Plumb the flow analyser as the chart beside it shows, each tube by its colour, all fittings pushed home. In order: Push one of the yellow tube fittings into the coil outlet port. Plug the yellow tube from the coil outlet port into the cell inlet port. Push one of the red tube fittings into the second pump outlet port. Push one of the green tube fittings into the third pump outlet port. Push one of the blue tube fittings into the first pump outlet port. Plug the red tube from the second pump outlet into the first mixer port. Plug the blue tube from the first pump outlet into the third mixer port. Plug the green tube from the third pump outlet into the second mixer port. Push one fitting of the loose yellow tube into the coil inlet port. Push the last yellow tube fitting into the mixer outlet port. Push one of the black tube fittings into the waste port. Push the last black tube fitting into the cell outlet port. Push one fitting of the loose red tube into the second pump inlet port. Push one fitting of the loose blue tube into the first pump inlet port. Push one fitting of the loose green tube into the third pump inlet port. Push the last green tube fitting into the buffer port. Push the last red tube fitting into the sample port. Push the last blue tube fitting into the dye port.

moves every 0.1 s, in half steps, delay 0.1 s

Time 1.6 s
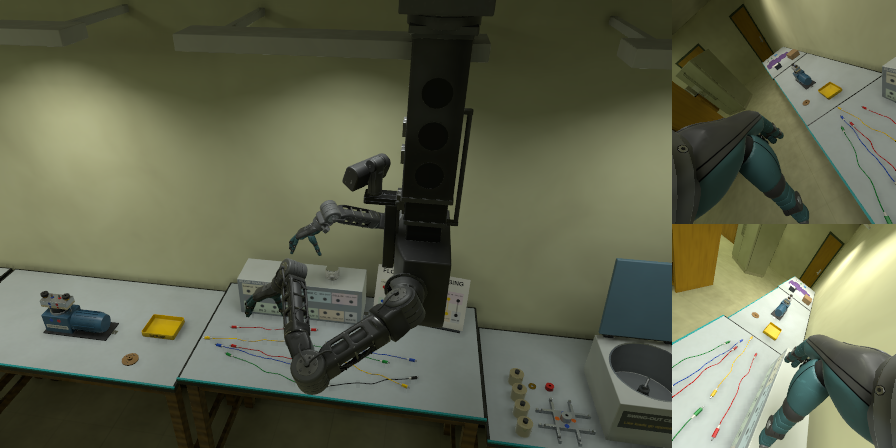C530 R464799711499600500402499517096t515488623i521606624m504606625r487607622e564786744 L436792606501600499598499483096t515512623i521394624m504394625r487393622e478769515

hold
Lm500502500
Li498500500m500519499r500511501
Li496500500m500544485r500542494
Li495500500m502556462r502564467
Lm502542456r503552448
Li498500500m502519468r503525455
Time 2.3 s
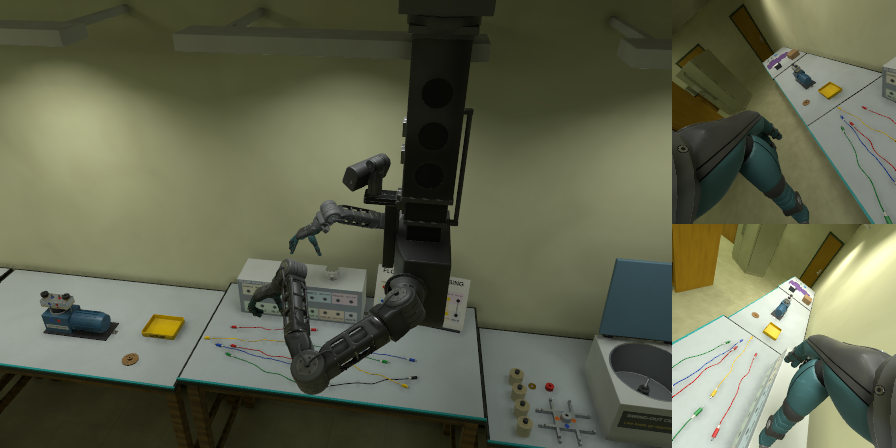C530 R464799711499600500402499517096t515488623i521606624m504606625r487607622e564786744 L436792606501600499599499483077t515512623i517395624m505447601r488448604e478769515

Lr501504475
Lm500502493
Lt500499500i499501500m500500495r500500496
R496498491496500501500 Lt500488501i499511501
R491498474490498505500 Lt500488501
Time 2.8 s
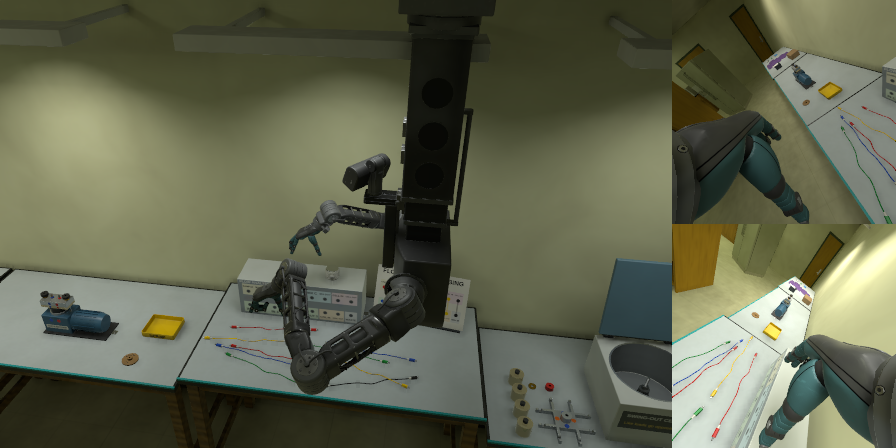C530 R463799711499600500402499517096t515488623i521606624m504606625r487607622e564786744 L436792606501600499598499483070t515511623i515396624m506457575r490460567e478769515

R481492449480496511500 Lt500486499i500515496
R472488423471494515500e477540471 Lt500489494i500513489
R467478405464492517500e468550460 Lt500487486i501514483
R467470397462490518500e465552455 Lt500489485i501511487
R470460394459490519500e463548454 Lt501489488i502510493
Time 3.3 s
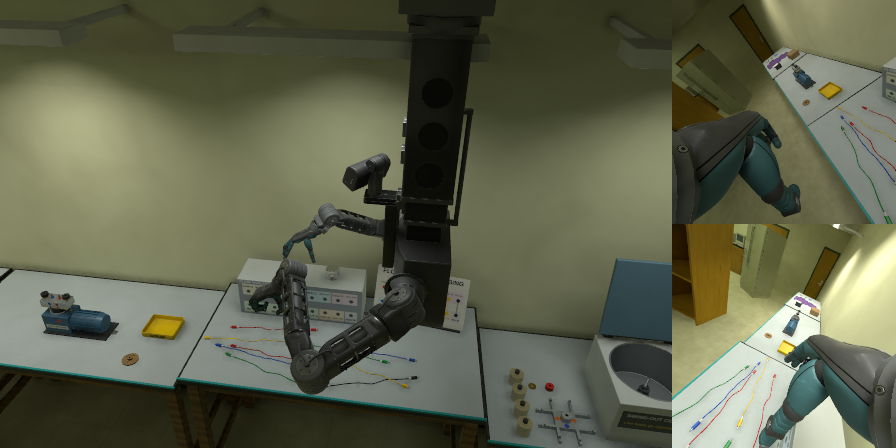C530 R457796693489597477401492513096t515488623i521606624m504606625r487607622e559794739 L436792606500600499599499483036t515489615i515420611m506456574r490460566e478769515

R474454395459490519500e464544452 Lt501488494i501510498
R478448396460490518500e462540450 Li501505500
R483442401460490516500e463536448 Lt501496499i501505500
R486436402460488516500e462534445 Li500503500
R492432406460488516500e462530445 Li500503500
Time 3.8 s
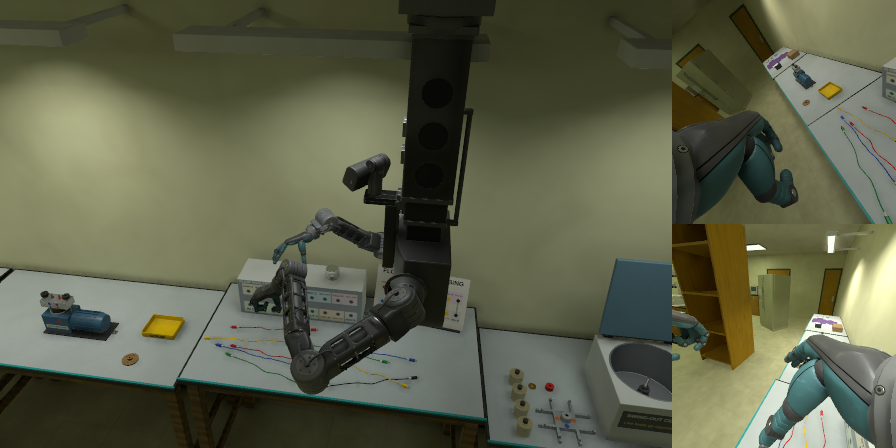C530 R451782666479580444402481509096t515488623i521606624m504606625r487607622e549804727 L436792606500600499599499483018t517476606i517431608m506456574r490460566e477769515

R497426408460488516500e462526445 Lt500498500
R500422413461486514500e462522443 Lt500496500
R505418416463486514500e463520441 Lt500494498i501507497m500500499r500499498
R511416418463486514500e463516440 Lt500499500i500501500m501500500r500500499
R518412422463484514500e463514440 Lt500494498i501506497m500500498r500500498
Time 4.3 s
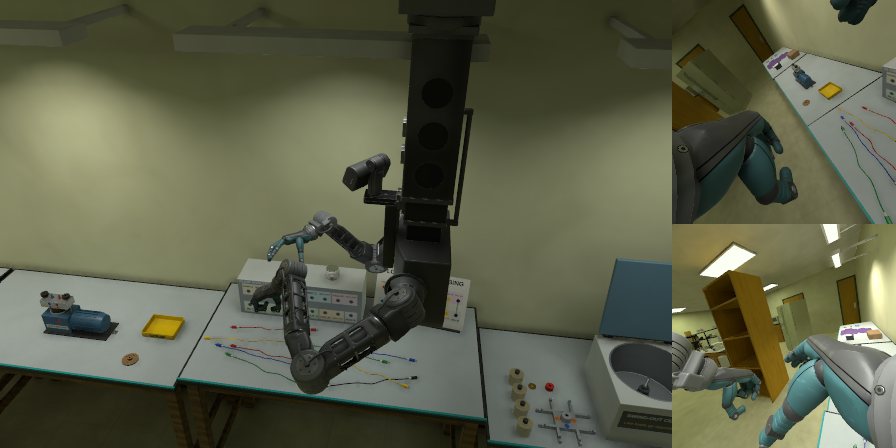C530 R451761642478554418405471506096t515488623i521606624m504606625r487607622e539811712 L436792606500600499599499483011t517472606i518436607m506456574r490460565e478769515

R523408428463484512500e463510440 Lt500501501i499497501m500500501r500500501
R527406435463484512500e465506440
R531406436464482510500e464496458
R536406442464480510500e465488477
R540404447464480510500e461480497
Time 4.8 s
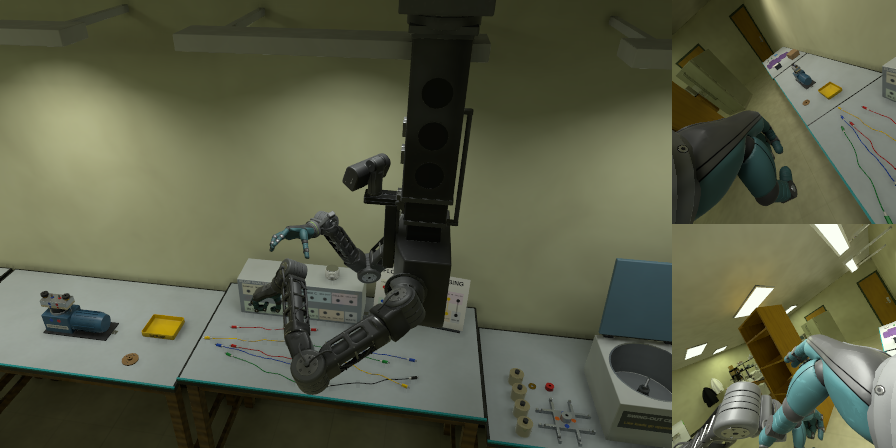C530 R458737623488523403408462502096t515488623i521606624m504606625r487607622e529812698 L436792606501600499599499483013t517472606i517434607m506456574r490460566e478769515

R547404453464480510500e460474509
R550404456466480511500e458474500
R555404462466478511500e459470497
R560404465466476509500e457466498
R564404473466476509500e457460506
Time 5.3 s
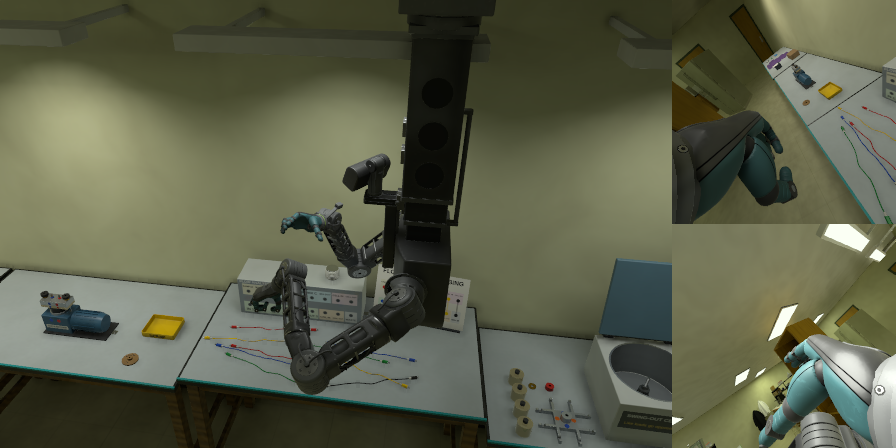C530 R471711612506492401412453498096t515488623i521606624m504606625r487607622e519806698 L436792606500600499598499483013t517473606i517434608m506456574r490460566e477769515

R567406478466476509500e455456504
R568412482469476508500e459458499
R566420488473476509500e462470479
R554436493477480506500e473484465
R537458496484488504500
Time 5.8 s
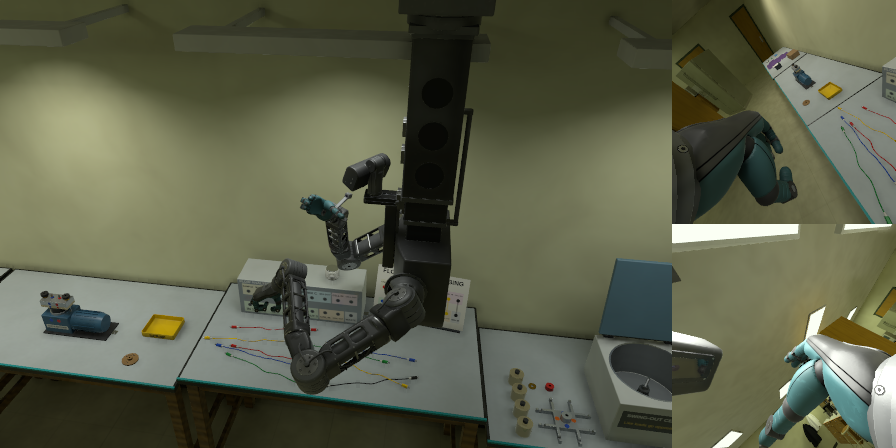C530 R489687607528468410416446493096t515488623i521606624m504606625r487607622e508796697 L436792606500600499598499483013t517473606i517434608m506456574r490460566e478769515

R523476500491492504500
R515484500495494503500
R508490500
R504496499498500499500
hold
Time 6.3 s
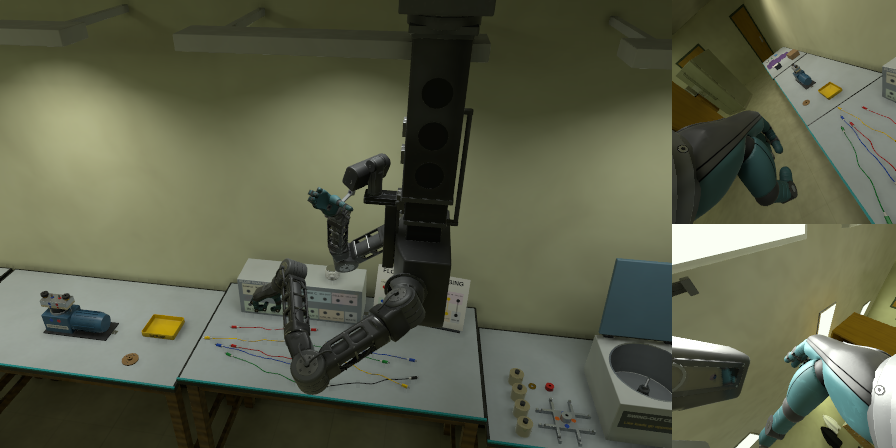C530 R494682607534463413418444492096t515488623i521606624m504606625r487607622e505794692 L436792606500600499598499483013t517473606i517434608m506456574r490460566e478769515

hold
R499496502
R502480509499502504500
R505458518497504510500
R511438528494508515500e469454508
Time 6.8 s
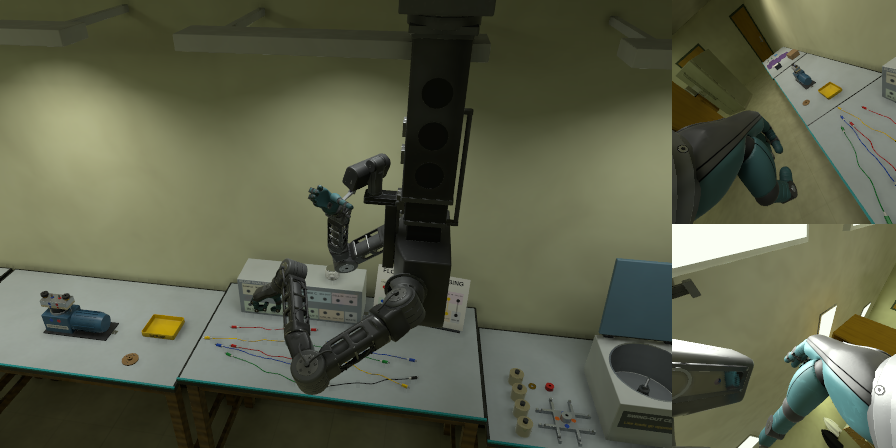C530 R494679608533462414419442494096t515488623i521606624m504606625r487607622e504794691 L436792606501600499598499483013t517473606i517434608m506456574r490460566e478769515

R510450524495506511500
R507476510
R502496501500500500500
hold
hold
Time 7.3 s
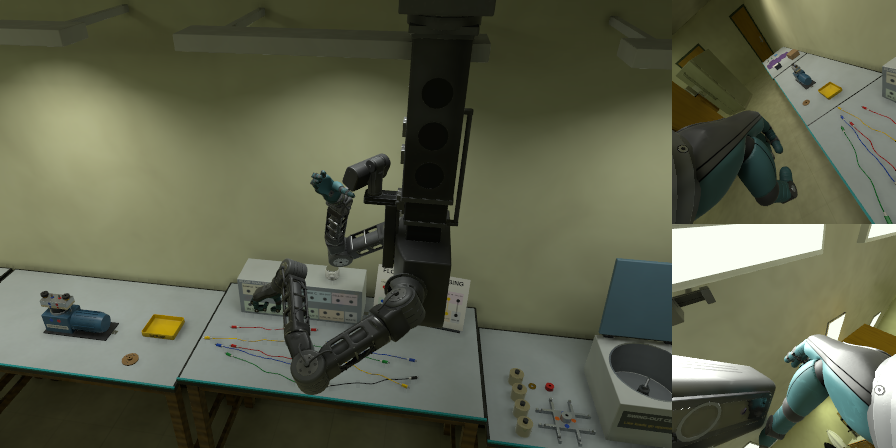C530 R496671612533463413422437497096t515488623i521606624m504606625r487607622e500787692 L436792606501600499599499483013t517473606i517434608m506456574r490460566e478769515

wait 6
Re500494515
Re498482535
Re498472551
R499500502e499468554
Re501470548
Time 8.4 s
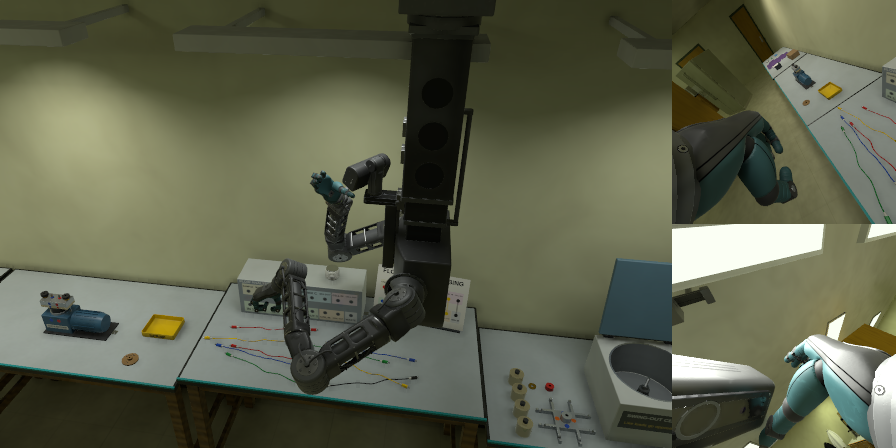C530 R496671612533462413422437497096t515488623i521606624m504606625r487607622e499784698 L436792606500600499598499483013t517473606i517434608m506456574r490460566e478769515

R491498504499502498500e501476534
R469490514497506495500e499490512
R444478530496512491500e497500495
R422466548495516488500e496496499
R412456560492518485500e494484505
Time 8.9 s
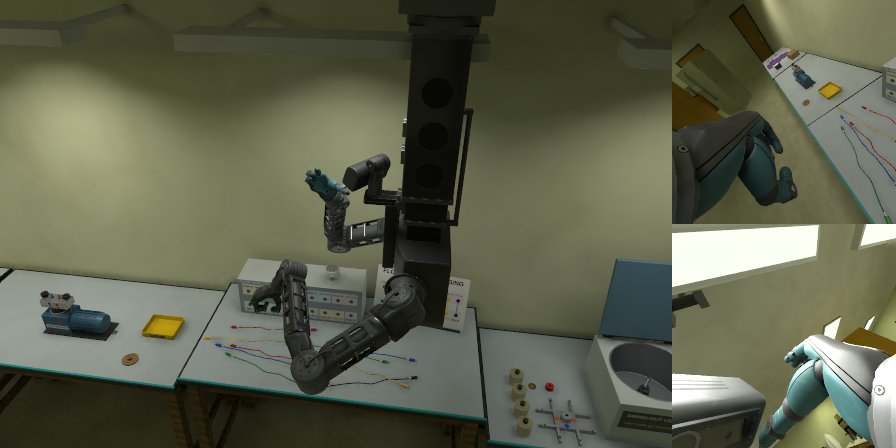C530 R490669615528460413420440502096t515488623i521606624m504606625r487607622e499780704 L436792606501600499599499483013t517473606i517434608m506456574r490460566e478769515

R409450570490518485500e491476508
R416442574489518487500
R428436577489516488500
R442426579486514490500
R455416579486512492500
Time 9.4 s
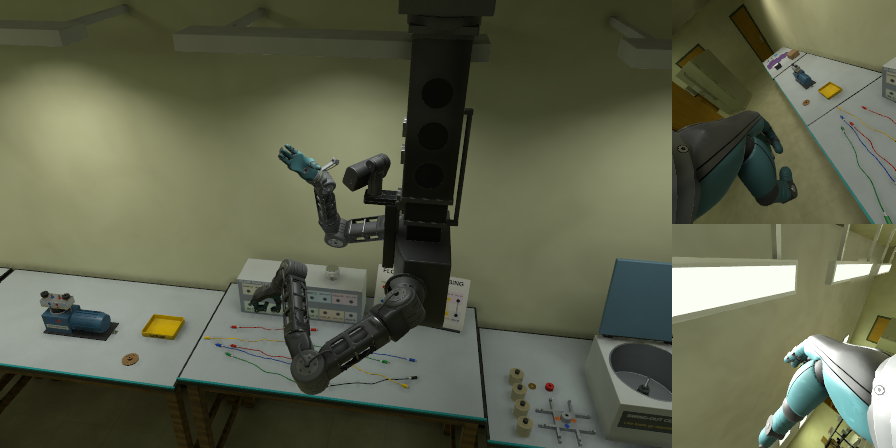C530 R468655632510451414415450518096t515488623i521606624m504606625r487607622e497773707 L436792606500600499598499483013t517473606i517434608m506456574r490460566e478769515

R470408577485510496500
R490400572485508500500
R506396566485506502500
R523392559486502504500
R536394550488500507500
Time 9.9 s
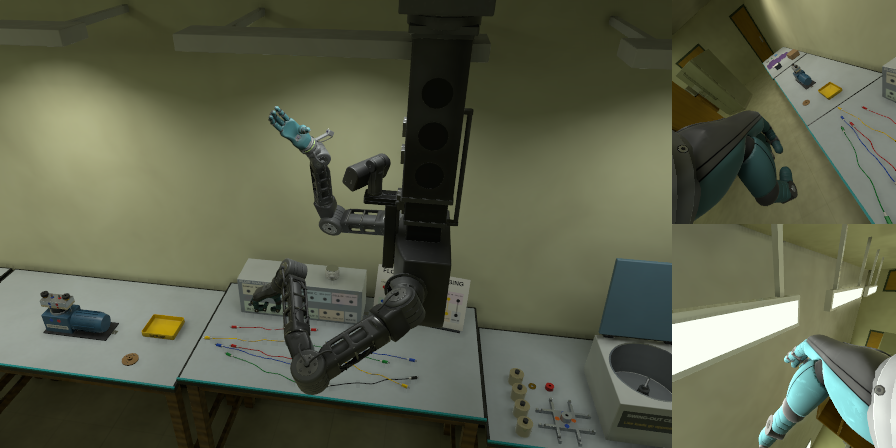C530 R462631652502440420416456531096t515488623i521606624m504606625r487607622e493757707 L436792606500600499598499483013t517473606i517434608m506456574r490460566e478769515

R550396542489500509500
R559398534489500509500
R569400528490498512500
R577404522492496512500
R587408517494496515500
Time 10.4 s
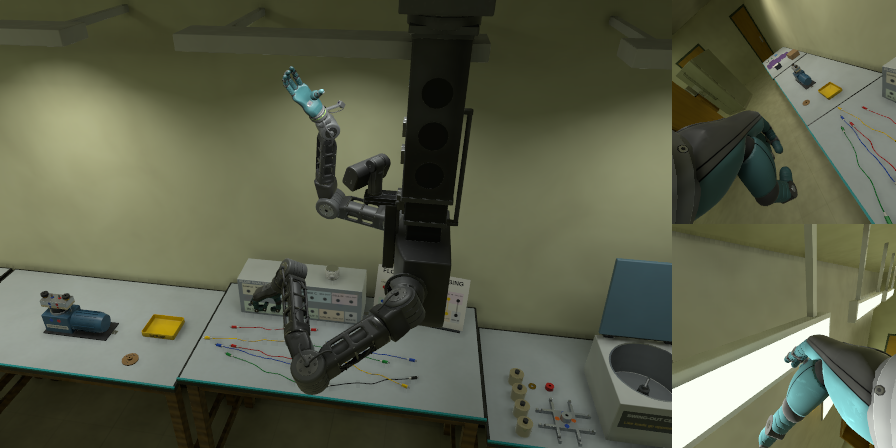C530 R476604662508433426419452534096t515488623i521606624m504606625r487607622e491737706 L436792606500600499598499483013t517473606i517434608m506456574r490460566e478769515

R588416511494496513500e513428498
R583428507494496513500e516434501
R574440504497496512500
R558458502497496510500
R537474500
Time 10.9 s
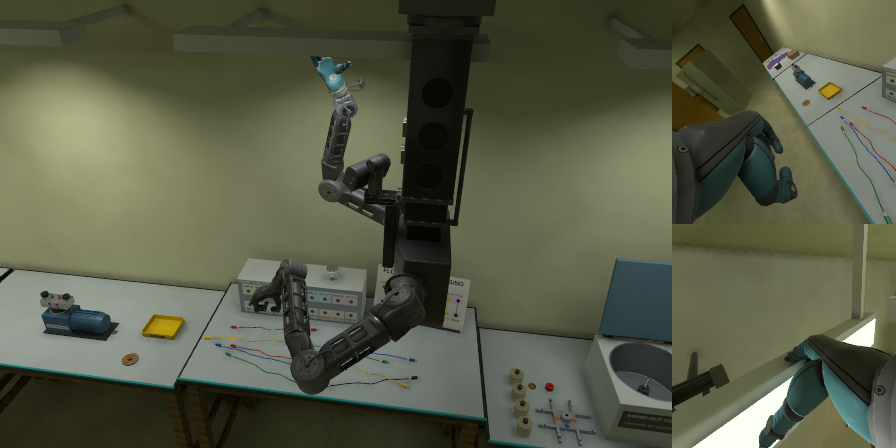C530 R497584665519432429424444533096t515488623i521606624m504606625r487607622e495719706 L436792606500600499598499483013t517473606i517434608m506456574r490460566e478769515

R517488499
hold
hold
hold
B499500497
B498500489
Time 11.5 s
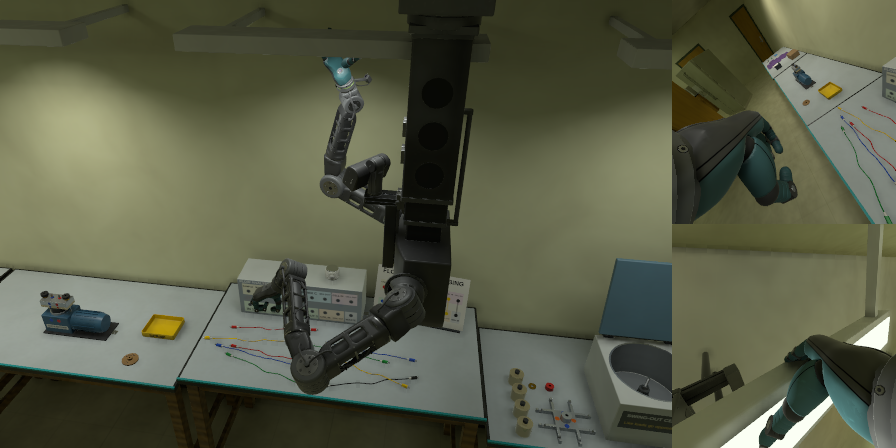C530 R502580665521432430424443533096t515488623i521606624m504606625r487607622e496716705 L436792606501600499599499483013t517473606i517434608m506456574r490460566e478769515

B496500478
B493500467
B491500457
B489499448
B487499439
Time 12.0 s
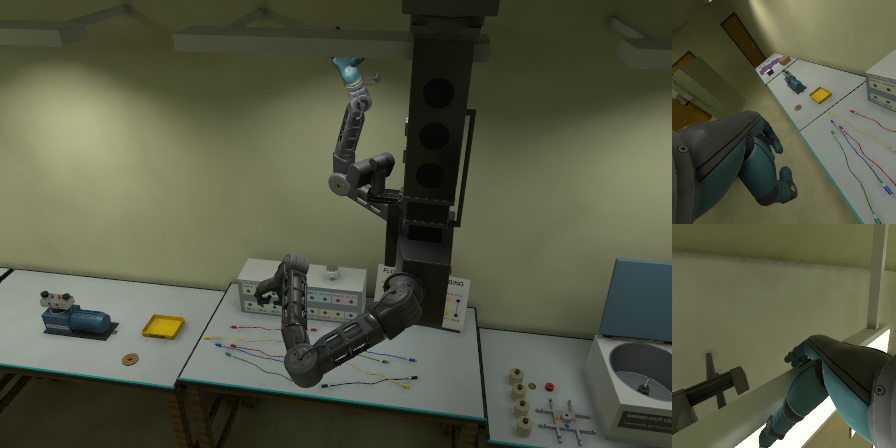C530 R510580670515432429428443539096t515488623i521606624m504606625r487607622e506716710 L439792616501600499597499474013t517473606i517434608m506456574r490460566e472769523

B485498432
B484497426
B483496421
B482495417
B482494415
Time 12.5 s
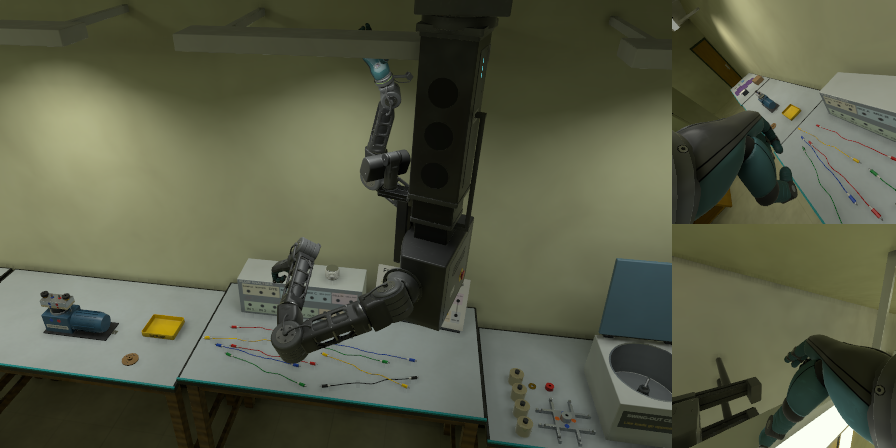C530 R533580681497432427439443556096t515488623i521606624m504606625r487607622e540716721 L451792647500600499587499452013t517473606i517434608m506456574r490460566e461769548

B482493415
B483492416
B484490418
B485490421
B487491426
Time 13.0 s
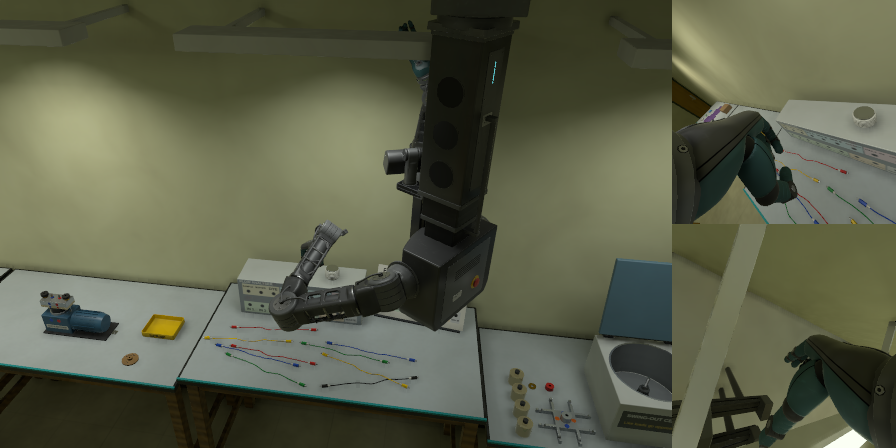C530 R566580689476432431459443571096t515488623i521606624m504606625r487607622e584716725 L477792680500600499569499428013t517473606i517434608m506456574r490460566e457769583

B489491432
R500500500 B491491440
B492492449
B494493458
B496495468
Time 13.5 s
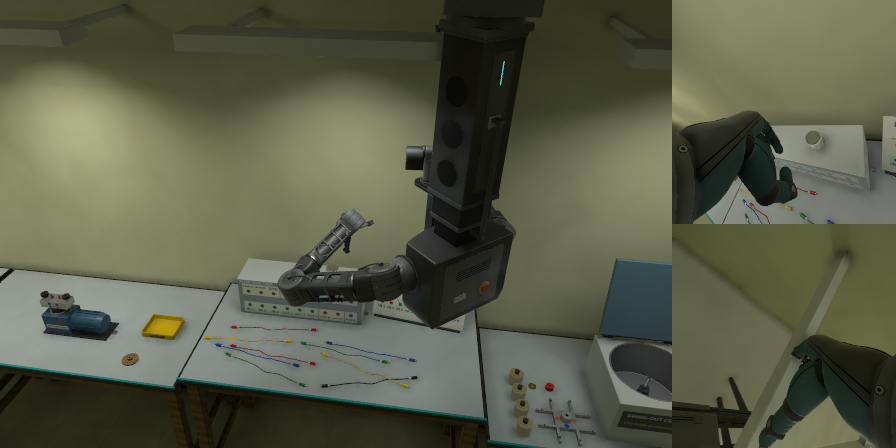C530 R592580690460432439476443579096t515488623i521606624m504606625r487607622e618716721 L504792702500600499551499414013t517473606i517434608m506456574r490460566e461769612

B497497478
B498498489
hold
hold
hold
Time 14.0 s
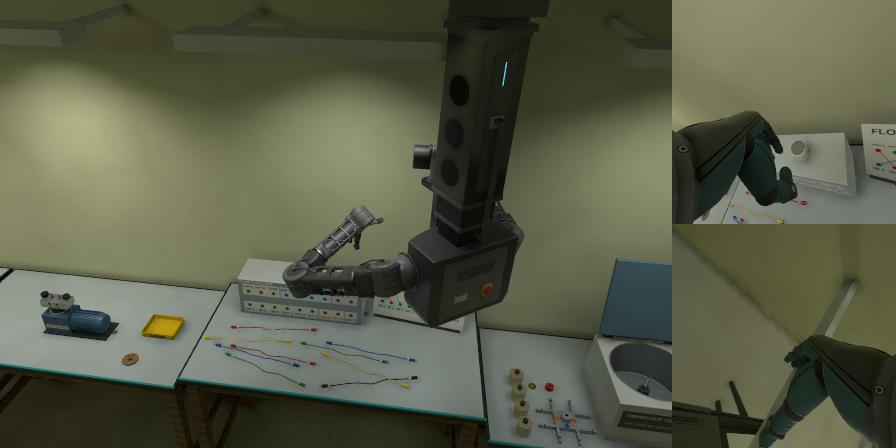C530 R600580689456432442482443580096t515488623i521606624m504606625r487607622e628716719 L513792708500600499544499410013t517473606i517434608m506456574r490460566e464769621

hold
hold
R500502500 L500502500
R500508500e500508500 L500508500e500508500
R500520500e500520500 L500520500e500520500
R500534500e500534500 L500534500e500534500
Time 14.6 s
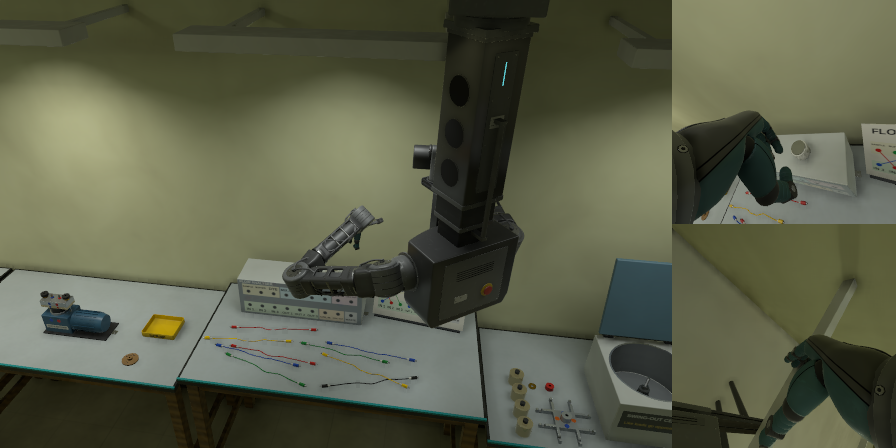C530 R600581689456432442482443580096t515488623i521606624m504606625r487607622e628716719 L513793708500600499544499410013t517473606i517434608m506456574r490460566e464769621

R500546500e499546502 L500546500e501544498
R500552500e499552504 L500554500e501548498
R500548500e499548502 L500550500e501544498
R500544500e500544500 L500544500e500542500
R500542500e500542500 L500540500e500542500
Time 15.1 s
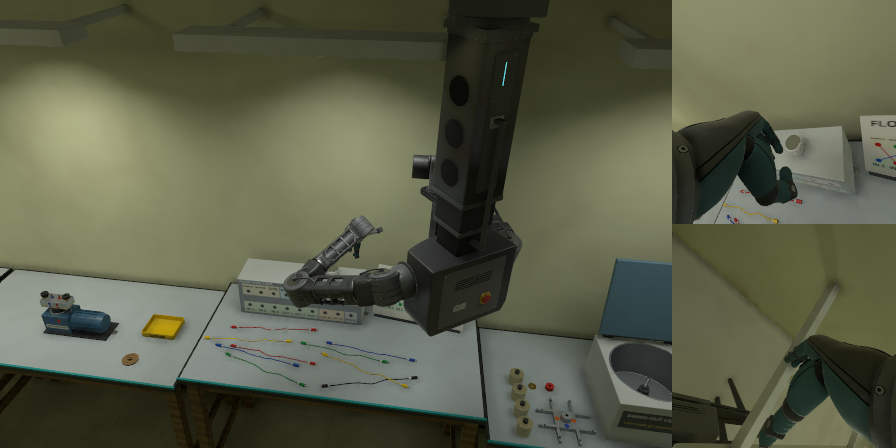C530 R600592690456432442482443580096t515488623i521606624m504606625r487607622e628728719 L513804708500600499544499410013t517473606i517434608m506456574r490460566e464780620

R500540500e500540500 L500540500e500542500
R500540500e500540500 L500540500e500540500
R500538500e501540498 L500540500e500540500
R500544500e500544500 L500544500e500544500
R501544498e500544500 L500542500e500544500
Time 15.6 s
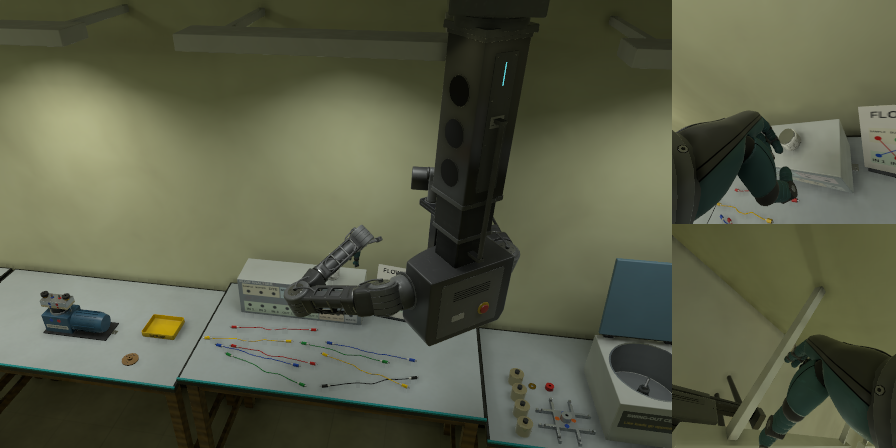C530 R600603690456432442482443580096t515488623i521606624m504606625r487607622e628738719 L513815708500600499544499410013t517473606i517434608m506456574r490460566e464790620

R500542500e500542500 L500542500e500542500
R500540500e502540501 L500540500e500540500
R500538500e500538500 L500540500e500540500
R500540500e500540500 L500540500e500540500
R500536500e501538498 L500536500e499540502
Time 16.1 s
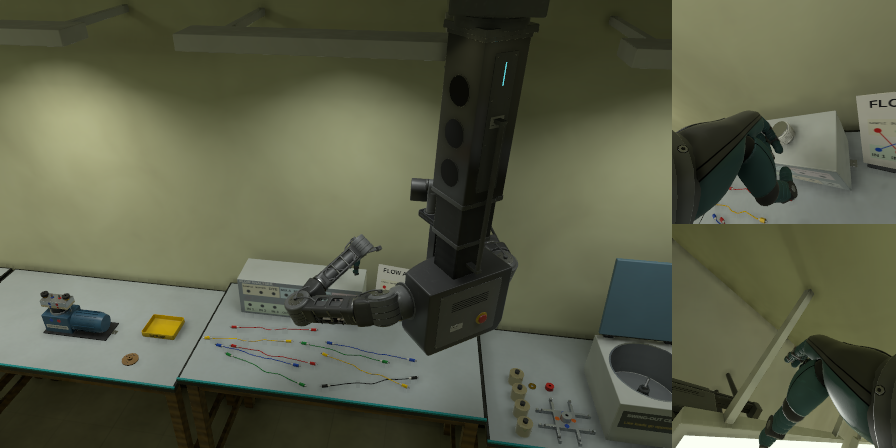C530 R600614690456432442482443580096t515488623i521606624m504606625r487607622e628749719 L513825708500600499545499410013t517473606i517434608m506456574r490460566e464801620

R500530500e501530496 L500528500e499536504
R500516500e501516496 L500516500e499522504
L500504500
hold
hold
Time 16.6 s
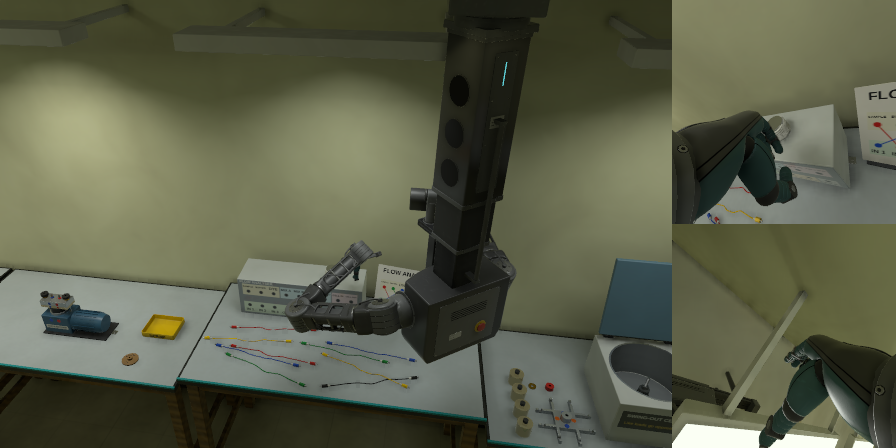C530 R600619689456432441481443580096t515488623i521606624m504606625r487607622e628755719 L513831708500600499545499410013t517473606i517434608m506456574r490460566e464808621

hold
L496504499
L481514493501504496500
L461528485504508493500
L438544476505512491500
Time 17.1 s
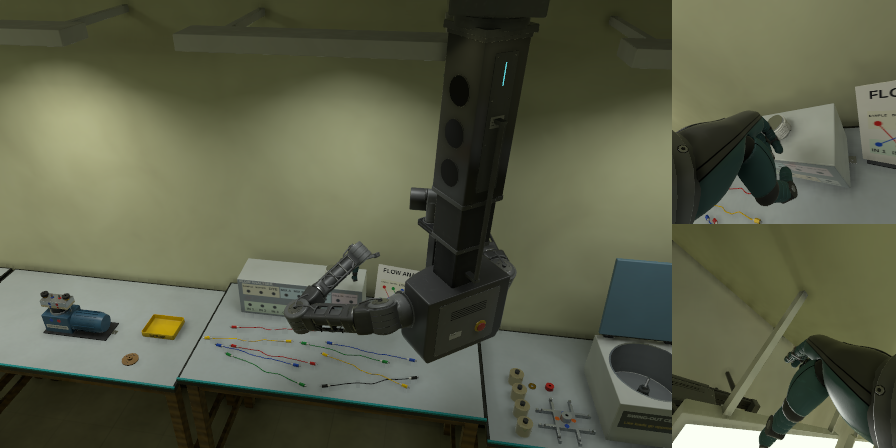C530 R600619690456432441482443580096t515488623i521606624m504606625r487607622e628755719 L510833707501600500543499410013t517473606i517434608m506456574r490460566e463808619

L425554470506516487500
L416560467506518485500
L414562467506518485500
L415562471506518485500
L413562475506516485500
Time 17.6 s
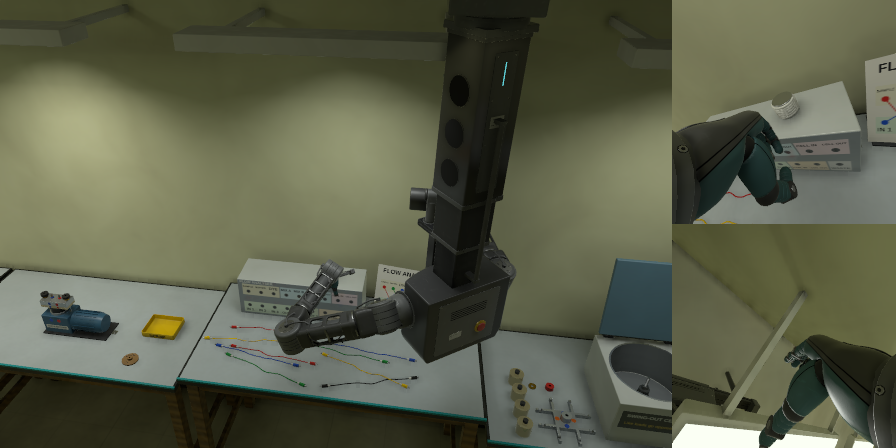C530 R600620690456432442482443580096t515488623i521606624m504606625r487607622e628755719 L491847699513599503529499404013t517473606i517434608m506456574r490460566e457807592

L412564479504516485500
L413564483504518485500
L413564490504518485500
L413566490502518484500
L413566492502518486500
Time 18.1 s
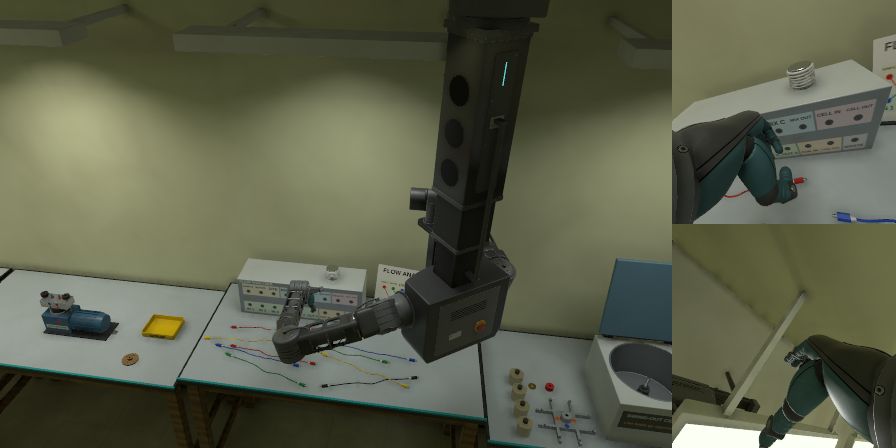C530 R600620689456432442482443580096t515488623i521606624m504606625r487607622e628755719 L470863695528596504514500401013t517473606i517434608m506456574r490460566e457804580

L415566492502518486500
L417564493502516486500e510536538
L419560491500516485500e513538549
L420554489501514488500e513534556
L425550487500512492500e516534559
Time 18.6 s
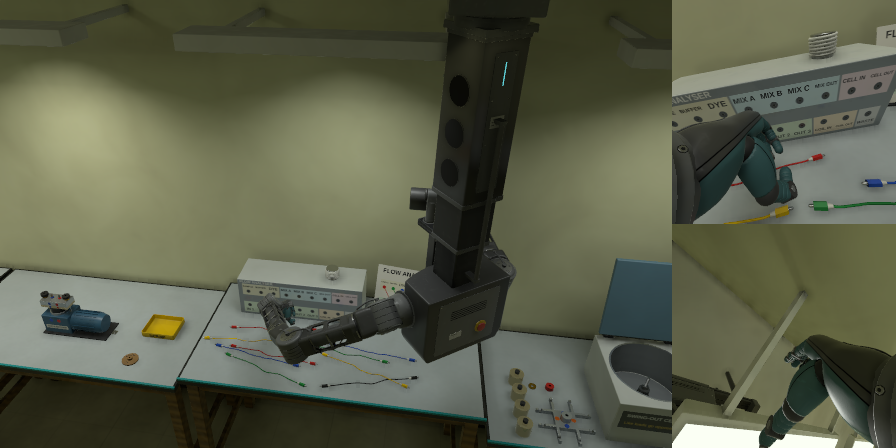C530 R600620689456432442482443580096t515488623i521606624m504606625r487607622e628755719 L449879693541591500500500400013t517473606i517434608m506456574r490460566e459813587

L439540487499506496500e513522549
L457528490
L475514493
hold
L498500499
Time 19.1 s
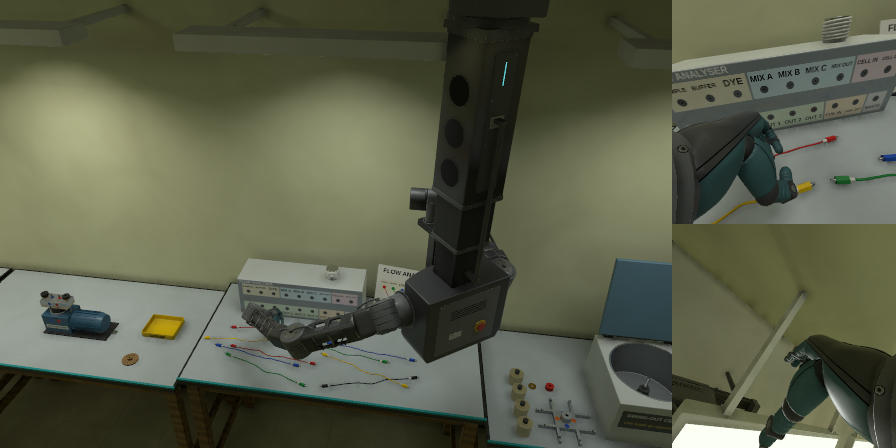C530 R600620690456432442482443580096t515488623i521606624m504606625r487607622e628755719 L437886690544590498496500400013t517473606i517434608m506456574r490460566e462818598

hold
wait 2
L503522497500502500500
L505544491
L510566486500504500500
L511570484
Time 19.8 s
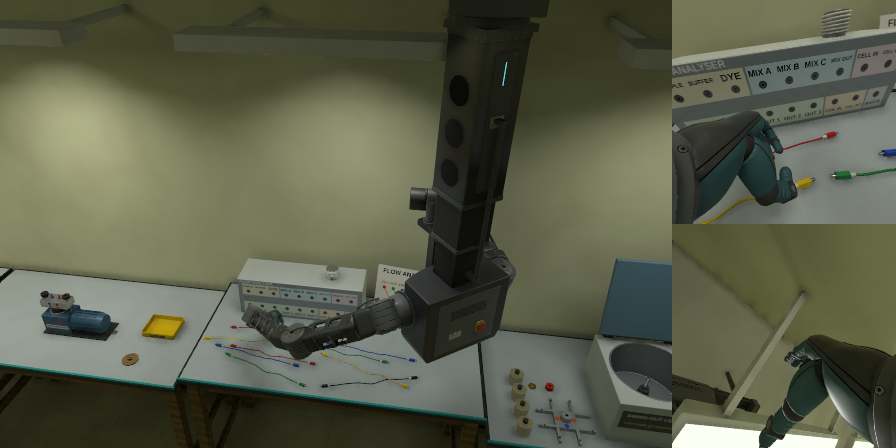C530 R600620690456432442482443580096t515488623i521606624m504606625r487607622e628755719 L437890689544590498495500400013t517473606i517434608m506456574r490460566e463820599

L510566488501504502500
L505554491
L501538496
L500526500
L500514500
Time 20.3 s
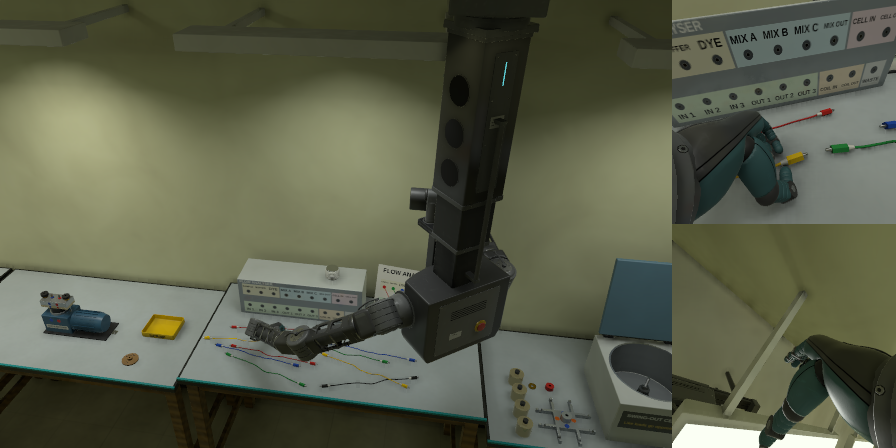C530 R600620690456432442482443580096t515488623i521606624m504606625r487607622e628755719 L439905687543590497492501400013t517473606i517434608m506456574r490460566e467826603

hold
hold
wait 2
L506502502t499495500i500505500
L508500502
L508502502
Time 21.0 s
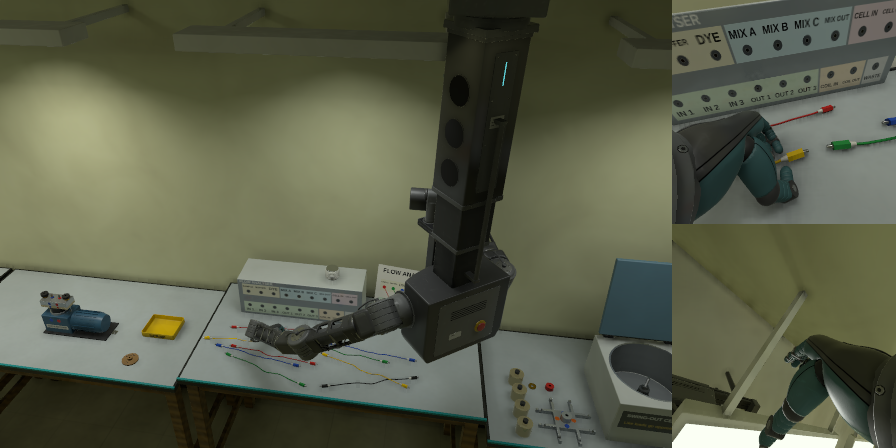C530 R600620690456432442482443580096t515488623i521606624m504606625r487607622e628755719 L439906687542590497493500400012t518472606i517434608m506456574r490460566e468826604

L504504499i501505500
L502504501i501505500
Lt500502501
Lt499504501i500505500
L502504499i500505500
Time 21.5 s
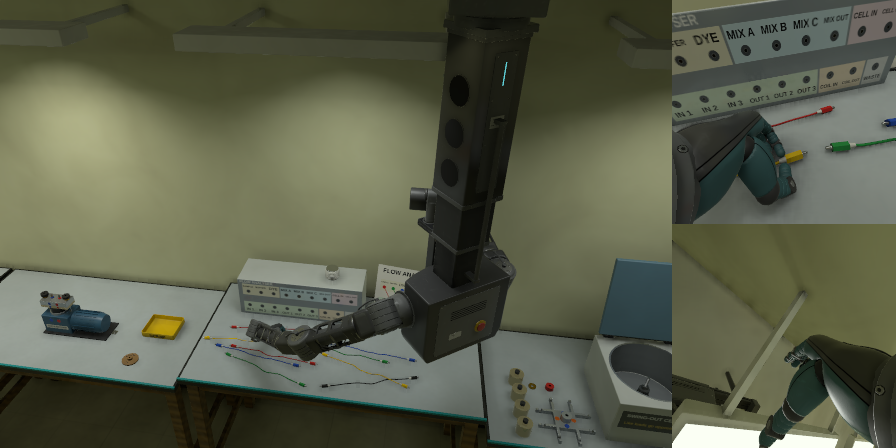C530 R600620690456432442482443580096t515488623i521606624m504606625r487607622e628755719 L440906687542590497493501400004t518468606i519442608m506457574r490460566e468826604

Li500505500
Li501505500
Lt500497500i500502499m500500499r500500499
Lt500493498i501505496m500500497r500500497
Lt501490497i502506495
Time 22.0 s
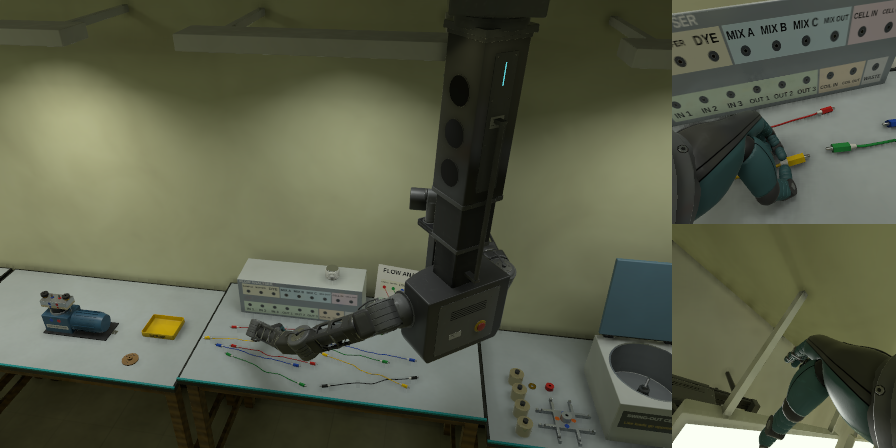C530 R600620690456432441482443580096t515488623i521606624m504606625r487607622e628755719 L440906687543590497493501400003t518470606i519448608m506457574r490460566e468826604

L502500499t500493497i501506496m500500497r500500497
L502480501t500492497i501508497m500500497r500500497
L500458500t500494498i500507497m500500497
L498444499t500497499i501505499m500500497r500500497
L498448499m500500497r500500497e481474474
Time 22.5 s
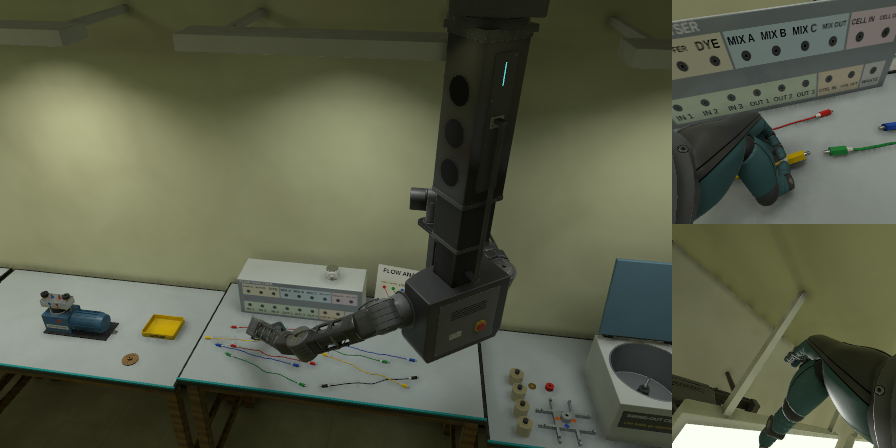C530 R600620690456432442482443580096t515488623i521606624m504606625r487607622e628755719 L440903687543590497493500400000t518465606i520449607m506456569r490459561e466825601

L500466500m500500497e485480485
Lt500496498m500500497r500499498
hold
hold
L521484493498490501500i501506497m500499499r500499499
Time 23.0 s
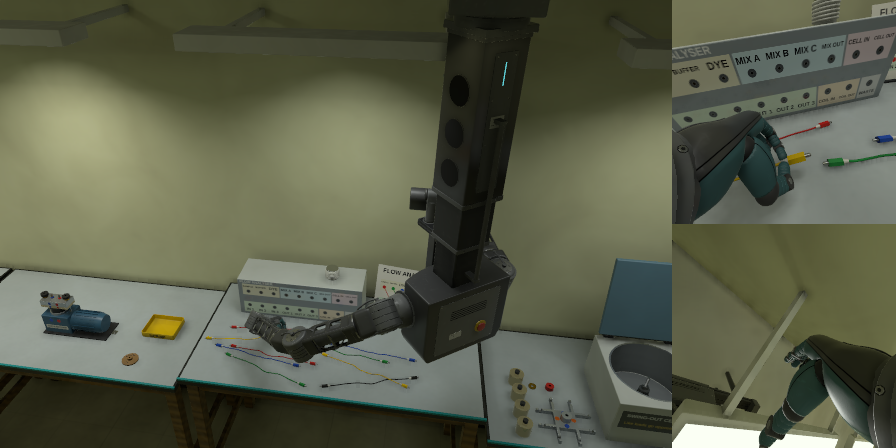C530 R600620690456432442482443580096t515488623i521606624m504606625r487607622e628755719 L440895687543590497492500400000t517465606i520448608m506456565r490459558e464821597

L544472484495480503500
L568472472493468504500
L582482469490460505500t501494497i500506496m500499499
L587488473489458503500t501493497i500507496r499499499
L582492476491462502500t501492496i501508495
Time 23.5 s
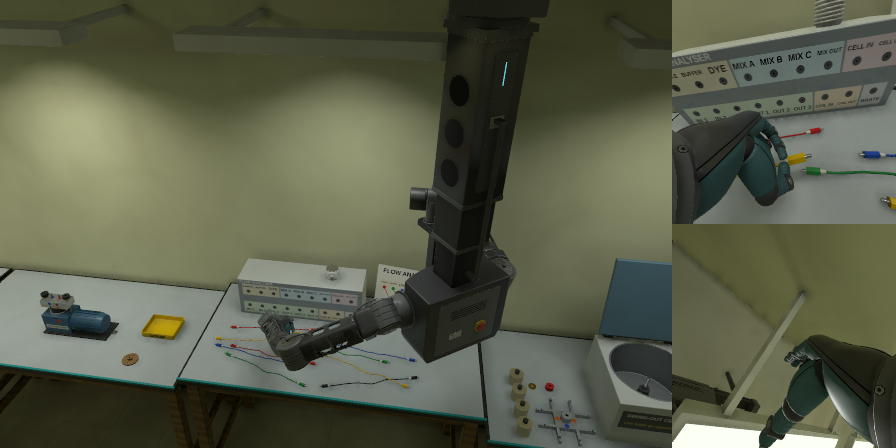C530 R600620690456432442482443580096t515488623i521606624m504606625r487607622e628755719 L452891682539592500513495401000t517465606i520449608m506455564r490458557e460813579

L575496478492464500500t501491496i502509495
L574498475490466499500t501490495i502510494
L576500474488464499500e506498473
L579500473488460499500i502510493e510512472
L584500470488454499500e516528473
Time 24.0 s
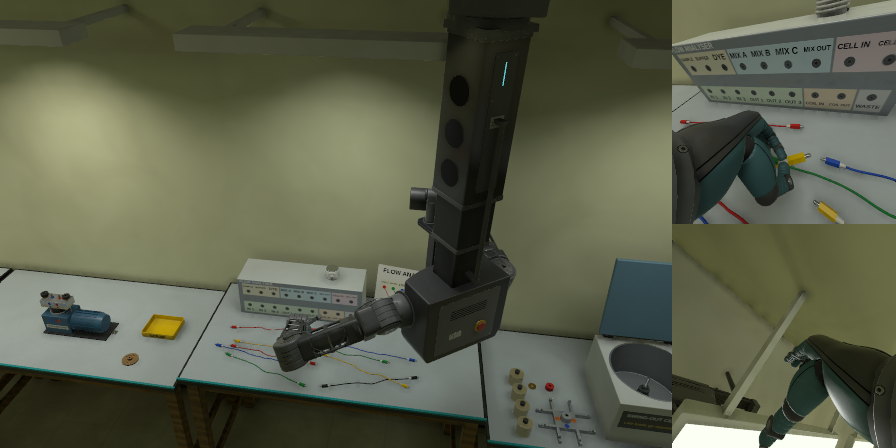C530 R600620690456432442482443580096t515488623i521606624m504606625r487607622e628755719 L471890676537593504544486411000t517465606i519449608m506455563r489457556e459805569

L595500467486448498500e517538484
L604500463484444498500
L610500463485442496500
L601498475485442494500
L582496498486442490500
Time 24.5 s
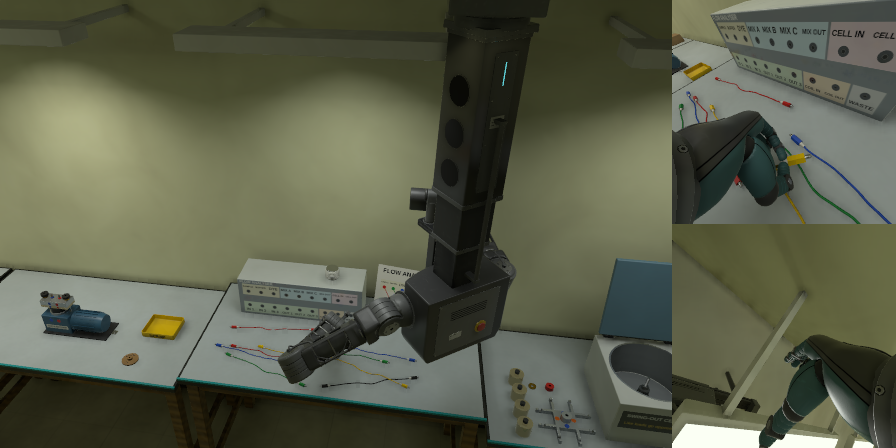C530 R600620690456432442482443580096t515488623i521606624m504606625r487607622e628755719 L496890667536593509577476441000t517465606i520449608m506455563r489457556e463815566

L541496531487442488500
L485496560487444488500
L444496578487448488500t502491496i501509495m500500499
L433498583491458489500t502494497i501506496
L450508581494472492500t502493497i501507496
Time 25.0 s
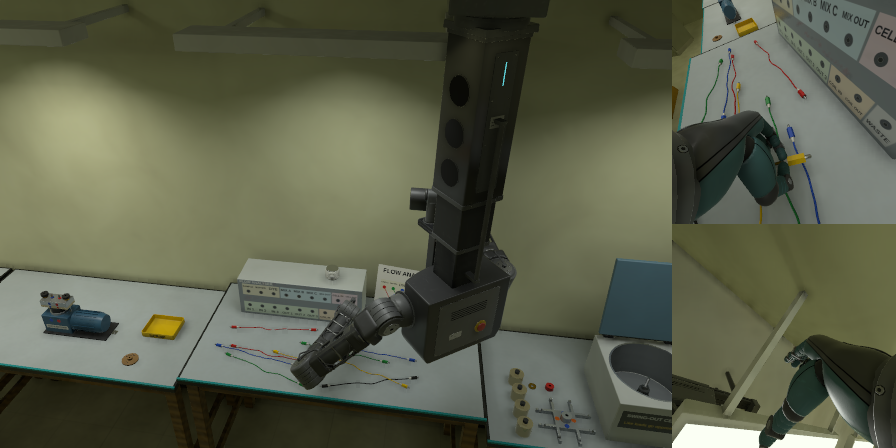C530 R600620689456432442482443580096t515488623i521606624m504606625r487607622e628755719 L502889676538591517592464488000t517465606i520449608m506455563r489457556e472834580

L472518575497486497500t502492496i501508495
L491524568t502491495i500509494e519516564
L500524556t502490495
L503518540t502489495i502510494
L505510520t502491496i502509495
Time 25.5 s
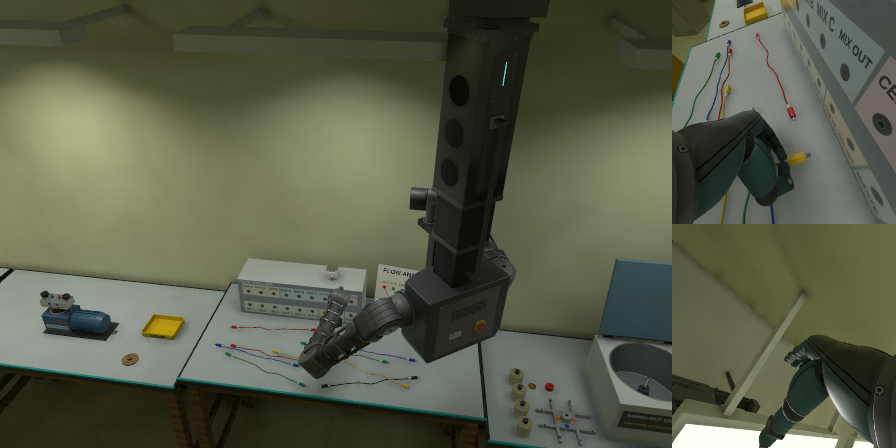C530 R600620690456432442482443580096t515488623i521606624m504606625r487607622e628755719 L495893694538590519592461501000t517465606i519449608m506455562r489457556e477840597

Lt501494497i501506496
Lt501494498i501505497
Lm500500501
hold
hold
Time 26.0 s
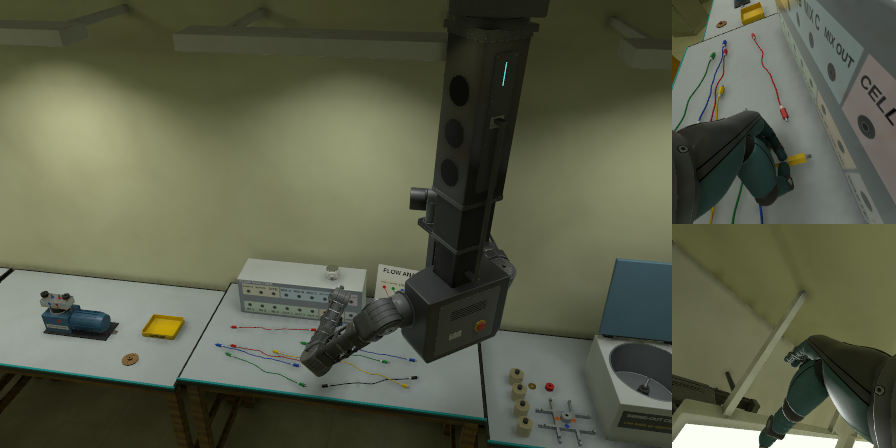C530 R600620690456432442482443580096t515488623i521606624m504606625r487607622e628755719 L495894697538590520592461501000t517466607i519449608m506455562r489457556e479841599

L503502518502502501500
L504502537503502503500
L508500546
L505500539502502501500
L503500526
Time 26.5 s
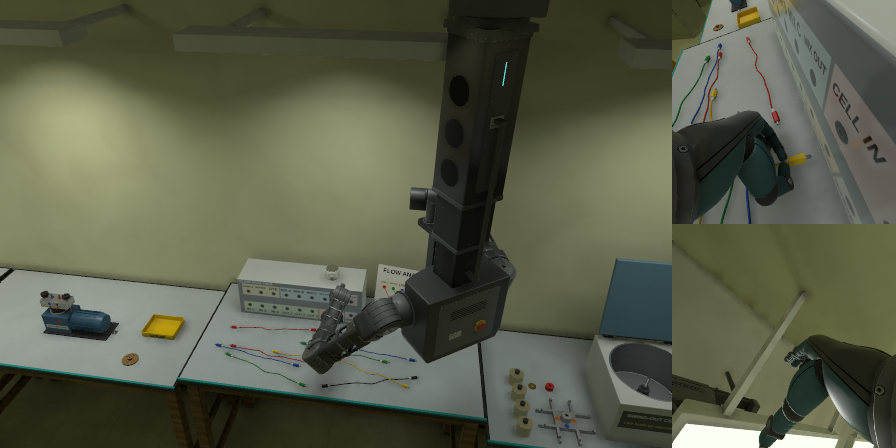C530 R600620690456432442482443580096t515488623i521606624m504606625r487607622e628755719 L496894703537590521592462500000t517466607i519449608m506455563r489457556e481842604

L502500515
L504498514
L504496516502500501500
L504496516508502500500
L504496514517506499500t502494497i501506496
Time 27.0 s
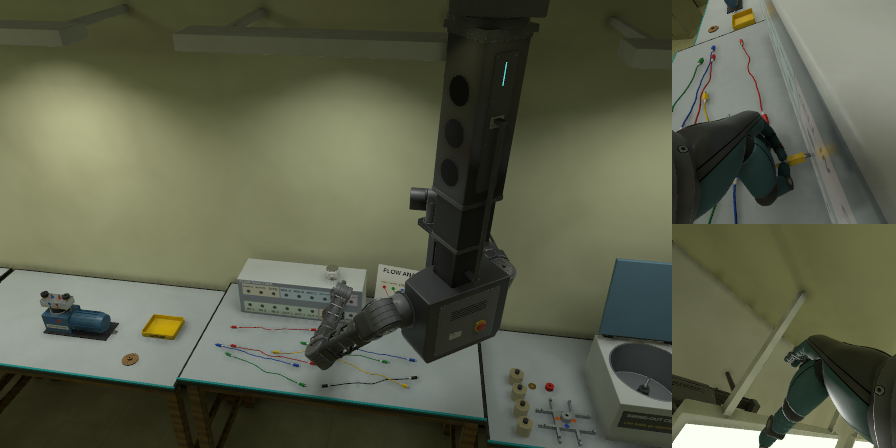C530 R600620689456432442482443580096t515488623i521606624m504606625r487607622e628755719 L497894708538590521592462499000t516466607i519449608m506455563r489457556e482842608

Lt502493496i501507495
Lt502492496i502509495
Lt502491495i502509494
Lt502490495i502510494
L505494512t502489495i502511493
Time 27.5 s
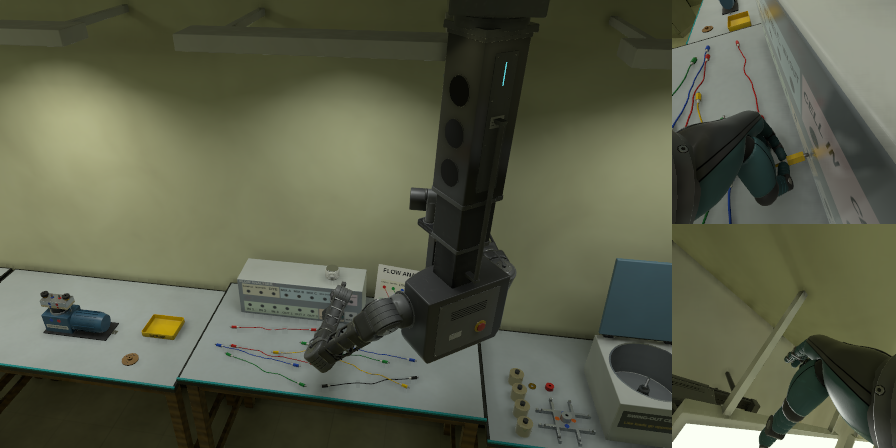C530 R600620689456432442482443580096t515488623i521606624m504606625r487607622e628755719 L497894708538589526592462494000t517465607i519449608m506455563r489457556e482842605

L505492518
L506488523i502511493
L507486527
L509486527
L510486530
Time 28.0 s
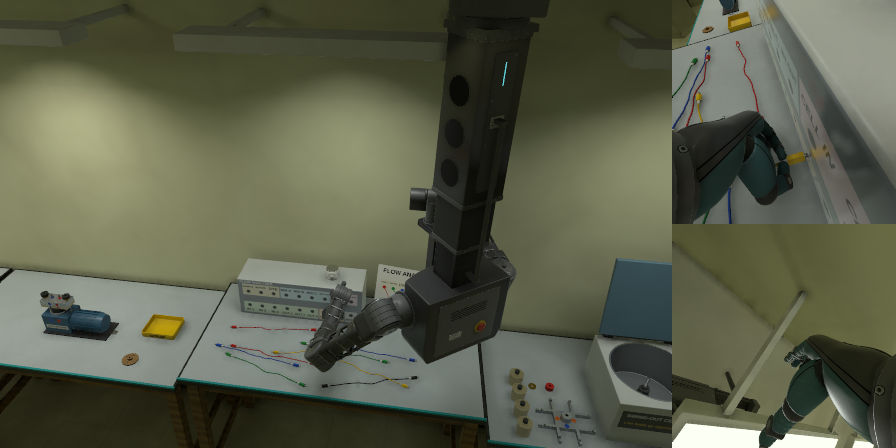C530 R600620689456431442482443580096t515488623i521606624m504606625r487607622e628755719 L497894709538589525592462495000t516464607i519448608m506455563r489457556e482842607

L511486532
L511486532
hold
L510486532506502500500
hold
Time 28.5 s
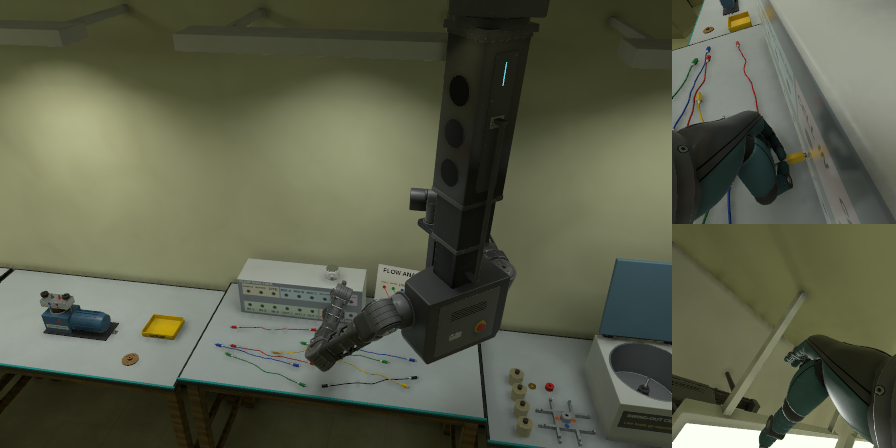C530 R600620689456431442482443580096t515488623i521606624m504606625r487607622e628755719 L497894709538589525592462495000t516464607i519448608m506455563r489457556e483842608

hold
L510484536
L512482539
hold
L511484532
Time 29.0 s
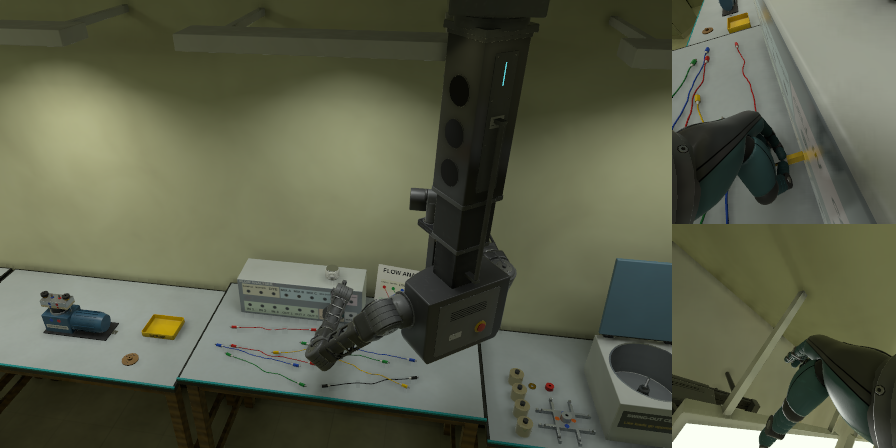C530 R600620689456431442482443580096t515488623i521606624m504606625r487607622e628755719 L497894710538589525592462495000t516463607i519447609m506455563r489457556e483842608

hold
hold
L507488525
L506492516
L502496507
L502500501
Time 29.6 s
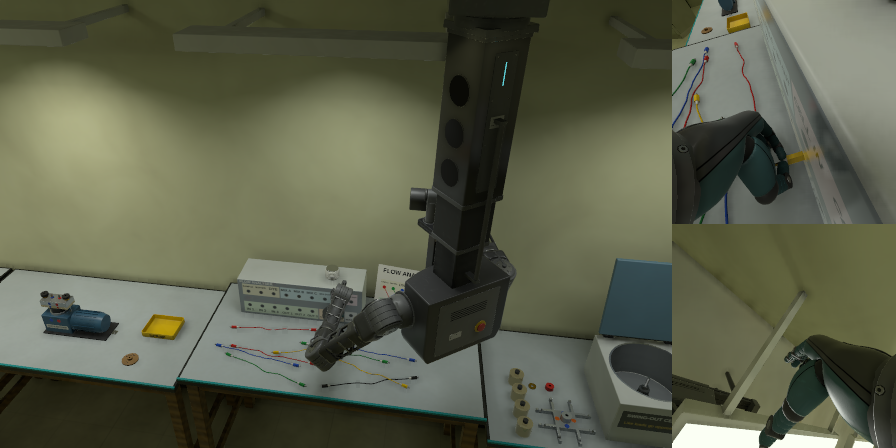C530 R600620689456432442482443580096t515488623i521606624m504606625r487607622e628755719 L497894710538589526592462494000t516463607i519447609m506455563r489457556e483842607

L501502498
L499504496
hold
Lt502493496i502509495m500500499
L501502496t502492495i502510494
Lt501491495
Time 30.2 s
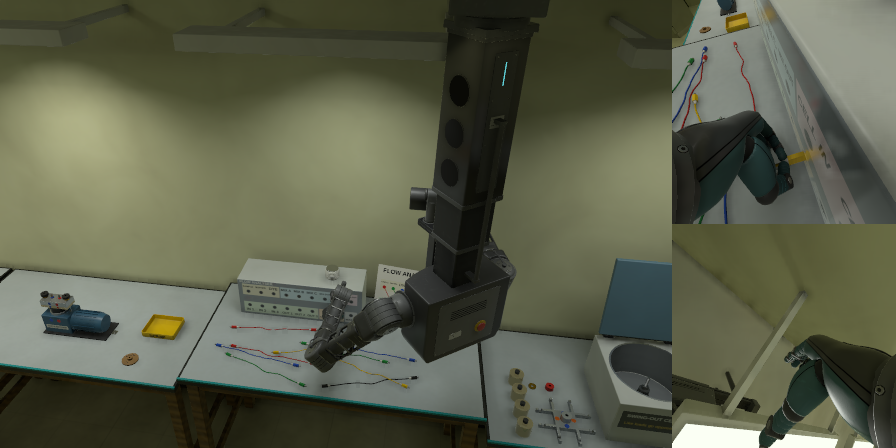C530 R600620690456432442482443580096t515488623i521606624m504606625r487607622e628755719 L497894710539588527592462493000t517464607i519448608m506455563r489457556e482843605

Li502510493
L501500498t501494496i501504496m500500502r501501502
Lt500502499i499493499m500501507r501503506
L500498500502500501500t500507500i498486499m500500508r500501507
L497494497t500509501i498485500m500501509r500501506e492494498
L491480489r500501505e484488491
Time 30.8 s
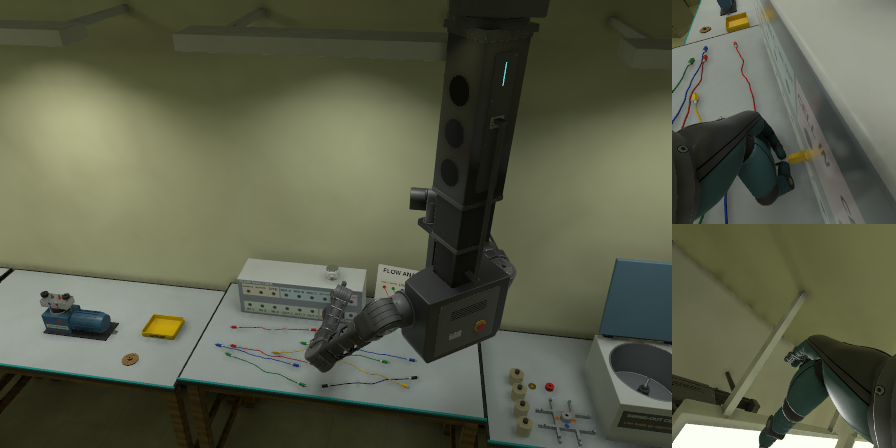C530 R600620690456432442482443580096t515488623i521606624m504606625r487607622e628755719 L497894710539588527592462493002t517467606i519443607m507456568r490459561e482843605

L484464477t500503500i499496501m500501504
L485458450
L488460432
L481462449503494503500
L468460482509486507500
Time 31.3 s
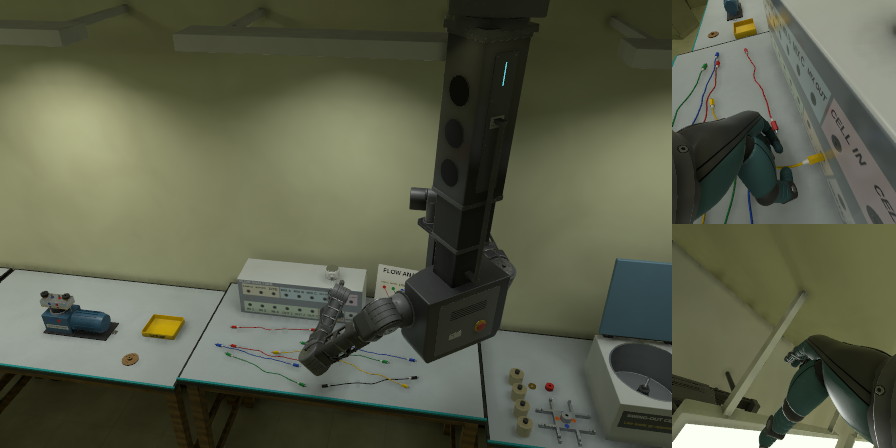C530 R600620690456432442482443580096t515488623i521606624m504606625r487607622e628755719 L494886701538588528592462493014t517473607i517433608m507457574r490460566e476839597

L446456522514478510500
L428452542517470513500
L413448550521464514500e496492530
L408448544521460514500e496490530
L401452534519456514500e498492529
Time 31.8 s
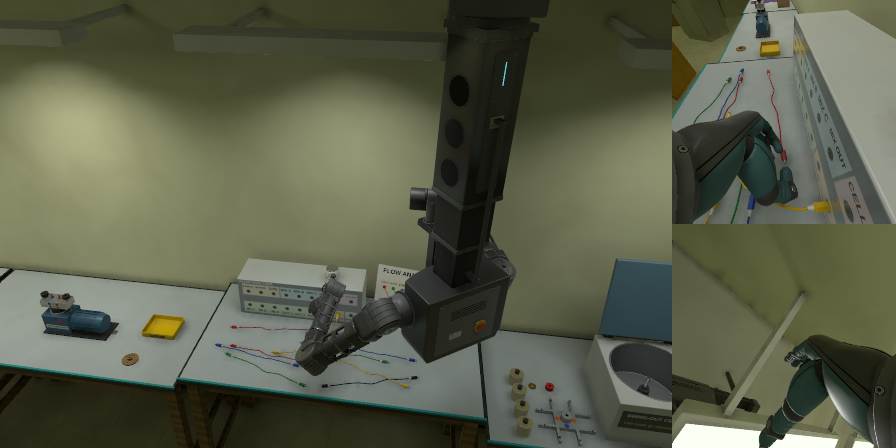C530 R600620690456432442482443580096t515488623i521606624m504606625r487607622e628755719 L479874705522586545595471508014t517473607i517433608m507457574r490460566e474837597

L400456521517452513500e502494530
L406466508514452510500e502496523
L418472497512456508500e501496519
L442486492507466506500
L463492491505478504500
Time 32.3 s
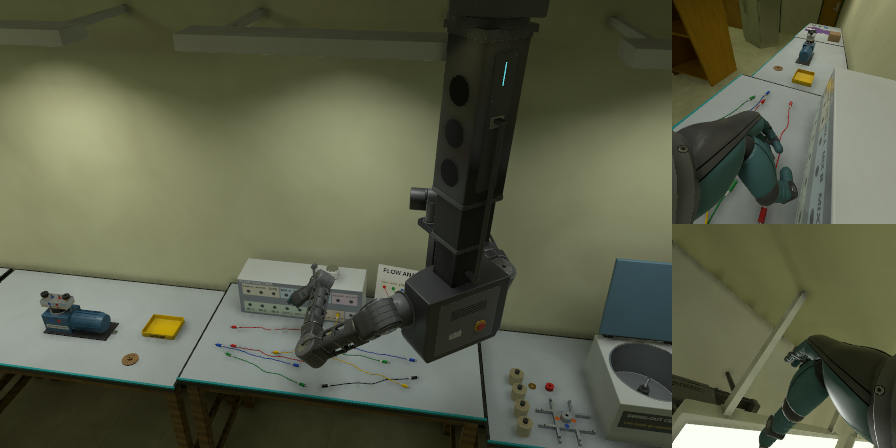C530 R600620690456432442482443580096t515488623i521606624m504606625r487607622e628755719 L454864711493580560588477542014t517473607i517433608m507457574r490460566e474835603

L483498495
hold
hold
hold
L500500500500498500500
L491498502501494502500
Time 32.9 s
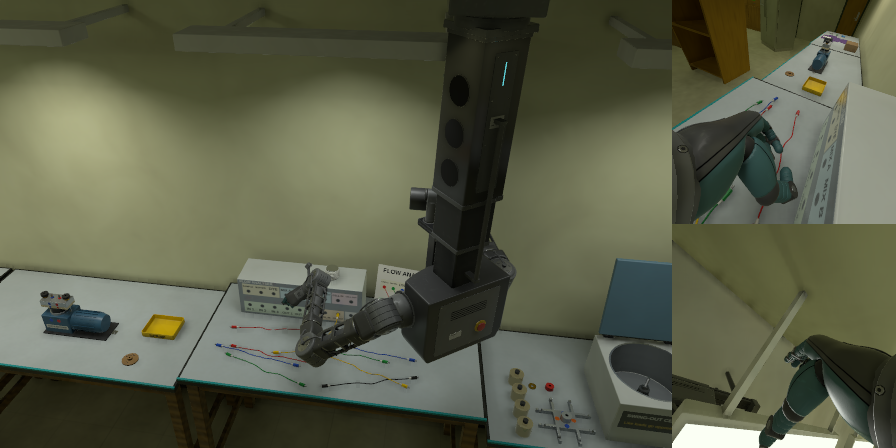C530 R600620690456432442482443580096t515488623i521606624m504606625r487607622e628755719 L449863710486578561584477550014t517473607i517433608m507457574r490460566e474835604

L479494500503486503500e516514515
L464492496503474503500e531528523
L452498484503464503500e546536530
L444508469501454502500e557540533
L446528449498446501500e567544536
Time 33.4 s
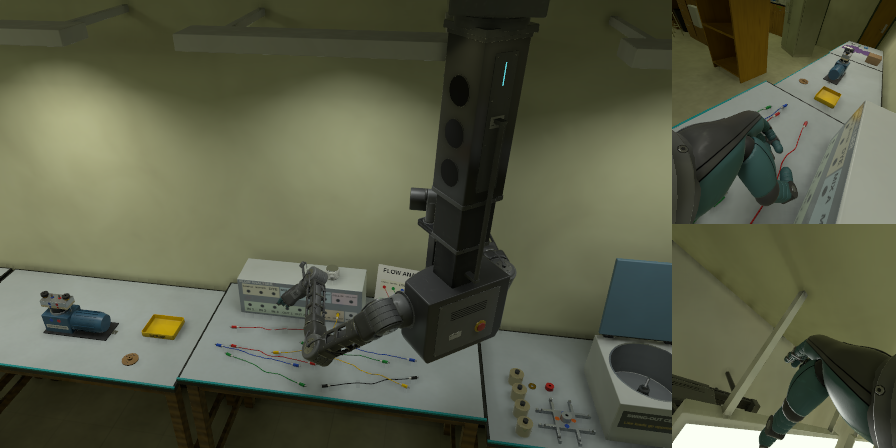C530 R600620689456432441482443580096t515488623i521606624m504606625r487607622e628755719 L440861708472576558572477565014t517473607i517433608m507457574r490460566e480839608

L456552429492440498500e575546536
L473574411485438494500e582542534
L493590400478440490500e584536533
L517596399473444486500e582532528
L532592403473452486500e572526523
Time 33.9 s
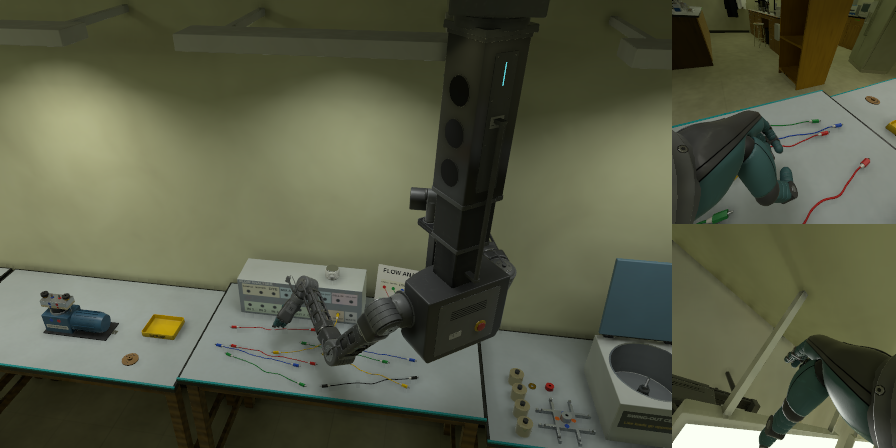C530 R600620690456432442482443580096t515488623i521606624m504606625r487607622e628755719 L431878686453583529530484594014t517473607i517433608m507457574r490460566e499850616

L540580418474462488500e562518516
L537560438478474490500e547510511
L525536463485484494500e529506508
L511514484
hold
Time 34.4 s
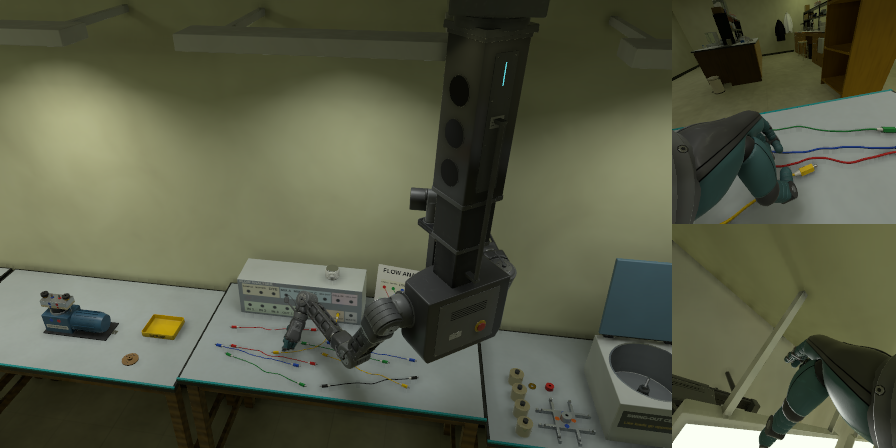C530 R600620690456432442482443580096t515488623i521606624m504606625r487607622e628755719 L439893669456590502504500600014t517473607i517433608m507457574r490460566e513854620

hold
hold
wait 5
L493520504501498498500
L483538508501496498500
L481548509501496498500
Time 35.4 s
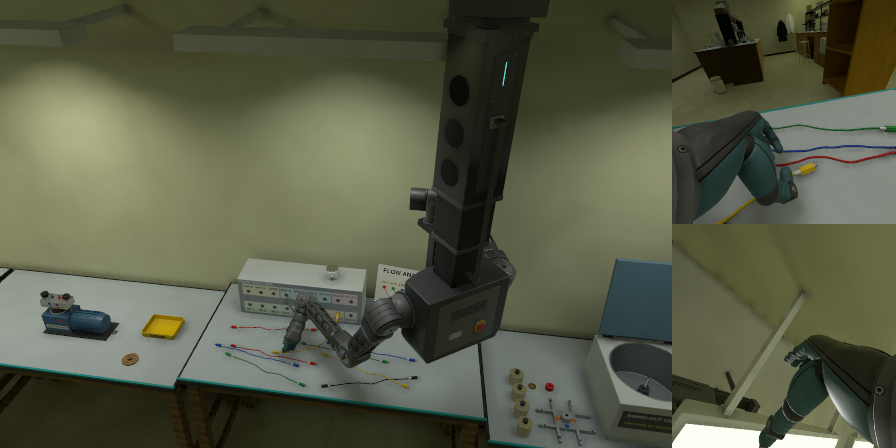C530 R600620689456432442482443580096t515488623i521606624m504606625r487607622e628755719 L439896670457590501503500600014t517473607i517433608m507457574r490460566e513854621

L483548508500496500500
L491540504
L496528501
L498514501
L500508500i500501500
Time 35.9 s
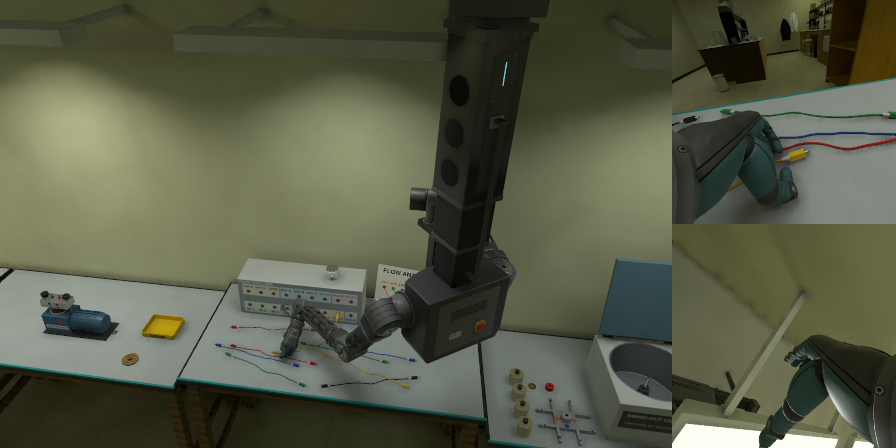C530 R600620689456432442482443580096t515488623i521606624m504606625r487607622e628755719 L435905671457590500501500600014t517473607i517433607m507457574r490460566e510851625

hold
Li500501501
hold
Li500501502
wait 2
L499506502t500495500i500499501
L499504502
hold
L500506500
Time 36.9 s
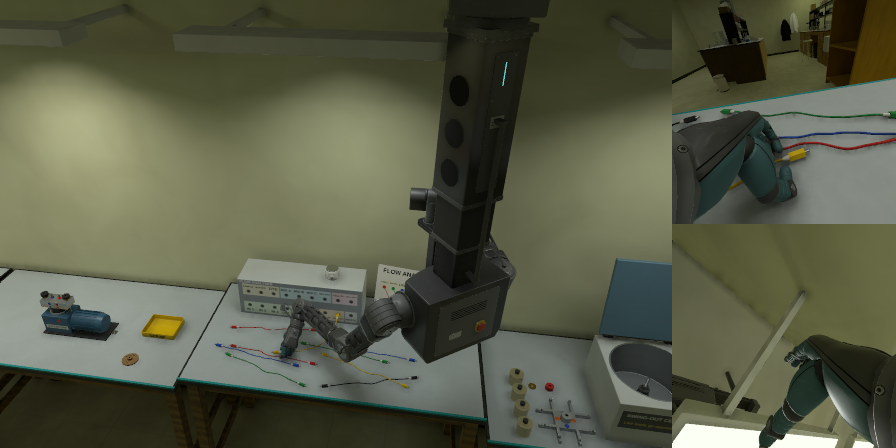C530 R600620690456432442482443580096t515488623i521606624m504606625r487607622e628755719 L435905671457590500501501600011t517470607i517432607m507457574r490460566e510851625

Lt500499500
Lt500502500
Lt500501499i500503500m500500499r500500499
Lt500499500i500504501m499500500r500499500
Lt500497500
Lt500497500i500499501m500500501r500500501
hold
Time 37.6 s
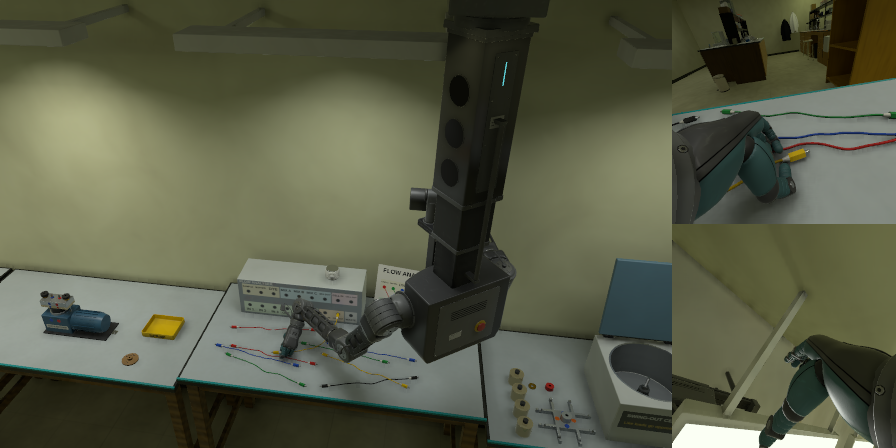C530 R600620689456432442482443580096t515488623i521606624m504606625r487607622e628755719 L435905671457590500500501600008t517467607i517434607m506457574r490459566e510851625

hold
Lt500499500
L500502500t500502499i500501500
L500482500t501499498i501504499m500500498r500500498
L500460500t500499500i500504501m500500499r500500499
L498446499i500504501
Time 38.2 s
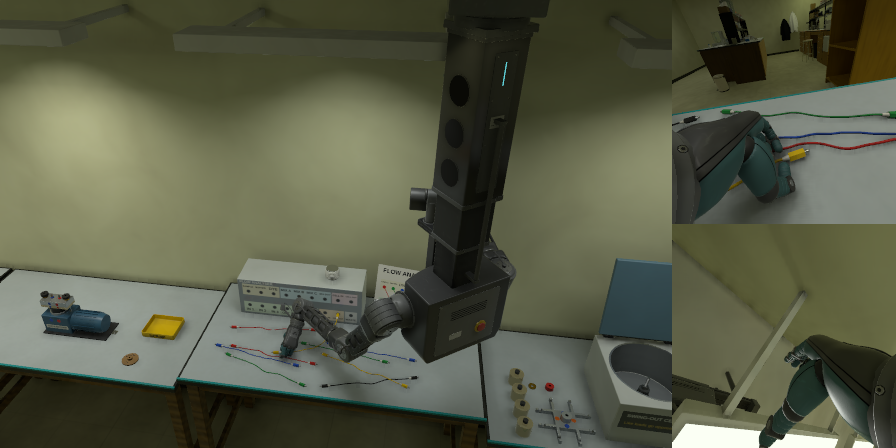C530 R600620690456432442482443580096t515488623i521606624m504606625r487607622e628755719 L436904671457590500501500600007t518467605i518433607m506457574r490460566e510851625

L498450499i500503501m500500501r500500501
L500468500i501505501
Lt500499500i501505500
Lt500500501i500505500
Lt500503500i500505500
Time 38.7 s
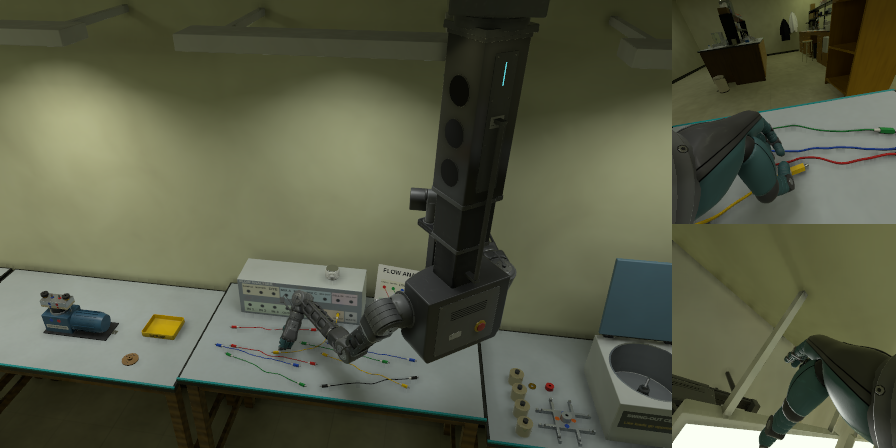C530 R600620690456432442482443580096t515488623i521606624m504606625r487607622e628755719 L435894671457590501501500600002t517465606i518440608m506457574r490460566e510852624

L500500500t500504500i500505500
Li501505500
Li501505499
Lt501496499i501503498m500500499r500500499
Lt501491497i501505496m500500497r500500497
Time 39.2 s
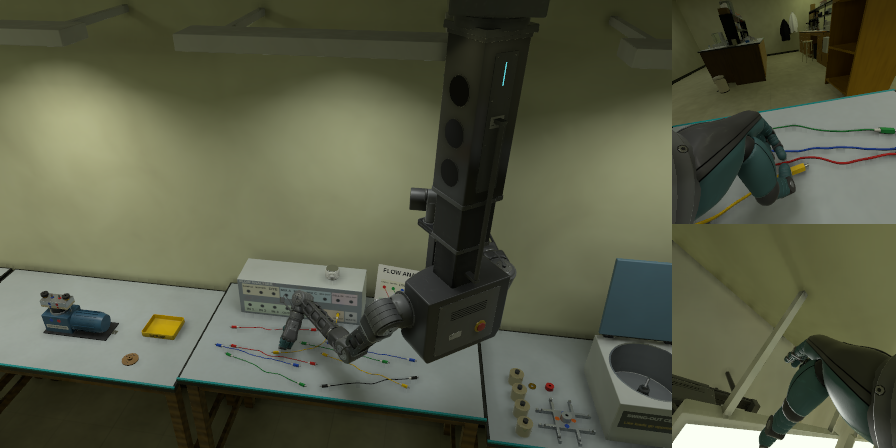C530 R600620690456432442482443580096t515488623i521606624m504606625r487607622e628755719 L435894671457590500501500600002t517468606i519447608m506457574r490460566e510852624

L492502506500506500500t500495500i500501500m500500501r500500501
L480506519500514500500t500497501m500500501r500500501
L470514531500528500500t499498501
L467524534502542501500t500496501
L472532525502546501500t500495500
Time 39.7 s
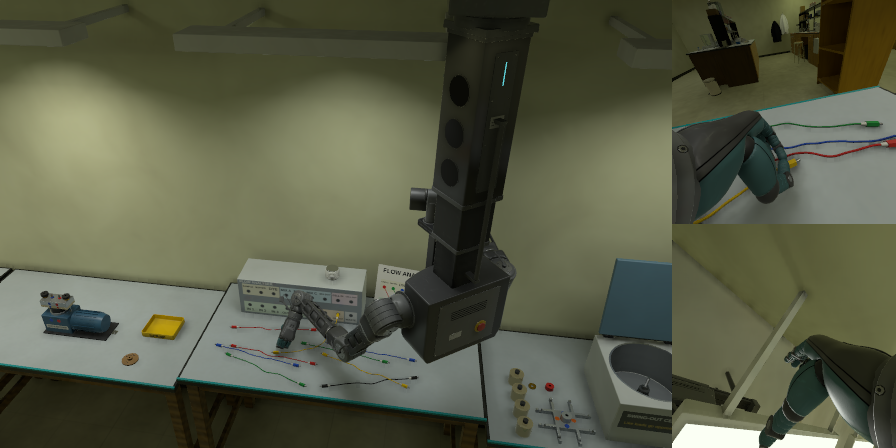C530 R600620690456432442482443580096t515488623i521606624m504606625r487607622e628755719 L432896675457590504511500599000t518462606i519449607m506457574r490460566e508851625

L484536512500540500500t500499500i500501500
L494536507500528500500t500498498i500503499m500500498r500500498
L498534501502516501500m500500497r500500497
L500524500m500500497r500500497
L501512498m500500497r500500497
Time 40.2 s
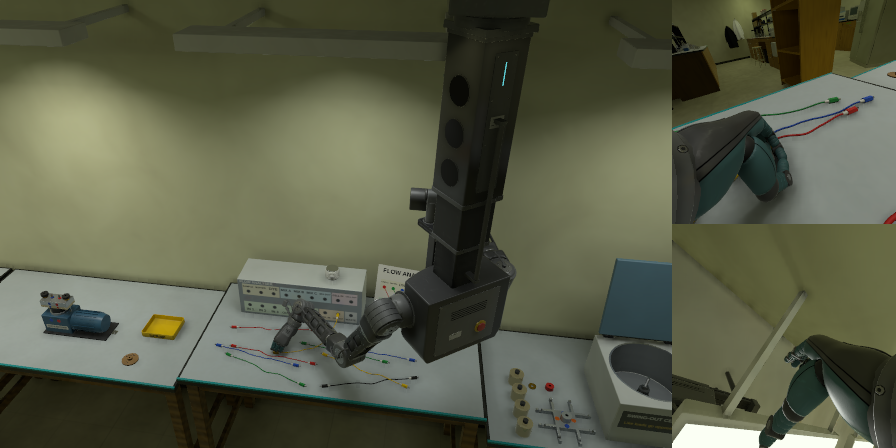C530 R600620690456432442482443580096t515488623i521606624m504606625r487607622e628755719 L428904679460590517539500592000t517460606i519449608m507457572r490460564e508853619

L502512499500500500500m500500497r500499498
Lr500499498
hold
Lt500499499i500501499
Lt500504501i499494500m500500502r500500502
L504510501t500510500i498486500m500499503
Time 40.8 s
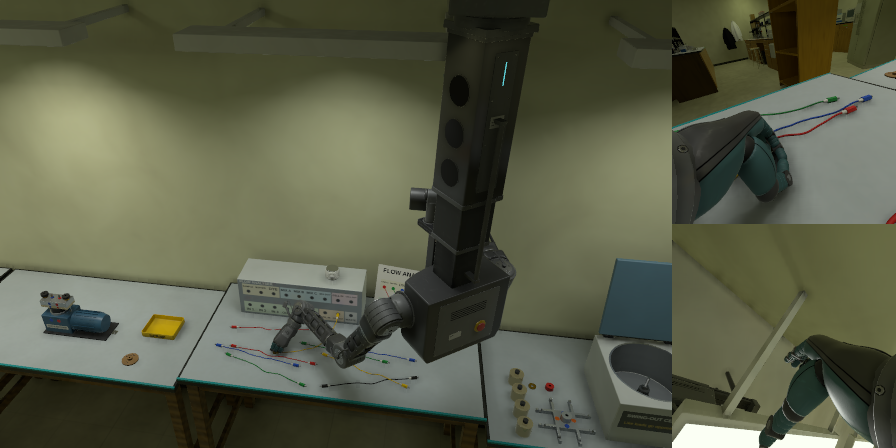C530 R600620690456432442482443580096t515488623i521606624m504606625r487607622e628755719 L428905679460590517540501592000t517461606i519449608m506457569r490459561e508853619

Lt500512500i498484500m500499504
Lt500509500i498485501m500500503r500500503
Lt500504500i498490501m500500503
Li499494500m500500503r500500504
Lm500500503r500501503
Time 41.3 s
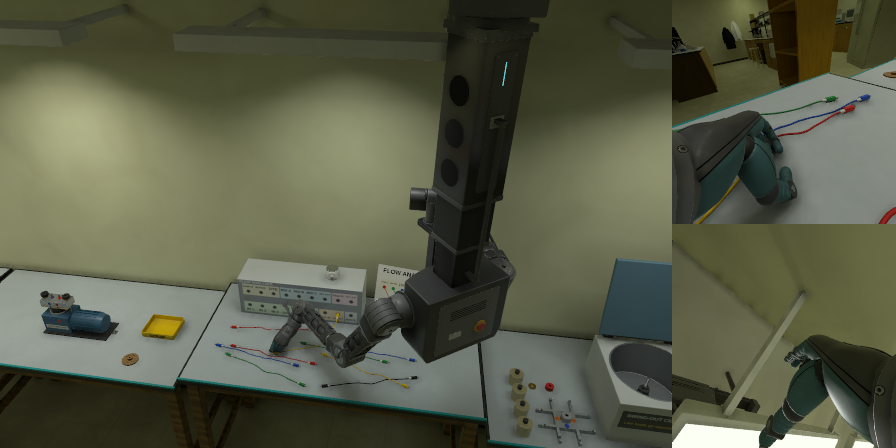C530 R600620690456432441482443580096t515488623i521606624m504606625r487607622e628755719 L428905679460590517540501592014t517473607i517432608m506457573r490459565e508853619

Li500499500r500501503
L502510492m500499502
Li500501501
L502508492i500502500
L504502495i500502500r500500499
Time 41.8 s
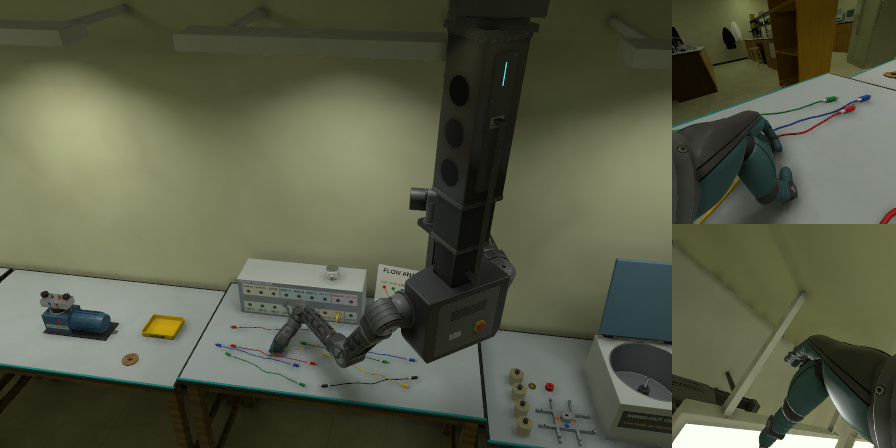C530 R600620690456432441482443580096t515488623i521606624m504606625r487607622e628755719 L428904679460590517540501592015t517473607i517430608m506457575r490460568e508853619

L504492495i500502500e496500491
L508484494i500502500e499504487
L517476492m500500499r500500499
L525476493
L526480491
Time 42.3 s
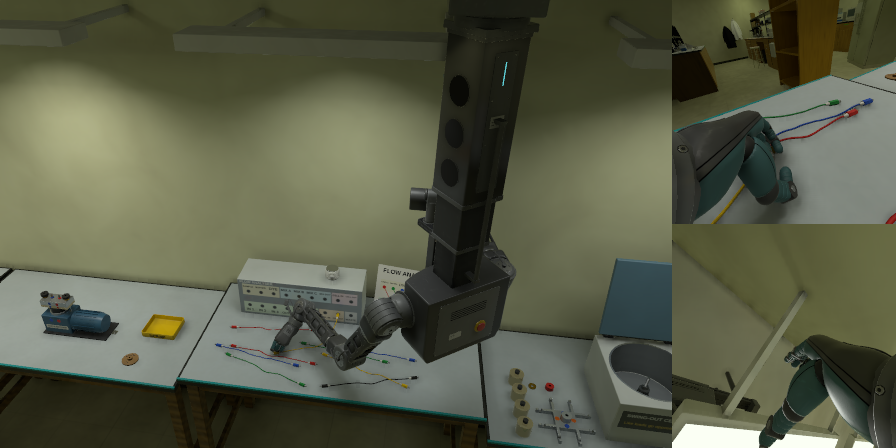C530 R600620690456432442482443580096t515488623i521606624m504606625r487607622e628755719 L430901678460590517540500592013t517473607i517433608m506456576r490460567e508854617

L516486494m500500499
L507494496
hold
L500500500
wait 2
L500498500500496500500
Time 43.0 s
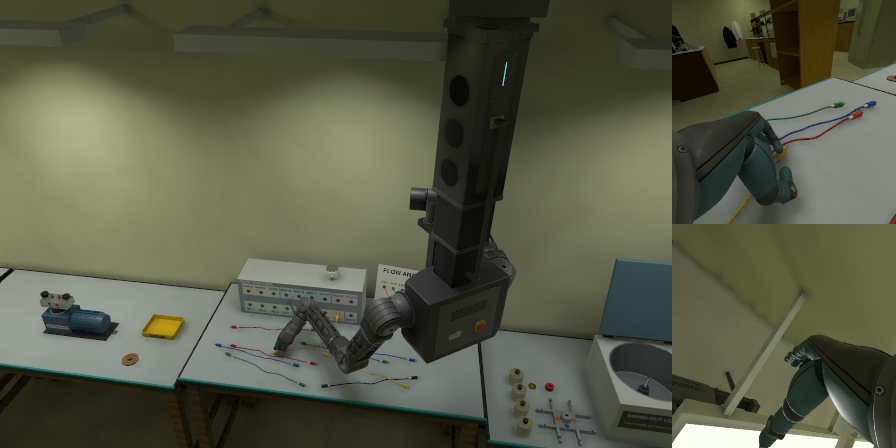C530 R600620690456432442482443580096t515488623i521606624m504606625r487607622e628755719 L433899677460590518540500592013t517473606i517433608m506456574r490460567e511856615

L498494493502482501500
L496486484504460501500e509486542
L504482478504440501500e516476567
L524482482501430498500e521466581
L541484489497434497500e520464576
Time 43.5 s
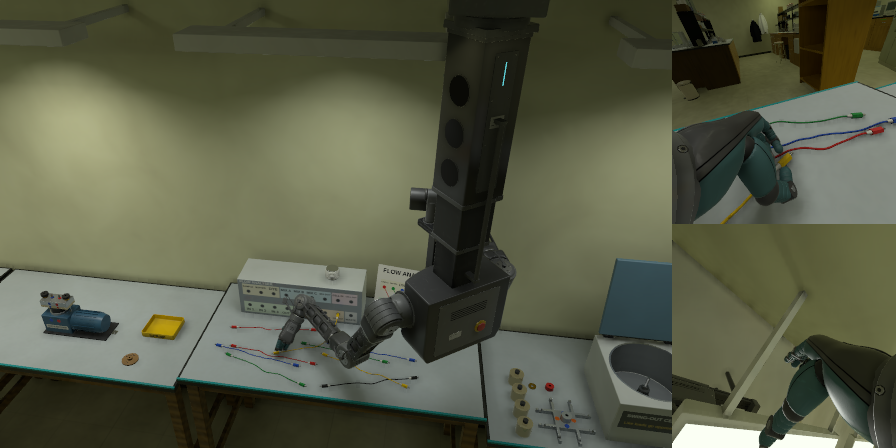C530 R600620690456432442482443580096t515488623i521606624m504606625r487607622e628755719 L433896673456590509516498599013t517473606i517433608m506456574r490460567e512853622

L541488495494450498500e516470559
L528494498496472499500e510480532
hold
hold
hold
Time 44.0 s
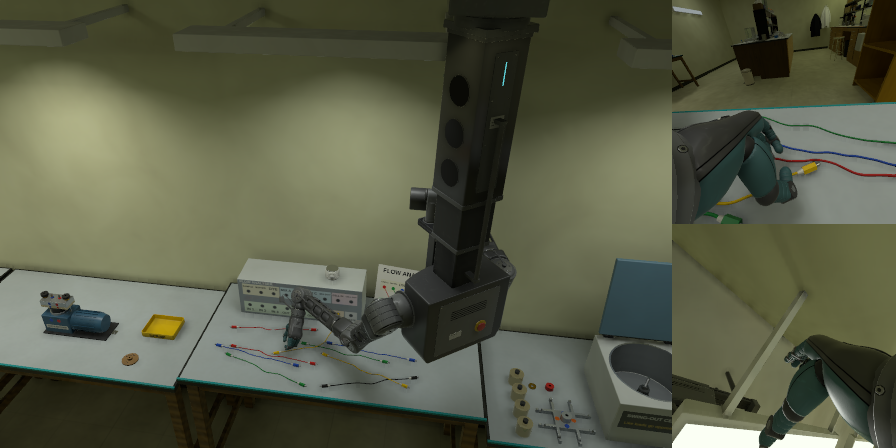C530 R600619689456432442482443580096t515488623i521606624m504606625r487607622e628755719 L440893671457590491479500598013t517473606i517433608m506456574r490460567e516847634

hold
L499496502t499510501i499489500
L499494502498500499500t498517509i498480513e490500497
Lt499520516i498478518
Lt501516515
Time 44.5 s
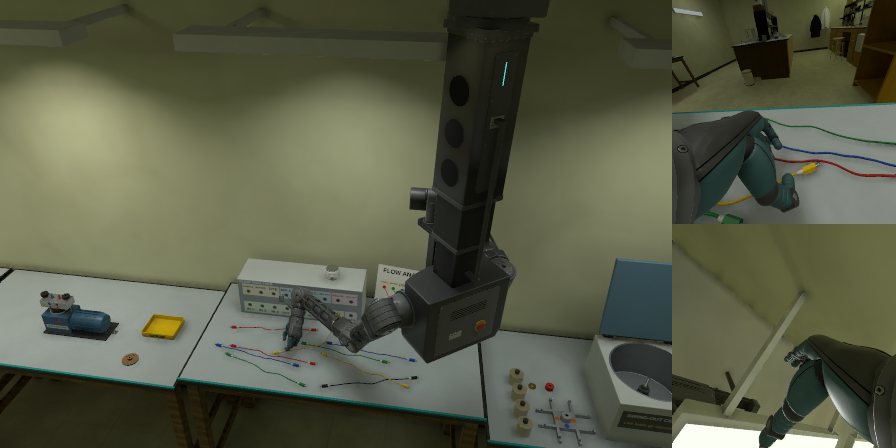C530 R600620690456432442482443580096t515488623i521606624m504606625r487607622e628755719 L440893671458590491479501598032t516484612i516419616m506456574r490460567e515847634

Lt500508509i500495505
L500500500
Lt499502501
Lt500502500
Lt499502500
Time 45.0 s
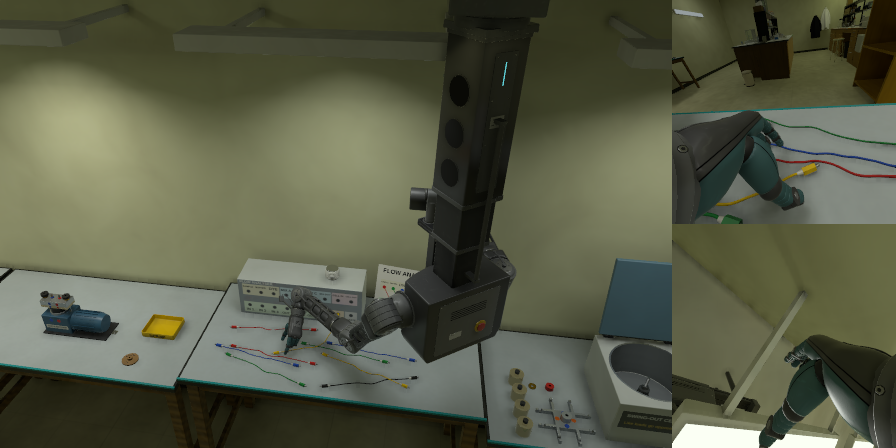C530 R600620690456432442482443580096t515488623i521606624m504606625r487607622e628755719 L440893671458590491479501598049t516496625i515409625m506456574r490460567e514847634

hold
L498500501502500501500
L489502509510502495500e488498499
L480506519520502487500e481492501
L469508529530504482500
L468514530533504480500
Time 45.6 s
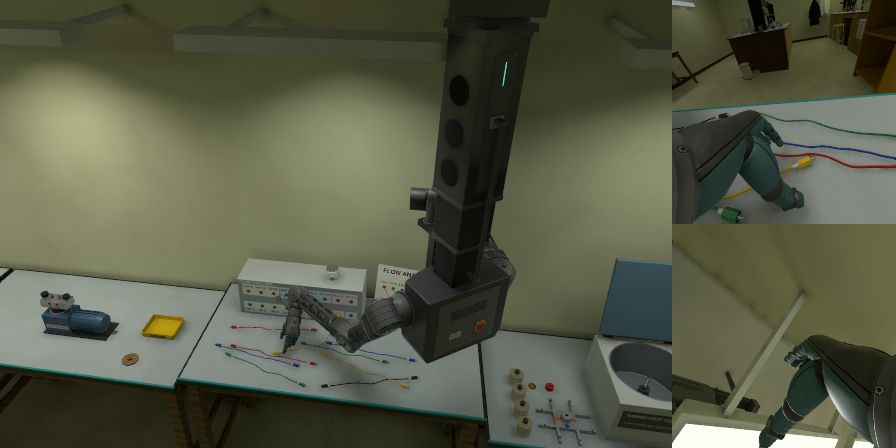C530 R600620690456432442482443580096t515488623i521606624m504606625r487607622e628755719 L437894674463593500480493598050t515498625i515409625m506456574r490460567e512847634

L479524523523504486500
L491530510510502493500
L498526508
L499516510
L501510517
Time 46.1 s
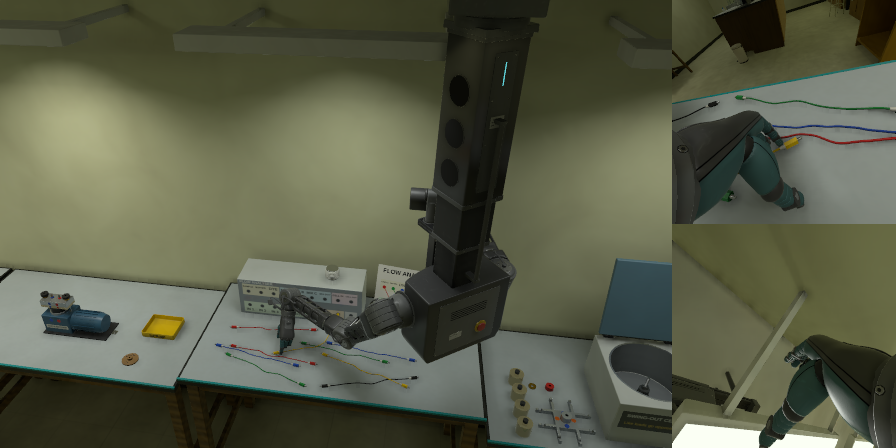C530 R600620689456432442482443580096t515488623i521606624m504606625r487607622e628755719 L434899679471595513481481596051t515498625i515407625m506456574r490460567e508844636

L502510521
L502510528i500507501
L503508532i500510502
L505508524i499513502
L505508512i499514502
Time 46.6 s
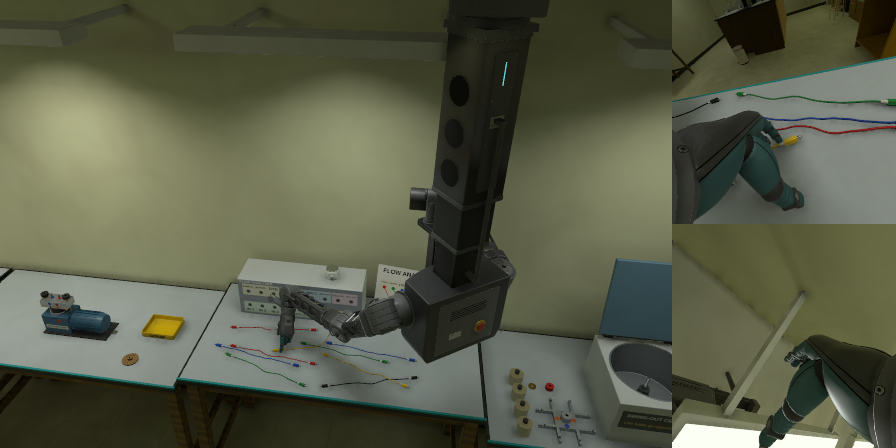C530 R600620690456432442482443580096t515488623i521606624m504606625r487607622e628755719 L433899684471595511481482597053t515498625i516403625m506456574r490460567e505839640

Li499513501
Li499513501
Li499512501
L503500503t501497498i500508494
L503478503t501492492i501512482
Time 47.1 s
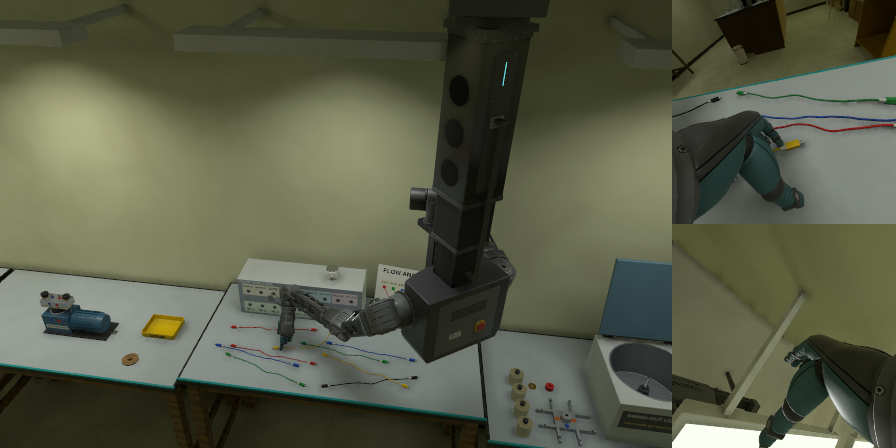C530 R600620689456432442482443580096t515488623i521606624m504606625r487607622e628755719 L433899685471595512481482597049t515498625i515411626m506456574r490460567e505838640

L504460499499500502500t501488483
L507460490491502508500t500490484i501506488
L512478481484504512500t500490489i501509497
L517498478482506513500t501490496i501510500
L515512477481506515500t501490499i500505500
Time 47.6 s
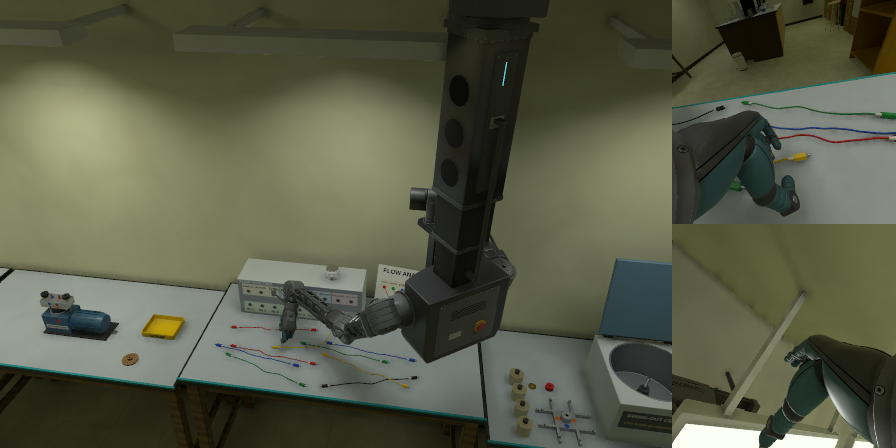C530 R600620689456432442482443580096t515488623i521606624m504606625r487607622e628755719 L435892682466594506484487598025t516482607i517428608m506456574r490460567e508841639

L515516477481504515500t500497500i500504500
L514516481482504512500i500502500
L510516488488502507500t500501500
L504514495494502505500t501497500
L501512498t500500499i500501499
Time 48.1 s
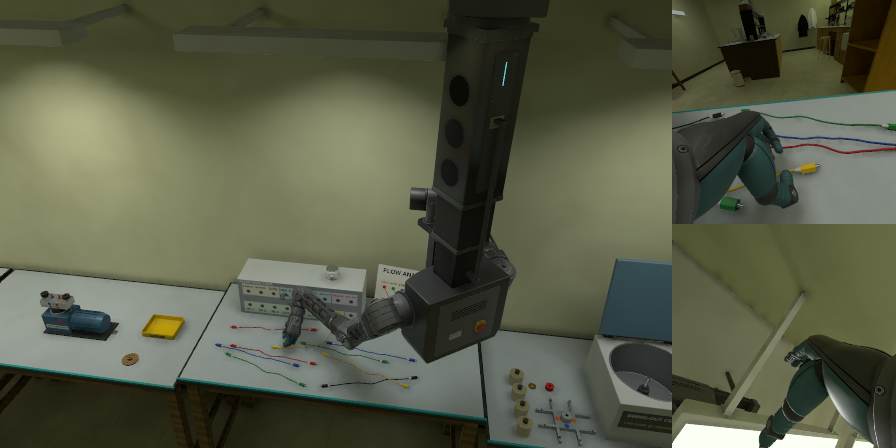C530 R600620690456432442482443580096t515488623i521606624m504606625r487607622e628755719 L438896678457590495488499599017t517476607i517433608m506456574r490460567e512845636

L501510498t500497499i500504499m500500499r500500498
Lt500499500i500501500m500501500r500500499
Lt501496499i501504499m500500499r500500498
Lt501499500i500498500m500500501r500500501
hold
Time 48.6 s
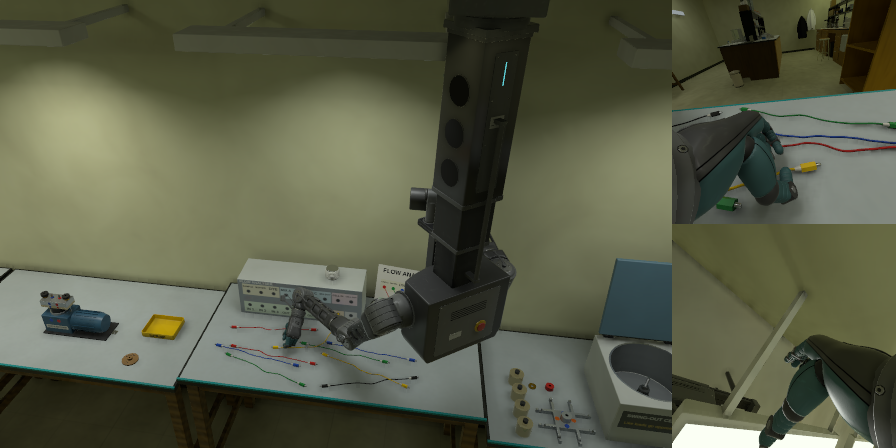C530 R600620690456432442482443580096t515488623i521606624m504606625r487607622e628755719 L438897677456590495488500599012t517473606i518436607m506457574r490460565e512845636

Lt500500501i499497501
hold
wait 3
L499496502500506500500
L499488502500514500500
L502482501500522500500
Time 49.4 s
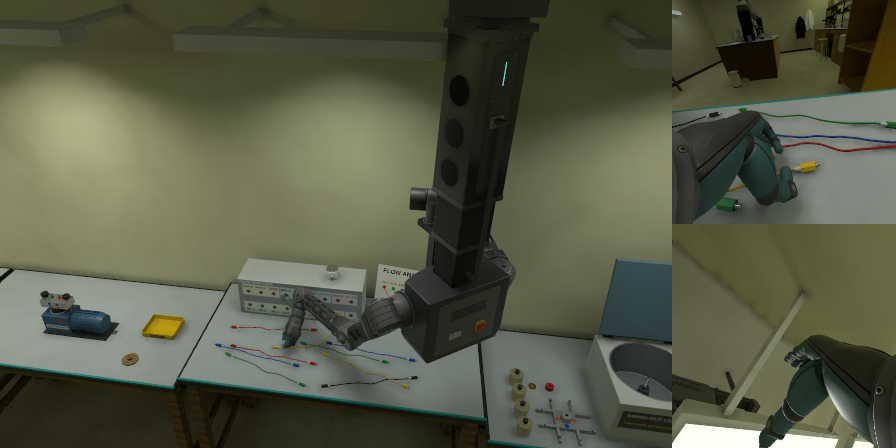C530 R600620690456432442482443580096t515488623i521606624m504606625r487607622e628755719 L438897678456590496491500600013t518472607i517433608m506456575r490460566e512845635

L504480501500522500500
L504486499498514499500
L502494501
L500498500500502500500
hold
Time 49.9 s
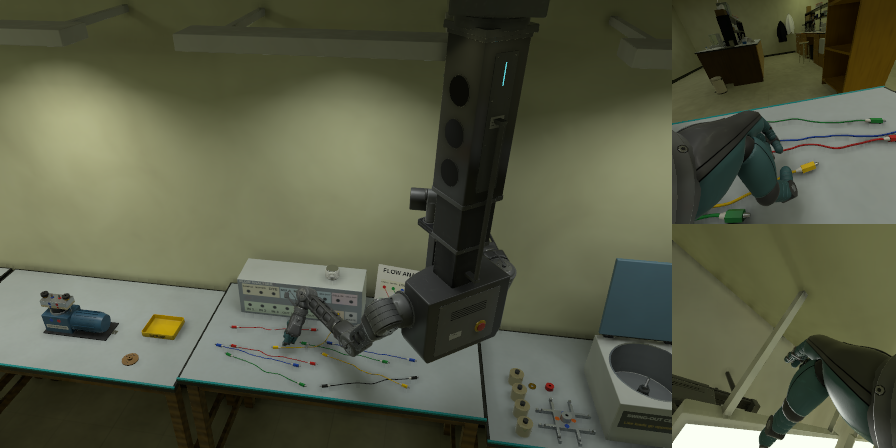C530 R600620690456432442482443580096t515488623i521606624m504606625r487607622e628755719 L439893678457590501503500600013t518472607i517433608m506456575r490460566e515849631

L500502500
hold
hold
hold
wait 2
L473500499500498500500
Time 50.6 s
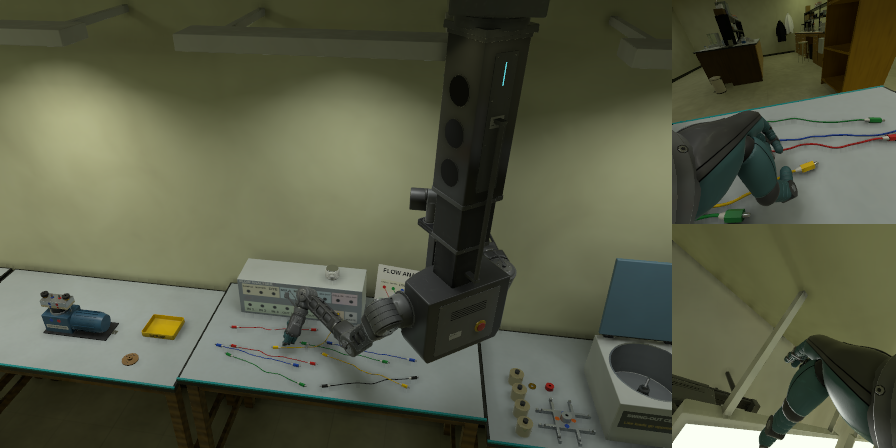C530 R600620690456432442482443580096t515488623i521606624m504606625r487607622e628755719 L439894678457590502504500600013t518472607i517433608m506456575r490460566e515849631

L451506498501498498500
L454532499
L481560501
L504564499
L504542499
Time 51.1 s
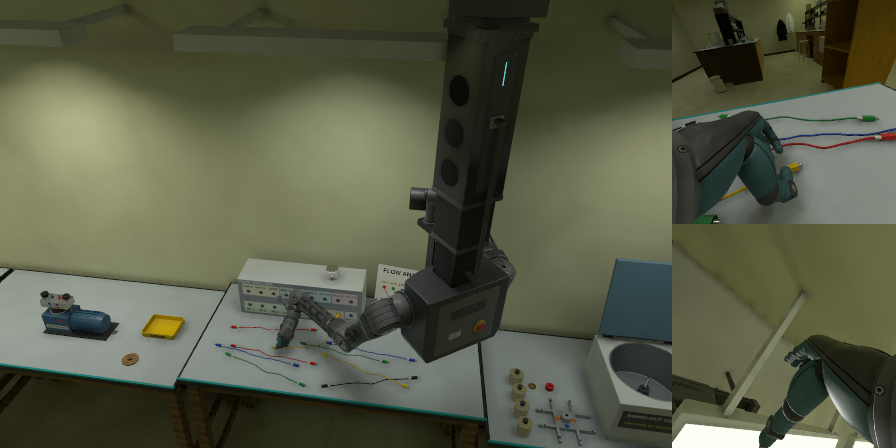C530 R600620690456432442482443580096t515488623i521606624m504606625r487607622e628755719 L431900678457590501503500600013t518472607i517433608m506456575r490460566e509846633

L498520499
hold
L500502500
Lt500501500
hold
Lt499501500
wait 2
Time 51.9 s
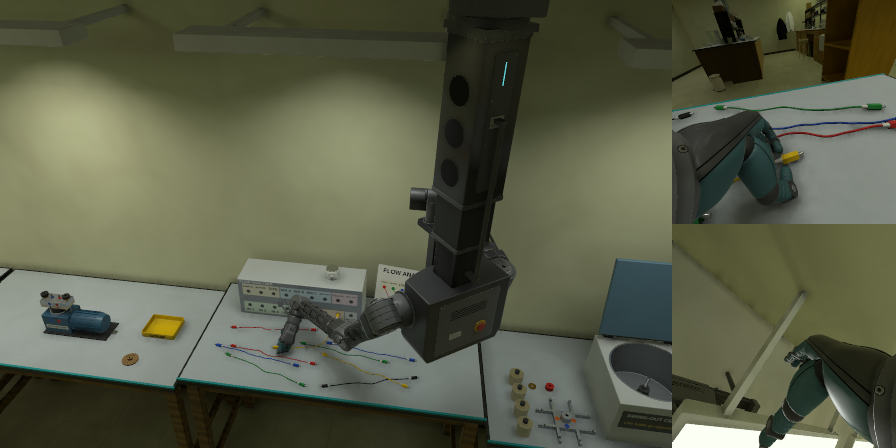C530 R600620690456432442482443580096t515488623i521606624m504606625r487607622e628755719 L432905678457590501503500600013t517473606i517434608m506456575r490460566e509845634

Lt500495500i501505500
L500500500
hold
L501502498i500505500
Li500505500
Lt500502500i500505500
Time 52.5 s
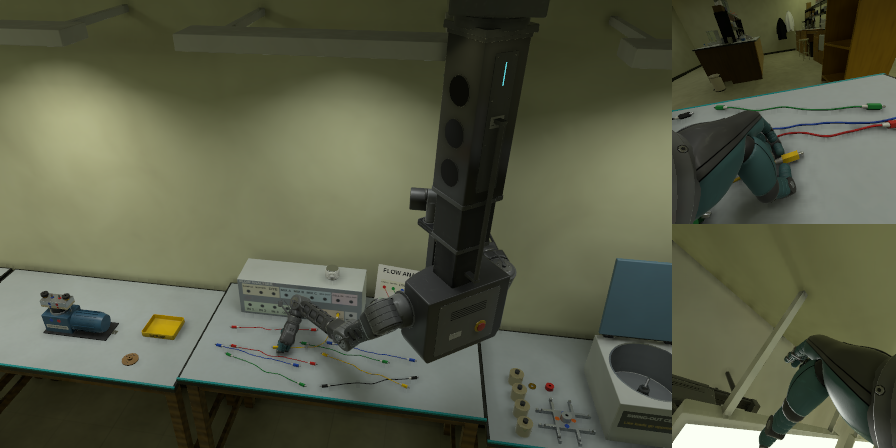C530 R600620690456432442482443580096t515488623i521606624m504606625r487607622e628755719 L432905678457590502503500600005t518468606i518440608m506456575r490460566e508845634

Lt500504500i500502500
Lt500498499i500502499m500500499r500500499
Lt501493498i501505497m500500497r500500497
Lt501489496i502508495
Lm500500497r500500497
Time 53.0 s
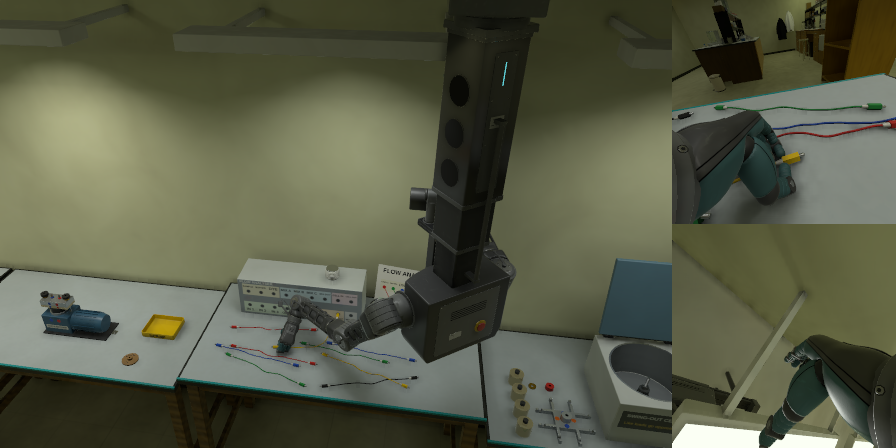C530 R600620690456432442482443580096t515488623i521606624m504606625r487607622e628755719 L432905678457590501503500600003t518467606i519443607m507456573r490460564e509845634

L500502500t500495498i501506498m500500497r500500497
Lt500498500i500503500m500500497r500500497
L500498500m500500497r500500497
L501480498t500498499m500500497r500499498
L501460498i500504498
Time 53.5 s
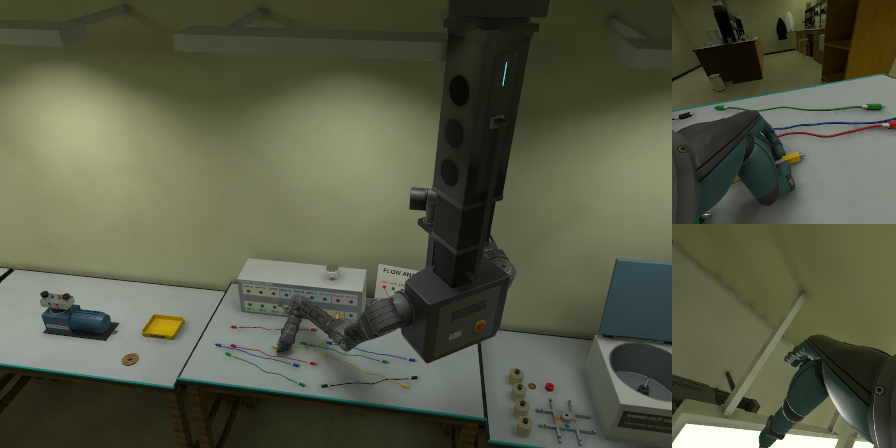C530 R600620690456432442482443580096t515488623i521606624m504606625r487607622e628755719 L432905678457590501503500600002t518466606i519443608m507456568r490460560e509845634

L500446500t500496498i501505498m500500498r500499499
L499448502m500499498r500499498
L499468502i501505498m500499498
L500488500r500499498
hold
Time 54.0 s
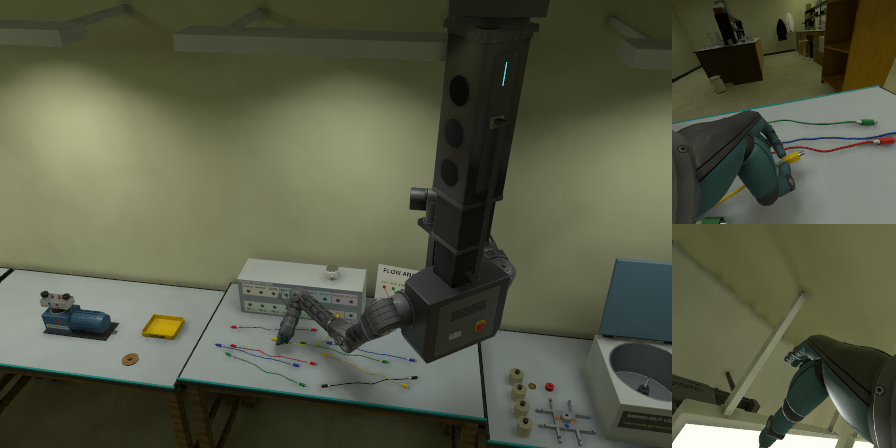C530 R600620690456432442482443580096t515488623i521606624m504606625r487607622e628755719 L432894678457590502503500600002t518466606i519444608m507455565r490458558e510846633

hold
hold
L506482500501510498500t500492496i501508495r500500501
L516462501501522496500t501491495i502509494
L529448502502536494500t501490495i502510494
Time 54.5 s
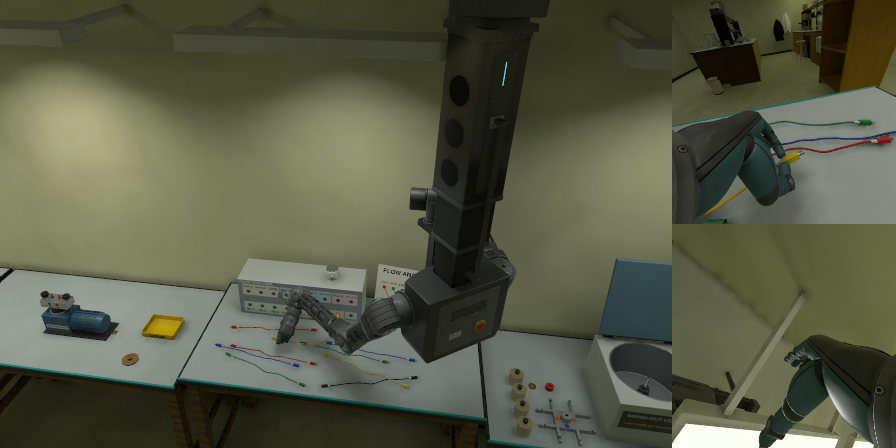C530 R600620690456432441482443580096t515488623i521606624m504606625r487607622e628755719 L433892678458591504508499600002t518466606i518444608m507455565r490458557e511847632

L538444505504548493500t501489495i502511494
L550448506503554490500i502512493
L561456505503556490500t501488494
L568468509501556490500t501487493i503513492
L569474512501556490500m500500501
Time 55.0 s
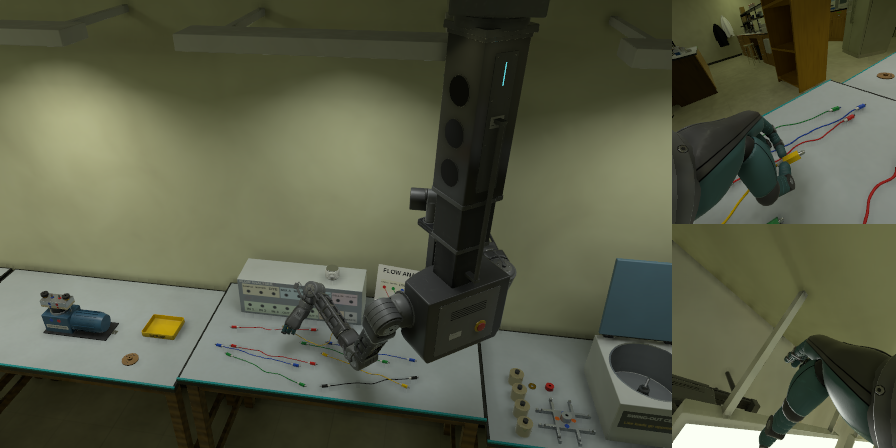C530 R600620690456432441482443580096t515488623i521606624m504606625r487607622e628755719 L446879680471593522549495587001t518466606i520444608m507455565r490458558e520856620

L571478512499556489500t501486492i501513491r500500501e519520449
L571480512499556489500i503514491
L571482512496556491500t501485492
L571480514496556491500i502515490m500500499r500500499
L570480516495556490500t501486493i502514491m500500498r500500498
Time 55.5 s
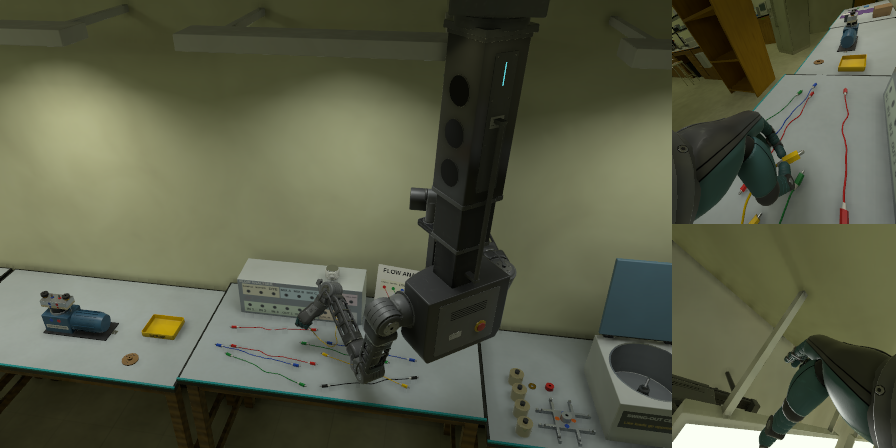C530 R600620690456432442482443580096t515488623i521606624m504606625r487607622e628755719 L465874683493595529584490553001t518466606i519444608m507455565r490458559e526861607

L570480516495556490500r500499498
L572482517495556490500e494502477
L572482518494556492500e473500478
L568486524491554493500t502485491i502515489m500500499r500500499e449496483
L563492533491550493500t502482489i502518487e435490494
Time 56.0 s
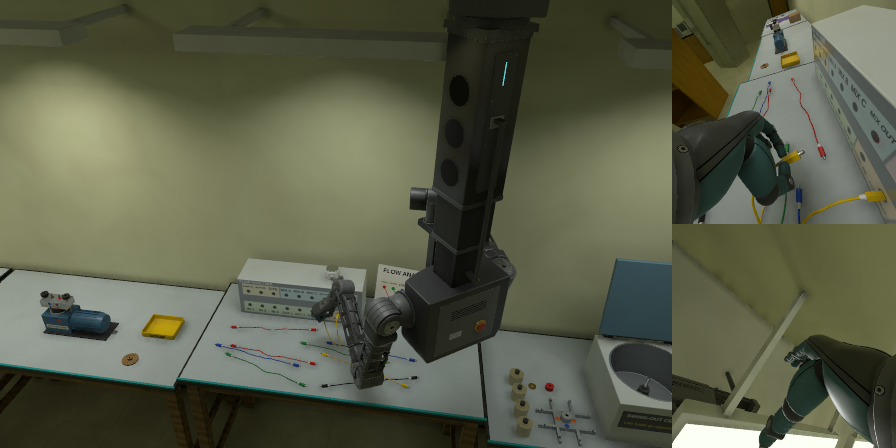C530 R600620690456432442482443580096t515488623i521606624m504606625r487607622e628755719 L485870687513597522599485507001t518465606i520444609m507455564r490457556e525862601

L551504546495534494500t503481488i503519486e437484509
L538516555t503480488e447482524
L524522553t503480487i504519485m500500501r500500501e462484531
L513520543501500498500t503479487i505520485e482490528
L503512526e495496517
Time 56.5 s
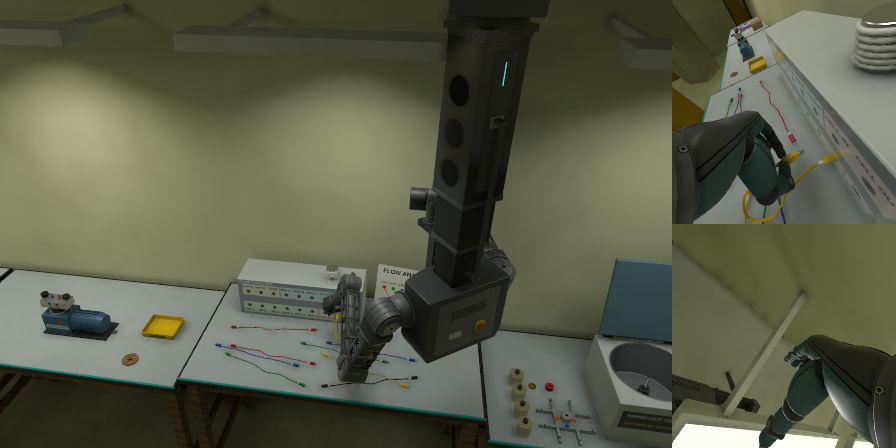C530 R600620690456432442482443580096t515488623i521606624m504606625r487607622e628755719 L495873699519597515598483488001t518465606i519444608m507455563r490457556e511859604

Lt502483490i504517488m500500499r500500499
L499500502t501486492i503514490
Li503514491
hold
hold
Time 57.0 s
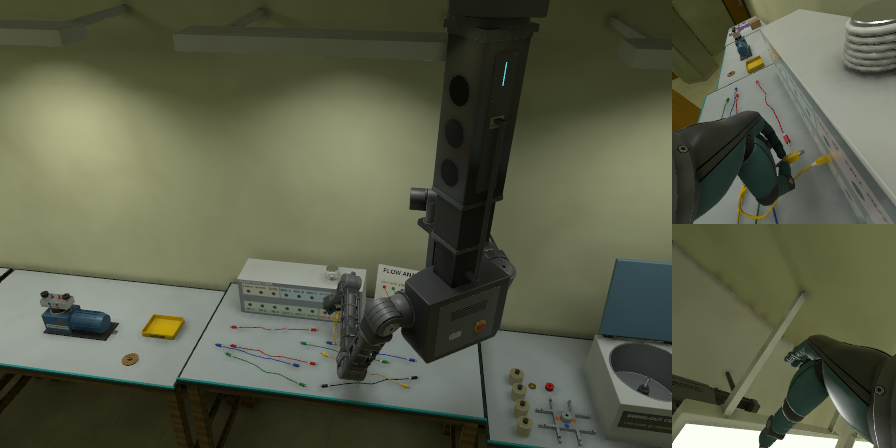C530 R600620689456432442482443580096t515488623i521606624m504606625r487607622e628755719 L496874701520597516598482488001t518466607i519444608m507455562r490457555e510858606

hold
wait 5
L501500511500504500500
L502498521502510501500
L503496526502512501500
L502498523502510501500
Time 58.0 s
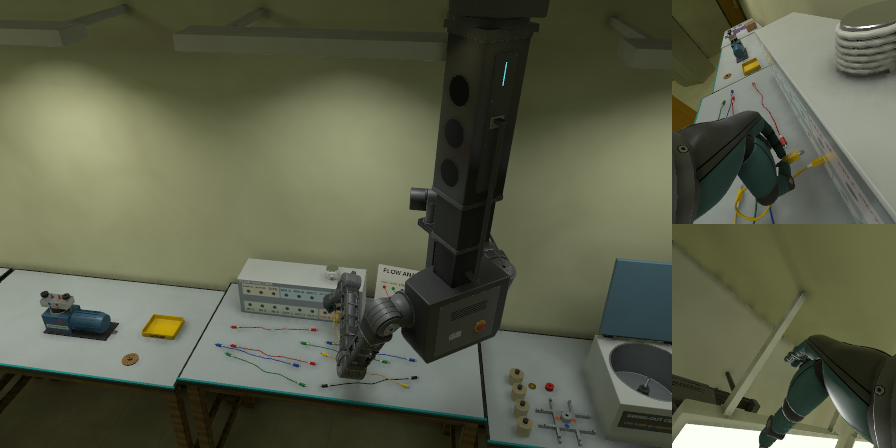C530 R600620690456432442482443580096t515488623i521606624m504606625r487607622e628755719 L496873704520597515597482484001t518465606i519444608m507455562r490457555e510858607

L502500515500506500500
hold
hold
hold
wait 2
L500500506e491496504
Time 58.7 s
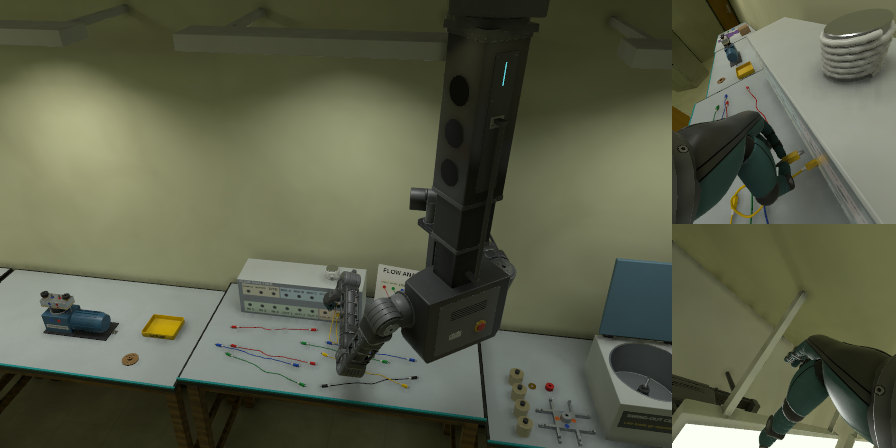C530 R600620690456432442482443580096t515488623i521606624m504606625r487607622e628755719 L496873706521597515596482480001t518465606i519444608m507455562r490457555e509857609

L502498513e483492508
L502498515e483490510
L502498513501502498500e485490508
L504498514e491494510
L504496516502500499500
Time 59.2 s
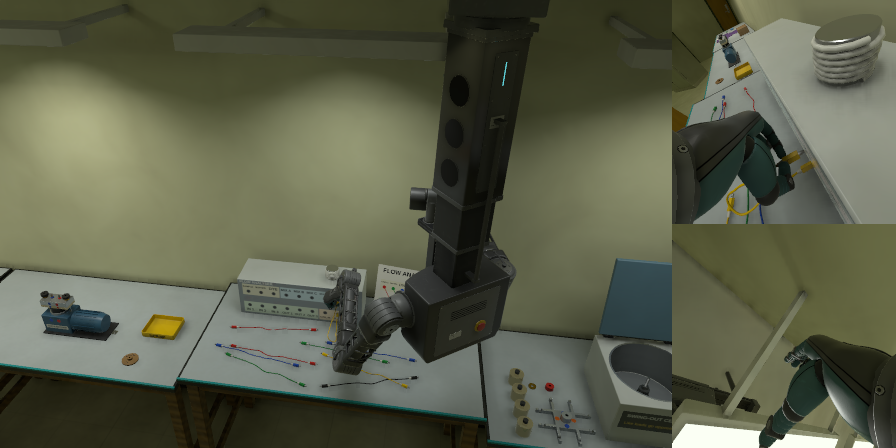C530 R600620690456432442482443580096t515488623i521606624m504606625r487607622e628755719 L497873709521597515596482479001t518465606i519444608m507455562r490457555e506856611

L504496514509496498500
L505496510515494498500t502485492i503516489
L504498507520494497500t504482489i504518486
L504496507520494495500t504479487i505520484
L502496507515496498500t505477485i505523481
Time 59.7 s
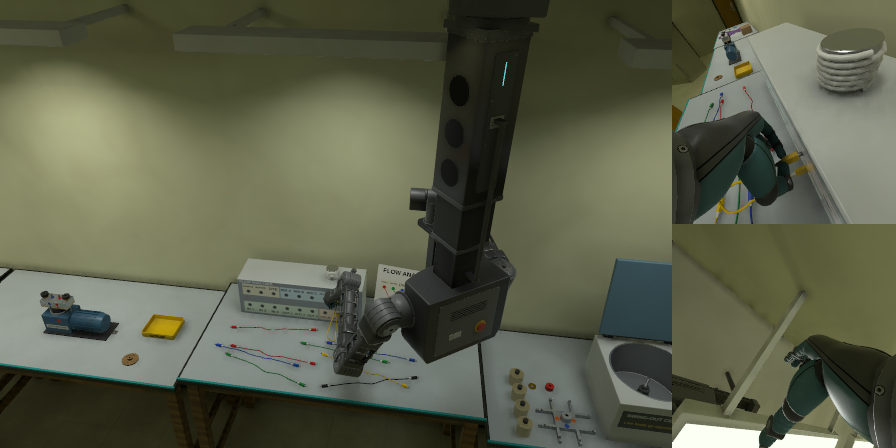C530 R600620689456432442482443580096t515488623i521606624m504606625r487607622e628755719 L497873710522594525597482481001t516465606i519444609m507455562r490457555e507856610

Lt505474482i506524479
Lt506472480i507526476
hold
hold
L502490515
L505488520
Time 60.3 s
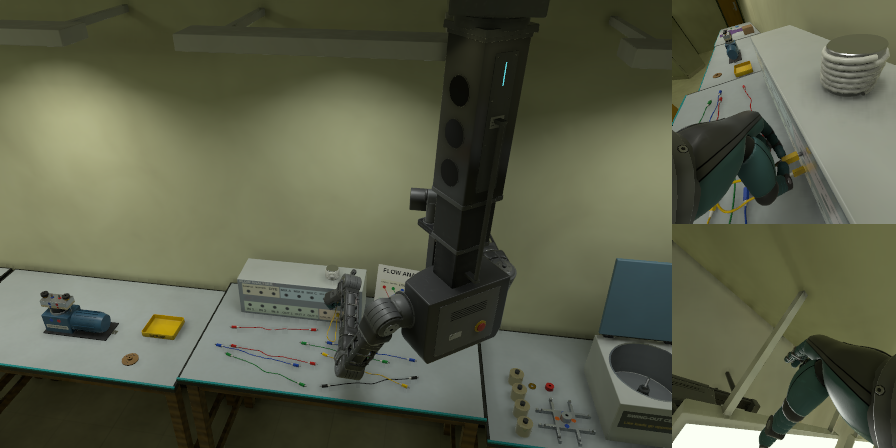C530 R600620689456432442482443580096t515488623i521606624m504606625r487607622e628755719 L497873710522593529597482482000t516465607i518443609m507455562r490457555e508857607

L506486523502500499500
L507486525
L507486525
L509488526
hold
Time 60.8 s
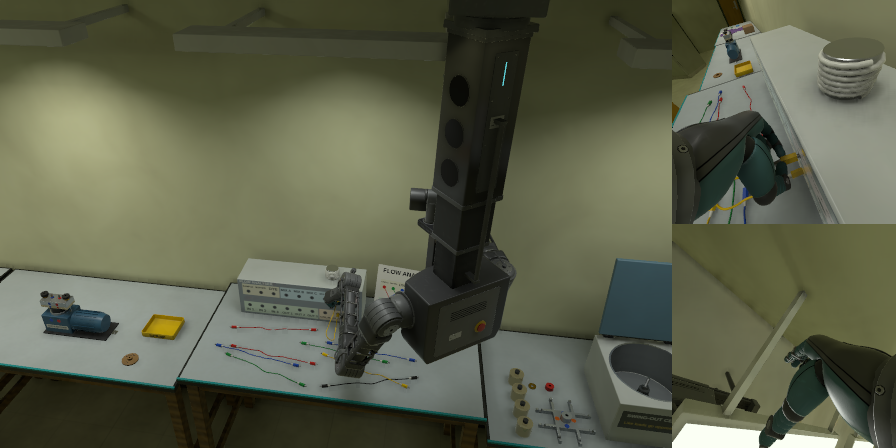C530 R600620689456431442482443580096t515488623i521606624m504606625r487607622e628755719 L498872712522593528597482483000t514463606i518442609m507455562r490457555e508857610

L508488523
hold
hold
L512492524e493494509
L513492527e488492511
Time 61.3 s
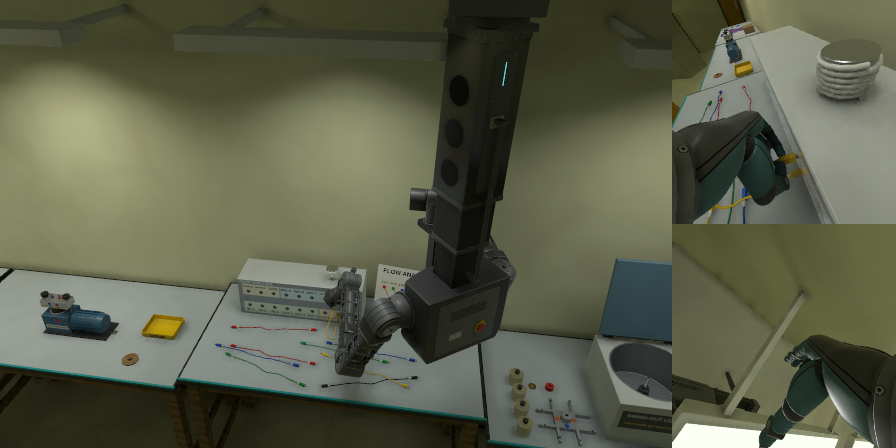C530 R600620689456431442482443580096t515488623i521606624m504606625r487607622e628755719 L498872712522593528597482483000t513463606i518441609m507455562r490457555e509857610

L513492527e491494510
L514492525
hold
hold
hold
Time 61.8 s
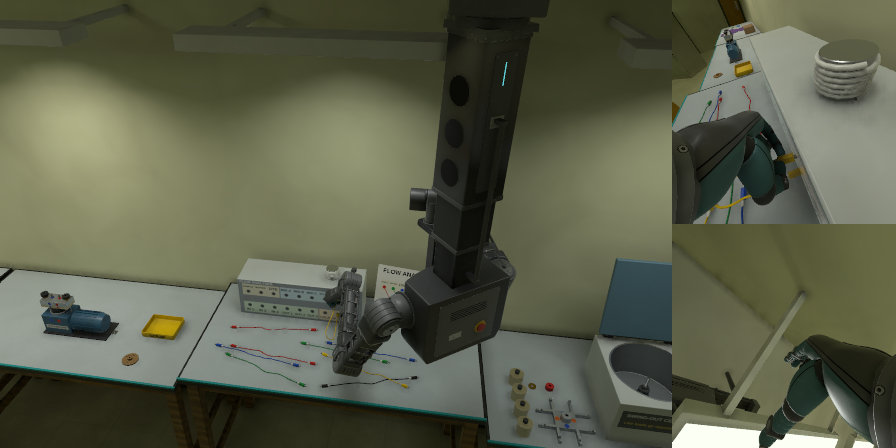C530 R600620689456431442482443580096t515488623i521606624m504606625r487607622e628755719 L498872713522593528597482483000t512462605i518441609m507455562r490457555e507856610

hold
hold
hold
hold
hold
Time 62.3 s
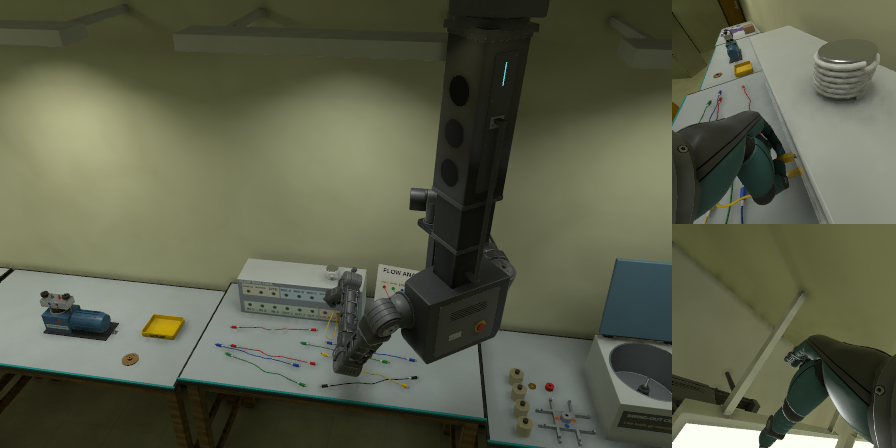C530 R600620689456431442482443580096t515488623i521606624m504606625r487607622e628755719 L498872713522593528597482483000t513461605i518440610m507455562r490457555e507856611

hold
hold
L512492522
L514494523
L514494523
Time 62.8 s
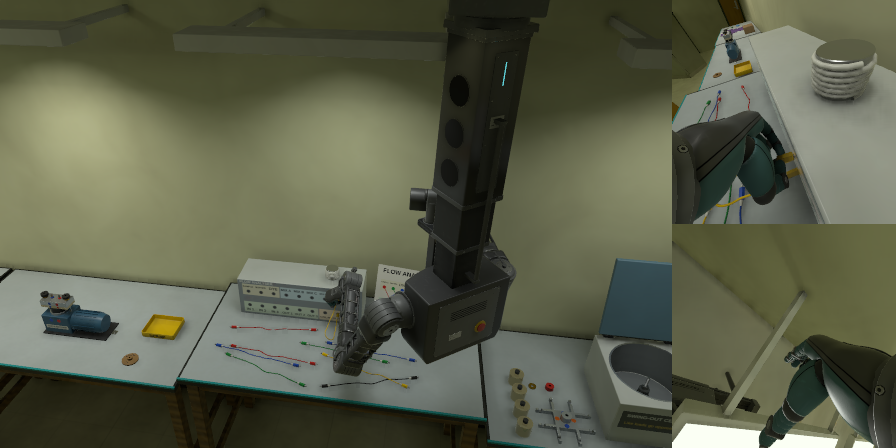C530 R600620689456431442482443580096t515488623i521606624m504606625r487607622e628755719 L499873714522593528597482483000t513461605i518440610m507455562r490457555e507856611

hold
hold
L515492521
L516492523
hold
L516492523
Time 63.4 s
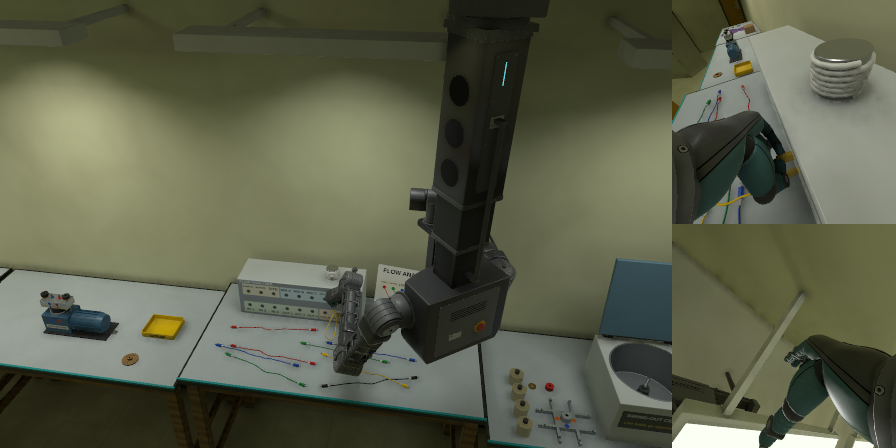C530 R600620689456431442482443580096t515488623i521606624m504606625r487607622e628755719 L499873714522593529597482484000t514460605i518439610m507455562r490457555e507856611

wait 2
L518492526e497494512
L521490529e492492514
Le492492514
L518490526
L512492516
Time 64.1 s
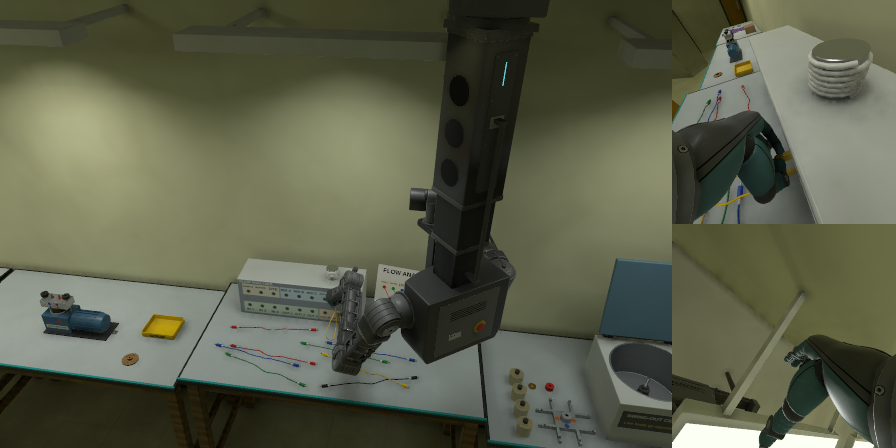C530 R600620689456431442482443580096t515488623i521606624m504606625r487607622e628755719 L499873714522593529597482484000t514459604i518438610m507455562r490457555e506855612

L508494509
L503498503
L499500496
L498500493
L498502493
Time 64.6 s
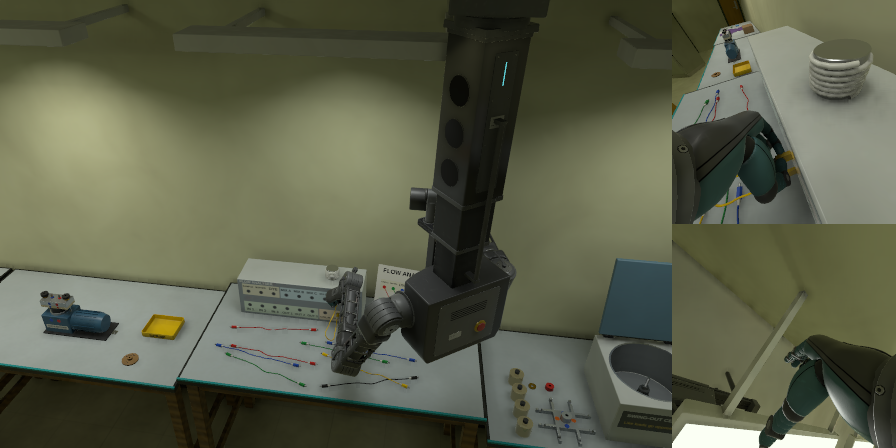C530 R600620689456432442482443580096t515488623i521606624m504606625r487607622e628755719 L499873714523593530597482483000t516460605i518439609m507455562r490457555e505856610

hold
hold
L499500498t502487492i504518490
L501500498t499500500i500501500
L501498498t500502500i500498500
L501496496t500504500i500495500
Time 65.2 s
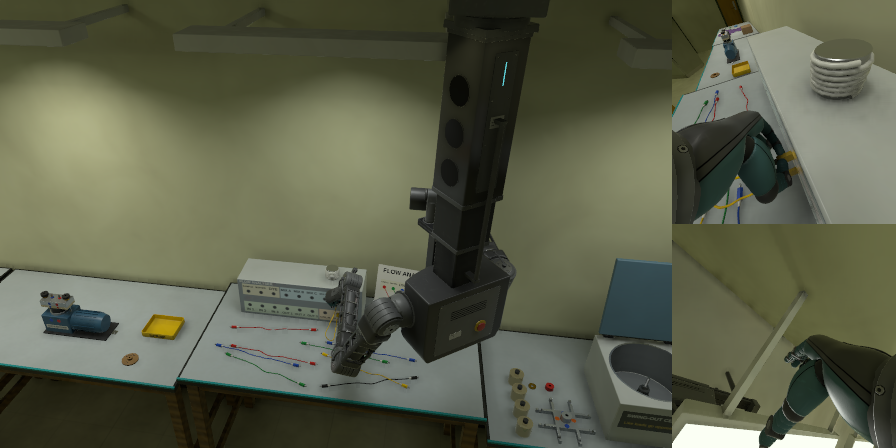C530 R600620690456432442482443580096t515488623i521606624m504606625r487607622e628755719 L499873714523593529597482482000t517461606i518440610m507455562r490457555e505856609

L496482486t500511500i499491499m500501503r500501503
L491466473i499492498m500501507r500502506
L487458451i500498499m500502507r500503507
L488460432i500502499m500501507r500502506
L492470435t501501501m500500505r500501505
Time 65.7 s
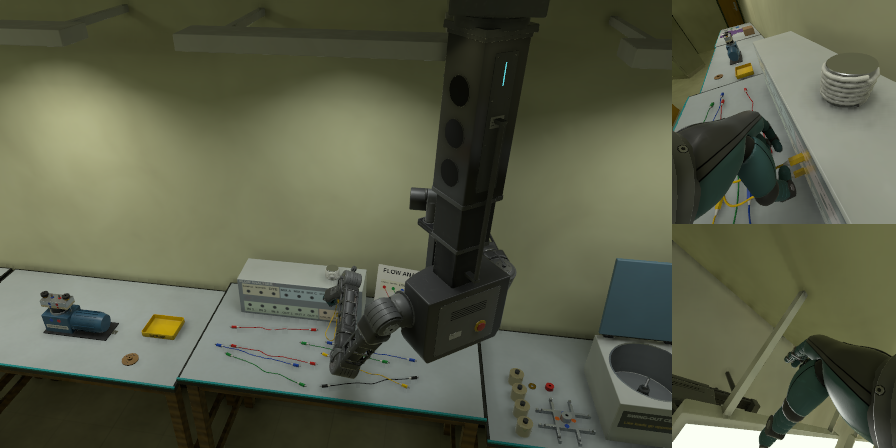C530 R600620690456432441482443580096t515488623i521606624m504606625r487607622e628755719 L498867708523593530597482482013t516472606i517430608m507457568r490459561e503856606

L494480455r500500503
L498492479m500499502
hold
L501500498r500500501
hold
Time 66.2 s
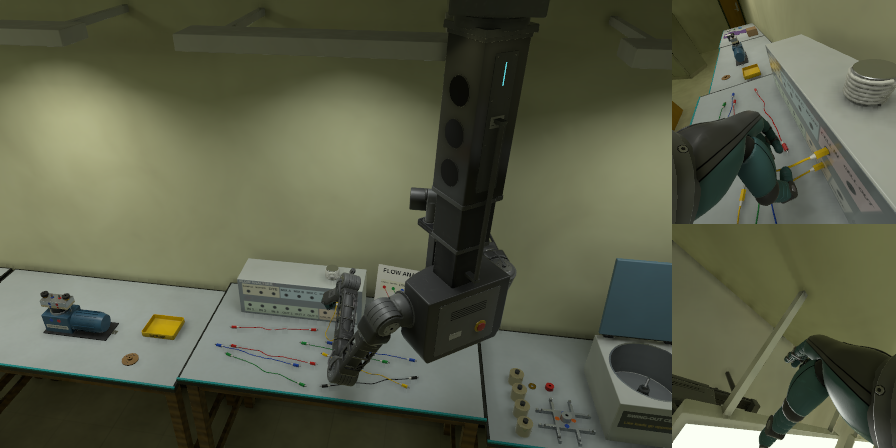C530 R600620690456432442482443580096t515488623i521606624m504606625r487607622e628755719 L496862698523593530597482482013t517473607i517433608m507456574r490460566e502856599

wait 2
L484500504502512501500e480492490
L466498509503524503500
L444496513505538504500
L435496517505546504500
L426498518507552504500
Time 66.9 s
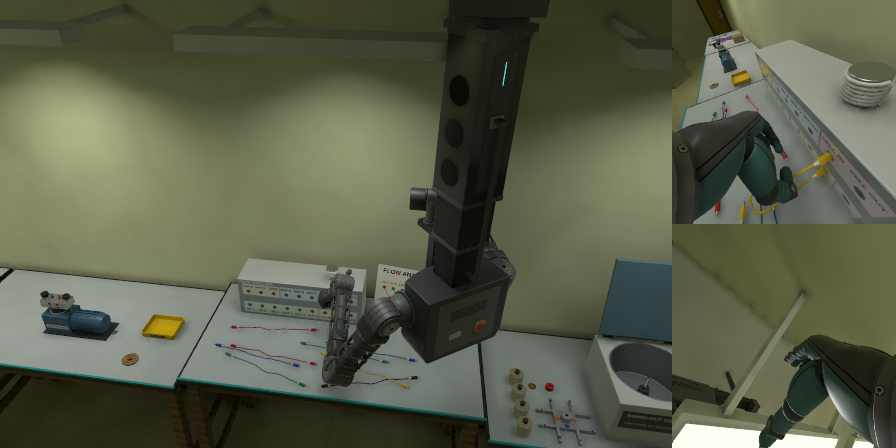C530 R600620690456432442482443580096t515488623i521606624m504606625r487607622e628755719 L491862700526593527593484467013t517473607i517433608m507456574r490460566e496854596

L422498519509554505500
L424506520509556505500
L428518519510556503500
L437538515510554501500
L449554512510554501500
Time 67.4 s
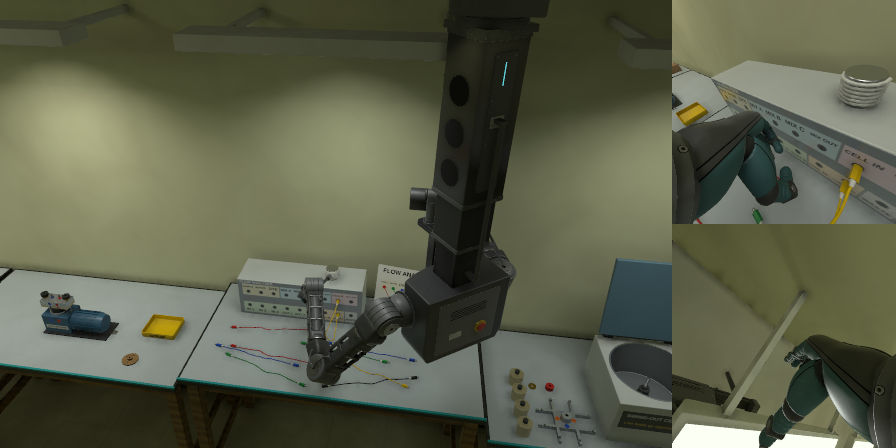C530 R600620690456432442482443580096t515488623i521606624m504606625r487607622e628755719 L472864704534592518567490427013t517473607i517433608m507456574r490460566e484846591

L466568511510554501500
L479574508510556501500
L490576505509556498500
L495578503509554498500
L499576504507550498500
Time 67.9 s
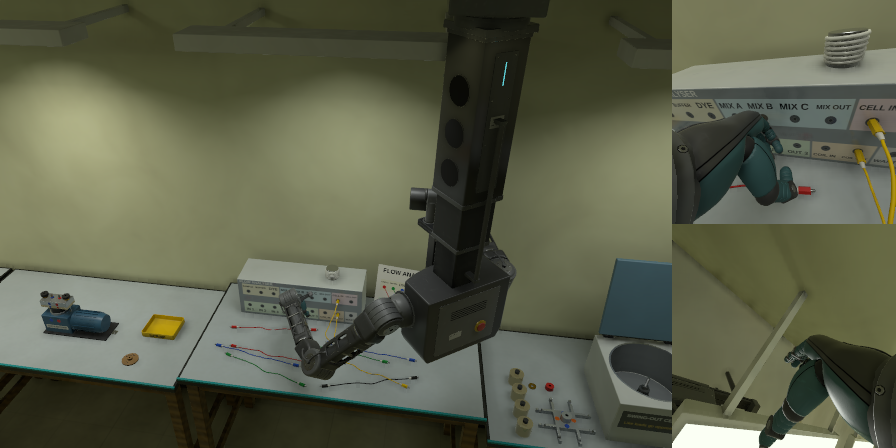C530 R600620690456432442482443580096t515488623i521606624m504606625r487607622e628755719 L464880706541591507525496403013t517473607i517433608m507456574r490460566e480843595

L499572504506542500500
L499556504504526499500
L498542499
L499524498
hold
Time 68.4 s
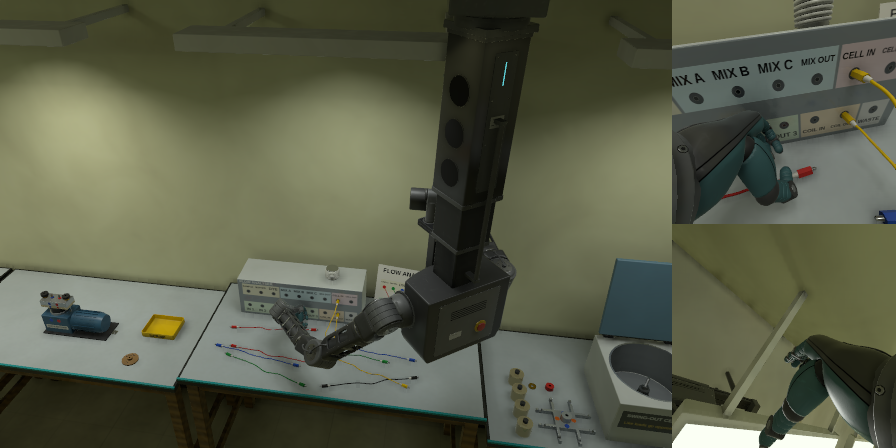C530 R600620690456432442482443580096t515488623i521606624m504606625r487607622e628755719 L463896707544590499496501400013t517473607i517433608m507456574r490460566e482842606

hold
hold
hold
L513524498499504502500
L523544494499506504500
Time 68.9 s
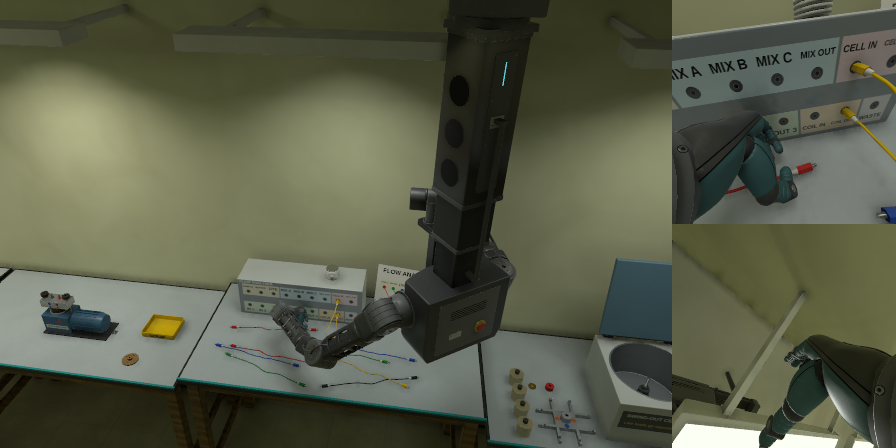C530 R600620690456432442482443580096t515488623i521606624m504606625r487607622e628755719 L463897706544590499496501400013t517473607i517433608m507456574r490460566e482842606

L524550495
L511538497
L500522500
hold
hold
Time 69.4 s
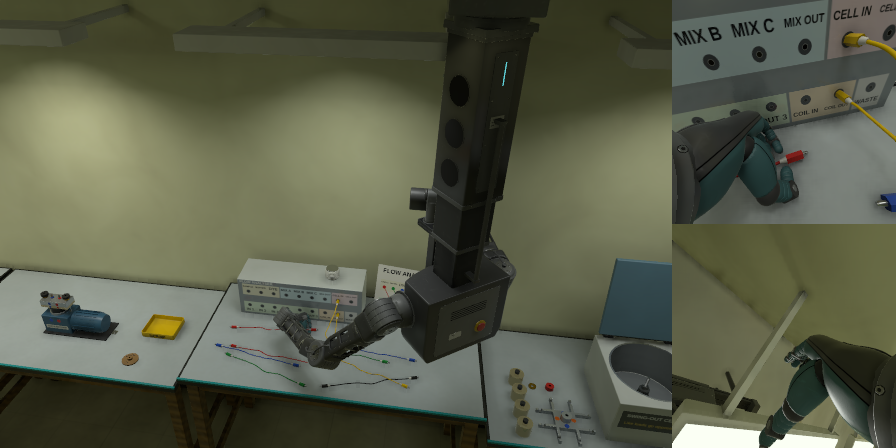C530 R600620689456432442482443580096t515488623i521606624m504606625r487607622e628755719 L467906706542591497493500400013t519473606i517434607m507456574r490460566e485844607

Lt498500500
L502506499498500499500
Lt497499500
hold
Lt497499501
Lt498495501i500504501
L501504498t499495501
L501504498i501505500
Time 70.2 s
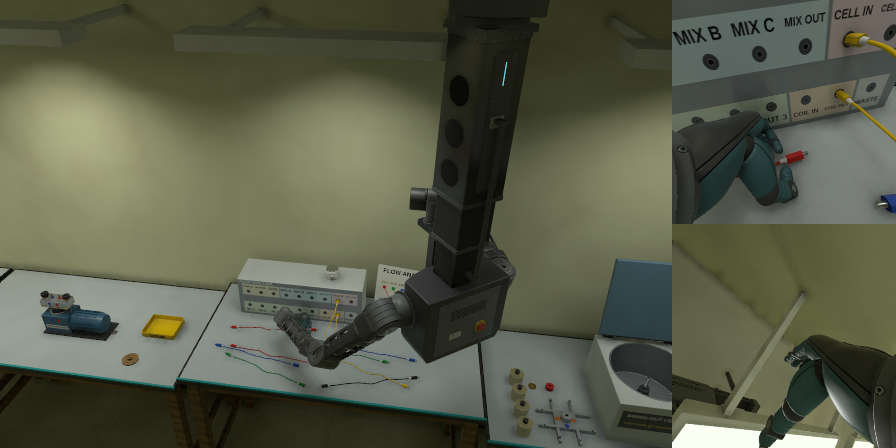C530 R600620690456432442482443580096t515488623i521606624m504606625r487607622e628755719 L467906706542590497493500400013t518472606i517434608m507456574r490460566e485844607

Lt500497500i501505500
Li501505500
Li500505500
Lt499497500i500505500
Lt499497500i500505500
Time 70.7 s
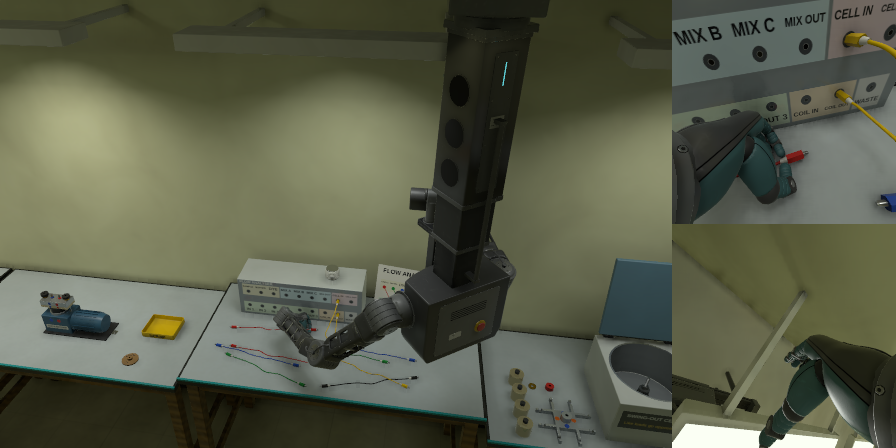C530 R600620690456432442482443580096t515488623i521606624m504606625r487607622e628755719 L467906706542591497493500400004t518468606i519442608m507456574r490460566e485844607

Lt499496500i500505500
Lt499496500i500505500
Lt499499499i500502499
Lt500496497i501504497m500500498r500499498
Lt501492495i502507494m500500497r500500497
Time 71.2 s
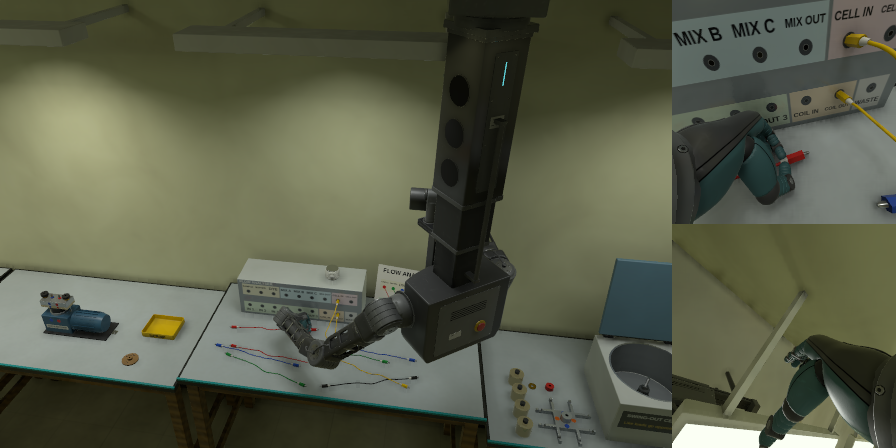C530 R600620690456432442482443580096t515488623i521606624m504606625r487607622e628755719 L467906706542591497493500400000t518466607i519446609m507456574r490460566e485844607

Li502508495
L501498498t500491496i501508496m500500497r500500497
L501480498m500500497r500500497
L500458500t500493497i500506497m500500497
L498444501t501495499i501504499m500500497r500500497
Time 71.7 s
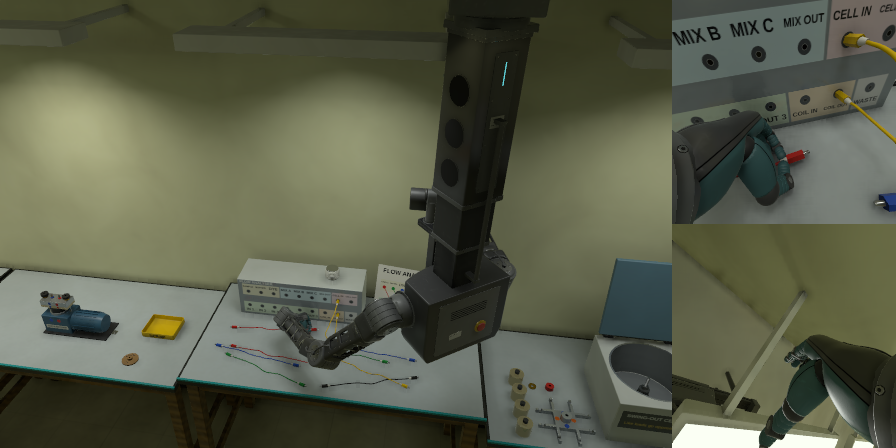C530 R600620690456432442482443580096t515488623i521606624m504606625r487607622e628755719 L467905705543590497493499400000t517464605i519448607m507456569r490460562e484844607

L499448502t501496499i501503499m500500497
L500468500i501504499m500500497r500499497
Lm500500497
L502498501m500499498
Lr500499499
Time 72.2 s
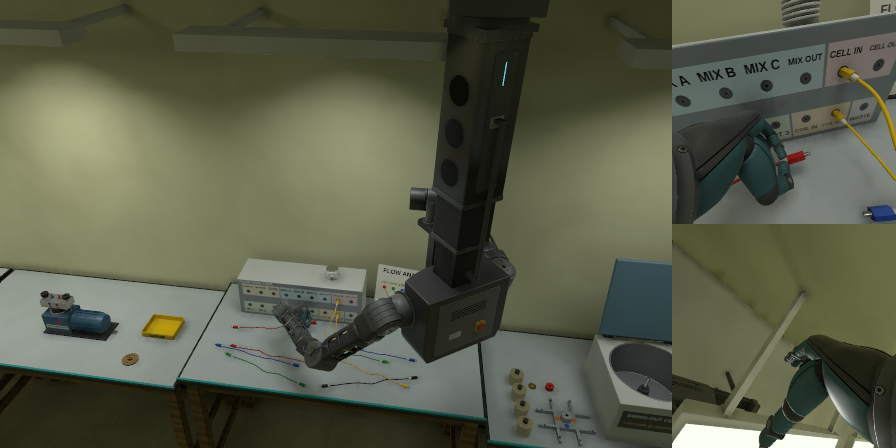C530 R600620690456432442482443580096t515488623i521606624m504606625r487607622e628755719 L467895706542591497493499400000t517464606i520447608m507456565r490459558e482843604

hold
hold
L500480494498492501500
L499460487495482503500
L501444475492466506500
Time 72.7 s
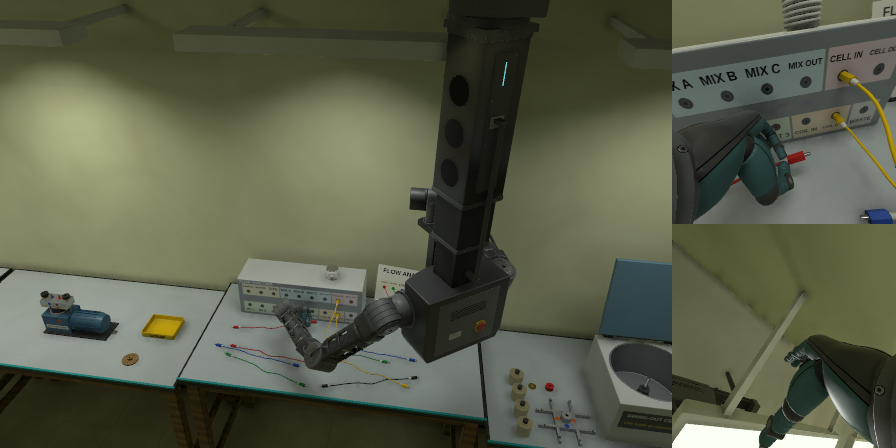C530 R600620690456432441482443580096t515488623i521606624m504606625r487607622e628755719 L467893705542591497497498400000t517465606i520447608m507455564r490458557e482843603

L506442464490454507500t501494498i501506497r500499499
L509452446486448506500t501493497i501507496m500500499
L511468434484448504500t501492496
L511482426485446502500t501491495i501508495
L512490422485446500500t501490495i501509494
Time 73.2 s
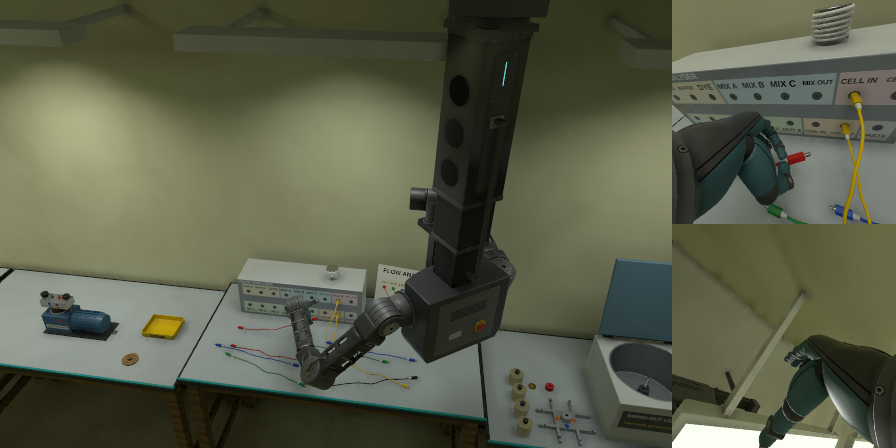C530 R600620690456432442482443580096t515488623i521606624m504606625r487607622e628755719 L469881693537593503537488408000t517464607i520448608m507455563r490457556e480843583

L510498422486446498500t501489495
L502502428484446498500
L478506460485446496500
L455508497485448494500
L443508533486448492500
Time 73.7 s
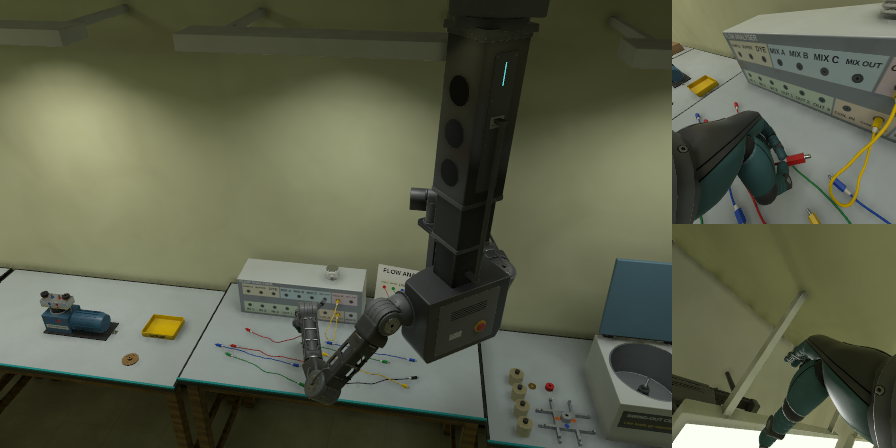C530 R600620689456432442482443580096t515488623i521606624m504606625r487607622e628755719 L467882678535593509575478438000t516464606i519448608m507455563r490457556e484843568

L446508551486448492500t503491496i502508496
L451510561486446492500t503490495i502509495
L455512562486446490500
L461516564489448488500t503489494
L470524562490454491500
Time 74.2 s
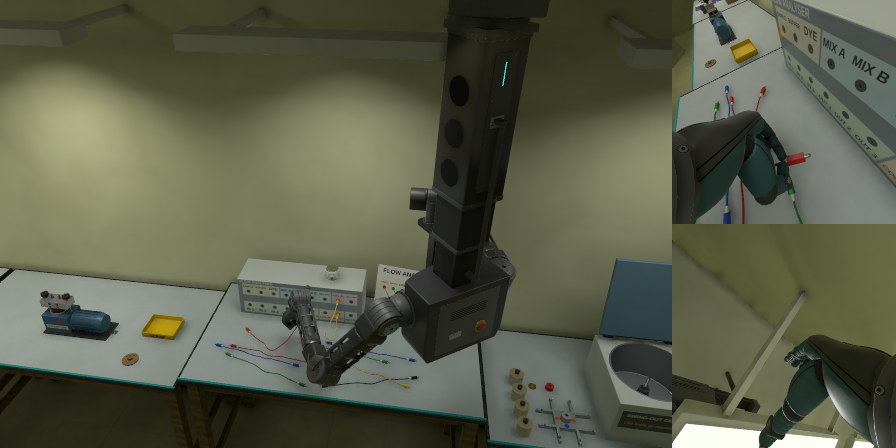C530 R600620690456432442482443580096t515488623i521606624m504606625r487607622e628755719 L454884691538591514592465482000t516464607i519448608m507455563r490457556e484847590

L487532561495472494500
L499536556498488499500
L505534547
L505528539
L506518523t503491495i502508495
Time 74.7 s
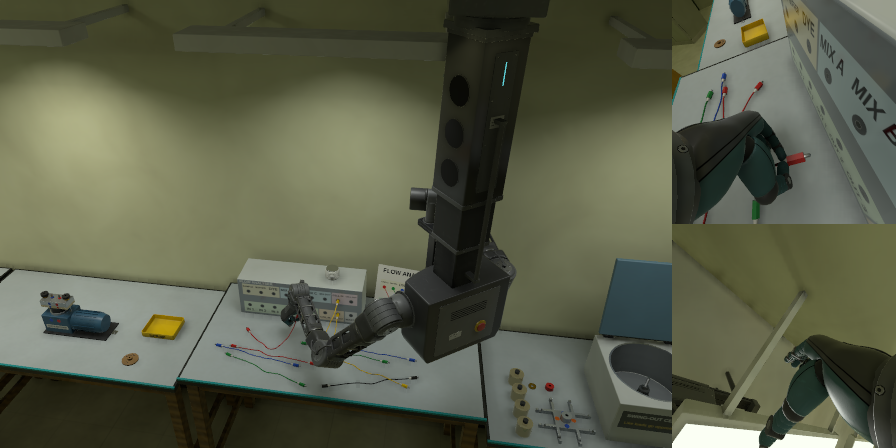C530 R600620690456432442482443580096t515488623i521606624m504606625r487607622e628755719 L452892705538591518592462499000t516464607i519448608m507455563r490457556e488846610

Lt502494497i501506497
Li501505498
Lt502494497
Li501505497m500500501
hold
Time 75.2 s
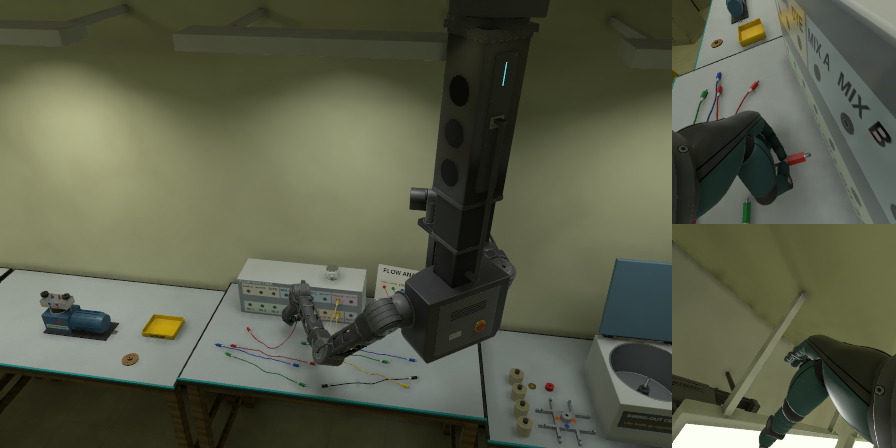C530 R600620690456432442482443580096t515488623i521606624m504606625r487607622e628755719 L452893707537591518593462499000t516464607i519448608m507455563r490457556e489846612

hold
L499500516496500499500
L499502531492498498500
L500500537
L501500527496500501500
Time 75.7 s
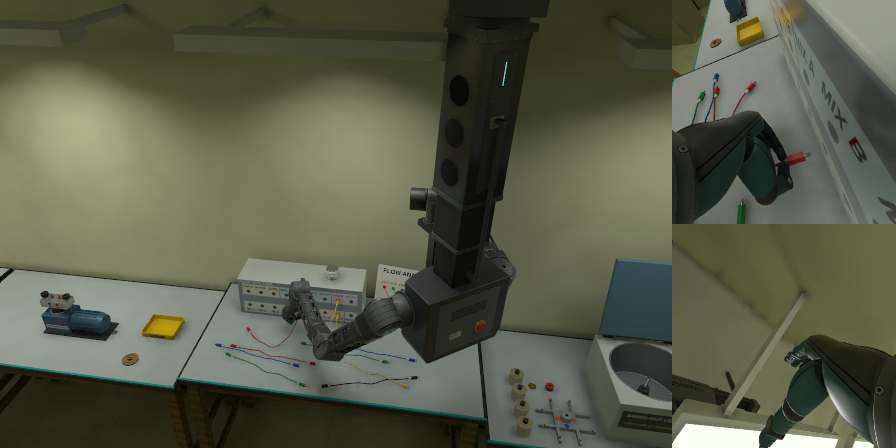C530 R600620690456432442482443580096t515488623i521606624m504606625r487607622e628755719 L452894711538591516592461501000t517464607i519448608m507455563r490457556e489844617

L501502517498500501500
L502500515
L506498516
L506498516
L506496514509502498500
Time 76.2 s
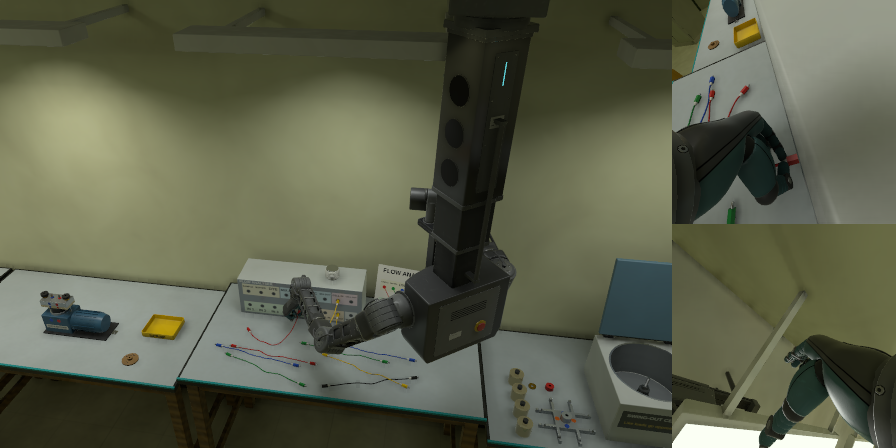C530 R600620690456432442482443580096t515488623i521606624m504606625r487607622e628755719 L453894716538592514592462502000t516464607i519448608m507455563r490457556e490841623

L504494516519504499500t502493497i501506497
L503496511525506499500t502492497i501507496
L503496511523506498500t503491496i502508495m500500499
L503496511517504499500t502491495i502509494
L503494511t502490494i502510493
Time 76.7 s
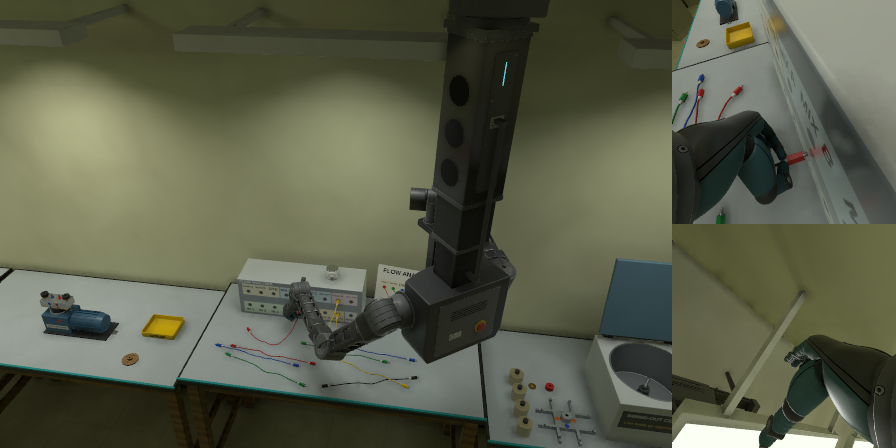C530 R600620689456432442482443580096t515488623i521606624m504606625r487607622e628755719 L453894716539588526592461493000t517463607i520447609m507455563r490457556e490844618

Li500511493
Lt502490494
hold
L504492516
L508488523
L510484530
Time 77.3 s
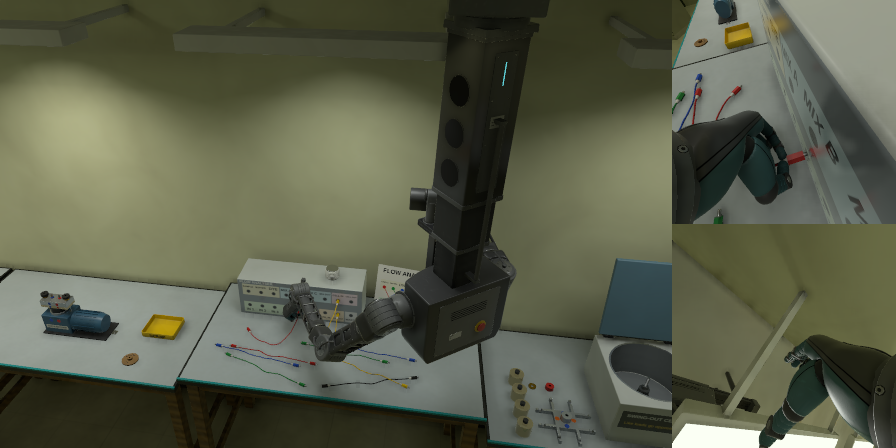C530 R600620689456432442482443580096t515488623i521606624m504606625r487607622e628755719 L453894717540588527592461493000t516463607i519447609m507455563r490457556e491845617

L513482535
L514482537
L514484537
L516482540
hold
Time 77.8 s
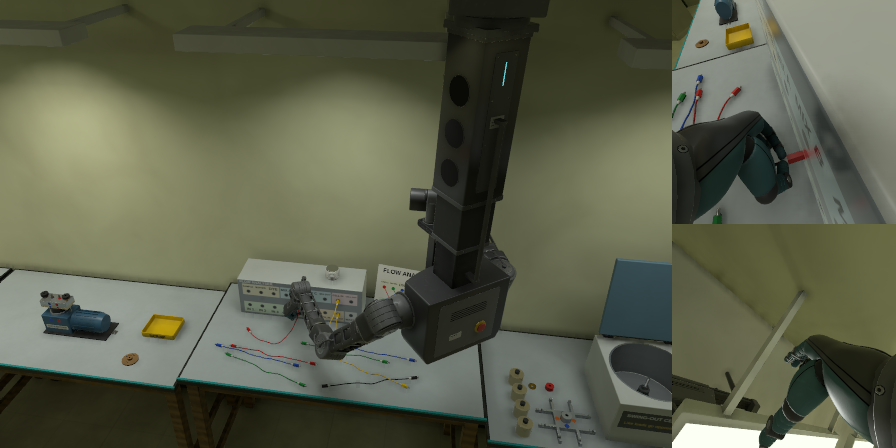C530 R599620689456431442482444580096t515488623i521606624m504606625r487607622e628755719 L453893718539588526592461494000t516462606i519446609m507455563r490457556e491844619

hold
hold
L515482542
L515482544
L516482546
L515482544
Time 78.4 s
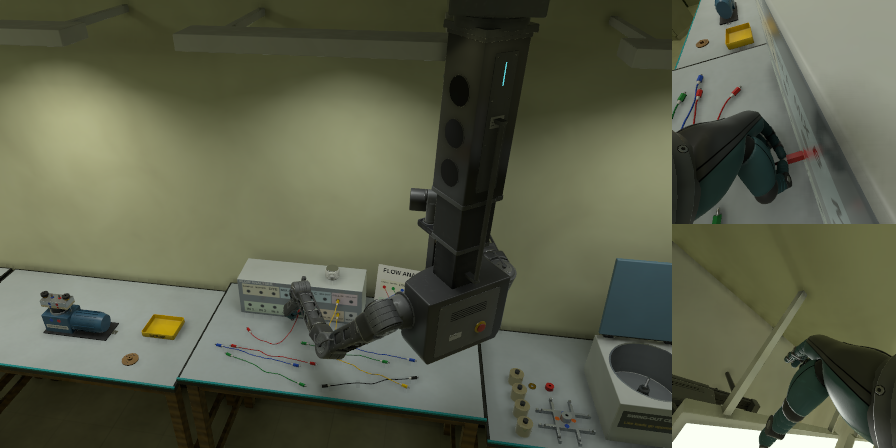C530 R600620689456431442482444580096t515488623i521606624m504606625r487607622e628755719 L453893718539588526592461494000t516462606i519446609m507455563r490457556e491844620

L511486534
L506490523
L503494511
L499500502
L499502498
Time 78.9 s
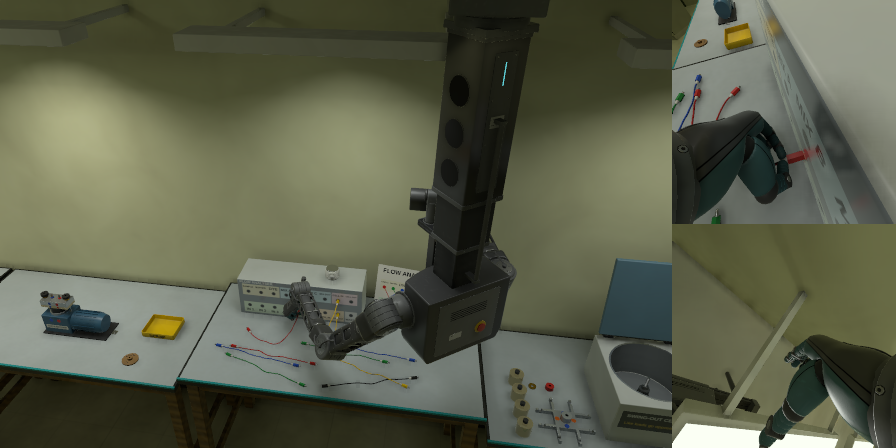C530 R600620689456432442482443580096t515488623i521606624m504606625r487607622e628755719 L453893718540588527592461493000t516462606i519446609m507455563r490457556e491845618

L497502495
hold
Lt501493496i501509495
Lt501492496
L499502496t502490495i502510494
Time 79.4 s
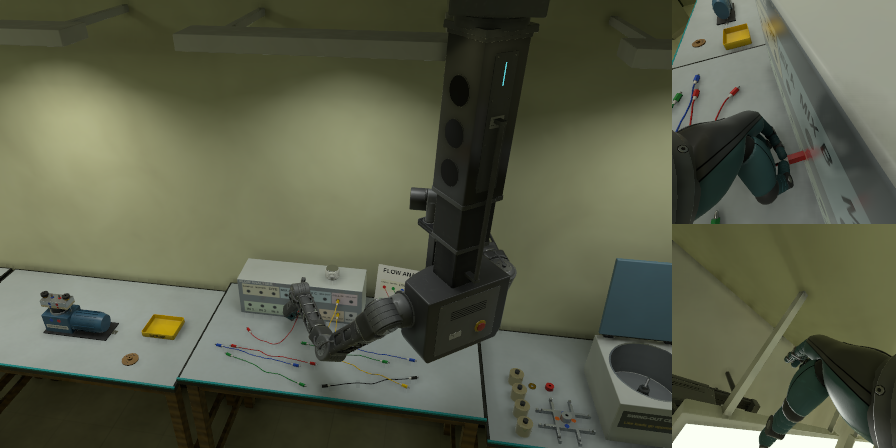C530 R600620690456432442482443580096t515488623i521606624m504606625r487607622e628755719 L453893718540587528592461491000t517463607i519447609m507455563r490457556e491845617

Lt501490495
L499500498t501494496i501504496m500500502r500501502
L500500500501500498500t500502500i499494498m499501507r500502506
L500498500t500508499i498487499m500503508r500501507
L497494497t500510500i498486500m500501508r500501506
L491480489r500501505e487496486
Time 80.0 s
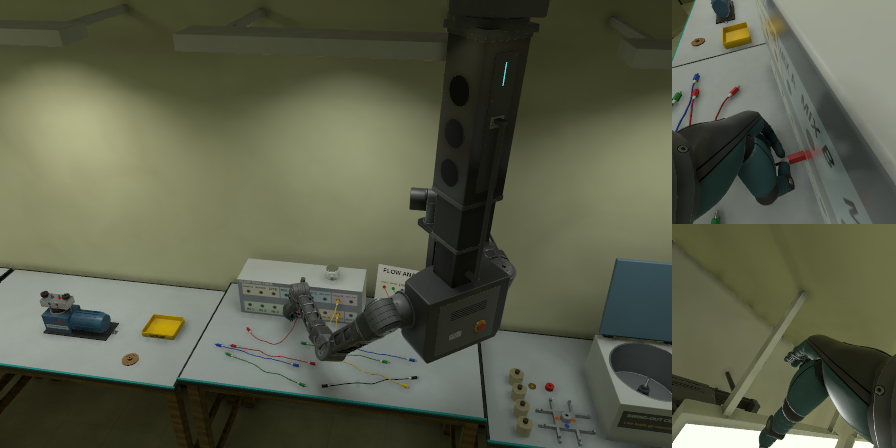C530 R600620690456432442482443580096t515488623i521606624m504606625r487607622e628755719 L453893718541587528591460491005t517468606i518439607m507458570r490459562e491845617

L484466475t500503500i500497500m500499504
L483458449
L491462431500500500500
L496470434
L499480454
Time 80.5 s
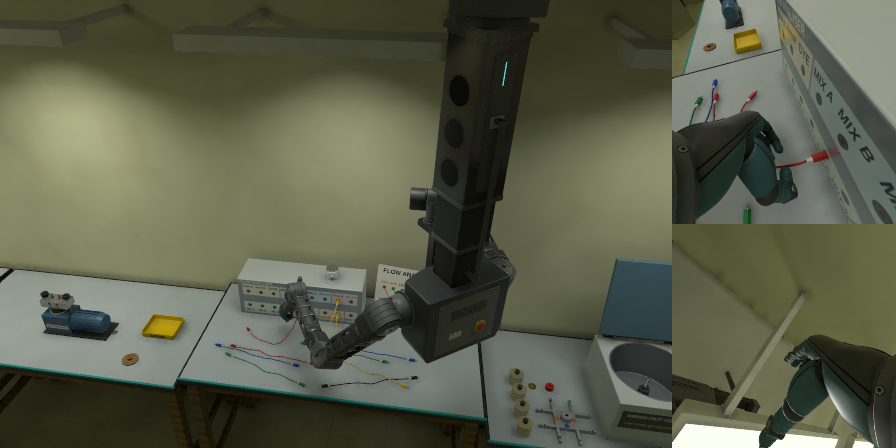C530 R600620690456432442482443580096t515488623i521606624m504606625r487607622e628755719 L450885707540587528592461491013t517473606i518433607m507457574r490460566e487846608

L500488479
hold
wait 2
L500502500
L502506499498494501500
L506516493495486503500
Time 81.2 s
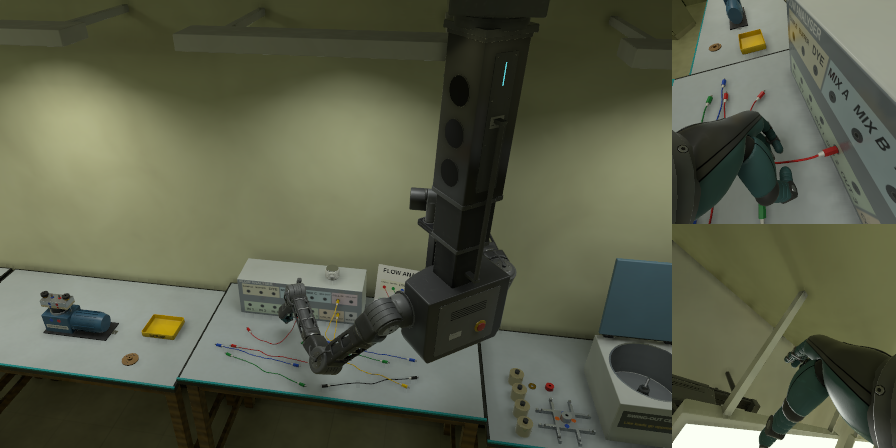C530 R600620690456432442482443580096t515488623i521606624m504606625r487607622e628755719 L450883703540587528591460491013t517473606i518433607m507457574r490460566e486847602

L511526491491476504500e523514507
L517536486489466503500e536522512
L522540481486458506500e547526518
L528542475485450510500e553528517
L532538470485442516500e562528518
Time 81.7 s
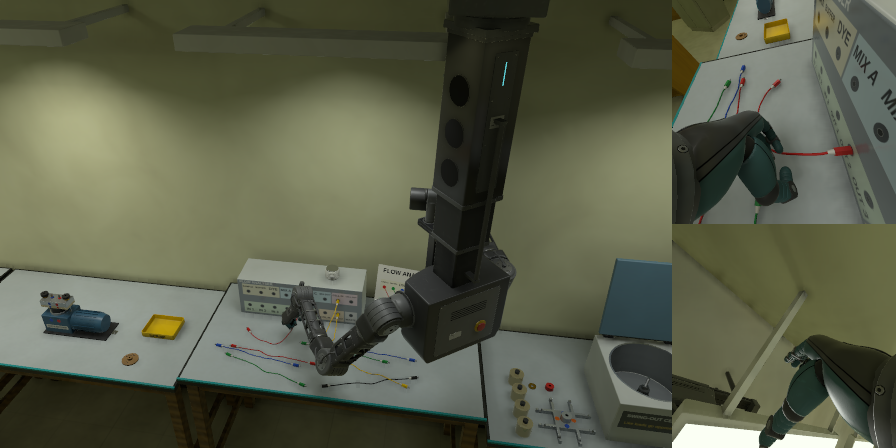C530 R600620690456432442482443580096t515488623i521606624m504606625r487607622e628755719 L453890700531590530592464516013t517473606i518433607m507457574r490460566e493851604

L533532466486436519500e565528519
L536524462487434523500e569526520
L537514459490434526500e572522518
L541504458494436529500e570518516
L541496460495442532500e566514515
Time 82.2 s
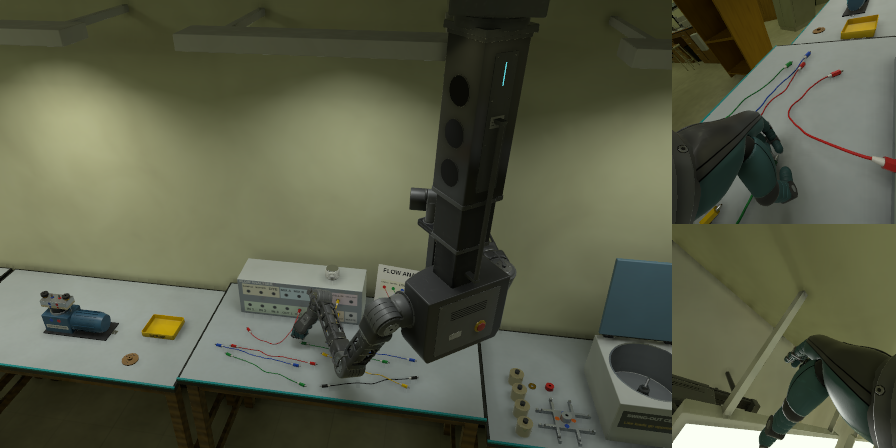C530 R600620690456432442482443580096t515488623i521606624m504606625r487607622e628755719 L460897691498596528573483566013t517473606i518433607m507457574r490460566e510858609

L538490463496448530500e559510513
L534488468499456527500e551506512
L526488474500464523500e539504509
L520490481499476516500e527502506
L511494491499488510500e515500504
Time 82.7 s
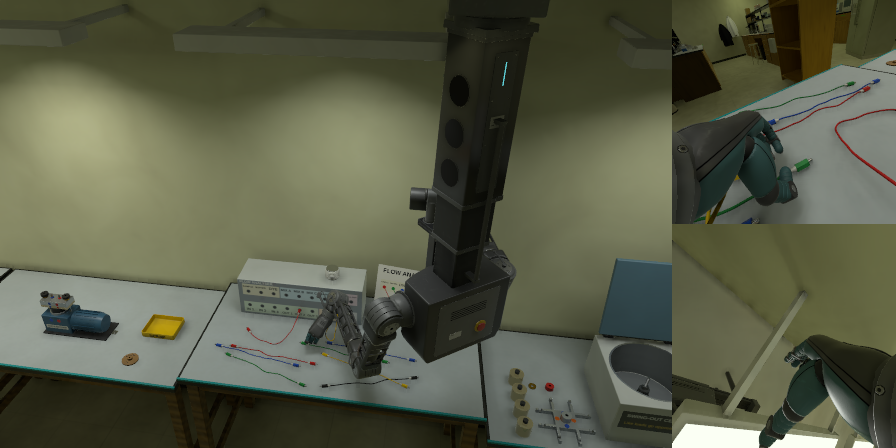C530 R600620690456432442482443580096t515488623i521606624m504606625r487607622e628755719 L468894681464592518541498591013t517473606i518433607m507457574r490460566e524860611

L503496497499496504500
L500500500
hold
hold
hold
hold
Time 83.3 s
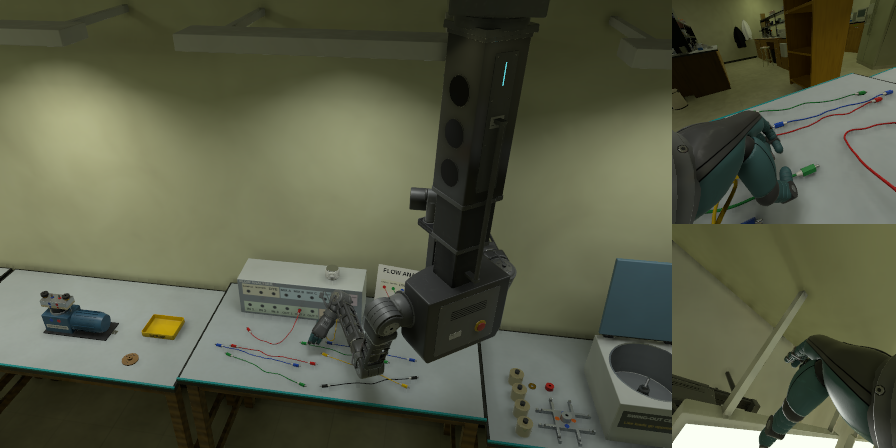C530 R600620690456432442482443580096t515488623i521606624m504606625r487607622e628755719 L469894680459590516536500593013t517473606i518433607m507457574r490460566e526860612

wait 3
L492518506500496500500
L484538512
L482550513501494498500
L484550512
L490540507e488494513
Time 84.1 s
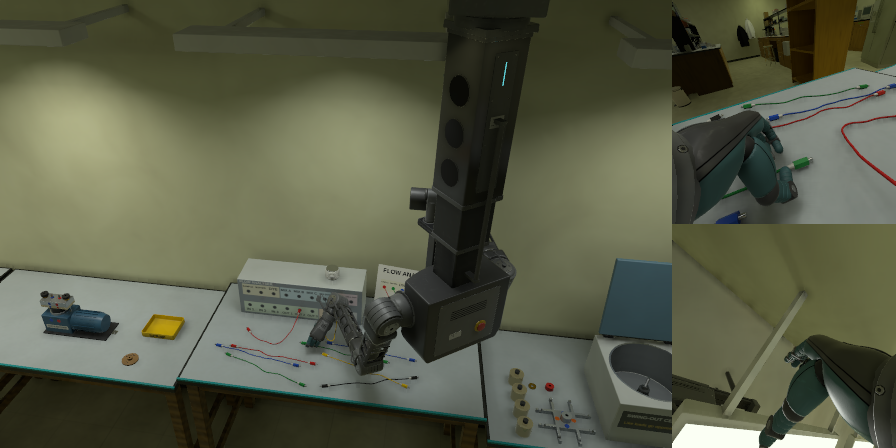C530 R600620690456432442482443580096t515488623i521606624m504606625r487607622e628755719 L466901682459590514532500595013t517473606i518433607m507457574r490460566e526859615

L497528503500498500500e487498502
L500514500e490500499
hold
Lt500500501
Li499500501
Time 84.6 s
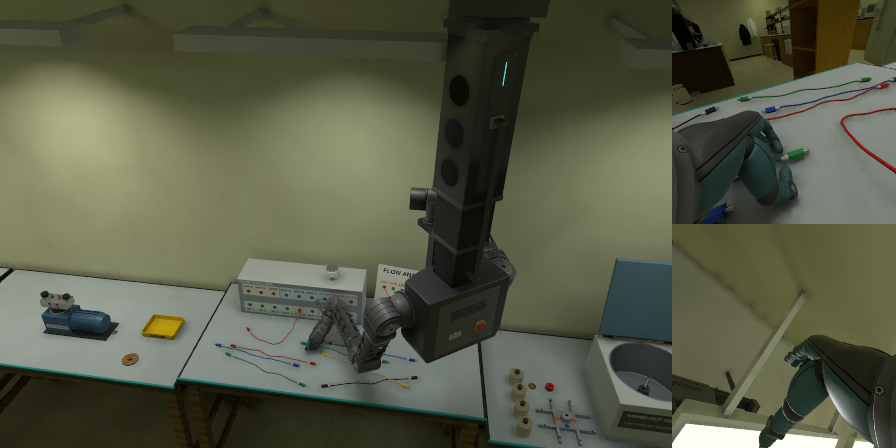C530 R600620690456432442482443580096t515488623i521606624m504606625r487607622e628755719 L465906683459590514531500595013t517473606i518433607m507457574r490460566e523858616

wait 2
Lt500501501
Lt500496501i500505501
Lt500495500
L501502498i501505500
L501504498i501505500
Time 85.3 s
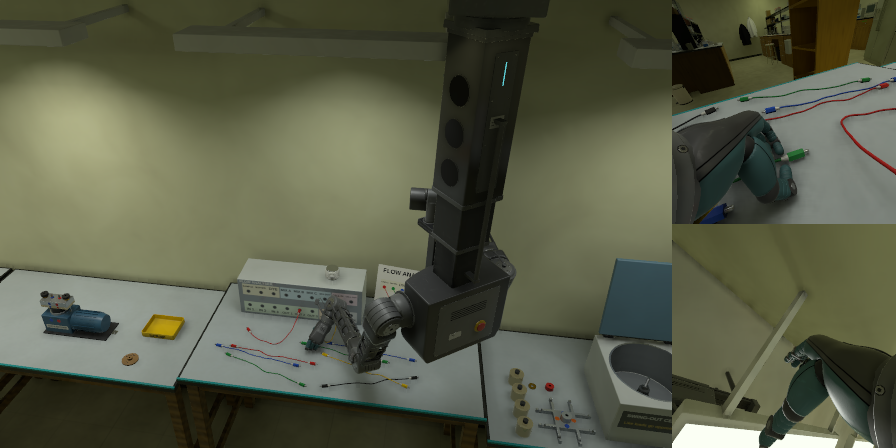C530 R600620690456432442482443580096t515488623i521606624m504606625r487607622e628755719 L465905683459590514531500595008t518469607i518437608m507457574r490460566e523858616

Li501505500
Lt500499500i500505500
L500504500t500498500i500505500
Lt500497500i500505500
Lt500496500i501505500
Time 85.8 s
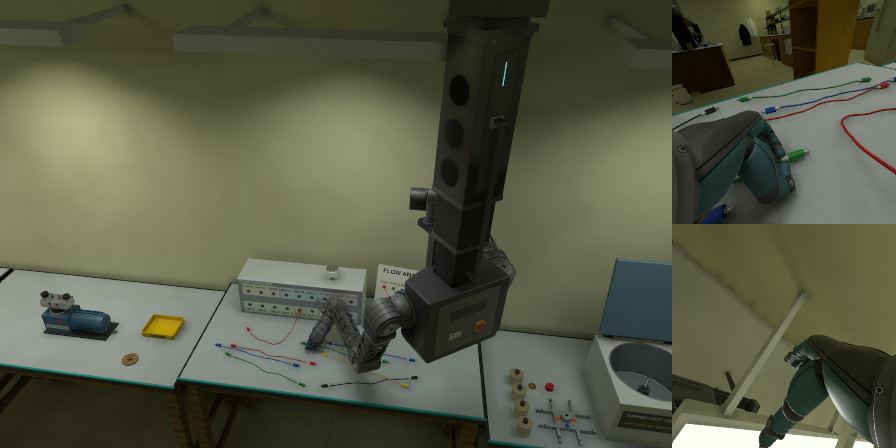C530 R600620690456432442482443580096t515488623i521606624m504606625r487607622e628755719 L465906683459590514531500595001t518466606i519444608m507457574r490460566e523858616

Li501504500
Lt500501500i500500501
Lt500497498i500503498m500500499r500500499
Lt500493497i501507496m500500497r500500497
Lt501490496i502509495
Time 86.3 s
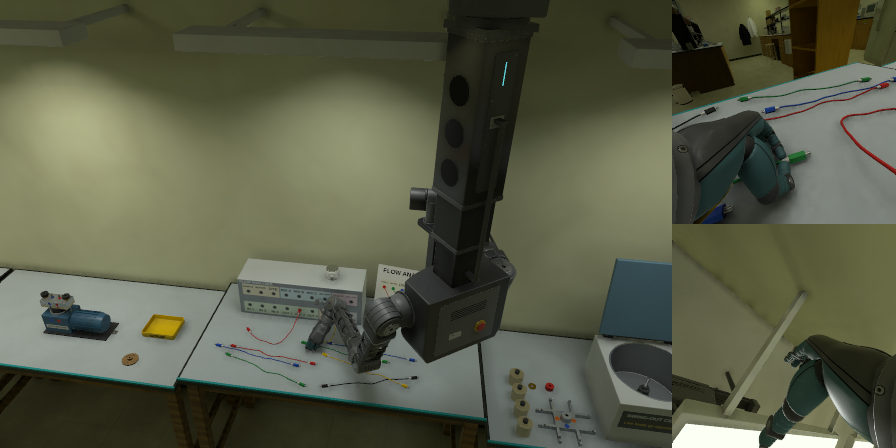C530 R600620690456432442482443580096t515488623i521606624m504606625r487607622e628755719 L465906683459590514531500595000t518465606i519447607m507457574r490460566e523858616

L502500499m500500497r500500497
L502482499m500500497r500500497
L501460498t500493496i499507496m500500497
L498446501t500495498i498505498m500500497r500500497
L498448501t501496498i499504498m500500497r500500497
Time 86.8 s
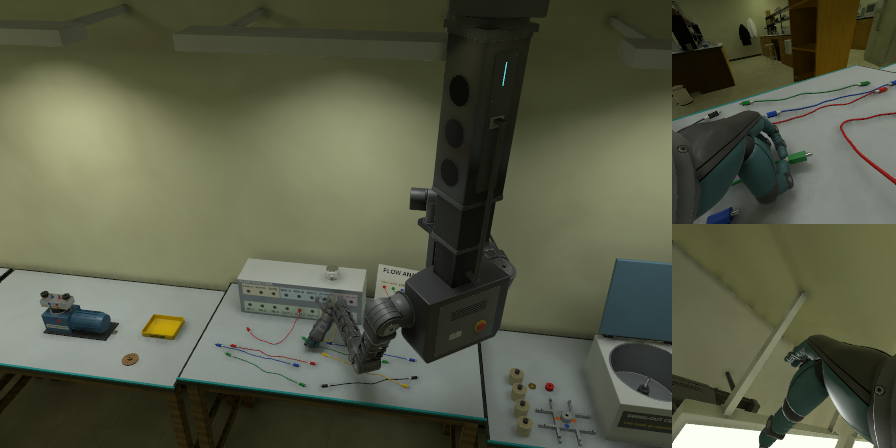C530 R600620690456432442482443580096t515488623i521606624m504606625r487607622e628755719 L465901683459590514531500595000t517463606i520448607m507457569r490460561e523859616

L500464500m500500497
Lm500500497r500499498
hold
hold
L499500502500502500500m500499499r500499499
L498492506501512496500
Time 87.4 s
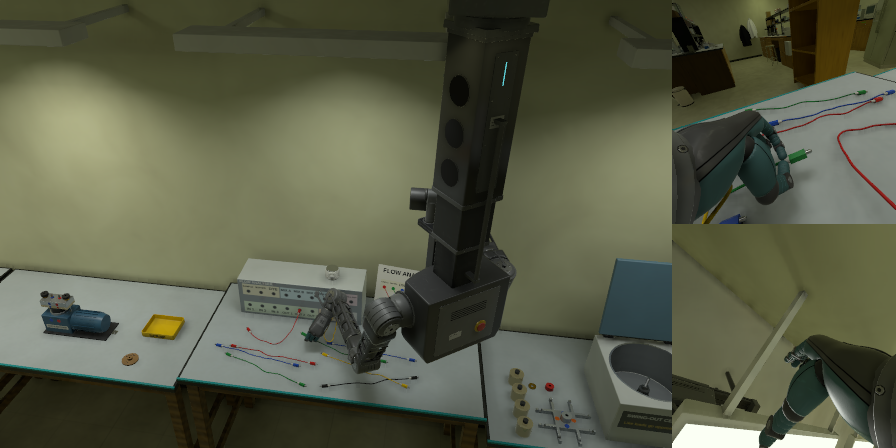C530 R600620690456432442482443580096t515488623i521606624m504606625r487607622e628755719 L465895683459590514531500595000t517464606i520448608m507457565r490459558e523858616

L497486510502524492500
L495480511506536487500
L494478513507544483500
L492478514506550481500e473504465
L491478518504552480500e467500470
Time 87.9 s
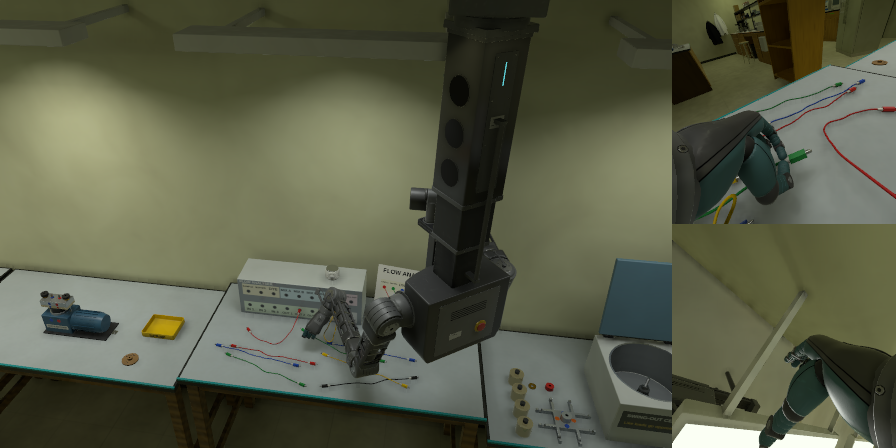C530 R600620690456432442482443580096t515488623i521606624m504606625r487607622e628755719 L465891685471593525552493585000t517464606i520448608m507456564r490458557e521860611

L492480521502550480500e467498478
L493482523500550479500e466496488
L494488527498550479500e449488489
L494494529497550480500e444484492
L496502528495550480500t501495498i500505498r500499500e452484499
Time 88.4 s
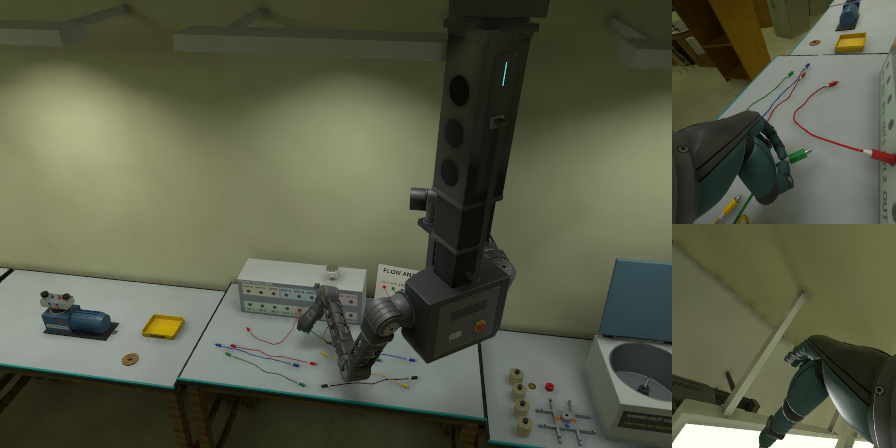C530 R600620690456432442482443580096t515488623i521606624m504606625r487607622e628755719 L464887691502595531582481554000t517464606i520448608m507456564r490458557e511859606

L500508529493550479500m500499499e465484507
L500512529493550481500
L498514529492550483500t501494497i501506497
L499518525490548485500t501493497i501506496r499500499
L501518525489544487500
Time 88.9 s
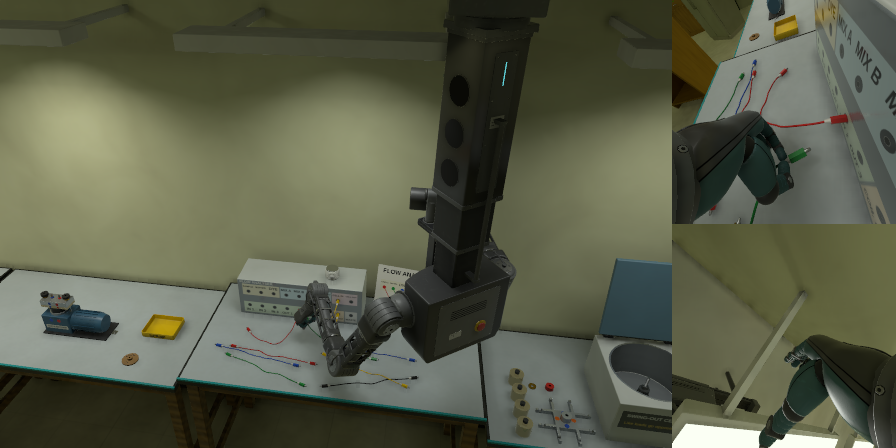C530 R600620690456432442482443580096t515488623i521606624m504606625r487607622e628755719 L465889698529594518593468516000t517464607i519448608m507455563r490457557e501854608

L504520528493530490500t501495497i501505497
L504520528497514495500
L505514518
hold
hold
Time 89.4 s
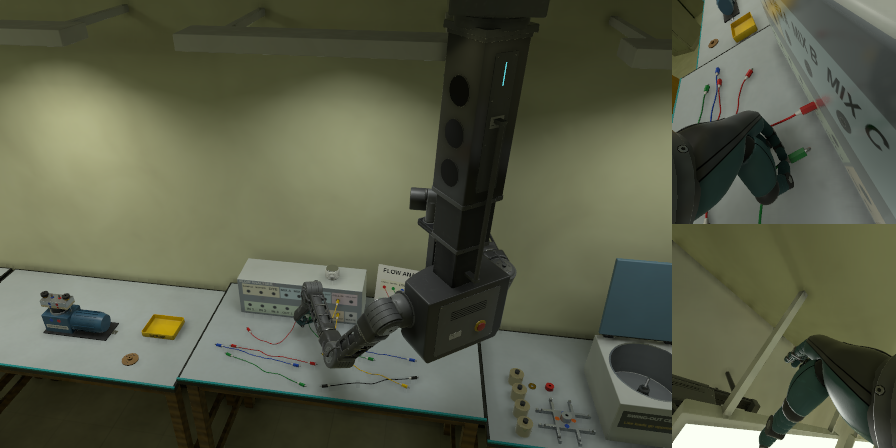C530 R600620690456432442482443580096t515488623i521606624m504606625r487607622e628755719 L466894704539592505592461497000t518464606i520448608m507455563r489457556e499851614

L500500500
hold
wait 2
L501500513502508501500
L501500527502516499500
L503498534502516499500
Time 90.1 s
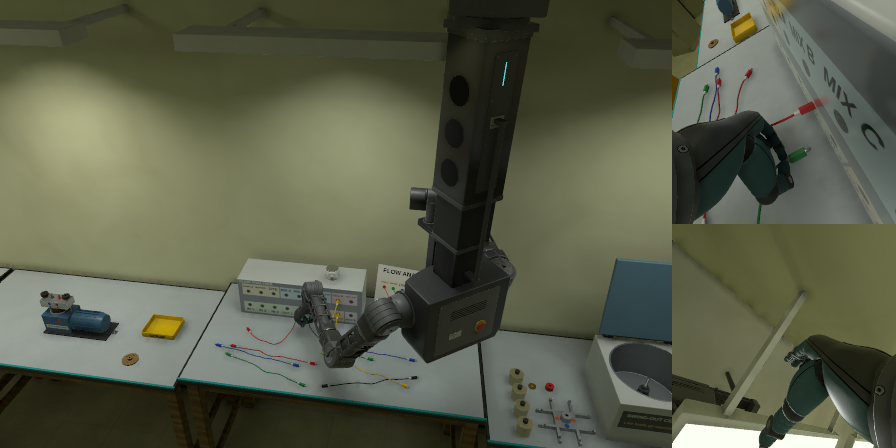C530 R600620689456432442482443580096t515488623i521606624m504606625r487607622e628755719 L466894705538592505592462496000t518464606i520448608m507455563r489457556e499851614

L504496530502512499500
L504500522
L502500515
L502500515
L506496516502500501500
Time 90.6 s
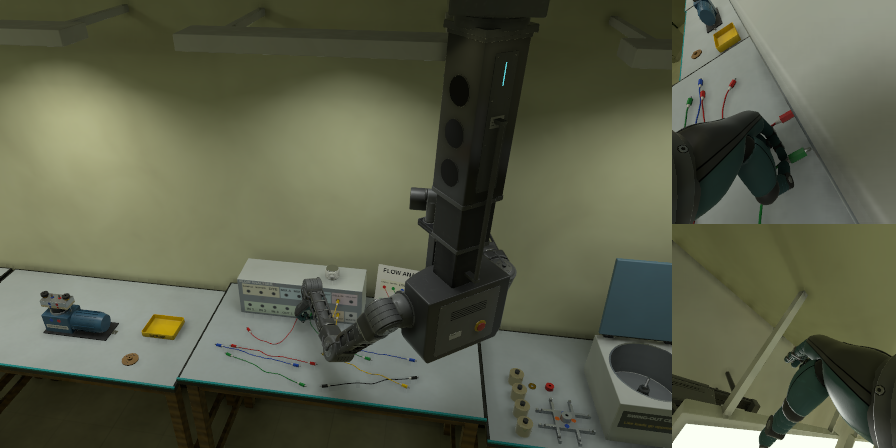C530 R600620690456432442482443580096t515488623i521606624m504606625r487607622e628755719 L467894711540592503591461487000t518464606i520448608m507455563r489457556e498848619

L506496514511496499500
L504496514521492498500t501493497
L504498509528490498500t502492497i501507496
L502498507526490497500t502491496i501508495
L502498507518494497500t503490495i501509494
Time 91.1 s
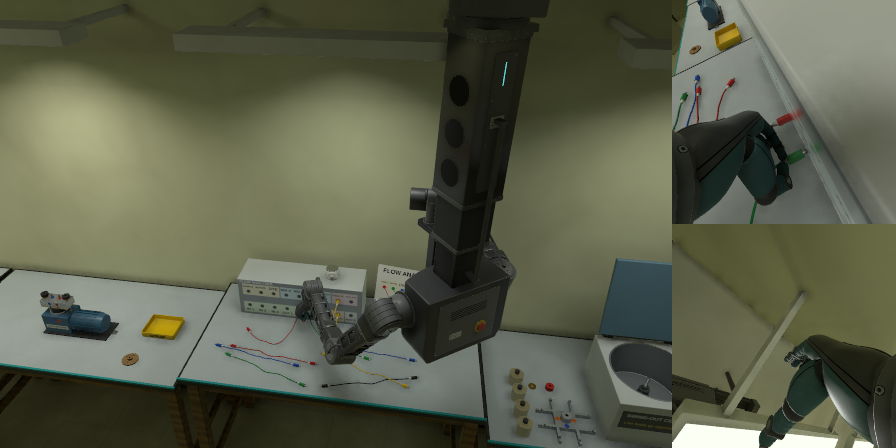C530 R600620689456432442482443580096t515488623i521606624m504606625r487607622e628755719 L467894713540590515591461487000t516464607i520447609m507455563r489457556e500851617

Lt503489495i502510493
Li502511493
Lt503489494
L502494509
L502490515
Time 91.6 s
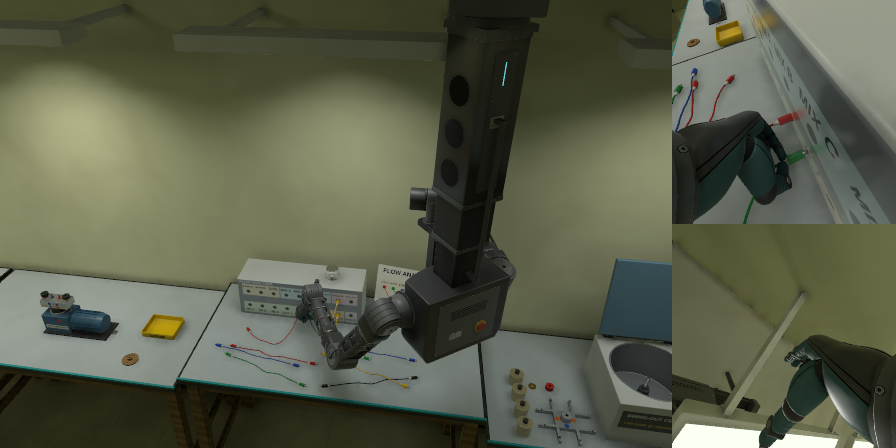C530 R600620689456432442482443580096t515488623i521606624m504606625r487607622e628755719 L468894714541588522591461486000t515463607i519447609m507455563r489457556e501852614

L504486522
L506484529
L510486530
L513486535
L514486537
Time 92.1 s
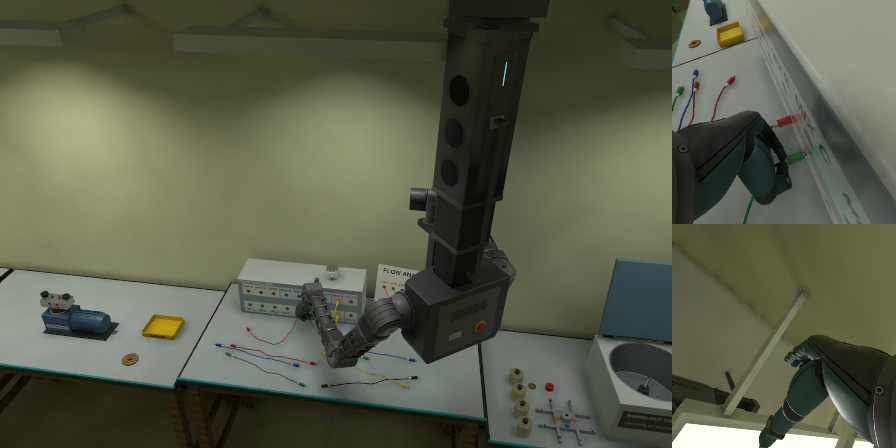C530 R600620689456431442482443580096t515488623i521606624m504606625r487607622e628755719 L467893714541589521591461487000t515463607i519447609m507455563r489457556e501852616

L510488532
hold
hold
L508490523
L506494516
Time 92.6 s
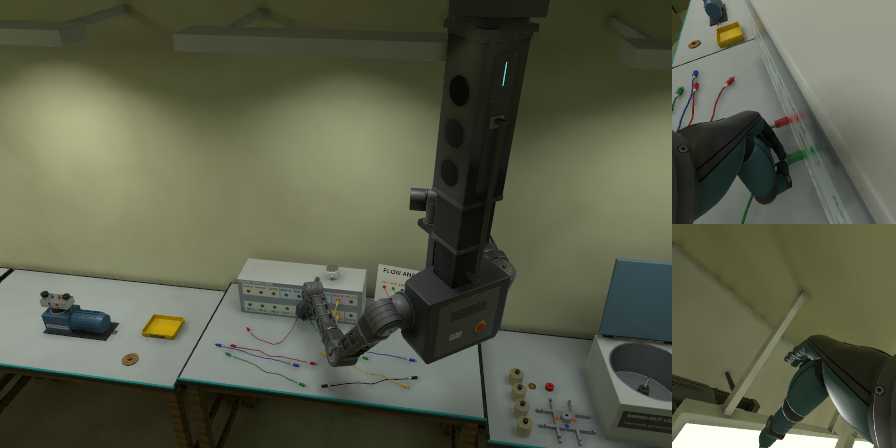C530 R600620689456431442482443580096t515488623i521606624m504606625r487607622e628755719 L468893716541589521591461488000t516463606i519446610m507455563r489457556e501851617

L502496507
L500500500
L499502498
L499502496
L500502494
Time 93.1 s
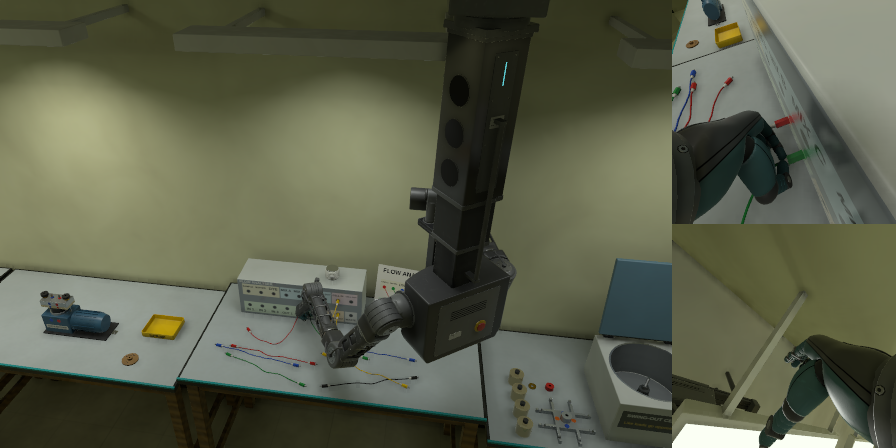C530 R600620690456432442482443580096t515488623i521606624m504606625r487607622e628755719 L468893715541588523591461486000t516463607i519446610m507455563r489457556e501852615

L499502496t502492496i502509494m500500499
Li502510493
Lt501490495i502511493
hold
L500498500t500494496i500507494m500501503r501501502
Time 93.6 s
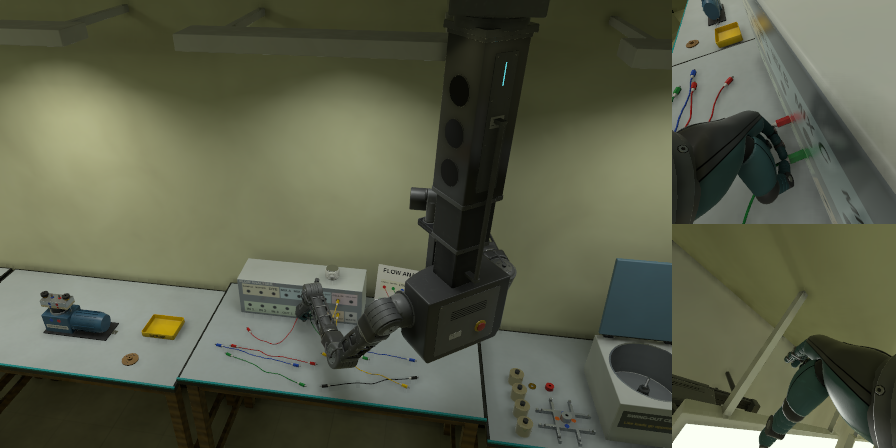C530 R600620690456432442482443580096t515488623i521606624m504606625r487607622e628755719 L468893715541588522591461486000t518463607i521447610m507455562r489457556e501852615

L501498502t499503499i498496497m500502507r501501505
Lt499509500i497488498m499500508r501504507
L498494499t499510501i497486499m499500509r500502507
L491480489t500508501i498490500r500501506
L484464475t500503500i499495500
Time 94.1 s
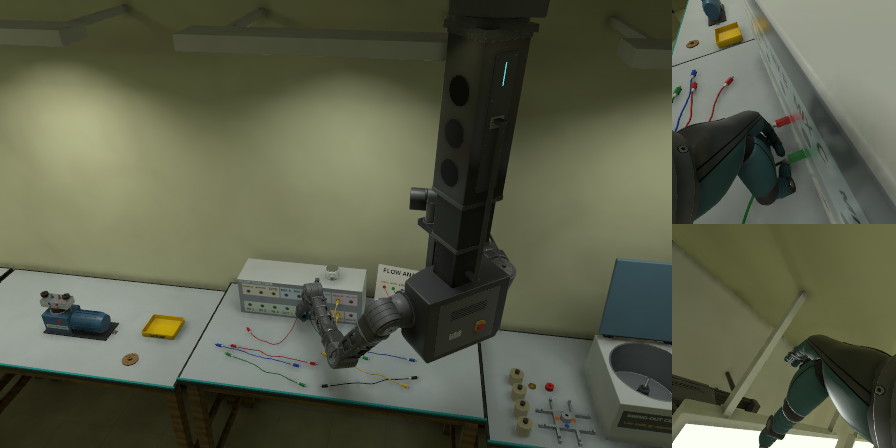C530 R600620690456432442482443580096t515488623i521606624m504606625r487607622e628755719 L468893715541588522591461486009t517470607i518437608m506456571r490460563e501852615

L485456452
L492460433i499500500e486510442
L496472434i500501500
L497482451
L500490477
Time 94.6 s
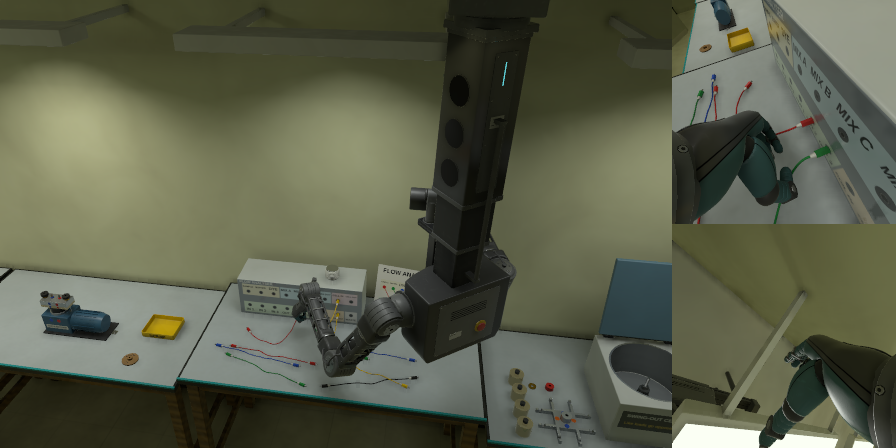C530 R600620689456432442482443580096t515488623i521606624m504606625r487607622e628755719 L465884703541588523591461486014t517473607i517433608m506456574r490460566e498854605

hold
L500500500
hold
hold
hold
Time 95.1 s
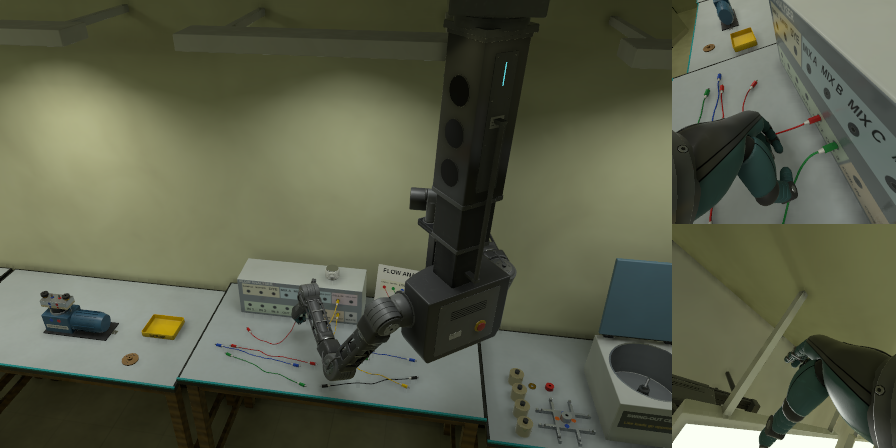C530 R600620690456432442482443580096t515488623i521606624m504606625r487607622e628755719 L465882700541588522591461486014t517473607i517433608m506456574r490460566e498854602

R500496500 L500496500
R500486500e500486500 L500486500e500486500
R500472500e500472500 L500472500e500472500
R500458500e500458500 L499458502e498458499
R500448500e501448498 L500448500e498454501
R501444498e501444496 L500444500e498452501
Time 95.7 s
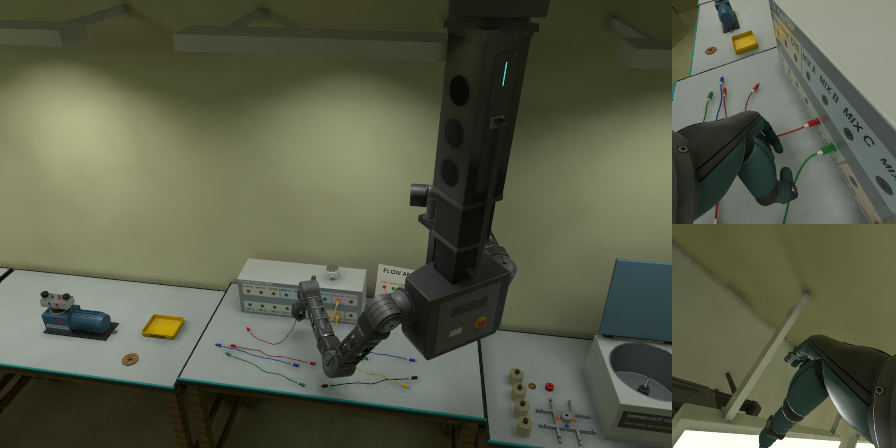C530 R600614690456432442482443580096t515488623i521606624m504606625r487607622e628750719 L465877700541588522591461486014t517473607i517433608m506456574r490460566e498849602

R500450500e501450498 L500450500e499454502
R500456500e500456500 L500456500e500456500
R500458500e500458500 L500458500e502456501
R500456500e500456500 L500456500e500456500
R500458500e500458500 L500458500e500456500
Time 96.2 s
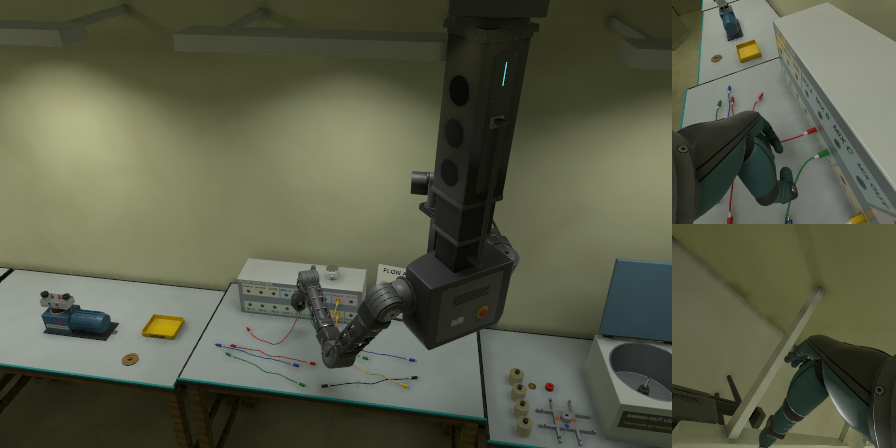C530 R600601689456432441482443580096t515488623i521606624m504606625r487607622e628737718 L465864700541588522591461486014t517473607i517433608m506456574r490460566e498838603

R500458500e500458500 L500458500e500456500
R500458500e500458500 L500458500e500456500
R500456500e500456500 L500458500e500456500
R500462500e499462502 L500462500e502458499
R500474500e499474504 L500474500e503464497
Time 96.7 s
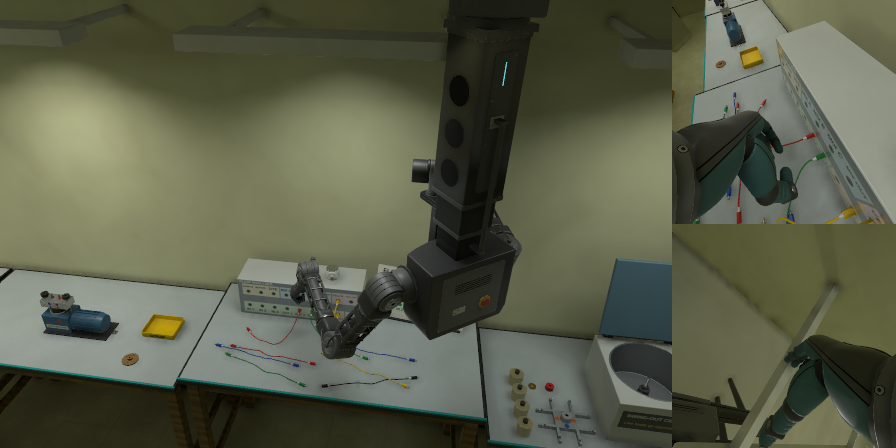C530 R600590689456432442482443580096t515488623i521606624m504606625r487607622e628726718 L465853700541588522591461486014t517473607i517433608m506456574r490460566e498826603

hold
hold
hold
hold
hold
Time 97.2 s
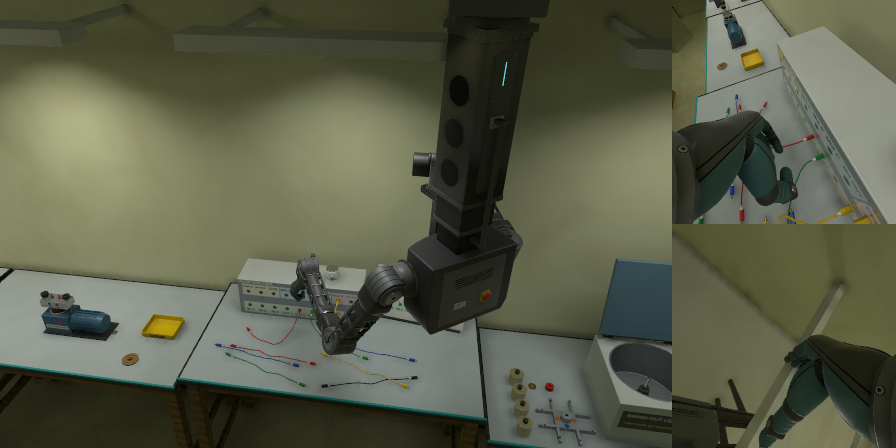C530 R600587689456432442482443580096t515488623i521606624m504606625r487607622e628723719 L465850700541588522591461486014t517473607i517433608m506456574r490460566e498822602

B501501500
B506509496
B515521490
B523532485
B525535485
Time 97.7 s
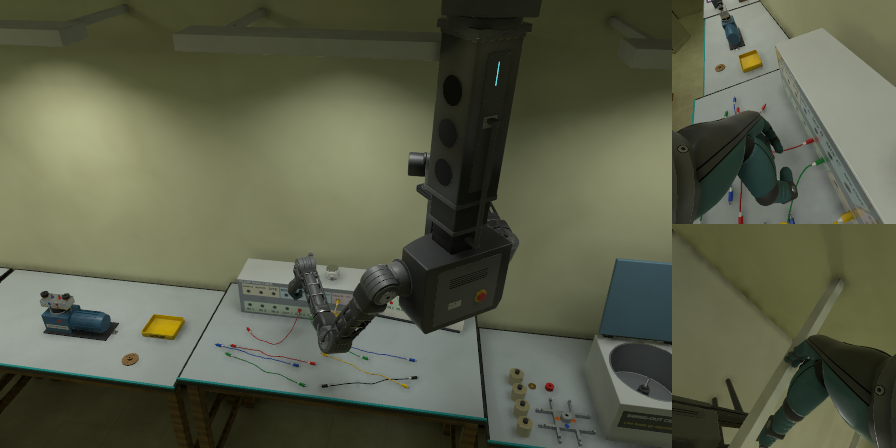C530 R595587690455432442483443581096t515488623i521606624m504606625r487607622e625723719 L461850703542588522591461485014t517473607i517433608m506456574r490460566e494822604

B520528488
B510514493
hold
hold
hold
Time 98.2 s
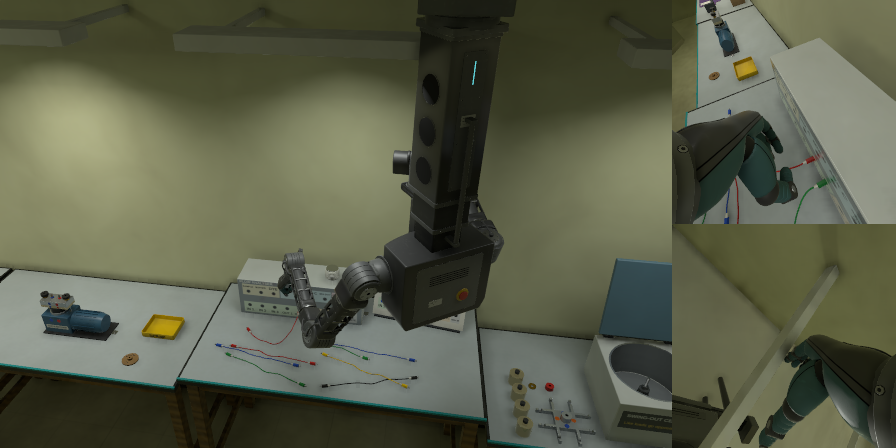C530 R586587692454432444485443581096t515488623i521606624m504606625r487607622e615723720 L452850709542588520590461482014t517473607i517433608m506456574r490460566e480822610

hold
hold
L514504496502506501500
L528508489501512502500
L552516478503522505500
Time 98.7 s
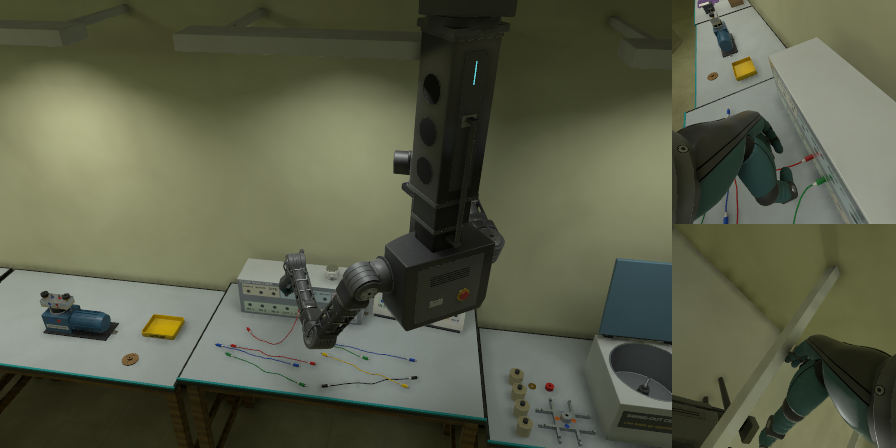C530 R586587692454432444485443581096t515488623i521606624m504606625r487607622e616723720 L454850708543588520590461479014t517473607i517433608m506456574r490460566e481822609

L571522470504530507500
L587528465506536508500
L595530461506540508500
L597530459509542507500
L597530459509542507500
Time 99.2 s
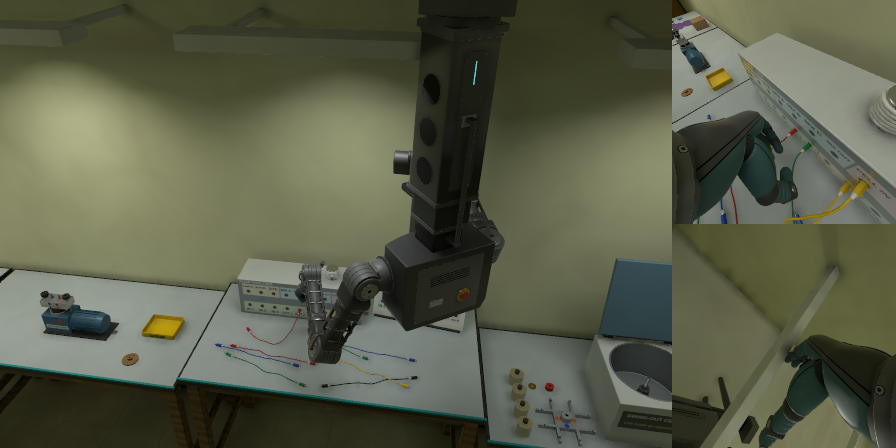C530 R586587692454432444485443581096t515488623i521606624m504606625r487607622e616723720 L474857700541590512582469452014t517473607i517433608m506456574r490460566e485826595

L598530462509542505500
L596530461509542505500
L597530459510542503500e503490440
L597530459510542503500e500488444
L596530461510542501500e500488450
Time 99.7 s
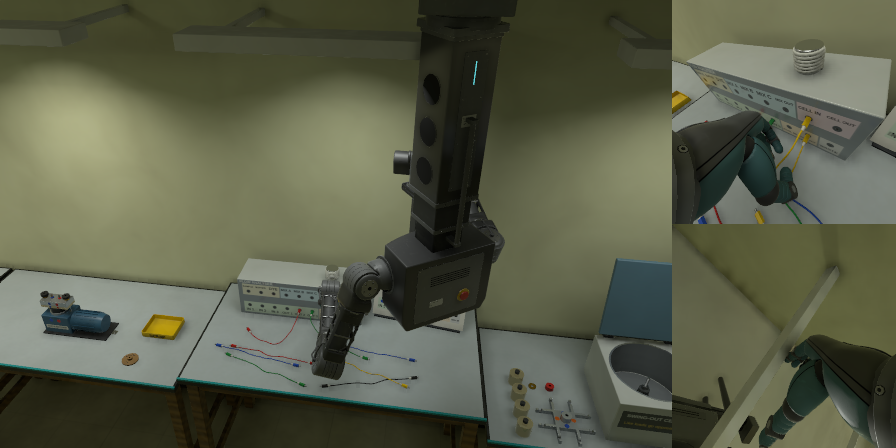C530 R586587692454432444485443581096t515488623i521606624m504606625r487607622e616723720 L499864689540592504560477423014t517473607i517433608m506456574r490460566e489825578

L598530462512542501500e502488457
L599532460510540501500e498488462
L599530460511540499500e498488470
L597530459511542499500
L596530461511542497500
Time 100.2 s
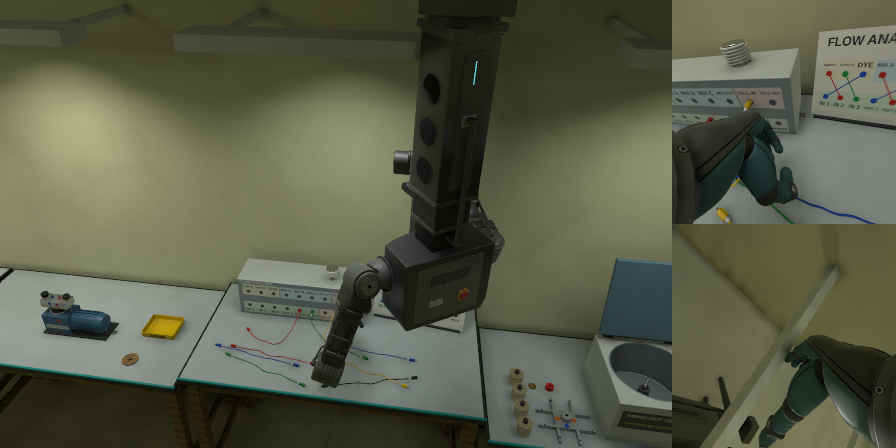C530 R586587692454432444485443581096t515488623i521606624m504606625r487607622e616723720 L524872678540592498528486405014t517473607i517433608m506456574r490460566e489822568

L596534461509542496500
L594534462509540496500
L590536463509540496500
L587540465510538495500
L580546467508538494500
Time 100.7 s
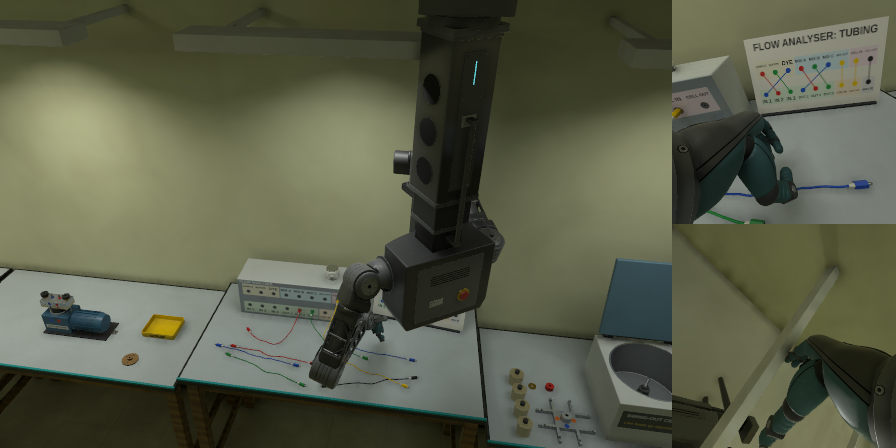C530 R586587692454432444485443581096t515488623i521606624m504606625r487607622e616723720 L548881668540591492492495400014t517473607i517433608m506456574r490460566e488821567

L575550470506536493500
L568554474506526495500
L563556475503514497500
L552546478501506498500
L536532483
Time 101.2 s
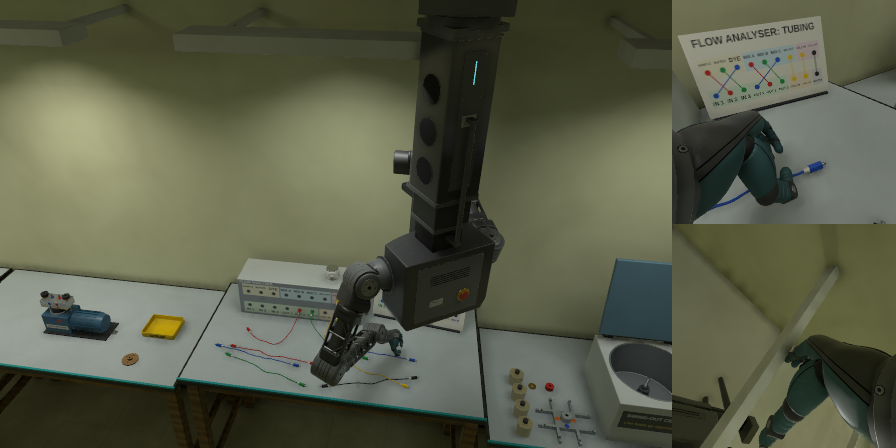C530 R586587692454432444485443581096t515488623i521606624m504606625r487607622e616723720 L566894660541590487469500405014t517473607i517433608m506456574r490460566e489824572

L517516492
hold
hold
hold
hold
L513522499500498500500
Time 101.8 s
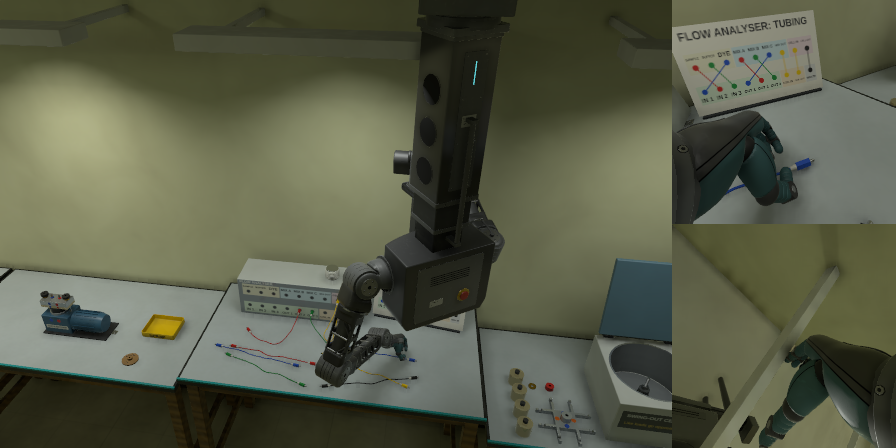C530 R586587692454432444485443581096t515488623i521606624m504606625r487607622e616723720 L570897659541590487469500405014t517473607i517433608m506456574r490460566e493825572

L523542498
L523548498500498500500
L508536500
L500520500
L500506500
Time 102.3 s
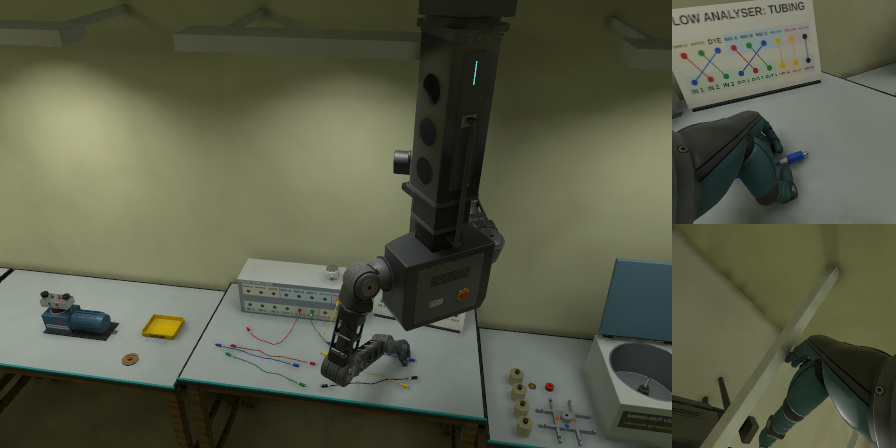C530 R586587692454432444485443581096t515488623i521606624m504606625r487607622e616723720 L573906659541590487470500405014t518473606i517433608m506456574r490460566e498827574

hold
hold
Lt499499500
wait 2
L500502500t499495500i500505500
hold
Lt500496500
L498504499i501505500
Lt500498500
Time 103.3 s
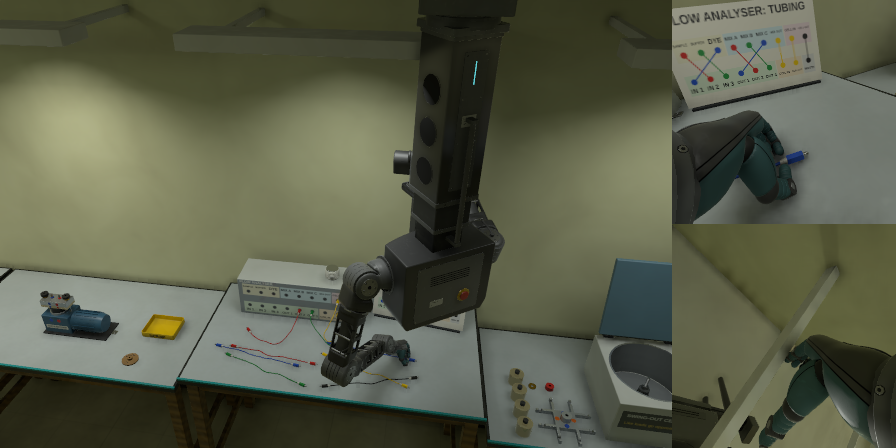C530 R586587692454432444485443581096t515488623i521606624m504606625r487607622e616723720 L573906659541590487470500404008t517469606i518437608m506456574r490460566e498827574

Lt500502500i501505500
Lt499503500i500505500
Lt499504501
Li500504500
L499504496i501504500
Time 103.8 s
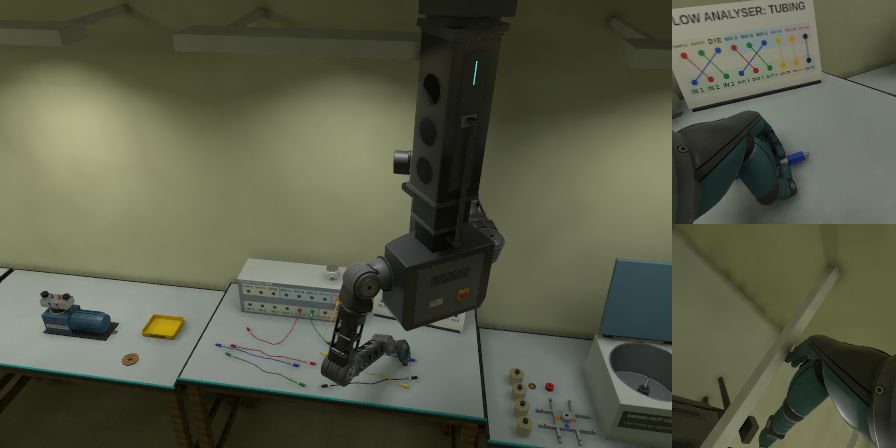C530 R586587692454432444485443581096t515488623i521606624m504606625r487607622e616723720 L573906659541590487470500404006t518470606i519443608m506456574r490460566e498827574

Li501505500
Lt500499500i500501499
Lt500495499i500503498m500500498r500500498
L499500498t501491498i501506496m500500497r500500497
L499480498t500491497i501507496
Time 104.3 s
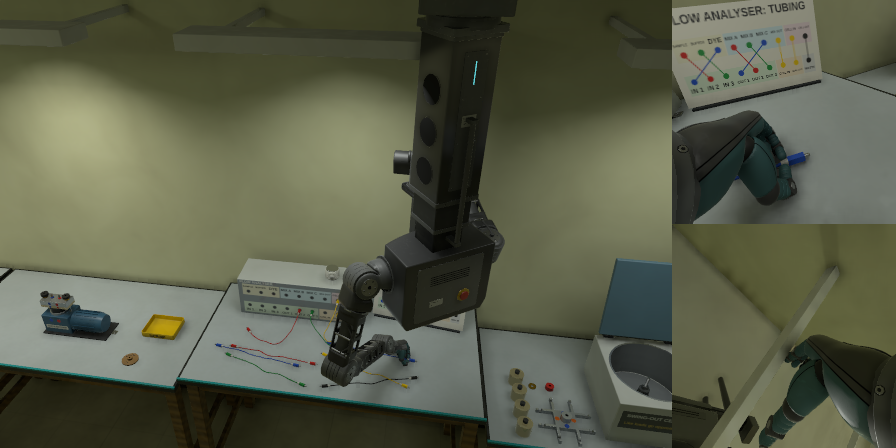C530 R586587692454432444485443581096t515488623i521606624m504606625r487607622e616723720 L573906659541590487470500404003t518469605i519447607m506456574r490460566e498827574

L500458500t500493498i501507497m500500497r500500497
L500446500t500497499i501504499m500500497r500500497
L500448500m500500497
L500466500t500497498i501505498m500500497r500500497
Lt500496498m500500497
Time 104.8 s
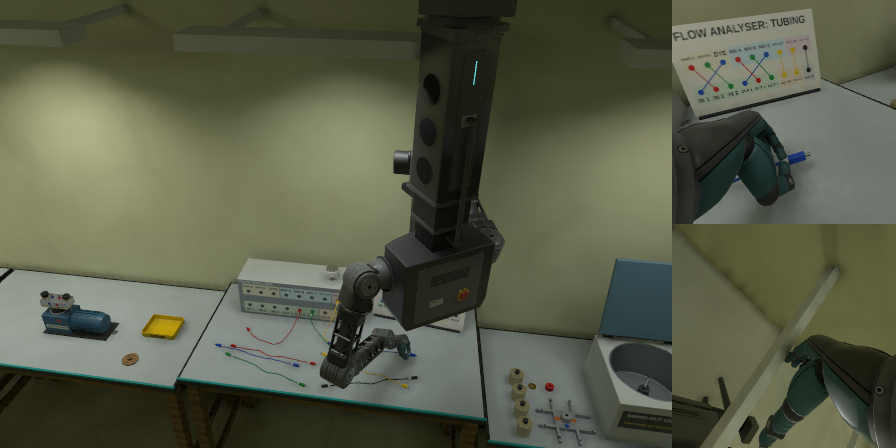C530 R586587692454432444485443581096t515488623i521606624m504606625r487607622e616723720 L573896659541590487470500404000t518465606i520448608m506456569r490460561e497826571

Lm500500497r500499497
hold
Lm500499498
Lr500499499
L496498499500498500500
L480480496500496500500
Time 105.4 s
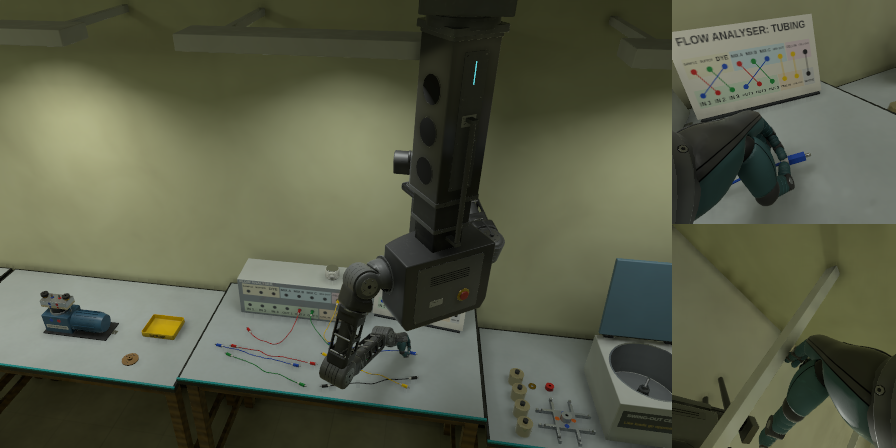C530 R586587692454432444485443581096t515488623i521606624m504606625r487607622e616723720 L573895659541590487470500404000t518465606i519448608m506455564r490458557e497825570

L456460494499492502500
L428446490497482503500
L411442485495474503500
L399454481493468502500t500495498i501506497r500499499
L391470481493468504500t500494497i501507496m500500499
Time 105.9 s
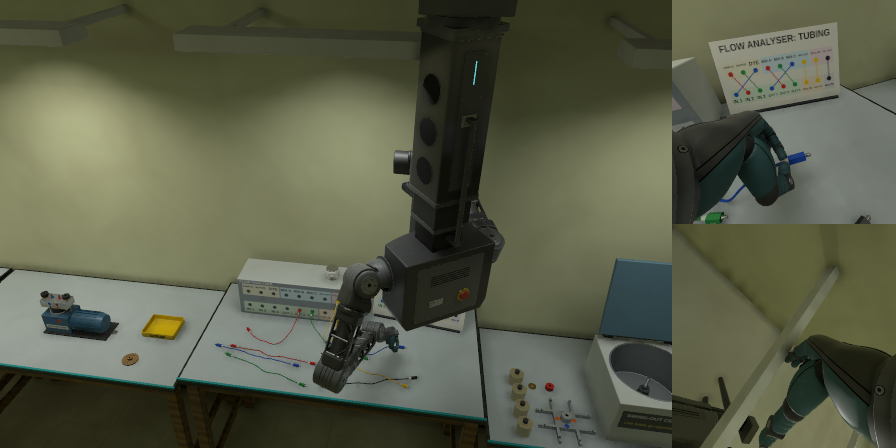C530 R586587692454432444485443581096t515488623i521606624m504606625r487607622e616723720 L558884656541591491485497401000t518465606i519448608m506455564r490458557e491820561

L387486482493466504500t501493497
L385494481493466502500t501492496i502509495
L383500481493468502500t501491495i502509494
L382500483493468502500t501490495i502510494
L382500483493468502500t501493497i502507496m500500499
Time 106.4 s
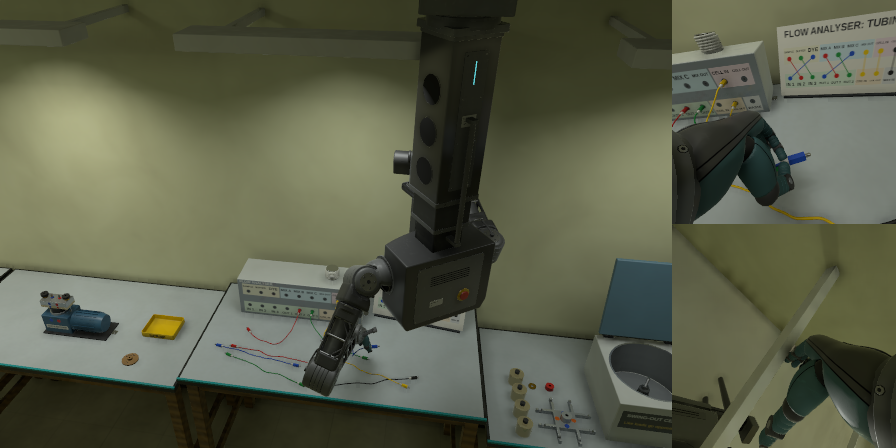C530 R586587692454432444485443581096t515488623i521606624m504606625r487607622e616723720 L528881652541591497514490401000t517465606i519449608m506455563r490457556e483809548

L385500481493466502500t501495498i501505497
L385500481491466502500
L385500481492468500500m500500501
L383500481492468500500
L383500481494468500500
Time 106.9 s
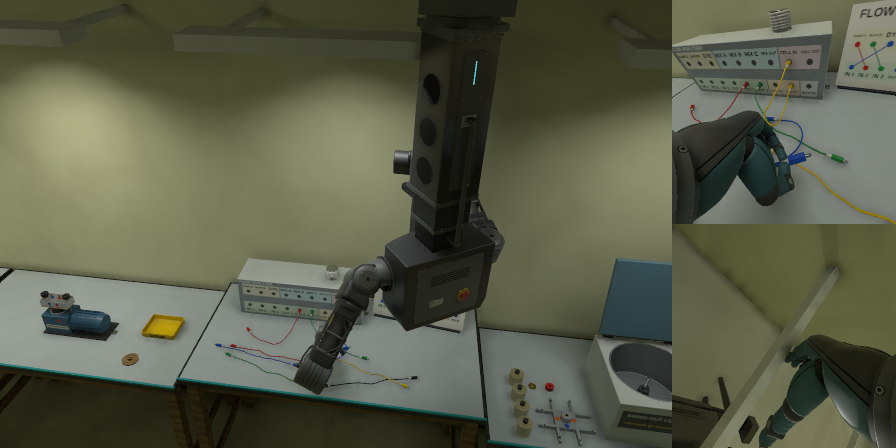C530 R586587692454432444485443581096t515488623i521606624m504606625r487607622e616723720 L498881648541591503542484410000t517466607i519449608m506455563r490457556e478799542

L385502481492466498500
L385500481492466498500
L383500481492468498500
L385500481494468498500
L385500481494468498500e477484506
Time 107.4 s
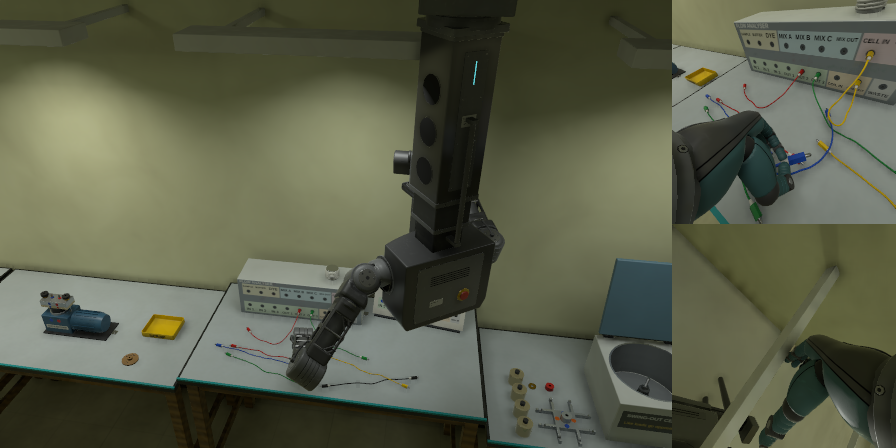C530 R586587692454432444485443581096t515488623i521606624m504606625r487607622e616723720 L469881643541591509565478427000t517466607i519449608m506455563r490457556e473792540

L385500481493466496500
L383500481493466496500
L384500485495466496500
L388500497495468496500
L395500518495468494500
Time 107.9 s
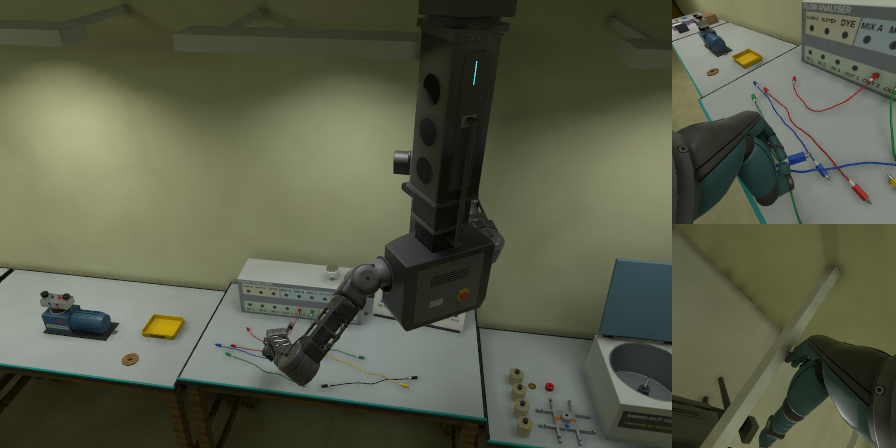C530 R586587692454432444485443581096t515488623i521606624m504606625r487607622e616723720 L439881639541590516582471451000t517466607i519449608m506455563r490457556e467789542

L428502556495468494500i501506496
L468506589493466494500
L503508611495466494500t501493497i502507496
L518508618495468494500t501492496i502508495
L523506615495468494500i501509495m500500499
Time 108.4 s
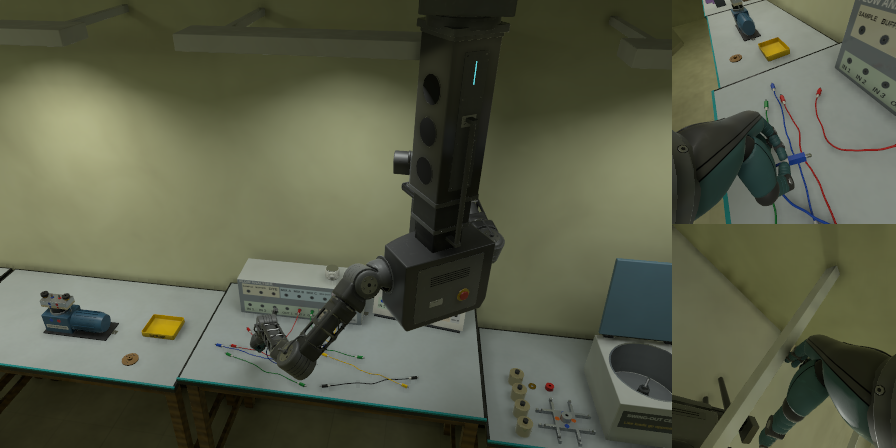C530 R586587692454432444485443581096t515488623i521606624m504606625r487607622e616723720 L427882658540588524591465478000t517465607i522449608m506455563r490457556e464801558

L523506615497470495500t501495498i498505497
L524506613499478496500i501506497
L522510610
L518514603m500500501
L517520592
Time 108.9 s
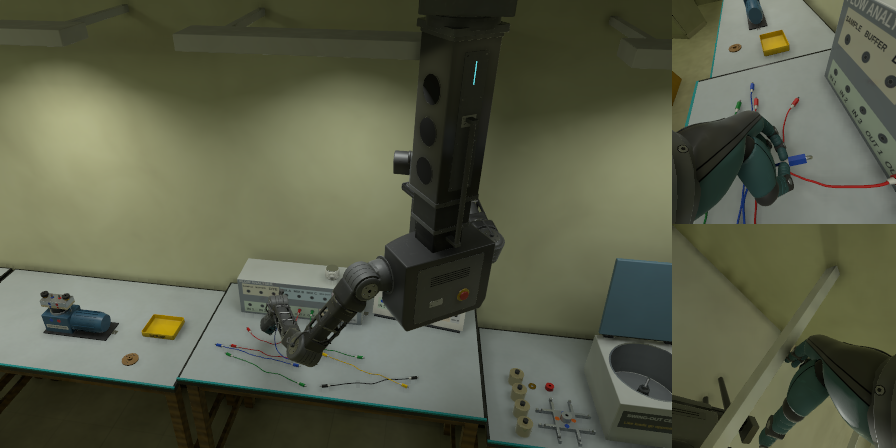C530 R586587692454432444485443581096t515488623i521606624m504606625r487607622e616723720 L433884687538587530592461495000t517466607i521449608m506455562r490457556e469815584

L517530578t501493497i500506496
L514536567t501492496i500507495
L510538553t502491495i500508494
L507530541t502490495i500509494m500500499
L504518522t502492496i501508495
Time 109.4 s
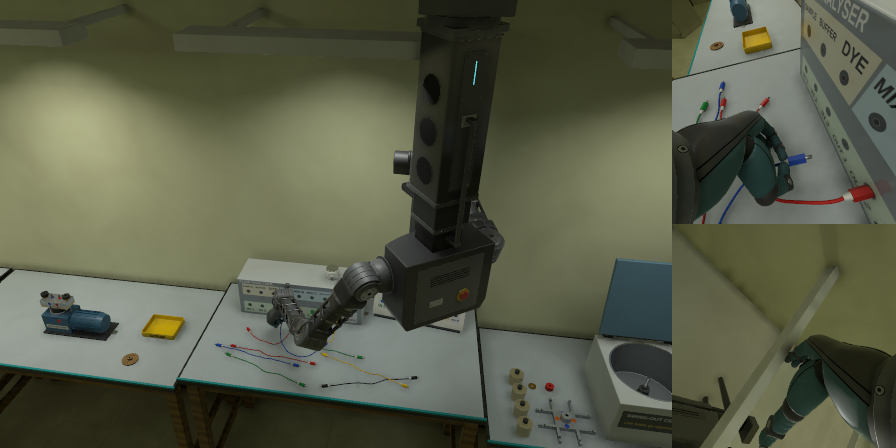C530 R586587692454432444485443581096t515488623i521606624m504606625r487607622e616723720 L436892705538588529592461495000t517465607i520450608m506455563r490457556e473818605

L502506507t501495498i501505497
hold
Lm500500501
hold
L500500500
hold
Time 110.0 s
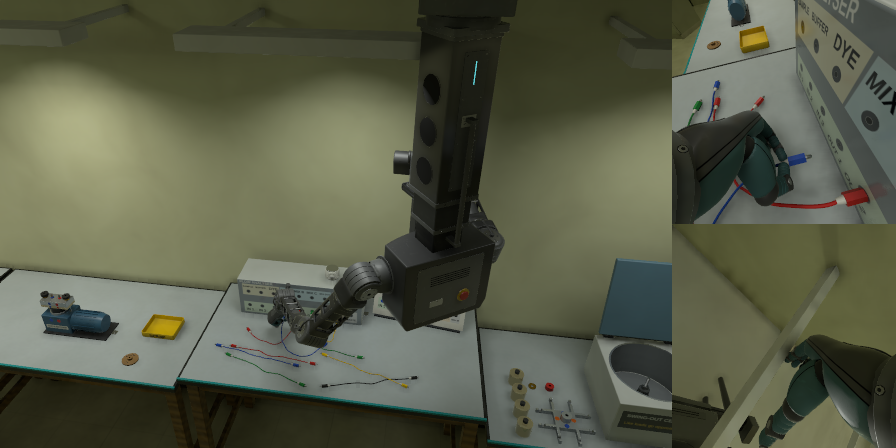C530 R586587692454432444485443581096t515488623i521606624m504606625r487607622e616723720 L437894707538588530592462495000t516466607i519449608m506455563r490457556e474818609

hold
L500502521496498499500
L503504540492496500500
L504500551492496500500t501494497i501506496
L503500540494498500500
L503500526
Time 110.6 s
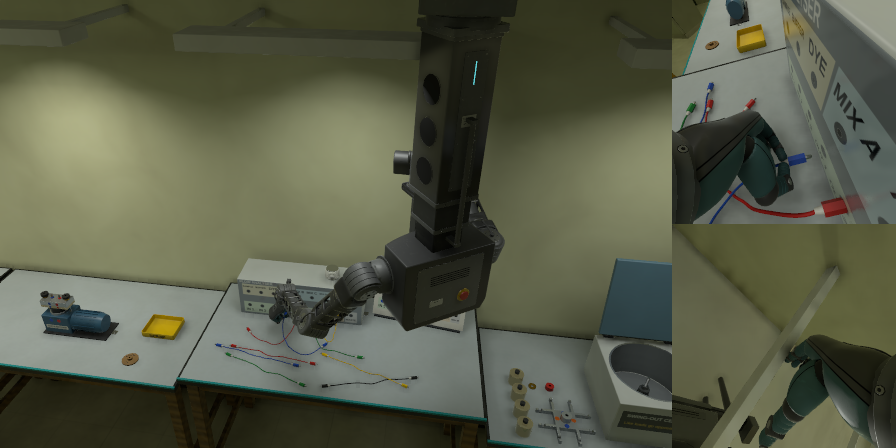C530 R586587692454432444485443581096t515488623i521606624m504606625r487607622e616723720 L437894714538589526592461499000t516466607i519449608m506455563r490457556e475816618

L505500520
L504500516
L503496518
L503494518506504500500
L506494516513506499500t502494497
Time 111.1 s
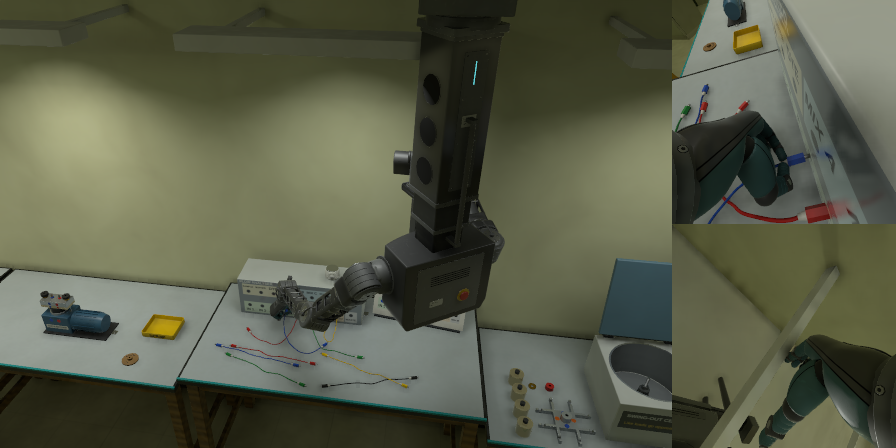C530 R586587692454432444485443581096t515488623i521606624m504606625r487607622e616723720 L438894719538589525592461499000t516465607i519449608m506455563r490457556e476814625

L504494514513506499500t502493497i501507496
Lt503492496i502508495
L504494514t502491496i502509495m500500499
Lt502490495i502510494
L506494516t502489494i502511493
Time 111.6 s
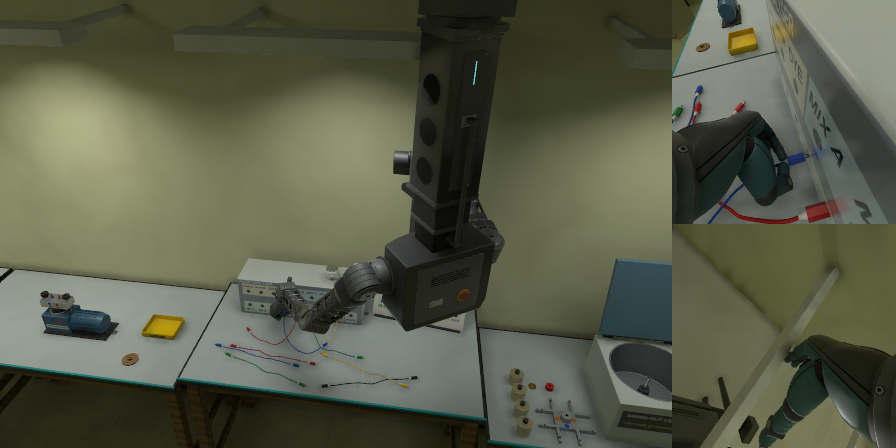C530 R586587692454432444485443581096t515488623i521606624m504606625r487607622e616723720 L438894719539588529592461494000t516465607i519449608m506455563r490457556e476815623

L508490523
L510486532
L512484537
L513480541
L516478546
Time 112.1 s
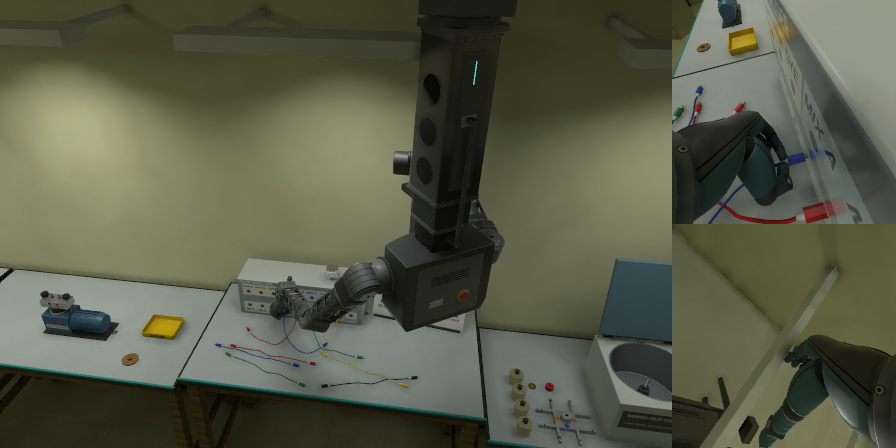C530 R586587692454431444485443581096t515488623i521606624m504606625r487607622e615723720 L438893720539588529592461495000t516465606i520448608m506455562r490457556e476814625

L515478544
L514478546
hold
hold
L514480546
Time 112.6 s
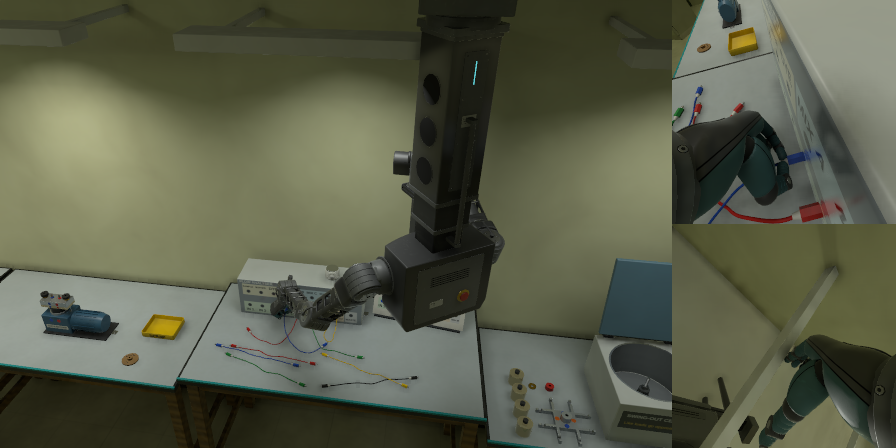C530 R586587692454431444485444581096t515488623i521606624m504606625r487607622e615723720 L438893720538588527592461496000t516464606i519448609m506455562r490457556e477814627

L513480548
hold
L514480546
L510484536
L507490525
L502496513e492500491
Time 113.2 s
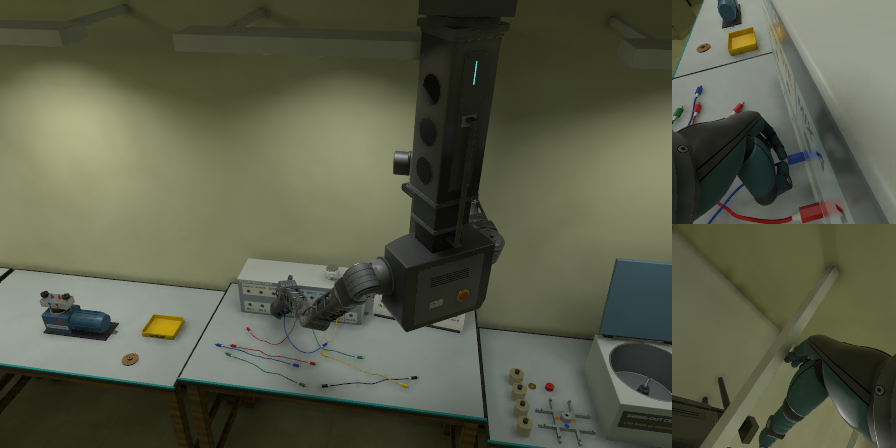C530 R586587692454431444485443581096t515488623i521606624m504606625r487607622e616723720 L438893721539588528592461496000t516464606i519448608m506455562r490457556e477814626

L499500502
L499502498
L500504494
hold
Lt502493497i501509495
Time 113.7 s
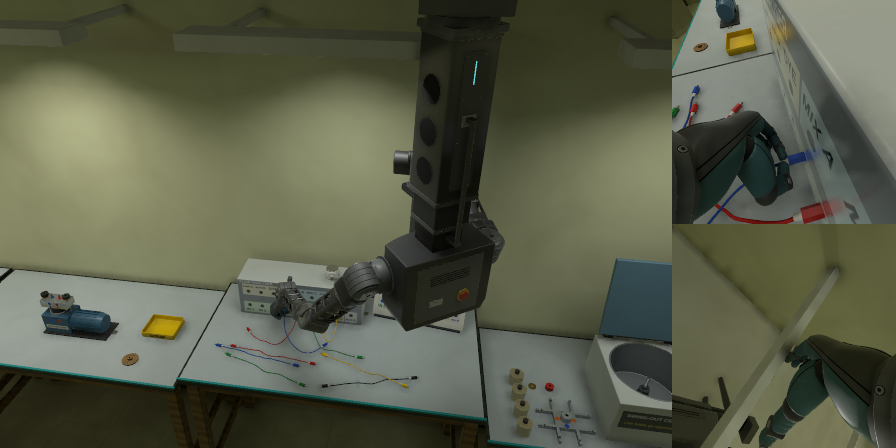C530 R586587692453432444485443581096t515488623i521606624m504606625r487607622e616723720 L438894720539587530592461493000t516465606i520449608m506455562r490457556e475815623

L497502495t501492496i501509494
Lt502491495i502510493
L499502496
L499502498t501494497i501504496m500501503r500501502
L500500500t500501500i499493499m500501507r500502506
Lt500507501i498485500m500500507r500501507
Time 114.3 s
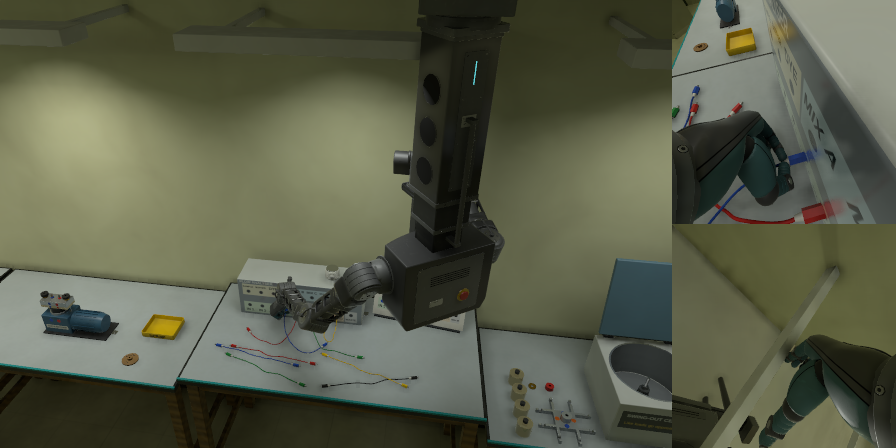C530 R586587692454432444485443581096t515488623i521606624m504606625r487607622e616723720 L438894720539587530592461494000t517465607i519449608m506456564r490458557e475814623

L499496498t500509501i497484500m500500509r500500507
L491480487i498489501m500502504r500501505
L484464475t500502499i499496500m500501504
L483458449
L490460433i500501500
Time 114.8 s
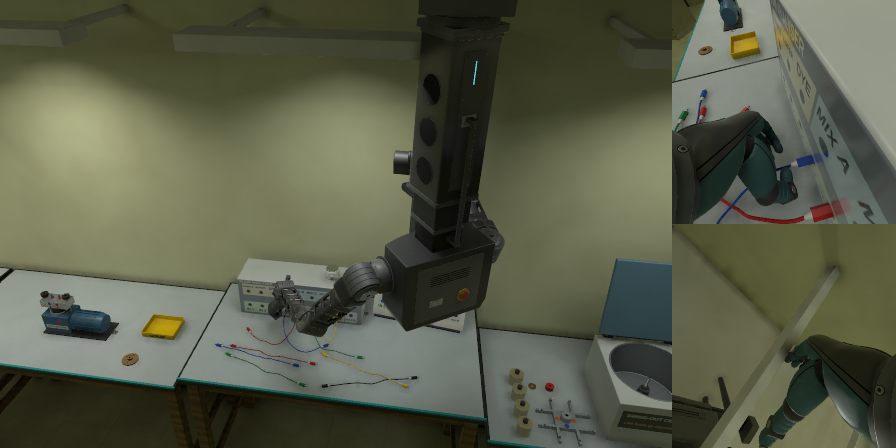C530 R586587692454432444485443581096t515488623i521606624m504606625r487607622e616723720 L436889717539587530592461494014t517473607i517433608m506457573r490460566e474815619

L496470434
L499480454
L500490479
hold
hold
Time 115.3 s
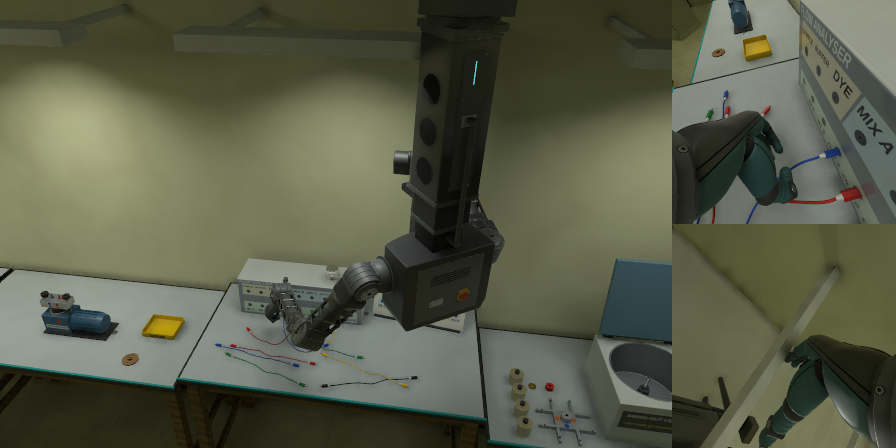C530 R586587692454432444485443581096t515488623i521606624m504606625r487607622e616723720 L435883705539587530592461494013t517473606i517433608m506457574r490460566e471817604

hold
L500500500 B502503500
B509513500
B518526500
B526539499
B530546499
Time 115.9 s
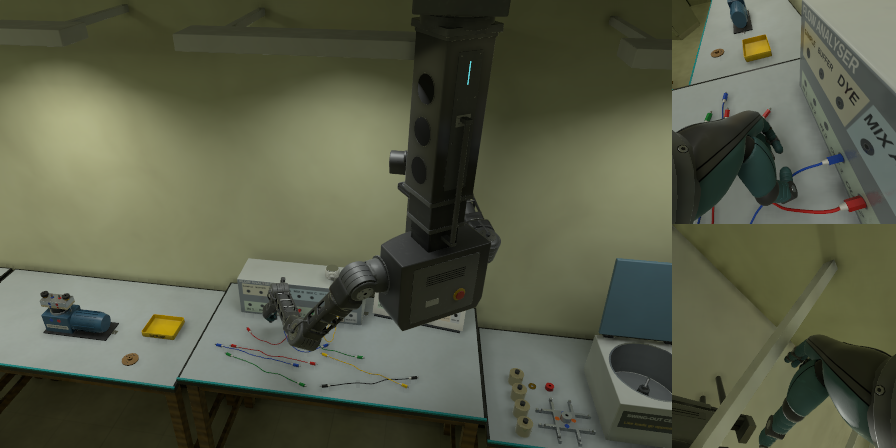C530 R581587693453432444485443581096t515488623i521606624m504606625r487607622e610723721 L430884706539587530592461494013t517473606i517433608m506457574r490460566e465817605

B531547499
B528542499
B522533499
B513520500
hold
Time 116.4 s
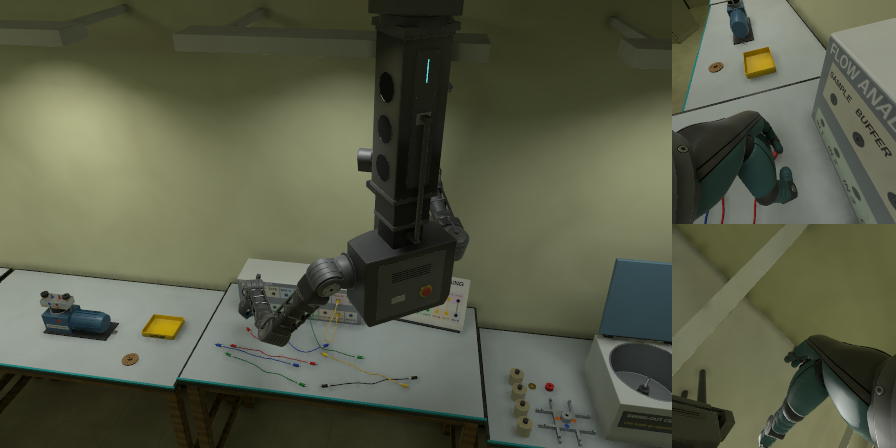C530 R555587697454432444486443581096t515488623i521606624m504606625r487607622e585723725 L403883711539587530592461493013t517473606i517433608m506457574r490460566e439817610

hold
hold
hold
hold
hold
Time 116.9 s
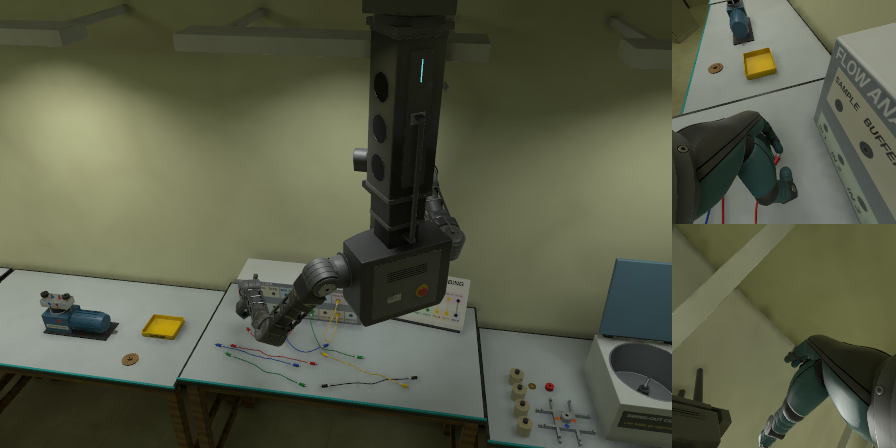C530 R553587698453432444486443581096t515488623i521606624m504606625r487607622e583723725 L402883711539587530592461493013t517473606i517433608m506457574r490460566e437817610

L501504496501494504500
L501510490502486509500
L503518482504476516500
L504522478505468520500
L505526474504462524500
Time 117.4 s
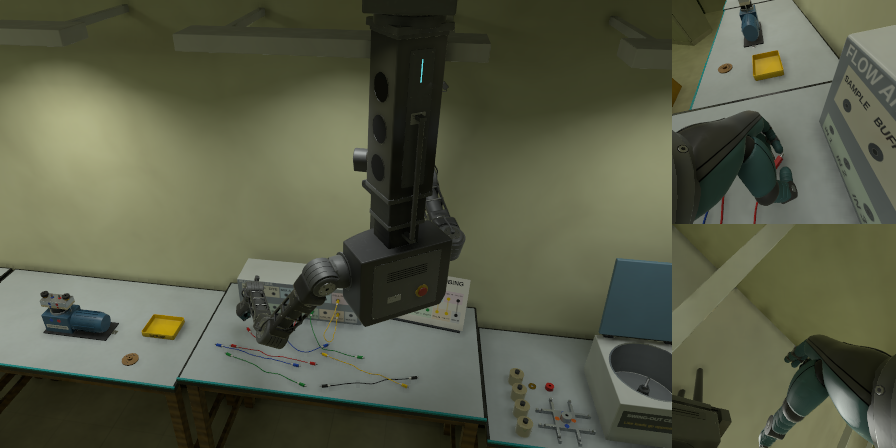C530 R553587698453432444486443581096t515488623i521606624m504606625r487607622e583723725 L402885709531589534594467501013t517473606i517433608m506457574r490460566e439819608

L504530472503460526500
L506530473501458527500
L505530474499458527500
L504528478499460527500
L504526480497466524500
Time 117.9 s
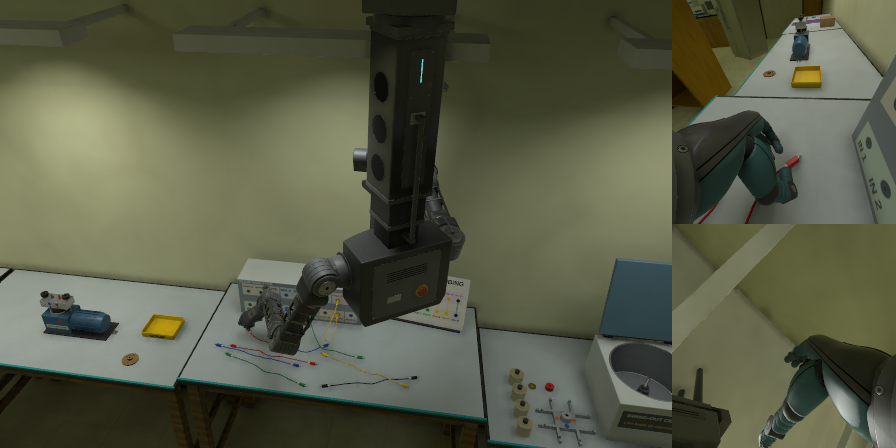C530 R553587698453432444486443581096t515488623i521606624m504606625r487607622e583723725 L402892703497591541593487534013t517473606i517433608m506457574r490460566e450825606

L503522482497476518500
L500516485499486510500
L499510489
hold
hold
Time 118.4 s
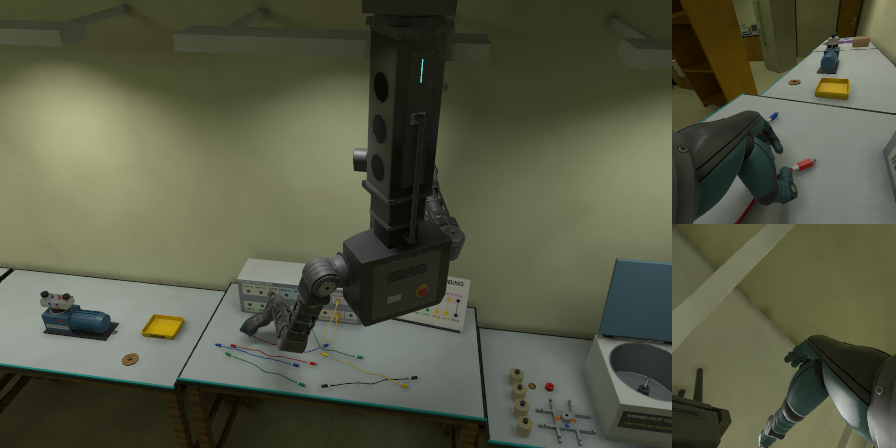C530 R553587698453432444486443581096t515488623i521606624m504606625r487607622e583723725 L401897699478590538586500551013t517473606i517433608m506457574r490460566e456827610

hold
hold
L494522515498496499500
L488544526498494499500
L492546527500494500500
L495536509
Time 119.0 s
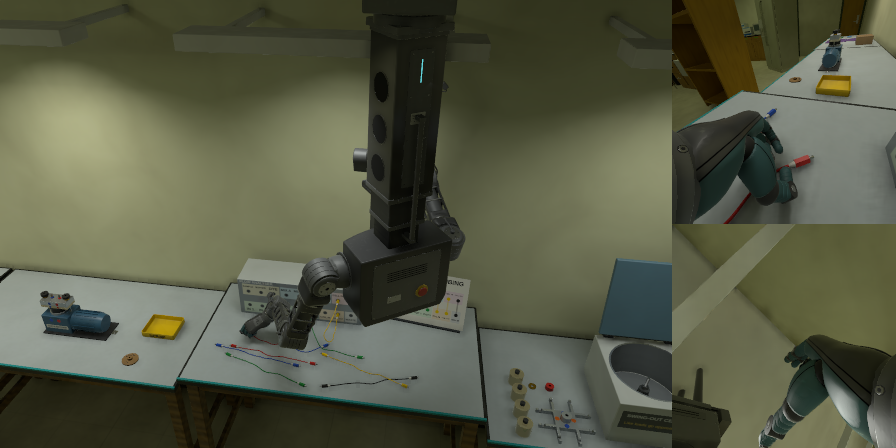C530 R553587698453432444486443581096t515488623i521606624m504606625r487607622e583723725 L400902701477590536585500553013t517473606i517433608m506457574r490460566e457826616

L498522499
hold
hold
Lt500500501
Li500499501
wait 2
L501504498t500496501i500504501
hold
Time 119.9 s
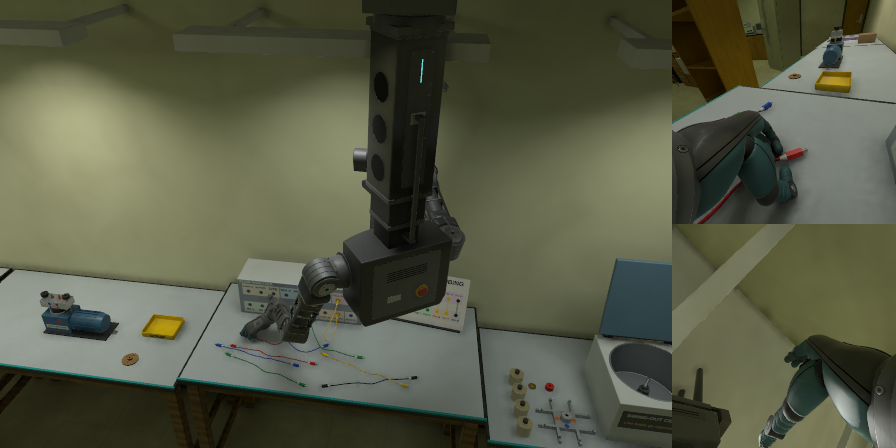C530 R553587698453432444486443581096t515488623i521606624m504606625r487607622e583723725 L399906703476590536584500554012t517472606i518434607m506457574r490460566e457825620

Li500505500
Lt500497500i501505500
Li501505500
Lt499502500i500505500
Lt499504500i500505500
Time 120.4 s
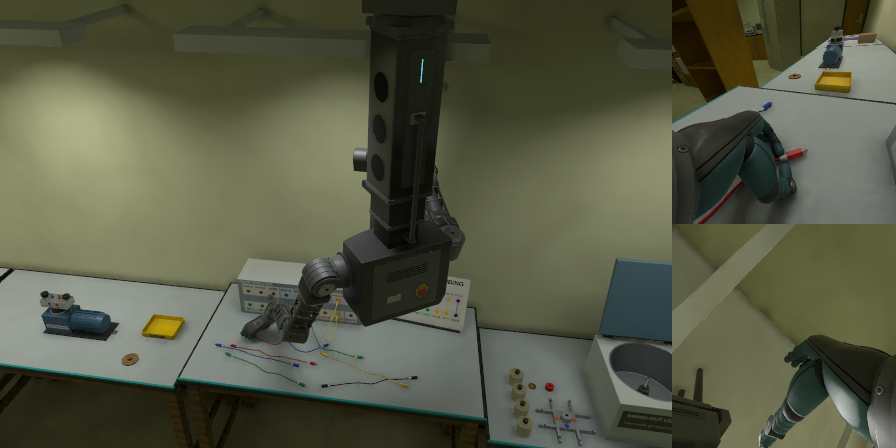C530 R553587698453432444486443581096t515488623i521606624m504606625r487607622e583723725 L399906703476590536584500554005t518468606i518440608m506457574r490460566e457825620

Li500505500
hold
Li501504501
Li501504500
Lt500498500i500502499
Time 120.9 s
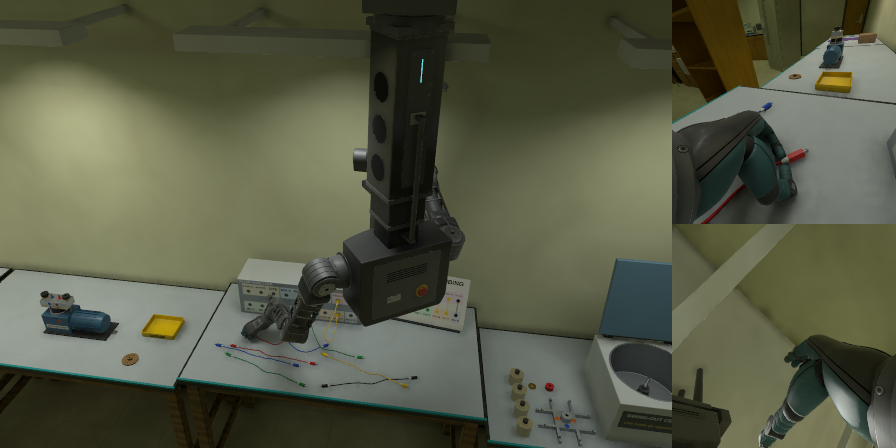C530 R553587698453432444486443581096t515488623i521606624m504606625r487607622e583723725 L399906702476590536584500554005t518471605i519446607m506457574r490460566e457825620

Lt500493499i500505497m500500497r500500497
L504500501t500490497i501507495
L501480498m500500497r500500497e491500487
L499458498i501506497m500500497r500500497
L498444499t500497499i501504499m500500497r500500497
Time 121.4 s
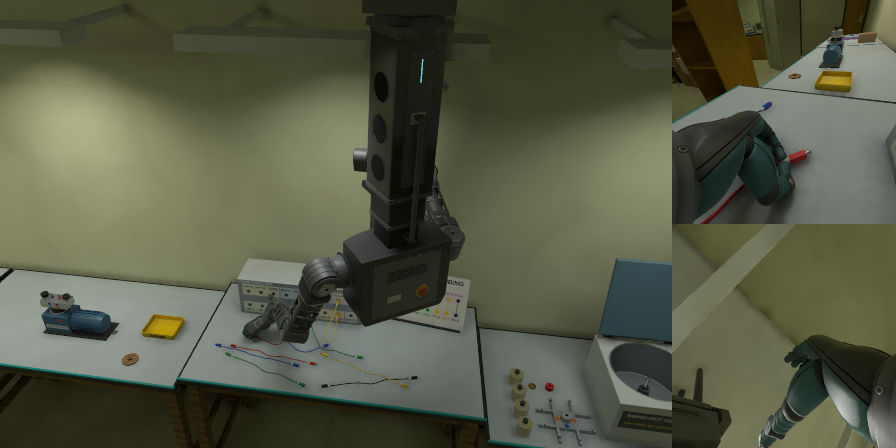C530 R553587698453432444486443581096t515488623i521606624m504606625r487607622e583723725 L400905703477590536584500554000t518465605i519449606m507457571r490460563e457825620

L500448500m500500497r500500497
L500468500m500500497r500500497
L498488499t500497499i500505498m500500497
Lm500500497r500499498
hold
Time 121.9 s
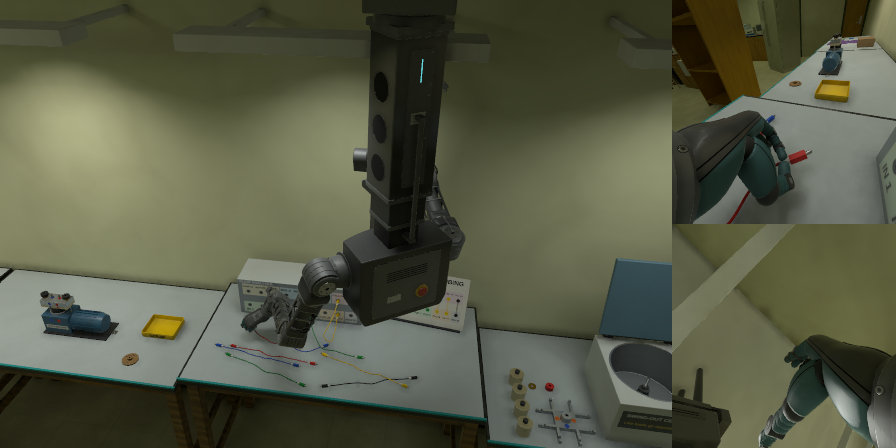C530 R553587698453432444486443581096t515488623i521606624m504606625r487607622e583723725 L399895702477590536584500554000t518465606i520449608m507457567r490460559e455825615

hold
L504478499499508496500t500495498i501505497m500499499r500499499
L511452497498516491500
L523430492496528484500
L538426490493536479500e470494437
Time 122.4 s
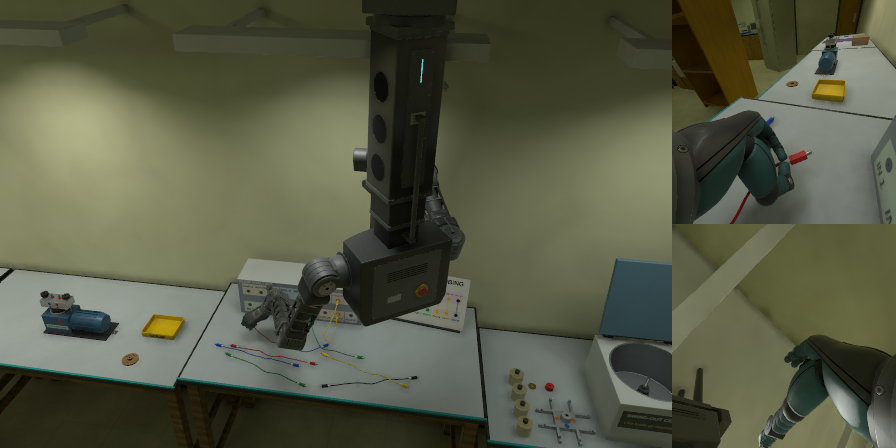C530 R553587698453432444486443581096t515488623i521606624m504606625r487607622e583723725 L401890702481591537587498550000t517465607i519449608m507456564r490458557e454826611

L558432487492542477500i501506497r499499500
L573442484490542476500t501494497i502507496m500499499r499499499
L584454483488542478500t501493496i502508495
L585460487487542480500t501491496
L580468496487540480500t501490495i501509494
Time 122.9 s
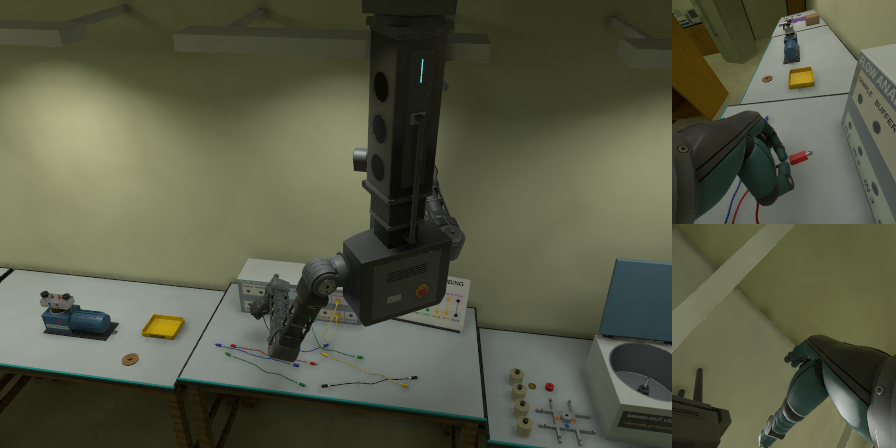C530 R553587698453432444486443581096t515488623i521606624m504606625r487607622e583723725 L417875698511594531597483518000t517465607i520450608m507455563r489457556e449824597

L577480508487536482500t501489495i502510494e490496507
L556496529489526487500t501491495i502509494e493498531
L535512545494516492500t501494497i501506496m500500499
L519520549
L512520539498502499500m500501500
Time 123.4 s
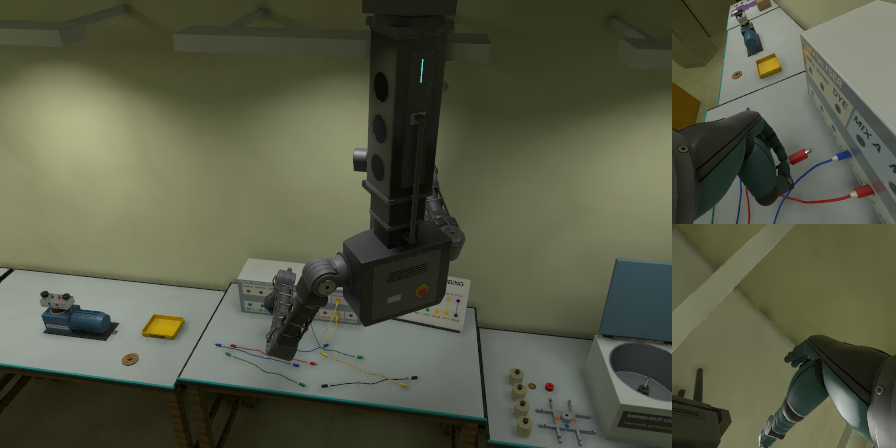C530 R553587698453432444486443581096t515488623i521606624m504606625r487607622e583723725 L434871702529594516596471494000t517465607i520450608m507455563r489457556e448824601

L503512520m500500501
L500504508500500500500
hold
hold
hold
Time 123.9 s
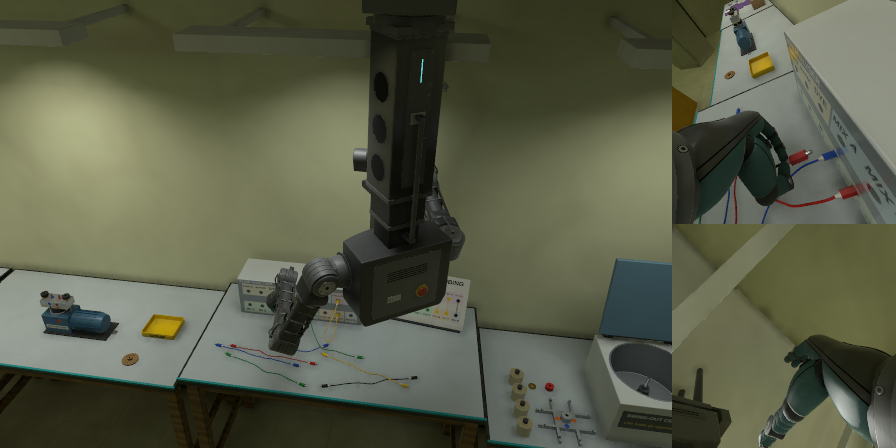C530 R553587698453432444486443581096t515488623i521606624m504606625r487607622e583723725 L436874707530594515595471494000t517465607i520450608m507455563r489457556e449824606

L502500515487500501500
L504498530477502502500
L505496541475502501500
L504498528477502500500
L502500515485502500500
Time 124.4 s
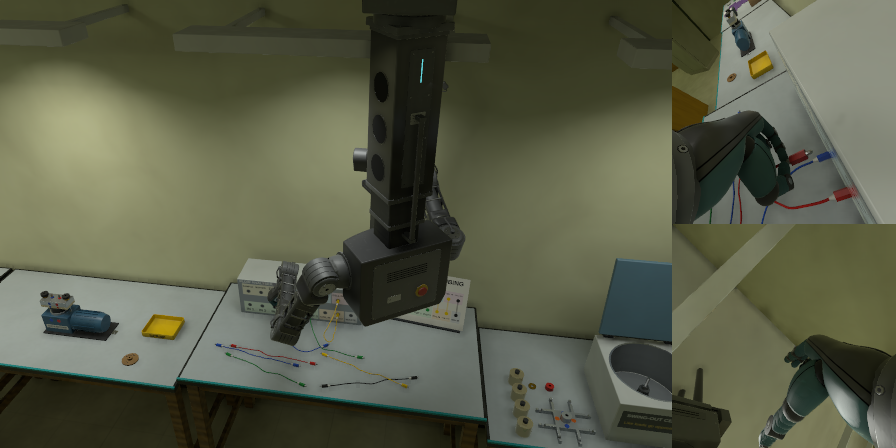C530 R553587698453432444486443581096t515488623i521606624m504606625r487607622e583723725 L436874712529596502596471497000t517465607i520450608m507455563r489457556e450823617

hold
L500500500
hold
hold
hold
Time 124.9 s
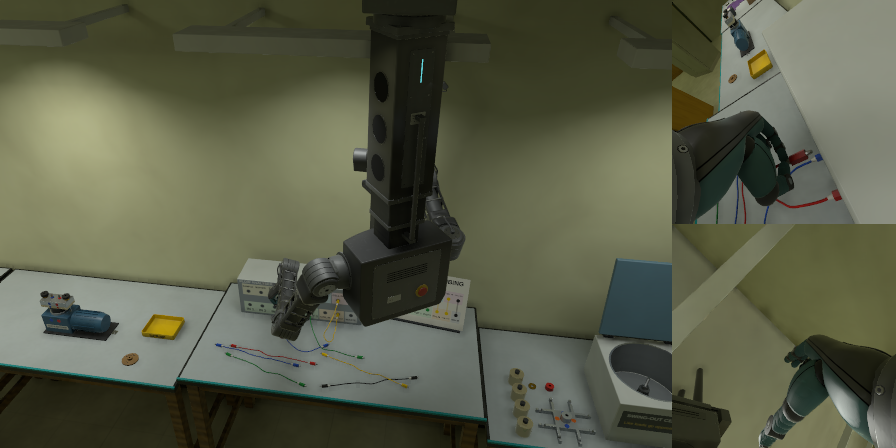C530 R553587698453432444486443581096t515488623i521606624m504606625r487607622e583723725 L436874713529596497596471497000t517465607i520450608m507455563r489457556e450821622

L500500506
L502500513
L503500518
L502500515498498499500
L504498516
L506496516502500501500
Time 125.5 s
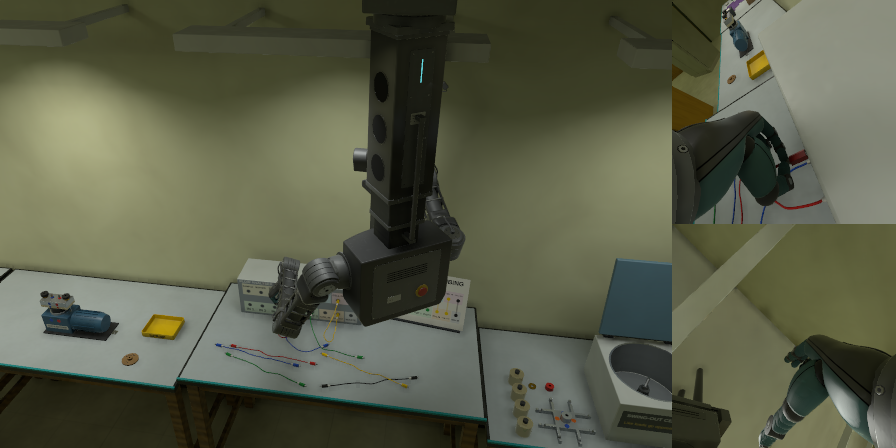C530 R553587698453432444486443581096t515488623i521606624m504606625r487607622e583723725 L437874716529596497596471498000t517465607i520450608m507455563r489457556e451821625

L506498514515502500500
L504498514525500499500
L503498511532500497500t502492497i501508495
L503498511534500497500t503491496
L502498509536500498500i501509494m500500499
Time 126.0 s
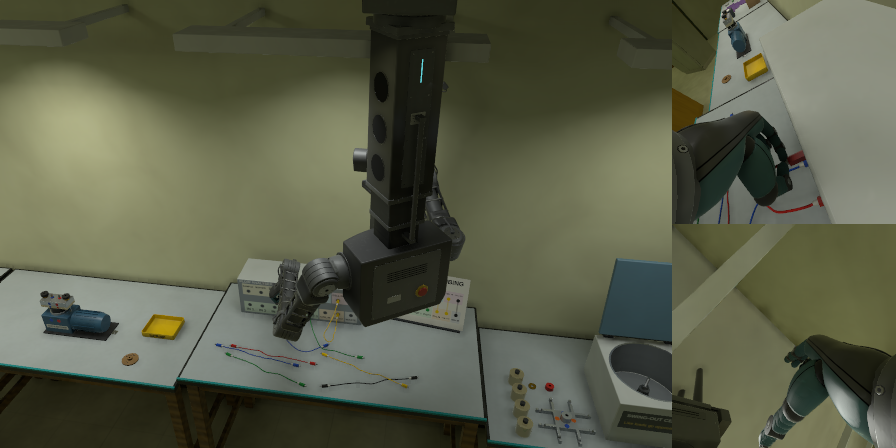C530 R553587698453432444486443581096t515488623i521606624m504606625r487607622e583723725 L437874718530595509595470495000t515465607i520450608m507455563r489457556e451822621

L502498507534500497500t504490495i503510493
L502496509523502498500t504489494
L502494509i502511492
hold
hold
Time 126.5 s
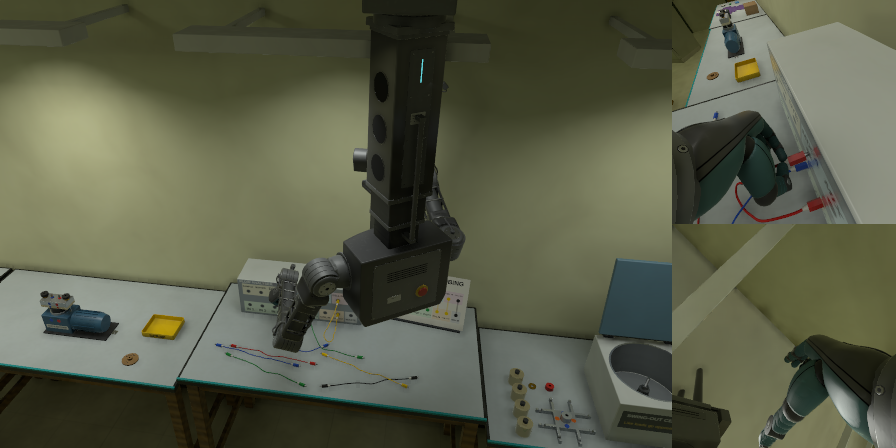C530 R553587698453432444486443581096t515488623i521606624m504606625r487607622e583723725 L437874719532590529595471488000t515465607i519450609m507455562r489457556e452825610

hold
L506488516e495496511
L507482525
L508482529
L511484532
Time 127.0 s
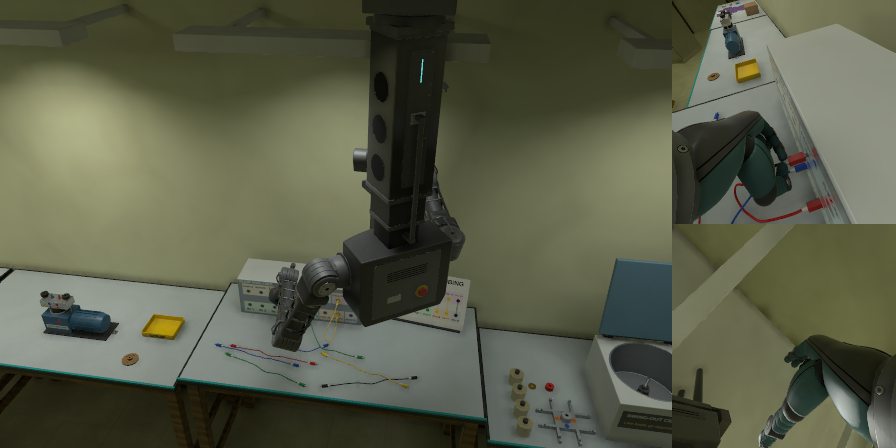C530 R553587698453432444486443581096t515488623i521606624m504606625r487607622e583723725 L437873719531591528595471488000t514465606i519449609m507455562r489457556e451824611

L513484535
L514484537
hold
hold
hold
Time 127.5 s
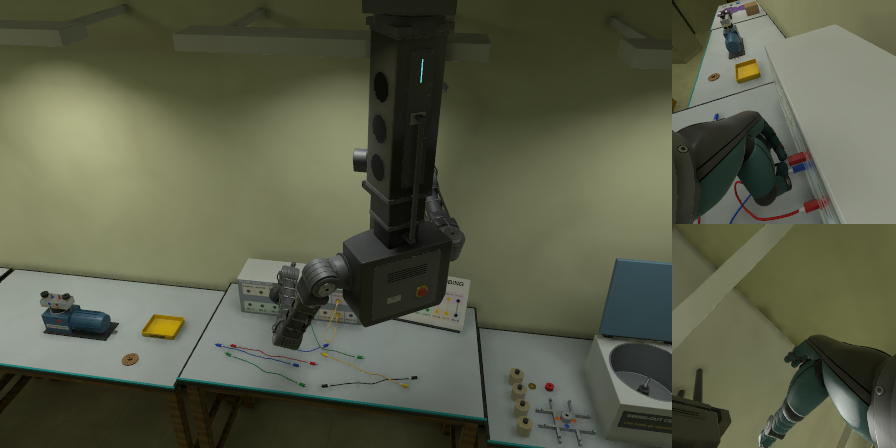C530 R553587698454431444486443581096t515488623i521606624m504606625r487607622e582723726 L438873720531591528595471489000t515464606i519448609m507455562r489457556e452824614

L513484535
L512484537
L514484539
L512484537
L509488527
L505492518
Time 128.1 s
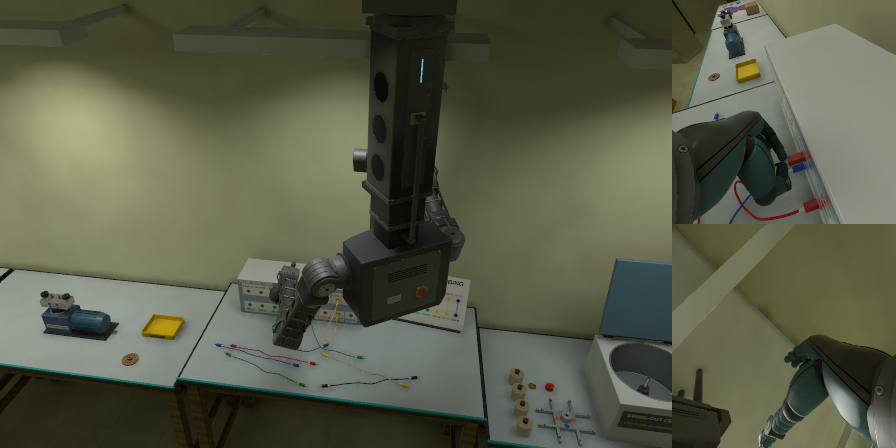C530 R553587698453431444486444581096t515488623i521606624m504606625r487607622e583723725 L438873721531591527595471489000t515464606i519448609m507455562r489457556e452824614

L504496509
L499500502
L499502498
L497502495
L497502495
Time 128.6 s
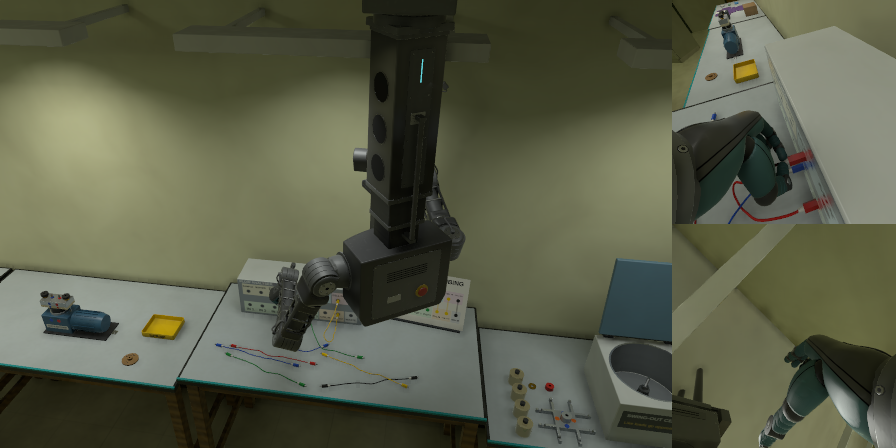C530 R553587698453432444486443581096t515488623i521606624m504606625r487607622e583723725 L438873720532590529595471487000t516465606i519449609m507455562r489457556e452825611

Lt502492496i501509494
L499502498t501493497i501508495
Lt501492496i501509494
Lt501491496
Lt501495497i499505495m500501503r501501502
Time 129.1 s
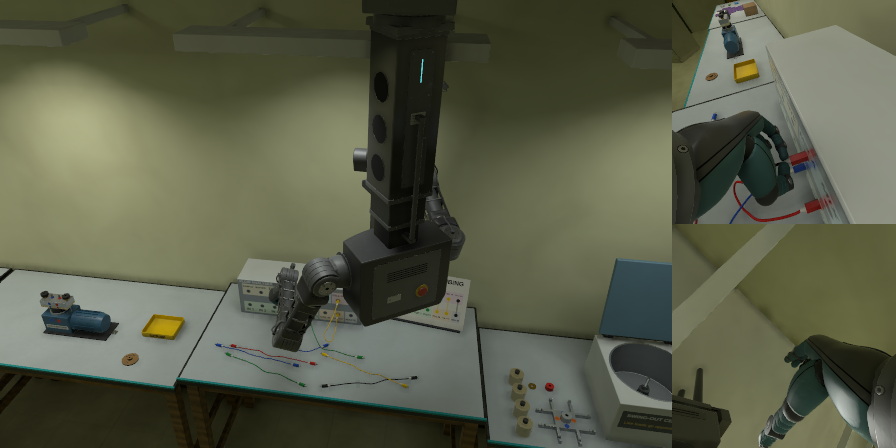C530 R553587698453432444486443581096t515488623i521606624m504606625r487607622e583723725 L437874720532590529595471487000t517465607i521449609m507455562r489457556e451825611

L500498500t501502500i499494498m500502507r501501505
Lt501507499i498485499m499500508r501502509
L499494498t500508500i498484500m500500505r500502508
L493480490m500500502
L488466476m500500502
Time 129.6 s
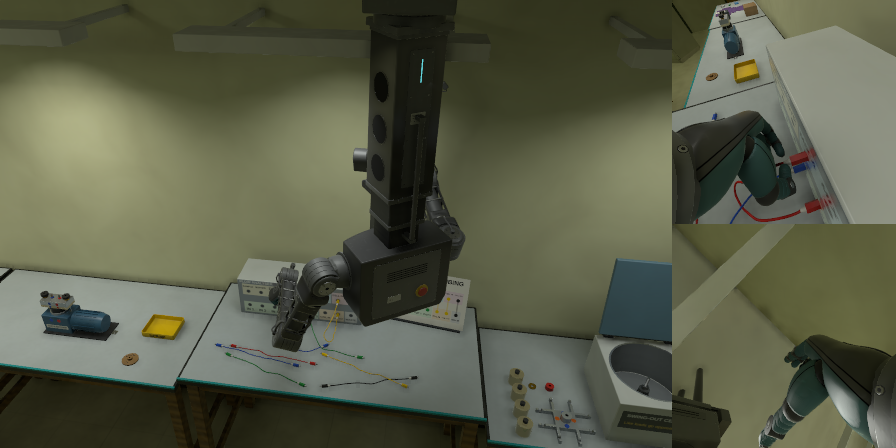C530 R553587698453432444486443581096t515488623i521606624m504606625r487607622e583723725 L437873720532590529595471487009t517471606i518437607m506456570r490459564e451825611

L487458451i500499500m500500504
L490460433e477494435
L493470436t500499500
L494480455
L500490477
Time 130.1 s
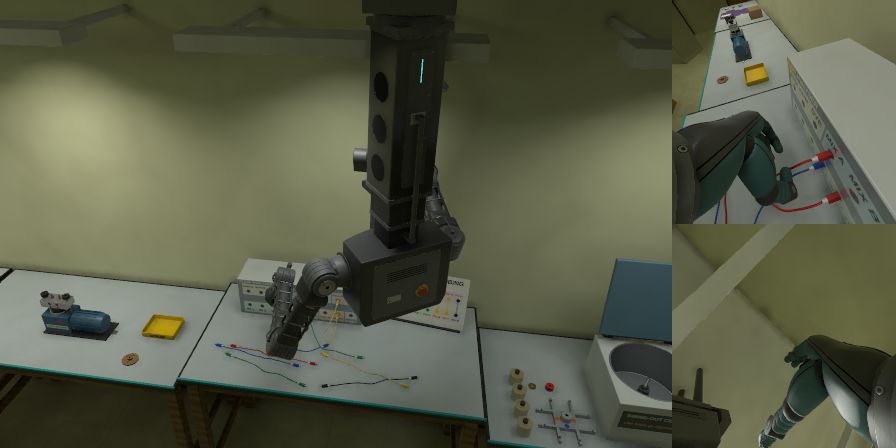C530 R553587698453432444486443581096t515488623i521606624m504606625r487607622e583723725 L435864708532590529595471487014t517473606i517433607m506456574r490460566e447823599

hold
L500500500
hold
B500499500
B496493500
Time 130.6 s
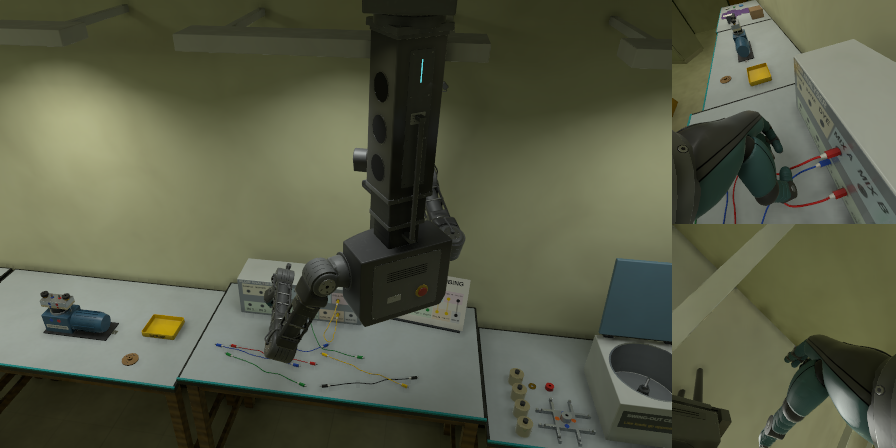C530 R553587698453432444486443581096t515488623i521606624m504606625r487607622e583723725 L435863705532590529595471487013t517472606i517433607m506456574r490460566e447823596

B489483500
B480470500
B473460500
B468452500
B465447501
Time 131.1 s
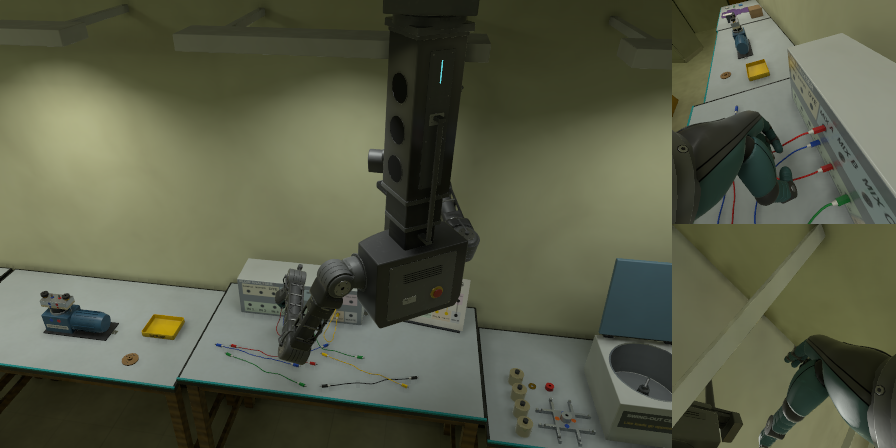C530 R568587695453432444486443581096t515488623i521606624m504606625r487607622e595723723 L450863702532590529595470487013t517472606i517433607m506456574r490460566e459823594

B465446501
B467450500
B470456500
B476465500
B484476500
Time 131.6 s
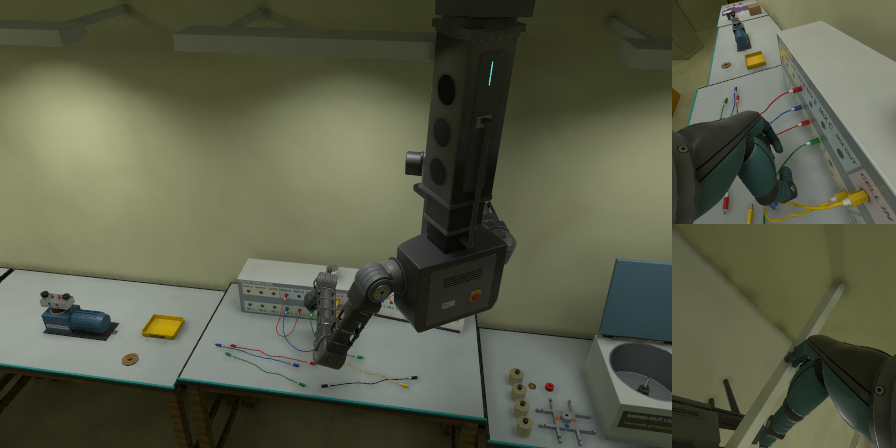C530 R598587690453432444485443581096t515488623i521606624m504606625r487607622e625723718 L480863697532590529595470487013t517472606i517433607m506456574r490460566e490823589

B493489500
hold
hold
hold
hold
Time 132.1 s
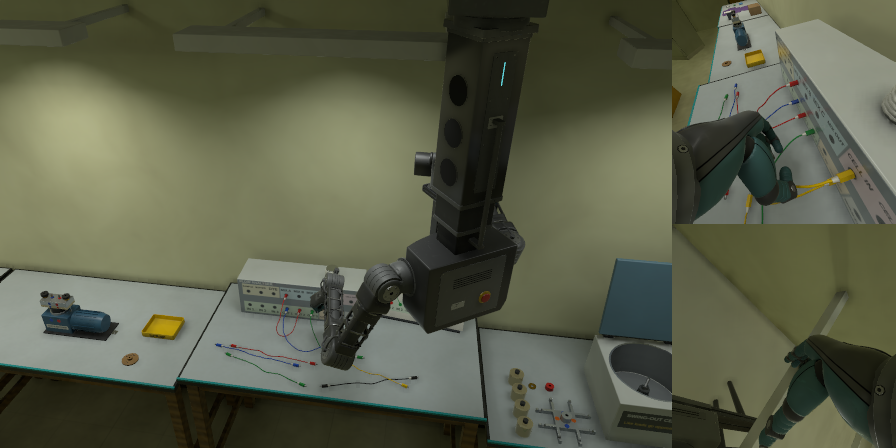C530 R603587689453432444485443581096t515488623i521606624m504606625r487607622e633723717 L485863696532590529595471487013t517472606i517433607m506456574r490460566e497823587

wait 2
L500502500500502500500
L498508499501506498500
L492520500501514498500e504502495
L488530499501522496500e509504492
L484540498504528495500e510504488
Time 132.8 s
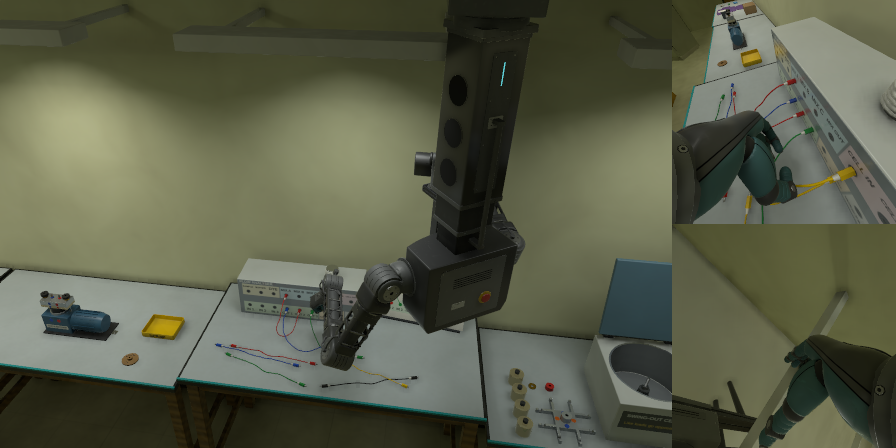C530 R603587689454432444485443581096t515488623i521606624m504606625r487607622e633723717 L484865696534590528594470483013t517472606i517433607m506456574r490460566e497823587

L477546493506532495500e509502484
L468552489509536498500e509502482
L463554485512536501500e510502480
L454554480517532505500e510502478
L446552476520528510500e511502476
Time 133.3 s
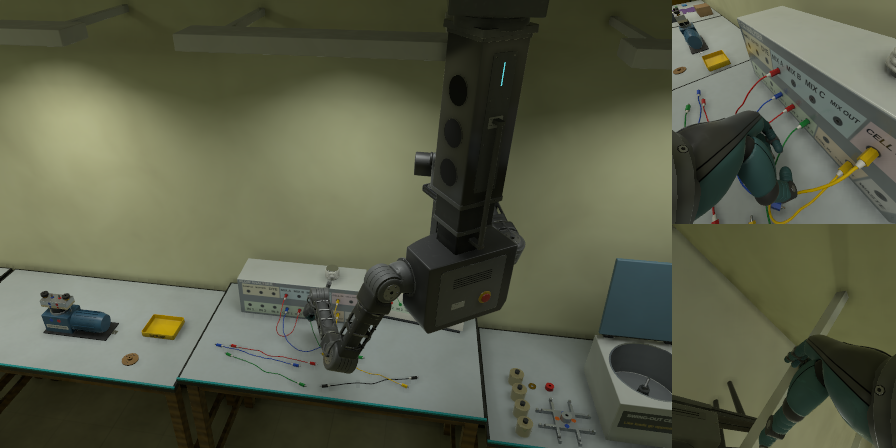C530 R603587689453432444485443581096t515488623i521606624m504606625r487607622e633723717 L478877694544587522584469455013t517472606i517433607m506456574r490460566e499824583

L440548468521524514500e511502476
L437544465518520518500e512502479
L436540463515514519500e511502482
L442536463513508518500e511502482
L450528465512504518500e509500484
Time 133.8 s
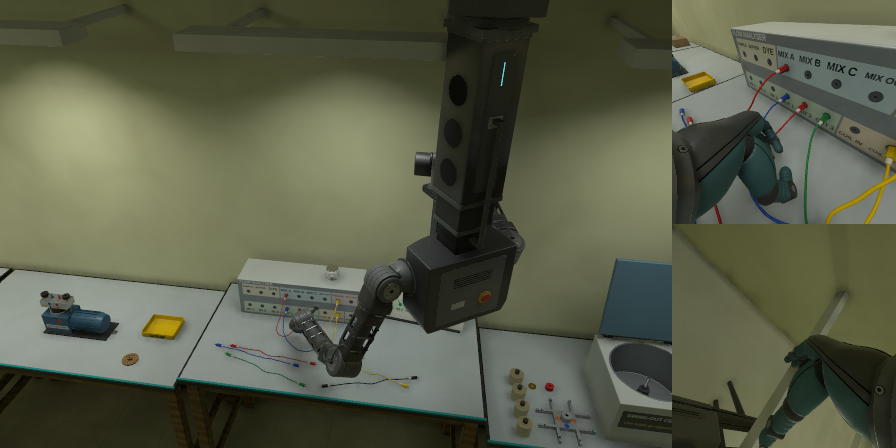C530 R603587689453432444485443581096t515488623i521606624m504606625r487607622e633723717 L463889687538588528575487435013t517472606i517433607m506456574r490460566e502824578

L463520471508502515500e508500488
L474512482503502511500e506500493
L488506492
L496502499501500502500
L500500500
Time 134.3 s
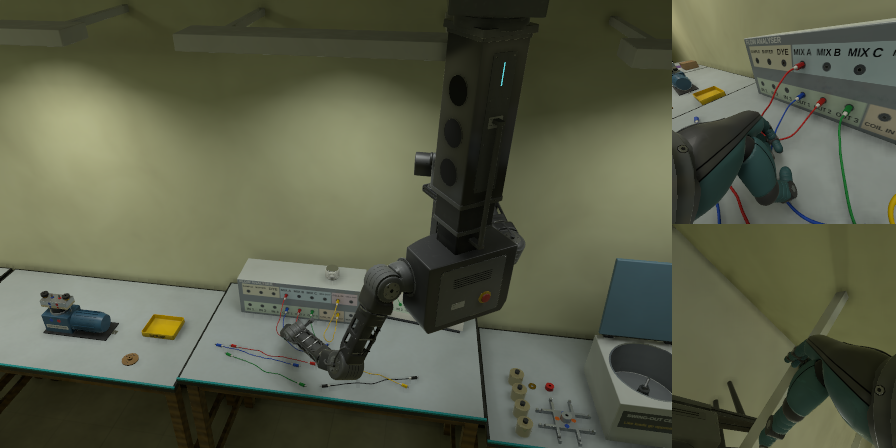C530 R603587689453432444485443581096t515488623i521606624m504606625r487607622e633723717 L454893681529590532574500433013t517472606i517433607m506456574r490460566e503824575

hold
hold
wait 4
L500504500
L501526502
L501550504498500499500
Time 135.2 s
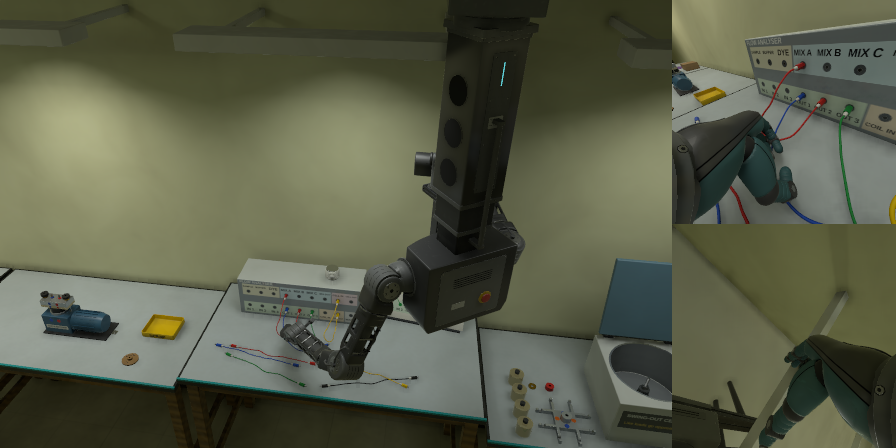C530 R603587689454432444485443581096t515488623i521606624m504606625r487607622e633723717 L454894681529590533574500433013t517472606i517433607m506456574r490460566e503824575

L501556502
L501546502
L500536500
L500530500
L501518498
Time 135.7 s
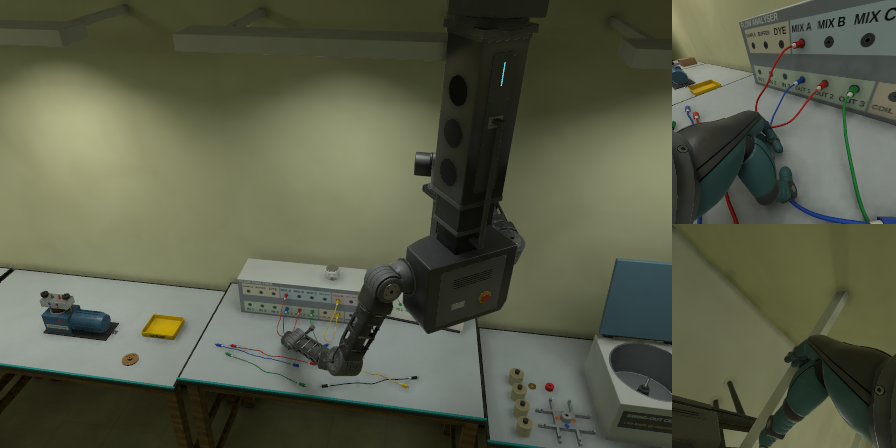C530 R603587689454432444485443581096t515488623i521606624m504606625r487607622e633723717 L454905681529590532574500433013t517472606i517433607m506456574r490460566e502825580

hold
hold
Lt499495499i500504499m500500498r500500499
Lt499492498i501507498m500500497r500500497
Lt499490497i501508497m500500497
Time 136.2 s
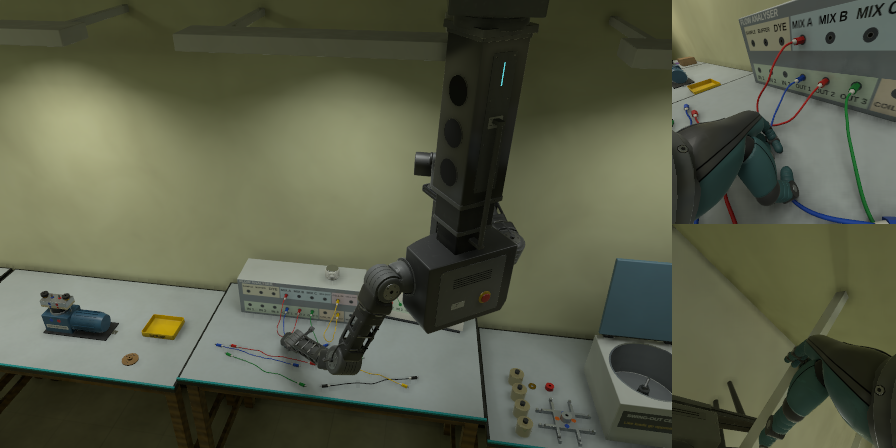C530 R603587689454432444485443581096t515488623i521606624m504606625r487607622e633723717 L453906681529590532574500433013t519473605i518435606m507456573r490460565e502825581

Lt499491498i501505499m500500497r500500497
Lt499494500i500501501m500500497r500500497
Lt498503502i499493503m500500502r500500503
L501504502t497505503i498491503m500500502
L498502499t496506503i498490503
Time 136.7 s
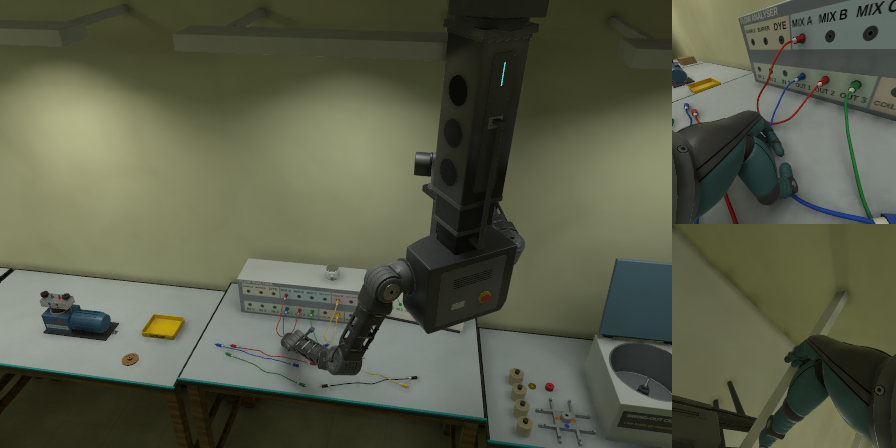C530 R603587689454432444485443581096t515488623i521606624m504606625r487607622e633723717 L454906681529590532574499433007t519470605i518439605m507456571r490460563e502825581

L486504490i498493503m500500503
L468504480t497504502
L452506472500500500500i499497502
L447506468t498500500i500499500
L449504469t499495498i501504498m500500498r500500499
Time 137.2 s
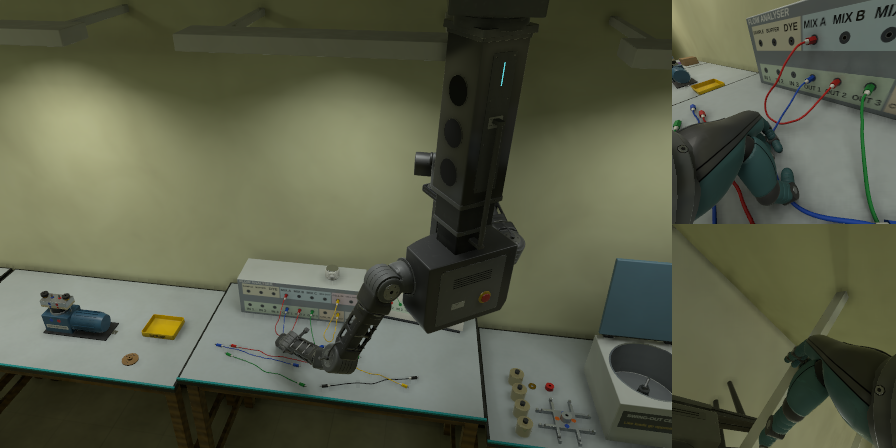C530 R603587689453432444485443581096t515488623i521606624m504606625r487607622e633723717 L447906679529590533574500433016t518475607i517431608m507456574r490460566e498823581

L453498468t500491496i501509496m500500497r500500497
L474476476498502499500t500491497i501511496
L502456484498508499500m500500497r500500497
L536458498500526500500t499506503i499495503m500500502r500500503
L557478498502542501500
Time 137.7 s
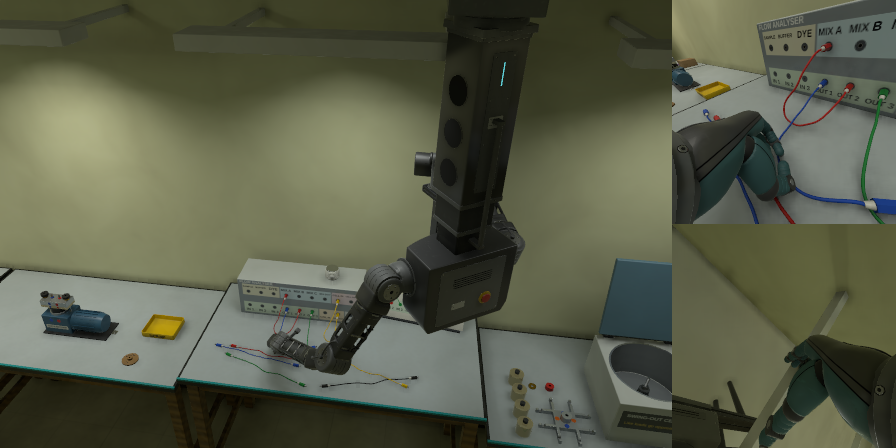C530 R603587689454432444485443581096t515488623i521606624m504606625r487607622e633723717 L441900674531590530571499430001t518465604i519441604m507456571r490460562e493820578

L568490495502550499500t500507502
L571494493501552498500
L564496495500546500500
L551496496500538500500
L535496495501528498500
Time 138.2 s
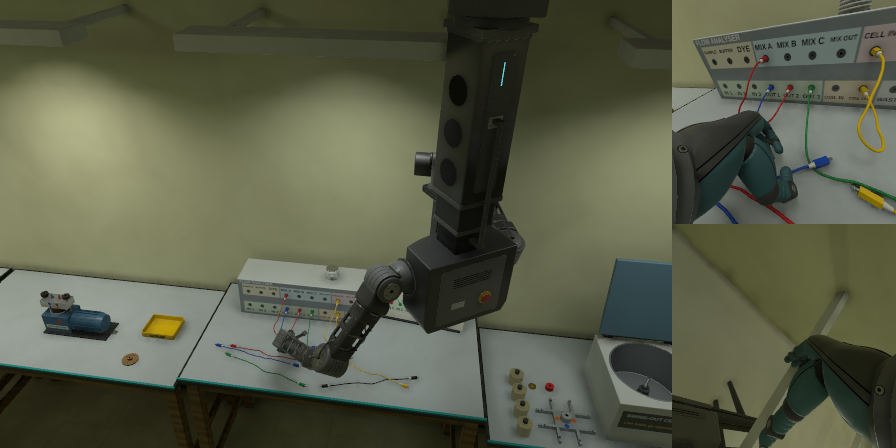C530 R603587689454432444485443581096t515488623i521606624m504606625r487607622e633723717 L458898672540590516537500407013t518473606i517434608m507456574r490460566e490817574

L521498498501518498500
hold
hold
L500500500
hold
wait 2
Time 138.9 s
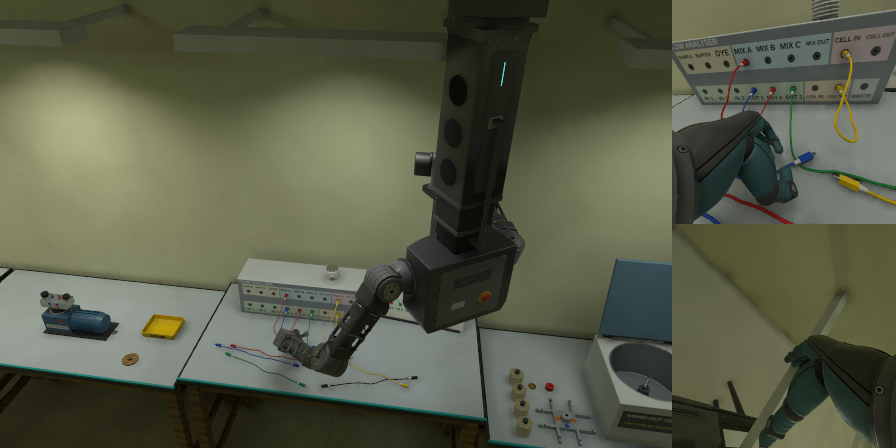C530 R603587689454432444485443581096t515488623i521606624m504606625r487607622e633723717 L462897671542590512527500404013t518473606i517434608m507456574r490460566e490817574

L523506513500492500500
L545512525499484502500
L563520533500480500500
L560522532500480500500
L541526522500486500500
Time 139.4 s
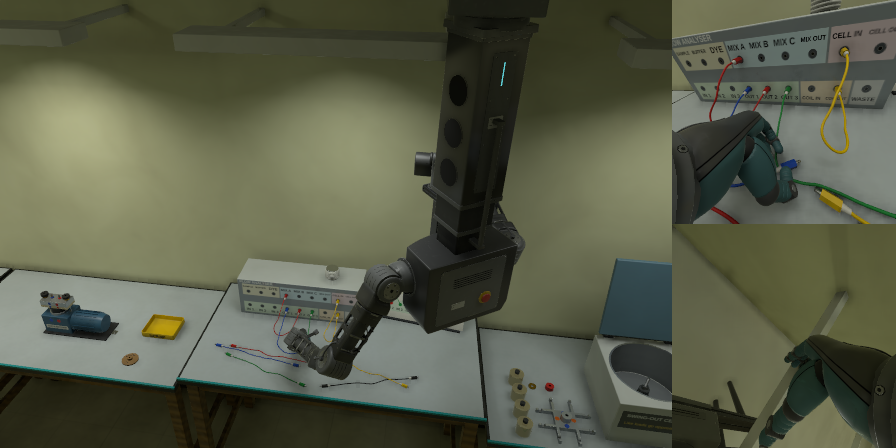C530 R603587689454432444485443581096t515488623i521606624m504606625r487607622e633723717 L471900676541590516537500407013t518473606i517434608m507456574r490460566e494819573

L520528510500492500500
L501528502
L498526499
L500518500
Lm499500502
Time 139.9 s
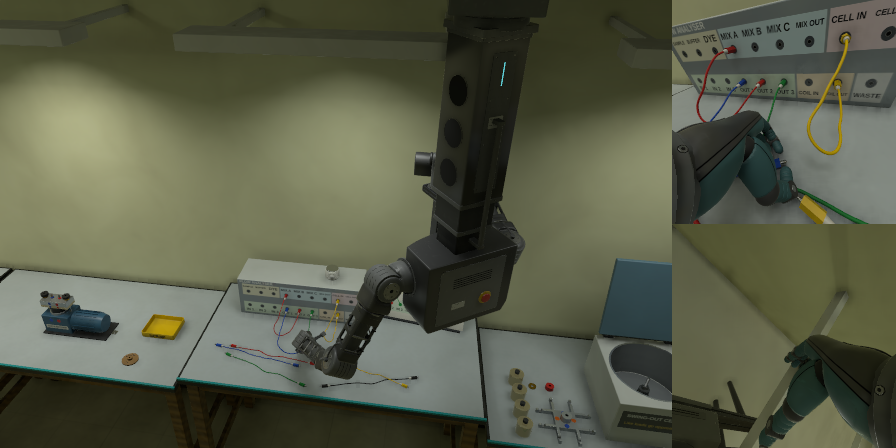C530 R603587689454432444485443581096t515488623i521606624m504606625r487607622e633723717 L475906679540590518542500409013t518473606i517434608m507456572r490460566e498822575

Lt499500500m499500503
hold
Lt498500500
Lm500500504
hold
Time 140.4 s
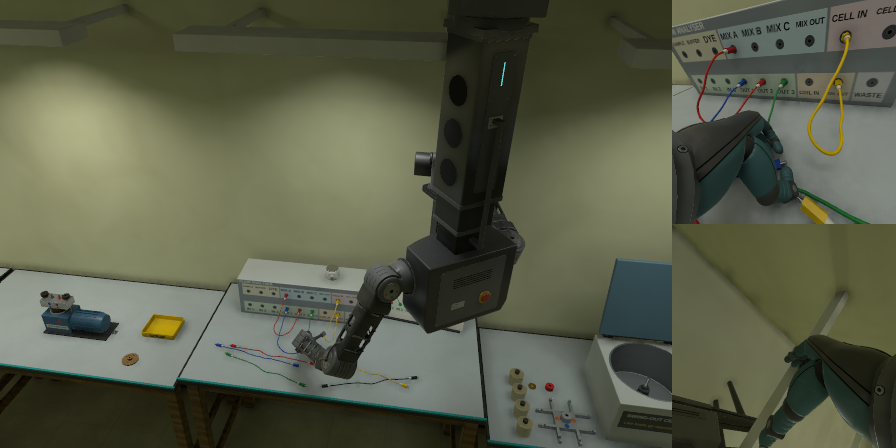C530 R603587689454432444485443581096t515488623i521606624m504606625r487607622e633723717 L474906679539590518542500409013t518473606i518434608m506457572r490460566e498822576

Lm500500505
Lt497499500
L504510493i499499500
L505506491m500499505
L498504487
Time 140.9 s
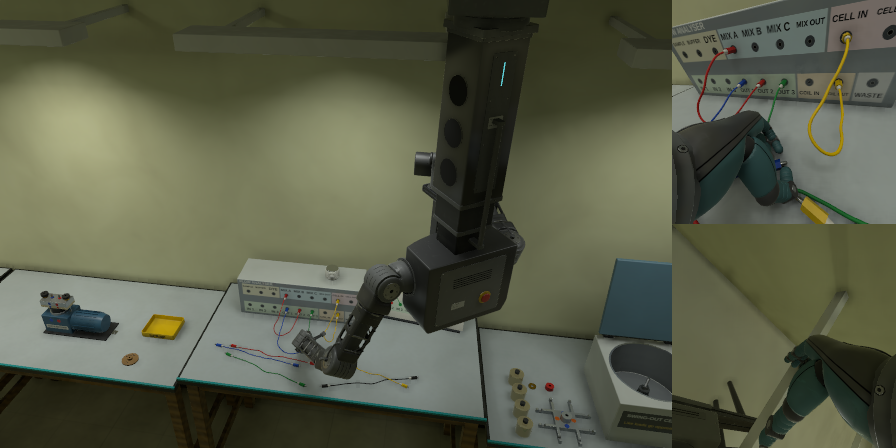C530 R603587689454432444485443581096t515488623i521606624m504606625r487607622e633723717 L474906679539590518542500409013t517473606i517433608m506457573r490460566e498822576

L483504480i500501500
L464506473i500501500
L453506470
L456496473t500500501m499500500
L471474483t500501501m500500498
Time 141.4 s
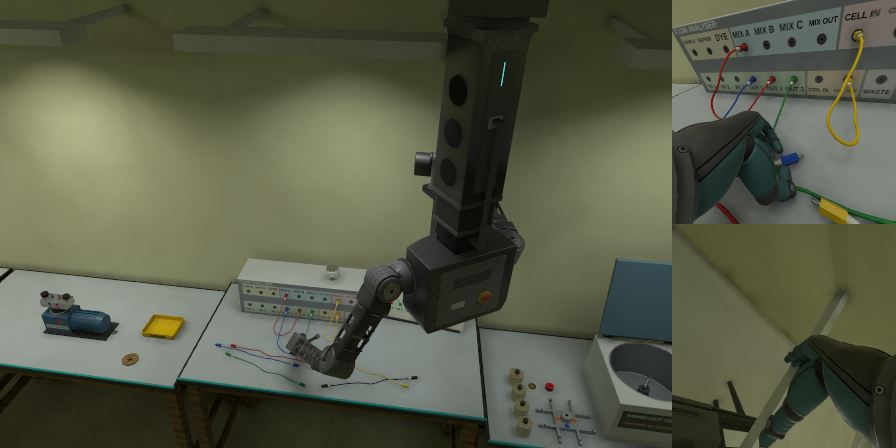C530 R603587689453432444485443581096t515488623i521606624m504606625r487607622e633723717 L468906675540590518541500409012t516471606i518433608m506456578r490460566e496821575

L479460486t500502501
L481458493t501501500m500500498
L480470496
L487486496m500500499
hold
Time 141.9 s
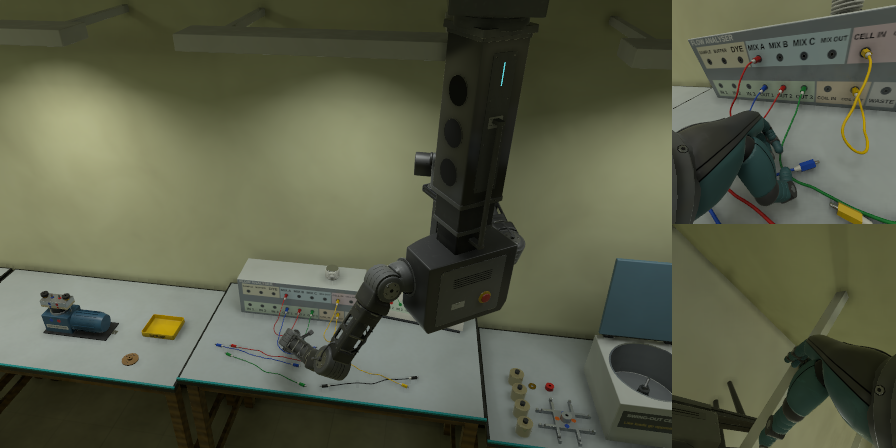C530 R603587689454432444485443581096t515488623i521606624m504606625r487607622e633723717 L462898673540590518542500409013t517473607i517434608m506456575r490460566e492817571

L500500500
hold
hold
hold
L523508507499502502500
L546516515499504502500
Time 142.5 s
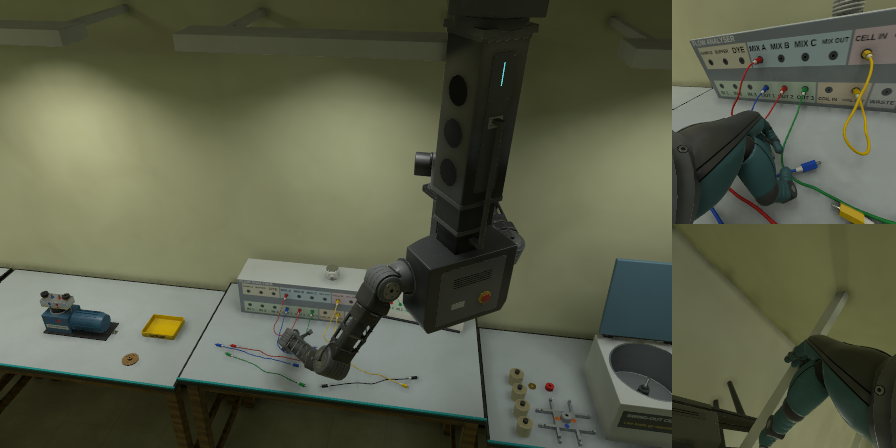C530 R603587689454432444485443581096t515488623i521606624m504606625r487607622e633723717 L462897673540590518542500409013t517473607i517434608m506456575r490460566e492817571

L555526518500504500500
L542530514502504501500
L521530506
L504528501
L488516497
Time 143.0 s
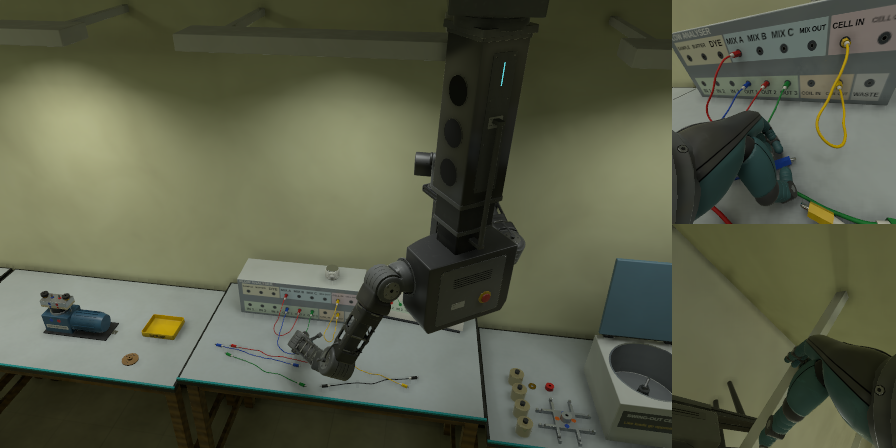C530 R603587689453432444485443581096t515488623i521606624m504606625r487607622e633723717 L472904675539590517539500408013t517473607i517434608m506456575r490460566e496820573

L479506492
L480504490
L484506491
hold
hold
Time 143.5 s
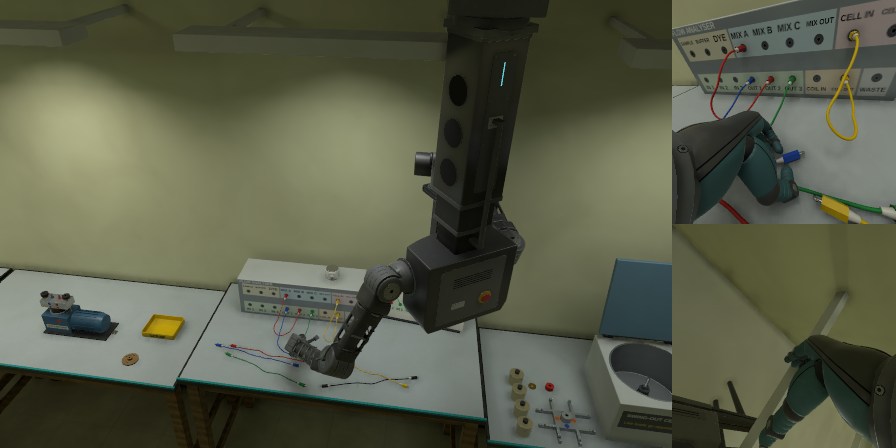C530 R603587689453432444485443581096t515488623i521606624m504606625r487607622e633723717 L468906674540590517539501408013t519473607i517434608m506456575r490460566e495820575

L497504497t498500500
Lt497500500
Li500499500
hold
Lt496500499
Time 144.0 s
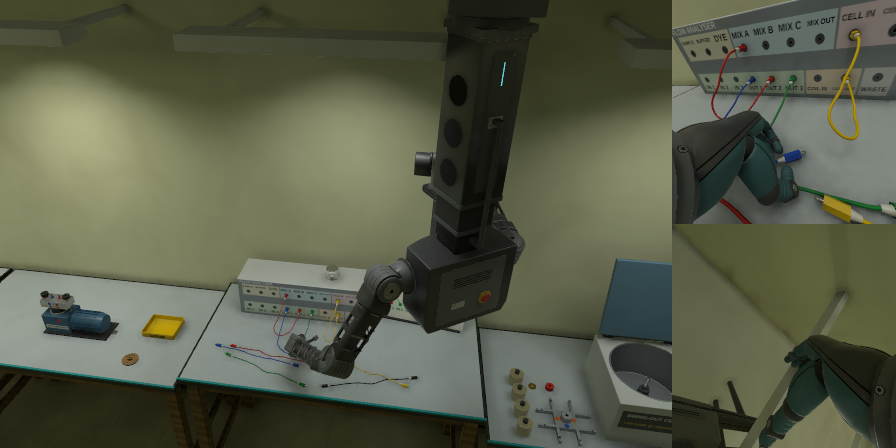C530 R603587689453432444485443581096t515488623i521606624m504606625r487607622e633723717 L468906674540590517539500408013t519473606i517434607m506456575r490460566e495820575

Lt496500500
Lt496500500
hold
Lt498496501i500504501
L499500498t499496501
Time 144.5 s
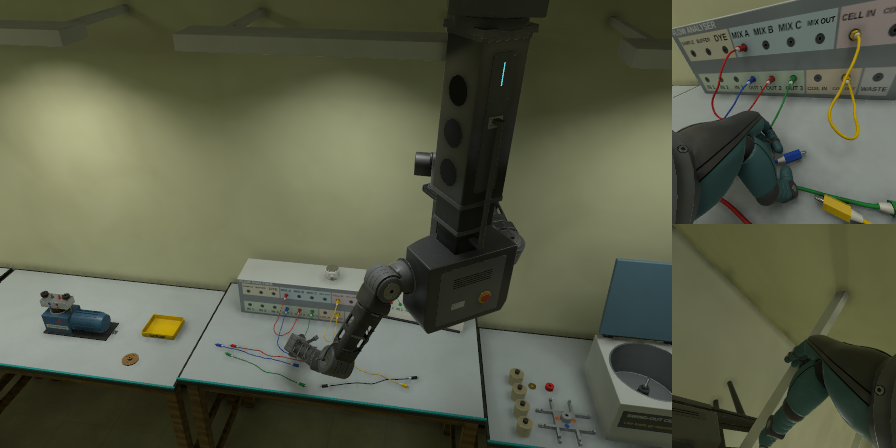C530 R603587689453432444485443581096t515488623i521606624m504606625r487607622e633723717 L468906674540590517539500408013t518473606i518433607m506456575r490460566e495820575

Li500505500
L498504499t500497500i501506500
L498506499i501506500
Lt499498500i501505500
Lt498502500i500505500
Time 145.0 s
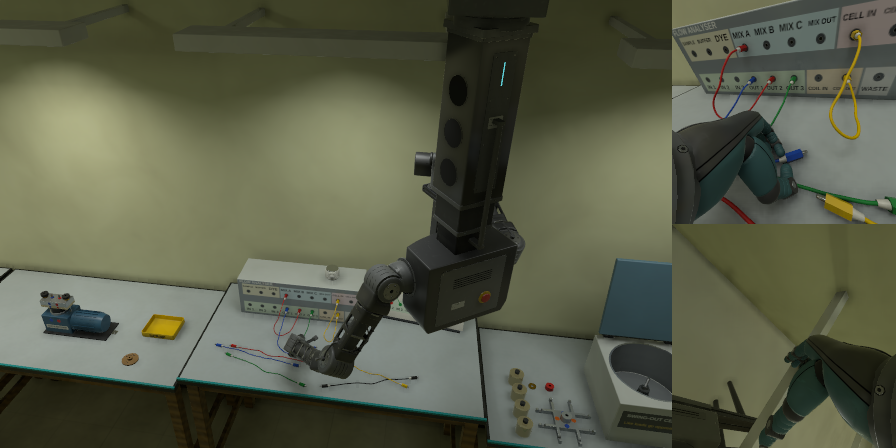C530 R603587689454432444485443581096t515488623i521606624m504606625r487607622e633723717 L467906674539590517539501408006t519469607i519441608m506456574r490460566e495820575

Li500505500
Li500505500
Li501505500
Li501505499
Li501505499
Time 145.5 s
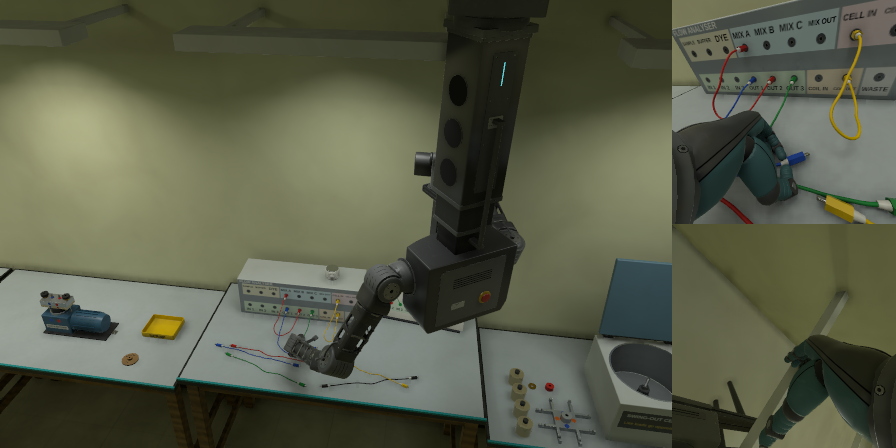C530 R603587689454432444485443581096t515488623i521606624m504606625r487607622e633723717 L467906674539590517539501408004t519471606i519448608m506456574r490460566e495820575

Lt499499500i500501499
Lt499495499i500504498m500500498r500500498
L501496498t499491497i501507495m500500497r500500497
L501474498t500490496i502509494m500500497
L499454502i502509495m500500497r500500497
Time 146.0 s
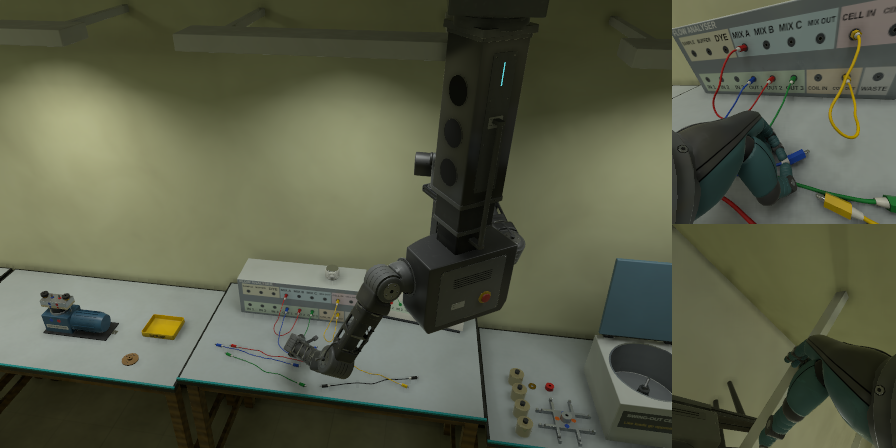C530 R603587689453432444485443581096t515488623i521606624m504606625r487607622e633723717 L467905674540590517539500408000t519467606i520450607m506456572r490460564e495820575

L500444500t500495498i501507496m500500497r500500497
L502454501t499496498i501506497m500500497
L502474501m500500497r500500497
Lm500500497
Lm500500497r500499497
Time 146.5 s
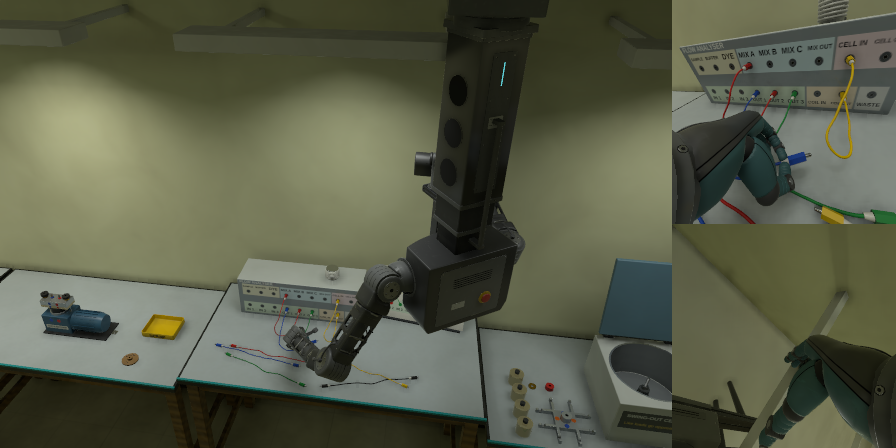C530 R603587689454432444485443581096t515488623i521606624m504606625r487607622e633723717 L467895674539590517539500408000t518466607i520449608m506456568r490460560e492817569

hold
Lm500499498
Lm500499498r500499499
hold
hold
L498500499
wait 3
L499484502496490501500
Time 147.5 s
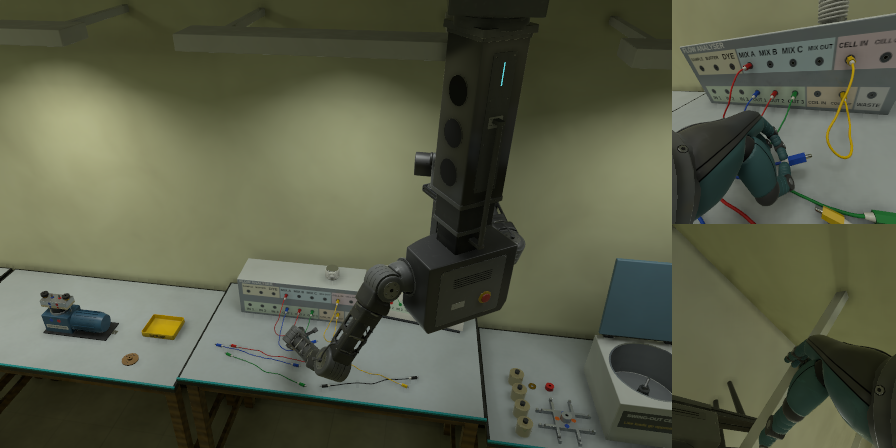C530 R603587689454432444485443581096t515488623i521606624m504606625r487607622e633723717 L467895674540590517539500408000t518466607i520449608m506455564r490458557e492817569

L501468504491478502500
L500452506489464501500
L502446509485454500500t500495497i500508495r500499499
L499444516484448498500t501494497m500500499
L495446526484444498500t501493496i500509494
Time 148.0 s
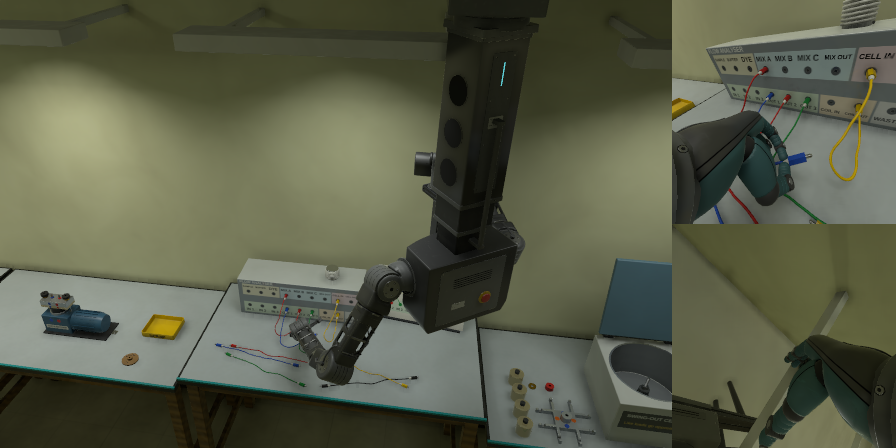C530 R603587689454432444485443581096t515488623i521606624m504606625r487607622e633723717 L467887675535592518558494419000t517466607i521450608m506455564r490458557e496817565

L493450533484444498500t502492496i500510494
L491454537483446495500t502491495i500510493
L492458543483446493500i501511493
L493462548486446492500t501490495
L497474553486446490500
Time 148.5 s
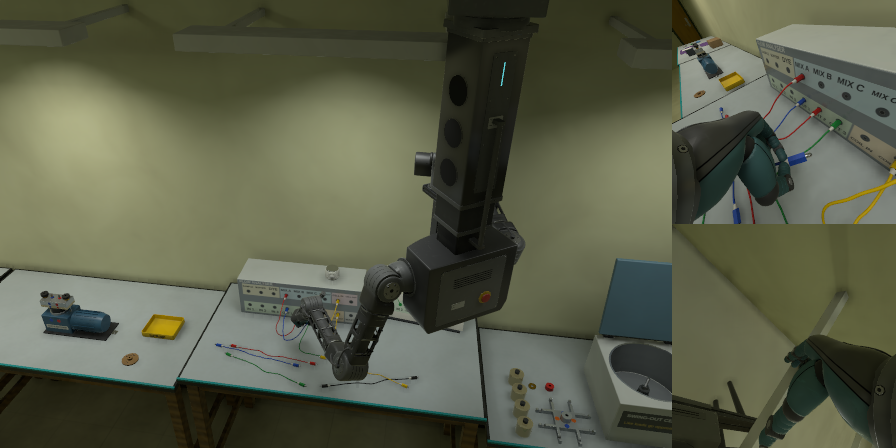C530 R603587689454432444485443581096t515488623i521606624m504606625r487607622e633723717 L465874683529594521588482457000t517466607i519451608m506455563r490457556e508827578

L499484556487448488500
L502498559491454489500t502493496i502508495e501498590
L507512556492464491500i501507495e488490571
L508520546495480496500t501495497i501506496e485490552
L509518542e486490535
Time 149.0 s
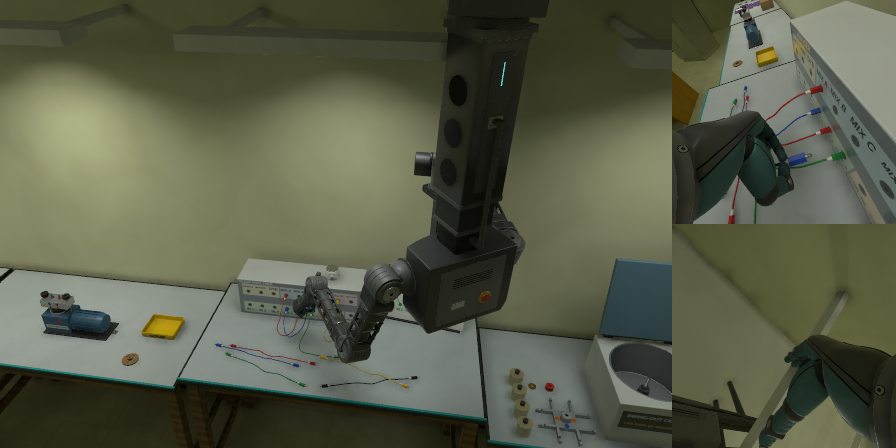C530 R603587689454432444485443581096t515488623i521606624m504606625r487607622e633723717 L465871697528593524596472499000t517466607i519451608m506455563r490457556e510828601

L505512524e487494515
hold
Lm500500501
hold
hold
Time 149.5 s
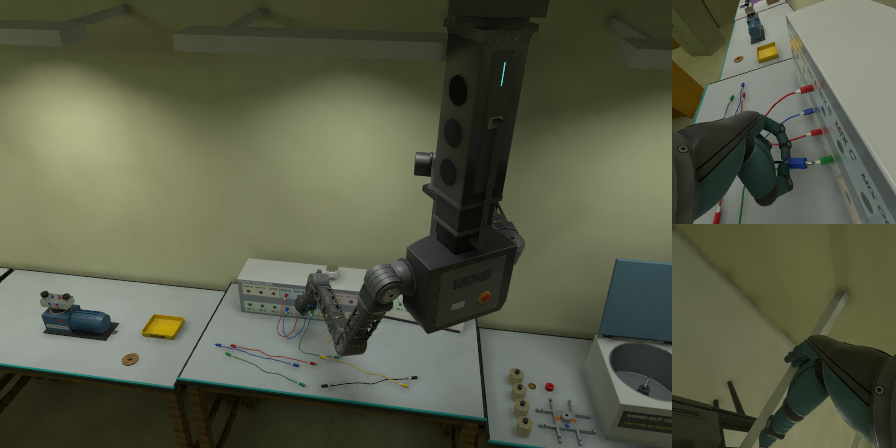C530 R603587689454432444485443581096t515488623i521606624m504606625r487607622e633723717 L466874703527593524596471502000t516465607i524451608m506455563r490457556e508827606

L496504470503498503500
L498510443506496508500
L521540433510494517500
L547564453516492525500
L555578474518492526500e549510439
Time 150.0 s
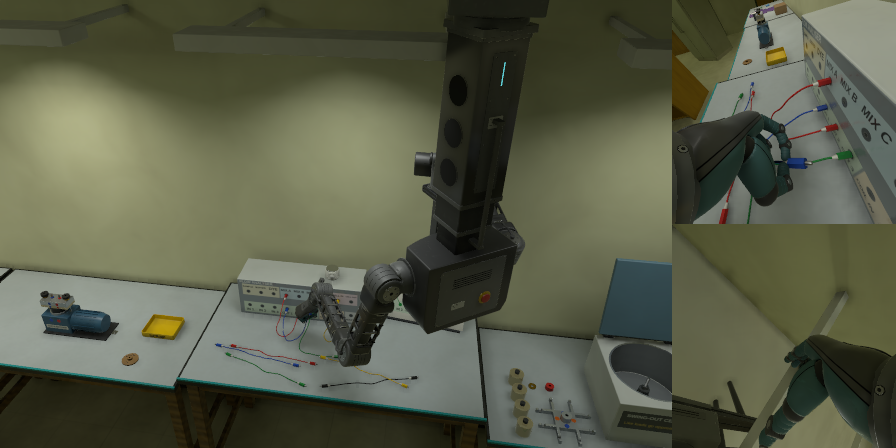C530 R603587689454432444485443581096t515488623i521606624m504606625r487607622e633723717 L468879693519594529598479504000t516465607i524451608m506455564r490457556e511829595

L542574485514492523500e520502460
L520560495512494518500e506500481
L511550497508496515500
L506544500507496510500
L504540499507496510500e499500502
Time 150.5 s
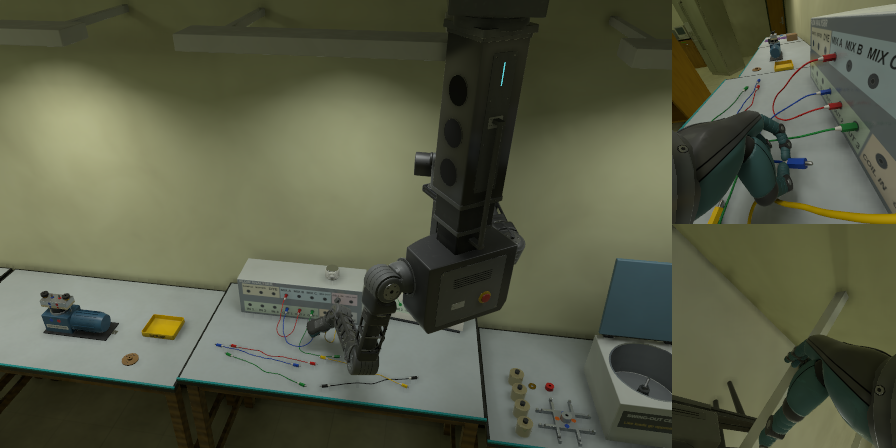C530 R603587689453432444485443581096t515488623i521606624m504606625r487607622e633723717 L475895691501592540600496508000t516465607i524451608m506455564r490457556e519830586

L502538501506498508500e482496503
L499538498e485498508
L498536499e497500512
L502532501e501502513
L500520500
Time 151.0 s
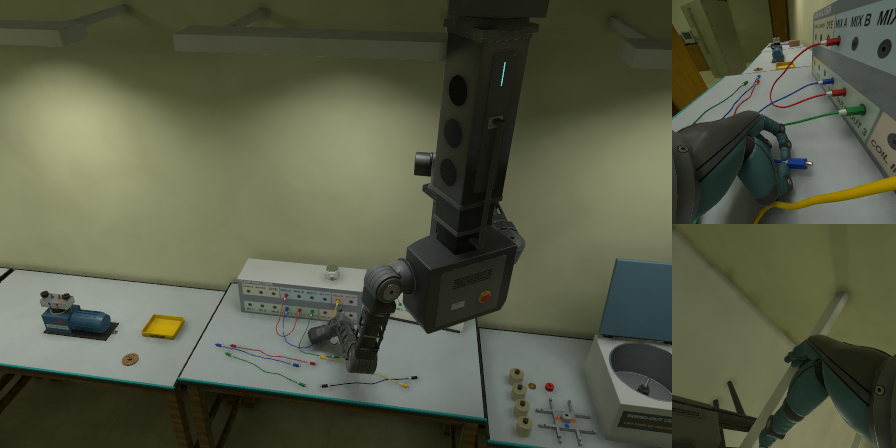C530 R603587689453432444485443581096t515488623i521606624m504606625r487607622e633723717 L475905691496590543600500509000t516465607i524451608m506455564r490457556e517830588

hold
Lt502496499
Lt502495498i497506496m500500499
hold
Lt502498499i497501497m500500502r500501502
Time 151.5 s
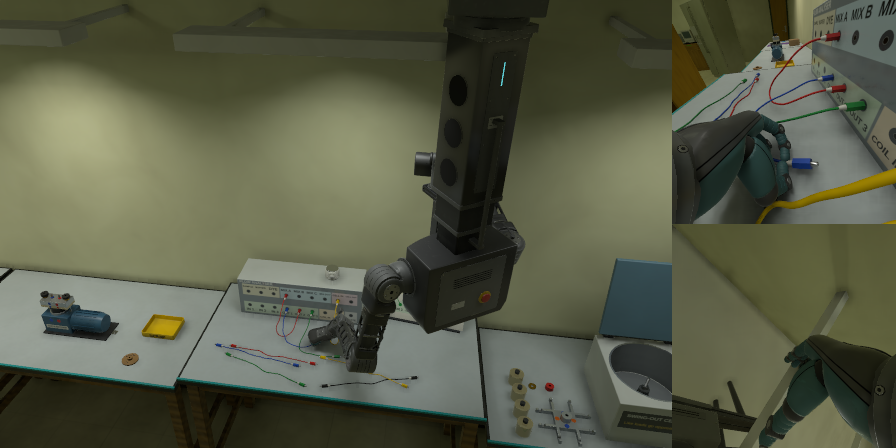C530 R603587689454432444485443581096t515488623i521606624m504606625r487607622e633723717 L475906691497590544600499509000t516464605i523452608m506455563r490457556e517830589

Lt502504502i497491500m500501507r500502506
Lt502509503i497483500m500501507r500501507
Lt501510504i497483501m500500506r500500506
Lt500510503i497485500m500500506r500501505
Lt500508501i498490500m500500504
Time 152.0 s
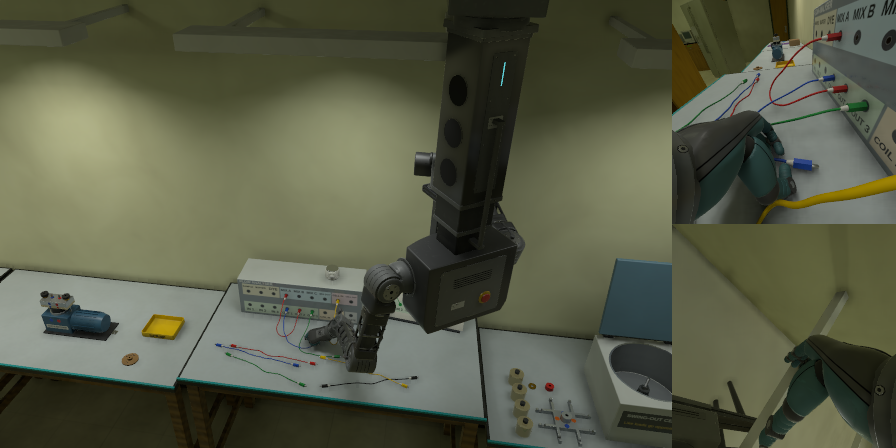C530 R603587689454432444485443581096t515488623i521606624m504606625r487607622e633723717 L474906691496590543600500509009t518470606i518436607m506456571r490458563e517830589

hold
Lt499503500
Lt499496499i500505499m500500499r500500499
Lt499491498i501509498m500500497r500500497
L502502499t500489497i502511497
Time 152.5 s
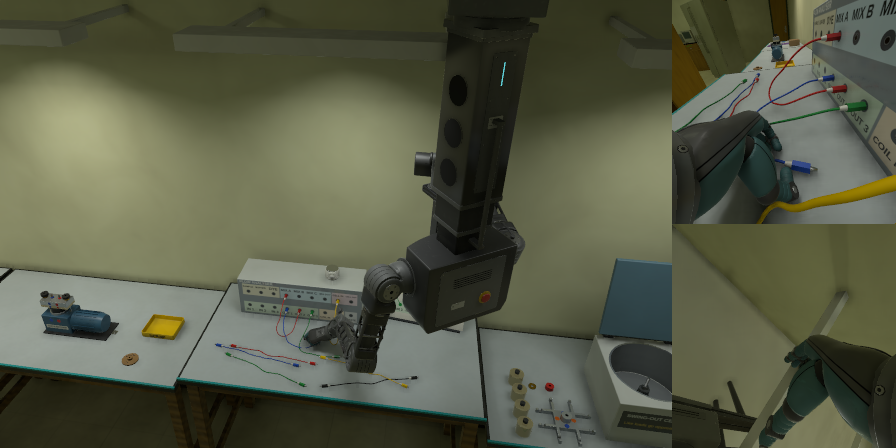C530 R603587689454432444485443581096t515488623i521606624m504606625r487607622e633723717 L475906691496590544600500509014t518473605i517431606m506456574r490460566e517830589

L501498498t500492498i501507498m500500497r500500497
L500488500m500500497r500500497
L501478498t500509502i499494503m500500502r500500503
L501472488t500512504m500501504
L500472477499500502500t499509503m500501504
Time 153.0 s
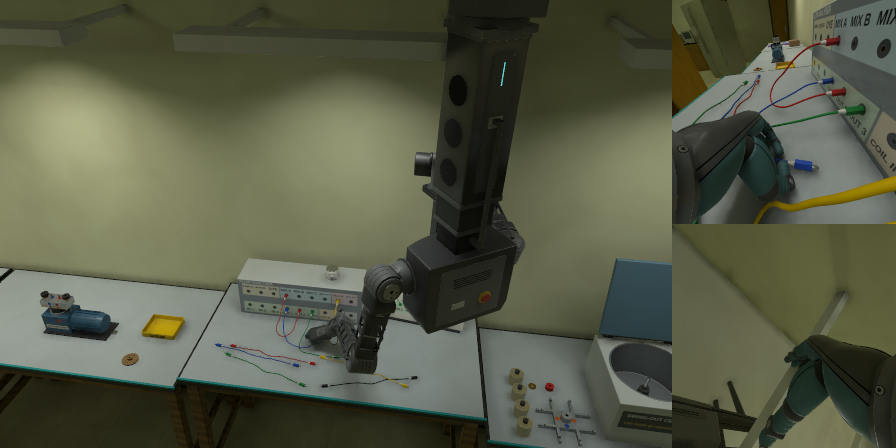C530 R603587689453432444485443581096t515488623i521606624m504606625r487607622e633723717 L475903691496590543600500509006t518468604i518437606m506457571r490460563e517830588

L501474475t499503501m500500502
L500478479t500499500i500500501
L501486488t500499500
hold
hold
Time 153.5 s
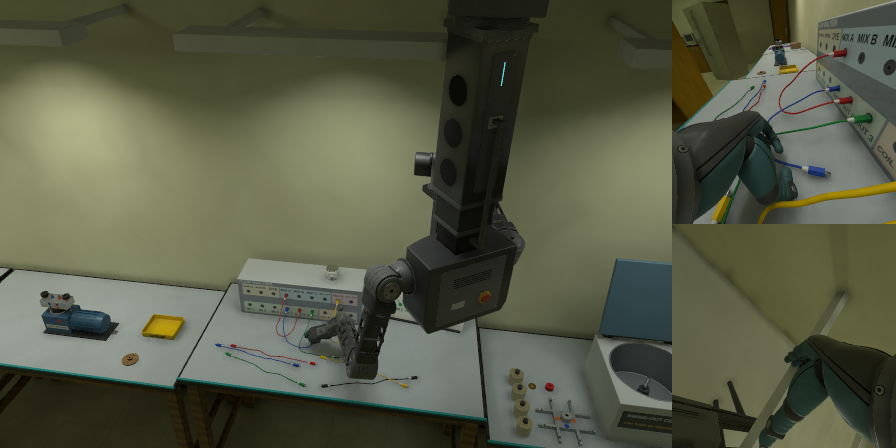C530 R603587689453432444485443581096t515488623i521606624m504606625r487607622e633723717 L475898686496590543600500509013t517473606i518434608m506457574r490460566e517830581

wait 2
L499500502500508500500
L496500505500520500500
L494498507500534500500
L495498509500546500500e439478474
L497498512500552500500e426470477
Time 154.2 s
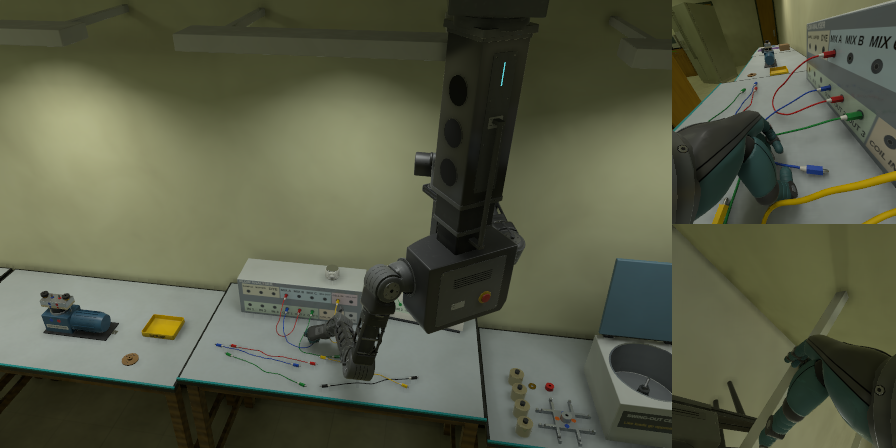C530 R603587689453432444485443581096t515488623i521606624m504606625r487607622e633723717 L475898687501590543600500496013t517473607i518434608m506457574r490460566e513828579

L494498513500552500500e421466484
L495498511501542498500
L497498510501532498500
L501498504501518498500
hold
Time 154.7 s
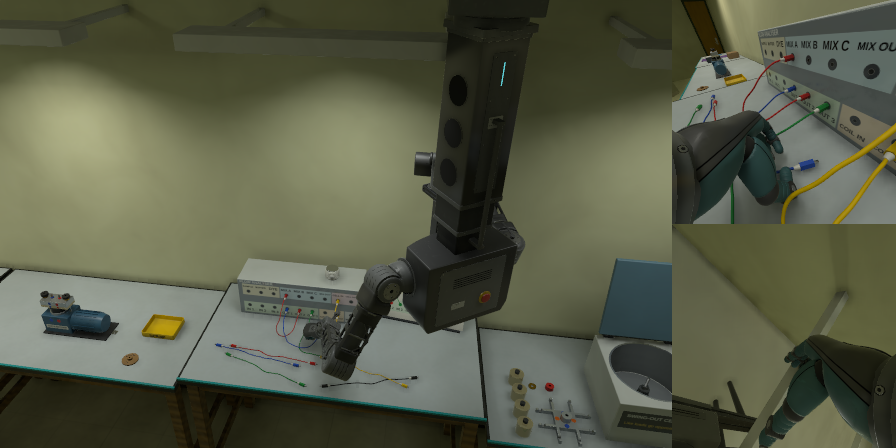C530 R603587689454432444485443581096t515488623i521606624m504606625r487607622e633723717 L475898689518590539591500458013t517473607i518434608m506457574r490460566e497821575

L500500500
hold
hold
hold
hold
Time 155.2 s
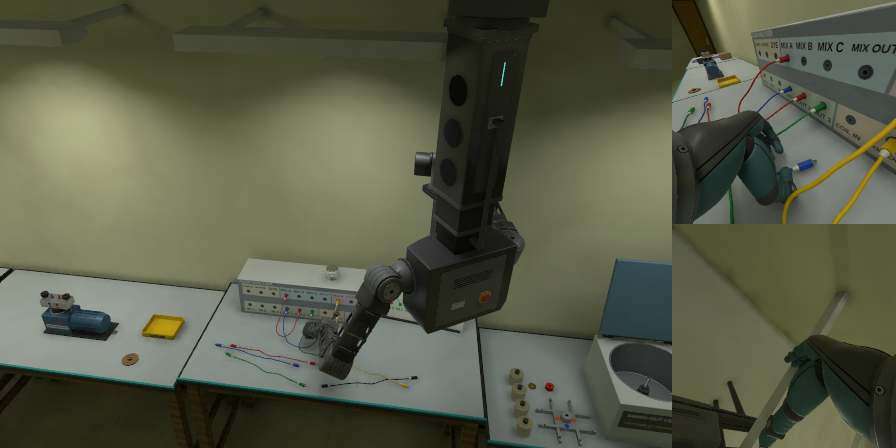C530 R603587689454432444485443581096t515488623i521606624m504606625r487607622e633723717 L475897689520590539590500456013t517473607i518434608m506457574r490460566e495820575

L512490522499500502500
L522488540
L521516537
L509554513
L502562499
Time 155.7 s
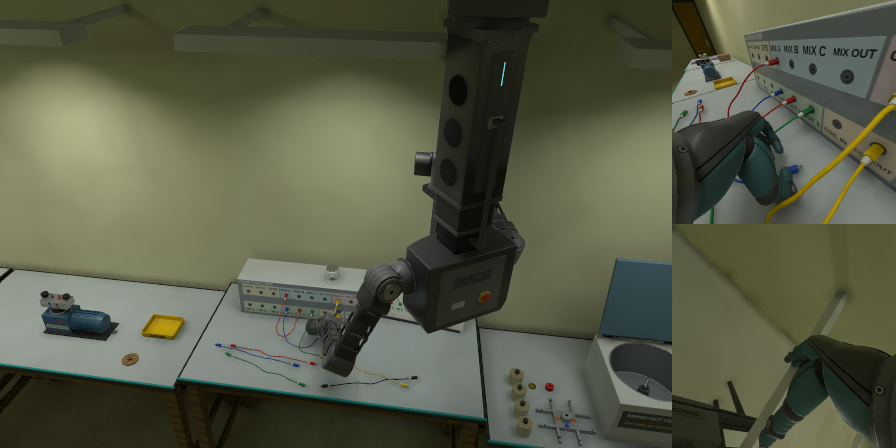C530 R603587689454432444485443581096t515488623i521606624m504606625r487607622e633723717 L478899695519590539590500456013t517473606i518434608m506457574r490460566e498823580

L502542501
L498520499
hold
L499506498498500501500
hold
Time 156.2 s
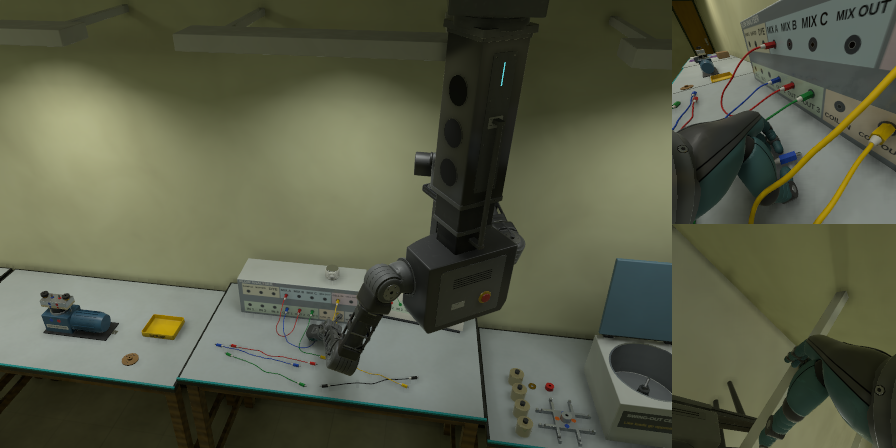C530 R603587689454432444485443581096t515488623i521606624m504606625r487607622e633723717 L478906695519590539590500455013t518473606i518434608m506457574r490460566e501825583

Li499499500
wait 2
Lt499495500i500504500
L499504498
Li501505500
Li501505500
Lt500498501
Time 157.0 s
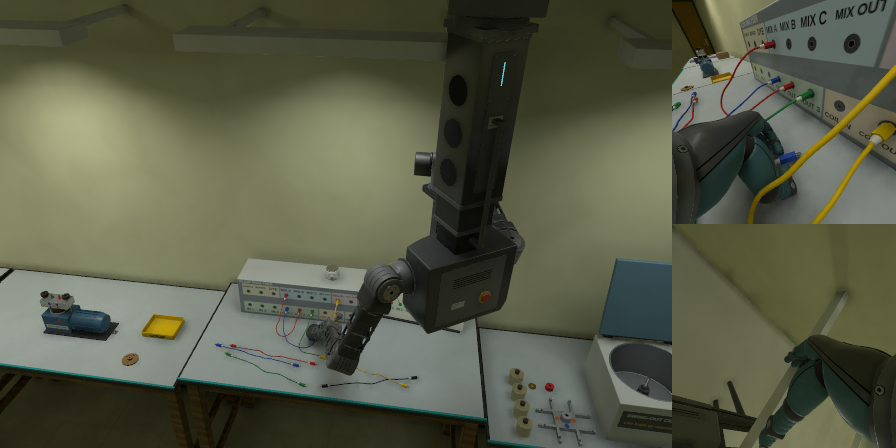C530 R603587689454432444485443581096t515488623i521606624m504606625r487607622e633723717 L478906695519590538589501455007t518469606i518437607m506457574r490460566e501825584

Lt499502501i500505501
Lt499504501i500505501
L501504498i500505500
Lt500497499i500502498
Lt500492498i501504497m500500498r500500498
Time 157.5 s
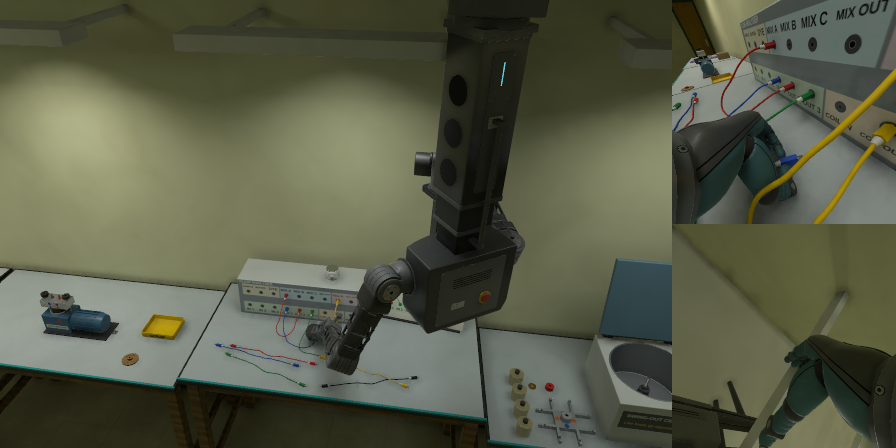C530 R603587689454432444485443581096t515488623i521606624m504606625r487607622e633723717 L478906696518591538590501455006t518471606i518444608m507457574r490460566e501825584

Lt501489496i502507495m500500497r500500497
Lt501490497m500500497
Li501508496m500500497r500500497
L499500498i501509496m500500497r500500497e492496500
L499480498i501508496m500500497
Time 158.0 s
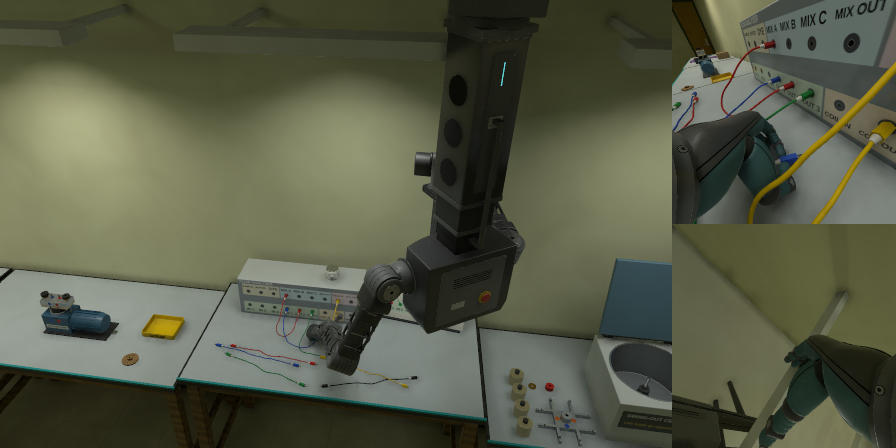C530 R603587689454432444485443581096t515488623i521606624m504606625r487607622e633723717 L478906695518591538589501455002t518467606i519444607m507457571r490460563e501825584

L501460498t500495498i501506498m500500497r500500497
L502446501m500500497r500499498
L500448500m500500497r500499498
L498466499m500499498r500499498
Lm500499498r500499498
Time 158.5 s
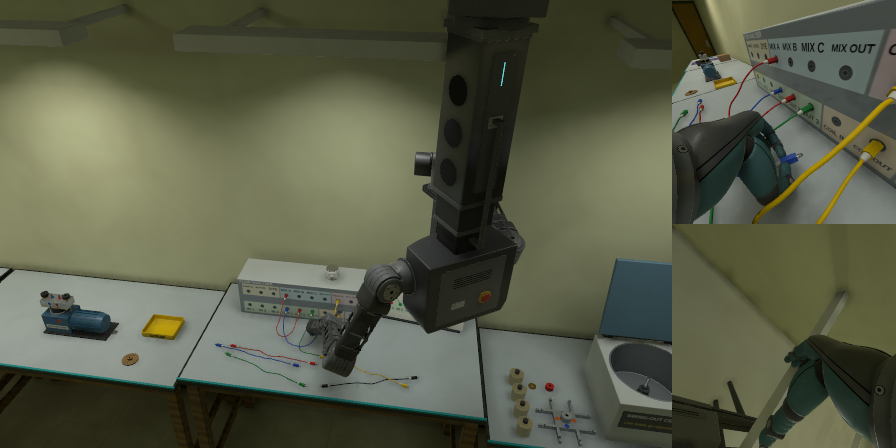C530 R603587689453432444485443581096t515488623i521606624m504606625r487607622e633723717 L478897695518591538590501456001t518466606i519444608m507457566r490459559e498822580

hold
Lr500499499
hold
hold
L498472501495494496500t500491496i501508495m500500501r500500501
L491442502488486492500t501488494i502511493e476488505
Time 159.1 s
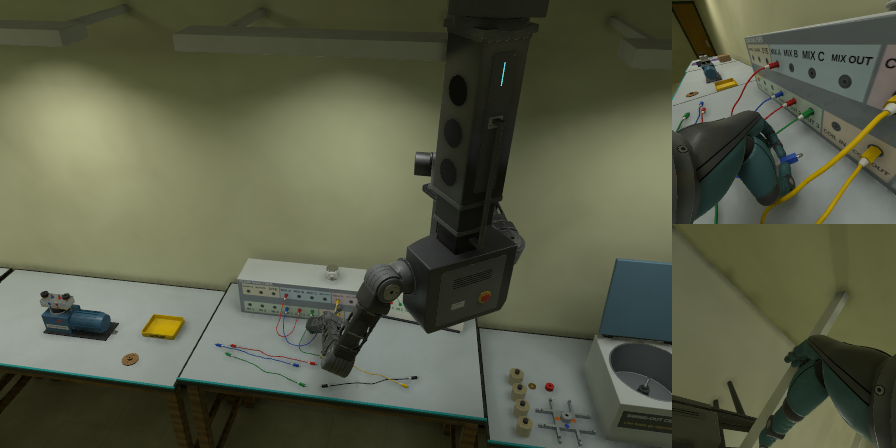C530 R603587689453432444485443581096t515488623i521606624m504606625r487607622e633723717 L478895695518591538590500455002t518466607i519444608m507456564r490457557e497822579

L476416504479478486500i503512493
L464408502474472482500t501487493
L449408502473470480500i503513492
L443422509475472478500t501486493m500500501r500500501
L454458530479476479500i503514491r500501501
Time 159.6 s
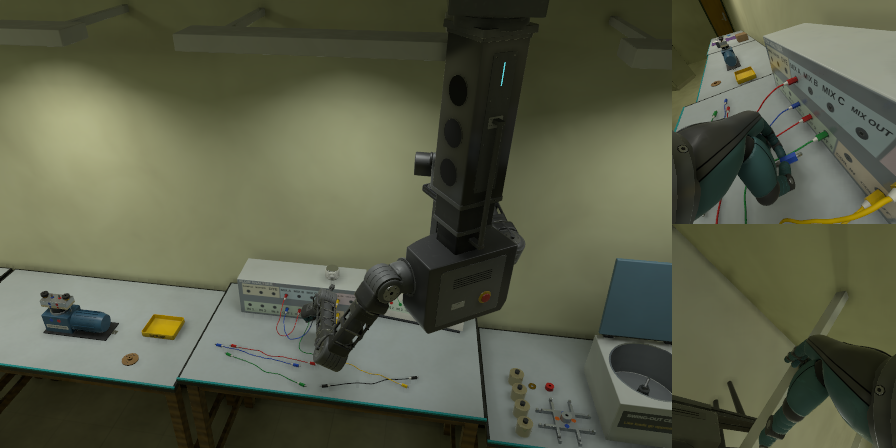C530 R603587689453432444485443581096t515488623i521606624m504606625r487607622e633723717 L472876695523594526595483475001t518466606i518444609m507456565r490458558e490819585

L479494552484480483500t501485492i503515490
L500514556
L506518543t501486492m500500499r500499499
L504514522m500499498r500499498
hold
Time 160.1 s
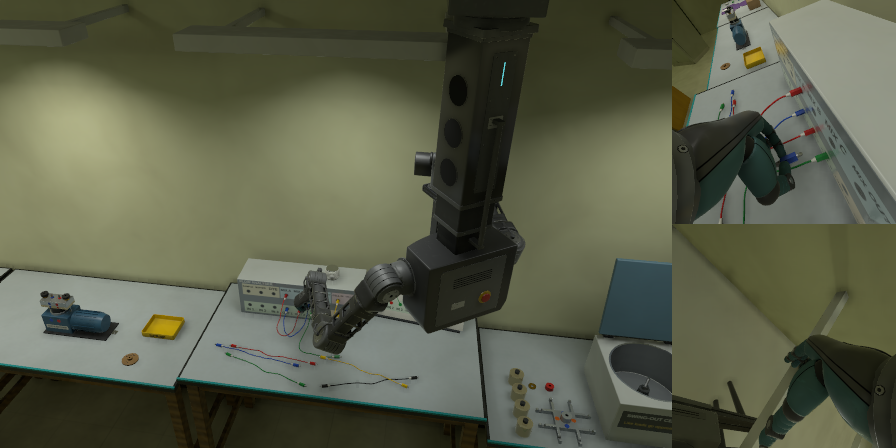C530 R603587689454432444485443581096t515488623i521606624m504606625r487607622e633723717 L466873705531593519595470491001t518465606i519444609m507456566r490458558e490818602

Lm500500498
L500500500m500500499r500499499
hold
hold
L502500513500502500500
L503500526501506498500
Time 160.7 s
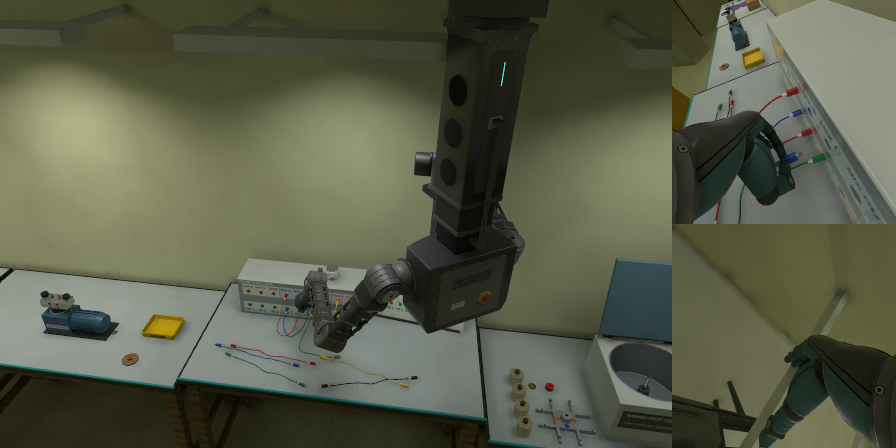C530 R603587689454432444485443581096t515488623i521606624m504606625r487607622e633723717 L466874706530593519595471491001t518465606i519444609m507455563r490456556e491818604

L503498532501508498500
L503498526500506500500
L502498515
L502500507
hold
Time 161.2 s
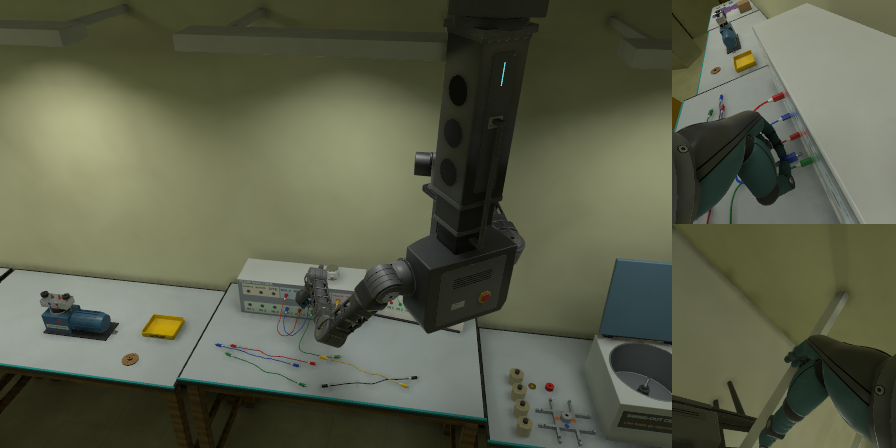C530 R603587689454432444485443581096t515488623i521606624m504606625r487607622e633723717 L467873712532593518595470486001t518465606i519444609m507455563r490456556e491818609

hold
L500500506500502500500
L501500513
L502500515
L504500514
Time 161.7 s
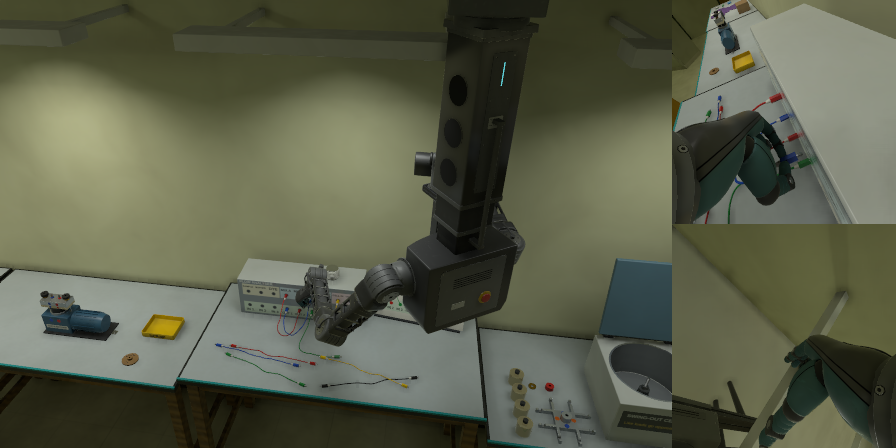C530 R603587689454432444485443581096t515488623i521606624m504606625r487607622e633723717 L467873714532593518594470486001t518465606i519444609m507455563r490456556e491817611

L504498514
L505496518
L504494516509498498500e498498501
L506494514518496497500t502483491i503517488
L505494510524496496500t504481489i504520485
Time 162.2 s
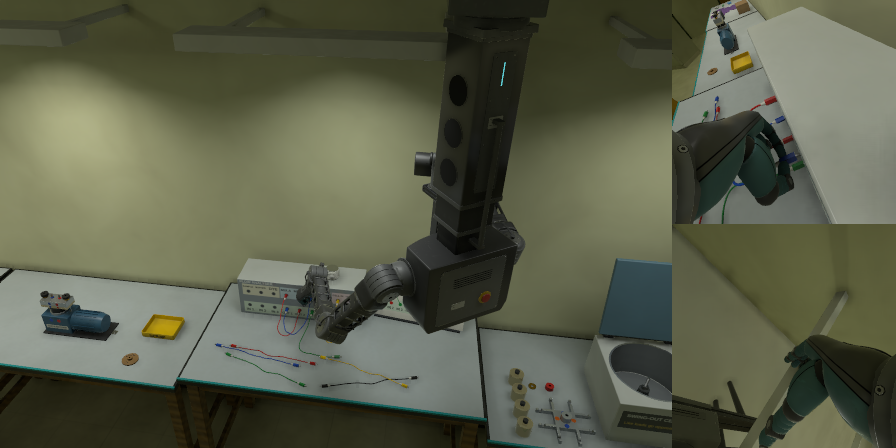C530 R603587689454432444485443581096t515488623i521606624m504606625r487607622e633723717 L468873716532592521594470486001t517465606i519444609m507455563r490456556e492817613

L504492509524496496500t504478486i505522482
Lt505476484i506524480
Lt505474481i507526476
Lt505473480i507527475
hold
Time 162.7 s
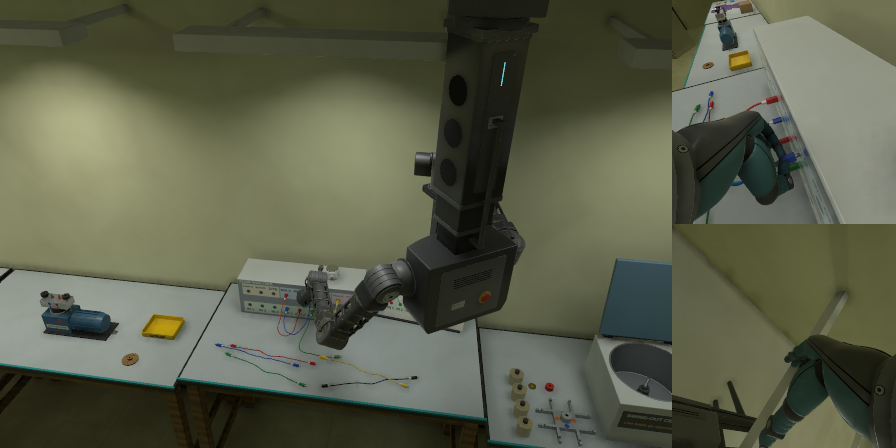C530 R603587689453432444485443581096t515488623i521606624m504606625r487607622e633723717 L469873717533589531594470485000t517464606i518443609m507455563r490456556e492819608

L501490513
L503486520
L505482526
L507480533504500499500
L509480534t507475481i508529473
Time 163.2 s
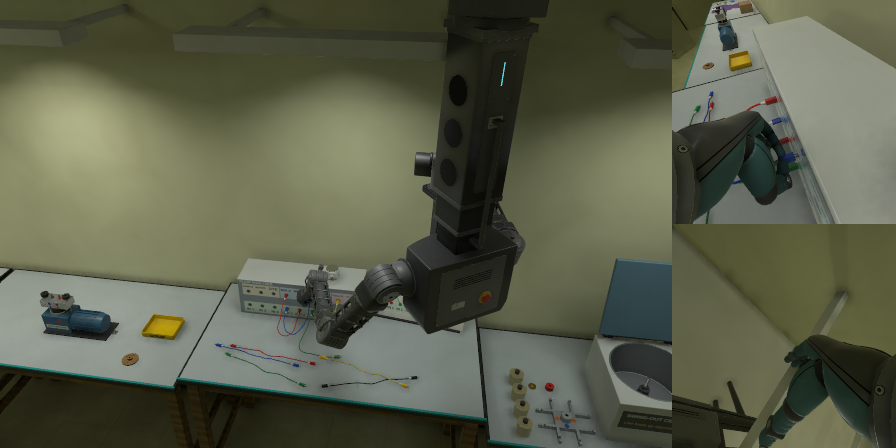C530 R603587689454432444485443581096t515488623i521606624m504606625r487607622e633723717 L469873717533589531594470485000t516463606i518442610m507455563r490456556e493819609

L510478536t507475480i508529475
L512476539
hold
hold
L510480532
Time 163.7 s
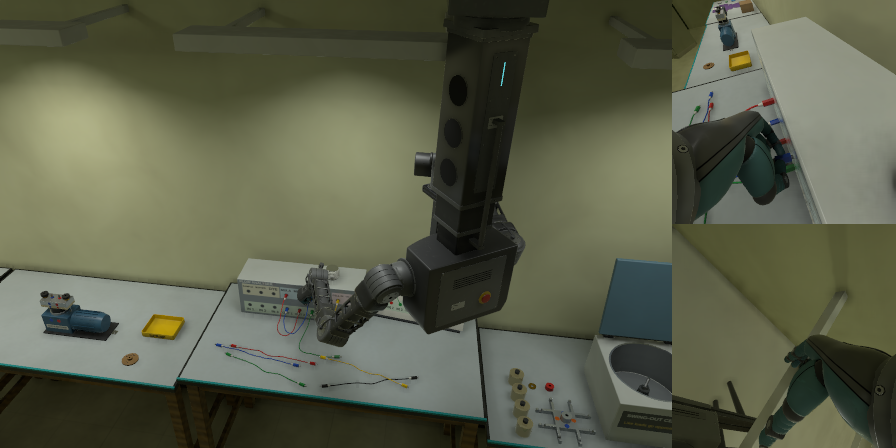C530 R603587689454431444485443581096t515488623i521606624m504606625r487607622e633723717 L469872719533589531594470486000t514461604i518439610m507455563r490456556e493818611

hold
hold
hold
L509482527
L511482528
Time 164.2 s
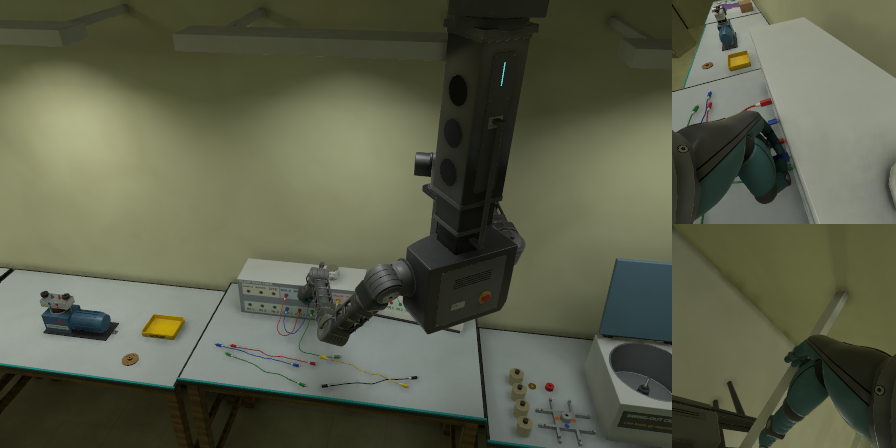C530 R603587689454432444485443581096t515488623i521606624m504606625r487607622e633723717 L470872720533589531594470486000t516460604i517438611m507455563r490456556e493818612

L511482526
hold
L508488517t505478482i508532473
L504492509
L502498501
L500502494
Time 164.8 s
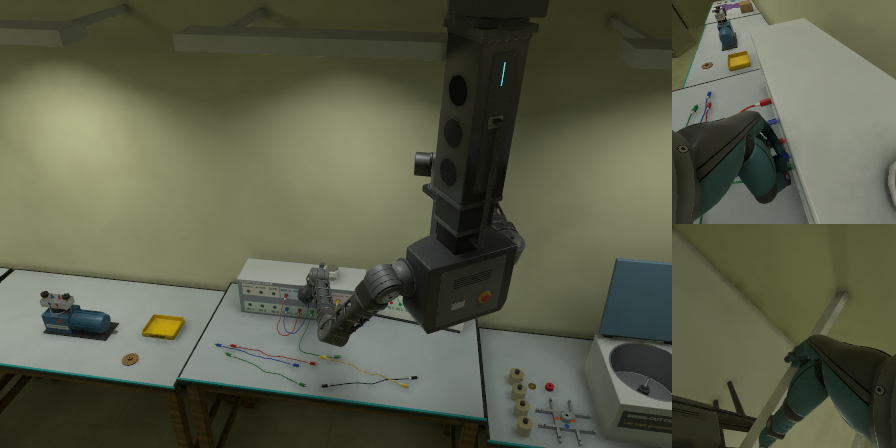C530 R603587689454432444485443581096t515488623i521606624m504606625r487607622e633723717 L470872720533589532594470486000t516460604i517438611m507455563r490456556e494818611

L498504491
L497506489
hold
hold
hold
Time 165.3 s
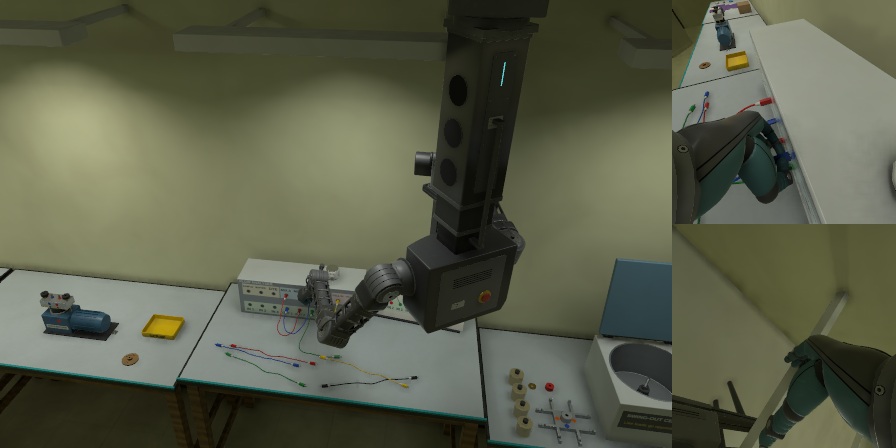C530 R603587689453432444486443581096t515488623i521606624m504606625r487607622e633723717 L470873720534588533594470484000t518460604i518439610m507455563r490456556e493819609

L499502496t502487492i504519490
L500500500500500500500t499500500i500501500
L500498500t500502500i500498500
L499496498t500503499i500495499
L493482488t500511500i499491499m500501503r500501502
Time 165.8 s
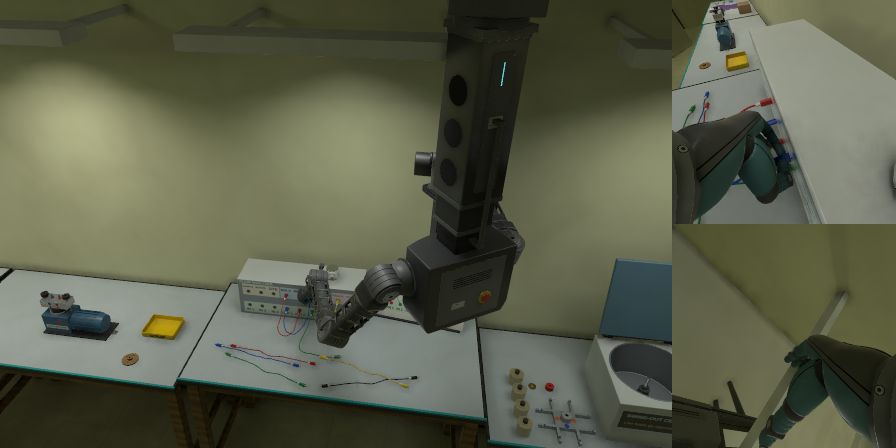C530 R603587689454432444485443581096t515488623i521606624m504606625r487607622e633723717 L470872720534588533594470484000t518462605i518438610m507455563r490456556e493819609

L487466473i500493498m500501507r500501505
L485458450t500508501i500498498m500502507r500501505
L488460434t500503501m500501507r500501505
L495470436m500500505r500501505e476494437
L496478455i500501500r500502504
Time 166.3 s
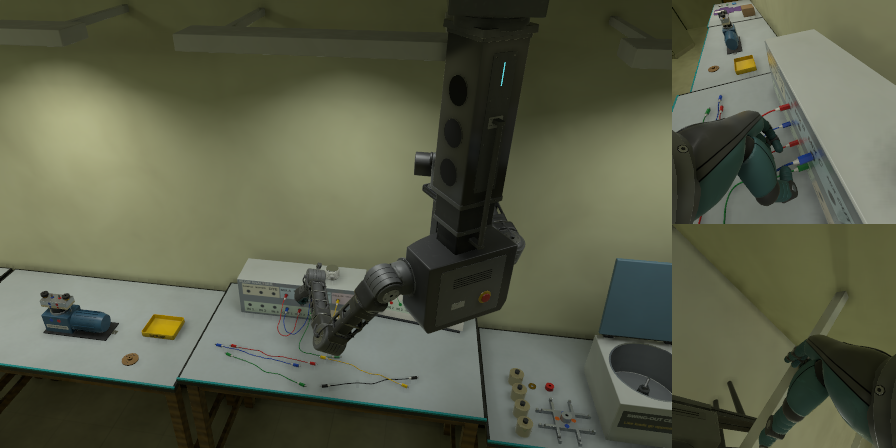C530 R603587689453432444485443581096t515488623i521606624m504606625r487607622e633723717 L467864709534588533594470484013t518472606i517432608m507457572r490458562e490819600

L498488479i500501500r500501503
hold
L500500500
hold
hold
L501518525487498502500
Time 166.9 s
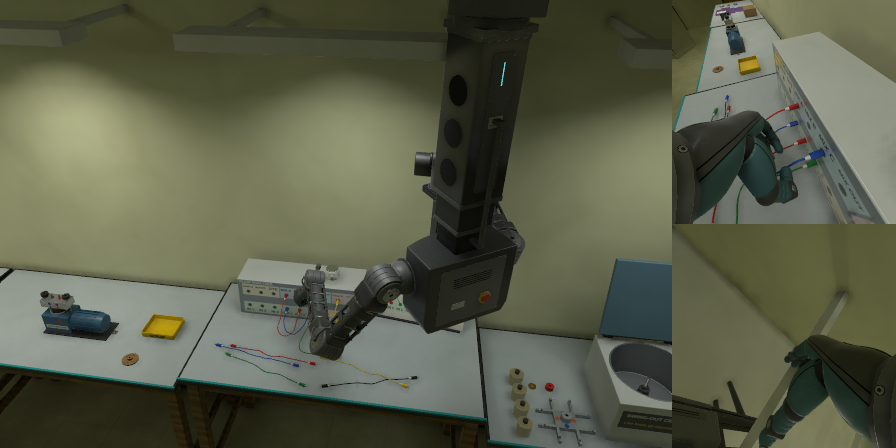C530 R603587689453432444485443581096t515488623i521606624m504606625r487607622e633723717 L467862705534588533594470484013t518473606i517433608m507456574r490459566e488818594

L505534549476498504500
L509538555478498504500
L509540534486498504500
L510538515493498502500
L509528511
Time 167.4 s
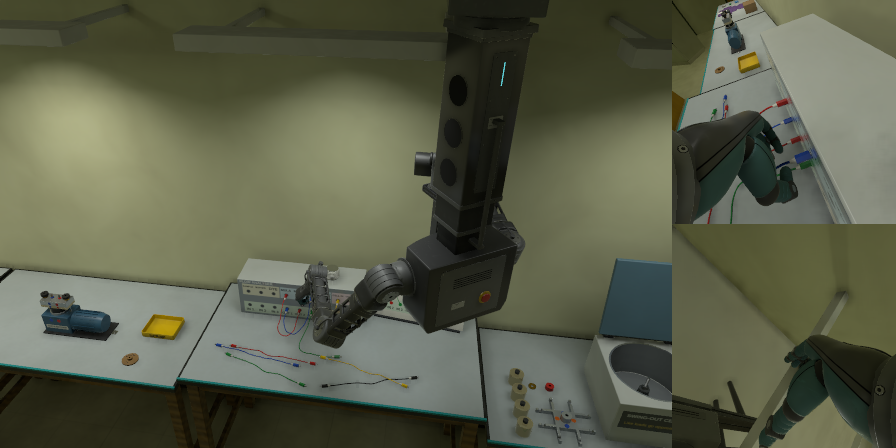C530 R603587689454432444485443581096t515488623i521606624m504606625r487607622e633723717 L468870713531593521595470489013t518473606i517433608m507456574r490459566e490817609

L507516506
hold
hold
hold
Lt500495500i501505500
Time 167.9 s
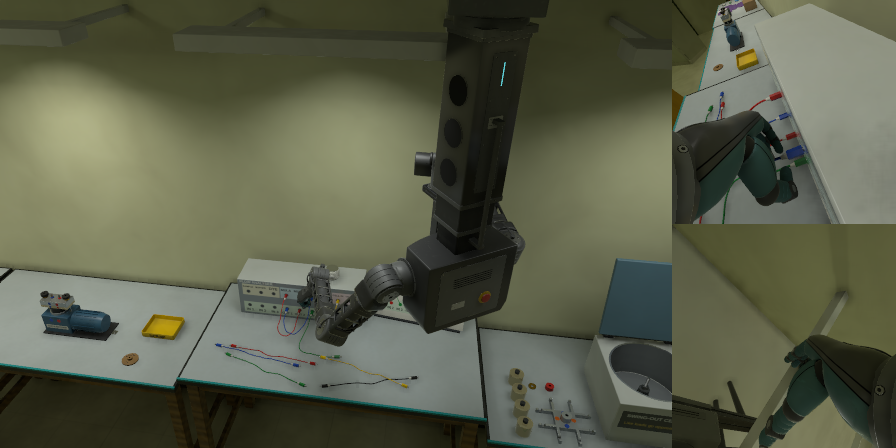C530 R603587689454432444485443581096t515488623i521606624m504606625r487607622e633723717 L469874714531593521595471490013t518473606i517433608m507456574r490459566e492818611

hold
Li500505500
Li500505500
Lt500499500i500505500
Lt500503500i501505500
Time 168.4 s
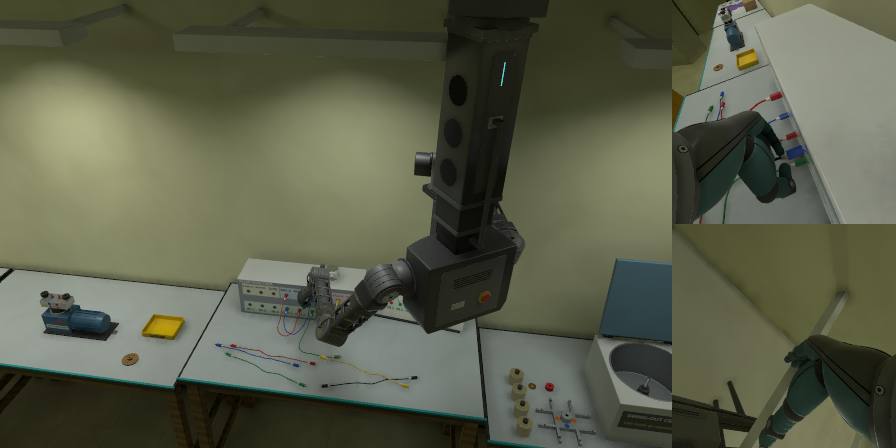C530 R603587689454432444485443581096t515488623i521606624m504606625r487607622e633723717 L469874714531593521595471490005t518468606i518440608m507456574r490459566e492818611

Lt500500499i500502499
Lt500496498i501505497m500500498r500500498
Lt501491497i502507496m500500497r500500497
Lt501491497i502508496m500500497
Li501508497m500500497r500500497
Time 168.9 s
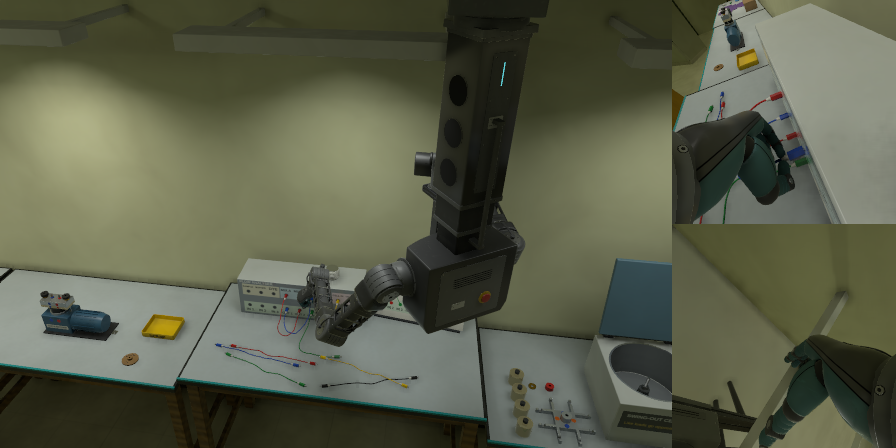C530 R603587689454432444485443581096t515488623i521606624m504606625r487607622e633723717 L469874714531593521595471490000t518463604i519445606m507456572r490459564e492818611

Lt500495498m500500497r500500497
Lt500495498i501508496m500500497
L502500501t501494498m500500497r500500497
Li502508496m500500497
Lt501493497m500500497r500499497
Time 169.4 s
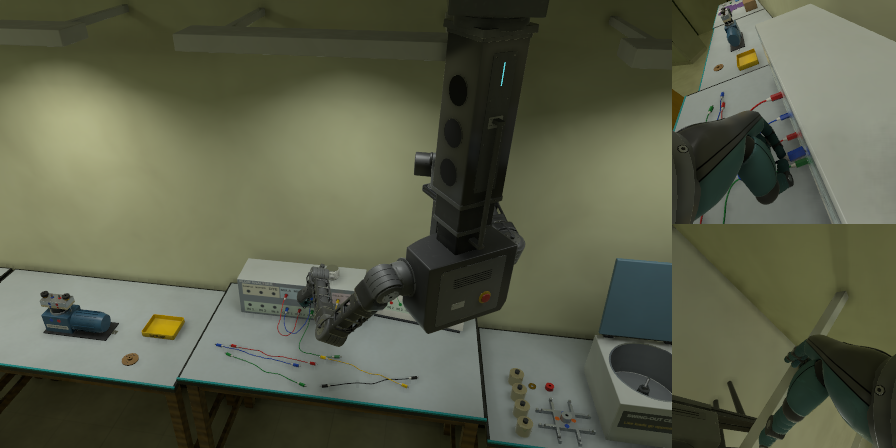C530 R603587689454432444485443581096t515488623i521606624m504606625r487607622e633723717 L469874714531593521595471490000t518462605i519445607m507456567r490459559e492818611

Li501509495m500500497
Lr500499498
hold
L503500503502502501500i502509495m500499499r500499499
L505498510506506500500
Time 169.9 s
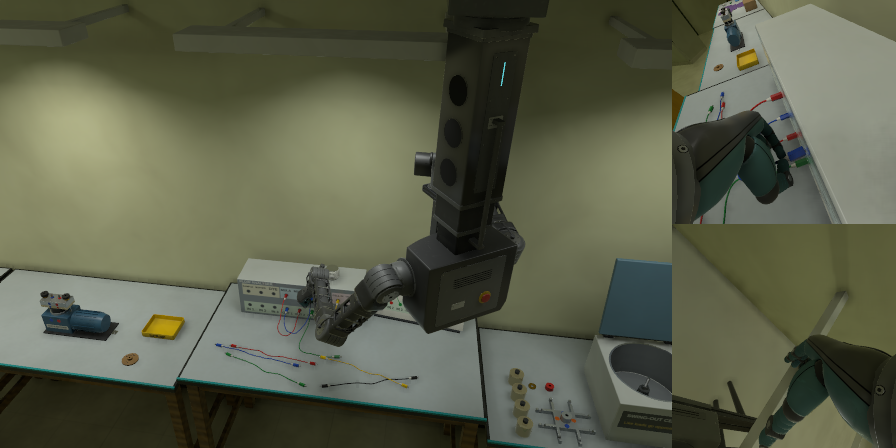C530 R603587689454432444485443581096t515488623i521606624m504606625r487607622e633723717 L469874714531593521595471490000t518462605i519446607m507456564r490458556e492818611

L505496512509506498500
hold
hold
L506492516
L507490521
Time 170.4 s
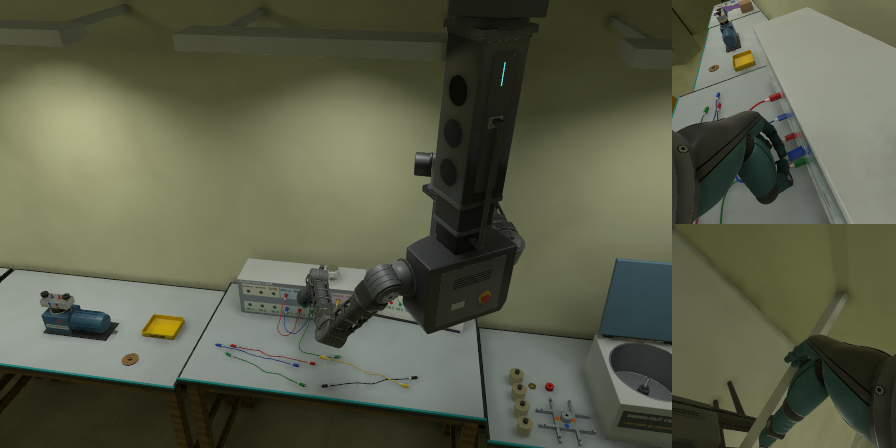C530 R603587689454432444485443581096t515488623i521606624m504606625r487607622e633723717 L469874714532592523595470487000t518462605i520445608m507455563r490457556e492818609

L507490525
L509488526
L509488526
hold
hold
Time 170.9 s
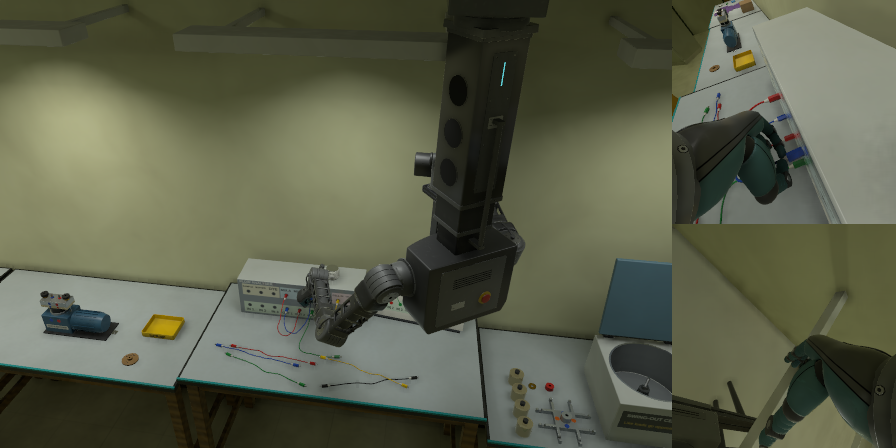C530 R603587689454432444485443581096t515488623i521606624m504606625r487607622e633723717 L469873715532592522595470487000t516461605i520445608m507455563r490457556e492818611

L507488527
L506488529
hold
hold
L508490521
L506494514
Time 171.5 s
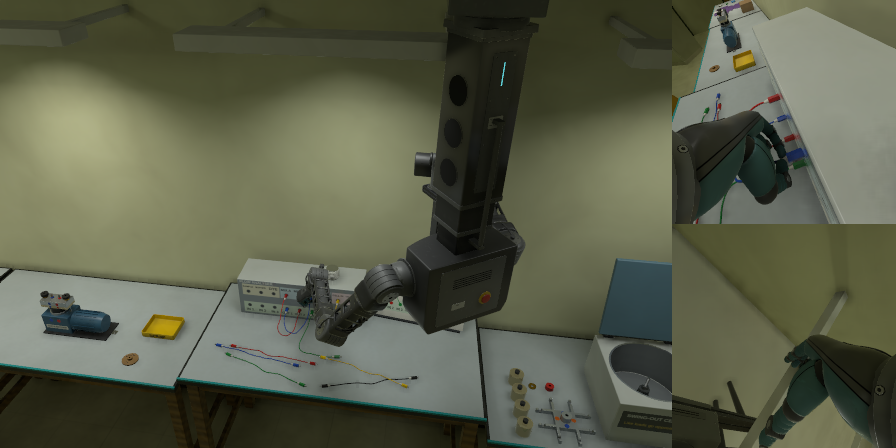C530 R603587689454431444485443581096t515488623i521606624m504606625r487607622e633723717 L468873715532592522595470487000t516461605i520445608m507455563r490457556e492818611

L504498507
L504500501
L502502499
L501504496
hold
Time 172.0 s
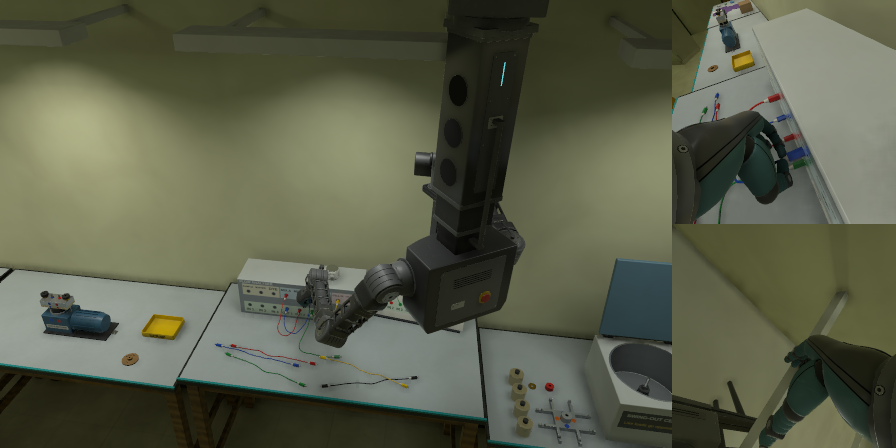C530 R603587689453432444486443581096t515488623i521606624m504606625r487607622e633723717 L468874715532592524595470486000t517462605i520445608m507455563r490457556e492818609

hold
L501502498
hold
Li500510495
L502500501t500497498i500505496m500500502r500500502
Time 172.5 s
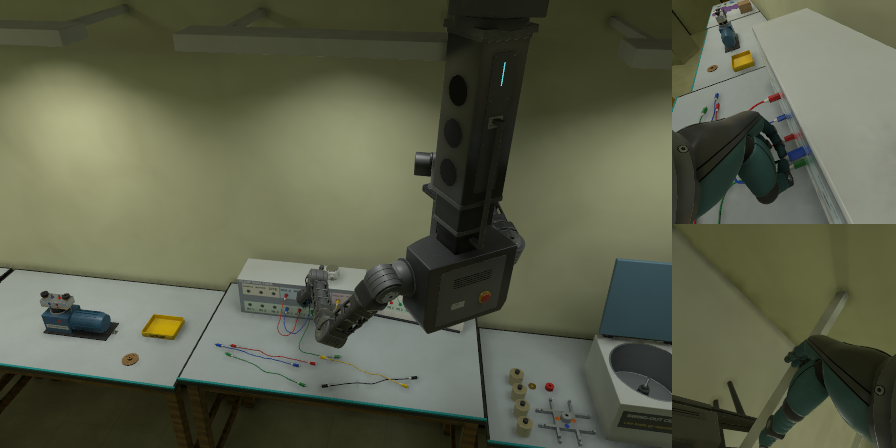C530 R603587689453432444485443581096t515488623i521606624m504606625r487607622e633723717 L468874714532592524594470486000t518462605i520446608m507455563r490457556e492818609

Lt500504502i499495499m500501507r500501505
L502500501t500510501i499488500m499501509r500501505
L500496500t500511502i498487501m499501509r500503507
L494480492r500501505
L486462477i499497500r500501504
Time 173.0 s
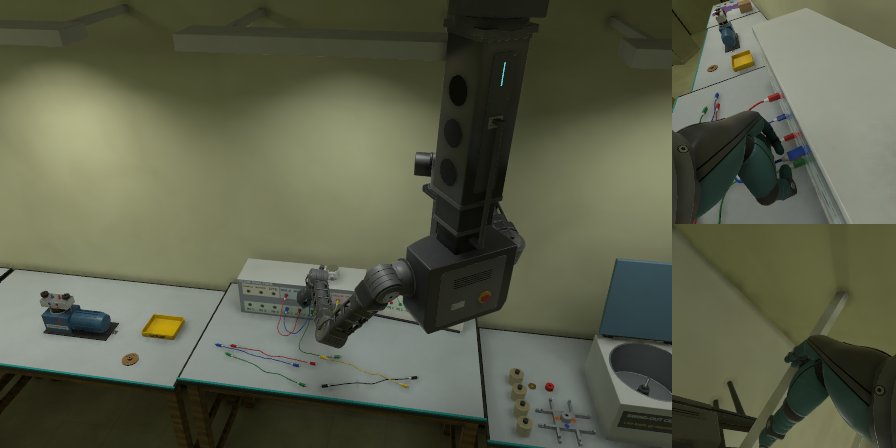C530 R603587689453432444485443581096t515488623i521606624m504606625r487607622e633723717 L469873714532592524594470486011t518471607i518434608m506457573r490460563e492818609

L485456450
L488460432r500500501e472492430
L494472434t499500499
L497480453
L500490477
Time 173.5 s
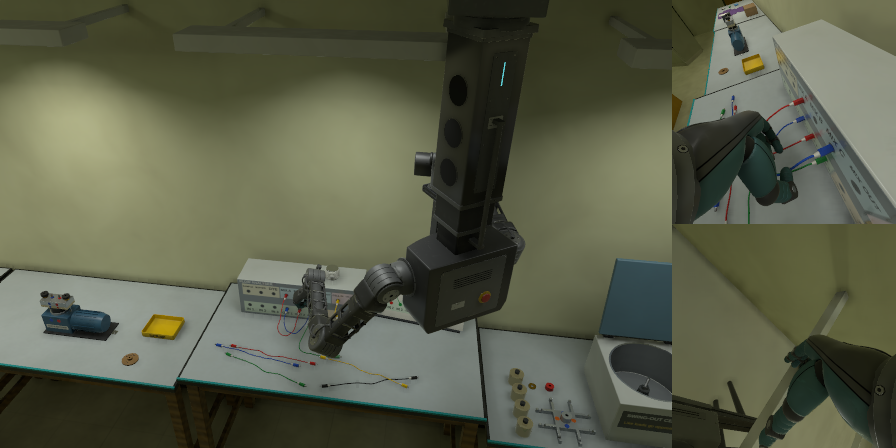C530 R603587689454432444485443581096t515488623i521606624m504606625r487607622e633723717 L466864701532592524595471486014t517473607i517433608m506457574r490460566e487817596

hold
hold
hold
hold
L508500488501512502500t499511502i499488501
L516498473503522505500t498517510i497480514
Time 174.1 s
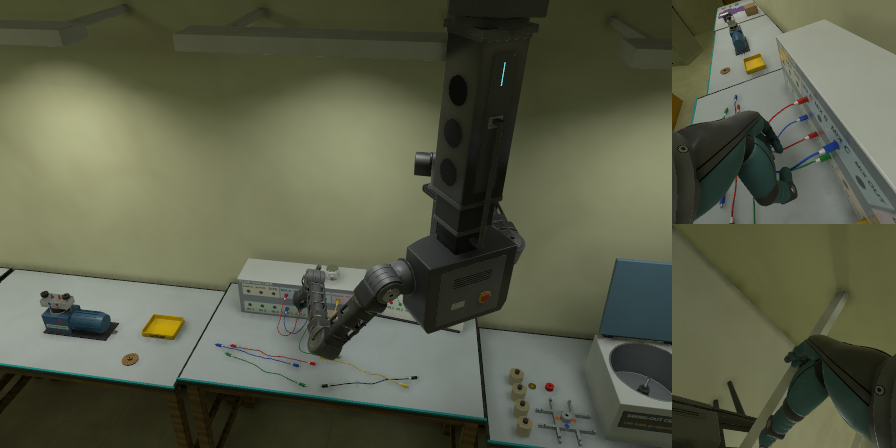C530 R603587689453432444485443581096t515488623i521606624m504606625r487607622e633723717 L466863699532592524594470486014t517473606i517433608m506457574r490460566e486816593

L526498451504536507500t499520516i498481517
L536496442508546509500t500515515
L542496433510552507500t502509509i501495505
L545494430511554505500t500503503
L545496430513556506500t499501501e466434407
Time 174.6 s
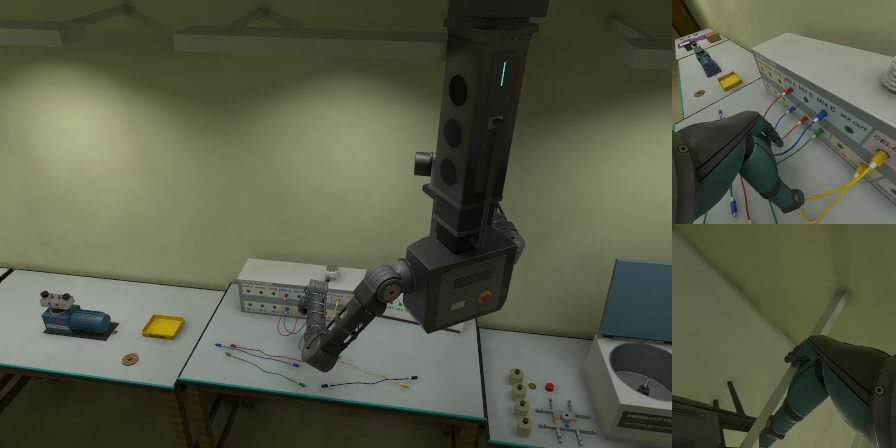C530 R603587689453432444485443581096t515488623i521606624m504606625r487607622e633723717 L475863686534593517584478451049t517497624i515410625m506457574r490460566e482811576

L543500431513556506500t499500500e464422417
L542510433513556504500t499501500
L542524439512556501500
L536546448513556499500
L526560460513554498500
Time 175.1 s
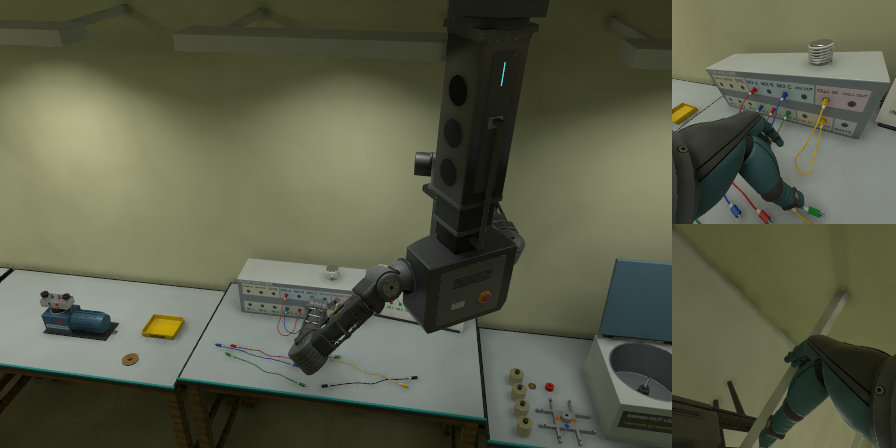C530 R603587689453432444485443581096t515488623i521606624m504606625r487607622e633723717 L486866668537592509550488414050t515497625i515409626m506457574r490460566e474793556

L515562475511546497500
L505554489509538498500
L501550496509532498500e478494541
L499552498507532498500
L499556498507532498500
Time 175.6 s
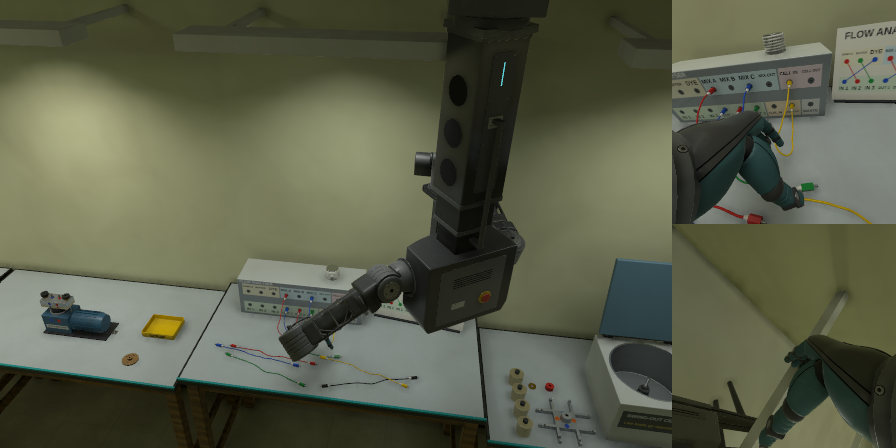C530 R603587689454432444485443581096t515488623i521606624m504606625r487607622e633723717 L489880663541591503516496401050t515497625i515409626m506457574r490460566e466785562

L504556499507530496500
L505550497505520497500
L503542497
L501526498
hold
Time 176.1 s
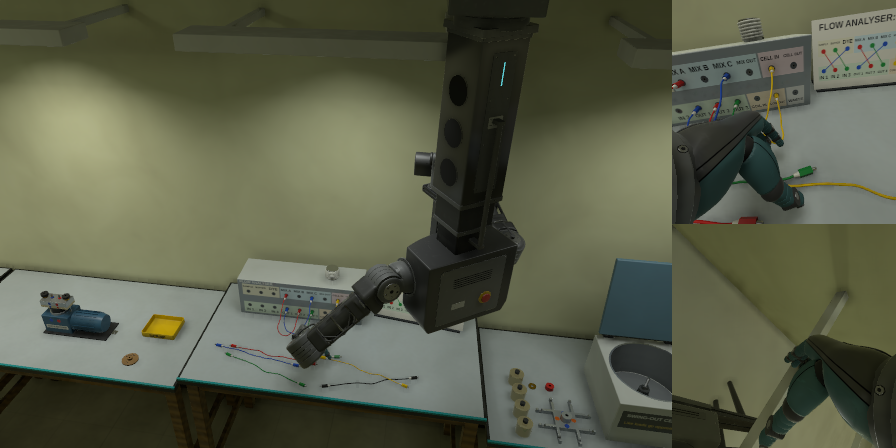C530 R603587689454432444485443581096t515488623i521606624m504606625r487607622e633723717 L489893662544590499499500400050t515497625i515409626m506457574r490460566e471796567

hold
hold
L502500501
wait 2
L500500500
L501500498
L516502482493504509500
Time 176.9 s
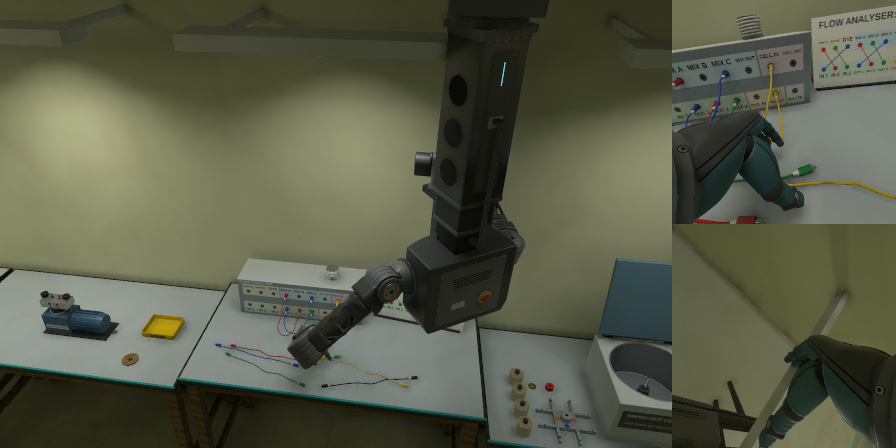C530 R603587689453432444485443581096t515488623i521606624m504606625r487607622e633723717 L489893662543590499499500400050t515497625i515409626m506457574r490460566e472797567

L534504462485510516500
L548506447479512521500
L552506442479512523500
L545512453482510520500
L525524470488506513500
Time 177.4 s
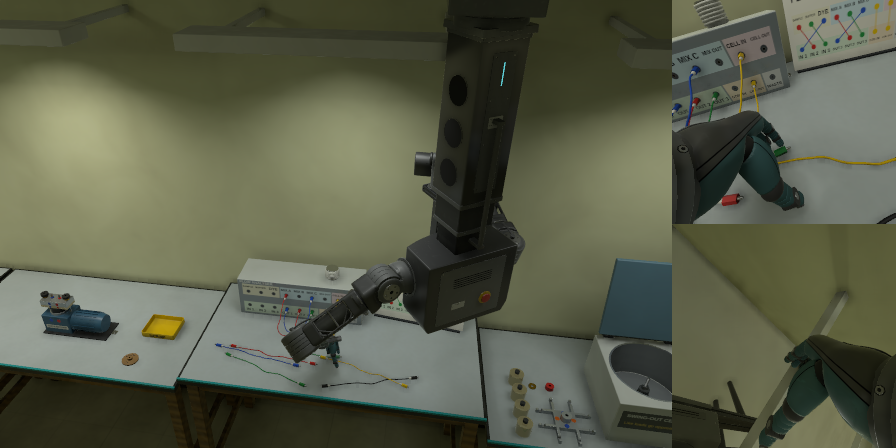C530 R603587689454432444485443581096t515488623i521606624m504606625r487607622e633723717 L498895650528594483492485401050t515497625i515409626m506457574r490460566e467790566

L511530484494502507500
L501526488
L497516489
L494508484
L493506475i499500500
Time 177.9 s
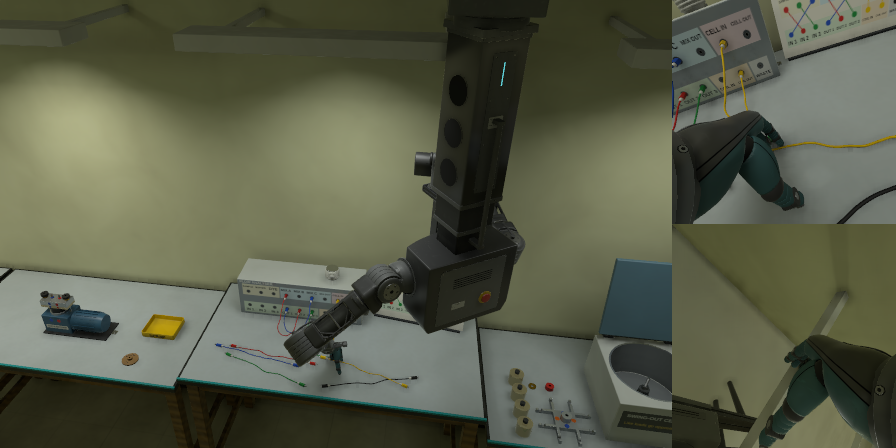C530 R603587689454432444485443581096t515488623i521606624m504606625r487607622e633723717 L500900647524595480491481402050t515497625i516409626m506457574r490460566e469793565

L491506466
L492504471i498504500
L495504480
Li499506500
hold
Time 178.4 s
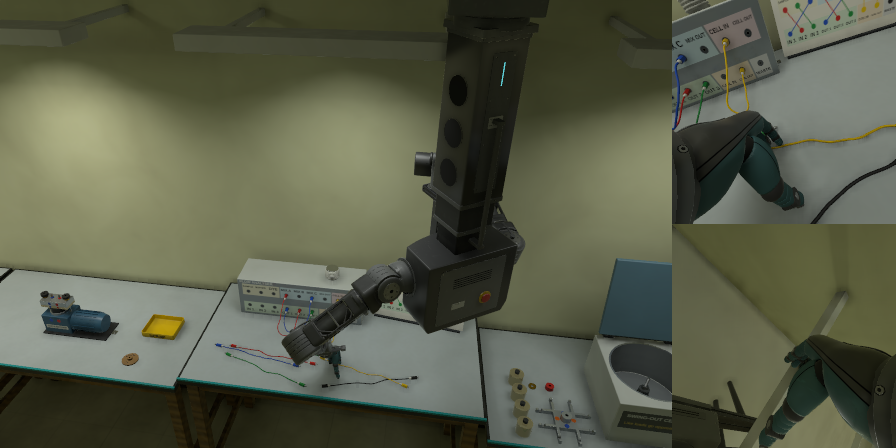C530 R603587689454432444485443581096t515488623i521606624m504606625r487607622e633723717 L499900642524595480491482402051t515497625i515407625m506457574r490460566e468789563

hold
L499480496t500499500i500505499
L499458498t501495496i501511488
L493452510502500499500t501491489i502511483
L490464522506498495500t501488483i502508485
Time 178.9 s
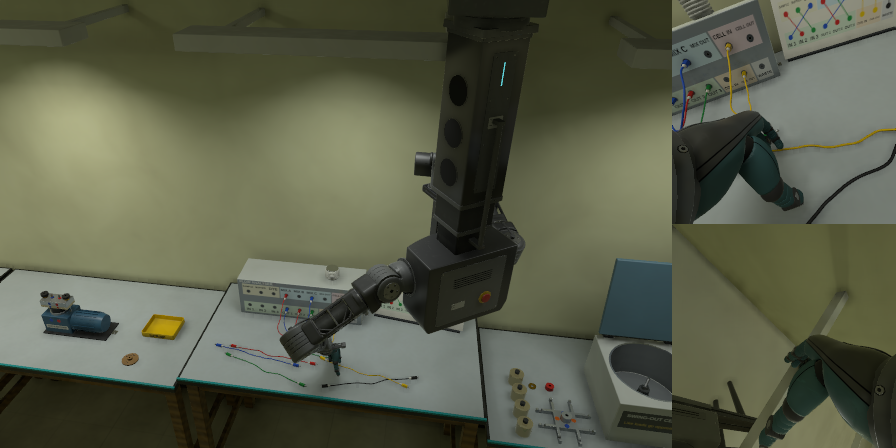C530 R603587689454432444485443581096t515488623i521606624m504606625r487607622e633723717 L499894641524595479491481402042t516494623i515419619m506457574r490460566e466786562

L488482528507498491500t500491485i501508493
L484498527507498491500t501490491i501510498
L485506529507498491500t500490497i500505500
L486508527507498491500t500495499i500505500
L485506529507496491500i500503500
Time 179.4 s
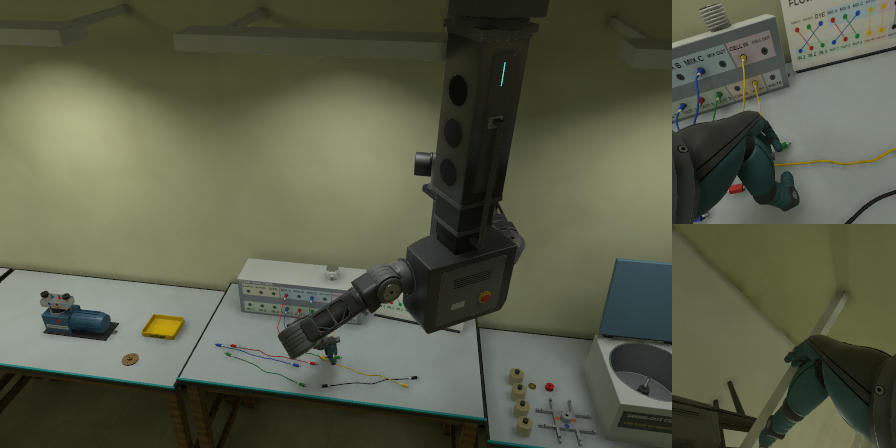C530 R603587689454432444485443581096t515488623i521606624m504606625r487607622e633723717 L496892649530594485491487401019t517478606i517430608m506457574r490460566e465785565

L486508527509496492500
L486508527509498492500t500499500
L484508527507498491500t501496500
L484506527506498493500t501497500
L486506527506496493500i500503499m500500499
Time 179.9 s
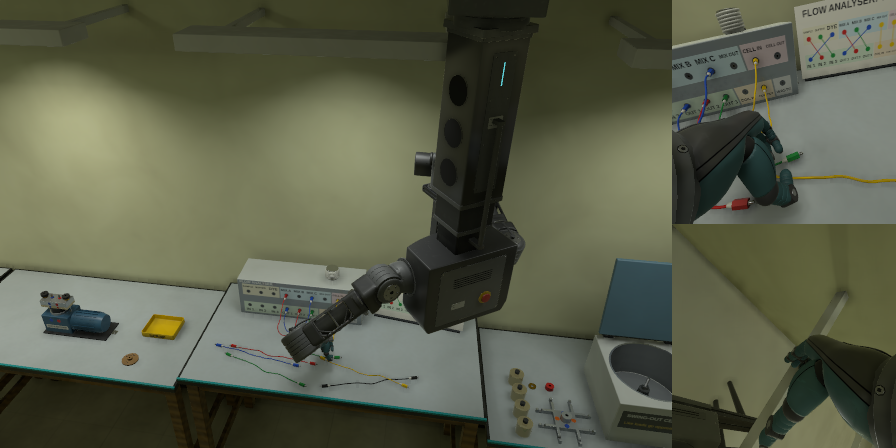C530 R603587689454432444485443581096t515488623i521606624m504606625r487607622e633723717 L492894656538592492493494400015t517475606i517433608m506457574r490460566e467791567

L486508527507496491500t500498500i500501500m500499500
L487510525507498491500t500497499i501503499m500500499r500500499
L488510519506498495500t500499500i500499500m500500501r500500501
L493512510503498497500r500500501
L496512505r500500501
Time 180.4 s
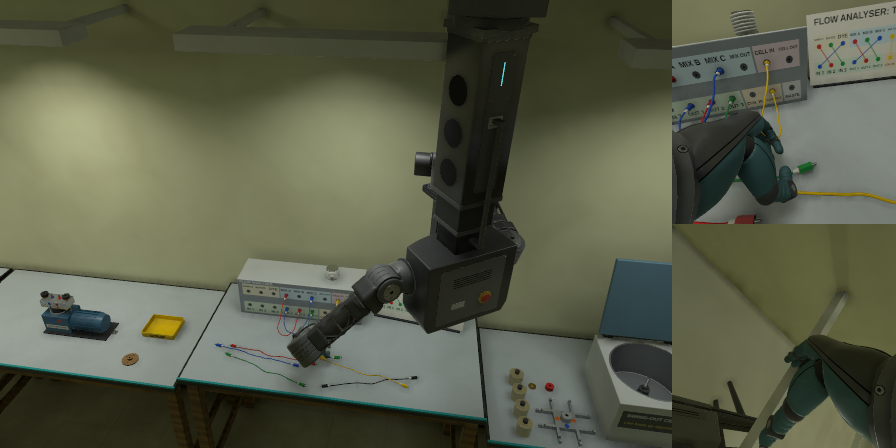C530 R603587689453432444485443581096t515488623i521606624m504606625r487607622e633723717 L489896662543590498495500400012t517472606i518434607m506457574r490460566e471798569

L499510502
hold
hold
hold
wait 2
L497500480
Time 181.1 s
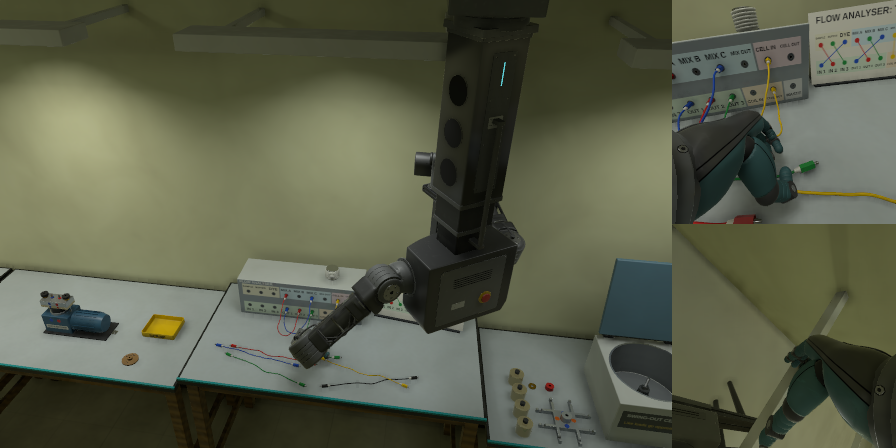C530 R603587689453432444485443581096t515488623i521606624m504606625r487607622e633723717 L489897663544590498495500400013t517473606i518433607m506457574r490460567e473800570

L493500460
L490502441
L489500438
L492500450
L492500464
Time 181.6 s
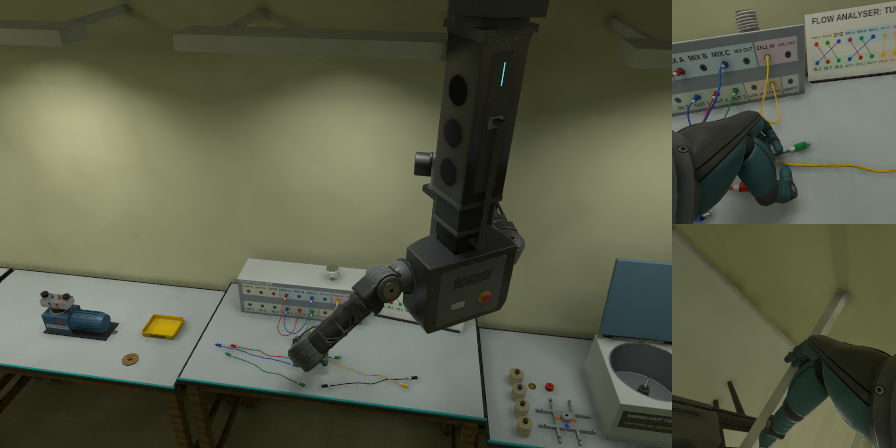C530 R603587689453432444485443581096t515488623i521606624m504606625r487607622e633723717 L487897651544590498496500400013t517473606i518433607m506457574r490460567e473797563

L496500484e496490493
hold
L500500500
hold
hold
L505496506502502501500
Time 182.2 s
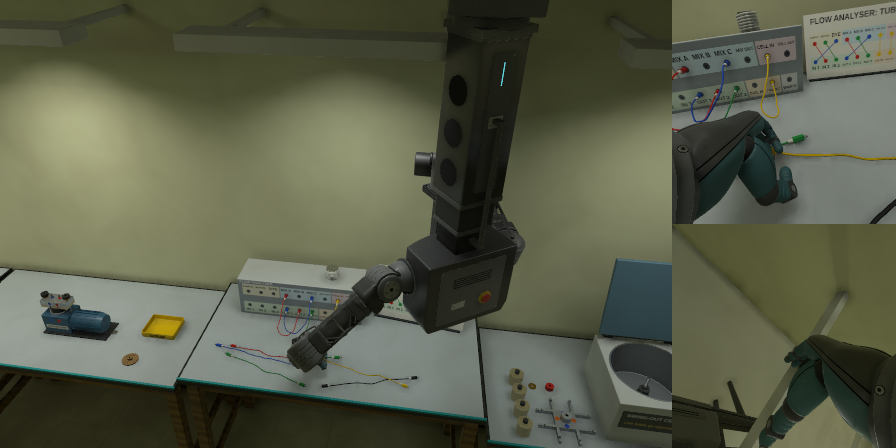C530 R603587689453432444485443581096t515488623i521606624m504606625r487607622e633723717 L486897648544590498496500400013t517473606i518433607m506457574r490460567e472794560

L516488517503504497500e509510498
L529476531506506493500e520524495
L536464540509508492500e531534492
L536456542508508494500e541540489
L526450539506506495500e549544487
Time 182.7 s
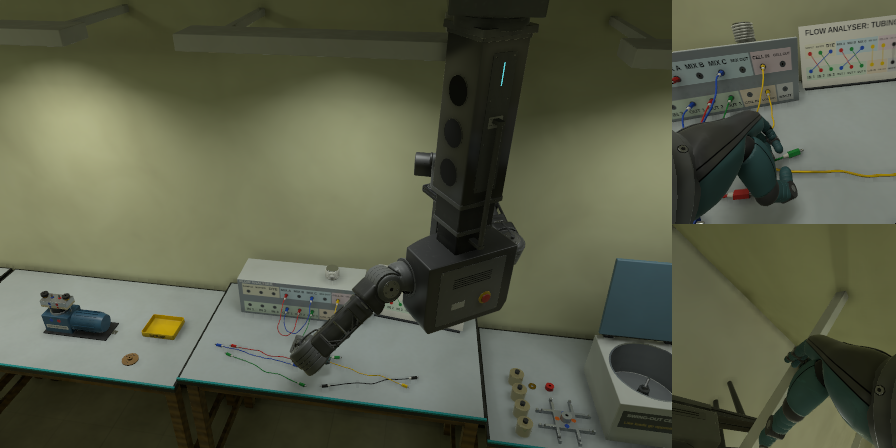C530 R603587689453432444485443581096t515488623i521606624m504606625r487607622e633723717 L491893653547588500492504400013t517473606i518433607m506457574r490460567e476798560

L513452529e554544486
L494456515499498502500e556540485
L479464500494494505500e556536485
L472474490492492506500e552530486
L471482485491490508500e543524489
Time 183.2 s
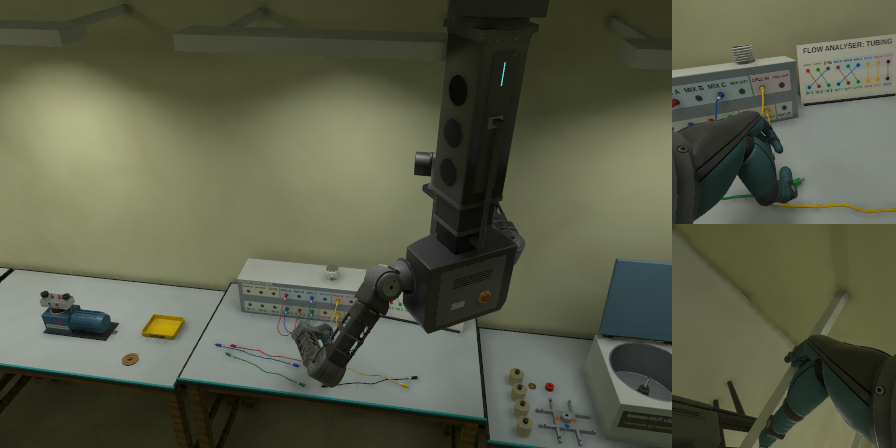C530 R603587689453432444485443581096t515488623i521606624m504606625r487607622e633723717 L493881660547588500491505401013t517473606i518433607m506457574r490460567e489809556

L477490487492492506500e529514492
L488496490e514508496
hold
hold
L499498502
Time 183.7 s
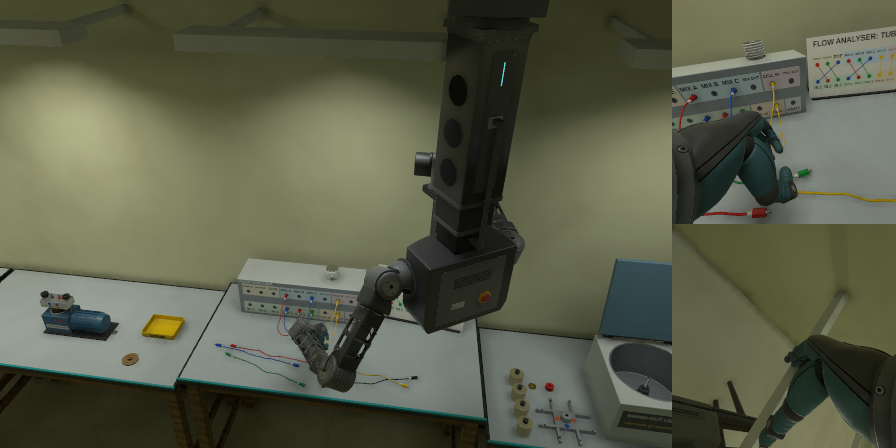C530 R603587689453432444485443581096t515488623i521606624m504606625r487607622e633723717 L488879657544590498496500400013t517473606i518433607m506457574r490460567e496812554

hold
hold
L502526507
L502552513
L505572518500498500500
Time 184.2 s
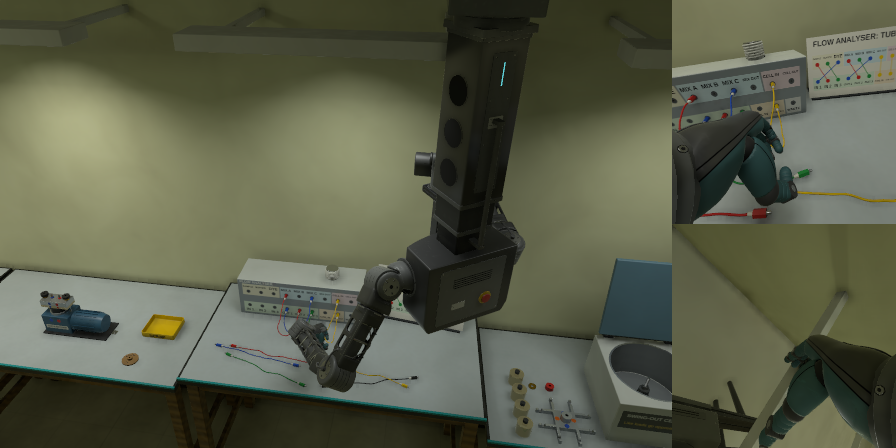C530 R603587689454432444485443581096t515488623i521606624m504606625r487607622e633723717 L488880657544590498496500400013t517473606i518433607m506457574r490460567e496813555

L505576520
L504566516
L503546511499500502500
L501522504
L501508502
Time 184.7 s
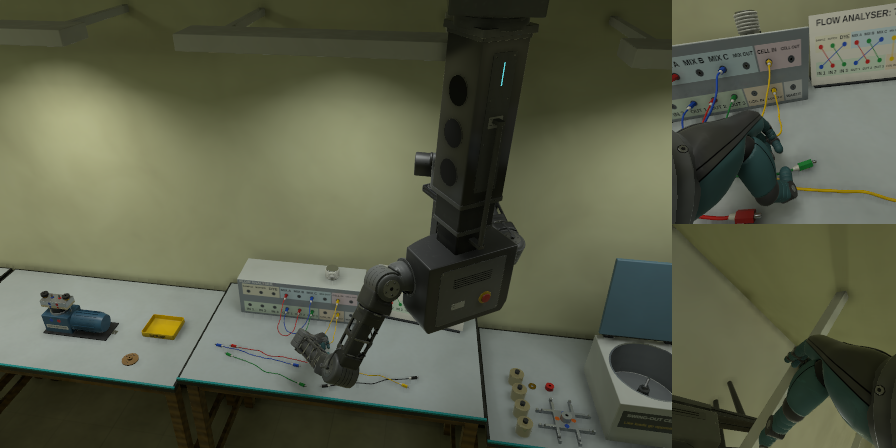C530 R603587689454432444485443581096t515488623i521606624m504606625r487607622e633723717 L489896662544590498496500400013t517473606i518433607m506457574r490460567e499819564

hold
hold
hold
L515520500
L529540502500502500500
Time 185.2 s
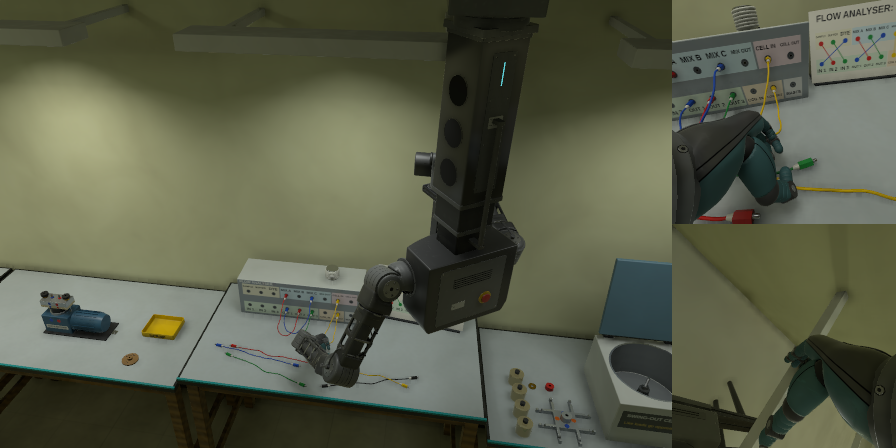C530 R603587689454432444485443581096t515488623i521606624m504606625r487607622e633723717 L489898662543590498496500400013t517473606i518433607m506457574r490460567e499819565

L530548503
L514536502
L502520501
hold
hold
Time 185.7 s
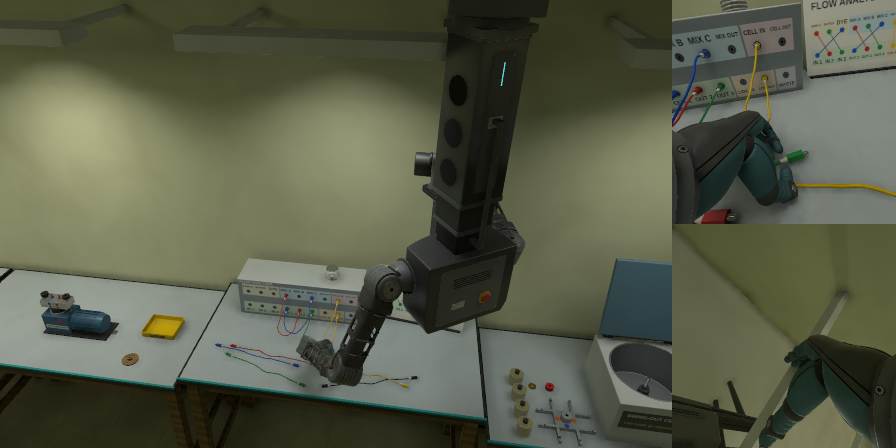C530 R603587689454432444485443581096t515488623i521606624m504606625r487607622e633723717 L493906662543590498495500400013t518473606i518433607m506457574r490460566e502822568

hold
hold
L502502499t499495501i500504501
hold
Li500505500
Li501505500
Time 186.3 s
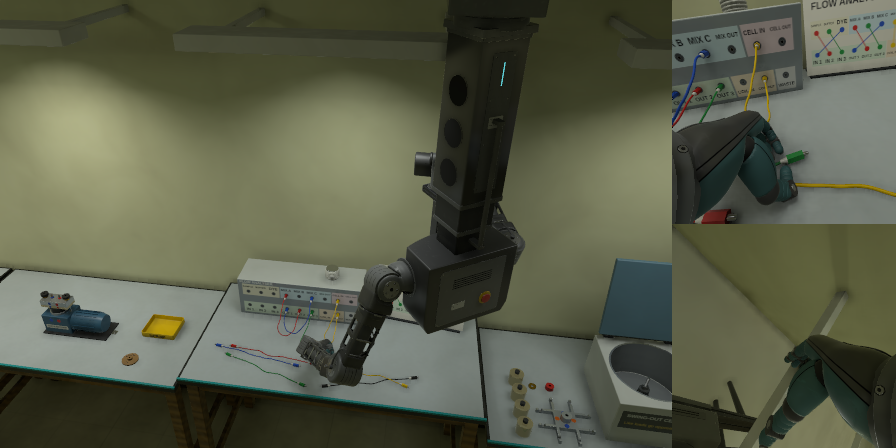C530 R603587689454432444485443581096t515488623i521606624m504606625r487607622e633723717 L493906662543590498496500400010t518471607i518436608m506457574r490460566e502822568

Li501505500
L502504501t499501500i500505500
Lt499503500i500505500
Li500505500
Li501505500
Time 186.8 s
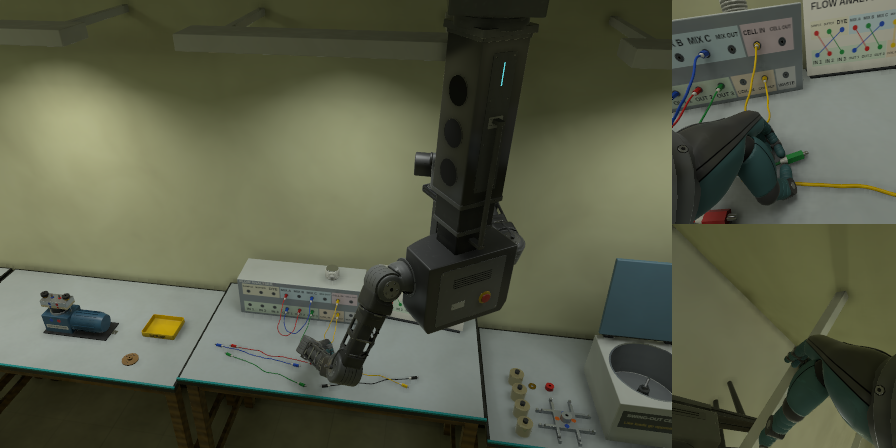C530 R603587689454432444485443581096t515488623i521606624m504606625r487607622e633723717 L493906662543590498496500400006t518471607i518442608m506457574r490460566e502822568

Li501505500
L501504496i501505499
Li500505499
Li500505498
L501500498t500497499i501502498m500499499r500500499
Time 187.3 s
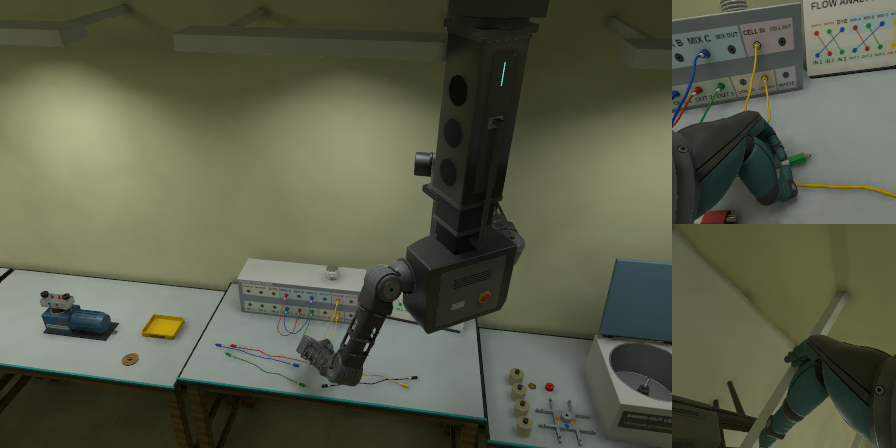C530 R603587689454432444485443581096t515488623i521606624m504606625r487607622e633723717 L493906663543590498496500400004t518471606i519449608m506457574r490460566e502822568

L501480498t500492498i501505497m500500497r500500497
L501458498t501489496i502507495
L498446499t500493497i501505497m500500497r500500497
L498450499t500497498i501504498m500500497r500500497
L500468500i501505497m500500497r500500497
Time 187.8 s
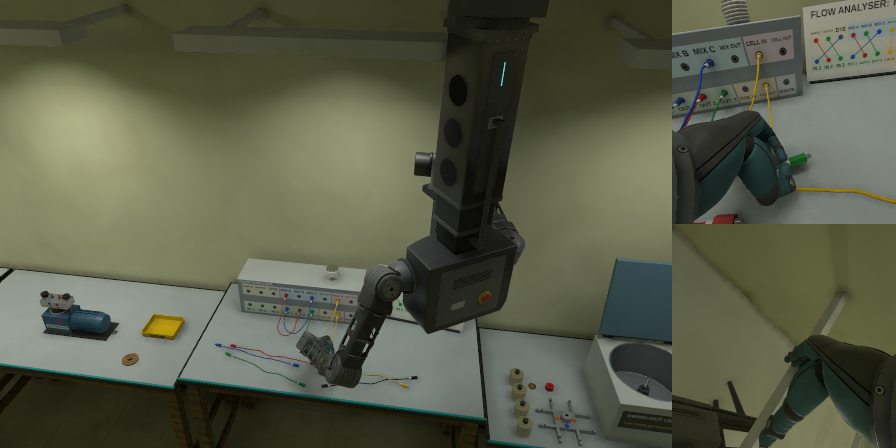C530 R603587689454432444485443581096t515488623i521606624m504606625r487607622e633723717 L493899662543590498496500400000t518467607i519449608m506457571r490460563e501820564

L502486501t500498498i500504497m500500497r500500497
Lt500496499m500500497r500500497
Lt500495498i500502498m500500497
Lt500494498i500503498m500500497r500499497
Lt500494497i500504497m500500497
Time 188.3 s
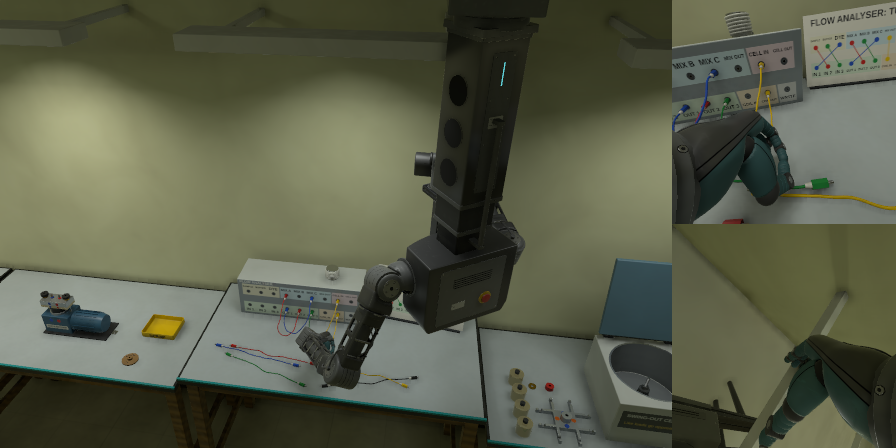C530 R603587689454432444485443581096t515488623i521606624m504606625r487607622e633723717 L493895662543590498496500400000t518464605i520452606m506457566r490460559e500819562

Lt501494497i501505497
L492504500t501496498i500502498m501500500r500500501
L481510501t500503502i497493501m500500505r500501505
L477512502t500509503i498483502m500500509
L479510502t500511502i498482502r500501506
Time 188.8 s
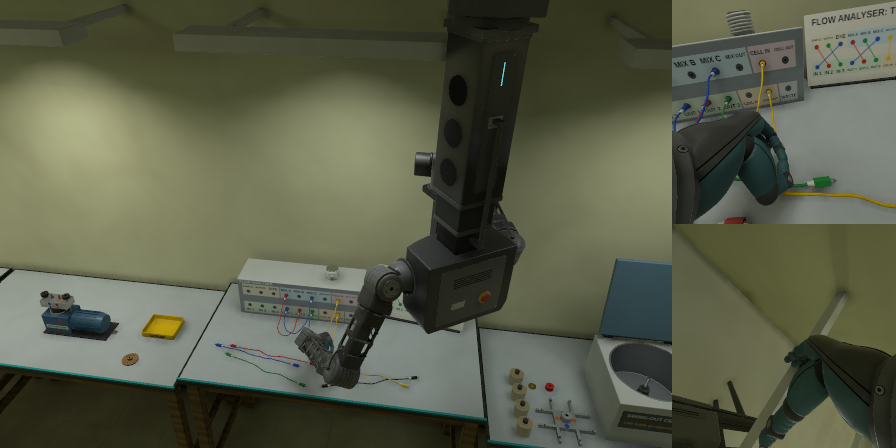C530 R603587689453432444485443581096t515488623i521606624m504606625r487607622e633723717 L492896662543590498495500400000t518463605i520451606m507457565r490459558e499819563

L487506501i498487501m500500505r500500505
L494502500t500503499i499495500m500500503r500500504
hold
hold
hold
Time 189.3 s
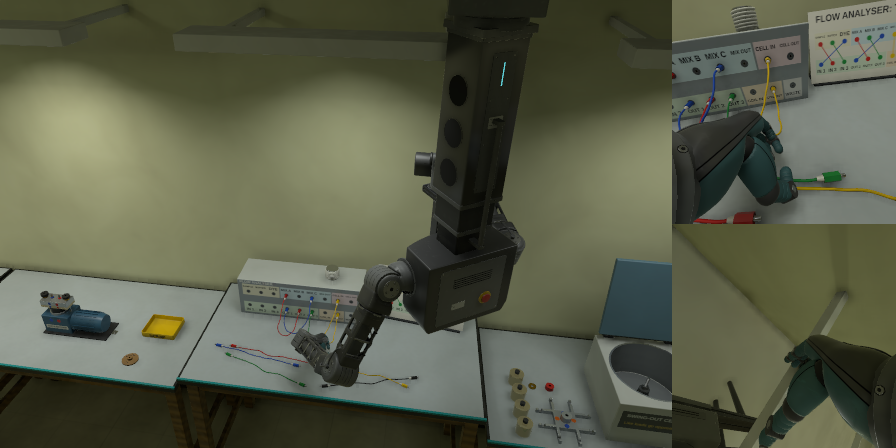C530 R603587689454432444485443581096t515488623i521606624m504606625r487607622e633723717 L489897662543590498495500400013t518473606i517433607m506457574r490460566e499819565

L508500494500508500500
L517500486500516500500
L524500480501524498500
L527502479501526498500
L524502482500522500500
L519500485500514500500
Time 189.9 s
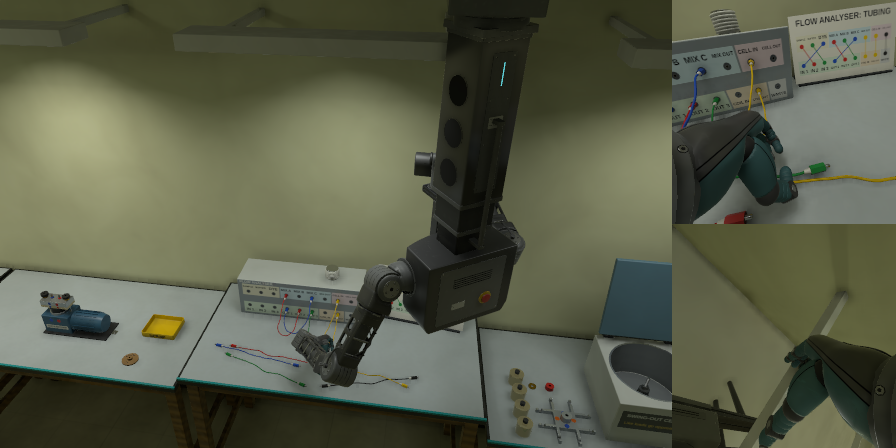C530 R603587689454432444485443581096t515488623i521606624m504606625r487607622e633723717 L493897659543590492481500402013t518473606i517433607m506457574r490460566e497819565

hold
hold
hold
hold
hold
L520490495500502500500
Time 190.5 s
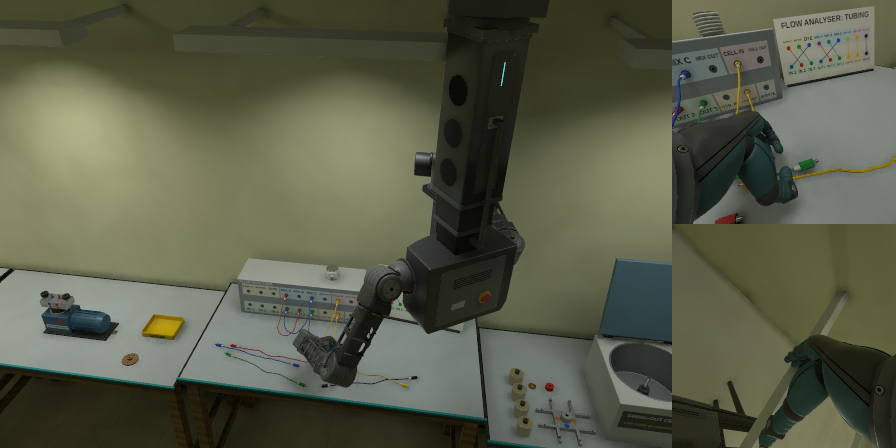C530 R603587689454432444485443581096t515488623i521606624m504606625r487607622e633723717 L495897657542590489475500403013t518473606i517433607m506457574r490460566e497818564

L536488492499502502500
L531518492
L513554498
L504558501
L500540500
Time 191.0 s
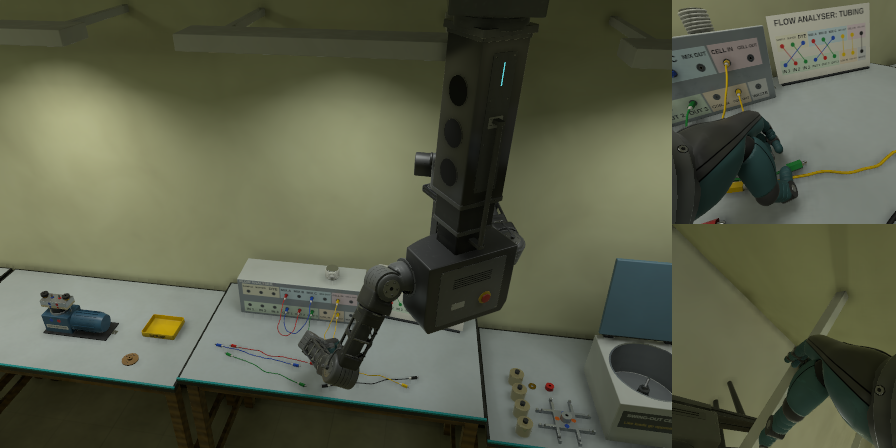C530 R603587689453432444485443581096t515488623i521606624m504606625r487607622e633723717 L500901655542590489474500403013t518473606i517433607m506457574r490460566e499819563

L499518498
L500506500
Lt499500501
Lt498500501
Lt498500502
hold
Lt497501502
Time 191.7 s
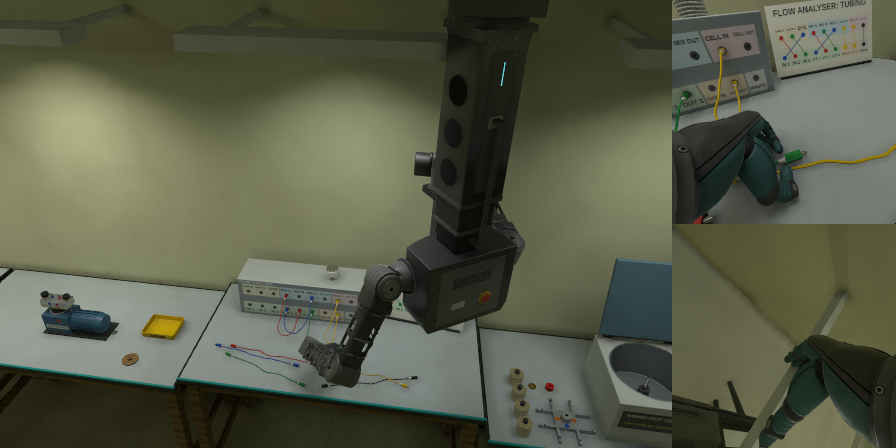C530 R603587689454432444485443581096t515488623i521606624m504606625r487607622e633723717 L500906655542590489474500403013t519472606i517433607m506457574r490460566e501820566

hold
Lt498496501i500505500
L500502500
Lt499499500
L501504502t499501500i501505500
Li501505500
L502504501
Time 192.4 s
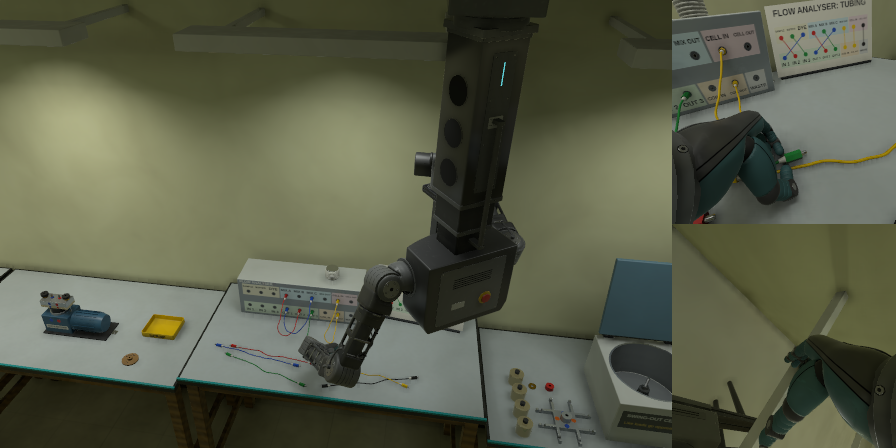C530 R603587689454432444485443581096t515488623i521606624m504606625r487607622e633723717 L500906655542590489474500403009t519472606i518438608m506457574r490460566e501820566

L502504501i500505500
Li500505501
Li500505500
Li501505500
Li501505499
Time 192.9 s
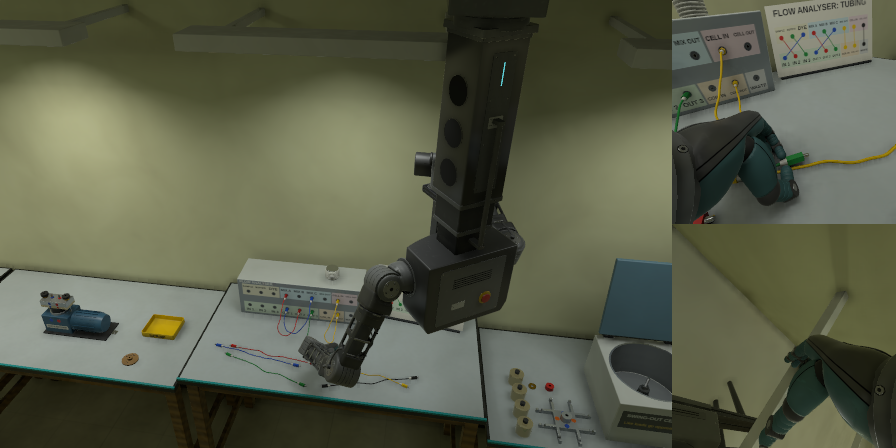C530 R603587689454432444485443581096t515488623i521606624m504606625r487607622e633723717 L500906655542590489474500403006t519472606i519446608m506457574r490460566e501820566

Li501505499
Li500501500
Lt498495500i500503498m500500499r500500499
L502500501t499491498i501507495m500500497r500500497
L502482501t499490497i502509494
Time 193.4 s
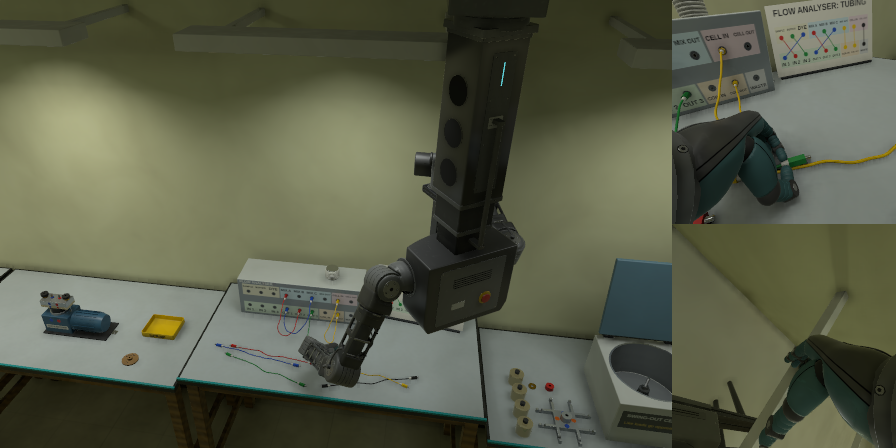C530 R603587689454432444485443581096t515488623i521606624m504606625r487607622e633723717 L500906655542590489474500403004t519472606i519449608m506457574r490460566e501820566

L503460503t499490496i502511493m500500497r500500497
L502446501i501513491m500500497r500500497
L498448499t499491495i502512492m500500497
L500468500t500492496m500500497r500500497
L500488500
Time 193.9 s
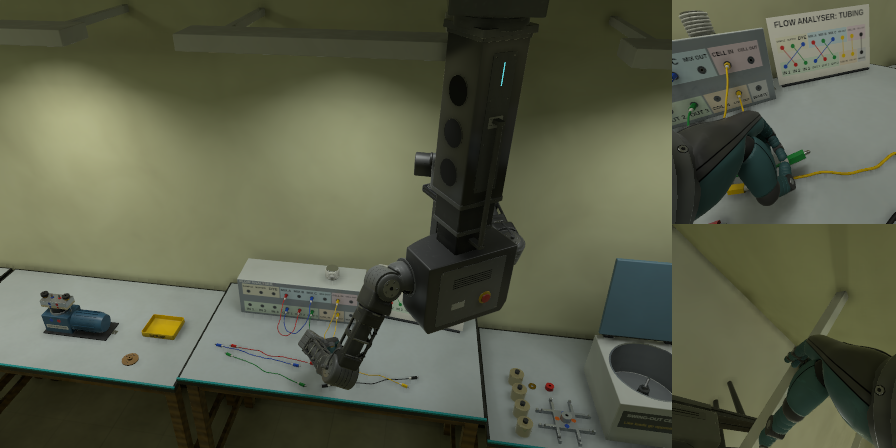C530 R603587689454432444485443581096t515488623i521606624m504606625r487607622e633723717 L500897655541590489474500403000t518466606i519450608m506457569r490460561e498818561

Lt500491495m500500497r500499497
L500500500
Lm500500497r500499498
hold
L500496500t501491495m500499498r500499499
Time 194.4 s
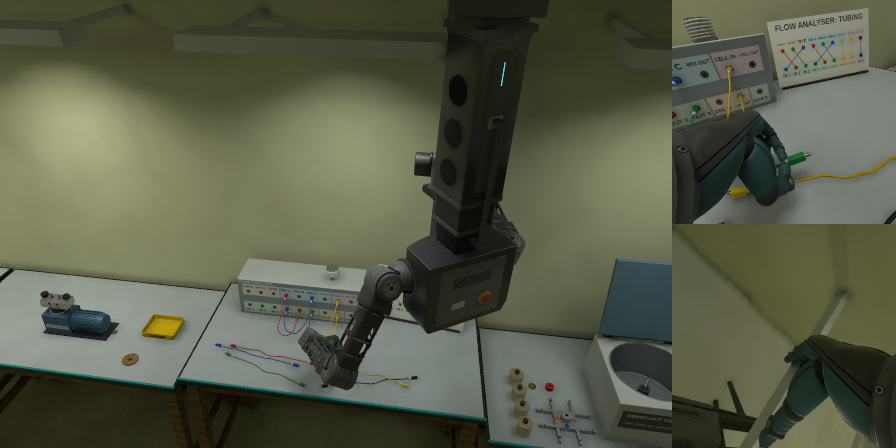C530 R603587689454432444485443581096t515488623i521606624m504606625r487607622e633723717 L500895655542590489474500403000t518466607i520450608m506457565r490459558e498817561

L493478502498492501500
L484458504497482503500
L471442506496466507500m500499499r500499499
L460436509493454509500
L446440516491448508500
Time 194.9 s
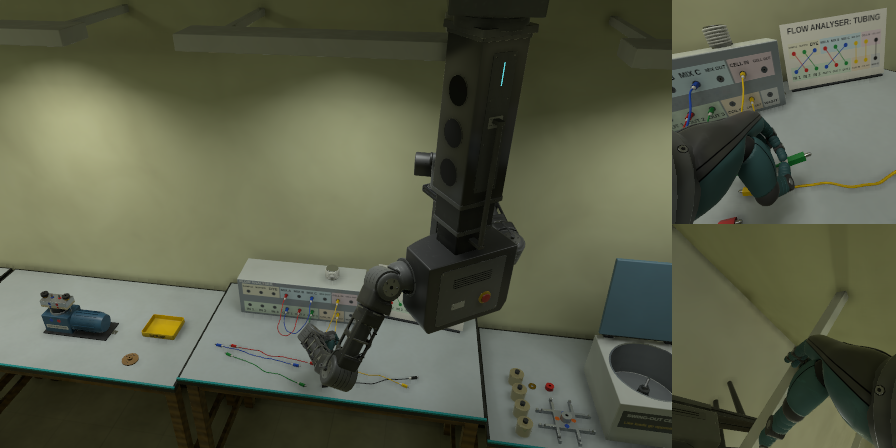C530 R603587689453432444485443581096t515488623i521606624m504606625r487607622e633723717 L497888656541591492486497401000t518466607i520450608m506456563r490458556e497814556

L432450520490446507500
L425462522490446505500
L422468524490446505500
L422472524488446505500
L420474525488444505500e515528535
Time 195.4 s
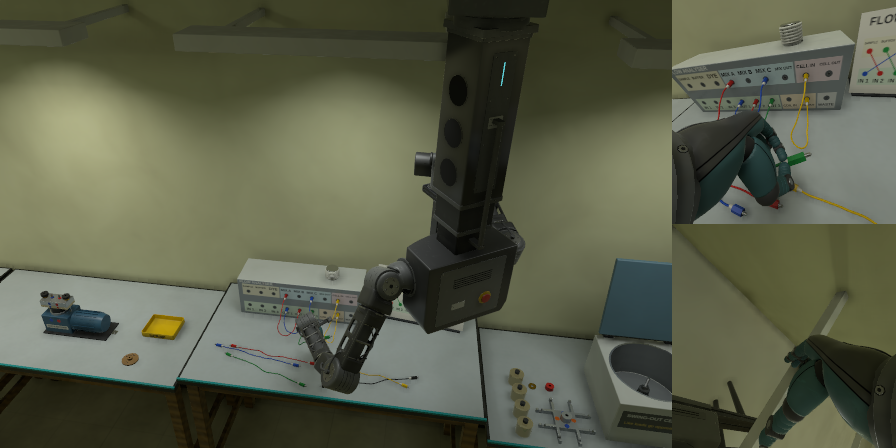C530 R603587689453432444485443581096t515488623i521606624m504606625r487607622e633723717 L480876662536593502533489406000t517466607i520450608m506455563r490457556e499814554

L420476525487444502500e511530547
L421476527487446501500e504528557
L422478534487446501500
L426482539488446499500
L434488550487446496500
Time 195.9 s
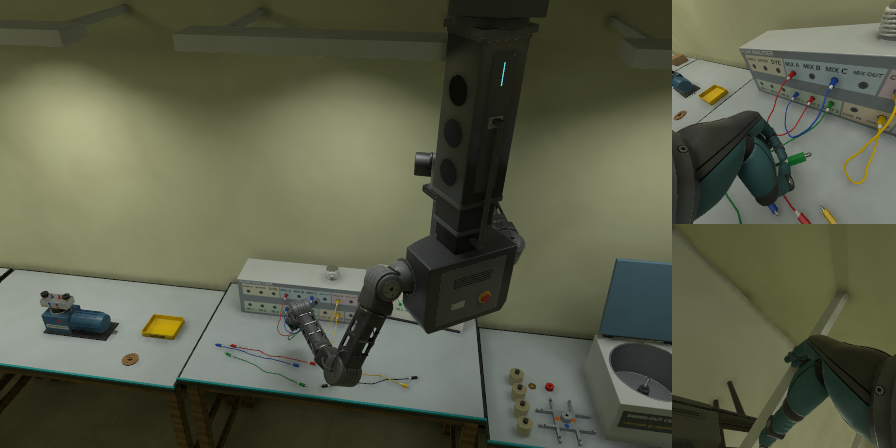C530 R603587689454432444485443581096t515488623i521606624m504606625r487607622e633723717 L460870669532595508573481434000t517466607i520450608m506455563r490457556e500820566

L443494561487448496500
L464498573487448496500
L487500582489448495500
L505504585491452495500
L512510582493462496500
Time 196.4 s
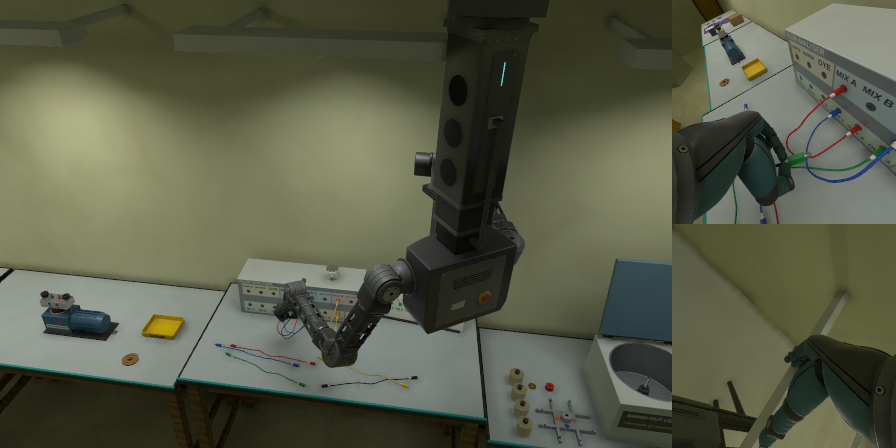C530 R603587689454432444485443581096t515488623i521606624m504606625r487607622e633723717 L448868685531594512593472477000t517466607i520450608m506455563r490457556e499824593

L516518575494478498500
L514524567498492499500
L511526555
L509522542
L505512524
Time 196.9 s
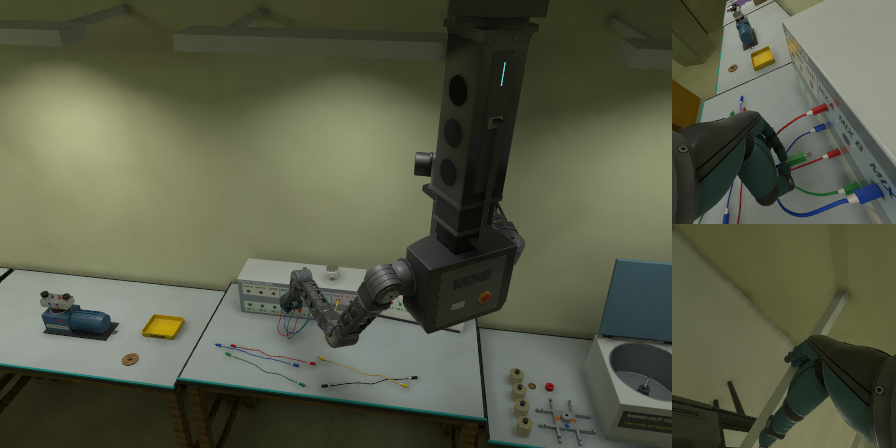C530 R603587689454432444485443581096t515488623i521606624m504606625r487607622e633723717 L451872704530594514595470495000t517466607i520450608m506455563r490457556e501822613

hold
hold
hold
L500500500
hold
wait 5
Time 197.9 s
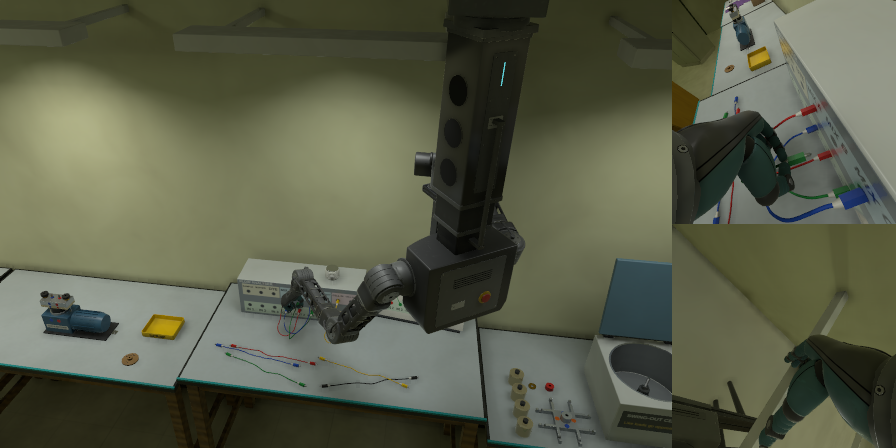C530 R603587689453432444485443581096t515488623i521606624m504606625r487607622e633723717 L451874707530594515595470495000t517466607i520450608m506455563r490457556e501821616

L502500515502500501500
L501500532506498500500
L502498538
L499498531504498501500
L502500521
L504502516
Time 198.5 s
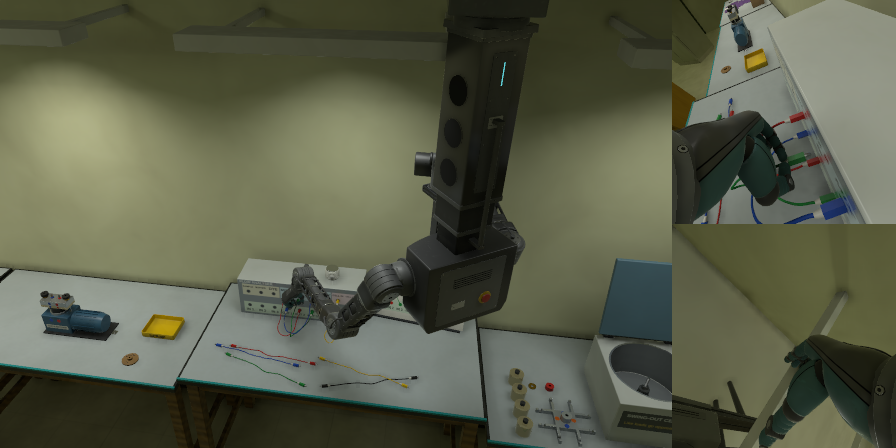C530 R603587689454432444485443581096t515488623i521606624m504606625r487607622e633723717 L451874713530594518595471495000t517466607i520450608m506455563r490457556e501819621

L504498516
L503496518502502499500
L506498516515504498500
L506496514528506498500
L507496512523504498500
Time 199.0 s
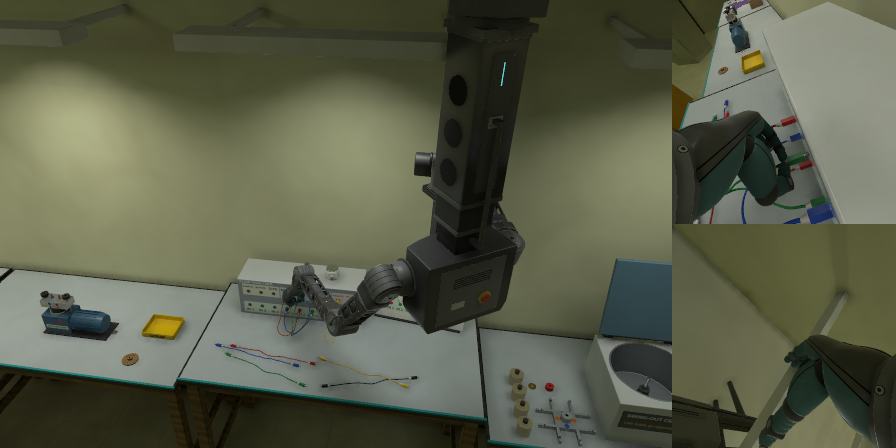C530 R603587689454432444485443581096t515488623i521606624m504606625r487607622e633723717 L452874716530593521595470493000t517466607i520450608m506455563r490457556e502819622

hold
hold
hold
hold
hold
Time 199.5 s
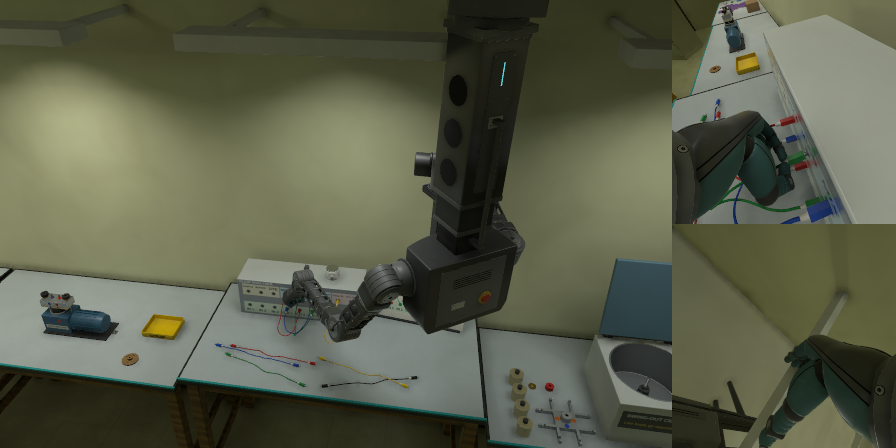C530 R603587689454432444485443581096t515488623i521606624m504606625r487607622e633723717 L452874717532590529595470489000t517466607i520450608m506455563r490457556e503821619

L504488522
L506484531
L508482536e491488516
L512482539e488488513
L512484537e486488513
L515480542e489488516
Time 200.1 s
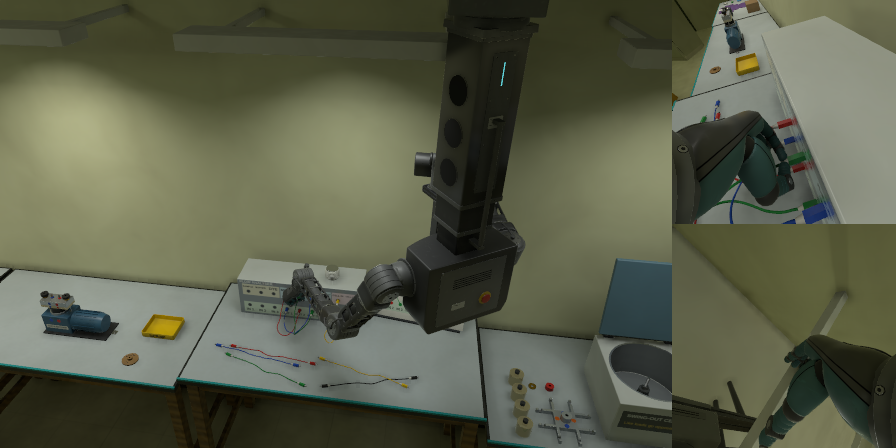C530 R603587689454431444485443581096t515488623i521606624m504606625r487607622e633723717 L452873718531591528595470490000t517466607i519449609m506455563r490457556e501819620

hold
hold
L510486530
L507490521
L504494509
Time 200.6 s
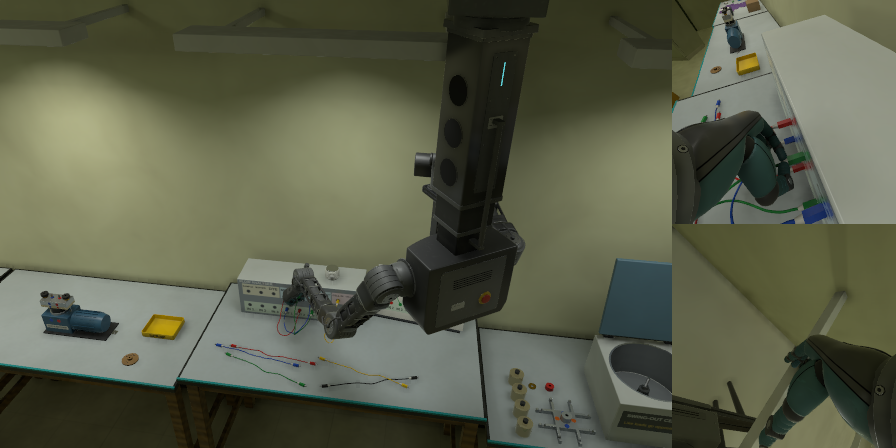C530 R603587689454431444485443581096t515488623i521606624m504606625r487607622e633723717 L452873718531591528595470490000t517465606i519449608m506455563r490457556e500819620

L502498501
L501500498
L499502496
L499502496
hold
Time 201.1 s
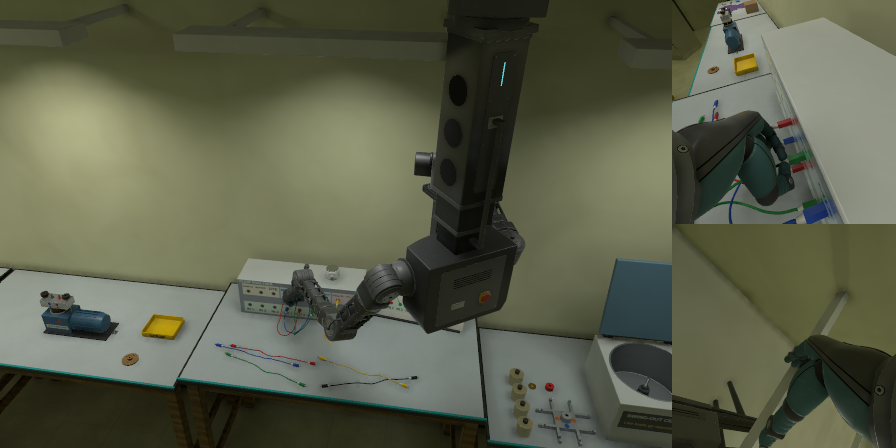C530 R603587689453432444486443581096t515488623i521606624m504606625r487607622e633723717 L452874718532590529595470488000t518465607i520449608m506455563r490457556e500820618

hold
L501500498t501493496i502509493m500500501r500500501
L502498501t500498498i500499497m500501505r500502504
Lt499505499i498488499m500501509r500502508
L499494498t499507501i498484500m500501509r500501507
L491480487t499509502i498485501r500501506
L487464473t500504500i499493500m500500503
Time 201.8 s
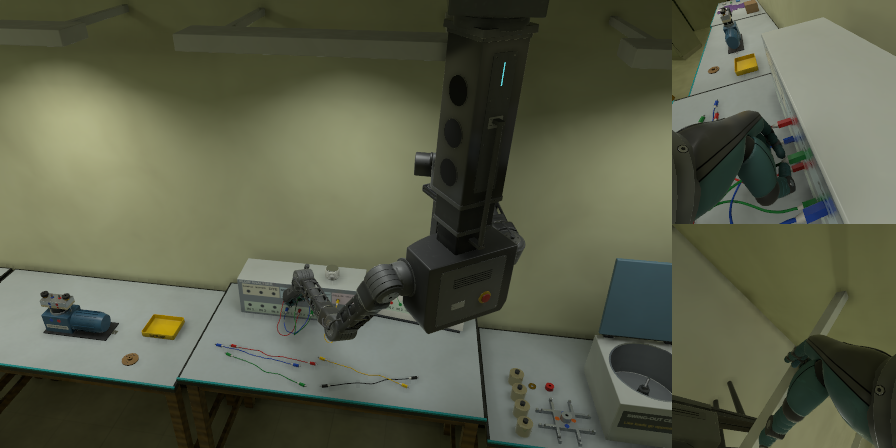C530 R603587689453432444485443581096t515488623i521606624m504606625r487607622e633723717 L453873718532590529595470489006t517469606i518440607m507456571r490459563e500820617

L485458450m500500502r500501502
L493462429t500499499i500501500
L509472417501490502500
L529480415503478505500
L554488414502466507500e553530415
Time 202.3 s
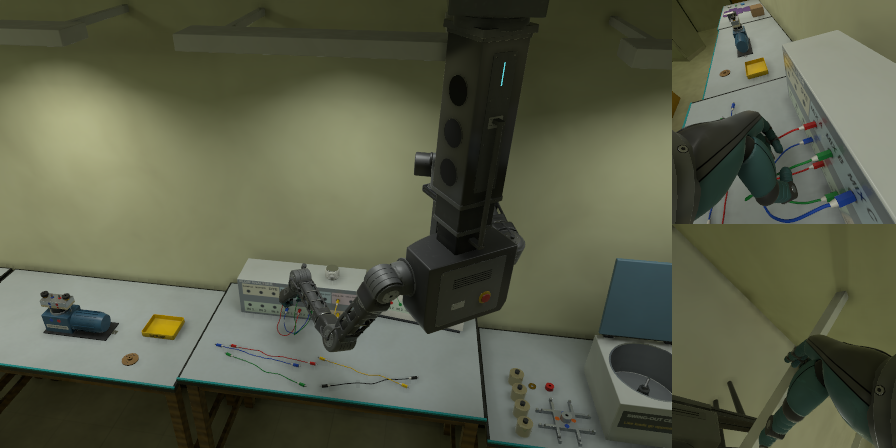C530 R603587689454432444485443581096t515488623i521606624m504606625r487607622e633723717 L451864704530590531595471491013t517473606i517433608m507456574r490460566e499823605

L571494412501456511500e571530418
L580498409501448513500e586526425
L582498409501446513500e575516428
L580494409501446513500e560506430
L580496411498448514500e545500436
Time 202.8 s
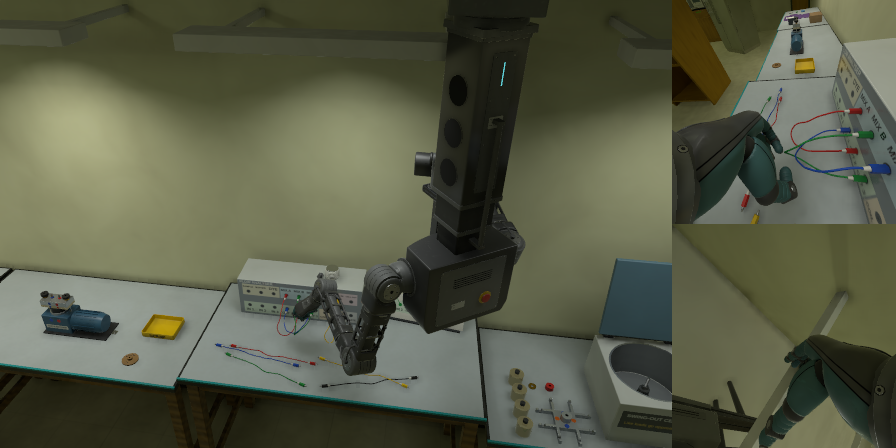C530 R603587689453432444485443581096t515488623i521606624m504606625r487607622e633723717 L467862682508591540594480527013t517473606i517433608m507456574r490460566e517830584

L581510415498448514500e536496446
L576526422496448513500e523494457
L562552437495450511500e531498480
L547574453495452511500e546504505
L533592472493454509500e552510529
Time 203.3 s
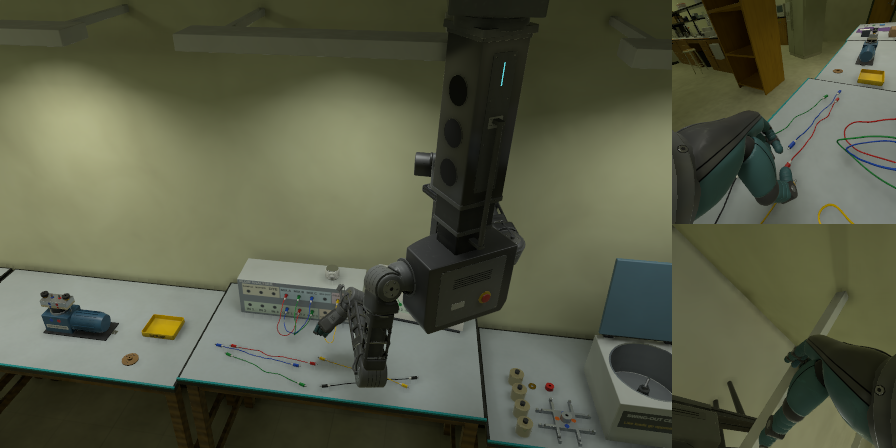C530 R603587689454432444485443581096t515488623i521606624m504606625r487607622e633723717 L484866661479591536574491566013t517473606i517433608m507456574r490460566e526829571

L521598485493456509500e544512550
L512598495493462509500e533510557
L509594496494468507500e526508555
L507574496497480503500e514504539
L503550497
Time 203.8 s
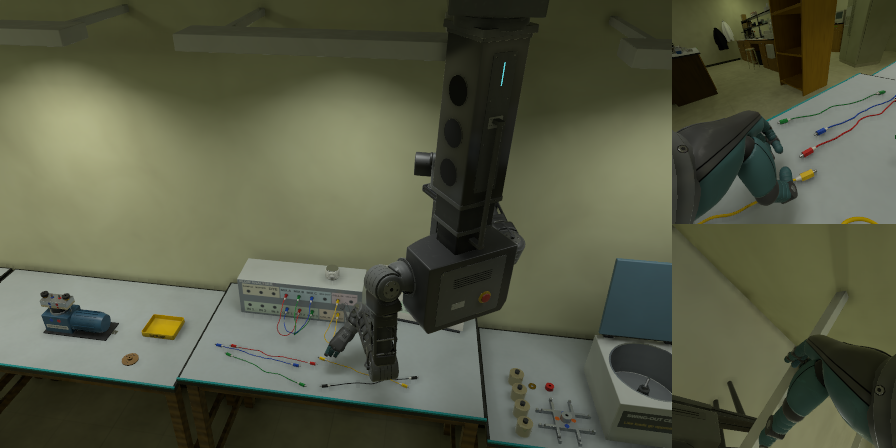C530 R603587689454432444485443581096t515488623i521606624m504606625r487607622e633723717 L489890656462590520546500589013t517473606i517433608m507456574r490460566e536831582

L501526498
hold
hold
hold
hold
L490512507500502500500
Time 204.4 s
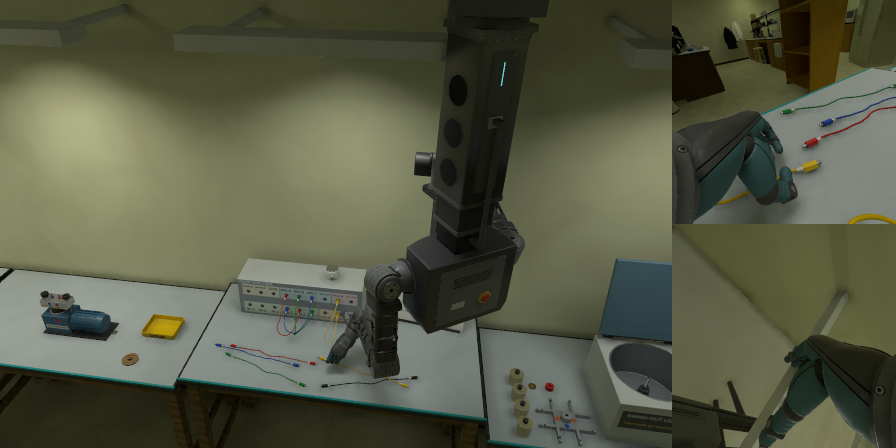C530 R603587689454432444485443581096t515488623i521606624m504606625r487607622e633723717 L489897655461590519543500590013t517473606i517433608m507456574r490460566e537832585

L480526517500504500500
L477534521500504500500
L485534516500504500500
L493528509
L497522503
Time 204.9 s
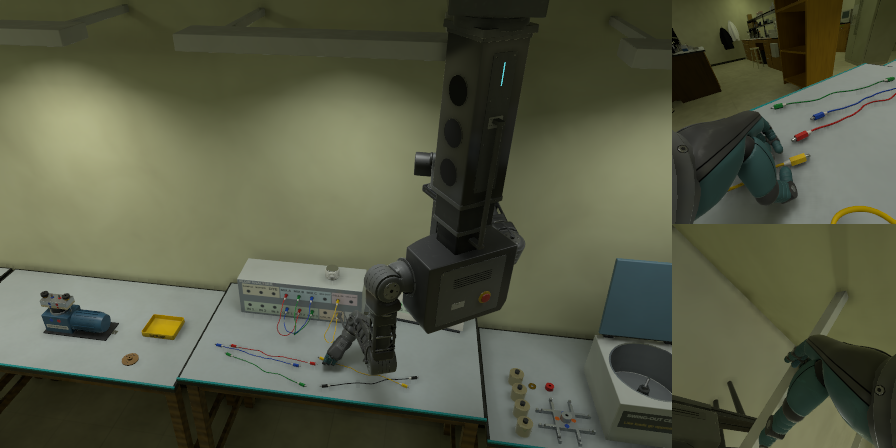C530 R603587689454432444485443581096t515488623i521606624m504606625r487607622e633723717 L486903659461590520545500589013t517473606i517433608m507456574r490460566e534832589

L500512500
hold
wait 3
L501502498t500496501i500505501
hold
hold
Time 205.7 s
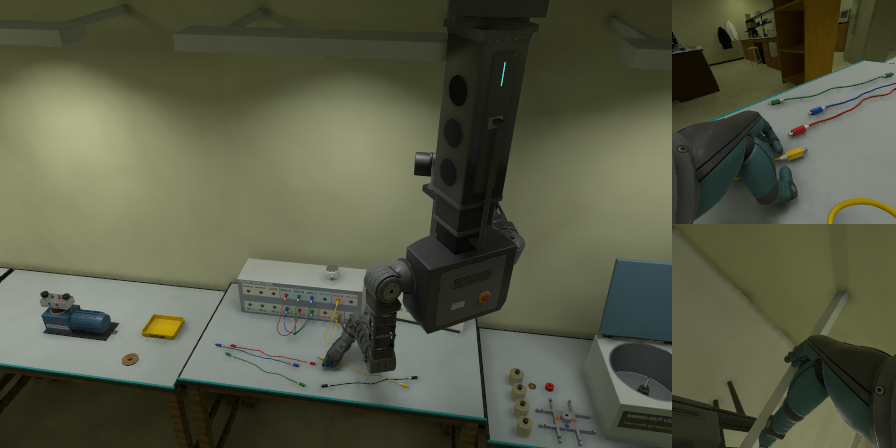C530 R603587689454432444485443581096t515488623i521606624m504606625r487607622e633723717 L485906659461590520546500589012t517472606i517434608m507456574r490460566e534832590

Lt500497500i501505500
Li501506500
Lt500502500
L500504500i500505500
Li500505500
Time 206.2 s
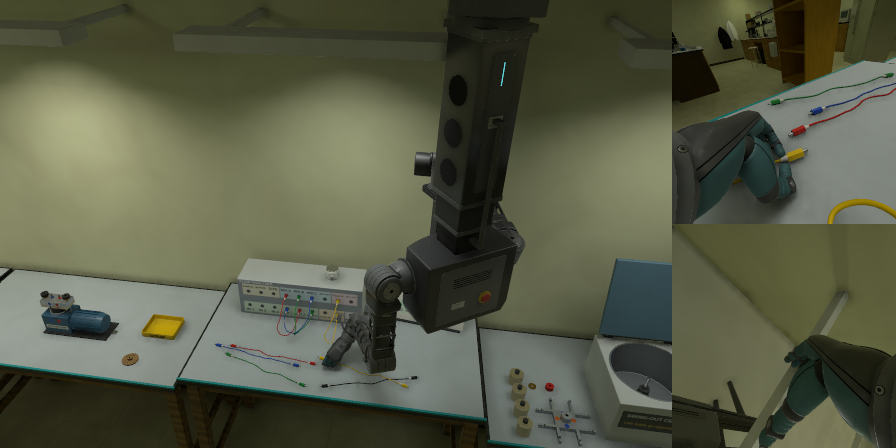C530 R603587689454432444485443581096t515488623i521606624m504606625r487607622e633723717 L485906659461590520546500589004t518468606i519442608m507456574r490460566e534832590

Li500505500
Li500502500
Lt500496499i501502498m500500499r500500499
Lt500492498i501505497m500500497r500500497
Lt501490496i502508495
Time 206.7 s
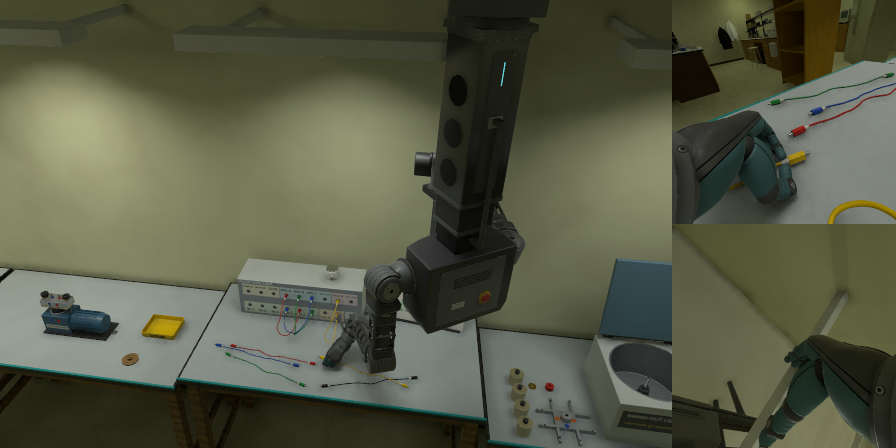C530 R603587689454432444485443581096t515488623i521606624m504606625r487607622e633723717 L485906659461590520546500589003t518469606i519447607m507456574r490460566e534832590

L501498498t500492497m500500497r500500497
L501478498t500492497i501508496m500500497r500500497
L501456498t500493498i498507497m500500497
L500446500t501496499i497504499m500500497r500500497
L500450500m500500497r500499497
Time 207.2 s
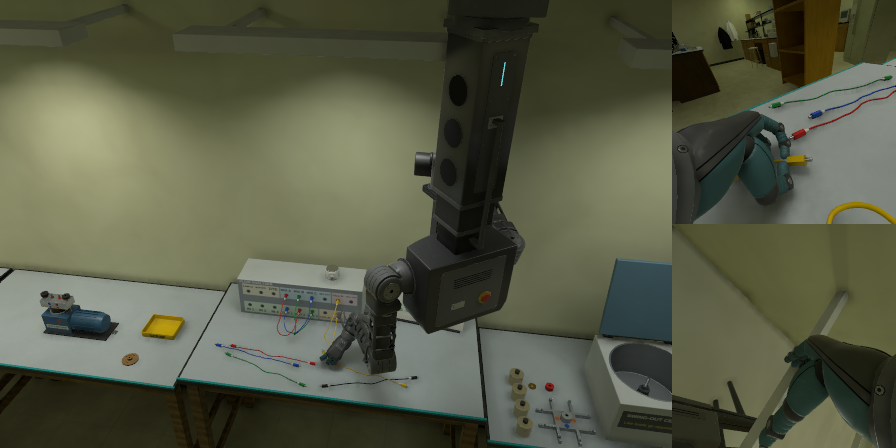C530 R603587689453432444485443581096t515488623i521606624m504606625r487607622e633723717 L486902659461590520546500589000t517465605i524449607m507456569r490460561e535832589

L500468500i499505498m500500497
L500488500m500500497r500499498
Lt501495498i500505497r500499499
hold
Lm500499499r500499499
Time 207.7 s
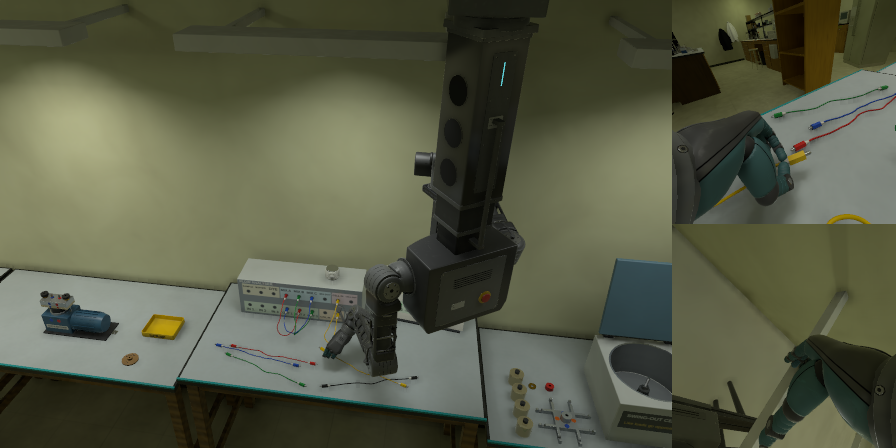C530 R603587689453432444485443581096t515488623i521606624m504606625r487607622e633723717 L486895659461590520546500589000t517465606i519449608m507456565r490459557e535832587

L500500500
L500496500500502500500
L498482499501510496500e487500482
L494464500502520492500
L487446501504532487500
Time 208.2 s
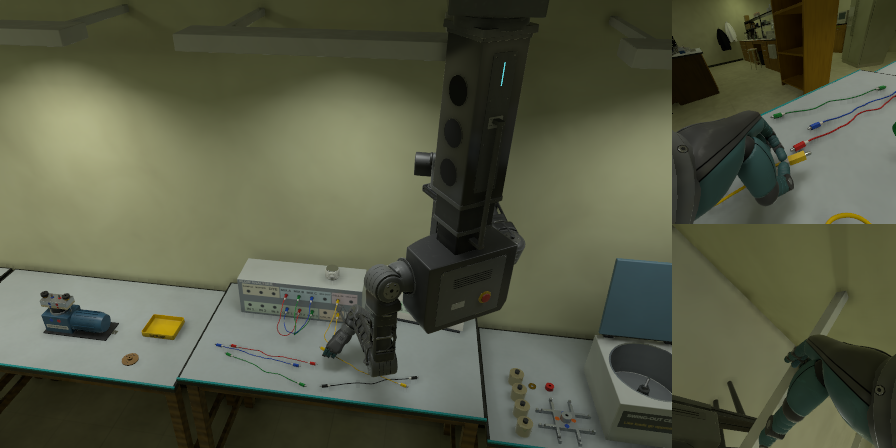C530 R603587689453432444485443581096t515488623i521606624m504606625r487607622e633723717 L486893659463590521548499588000t517465607i519449608m507455564r490458557e534832586

L481438507505542483500e451488440
L468448518506548481500e431486451
L455466535504552480500
L460486553502552480500
L473500565500550479500
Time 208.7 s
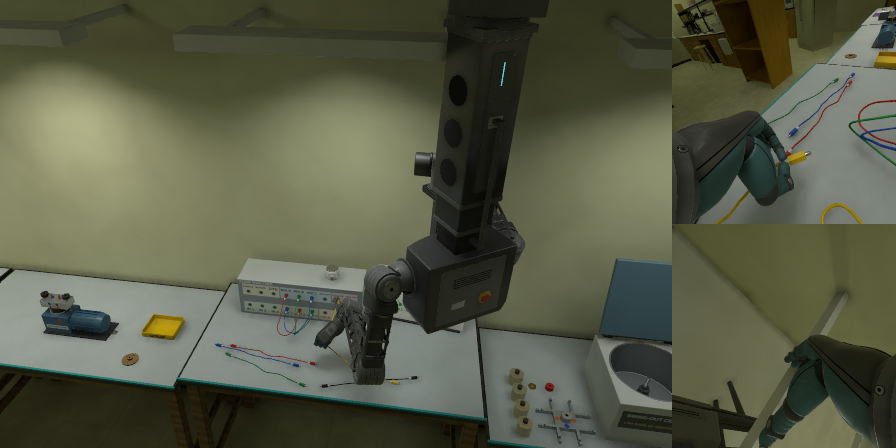C530 R603587689454432444485443581096t515488623i521606624m504606625r487607622e633723717 L480881663487593533575488565000t517465607i519449608m507455564r490458557e521829574

L485508573498550479500t501494497i501506496
L491508574498550479500t501493497i501507496m500500499e447492541
L496510574495552480500t501492496
L498514572493552481500t502491496i502508495r500499499
L502522573493550481500t502490495i502509494
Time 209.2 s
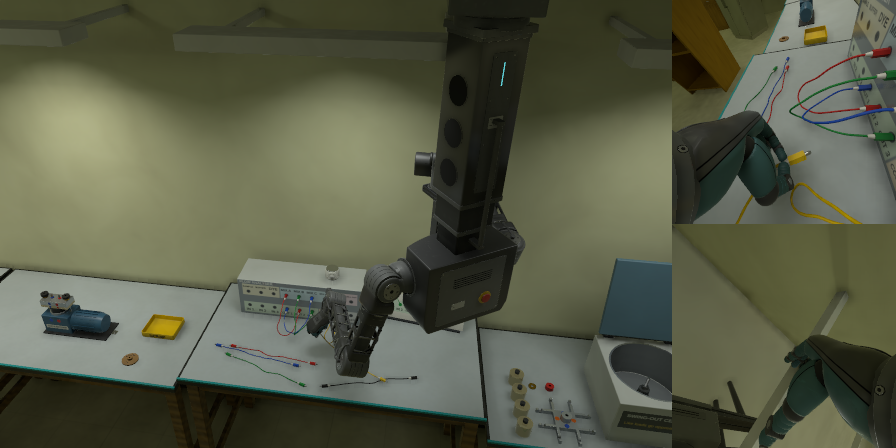C530 R603587689454432444485443581096t515488623i521606624m504606625r487607622e633723717 L477883681519594530593473527000t517465607i519449608m507455563r490458557e508827583

L503526570492546483500t502489495
L505532562493536488500
L509534555494522492500
L510534545497510495500
L507528535
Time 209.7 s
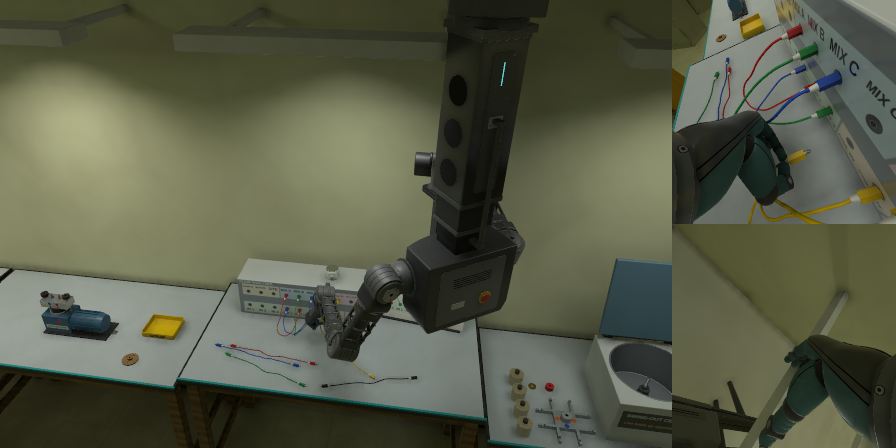C530 R603587689454432444485443581096t515488623i521606624m504606625r487607622e633723717 L479890697538591513592462496000t517465607i519450608m507455563r490457556e502825600

L503518518t501492496i501507495
L502506507t501495498i501505497
hold
Lr500500501
hold
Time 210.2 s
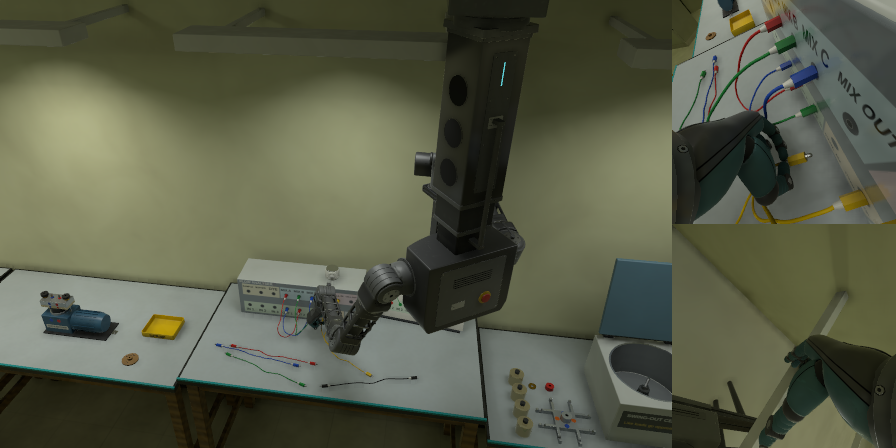C530 R603587689454432444485443581096t515488623i521606624m504606625r487607622e633723717 L480894702539591512592461495000t517465607i520450608m507455563r490457556e503825606

hold
hold
hold
hold
hold
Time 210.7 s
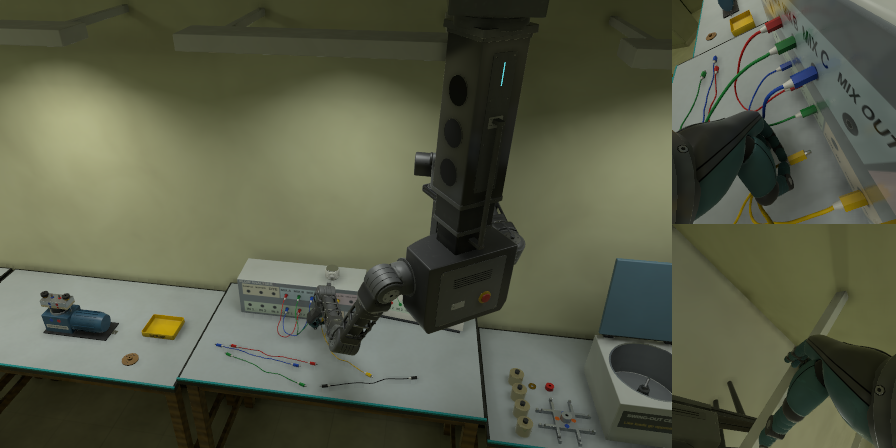C530 R603587689454432444485443581096t515488623i521606624m504606625r487607622e633723717 L480894702539591513592461495000t517465607i519450608m507455563r490457557e503825606

hold
hold
hold
hold
L501500511496502501500
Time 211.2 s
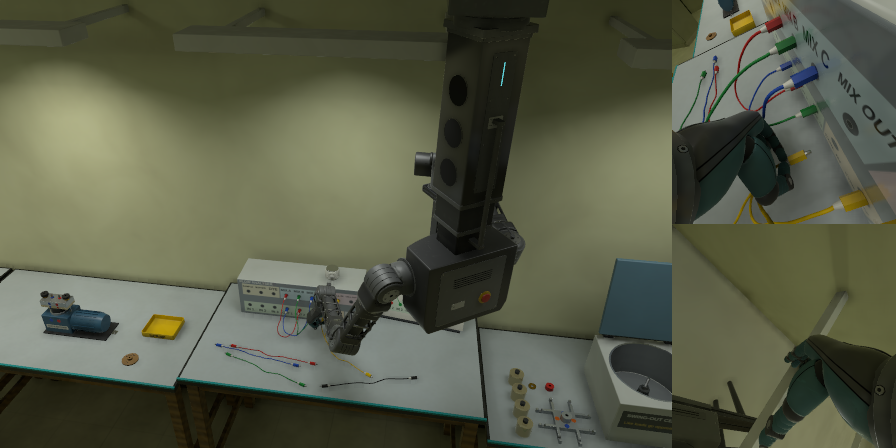C530 R603587689453432444485443581096t515488623i521606624m504606625r487607622e633723717 L480894702539591513592461495000t517465607i519450608m507455563r490457557e503825606

L502500521491504502500
L504498528489506501500
L504498522492504500500
L502498513494502500500t501494497m500500501
hold
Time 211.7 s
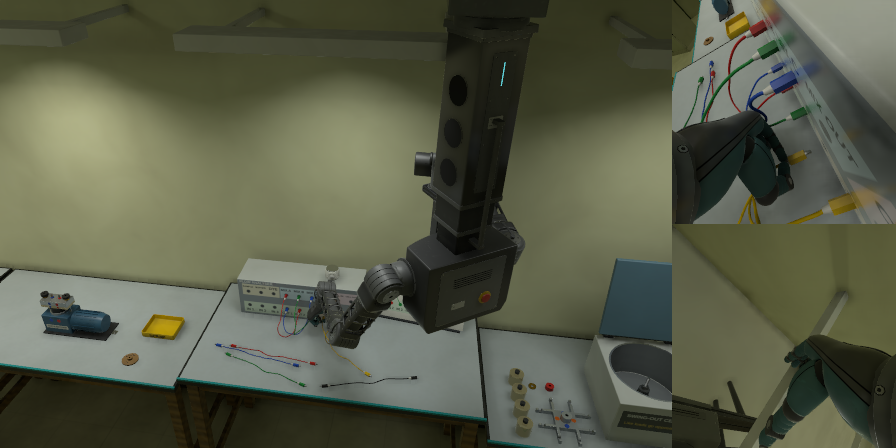C530 R603587689454432444485443581096t515488623i521606624m504606625r487607622e633723717 L481894705539592506592461495000t517465607i519450608m507455563r490457557e503823613

hold
L500500500
hold
hold
L502498507502504501500
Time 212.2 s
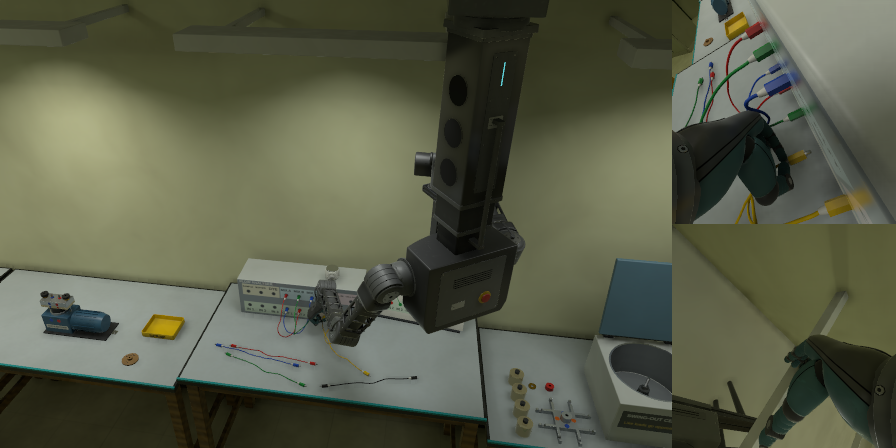C530 R603587689454432444485443581096t515488623i521606624m504606625r487607622e633723717 L481894706539592504592461495000t517465607i519450608m507455564r490457557e503823614

L504498514504506499500
L504498516504506499500
L502498515
L503498518t501493496i501506496m500500499
L507496521t501492496i501507495r500500499
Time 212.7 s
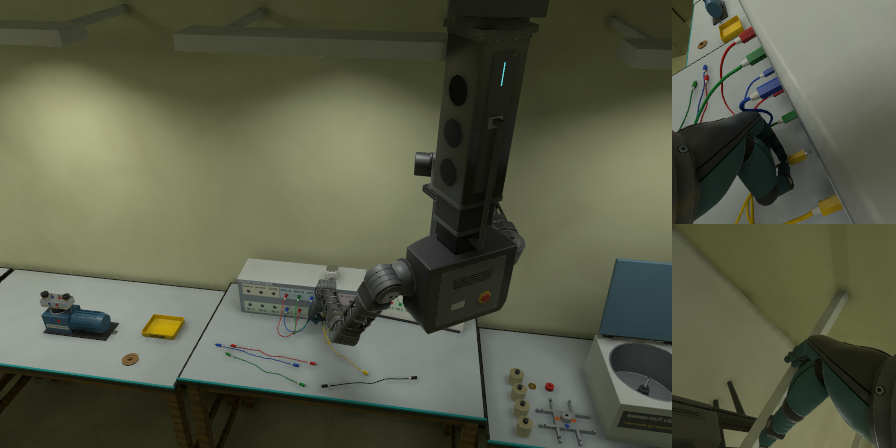C530 R603587689454432444485443581096t515488623i521606624m504606625r487607622e633723717 L481894709539592505592461491000t517465607i519450608m507455564r490457557e503822615

L506494516511498499500t502491496i502508495
L506494516521496498500t502490495i502509494
L504494514528496498500t502489495i499511493
L503496511525496499500i502511493
L501494511517498499500
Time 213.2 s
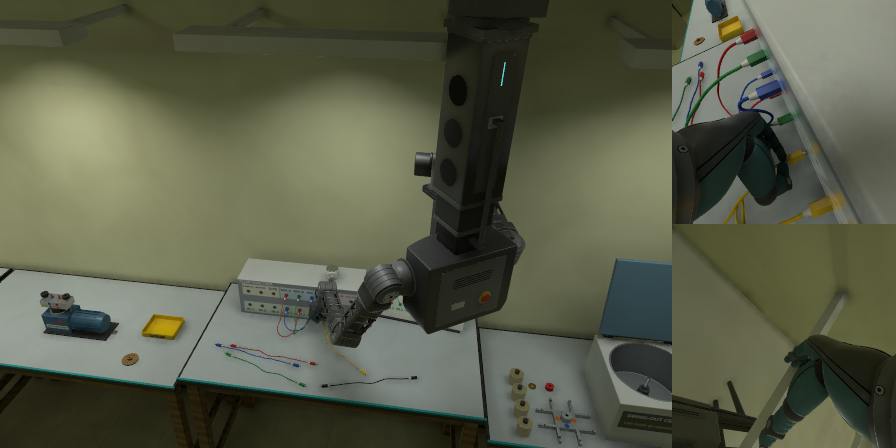C530 R603587689454432444485443581096t515488623i521606624m504606625r487607622e633723717 L482894711540590516591461490000t515464606i519449609m507455563r490457556e505824612

hold
hold
hold
L505490520
L506486529
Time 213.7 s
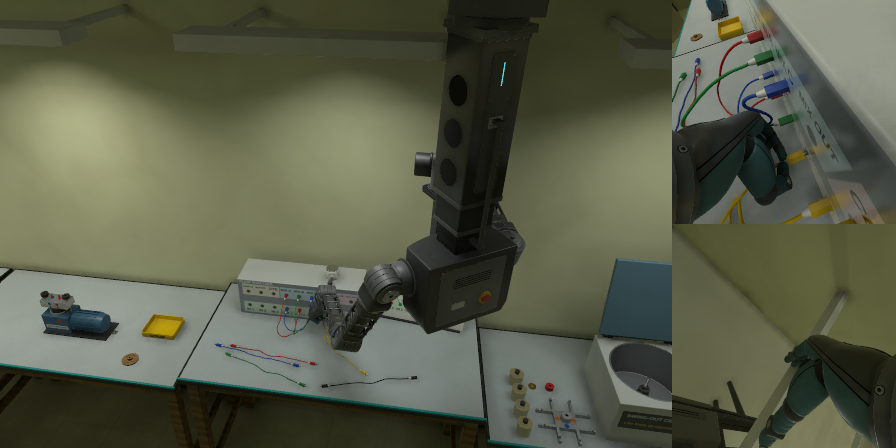C530 R603587689454432444485443581096t515488623i521606624m504606625r487607622e633723717 L482894711541588522591461488000t516464607i519448609m507455563r490457556e505825609

L508482536
L509480540
L513480543
L513480543
L513480543506502500500
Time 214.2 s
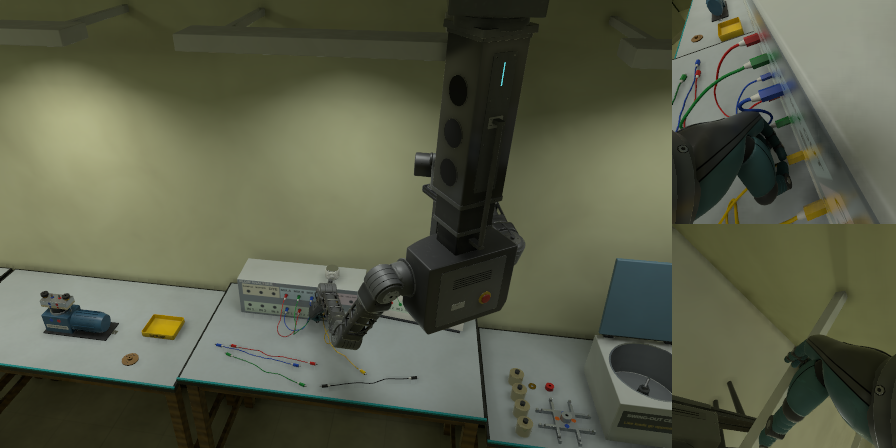C530 R603587689454431444485443581096t515488623i521606624m504606625r487607622e633723717 L482893713540589521591461489000t515464607i519448610m507455563r490457556e505824612

hold
hold
L510484532e494496505
L507488521
L504494509
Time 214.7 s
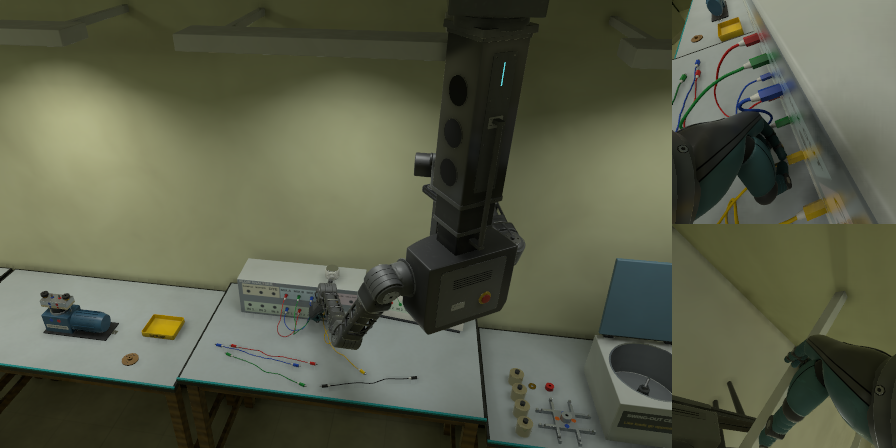C530 R603587689454431444485444581096t515488623i521606624m504606625r487607622e633723717 L482893713541589522591461488000t515463607i519447610m507455563r490457556e505824612

L502498501
L501500496
L500502494
hold
L499502496
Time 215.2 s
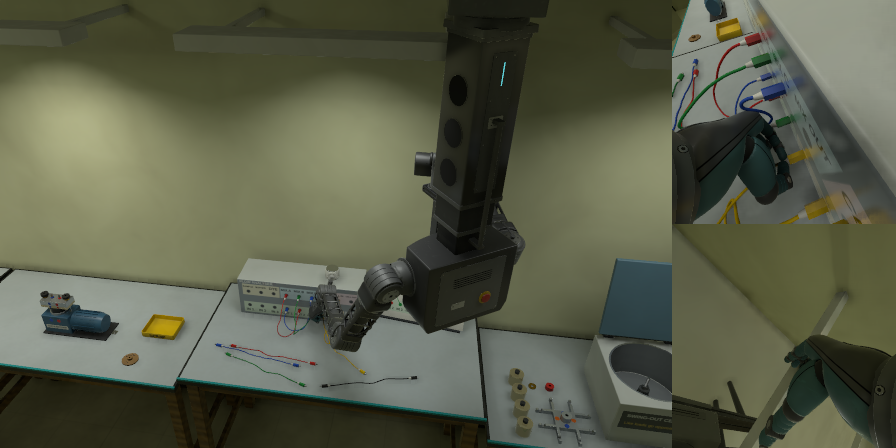C530 R603587689453432444486443581096t515488623i521606624m504606625r487607622e633723717 L483893712541588524591461487000t517464607i519448610m507455563r490457556e504824609

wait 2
L501500498t502492495i502510493m500500501r500501501
L500500500500502500500t501498498i500500496m500501505r500502504
L500498500t501506499i499489498m500501506r500500507
L499494498t500509501i498486499m499501509r500502508
L491480489t500510502i498486501r500502507
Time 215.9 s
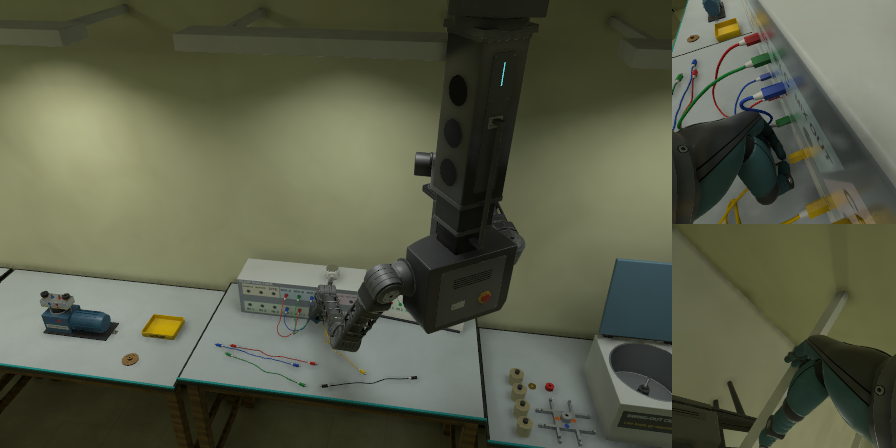C530 R603587689454432444485443581096t515488623i521606624m504606625r487607622e633723717 L483893712541588523591461486001t518466606i519443607m507457568r490458561e504824609

L484466475t500505500i499493500m500500505r500502504
L483456451i500498500
L488456432501502502500
L497452430501512502500
L505446445501524504500
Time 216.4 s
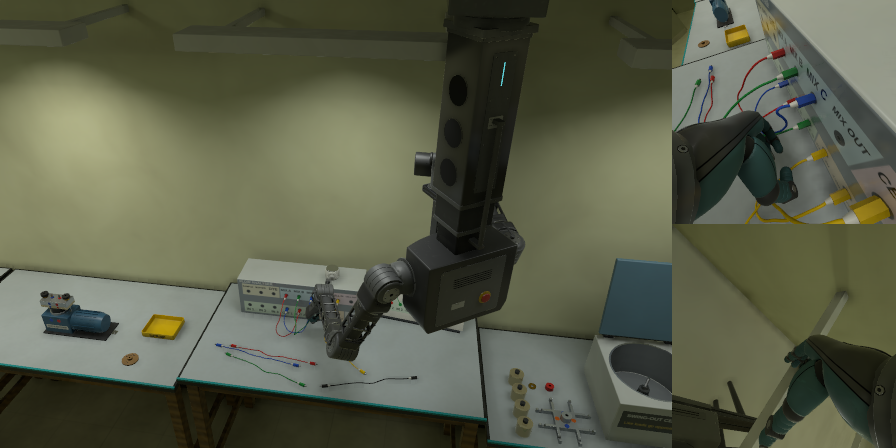C530 R603587689453432444485443581096t515488623i521606624m504606625r487607622e633723717 L480884701541588523591462485013t518473606i517433608m507457574r490460566e501825599

L507432467505536506500e458480444
L513426477506548508500
L520428473506554508500
L529436465507556506500
L539452451509556505500
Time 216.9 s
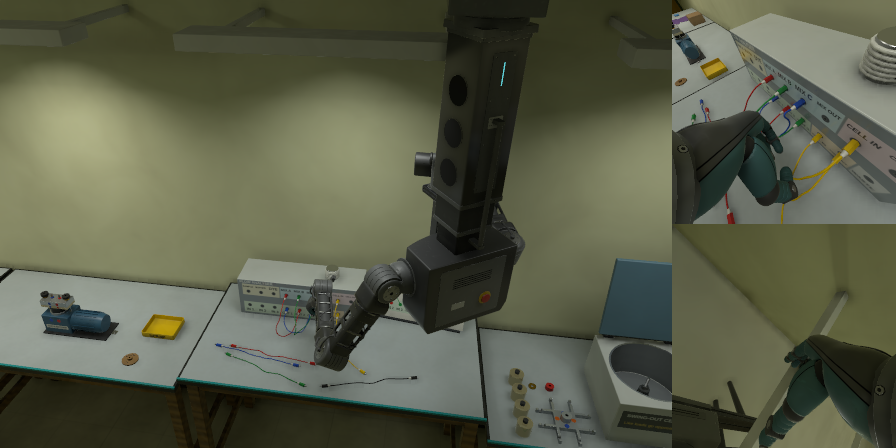C530 R603587689453432444485443581096t515488623i521606624m504606625r487607622e633723717 L483867692542590512581469450013t518473606i517433608m507457574r490460566e492820584

L544466442509556505500
L550482435509554505500
L550492435510554503500
L552498434510554501500
L550500435510556501500
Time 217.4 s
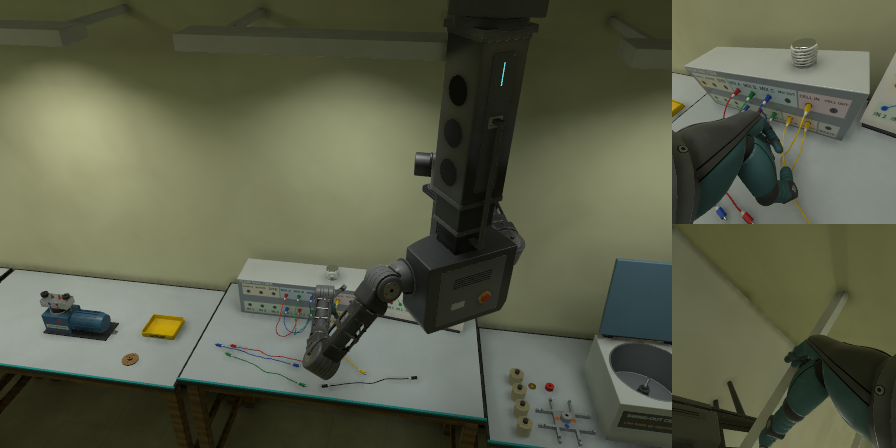C530 R603587689453432444485443581096t515488623i521606624m504606625r487607622e633723717 L495861676540591499549477416013t518473606i517433608m507457574r490460566e483810566

L550500435511556499500
L550502433511556497500
L550508433511554497500
L549516437511554497500
L546532442509556496500
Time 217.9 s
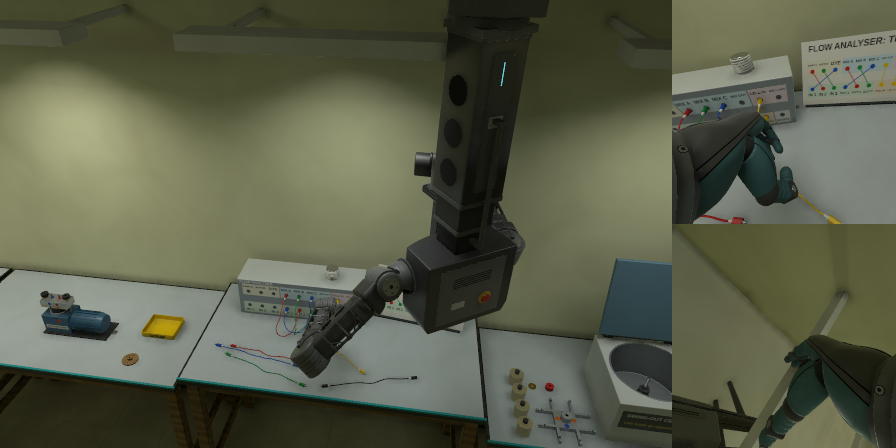C530 R603587689454432444485443581096t515488623i521606624m504606625r487607622e633723717 L508862658538592489503487401013t518473606i517433608m507457574r490460566e475794554

L540548449508556494500
L529564463508556494500
L522576475508556494500
L515582485507556491500
L509584492507554491500
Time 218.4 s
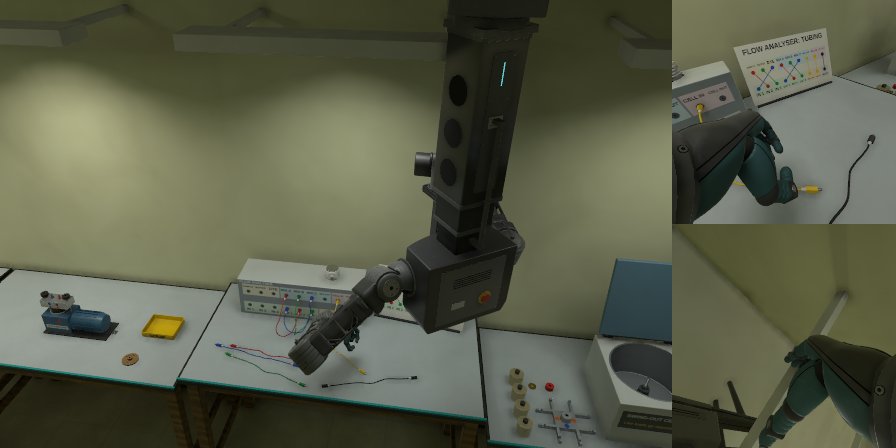C530 R603587689454432444485443581096t515488623i521606624m504606625r487607622e633723717 L516876647534591477455495411013t518473606i517433608m507457574r490460566e473793557

L507582496504544493500
L507580498504532495500
L505564497
L501546496500506500500
L499524498
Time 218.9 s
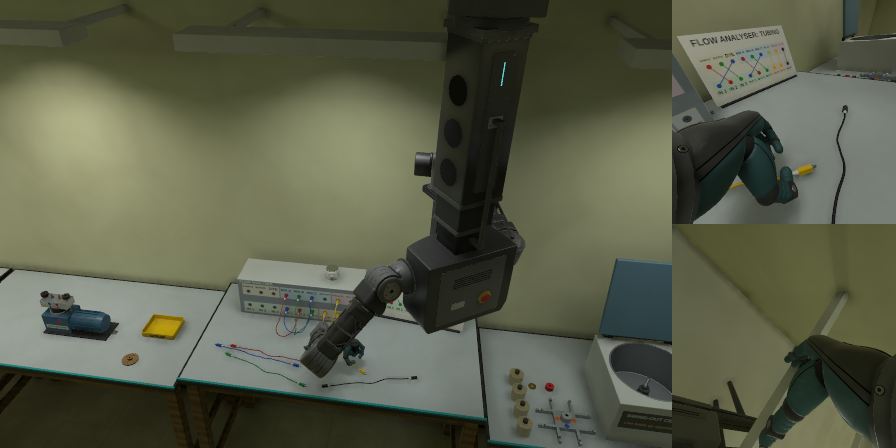C530 R603587689453432444485443581096t515488623i521606624m504606625r487607622e633723717 L518895646532590471432501427013t518473606i517433608m507457574r490460566e481808567

hold
L500500500
hold
hold
hold
L510522493
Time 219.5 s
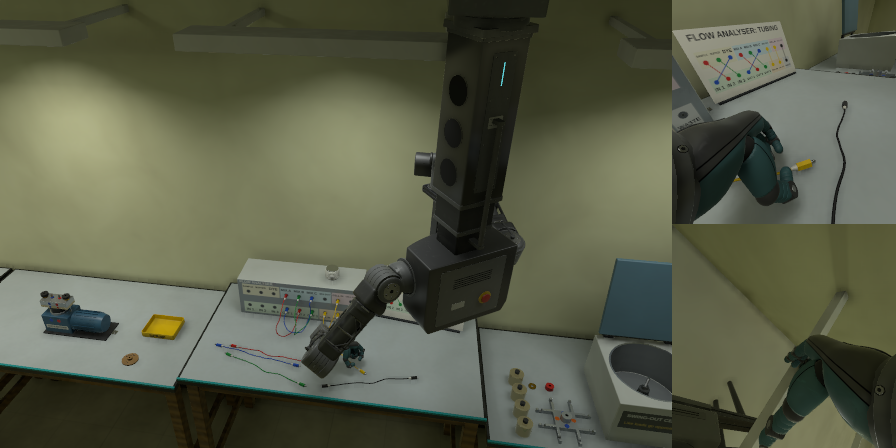C530 R603587689454432444485443581096t515488623i521606624m504606625r487607622e633723717 L518897646532590470431500428013t518473606i517433608m507457574r490460566e482810568

L519542485501502502500
L521546485
L508534494
L500520500
hold
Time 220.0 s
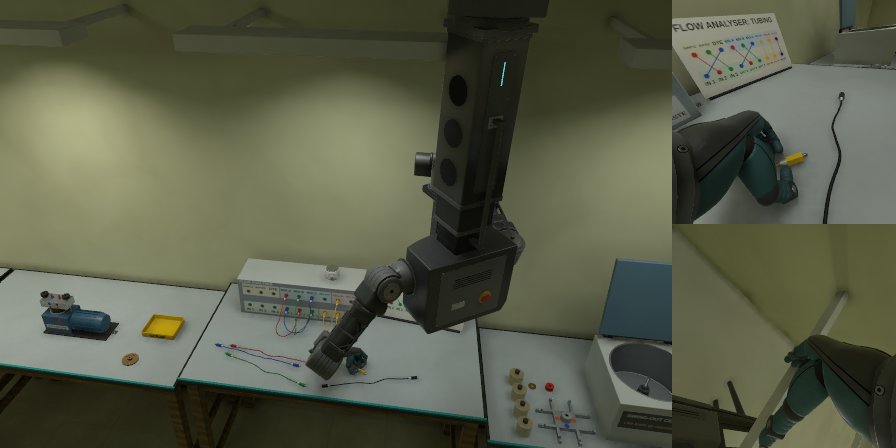C530 R603587689453432444485443581096t515488623i521606624m504606625r487607622e633723717 L521905644531591470430500428013t518473606i517433608m507457574r490460566e486813569

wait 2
Lt499500500
hold
Lt499499501
hold
Lt499495501i500505501
Li500505500
L502500501t500496500i501505500
L500502500t500497500i501505500
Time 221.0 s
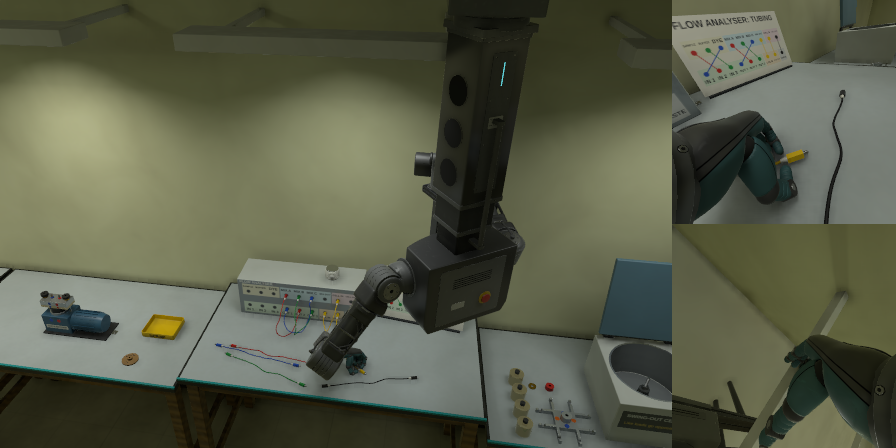C530 R603587689454432444485443581096t515488623i521606624m504606625r487607622e633723717 L521906644530591471431500428009t518470607i518437608m507457574r490460566e486813569

L502506501i501505500
Li500505500
Lt499497500i500505500
Lt499496500i500505500
Lt499496500i501505500
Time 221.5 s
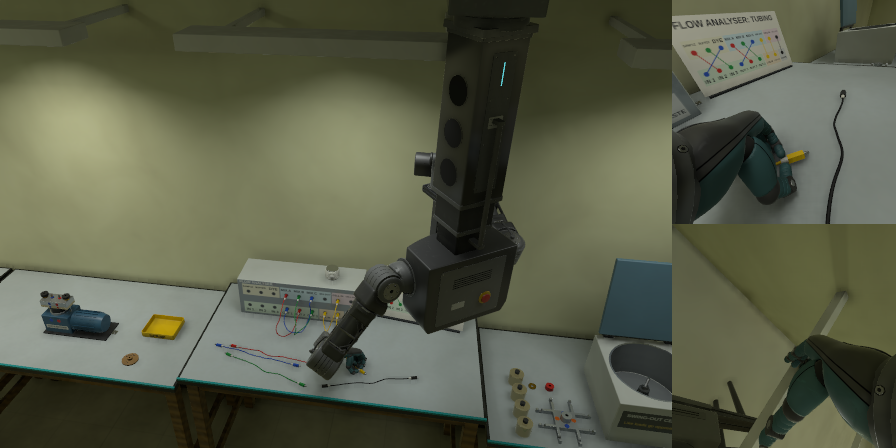C530 R603587689454432444485443581096t515488623i521606624m504606625r487607622e633723717 L521906644530591471431500428003t519467606i519443608m507457574r490460566e486813570

Lt499496500i501504500
L501504496t499499499i500501499
Lt499496497i500504497m500500498r500500498
Lt500492495i501507495m500500497r500500497
Lm500500497
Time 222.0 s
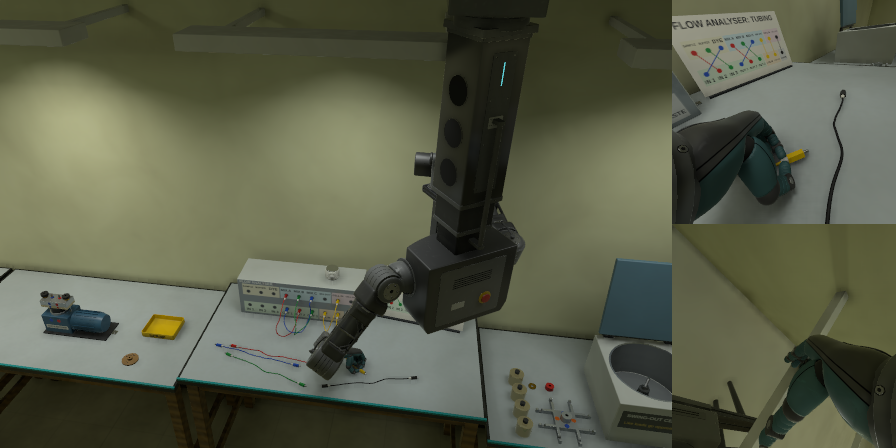C530 R603587689454432444485443581096t515488623i521606624m504606625r487607622e633723717 L521906644530591471431500428000t518465606i519446607m507457574r490460566e486813569

L501498498t501491496i502508496m500500497r500500497
L501480498m500500497r500500497
L500458500t500493497i500507497m500500497
L498446499t500496498i497504498m500500497r500500497
L498448499t501497499m500500497
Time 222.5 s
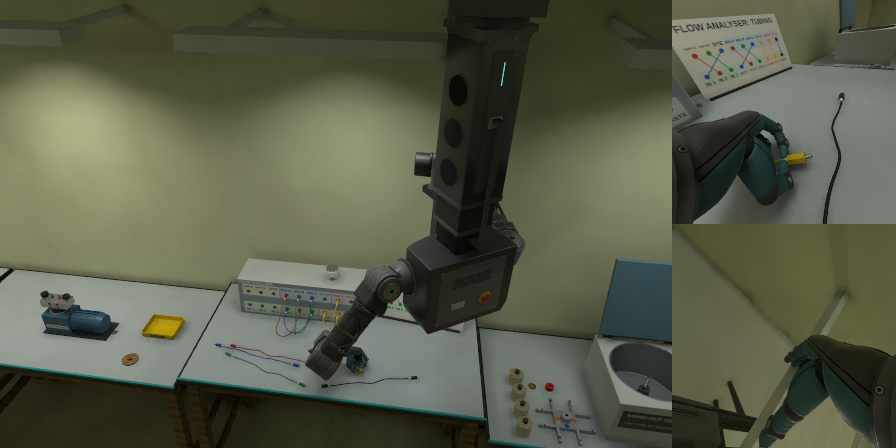C530 R603587689453432444485443581096t515488623i521606624m504606625r487607622e633723717 L521902644530591471430500428000t517464605i522448607m507457569r490460561e485811568

L500466500i501504498m500500497r500499497
Lt501496499m500500497
Lm500499498
Lr500499499
hold
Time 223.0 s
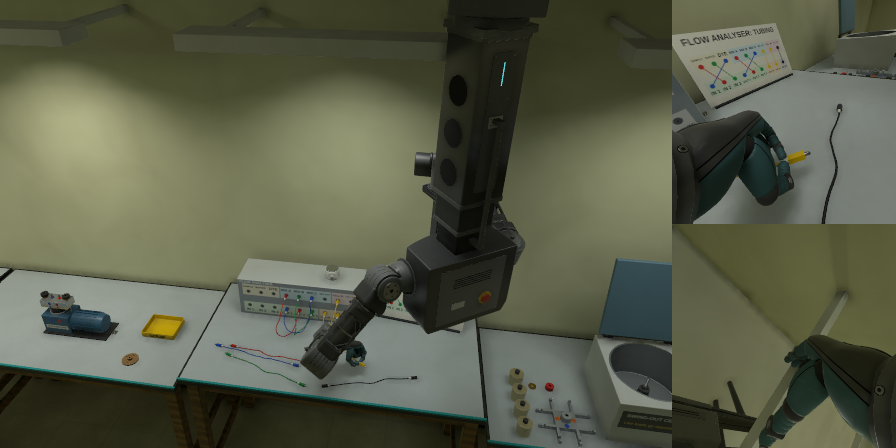C530 R603587689453432444485443581096t515488623i521606624m504606625r487607622e633723717 L521895644530591470430500428000t517464606i519447608m507456564r490459557e482808566

hold
L488488507500492500500
L473476513499480502500
L460466516498464506500
L458462517498452508500
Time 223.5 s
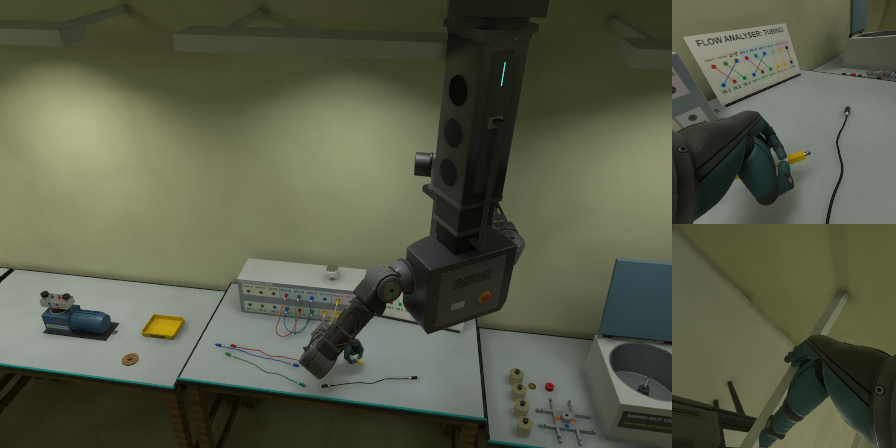C530 R603587689454432444485443581096t515488623i521606624m504606625r487607622e633723717 L517892646532591473437499422000t517464606i519447608m507456564r490458557e481806564

L455458518496446507500
L452458522496444507500
L450462523496444507500t501495498i501505498r500499500
L450464521494444505500
L450468523493444504500
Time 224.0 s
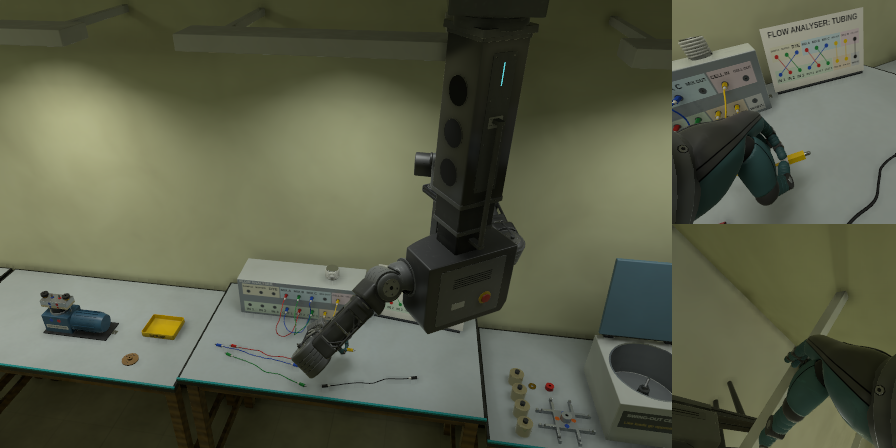C530 R603587689453432444485443581096t515488623i521606624m504606625r487607622e633723717 L505882651536592486481492402000t517464606i520448608m507456564r490458557e476796556

L450470523493444504500
L449472525493444504500
L448472522491442502500i500505497
L447474524491442502500
L447476526491442502500t501494497m500499499
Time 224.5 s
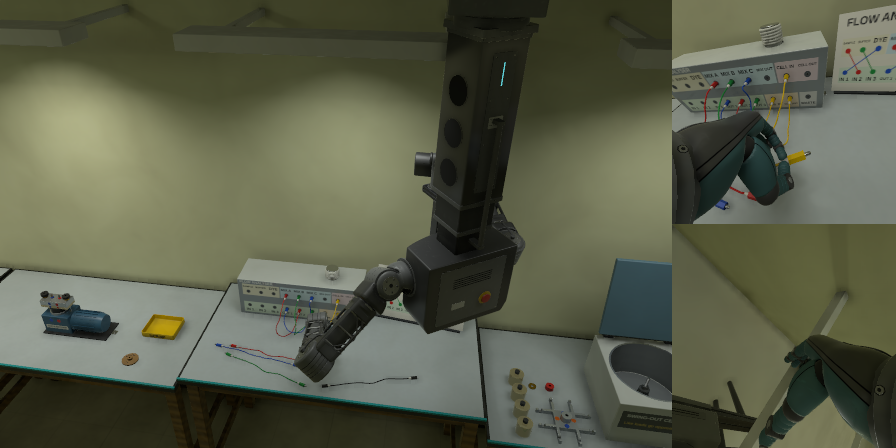C530 R603587689453432444485443581096t515488623i521606624m504606625r487607622e633723717 L492874658537593497530485406000t517465606i519448608m507456564r490457557e478795551

L449476531491444502500
L452476536492444500500t501493497i501506497r500500499
L459480542492444500500t501492496i502507496
L467484549490444497500t501493497i501506497
L482490557490444497500t501492496i501507496
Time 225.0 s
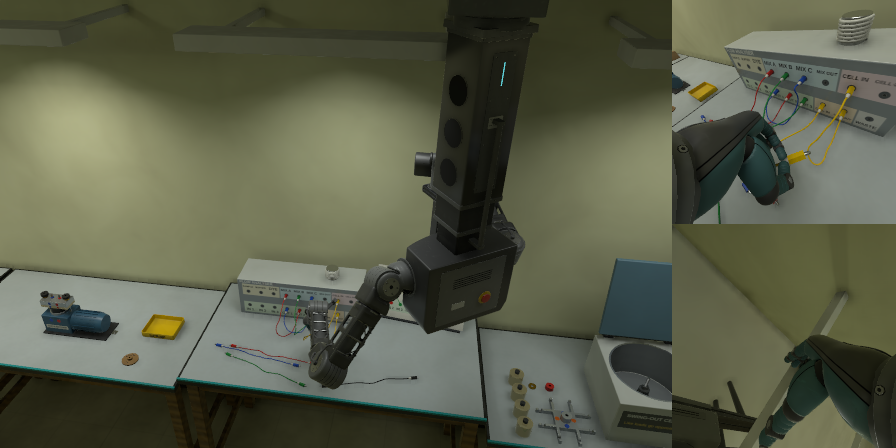C530 R603587689454432444485443581096t515488623i521606624m504606625r487607622e633723717 L480869667535593508571479433000t517464606i521448608m507455563r490457556e489808555

L491492562491444495500t501495498i499504498
L501498563493444496500t501494497i501505497
L505502564493444496500t501493497i501506496
L509506563493448496500
L510510565495454494500
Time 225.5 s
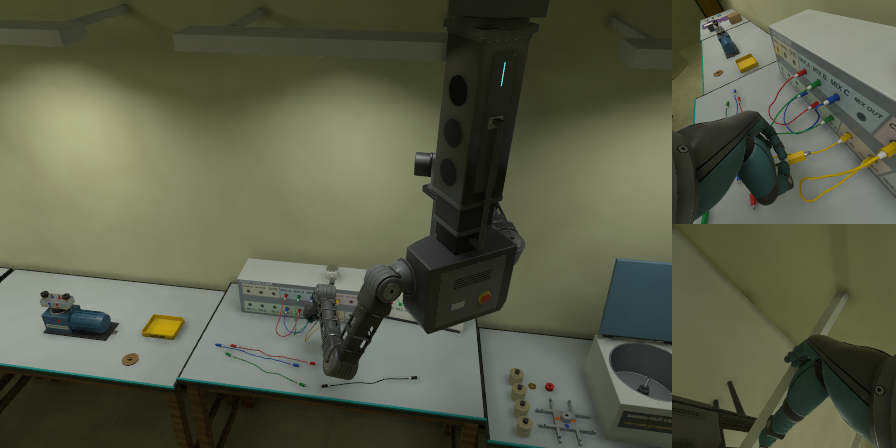C530 R603587689454432444485443581096t515488623i521606624m504606625r487607622e633723717 L479868684532593519593472477000t517464606i520448608m507455563r490457556e499823575

L512516566497470497500t501494497i501506497
L512522566t501495498i501505498
L511524557
L508522544
L505514524i501505497
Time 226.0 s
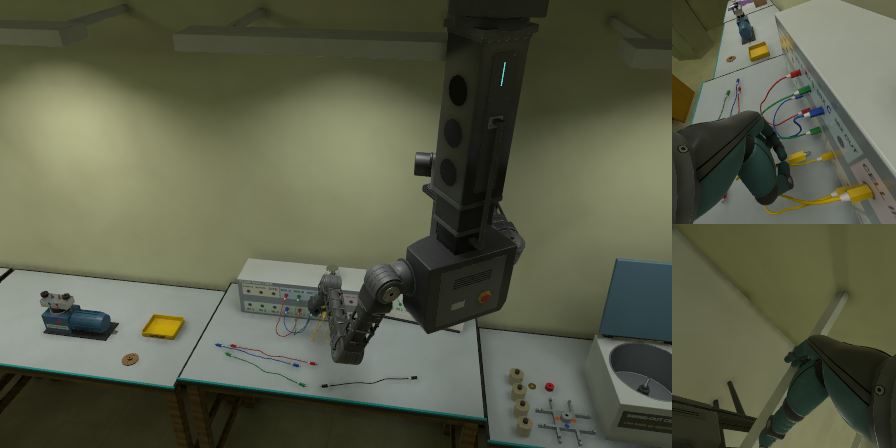C530 R603587689454432444485443581096t515488623i521606624m504606625r487607622e633723717 L481872700530593522595470494000t517464607i520448609m507455563r490457556e506827596

Lt501494497
Lr500500501
hold
L500500500
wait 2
L499500510496500499500
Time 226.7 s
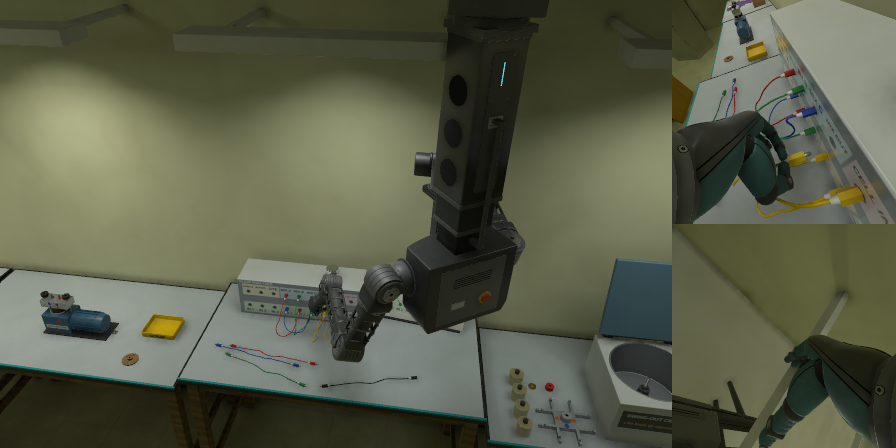C530 R603587689454432444485443581096t515488623i521606624m504606625r487607622e633723717 L482874702530593522595471494000t517464607i520448608m507455563r490457557e506827599

L498500522492500500500
L500498529491500502500
L499500525491498502500
L501500513
hold
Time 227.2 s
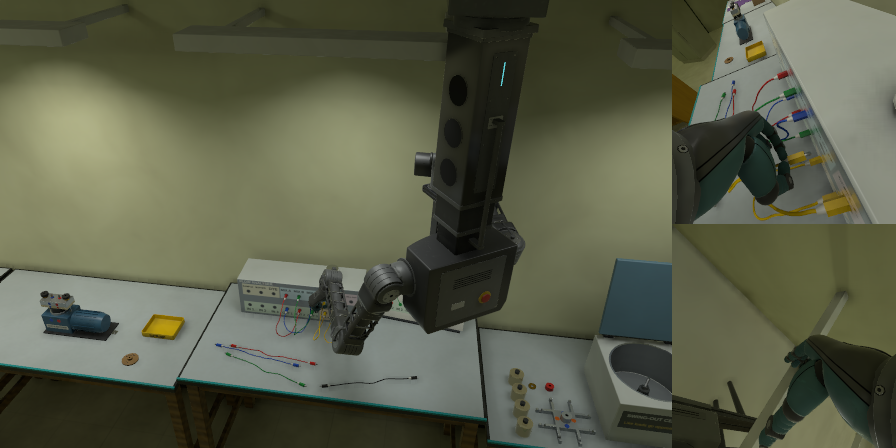C530 R603587689454432444485443581096t515488623i521606624m504606625r487607622e633723717 L481874706529594517596471496000t517464607i520448608m507455563r490457557e506826606

hold
hold
hold
L500500508
L502502515498502499500
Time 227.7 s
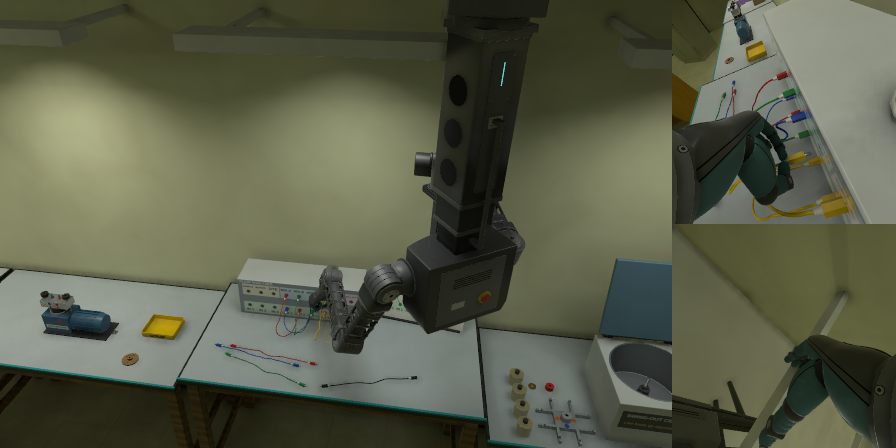C530 R603587689454432444485443581096t515488623i521606624m504606625r487607622e633723717 L481874707529594517596471497000t517464607i520448608m507455563r490457557e506826607

L503500518
L504500514500500500500
L504498514
L504496516502500501500
L502496515509502498500
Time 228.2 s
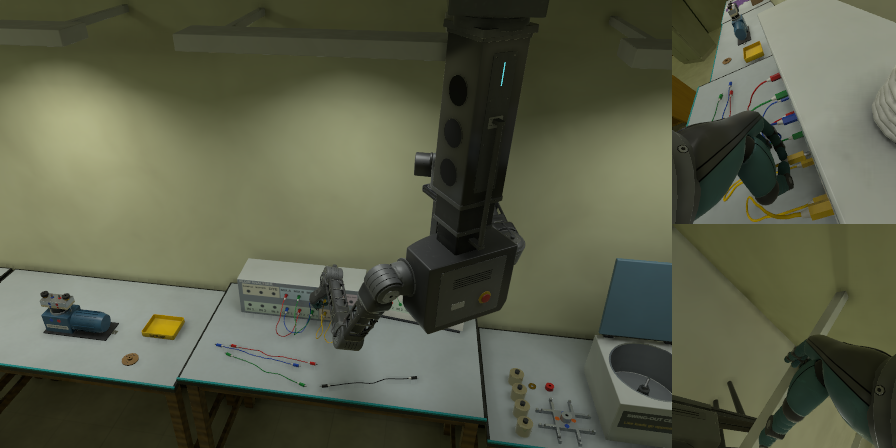C530 R603587689454432444485443581096t515488623i521606624m504606625r487607622e633723717 L482874710530594516596471496000t517464607i520448608m507455563r490457557e507825611

L504496516517504499500t502493497i500506496
L504496514521504498500t502492496i500507495r500500499
L505494512521504498500t502491496i501508495
L503496511515502498500t502490495
Li502510494
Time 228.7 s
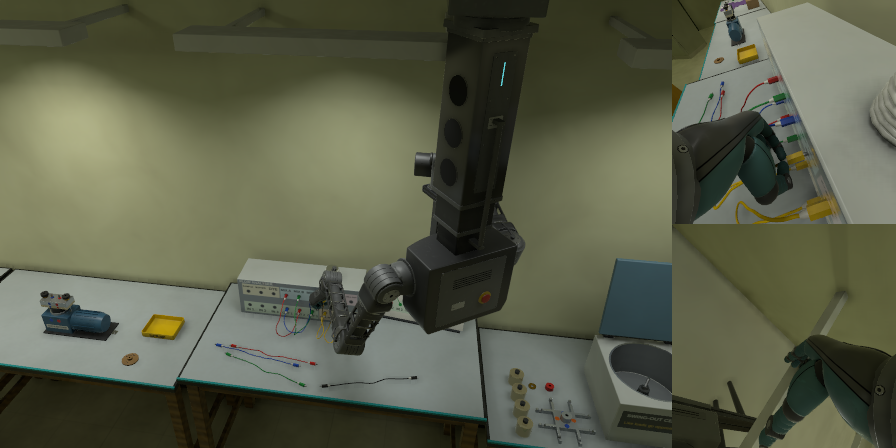C530 R603587689454432444485443581096t515488623i521606624m504606625r487607622e633723717 L482874711532591527595470490000t516464607i519448608m507455563r490457556e507826607

Lt502489494
hold
hold
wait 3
L507490519
L509486526
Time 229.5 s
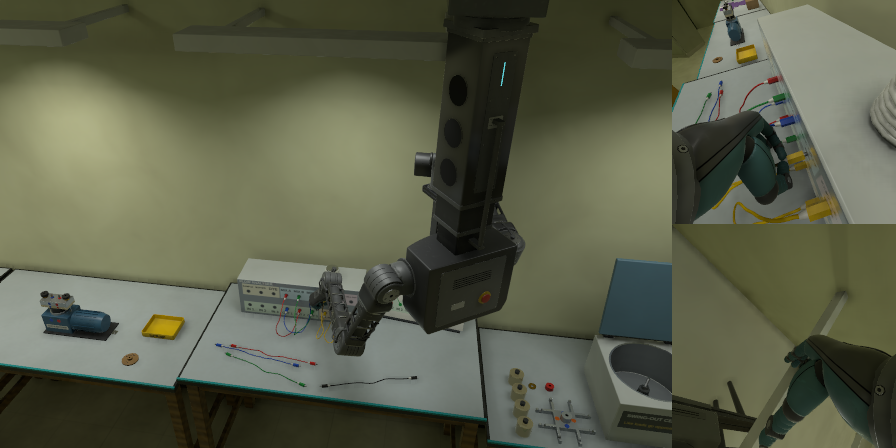C530 R603587689454432444485443581096t515488623i521606624m504606625r487607622e633723717 L482874712532591528595470490000t516463607i519447609m507455563r490457556e507826606

L510484532
L512482537
L514480539
L514482537
hold
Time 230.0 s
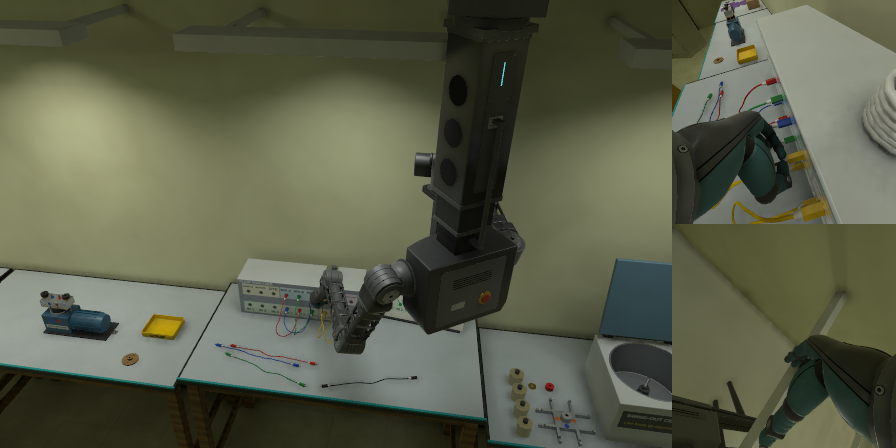C530 R603587689454431444485443581096t515488623i521606624m504606625r487607622e633723717 L483873713531591527595470491000t516462607i519446609m507455563r490457556e508826608

hold
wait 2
L509486527
L507492519
L503496511e493498490
L501500502
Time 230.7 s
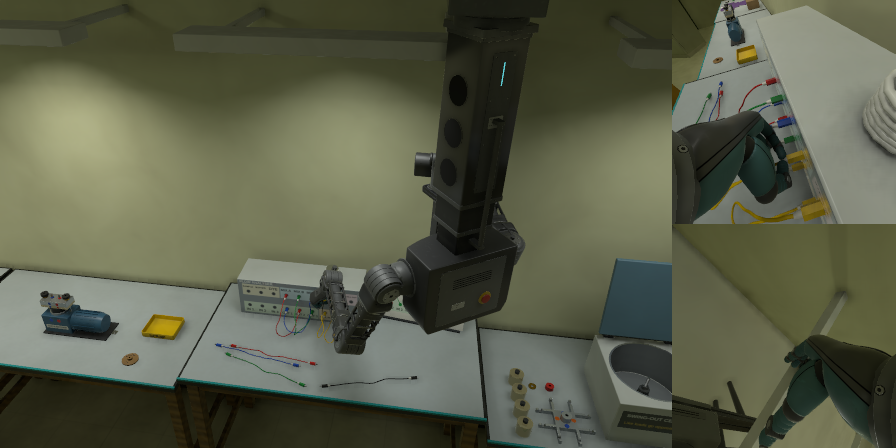C530 R603587689454432444485443581096t515488623i521606624m504606625r487607622e633723717 L483873713531591528595470490000t516462607i519446609m507455563r490457556e508826608

L501502498
L499504496
hold
Lt502493496i501509495
Li501510494
Lt502491495
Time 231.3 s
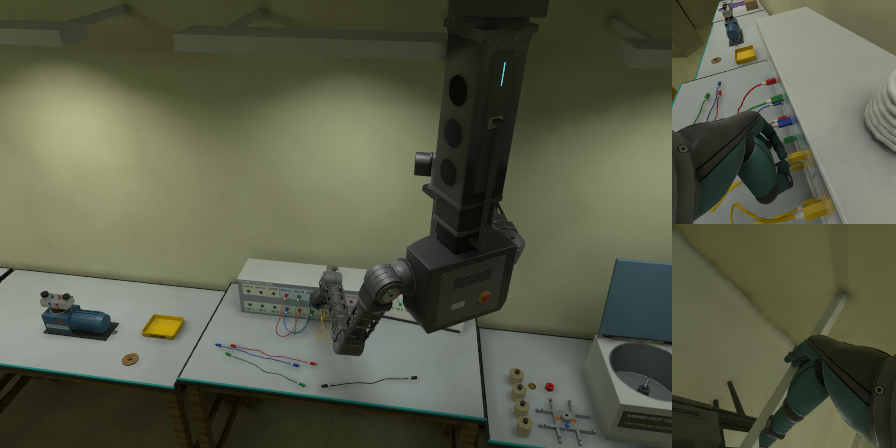C530 R603587689453432444485443581096t515488623i521606624m504606625r487607622e633723717 L483873713532590529595470489000t517463607i519447609m507455563r490457556e507826605

hold
L501500502t500495496i499506495m500501502r500501502
L501498504t499503499i497496498m500502507r500502506
Lt499508500i496488499m499501507r500503507
L500494500t499510501i497486500m499500506r500502507
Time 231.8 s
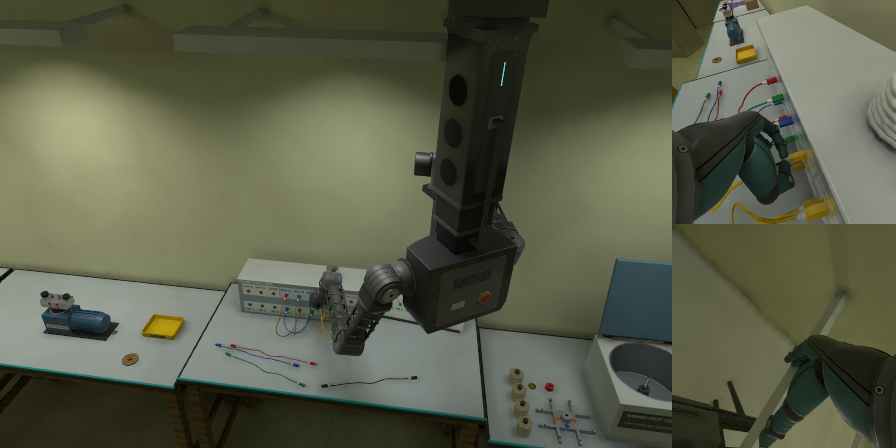C530 R603587689454432444485443581096t515488623i521606624m504606625r487607622e633723717 L483874712532590529595470490000t518464606i521447608m507456565r490458558e507826605

L493480490i497489500m500500506r500500505
L486464475t499503500i498496500
L485458450m500500503
L490462433t500499500
L493472436
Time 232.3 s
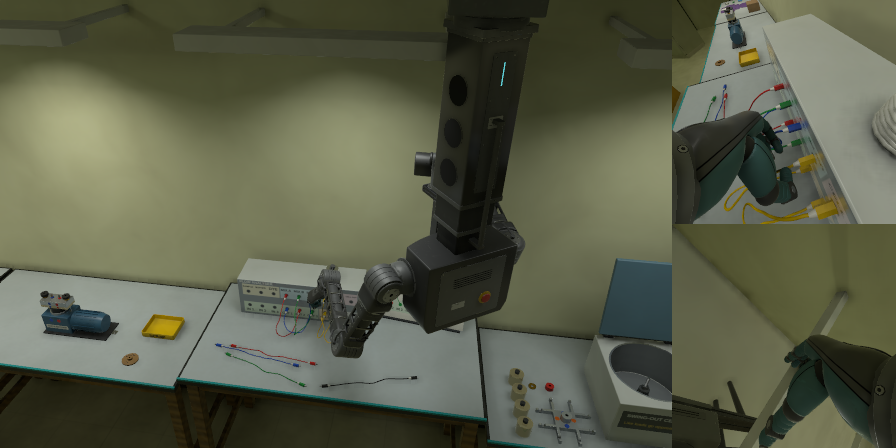C530 R603587689454432444485443581096t515488623i521606624m504606625r487607622e633723717 L481868708532590529595470489014t517473607i517433608m506457574r490460566e505826601

L496480455
L498490477
L500496492
hold
hold
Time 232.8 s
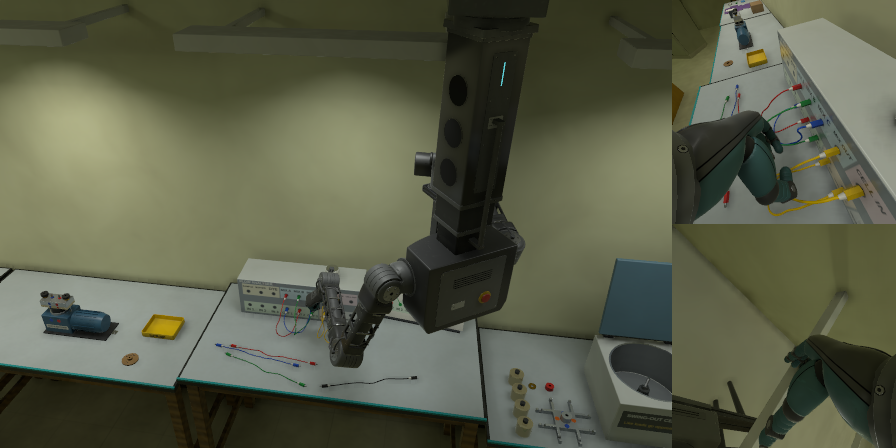C530 R603587689453432444485443581096t515488623i521606624m504606625r487607622e633723717 L480863697532590529595470489013t517472607i517433608m506456574r490459566e504827591

B500499500
B495493500
B487481500
B478467500
L508504500501500498500 B472457500
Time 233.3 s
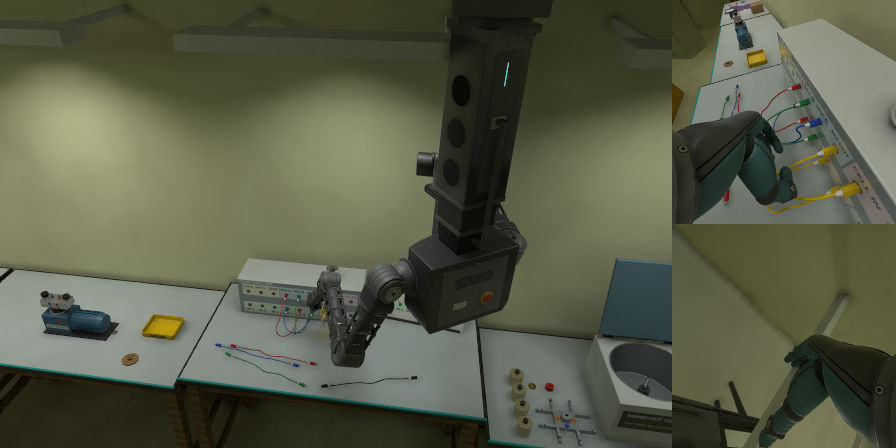C530 R607587688454432444486443581096t515488623i521606624m504606625r487607622e636723716 L482863697532590529595470489013t517472607i517433608m506456574r490459566e508826591

L504502499 B468452500
B469454500
B474461500
B482472500
B491486500
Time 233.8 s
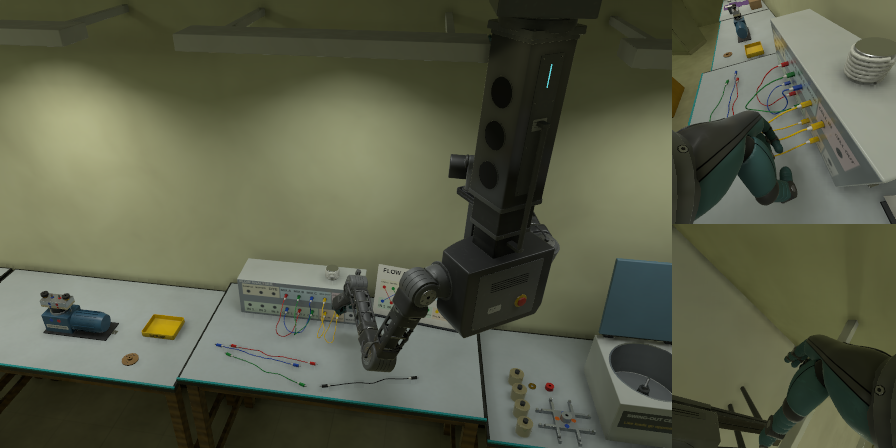C530 R633587684453432444485443581096t515488623i521606624m504606625r487607622e663723712 L510863692533590529595469489013t517472607i517433608m506456574r490459566e534827586

hold
hold
hold
hold
hold
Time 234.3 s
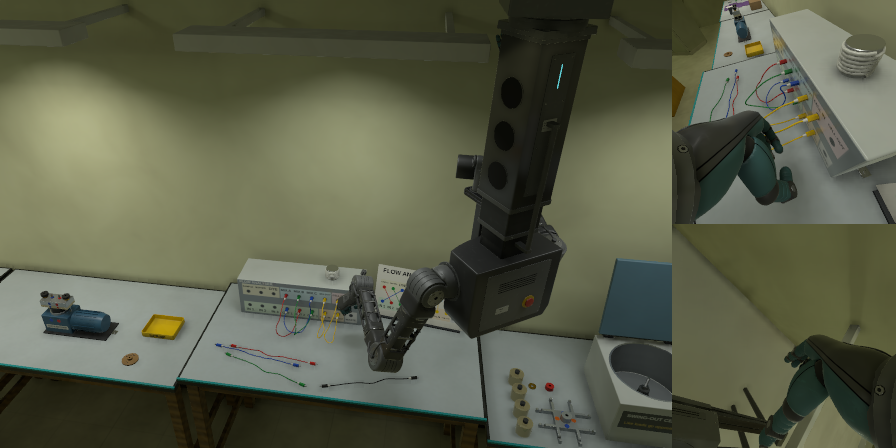C530 R637587683453432444485443581096t515488623i521606624m504606625r487607622e667723711 L513863692532590529595469489013t517472607i517433608m506456574r490459566e538827586

hold
L498504491499492502500
L496510478501484502500
L491518460503472505500
L487524444502460507500
L487528436502450509500
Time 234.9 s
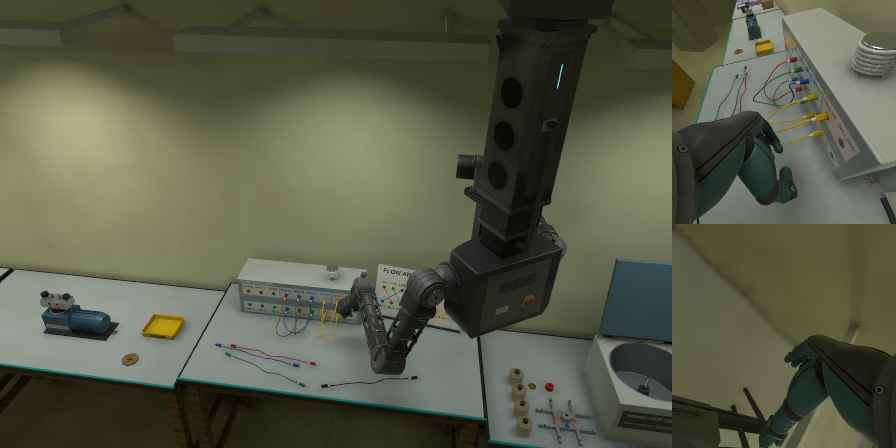C530 R637587683453432444485443581096t515488623i521606624m504606625r487607622e667723711 L512865688528590533596471499013t517472607i517433608m506456574r490459566e541827582

L487532430501446511500
L485532429499444510500e546508470
L485532429499444510500e542506477
L483532430497444512500e532504482
L485534429497444512500e515500484
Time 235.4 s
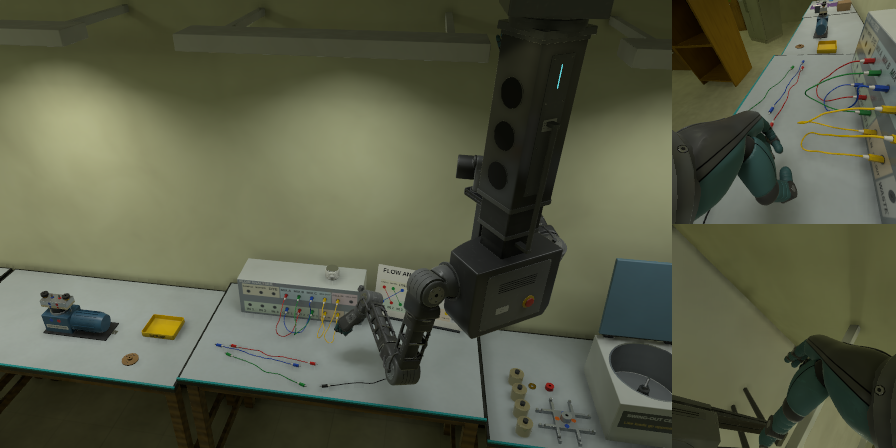C530 R637587683453432444485443581096t515488623i521606624m504606625r487607622e667723711 L508872671502591541588479543013t517472607i517433608m506456574r490459566e553830574

L484532431495444509500e513500491
L484530433495444509500e507500496
L485532435495444509500e501500502
L481532434493446510500e506502508
L481532434491444508500e518506518
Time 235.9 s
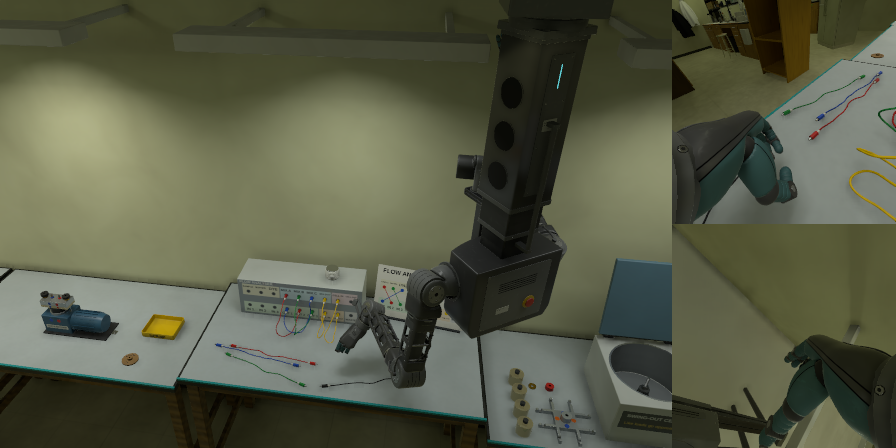C530 R637587683453432444485443581096t515488623i521606624m504606625r487607622e667723711 L503881653475591532558487580013t517472607i517433608m506456574r490459566e556830571

L483532435492444506500
L483534437492444506500
L481536436490446505500
L482538439490448505500e518504538
L484538441493454504500
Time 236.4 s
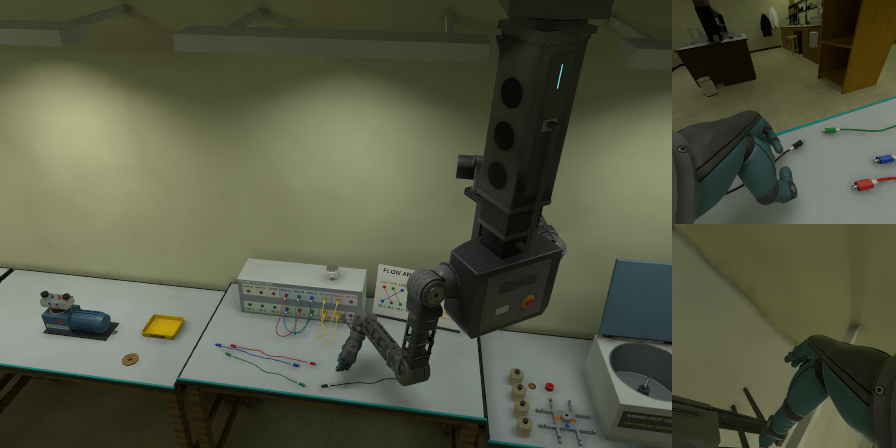C530 R637587683453432444485443581096t515488623i521606624m504606625r487607622e667723711 L497889635459591509514496599013t517472607i517433608m506456574r490459566e561831578

L488536449495472503500
L487528459
L493518475
hold
hold
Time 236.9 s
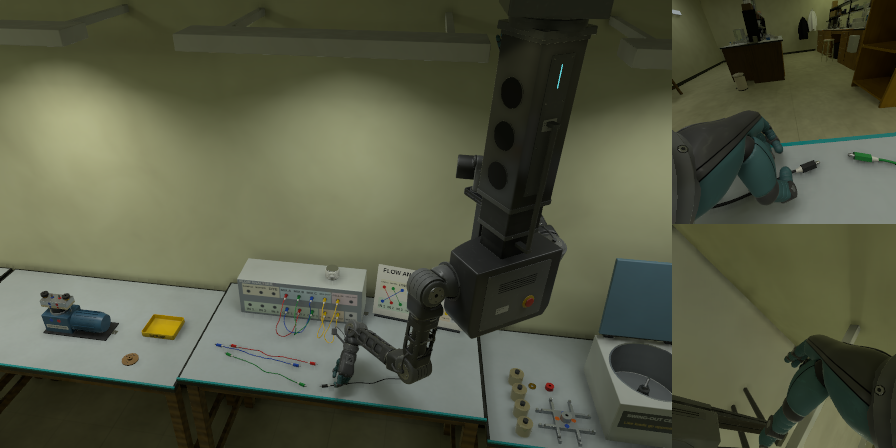C530 R637587683454432444485443581096t515488623i521606624m504606625r487607622e667723711 L493897623456590496492500600013t517472607i517433608m506456574r490459566e562832580

hold
hold
hold
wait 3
L484520506501498498500
L471540508501496498500
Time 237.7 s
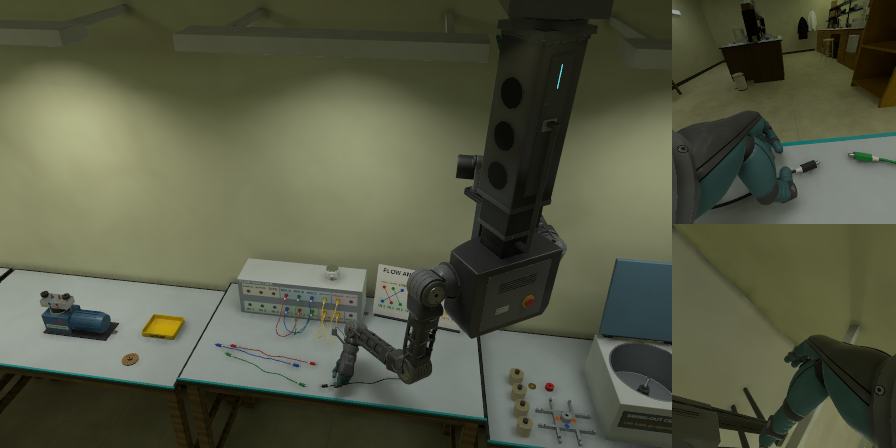C530 R637587683453432444485443581096t515488623i521606624m504606625r487607622e667723711 L493897623456590497492500600013t517472607i517433608m506456574r490459566e562832580

L473544509501496498500
L487536502
L498522499
hold
Lt500501500
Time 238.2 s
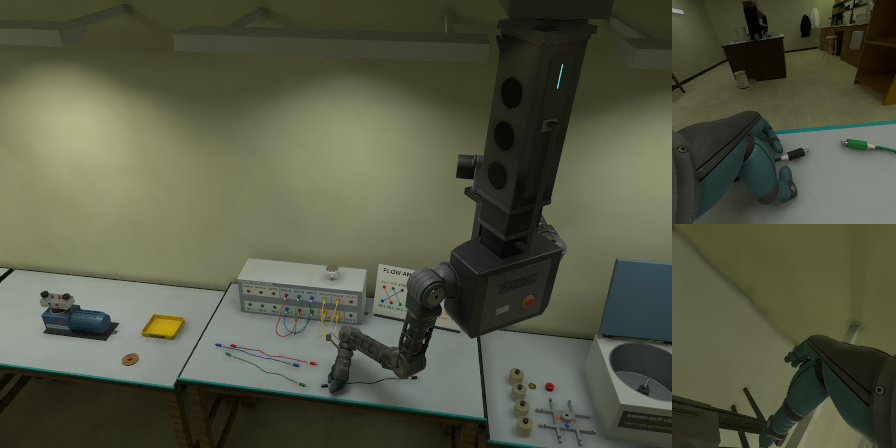C530 R637587683454432444485443581096t515488623i521606624m504606625r487607622e667723711 L489905625457590496490500600012t517472606i517433608m506456574r490459566e558831586

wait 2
Lt500496500i500505500
L500500500
L500502500
Li501505500
L502504501t500498500i501505500
Lt500502500
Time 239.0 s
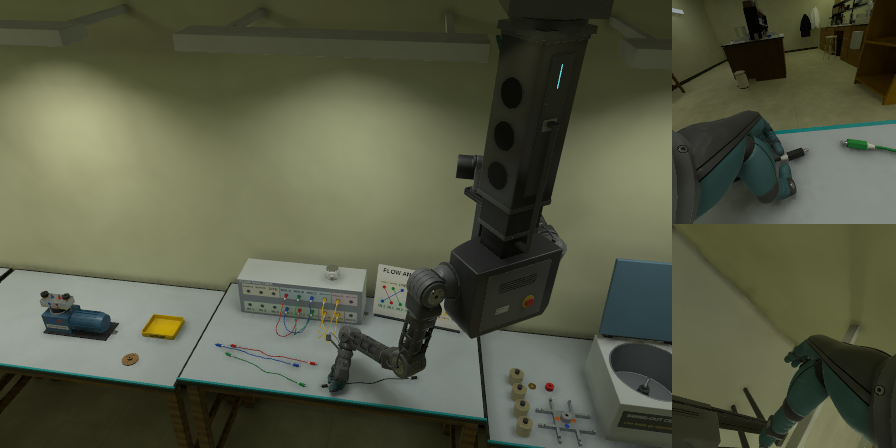C530 R637587683454432444485443581096t515488623i521606624m504606625r487607622e667723711 L488906625458590496490500600007t517469606i518438608m506456574r490459566e558831586

Lt500504500i500505500
Lt500504501
Li500504501
Li501504501
Li501504500
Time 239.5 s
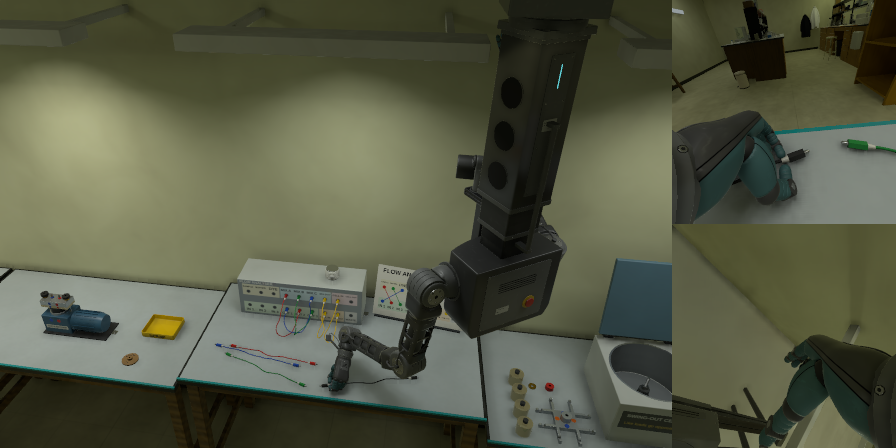C530 R637587683454432444485443581096t515488623i521606624m504606625r487607622e667723711 L489906624457590496490500600005t518470606i519444608m506456574r490459566e558831586

Lt500499500i500501499
Lt500495498i500504497m500500498r500500498
L502498501t500491497i501506496m500500497r500500497
L501478498t500491497i501507496m500500497
L501456498i501506498m500500497r500500497
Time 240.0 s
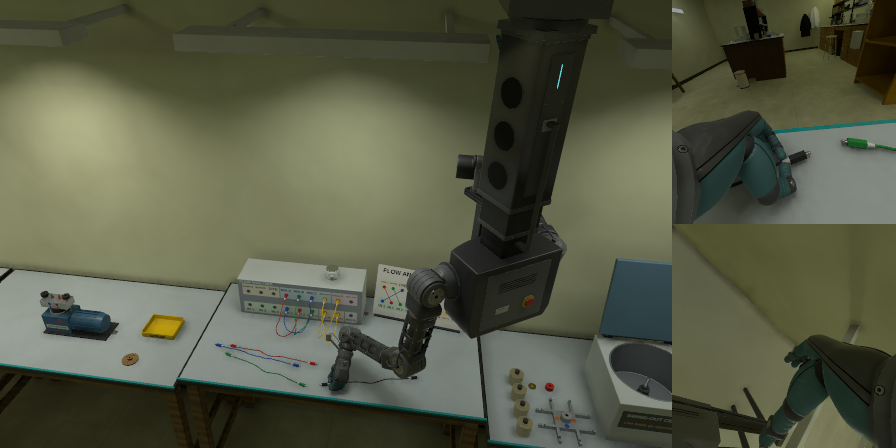C530 R637587683453432444485443581096t515488623i521606624m504606625r487607622e667723711 L489906625458590496490500600000t518467605i519449606m506456573r490459564e558831586

L498446499t500497499i501504499m500500497r500500497e501500482
L500450500m500500497e499500483
L498468499t500497499i501505498m500500497r500500497
L500488500m500500497
Lm500500497r500499497
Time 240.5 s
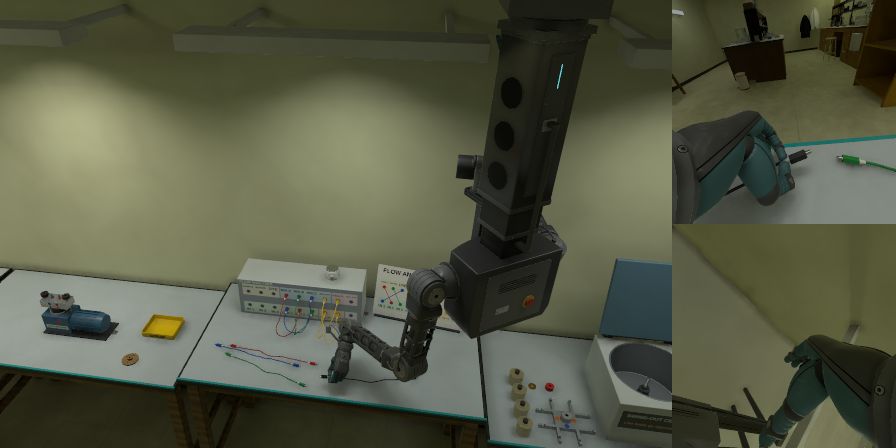C530 R637587683454432444485443581096t515488623i521606624m504606625r487607622e667723711 L489895625458590496490500600000t518465606i520449608m506456568r490459560e559831582

hold
Lt500496498m500499498
Lm500499498r499499499
L501498502
L505486512502510499500
L508472523505520497500
L510462532506534493500
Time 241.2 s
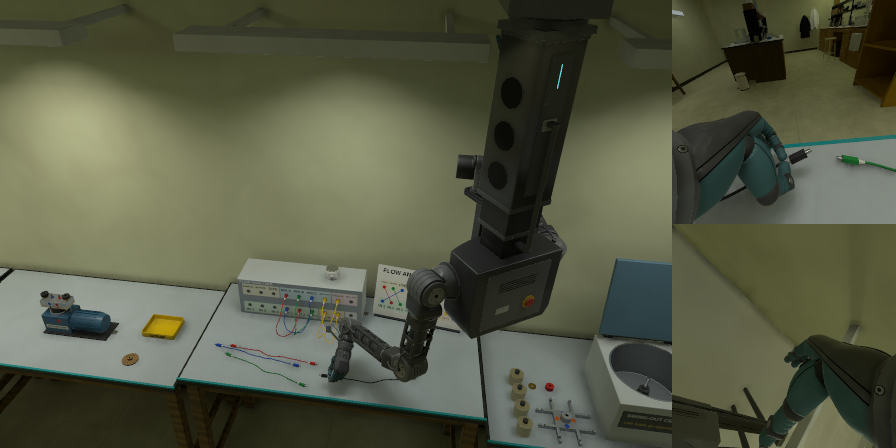C530 R637587683454432444485443581096t515488623i521606624m504606625r487607622e667723711 L489894626458591497492499600000t518465606i520449608m506455564r489458557e559831582

L512456539509546490500
L515456544510554488500e491492452
L517462549510556488500e480490455
L517472557508556486500e466490465
L518480559506554485500e465490477
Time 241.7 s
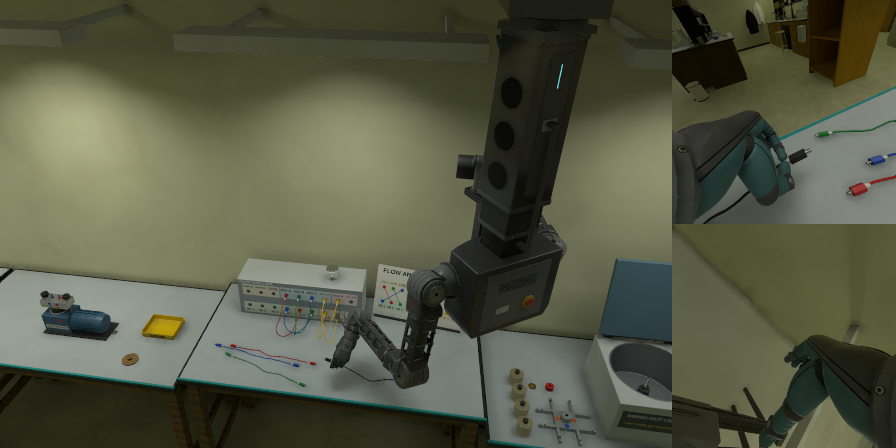C530 R637587683453432444485443581096t515488623i521606624m504606625r487607622e667723711 L493884636469593519531491595000t518465606i520449608m506455564r489458557e558830572

L518488561504554485500t500495498i501506497e467492486
L517494563504554485500t500496498i501505497e468492495
L517498565502554484500
L517500565502554484500t500495498i500506497
L516502567501554484500i500505497
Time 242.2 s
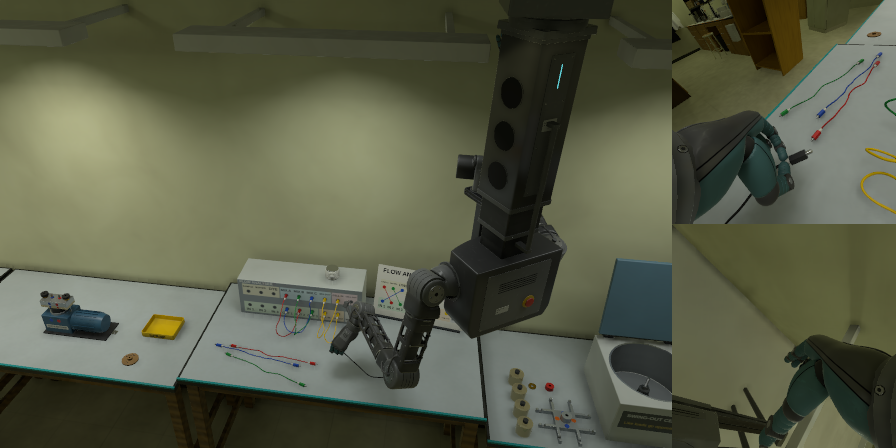C530 R637587683454432444485443581096t515488623i521606624m504606625r487607622e667723711 L499881653495595531570481569000t518465606i520449608m506455564r489458557e549828569

L516504567499554483500t500494497i500506496
L516504569496554484500t501493497i501507496m500500499r500499499
L516506569496556484500t501492496i502508495e456490537
L516510569494556486500t501491495e456490544
L514514568494554486500t501489495i501509494e460490553
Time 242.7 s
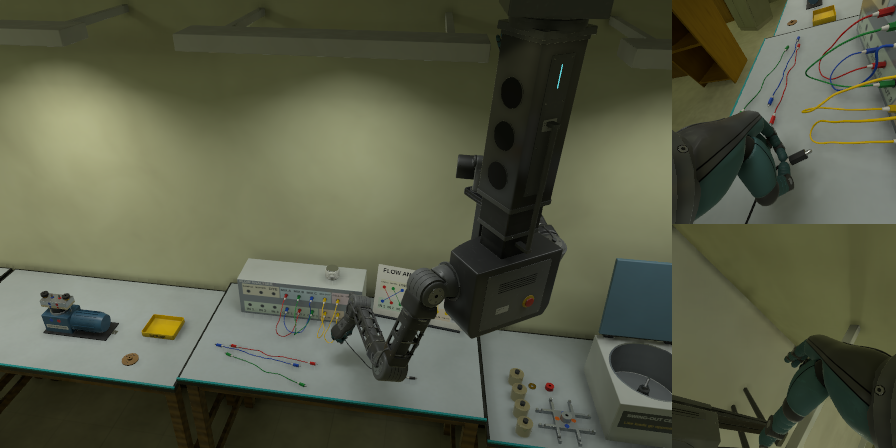C530 R637587683454432444485443581096t515488623i521606624m504606625r487607622e667723711 L504882670522594525591471530000t517465607i520450608m506455563r489457556e540826577

L514518567493552488500t501490495
L513524564493548488500
L512532560494532492500t501489494i502510493
L513538558
L511536549500502500500
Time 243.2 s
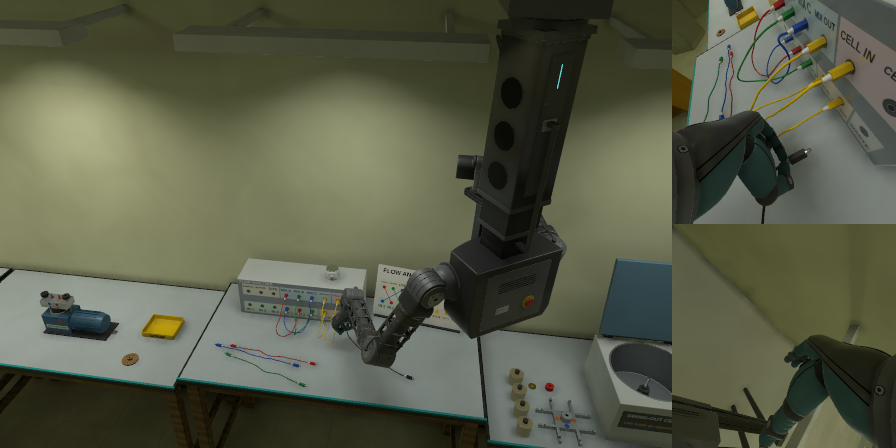C530 R637587683454432444485443581096t515488623i521606624m504606625r487607622e667723711 L508888686539592505592462493000t517465607i520450608m506455563r489457556e533824592

L508530538
L502516521
Lt501492496i501508495
L500502500500500500500t501495498i501505497
hold
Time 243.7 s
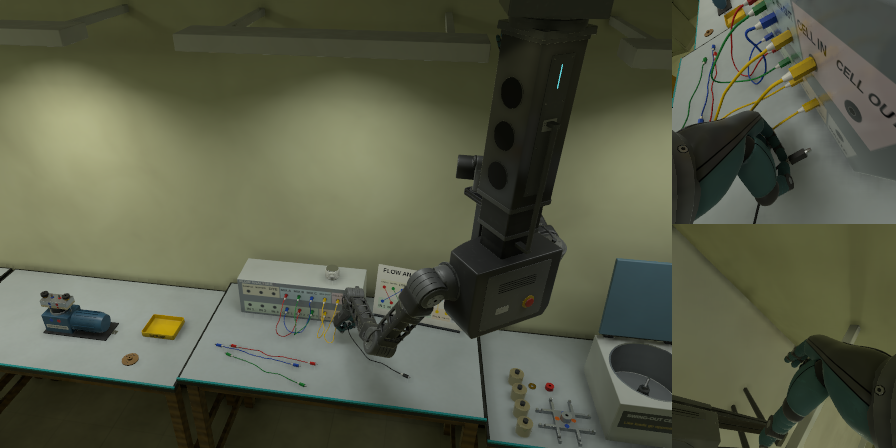C530 R637587683454432444485443581096t515488623i521606624m504606625r487607622e667723711 L510894694539592505592462492000t517465607i520450608m506455563r489457556e535824601

hold
Lm500500501r500500501
hold
hold
hold
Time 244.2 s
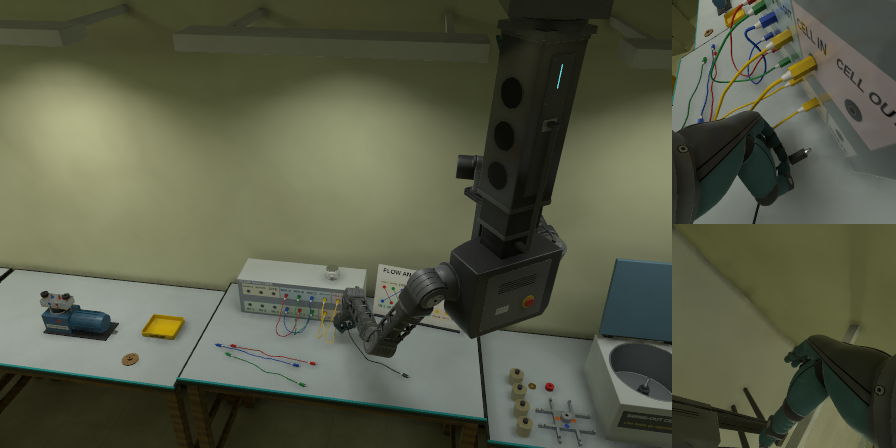C530 R637587683453432444485443581096t515488623i521606624m504606625r487607622e667723711 L510894694539592505592461492000t517465607i520450608m506455563r489457556e535824601

hold
L504510495509498507500
L507522491516496515500
L511532484528492527500t501494497i501506496
L512532487536490535500
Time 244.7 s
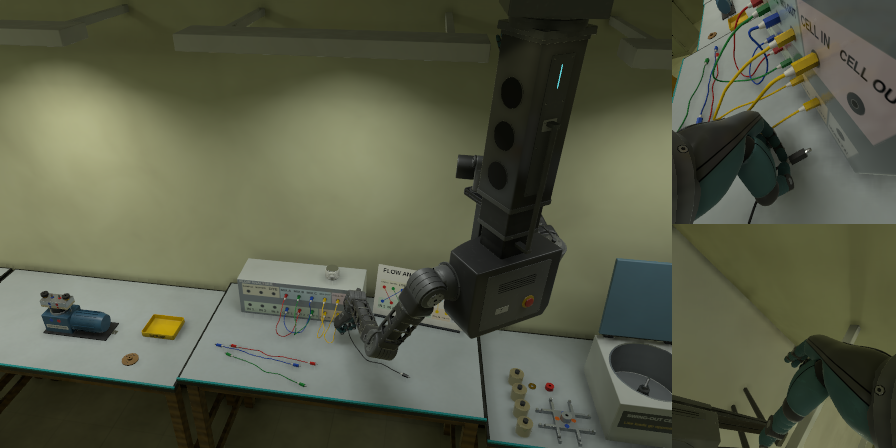C530 R637587683454432444485443581096t515488623i521606624m504606625r487607622e667723711 L510896693535593510594466492000t517465607i520450608m506455564r489457557e536825598

L515532485541490539500
L517532486540490536500t501493496i501507495
L513530489528492527500t501492496i501508495m500500499r500500499
L509526492516496515500t501491495i501508494
L503514497509498507500t501492496i502508495
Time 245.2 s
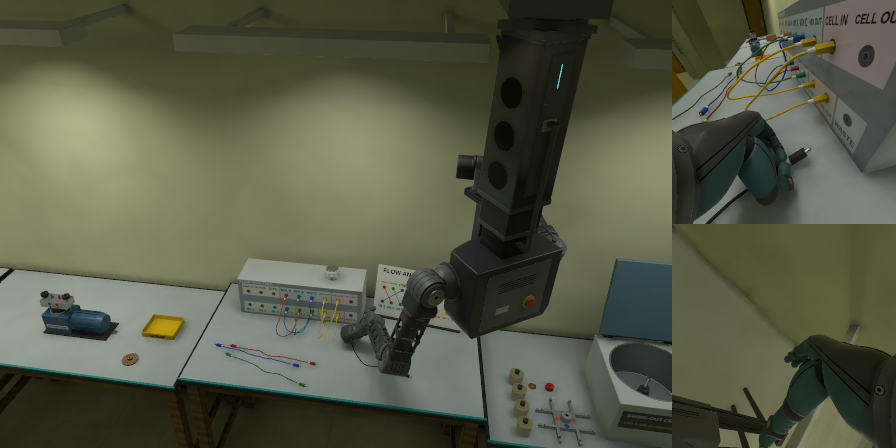C530 R637587683453432444485443581096t515488623i521606624m504606625r487607622e667723711 L513904691505591540600497494000t517465607i519450608m506455563r489457556e547829585

Lt501494497i501505496
hold
Lm500500501r500500501
hold
hold
L500502500
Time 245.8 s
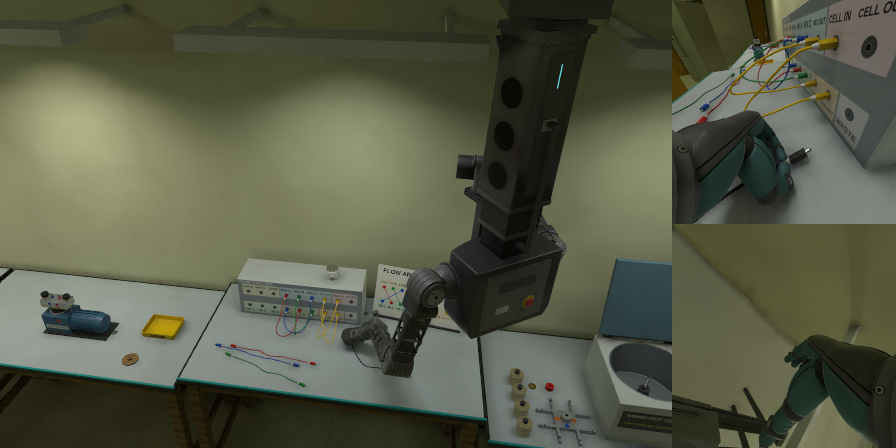C530 R637587683453432444485443581096t515488623i521606624m504606625r487607622e667723711 L513906691502590544600500495000t517465606i519450608m506455563r489457556e548830584

hold
hold
hold
L501500498t501497499i501501498m500500502r501501502
Lt500503500i499491500m500500504r501503506e492496500
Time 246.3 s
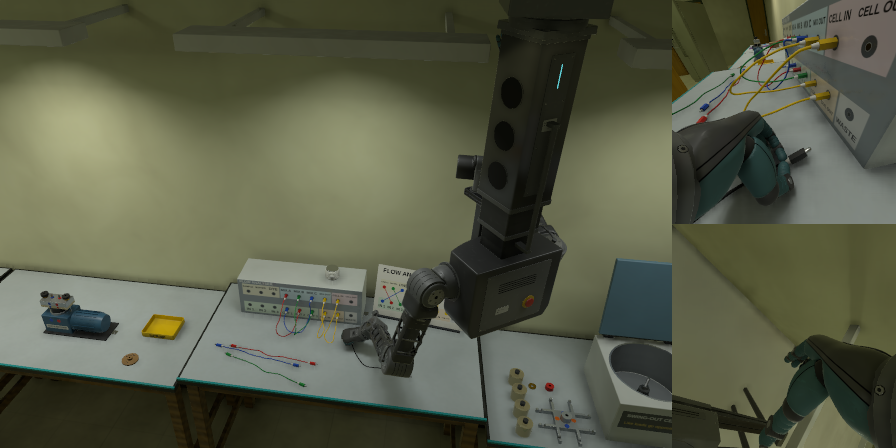C530 R637587683454432444485443581096t515488623i521606624m504606625r487607622e667723711 L513906691502590544600500495000t517465606i519449608m506455564r489457557e548830584

Lt500507500i498485500m500501509r500501507
Lt500508501i498485501m500500506r500501506
Lm500500503r500501504
Lt500503500i500497500m500500503r500501503
hold
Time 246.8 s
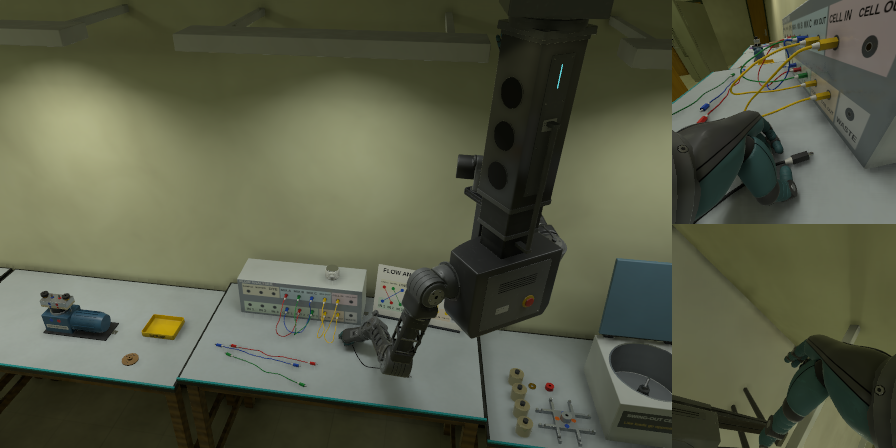C530 R637587683453432444485443581096t515488623i521606624m504606625r487607622e667723711 L513906690502590544600500495013t518472607i518433608m506456571r490460565e547829584

hold
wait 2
L500498500
L500496500
L500488500
L499480498
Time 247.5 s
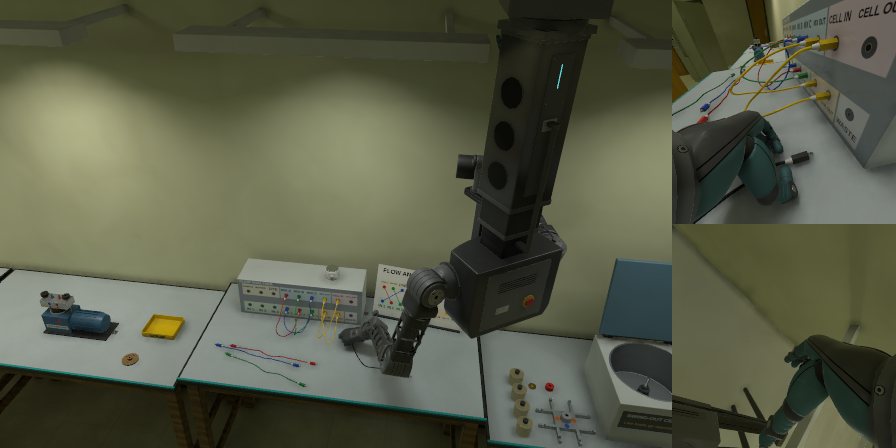C530 R637587683453432444485443581096t515488623i521606624m504606625r487607622e667723711 L513905690503590544600500495013t518473606i518433608m506456574r490460566e547829584

L499472489
L500470479
L501472475
L498478479499500502500
L499486489
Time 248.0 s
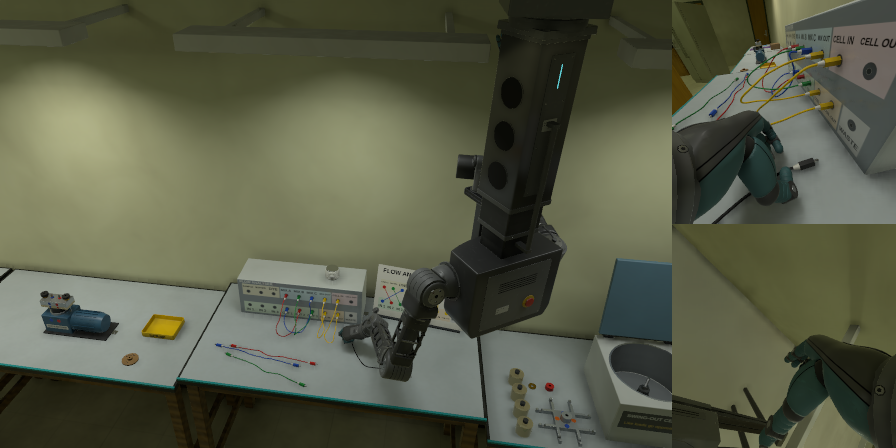C530 R637587683453432444485443581096t515488623i521606624m504606625r487607622e667723711 L513899687503590544600500495013t517473606i518433608m506456574r490460566e546829578

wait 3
L500500500
hold
hold
L505490524498504499500
L511486547499506498500
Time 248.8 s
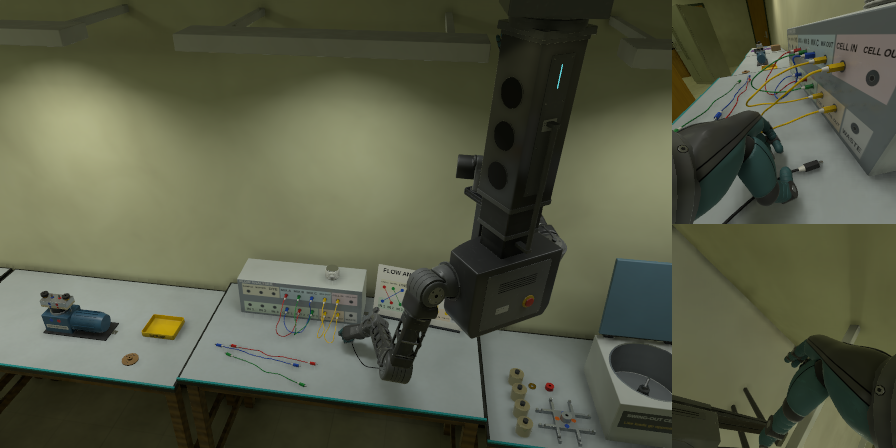C530 R637587683453432444485443581096t515488623i521606624m504606625r487607622e667723711 L513897686502590543600500495013t517473606i518433608m506456574r490460566e546828576

L513514543
L506554516
L502564499e504502522
L500544500
L498520501
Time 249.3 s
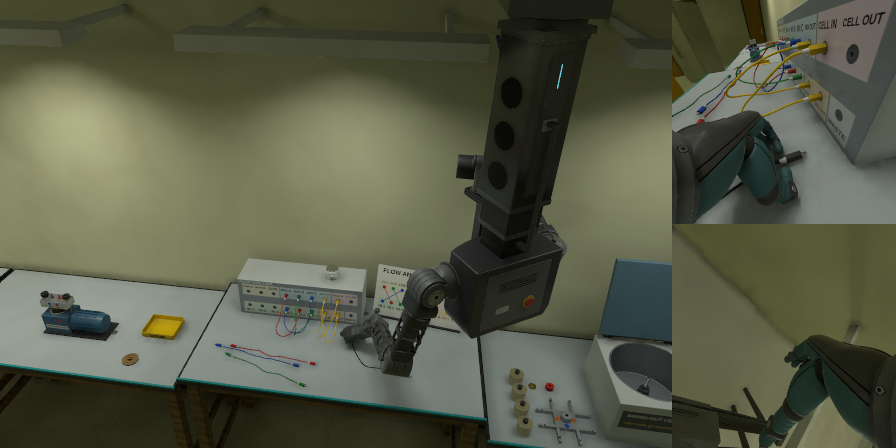C530 R637587683453432444485443581096t515488623i521606624m504606625r487607622e667723711 L515905692504590543600499492013t517473606i518433608m506456574r490460566e548829584

hold
hold
Lt500500501i499500501
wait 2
Lt500495500i500505500
L503502497
L503504497
Li501505500
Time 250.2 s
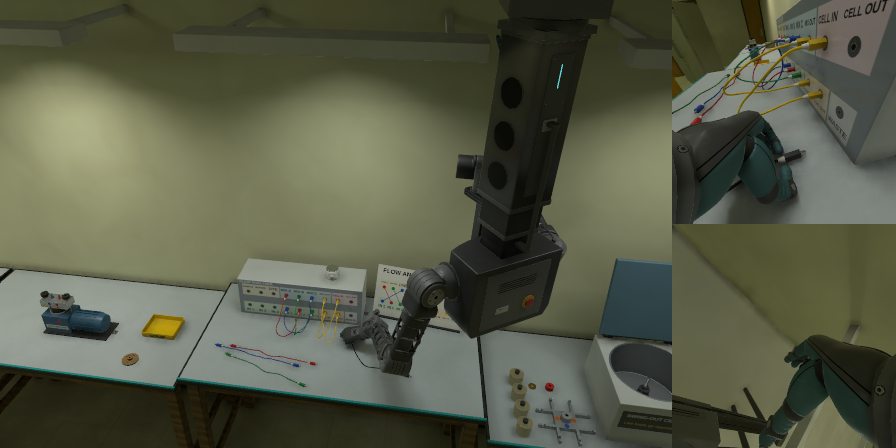C530 R637587683454432444485443581096t515488623i521606624m504606625r487607622e667723711 L515906693504590543600500492009t518470606i518437608m506456574r490460566e547829585

Lt500498500i501505500
L501504498t500502500
Lt499504500i500505500
Li500504500
Li500504501
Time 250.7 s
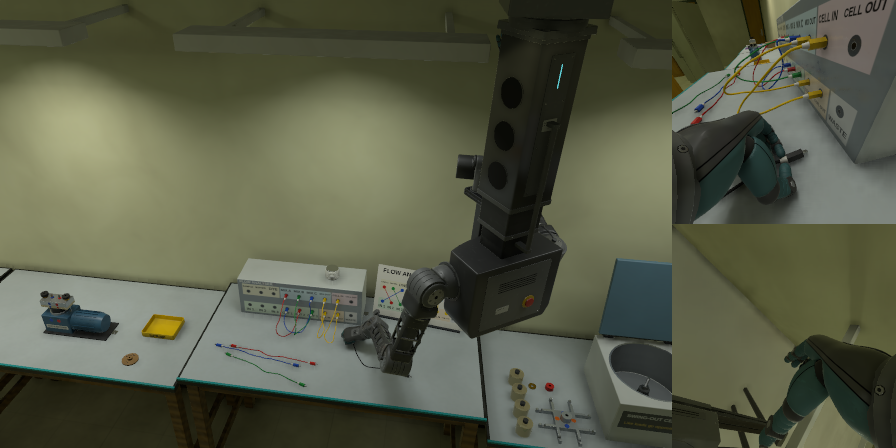C530 R637587683454432444485443581096t515488623i521606624m504606625r487607622e667723711 L515906693504590543600500492005t518469606i519443607m506456574r490460566e547829585

Li501504500
L502504499t500499500i500501499
Lt501494498i501504497m500500498r500500498
Lt501491498i501506496m500500497r500500497
L501500498t500491497i501507496m500500497
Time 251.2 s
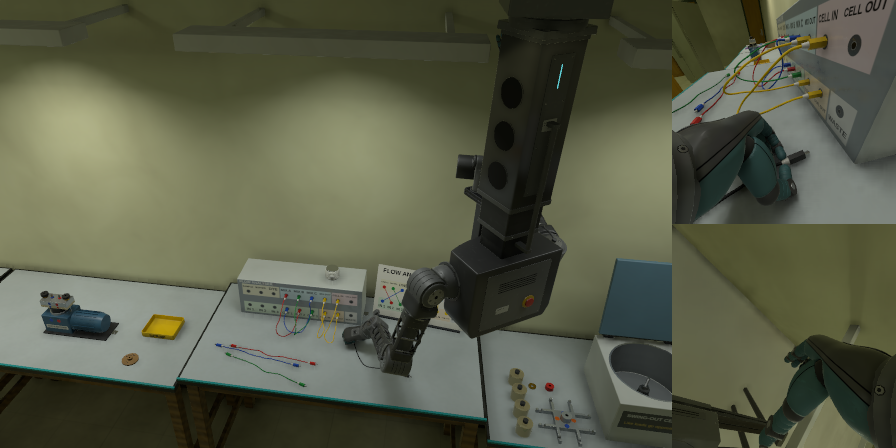C530 R637587683453432444485443581096t515488623i521606624m504606625r487607622e667723711 L515906693504590543600499492003t518469605i519447607m506456574r490460566e547829585

L498478499t500492498i501507497m500500497r500500497
L498458499t500494498i501507497m500500497r500500497
L498444499t500497499i501505499m500500497
L500448500t500497499m500500497r500500497
L500468500m500500497
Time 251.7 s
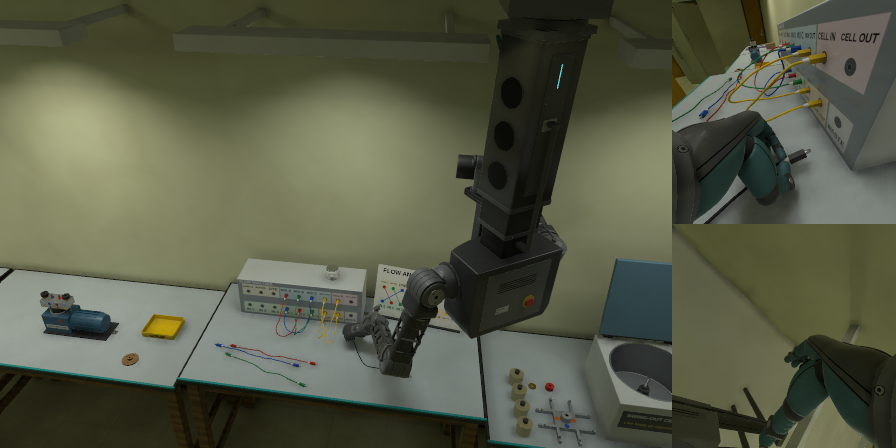C530 R637587683453432444485443581096t515488623i521606624m504606625r487607622e667723711 L515899692504590543600499492000t518465606i519449607m507456569r490459561e547829583

L500488500t500496498m500500497r500499497
Li501505497m500500497
hold
Lm500499499r500499499
hold
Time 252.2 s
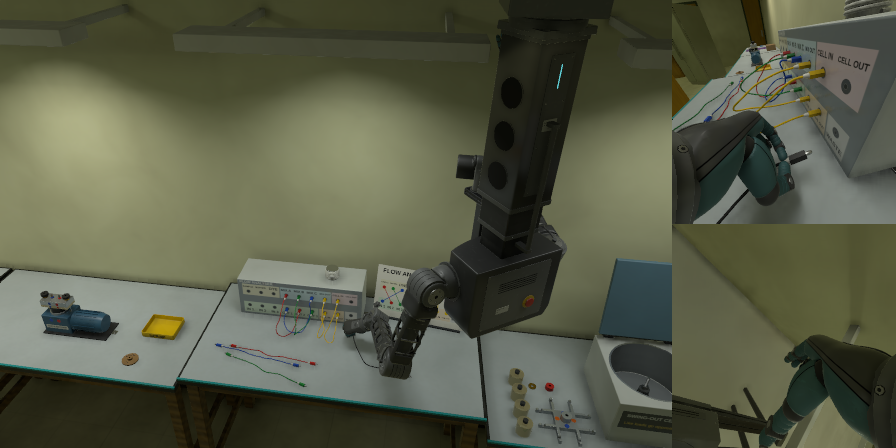C530 R637587683453432444485443581096t515488623i521606624m504606625r487607622e667723711 L515895692504590543600499492000t518465606i520449608m507456564r490459558e546829581

L499496502
L498476501493502494500
L492454498487502486500e471492500
L480436484478504477500t500495498i500506497
L473440471471504469500r500499499
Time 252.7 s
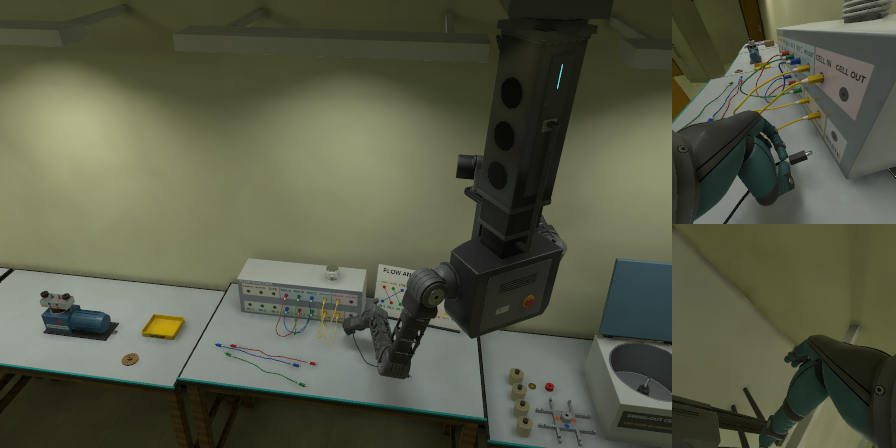C530 R637587683453432444485443581096t515488623i521606624m504606625r487607622e667723711 L514891692508592539599495491000t518465606i521449608m507455564r490458557e544828581

L468476472470506466500m500500499
L470518483472504467500t501493497i500507496
L481542507477504472500t501494497i500506496
L496542534483502479500t501493497i500507496
L506534543489502487500t501492496i501508495
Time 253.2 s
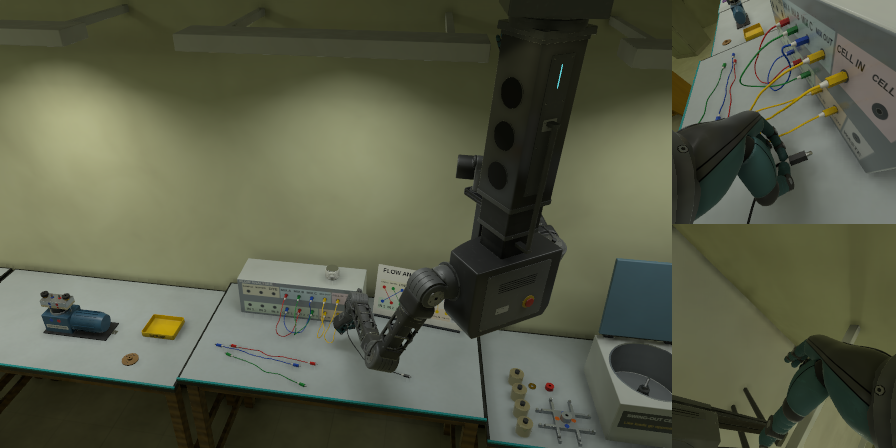C530 R637587683454432444485443581096t515488623i521606624m504606625r487607622e667723711 L508888687534593516594467492000t517465607i520450608m507455563r490457556e535825587

L507526535t501491496
L504516516t501492496
Lt501494498i501505497
L500500500
hold
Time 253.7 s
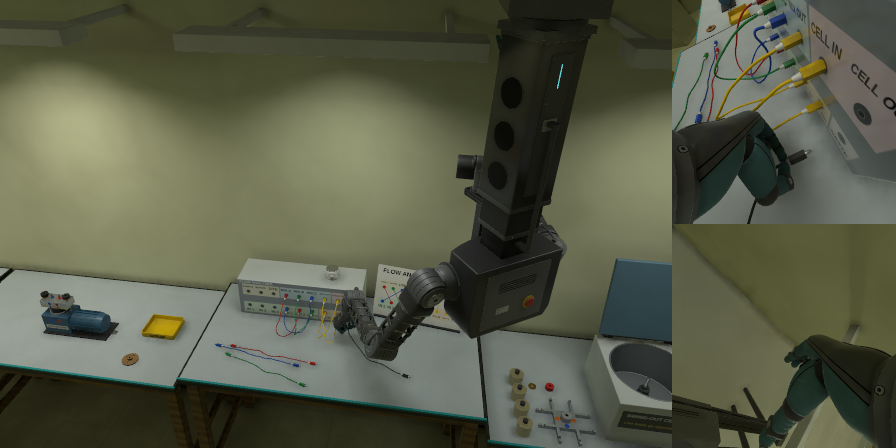C530 R637587683454432444485443581096t515488623i521606624m504606625r487607622e667723711 L510894693539591512592461493000t517465607i519450608m507455563r490457556e536824598

Lt501494497
hold
hold
hold
hold
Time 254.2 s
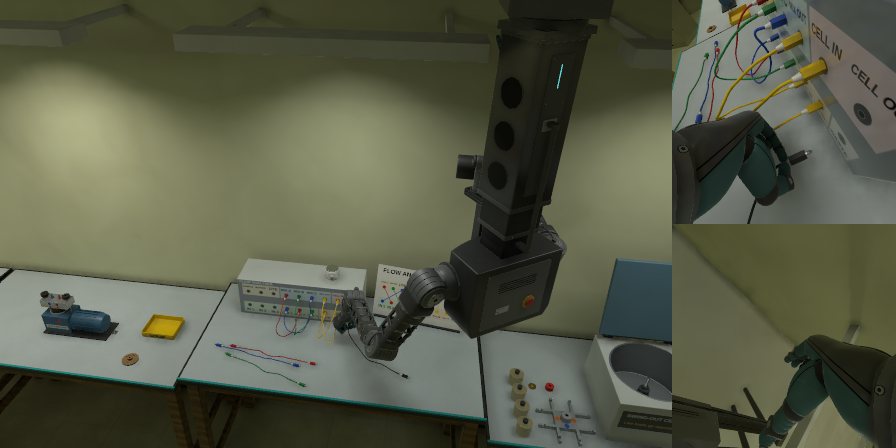C530 R637587683453432444485443581096t515488623i521606624m504606625r487607622e667723711 L510893693539591512592461493000t517465607i520450608m507455563r490457556e536824598

hold
hold
L502500515496502501500
L503502532492504500500
L504500543492506500500
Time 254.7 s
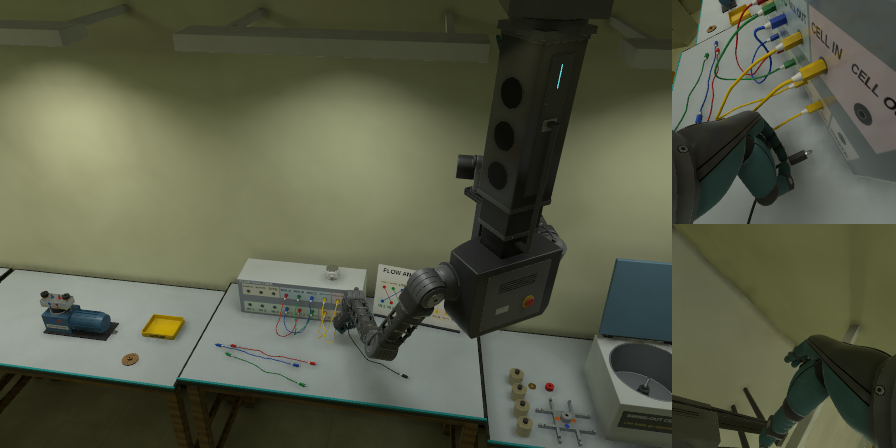C530 R637587683453432444485443581096t515488623i521606624m504606625r487607622e667723711 L510894694539591511592461493000t517465607i520450608m507455563r490457556e536824599

L504500537492504500500
L503500520
L502500509498502501500
hold
hold
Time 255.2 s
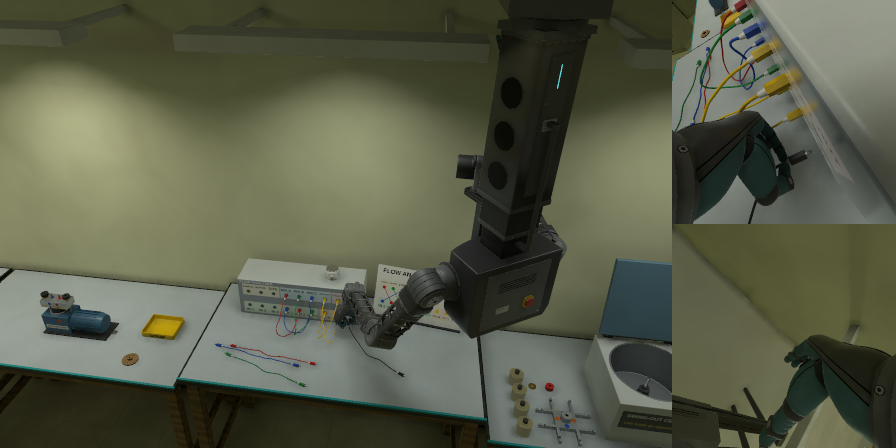C530 R637587683454432444485443581096t515488623i521606624m504606625r487607622e667723711 L511894701539592504592461493000t517465607i520450608m507455563r490457556e536822609

hold
hold
L500500506
L502498513
L503498518
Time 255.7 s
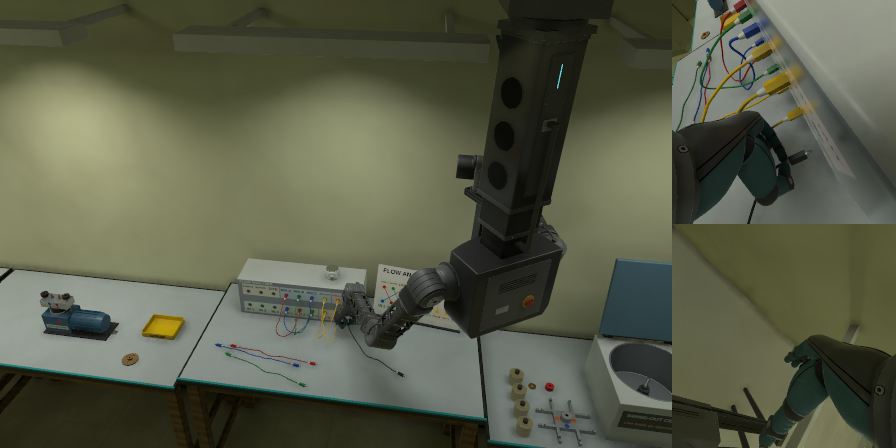C530 R637587683453432444485443581096t515488623i521606624m504606625r487607622e667723711 L510894701539592504592461493000t517465607i520450608m507455563r490457556e536822610

L502498515
L504500514
L506496516502500499500
L506496516513498499500
L504494516523496498500i501506496
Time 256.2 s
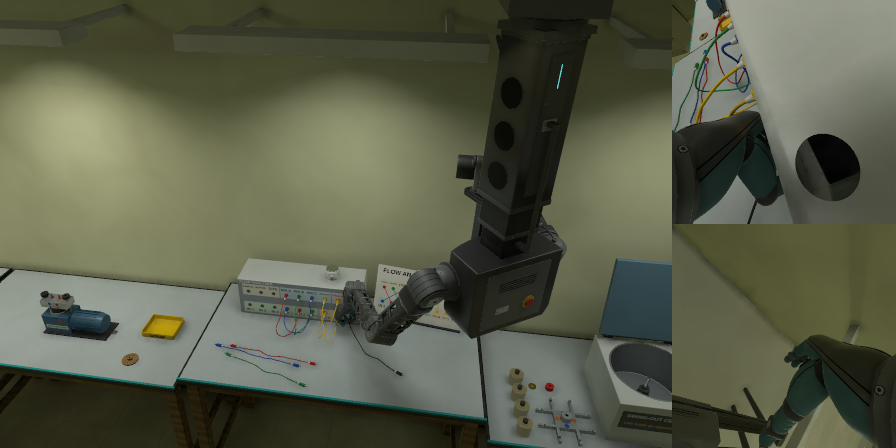C530 R637587683454432444485443581096t515488623i521606624m504606625r487607622e667723711 L511894705539592504592461493000t517465607i520450608m507455563r490457556e537821613

L505496512528494498500t502493496i501507495
L503496511528494496500t502491496i501508494
L501496511520498497500t502490495i501510493
Lt502490495i500511492
Lt502489494i500512491
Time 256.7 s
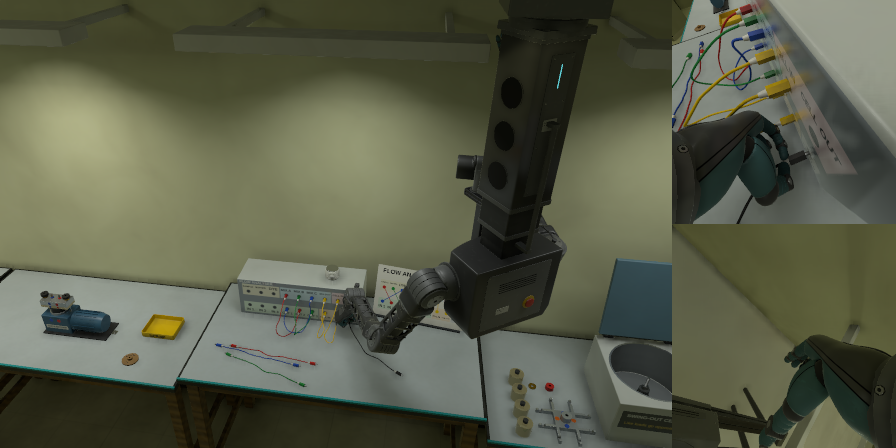C530 R637587683454432444485443581096t515488623i521606624m504606625r487607622e667723711 L512894706541589522591461489000t517465607i522448609m507455563r490457556e538824605

hold
L503494511i502512492
L505490518
L507486527
L509484534
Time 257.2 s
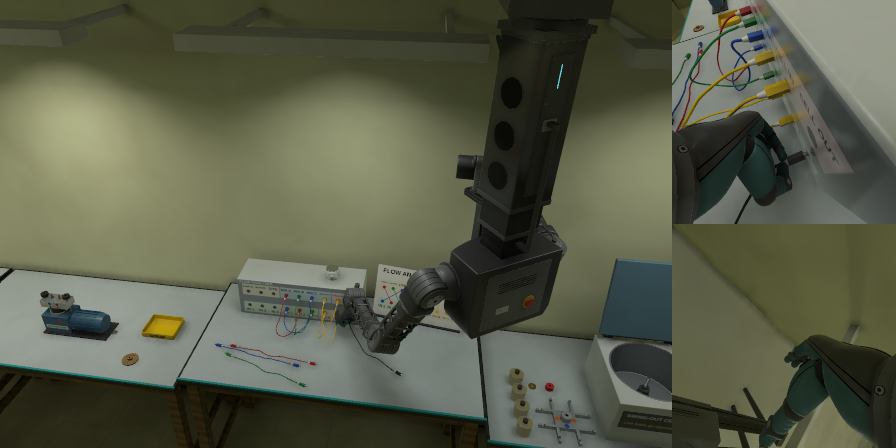C530 R637587683454432444485443581096t515488623i521606624m504606625r487607622e667723711 L512894706541589523591461488000t515465606i519449609m507455563r490457556e538824606

L512482539
L513480543
L512480545
L513480541
hold
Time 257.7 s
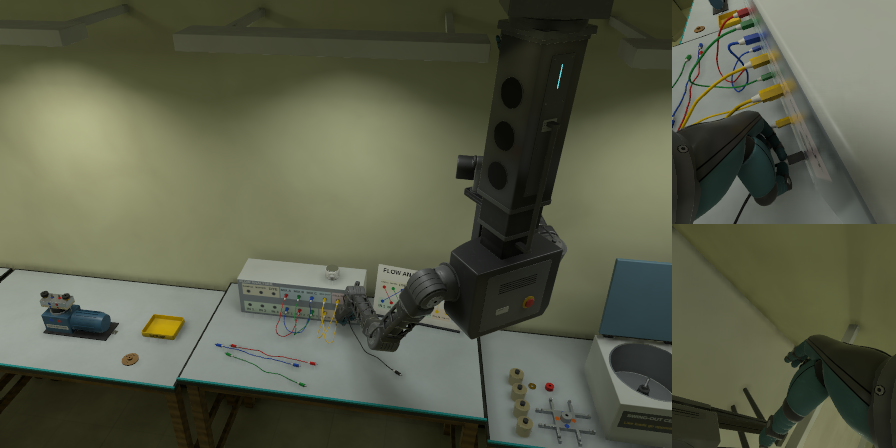C530 R637587683454431444485444581096t515488623i521606624m504606625r487607622e667723711 L512893708540589521592461489000t515464606i519448609m507455563r490457556e538823609

hold
L510486530e494496505
L505490520
L501494511
L498498501
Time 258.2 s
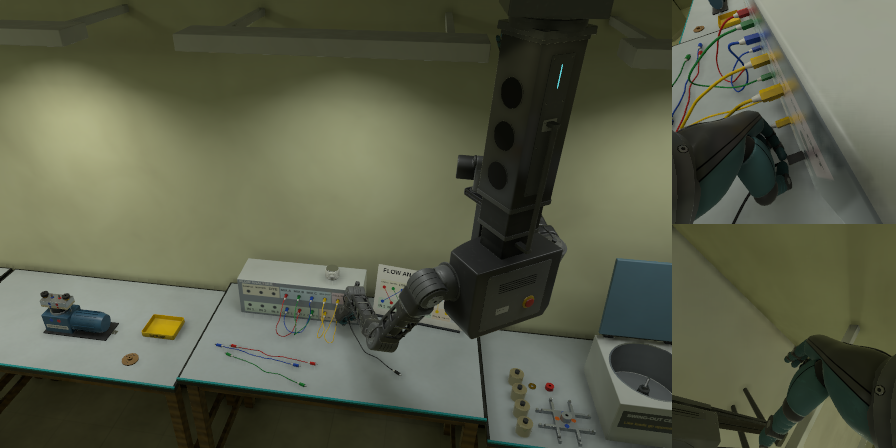C530 R637587683453432444485443581096t515488623i521606624m504606625r487607622e667723711 L512893708540589522591461489000t515464606i519448609m507455563r490457556e537823607

L497502497
L498502493
L498502493t503491496i502511493
Lt502492496i502510493
L497502495t502491496i502511493
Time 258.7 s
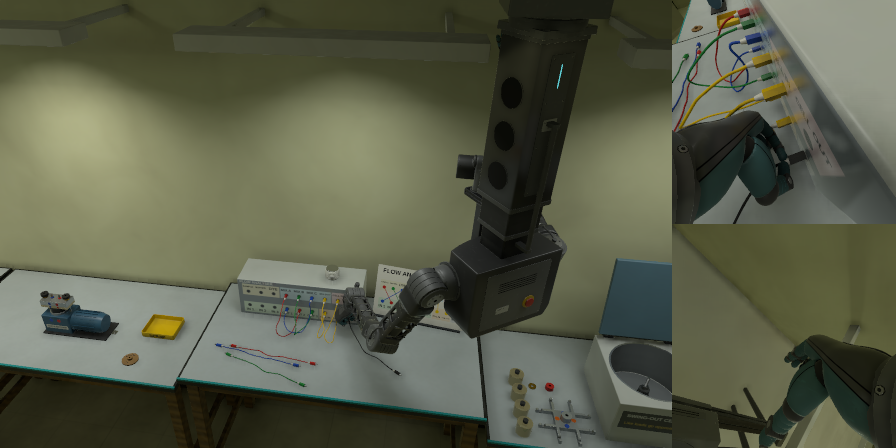C530 R637587683453432444486443581096t515488623i521606624m504606625r487607622e667723711 L512893707541588524591461487000t517465607i519449609m507455563r490457556e537823605

Lt502490495i503511492
hold
L499500498t501493496i501505494m500500502r500501502
L498498499t500501500i499493498m500500504r500501505
L498498499502500501500t500507501i498486499m500502508r500504508
L496494499t500509502i498485500m499501509r500502507
L491482489i499488501r500501505
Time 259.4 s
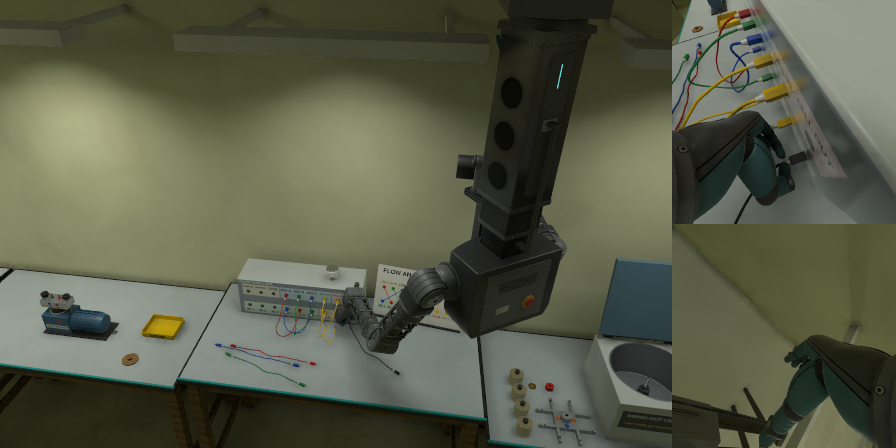C530 R637587683453432444485443581096t515488623i521606624m504606625r487607622e667723711 L511893707541588524591461487005t517468607i518441607m507457569r490460562e537823605

L482464474t500503499i499492500
L481458449i500497500m500500502
L491458431i500501500
L499458431499510502500
L502452449501522502500i500502500
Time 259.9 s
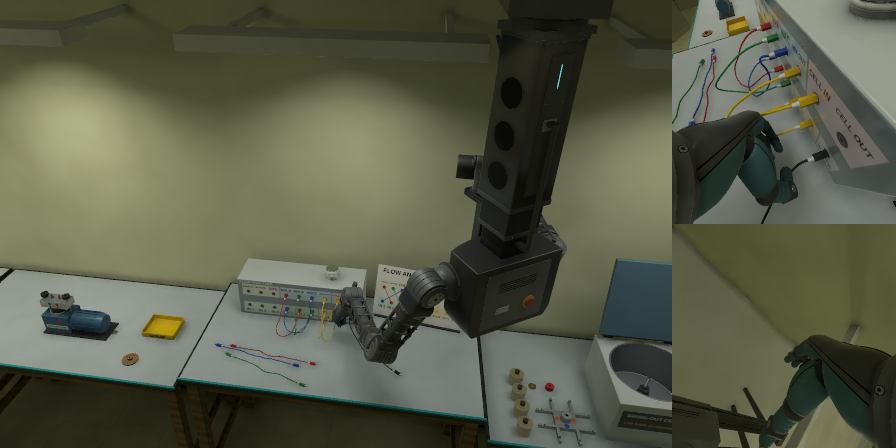C530 R637587683453432444485443581096t515488623i521606624m504606625r487607622e667723711 L509884696540588524591462487014t517473607i517432608m506457574r490460566e535824595

L506446471505536506500
L511440482506546508500e456478456
L517440484506552508500
L520442481507554506500
L532460470509556507500
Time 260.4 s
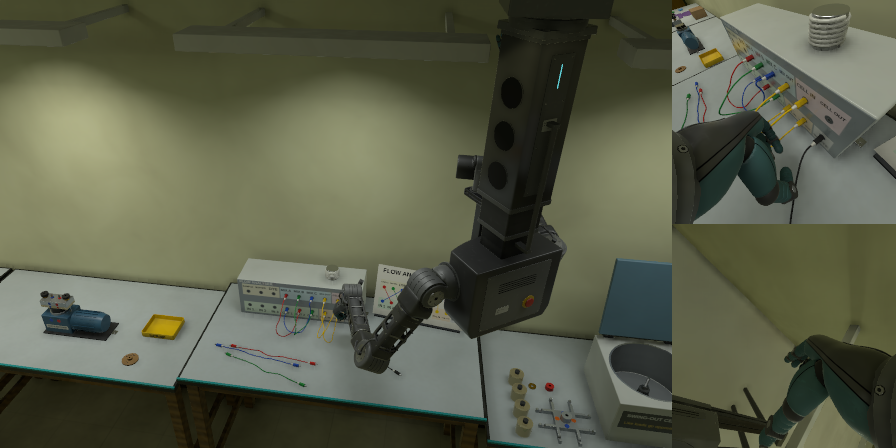C530 R637587683453432444485443581096t515488623i521606624m504606625r487607622e667723711 L512870689542590513583468453014t517473607i517433608m506457574r490460566e526821581

L541480460509554505500
L544504454509554505500
L544518456510554503500
L543528458510554501500
L541532460510554501500
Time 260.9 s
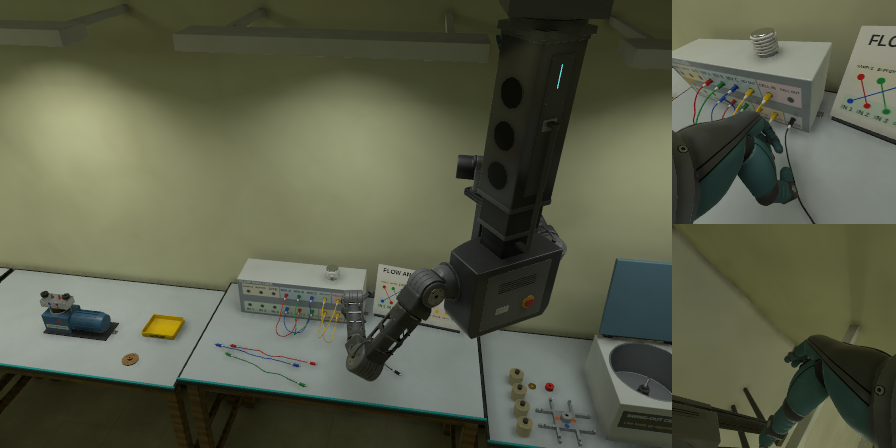C530 R637587683453432444485443581096t515488623i521606624m504606625r487607622e667723711 L522868678541591500552477418013t517473607i517433608m506457574r490460566e519814568

L539534459512554501500
L539534459511554499500
L541536460511554499500
L540536462511554497500
L541536460509554496500
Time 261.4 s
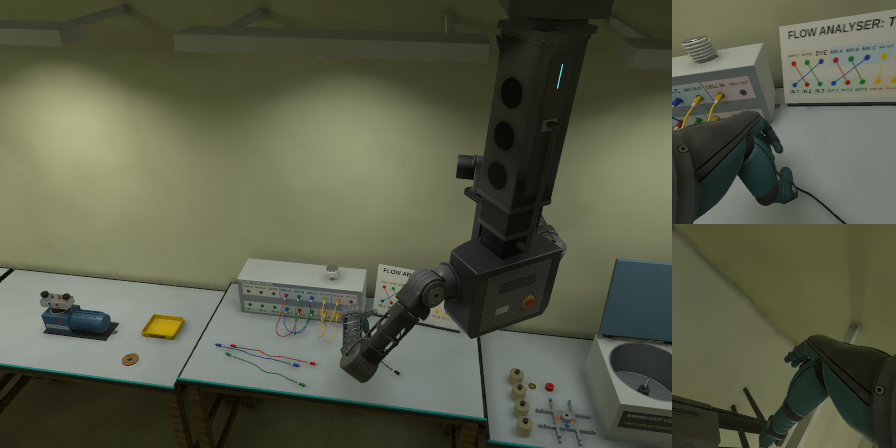C530 R637587683453432444485443581096t515488623i521606624m504606625r487607622e667723711 L532877667538592490508486401013t517473607i517433608m506457574r490460566e514807561

L541536460507554496500
L541534460508554494500
L543536460509556492500
L541536460509556492500
L540536462509554492500
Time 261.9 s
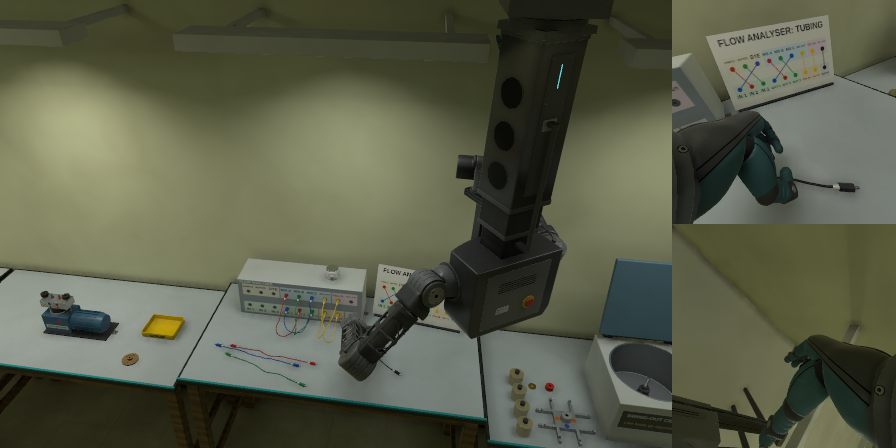C530 R637587683454432444485443581096t515488623i521606624m504606625r487607622e667723711 L543886656536591479460494408013t517473607i517433608m506457574r490460566e513806562

L540538462506548493500
L541542460504542495500
L535538464501526496500
L527530472
L516518482
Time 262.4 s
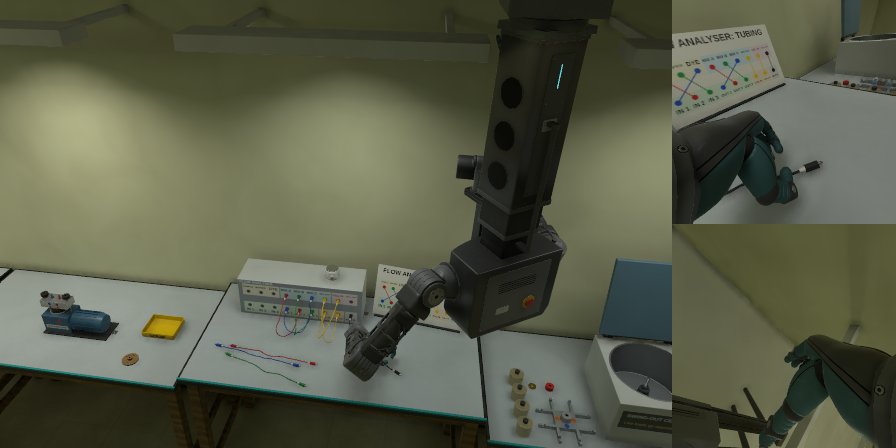C530 R637587683453432444485443581096t515488623i521606624m504606625r487607622e667723711 L552896646532590471432500427013t517473607i517433608m506457574r490460566e516811566

hold
hold
hold
hold
L510520493
L521542485
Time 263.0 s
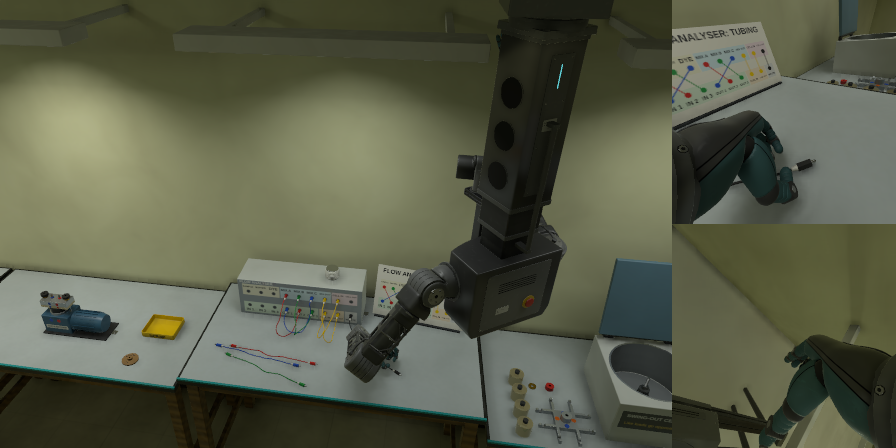C530 R637587683453432444485443581096t515488623i521606624m504606625r487607622e667723711 L554897645532590471432500427013t517473607i517433608m506457574r490460566e517812565

L521548485
L510536493
L500518500
L500506500
hold
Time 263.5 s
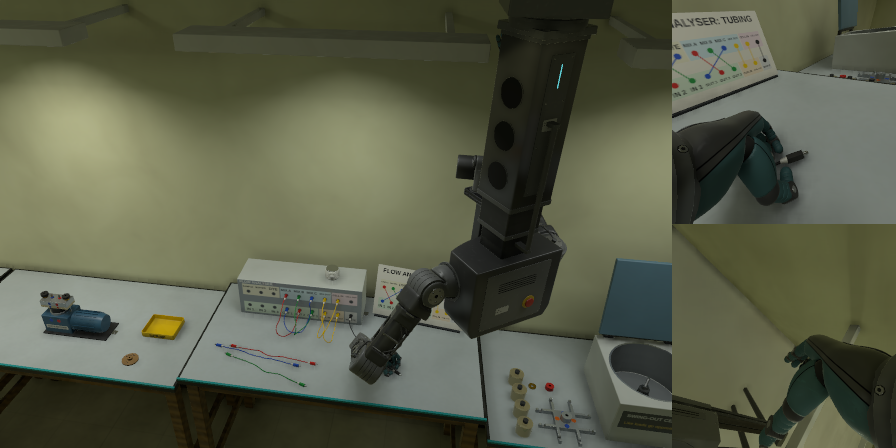C530 R637587683454432444485443581096t515488623i521606624m504606625r487607622e667723711 L557906642532590471432500427014t518473606i517433608m506457574r490460566e521815566

Lt499499500
L501502498500498500500
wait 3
L500500500t500495500i501505500
hold
hold
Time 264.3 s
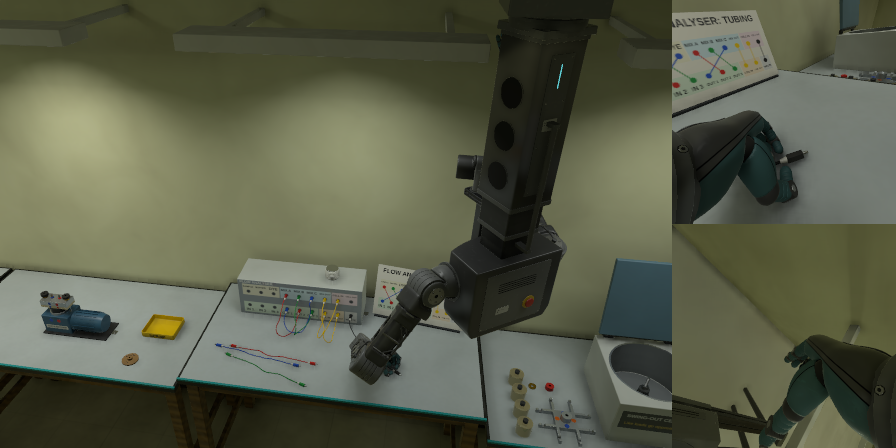C530 R637587683454432444485443581096t515488623i521606624m504606625r487607622e667723711 L556906642532590471433500426010t518471606i518435608m506457574r490460566e521815566

L502504501i500505500
Li500505500
Lt499502500
Lt499504500i500505500
Li500505500
hold
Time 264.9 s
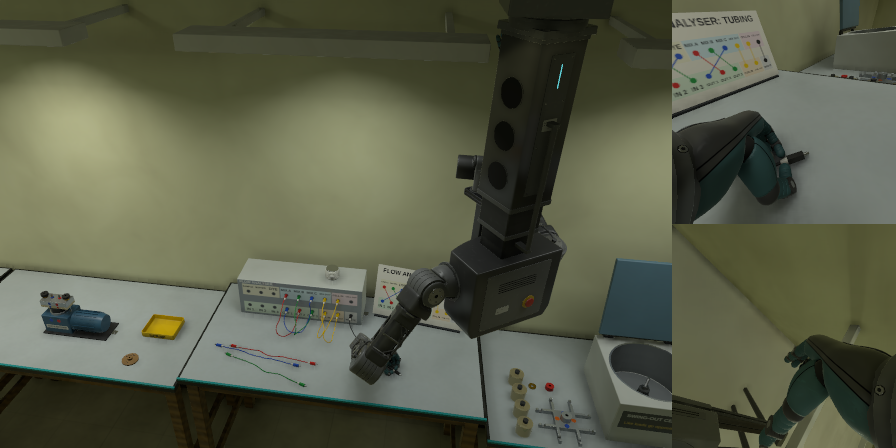C530 R637587683453432444485443581096t515488623i521606624m504606625r487607622e667723711 L557906643532590471433500426005t518469606i518442607m506457574r490460566e522815566

Li501504500
Lt500500501i500501500
Lt500496499i501504498m500500498r500500499
Lt500492498i501506496m500500497r500500497
L499498498t500491497i501508495m500500497
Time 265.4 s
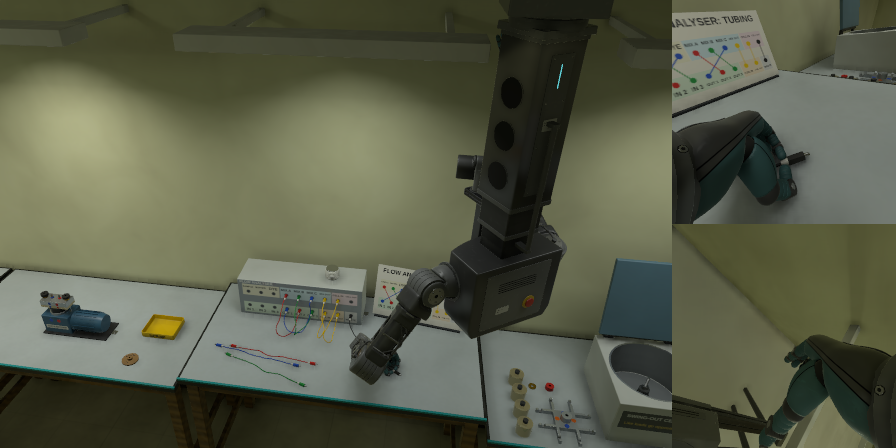C530 R637587683454432444485443581096t515488623i521606624m504606625r487607622e667723711 L557906643532590471433500426003t518470605i519447607m506457574r490460566e522815566

L501478498t500492498i501507497m500500497r500500497
L500456500t500496499i501505499m500500497r500500497
L500446500t500498499i501504499m500500497
L500450500t500497499i501505498m500500497r500500497
L500468500m500500497r500499497
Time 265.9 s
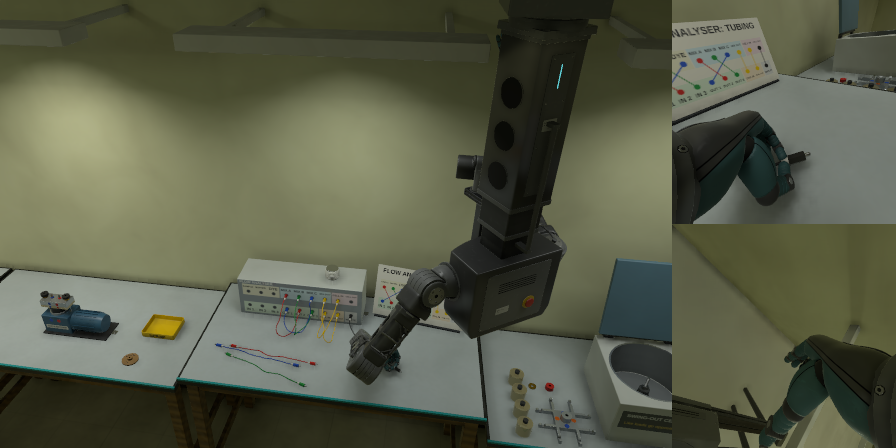C530 R637587683454432444485443581096t515488623i521606624m504606625r487607622e667723711 L557899642532590471433500426000t518465606i520448608m506457569r490460561e519812564

Lm500500497
hold
Lt501496498i501506497m500499498r500499498
hold
hold
L489490509499492502500
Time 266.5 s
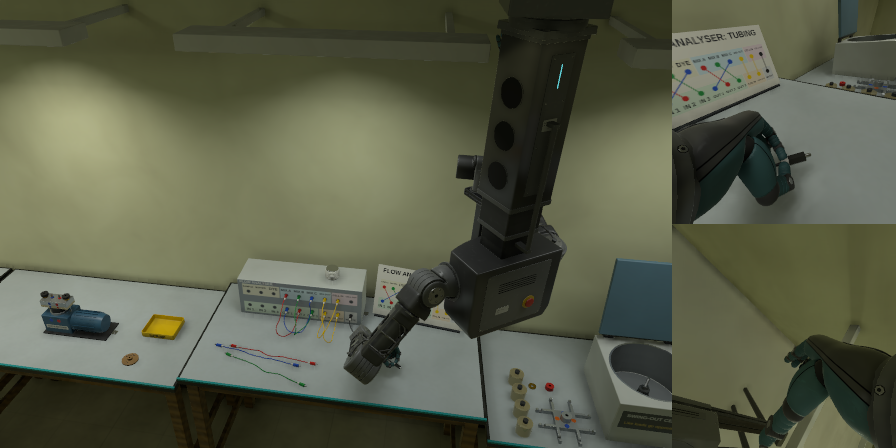C530 R637587683453432444485443581096t515488623i521606624m504606625r487607622e667723711 L557895642532590471433500426000t518465606i520449608m506456564r490458557e517810562

L478480519499480504500
L468472526498464506500
L465472527496452505500
L463470527496446505500
L463468529494444505500
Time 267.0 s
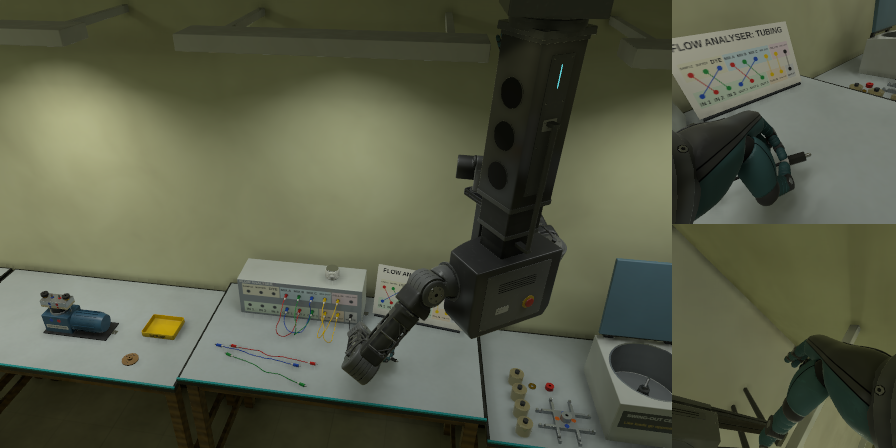C530 R637587683453432444485443581096t515488623i521606624m504606625r487607622e667723711 L551890647535591477451497413000t518466606i520449608m506456564r490458556e515807559

L462468531494444505500
L461470533495444503500t500495498m500499499
L460474532495444503500t500496498r500499500
L462476531493444502500
L461476533491446502500
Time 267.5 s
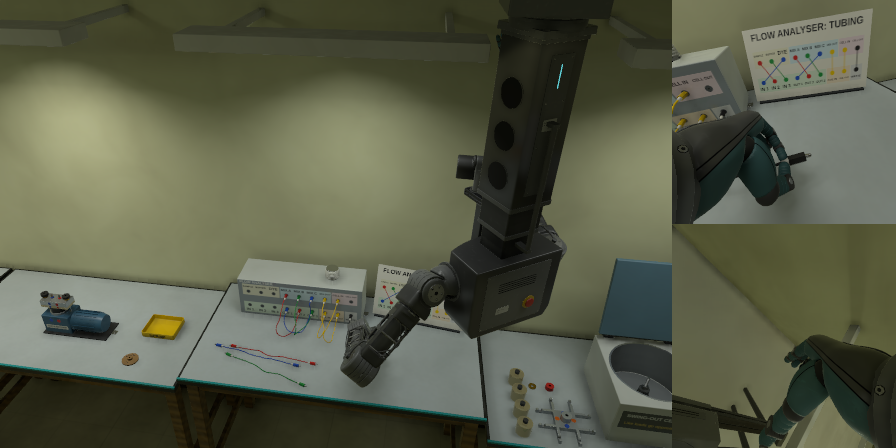C530 R637587683453432444485443581096t515488623i521606624m504606625r487607622e667723711 L541883656539591491498491400000t517466607i520449608m506455564r490458556e515803553

L461476533491444502500t501495497i501506496
L459478534493444502500i501506497
L460480532492444500500i501506496
L460482532492444498500t500496498i500506497
L459482534492444498500
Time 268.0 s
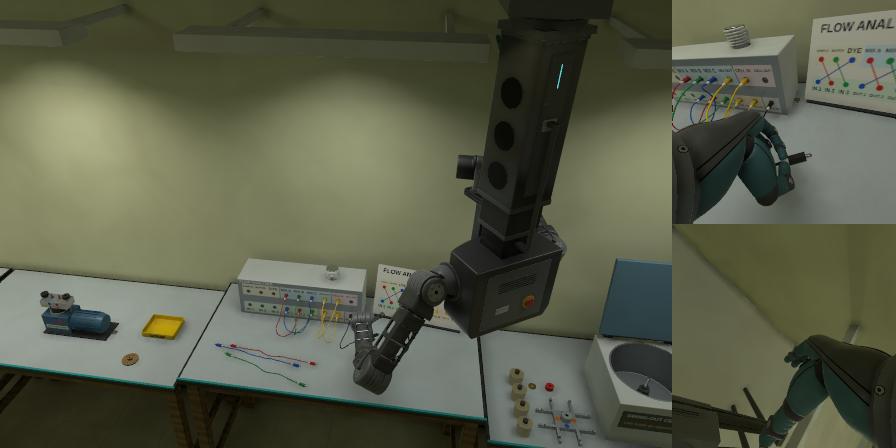C530 R637587683453432444485443581096t515488623i521606624m504606625r487607622e667723711 L531877664540592504545484412000t518466607i521449608m506455563r490457556e525812552

L461484533492444498500t500495497i500507496
L461482535492444498500t501493496
L461482535493444496500t501492496i502508495
L460482536495444496500t501491496i502509494
L462484537495446496500t501492496i502508495m500500499r500500499
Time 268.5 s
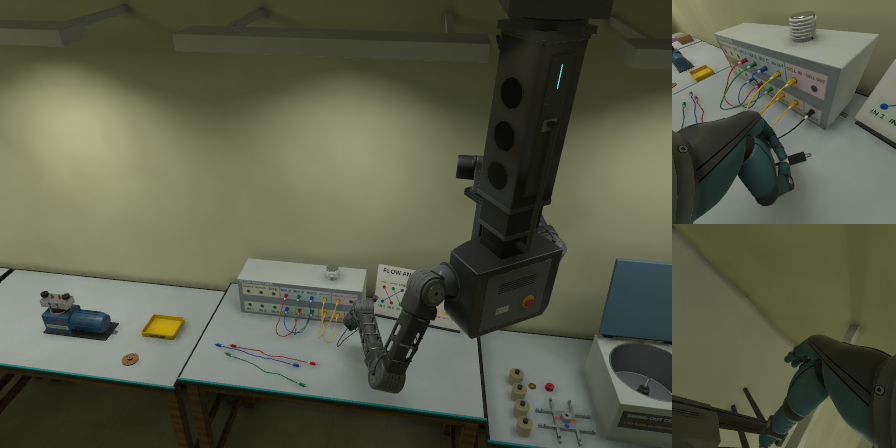C530 R637587683453432444485443581096t515488623i521606624m504606625r487607622e667723711 L521872674537591517581478445000t517465606i519449608m506455563r490457556e538823561

L464486538495446494500t501493497
L468490541495446494500t501494497i502506496
L472496546495450494500t500495498i501506497
L482506555497468495500i501506496m500500501r500500501
L491516560499486498500t501495498
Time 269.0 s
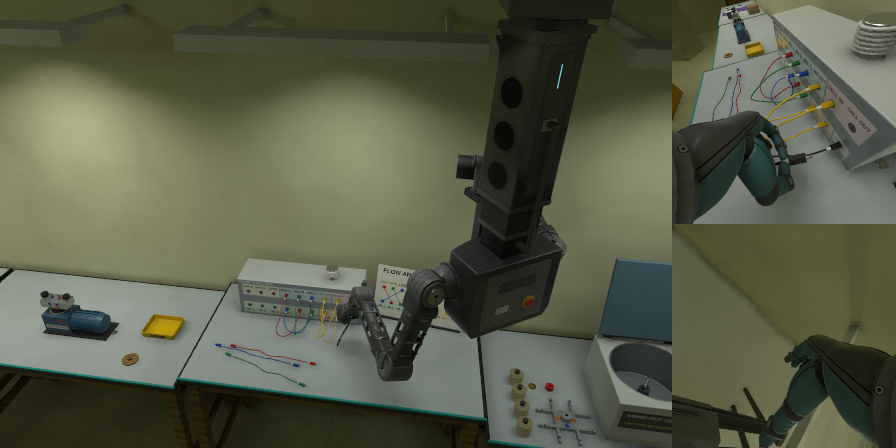C530 R637587683454432444485443581096t515488623i521606624m504606625r487607622e667723711 L512869685530591530595472489000t517465607i522449608m506455562r490457555e546829580

L501520554
L506520545
L507512527
L502506509
hold
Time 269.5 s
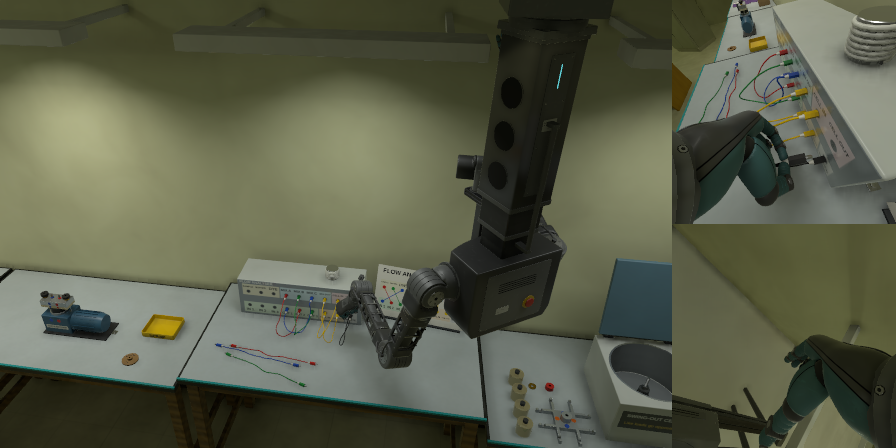C530 R637587683454432444485443581096t515488623i521606624m504606625r487607622e667723711 L511873697529591531595471496000t517466607i521449608m506455563r490457556e547829593

hold
hold
L499500510496496501500e490494514
L498502520491494502500e483490530
L497502526491492502500e481488538
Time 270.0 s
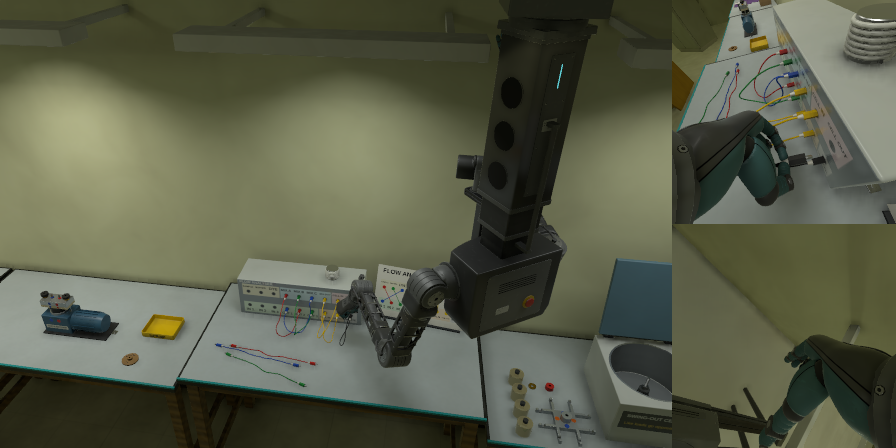C530 R637587683453432444485443581096t515488623i521606624m504606625r487607622e667723711 L511874698528591529596471498000t517466607i521449608m506455563r490457556e547829594

L498502522492494500500e482490532
Le488494519
L498500506498498499500
hold
hold
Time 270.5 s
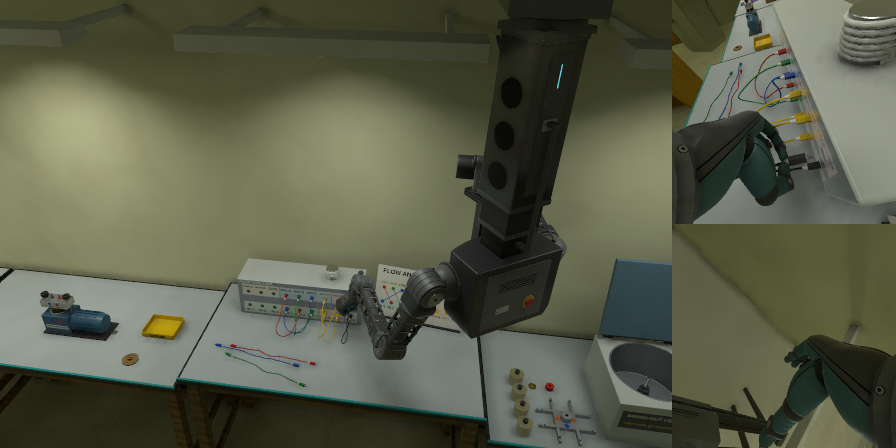C530 R637587683454432444485443581096t515488623i521606624m504606625r487607622e667723711 L510874702527593526596471503000t517466607i521449608m506455563r490457556e543827600

hold
L502500507
L504500514
L506498516502500501500
L502498513
L502498513e493496510
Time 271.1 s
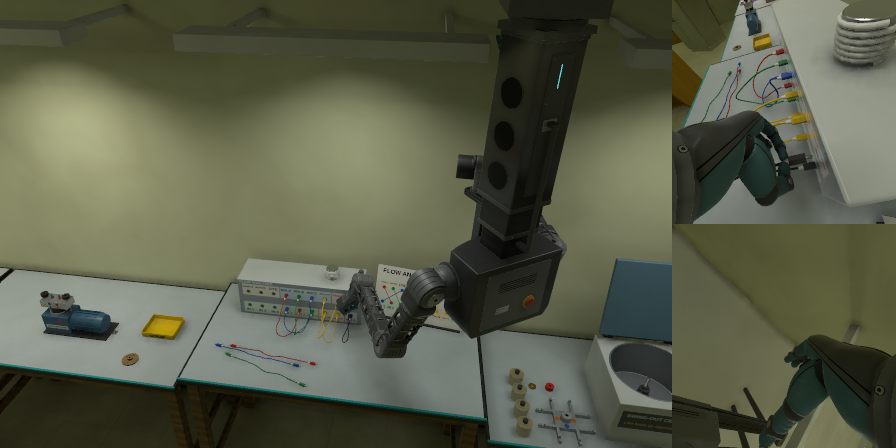C530 R637587683453432444485443581096t515488623i521606624m504606625r487607622e667723711 L511874704527593527596471503000t517466607i521449608m506455563r490457556e544827602

L503496518502502501500e487494511
L504496516506508500500e488496499
L504496514513512498500e493500488
L504496514t501494497i500507496e497502489
L505496512506504500500t501493496i500508495
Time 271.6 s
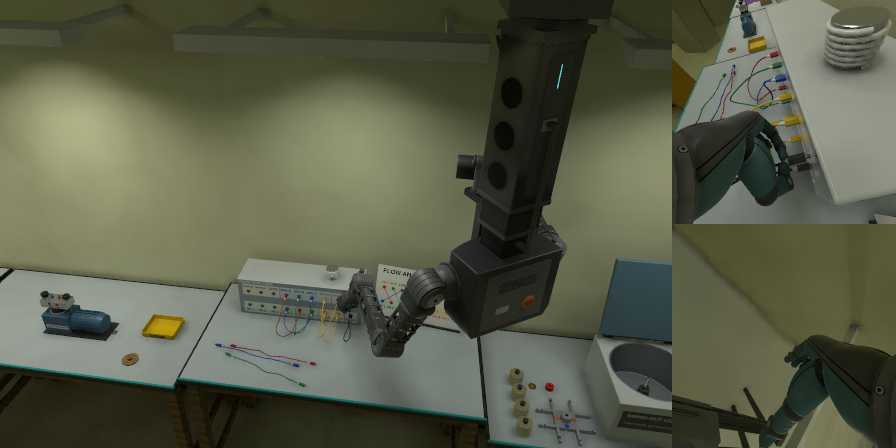C530 R637587683454432444485443581096t515488623i521606624m504606625r487607622e667723711 L511874706528591529596471498000t517465607i521449608m506455563r490457556e541826602

Lt501492496i500509494
Lt502491496i501510494m500500499
L504494514t502490495i501511493r500500499
hold
L504494514
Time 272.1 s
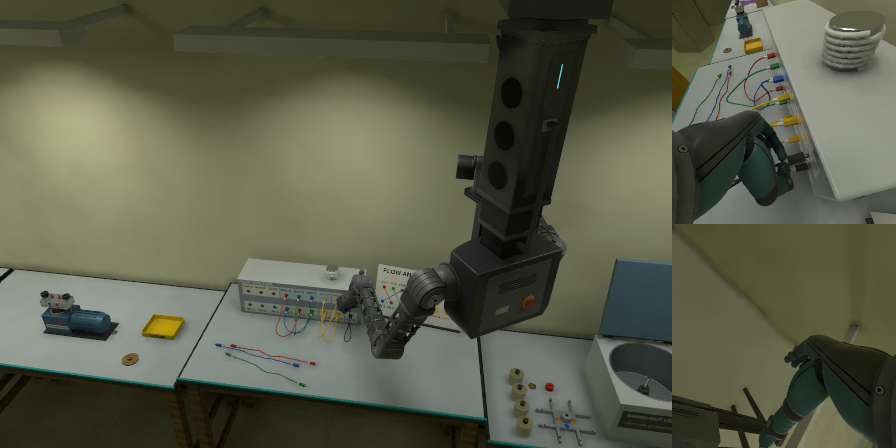C530 R637587683454432444485443581096t515488623i521606624m504606625r487607622e667723711 L512874706529591530596471496000t516465606i519449608m506455563r490457556e541826601

L507492521
L509490526
L512488531
L513484535
L514482539
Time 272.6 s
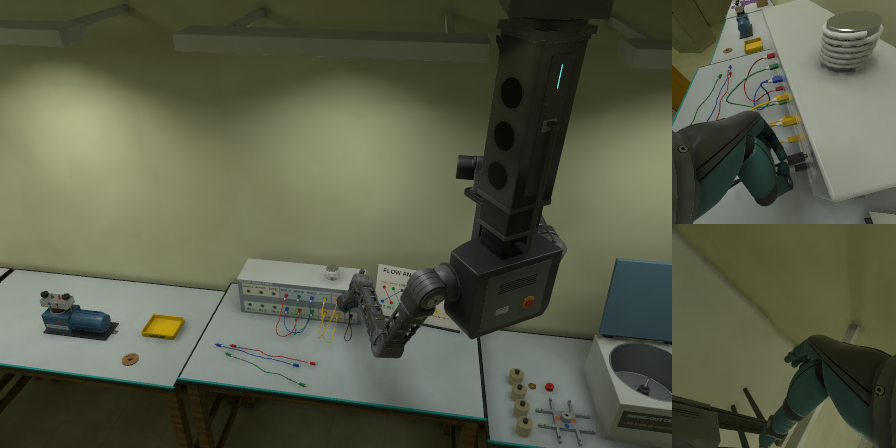C530 R637587683454431444485443581096t515488623i521606624m504606625r487607622e667723711 L512874707529591530596471496000t516465606i519449608m506455562r490457555e542826603

L512484537
hold
hold
L512486539
L511486541
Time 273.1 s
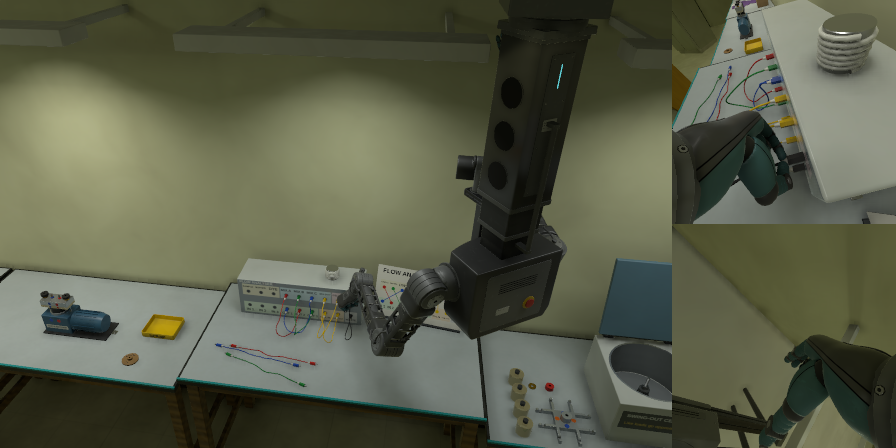C530 R637587683454431444485444581096t515488623i521606624m504606625r487607622e667723711 L512873708528591529596471497000t516464606i519448608m506455562r490457555e542826604

hold
hold
L510488530
L507492521
L504496509
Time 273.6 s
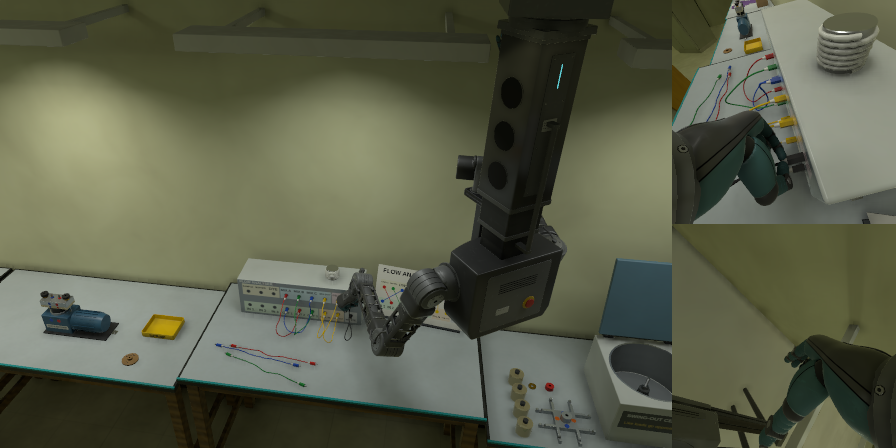C530 R637587683454431444485443581096t515488623i521606624m504606625r487607622e667723711 L512874708529591530596471496000t516464606i519448608m506455562r490457555e542826604

L501498502
L501500498
L499502496
L499502496
L499502496t502492495i502509494
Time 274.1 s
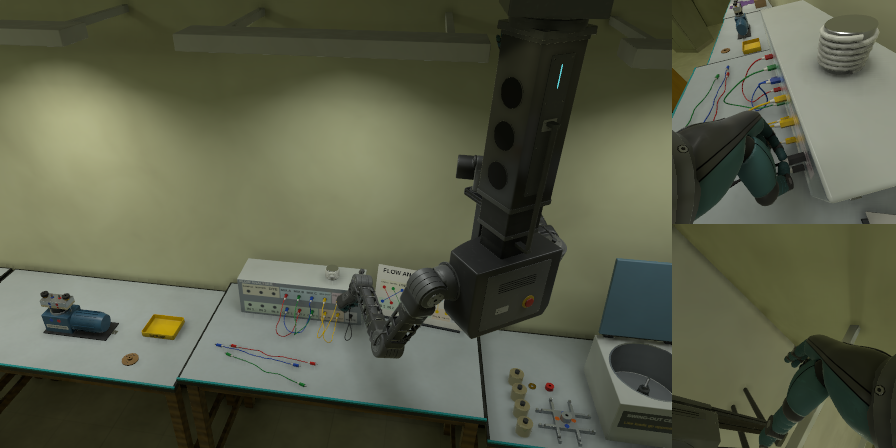C530 R637587683453432444486443581096t515488623i521606624m504606625r487607622e667723711 L512874708529590531596471495000t517465607i519449608m506455562r490457555e541826602

Lt501492496i502508495
Li502509494
Lt501491495
L501500498t501495497i501503497m500500502r500501502
L500498500t500502499i499492499m500501507r500503506
Lt500507500i498485500m500501507r500501507
L499494498t500508501i498485500m500501509r500500507
L493480488t500506501r500501506
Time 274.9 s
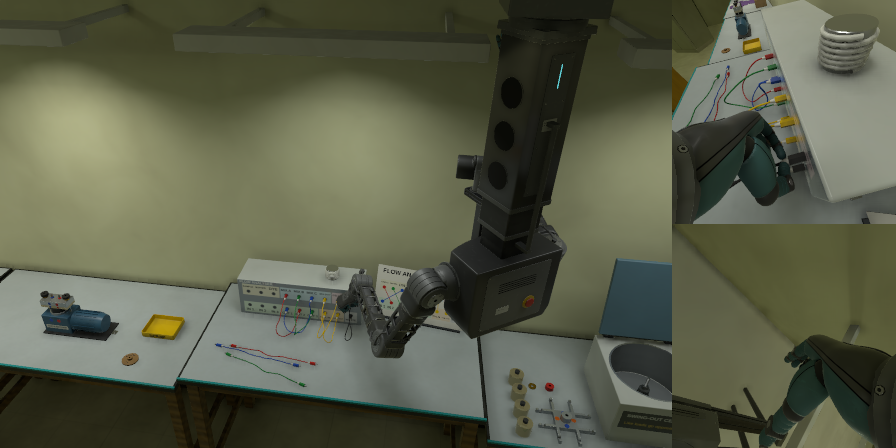C530 R637587683453432444485443581096t515488623i521606624m504606625r487607622e667723711 L512874708529591531596471495003t517467606i519443607m506456568r490459560e542826602

L489466474t500502500i499497500m500500504r500501504
L487458451m500500502
L490460435
L493472436e488500440
L497480453
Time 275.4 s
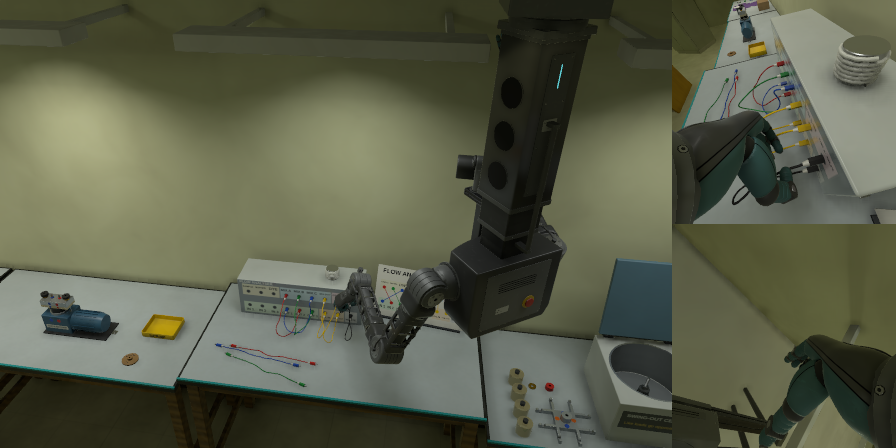C530 R637587683453432444485443581096t515488623i521606624m504606625r487607622e667723711 L510866699529591531596471495013t517473607i517433608m506456574r490460566e540827594

L498490479
hold
L500500500
hold
B501501500
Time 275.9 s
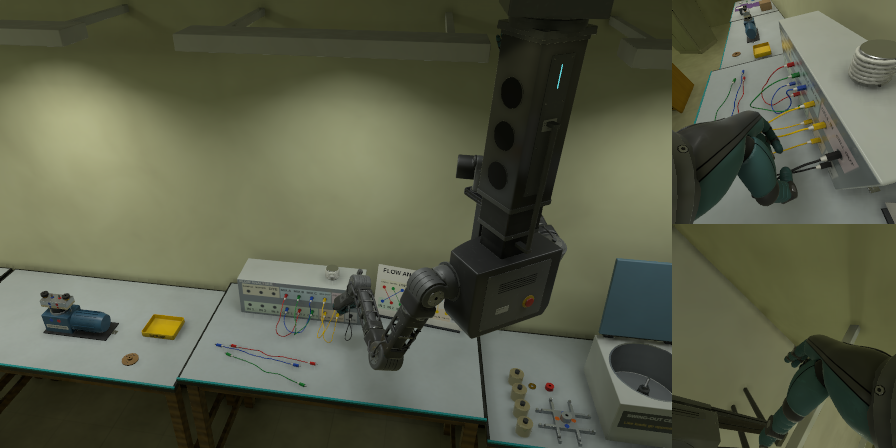C530 R637587683453432444485443581096t515488623i521606624m504606625r487607622e667723711 L509863692529591531596471495013t517473606i517433608m506457574r490460566e539827588

B503505500
B508513500
B515523500
B522532500
B527540499
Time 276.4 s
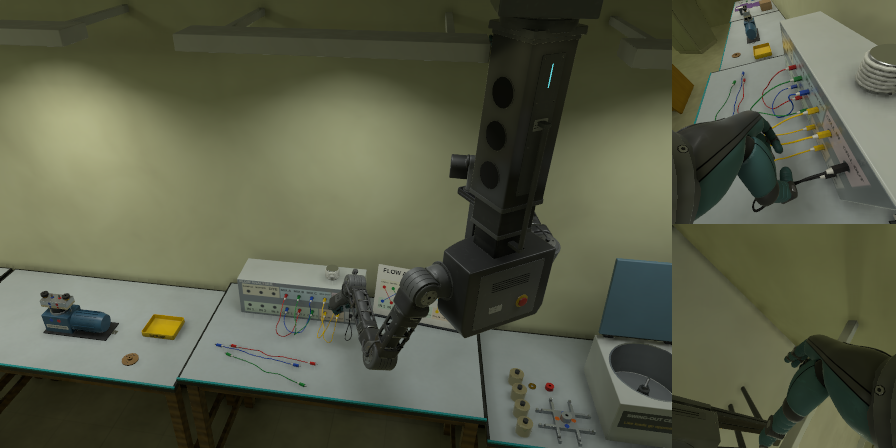C530 R630587685453432444485443581096t515488623i521606624m504606625r487607622e661723712 L502863694529591531596471495013t517473606i517433608m506457574r490460566e533827588

B531547499
B535553499
B538557499
B539559499
B539559499
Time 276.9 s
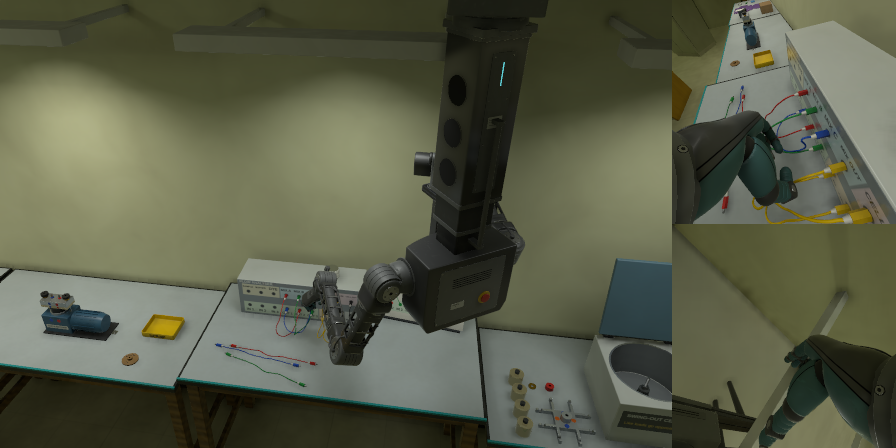C530 R600587690453432444486443581096t515488623i521606624m504606625r487607622e633723717 L471863700529591531596471495013t517473606i517433608m506457574r490460566e504827594

B538558500
B536555500
B533551500
B530545499
B525538499
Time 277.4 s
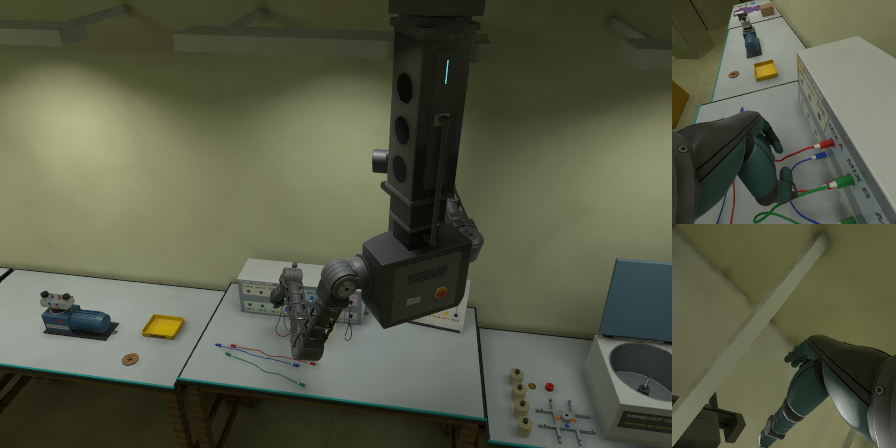C530 R566587695453432444486443581096t515488623i521606624m504606625r487607622e599723723 L438863705529591531596471495013t517473606i517433608m506457574r490460566e470827600

B519529499
B513520500
B507510500
hold
hold
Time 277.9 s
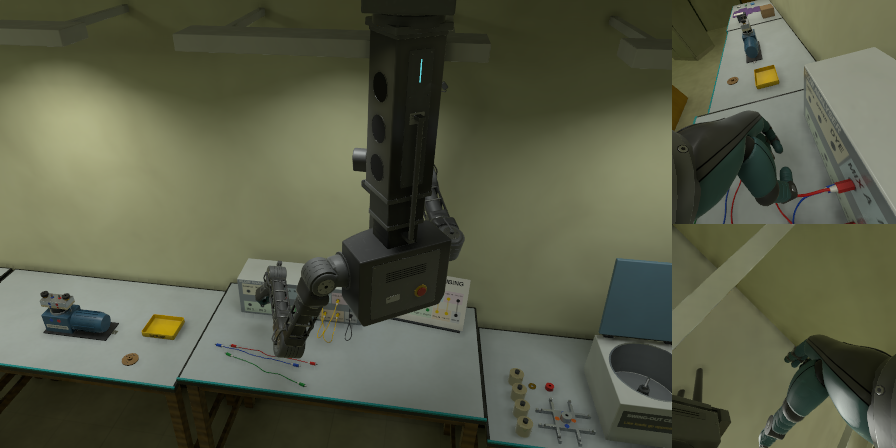C530 R553587698453432444486443581096t515488623i521606624m504606625r487607622e583723725 L424863708529591531596471495013t517473606i517433608m506457574r490460566e454827603

hold
hold
hold
L498500499500498500500t500501500i500499500
L492504491501492502500t498513503i498487502
L486510483501482504500t498518511i498479515
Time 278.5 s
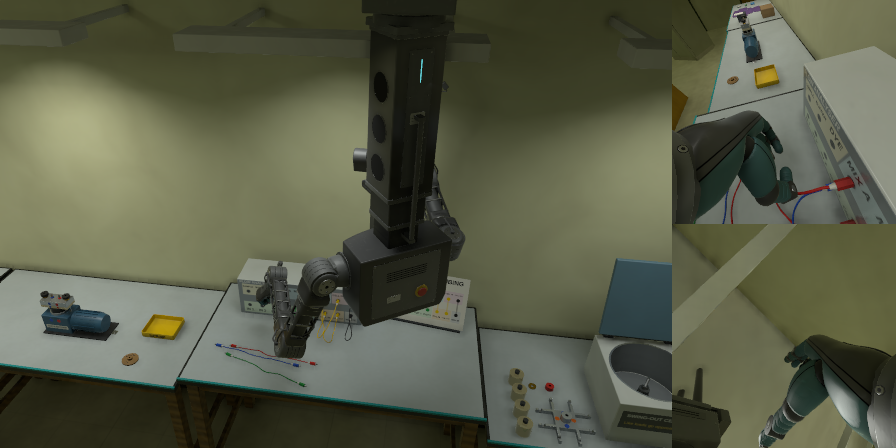C530 R553587698453432444486443581096t515488623i521606624m504606625r487607622e583723725 L425863708529591531596471495013t517473606i517433608m506457574r490460566e454827603

L475520472502468507500t498520516i498479517
L466524467502458509500t500513513
L462528460501452511500t501506507
L460528459501450513500t500501502
L458530459501448513500t501502501
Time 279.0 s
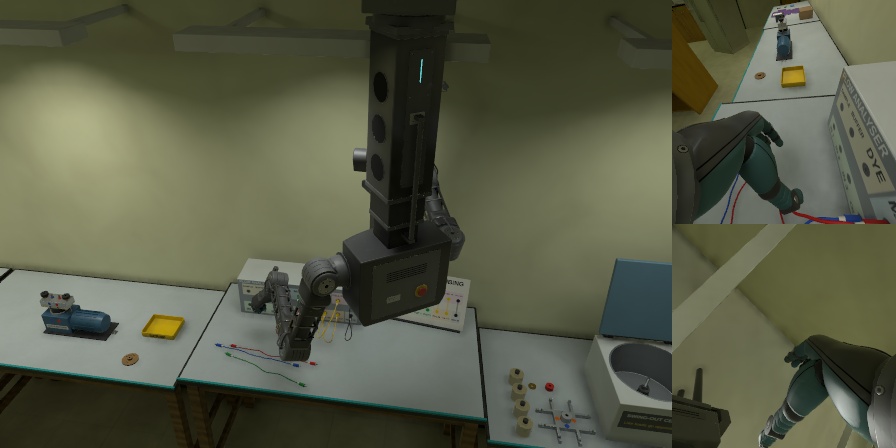C530 R553587698453432444486443581096t515488623i521606624m504606625r487607622e583723725 L417868701514591538595477522048t516496623i515409625m506456574r490460566e459828600

L458530459498448514500e518504509
L458530459498448514500t499502500e514504517
L457528461496448513500e498500520
L459532463497448512500e487496525
L458532465495448511500e484494533
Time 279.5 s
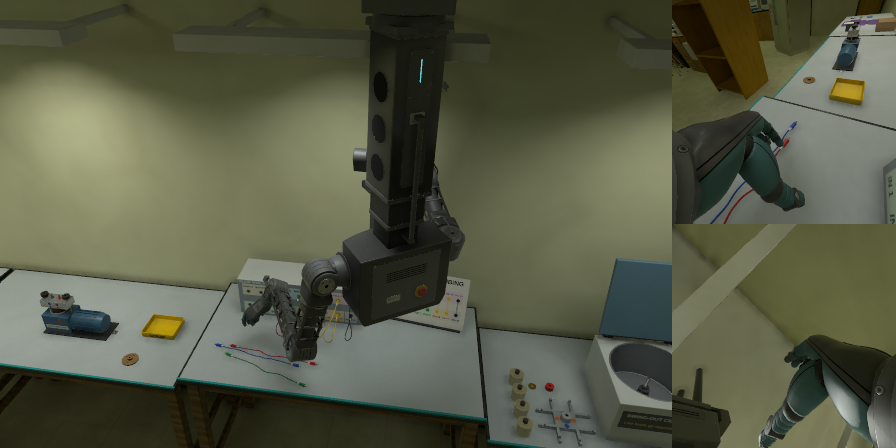C530 R553587698453432444486443581096t515488623i521606624m504606625r487607622e583723725 L406875691485592537577487563050t516497624i515409625m506456574r490460566e464830603

L460538466493448510500e480492540
L465542469493448510500e480490548
L466544474493450510500e487488559
L475548478493454509500e494486565
L482546484494472505500
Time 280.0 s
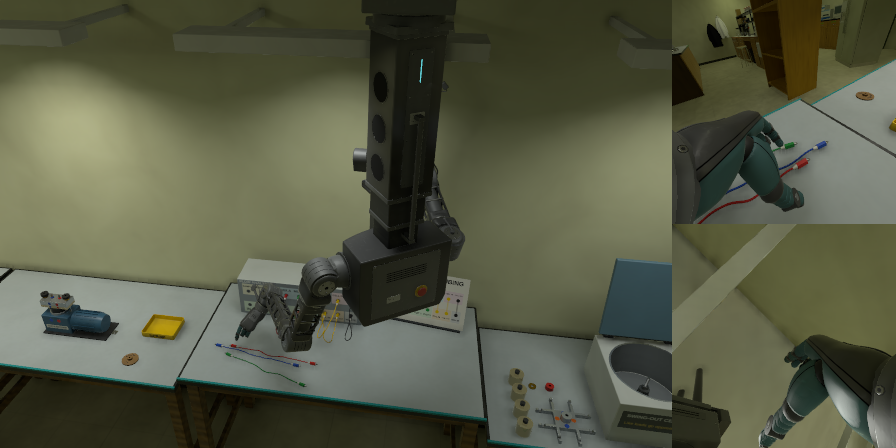C530 R553587698453432444486443581096t515488623i521606624m504606625r487607622e583723725 L394885682463591520542497591050t515497624i515409625m506456574r490460566e459827614

L485538485498488501500
L491522489
L497508497
hold
hold
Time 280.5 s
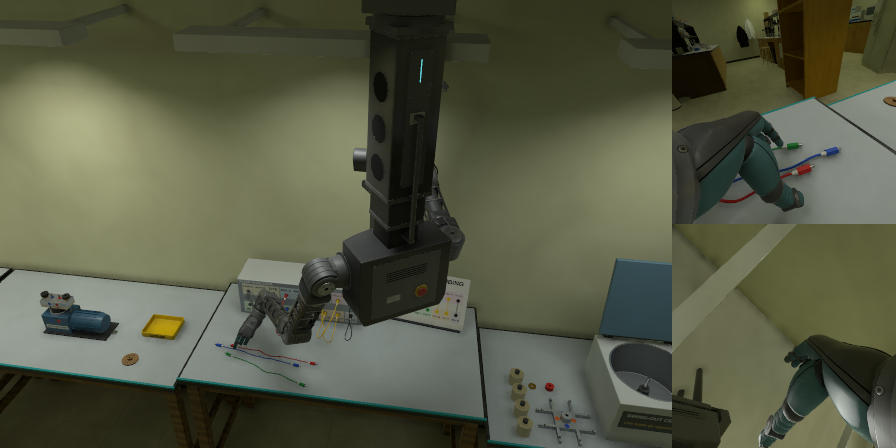C530 R553587698453432444486443581096t515488623i521606624m504606625r487607622e583723725 L391893678458590513529500596050t515497624i515409625m506456574r490460566e458826620

hold
hold
hold
L502500501
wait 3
L484502518505504489500
L468504541510506478500
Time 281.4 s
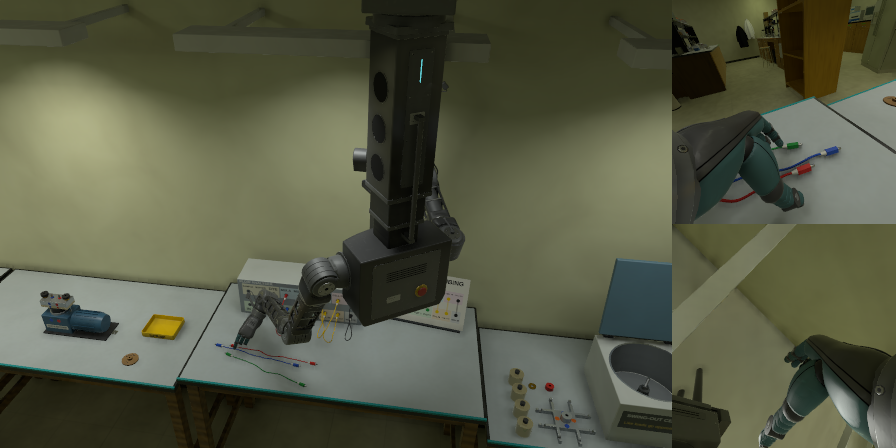C530 R553587698453432444486443581096t515488623i521606624m504606625r487607622e583723725 L391893679459590513530500595050t515497624i515409625m506456574r490460566e458826620

L450504558515510469500
L449510562516510467500
L465522542513508475500
L483528522508504488500
L496530499
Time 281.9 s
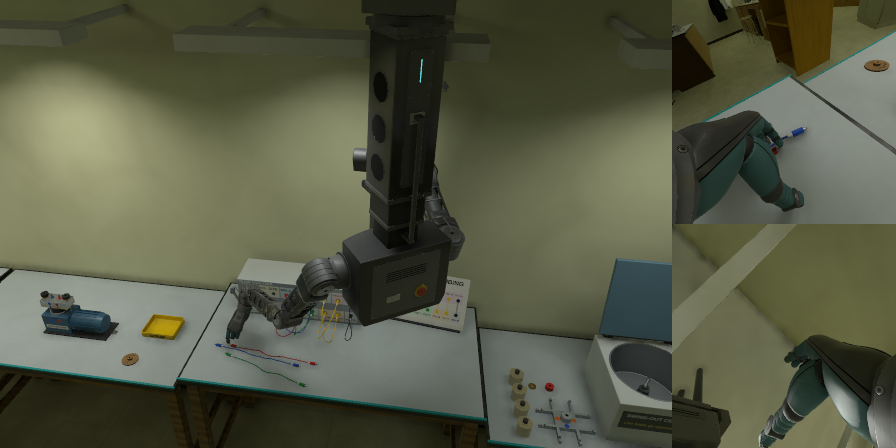C530 R553587698453432444486443581096t515488623i521606624m504606625r487607622e583723725 L381897692482595526534481592050t515497624i515410625m506456574r490460566e450818632

L496518493
L496508486
L496508478
L494508471i501496500
L490506468
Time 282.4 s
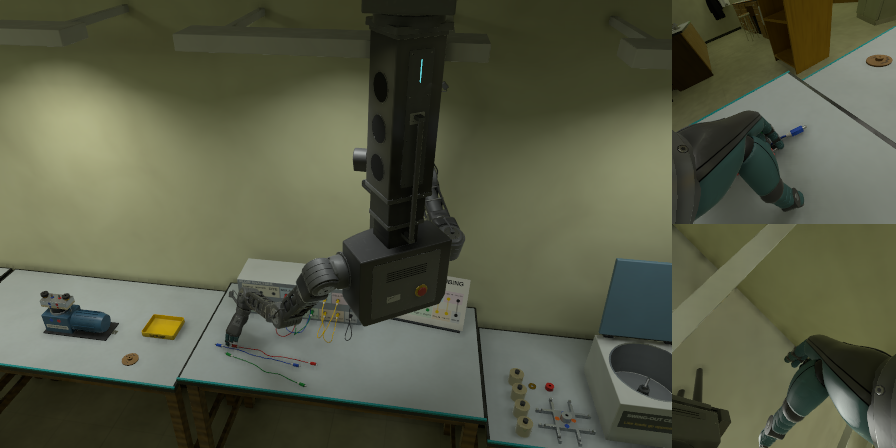C530 R553587698453432444486443581096t515488623i521606624m504606625r487607622e583723725 L380899689482595526535481592047t515497624i515415625m506456574r490460566e449817633

L495506476i500492500
Li500491500
Li500490500
Li500489499
L500504492t500498499i499496496
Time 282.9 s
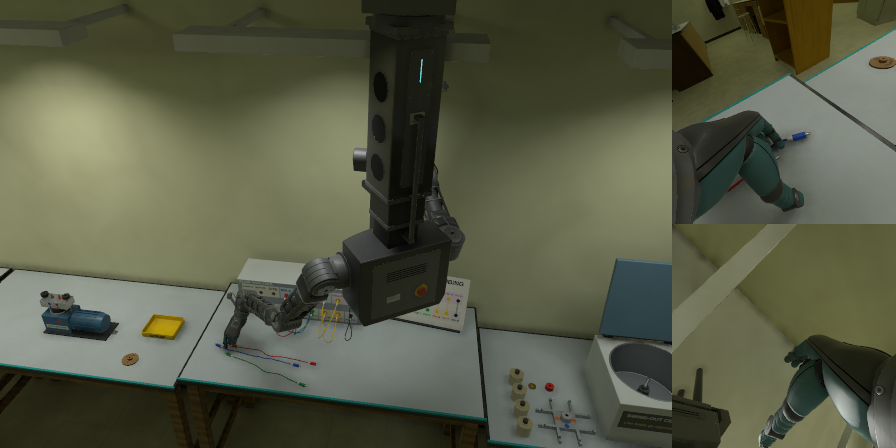C530 R553587698453432444486443581096t515488623i521606624m504606625r487607622e583723725 L379899687482595526535481592048t515497624i516413626m506456574r490460566e449819629

L500486492t501492493i500507482
L502464492t501487484i500511482
L508454494499498504500t501490484i501511486
L519464491495496509500t500491489i501511496
L529486487492496512500t501490495i502511499
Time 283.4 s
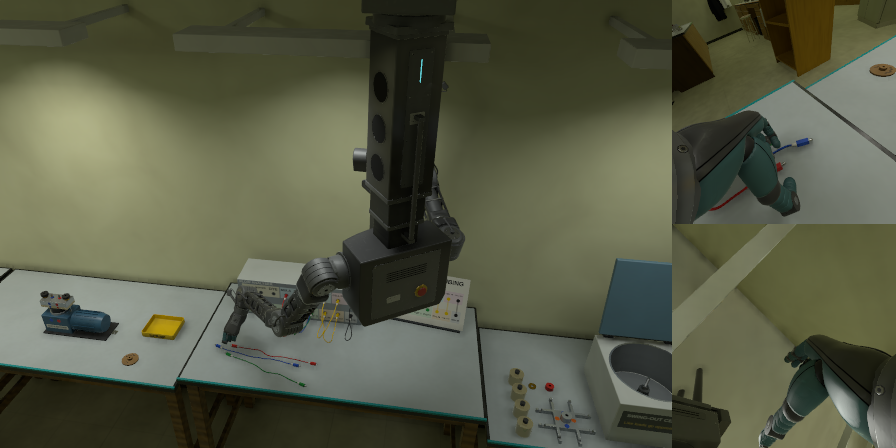C530 R553587698453432444486443581096t515488623i521606624m504606625r487607622e583723725 L380892685481595525534482592030t516484609i516423608m506456574r490460566e450821626

L529500487494496515500t501490498i501505500
L527510487494496515500t501497499i501504500
L529512487494496513500i500502500
L529512487492496512500t500501500
L527510487492496512500t500497500
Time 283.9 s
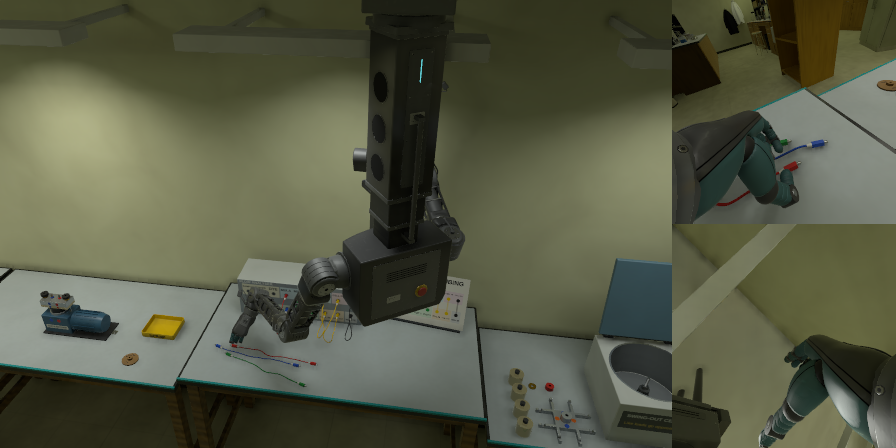C530 R553587698453432444486443581096t515488623i521606624m504606625r487607622e583723725 L387893681469593519532491594017t517477606i518433607m506456574r490460566e456824622

L529510487494496515500t500496500
L526510489494498513500t500499500i500502500r500500499
L519512491495498509500t500497499i501505499m500500498r500500498
L510512495t500499500i500501500m500500499r500500499
L502510499i500498500m500500501r500500501
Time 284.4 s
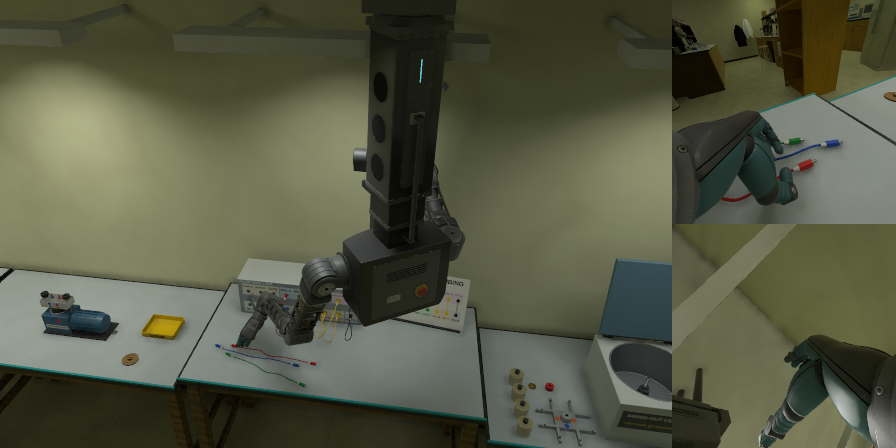C530 R553587698453432444486443581096t515488623i521606624m504606625r487607622e583723725 L393896678459590513530500595012t517473606i518436607m506456573r490460565e460826620

L501510498i499497501m500500501
L500506500
hold
L500500500499500502500
L500500500
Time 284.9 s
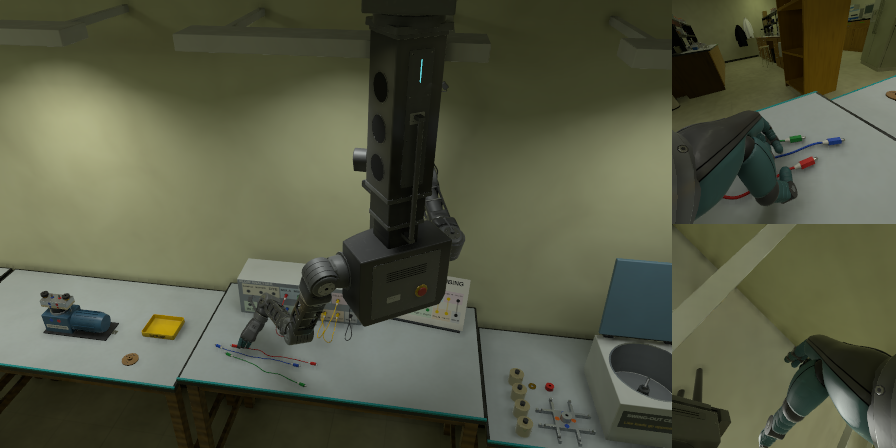C530 R553587698453432444486443581096t515488623i521606624m504606625r487607622e583723725 L393897678459590513530500595013t517473606i517433608m506456574r490460566e460826620

hold
hold
hold
L485520508499494498500
L471540513499490496500
L475542514501492498500
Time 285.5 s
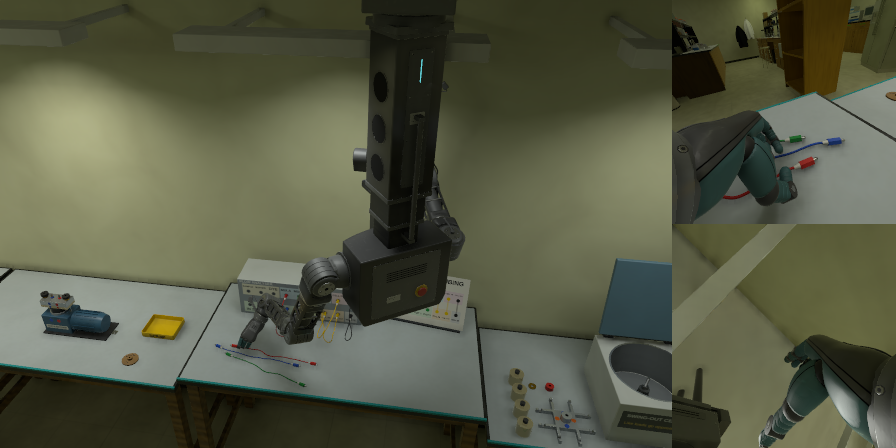C530 R553587698453432444486443581096t515488623i521606624m504606625r487607622e583723725 L392899678458590512529500596013t517473606i517433608m506456574r490460566e460825623

L491534504
L501522498
hold
hold
hold
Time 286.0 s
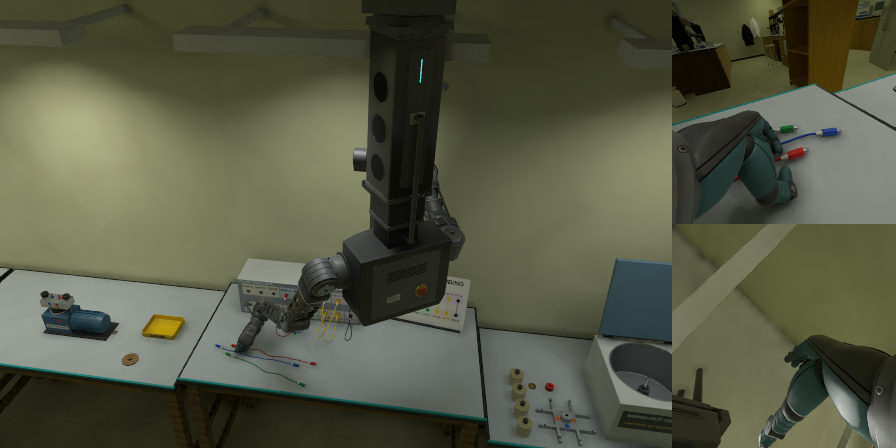C530 R553587698453432444486443581096t515488623i521606624m504606625r487607622e583723725 L389905680459590511526500597013t517472606i517433608m506456574r490460566e457821631

hold
L500502500t500495500i500505500
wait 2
Li500505500
Li501505500
Lt500503501i501505500
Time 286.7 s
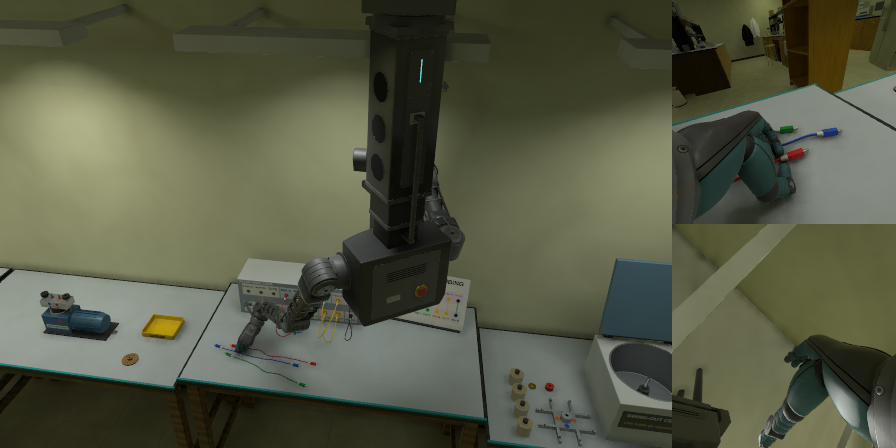C530 R553587698453432444486443581096t515488623i521606624m504606625r487607622e583723725 L388905680459590511526500597006t517468606i518437608m506457574r490460566e457821631

L501504502t500504501i501505500
Li500505500
Li500505500
L501504502501500498500t500502500i500505500
Li501505500
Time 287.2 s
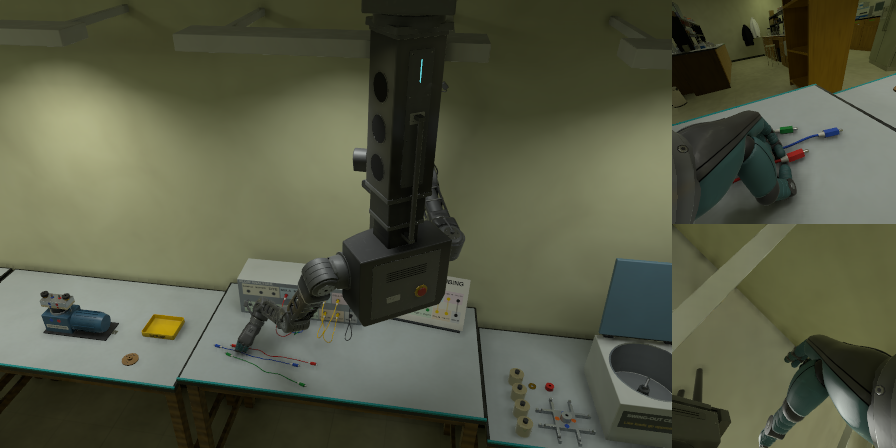C530 R553587698453432444486443581096t515488623i521606624m504606625r487607622e583723725 L388905680459590511526500597006t517470606i518443608m506457574r490460566e456821631

Li501505499
Li501505499
L501500502i501505499
L501480502
L501458502i500504499
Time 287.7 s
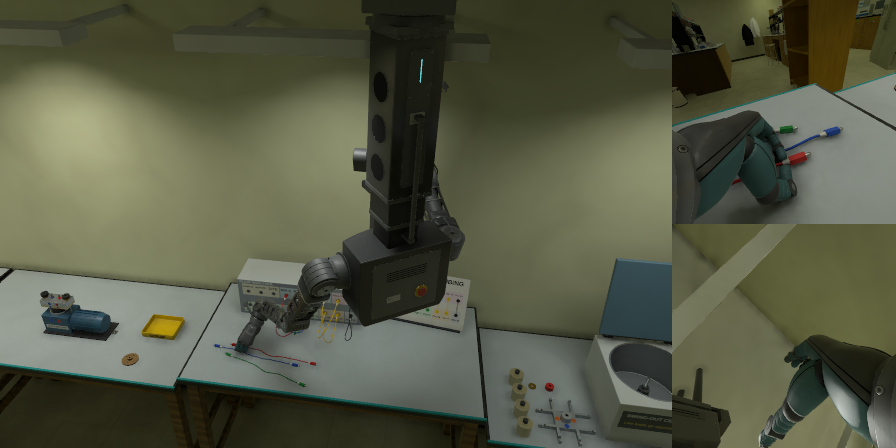C530 R553587698453432444486443581096t515488623i521606624m504606625r487607622e583723725 L389905680459591511525500597004t518471606i520449608m506457574r490460566e456821631

L498444499t500498500i500501500e500512465
L499448498t500494499i500504498m500500498r500500498e496510470
L501468498t500495500i500502499m499500500r500501500
Lt500496501i500498501m500500501
Lt500496501r500500501
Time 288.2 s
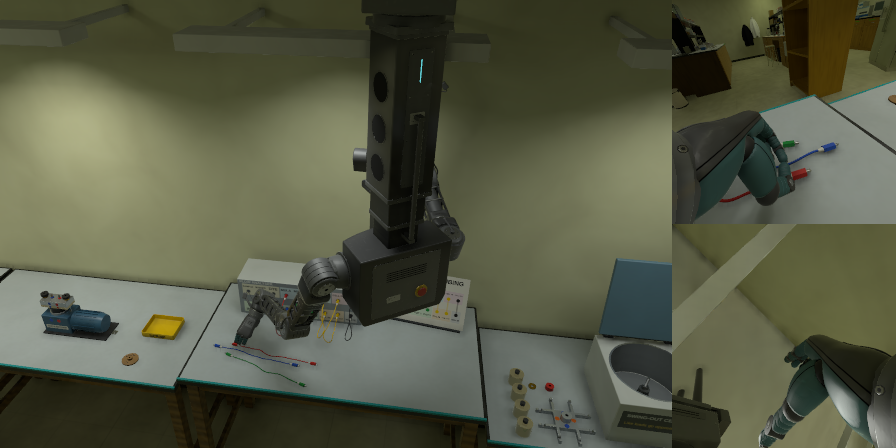C530 R553587698453432444486443581096t515488623i521606624m504606625r487607622e583723725 L389895680459591511526500597000t518466606i520452606m506457573r490460566e457824625

Lt500495500
Lt500494499
Lt500494500
Lt500503500i499492500
L511506497499500502500t500512500i498485500
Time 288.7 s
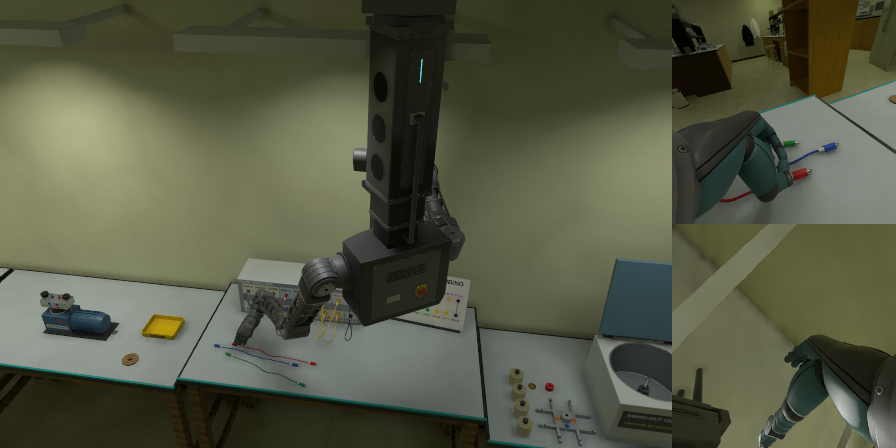C530 R553587698453432444486443581096t515488623i521606624m504606625r487607622e583723725 L389895680459591511526500597000t517460607i520448608m506457575r490460566e457824625

L520512495
L525514493501498502500
L520510495501498502500
hold
L506504500
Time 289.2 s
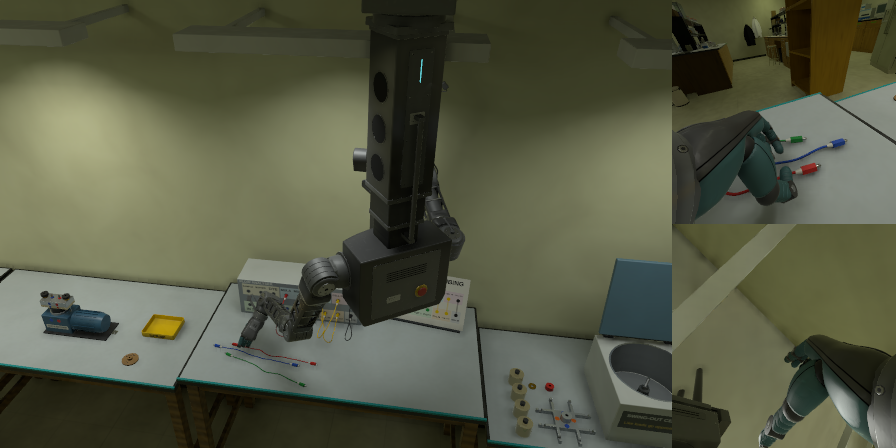C530 R553587698453432444486443581096t515488623i521606624m504606625r487607622e583723725 L393897679458590511525500597013t517473607i518434608m506457575r490460566e459825623

hold
hold
L500500500
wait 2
L500484506500508500500t498510500i498489499
L501470511500514500500t497517509i497479513
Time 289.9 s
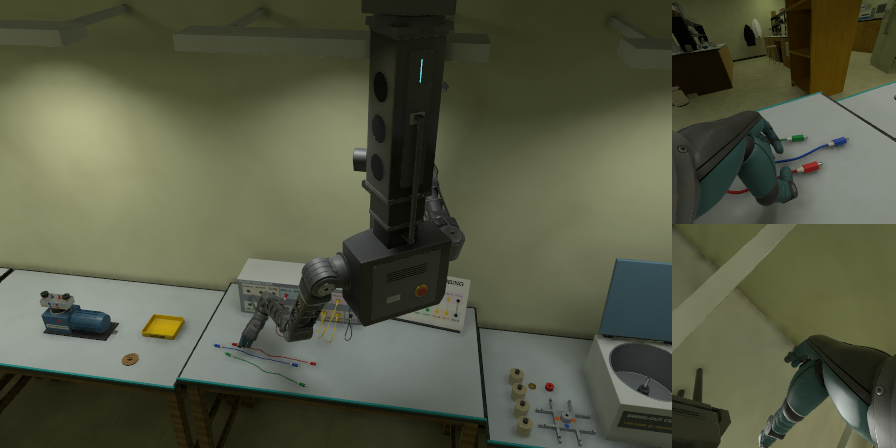C530 R553587698453432444486443581096t515488623i521606624m504606625r487607622e583723725 L393897679458590511525500597013t517473607i518433608m506457575r490460566e460825623

L500474508t498520516i498477517
L499490502500504500500t501516515i499485514
Lt501508509
hold
Lt500502501
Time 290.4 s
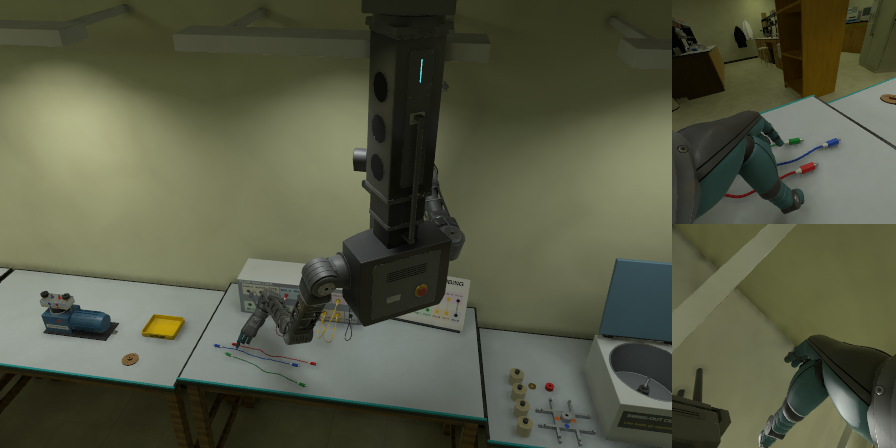C530 R553587698453432444486443581096t515488623i521606624m504606625r487607622e583723725 L394893680459590513531500595049t516496624i515409625m506457575r490460566e460826620

hold
Lt498502500
hold
L501500502501500498500t499500500
L507502510505502489500
L513504520510506478500
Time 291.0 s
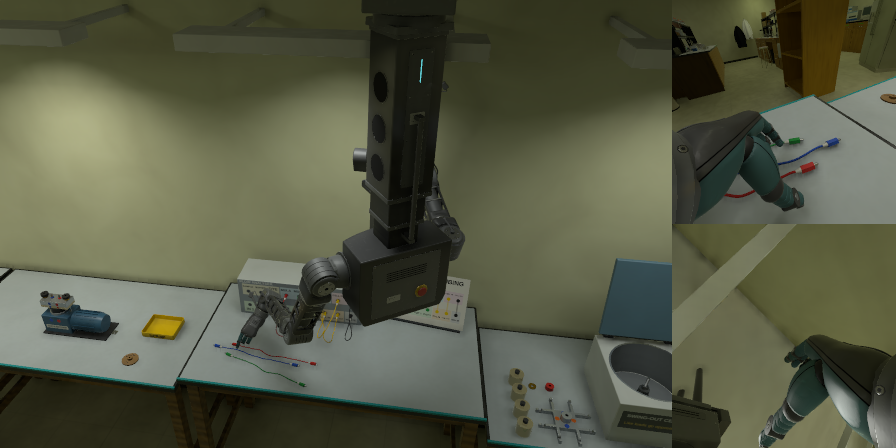C530 R553587698453432444486443581096t515488623i521606624m504606625r487607622e583723725 L394893680460590514531499595050t515498624i515409625m506457575r490460566e460826620

L519508528515508471500
L520512531516508467500
L516522523513506475500
L507530510
L502528499501502496500
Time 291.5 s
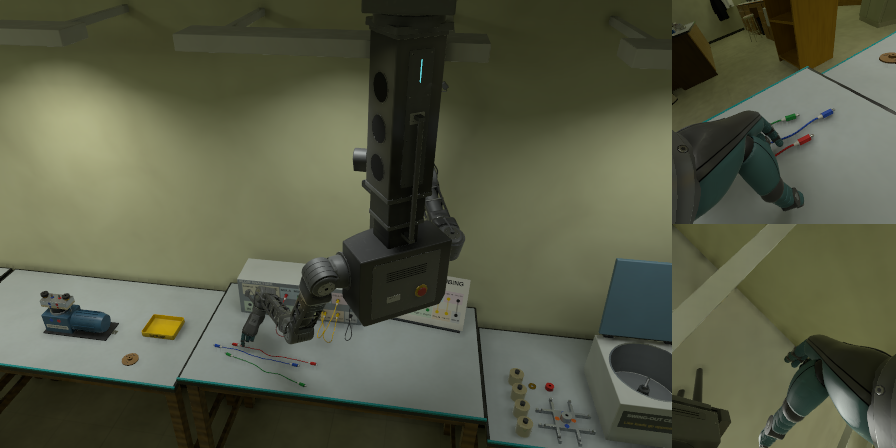C530 R553587698453432444486443581096t515488623i521606624m504606625r487607622e583723725 L399897687482595526534481592050t515497624i515409625m506457575r490460566e460826622

L498516493
L491508487
L490508478i501500500
L485508473
L485506471i501495500
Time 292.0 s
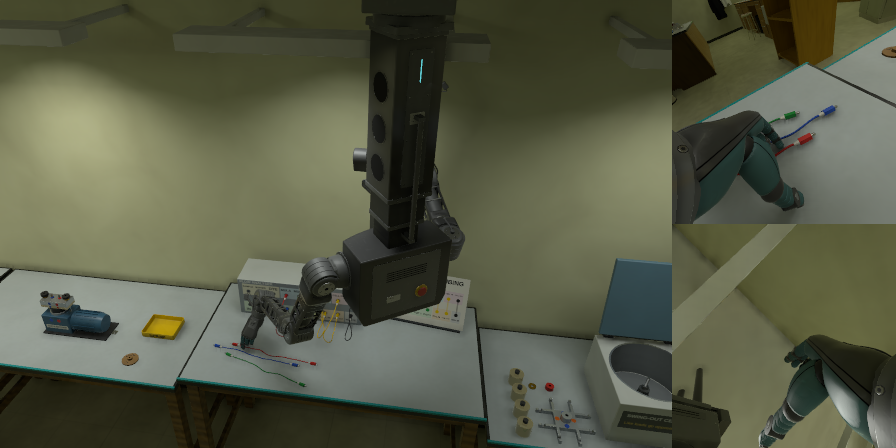C530 R553587698453432444486443581096t515488623i521606624m504606625r487607622e583723725 L398899685483595526535481592047t515497624i514414625m506457575r490460566e460826621

L492506479i501492500
L498506487i501491500
Li501491500
Li500490499
Li500490499
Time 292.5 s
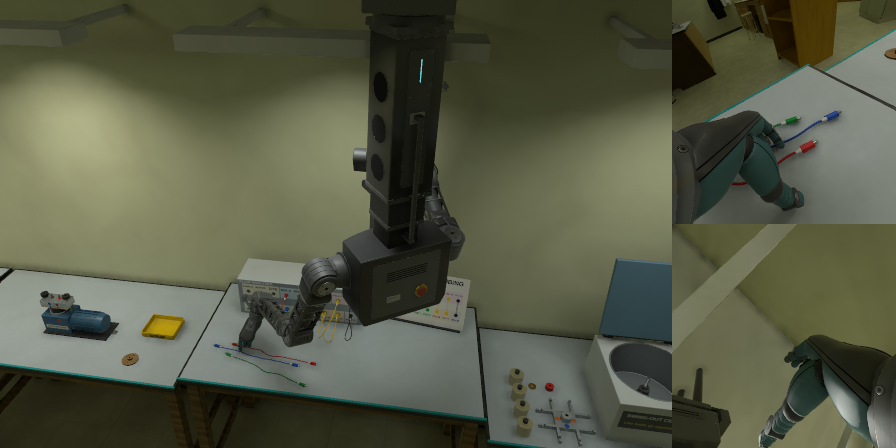C530 R553587698453432444486443581096t515488623i521606624m504606625r487607622e583723725 L396899682483595526535481592048t515497624i516413626m506457575r490460566e460826618

L500500494t500497498i499499494
L500478494t501491491i500509482e487500482
L497458495499498504500t501488483i500513483e476498474
L494460498494496515500t501490485i501511488e483496487
L496482499489492524500t500491490i501510497
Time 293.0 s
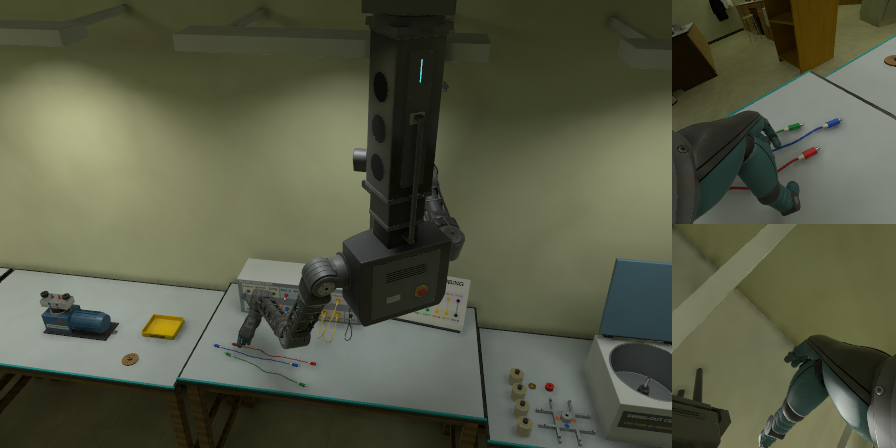C530 R553587698453432444486443581096t515488623i521606624m504606625r487607622e583723725 L395894681480595525534483592032t516486613i516422609m506457575r490460566e457826616

L498506499485492529500t500490496i501510499
L494518498485492529500t501493499i501505500
L496520499490494520500t501497500i501504500
L498516499495496511500i500502500
L498512499
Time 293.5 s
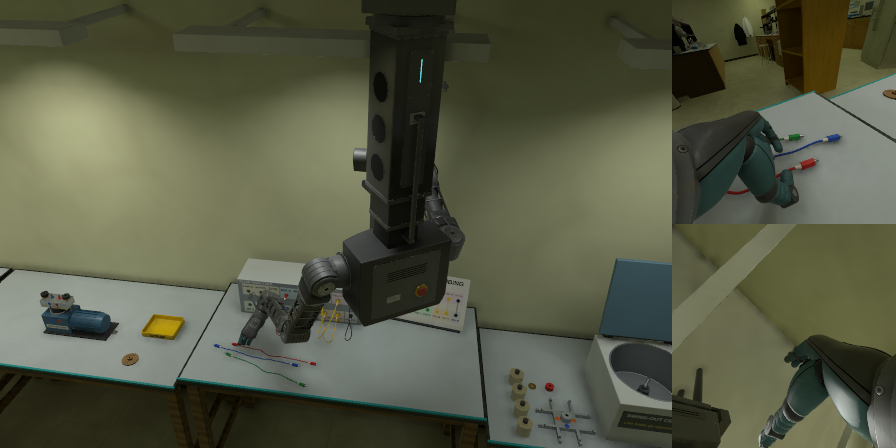C530 R553587698453432444486443581096t515488623i521606624m504606625r487607622e583723725 L394896680460590514530499595018t517477607i517432608m506457575r490460566e457825620

L500510500t500497500
Lt499499499i500502499
Lt500496498i501504498m500500498r500500498
Lt500500499i500501500m499500500r500500499
Lt500496499i500503499m500500499r500500499
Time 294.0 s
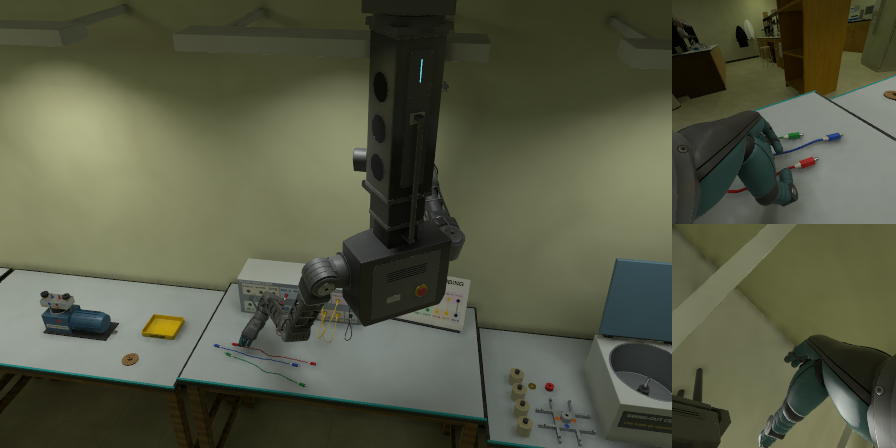C530 R553587698453432444486443581096t515488623i521606624m504606625r487607622e583723725 L394897680459590513530500595013t517474606i518435607m506457574r490460565e458825622

Lt500499501i499498501m500500501r500500501
Li500498501
hold
hold
L480490505500502500500
L464488510
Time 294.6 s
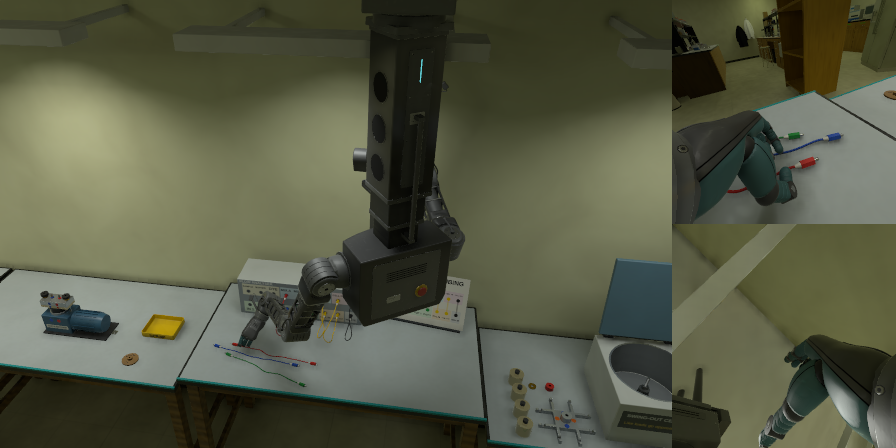C530 R553587698453432444486443581096t515488623i521606624m504606625r487607622e583723725 L394897680459590513530500595013t517473607i518433608m506457574r490460566e458825622

L468516510
L491552504
L504558499
L502540501
L498518501
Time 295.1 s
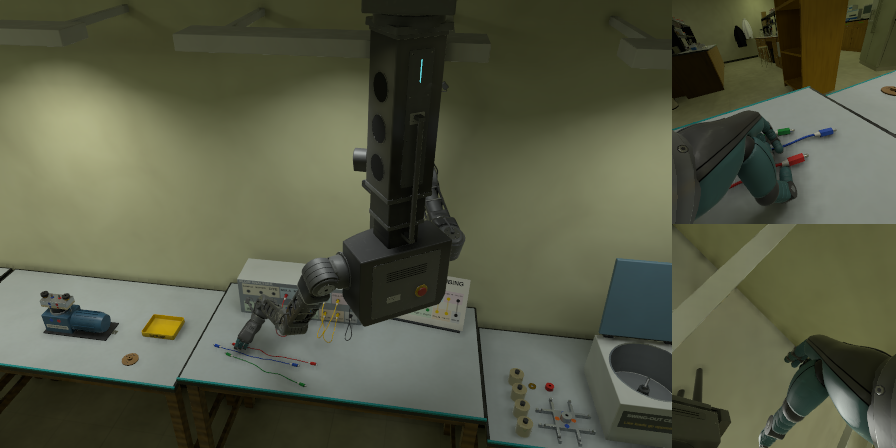C530 R553587698453432444486443581096t515488623i521606624m504606625r487607622e583723725 L389904682459590513531500595013t517473607i518433608m506457574r490460566e455822629

hold
hold
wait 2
L501502498t500495500i500505500
hold
hold
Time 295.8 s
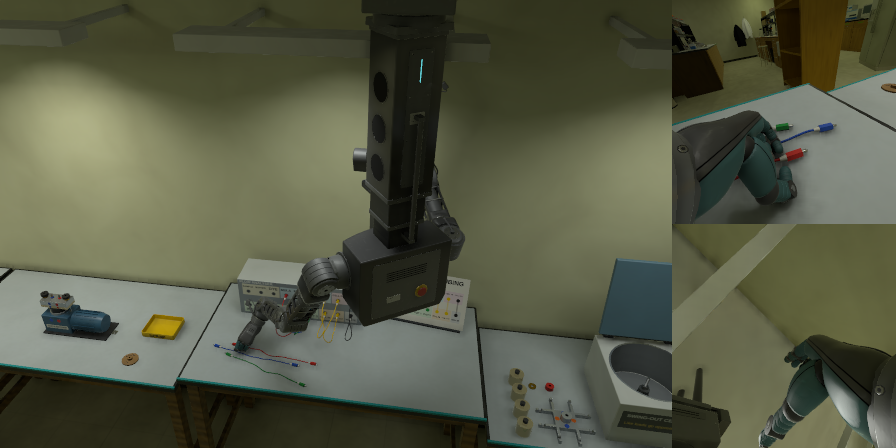C530 R553587698453432444486443581096t515488623i521606624m504606625r487607622e583723725 L388905682459590513531500595010t517471606i518435608m506457574r490460566e455821630

L502504501i500505500
hold
Lt500503501i501505500
Lt500504501i501505500
Li501505500
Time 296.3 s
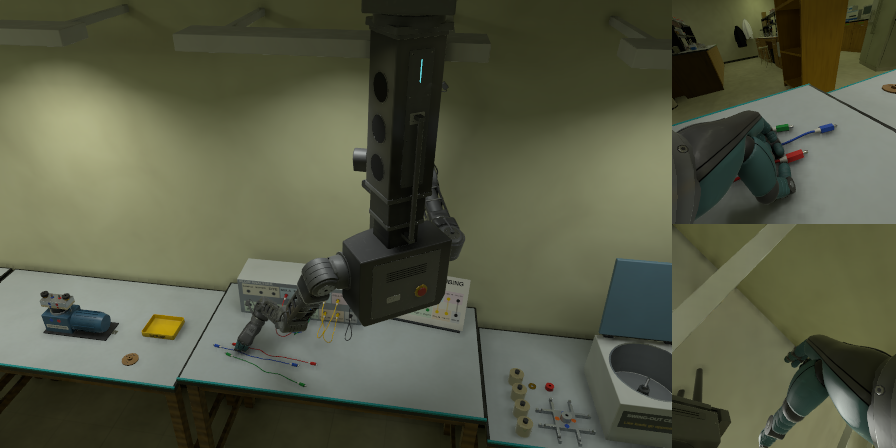C530 R553587698453432444486443581096t515488623i521606624m504606625r487607622e583723725 L388905681458590513531501595006t517468606i518439608m506457574r490460566e455821630

Lt500503500i500505500
Li500505500
Li500505499
Li501506499
hold
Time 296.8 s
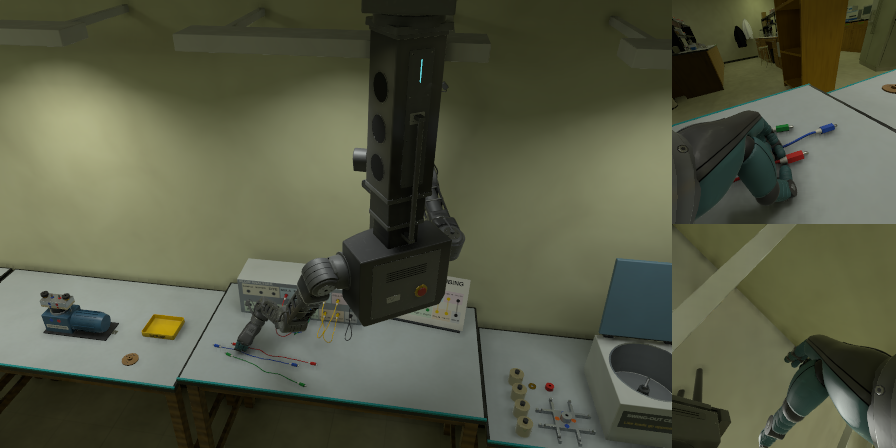C530 R553587698453432444486443581096t515488623i521606624m504606625r487607622e583723725 L388905681458590513531501595006t517471606i518444608m506457574r490460566e455821630

L503500503i501505500
L501482502i501505499
L501460502
L498446499i500502499
L501448498t500496499i500503498m500500499r500500499
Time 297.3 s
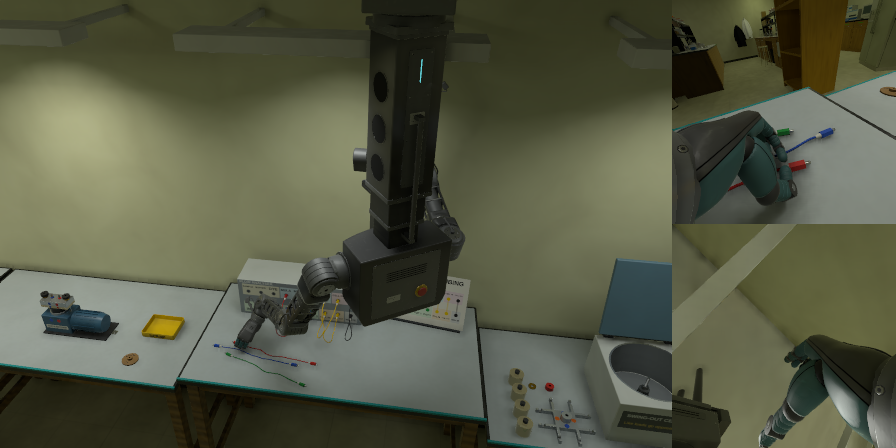C530 R553587698453432444486443581096t515488623i521606624m504606625r487607622e583723725 L389900682459590513531500595003t518471606i520450607m506457574r490460566e455822628

L500468500t500496500i500503499m499500500r501500500
L500488500t500496501i500499501m499500500r500500501
Lt500496501m500500501r500500501
Lt500495500
Lt500495500
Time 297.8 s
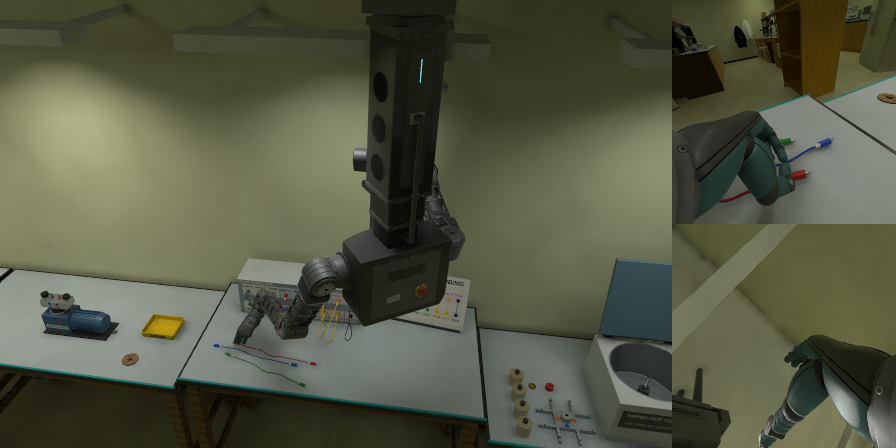C530 R553587698453432444486443581096t515488623i521606624m504606625r487607622e583723725 L389895682459590513531500595000t518466607i520450608m506457574r490460566e455824624

Lt500495500
Lt500495500
L506510500t500495500
L513522498t500498499i500502499m500500499r500500499
L520530497t500498498i500503498m500500497r500500497
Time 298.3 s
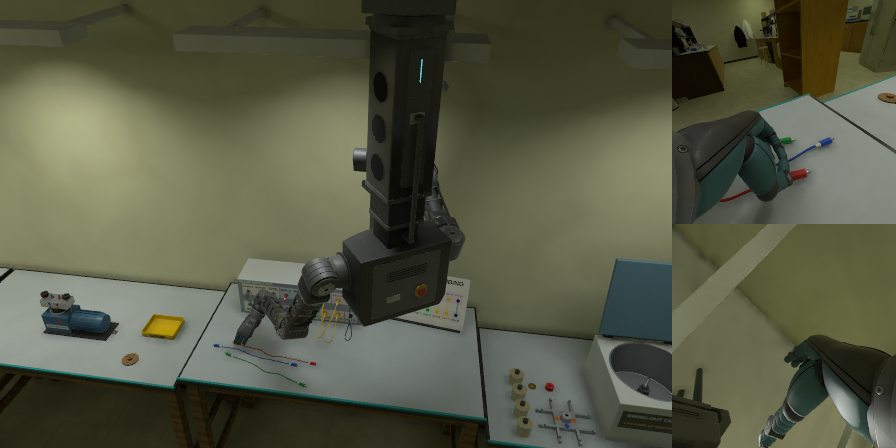C530 R553587698453432444486443581096t515488623i521606624m504606625r487607622e583723725 L389896682459590513531500595000t517460607i519448608m506457575r490460566e456824624

L520530497
L519528499m500500497r500500497
L517528499m500500497r500500497
L515526498m500500497r500499498
L515524498r500499498
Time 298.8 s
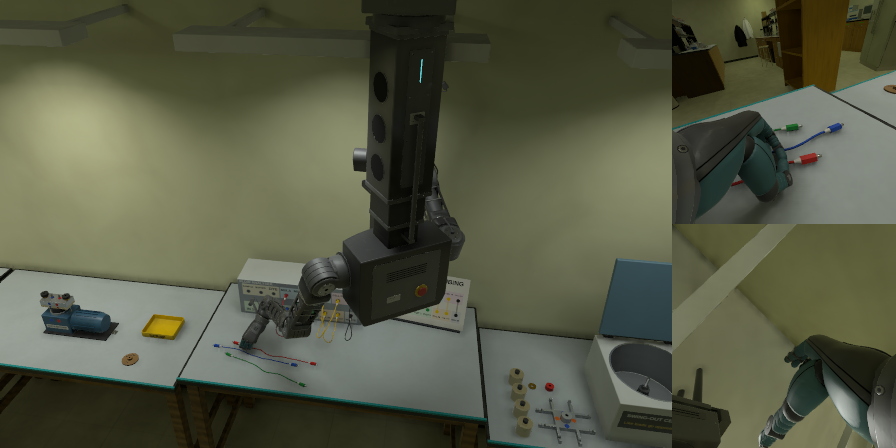C530 R553587698453432444486443581096t515488623i521606624m504606625r487607622e583723725 L394903681459590513531500595000t517461606i519449608m506456570r490460562e458824625

hold
L504506499t501494497i501506497m500500499
Lt502491495i502509495m500499498r500500498
Lt502490495m500500497r500499497
Lm500500498
Lt501496497i501503497m500501500r500500501
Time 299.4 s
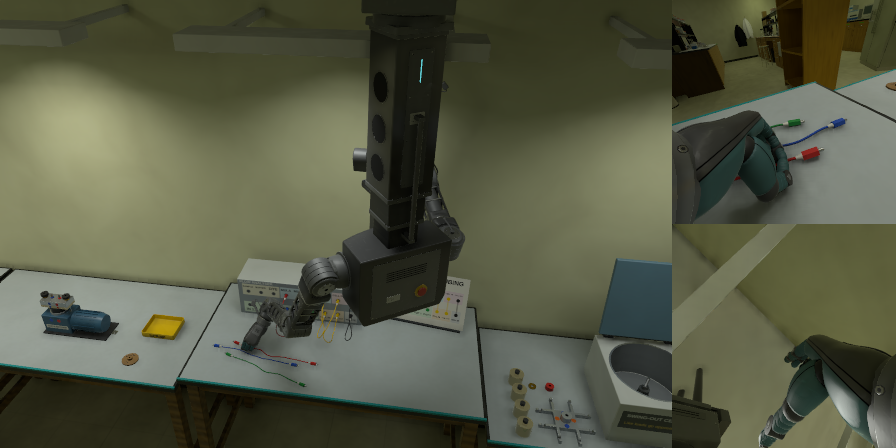C530 R553587698453432444486443581096t515488623i521606624m504606625r487607622e583723725 L395905681458590513531500595000t517460606i519450607m506456567r490458559e459824626

Lt500505500i499492500m500499503r500501505
Lt500512501i498484501m500500504
Lt500512502i498483501r500501505
Lt500509502i498484502m500500502r500501504
Lt500506500i498488502m500500502
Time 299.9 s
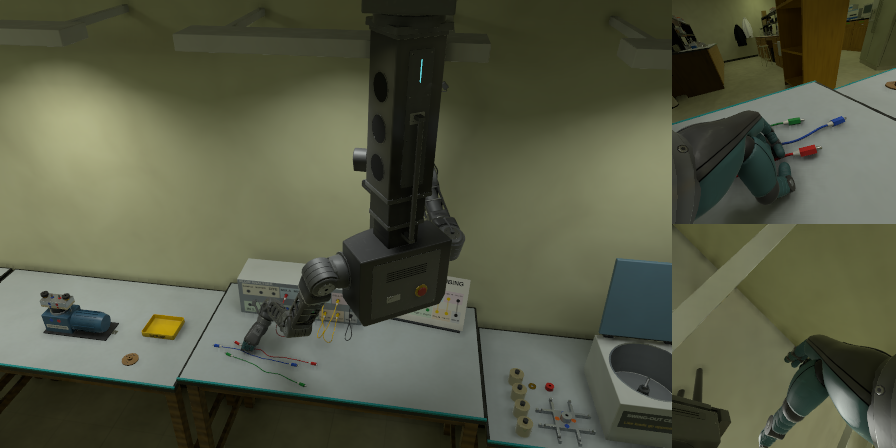C530 R553587698453432444486443581096t515488623i521606624m504606625r487607622e583723725 L395905681459590514531500595006t518469606i519440606m507456570r490459563e459824627

Li498491503m500500504
Li498493503
Lt499500500
Lt499498500i498494503
L500502494t500498500i498495504
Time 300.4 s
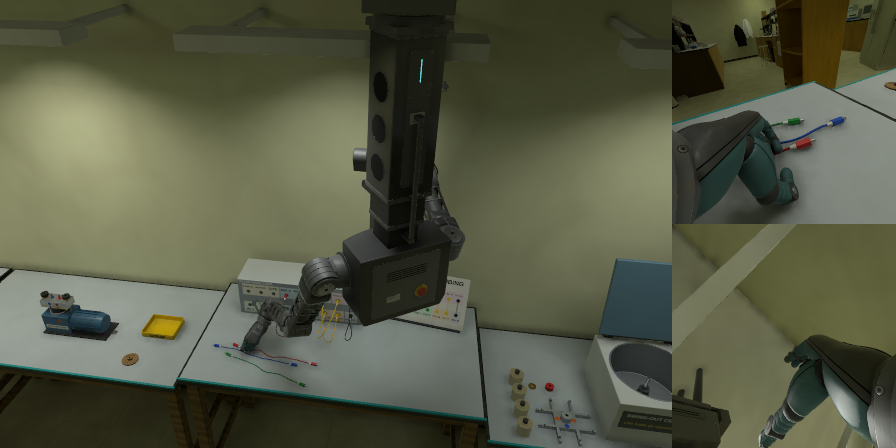C530 R553587698453432444486443581096t515488623i521606624m504606625r487607622e583723725 L395905682459590513531500595015t518474606i517432606m507456574r490460566e459824627

L500500494
L500492494
L502484492e495506480
L511476491i499498502
L521472493i501504499
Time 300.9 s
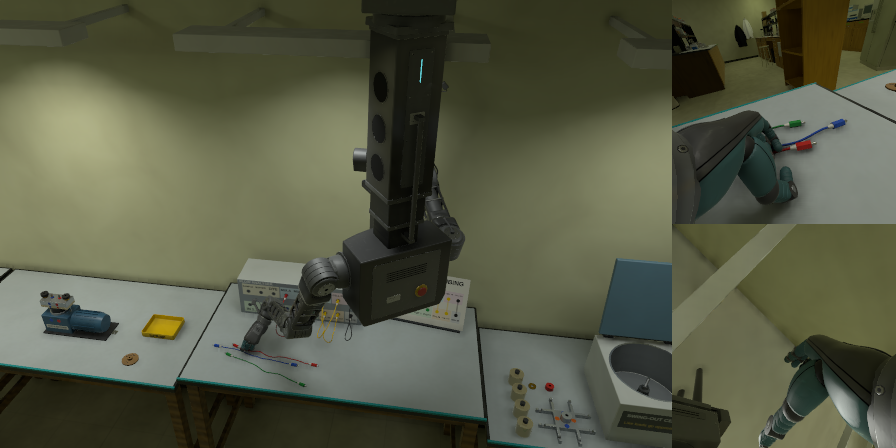C530 R553587698453432444486443581096t515488623i521606624m504606625r487607622e583723725 L396904681459590513531500595016t517473606i516428610m507456574r490460566e459825625

L527474493i501506498
L523478494
L512486495
hold
hold
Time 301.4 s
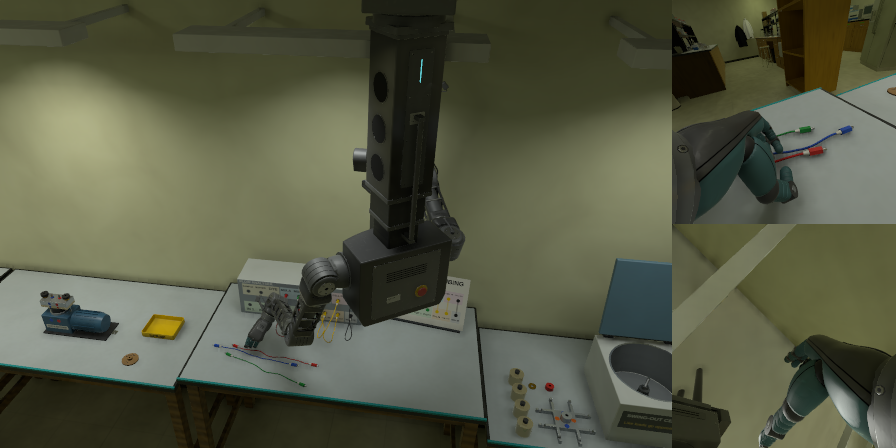C530 R553587698453432444486443581096t515488623i521606624m504606625r487607622e583723725 L401898679459590513531500595013t518473606i517433608m507456574r490460566e461827618

hold
hold
L499498502t498512502i498488501
Lt498517510i498479514
L500496500t498520516i498479517
L500496500t500516515
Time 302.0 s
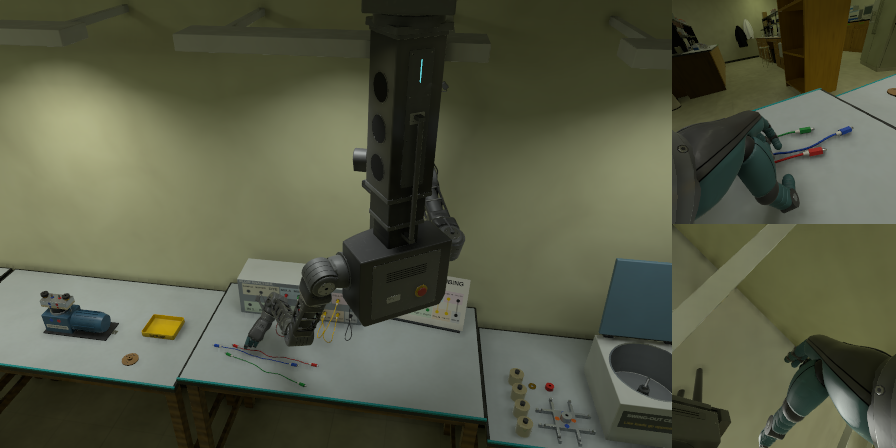C530 R553587698453432444486443581096t515488623i521606624m504606625r487607622e583723725 L401897679459590513531500595033t516485613i515418618m507456574r490460566e461827618

L500494500t501509508i500496504
L500494500t499503503
L500494500t499501500
Lt500501500
L500496500t500501500
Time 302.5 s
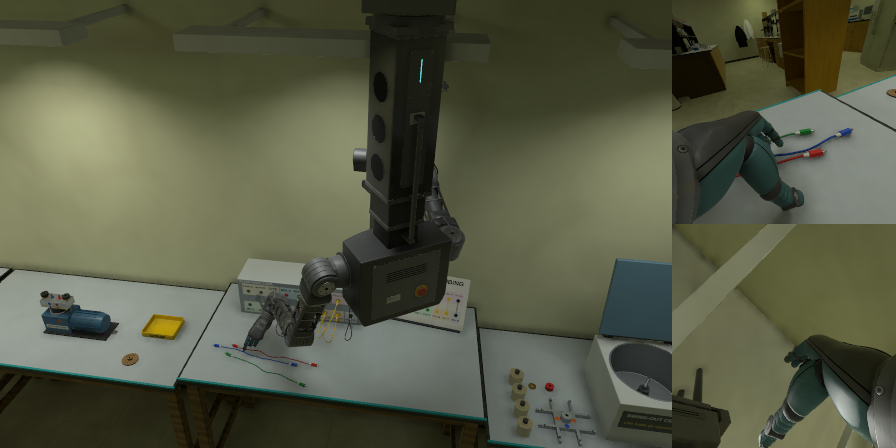C530 R553587698453432444486443581096t515488623i521606624m504606625r487607622e583723725 L401896679459590513531500595049t515497625i515410625m507456574r490460566e461827618

L500494500
hold
L500496500501502498500
L506496500504508493500
L511496499507514483500
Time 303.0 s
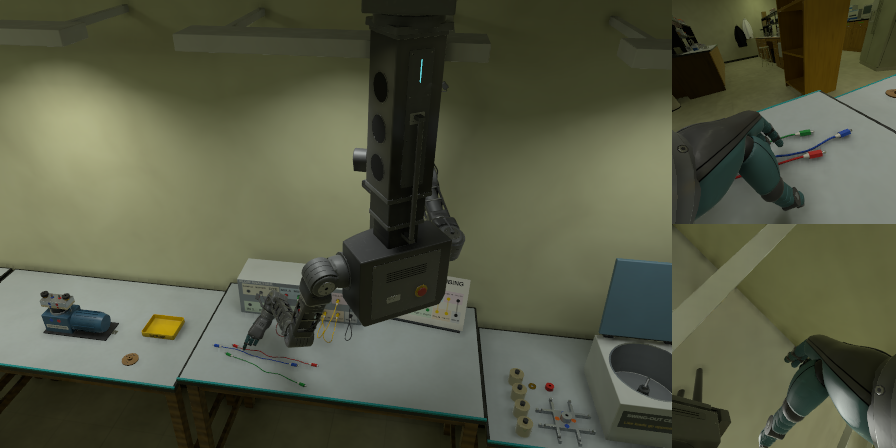C530 R553587698453432444486443581096t515488623i521606624m504606625r487607622e583723725 L401895679460591514532499595050t515498625i515410625m507456574r490460566e461827617

L519500499510522474500
L520502502513526470500
L520510502512522474500
L512518501507516481500
L505524504505510489500
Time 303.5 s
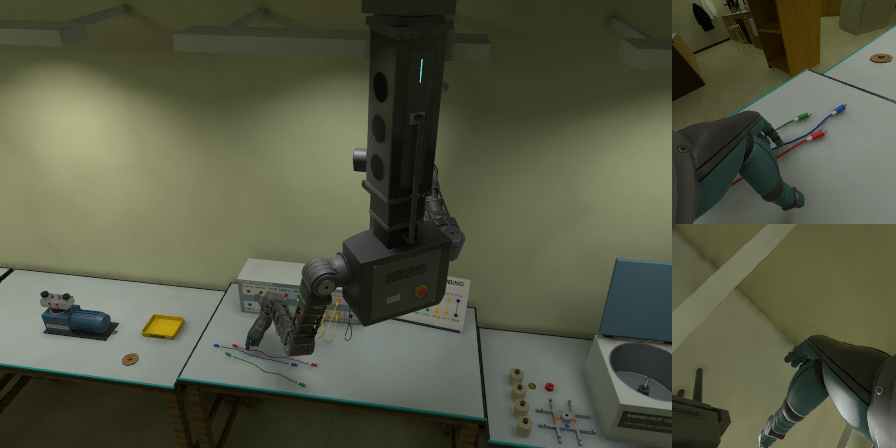C530 R553587698453432444486443581096t515488623i521606624m504606625r487607622e583723725 L407896680483595527546483587050t515498625i515410625m507456574r490460566e462829608

L501526502
L500516506
L499508516
L495508524
L494508529i502502501
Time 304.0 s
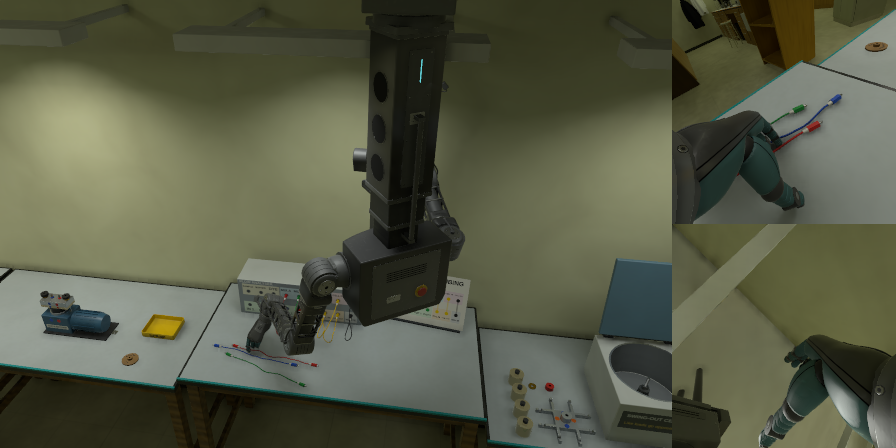C530 R553587698453432444486443581096t515488623i521606624m504606625r487607622e583723725 L407899682487595528548481586051t515498625i513407625m507456574r490460566e461829609

L494508536502500499500i503504501e486490533
L495508538
L493508540i503508502
L493508540i502508502
L495508540i502509502
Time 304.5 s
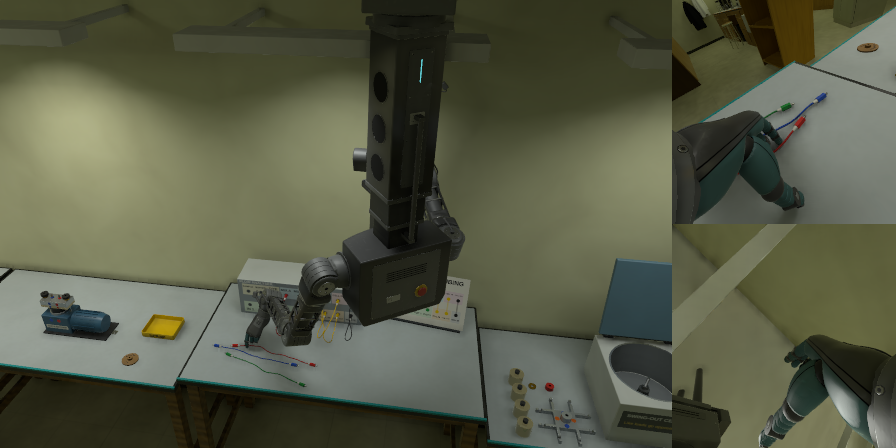C530 R553587698453432444486443581096t515488623i521606624m504606625r487607622e583723725 L404899690486595527548482586053t515498625i515404625m507456574r490460566e459826618

L495508540i502510501
L498508537i502511501
L497508532i501511501
L500506521
hold
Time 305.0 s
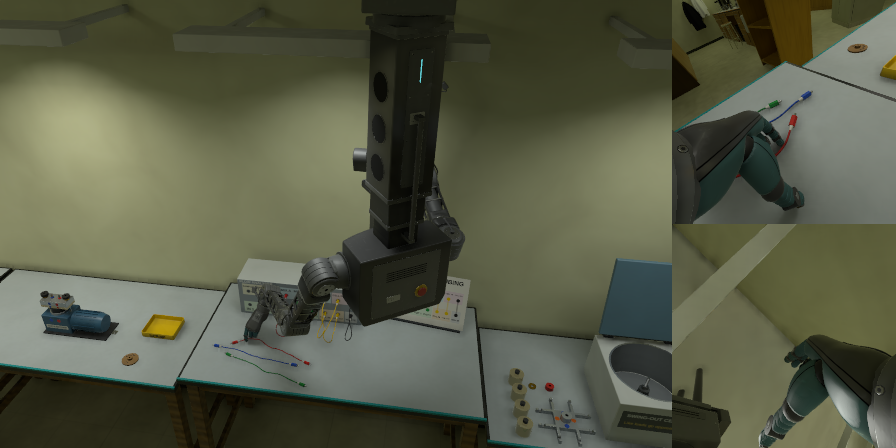C530 R553587698453432444486443581096t515488623i521606624m504606625r487607622e583723725 L402899698486595527548482586050t515498625i516410626m507456574r490460566e457823627

Li500506500
hold
Li499505500
L503498503t500498498i499504493
L504476501t500492493i499509482
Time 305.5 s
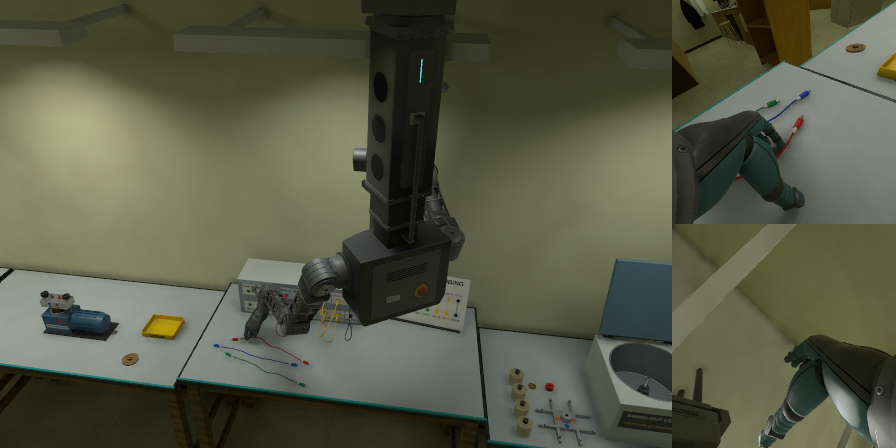C530 R553587698453432444486443581096t515488623i521606624m504606625r487607622e583723725 L402899699486595528548481586048t515497625i516413626m507456574r490460566e457823628

L501456498499500502500t500488484i500507483
L492458485497498512500t501490484i501507489
L490478478494494519500t501491488i502509497
L489500474494494521500t501489495i501506499
L489510474494494521500i501505500
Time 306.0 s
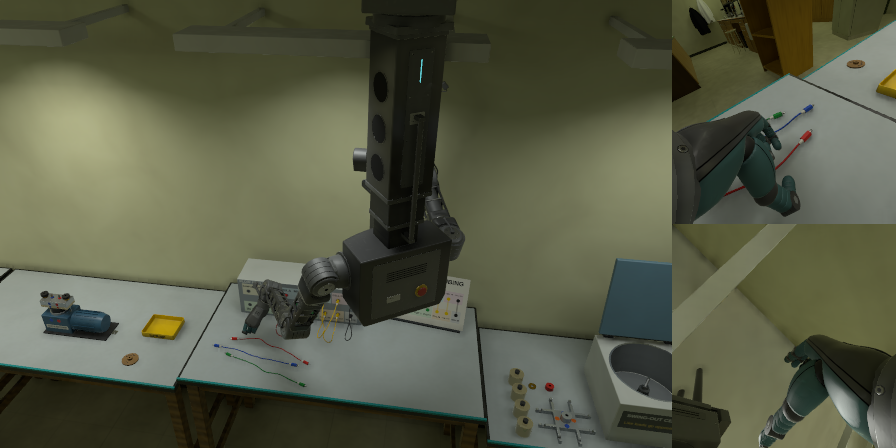C530 R553587698453432444486443581096t515488623i521606624m504606625r487607622e583723725 L401892696478594526548487587026t517483607i517428608m507456574r490460566e458824624

L487514473493494523500t500497500i500504500
L490516476494494521500
L493518481496496515500t500501500
L497516489497498510500t500497500
L497512495t501496500
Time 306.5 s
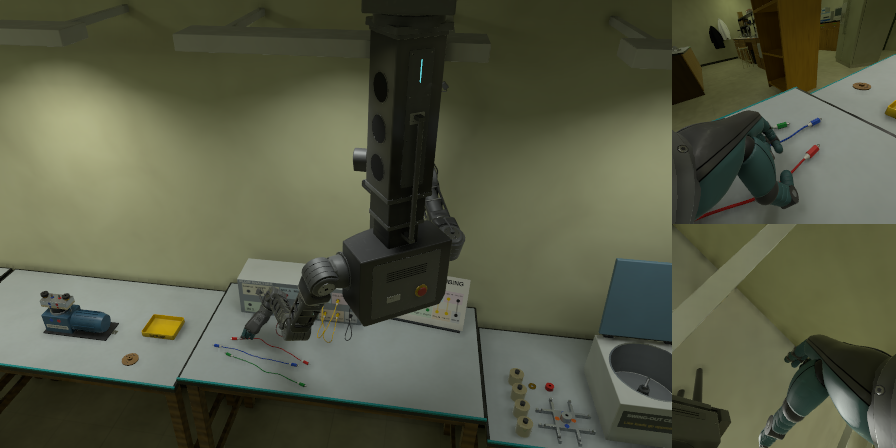C530 R553587698453432444486443581096t515488623i521606624m504606625r487607622e583723725 L397896690462590520545499589017t517477607i517433608m507456574r490460566e458825623

L500508500t500500499i500502499
Lt500501500i500501500
L500502500t500499499i500502499
Lt501494498i501505498m500500497r500500498
Lt501490497i501508497r500500497
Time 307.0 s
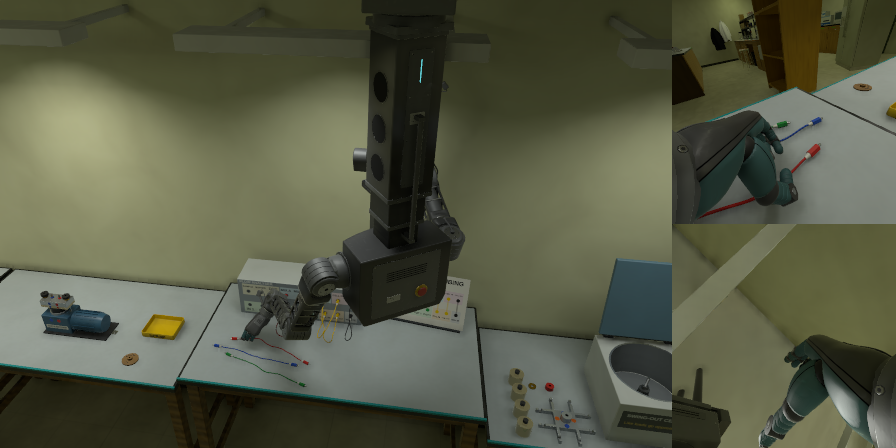C530 R553587698453432444486443581096t515488623i521606624m504606625r487607622e583723725 L397897690461590520545500589014t517474606i518435607m507456574r490460566e459825624

Lt500500501i499498501m500500501r500500501
Li499495502m500500502r500500502
Lr500500502
hold
L499498496
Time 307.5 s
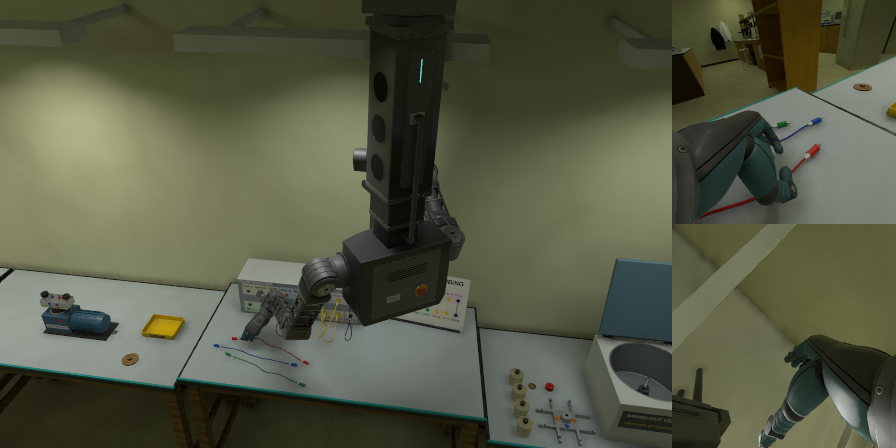C530 R553587698453432444486443581096t515488623i521606624m504606625r487607622e583723725 L397897689461590520545500589013t517473606i517434608m507456574r490460566e459825624

L497488482
L493474465
L489456443e487512428
L486442427e484510410
L483432416e484506402
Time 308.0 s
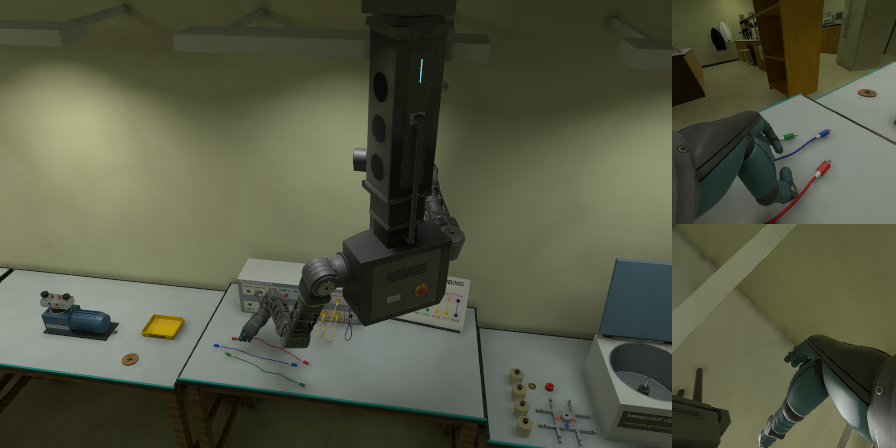C530 R553587698453432444486443581096t515488623i521606624m504606625r487607622e583723725 L396890681461590520545500589013t517473607i517434608m507456574r490460566e458827615

L482430410
L482428410
L480428409
L481430413
L485436421e490480424
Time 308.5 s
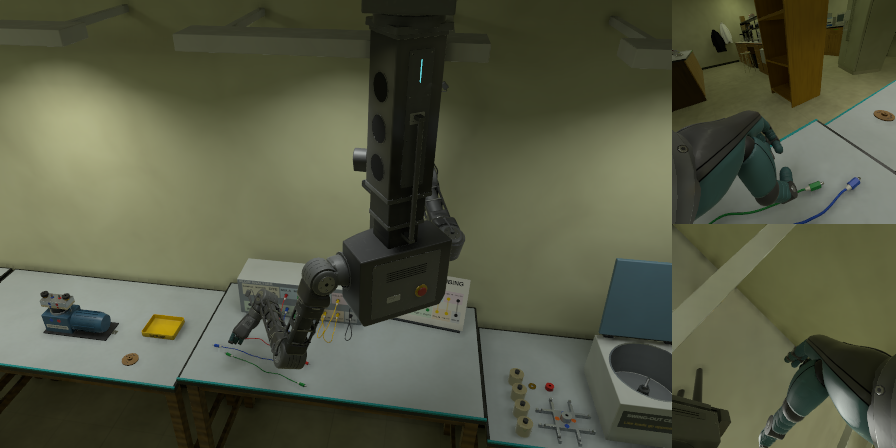C530 R553587698453432444486443581096t515488623i521606624m504606625r487607622e583723725 L391872658461590520545499589013t517473607i517434608m507456574r490460566e455826590

L489450438e492482441
L491466458e495486461
L495482476
L496490484
L498494493
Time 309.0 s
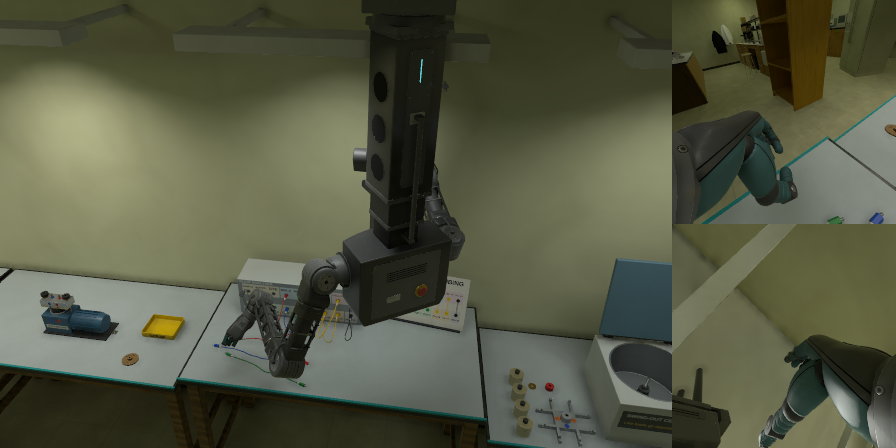C530 R553587698453432444486443581096t515488623i521606624m504606625r487607622e583723725 L389863646461590520545499589013t517473607i517434608m507456574r490460566e454822576

hold
hold
hold
B500500495
B500500482
B500500466
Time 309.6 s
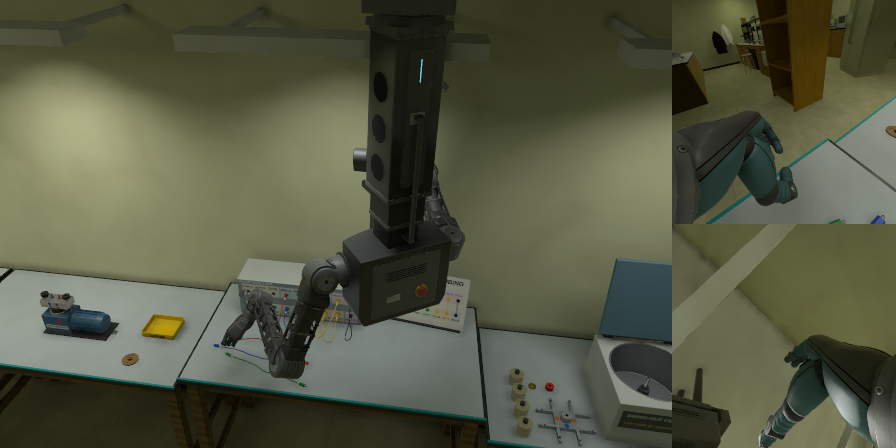C530 R553587698453432444486443581096t515488623i521606624m504606625r487607622e583723725 L389862646461590520545500589013t517473607i517434608m507456574r490460566e454822575

B500500450
B500500438
B500500430
B500499426
B500499426
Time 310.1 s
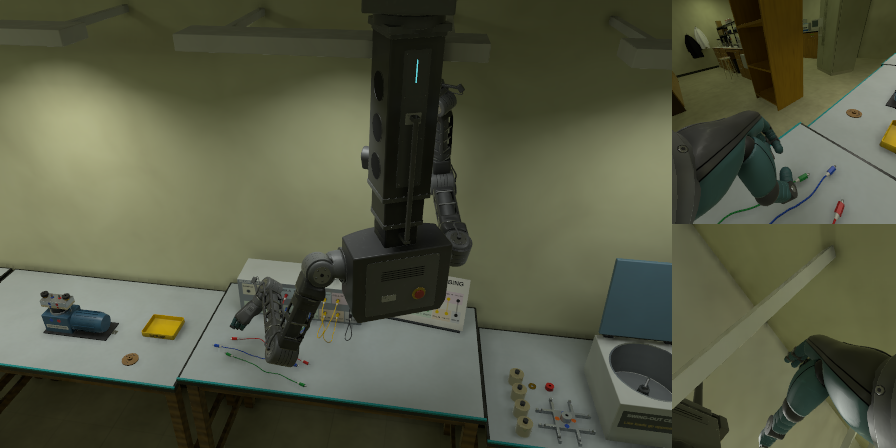C530 R568587695444432453501443582096t515488623i521606624m504606625r487607622e602723716 L397862673465590527560500580013t517473607i517434608m507456574r490460566e448822592

B499500431
B500500440
B500500452
B500500467
B500500484
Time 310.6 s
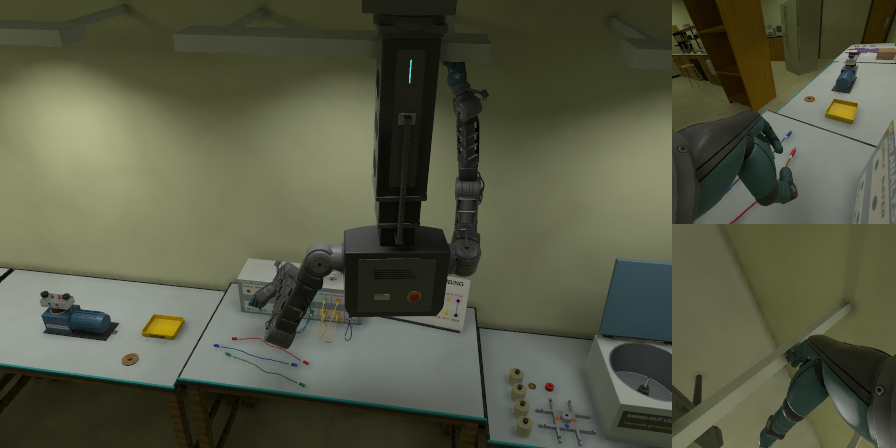C530 R585587687435432468520443580096t515488623i521606624m504606625r487607622e624723700 L414862705472590534577500564013t517473607i517434608m507456574r490460566e445822615

hold
hold
hold
hold
hold
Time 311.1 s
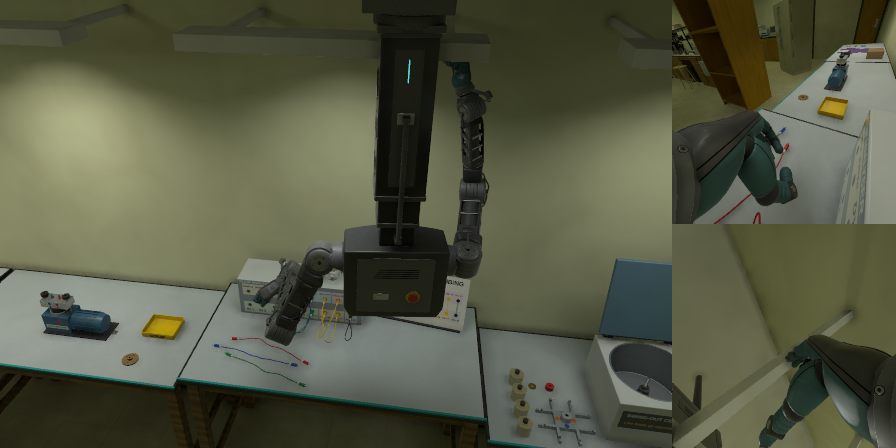C530 R587587686434432469522443579096t515488623i521606624m504606625r487607622e626723698 L416862708473590534579500562013t517473607i517434608m507456574r490460566e445822617

L493498502502498501500
L474496505505490504500e509506511
L443492511510476509500e522514525
L416488509513464512500e534520541
L398492502515452513500e543522554
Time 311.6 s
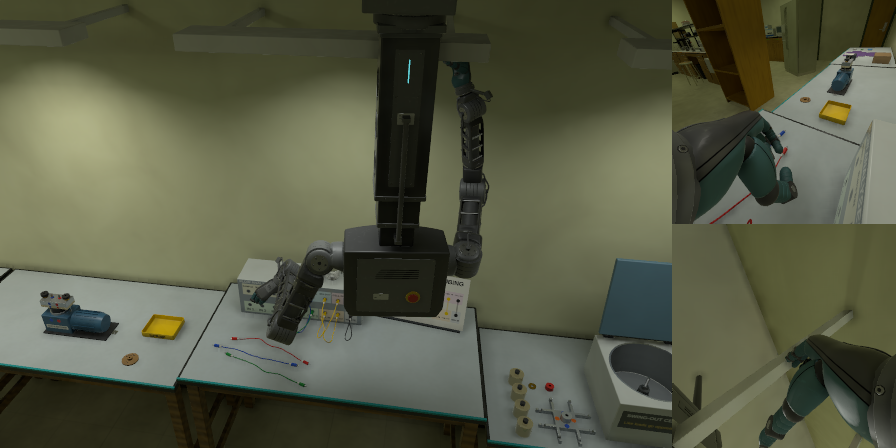C530 R587587686434432469522443579096t515488623i521606624m504606625r487607622e626723698 L411861710468588535574499567013t517473607i517434608m507456574r490460566e447823620

L392506486515444513500e553522567
L401526469510440509500e561520576
L426550454505442504500e568516582
L461572449499446498500e569510584
L496592449495454490500e567502579
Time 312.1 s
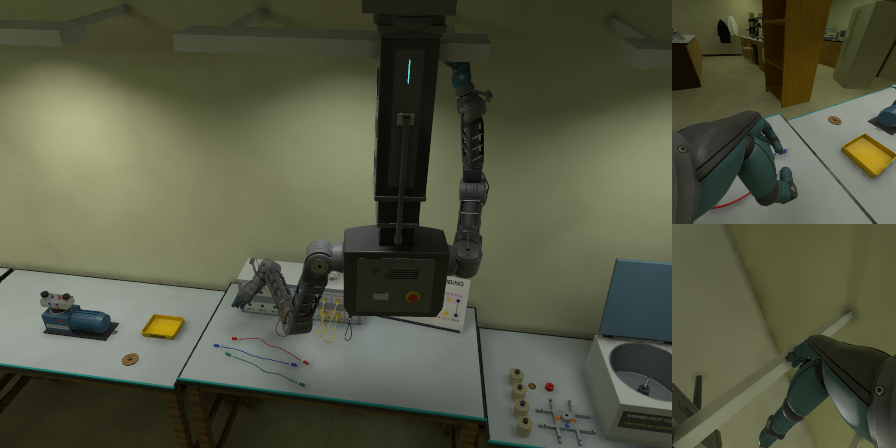C530 R587587686434432469522443579096t515488623i521606624m504606625r487607622e626723698 L385864705447581524535496593013t517473607i517434608m507456574r490460566e460828637

L523602455492466485500e560496567
L537602457492476483500e549494547
L542590464492486483500e537496531
L534566474496492486500e524498519
L520538487498496491500e514498510
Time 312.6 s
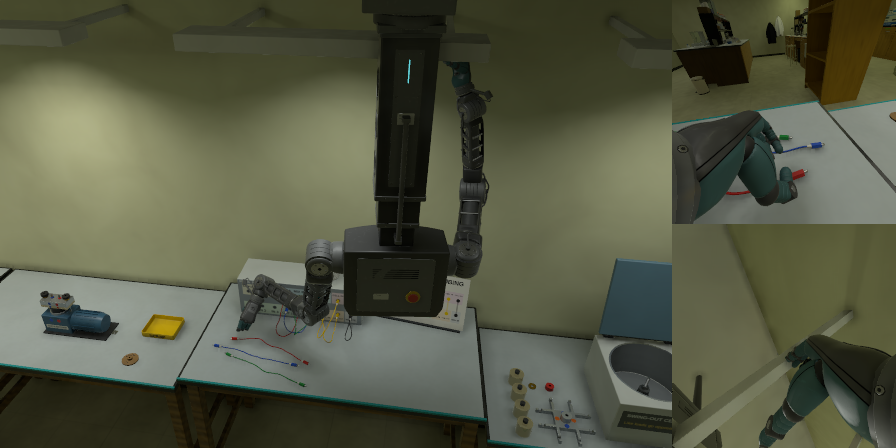C530 R587587686434432469522443579096t515488623i521606624m504606625r487607622e626723698 L389889693453588504508499600013t517473607i517434608m507456574r490460566e474828652

hold
L501502498
hold
hold
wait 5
L477504506
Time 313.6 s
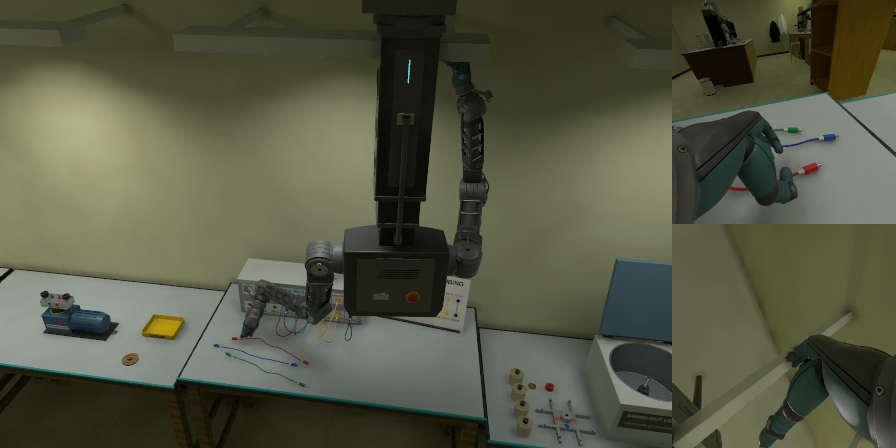C530 R587587686434432469522443579096t515488623i521606624m504606625r487607622e626723698 L392894691457590503506500600013t517473607i517434608m507456574r490460566e476828653

L457512511
L462534510
L486558504
L502560499
L502540501
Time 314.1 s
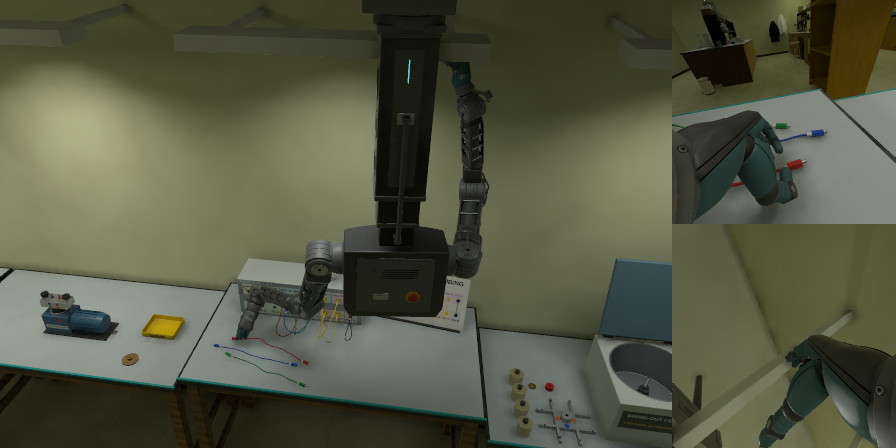C530 R587587686434432469522443579096t515488623i521606624m504606625r487607622e626723698 L386900692457590502506500600013t517473607i517434608m507456574r490460566e468825657

L499518502
hold
hold
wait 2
L501502498t500496500i500505500
L501500498498500499500
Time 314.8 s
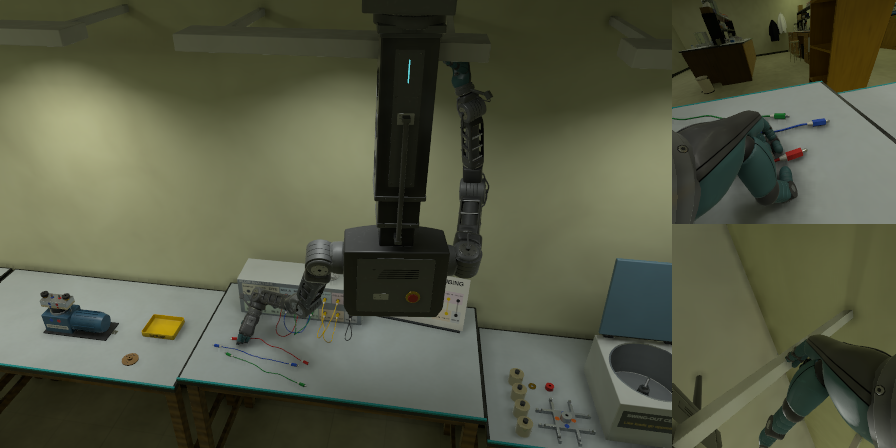C530 R587587686434432469522443579096t515488623i521606624m504606625r487607622e626723698 L386905692456590503506500600013t517472606i517434607m507456574r490460566e466824659

L501502498t500496500
Lt500497500i501505500
L501504498i501505500
Lt500502500
Lt499504500i500505500
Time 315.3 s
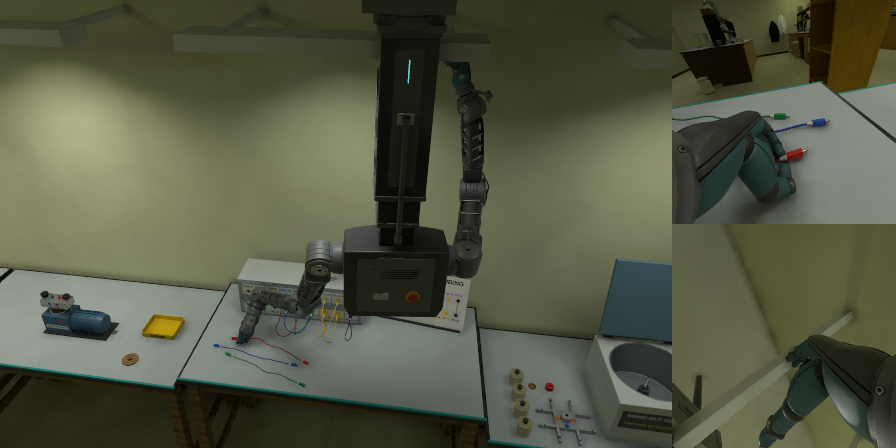C530 R587587686434432469522443579096t515488623i521606624m504606625r487607622e626723698 L386905692456590502506500600004t518468606i519441608m507456574r490460566e465824659

Li500505501
hold
Li501504500
Lt500497500i500502499r500500499
Lt501493499i501505497m500500497r500500497
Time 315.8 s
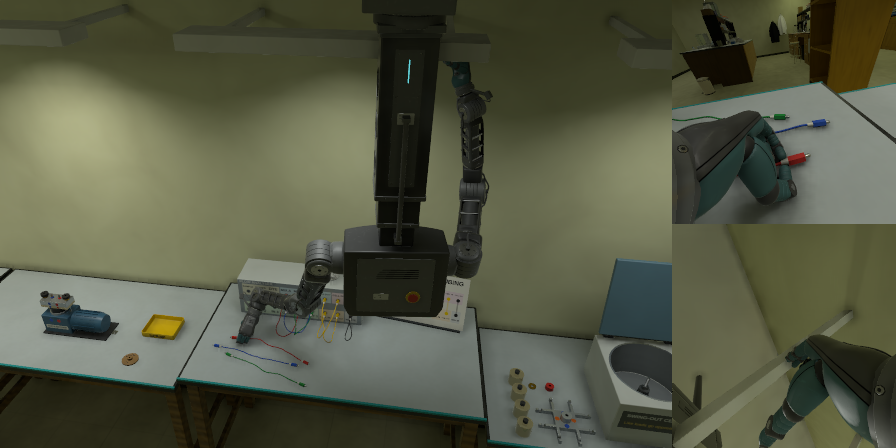C530 R587587686434432469522443579096t515488623i521606624m504606625r487607622e626723698 L386905692456590502506501600004t517471605i519447608m507456574r490460566e465824659

L502502501t501490497i501507495
L501498498t501491497i502507496m500500497r500500497
L501478498t500492497i501508496m500500497r500500497
L500456500t500495498i501506497m500500497
L500446500t500497499i496504499m500500497r500500497
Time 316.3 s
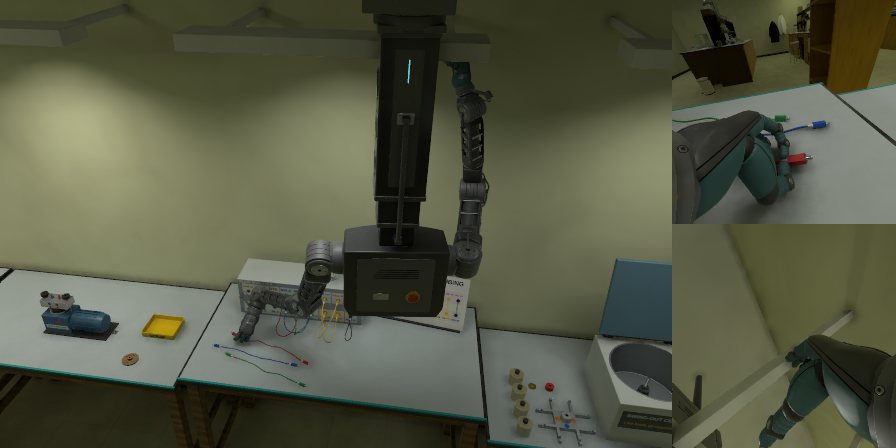C530 R587587686434432469522443579096t515488623i521606624m504606625r487607622e626723698 L386903692457590502506500600000t517465606i524450607m507456570r490460562e466824658

L501450498m500500497r500499497
L500468500i499505498m500500497
L500488500t501496498m500500497r500499498
hold
hold
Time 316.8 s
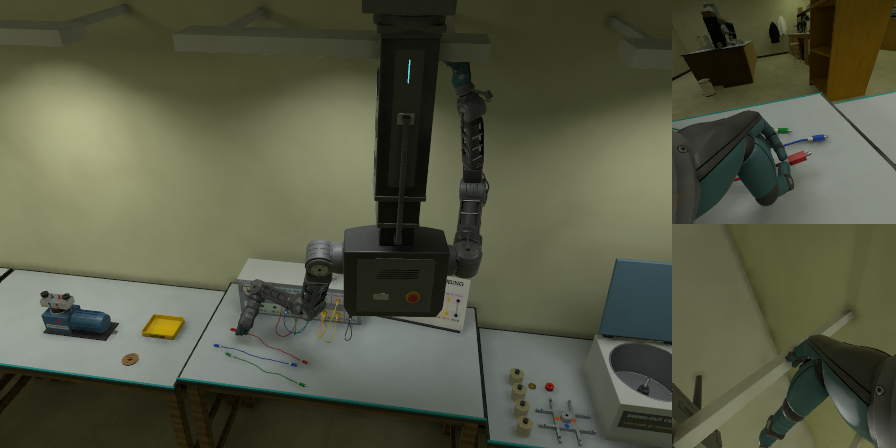C530 R587587686434432469522443579096t515488623i521606624m504606625r487607622e626723698 L386894692457590502506500600000t517465606i520449608m507456565r490459558e470826656

Lm500499499r500499499
hold
L498500501
hold
hold
hold
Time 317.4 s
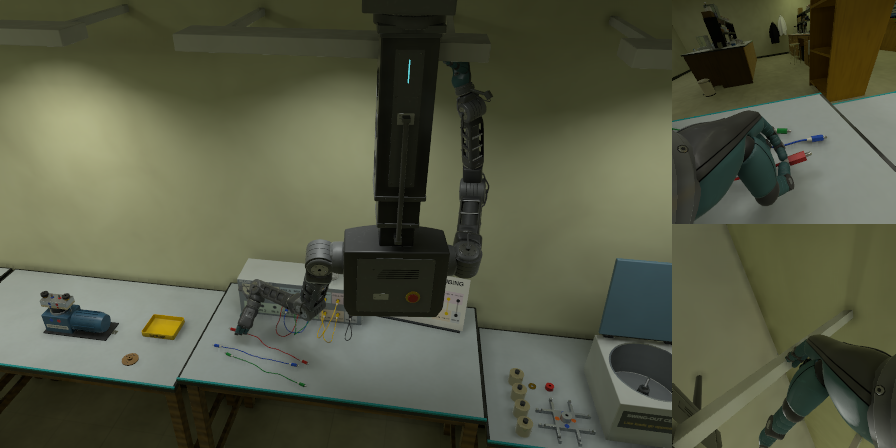C530 R587587686434432469522443579096t515488623i521606624m504606625r487607622e626723698 L386894692457590502506500600000t517465606i520449608m507455564r490458557e470826656

L501488498503512497500
L502476499506524493500
L503464497509538492500
L504460499510548488500
L506458500510554488500e514518417
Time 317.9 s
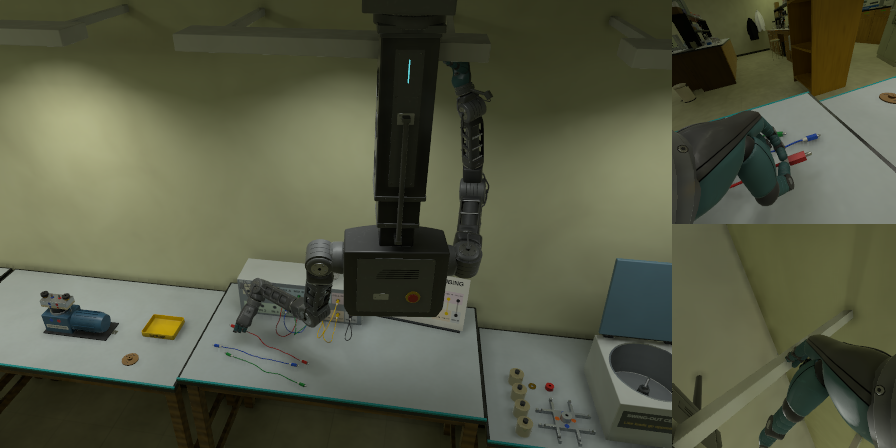C530 R587587686434432469522443579096t515488623i521606624m504606625r487607622e626723698 L386889693463592514525495597000t517465606i520449608m507455564r490458557e474828650

L513462506508554486500e488514405
L522472510506554485500t501495497i501506496e470506402
L529484517507554483500t501494497i501507496r500499499e460498407
L532496518505554483500t501493496i500508495m500500499e450490413
L532502518503554482500t501492496e437484422
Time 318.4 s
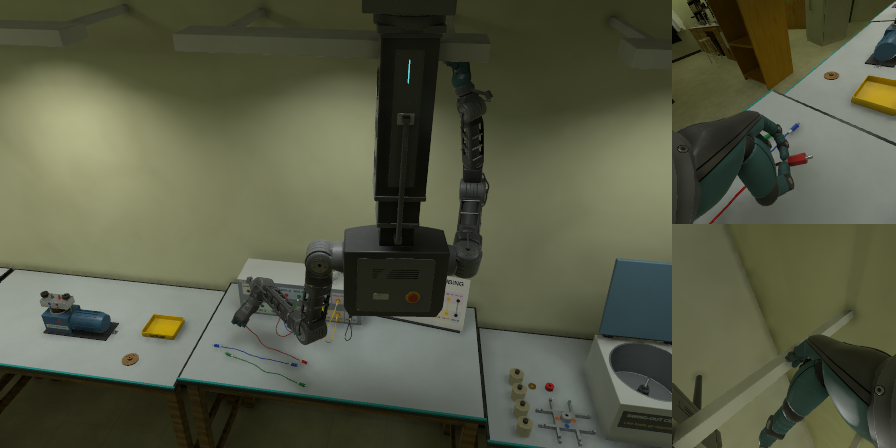C530 R587587686434432469522443579096t515488623i521606624m504606625r487607622e626723698 L393882696487594532566484574000t517465606i524450608m507455564r490457556e472831627

L531506521501556482500t502491496i498508495e437480436
L531510523499556481500t502490495i499509494e450482458
L527514529499554481500i501510494e460484480
L522516531497554482500
L516520532496554484500t502489495
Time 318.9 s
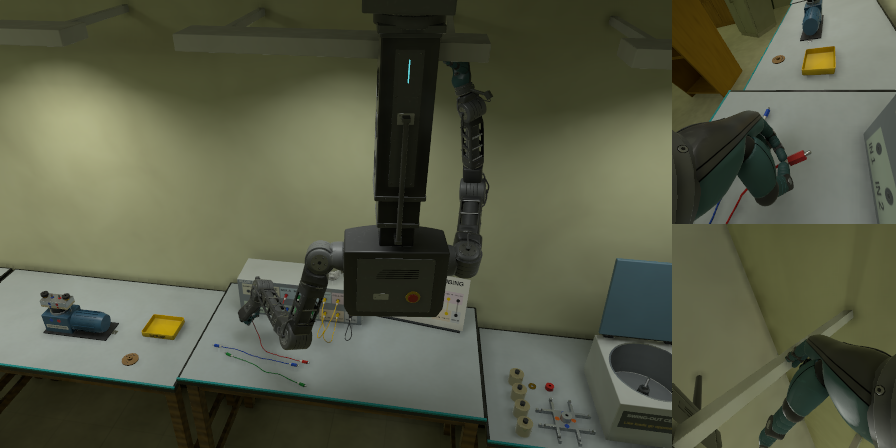C530 R587587686434432469522443579096t515488623i521606624m504606625r487607622e626723698 L403885702518594530589471535000t517465606i519450608m507455563r490457556e458827614

L513522535494552484500
L510526538494546486500
L507526540495538490500
L506528537497522495500
L505526533
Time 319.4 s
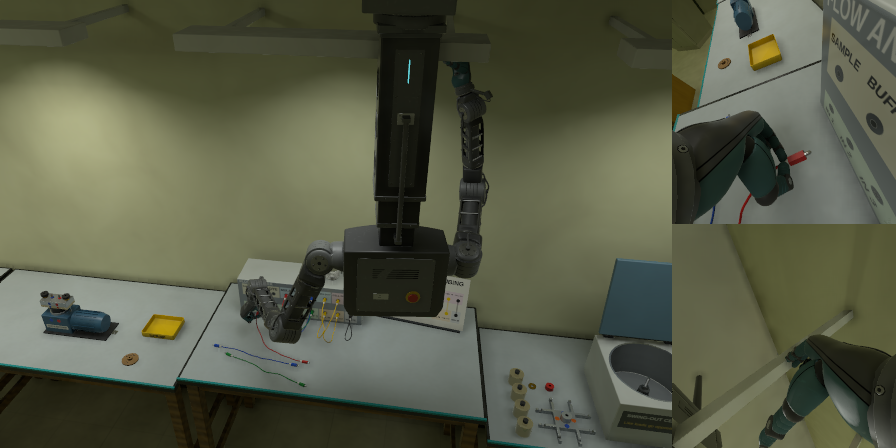C530 R587587686434432469522443579096t515488623i521606624m504606625r487607622e626723698 L406891710538592514592462500000t517465607i519450608m507455563r490457556e449824619

L504518522t502492496i502508495
Lt501494497i501505496
hold
hold
Lm500500501
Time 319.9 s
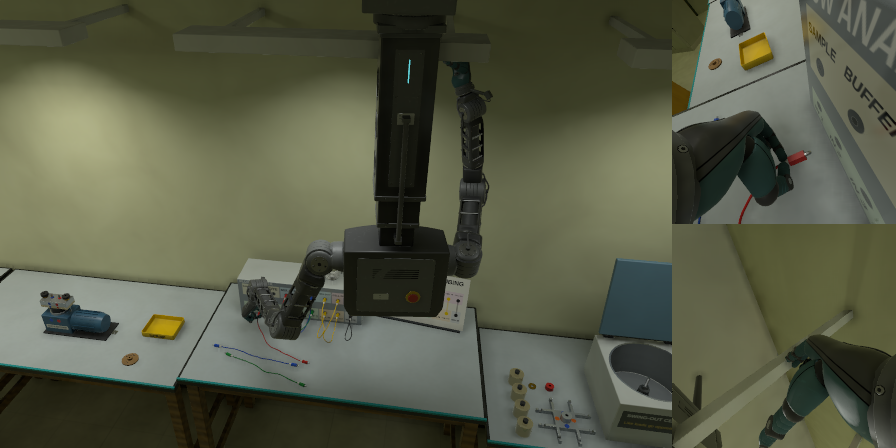C530 R587587686434432469522443579096t515488623i521606624m504606625r487607622e626723698 L407894714538592513592462499000t517465607i519450608m507455563r490457556e448824624

hold
hold
L502498515496504499500
L502498528490508499500
L501496534488510499500
L499496527490510499500
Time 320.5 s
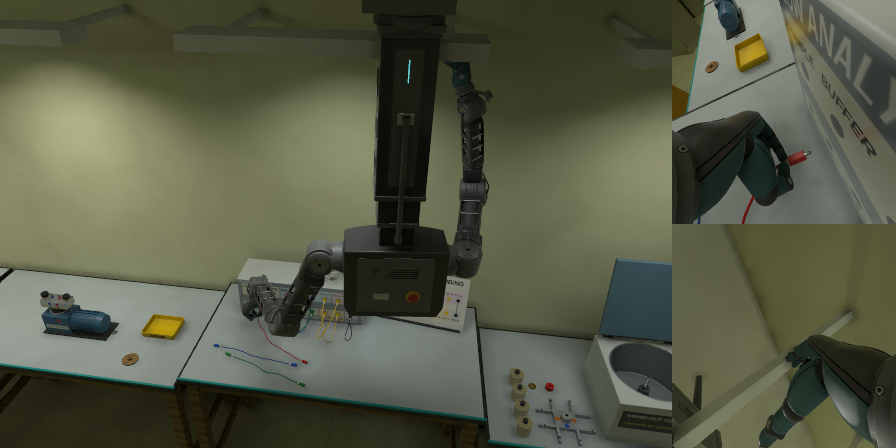C530 R587587686434432469522443579096t515488623i521606624m504606625r487607622e626723698 L407894717539592508592461498000t517465607i519450608m507455564r490457556e447824628

L500498515
hold
hold
hold
hold
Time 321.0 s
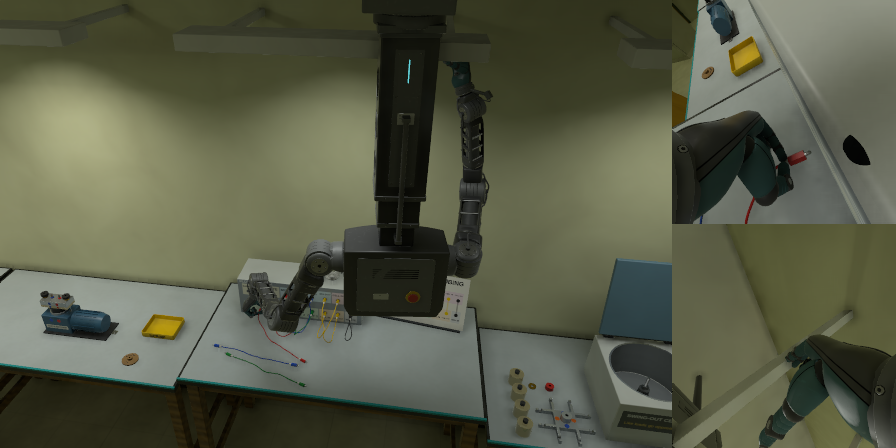C530 R587587686434432469522443579096t515488623i521606624m504606625r487607622e626723698 L407894719539592504592461496000t517465607i519450608m507455564r490457556e446823633

hold
L503500505498500501500
L503500511
L504500516
L502500515
L504498516
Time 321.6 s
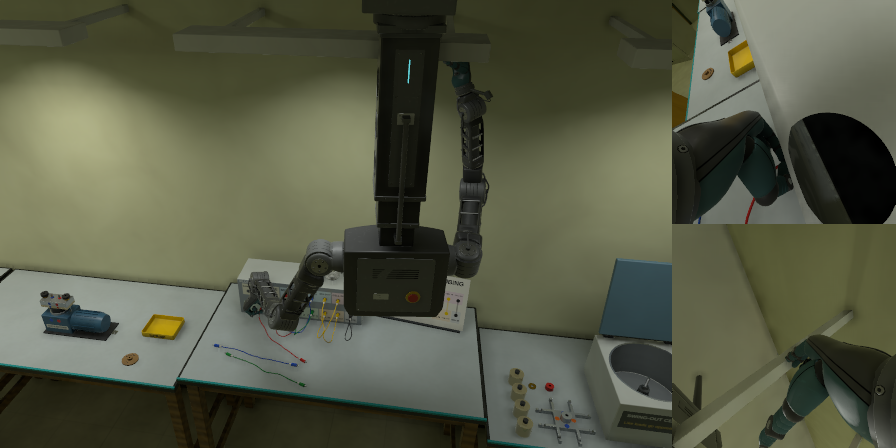C530 R587587686434432469522443579096t515488623i521606624m504606625r487607622e626723698 L408894721539592503592461496000t517465607i519450608m507455564r490457556e446823635

L505496518502500501500
L504496516511500499500
L504498516521500498500t502493497i502507496
L502498513528498498500t503492496i502508495m500500499
L503496511528498498500t503491496i502509494
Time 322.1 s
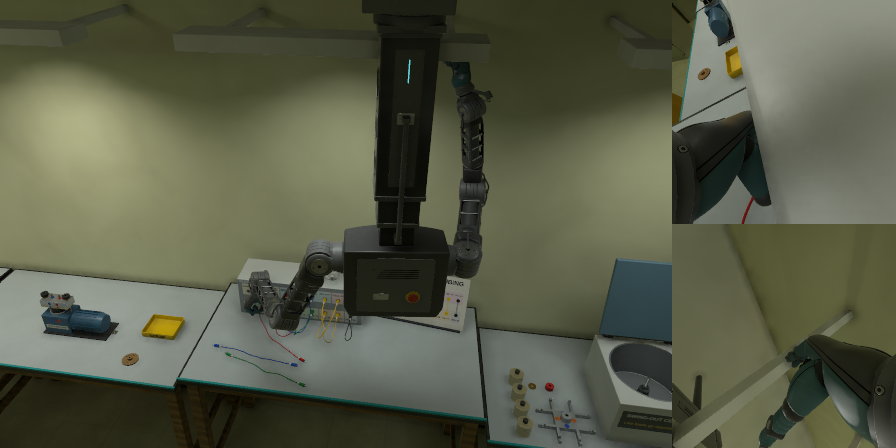C530 R587587686434432469522443579096t515488623i521606624m504606625r487607622e626723698 L408894724539592509592461494000t515465607i519449608m507455564r490457556e447823635

L503496511528498498500t503490495i502510493e508506465
L501496511528498498500t503489495i502511493
L501496511519498499500
L501494511
Lt503489494i502512492
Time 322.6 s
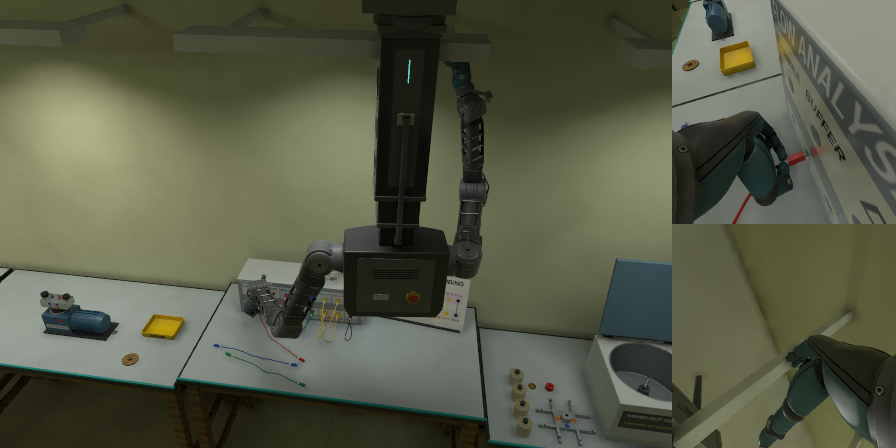C530 R587587686434432469522443579096t515488623i521606624m504606625r487607622e626723698 L409894724541587528591461488000t516465607i520449609m507455563r490457556e449825627

hold
hold
L502488521
L502484528
L503480534
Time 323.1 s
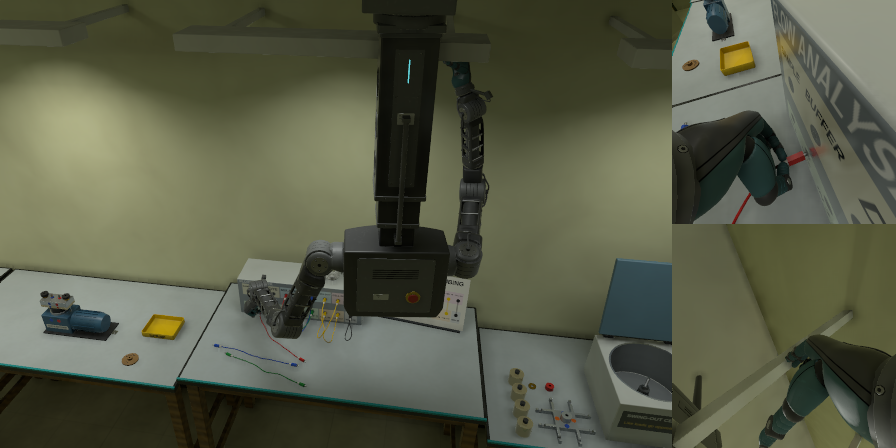C530 R587587686434432469522443579096t515488623i521606624m504606625r487607622e626723698 L408894725541587527591461488000t516465607i519449609m507455563r490457556e449825627

L505482539
L508482544
L509484542
hold
L509480542
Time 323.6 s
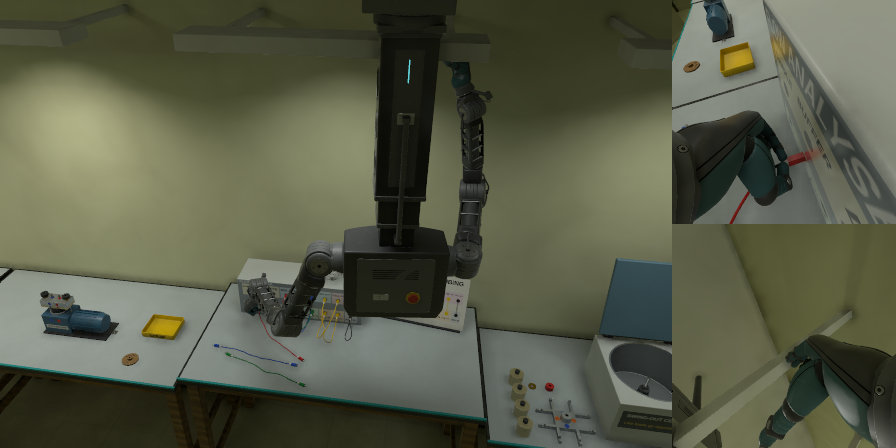C530 R587587686434432470522444580096t515488623i521606624m504606625r487607622e626723698 L408893726540588526591461489000t516465607i519448609m507455563r490457556e449825629

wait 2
L506486531
L505490520
L501496511
L502500501
L501502496
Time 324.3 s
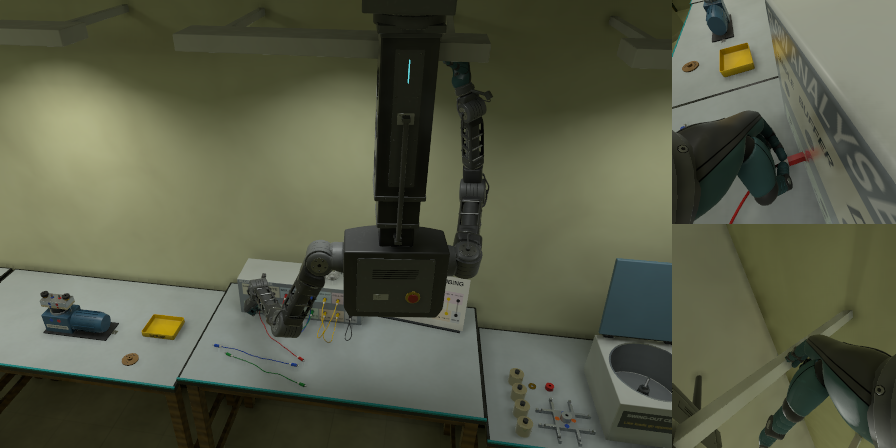C530 R587587686434432470522443579096t515488623i521606624m504606625r487607622e626723698 L408893726540587528591461488000t516465607i519448609m507455563r490457556e449825628

L500504494
hold
Lt502490495i503511492
Lt502489494i503512491
hold
Li503511492
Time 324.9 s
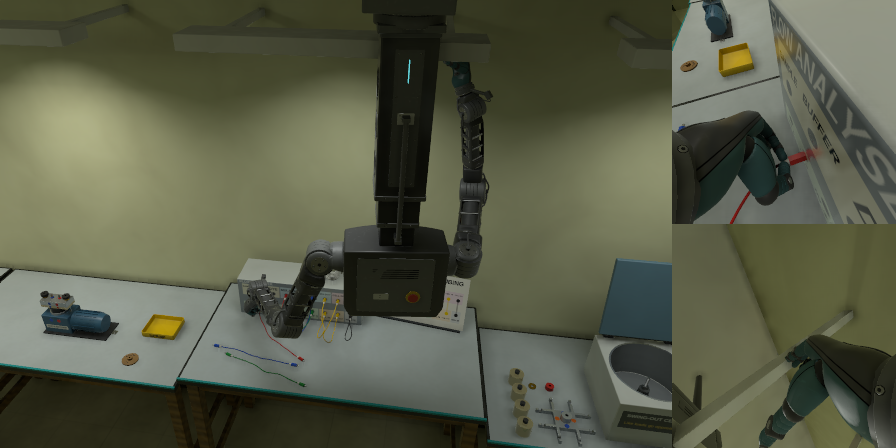C530 R587587686434432469522443579096t515488623i521606624m504606625r487607622e626723698 L408893726541587529591461487000t517465607i519449609m507455563r490457556e450825626

L501500498t501493496i502505495m500500502r500501502
L500500500t500501499i499494498m499501507r500501505
Lt500507501i498486499r500503509
L498494499t500509501i498485499m500502508
L491480489t500509501i498489500m500500503r500501505
L486466475t500503499i500496500m500500502r500500502
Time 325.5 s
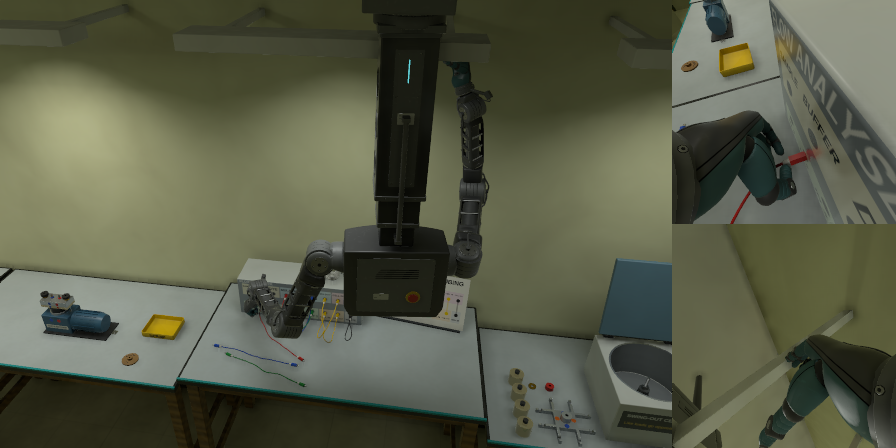C530 R587587686434432469522443579096t515488623i521606624m504606625r487607622e626723698 L408893725541587529591461487011t518471607i518435607m506457571r490460565e450825626

L485458450m500499503
L491460431500498500500i500501500
L489470424499490502500
L483478435501480504500
L474486447502466509500e528502460
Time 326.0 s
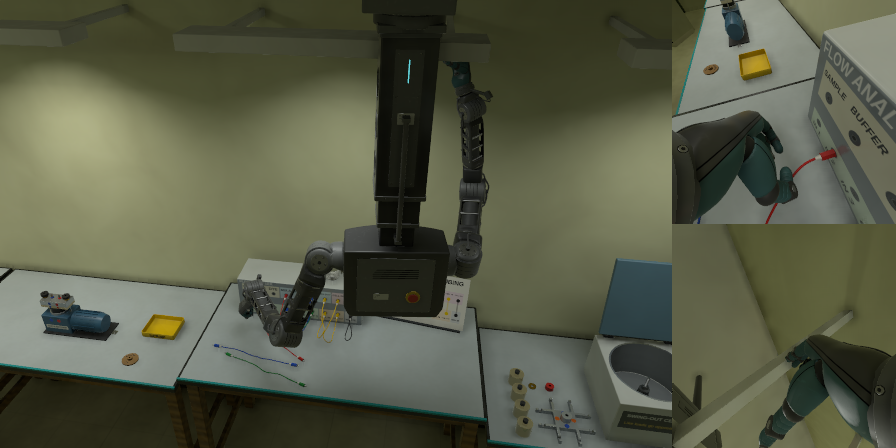C530 R587587686434432469522443579096t515488623i521606624m504606625r487607622e626723698 L405884711538587531592463492013t518473606i518433607m506456574r490460566e450824614

L466494451502454513500
L461496454502448515500
L461496454499446516500e542514500
L461496455498444516500e520506497
L461498455498444516500e504502499
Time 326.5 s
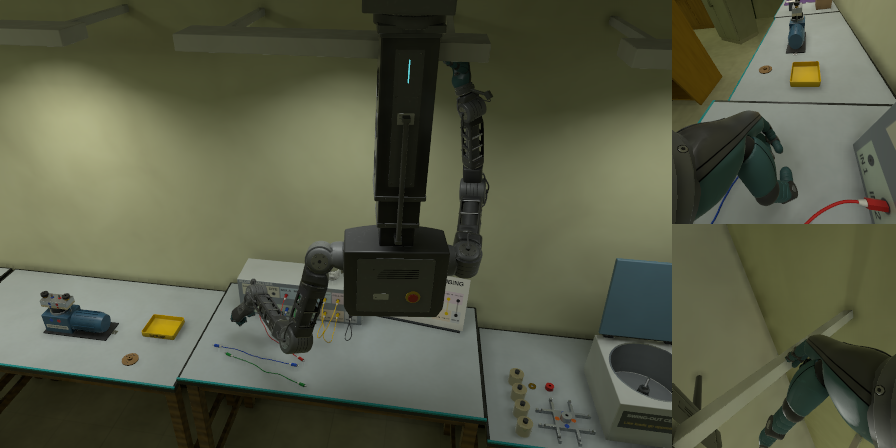C530 R587587686434432469522443579096t515488623i521606624m504606625r487607622e626723698 L395882699512590542592474530013t518473606i517434607m506456574r490460566e459826608

L459498455496444515500e491498504
L461502455494444515500e494502515
L460506459494444515500e499506531
L462514460492444514500
L465524463490444512500
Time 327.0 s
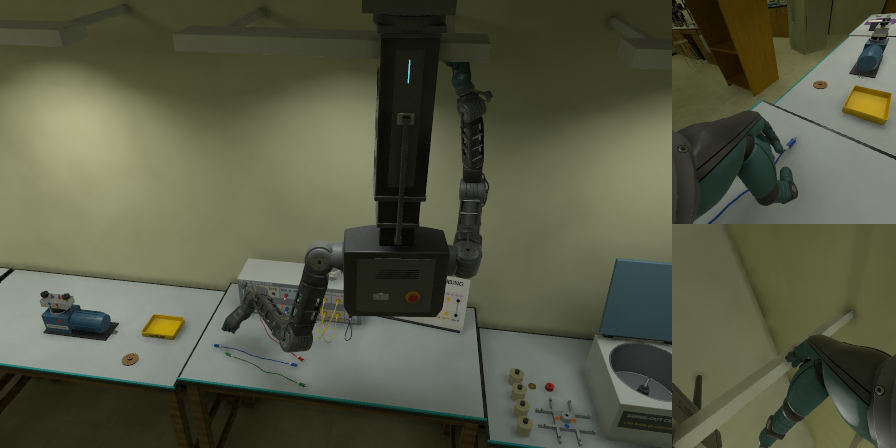C530 R587587686434432469522443579096t515488623i521606624m504606625r487607622e626723698 L383882688479591536568487572013t518473606i517434607m506456574r490460566e459826610

L468534468488446511500
L476544476488446511500
L482550484489452509500
L489548488492468506500
L489542488
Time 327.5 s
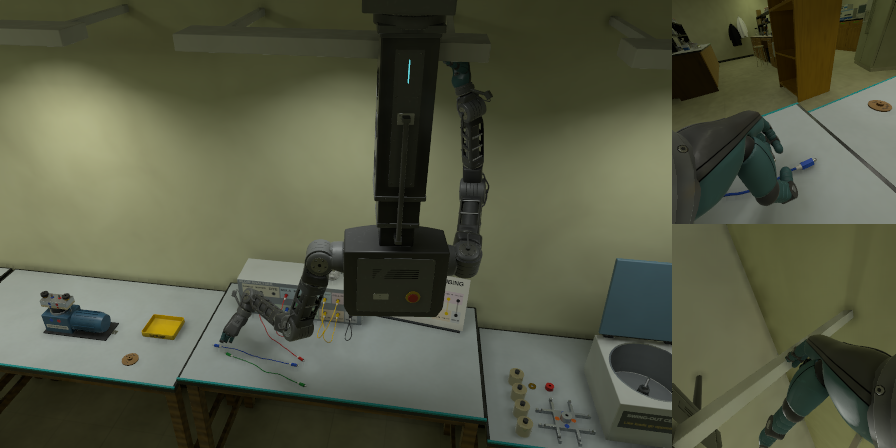C530 R587587686434432469522443579096t515488623i521606624m504606625r487607622e626723698 L375892680459590514530499595013t518473606i517434607m506456574r490460566e459828628

L493526490499496502500
hold
hold
hold
hold
L490514505499500498500
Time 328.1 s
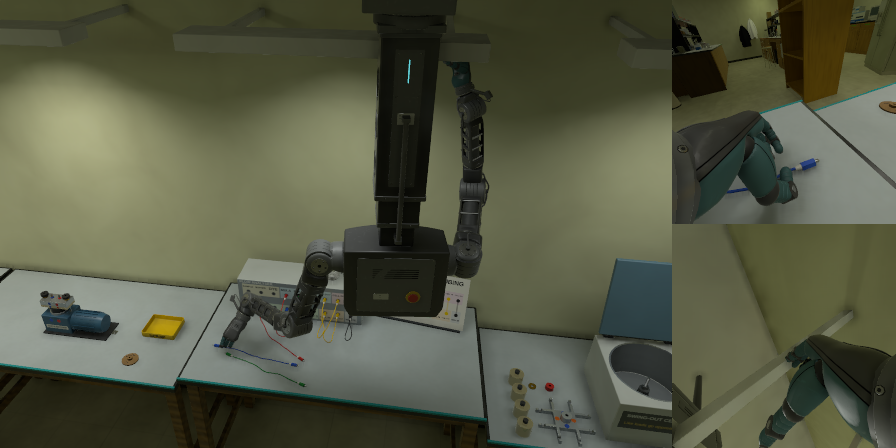C530 R587587686434432469522443579096t515488623i521606624m504606625r487607622e626723698 L374897679457590512527500596013t518473606i517434607m506456574r490460566e458828632

L478526510499498496500
L475532514
L481532509501498498500
L491532504
L496522501
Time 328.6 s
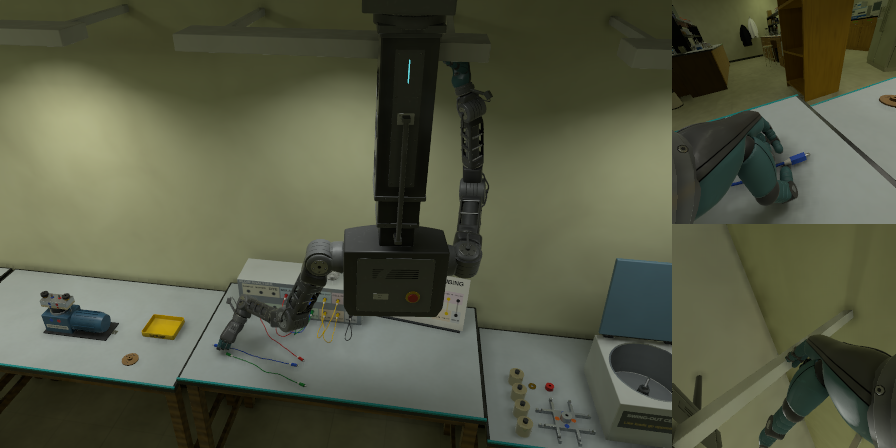C530 R587587686434432469522443579096t515488623i521606624m504606625r487607622e626723698 L370903681459591511526500597013t518473606i517434607m506456574r490460566e454826639

L500512500
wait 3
Li500500501
hold
Lt499500501
hold
Lt499495500i500505500
Lt500495500
L502502499i500505500
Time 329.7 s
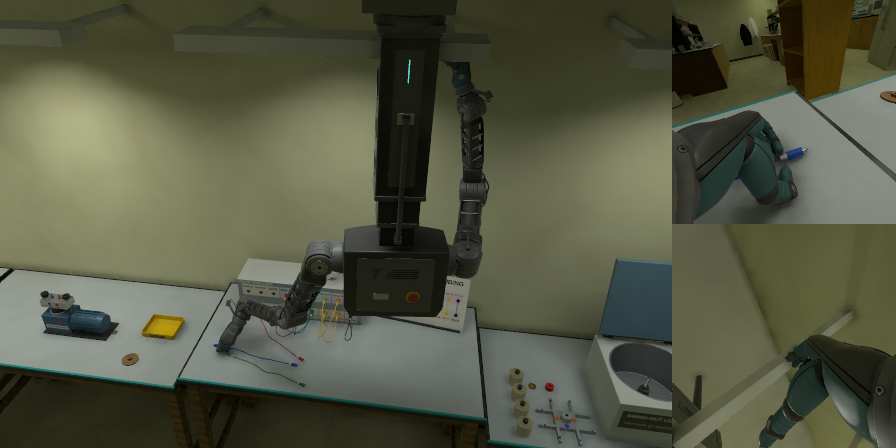C530 R587587686434432469522443579096t515488623i521606624m504606625r487607622e626723698 L369905681459591511526500597012t517472606i518434608m506456575r490460566e452825641

Li500505500
L501504498i501505500
Lt500498500i501505500
Lt500497500i501505500
Lt500497500i500505500
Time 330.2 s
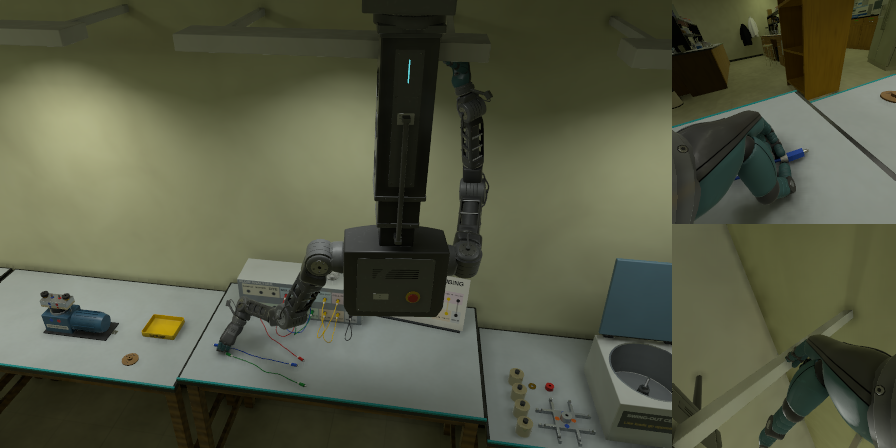C530 R587587686434432469522443579096t515488623i521606624m504606625r487607622e626723698 L369905681459591511526500597003t518467606i519442608m506456575r490460566e452825641

Lt500496500i500505500
L502504499i500504500
Lt500500499i500501499
Lt500495497i501505497m500500497r500500498
Lt501491496i502508495r500500497
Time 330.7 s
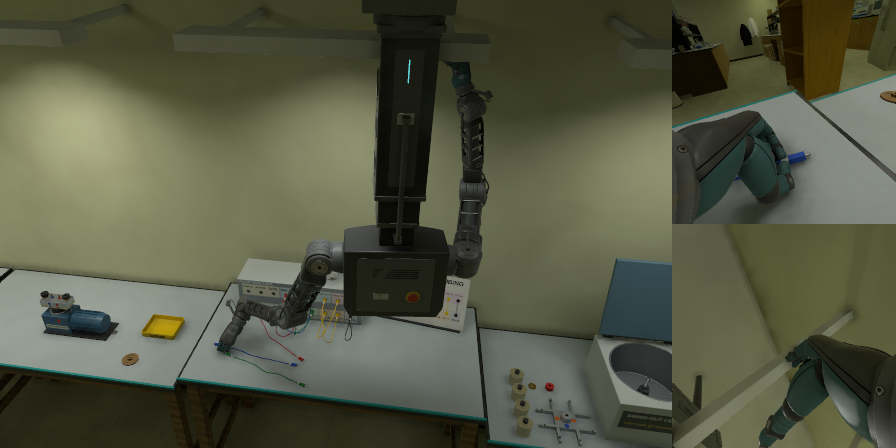C530 R587587686434432469522443579096t515488623i521606624m504606625r487607622e626723698 L369905681459591511526500597000t518465606i519447608m506456574r490460566e452825641

Lt501491496i502509495m500500497
L502498501m500500497r500500497
L501480498m500500497r500500497
L501458498t500493497i501507497m500500497
L498446499t500495498i501504498m500500497r500500497
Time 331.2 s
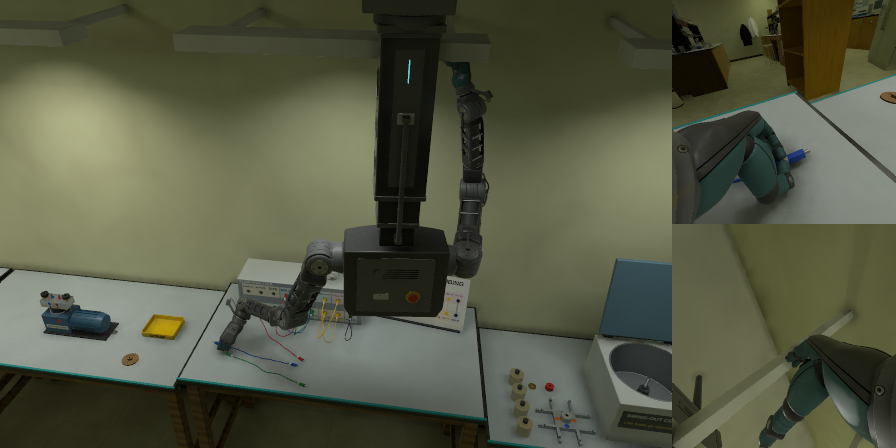C530 R587587686434432469522443579096t515488623i521606624m504606625r487607622e626723698 L369903681459591511526500597000t518464606i519448607m507456569r490460561e453825640

L500448500t500496498i501504498m500500497
L498468499m500500497r500499497
L500488500m500500497
Lm500499498
Lr500499499
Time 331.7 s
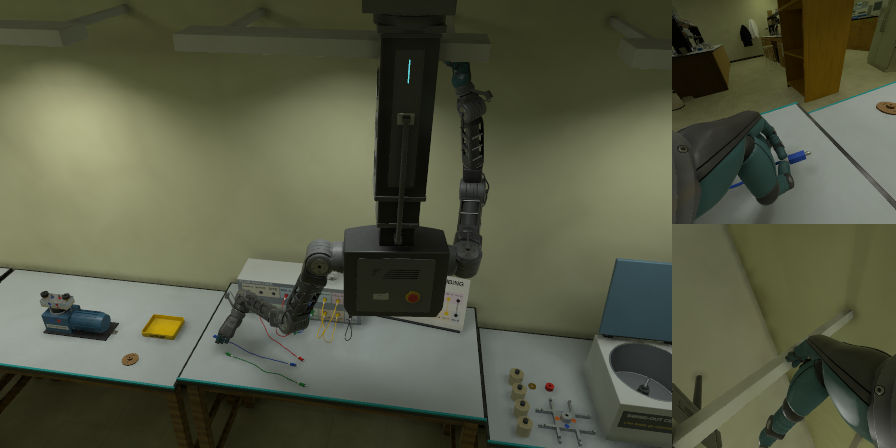C530 R587587686434432469522443579096t515488623i521606624m504606625r487607622e626723698 L369895681459591511526500597000t518464606i520448608m507456565r490459557e454826636

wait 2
L501482502502510499500
L503464505504524495500
L505450506507538490500
L509448513508548486500
L518454526509554484500
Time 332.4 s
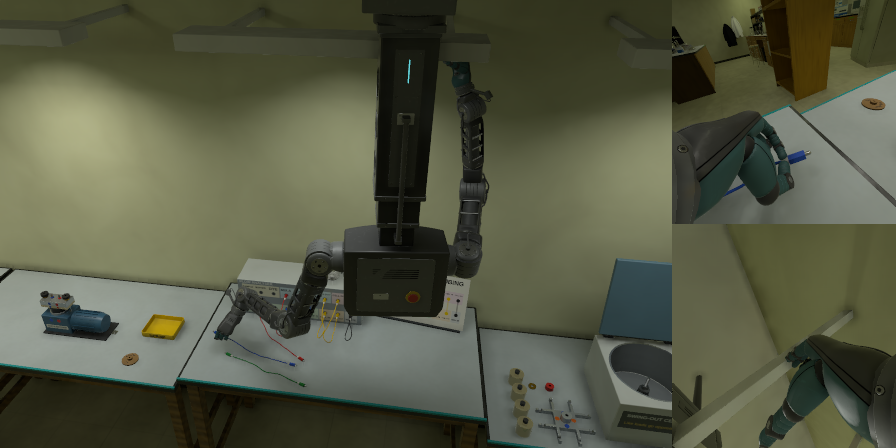C530 R587587686434432469522443579096t515488623i521606624m504606625r487607622e626723698 L370889682465592519539496592000t518464606i520448608m507455564r490458557e456827629

L529470537507556483500
L535484545507556483500
L535494545505556483500e483490466
L534500547503556482500t500495498i500505498m500500499r500499500
L534506549501556482500t500494497i500506497
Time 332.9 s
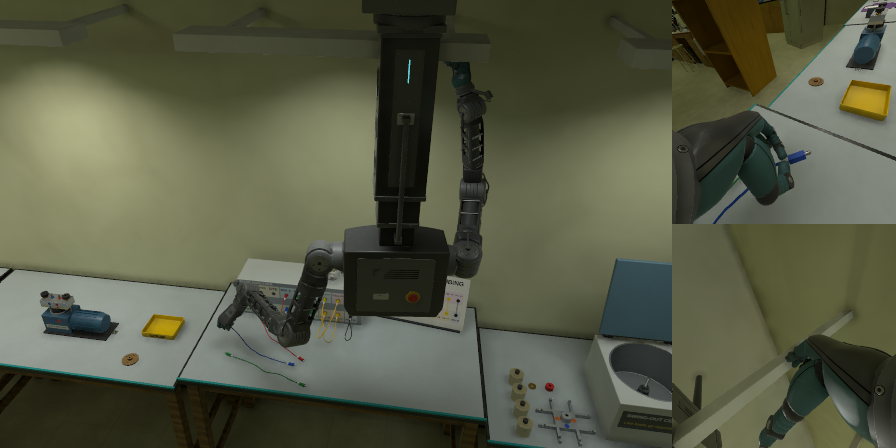C530 R587587686434432469522443579096t515488623i521606624m504606625r487607622e626723698 L379882692493593535576483562000t518464606i520448608m507455564r490458557e455826617

L535510554500556479500t500495498i500505498r500499499
L530512554497556480500
L526516555497556482500t501493497i501506497
L523522557495554482500t501492496i502507496
L519530556494544484500t501491496i502508495
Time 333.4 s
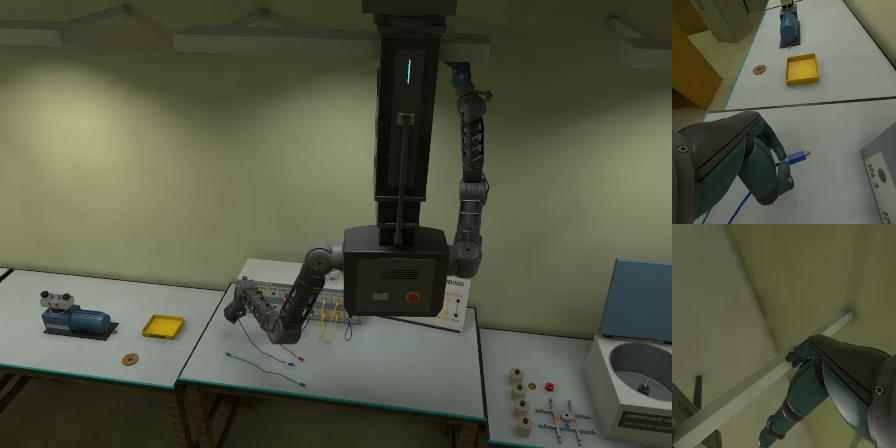C530 R587587686434432469522443579096t515488623i521606624m504606625r487607622e626723698 L388885705525593529593469520000t517464607i519448608m507455563r490457556e447823618

L514532554497534489500t501490495
L511534547499518496500t501489495i499509494
L508530538i497508495
L504520522500500500500t502492496i497507496
L502508509t502495497i499506497m500500499
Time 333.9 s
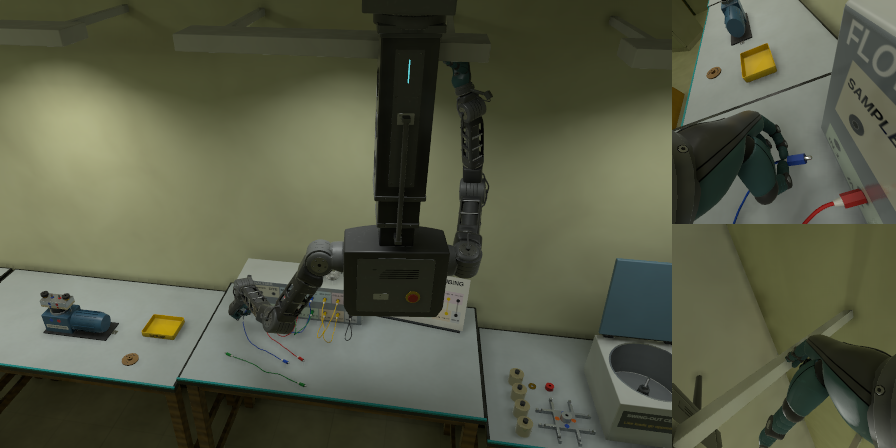C530 R587587686434432469522443579096t515488623i521606624m504606625r487607622e626723698 L392893717538591518592462497000t516463606i521448608m507455563r490457556e442821630

Lt502495498i500505498
Li501505497m500499500
Lm500500501r500500501
hold
hold
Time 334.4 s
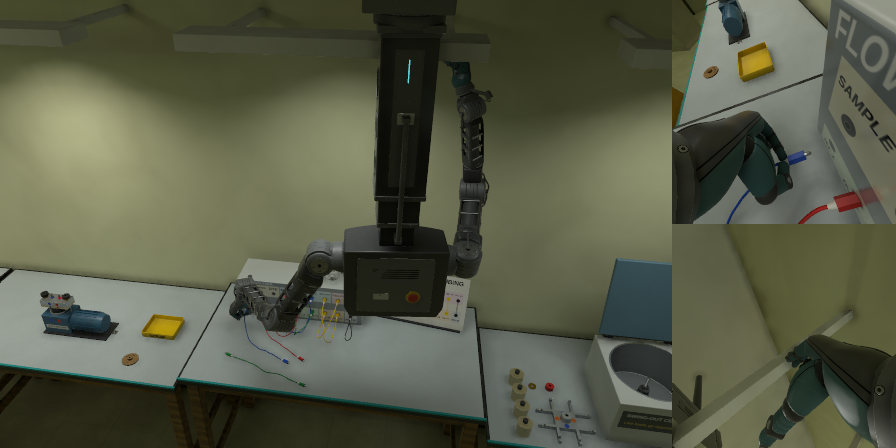C530 R587587686434432469522443579096t515488623i521606624m504606625r487607622e626723698 L392894718538591518592462497000t516464607i519448608m507455563r490457556e442821631

hold
hold
hold
hold
hold
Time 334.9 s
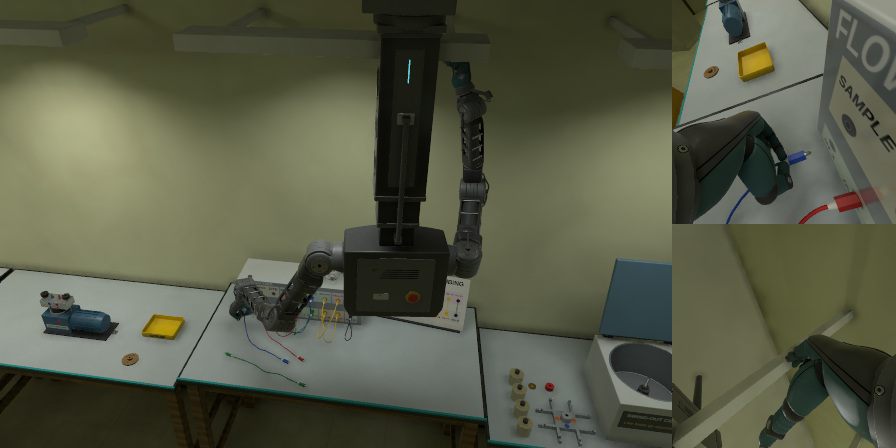C530 R587587686434432469522443579096t515488623i521606624m504606625r487607622e626723698 L392894718538591518592462497000t516464607i519448608m507455563r490457557e442821631

hold
hold
L502500509496502501500
L501500517492506500500
L502498523492506500500
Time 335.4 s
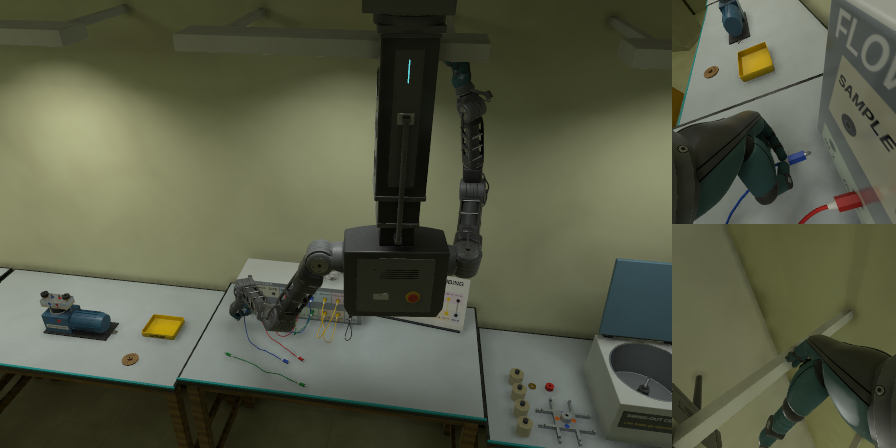C530 R587587686434432469522443579096t515488623i521606624m504606625r487607622e626723698 L392894718538591517592462497000t516464607i519448608m507455563r490457557e442821632

L501498519492504500500
L501498511
L500498506498502499500
hold
hold
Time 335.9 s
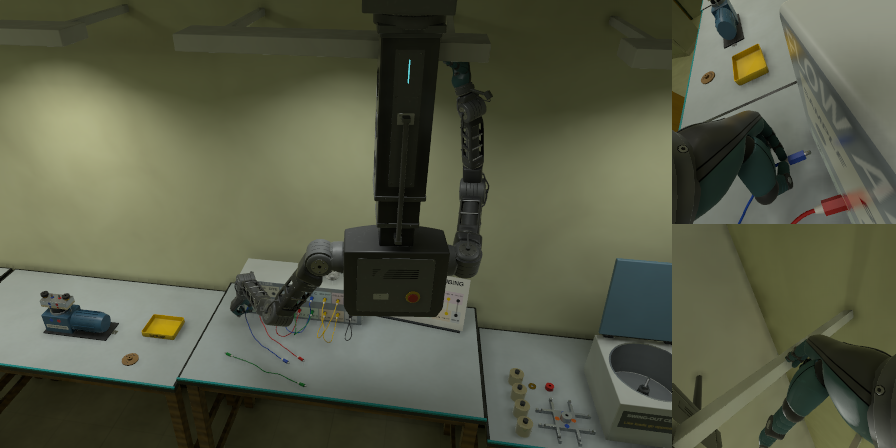C530 R587587686434432469522443579096t515488623i521606624m504606625r487607622e626723698 L393893722539592511592461496000t517464607i519448608m507455563r490457557e441820637

hold
hold
L501500504498502499500
L503502511
L503500518498502501500
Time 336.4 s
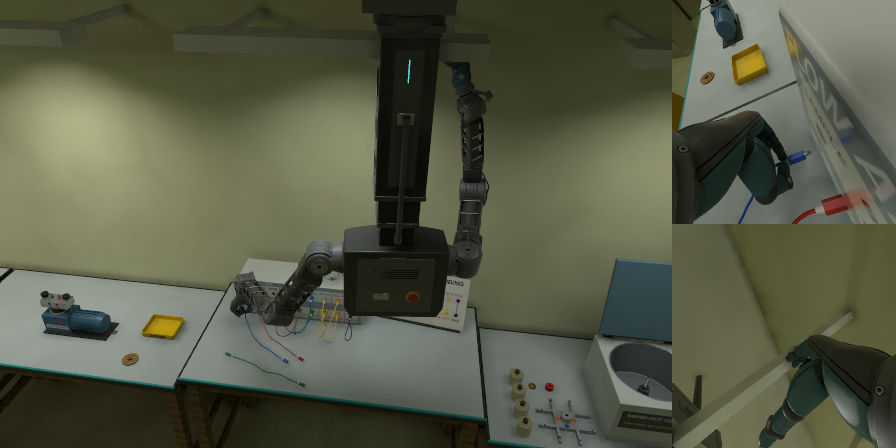C530 R587587686434432469522443579096t515488623i521606624m504606625r487607622e626723698 L393893722539592510592461496000t517464607i519448608m507455563r490457557e441820638

L504500516
L504498516
L504496516502500501500
L504496516511500499500
L504496516520500497500t502493496i501506496
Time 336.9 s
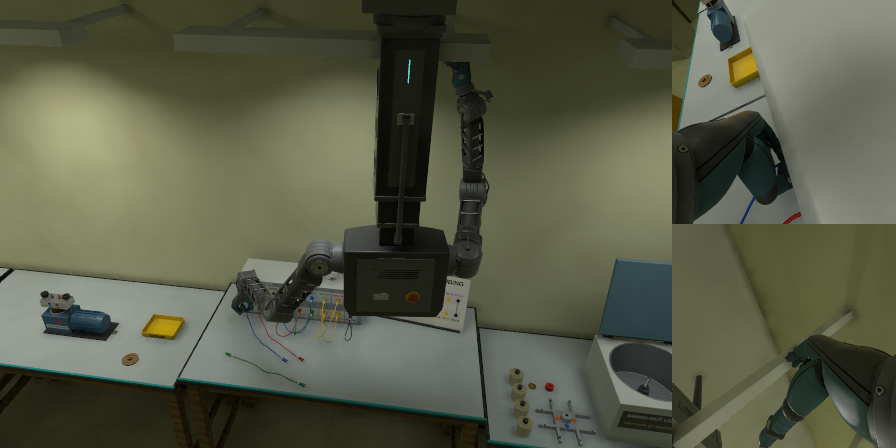C530 R587587686434432469522443579096t515488623i521606624m504606625r487607622e626723698 L393893726538592509592462496000t516464607i519448608m507455563r490457557e441819642

L503498511526498497500t502492496i501507496e504508470
L501498511526498497500t503491495i502508495r500500499
L500496508517500499500t503490495i502509494m500500499
Li502510493
Lt502489494i500511493
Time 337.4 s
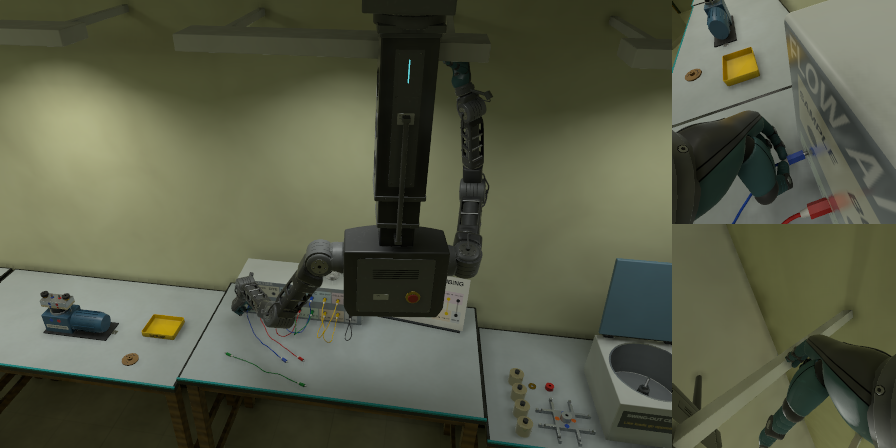C530 R587587686434432469522443579096t515488623i521606624m504606625r487607622e626723698 L394894727540588524591461490000t517464607i521447609m507455563r490457556e442821636

hold
hold
hold
hold
hold
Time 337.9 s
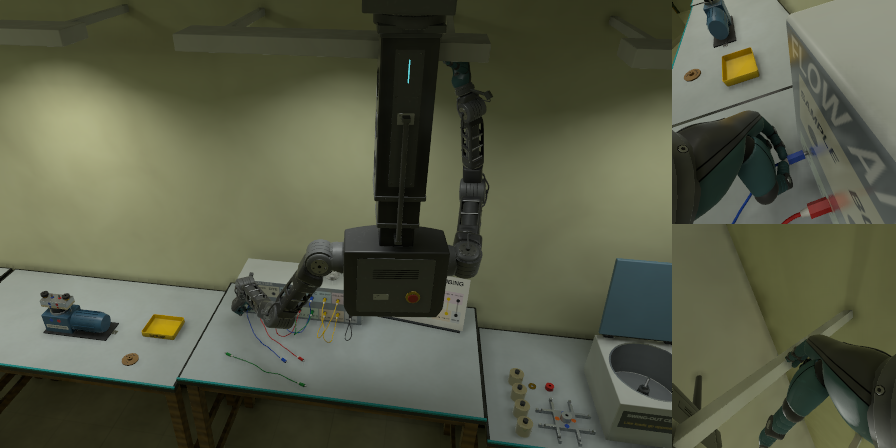C530 R587587686434432469522443579096t515488623i521606624m504606625r487607622e626723698 L394894727540588524591461490000t516464607i520447609m507455562r490457556e442821635

L502490521
L504486528
L505484535504500501500
L508482538
L509482542
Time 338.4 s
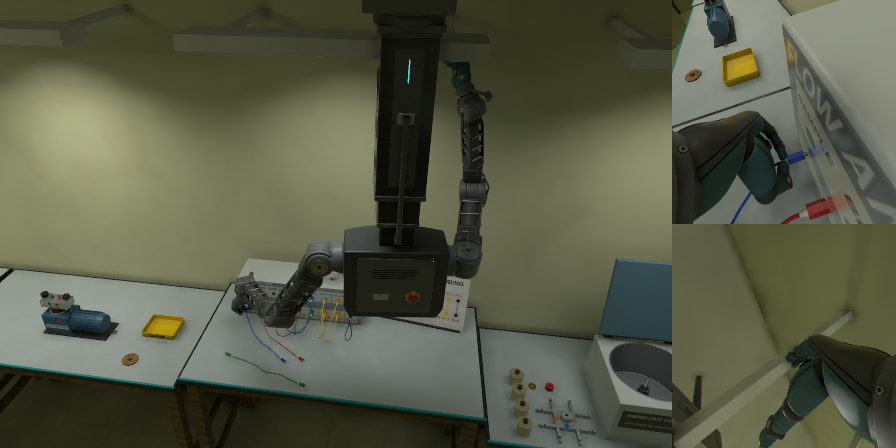C530 R587587686434432469522443580096t515488623i521606624m504606625r487607622e626723698 L394893727540589523592461491000t516463607i520447609m507455562r490457556e442821637

L509482540
L509482542
hold
hold
L506486531
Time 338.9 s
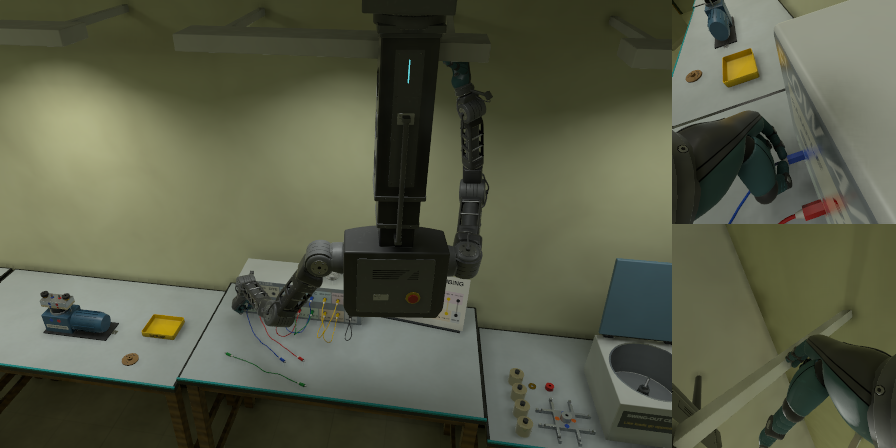C530 R587587686434432470522444580096t515488623i521606624m504606625r487607622e626723698 L394893728540589523592461491000t516463607i520446609m507455562r490457556e442821638

L505490520
L502496509
L500500500
L501502496
L500502494
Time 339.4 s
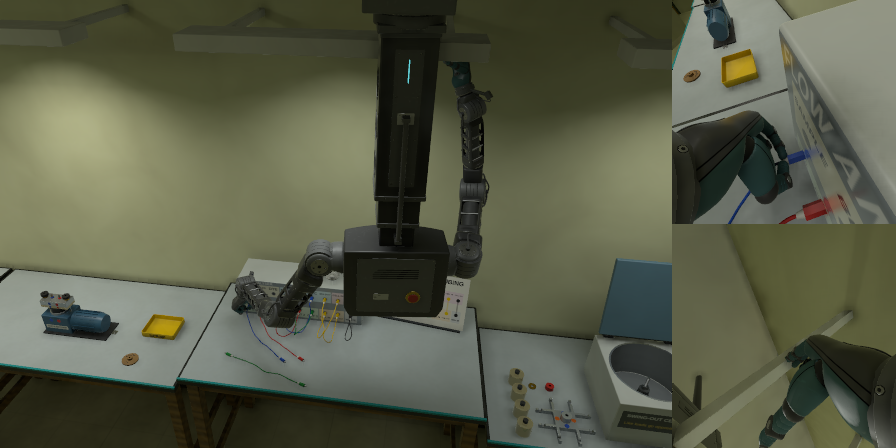C530 R587587686434432469522443579096t515488623i521606624m504606625r487607622e626723698 L394893728540588525592461490000t516463607i520447609m507455562r490457556e442821636

Lt502491495i501511493
Lt502490494
Li502512492
L500502494
Li502511493
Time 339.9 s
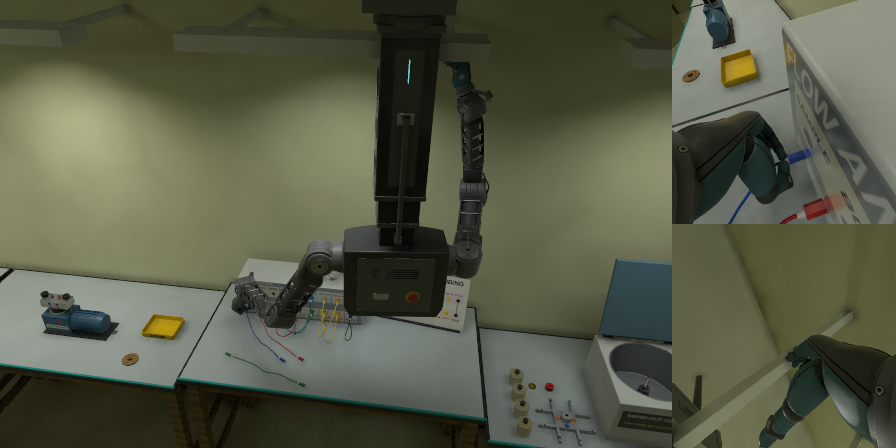C530 R587587686434432469522443579096t515488623i521606624m504606625r487607622e626723698 L394893728540588525592461489000t517463607i519447609m507455562r490457556e442821635

L501502496t501494496i501505495m500500502r500501502
L500500500t500502499i499494498m500501504r500503506
Lt500509500i498487499m500503509r500502506
L499494498t500510501i498486500m500501505r500501505
L491480489t500509502m500500503r500501506
L484464475t500503500i500497500m500499505
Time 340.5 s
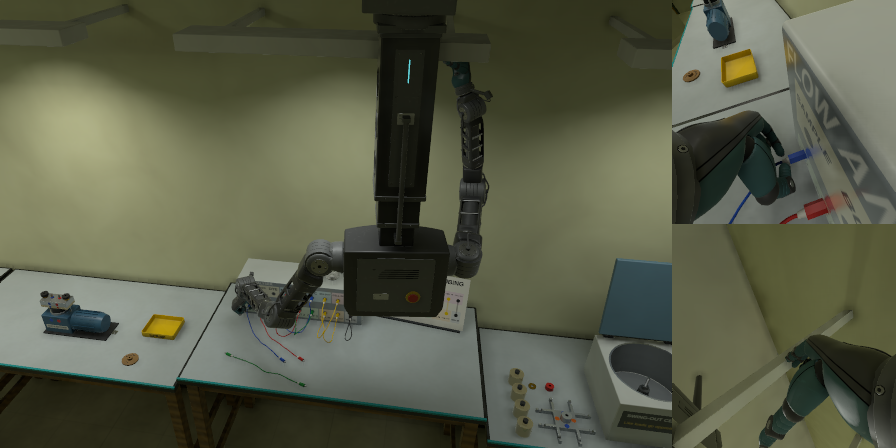C530 R587587686434432469522443579096t515488623i521606624m504606625r487607622e626723698 L394893728540588525592461489008t517470607i518437608m507458570r490459562e442821635

L485458450
L491460429502498501500
L496474420501490502500
L497486424502480507500
L500498429503468511500
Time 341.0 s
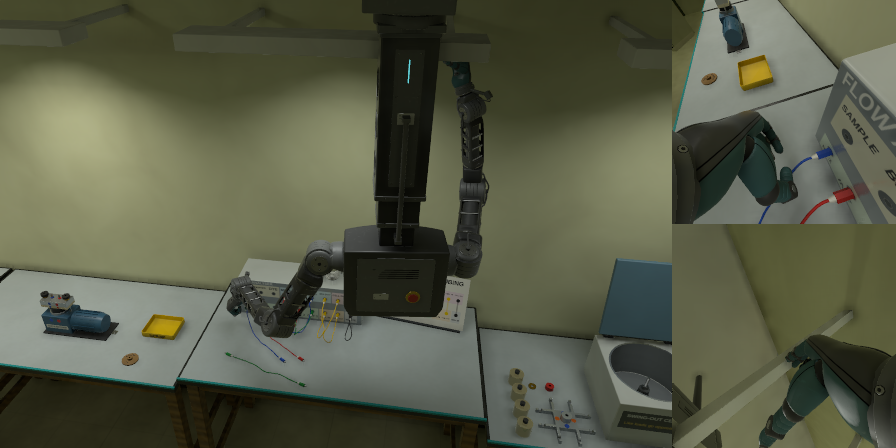C530 R587587686434432469522443579096t515488623i521606624m504606625r487607622e626723698 L391884715538588527592463492013t518473607i518433608m507457574r490460566e442821621

L501508430504456514500
L503512426502450515500e565518454
L503512426501446517500e565514461
L501510425499446518500e549506460
L503512426499446518500e530498461
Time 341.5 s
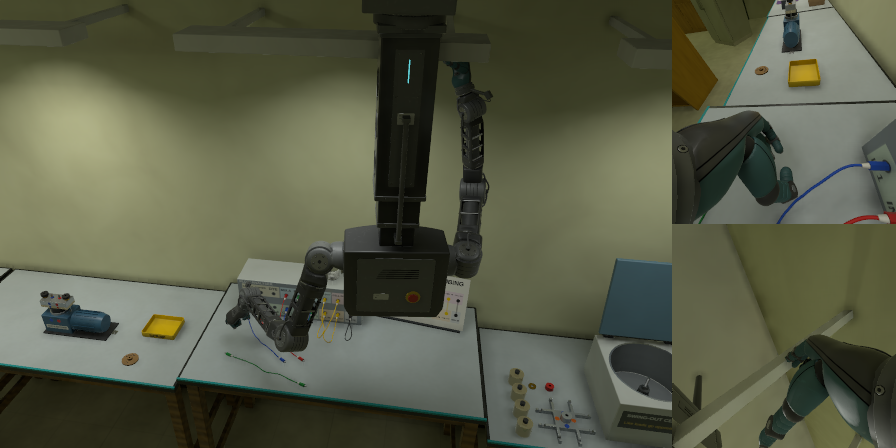C530 R587587686434432469522443579096t515488623i521606624m504606625r487607622e626723698 L390885697515591539593474526013t518473607i518433608m507457575r490460566e457825608

L502514428496446520500e514492465
L501516430496446520500e506492473
L501516432495446517500e497492482
L501518432493446517500e490494493
L499524437491448516500e490500507
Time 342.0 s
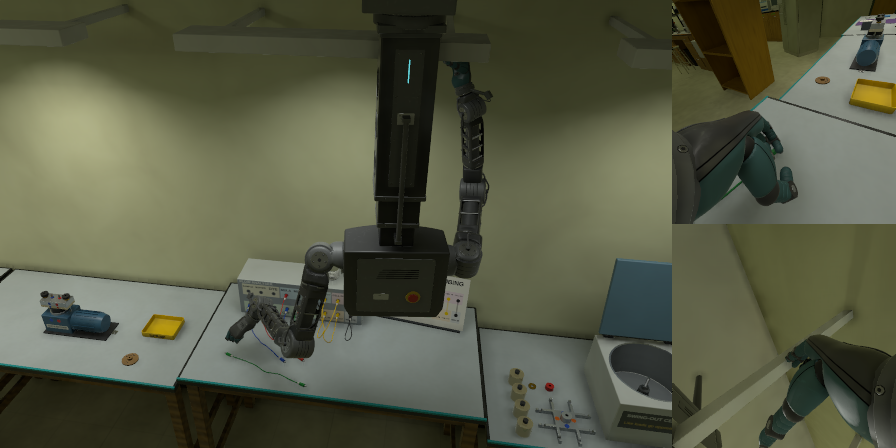C530 R587587686434432469522443579096t515488623i521606624m504606625r487607622e626723698 L389889678481591536573489567013t518473607i518433608m507457575r490460566e461824600

L500532444490452514500e502510521
L501534454493466509500e512510518
L502532465497484503500
L498520479
L498508491
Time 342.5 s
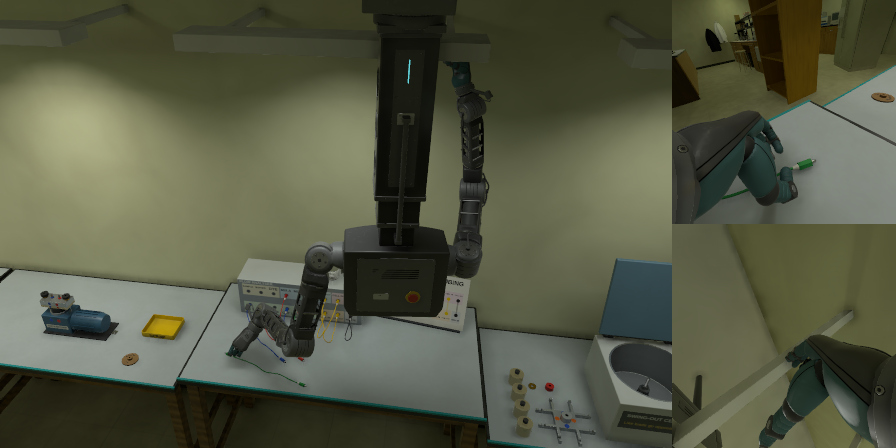C530 R587587686434432469522443579096t515488623i521606624m504606625r487607622e626723698 L389896664462590521547500588013t518473607i518433608m507457575r490460566e461825602

L500502500500500500500
hold
L500500500
hold
hold
L490512507
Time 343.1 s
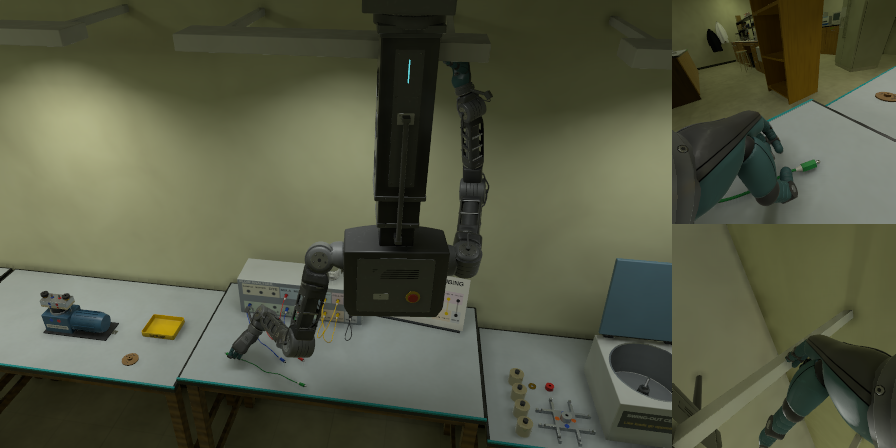C530 R587587686434432469522443579096t515488623i521606624m504606625r487607622e626723698 L388897663462590520547500588013t517473607i518433608m507457575r490460566e462824601

L481526515
L480534519499500498500
L485534516
L491530508
L497522503
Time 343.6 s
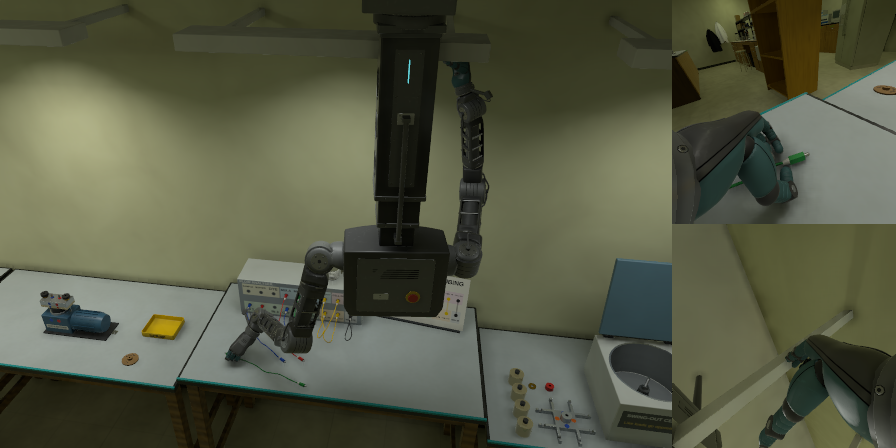C530 R587587686434432469522443579096t515488623i521606624m504606625r487607622e626723698 L384904666463591520547500588013t517473607i518433608m507457575r490460566e459826608

L500512500
hold
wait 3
Lt500495500i500505500
L501502498
hold
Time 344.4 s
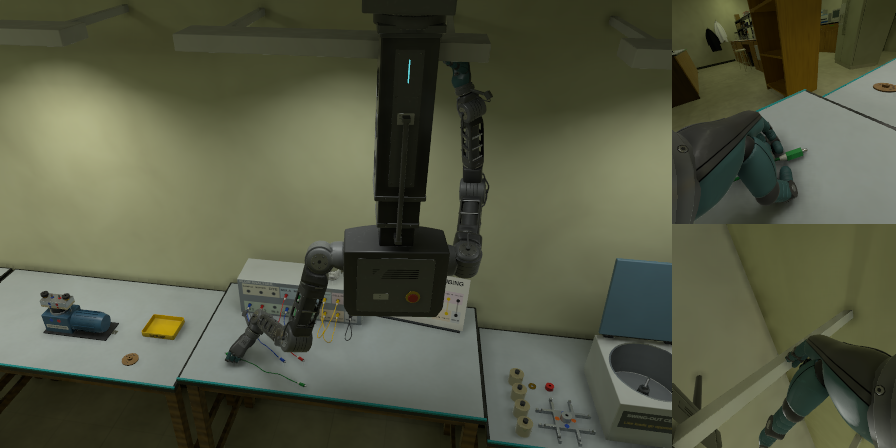C530 R587587686434432469522443579096t515488623i521606624m504606625r487607622e626723698 L384906667462590520547500588010t518471606i518436608m507457575r490460566e459826610

Li501505500
hold
Lt499502500i500505500
Lt499504500i500505500
hold
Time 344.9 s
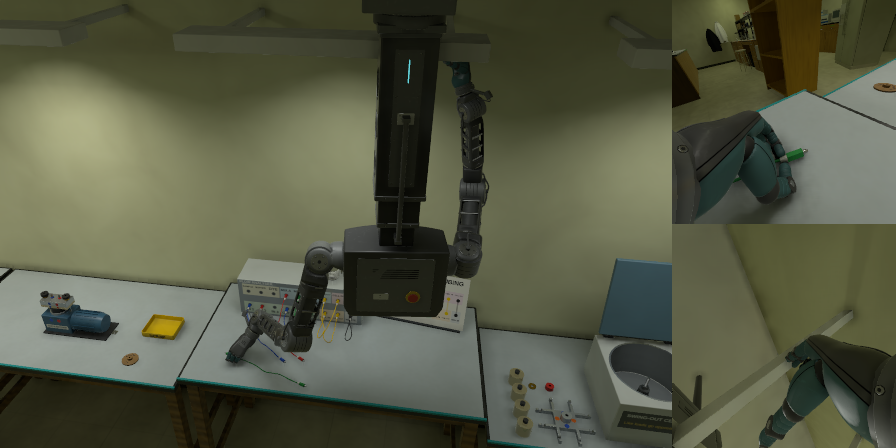C530 R587587686434432469522443579096t515488623i521606624m504606625r487607622e626723698 L384906666462591520547500588004t518468606i518442608m507457575r490460566e459826610

Li501505501
Li501504500
Lt500499500i500501499
Lt501494499i501504497m500500498r500499498
L500502500t501491497i501506495m500500497r500500497
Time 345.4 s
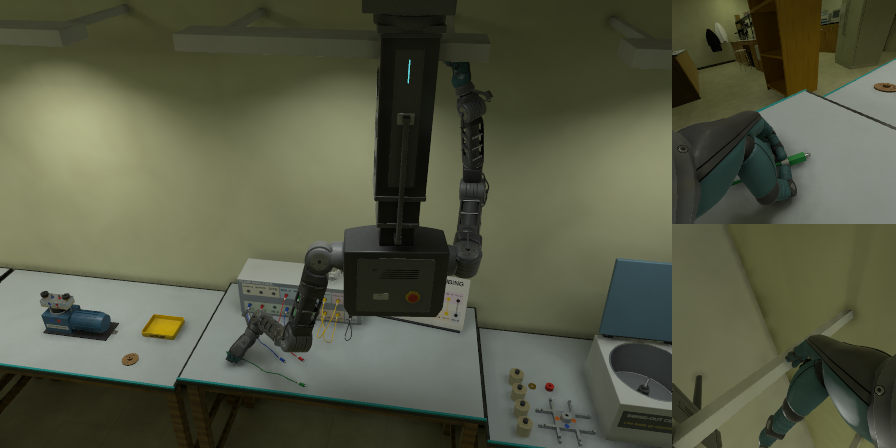C530 R587587686434432469522443579096t515488623i521606624m504606625r487607622e626723698 L384906666463591520547500588003t518470605i519447607m507457574r490460566e459826609

L500498500t500491497i501507496m500500497r500500497
L498478499t500492497i501507497m500500497r500500497
L498456499m500500497r500500497e496494478
L498446499t500497499i501505499m500500497r500500497e495492476
L500448500m500500497r500500497e495492480
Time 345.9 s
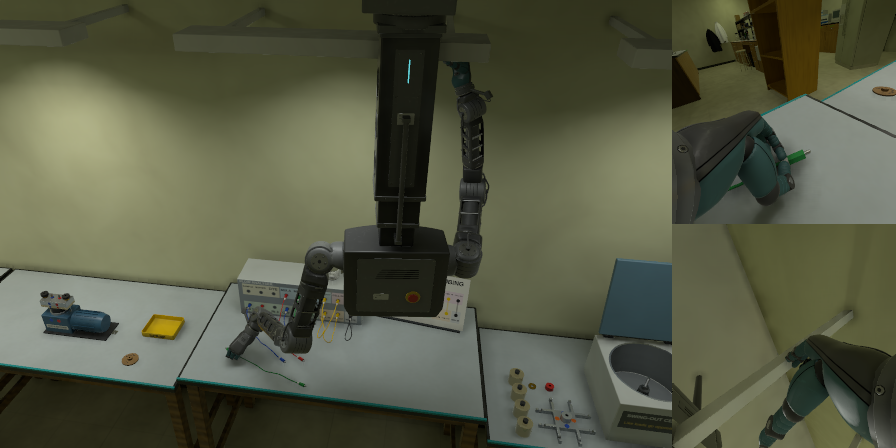C530 R587587686434432469522443579096t515488623i521606624m504606625r487607622e626723698 L384900666463591520547500588000t518465606i519449607m507457570r490460561e459826608

L500468500t500496498m500500497r500499497
L500488500m500500497
Lm500500497r500499498
hold
hold
L509488511501508496500m500499499r500499499
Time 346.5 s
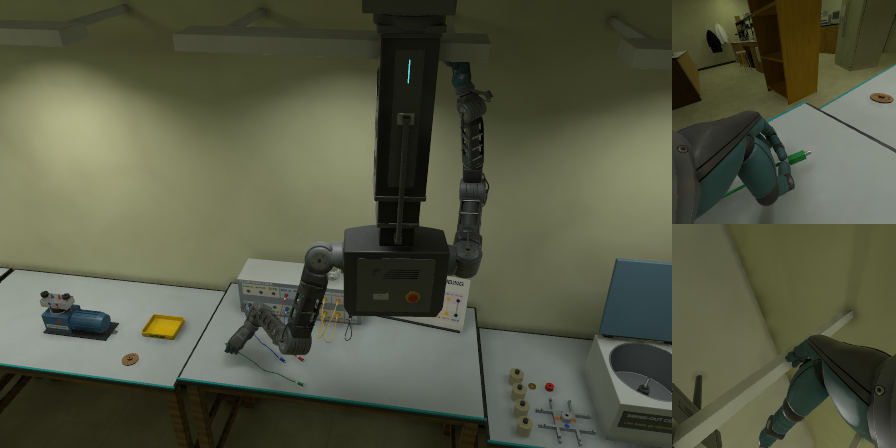C530 R587587686434432469522443579096t515488623i521606624m504606625r487607622e626723698 L384895666463591520547500588000t518465606i520449608m507457565r490459557e458825605

L521472521502520492500
L530458532504534487500
L537454538505544483500
L543456546506550481500e481476457
L548464549504552480500t500495498i500506497e473476465
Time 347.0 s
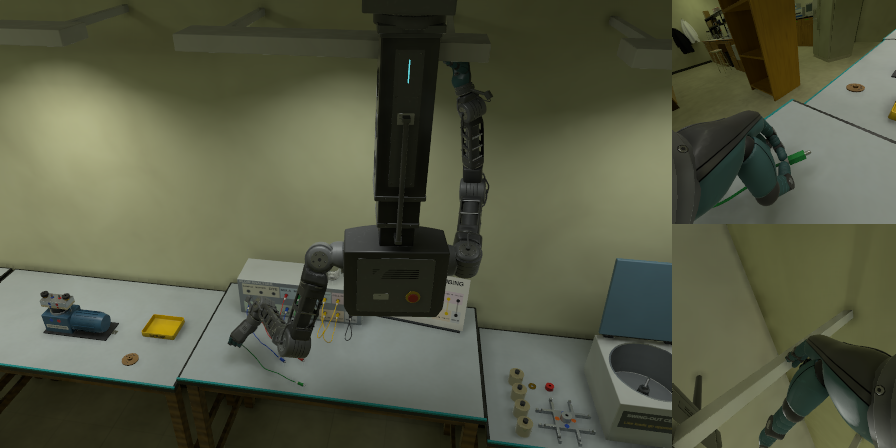C530 R587587686434432469522443579096t515488623i521606624m504606625r487607622e626723698 L391888672476593528564494576000t518465606i520449608m507456564r490458557e458822598

L551476554500552477500e468478480
L552484557498550477500t500494497i501507496m500499499e466482494
L552494559498550479500i501506496r500499499
L554502559496552478500t500495498i501505497
L551508562493552479500i501506496
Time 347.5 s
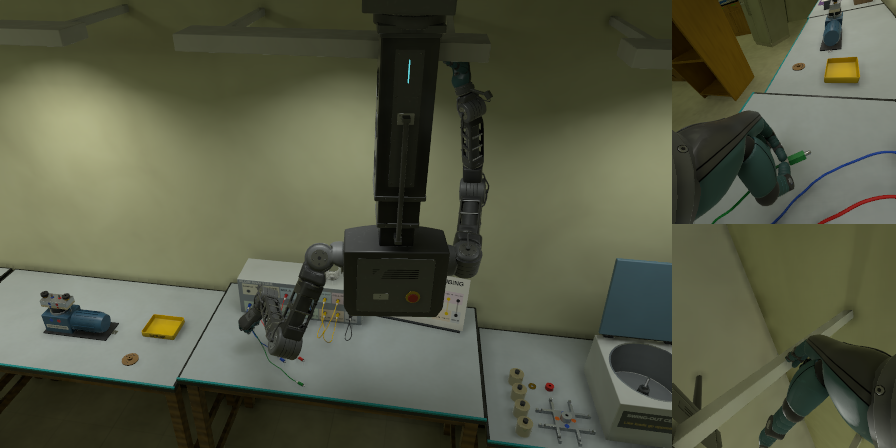C530 R587587686434432469522443579096t515488623i521606624m504606625r487607622e626723698 L405882686508594532589479541000t517465607i519449608m507455563r490457556e450817594

L550512564493550479500t501493497
L546520565491550481500t501492496i502508495
L538526565490546483500t501491496e458496561
L525532563493534488500t501490495i502509494e470502562
L516534554496518493500t501489494i502510493
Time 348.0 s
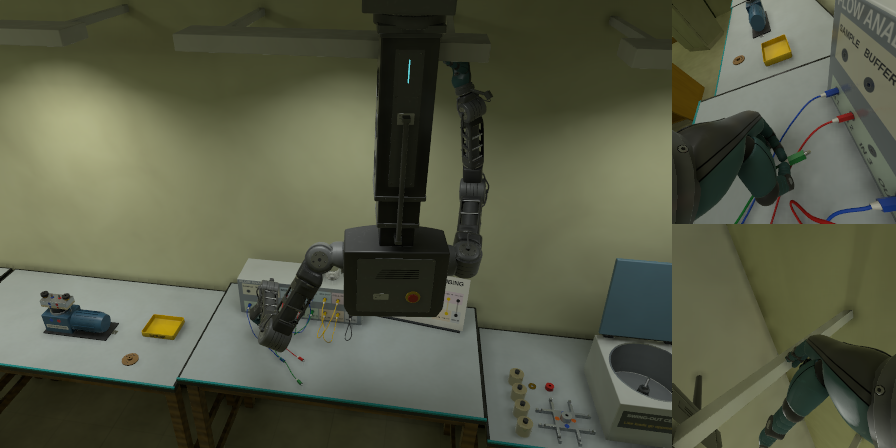C530 R587587686434432469522443579096t515488623i521606624m504606625r487607622e626723698 L418886701535592515593464502000t517465607i519450608m507455563r490457556e440816605

L512536545
L508528536500502500500t501491495i502509494
L504516522t501494497i501506496
L502506507t501495498i501505497
hold
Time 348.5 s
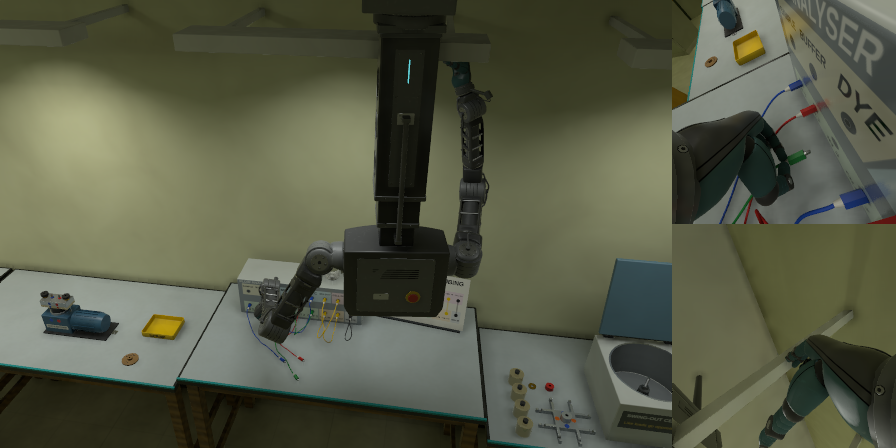C530 R587587686434432469522443579096t515488623i521606624m504606625r487607622e626723698 L421894712539592510592462495000t517465607i519450608m507455563r490457556e440819617

Lr500500501
hold
hold
hold
hold
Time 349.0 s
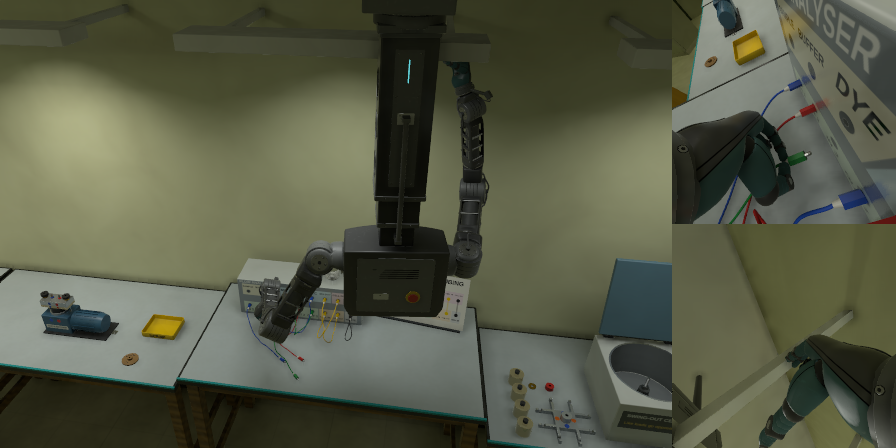C530 R587587686434432469522443579096t515488623i521606624m504606625r487607622e626723698 L421894712539592510592462495000t517466607i520450608m507455563r490457556e440819617

hold
hold
hold
L501500511492500500500
L502500521482500499500
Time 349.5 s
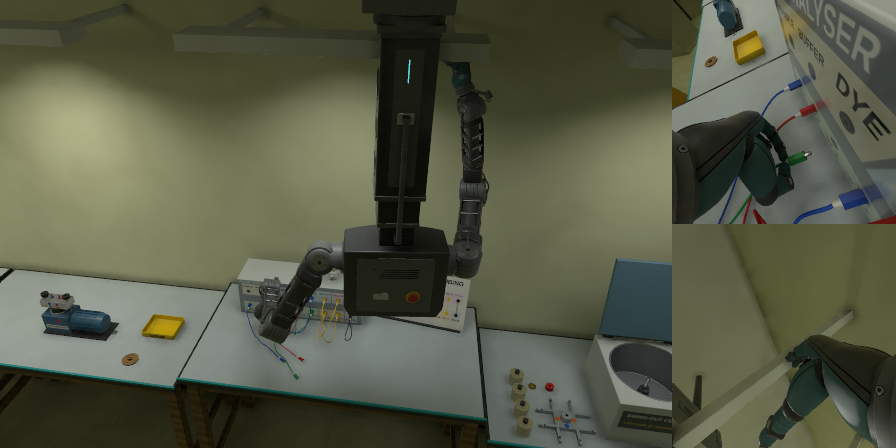C530 R587587686434432469522443579096t515488623i521606624m504606625r487607622e626723698 L421894712539592510592462495000t517466607i521450608m507455563r490457557e440819617

L502498528479498500500t501494497i500506496
L502500521483498501500i500505497
L501500511489500501500m500501501
hold
hold
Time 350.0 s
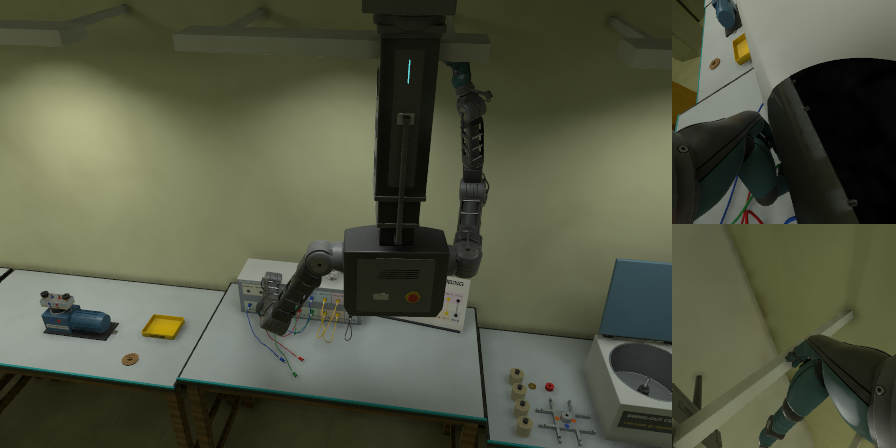C530 R587587686434432469522443579096t515488623i521606624m504606625r487607622e626723698 L422894716538592498592462501000t517466607i520450608m507455563r490457557e439820628

hold
hold
hold
L498476491
L497446482502500501500
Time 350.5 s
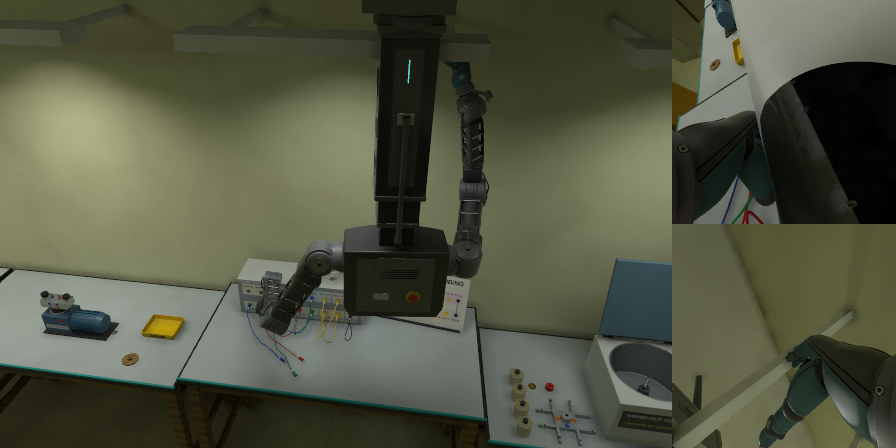C530 R587587686434432469522443579096t515488623i521606624m504606625r487607622e626723698 L422893716538592498592462501000t517466607i520450608m507456564r490457557e439820628

L493416473509498507500
L495400467513498512500i501506496e478478431
L494390463518496516500t501493497i501507496m500499499e481474422
L483396464522496517500t501492496i500508495r500500499e487474423
L453444474524496519500t501491495e495480436
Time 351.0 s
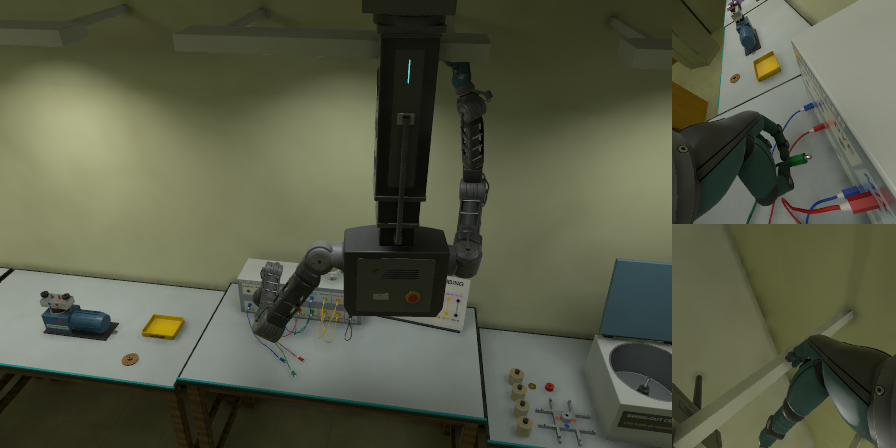C530 R587587686434432469522443579096t515488623i521606624m504606625r487607622e626723698 L420870709530595509595470499000t517465607i523450608m507455563r490457557e435815615

L423502486524496519500t502490495i499508494e503488455
L403542497524496519500t502489494i500510493e508496473
L402558501524496519500i501510493e511502484
L412566502522496519500e514508496
L425568501520494518500e518514503
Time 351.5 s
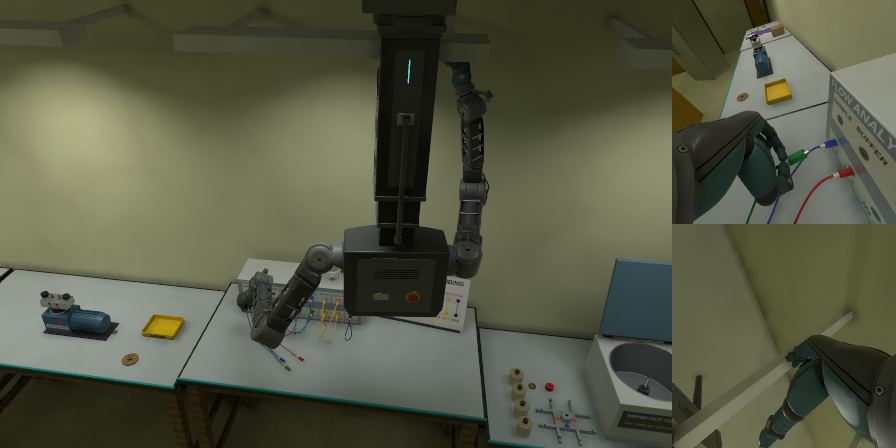C530 R587587686434432469522443579096t515488623i521606624m504606625r487607622e626723698 L399874708514595529599486498000t517465607i520450608m507455563r490457556e435813604

L449566502518496516500
L473560501515498513500
L494554500512498510500
L500546500509498507500t502490495i501509494
L502542501507498506500t502493497i501506496
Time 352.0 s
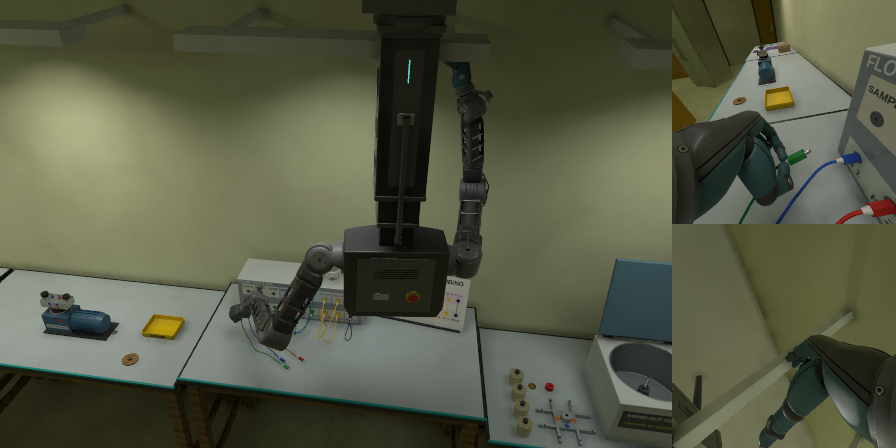C530 R587587686434432469522443579096t515488623i521606624m504606625r487607622e626723698 L390889708502591541600498499000t517465607i520450608m507455563r490457556e441817605

L501540498t501494498i500505497
L502540499
L500538500t501494497r500500501e506508516
L500538500e504506516
L500538500
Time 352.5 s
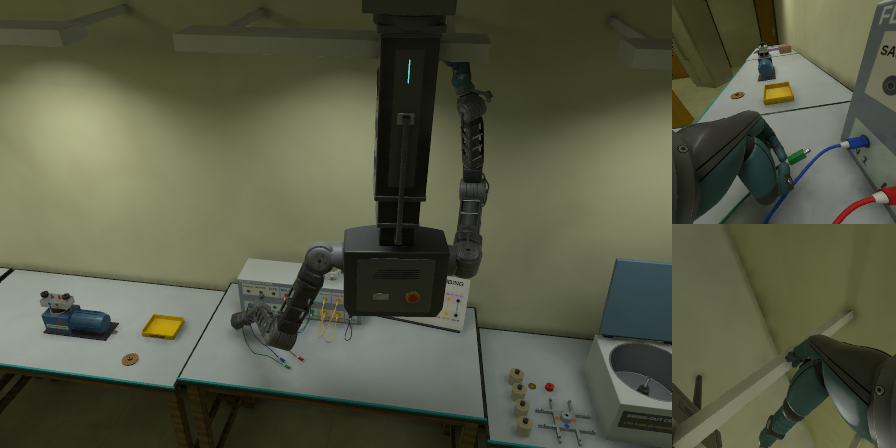C530 R587587686434432469522443579096t515488623i521606624m504606625r487607622e626723698 L390899708500590543600500500000t517465607i519450608m507455563r490457556e446821609

L500536500
L500532500
L500520500
hold
Li501506496m500501501
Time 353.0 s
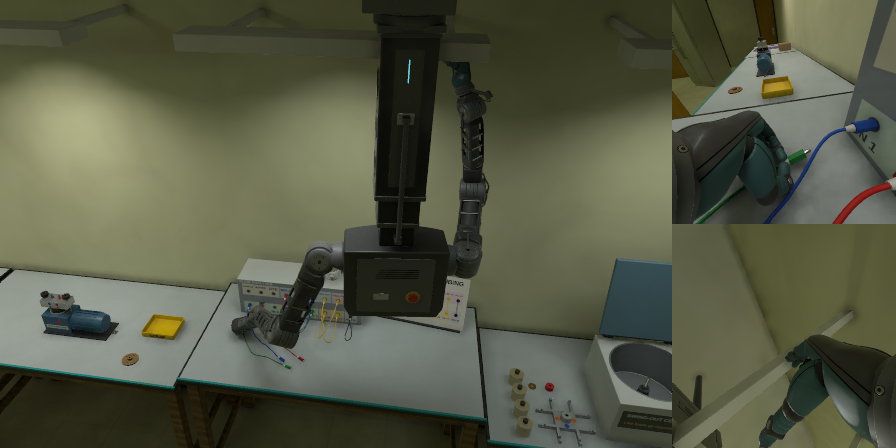C530 R587587686434432469522443579096t515488623i521606624m504606625r487607622e626723698 L389906709500590543600500500000t517465607i519450608m507455563r490457557e447823613

Lt501492497i502507496
Lt501491496i502508495r500500499
Lt501492496i502507495r500501500
Lt501497498i501499497m500500502r500502503
Lt500504499i499489499m499501505r500503507
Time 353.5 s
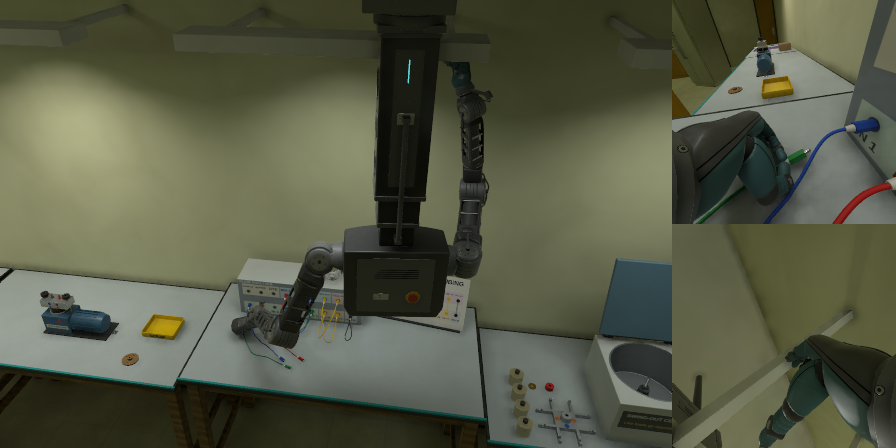C530 R587587686434432469522443579096t515488623i521606624m504606625r487607622e626723698 L389906709500590543600500500000t517465607i519450608m507456564r490457556e448823613

Lt500508501i498484500m499501509r500501506
Lt500509502i498485501r500501506
Lt500508502i499492501m500500505r500500504
hold
Lt499504500m500500502
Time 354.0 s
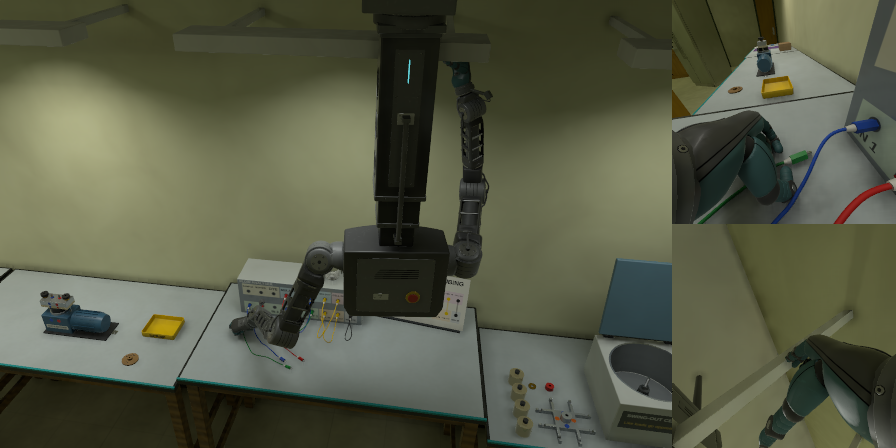C530 R587587686434432469522443579096t515488623i521606624m504606625r487607622e626723698 L389906708500590543600500500014t518473607i518433608m506457573r490460565e448823613

Li500501500
Lt499499499i500502499
Lt500494498i501506498m500500498r500500498
L500498500t500492498i501507497m500500497r500500497
L500494500t500499500i500499501m500499500r500500501
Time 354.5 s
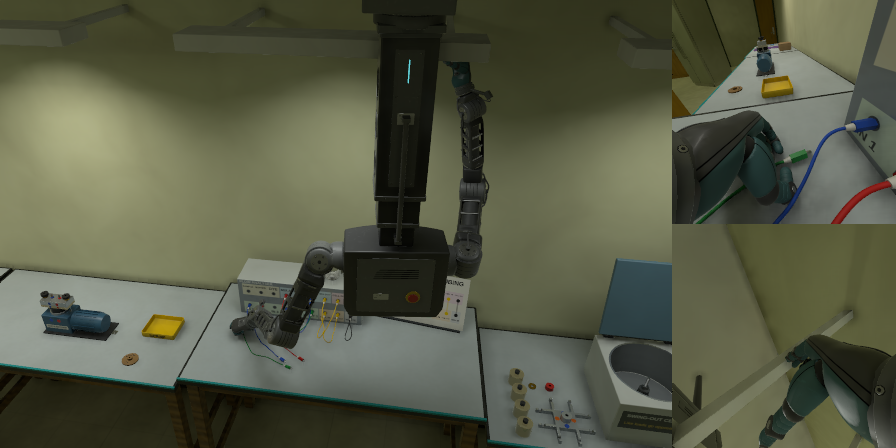C530 R587587686434432469522443579096t515488623i521606624m504606625r487607622e626723698 L390906708500590543600500500011t518472605i518436607m506457573r490459565e448823613

L500484500t500502502i499496502
L499476496m500500502
L499472483t500502501m500500501
L498470477
L501474475
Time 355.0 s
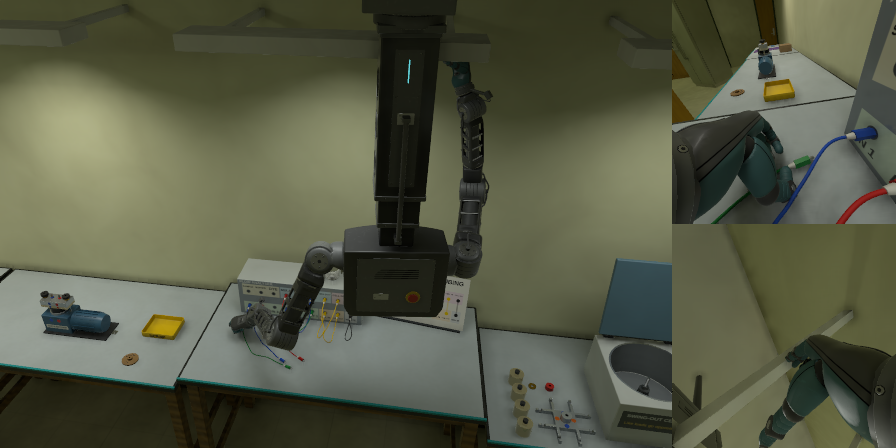C530 R587587686434432469522443579096t515488623i521606624m504606625r487607622e626723698 L390901706500590543600500500013t518472607i517434608m506456574r490459566e447821609

L501480482
L501490490e496492486
Le495496494
hold
hold
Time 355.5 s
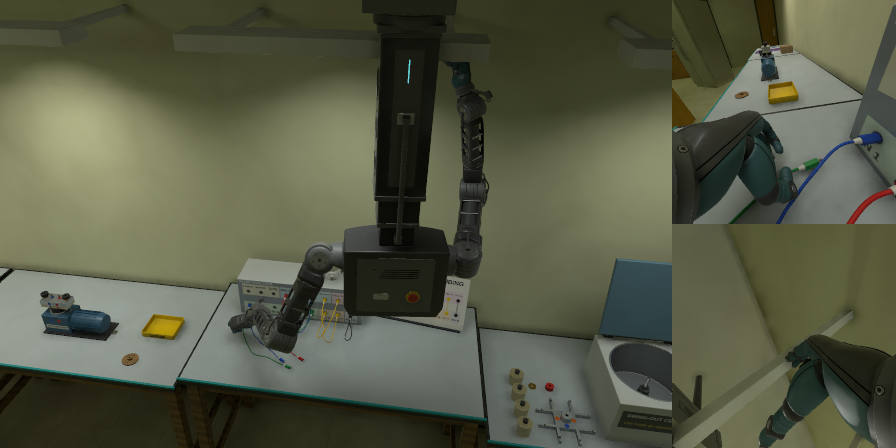C530 R587587686434432469522443579096t515488623i521606624m504606625r487607622e626723698 L390897703500590543600500500013t518473607i517434608m506456574r490459566e446819604

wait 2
L500498500t499509501i499491500
L500496500t497516508i497481511
L500494500t498519515i498481517
L500494500t499517515
L500494500t501509509i500493506
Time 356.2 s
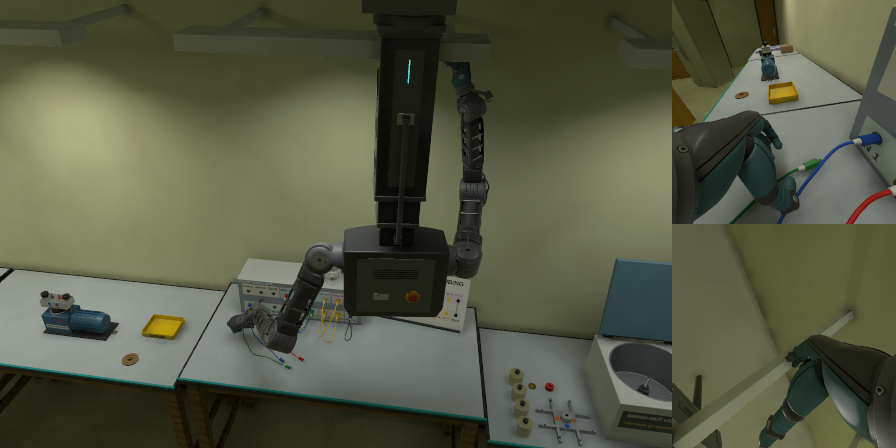C530 R587587686434432469522443579096t515488623i521606624m504606625r487607622e626723698 L390897703500590543600500500036t516487615i515416619m506456574r490459566e446819604

hold
L500496500t500502501
L500494500
hold
L500496500t499500500
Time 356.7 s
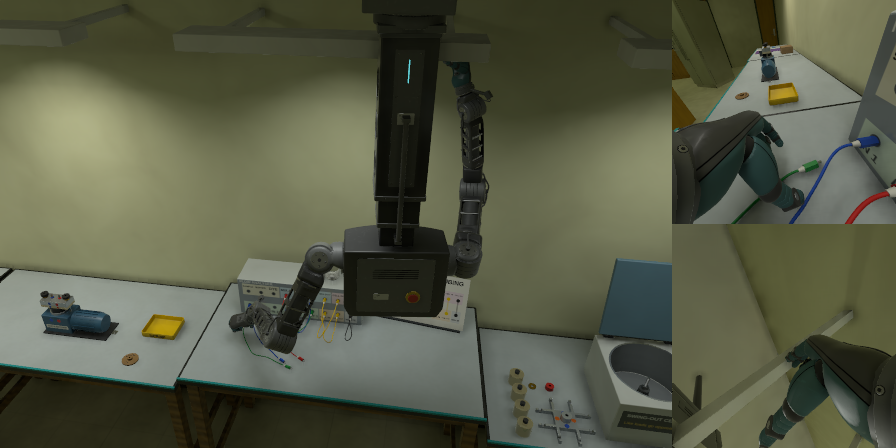C530 R587587686434432469522443579096t515488623i521606624m504606625r487607622e626723698 L390896703500590543600500500049t516497624i515410625m506456574r490459566e446819603

L500496500
L498494499499498502500
L493496496491496508500
L489498495483492516500
L485502494477488522500
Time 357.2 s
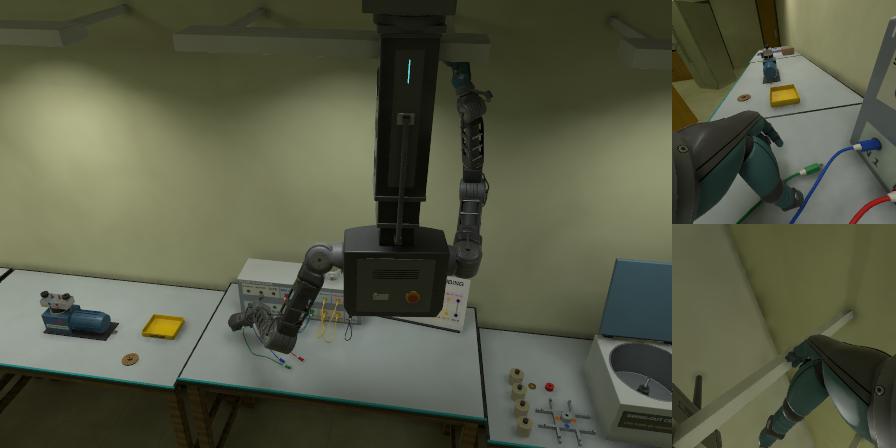C530 R587587686434432469522443579096t515488623i521606624m504606625r487607622e626723698 L389894703498591542600502501049t515497624i515410625m506456574r490459566e446819603

L481506493474484524500e508514538
L485516494480488519500
L490522497488494511500
L494526498
L492520500
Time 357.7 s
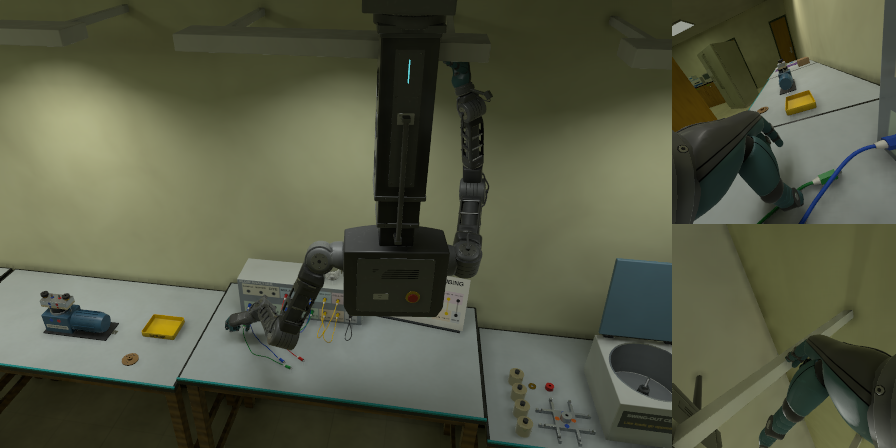C530 R587587686434432469522443579096t515488623i521606624m504606625r487607622e626723698 L385897701479595525598519509049t515497624i515410625m506456574r490459566e448822611

L485508502
L481506501
L473506501t501497501
L465504500
L461504499t500495501
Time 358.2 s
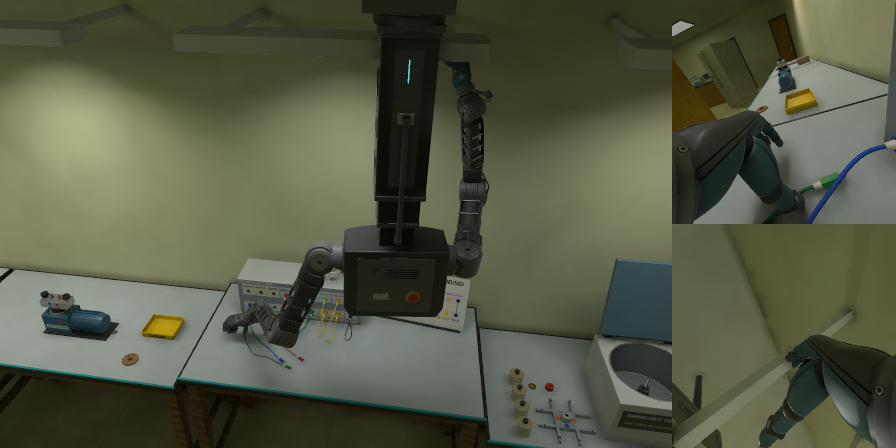C530 R587587686434432469522443579096t515488623i521606624m504606625r487607622e626723698 L381899701480595524598519509053t515501624i515410625m506456574r490459566e447822614

L461504499t500493501
L465504500t499493501
L468504501t499493501
L479504500t499493500
Lt499493500
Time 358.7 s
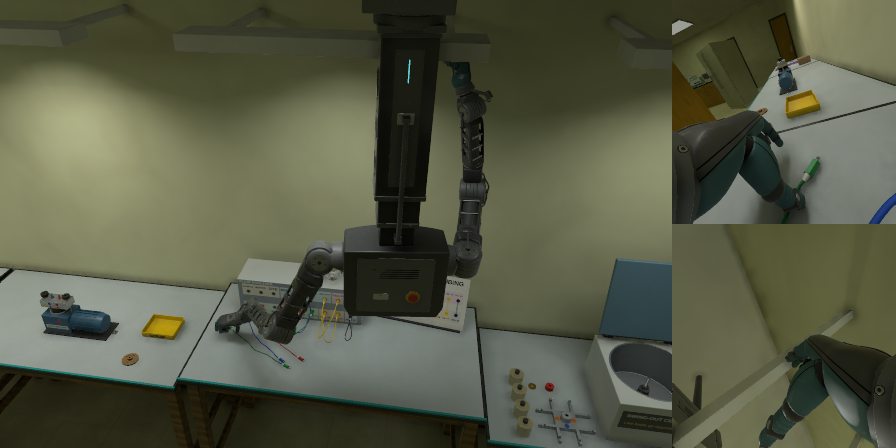C530 R587587686434432469522443579096t515488623i521606624m504606625r487607622e626723698 L372899702480595524598519509051t516499625i515410625m506456574r490459566e443821617

hold
L501504498
Lt498497500
L501496498t499497498i500505494
L501474498t500492491i501512482
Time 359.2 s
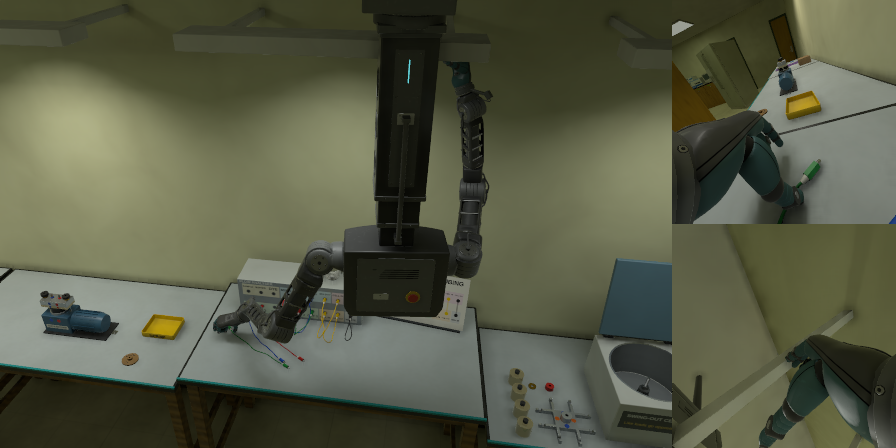C530 R587587686434432469522443579096t515488623i521606624m504606625r487607622e626723698 L371899702479595524598519509048t516495624i515410625m506456574r490459566e443821618

L502454501502500501500t501490483i501511483e488488476
L509458507508502494500i502509489e487488471
L519478512514506487500t500492490i501510498
L523498513517506484500t501491497i501511500
L523508515519506485500t501494499i501505500
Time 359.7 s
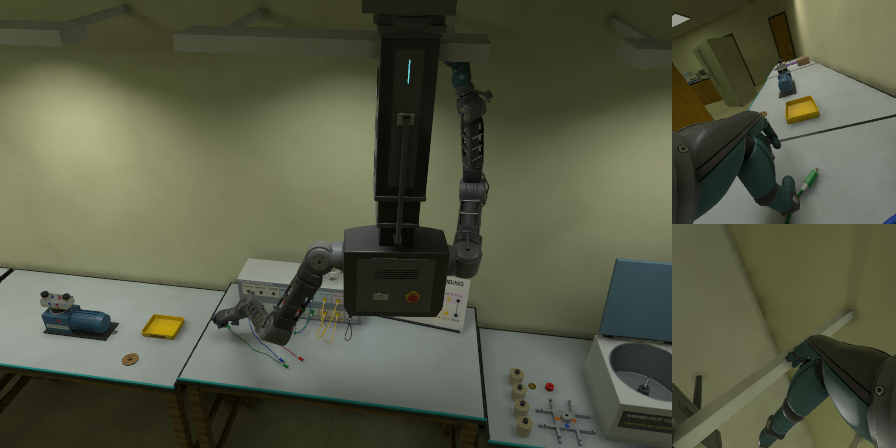C530 R587587686434432469522443579096t515488623i521606624m504606625r487607622e626723698 L373892703484594529599515508027t516483608i517426608m506456574r490459566e441819613

L523514515519506485500i501503499
L521516512517506486500
L514516508511504491500i500502500
L509516507506502493500t500497499
L505514504503502497500t500496500
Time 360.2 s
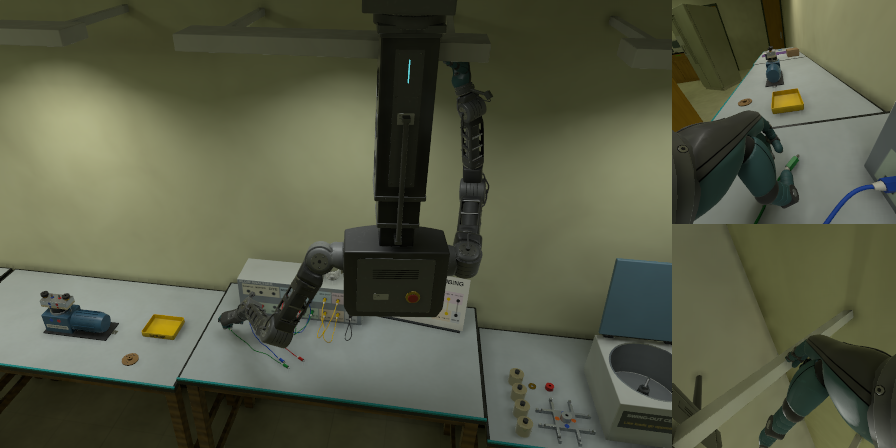C530 R587587686434432469522443579096t515488623i521606624m504606625r487607622e626723698 L378895707496590542600502505017t517477607i518433607m506456574r490459566e442819611

L502510501t500498499i500502499m500500499r500500499
Lt500501500i499500500m500501500
Lt500499499i500502499m500500499
Lt500499500i500499500m500500501
Lr500500501
hold
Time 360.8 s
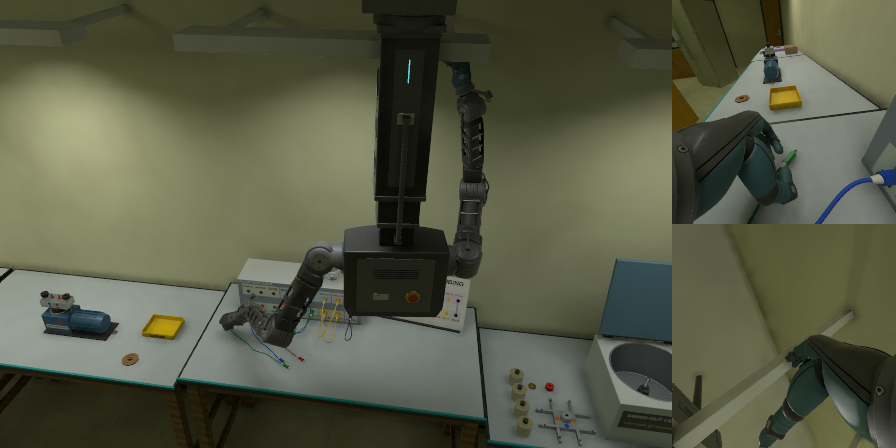C530 R587587686434432469522443579096t515488623i521606624m504606625r487607622e626723698 L379897707498590544600500504013t517473606i517434607m506457574r490459566e443820611

hold
L501500498500490500500
L502500494500478500500
L505502491500462500500
L503502488500452500500e542526535
L505502489500446500500
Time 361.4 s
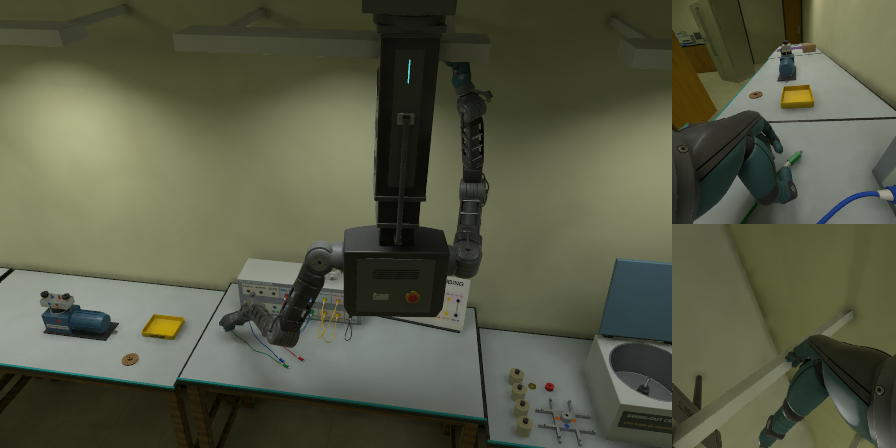C530 R587587686434432469522443579096t515488623i521606624m504606625r487607622e626723698 L379897706490590543597500522013t517473606i517433607m506457575r490459566e447823614

L503500488500446500500
L505502489498456499500
L503502490498468499500
L500500494500482500500
hold
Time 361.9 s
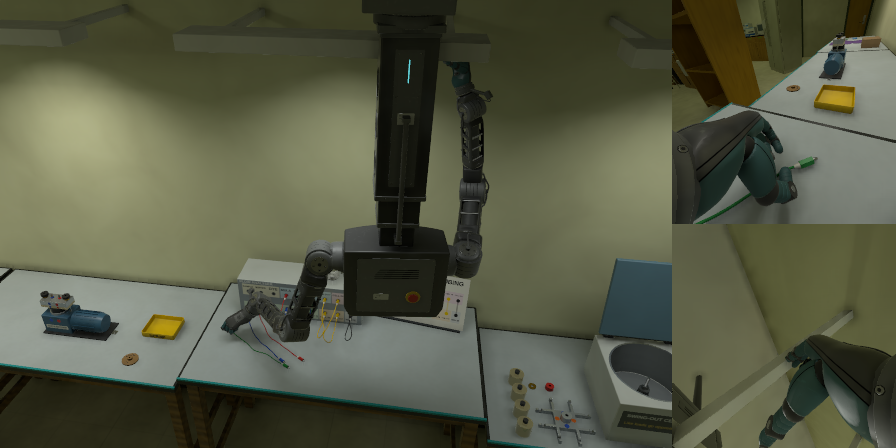C530 R587587686434432469522443579096t515488623i521606624m504606625r487607622e626723698 L379897703475590536582500557013t517473606i517433607m506457575r490459566e456827624

hold
hold
hold
L489492518495498496500
L480488532491496495500
L480514532
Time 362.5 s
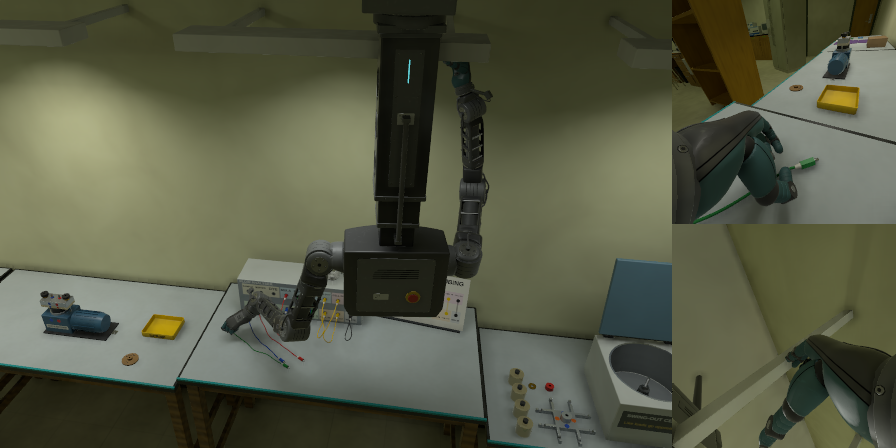C530 R587587686434432469522443579096t515488623i521606624m504606625r487607622e626723698 L379897703475591534581500558013t517473606i517433607m506457575r490459566e456828626

L495552511497498497500
L503560497
L502538501
L498518499
L501508498
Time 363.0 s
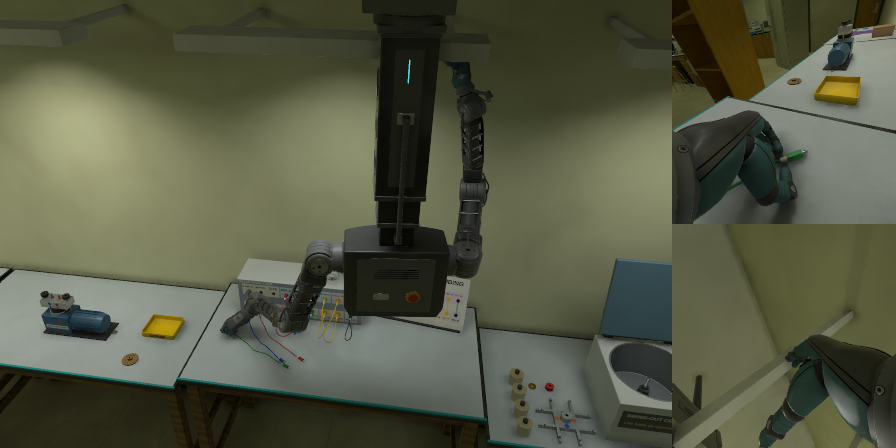C530 R587587686434432469522443579096t515488623i521606624m504606625r487607622e626723698 L376905707477592531580500560013t517473606i517433607m506457575r490459566e454826636

hold
Lt500500501
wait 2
Lt500495500i500504500
L500500500
L500502500i500505500
L501504498i500505500
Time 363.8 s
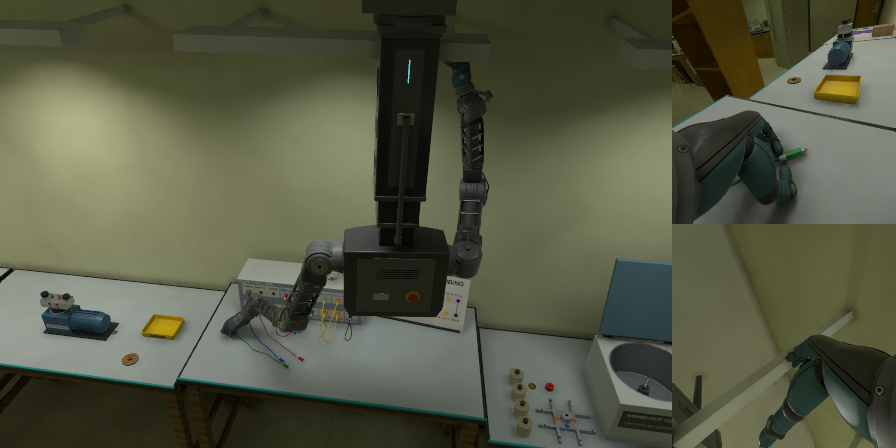C530 R587587686434432469522443579096t515488623i521606624m504606625r487607622e626723698 L377906707477592531580500560009t517470606i518436607m506457575r490459566e454826636

hold
L501504498t500503500i500505500
Li501505500
hold
Lt500502501i501504501
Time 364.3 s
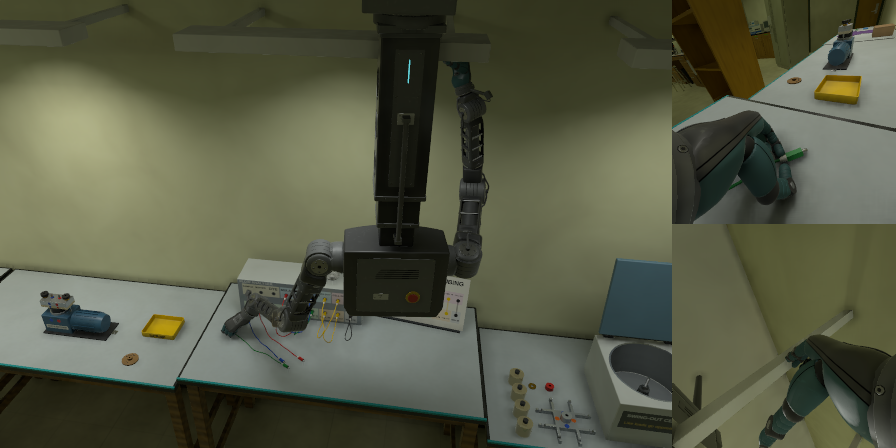C530 R587587686434432469522443579096t515488623i521606624m504606625r487607622e626723698 L376906707476592531580500560006t518470606i518442607m506457575r490459566e454826637

Li500504501
Li500504500
Lt500499500i500501499
Lt501494498i501504497m500500498r500500498
L502500501t500491497i501507496m500500497r500500497
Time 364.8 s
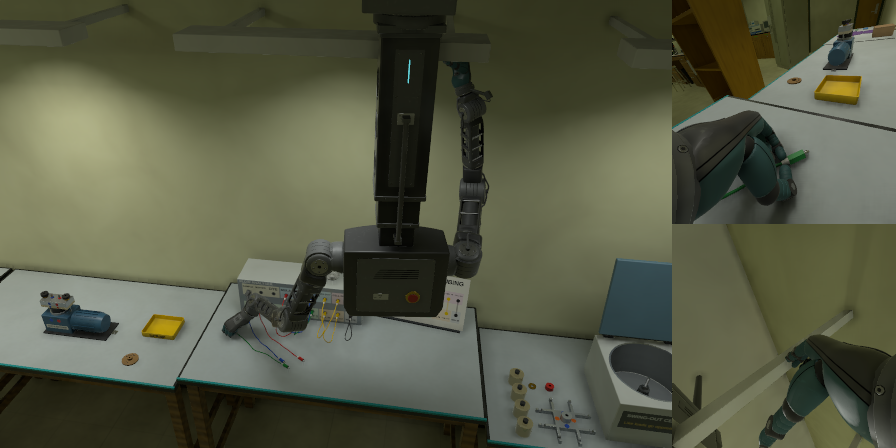C530 R587587686434432469522443579096t515488623i521606624m504606625r487607622e626723698 L376906707476592531580500560004t518470606i519447608m506457575r490459566e454826637

L500480500t500491497i501508496m500500497r500500497
L500458500i501506497m500500497r500500497e496500476
L500446500t500496499i501505498m500500497r500500497
L498448499t500497499i501504499m500500497r500500497
L499466502i501505498m500500497r500500497
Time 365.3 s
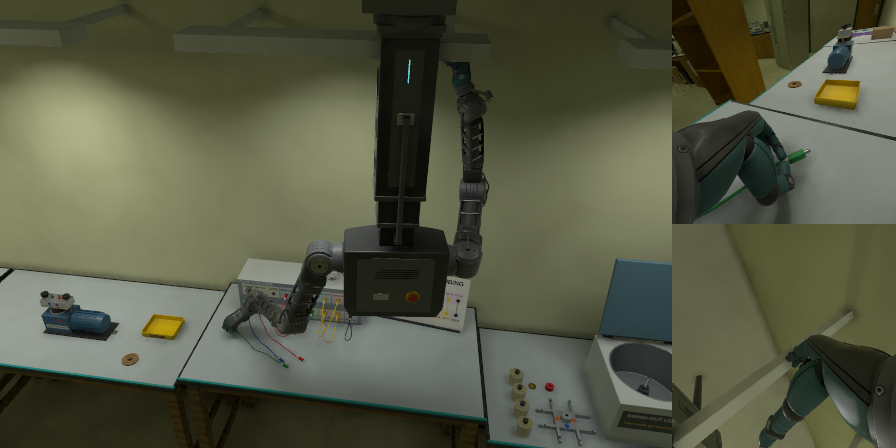C530 R587587686434432469522443579096t515488623i521606624m504606625r487607622e626723698 L377899707477592531580500560000t518465606i519449607m506457570r490459562e453826633

Lm500500497r500499497
L500500500t500496498m500500497
hold
Lm500499498r500499498
hold
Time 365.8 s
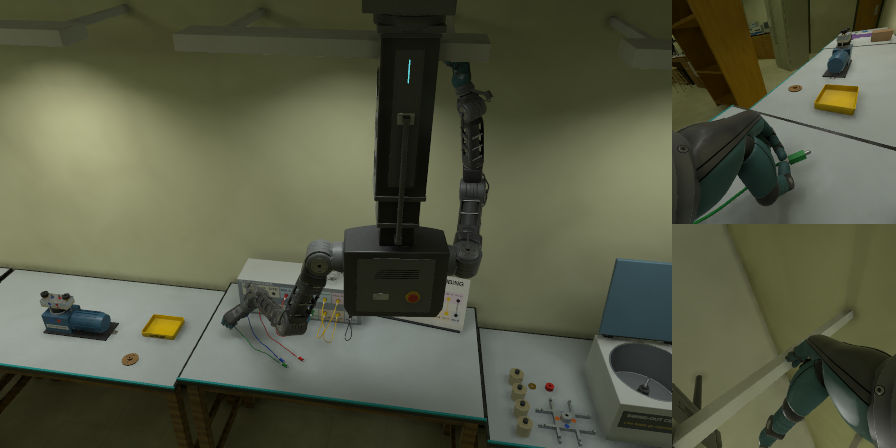C530 R587587686434432469522443579096t515488623i521606624m504606625r487607622e626723698 L376895707477592531580500560000t518465606i519449608m506456566r490458558e453827632

L502496501500502500500
L507474498501510496500
L516450496501520490500
L538438490501532482500
L564440487499540475500e496492420
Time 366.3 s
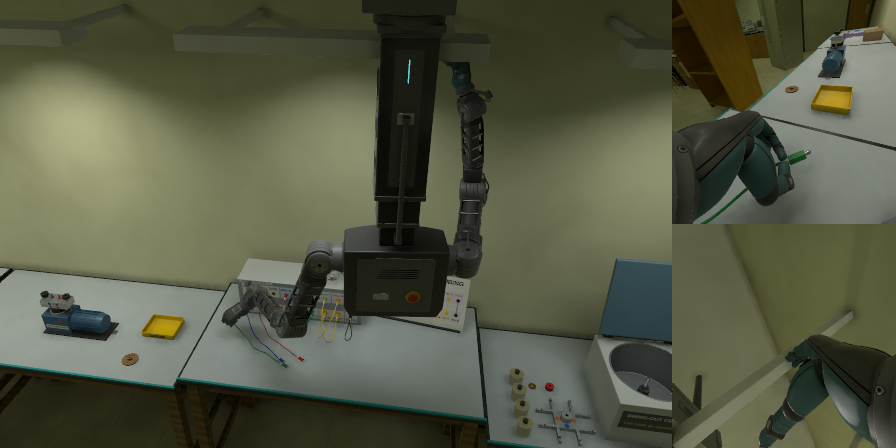C530 R587587686434432469522443579096t515488623i521606624m504606625r487607622e626723698 L378890707482593533584497554000t518465606i519449608m506455565r490458557e453827627

L588464482498546472500t500495498i501506497m500500499e498488418
L599486483495548474500t500494497i501507496e500486427
L604504484493548473500t501493497i502508496m500500498r500499499
L603512488491548473500t501491496i502509495
L594520500491544474500t501490495i502509494
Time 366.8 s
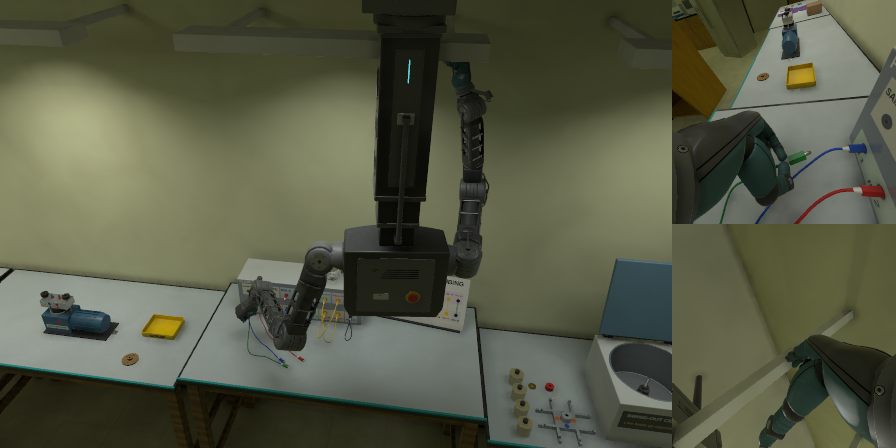C530 R587587686434432469522443579096t515488623i521606624m504606625r487607622e626723698 L401882703516594530596478519000t517465606i519449608m506455564r490457556e454824608

L582526513490540478500i502510494
L560534532492530483500t501491495i502509494
L535540543495518490500t501494497i501506496m500499500
L518540547497508495500i501505497
L509532540
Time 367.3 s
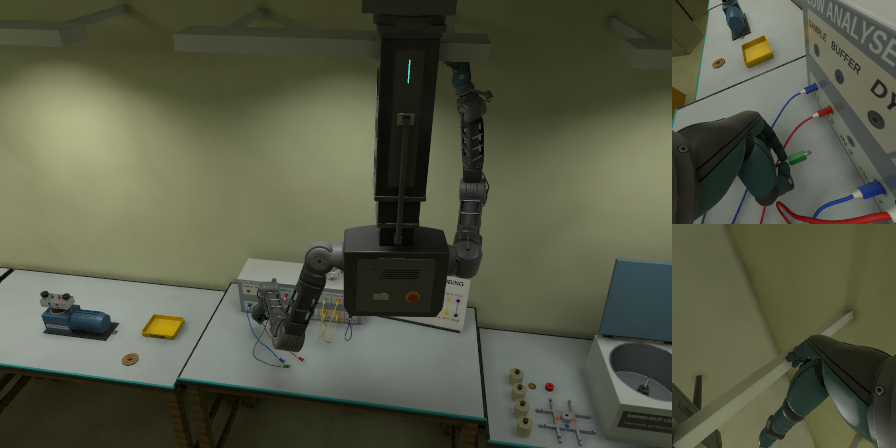C530 R587587686434432469522443579096t515488623i521606624m504606625r487607622e626723698 L420890706538591515592463493000t517465607i519450608m506455562r490457556e452824610

L502518521m500500501
L500506508r500500501
hold
hold
hold
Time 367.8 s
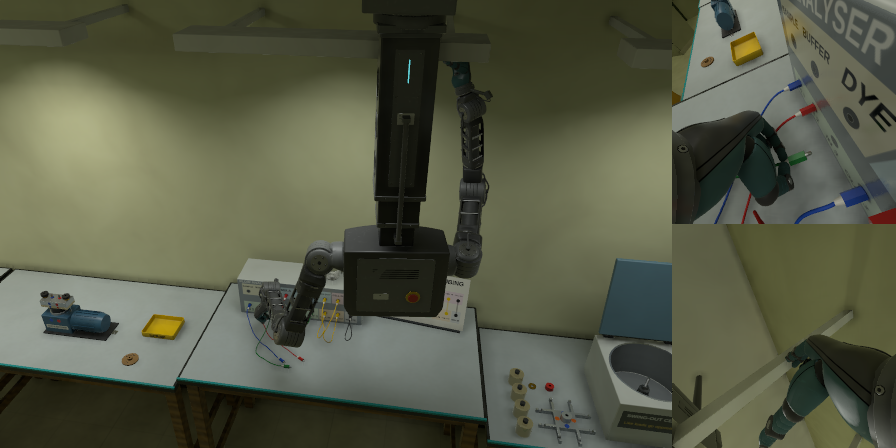C530 R587587686434432469522443579096t515488623i521606624m504606625r487607622e626723698 L422894712539591514592462492000t517465607i520450608m506455563r490457556e452825616

hold
hold
hold
hold
hold
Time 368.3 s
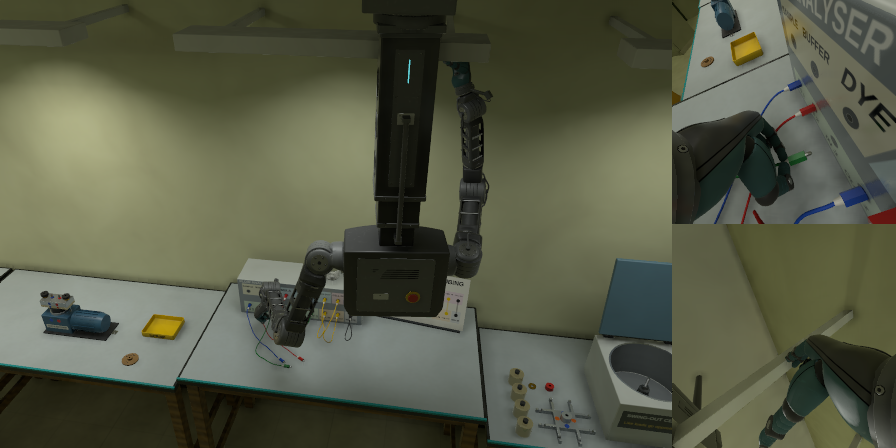C530 R587587686434432469522443579096t515488623i521606624m504606625r487607622e626723698 L422894712539591514592462492000t517465607i520450608m506455563r490457557e452825616

hold
hold
hold
hold
hold
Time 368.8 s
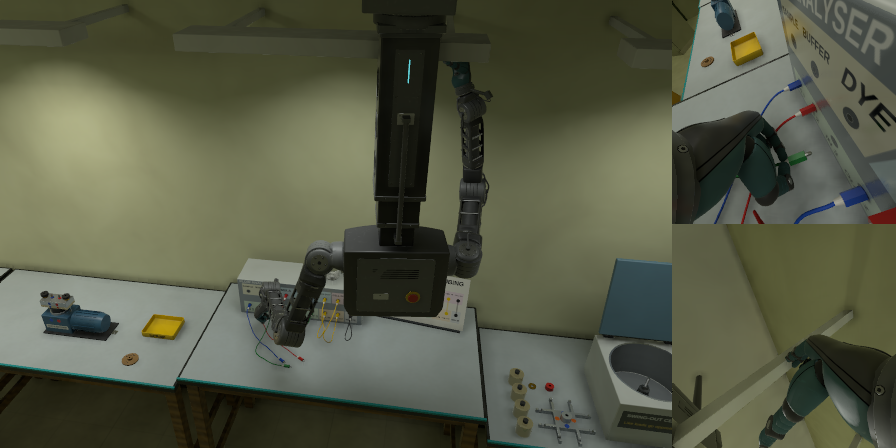C530 R587587686434432469522443579096t515488623i521606624m504606625r487607622e626723698 L422894712539591514592462492000t517465607i520450608m506455563r490457557e452825616

L501500511498498499500e492500512
L502498521494496498500
L502496528492496500500
L502498521492498500500
L503500511
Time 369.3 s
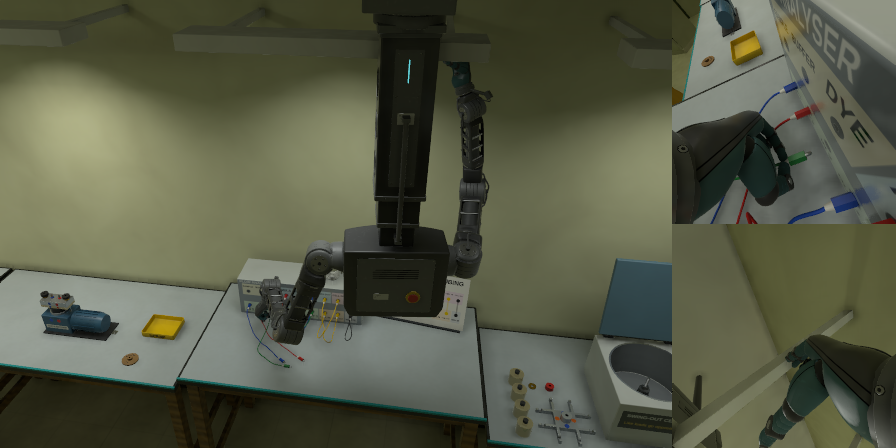C530 R587587686434432469522443579096t515488623i521606624m504606625r487607622e626723698 L422894715539591512592461495000t517465607i520450608m506455563r490457557e451825621

hold
hold
hold
hold
hold
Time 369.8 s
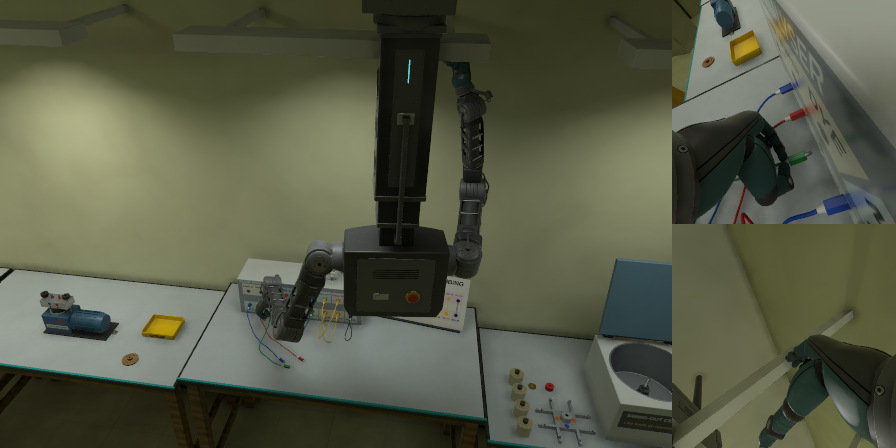C530 R587587686434432469522443579096t515488623i521606624m504606625r487607622e626723698 L422894716539591510592461496000t517465607i520450608m506455563r490457557e451826623

hold
L500500508
L502500515498500501500
L501500519
L502500515
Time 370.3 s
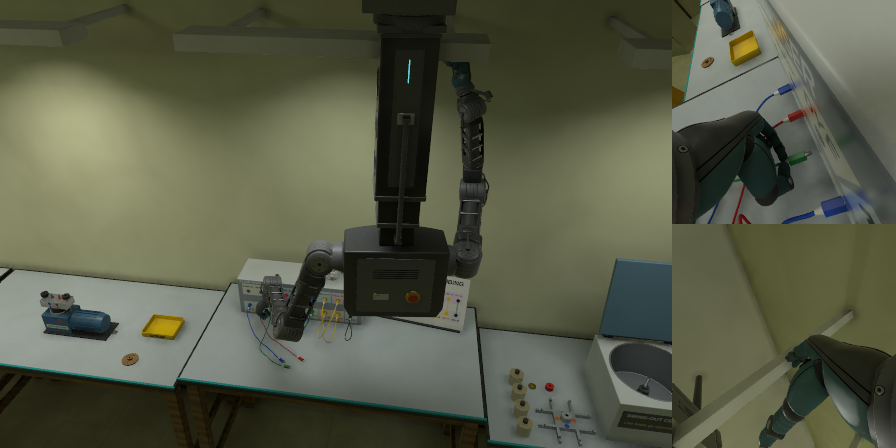C530 R587587686434432469522443579096t515488623i521606624m504606625r487607622e626723698 L422894718539592510592461496000t517465607i520450608m506455563r490457557e451826624

L504500514
L506496516502500499500
L503496518511500499500
L503494518519500499500i501506496
L504496516525500499500t503493496i501508495
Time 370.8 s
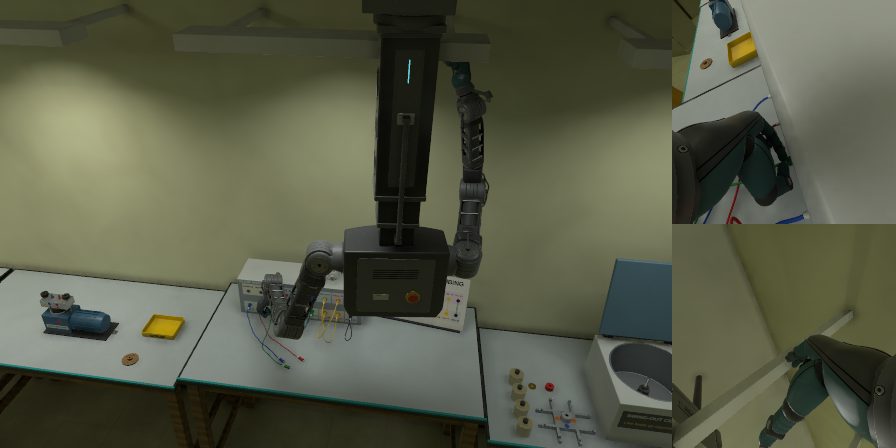C530 R587587686434432469522443579096t515488623i521606624m504606625r487607622e626723698 L423894721539592511592461496000t516465607i520449608m506455563r490457557e452826627

L504494514526500497500t503492496r500500499
L504492516520500497500t503491496i500510494m500500499
Lt503490495i502510493
Lt503489495
hold
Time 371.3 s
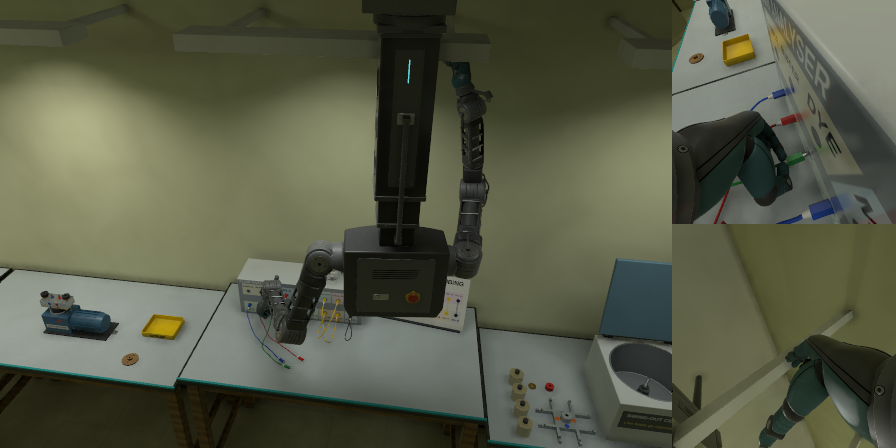C530 R587587686434432469522443579096t515488623i521606624m504606625r487607622e626723698 L423894721540588524592461490000t515465607i519449608m506455563r490457556e454826621

L502494513
L500498508502500501500
L498500499
L496500491
L497500480
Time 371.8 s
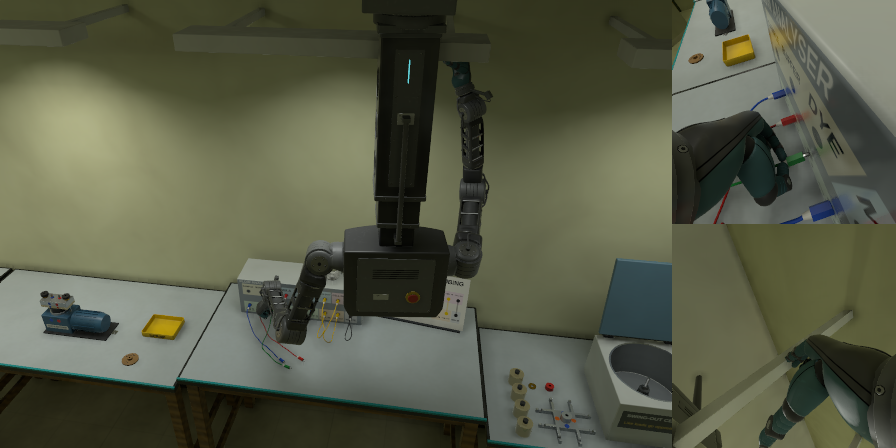C530 R587587686434432469522443579096t515488623i521606624m504606625r487607622e626723698 L423894721540588525592461490000t515465607i519449608m506455562r490457556e454826620

L497500474t503492496i502508495
L495500474t502495498i501506497
L495500476m500500501
L496500478r500500501
L498500485t501494497
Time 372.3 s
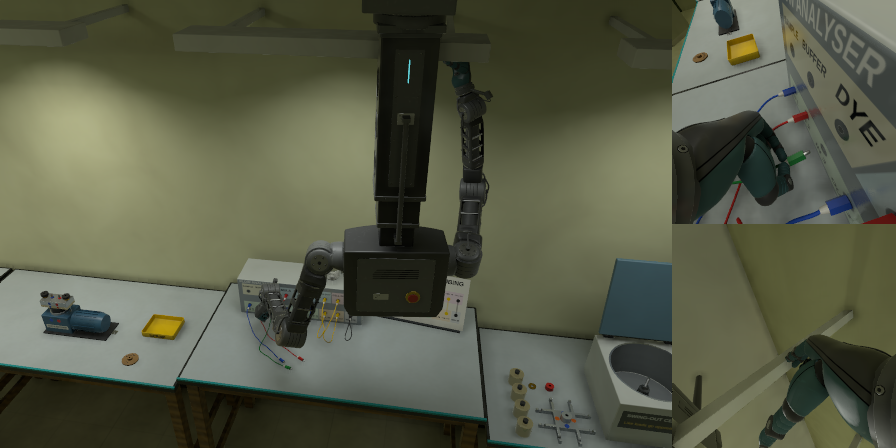C530 R587587686434432469522443579096t515488623i521606624m504606625r487607622e626723698 L422894716540588525592461490000t517466607i519450608m506455562r490457556e454826615

hold
hold
hold
hold
L498478493e491494489
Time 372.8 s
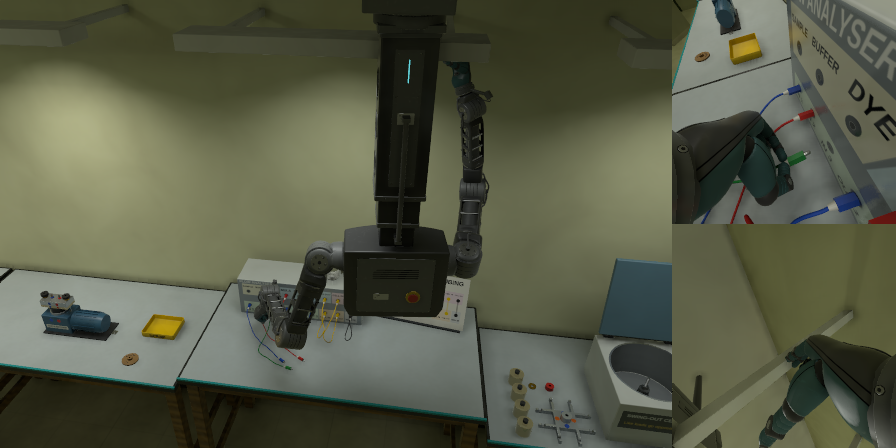C530 R587587686434432469522443579096t515488623i521606624m504606625r487607622e626723698 L421894714540588525592461490000t517466607i519450608m506455563r490457557e454826613

L498452487e488490476
L495424476503498505500e493486460
L496406472505496510500e499486454
L497396468506494514500i501506496e502486449
L490400468506494516500t502492496i502507495e503486453
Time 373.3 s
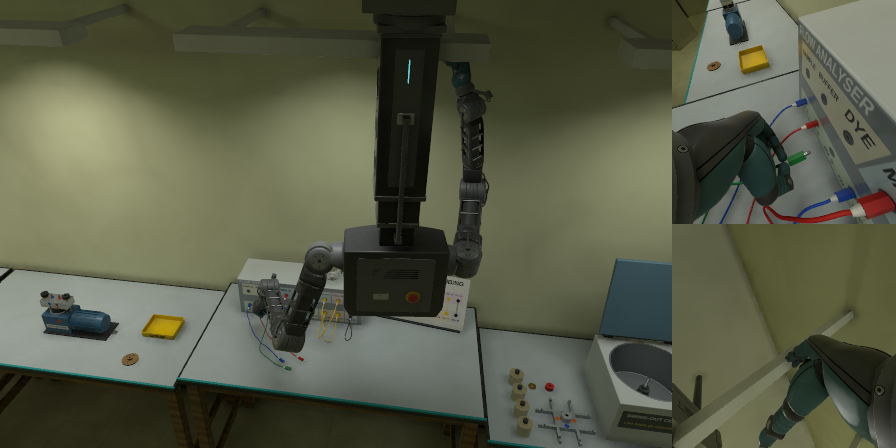C530 R587587686434432469522443579096t515488623i521606624m504606625r487607622e626723698 L421880710537589527593465490000t517466607i519450608m506455563r490457557e453823606

L468432468506494516500i502508495r500500499e501484461
L440470468507494519500t502490495i502509494e497484468
L420514473507494519500e496490478
L412542479507494519500m500500499e498496491
L409556482508492517500t502491496i502508495e498500499
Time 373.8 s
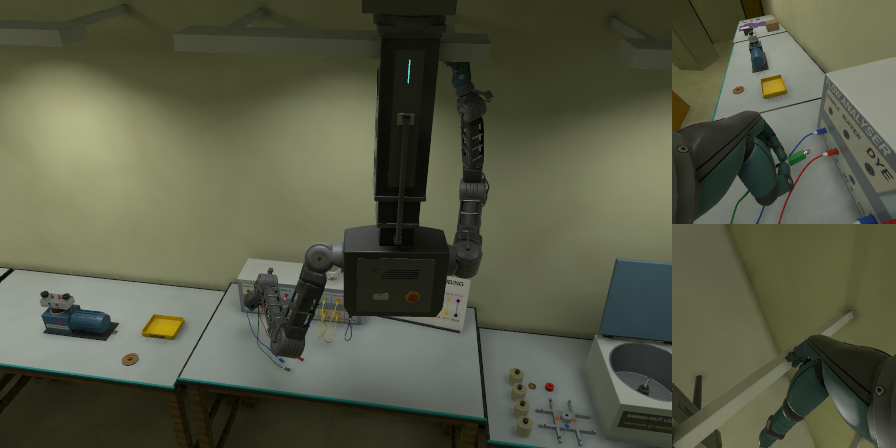C530 R587587686434432469522443579096t515488623i521606624m504606625r487607622e626723698 L409867702521592534598480494000t517466607i519450608m506455563r490457556e453819597

L413558483508492517500t502490495i502509494
L430560484508494517500
L451558490506496514500t502489494i503510493
L473554494505496512500
L488548499504496509500
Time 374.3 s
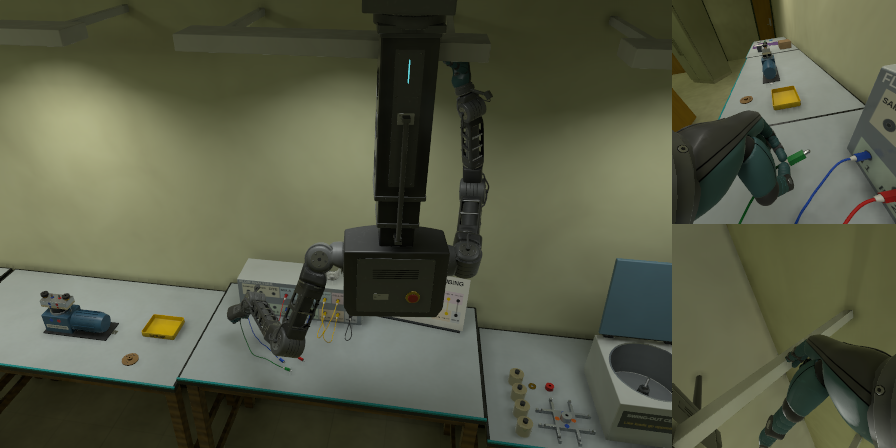C530 R587587686434432469522443579096t515488623i521606624m504606625r487607622e626723698 L390881699507591541600494498000t517466607i519450608m507455562r490457556e453821598

L498544499502496507500t502492496i502508495
L502540499503498505500t501494497i501506496
L500536500503498505500m500500501e511508512
L501536498r500500501e507506512
L500536500
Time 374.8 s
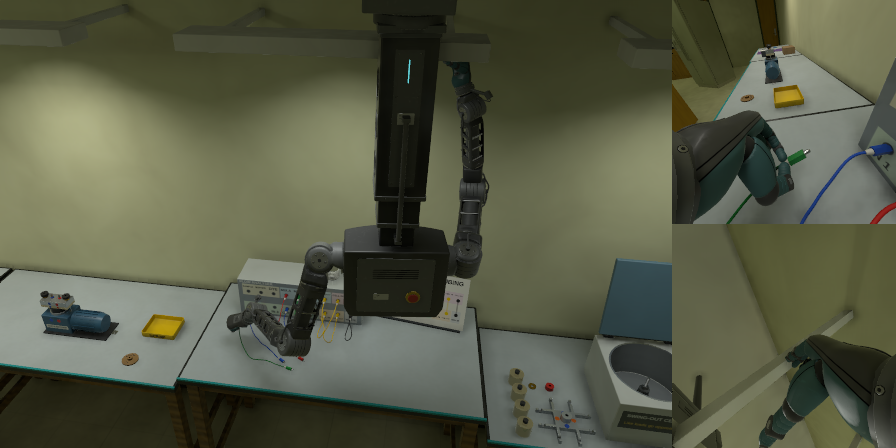C530 R587587686434432469522443579096t515488623i521606624m504606625r487607622e626723698 L388892698500590544600500501000t517466607i519450608m507455562r490457556e458824602

L500536500
L502536501
L500536500
L500534500
L500530500
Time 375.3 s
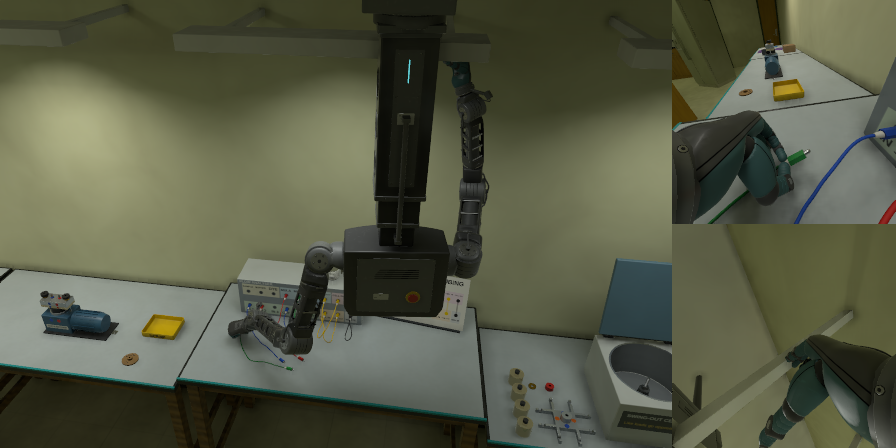C530 R587587686434432469522443579096t515488623i521606624m504606625r487607622e626723698 L388902698499590544600500501000t517466607i519450608m507455563r490457557e459826606

L502518499
hold
hold
Lt501495497i501504497m500500501r500501501
L501502498t501500499i500496499m500502504r500502504
Lt500505501i498487500m500501508r500501505
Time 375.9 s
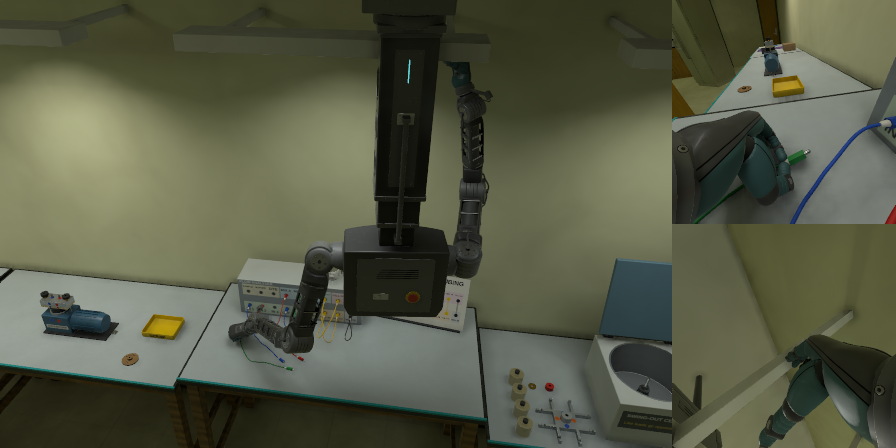C530 R587587686434432469522443579096t515488623i521606624m504606625r487607622e626723698 L388905699499590544600500501000t517466607i519450608m507455563r490457557e460826609

L498500499t500507500i498485500m500501509r500501505
Lt499508500i498487500r500501505
Lt499507500i499494500m500501503r500501504
Lm500500502r500501503
hold
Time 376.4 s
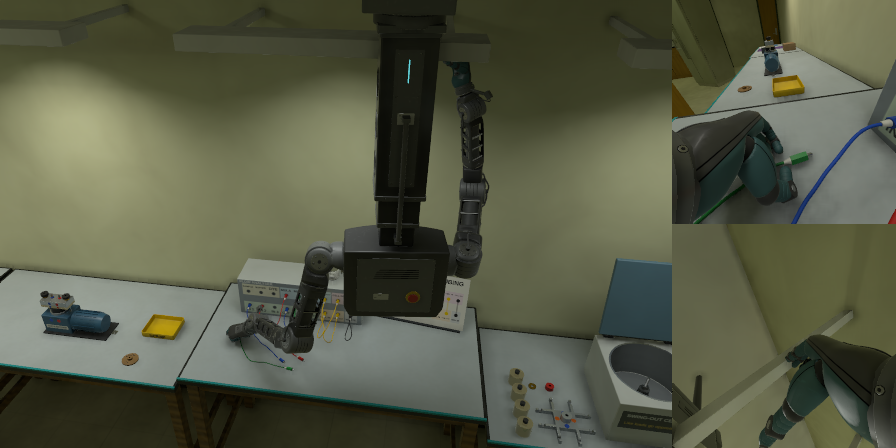C530 R587587686434432469522443579096t515488623i521606624m504606625r487607622e626723698 L388906698499590544600500501013t517473606i517433608m507457573r490459564e460826609

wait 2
Lt500500501
L502498501t500499500
L502492501
L500484500t500498500
L498476493
L499470481t500499500
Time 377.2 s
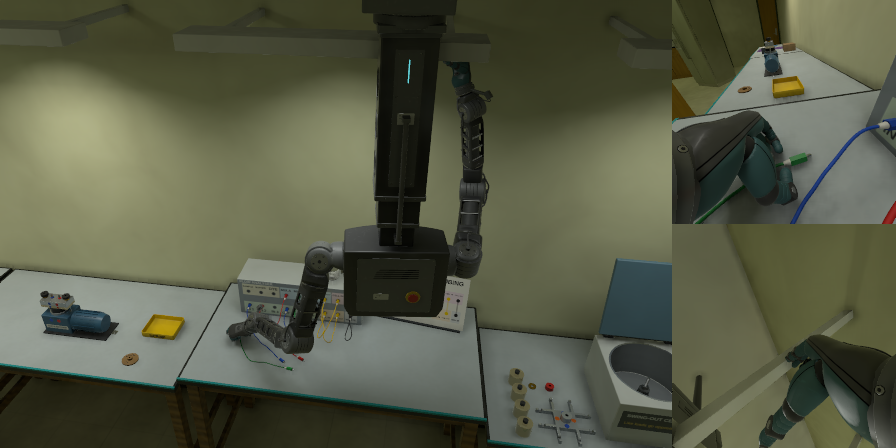C530 R587587686434432469522443579096t515488623i521606624m504606625r487607622e626723698 L388904698499590544600500501014t517474607i517433608m507457574r490460566e460826608

L501470473498500499500
L501474475
L501482484
hold
L501498498
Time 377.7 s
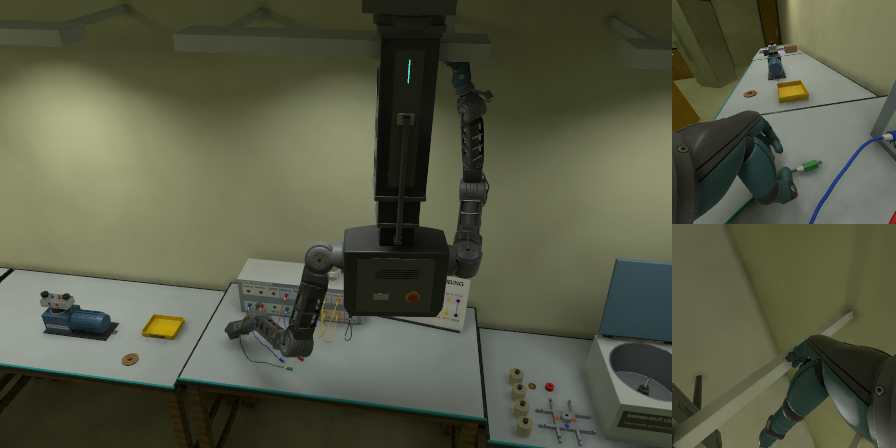C530 R587587686434432469522443579096t515488623i521606624m504606625r487607622e626723698 L388897693499590543600500501013t517473607i517433608m507457574r490460566e460824601

hold
hold
hold
L503492520500502500500e490498507
L506488537e487502517
L505500547502504501500
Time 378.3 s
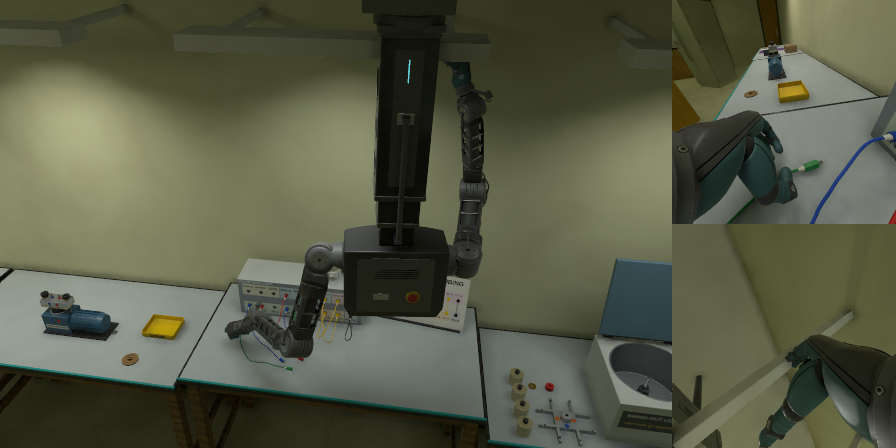C530 R587587686434432469522443579096t515488623i521606624m504606625r487607622e626723698 L388897694500590543600500501013t517473607i517433608m507457574r490460566e459824601

L507522540
L506540523
L504548509
L501544498
L501530498
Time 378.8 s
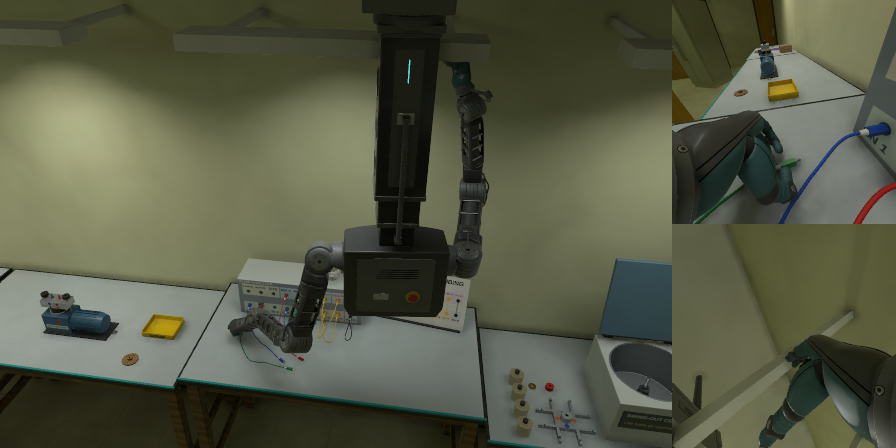C530 R587587686434432469522443579096t515488623i521606624m504606625r487607622e626723698 L389902702500590544600500499013t517473607i517433608m507457574r490460566e459826609

L501514498
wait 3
Li500501500
hold
hold
Lt500495500i500505500
L500502500
L500504500
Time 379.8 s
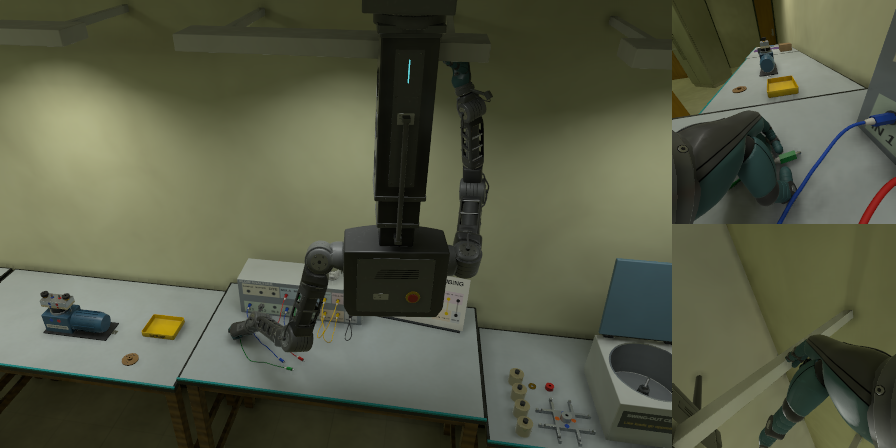C530 R587587686434432469522443579096t515488623i521606624m504606625r487607622e626723698 L389906702500590544600500499012t517473606i517434608m507457574r490460566e460827610

Li501505500
L502504499
Lt500502501i501505501
Lt499504501i500505501
Lt499500500i500501499
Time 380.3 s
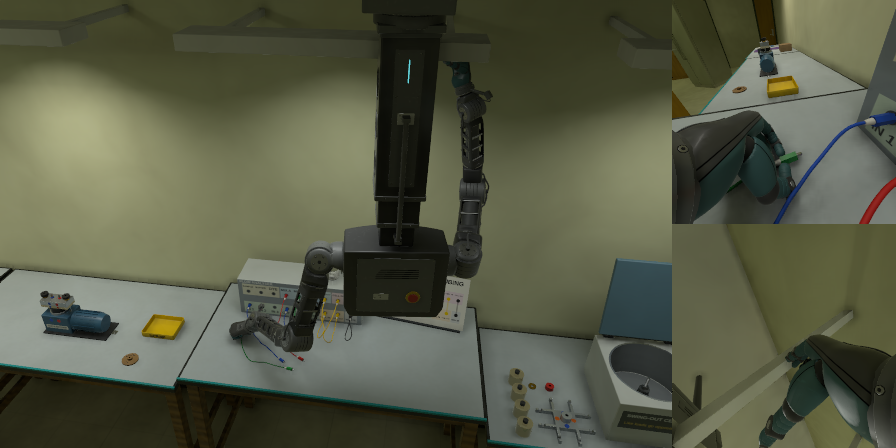C530 R587587686434432469522443579096t515488623i521606624m504606625r487607622e626723698 L389906702500590544600500499005t518468606i519441608m507457574r490460566e460827611

Lt500495498i500503497m500500498r500500498
Lt501491497i501505496m500500497r500500497
Lt501492497i502507496
Lt500492497i501508496m500500497r500500497
Li501509496m500500497r500500497
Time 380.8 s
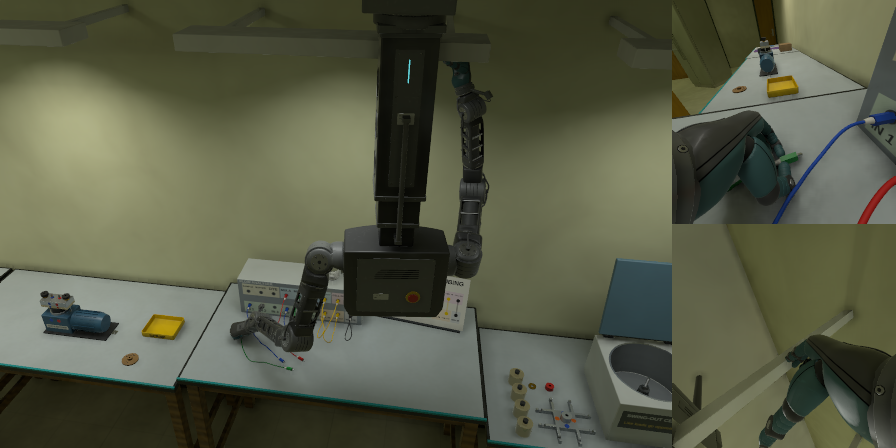C530 R587587686434432469522443579096t515488623i521606624m504606625r487607622e626723698 L389906702500590544600500499002t518466605i519443607m507457572r490460563e460827611

L501498498m500500497
L501480498m500500497r500500497
L500460500
L498446499t500496498i501506498m500500497r500499497
L498448499t500498499i501503499m500500497e487488473
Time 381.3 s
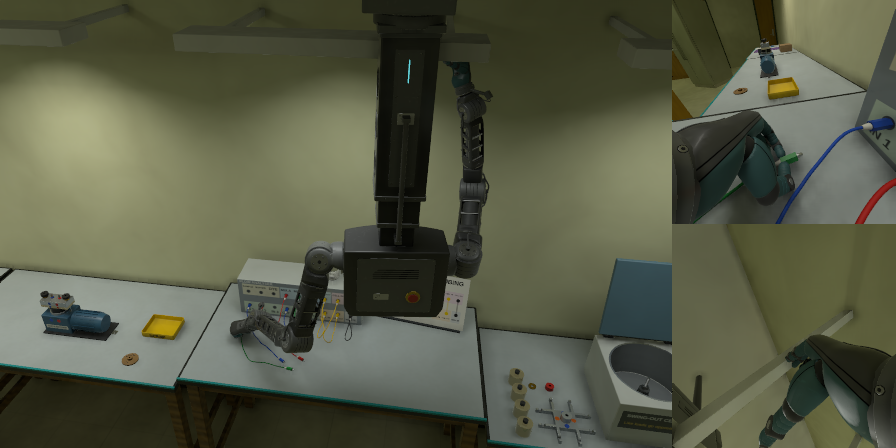C530 R587587686434432469522443579096t515488623i521606624m504606625r487607622e626723698 L389902702500590544600500499001t518466606i519444607m507456567r490460559e460826609

L500466500i501503498m500500497
Lm500499498r500499499
Lr500498499
hold
hold
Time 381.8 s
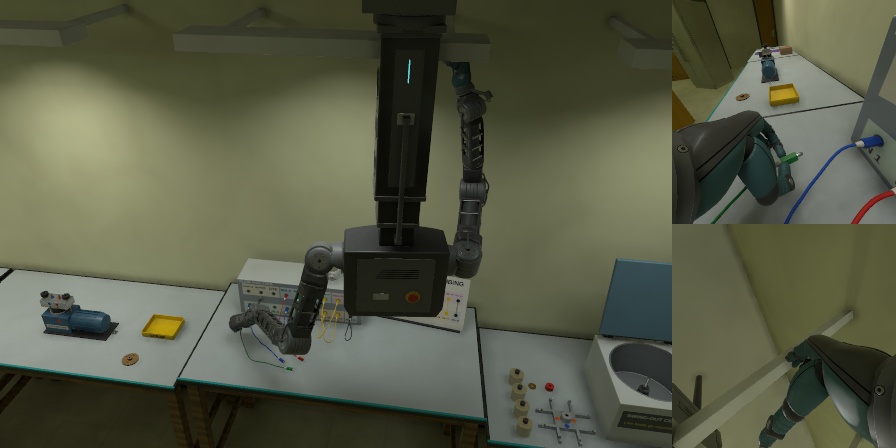C530 R587587686434432469522443579096t515488623i521606624m504606625r487607622e626723698 L389895702500590544600500499002t518466606i519443608m507456564r490457556e458825605

L502472501496502493500t500497498i500505498r500500501
L512444501491506487500t500492495i501509495m500500501
L536430504485510479500t501487493i502513492
L569442505482512474500t502484490i504516489m499500500
L591468508479512471500t502481489i504519487m500500499r500500499e479488492
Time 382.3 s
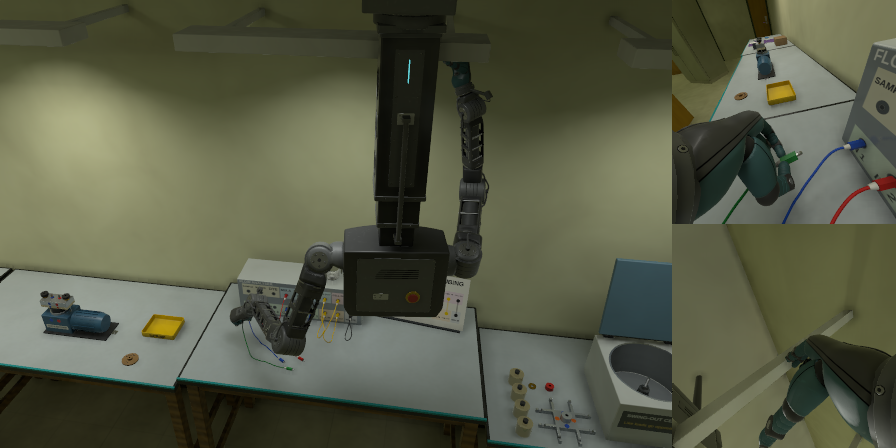C530 R587587686434432469522443579096t515488623i521606624m504606625r487607622e626723698 L395885702512592537599489495001t518465606i520444608m507456564r490457557e453822602

L600496508479512471500t503479486i504521484e488496505
L595516517481512472500t503476484i505523482e493506523
L583526528482510474500t504474481i506525478e497512539
L557536541485508479500t503476483i506524480m500499499
L534540549490506485500t503478485i505522482
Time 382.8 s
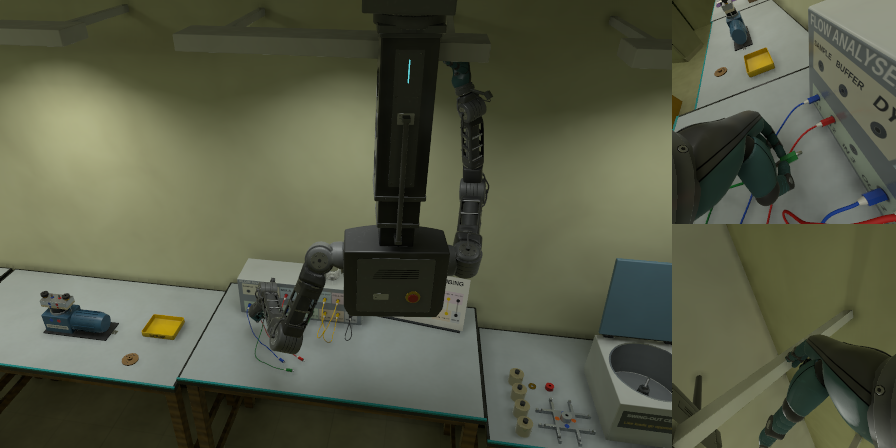C530 R587587686434432469522443579096t515488623i521606624m504606625r487607622e626723698 L419886705536591519593466489000t518465606i519443608m507456563r490457556e451822605

L517538549t502482489i504519486m500499498r499499498
L510530538t501486491i503515489
L504518522t501489493i503513491r500499499
L500506508500500500500
Lt501489494m500500501r500500501
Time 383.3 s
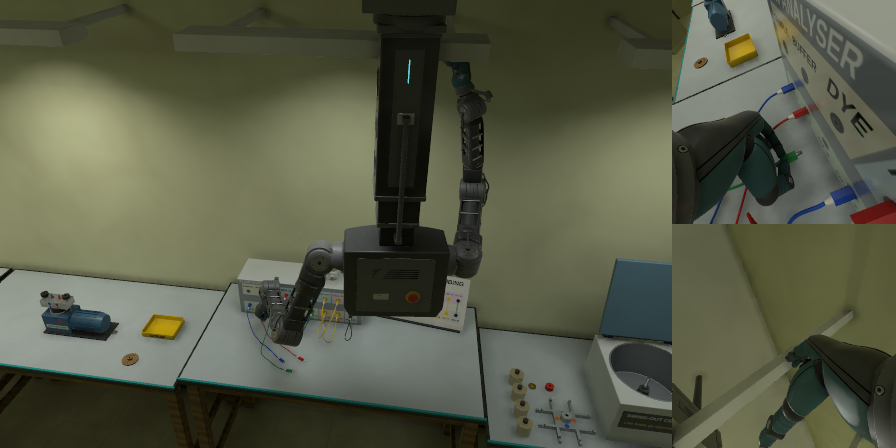C530 R587587686434432469522443579096t515488623i521606624m504606625r487607622e626723698 L422893714541590515591461489001t518465606i518443608m507454561r490456555e451825617

Lt501486493i503515491
hold
hold
hold
L504500509502504501500
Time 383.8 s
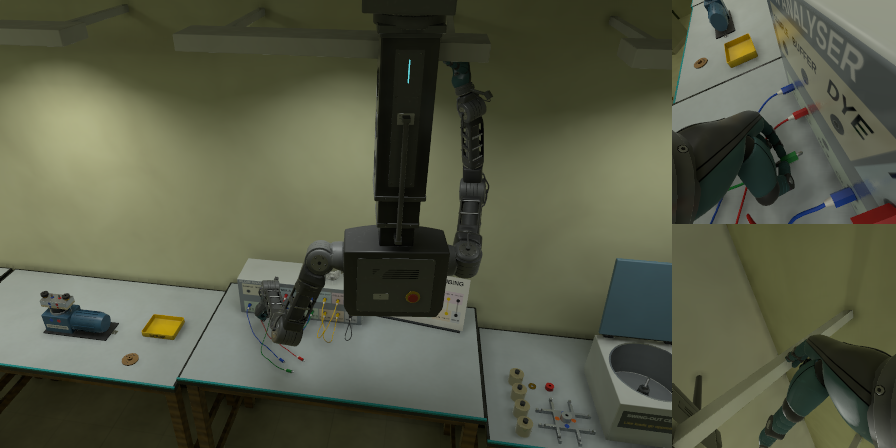C530 R587587686434432469522443579096t515488623i521606624m504606625r487607622e626723698 L422893715541590515591461489001t518465606i519444609m507454562r489456555e451825617

L505500520504508499500
L505500526506510500500
L504502524506510500500
L504502514
hold
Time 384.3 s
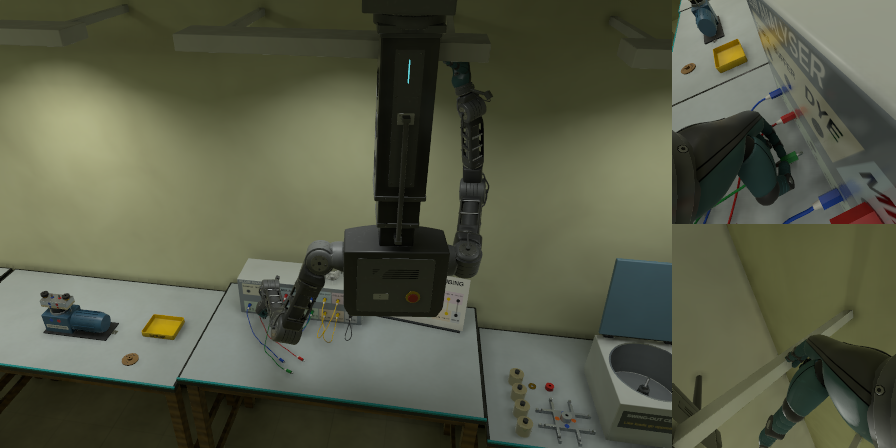C530 R587587686434432469522443579096t515488623i521606624m504606625r487607622e626723698 L423893719542589516590461481001t518465606i519444609m507454562r489456555e450825619

hold
hold
hold
L500498506498498501500
L502498513494496500500
L504498516
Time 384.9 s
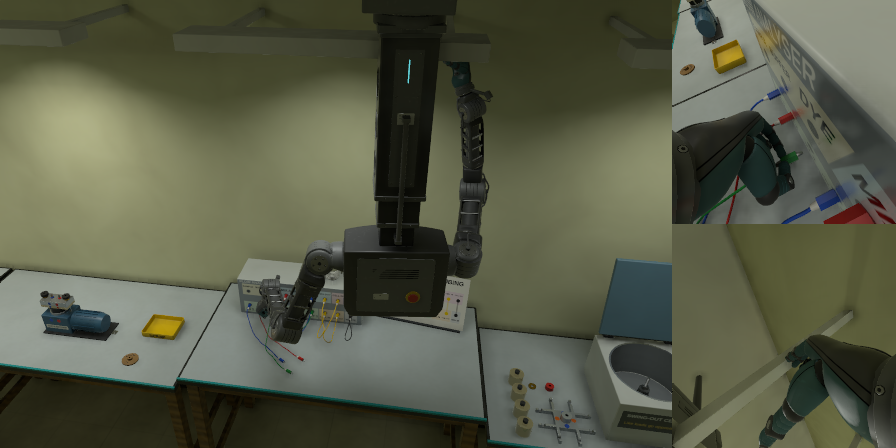C530 R587587686434432469522443579096t515488623i521606624m504606625r487607622e626723698 L423893720541590515590461482001t518465606i519444609m507454562r489456555e450825620

L502500513
L502500513
L503496518502500501500
L504494516509496498500
L504494514518492497500t502483490i503518488
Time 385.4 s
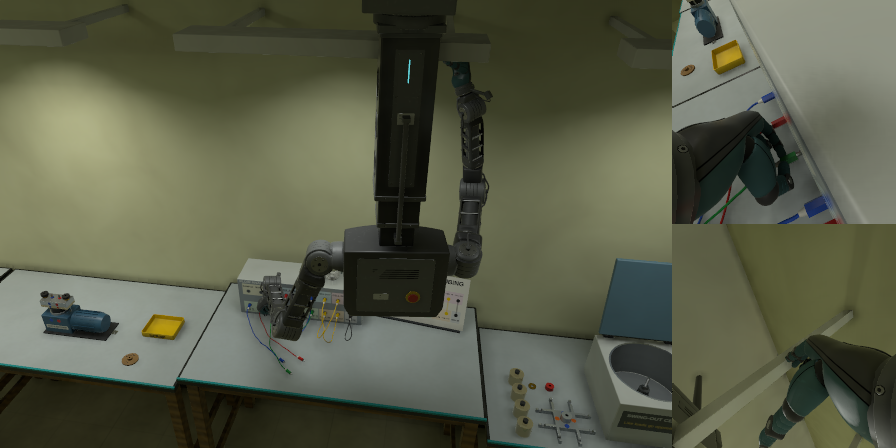C530 R587587686434432469522443579096t515488623i521606624m504606625r487607622e626723698 L424893724541590515591461484001t517465606i519443609m507454562r489456555e450825625

L505494512522490496500t503480488i504520485
L501492511523490498500t504478486i505523482
L501492511517492499500t505476483i506525479
Lt506474481i507527476
Lt506473479i508528474
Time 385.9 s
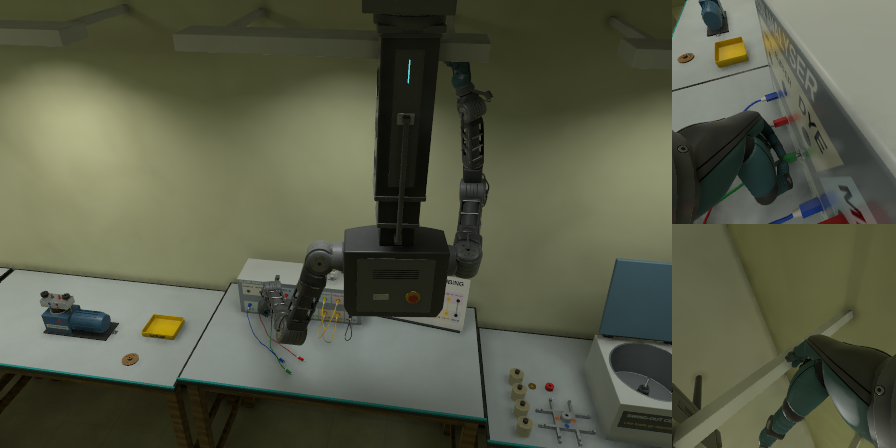C530 R587587686434432469522443579096t515488623i521606624m504606625r487607622e626723698 L424893724542586530591461485000t516464606i518443610m507454562r489456555e454826620

hold
Lt506473480
L500486521
L501482527
L503480534
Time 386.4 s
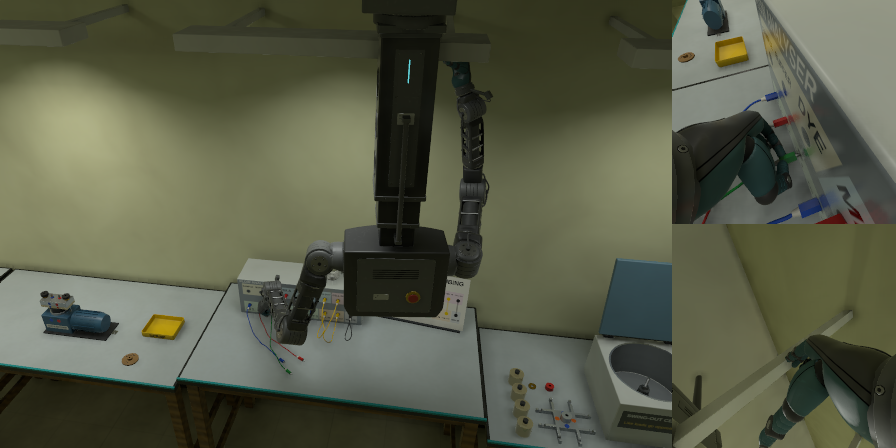C530 R587587686434432469522443579096t515488623i521606624m504606625r487607622e626723698 L425893724542586530591461486000t516463606i518442610m507454562r489456555e454826620

L504478538
L505478541
L505478541
hold
L505480535
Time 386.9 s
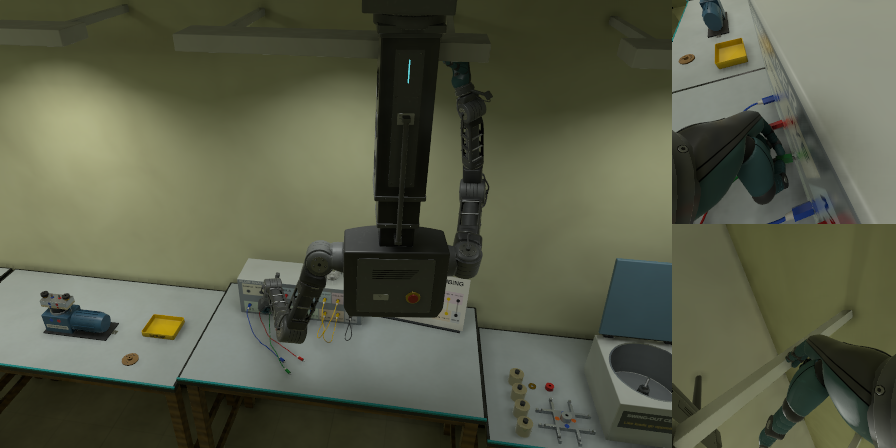C530 R587587686434432470522443580096t515488623i521606624m504606625r487607622e626723698 L425891727542586530591461486000t513460605i518439611m507454562r489456555e454827623

hold
L505484526
hold
hold
hold
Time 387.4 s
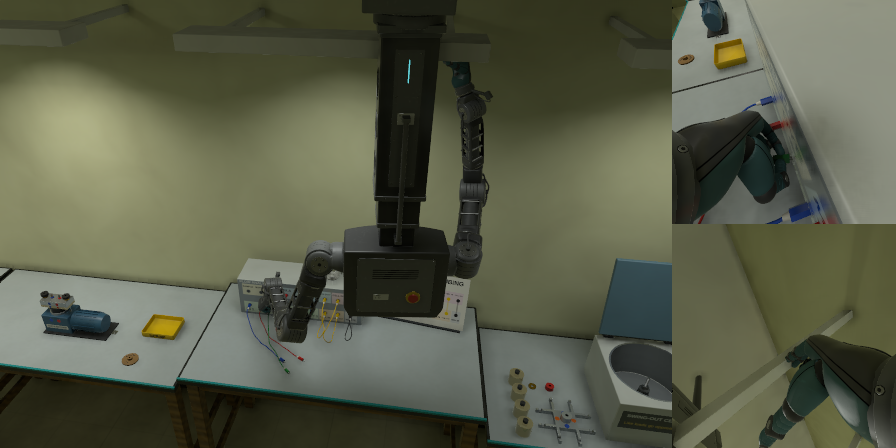C530 R587587686434432470522443579096t515488623i521606624m504606625r487607622e626723698 L425891727541586530591461486000t514460605i517438611m507454562r489456555e454827623

hold
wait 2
L511486528
L516488530
L516490530
hold
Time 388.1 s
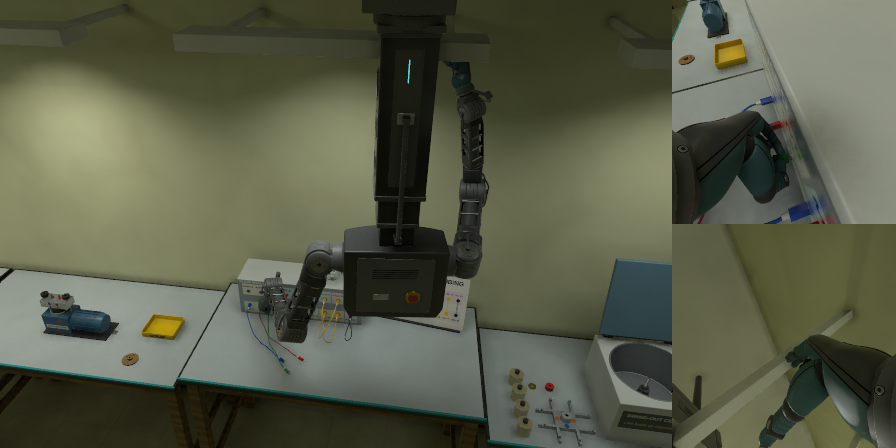C530 R587587686434432470522443579096t515488623i521606624m504606625r487607622e626723698 L425891728541586530591461486000t514459604i517438611m507454562r489456555e455827624

hold
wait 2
L510492522e491498502
L506494514
L502496507
L501498502
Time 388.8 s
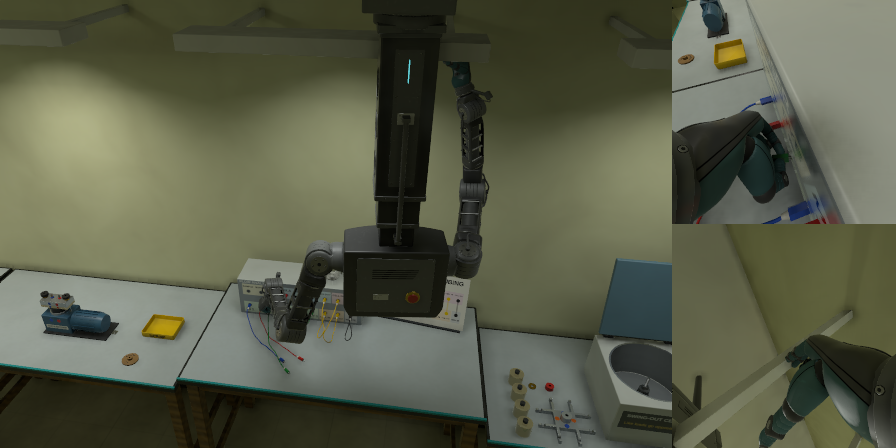C530 R587587686434432469522443579096t515488623i521606624m504606625r487607622e626723698 L425891728541586531591461486000t513459604i517438611m507454562r489456555e454827623

L501498502
L501498504
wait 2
L501498502t506480485i507530478
L500498500t503491495i503515493
Lt500501500i500499500
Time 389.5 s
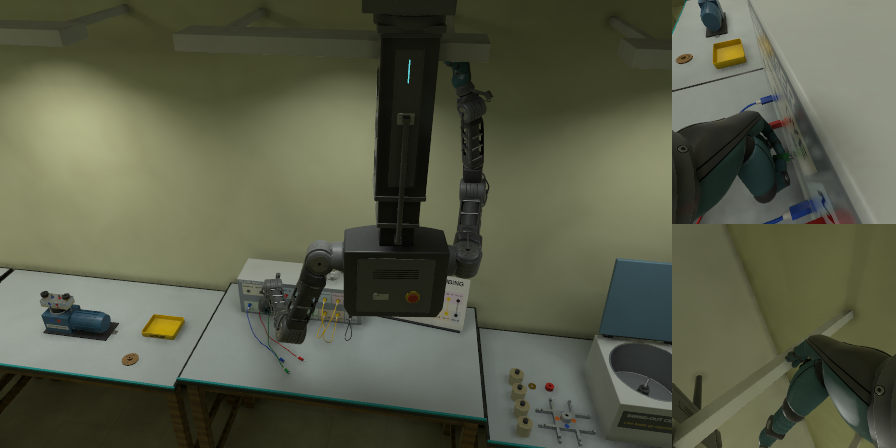C530 R587587686434432469522443579096t515488623i521606624m504606625r487607622e626723698 L425892727542585531591461485000t515459604i517438611m507454562r489456555e454826621

L501494498t499503500i499497500
L495480490t499504500i499494500
L484466475t500511501i499492498m500501504r500502504
L481460449t502510502i500496497m500501506r500501505
L491462431i500500498r500501505
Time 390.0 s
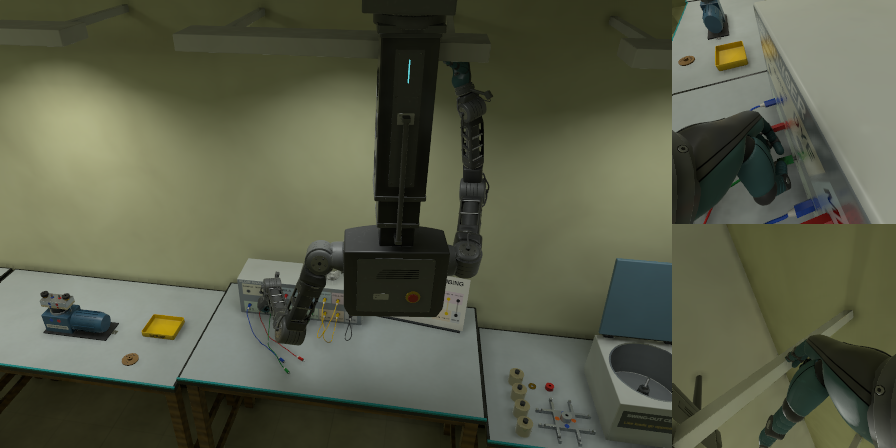C530 R587587686434432469522443579096t515488623i521606624m504606625r487607622e626723698 L424888725542585532591461485006t514465605i517433610m507455563r489457556e453826618

L498470435t502503500m500500506r500501505
L499480454m500500505r500501505
L498488479t501501500m499501505r501501504
Li500501499r501501503
Lm500501502
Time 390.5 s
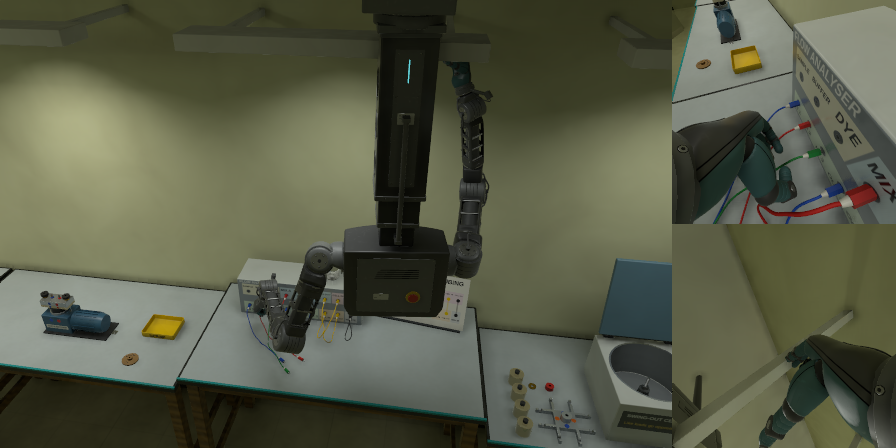C530 R587587686434432469522443579096t515488623i521606624m504606625r487607622e626723698 L422881712542585531591461485013t517472606i517433608m507456572r490459564e453823606

Lm500500501r500501501
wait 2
L499514518491500502500
L498526535483498501500
L501534548480498503500
L503536540482500503500
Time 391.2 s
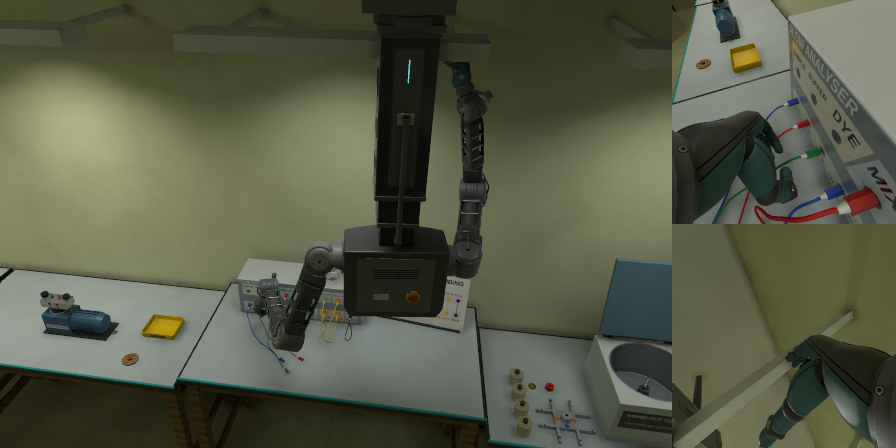C530 R587587686434432469522443579096t515488623i521606624m504606625r487607622e626723698 L422884715541587527591461487013t517473607i517433608m506457574r490460566e452824611

L507534527487500502500
L508526515
L509522505
L510520503
hold
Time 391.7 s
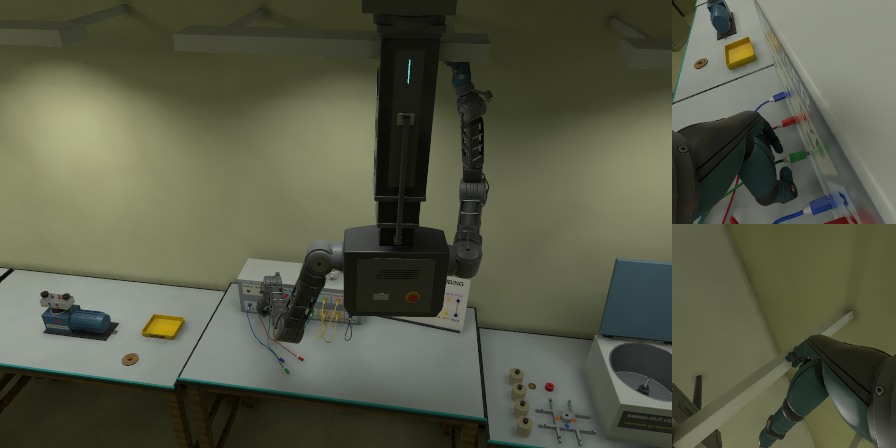C530 R587587686434432469522443579096t515488623i521606624m504606625r487607622e626723698 L423891721540590519592461491013t517473607i517433608m506457574r490460566e452826622

hold
hold
hold
Lt500495500i500505500
hold
hold
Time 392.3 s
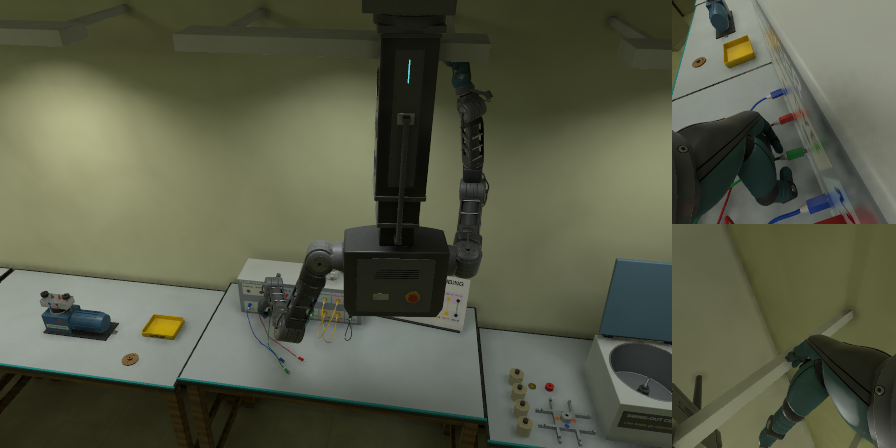C530 R587587686434432469522443579096t515488623i521606624m504606625r487607622e626723698 L424893721540590519592461491012t517472607i517434608m506457574r490460566e452826622

Li500505500
Lt500499500i500505500
Lt500499500i500505500
Lt500497500i501505500
Lt500497500i501505500
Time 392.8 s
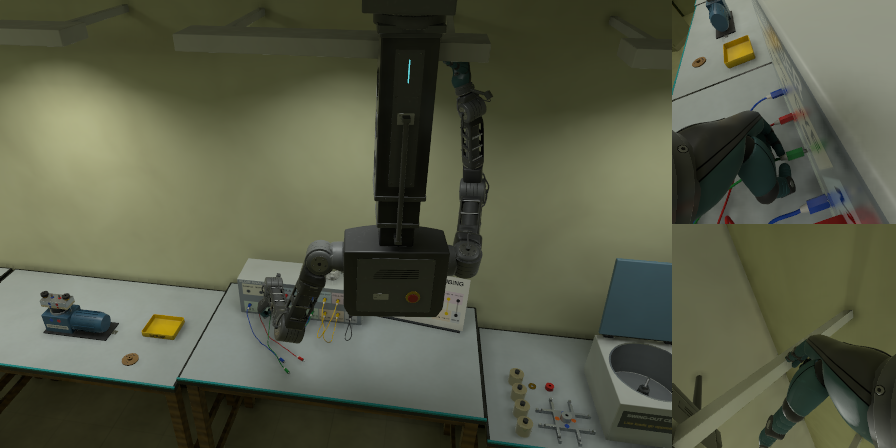C530 R587587686434432469522443579096t515488623i521606624m504606625r487607622e626723698 L424893721540590519592461491004t517467607i518441608m506457574r490460566e452826622

Lt500496500i501506500
Li500505499
Lt500501499i500501499
Lt501497497i501505497m500500499r500500499
Lt501493496i502508495m500500497r500500497
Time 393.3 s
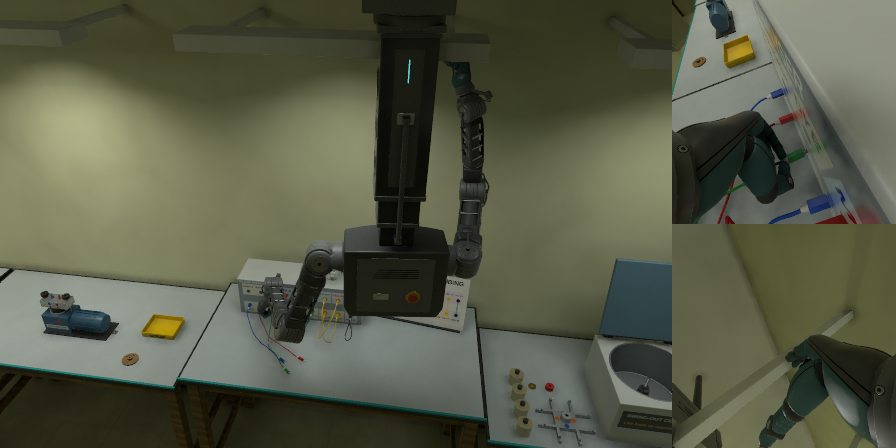C530 R587587686434432469522443579096t515488623i521606624m504606625r487607622e626723698 L424893721540590519592461491000t517465607i519446609m506457574r490460566e452826622

Lt501490495i502510494
Lm500500497r500500497
Lm500500497r500500497
Li502509495m500500497
Lm500500497r500500497
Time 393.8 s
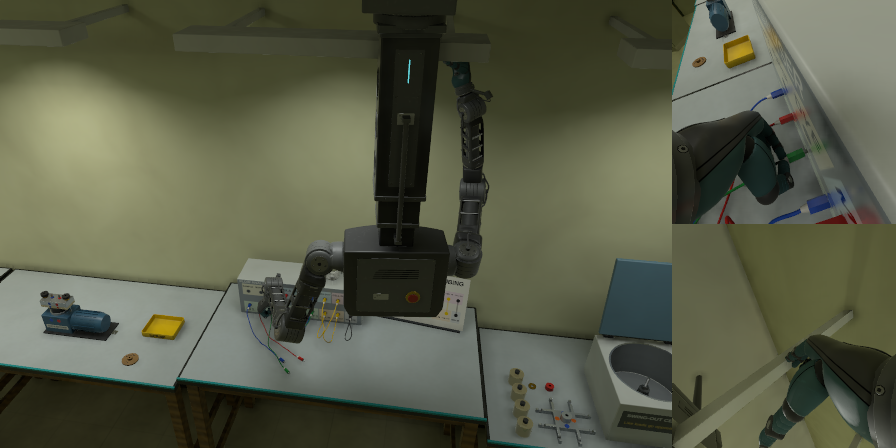C530 R587587686434432469522443579096t515488623i521606624m504606625r487607622e626723698 L424893721540590519592461491000t518464606i519447608m506456570r490460562e452826622

Lm500500497r500500497
hold
Lm500500497r500499497
L501502502
L502502509507504498500
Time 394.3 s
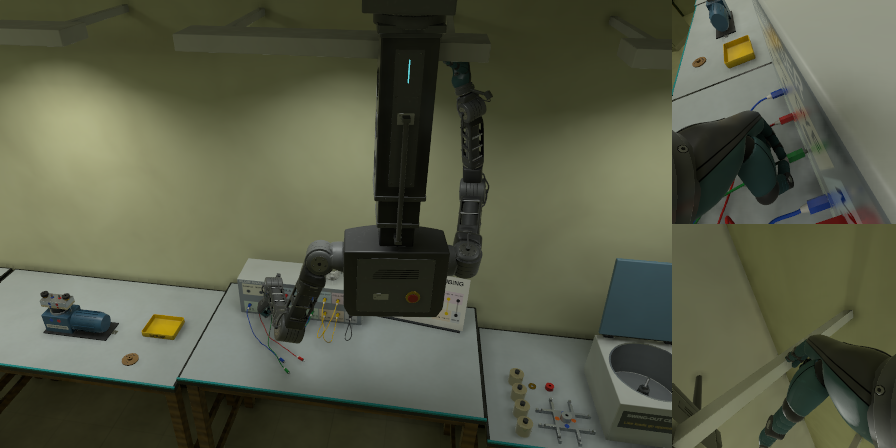C530 R587587686434432469522443579096t515488623i521606624m504606625r487607622e626723698 L424893721540590519592461491000t518464606i519447608m506456566r490460558e452826622

L502500515511508497500m500499498r500499499
hold
hold
Lr500499499
hold
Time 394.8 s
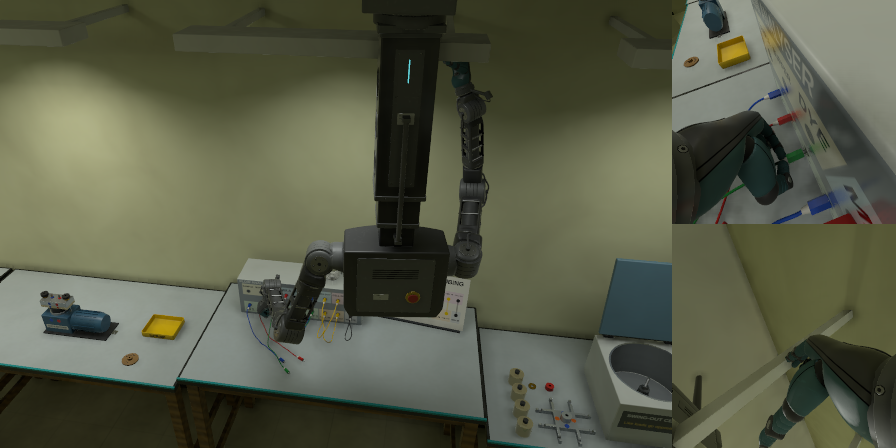C530 R587587686434432469522443579096t515488623i521606624m504606625r487607622e626723698 L424893722541588521591461487000t517463606i519447608m506455563r490458556e452826621

L504496514
L505496520e493498510
L504494528
L505490533
L507486535
L509484540
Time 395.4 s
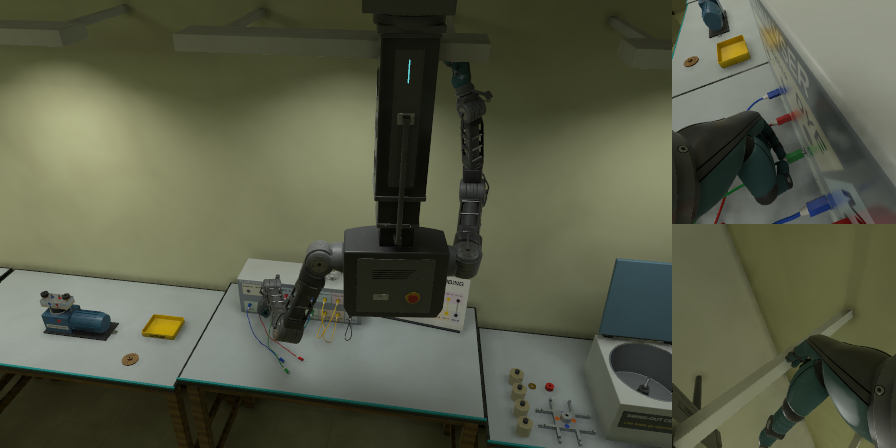C530 R587587686434432470522443580096t515488623i521606624m504606625r487607622e626723698 L424894722541589521591460487000t516463606i519447608m506455563r490457555e451826622

L508482544
L509480548
L510480546
hold
L510480546
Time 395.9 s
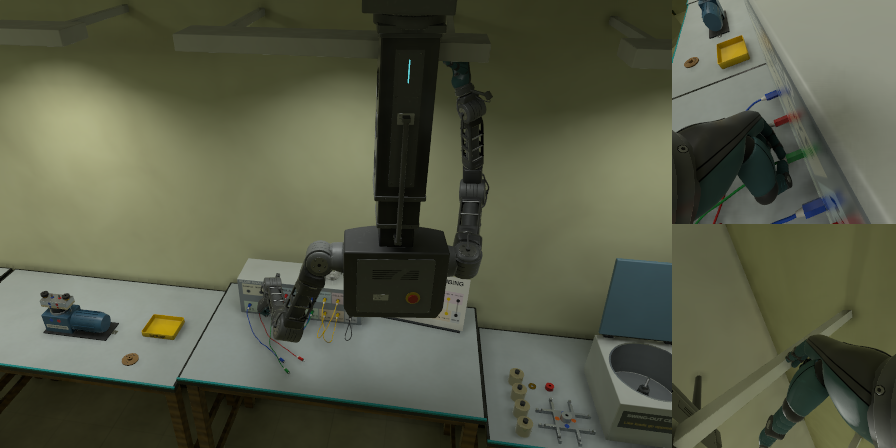C530 R587587686434431470522444580096t515488623i521606624m504606625r487607622e626723698 L424893723541589520591460488000t516462606i519446608m506455563r490457555e451826625

L510480546508502500500
hold
hold
L508486536
L505490524
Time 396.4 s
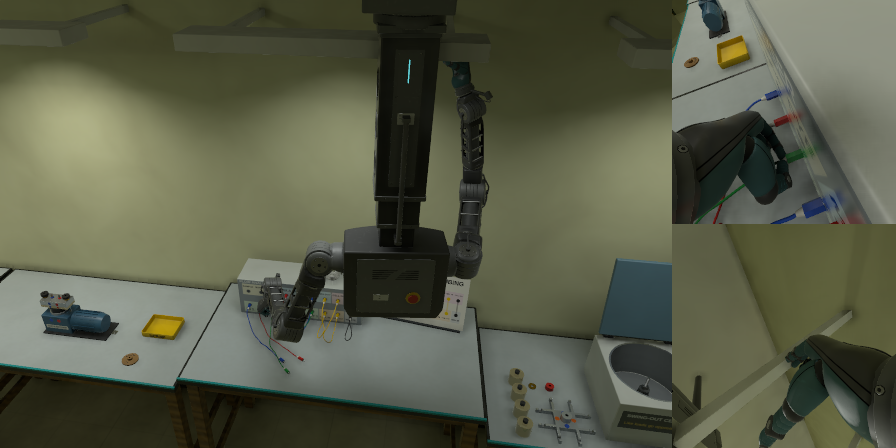C530 R587587686434431470522444580096t515488623i521606624m504606625r487607622e626723698 L424893723541589520591460488000t516462606i519446608m506455563r490457555e451826624

L503496511
L501500502
L501502498
L502504494
hold
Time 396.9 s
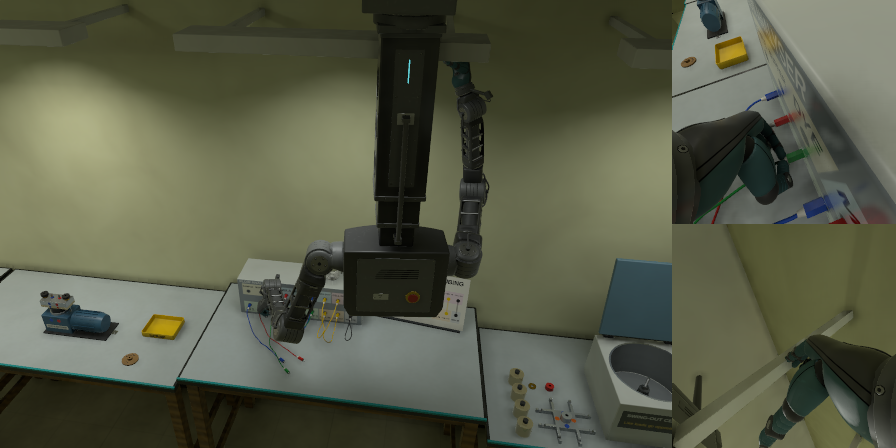C530 R587587686434432469522443579096t515488623i521606624m504606625r487607622e626723698 L424893723542588523591461486000t517463606i519447608m506455563r490457555e452826622

hold
hold
L501502498t501493496i502508495m500500501r500500501
L500500500500500500500t501500500i500500498m500502503r500501505
Lt500507500i499490499m500501509r500503507
L500496500t499510502i497487500m500499508r500503507
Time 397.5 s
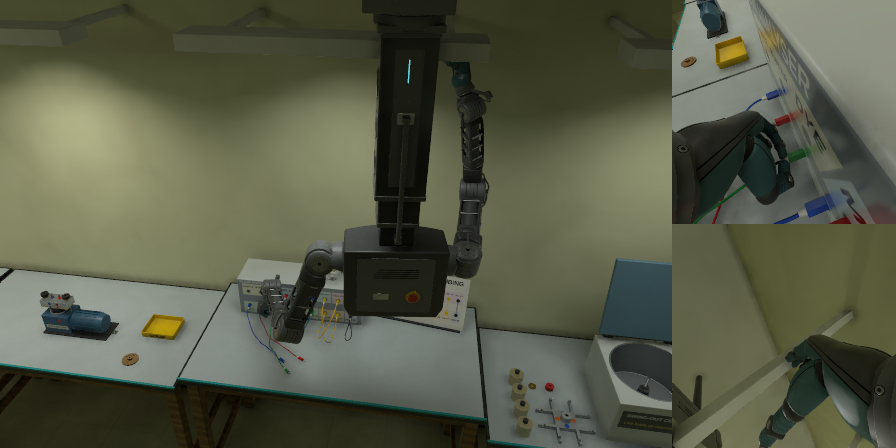C530 R587587686434432469522443579096t515488623i521606624m504606625r487607622e626723698 L424894723542588523591461486000t518464606i520446608m506457565r490458558e452826621

L492482491t499510502i497487500m500499507r500501506
L484464477t499505500i498493500m500500504r500500504
L483456451t500501499
L491460431i500501500
L496472434e496482434
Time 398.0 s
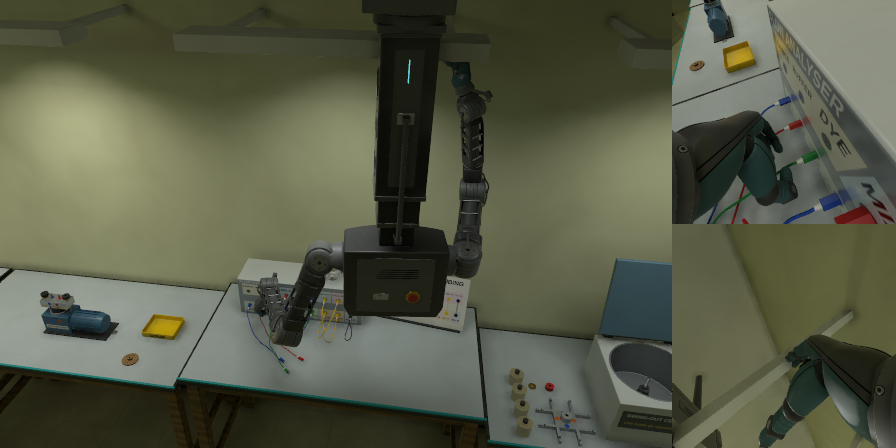C530 R587587686434432469522443579096t515488623i521606624m504606625r487607622e626723698 L421887716541588523591461486014t517473606i517432607m506457574r490460566e450824616

L499480452
L498488479
L500498492
hold
hold
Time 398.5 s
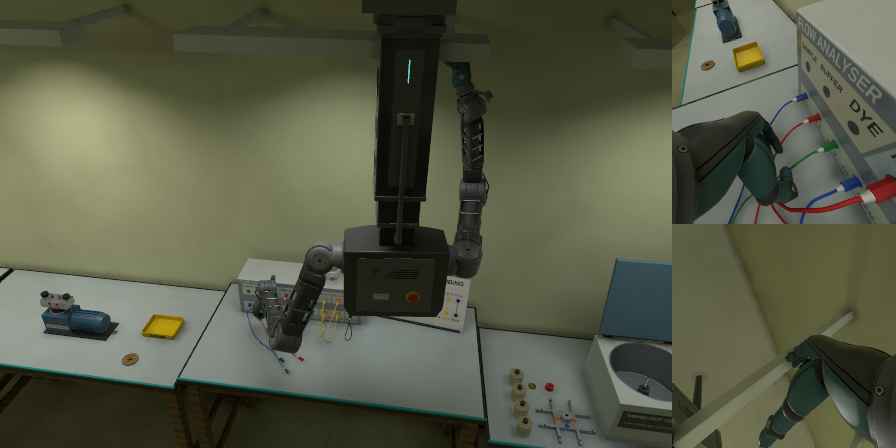C530 R587587686434432469522443579096t515488623i521606624m504606625r487607622e626723698 L421883708542588523591461486013t517473606i517433608m506457574r490460566e450822605

hold
B500498505
B499493517
B498487535
B497480552
B495476563
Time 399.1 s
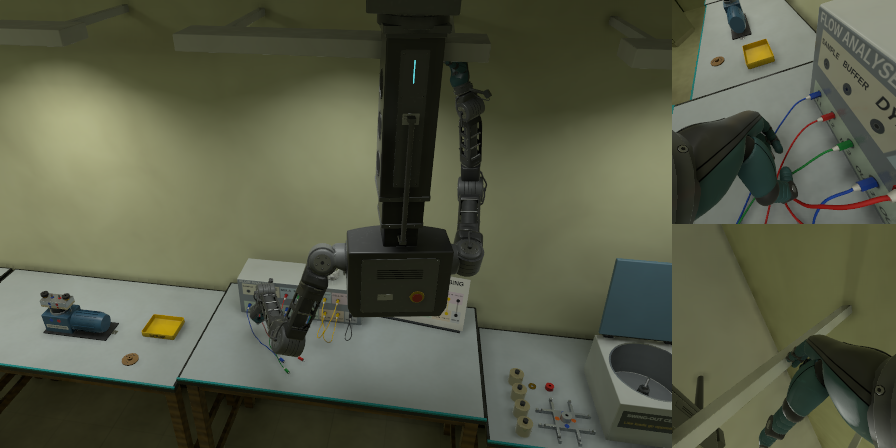C530 R586587688436432465517443581096t515488623i521606624m504606625r487607622e625723701 L419883699540588525592461492013t517473606i517433608m506457574r490460566e453822601

B494474567
B494476564
B494480554
B494487538
B497494519
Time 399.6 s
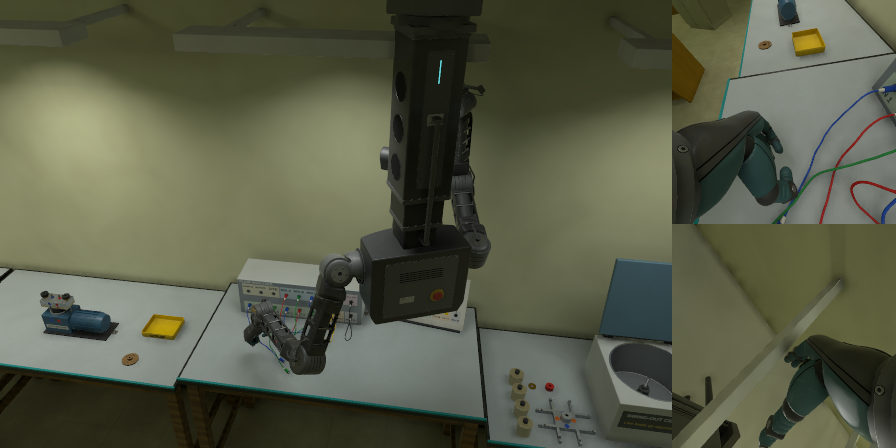C530 R582587693445432452499443582096t515488623i521606624m504606625r487607622e616723715 L416883668534588533591461511013t517473606i517433608m506457574r490460566e471822579

hold
hold
hold
L501500498
hold
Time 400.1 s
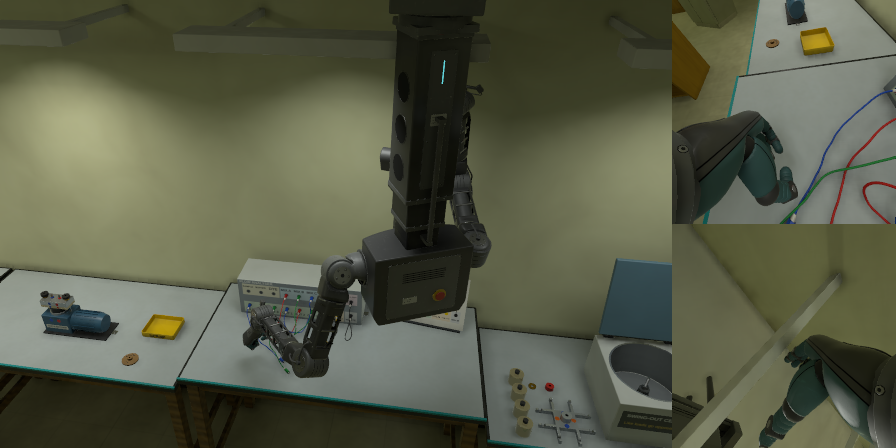C530 R581587693446432451498443582096t515488623i521606624m504606625r487607622e614723716 L416883665533588534591461513013t517473606i517433608m506457574r490460566e474822576

hold
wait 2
L502500499499508502500
L505502497501518502500
L508502494501530504500
L512504493502540507500
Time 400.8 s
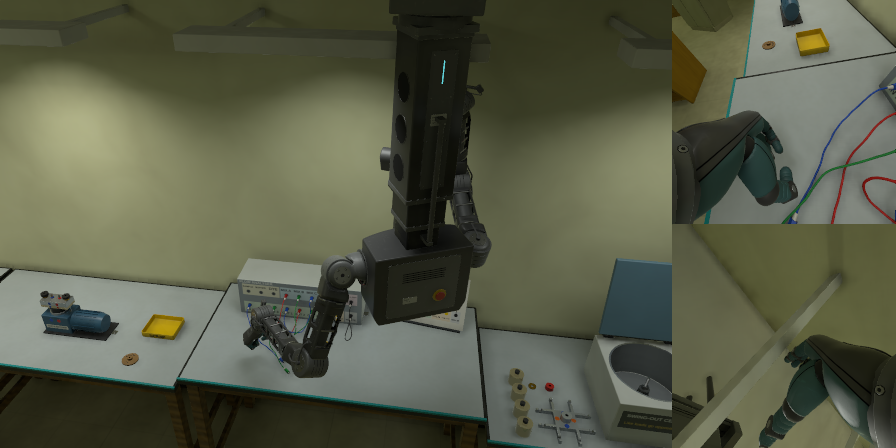C530 R581587693446432451498443582096t515488623i521606624m504606625r487607622e614723716 L416883665534588532592462508013t517473606i517433608m506457574r490460566e473821574

L515504492504548507500
L517506492504552507500
L517504492504554507500
L517504492506556508500
L517504490507556506500
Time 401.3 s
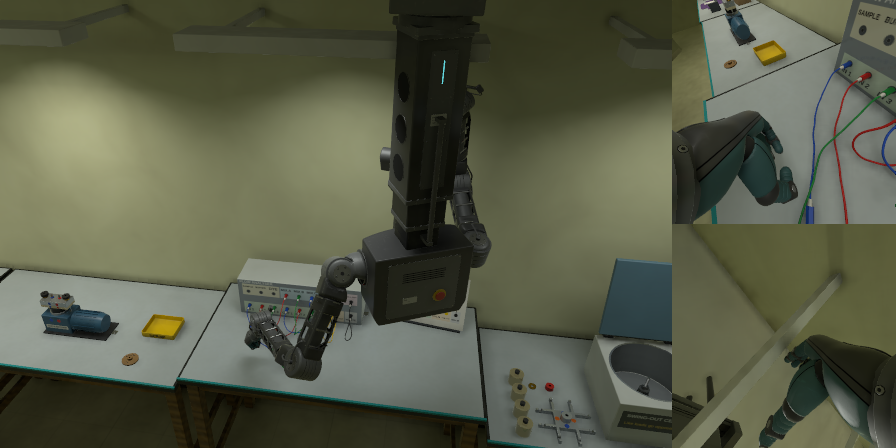C530 R581587693446432451498443582096t515488623i521606624m504606625r487607622e614723716 L420884662539590519589468468013t517473606i517433608m506457574r490460566e467814567

L517506490507554504500
L517504492509554505500
L517504490509554505500
L517504490509556505500
L517506490510556503500
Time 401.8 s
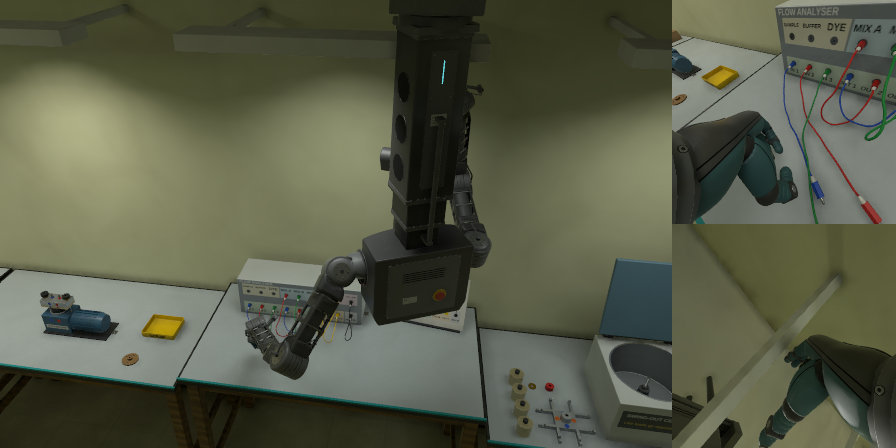C530 R581587693446432451498443582096t515488623i521606624m504606625r487607622e614723716 L425886659541591505565475428013t517473606i517433608m506457574r490460566e456804562

L519506493508556500500
L519506491508554500500
L519506493509556498500
L519506491509556498500
L519506493509556498500
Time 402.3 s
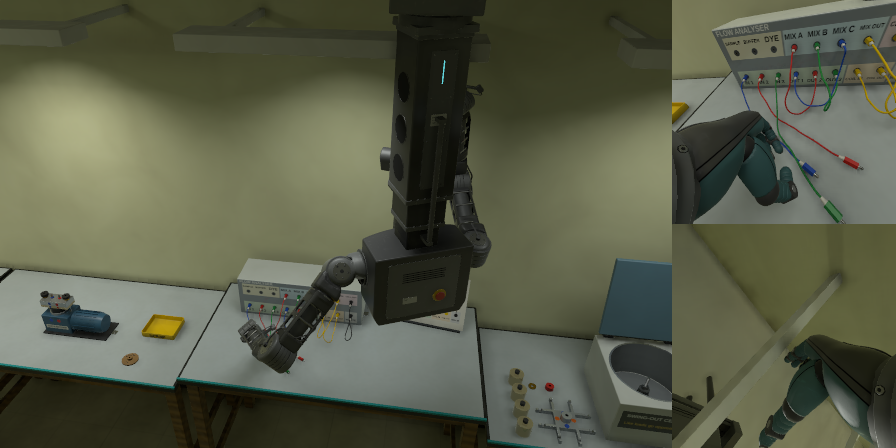C530 R581587693446432451498443582096t515488623i521606624m504606625r487607622e614723716 L430887656540591492523482404013t517473606i517433608m506457574r490460566e448799564

L519508491509556496500
L519510491507556496500
L519510493507554496500
L517510492508554494500
L517510490506556493500
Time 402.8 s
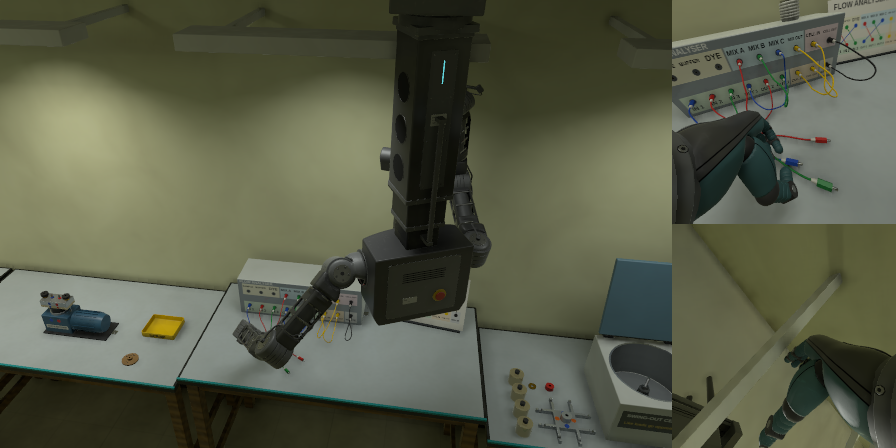C530 R581587693446432451498443582096t515488623i521606624m504606625r487607622e614723716 L434890653536591481474490404013t517473606i517433608m506457574r490460566e445801571

L517512492506556493500
L516514494504556493500
L514516496502554492500
L512518495502550492500
L512522495502534494500
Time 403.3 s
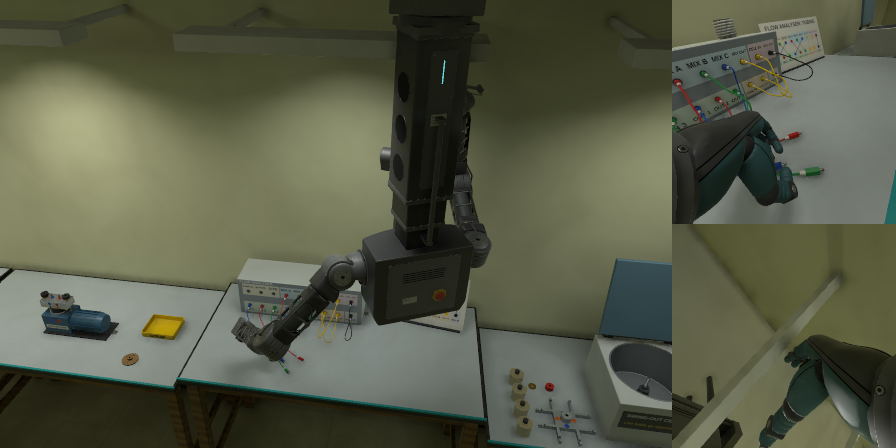C530 R581587693446432451498443582096t515488623i521606624m504606625r487607622e614723716 L438893651529591469432497427013t517473606i517433608m506457574r490460566e442805584

L514524494501520498500
L510516495
L505506497500502500500
hold
hold
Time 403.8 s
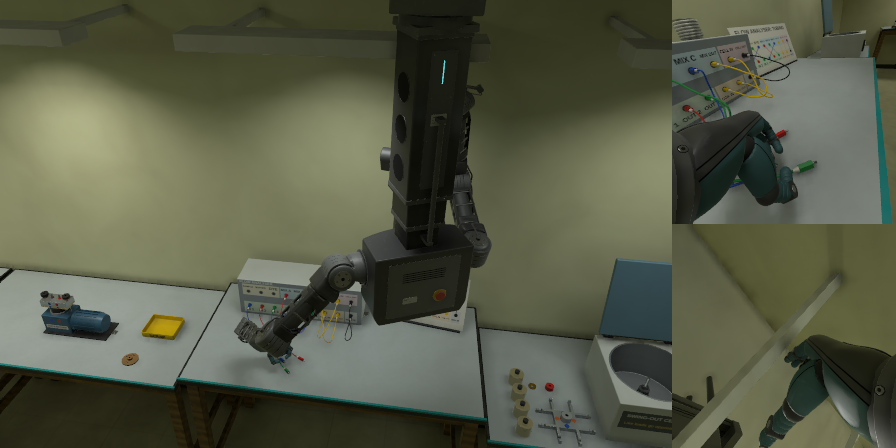C530 R581587693446432451498443582096t515488623i521606624m504606625r487607622e614723716 L440897650526590465420500440013t517473606i517433608m506457574r490460566e442807589

hold
L508524488500498500500
L515544477500496500500
L517550478
L507538490
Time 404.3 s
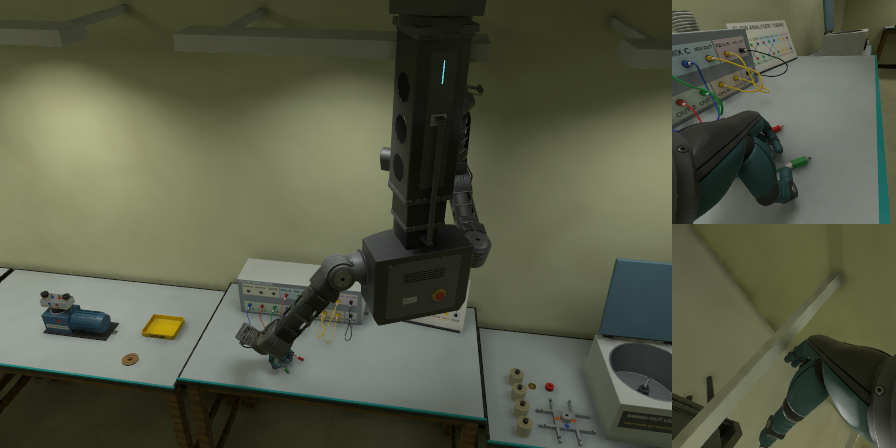C530 R581587693446432451498443582096t515488623i521606624m504606625r487607622e614723716 L442902647527590466421500439013t517473606i517433608m506457574r490460566e444809589

L501520498500500500500
L502514494
Lr500500501
hold
hold
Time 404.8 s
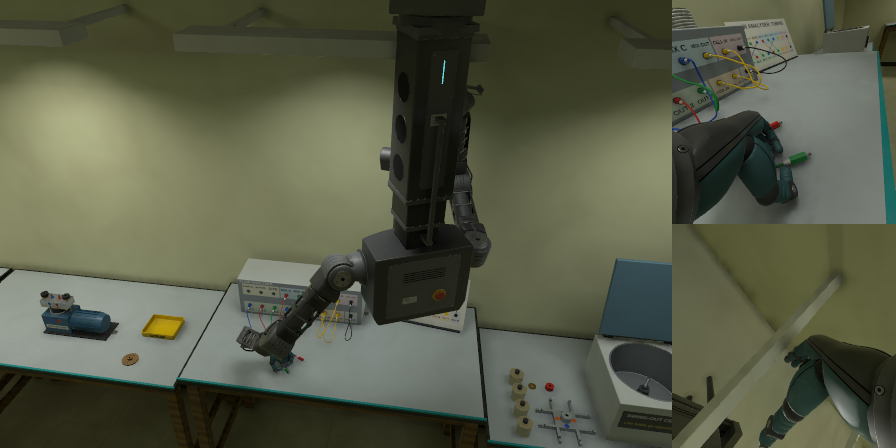C530 R581587693446432451498443582096t515488623i521606624m504606625r487607622e614723716 L442905647526591468421501439013t518473606i517433608m506457574r490460565e445810590

L506506487t500495500i501505500
L509500484
hold
L504504493t500498500i500505500
L501506498t500499500i500505500
Lt500502500i500505500
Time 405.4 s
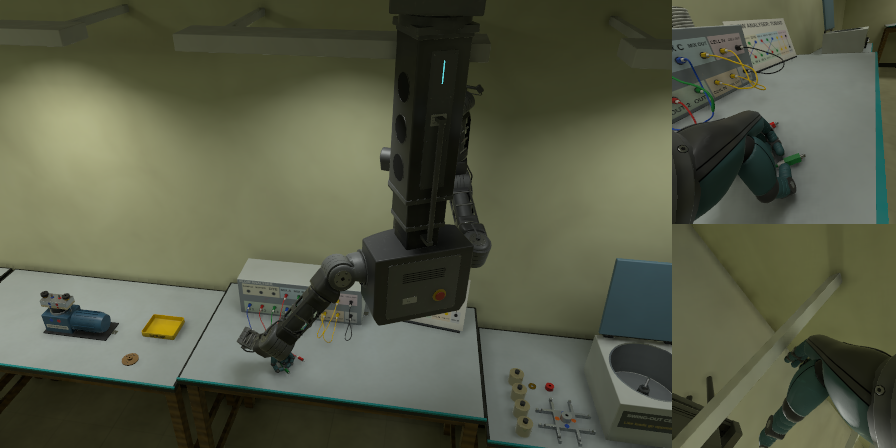C530 R581587693446432451498443582096t515488623i521606624m504606625r487607622e614723716 L443904646527590467421501439005t518468606i518439608m506457574r490460566e445810588

Lt500504500i501505500
Li501505500
Li501505500
Lt500499500i500500499
Lt500495499i500502498m500500499r500499499
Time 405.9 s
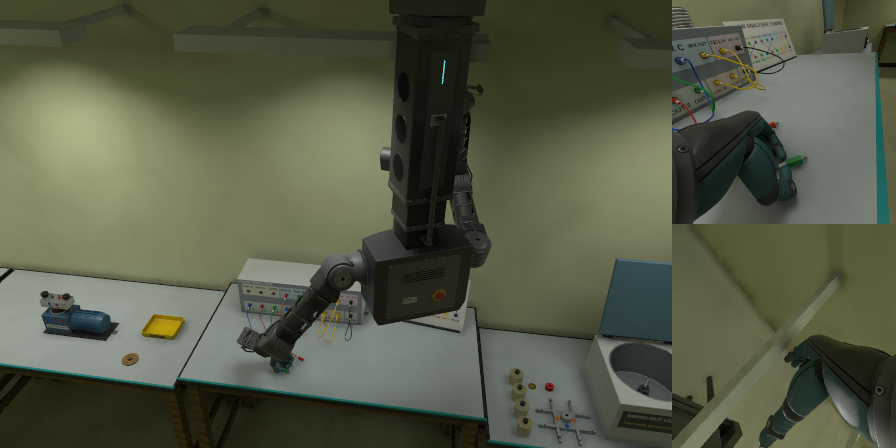C530 R581587693446432451498443582096t515488623i521606624m504606625r487607622e614723716 L443904646527591467421501439005t517471606i519446608m506457574r490460566e445810588

Lt501491497i501505496m500500497r500500497
Lt501490496i501507496
L503502497t500495498i501505498m500500497r500500497
L503484497t499499499i500503499m500500497r500500497
L503462497m500500497r500499498
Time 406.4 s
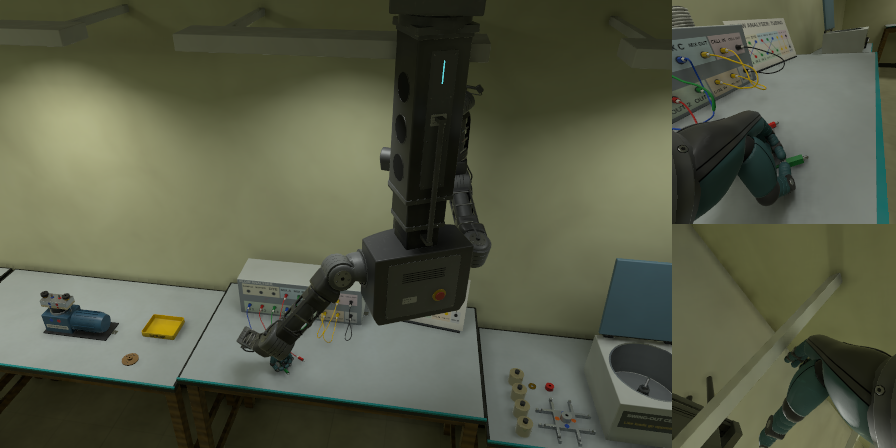C530 R581587693446432451498443582096t515488623i521606624m504606625r487607622e614723716 L443904646527590466421500439000t518466606i519447606m506456571r490460563e445810588

L498446499t500498500i500503500
L498448499t501497499r500499499
L500468500t500496501i500499502m500500506r500501505
L502488501t500496501
Lt500496501i500499501
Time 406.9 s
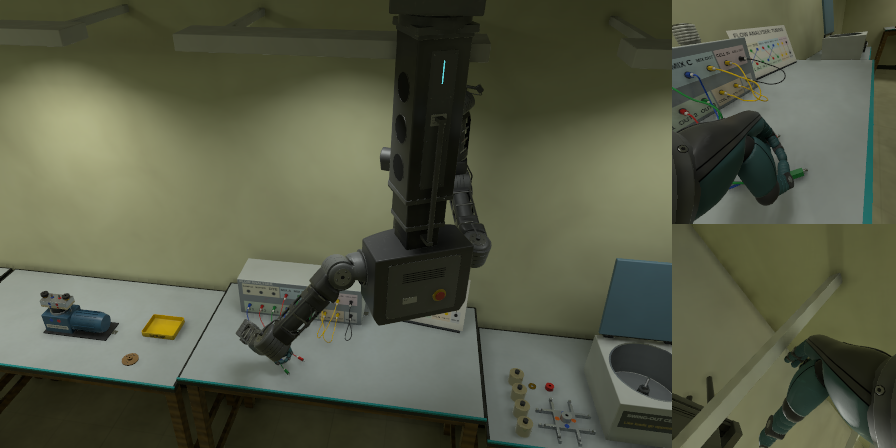C530 R581587693446432451498443582096t515488623i521606624m504606625r487607622e614723716 L443894645527590466421500439000t518463605i520450607m507457569r490459561e442805582

L500500500t500495500
Lt500499500
Lt500498498i500503498m500500498r500499499
L496504505t500499499i500502499
L487510517t500504500i499496500m500500499
L482514526t500510501i498488500m500500501r500500501
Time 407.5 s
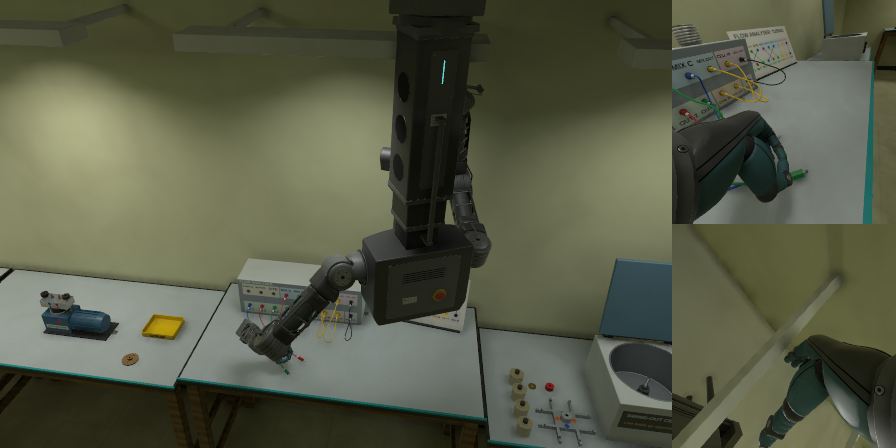C530 R581587693446432451498443582096t515488623i521606624m504606625r487607622e614723716 L443894645527590465421500439000t517461606i519449608m507456573r490459565e442805583

L483512524t500512501i498485500
L489510516
L493506509t500504499
Lt500501499
hold
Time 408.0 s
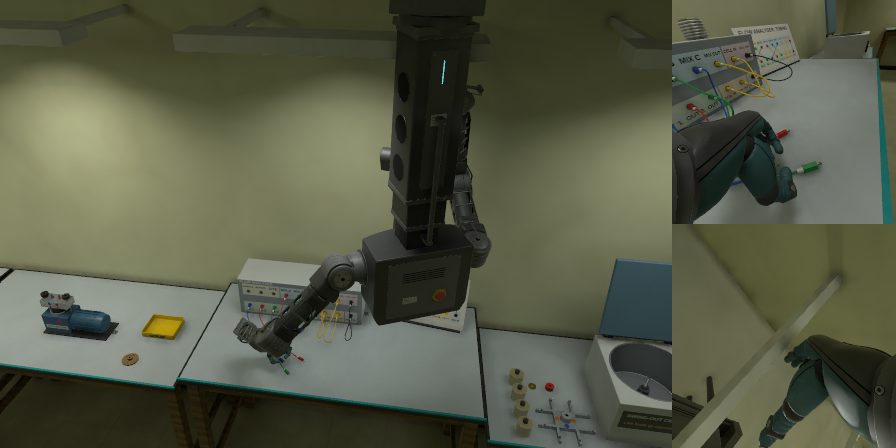C530 R581587693446432451498443582096t515488623i521606624m504606625r487607622e614723716 L440897650527590465421500439013t517472607i517434608m507456574r490459566e442808590

hold
hold
L510488478512504510500
L519484462520506516500
L520516460517506513500
L511556484
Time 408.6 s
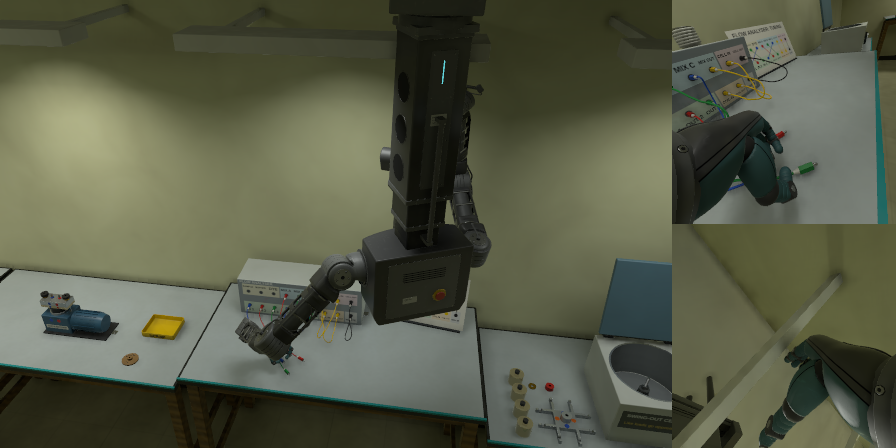C530 R581587693446432451498443582096t515488623i521606624m504606625r487607622e614723716 L441895647521594471420500441013t517473606i517433608m507456574r490459566e442804581

L506562502
L502544501
L498522499
hold
hold
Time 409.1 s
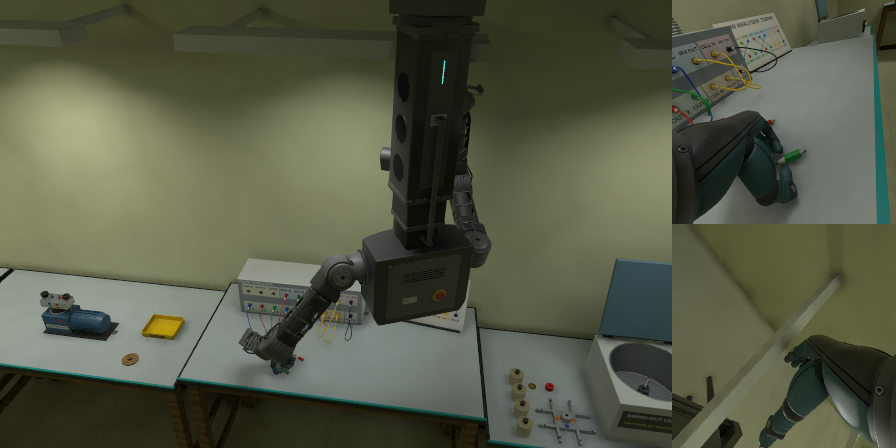C530 R581587693446432451498443582096t515488623i521606624m504606625r487607622e614723716 L443906645519595475419500441013t518473606i517433608m507456574r490459566e446809583

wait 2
Lt500495501i501505501
L501500498
L501502498
L502504499500500500500i500505500
Li500505500
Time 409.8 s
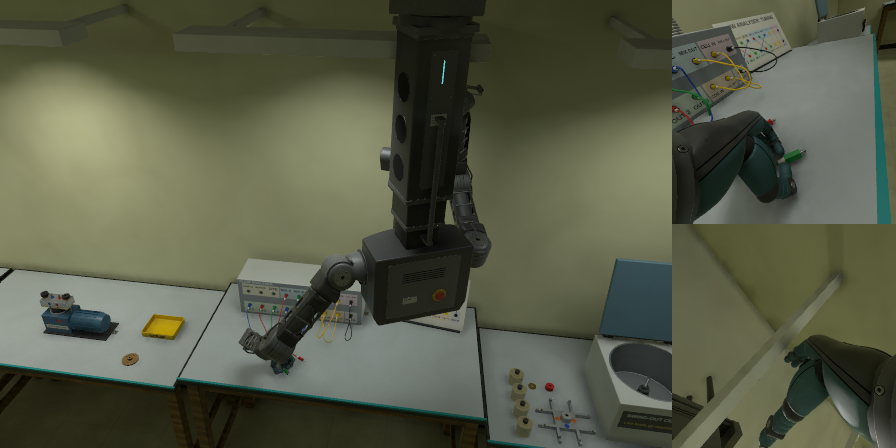C530 R581587693446432451498443582096t515488623i521606624m504606625r487607622e614723716 L442906645518595475419500441006t518468607i518438608m507456574r490459566e446809583

L502504499t499502500i500505500
Lt499503500i501505500
Lt499503500i501505500
Li500505500
Lt499500500i500501500
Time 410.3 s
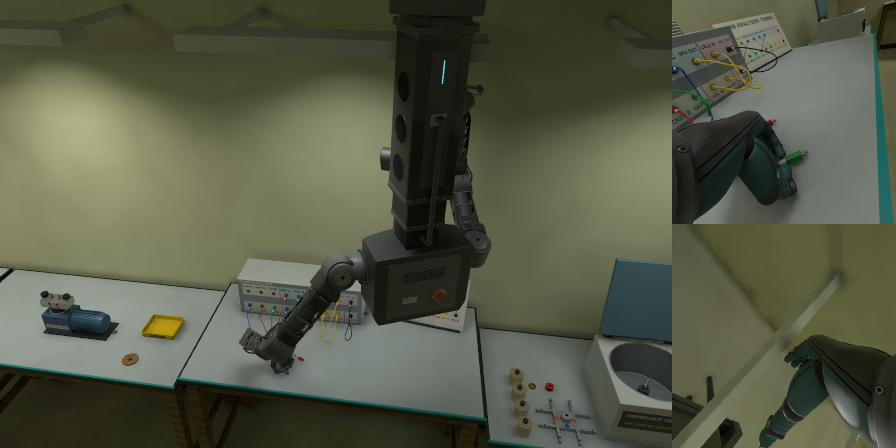C530 R581587693446432451498443582096t515488623i521606624m504606625r487607622e614723716 L443906645518595475419500441004t518470606i519445608m507456574r490459566e446809583

Lt500496499i500502498r500500499
Lt500495499i501503498m500500498r500500498
Lm500500497r500500497
L502500499t500497499i501504499m500500497r500500497
L502480499t500496499i501505498m500500497r500500497
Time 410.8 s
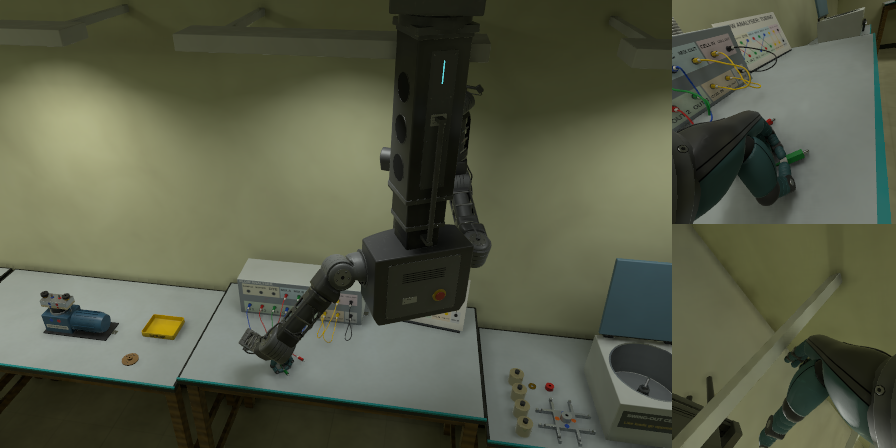C530 R581587693446432451498443582096t515488623i521606624m504606625r487607622e614723716 L442906645518595475419500441000t518466606i519447607m507456572r490459564e446809583

L502458499t500495498i501506497m500500497r500500497
L498444499i501506498m500500497
L498448501t500496498i500504499m500500497r500499497
L500468500500500500500m500500497
L500488500t500495498i500505498m500500497r500499498
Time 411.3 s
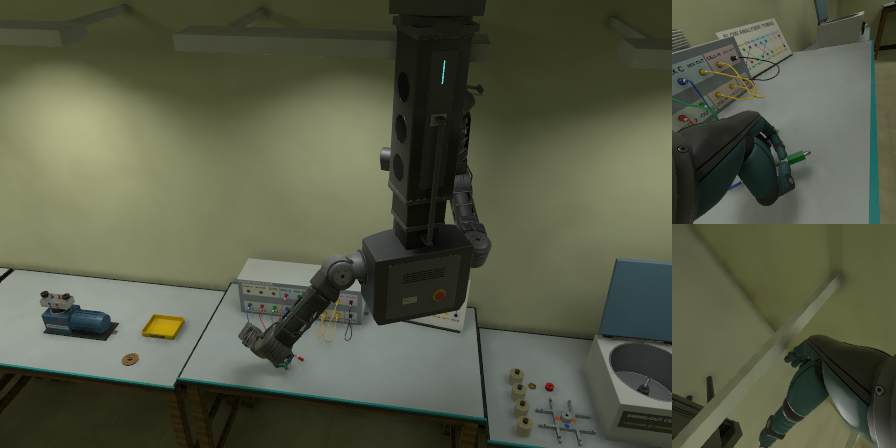C530 R581587693446432451498443582096t515488623i521606624m504606625r487607622e614723716 L443897645518595475419500441000t518465606i520448608m507456567r490459560e443804578

Lm500499498r500499498
hold
L500500500
hold
L499498502
L493488509500490500500
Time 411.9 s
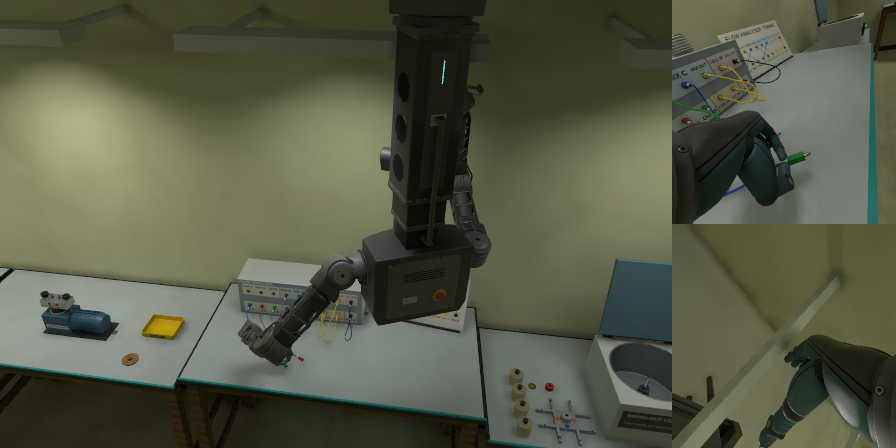C530 R581587693446432451498443582096t515488623i521606624m504606625r487607622e614723716 L443895645518595475419500441000t517465607i520449608m507455564r490458557e443803577

L484476518499480502500
L477466522498464506500
L473460528498452508500
L473458528498444506500e500476463
L472460532498444506500
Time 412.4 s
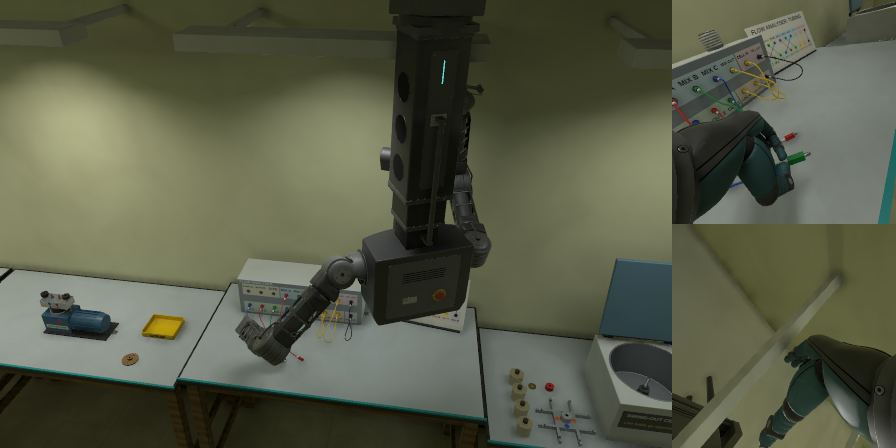C530 R581587693446432451498443582096t515488623i521606624m504606625r487607622e614723716 L439889649520595478434497425000t517465607i520449608m507455564r490458557e443800573

L472462533498444506500
L471464535496444507500
L471466537494444505500
L468468539494444505500
L468472539494442505500
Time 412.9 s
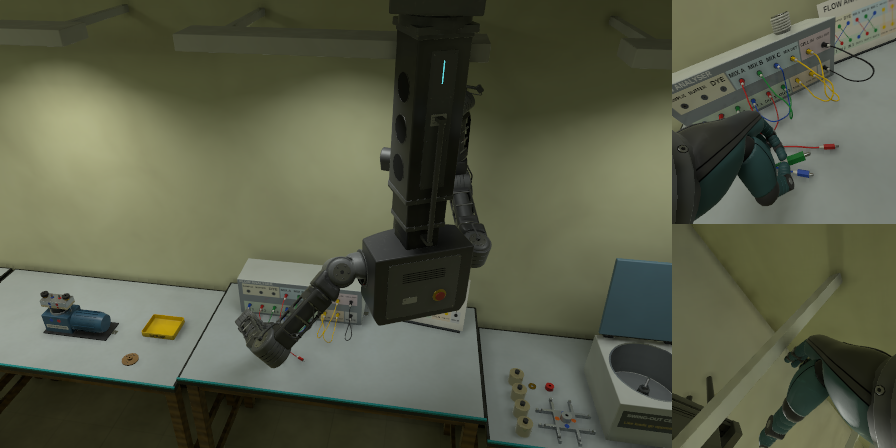C530 R581587693446432451498443582096t515488623i521606624m504606625r487607622e614723716 L432879659524596486479491403000t517465607i520449608m507455564r490458557e443796567

L468472539494442505500
L468474541493444502500
L467476543494444500500t501494497i501506496m500500499
L467478543494442500500t501495498i501505497
L469480543492442500500
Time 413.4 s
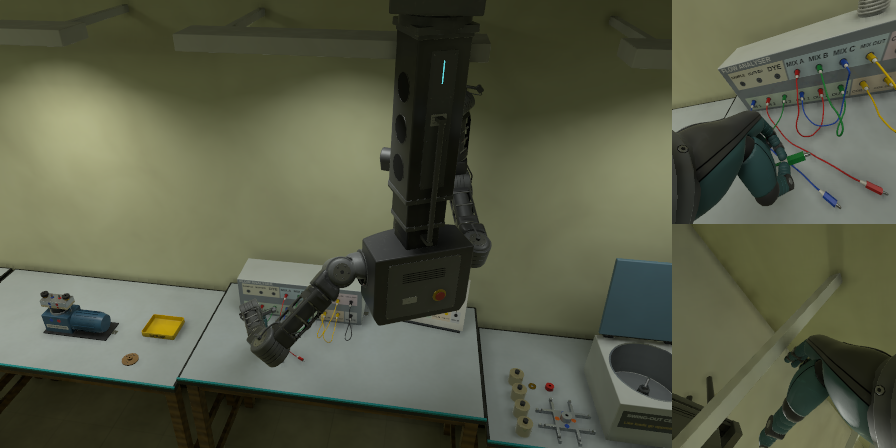C530 R581587693446432451498443582096t515488623i521606624m504606625r487607622e614723716 L423873669526596493528485405000t517465607i520449608m507455564r490458557e443796567

L470484546492442500500
L470486547492444500500
L470490546492444498500
L470492547493444496500
L471494550493442496500
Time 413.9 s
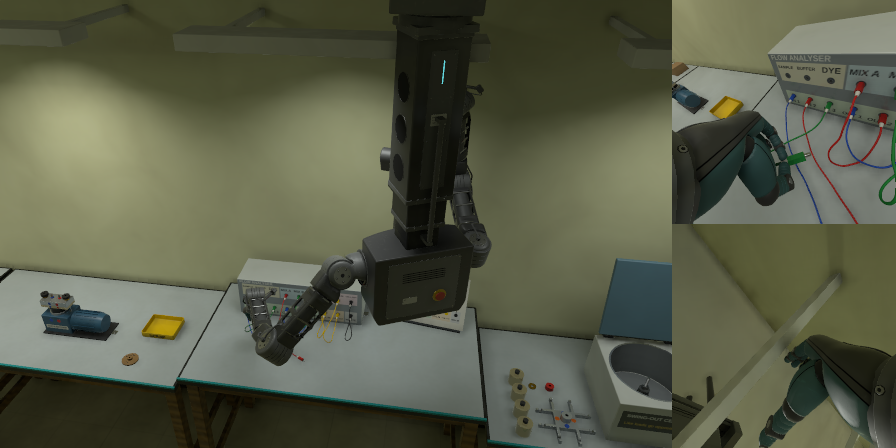C530 R581587693446432451498443582096t515488623i521606624m504606625r487607622e614723716 L415869681529596500570479432000t517466607i520449608m507455564r490458557e445805577

L473496551493442496500
L475498551495444496500t501494497
L477500550495444496500
L481504551495446494500
L485508554495452494500i500506497
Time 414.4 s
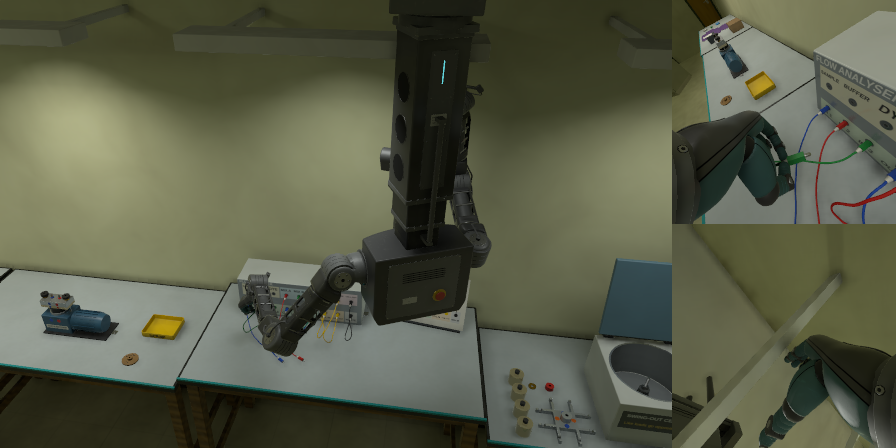C530 R581587693446432451498443582096t515488623i521606624m504606625r487607622e614723716 L409868694530595510593473475000t518465607i520449608m507455564r490458557e447814596

L491516560497470497500i500505497
L498522564
L504524557
L508522546
L505514526
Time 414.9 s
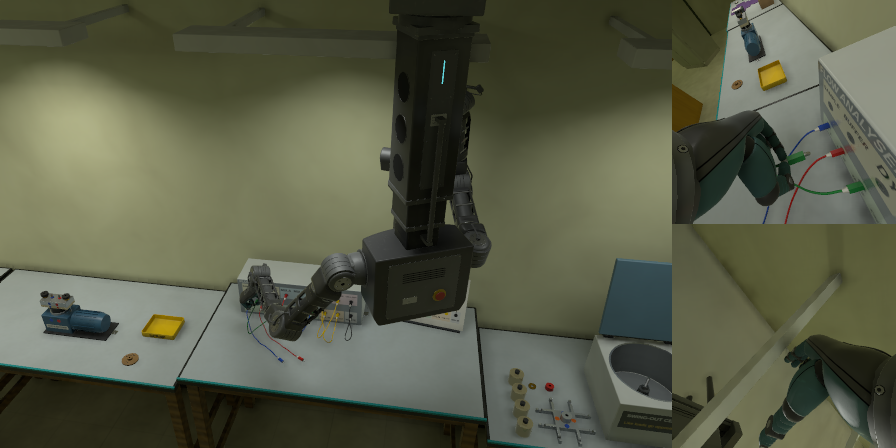C530 R581587693446432451498443582096t515488623i521606624m504606625r487607622e614723716 L407871709530594514596471498000t518465607i519449608m507455564r490458557e450816616

hold
hold
hold
hold
L499502518504502499500
L500504537509506498500
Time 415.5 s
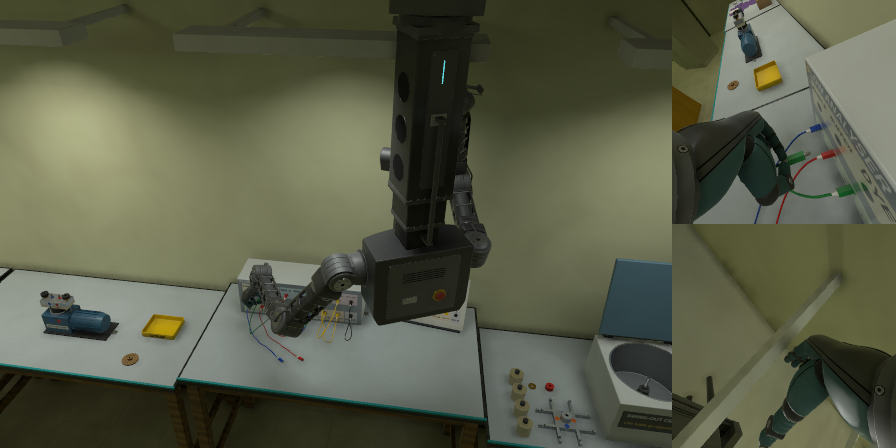C530 R581587693446432451498443582096t515488623i521606624m504606625r487607622e614723716 L407873713529595514596471497000t518465607i519449608m507455564r490458557e451816620

L501502546509506498500
L501502540506506500500
L501502527
L503500518
L504498516502500501500
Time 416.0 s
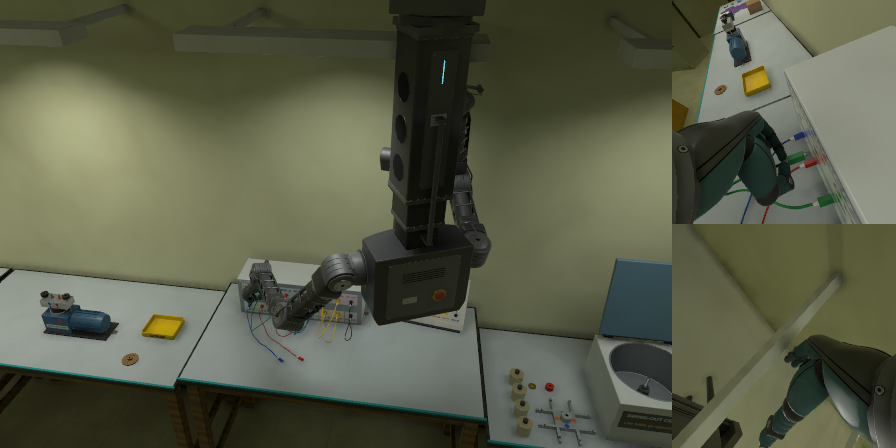C530 R581587693446432451498443582096t515488623i521606624m504606625r487607622e614723716 L407874722531593518595470492000t518465607i519449608m507455564r490458557e452815626

L506498516
L504498514511500499500
L504496514517500499500i501506496
L503494511515500498500t501493497i501507496r500499499
Lt501492496i501508495
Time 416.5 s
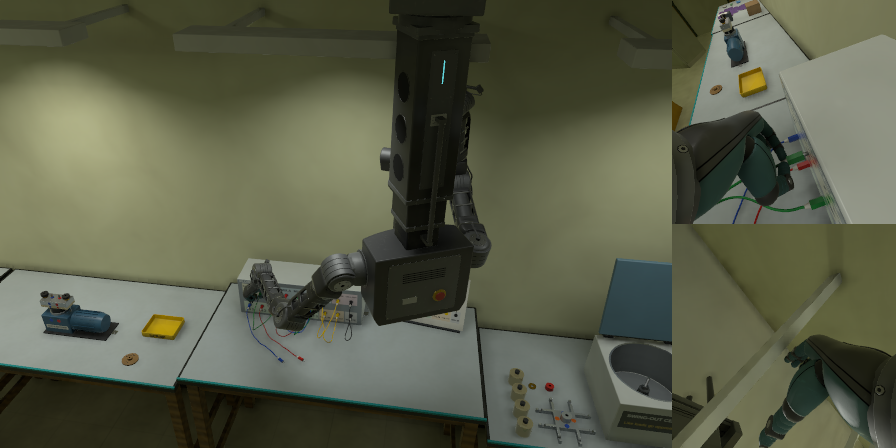C530 R581587693446432451498443582096t515488623i521606624m504606625r487607622e614723716 L408874724531592523595470490000t517465606i519449608m507455564r490458557e453816626

L502494513t501491496m500499499
Lt501490495i501510493
hold
Li497509493
Li500510493
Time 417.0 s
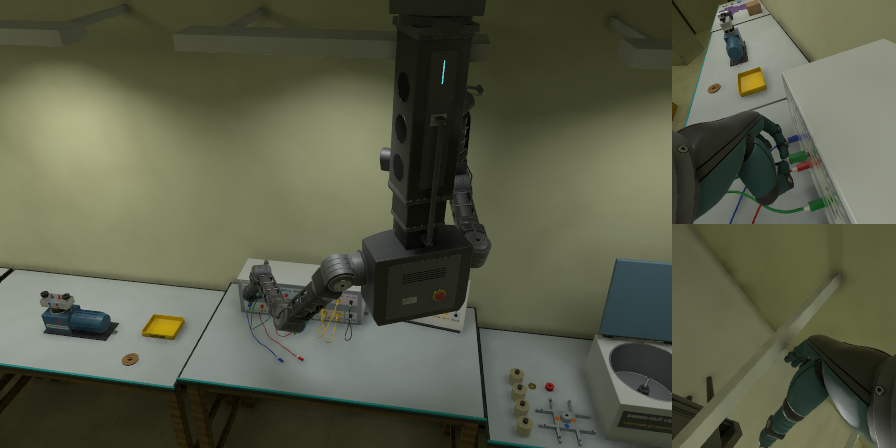C530 R581587693446432451498443582096t515488623i521606624m504606625r487607622e614723716 L408874724531591526595470490000t516464606i521448608m507454563r490457556e453816626

hold
hold
L508492517
L509490526
L512488531
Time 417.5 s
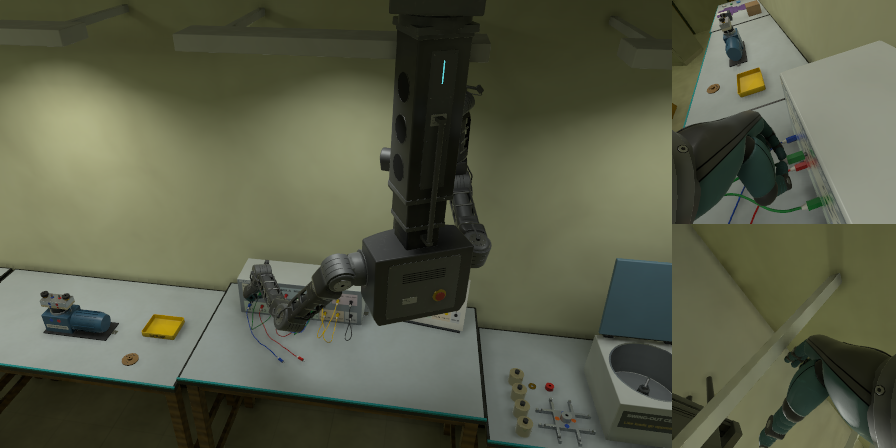C530 R581587693446432451498443582096t515488623i521606624m504606625r487607622e614723716 L408874725532591526595470490000t515464606i519448608m507454563r490457556e453816626

L512486537
L514486539
L514486539
hold
hold
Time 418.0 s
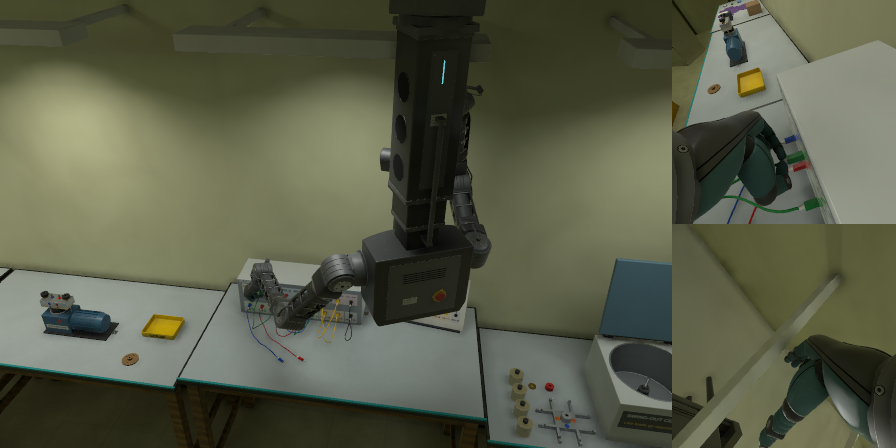C530 R581587693446431451498444582096t515488623i521606624m504606625r487607622e614723716 L408874726531592525595470491000t515463606i519448608m507454563r490457556e454815628

L509488527
L505492518
L504496509
L499498502
L499500498
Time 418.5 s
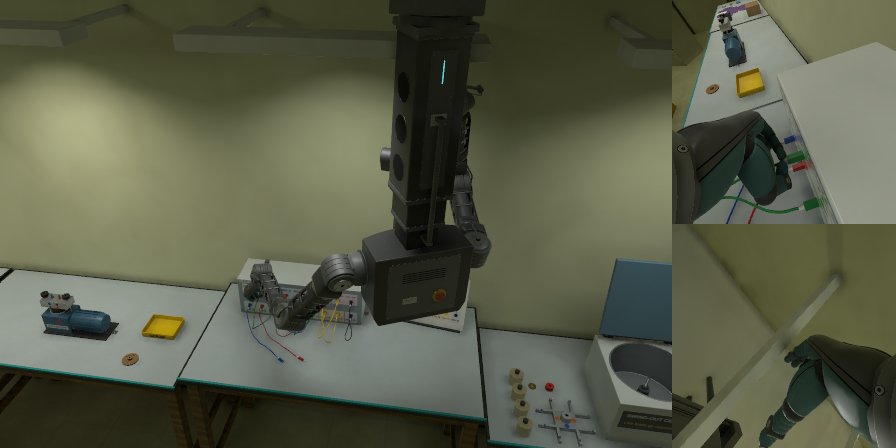C530 R581587693446432451498443582096t515488623i521606624m504606625r487607622e614723716 L408874726532591526595470489000t515463606i519448608m507454563r490457556e454816627

L499502496
L499502496
Lt502494497i502508496
Lt501496498i501506497
hold
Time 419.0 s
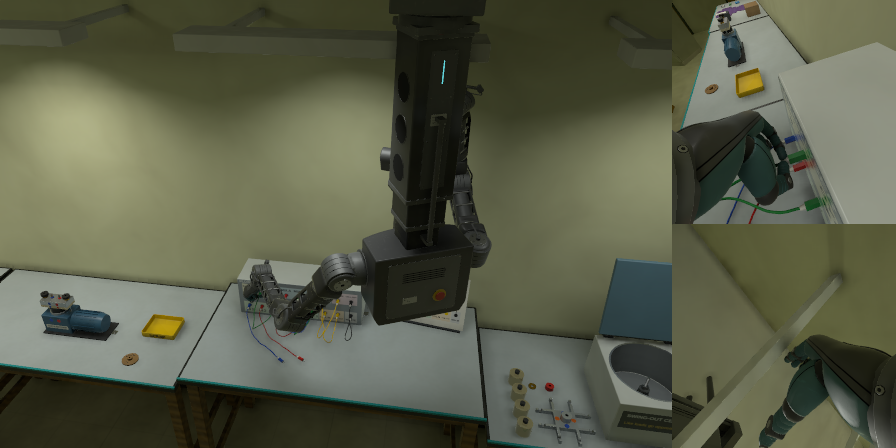C530 R581587693446432451498443582096t515488623i521606624m504606625r487607622e614723716 L408874725532591526595470489000t517464606i521448609m507455563r490457556e453816626

Lm500501501
Lt501495498i501507496
Lt501496498i501505497r500501501
L500500500t501501500i500497498m500500502r500502504
L500498500t500506501i498488499m499501507r500501505
Lt500508501i498485500m499501510r501502507
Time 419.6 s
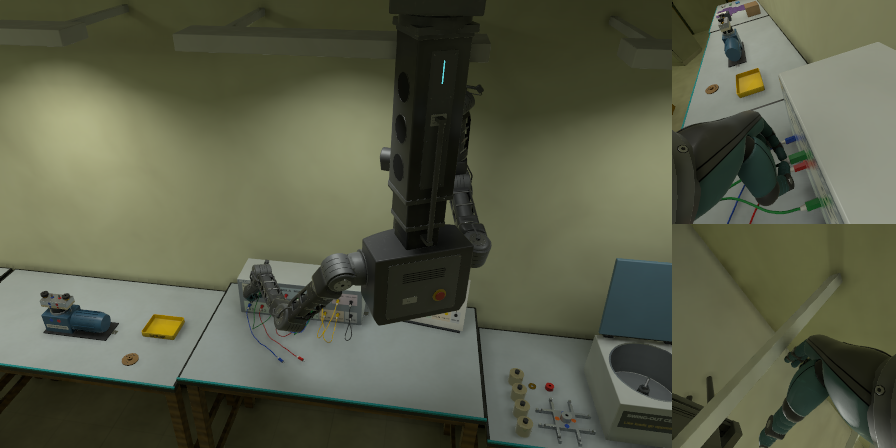C530 R581587693446432451498443582096t515488623i521606624m504606625r487607622e614723716 L408874725532591526595470489000t518465606i519447607m507456564r490458558e453816626

L495488494r500502507
L490472485t499503499m500500505r500501505e485494479
L486458463t500501499
L487458438
L496466428500504500500
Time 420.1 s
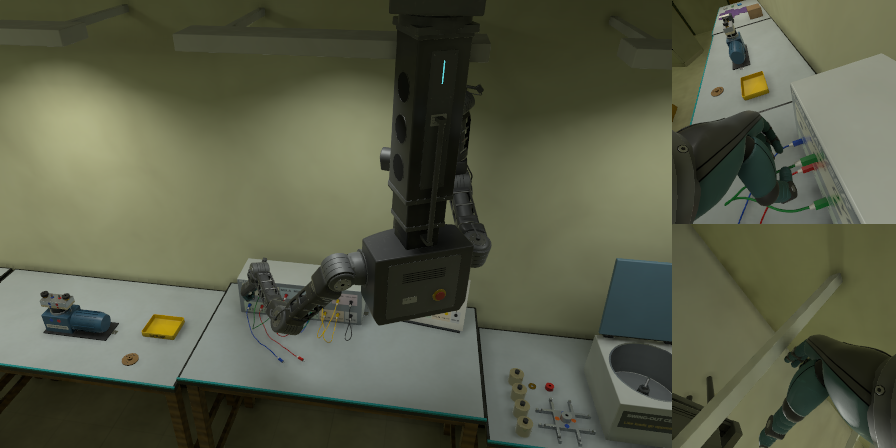C530 R581587693446432451498443582096t515488623i521606624m504606625r487607622e614723716 L406868720531591526595471489013t517473606i517433608m506457574r490460566e451815621

L507476433502512501500
L520484445503522503500
L533492451503534503500
L544496454505544506500
L551496454507552506500
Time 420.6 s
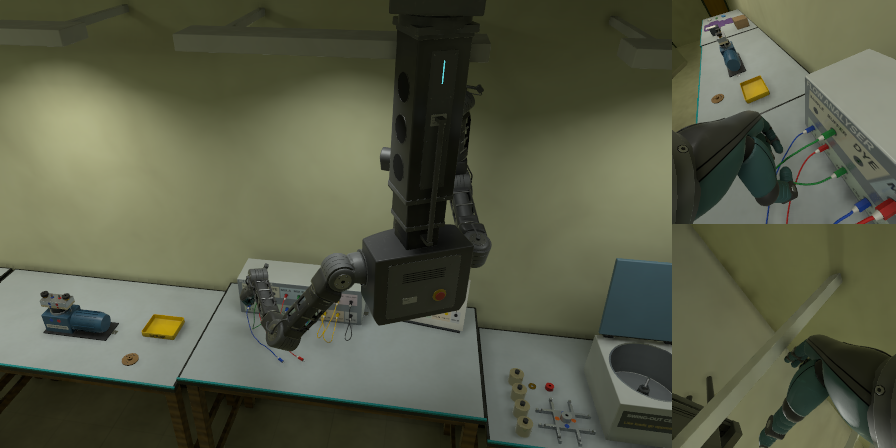C530 R581587693446432451498443582096t515488623i521606624m504606625r487607622e614723716 L411863704534591522592473471013t517473606i517433608m506457574r490460566e449815602

L554496451507554506500
L554496449507556504500
L554496449507556504500
L554498449508554502500e486460432
L554498449508554502500
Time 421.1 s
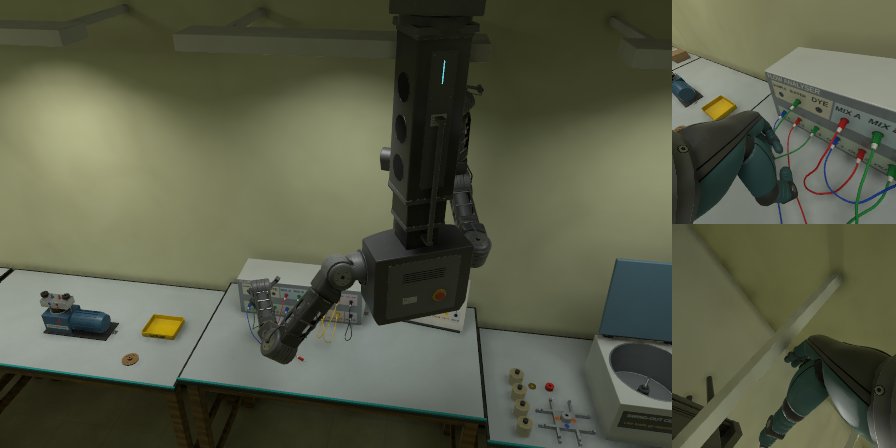C530 R581587693446432451498443582096t515488623i521606624m504606625r487607622e614723716 L425862691537592510568480430013t517473606i517433608m506457574r490460566e447810582

L554498449508556500500
L554498449508556500500
L554498449509554498500
L554506449509554498500
L554516451509556498500
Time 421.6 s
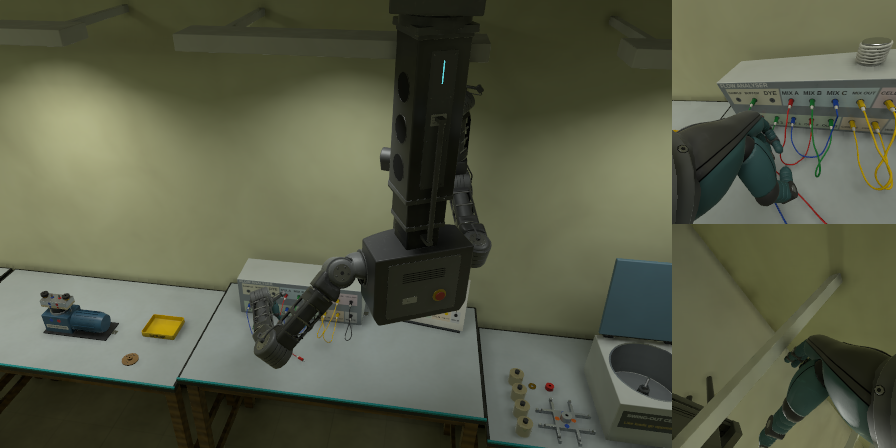C530 R581587693446432451498443582096t515488623i521606624m504606625r487607622e614723716 L439862677539592499528487405013t517473606i517433608m506457574r490460566e444799569

L550530456509556496500
L542544462507556496500
L534558470507556496500
L524568482507556496500
L515576490506556493500
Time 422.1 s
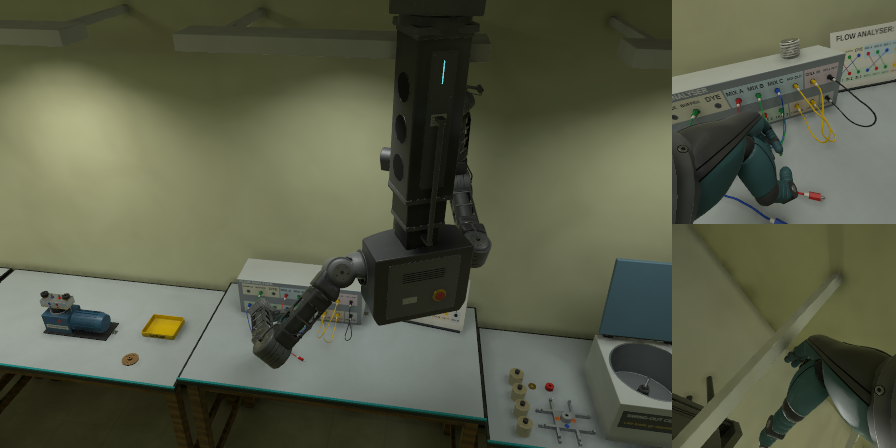C530 R581587693446432451498443582096t515488623i521606624m504606625r487607622e614723716 L450872667538591486479494402013t517473606i517433608m506457574r490460566e444797567

L510578495504556493500
L507576498504550495500
L507576498504540495500
L507568498503526497500
L505552497
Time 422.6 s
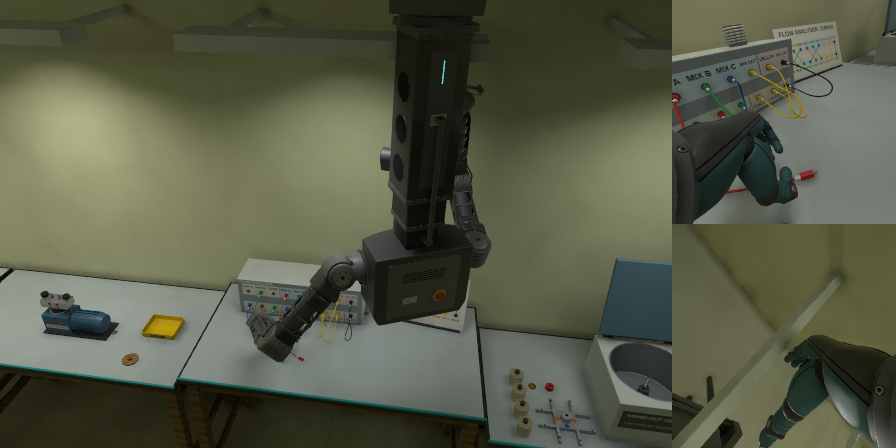C530 R581587693446432451498443582096t515488623i521606624m504606625r487607622e614723716 L452891665536590474441500419013t517473606i517433608m506457574r490460566e444808584

L501532498
L501516498
hold
hold
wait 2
L511522491499502502500
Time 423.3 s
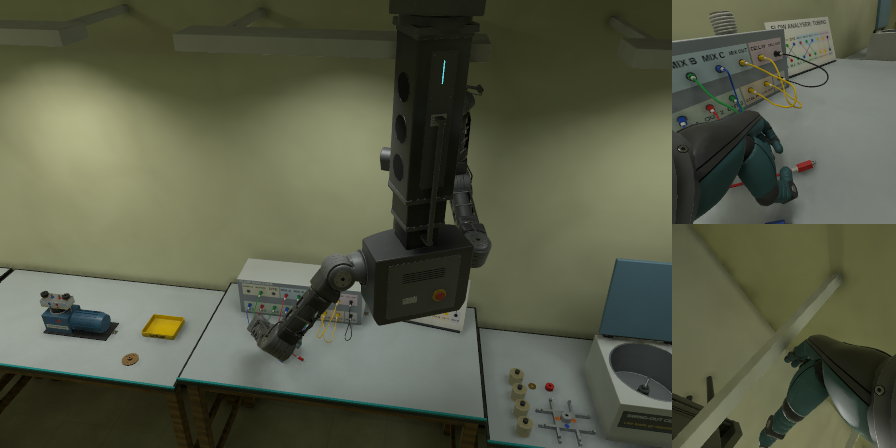C530 R581587693446432451498443582096t515488623i521606624m504606625r487607622e614723716 L453897665535590474439501421013t517473606i517433608m506457574r490460566e447811589

L521542483
L521548485
L510536493
L500520500
hold
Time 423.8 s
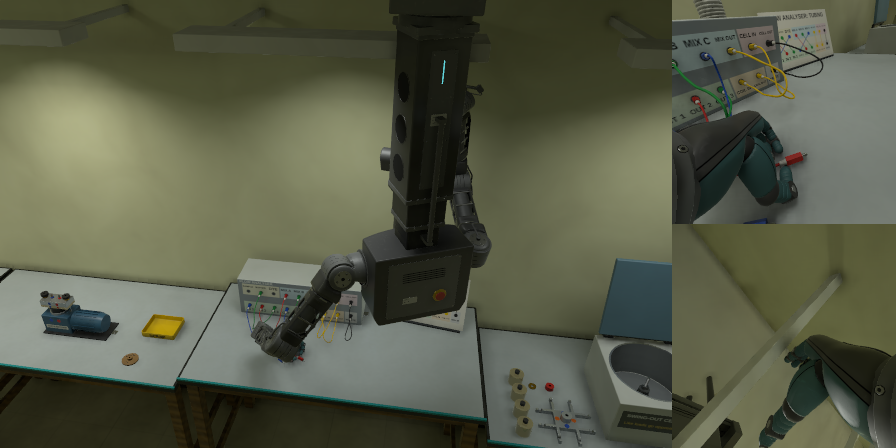C530 R581587693446432451498443582096t515488623i521606624m504606625r487607622e614723716 L456905662534590473438500421013t517473606i517433608m506457574r490460566e450814590

L500504500499500502500
hold
hold
L501502498t499495501i500504501
hold
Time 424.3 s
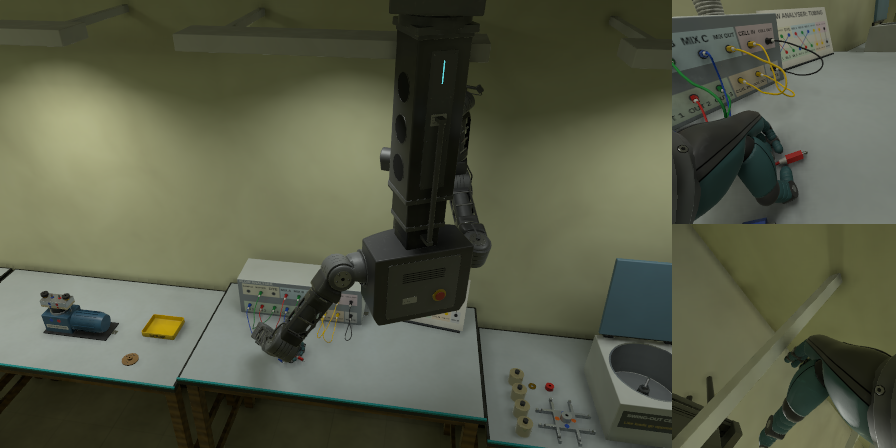C530 R581587693446432451498443582096t515488623i521606624m504606625r487607622e614723716 L456906663533590473438500422013t518473606i517434607m506457574r490460566e450814590

Li501505500
L499504498t500497500i501505500
Li501505500
Li500505500
Lt499498500i500505500
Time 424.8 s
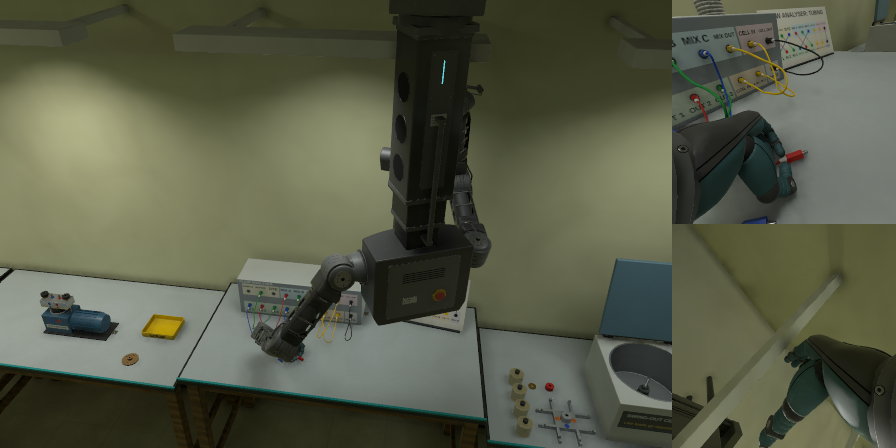C530 R581587693446432451498443582096t515488623i521606624m504606625r487607622e614723716 L455906663533590473438500422004t518468606i519441608m506457574r490460566e450814590

Lt499497500i500505500
Lt499496500i500505500
Lt499496500i500505500
Lt499500499i500501499
Lt500496497i501504497m500500498r500500498
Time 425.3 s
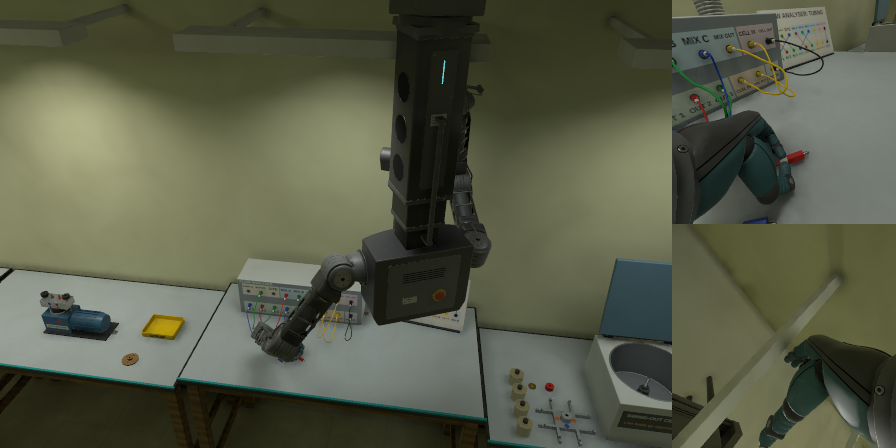C530 R581587693446432451498443582096t515488623i521606624m504606625r487607622e614723716 L456906663533590473438500422000t518465607i519446608m506457574r490460566e450814590

Lt501493496i502507495m500500497r500500497
L501500498t501491496i502508496m500500497
L502480501i501508496m500500497r500500497
L502458501i500506497m500500497r500500497
L498444499t500496498i500504498m500500497
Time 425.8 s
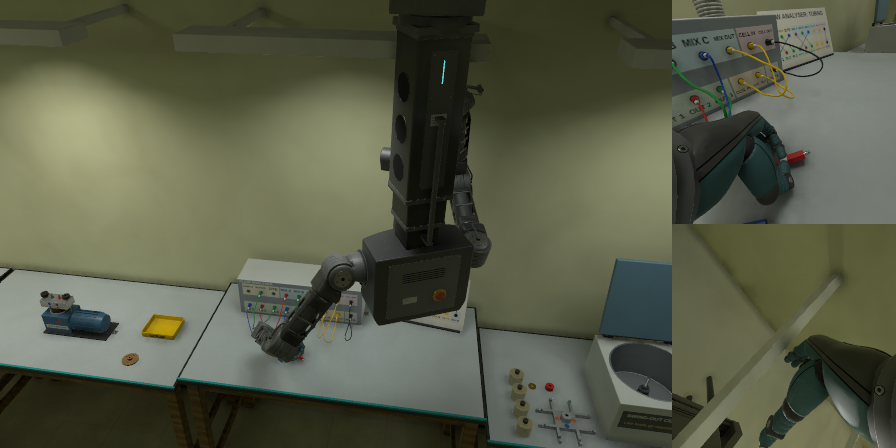C530 R581587693446432451498443582096t515488623i521606624m504606625r487607622e614723716 L456904663533590473438499422000t518464606i519447607m506457570r490459562e449814589

L498448499t500497499i500503499m500500497r500500497
L500468500m500500497
Lm500500497r500499497
L502498501t501495498i501504498m500500497
hold
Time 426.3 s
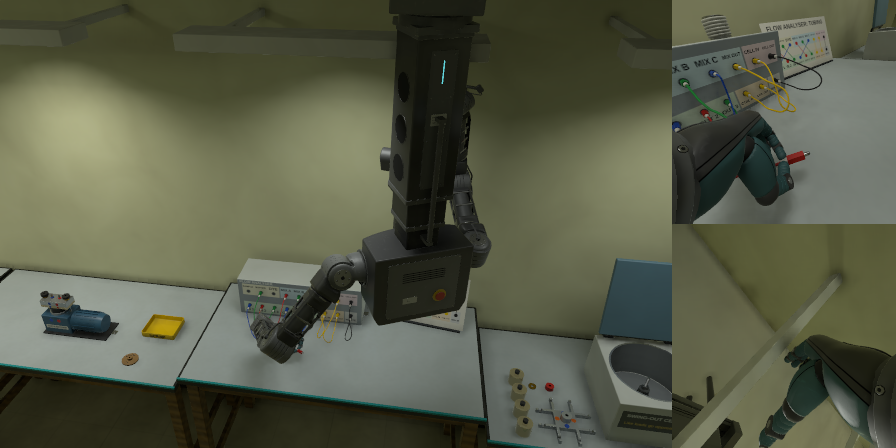C530 R581587693446432451498443582096t515488623i521606624m504606625r487607622e614723716 L456895662533590473438499422000t517465606i519447607m506457566r490459558e446810584

Lm500499498r500499499
hold
L498496499500498500500
L491480504499492502500
L478462504499482502500
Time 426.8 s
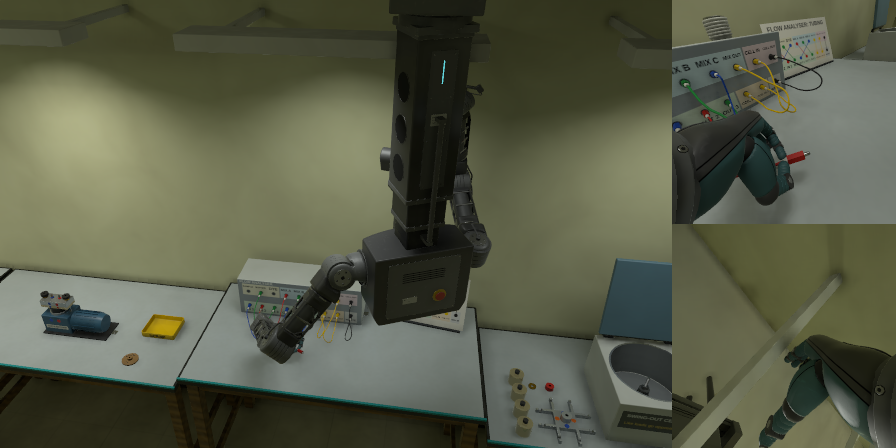C530 R581587693446432451498443582096t515488623i521606624m504606625r487607622e614723716 L456894662534590473439499421000t517464606i519447607m506456563r490458557e446810584

L465446507498466506500
L454440508498452508500
L442446513496446507500
L431456516496444507500t501495498i501505498
L424468518494444507500i500504498
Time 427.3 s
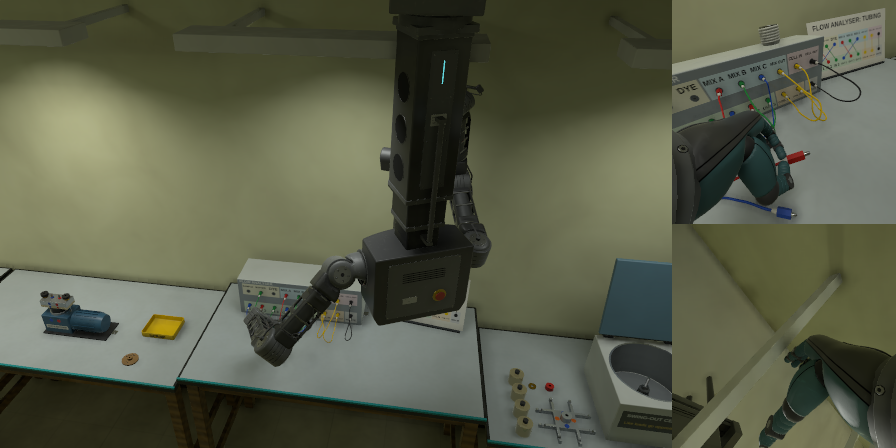C530 R581587693446432451498443582096t515488623i521606624m504606625r487607622e614723716 L445881665536592484471495405000t517464606i519447607m506456563r490458557e444802574

L422476517494444507500
L422480519494444505500
L422480519493444504500
L422482519491444504500
L421482521491444504500
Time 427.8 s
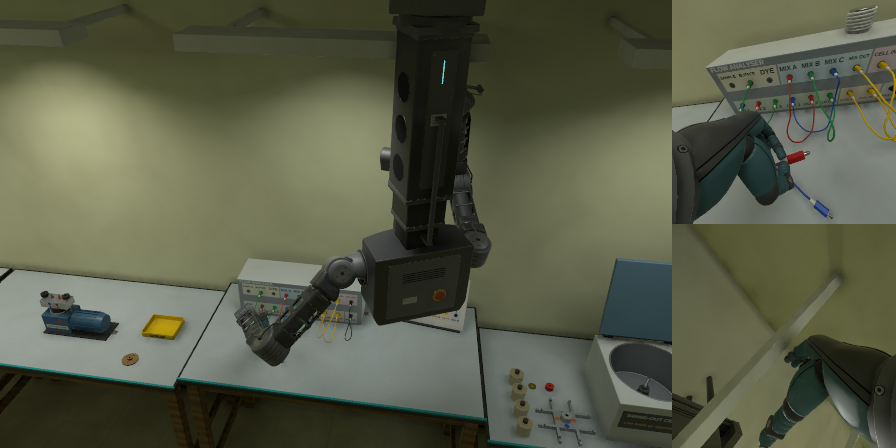C530 R581587693446432451498443582096t515488623i521606624m504606625r487607622e614723716 L425876671537593496520488403000t517464606i519447608m506456563r490458557e442798571

L422482519491444502500
L422482519491444502500
L422482519491444502500
L422482524492444500500i501505498
L426482527492442498500t501494497i501506497r500499499
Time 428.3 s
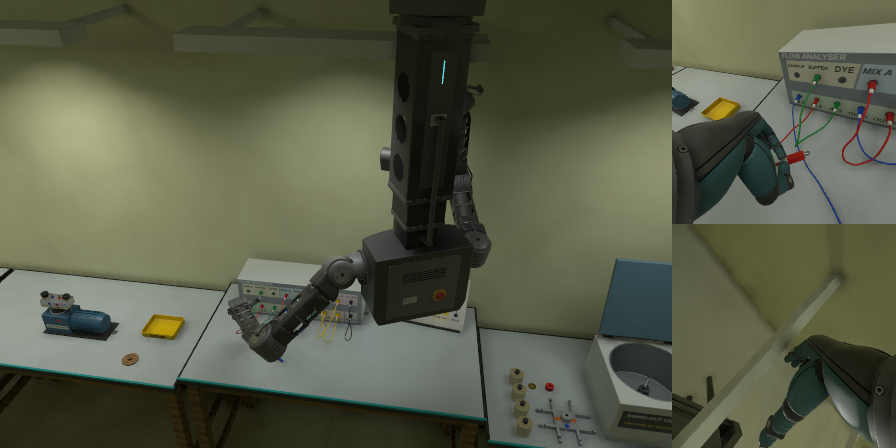C530 R581587693446432451498443582096t515488623i521606624m504606625r487607622e614723716 L404871676535594506564481425000t517464606i519447608m506456563r490458557e440798574

L432484535490442497500t501495498i501505498
L444488550490444497500t501493497i501506497m500499499
L458490565491444495500i501507496
L480496576493444494500t501491496
L496500580493446494500t501490495i502509495
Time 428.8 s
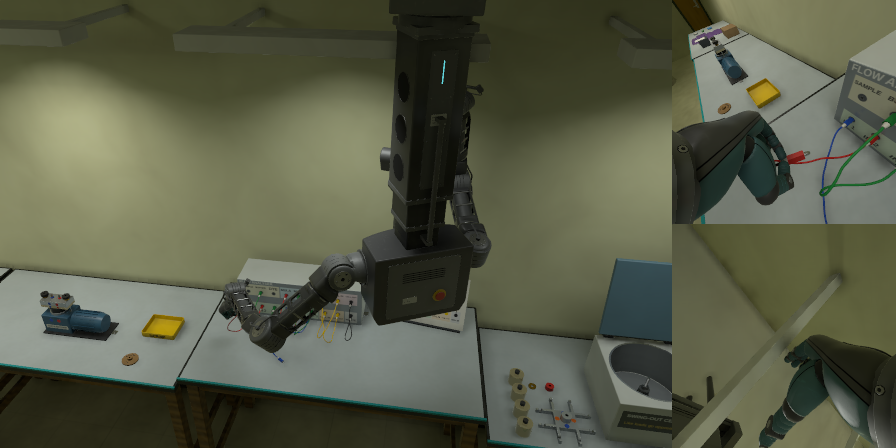C530 R581587693446432451498443582096t515488623i521606624m504606625r487607622e614723716 L390868689532593516591474467000t517464606i519448608m506455562r490457556e438803590

L508506581493454494500i502509494
L512508582495466496500i502508495
L513516577498482499500t501492496i501507496
L513524570t501495498i501505498
L511526557i500505498
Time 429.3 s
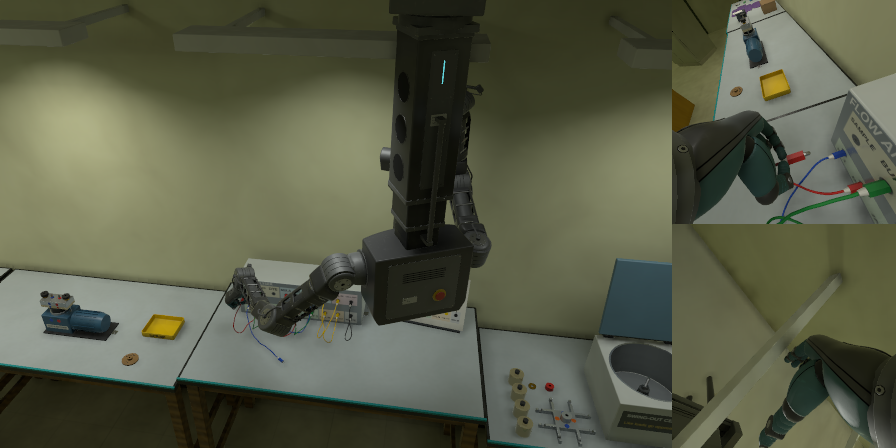C530 R581587693446432451498443582096t515488623i521606624m504606625r487607622e614723716 L391870709530593522595471496000t517464606i519448608m506455562r490457556e441809614

L508522546m500500501
L505512524
L502504509
hold
hold
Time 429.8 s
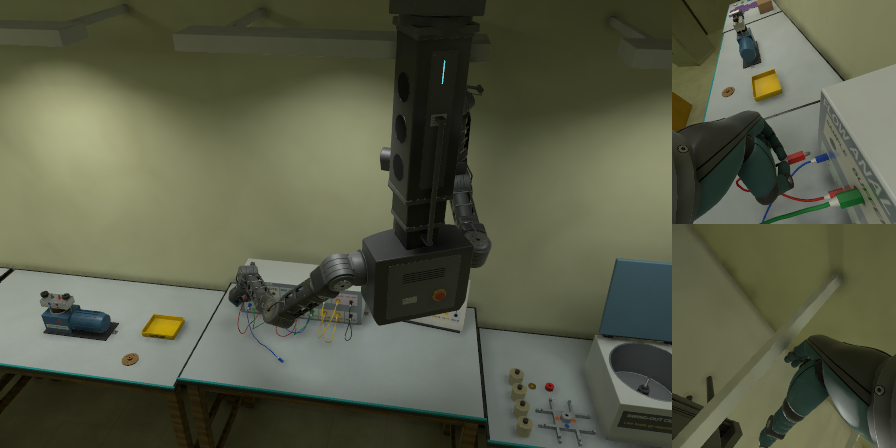C530 R581587693446432451498443582096t515488623i521606624m504606625r487607622e614723716 L393873717529593522596471496000t517464607i519448609m506455563r490457556e444809625

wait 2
L500502515502504499500
L499502531504508499500
L502502538504508499500
L502500530
L502500521
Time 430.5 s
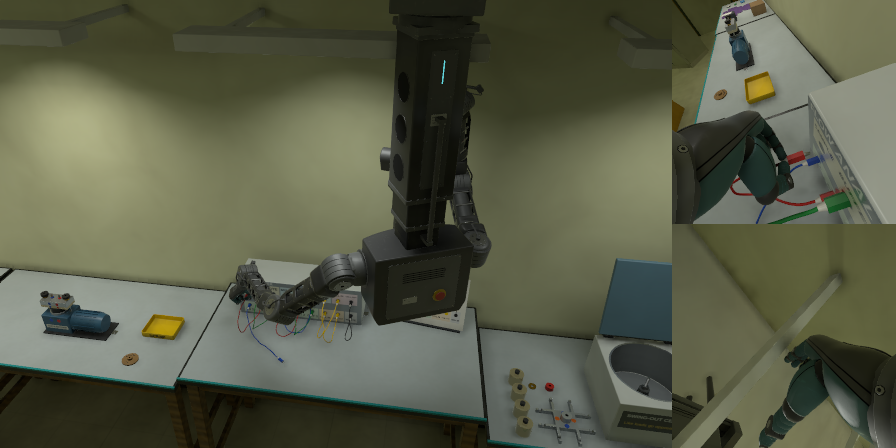C530 R581587693446432451498443582096t515488623i521606624m504606625r487607622e614723716 L393874722531592523595470492000t517464607i519448609m506455563r490457556e445808629

L504500516
L504500516
L506498516
L506496516506502500500
L506496516515502498500t501493497i501506496
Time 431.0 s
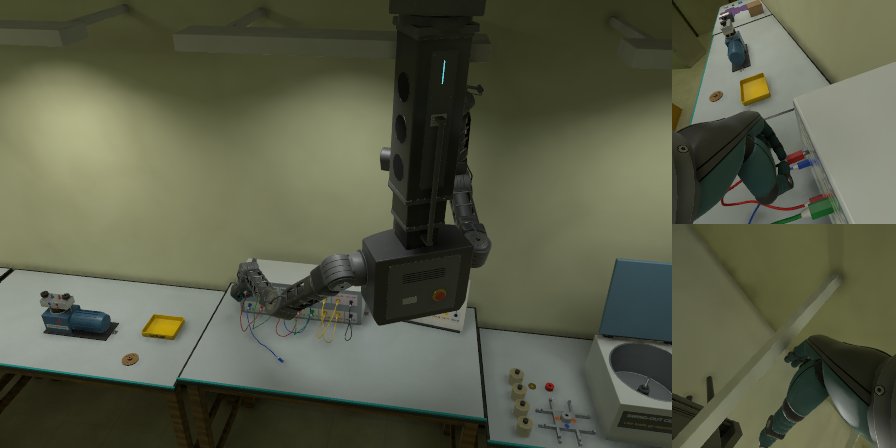C530 R581587693446432451498443582096t515488623i521606624m504606625r487607622e614723716 L393874726531592522595470491000t517464607i519447609m506455563r490457556e446807634

L504496514t501492496i501507495
Lt502491496i502508495
Lt502491495i502509494
Lt502490495i502510494m500500499
Li501511493
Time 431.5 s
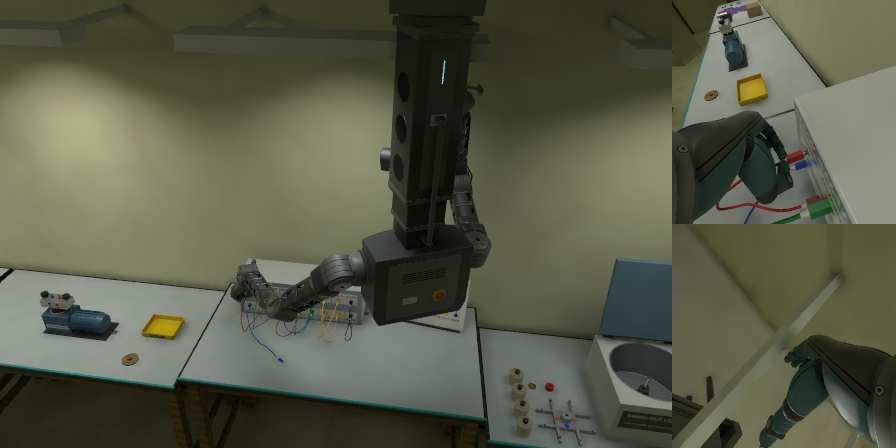C530 R581587693446432451498443582096t515488623i521606624m504606625r487607622e614723716 L393874726532591527595470489000t517463607i520447609m506455563r490457556e446808632

hold
L506492516
L506488523
L510484530
L511482534
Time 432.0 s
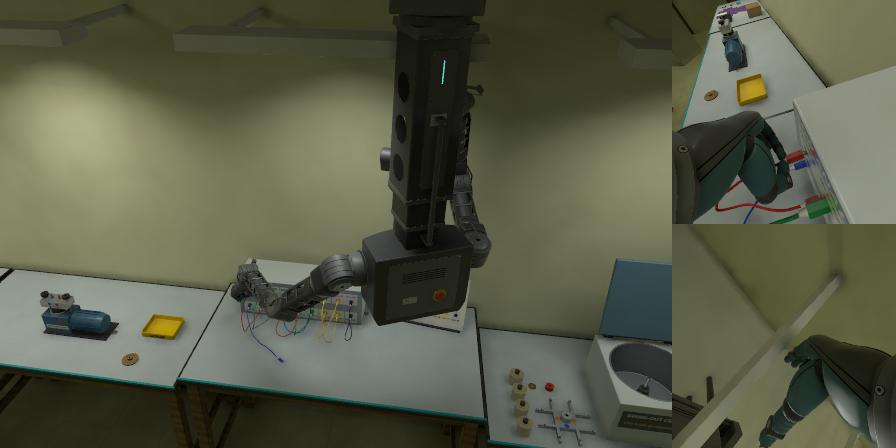C530 R581587693446432451498443582096t515488623i521606624m504606625r487607622e614723716 L394874727532591527595470489000t517463607i519447608m507455562r490457556e446808632

L514482539
L515482544
L515482548506502500500
L515482542
hold
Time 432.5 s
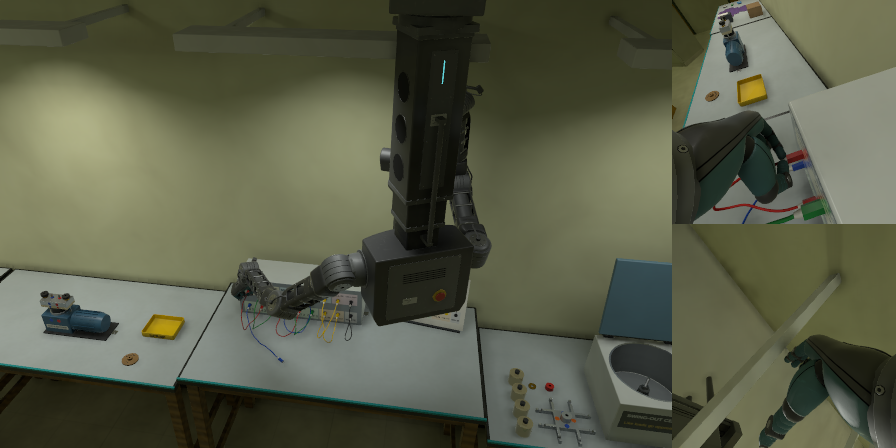C530 R581587693446431451498444582096t515488623i521606624m504606625r487607622e614723716 L394873728531591526595470490000t516462606i519446609m507455562r490457556e446807635

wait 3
L516482544
L516482546
hold
L516482544
L513486535
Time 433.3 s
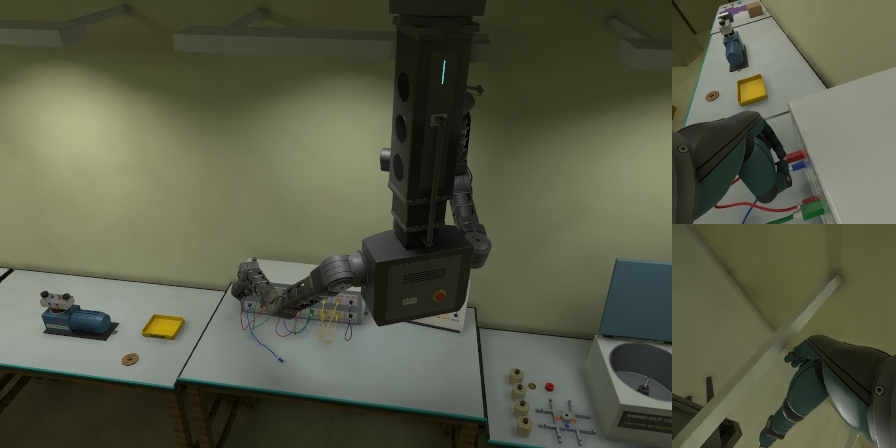C530 R581587693446431452498444583096t515488623i521606624m504606625r487607622e614723716 L394873728531591526595470490000t516462606i519445609m507455562r490457556e446807635

L508492523
L503496511
L502500501e492500485
L501502498
L500504494
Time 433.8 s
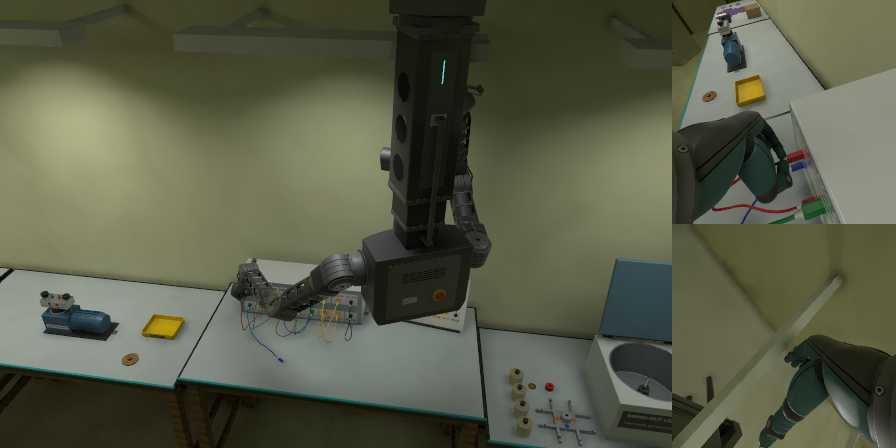C530 R581587693446432451498443582096t515488623i521606624m504606625r487607622e615723716 L394873728532590528595470488000t517462607i519446609m507455562r490457556e446808632

hold
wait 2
L501502498
L500500500500500500500t501494496i502507495m500500502r500501501
Lt500502498i500497498m500503504r500501505
L499496498t500508500i499489499m500501509r500503509
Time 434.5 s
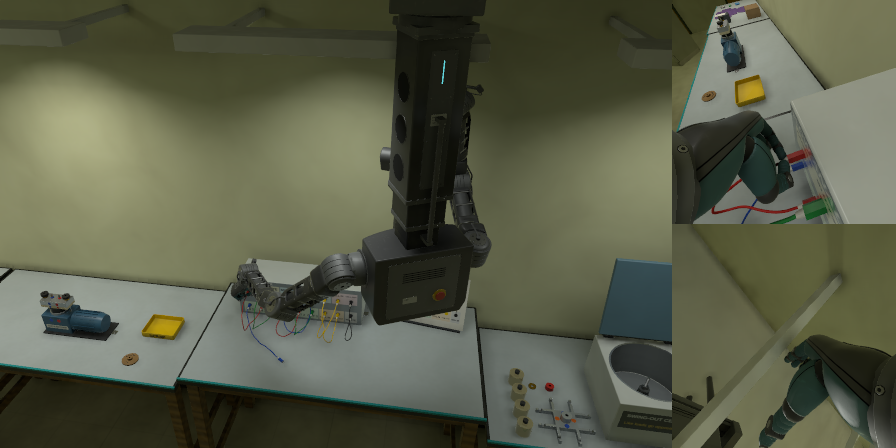C530 R581587693446432451498443582096t515488623i521606624m504606625r487607622e614723716 L394873728532590529595470488000t518463607i519447609m507455563r490457556e445807631

L493480488t499510501i498487499m500500508r500502508
L487464473t499509502i498489500m500500506
L485458450t500504500i499495500m500500504r500500502
L491460431500502500500
L500470427500508500500
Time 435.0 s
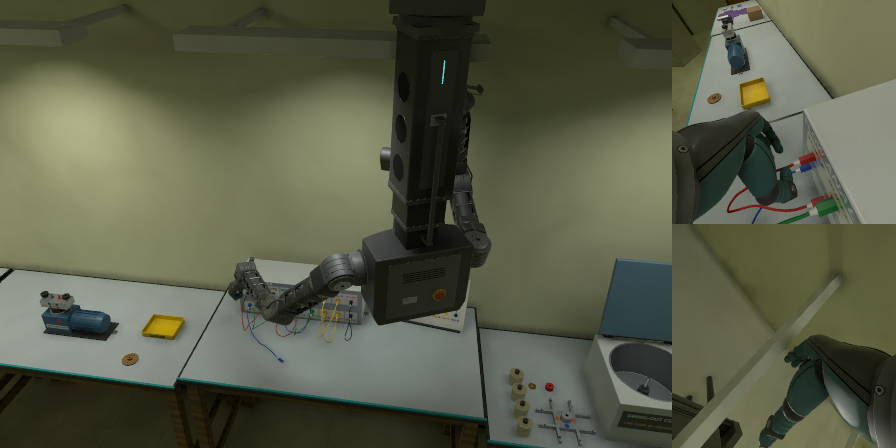C530 R581587693446432451498443582096t515488623i521606624m504606625r487607622e614723716 L392868723532590529595471488013t517473607i517433607m507457573r490460565e443808625

L510478436502518501500
L523488448503532503500i500501500
L533494451505544506500
L542498450505552506500
L545496446505556506500
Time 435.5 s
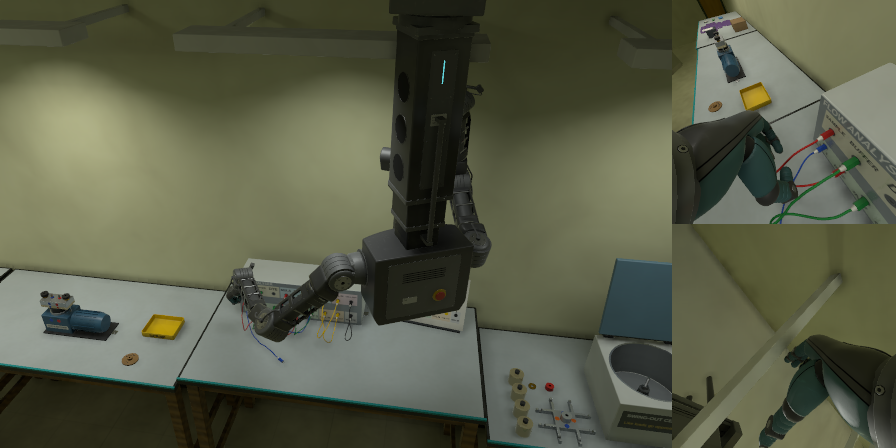C530 R581587693446432451498443582096t515488623i521606624m504606625r487607622e614723716 L396863707535591523591473468013t518473606i517433607m507456574r490460566e439807604

L547496445507560504500
L546498447507560504500
L546498447508558502500
L546498447508558502500
L547498445508560502500
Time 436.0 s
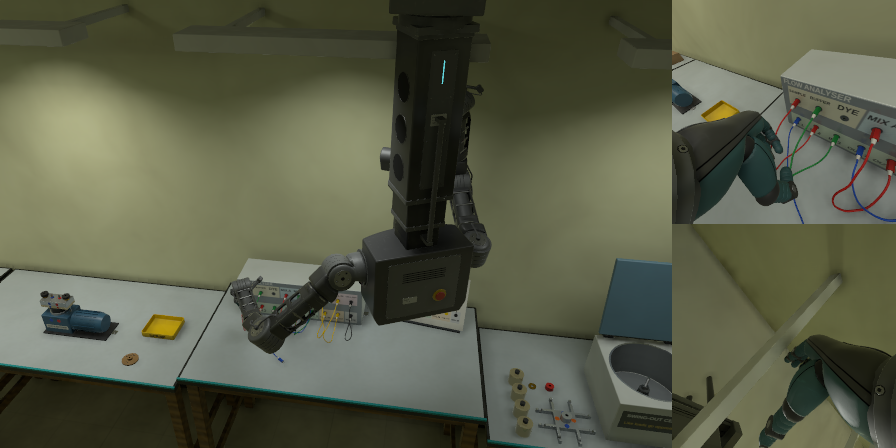C530 R581587693446432451498443582096t515488623i521606624m504606625r487607622e614723716 L408862692540591509564480426013t518473606i517434607m507456574r490460566e437800586

L547498445508560500500
L549498445508560500500
L547502445509558498500
L546512447509558498500
L546522449507560498500
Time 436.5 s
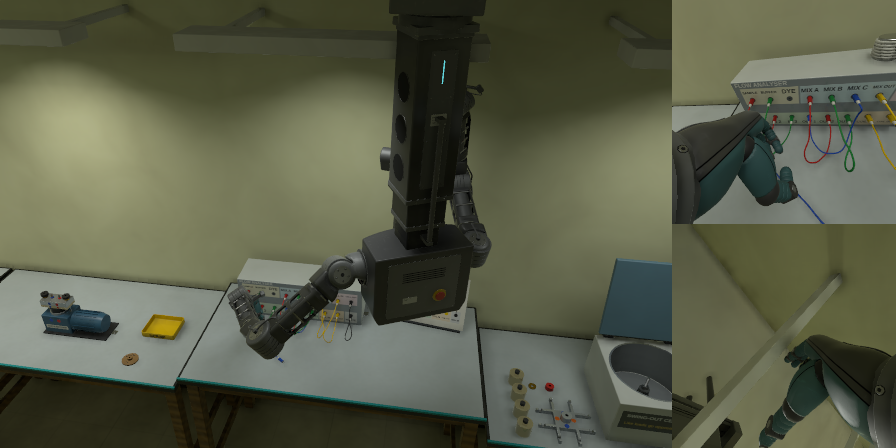C530 R581587693446432451498443582096t515488623i521606624m504606625r487607622e614723716 L421862678540592495519487403013t518473606i517434607m507456574r490460566e438796575

L542538456507560496500
L533550464506560495500
L526562476506560495500
L517568484506560495500
L512574493506558493500
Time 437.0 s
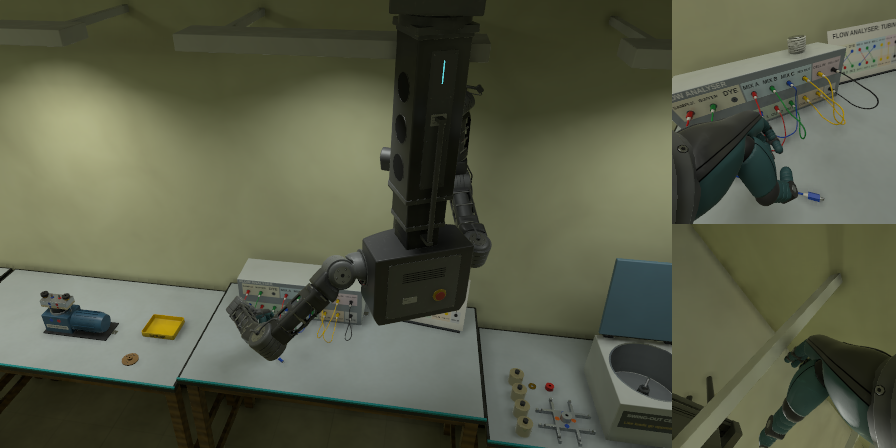C530 R581587693446432451498443582096t515488623i521606624m504606625r487607622e614723716 L430872667537591480467493406013t518473606i517434607m507456574r490460566e439799578

L509576496504558493500
L507576498504552495500
L505574497503540497500
L506564495501524498500
L505548497
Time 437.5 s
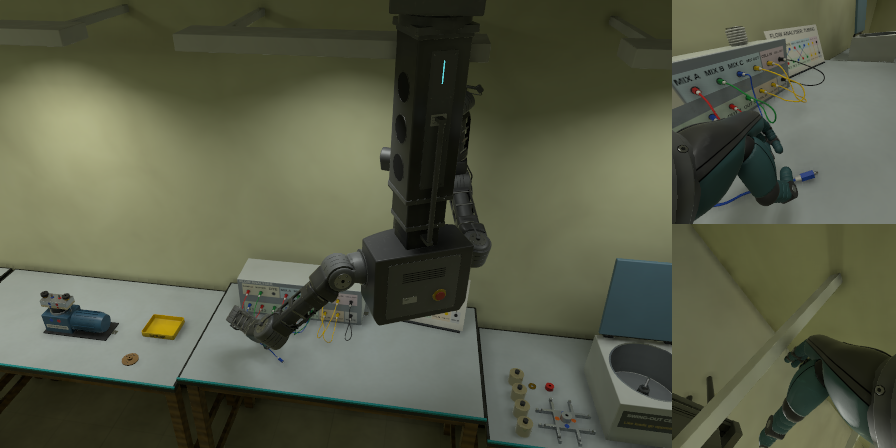C530 R581587693446432451498443582096t515488623i521606624m504606625r487607622e614723716 L432891665530590469428500430013t518473606i517434607m507456574r490460566e440808600

L501526498
hold
L498500499
hold
hold
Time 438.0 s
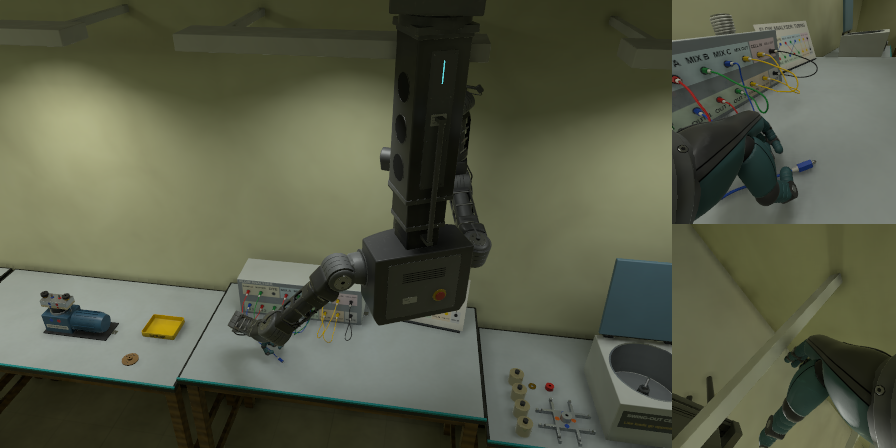C530 R581587693446432451498443582096t515488623i521606624m504606625r487607622e614723716 L432897664529590467425500433013t518473606i517434607m507456574r490460566e442810605

L510522488500498500500
L518542480500496500500
L518548480
L509536492
L500520500
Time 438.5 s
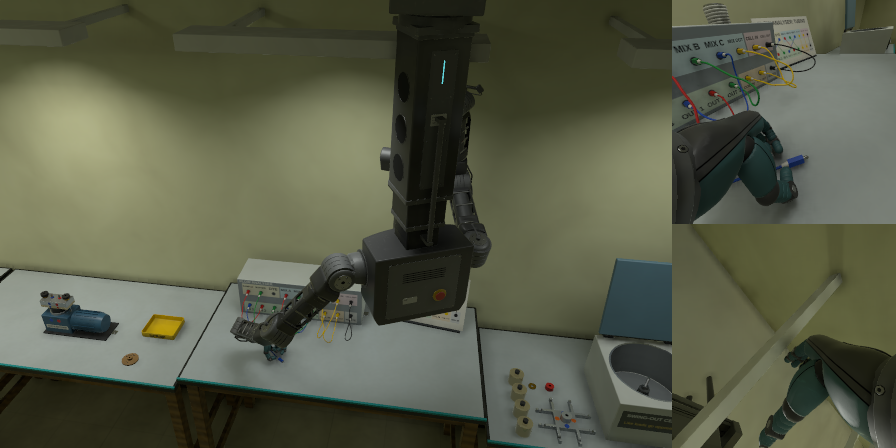C530 R581587693446432451498443582096t515488623i521606624m504606625r487607622e614723716 L435904661530590468427500432013t518473606i517434607m507456574r490460566e445812605

hold
Lt499500500
hold
Lt498500501i500499501
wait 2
L502502499t498495500i500504500
Lt499495500
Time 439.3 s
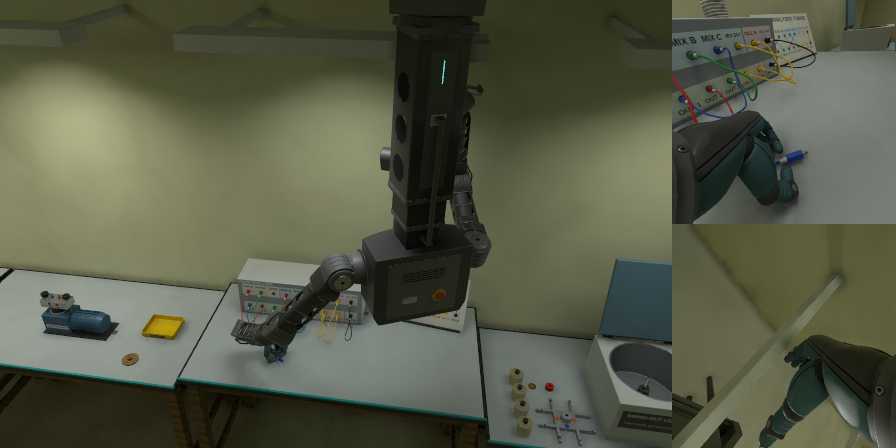C530 R581587693446432451498443582096t515488623i521606624m504606625r487607622e614723716 L435906661530590468427500432013t519473606i518434607m507456574r490460566e445813607

Li500505500
L502504501i501505500
hold
L502504499t499502500i500505500
Lt499504500i500504500
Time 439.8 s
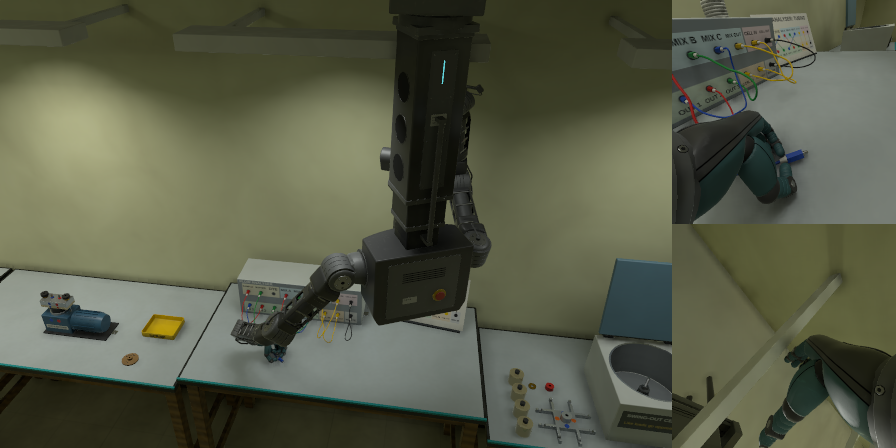C530 R581587693446432451498443582096t515488623i521606624m504606625r487607622e614723716 L435906661530590468427500432005t519468606i519440607m507456574r490460566e445813607

Li500504500
Li500504501
Li500504501
Li500504501
Lt499499500i500501499
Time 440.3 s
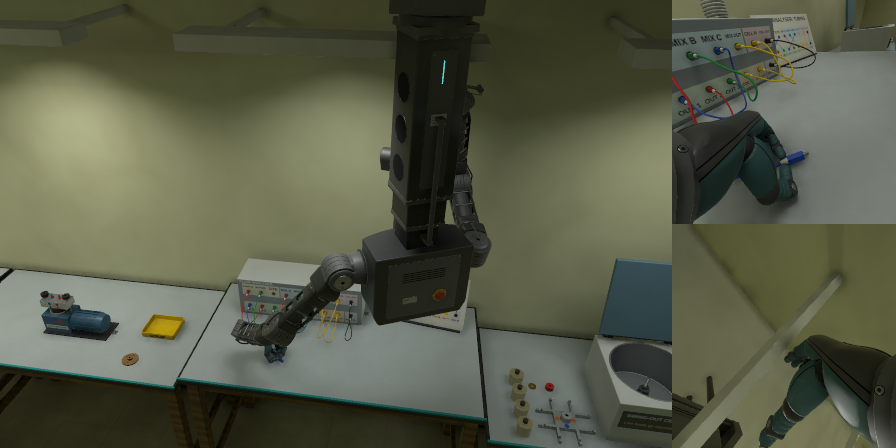C530 R581587693446432451498443582096t515488623i521606624m504606625r487607622e614723716 L435906662530590468427500432005t518471606i519446608m507456574r490460566e445813607

Lt500495499i501504498m500500498r500500498
L501500496t500491498i501506496m500500497r500500497
L501480498t500491497i501507496m500500497
L500458500t500493498i501506497m500500497r500500497
L498444499t500496499i501505499m500500497r500500497
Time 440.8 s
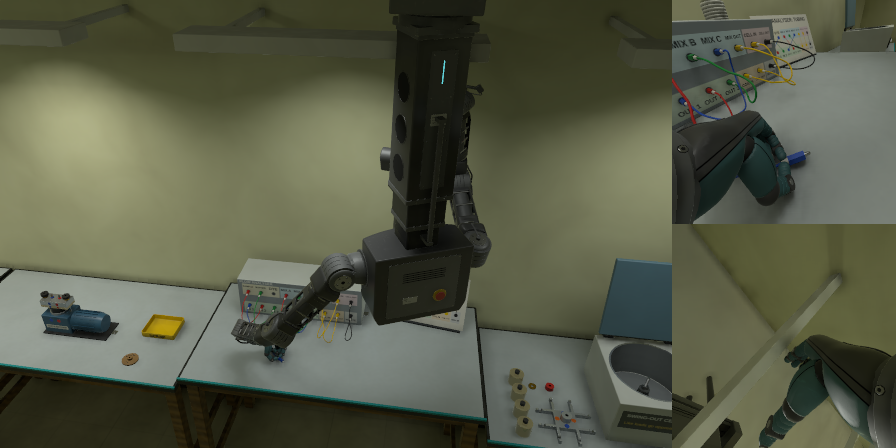C530 R581587693446432451498443582096t515488623i521606624m504606625r487607622e614723716 L435904661530590468427500432000t518466606i519448607m507456571r490460563e445812605

L500448500t500497499i501504499m500500497
L502468501i501505498m500500497r500499497
L500488500t500496498i501506497m500500497
Lm500500497r500499497
hold
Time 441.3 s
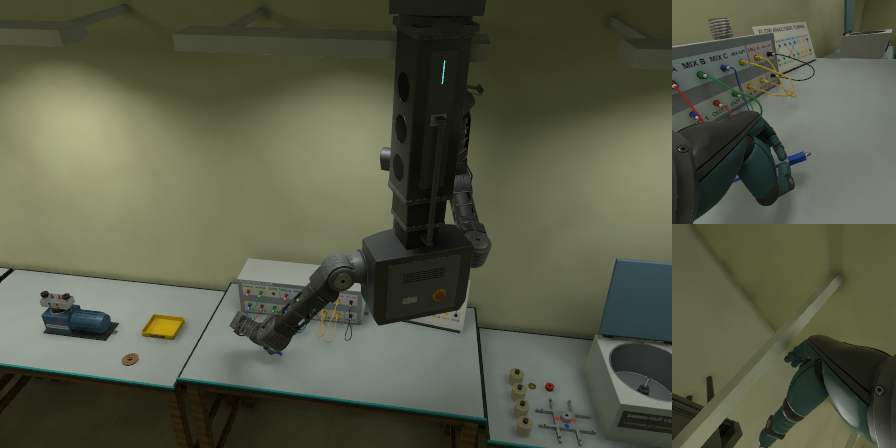C530 R581587693446432451498443582096t515488623i521606624m504606625r487607622e614723716 L435895661530590468427500432000t518466607i520449608m507456566r490459559e442809598

Lm500499498r500499498
hold
L500498500500498500500
L494486505501490502500
L487472509501478504500
L480462511498462506500
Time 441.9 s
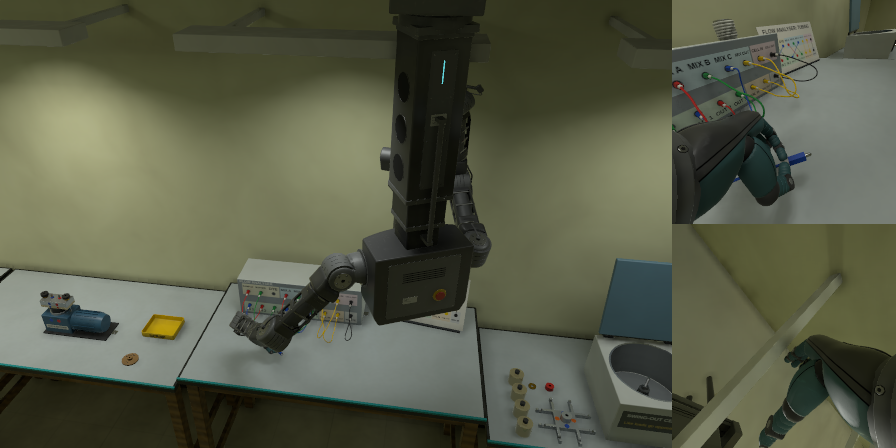C530 R581587693446432451498443582096t515488623i521606624m504606625r487607622e614723716 L434893662530590470430500429000t518466607i520449608m507455564r490458556e442809597

L480458513498452506500e492476440
L478458512498446508500
L477456514496444507500
L477458516496444507500
L476460518496444505500t501494497i501507496m500500499
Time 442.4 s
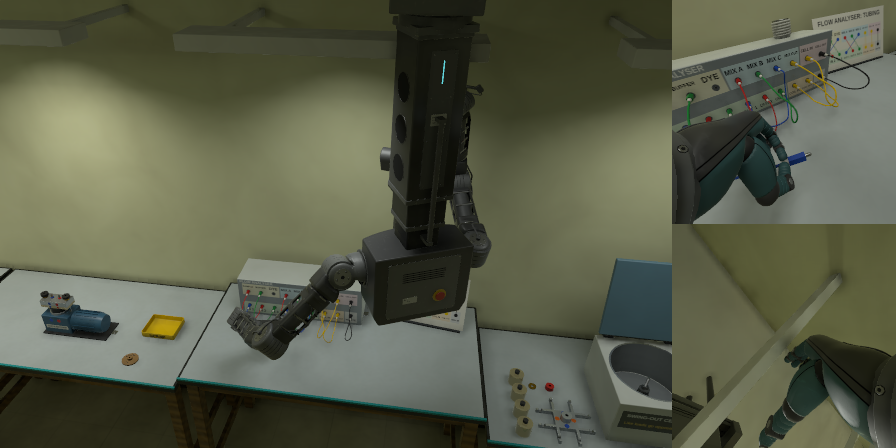C530 R581587693446432451498443582096t515488623i521606624m504606625r487607622e614723716 L429883666535592481467494406000t518466607i520449608m507455564r490458556e441803582

L474462519494444505500t501493496i501508495r500499500
L472462519494444505500t501492496
L471462521493444504500t501491495i501509494
L473464521493444504500t501490495i501510494
L473466528493444502500t501491495i501509494r500500499
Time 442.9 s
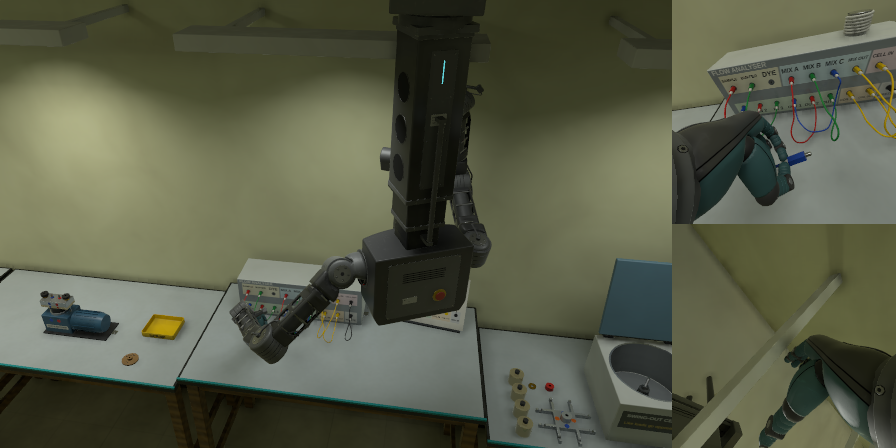C530 R581587693446432451498443582096t515488623i521606624m504606625r487607622e614723716 L423873671537593494516488402000t517466607i520450608m507455563r490457556e441797573

L475470530491444502500t501490495i502509494
L479476536491444502500t501489494i502510493
L486484542492444500500t501490495i502509494
L494494544492444498500t501491496i502508495
L499498548490444497500t501492496
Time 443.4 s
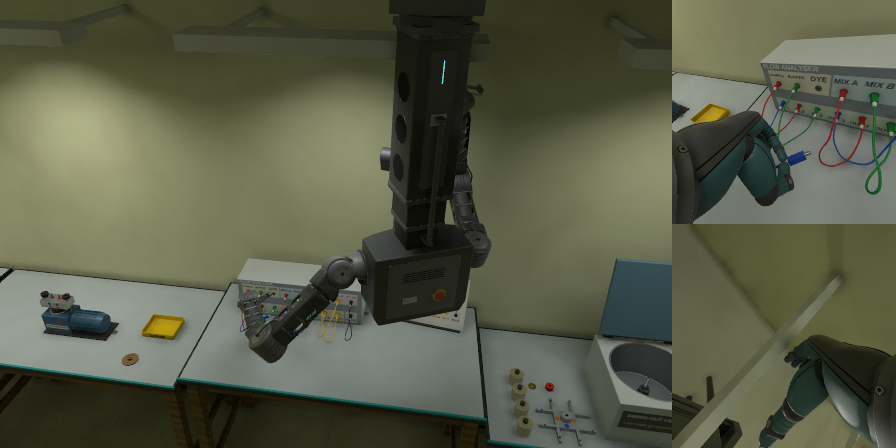C530 R581587693446432451498443582096t515488623i521606624m504606625r487607622e614723716 L417867680536593505560481422000t517465607i519450608m507455563r490457555e440797573

L505500549490442497500t501495498i501505497
L508500550492442498500t501493497i501506496
L509502548493444496500t501492496i501507495
L509504548493444496500t501491496i502508495
L509506548493444494500t501490495i501509494
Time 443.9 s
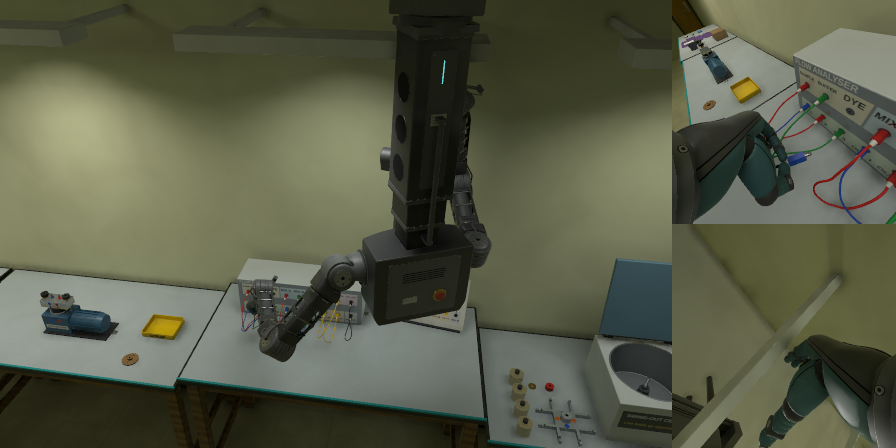C530 R581587693446432451498443582096t515488623i521606624m504606625r487607622e614723716 L419867693533593516589475462000t517466607i521450608m507455563r490457555e446809585

L513510548493448494500t501493497i499506496
L512518551495464496500t502494497
L511522557497480497500r500500501
L509524555498492499500
L508520544
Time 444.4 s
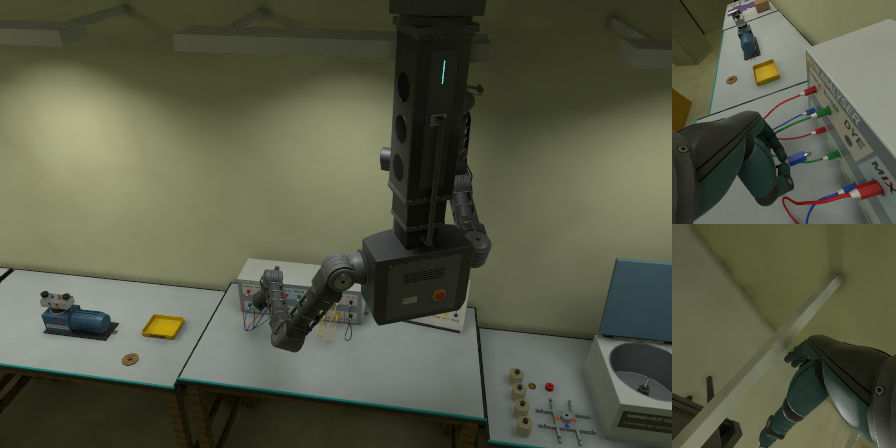C530 R581587693446432451498443582096t515488623i521606624m504606625r487607622e614723716 L421871707530593522595470494000t517466607i519450608m507455563r490457556e453818604

L505514524
hold
hold
hold
hold
L501502513494502500500
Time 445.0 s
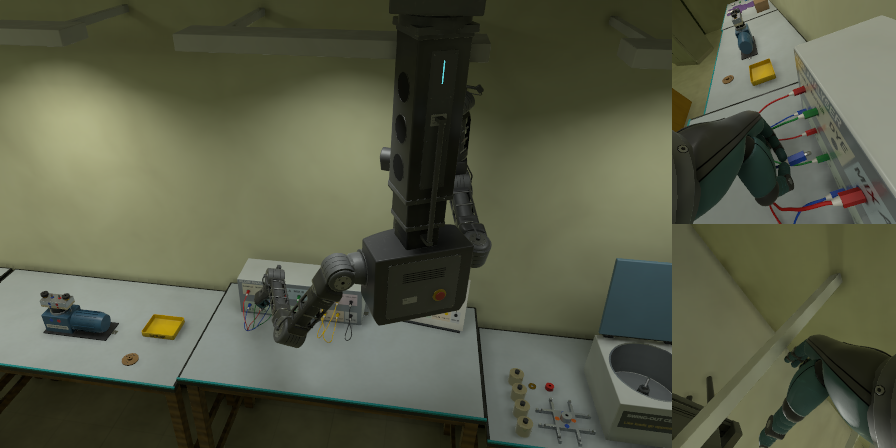C530 R581587693446432451498443582096t515488623i521606624m504606625r487607622e614723716 L422873711530593522595471494000t517466607i519450608m507455563r490457556e454819610

L499504525487506501500
L499502533485506500500
L499502525485506500500
L500500515
hold
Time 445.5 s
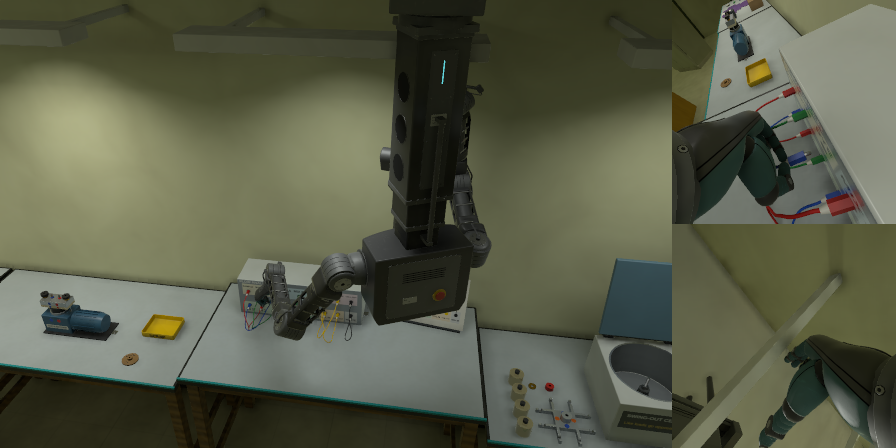C530 R581587693446432451498443582096t515488623i521606624m504606625r487607622e614723716 L422874716530595512595470493000t517466607i519450608m507455563r490457556e453818619

hold
hold
L502500507500502500500
L503502511498502501500
L504502516
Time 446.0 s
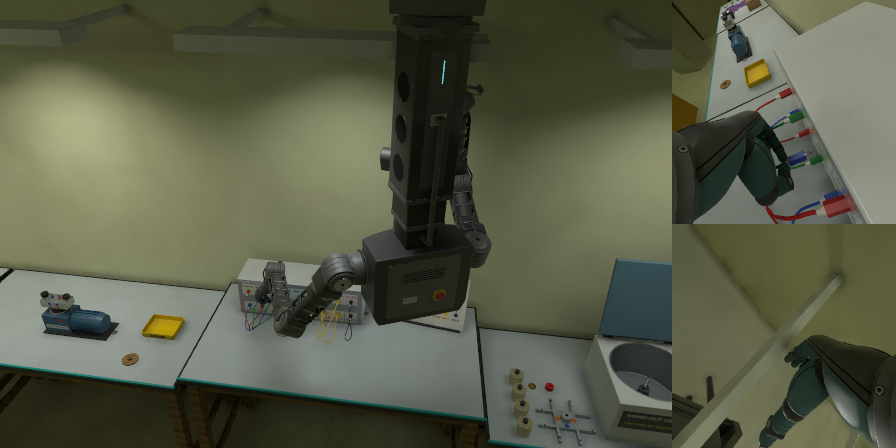C530 R581587693446432451498443582096t515488623i521606624m504606625r487607622e614723716 L422874717530595511595470493000t517466607i519450608m507455563r490457556e453817621

L502500513
L504498516
L504498516502500499500
L504496516511500499500e497500497
L504494514520500497500
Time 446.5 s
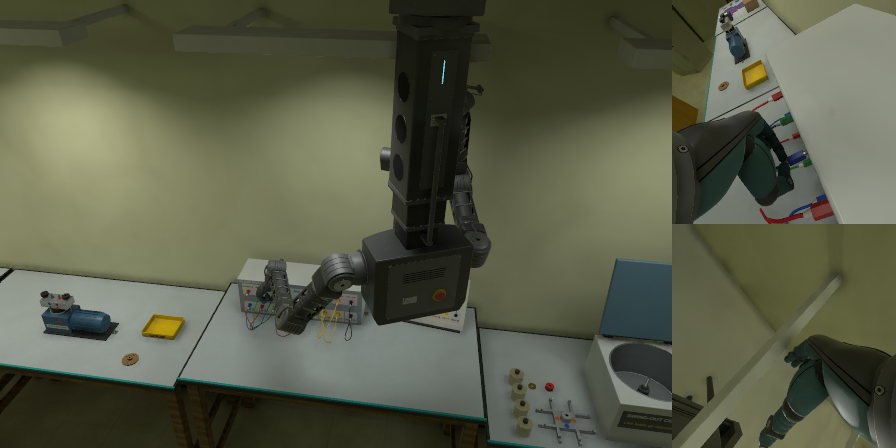C530 R581587693446432451498443582096t515488623i521606624m504606625r487607622e614723716 L423874720530595510595471493000t517466607i519450608m507455563r490457556e454817625

L503496511526500497500t502493496i502507495
L504498509526500497500t502492496i502508495
L504496509517500499500t502491496i502509494
Lt502490495i502510493
Lt502489494i502511492
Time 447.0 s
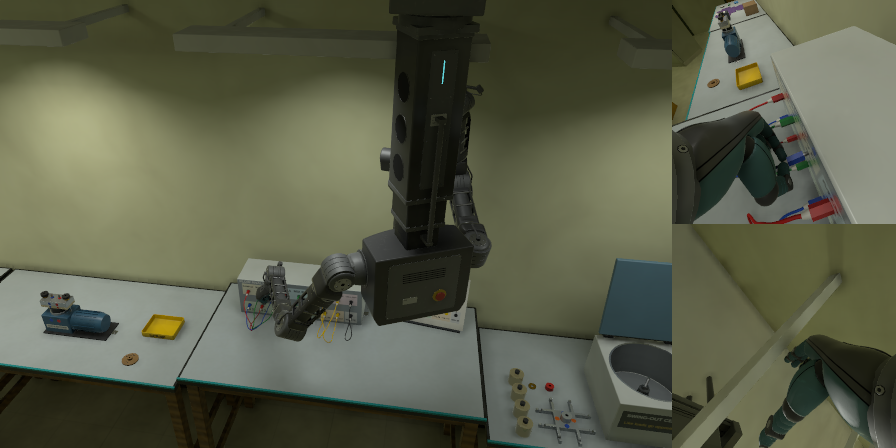C530 R581587693446432451498443582096t515488623i521606624m504606625r487607622e614723716 L423874721532592525595470488000t516465607i519449608m507455563r490457556e454819618

Lr500500499
Li502511492
L505490520
L507484527
L510482532
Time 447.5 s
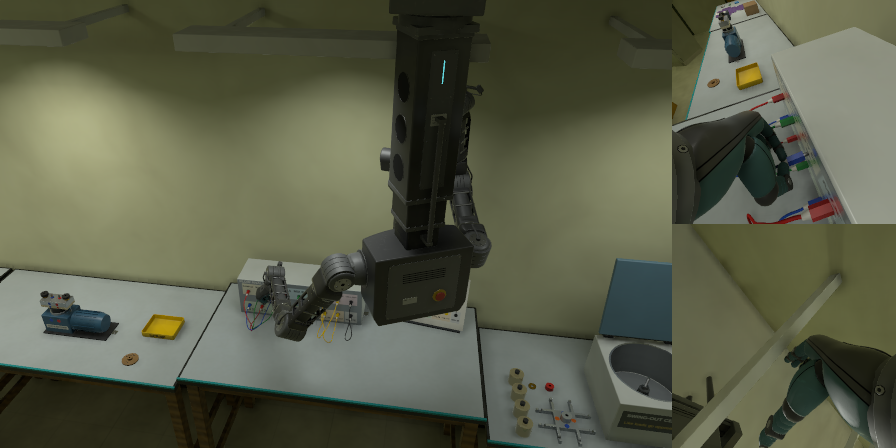C530 R581587693446432451498443582096t515488623i521606624m504606625r487607622e614723716 L423874722532592525595470488000t516465607i519449608m507455563r490457555e454819618

L513484535
L514484539
L515482542
L512484537
hold
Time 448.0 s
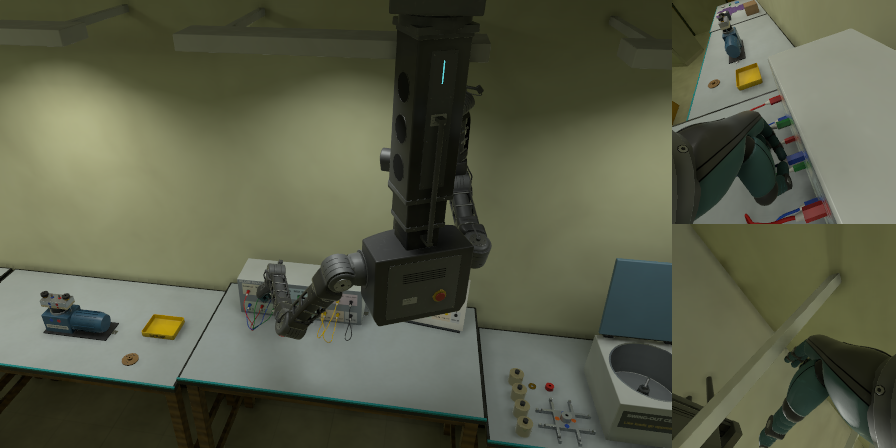C530 R581587693446431451498444582096t515488623i521606624m504606625r487607622e614723716 L423873723531592524595470489000t516464606i519448609m507455563r490457555e455818621

hold
L509488526
L506492516
L502496509
L500500500
L499502496
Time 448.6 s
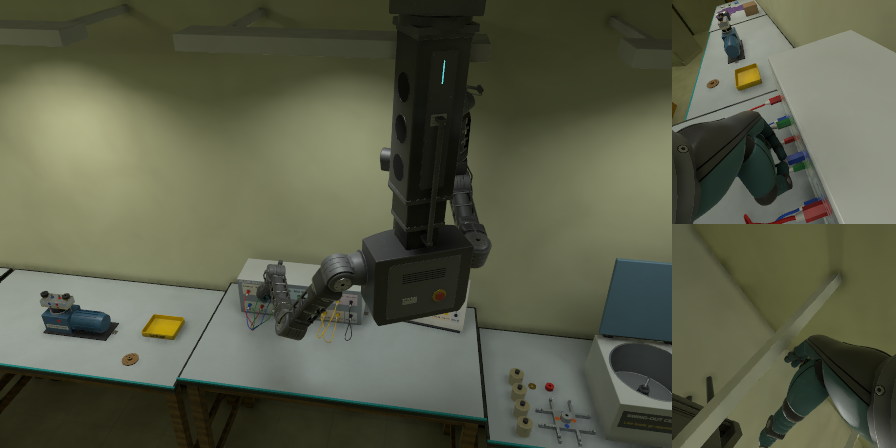C530 R581587693446432451498443582096t515488623i521606624m504606625r487607622e614723716 L423873723532591525595470488000t516464606i519448609m507455563r490457555e455819619

L500502494
Lt502492496i502511493
L499502496i502510494
L499502496i502511493
Lt501490495
Li502511492
L501502498t501494496i501505495m500500502r500501503
L501500498t500501499i499494498m500501507r500503506
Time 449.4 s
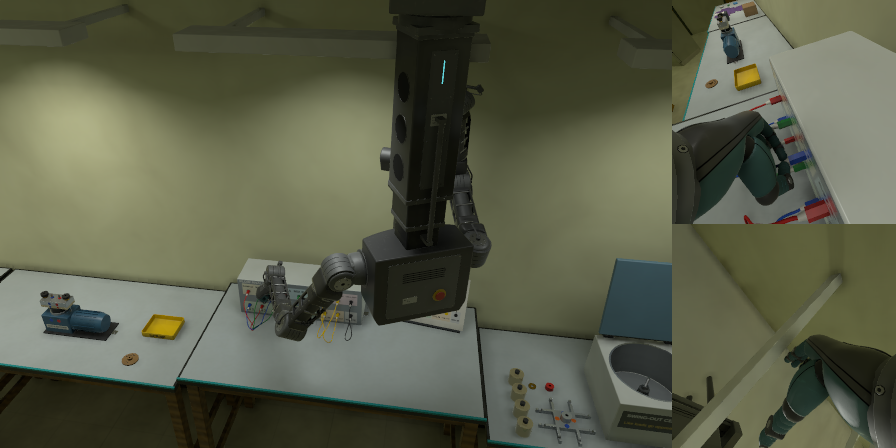C530 R581587693446432451498443582096t515488623i521606624m504606625r487607622e614723716 L423874723532591526595470487000t517465607i519449609m507455563r490457555e455819618

Lt500507501i498486499r500501507
L499494498t500509501i498485500r500502508
L493480490t500508502m499500502
L488464478t500503499m499500505
L485458450i500499500
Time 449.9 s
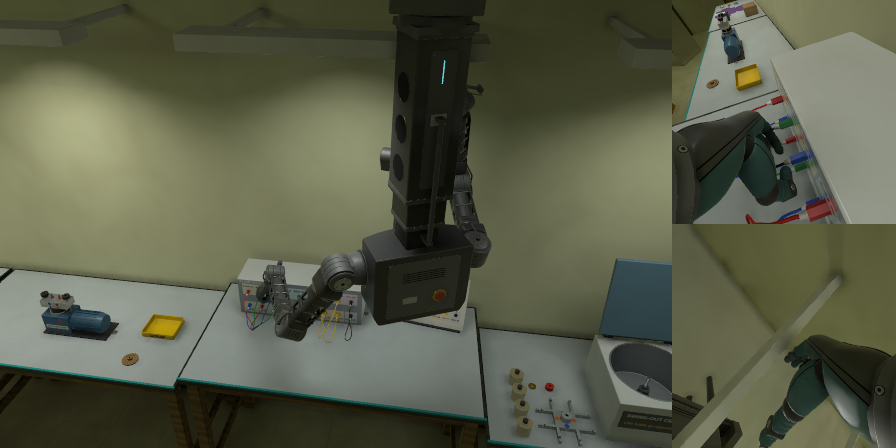C530 R581587693446432451498443582096t515488623i521606624m504606625r487607622e614723716 L423872722532591526595470488013t517473607i517434607m507456570r490460565e454819617

L487458428e478488425
L490452412
L487444409
L484444404
L480452396
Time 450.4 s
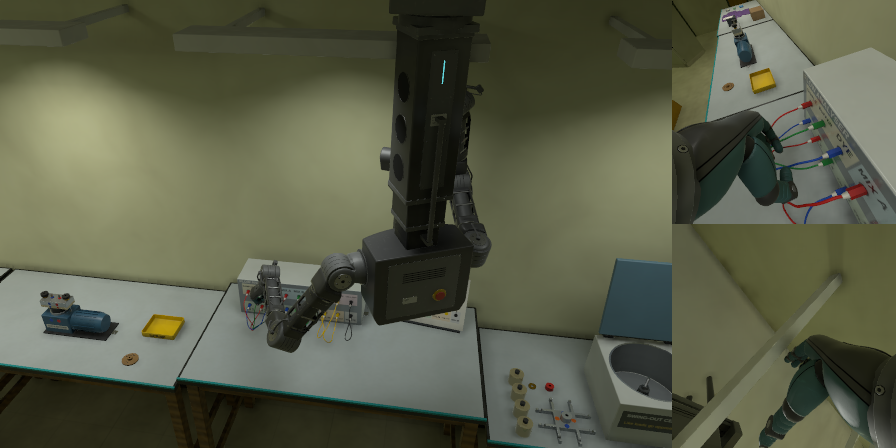C530 R581587693446432451498443582096t515488623i521606624m504606625r487607622e614723716 L419860704532591526595471488014t517473606i517433608m506456574r490460566e449815599

L479462392
L480470396
L484480418
L489488445e510484451
L495494474
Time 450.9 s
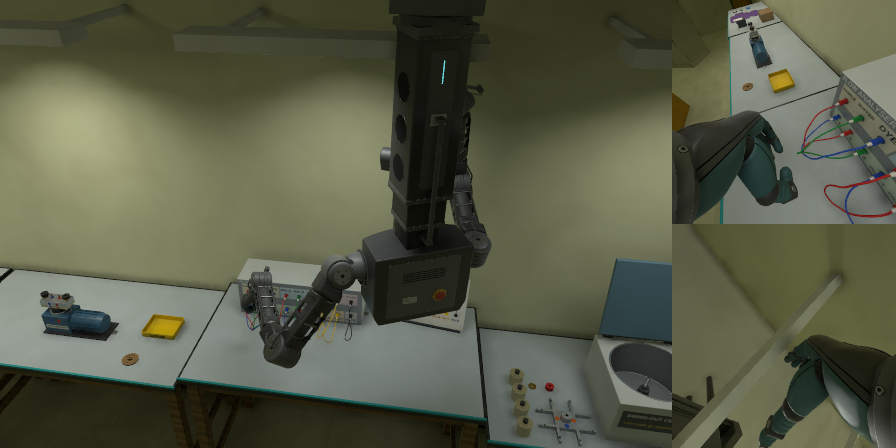C530 R581587693446432451498443582096t515488623i521606624m504606625r487607622e614723716 L415850679532591526595470488014t517473606i517433608m506456574r490460566e451809576

hold
hold
hold
hold
hold
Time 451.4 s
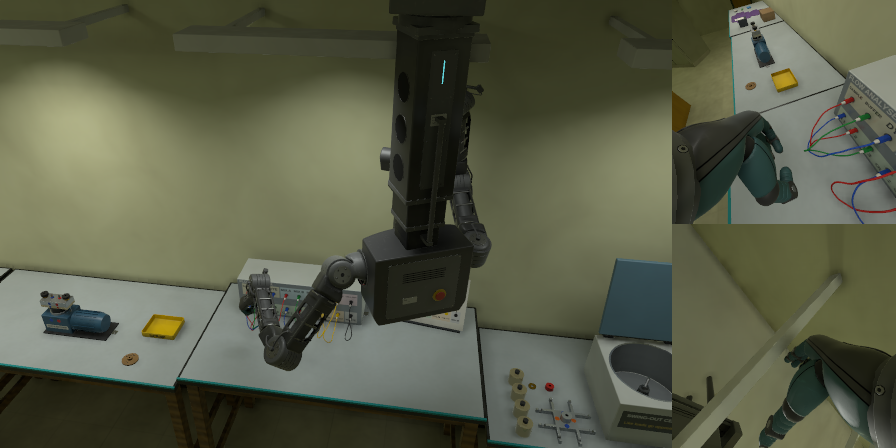C530 R581587693446432451498443582096t515488623i521606624m504606625r487607622e614723716 L414850675532591526595470488014t517473606i517433608m506456574r490460566e451808573

hold
hold
hold
hold
hold
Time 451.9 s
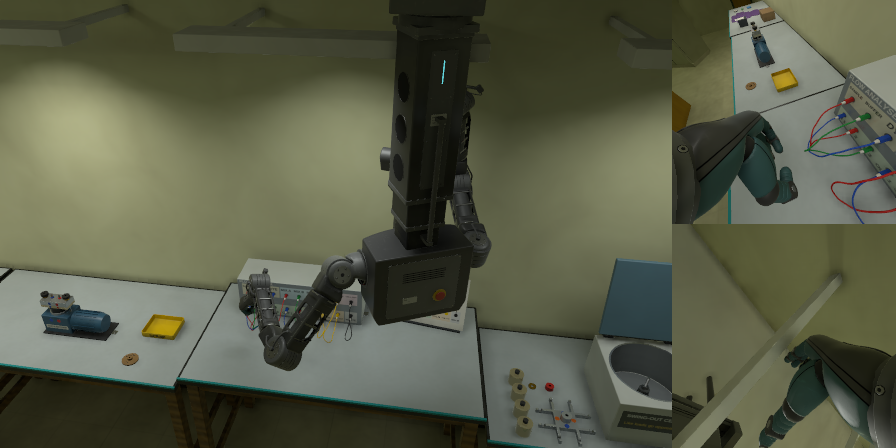C530 R581587693446432451498443582096t515488623i521606624m504606625r487607622e614723716 L414850675532591526595470488014t517473606i517433608m506456574r490460566e451808573

done
